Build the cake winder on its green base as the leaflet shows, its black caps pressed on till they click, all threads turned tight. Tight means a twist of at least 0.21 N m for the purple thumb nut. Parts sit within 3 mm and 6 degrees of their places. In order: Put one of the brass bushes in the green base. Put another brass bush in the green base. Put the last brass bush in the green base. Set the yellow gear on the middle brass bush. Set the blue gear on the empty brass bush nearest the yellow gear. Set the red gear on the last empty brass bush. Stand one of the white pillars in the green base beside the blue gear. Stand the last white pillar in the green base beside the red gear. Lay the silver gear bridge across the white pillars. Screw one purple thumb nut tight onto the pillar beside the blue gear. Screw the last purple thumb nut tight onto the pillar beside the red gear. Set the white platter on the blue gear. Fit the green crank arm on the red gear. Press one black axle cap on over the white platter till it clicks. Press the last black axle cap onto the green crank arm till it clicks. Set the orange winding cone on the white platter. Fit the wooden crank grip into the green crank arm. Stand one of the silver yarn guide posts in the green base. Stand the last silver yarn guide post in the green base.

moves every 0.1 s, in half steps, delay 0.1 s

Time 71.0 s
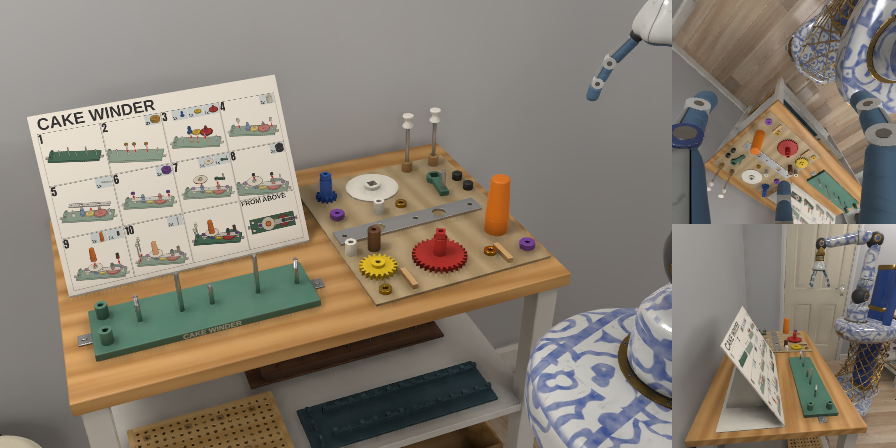C534 R610618510500600500422500438142t500418647i571541647m429541647e618549428

hold
B503503495
B510512483
B520524466
B529534452
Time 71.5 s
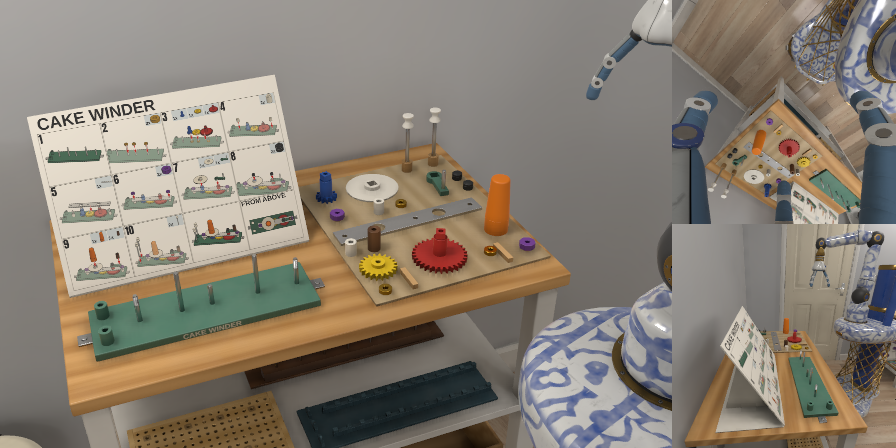C534 R608618510500600500419500442142t500418647i571541647m429541647e612549428

B535540442
B538542438
B537541438
B534538444
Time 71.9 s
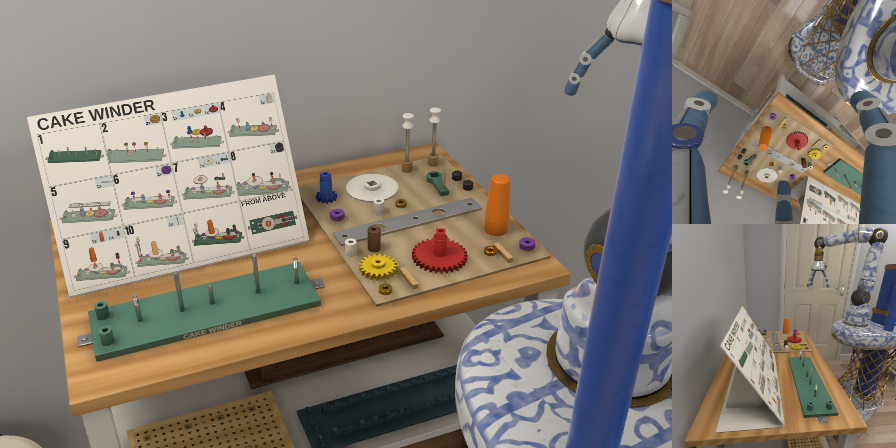C534 R600618512500600500410500457142t500418647i571541647m429541647e589549431

B527531455
B518521469
B508509486
hold
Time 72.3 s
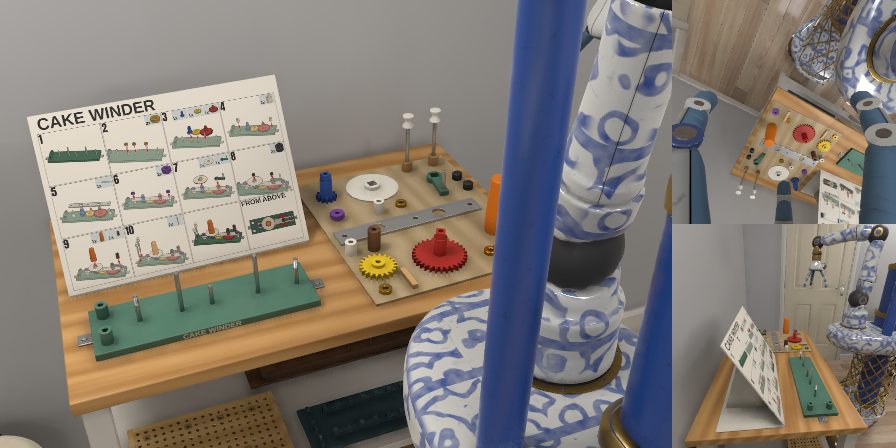C534 R596618514500600500406500466142t500418647i571541647m429541647e577549434

hold
hold
hold
hold
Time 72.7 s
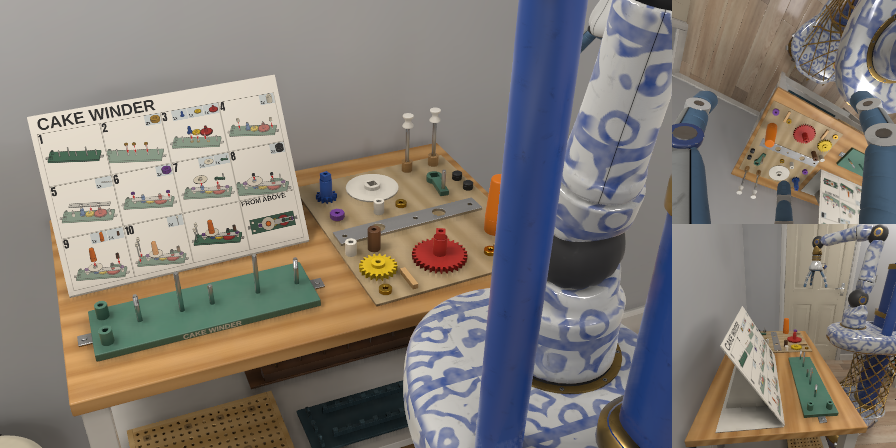C534 R596618514500600500406500466142t500418647i571541647m429541647e578549434

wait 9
R481508498500496500500t500502500i498499500m502499500
R459518498500492500500t500508500i493496500m507496500
R436528496500488500500t500512500i490494500m510494500
R420536496500482500500t500511500i491495500m509495500
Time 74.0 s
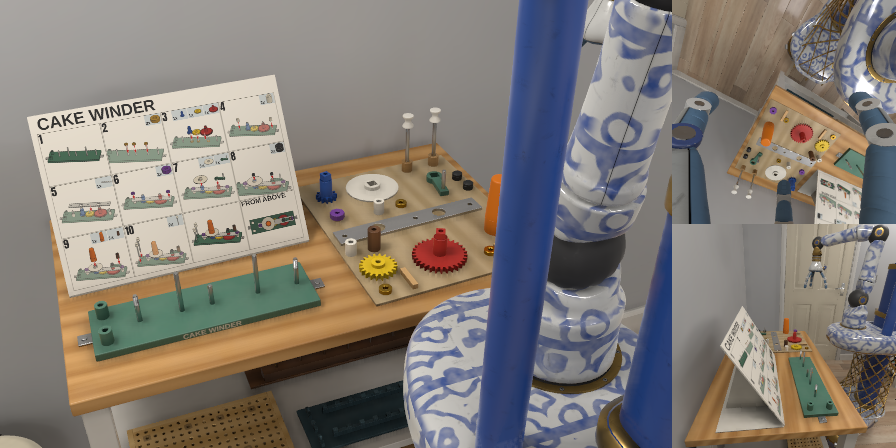C534 R590621514500600500407500462136t500423647i566538647m434538647e578549433

R407542496500478500500t500508500i491495500m509495500
R402544494500478500500t500506500i491495500m509495500
R399546493501476502500t500505500i491495500m509495500
R399548493501474502500t500505500i491495500m509495500
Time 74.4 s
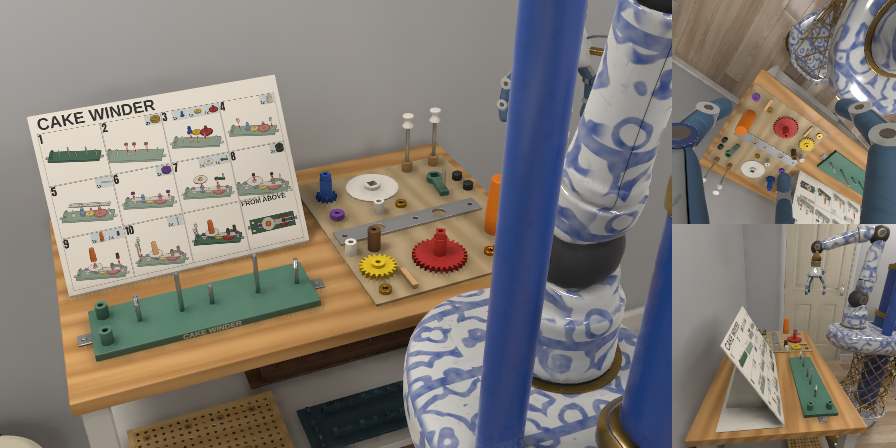C534 R570630513501600500414501448111t500435647i554531647m446531647e578549433

R400548495499474503500t500507500i491495500m509495500
R400548495499474503500t500508500i491494500m509494500
R400548495501476502500t500508500i491494500m510494500
R400550495501476502500t500508500i490494496m510494496
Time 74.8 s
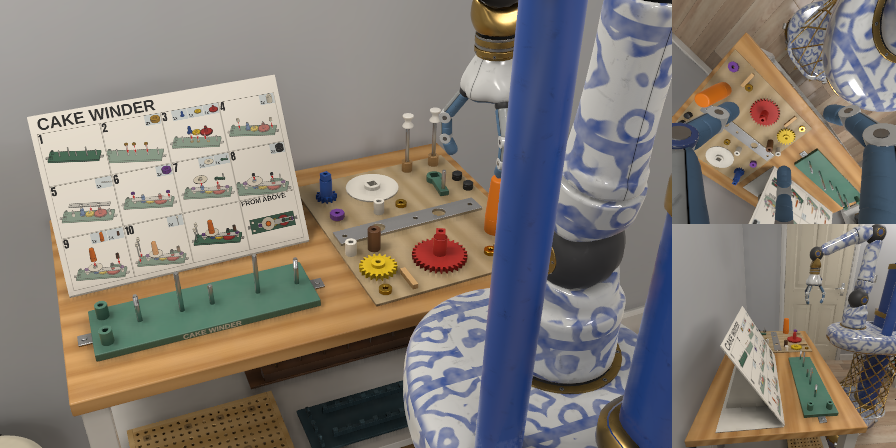C534 R548641511501600500426501433089t500443647i544525647m456525647e574548441

R400552495499476503500t500508500i490494492m510494492
R403552496499476503500t500508500i490494489m510494488
R411550496501478502500t500509497i490494489m510494489
R425548496501482502500t500511492i490495493m510495493
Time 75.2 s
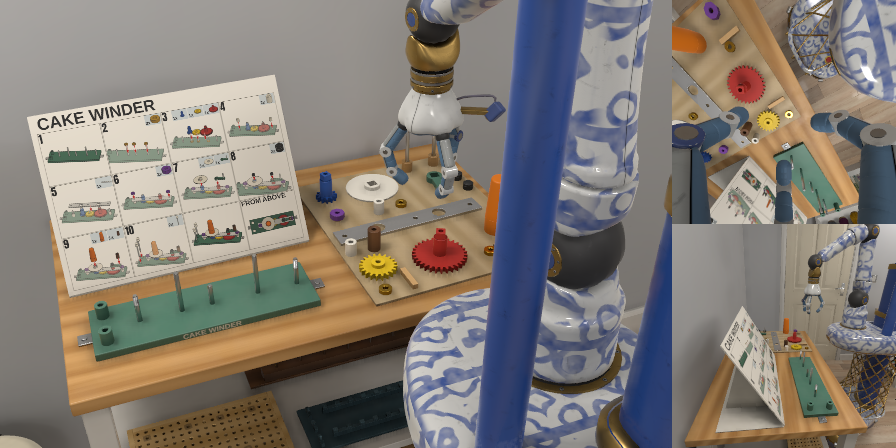C534 R527652510501600499439500421062t500453647i531517638m469517637e564548452

R446542499501488502500t500512488i491496496m508496497
R467532500501492502500t500512489i498499499m503499499
R485518501t500510493i497498500m503498500
R496504500501498502500t500508497i498499500
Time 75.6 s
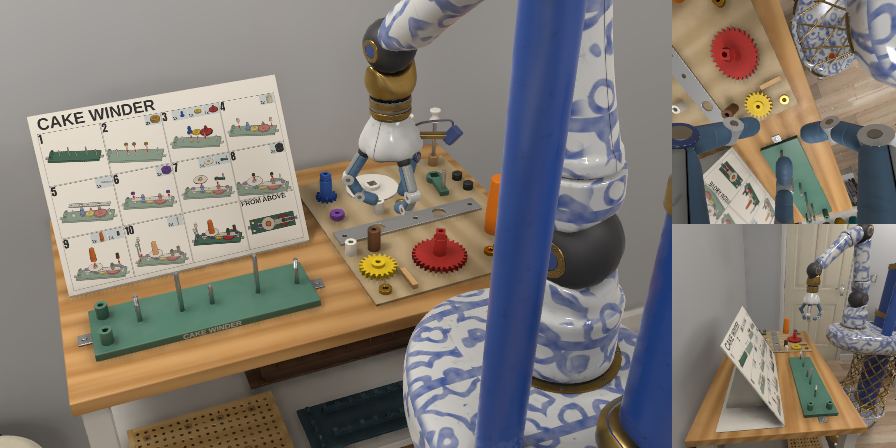C534 R517660509501600500446500416040t500468634i523513633m477513633e558549457

Rt500506499
Rt500496502i497498498m503498498
Rt500501499i489494494m511494494
Rt500492502i501501501m499501501
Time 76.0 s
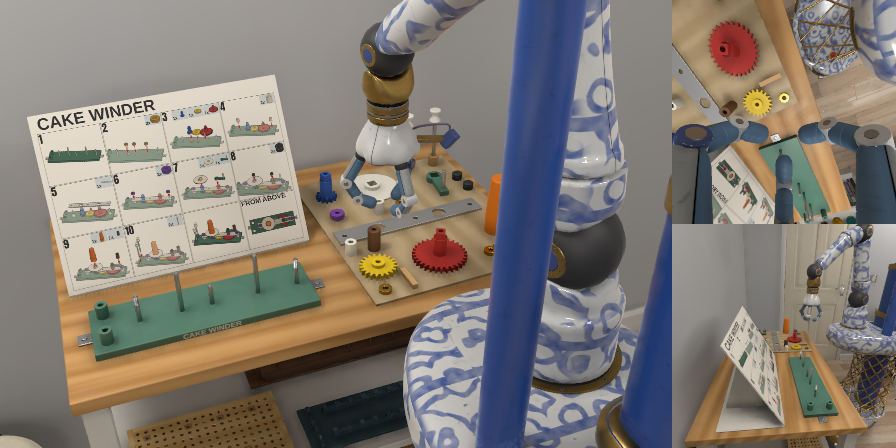C534 R517660509501600500446500416033t500472634i520512632m480511632e558549457

R500500500t500486507i509505507m491505507
Rt500473513i533518518m467519518
Rt500461512i545526515m455526515
Rt500465506i542524507m458524507
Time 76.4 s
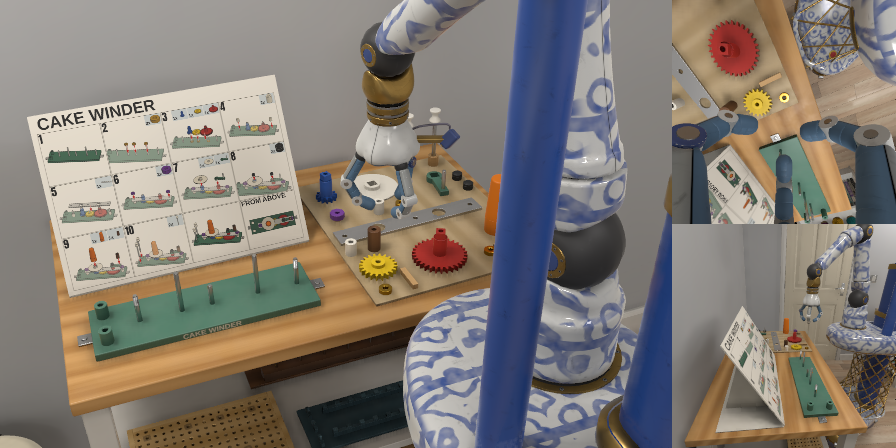C534 R517660509500600500446500416070t500452644i535520644m465520644e558549457

Rt500474500
Rt500487499i512507498m488507498
Rt500494499m495503499
Rt500497500
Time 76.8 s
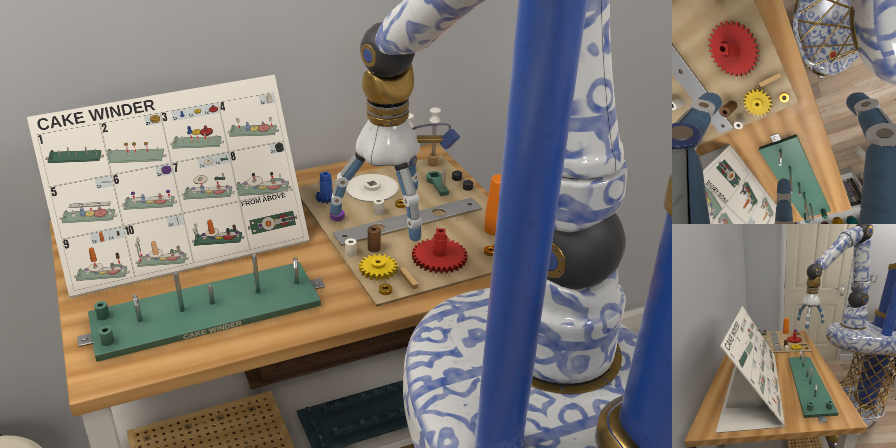C534 R517660509500600500446500416142t500419647i571541647m429541647e558549457

hold
R500508500t500508500i496498500m504498500
R500526500t500513500i491495500m509495500
R498548501i490494500m510494500
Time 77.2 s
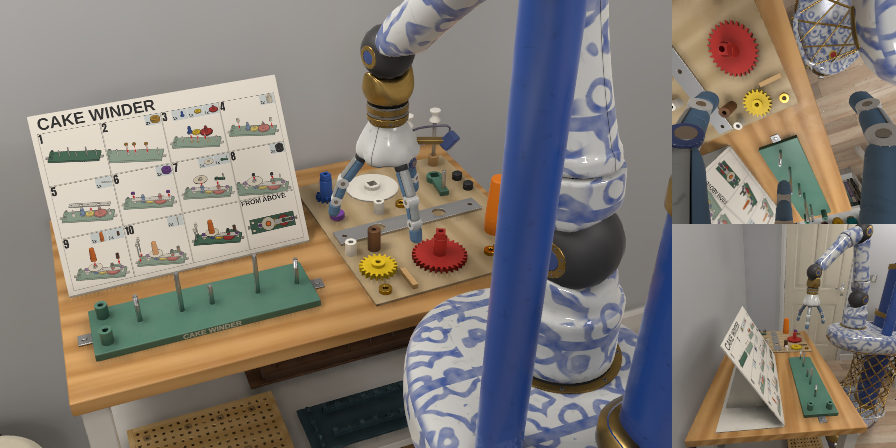C534 R517663509500600500446500416136t500425647i566538647m433539647e557550458

R497572499498498501500t500508499i491495499m509495499
R497586499t500506499i491495499m509495499
R497586499501498502500t500505500i491495500m509495500
R499576498t500505500i490494500m510494500
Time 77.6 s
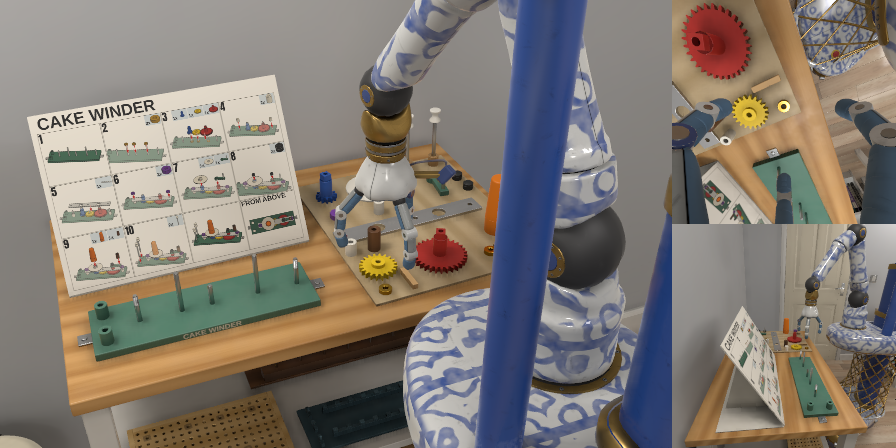C534 R516680509500600499447499415112t500435646i555532646m445532646e548554468

R499558498t500506500i489494500m511494500
R500538500t500507500i490494500m510494500
R500516500t500508500i490494500m510494500
Rt500508500i490494500m510494500
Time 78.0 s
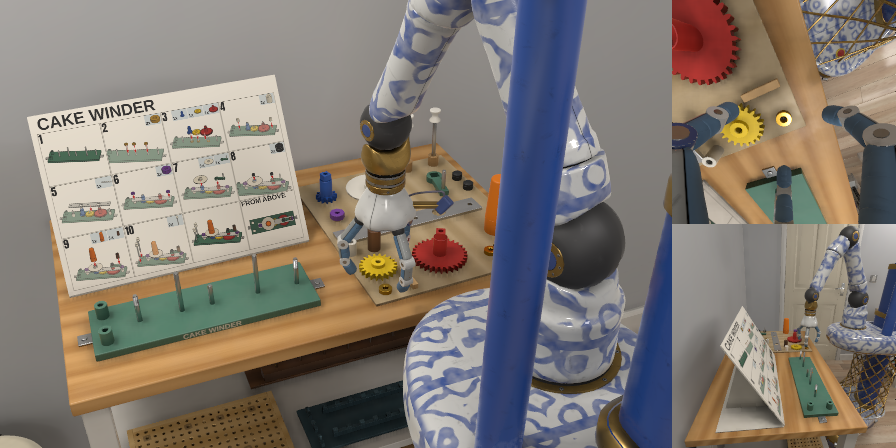C534 R516689509500600500447500415088t500443647i543525647m457525647e544557474

Rt500508500i490494500m510494500
Rt500509500i490494500m510494500
Rt500509500i490494500m510494500
Rt500512500i489494500m511494500
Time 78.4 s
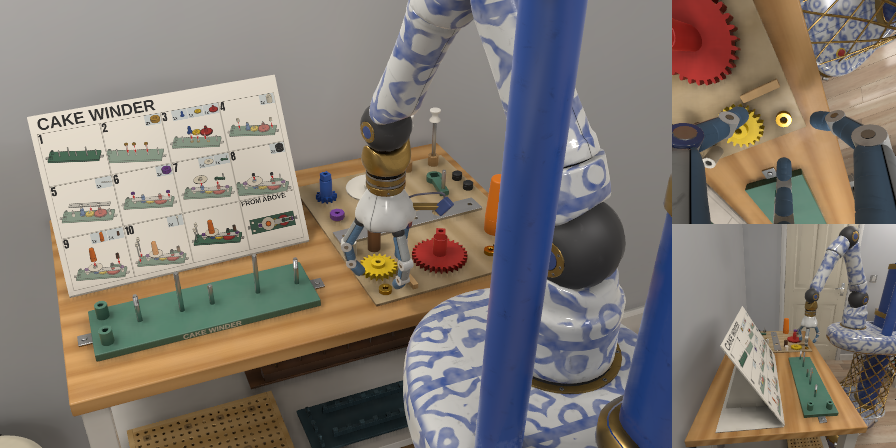C534 R516689509500600500447500415063t500453647i531518647m469518647e544557474

Rt500512500i489494500m511494500
Rt500512500i490494500m510494500
Rt500512500i495497500m505497500
Rt500512500i497498500m504498500
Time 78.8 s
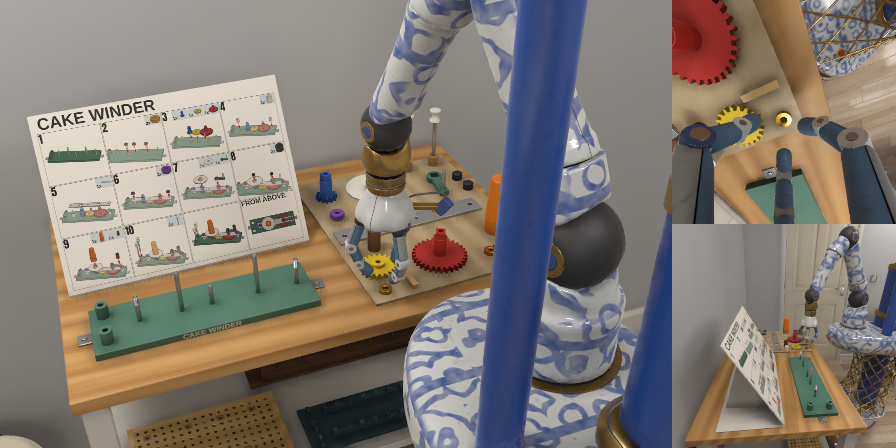C534 R516689509500600500447500415036t500468647i520511647m480512647e544557474

Rt500504500i498499499m502499499
Rt500507497i488493495m512493495
Rt500501500i499500500m501499500
Rt500502500i499499500m501499500
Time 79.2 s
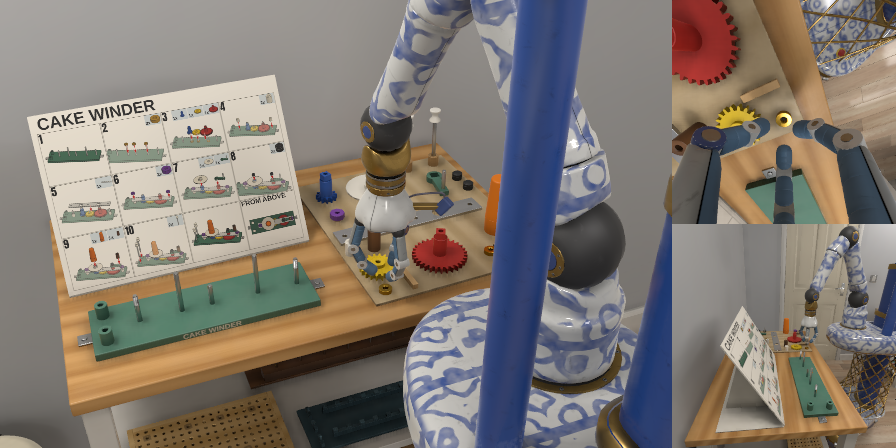C534 R516689509500600500447500415020t500477645i513508644m487508644e544557474

Rt500508497i492496496m508495496
Rt500501501i503502501m497502501
Rt500501500i499500500m501500500
Rt500498502i507504503m493504503
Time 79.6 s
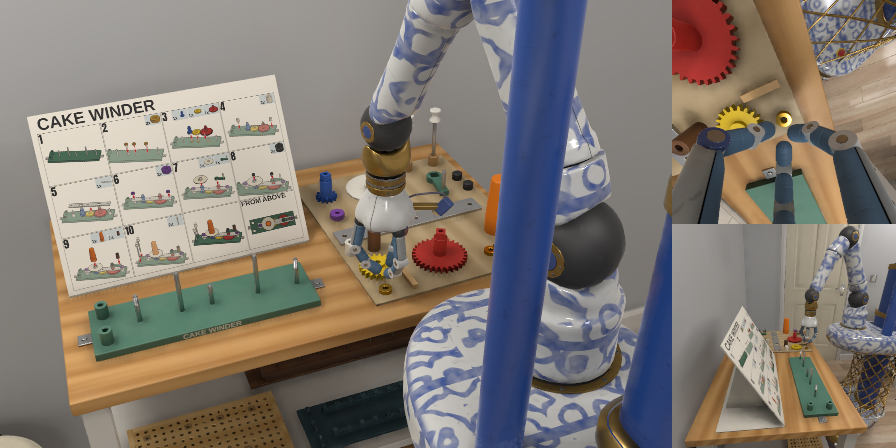C534 R516689509500600500447500415019t500479646i514508645m486508645e544557474

hold
hold
R500510500
R500522500
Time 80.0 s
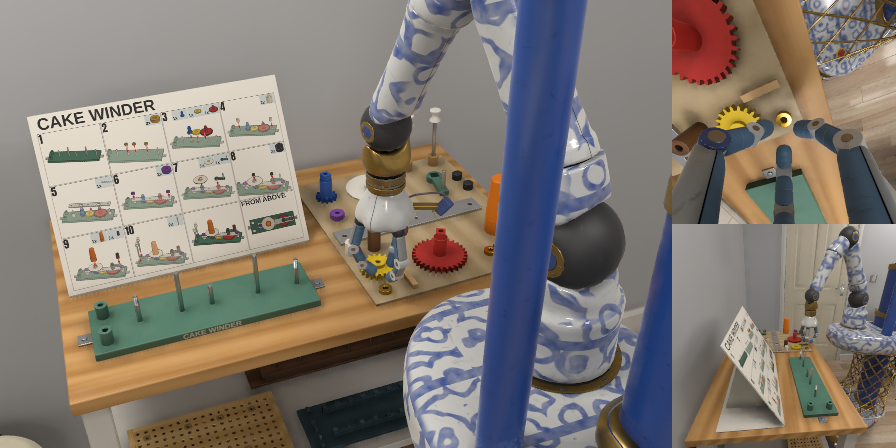C534 R516690509500600500447500415025t500479646i517510646m483510646e543557475

R500530500
R502530499
R502524499
R500518500
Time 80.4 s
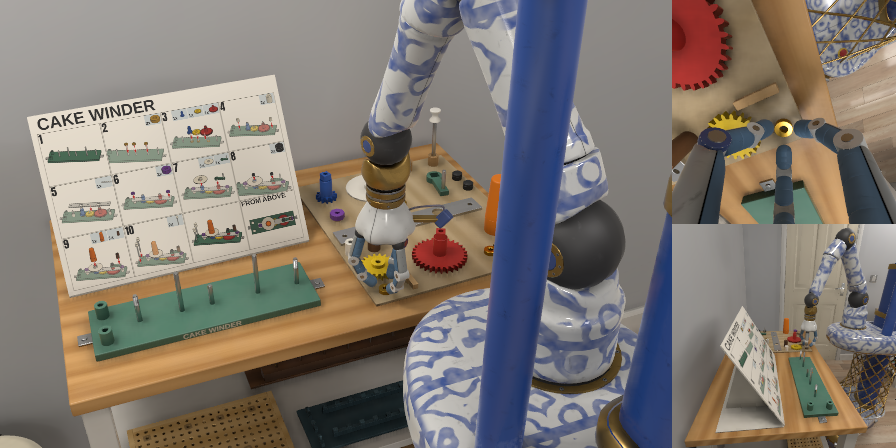C534 R516696509500600500447500415025t500479646i518510646m482510646e540560479

R500510500
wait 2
Ri500499500m501500500
Rt500501500i499499500m501499500
Rt500504499i495497498m505497498
Rt500503500i498499500m502499500
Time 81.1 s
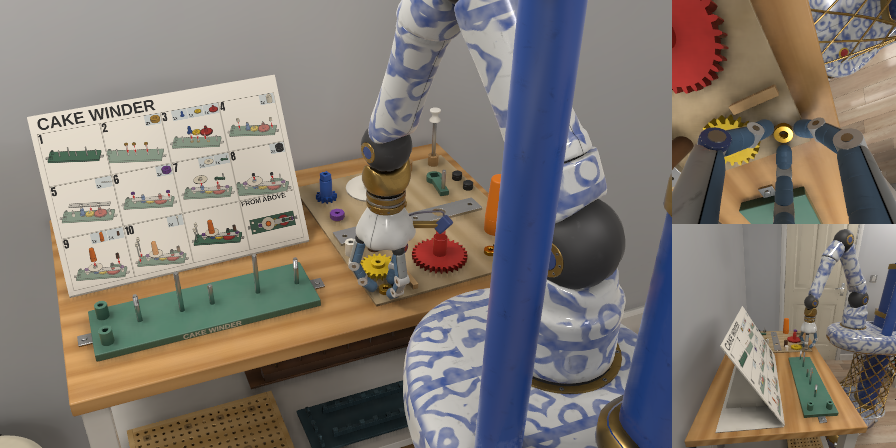C534 R516697509500600500447500415024t500479646i517510646m483510646e540561480

Rt500502499i498499499m502499499
Rt500499501i502501501m498501501
Rt500501500i499500500m501499500
Rt500503499i496498498m504498498
Rt500500501i501500501m499500501
Rt500501500i499499500m501499500
Rt500503499i497498499m503498499
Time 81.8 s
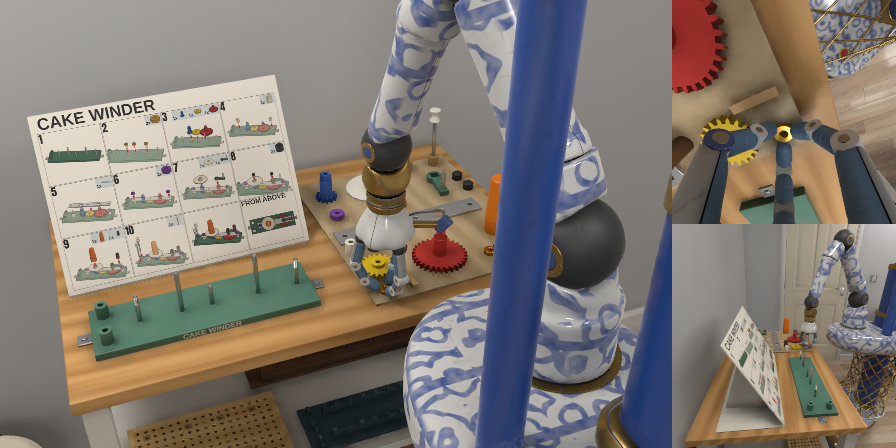C534 R516697509500600500447500415016t500483646i514508646m486508646e540561480

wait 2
R497500495
R494500492
R490502489m501500500
R486502489i499500500
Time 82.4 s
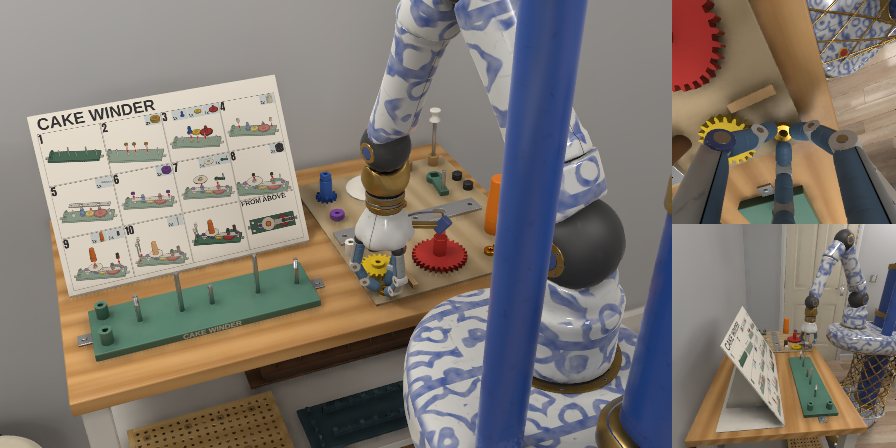C534 R515697508500600500447500415014t500483646i513507645m488507645e539561479

R487502491
R488502494
Rt500501500
Ri500499500m499500500
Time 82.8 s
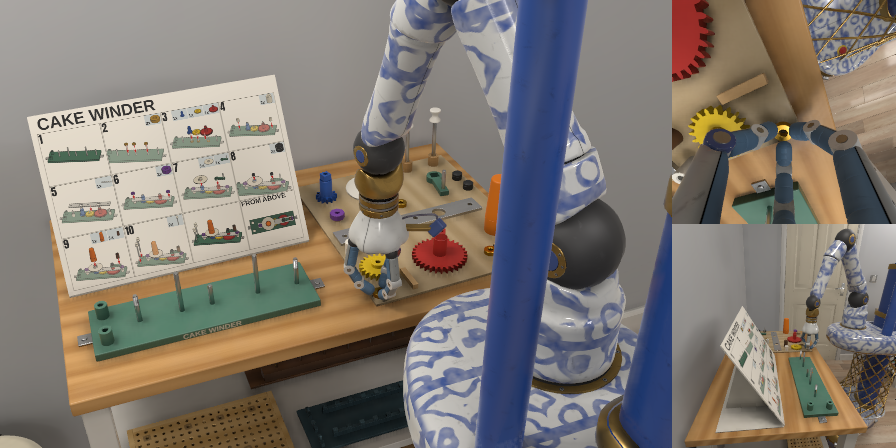C534 R513697506500600500447500415014t500484646i513507645m488507645e538561478

hold
Rt500501500i501500501m498500501
Rm499500501
Rt500501500i500501500
R500500500t500499500m501500500
Rt500498500i501500499m500501499
Rt500497500i502501500m499501499
Rm498501499
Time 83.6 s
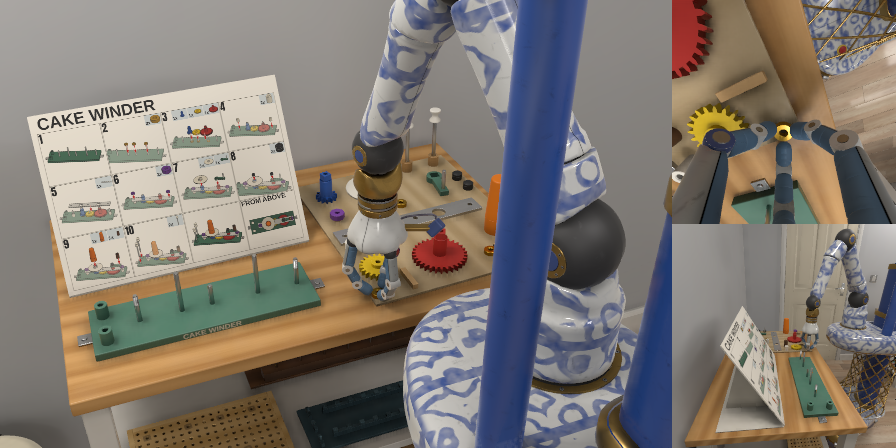C534 R513697506500600500447500415019t500481646i515508645m486508645e538561478

hold
Rt500499500i502501501m498501501
Ri502501501m497502501
Rt500499500i502502501
R500496500m498501501
R500480500i502501500m499501501
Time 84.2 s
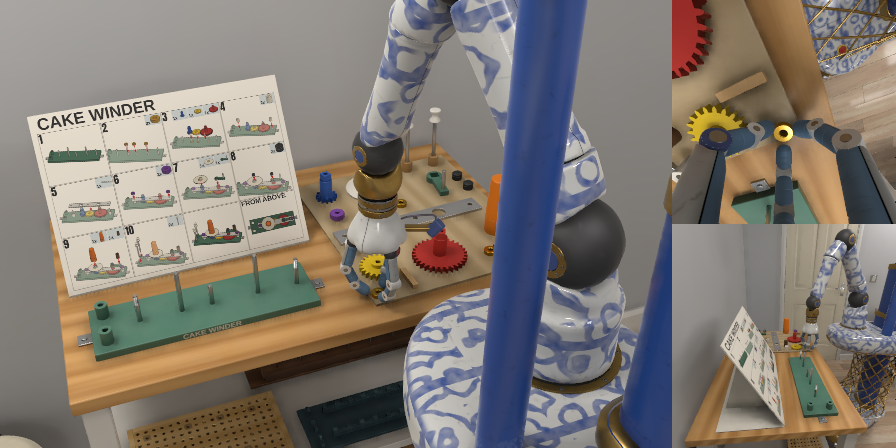C534 R513697506500600500447500415024t500479646i517510646m483510646e538561478

R500464500500502500500
R502466499500506500500i501500500
R504478500499506498500
R503490501499504498500
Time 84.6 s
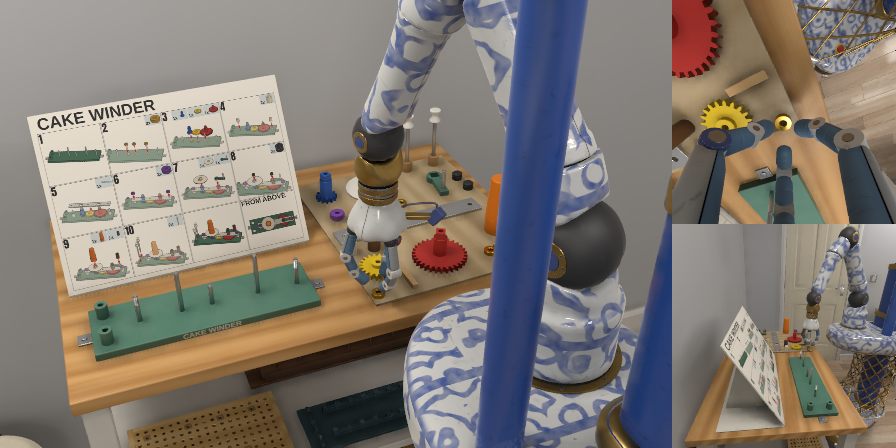C534 R513690506500600500445500417026t500479646i518510646m482511647e542558474

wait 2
Rm499500500
Rt500491503i508504503m492504503
Rt500474506i524514506m475514506
Rt500455504i541524503m459524503
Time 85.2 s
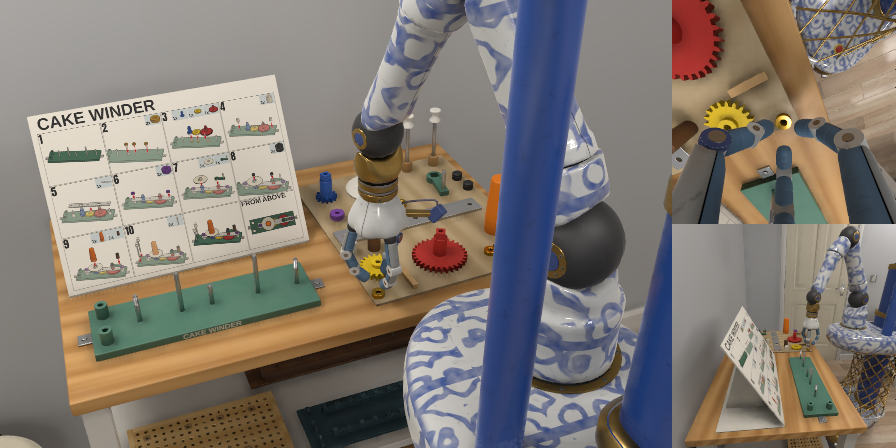C534 R514690506500600500444500417035t500474648i522512648m478513648e542558474

Rt500450497i544526497m456526497
Rt500466495i532519494m469518494
Rt500480495
hold
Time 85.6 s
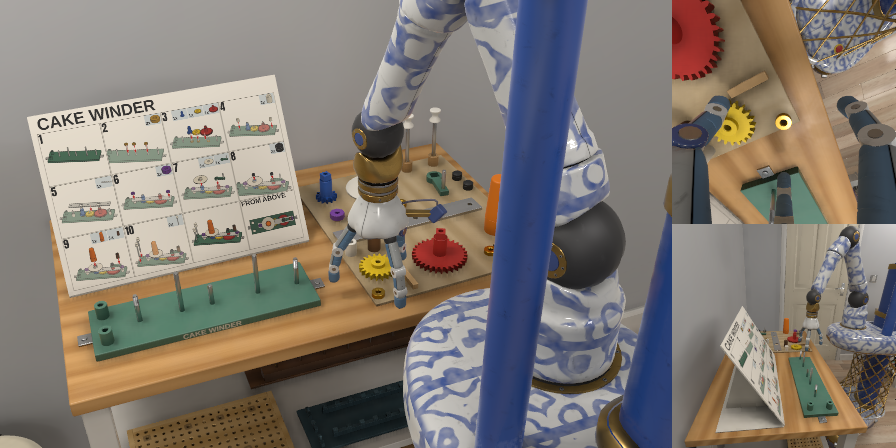C534 R514690506500600500444500417139t500422648i567539648m433539648e542558474

Ri502501499
hold
R501500502500502500500t500505500i498498500m502499500
R503504501500506500500t500511500i493496500m507496500
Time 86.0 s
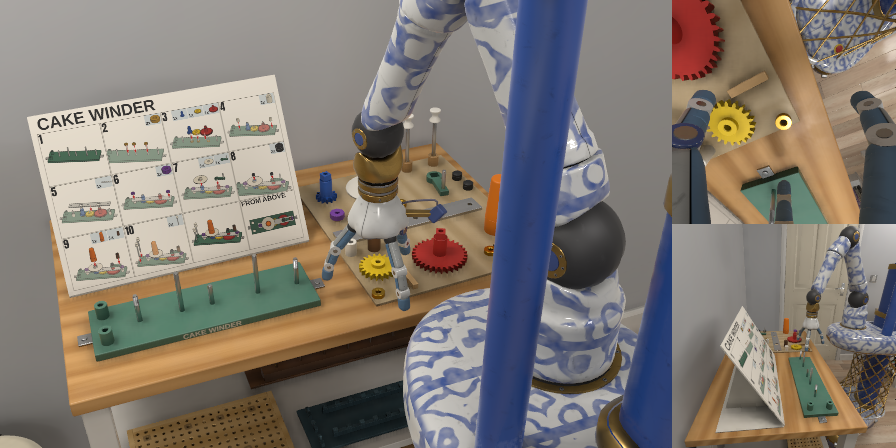C534 R514690506500600500444500417142t500416647i571541647m430541647e542558474

R505508502500512500500t500512500i490494500m510494500e490502498
R505508502500514500500t500511500i490494500m509495500
R504506500500512500500t500508500i490495500m509495500
R504504500t500506500i490495500m509495500
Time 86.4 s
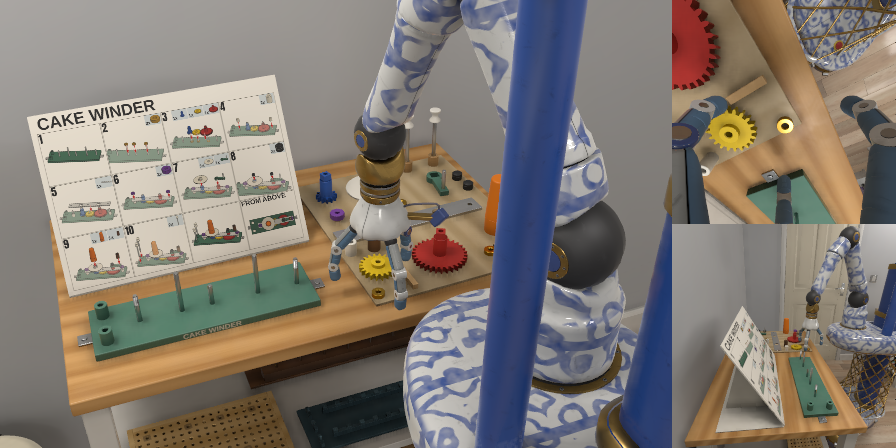C534 R514692507500600500438500422121t500431647i560534647m440534647e540558474

Rt500505500i490494500m509495500
Rt500505500i490494500m509495500
Rt500507500i490494500m509495500
Rt500508500i490494500m509495500
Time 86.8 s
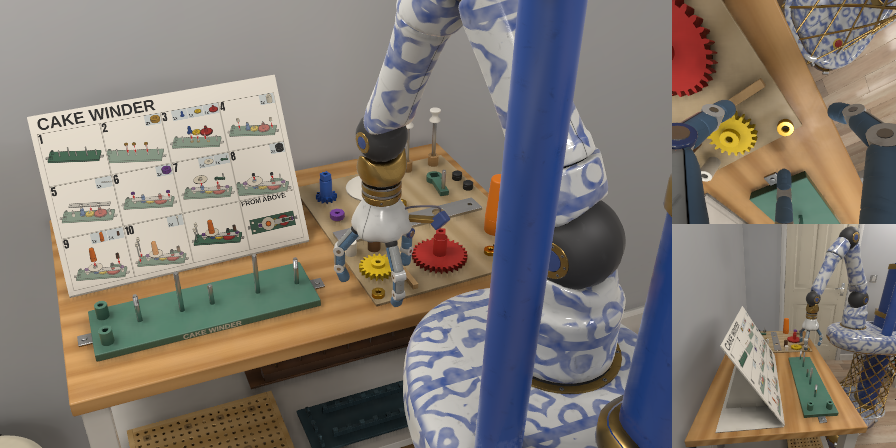C534 R515692507500600500436500423100t500438647i548528647m451528647e540558474

Rt500508499i490494497m509494499
Rt500508500i490494493m510494496
Rt500508500i490494489m510494491
Rt500508500i489494489m511494488
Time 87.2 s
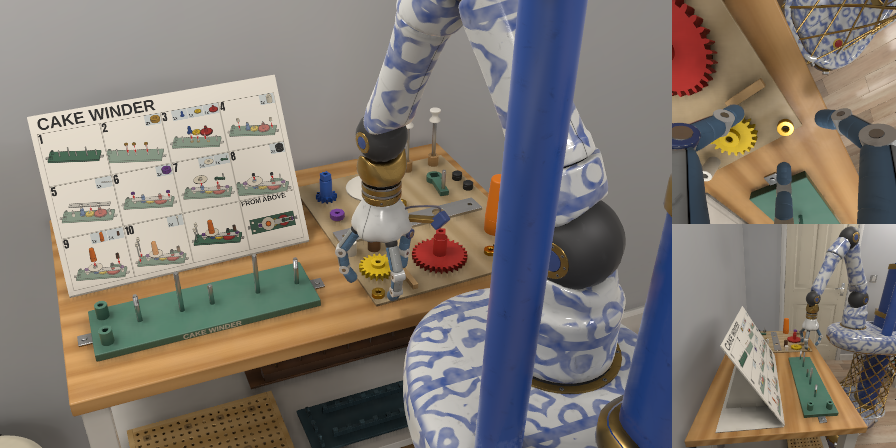C534 R515692507500600500436500423074t500448647i535520642m463521645e540558474

Rt500511494i490494492m510494489
Rt500512491i491495496m510494494
Rt500512489i498499499m508496498
Rt500512491i497498500m503498500
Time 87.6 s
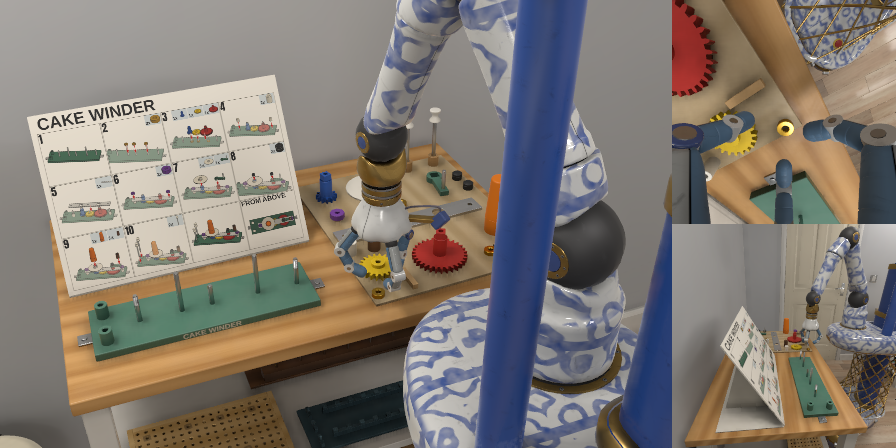C534 R515692507500600500436500423046t500462640i523513633m475514633e540558474

Rt500509495i498499500m503499500
Rt500507498
Rt500505499
Rt500495502i496498498m503498498
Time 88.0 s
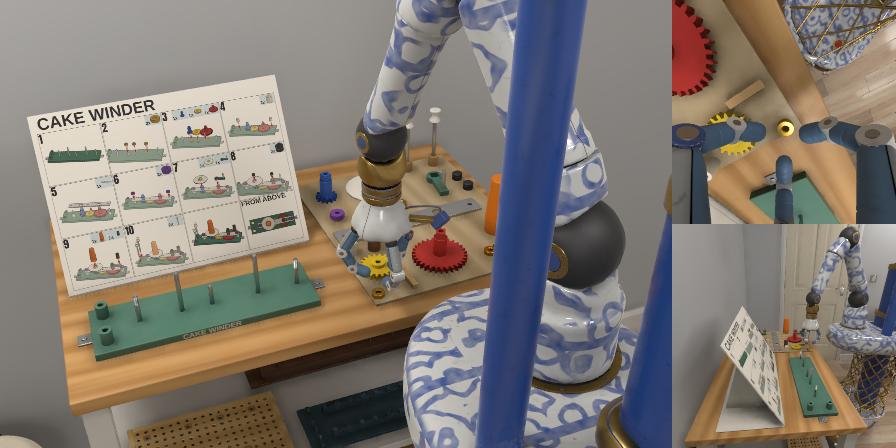C534 R515692507500600500436500423034t500473633i521512633m479512633e540558474

Rt500497500i496497498m504497498
Rt500502499i501500500m499500500
Ri502501501m498501501
hold
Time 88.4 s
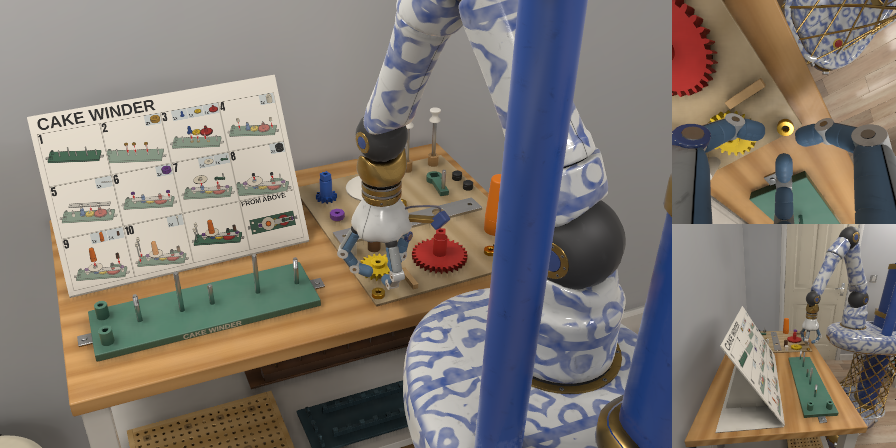C534 R515692507500600500436500423031t500473633i519511632m481511632e540558474

Rt500502500
hold
hold
R497516499
R495532498
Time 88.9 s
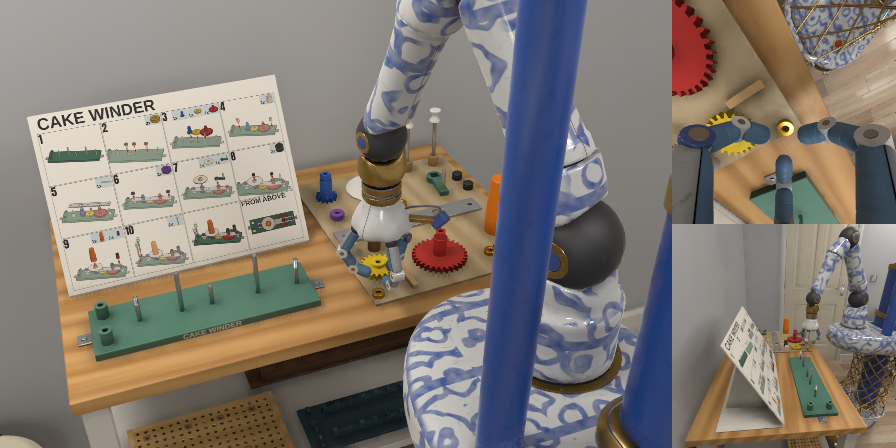C534 R515693507500600500436500423031t500476633i521512632m479512633e539559475

R493536499
R495532498
R497526499
R497518499
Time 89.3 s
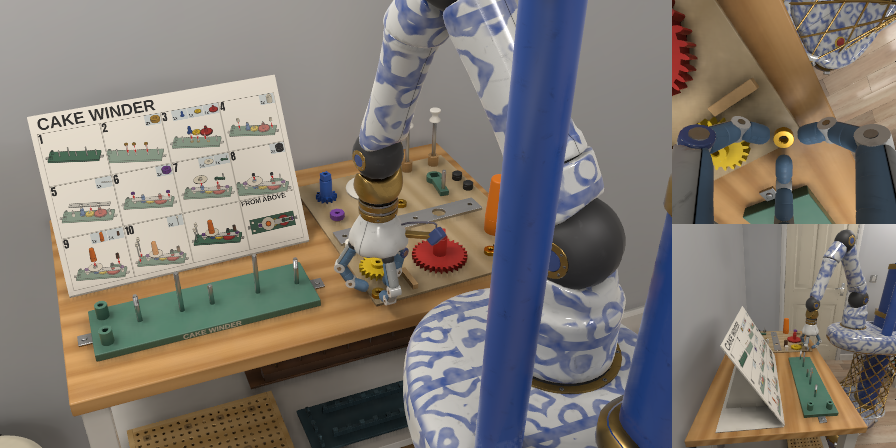C534 R514700506500600500436500423031t500476633i521512632m479512633e535563479

R497508499
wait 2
Rt500503500i498499500m502499500
Rt500505500i496498500m504497500
Rm504497500
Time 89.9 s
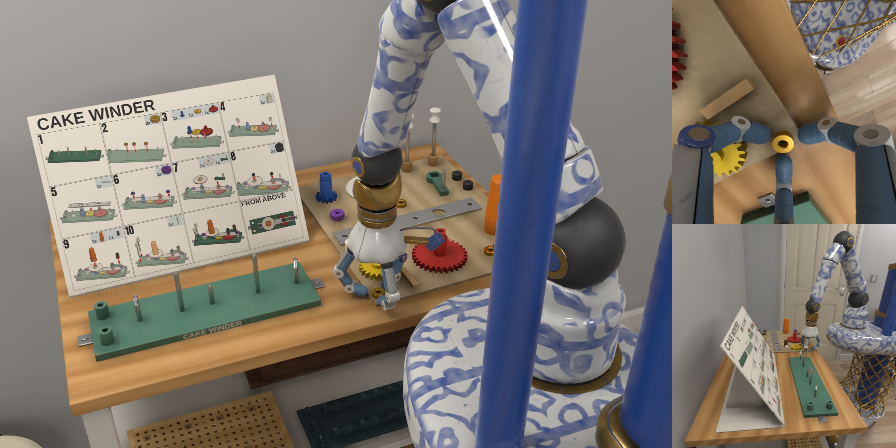C534 R513701506500600500436500423029t500477633i520511632m480512633e534564480

Rt500504500i496498500m504497500
Rt500503500i496498500m501500500
Rt500503500i496498500
Rt500499500i500499500m501499499
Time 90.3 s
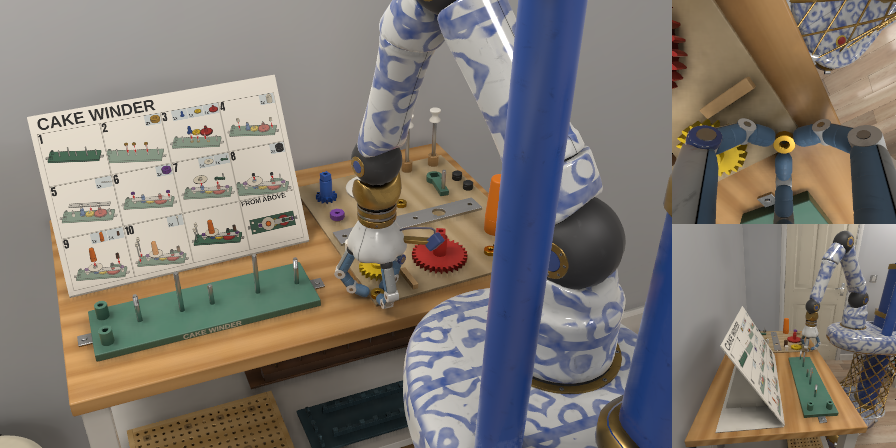C534 R513701506500600500436500423021t500482633i515509633m483510633e534564480

Rt500501498i498498498m504497497
Rt500503497i496497496m507496495
Ri495497496m508495495
R503500501
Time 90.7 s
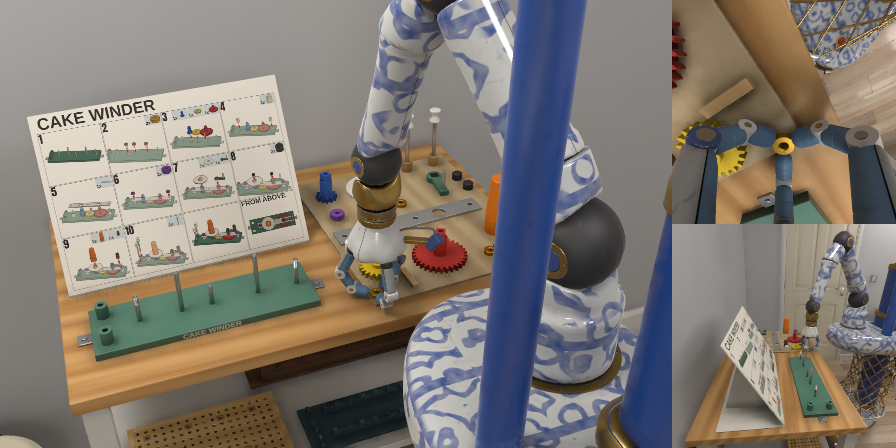C534 R513702506500600500436500423019t500483631i514508631m483510633e534564480

Ri496497498
R504500500500502500500
hold
hold
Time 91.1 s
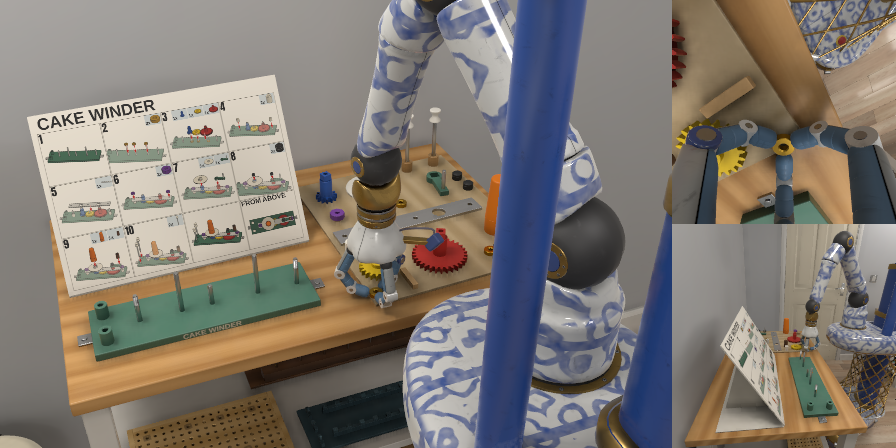C534 R513702506500600500436500423018t500483631i513508631m483510632e534564480

R497480499500506500500
R488462497500512500500
R466448494500520500500t500503499m505496497
R446442493500526500500
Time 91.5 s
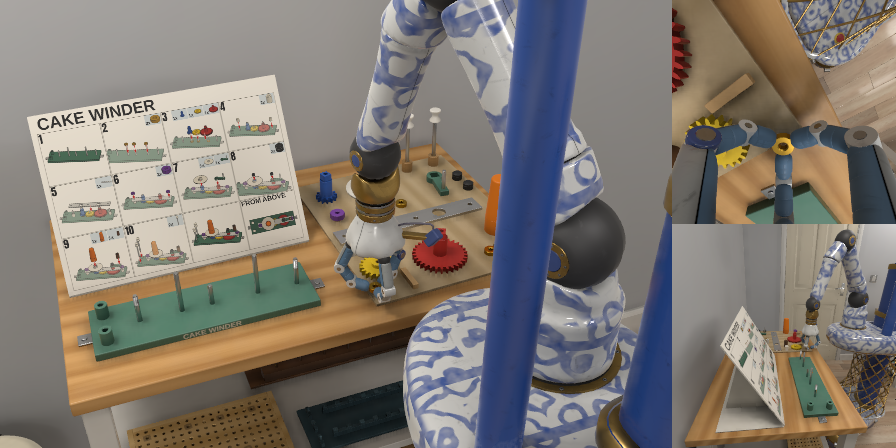C534 R511696506500600500431500427017t500483631i514508631m485508632e536561475

R429442490500532500500
R419450488500534500500
R412458487500536500500
R412464489500536500500e467508474
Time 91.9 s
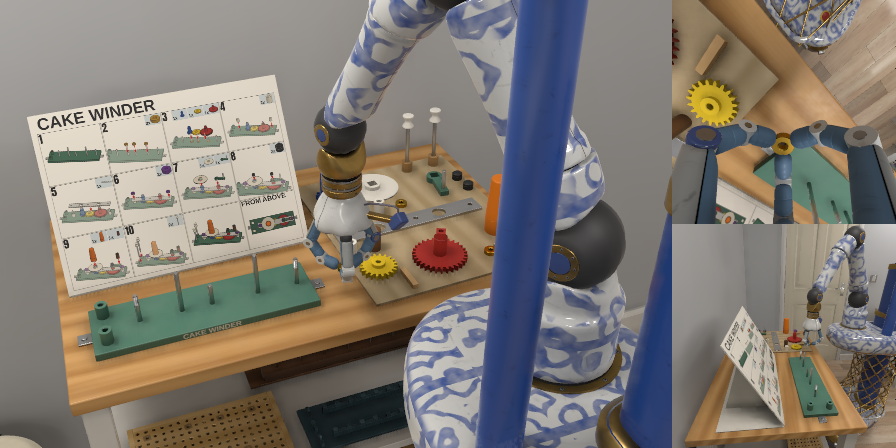C534 R495685504500600500416500446018t500482632i514508631m485508632e532559466

R412468489500536500500e462514476
R412472489500536500500e462516481
R412476487499536503500e462520485
R412478489499534503500
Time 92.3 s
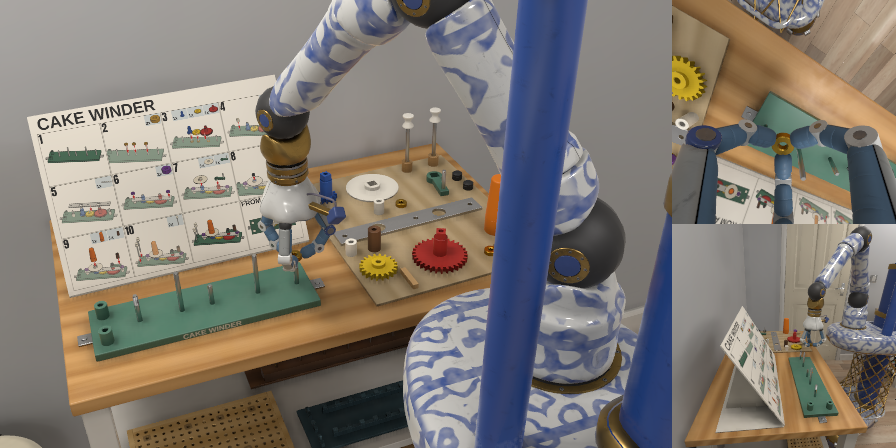C534 R476678501501600500405501470018t500482632i514508631m485508632e524563462

R408480489501534502500
R407484487500536500500
R405490488500536500500
R403494487501534502500
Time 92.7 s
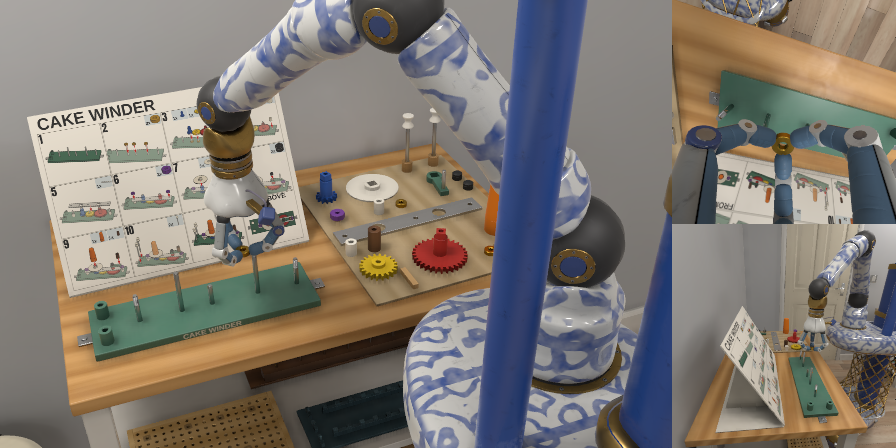C534 R456674498501600500400501496018t500482632i514508631m485508632e513571460

R408502489501532502500
R421510489501528502500
R446518493501520502500
R468522498499512503500
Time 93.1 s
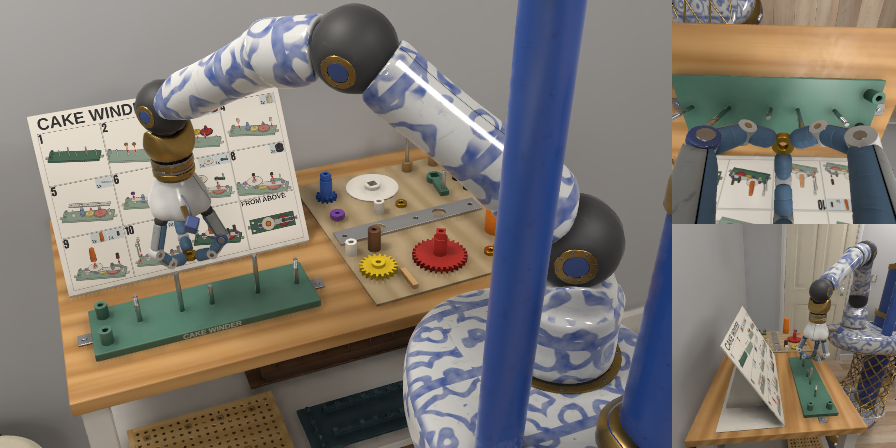C534 R438676496501600500402501518018t500482632i514508631m485508632e503581460

R487516500499506503500i497498498m504497498
R498506501501502502500t500503498i498498499m503498499
hold
hold
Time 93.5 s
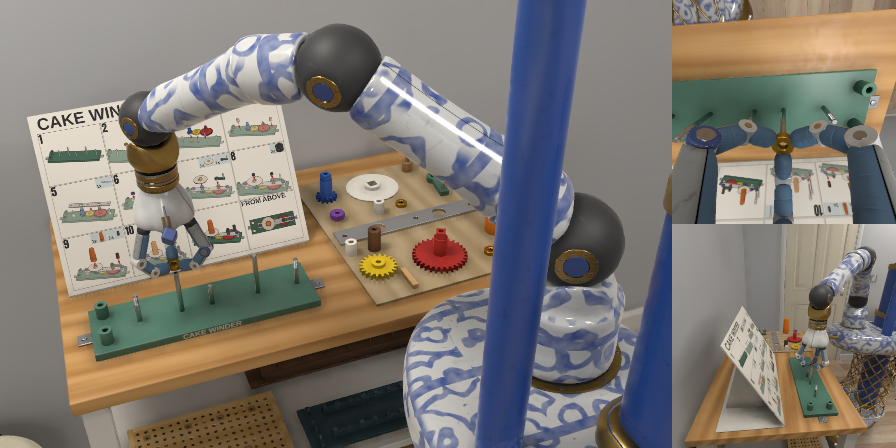C534 R435679496500600500403500522018t500482632i514508631m484508632e502583460

hold
hold
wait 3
R500500500
R500506500
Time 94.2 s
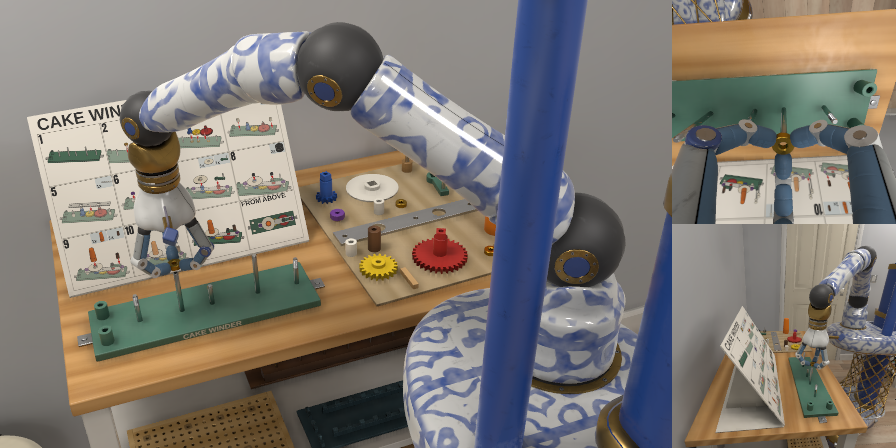C534 R435679496500600500402500522018t500483632i514508632m484508632e502583460

R500510500
R500510500
R500510500500498500500
R500510500
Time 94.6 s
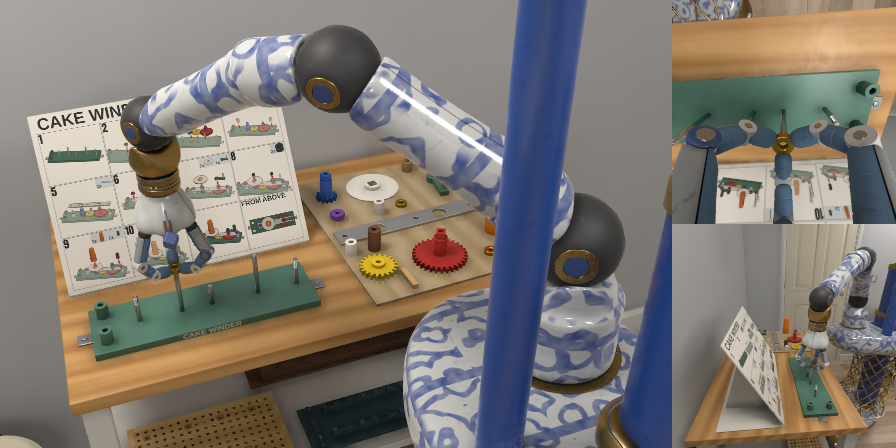C534 R435681496500600500402500522018t500483632i514508632m484508632e501584460

R500510500500500500500
R500512500
R500508500
hold
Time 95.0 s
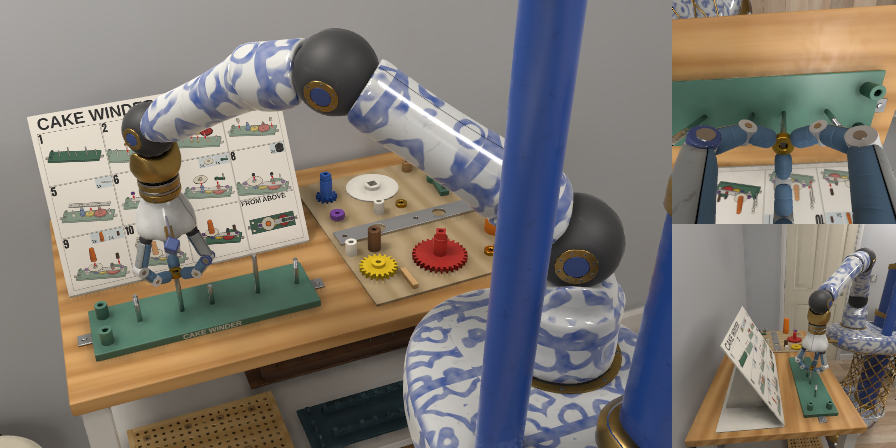C534 R435683496500600500402500522018t500483631i514508632m484508632e500585461

hold
hold
hold
R501500497
hold
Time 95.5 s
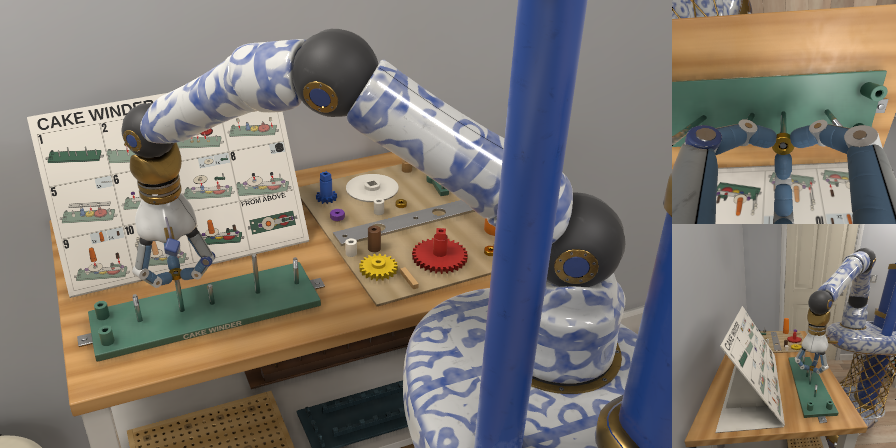C534 R435683496500600500402500522018t500483631i514508632m484508633e501585460

hold
Rt500503499i497497498m505496497
hold
hold
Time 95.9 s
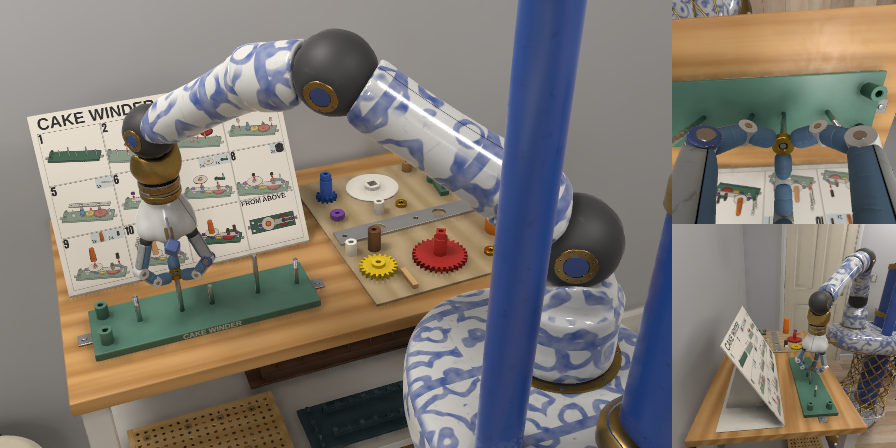C534 R435683496500600500402500522018t500483632i514508632m484508633e501585460

hold
hold
hold
R501514497i497497497m506496496
R501530497
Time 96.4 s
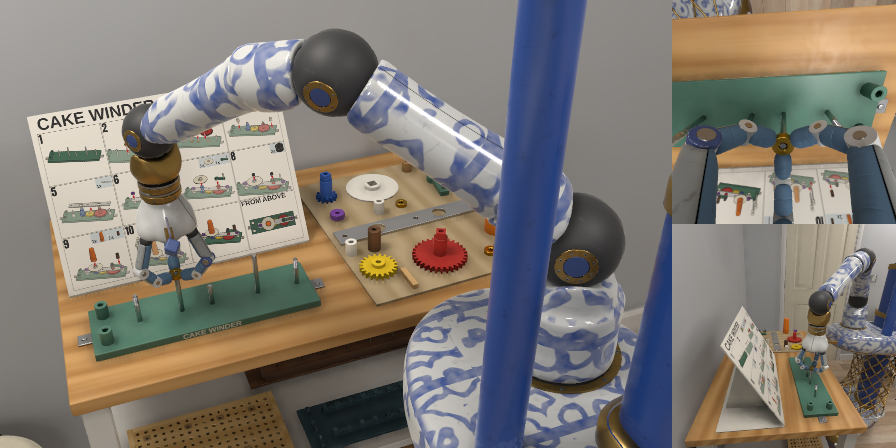C534 R435684496500600500402500522018t500483632i514508631m484508632e500585461

R499544498
R499550498i497497498
R501550497
R501546497
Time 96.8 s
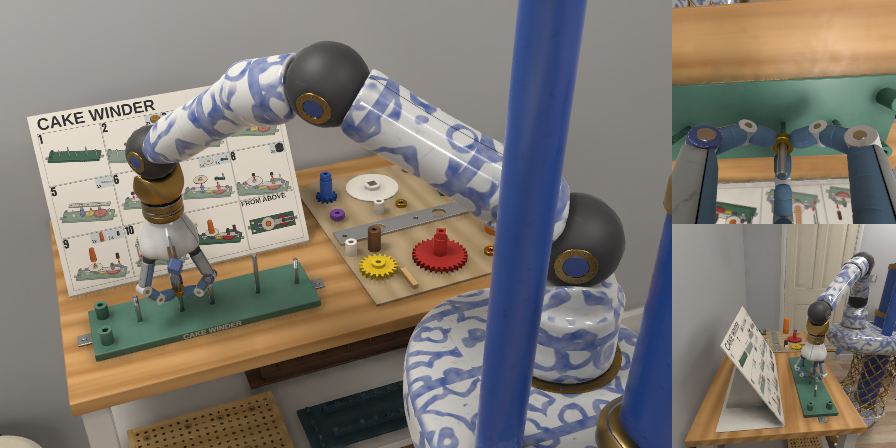C534 R435694496500600500402500522018t500483632i514507631m484508632e498590462

R499536498
R501526497
R501512497
hold
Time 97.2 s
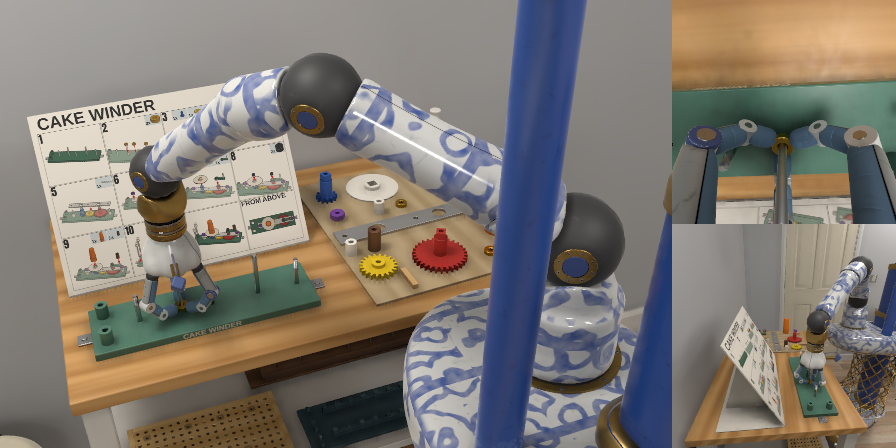C534 R435699496500600500402500522018t500483632i514507631m484508632e496593462

hold
R501504497
R501506497498498501500
hold
Rt500504498i498497499
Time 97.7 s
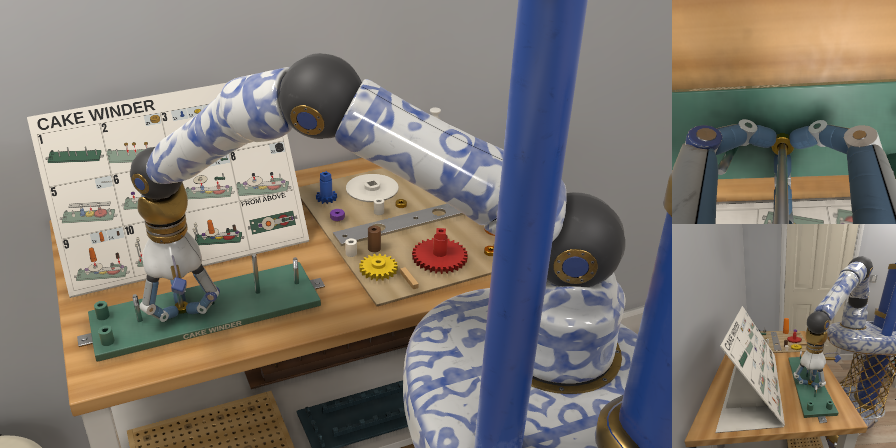C534 R435700496500600500402500521018t500483632i514507631m484508632e496593463

hold
R501502497
hold
Rt500502499i499498499m503498499
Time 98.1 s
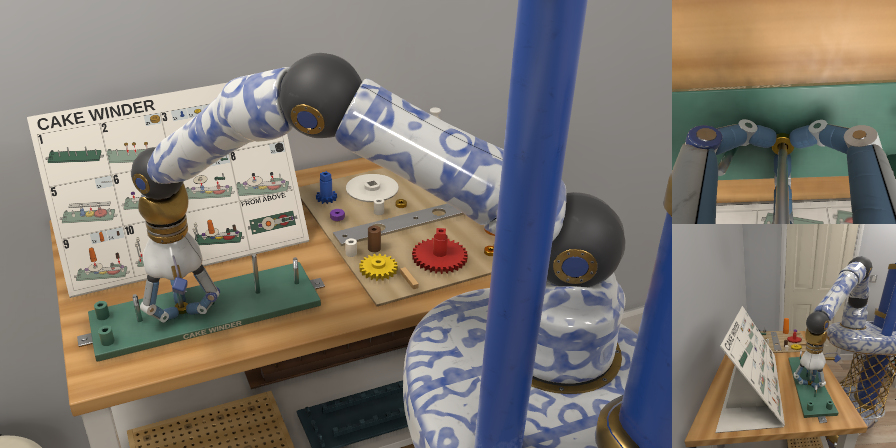C534 R435700496500600500402500521018t500483632i514507631m484508632e496593463

Rt500499500i499500500m501500500
R501500497i501501500m499500500
Rt500498500i502501500m499501500
Rt500498500i503501500m498501500
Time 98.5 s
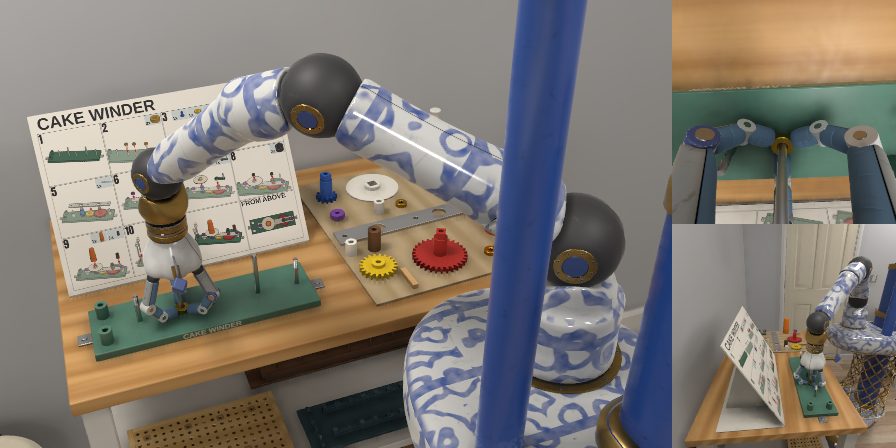C534 R435700496500600500402500521021t500481632i515508632m482508632e496593463

Rt500497500i503501500m498501500
Rt500496500i505503500m496503500
R500500500m496504500
Ri503502500
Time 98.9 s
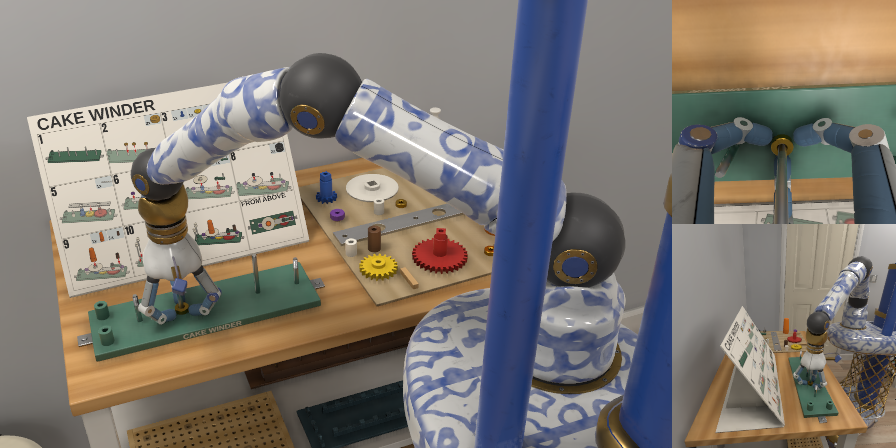C534 R435700495500600500402500521029t500477632i519510632m479511632e496593463

Ri502501501m498503501
Ri501501501
R500498500
R500496500
hold
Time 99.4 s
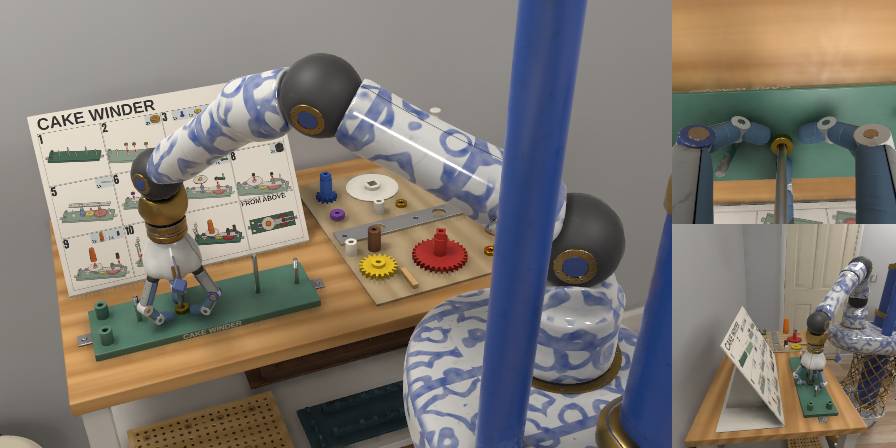C534 R435700495500600500402500521033t500476632i521512633m478513633e496593463

R500486500m501499500
R500468500
R502448499
R502432499m501499500
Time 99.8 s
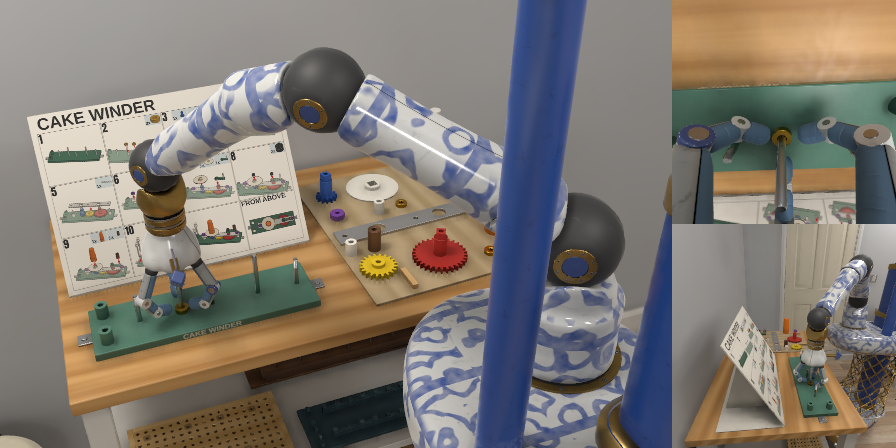C534 R435693495500600500402500521032t500476632i521512633m478513633e498589462

R506426504500502500500
R513430509500506500500
R533440517499512498500
R556448528501516497500
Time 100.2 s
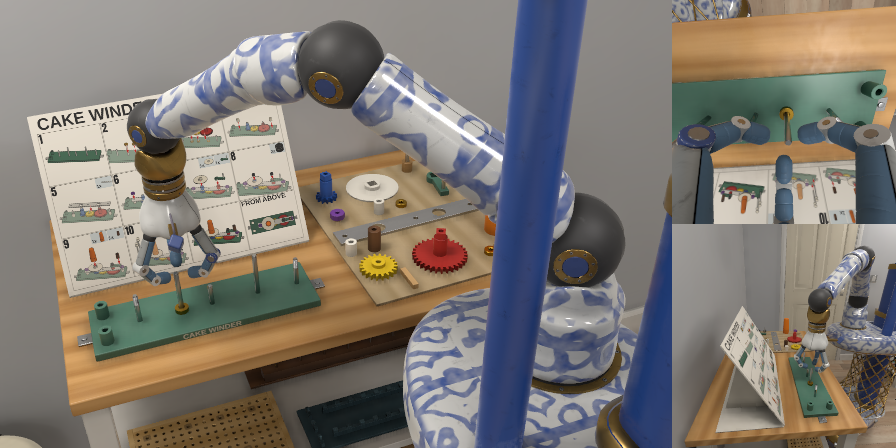C534 R439679497499600500403500525032t500476632i521512633m479512633e504581461

R575460539502520499500e541452498
R586472545500522500500e545454501
R586486545499520498500e539464508
R578498542499518498500e532472511
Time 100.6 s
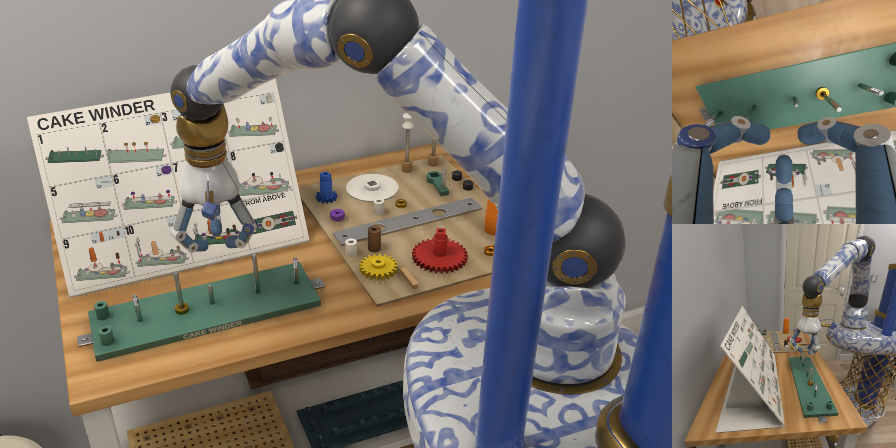C534 R456672506499600500408499539032t500476632i521512633m479512633e513571462

R560508533499514498500
R542516522499510498500
R521516512
R509508505502502499500
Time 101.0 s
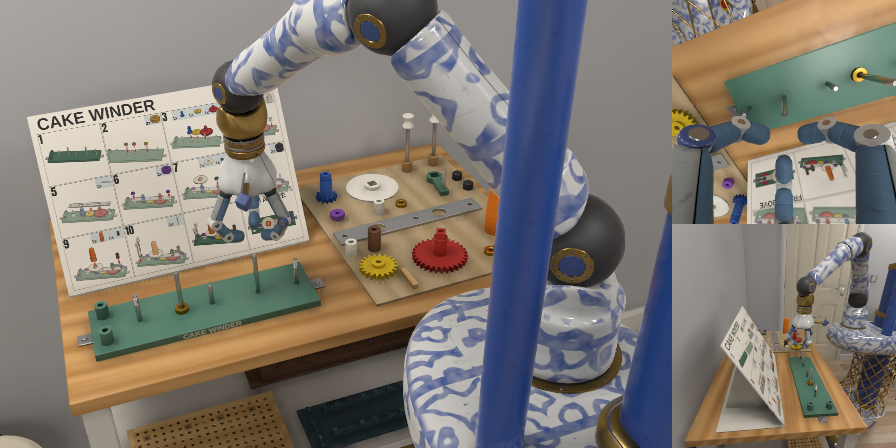C534 R465675512500600500411500546032t500476632i521512633m479512633e516569464

hold
hold
hold
Rt500498502i502501502m498501502
Rt500486511i513508511m488507511
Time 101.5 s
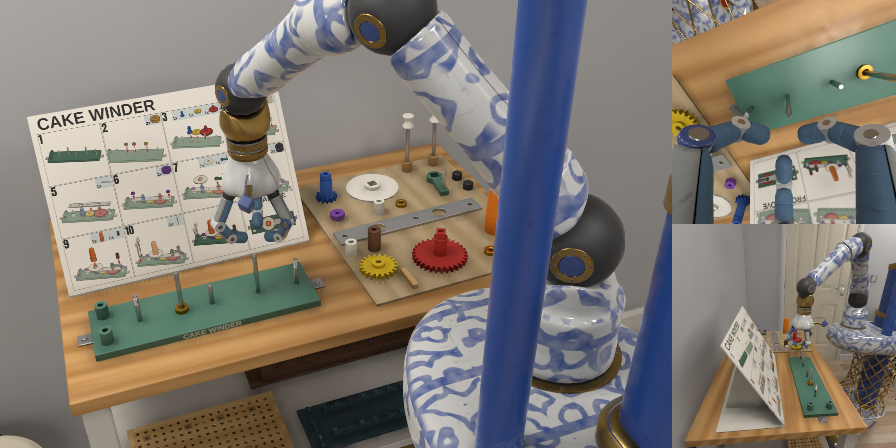C534 R466675512500600500411500547032t500476633i521512633m479512633e516569464

Rt500469516i531518516m469518516
Rt500451512i541524512m459524512
Rt500461504i537521503m463521503
Rt500473498i523513498m477513498
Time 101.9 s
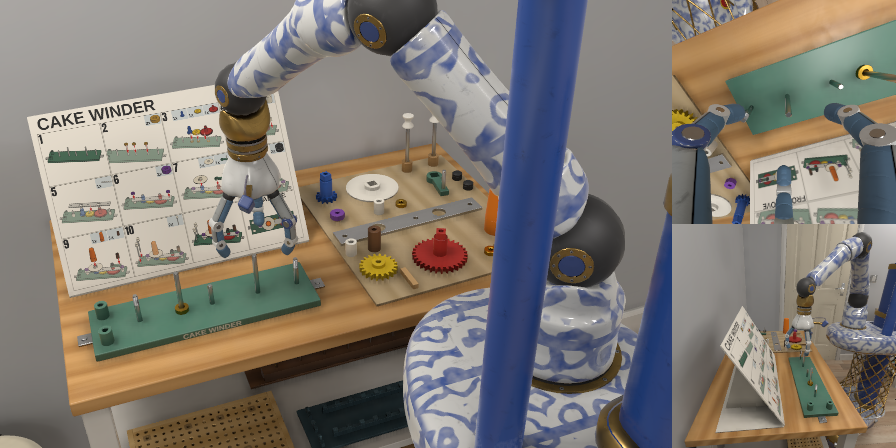C534 R466675512500600500411500547123t500430649i560535649m440535649e516569464

Rt500488497
hold
hold
Rt500499500
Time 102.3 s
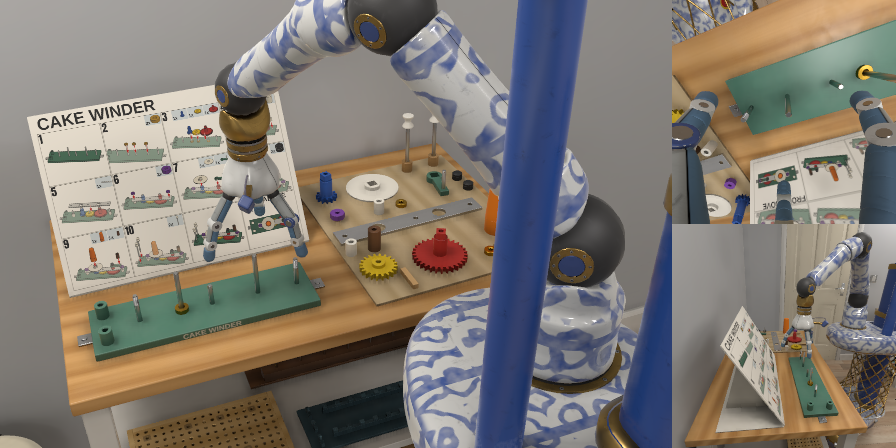C534 R466675512500600500411500547142t500418646i571541647m429541647e516569464

hold
R508500507500502500500t500510501i495498500m505497500
R522502523500506500500t500513500i490495500m510495500
R540506541498510501500t500511500i490495500m509495500
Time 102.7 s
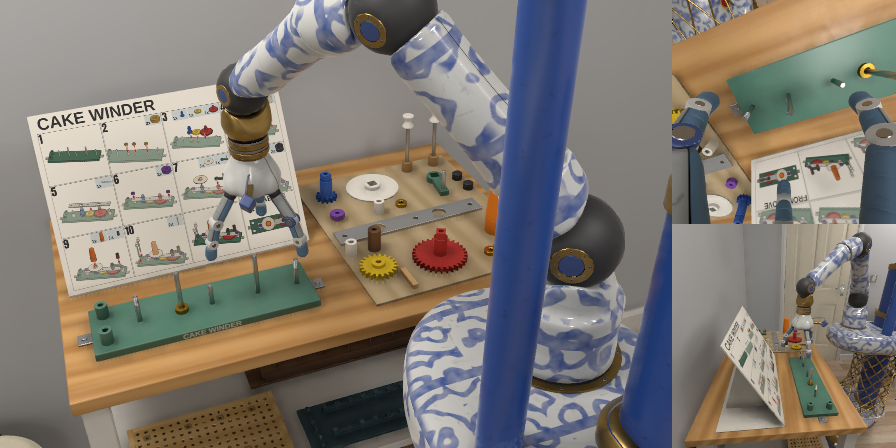C534 R468675514500600500412500548134t500426647i566538647m434538647e517569465

R557508557498514501500t500508499i491495499m509495499
R567508570500518500500t500506500i491494500m509495500
R574510575502522499500t500505500i491494500m509495500
R578512578500524500500t500505500i490494500m509494500
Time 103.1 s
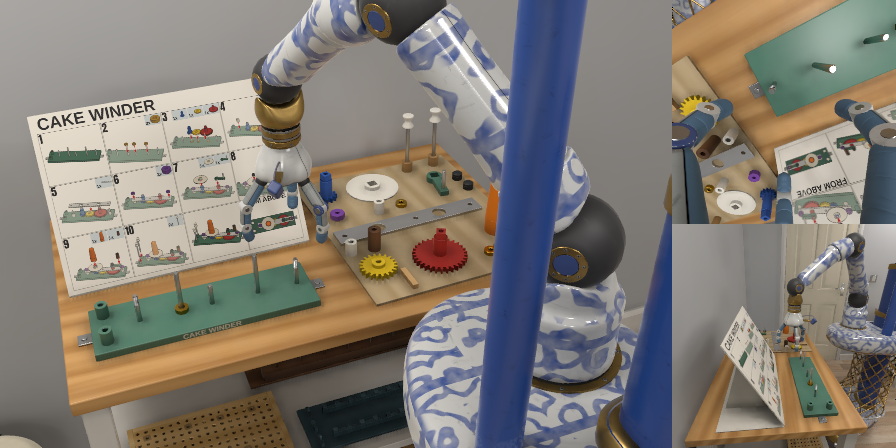C534 R481677528500600500419500559110t500436647i554531647m446532647e520569472

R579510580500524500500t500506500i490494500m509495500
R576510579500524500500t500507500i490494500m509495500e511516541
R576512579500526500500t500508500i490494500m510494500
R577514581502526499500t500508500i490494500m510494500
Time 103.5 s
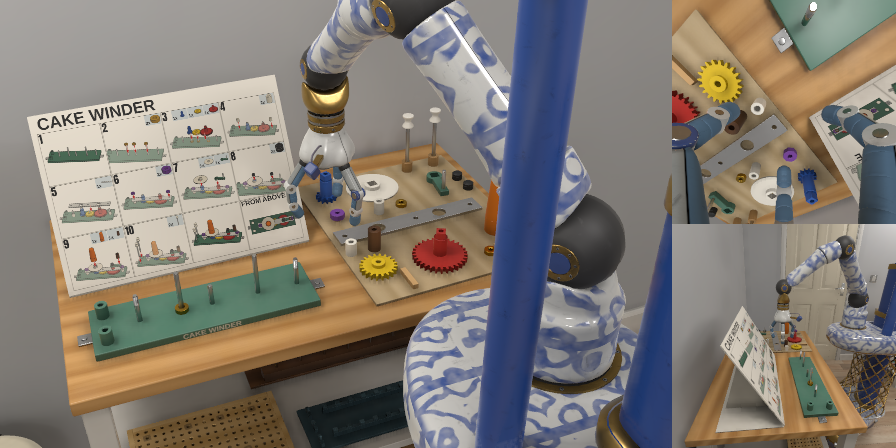C534 R498680545500600499432500573088t500443647i542524647m456525647e523572482

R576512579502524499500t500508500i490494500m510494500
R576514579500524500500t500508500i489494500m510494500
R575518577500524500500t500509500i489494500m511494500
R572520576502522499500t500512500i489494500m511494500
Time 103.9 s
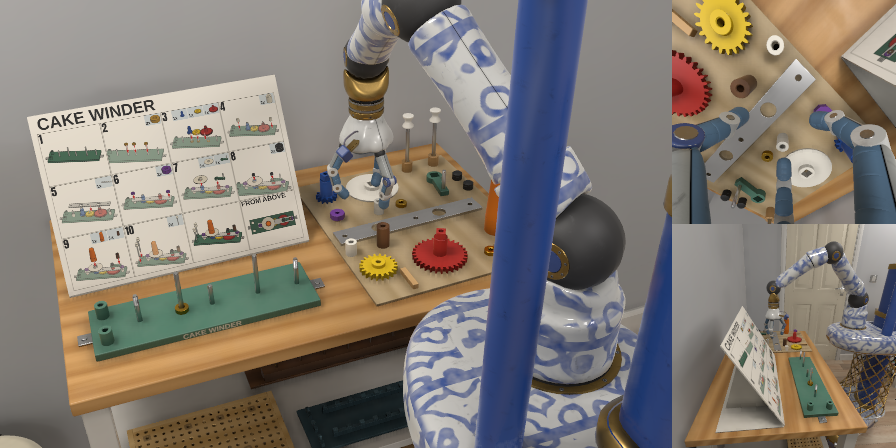C534 R514683562500600499446501584062t500454647i530517647m468518647e528578494

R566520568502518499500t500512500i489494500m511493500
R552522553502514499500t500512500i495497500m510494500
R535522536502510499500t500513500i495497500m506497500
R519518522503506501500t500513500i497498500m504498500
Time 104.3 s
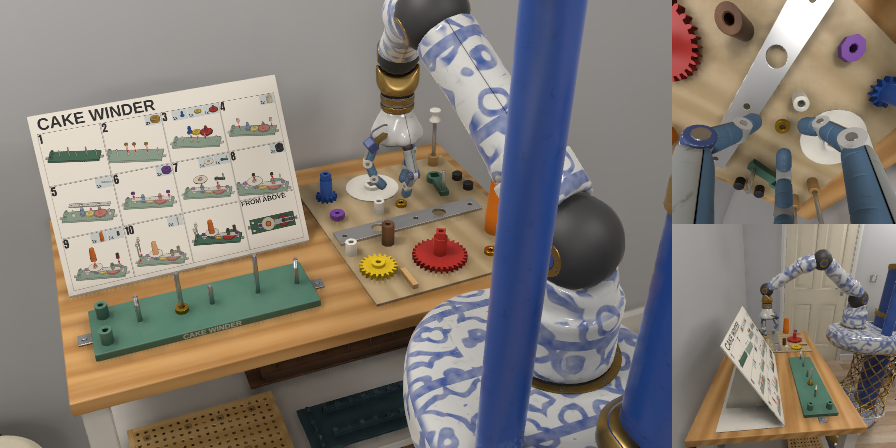C534 R526688574500600499456501590036t500469647i521512647m480512647e532585503

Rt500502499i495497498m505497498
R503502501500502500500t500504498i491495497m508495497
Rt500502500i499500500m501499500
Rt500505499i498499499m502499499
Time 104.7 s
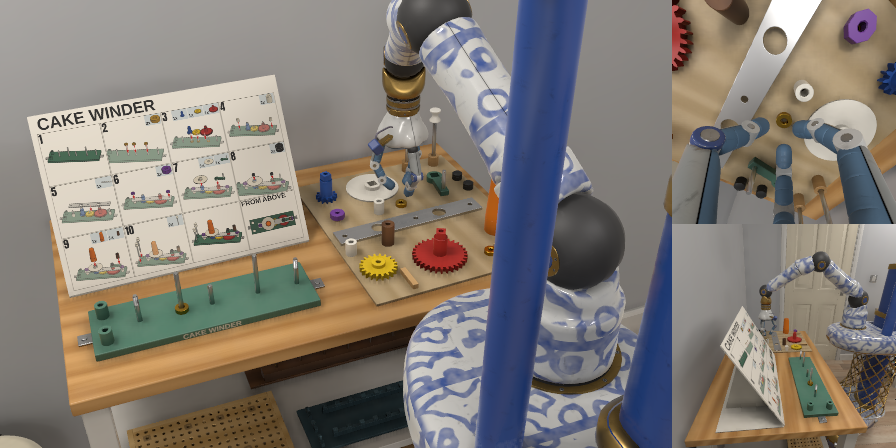C534 R527689575500600500457500590022t500476646i515508645m486508645e532586504

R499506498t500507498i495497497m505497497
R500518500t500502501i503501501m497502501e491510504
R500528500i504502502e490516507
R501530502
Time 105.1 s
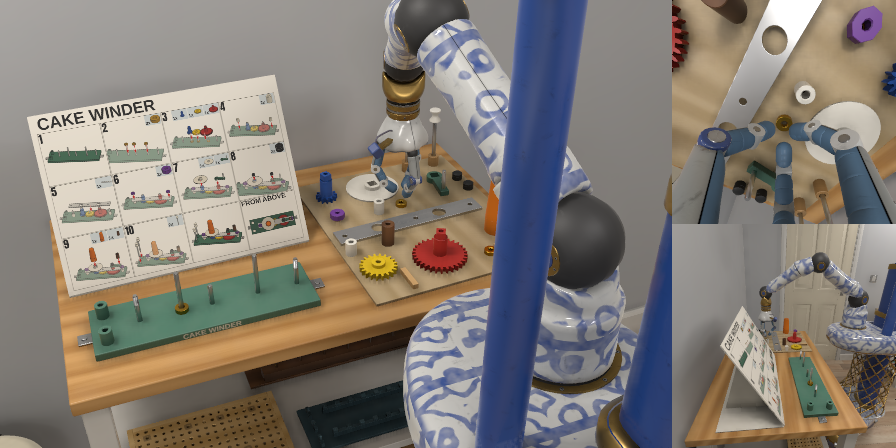C534 R527693575500600500457500590022t500480646i516509646m484509646e531587505

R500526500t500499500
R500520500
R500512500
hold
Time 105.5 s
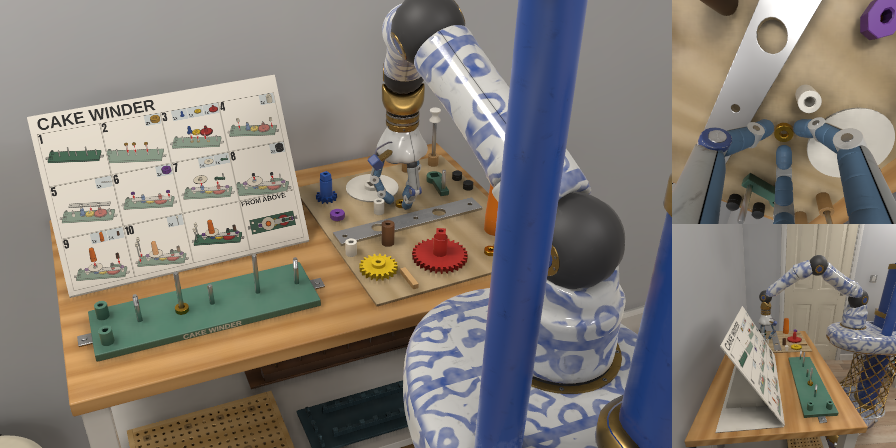C534 R527697575500600500457500590026t500479646i518510647m482510647e530590507

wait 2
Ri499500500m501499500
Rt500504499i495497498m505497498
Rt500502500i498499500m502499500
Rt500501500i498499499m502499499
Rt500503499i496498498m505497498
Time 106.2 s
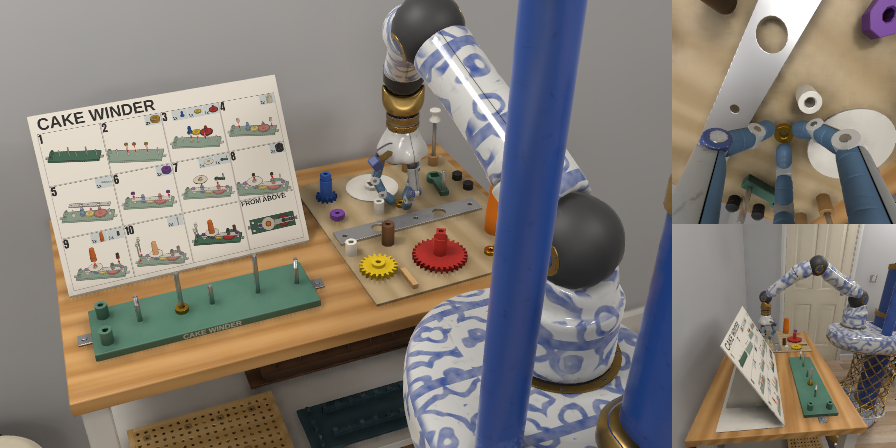C534 R527697575500600500457500590020t500481646i515509646m484509646e530590507

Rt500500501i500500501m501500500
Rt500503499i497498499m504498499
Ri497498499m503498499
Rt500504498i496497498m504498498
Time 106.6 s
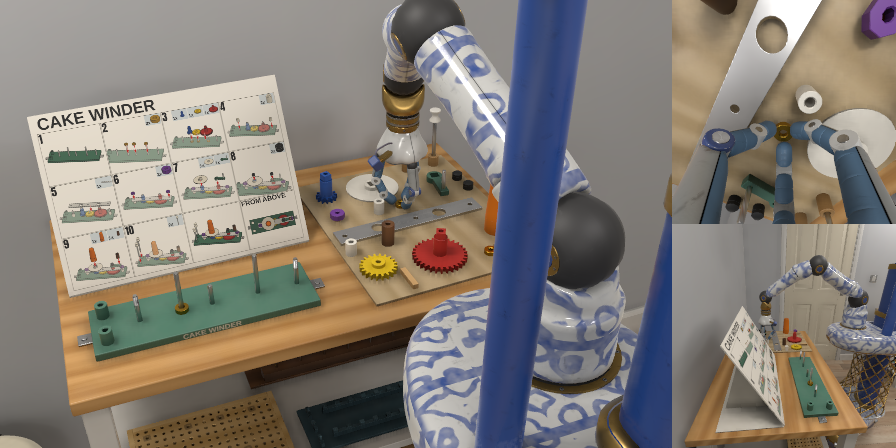C534 R527697575500600500457500590015t500483646i513508645m488507645e530590507

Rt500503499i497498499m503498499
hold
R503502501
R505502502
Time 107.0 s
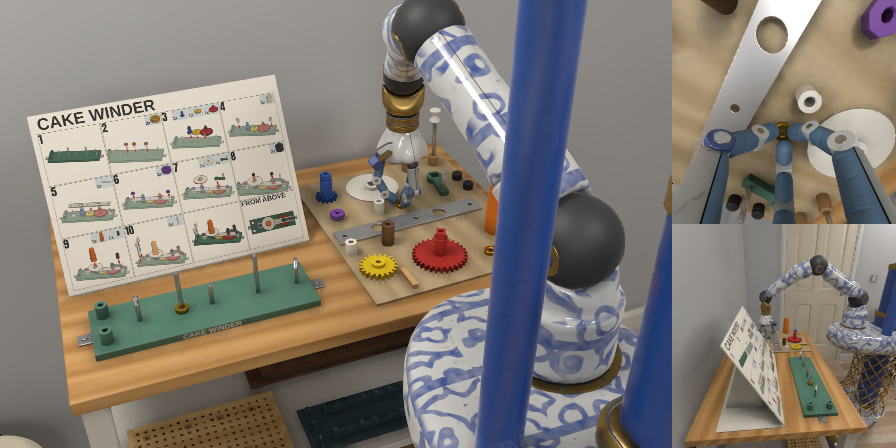C534 R527697575500600500457500590011t500485645i512506645m490506645e531590507

R511502504i499500500m500500501
R517502507t500499501i500501501m498501501
R520502508
R520502508t500498501i501501501m498501501
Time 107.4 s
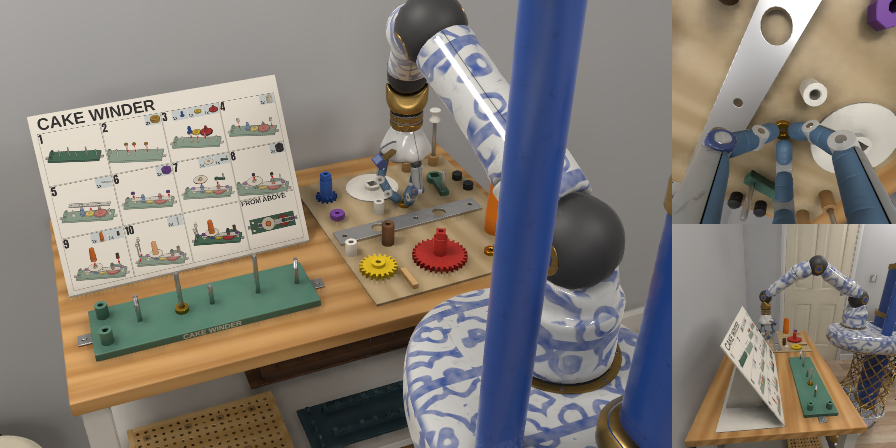C534 R530697576500600500457500590013t500485645i513507646m489507645e532590508

R516504506m498501501
Ri500501500
hold
Rt500499500i498501500
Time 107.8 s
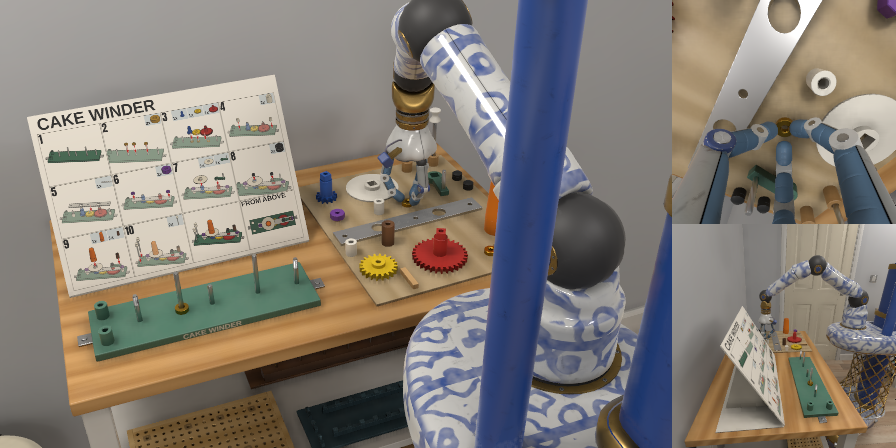C534 R531697577500600500457500590016t500483646i516507646m487507646e533590508

hold
R500500500500500500500
hold
Ri499501500m499501500
hold
R500500500
Rm499500500
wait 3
R503502501t500499500i500501500m499501500
R505504502t500497501i502502501m497502501
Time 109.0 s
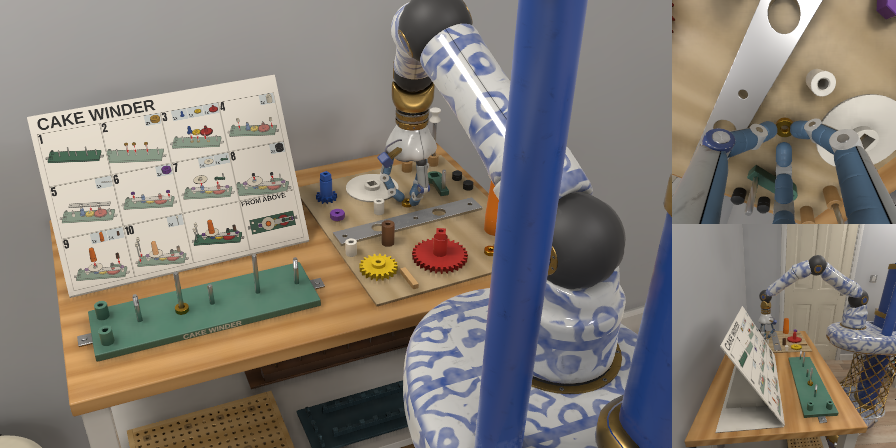C534 R531697577500600500457500590018t500483646i515508646m486508646e533590508

Rt500496501i503503501m496502501
hold
Ri502503501m498501500
Ri502502500
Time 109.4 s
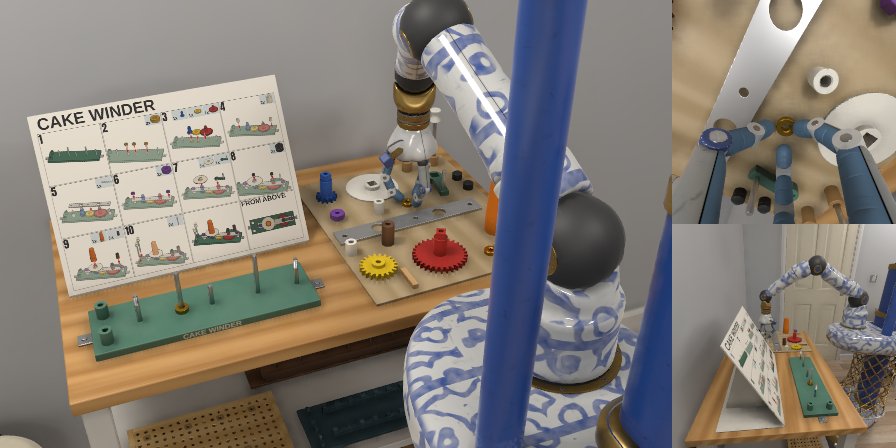C534 R532697577499600500457500590025t500479647i518510647m482510647e533590508

hold
R500496500501498497500
R500482500502496499500i500499500
R500470500500494500500
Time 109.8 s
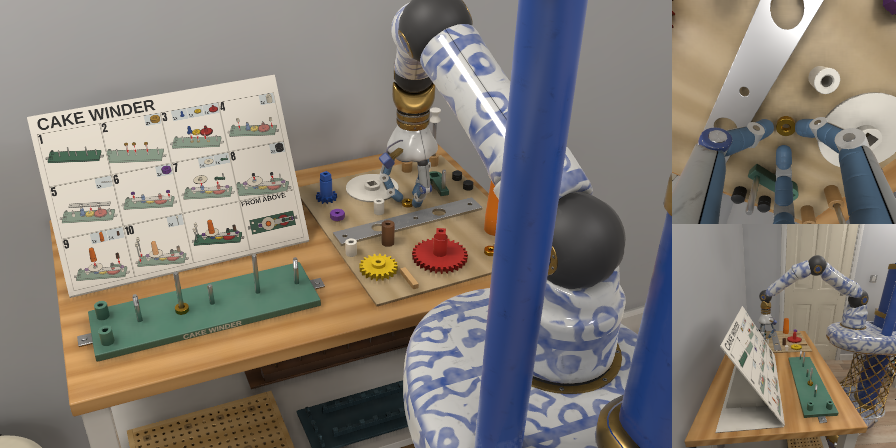C534 R532696577500600500456500590027t500479647i519511647m482510647e533589508

R500468500500484500500i499499500
R500472500500476500500
R499474498500474500500
R499476498500474500500
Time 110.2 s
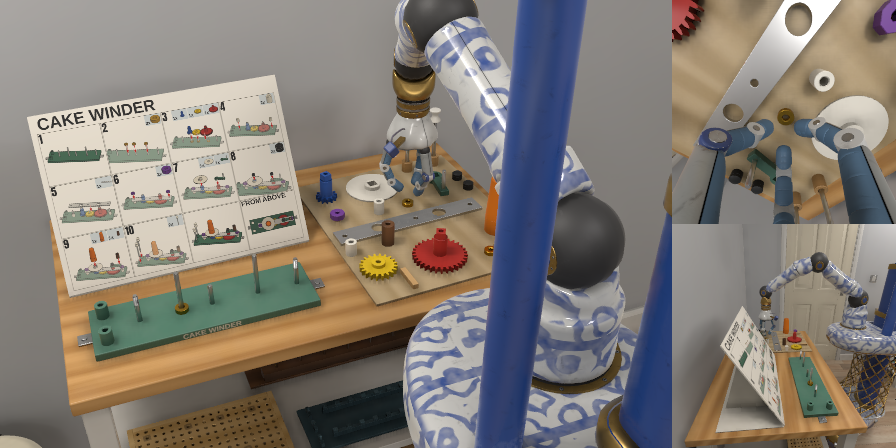C534 R532690577500600500443500582026t500479647i518510647m482510647e535585506

R499480498500480500500
R496486497500486500500
hold
R500498500
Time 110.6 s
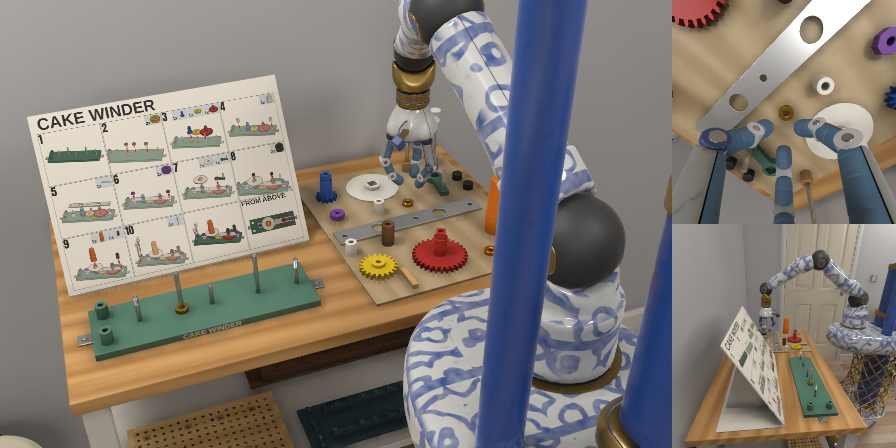C534 R531687576500600500434500575026t500479647i518510647m482510647e536583505

hold
hold
Ri501501500m499501500
Rt500490503i509505503m491505503
Rt500473505i526515505m474515505
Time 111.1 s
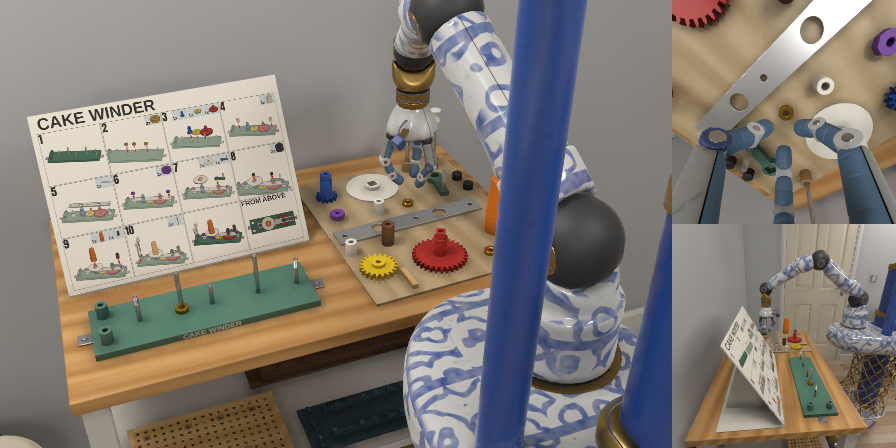C534 R531687577500600500434500576027t500478647i519511647m481511647e536583505

Rt500454503i541524503m458524503
Rt500450497i543525497m457525497
Rt500466495i530518495m470518495
Rt500483495i516509495m485509495
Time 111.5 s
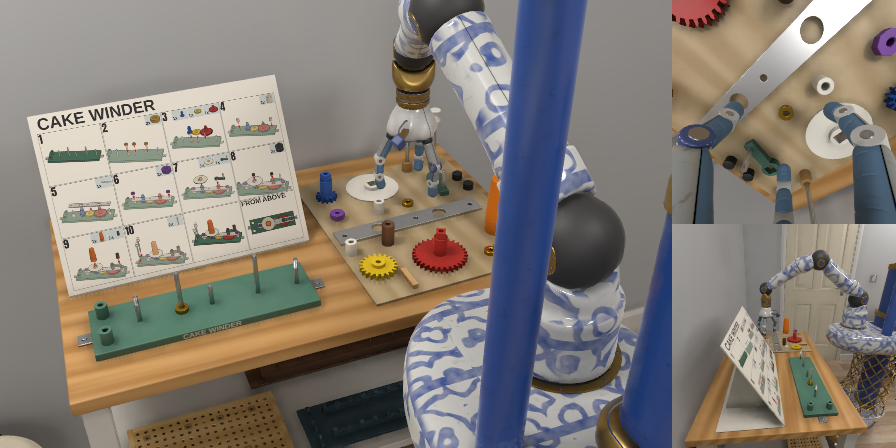C534 R531687577500600500435500576126t500428650i561535650m439535650e536583505

hold
hold
hold
R496500497500492500500t500507500i497498500m502498500
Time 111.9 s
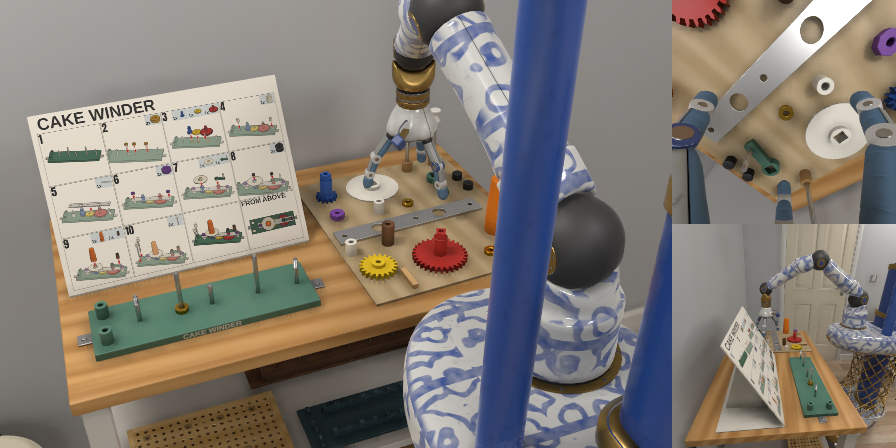C534 R531687577500600500435500576142t500418646i571541647m429541647e536583505

R496502495500484500500t500514500i492496500m507496500
R496504495500476500500t500513500i490494500m510494500
R496508497500470500500t500509500i490495500m509495500
R497510499500466500500t500505500i490494500m509495500
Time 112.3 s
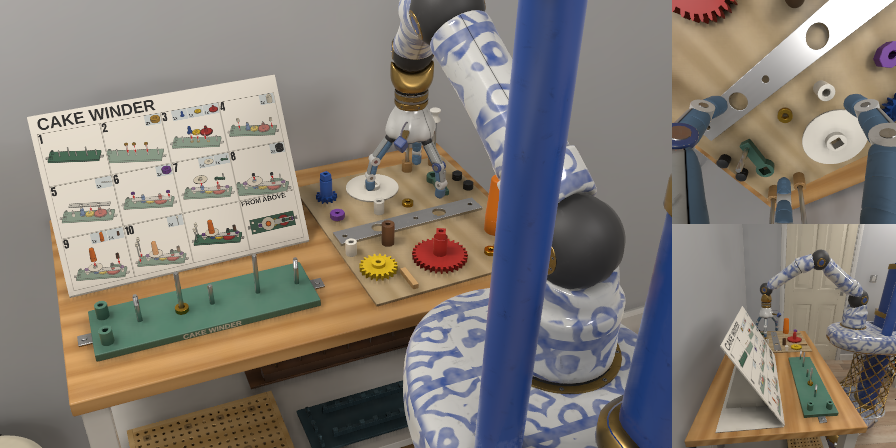C534 R530687576500600500425500566125t500431647i562536647m438536647e537583505

R500512500500464500500t500504500i490494500m509495500
R499512498500462500500t500504500i490494500m509495500
R499512498500464500500t500505500i490494500m509495500
R500510500500466500500t500507500i490494500m509495500
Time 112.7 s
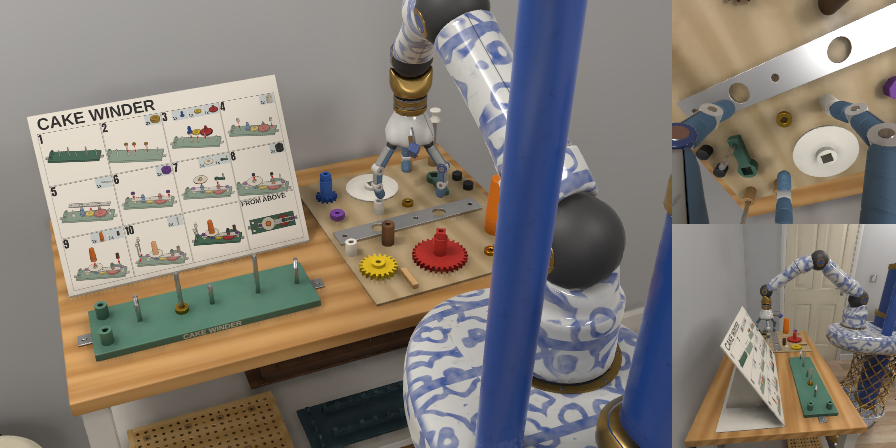C534 R530690575500600500410500543104t500437647i550529647m448530647e539584507

R500510500500470500500t500508500i490494500m509495500
R500508500500476500500t500508500i490494497m509495500
R500506500500484500500t500508500i490494492m510494496
R500504500500492500500t500508500i490494489m510494492
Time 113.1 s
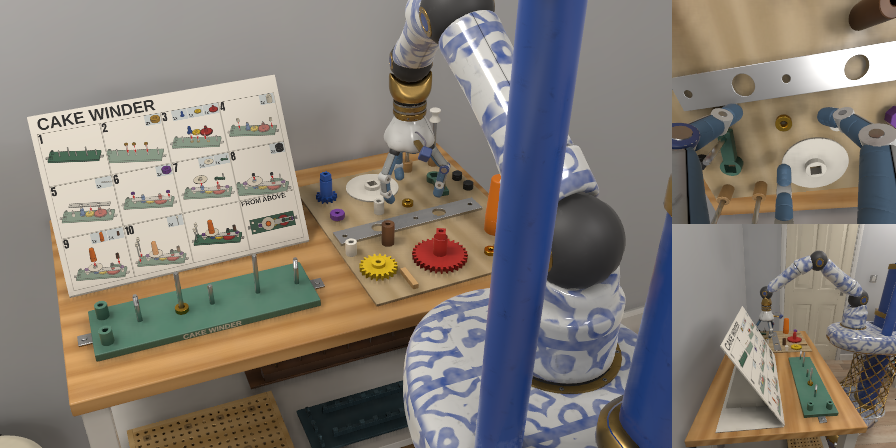C534 R530692575500600500403500524080t500446647i538522645m459524647e540584508

Rt500508500i490494489m510494488
Rt500511494i490495493m510494489
Rt500512490i491495496m510494493
Rt500512488i498499499m508495497
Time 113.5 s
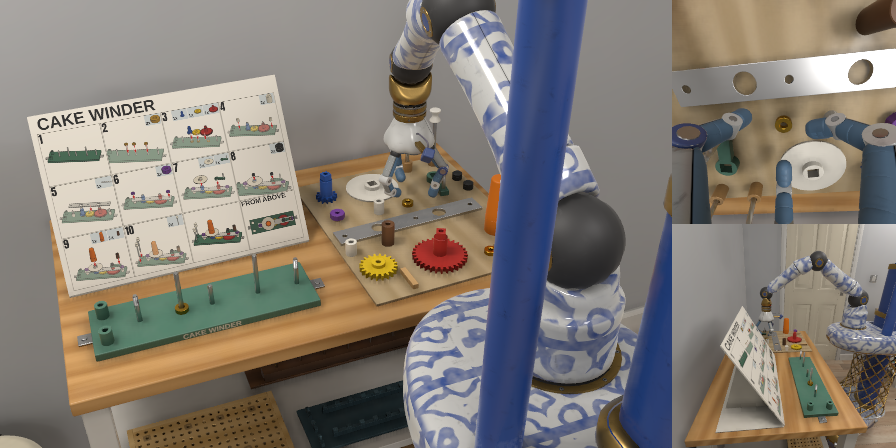C534 R530692575500600500402500522052t500459644i525515634m472516634e540584508

Rt500512491i497498499m502499499
Ri498499500m503498500
Rt500506498m502499500
Rt500505500
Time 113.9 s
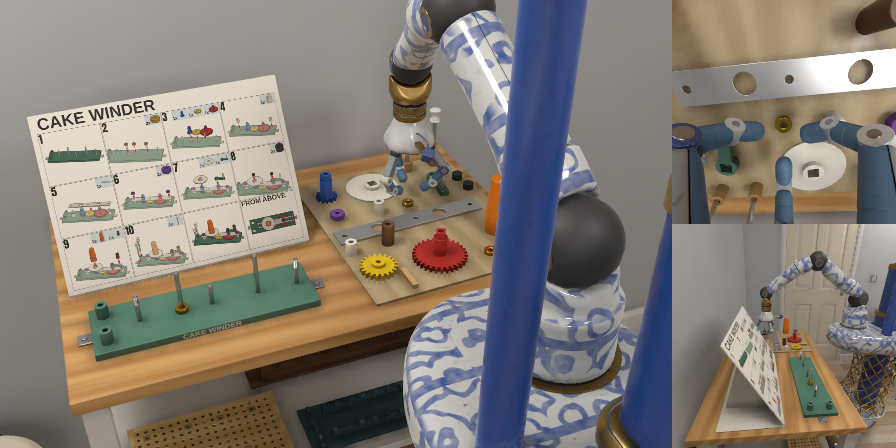C534 R530692575500600500402500522036t500472633i521512633m478513633e540584508

Rt500495502i497498498m503498498
Rt500497501i496498498m504498498
Rt500502499i501500500m500501500
Ri502501501m499501501
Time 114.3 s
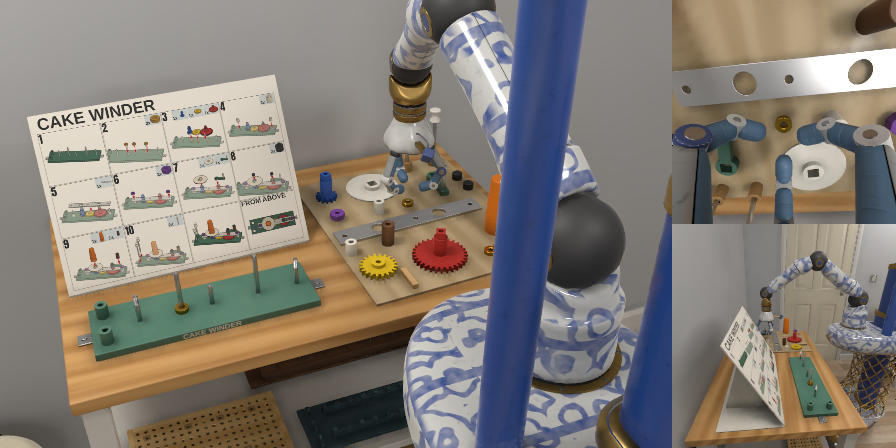C534 R530692575500600500402500522031t500472634i518511631m481511631e540584508

Rm498501501
hold
hold
R500516500
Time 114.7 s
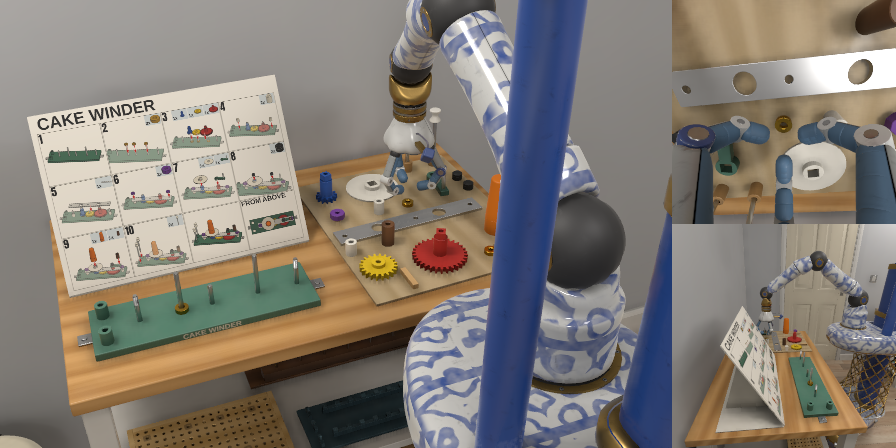C534 R530692575500600500402500522032t500476633i521512632m480512632e540584508

R500530500e491518509
R501536502
R500532500
R502526499
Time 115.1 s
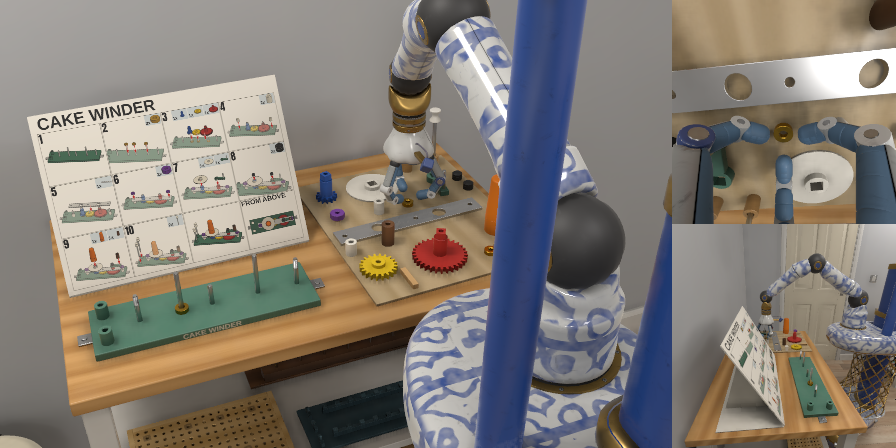C534 R530699576500600500402500522032t500476633i521512632m479512632e539588510

R502518499
R500510500
hold
R500500500
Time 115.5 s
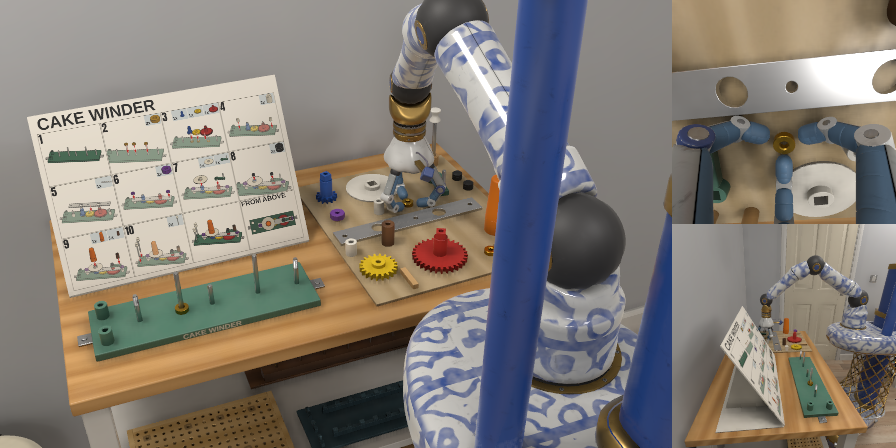C534 R530702575500600500402500522032t500476632i521512632m480512632e539589511

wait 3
Rt500505500i496498500m504498500
hold
Ri496498500m504498500
Rt500503500i496498500m504497500
Rt500503500i496498500m504497500
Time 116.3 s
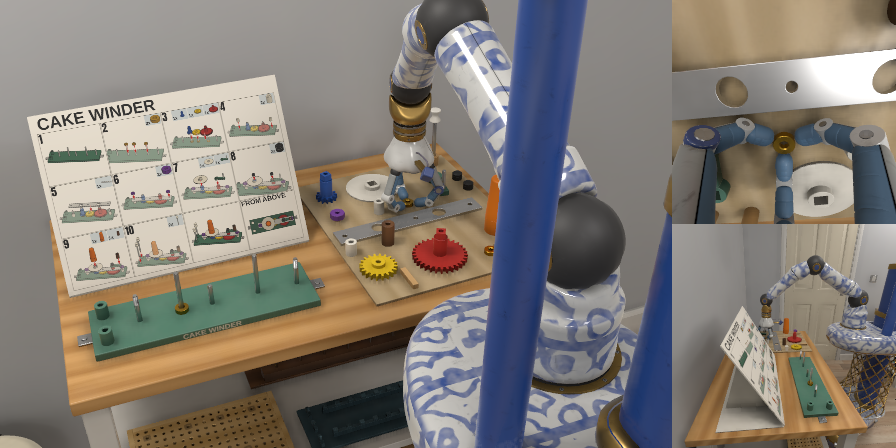C534 R530702575500600500402500522023t500481632i517510632m483510632e539589511

Rt500503500i496498500m504498500
Rt500499500i500499500m501500500
Rt500501499i497498498m503498498
Rt500503497i494497496m506497496
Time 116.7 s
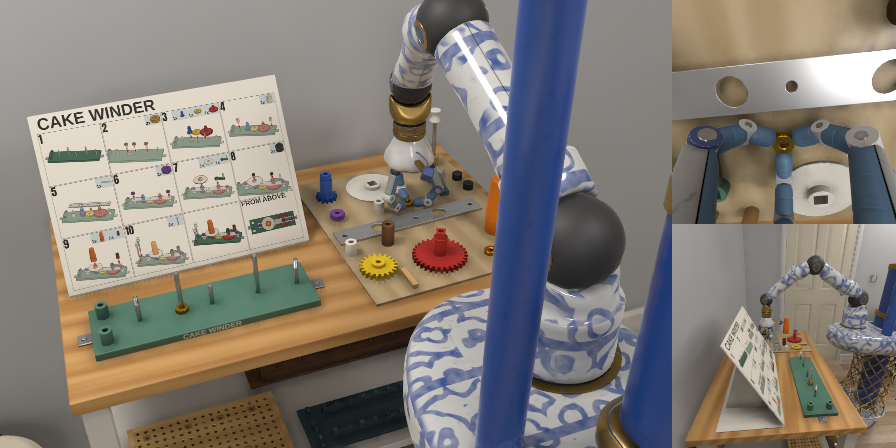C534 R530702575500600500402500522019t500481633i515509633m485509633e539589511

Rt500504497i494497496m506497496
Rt500505497i494497496m506497496
Rt500504498i494497497
hold
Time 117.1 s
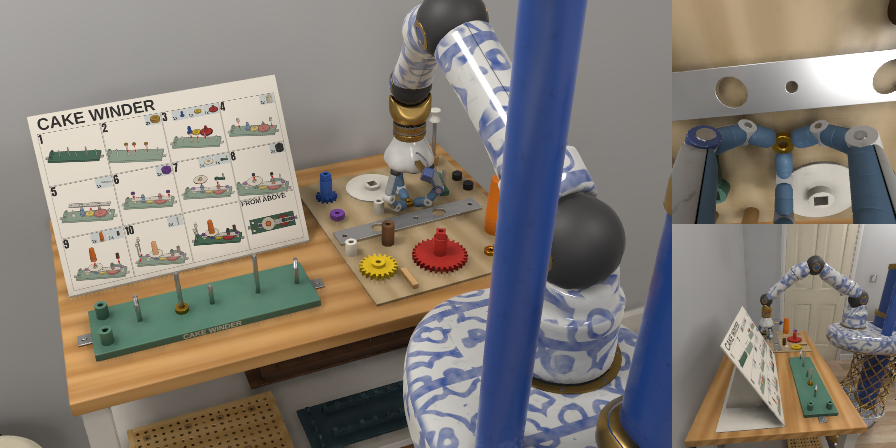C534 R530702575500600500402500522017t500482632i514508632m486508632e539589511

hold
R497482493m506496497
R491464482500498500500
R483452464500496500500
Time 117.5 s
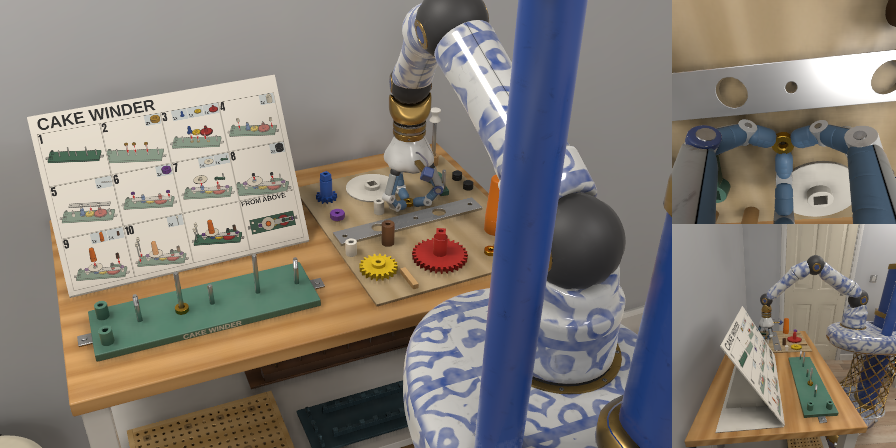C534 R530700574500600500402500522017t500482632i514508632m486508632e539586509

R472448447500496500500
R461450432498496501500
R452454423497494499500
R446460422497494499500
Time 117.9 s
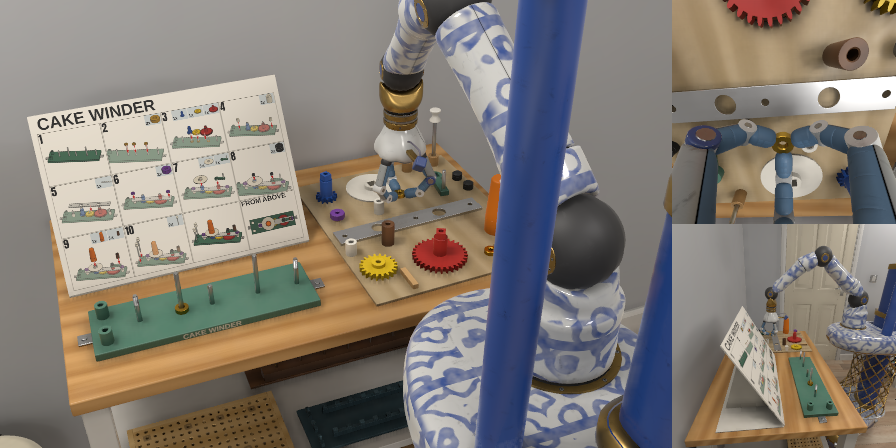C534 R523689562500600500402500519017t500482632i514508632m486508632e537575497

R442464421499494498500
R437468421500494500500e480466441
R436470422498494501500e481472443
R432474424497494499500
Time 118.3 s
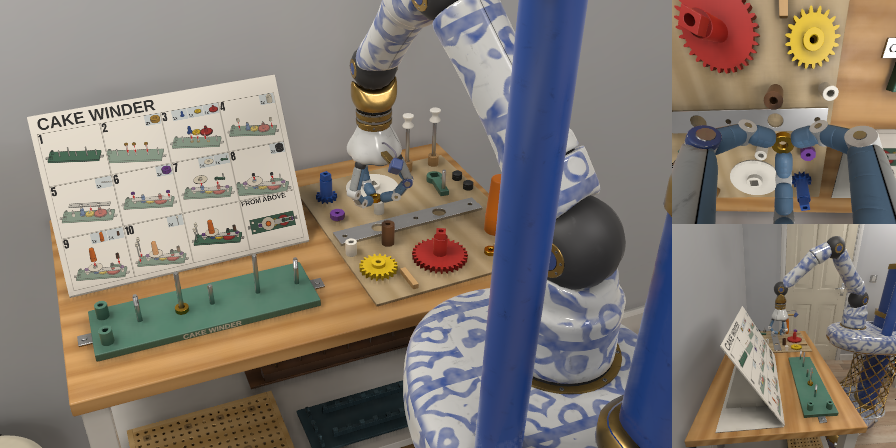C534 R510681545500600501401500514017t500482632i514508632m486508632e533567484

R429478428497492499500
R426480429498492501500
R424484430498494501500
R420486432500494500500
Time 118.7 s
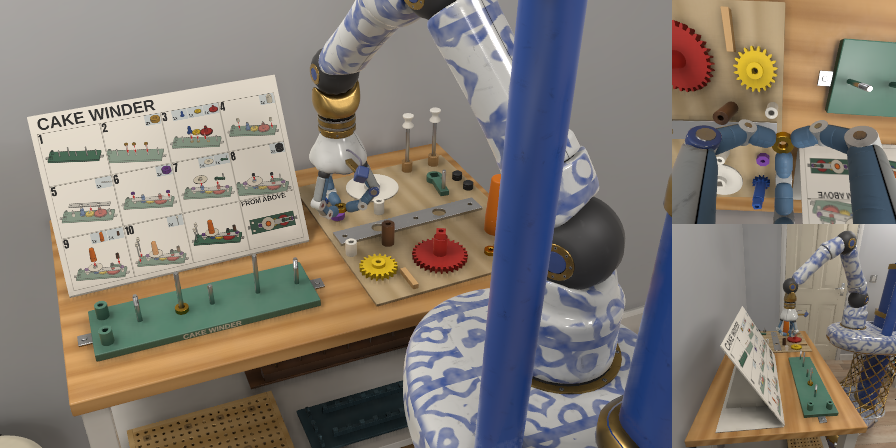C534 R494677530500600500400500509017t500482632i514508632m486508632e530564475

R420488436500494500500
R418492440498494501500
R414498442498494501500
R413504444500492500500
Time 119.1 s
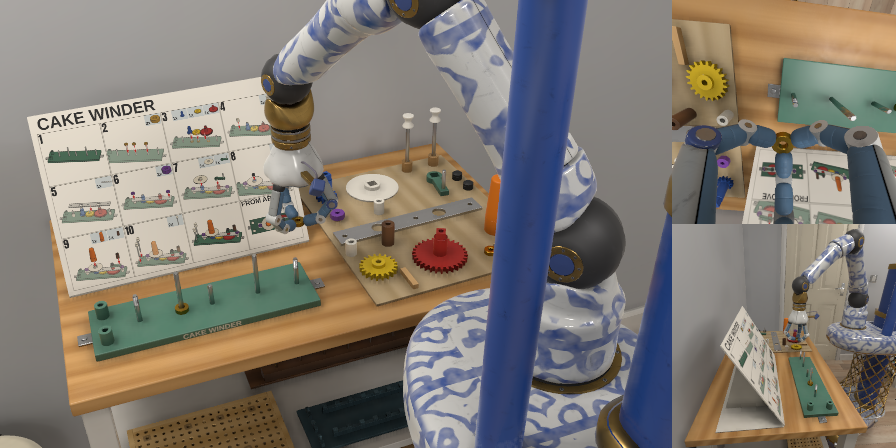C534 R477675516500600500400500505017t500482632i514508632m486508632e524565469

R412508447500492500500i495496497e454526478
R409518451e448534481
R413528458501496502500e447540488
R429540468499494503500e453544494
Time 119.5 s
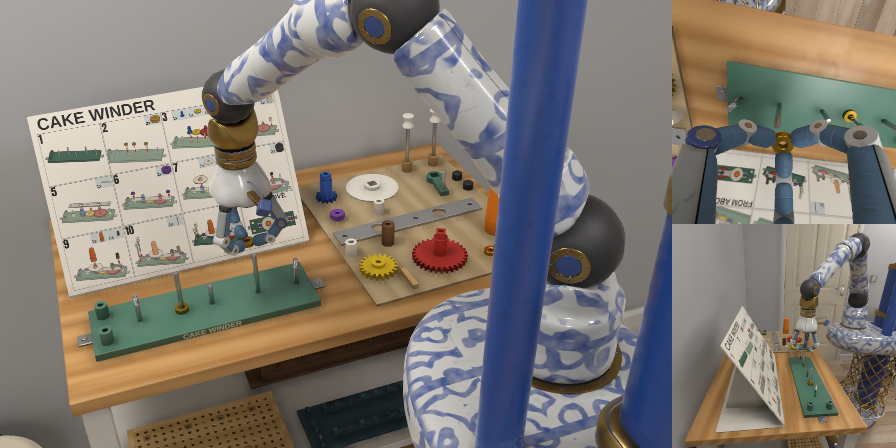C534 R457678505501600500400501500017t500482632i515508632m486508632e513572465

R444548476e460544500
R467546487501496502500
R484538494
R496522500m505495496
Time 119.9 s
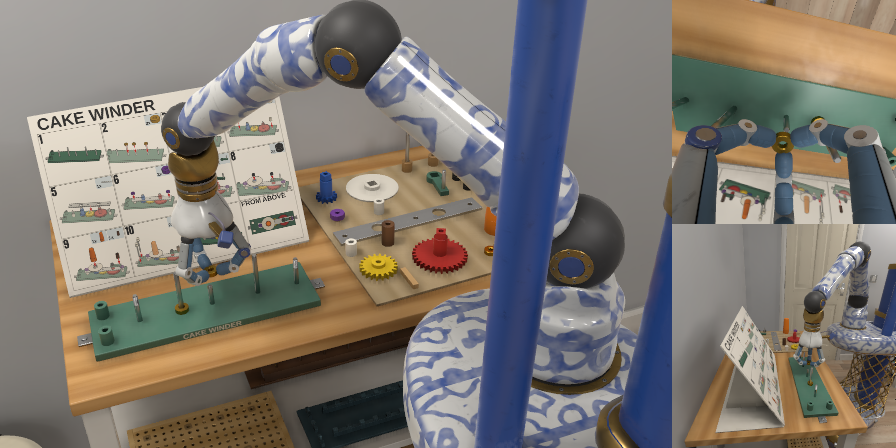C534 R447687500501600500400501497017t500482632i515508632m486508632e506580465

hold
hold
hold
hold
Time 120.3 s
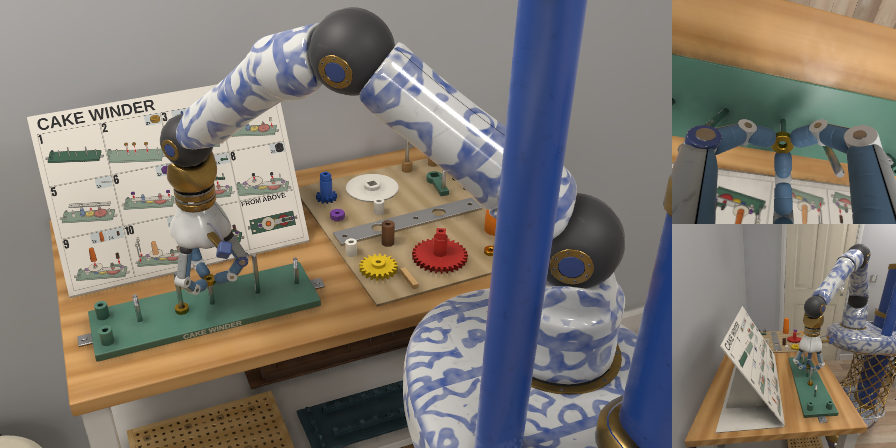C534 R447689500500600500400500497017t500482632i514508632m486507632e505581465

hold
hold
R501500502
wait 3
R500500500
R500506500
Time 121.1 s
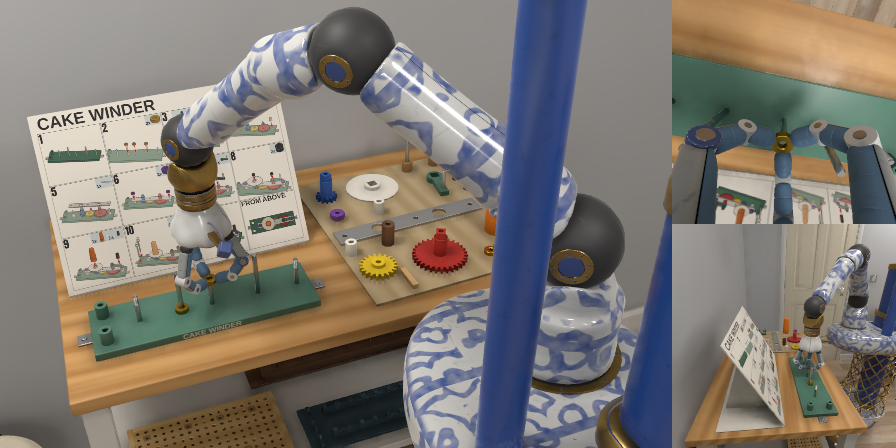C534 R447689500500600500400500497017t500482632i514508632m486507632e505581466

R498510501499498498500
R498510501
R500510500
R502510499
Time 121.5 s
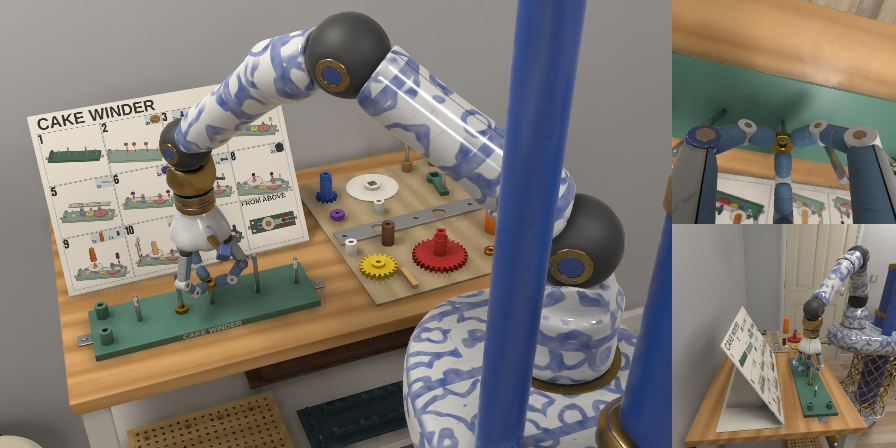C534 R446692501501600500400501496017t500482632i514508632m486507632e504582466

R500510500
R500510500
R500508500
hold
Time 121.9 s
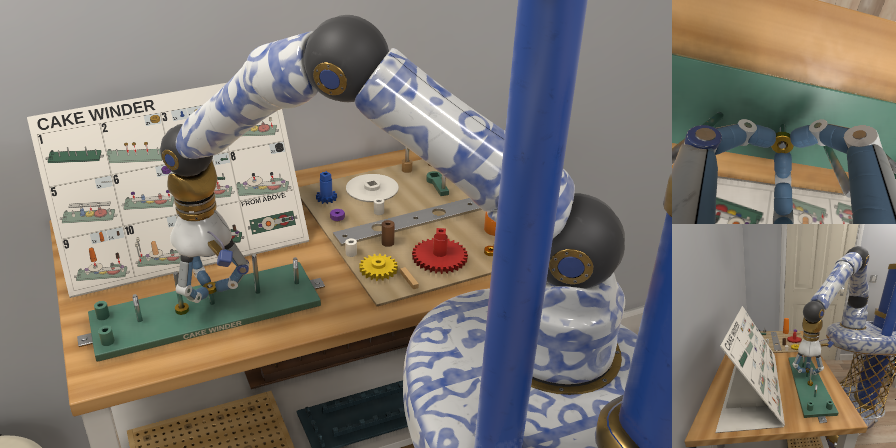C534 R447694500501600500400501496017t500482632i514508632m486507632e503583466

hold
hold
R500514500
R500528500
R500530500
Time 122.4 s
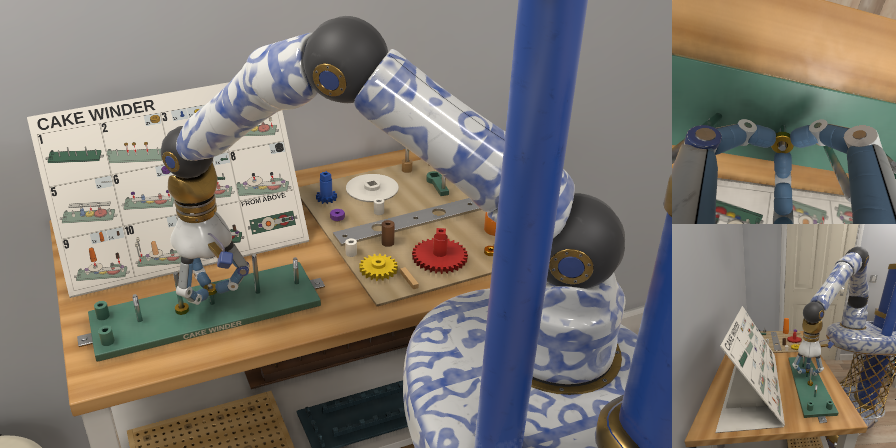C534 R446696500501600500400501496017t500482632i514508632m486507632e503585467

R500522500
R500512500
hold
hold
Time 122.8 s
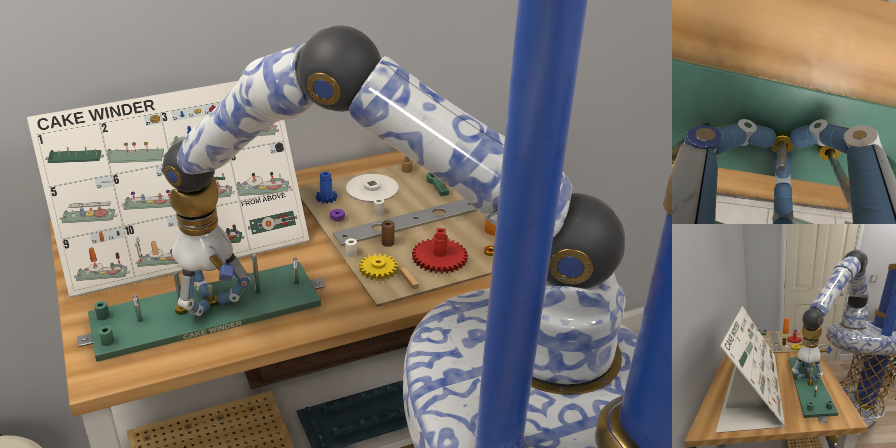C534 R446700500501600500400501496017t500482632i514507632m486507632e502587468

Rt500503499i496497497m504497497
Rt500501500i499499499m502499499
R500498500t500499500i501500500m499500500
Rt500499500i501501500m499501500
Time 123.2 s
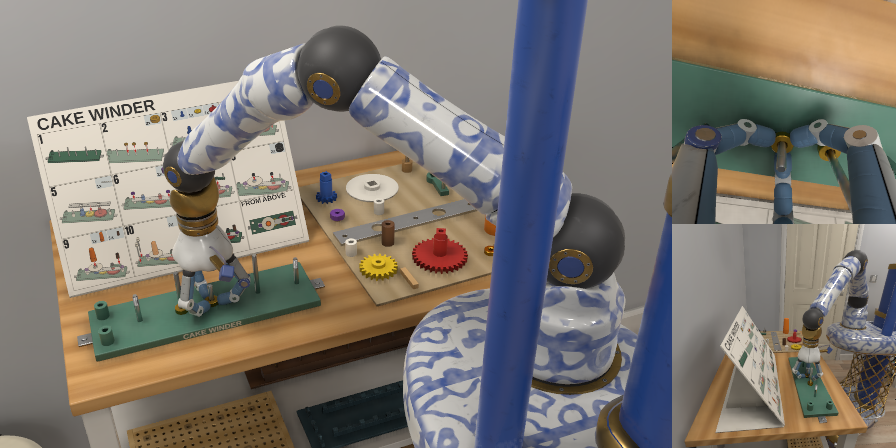C534 R446700500501600500400501496018t500481632i515508632m486507632e502587468

Rt500498500i501501500m498501500
Rt500498500i502501500m498501500
Rt500495500i505503500m495503500
Rt500496500
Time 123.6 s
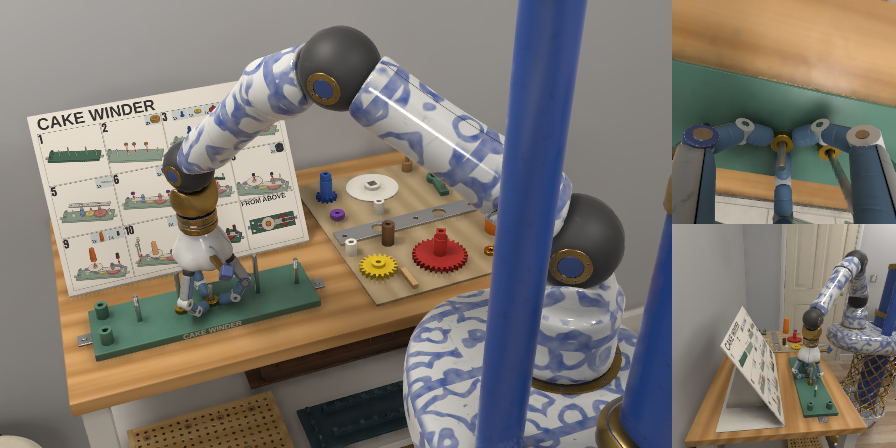C534 R446700500501600500400501496023t500479633i517509632m483508632e502587467

Rt500498500m497503500
hold
Ri500501500m499501500
Ri500501500
R500498500
R500496500
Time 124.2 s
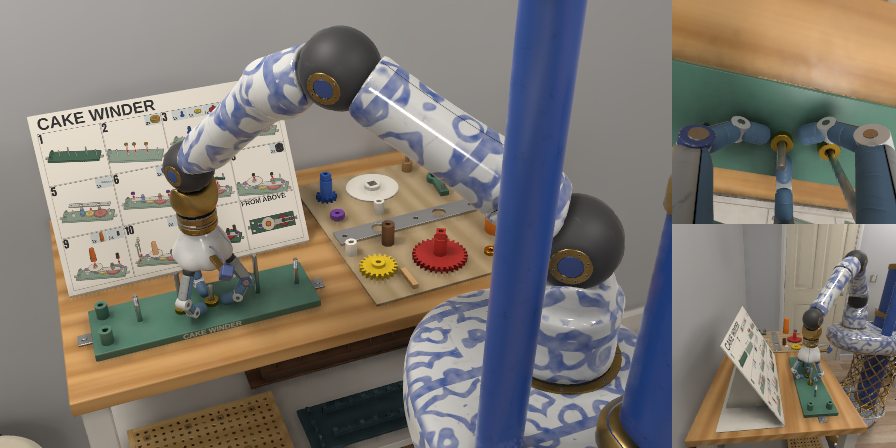C534 R446700500501600500400501496031t500476633i520512632m479512632e502587467

R503492501
R504478498
R505462497500498500500
R515444490500496500500
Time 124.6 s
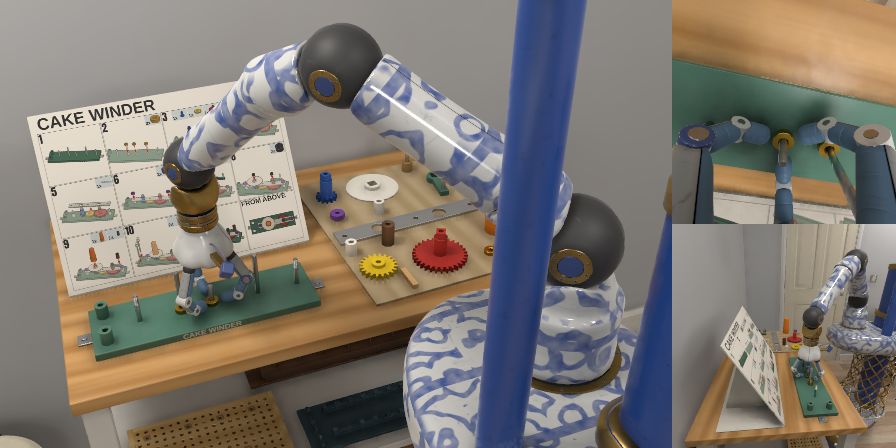C534 R447696500501600500400501496031t500476633i521512632m479512632e503584467

R530434483500494500500
R548430479500494500500
R563436478500494500500
R579450488500492500500
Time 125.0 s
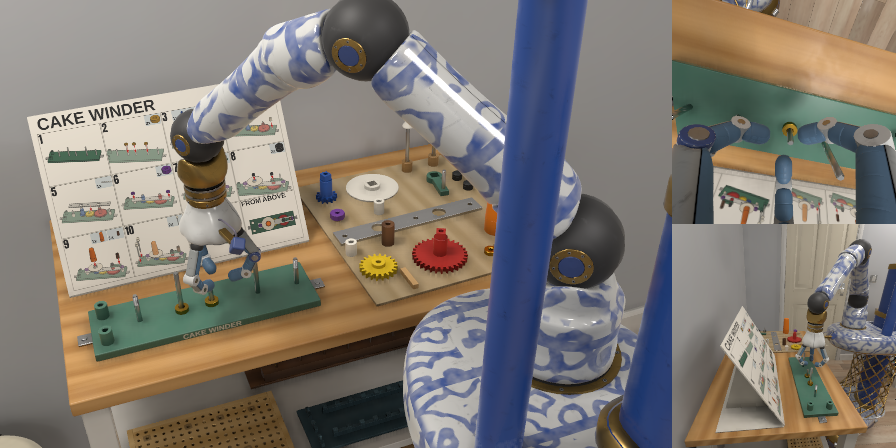C534 R454683497500600500400500492032t500476633i521512632m479512632e514571463

R588464502499492498500
R587482524499492498500
R581498543499492498500
R565508555499494498500e519492522
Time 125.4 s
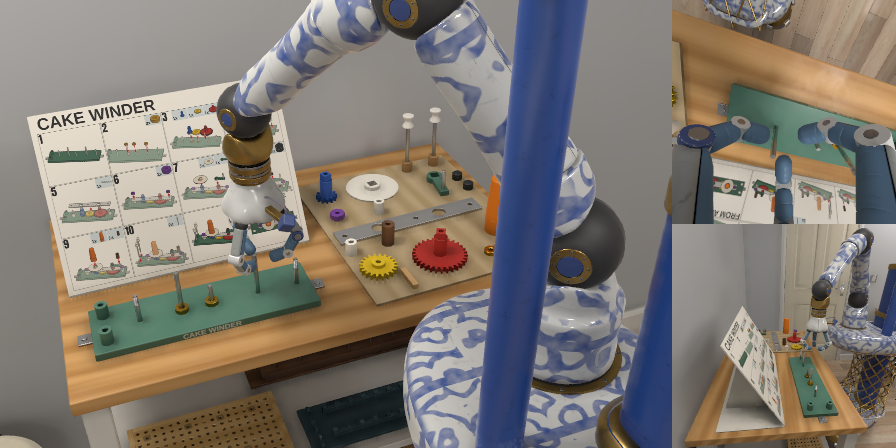C534 R472676499499600500401499485032t500476633i521512632m479512632e526562464

R547516555499496498500e502504523
R527520542500496500500
R514520529
R507512514
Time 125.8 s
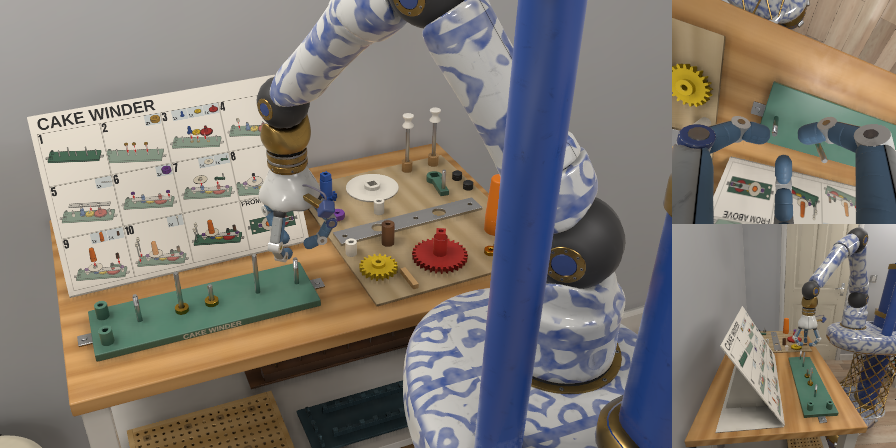C534 R481680510499600499402499482032t500476633i521512632m479512632e526563468

hold
R500500500
hold
hold
hold
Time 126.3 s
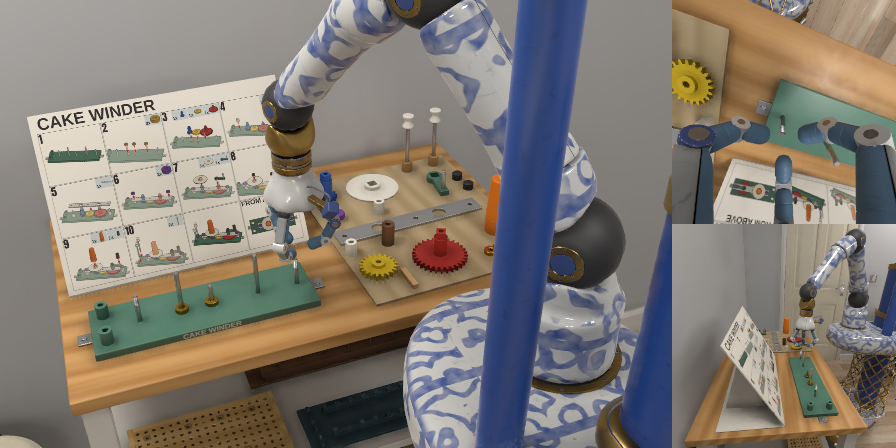C534 R481681511500600500402500482032t500476633i521512632m479512632e526563469

Rt500498502i502501502m498501502
Rt500486510i513507511m488508511
Rt500466516i531518516m469518516
Rt500453512i541524512m459524512
Rt500457504i537521504m463521504
Rt500474498i523513498m477513498
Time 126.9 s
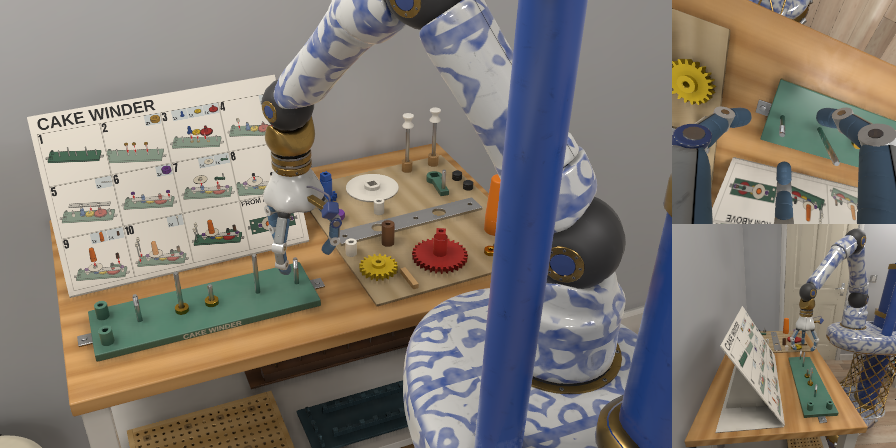C534 R481681511500600500402500482111t500436649i555532649m445532649e526563469

hold
hold
hold
R512486503500498500500t500508500i496498500m505498500
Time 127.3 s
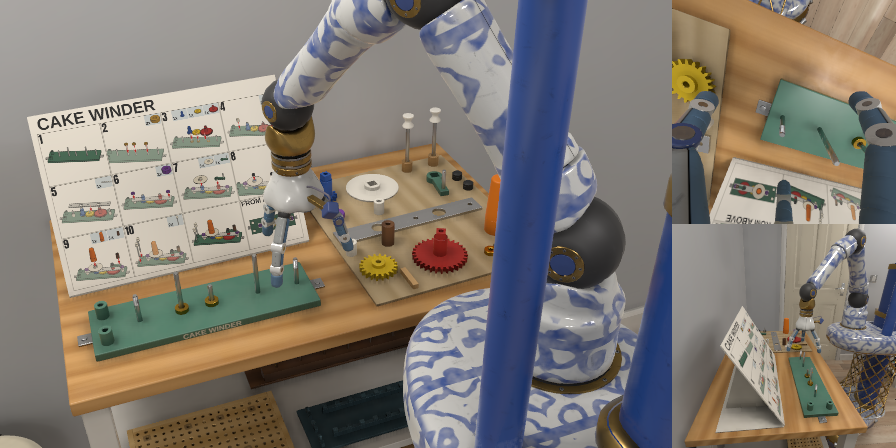C534 R481681511500600500402500482142t500419647i570540647m430540647e526563469

R529474508500496500500t500513500i491495500m510495500
R552472515500494500500t500512500i490494500m510494500
R570480521499492498500t500508499i491495499m509494499
R586486525499492498500t500505500i491495500m509494500
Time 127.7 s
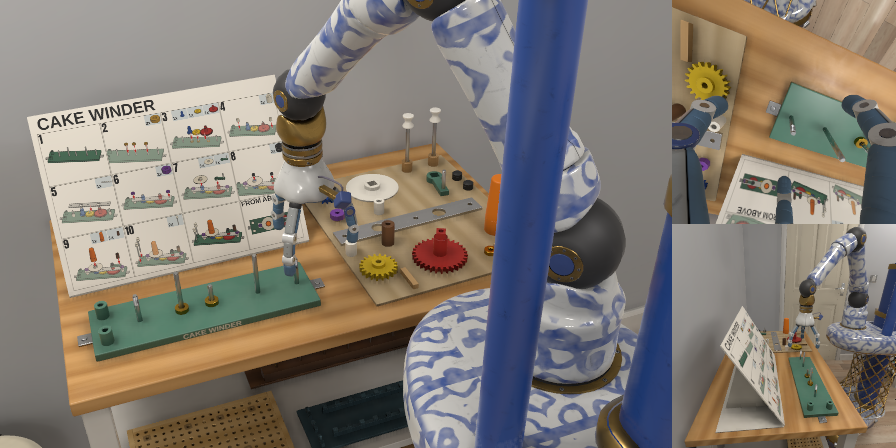C534 R489676513500600500402500479122t500431647i561535647m440535647e534559468

R595492527500490500500t500504500i490495500m510494500
R598498528500490500500t500505500i490494500m510494500
R596502529499490498500t500507500i490494500m510495500
R596504529499488498500t500508500i490494500m510494500
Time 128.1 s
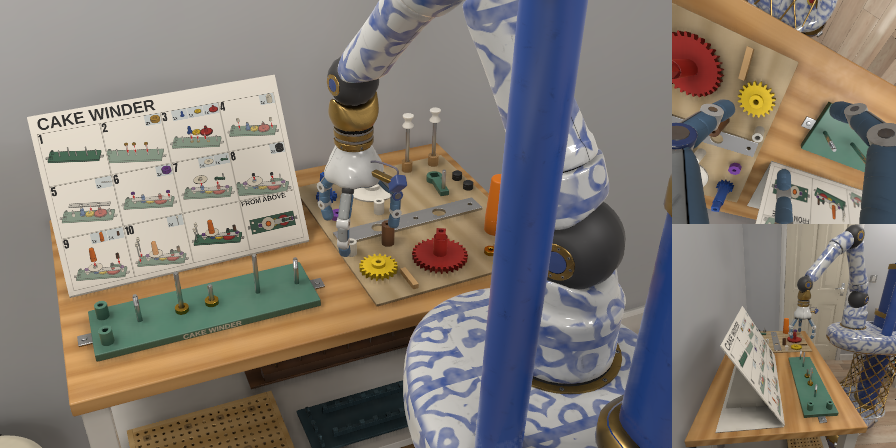C534 R510675519499600500404499472101t500438647i549529647m451528647e544556470

R599506530500488500500t500508500i490494500m510494500
R599510530502490499500t500508500i490494500m510494500
R598512528501490497500t500508500i490494500m511494500
R595514527499488498500t500508500i489494500m511494500
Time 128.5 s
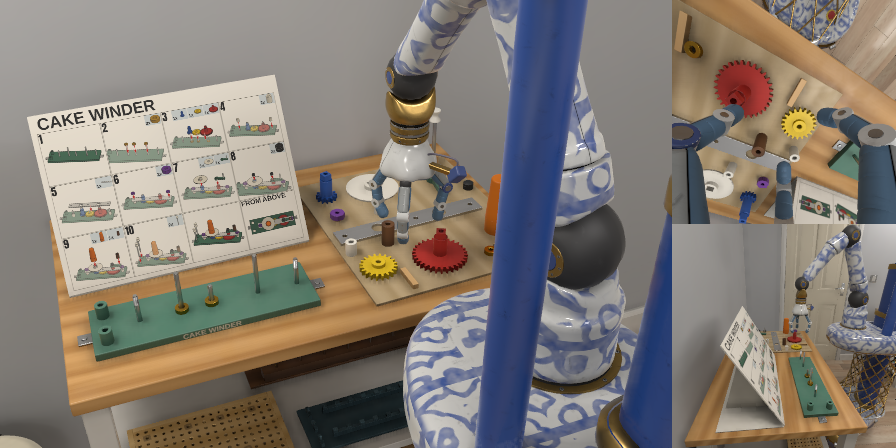C534 R531677526499600500407499464076t500448647i538522647m463521647e551555473

R596518529499488498500t500510500i489494500m511494500
R594522530502490499500t500512500i489494500m511494500
R592526529502490499500t500512500i494496500m505497500e519512535
R583530524500492500500t500512500i495497500m505497500e516516537
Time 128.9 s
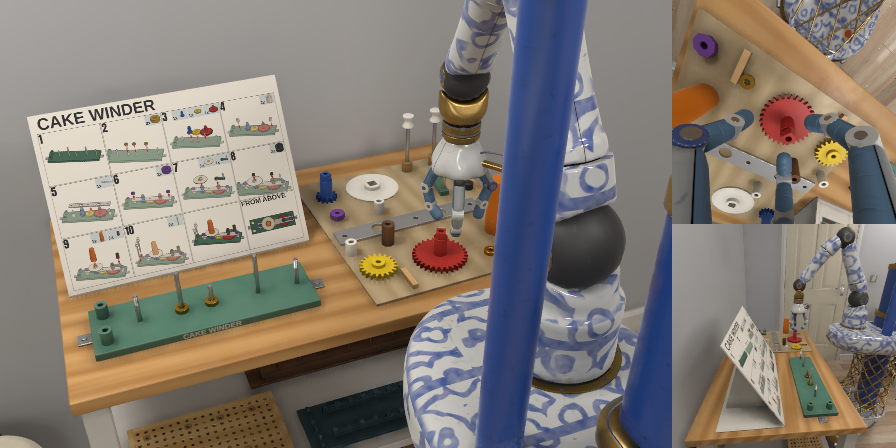C534 R551681532499600500410499456049t500460647i525515647m475514647e557556480

R568532520501492497500t500513500i496498500e517518539
R546532513501494497500t500502499i496498499m504498499e514516533
R526528507502496499500t500504498i491495497m508495497e507514528
R511516504t500504500i499500500m501500500
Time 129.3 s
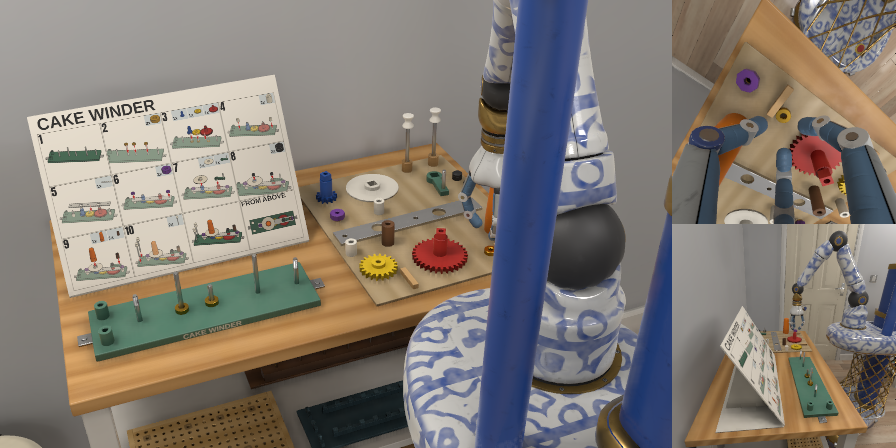C534 R564688536500600499413500451035t500471646i521512647m479512646e560560487

Rt500505500i497498499m503498499
R500500500t500506499i495497498m505497498
Rt500501501i503501501m497501501
R500502500t500500501
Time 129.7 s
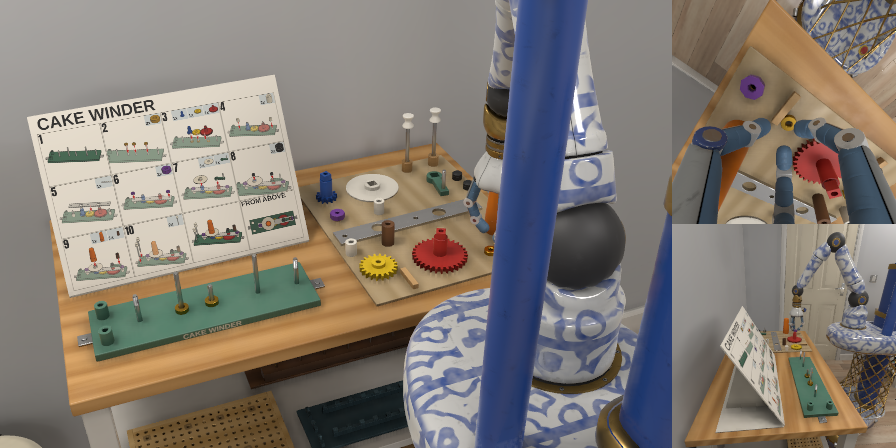C534 R565689536500600500413500451023t500477646i515509645m485509645e560560488

R500518500
R501534502
R501536502i501501500m499501500
R501528502
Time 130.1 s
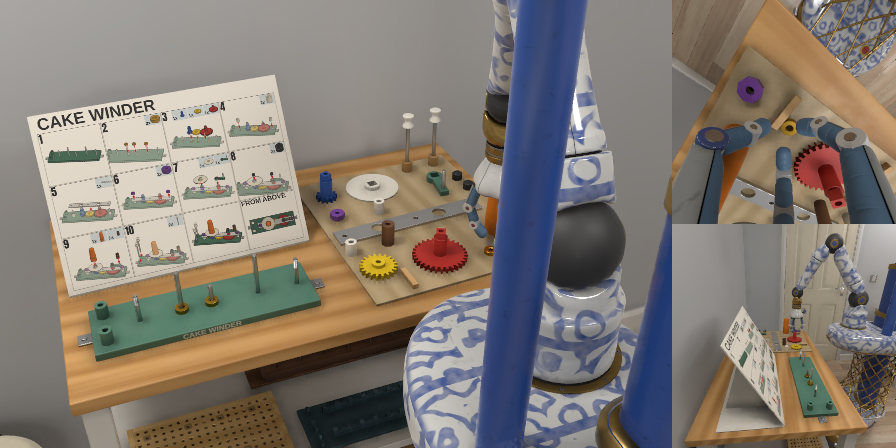C534 R565694536500600500413500451031t500476647i521512647m479511647e560563492

R500514500
hold
hold
hold
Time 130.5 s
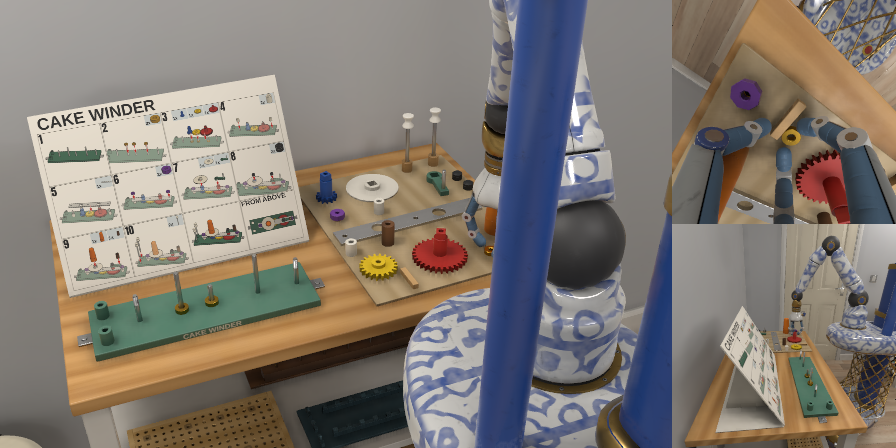C534 R565697536500600500413500451032t500476647i521512647m479512647e560564494

Rt500506500i496498500m504498500
hold
Ri496498500m504498500
Rt500502499i498499499m502499499
R500500500t500504498i495497498m504497498
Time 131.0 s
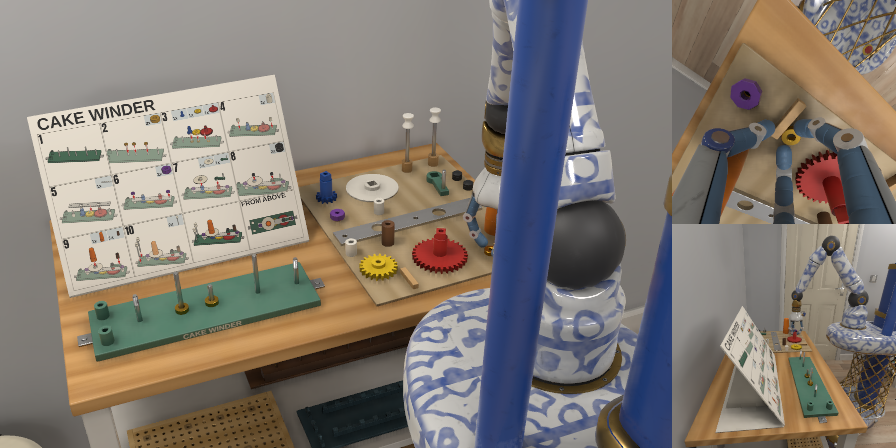C534 R565697536500600500413500451023t500481647i517510647m483510647e560564494

hold
Rt500505498i495497498m505497498
Rt500505498i497498499m504499499
Rm503500499
Ri498499499
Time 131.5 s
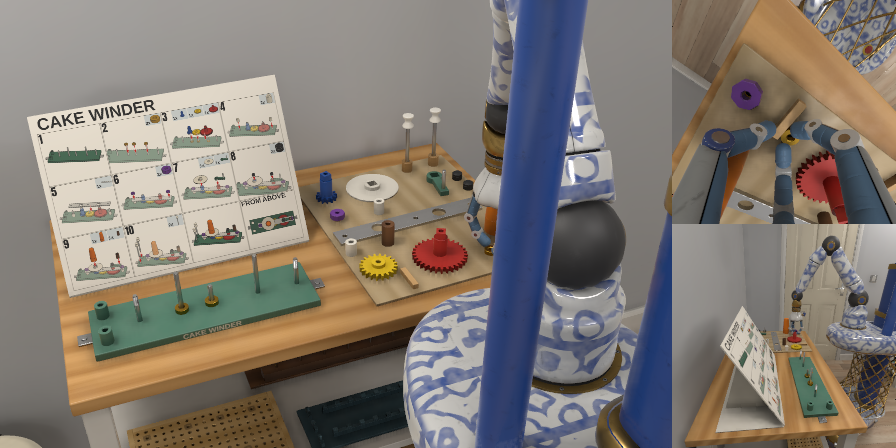C534 R565697536500600500413500451018t500482646i515508645m485508645e560564494

hold
R498500501m503499499
R498500505
R495500509
R495502509i497499499m502500499
R495502509t500503499
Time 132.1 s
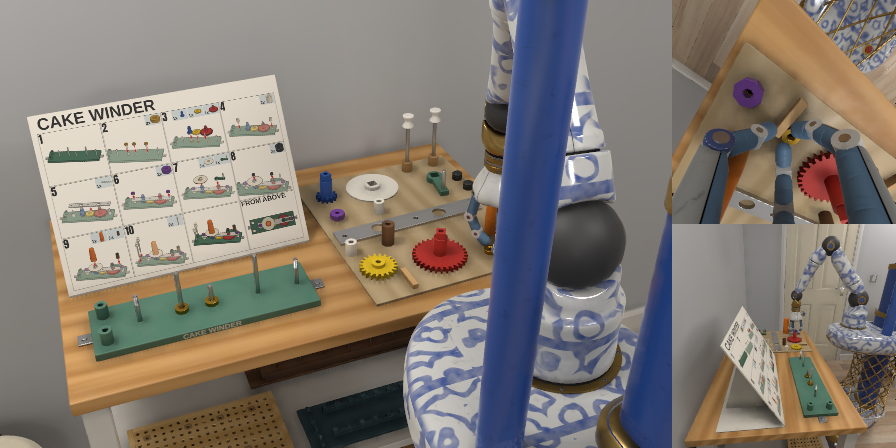C534 R565697537500600500413500451017t500483646i515508645m486508645e560565494

R494502510i496499499
R491502509500502500500
R489502505500504500500
R491502504500508500500i497500499m502499499
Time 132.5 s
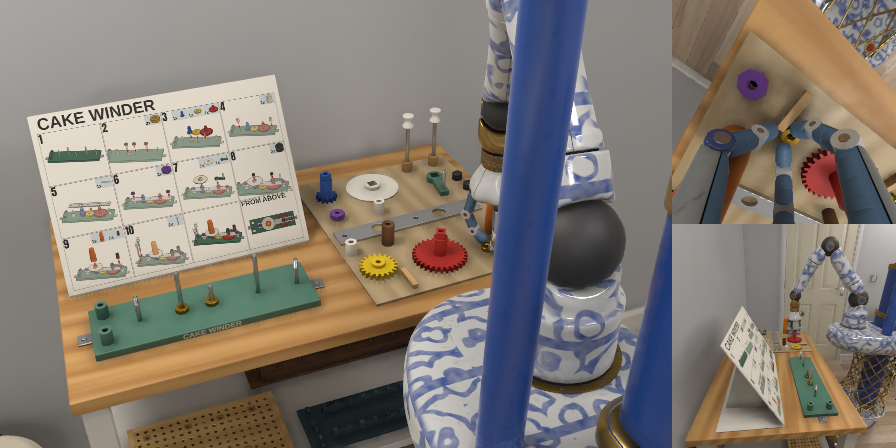C534 R564697539500600500412500452015t500485645i515507645m486508645e558565495

R489500505500516500500
R491500504500516500500
hold
hold
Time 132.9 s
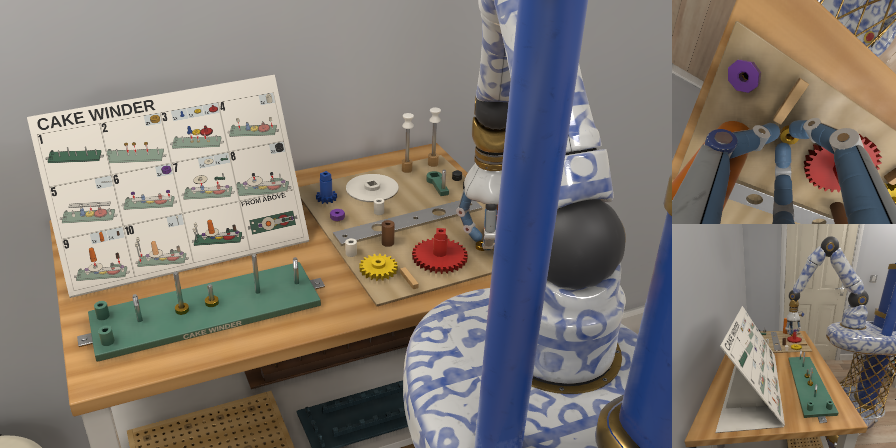C534 R562697540501600500408500460015t500486645i515507645m485507645e557566495

Ri497500499
hold
Rt500499500i498501499
Rt500495501i501502500m499502500
Rt500491501i505504501m495504501
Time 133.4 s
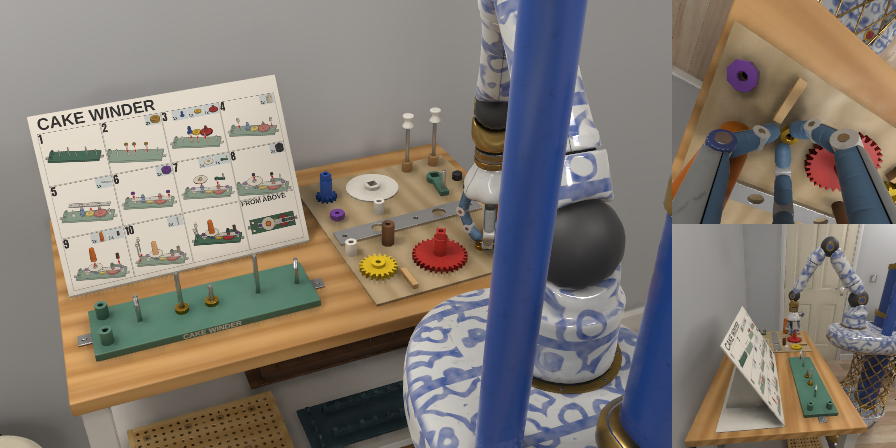C534 R562697540500600500408500460015t500486645i515507645m485507645e557566495

Rt500491502i506505502m494505502
hold
hold
hold
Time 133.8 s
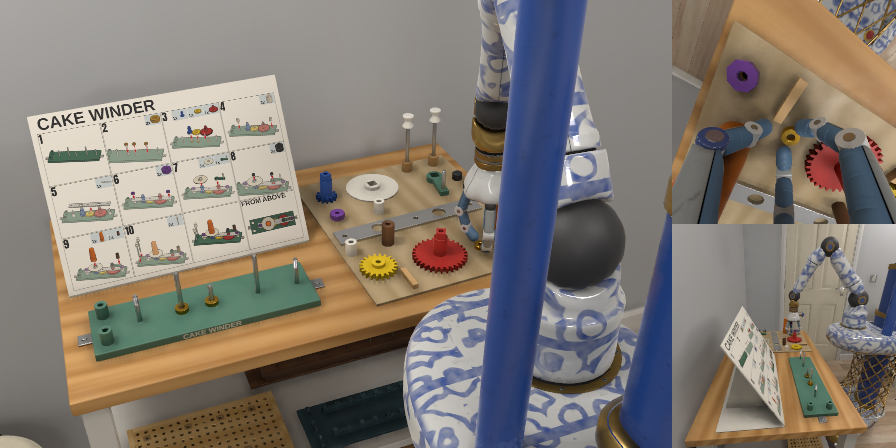C534 R562697540500600500408500460031t500476647i520512647m480512647e557566495

R500498500
R500490500
R499474498
R499456498
R500440500498502501500
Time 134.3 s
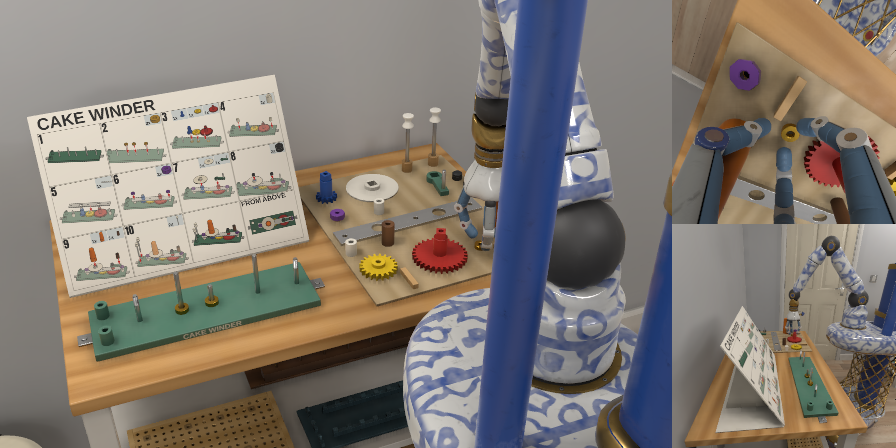C534 R562693540500600500408500460032t500476647i521512647m479512647e557563491

R500426500
R500418500500502500500
R500420500
R500432500
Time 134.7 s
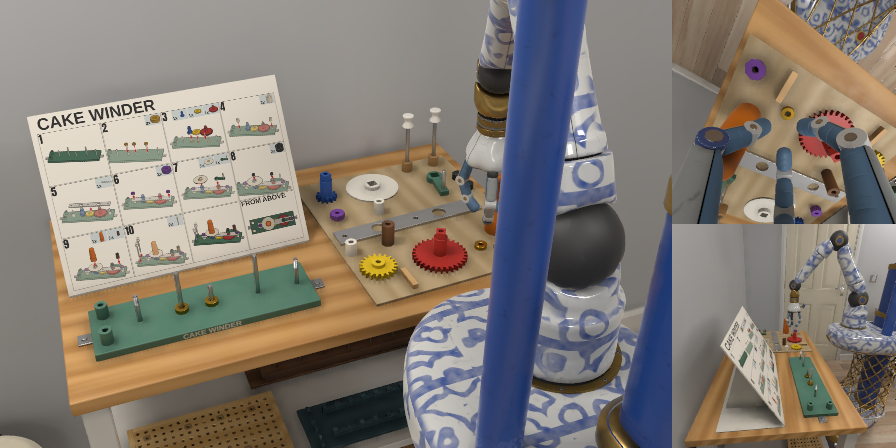C534 R562677540500600500408500462032t500476647i521512647m479512647e559556480

R500452500
R501474502
R501490502
hold
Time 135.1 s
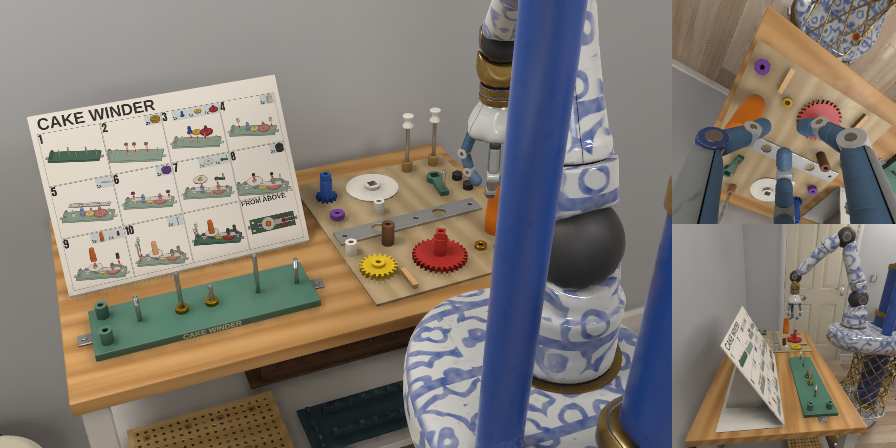C534 R562668540500600500408500462032t500476647i521512647m479512647e560554476

R500500500
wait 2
Rt500497501i503501501m497501501
Rt500483504i515508504m485508504
Rt500463504i532518504m468519504
Rt500453500i543525500m459524500
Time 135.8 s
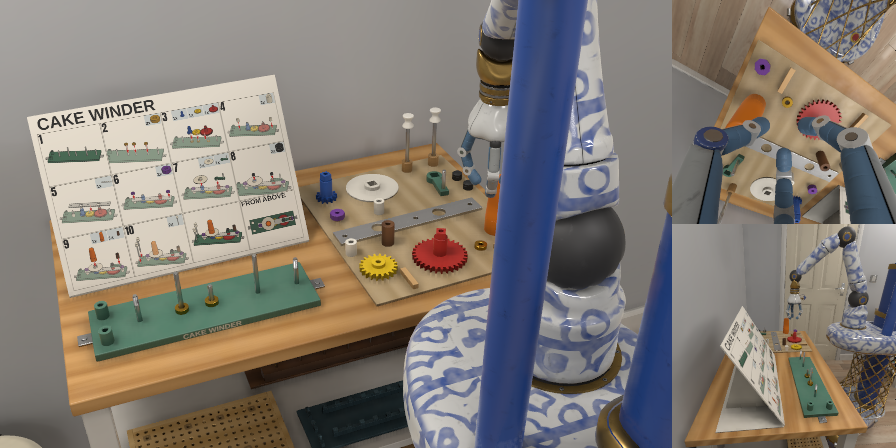C534 R562668540500600500408500462050t500466650i528516650m472516649e560554476

Rt500461496i537522496m463521496
Rt500477495m477513495
Rt500489497
hold
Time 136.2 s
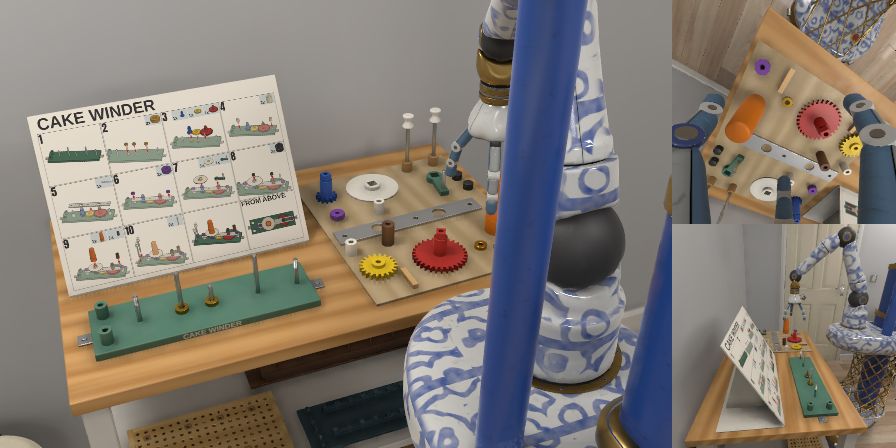C534 R562668540500600500408500462142t500421647i569540648m431540648e560554476

Ri501500499
hold
R500508500t500511500i495497500m504498500
R500524500500502500500t500513500i491495500m509495500
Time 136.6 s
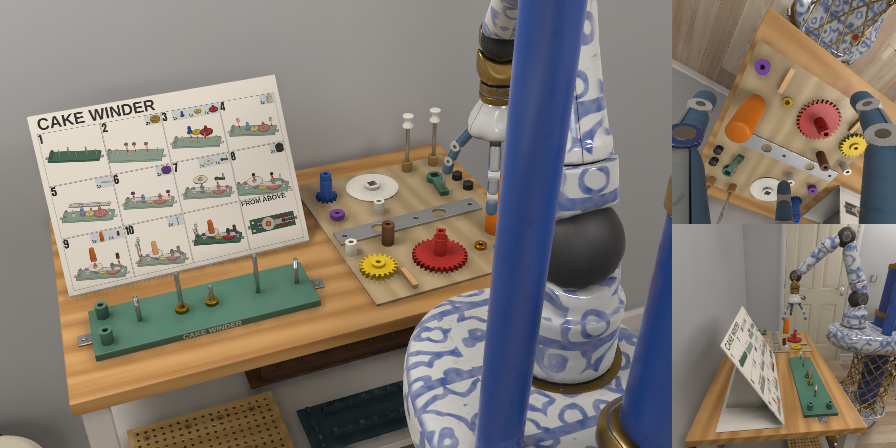C534 R562668540500600500408500462142t500418647i570541647m429541647e560554476

R498546501502502499500t500511500i490494500m510494500
R499564503504502498500t500508499i491495499m509495499e479520535
R496572502505504497500t500506500i491495500m509495500
R498570501505504497500t500505500i490494500m509495500
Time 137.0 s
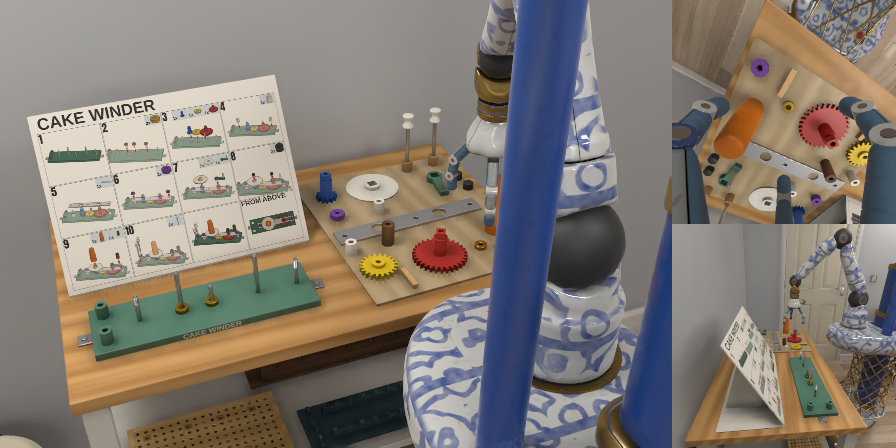C534 R562679540501600501407501463118t500433647i558534647m441534647e557558484

R498558501505502497500t500505500i490494500m510494500
R500544500504502498500t500506500i490494500m510494500
R500528500t500507500i490494500m510494500
R500512500t500508500i490494500m510494500
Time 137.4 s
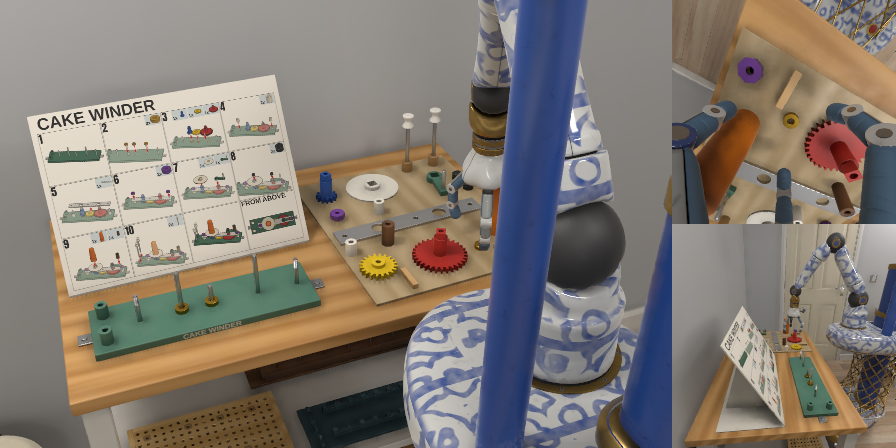C534 R561691541503600504406504465096t500440647i547527647m453527647e555562490

Rt500508500i490494496m510494497
Rt500508500i490494491m510494492
Rt500508500i489494488m510494489
Rt500510498i490494490m510494489
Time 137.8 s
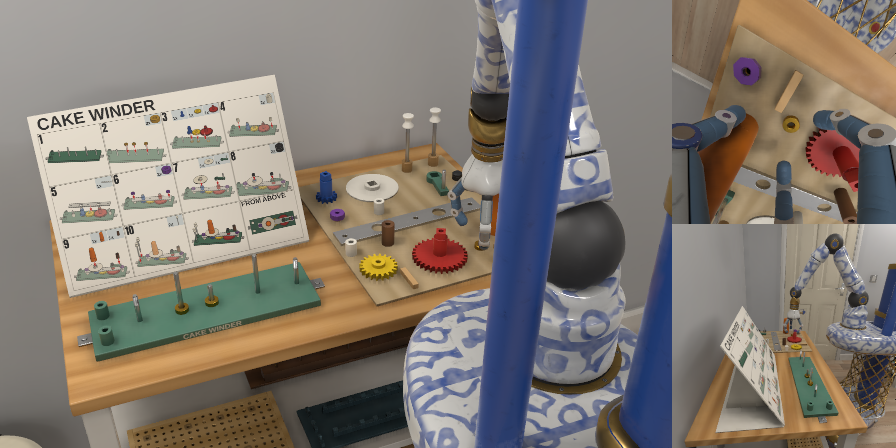C534 R561692541503600504406504465069t500450647i533519641m466520642e555563490

Rt500512493i490495494m510495493
Rt500512489i492496497m509495496
Rt500512488i497499499m502499499
Rt500510492i498498499m503498499
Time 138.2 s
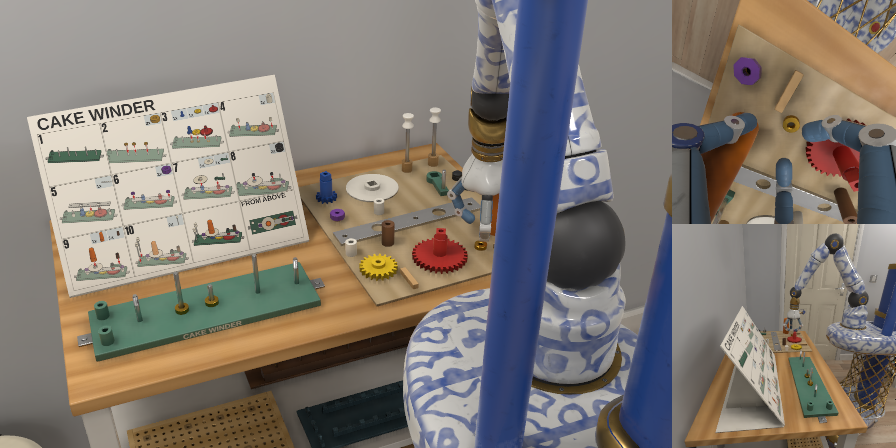C534 R561692541503600504406504465041t500466636i522513633m477513633e555563490

Rt500508496i499499500m502499500
Rt500506499
Rt500495503i498499499m502499499
Rt500495502i495497498m504498498
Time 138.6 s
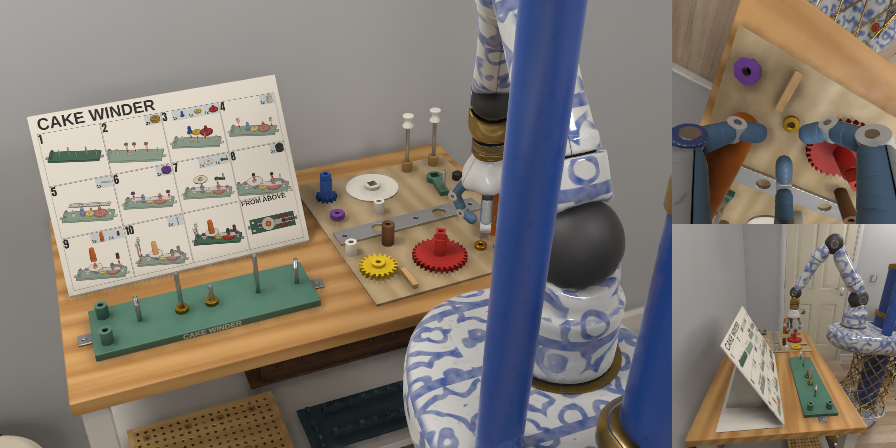C534 R561692541503600504406504465034t500474633i521512633m479512633e555563490

Rt500498499i499500500m500499500
Rt500504498m499500501
Rt500507497i499500499m501499499
Rt500498499i502501500m499501500
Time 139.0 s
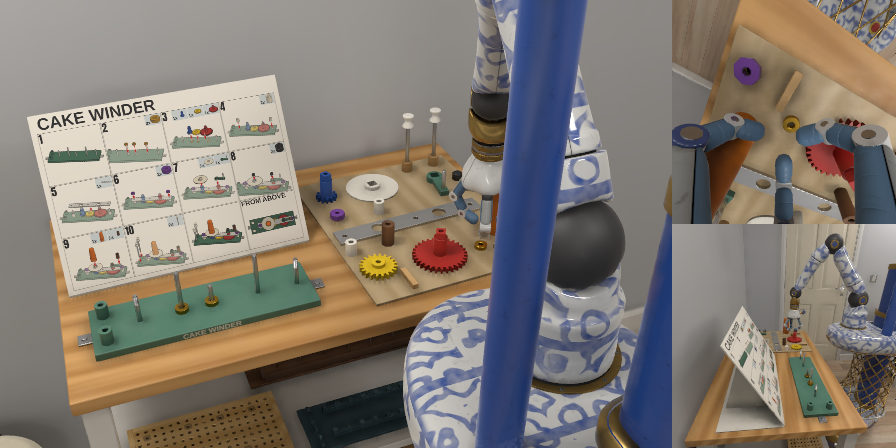C534 R561692541503600504406504465033t500472633i519512632m480511632e555563490

Rt500502500
Rt500502501i502501501
hold
R500502500t500502500
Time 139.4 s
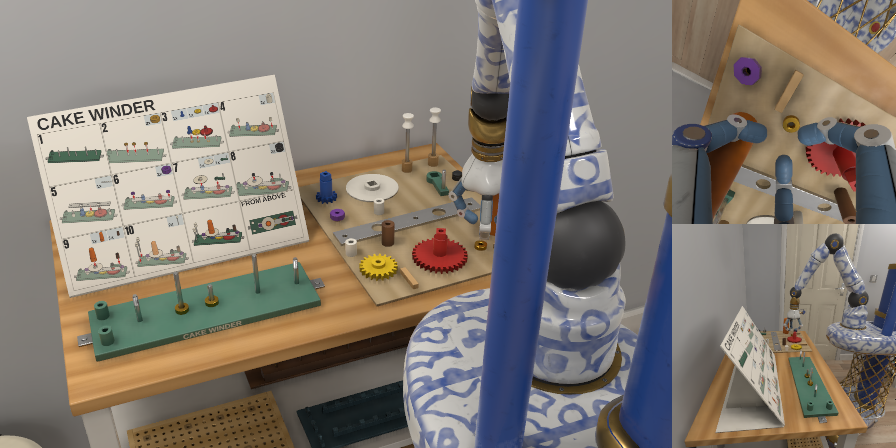C534 R561692541503600504406504465032t500475633i521512632m479512632e555563490

R499516498
R496530495
R495536494
R495534494
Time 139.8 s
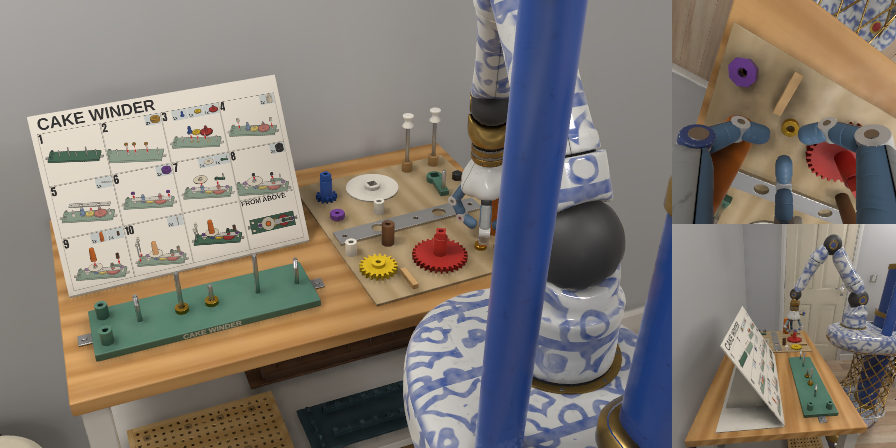C534 R561696540503600504406504465032t500476633i521512632m479512632e555565493

R496526495
R496520497
hold
hold
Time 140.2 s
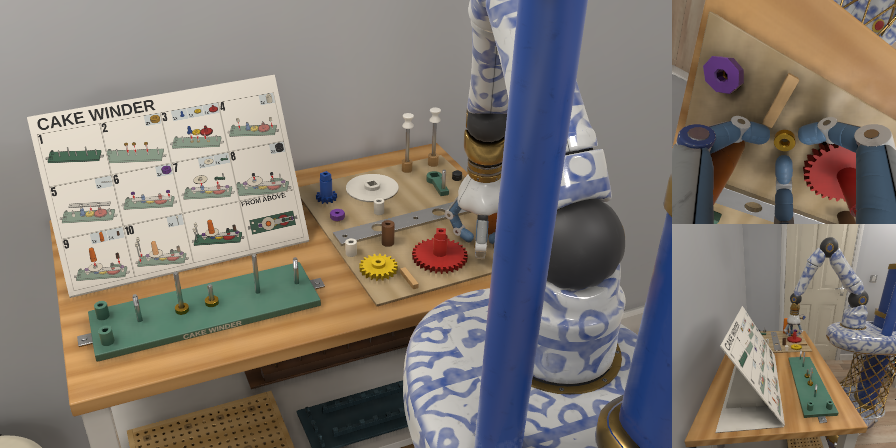C534 R560701539503600504406504465032t500476633i521512632m479512632e554567496

hold
hold
R500502500i500500501
R500504500
R500500500
hold
Ri501500501
Ri501500501
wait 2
Rt500502500i499499501m501500501
Rt500505500i496498500m504498500
Rm504498500
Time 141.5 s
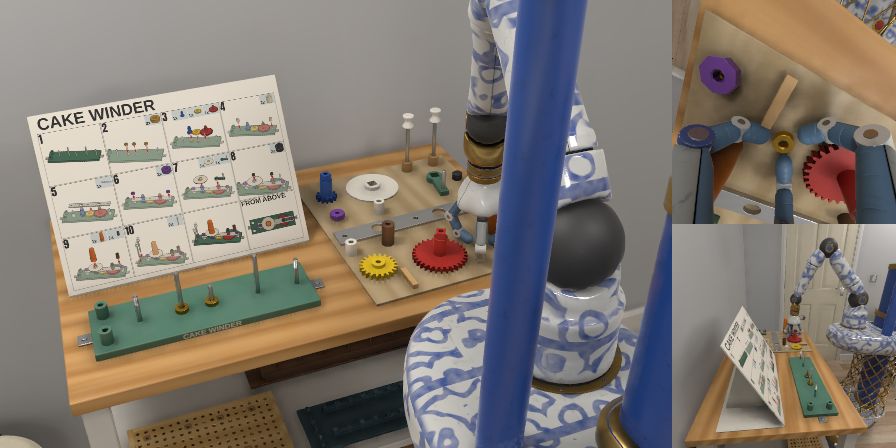C534 R560701539503600504406504465030t500477633i520512632m480512633e554567496

Rt500504500i496497500m504497500
R501500502t500503500i496498500m504498500
Rt500503500i496498500m504498500
Rt500504500i496498500m504498500
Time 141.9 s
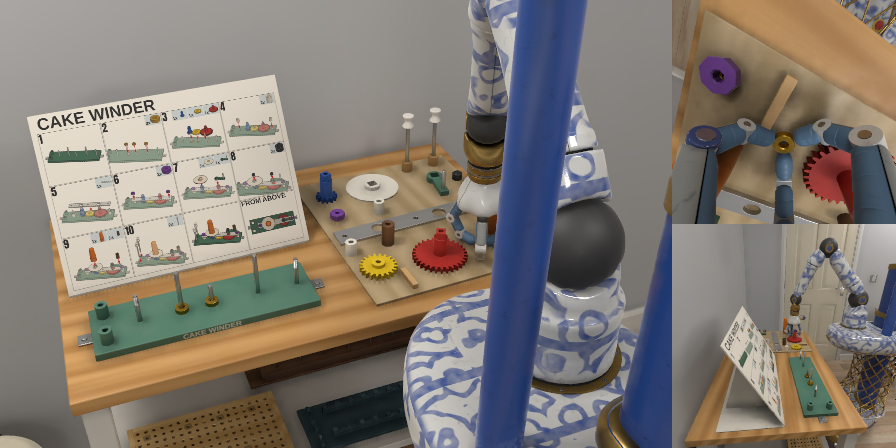C534 R560701539503600504406504465020t500482633i516509632m484509633e554567496

Rt500500499i499499499m501499499
Rt500501498i496498497m504497497
Rt500503497i494496496m506496495
hold
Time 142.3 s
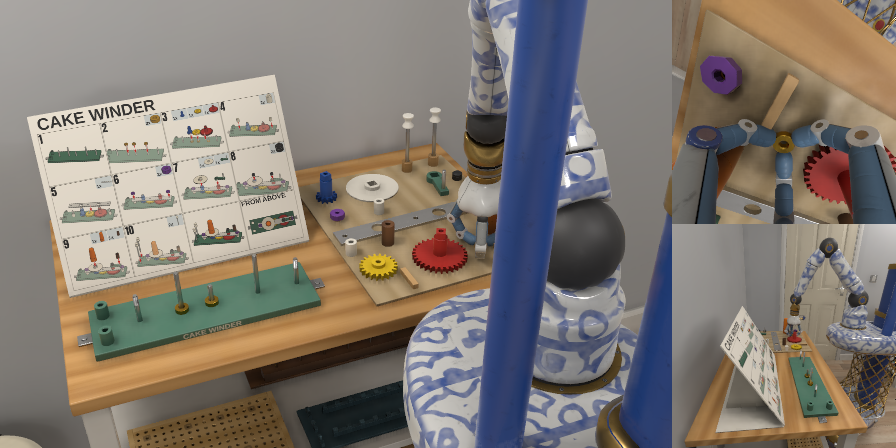C534 R560702539503600504406504465017t500482632i514508632m486508632e554567496

Rt500504498m506497497
hold
hold
R499480498500502500500
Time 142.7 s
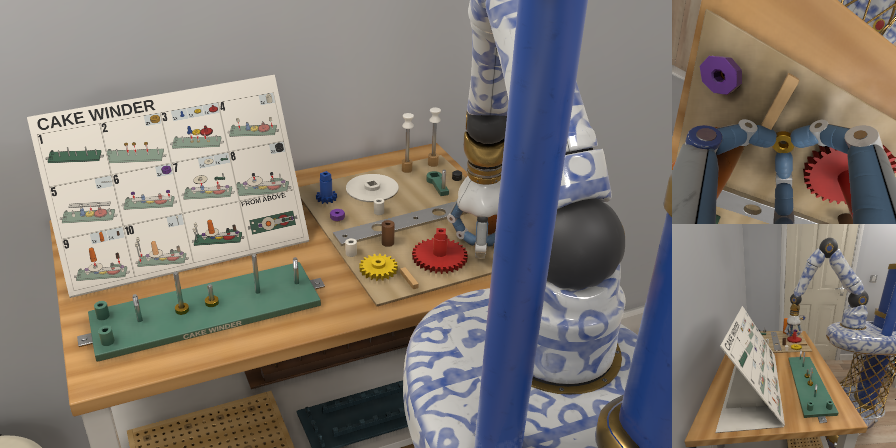C534 R560701539503600504406504465017t500483632i515508632m486508632e554567496

R494460496500504500500
R483440493500508500500
R471428490500510500500
R452426483500510500500
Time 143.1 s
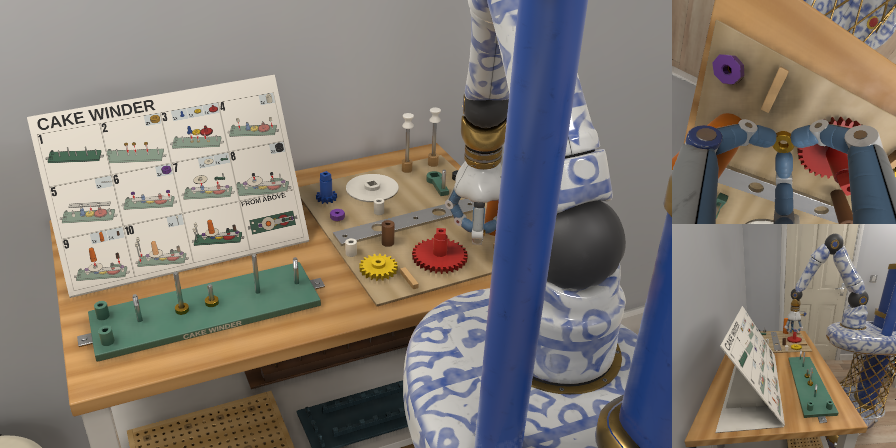C534 R556690538503600505405504470017t500483632i515508632m486508632e553561486

R434434479499512498500
R421444474499514498500
R414454470498514501500
R410466470498514501500
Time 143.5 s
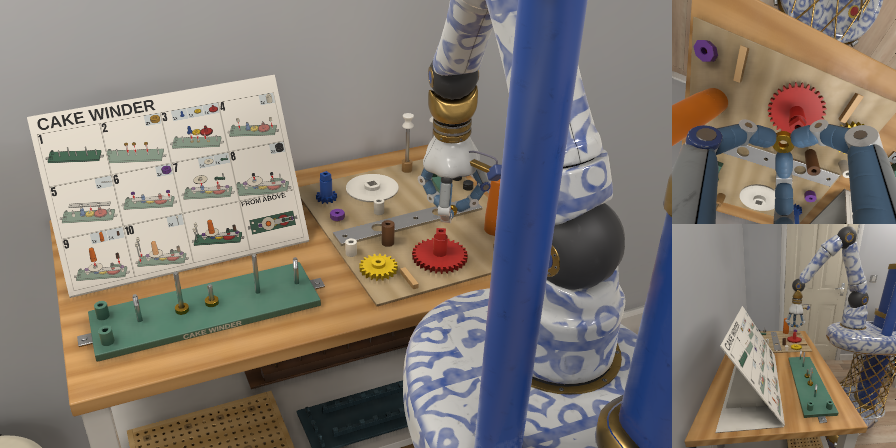C534 R540677533504600504402504479017t500483632i515508632m486508632e549556474

R407474469498514501500
R405480468498514501500e469500473
R405484468500514500500
R401490466500514500500
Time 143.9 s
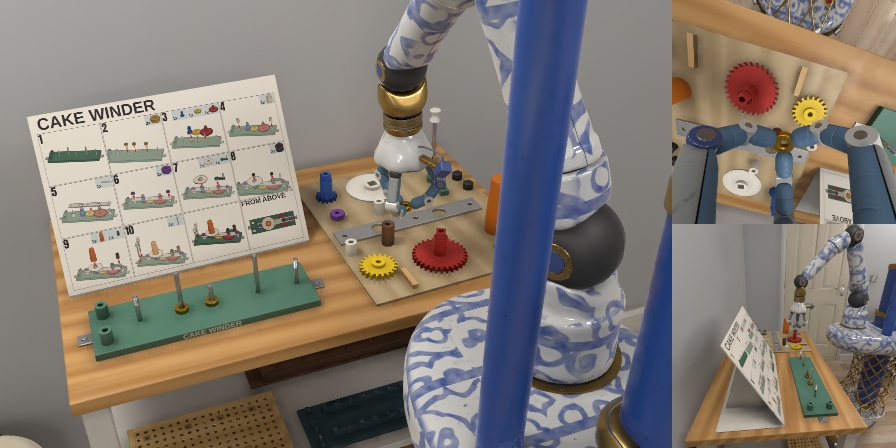C534 R519672526504600504401505490017t500483632i515508632m486508632e543555468

R405496468498514501500
R403498469498514501500
R400500468501514502500
R402504468501514502500m504496497
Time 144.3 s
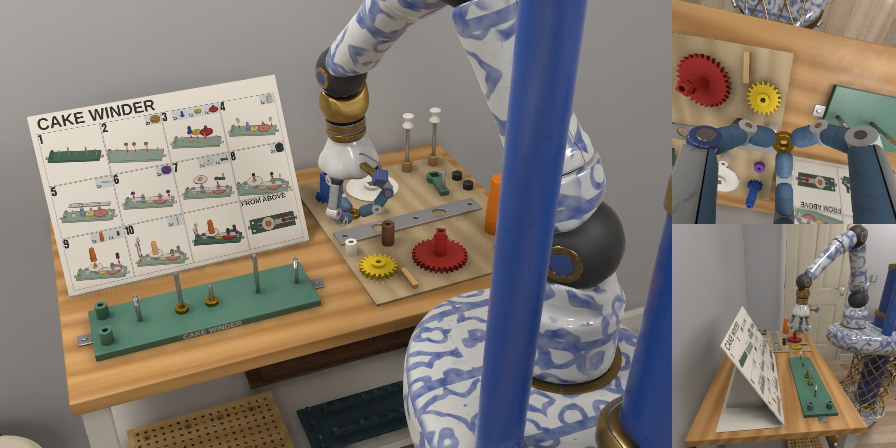C534 R498672519505600503400505501017t500483632i515508632m486508632e534558465

R404508467498512501500
R402510468498512501500e444528489
R405514468501512502500e445532487
R414516470501512502500e451532490
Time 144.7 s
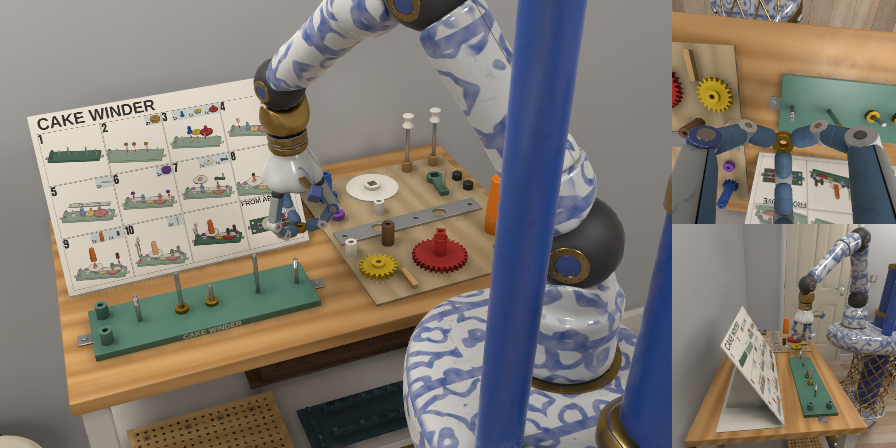C534 R477674511505600502401505510017t500483632i514508632m486507632e523564463

R426518476501510502500e455530495
R446518484499506503500e465524497
R466518490499504503500e477520498
R485512496e489510501
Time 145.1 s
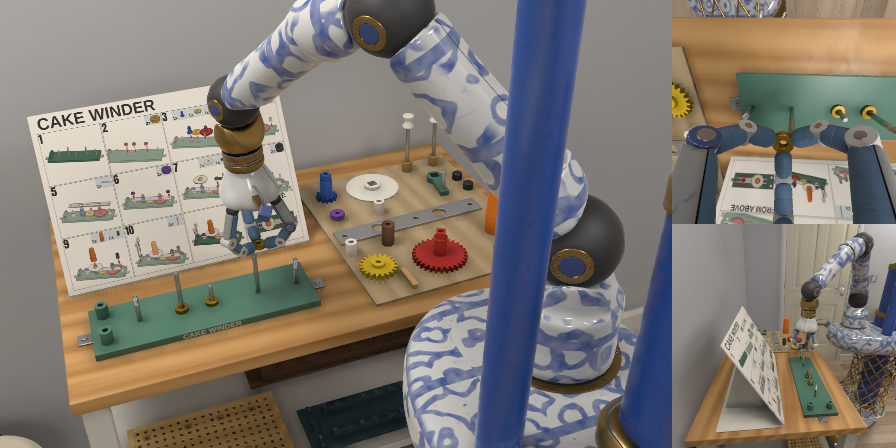C534 R465678507505600502401504516017t500483632i514508632m486507632e515570463

hold
hold
hold
hold
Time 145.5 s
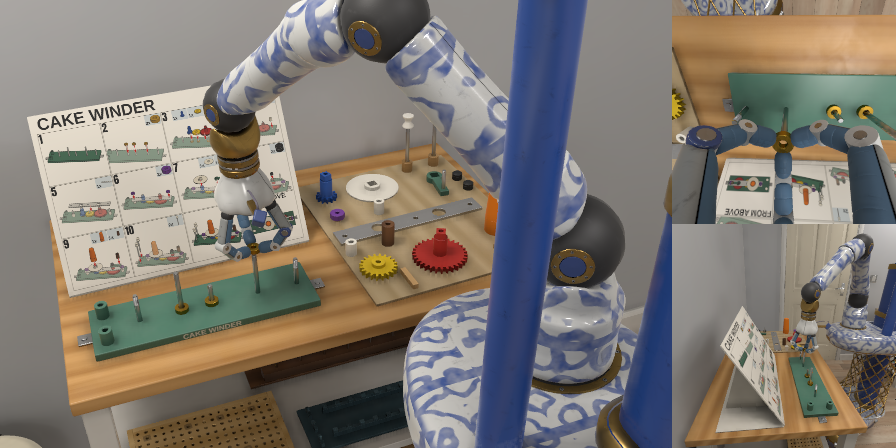C534 R464679507504600502401504516017t500483632i514508632m486507632e514570463

R500504500
R499508503502498499500i495496497m505497497
R499510503
R500510500500500500500
R500510500
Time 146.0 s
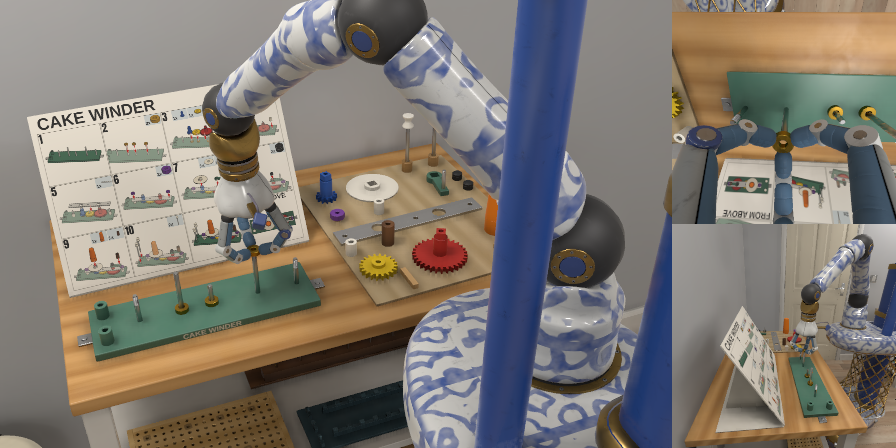C534 R464681507505600503401504515017t500482632i515508632m486507632e513571463

R500510500
R500510500
R500508500
R501504502
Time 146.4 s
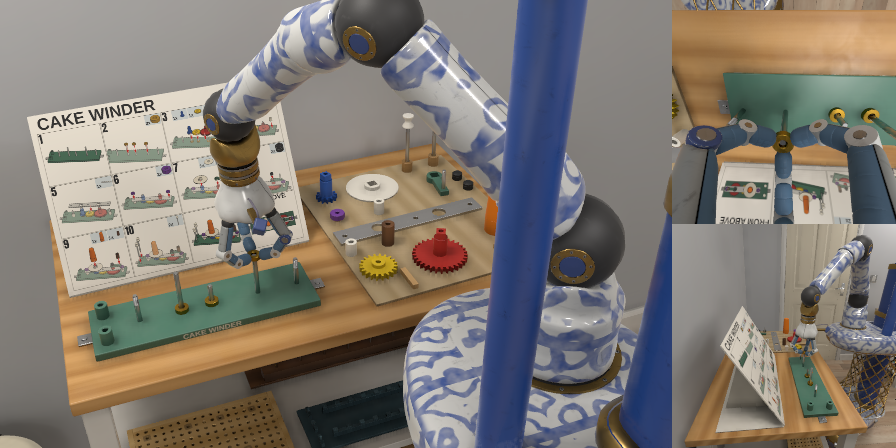C534 R464683507505600502401504515017t500482632i515508632m486507632e512572463

hold
R500500500
hold
R500502500
R500514500
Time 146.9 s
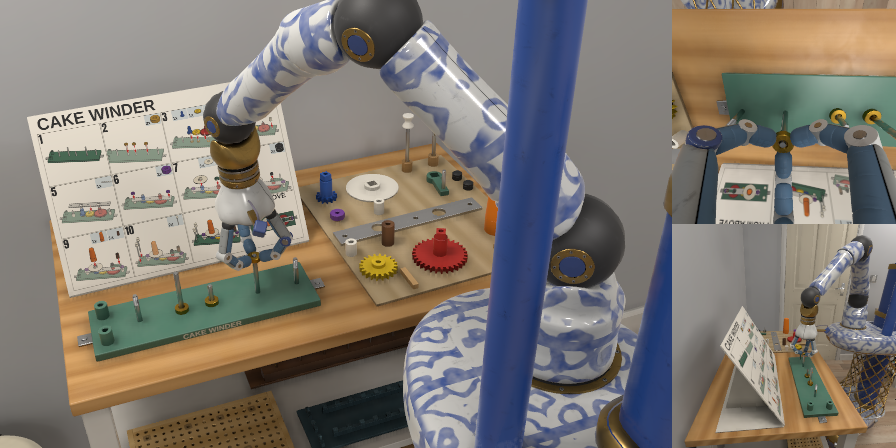C534 R464684507505600502401504515017t500482632i515508632m486507632e512572464

R500528500
R500542500
R500550500
R500548500
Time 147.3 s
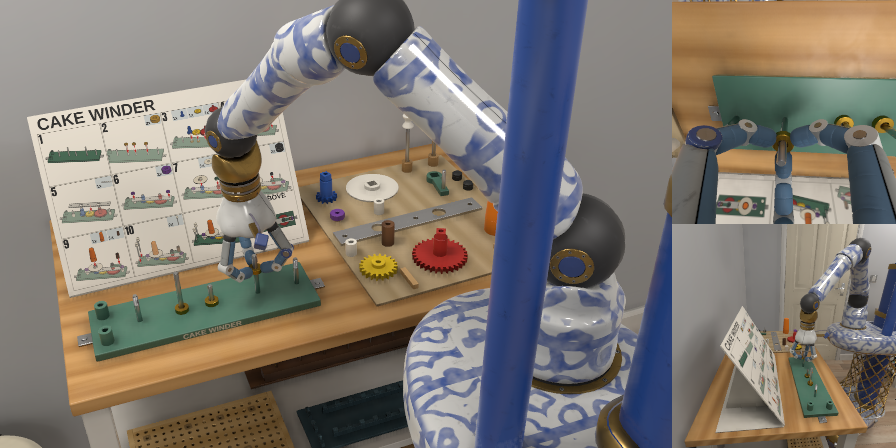C534 R464692507505600502401504515017t500482632i515508632m486507632e509576465

R500542500i496497497m504498498
R500532500
R500522500i495496497m504497498
R500510500
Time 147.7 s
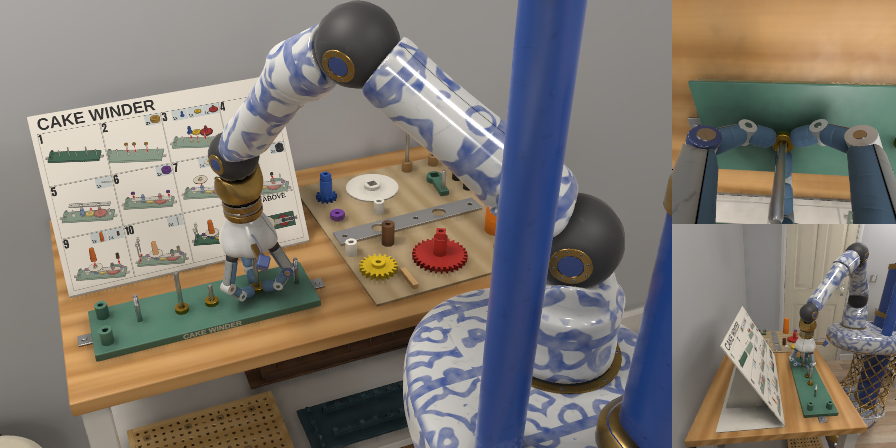C534 R464699507505600502401504515017t500482632i515507632m486508632e506580467

hold
Rm504497497
Ri495496496
Rt500503498i496497497
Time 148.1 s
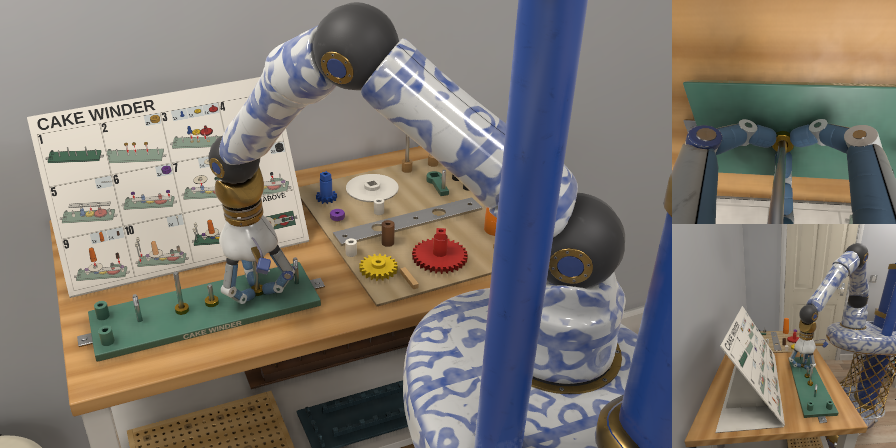C534 R464700507505600502401504515017t500482632i515507632m486508632e506580467

Rt500501499i499499499m501499499
Rt500499500i501500500m499500500
Rt500499500i501501500m499501500
Rt500498500i502501500m498501500
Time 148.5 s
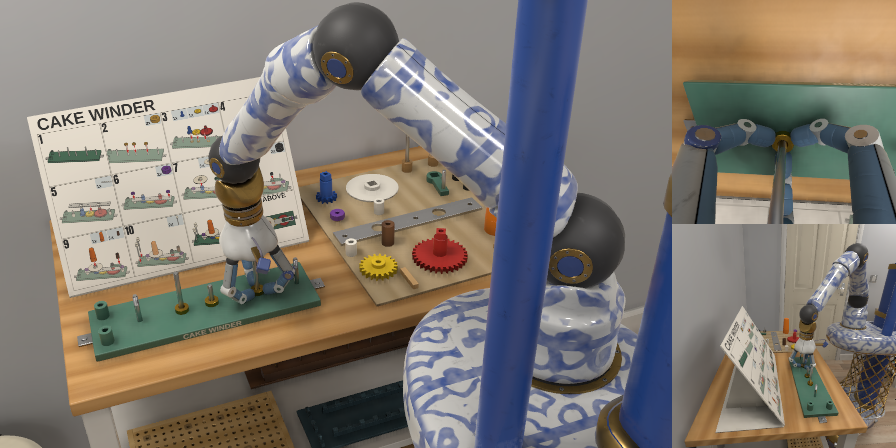C534 R464700507505600502401504515020t500481632i516508632m485508632e506580467

Rt500498500i502501500m498501500
Rt500494500i506503500m494503500
Rt500495500i505504500m495503500
Rm496503500
hold
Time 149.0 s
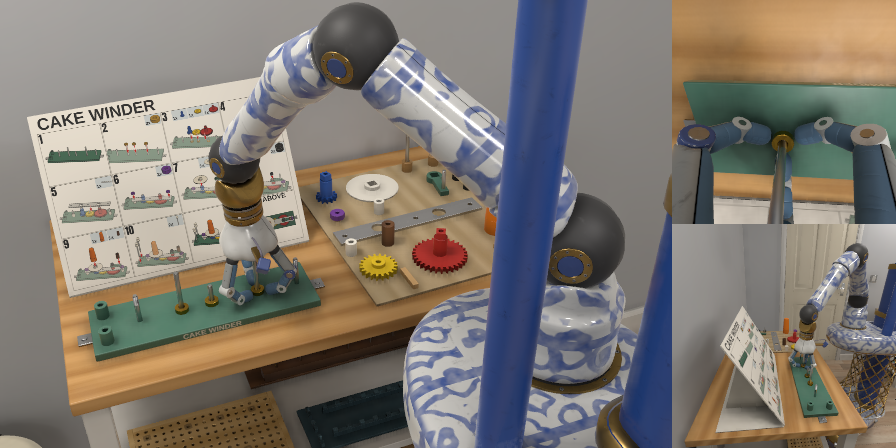C534 R464700507505600502401504515031t500475632i521511632m480511632e506580467

R500498500
Ri501501501
R500496500
hold
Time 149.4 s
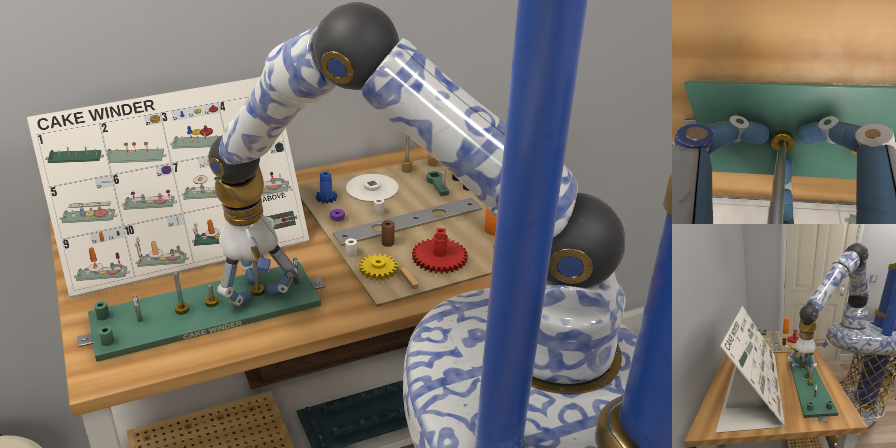C534 R464699507505600502401504515034t500475632i522512633m479512632e506580467

R500494500
R500478500
R500458500
R502436499
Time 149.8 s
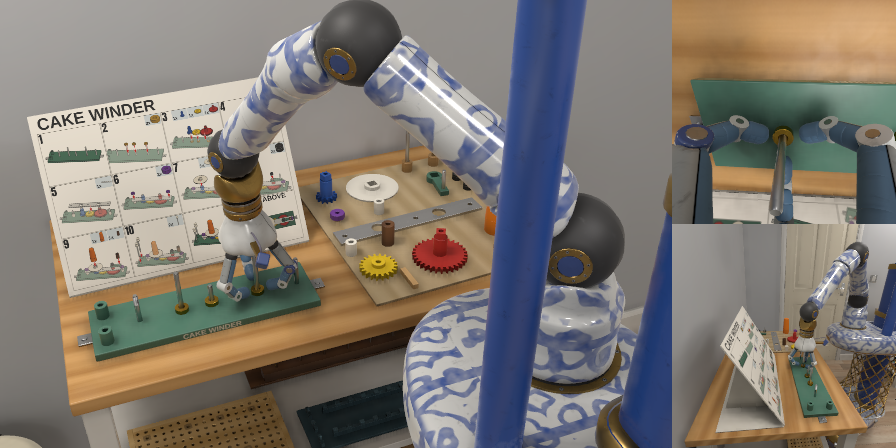C534 R464694507504600502401504515034t500475632i522513633m479512632e508577466

R504424500499502498500
R513422505500510500500
R524434508498520501500
R545454514498528501500e532470489
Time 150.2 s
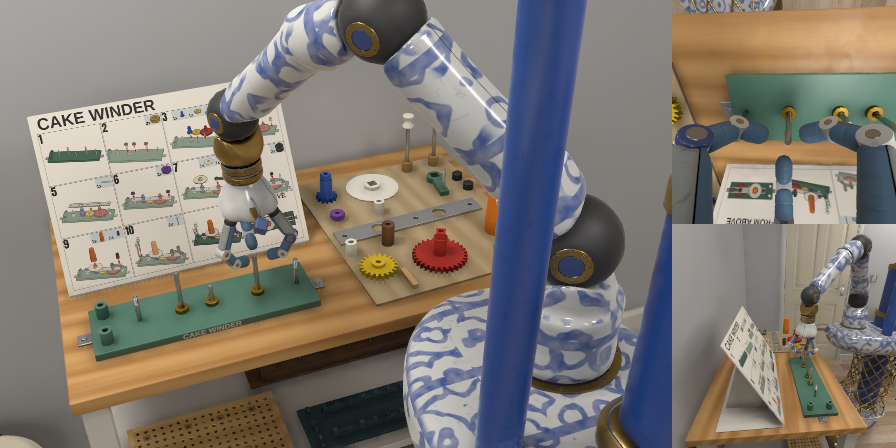C534 R467679508504600502403504523034t500475632i522513633m479512632e516569464

R563472520498532501500
R571488523499534503500
R575500526499536503500
R571510523500536500500
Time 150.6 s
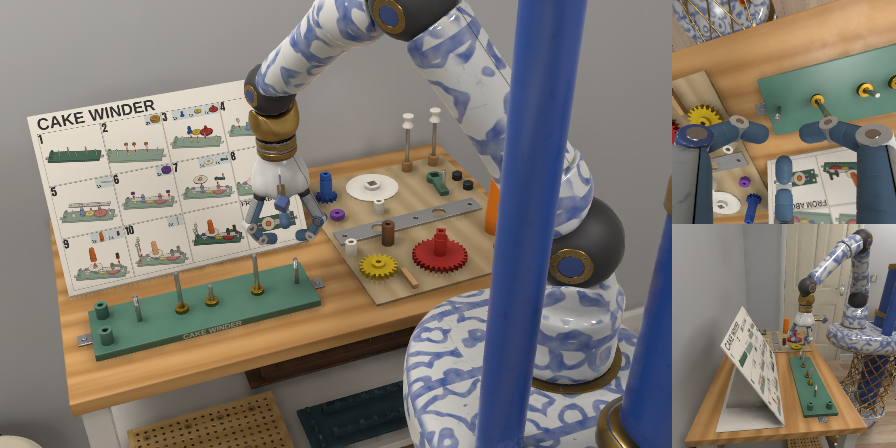C534 R481675513502600500411502546034t500475632i522513633m479512632e523564463

R571514523500536500500
R571518523501536502500
R571520523501536502500
R571524523501536502500
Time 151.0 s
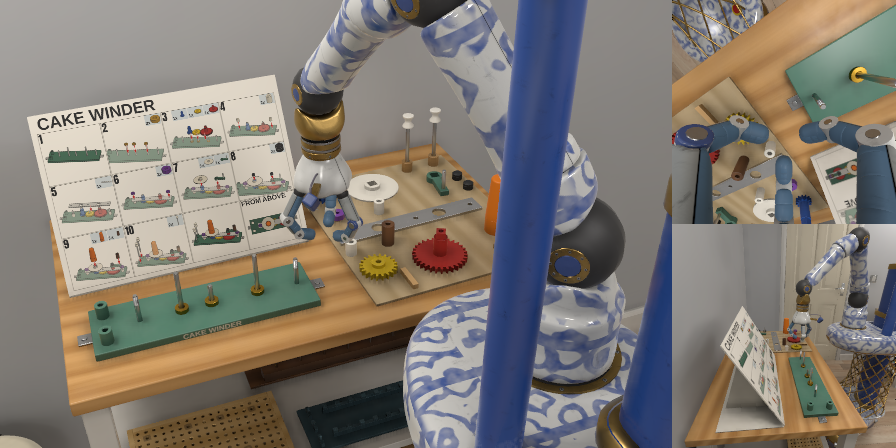C534 R499680519501600500429500571034t500475632i522513633m479512632e528562466

R569528522501534502500
R564532522500532500500
R558534519500528500500e495510522
R542532513500522500500
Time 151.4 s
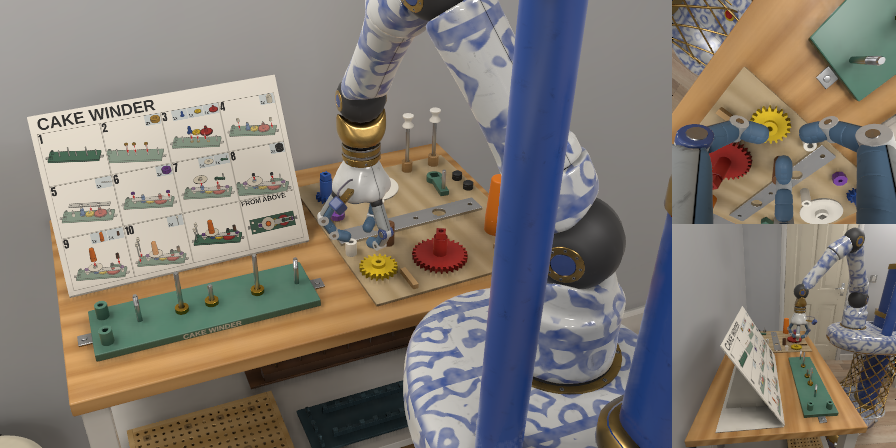C534 R511686523500600500445500584034t500475632i522513633m479512632e529562471

R527526509500516500500
R513516505
hold
hold
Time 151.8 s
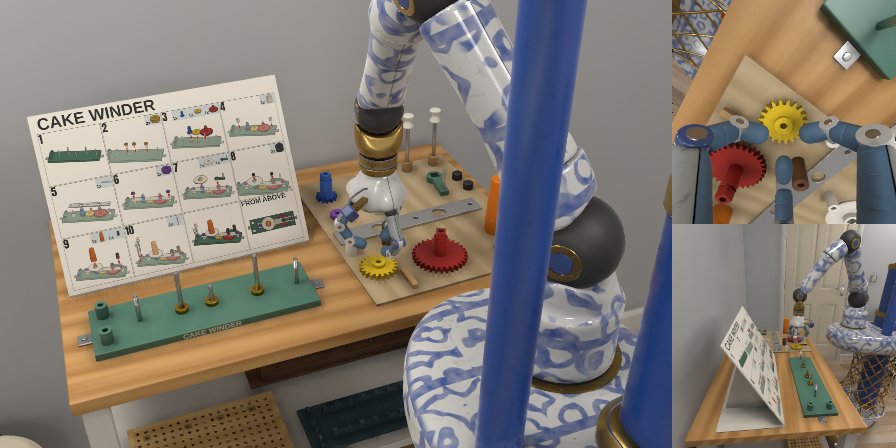C534 R514690524500600500451500587034t500475632i522513633m479512632e528564473

R500498500
hold
R500508500
R501524502
R501534502
R501534502
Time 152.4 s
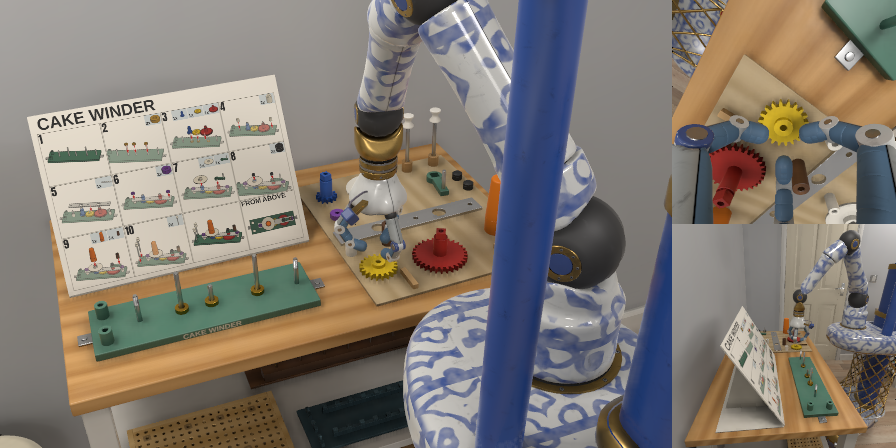C534 R514693524500600500451500587034t500475632i522513633m479512632e527566476

R500530500
R500524500
R500514500
hold
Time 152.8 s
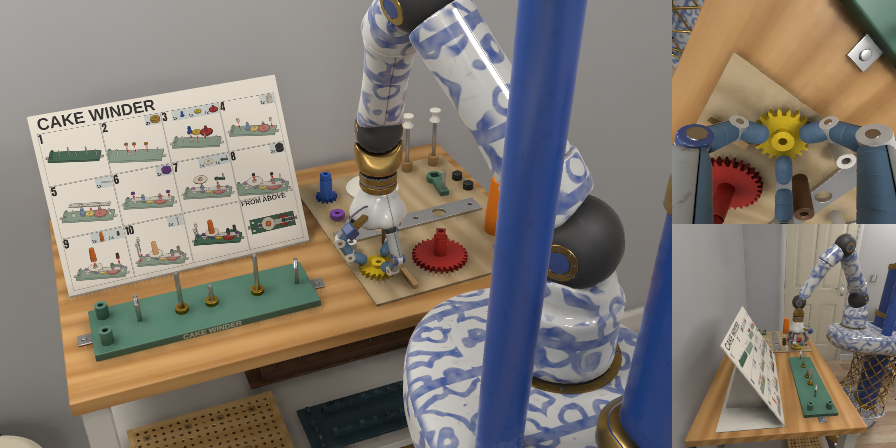C534 R514699524500600500451500587034t500475632i522513633m479512632e525569479

hold
Rt500503500i498499500m502499500
Rt500505500i496498500m504498500
Rt500505500
Rt500504500i496498500m504498500
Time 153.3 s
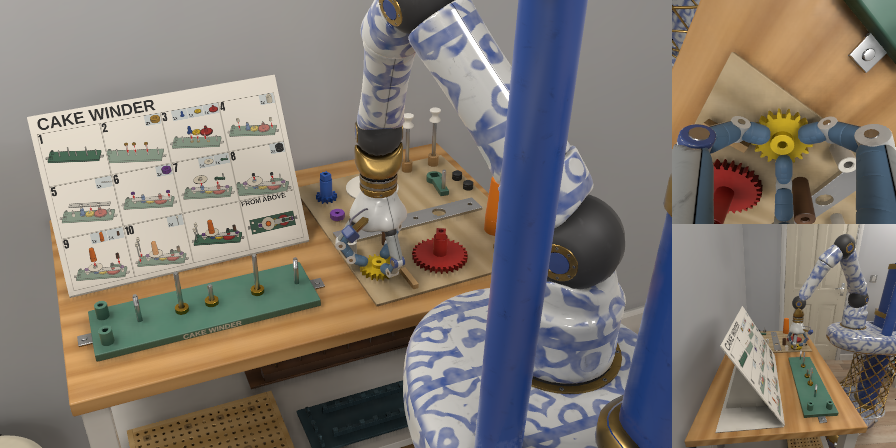C534 R514699524500600500451500587028t500478632i520511632m481511632e525569479

Rt500503500i496498500m504498500
Rt500498500i496498500m504498500
Ri496497500m499500500
Ri496497500
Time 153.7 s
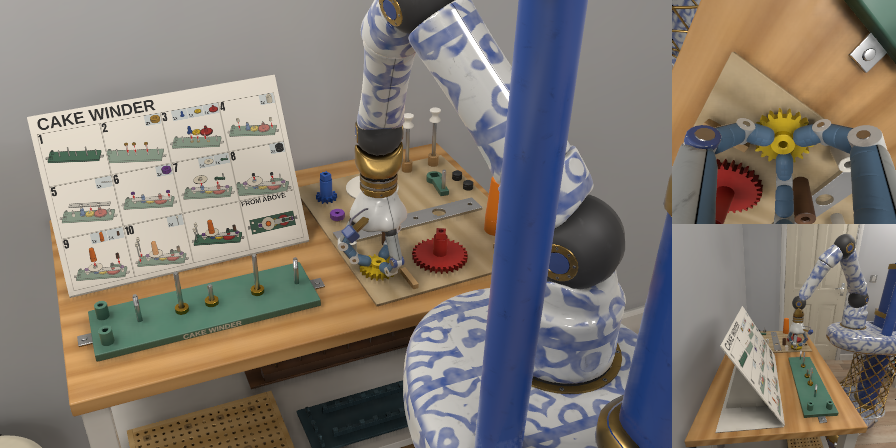C534 R514699524500600500451500587022t500479633i515509633m484510633e525569479

Rt500502499i498499499m502499499
Rt500505498i497498497m506497497
Ri496498497m507496497
Rt500503499i497498498m505497498
Rt500503499i496498498
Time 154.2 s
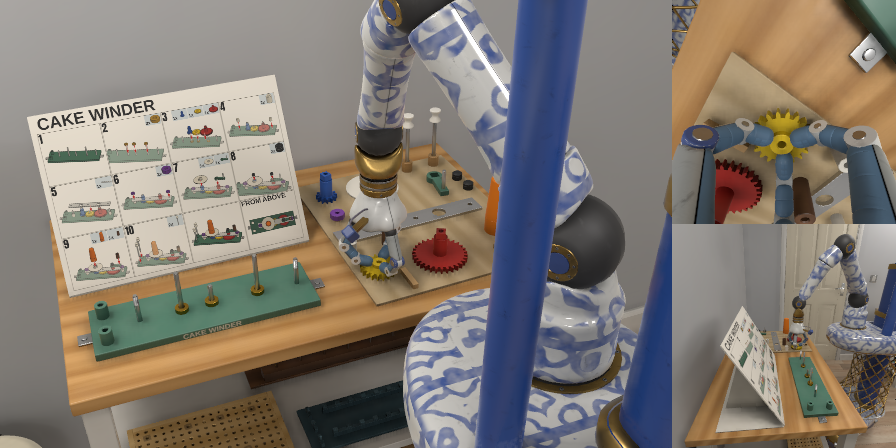C534 R514699524500600500451500587020t500480632i514508632m484509632e525569479

hold
Ri496498497m505497497
R500496500
R495480498500496500500
R487460495500490500500
R467444487500482500500
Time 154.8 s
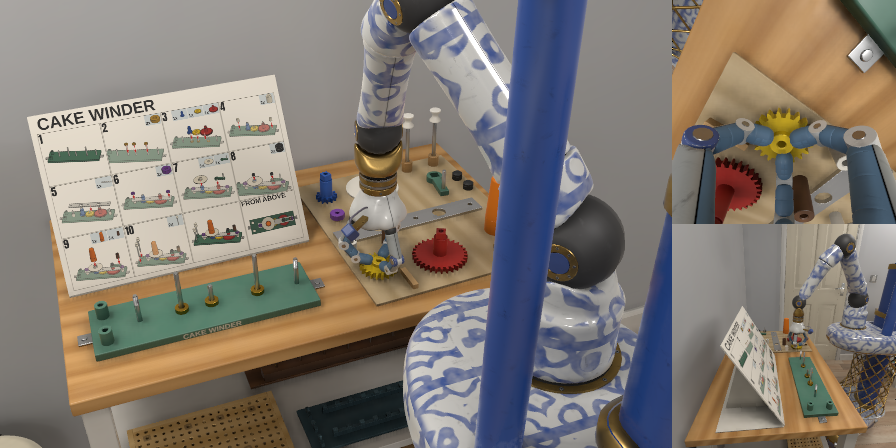C534 R514696524500600500449500586020t500480632i513507632m485509632e526567476

R446434480499474498500
R427434473499470498500t500504498
R416440469500468500500m506496497
R409450468500464500500t500505497i495498497m507496496e489496463
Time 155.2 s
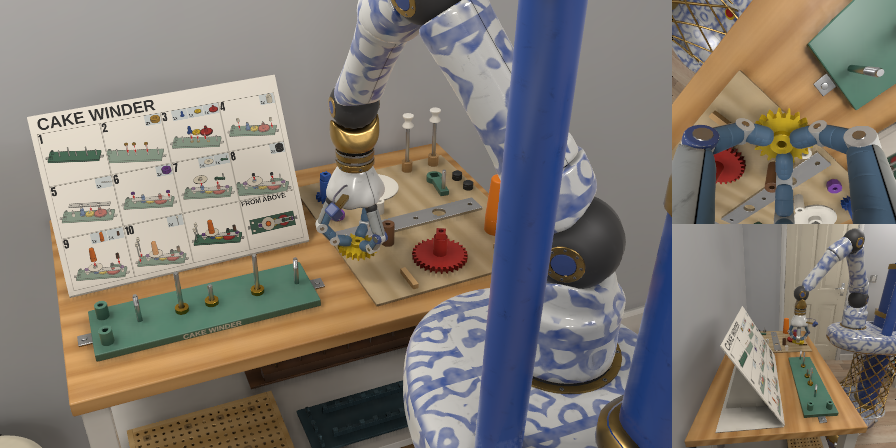C534 R501683520500600500434500575019t500480632i514507632m485509632e527562467

R404456467500462500500
R400466464500464500500i495497497
R398472465500464500500
R398482465498464501500
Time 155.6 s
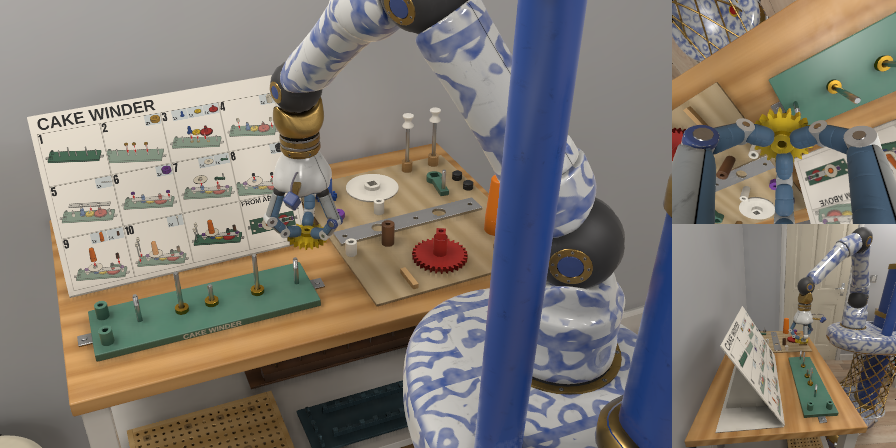C534 R480674512501600500416500554019t500480632i514508632m485509632e523564462

R394492465499464503500t500504498i496498498m505497497
R398506465501466502500i495498497m506496496
R401522466501466502500t500505498i494497497
R420542472499470503500e447550501
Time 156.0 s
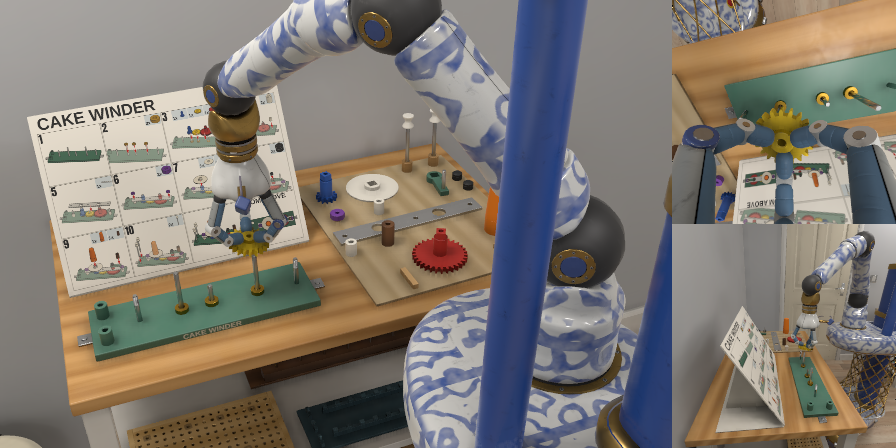C534 R457674504501600500405501530019t500481632i514508632m485509632e513572461

R444556481499476503500
R468554489501482502500
R487544495501488502500
R498524501
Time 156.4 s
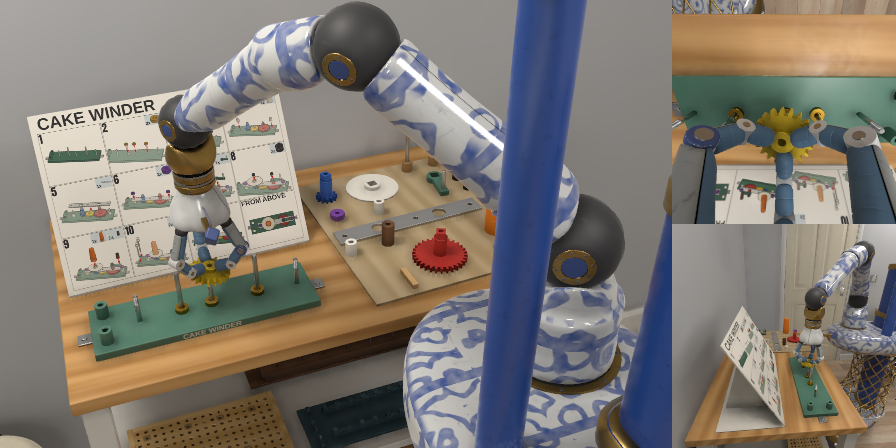C534 R447685500501600500401501514019t500481632i514508632m485509632e505580462

R500508500498498501500t500503498i497498498m504498497
R500500500
hold
R501498502502500499500
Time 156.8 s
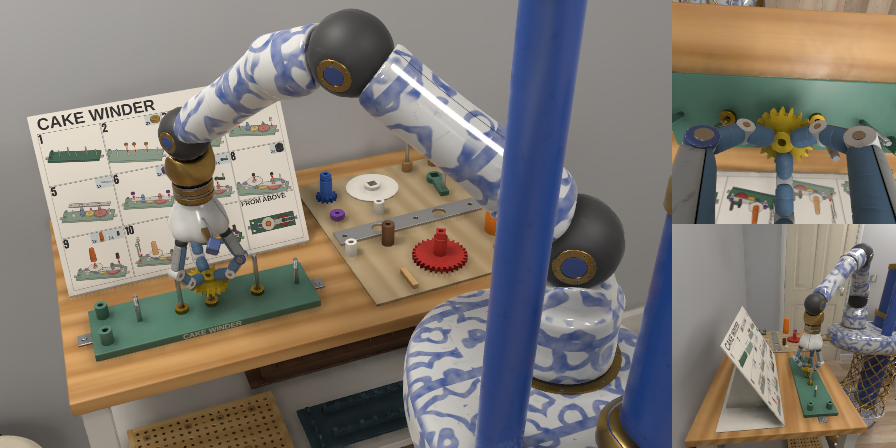C534 R446687500500600499401500512019t500481632i514508632m485509632e505580463

R501500502500496491500
R500502500498492483500
R498504501498492479500
R498504501500494478500
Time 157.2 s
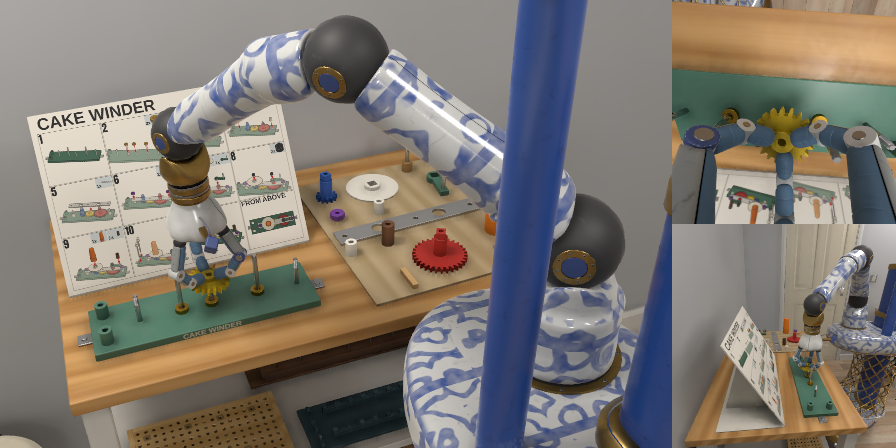C534 R447687500508600499401508508019t500481632i514508632m485509632e501585463

R500504500499496485500
hold
hold
hold
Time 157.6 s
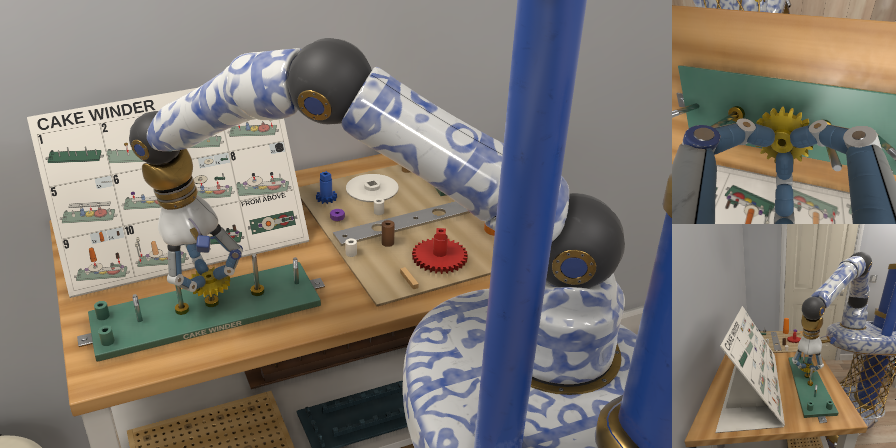C534 R447688500517599499402517505019t500481632i514508632m485509632e499589464

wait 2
R500502500
R498506501
R498508501
R500510500
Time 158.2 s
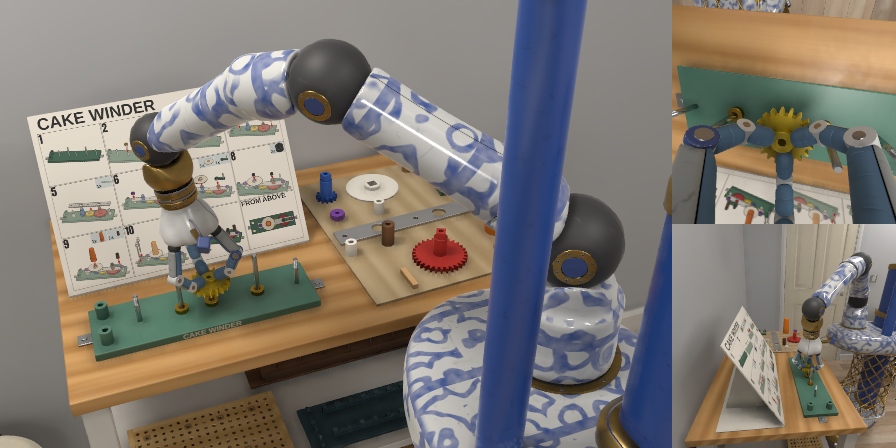C534 R446689500517599499402517506019t500481632i514508632m485509632e499590464

R500510500
R500510500
R500508500i496498497m504499498
R500508500
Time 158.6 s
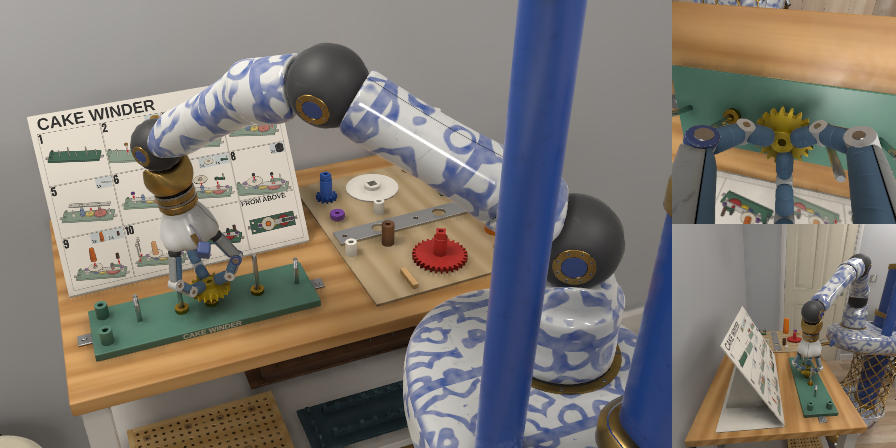C534 R446691500517599499402517506019t500481632i514508632m485509632e498591464

R501510502
R501510502
R500510500
R500510500
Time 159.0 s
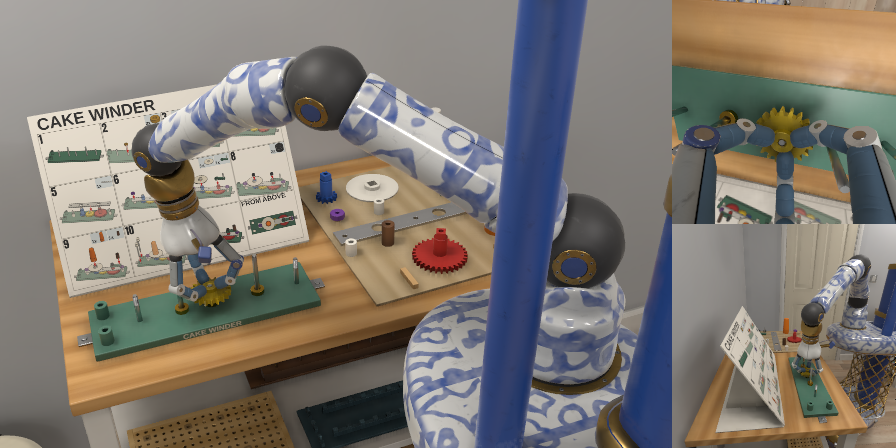C534 R447693500517599499402517506019t500481632i514508632m486510632e498592464

R500510500
R500510500
R500508500
hold
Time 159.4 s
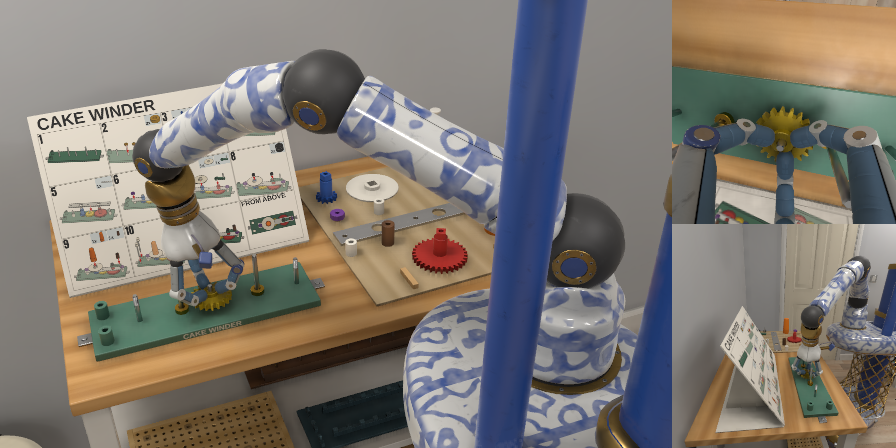C534 R446695500517599499402517506019t500481632i514508632m486510632e497593465

R500498500i495497497m504497498
hold
Rt500504498
hold
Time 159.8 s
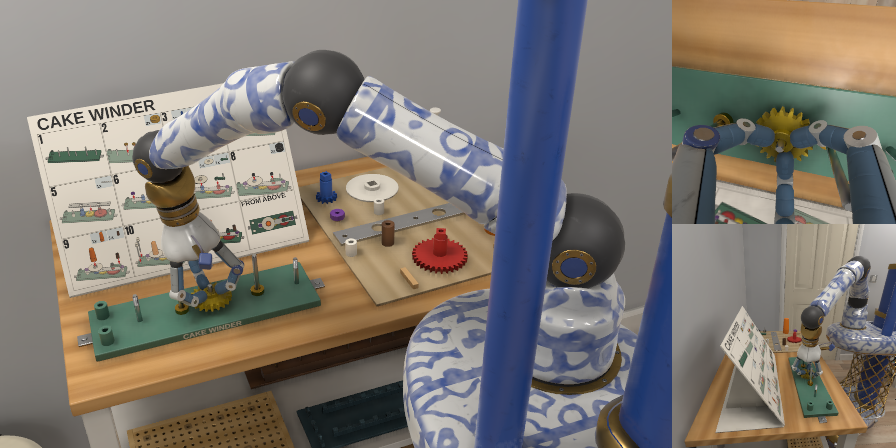C534 R446695500517599499402517506019t500481632i514508632m486509632e497593464

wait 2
Rt500503498i496498498m504498498
Rt500501499i498499499m502499499
Rt500501500i499500500m501500500
Rt500499500i501500500m499501500
Rt500498500i502501500m498501500
Rt500497500i503501500m497501500
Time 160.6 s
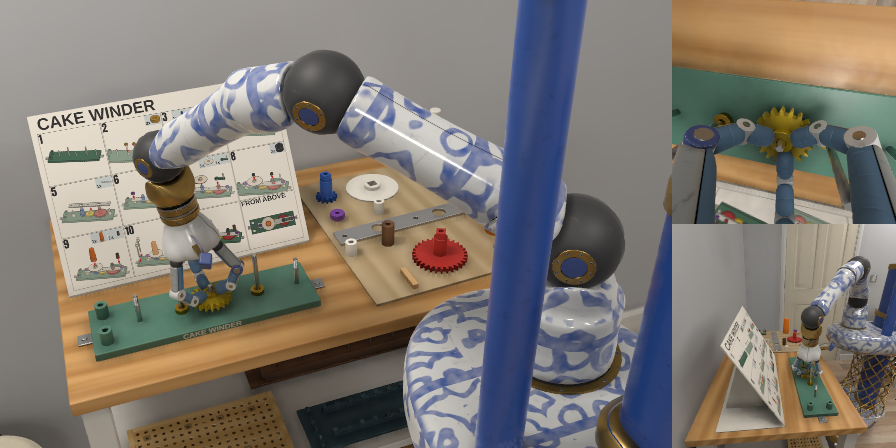C534 R446695500517599499402517506020t500480632i514508632m485510632e497593464

Rt500496500i503502500m497502500
Rt500495500i507504500m494503500
hold
hold
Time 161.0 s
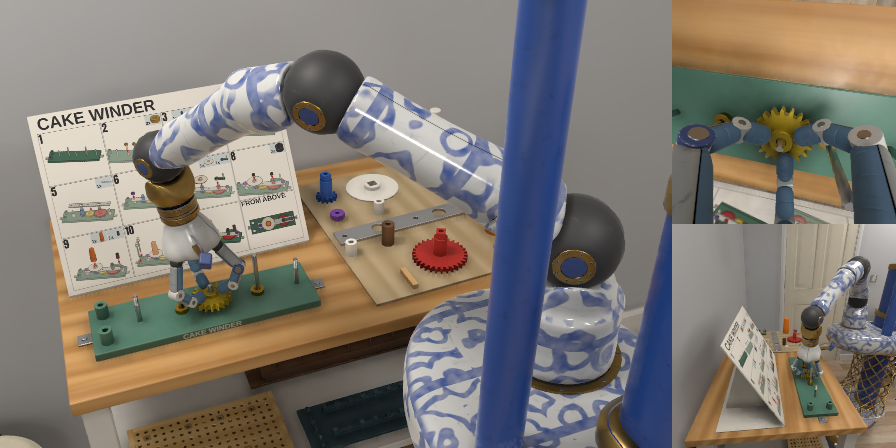C534 R446695500517599499402517506030t500475632i519511632m481512632e497593465

hold
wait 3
R501498502
R501496502
R500496500
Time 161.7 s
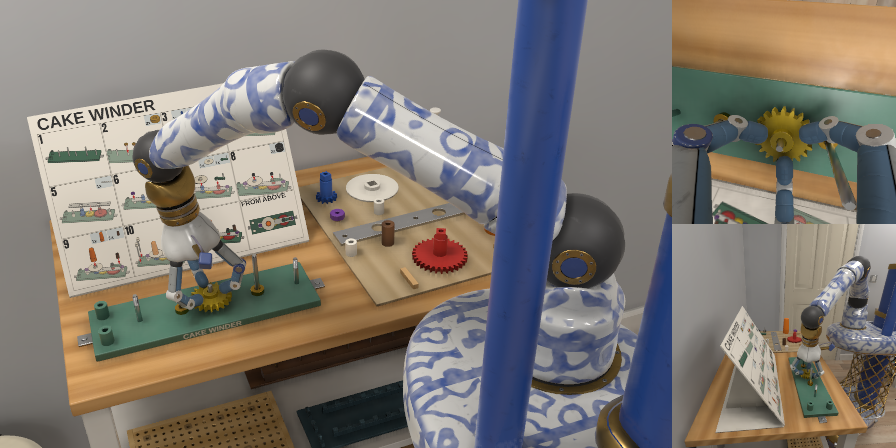C534 R446695500517599499402517506035t500474632i522513632m478513632e497592465

R502486499
R504468500
R513450505
R525434510
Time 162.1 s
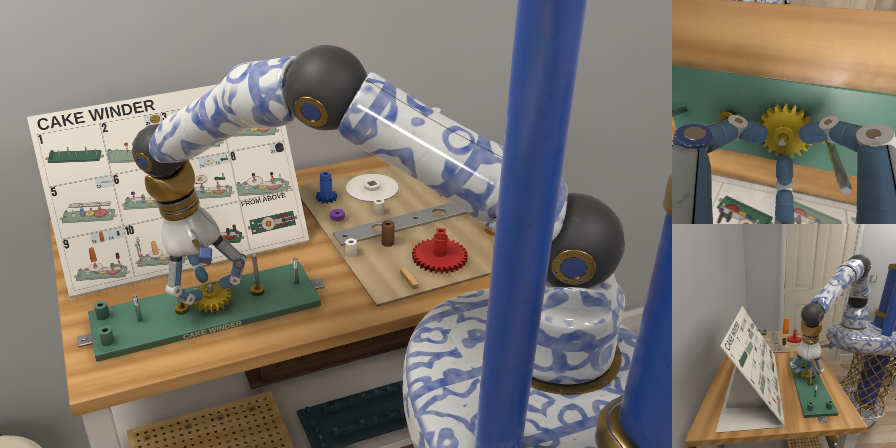C534 R447690501517599499402517505035t500474632i522513632m478513632e499588464

R542428522
R560432533501498502500
R570442544499498503500
R576456552500498504500
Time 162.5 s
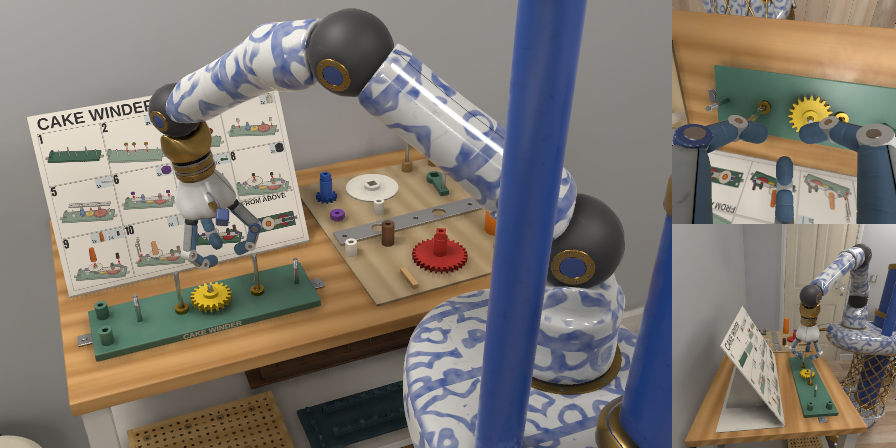C534 R457676506515599500401515505035t500474632i522513632m478513632e509576465

R577470563500498504500
R578480569500498504500
R573488573500500504500e535482525
R569496578500500504500e527490529
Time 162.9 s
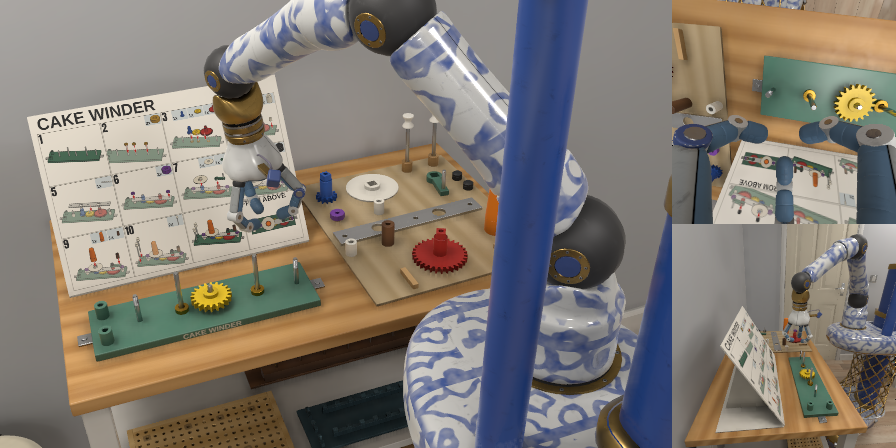C534 R473670520511599500401511503035t500474632i522513632m478513632e519569470

R562502581501498506500e523500538
R557508586501498506500
R550512589501498506500
R544516594501498506500
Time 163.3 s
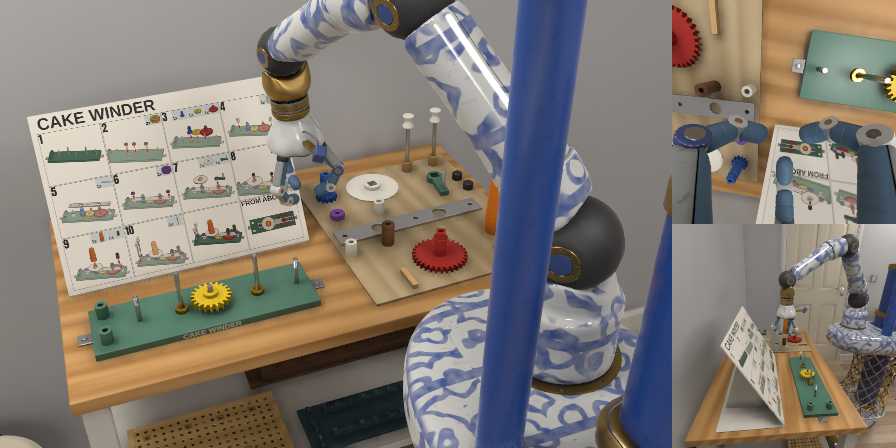C534 R486670538507600500400507502035t500474632i522513632m478513632e524570480

R536520596501498506500
R529524597501498506500
R520528597501498506500
R510530599
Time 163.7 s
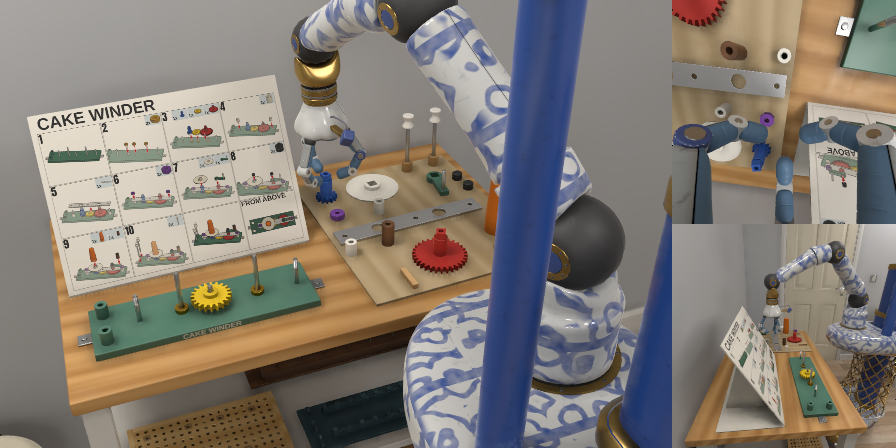C534 R493675559502600499400502501035t500474632i522513632m478513632e526580494

R501530593502500504500
R491530582
R485528565
R482522546503498501500
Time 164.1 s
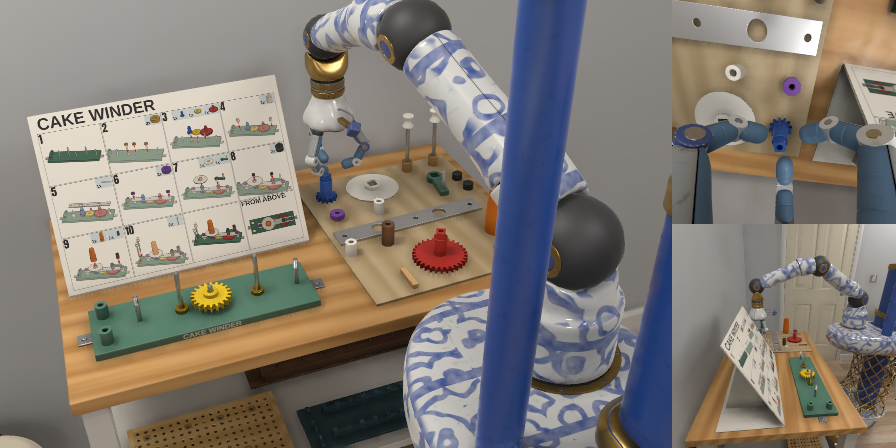C534 R493682578500600499400501501035t500474632i522513632m478513632e526597508

R486514527
hold
hold
hold
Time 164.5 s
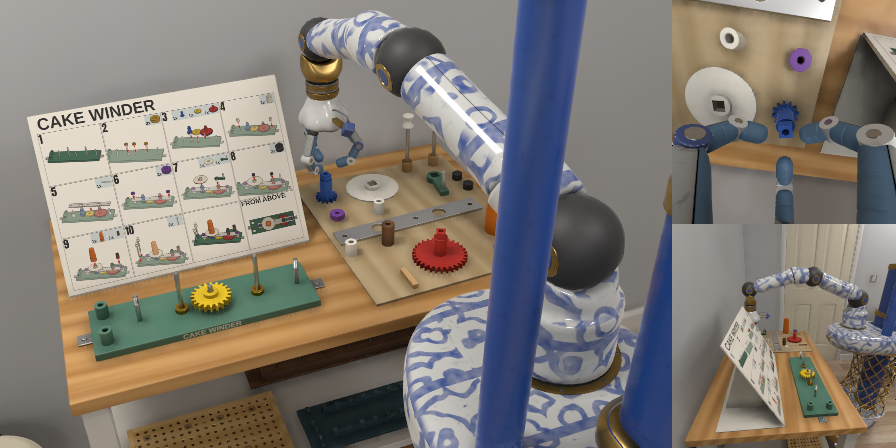C534 R491684582500600500400500500035t500474632i522513632m478513632e526603511

hold
hold
R498516501
R498532501
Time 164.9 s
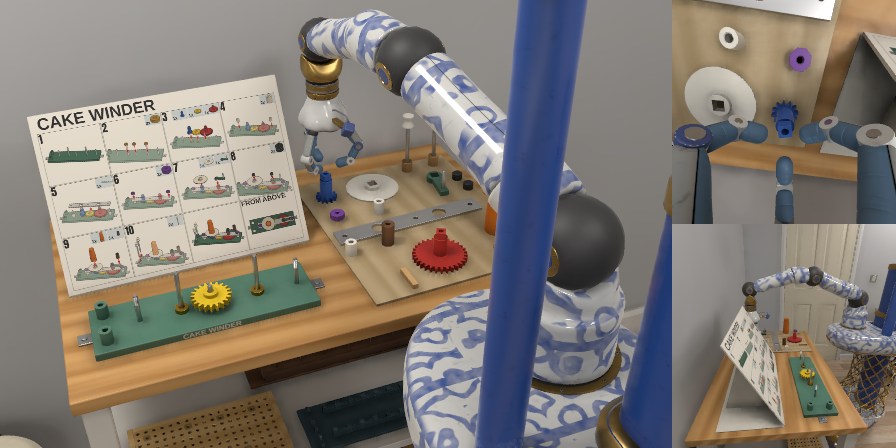C534 R491685582500600500400500500035t500474632i522513632m478513632e525603511

R498538501
R499536498
R499528498
R500520500
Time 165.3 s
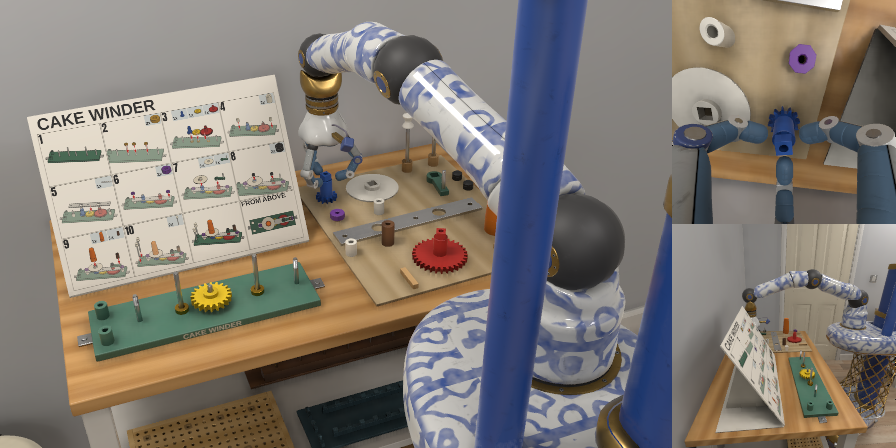C534 R491693582500600500400500500035t500474632i522513632m478513632e525607512

hold
R500502500
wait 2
Rt500504500i498499500m502498500
Rt500509500i493496500m506496500
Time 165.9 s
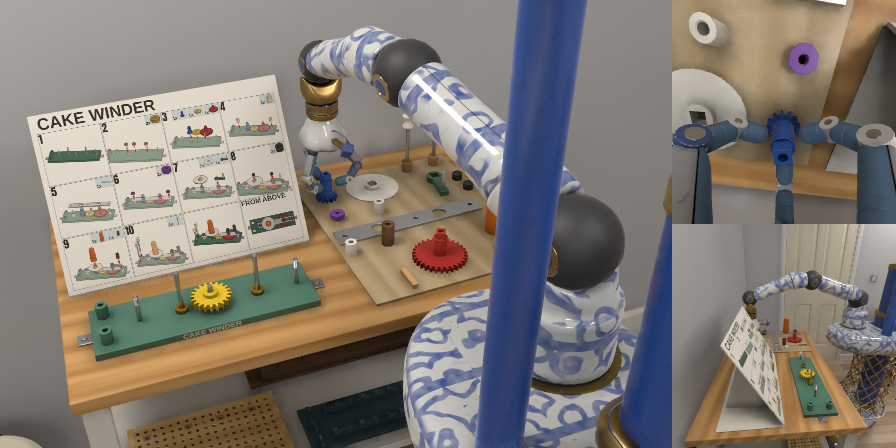C534 R491694582500600500400500500035t500474632i522513632m478513632e525607512

Rt500501500i499500500m500499500
Rt500502499i496498498m503498498
Rt500502500i497498500m503498500
hold
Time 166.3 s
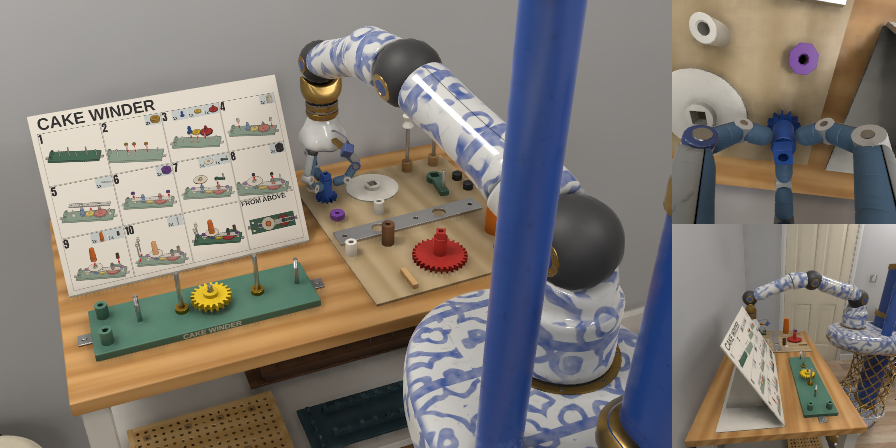C534 R491694582500600500400500500026t500478632i518511631m481511631e525607512

Rt500503500i497498501
Rt500498500i501500500m504498500
Rt500501499i497499498m502499498
Rt500504497i494497496m505497496
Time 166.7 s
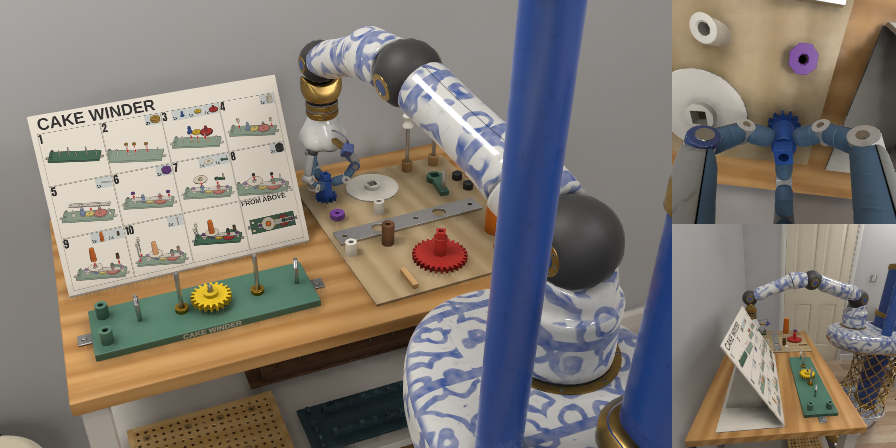C534 R491694582500600500400500500022t500480632i516509632m484509632e525607512

Rt500506497i492496495m506496495
Rt500504498i495497497m505497497
Rt500503499m505498498
hold
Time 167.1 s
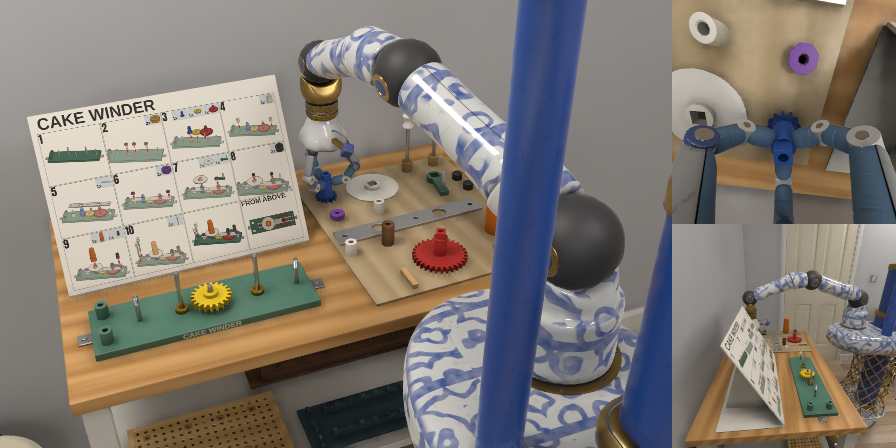C534 R491694582500600500400500500019t500481631i515509631m485508631e525607512

hold
R503478496500502500500i495497497
R505454491
R508432476500502500500t500504498m505498497e498440472
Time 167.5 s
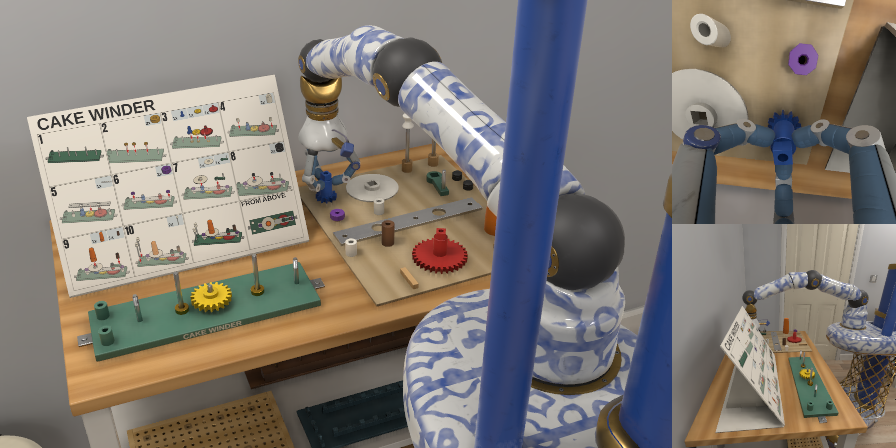C534 R491691582500600500400500501019t500481632i515509631m485508631e525604511

R511422459500504500500i494497497
R513420436500506500500i494496497m506497497
R514428418t500505497i493496496m507497496
R507442405499504498500
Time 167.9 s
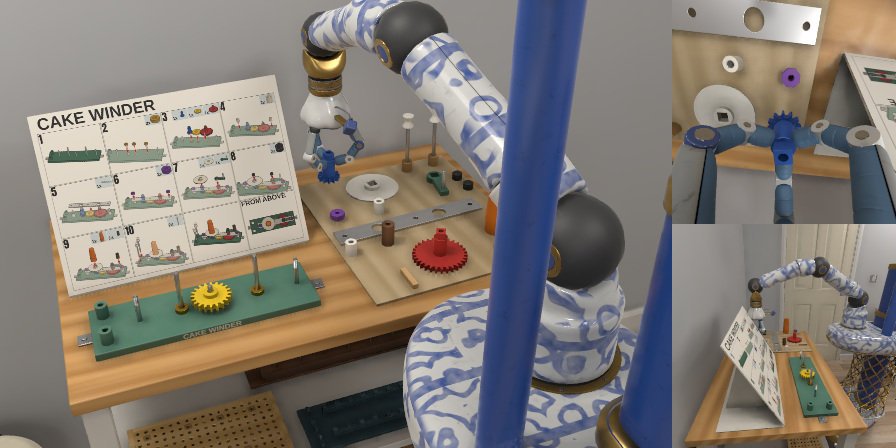C534 R493676572499600501400499504019t500481632i515509632m485508631e526583498

R498452399497506499500i492496495
R484464394497506499500
R471474394496506497500
R456484399
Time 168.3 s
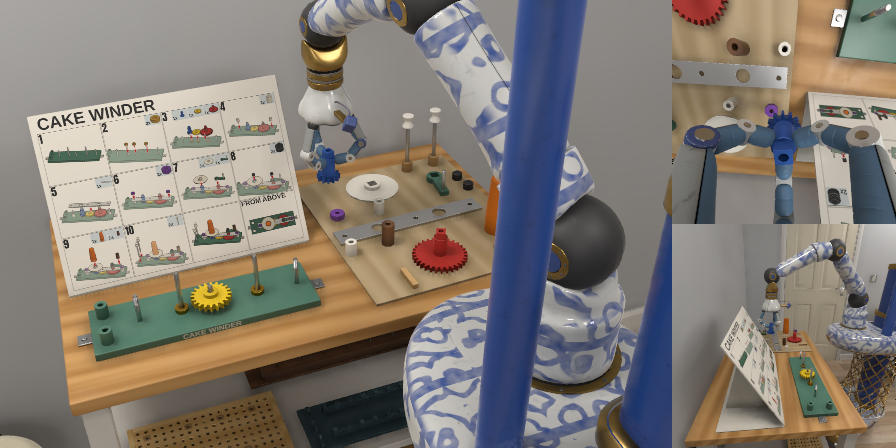C534 R492666550500600501400499507019t500482632i515509632m485508631e528569482

R444490403499504498500
R434496410499506498500e479490448
R423500415497506499500e470500457
R417506425498506501500
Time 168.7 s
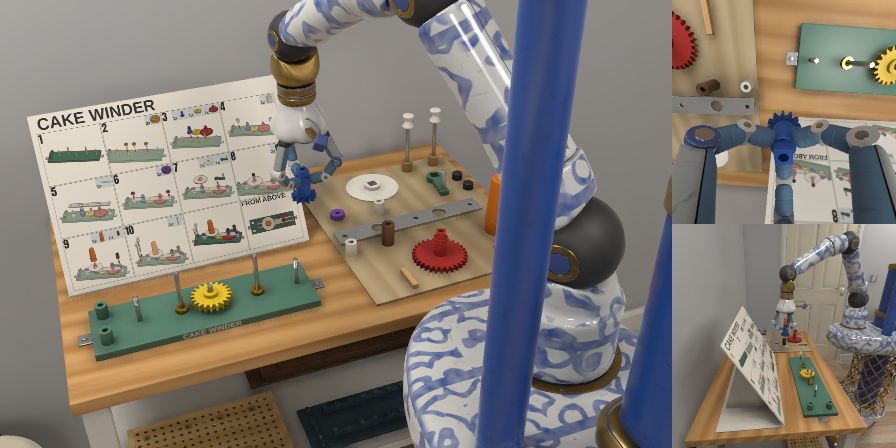C534 R479664530501600501401501511019t500482632i515509632m485508631e524566471

R414508433498506501500
R411510436500506500500
R408512438500504500500
R406514439498504501500
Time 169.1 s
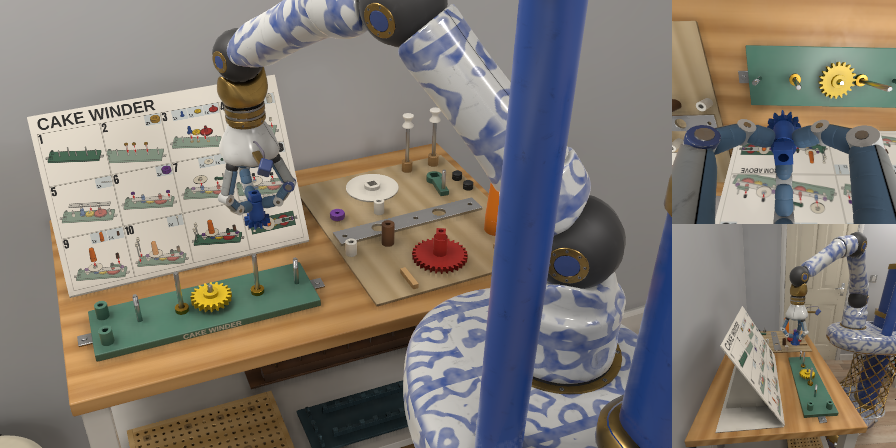C534 R460666515501600500401501516019t500482632i515509632m485508631e516570466

R409516440498504501500
R417516443501504502500
R430514447501504502500
R450510456
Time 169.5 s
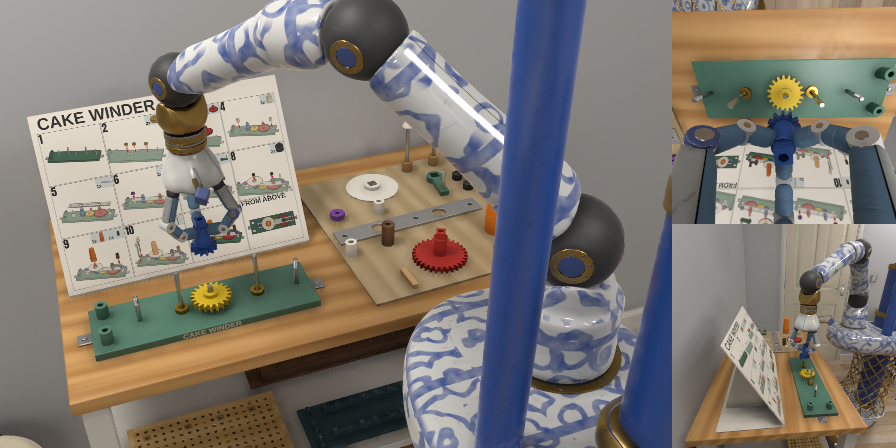C534 R442670502501600500402501519019t500482632i515509632m485508631e506579463

R466508466498502501500e481520483
R484504481
hold
R500498500501500502500
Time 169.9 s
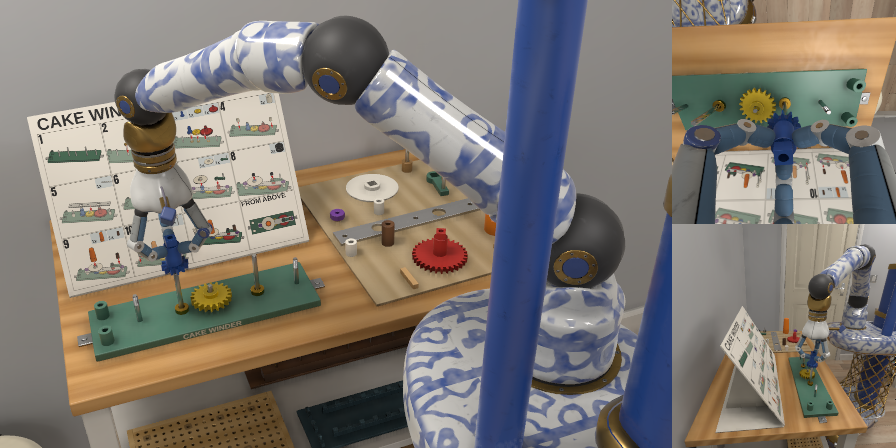C534 R435671496501600499402501520019t500482632i515509632m485508631e503582461

hold
hold
R501500502
R503504501500494500500
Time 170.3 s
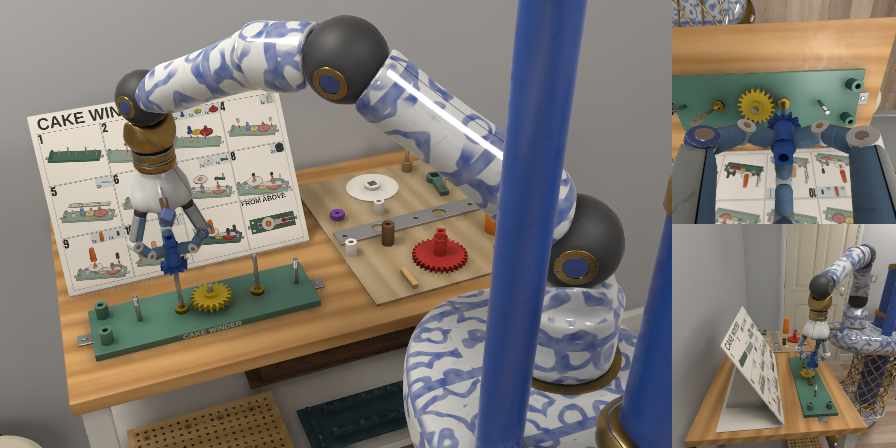C534 R435671496501600500402501520019t500482632i515509632m485508631e503581460

R502508499500490500500
R500510500
R500510500
R500510500
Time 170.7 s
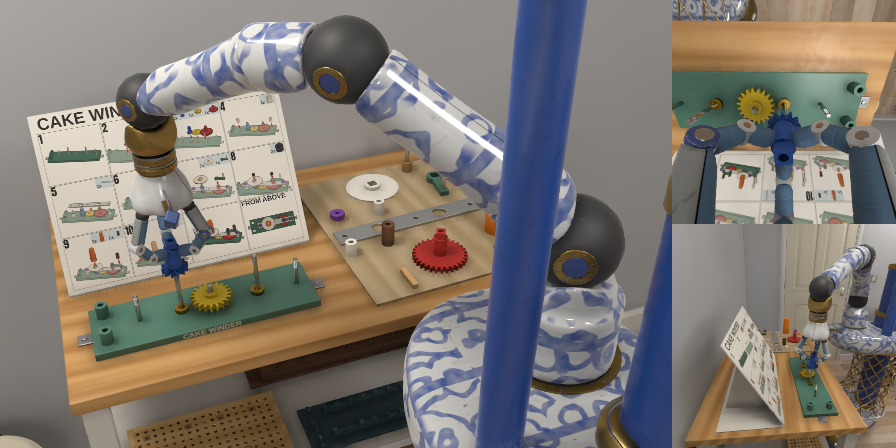C534 R435673496500600500401501516019t500482632i515509632m485508631e503582461

R500510500
R500510500
R500510500
hold
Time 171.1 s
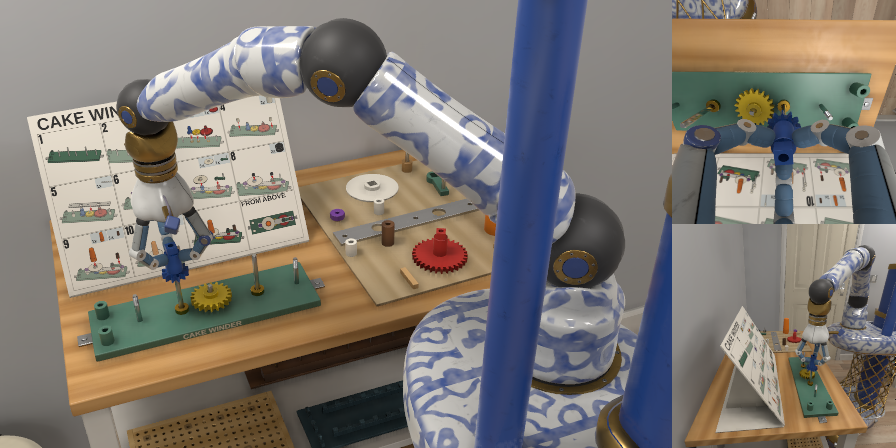C534 R435675496501600500401501516019t500482632i515509632m485508631e503583461

hold
hold
R502512499
R502526499
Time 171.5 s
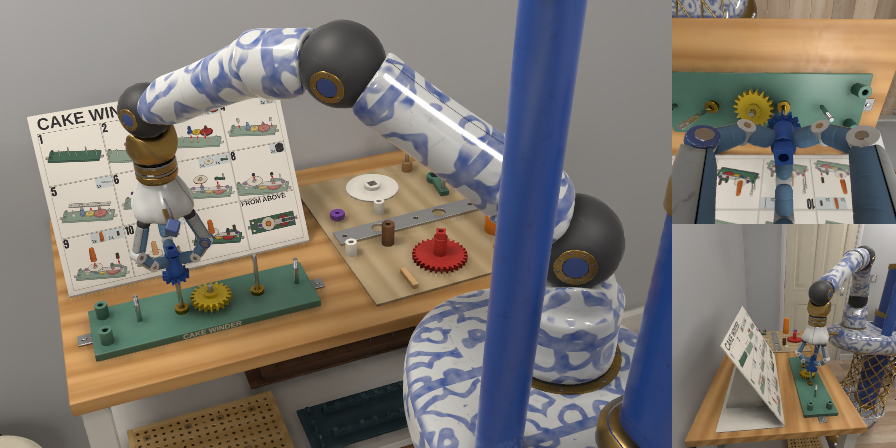C534 R435676496500600500401501516019t500482632i515509632m485508631e502583461

R500536500501500502500
R500538500
R502534499t500505497i492495495m507498497
R500530500
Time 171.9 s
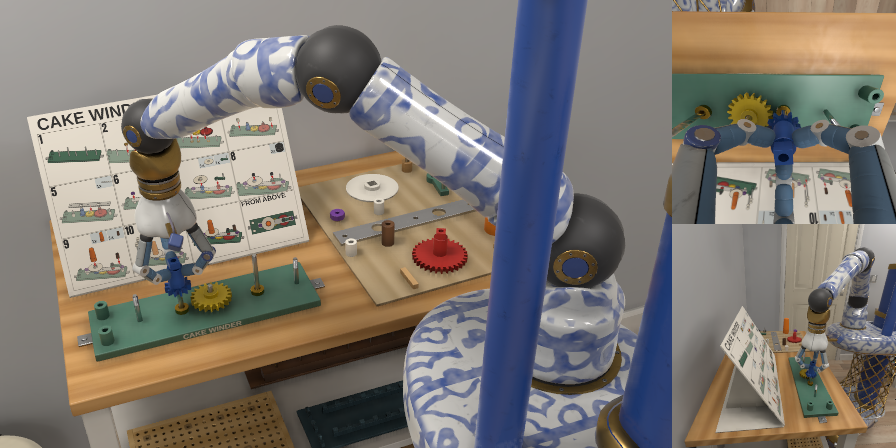C534 R435684496500600500401500516019t500482631i515509632m485509631e501586462

R500522500
R500516500
R502514499
R500514500
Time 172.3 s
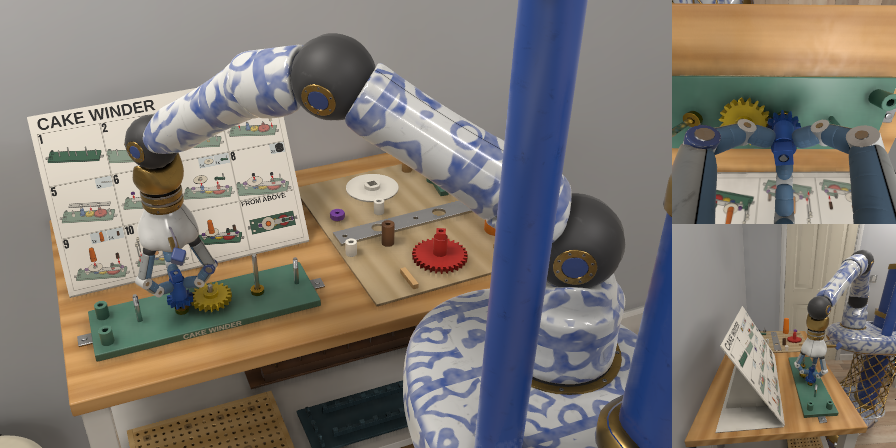C534 R435688496500600500401500516019t500482631i515509632m485509632e500587462

R500508500
hold
hold
R500500500t500504498i494496496m505498497
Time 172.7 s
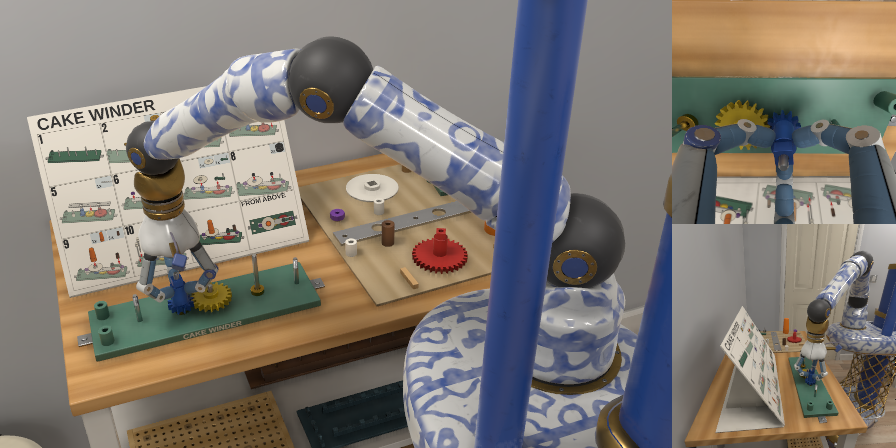C534 R435690496500600500401500516019t500482631i515509632m485509632e499588462

Rt500501499i498499499m502499499
R500498500t500499500i501500500m499500500
Rt500499500i501501500m499501500
Rt500498500i501501500m498501500
Rt500497500i502501500m498502500
Rt500494500i505503500m495503500
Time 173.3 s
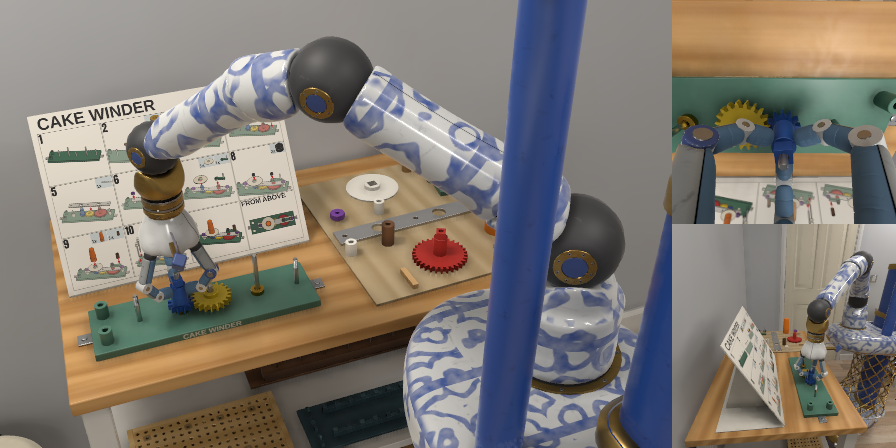C534 R435690496500600500401500516023t500480632i517510632m483510632e499588462

Ri505503500m495503500
hold
Rt500499501
hold
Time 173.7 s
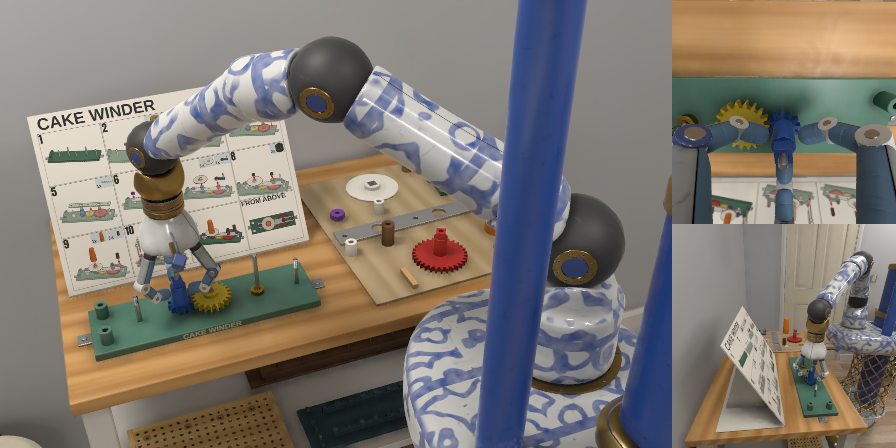C534 R435690496500600500401500516035t500474632i522513632m478513632e499588462

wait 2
R502498499m499500501
R502494499
R502478499
R505458502
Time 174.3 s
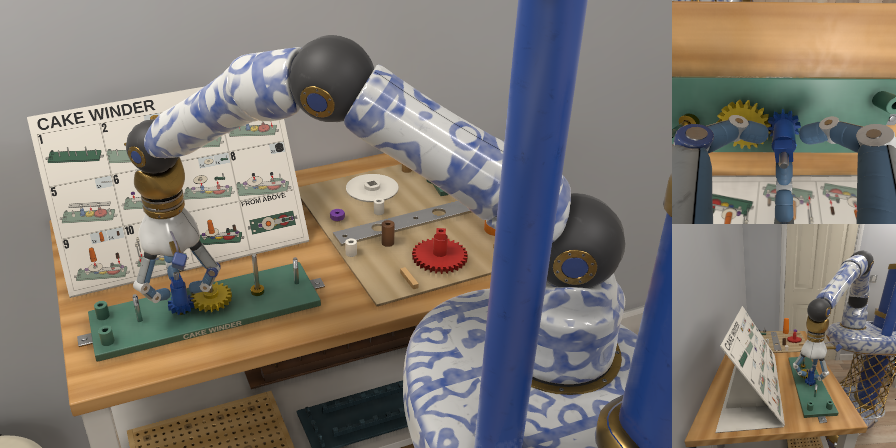C534 R435688496500600500401500516035t500474633i522513632m477513633e500587462

R524442508500496500500
R545436516
R569444524500494500500
R589458528499494498500e555440500
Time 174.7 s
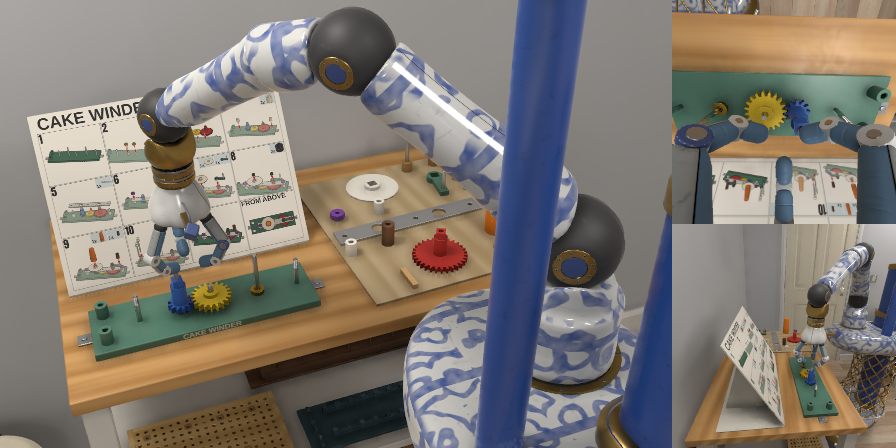C534 R444676499499600500401499513035t500474633i522513632m477513633e508576462

R601472533499492498500e558446501
R603482534499492498500
R605490533499492498500
R606496535499494498500
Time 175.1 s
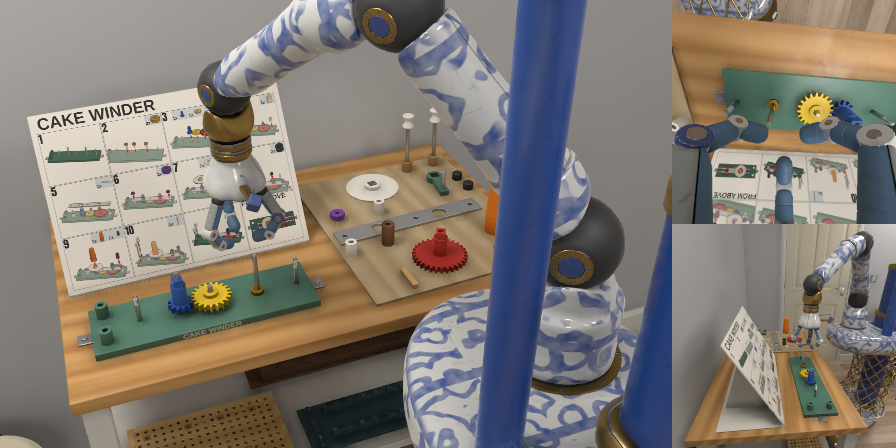C534 R466671506499600500400499507035t500474633i522513632m477513633e521565463

R604500536501494497500
R604504536501492497500
R603508534499492498500
R603510534499492498500
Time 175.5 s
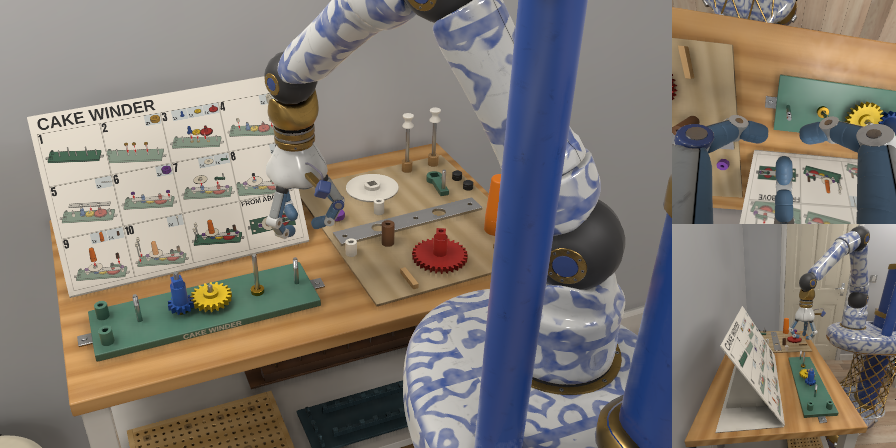C534 R489672514499600500400499502035t500474633i522513632m477513633e533559466

R603512534499492498500
R602512535502492499500
R603516534502494499500e528492513
R602518533499494498500
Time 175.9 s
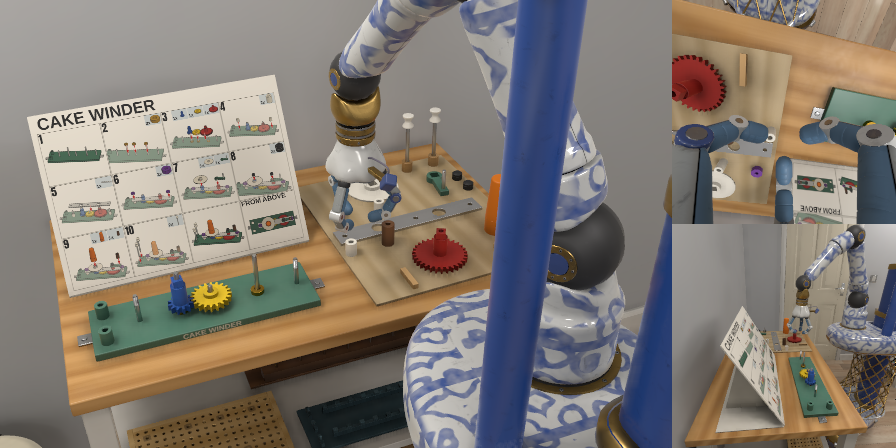C534 R511675522499600501400499496035t500474633i522513632m477513633e541556469

R599520534499492498500
R600524536
R593524531502494499500
R579524526502494499500
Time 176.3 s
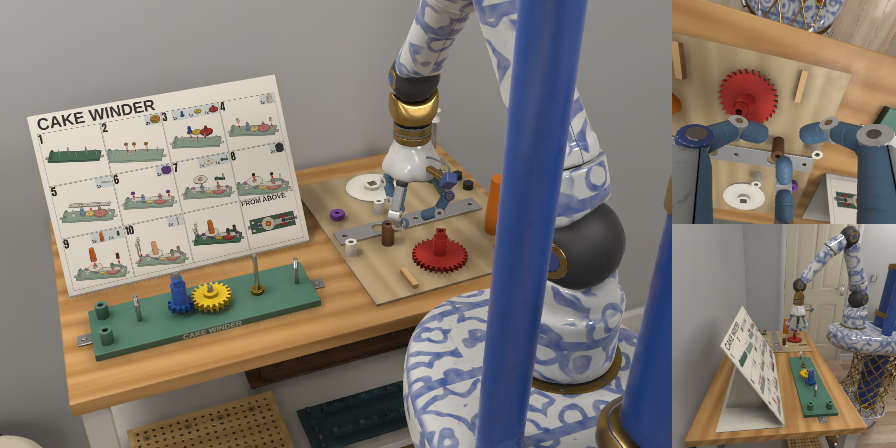C534 R532680529499600500400499491035t500474633i522513632m477513633e547557475

R561524520
R537522513499498498500
R517512507
R505504502
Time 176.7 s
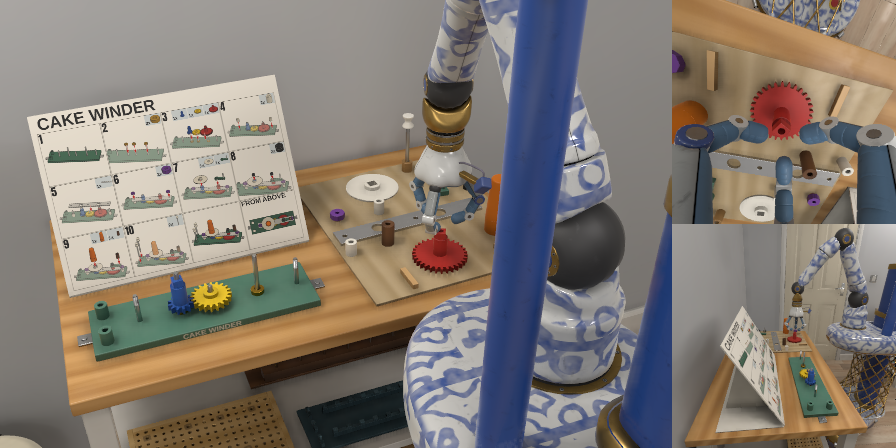C534 R541684532500600500401500489035t500474633i522513632m477513633e548558480

hold
hold
hold
hold
R500516500
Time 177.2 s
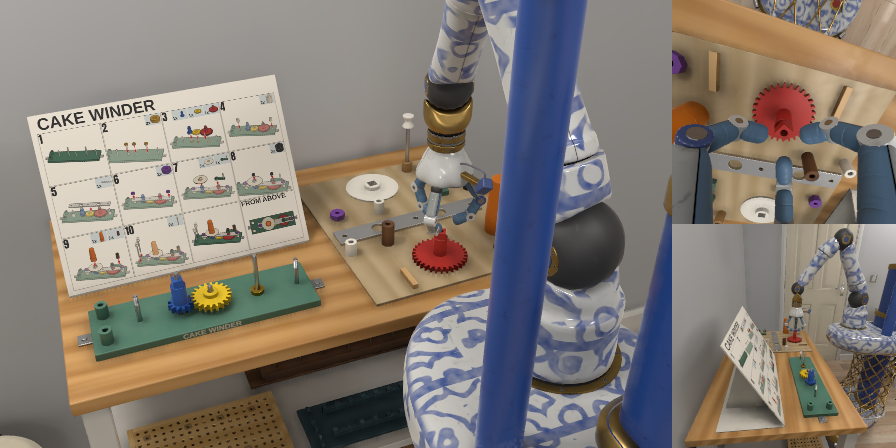C534 R541684532500600500401500489035t500474633i522513632m477513633e548558480

R500530500
R499536503
R500532500
R500524500
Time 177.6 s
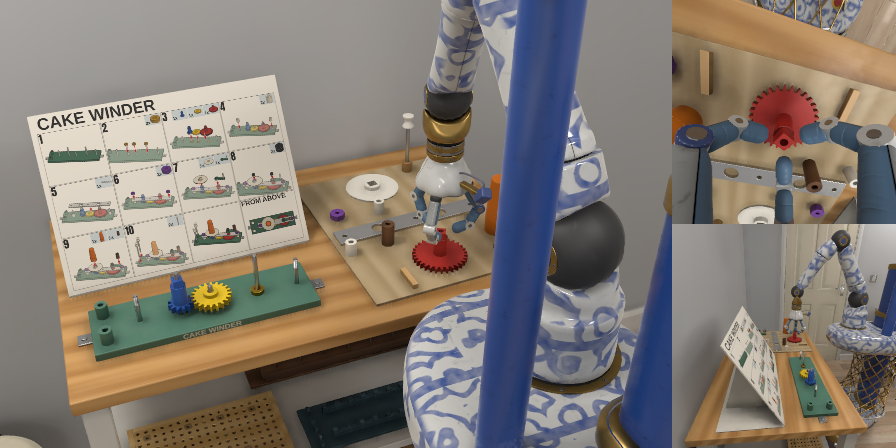C534 R541690532500600500401500489035t500474633i522513632m477513633e547562485

R500518500
hold
hold
hold
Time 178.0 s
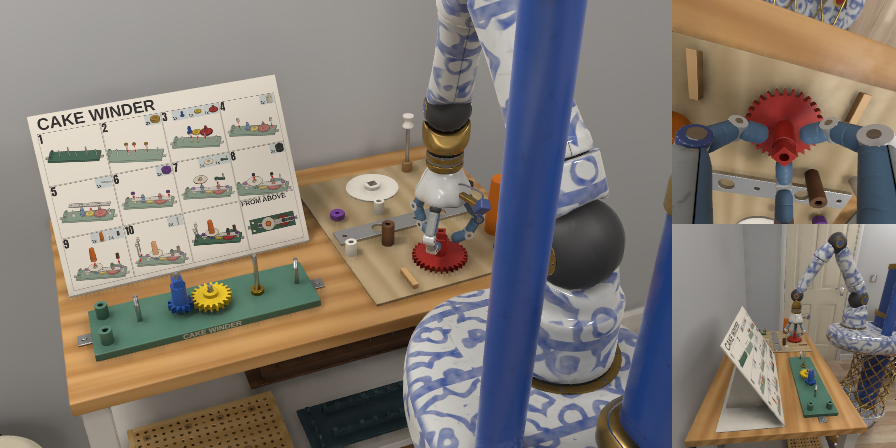C534 R541693532500600500401500489035t500474633i522513632m477513633e546563486

hold
Rt500503500i498499501m503498500
R500500500t500509500i493496501m508496500
Rt500506500i495497500m506497499
Rt500502498i496498497m504498497
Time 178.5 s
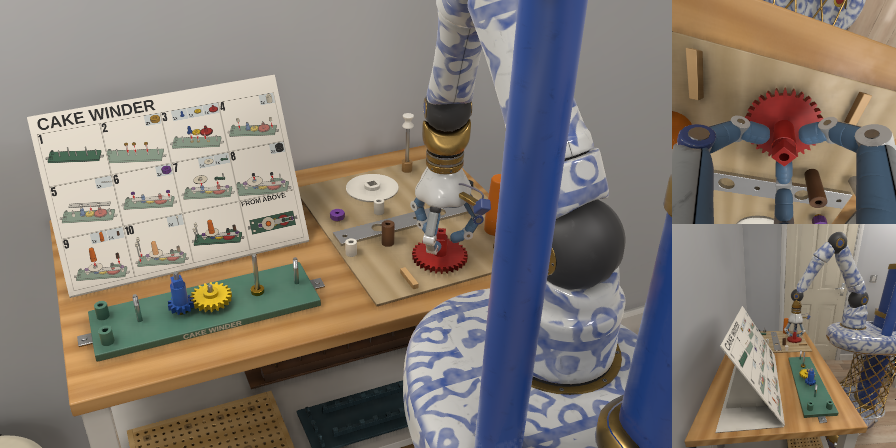C534 R541693532500600500401500489026t500479633i519511633m482511633e546563486

Rt500499500i498499500m502499500
Rt500502500i496497500m500500501
Rt500503501i497498501m499500501
Rt500504500i501500500
Rt500502498i497498497m505497497
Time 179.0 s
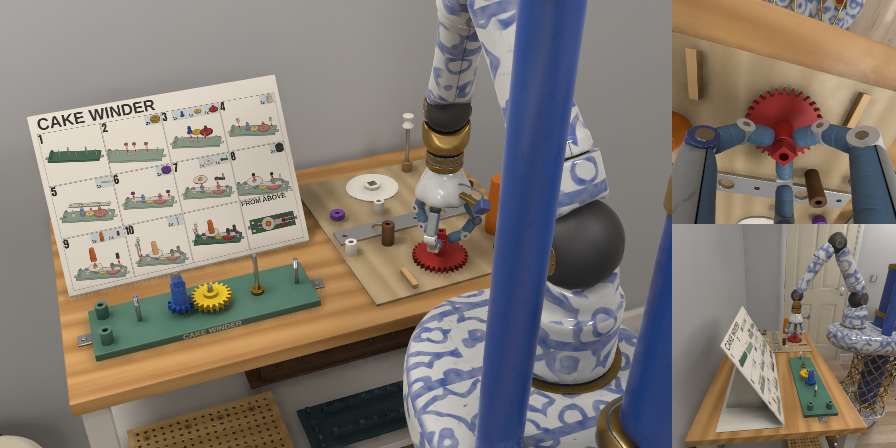C534 R541693532500600500401500489022t500482633i516510633m483510633e546563486

Rt500505496i491495494m509494494
Rt500507495i488493492m512493493
Rt500505497i491495495m508496496
Ri492495495
hold
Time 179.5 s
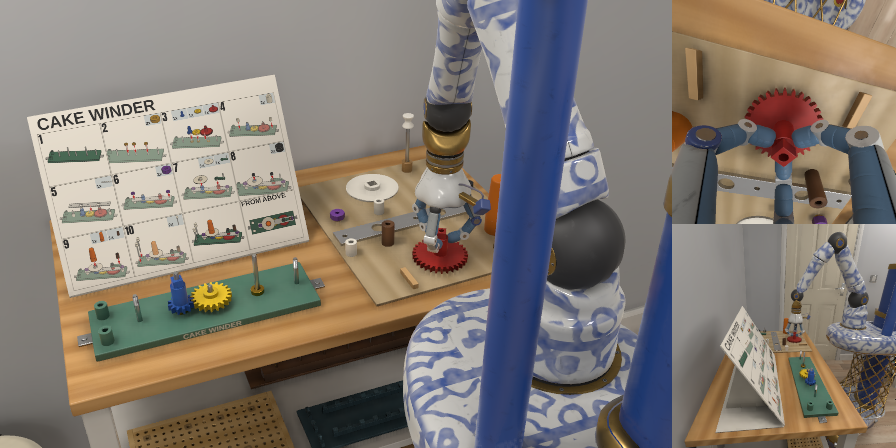C534 R541693532500600500401500489019t500482632i515509632m485508632e546563486

hold
R495480498500496500500
R484460494500494500500
R462446485500490500500
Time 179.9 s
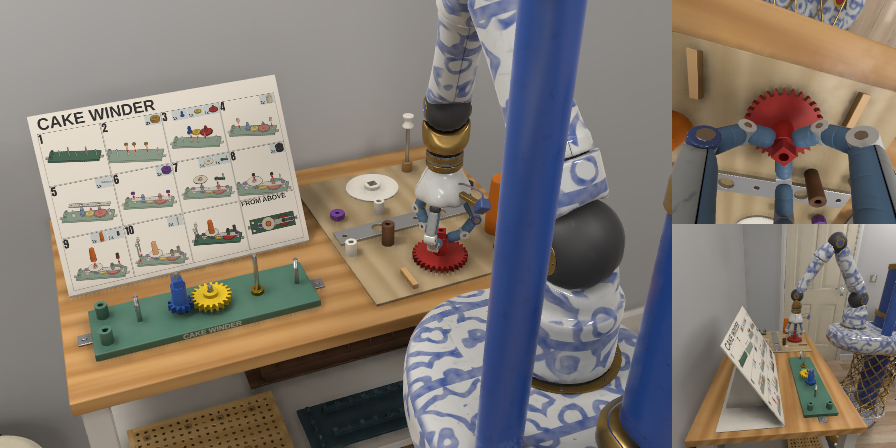C534 R540691532500600500401500487019t500482632i515509632m485509632e547561483

R439442480500486500500t500506496i491494494m508496495
R421448474500484500500i490494493m510495494e485482452
R410454470500482500500t500508495i489493492m511495493e480490459
R402462468500480500500i488492492
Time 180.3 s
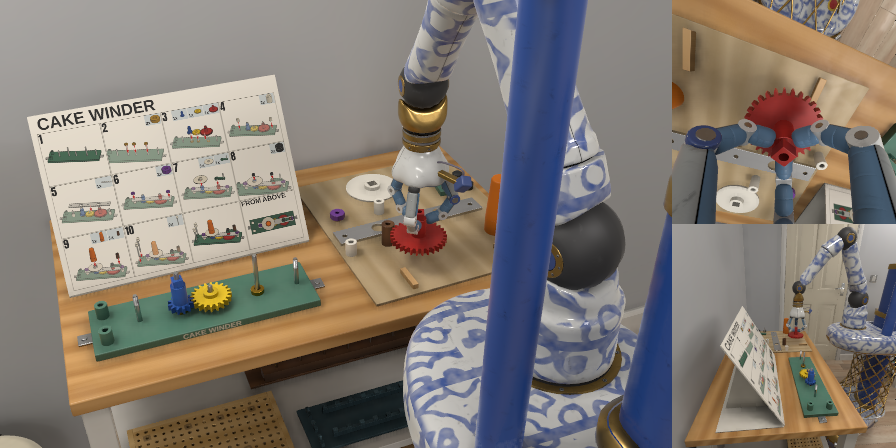C534 R526679527500600500403500477019t500482632i515509632m485508632e544557473

R399468467498480501500
R400472468498480501500
R398474467498480501500
R395478467500480500500
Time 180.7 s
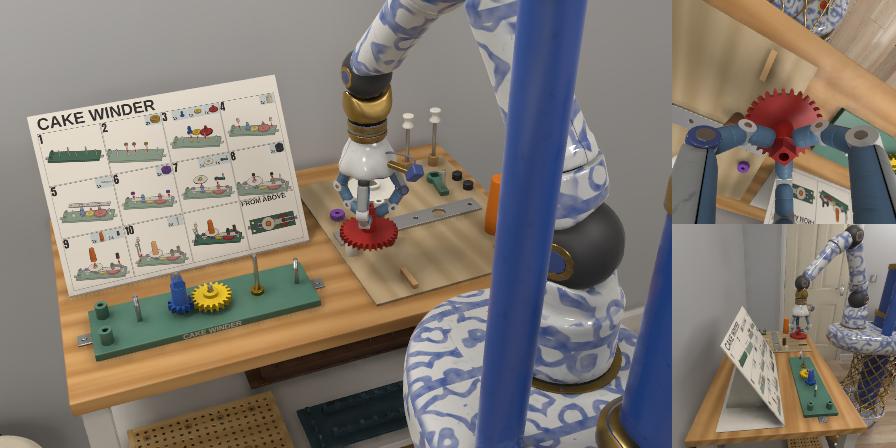C534 R504672520500600500407501463019t500482632i515508632m485509632e539557468

R398484467500480500500
R398486467498480501500
R398490467499482503500e454522493
R403494469499484503500
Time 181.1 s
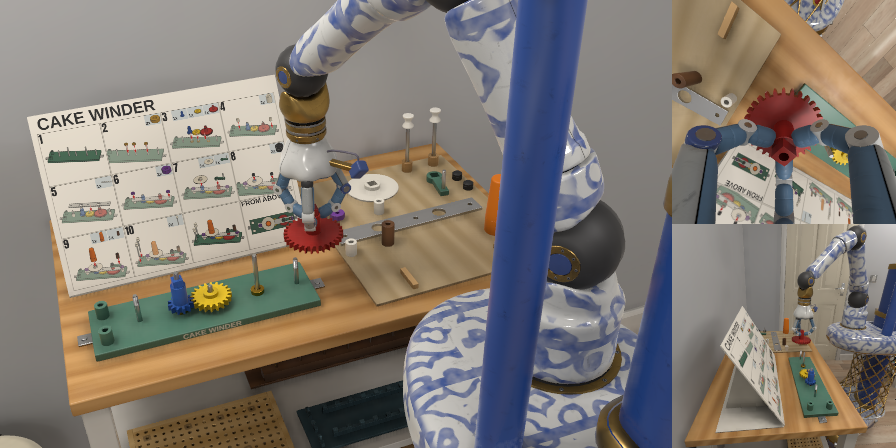C534 R482669513501600500414501450019t500482632i515508632m485509632e530561467

R416500474501486502500
R438506481501490502500
R460510486500492500500
R481508494
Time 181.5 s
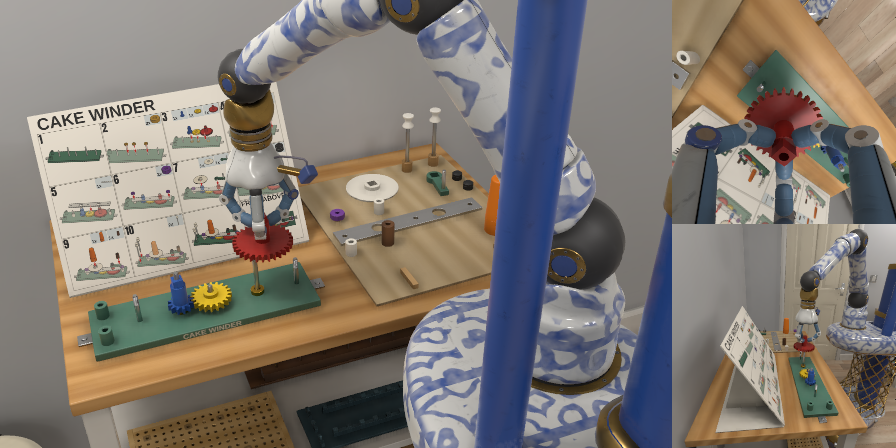C534 R466670508501600500419501442019t500482632i515508632m485509632e523565467

hold
R500500500499500503500
hold
hold
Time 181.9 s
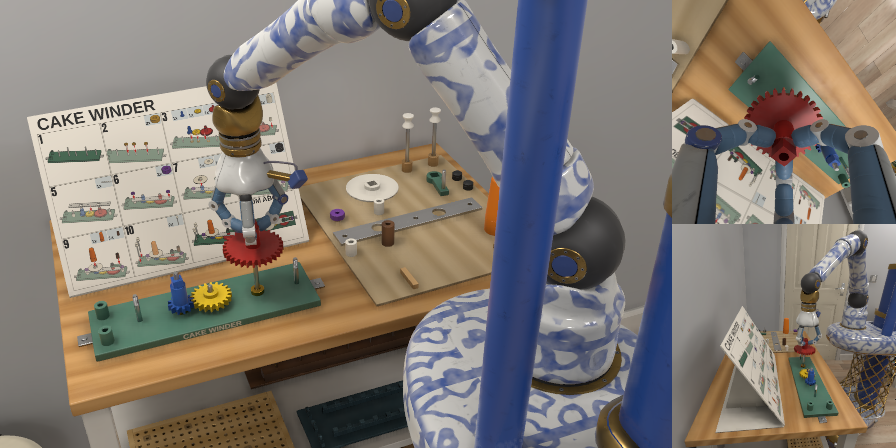C534 R464671507500600499419500441019t500482632i515508632m485509632e522566468

hold
R500502500499504498500
R500506500499506498500
R500510500499504498500
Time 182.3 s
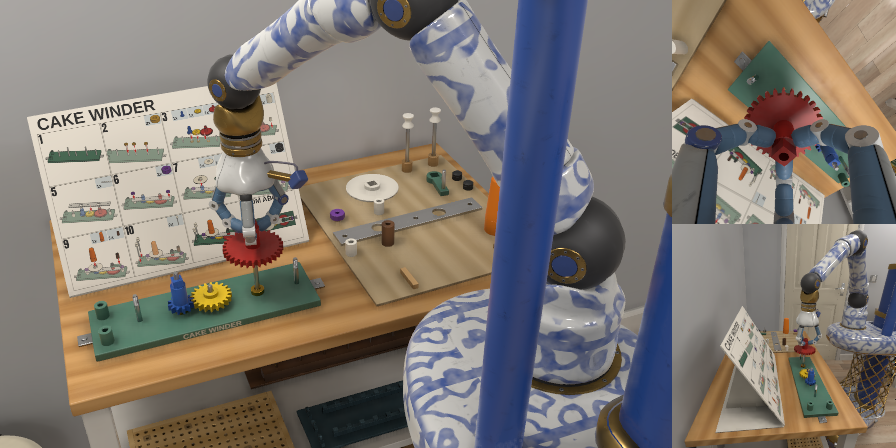C534 R464671507501600499418500442019t500482632i515508632m485509632e522566468

R501510502
R501508502
R500508500
R500510500
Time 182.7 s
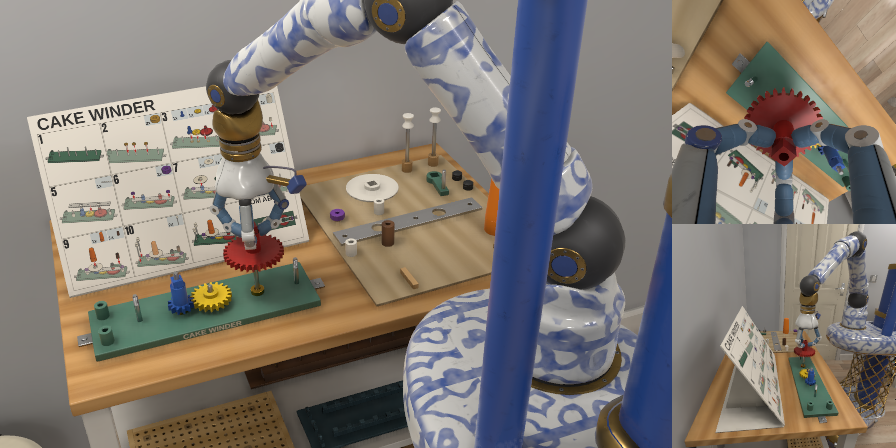C534 R464674507501600499418500443019t500482632i515508632m485509632e521567468

R500510500
hold
hold
hold
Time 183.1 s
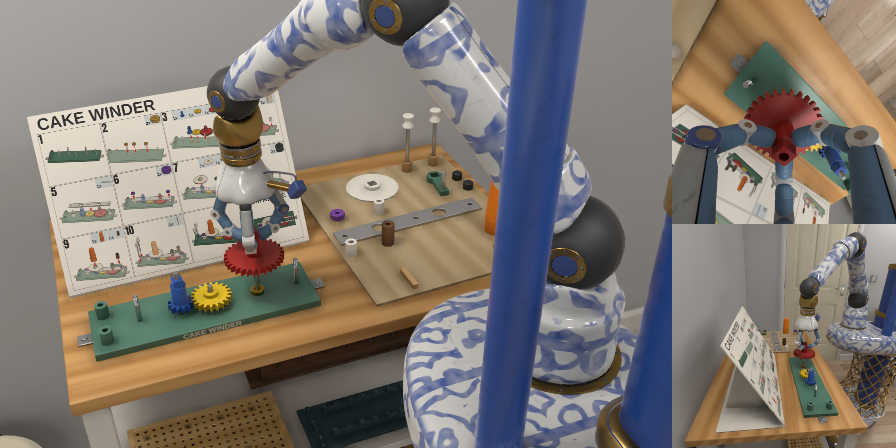C534 R464675507501600499418500443019t500482632i515508632m485509632e520568469

R500512500
R500526500
R500536500
R502540499
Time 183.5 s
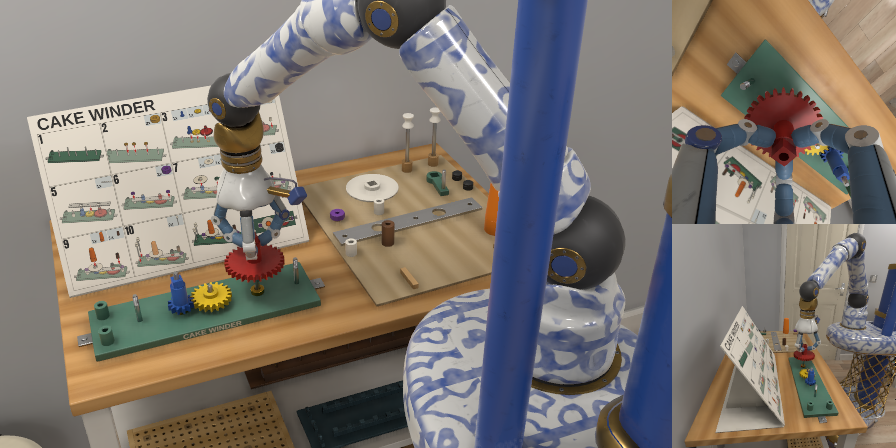C534 R464680507502600499418500443019t500482632i515508632m485509632e518570470

R502536499t500508494i488492491m510495494
R500528500
R500520500
R500516500
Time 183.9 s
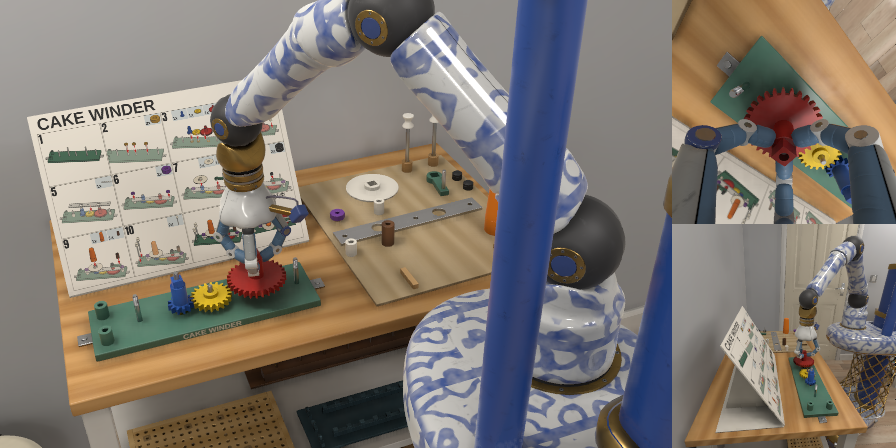C534 R464687507502600499418500443019t500482632i515508632m485509632e516572471

R500516500
R500514500
R500508500
hold
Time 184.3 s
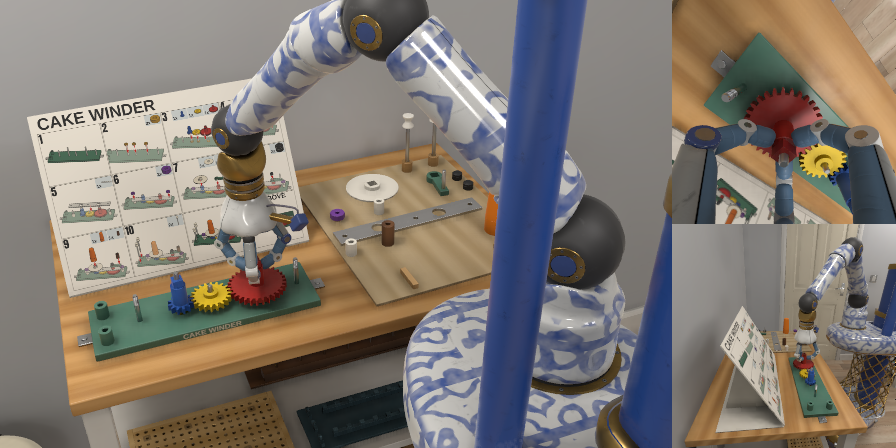C534 R464690507502600499418500443019t500482632i515508632m485509632e515574472

hold
Rt500507496i490494493m507496496
R500498500t500502499i496498498m503499499
Rt500499500i501500500m499500500
R500498500t500498500i501501500m499501500
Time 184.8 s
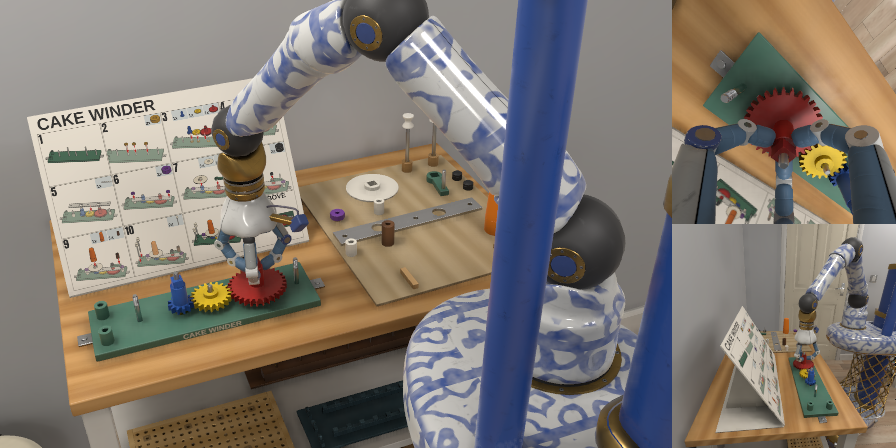C534 R464690507501600499418500443020t500481632i516509632m485509632e515574472

Rt500498500i502501500m499501500
Rt500498499m498501499
Rt500495500i505503500m495503500
Rt500495500i505503500m495503500
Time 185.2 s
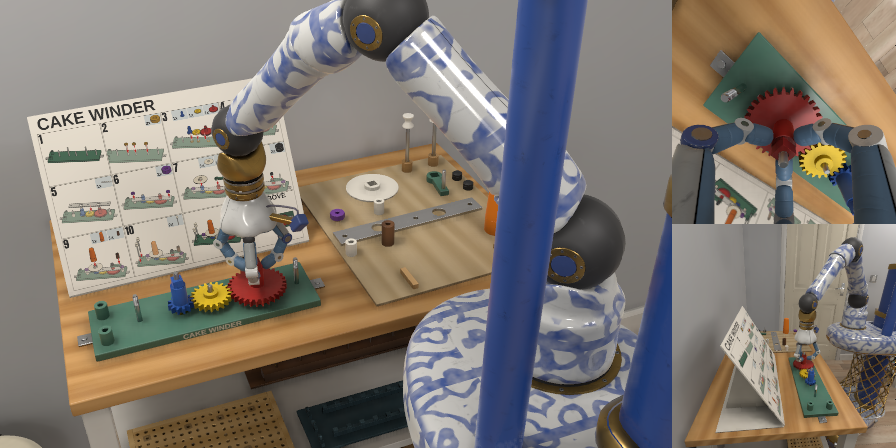C534 R464689507501600499418500443026t500478632i518510632m482510632e515574472

Rm496503501
hold
Ri501501500
Rm499500500
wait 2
R500498500
hold
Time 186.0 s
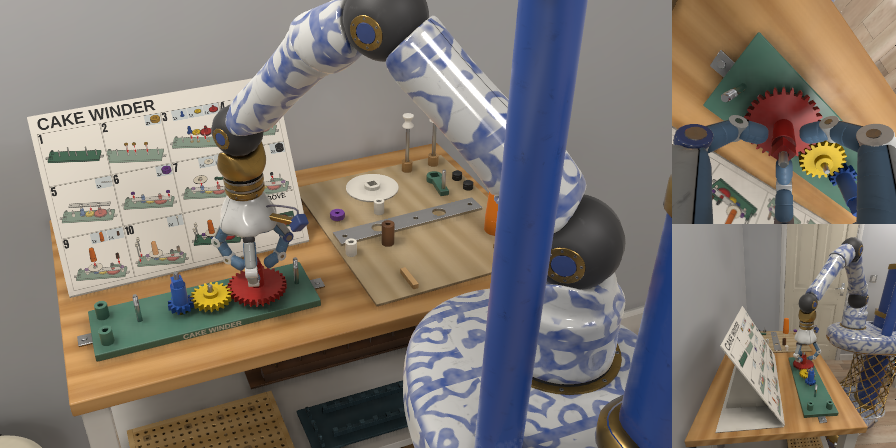C534 R464689507501600499418500443035t500474632i522513633m478513633e515574472

R500494500500502500500
R504478503500506500500
R507458505500514500500
R519442520500522500500
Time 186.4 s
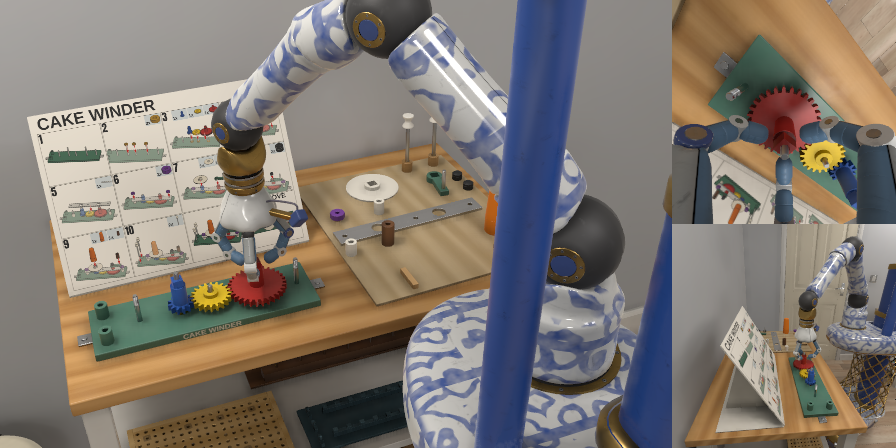C534 R465685508501600499415500448035t500474632i522513633m478513633e517571471

R530436534500528500500e527474491
R546448553500534500500
R557466568500536500500
R563486574500538500500
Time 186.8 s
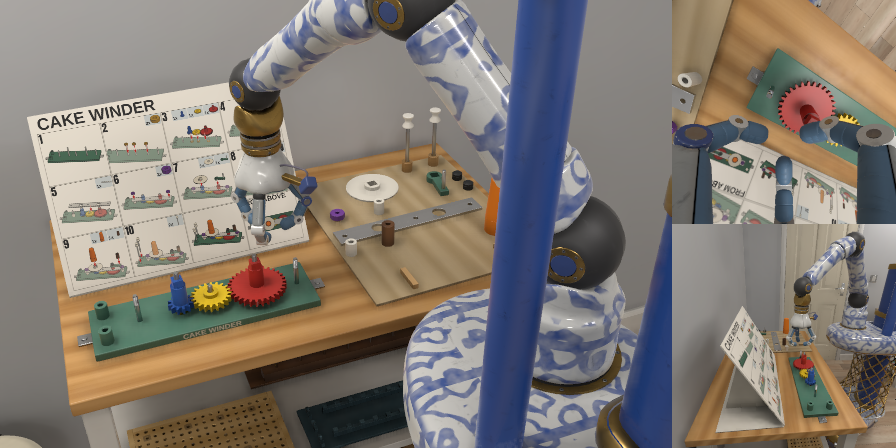C534 R476673521500600499404500472035t500474632i522513633m478513633e523567471

R562498572502538499500
R560506573502538499500
R558512570500536500500
R558516570502536499500
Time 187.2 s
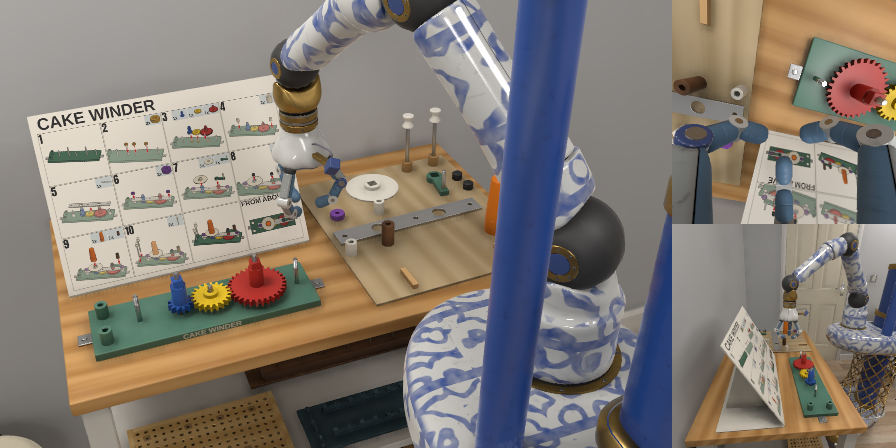C534 R487675534500600499400500497035t500474632i522513633m478513633e526568478

R558520570502538499500
R558524570502538499500
R559524571503538501500e500526538
R562528572503538501500e500530542
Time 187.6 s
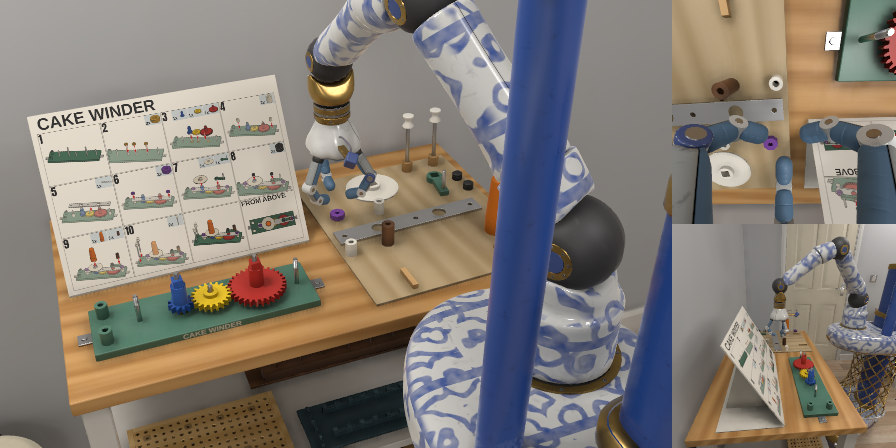C534 R500680550500600500403500525035t500474632i522513633m478513633e527572486

R561530571502536499500e503532547
R558530570500534500500e506534548
R553528563500530500500
R542522551502522499500
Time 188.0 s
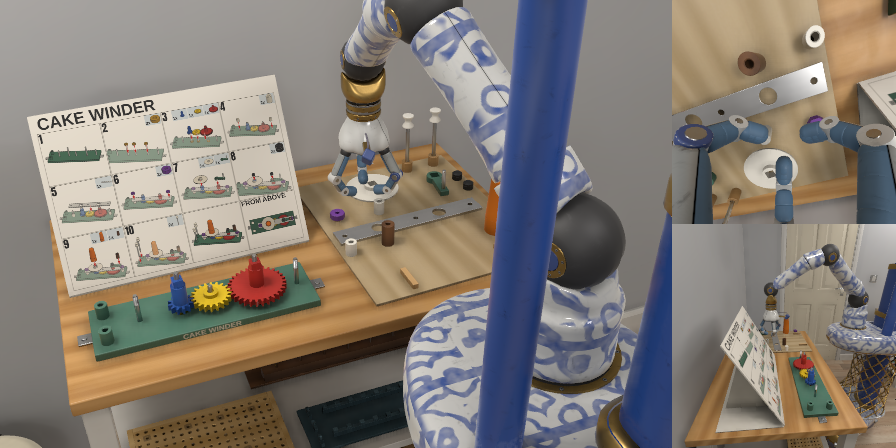C534 R512686564500600499413501549035t500474632i522513633m478513633e528580497

R531516536503516501500
R515506517503508501500
R504500505
hold
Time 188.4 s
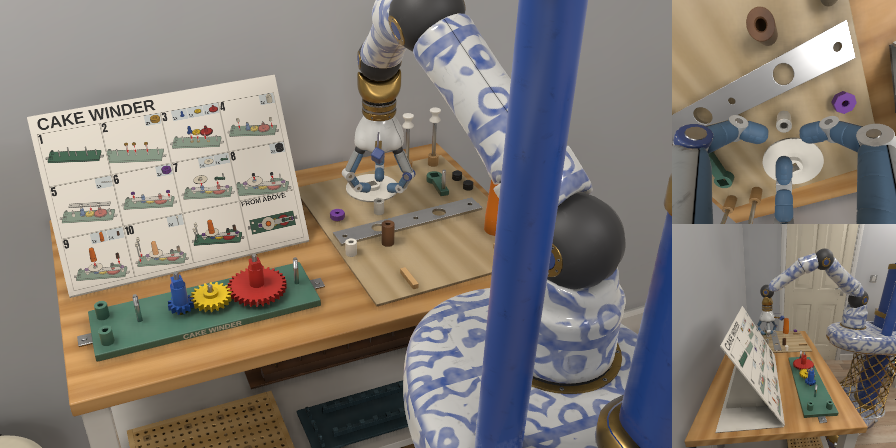C534 R516688569500600500417500555035t500474632i522513633m478513633e529583500

R500500500500500500500
hold
R500502500t500503501i498499500m502499500
R500516500t500502499i497498498m503498498
R500530500t500502500i498499500m502499500
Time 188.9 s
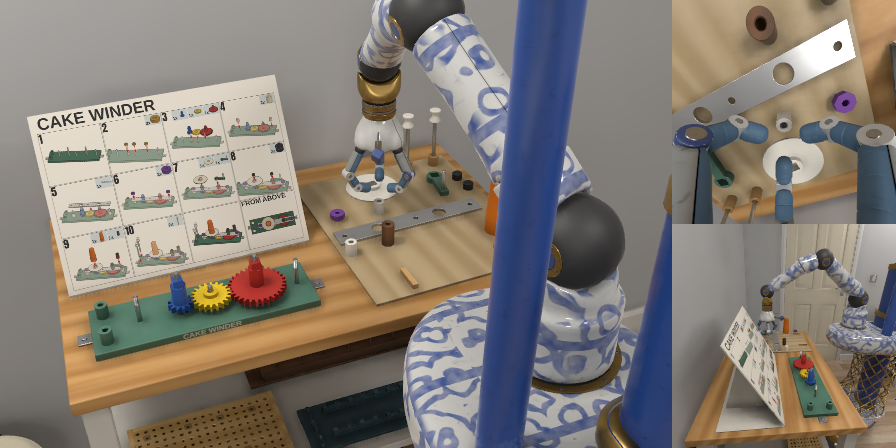C534 R516689569500600500417500555033t500476633i522512633m478512633e529583501

R500536500t500502499i497498499m503498499
R500534500t500505498i493496497m507496497
R500526500t500499500i499500500m501499500
R500518500t500499501i502501501m498501501
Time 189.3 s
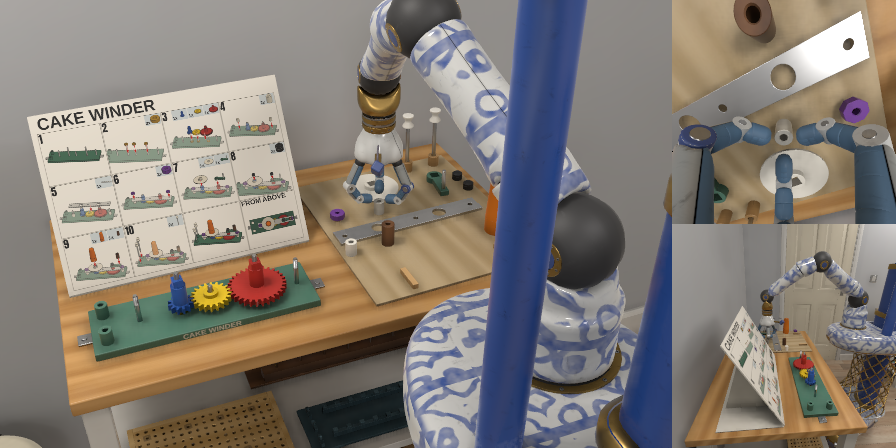C534 R516696569500600500417500555023t500479631i517510631m483510631e528587503

R500510500
hold
hold
hold
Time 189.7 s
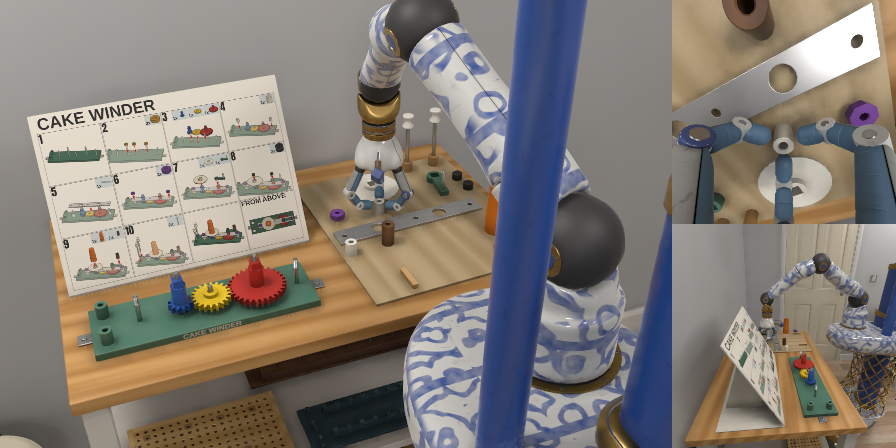C534 R516698569500600500417500555029t500477632i520511632m480511632e528588503

Rt500505500i496498500m504498500
hold
Rt500505500
Rt500504500i496498500m504498500
Ri496498500m504498500
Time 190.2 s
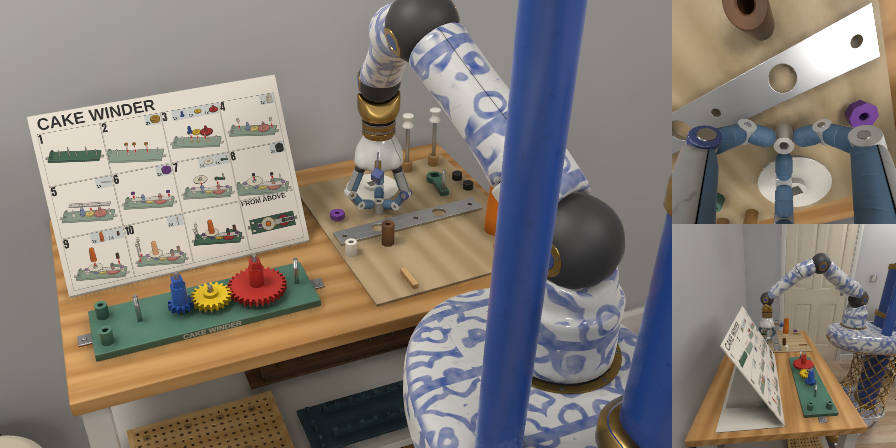C534 R516698569500600500417500555019t500483632i516509632m484509632e528587503

Rt500501500i498499500m501499500
Rt500500499i498499499m502499499
Rt500502497i496497496m504498496
Rt500503497i495497496m505497496
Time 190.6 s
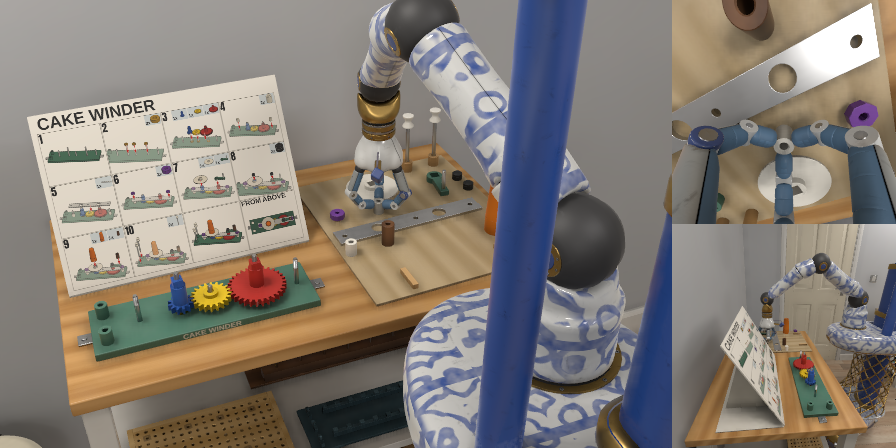C534 R516698569500600500417500555017t500483632i514508632m486508632e528587503

Rt500504498i494496496m506497496
Rm505497498
Rt500503499i496498498m504498498
Ri496498499m504498499
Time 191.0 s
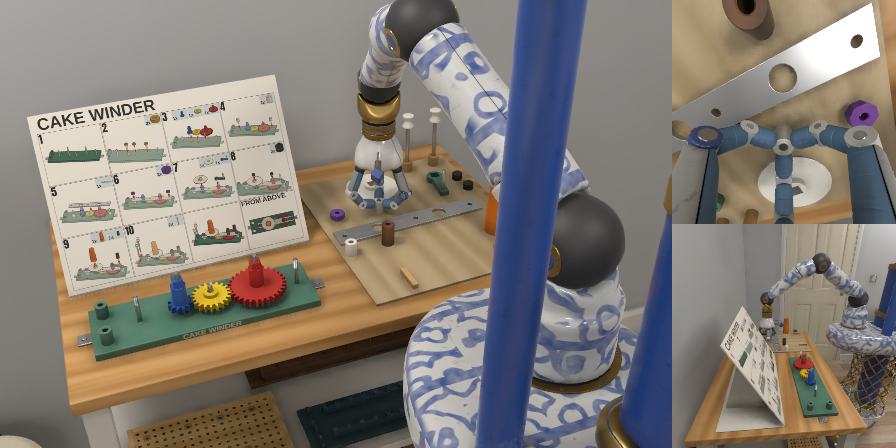C534 R516698569500600500417500555015t500484631i514508631m486508631e528588503

R496492495
R485476487i496498498
R470464475
R454462460
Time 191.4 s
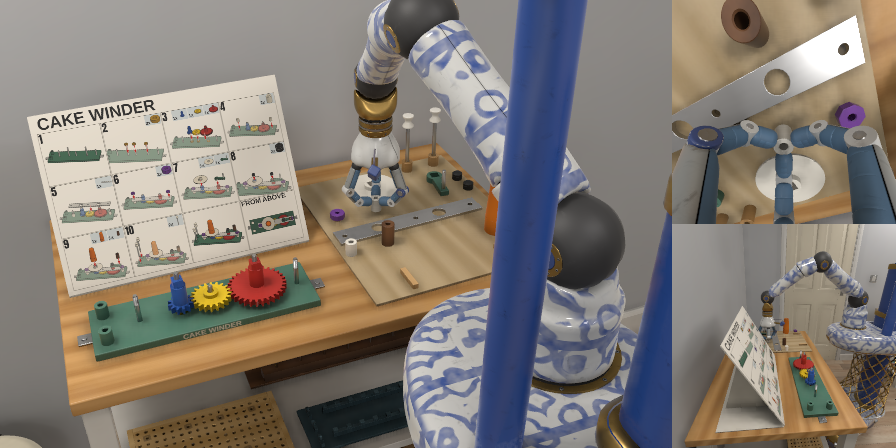C534 R513694567500600501416500555016t500484632i514508632m486508632e527584500

R436462446
R426464438500502500500
R425468436e469480446
R421470434
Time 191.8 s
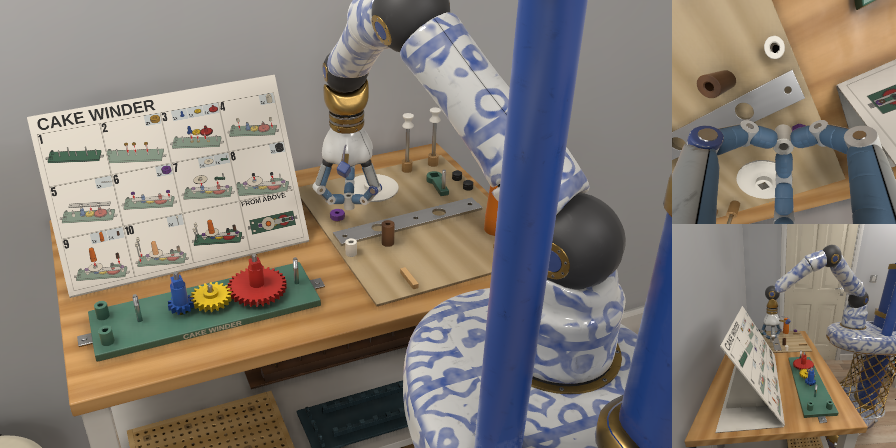C534 R498686554500600501417500556016t500484632i514508632m486508632e522578489

R419472435
R419474433497502499500
R419476435
R417478434t500502499i496497497m504497497
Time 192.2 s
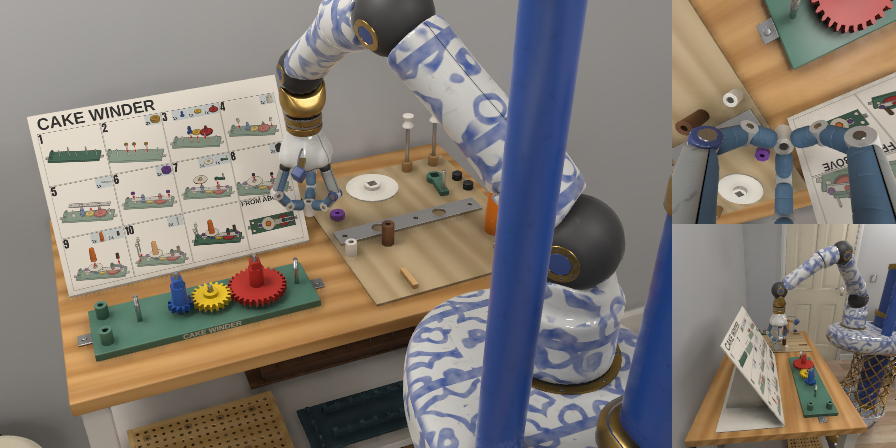C534 R480680540501600500418500557016t500484632i514508632m486508632e516576479

R419480433
R419480435
R419482435500502500500e471508459
R419486433e469512459
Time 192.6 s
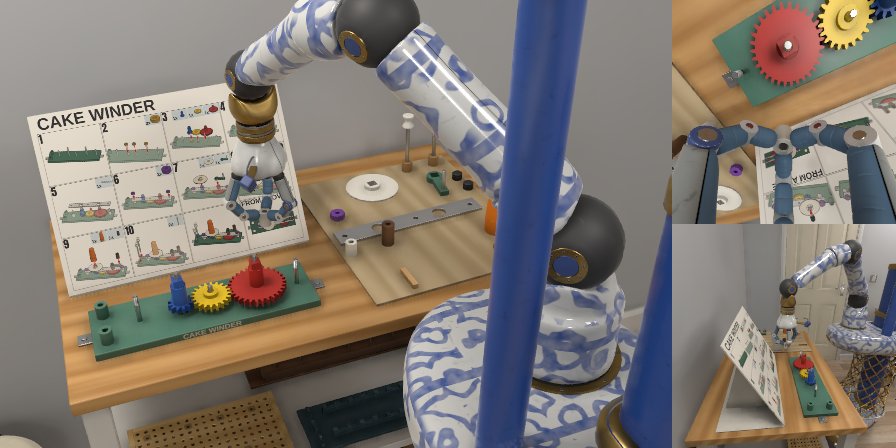C534 R463676526501600500418501557016t500484632i514507632m486507632e511577470

R419488433e471516463
R419488433
R417490434
R417494434501502502500
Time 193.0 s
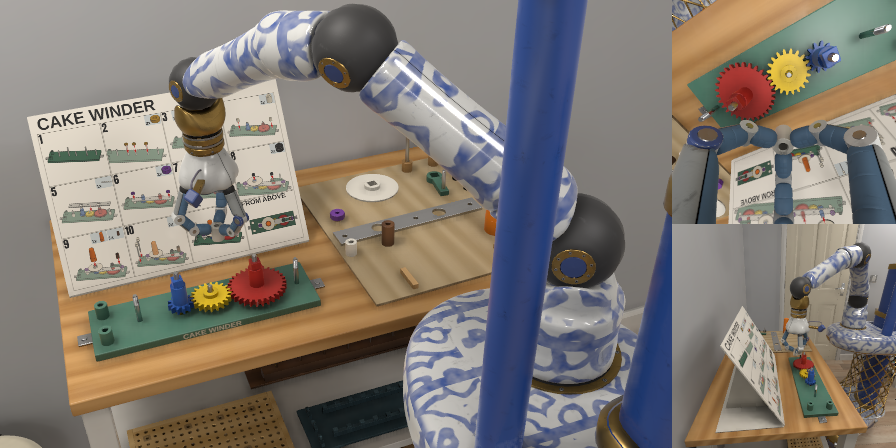C534 R445674511501600500418501557016t500484632i514507632m486507632e504581463

R417498434
R418504431
R423512437
R431520445t500504498i495497497m505497497
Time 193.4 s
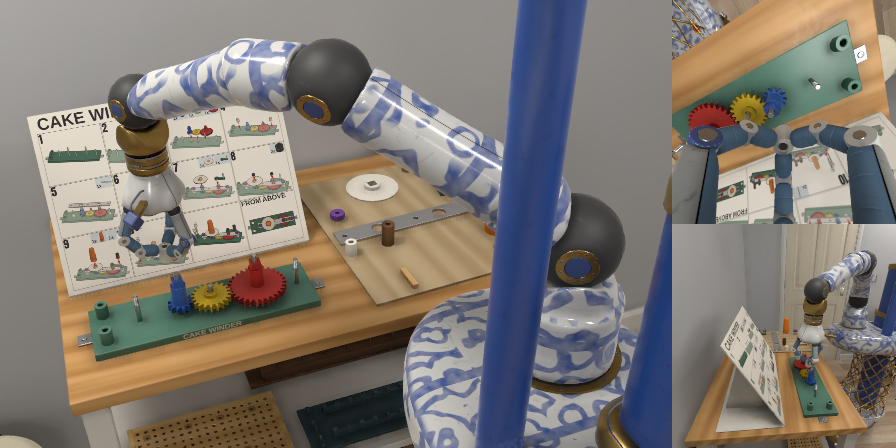C534 R427675496501600501419500558016t500484632i514507632m486507632e497590459

R449528460t500503499i496497498m504497498
R468532475t500504498i495497497m505497497
R486524489t500503499i496497498m504497498
R496512495i496498498
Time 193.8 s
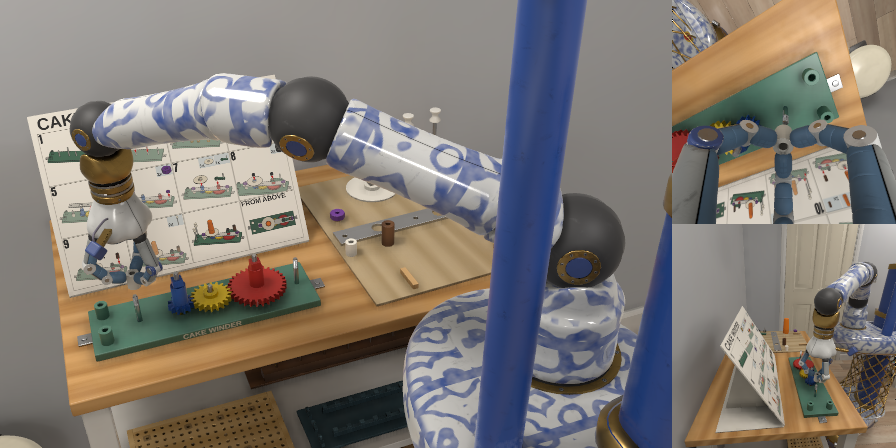C534 R420681490501600501419500558015t500484632i514507632m486507632e492599458

hold
hold
hold
R501502502
R498506501499500498500
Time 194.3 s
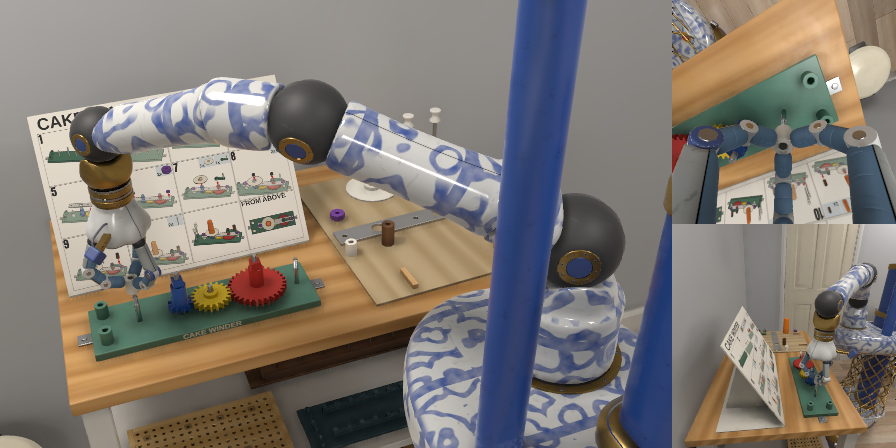C534 R420681490500600500419500558016t500483632i514507632m486507632e492599458

R498508501
R500510500
R502510499
R502510499
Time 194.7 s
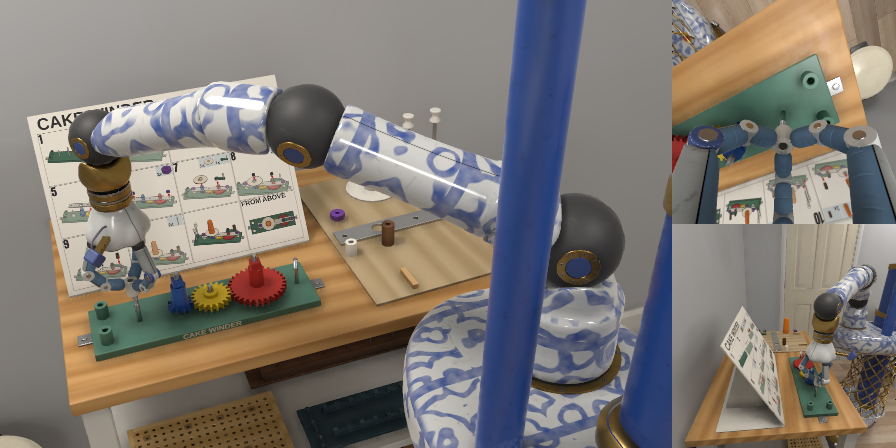C534 R420683490501600500419501558016t500483632i514507632m486507632e492601459

R500512500
R500510500
R500508500
hold
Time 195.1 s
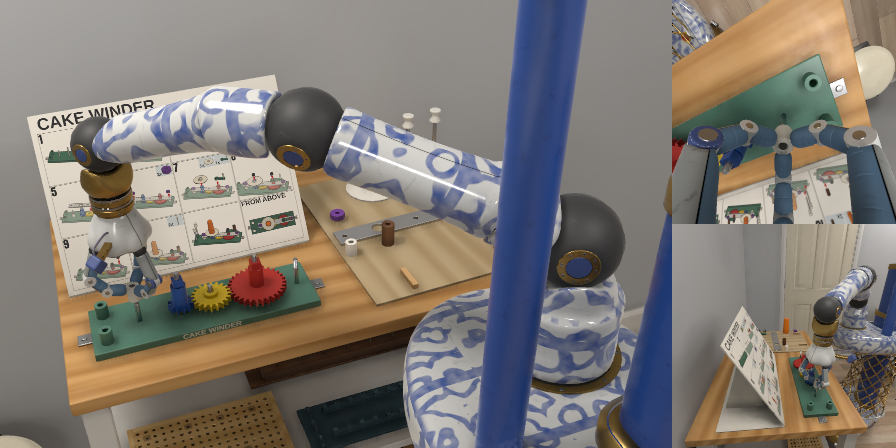C534 R420686490501600500419501558016t500483632i514508632m486507632e491601459

hold
hold
R500512500
R500528500
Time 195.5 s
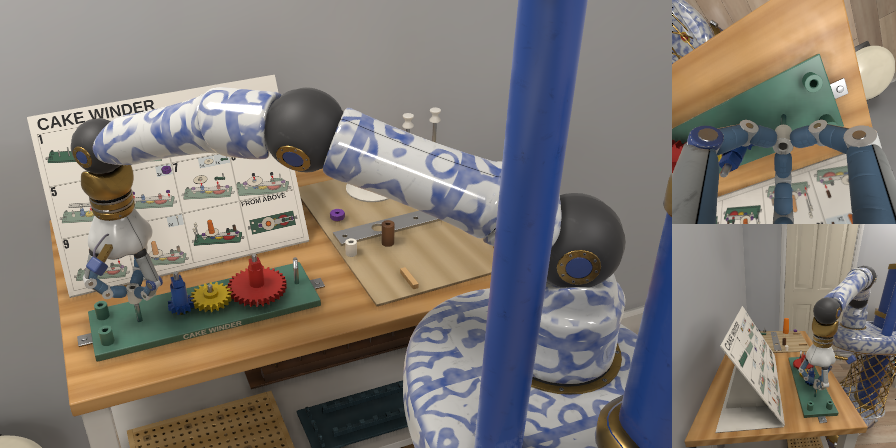C534 R420687490501600500419501558016t500483632i514508632m486507632e491602459

R500538500i497497498
R500538500
R500532500
R500520500
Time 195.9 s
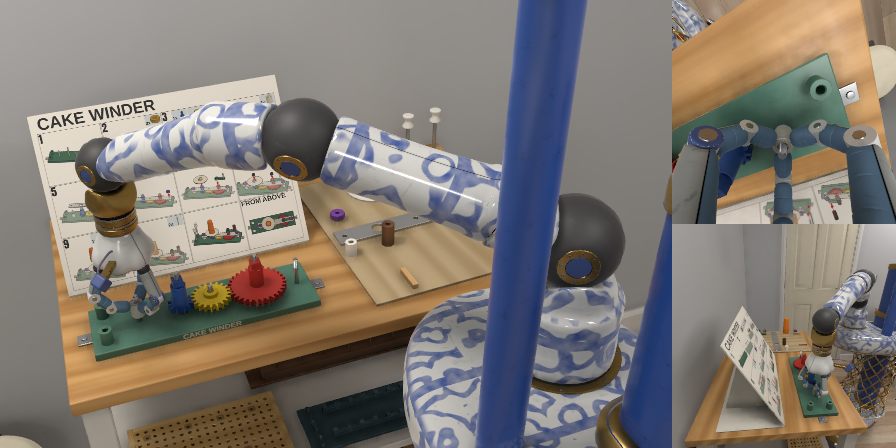C534 R420695490501600500419501558016t500483632i514507632m486507632e490605459

R500510500
hold
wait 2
Rt500502499i498499499m502499499
Rt500500499i499500500m501500500
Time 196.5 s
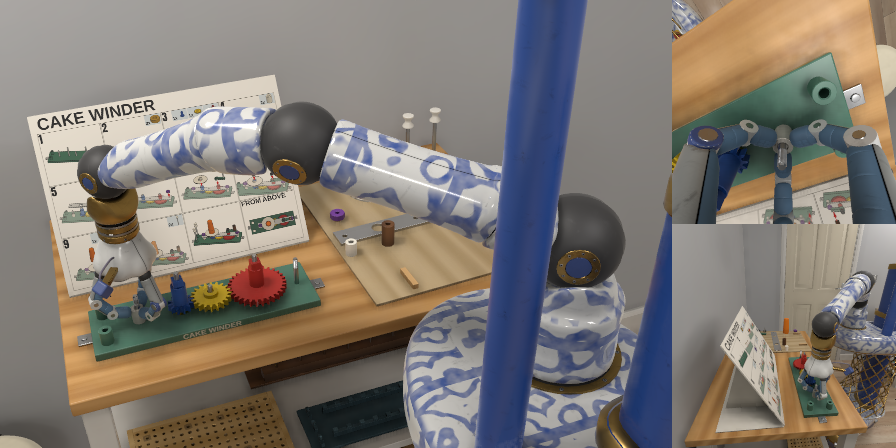C534 R420696490501600500419501558016t500483633i514507632m486507632e490606459

Rt500499500i501500500m499500500
Rt500498500i502501500m499501500
Rt500498500i502501500m498501500
Rt500497500i503502500m497502500
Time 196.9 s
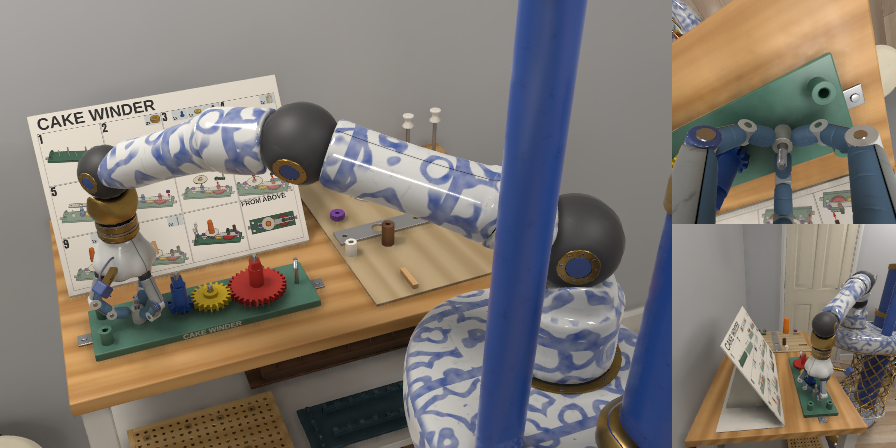C534 R420696490501600500419501558020t500481633i516508632m484508633e490606459

Rt500496500i504503500m495503500
Rm496503500
Rm498502500
hold
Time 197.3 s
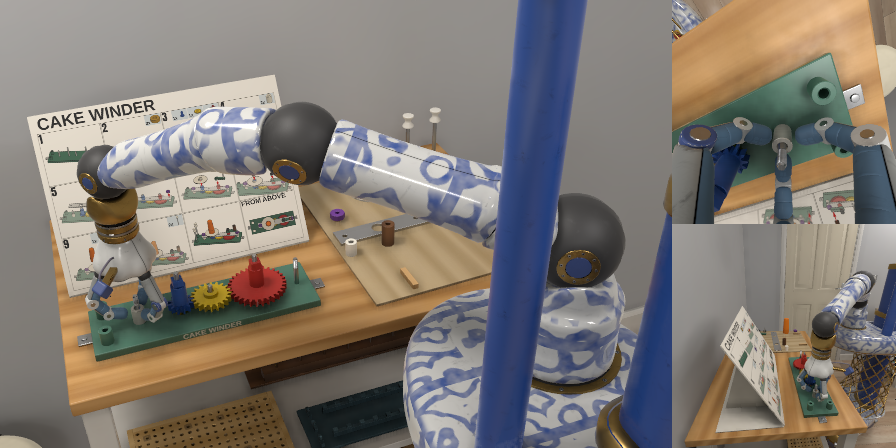C534 R420696490501600500419501558029t500477633i520511632m480511633e490606459

hold
R500498500
R501486502
R504468503500502500500
R514448506500504500500e509468491
R526432512500506500500
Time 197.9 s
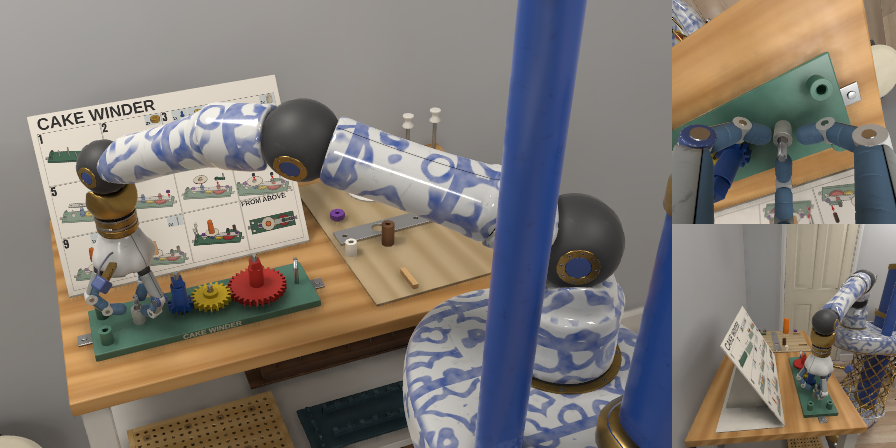C534 R420691491501600500419501559029t500477633i520511632m480511633e491602458

R544426521499506498500
R566432535499508498500
R582448545500510500500
R590464548500510500500
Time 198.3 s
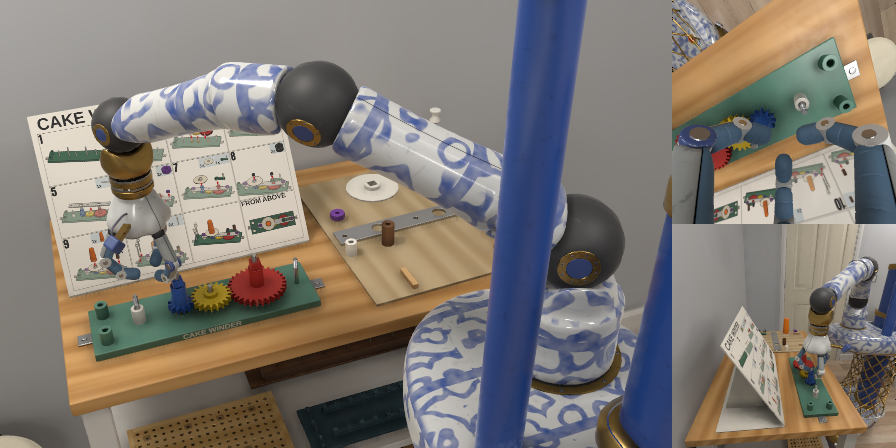C534 R431677496501600500422501563029t500477633i520511632m480511633e499586458

R593478550499508498500
R593490550499508498500
R596498551501510497500e537460509
R597504553502510499500e534466510
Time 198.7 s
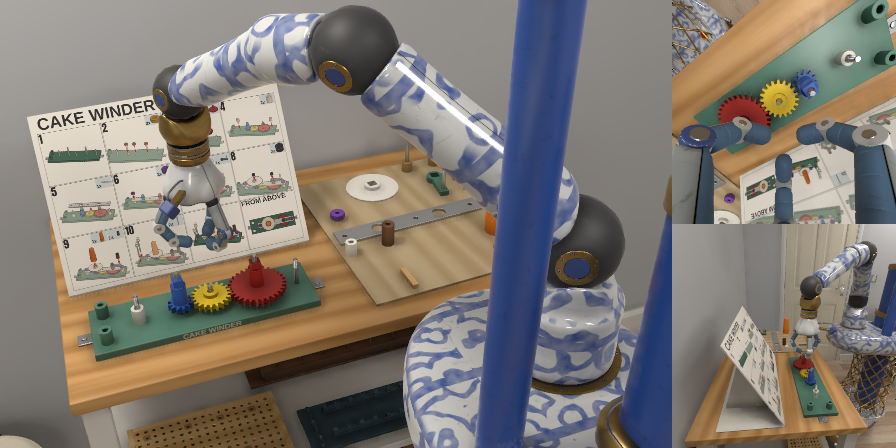C534 R451673507500600500427500568029t500477633i520511632m480511633e509575460

R593510550500510500500
R594516552499510498500
R594518552499510498500
R591520549500510500500
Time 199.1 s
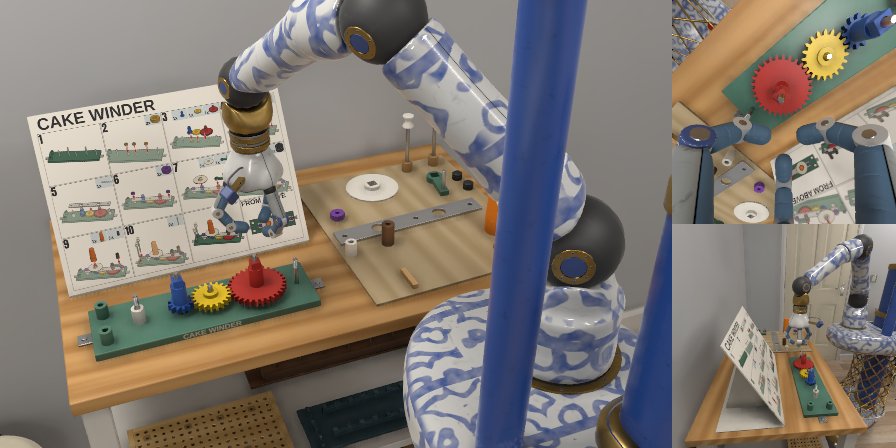C534 R471675519500600500432500573029t500477633i520511632m480511633e516570465

R592526549500510500500
R591530549502508499500
R585530548502508499500e513504531
R576532543500508500500
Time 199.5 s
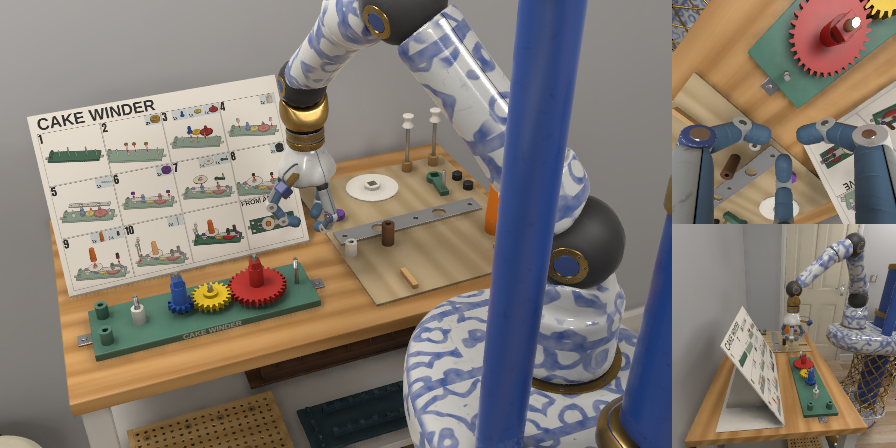C534 R491681529500600500437500578029t500477633i520511632m480511633e521569472

R560530531500506500500
R543528524
R524520513501502497500
hold
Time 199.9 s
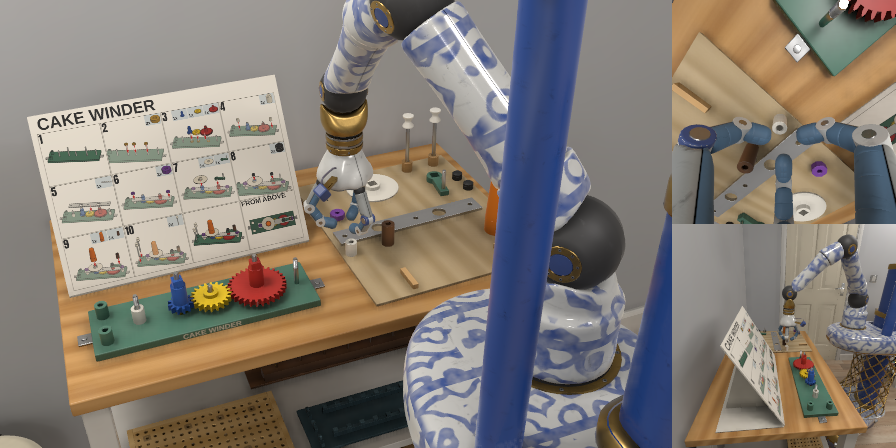C534 R502687536500600500440500580029t500477633i520511632m480511633e522570478

hold
hold
hold
hold
hold
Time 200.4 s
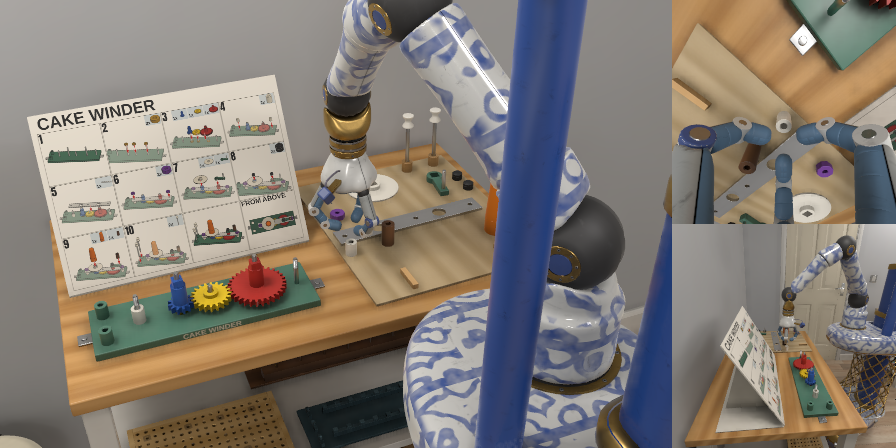C534 R503688536501600500441500580029t500477633i520511632m480511633e522571478

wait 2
R500516500
R500532500
R500538500
R500534500
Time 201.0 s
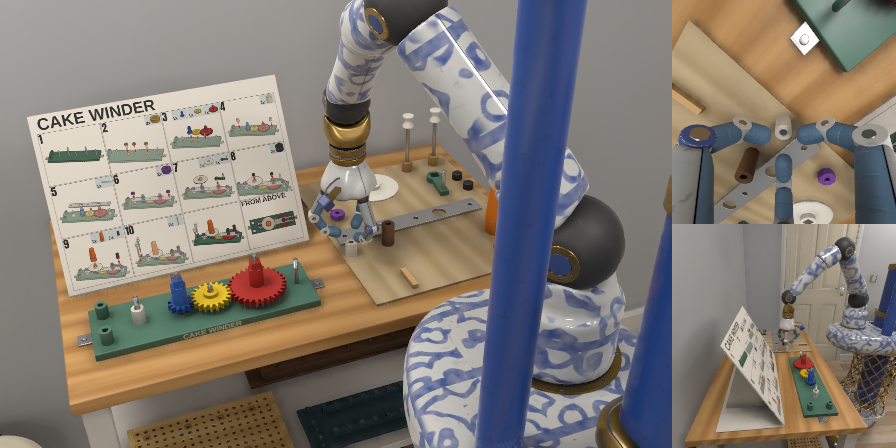C534 R503693536501600500441501580029t500477633i520511632m480511633e520573480

R500526500
R500518500
R500508500
hold
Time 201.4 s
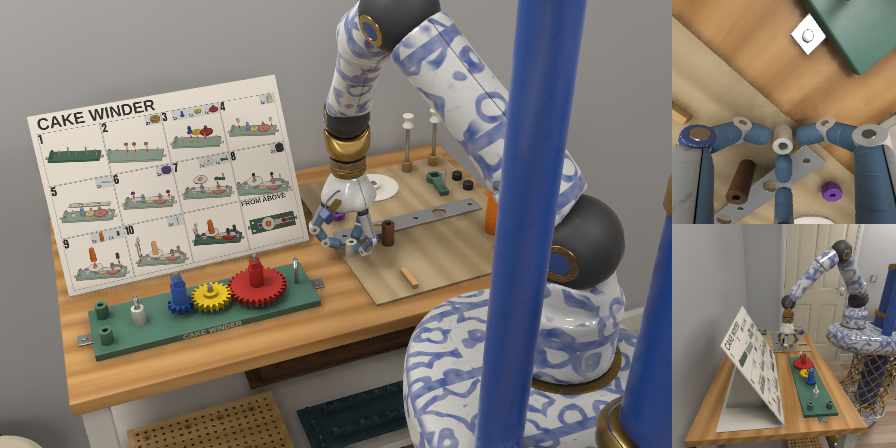C534 R503698536501600500441500580029t500477633i520511632m480511633e519575482

hold
Rt500504500i498499500m503499500
Rt500506500i496498500m505498500
Ri496498500
Rt500504500i496498500m504497500
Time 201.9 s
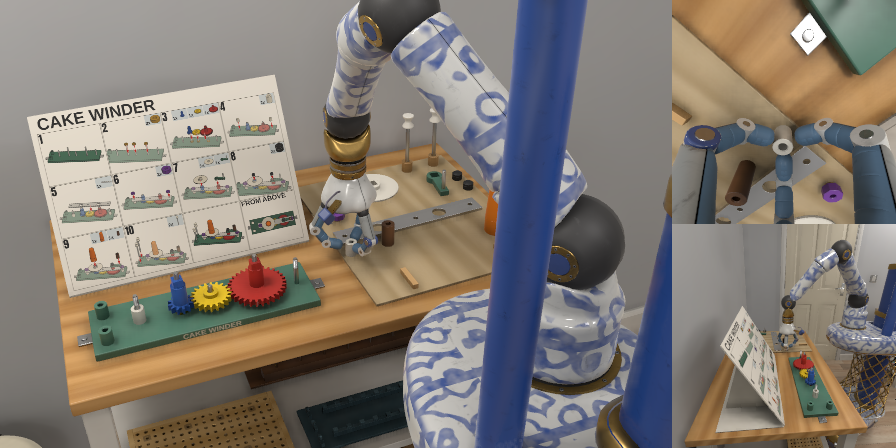C534 R503698536501600500441500580021t500482633i517509632m484510633e519575482

Rt500503500i496498500m504497500
Rt500499499i499499499m502499499
Rt500501498i497498498m504498497
Ri497498497
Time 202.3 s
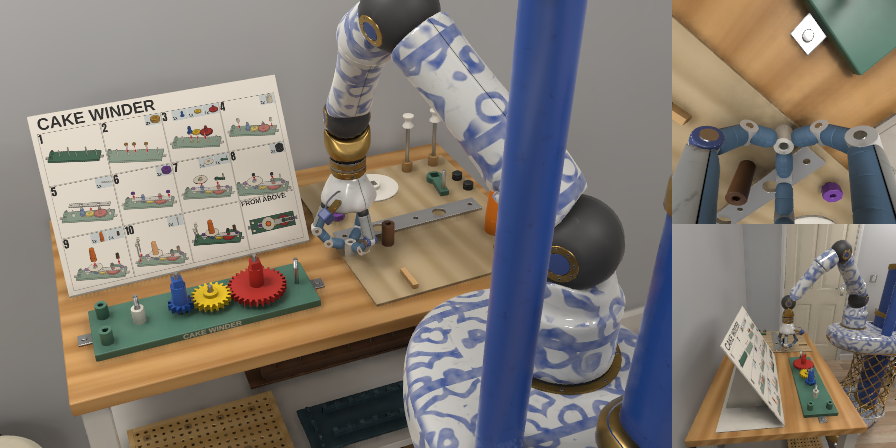C534 R503698536501600500441500580017t500483632i515508632m486508633e519575482

Rt500503498m504498497
Ri497499498
Rt500502499m503498498
hold
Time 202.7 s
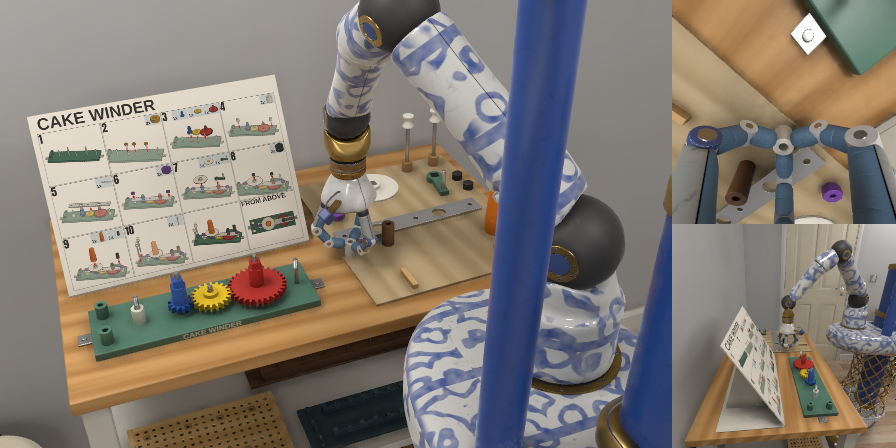C534 R503698536501600500441500580016t500484631i514508631m486508632e519575482

hold
R500492500500494500500
R499482498500486500500
R495472494500478500500
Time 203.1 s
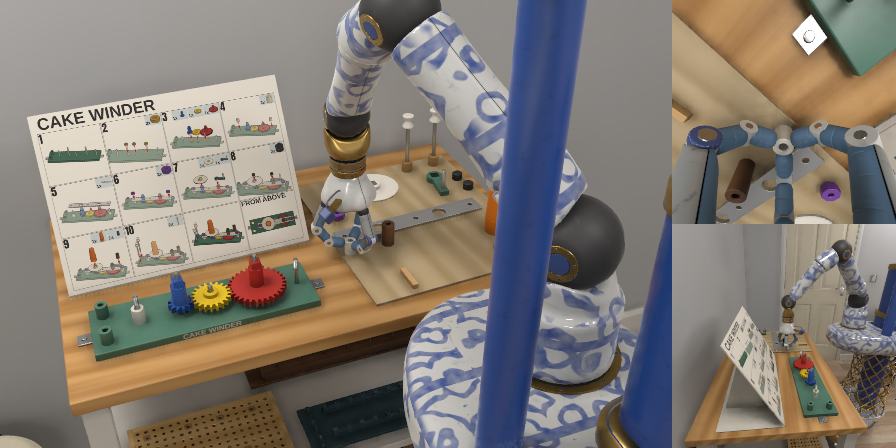C534 R502696536501600500437500577016t500483631i514508631m486508632e520574481

R489468487500472500500
R485468483500466500500
R481470480500464500500
R480474481500464500500
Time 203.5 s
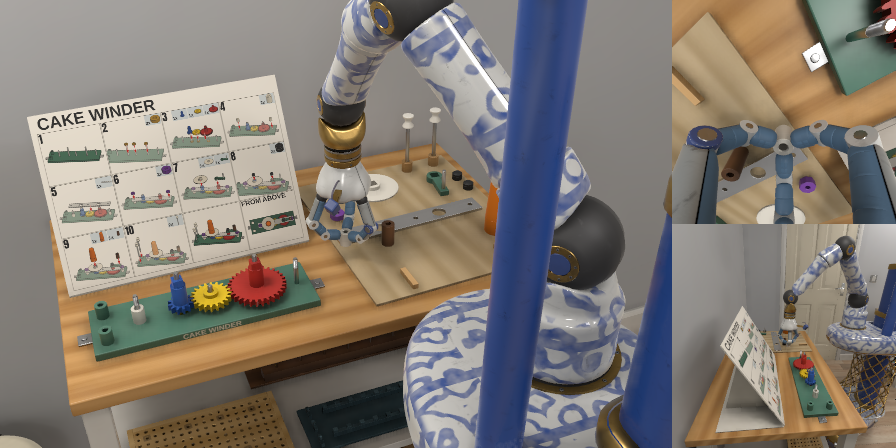C534 R499689533500600501420500561016t500483631i514508631m486508632e523570478

R479476479500464500500
R478478477500464500500
R480480476500464500500e503490483
R478482477500464500500
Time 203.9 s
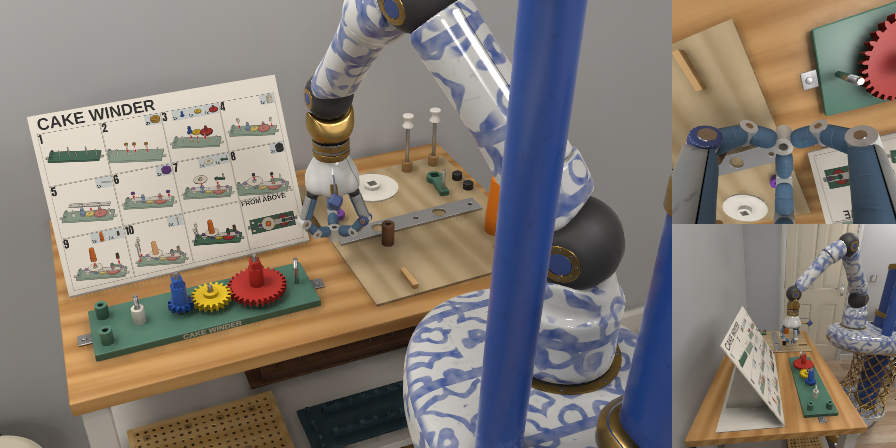C534 R495684528500600501407500537016t500483631i514508631m486508632e525567474

R477484476500464500500
R477486476500464500500
R477486476500462500500i498498499m503497498
R474488475499462498500
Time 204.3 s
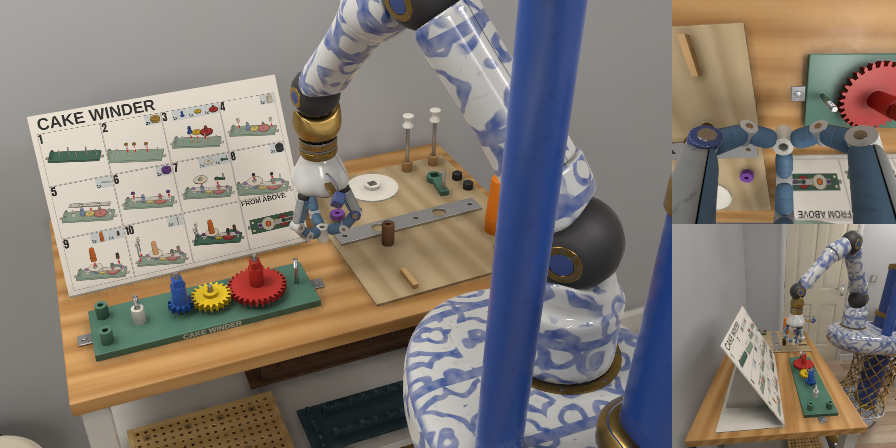C534 R490681523500600501400500510016t500483632i514508631m486508632e526565472

R474488475500464500500
R473490473500464500500
R473492473500464500500
R473498473500468500500
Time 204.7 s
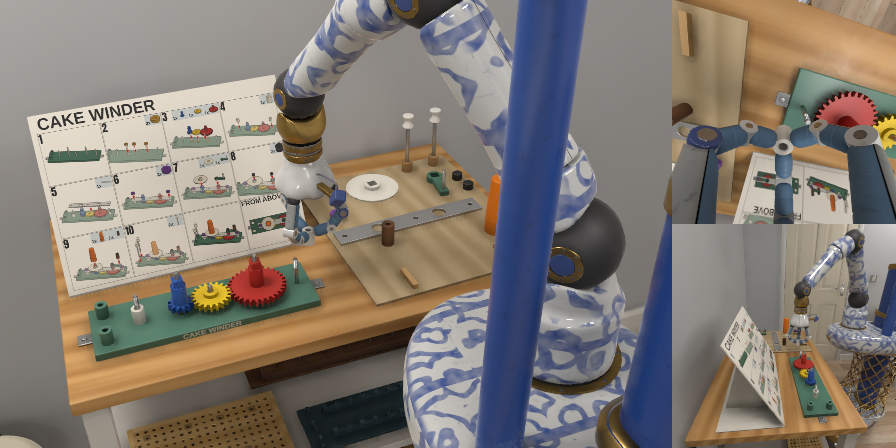C534 R484679517500600501402501483016t500483632i515507631m486508632e526564470

R475502476498472501500
R483506484498478501500
R490510489500486500500
R497508495500492500500
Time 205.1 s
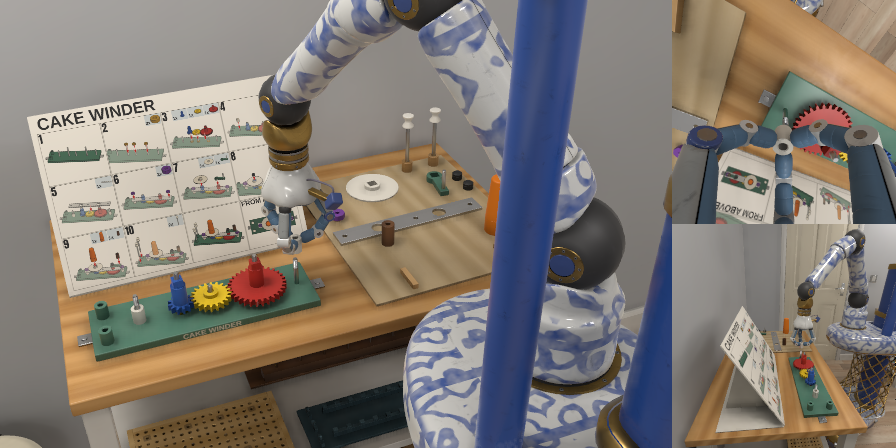C534 R480681513500600501406500467016t500483632i515507631m486508632e525564469

R499502498
hold
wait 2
R501504502
R501508502
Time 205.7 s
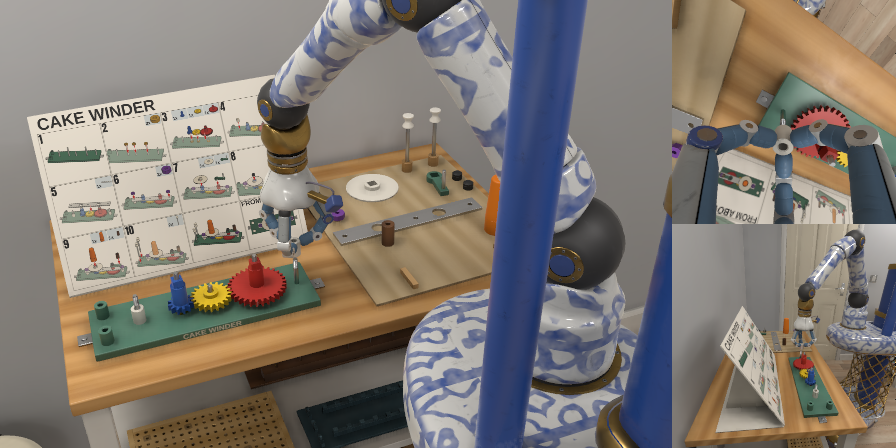C534 R480681513500600501406500465016t500483632i515507631m486508632e525565470

R500510500
R500510500
R500510500
R500510500
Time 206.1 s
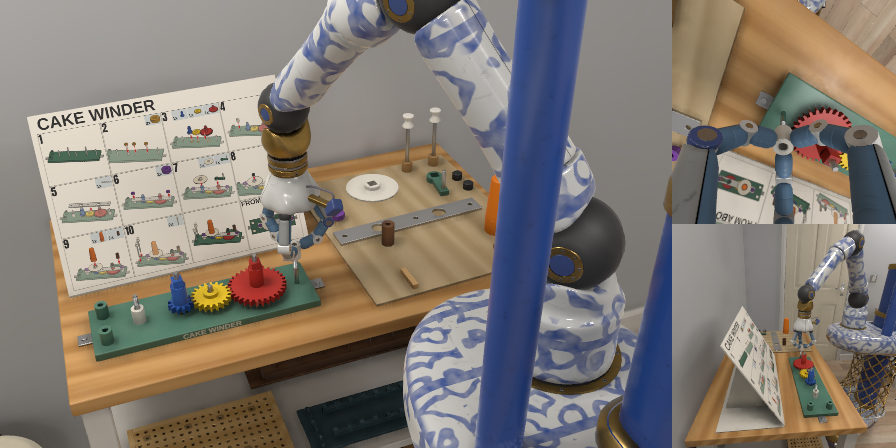C534 R480683513500600501406500465016t500483632i515507631m486508632e524566471

R500510500
R500510500
hold
hold
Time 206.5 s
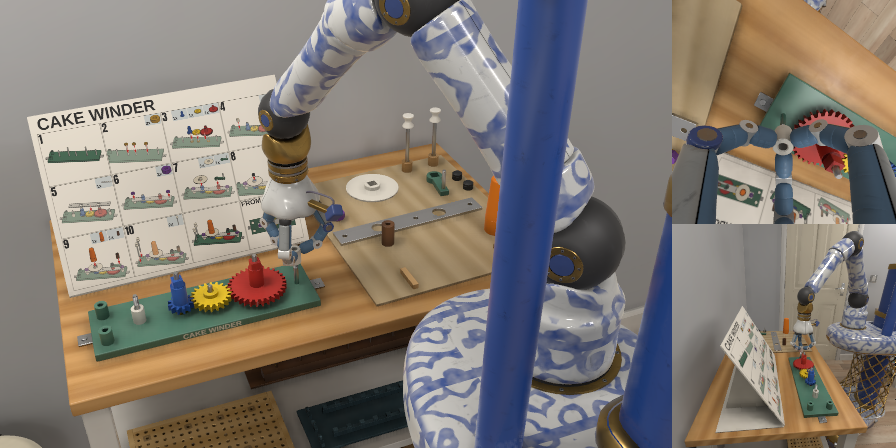C534 R480686513500600500406500465016t500483632i515507631m486508632e523566471

hold
R500514500
R500528500
R500536500
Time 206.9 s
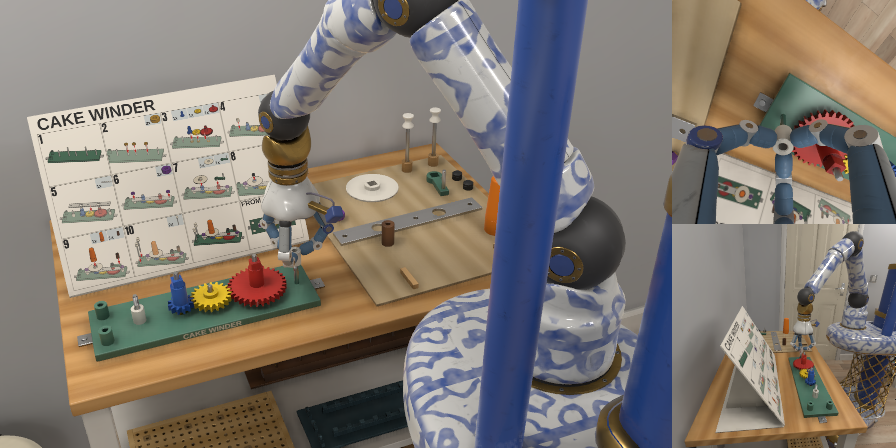C534 R480687513500600501406500465016t500483632i515507631m486508632e522568472

R500538500
R500532500m502497498
R500522500e486512503
R502510499
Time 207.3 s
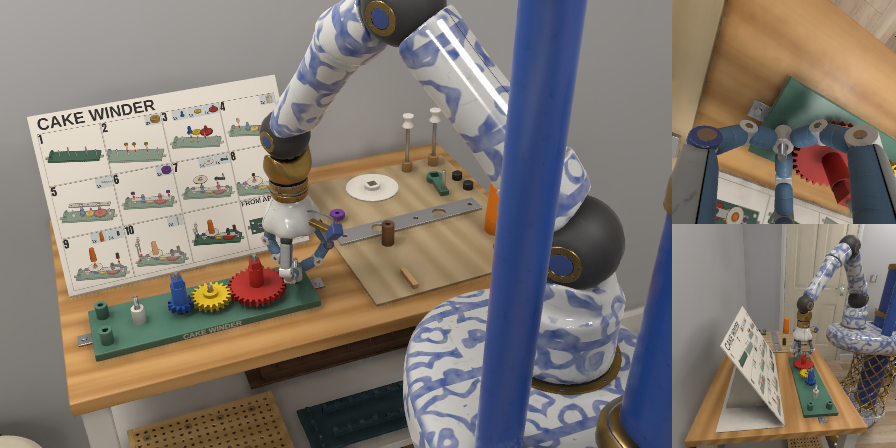C534 R480695513500600500406500465016t500483632i514507631m486507632e519571474

hold
hold
R500500500
hold
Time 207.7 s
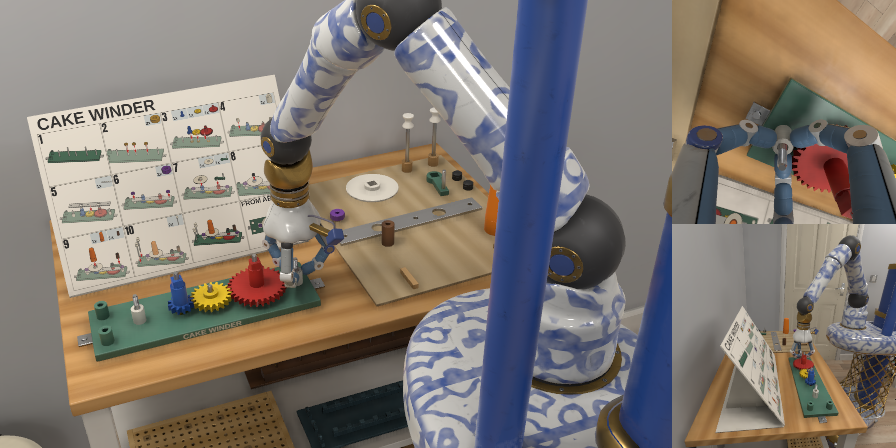C534 R480696513500600501406500465016t500483632i514507631m486507632e519571474

Rt500501499i499499499m501499499
R500498500t500500501i499500500m501500500
Rt500499500i501501500m499500500
Rt500498500i502501500m498501500
Rt500498500i503501500
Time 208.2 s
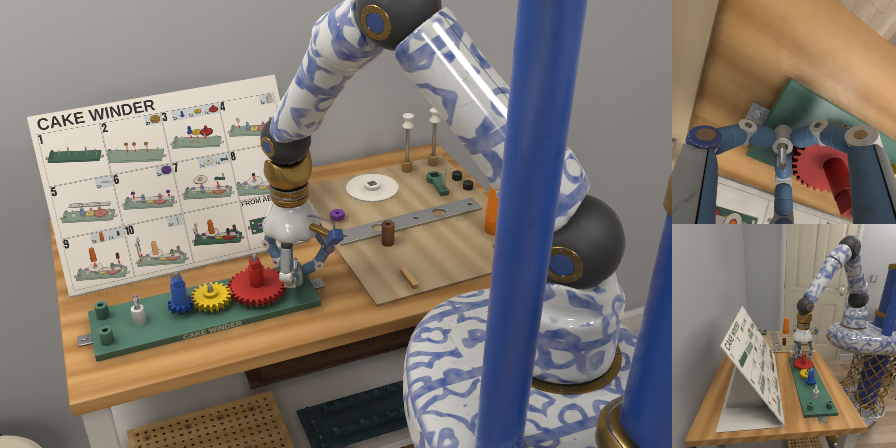C534 R480696513500600501406500465019t500482632i515508632m485508632e519571474

Rt500497500i503501500m497501500
Rt500497500i503502500m496502500
Rt500497500i503503500m497503500
hold
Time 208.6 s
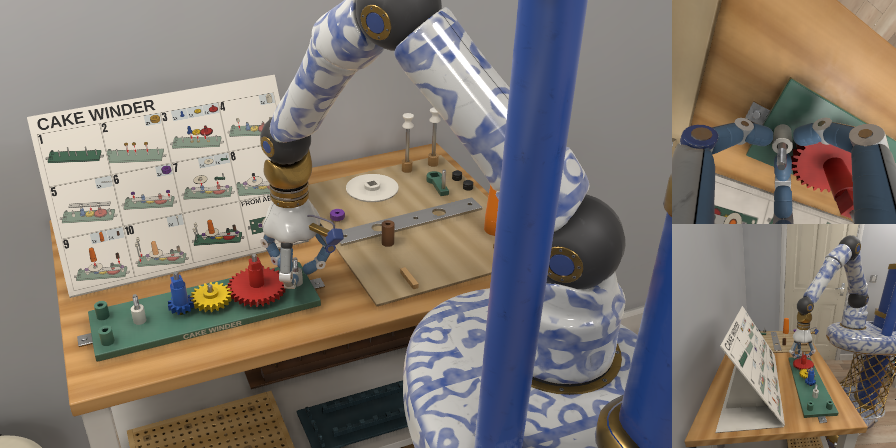C534 R480696513500600501406500465026t500478632i519510632m481510632e519571474

Ri501502501
hold
R501498502
R501486502
R500468500
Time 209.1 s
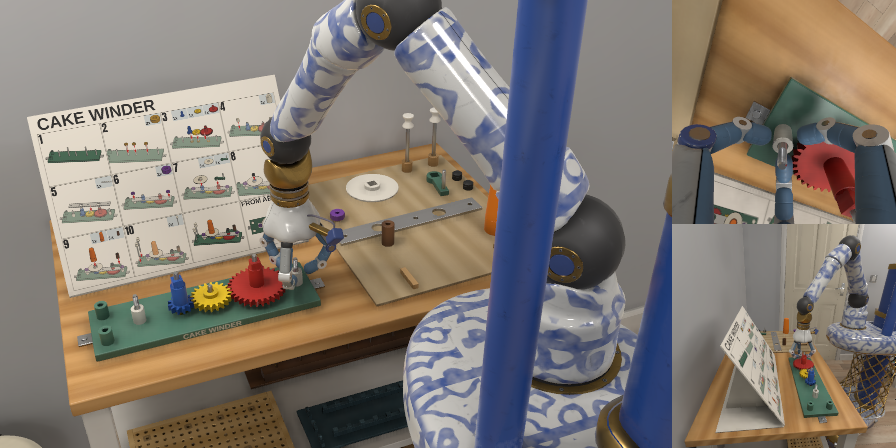C534 R480694513500600501406500465029t500477632i520512633m481511632e519571474

R505452502500506500500
R512444510500518500500
R522450523500528500500
R534460534499534498500
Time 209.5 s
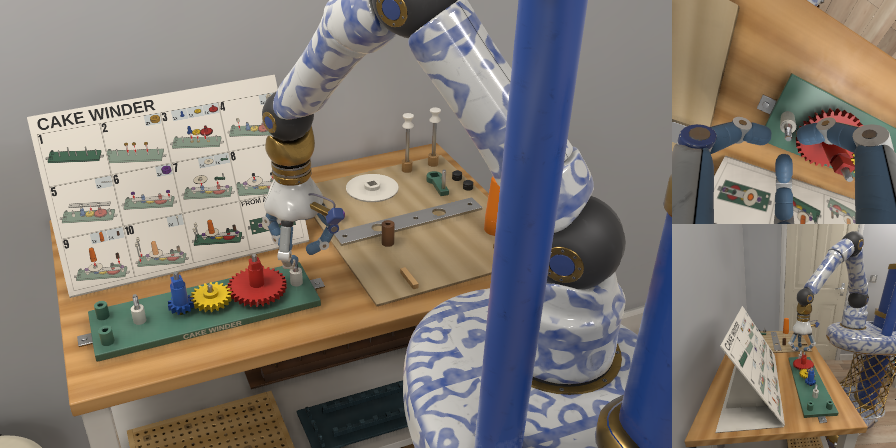C534 R483683516500600501402500480029t500477632i520512633m481511632e524566471

R542474542497536499500
R544484545500536500500
R544492545500536500500
R543496543500538500500
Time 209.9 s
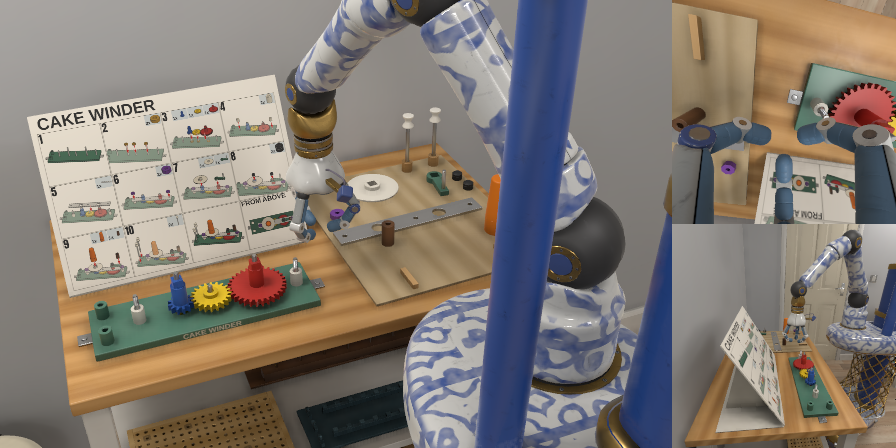C534 R493680526500600500400500507029t500477632i520512633m481511632e528564473

R543500543500538500500
R542502542500536500500
R543504543500536500500e496510515
R541506543500538500500e494512516
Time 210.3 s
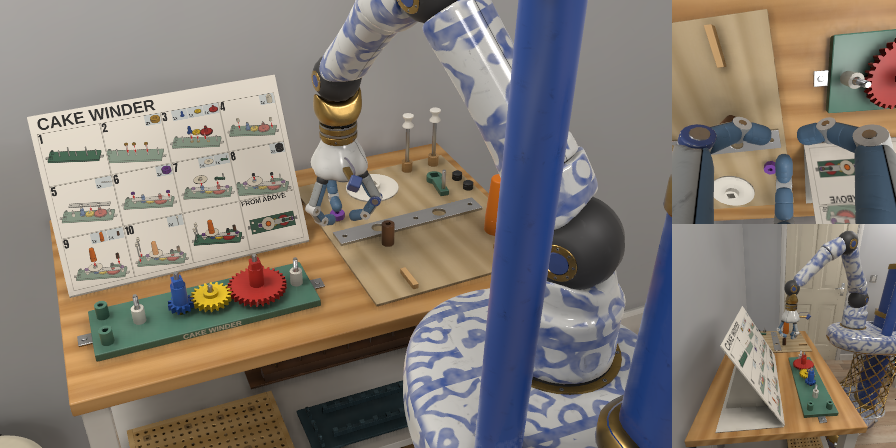C534 R501680534500600500405500531029t500477632i520512633m481511632e529565477

R540508541500538500500
R542508542502536499500
R542510542502536499500
R541512543500538500500
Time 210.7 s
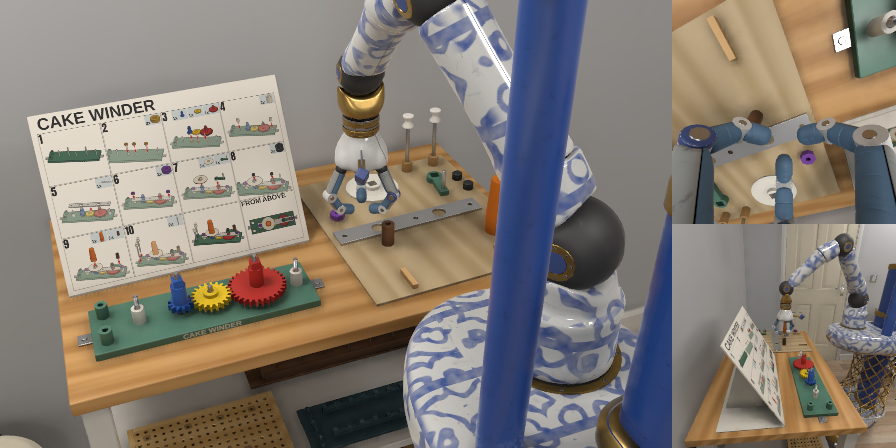C534 R510682543500600500417500556029t500477632i520512633m481511632e529568482

R541512543500536500500
R543514543500538500500
R543516543500538500500
R544518545502536499500
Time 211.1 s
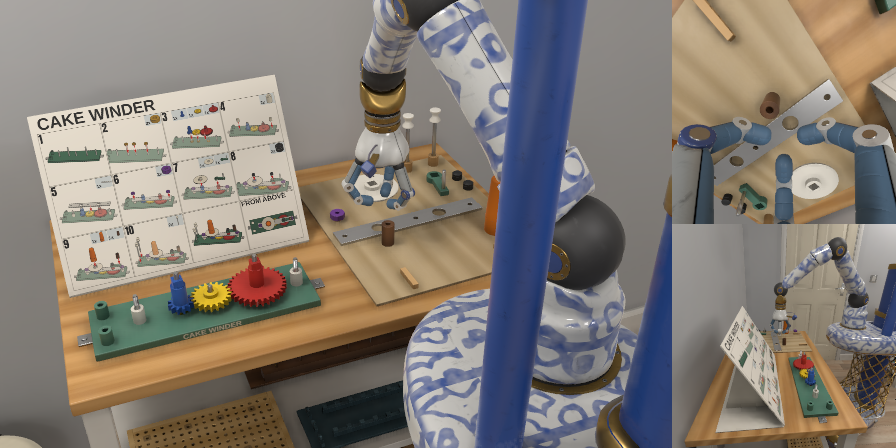C534 R519685553500600500437500577029t500477632i520512633m481511632e529572489

R543520543502534499500
R542522540500532500500
R532522533500528500500
R522522523500520500500
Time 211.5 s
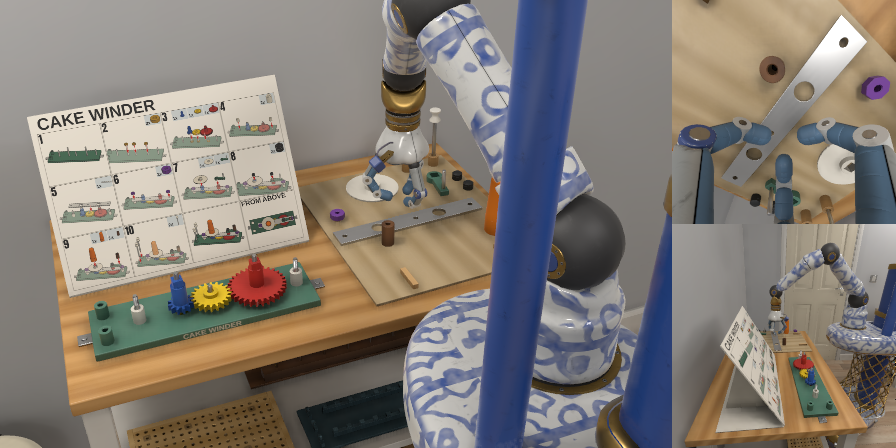C534 R528690561500600499456501590029t500477632i520512633m481511632e530578496

R512516512502512499500
hold
hold
R500500500
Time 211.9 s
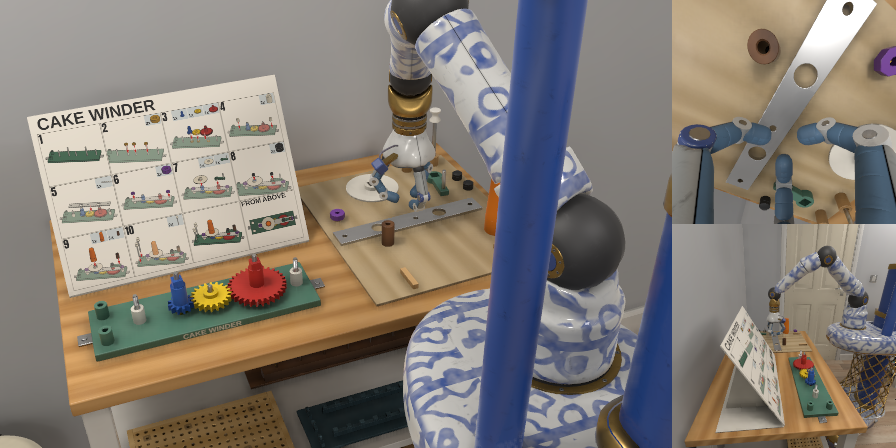C534 R529692563501600500461500592029t500477632i520512633m481511632e530580497

hold
Rt500494500i505502500m495503500
Rt500489502i510505502m490506503
Rt500487507i513507508m487508508
Rt500490507i510506507
Rt500494505
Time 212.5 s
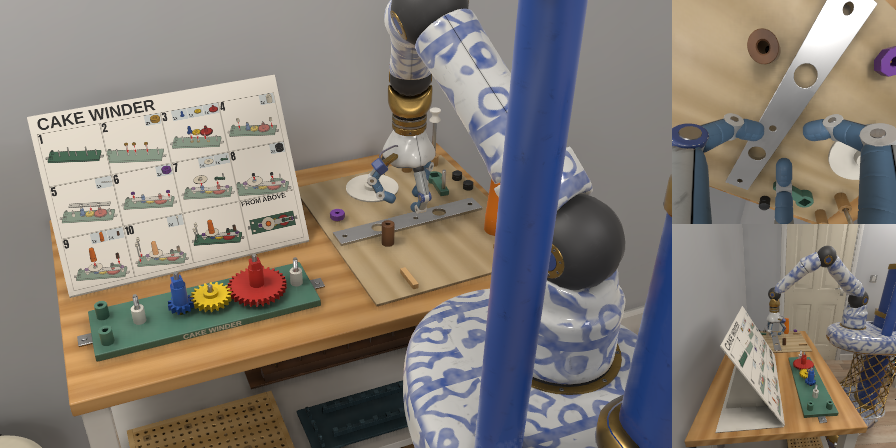C534 R529692563501600500461500592053t500466637i530517637m470517637e530580497

Rt500497503
Rt500499501
Rt500498501
Rt500500499
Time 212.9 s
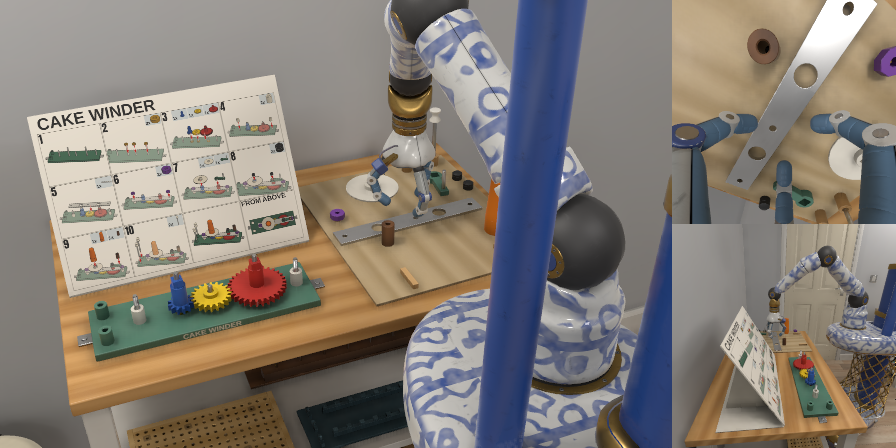C534 R529692563501600500461500592061t500461641i533519640m467519640e530580497

hold
hold
hold
R500518500
R501536502
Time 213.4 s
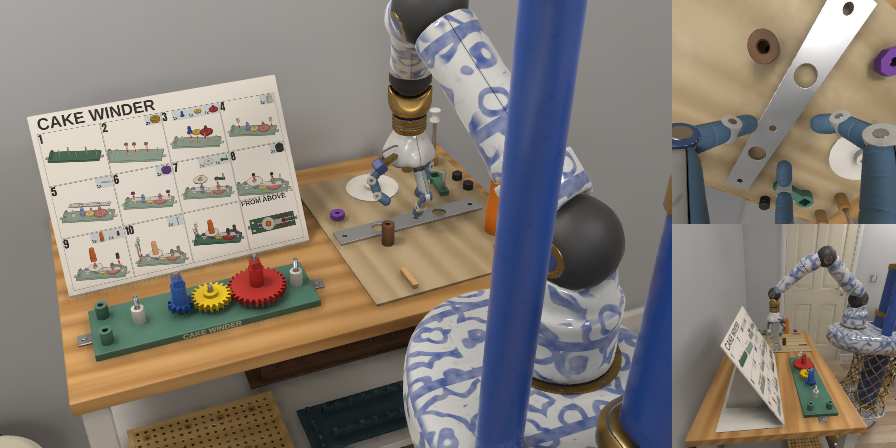C534 R529692563501600500461500592060t500462640i533519640m467519640e530580498

R501538502
R500528500
R500514500
hold
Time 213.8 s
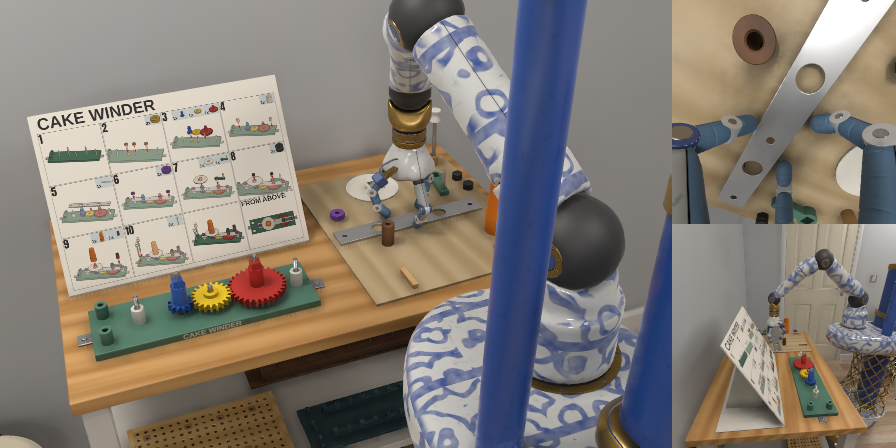C534 R529700563501600500461500592060t500462640i533519640m467519640e529583501

hold
R500506500t500504496i495498494m504497494
R500510500t500505494e495508503
R500510500i495497494m504497494e495508503
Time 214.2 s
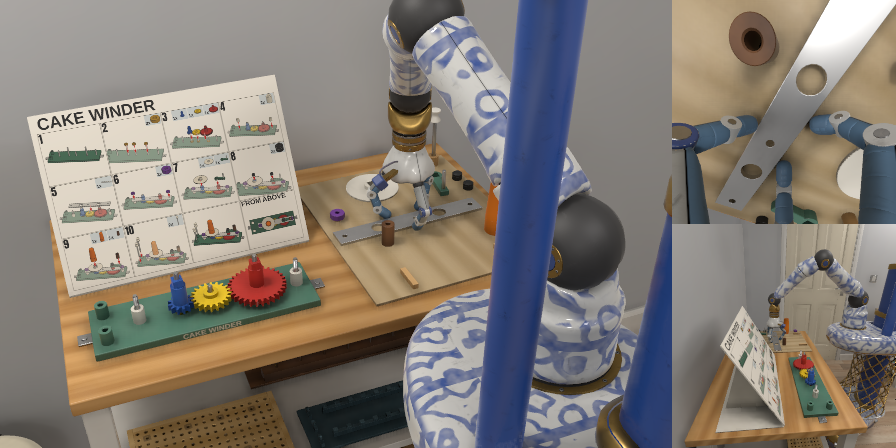C534 R529701563501600500461500592053t500464636i529517635m470517636e529584501

R500508500t500503499i496497497m504498497e497506504
R500506500501500502500t500498504i496497498m504497498e499504503
R499506503t500498505i496497499m504497499
Ri501500500
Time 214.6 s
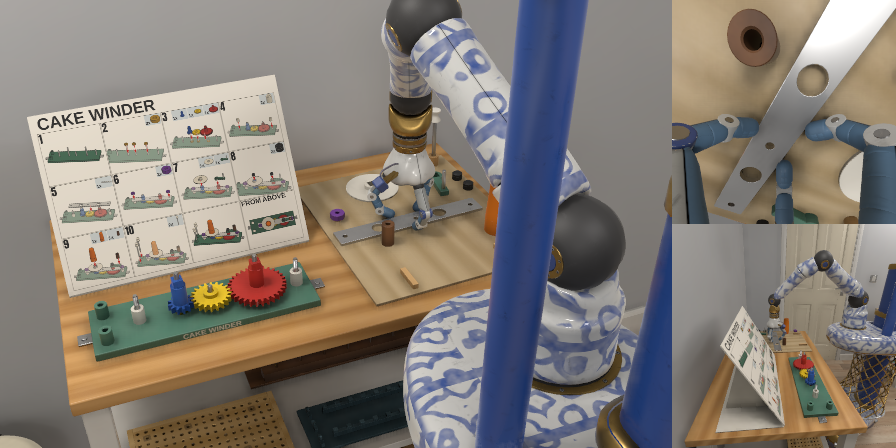C534 R529701563500600500461500592049t500463636i526515633m474516633e528585501

Rm505497500
hold
Rt500504500i497498499m501499499
Rt500508496i494496497m503497497
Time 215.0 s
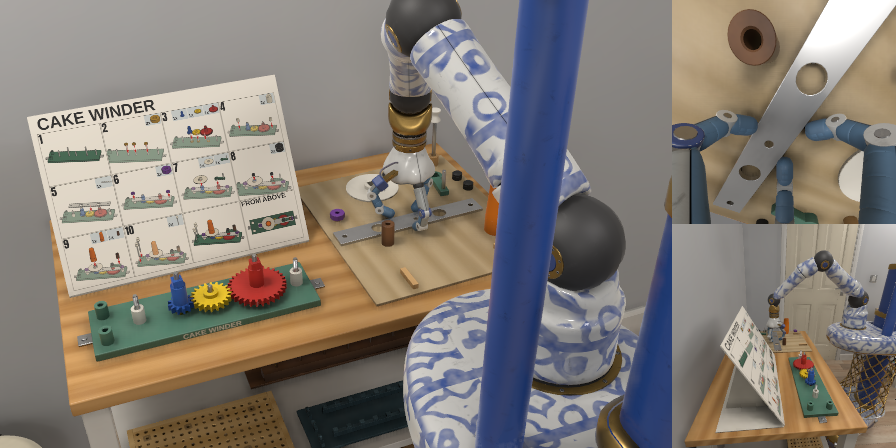C534 R529701563500600499461501592048t500462637i527516633m477515633e528585501

Rt500509496i493496497
Rt500509496m504496498
Ri497496499m503496498
Rm502495498
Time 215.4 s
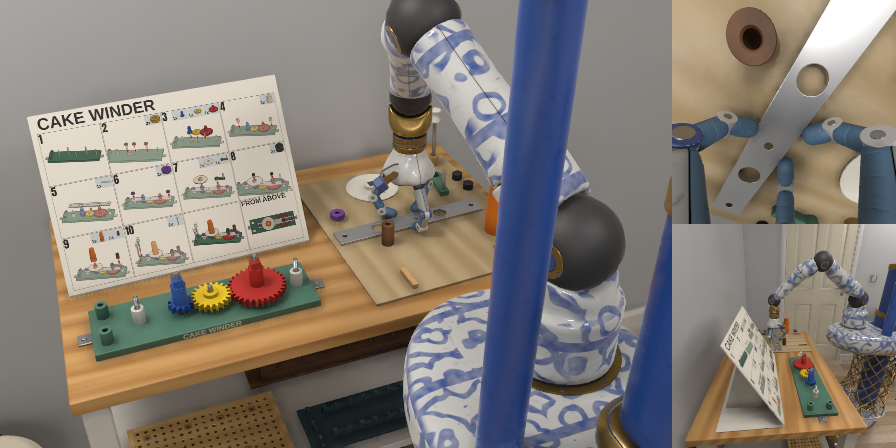C534 R529701563500600500461500592043t500464634i522515631m478515632e528585501

R498500501
R500496500
R500490500
R500482500
R500478500
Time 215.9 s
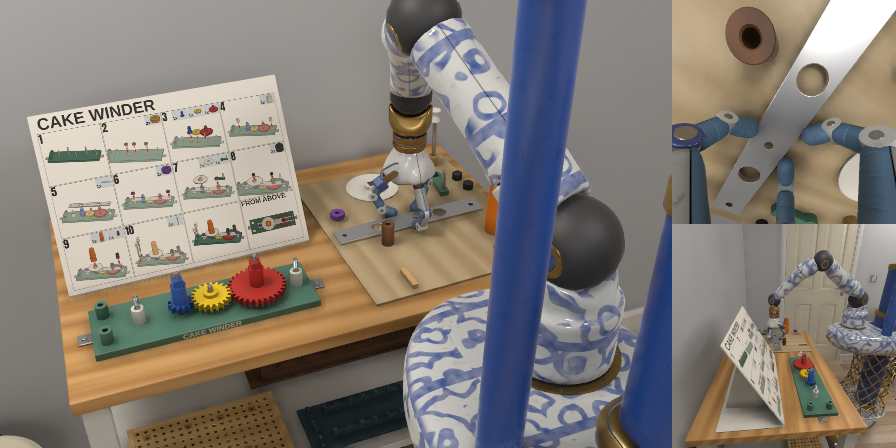C534 R529700563500600500461500592043t500465635i522515632m478515632e529584500

R500478500
R500484500i500495499m501494499
R500492500
hold
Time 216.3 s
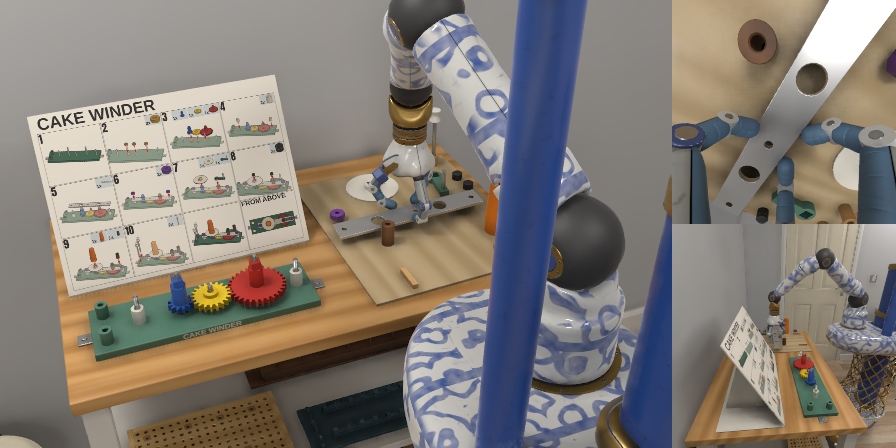C534 R529696563500600500461500592042t500464635i522515632m479514632e529582499

Ri497497498m502497498
R502498499
R502486499
R500472500
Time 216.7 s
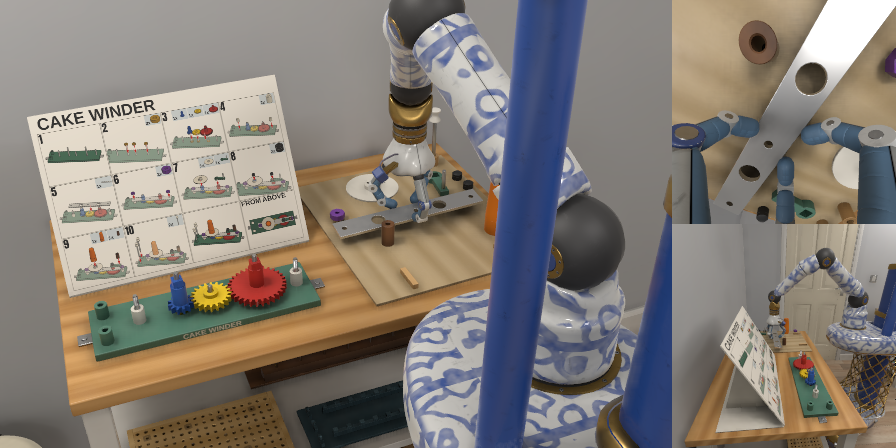C534 R529696563500600500461500592042t500465635i521515632m479515631e529581499

R499460498500494500500
R497456495500488500500
R492458484498478501500
R487462473497468499500
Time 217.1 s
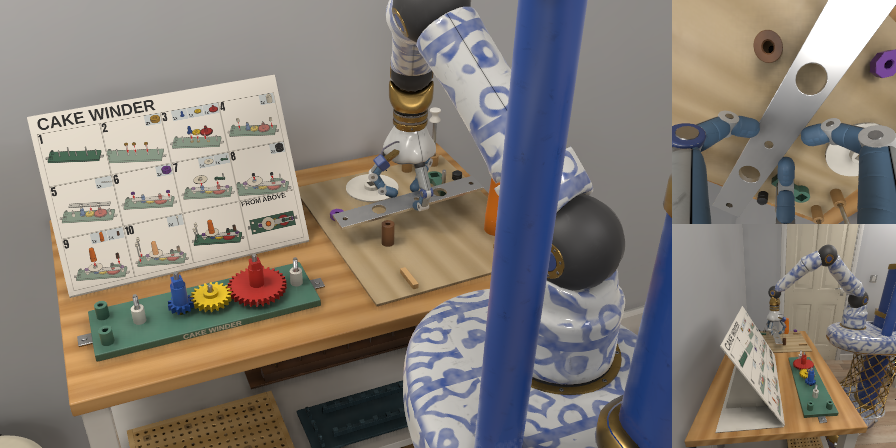C534 R529688562500600500455499590042t500465635i521515631m479515631e531576495

R482468467500464500500
R478474464500464500500
R477478462500464500500
R475482461499462498500
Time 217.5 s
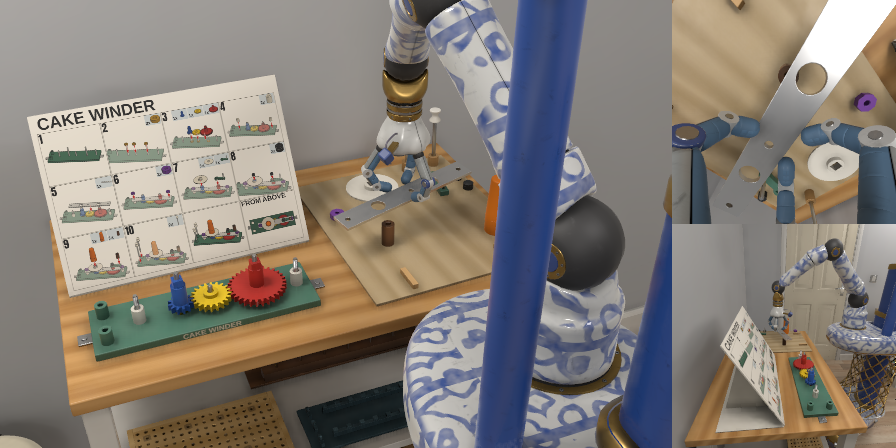C534 R525681555500600500434500575042t500465635i521515631m479515631e533570488

R475484461499464498500
R474486464497464499500
R474488466497464499500
R474490464497462499500e498488477
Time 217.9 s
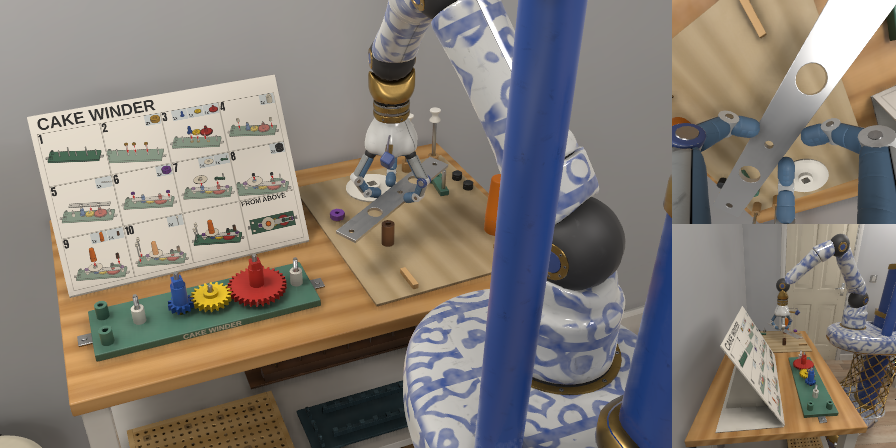C534 R519678547501600500416501554042t500465635i521515631m479515631e534566483

R472490465499462498500
R473490467499464498500
R474492468497464499500
R472492469497464499500
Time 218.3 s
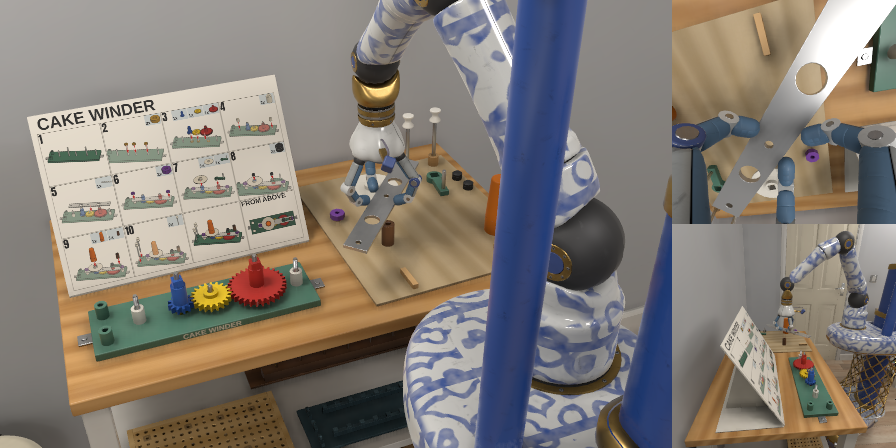C534 R513676539502600499404502528042t500465635i521515631m479515631e534563478

R470494470499464498500
R472494469499464498500
R472494469499462498500
R470494470499462498500
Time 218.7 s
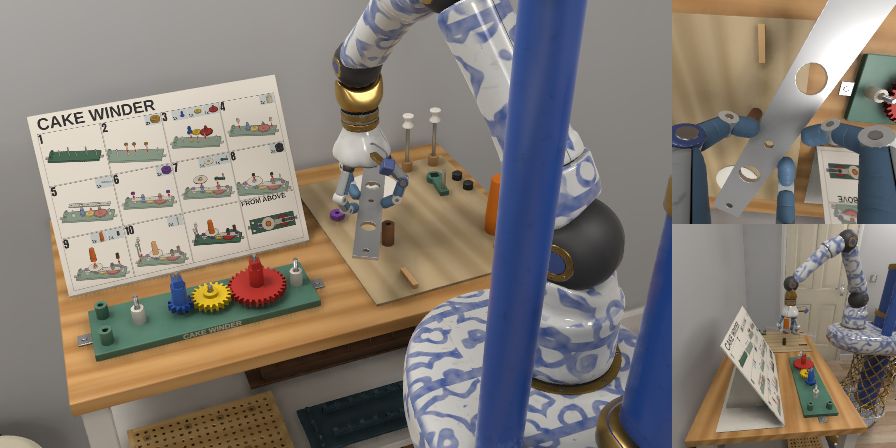C534 R507675533503600499400503501042t500465635i521515631m479515631e534562475

R469494473500464500500
R469494473500462500500
R469496473501464497500
R468496471501464497500
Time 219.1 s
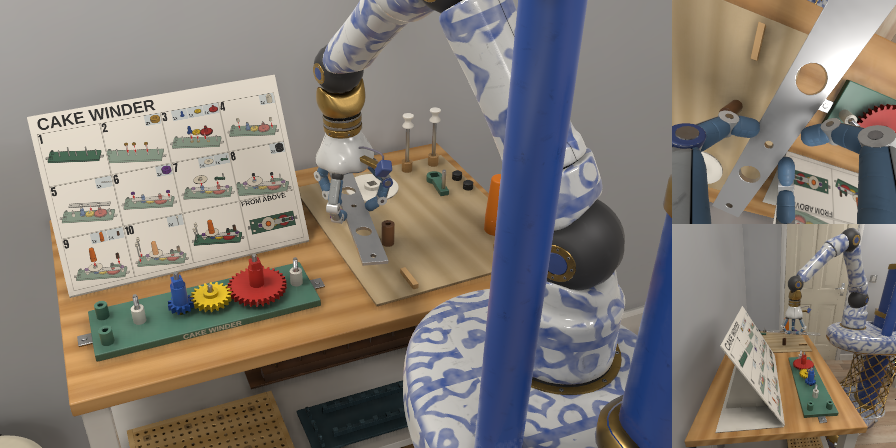C534 R500674526505600501405505470042t500465635i521515631m479515631e534561472

R469496473499462498500
R469496473499462498500
R468498475502464499500
R465498475502464499500
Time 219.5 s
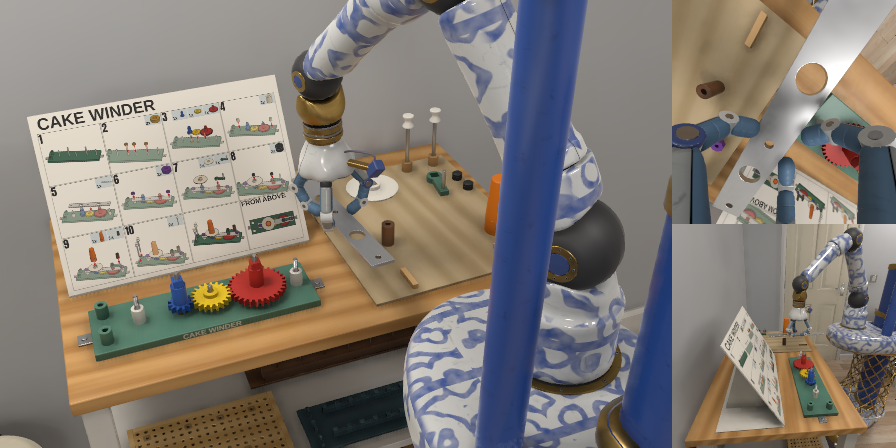C534 R493674521506600502415506447042t500465635i521515631m479515631e533561470

R468498475500464500500
R466498476500462500500
R466498476502462499500e486502489
R464498475501464497500
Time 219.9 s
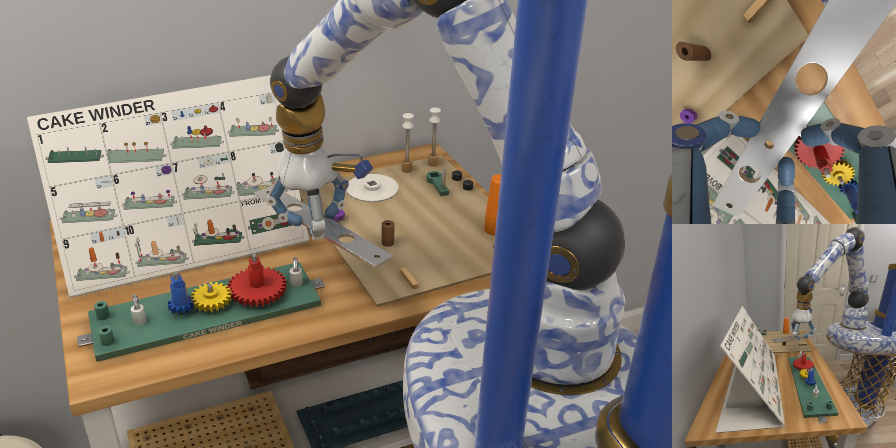C534 R486674516505600504433507426042t500465635i521515631m479515631e531561469

R464498475501464497500
R464498477502464499500
R463498478503462501500
R461500479502462499500
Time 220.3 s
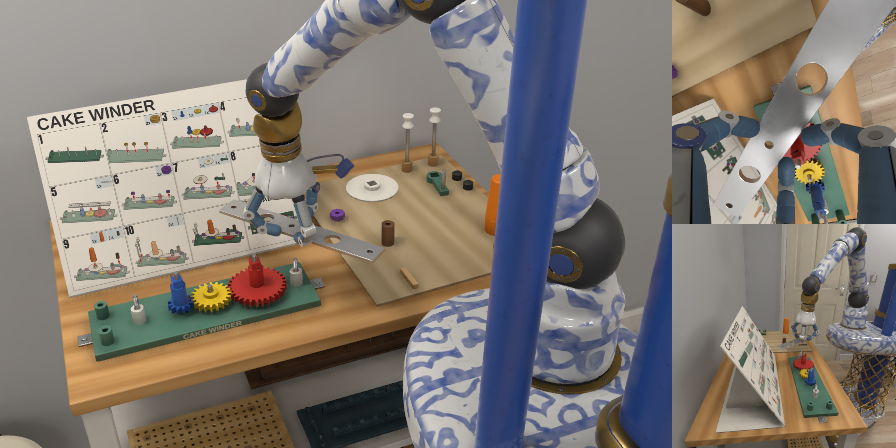C534 R478674510505600507456508411042t500465635i521515631m479515631e528562467

R462500481502464499500
R461500479500464500500
R461500479500464500500
R459502480501464502500
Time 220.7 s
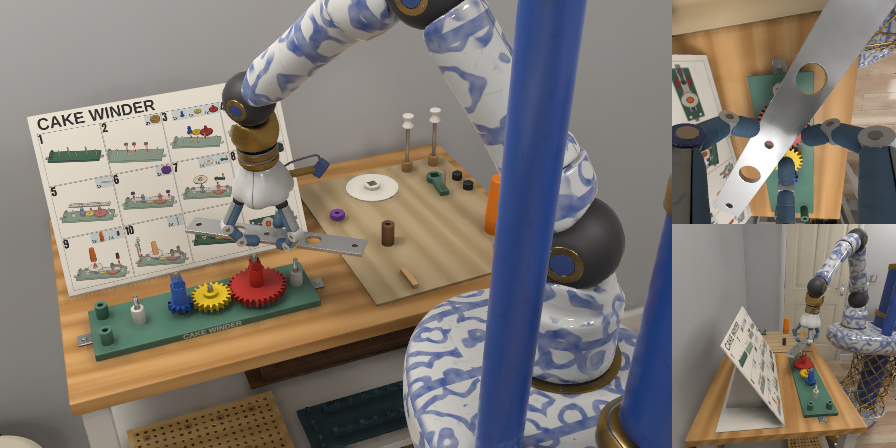C534 R470674506503600509482509402042t500465635i521515631m479515631e525564468

R457502481501462502500
R455502482500462500500
R455504482500464500500
R456506483500466500500
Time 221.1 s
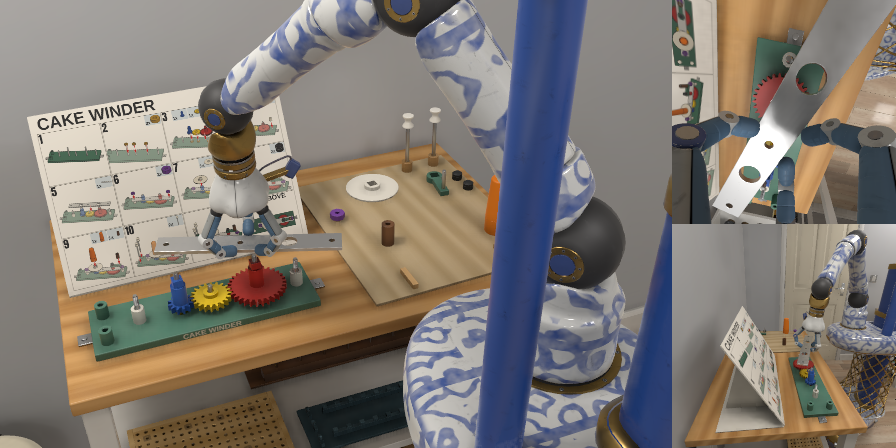C534 R460675502501600510510509401042t500465635i521515631m479515631e521567469

R461506488501470502500
R466508490501474502500
R476508492500480500500
R484508494500486500500
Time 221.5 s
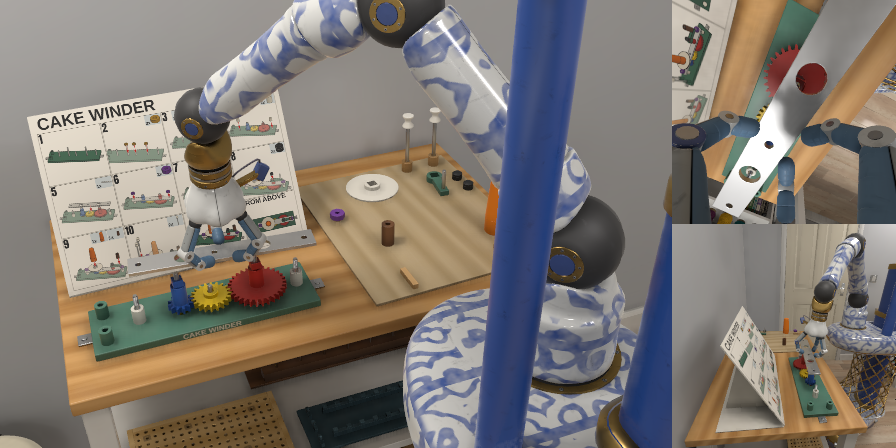C534 R452677499498600510531510405042t500465635i521515631m479515631e518570470

R490504498
hold
hold
R503498501500500500500
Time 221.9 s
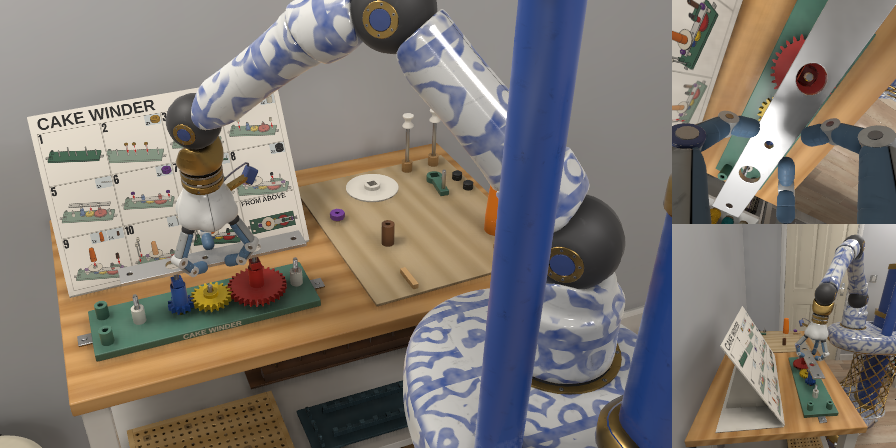C534 R450678498498600510535510407042t500465635i521515631m479515631e517571470

R501502502
R500516500
R500530500502500499500
R500532500e481514494
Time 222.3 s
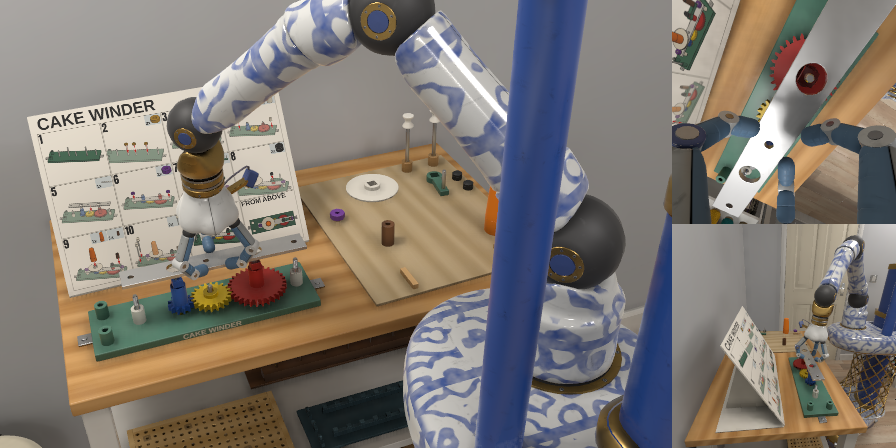C534 R450682499498599510535510407042t500465635i521515631m479515631e516572471

R499526498502500499500e483512493
R499514498
hold
hold
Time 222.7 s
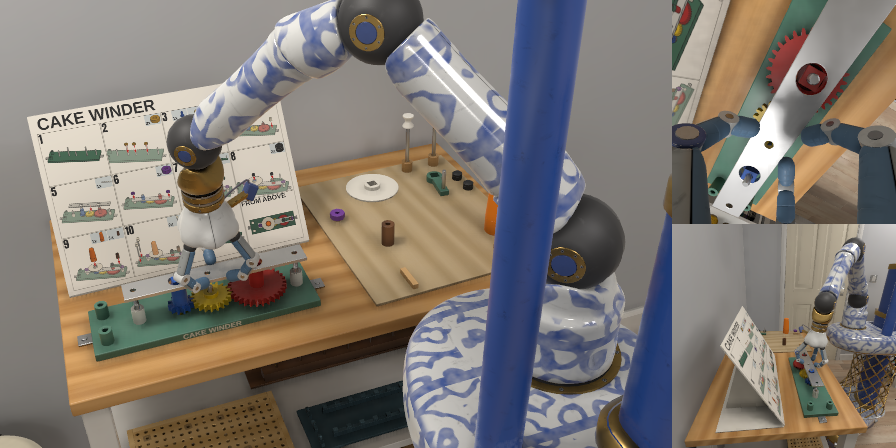C534 R450685499499599511535510407042t500465635i521515631m479515631e513574470

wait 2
R503500501
hold
R500502500
hold
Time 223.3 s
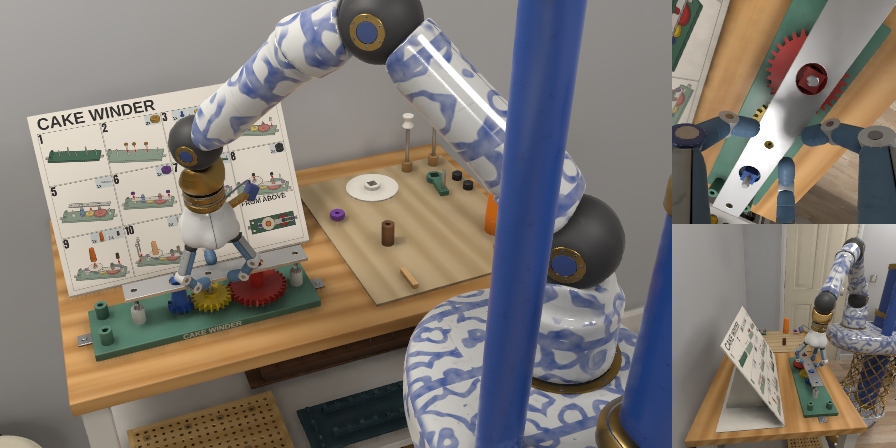C534 R450686499499599511535510407042t500465635i521515631m479515631e513574470

R500502500
hold
hold
R500500500
R500502500
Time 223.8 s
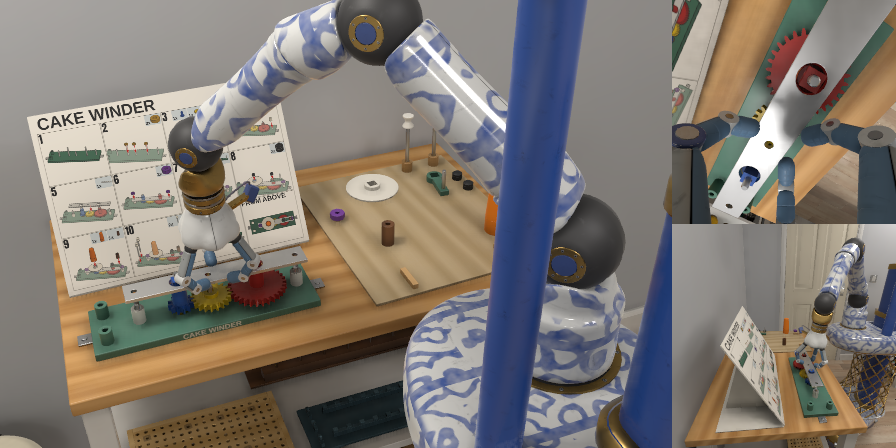C534 R450686499499599511535510407041t500465635i521515631m479515631e513574470

hold
hold
hold
R500498500499500498500
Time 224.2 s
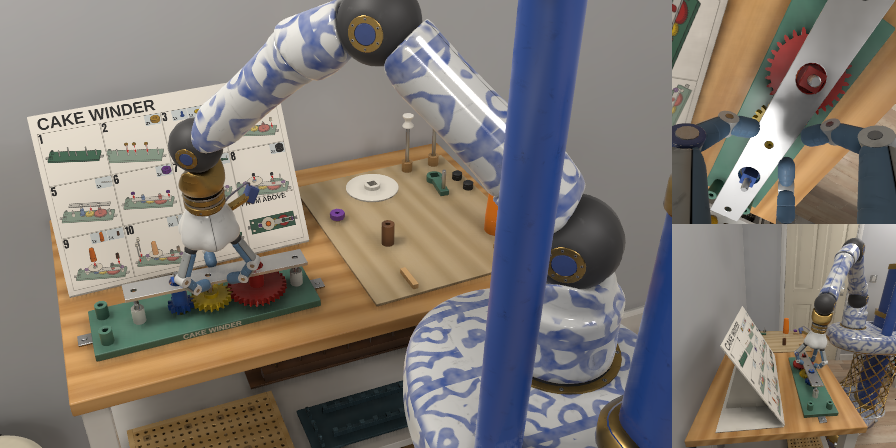C534 R450687499499599511535510407041t500465635i521515631m479515631e513574470

hold
R502498499501500497500
hold
hold
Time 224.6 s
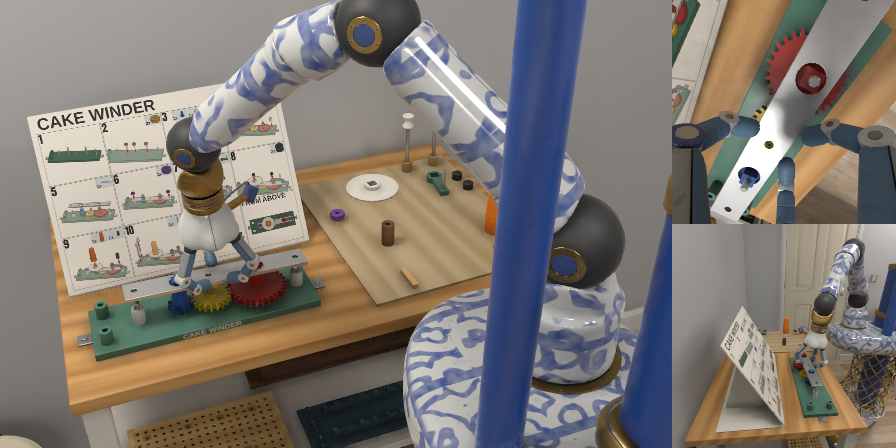C534 R450686499500599511535510407041t500465635i521515631m479515631e513575470

hold
R500500500
hold
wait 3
R500502500501500497500
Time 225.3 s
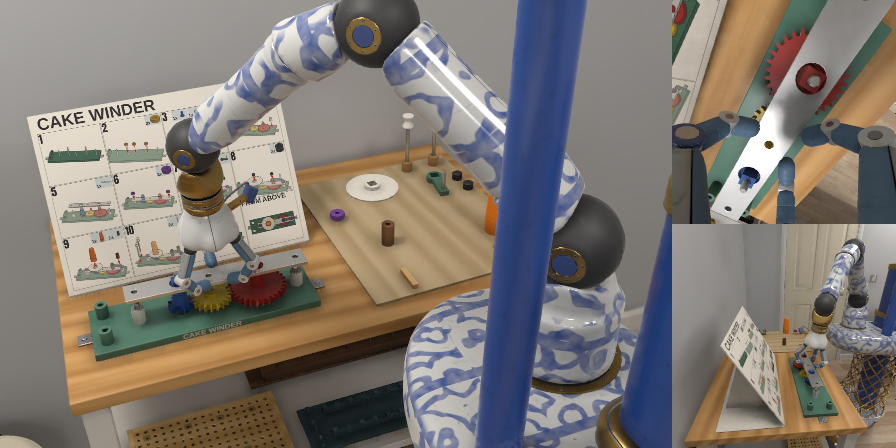C534 R450687499500599511535510407041t500465635i521515631m479515631e512575470

R500506500
R500508500
R500508500
R500510500
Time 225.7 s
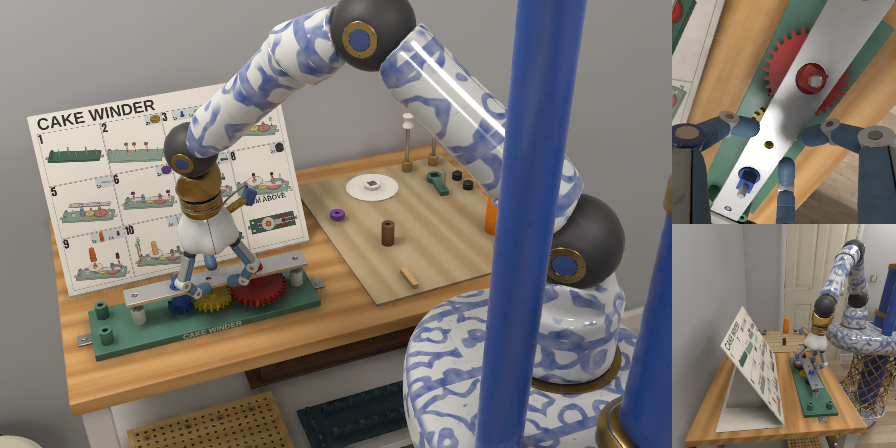C534 R450689499502599511535510407041t500465635i521515631m479515631e511576470

R500510500
R500510500
R500510500
R500510500
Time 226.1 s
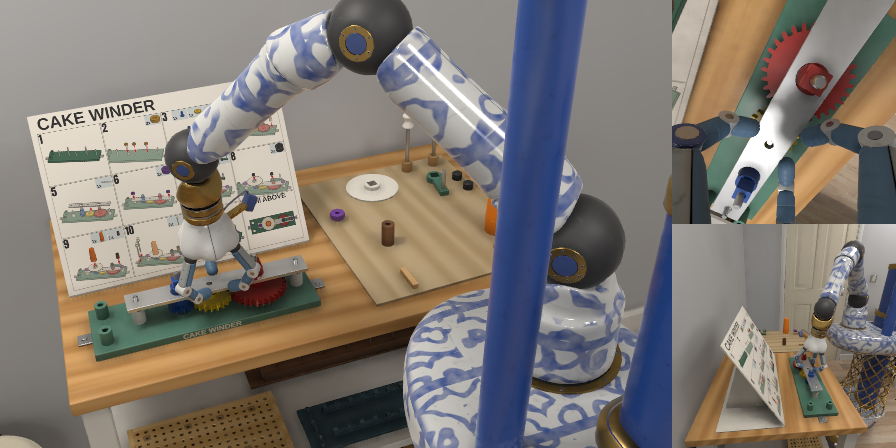C534 R450691499502599511535510407041t500465635i521515631m479515631e510577471

R500508500
R502506499
hold
R500498500
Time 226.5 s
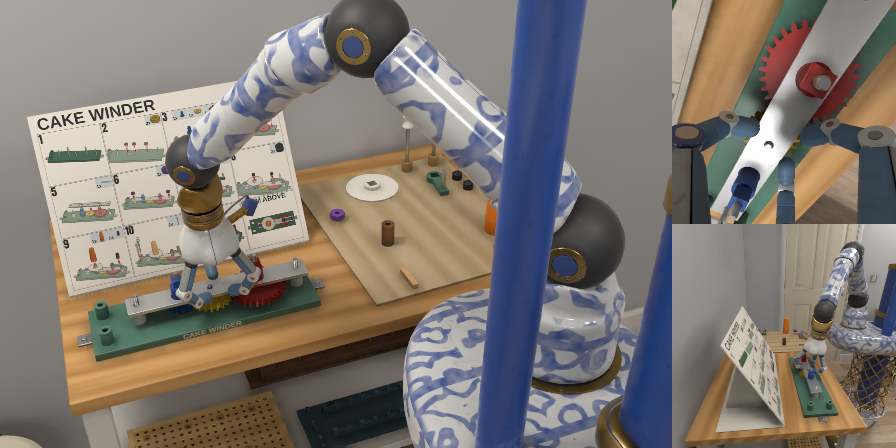C534 R450693499501599511535510407041t500465635i521515631m479515631e510578471

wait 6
Rt500506498i500497500m500497500
Rt500504500i505500504m495500504
Rt500500502i510503506m490503507
Rt500498503i511503506m489503507
Rt500497503i509503505m490503505
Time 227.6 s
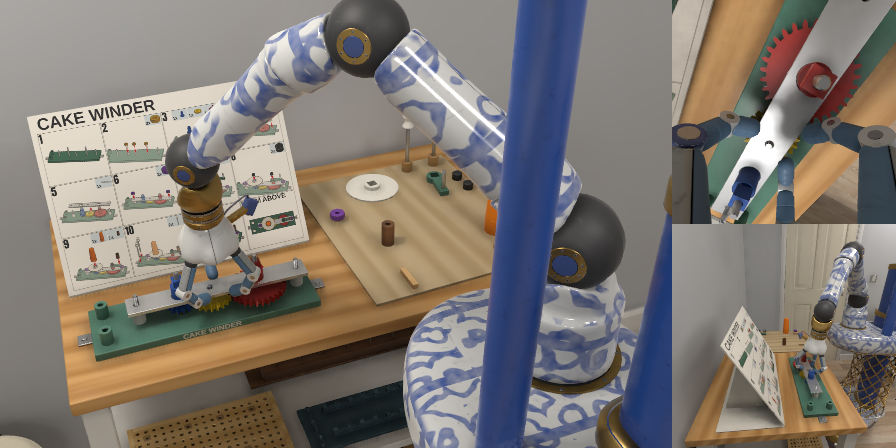C534 R450692499501599511535510407049t500465636i527516636m473517636e510578471

Rt500498501i504502502m496502502
Rt500497500m499501500
Rt500501497
R500498500t500502497
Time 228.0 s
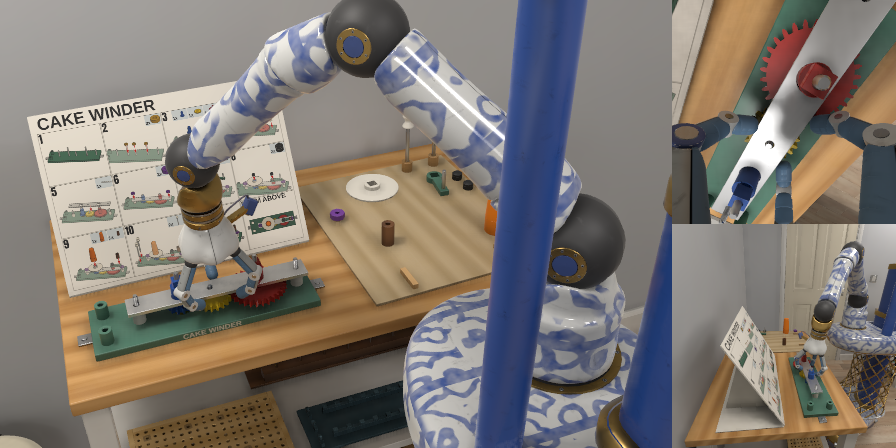C534 R450692499501599511535510407059t500462638i533519639m468519639e510578471

R500496500t500501501
R500492500
R503490501
R503490501
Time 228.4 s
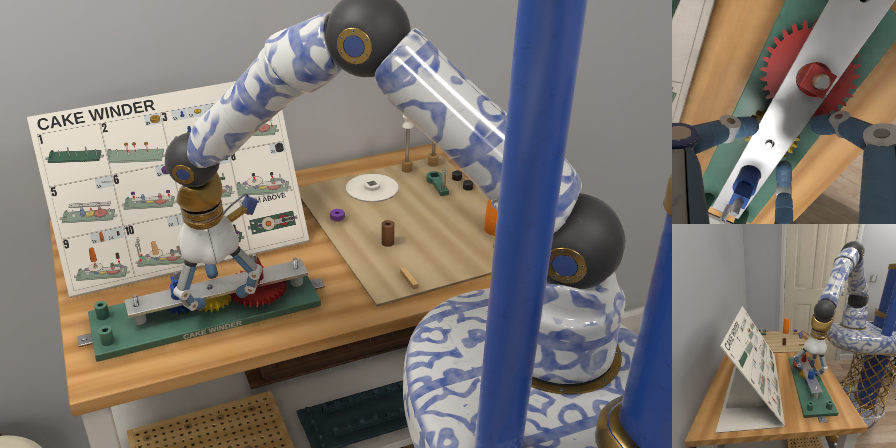C534 R450691499501599511535510407058t500463638i533519639m468519638e510577471

hold
hold
R500498500
R501482502500504500500
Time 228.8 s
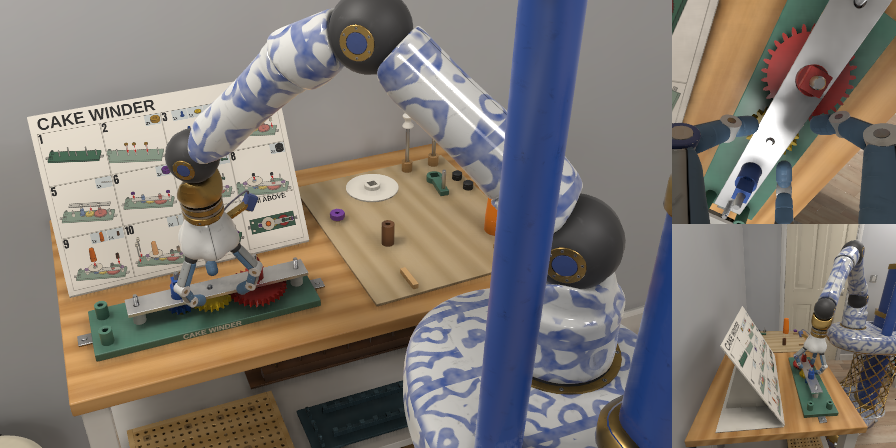C534 R451690499501599511535510407058t500463638i533519639m468519638e511577471

R504462505499510498500
R511444514496516500500
R520436528492522502500
R534444548490526503500
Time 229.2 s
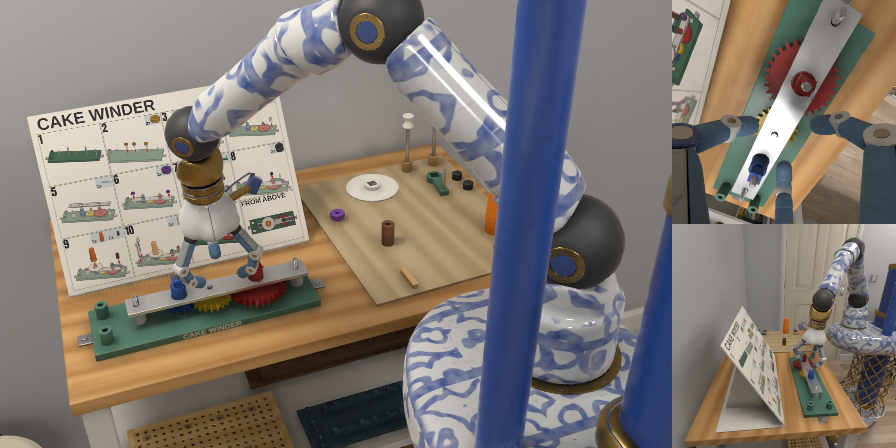C534 R453680502502600508524507403058t500463638i533519639m468519638e516572471

R543456561490528503500
R546478567490526503500
R542500560490520503500
R532516542495516503500
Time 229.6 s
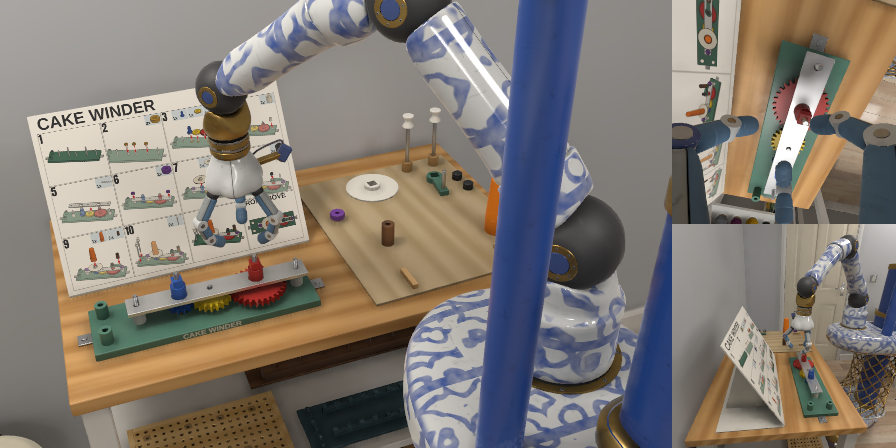C534 R462674515501600500506500400058t500463638i533519639m468519638e523570478

R518522524498510501500
R507516510
hold
hold
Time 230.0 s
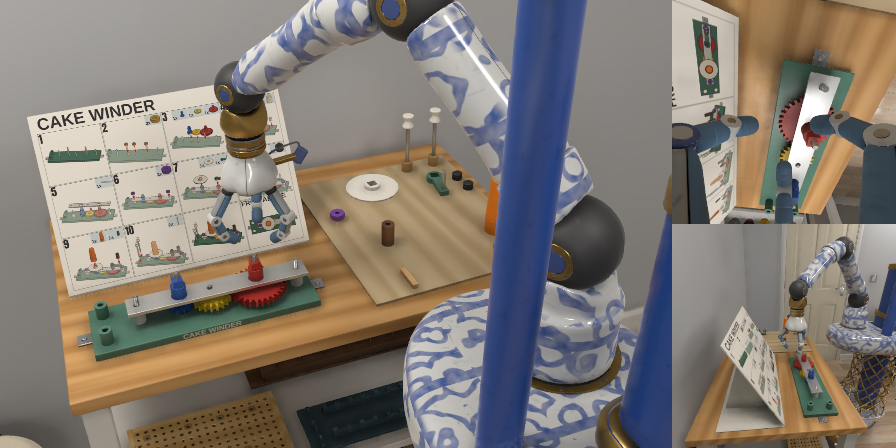C534 R464678518500600499502499400058t500463638i533519639m468519638e523571480

hold
Rt500498501i501501501m498501501
Rt500487507i510506507m490506507
Rt500471510i520511509m480511509
Rt500462507i533519507m467519507
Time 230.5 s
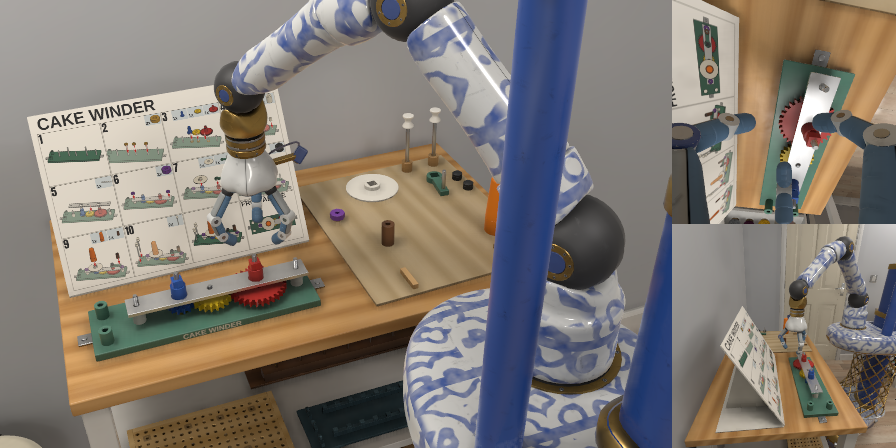C534 R464678518500600500502500400082t500449646i542524645m458524645e523571480

Ri525514503m475514503
Ri519511498m481511499
Rt500492498
hold
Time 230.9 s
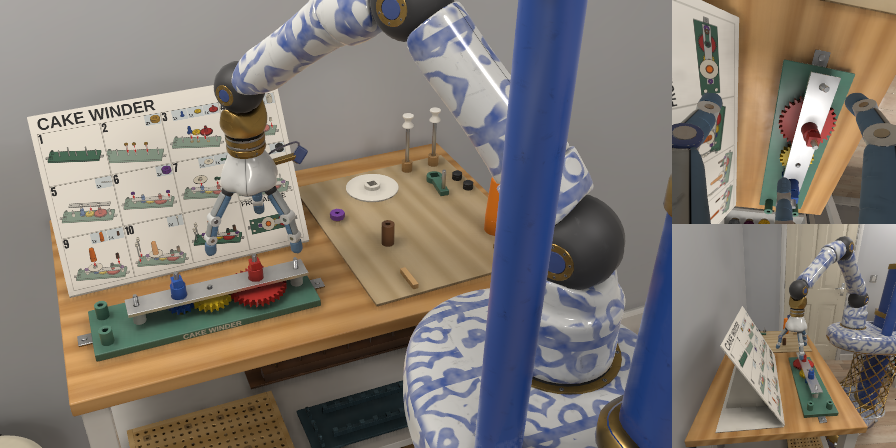C534 R464678518500600500502500400142t500421648i569540647m430540647e523571480

hold
Rt500499500
R508498507500504500500t500510500i495497500m505497500
R523498520500510500500t500513500i490494500m510494500
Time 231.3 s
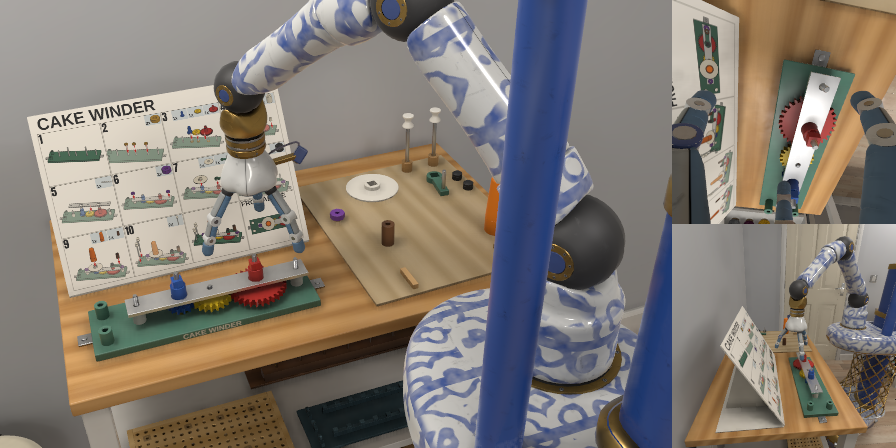C534 R465677519500600500501500400142t500419647i570540647m430540647e523571481

R543498533500516500500t500511500i490494500
R560498542500522500500t500508499i490494499m509495499
R576498547500528500500t500506500i490494500m509495500e529484506
R583498551500534500500t500505500i490494500m509495500
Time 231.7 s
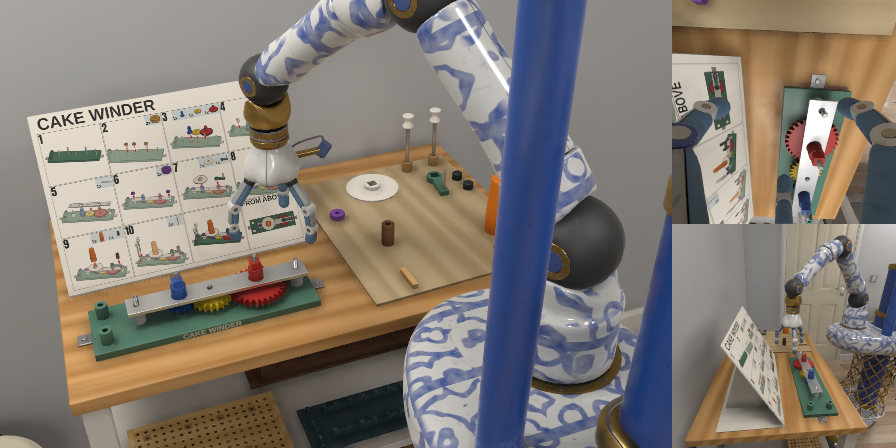C534 R477677527500600500485500401115t500433647i556532646m443533647e528569482

R584498555500536500500t500505500i489494500m510494500
R581500556500536500500t500507500i489494500m509495500
R575504564501536497500t500508500i490494500m509495500
R566506572501536497500t500508500i489494500m510494500
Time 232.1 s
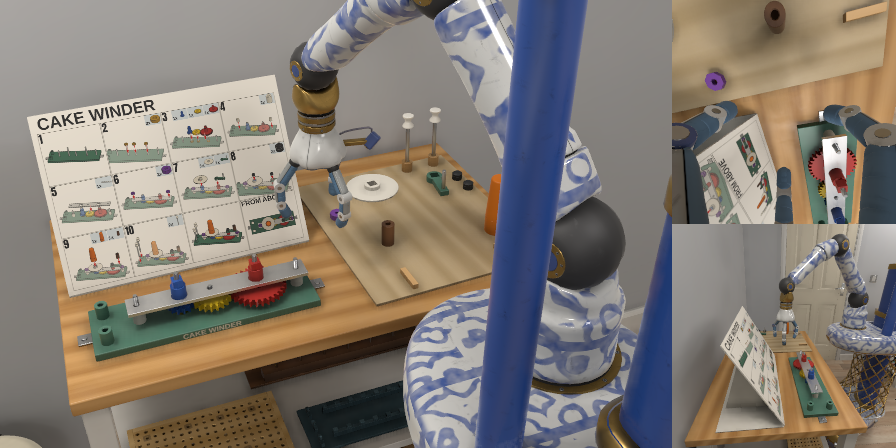C534 R494677540500600500459500409092t500441647i544525647m454527647e535567486

R552510579500536500500t500508500i490494500m510494500
R536516589500534500500t500508500i490494500m510494500
R514524584500532500500t500508500i490494500m511494500
R489532570502528499500t500510500i490494500m511494500
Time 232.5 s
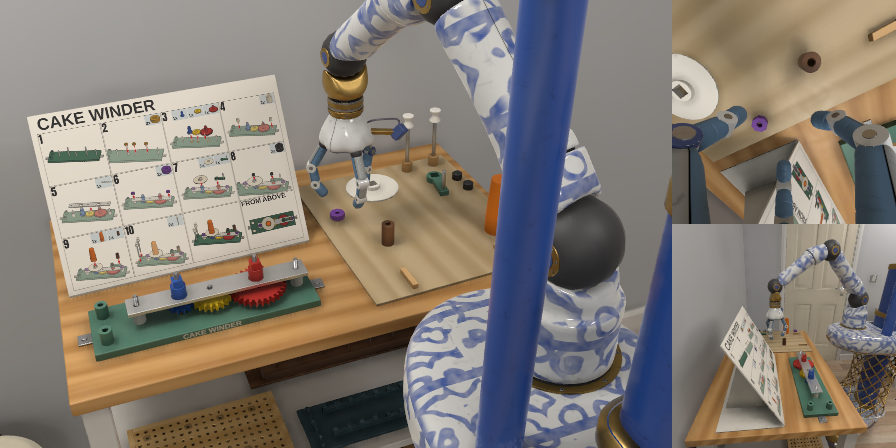C534 R502681557500600499437499422068t500451647i532518647m465520647e535575496

R476534547502522499500t500512500i494497500m511494500
R470530521503514501500t500512500i496498500m505497500
R477520507503508501500t500512500i497498500m505497500
R489508501t500503500i498499500m503498499
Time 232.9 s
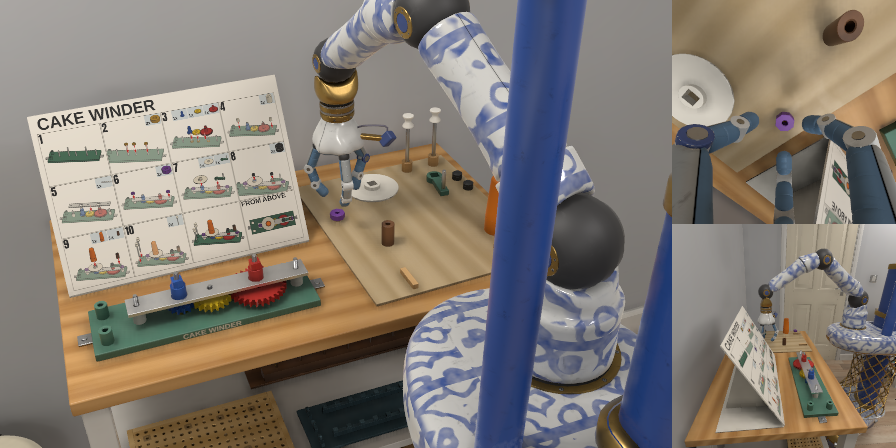C534 R497687564500600500428500430046t500465647i525515647m474515647e530583501

Rt500503499i493496498m508495498
Rt500503500i499499500m501499500
Rt500505500
Rt500504500i502501501
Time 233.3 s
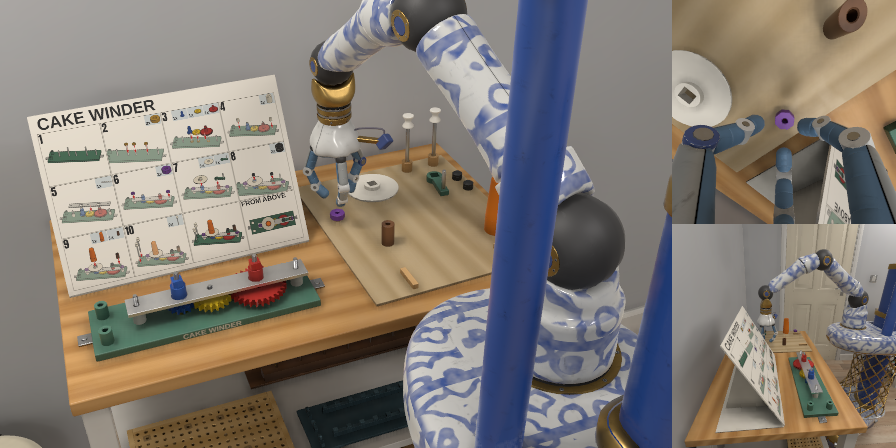C534 R497687564500600500428500431038t500470647i522513646m478512646e530583501

R500510500t500502499i498499499m502499499e491506500
R500526500t500502500i501500500m499501500
R497536499
R499538498
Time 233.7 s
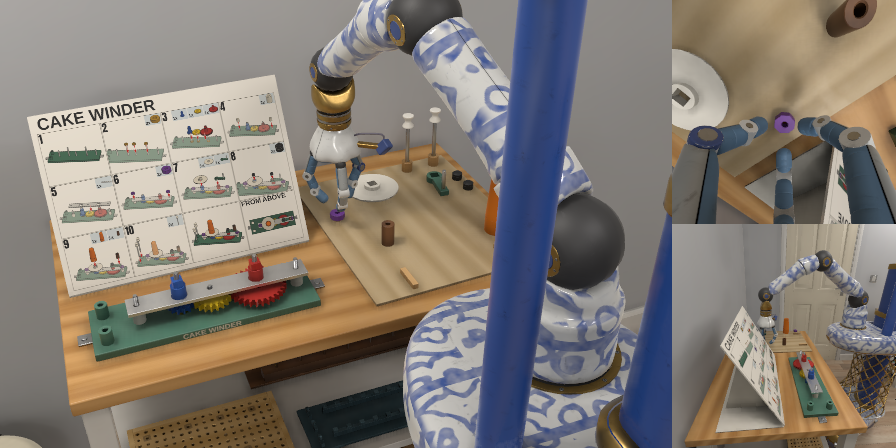C534 R497692564500600500428500431037t500473646i523513646m477513646e528586502

R500530500
R500522500i500501500
R500514500
hold
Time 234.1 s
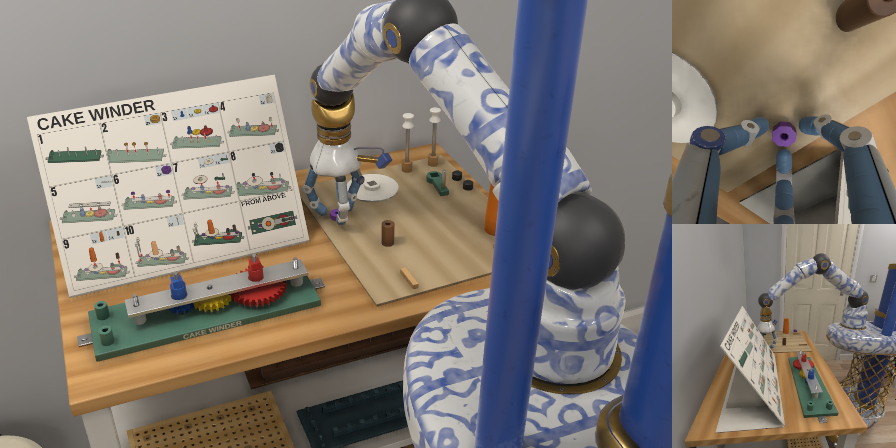C534 R496697564500600500428500430038t500473647i523513646m477513647e528588504

hold
Rm501500500
Rt500506500i495497500m504497500
Rt500510500i492495500
Rt500505500i496498500m504497500
Rt500505500i496497500m505498500
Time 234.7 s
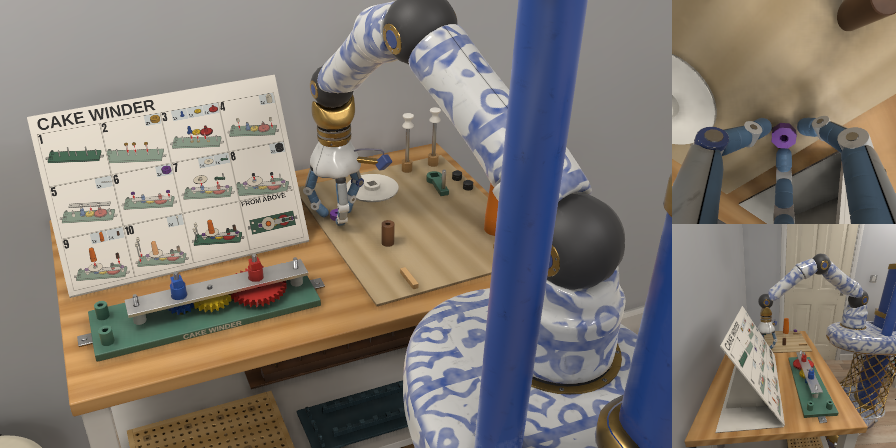C534 R496697564500600500428500430026t500480647i518511647m480511647e528588504

Rt500501500i500499500m505498500
Rt500502499i497498499m503499499
Rt500505497i493496496m506496496
Rt500509496i488494494m509494494
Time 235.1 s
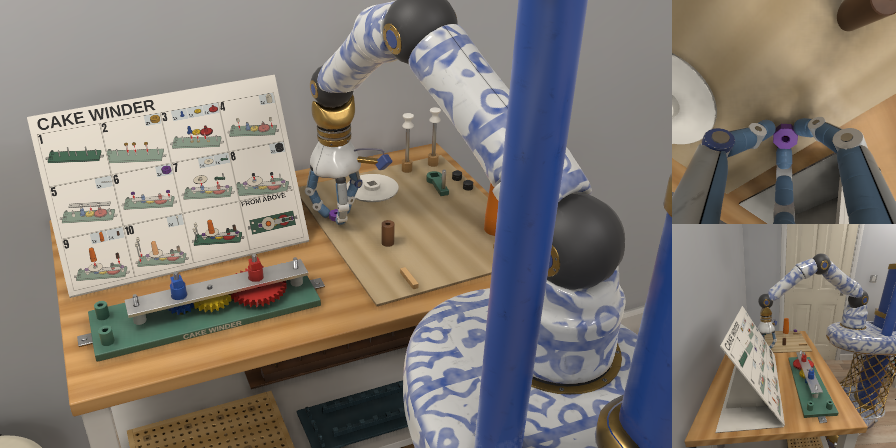C534 R496697564500600500428500430025t500481647i518510647m482511647e528588504

Rm510493494
Rm510494495
hold
Ri489496496
hold
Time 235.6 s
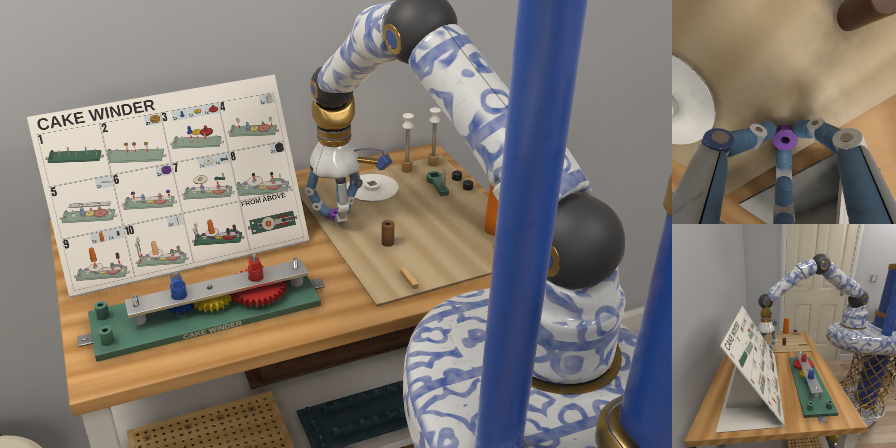C534 R496697564500600500428500430022t500482646i517509646m482510646e528588504

R500486500
R500466500
R499442498
R499422494
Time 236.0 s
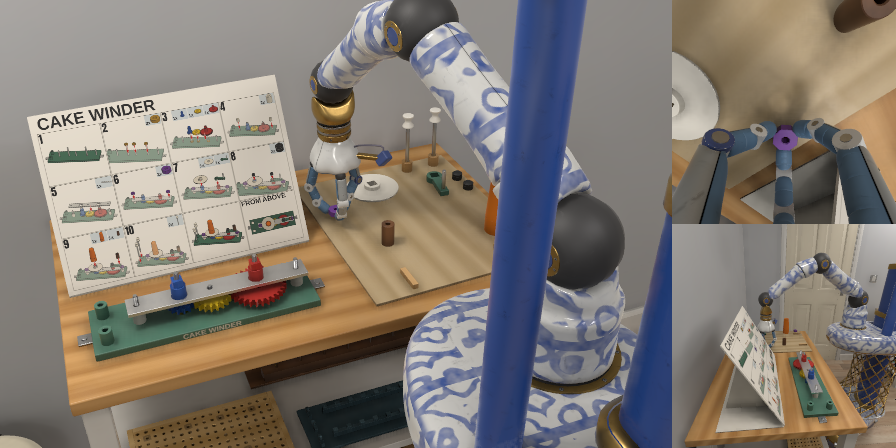C534 R496693564500600500428500430022t500482646i517510646m482510646e529585502

R493410481
R483410461
R472422442
R462436427
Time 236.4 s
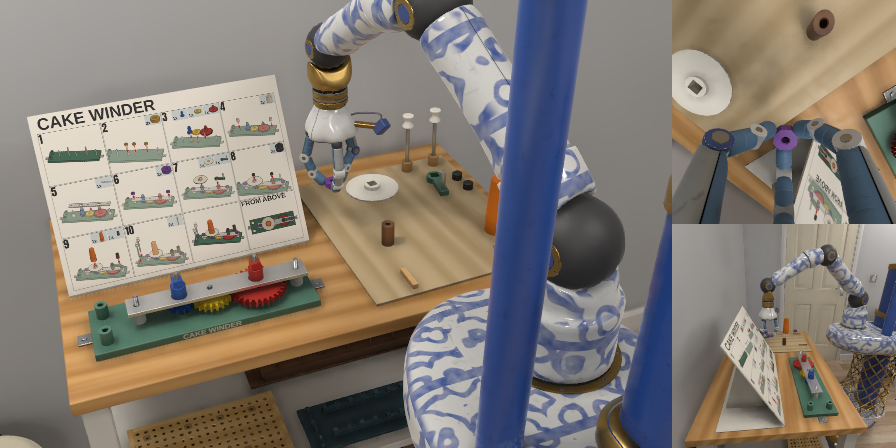C534 R494674558500600501428500430022t500482646i517510646m482510646e531574493

R451452417497498499500e491462440
R445466413
R438478414
R437486415500498500500
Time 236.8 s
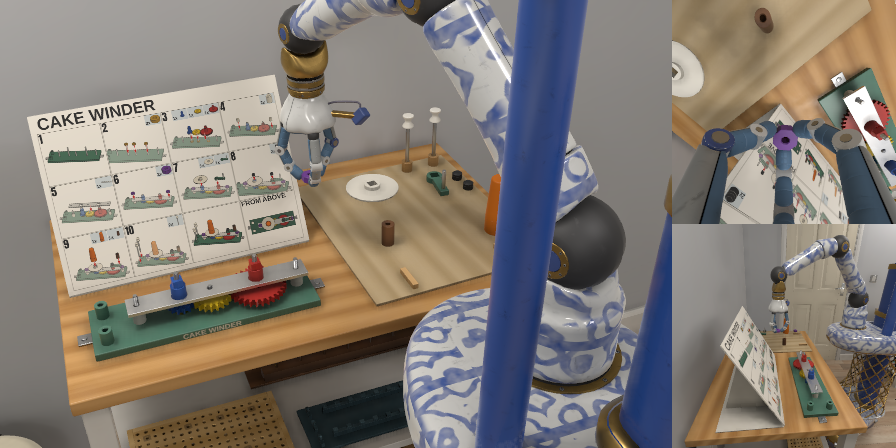C534 R483665540500600500429500430022t500482646i517510646m482510646e529567481

R431492418
R428498420
R425504423
R423508424500498500500
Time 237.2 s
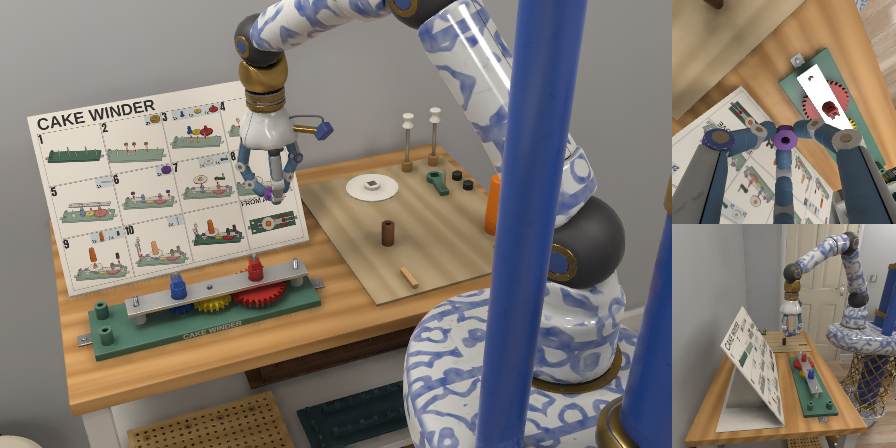C534 R468663523500600500429501429022t500482646i517510646m482510646e524567474

R419512428
R416516432498498501500
R416520436498498501500e447538479
R415522439
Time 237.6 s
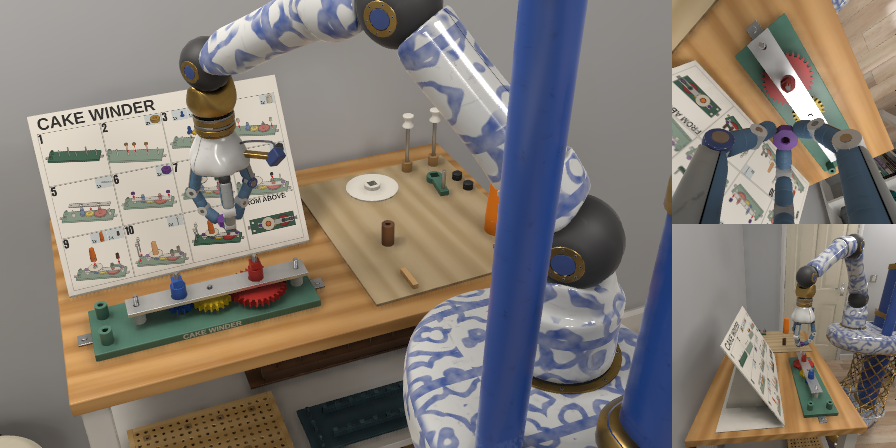C534 R451666507501600500430501428022t500482646i517510646m482510646e514573469

R410526443500498500500
R410530448
R416534456i489495495m510494496
R424538463
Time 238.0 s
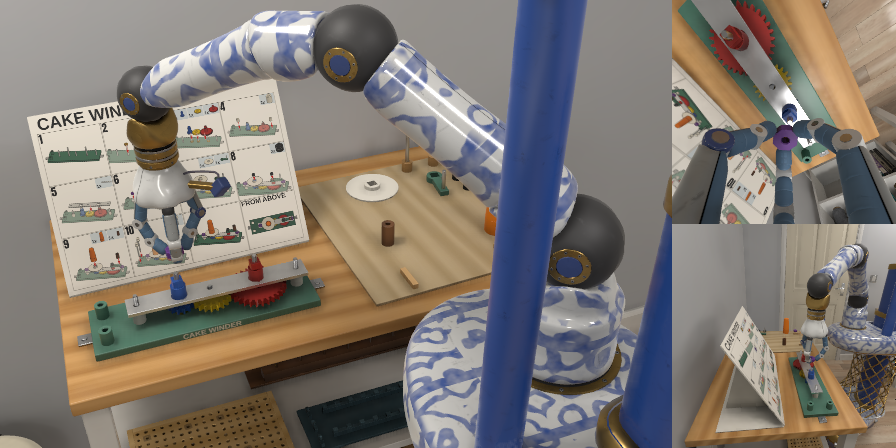C534 R432672495502600500431501428022t500482646i517510646m482510646e502586466

R444538476
R463534487
R479522494
R493510499501498502500
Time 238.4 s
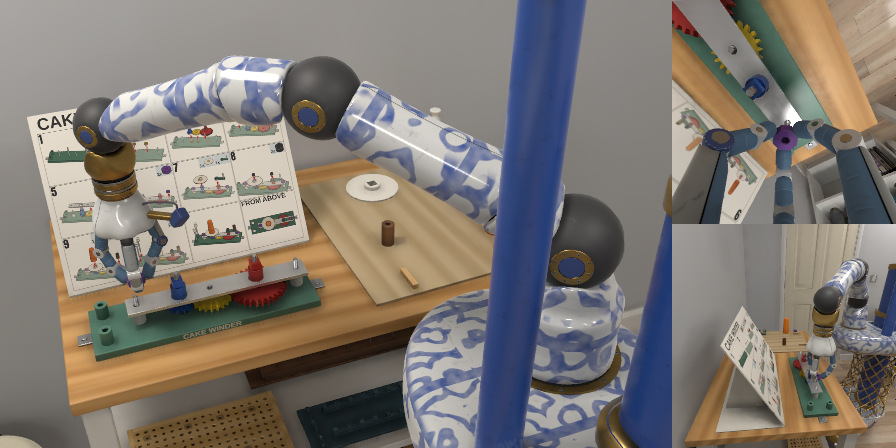C534 R421680490502600500431501428022t500482646i516510646m482510646e495597466

hold
hold
hold
hold
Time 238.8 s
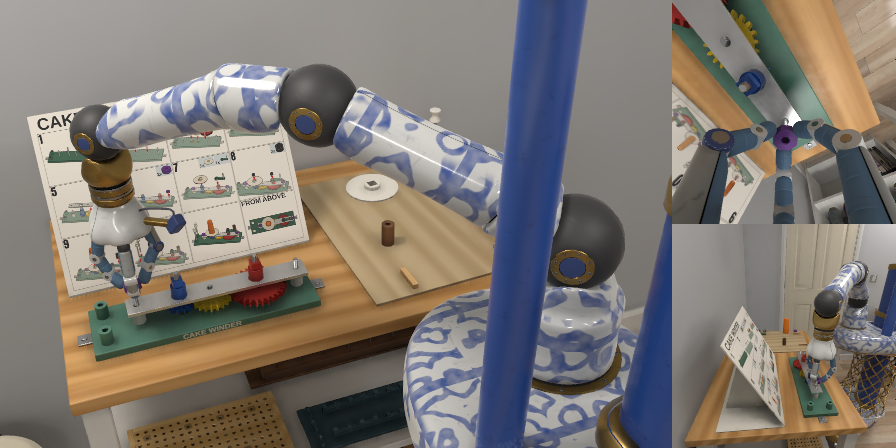C534 R420681490501600500432501427022t500482646i516510646m482510646e495597466

R500500500
R500504500
R503508501
R503508501
R500508500
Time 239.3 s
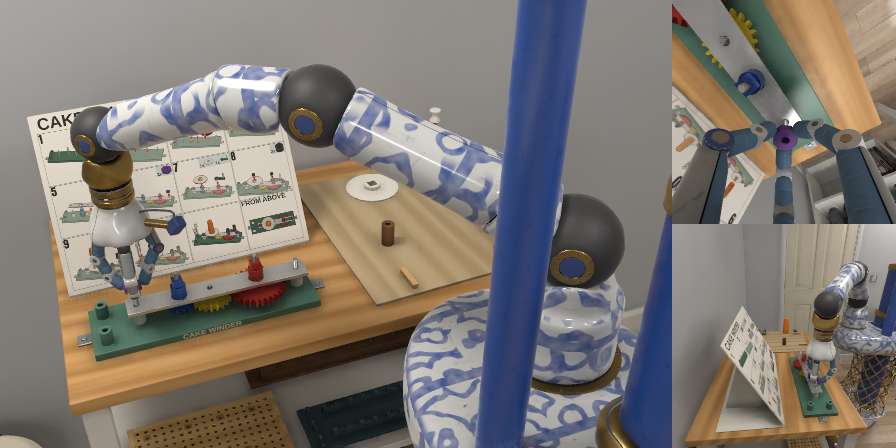C534 R421682490501600500432501427022t500482646i516510646m482510646e495597466

R500510500
R500510500
R500508500
R500508500
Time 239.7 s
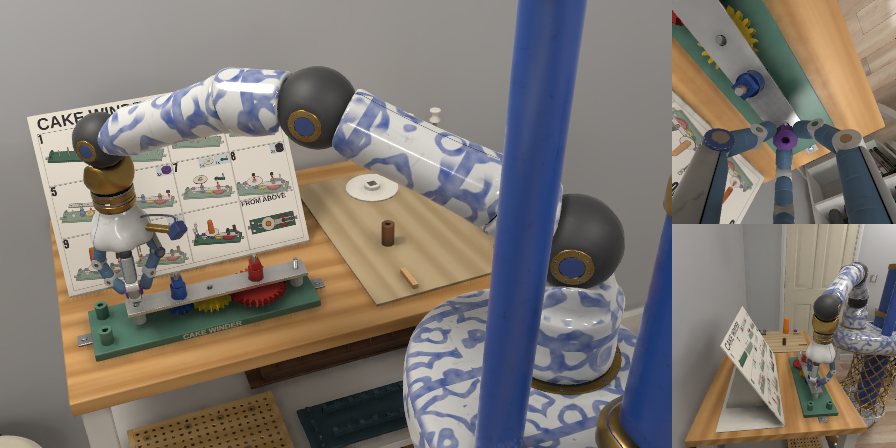C534 R420684490501600500432501427022t500482646i516510646m482510646e495598466

R500510500
R500510500
R502508499
R502508499
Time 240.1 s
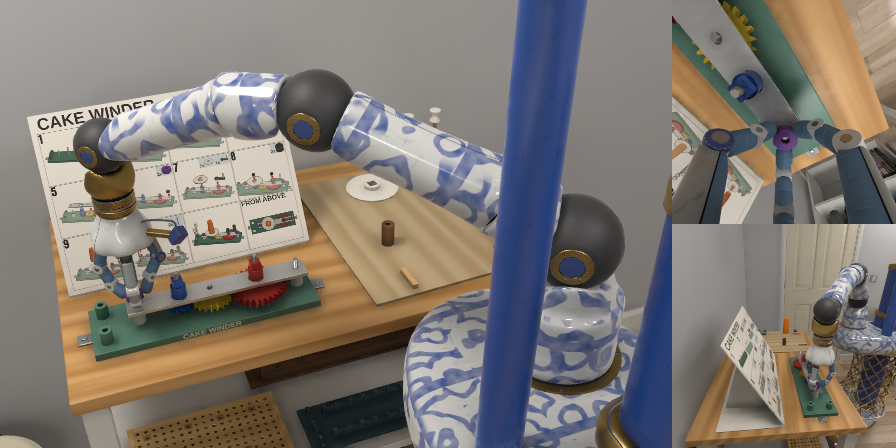C534 R420686490501600500432501427022t500482646i516510646m482510646e494599466

hold
R500498500
Rt500507497m512495495
R500500500
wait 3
R500500500500520500500
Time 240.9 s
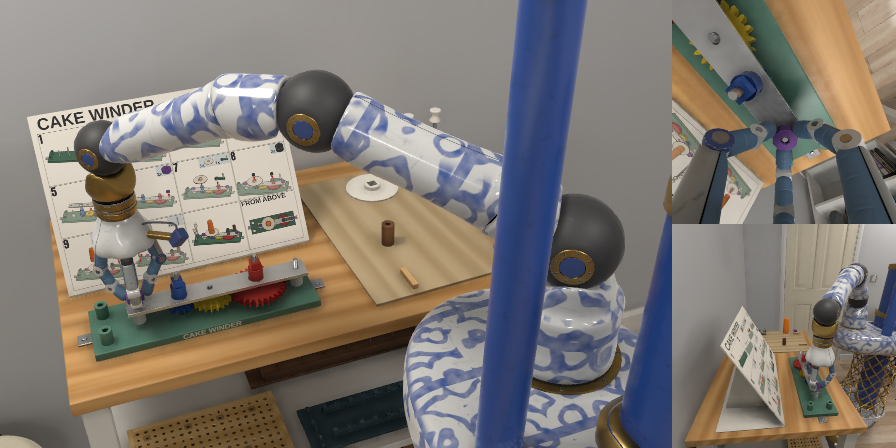C534 R420687490501600500432501427022t500482646i516510646m482510646e494599466

R500500500500546500500t500513494i482491490m518491490
R502500499500574500500t500514493i480490488m520489489
R501500497500594500500t500514493i479490488m520488489
R501500497501604502500t500515493i478490487m521487488
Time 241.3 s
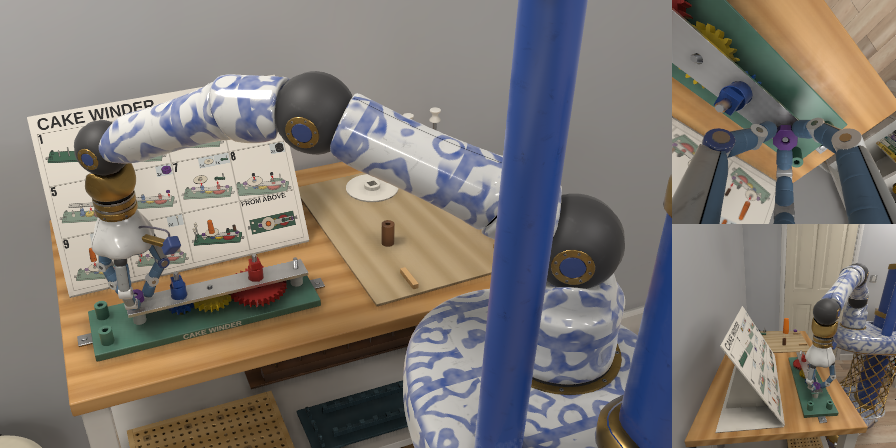C534 R421687490501600500408501460021t500483646i516509646m483511646e494599464

R499500498503606501500t500517491i475489485m524486485
R499500498502606499500t500519490i473487482m526484483
R499498498500604500500t500520489i472487481m527483482
R499498498500604500500
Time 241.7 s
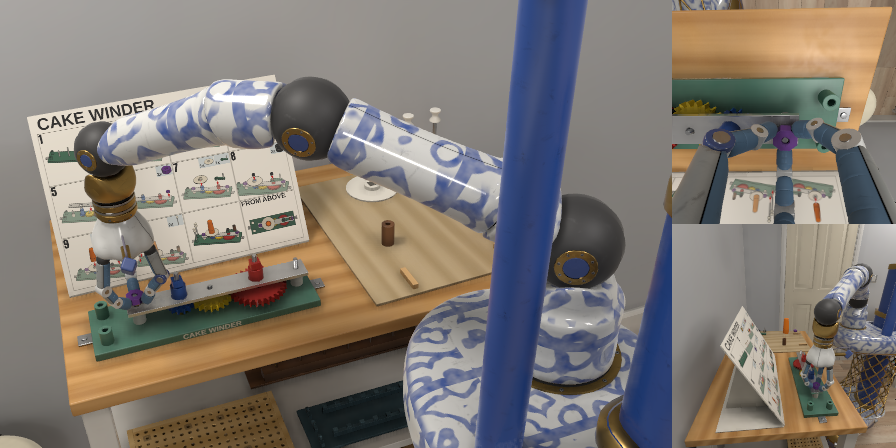C534 R420687490501600500407501536021t500483646i516509645m483511646e493600461

R499500498500606500500
R497500499502604499500
R498498501502604499500e493512481
R498498501501606502500
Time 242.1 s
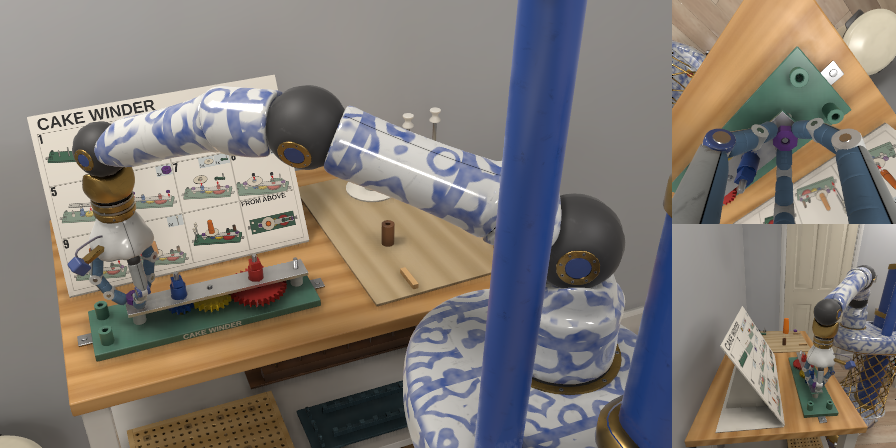C534 R420687490501600500459501591020t500483646i516509645m482510646e491602458

R498498501501606502500
R500498500502604499500
R498500501502604499500
R501498502502604499500i472488481m527483481
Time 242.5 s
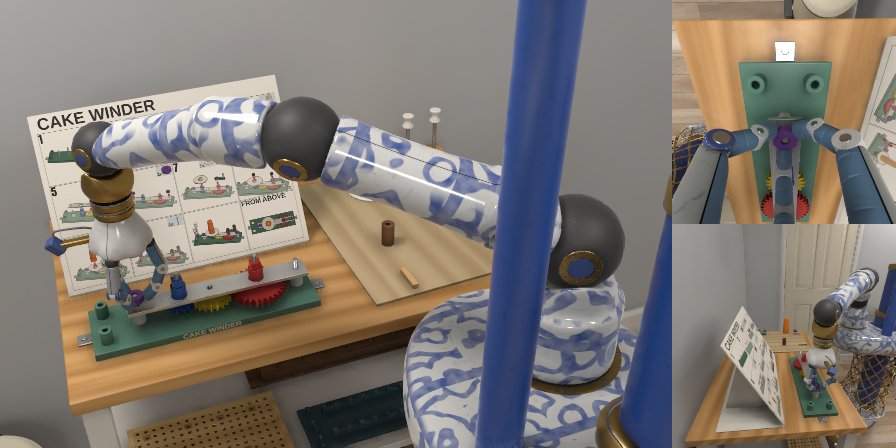C534 R419687490501600500535500594020t500484645i516509645m482511646e490604455

R501498502500604500500
R501500502502604499500
R501498502502604499500
R501498502502604499500e495512485
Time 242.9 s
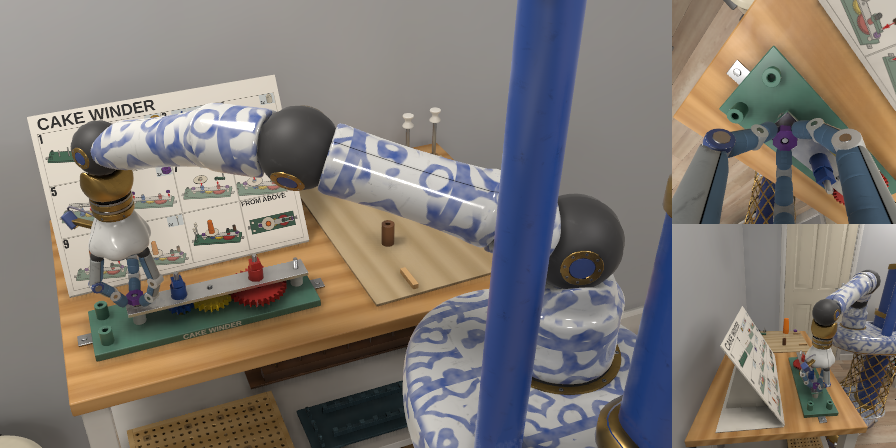C534 R419687490501600500590499543020t500484646i516509645m482510646e489606454

R501498502502604499500
R502498499502584499500i472489482
R502498499501560502500
R502498499500534500500
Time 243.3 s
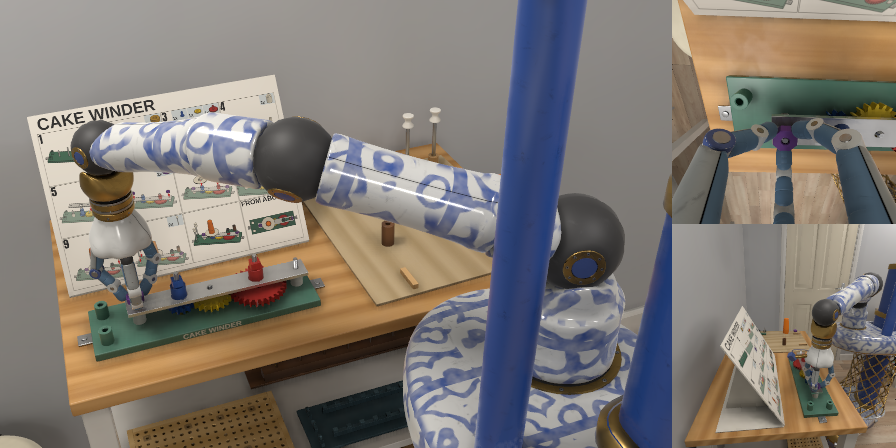C534 R419687491501600500597499477020t500484645i516509645m482510646e488607451

hold
hold
R499498498500494500500t500515492i478491487m522487487
R499498498500484500500t500505498i492497497m508495497
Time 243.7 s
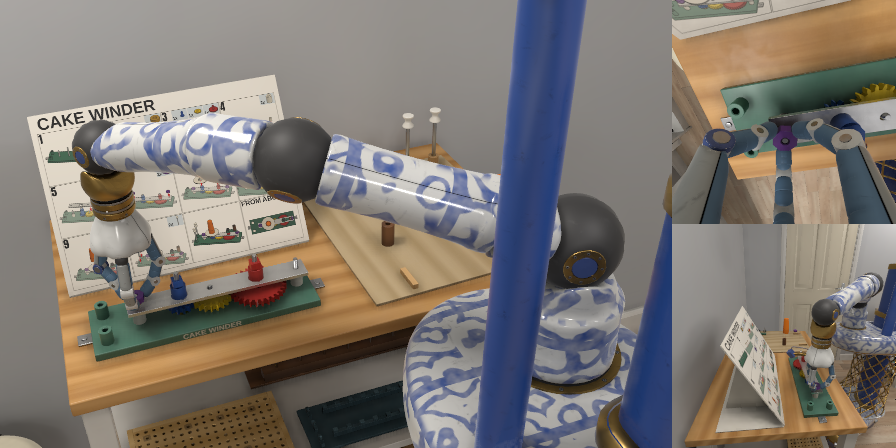C534 R420687491501600499595499468020t500484646i515509645m482510646e488608452

R501498497500468500500t500499500i501500500m500501500
R501500497500450500500t500499500i501500500m499501500
R502500499500424500500t500499499i501500499
R500500500498402501500t500499499i501501499m498501499
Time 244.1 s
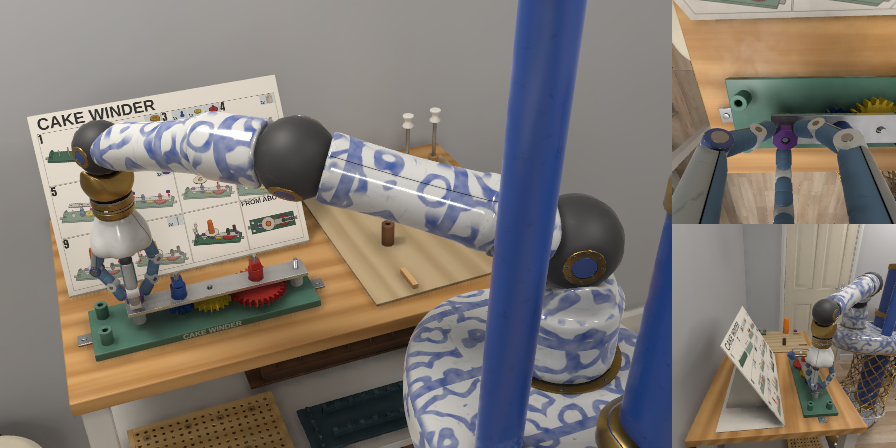C534 R419687490501600500600499496025t500481646i518511646m480511647e489606452

R501500502498392501500t500497500i503501500m497502500
R501500502500392500500t500497500i503501500m497502500
R500498500500390500500t500496500i502501500
R500498500498392501500t500497500i502501500m500501500e503494507
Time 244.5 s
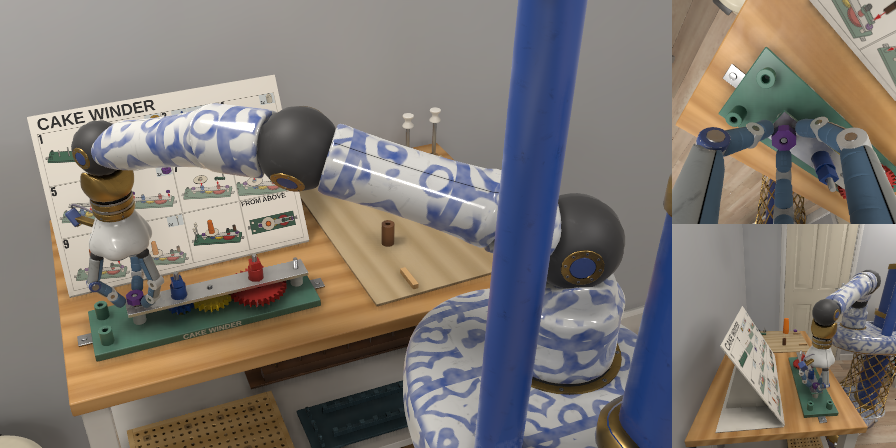C534 R420687490501600500573499568031t500478646i520512646m478513646e490604455

R502500499498392501500t500497501i501501501
R502500499498392501500i501501501
R500498500500392500500
R501498502500392500500i501500500
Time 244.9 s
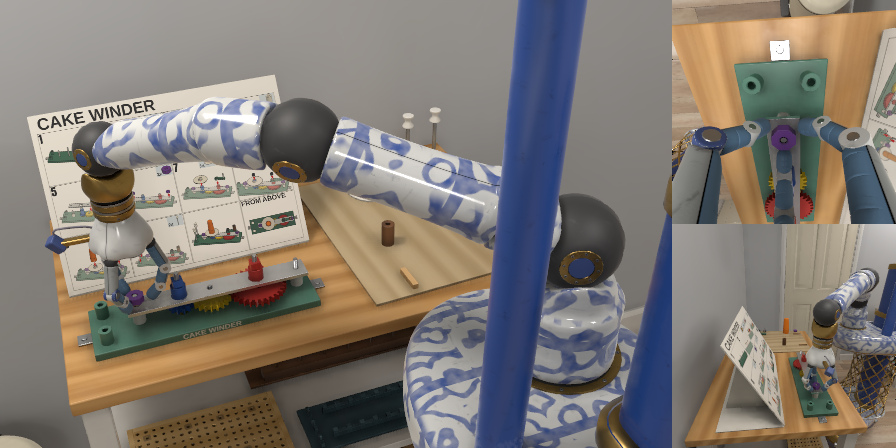C534 R420687490501600500492500600035t500475646i522513647m478513646e491603457

R500500500499392498500
R500500500497392499500
R500500500498392501500
R503498501498390501500
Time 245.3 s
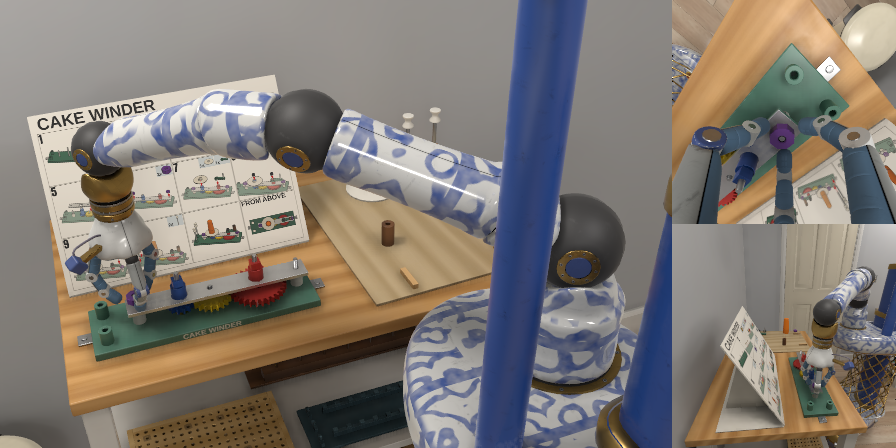C534 R419687490501600500429501570035t500474647i523513646m478513646e492601461

R502498499500392500500e503496510
R500500500500392500500
R500500500499394498500
R500500500497392499500
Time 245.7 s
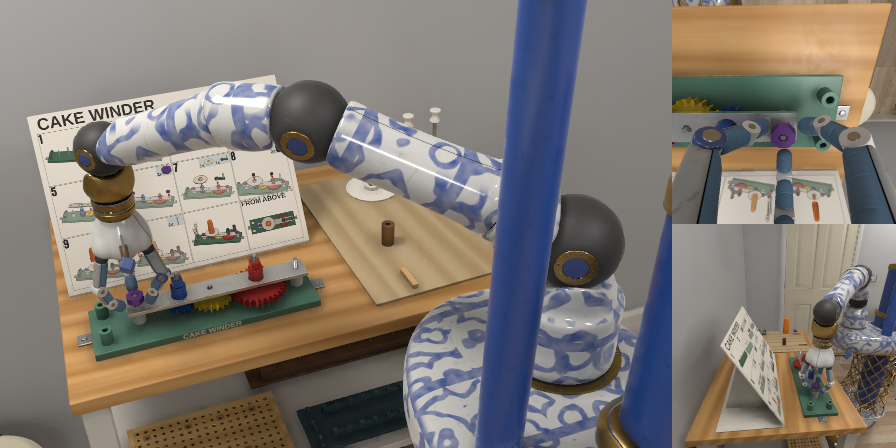C534 R420687490500600500400500497035t500474647i523513646m478513646e493601463

R500500500498392501500
R502498499500392500500
R502498499500392500500
R500500500498392501500
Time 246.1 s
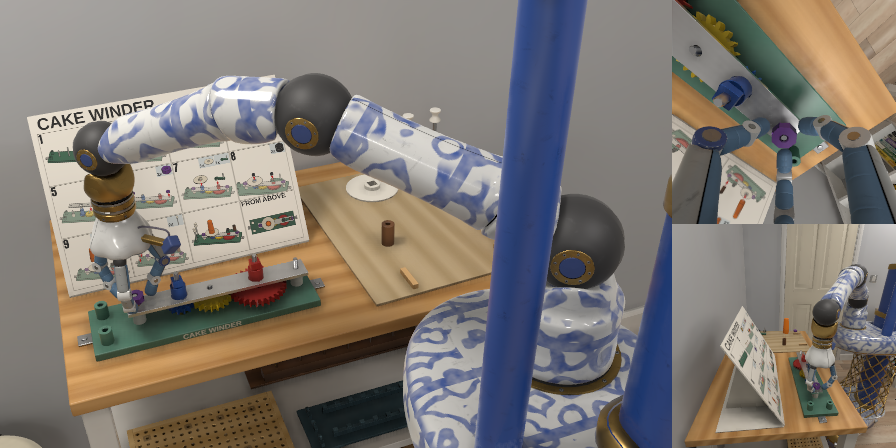C534 R420687490501600500433500426035t500474647i523513646m478513646e494600467

R500500500497392499500e504502509
R501500502500390500500
R500500500500392500500
R500498500500392500500
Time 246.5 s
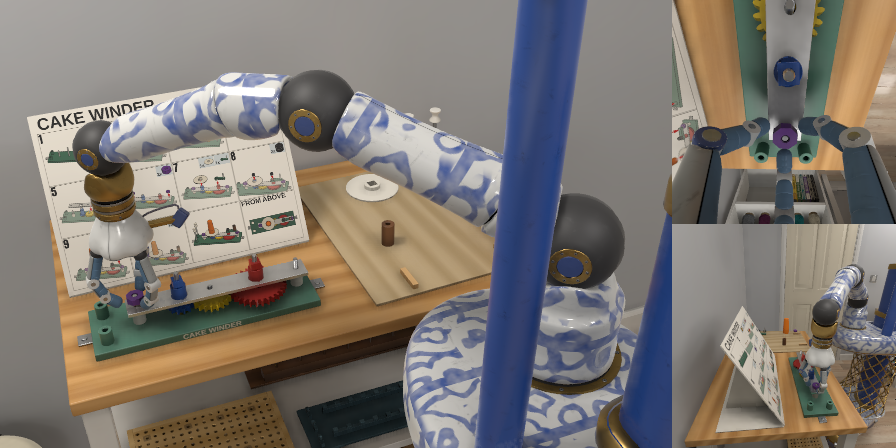C534 R420687490501600500507500400035t500474647i523513646m478513646e495600470

R500498500500394500500
R502500499499396498500
R500500500499414498500
R500500500498438501500
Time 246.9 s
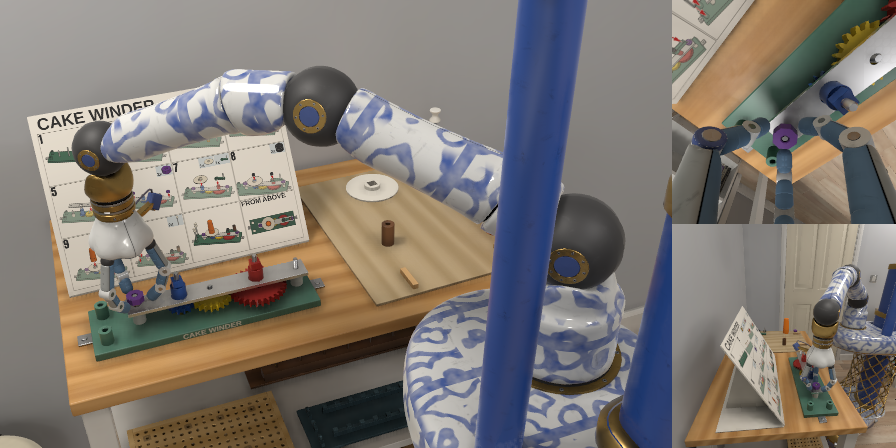C534 R420687490501600500574499433036t500474647i523513646m478513646e496601473

R500500500498466501500
hold
hold
hold
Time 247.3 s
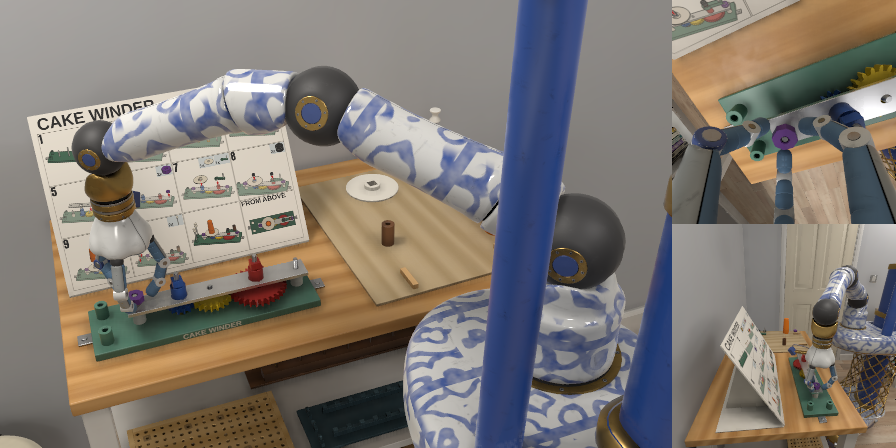C534 R420687490501600499587499451035t500474647i523513646m478513646e496601474

R502500499500504500500t500503500i498499500m502499500
R502500499500508500500t500505500i493496500m507496500
R500498500500516500500t500505500i491495500m508495500
R500498500500530500500t500505500i496498500m504497500
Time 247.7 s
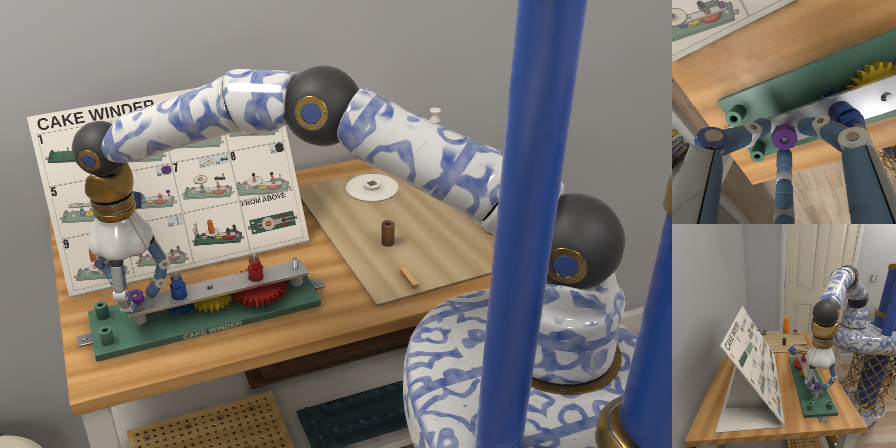C534 R420687490501600499584499445026t500479647i518510647m482511647e496601474

R500500500502562499500t500505500i500500499m499500500
R500500500503592501500t500504498i492496496m507495496
R500500500503608501500t500512494i481490490m518489490
R502500499500610500500t500520489i471484482m527484483
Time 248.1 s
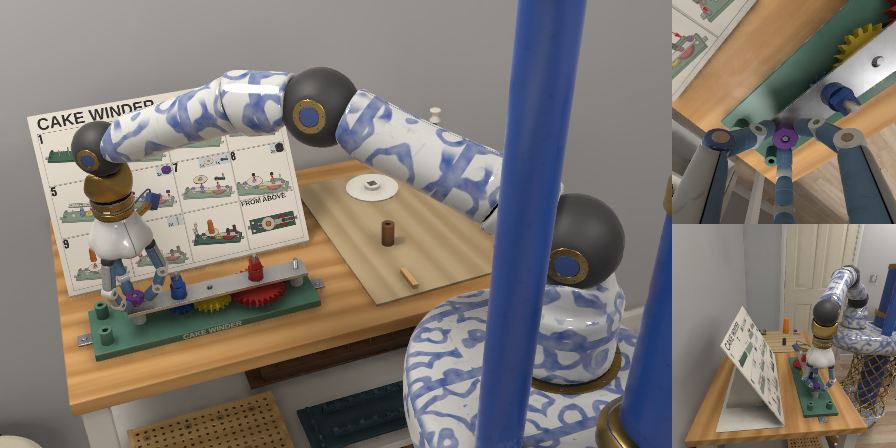C534 R420687490501600500547500412023t500481647i518510646m483510646e495600471

R500498500500610500500t500522488i470484480m528484481
R502498499500610500500
R502498499502612499500m527486482e493500477
R502498499502612499500i470485480m527487482
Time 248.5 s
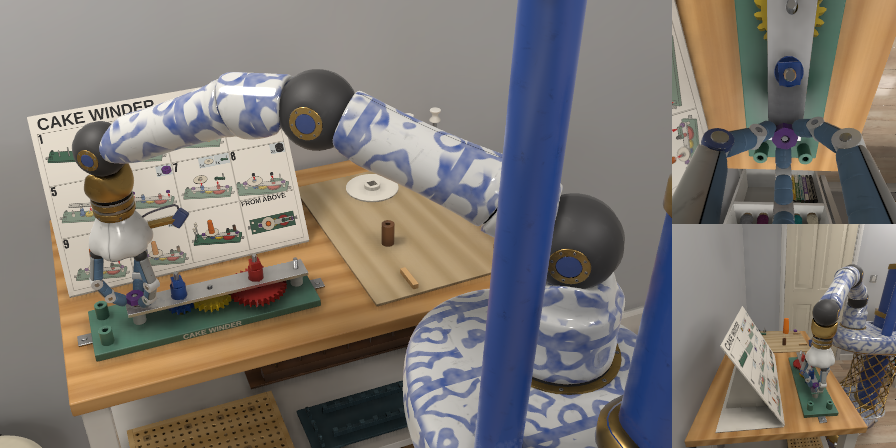C534 R420687490501600499468500405021t500482646i517509646m484508646e494600468

R502498499502612499500
R502498499501612502500
R499498498501610502500
R499498498502612499500
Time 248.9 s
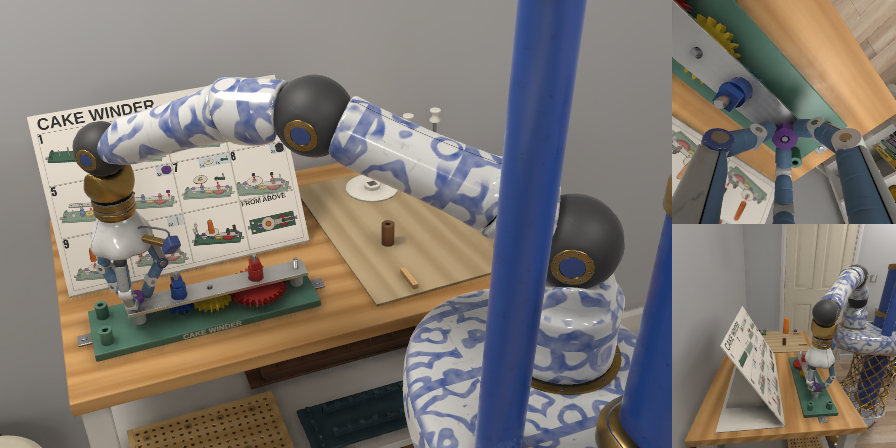C534 R420687490501600500409500459021t500482646i517509646m484508646e493600464

R499498498502612499500
R499498498500612500500
R499498498501612502500
R499498498502610499500t500521488m528488482
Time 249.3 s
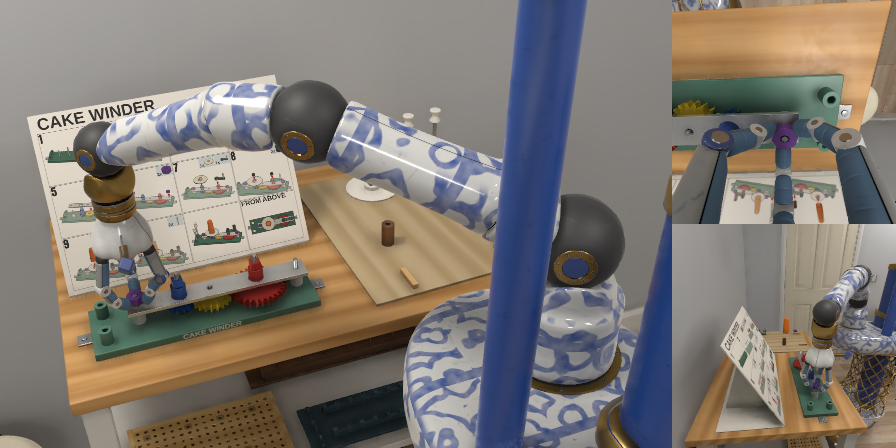C534 R420687490501600499408501540021t500482646i517509646m484508646e492601461

R497498499502612499500e492510479
R497498499502610499500
R497498499503612501500
R497498499503612501500
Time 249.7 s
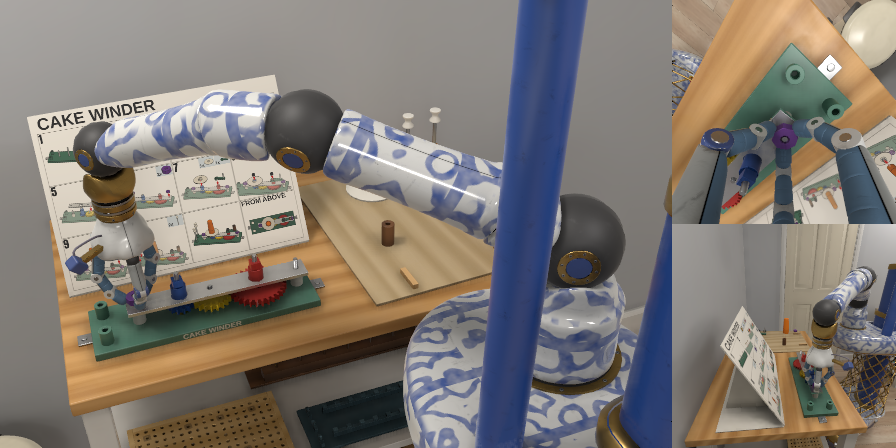C534 R420687490501600500467501594021t500482646i517509646m484509646e491602457

R498498501503612501500
R498498501500610500500
R498498501500610500500
R498498501502610499500i471484481m529488482
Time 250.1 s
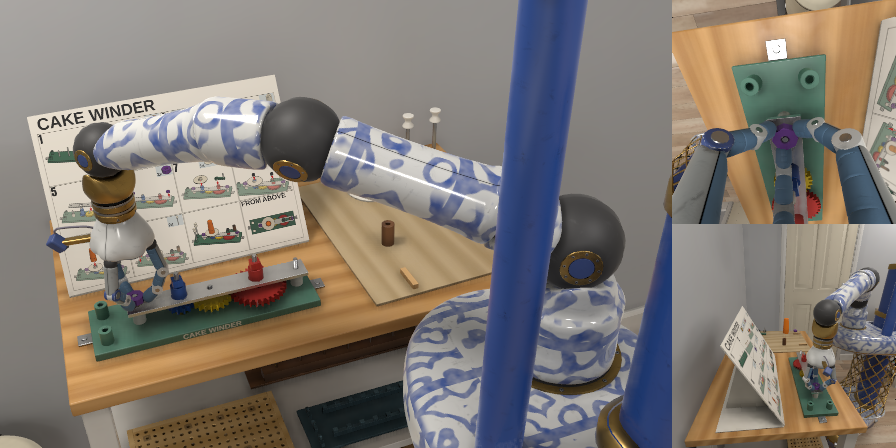C534 R420687490501600499547500588021t500482645i517509646m484509646e490604455

R498498501502612499500e494514483
R499498503502612499500
R499498503502610499500
R501498502502606499500
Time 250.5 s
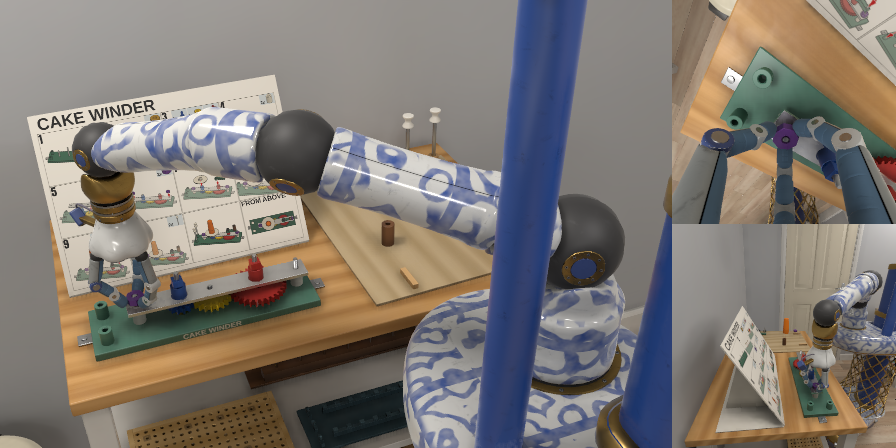C534 R420687490501600500599499516021t500483645i518509646m485510646e489606452

R501498502500588500500
R501498502500564500500
R501498502500534500500
hold
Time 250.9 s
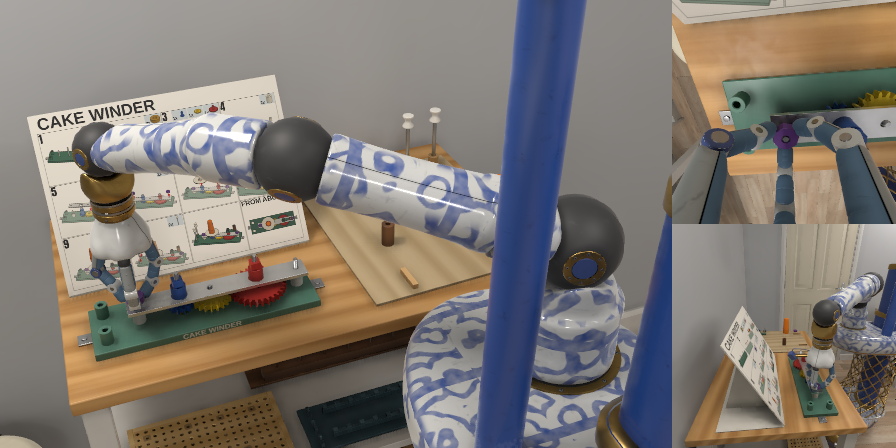C534 R420687490501600499595499469021t500483645i518509646m485510646e488607451

R503498501500502500500
hold
Rt501520489i469486480
R501498502500498500500t501516492i476489486m521490487
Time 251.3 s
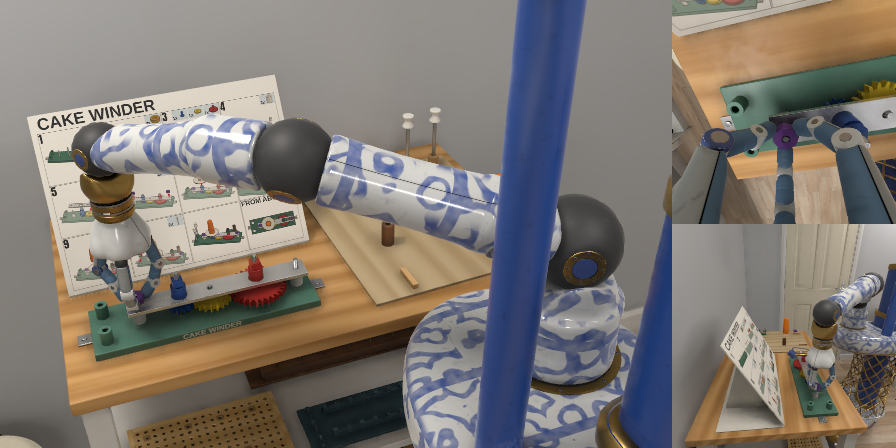C534 R420687490501600499594499467021t500482645i518509646m485510646e488607451

R501498502500492500500t500505498i491496497m508496497
R503498501500484500500t500499500i501500500m500501500
R503498501500468500500t500499500m500501500
R501500502500450500500t500499499i502500499m500502499
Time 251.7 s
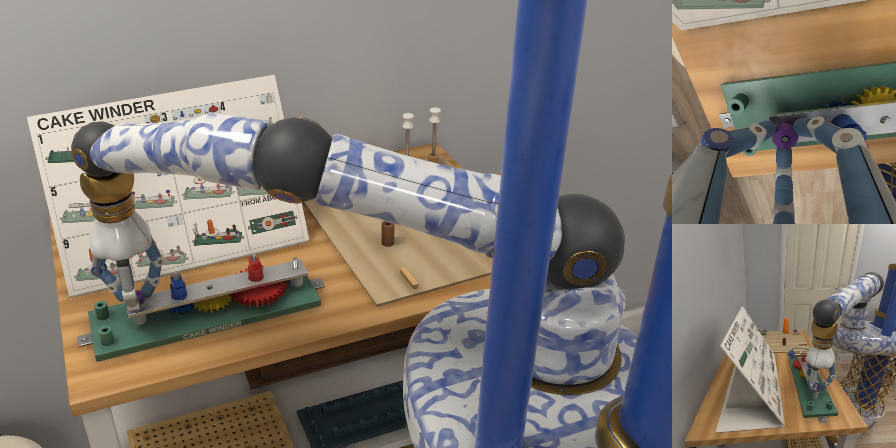C534 R420687490501600500599499484025t500480646i519510647m482510647e489607451

R500500500498424501500t500498499i502500499m500502499
R500500500498402501500t500496500i504502500m497503500
R501500502498392501500t500495501i504503500m496503500e504494505
R500498500498390501500i502503500m496502500
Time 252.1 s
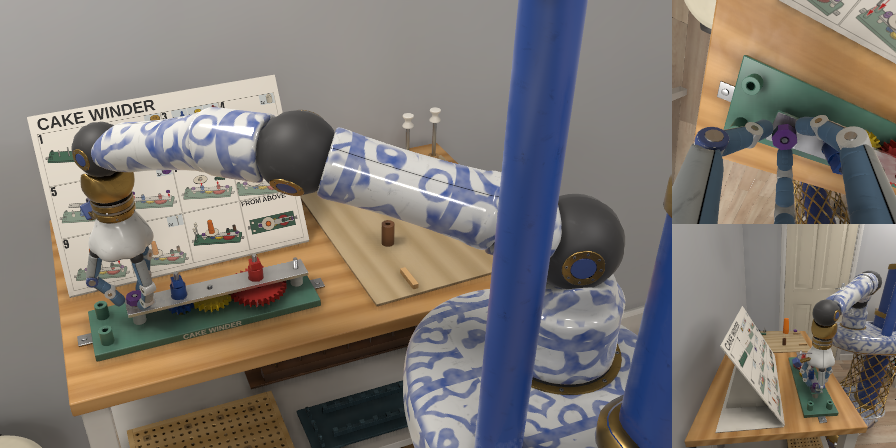C534 R420687490501600500590499544032t500477646i523511646m480513647e489606453

R502498499498390501500m498500500
R500498500498390501500
R500500500498390501500t500499500i499500500
R500500500498390501500
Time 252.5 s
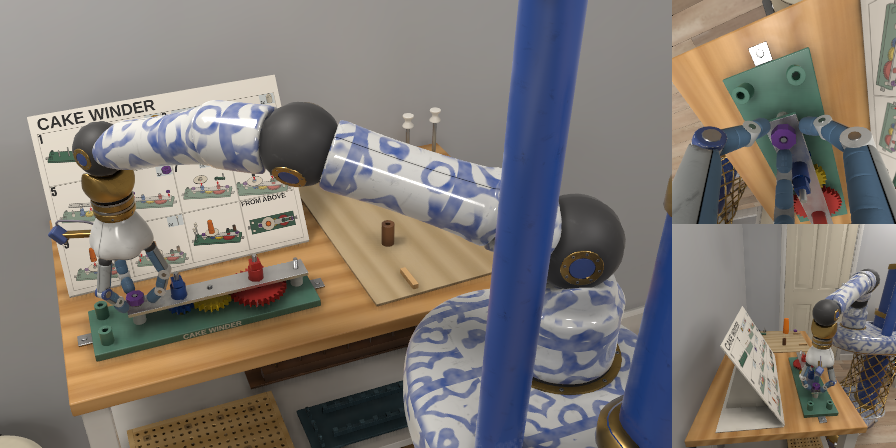C534 R420687490501600500529500596035t500475646i523513646m478513646e490604456

R501500502498390501500
R500500500500390500500
R500500500500390500500
R502498499498390501500
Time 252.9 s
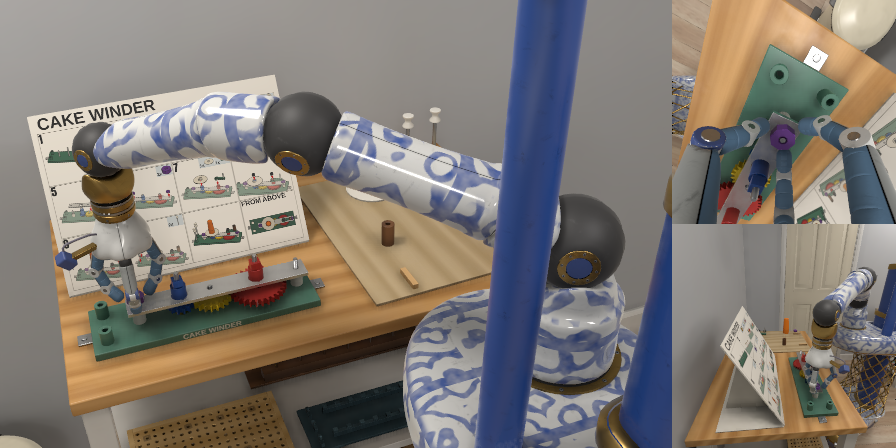C534 R420687490501600500450500586035t500474646i522513646m478513646e491602459

R500498500498390501500e504494509
R500498500498390501500
R499500498500390500500
R501500502500390500500
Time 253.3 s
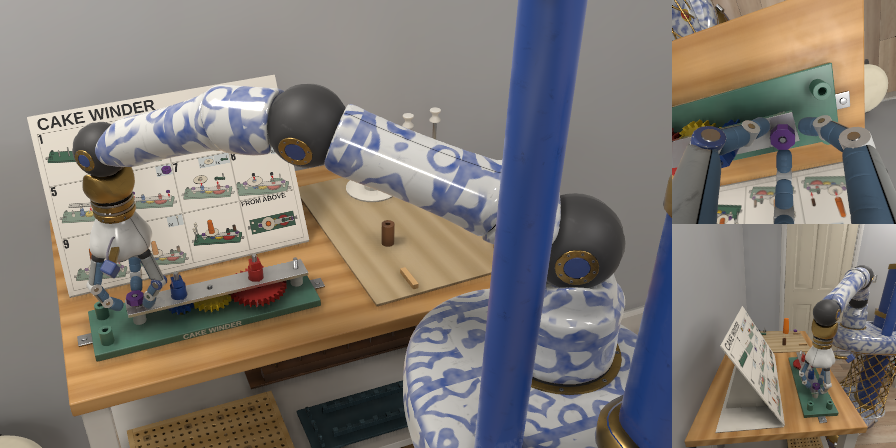C534 R420687490500600500403500523035t500474646i522513646m478513646e492601462

R500500500499390498500
R500498500497388499500
R503500501498388501500
R503500501498390501500
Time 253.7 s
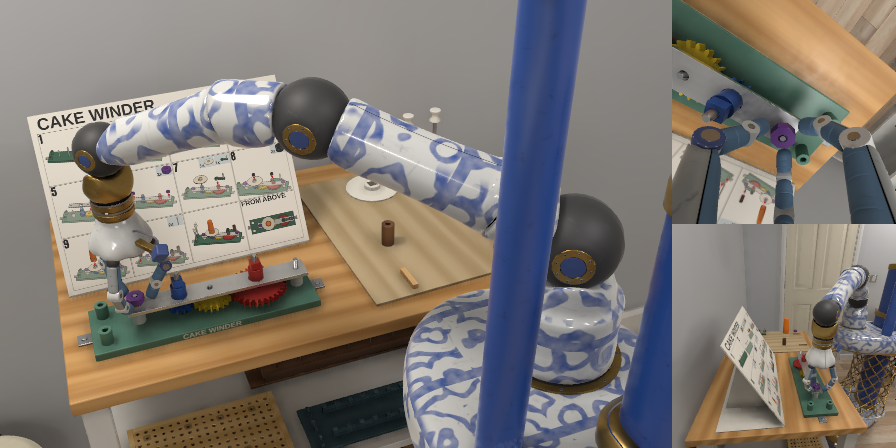C534 R420687490501600499418500443035t500474646i522513646m478513646e494600466

R500498500500392500500
R498498501500390500500
R500498500500390500500e503500510
R502500499500390500500
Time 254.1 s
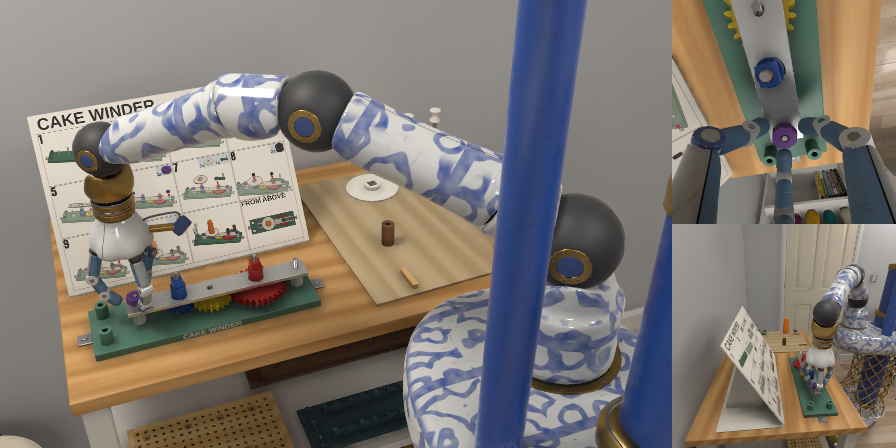C534 R420687490501600500484500401035t500474646i522513646m478513646e495600469

R501500497497390499500
R500500500497390499500
R501500502500388500500
R501500502500394500500
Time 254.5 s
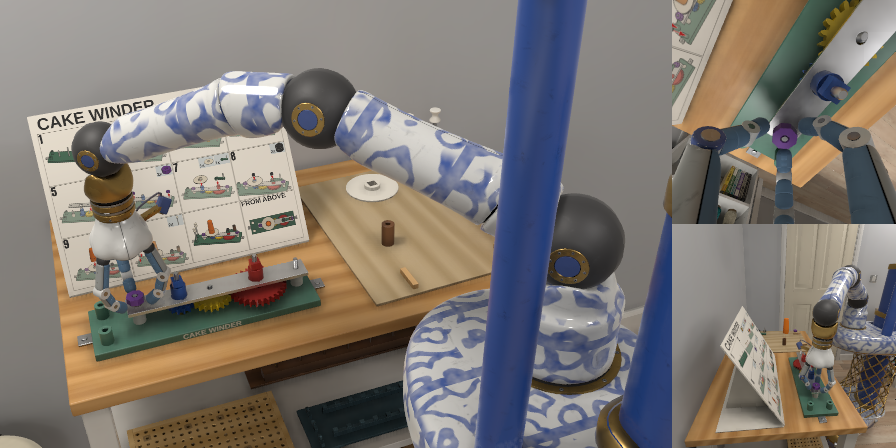C534 R420687490501600500561499421035t500474646i522513646m478513646e496601472

R500498500498412501500
R500500500498438501500
R499500498500468500500
hold
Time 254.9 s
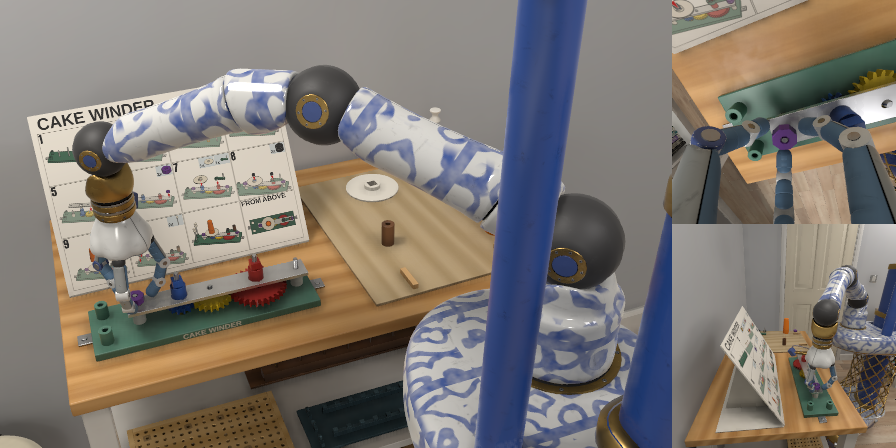C534 R420687490501600500591499459035t500474646i522513646m478513646e496601475

R500500500500498500500
hold
hold
R500498500500504500500t500502500i498499500m502499500
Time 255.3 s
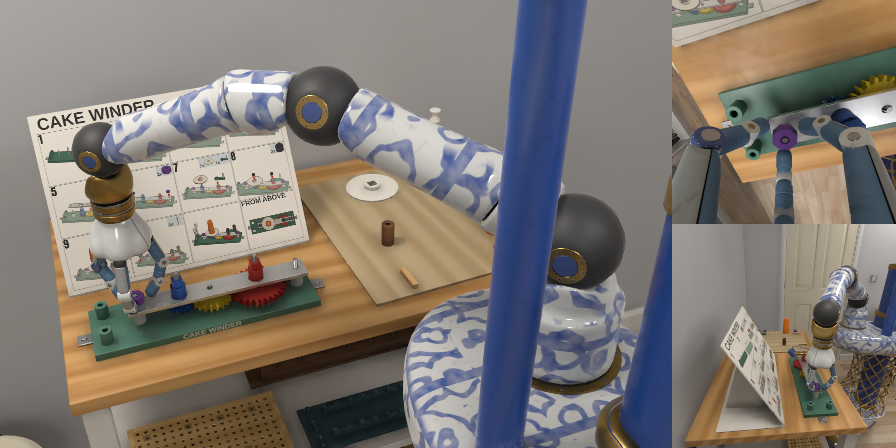C534 R420687490501600500592499460035t500474646i522513646m478513646e496601475

R500498500500508500500t500508500i493496500m507496500
R500500500500516500500t500502500i498498499m503498499
R500500500500530500500t500509497i488493495m512493495
R500500500500560500500t500503500i500501500m500499500
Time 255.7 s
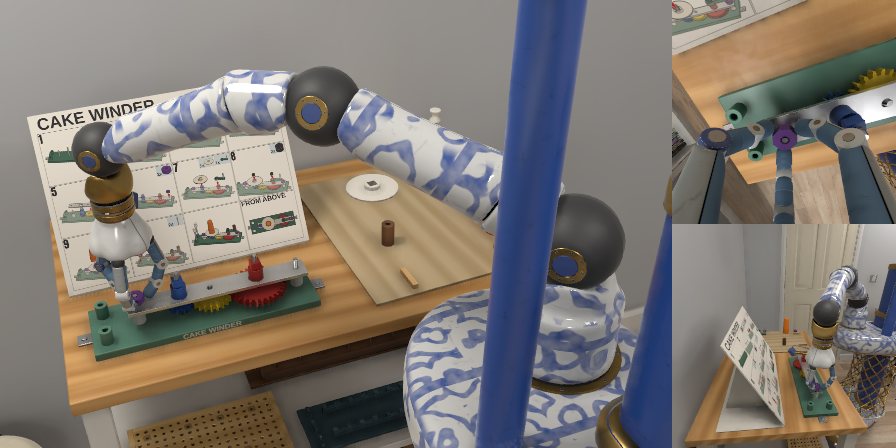C534 R420687490501600499586499448025t500479646i519510646m482511646e496602474

R500498500501588502500t500503501i501502501m498500501
R500498500503602501500t500503499i492497497m507495497e494494478
R502500499502604499500t500512493i480489489m519488489
R500500500500604500500t500520488i472484481m529483480
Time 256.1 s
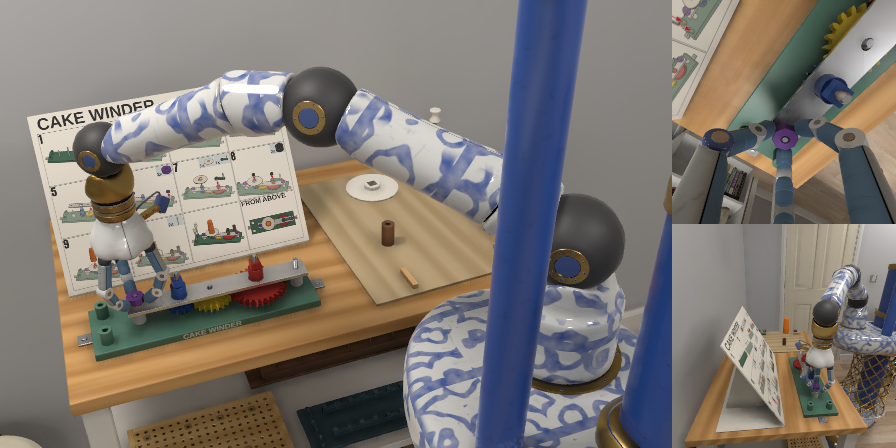C534 R420687490501600500531500405023t500481646i518509646m483510646e495601471

R500498500500606500500m527485482
R502498499502604499500m525486483
R502498499502604499500
R502498499500606500500
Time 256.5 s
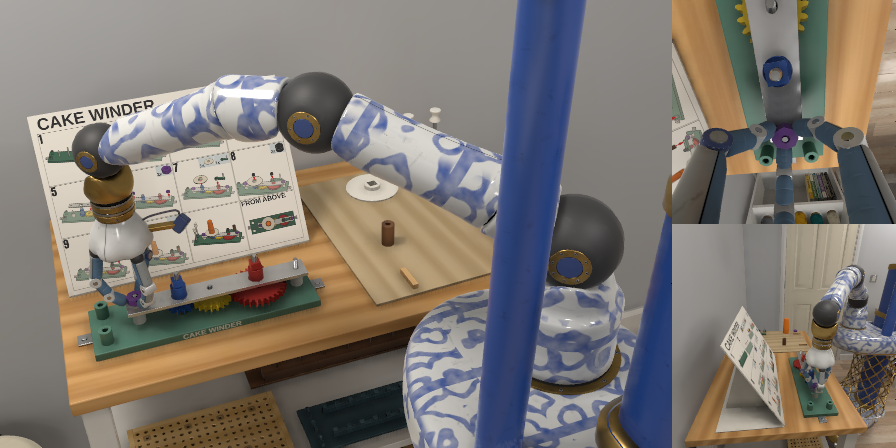C534 R420688490501600500456500410021t500482645i518508645m485509645e494601468

R502498499500606500500
R501498497502604499500
R501498497502606499500e493502477
R501498497501604502500
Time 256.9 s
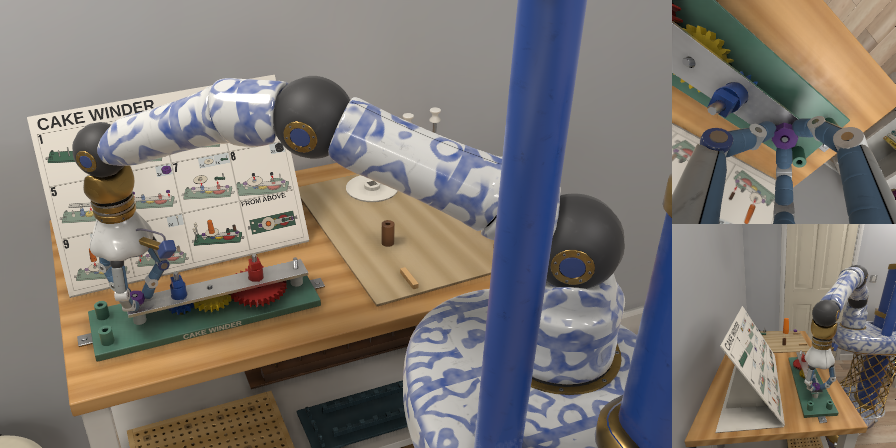C534 R420688491501600500405501467021t500482645i518508645m485509645e493601464

R499498498501606502500
R499498498500606500500
R499498498502606499500i472488483m525487484
R498498496502606499500
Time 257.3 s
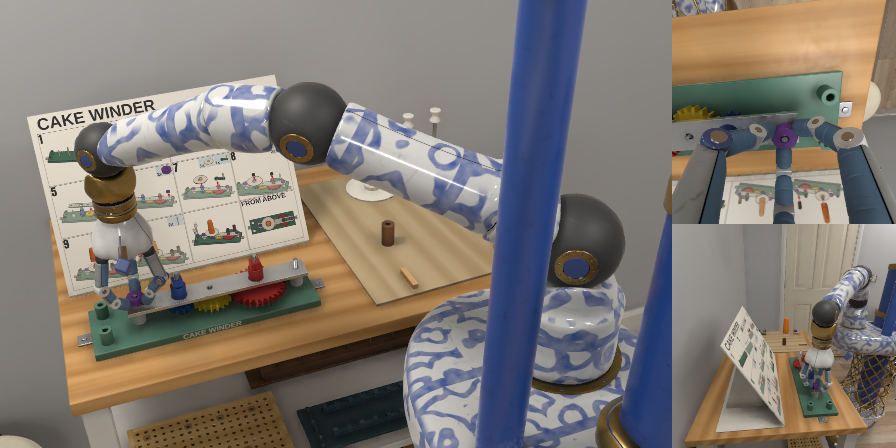C534 R420688490501600500410501544021t500482645i518508645m485509645e492601461

R496498497500606500500
R497498499501606502500
R497498499503606501500
R497498499502606499500
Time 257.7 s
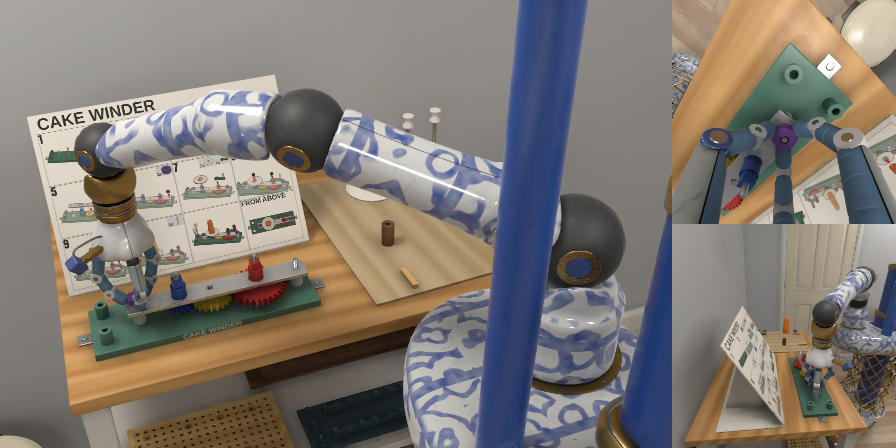C534 R420688490501600500467501595021t500482645i517509645m484509645e491602458

R497498499502606499500i474486483m527488483
R497498499503604501500e493508481
R498498501503604501500
R496498502501604502500
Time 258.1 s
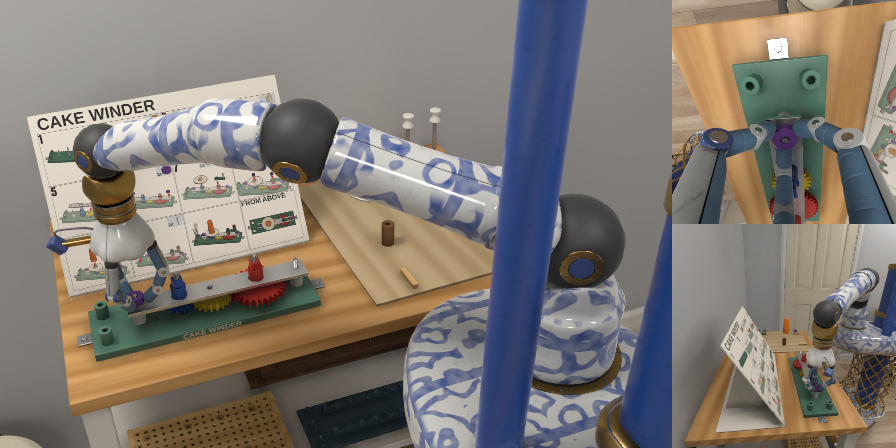C534 R420688490501600500544499590021t500482645i518509645m484509646e490604455

R496498502500604500500
R498498501502606499500
R498498501502606499500
R499498503503604501500
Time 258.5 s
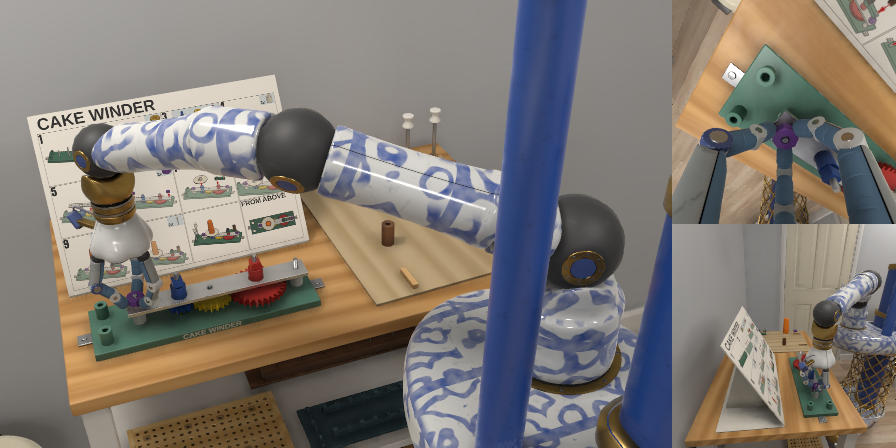C534 R420688490501600500594499533021t500482645i518509645m485510645e489606453

R499498503503602501500e495510485
R499498503500586500500
R501498502500562500500
R501498502500532500500
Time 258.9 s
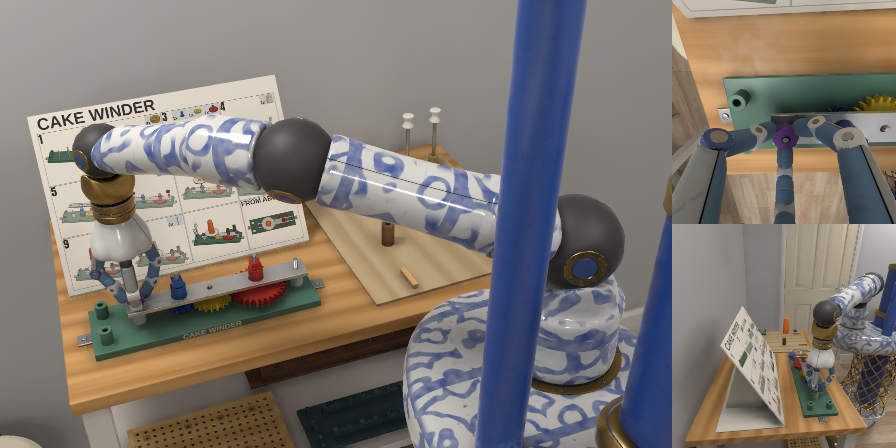C534 R420688490501600499596499472021t500482645i518509645m485510645e488607451

R501498502500512500500
hold
Ri472488483
R501498502502498499500t500514493i478490488m520490488
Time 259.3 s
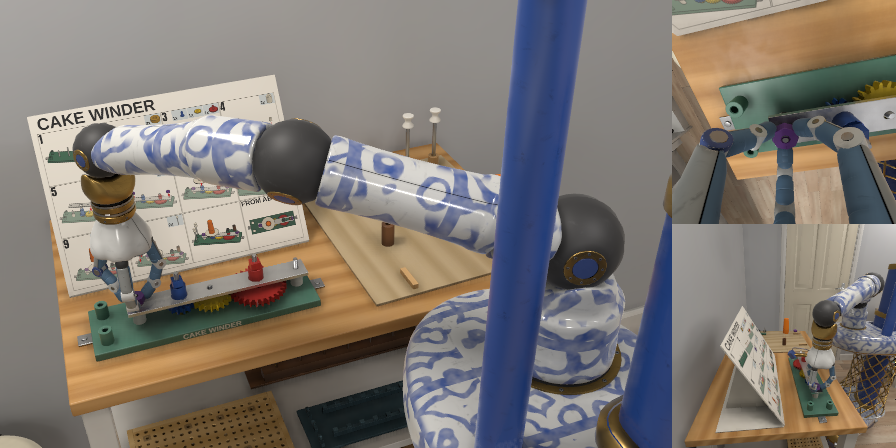C534 R420688490501600499594499467021t500482645i518508645m485510645e488607451

R501498502500492500500t500505498i492496497m507496497
R501498502500484500500t500499500i501500500m500501500
R501498502500470500500t500499500i501500500m499501500
R501500502500450500500t500498500i502500500
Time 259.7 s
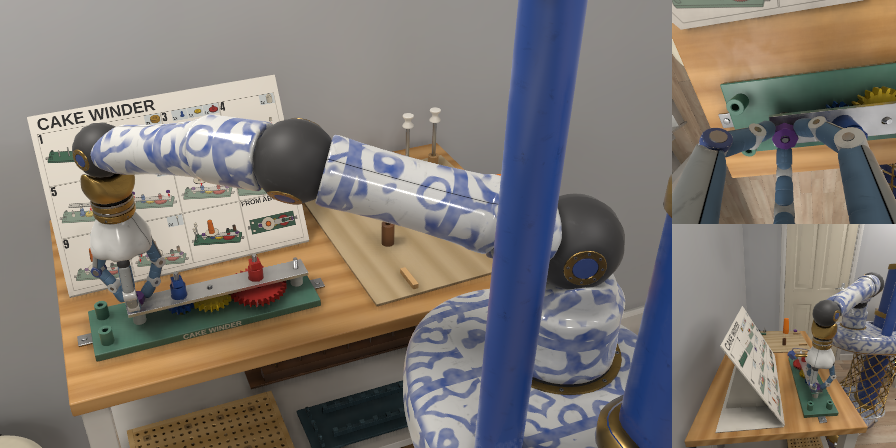C534 R420688490501600500598499479025t500480645i519510646m482511646e488607451

R501500502498424501500i502500499m500501499
R500500500498402501500t500497499i502500499m500501499
R502500499498390501500t500498500m500501499
R502498499500390500500t500499500
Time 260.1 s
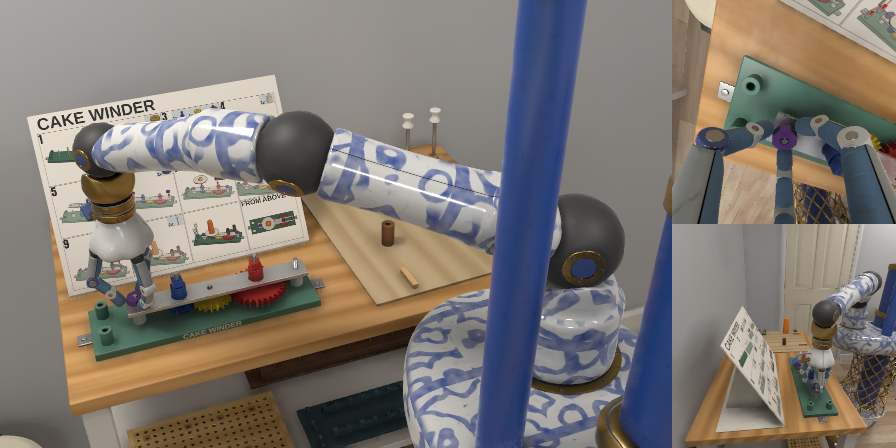C534 R420688490501600499590499544029t500478645i521510645m481512646e489605454

R500498500500388500500e503494505
R500500500498390501500
R500500500498392501500t500499501i500501501m498501501
R500498500498390501500
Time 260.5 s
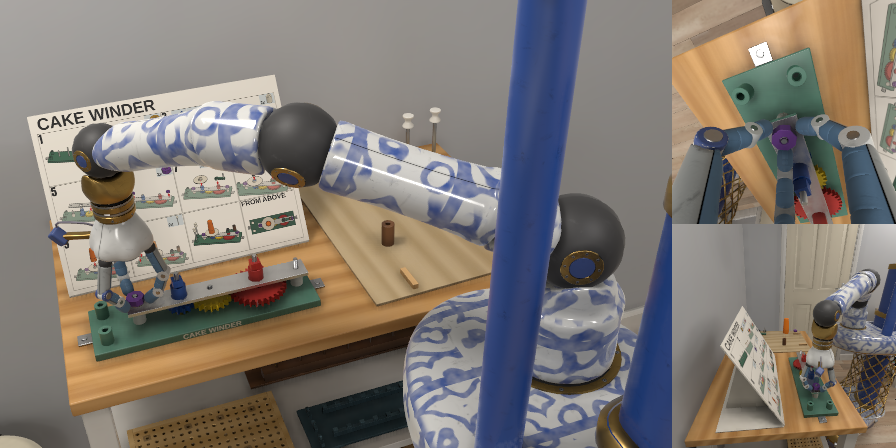C534 R420688490501600500530500595030t500478645i522510645m481512646e490604456

R500498500498388501500
R500500500498388501500t500499500i500501500m498500500
R500500500500390500500t500498500i500501500m498500500
R500500500500392500500e503498510
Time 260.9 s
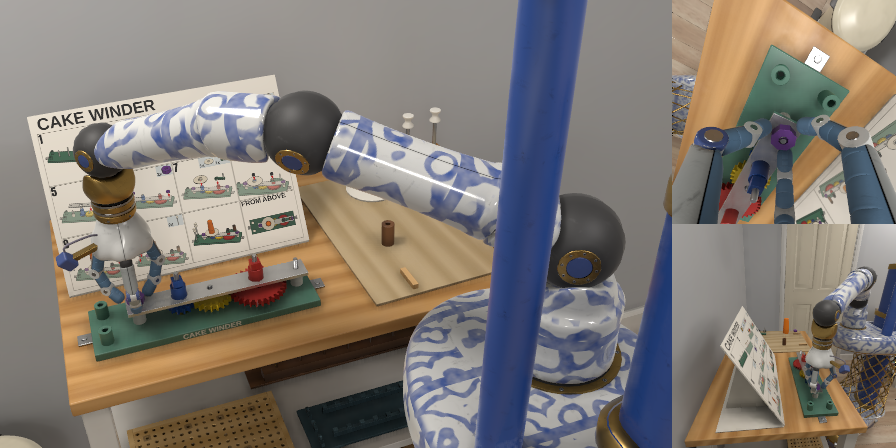C534 R420688490501600500450500587033t500476646i522512646m479513646e491602459

R500498500498390501500
R500498500497388499500t500499500i501501500
R501498502500388500500
R502500499500390500500
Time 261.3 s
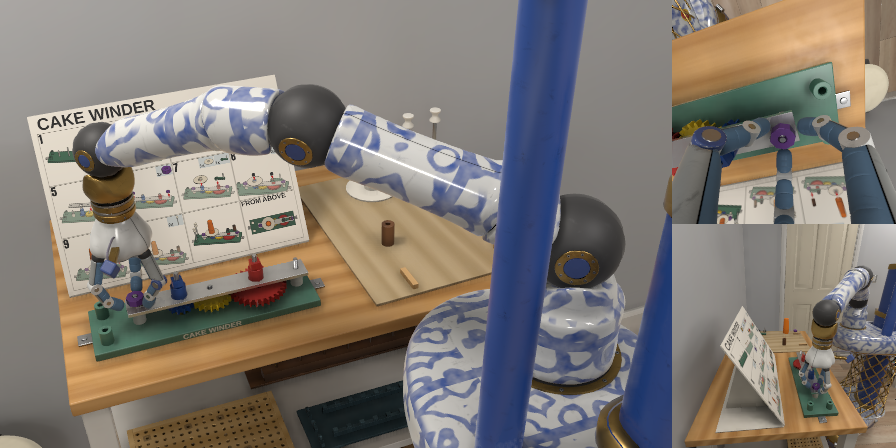C534 R420688490501600500403501522035t500474646i522512646m478513646e492601462

R502500499499390498500
R501500502499390498500
R500500500498390501500
R502500499498388501500e503496512
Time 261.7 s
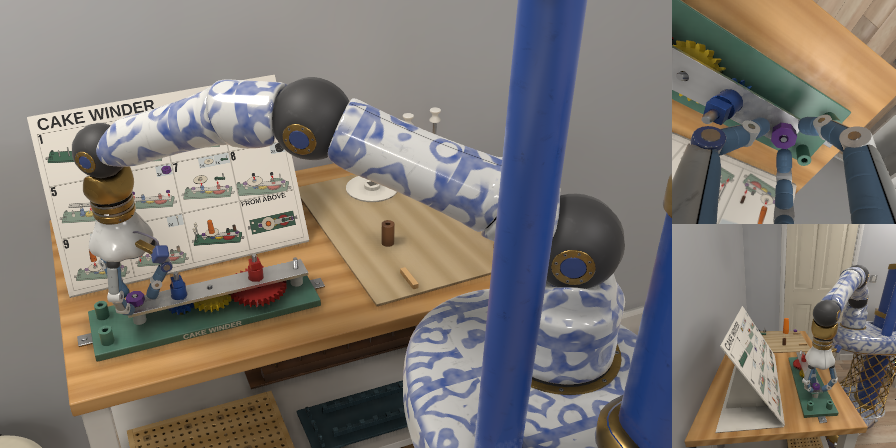C534 R420688490501600500417501444035t500474646i523513646m478513646e494600466

R500498500498390501500
R500500500500392500500
R500500500500390500500
R500498500499390498500
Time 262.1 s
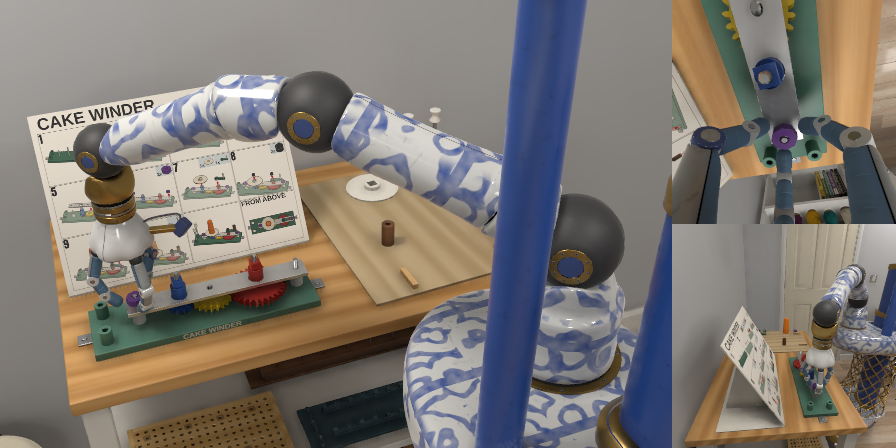C534 R420688490501600500485500401035t500474646i523513646m478513646e495600469

R500498500499390498500
R500500500498390501500
R500500500498390501500
R501500502500396500500
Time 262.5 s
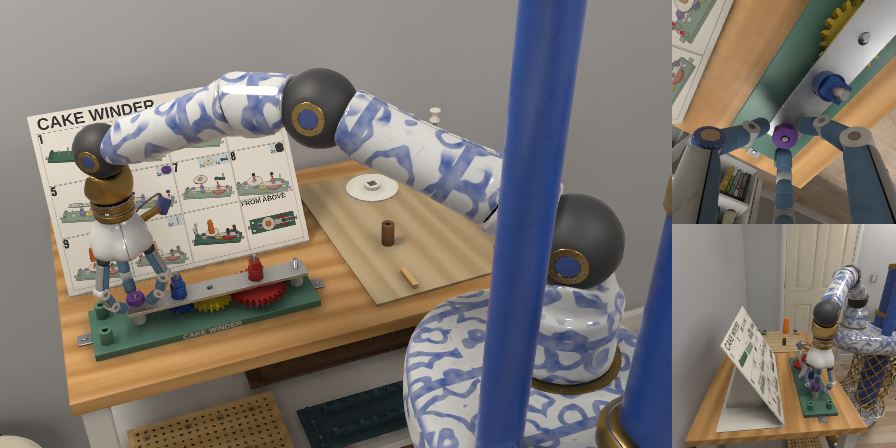C534 R420688490501600500561499421035t500474646i523513646m478513646e496601473

R502500499500412500500
R502500499500438500500
R500498500500466500500
R500500500
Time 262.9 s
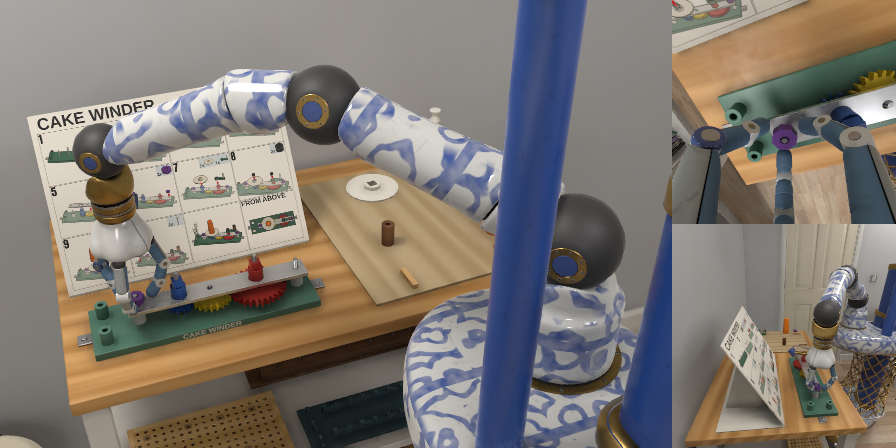C534 R420688490501600500591499459035t500474646i523513646m478513646e496601475

hold
hold
R500498500500504500500t500502500i499500500m502499500
R500498500500508500500t500507500i494497500m506496500
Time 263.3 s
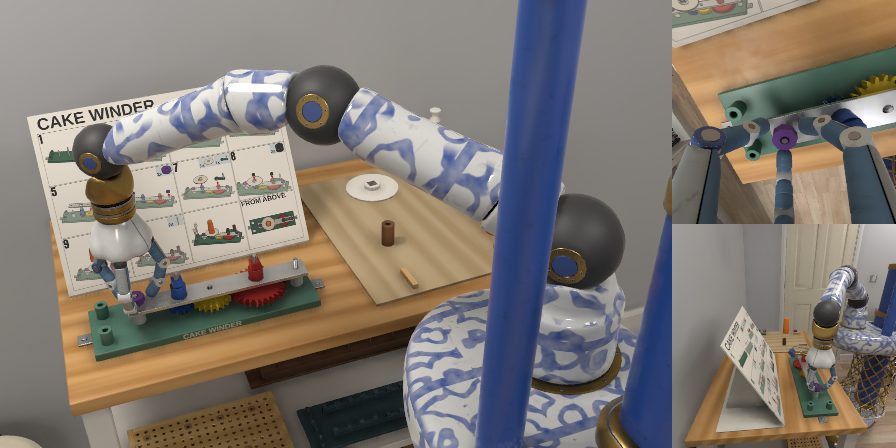C534 R420688490501600500591499459035t500475646i523513646m478513646e496601475

R500500500500516500500t500503500i498499500m501499500
R500500500500528500500t500506498i492495497m508495497e496500491
R500500500500558500500t500514494i482490491m518489490
R500498500500588500500t500516493i480489489m521488489
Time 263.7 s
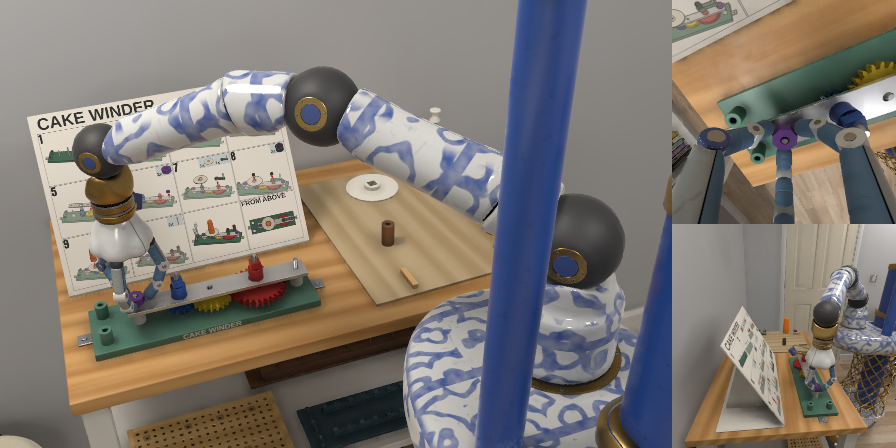C534 R420688490501600500578499438023t500481645i518509645m483510645e496601473

R500498500500604500500t500515493i479490489m520488489
R500498500501604502500t500516492i477489487m522486486
R500498500503604501500t500518491i474488485m524484484
R500498500502606499500t500519490i472488483m524483483
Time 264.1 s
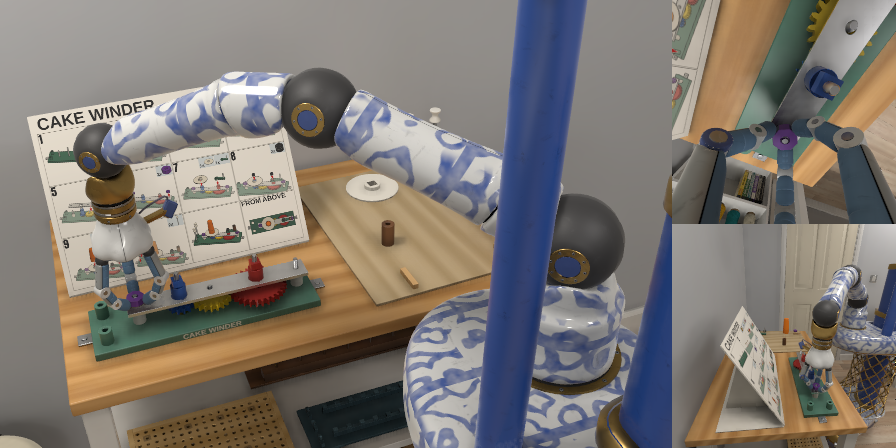C534 R420688490501600500513500401021t500482645i518508645m485510645e495600470

R499498498500606500500i473489483
R499498498500606500500
R499498498502606499500e493502477
R499498498502604499500
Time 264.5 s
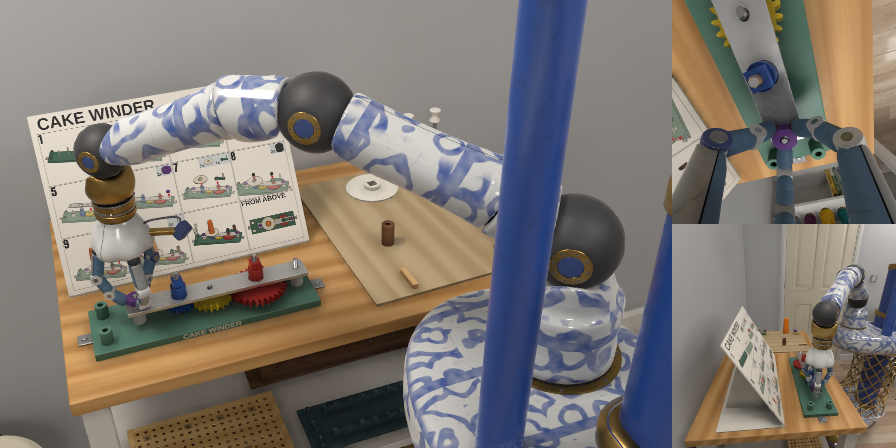C534 R420688490501600500439500421021t500482645i518507645m484510645e494601467

R499498498501606502500
R498498501501606502500i473491484
R498498501502604499500
R497498499502604499500
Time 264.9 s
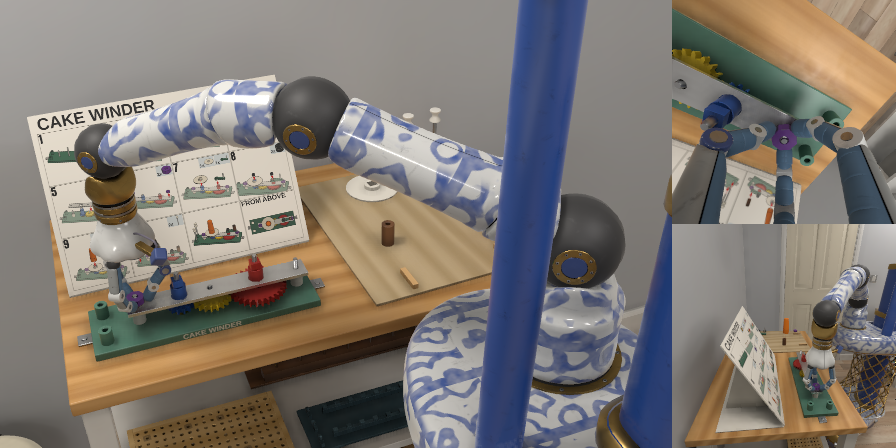C534 R420688490501600500401501486021t500482645i517508645m484510645e493601463

R497498499501606502500
R498498501501606502500
R498498501500606500500
R498498501502606499500e493510481
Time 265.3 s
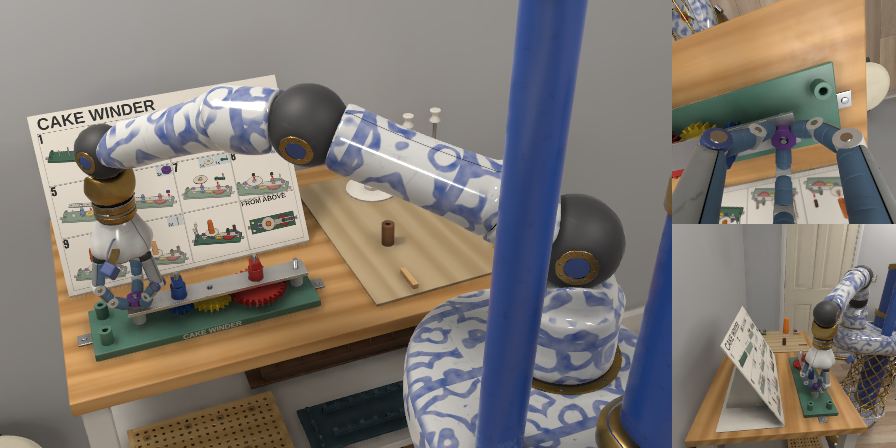C534 R420688490501600500420501561021t500482645i516508645m483509645e492602461

R498498501502606499500
R500498500503604501500
R501498502501606502500
R501498502500606500500t500520489m527484482
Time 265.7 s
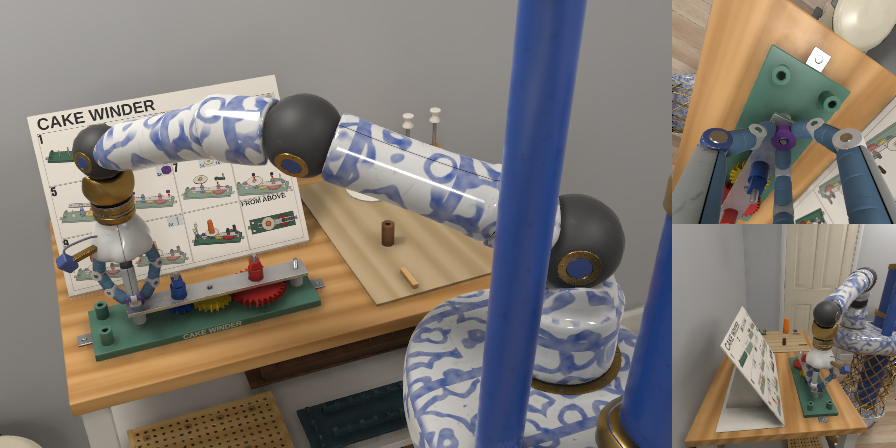C534 R420688490501600500486500599021t500482645i516508645m483509646e491603457

R500498500502606499500
R500498500502606499500
R500498500501606502500
R500498500500606500500e495510485
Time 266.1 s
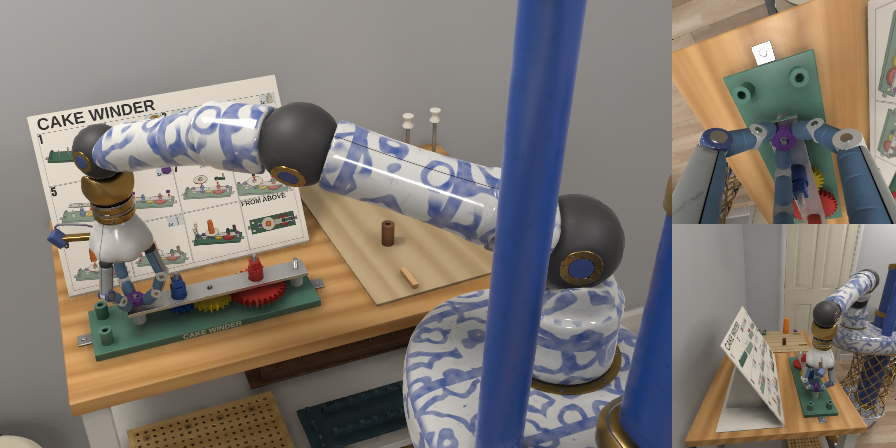C534 R420688490501600500561500579021t500482645i516509645m483509646e490604455

R502498499502604499500
R502500499502604499500
R502498499502606499500
R502498499502602499500
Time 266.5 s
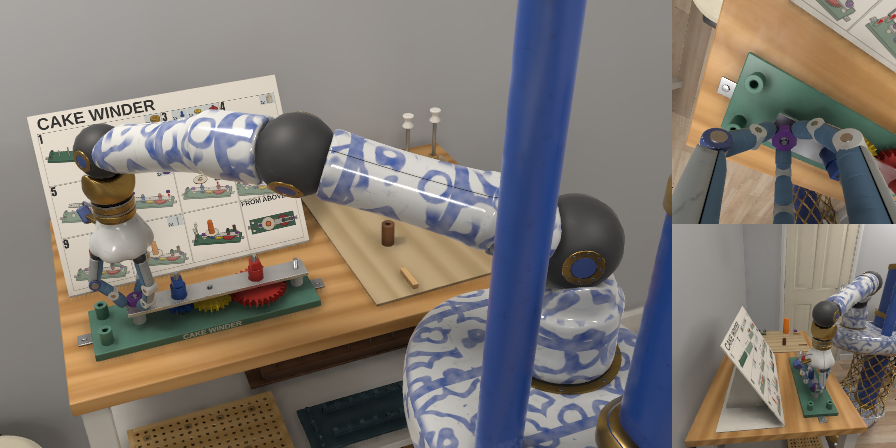C534 R420688490501600500599499514021t500482645i516509645m483509646e489607452

R501498497502584499500
R499498498500560500500
R499498498500532500500
Rt500519490m527484481
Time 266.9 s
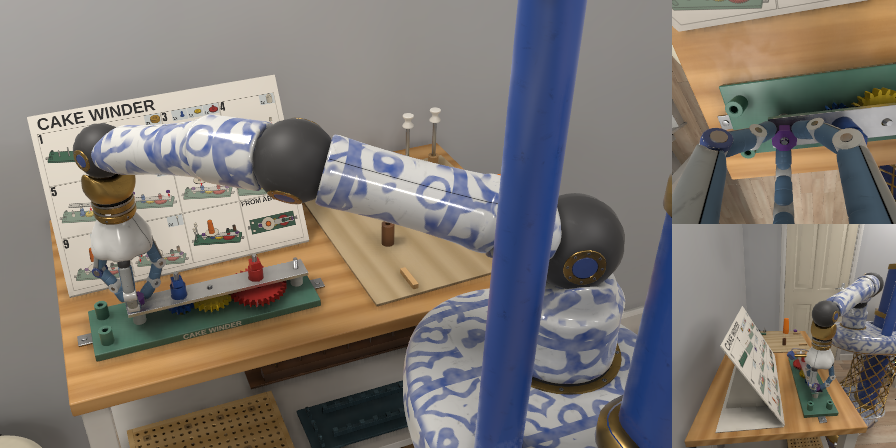C534 R420688491501600499595499468021t500482645i516509645m483509646e488608451

R499498498500502500500
hold
hold
R501498497500492500500t500514493i480492489m521488487
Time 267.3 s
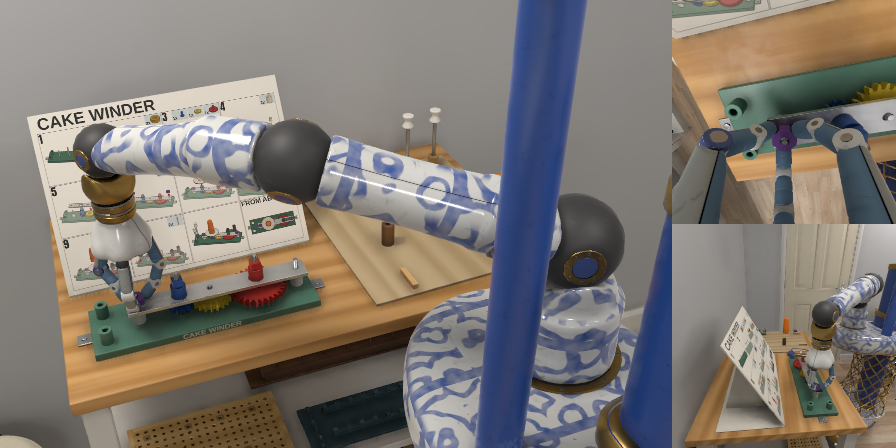C534 R420688491501600499594499466021t500482645i516509645m483509646e488608451

R501498497500482500500t500505498i493497497m508495497
R499498498500466500500t500499500i501500500m500501500
R499500498500448500500t500499500i501500500m499501500
R499500498498424501500t500499500i501501500m499501500
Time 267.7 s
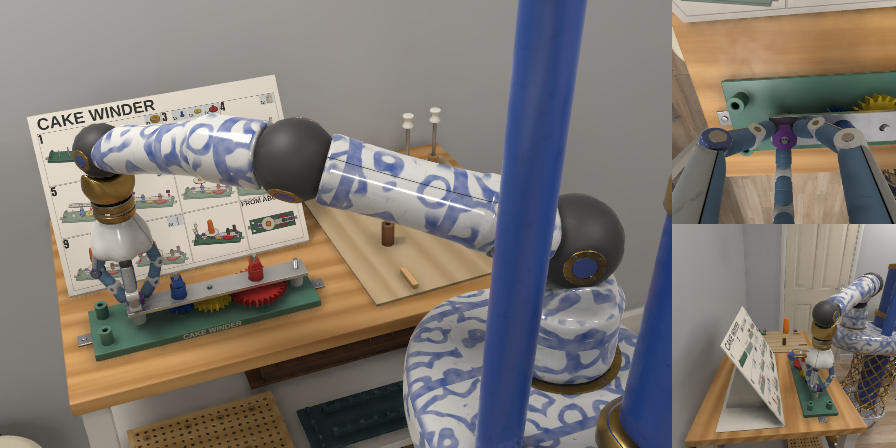C534 R420688490501600500599499489025t500480646i518510646m482510646e488607452

R502500499498402501500t500498500i501501500m498501500e504494503
R503500501498392501500i501500499
R500500500500388500500m498501499
R498498501498390501500m499501500
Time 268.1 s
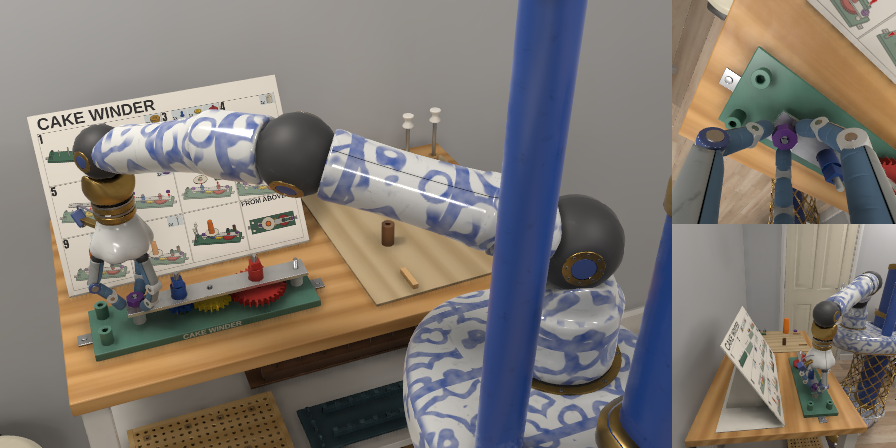C534 R420688490501600500579499562029t500478646i519511645m480511646e489606453

R500498500498390501500t500499500i501500500m499501500
R501500502498390501500t500498500i502501501m499501500
R502500499498388501500t500497500m499501500
R500498500500388500500t500497500i502502501
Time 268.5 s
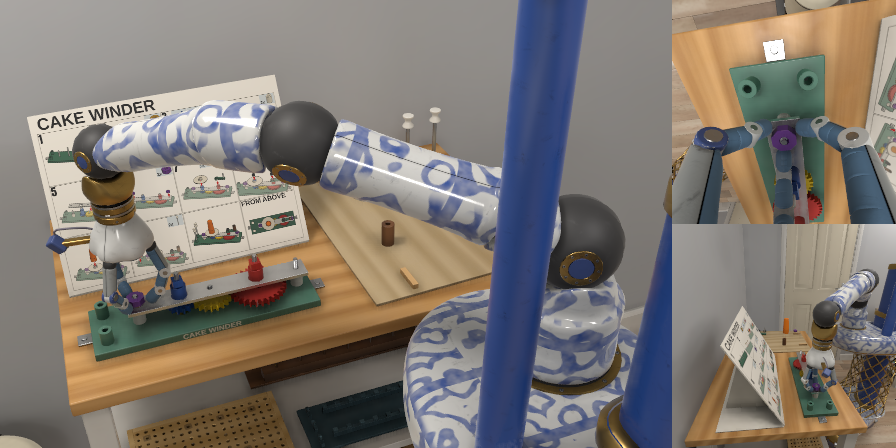C534 R420688490501600500499500600032t500476646i521512646m478512646e490604457

R500498500500390500500t500498501
R500500500498390501500i501501501e503496510
R501500502498388501500
R500498500500390500500
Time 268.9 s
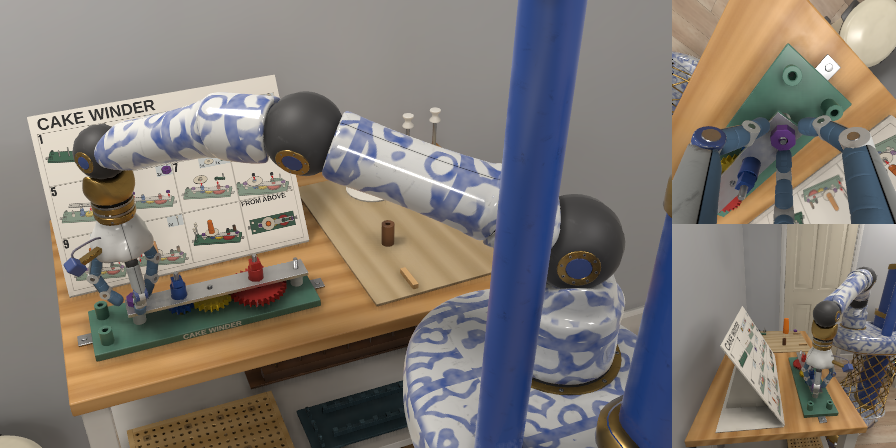C534 R420688490501600500433500574035t500474647i522513647m478512646e491602459

R500498500500390500500
R501500502497392499500
R502500499497390499500m499501501
R500500500500388500500
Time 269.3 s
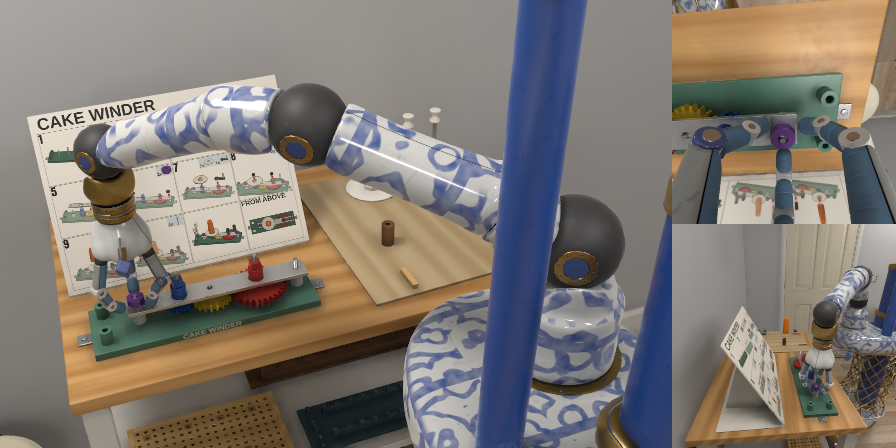C534 R420688490501600500400501502035t500474647i522513647m478513646e493601463

R500498500500390500500
R500500500499390498500
R500500500497388499500
R502500499498390501500e503496512
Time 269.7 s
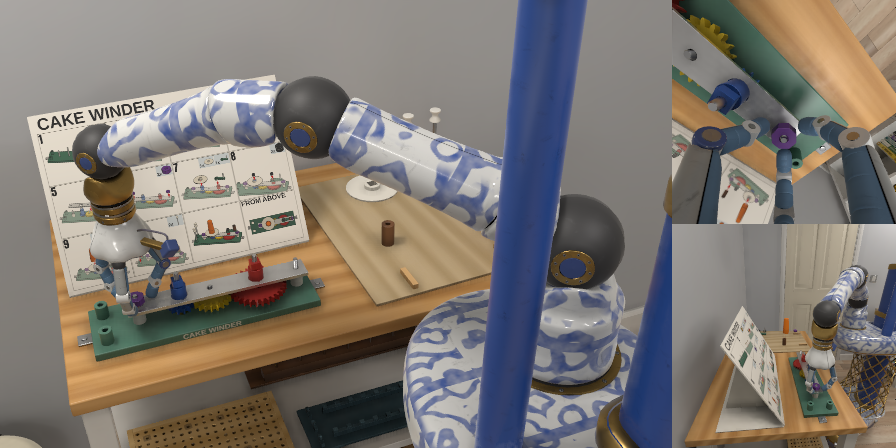C534 R420688490501600500431500428036t500474647i522513647m477513647e494601467

R503498501500392500500
R500498500500388500500
R498500501498388501500
R500500500497390499500
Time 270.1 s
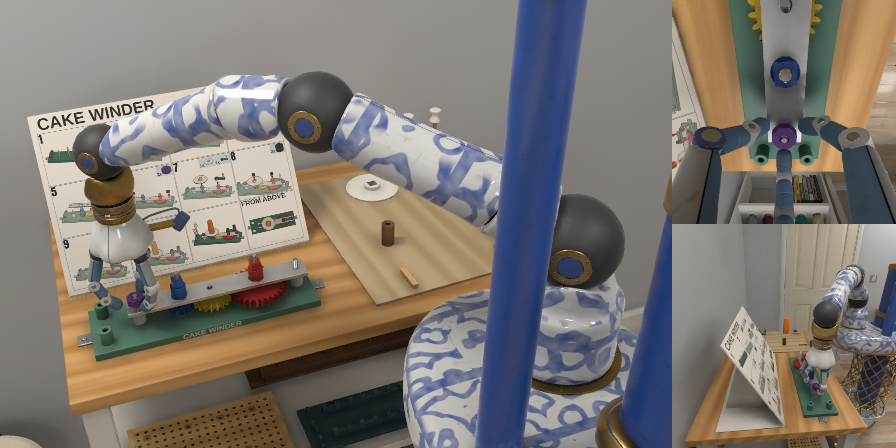C534 R420688490501600500505500400036t500474647i522513647m477513647e495601470

R500498500500390500500
R500500500500390500500
R503500501500394500500
R502500499497412499500
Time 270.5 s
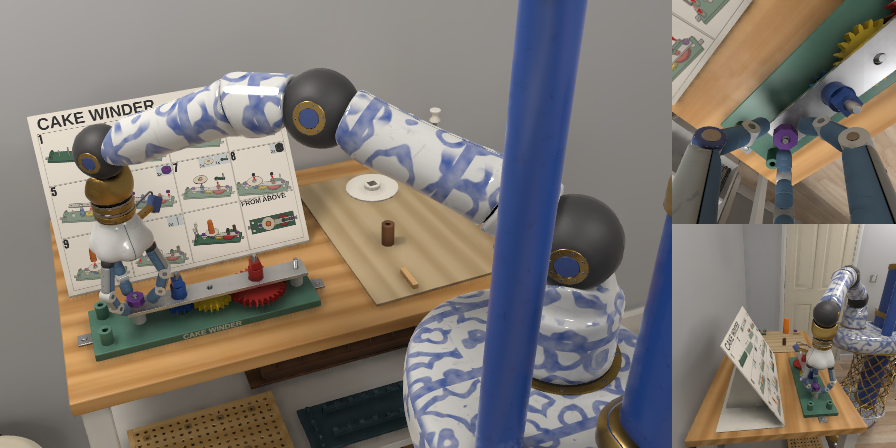C534 R420688490501600500576499435036t500474647i522513647m477513647e496601473

R500498500497440499500
R500500500500468500500
R500500500
R500498500500498500500
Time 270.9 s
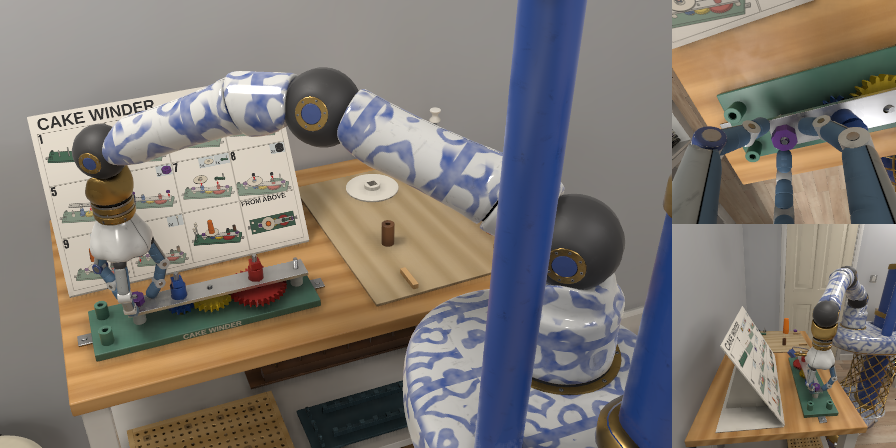C534 R420688490501600500591499459036t500474647i522513647m477513647e496602475

hold
R500500500
Rt500503500i497498500m503498500
R500500500500504500500t500505500i496497500m505497500
R500500500500508500500t500505500i495497500
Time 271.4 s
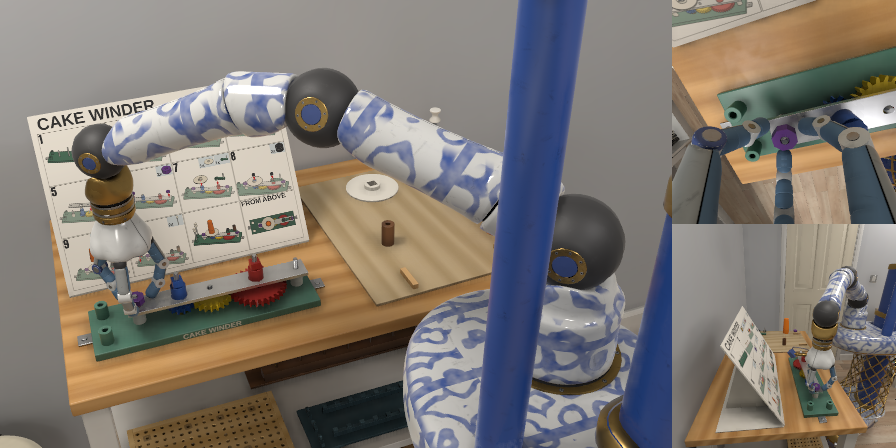C534 R420688490501600500591499459033t500476647i521512647m478513647e496602475

R500498500501516502500t500505500i495497500m505497500
R500498500501528502500t500505500i499500500m501499500
R500500500500558500500t500502499i496498498m505497498e497496484
R500500500500588500500t500510495i485492492m515490491
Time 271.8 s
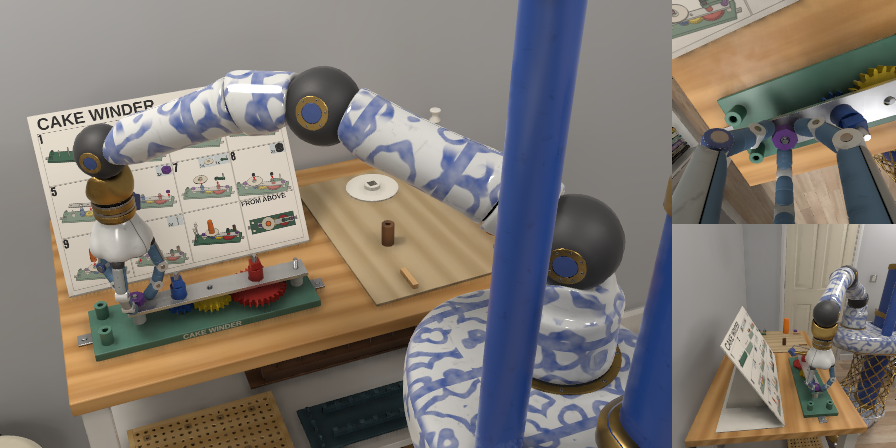C534 R420688490501600500578499437025t500481647i519510647m482511648e496601473

R502500499502602499500t500518490i475486485m525485484
R502500499502604499500t500521488i471485480m527484481
R502498499502606499500
R502498499500606500500i471486481
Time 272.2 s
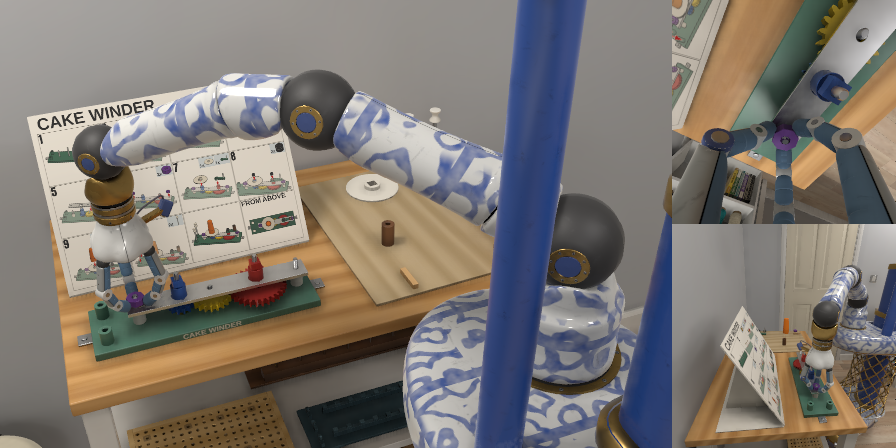C534 R420688490501600500522500402021t500482646i518509646m484509646e495601470

R502498499501604502500m526486483
R502498499503606501500
R499498498502606499500
R499498498500606500500
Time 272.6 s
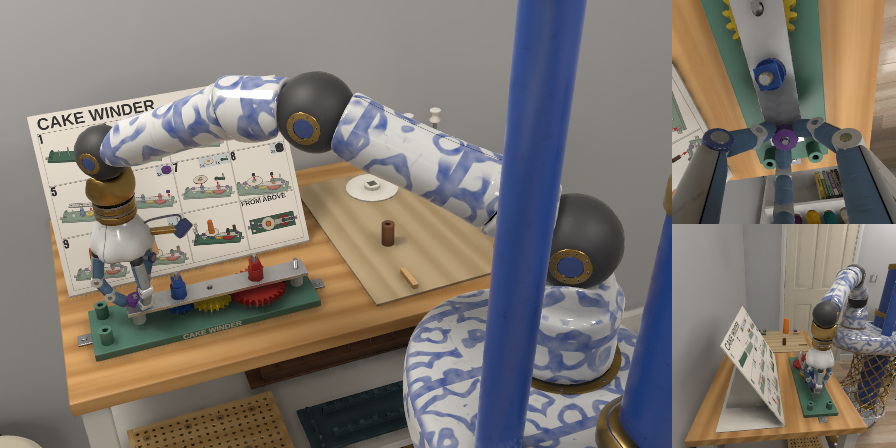C534 R420688490501600500446501416021t500482645i517509646m484509646e494601467

R499498498501604502500
R499498498500604500500
R499498498500604500500
R499498498502604499500e495504476
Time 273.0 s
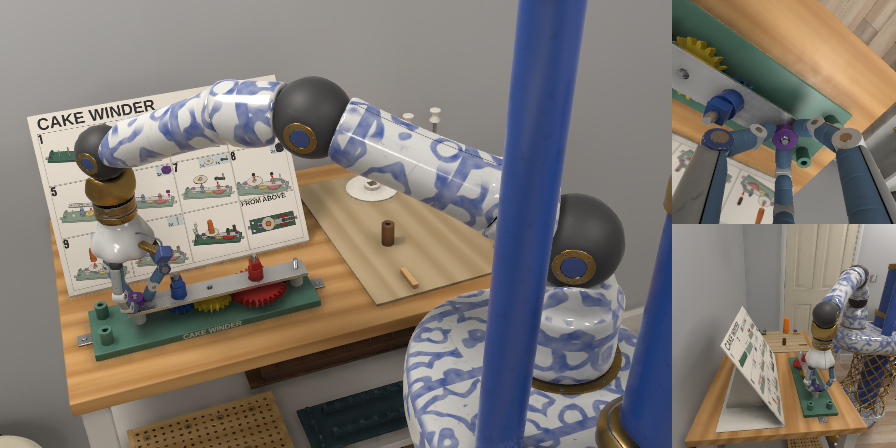C534 R420688490501600499403501477021t500482646i517508646m484508646e493601464

R499498498502606499500
R497498499503606501500t500521488i472485481m527487483
R497498499503606501500
R497498499502606499500
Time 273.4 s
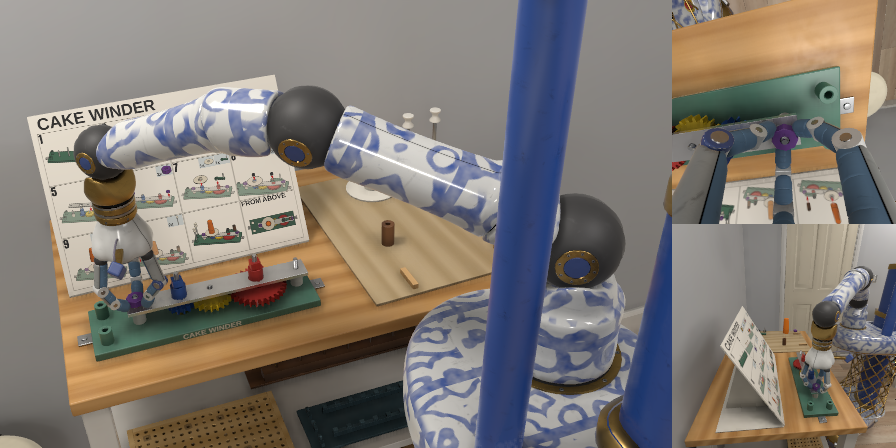C534 R420688490501600500415501553021t500482646i517508646m484508646e491602460

R497498499500604500500
R497498499501604502500
R497498499503606501500
R497498499502606499500
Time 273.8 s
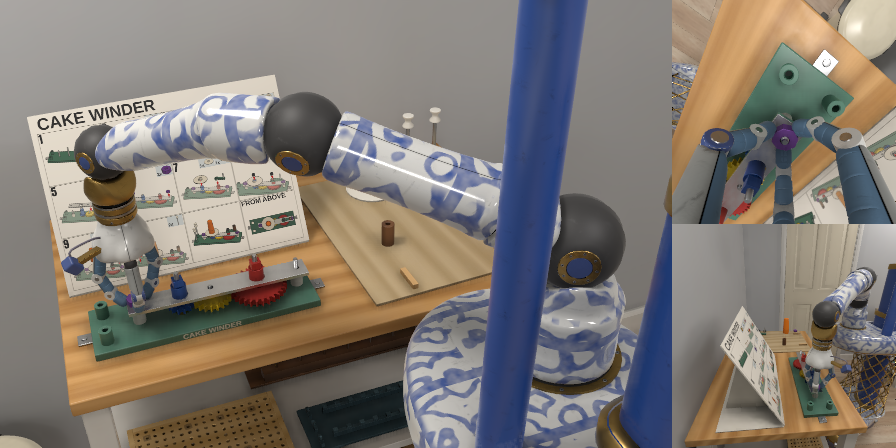C534 R420688490501600499476501597021t500482645i517508646m484509646e491603457

R498498501502606499500
R498498501502606499500
R496498502503606501500e494512483
R497498504503608501500
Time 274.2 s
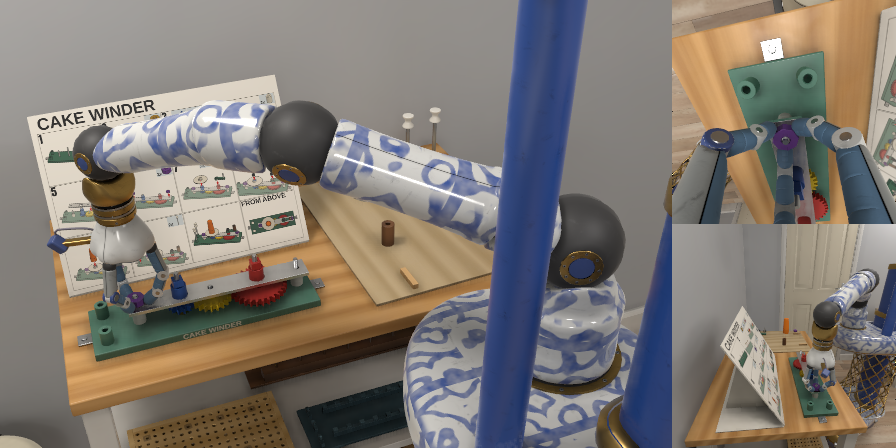C534 R420688490501600500560499580021t500482645i519506646m486512646e489605454

R499498503500606500500i470489481m524482483
R501498502500604500500i469493482m522478482
R501498502502608499500i469498483m519474483
R501498502502602499500t501519489i468501483m516471483
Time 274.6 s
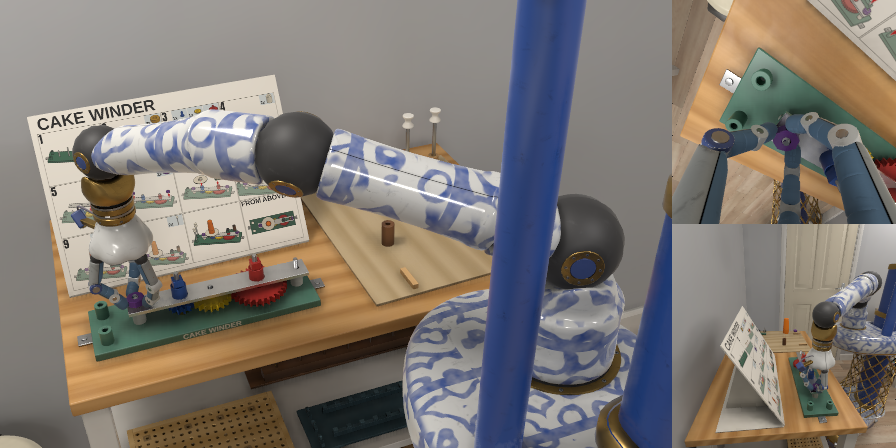C534 R419689490501600499597499524020t500484644i519499644m491518645e489607452

R503496501502586499500t501519489i467502483m515470483
R503496501502562499500t501519489i467504483m513467483
R502498499500480500500t501519489i466505483m513466482
R502498499t501519490i466507484m512464482
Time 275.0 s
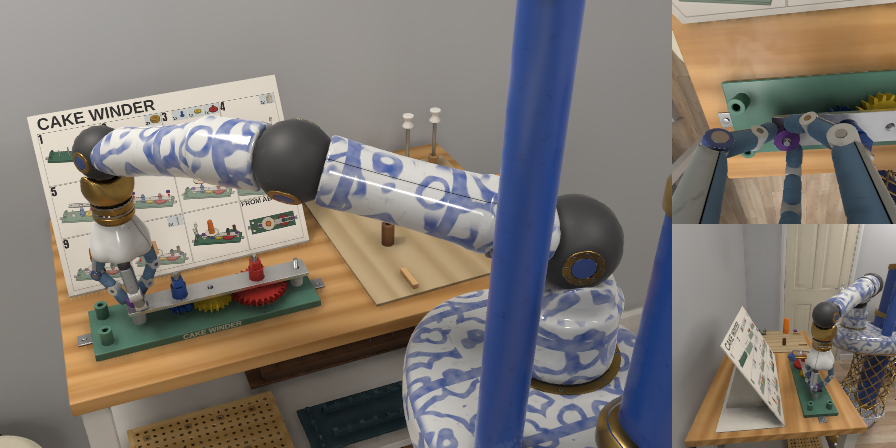C534 R419689490501600500597499474020t500484644i518499644m492518645e488608452

Rt501519489i466507483m513464481
R501500497500500500500t501520489
Rt501520489i466507483m515464480
R500498500t502520489i466508483
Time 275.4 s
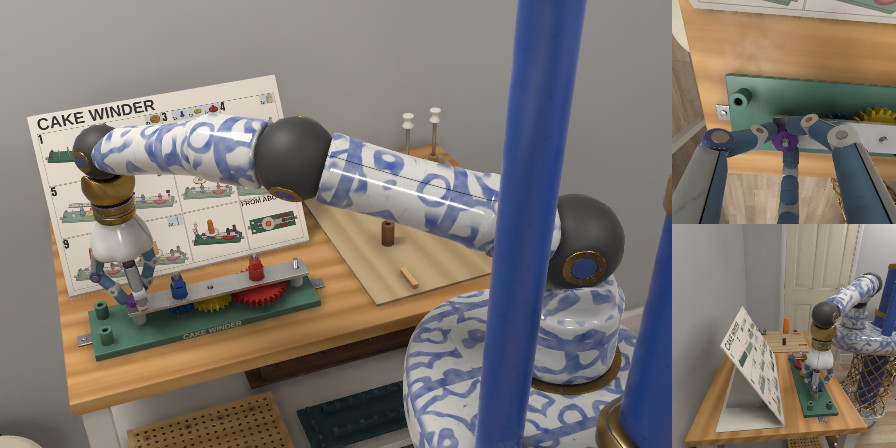C534 R419689491501600499600499492020t500484645i517501645m488516646e489607452

Rt502520488
Rt502520489
Rt502520489
Rt501514493i475502489m515474486
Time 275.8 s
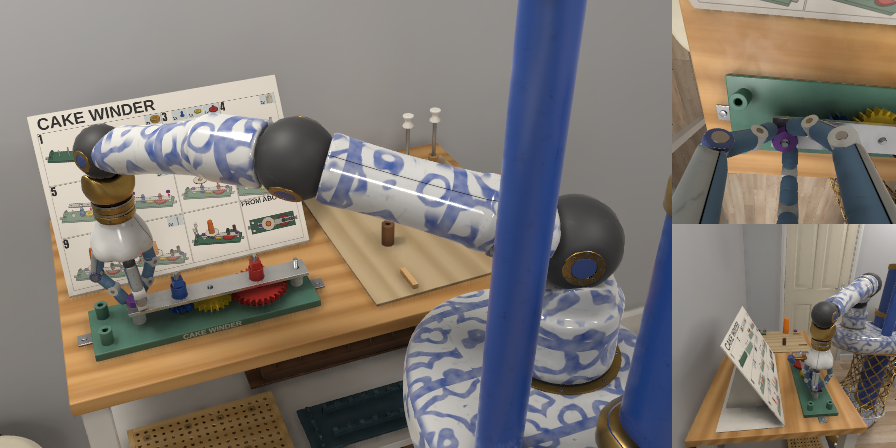C534 R419689491501600499600499492020t500484645i516502645m486516646e488608453

R500500496t500504498i493500498m505493498
R499498494t500499500i501500500m500501500
Rt500499500i501501500m499501500
Rt500498500i500502499m497500500
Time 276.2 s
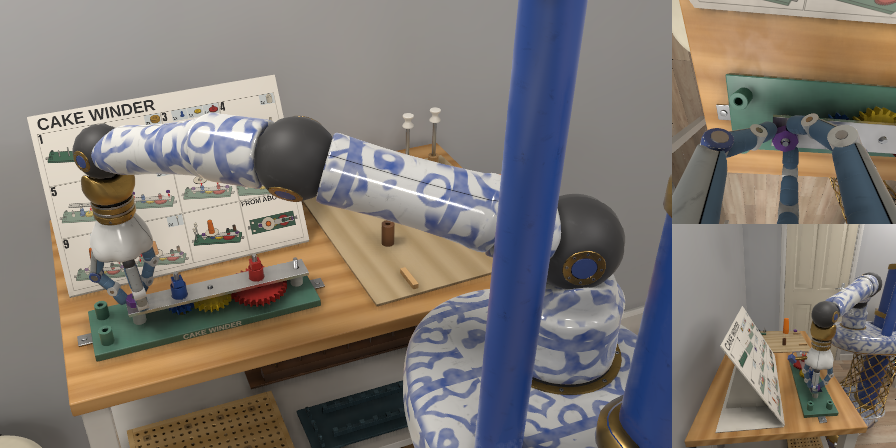C534 R419688490501600499600499491023t500482645i520502646m487518646e488607452

Rt500498500i500502499m497500500
Rt500494500i503506499m494500500
Rt500494501i504507500m494499500
Rt500495501i503511501m494497500
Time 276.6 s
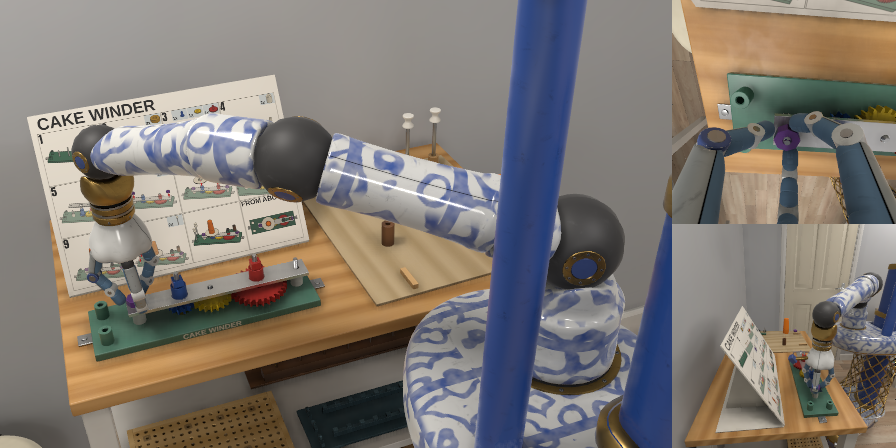C534 R419688490501600499600499491030t500478645i523505645m482517646e488607452

Rt500497501i501509501
Ri500504501m497498500
Rt500498501i499501501
R503494501500498500500
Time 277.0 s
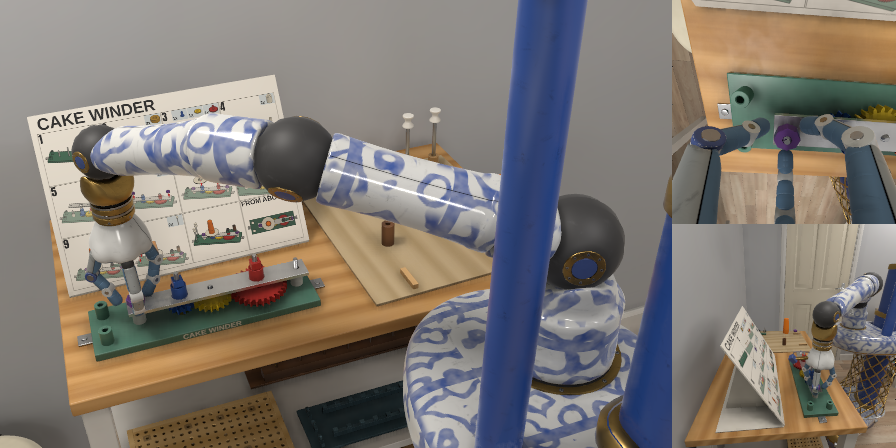C534 R419688490501600499600499491038t500474646i524514646m477514646e489607452

R505478502500494500500t500499500m500499500
R512460503500490500500
R530442508500484500500
R551436513500478500500
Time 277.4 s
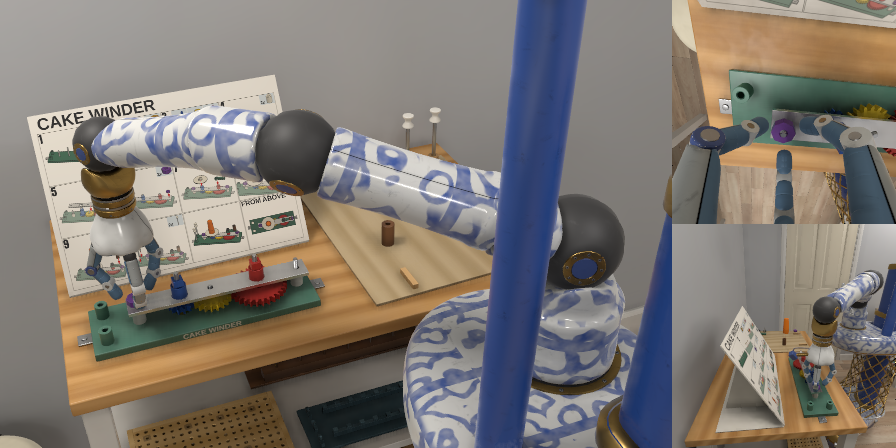C534 R422681491501600499600499498038t500473646i523514647m477513646e491600451

R574442520500474500500
R590456525499472498500
R598468528499470498500
R601476529499468498500
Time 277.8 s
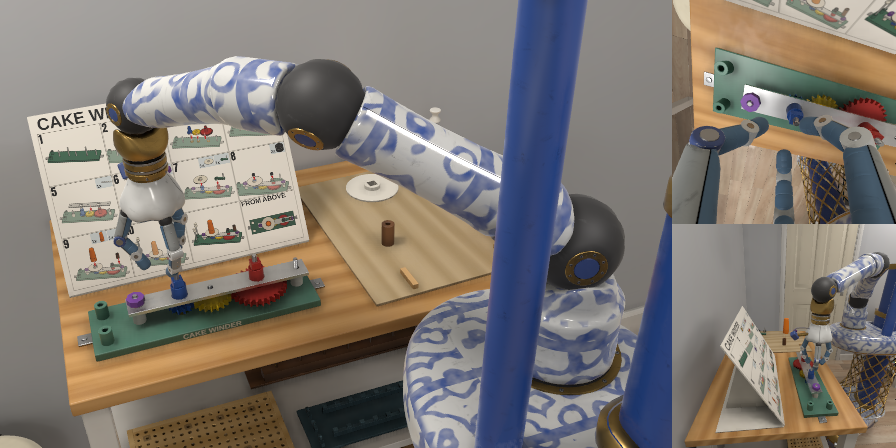C534 R437671495500600500599500516038t500473646i523514647m477513646e501582448

R603484528499468498500e550440498
R603490530500468500500
R603496530500468500500
R604498532501466497500
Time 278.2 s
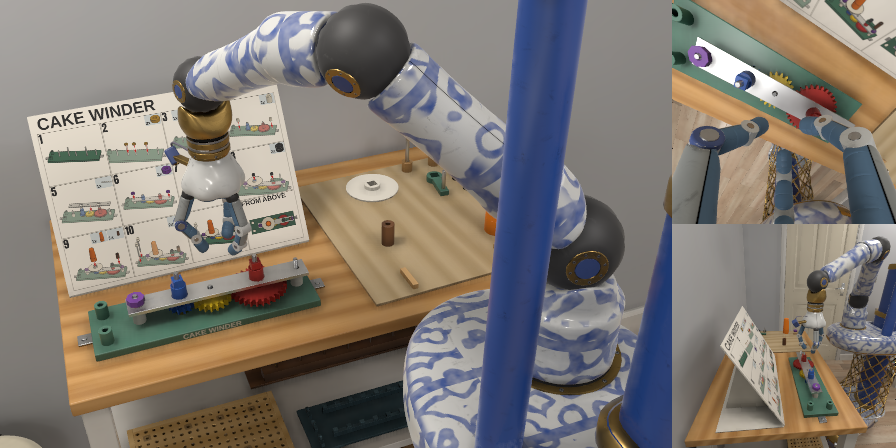C534 R459668502500600500592501539038t500473646i523514647m477513646e513570449

R602500531501466497500
R603502530500466500500
R603506530500466500500
R603508530499466498500
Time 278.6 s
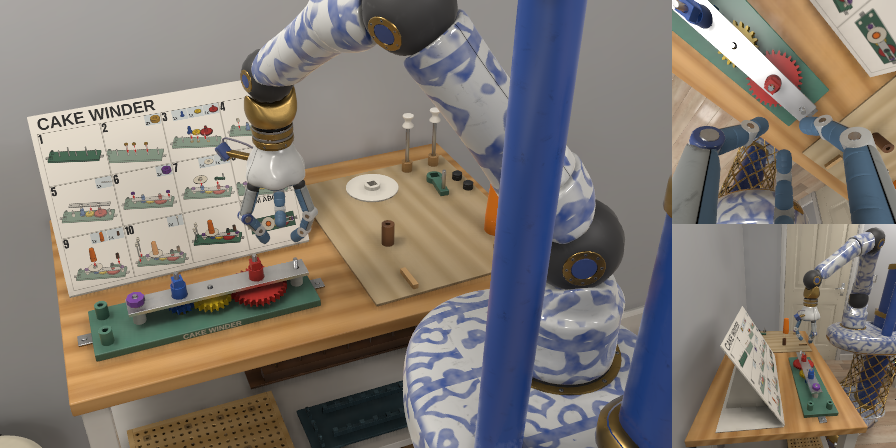C534 R481668508500600500579501561038t500473646i523514647m477513646e525561454

R602508531501466497500
R602510531502466499500
R601512529500466500500
R603514530499466498500
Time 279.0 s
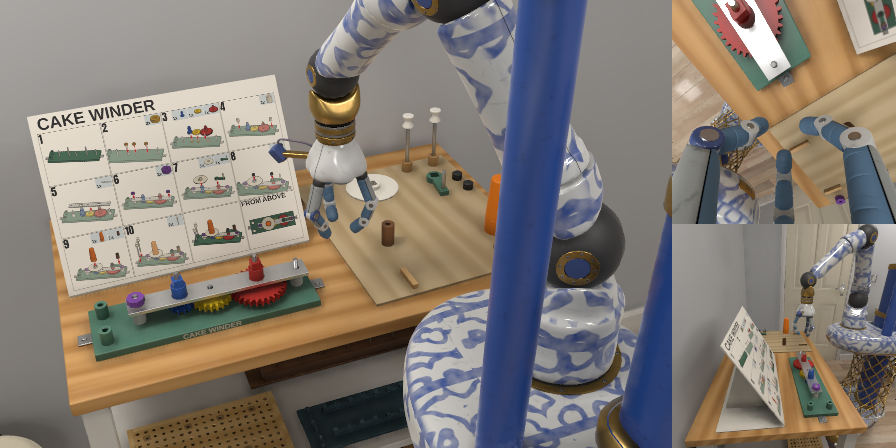C534 R506671516500600500559500581038t500473646i523514647m477513646e535557459

R602514531500466500500
R601514529500464500500
R599516530502466499500
R599518530502468499500
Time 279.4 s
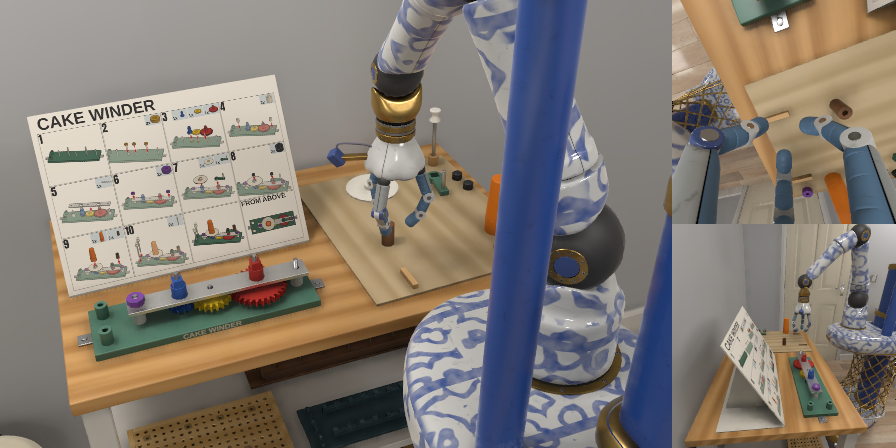C534 R526674521499600500539500592038t500473646i523514647m477513646e543555465

R599518530499468498500
R599520530499468498500e516506537
R599522530502468499500e516510541
R601522529502468499500
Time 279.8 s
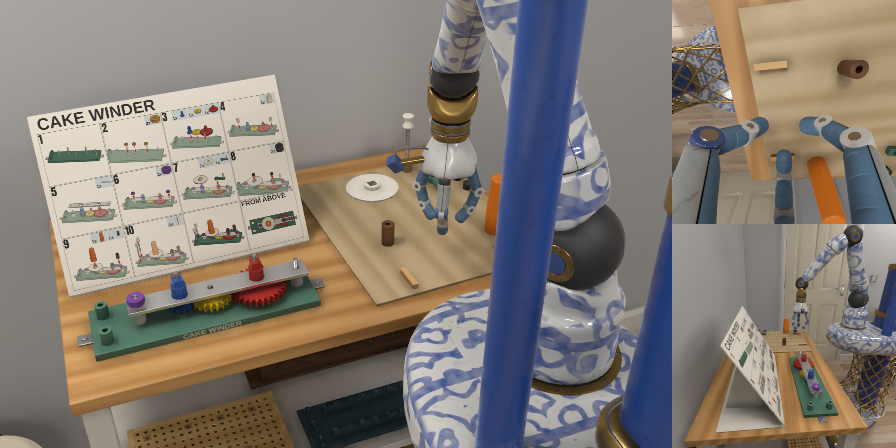C534 R547678528500600499517501599038t500473646i523514647m477513646e547556473

R599522530500470500500
R597526531500472500500
R586526527502474499500
R573524522501478497500
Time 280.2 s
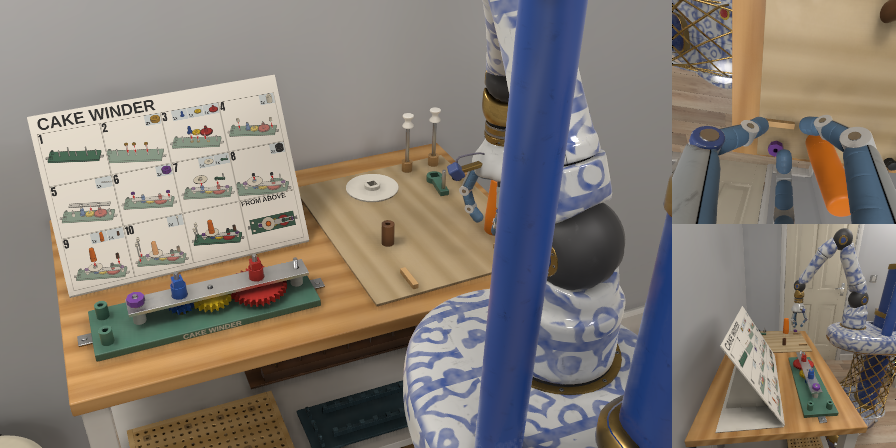C534 R568683534499600499495501600038t500473646i523514647m477513646e554559484

R554522516501484497500
R535518512502490499500
R518510505502494499500
hold
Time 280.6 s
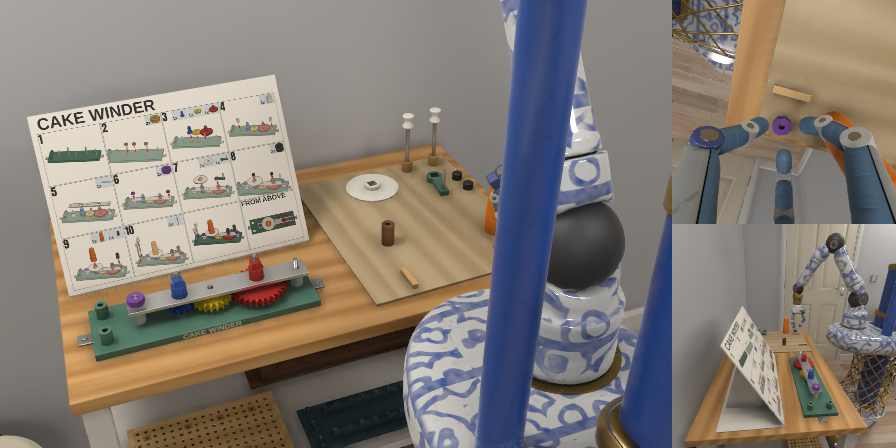C534 R579688537500600500485500599038t500473646i523514647m477513646e558562490

R500500500
hold
R500502500
R501516502
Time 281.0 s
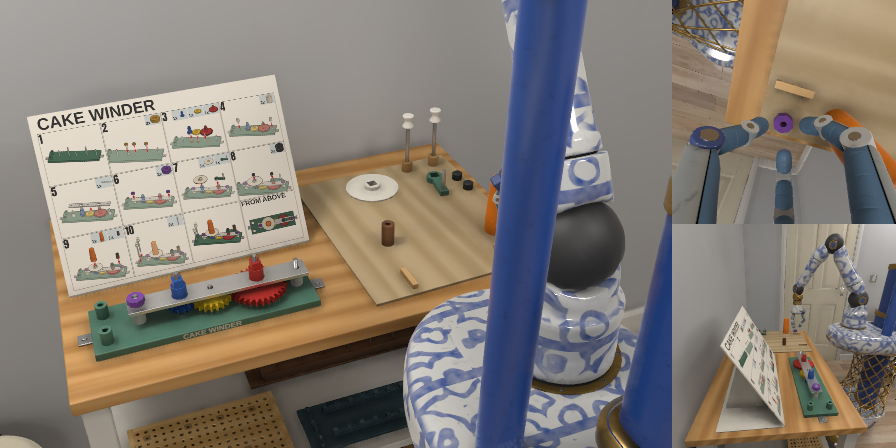C534 R579688537500600500484500599038t500473646i523514647m477513646e558562490

R503530501
R504532503
R504528503
R504522503
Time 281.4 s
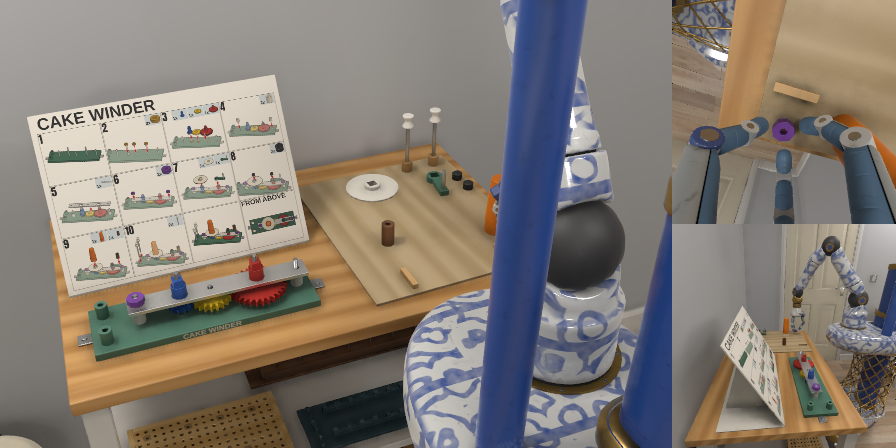C534 R580695538500600500484500599038t500473646i523514647m477513646e559565495

R503516501
R500508500
hold
hold
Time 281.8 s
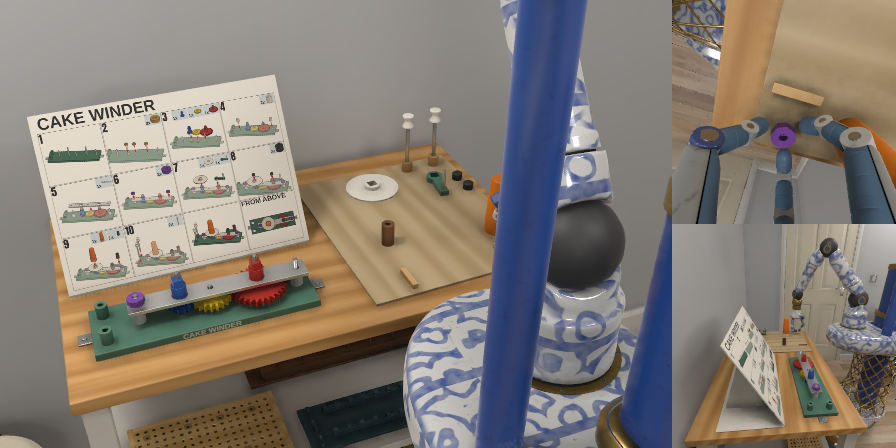C534 R580697538500600500484500599038t500473646i523514647m477513646e559567496

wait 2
Rt500503500i497498500m502499500
Rt500508500i496497500m507496500
Rt500510500i496497500m508495500
Rt500505500i495497500m504498500
Rt500501500i495497500
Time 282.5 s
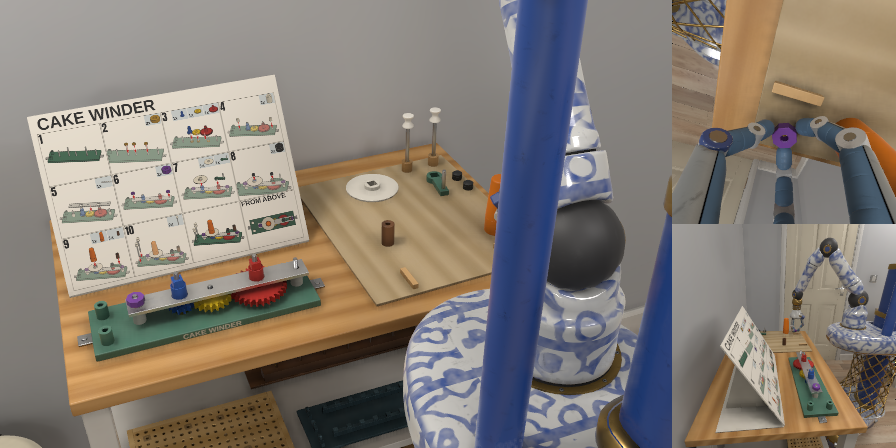C534 R580697538500600500484500599025t500481647i520511647m482511647e559566496

Rt500502499i498499499m501499499
Rt500506498i495498497m506496497
Rt500508497i493496496m509494496
hold
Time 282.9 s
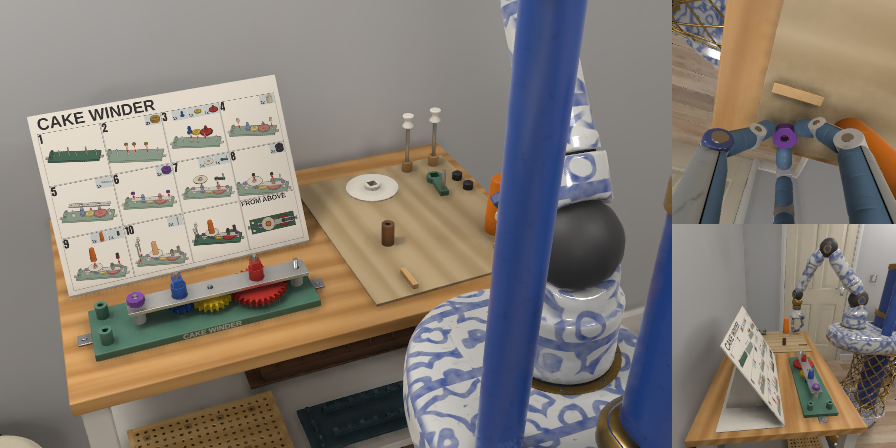C534 R580697538500600500484500599023t500482646i518511646m482510646e559567496

hold
R492482497m509495496
R482462495500498500500i493496497
R459450489500494500500
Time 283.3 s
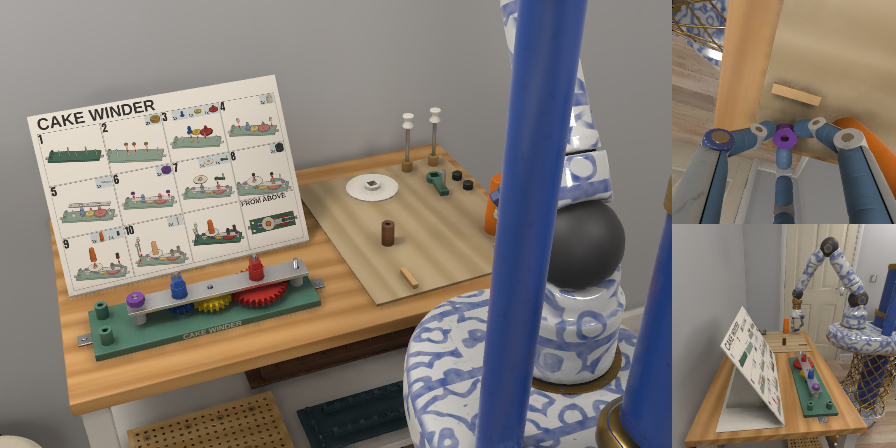C534 R578693538500600500483500599023t500482646i518510646m483510646e558564493

R436450482500494500500i492496497m509494496
R415454477498494501500t500507497i492495496
R406460477498492501500t500508496i491495495m511493495
R401468475498490501500t500509496i490495495
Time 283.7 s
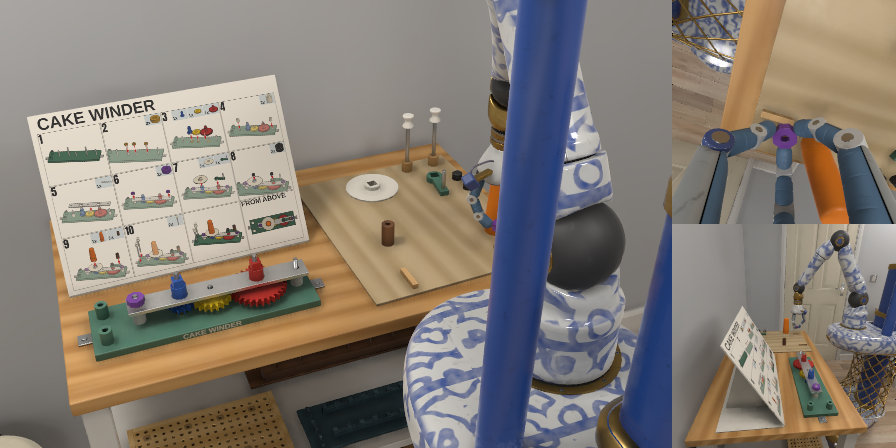C534 R561683533500600500478500598023t500482646i518510646m483510646e552558481

R398472474500490500500
R397476475500492500500i491495496e470490457
R397478475498492501500
R398482474498490501500
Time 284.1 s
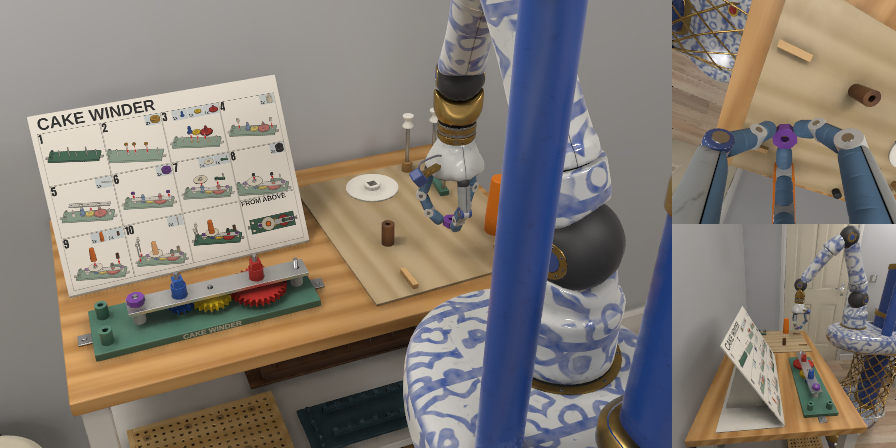C534 R539678528501600500472500596023t500482646i517510646m483510646e546556471

R398484474500490500500
R396488473500490500500
R397490475498490501500
R395492475498492501500
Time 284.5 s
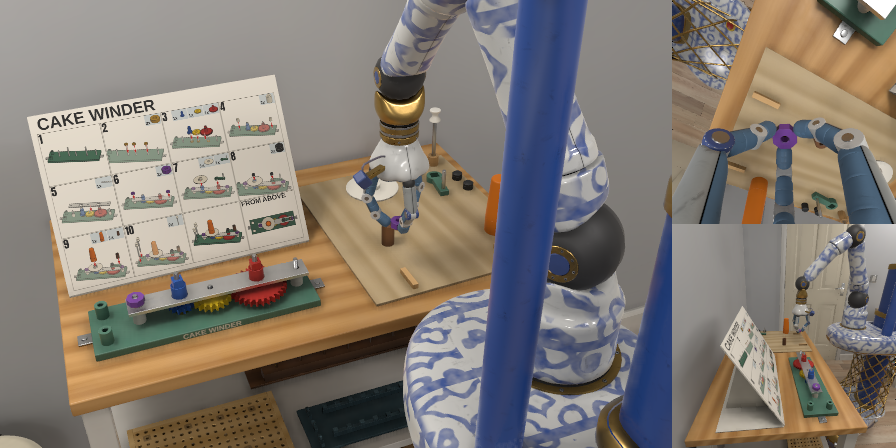C534 R517675522501600500465501594023t500482646i517510646m483510646e540556467

R397496475501492502500
R397500475501492502500
R397504475499492503500e451522490
R406510477498492501500m512492494
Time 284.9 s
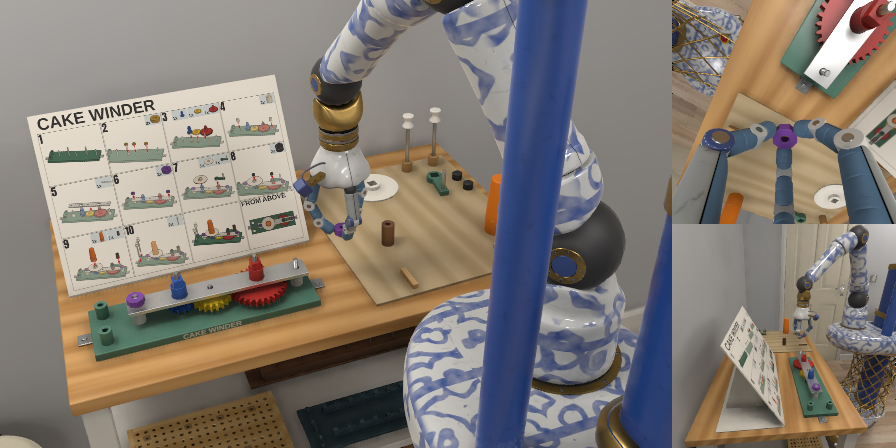C534 R494675516501600500460501591023t500482646i517510646m483510646e531560465

R418516478500494500500
R442522486501496502500
R467524492
R486514498501498502500
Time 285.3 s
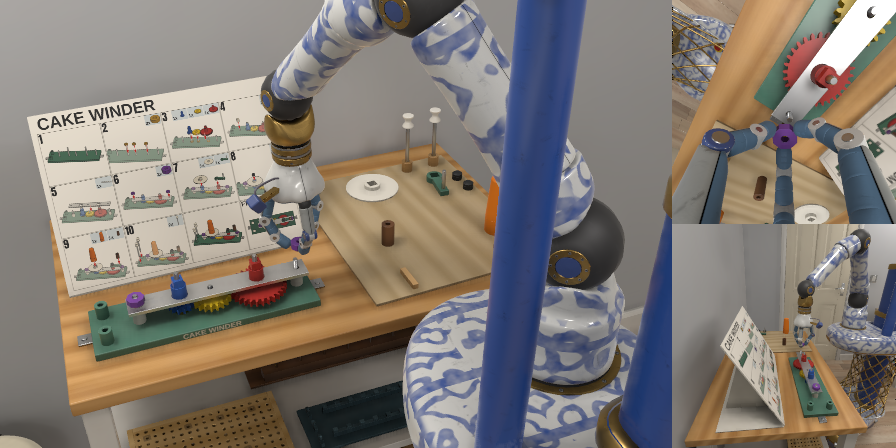C534 R481679513501600500457501590022t500482646i518510646m483510646e522565465

R496504500
hold
hold
hold
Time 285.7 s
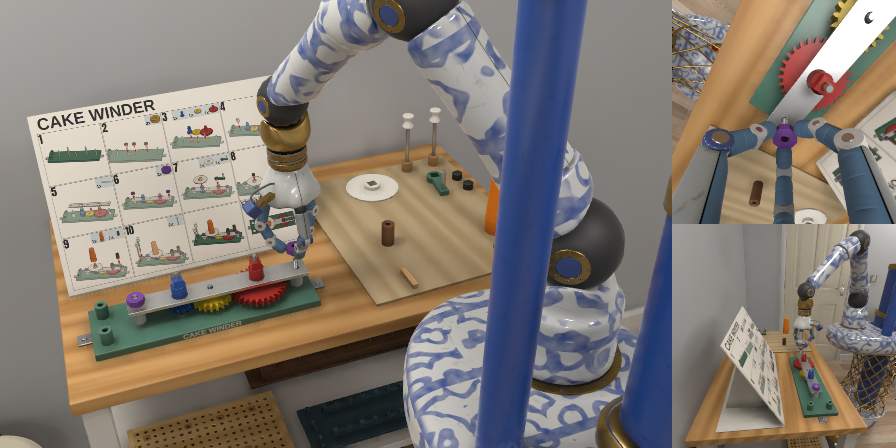C534 R480680513501600500456500590022t500482646i518510646m483510646e522565465

hold
hold
R503500501
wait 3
R500500500
R498504501499498498500
R498508501
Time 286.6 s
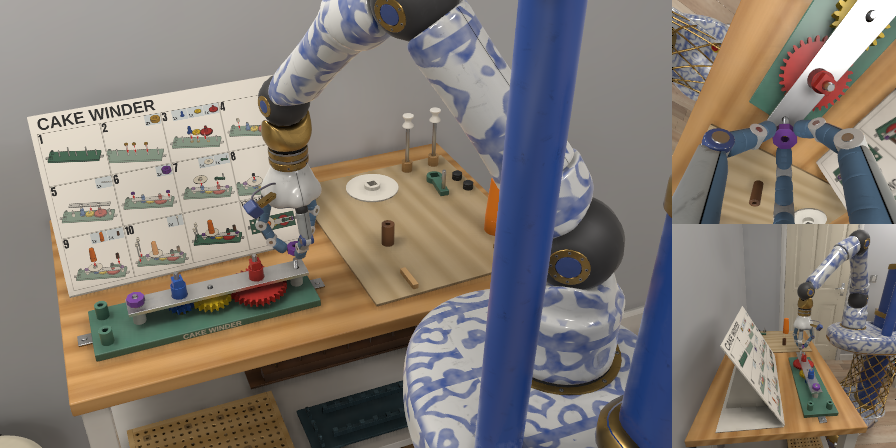C534 R481680513501600500456500590022t500482646i518510646m483510646e522566465

R500510500t499509496i492496497
R500510500
R500510500
R500508500
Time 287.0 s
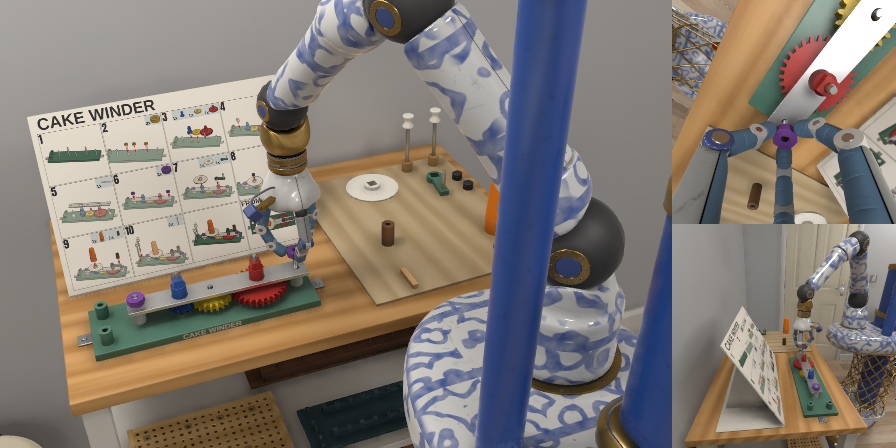C534 R480683513501600500455501589023t500482646i518510646m483510646e521567466

R502508499
R500510500
R500510500
R501508502
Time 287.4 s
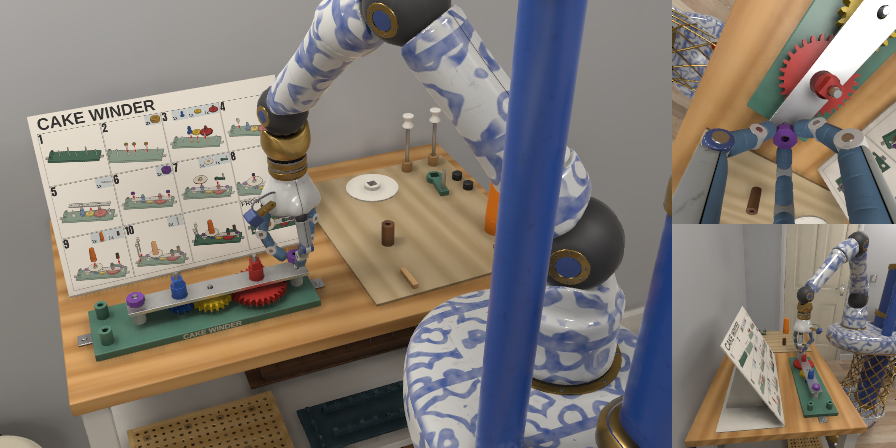C534 R480685513502600500455501589023t500482646i518510646m483510646e520568467

R501508502
R500506500
hold
hold
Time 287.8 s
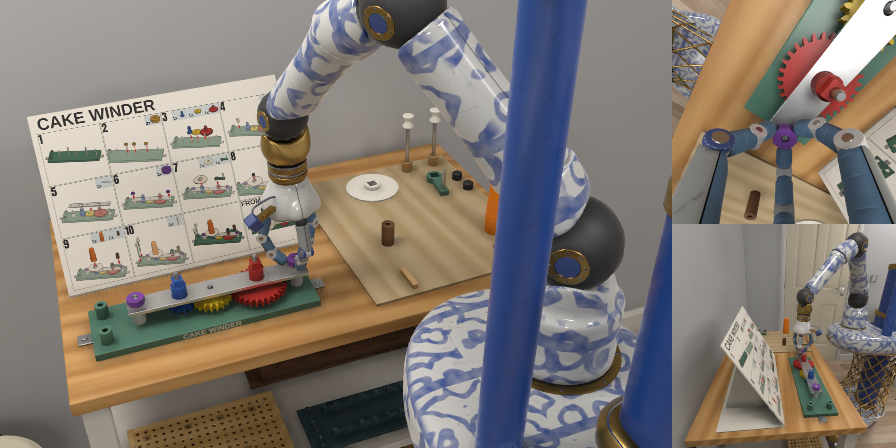C534 R480686513501600500455501589023t500482646i518510646m483510646e519568467

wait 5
R501500502500522500500t499511495i488494495m515490492
R500500500500548500500t499518491i479489488m522485485
R498500501502574499500t499522488i473486483m527482480
R498500501502594499500t499523487
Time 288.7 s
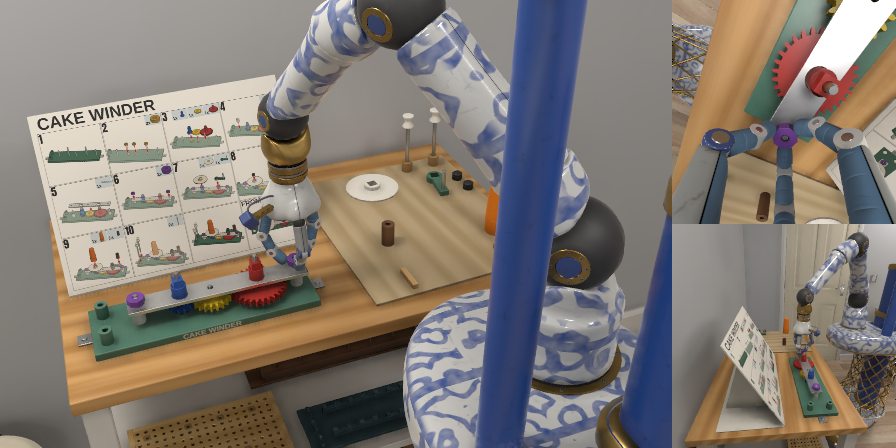C534 R480686513501600499477501597021t500482646i518509646m484510646e517569465

R498500501502602499500t499522487m527482480
R499500503502602499500t499522488i474488484
R499500503502602499500
R499500503503604501500e475514472
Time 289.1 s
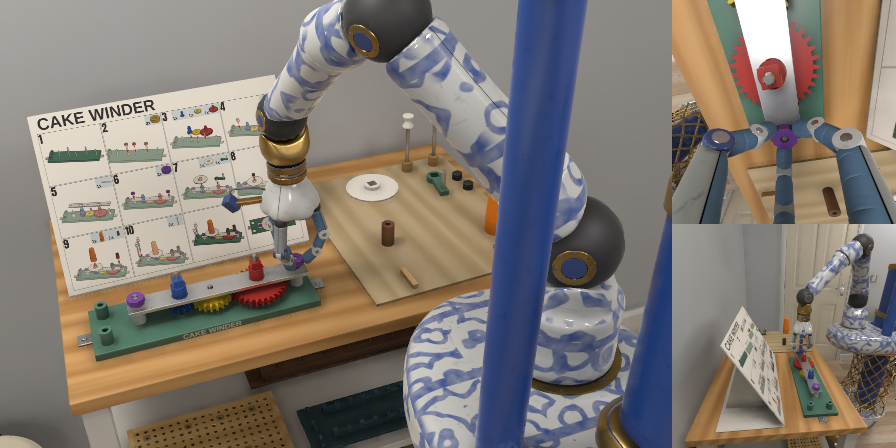C534 R480686513502600499558499582021t500483646i517509646m484510646e513571460

R499500503503604501500
R499500503502604499500
R501500502502604499500
R501500502502604499500
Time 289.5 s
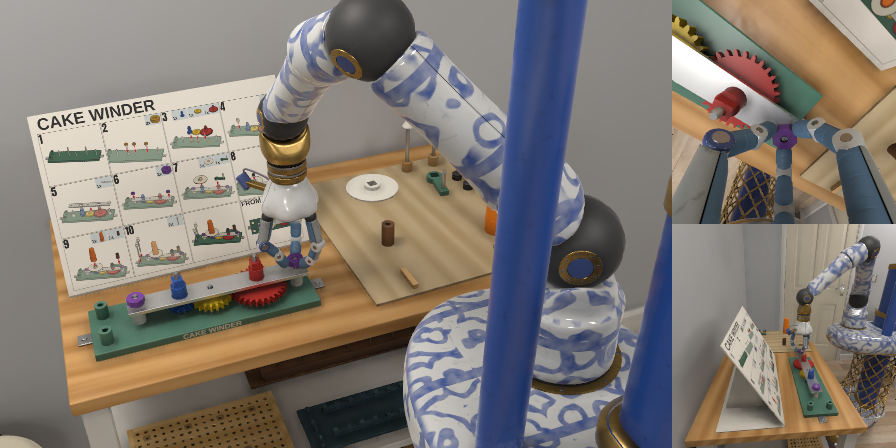C534 R480686513501600500596499527021t500483646i517509646m483510646e508574455

R502500504502602499500
R502500504502602499500e474528475
R502502504501604497500
R503502501501602497500
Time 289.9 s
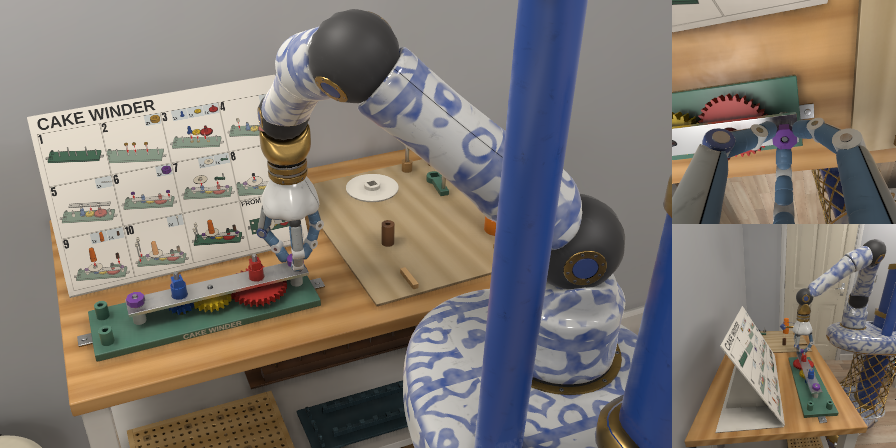C534 R480686514501600500588499453021t500483646i516509646m483510646e503579449

R503500501502584499500
R503500501500560500500
R503500501500534500500
Rt499522488i475488485
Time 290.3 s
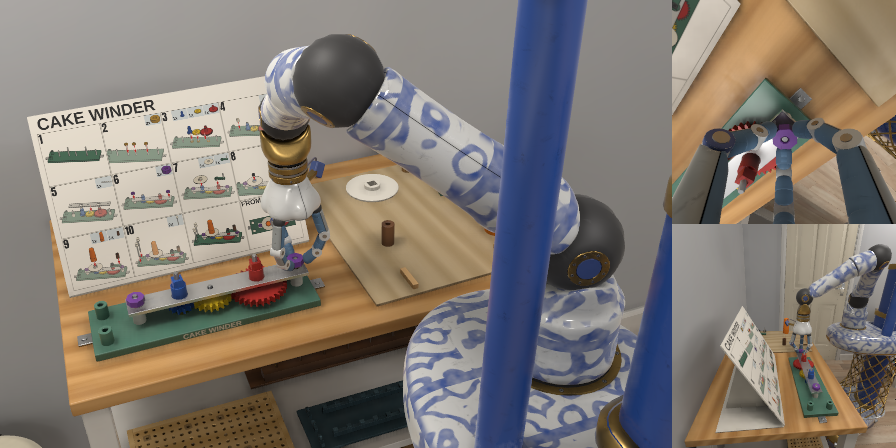C534 R480686514501600500550500413021t500483646i516509646m483510646e501582447

Rt499522488
Rt499522488
Rt499517491i481490489m522486486
R501500502499492498500t500506497i493496497m508495496
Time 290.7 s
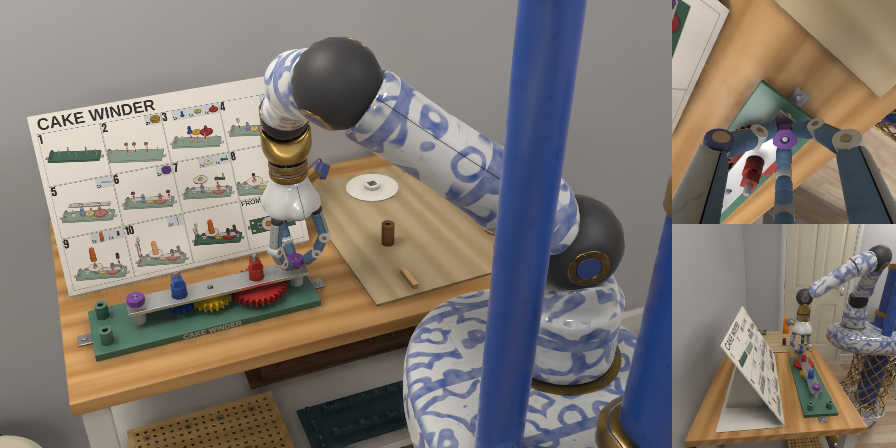C534 R480686514501600500548500412021t500483646i517510646m483510646e501582447

R501500502499484498500t500499500i501500500m500500501
R503502501500468500500i501500500m499500500
R502502499500450500500t500498500i502500500m500501500
R502502499498424501500t500498500i502501500m500501499e511486514
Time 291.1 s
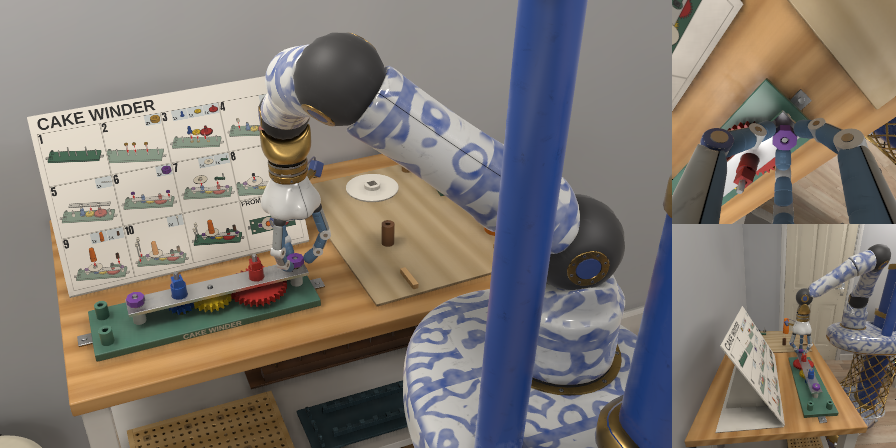C534 R480686514502600500567499425026t500481646i518510646m479510647e502581448

R500500500498404501500t500495500i504502500m498503499
R500498500498396501500t500494500
R500498500499394503500m498503499
R500498500499392503500t500498500i502501500m499501500
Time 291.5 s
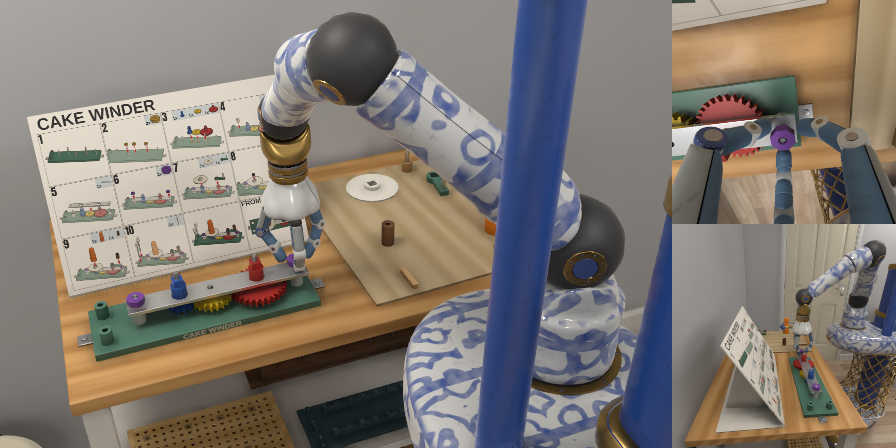C534 R480686514501600500600499491034t500474646i521512646m478513646e507576453

R502498499500394500500
R500498500500392500500
R500500500498394501500
R501500502498396501500
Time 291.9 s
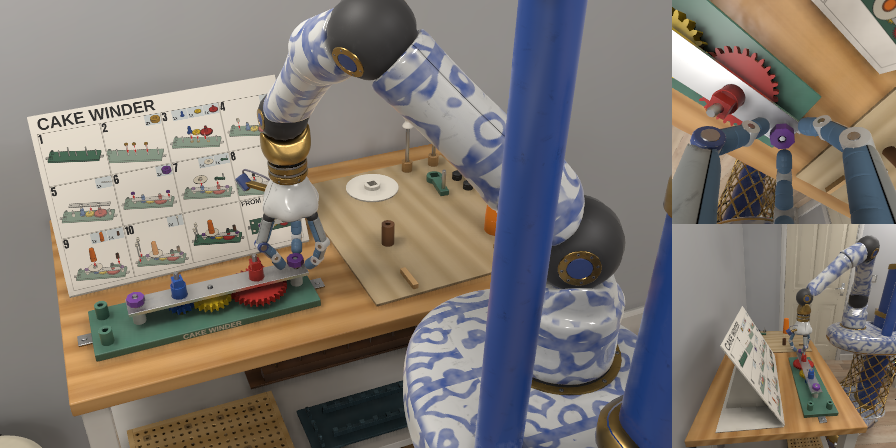C534 R480686514502600500577499564036t500474646i522513646m477513646e512572459

R500498500498394501500e520488524
R500498500498392501500
R500500500498392501500
R503500501498394501500
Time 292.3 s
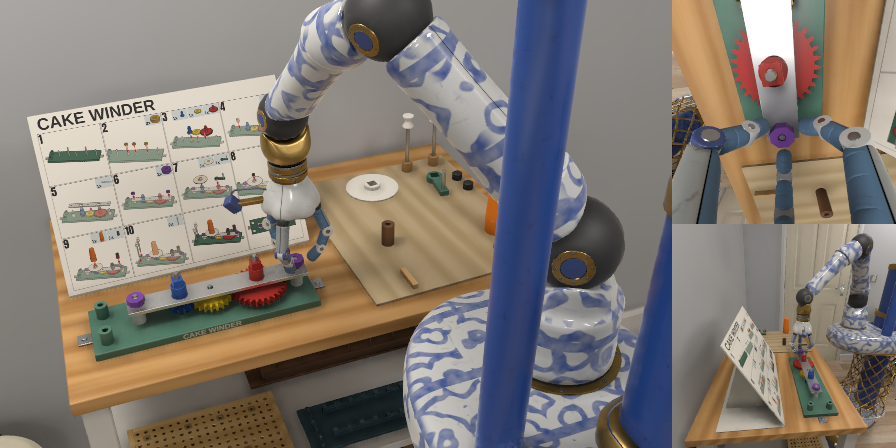C534 R480686514501600500507500600036t500474646i522513646m477513646e516570464

R500498500498396501500
R500498500498394501500
R500500500498394501500
R500500500498394501500
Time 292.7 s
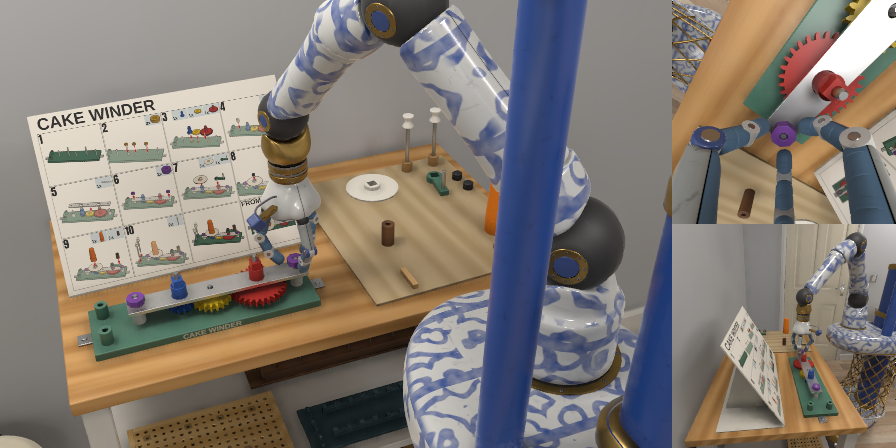C534 R480686514501600500435501576036t500474646i522513646m477513646e521568470

R500500500500394500500e513498518
R501500502499394498500
R502500499497392499500
R502498499498394501500
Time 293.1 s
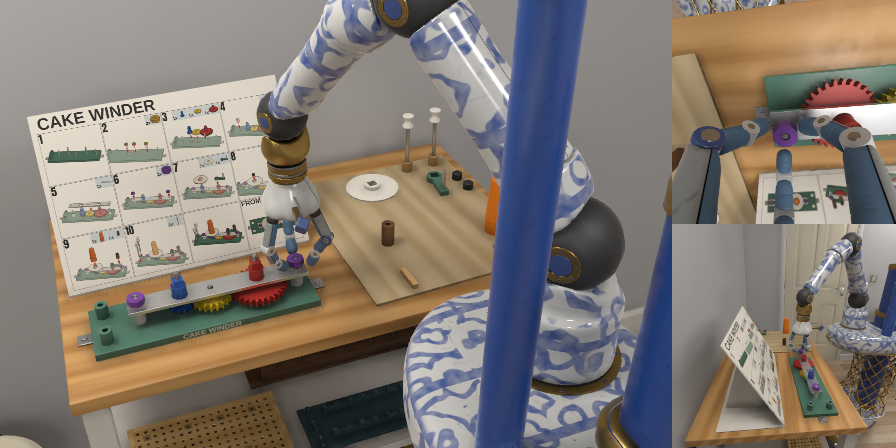C534 R480686514502600500400502507036t500474646i522513646m477513646e524567474

R500498500498394501500
R500500500499394498500
R501500502497392499500
R502500499498392501500
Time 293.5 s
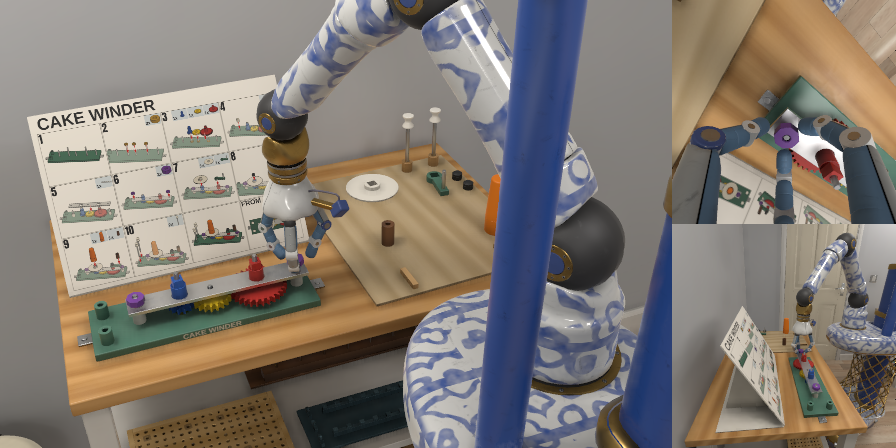C534 R480686514502600500425501433036t500474646i522513646m477513646e529567480

R500500500498394501500
R500500500499394498500e513502518
R501500502499394498500
R500500500498394501500
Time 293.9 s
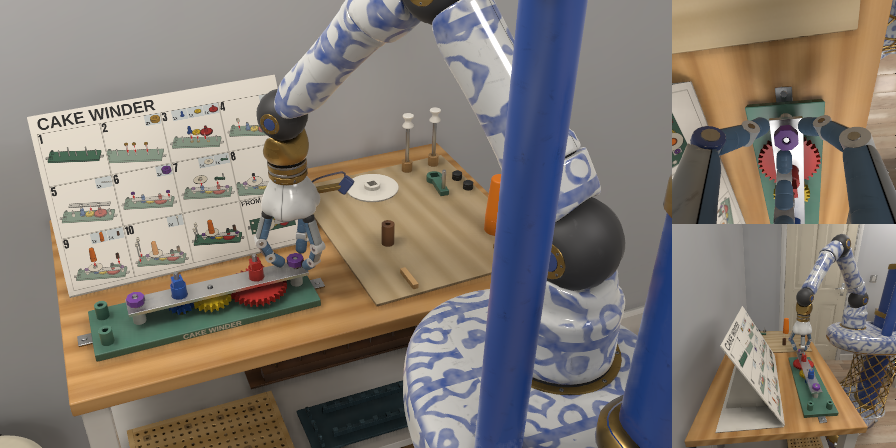C534 R480686514502600500494500400036t500474646i522513646m477513646e532568484

R500500500498392501500
R502500499497394499500
R502500499497398499500
R500500500497416499500
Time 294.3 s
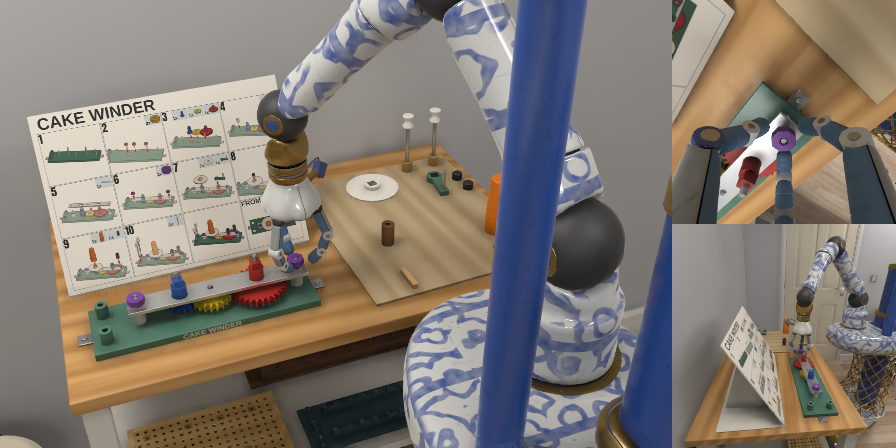C534 R480686513502600500567499426036t500474646i522513646m477513646e537569490

R500500500500438500500
R500500500500468500500
hold
hold
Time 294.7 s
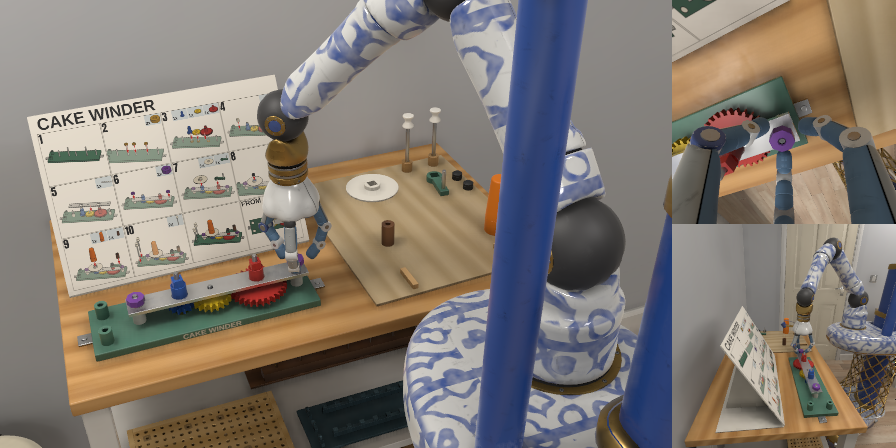C534 R480686513502600500585499448036t500474646i522513646m477513646e538570492

R500498500500500500500
hold
Rt500502501i499499501m501499501
R500500500500504500500t500507501i494496501m506496501
R500500500500508500500t500503500i498499500m502498500
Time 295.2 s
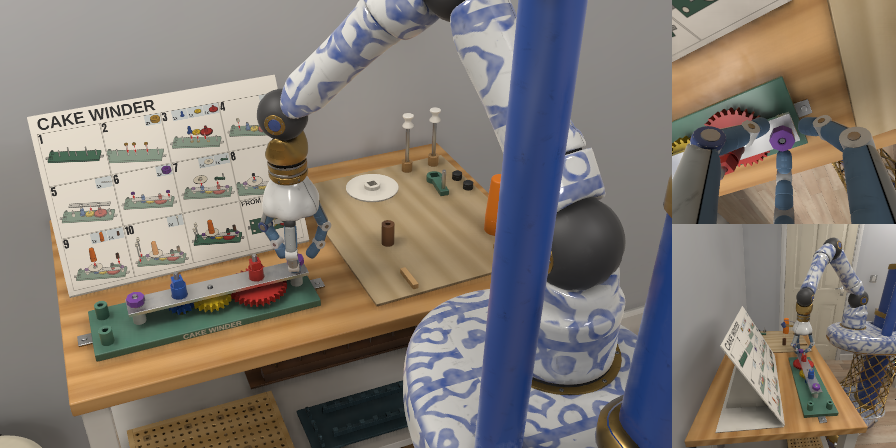C534 R480686513502600500585499448035t500475647i522513647m478513647e538570492

R500500500500516500500t500507497i491495496m509495496
R500500500501528502500t500513493i483491490m518489490
R500500500501560502500i484491491
R501498502503592501500t500512494m517487490
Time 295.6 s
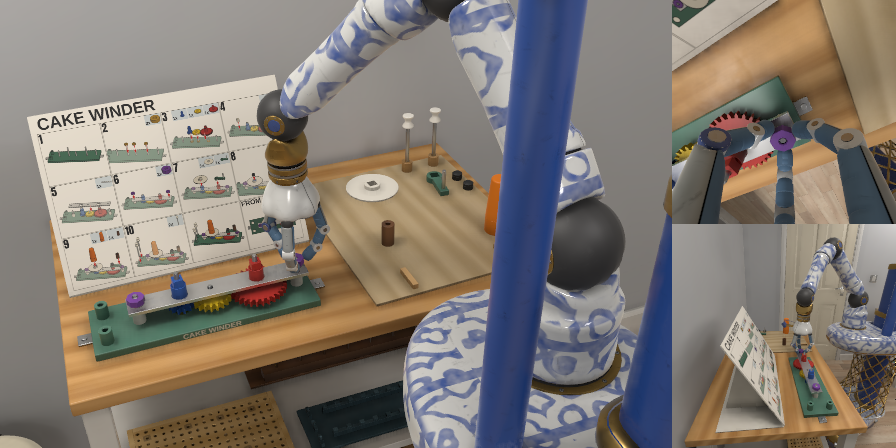C534 R480686513501600500575499433023t500480645i515508644m482512646e537569490

R501498502503606501500t500514493i484491491m519486488
R500498500503610501500t500516492i482490489m522483486
R499498503502610499500t500518491i479488487m524482484
R499496503502608499500t500519490i478487486m525481483
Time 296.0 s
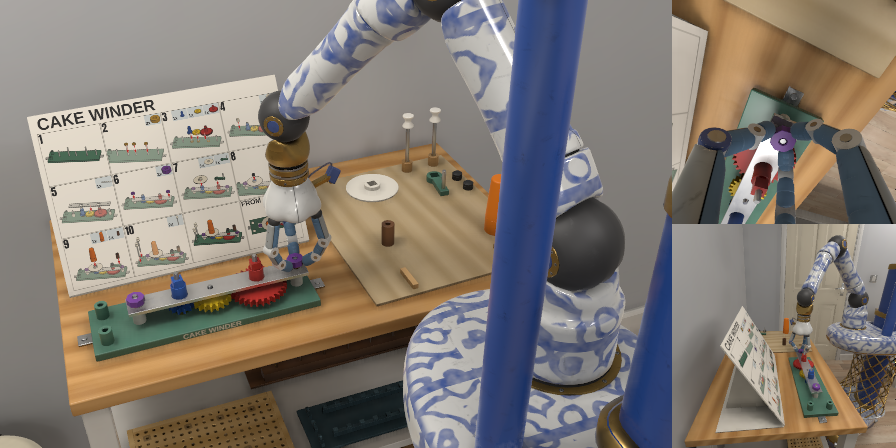C534 R481687513501600500507500400022t500481645i514508644m483513645e533568485

R499496503503610501500i478487485m524481483
R499498503503610501500m523480483
R500498504503610501500e477498471
R500498504503608501500
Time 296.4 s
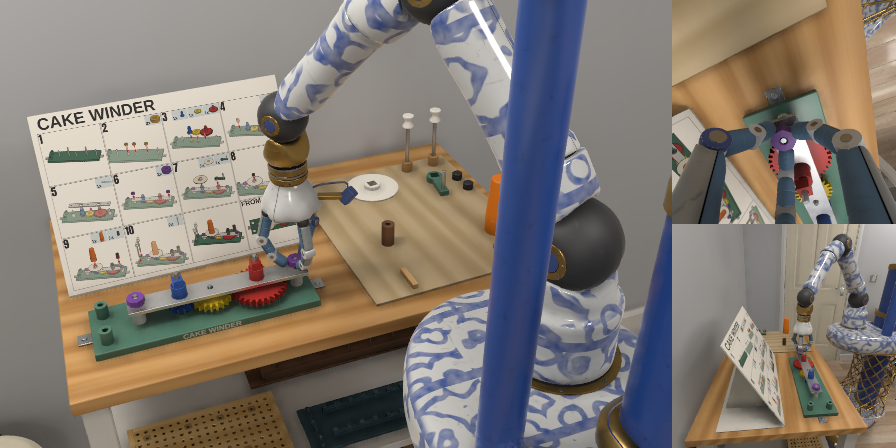C534 R480687513502600500433501426021t500481645i515509644m483513645e529567480

R500496504503610501500
R500498504502610499500
R500498504502610499500
R501498506502608499500
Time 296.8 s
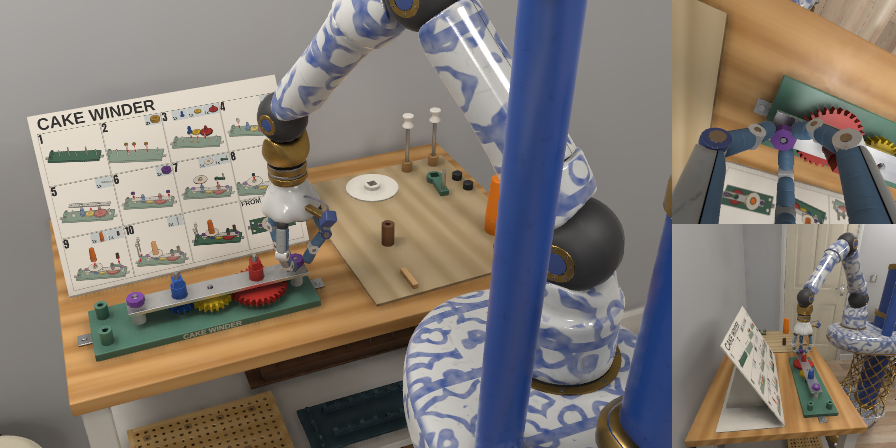C534 R480687513502600500400502498021t500481645i515508644m484512645e525567475

R503498505502610499500i476488485m521480484
R503498505502610499500
R504498505502608499500e479504470
R504498503502610499500
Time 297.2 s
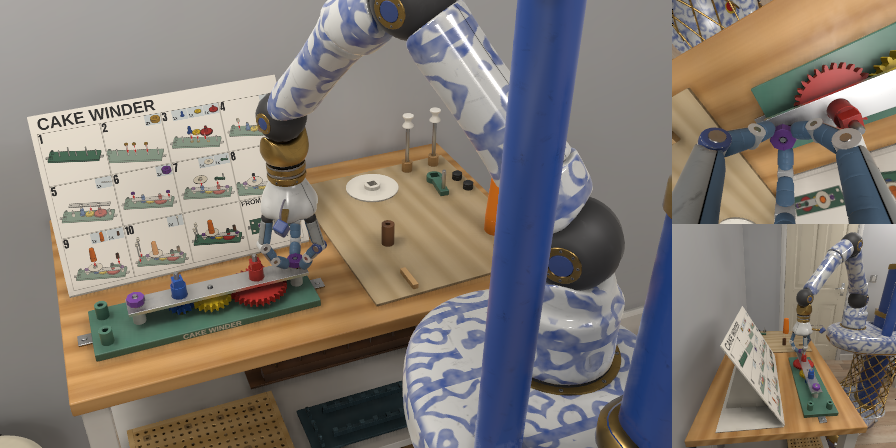C534 R480687513502600499429502571021t500481645i515508644m484511645e521568470

R504498503502608499500
R505498502502608499500
R504498500502610499500
R504498500502610499500
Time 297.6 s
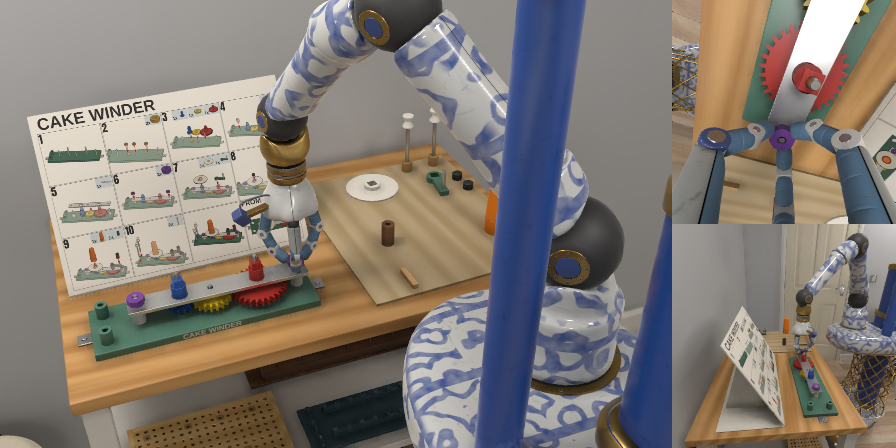C534 R480687513501600499502501600021t500480645i514508644m483510645e517570465

R504498500501608497500
R504498498501610497500
R504498498501610497500t500520489i479487485e473514467
R503498496502610499500
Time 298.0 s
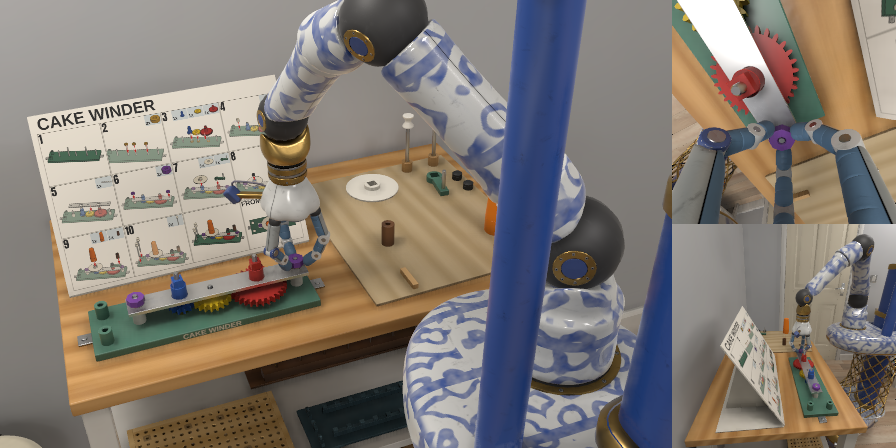C534 R480687514501600500574500567021t500480645i514508644m482510646e512572459

R503500496502608499500
R503500496502610499500
R500498496501610497500
R498500496499610498500
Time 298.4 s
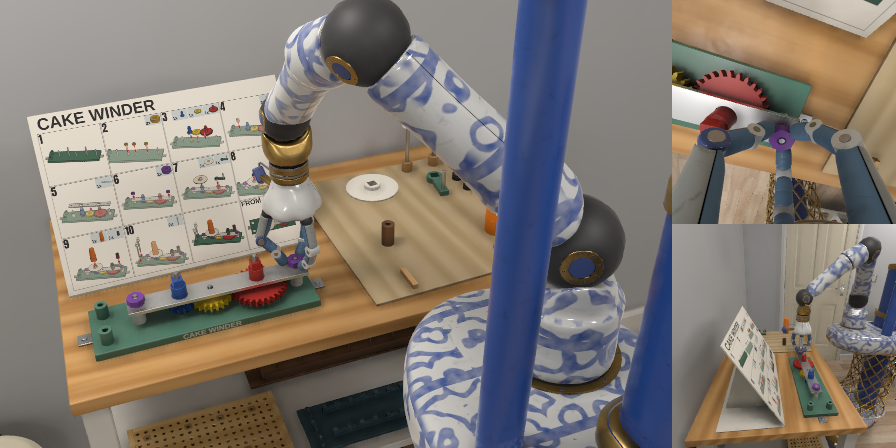C534 R481687514501600500600499493021t500480645i514508644m482510646e507576453

R498500496500610500500e474528468
R498500496502604499500
R496500497501588497500
R496500497499562498500
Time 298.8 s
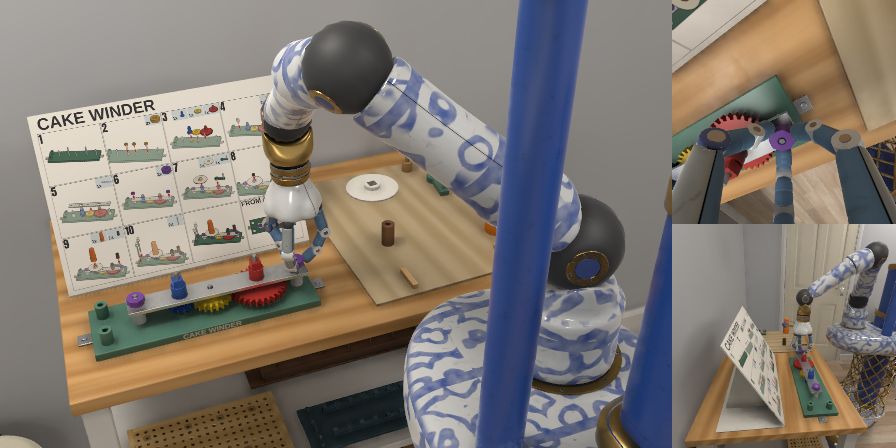C534 R481687514501600501566500425021t500480645i514508644m482510646e502581448

R496498497500534500500
hold
hold
R500500500500500500500t500520490i479486485m522481484
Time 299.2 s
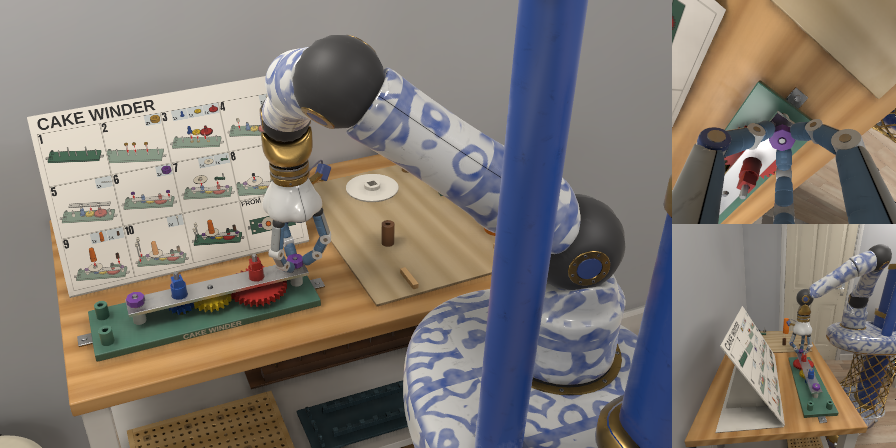C534 R481687513501600500548500412021t500480645i514508644m482510646e501582447

hold
hold
hold
R500500500500500500500
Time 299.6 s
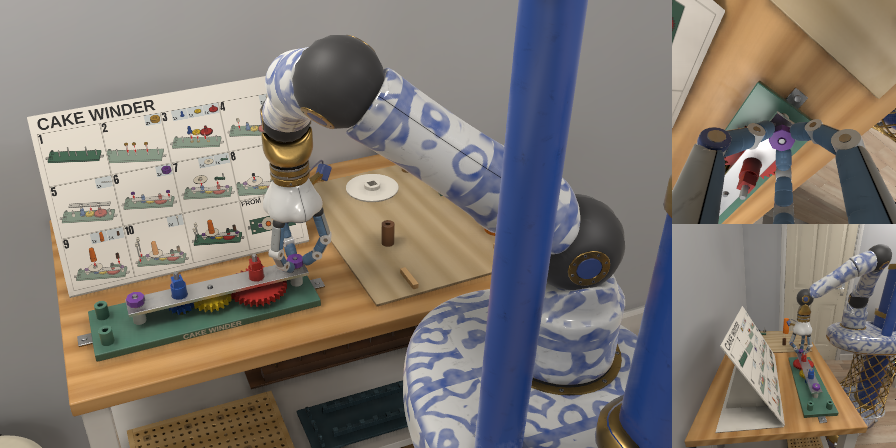C534 R481687513501600501548500412021t500480645i514508644m482510646e501582447

hold
Ri480485485
hold
Rt500519490i481486486m523484484
R498500501500494500500t500510496i490493494m511491494
R496498500500488500500t500499500i499500500m500500501
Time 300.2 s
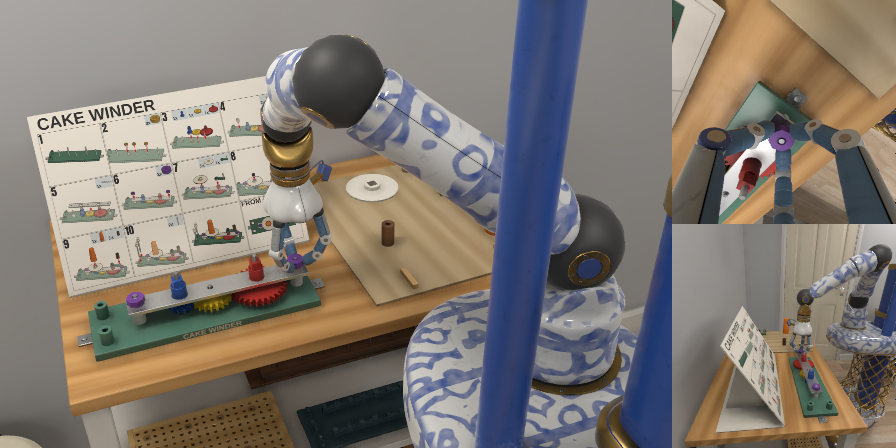C534 R481687513501600501548500412021t500480645i514508644m482510646e501582447

R496498500498474501500i501500500m499500500
R496500500497458499500t500498500i501500500m499500500
R498500501498434501500t500498500i501500499m498501499
R500500500498412501500
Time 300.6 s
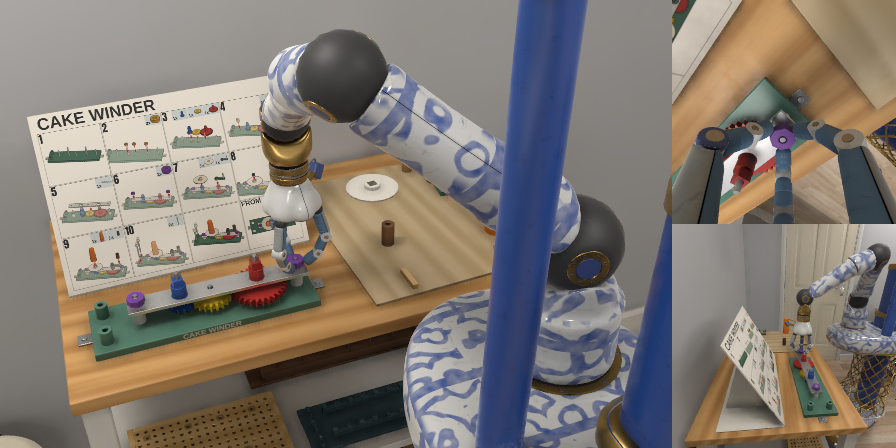C534 R480687513502600500568499426026t500478645i516511645m480510646e503580449

R501500502500398500500t500499500i500497499
R498500501501394502500
R500498500498394501500t500501500
R502498499498392501500
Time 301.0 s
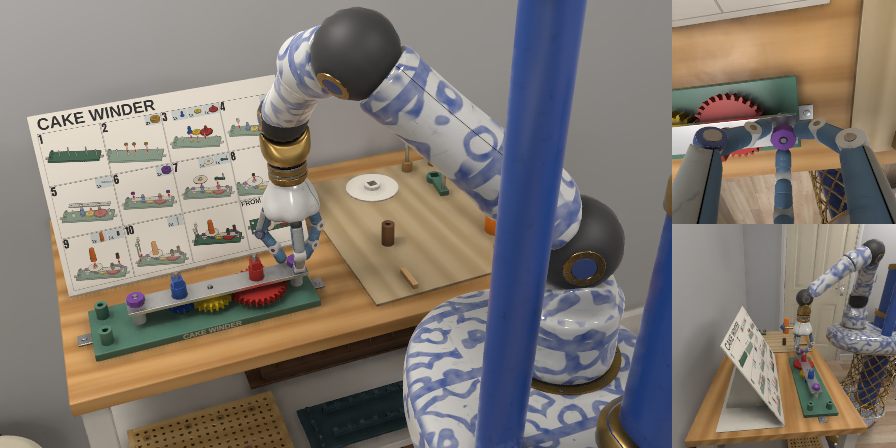C534 R480687513501600500600499492028t500477646i517510644m479511645e508575455

R500500500498392501500e520484524
R500498500498394501500i498498499
R500498500498394501500
R502498499498394501500i498498499
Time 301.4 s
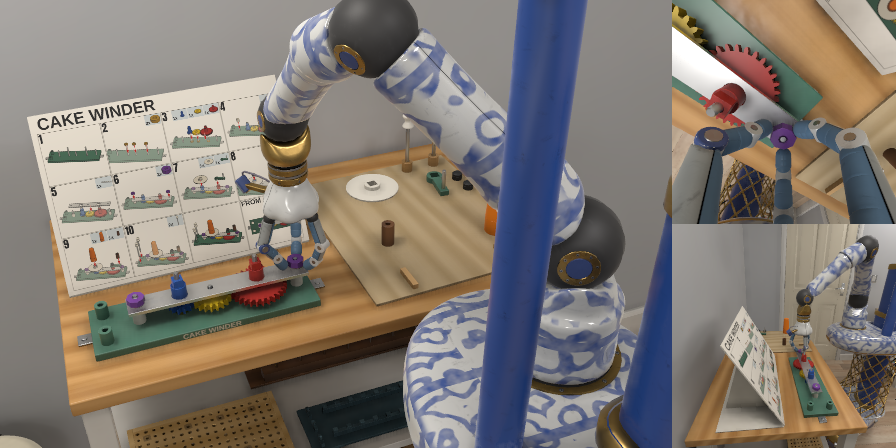C534 R480687513501600500575499566028t500478646i517510644m479511645e513571460

R502500499498392501500
R500500500498394501500
R500500500498394501500i498496499
R502500499498394501500t500500499
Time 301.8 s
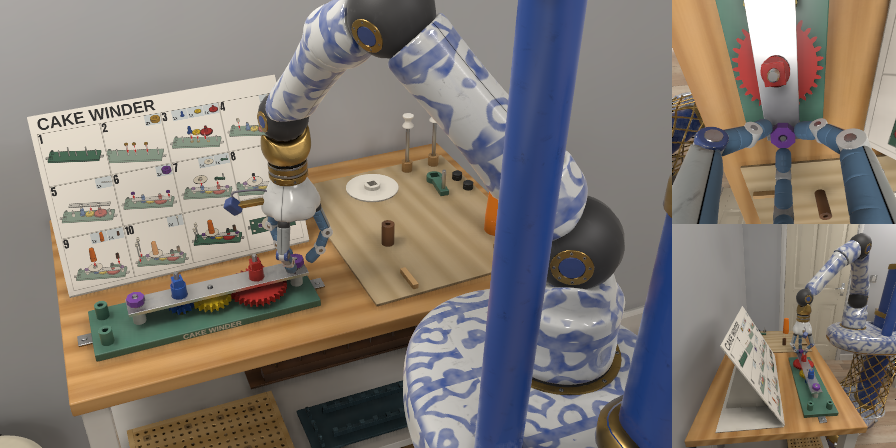C534 R480687514501600500506500600028t500477646i517511644m479511645e518569466

R503500501498394501500i498496498
R503498501498394501500e516496519
R502498499499392498500i498495498
R501498497499392498500
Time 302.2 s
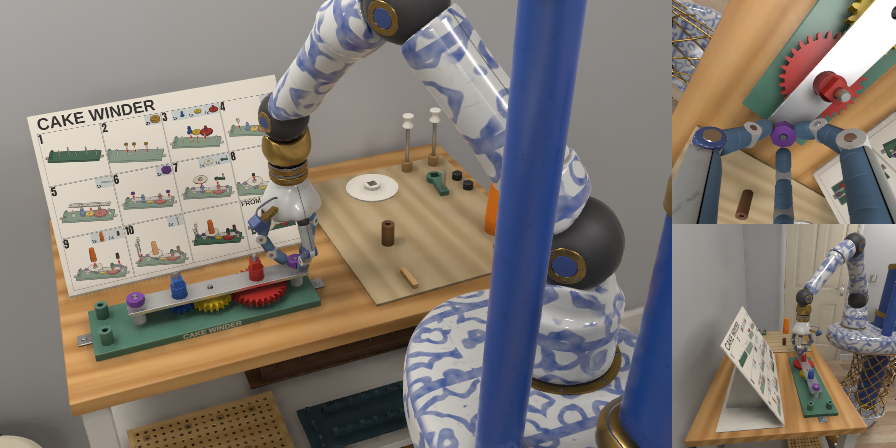C534 R480687514501600500433501574029t500477645i517511644m479511645e521568470

R502500499498394501500
R503500501498394501500i497494498
R503500501497394499500
R503500501499394498500i496494498
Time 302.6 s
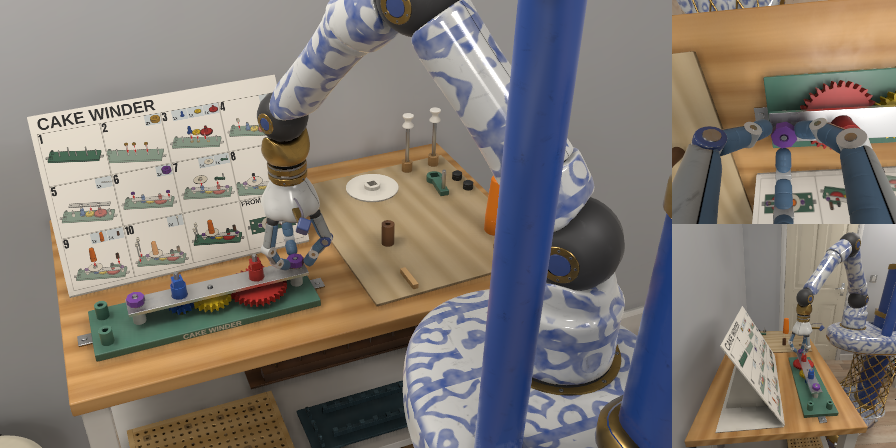C534 R480687513501600500400501504029t500477645i517511644m479511645e526567476

R505500502499396498500i496494498
R505500502497394499500
R504500503497394499500i496493498
R502500504498394501500
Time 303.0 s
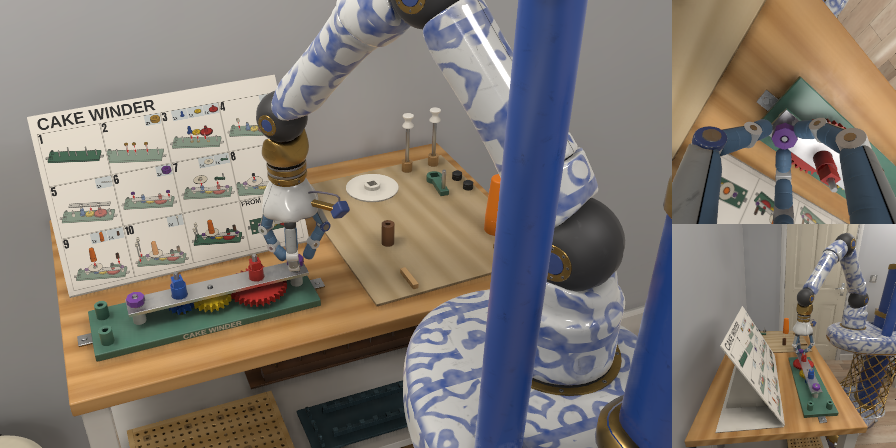C534 R480687513502600500427501432028t500477645i517510644m479511645e530567481

R502500504498394501500
R502500504499394498500i495494497
R502500504499394498500
R499500503497396499500e515506522
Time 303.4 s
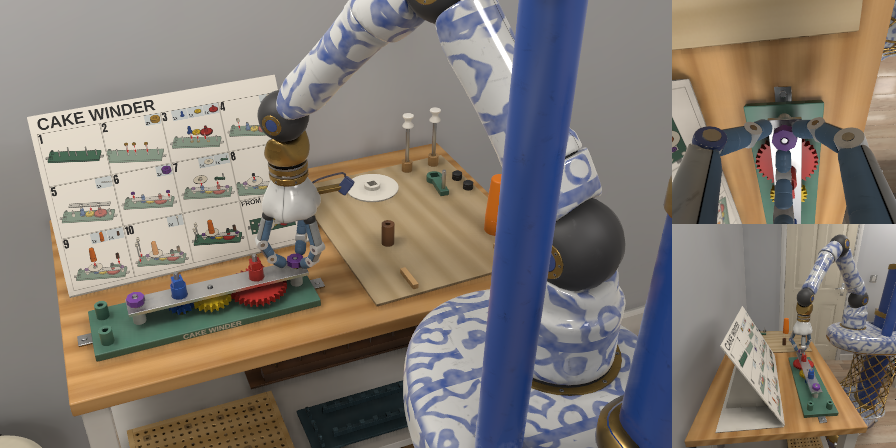C534 R480686513502600500498500400027t500477645i517508644m479511646e534568486

R499500503497394499500i496496497
R501502502497394499500
R501502502498408501500i496497498m501500500
R501500502498428501500
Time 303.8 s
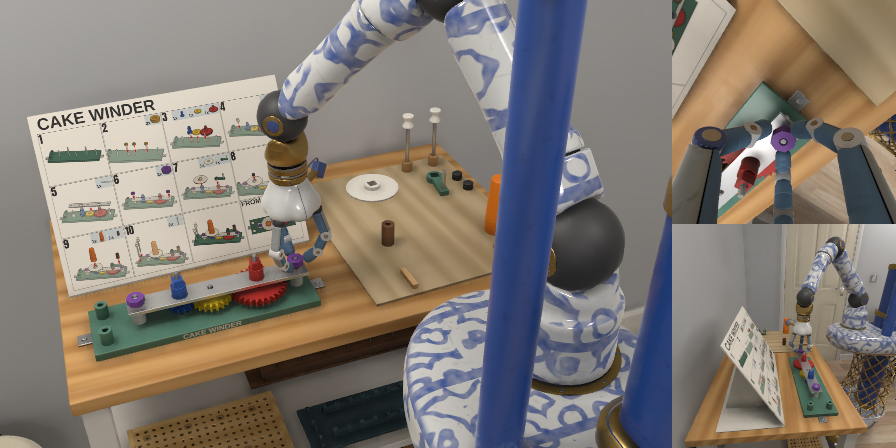C534 R480687513501600500573499432027t500477645i515507643m478511646e538570491

R500500500500456500500i497498499m502500500
R500500500500482500500i498499499
Rm503499500
Ri499499500
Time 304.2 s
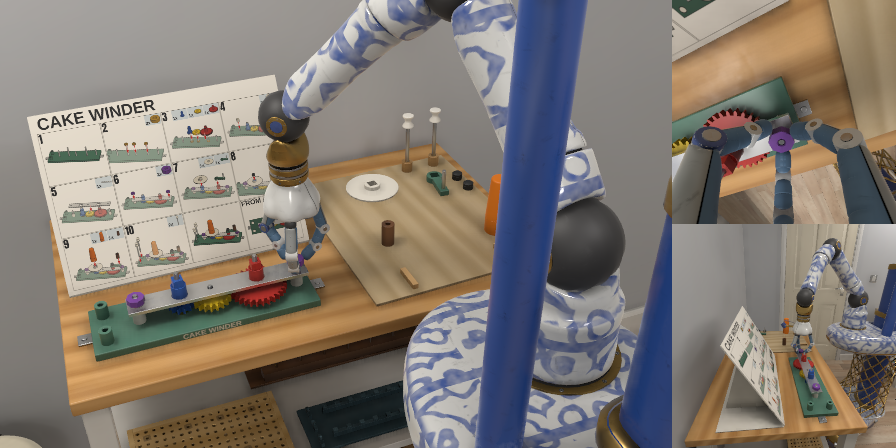C534 R481687513501600500585499448026t500477645i515508643m478512646e539570493

R498500501500500500500i499500500
Ri500500499
R500500500t500499502i504503503m501500500
R500500500500504500500t500505502i505503503m500501500
R500500500500510500500t500499501i501501502m504498499
R500500500500516500500t500506496i490494495m513492494
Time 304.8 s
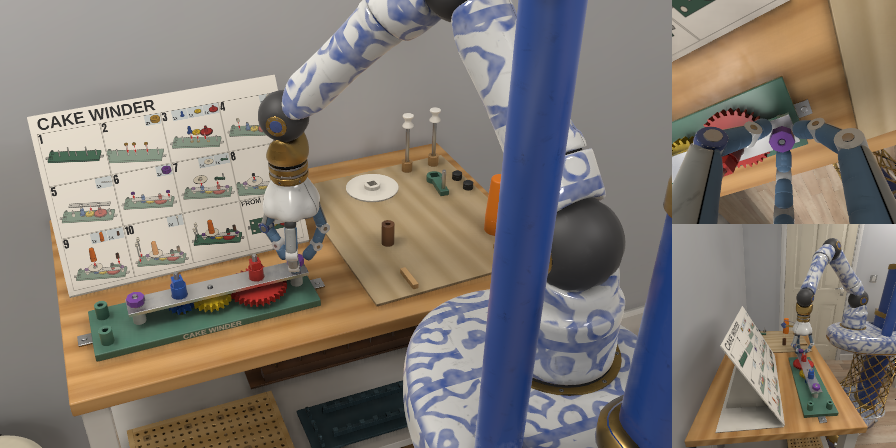C534 R480687513501600500584499445029t500479647i518511646m479513647e539570493

R500500500500530500500t500513492i480488488m522486488
R501500502502564499500t500509496i487493493m516490492
R501498502503594501500t500510496i487494493m517488491
R499498503503608501500t500511495i485493492m519486489
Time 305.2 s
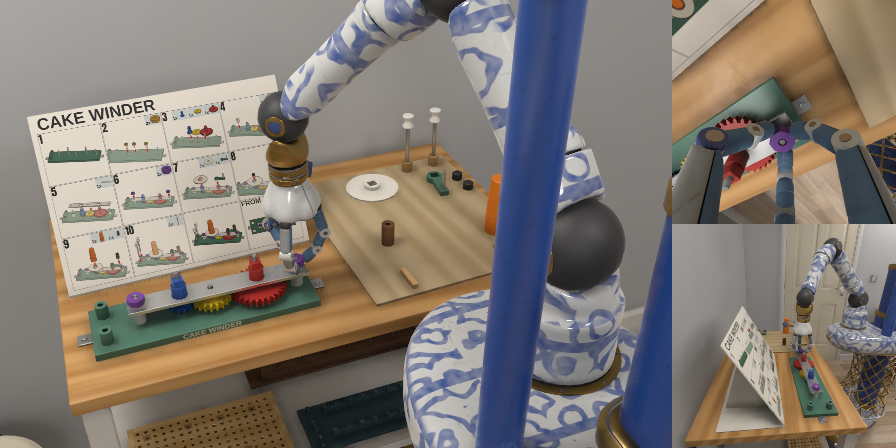C534 R480687513502600500561499421023t500480645i514507644m482513646e536569490

R499498503503610501500t500514493i482491489m521484486e476490469
R499498503503612501500t500515492i479490487m524482484
R499498503503610501500t500516491i477490485m524481482
R500496504503610501500m523480483
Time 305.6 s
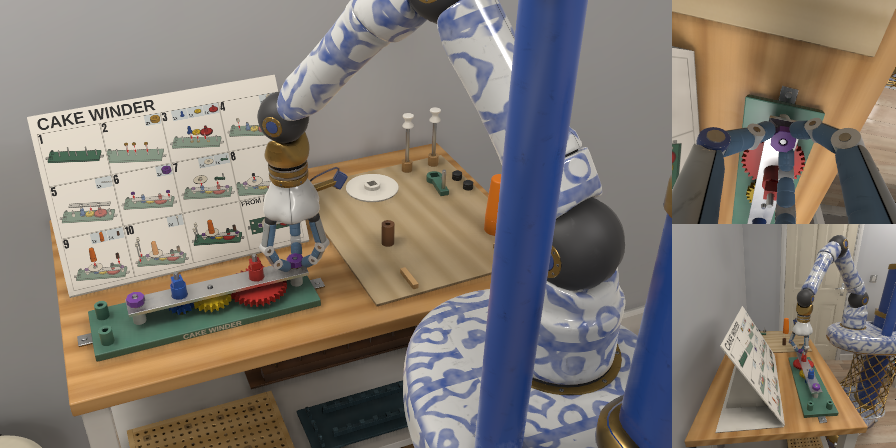C534 R480687513501600500485500401021t500481644i515506644m483513645e532568484

R500496504503612501500t500515492i476492485
R500496504502610499500i475492485
R500496504502610499500m522479484
R500496504503610501500
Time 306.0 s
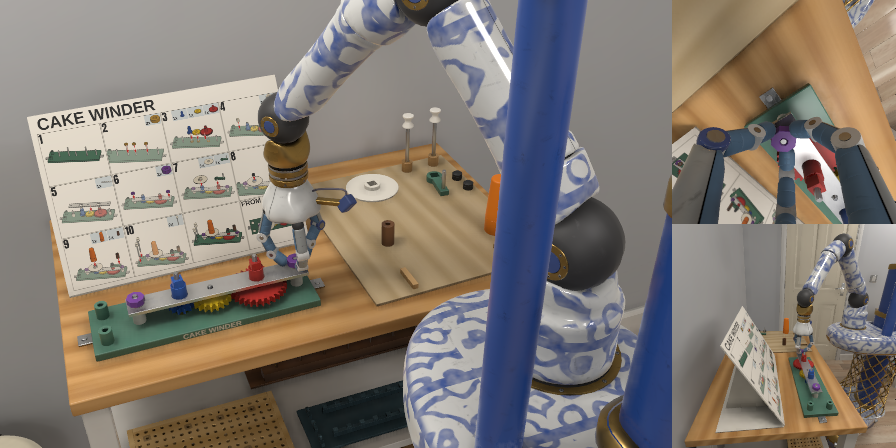C534 R480687513502600499418501443021t500481644i516506644m484513645e528567479

R501496506503610501500e479500470
R501498506502608499500i474493485m521479484
R501498506504608498500
R503496505502610499500
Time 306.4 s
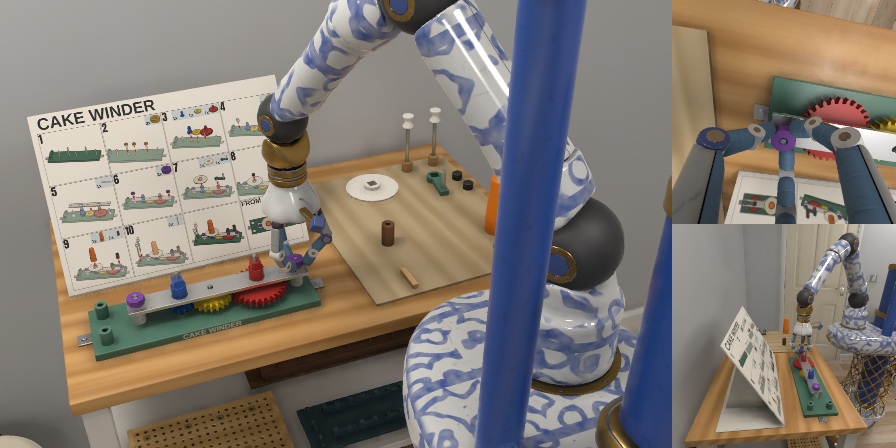C534 R480687513501600499402502519021t500481644i516506644m484512645e524568474

R503498505502612499500i474495485m520479484
R504498505502612499500
R504498505502610499500
R506498504502610499500
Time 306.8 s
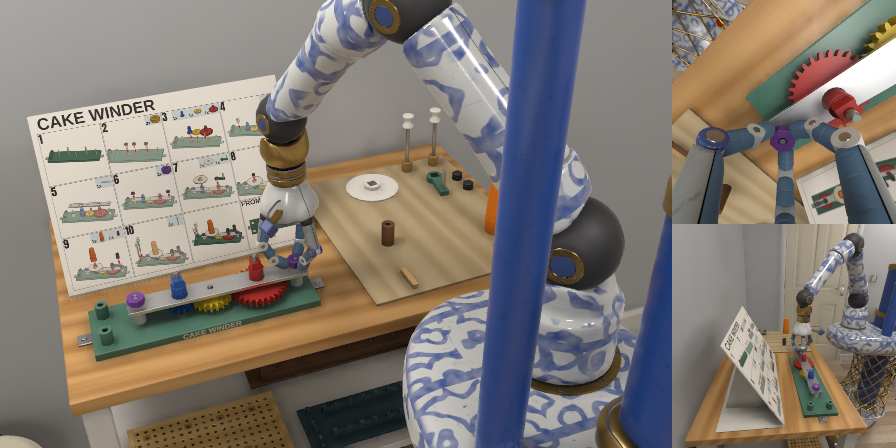C534 R480687513501600499446501584021t500481644i515506644m483512645e520569469

R506498504502610499500e476506469
R505498502502610499500
R504498500501612497500i474496486m521479484
R506498499501612497500
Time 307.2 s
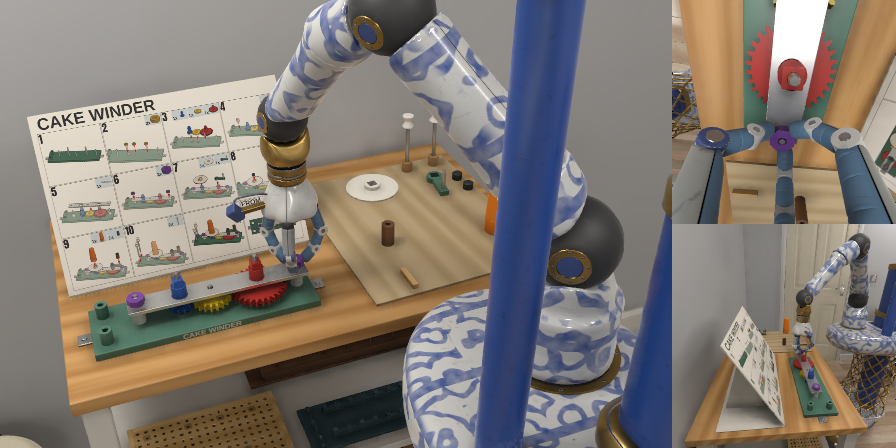C534 R480687513501600499524500597021t500480644i515506644m483511645e515570463

R506498499502610499500
R505498497502610499500
R505498496501608497500
R503498496501608497500
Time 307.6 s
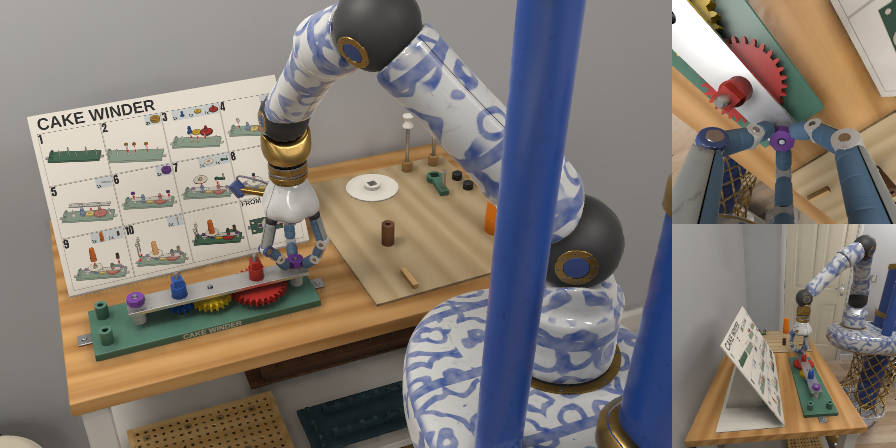C534 R480687514501600500591499541021t500480644i514507644m482510645e510573458

R503498496502610499500e474522466
R502498495502612499500i476495486m523481482
R500500496502612499500
R500500496500610500500
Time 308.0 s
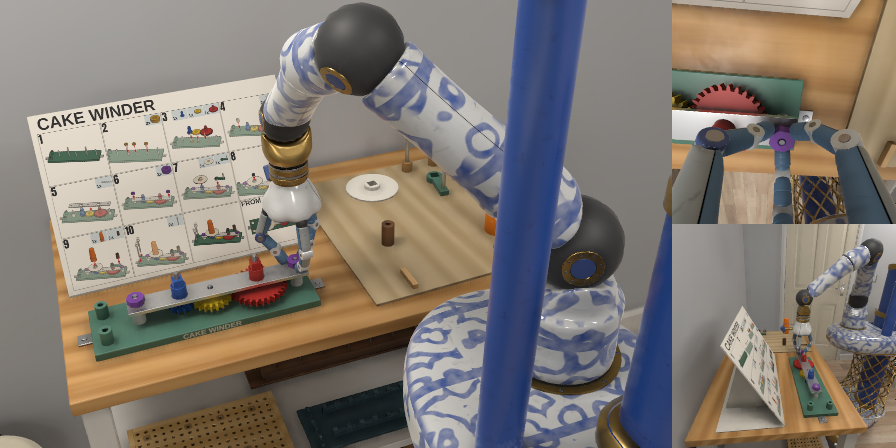C534 R481687514501600500596499471021t500480644i513508644m481509646e505578452

R498498496500604500500
R498500496499584498500m525483482
R496500497501560497500
R496498497502532499500i479491486m527487483
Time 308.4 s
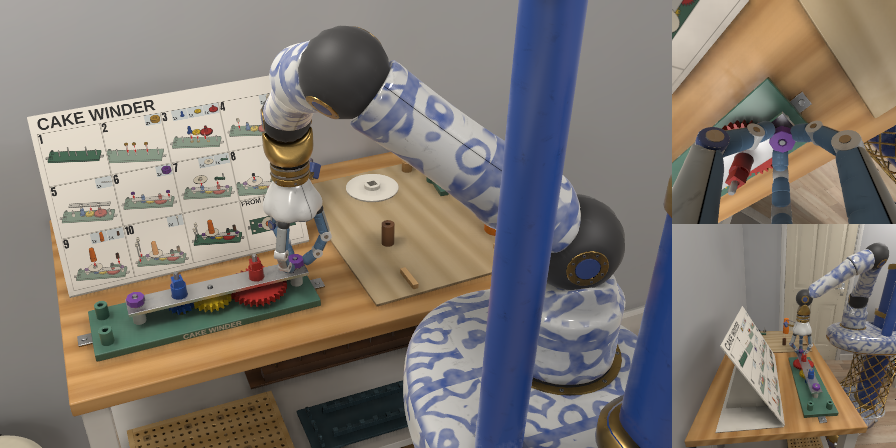C534 R481687514501600500556499417022t500481644i512511644m479505645e502582448

Rt500515493i480488486m528489483
hold
Ri480487486m529491483
R500500500
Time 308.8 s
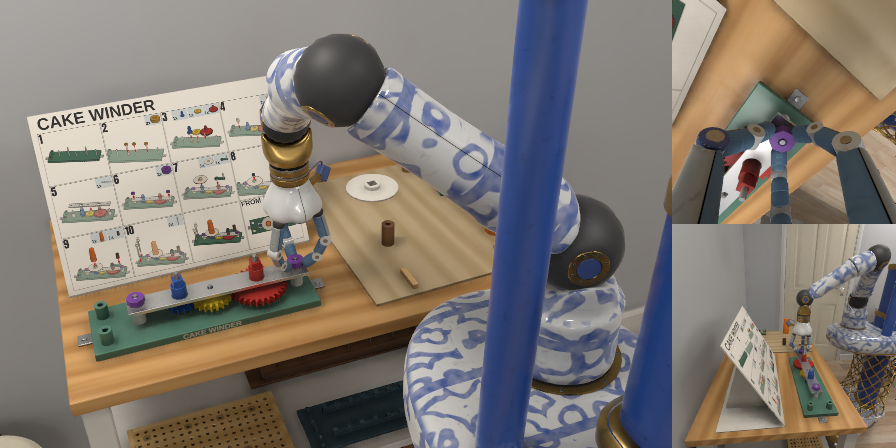C534 R481687514501600500549500413021t500481644i512511644m480506645e502582447

hold
hold
Ri480486486m529492483
Rt500512494i483489489m523491487
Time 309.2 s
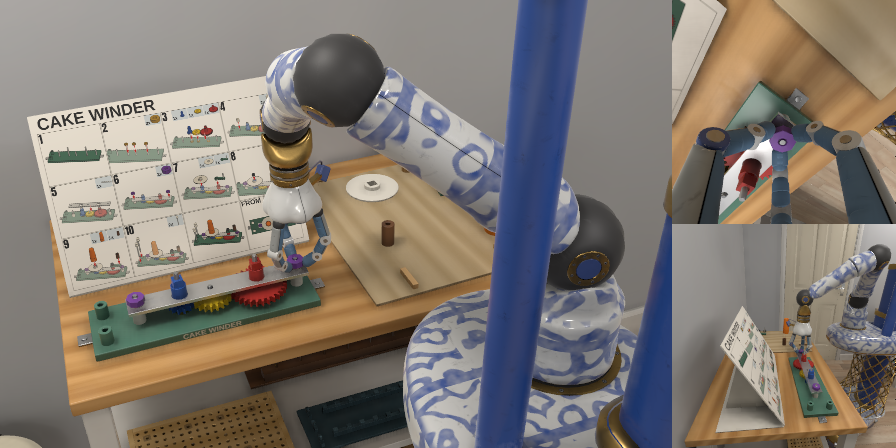C534 R481687514501600500549500413021t500481644i513510644m480506645e501582447

R497498499500494500500t500505498i493496497m510497496
R497498499500486500500t500499500i499501500m499499500
R497498499498470501500t500499500i500501500m499500500
R497500499498454501500t500499500m499500500
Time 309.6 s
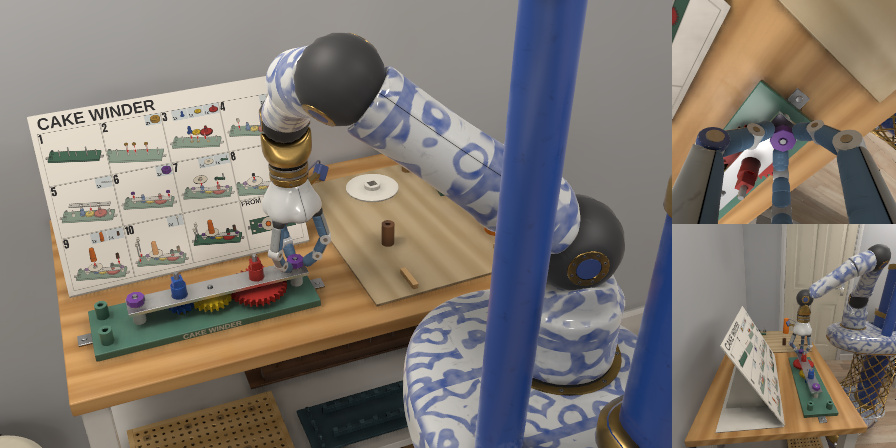C534 R481687514502600500555500417024t500479645i515511645m479507645e502581448

R499500498498428501500
R500500500500406500500i499499499
R501500502499396503500i499498499
R500500500498392501500i500497499
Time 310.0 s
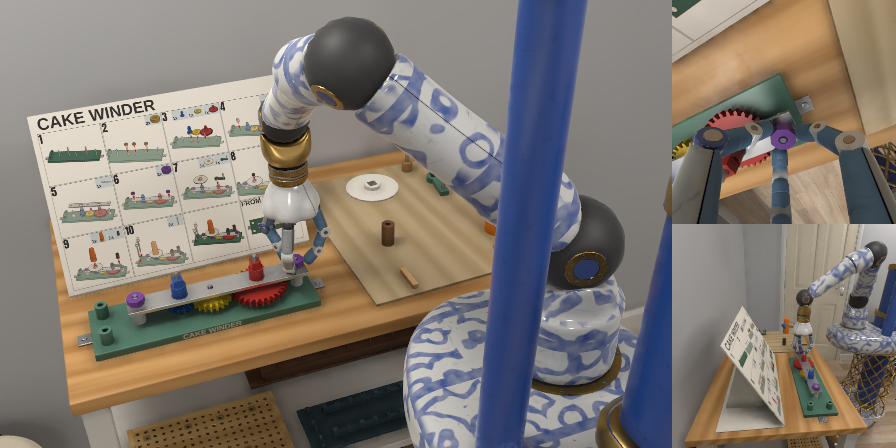C534 R480687513502600500592499460027t500478645i515514645m479507645e506576453

R500498500498394501500t500500499i500496499
R500498500498394501500
R500498500498392501500t500501499i499496499e519486522
R500500500499392503500i498497499
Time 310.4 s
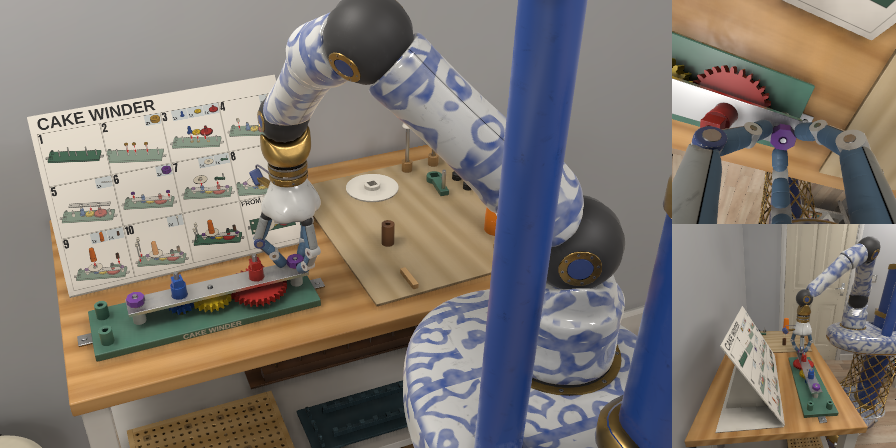C534 R480687513502600500593499538027t500478644i516512644m479507645e511573458

R500500500499394503500
R500498500498394501500
R500498500500394500500t500501500
R502500499498394501500
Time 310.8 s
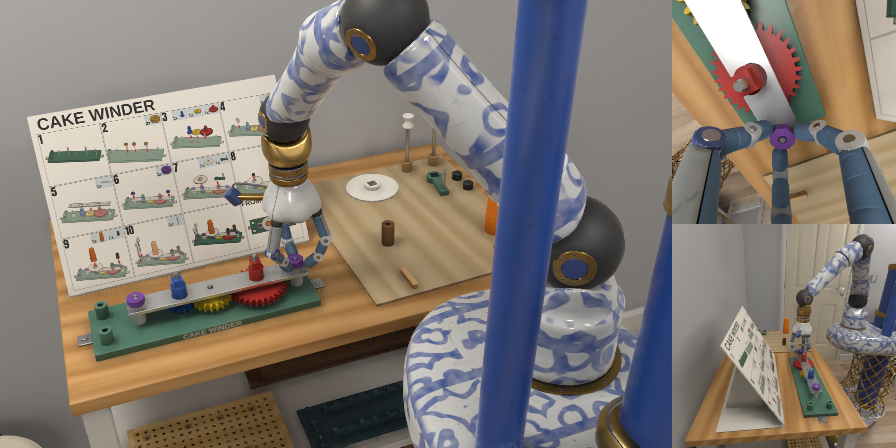C534 R480687514501600500538500592026t500478644i515512644m479507645e516570464

R502500499498394501500i498496499
R500500500497392499500
R502500499499392498500
R502500499498394501500
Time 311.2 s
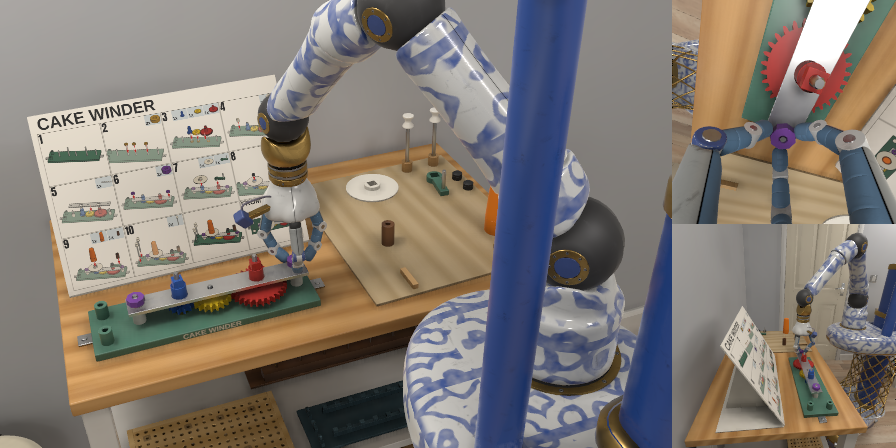C534 R480687513502600500461501592026t500478644i515512644m479507645e520568469

R503498501498394501500t500502500
R503500501498394501500i497495498e516496519
R503500501497396499500
R503500501499394498500
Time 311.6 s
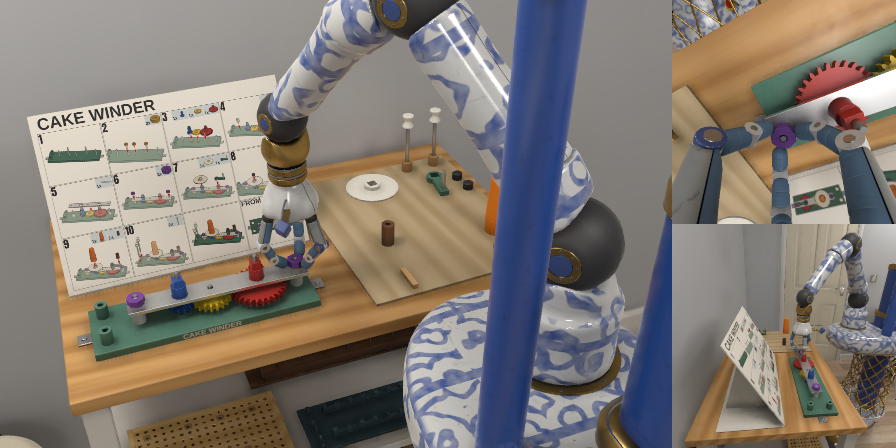C534 R480687513501600500407501537026t500478645i516512645m479507645e524568474

R504500503500394500500
R504500503498394501500i496494497
R504500503497396499500t500501499
R504500503499396498500i495494497
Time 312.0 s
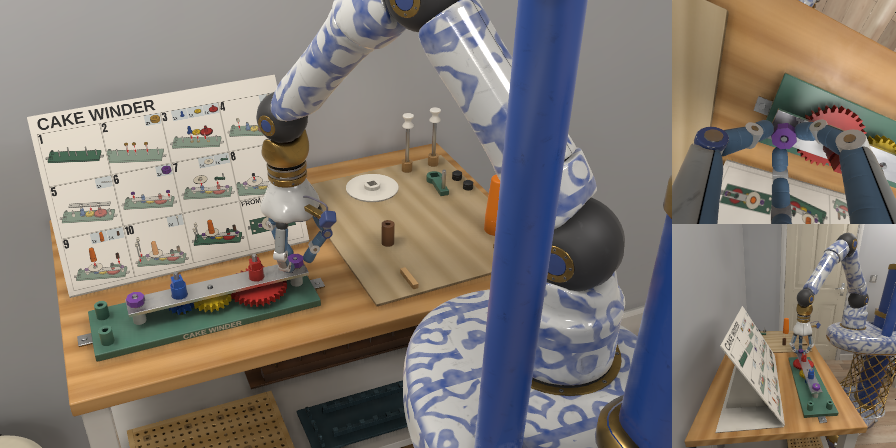C534 R480687513501600500408501460026t500479645i516513645m479507645e528567479

R504500503499392498500i495493497
R504500503497394499500i494493497
R502500504497394499500t500499501
R502500504498394501500
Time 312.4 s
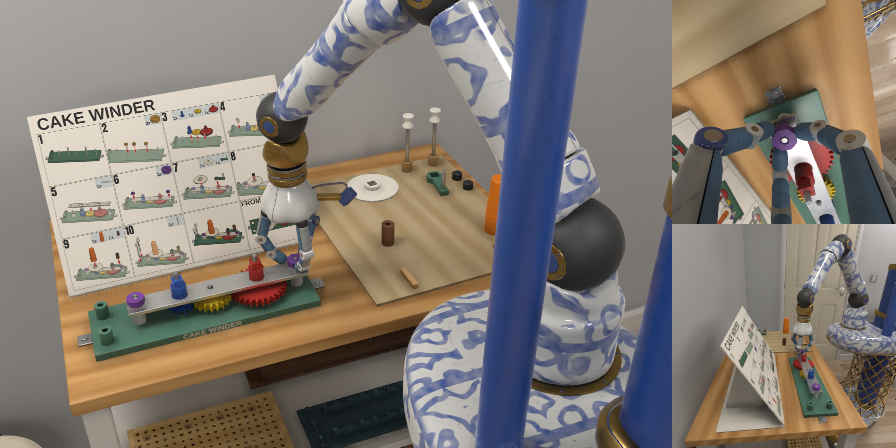C534 R480687513502600500464501407026t500480644i515512644m478507645e532568485

R500500504498394501500t500501500
R500500504497394499500t500501500i495493497
R500500504499394498500e515508522
R499500503498396501500
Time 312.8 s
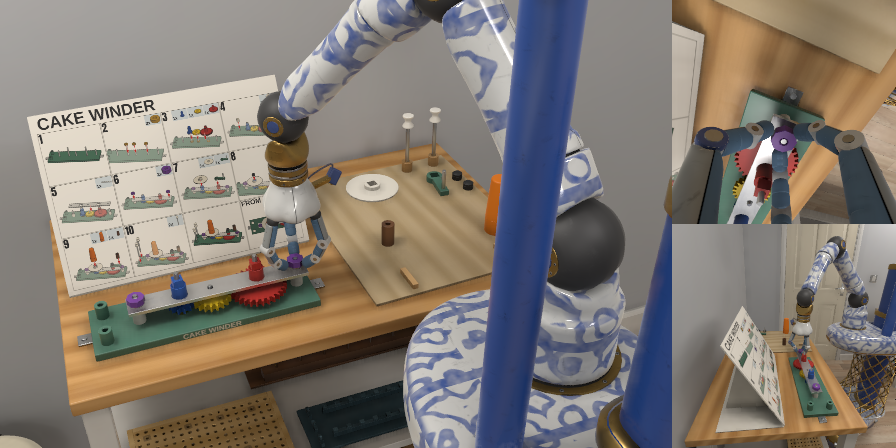C534 R480687513502600500541499409025t500480644i514511644m477507646e536570490

R501500502498414501500i496494497m501499499
R501502502500436500500
R498502501500464500500m502500499
Rt500501499i497496497m503500499
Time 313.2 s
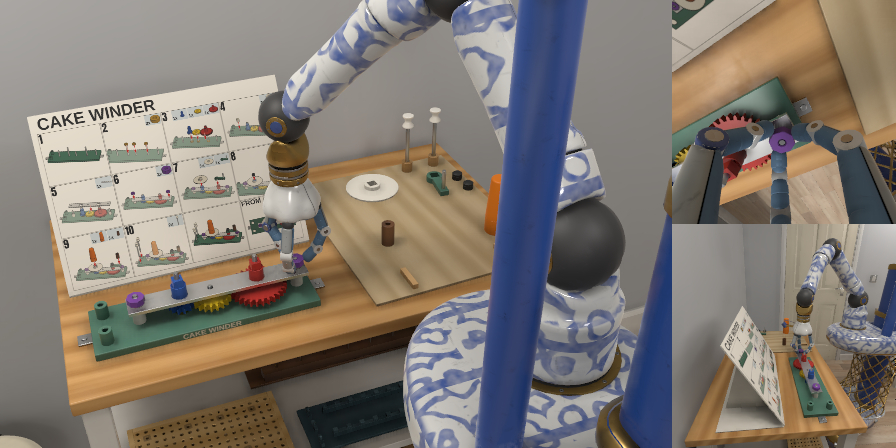C534 R480687513501600501584499446025t500479645i514510644m476507645e539571493

R500500500
Ri497496498m503500499
Rt500498501i501497501m504505500
R500500500500504500500t500504499i495495498m511500497
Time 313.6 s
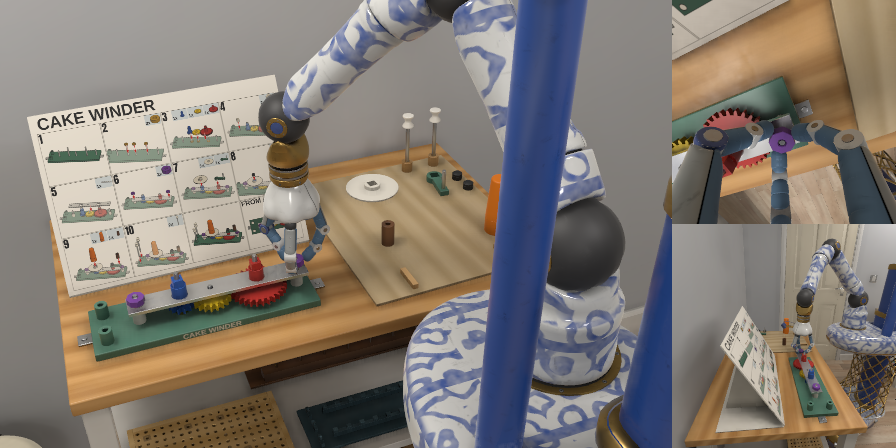C534 R480687513501600500586499448025t500479644i514510644m477508645e539571493

R500500500500508500500t500510496i488492494m518495493
R501500502500514500500
R501500502500526500500t500511495i485491491m519492491
R500498500500556500500t500513494i483490489m521491489
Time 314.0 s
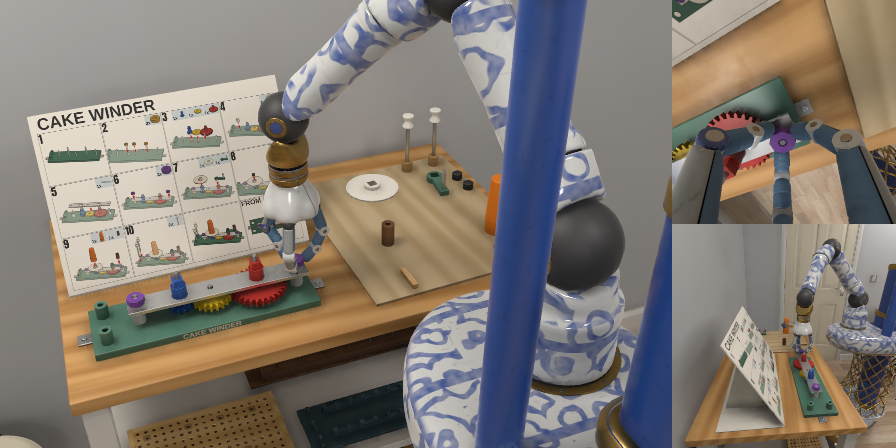C534 R480687513501600500579499439022t500480644i515508644m480509645e539571493

R500498500502590499500t500515493i480490487m523488487
R501500502503606501500t500517492i476489485m524485485
R500498500503610501500i476491485m523483485e476490469
R500498500503610501500t500515492i475492485m522482485
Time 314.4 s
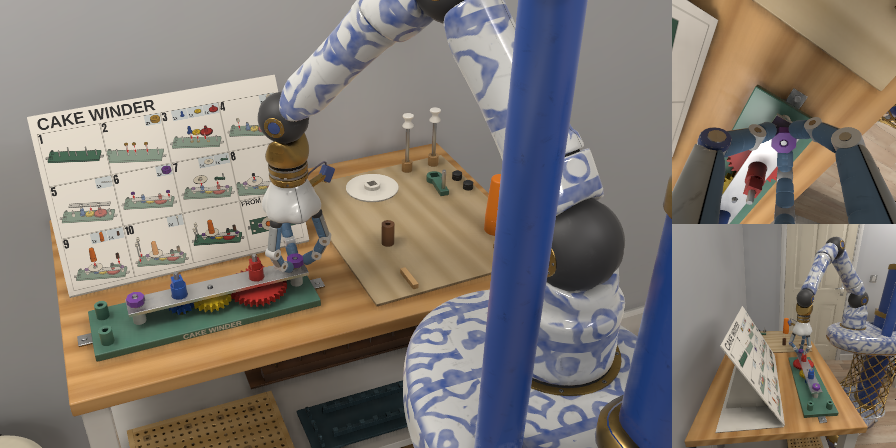C534 R481687513501600500519500402021t500482644i515506643m482512645e535569488

R498498501502608499500
R499498503503608501500m522482485
R497498504503608501500i475492485m522481485
R497498504503608501500
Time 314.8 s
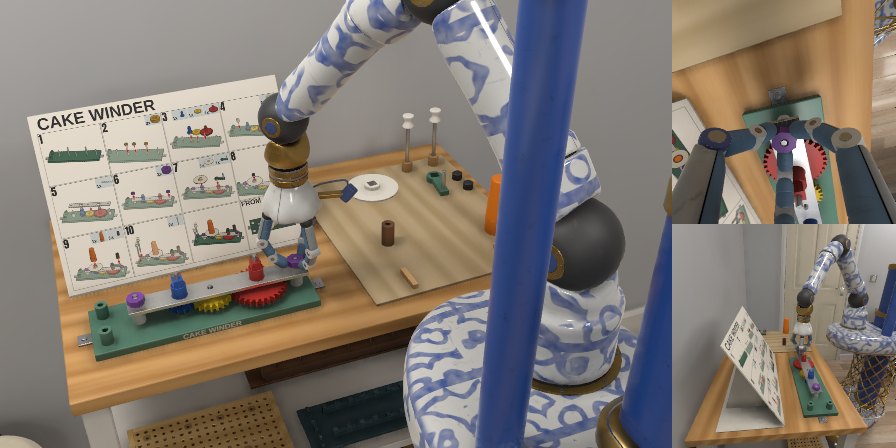C534 R481687513502600500442501418021t500482644i515506644m482511645e531568482

R497498504503608501500i474493484
R498498505503610501500e477500471
R498498505502610499500i473494484m521481484
R499498507502610499500
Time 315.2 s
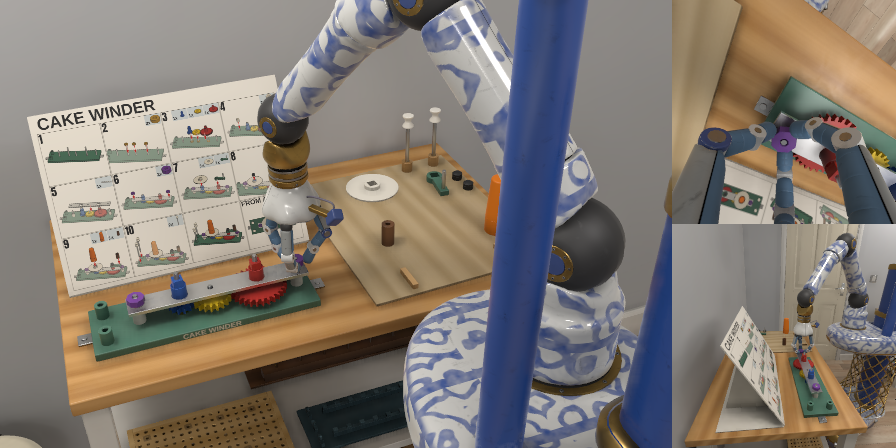C534 R480687512502600500401502486021t500482644i515506644m482511645e526567477

R499500507503608501500
R501500506503610501500i473495484m520481485
R502498508502610499500
R503498507502608499500
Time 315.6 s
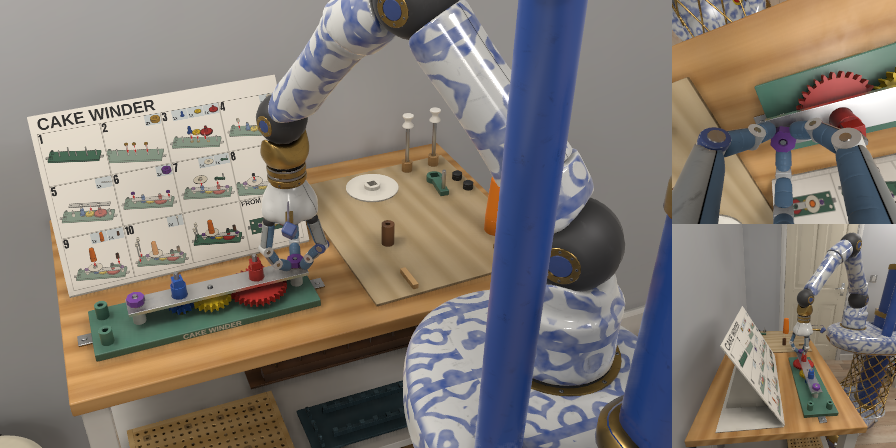C534 R480687513502600499427502569021t500481644i515507643m481509645e522568472

R503500507502610499500e477504471
R504500505502610499500
R506500504502610499500
R506500504502608499500t501516491i474496485m522482484
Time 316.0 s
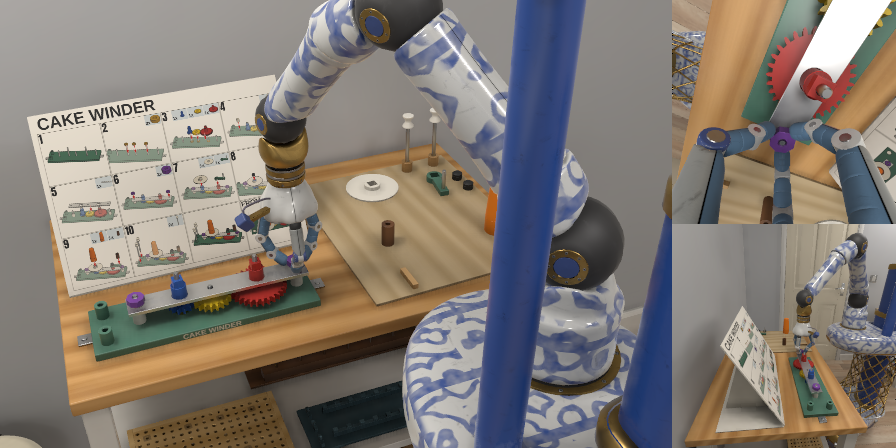C534 R479687513501600499490501600021t500481644i514507643m481508645e517569467

R507500501502608499500
R507500501502610499500
R508500498501610497500
R508500498501610497500e475516468
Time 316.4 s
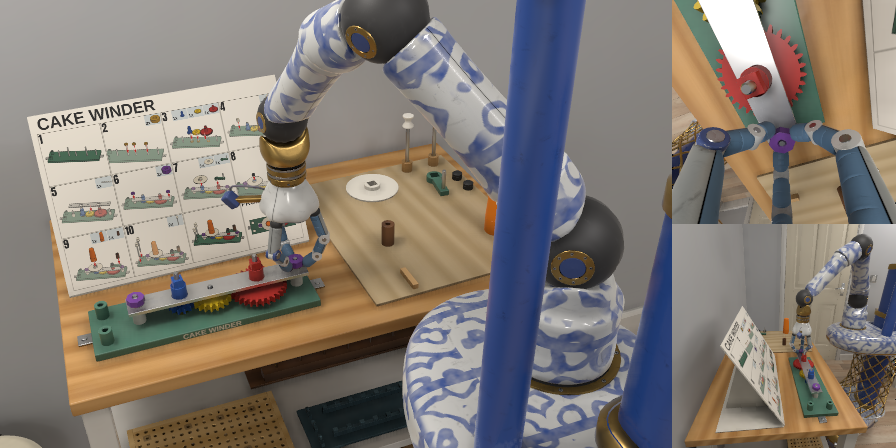C534 R480687514501600500565500576021t500481644i513508643m479508645e513571462

R507500497501610497500e474516466
R506500495502610499500t501516492i476494486m524484484e475516468
R504500494500608500500
R504500494499608498500
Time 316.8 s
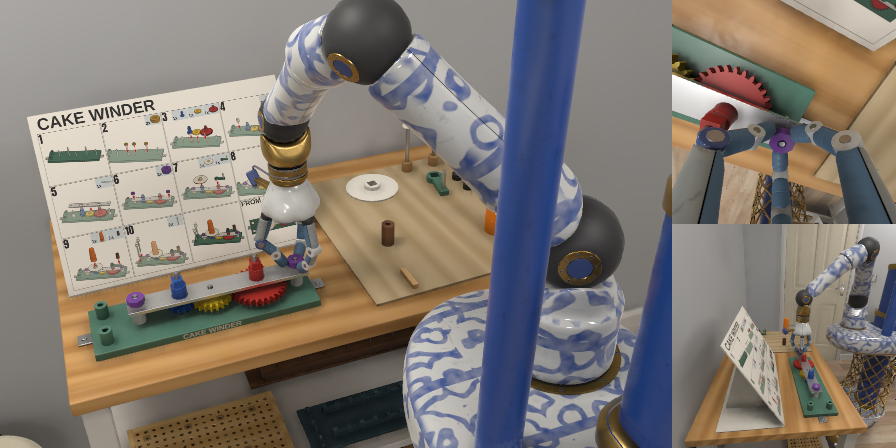C534 R480687514500600500600500506021t500481644i512509643m479507645e508575456

R501500493499610498500
R501500493501608497500
R499500494501606497500
R497500493500588500500t501516492i477492486m525485484
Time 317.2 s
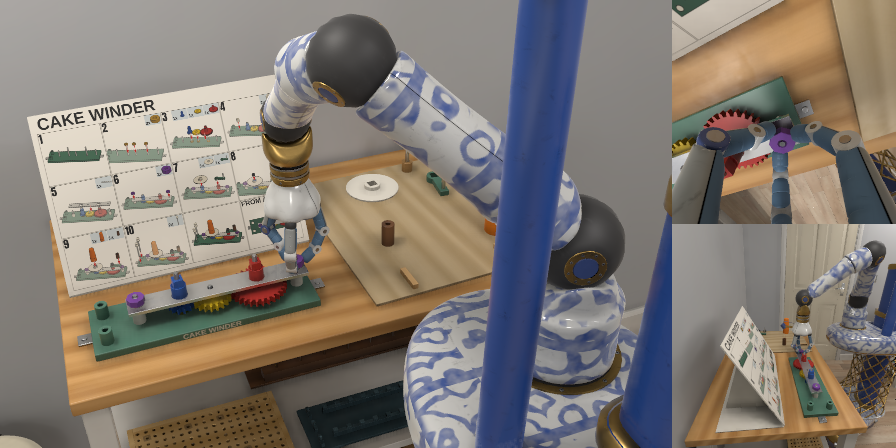C534 R481687514501600500574499432021t500481644i512509643m479507645e504579450

R497500495500566500500e483520479
R496500495499536498500
R496500495499512498500
R496500495500502500500
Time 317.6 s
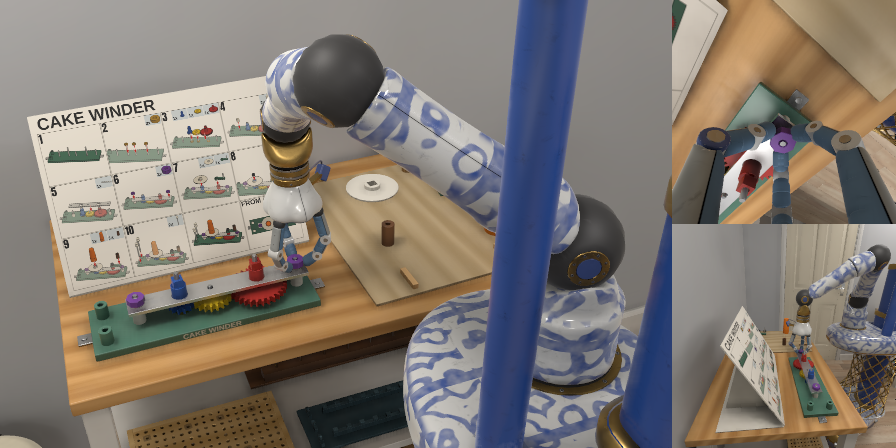C534 R481687514502600500549499413021t500482644i513509644m479508645e501582447

hold
R500500500500500500500i477491485m526485483
hold
hold
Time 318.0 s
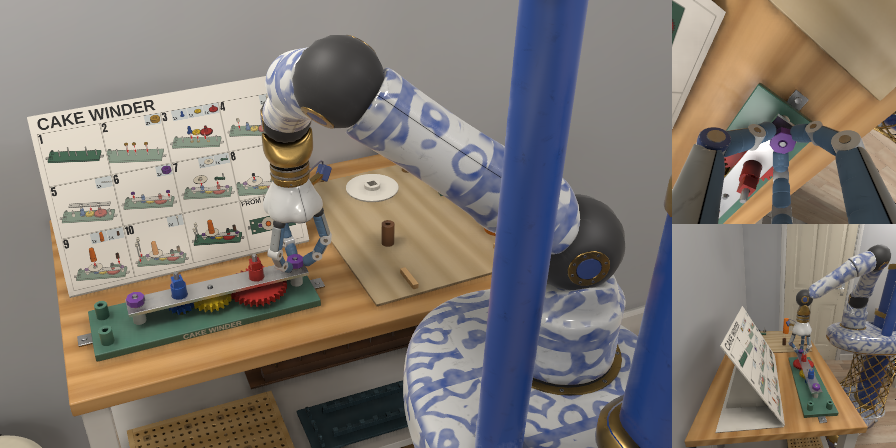C534 R481687514501600501548500412021t500482644i512509644m479508645e501582447

hold
R500500500500500500500
hold
hold
Rt500515493i478491486m527486483
hold
R500500500500500500500
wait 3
R496500497500492500500t500509496i486494492m518491491
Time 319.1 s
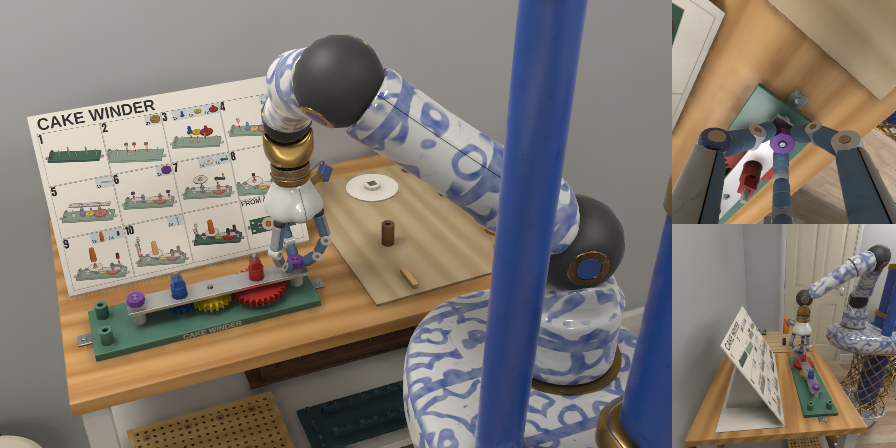C534 R481687514501600501547500412021t500482644i512509643m479508645e501582447

R496500495500480500500t500502499i497499499m503498499
R496500495498464501500t500499500i500501500m499500500
R496502495498450501500t500499500i500501500m498501500
R496502497498426501500i500501500
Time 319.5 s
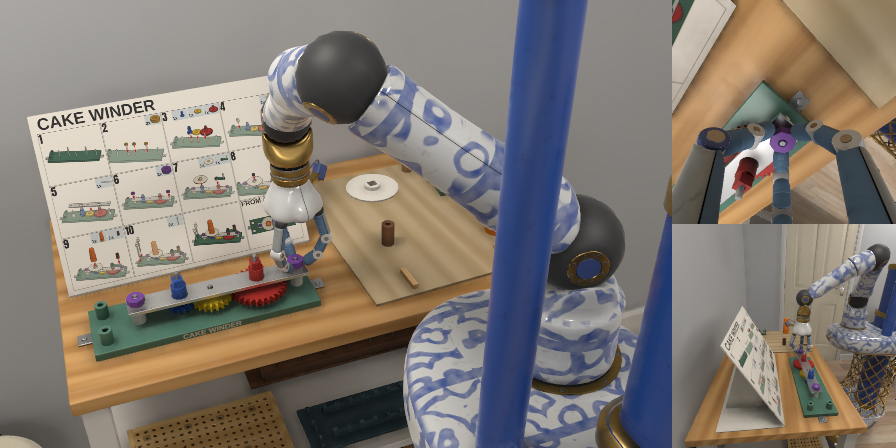C534 R481687514501600500563500422025t500480645i514510644m478509645e503580449

R499500498500404500500i499500499
R500500500500396500500m501500500
R500500500498396501500i499497499
R499498498498394501500t500501499
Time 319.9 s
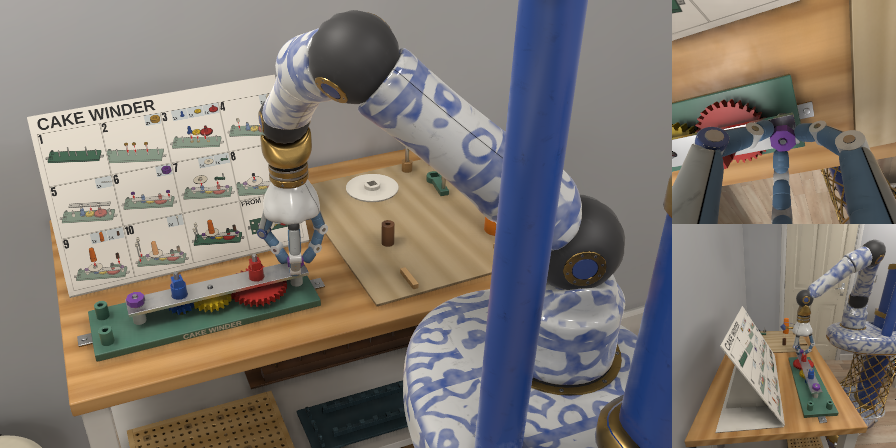C534 R480687514501600500598499480027t500479645i515513644m477509645e507576454

R500498500498394501500i498496499m501499500
R500500500498396501500e518486523
R500500500498396501500t500502499i498495498
R501498497498396501500
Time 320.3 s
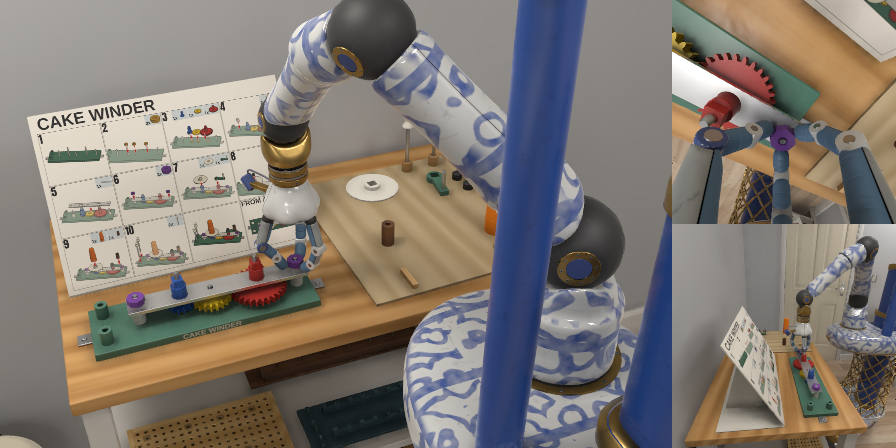C534 R480688514501600500584499555026t500478645i514512644m478508645e512572460

R502498499498396501500t500502499i498495498
R502500499498396501500i497495498
R500498500498394501500t500503499i497495498
R502498499498396501500i496494498
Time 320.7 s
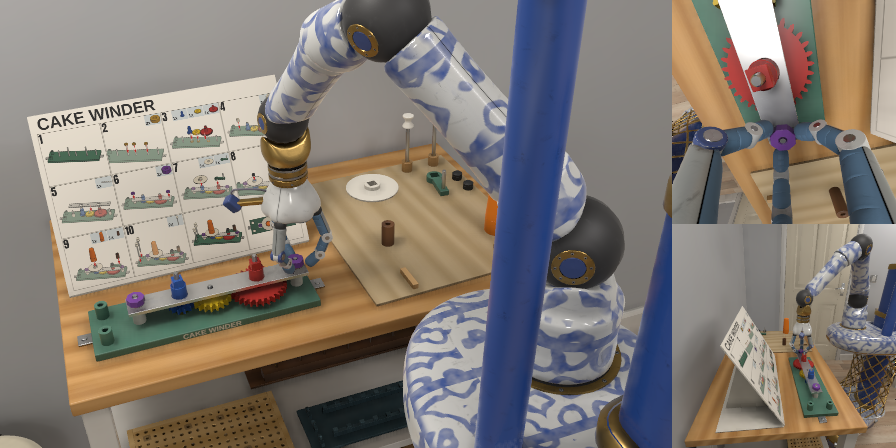C534 R480687513501600500521500598026t500479644i516512644m479508645e516570465

R502500499498396501500
R503500501498396501500
R503498501498394501500t500503498i495494497
R503498501500396500500
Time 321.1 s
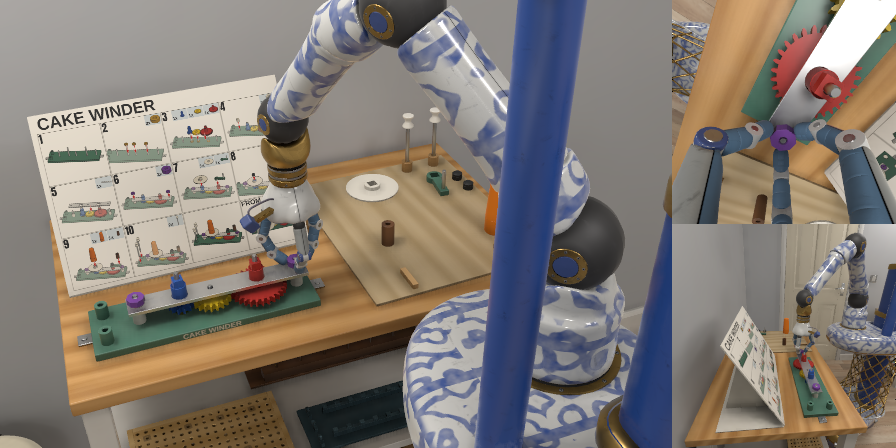C534 R480687513501600500446501584026t500479644i516511644m479508645e521568471

R503500501499396498500i494493497e515498517
R504500503497396499500t500504499
R504500503497394499500i494493496
R504500503498396501500i493493496
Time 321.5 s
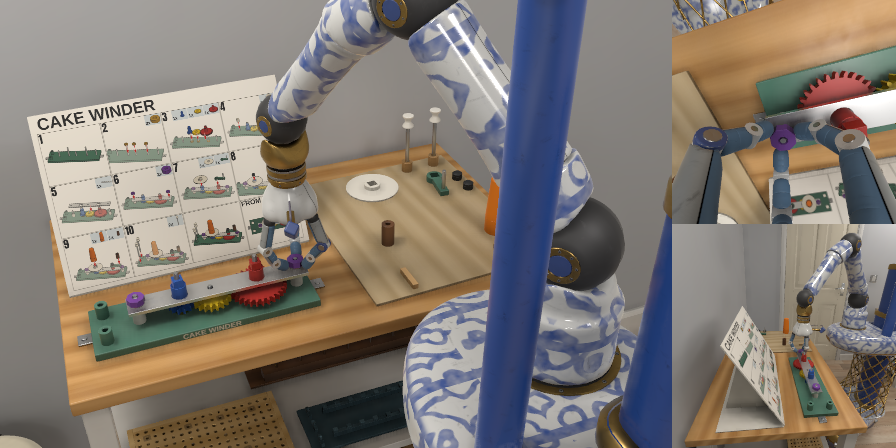C534 R480687513501600500403501522026t500479644i516511645m479508645e525568475

R504500503500396500500
R504500505499394498500
R504500503499394498500i492492495
R503500505497396499500
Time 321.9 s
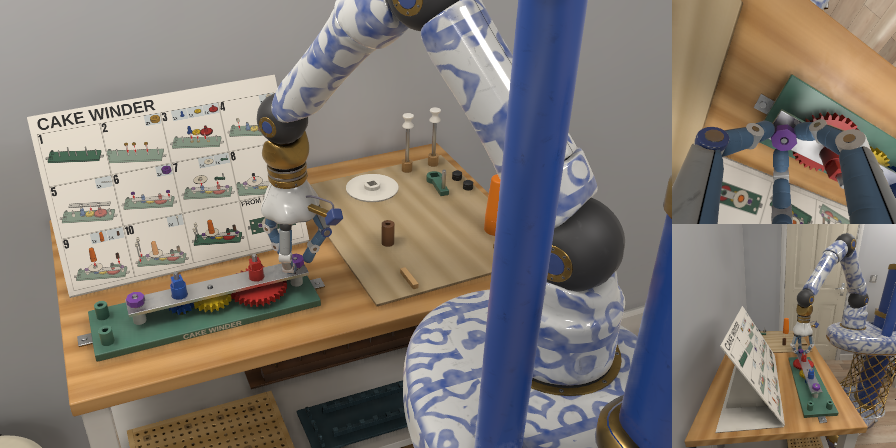C534 R480687513502600500415501447026t500480644i516512645m479508645e529568480

R503500505497396499500i492491495
R503500505498398501500t500502499e514502520
R502500504498394501500i491490495
R502500504500396500500t500501499
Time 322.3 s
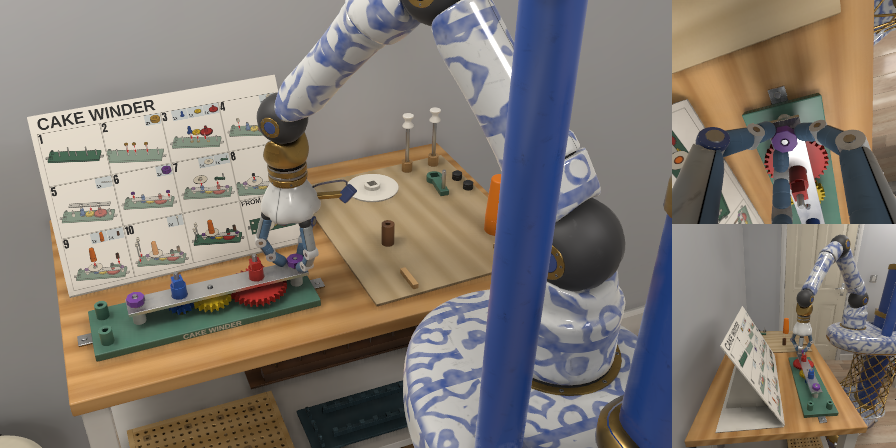C534 R480687513501600500476500403025t500481644i515512644m478509645e532568485

R500500504499400498500i492490495
R500500504499418498500
R499500503498438501500t500501499i493490494
R499500503498466501500m502500499
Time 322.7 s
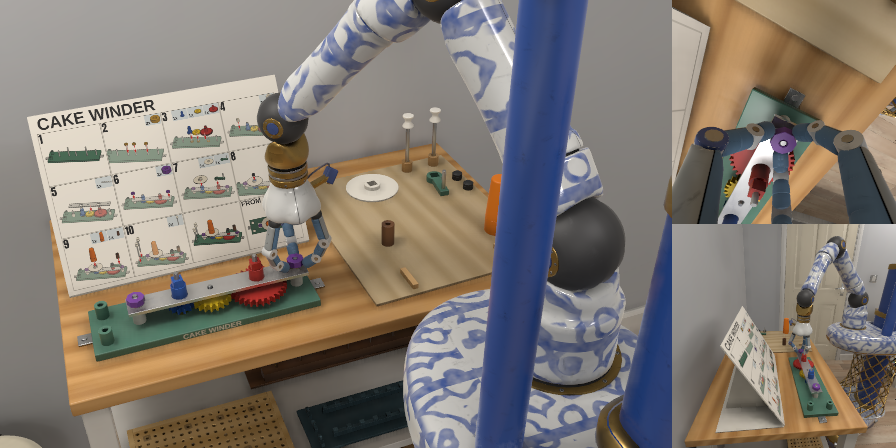C534 R481687513502600500542499409025t500481643i514511644m477509646e536569490

R499500503500490500500
Rt500501500m503499499
hold
Rt500498502i498495499m505502500
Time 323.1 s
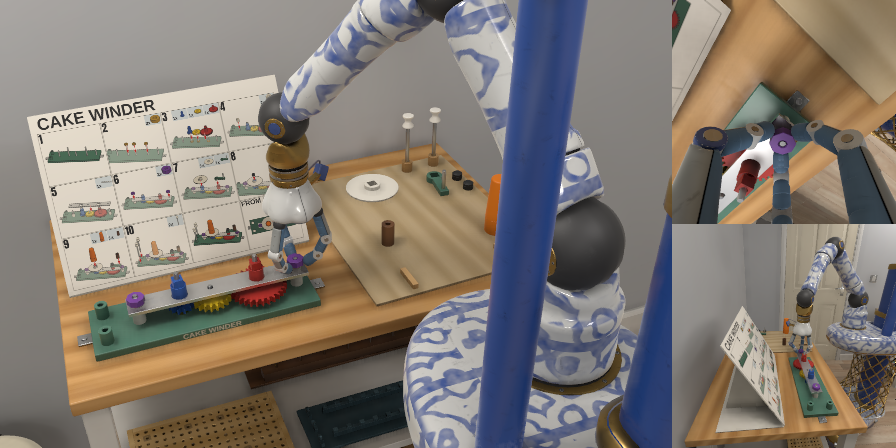C534 R481687513501600500551499414025t500480644i514509643m477509645e536569490

R499500503500506500500t500506498i490493495m515496494
R499500503500510500500t500515493i481488488m524489487
R499500503500518500500t500517491i477487485m527486484
R498498501500530500500t500515492
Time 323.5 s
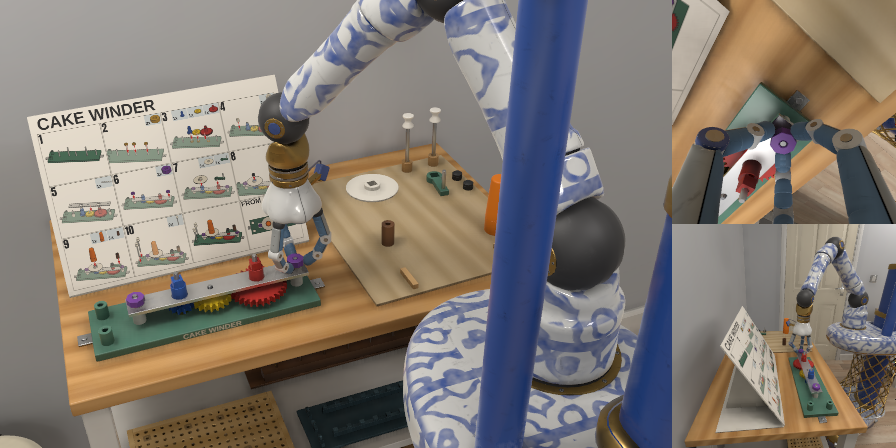C534 R480688513501600500548499412022t500482644i514508644m480510645e536569490

R500498500502562499500i477487485m525486485
R501498502503592501500
R499498503503606501500t500514493i475491485m522483485
R499498503503610501500
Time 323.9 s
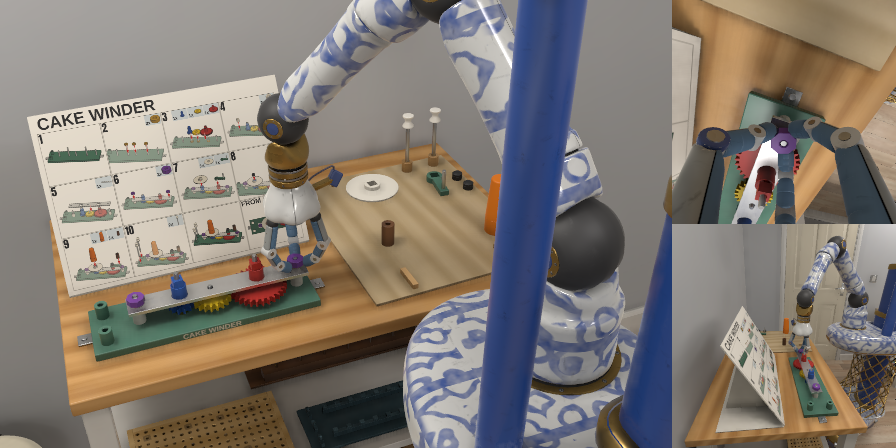C534 R481688513501600500500500400021t500482643i516505644m483513644e533568486

R499498503503610501500i474493484m520481485
R499498503503610501500
R497498504501610502500i473494484e477498471
R498498505501612502500
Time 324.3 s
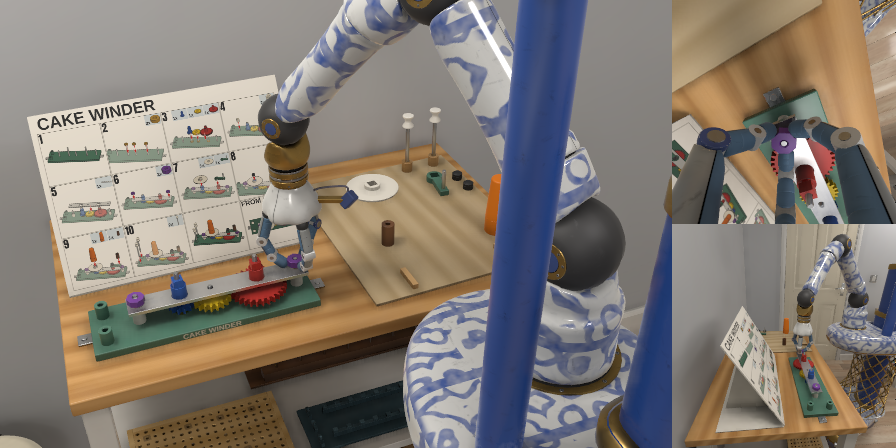C534 R481688513502600500429501430021t500482643i516505644m483512644e529567480

R498498505502612499500
R499498507502612499500i472494483m520481485
R499498507503612501500
R501498506503610501500
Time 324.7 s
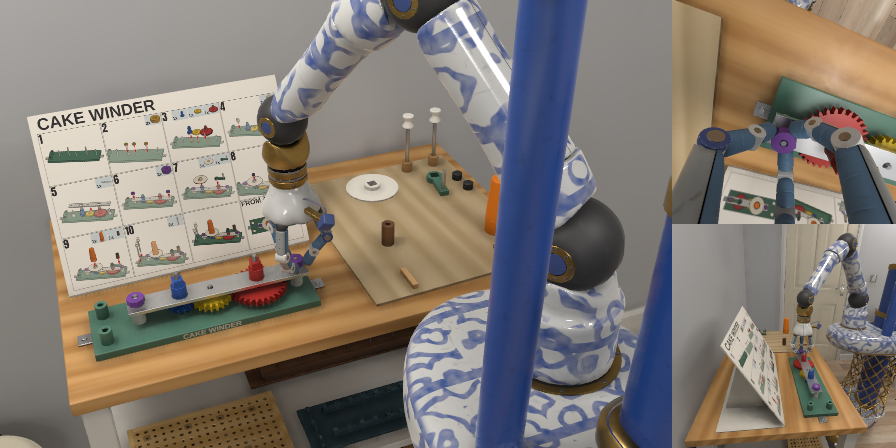C534 R480688512501600499401501512021t500482644i515506644m482512645e525568475

R502498508502610499500i472495484m520481486
R502500508502610499500
R503500507502610499500
R505498506502612499500e476506469
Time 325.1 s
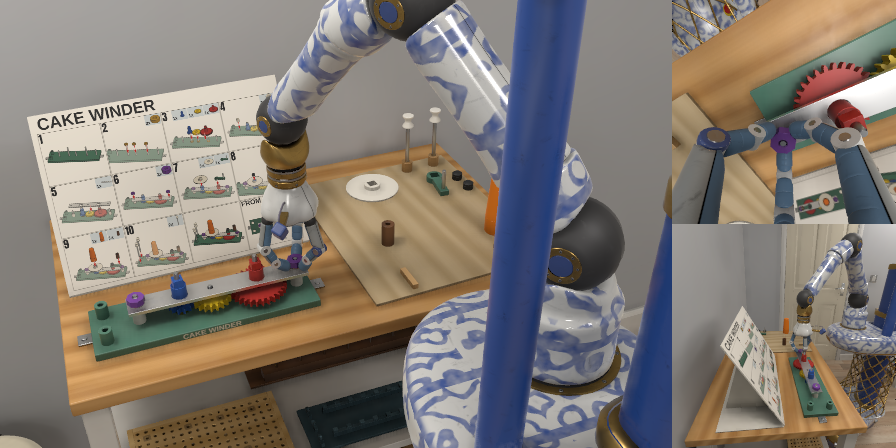C534 R480688512501600499431501572021t500482644i515506644m482511645e521568471

R505500506502614499500
R507500505504610498500t501514493i472495484m520481485
R506500504502612499500
R508500503502612499500
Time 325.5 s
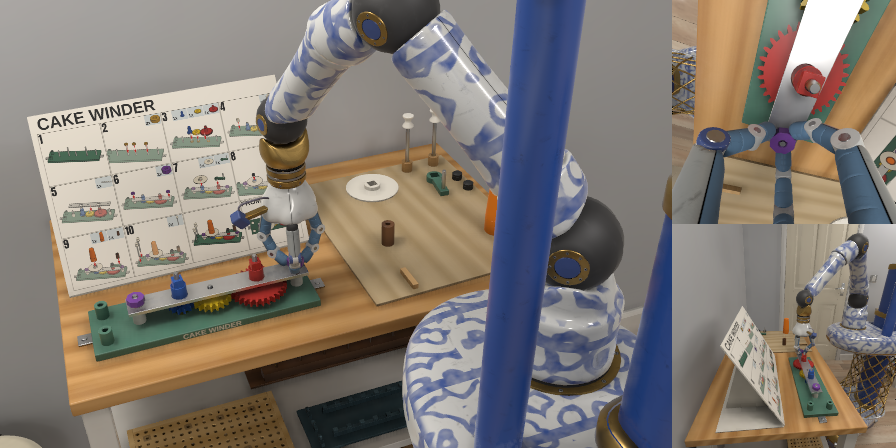C534 R479688513501600500504500600021t500481644i514507644m481510645e516570465

R509500500501610497500
R508500498501610497500
R508500498502612499500
R507500497502612499500e474516466
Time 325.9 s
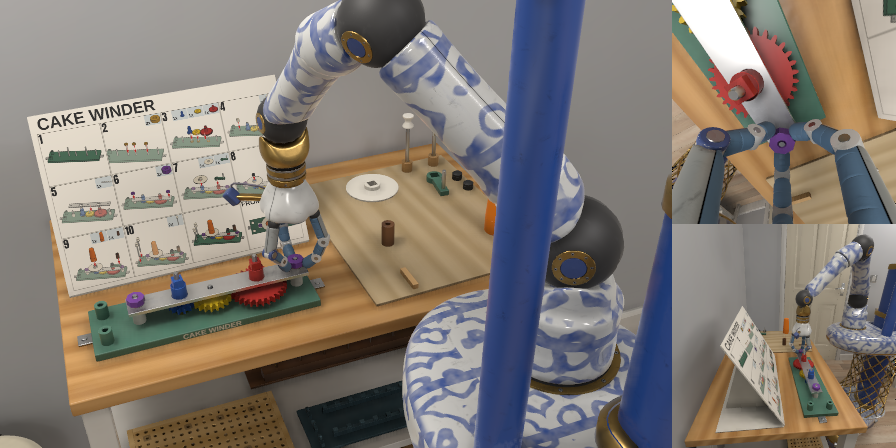C534 R480688514501600500574500567021t500481644i513507643m480509645e512572460

R506500495501612497500t501515492i474495484m523484485
R504500494501610497500
R504500494502610499500
R501500493500610500500
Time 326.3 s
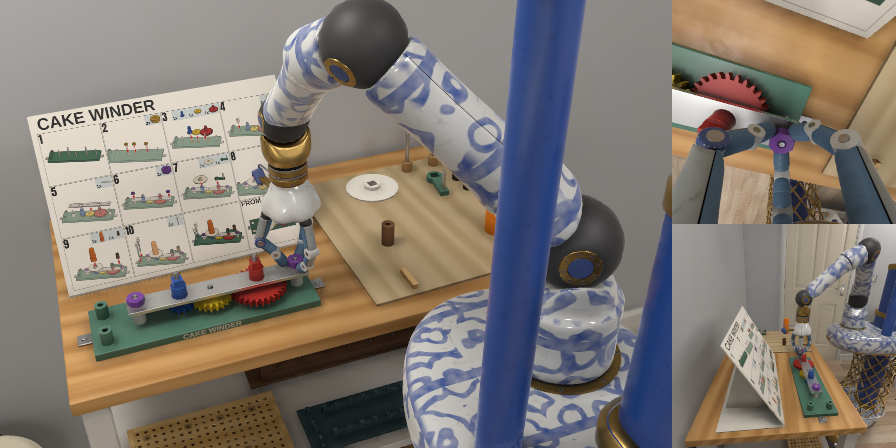C534 R480688514501600500600499493021t500481644i513507643m480508645e507576454

R499500494500610500500
R499500494501608497500
R497500495501590497500e477528471
R496500495500566500500
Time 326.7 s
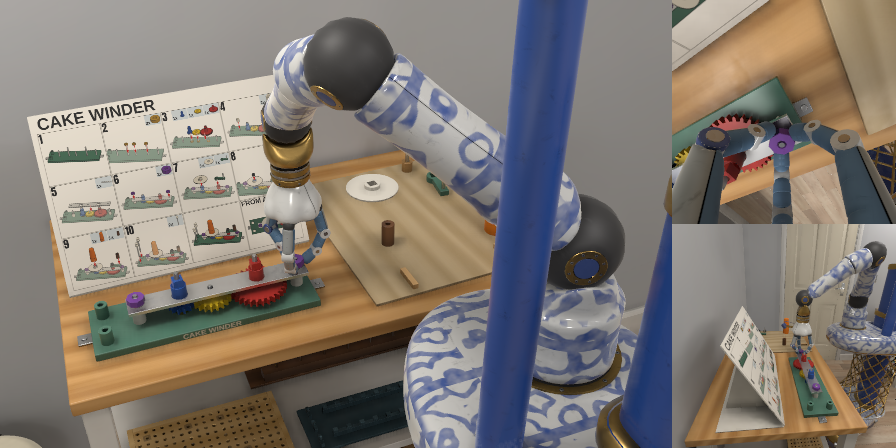C534 R481688514502600500567499426021t500481644i513508643m479508645e502581449

R496500495500536500500
Rt501514493m524485484
hold
hold
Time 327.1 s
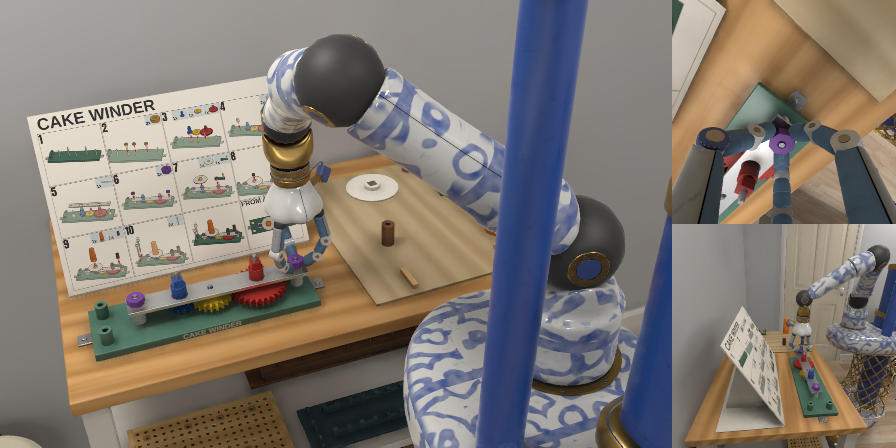C534 R481688514502600500550499413021t500481644i513508643m479509645e501582448

R500500500500500500500
hold
hold
Ri476494485m526486484
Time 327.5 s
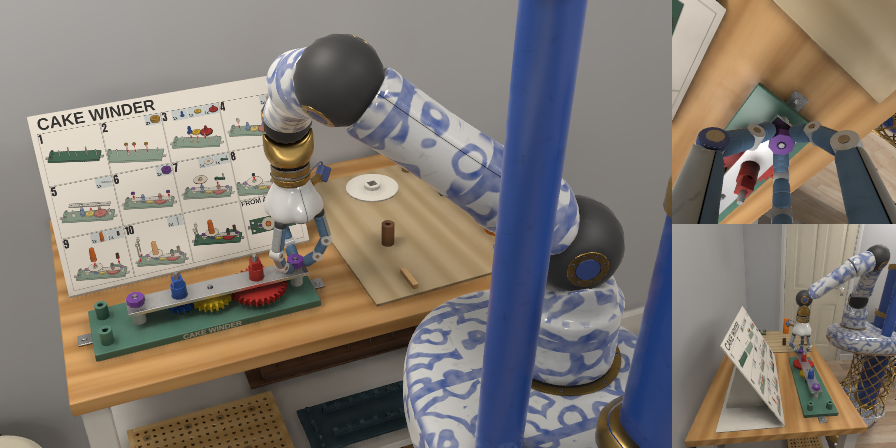C534 R481688514502600500550499414021t500482644i511508643m478508645e501582448

R500500500500500500500
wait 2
Ri477493485m528487483
R499500498500500500500t500510496i484494491m520490490
R496500497500496500500t500503499i495499498m506497498
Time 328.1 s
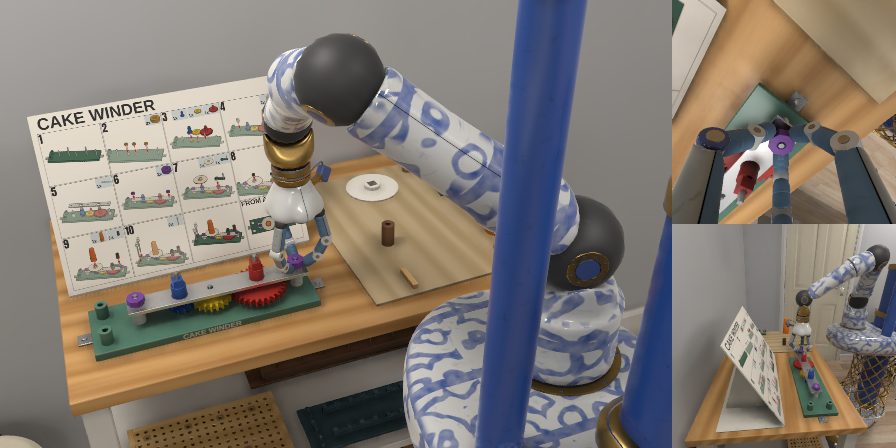C534 R481688514501600500551499414021t500482644i511508643m478508645e502582448

R493500495500486500500t500499500i500501500m499500500
R493500495500468500500t500499500i500501500
R494502496500450500500m499500500
R496500497500430500500i498500499
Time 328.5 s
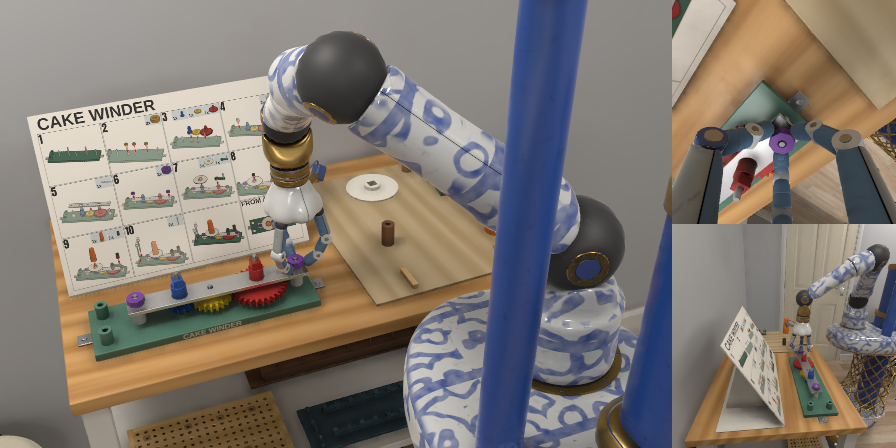C534 R481688514502600500564499423026t500479644i515509645m477509645e503581449

R497500499499414503500t500501499m501500500
R498500501499406503500i497498498
R500500500498406501500t500502499i497496498
R499500498498406501500i497496498
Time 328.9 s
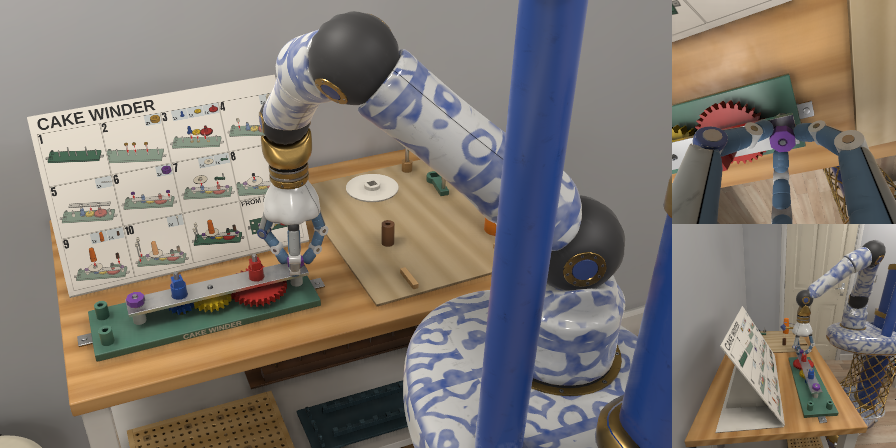C534 R481688514501600500597499476026t500479644i514512644m478509645e507576454

R497500499498406501500i497495498
R500498500498406501500i496495498
R500498500499406503500t500503499i496494498e518486518
R499500498499406503500
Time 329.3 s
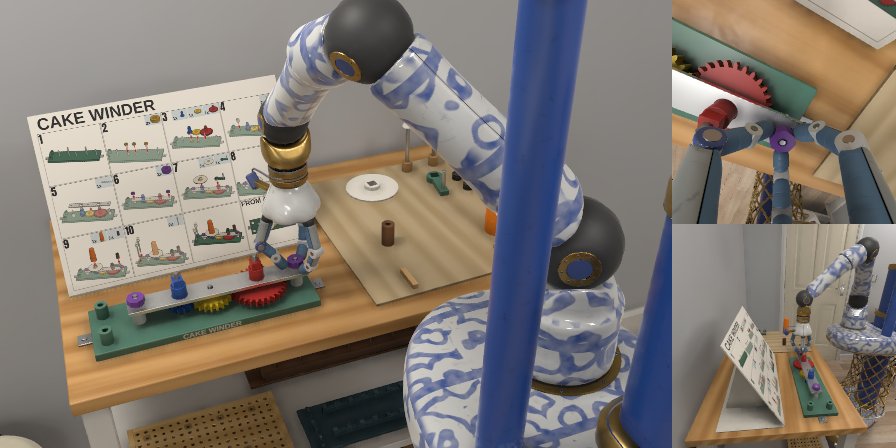C534 R480688514502600500590499544026t500479644i514512644m478509645e511573459

R501500497498410501500i496493497
R502500499500422500500i495493497
R502500499500442500500t500503498i495492497
R501498497500470500500t500504498
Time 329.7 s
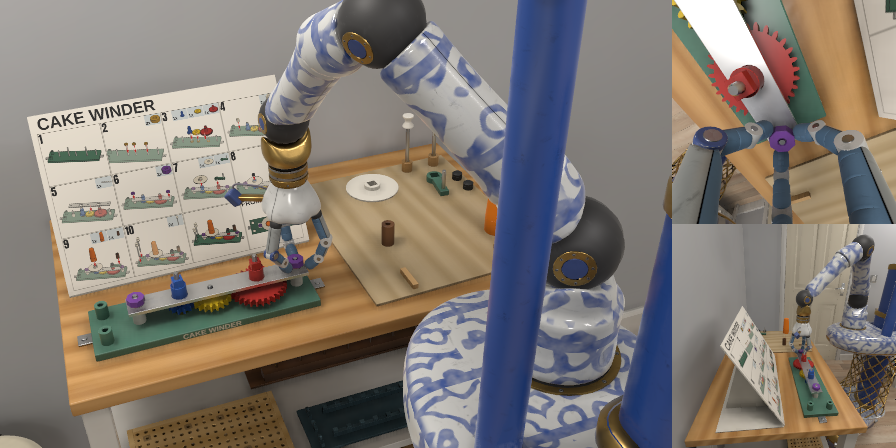C534 R480688514501600500549499587026t500479644i514511644m478509645e514571462

Ri494492496
R502500499
R502500499t500504498i493492496
Rt500496502i503498501m502503501
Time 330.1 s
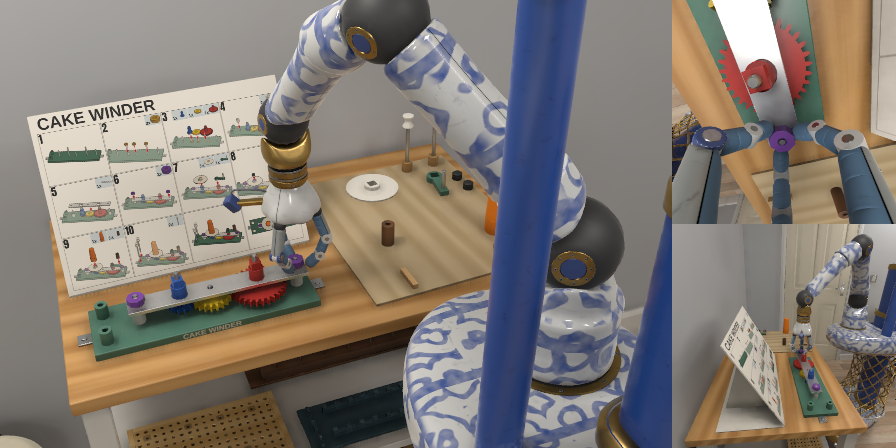C534 R480688514501600500541499591026t500479644i515511644m478509645e514571463

R502500499498504501500t500494502i505500502m504502501
R502500499500510500500t500495502
R500500500500518500500i503500501m504499500
R500500500500530500500t500498501i501501501m504498500
R500500500500560500500
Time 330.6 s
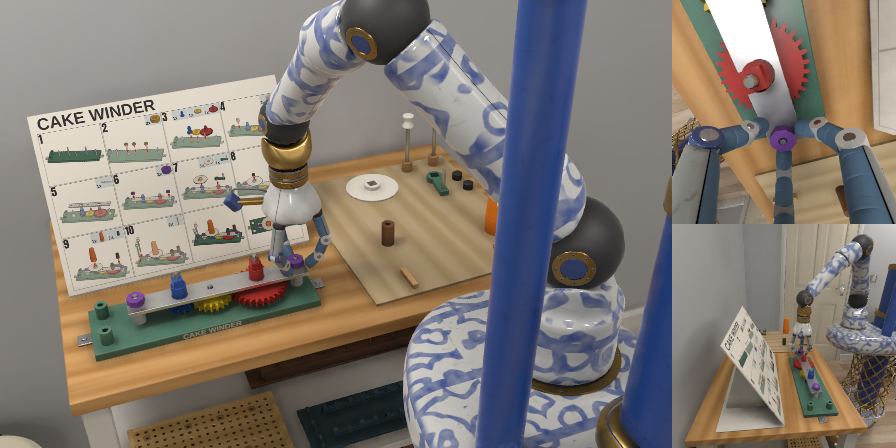C534 R480688513501600500550500587030t500473646i519511646m482511646e514571462

R500500500502588499500t500504499i495497498m505497498
R499500498501598497500t500514495i483490491m515490491
R499500498500600500500t500521490i474485483m524482482
R497500499500602500500t500519490i475486483m525482481
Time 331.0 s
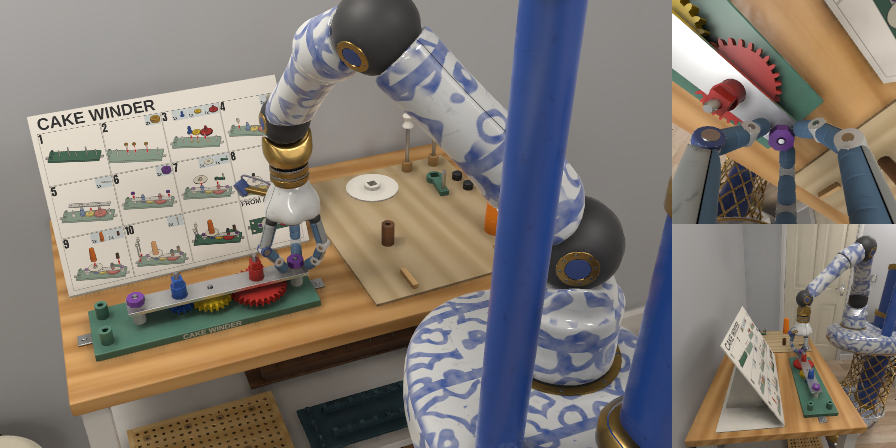C534 R481688514502600500591499541023t500478645i516509645m486512646e510574458

R497500499502602499500t500517491i476487484
R497498499502600499500t500517492e475522468
R497498499502602499500i475488484m523481482
R496498500502602499500i475489484
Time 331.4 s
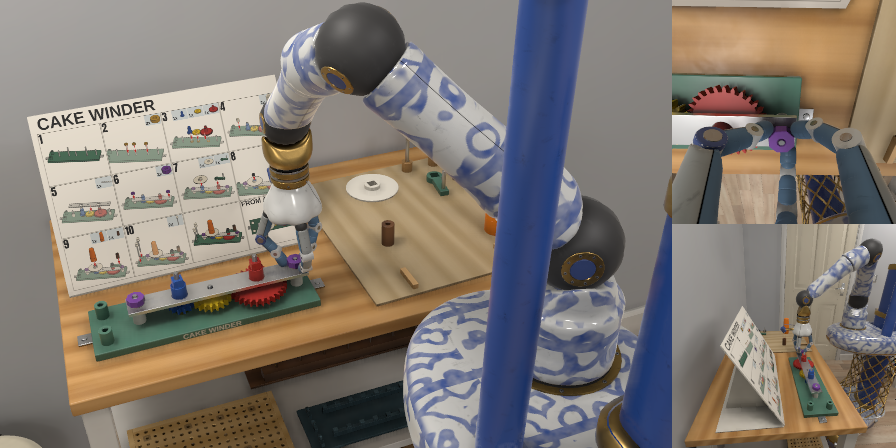C534 R481688513501600500595499468022t500479644i516508644m487513645e505578452

R496498502502598499500
R496498502502580499500
R496498502502558499500
R497498504500532500500
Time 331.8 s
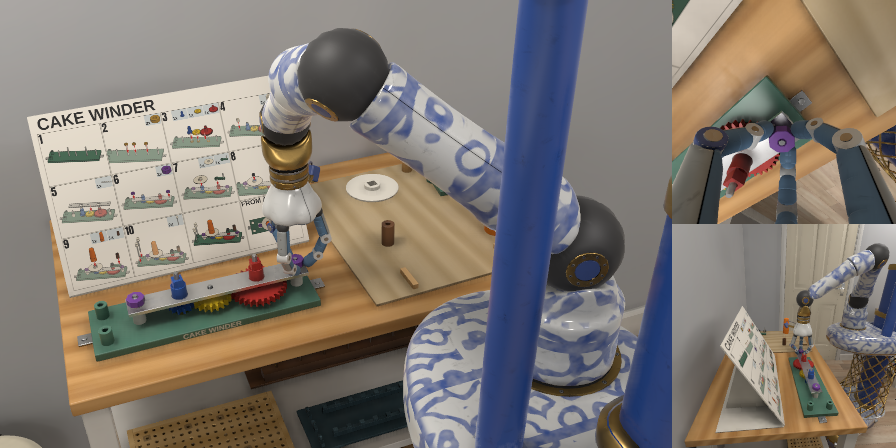C534 R481688513502600500553499415022t500479644i516508644m487513645e502582448

hold
Ri474489483m522480482
hold
R500500500500500500500
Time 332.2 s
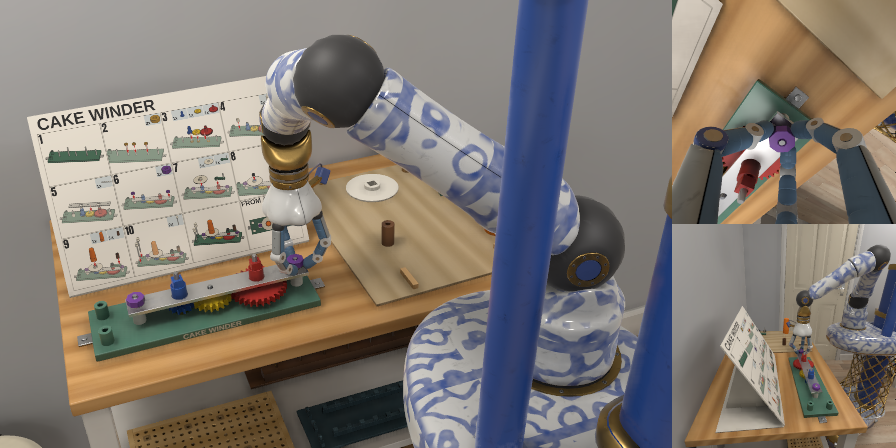C534 R481688513501600499549499413022t500479644i516508644m487513645e501582448

hold
hold
hold
R500500500i474490484
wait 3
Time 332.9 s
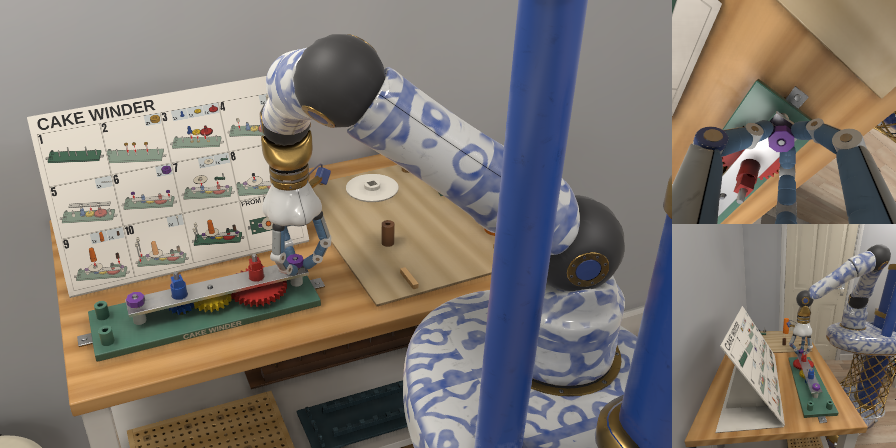C534 R481688513501600500549499413021t500479644i515509644m487512645e502582448

R499498503500492500500t500515493i477490486m521484485
R497498504500484500500t500507497i489495494m510492494
R497498504500468500500t500499500i500499500m501500500
R496498502501450502500i501500500m499500500
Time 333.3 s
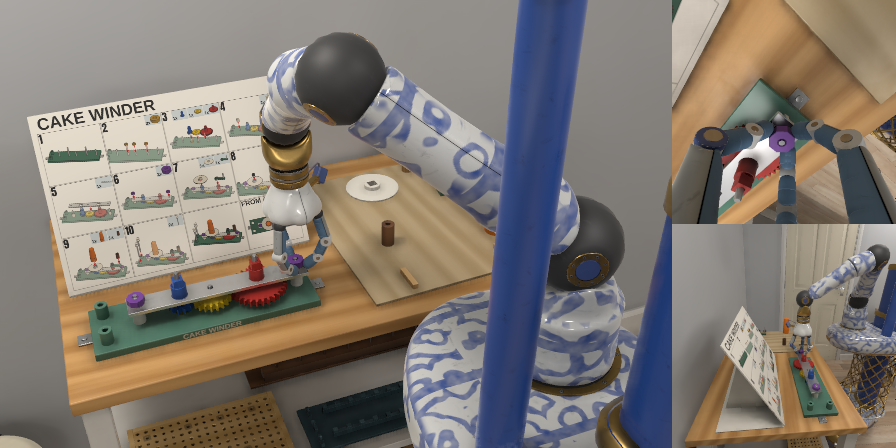C534 R481688513502600499559499419024t500478645i516510645m486513645e502581449

R498500501501424502500t500498500i501500500
R500500500500404500500
R501500502498394501500
R499500503498394501500t500501500
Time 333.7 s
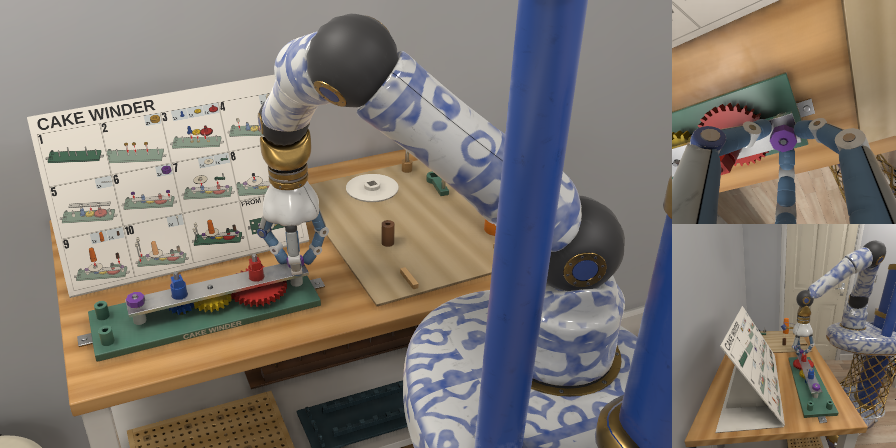C534 R480688513501600500596499472027t500476645i517511645m485513645e506577453

R501498502498394501500t500503500i499498499
R500498500499394503500
R500500500499392503500m503501499e520486524
R500500500498392501500
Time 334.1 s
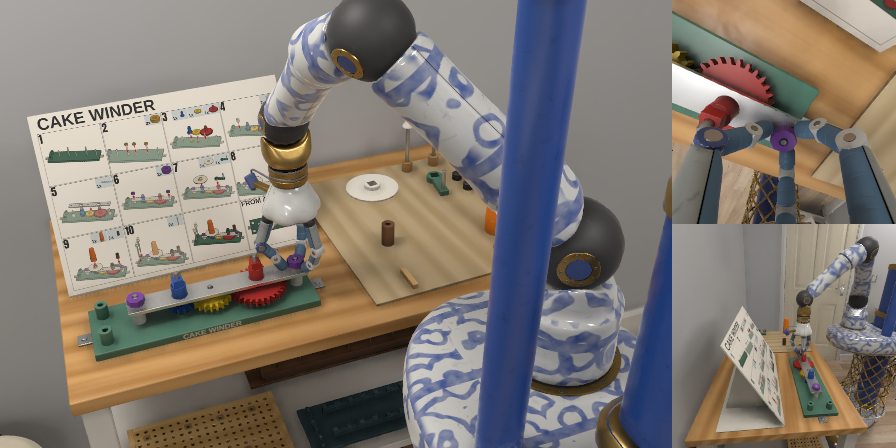C534 R480688513501600500588499548025t500478645i517511645m485513645e511573459

R500498500500394500500m501500499
R500498500498394501500i499497499
R500500500498394501500
R501500502498394501500t500501499
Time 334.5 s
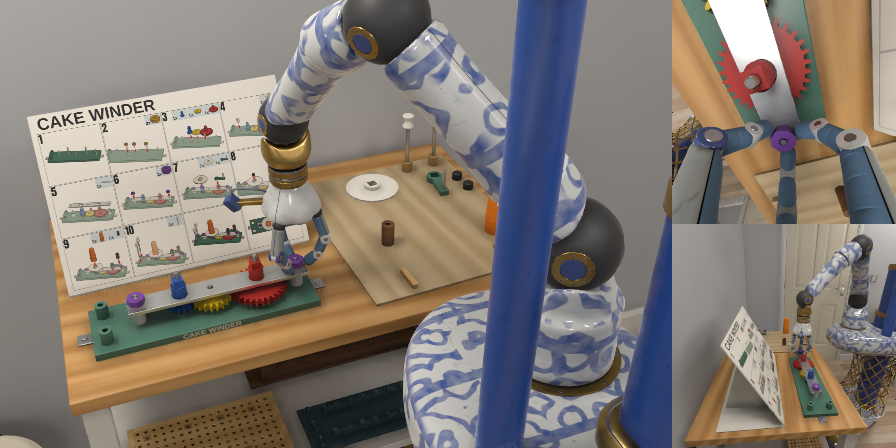C534 R480688513501600500526500596026t500478645i518511645m484514645e516570464

R503498501498396501500i498497499m502499500
R503498501498394501500
R500500500498392501500t500502499
R500500500498396501500i497498499
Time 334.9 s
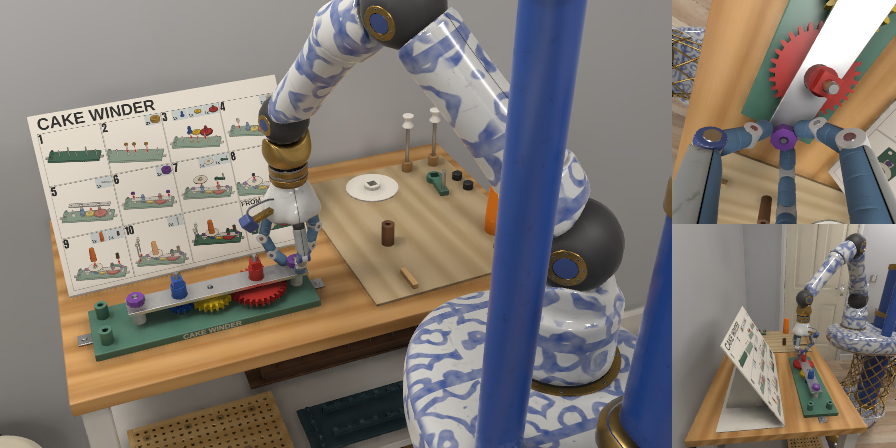C534 R480688513501600500450501587025t500478644i518510645m486513645e521569470

R502500499500394500500
R503498501499392498500m500500499
R503500501497392499500t500502500i497496499
R503500501497394499500e514498520
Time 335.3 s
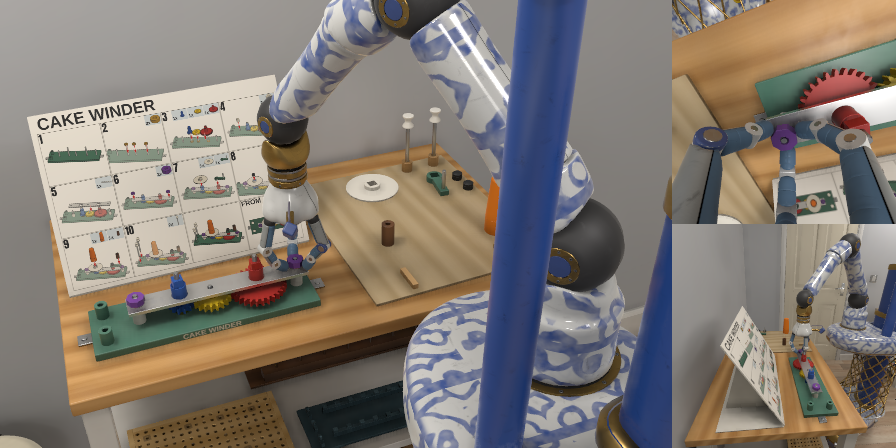C534 R480688513502600500403502525025t500479644i517512645m486513645e525568475

R503500501498396501500i497495498m500500501
R503500501498394501500
R503500501499392498500i497494497
R503500501499394498500
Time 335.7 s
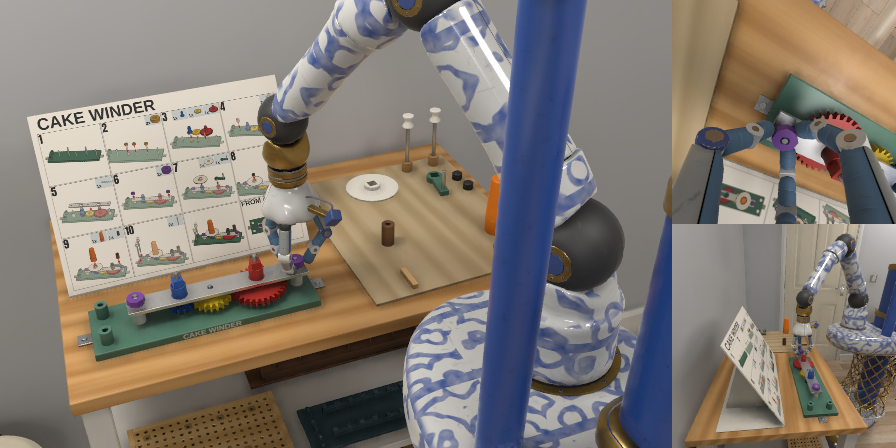C534 R480688513502600500419501441025t500480644i517512645m485514646e528568480

R503502501497394499500t500500499i496493497m501499499
R504500503497394499500
R504500503498392501500t500499500
R502500504498398501500i497493498
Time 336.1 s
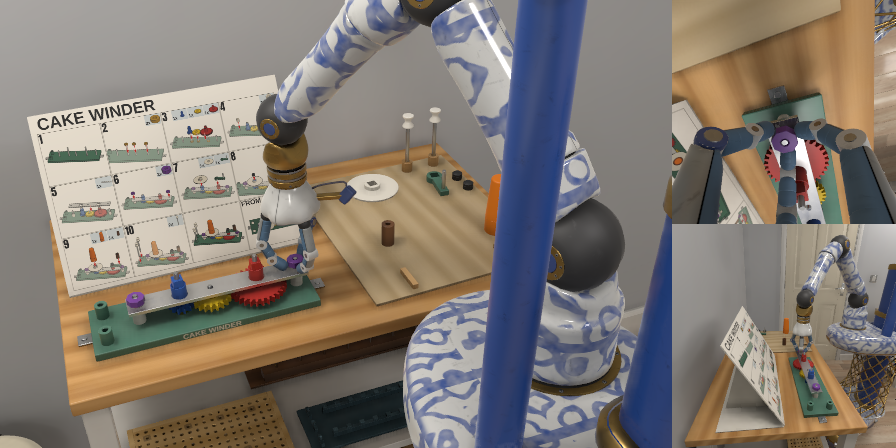C534 R480688513501600500476500403025t500480644i517511645m484515646e533569485

R502500504500416500500
R502500504500440500500m502498499
R502500504500468500500i497494498m502497498
Rm503497498
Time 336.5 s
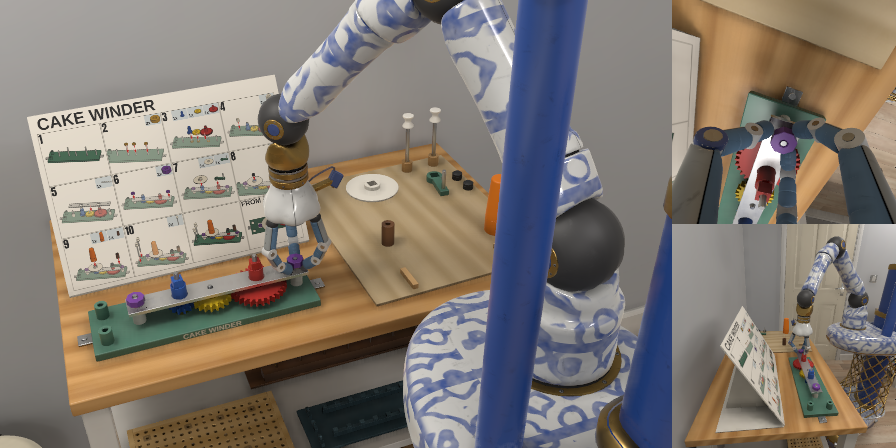C534 R480688513501600500523500403025t500479644i517509644m483515646e535569489

R499500503m504496498
Ri497496498
Rt500498503i502501502m497496501
R499500503500504500500t500503502i503503502m496497501
R499500503500508500500t500498501i500501501m500495500
R500502500500518500500t500506496i490495495m511490494
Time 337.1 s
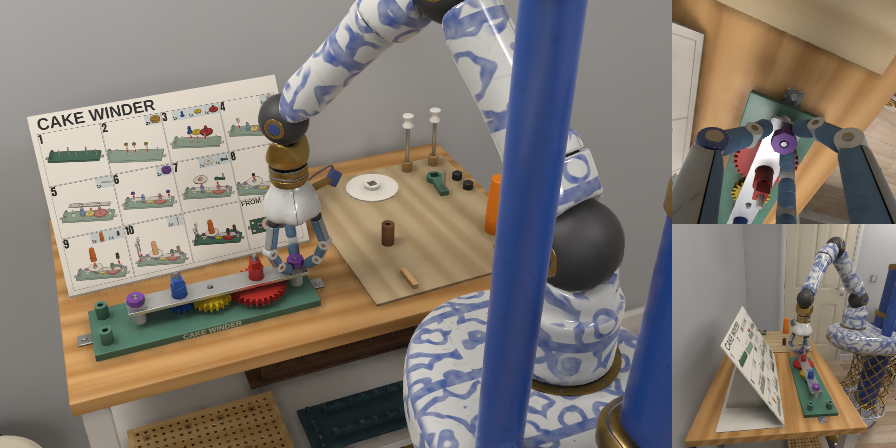C534 R480688513501600500522500402028t500479646i519510646m481515646e535569489

R500500500500530500500t500513492i479489488m521484487
R501500502500562500500t500518490i474486483m526481482e484496481
R499500503502594499500m525482483
R499498503503608501500i476487484
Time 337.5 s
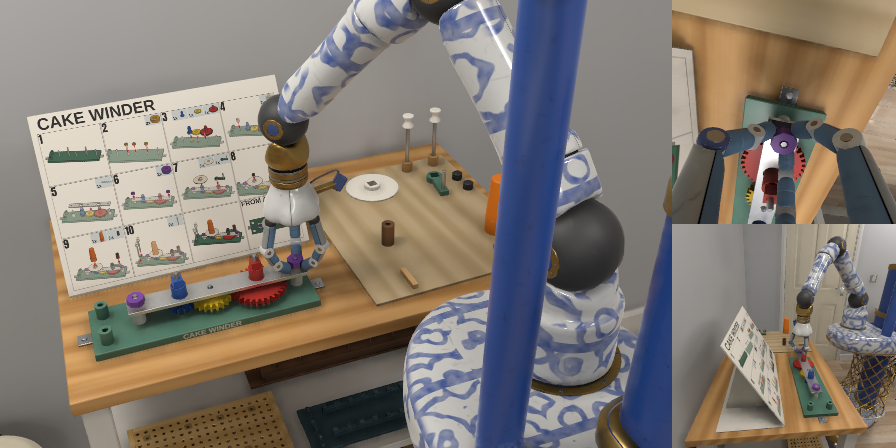C534 R480688513501600500489500401022t500482644i515508644m484513645e532569485

R500498504503612501500
R500498504502612499500t500516492m523482484
R500498504502612499500
R500498504503612501500
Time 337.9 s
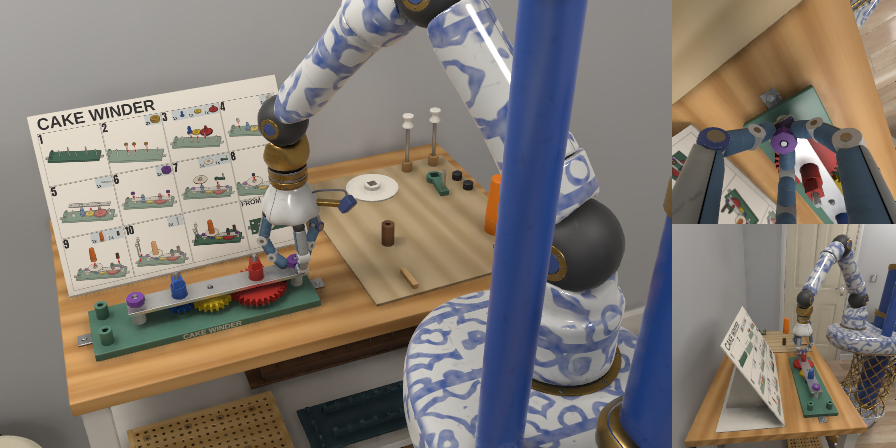C534 R480688513502600499415501448021t500481644i516507644m485513645e528568480

R500498504503610501500
R502498504502612499500
R502498504502612499500e476502469
R502498504502612499500i474489484m521482485
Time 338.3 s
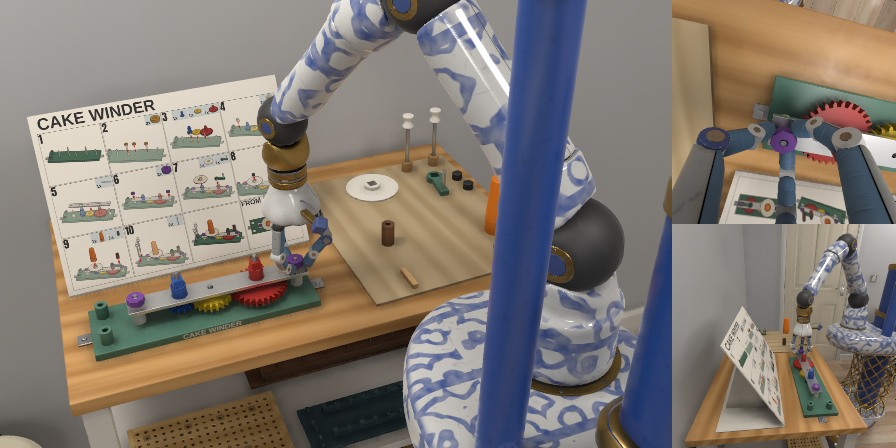C534 R480688513502600499401502515021t500481644i517507644m485513645e524568475

R502498504502612499500
R504498503502612499500
R504498503504612498500
R504500503504612498500
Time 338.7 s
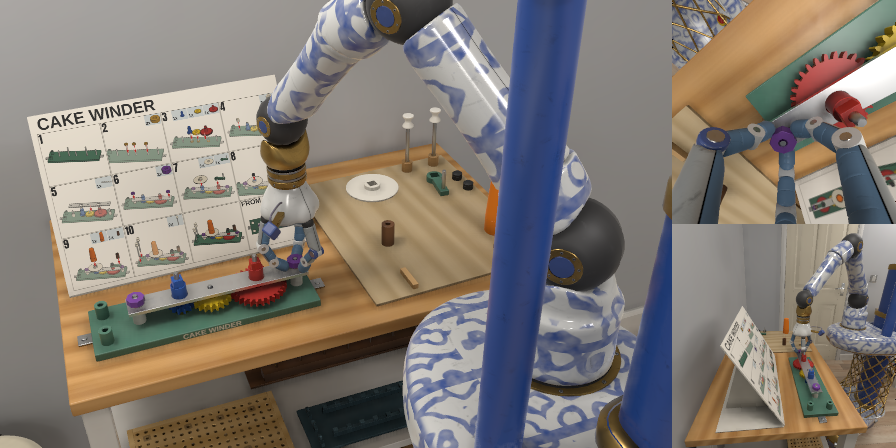C534 R480688513502600499443502582021t500481644i516507644m485512645e520569470

R504500503502614499500
R503500501503614501500
R504500500502612499500e475510468
R504500500502612499500
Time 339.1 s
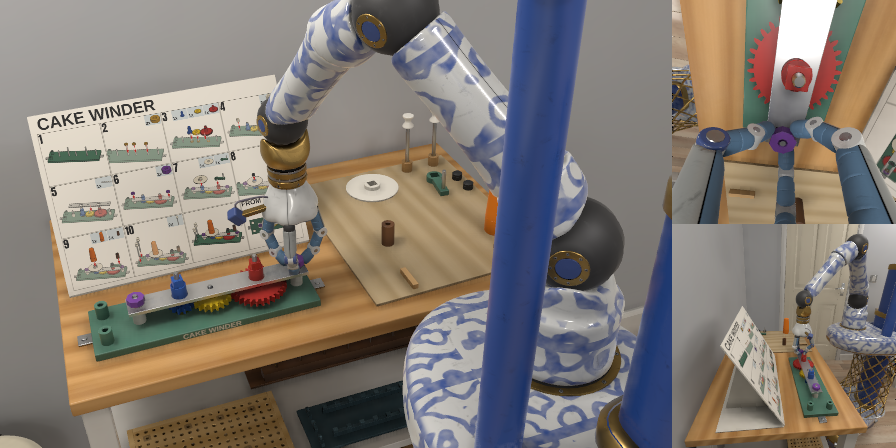C534 R480688513501600500520500598021t500481644i516507644m485512645e515571464

R504500498502612499500
R504500498502612499500
R502500499501614497500
R502500499501612497500
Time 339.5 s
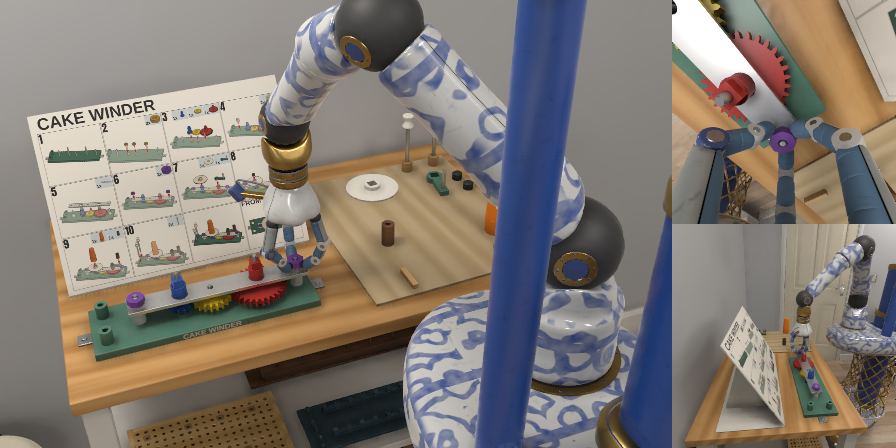C534 R480688514501600500585499552021t500481644i516507644m485512645e511573459

R501500497502610499500
R501500497502610499500
R501500497501612497500e471526467
R499500498501610497500
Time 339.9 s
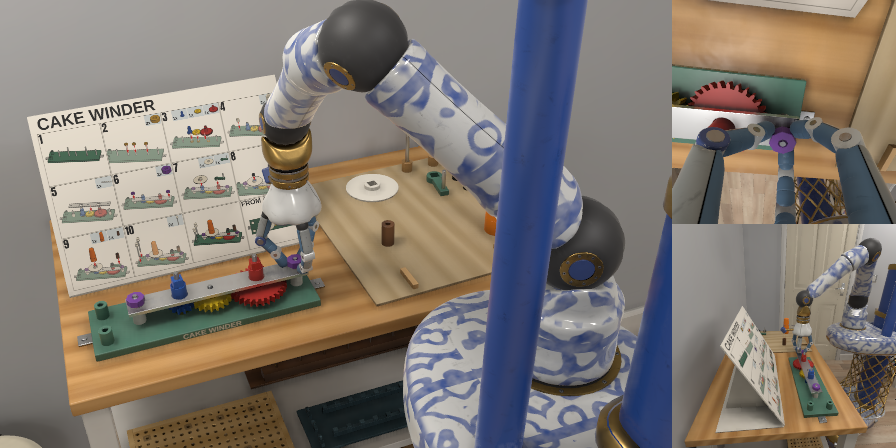C534 R481688514501600500597499474021t500480644i516507644m484512645e506577453

R499500498502606499500
R499502498502588499500i476490485m521482485
R497502499500564500500
R497500499500534500500
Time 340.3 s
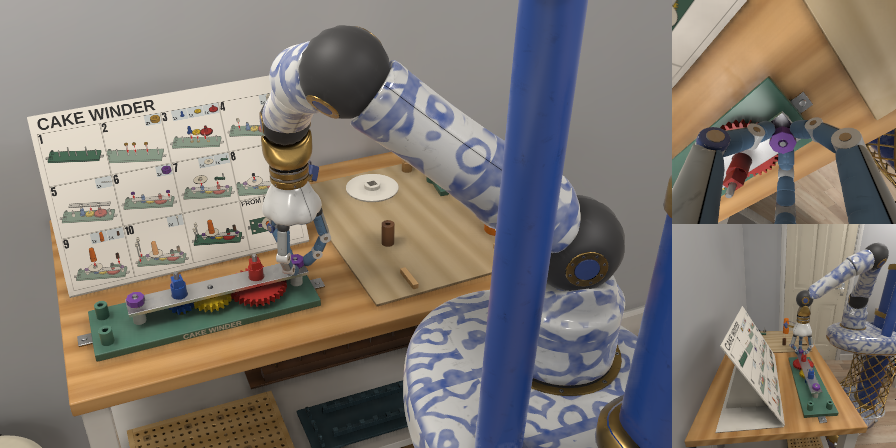C534 R481688513501600500557499418021t500481644i516507644m485512645e502581449

R497500499500512500500
hold
hold
R497500499500492500500t500509496i487494494m511490494
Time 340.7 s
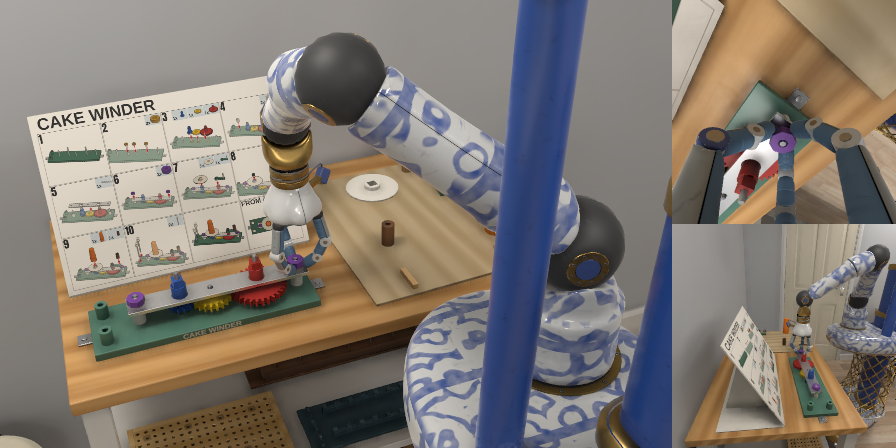C534 R481688513501600500549499413021t500481644i516507644m485512645e502582448

R497500499500484500500t500499500i499500500m501500500
R497500499500468500500i501500500m499501500
R497502499500448500500t500499500i501501500
R498502501500424500500t500499500i500500499m499501500e511488514
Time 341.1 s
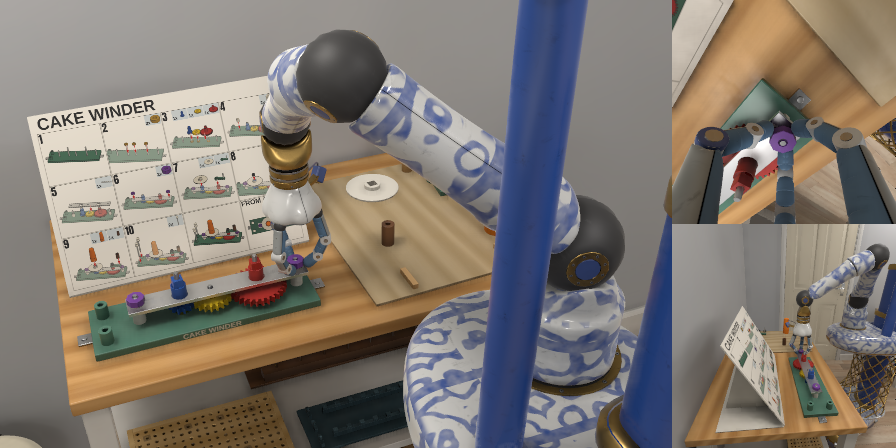C534 R480688513501600500563499422025t500479645i518509646m483512645e503580450

R501500502498404501500
R500500500498394501500m499502500
R500500500499394503500i499498499
R500500500499392503500
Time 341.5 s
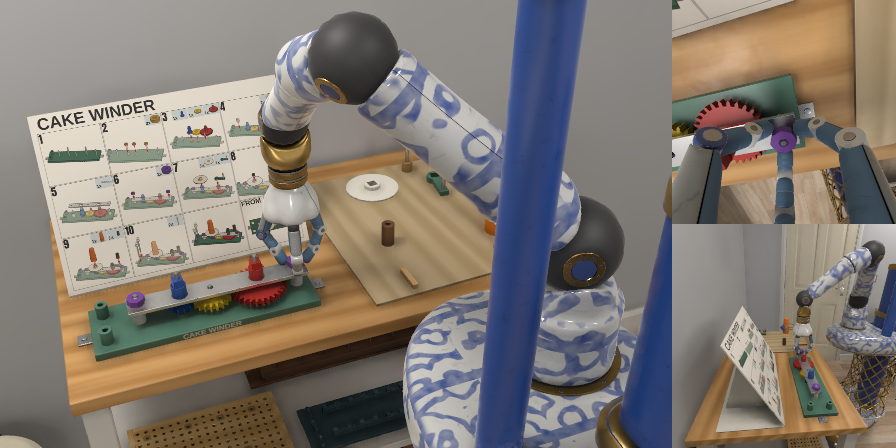C534 R480688513501600500600499491027t500478645i518510645m482513645e507576455

R500500500498392501500
R500500500500392500500
R500500500500394500500e517488521
R501500502498394501500i499498499
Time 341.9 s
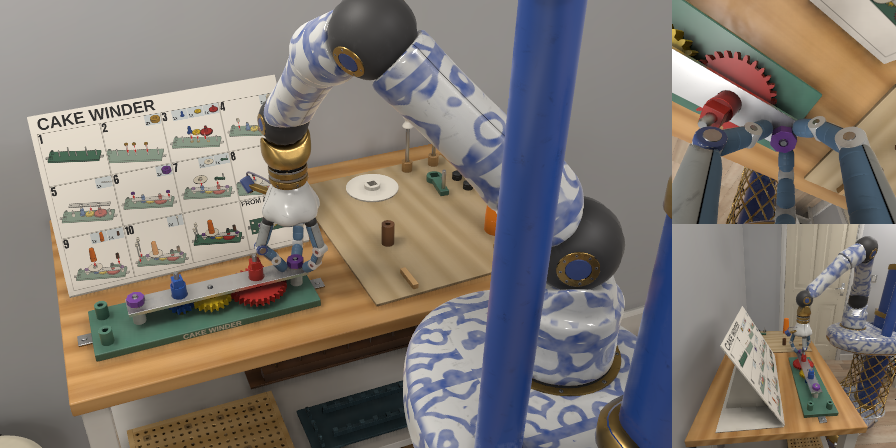C534 R480688513501600500582499557027t500478645i518509645m482513645e512572460

R500500500498394501500
R502500499498392501500
R503500501498394501500
R501500502498394501500
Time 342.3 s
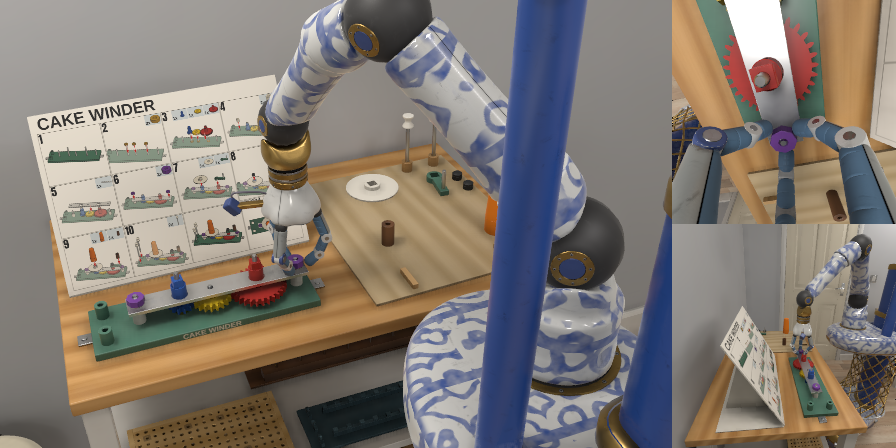C534 R480688513501600500517500599027t500478645i519509644m482514645e517570466

R500498500498394501500i498497500
R499498498498394501500t500500499
R502500499499396498500
R502500499499396498500
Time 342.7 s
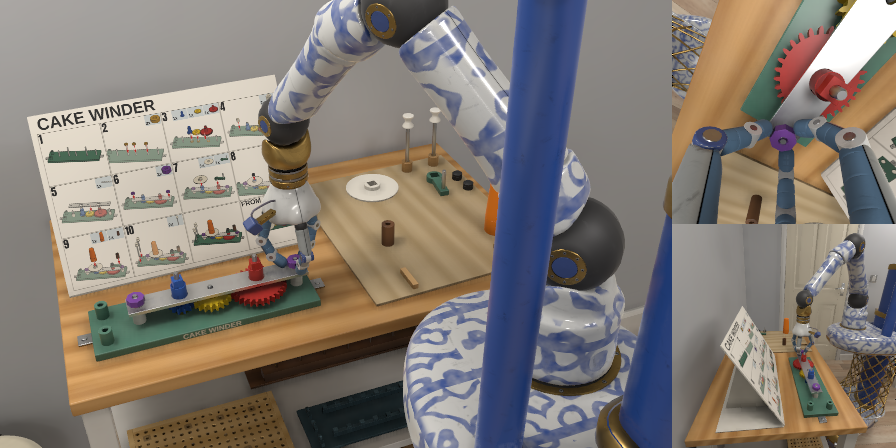C534 R480688513501600500442501582028t500477644i518510645m482514645e521569471

R502500499497394499500e516498519
R503500501498394501500t500501500i498495498
R503500501498394501500
R505500502497392499500i498494498
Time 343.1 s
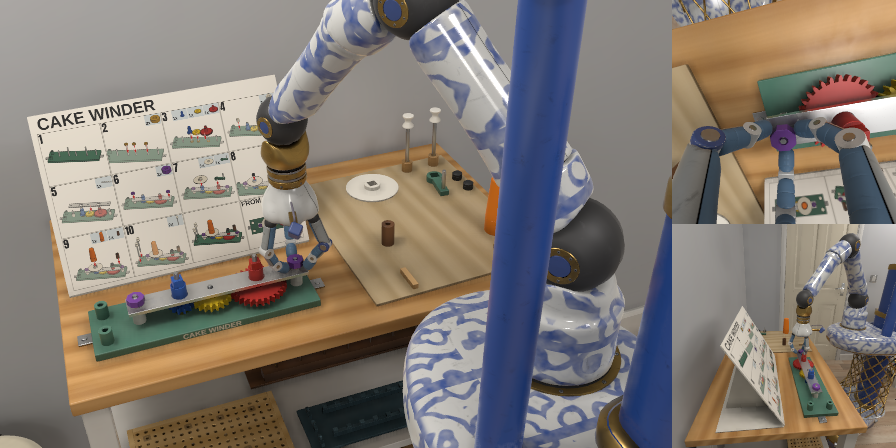C534 R480688513501600500401501516028t500478644i518510645m482514645e525568476

R504500503499394498500
R501500502500394500500
R503502501497396499500t500501500
R504502503497396499500
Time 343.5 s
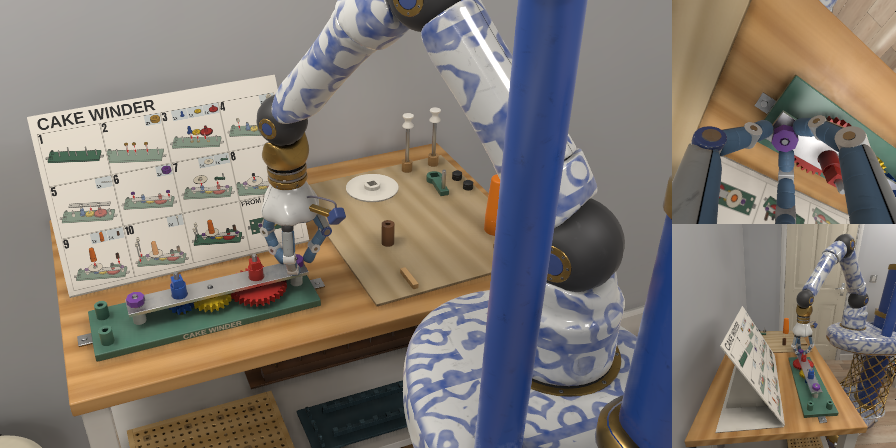C534 R480688513501600500419501441027t500478644i519508645m482514645e529568481

R502500504497392499500i496496497
R502500504500394500500
R502500504500398500500m501499501
R501500502497416499500m501499500
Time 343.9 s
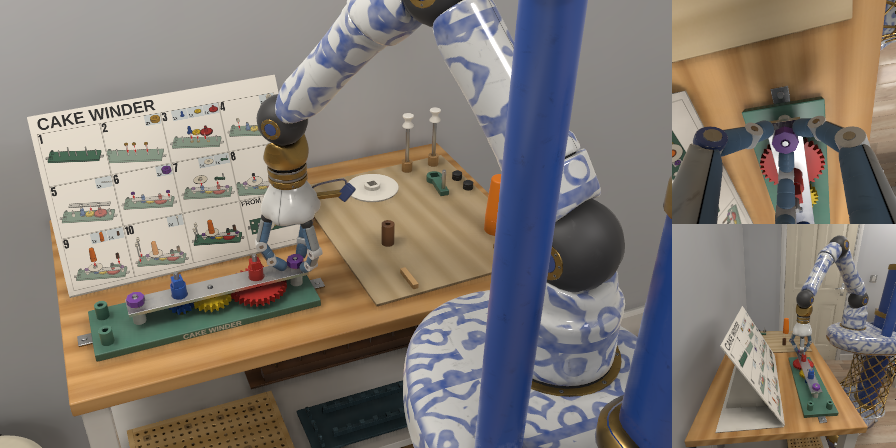C534 R480688513501600500486501401027t500479644i519508644m481514645e534569487

R501502502497440499500e505504511
R501502502500468500500i496496499m503499500
R502502499i496498499
R502502499500498500500m504500499
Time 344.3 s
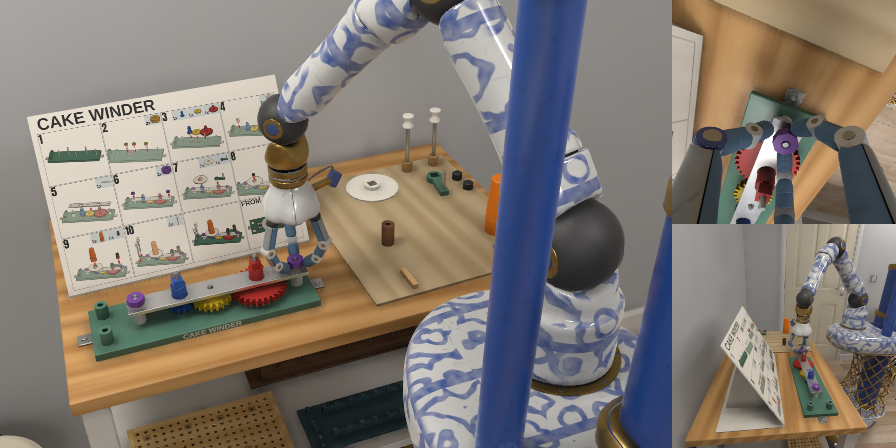C534 R480688513501600500523500403026t500479644i518506644m480512646e534569488

Rm505501499
Ri497500500
Rt500497503i501505502m500501501
R501502502500506500500t500503503i502506503m498500501
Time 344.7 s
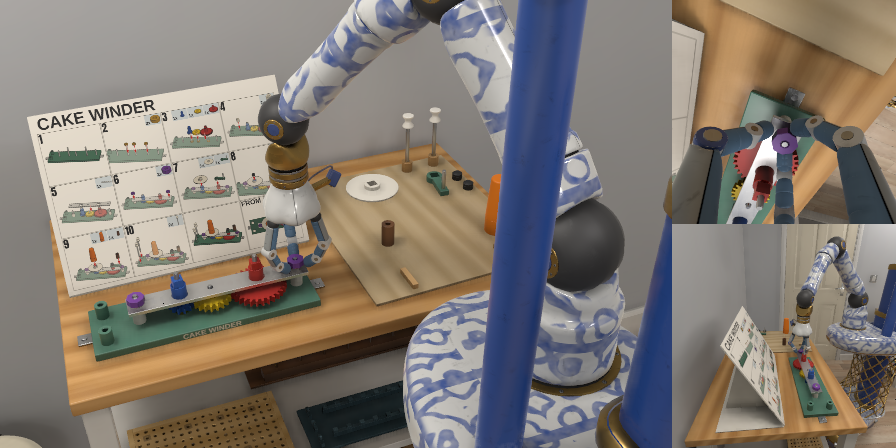C534 R480688513501600500524500403026t500478645i518507645m480512646e535569488

R500502500500510500500t500498501i499503501m501498500
R500502500500518500500t500506497i489495495m511493495
R500502500500530500500t500512493i479488488m521487489
R501502502502562499500t500518490i473485482m527484483
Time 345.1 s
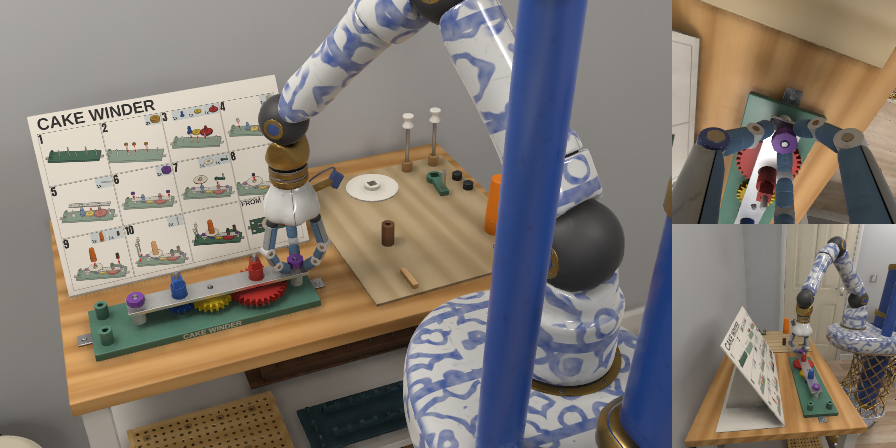C534 R480688513501600500511500401023t500482644i517508645m482512645e534569487

R501500502502592499500
R499500503502608499500i474488483m524484484
R499500503502612499500
R499500503503610501500i473490483m523483484
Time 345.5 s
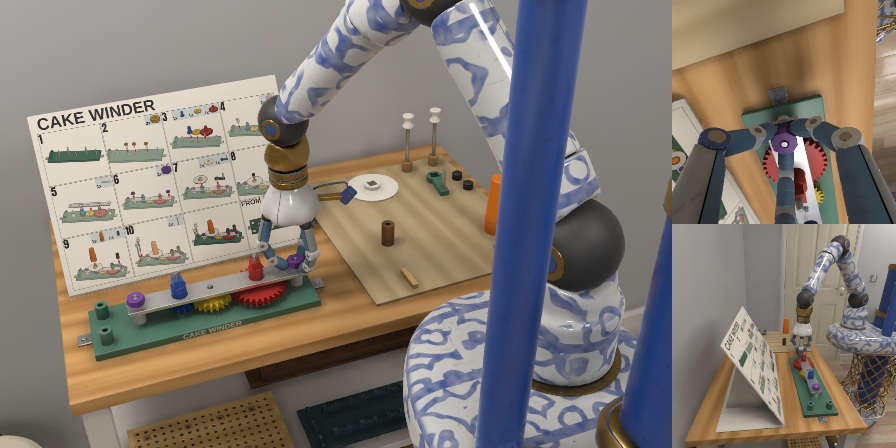C534 R480688513502600500443501418021t500483644i517506645m484512645e530568483

R499500503503614501500
R500500504502614499500
R500500504502614499500
R500500504502610499500i472492483m523483484e476502469
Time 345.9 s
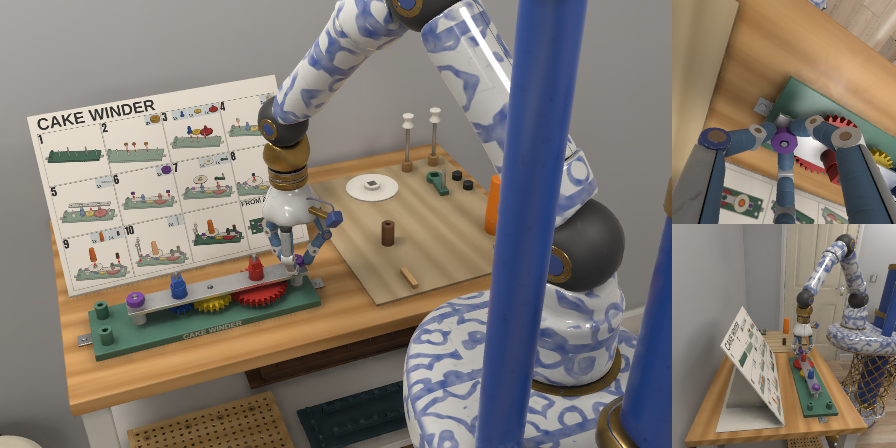C534 R480688513502600499401501485021t500482644i517506645m484512645e526568478

R500500504502612499500
R500500504502614499500
R503500505502612499500
R502500504502612499500
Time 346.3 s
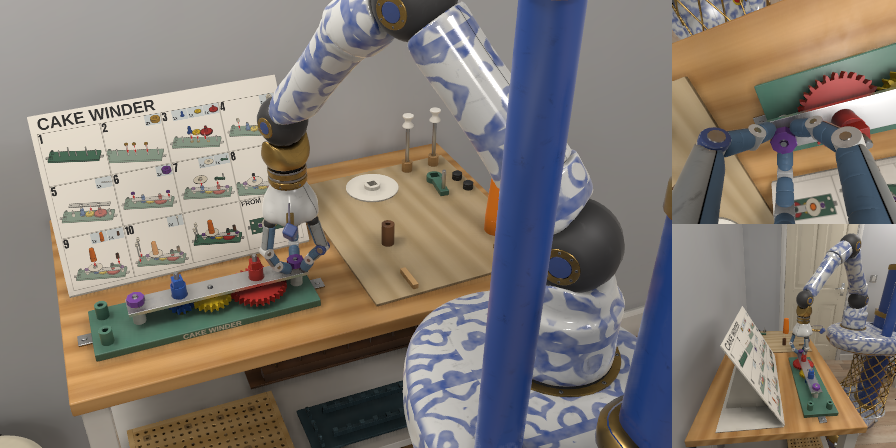C534 R480688513501600499421502561021t500482644i517506645m484511645e522569472

R502500504504612498500i472493484m522483485
R502500504504614498500
R504500503502614499500
R504500503502614499500
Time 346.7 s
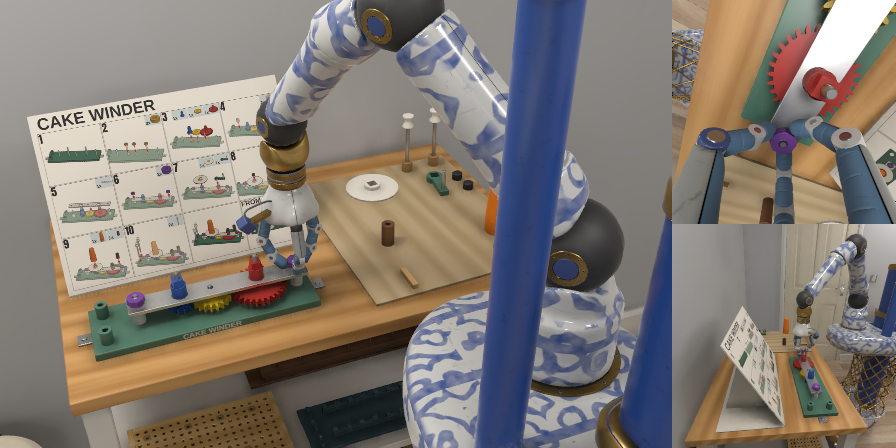C534 R480688513501600500490501599021t500482644i516506644m483510645e518570467

R505500502502612499500e474510468
R504500500502612499500i473494484m524485484
R504502500502612499500
R504502498502612499500
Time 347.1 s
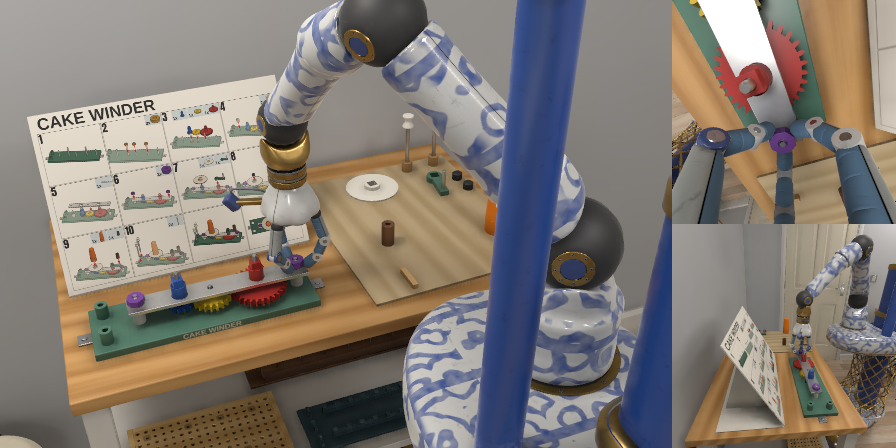C534 R480688514501600500565499576021t500481644i516507644m483511645e513572461

R504502498500612500500
R504502498500612500500
R503502496502610499500
R501502497502612499500e472524465
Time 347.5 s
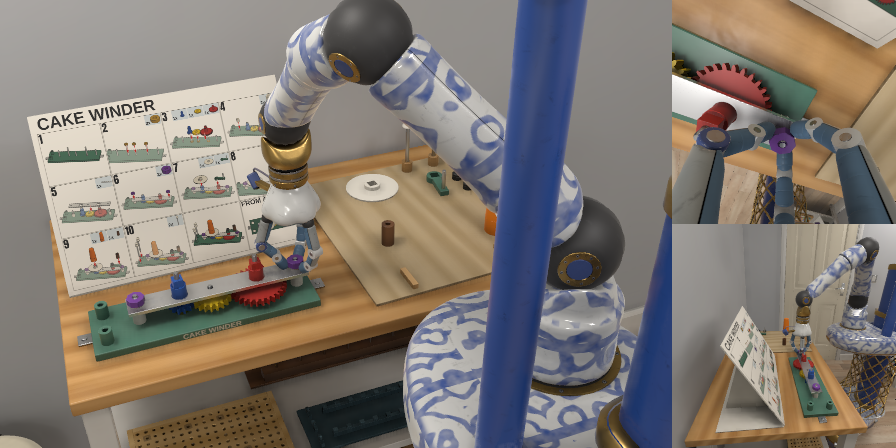C534 R480688514501600500600499505021t500481644i516507644m483511645e508575456

R500502496502612499500
R500502496502612499500
R498502496502606499500m522482485
R498502496500588500500
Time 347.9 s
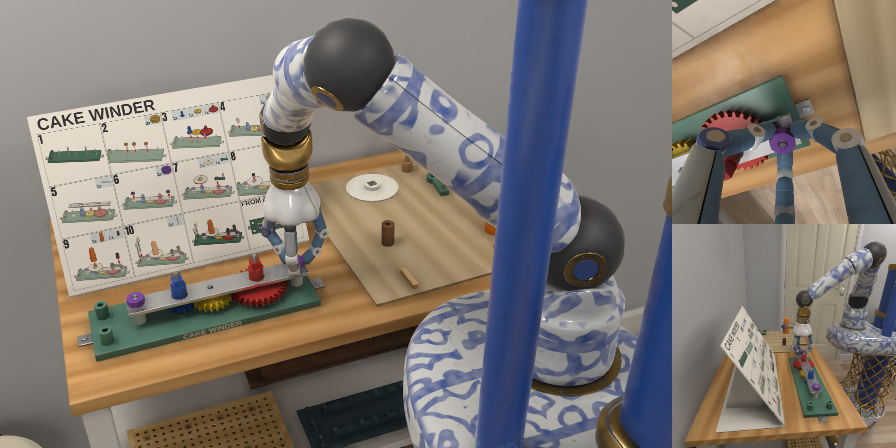C534 R481688514501600500573499432021t500481644i516508644m483511644e503580450

R496502497500566500500
R496502497499536498500
R496502497502514499500
R497502499502504499500
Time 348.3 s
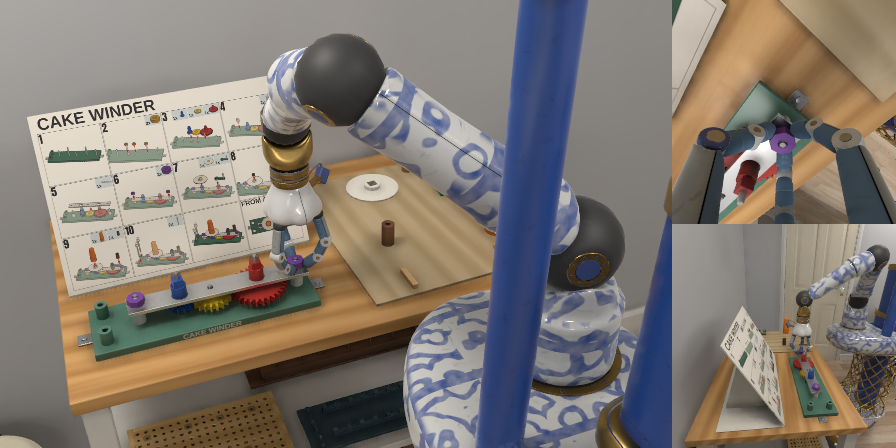C534 R481688514501600500550499413021t500481644i516508644m483510645e502582448

hold
R500500500500500500500
hold
hold
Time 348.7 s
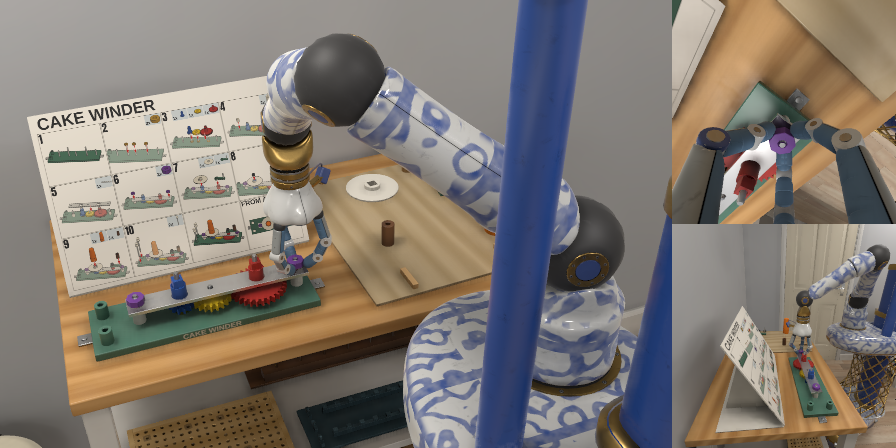C534 R481688514501600500550499413021t500481644i515508644m483510645e502582448

Ri475492485
R500500500500500500500
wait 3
Rt500515492i477490486m522484485
R497502499502494499500t500508496i488496494m511492494
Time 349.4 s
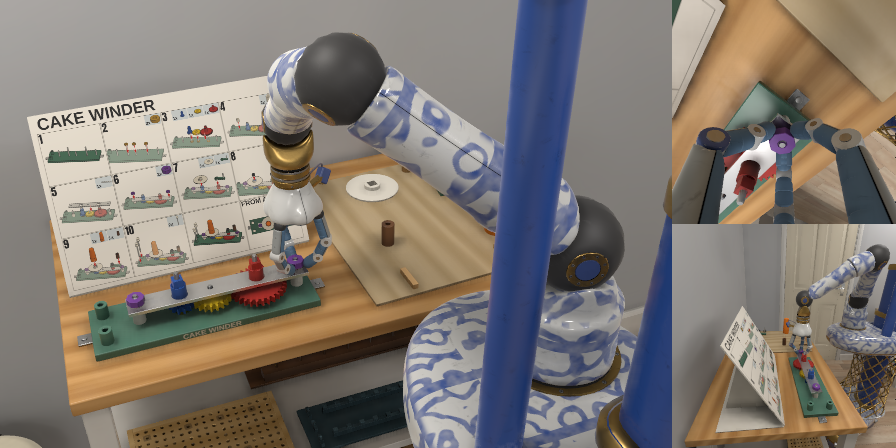C534 R481688514501600500550499413021t500481644i515508644m483510645e502582448

R496502497502486499500t500499500i500501500m501500500
R496502497500470500500i501501500m499500500
R497502499500452500500t500499500i501501500m499501500
R498502501500426500500
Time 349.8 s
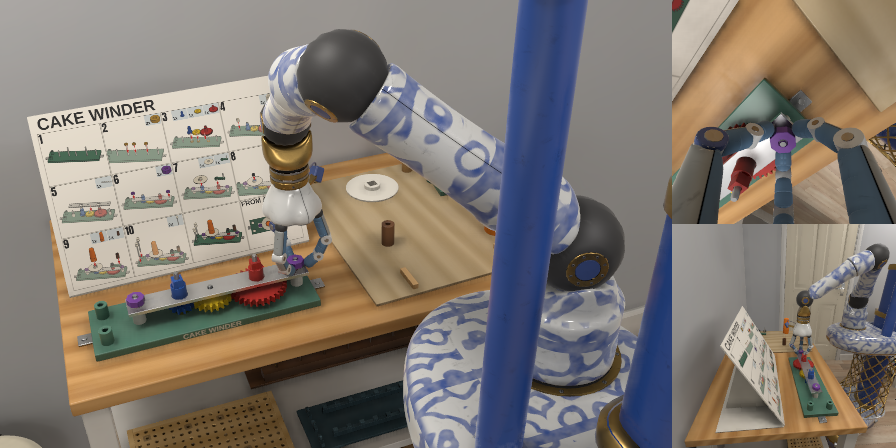C534 R480688514501600500567500426025t500479644i518510645m481509644e503580449

R500502500500404500500
R502502499498394501500i499499499m500502501
R502502499498392501500
R500502500498390501500t500499500m501503501
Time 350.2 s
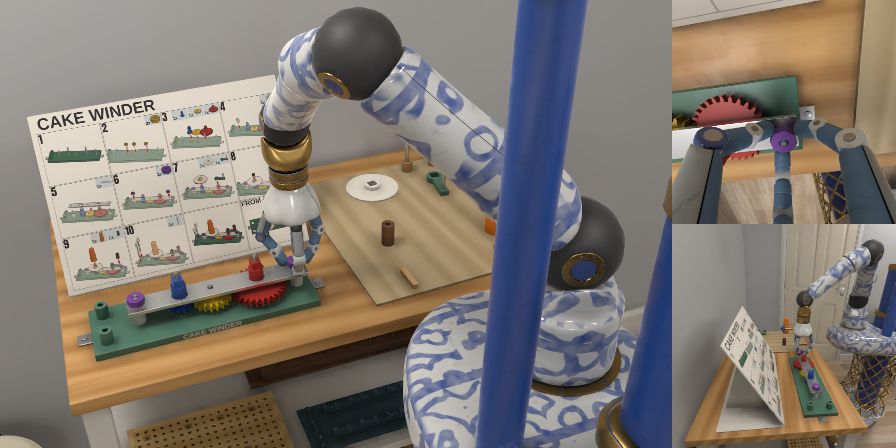C534 R480688513501600500600499491027t500479644i518512645m480509644e508576455

R500502500500392500500
R500502500500392500500i498494498e518488523
R499502498498390501500t500501500i498492498
R497502499498390501500t500502500i499488498
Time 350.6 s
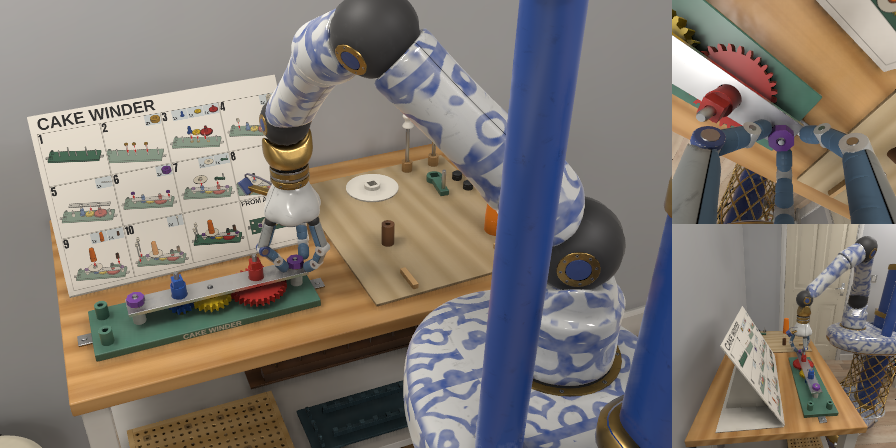C534 R481688514501600500570499571030t500477644i512522644m482511645e512572460

R496502500498392501500t500503500i502484499m499502501
R497502499498390501500m499500500
R502502499498390501500i502492500m499499500
R502502499498392501500t500502499i503492499
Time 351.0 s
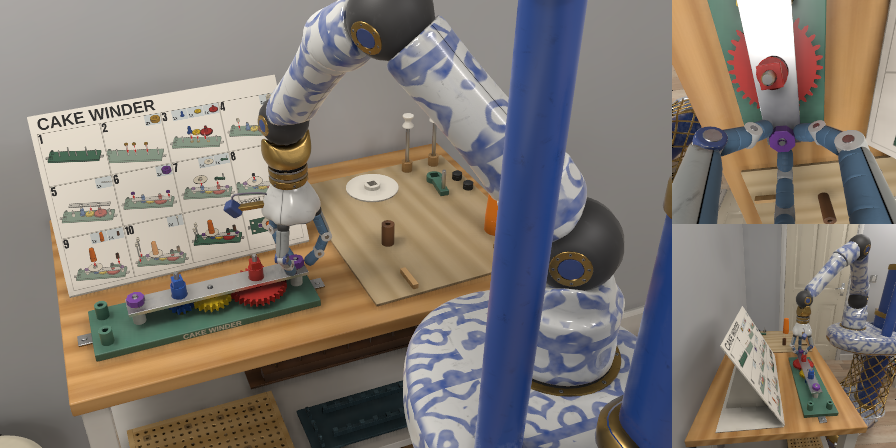C534 R480688514501600500508500600026t500478645i515511645m481512645e517570466

R502502499500394500500t500503499i502492499
R502502499499392498500i502492499
R501502497497394499500i501492499
R502502499497394499500
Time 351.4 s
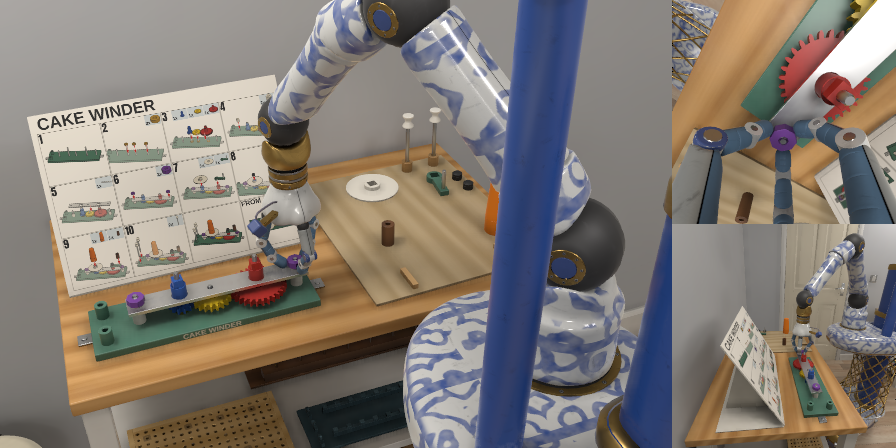C534 R480688514501600500435501576028t500479645i518510645m477509646e521569472

R502502499497392499500t500503499m504502499e514498520
R502502499497394499500m505501499
R504502498497394499500t500503498i498493498m502500499
R504502500497392499500
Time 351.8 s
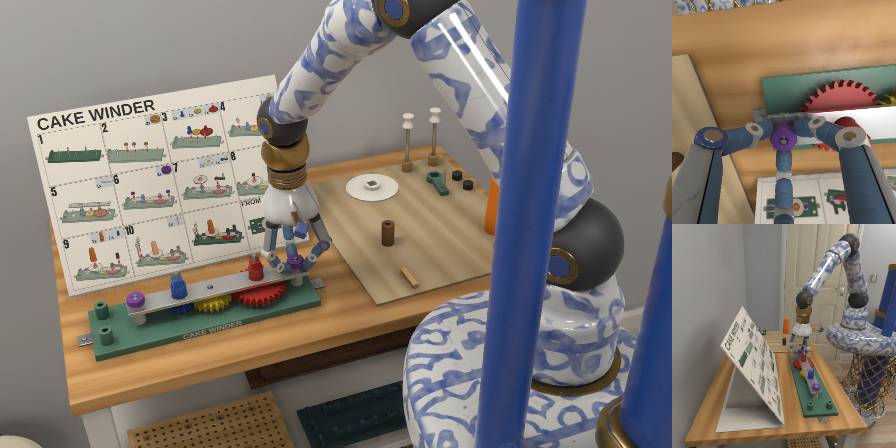C534 R480688513501600500400501507026t500479644i519509645m481511645e525568476

R504502500499392498500
R504502500499392498500i497493498
R505502502497392499500
R504502503497394499500i496493498
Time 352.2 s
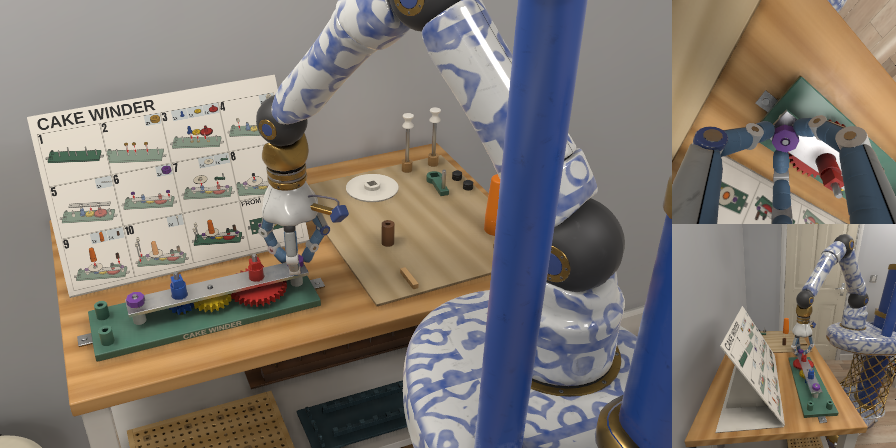C534 R480688513502600500425501434029t500481643i520509645m475507646e529568482

R503502501497392499500t500500501i495493498m507501499
R501502497497392499500t500499501i494494498m509504499
R501502497497394499500i493495498m511508499
R502502495498414501500i493496498m513513500
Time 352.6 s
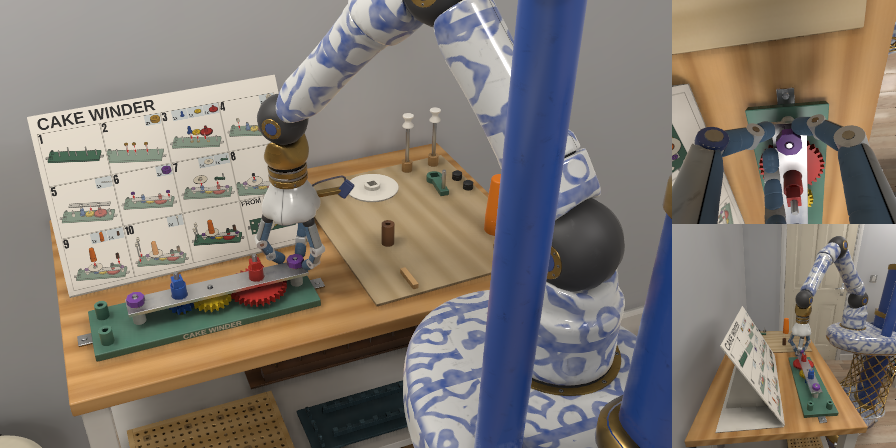C534 R480688514502600500493500400027t500481644i519506645m475499644e533570487

R502502495498436501500m511514500
R502502499500466500500m507510500
Ri495500498m507510499
R503502496499498498500m508511499
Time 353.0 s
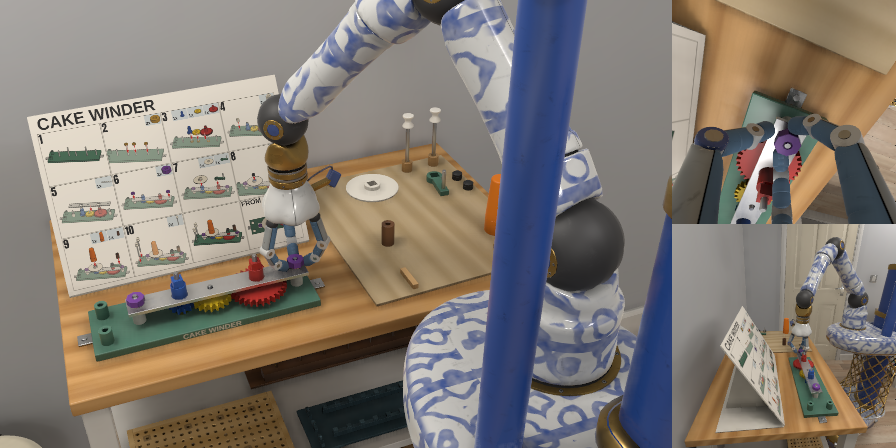C534 R480688514501600501523500403024t500480644i518502644m480509645e535570489

Ri495502498m508510499
Ri495503498
Ri494504498
Rt500496503i497509502m499504502
R505502497500504500500t500502503i500509503m496501502
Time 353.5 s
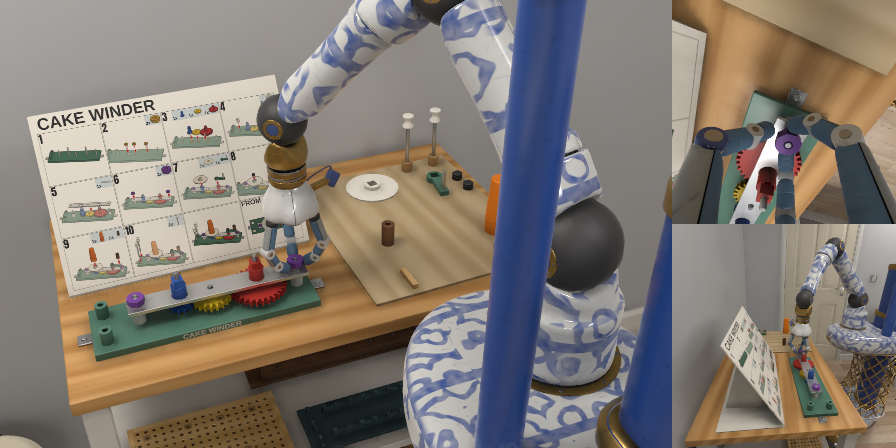C534 R480688514501600500523500403025t500480644i519502644m482513645e535570489

R505502496500508500500t500500502m496500502
R503504496499518498500t500504501i500505501
R502504499499530498500t500501499i497499499m500500501
R502504499502560499500t500509496i486493494m509494496e483496479
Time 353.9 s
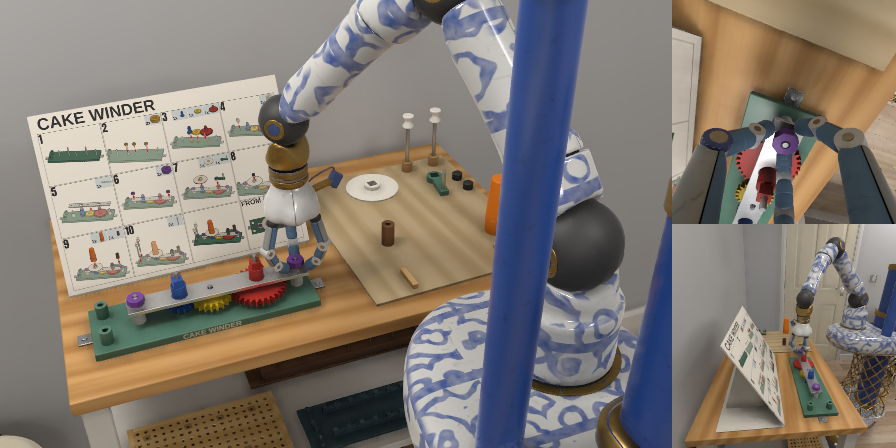C534 R480688513501600500515500401027t500481647i520510647m480513645e535570489

R502504499502592499500t500517491i475488486m519487490
R500504500502610499500t500522488i468486480m525483484
R499502498502608499500
R500502496500582500500t500523487i473498486m523481484
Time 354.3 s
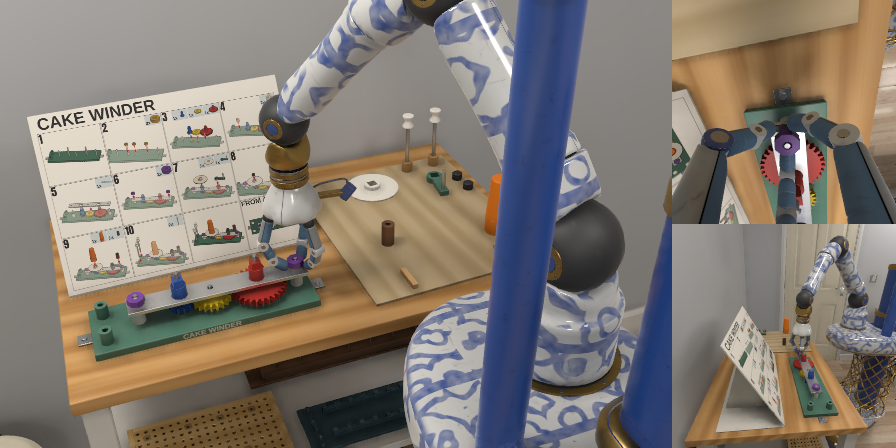C534 R481689514501600500451501413021t500482646i517497643m485515644e531569483

R497500499500554500500t500520489i475503489m520479486
R497500499500542500500i476506490m519477486
R496500497500540500500
R496500500500538500500i474507489m517474486
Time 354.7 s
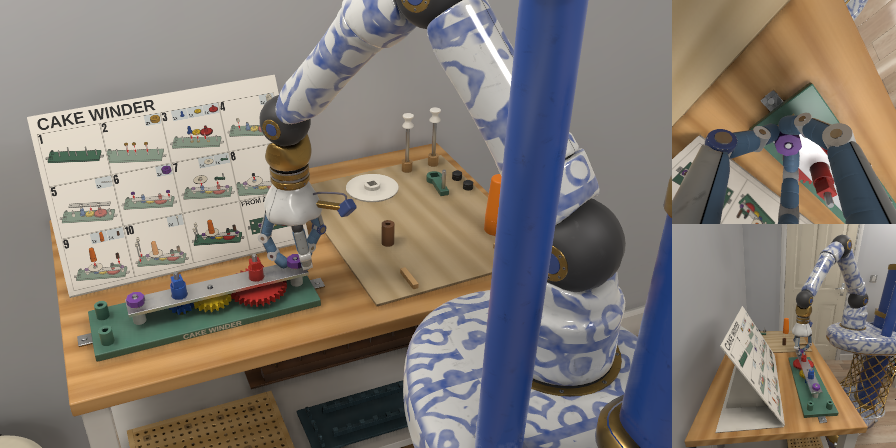C534 R481689513501600500421501439018t500486644i515494642m486517643e529568481

R496500500500544500500
R496500500502568499500i473508488m517473485
R496500500502596499500
R494500501502610499500i473510489m517473485e473502471
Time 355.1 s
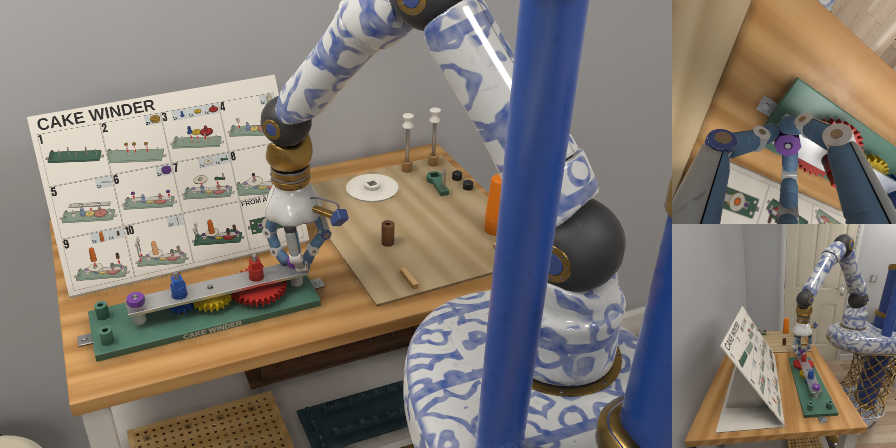C534 R481689513501600500403501475018t500486644i515495642m486516643e527568478

R495500503500612500500
R494500505502612499500i473511489m518473484
R493500503503610501500i472499485m521482486
R496500497498462501500
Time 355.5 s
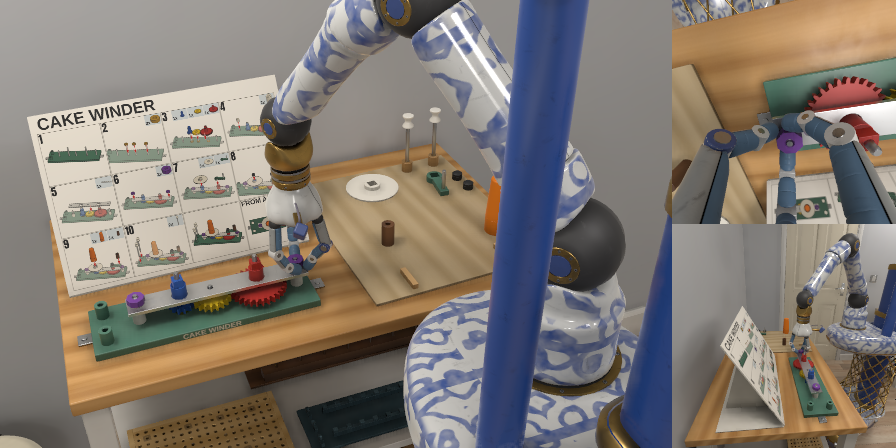C534 R482689514503600500415502552017t500485645i521494643m488506642e522568473

Ri468501484m515496491
R491498500499470503500t500514491i473501486m518497490
Rt500514492i478502490m521496489
Rm522497489
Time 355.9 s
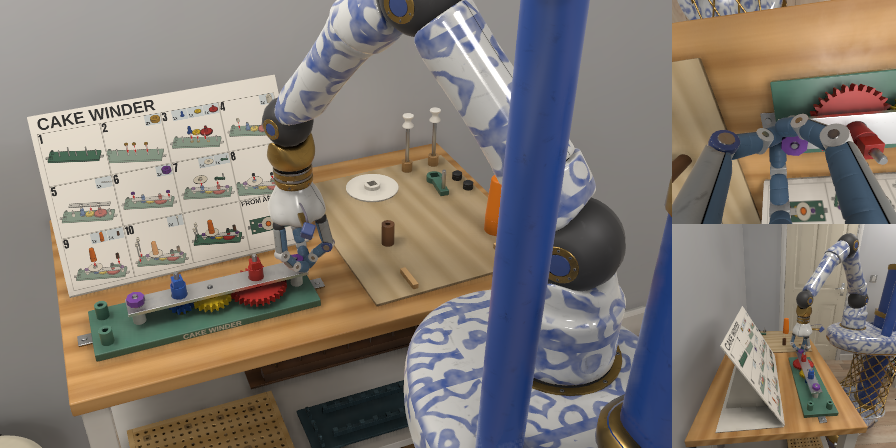C534 R483689513502600500404502527008t500491642i512492640m488499640e525568475

R489498501501510502500t500513494i482502493m520499491
R488498499501524502500t500511494i483503494m516502493
R488498497500536500500t499508496i486505496m514504495
R488500497500542500500t499506497i490506498m511506497
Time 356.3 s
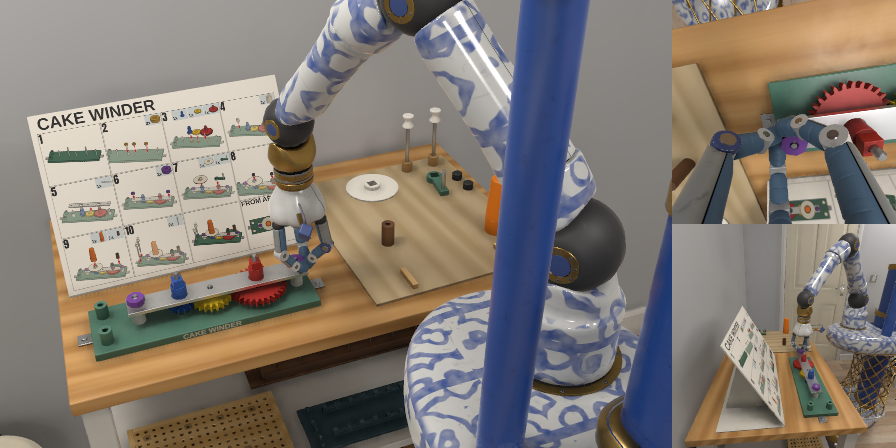C534 R483689513502600500407502538007t500491643i512492641m488498640e524568474

R488500497501544502500t499503499i493507500m509507499
R488500499503544501500t499502499i496508501m508509500
R487500500503542501500t499500499i497509501m507510500
R487502500501542502500t499499500i499509502m504510501
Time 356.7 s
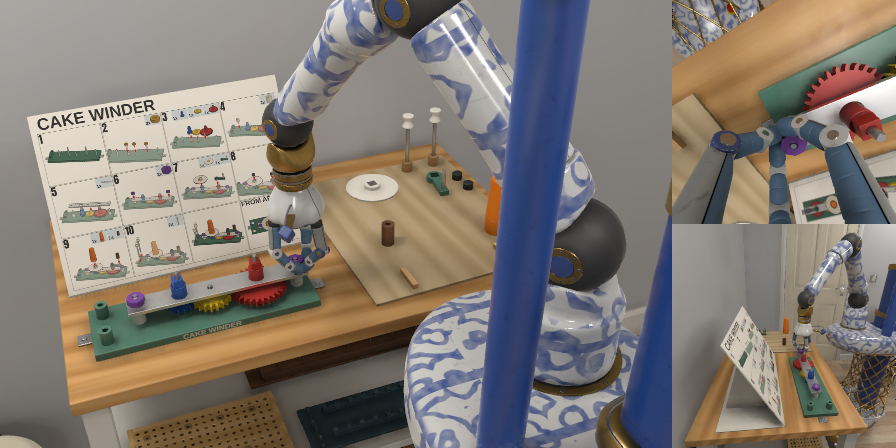C534 R482688512503600500423502564009t500490644i513493642m487499642e522568472

R489502501501534502500t499498501i499510503m503510502
Rt499500500i499509502m505510501
R490502503500506500500t500502499i496506501m507509500
Ri493509500m504506501
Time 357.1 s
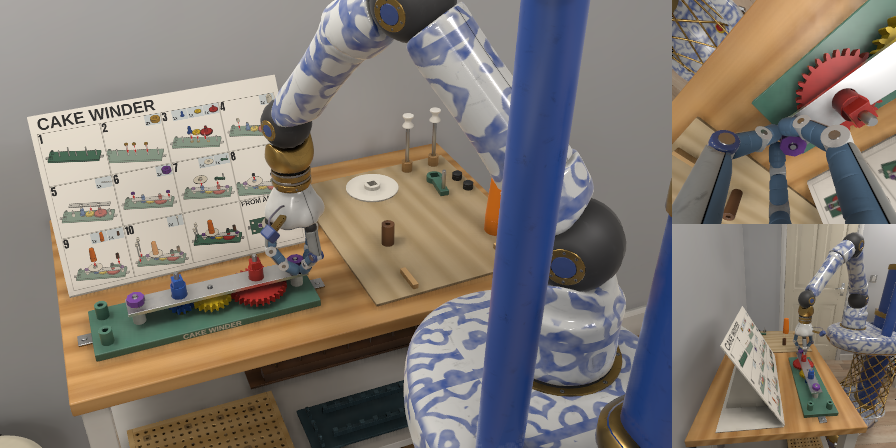C534 R482688511502600500436502577011t500489644i513495642m485500642e522568471

R491502504501502502500
Ri494509500
Rt500502500i493508500m506507501
R499500503500500500500i494507500
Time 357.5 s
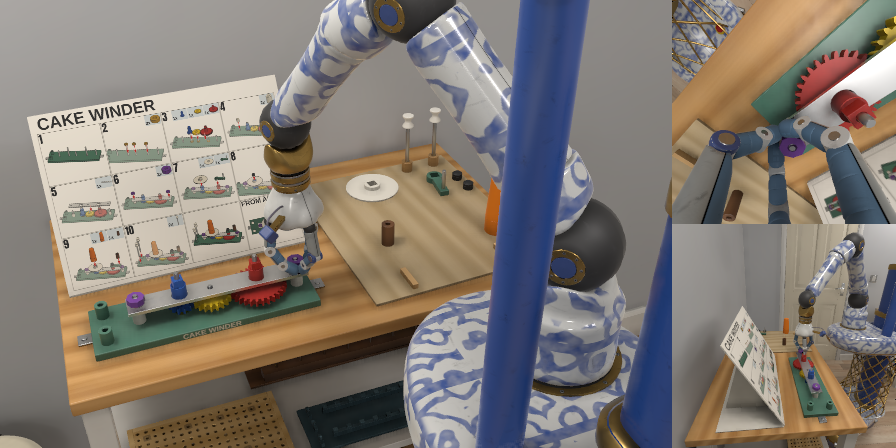C534 R482688511502600500436502577010t500490644i512496643m484499643e522568470

Ri493507500
R497502504t500503499m506506500
Rt500500499m507505499
R498500501500500500500t500502500i492505499
hold
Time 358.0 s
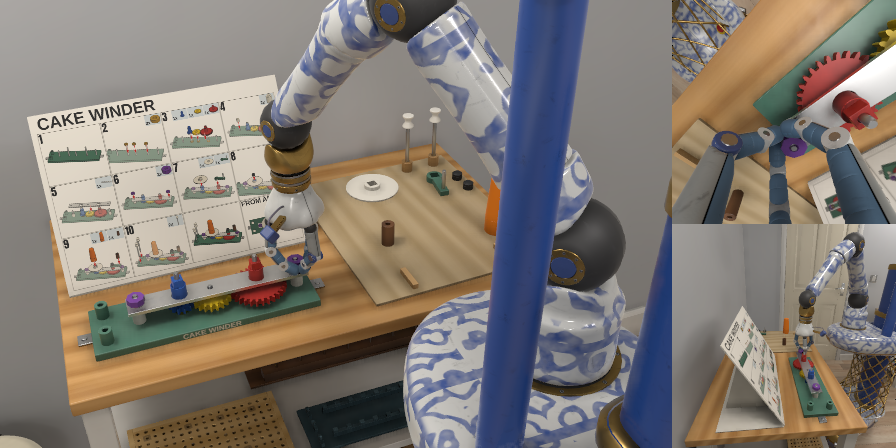C534 R482688510503600500435502576008t500491644i512498644m485500643e522568470

Rt500499500i494505499
Rt500499499
Ri495504498m507503499
R495502507501496502500t500496501i498506500m503505501
R490504512501488502500t500489502i505510502m497508502
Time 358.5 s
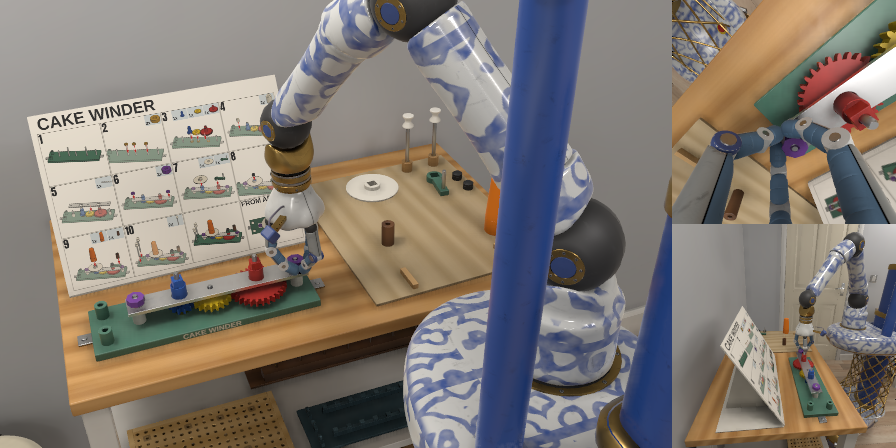C534 R482688510503600500435502576008t500491644i512499644m485501644e522567470

R490504512501472502500t500485503i510513503m493511503
R491502509500454500500t500487502i511515503m492513503
R493500508498426501500t500493501i511516503m493515503
R494504505496406502500i509512502m496514502
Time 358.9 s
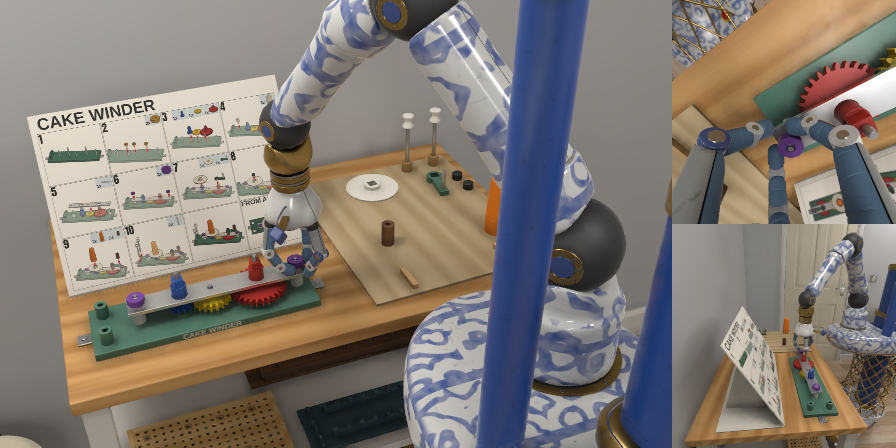C534 R481688512502600500417502555030t500475647i520507645m477505645e524568473

R497504504496398502500i507510502m497510502
R496504502497394499500i506507502m498510502
R498504501497394499500m501502501
R500504500497392499500i505502503m502497500
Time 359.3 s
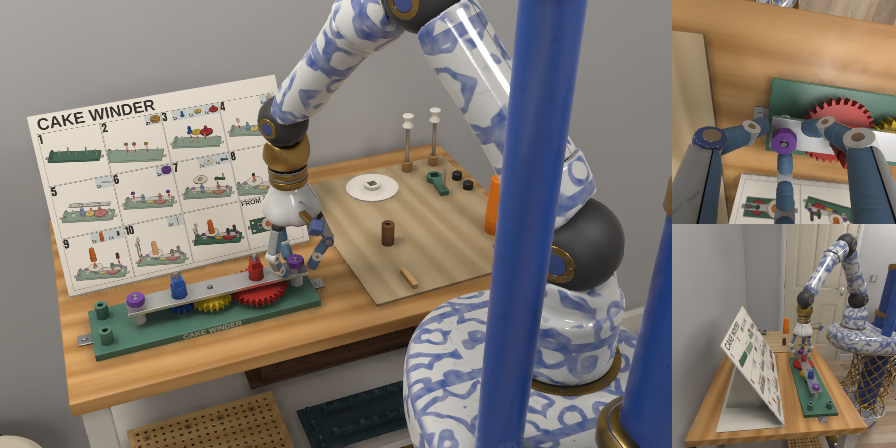C534 R480688512502600499402502482041t500474647i523518645m475518647e527568479

R501504502497396499500i504501503
R500502500497396499500i498495500m505497499
R500502500497394499500i496494499m507500499
R501502497497394499500i496494499m509504499
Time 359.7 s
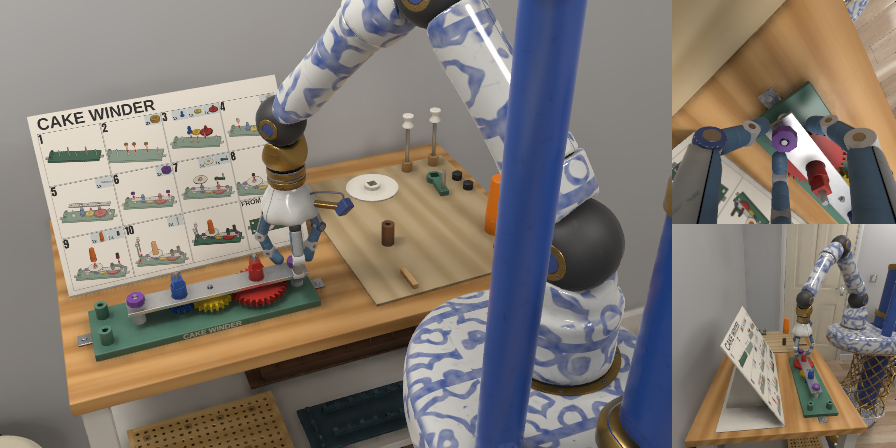C534 R480688513502600500442501418042t500474647i526517648m470507647e531569485

R500502496496392497500i497497499m511508499
R499502494496394497500m513514500e511508523
R502502495495392498500i497494499m514520501
R503504496496392500500i497493499m508518501
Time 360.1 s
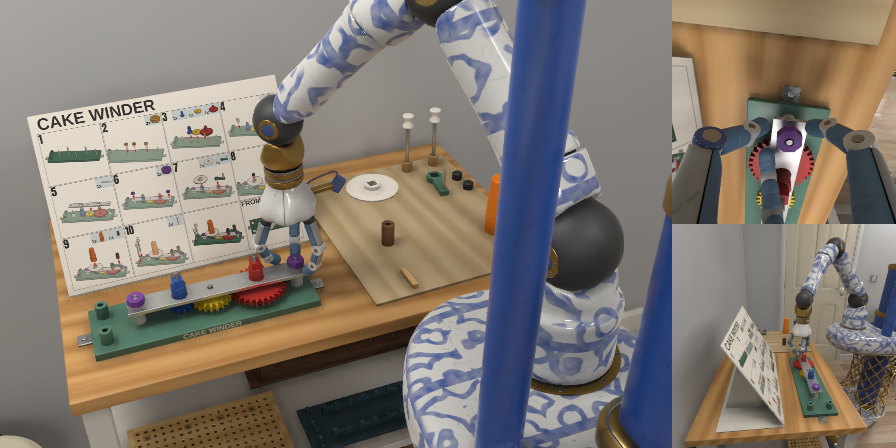C534 R479688513503600500517499401034t500474647i524516647m480507645e534571490

R501504502496394500500i499497499m501510501
R501504502497396499500i501499500m498508502
R501504502497414499500m497507502
R501504502499438498500m495504502
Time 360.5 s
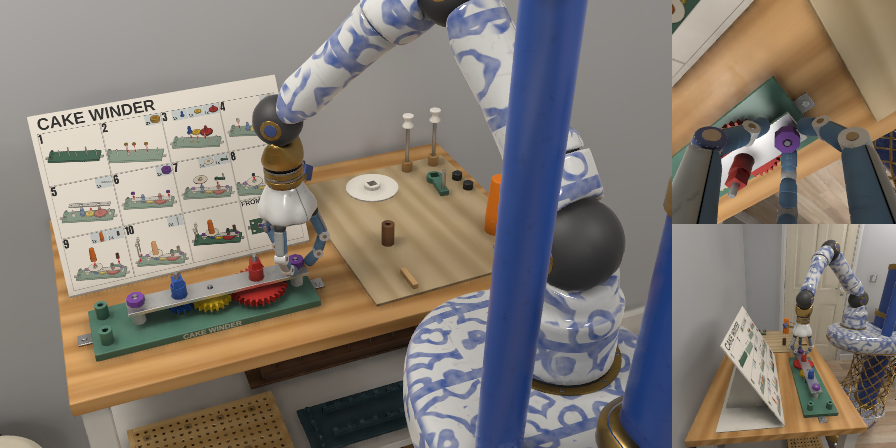C534 R479688513503600499580498440033t500474647i522512646m484516645e538573496

R504504503499466498500m496506502
R503504501m496505502
Rm496504503
Rm494501503
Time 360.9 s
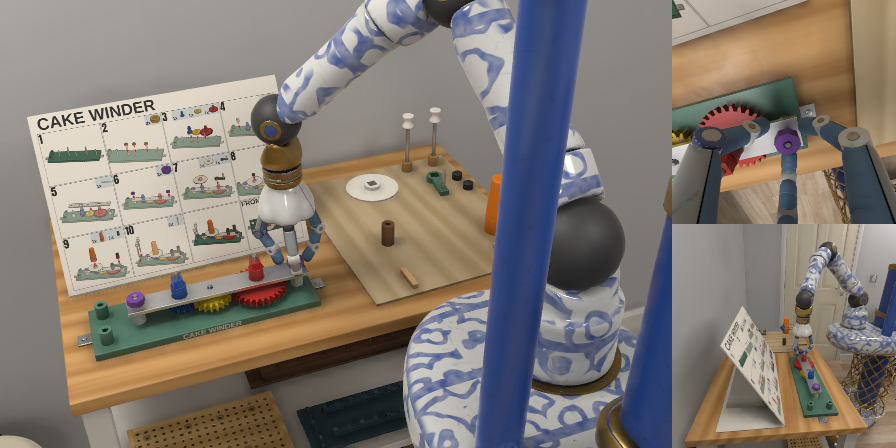C534 R479688513503600499591497459035t500474647i522513647m482518646e539574497

Rt500503500i497499500m496497502
R502506499500504500500t500505500i495498500m502493501
R502506499500508500500t500503500m505491501
R502506499502518499500t500500499i495497500m496496501
R502506499502530499500t500507497i495497497m502493498
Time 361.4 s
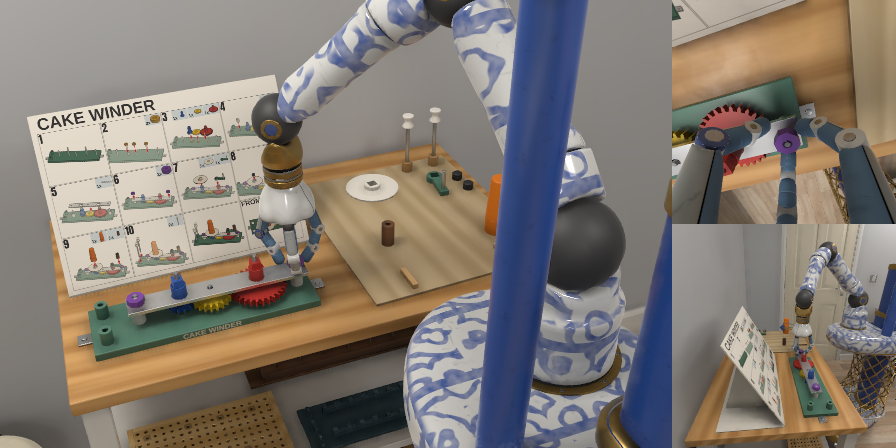C534 R479688513503600499590497456031t500475648i519511647m483516647e539574497

R500506500503562501500t500516493i484491491m512487492
R497506499504594500500t500523489i475486483m522481485
R496504500504610500500t500523489i472486482m524480483
R494502501504614500500t500520490m522480484
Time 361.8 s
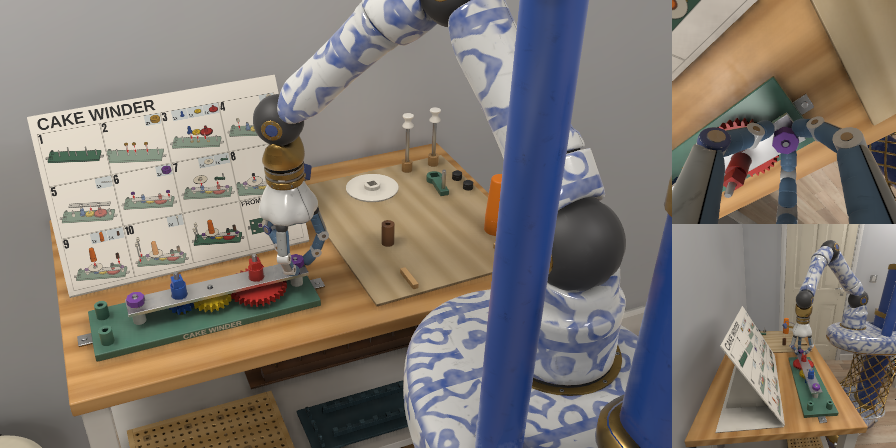C534 R480688513503600499556498417023t500481645i518507645m487515644e536572493

R494502501503614501500i469491482
R494502501503612501500t500517491i467495482m518478486
R496500500503614501500t500519490i469494483m516479486
R496500497503610501500
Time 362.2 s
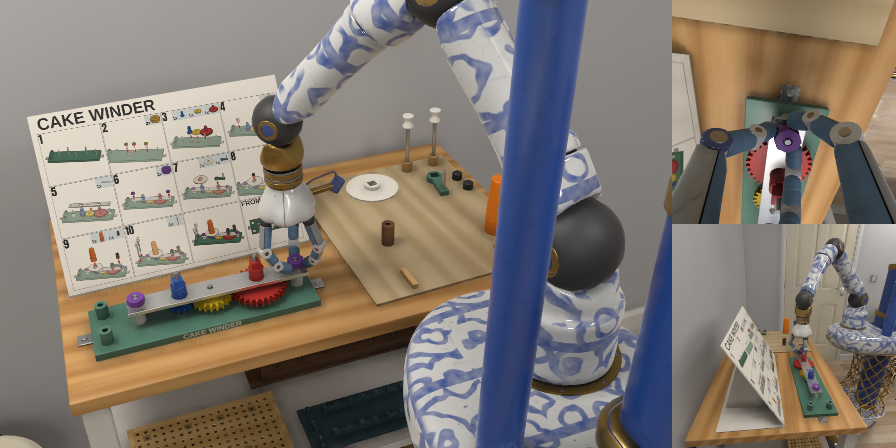C534 R479689514503600499480500402024t500482645i524497644m494517642e532570488

R503500496497460499500
Rm508480490
Ri467501485m511479488
Rt500518490i472500487m514478487
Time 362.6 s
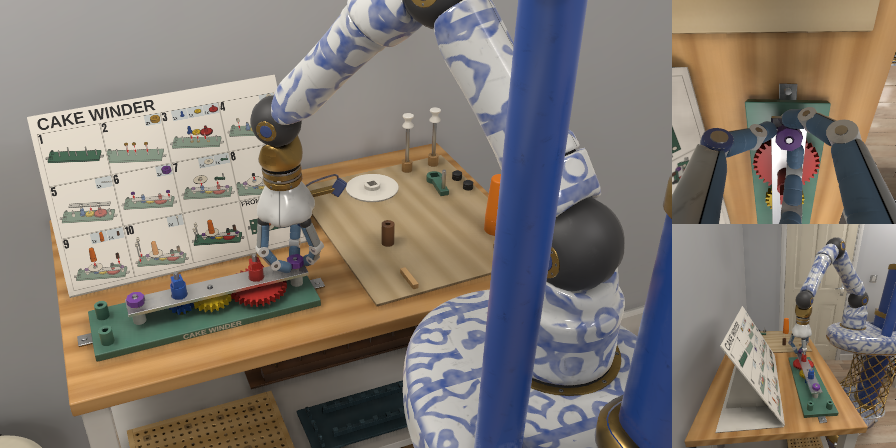C534 R479689513503600500488500401023t500483645i521494643m494518641e533571489

Rm515477486
R502500499500512500500
R502500499500526500500
R503500501499534498500
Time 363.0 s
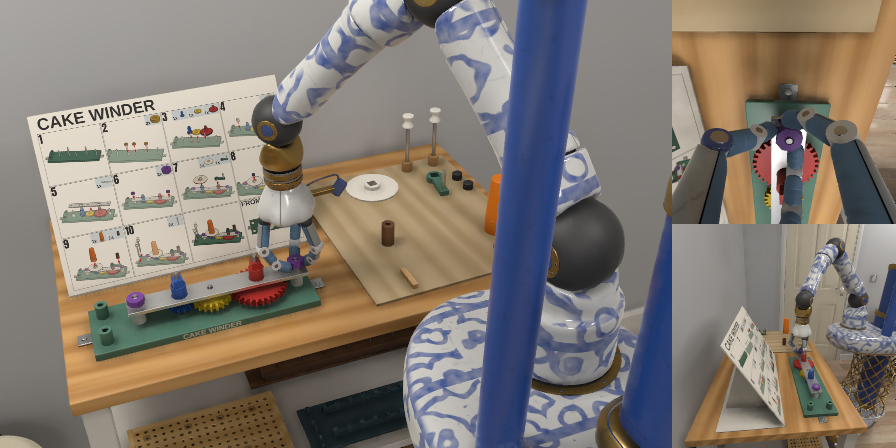C534 R479689514502600500483500401023t500483645i522493643m495518641e533570488

R504500500499540498500
R504498500499542498500
R506498499499540498500t499518490m509475488
R508498498499542498500i467504485m507477490
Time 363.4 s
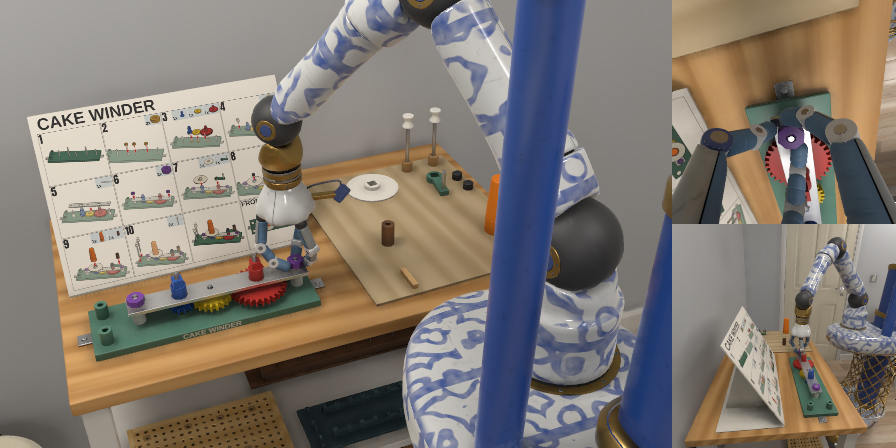C534 R478689514502600500458501409025t500483645i524491643m501519639e531570487

R510498497499542498500
R510498493496534497500
R511498490496520497500i468506487m507479491
R510498488
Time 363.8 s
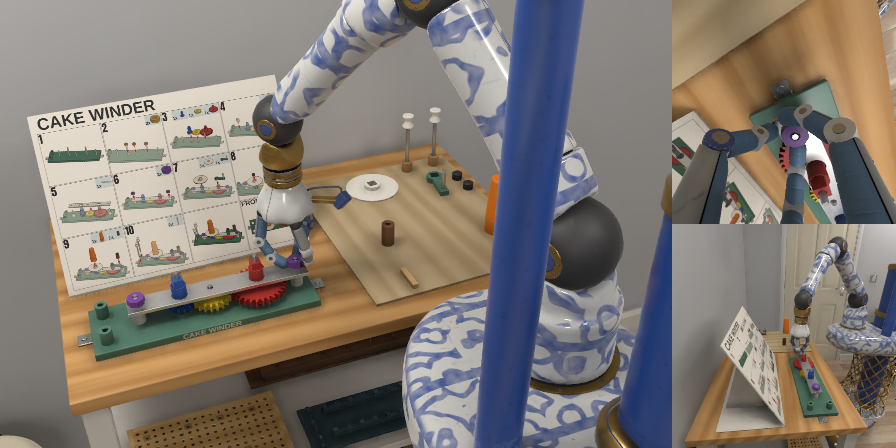C534 R478689516501600501439501421022t500485644i523489642m500517639e531570486

hold
hold
hold
R501498497500500500500
hold
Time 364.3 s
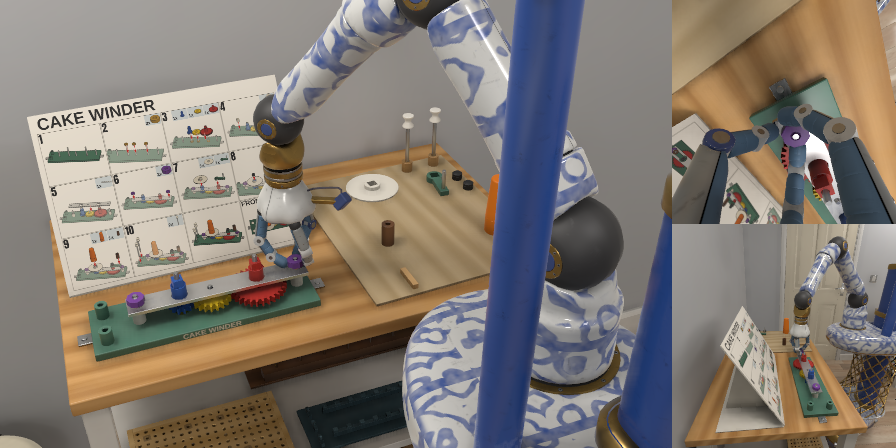C534 R478689516500600501439501421022t500485644i523489642m500517639e531570486

Ri468506487
hold
hold
hold
hold
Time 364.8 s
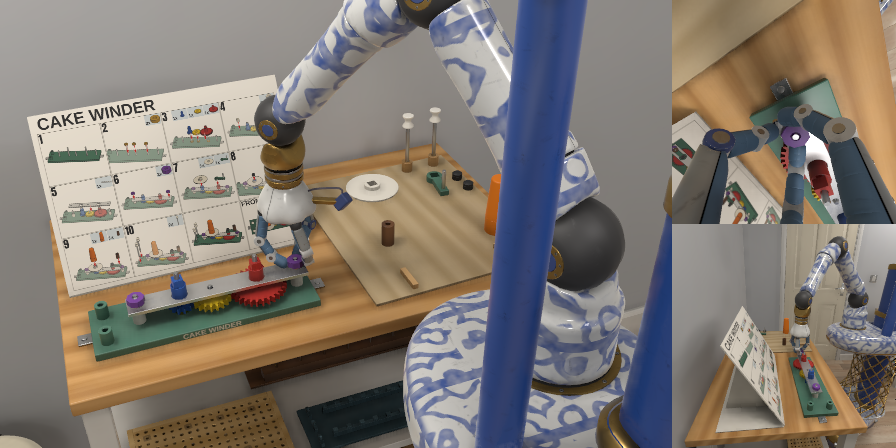C534 R478689516500600502440501420022t500485644i523489641m499517640e531570486

hold
hold
hold
hold
hold
hold
hold
hold
hold
hold
hold
hold
hold
hold
hold
hold
hold
hold
hold
hold
hold
hold
hold
hold
hold
hold
hold
hold
hold
hold
hold
hold
hold
hold
hold
hold
hold
hold
hold
hold
hold
hold
hold
hold
hold
hold
hold
hold
hold
hold
hold
hold
hold
R501498497
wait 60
R500500500500500500500
hold
hold
hold
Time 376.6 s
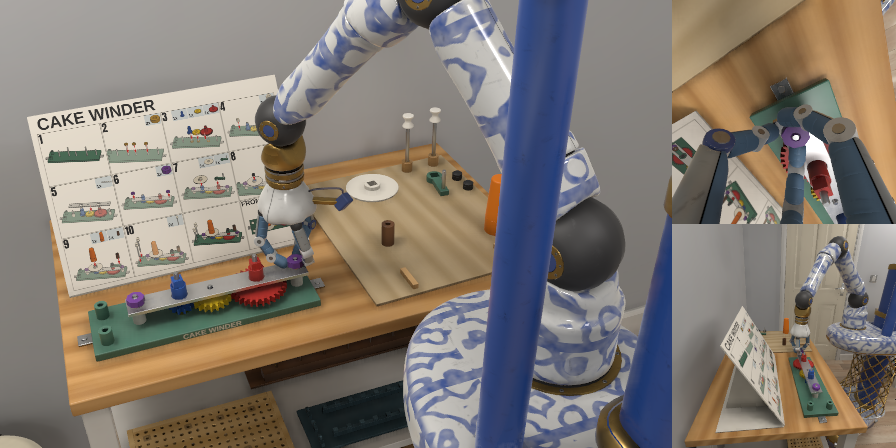C534 R478689516500600502440502420022t500486644i522488641m499517640e531570486

Rt500514492i471503488m509483491
R501498497t500506497i487500496m503491497
R501496497497504499500t500499500i500500501m500500501
Rt500499500i501501500m499500500
Rt500498500i501502500m498500500
R501498497499502498500t500498500i501502500m498500500
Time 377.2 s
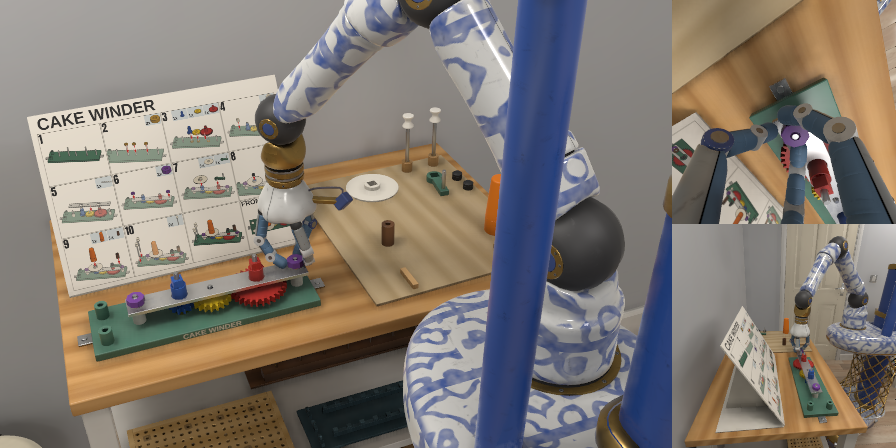C534 R478689516500600501439501421026t500483644i524488642m498519640e531570486

Rt500496500i503503500m496501500
Rt500492501i504513503m489502503
Rt500492502i503520504m485498505
R500500500i499527505m486498505
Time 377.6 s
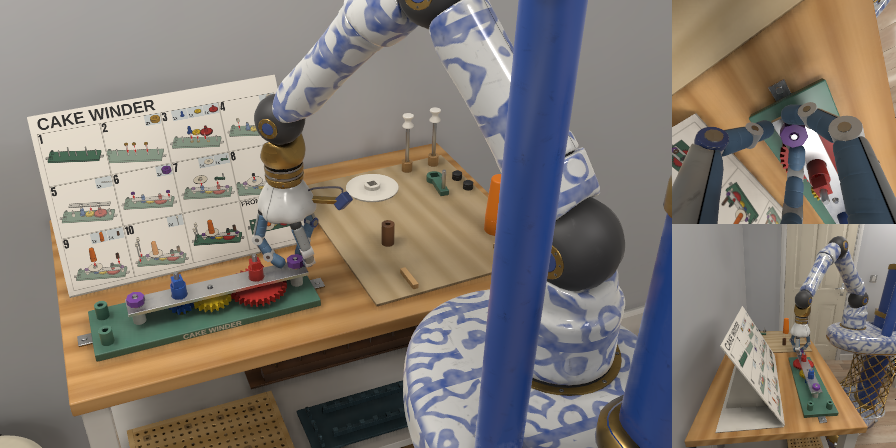C534 R478689516500600501439501421034t500476645i529495643m489519643e531570486

Ri498525503m490496503
R498500496i497521503m492497503
R498500496i496516502m494496502
R502500495t500499500i494514501m496498501
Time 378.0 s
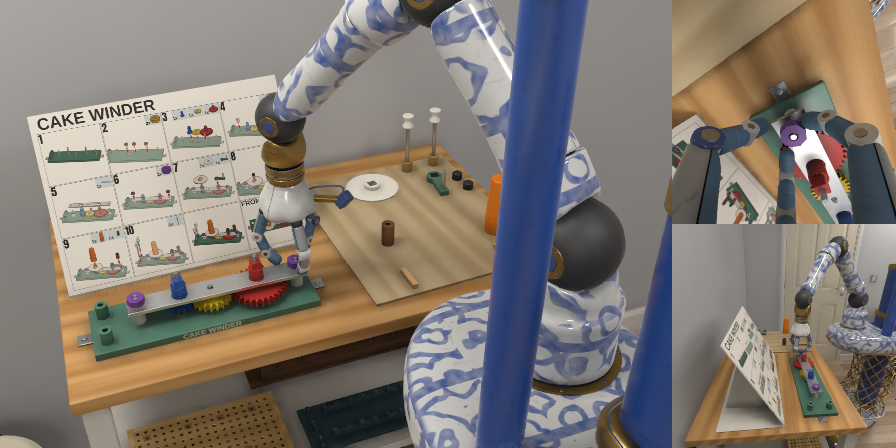C534 R478688515501600501439501421041t500474646i528518647m479514646e531569485

R505498493498500501500i495503500m497499500
R507496492i497493499
R507494492i499490500
R505494491499502498500m501500500
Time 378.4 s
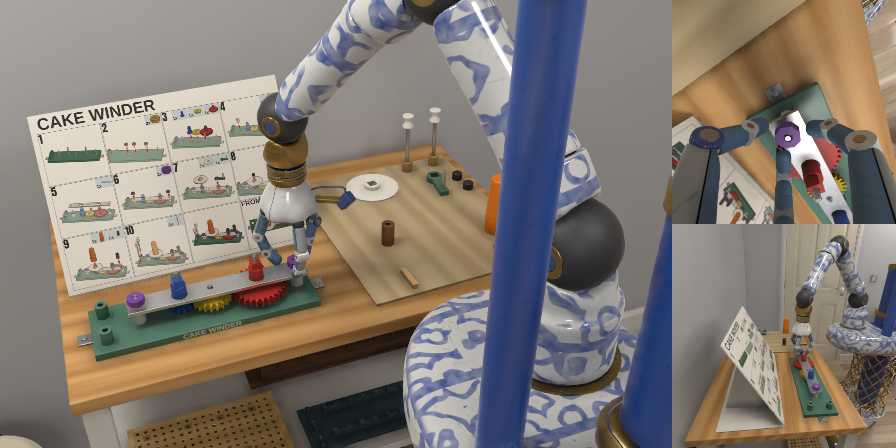C534 R480687513500600500439500421040t500473646i524517647m476513646e532568485

R504494494i500496500m501500500
hold
R502498499498500501500
R500500500
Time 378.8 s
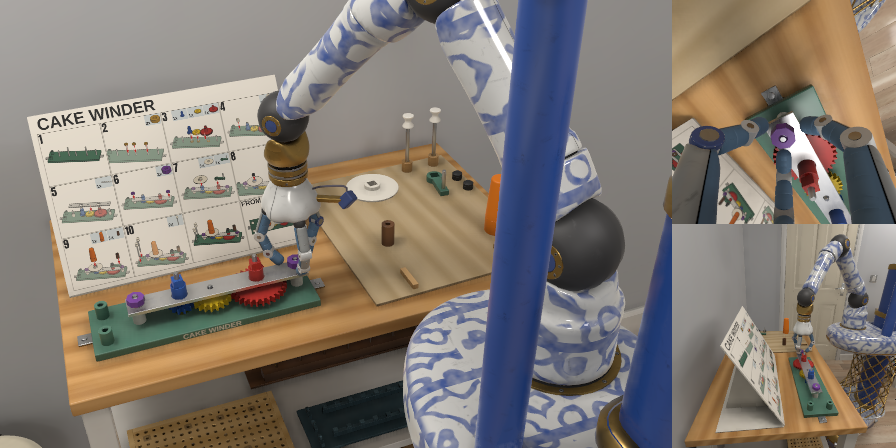C534 R480686512501600499438500421038t500473646i524514647m477513646e533568484

hold
hold
hold
R500500500500502500500t500503500i496498500m503498500
R500500500500508500500t500509500i491495500m508496500
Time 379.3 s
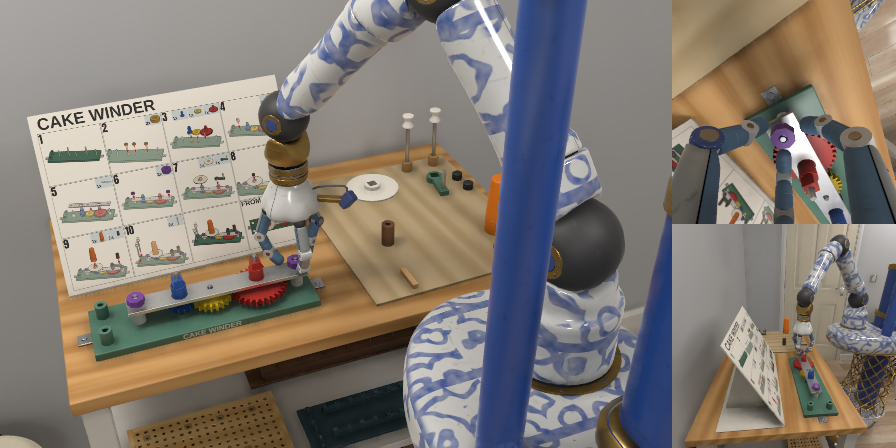C534 R480687512500600499438499422037t500473646i523513647m477513646e533568484

R500498500500516500500t500502500i497498499m503498499
R500498500500528500500t500509496i487493494m513493494
R500500500502560499500t500503500i497498500m501500500
R500500500502588499500t500500501i502501501m498501501
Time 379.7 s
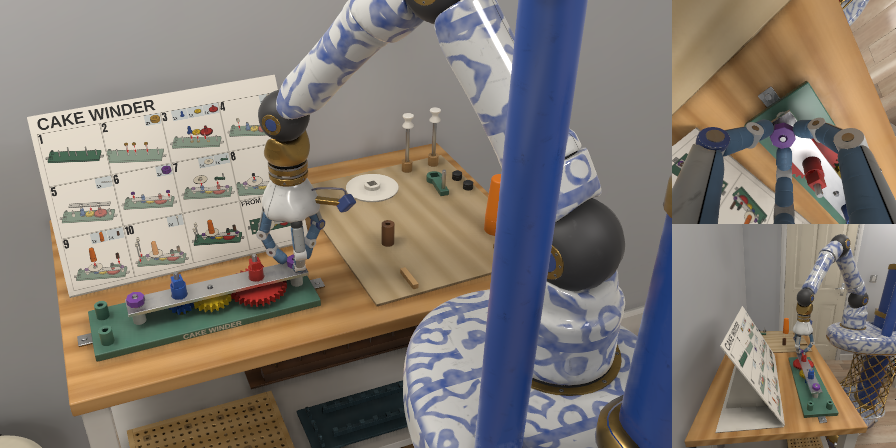C534 R480687513501600499420500440024t500480645i517509645m483511645e532567483

R502498499500604500500t500506498i491496496m508493496
R502500499500606500500t500515492i480489488m520486488
R500500500499608498500t500521488i474485482m528482481
R500500500499608498500
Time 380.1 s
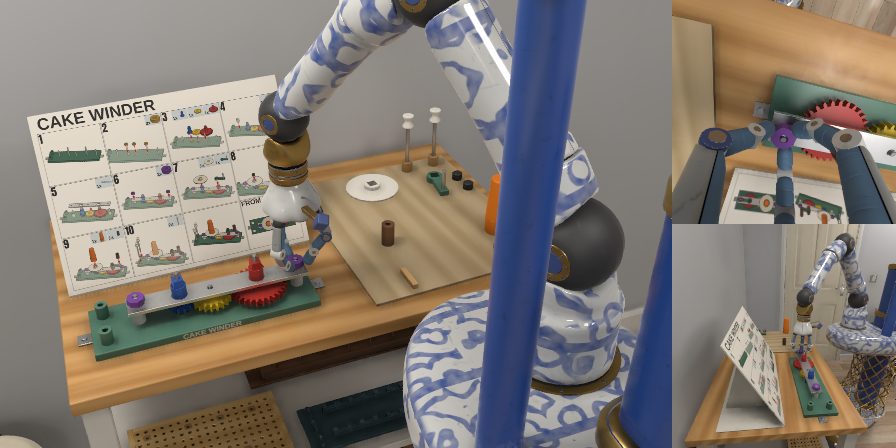C534 R480687513501600499401501513022t500481645i515509645m483511646e528567478

R502498499500606500500m526483482
R501498497502606499500
R501498497501606497500t500519490i475487484
R501498497499606498500e477504471
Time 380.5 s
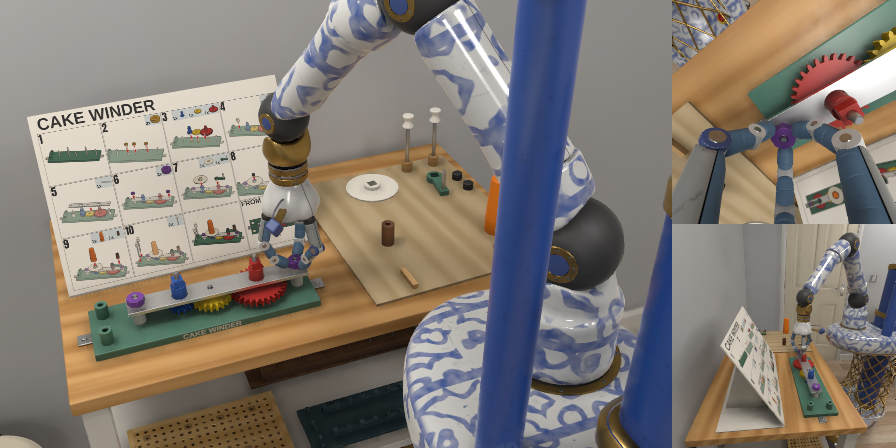C534 R480687513501600499440501580021t500481645i515509645m483511646e524567474

R501500497500608500500
R501500497502608499500
R501498497499608498500
R501498497499606498500
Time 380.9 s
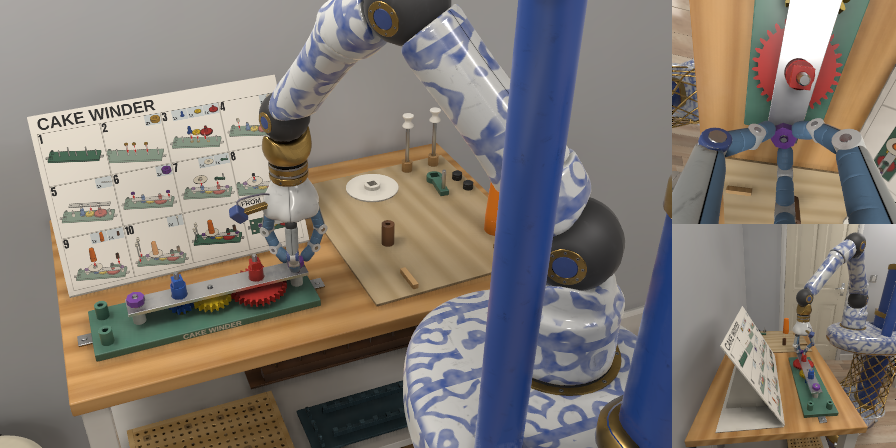C534 R480687513500600499515501599021t500481645i516509645m484511646e520568468

R500500496499606498500
R500500496499606498500
R500500496499606498500
R500500496501606497500
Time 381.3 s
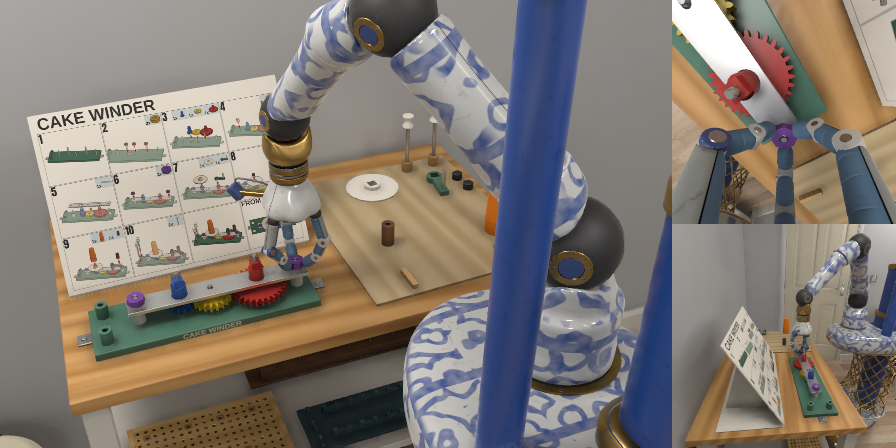C534 R480687513500600499581501558021t500481645i516509645m484511646e516570463

R500500496501606497500m525482482
R500500496499608498500
R497500495499606498500e474516468
R497500495499604498500
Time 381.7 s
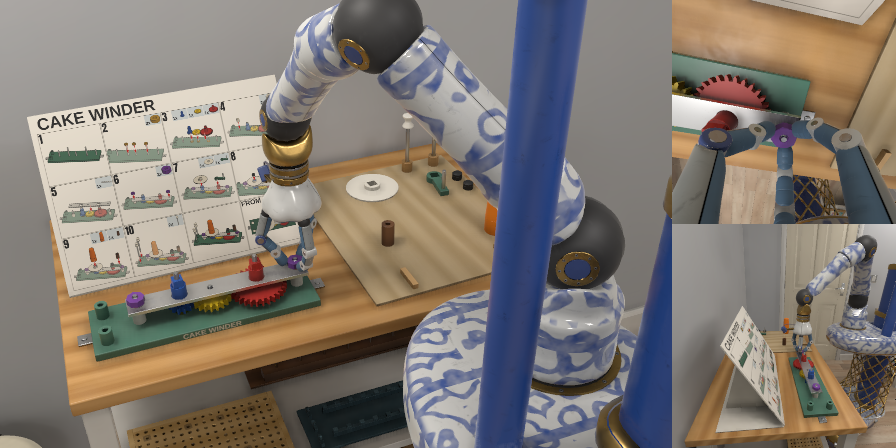C534 R480687513500600499599500483021t500481645i516509645m484510645e511573457

R497500495499586498500
R498500496500560500500
R498500496500532500500
hold
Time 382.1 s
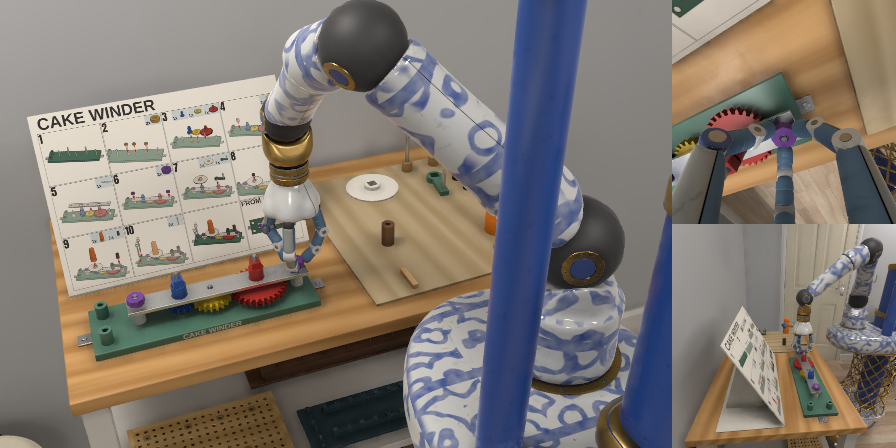C534 R480687513500600500580500440021t500481645i517508645m484510645e508575454

hold
R500500500500500500500i473489484
hold
hold
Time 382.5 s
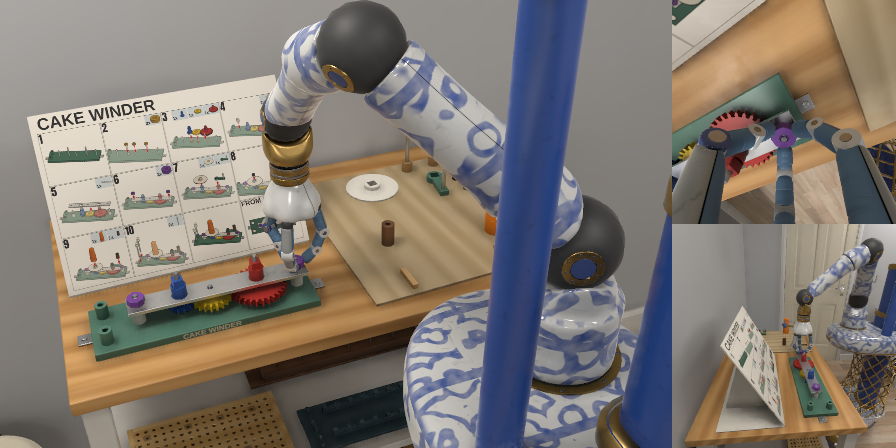C534 R480687513500600500579500438021t500481645i516509645m484510645e508575454

hold
R500500500500500500500
hold
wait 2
R500500500500498500500t500518490i476489485m524484482
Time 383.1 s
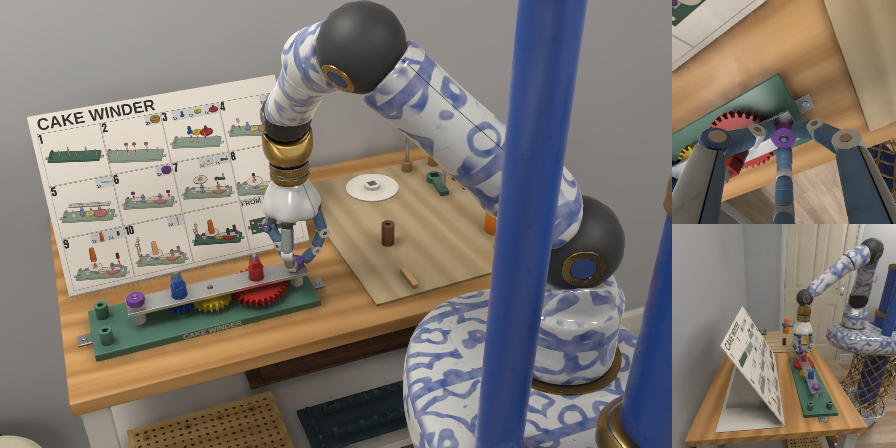C534 R480687513500600500579500438021t500481645i516509645m484510645e508575454

R499500498500492500500t500509496i488494494m512492493
R498500496498482501500t500499500i500500501m501500500
R498500496498468501500i501500500m499500500
R498500496500450500500t500499500i501501500m499501500
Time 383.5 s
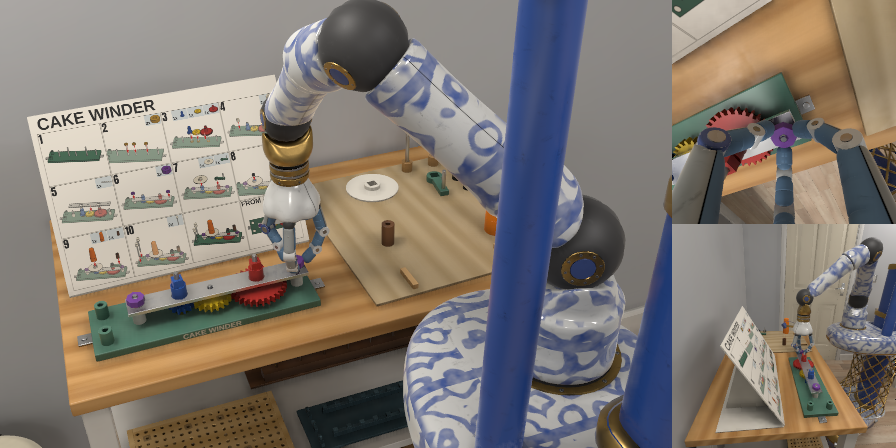C534 R480687513500600499586500449025t500479645i518510646m483510646e508574455

R499500498500426500500t500498500i501500499m498501500
R500500500499406503500t500498500i501500499
R499500503499398503500i501498499m498501500
R498498501501398502500
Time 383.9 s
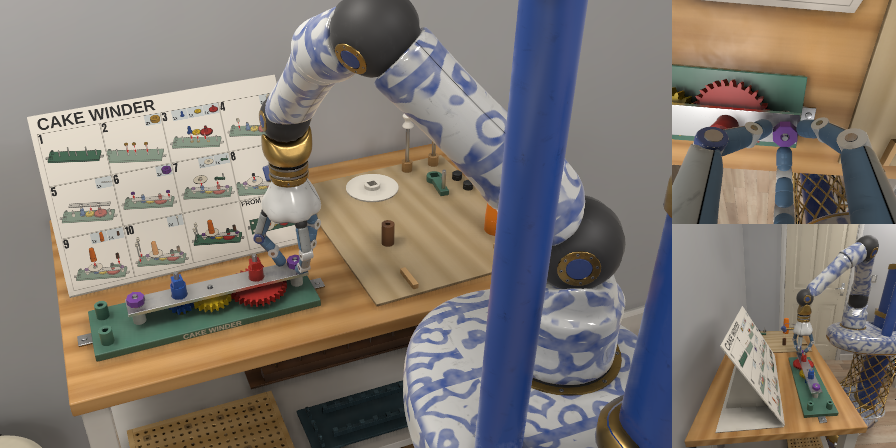C534 R480687513500600499599500510029t500477645i520512646m481511646e512572459

R500498500501396502500t500501500
R502500499498396501500
R500500500498396501500
R500500500499398503500i499498500
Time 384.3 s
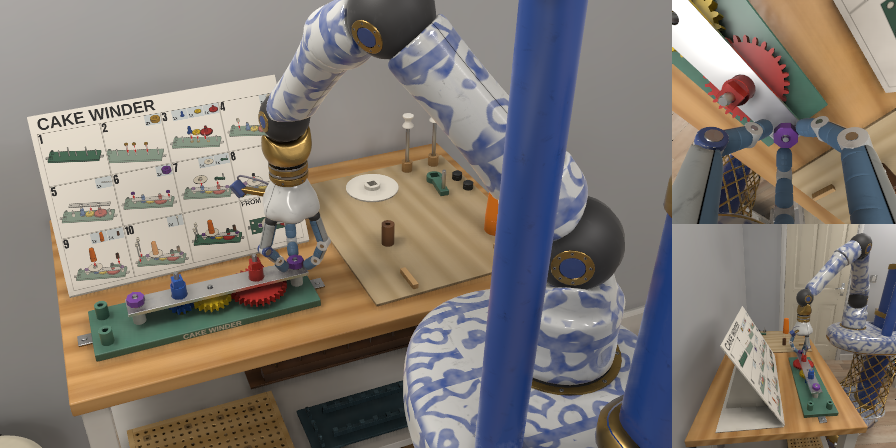C534 R480687513501600499564501577029t500478645i520511645m480512646e517569465

R501498502501396502500t500499500i501501500m499501500
R503498501500396500500t500498500
R500500500498398501500i501501500
R500500500499396503500t500498501i501501501m499500501
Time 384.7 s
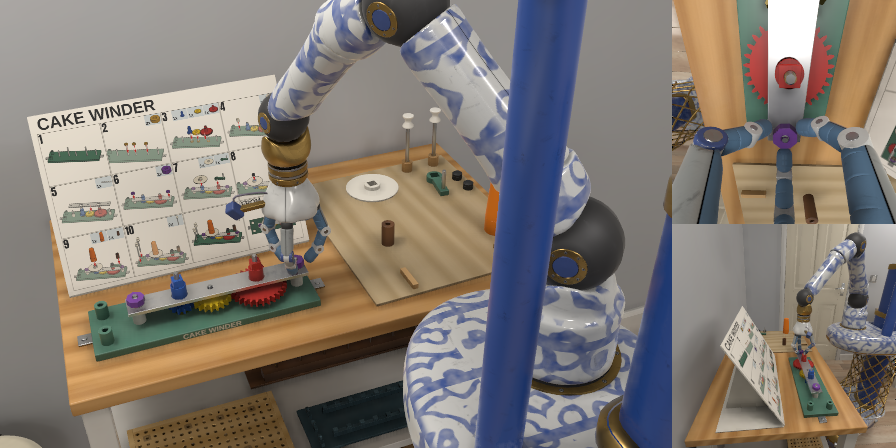C534 R480687513501600499492501600031t500477645i521512645m479513646e521568470

R501498502501398502500t500498501i501501501m499500501
R500498500500396500500i501501501m499500501
R500500500498396501500m499500500
R501500502498398501500t500499500
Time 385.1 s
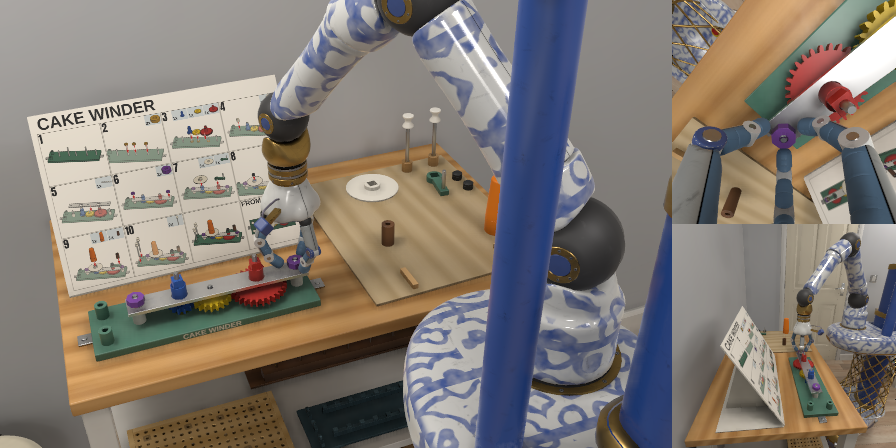C534 R480687513500600499419501558034t500475646i522513647m478513647e525567475

R503500501500398500500e512500516
R500500500500396500500
R500500500500396500500
R501500502498396501500
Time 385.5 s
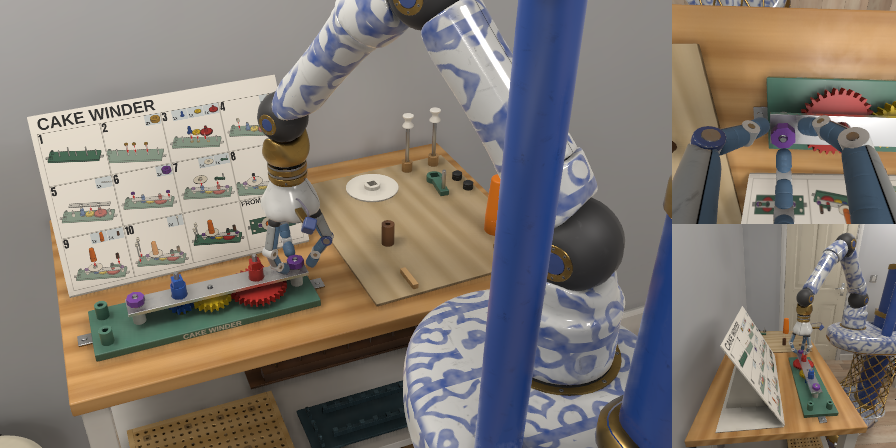C534 R480687513501600499400501494035t500474646i522513647m478513647e529567479

R502500499498398501500
R502500499500402500500
R500500500500418500500
R500500500500440500500
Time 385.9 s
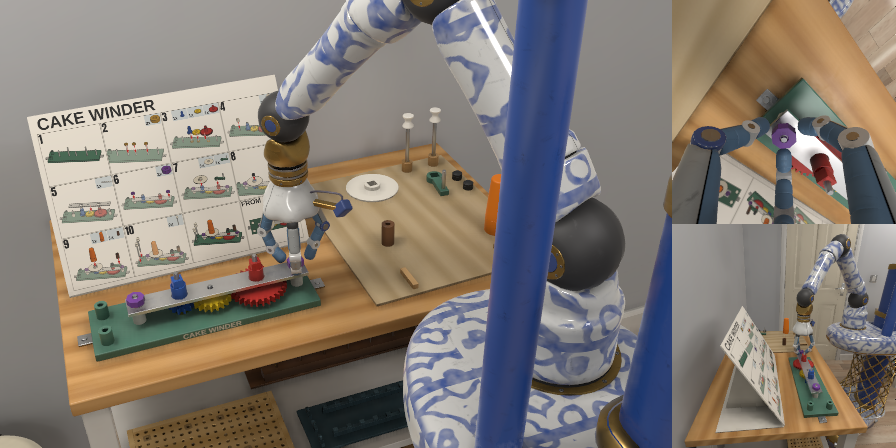C534 R480687513501600499428500431035t500474646i522513647m478513647e532568484

R500500500500468500500
R500498500500490500500
hold
hold
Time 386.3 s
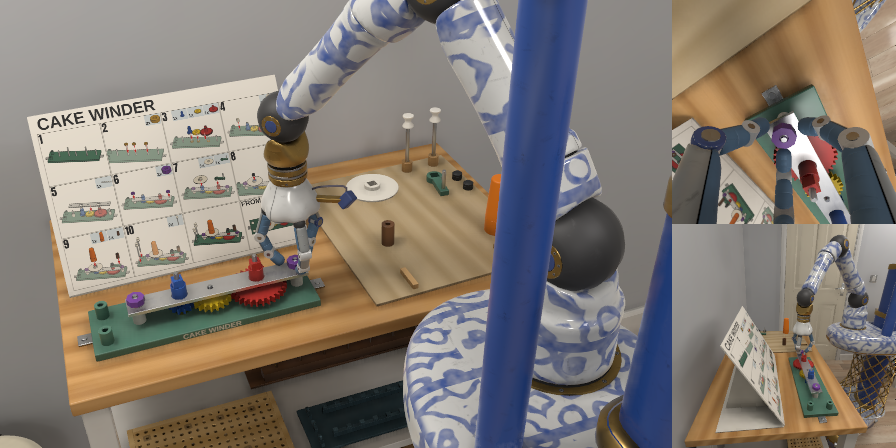C534 R480687513501600499438500421035t500474646i522513647m478513647e533568485

R500500500500504500500t500502500i498499500m502499500
R500500500500508500500t500508500i496498500m504498500
R500500500500516500500t500510500m504498500
R500500500500528500500t500505500i496497500m504498500
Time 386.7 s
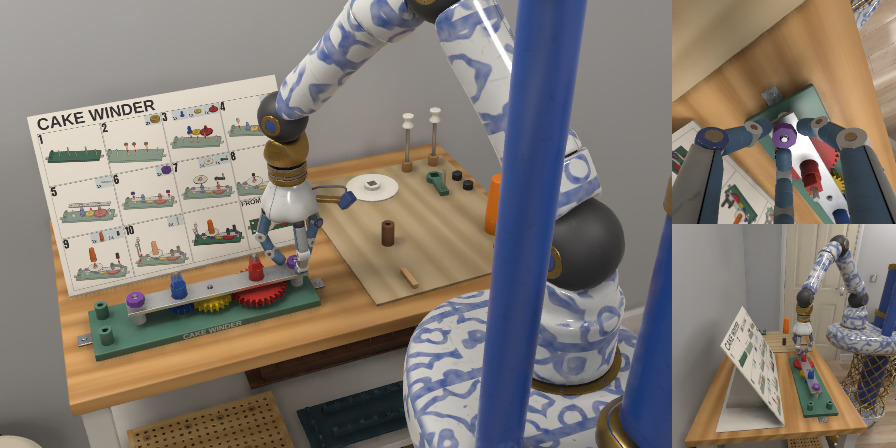C534 R480687513501600499434500425027t500480647i519511647m481511647e533568485

R500500500500560500500t500499500i496497500m504498500
R499500498500590500500i499500500m504497500
R499500498500604500500t500506498i493498497m505496497
R501500502502606499500t500516493i482492490m516490490
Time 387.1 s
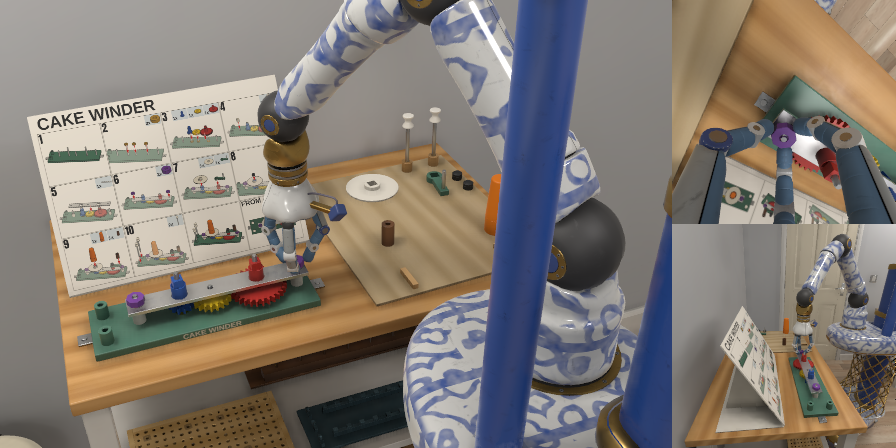C534 R480687513501600499404500474025t500479647i518510647m483511647e530567481

R503500501502608499500t500524488i474485482m525484482
R502498499500606500500t500524487i472483481m526482481
R500498500500608500500e480500472
R500498500500606500500
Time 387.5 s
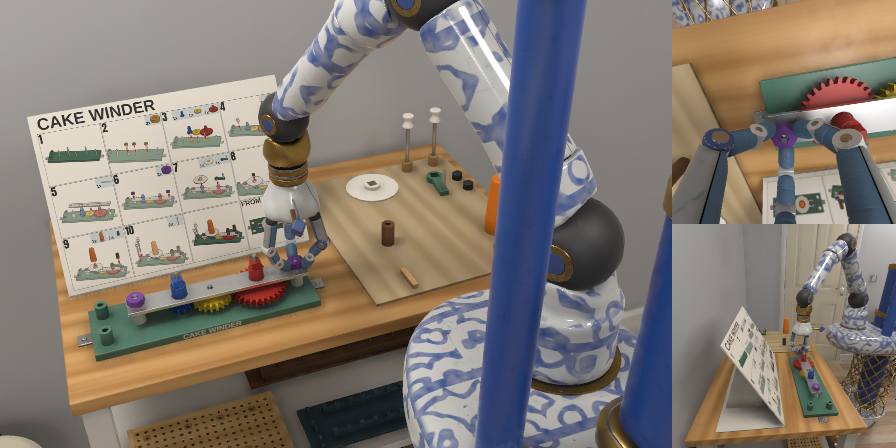C534 R480687513501600499414501551021t500482646i517509646m486511646e526567476

R502498499502606499500m524481482
R502498499501606497500i474484482
R500498500499606498500
R500498500500606500500
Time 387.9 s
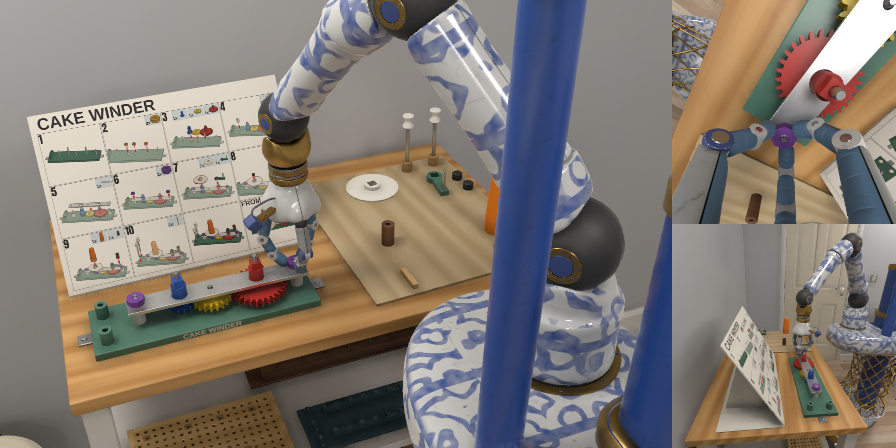C534 R480687513501600498476502597021t500482646i516509646m486511646e522568471

R502498499502608499500
R500498500502606499500
R500498500501606497500
R500498500501606497500e474510470
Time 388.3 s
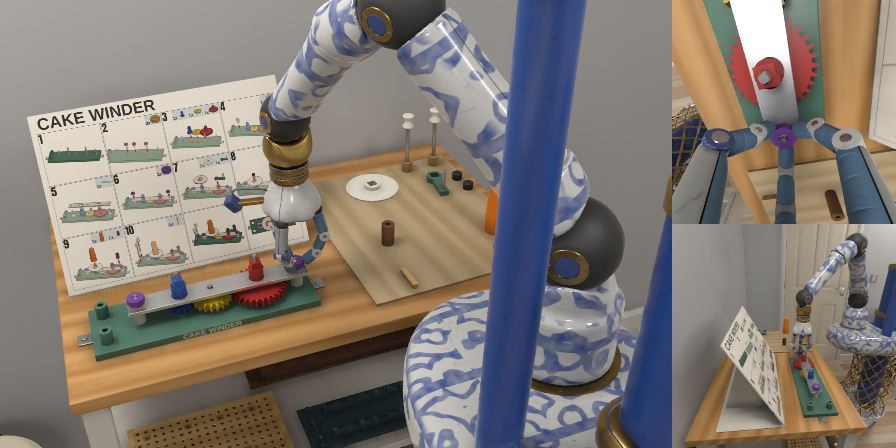C534 R480687513500600499552501585021t500482646i516509646m486511646e518569466

R500498500502606499500
R501500502502608499500t500524487m523480482
R501500502499608498500
R501498502499608498500
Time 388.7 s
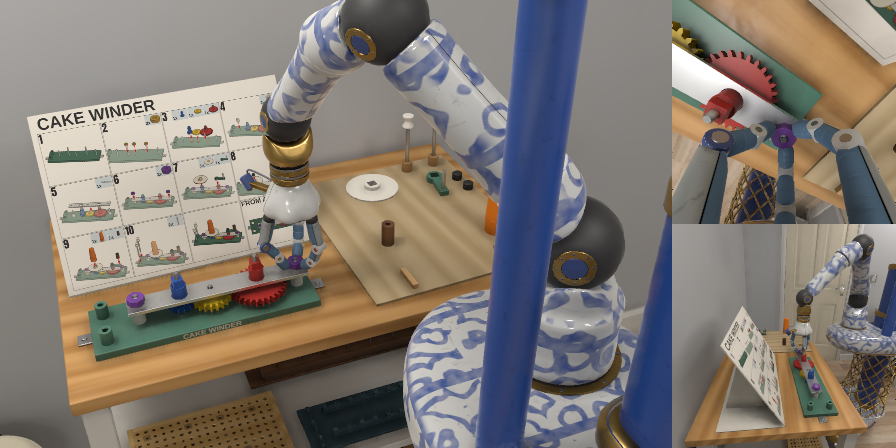C534 R480687513500600499598500522021t500482646i516509646m485511646e513571461

R501500502501606497500
R500500500501602497500
R501500502501586497500i475483483
R501500502499560498500
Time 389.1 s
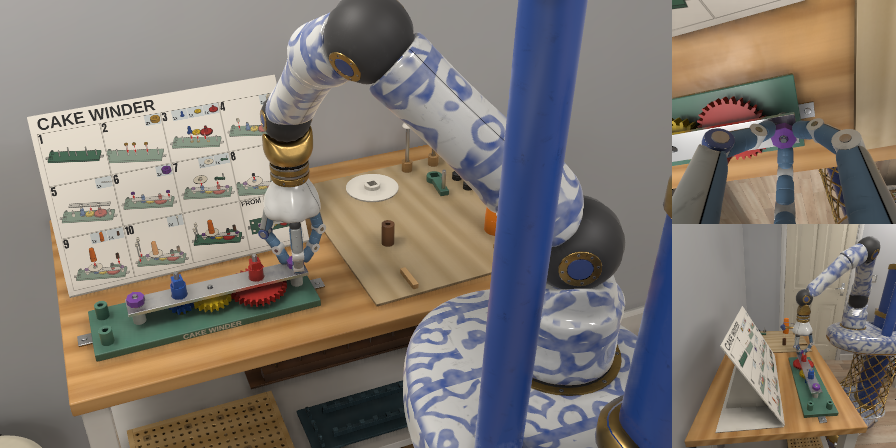C534 R480687513500600499587500451021t500482646i516510646m485511646e509574456

R501500502500532500500e488510488
hold
hold
R501500502499500498500t500524486i476482482
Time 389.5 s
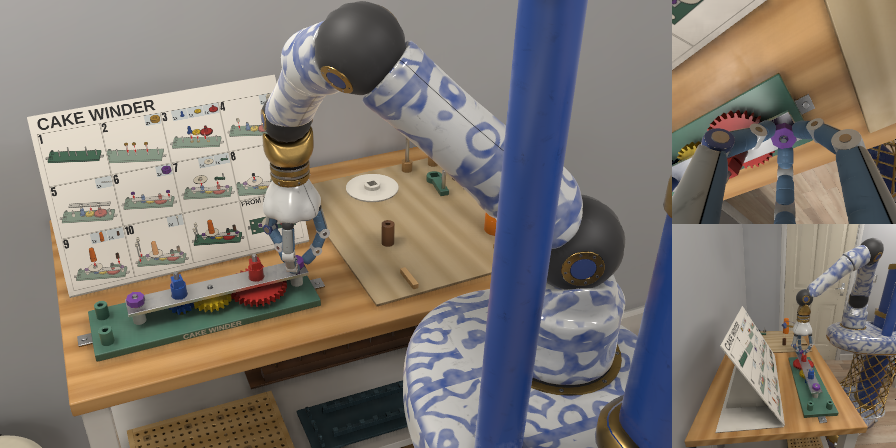C534 R480687513500600499579500439021t500482646i516510646m485511646e507576454

hold
hold
R501498502500492500500t500519490i481486488m519485487
R501498502500482500500t500507498i493495497m507494497
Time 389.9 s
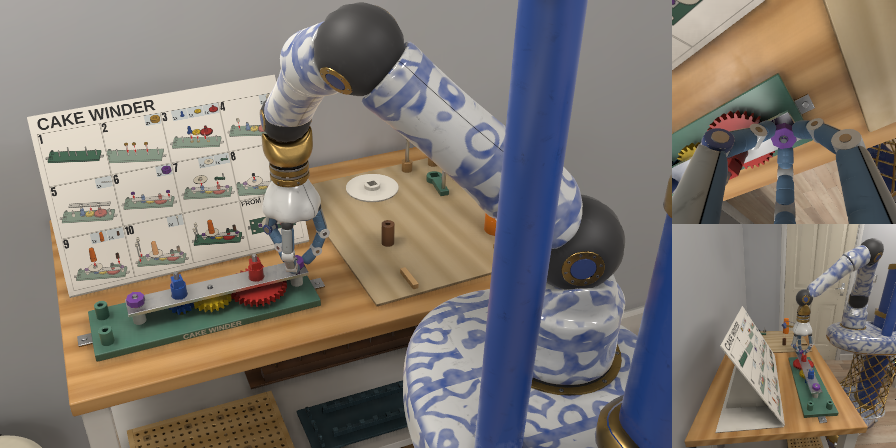C534 R480687513500600499580499440021t500482646i516510646m485511646e507576454

R501500502500466500500t500499500i501500500m500501500
R501500502500450500500t500499500i501500500m499501500
R502500499498426501500t500498499i502500499
R502500499499406503500t500498499i502500499m499501499
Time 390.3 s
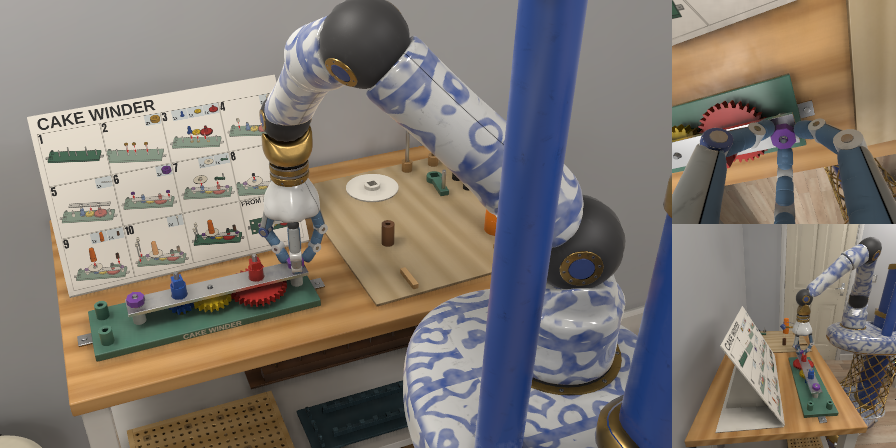C534 R480687514501600499596499472026t500479647i517511646m482512647e509574457

R500500500499396503500t500496500i505501500m497502500
R500500500501396502500t500496500i504502501m496502500
R500498500501396502500t500496500m496501500
R502498499500396500500t500498500m498500500
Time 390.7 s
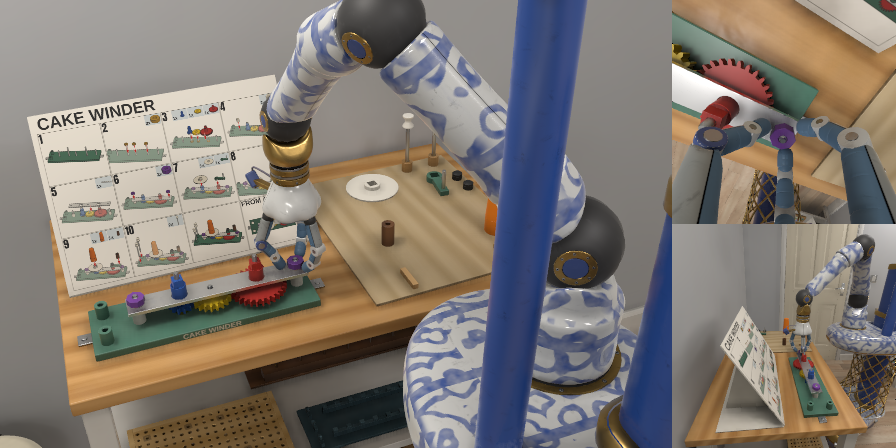C534 R480687513500600499588500548034t500474646i521512646m479514646e514571462

R500498500498398501500i501501500
R498500501499398503500
R500500500499396503500
R501498497500396500500
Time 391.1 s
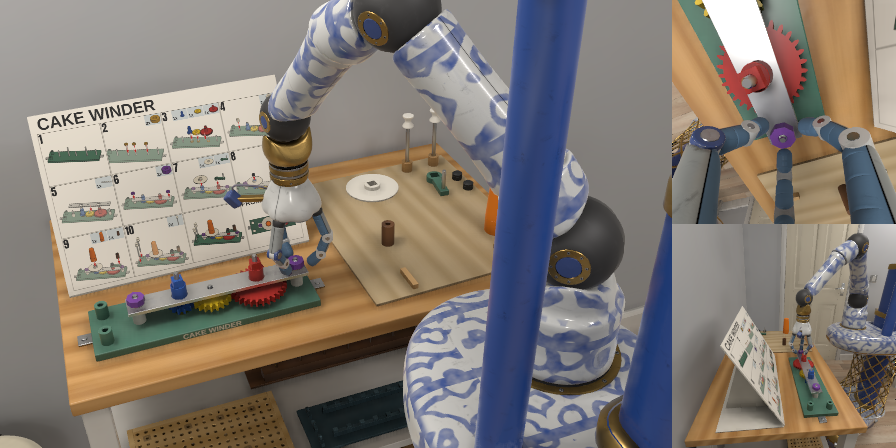C534 R480687513500600499530501595036t500474646i522513646m478513646e519569468

R500498500500398500500
R500500500499398503500
R500500500499396503500
R500500500500396500500
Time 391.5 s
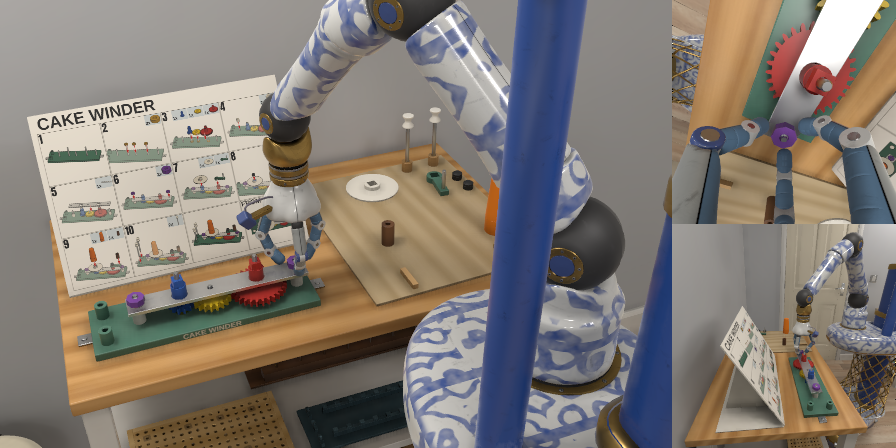C534 R480687513500600499456501590036t500474646i522513646m478513646e523567473

R500500500500396500500
R500500500498396501500
R500498500498396501500
R500498500500396500500
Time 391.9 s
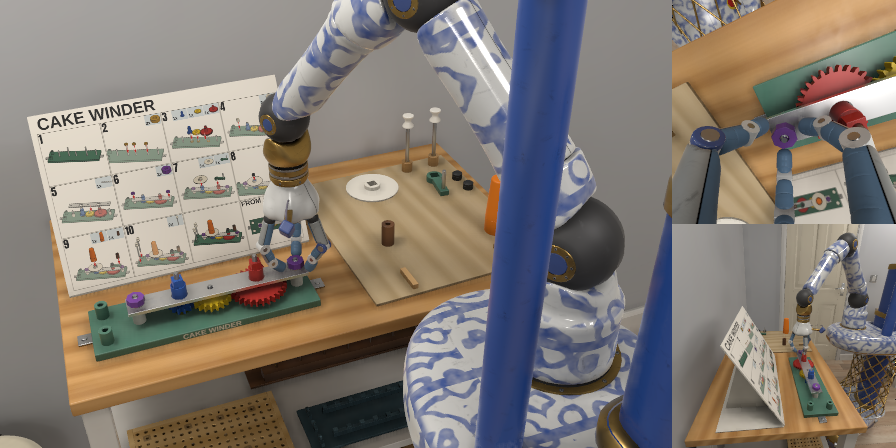C534 R480687513500600499403501523036t500474646i522513646m478513646e527567478

R500500500500398500500
R500500500500398500500e512502516
R500500500498398501500
R501500497498400501500
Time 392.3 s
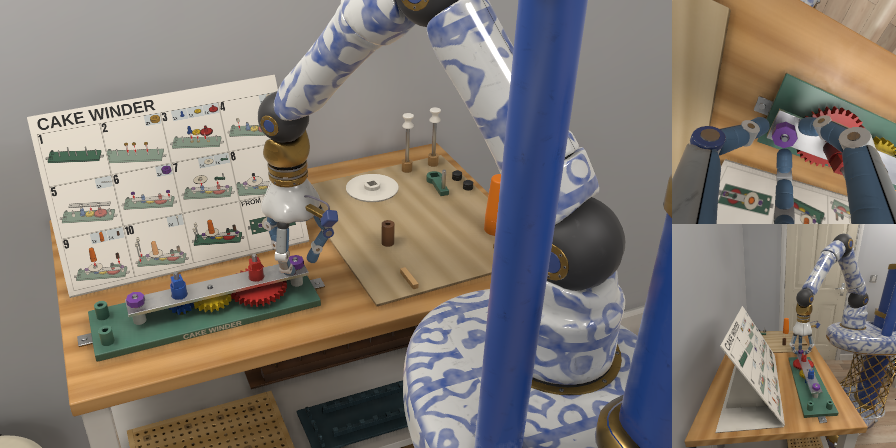C534 R480687513501600499409500458036t500474646i522513646m478513646e530568482

R502500499500418500500
R500500500500440500500
R500500500500466500500
hold
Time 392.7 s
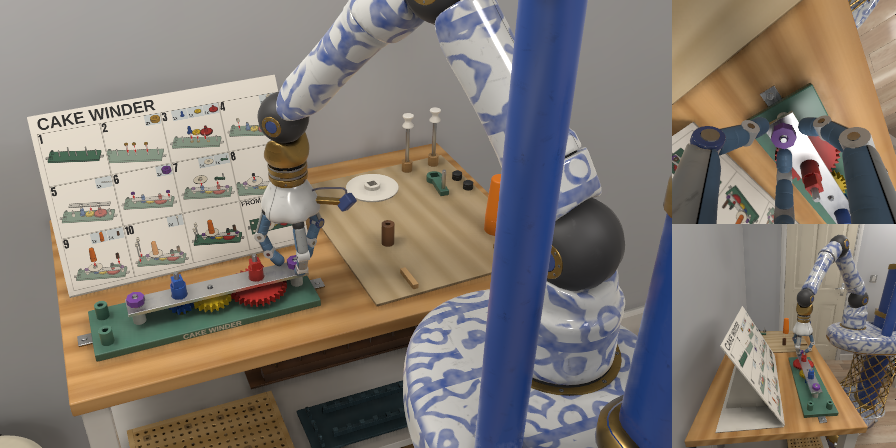C534 R480687513501600499438500421036t500474646i522513646m478513646e533568485

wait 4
R499498498
hold
hold
R500500500
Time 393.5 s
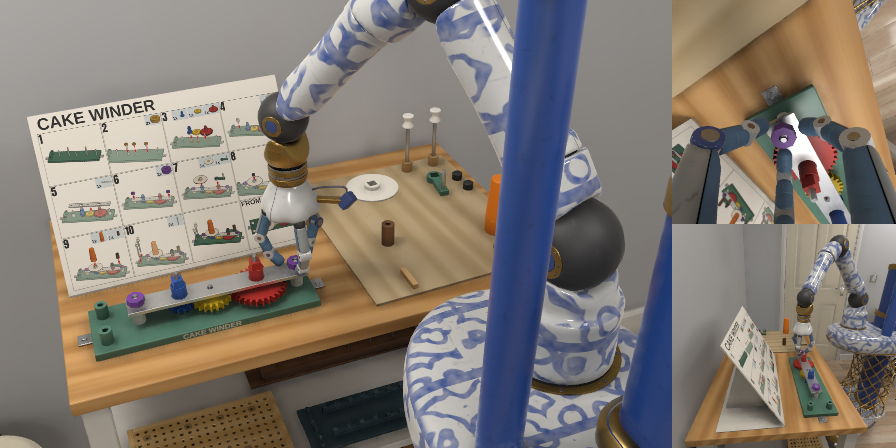C534 R480687513501600499438500421036t500474646i522513646m478513646e533568485

hold
Rt500502500i498499500m502498500
R500500500500504500500t500508500i493496500m507496500
R500500500500508500500t500503499i498498499m502498499
R500500500500516500500t500509497i488493495m512493495
R500500500500528500500t500499500i498498500m500499500
R500498500500558500500i500500501m500499500
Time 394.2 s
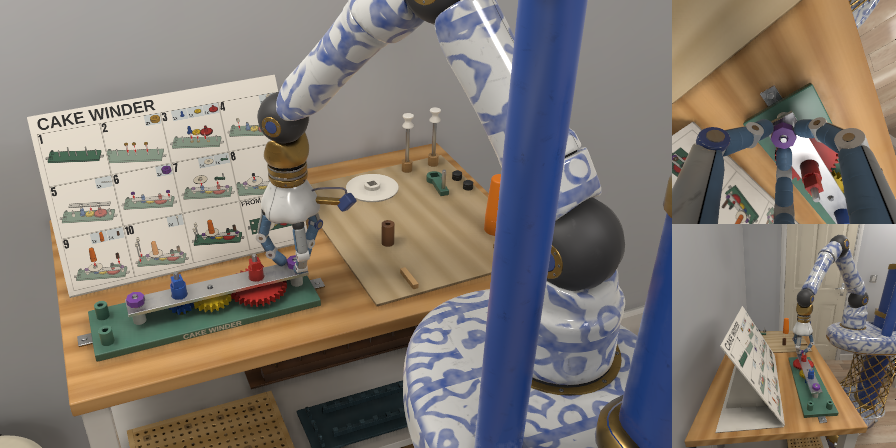C534 R480687513501600499431500427024t500479645i517509645m483510646e532568484

R500498500500590500500t500508497i490495496m511493495
R500500500500604500500t500518492i478489487m522487487
R500500500502608499500t500522488i473486481m526485482
R500500500502608499500i474488482
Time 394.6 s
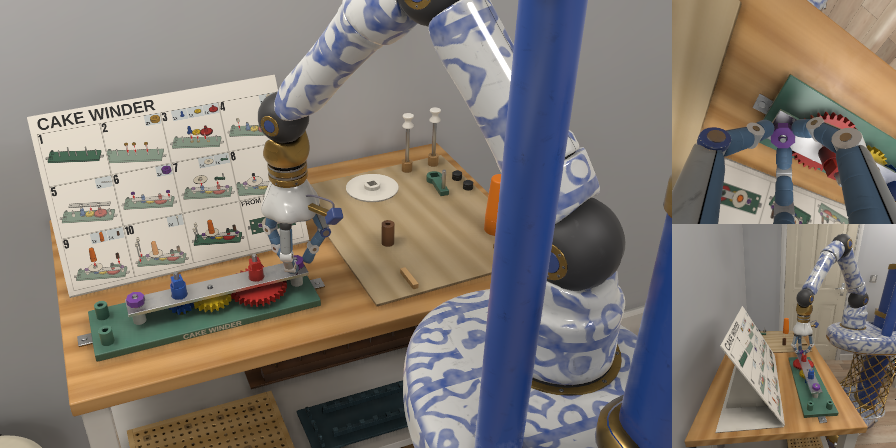C534 R480687513500600499401500485022t500480645i517508645m484510645e529567480

R500498500500604500500m524484483
R501498502500606500500t500519490i474489483
R500498500500608500500e477502471
R500498500500608500500
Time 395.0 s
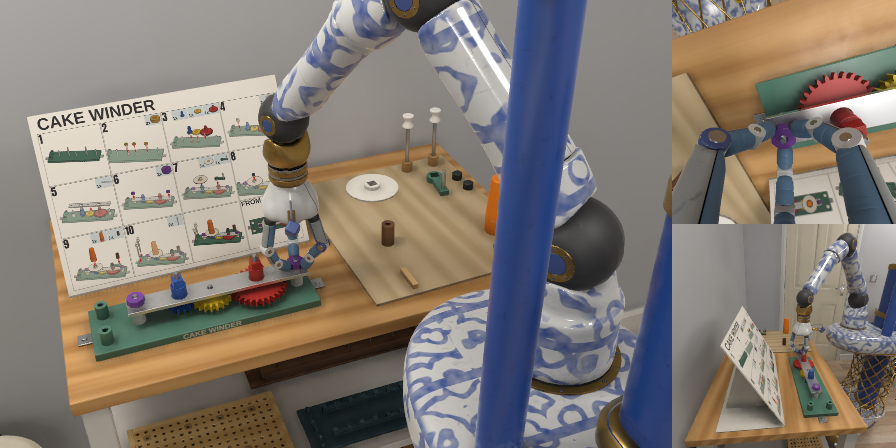C534 R480687513500600499419501559021t500481645i516507645m484510645e525567475

R502498499499608498500
R502498499501608497500
R502498499502606499500
R502498499500606500500i473490483
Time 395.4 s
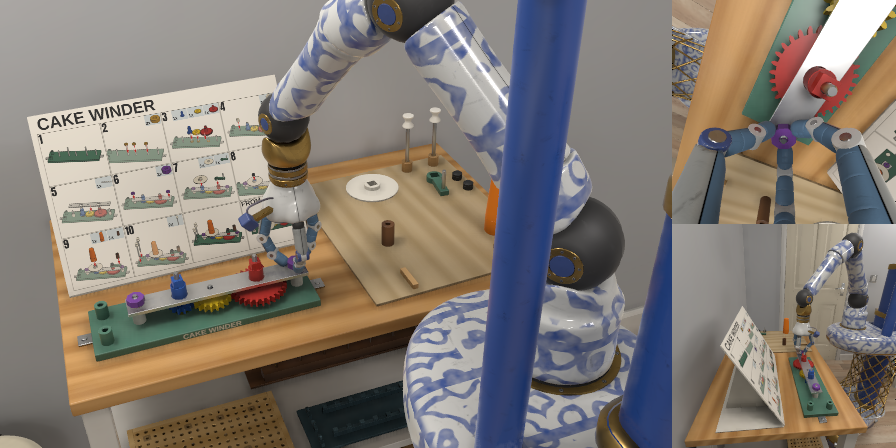C534 R480687513501600499486501599021t500481645i516507645m484510645e520568469

R502498499500608500500
R502500499501606497500i472491483m523482483
R502500499501606497500t500516492i475493486m520483486
R502500499499608498500t500517491i472494484m520481485
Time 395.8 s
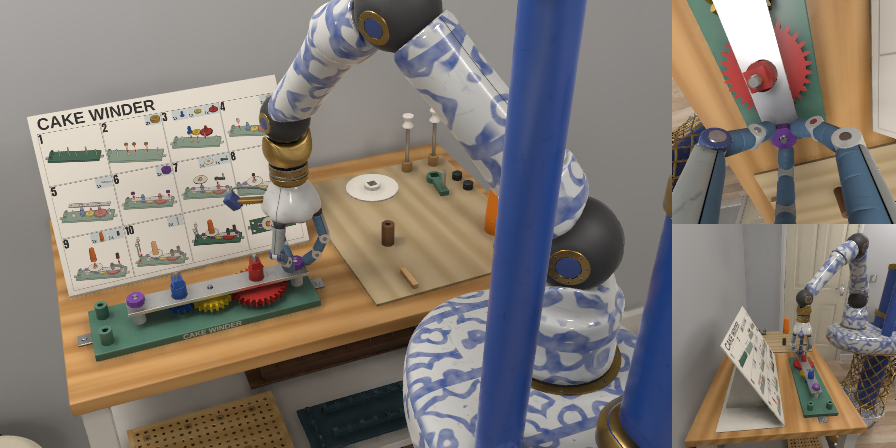C534 R480687513501600499568500573021t500482645i518505645m486513645e516570465

R502500499500606500500t500518490i470495483m520479483
R502500499502608499500i469497482m519477483
R502500499501604497500i468499483m517475484e474516468
R500500500500468500500i467500483m515473484
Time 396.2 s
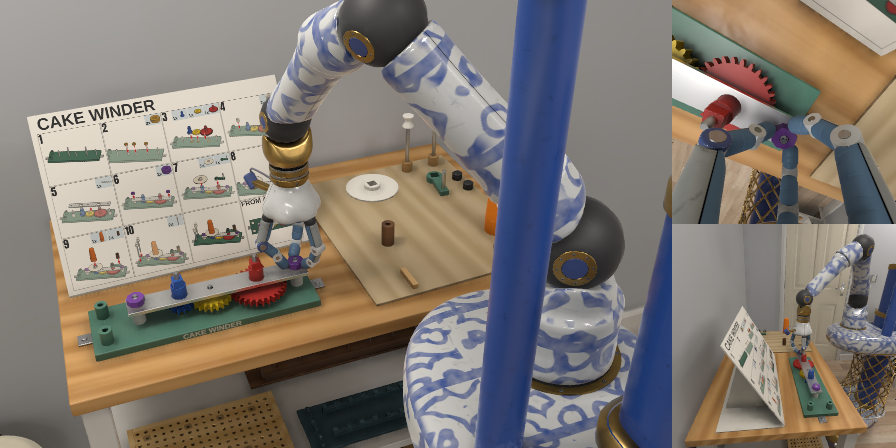C534 R480687513500600499600500505021t500481645i518503644m491516644e512572459

Ri468500483m513471484
hold
Rt501521489i477492486
hold
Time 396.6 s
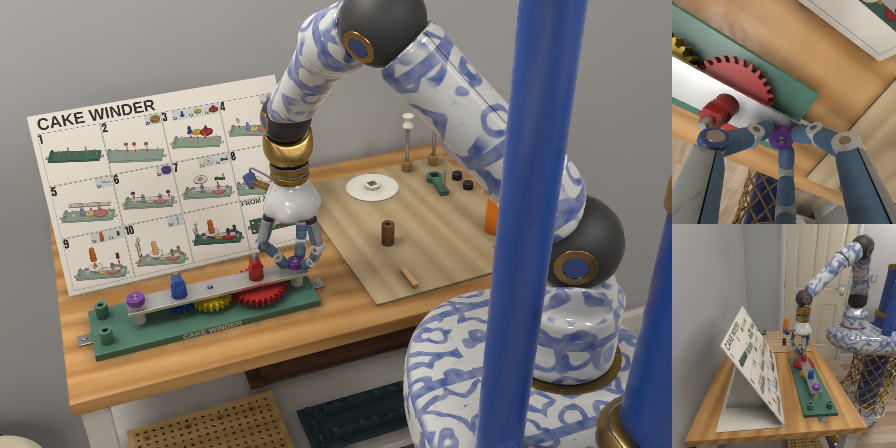C534 R480687514500600500593500536020t500480645i511511644m485512645e513571461

R500500496498506501500i479490486
R499500494498520501500
R499500494500534500500m518473482
R499500494500540500500
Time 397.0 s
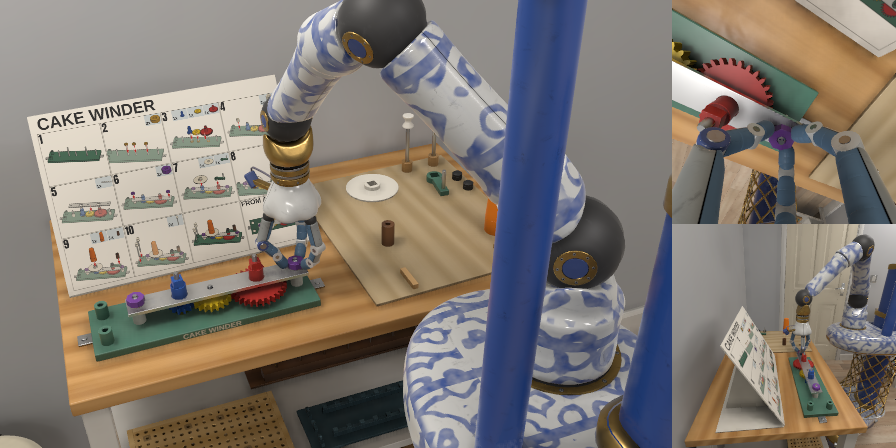C534 R480687514500600499596501527020t500480645i512510644m486513645e513572461

R499500494500540500500
R497500495499540498500i478493487m516470483
R497500493499534498500
Rt501522488i477497487m514468482
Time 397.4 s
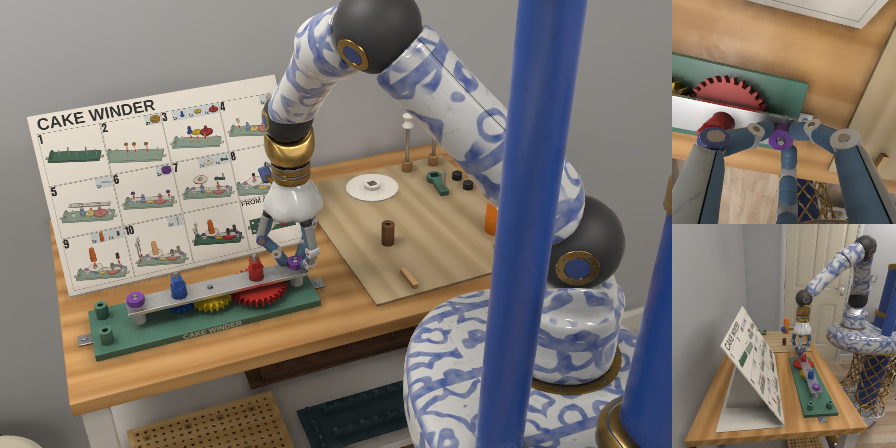C534 R481687514500600499600500498019t500480645i514506644m488514644e511573459

R497500493500506500500t501522488i477499488m512467482
hold
hold
R499500498
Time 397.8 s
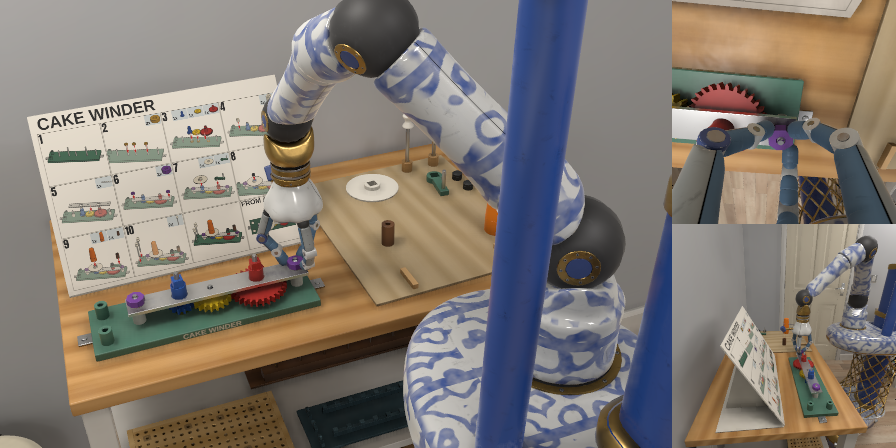C534 R481687514500600500600500493019t500480645i513505643m489514644e511573458

Rt501522488i476500488
hold
hold
R500500500t501522488i477501489
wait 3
R500500500t501522488i478502489
hold
hold
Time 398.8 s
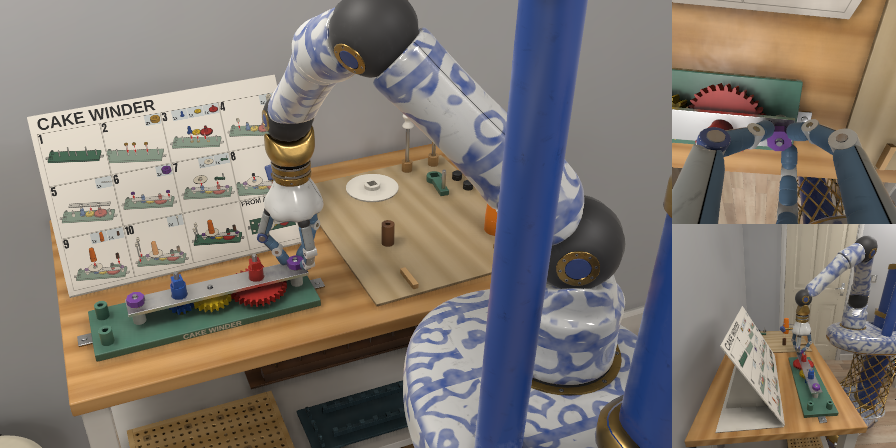C534 R481688515500600499600500493018t500480645i512505643m487514645e511573459

hold
Rt501520489i481500490m515471483
R497498495t500510496i492499497m507485495
R496498491t500499500i501500500m500500501
R496498491i500501500m499500500
Rt500498500i500501499m497500500
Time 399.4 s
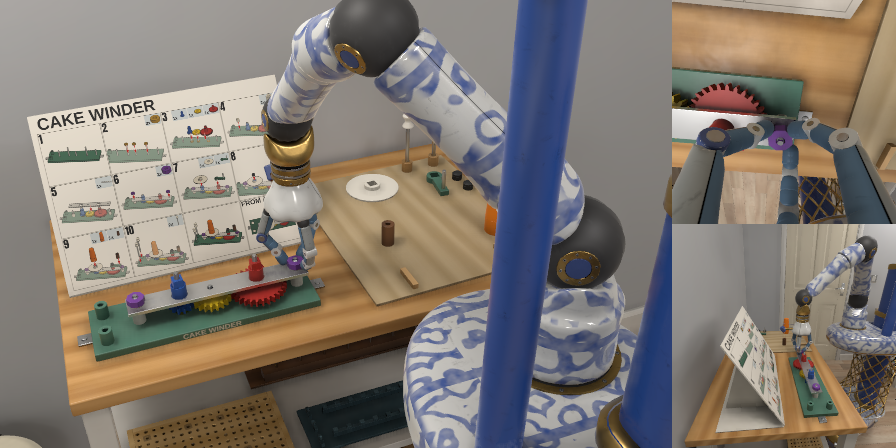C534 R481687514500600499600500493023t500478645i516505644m488517645e511573459

R497500495t500498500i499502499m496499500
Rt500496500i500502499m495499500
Rt500495501i505507501m491500501
Ri507509501m491499501
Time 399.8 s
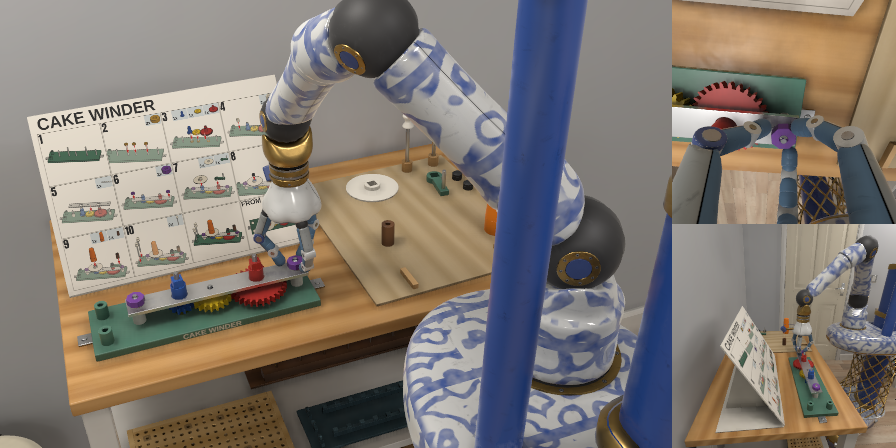C534 R480687513500600499600500492030t500475646i519508645m483516645e511573458

Rt500497501i508509502m493499501
Ri505504501
Ri501500501
R500498500t500499500
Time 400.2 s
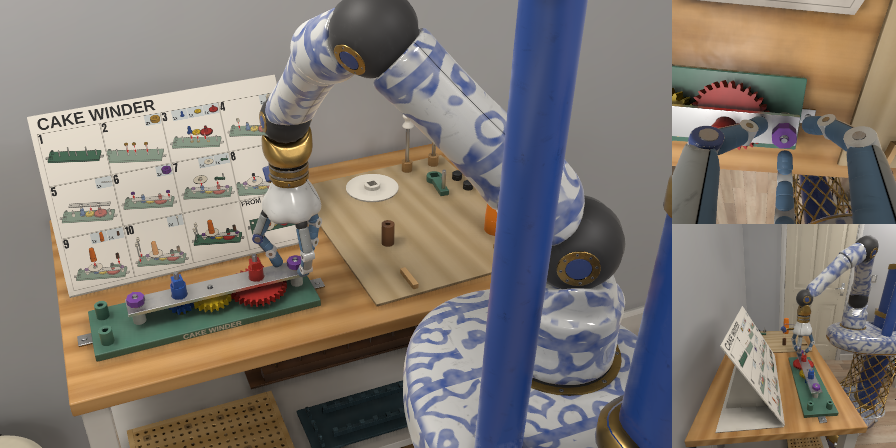C534 R480687513500600499600500493041t500472647i526516646m476515646e511573458

R502488504500494500500
R503476507500488500500
R510468520500480500500m499500500
R514466533500474500500
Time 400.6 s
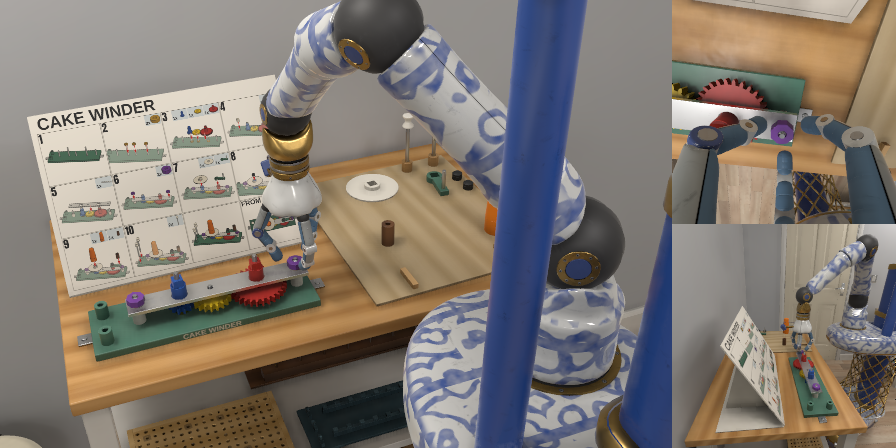C534 R481683515500600500600500501041t500471647i525514647m476515646e513571459

R520470546498470501500
R524476553500466500500
R525484557500464500500
R525490557500464500500
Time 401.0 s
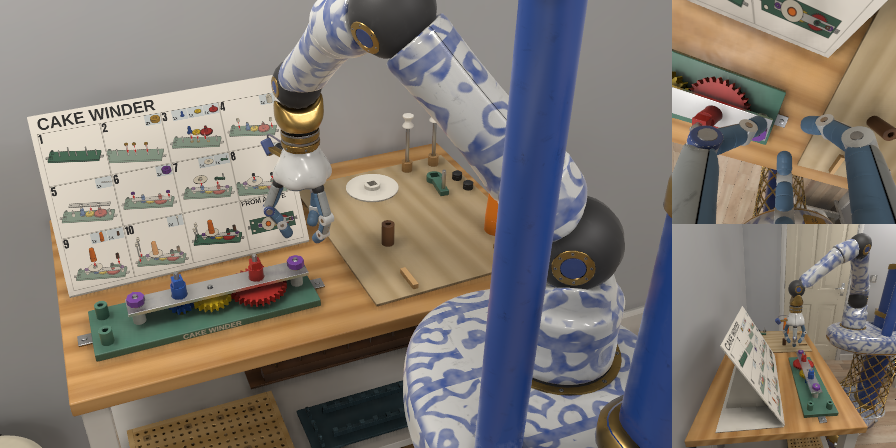C534 R486678526500600499597500526042t500471647i525514647m475515646e517570466

R525494557500466500500
R524496555501464502500
R524498553501464502500
R524498553500464500500
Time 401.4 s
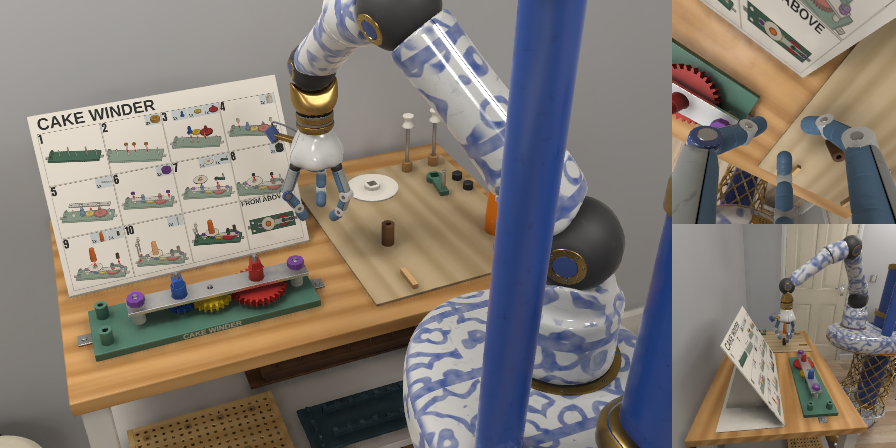C534 R491677538500600499586501551042t500471647i525514647m475515646e519571475

R522500554502466499500
R522502554503464501500
R523502551501464502500
R524504550500466500500
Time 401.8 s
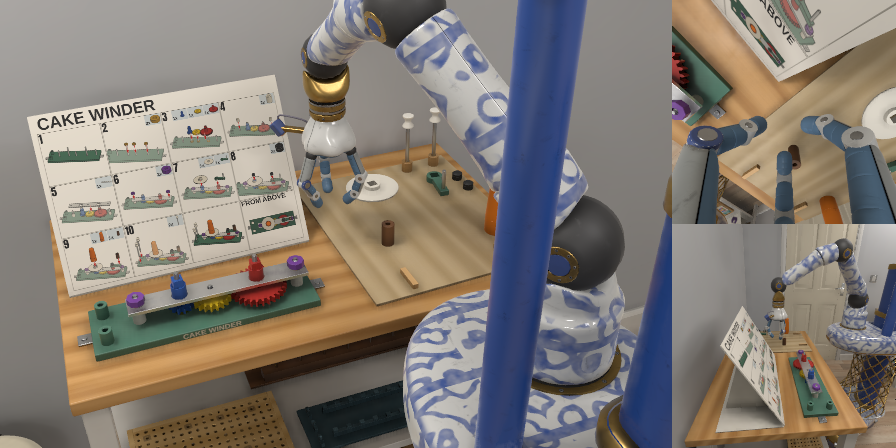C534 R496677549500600499570500572042t500471647i525514647m475515646e522574483

R523506551500466500500
R523504551501464502500
R523506551501464502500
R524506553500464500500
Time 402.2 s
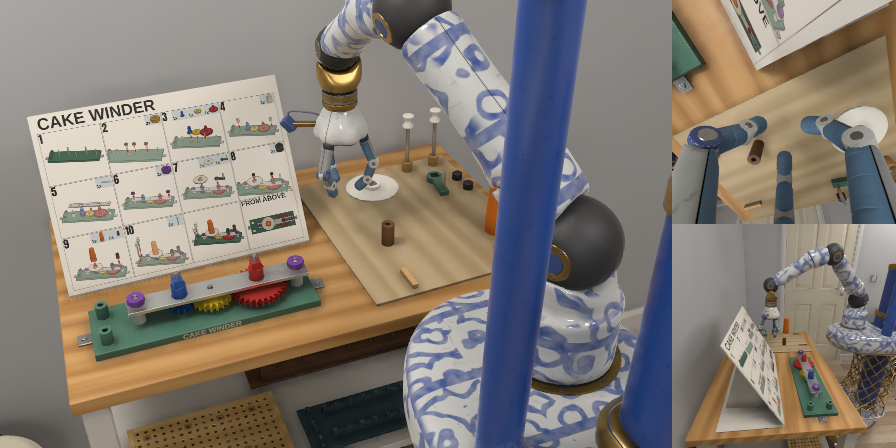C534 R501678560500600499549501587042t500471647i525514647m475515646e525579492

R524508555502464499500
R524510553502464499500
R524510553501464502500
R523512556501464502500
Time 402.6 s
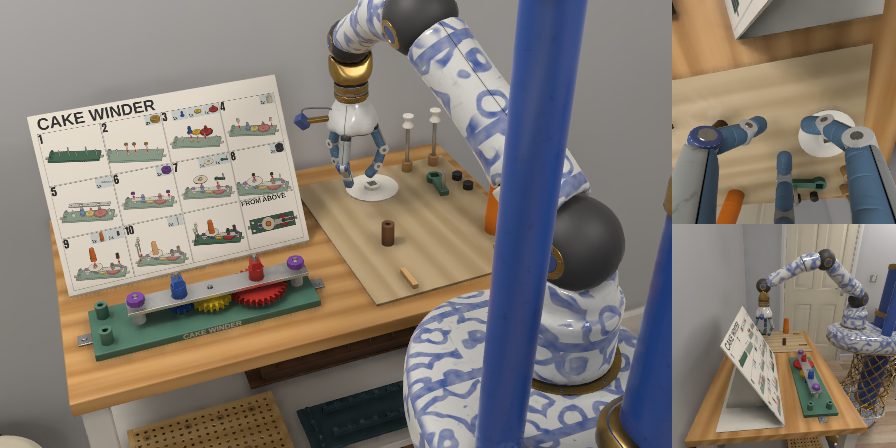C534 R506681572501600499523501597042t500471647i525514647m475515646e528585501

R525512557500466500500
R525514557500466500500
R525518557503466501500
R522518549503470501500
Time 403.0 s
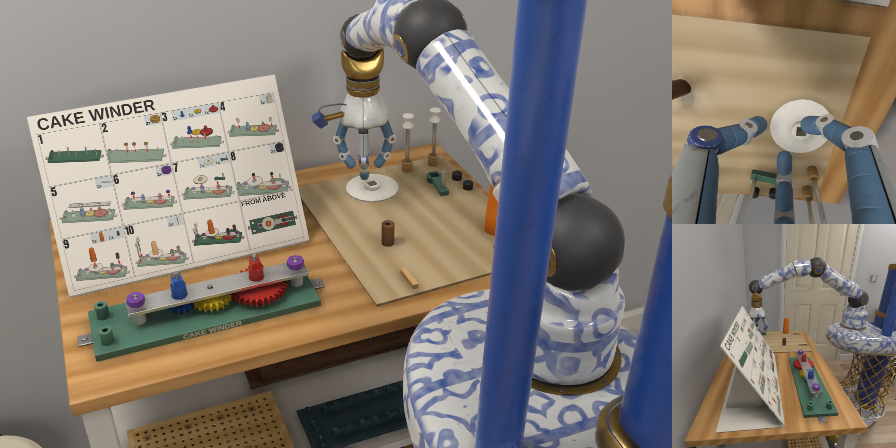C534 R511684584501600499497501600042t500471647i525514647m475515646e533594510

R517518539500476500500
R510518526500484500500
R507512514500490500500
R503504505
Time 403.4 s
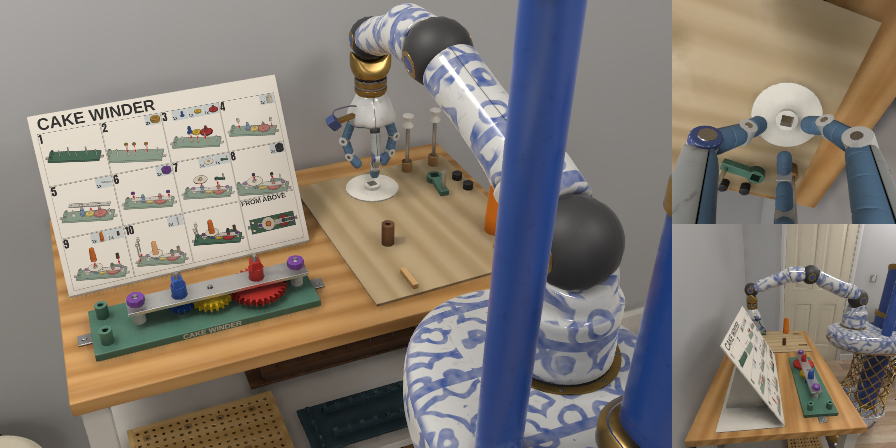C534 R514687590501600499484501599042t500471647i525514647m475515646e535602515

hold
hold
hold
hold
R498516501
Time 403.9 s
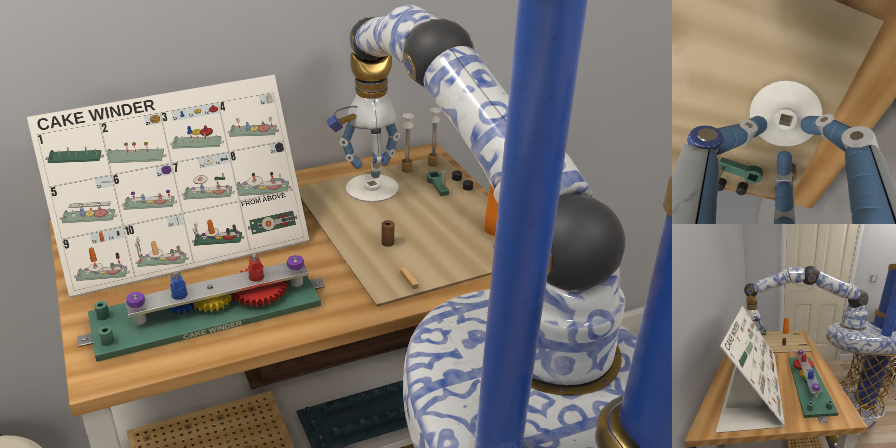C534 R514688590501600499483501599042t500471647i525514647m475515646e535602516

R499534503
R499540503
R501538502
R499528503
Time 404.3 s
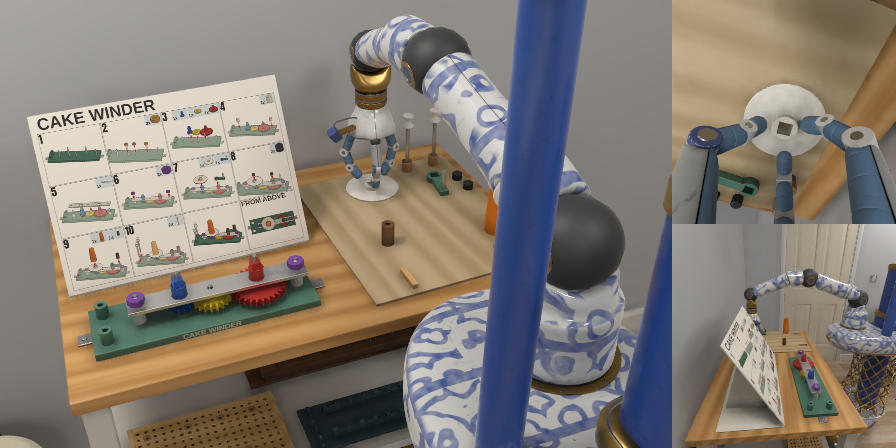C534 R513695591501600499483501599042t500471647i525514647m475515646e535606517

R498520501
R500510500
hold
Ri501500501m500499501
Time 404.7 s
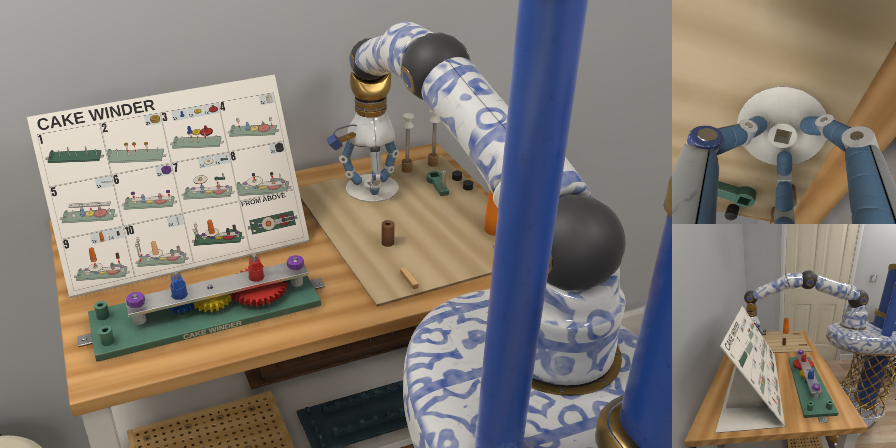C534 R513697591500600500483500599041t500471646i524514646m475515646e535607518

hold
Rt500502500i499499501m501499501
R499506498500500500500t500508500i494497500m506496500
Rt500505500i496498500m504497500
Rt500505500i496498500m504497500
Rt500499500i496498500m504497500
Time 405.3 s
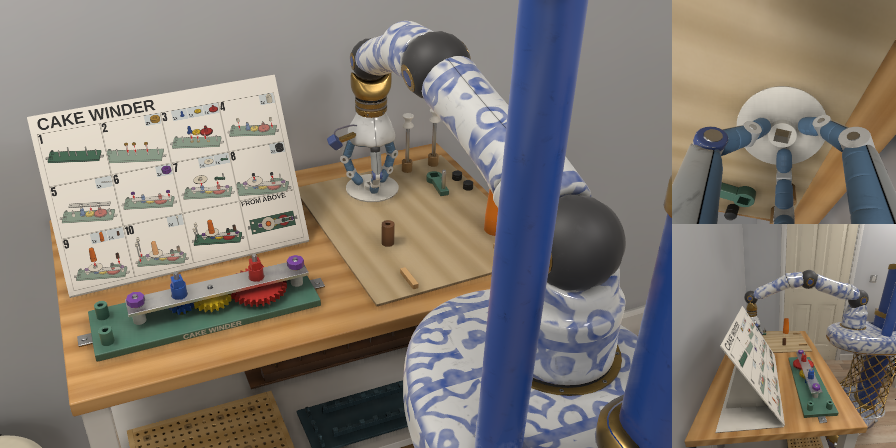C534 R513697591500600500483500599032t500476647i521512646m479512646e535607517

hold
Rt500501500i499500500m501500500
Rt500505498i497499498m504498498
Rt500508497i492496496m508495496
Rt500509497i490494495m511493495
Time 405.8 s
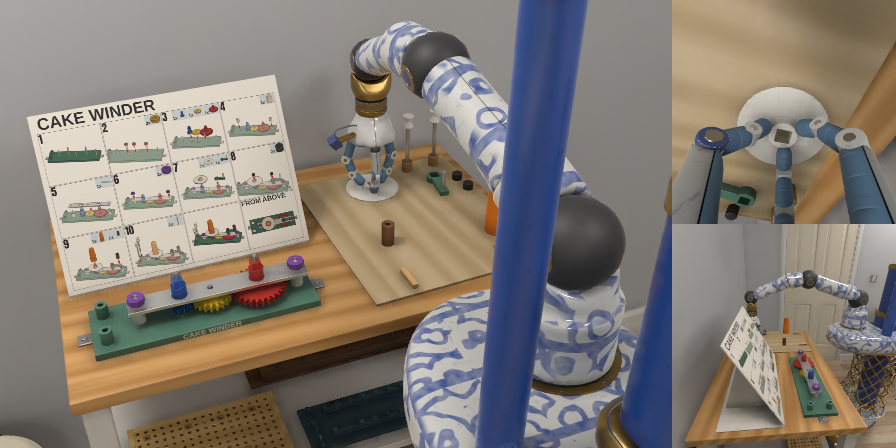C534 R513698591500600500483500599027t500478646i518511645m481511646e535607517

R500504500
Rm510494496
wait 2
R498482496
R497460490
R492434475
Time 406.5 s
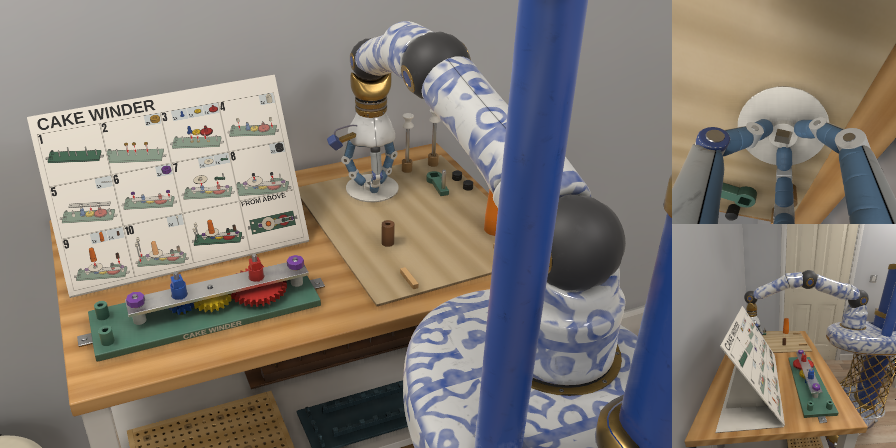C534 R513695591500600500483500599026t500478646i518510645m482511646e535604516

R485422456
R473426435
R464436422e477420434
R457446412499502498500
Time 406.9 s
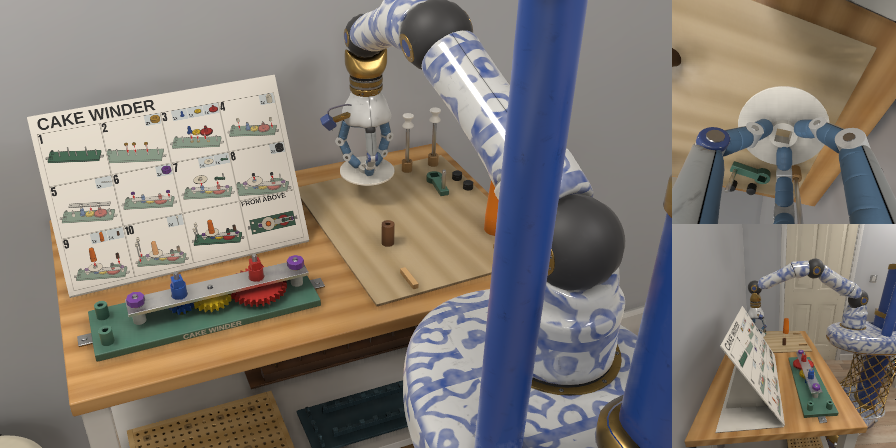C534 R509680580500600500483500599026t500478646i518510645m482511646e532587505

R452456406
R449466405
R444472407
R439478405
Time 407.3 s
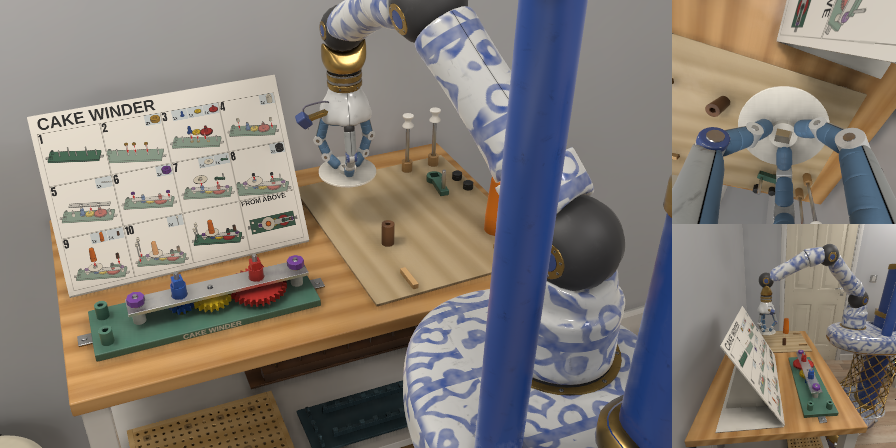C534 R499671561501600501484499599026t500478646i518510645m482511646e528574490

R437484406
R434488410
R431490413
R430494416
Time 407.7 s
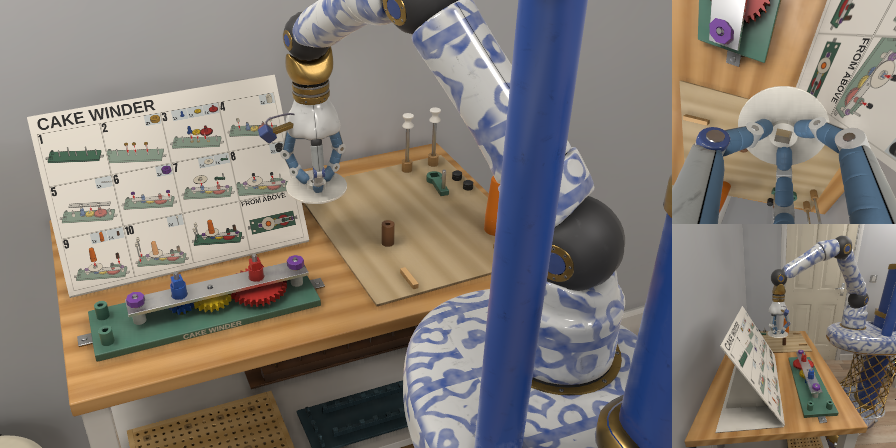C534 R485668541501600501484500599026t500478646i518510645m482511646e525569478

R429498417
R425500419t500508497i491496497
R421500420
R419504424498500501500
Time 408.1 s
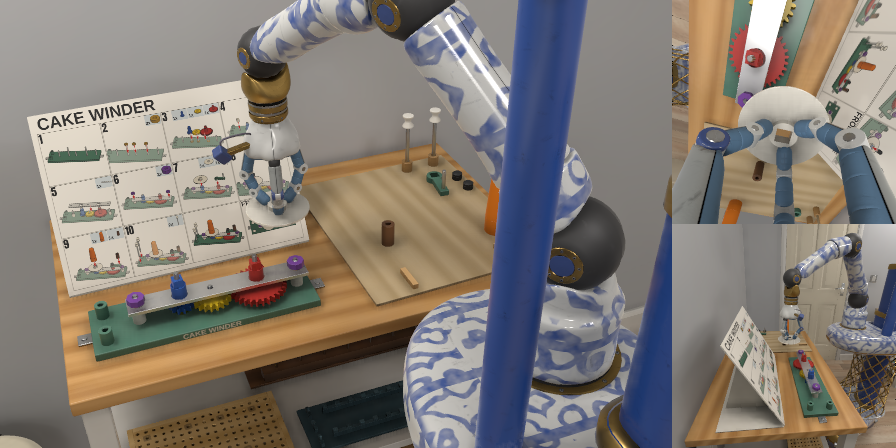C534 R469668523501600500484500599026t500478646i518511646m482511646e520569470

R417506425
R414510428
R414512433
R418514442
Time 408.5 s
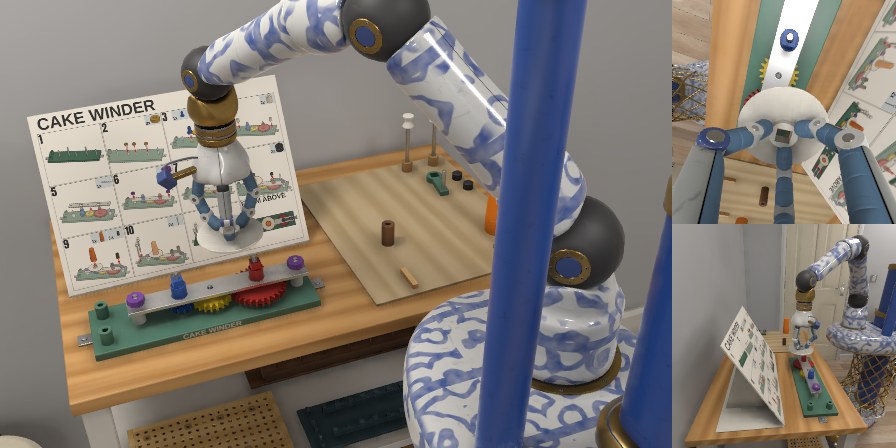C534 R451670507501600500485501599026t500478646i518511646m482511646e511574465

R427516451
R445518464
R463516478
R482510491
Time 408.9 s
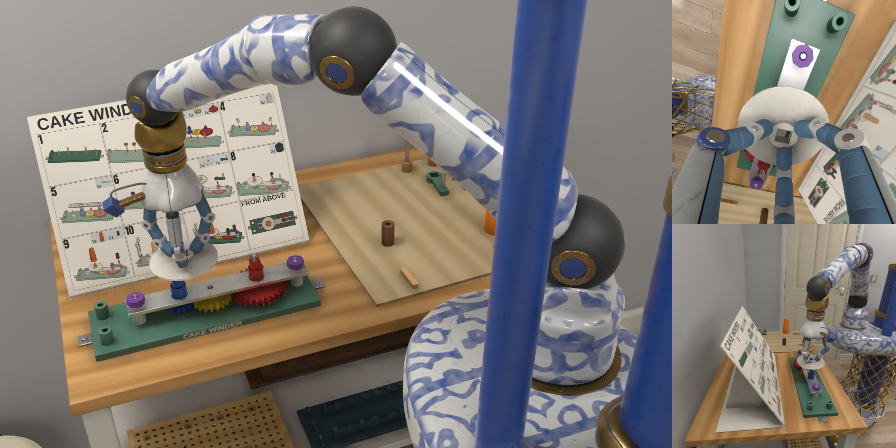C534 R437673497501600499485501599026t500478646i518511646m482511646e504582463

hold
R502500499
R502498499500502500500
hold
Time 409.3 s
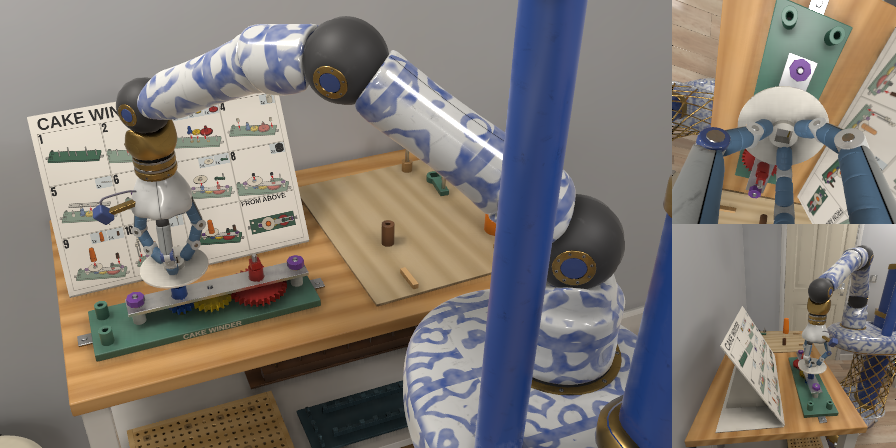C534 R435674496501600499485501599026t500478646i518511646m482511646e503582462

R500500500500500500500
hold
R500508500
R500518500
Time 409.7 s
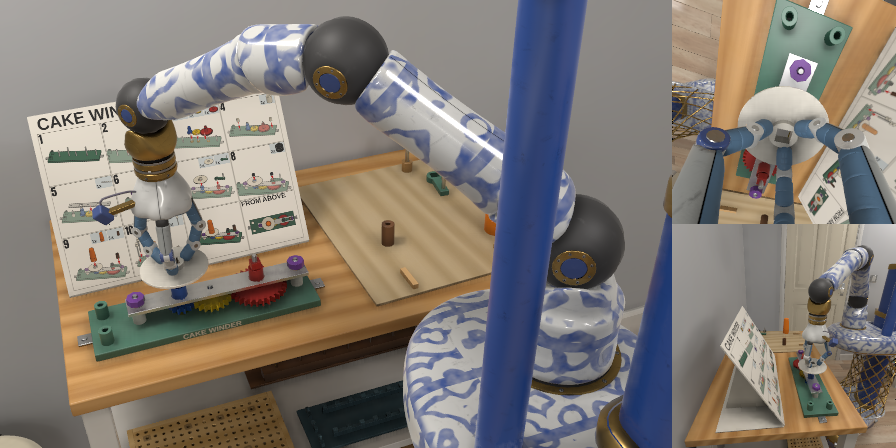C534 R435675496501600499485501599026t500478646i518511646m482511646e503583463

R500520500501500502500
R500514500
R502506499
hold
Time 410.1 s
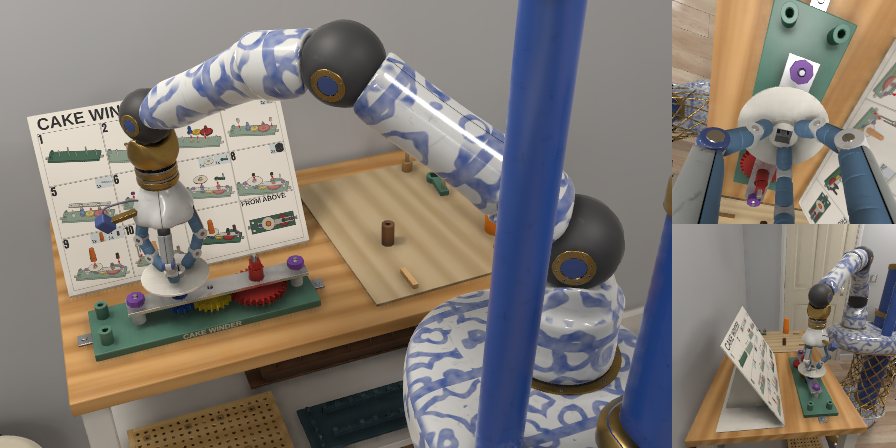C534 R435678496500600500485500599026t500478646i518511646m482511646e503583463

hold
hold
R500502500
R500506500
R500508500
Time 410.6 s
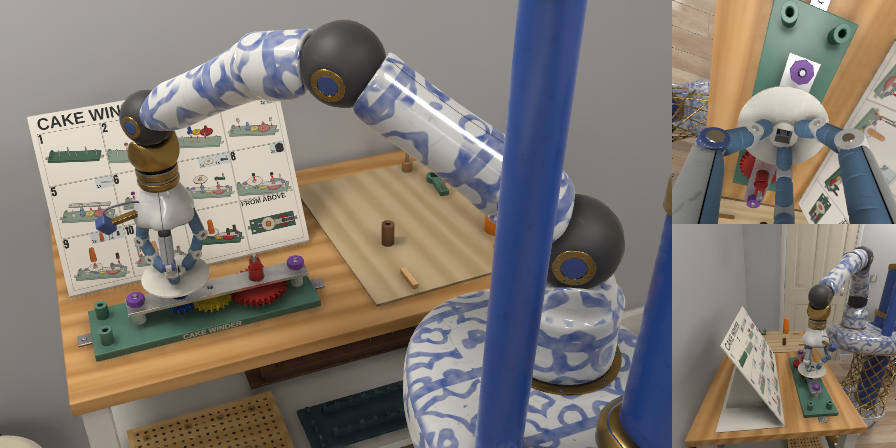C534 R435679496500600500485500599026t500478646i518511646m482511646e503584463

R501508502e497504493
R501510502
R500510500
R500510500
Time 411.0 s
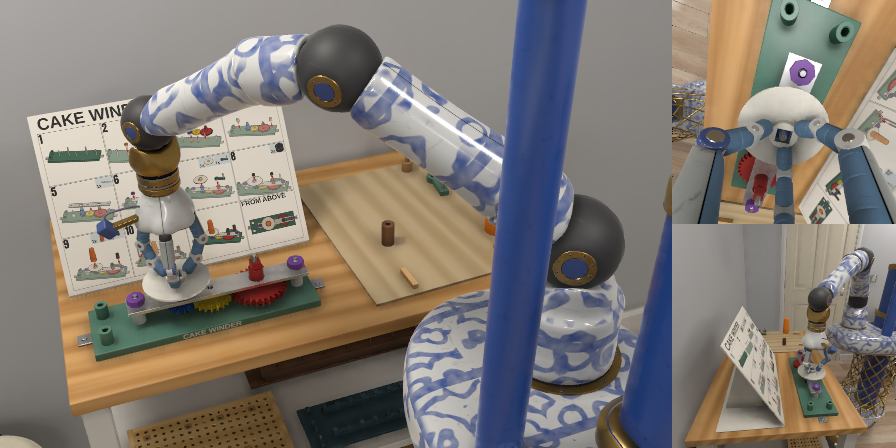C534 R435681496500600500485500599026t500478646i518511646m482511646e502585462

R500508500
R500506500
hold
hold
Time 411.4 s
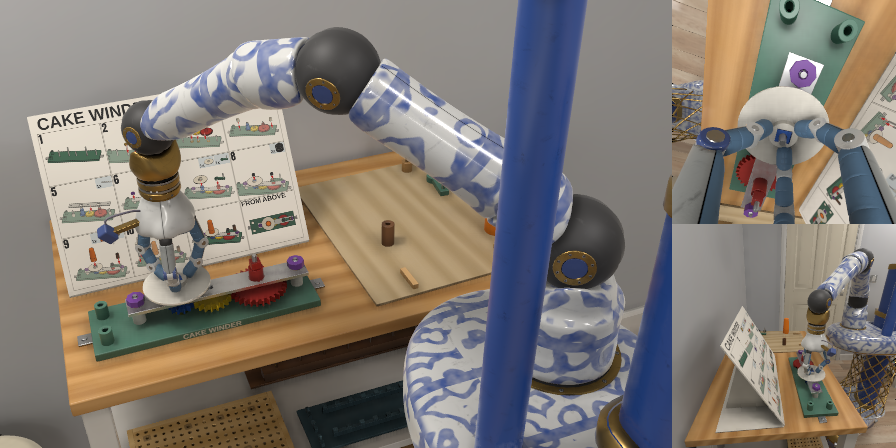C534 R435682496500600500485500599026t500478646i518511646m482511646e501585462

R500502500501508502500i490495496m510495496
R500502500501514502500
R502500499500510500500
hold
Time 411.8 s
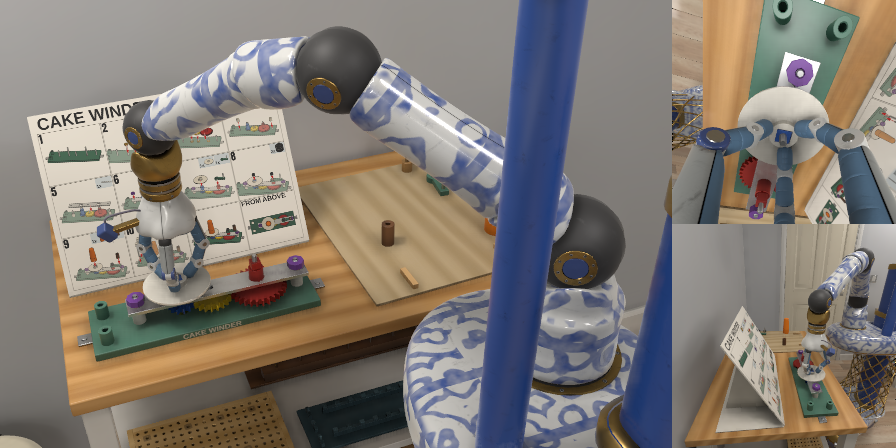C534 R435682496499600500491500600026t500478646i518511646m482511646e501585462

R500502500500502500500
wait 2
Rt500506498i493496497m507496497
R500500500t500502499i497499499m502499499
Rt500499500i501500500m499500500
Rt500499500i501501500m499501500
Rt500498500i502501500m499501500
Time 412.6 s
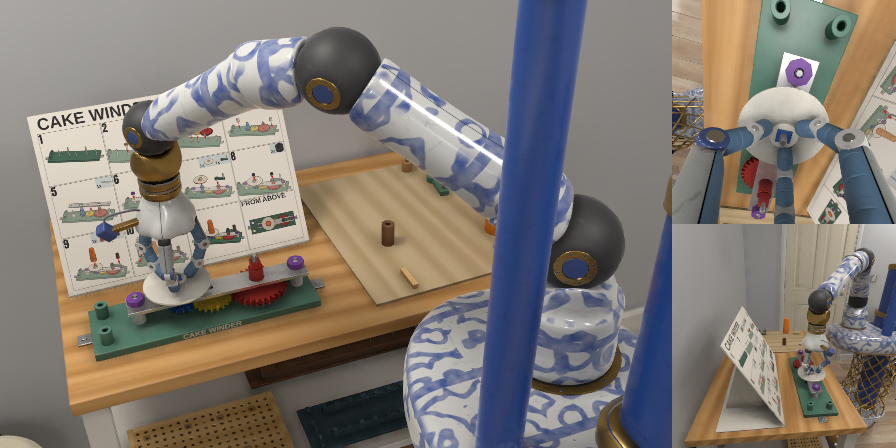C534 R435682496500600500492500600030t500477646i520512646m481512646e501585461

Rt500497500i502501500m498501500
Rt500495500i505503500m495502500
Rt500494500m494503500
Rt500494500i505502500m494503500
Rm495502501
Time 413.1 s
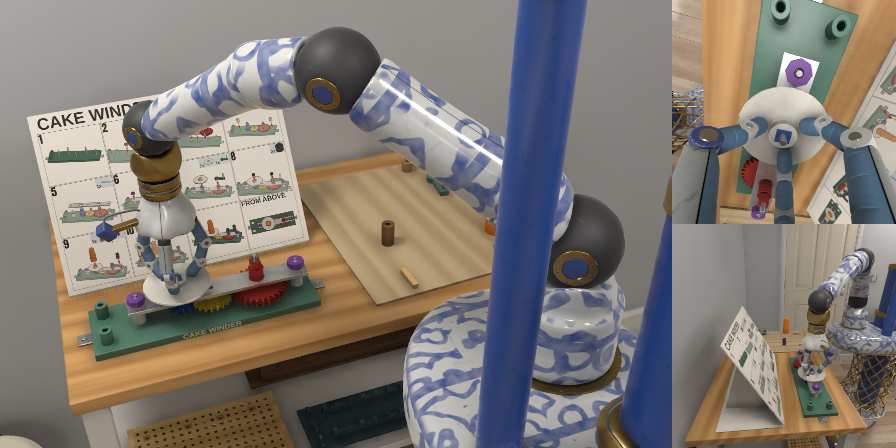C534 R435682496499600500492500600041t500471646i524514646m476515646e501585461

Ri503501501m496501501
R500498500t500501500i499499500m500499500
Rt500505499i494497498m506496498
R500498500t500508498i489494496m511494496
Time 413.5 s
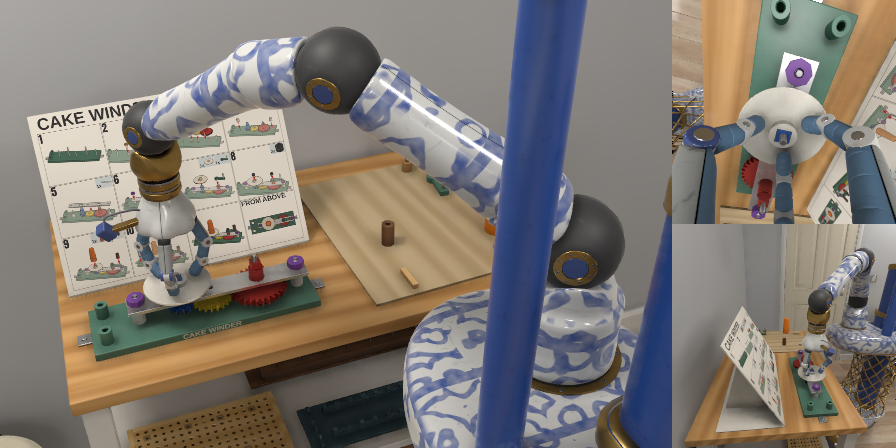C534 R435682496500600500492500600041t500470646i524514646m475514646e501585461

R503494501t500508497i490494496m511494496
R511480504500496500500t500498501i505503502m496502502
R523468511500492500500
R544462523500488500500
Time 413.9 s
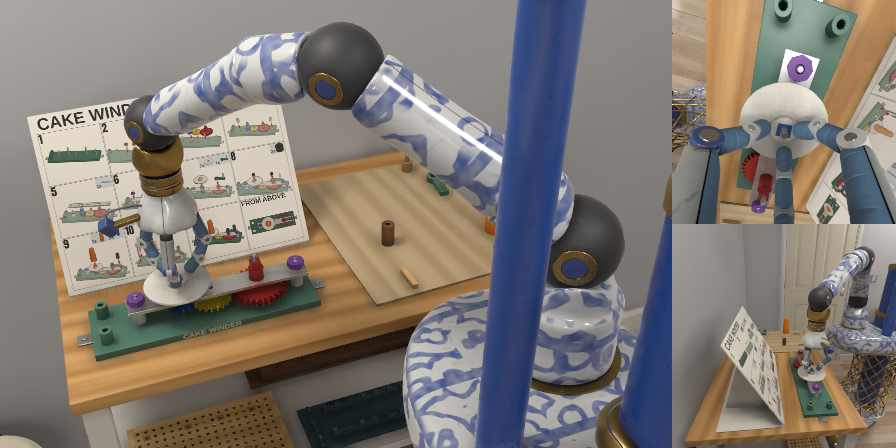C534 R437678497499600500489500599035t500473646i522513646m478512646e504582462

R566466535500484500500
R579472544499480498500
R586478549499478498500
R590482557499478498500
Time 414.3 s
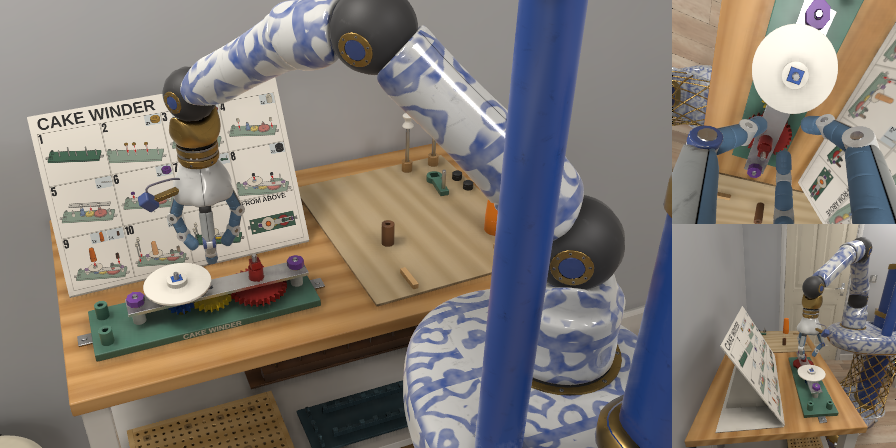C534 R453672506499600500475500597041t500471646i525515647m475514647e514572465

R589486559501478497500
R588490562501476497500
R588492562501476497500
R586494563501476497500
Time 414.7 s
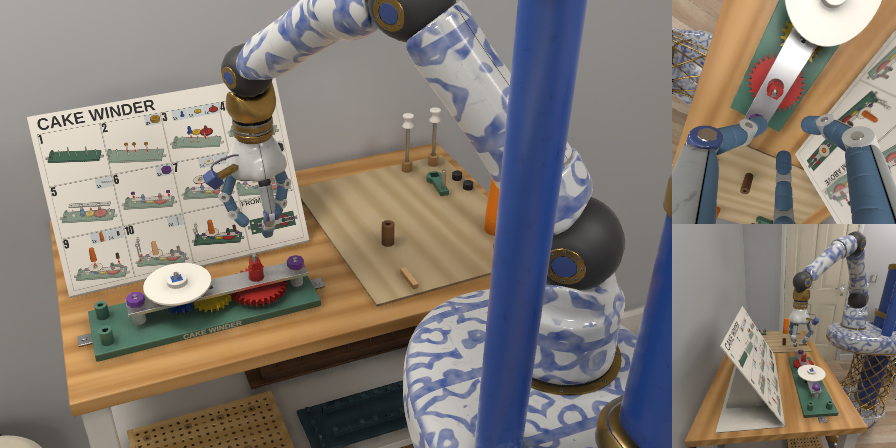C534 R472670520500600500459500591041t500471646i525515647m475514647e524566470

R582496563503474496500
R581496567503474496500
R582498569503476496500
R581500570503474496500
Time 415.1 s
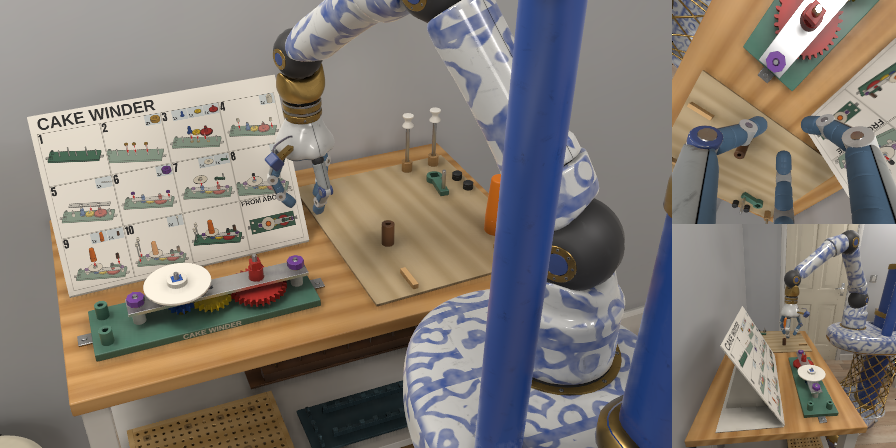C534 R490669534501600502442499582041t500471646i525515647m475514647e532564476

R577500572503474496500
R576500574501474497500
R576502574502476499500
R574504575504476498500
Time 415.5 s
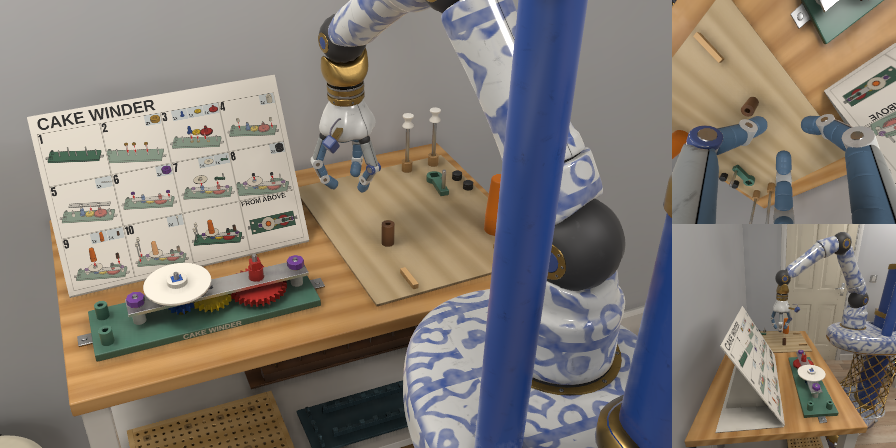C534 R507669550502600503428499569041t500471646i525515647m475514647e538565485

R572502576504474498500
R572504579504474498500
R570506580504476498500
R568508580504476498500
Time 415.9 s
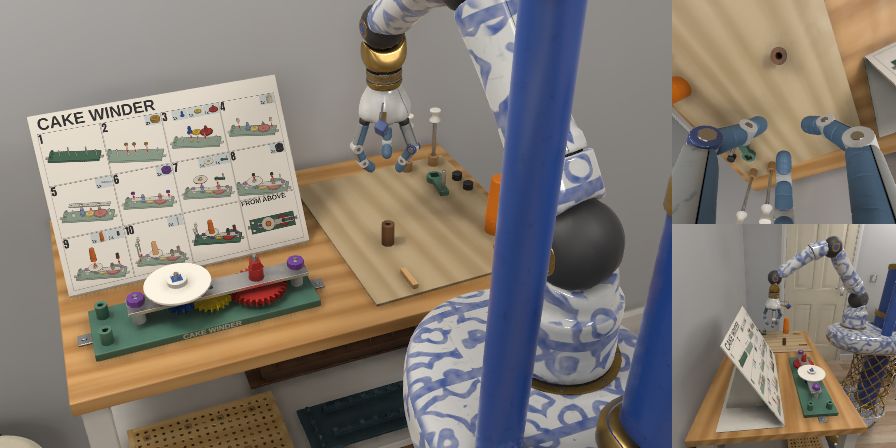C534 R522670567502600506416499554041t500471646i525515647m475514647e544569494

R567508583504476498500e521534548
R565508584504478500500
R563510585504478500500
R556512579504480500500
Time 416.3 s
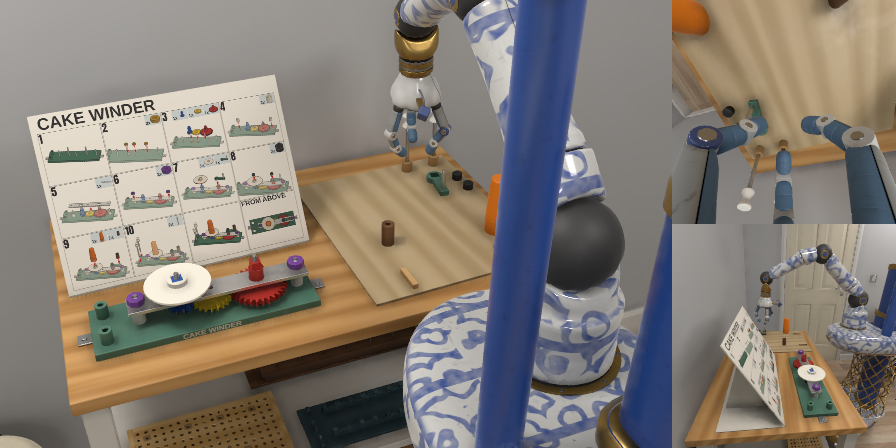C534 R537672585501600508408498539041t500471646i525515647m475514647e550578506

R547514573504484498500
R534520557502488499500
R522528536502492499500
R511542517503496501500
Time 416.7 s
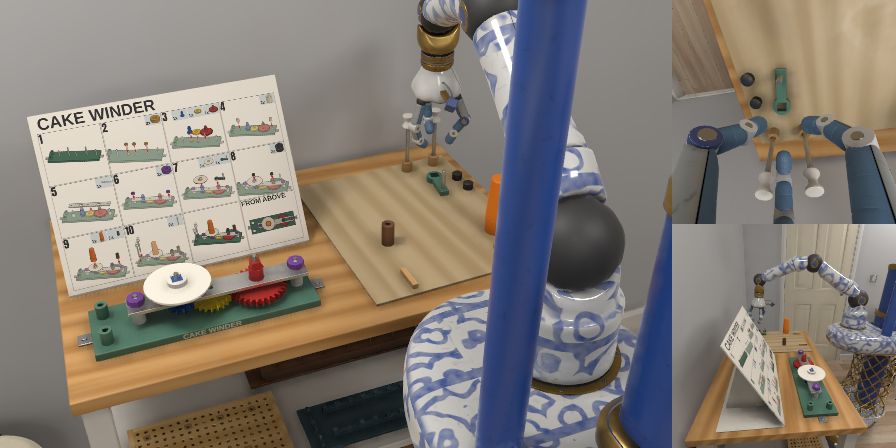C534 R544677597501600509405498530041t500471646i525515647m475514647e554588515

R503556505
R499552503
R498540501
R499522498
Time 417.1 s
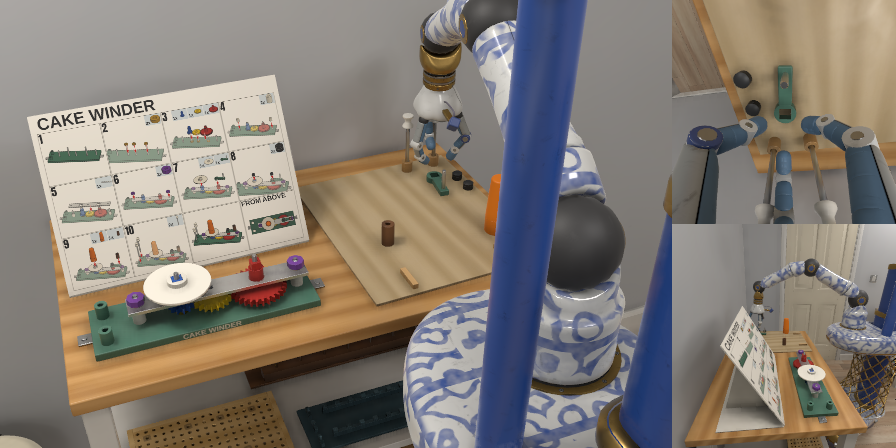C534 R545688598501600510404498529041t500471646i525515647m475514647e554593517

R499508498
R500500500
hold
R500502500t500502500i498499500m503499500
R500514500i497498499m504498499
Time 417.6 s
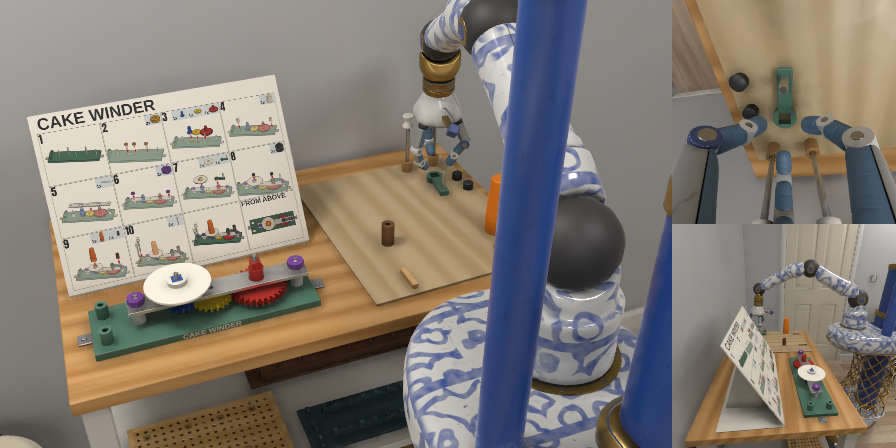C534 R545689598501600510404498529041t500472646i525515647m475514647e554593518

R500528500t500505498i492495497m508496497
R500536500t500501500i499499500m501499500
R500534500t500503499i497498499m504498499
R500524500t500499502i502501502m497502502
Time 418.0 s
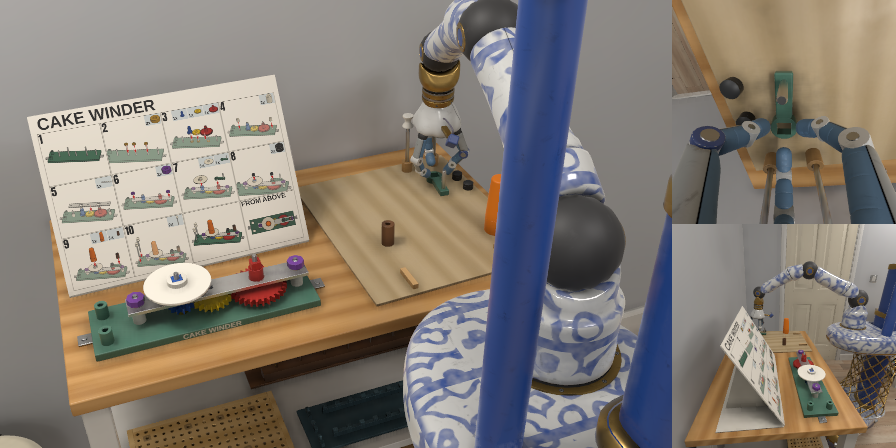C534 R545696598501600510404498529032t500475646i521512645m480512646e554597519

R502518499t500501500i498499500m502499500
R501510497t500499501i502501501m497502501
Rt500499500
hold
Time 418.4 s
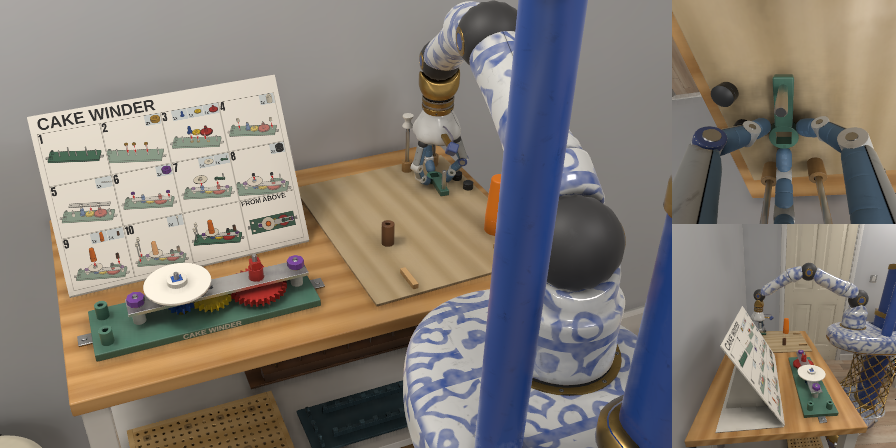C534 R545698598501600510404498529033t500475646i520512646m479513646e554597520

Ri503501501
Rt500503500i500500501m502499500
Rt500505500i498498501m504498500
hold
Rt500505500i497498500m504497500
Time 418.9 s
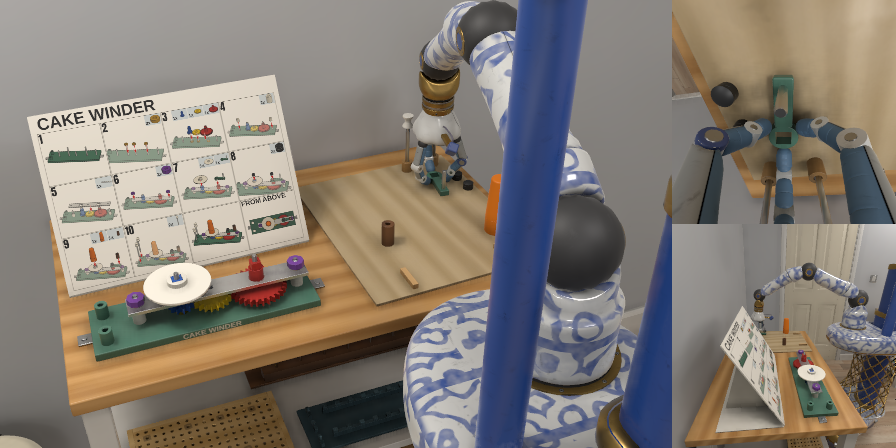C534 R545698598500600510404498529030t500477647i519511646m480512647e554597520

R501502502t500503499i497498499m503498499
Rt500508496i490494495m510493495
Rt500513494i483490491m517490491
Rt500515493i481489490m519489490
Rm518489490
Ri482490491
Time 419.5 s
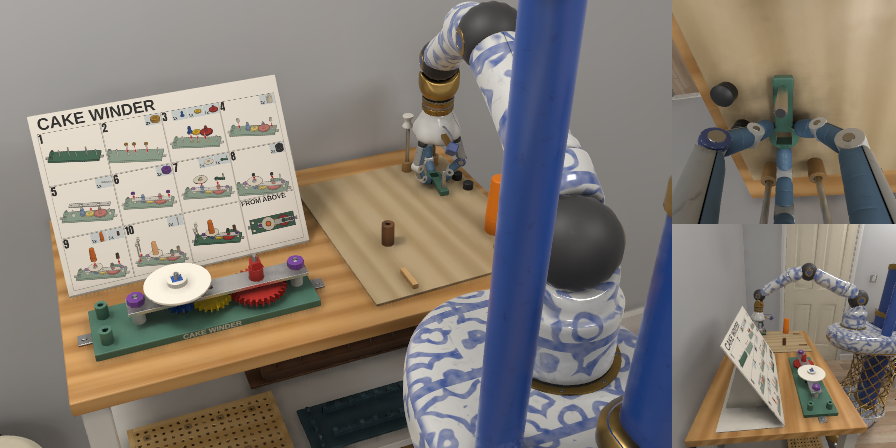C534 R545698598501600510404498529026t500479646i518510646m481511646e554598520

Rt500514494
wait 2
R499486485500492500500
R498472468500486500500
R492466442500478500500
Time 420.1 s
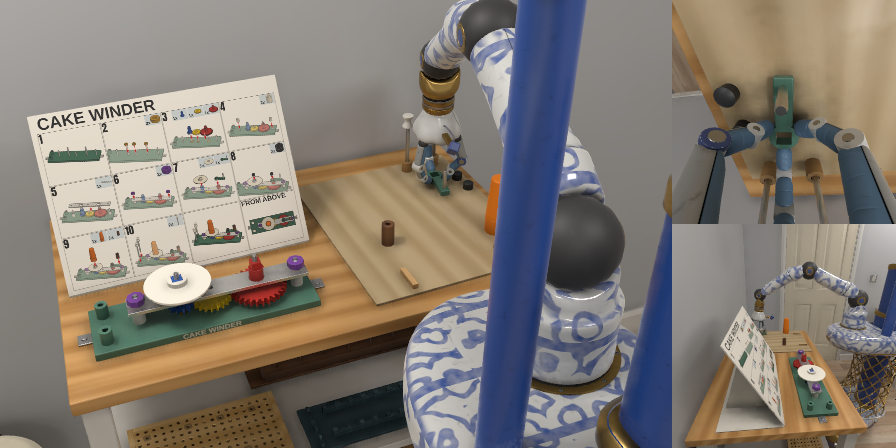C534 R545695595500599510403498524026t500479646i518510646m481511646e554593517

R487466422500472500500
R481466409499466498500
R475468403497464499500
R469474404497462499500
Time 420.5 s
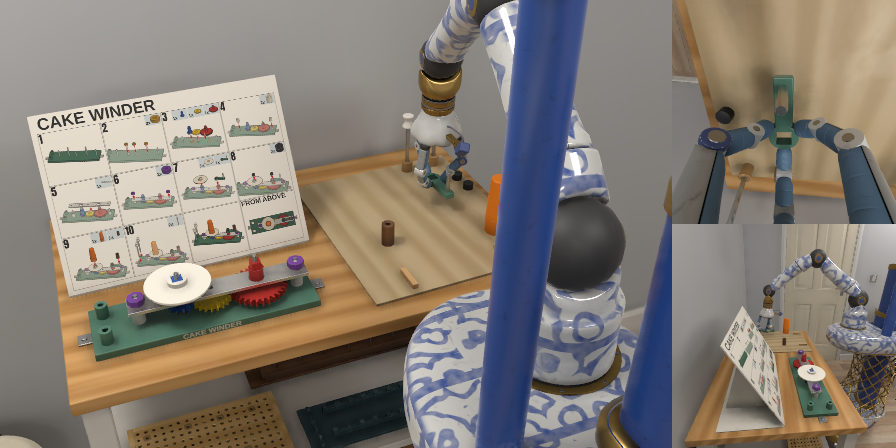C534 R541688577498599510400498501026t500479646i518510646m481511646e555576506

R466476407498462501500
R462478412498462501500
R459480415497462499500
R454480420497462499500
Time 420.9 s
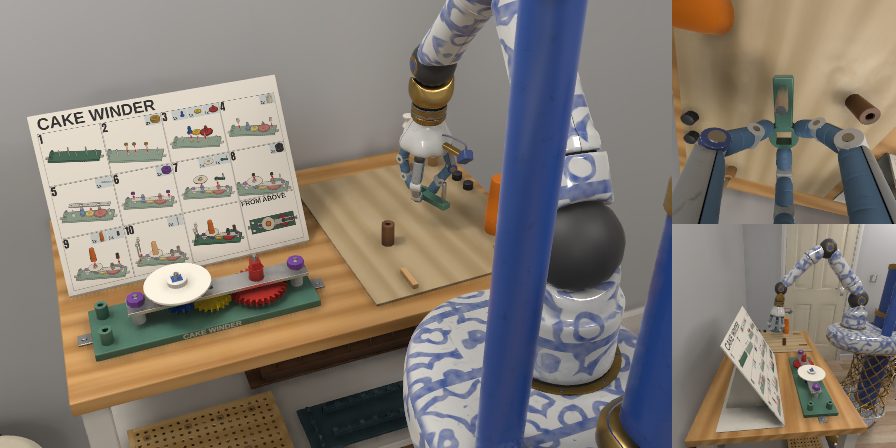C534 R532684558495599510404498473026t500479646i518510646m481511646e556566494

R452482423498462501500
R449484427498462501500
R446484430498464501500
R441484433498464501500
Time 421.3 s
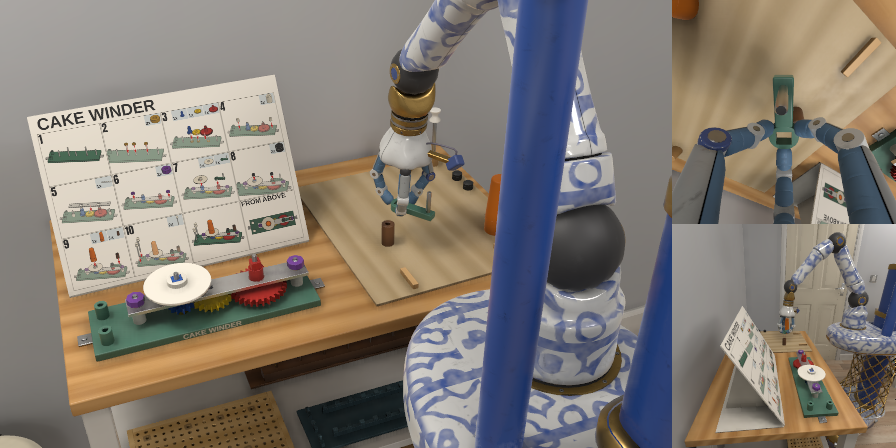C534 R521680542493599508415498448026t500479646i518510646m481511646e555560485

R436484433498462501500
R435486436499462498500
R431486440499462498500
R428488444498464501500e478496482
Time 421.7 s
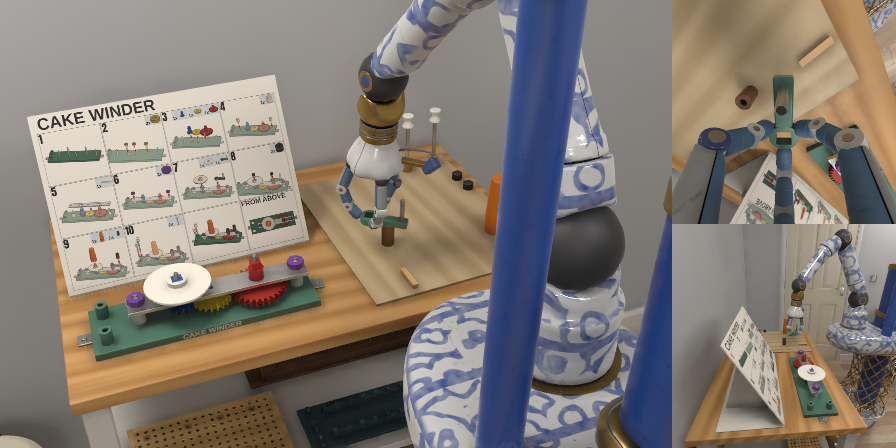C534 R507677527492600505433498426026t500479646i518510646m481511646e553558480

R425488447498464501500
R420488450498462501500
R415490452498462501500
R409492455500464500500
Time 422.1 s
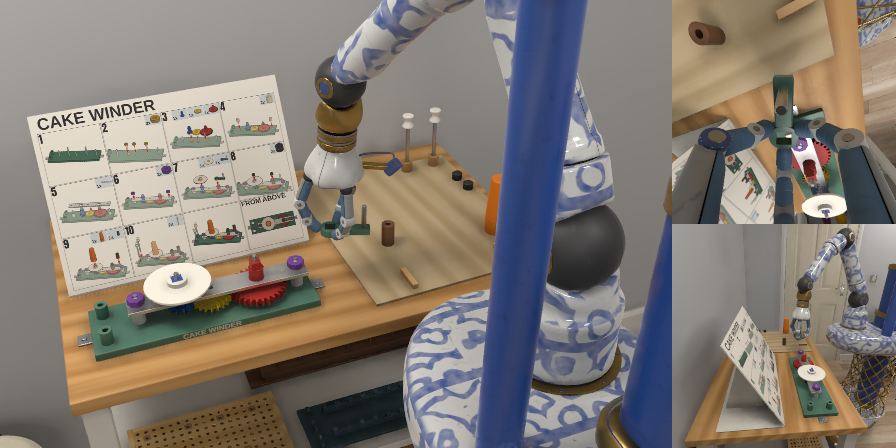C534 R490674516490600502456497410026t500479646i518510646m481511646e547559478

R406492461501464502500
R408494467499466503500
R419498475498472501500
R437504484500480500500
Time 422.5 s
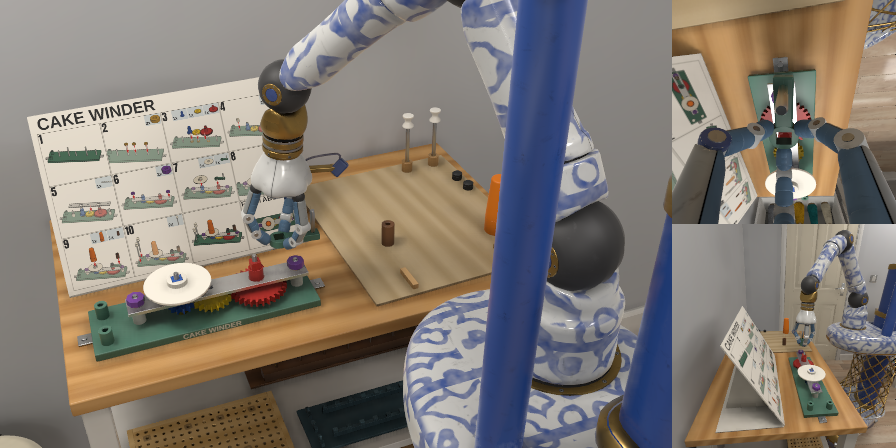C534 R471673509490600499479497402026t500479646i518510646m481511646e538563481

R457508490501486502500
R478506495501492502500
hold
hold
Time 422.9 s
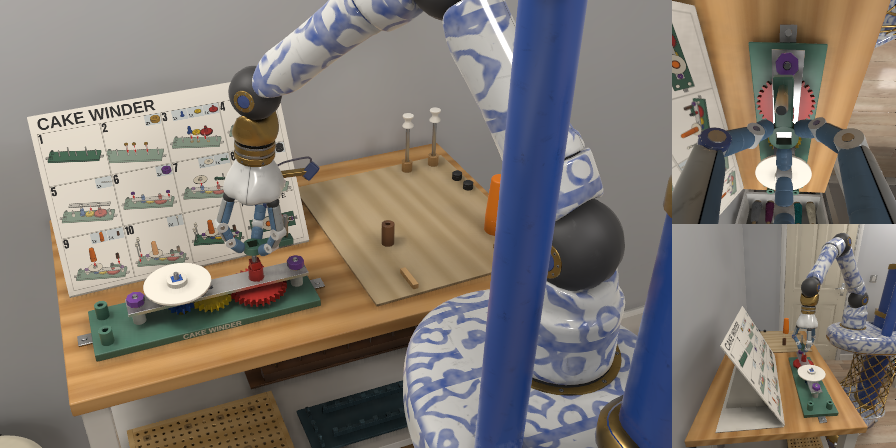C534 R464675507490599499486497401026t500479646i518510646m481511646e534566483

hold
hold
R502508499
R501516497499498503500
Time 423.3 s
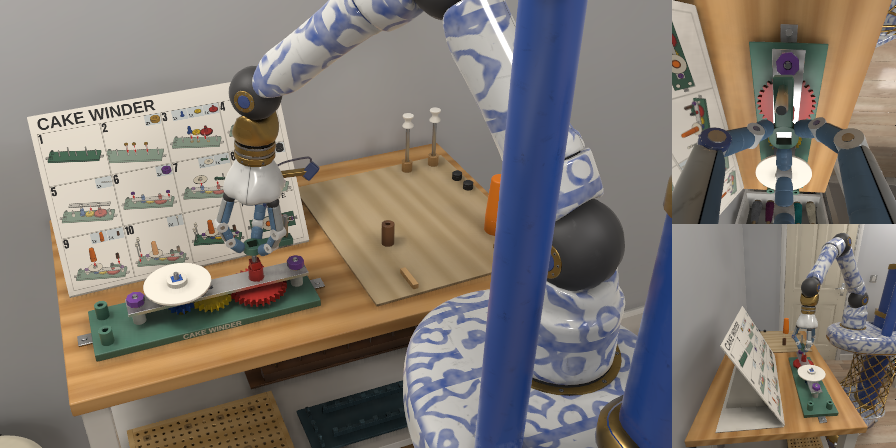C534 R465675507490599499486498401026t500479646i518510646m481511646e534566483

R499518498
R500516500501498502500
hold
hold
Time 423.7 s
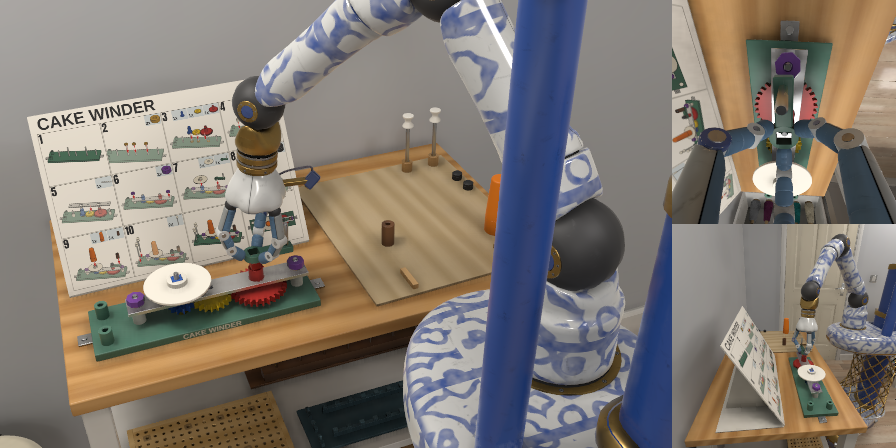C534 R464679507488599499487497401026t500479646i518510646m481511646e533567484

hold
R502502499501500502500
R502506499
R500508500501500502500
R500510500501500502500
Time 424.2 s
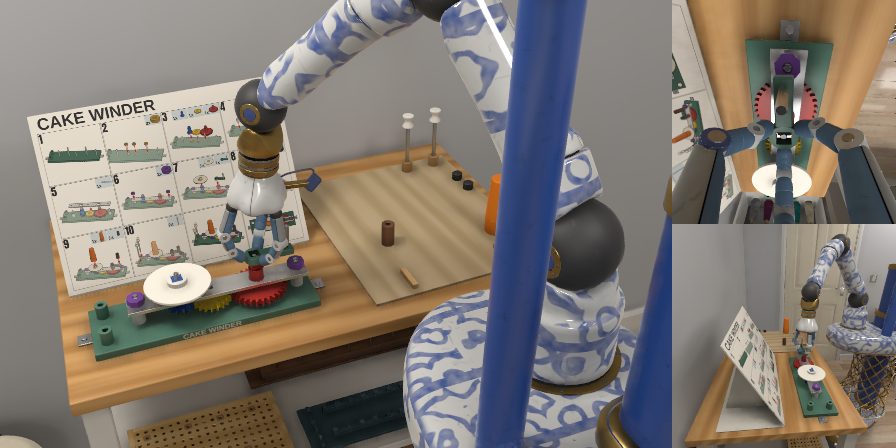C534 R465680507487599499487498401026t500479646i518510646m481511646e533567484

R500510500
R500510500
R500510500
R500508500
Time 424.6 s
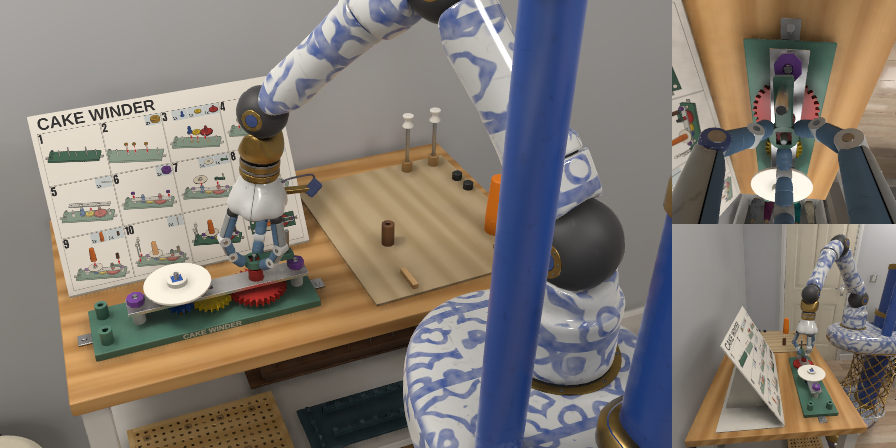C534 R465682507487599500487498401026t500479646i518510646m481511646e533568485

R500506500
hold
R500498500
hold
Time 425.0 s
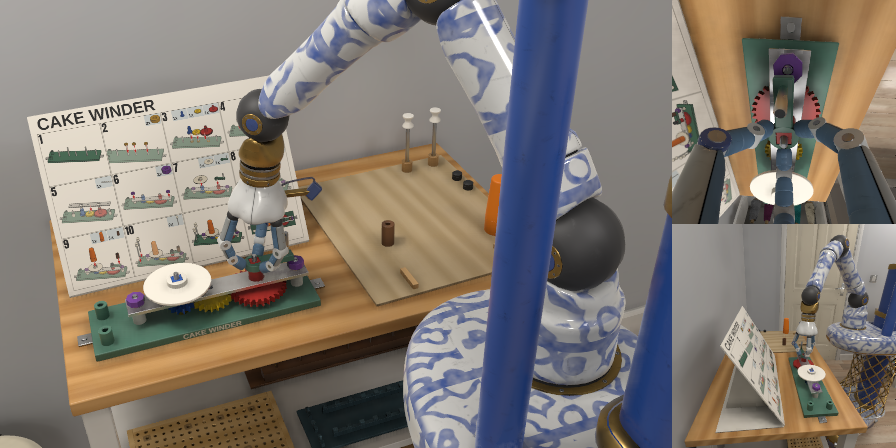C534 R465683507487599500487498401026t500479646i518510646m481511646e532568485

R500500500
hold
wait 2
R500500500500504500500
R500500500500508500500
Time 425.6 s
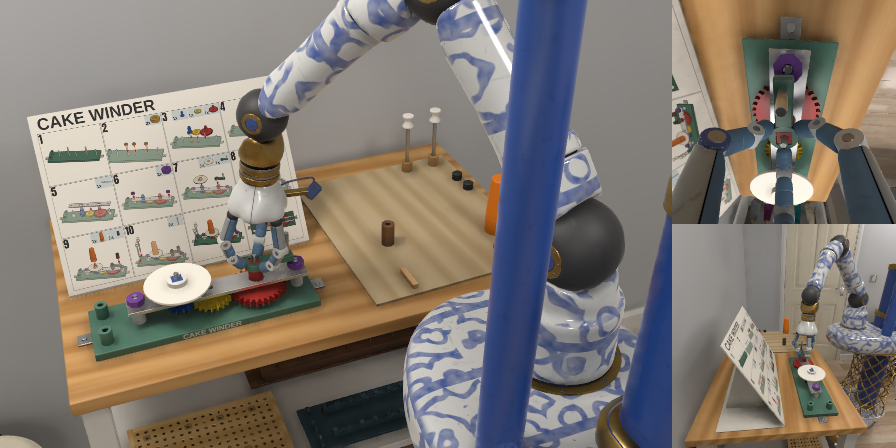C534 R465683507487599500487498401026t500479646i518510646m481511646e532568485

hold
Rt500509496i488494494m512493494
hold
hold
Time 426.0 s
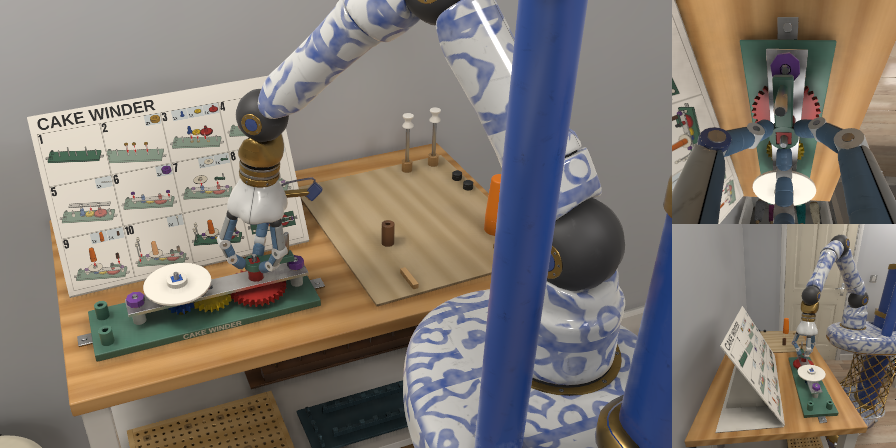C534 R464683507487599500484498401026t500479646i518510646m481511646e532568484

Rt500505498i494497497m507496497
Rt500501500i499500500m501500500
Rt500499500i501500500m499500500
Rt500499500i501501500m499501500
Rt500498500i502501500m499501500
Rm499501500
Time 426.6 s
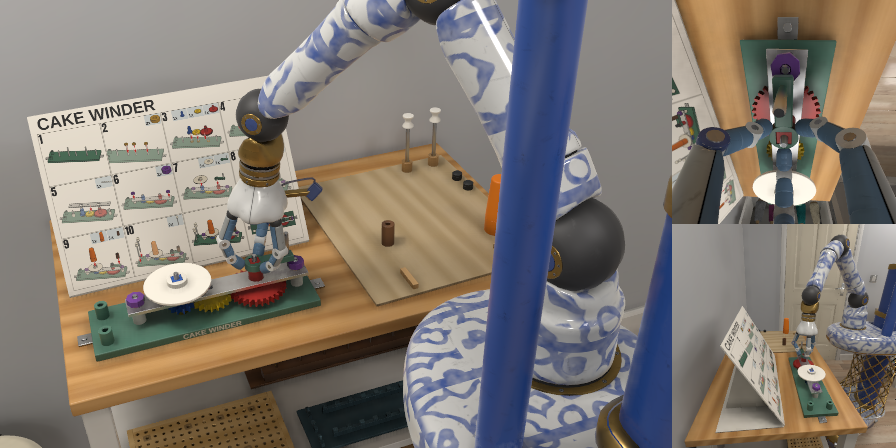C534 R464683507487599500484498401030t500477647i520511646m480512647e532568484

hold
R502498499t500499500
Rt500499500i501501500m499500500
R500496500t500499500
Rt500499500
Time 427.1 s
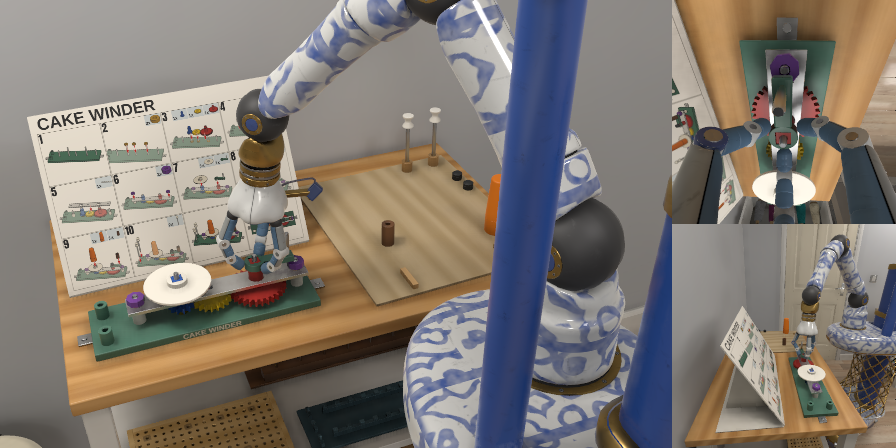C534 R465682507487599500484498401033t500475647i521512646m478513647e532568484

R500496500
R502486499500502500500i501500500
R505468502500504500500
R516450506500506500500
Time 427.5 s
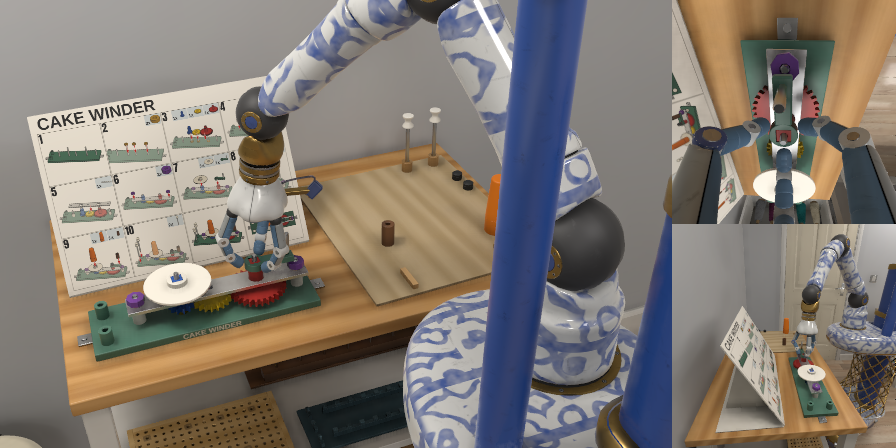C534 R465680507487599500483498401035t500474647i522513646m478513647e534566483

R533436513500508500500
R555436522500510500500
R574446533500512500500
R587460542499514498500
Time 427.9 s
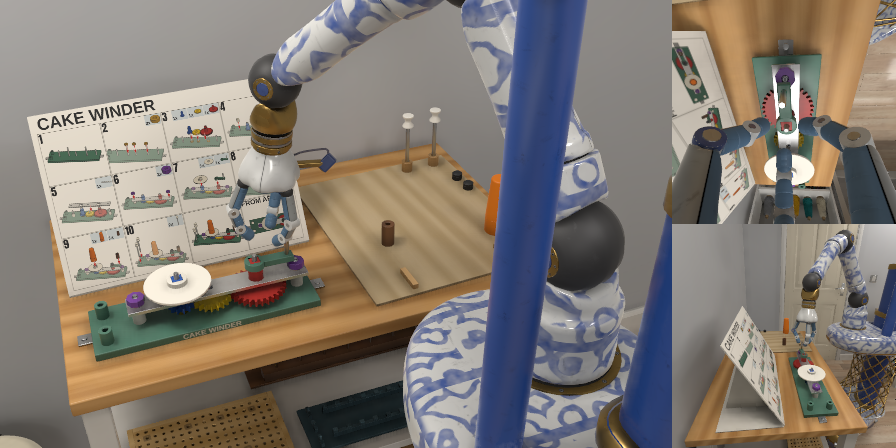C534 R474667511486599502477498403035t500474647i522513646m478513647e545559477

R590472548498514496500
R590484552497514495500
R589492555499514494500
R590498557499514494500
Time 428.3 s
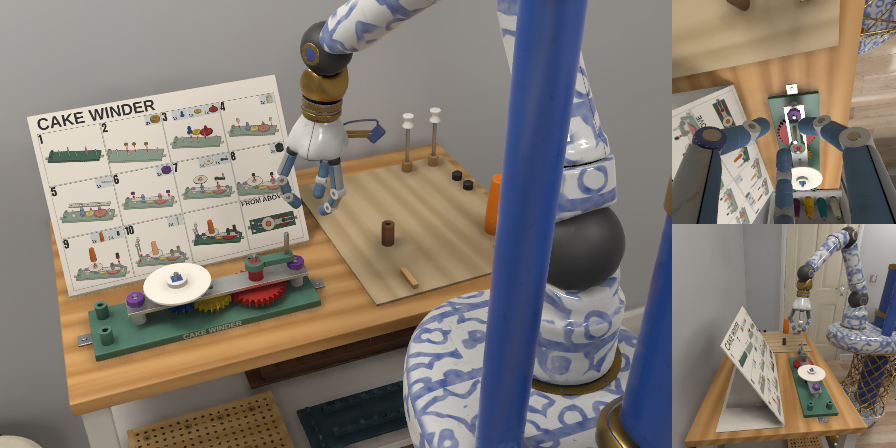C534 R493662521488599502467498406035t500474647i523513646m478513647e554555475

R589502559499516494500
R584508564499516494500
R583512566500516496500
R581514567498516496500
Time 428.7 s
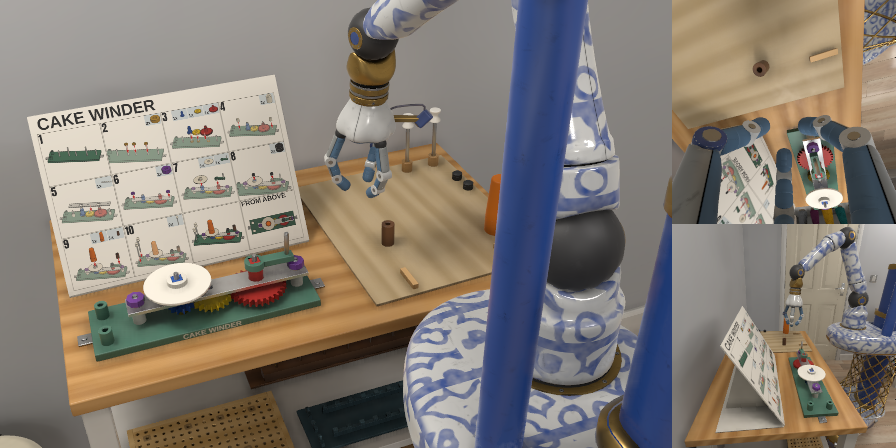C534 R514663537493600502454499411035t500474647i523513646m478513647e559556479

R580516568498514496500
R577520572499514494500
R574522571500516496500
R572524574500516496500
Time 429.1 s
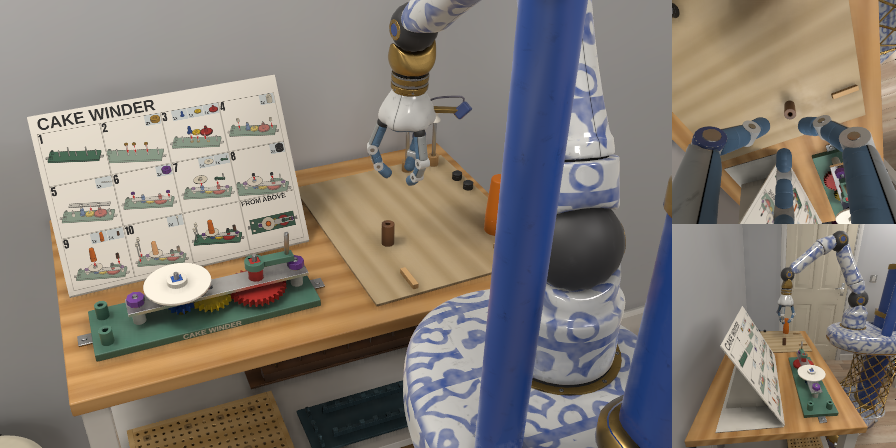C534 R529667550495600501446499416035t500474647i523513646m478513647e562560488

R572526576500516496500
R568530576498514496500
R565532579498514496500
R561534579500514496500
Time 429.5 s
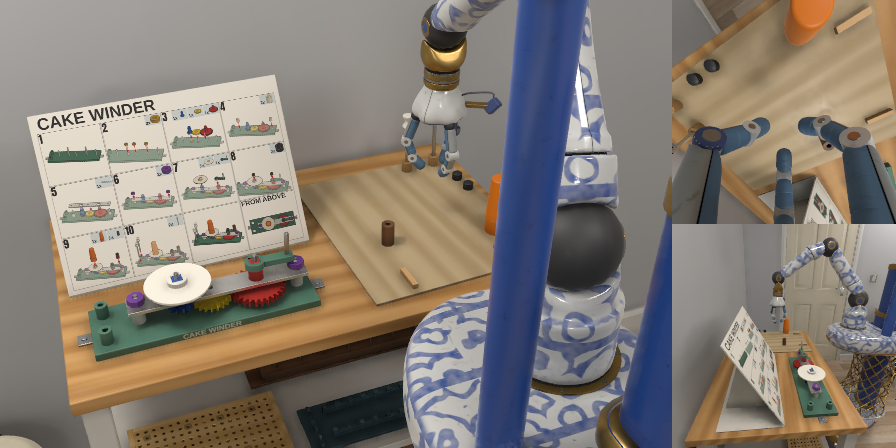C534 R544673566498600500437499422035t500474647i523513646m478513647e566569500

R559538580501514497500
R553540577502512499500
R547540569502510499500
R532538553502508499500
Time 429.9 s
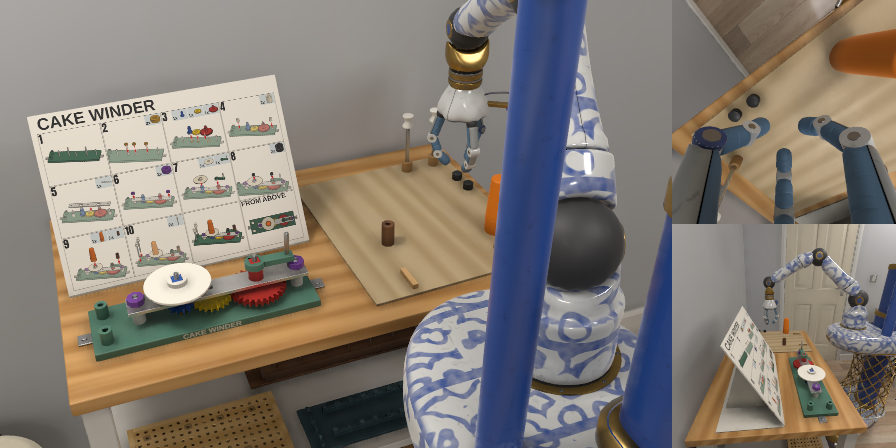C534 R557682583499600499430499429035t500474647i523513646m478513647e569583512

R519534535502506499500
R508526521502504499500
hold
hold
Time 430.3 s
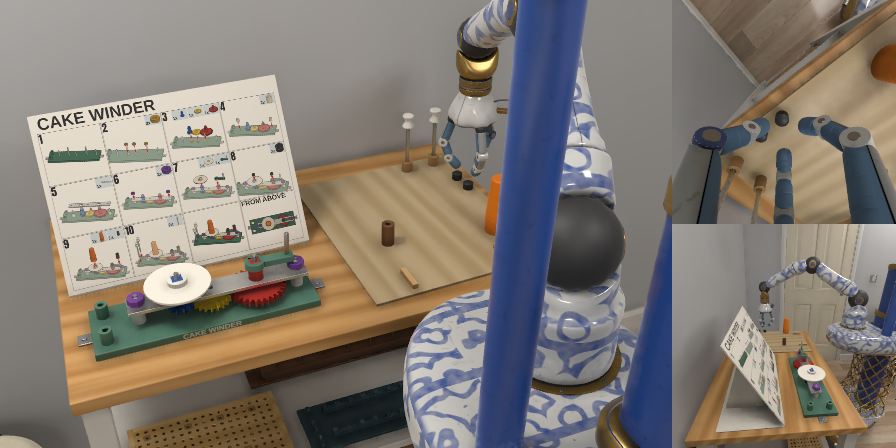C534 R560688589500600499427499432035t500474647i523513646m478513647e570589517

hold
hold
R500516500t500501500m501499500
R500530500t500505498i495497498m506496497
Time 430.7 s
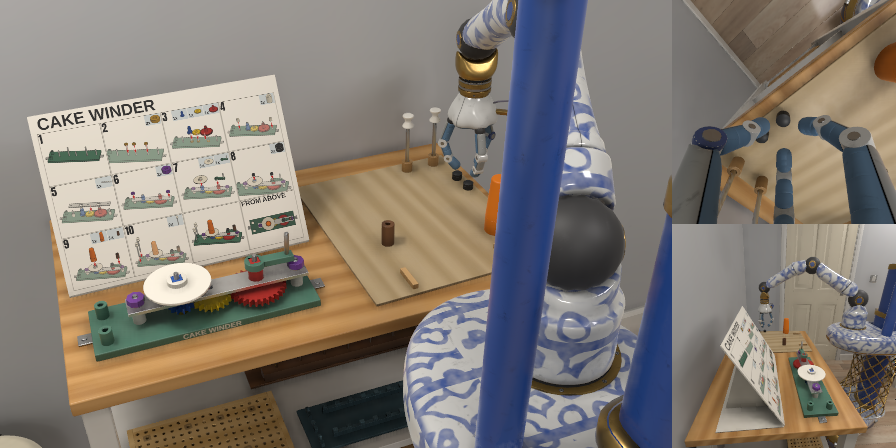C534 R560688589500600500427500432035t500474647i523513646m478513647e570589517

R501536502t500502500i499500500m502499500
R500534500t500503499i497498499m504498499
R500526500t500507498i491495497m509495497
R500518500t500501500i500500501m501500500
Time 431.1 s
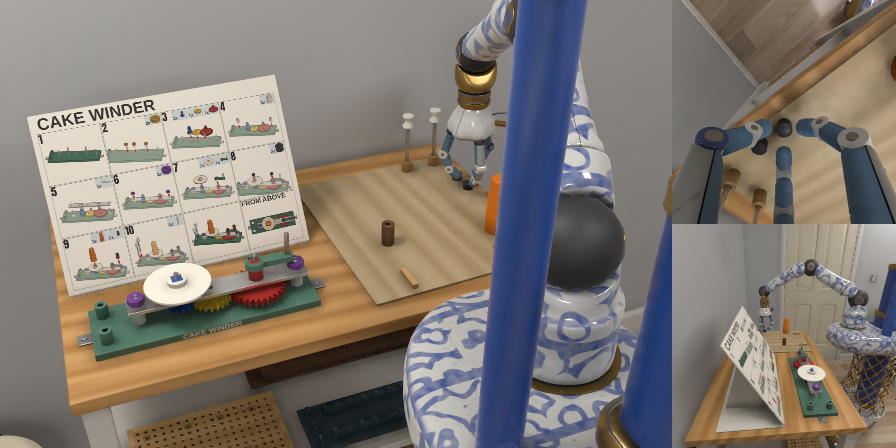C534 R560696590500600500427500432028t500478646i520511645m482510646e570593519

R500508500t500504499i495497498m505497498
Rt500496502i504503502m494503502
R500500500m495503502
hold
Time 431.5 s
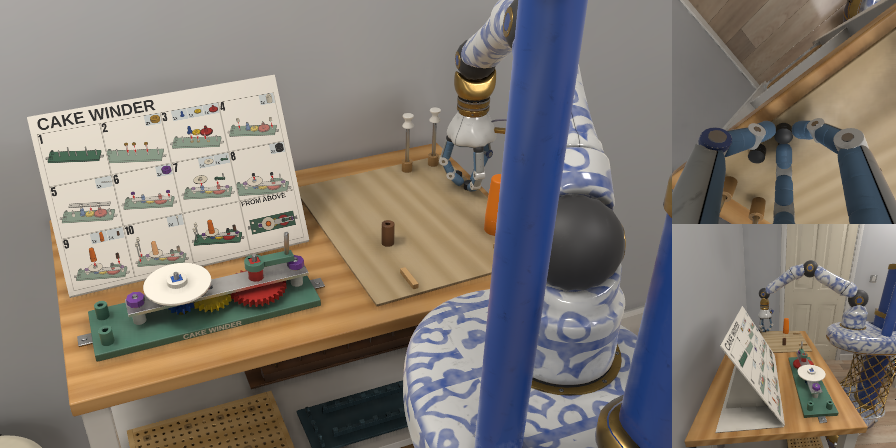C534 R560697590500600500427500432022t500480646i517510645m484509645e570593519

Rt500502500i500500501m501500501
Rt500505500i497498500m503498500
Ri497498500m504498500
Rt500505500i496498500m504498500
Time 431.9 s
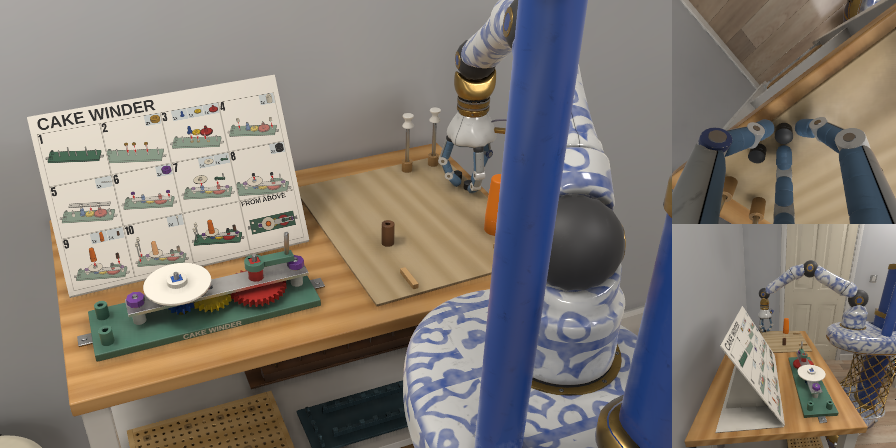C534 R560697590500600500427500432023t500481646i518510646m483510646e570594519

Rt500504500i497498500m504498500
Ri496498500m503498500
Rt500502499i498498499m502498499
Rt500505497i493496496m507496496
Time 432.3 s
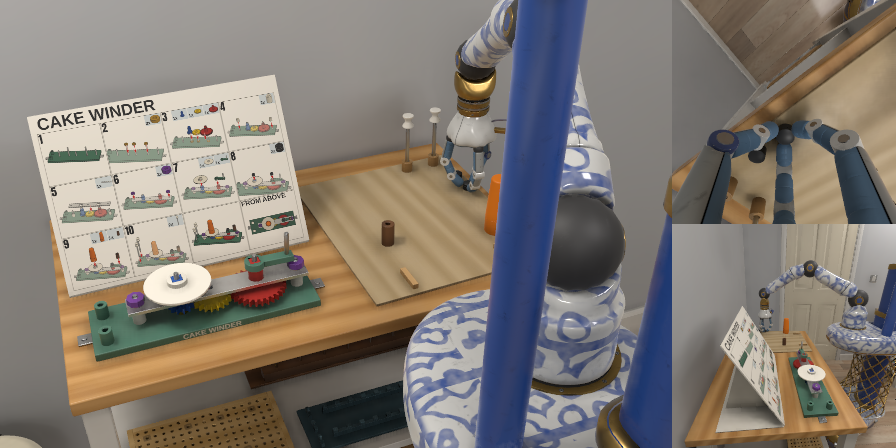C534 R560697590500600500427500432017t500484647i515509647m486508647e570593519

Rt500509495i488493493m512493493
Rt500510495i487492493m513493493
hold
hold
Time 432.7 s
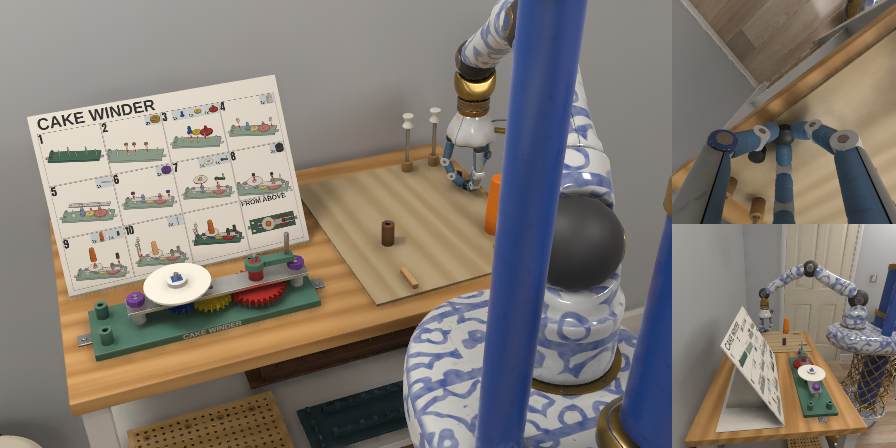C534 R560697590500600500427500432015t500485646i514508646m487508646e570594519

R488486490501504502500e487482491
R473472480501506502500e480468481
R452464465500510500500
R437468453499512498500
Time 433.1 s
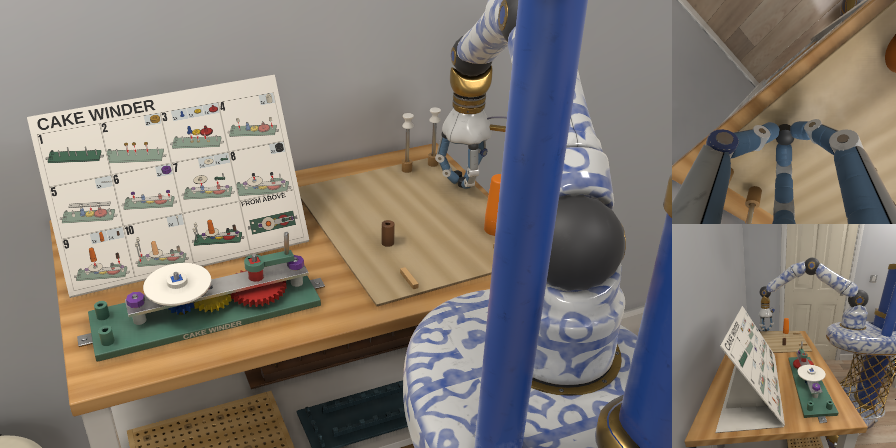C534 R555693585499600500424500435015t500485646i514508646m487508646e566588516

R424470444500514500500
R417472438500516500500
R415476435500518500500
R413478435498518501500
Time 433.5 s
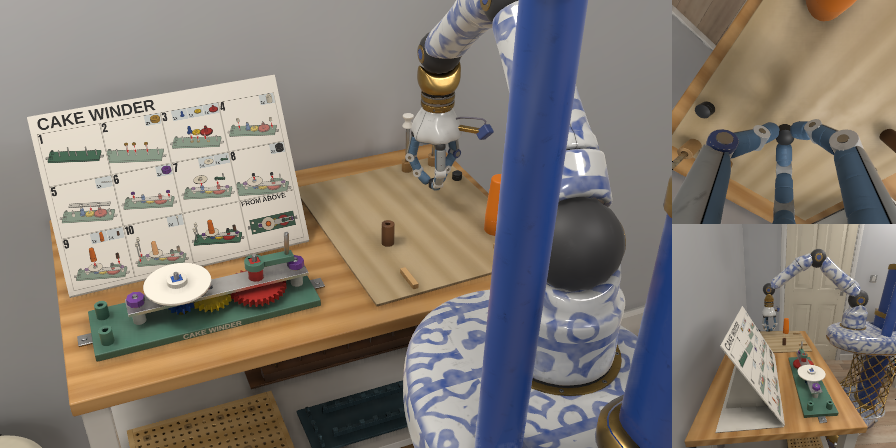C534 R537687572500600501417501444015t500485646i514508646m487508646e557577507

R414480437498518501500
R415480435498518501500
R412482434498518501500
R413482435497518499500
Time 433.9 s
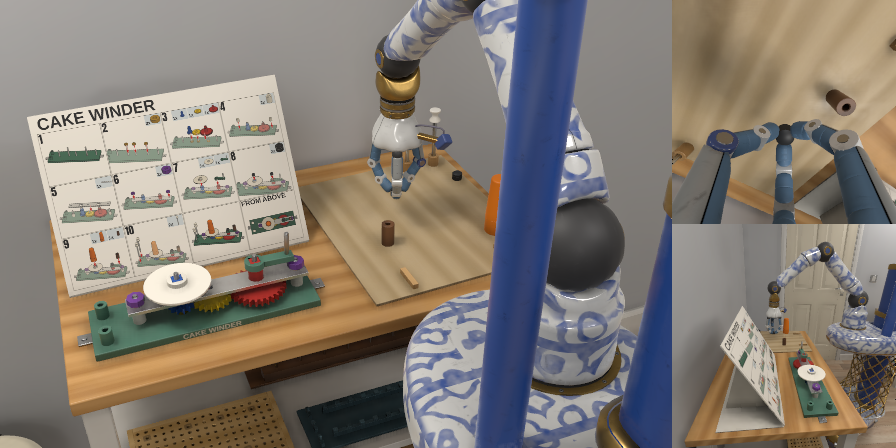C534 R519683558500600501410500456015t500485646i514508646m487508646e548571498

R414484437499518498500
R413486435500518500500
R412484434499520503500
R413486435498520501500
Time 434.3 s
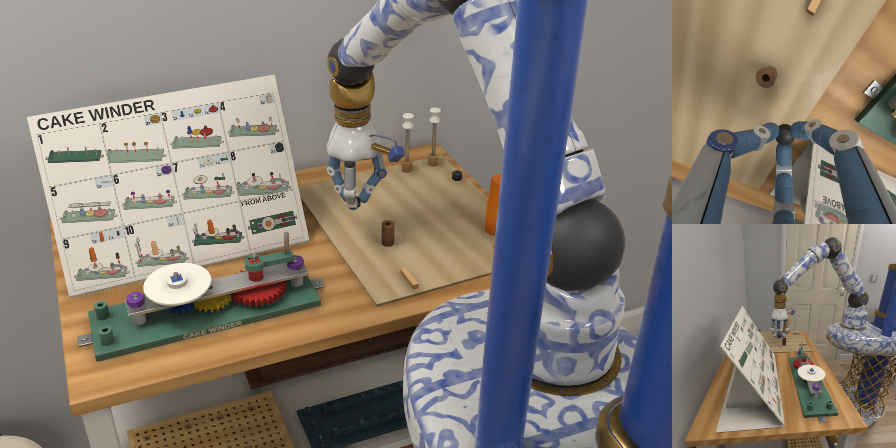C534 R500679544500600501405500470015t500485646i514508646m487508646e540568491

R413486435500518500500
R412488434500518500500e456498464
R413488435498520501500e454502465
R414488437498520501500e458506469
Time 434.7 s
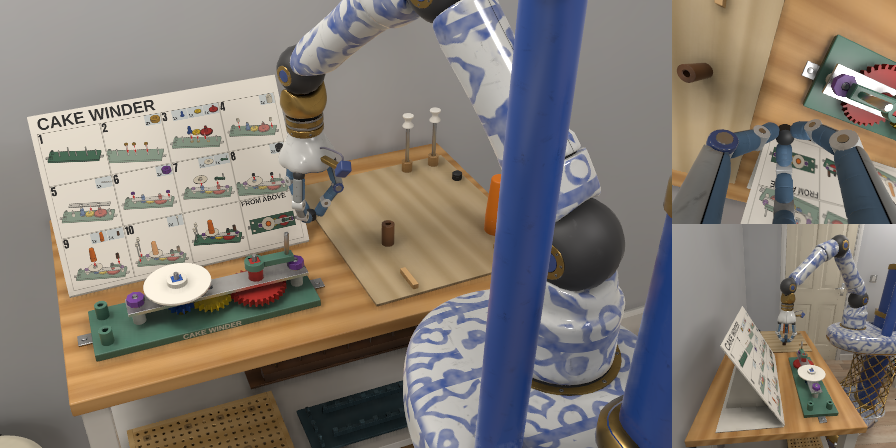C534 R481677530500600500401500484015t500485646i514508646m487508646e530568483

R413488435500518500500
R410490435500518500500
R413492435500518500500
R413492435499516503500
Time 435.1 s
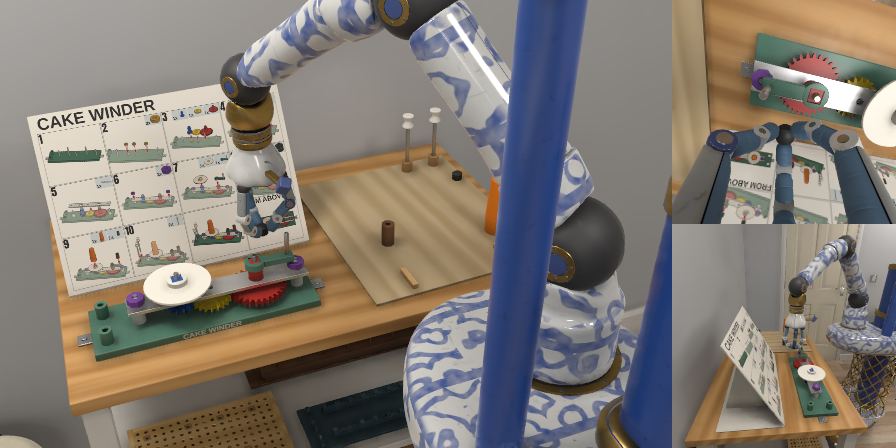C534 R462675516501600500400501497015t500485646i514508646m487508646e521571477

R412492434499516503500
R413494435500516500500
R420498441500516500500
R431500449501512502500
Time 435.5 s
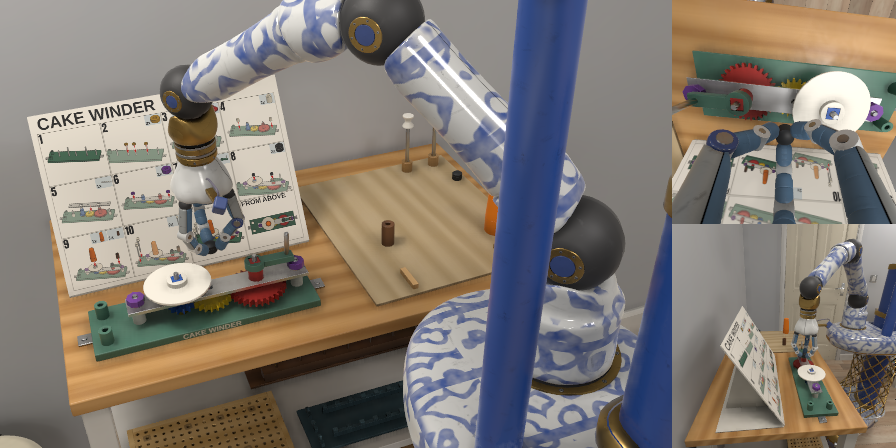C534 R444674502501600500400501509015t500485646i514508646m487508646e511577471

R446504462501508502500
R463508474499506503500
R482506486
hold
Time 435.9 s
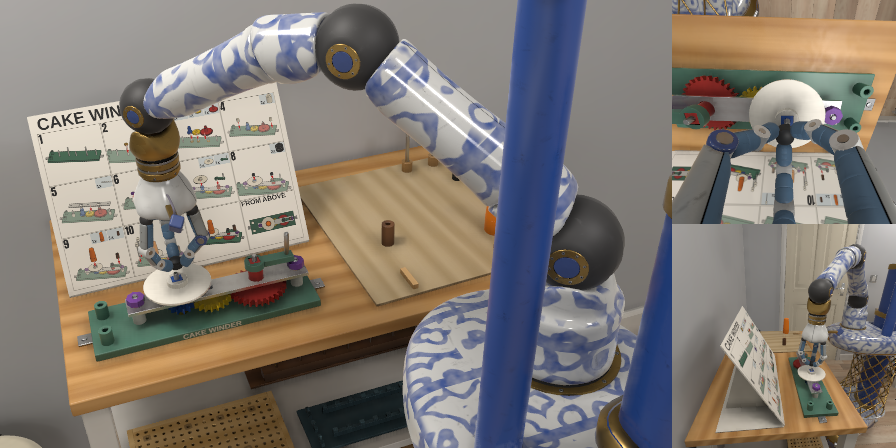C534 R436675496500600500401500514015t500485646i514508646m487508646e507581469

R500498500500500500500
hold
hold
hold
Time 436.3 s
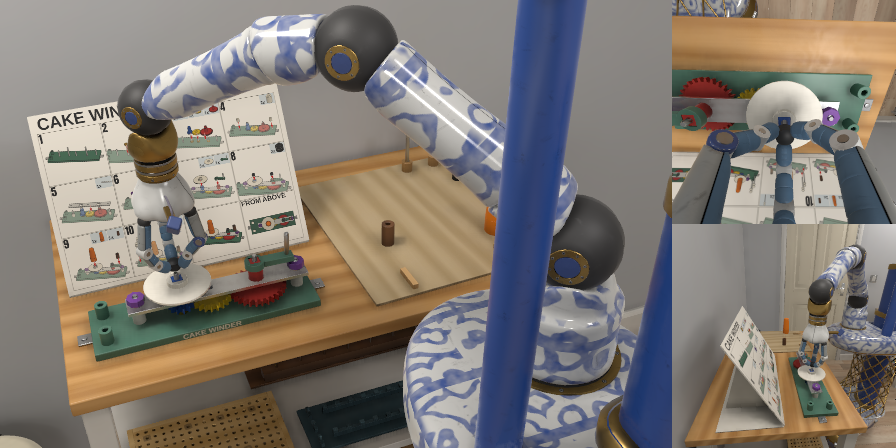C534 R435675496500600500401500514015t500485646i514508646m487508646e506581469

R501504502498500501500
R500510500497500499500
R500512500
R500510500
R502510499
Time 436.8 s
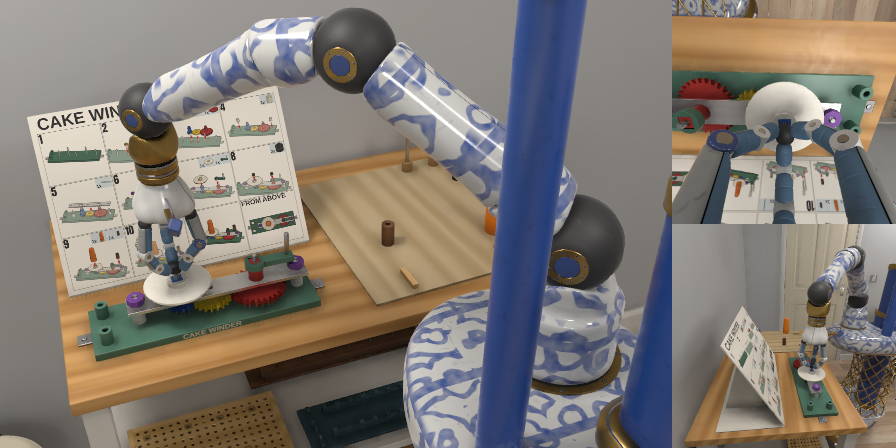C534 R435677496501600499401501514015t500485646i514508646m487508646e506583470

R502510499
R500510500
R500510500
R500506500
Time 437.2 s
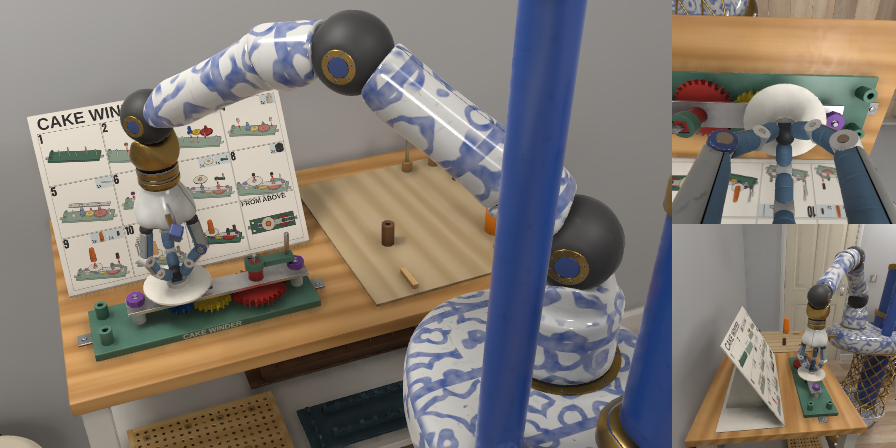C534 R436679496501600499401501514015t500485646i514508646m487508646e505583470

R500500500
hold
R500500500
hold
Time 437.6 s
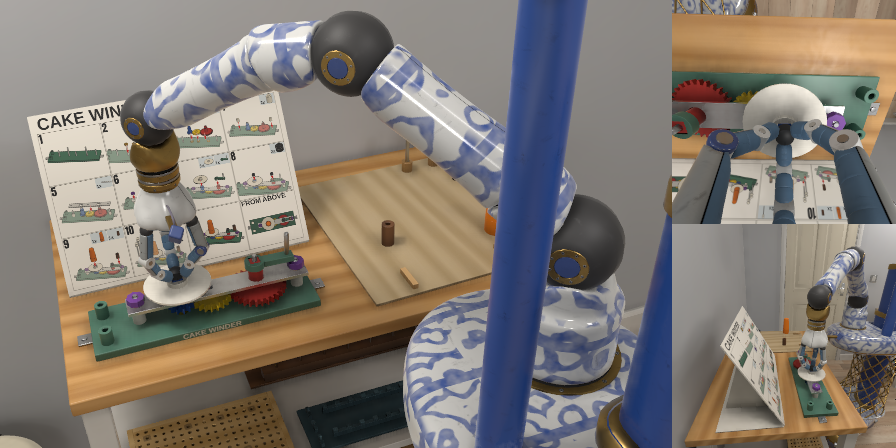C534 R436679496501600499401501514014t500485646i514508646m487508646e505583470

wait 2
Rt500511495i486493492m513492492
Rt500519490i477487485m523486484
Rt500525484i469482476m531482475
R500502500t500525484
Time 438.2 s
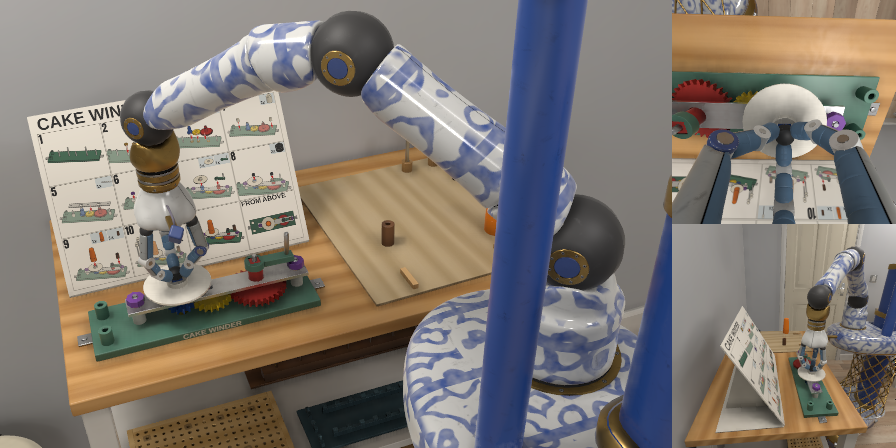C534 R436679496501600499401501514013t500486646i513508645m487507646e505583470

Ri470482476m531482475
R500504500
R500506500
R500508500
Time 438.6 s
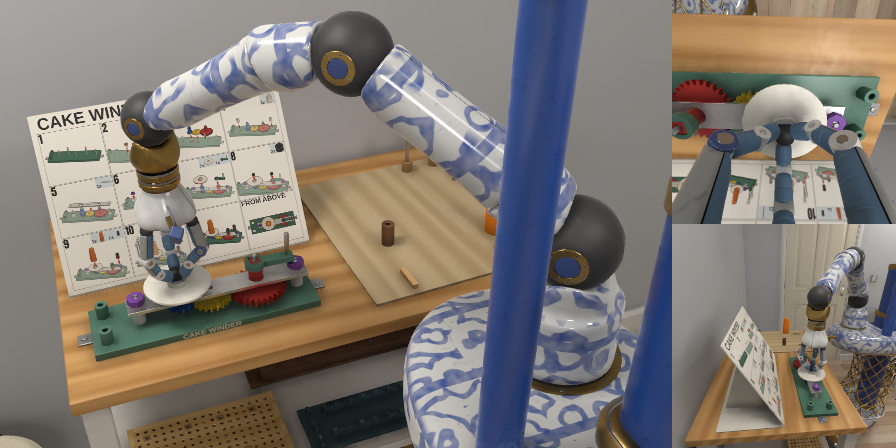C534 R436679496501600499401501514013t500487645i513508645m487507645e505583470

R500510500
R500512500
R500514500
hold
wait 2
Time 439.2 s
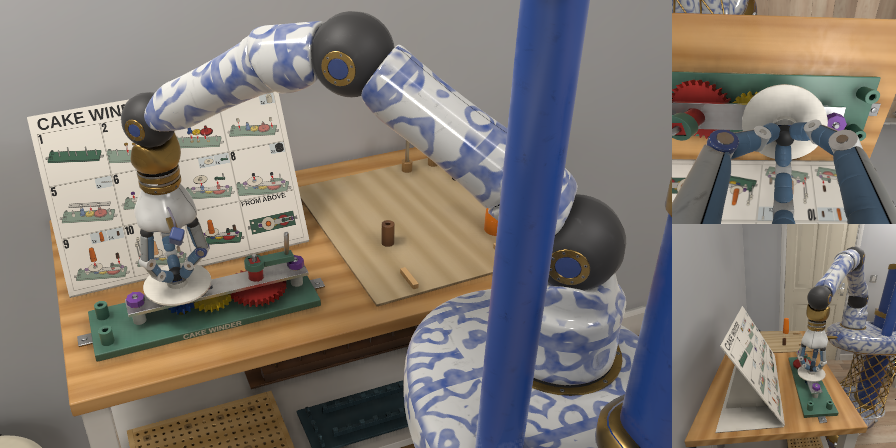C534 R436680496500600499401501514013t500487645i513508645m487507645e505583470

R500510500
R500506500
R500504500
R500502500m532484475
R500500500
R500498500
R500496500
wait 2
Rt500513493i484490490m518491489
Rt500501500i499500500m501500500
Rt500499500i501500500m499500500
Rt500499500i501501500m499501500
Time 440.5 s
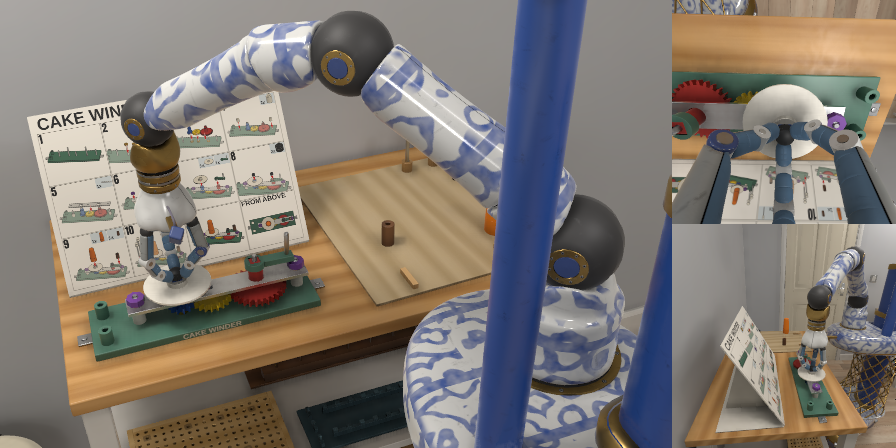C534 R436679496501600499401501514016t500485646i514509646m486508646e505583470

Rt500499499i501500499m499501499
Rt500498499i501501499m499501499
Rt500495500i504502500m496503500
Rt500494501i505502501
Ri503501501
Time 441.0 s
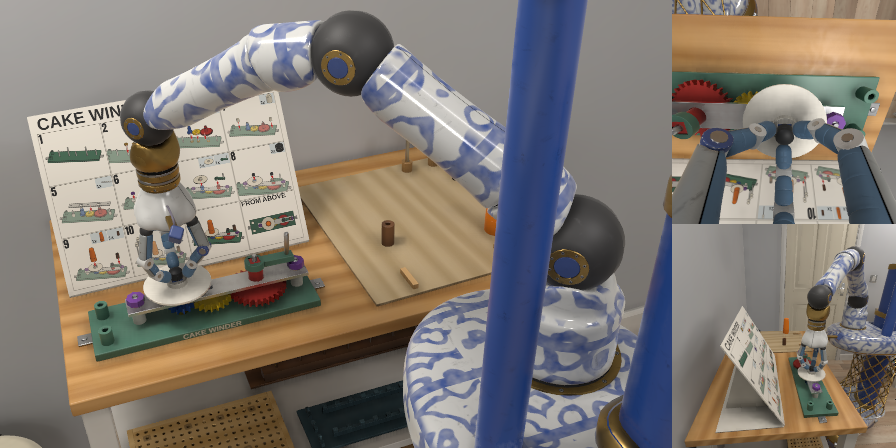C534 R436679496501600499401501514025t500479646i518511646m482510646e505583470

hold
hold
R500498500
R504488503
R509470505
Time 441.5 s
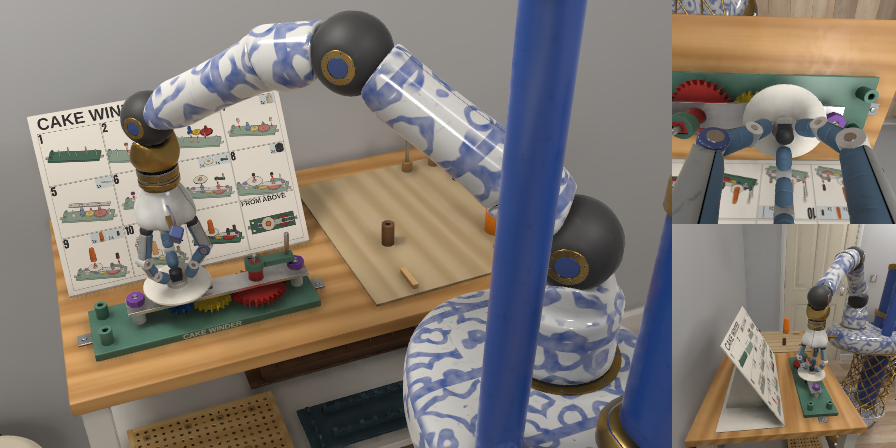C534 R436678496501600499401501514029t500477647i519511646m481511646e506583470

R528458513
R552452524500502500500
R573458536500504500500
R585468543499504498500
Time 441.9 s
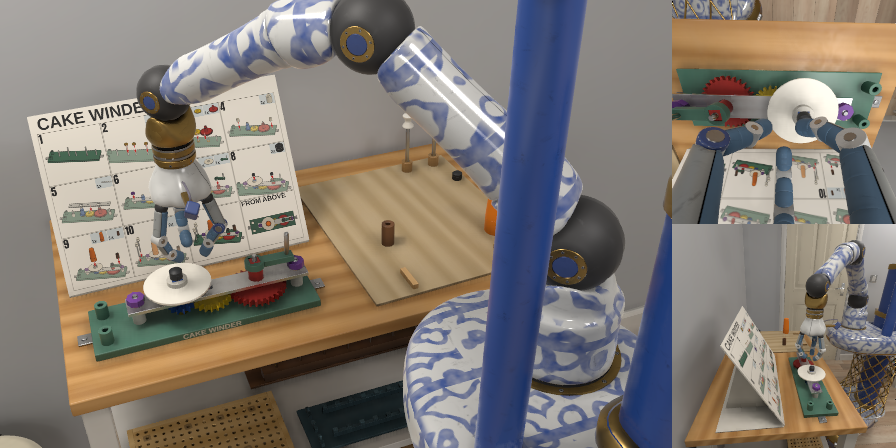C534 R446669501500600499401500516029t500477647i519511646m481511646e514574470

R592478551499504498500
R593484555499504498500
R592490557500504500500
R593496559500506500500
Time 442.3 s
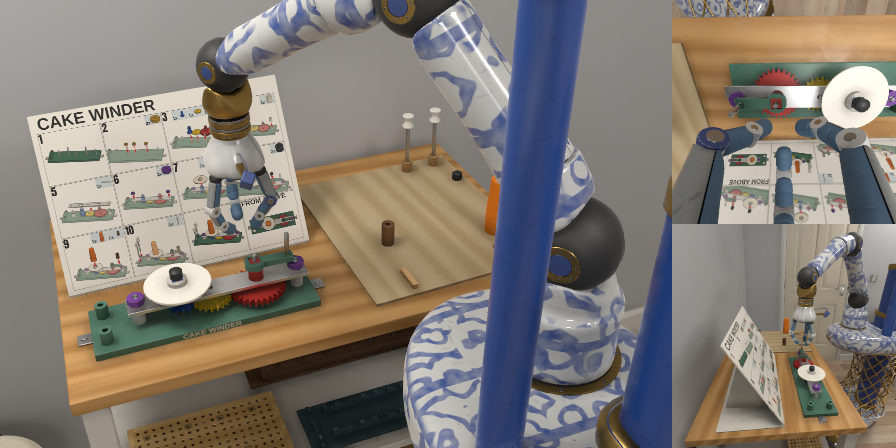C534 R465665513500600498402500518029t500477647i519511646m481511646e526565473

R591500560
R590502561501504497500
R588504562501506497500
R587506565
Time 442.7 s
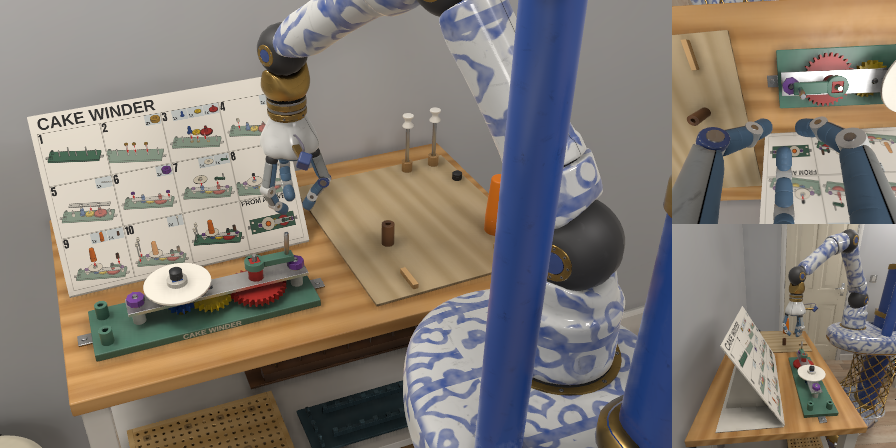C534 R485666526500600499403500522029t500477647i519511646m481511646e535562476

R586506567500504500500
R583508566500506500500
R581510567502506499500
R581512570502504499500
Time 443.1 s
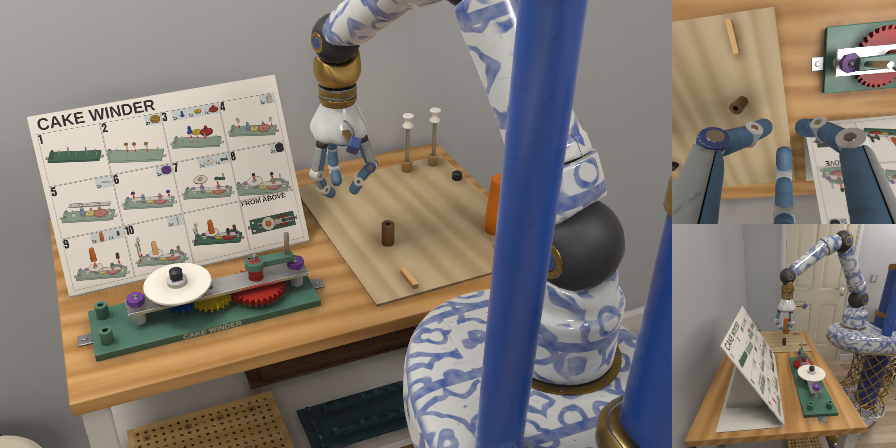C534 R503668541500600499403500526029t500477647i519511646m481511646e541562482

R580514573502504499500
R580516573502506499500
R578516573502506499500e513522540
R576516574502504499500
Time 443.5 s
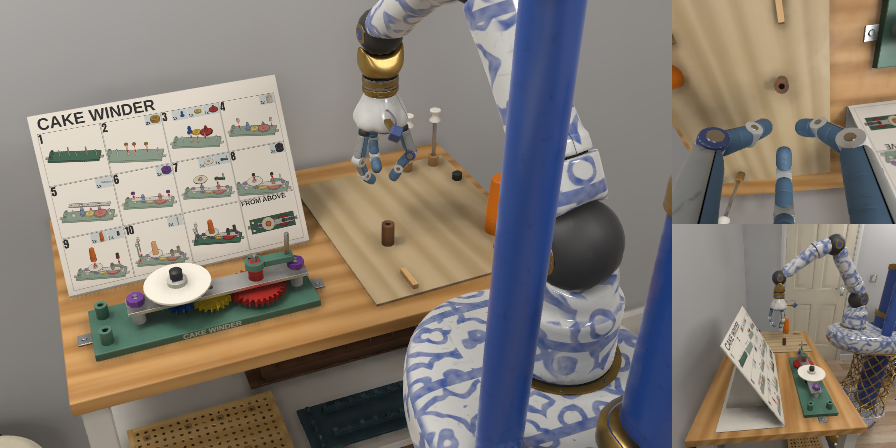C534 R520671557500600499404500529029t500477647i519511646m481511646e545566491

R572518576502504499500
R573520578502506499500
R572522579
R569522578503504501500
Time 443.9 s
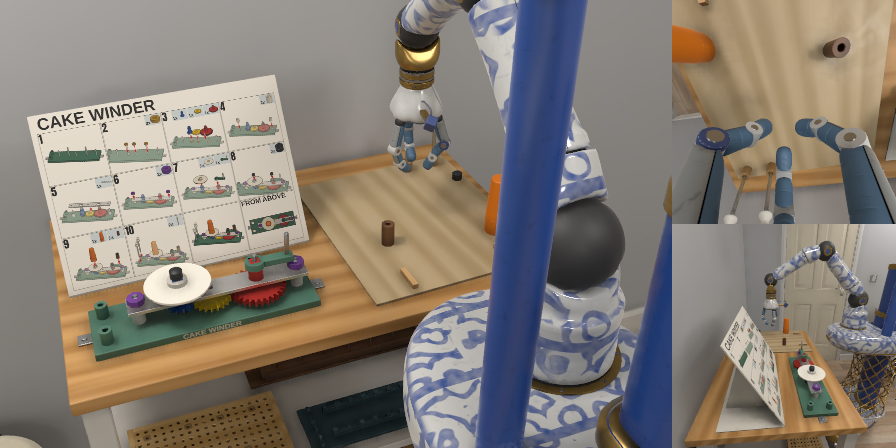C534 R536675573500600500405500532029t500477647i519511646m481511646e550574502

R568526580503506501500
R566528581
R560530578502504499500
R552532570502504499500
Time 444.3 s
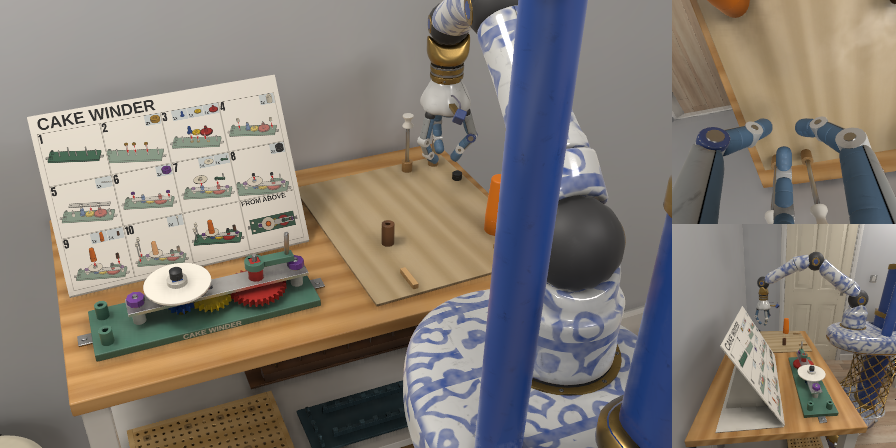C534 R550681590500600500406500535029t500477647i519511646m481511646e556588515

R538532555
R525532539502502499500
R512522521
R503510507
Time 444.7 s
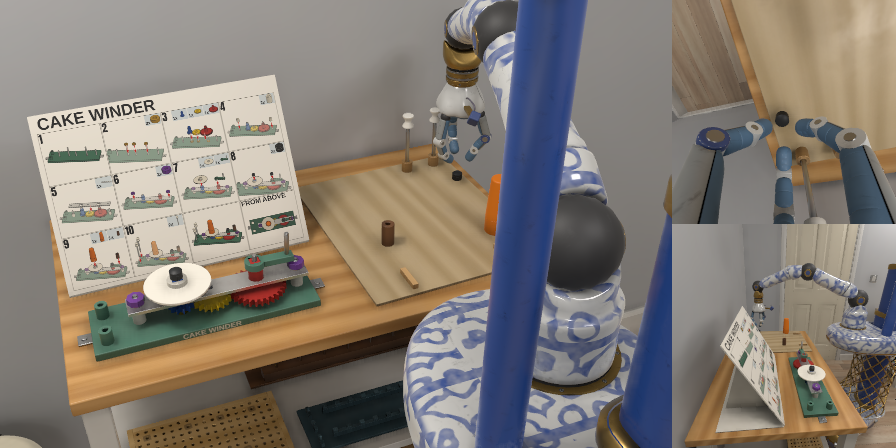C534 R556688599500600500407500537029t500477647i519511646m481511646e560599521

hold
hold
R500516500
R500532500
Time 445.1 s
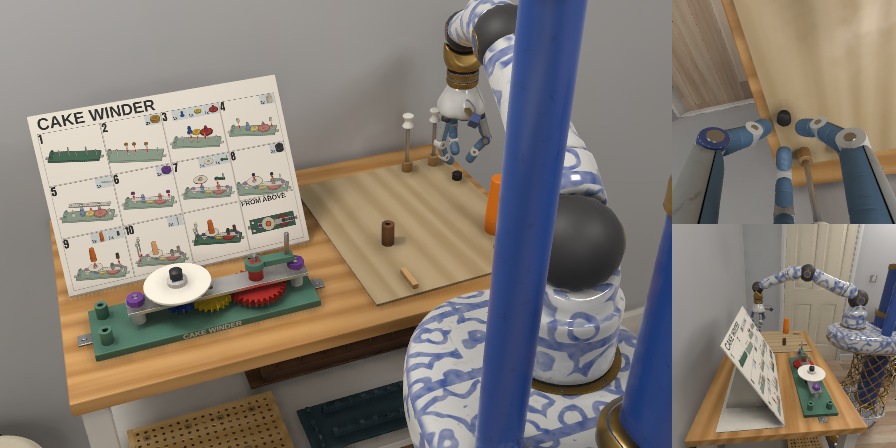C534 R556689599500600500407500537029t500477647i519511646m481511646e560600522

R500536500
R500532500
R500526500
R500518500
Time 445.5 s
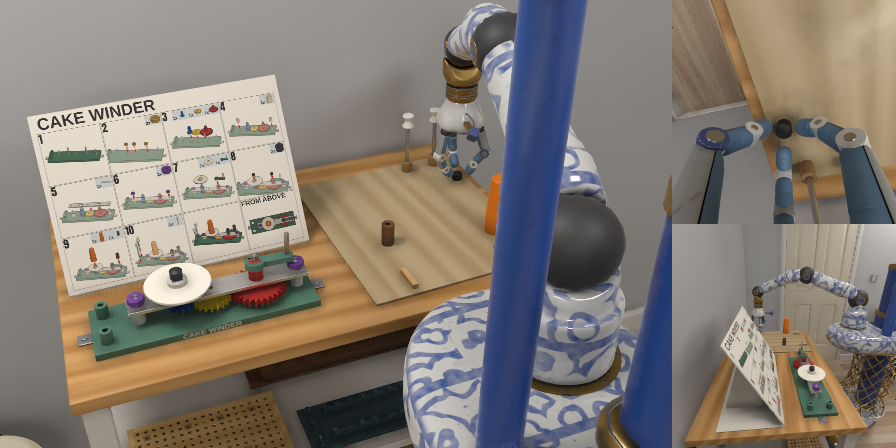C534 R556696599500600500407500537029t500477647i519511646m481511646e560603523

R500508500
R500504500
hold
hold
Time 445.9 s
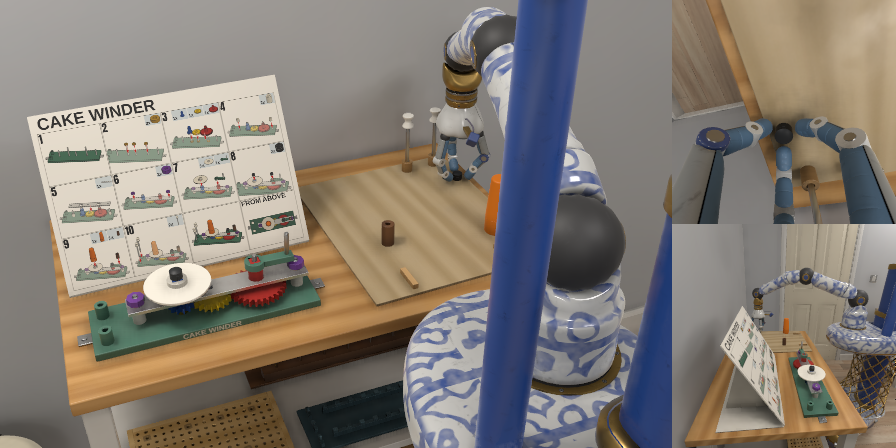C534 R556698599500600500407500537029t500477647i519511646m481511646e559604523

Rt500503500i498499500m501499500
Rt500505500i497498500m503498500
Rt500505500i497498500
Rt500505500i496498500m503498500
Rt500505500i496498500m504498500
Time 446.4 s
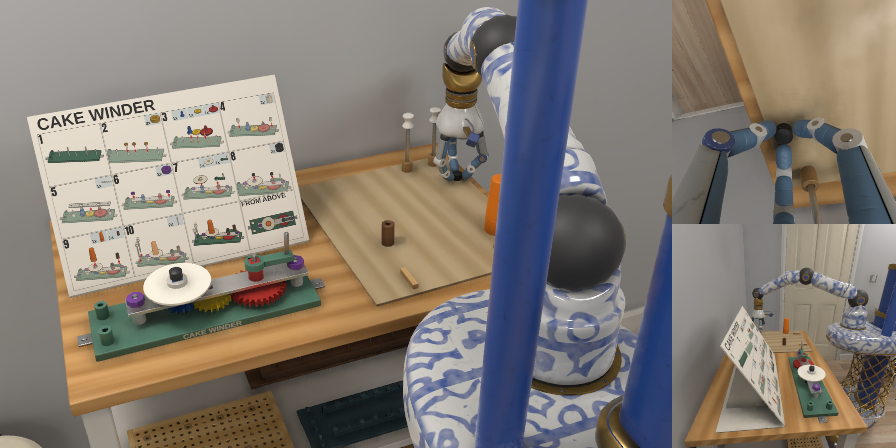C534 R556698599500600500407500537020t500483647i516509646m483509646e559604523

hold
Rt500501500i501500500m504498500
Rt500504498i495497498m504498498
Rt500508496i490494495m509495495
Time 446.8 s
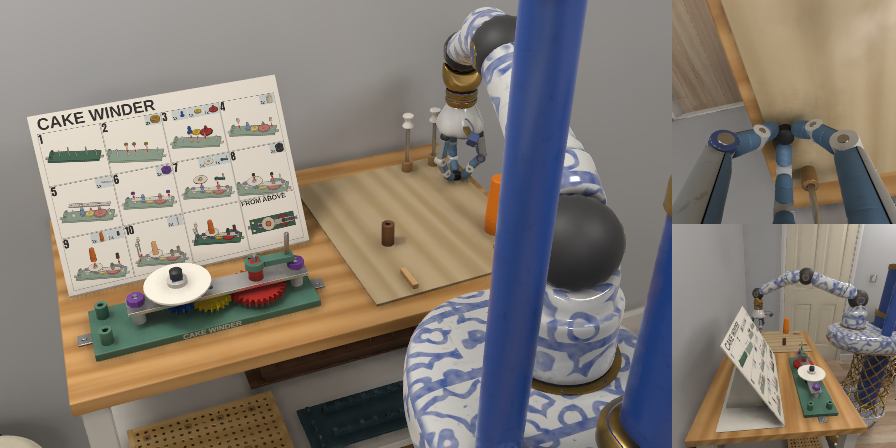C534 R556697599500600500407500537017t500485647i516509647m486508647e559604523

Rm508495495
hold
hold
R489492486i490494495m508495496
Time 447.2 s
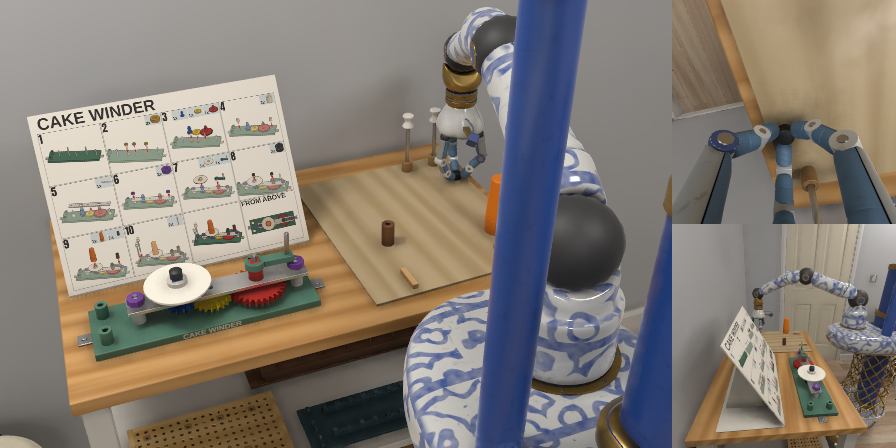C534 R556698599500600500407500537015t500486646i514508646m486508646e559604523

R474482468
R459472451500498500500t500508496
R451468439498496501500i490494494m509495495
R445464429498496501500i489494494m510495495
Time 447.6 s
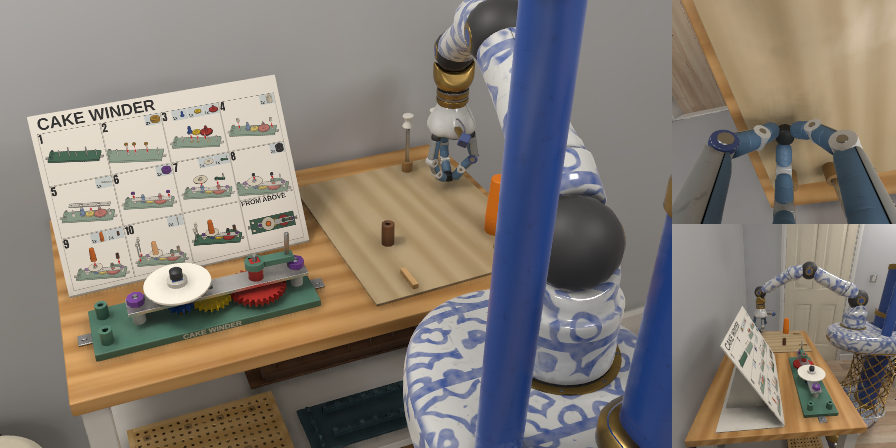C534 R548693590500600500407500536015t500486646i514508646m486508646e555592517

R444460421500496500500t500509496i487493493m511494494e467428445
R442460417500496500500t500510495e467432441
R441460415498496501500
R445462418497496499500
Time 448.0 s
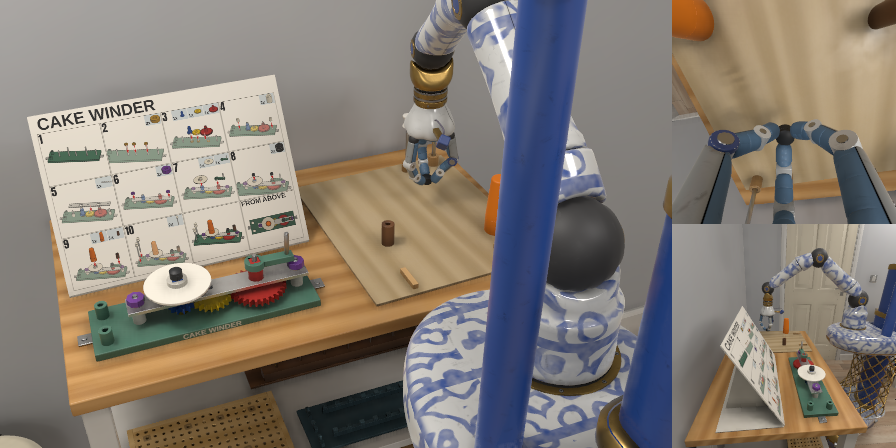C534 R534683570500600501405499533014t500486646i514508646m486508646e549577504

R442462417497496499500
R440464418498494501500
R440464418498494501500
R439464421497496499500
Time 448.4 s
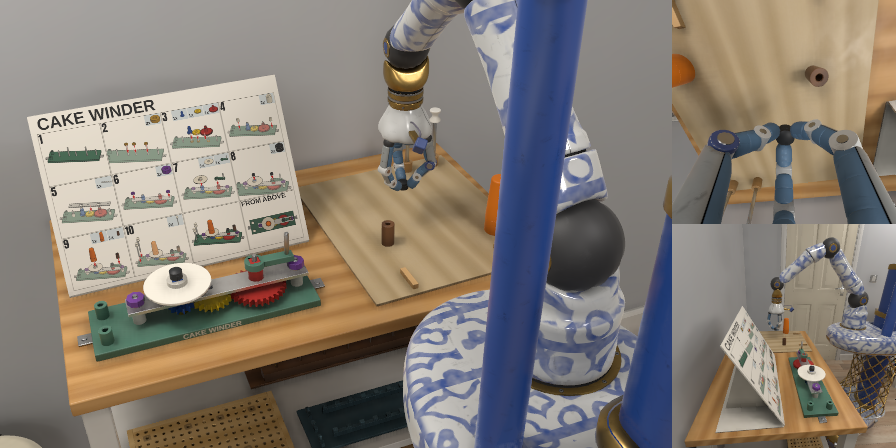C534 R523676555500600501404499529014t500486646i514508646m486508646e546566491

R437466421497496499500
R434468423497496499500
R432470424498496501500
R429472428498496501500
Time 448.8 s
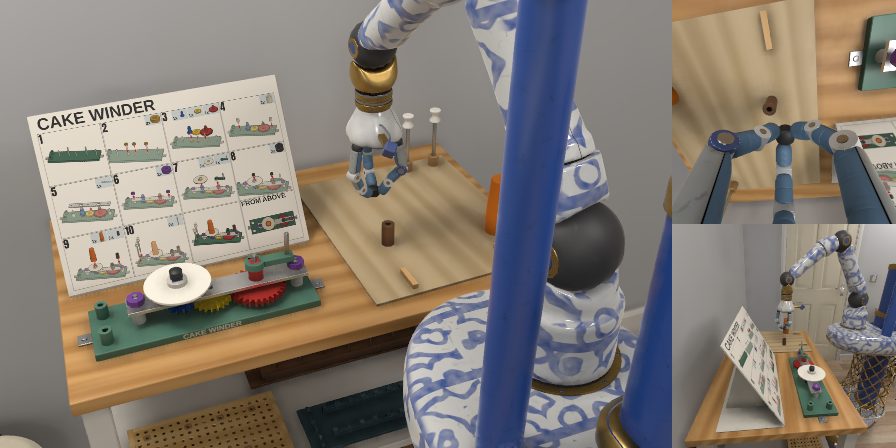C534 R509669538500600500404500527014t500486646i514508646m486508646e544560479

R425472428500494500500
R424476430
R420478432498496501500
R417482438498496501500t500509496i487492493m512494494
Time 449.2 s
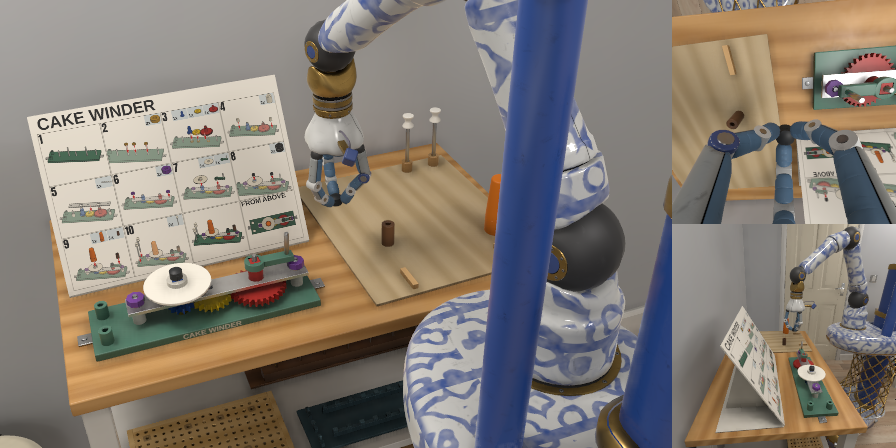C534 R493664523500600501403500523014t500486646i514508646m486508646e541558472

R413490440498494501500
R409502446
R412514452500496500500e448522494
R423530464500496500500e445526498
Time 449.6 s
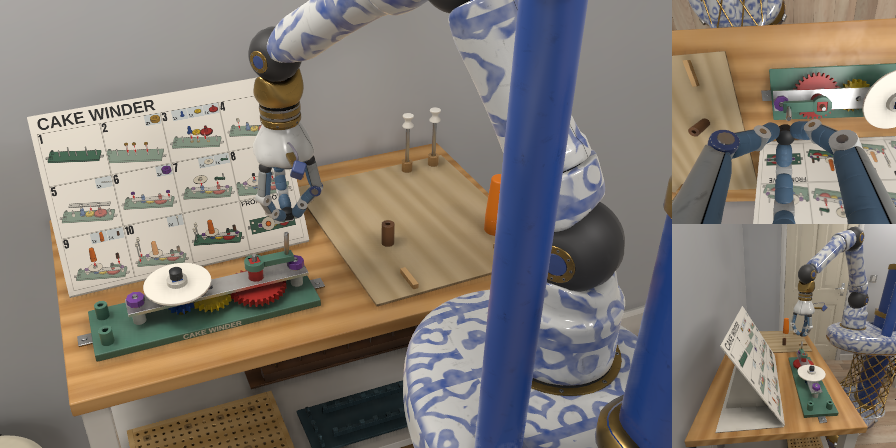C534 R474664511501600500402501520014t500486646i514508646m486508646e532561469

R439544476
R463546489499498503500
R484538494
R497520499
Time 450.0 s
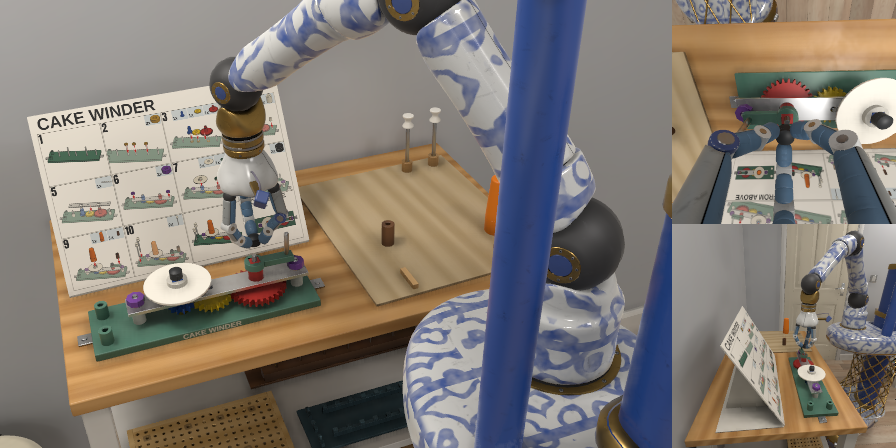C534 R465673507501600500402501519014t500486646i514508646m486508646e524566471

hold
R501500502
hold
R500500500
R500504500
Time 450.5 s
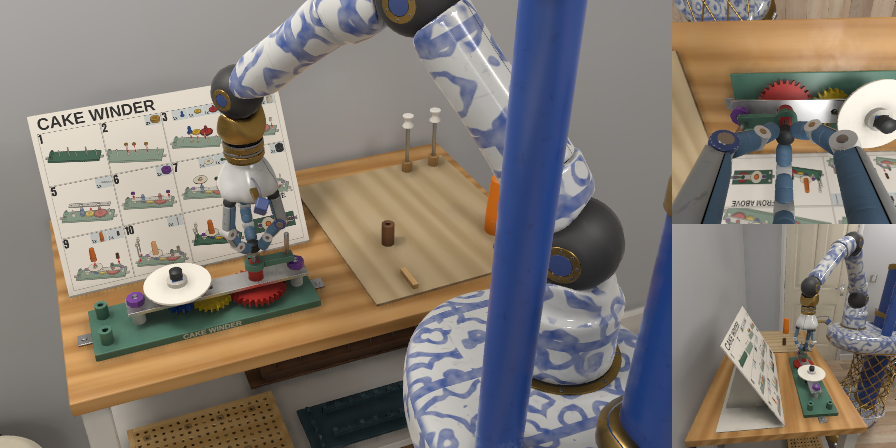C534 R465674507500600500402500519014t500486646i514508646m486508646e524567471

R499508498500498500500
R500510500
R500512500
R500512500
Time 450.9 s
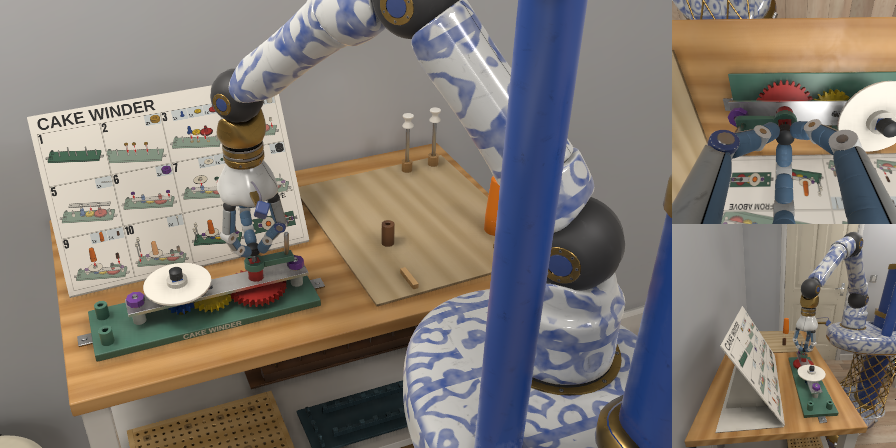C534 R465676507500600500402500518014t500486646i514508646m486508646e523567472

R500512500
R502510499
R500510500
R500506500
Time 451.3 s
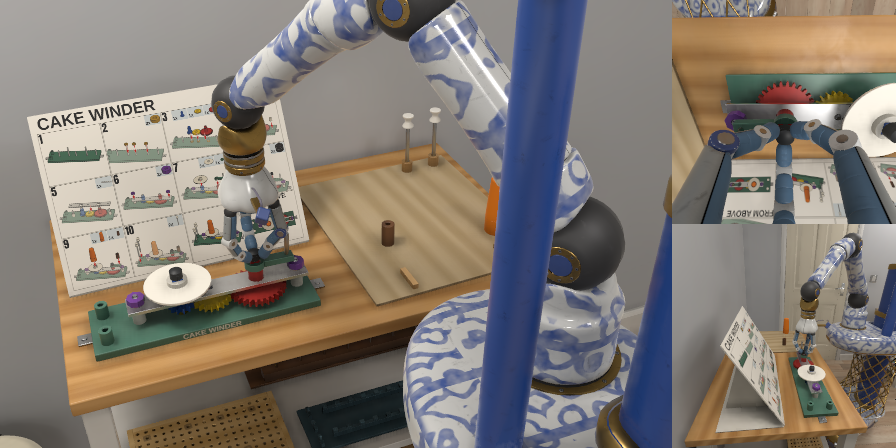C534 R465679507500600500402500518014t500486646i514508646m486508646e522568472

R500500500
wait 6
Rt500517491i478487485m521488486
Rt500525484i469482475m530483476
R500502500i468482474m530483475
hold
R500502500m530483476
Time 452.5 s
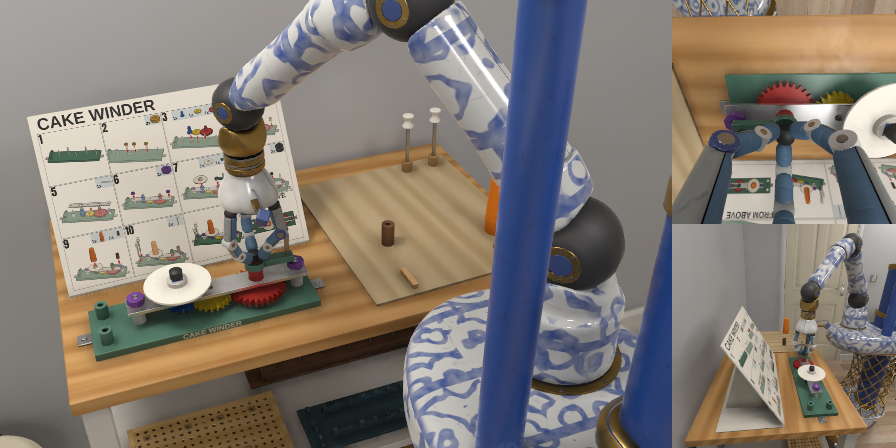C534 R465679507500600500402500518013t500487645i514507645m487507645e522568472

R500504500
R500506500
R500508500
hold
R500510500
hold
R500510500499500498500
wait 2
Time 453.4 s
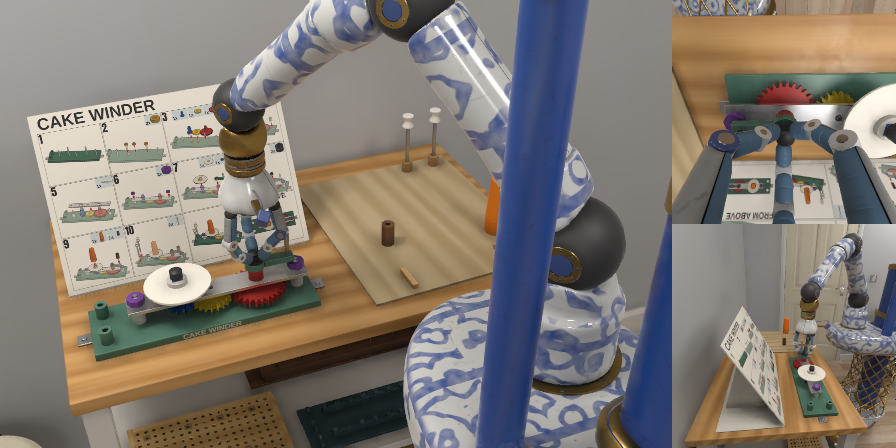C534 R465679507500600500402500518012t500487645i514507645m487507645e522569473

R500512500
R500516500
R500518500
R500518500t500525484i469482476
hold
R500518500
hold
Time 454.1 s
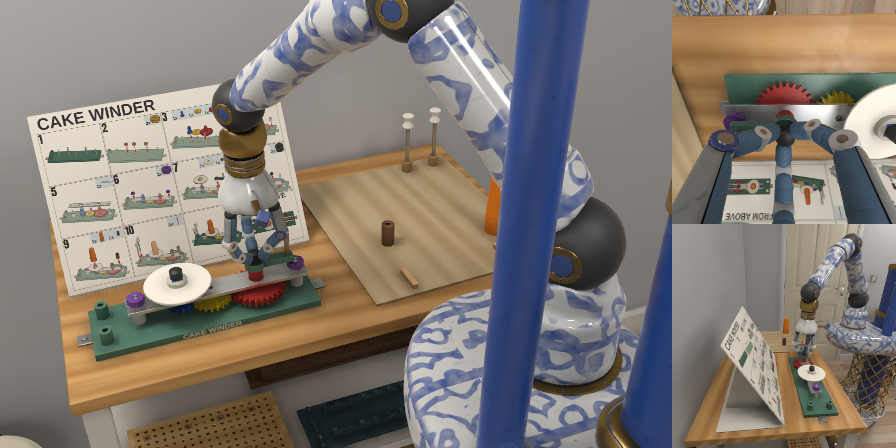C534 R465679507500600500402500518012t500487645i514507645m487507644e521569473

hold
R500520500
R500522500
R500524500
R500526500
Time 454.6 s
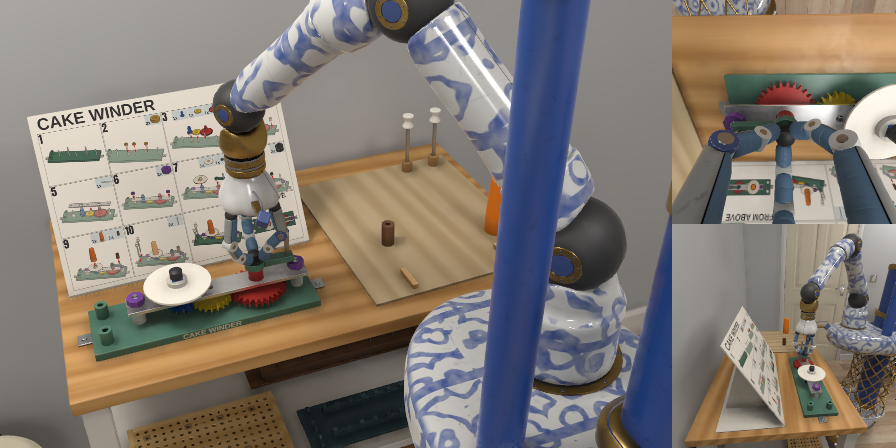C534 R465680507500600500402500518012t500487645i514507645m487507644e521569473

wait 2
R499522498
R499518498
R500516500
R500512500
R500510500
R499506498
R499504498
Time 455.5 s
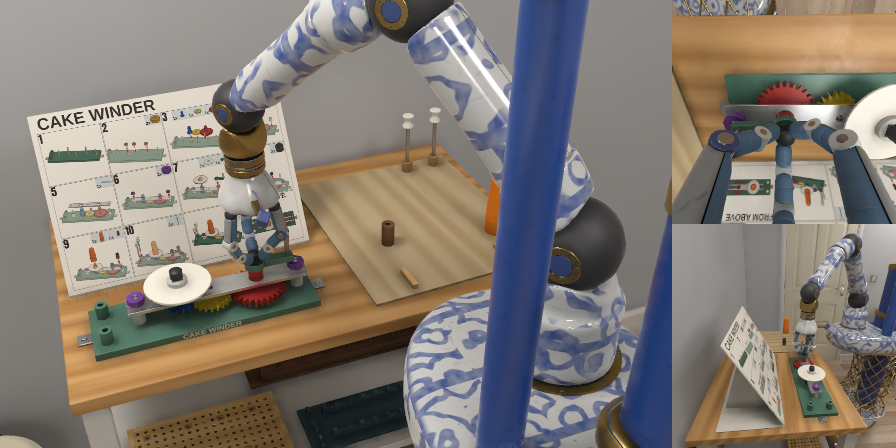C534 R465679507500600500402500518012t500487645i514507645m487507644e522569473

R500502500
R500498500
R500496500
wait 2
Rt500513493i482491490m517490490
R499496498t500501500i499500500m501500500
Rt500499500i501500500m499500500
Rt500499499i501500499m499501499
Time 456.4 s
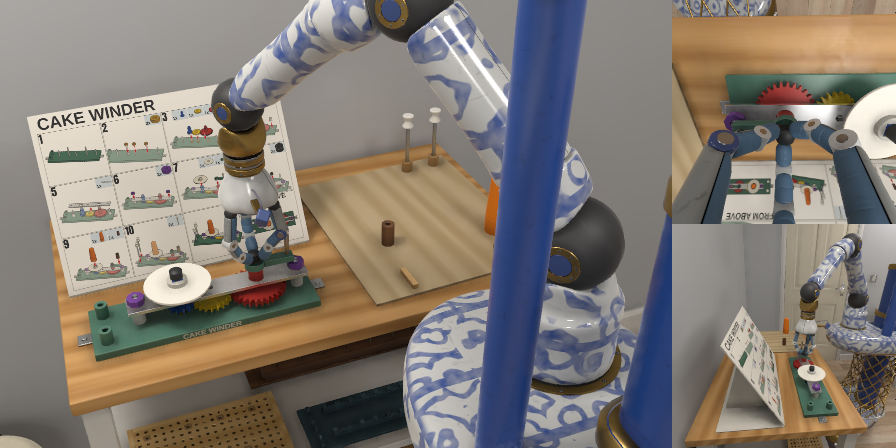C534 R465679507501600500402501518015t500485646i515508646m486508646e522568473

R500498500t500499499i501500499m499501499
Rt500498499i502501499m499501499
Rt500490500i508505500m492505500
Rt500485501i511507501m489507501
Rt500488501i509506501
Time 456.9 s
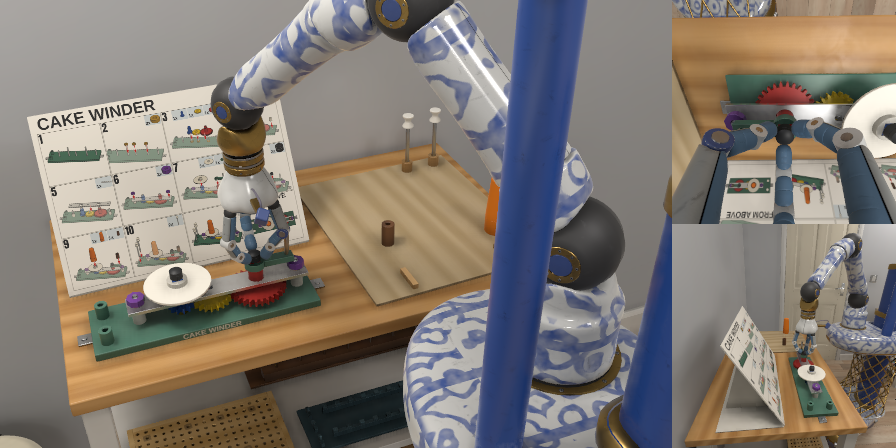C534 R465679507501600500402501518028t500478646i520510645m481511645e522568473

Rm495503501
Rm498501501
hold
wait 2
R504488500
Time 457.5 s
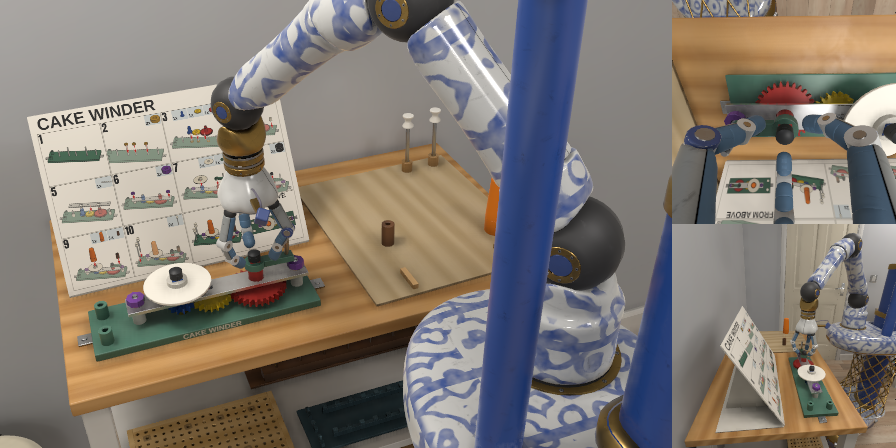C534 R465679507501600500402501518045t500469646i527515646m473515647e522568473

R509468500
R527452500
R550444502
R574446506
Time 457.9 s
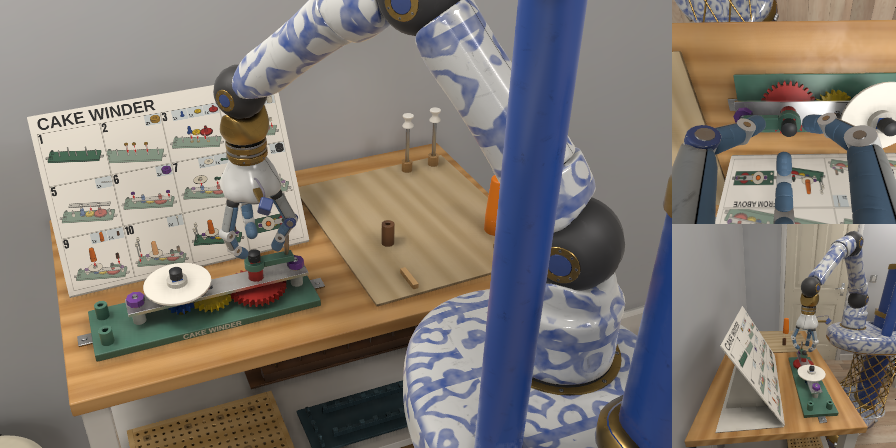C534 R469671507500600500402500517045t500469646i527515646m473515647e529563470

R592456511
R602466517
R605476520
R605484525
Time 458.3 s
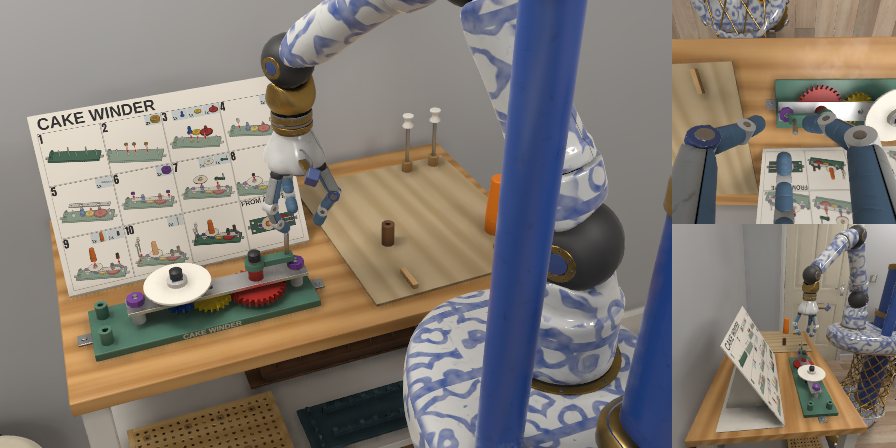C534 R488662510500600500402500518045t500469646i527515646m473515647e544555465

R605488529499502498500
R605492533
R602496537
R602500541
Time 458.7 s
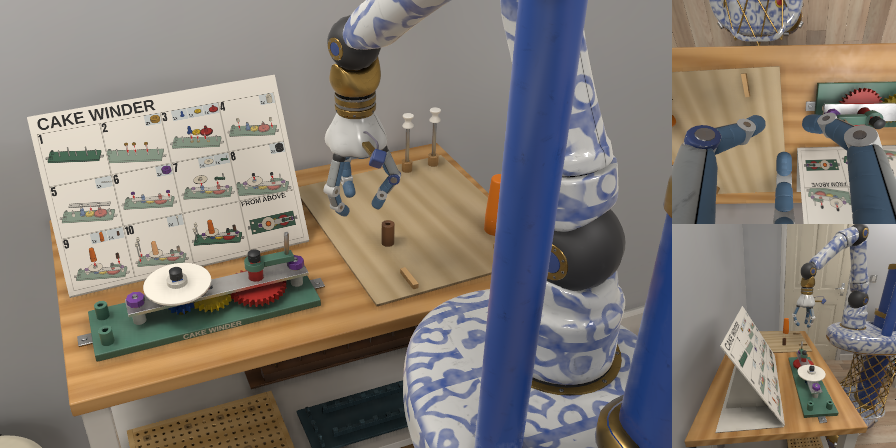C534 R511660517500600500402500518045t500469646i527515646m473515647e554552463

R601502544
R598504546
R598506550
R595508554
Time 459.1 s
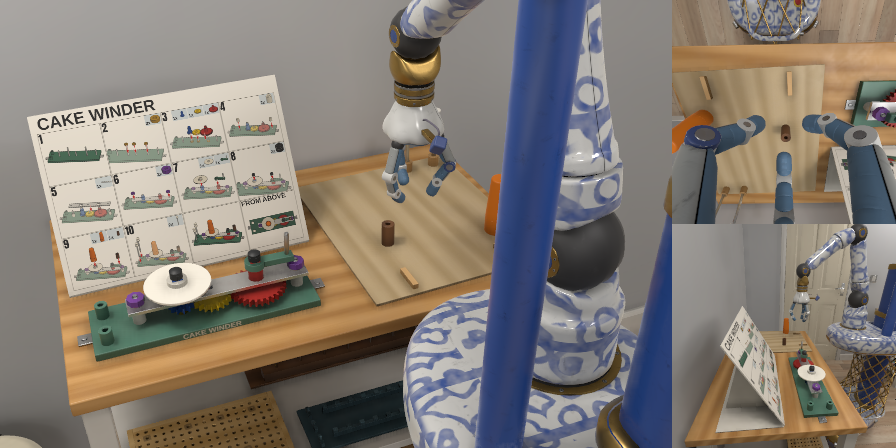C534 R532660526500600499402500518045t500469646i527515646m473515647e558551465

R592510557500502500500
R591512558
R589514564502500499500
R582516563
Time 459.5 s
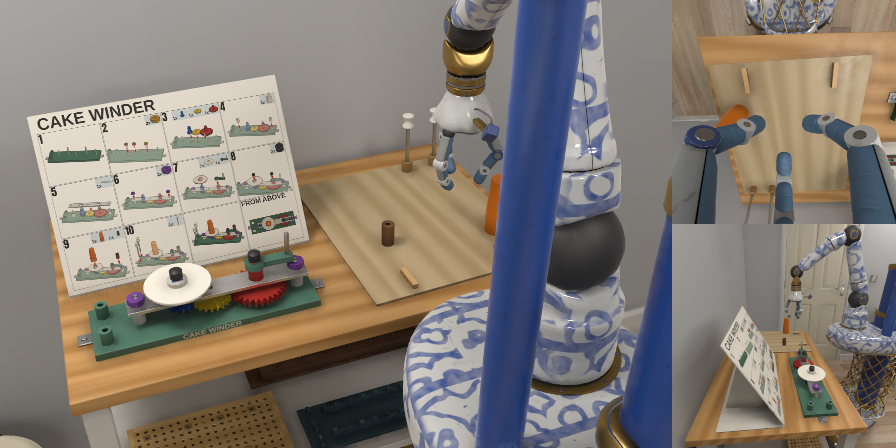C534 R552663539499600499402500519045t500469646i527515646m473515647e560554474

R571518559
R556518551
R538518537
R519514522
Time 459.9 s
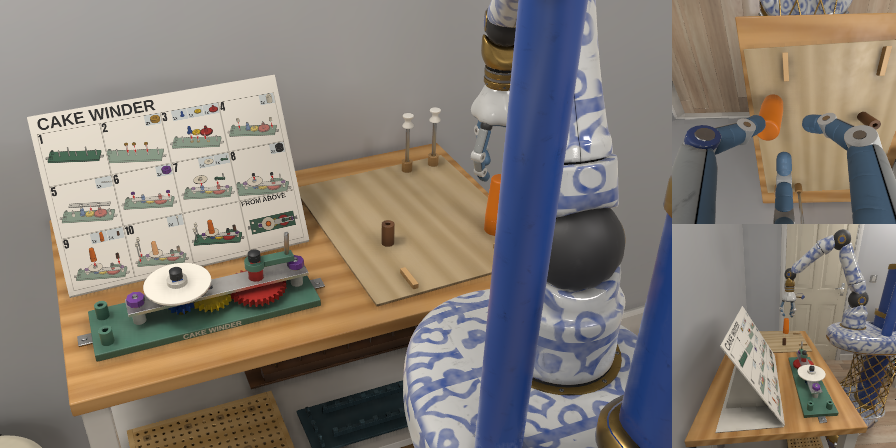C534 R567667551500600499402500519045t500469646i527515646m473515647e562558484

R509508509
R501502502
hold
hold
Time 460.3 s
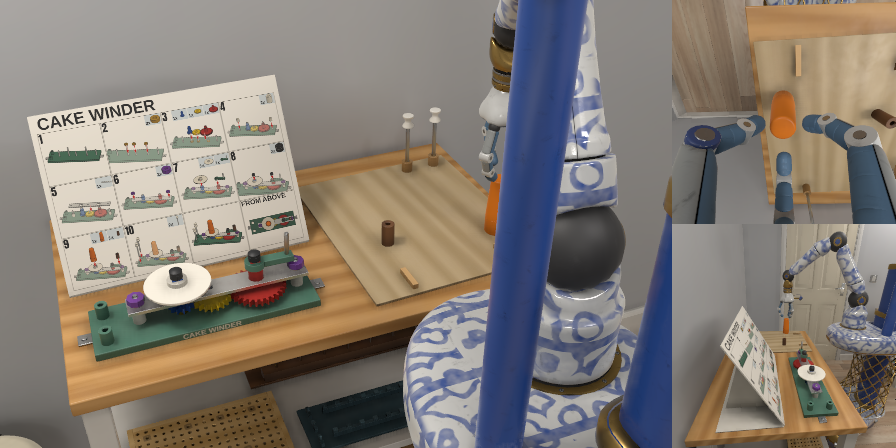C534 R568668553500600500402500519045t500469646i527515646m473515647e562559485

R500516500
R501530502e490510516
R501534502
R501532502
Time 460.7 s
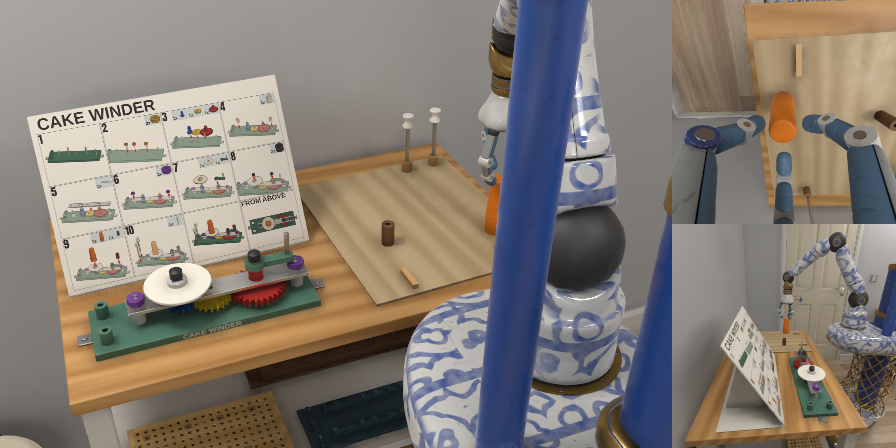C534 R568672553500600500402500519045t500469646i527515646m473515647e561561488

R501526502
R501518502
R500508500
hold
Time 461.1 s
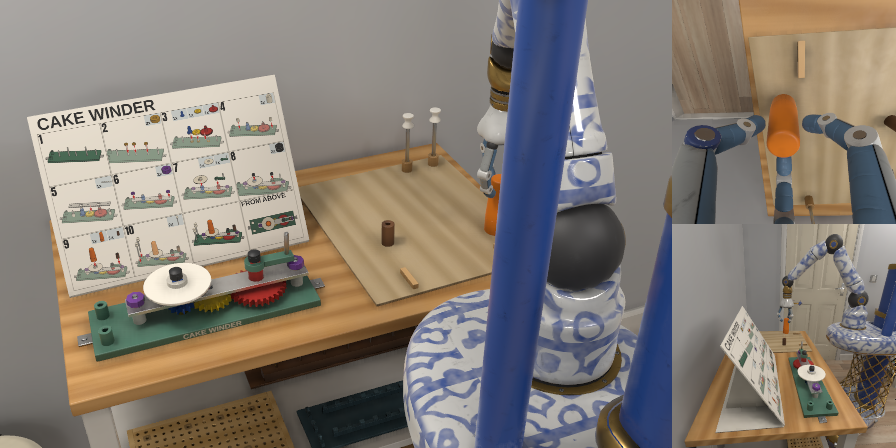C534 R569677553500600500402500519045t500469646i527515646m473515647e561562490

hold
R500500500
Rt500502500i498500500m502498500
Rt500508500i493497500m507496500
Rt500504500i498499500m502499500
Rt500504499i494497499m506497498
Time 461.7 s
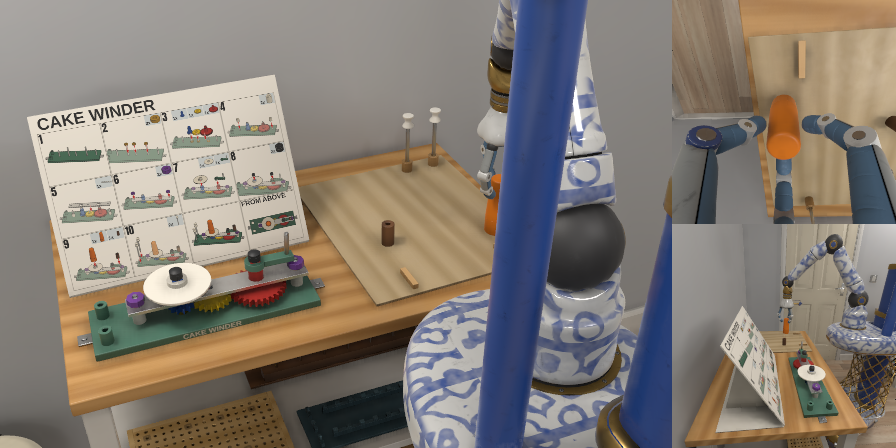C534 R569678553500600500402500519037t500474647i524514646m477513647e561562490

Rt500502500i499499500m502499500
Rt500504500i497498500m504498500
Rt500501501i497498501m499501501
Ri500500501m500499500
Rt500505498i494497497m507496497
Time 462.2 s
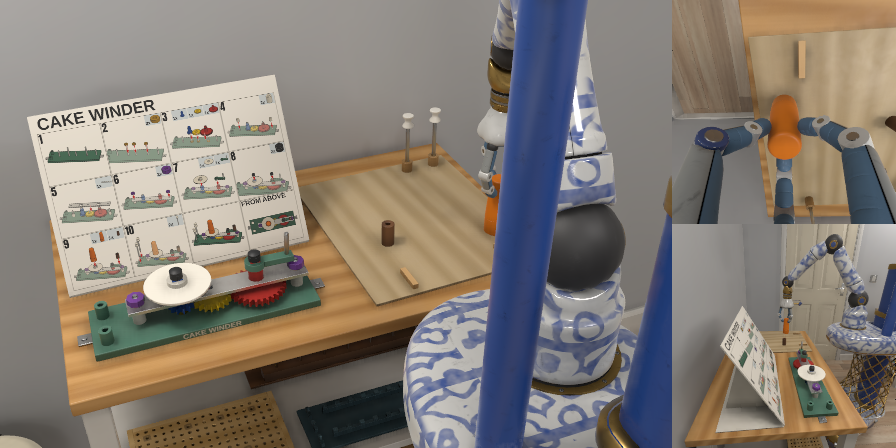C534 R569677553500600500402500519033t500476647i521512647m479513647e561562490

Rt500510496i489494494m514492494
Rm512493495
hold
Rm511493495
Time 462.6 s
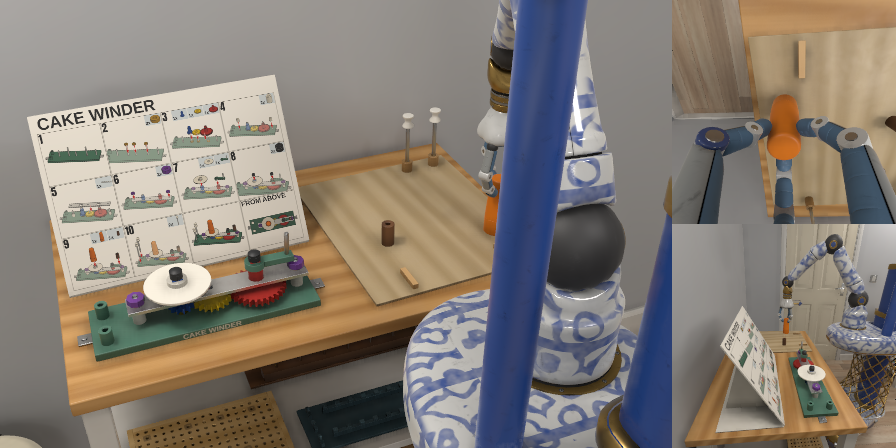C534 R569678553500600500402500519030t500477646i520511646m480511646e561562490

Rt500509496m512493494
Ri489494495
R497498499t500510496m513493494
R487486500m513492494
R470472499i488493495
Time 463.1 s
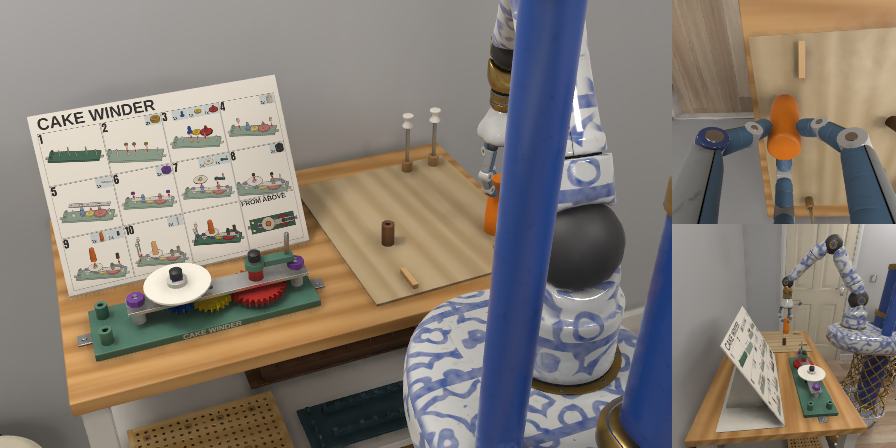C534 R568677553500600500402500519029t500477646i520511646m480512646e561562490

R447466497
R429464495t500511495i487493494m514492493
R413466491
R404468486
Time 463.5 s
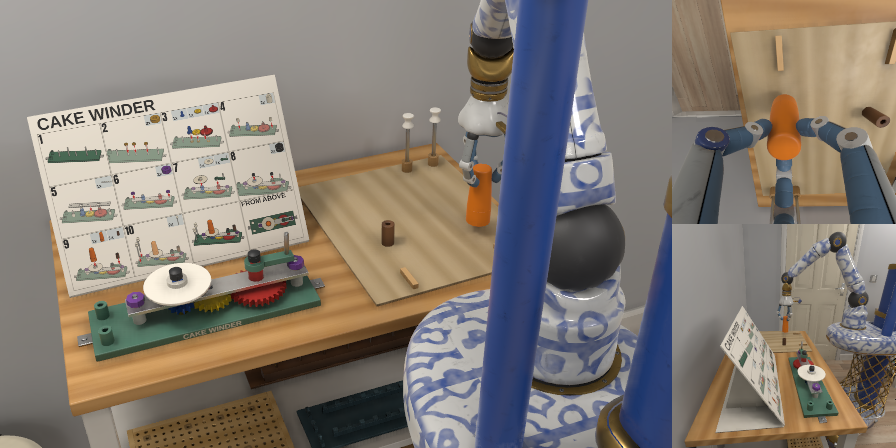C534 R553669552500600500402500519029t500478646i520511646m480512646e556559484

R401472484i486493494m514491493
R399472480i486492493
R400474477t500511495m515490492
R401476475
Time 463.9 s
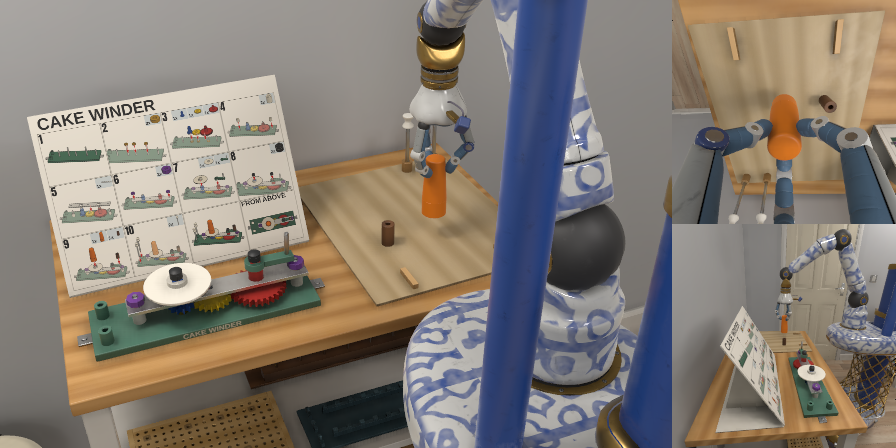C534 R534664548500600500402500519029t500478646i520511646m480512646e550558480

R400478473
R400478468500498500500
R402480468
R404480467e465506483
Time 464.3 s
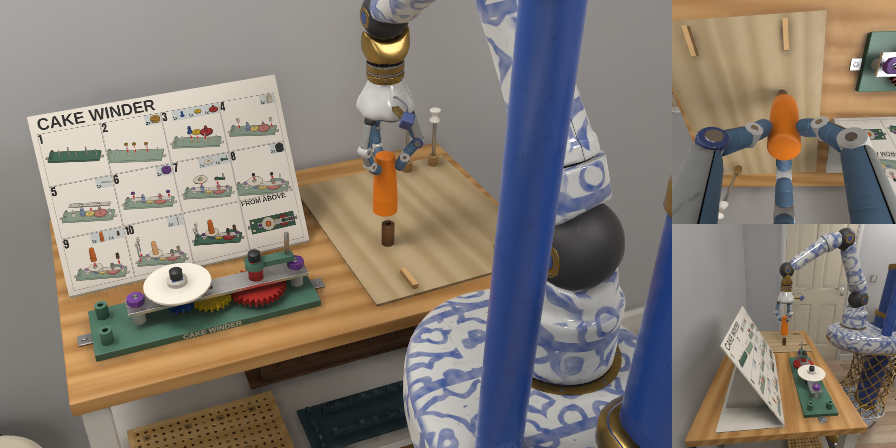C534 R512659542501600500402501518029t500478646i520511646m480511646e544558477

R404482462
R403482460
R407482459
R408484456502500499500
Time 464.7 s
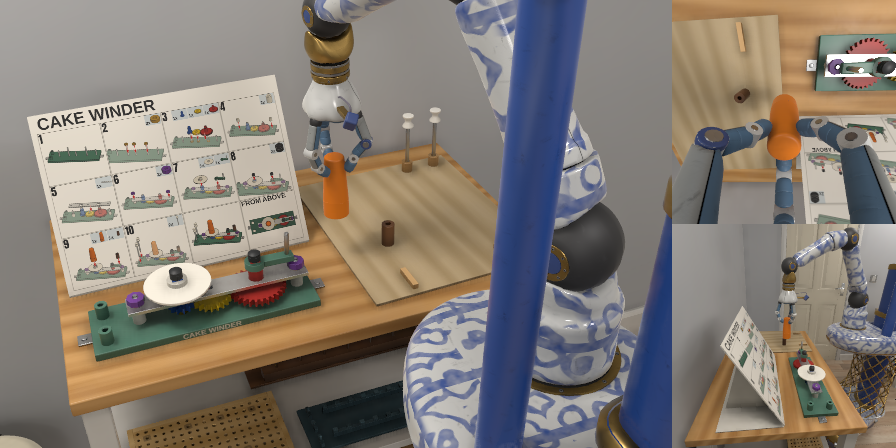C534 R492655534501600500402501518029t500478646i520511646m480511646e537560474

R406484452
R408486451
R409488451
R412488447
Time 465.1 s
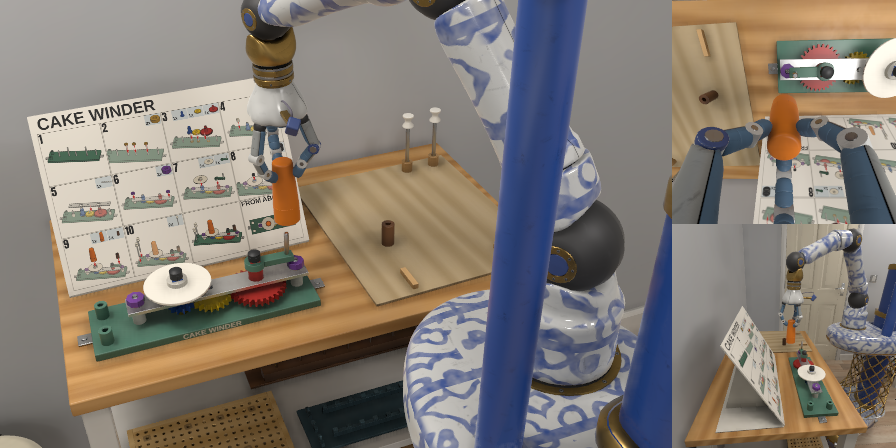C534 R471652523502600501402501518029t500478646i520511646m480511646e528564472

R413490444501498502500
R414492442
R414494437
R418498437
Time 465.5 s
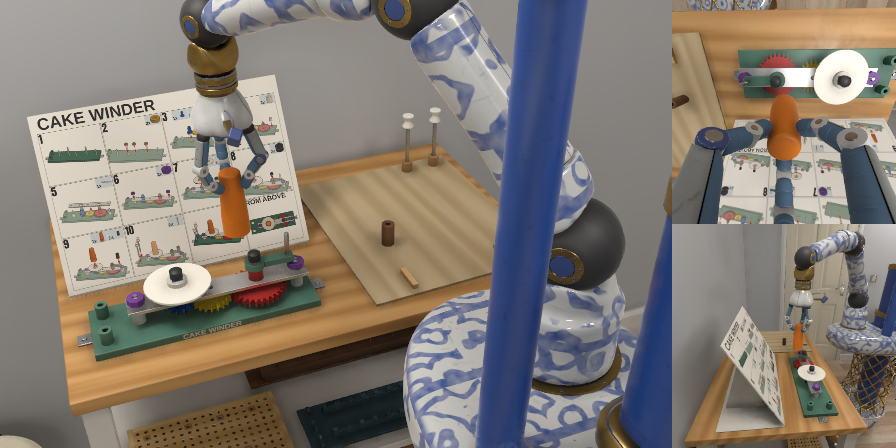C534 R452650511502600501402501517029t500478646i520511646m480511646e519569469

R426502440
R436508446
R457514461
R474518475
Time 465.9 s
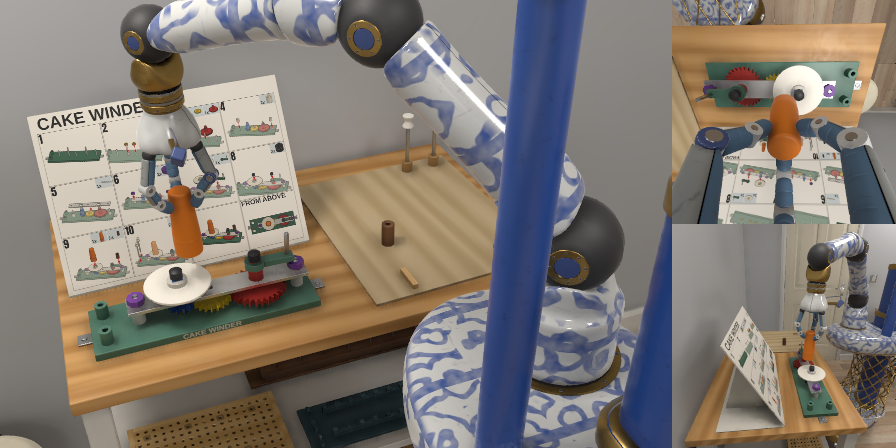C534 R438651499501600501401501517029t500478646i520511646m480511646e511575466

R488512488
Re494502492
hold
hold
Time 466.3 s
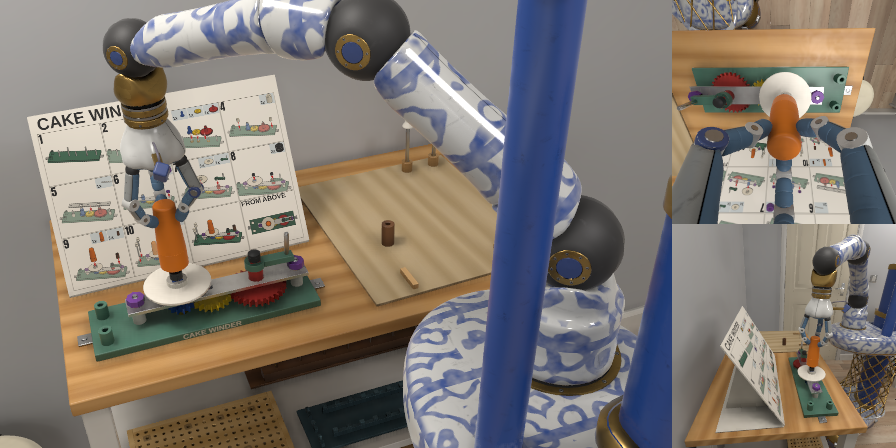C534 R435653496501600501401501517029t500478646i520511646m480511646e509576465

R500514500
R500526500
R500528500501498502500
R502520499
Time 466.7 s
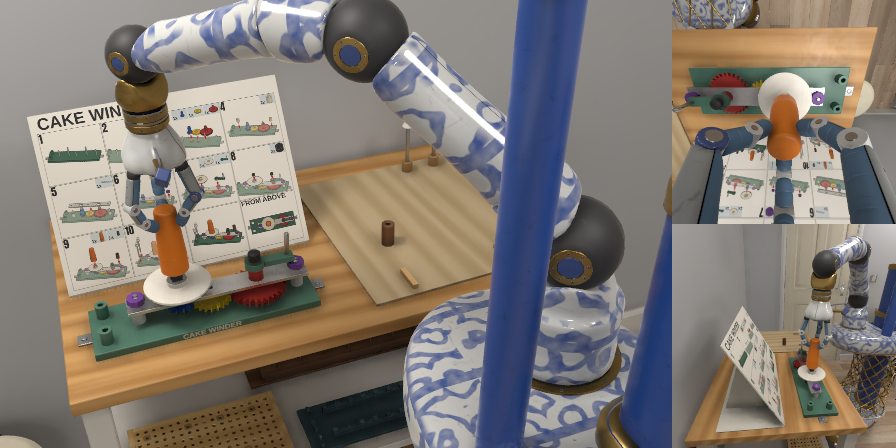C534 R435657496501600501401501517029t500478646i520511646m480511646e509577465

R502510499
R500504500
hold
hold
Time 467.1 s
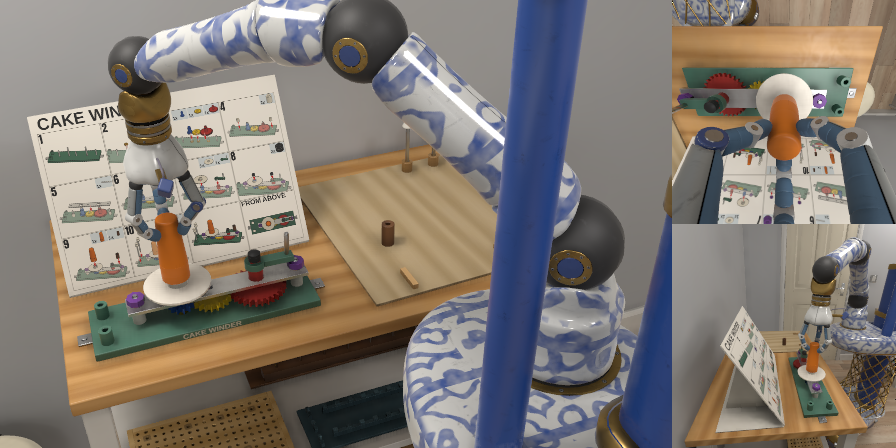C534 R435659496500600502401500516029t500477646i520511646m480511646e509577465

Ri485493493
R500502500
R500508500498498501500
R502510499
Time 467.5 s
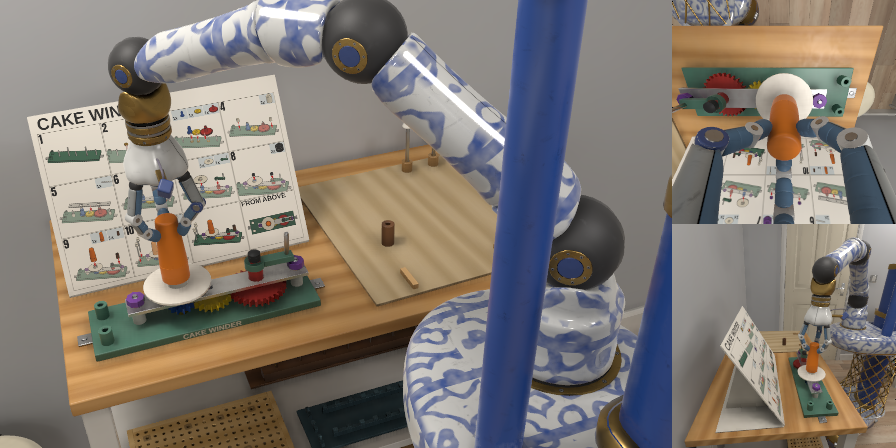C534 R435660496500600501401500516029t500478646i520512646m480511646e509577465

R502508499
R500508500
R500508500
R500506500
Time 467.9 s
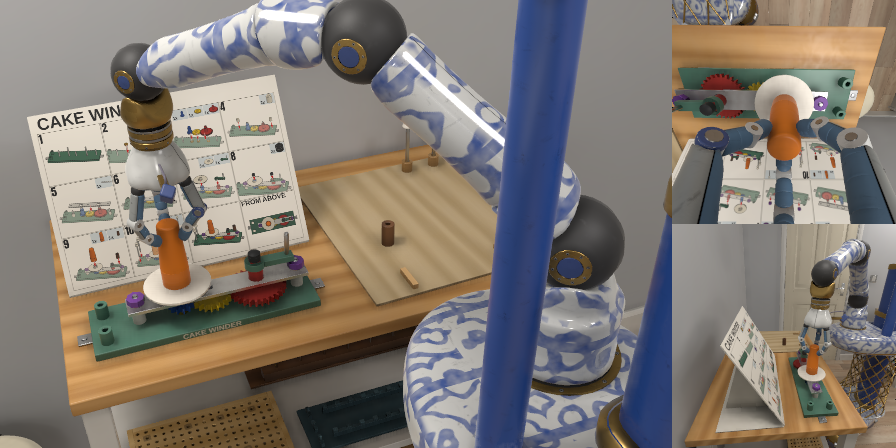C534 R435662496500600501401500516029t500478646i520512646m480511646e508577465

hold
R500500500
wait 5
Rt500510496i487493494m514491493
Rt500505499i494497498m507496498
R500498500t500499500i500501500m500500501
Ri501501500m499501500
Rt500498499i501501499m499501499
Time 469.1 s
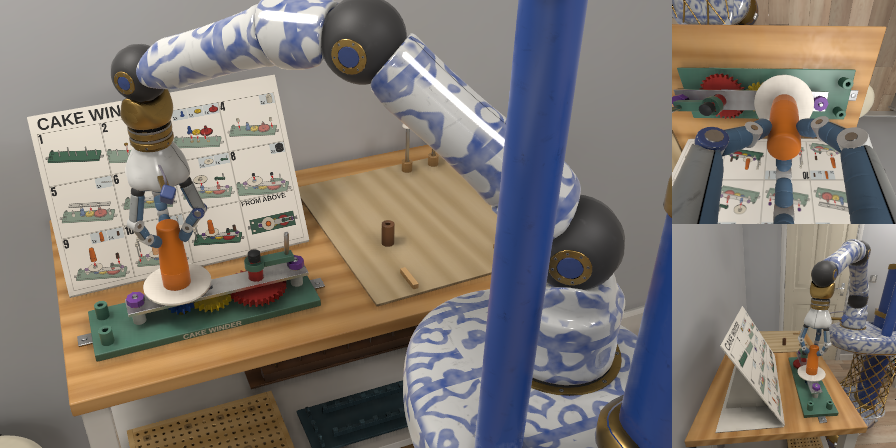C534 R435662496500600501401500516032t500476646i521512646m479512647e508577465

Rt500498500i502501500m498501499
Rt500496500i503502500m497502500
Rt500495500i504502500m495503500
Rt500496500i504502500
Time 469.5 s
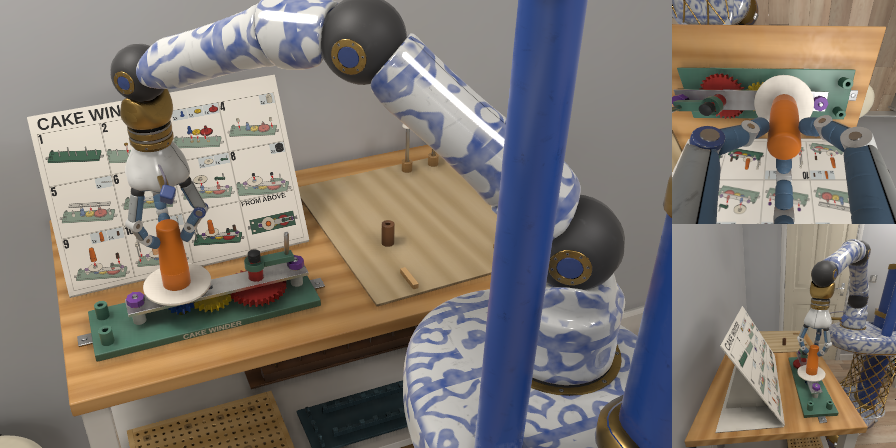C534 R435662496500600501401500516039t500472646i524514646m476514646e508577465

Ri503501501
Rt500499501
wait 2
R500484500
R502466499
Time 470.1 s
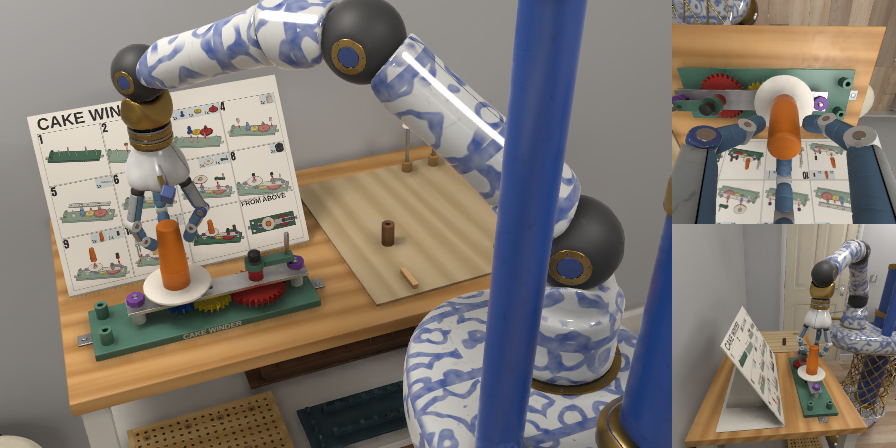C534 R435662496500600501401500516045t500469647i527515647m473515646e509577465

R508454503
R515452508
R535460521
R558476532
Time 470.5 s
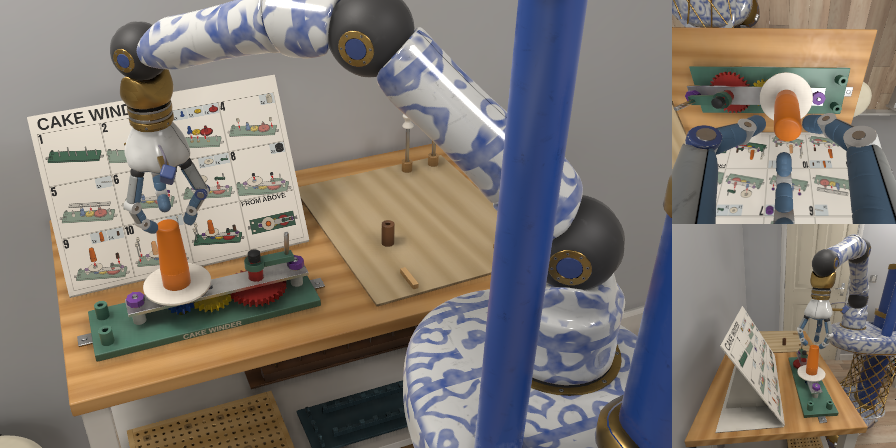C534 R437652497500600501401499515045t500470647i527515647m473515646e513573465

R576492543
R585506548
R589516550
R591522549
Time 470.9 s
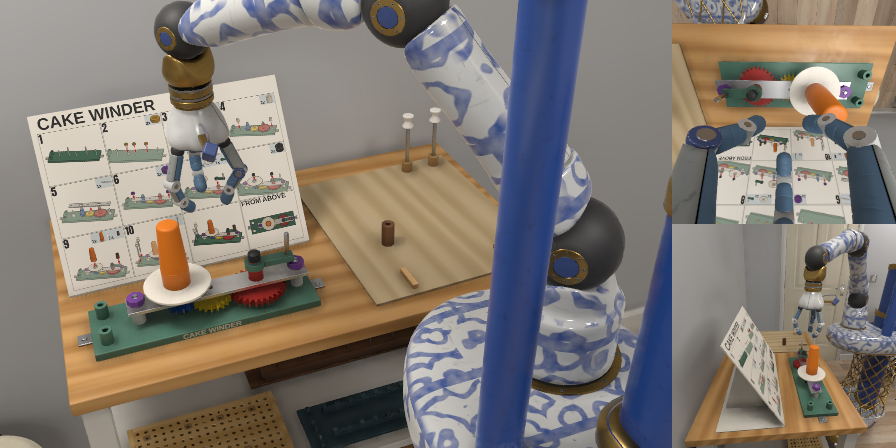C534 R454652507499600501401499515045t500470647i527515647m473515646e524565467

R588524548
R588528548
R586530549499500498500
R585532548
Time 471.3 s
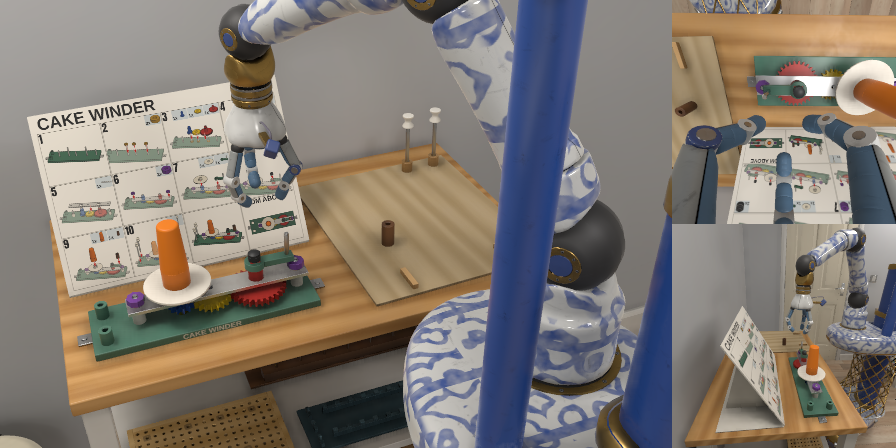C534 R473657517499600501401499516045t500470647i527515647m473515646e532561470

R584534546
R584536546
R585538548
R583540547498500501500
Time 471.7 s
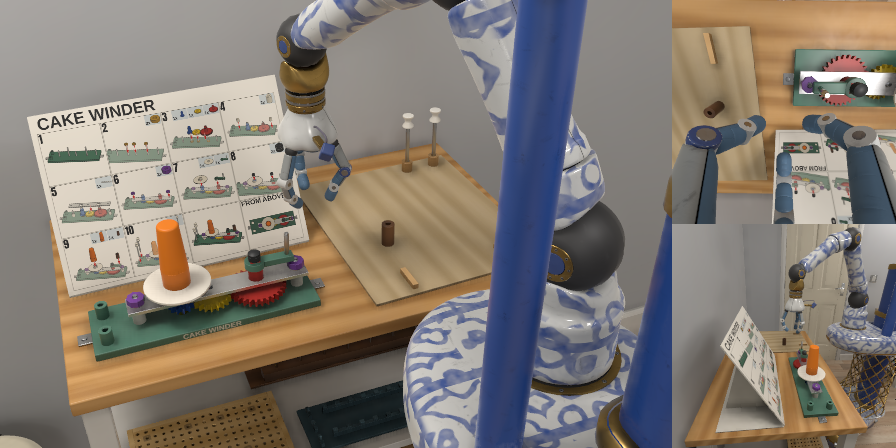C534 R494666529500600500401500516045t500470647i527515647m473515646e538560474

R583542547e511508528
R583542548
R574540542
R566540535
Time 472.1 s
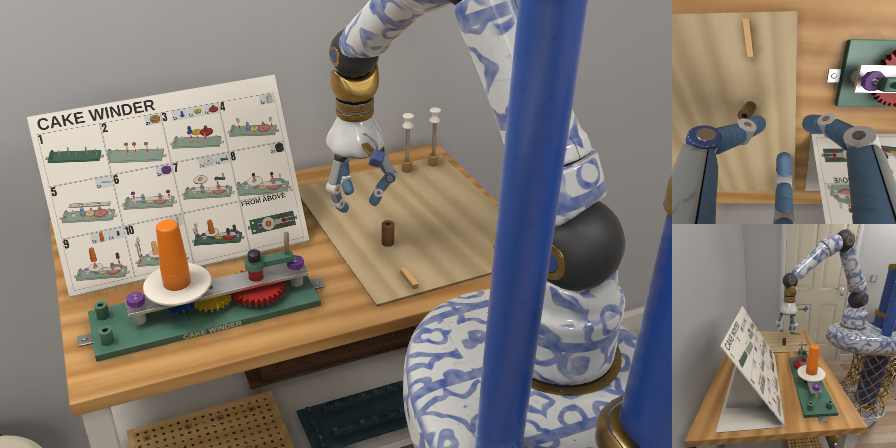C534 R509674538499600499401499515045t500470647i527515647m473515646e541562481

R549534527
R532530520
R516518510
hold
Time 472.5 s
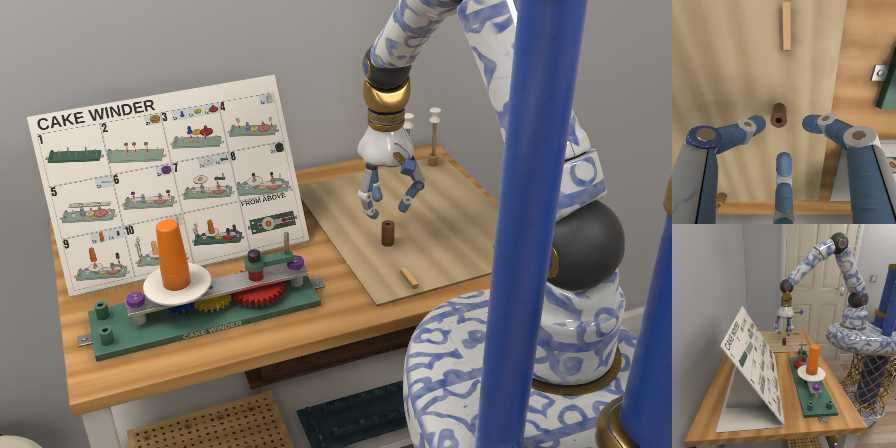C534 R519681543499600500401499516045t500470647i527515647m473515646e542564486

R502500499
hold
Rt500502500i499500500
R500510500t500506500i495498500m503498501
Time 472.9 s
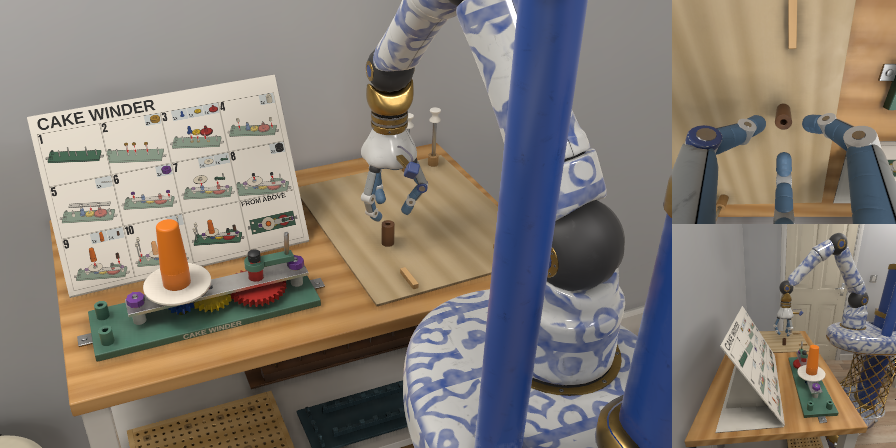C534 R519682544499600500401499516045t500470647i527515647m473515646e542564486

R500526500
R500536500i496497500m504498500
R500534500i499499499m502499499
R500528500i499499500m503499500
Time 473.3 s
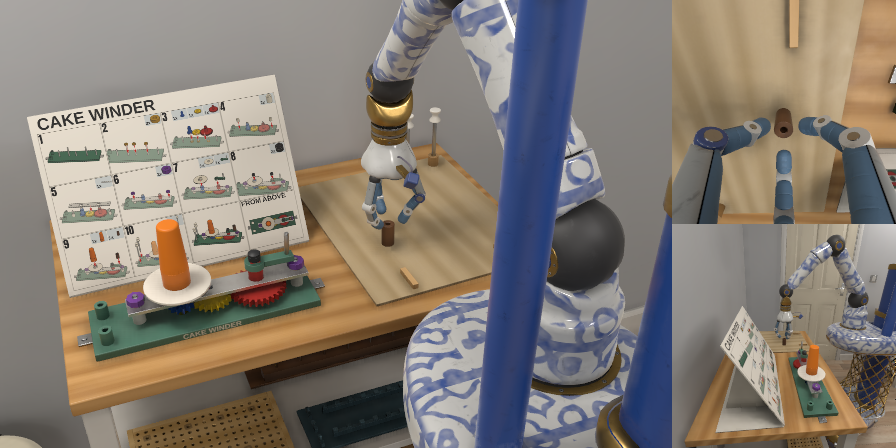C534 R519688543499600500401500516035t500475647i522513647m477514646e541567490

R500520500m502499500
R500512500
hold
hold
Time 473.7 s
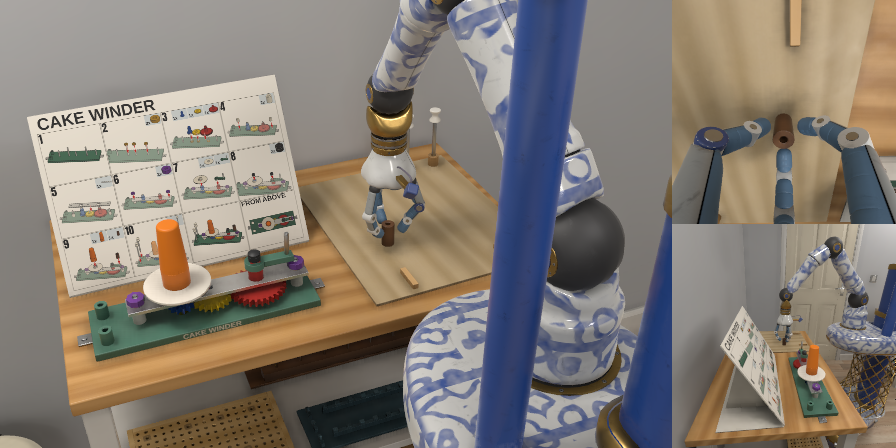C534 R519691543499600500401499516033t500475647i522512647m478513647e540569491

Rt500502500i499499500m501499500
Rt500506500i494497500m506497500
Ri491495500m509495500
Rt500506500i495498500m504497500
Rt500505500i495497500m505497500
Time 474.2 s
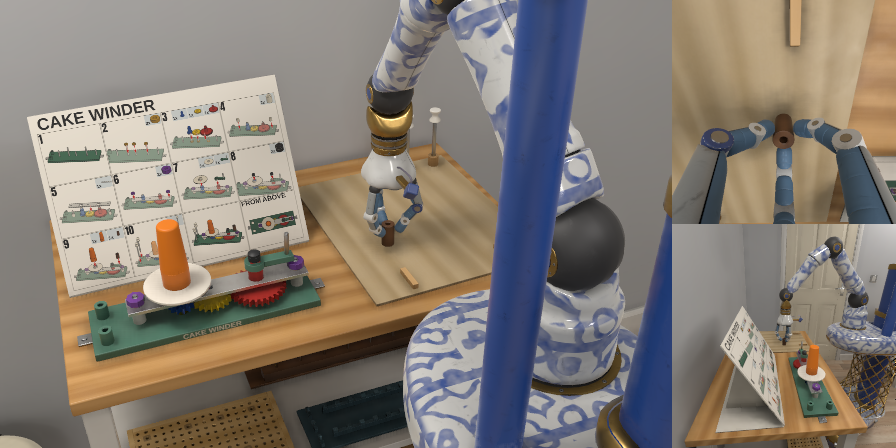C534 R519691543499600500401499516021t500481647i516509647m484509647e540569491

R500500500499500498500t500503498i497498498m503498498
Rt500505497i493495496m508495496
Rt500508495i489493493m511493493
Rm510494494
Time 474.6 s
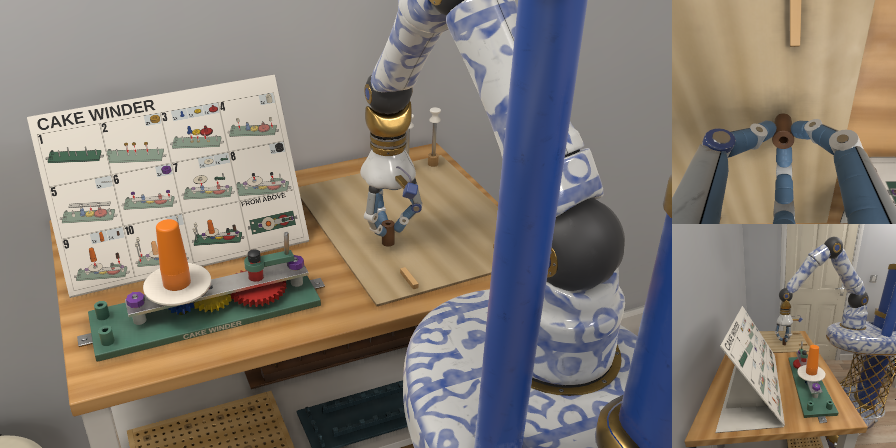C534 R519691543500600499401500516018t500482646i514508646m486508646e539569491

Ri490494495
Ri491495495m509495495
hold
hold
R488486490
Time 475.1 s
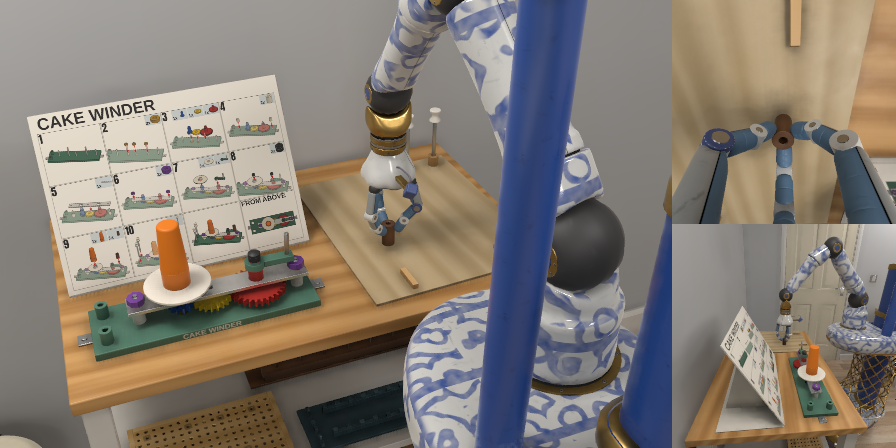C534 R519691543500600499401500516017t500482646i514508646m486509646e539569491

R472474478
R455460466
R444452458
R437444453
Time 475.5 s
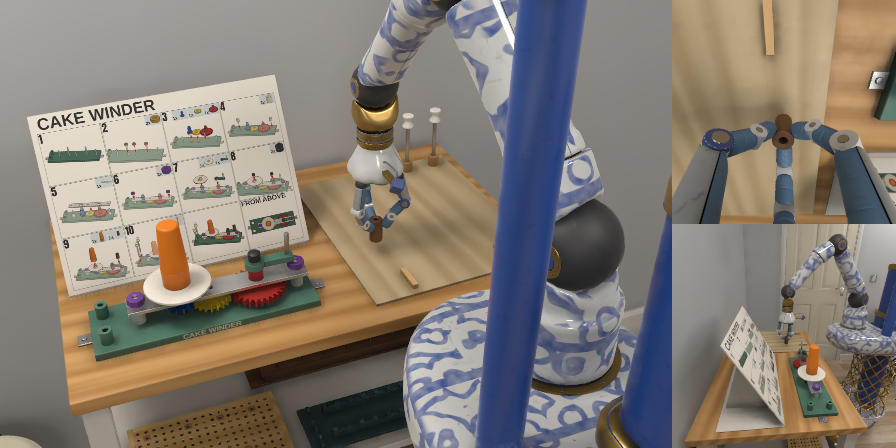C534 R510683537500600500401500516017t500482646i514508646m486509646e538565484

R431442449
R427440446
R429442445
R429442445
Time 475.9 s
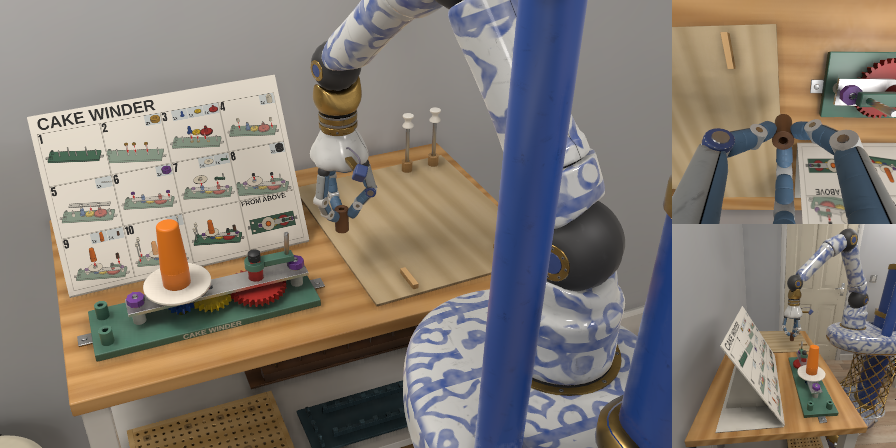C534 R495671525500600500401500516017t500482646i514508646m486509646e537560473

R428446448
R434454450
R441466457
R458484469
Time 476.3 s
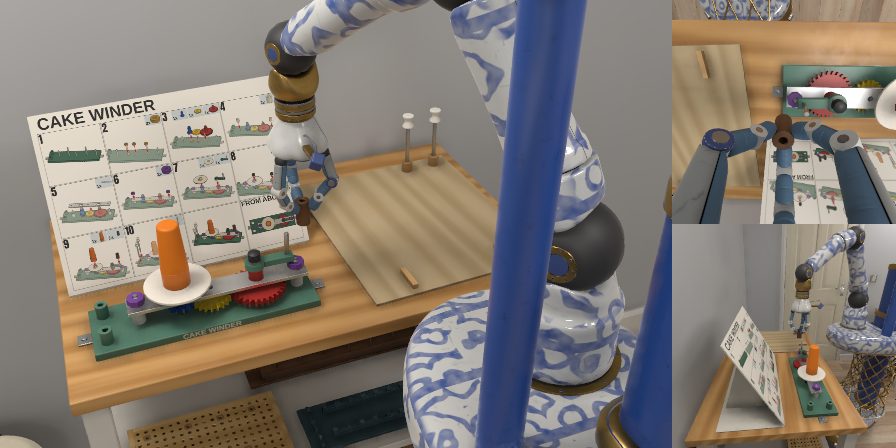C534 R481661515500600500401500515017t500482646i514508646m486509646e535559468

R473498480
R487502491500498500500
Ri491494496
R500500500
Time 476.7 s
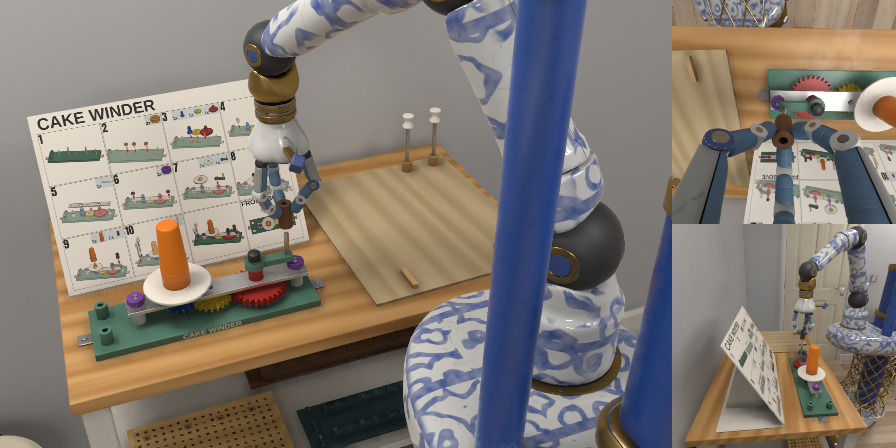C534 R477661512501600500401501515017t500482646i514508646m486509646e534559467

hold
hold
R500504500498500501500
R499508503
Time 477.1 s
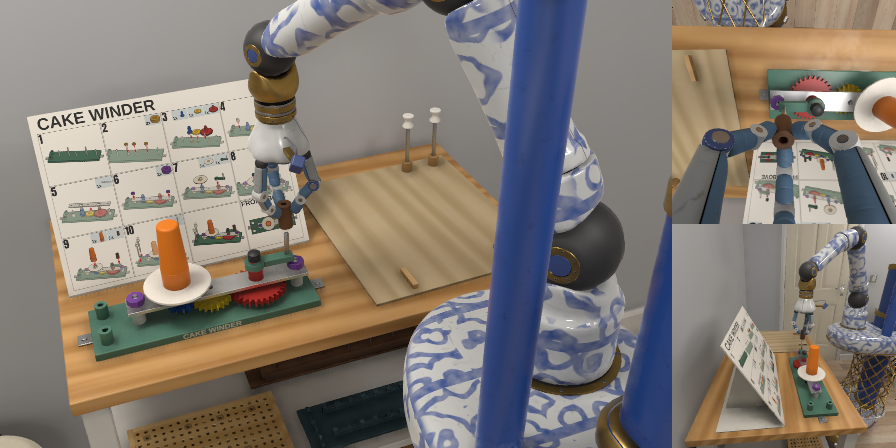C534 R477661512500600499401500515018t500482646i514508646m486509646e534560467

R499510503
R500510500
R502512499
R502512499e491502495
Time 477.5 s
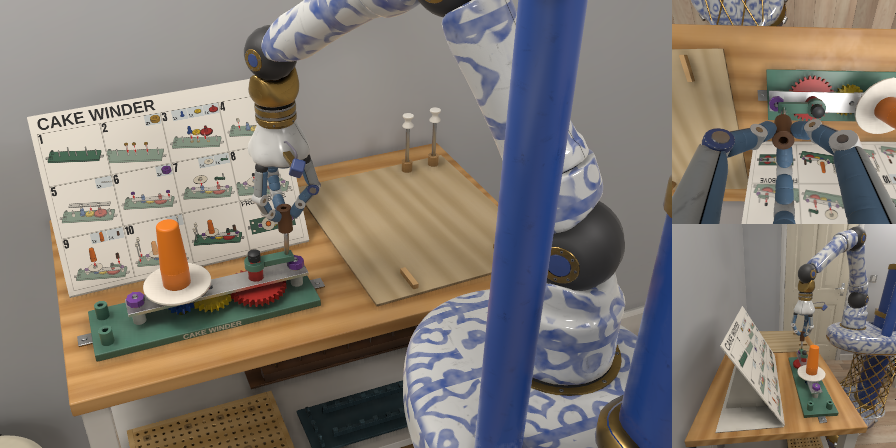C534 R477663512500600499401500515018t500482646i514508646m486509646e533560468

R500510500
R500508500
R500506500
hold
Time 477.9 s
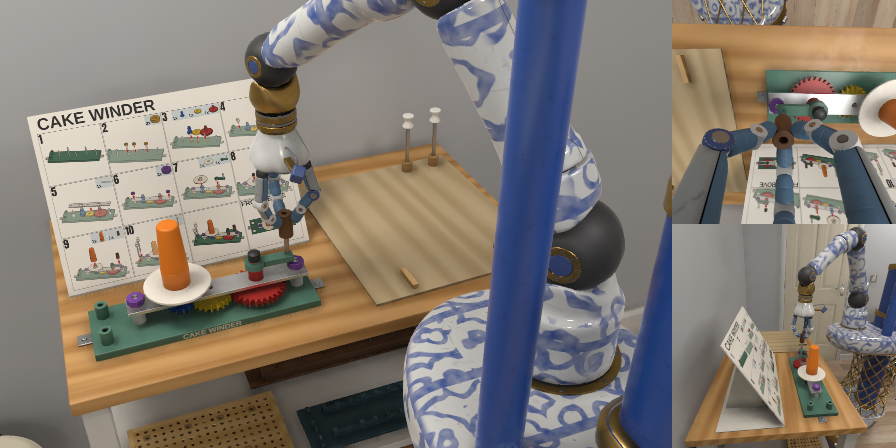C534 R477665512500600499401500515018t500482646i514508646m486509646e531561468

hold
Ri491493495m508494496
R500500500
R500510500
R500522500
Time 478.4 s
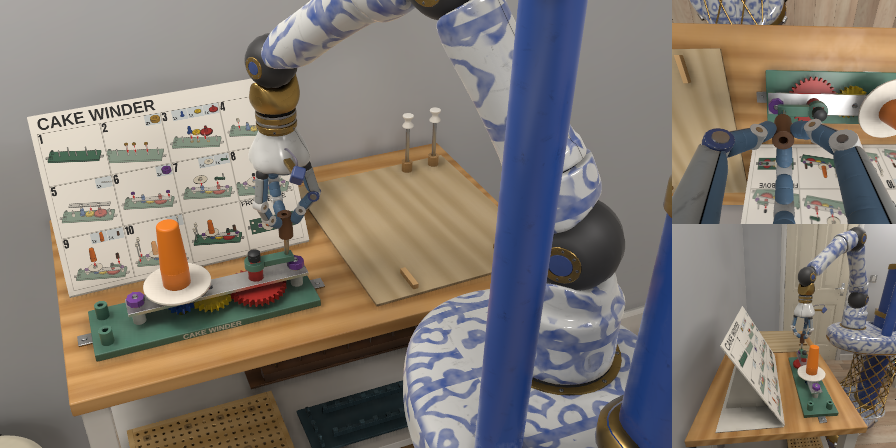C534 R477666512500600499401500515018t500482646i514508646m486509646e531561468

R500530500
R502530499
R502524499
R500518500
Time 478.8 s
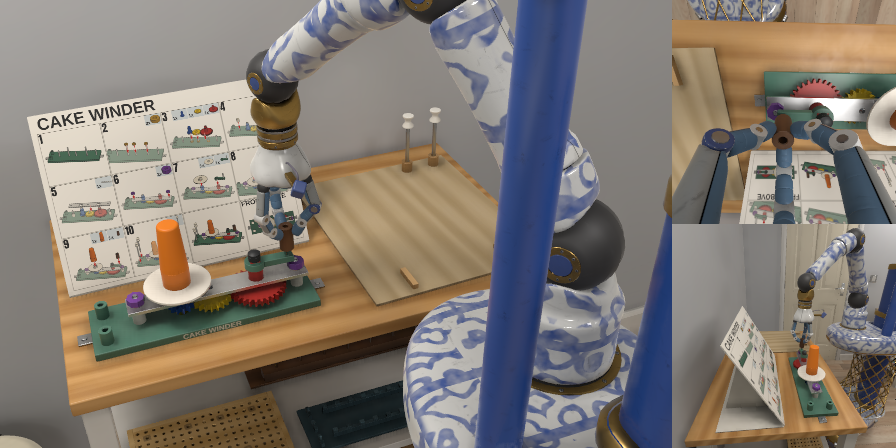C534 R477672512500600499401500515018t500482646i514508646m486508646e529563470

R500510500
hold
hold
hold
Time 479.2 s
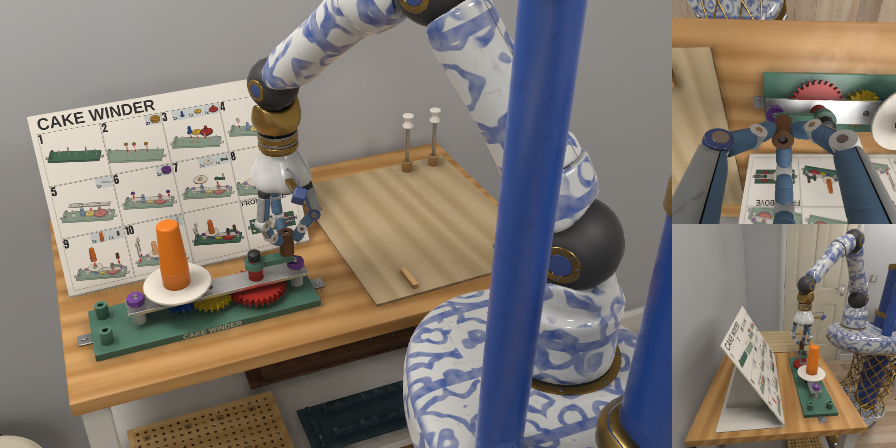C534 R477674512500600499401500515018t500482646i514508646m486508646e528563470

hold
R501500497
hold
hold
hold
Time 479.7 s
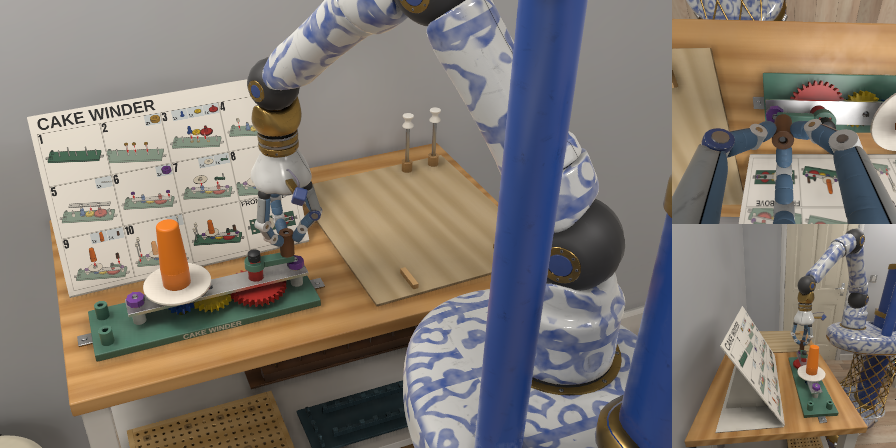C534 R477674512500600499401500515018t500482646i514508646m486508646e528563470

R500498500t500504498i495497497m504497498
Rt500501500i499500500m501500500
Rt500499500i501500500m499501500
Rt500498500i502501500m499501500
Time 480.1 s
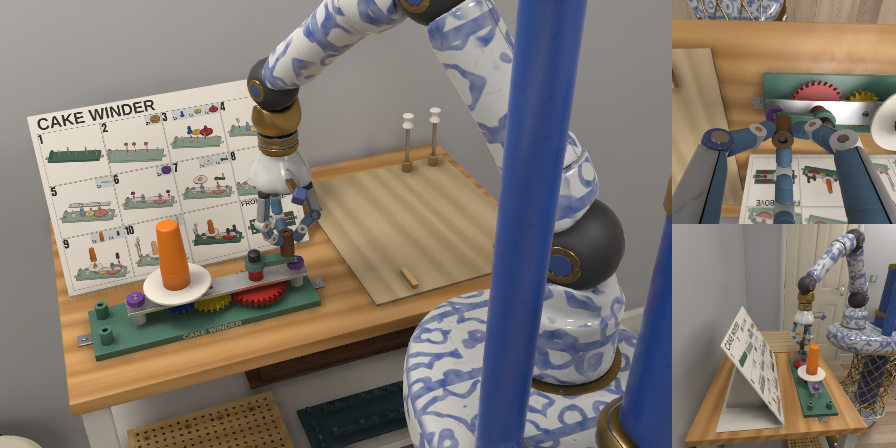C534 R477674512500600499401500515020t500481646i515509646m485509646e528563470

Rt500498500i502501500m498501500
Rt500497500i502501500m498501500
Rt500497500i504502500m496502500
Ri504502500
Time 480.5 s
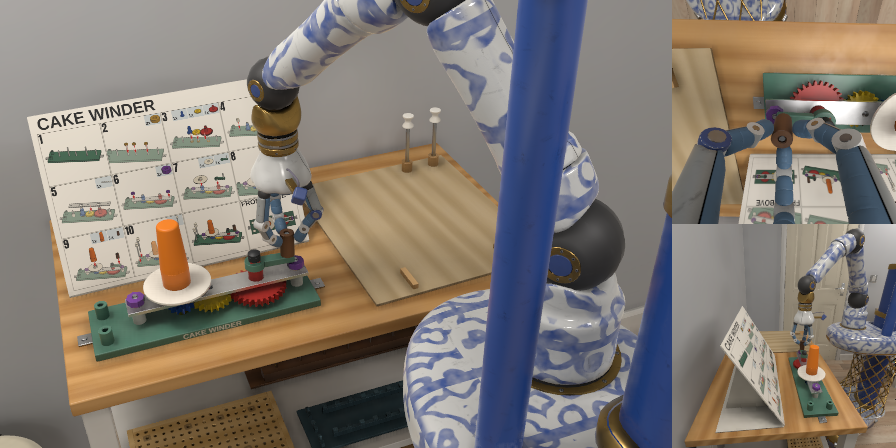C534 R477674512500600499401500515026t500478646i518510646m482510646e528563470

Rt500498500i503502500m497502500
hold
Ri501501500
R500498500
R504488503m499500500
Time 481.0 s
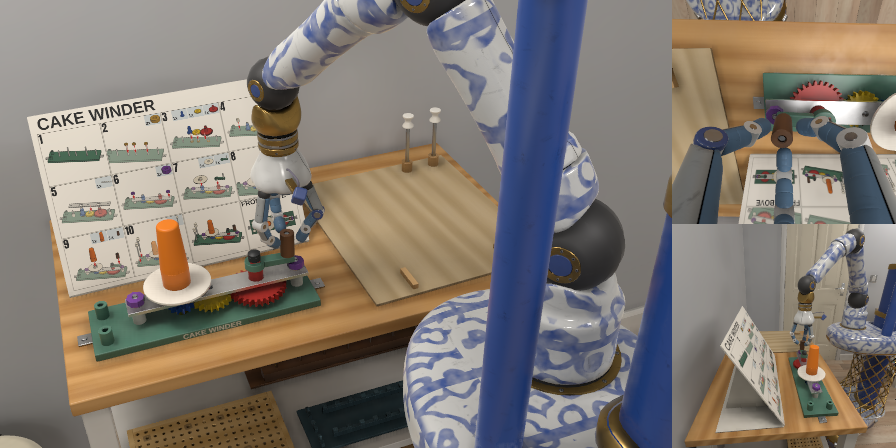C534 R477673512500600499401500515032t500476646i521512646m480512646e528563470

R507470510
R521456525
R538450546
R551458564500502500500
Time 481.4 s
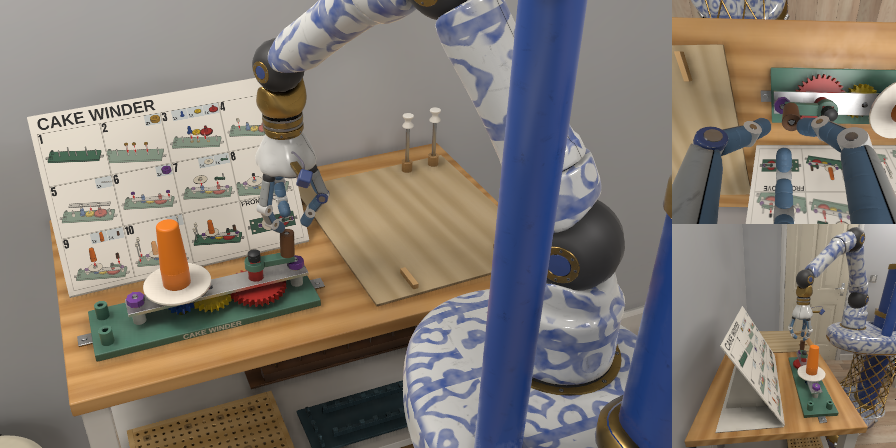C534 R481665517500600499401500515032t500476646i521512646m479512646e533560470

R560468578
R565478584499502498500
R569484587499504498500
R570490588502504499500
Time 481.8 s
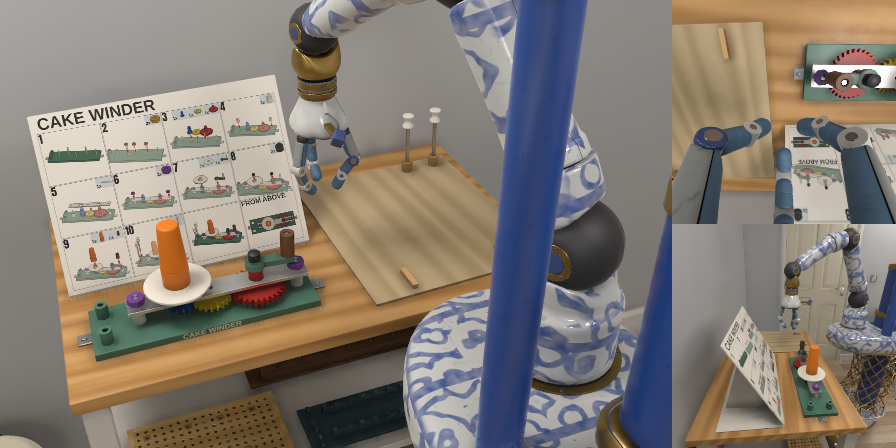C534 R495660535500600498401500517032t500476646i521512646m479512646e538561476

R570494588
R569496587502502499500
R569498587502504499500
R569502587
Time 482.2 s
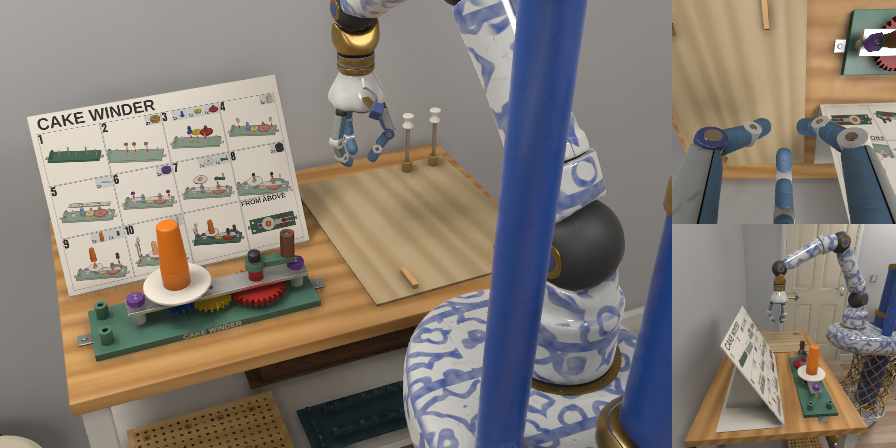C534 R510659554500600499402500519032t500476646i521512646m479512646e541564486

R569502587502502499500
R570504588503504501500
R570504588
R567506588500502500500
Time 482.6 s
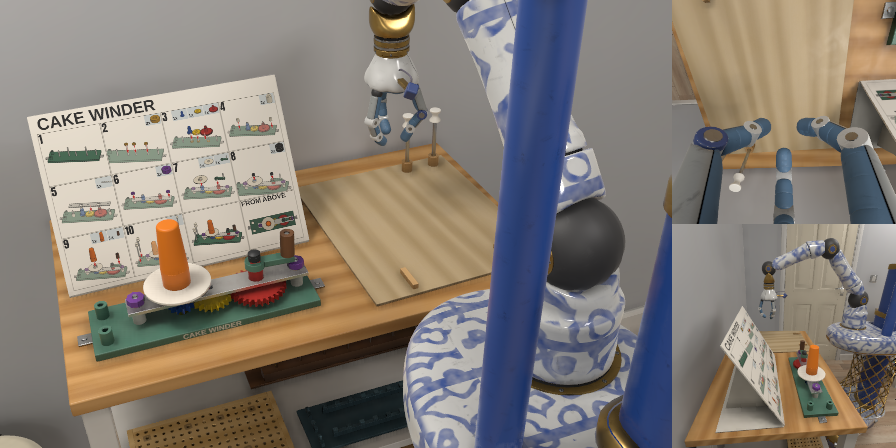C534 R525660573500600500402500521032t500476646i521512646m479512646e545572498

R567506588500502500500
R565506584502504499500
R562506577
R548506563
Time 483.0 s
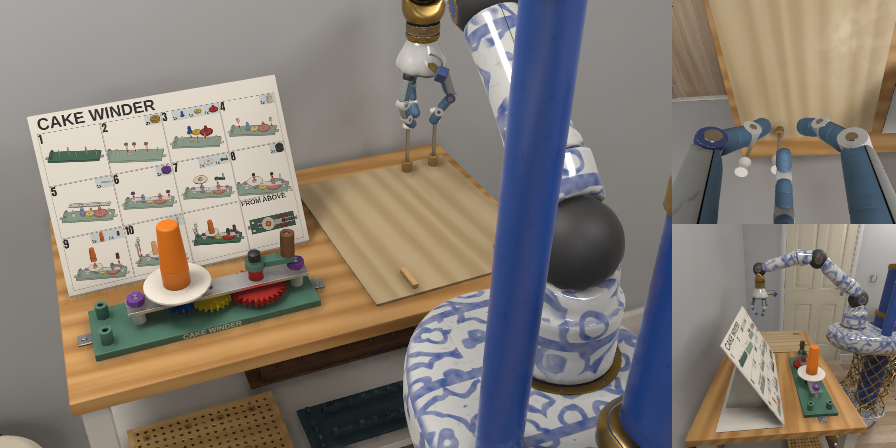C534 R539661591500600499403500523032t500476646i521512646m479512646e551585511

R536506547
R522502527
R511500513
hold
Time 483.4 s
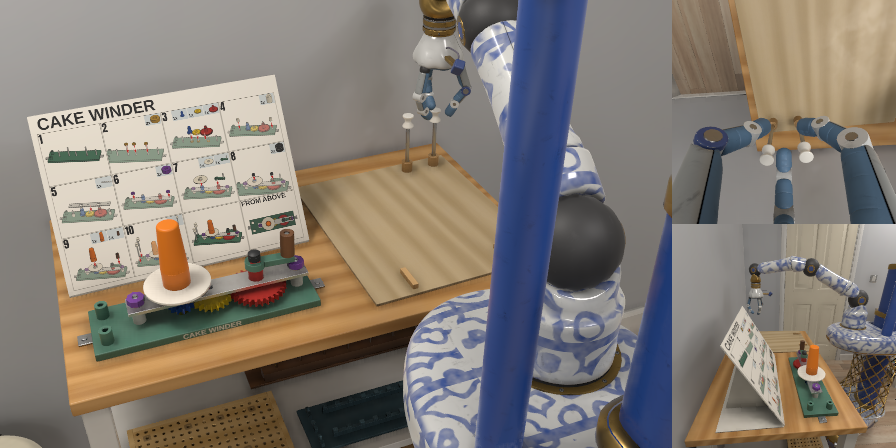C534 R544662598500600499403500523032t500476646i521512646m479512646e554592517

hold
hold
B503501500
B510505501
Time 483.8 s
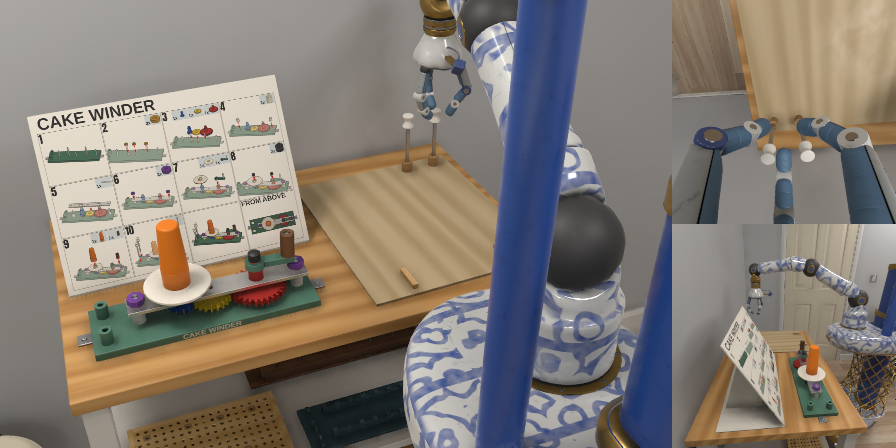C534 R544662598500600500403500523032t500476646i521512646m479512646e553592517

B520511502
B527515503
B528515503
B524512503
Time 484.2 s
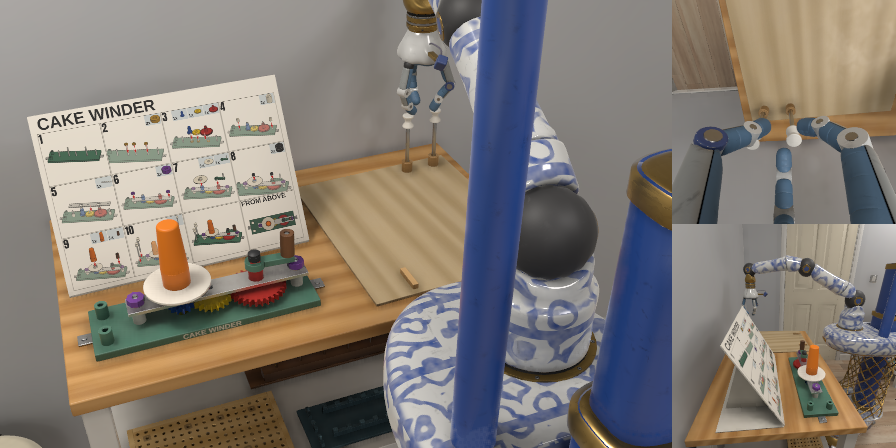C534 R534662606500600500402500522032t500476646i521512646m479512646e544592525

B515508501
hold
hold
hold
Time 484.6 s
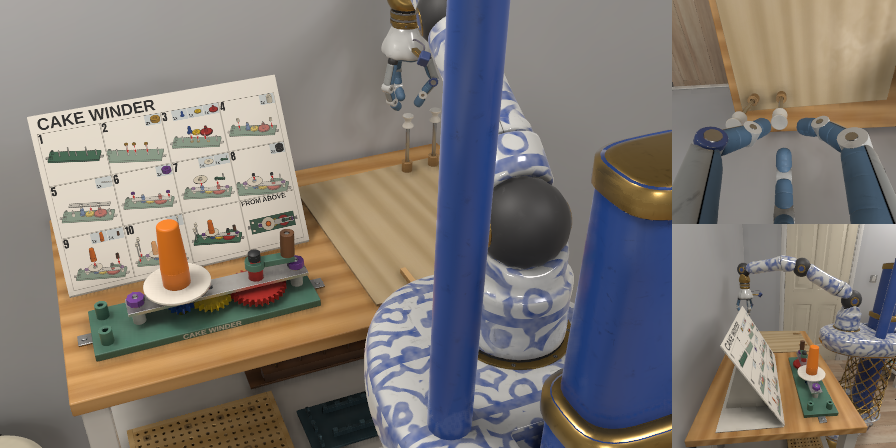C534 R531662608500600500402500522032t500476646i521512646m479512646e541592528

hold
hold
hold
R504514500500502500500t500501500i499500500m501500500
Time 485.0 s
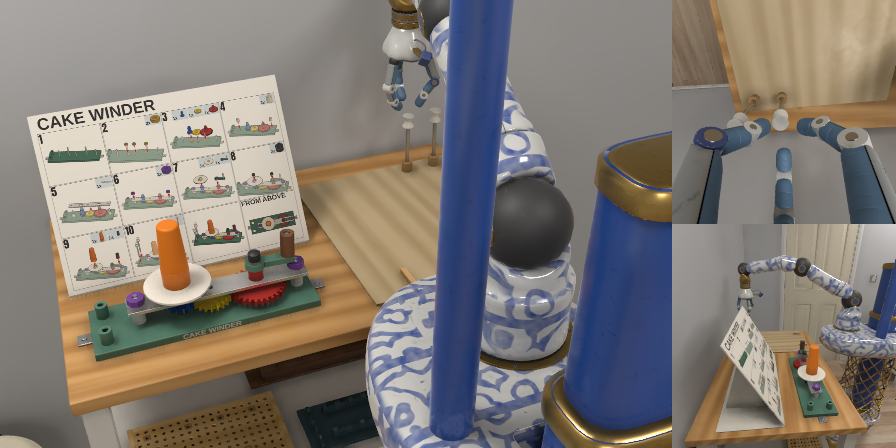C534 R531662608500600500402500522032t500476646i521512646m479512646e541592528

R507528501t500502499i497498499m503499499
R507534501500504500500t500506498i493496497m507496497
R503530501t500501500i499499500m501500500
R500516500t500498501i502501501m498501501
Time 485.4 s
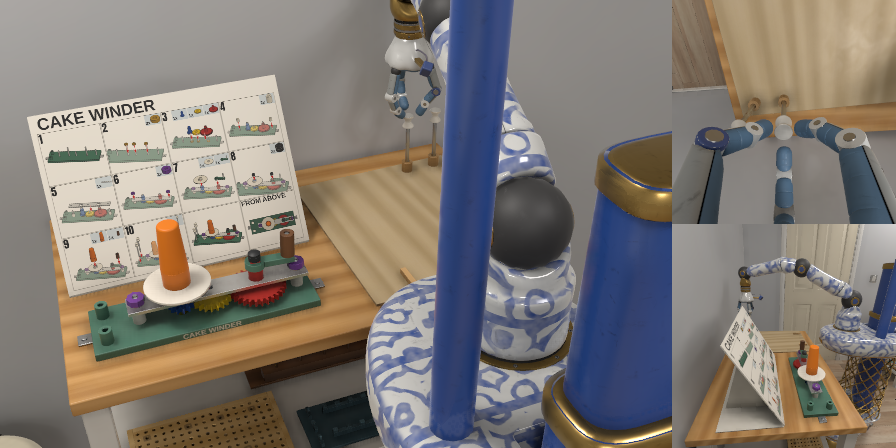C534 R532668609500600500403500524023t500480645i517510645m483510645e541593528

R500506500
Rt500498501
hold
R500502500
R500514500
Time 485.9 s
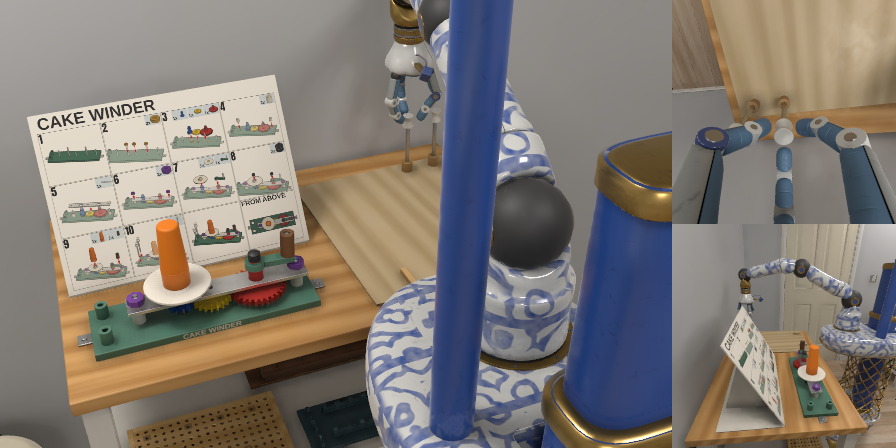C534 R532669609500600500403500524030t500476647i520511646m480512646e541594528

R501530502
R501538502
R501534502
R500526500
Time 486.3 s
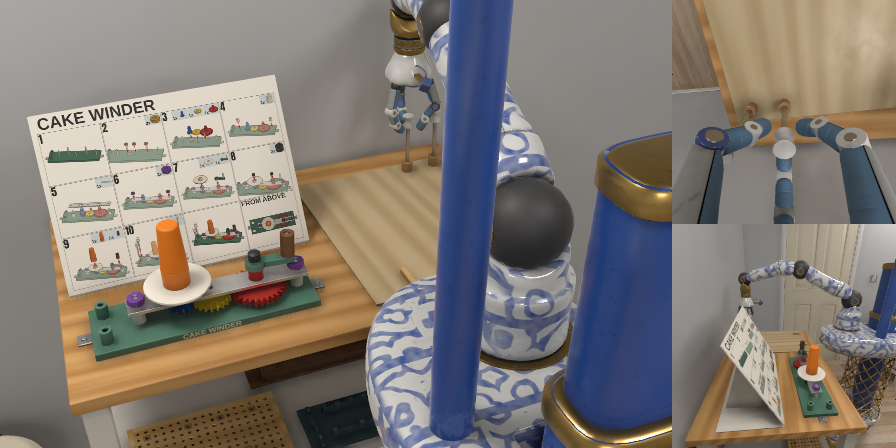C534 R532676609500600500403500524031t500476647i520511646m480512646e541596530

R500518500
R500510500
hold
hold
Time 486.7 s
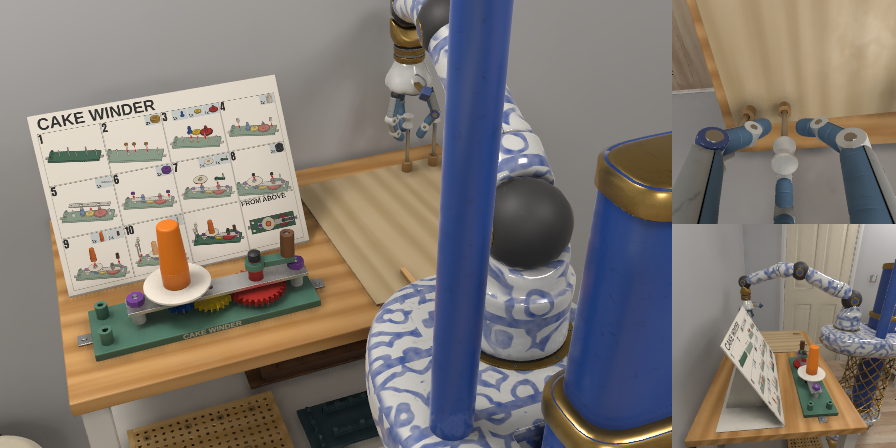C534 R532679609500600500403500524031t500476647i520511646m480512646e541597530

Rt500503500i498499501m501499501
Rt500506500i496498501m503498501
Ri496498500m504498500
Rt500506500i494497500m505497500
Rt500506500i494497500m505497500
R500500500t500506500i495497500m505497500
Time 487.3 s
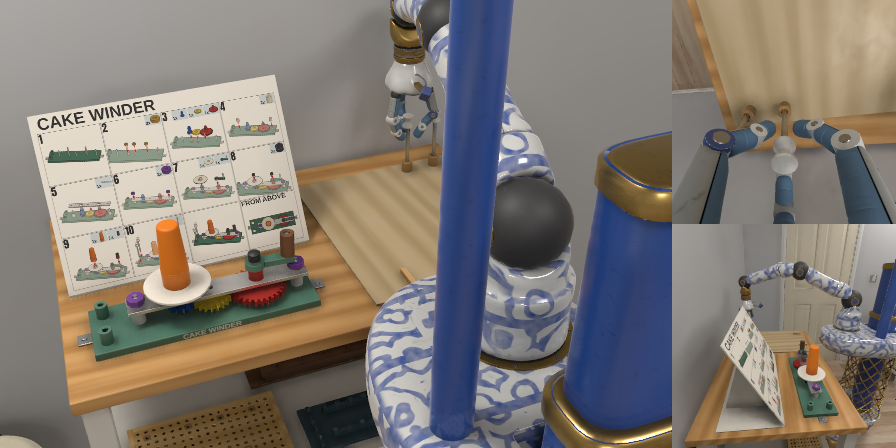C534 R532679609500600500403500524019t500483647i515509647m484510647e541597530

Rt500506500i494497500m505497500
Rt500506500i494496500m505497500
Rt500506500i494496500m505497500
Rt500506499i494496499m505497499
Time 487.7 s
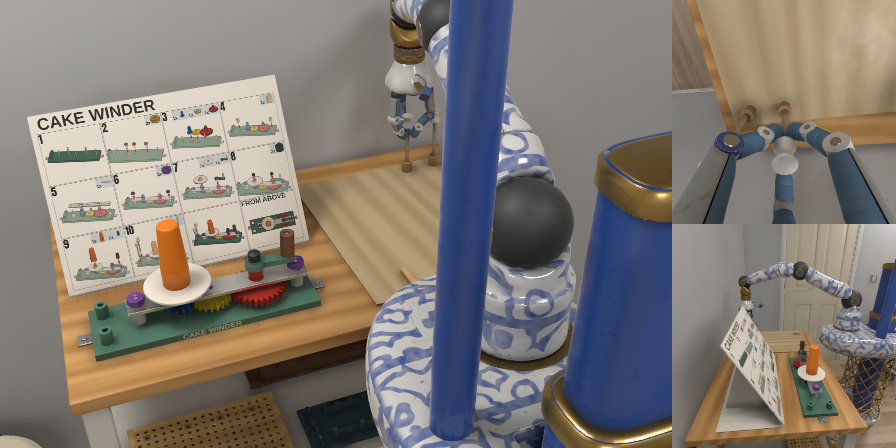C534 R532679609500600500403500524006t500490647i509506648m489506647e541597530

Rt500504498i494497496m505497497
Rt500508495i488493492m511493493
Rt500512492i483490487m517490488
Rt500513492i482490487m518490488
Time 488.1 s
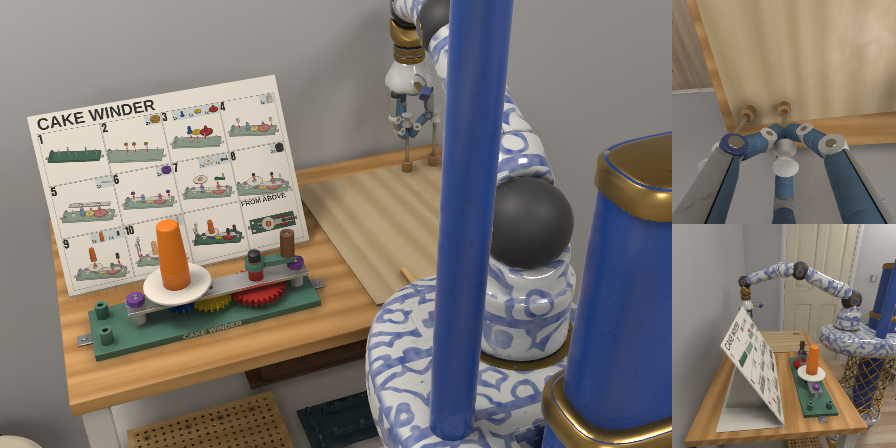C534 R532679609500600500403500524002t500493646i508504647m490505647e541597530

Rt500512493i483491488
Rm517491489
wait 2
R500478500
R498458496
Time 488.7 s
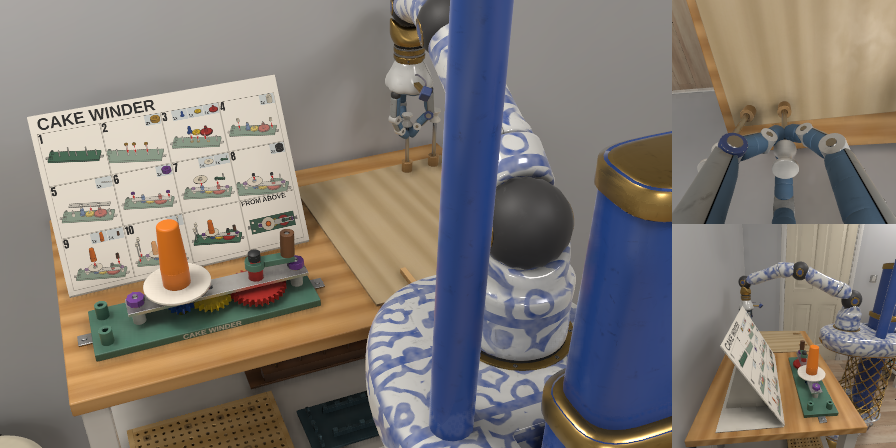C534 R532678609500600500403500524001t500493646i507504647m490505647e541596530

R493446486
R482446473
R467448450
R453454430
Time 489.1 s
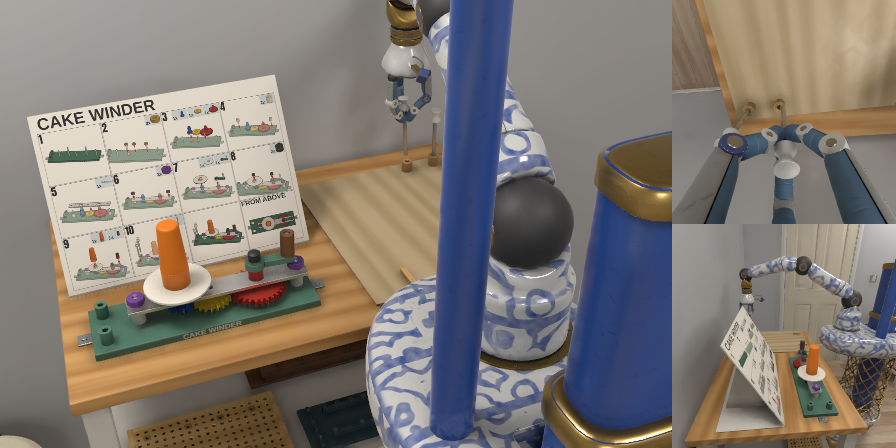C534 R528666603500600500403500524001t500493646i507504647m490505647e539586524

R443462419
R438468419498498501500i483492489
R436472418
R433476417
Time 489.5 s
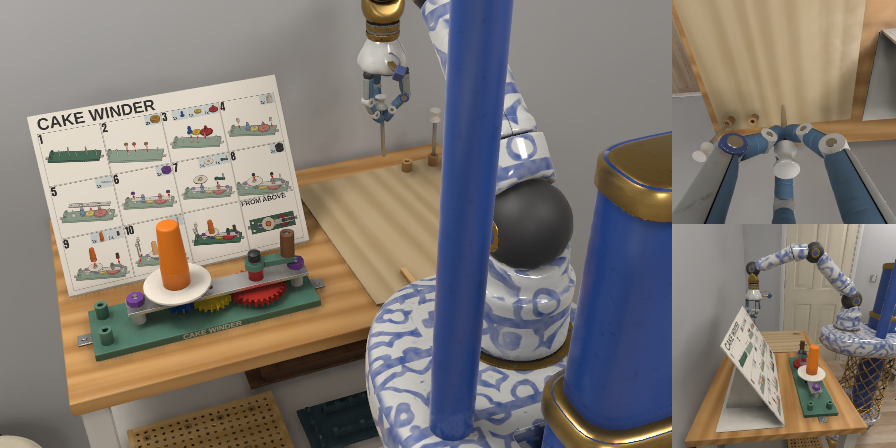C534 R515659586500600500403500523001t500493646i507504647m490505647e535572510

R430480416
R429482419498498501500
R428484421
R428484421e480478450
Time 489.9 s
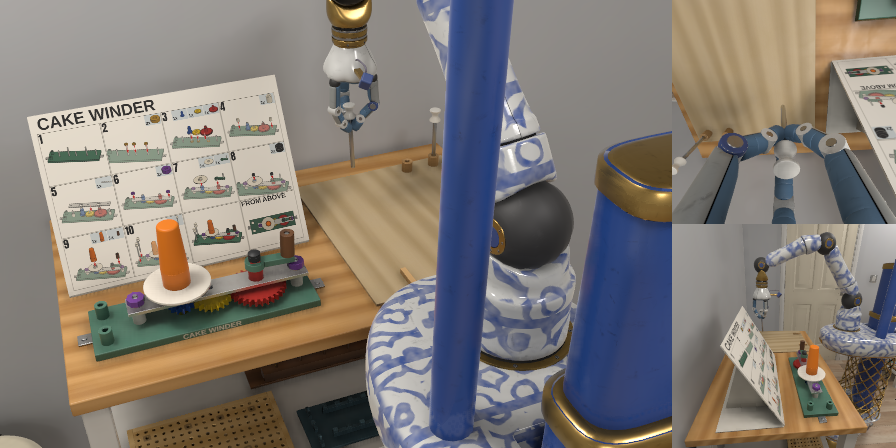C534 R500655568499600500403499523001t500493646i507504647m490505647e531564497

R427486422
R424488421498498501500i483493490m518491489
R423490424
R422492427
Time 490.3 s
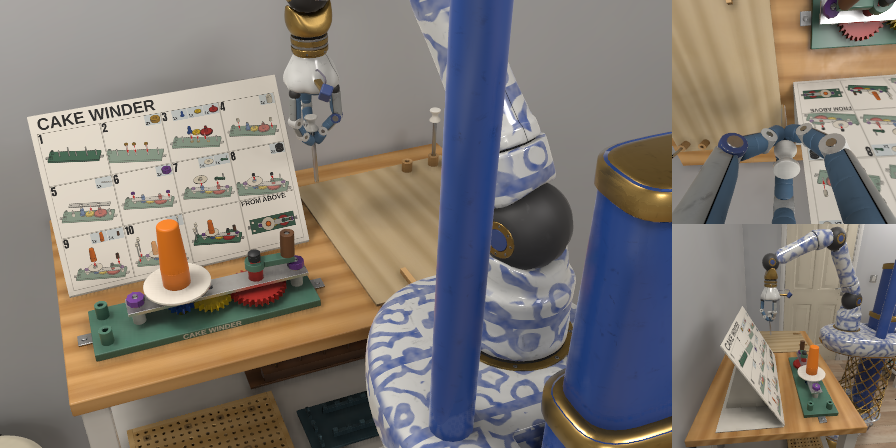C534 R483653551499600500402499522002t500493646i507504647m490506647e527561488

R420492427500498500500
R420492427t500509495i484494491m515492490
R421494429498498501500t500507496i487496492m513494492
R419498430
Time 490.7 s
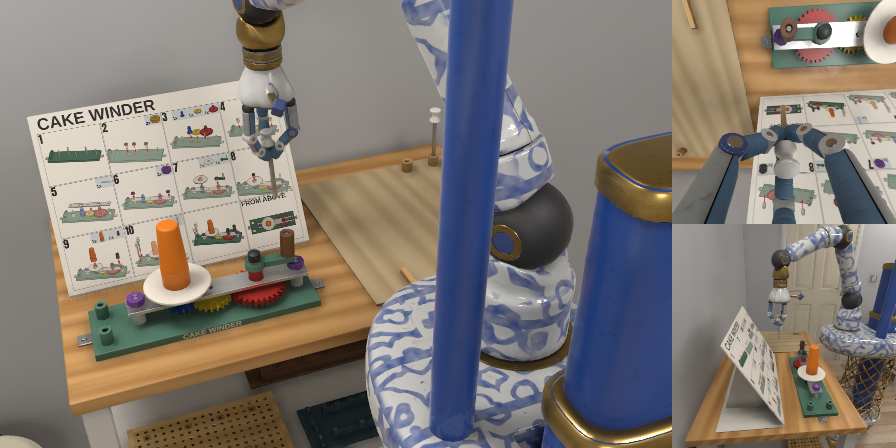C534 R466651535499600500402500521002t500493646i507505647m490506647e523560482

R416500432i487495493m514493492
R416500432500498500500
R414502433
R413504435
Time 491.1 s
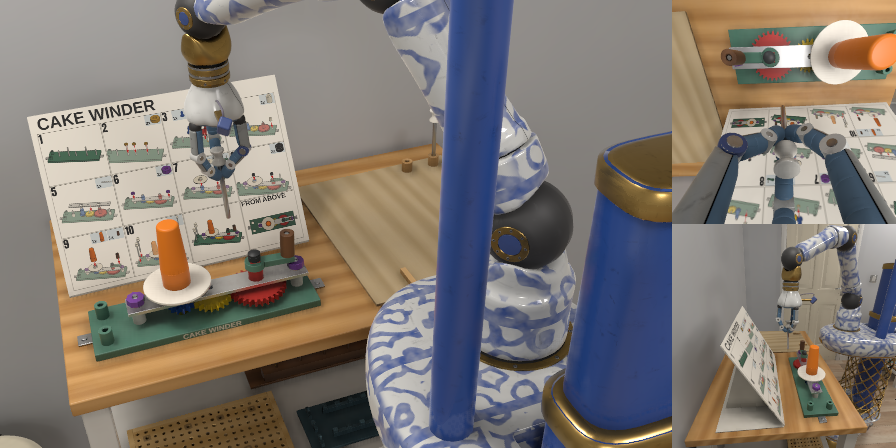C534 R448651520500600500402500520002t500493646i507505647m490506647e514564479

R414506437499498503500
R412510438i486494492m515493491e447534481
R410512439e439542480
R409516442t500509495i484494490m516492490
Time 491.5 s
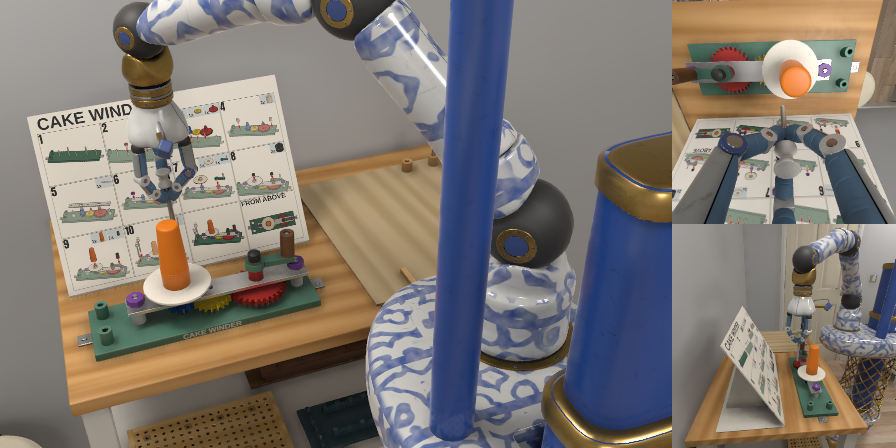C534 R429654507500600499402500519002t500493646i507505647m490506647e502571476

R411524445t500508496i486495492m515493491
R415532448501498502500t500509495i484494490m516492490
R423540455t500510495i483493490m518491489
R437546466t500511494i482492489m519491488
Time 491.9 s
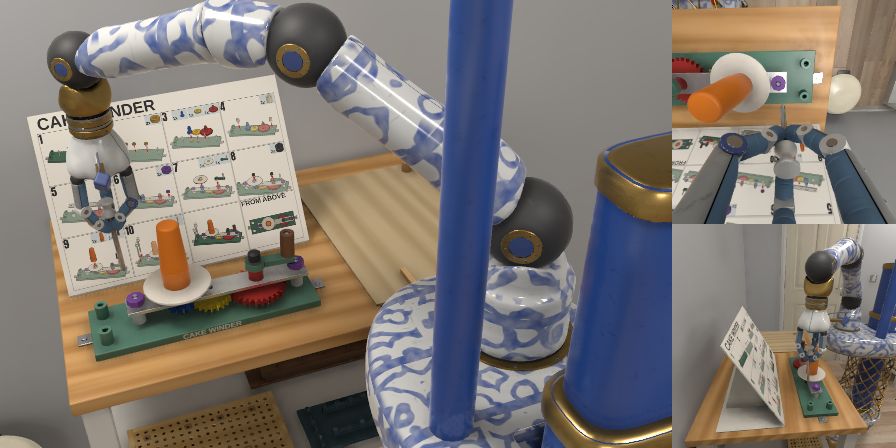C534 R411660495500600500402500518002t500493646i507505647m490506647e489586473

R462544481
R480538492
R493520499
R498508501
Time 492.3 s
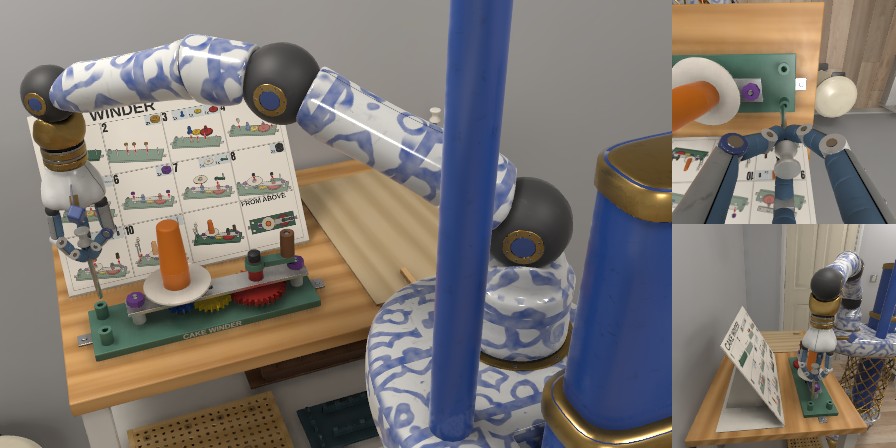C534 R405668492499600499402499518002t500493646i507505647m490506646e484594473

hold
hold
R500498500
hold
R500502500501500502500
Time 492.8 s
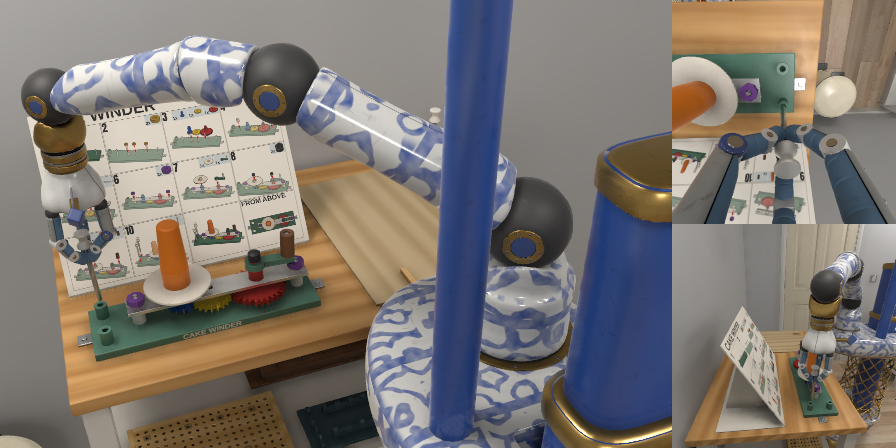C534 R405668492499600499402499518002t500493646i507505647m490506646e484593473

R503510501503498507500
R505512502504498509500
hold
R500500500
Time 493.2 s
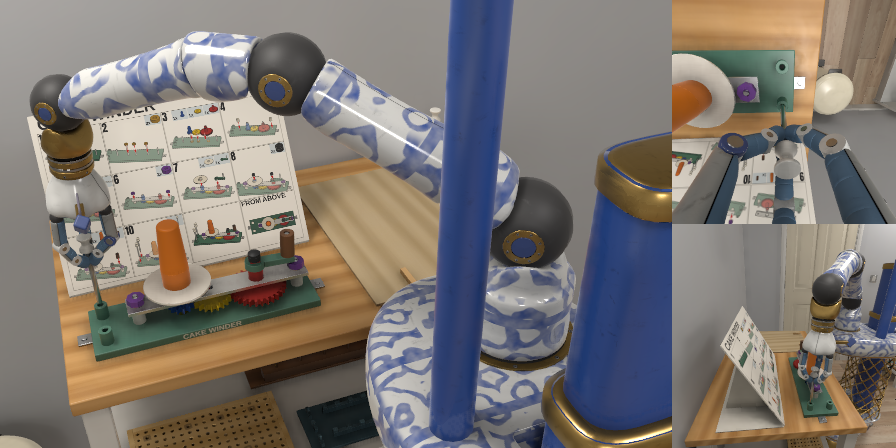C534 R405670493494600502402494517002t500493646i507505647m490506646e486589472

hold
hold
R500502500
R500506500500498500500
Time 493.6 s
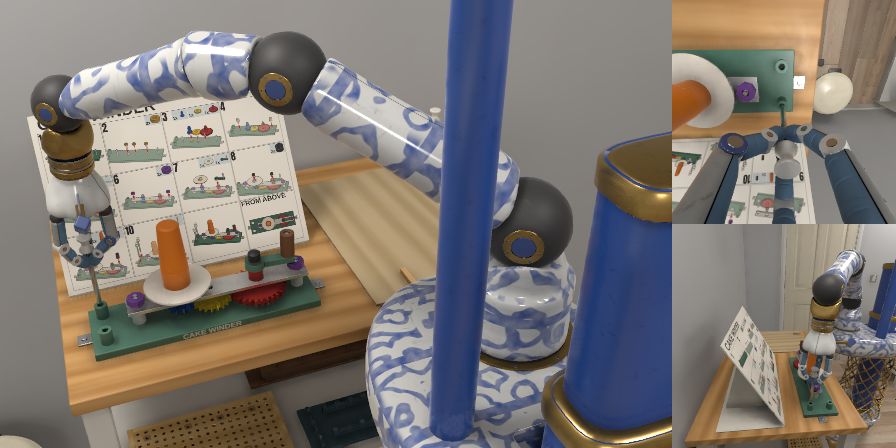C534 R405671493494600502402494517002t500493646i507505647m490506646e486590472

R500510500t499510495i482493489
R502510499
R502510499
R500510500
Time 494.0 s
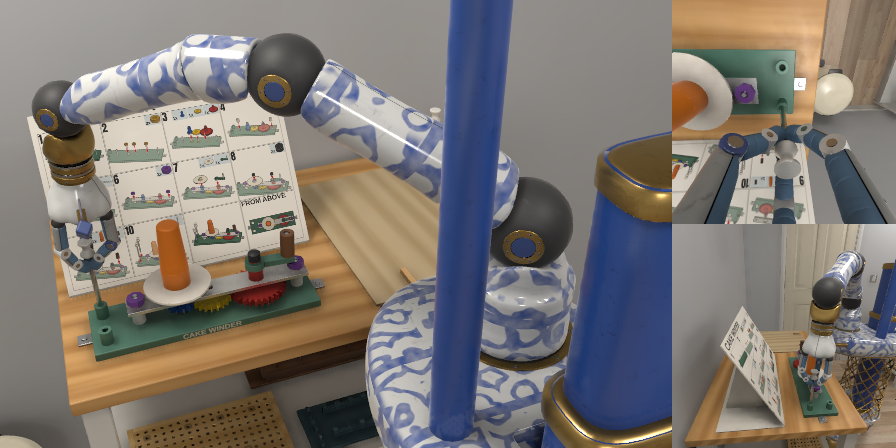C534 R405673492494600502401494516002t500493646i507505647m490506647e486590472

R500510500
R501510502t499505497i487496493m515494492
R501510502t499505497
R500510500t499505497m515493491
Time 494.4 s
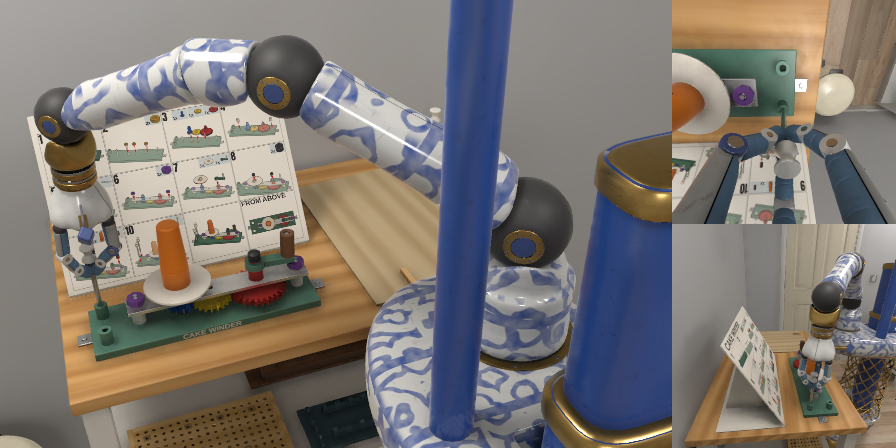C534 R405676493495600502401494516002t500492646i507505647m490506647e485591472

R500510500t499506497m516493491
R500510500
R500508500
hold
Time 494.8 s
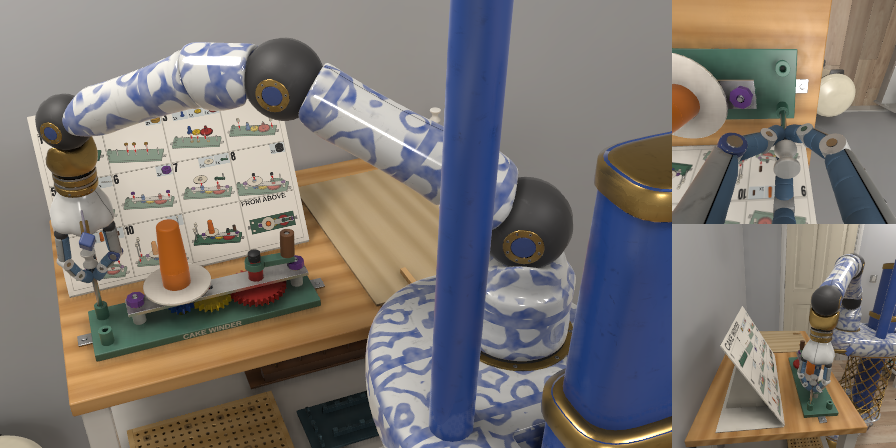C534 R405677493494600502401494516002t500492646i507505647m490506647e485592472

hold
Rt500503499i493498497m508496496
Rt500499500i499500500m501500500
Ri501500500m499500500
Rt500498500i501501500m499501500
Rt500498499i502501499m498501499
Rt500497500i502502500
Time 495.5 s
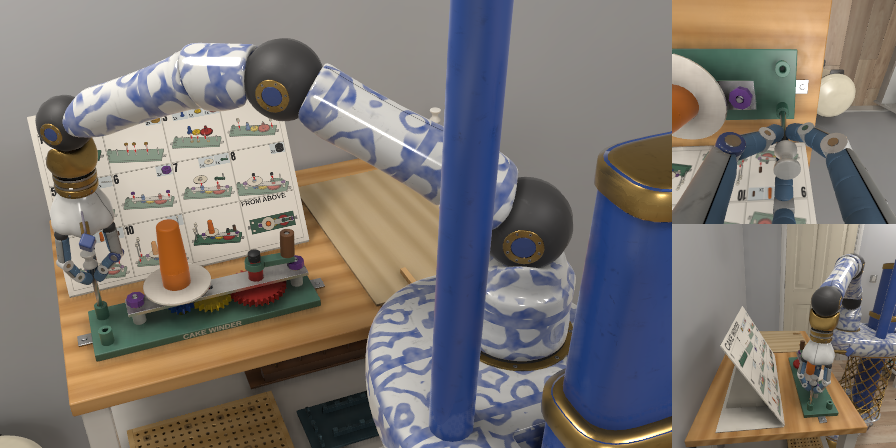C534 R405678493494600502401494516007t500490646i509506647m488507647e485592472

Rt500491500i508505499m493504499
Rt500488501i511506500m490506500
Rm493504501
Rt500494500
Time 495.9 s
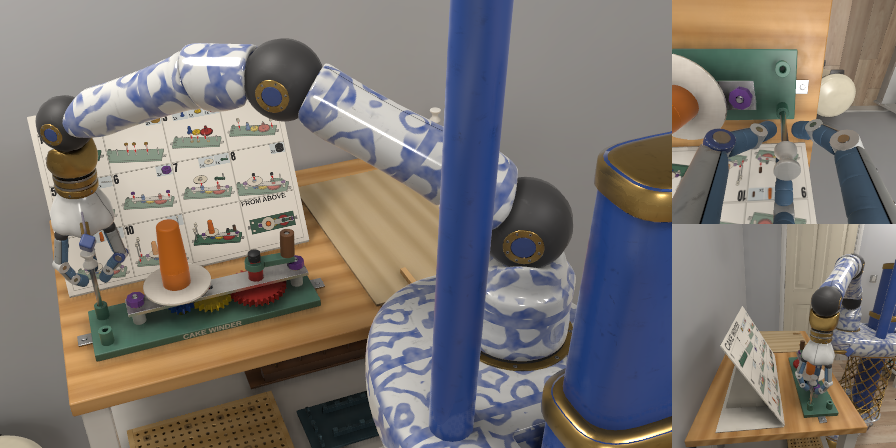C534 R405678493494600502401494516027t500479647i518511647m480511646e485592472

Ri502501500
hold
hold
R500498500
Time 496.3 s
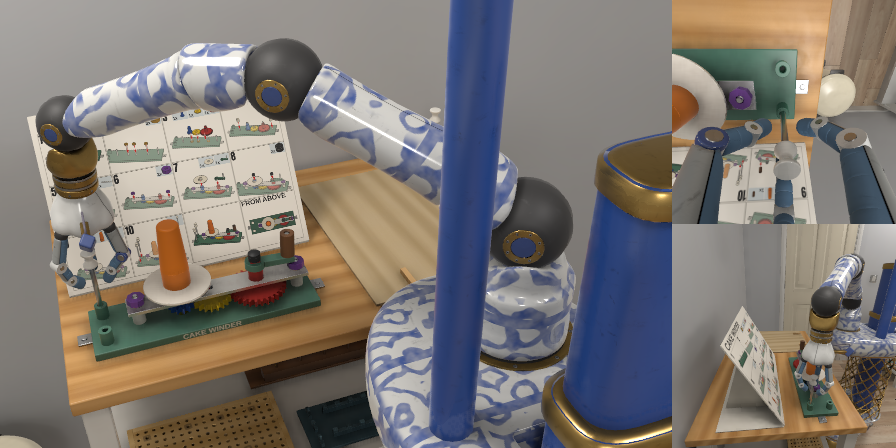C534 R405678493494600502401494516031t500477646i520512647m479512647e485592472

hold
hold
R500498500
hold
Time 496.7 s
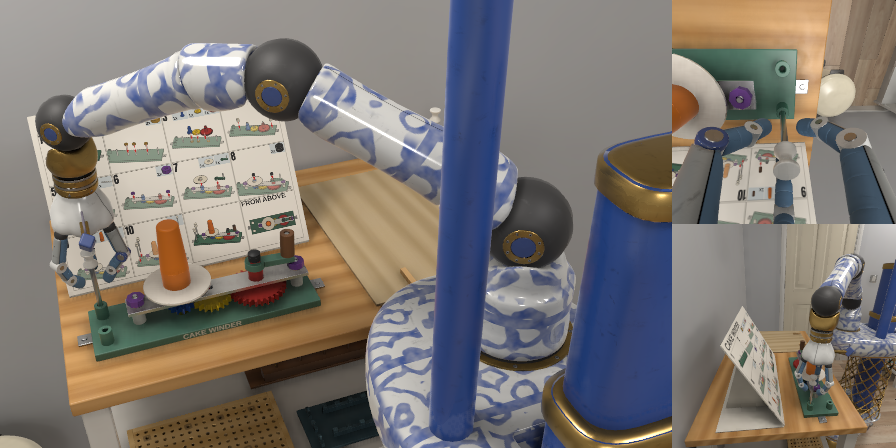C534 R405677493494600502401494516031t500477646i520512647m479512647e485592472

R500496500
hold
R502486499
R503468501
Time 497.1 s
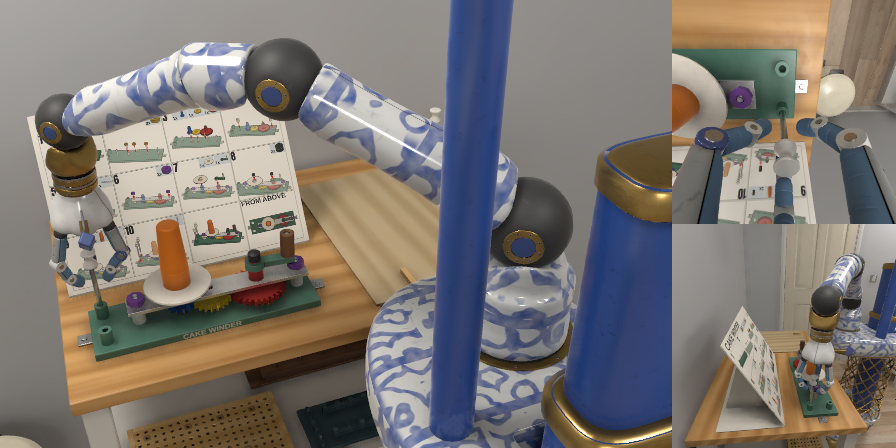C534 R405676492495600502401494516031t500477646i520512647m479512647e485591472

R501448502
R500432500
R506434504
R516444515500502500500
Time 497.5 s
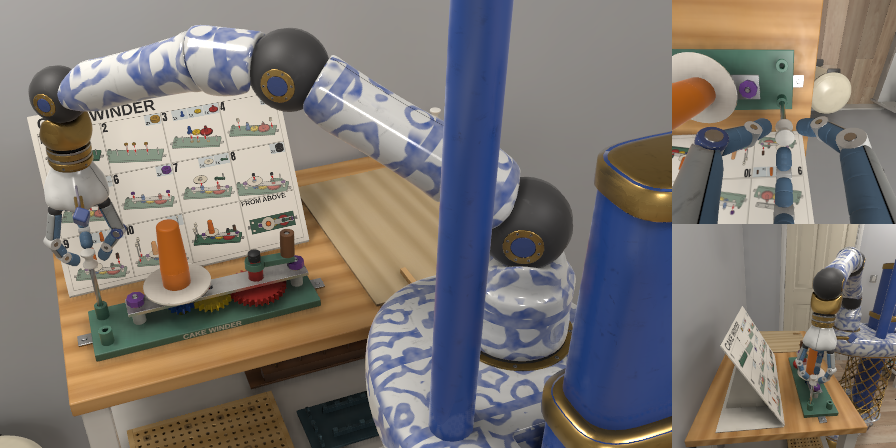C534 R406663493494600502401494516031t500477646i520512647m479512647e488587472

R535460530500504500500
R554468547500506500500
R571474559500506500500
R579478566499508498500
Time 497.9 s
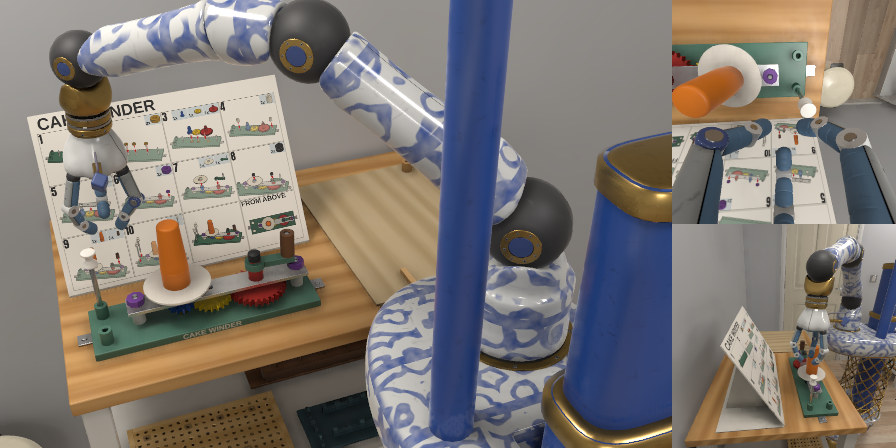C534 R416656502494600502402493520031t500477646i520512647m479512647e496577475

R582482569501508497500
R583484571501508497500
R583486571499508498500
R581488572498510496500
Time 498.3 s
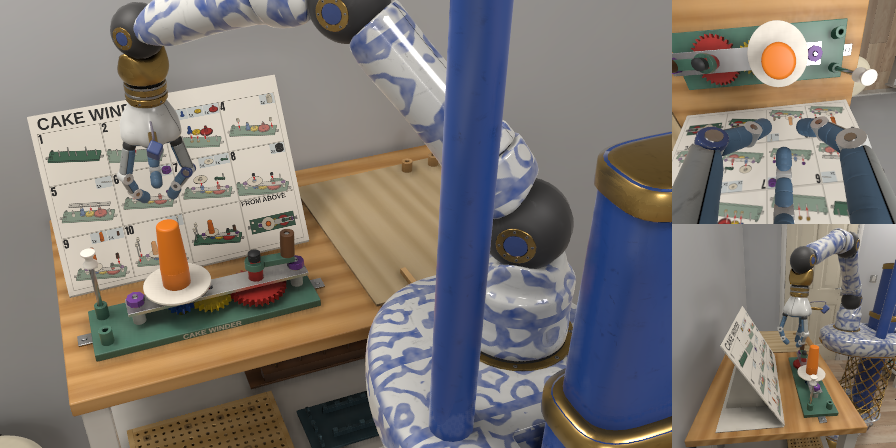C534 R434653517494600502404494526031t500477646i520512647m479512647e507569479

R581492572498510496500
R582492569499508498500e533482513
R582492569499508498500
R582494569501510497500
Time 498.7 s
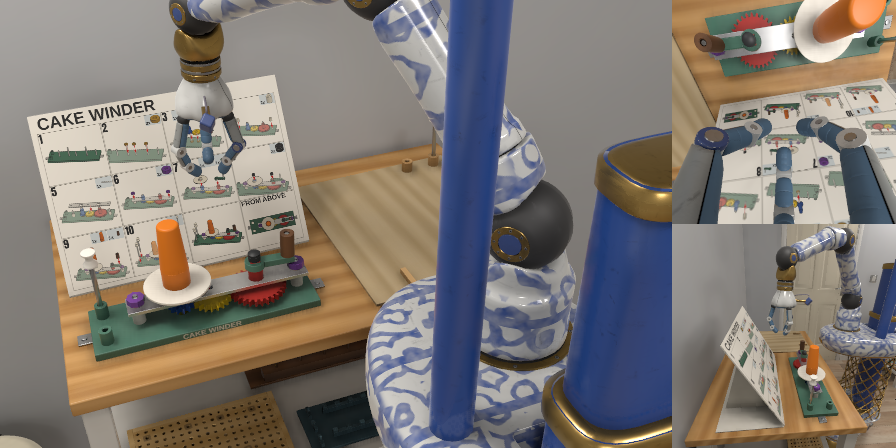C534 R451651532496600501405495532031t500477646i520512647m479512647e515564482

R584496573501510497500
R584494573499510498500
R583496571499510498500
R581498572499510498500
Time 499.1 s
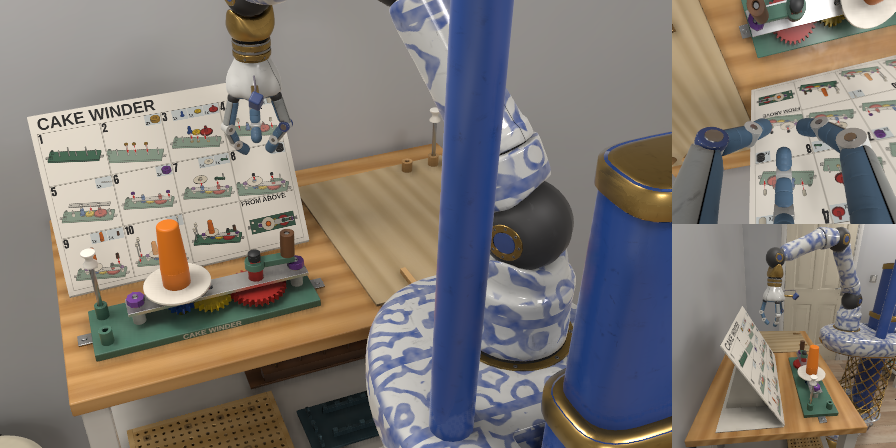C534 R469650548497600501408496539031t500477646i520512647m479512647e522563487

R582498573499510498500
R584500573499510498500
R582500569499510498500
R583500571501510497500
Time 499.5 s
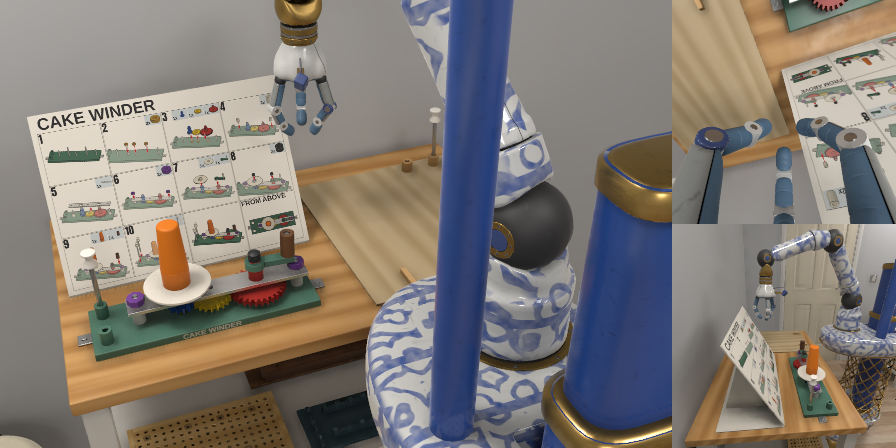C534 R487650564498600501411498546031t500477646i520512647m479512647e527564494

R581504572501510497500
R581506572499510498500
R581506572499510498500
R581506572499508498500
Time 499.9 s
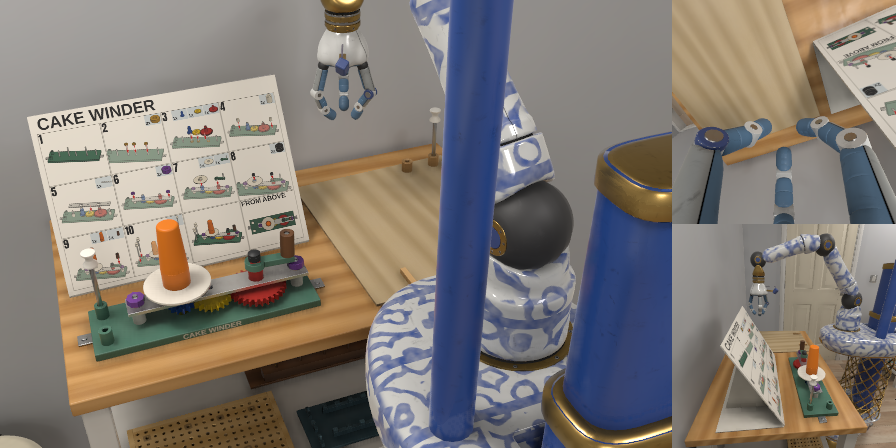C534 R505651579499600500415499552031t500477646i520512647m479512647e531569504

R581510572501508497500
R583512571502510499500
R583516571500510500500
R581518570500508500500
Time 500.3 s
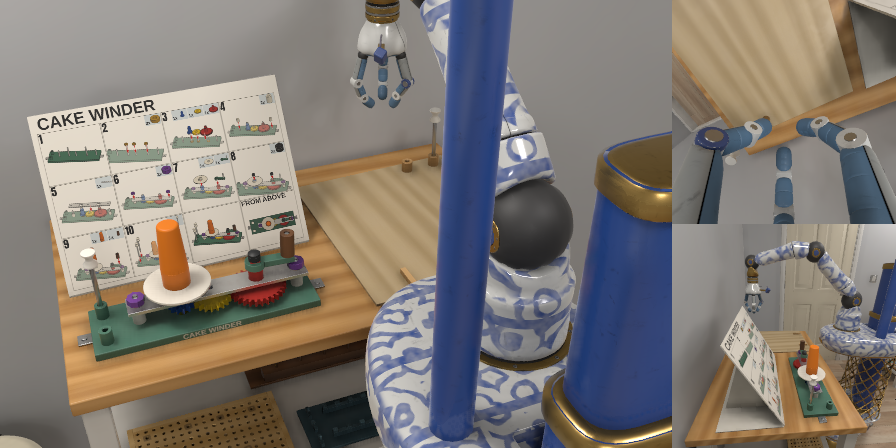C534 R523653594499600499418500558031t500477646i520512647m479512647e537577515

R579524571502508499500
R580530568502508499500
R573538563502508499500
R559546553502508499500
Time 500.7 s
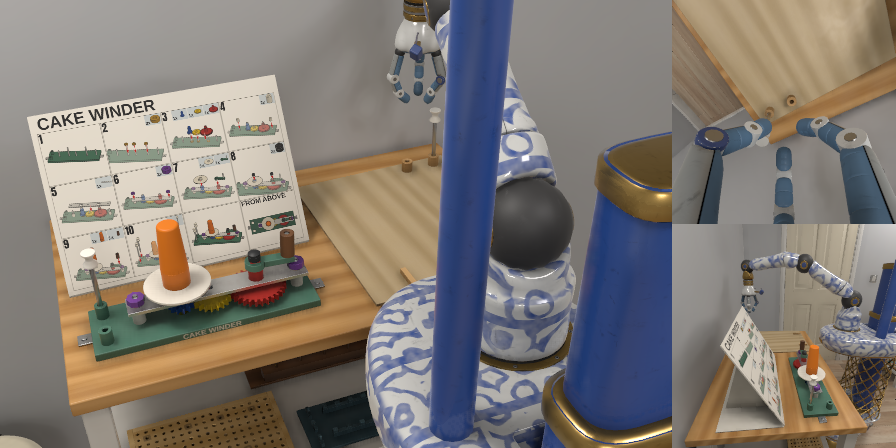C534 R539660609500600499422500562031t500477646i520512647m479512647e545592528

R542546537502506499500
R524542522
R512530510
R504514505
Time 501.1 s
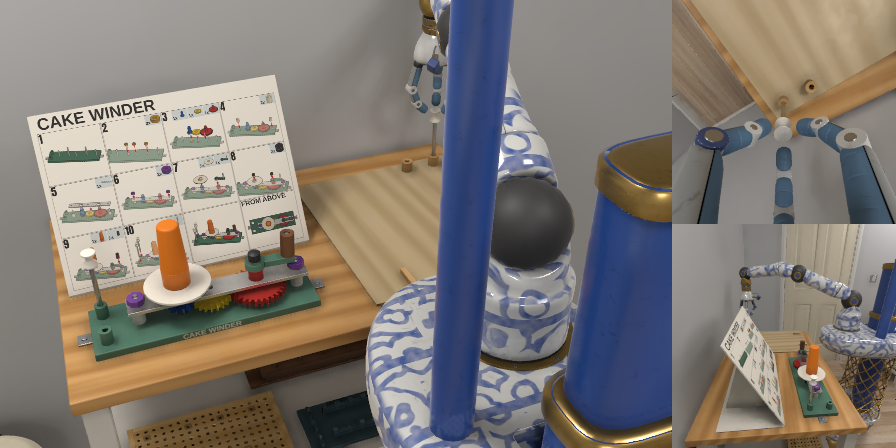C534 R546669614500600499423500564031t500477646i520512647m479512647e548601533

R501502502500502500500
hold
hold
hold
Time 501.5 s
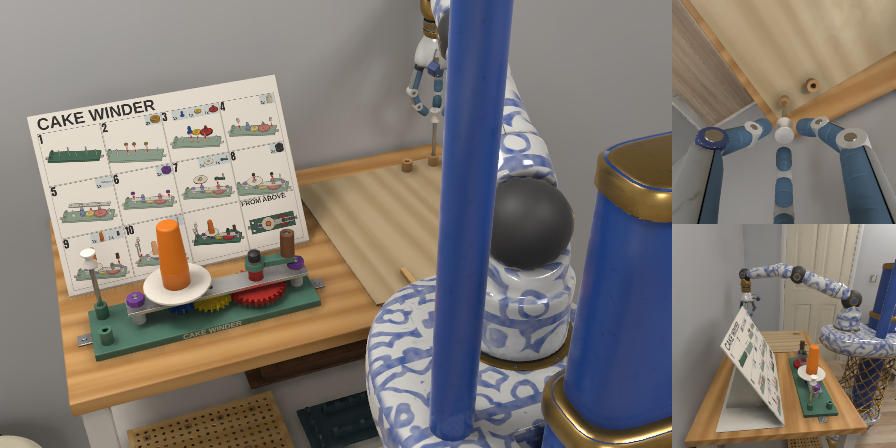C534 R546669615500600499424500565031t500477646i520512647m479512647e548602533

R500516500
R500532500
R498538501
R500532500
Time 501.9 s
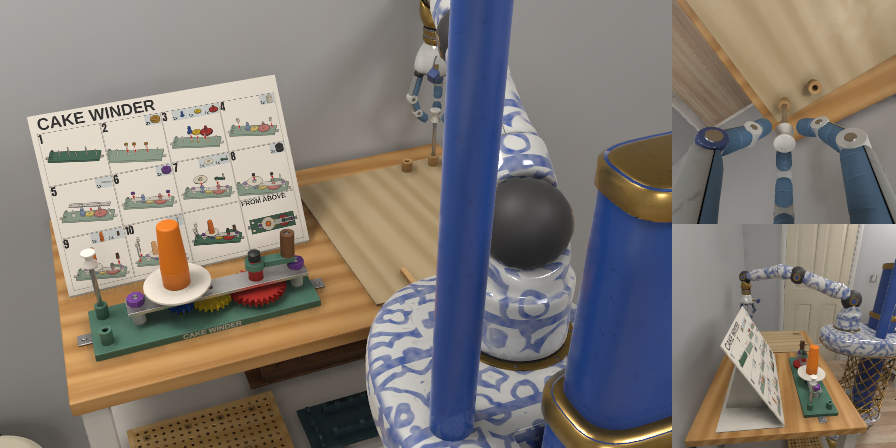C534 R546675615500600499424500565031t500477646i520512647m479512647e548603534

R500526500
R500518500
R500510500
hold
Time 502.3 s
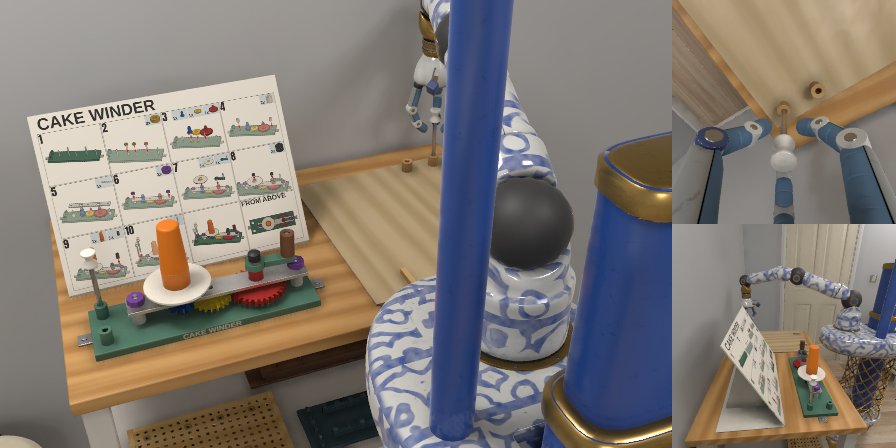C534 R546679615500600499424500565031t500477646i520512647m479512647e548604534

R500500500
hold
Rt500502500i497498500m503498500
Rt500505500i496497500m505497500
Ri496497500m505497499
Rt500505500i495497500m506497499
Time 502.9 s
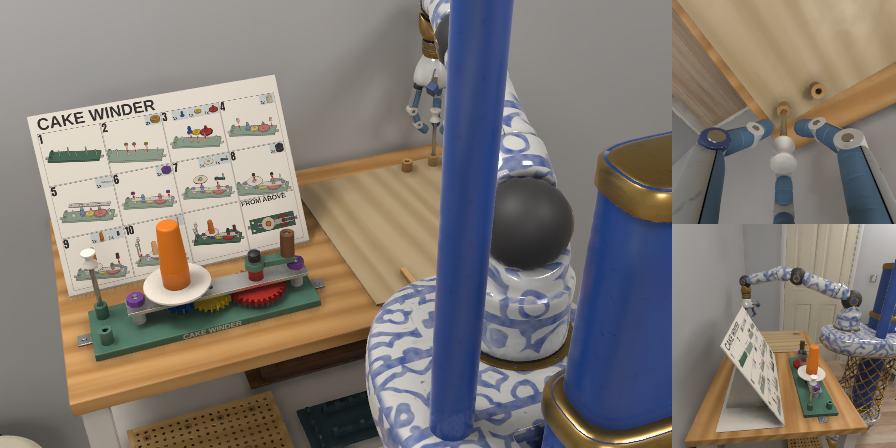C534 R546679615500600499424500565023t500480646i517510647m483510647e548604534

Rt500505500i495497500m505497500
Ri495497500m504498500
Rt500505500i495497500m504498500
Rt500505500i495497500m505497500
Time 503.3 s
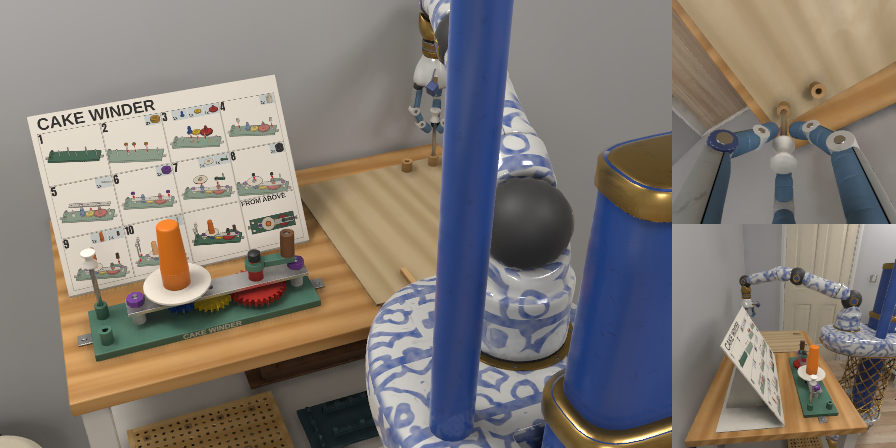C534 R546679615500600499424500565011t500486646i512507647m488507647e548604534

Rt500505500i495497500
Rt500505500i495497500m505497500
Rt500502499i496498498m503498498
Rt500506496i490495493m509495494
Rt500511493i485491489m515491489
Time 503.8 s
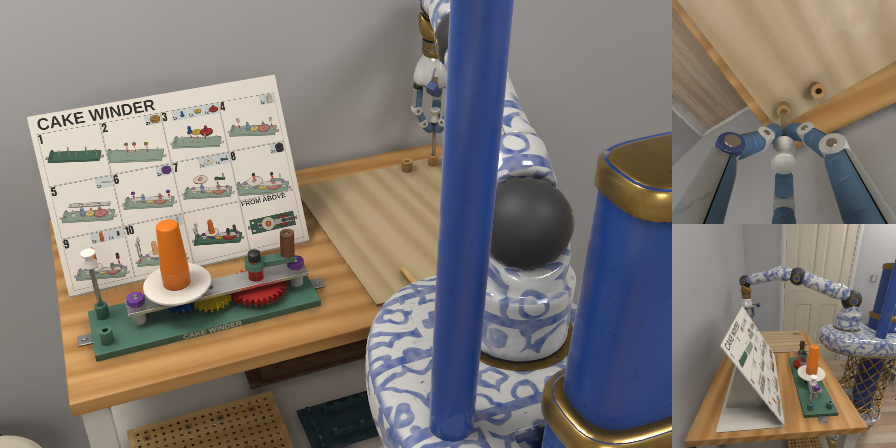C534 R546679615500600499424500565005t500489647i509505648m491505647e548604534

Rt500513493i483490489m517491489
Rt500512494m516491490
Ri484491490m515491490
hold
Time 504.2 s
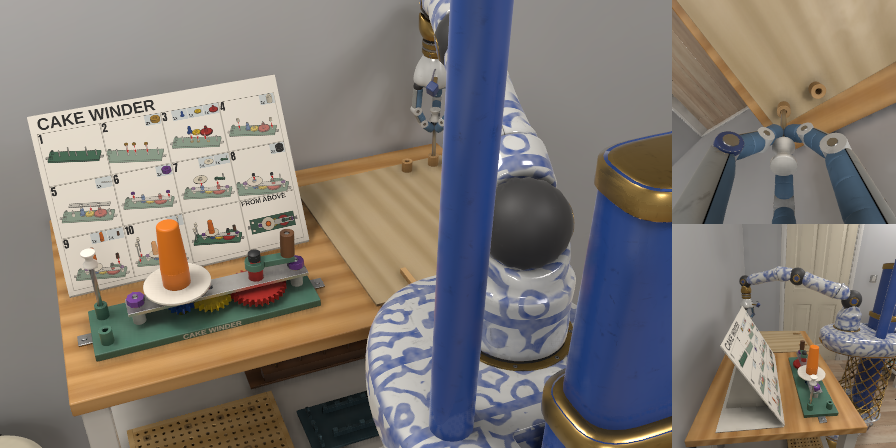C534 R546679615500600499424500565002t500490646i508504647m492505646e548604534

hold
R502478499
R502454499
R501430497
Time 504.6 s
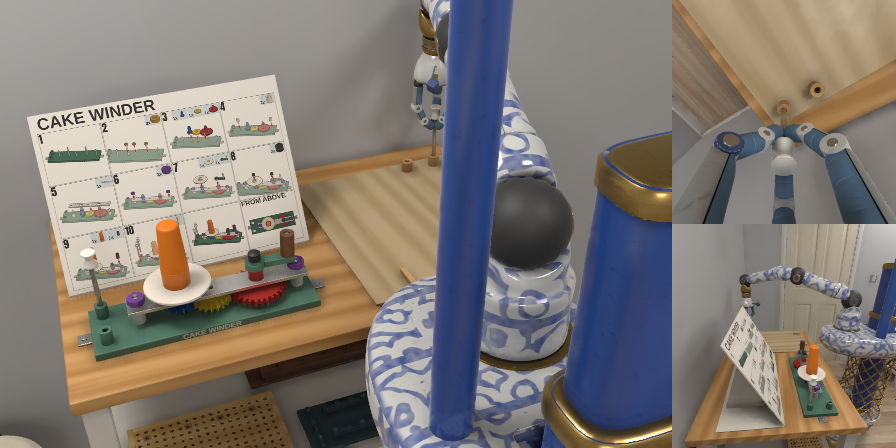C534 R546675615500600500424500565002t500490646i508504646m492505646e548603534

R496414497
R484408490
R469414482500500500500
R447424468
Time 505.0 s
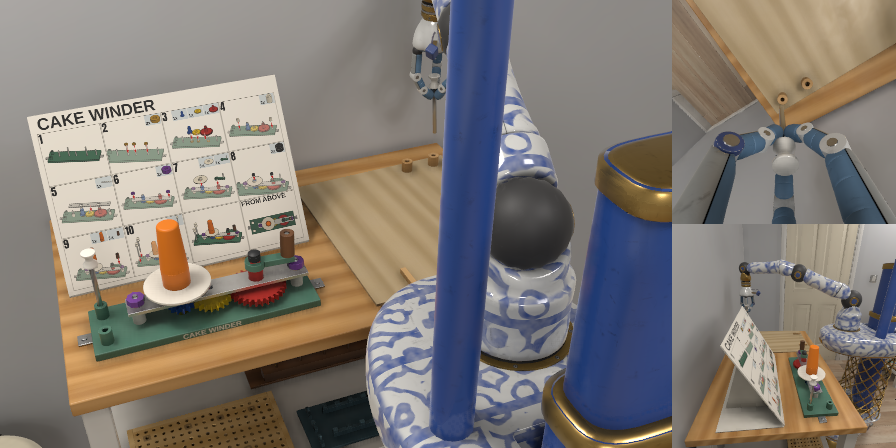C534 R542656613500600500424500565002t500490646i508504647m492505646e547598531

R430438456
R419448448e450434451
R417460444
R413468440
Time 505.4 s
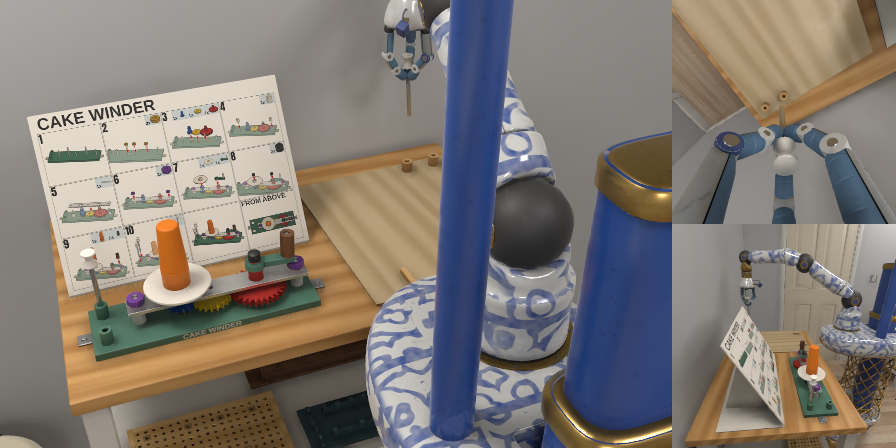C534 R526645603500600500424500565002t500490646i508504647m492505646e538584522

R414474437
R414480437
R415484435
R414488433
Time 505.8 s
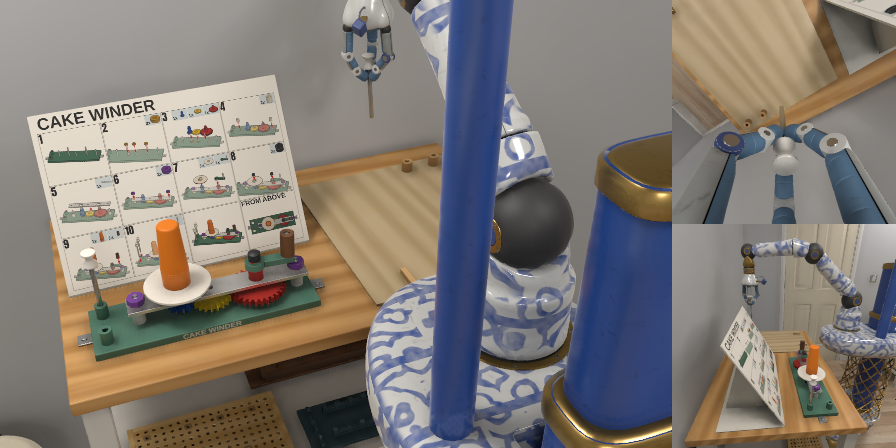C534 R507640589500600500424500565002t500490646i508504647m492505646e530574510

R416490432
R419492433
R418494431499500503500
R418496427
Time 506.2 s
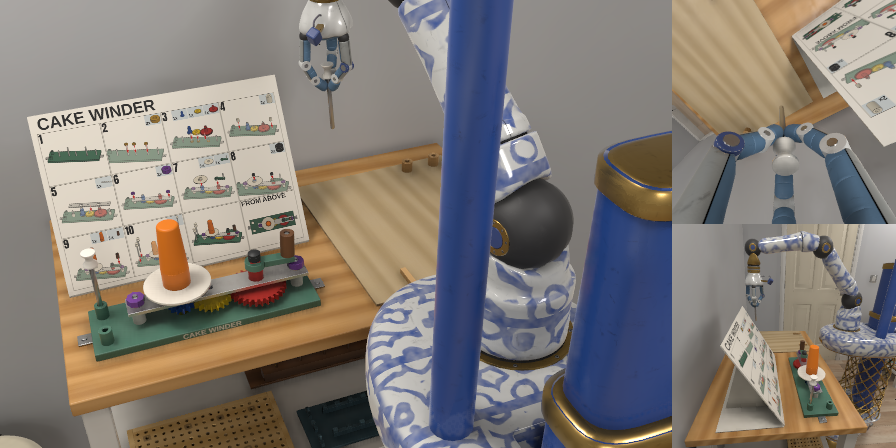C534 R487639572499600500424499565002t500490646i508504647m492505646e525569500

R420498427
R422500427
R422504427
R423504424
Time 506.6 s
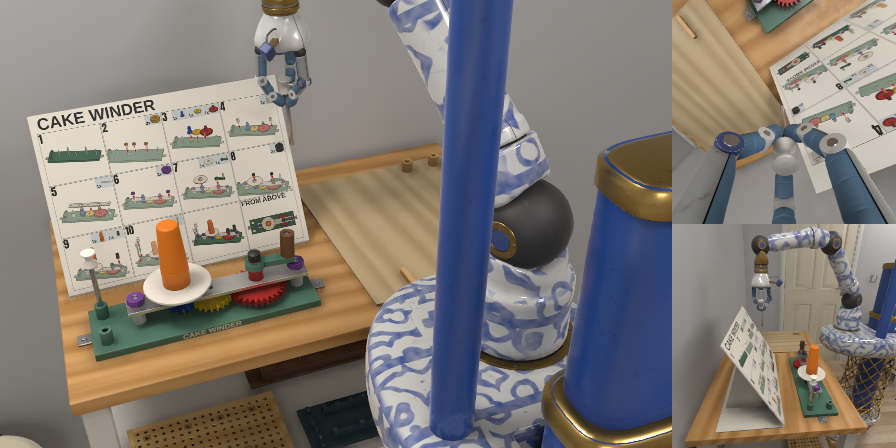C534 R472639558499600500424499565002t500490646i508504647m492505646e520566492

R424506421
R426508420
R427508422e470504466
R428510421
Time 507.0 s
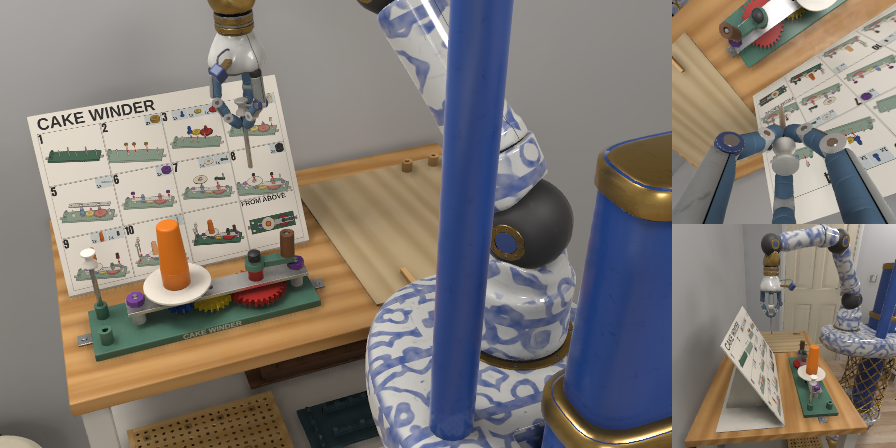C534 R454641539499600500424500565002t500490646i508504647m492505646e515566485

R429514419
R432514420
R431516418
R433518417
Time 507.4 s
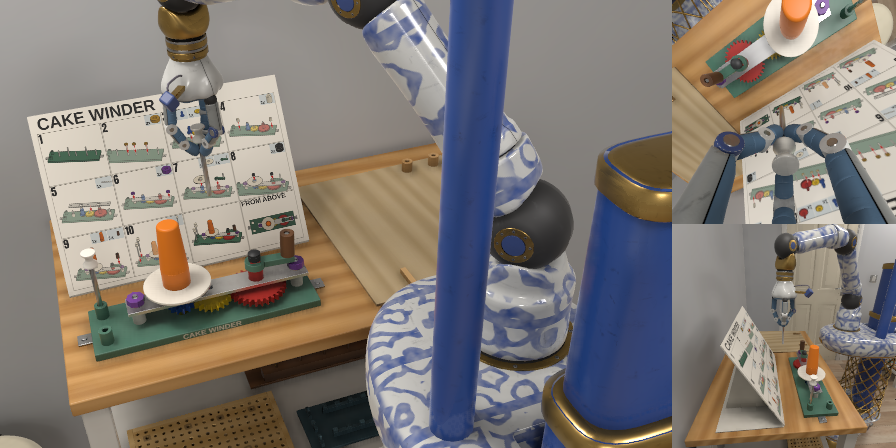C534 R441644523499600500424500565002t500490646i508504647m492505646e508567478

R435520416
R437522415
R437526415
R439530416
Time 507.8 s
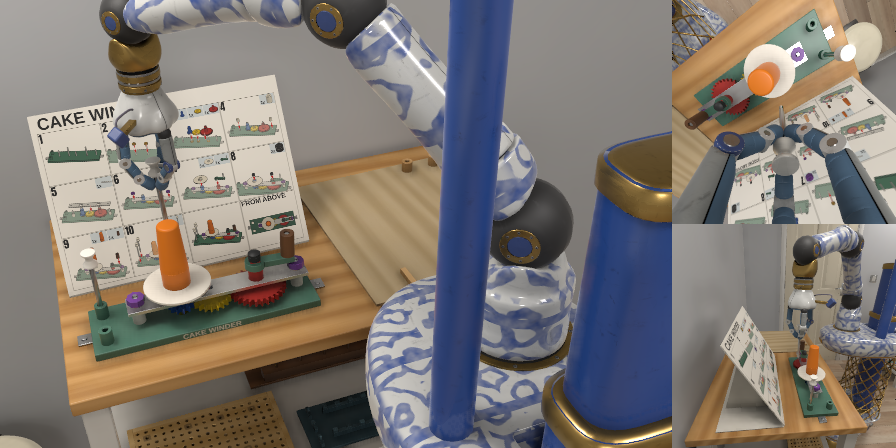C534 R425650503500600500424500565002t500490646i508504647m492505646e501571472

R441532415
R446538417
R449544418499500503500
R459550429
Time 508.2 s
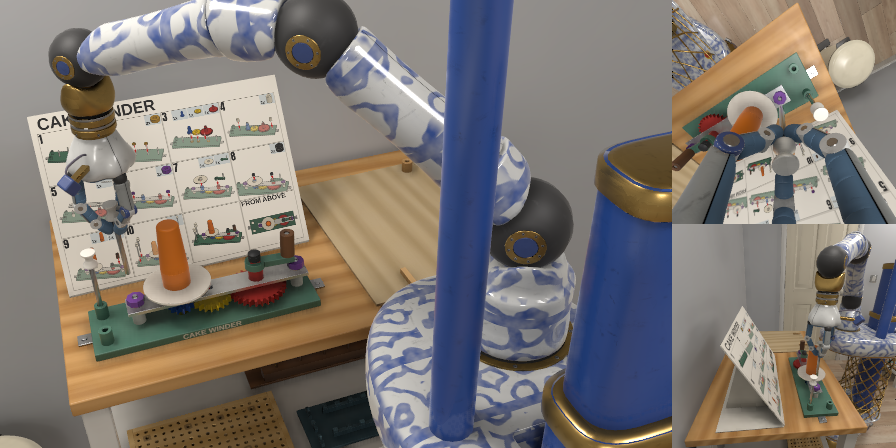C534 R415657487499600500424500565002t500490646i508504647m492505646e493578466

R468552442
R480548463
R489538481
R497520495
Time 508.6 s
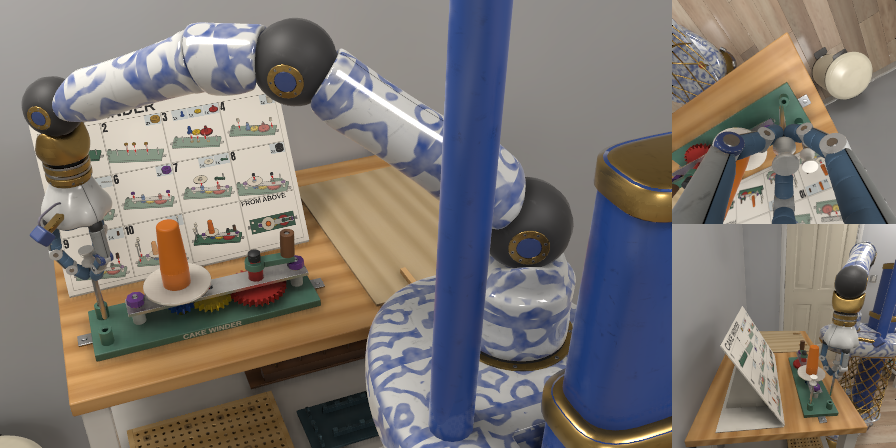C534 R410668478499600499424499565002t500490646i508504647m492505646e489583463

hold
hold
Ri484490489m514491491
R500500500
R500506500502500504500
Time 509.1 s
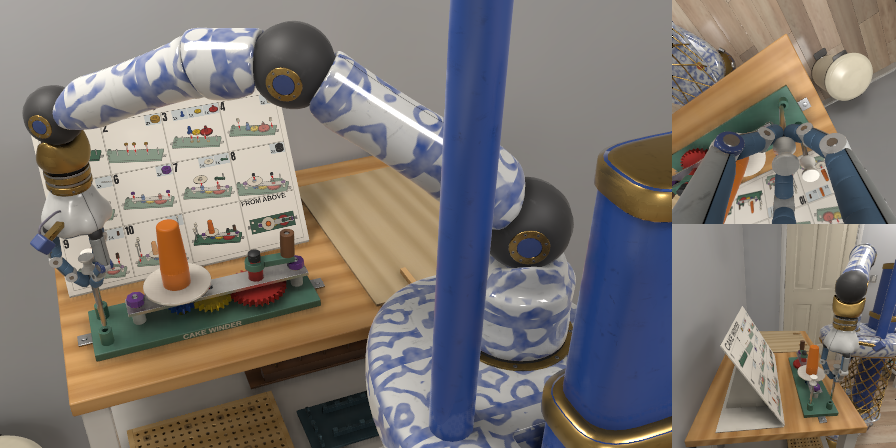C534 R410668478499600499424499565002t500490646i508504646m492505646e489583463

R501510502503498507500
R503506501
hold
hold
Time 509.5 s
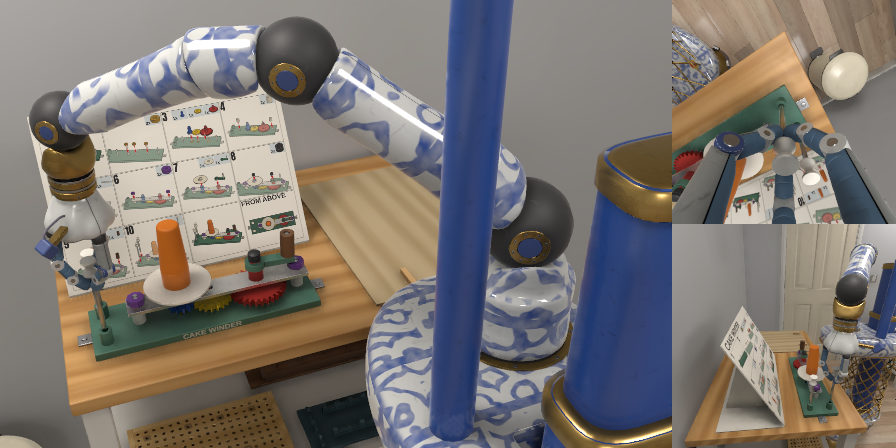C534 R410670478495600501424496565002t500490646i508504646m492504646e490582462

hold
R500502500
R498506501
R501510502
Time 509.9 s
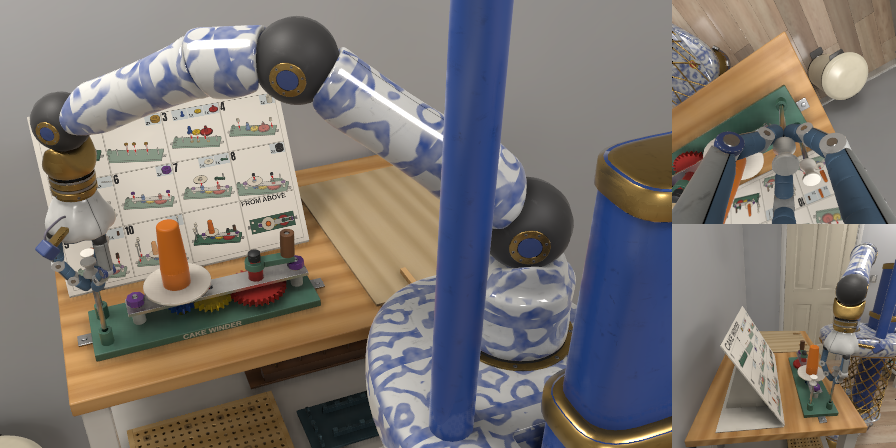C534 R410671478495600501424496565002t500490646i508504646m492505646e489582462

R501510502501498502500
R500510500
R499510498
R500512500
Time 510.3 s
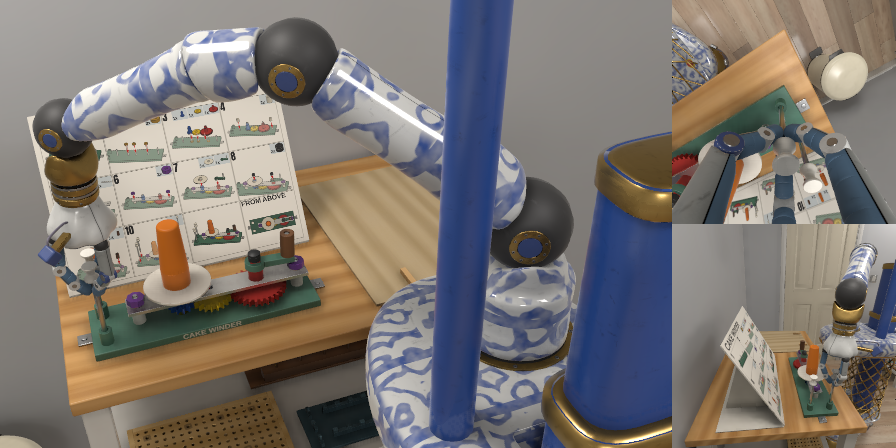C534 R410673478495600501423495564002t500490646i508504646m492505646e489583462

R502510499
R502510499
R500510500
R500512500
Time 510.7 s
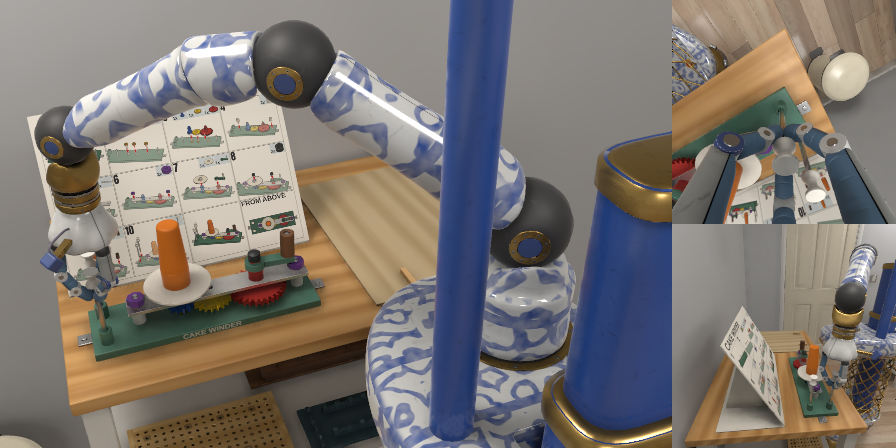C534 R410676478495600501423495564002t500490646i508504646m492505646e489583462

R500510500
R500506500
R500502500
hold
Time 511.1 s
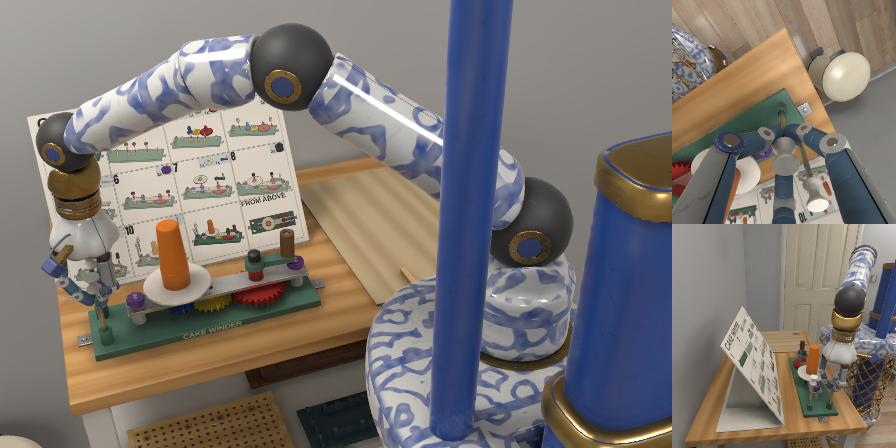C534 R410677478495600501423495564005t500489646i509505647m491505647e488584463

hold
Rt500506497i492495495m507495496
Rt500501500i499500500m501500500
Rt500499500i501500500m499500500
Rt500498500i501501500m499501500
Rt500498499i501501499m498501499
Rt500497499i502501499m498501499
Rt500491500i508505500m492504500
Rt500486500i513507500m488507500
Rt500484501i515509501m485508501
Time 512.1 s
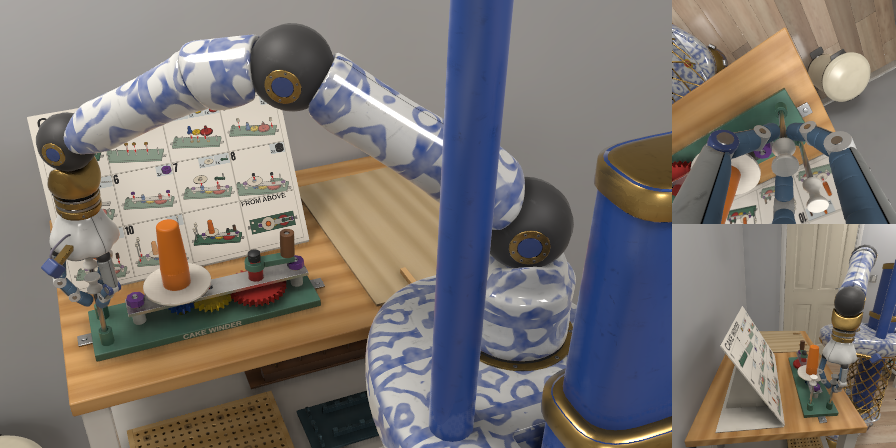C534 R410677478495600501423495564016t500483646i514507646m486508646e488584462

Rt500490500
Ri506504500
Rt500499500
hold
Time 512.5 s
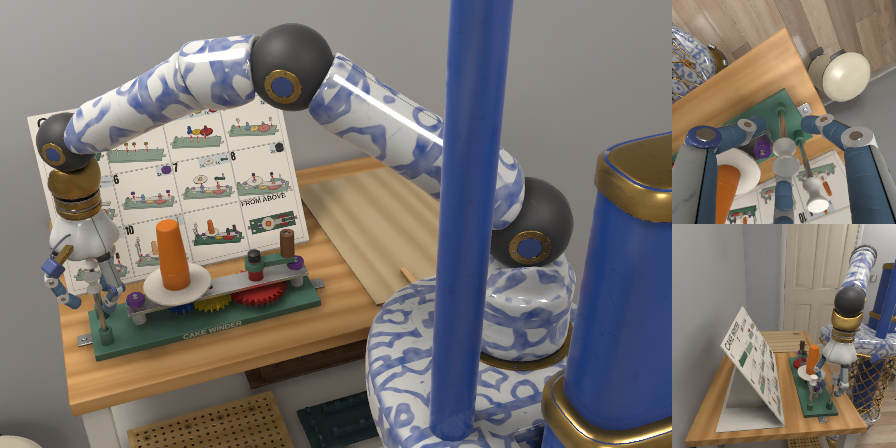C534 R410677478495600501423495564043t500470646i526515647m474515647e488584462

hold
R501498502
hold
R500498500
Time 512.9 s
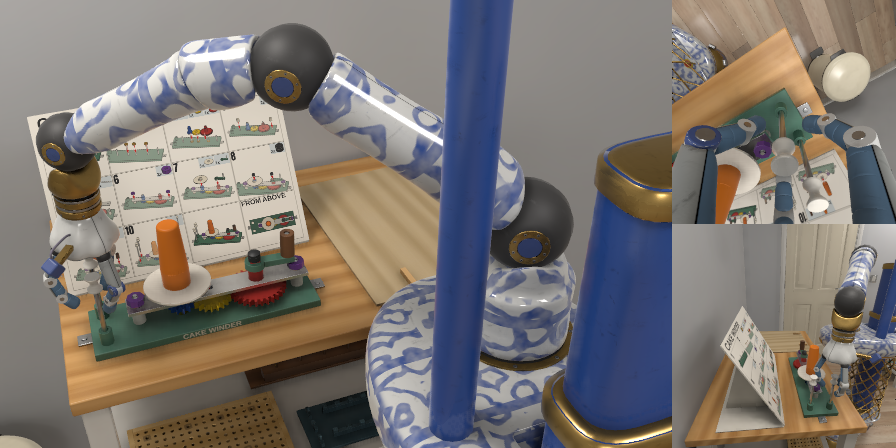C534 R410677478495600501423495564044t500470646i526515647m473515647e488584463

hold
R500498500
R500496500
R502486499
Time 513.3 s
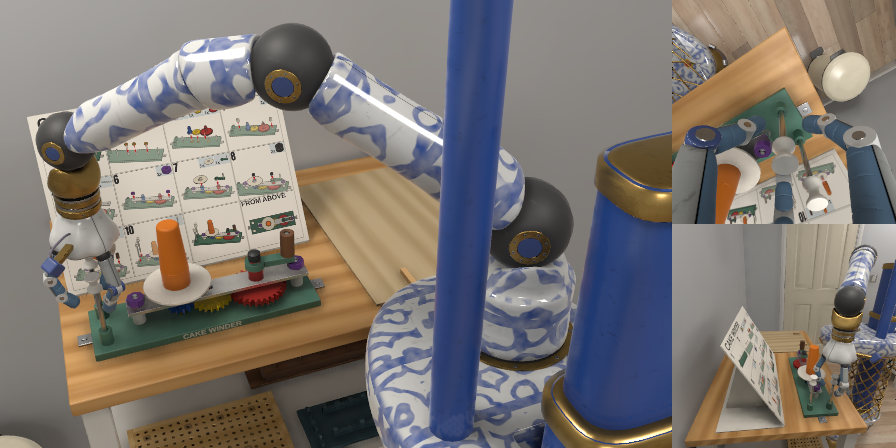C534 R410677478495600501423495564044t500470646i526515647m473515647e488584463

R504470498
R511450499499500498500
R521432497
R535418494498500496500e536454487
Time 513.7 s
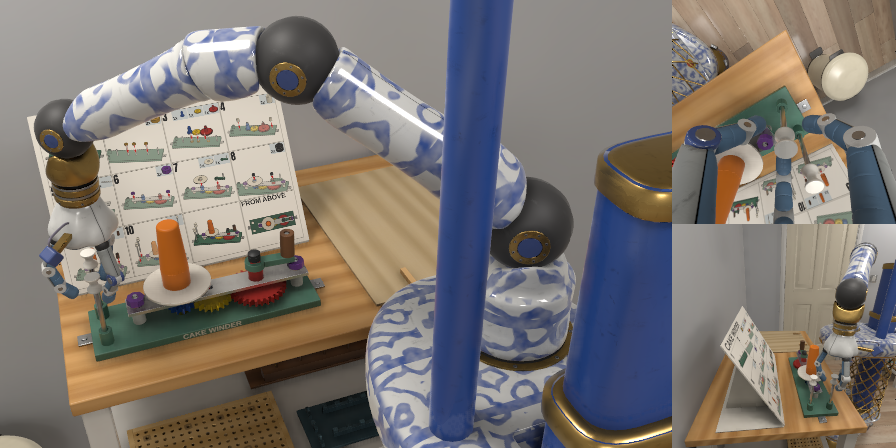C534 R411669478495600501423496564044t500470646i526515647m473515647e492579462

R551416491e548446484
R565422491500500496500
R577428489499500494500
R576438487
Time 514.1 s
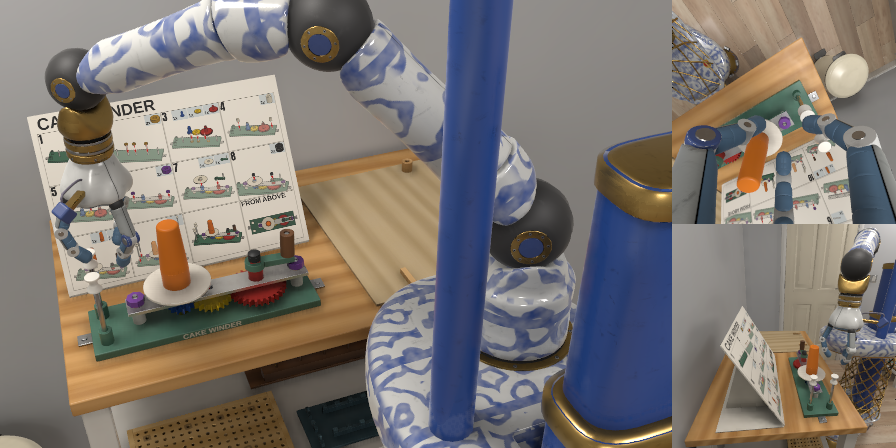C534 R423652476497600500423497564044t500470646i526515647m473515647e505566459

R574450487500502496500
R562462490500502496500
R547472493500500496500
R530486497
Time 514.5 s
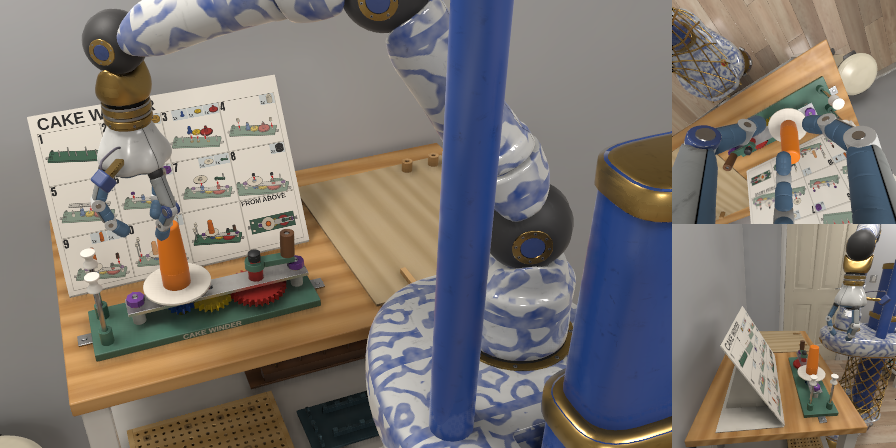C534 R437642474499600500423499564044t500470646i526515647m473515647e517558458

R513494498
hold
hold
hold
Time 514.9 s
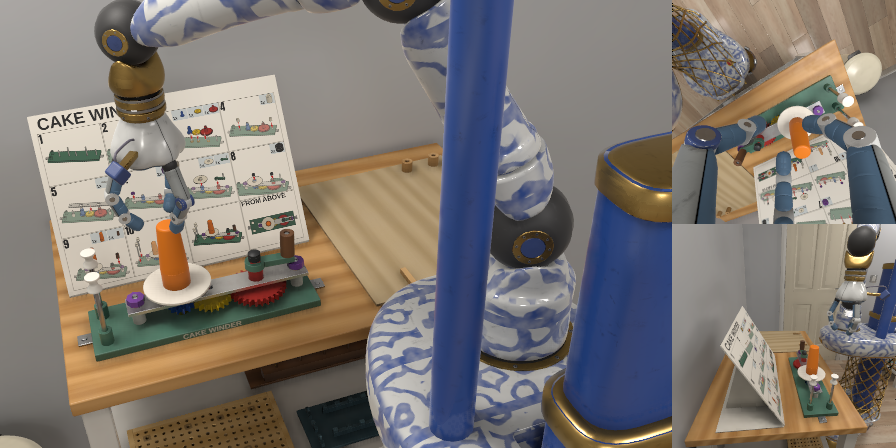C534 R440640473500600500423500564044t500470646i526515647m473515647e518558458

hold
hold
hold
hold
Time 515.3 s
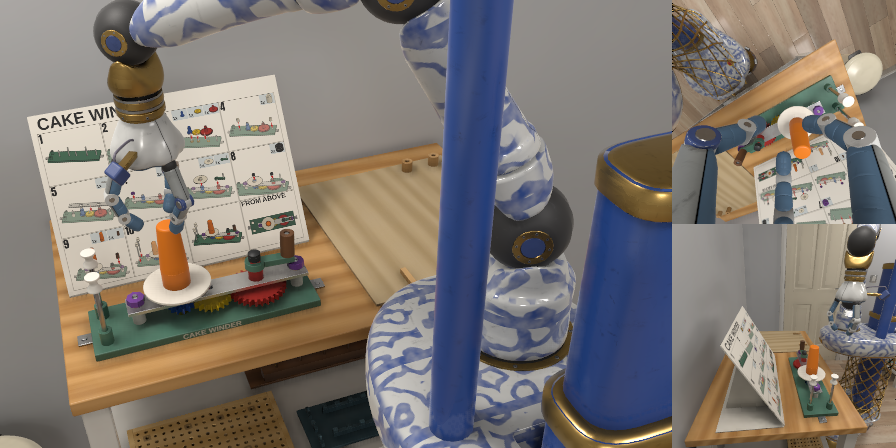C534 R440640473500600500423500564044t500470646i526515647m473515647e518558458

hold
hold
hold
hold
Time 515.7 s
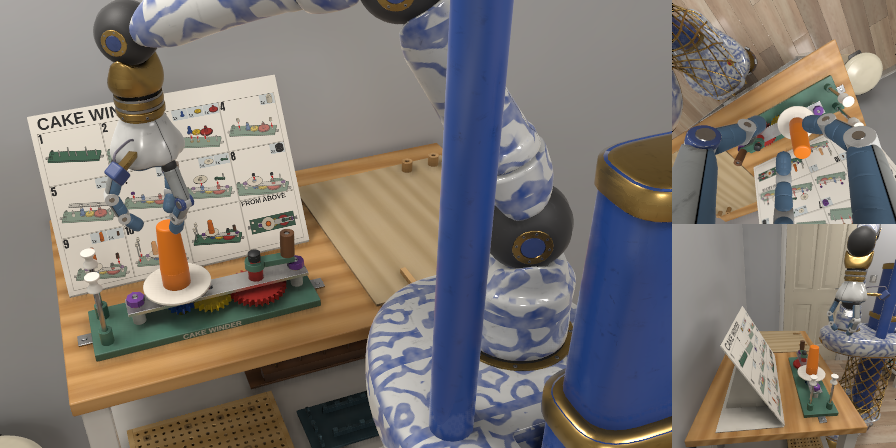C534 R440640473500600500423500564044t500470646i526515647m473515647e518558458

done
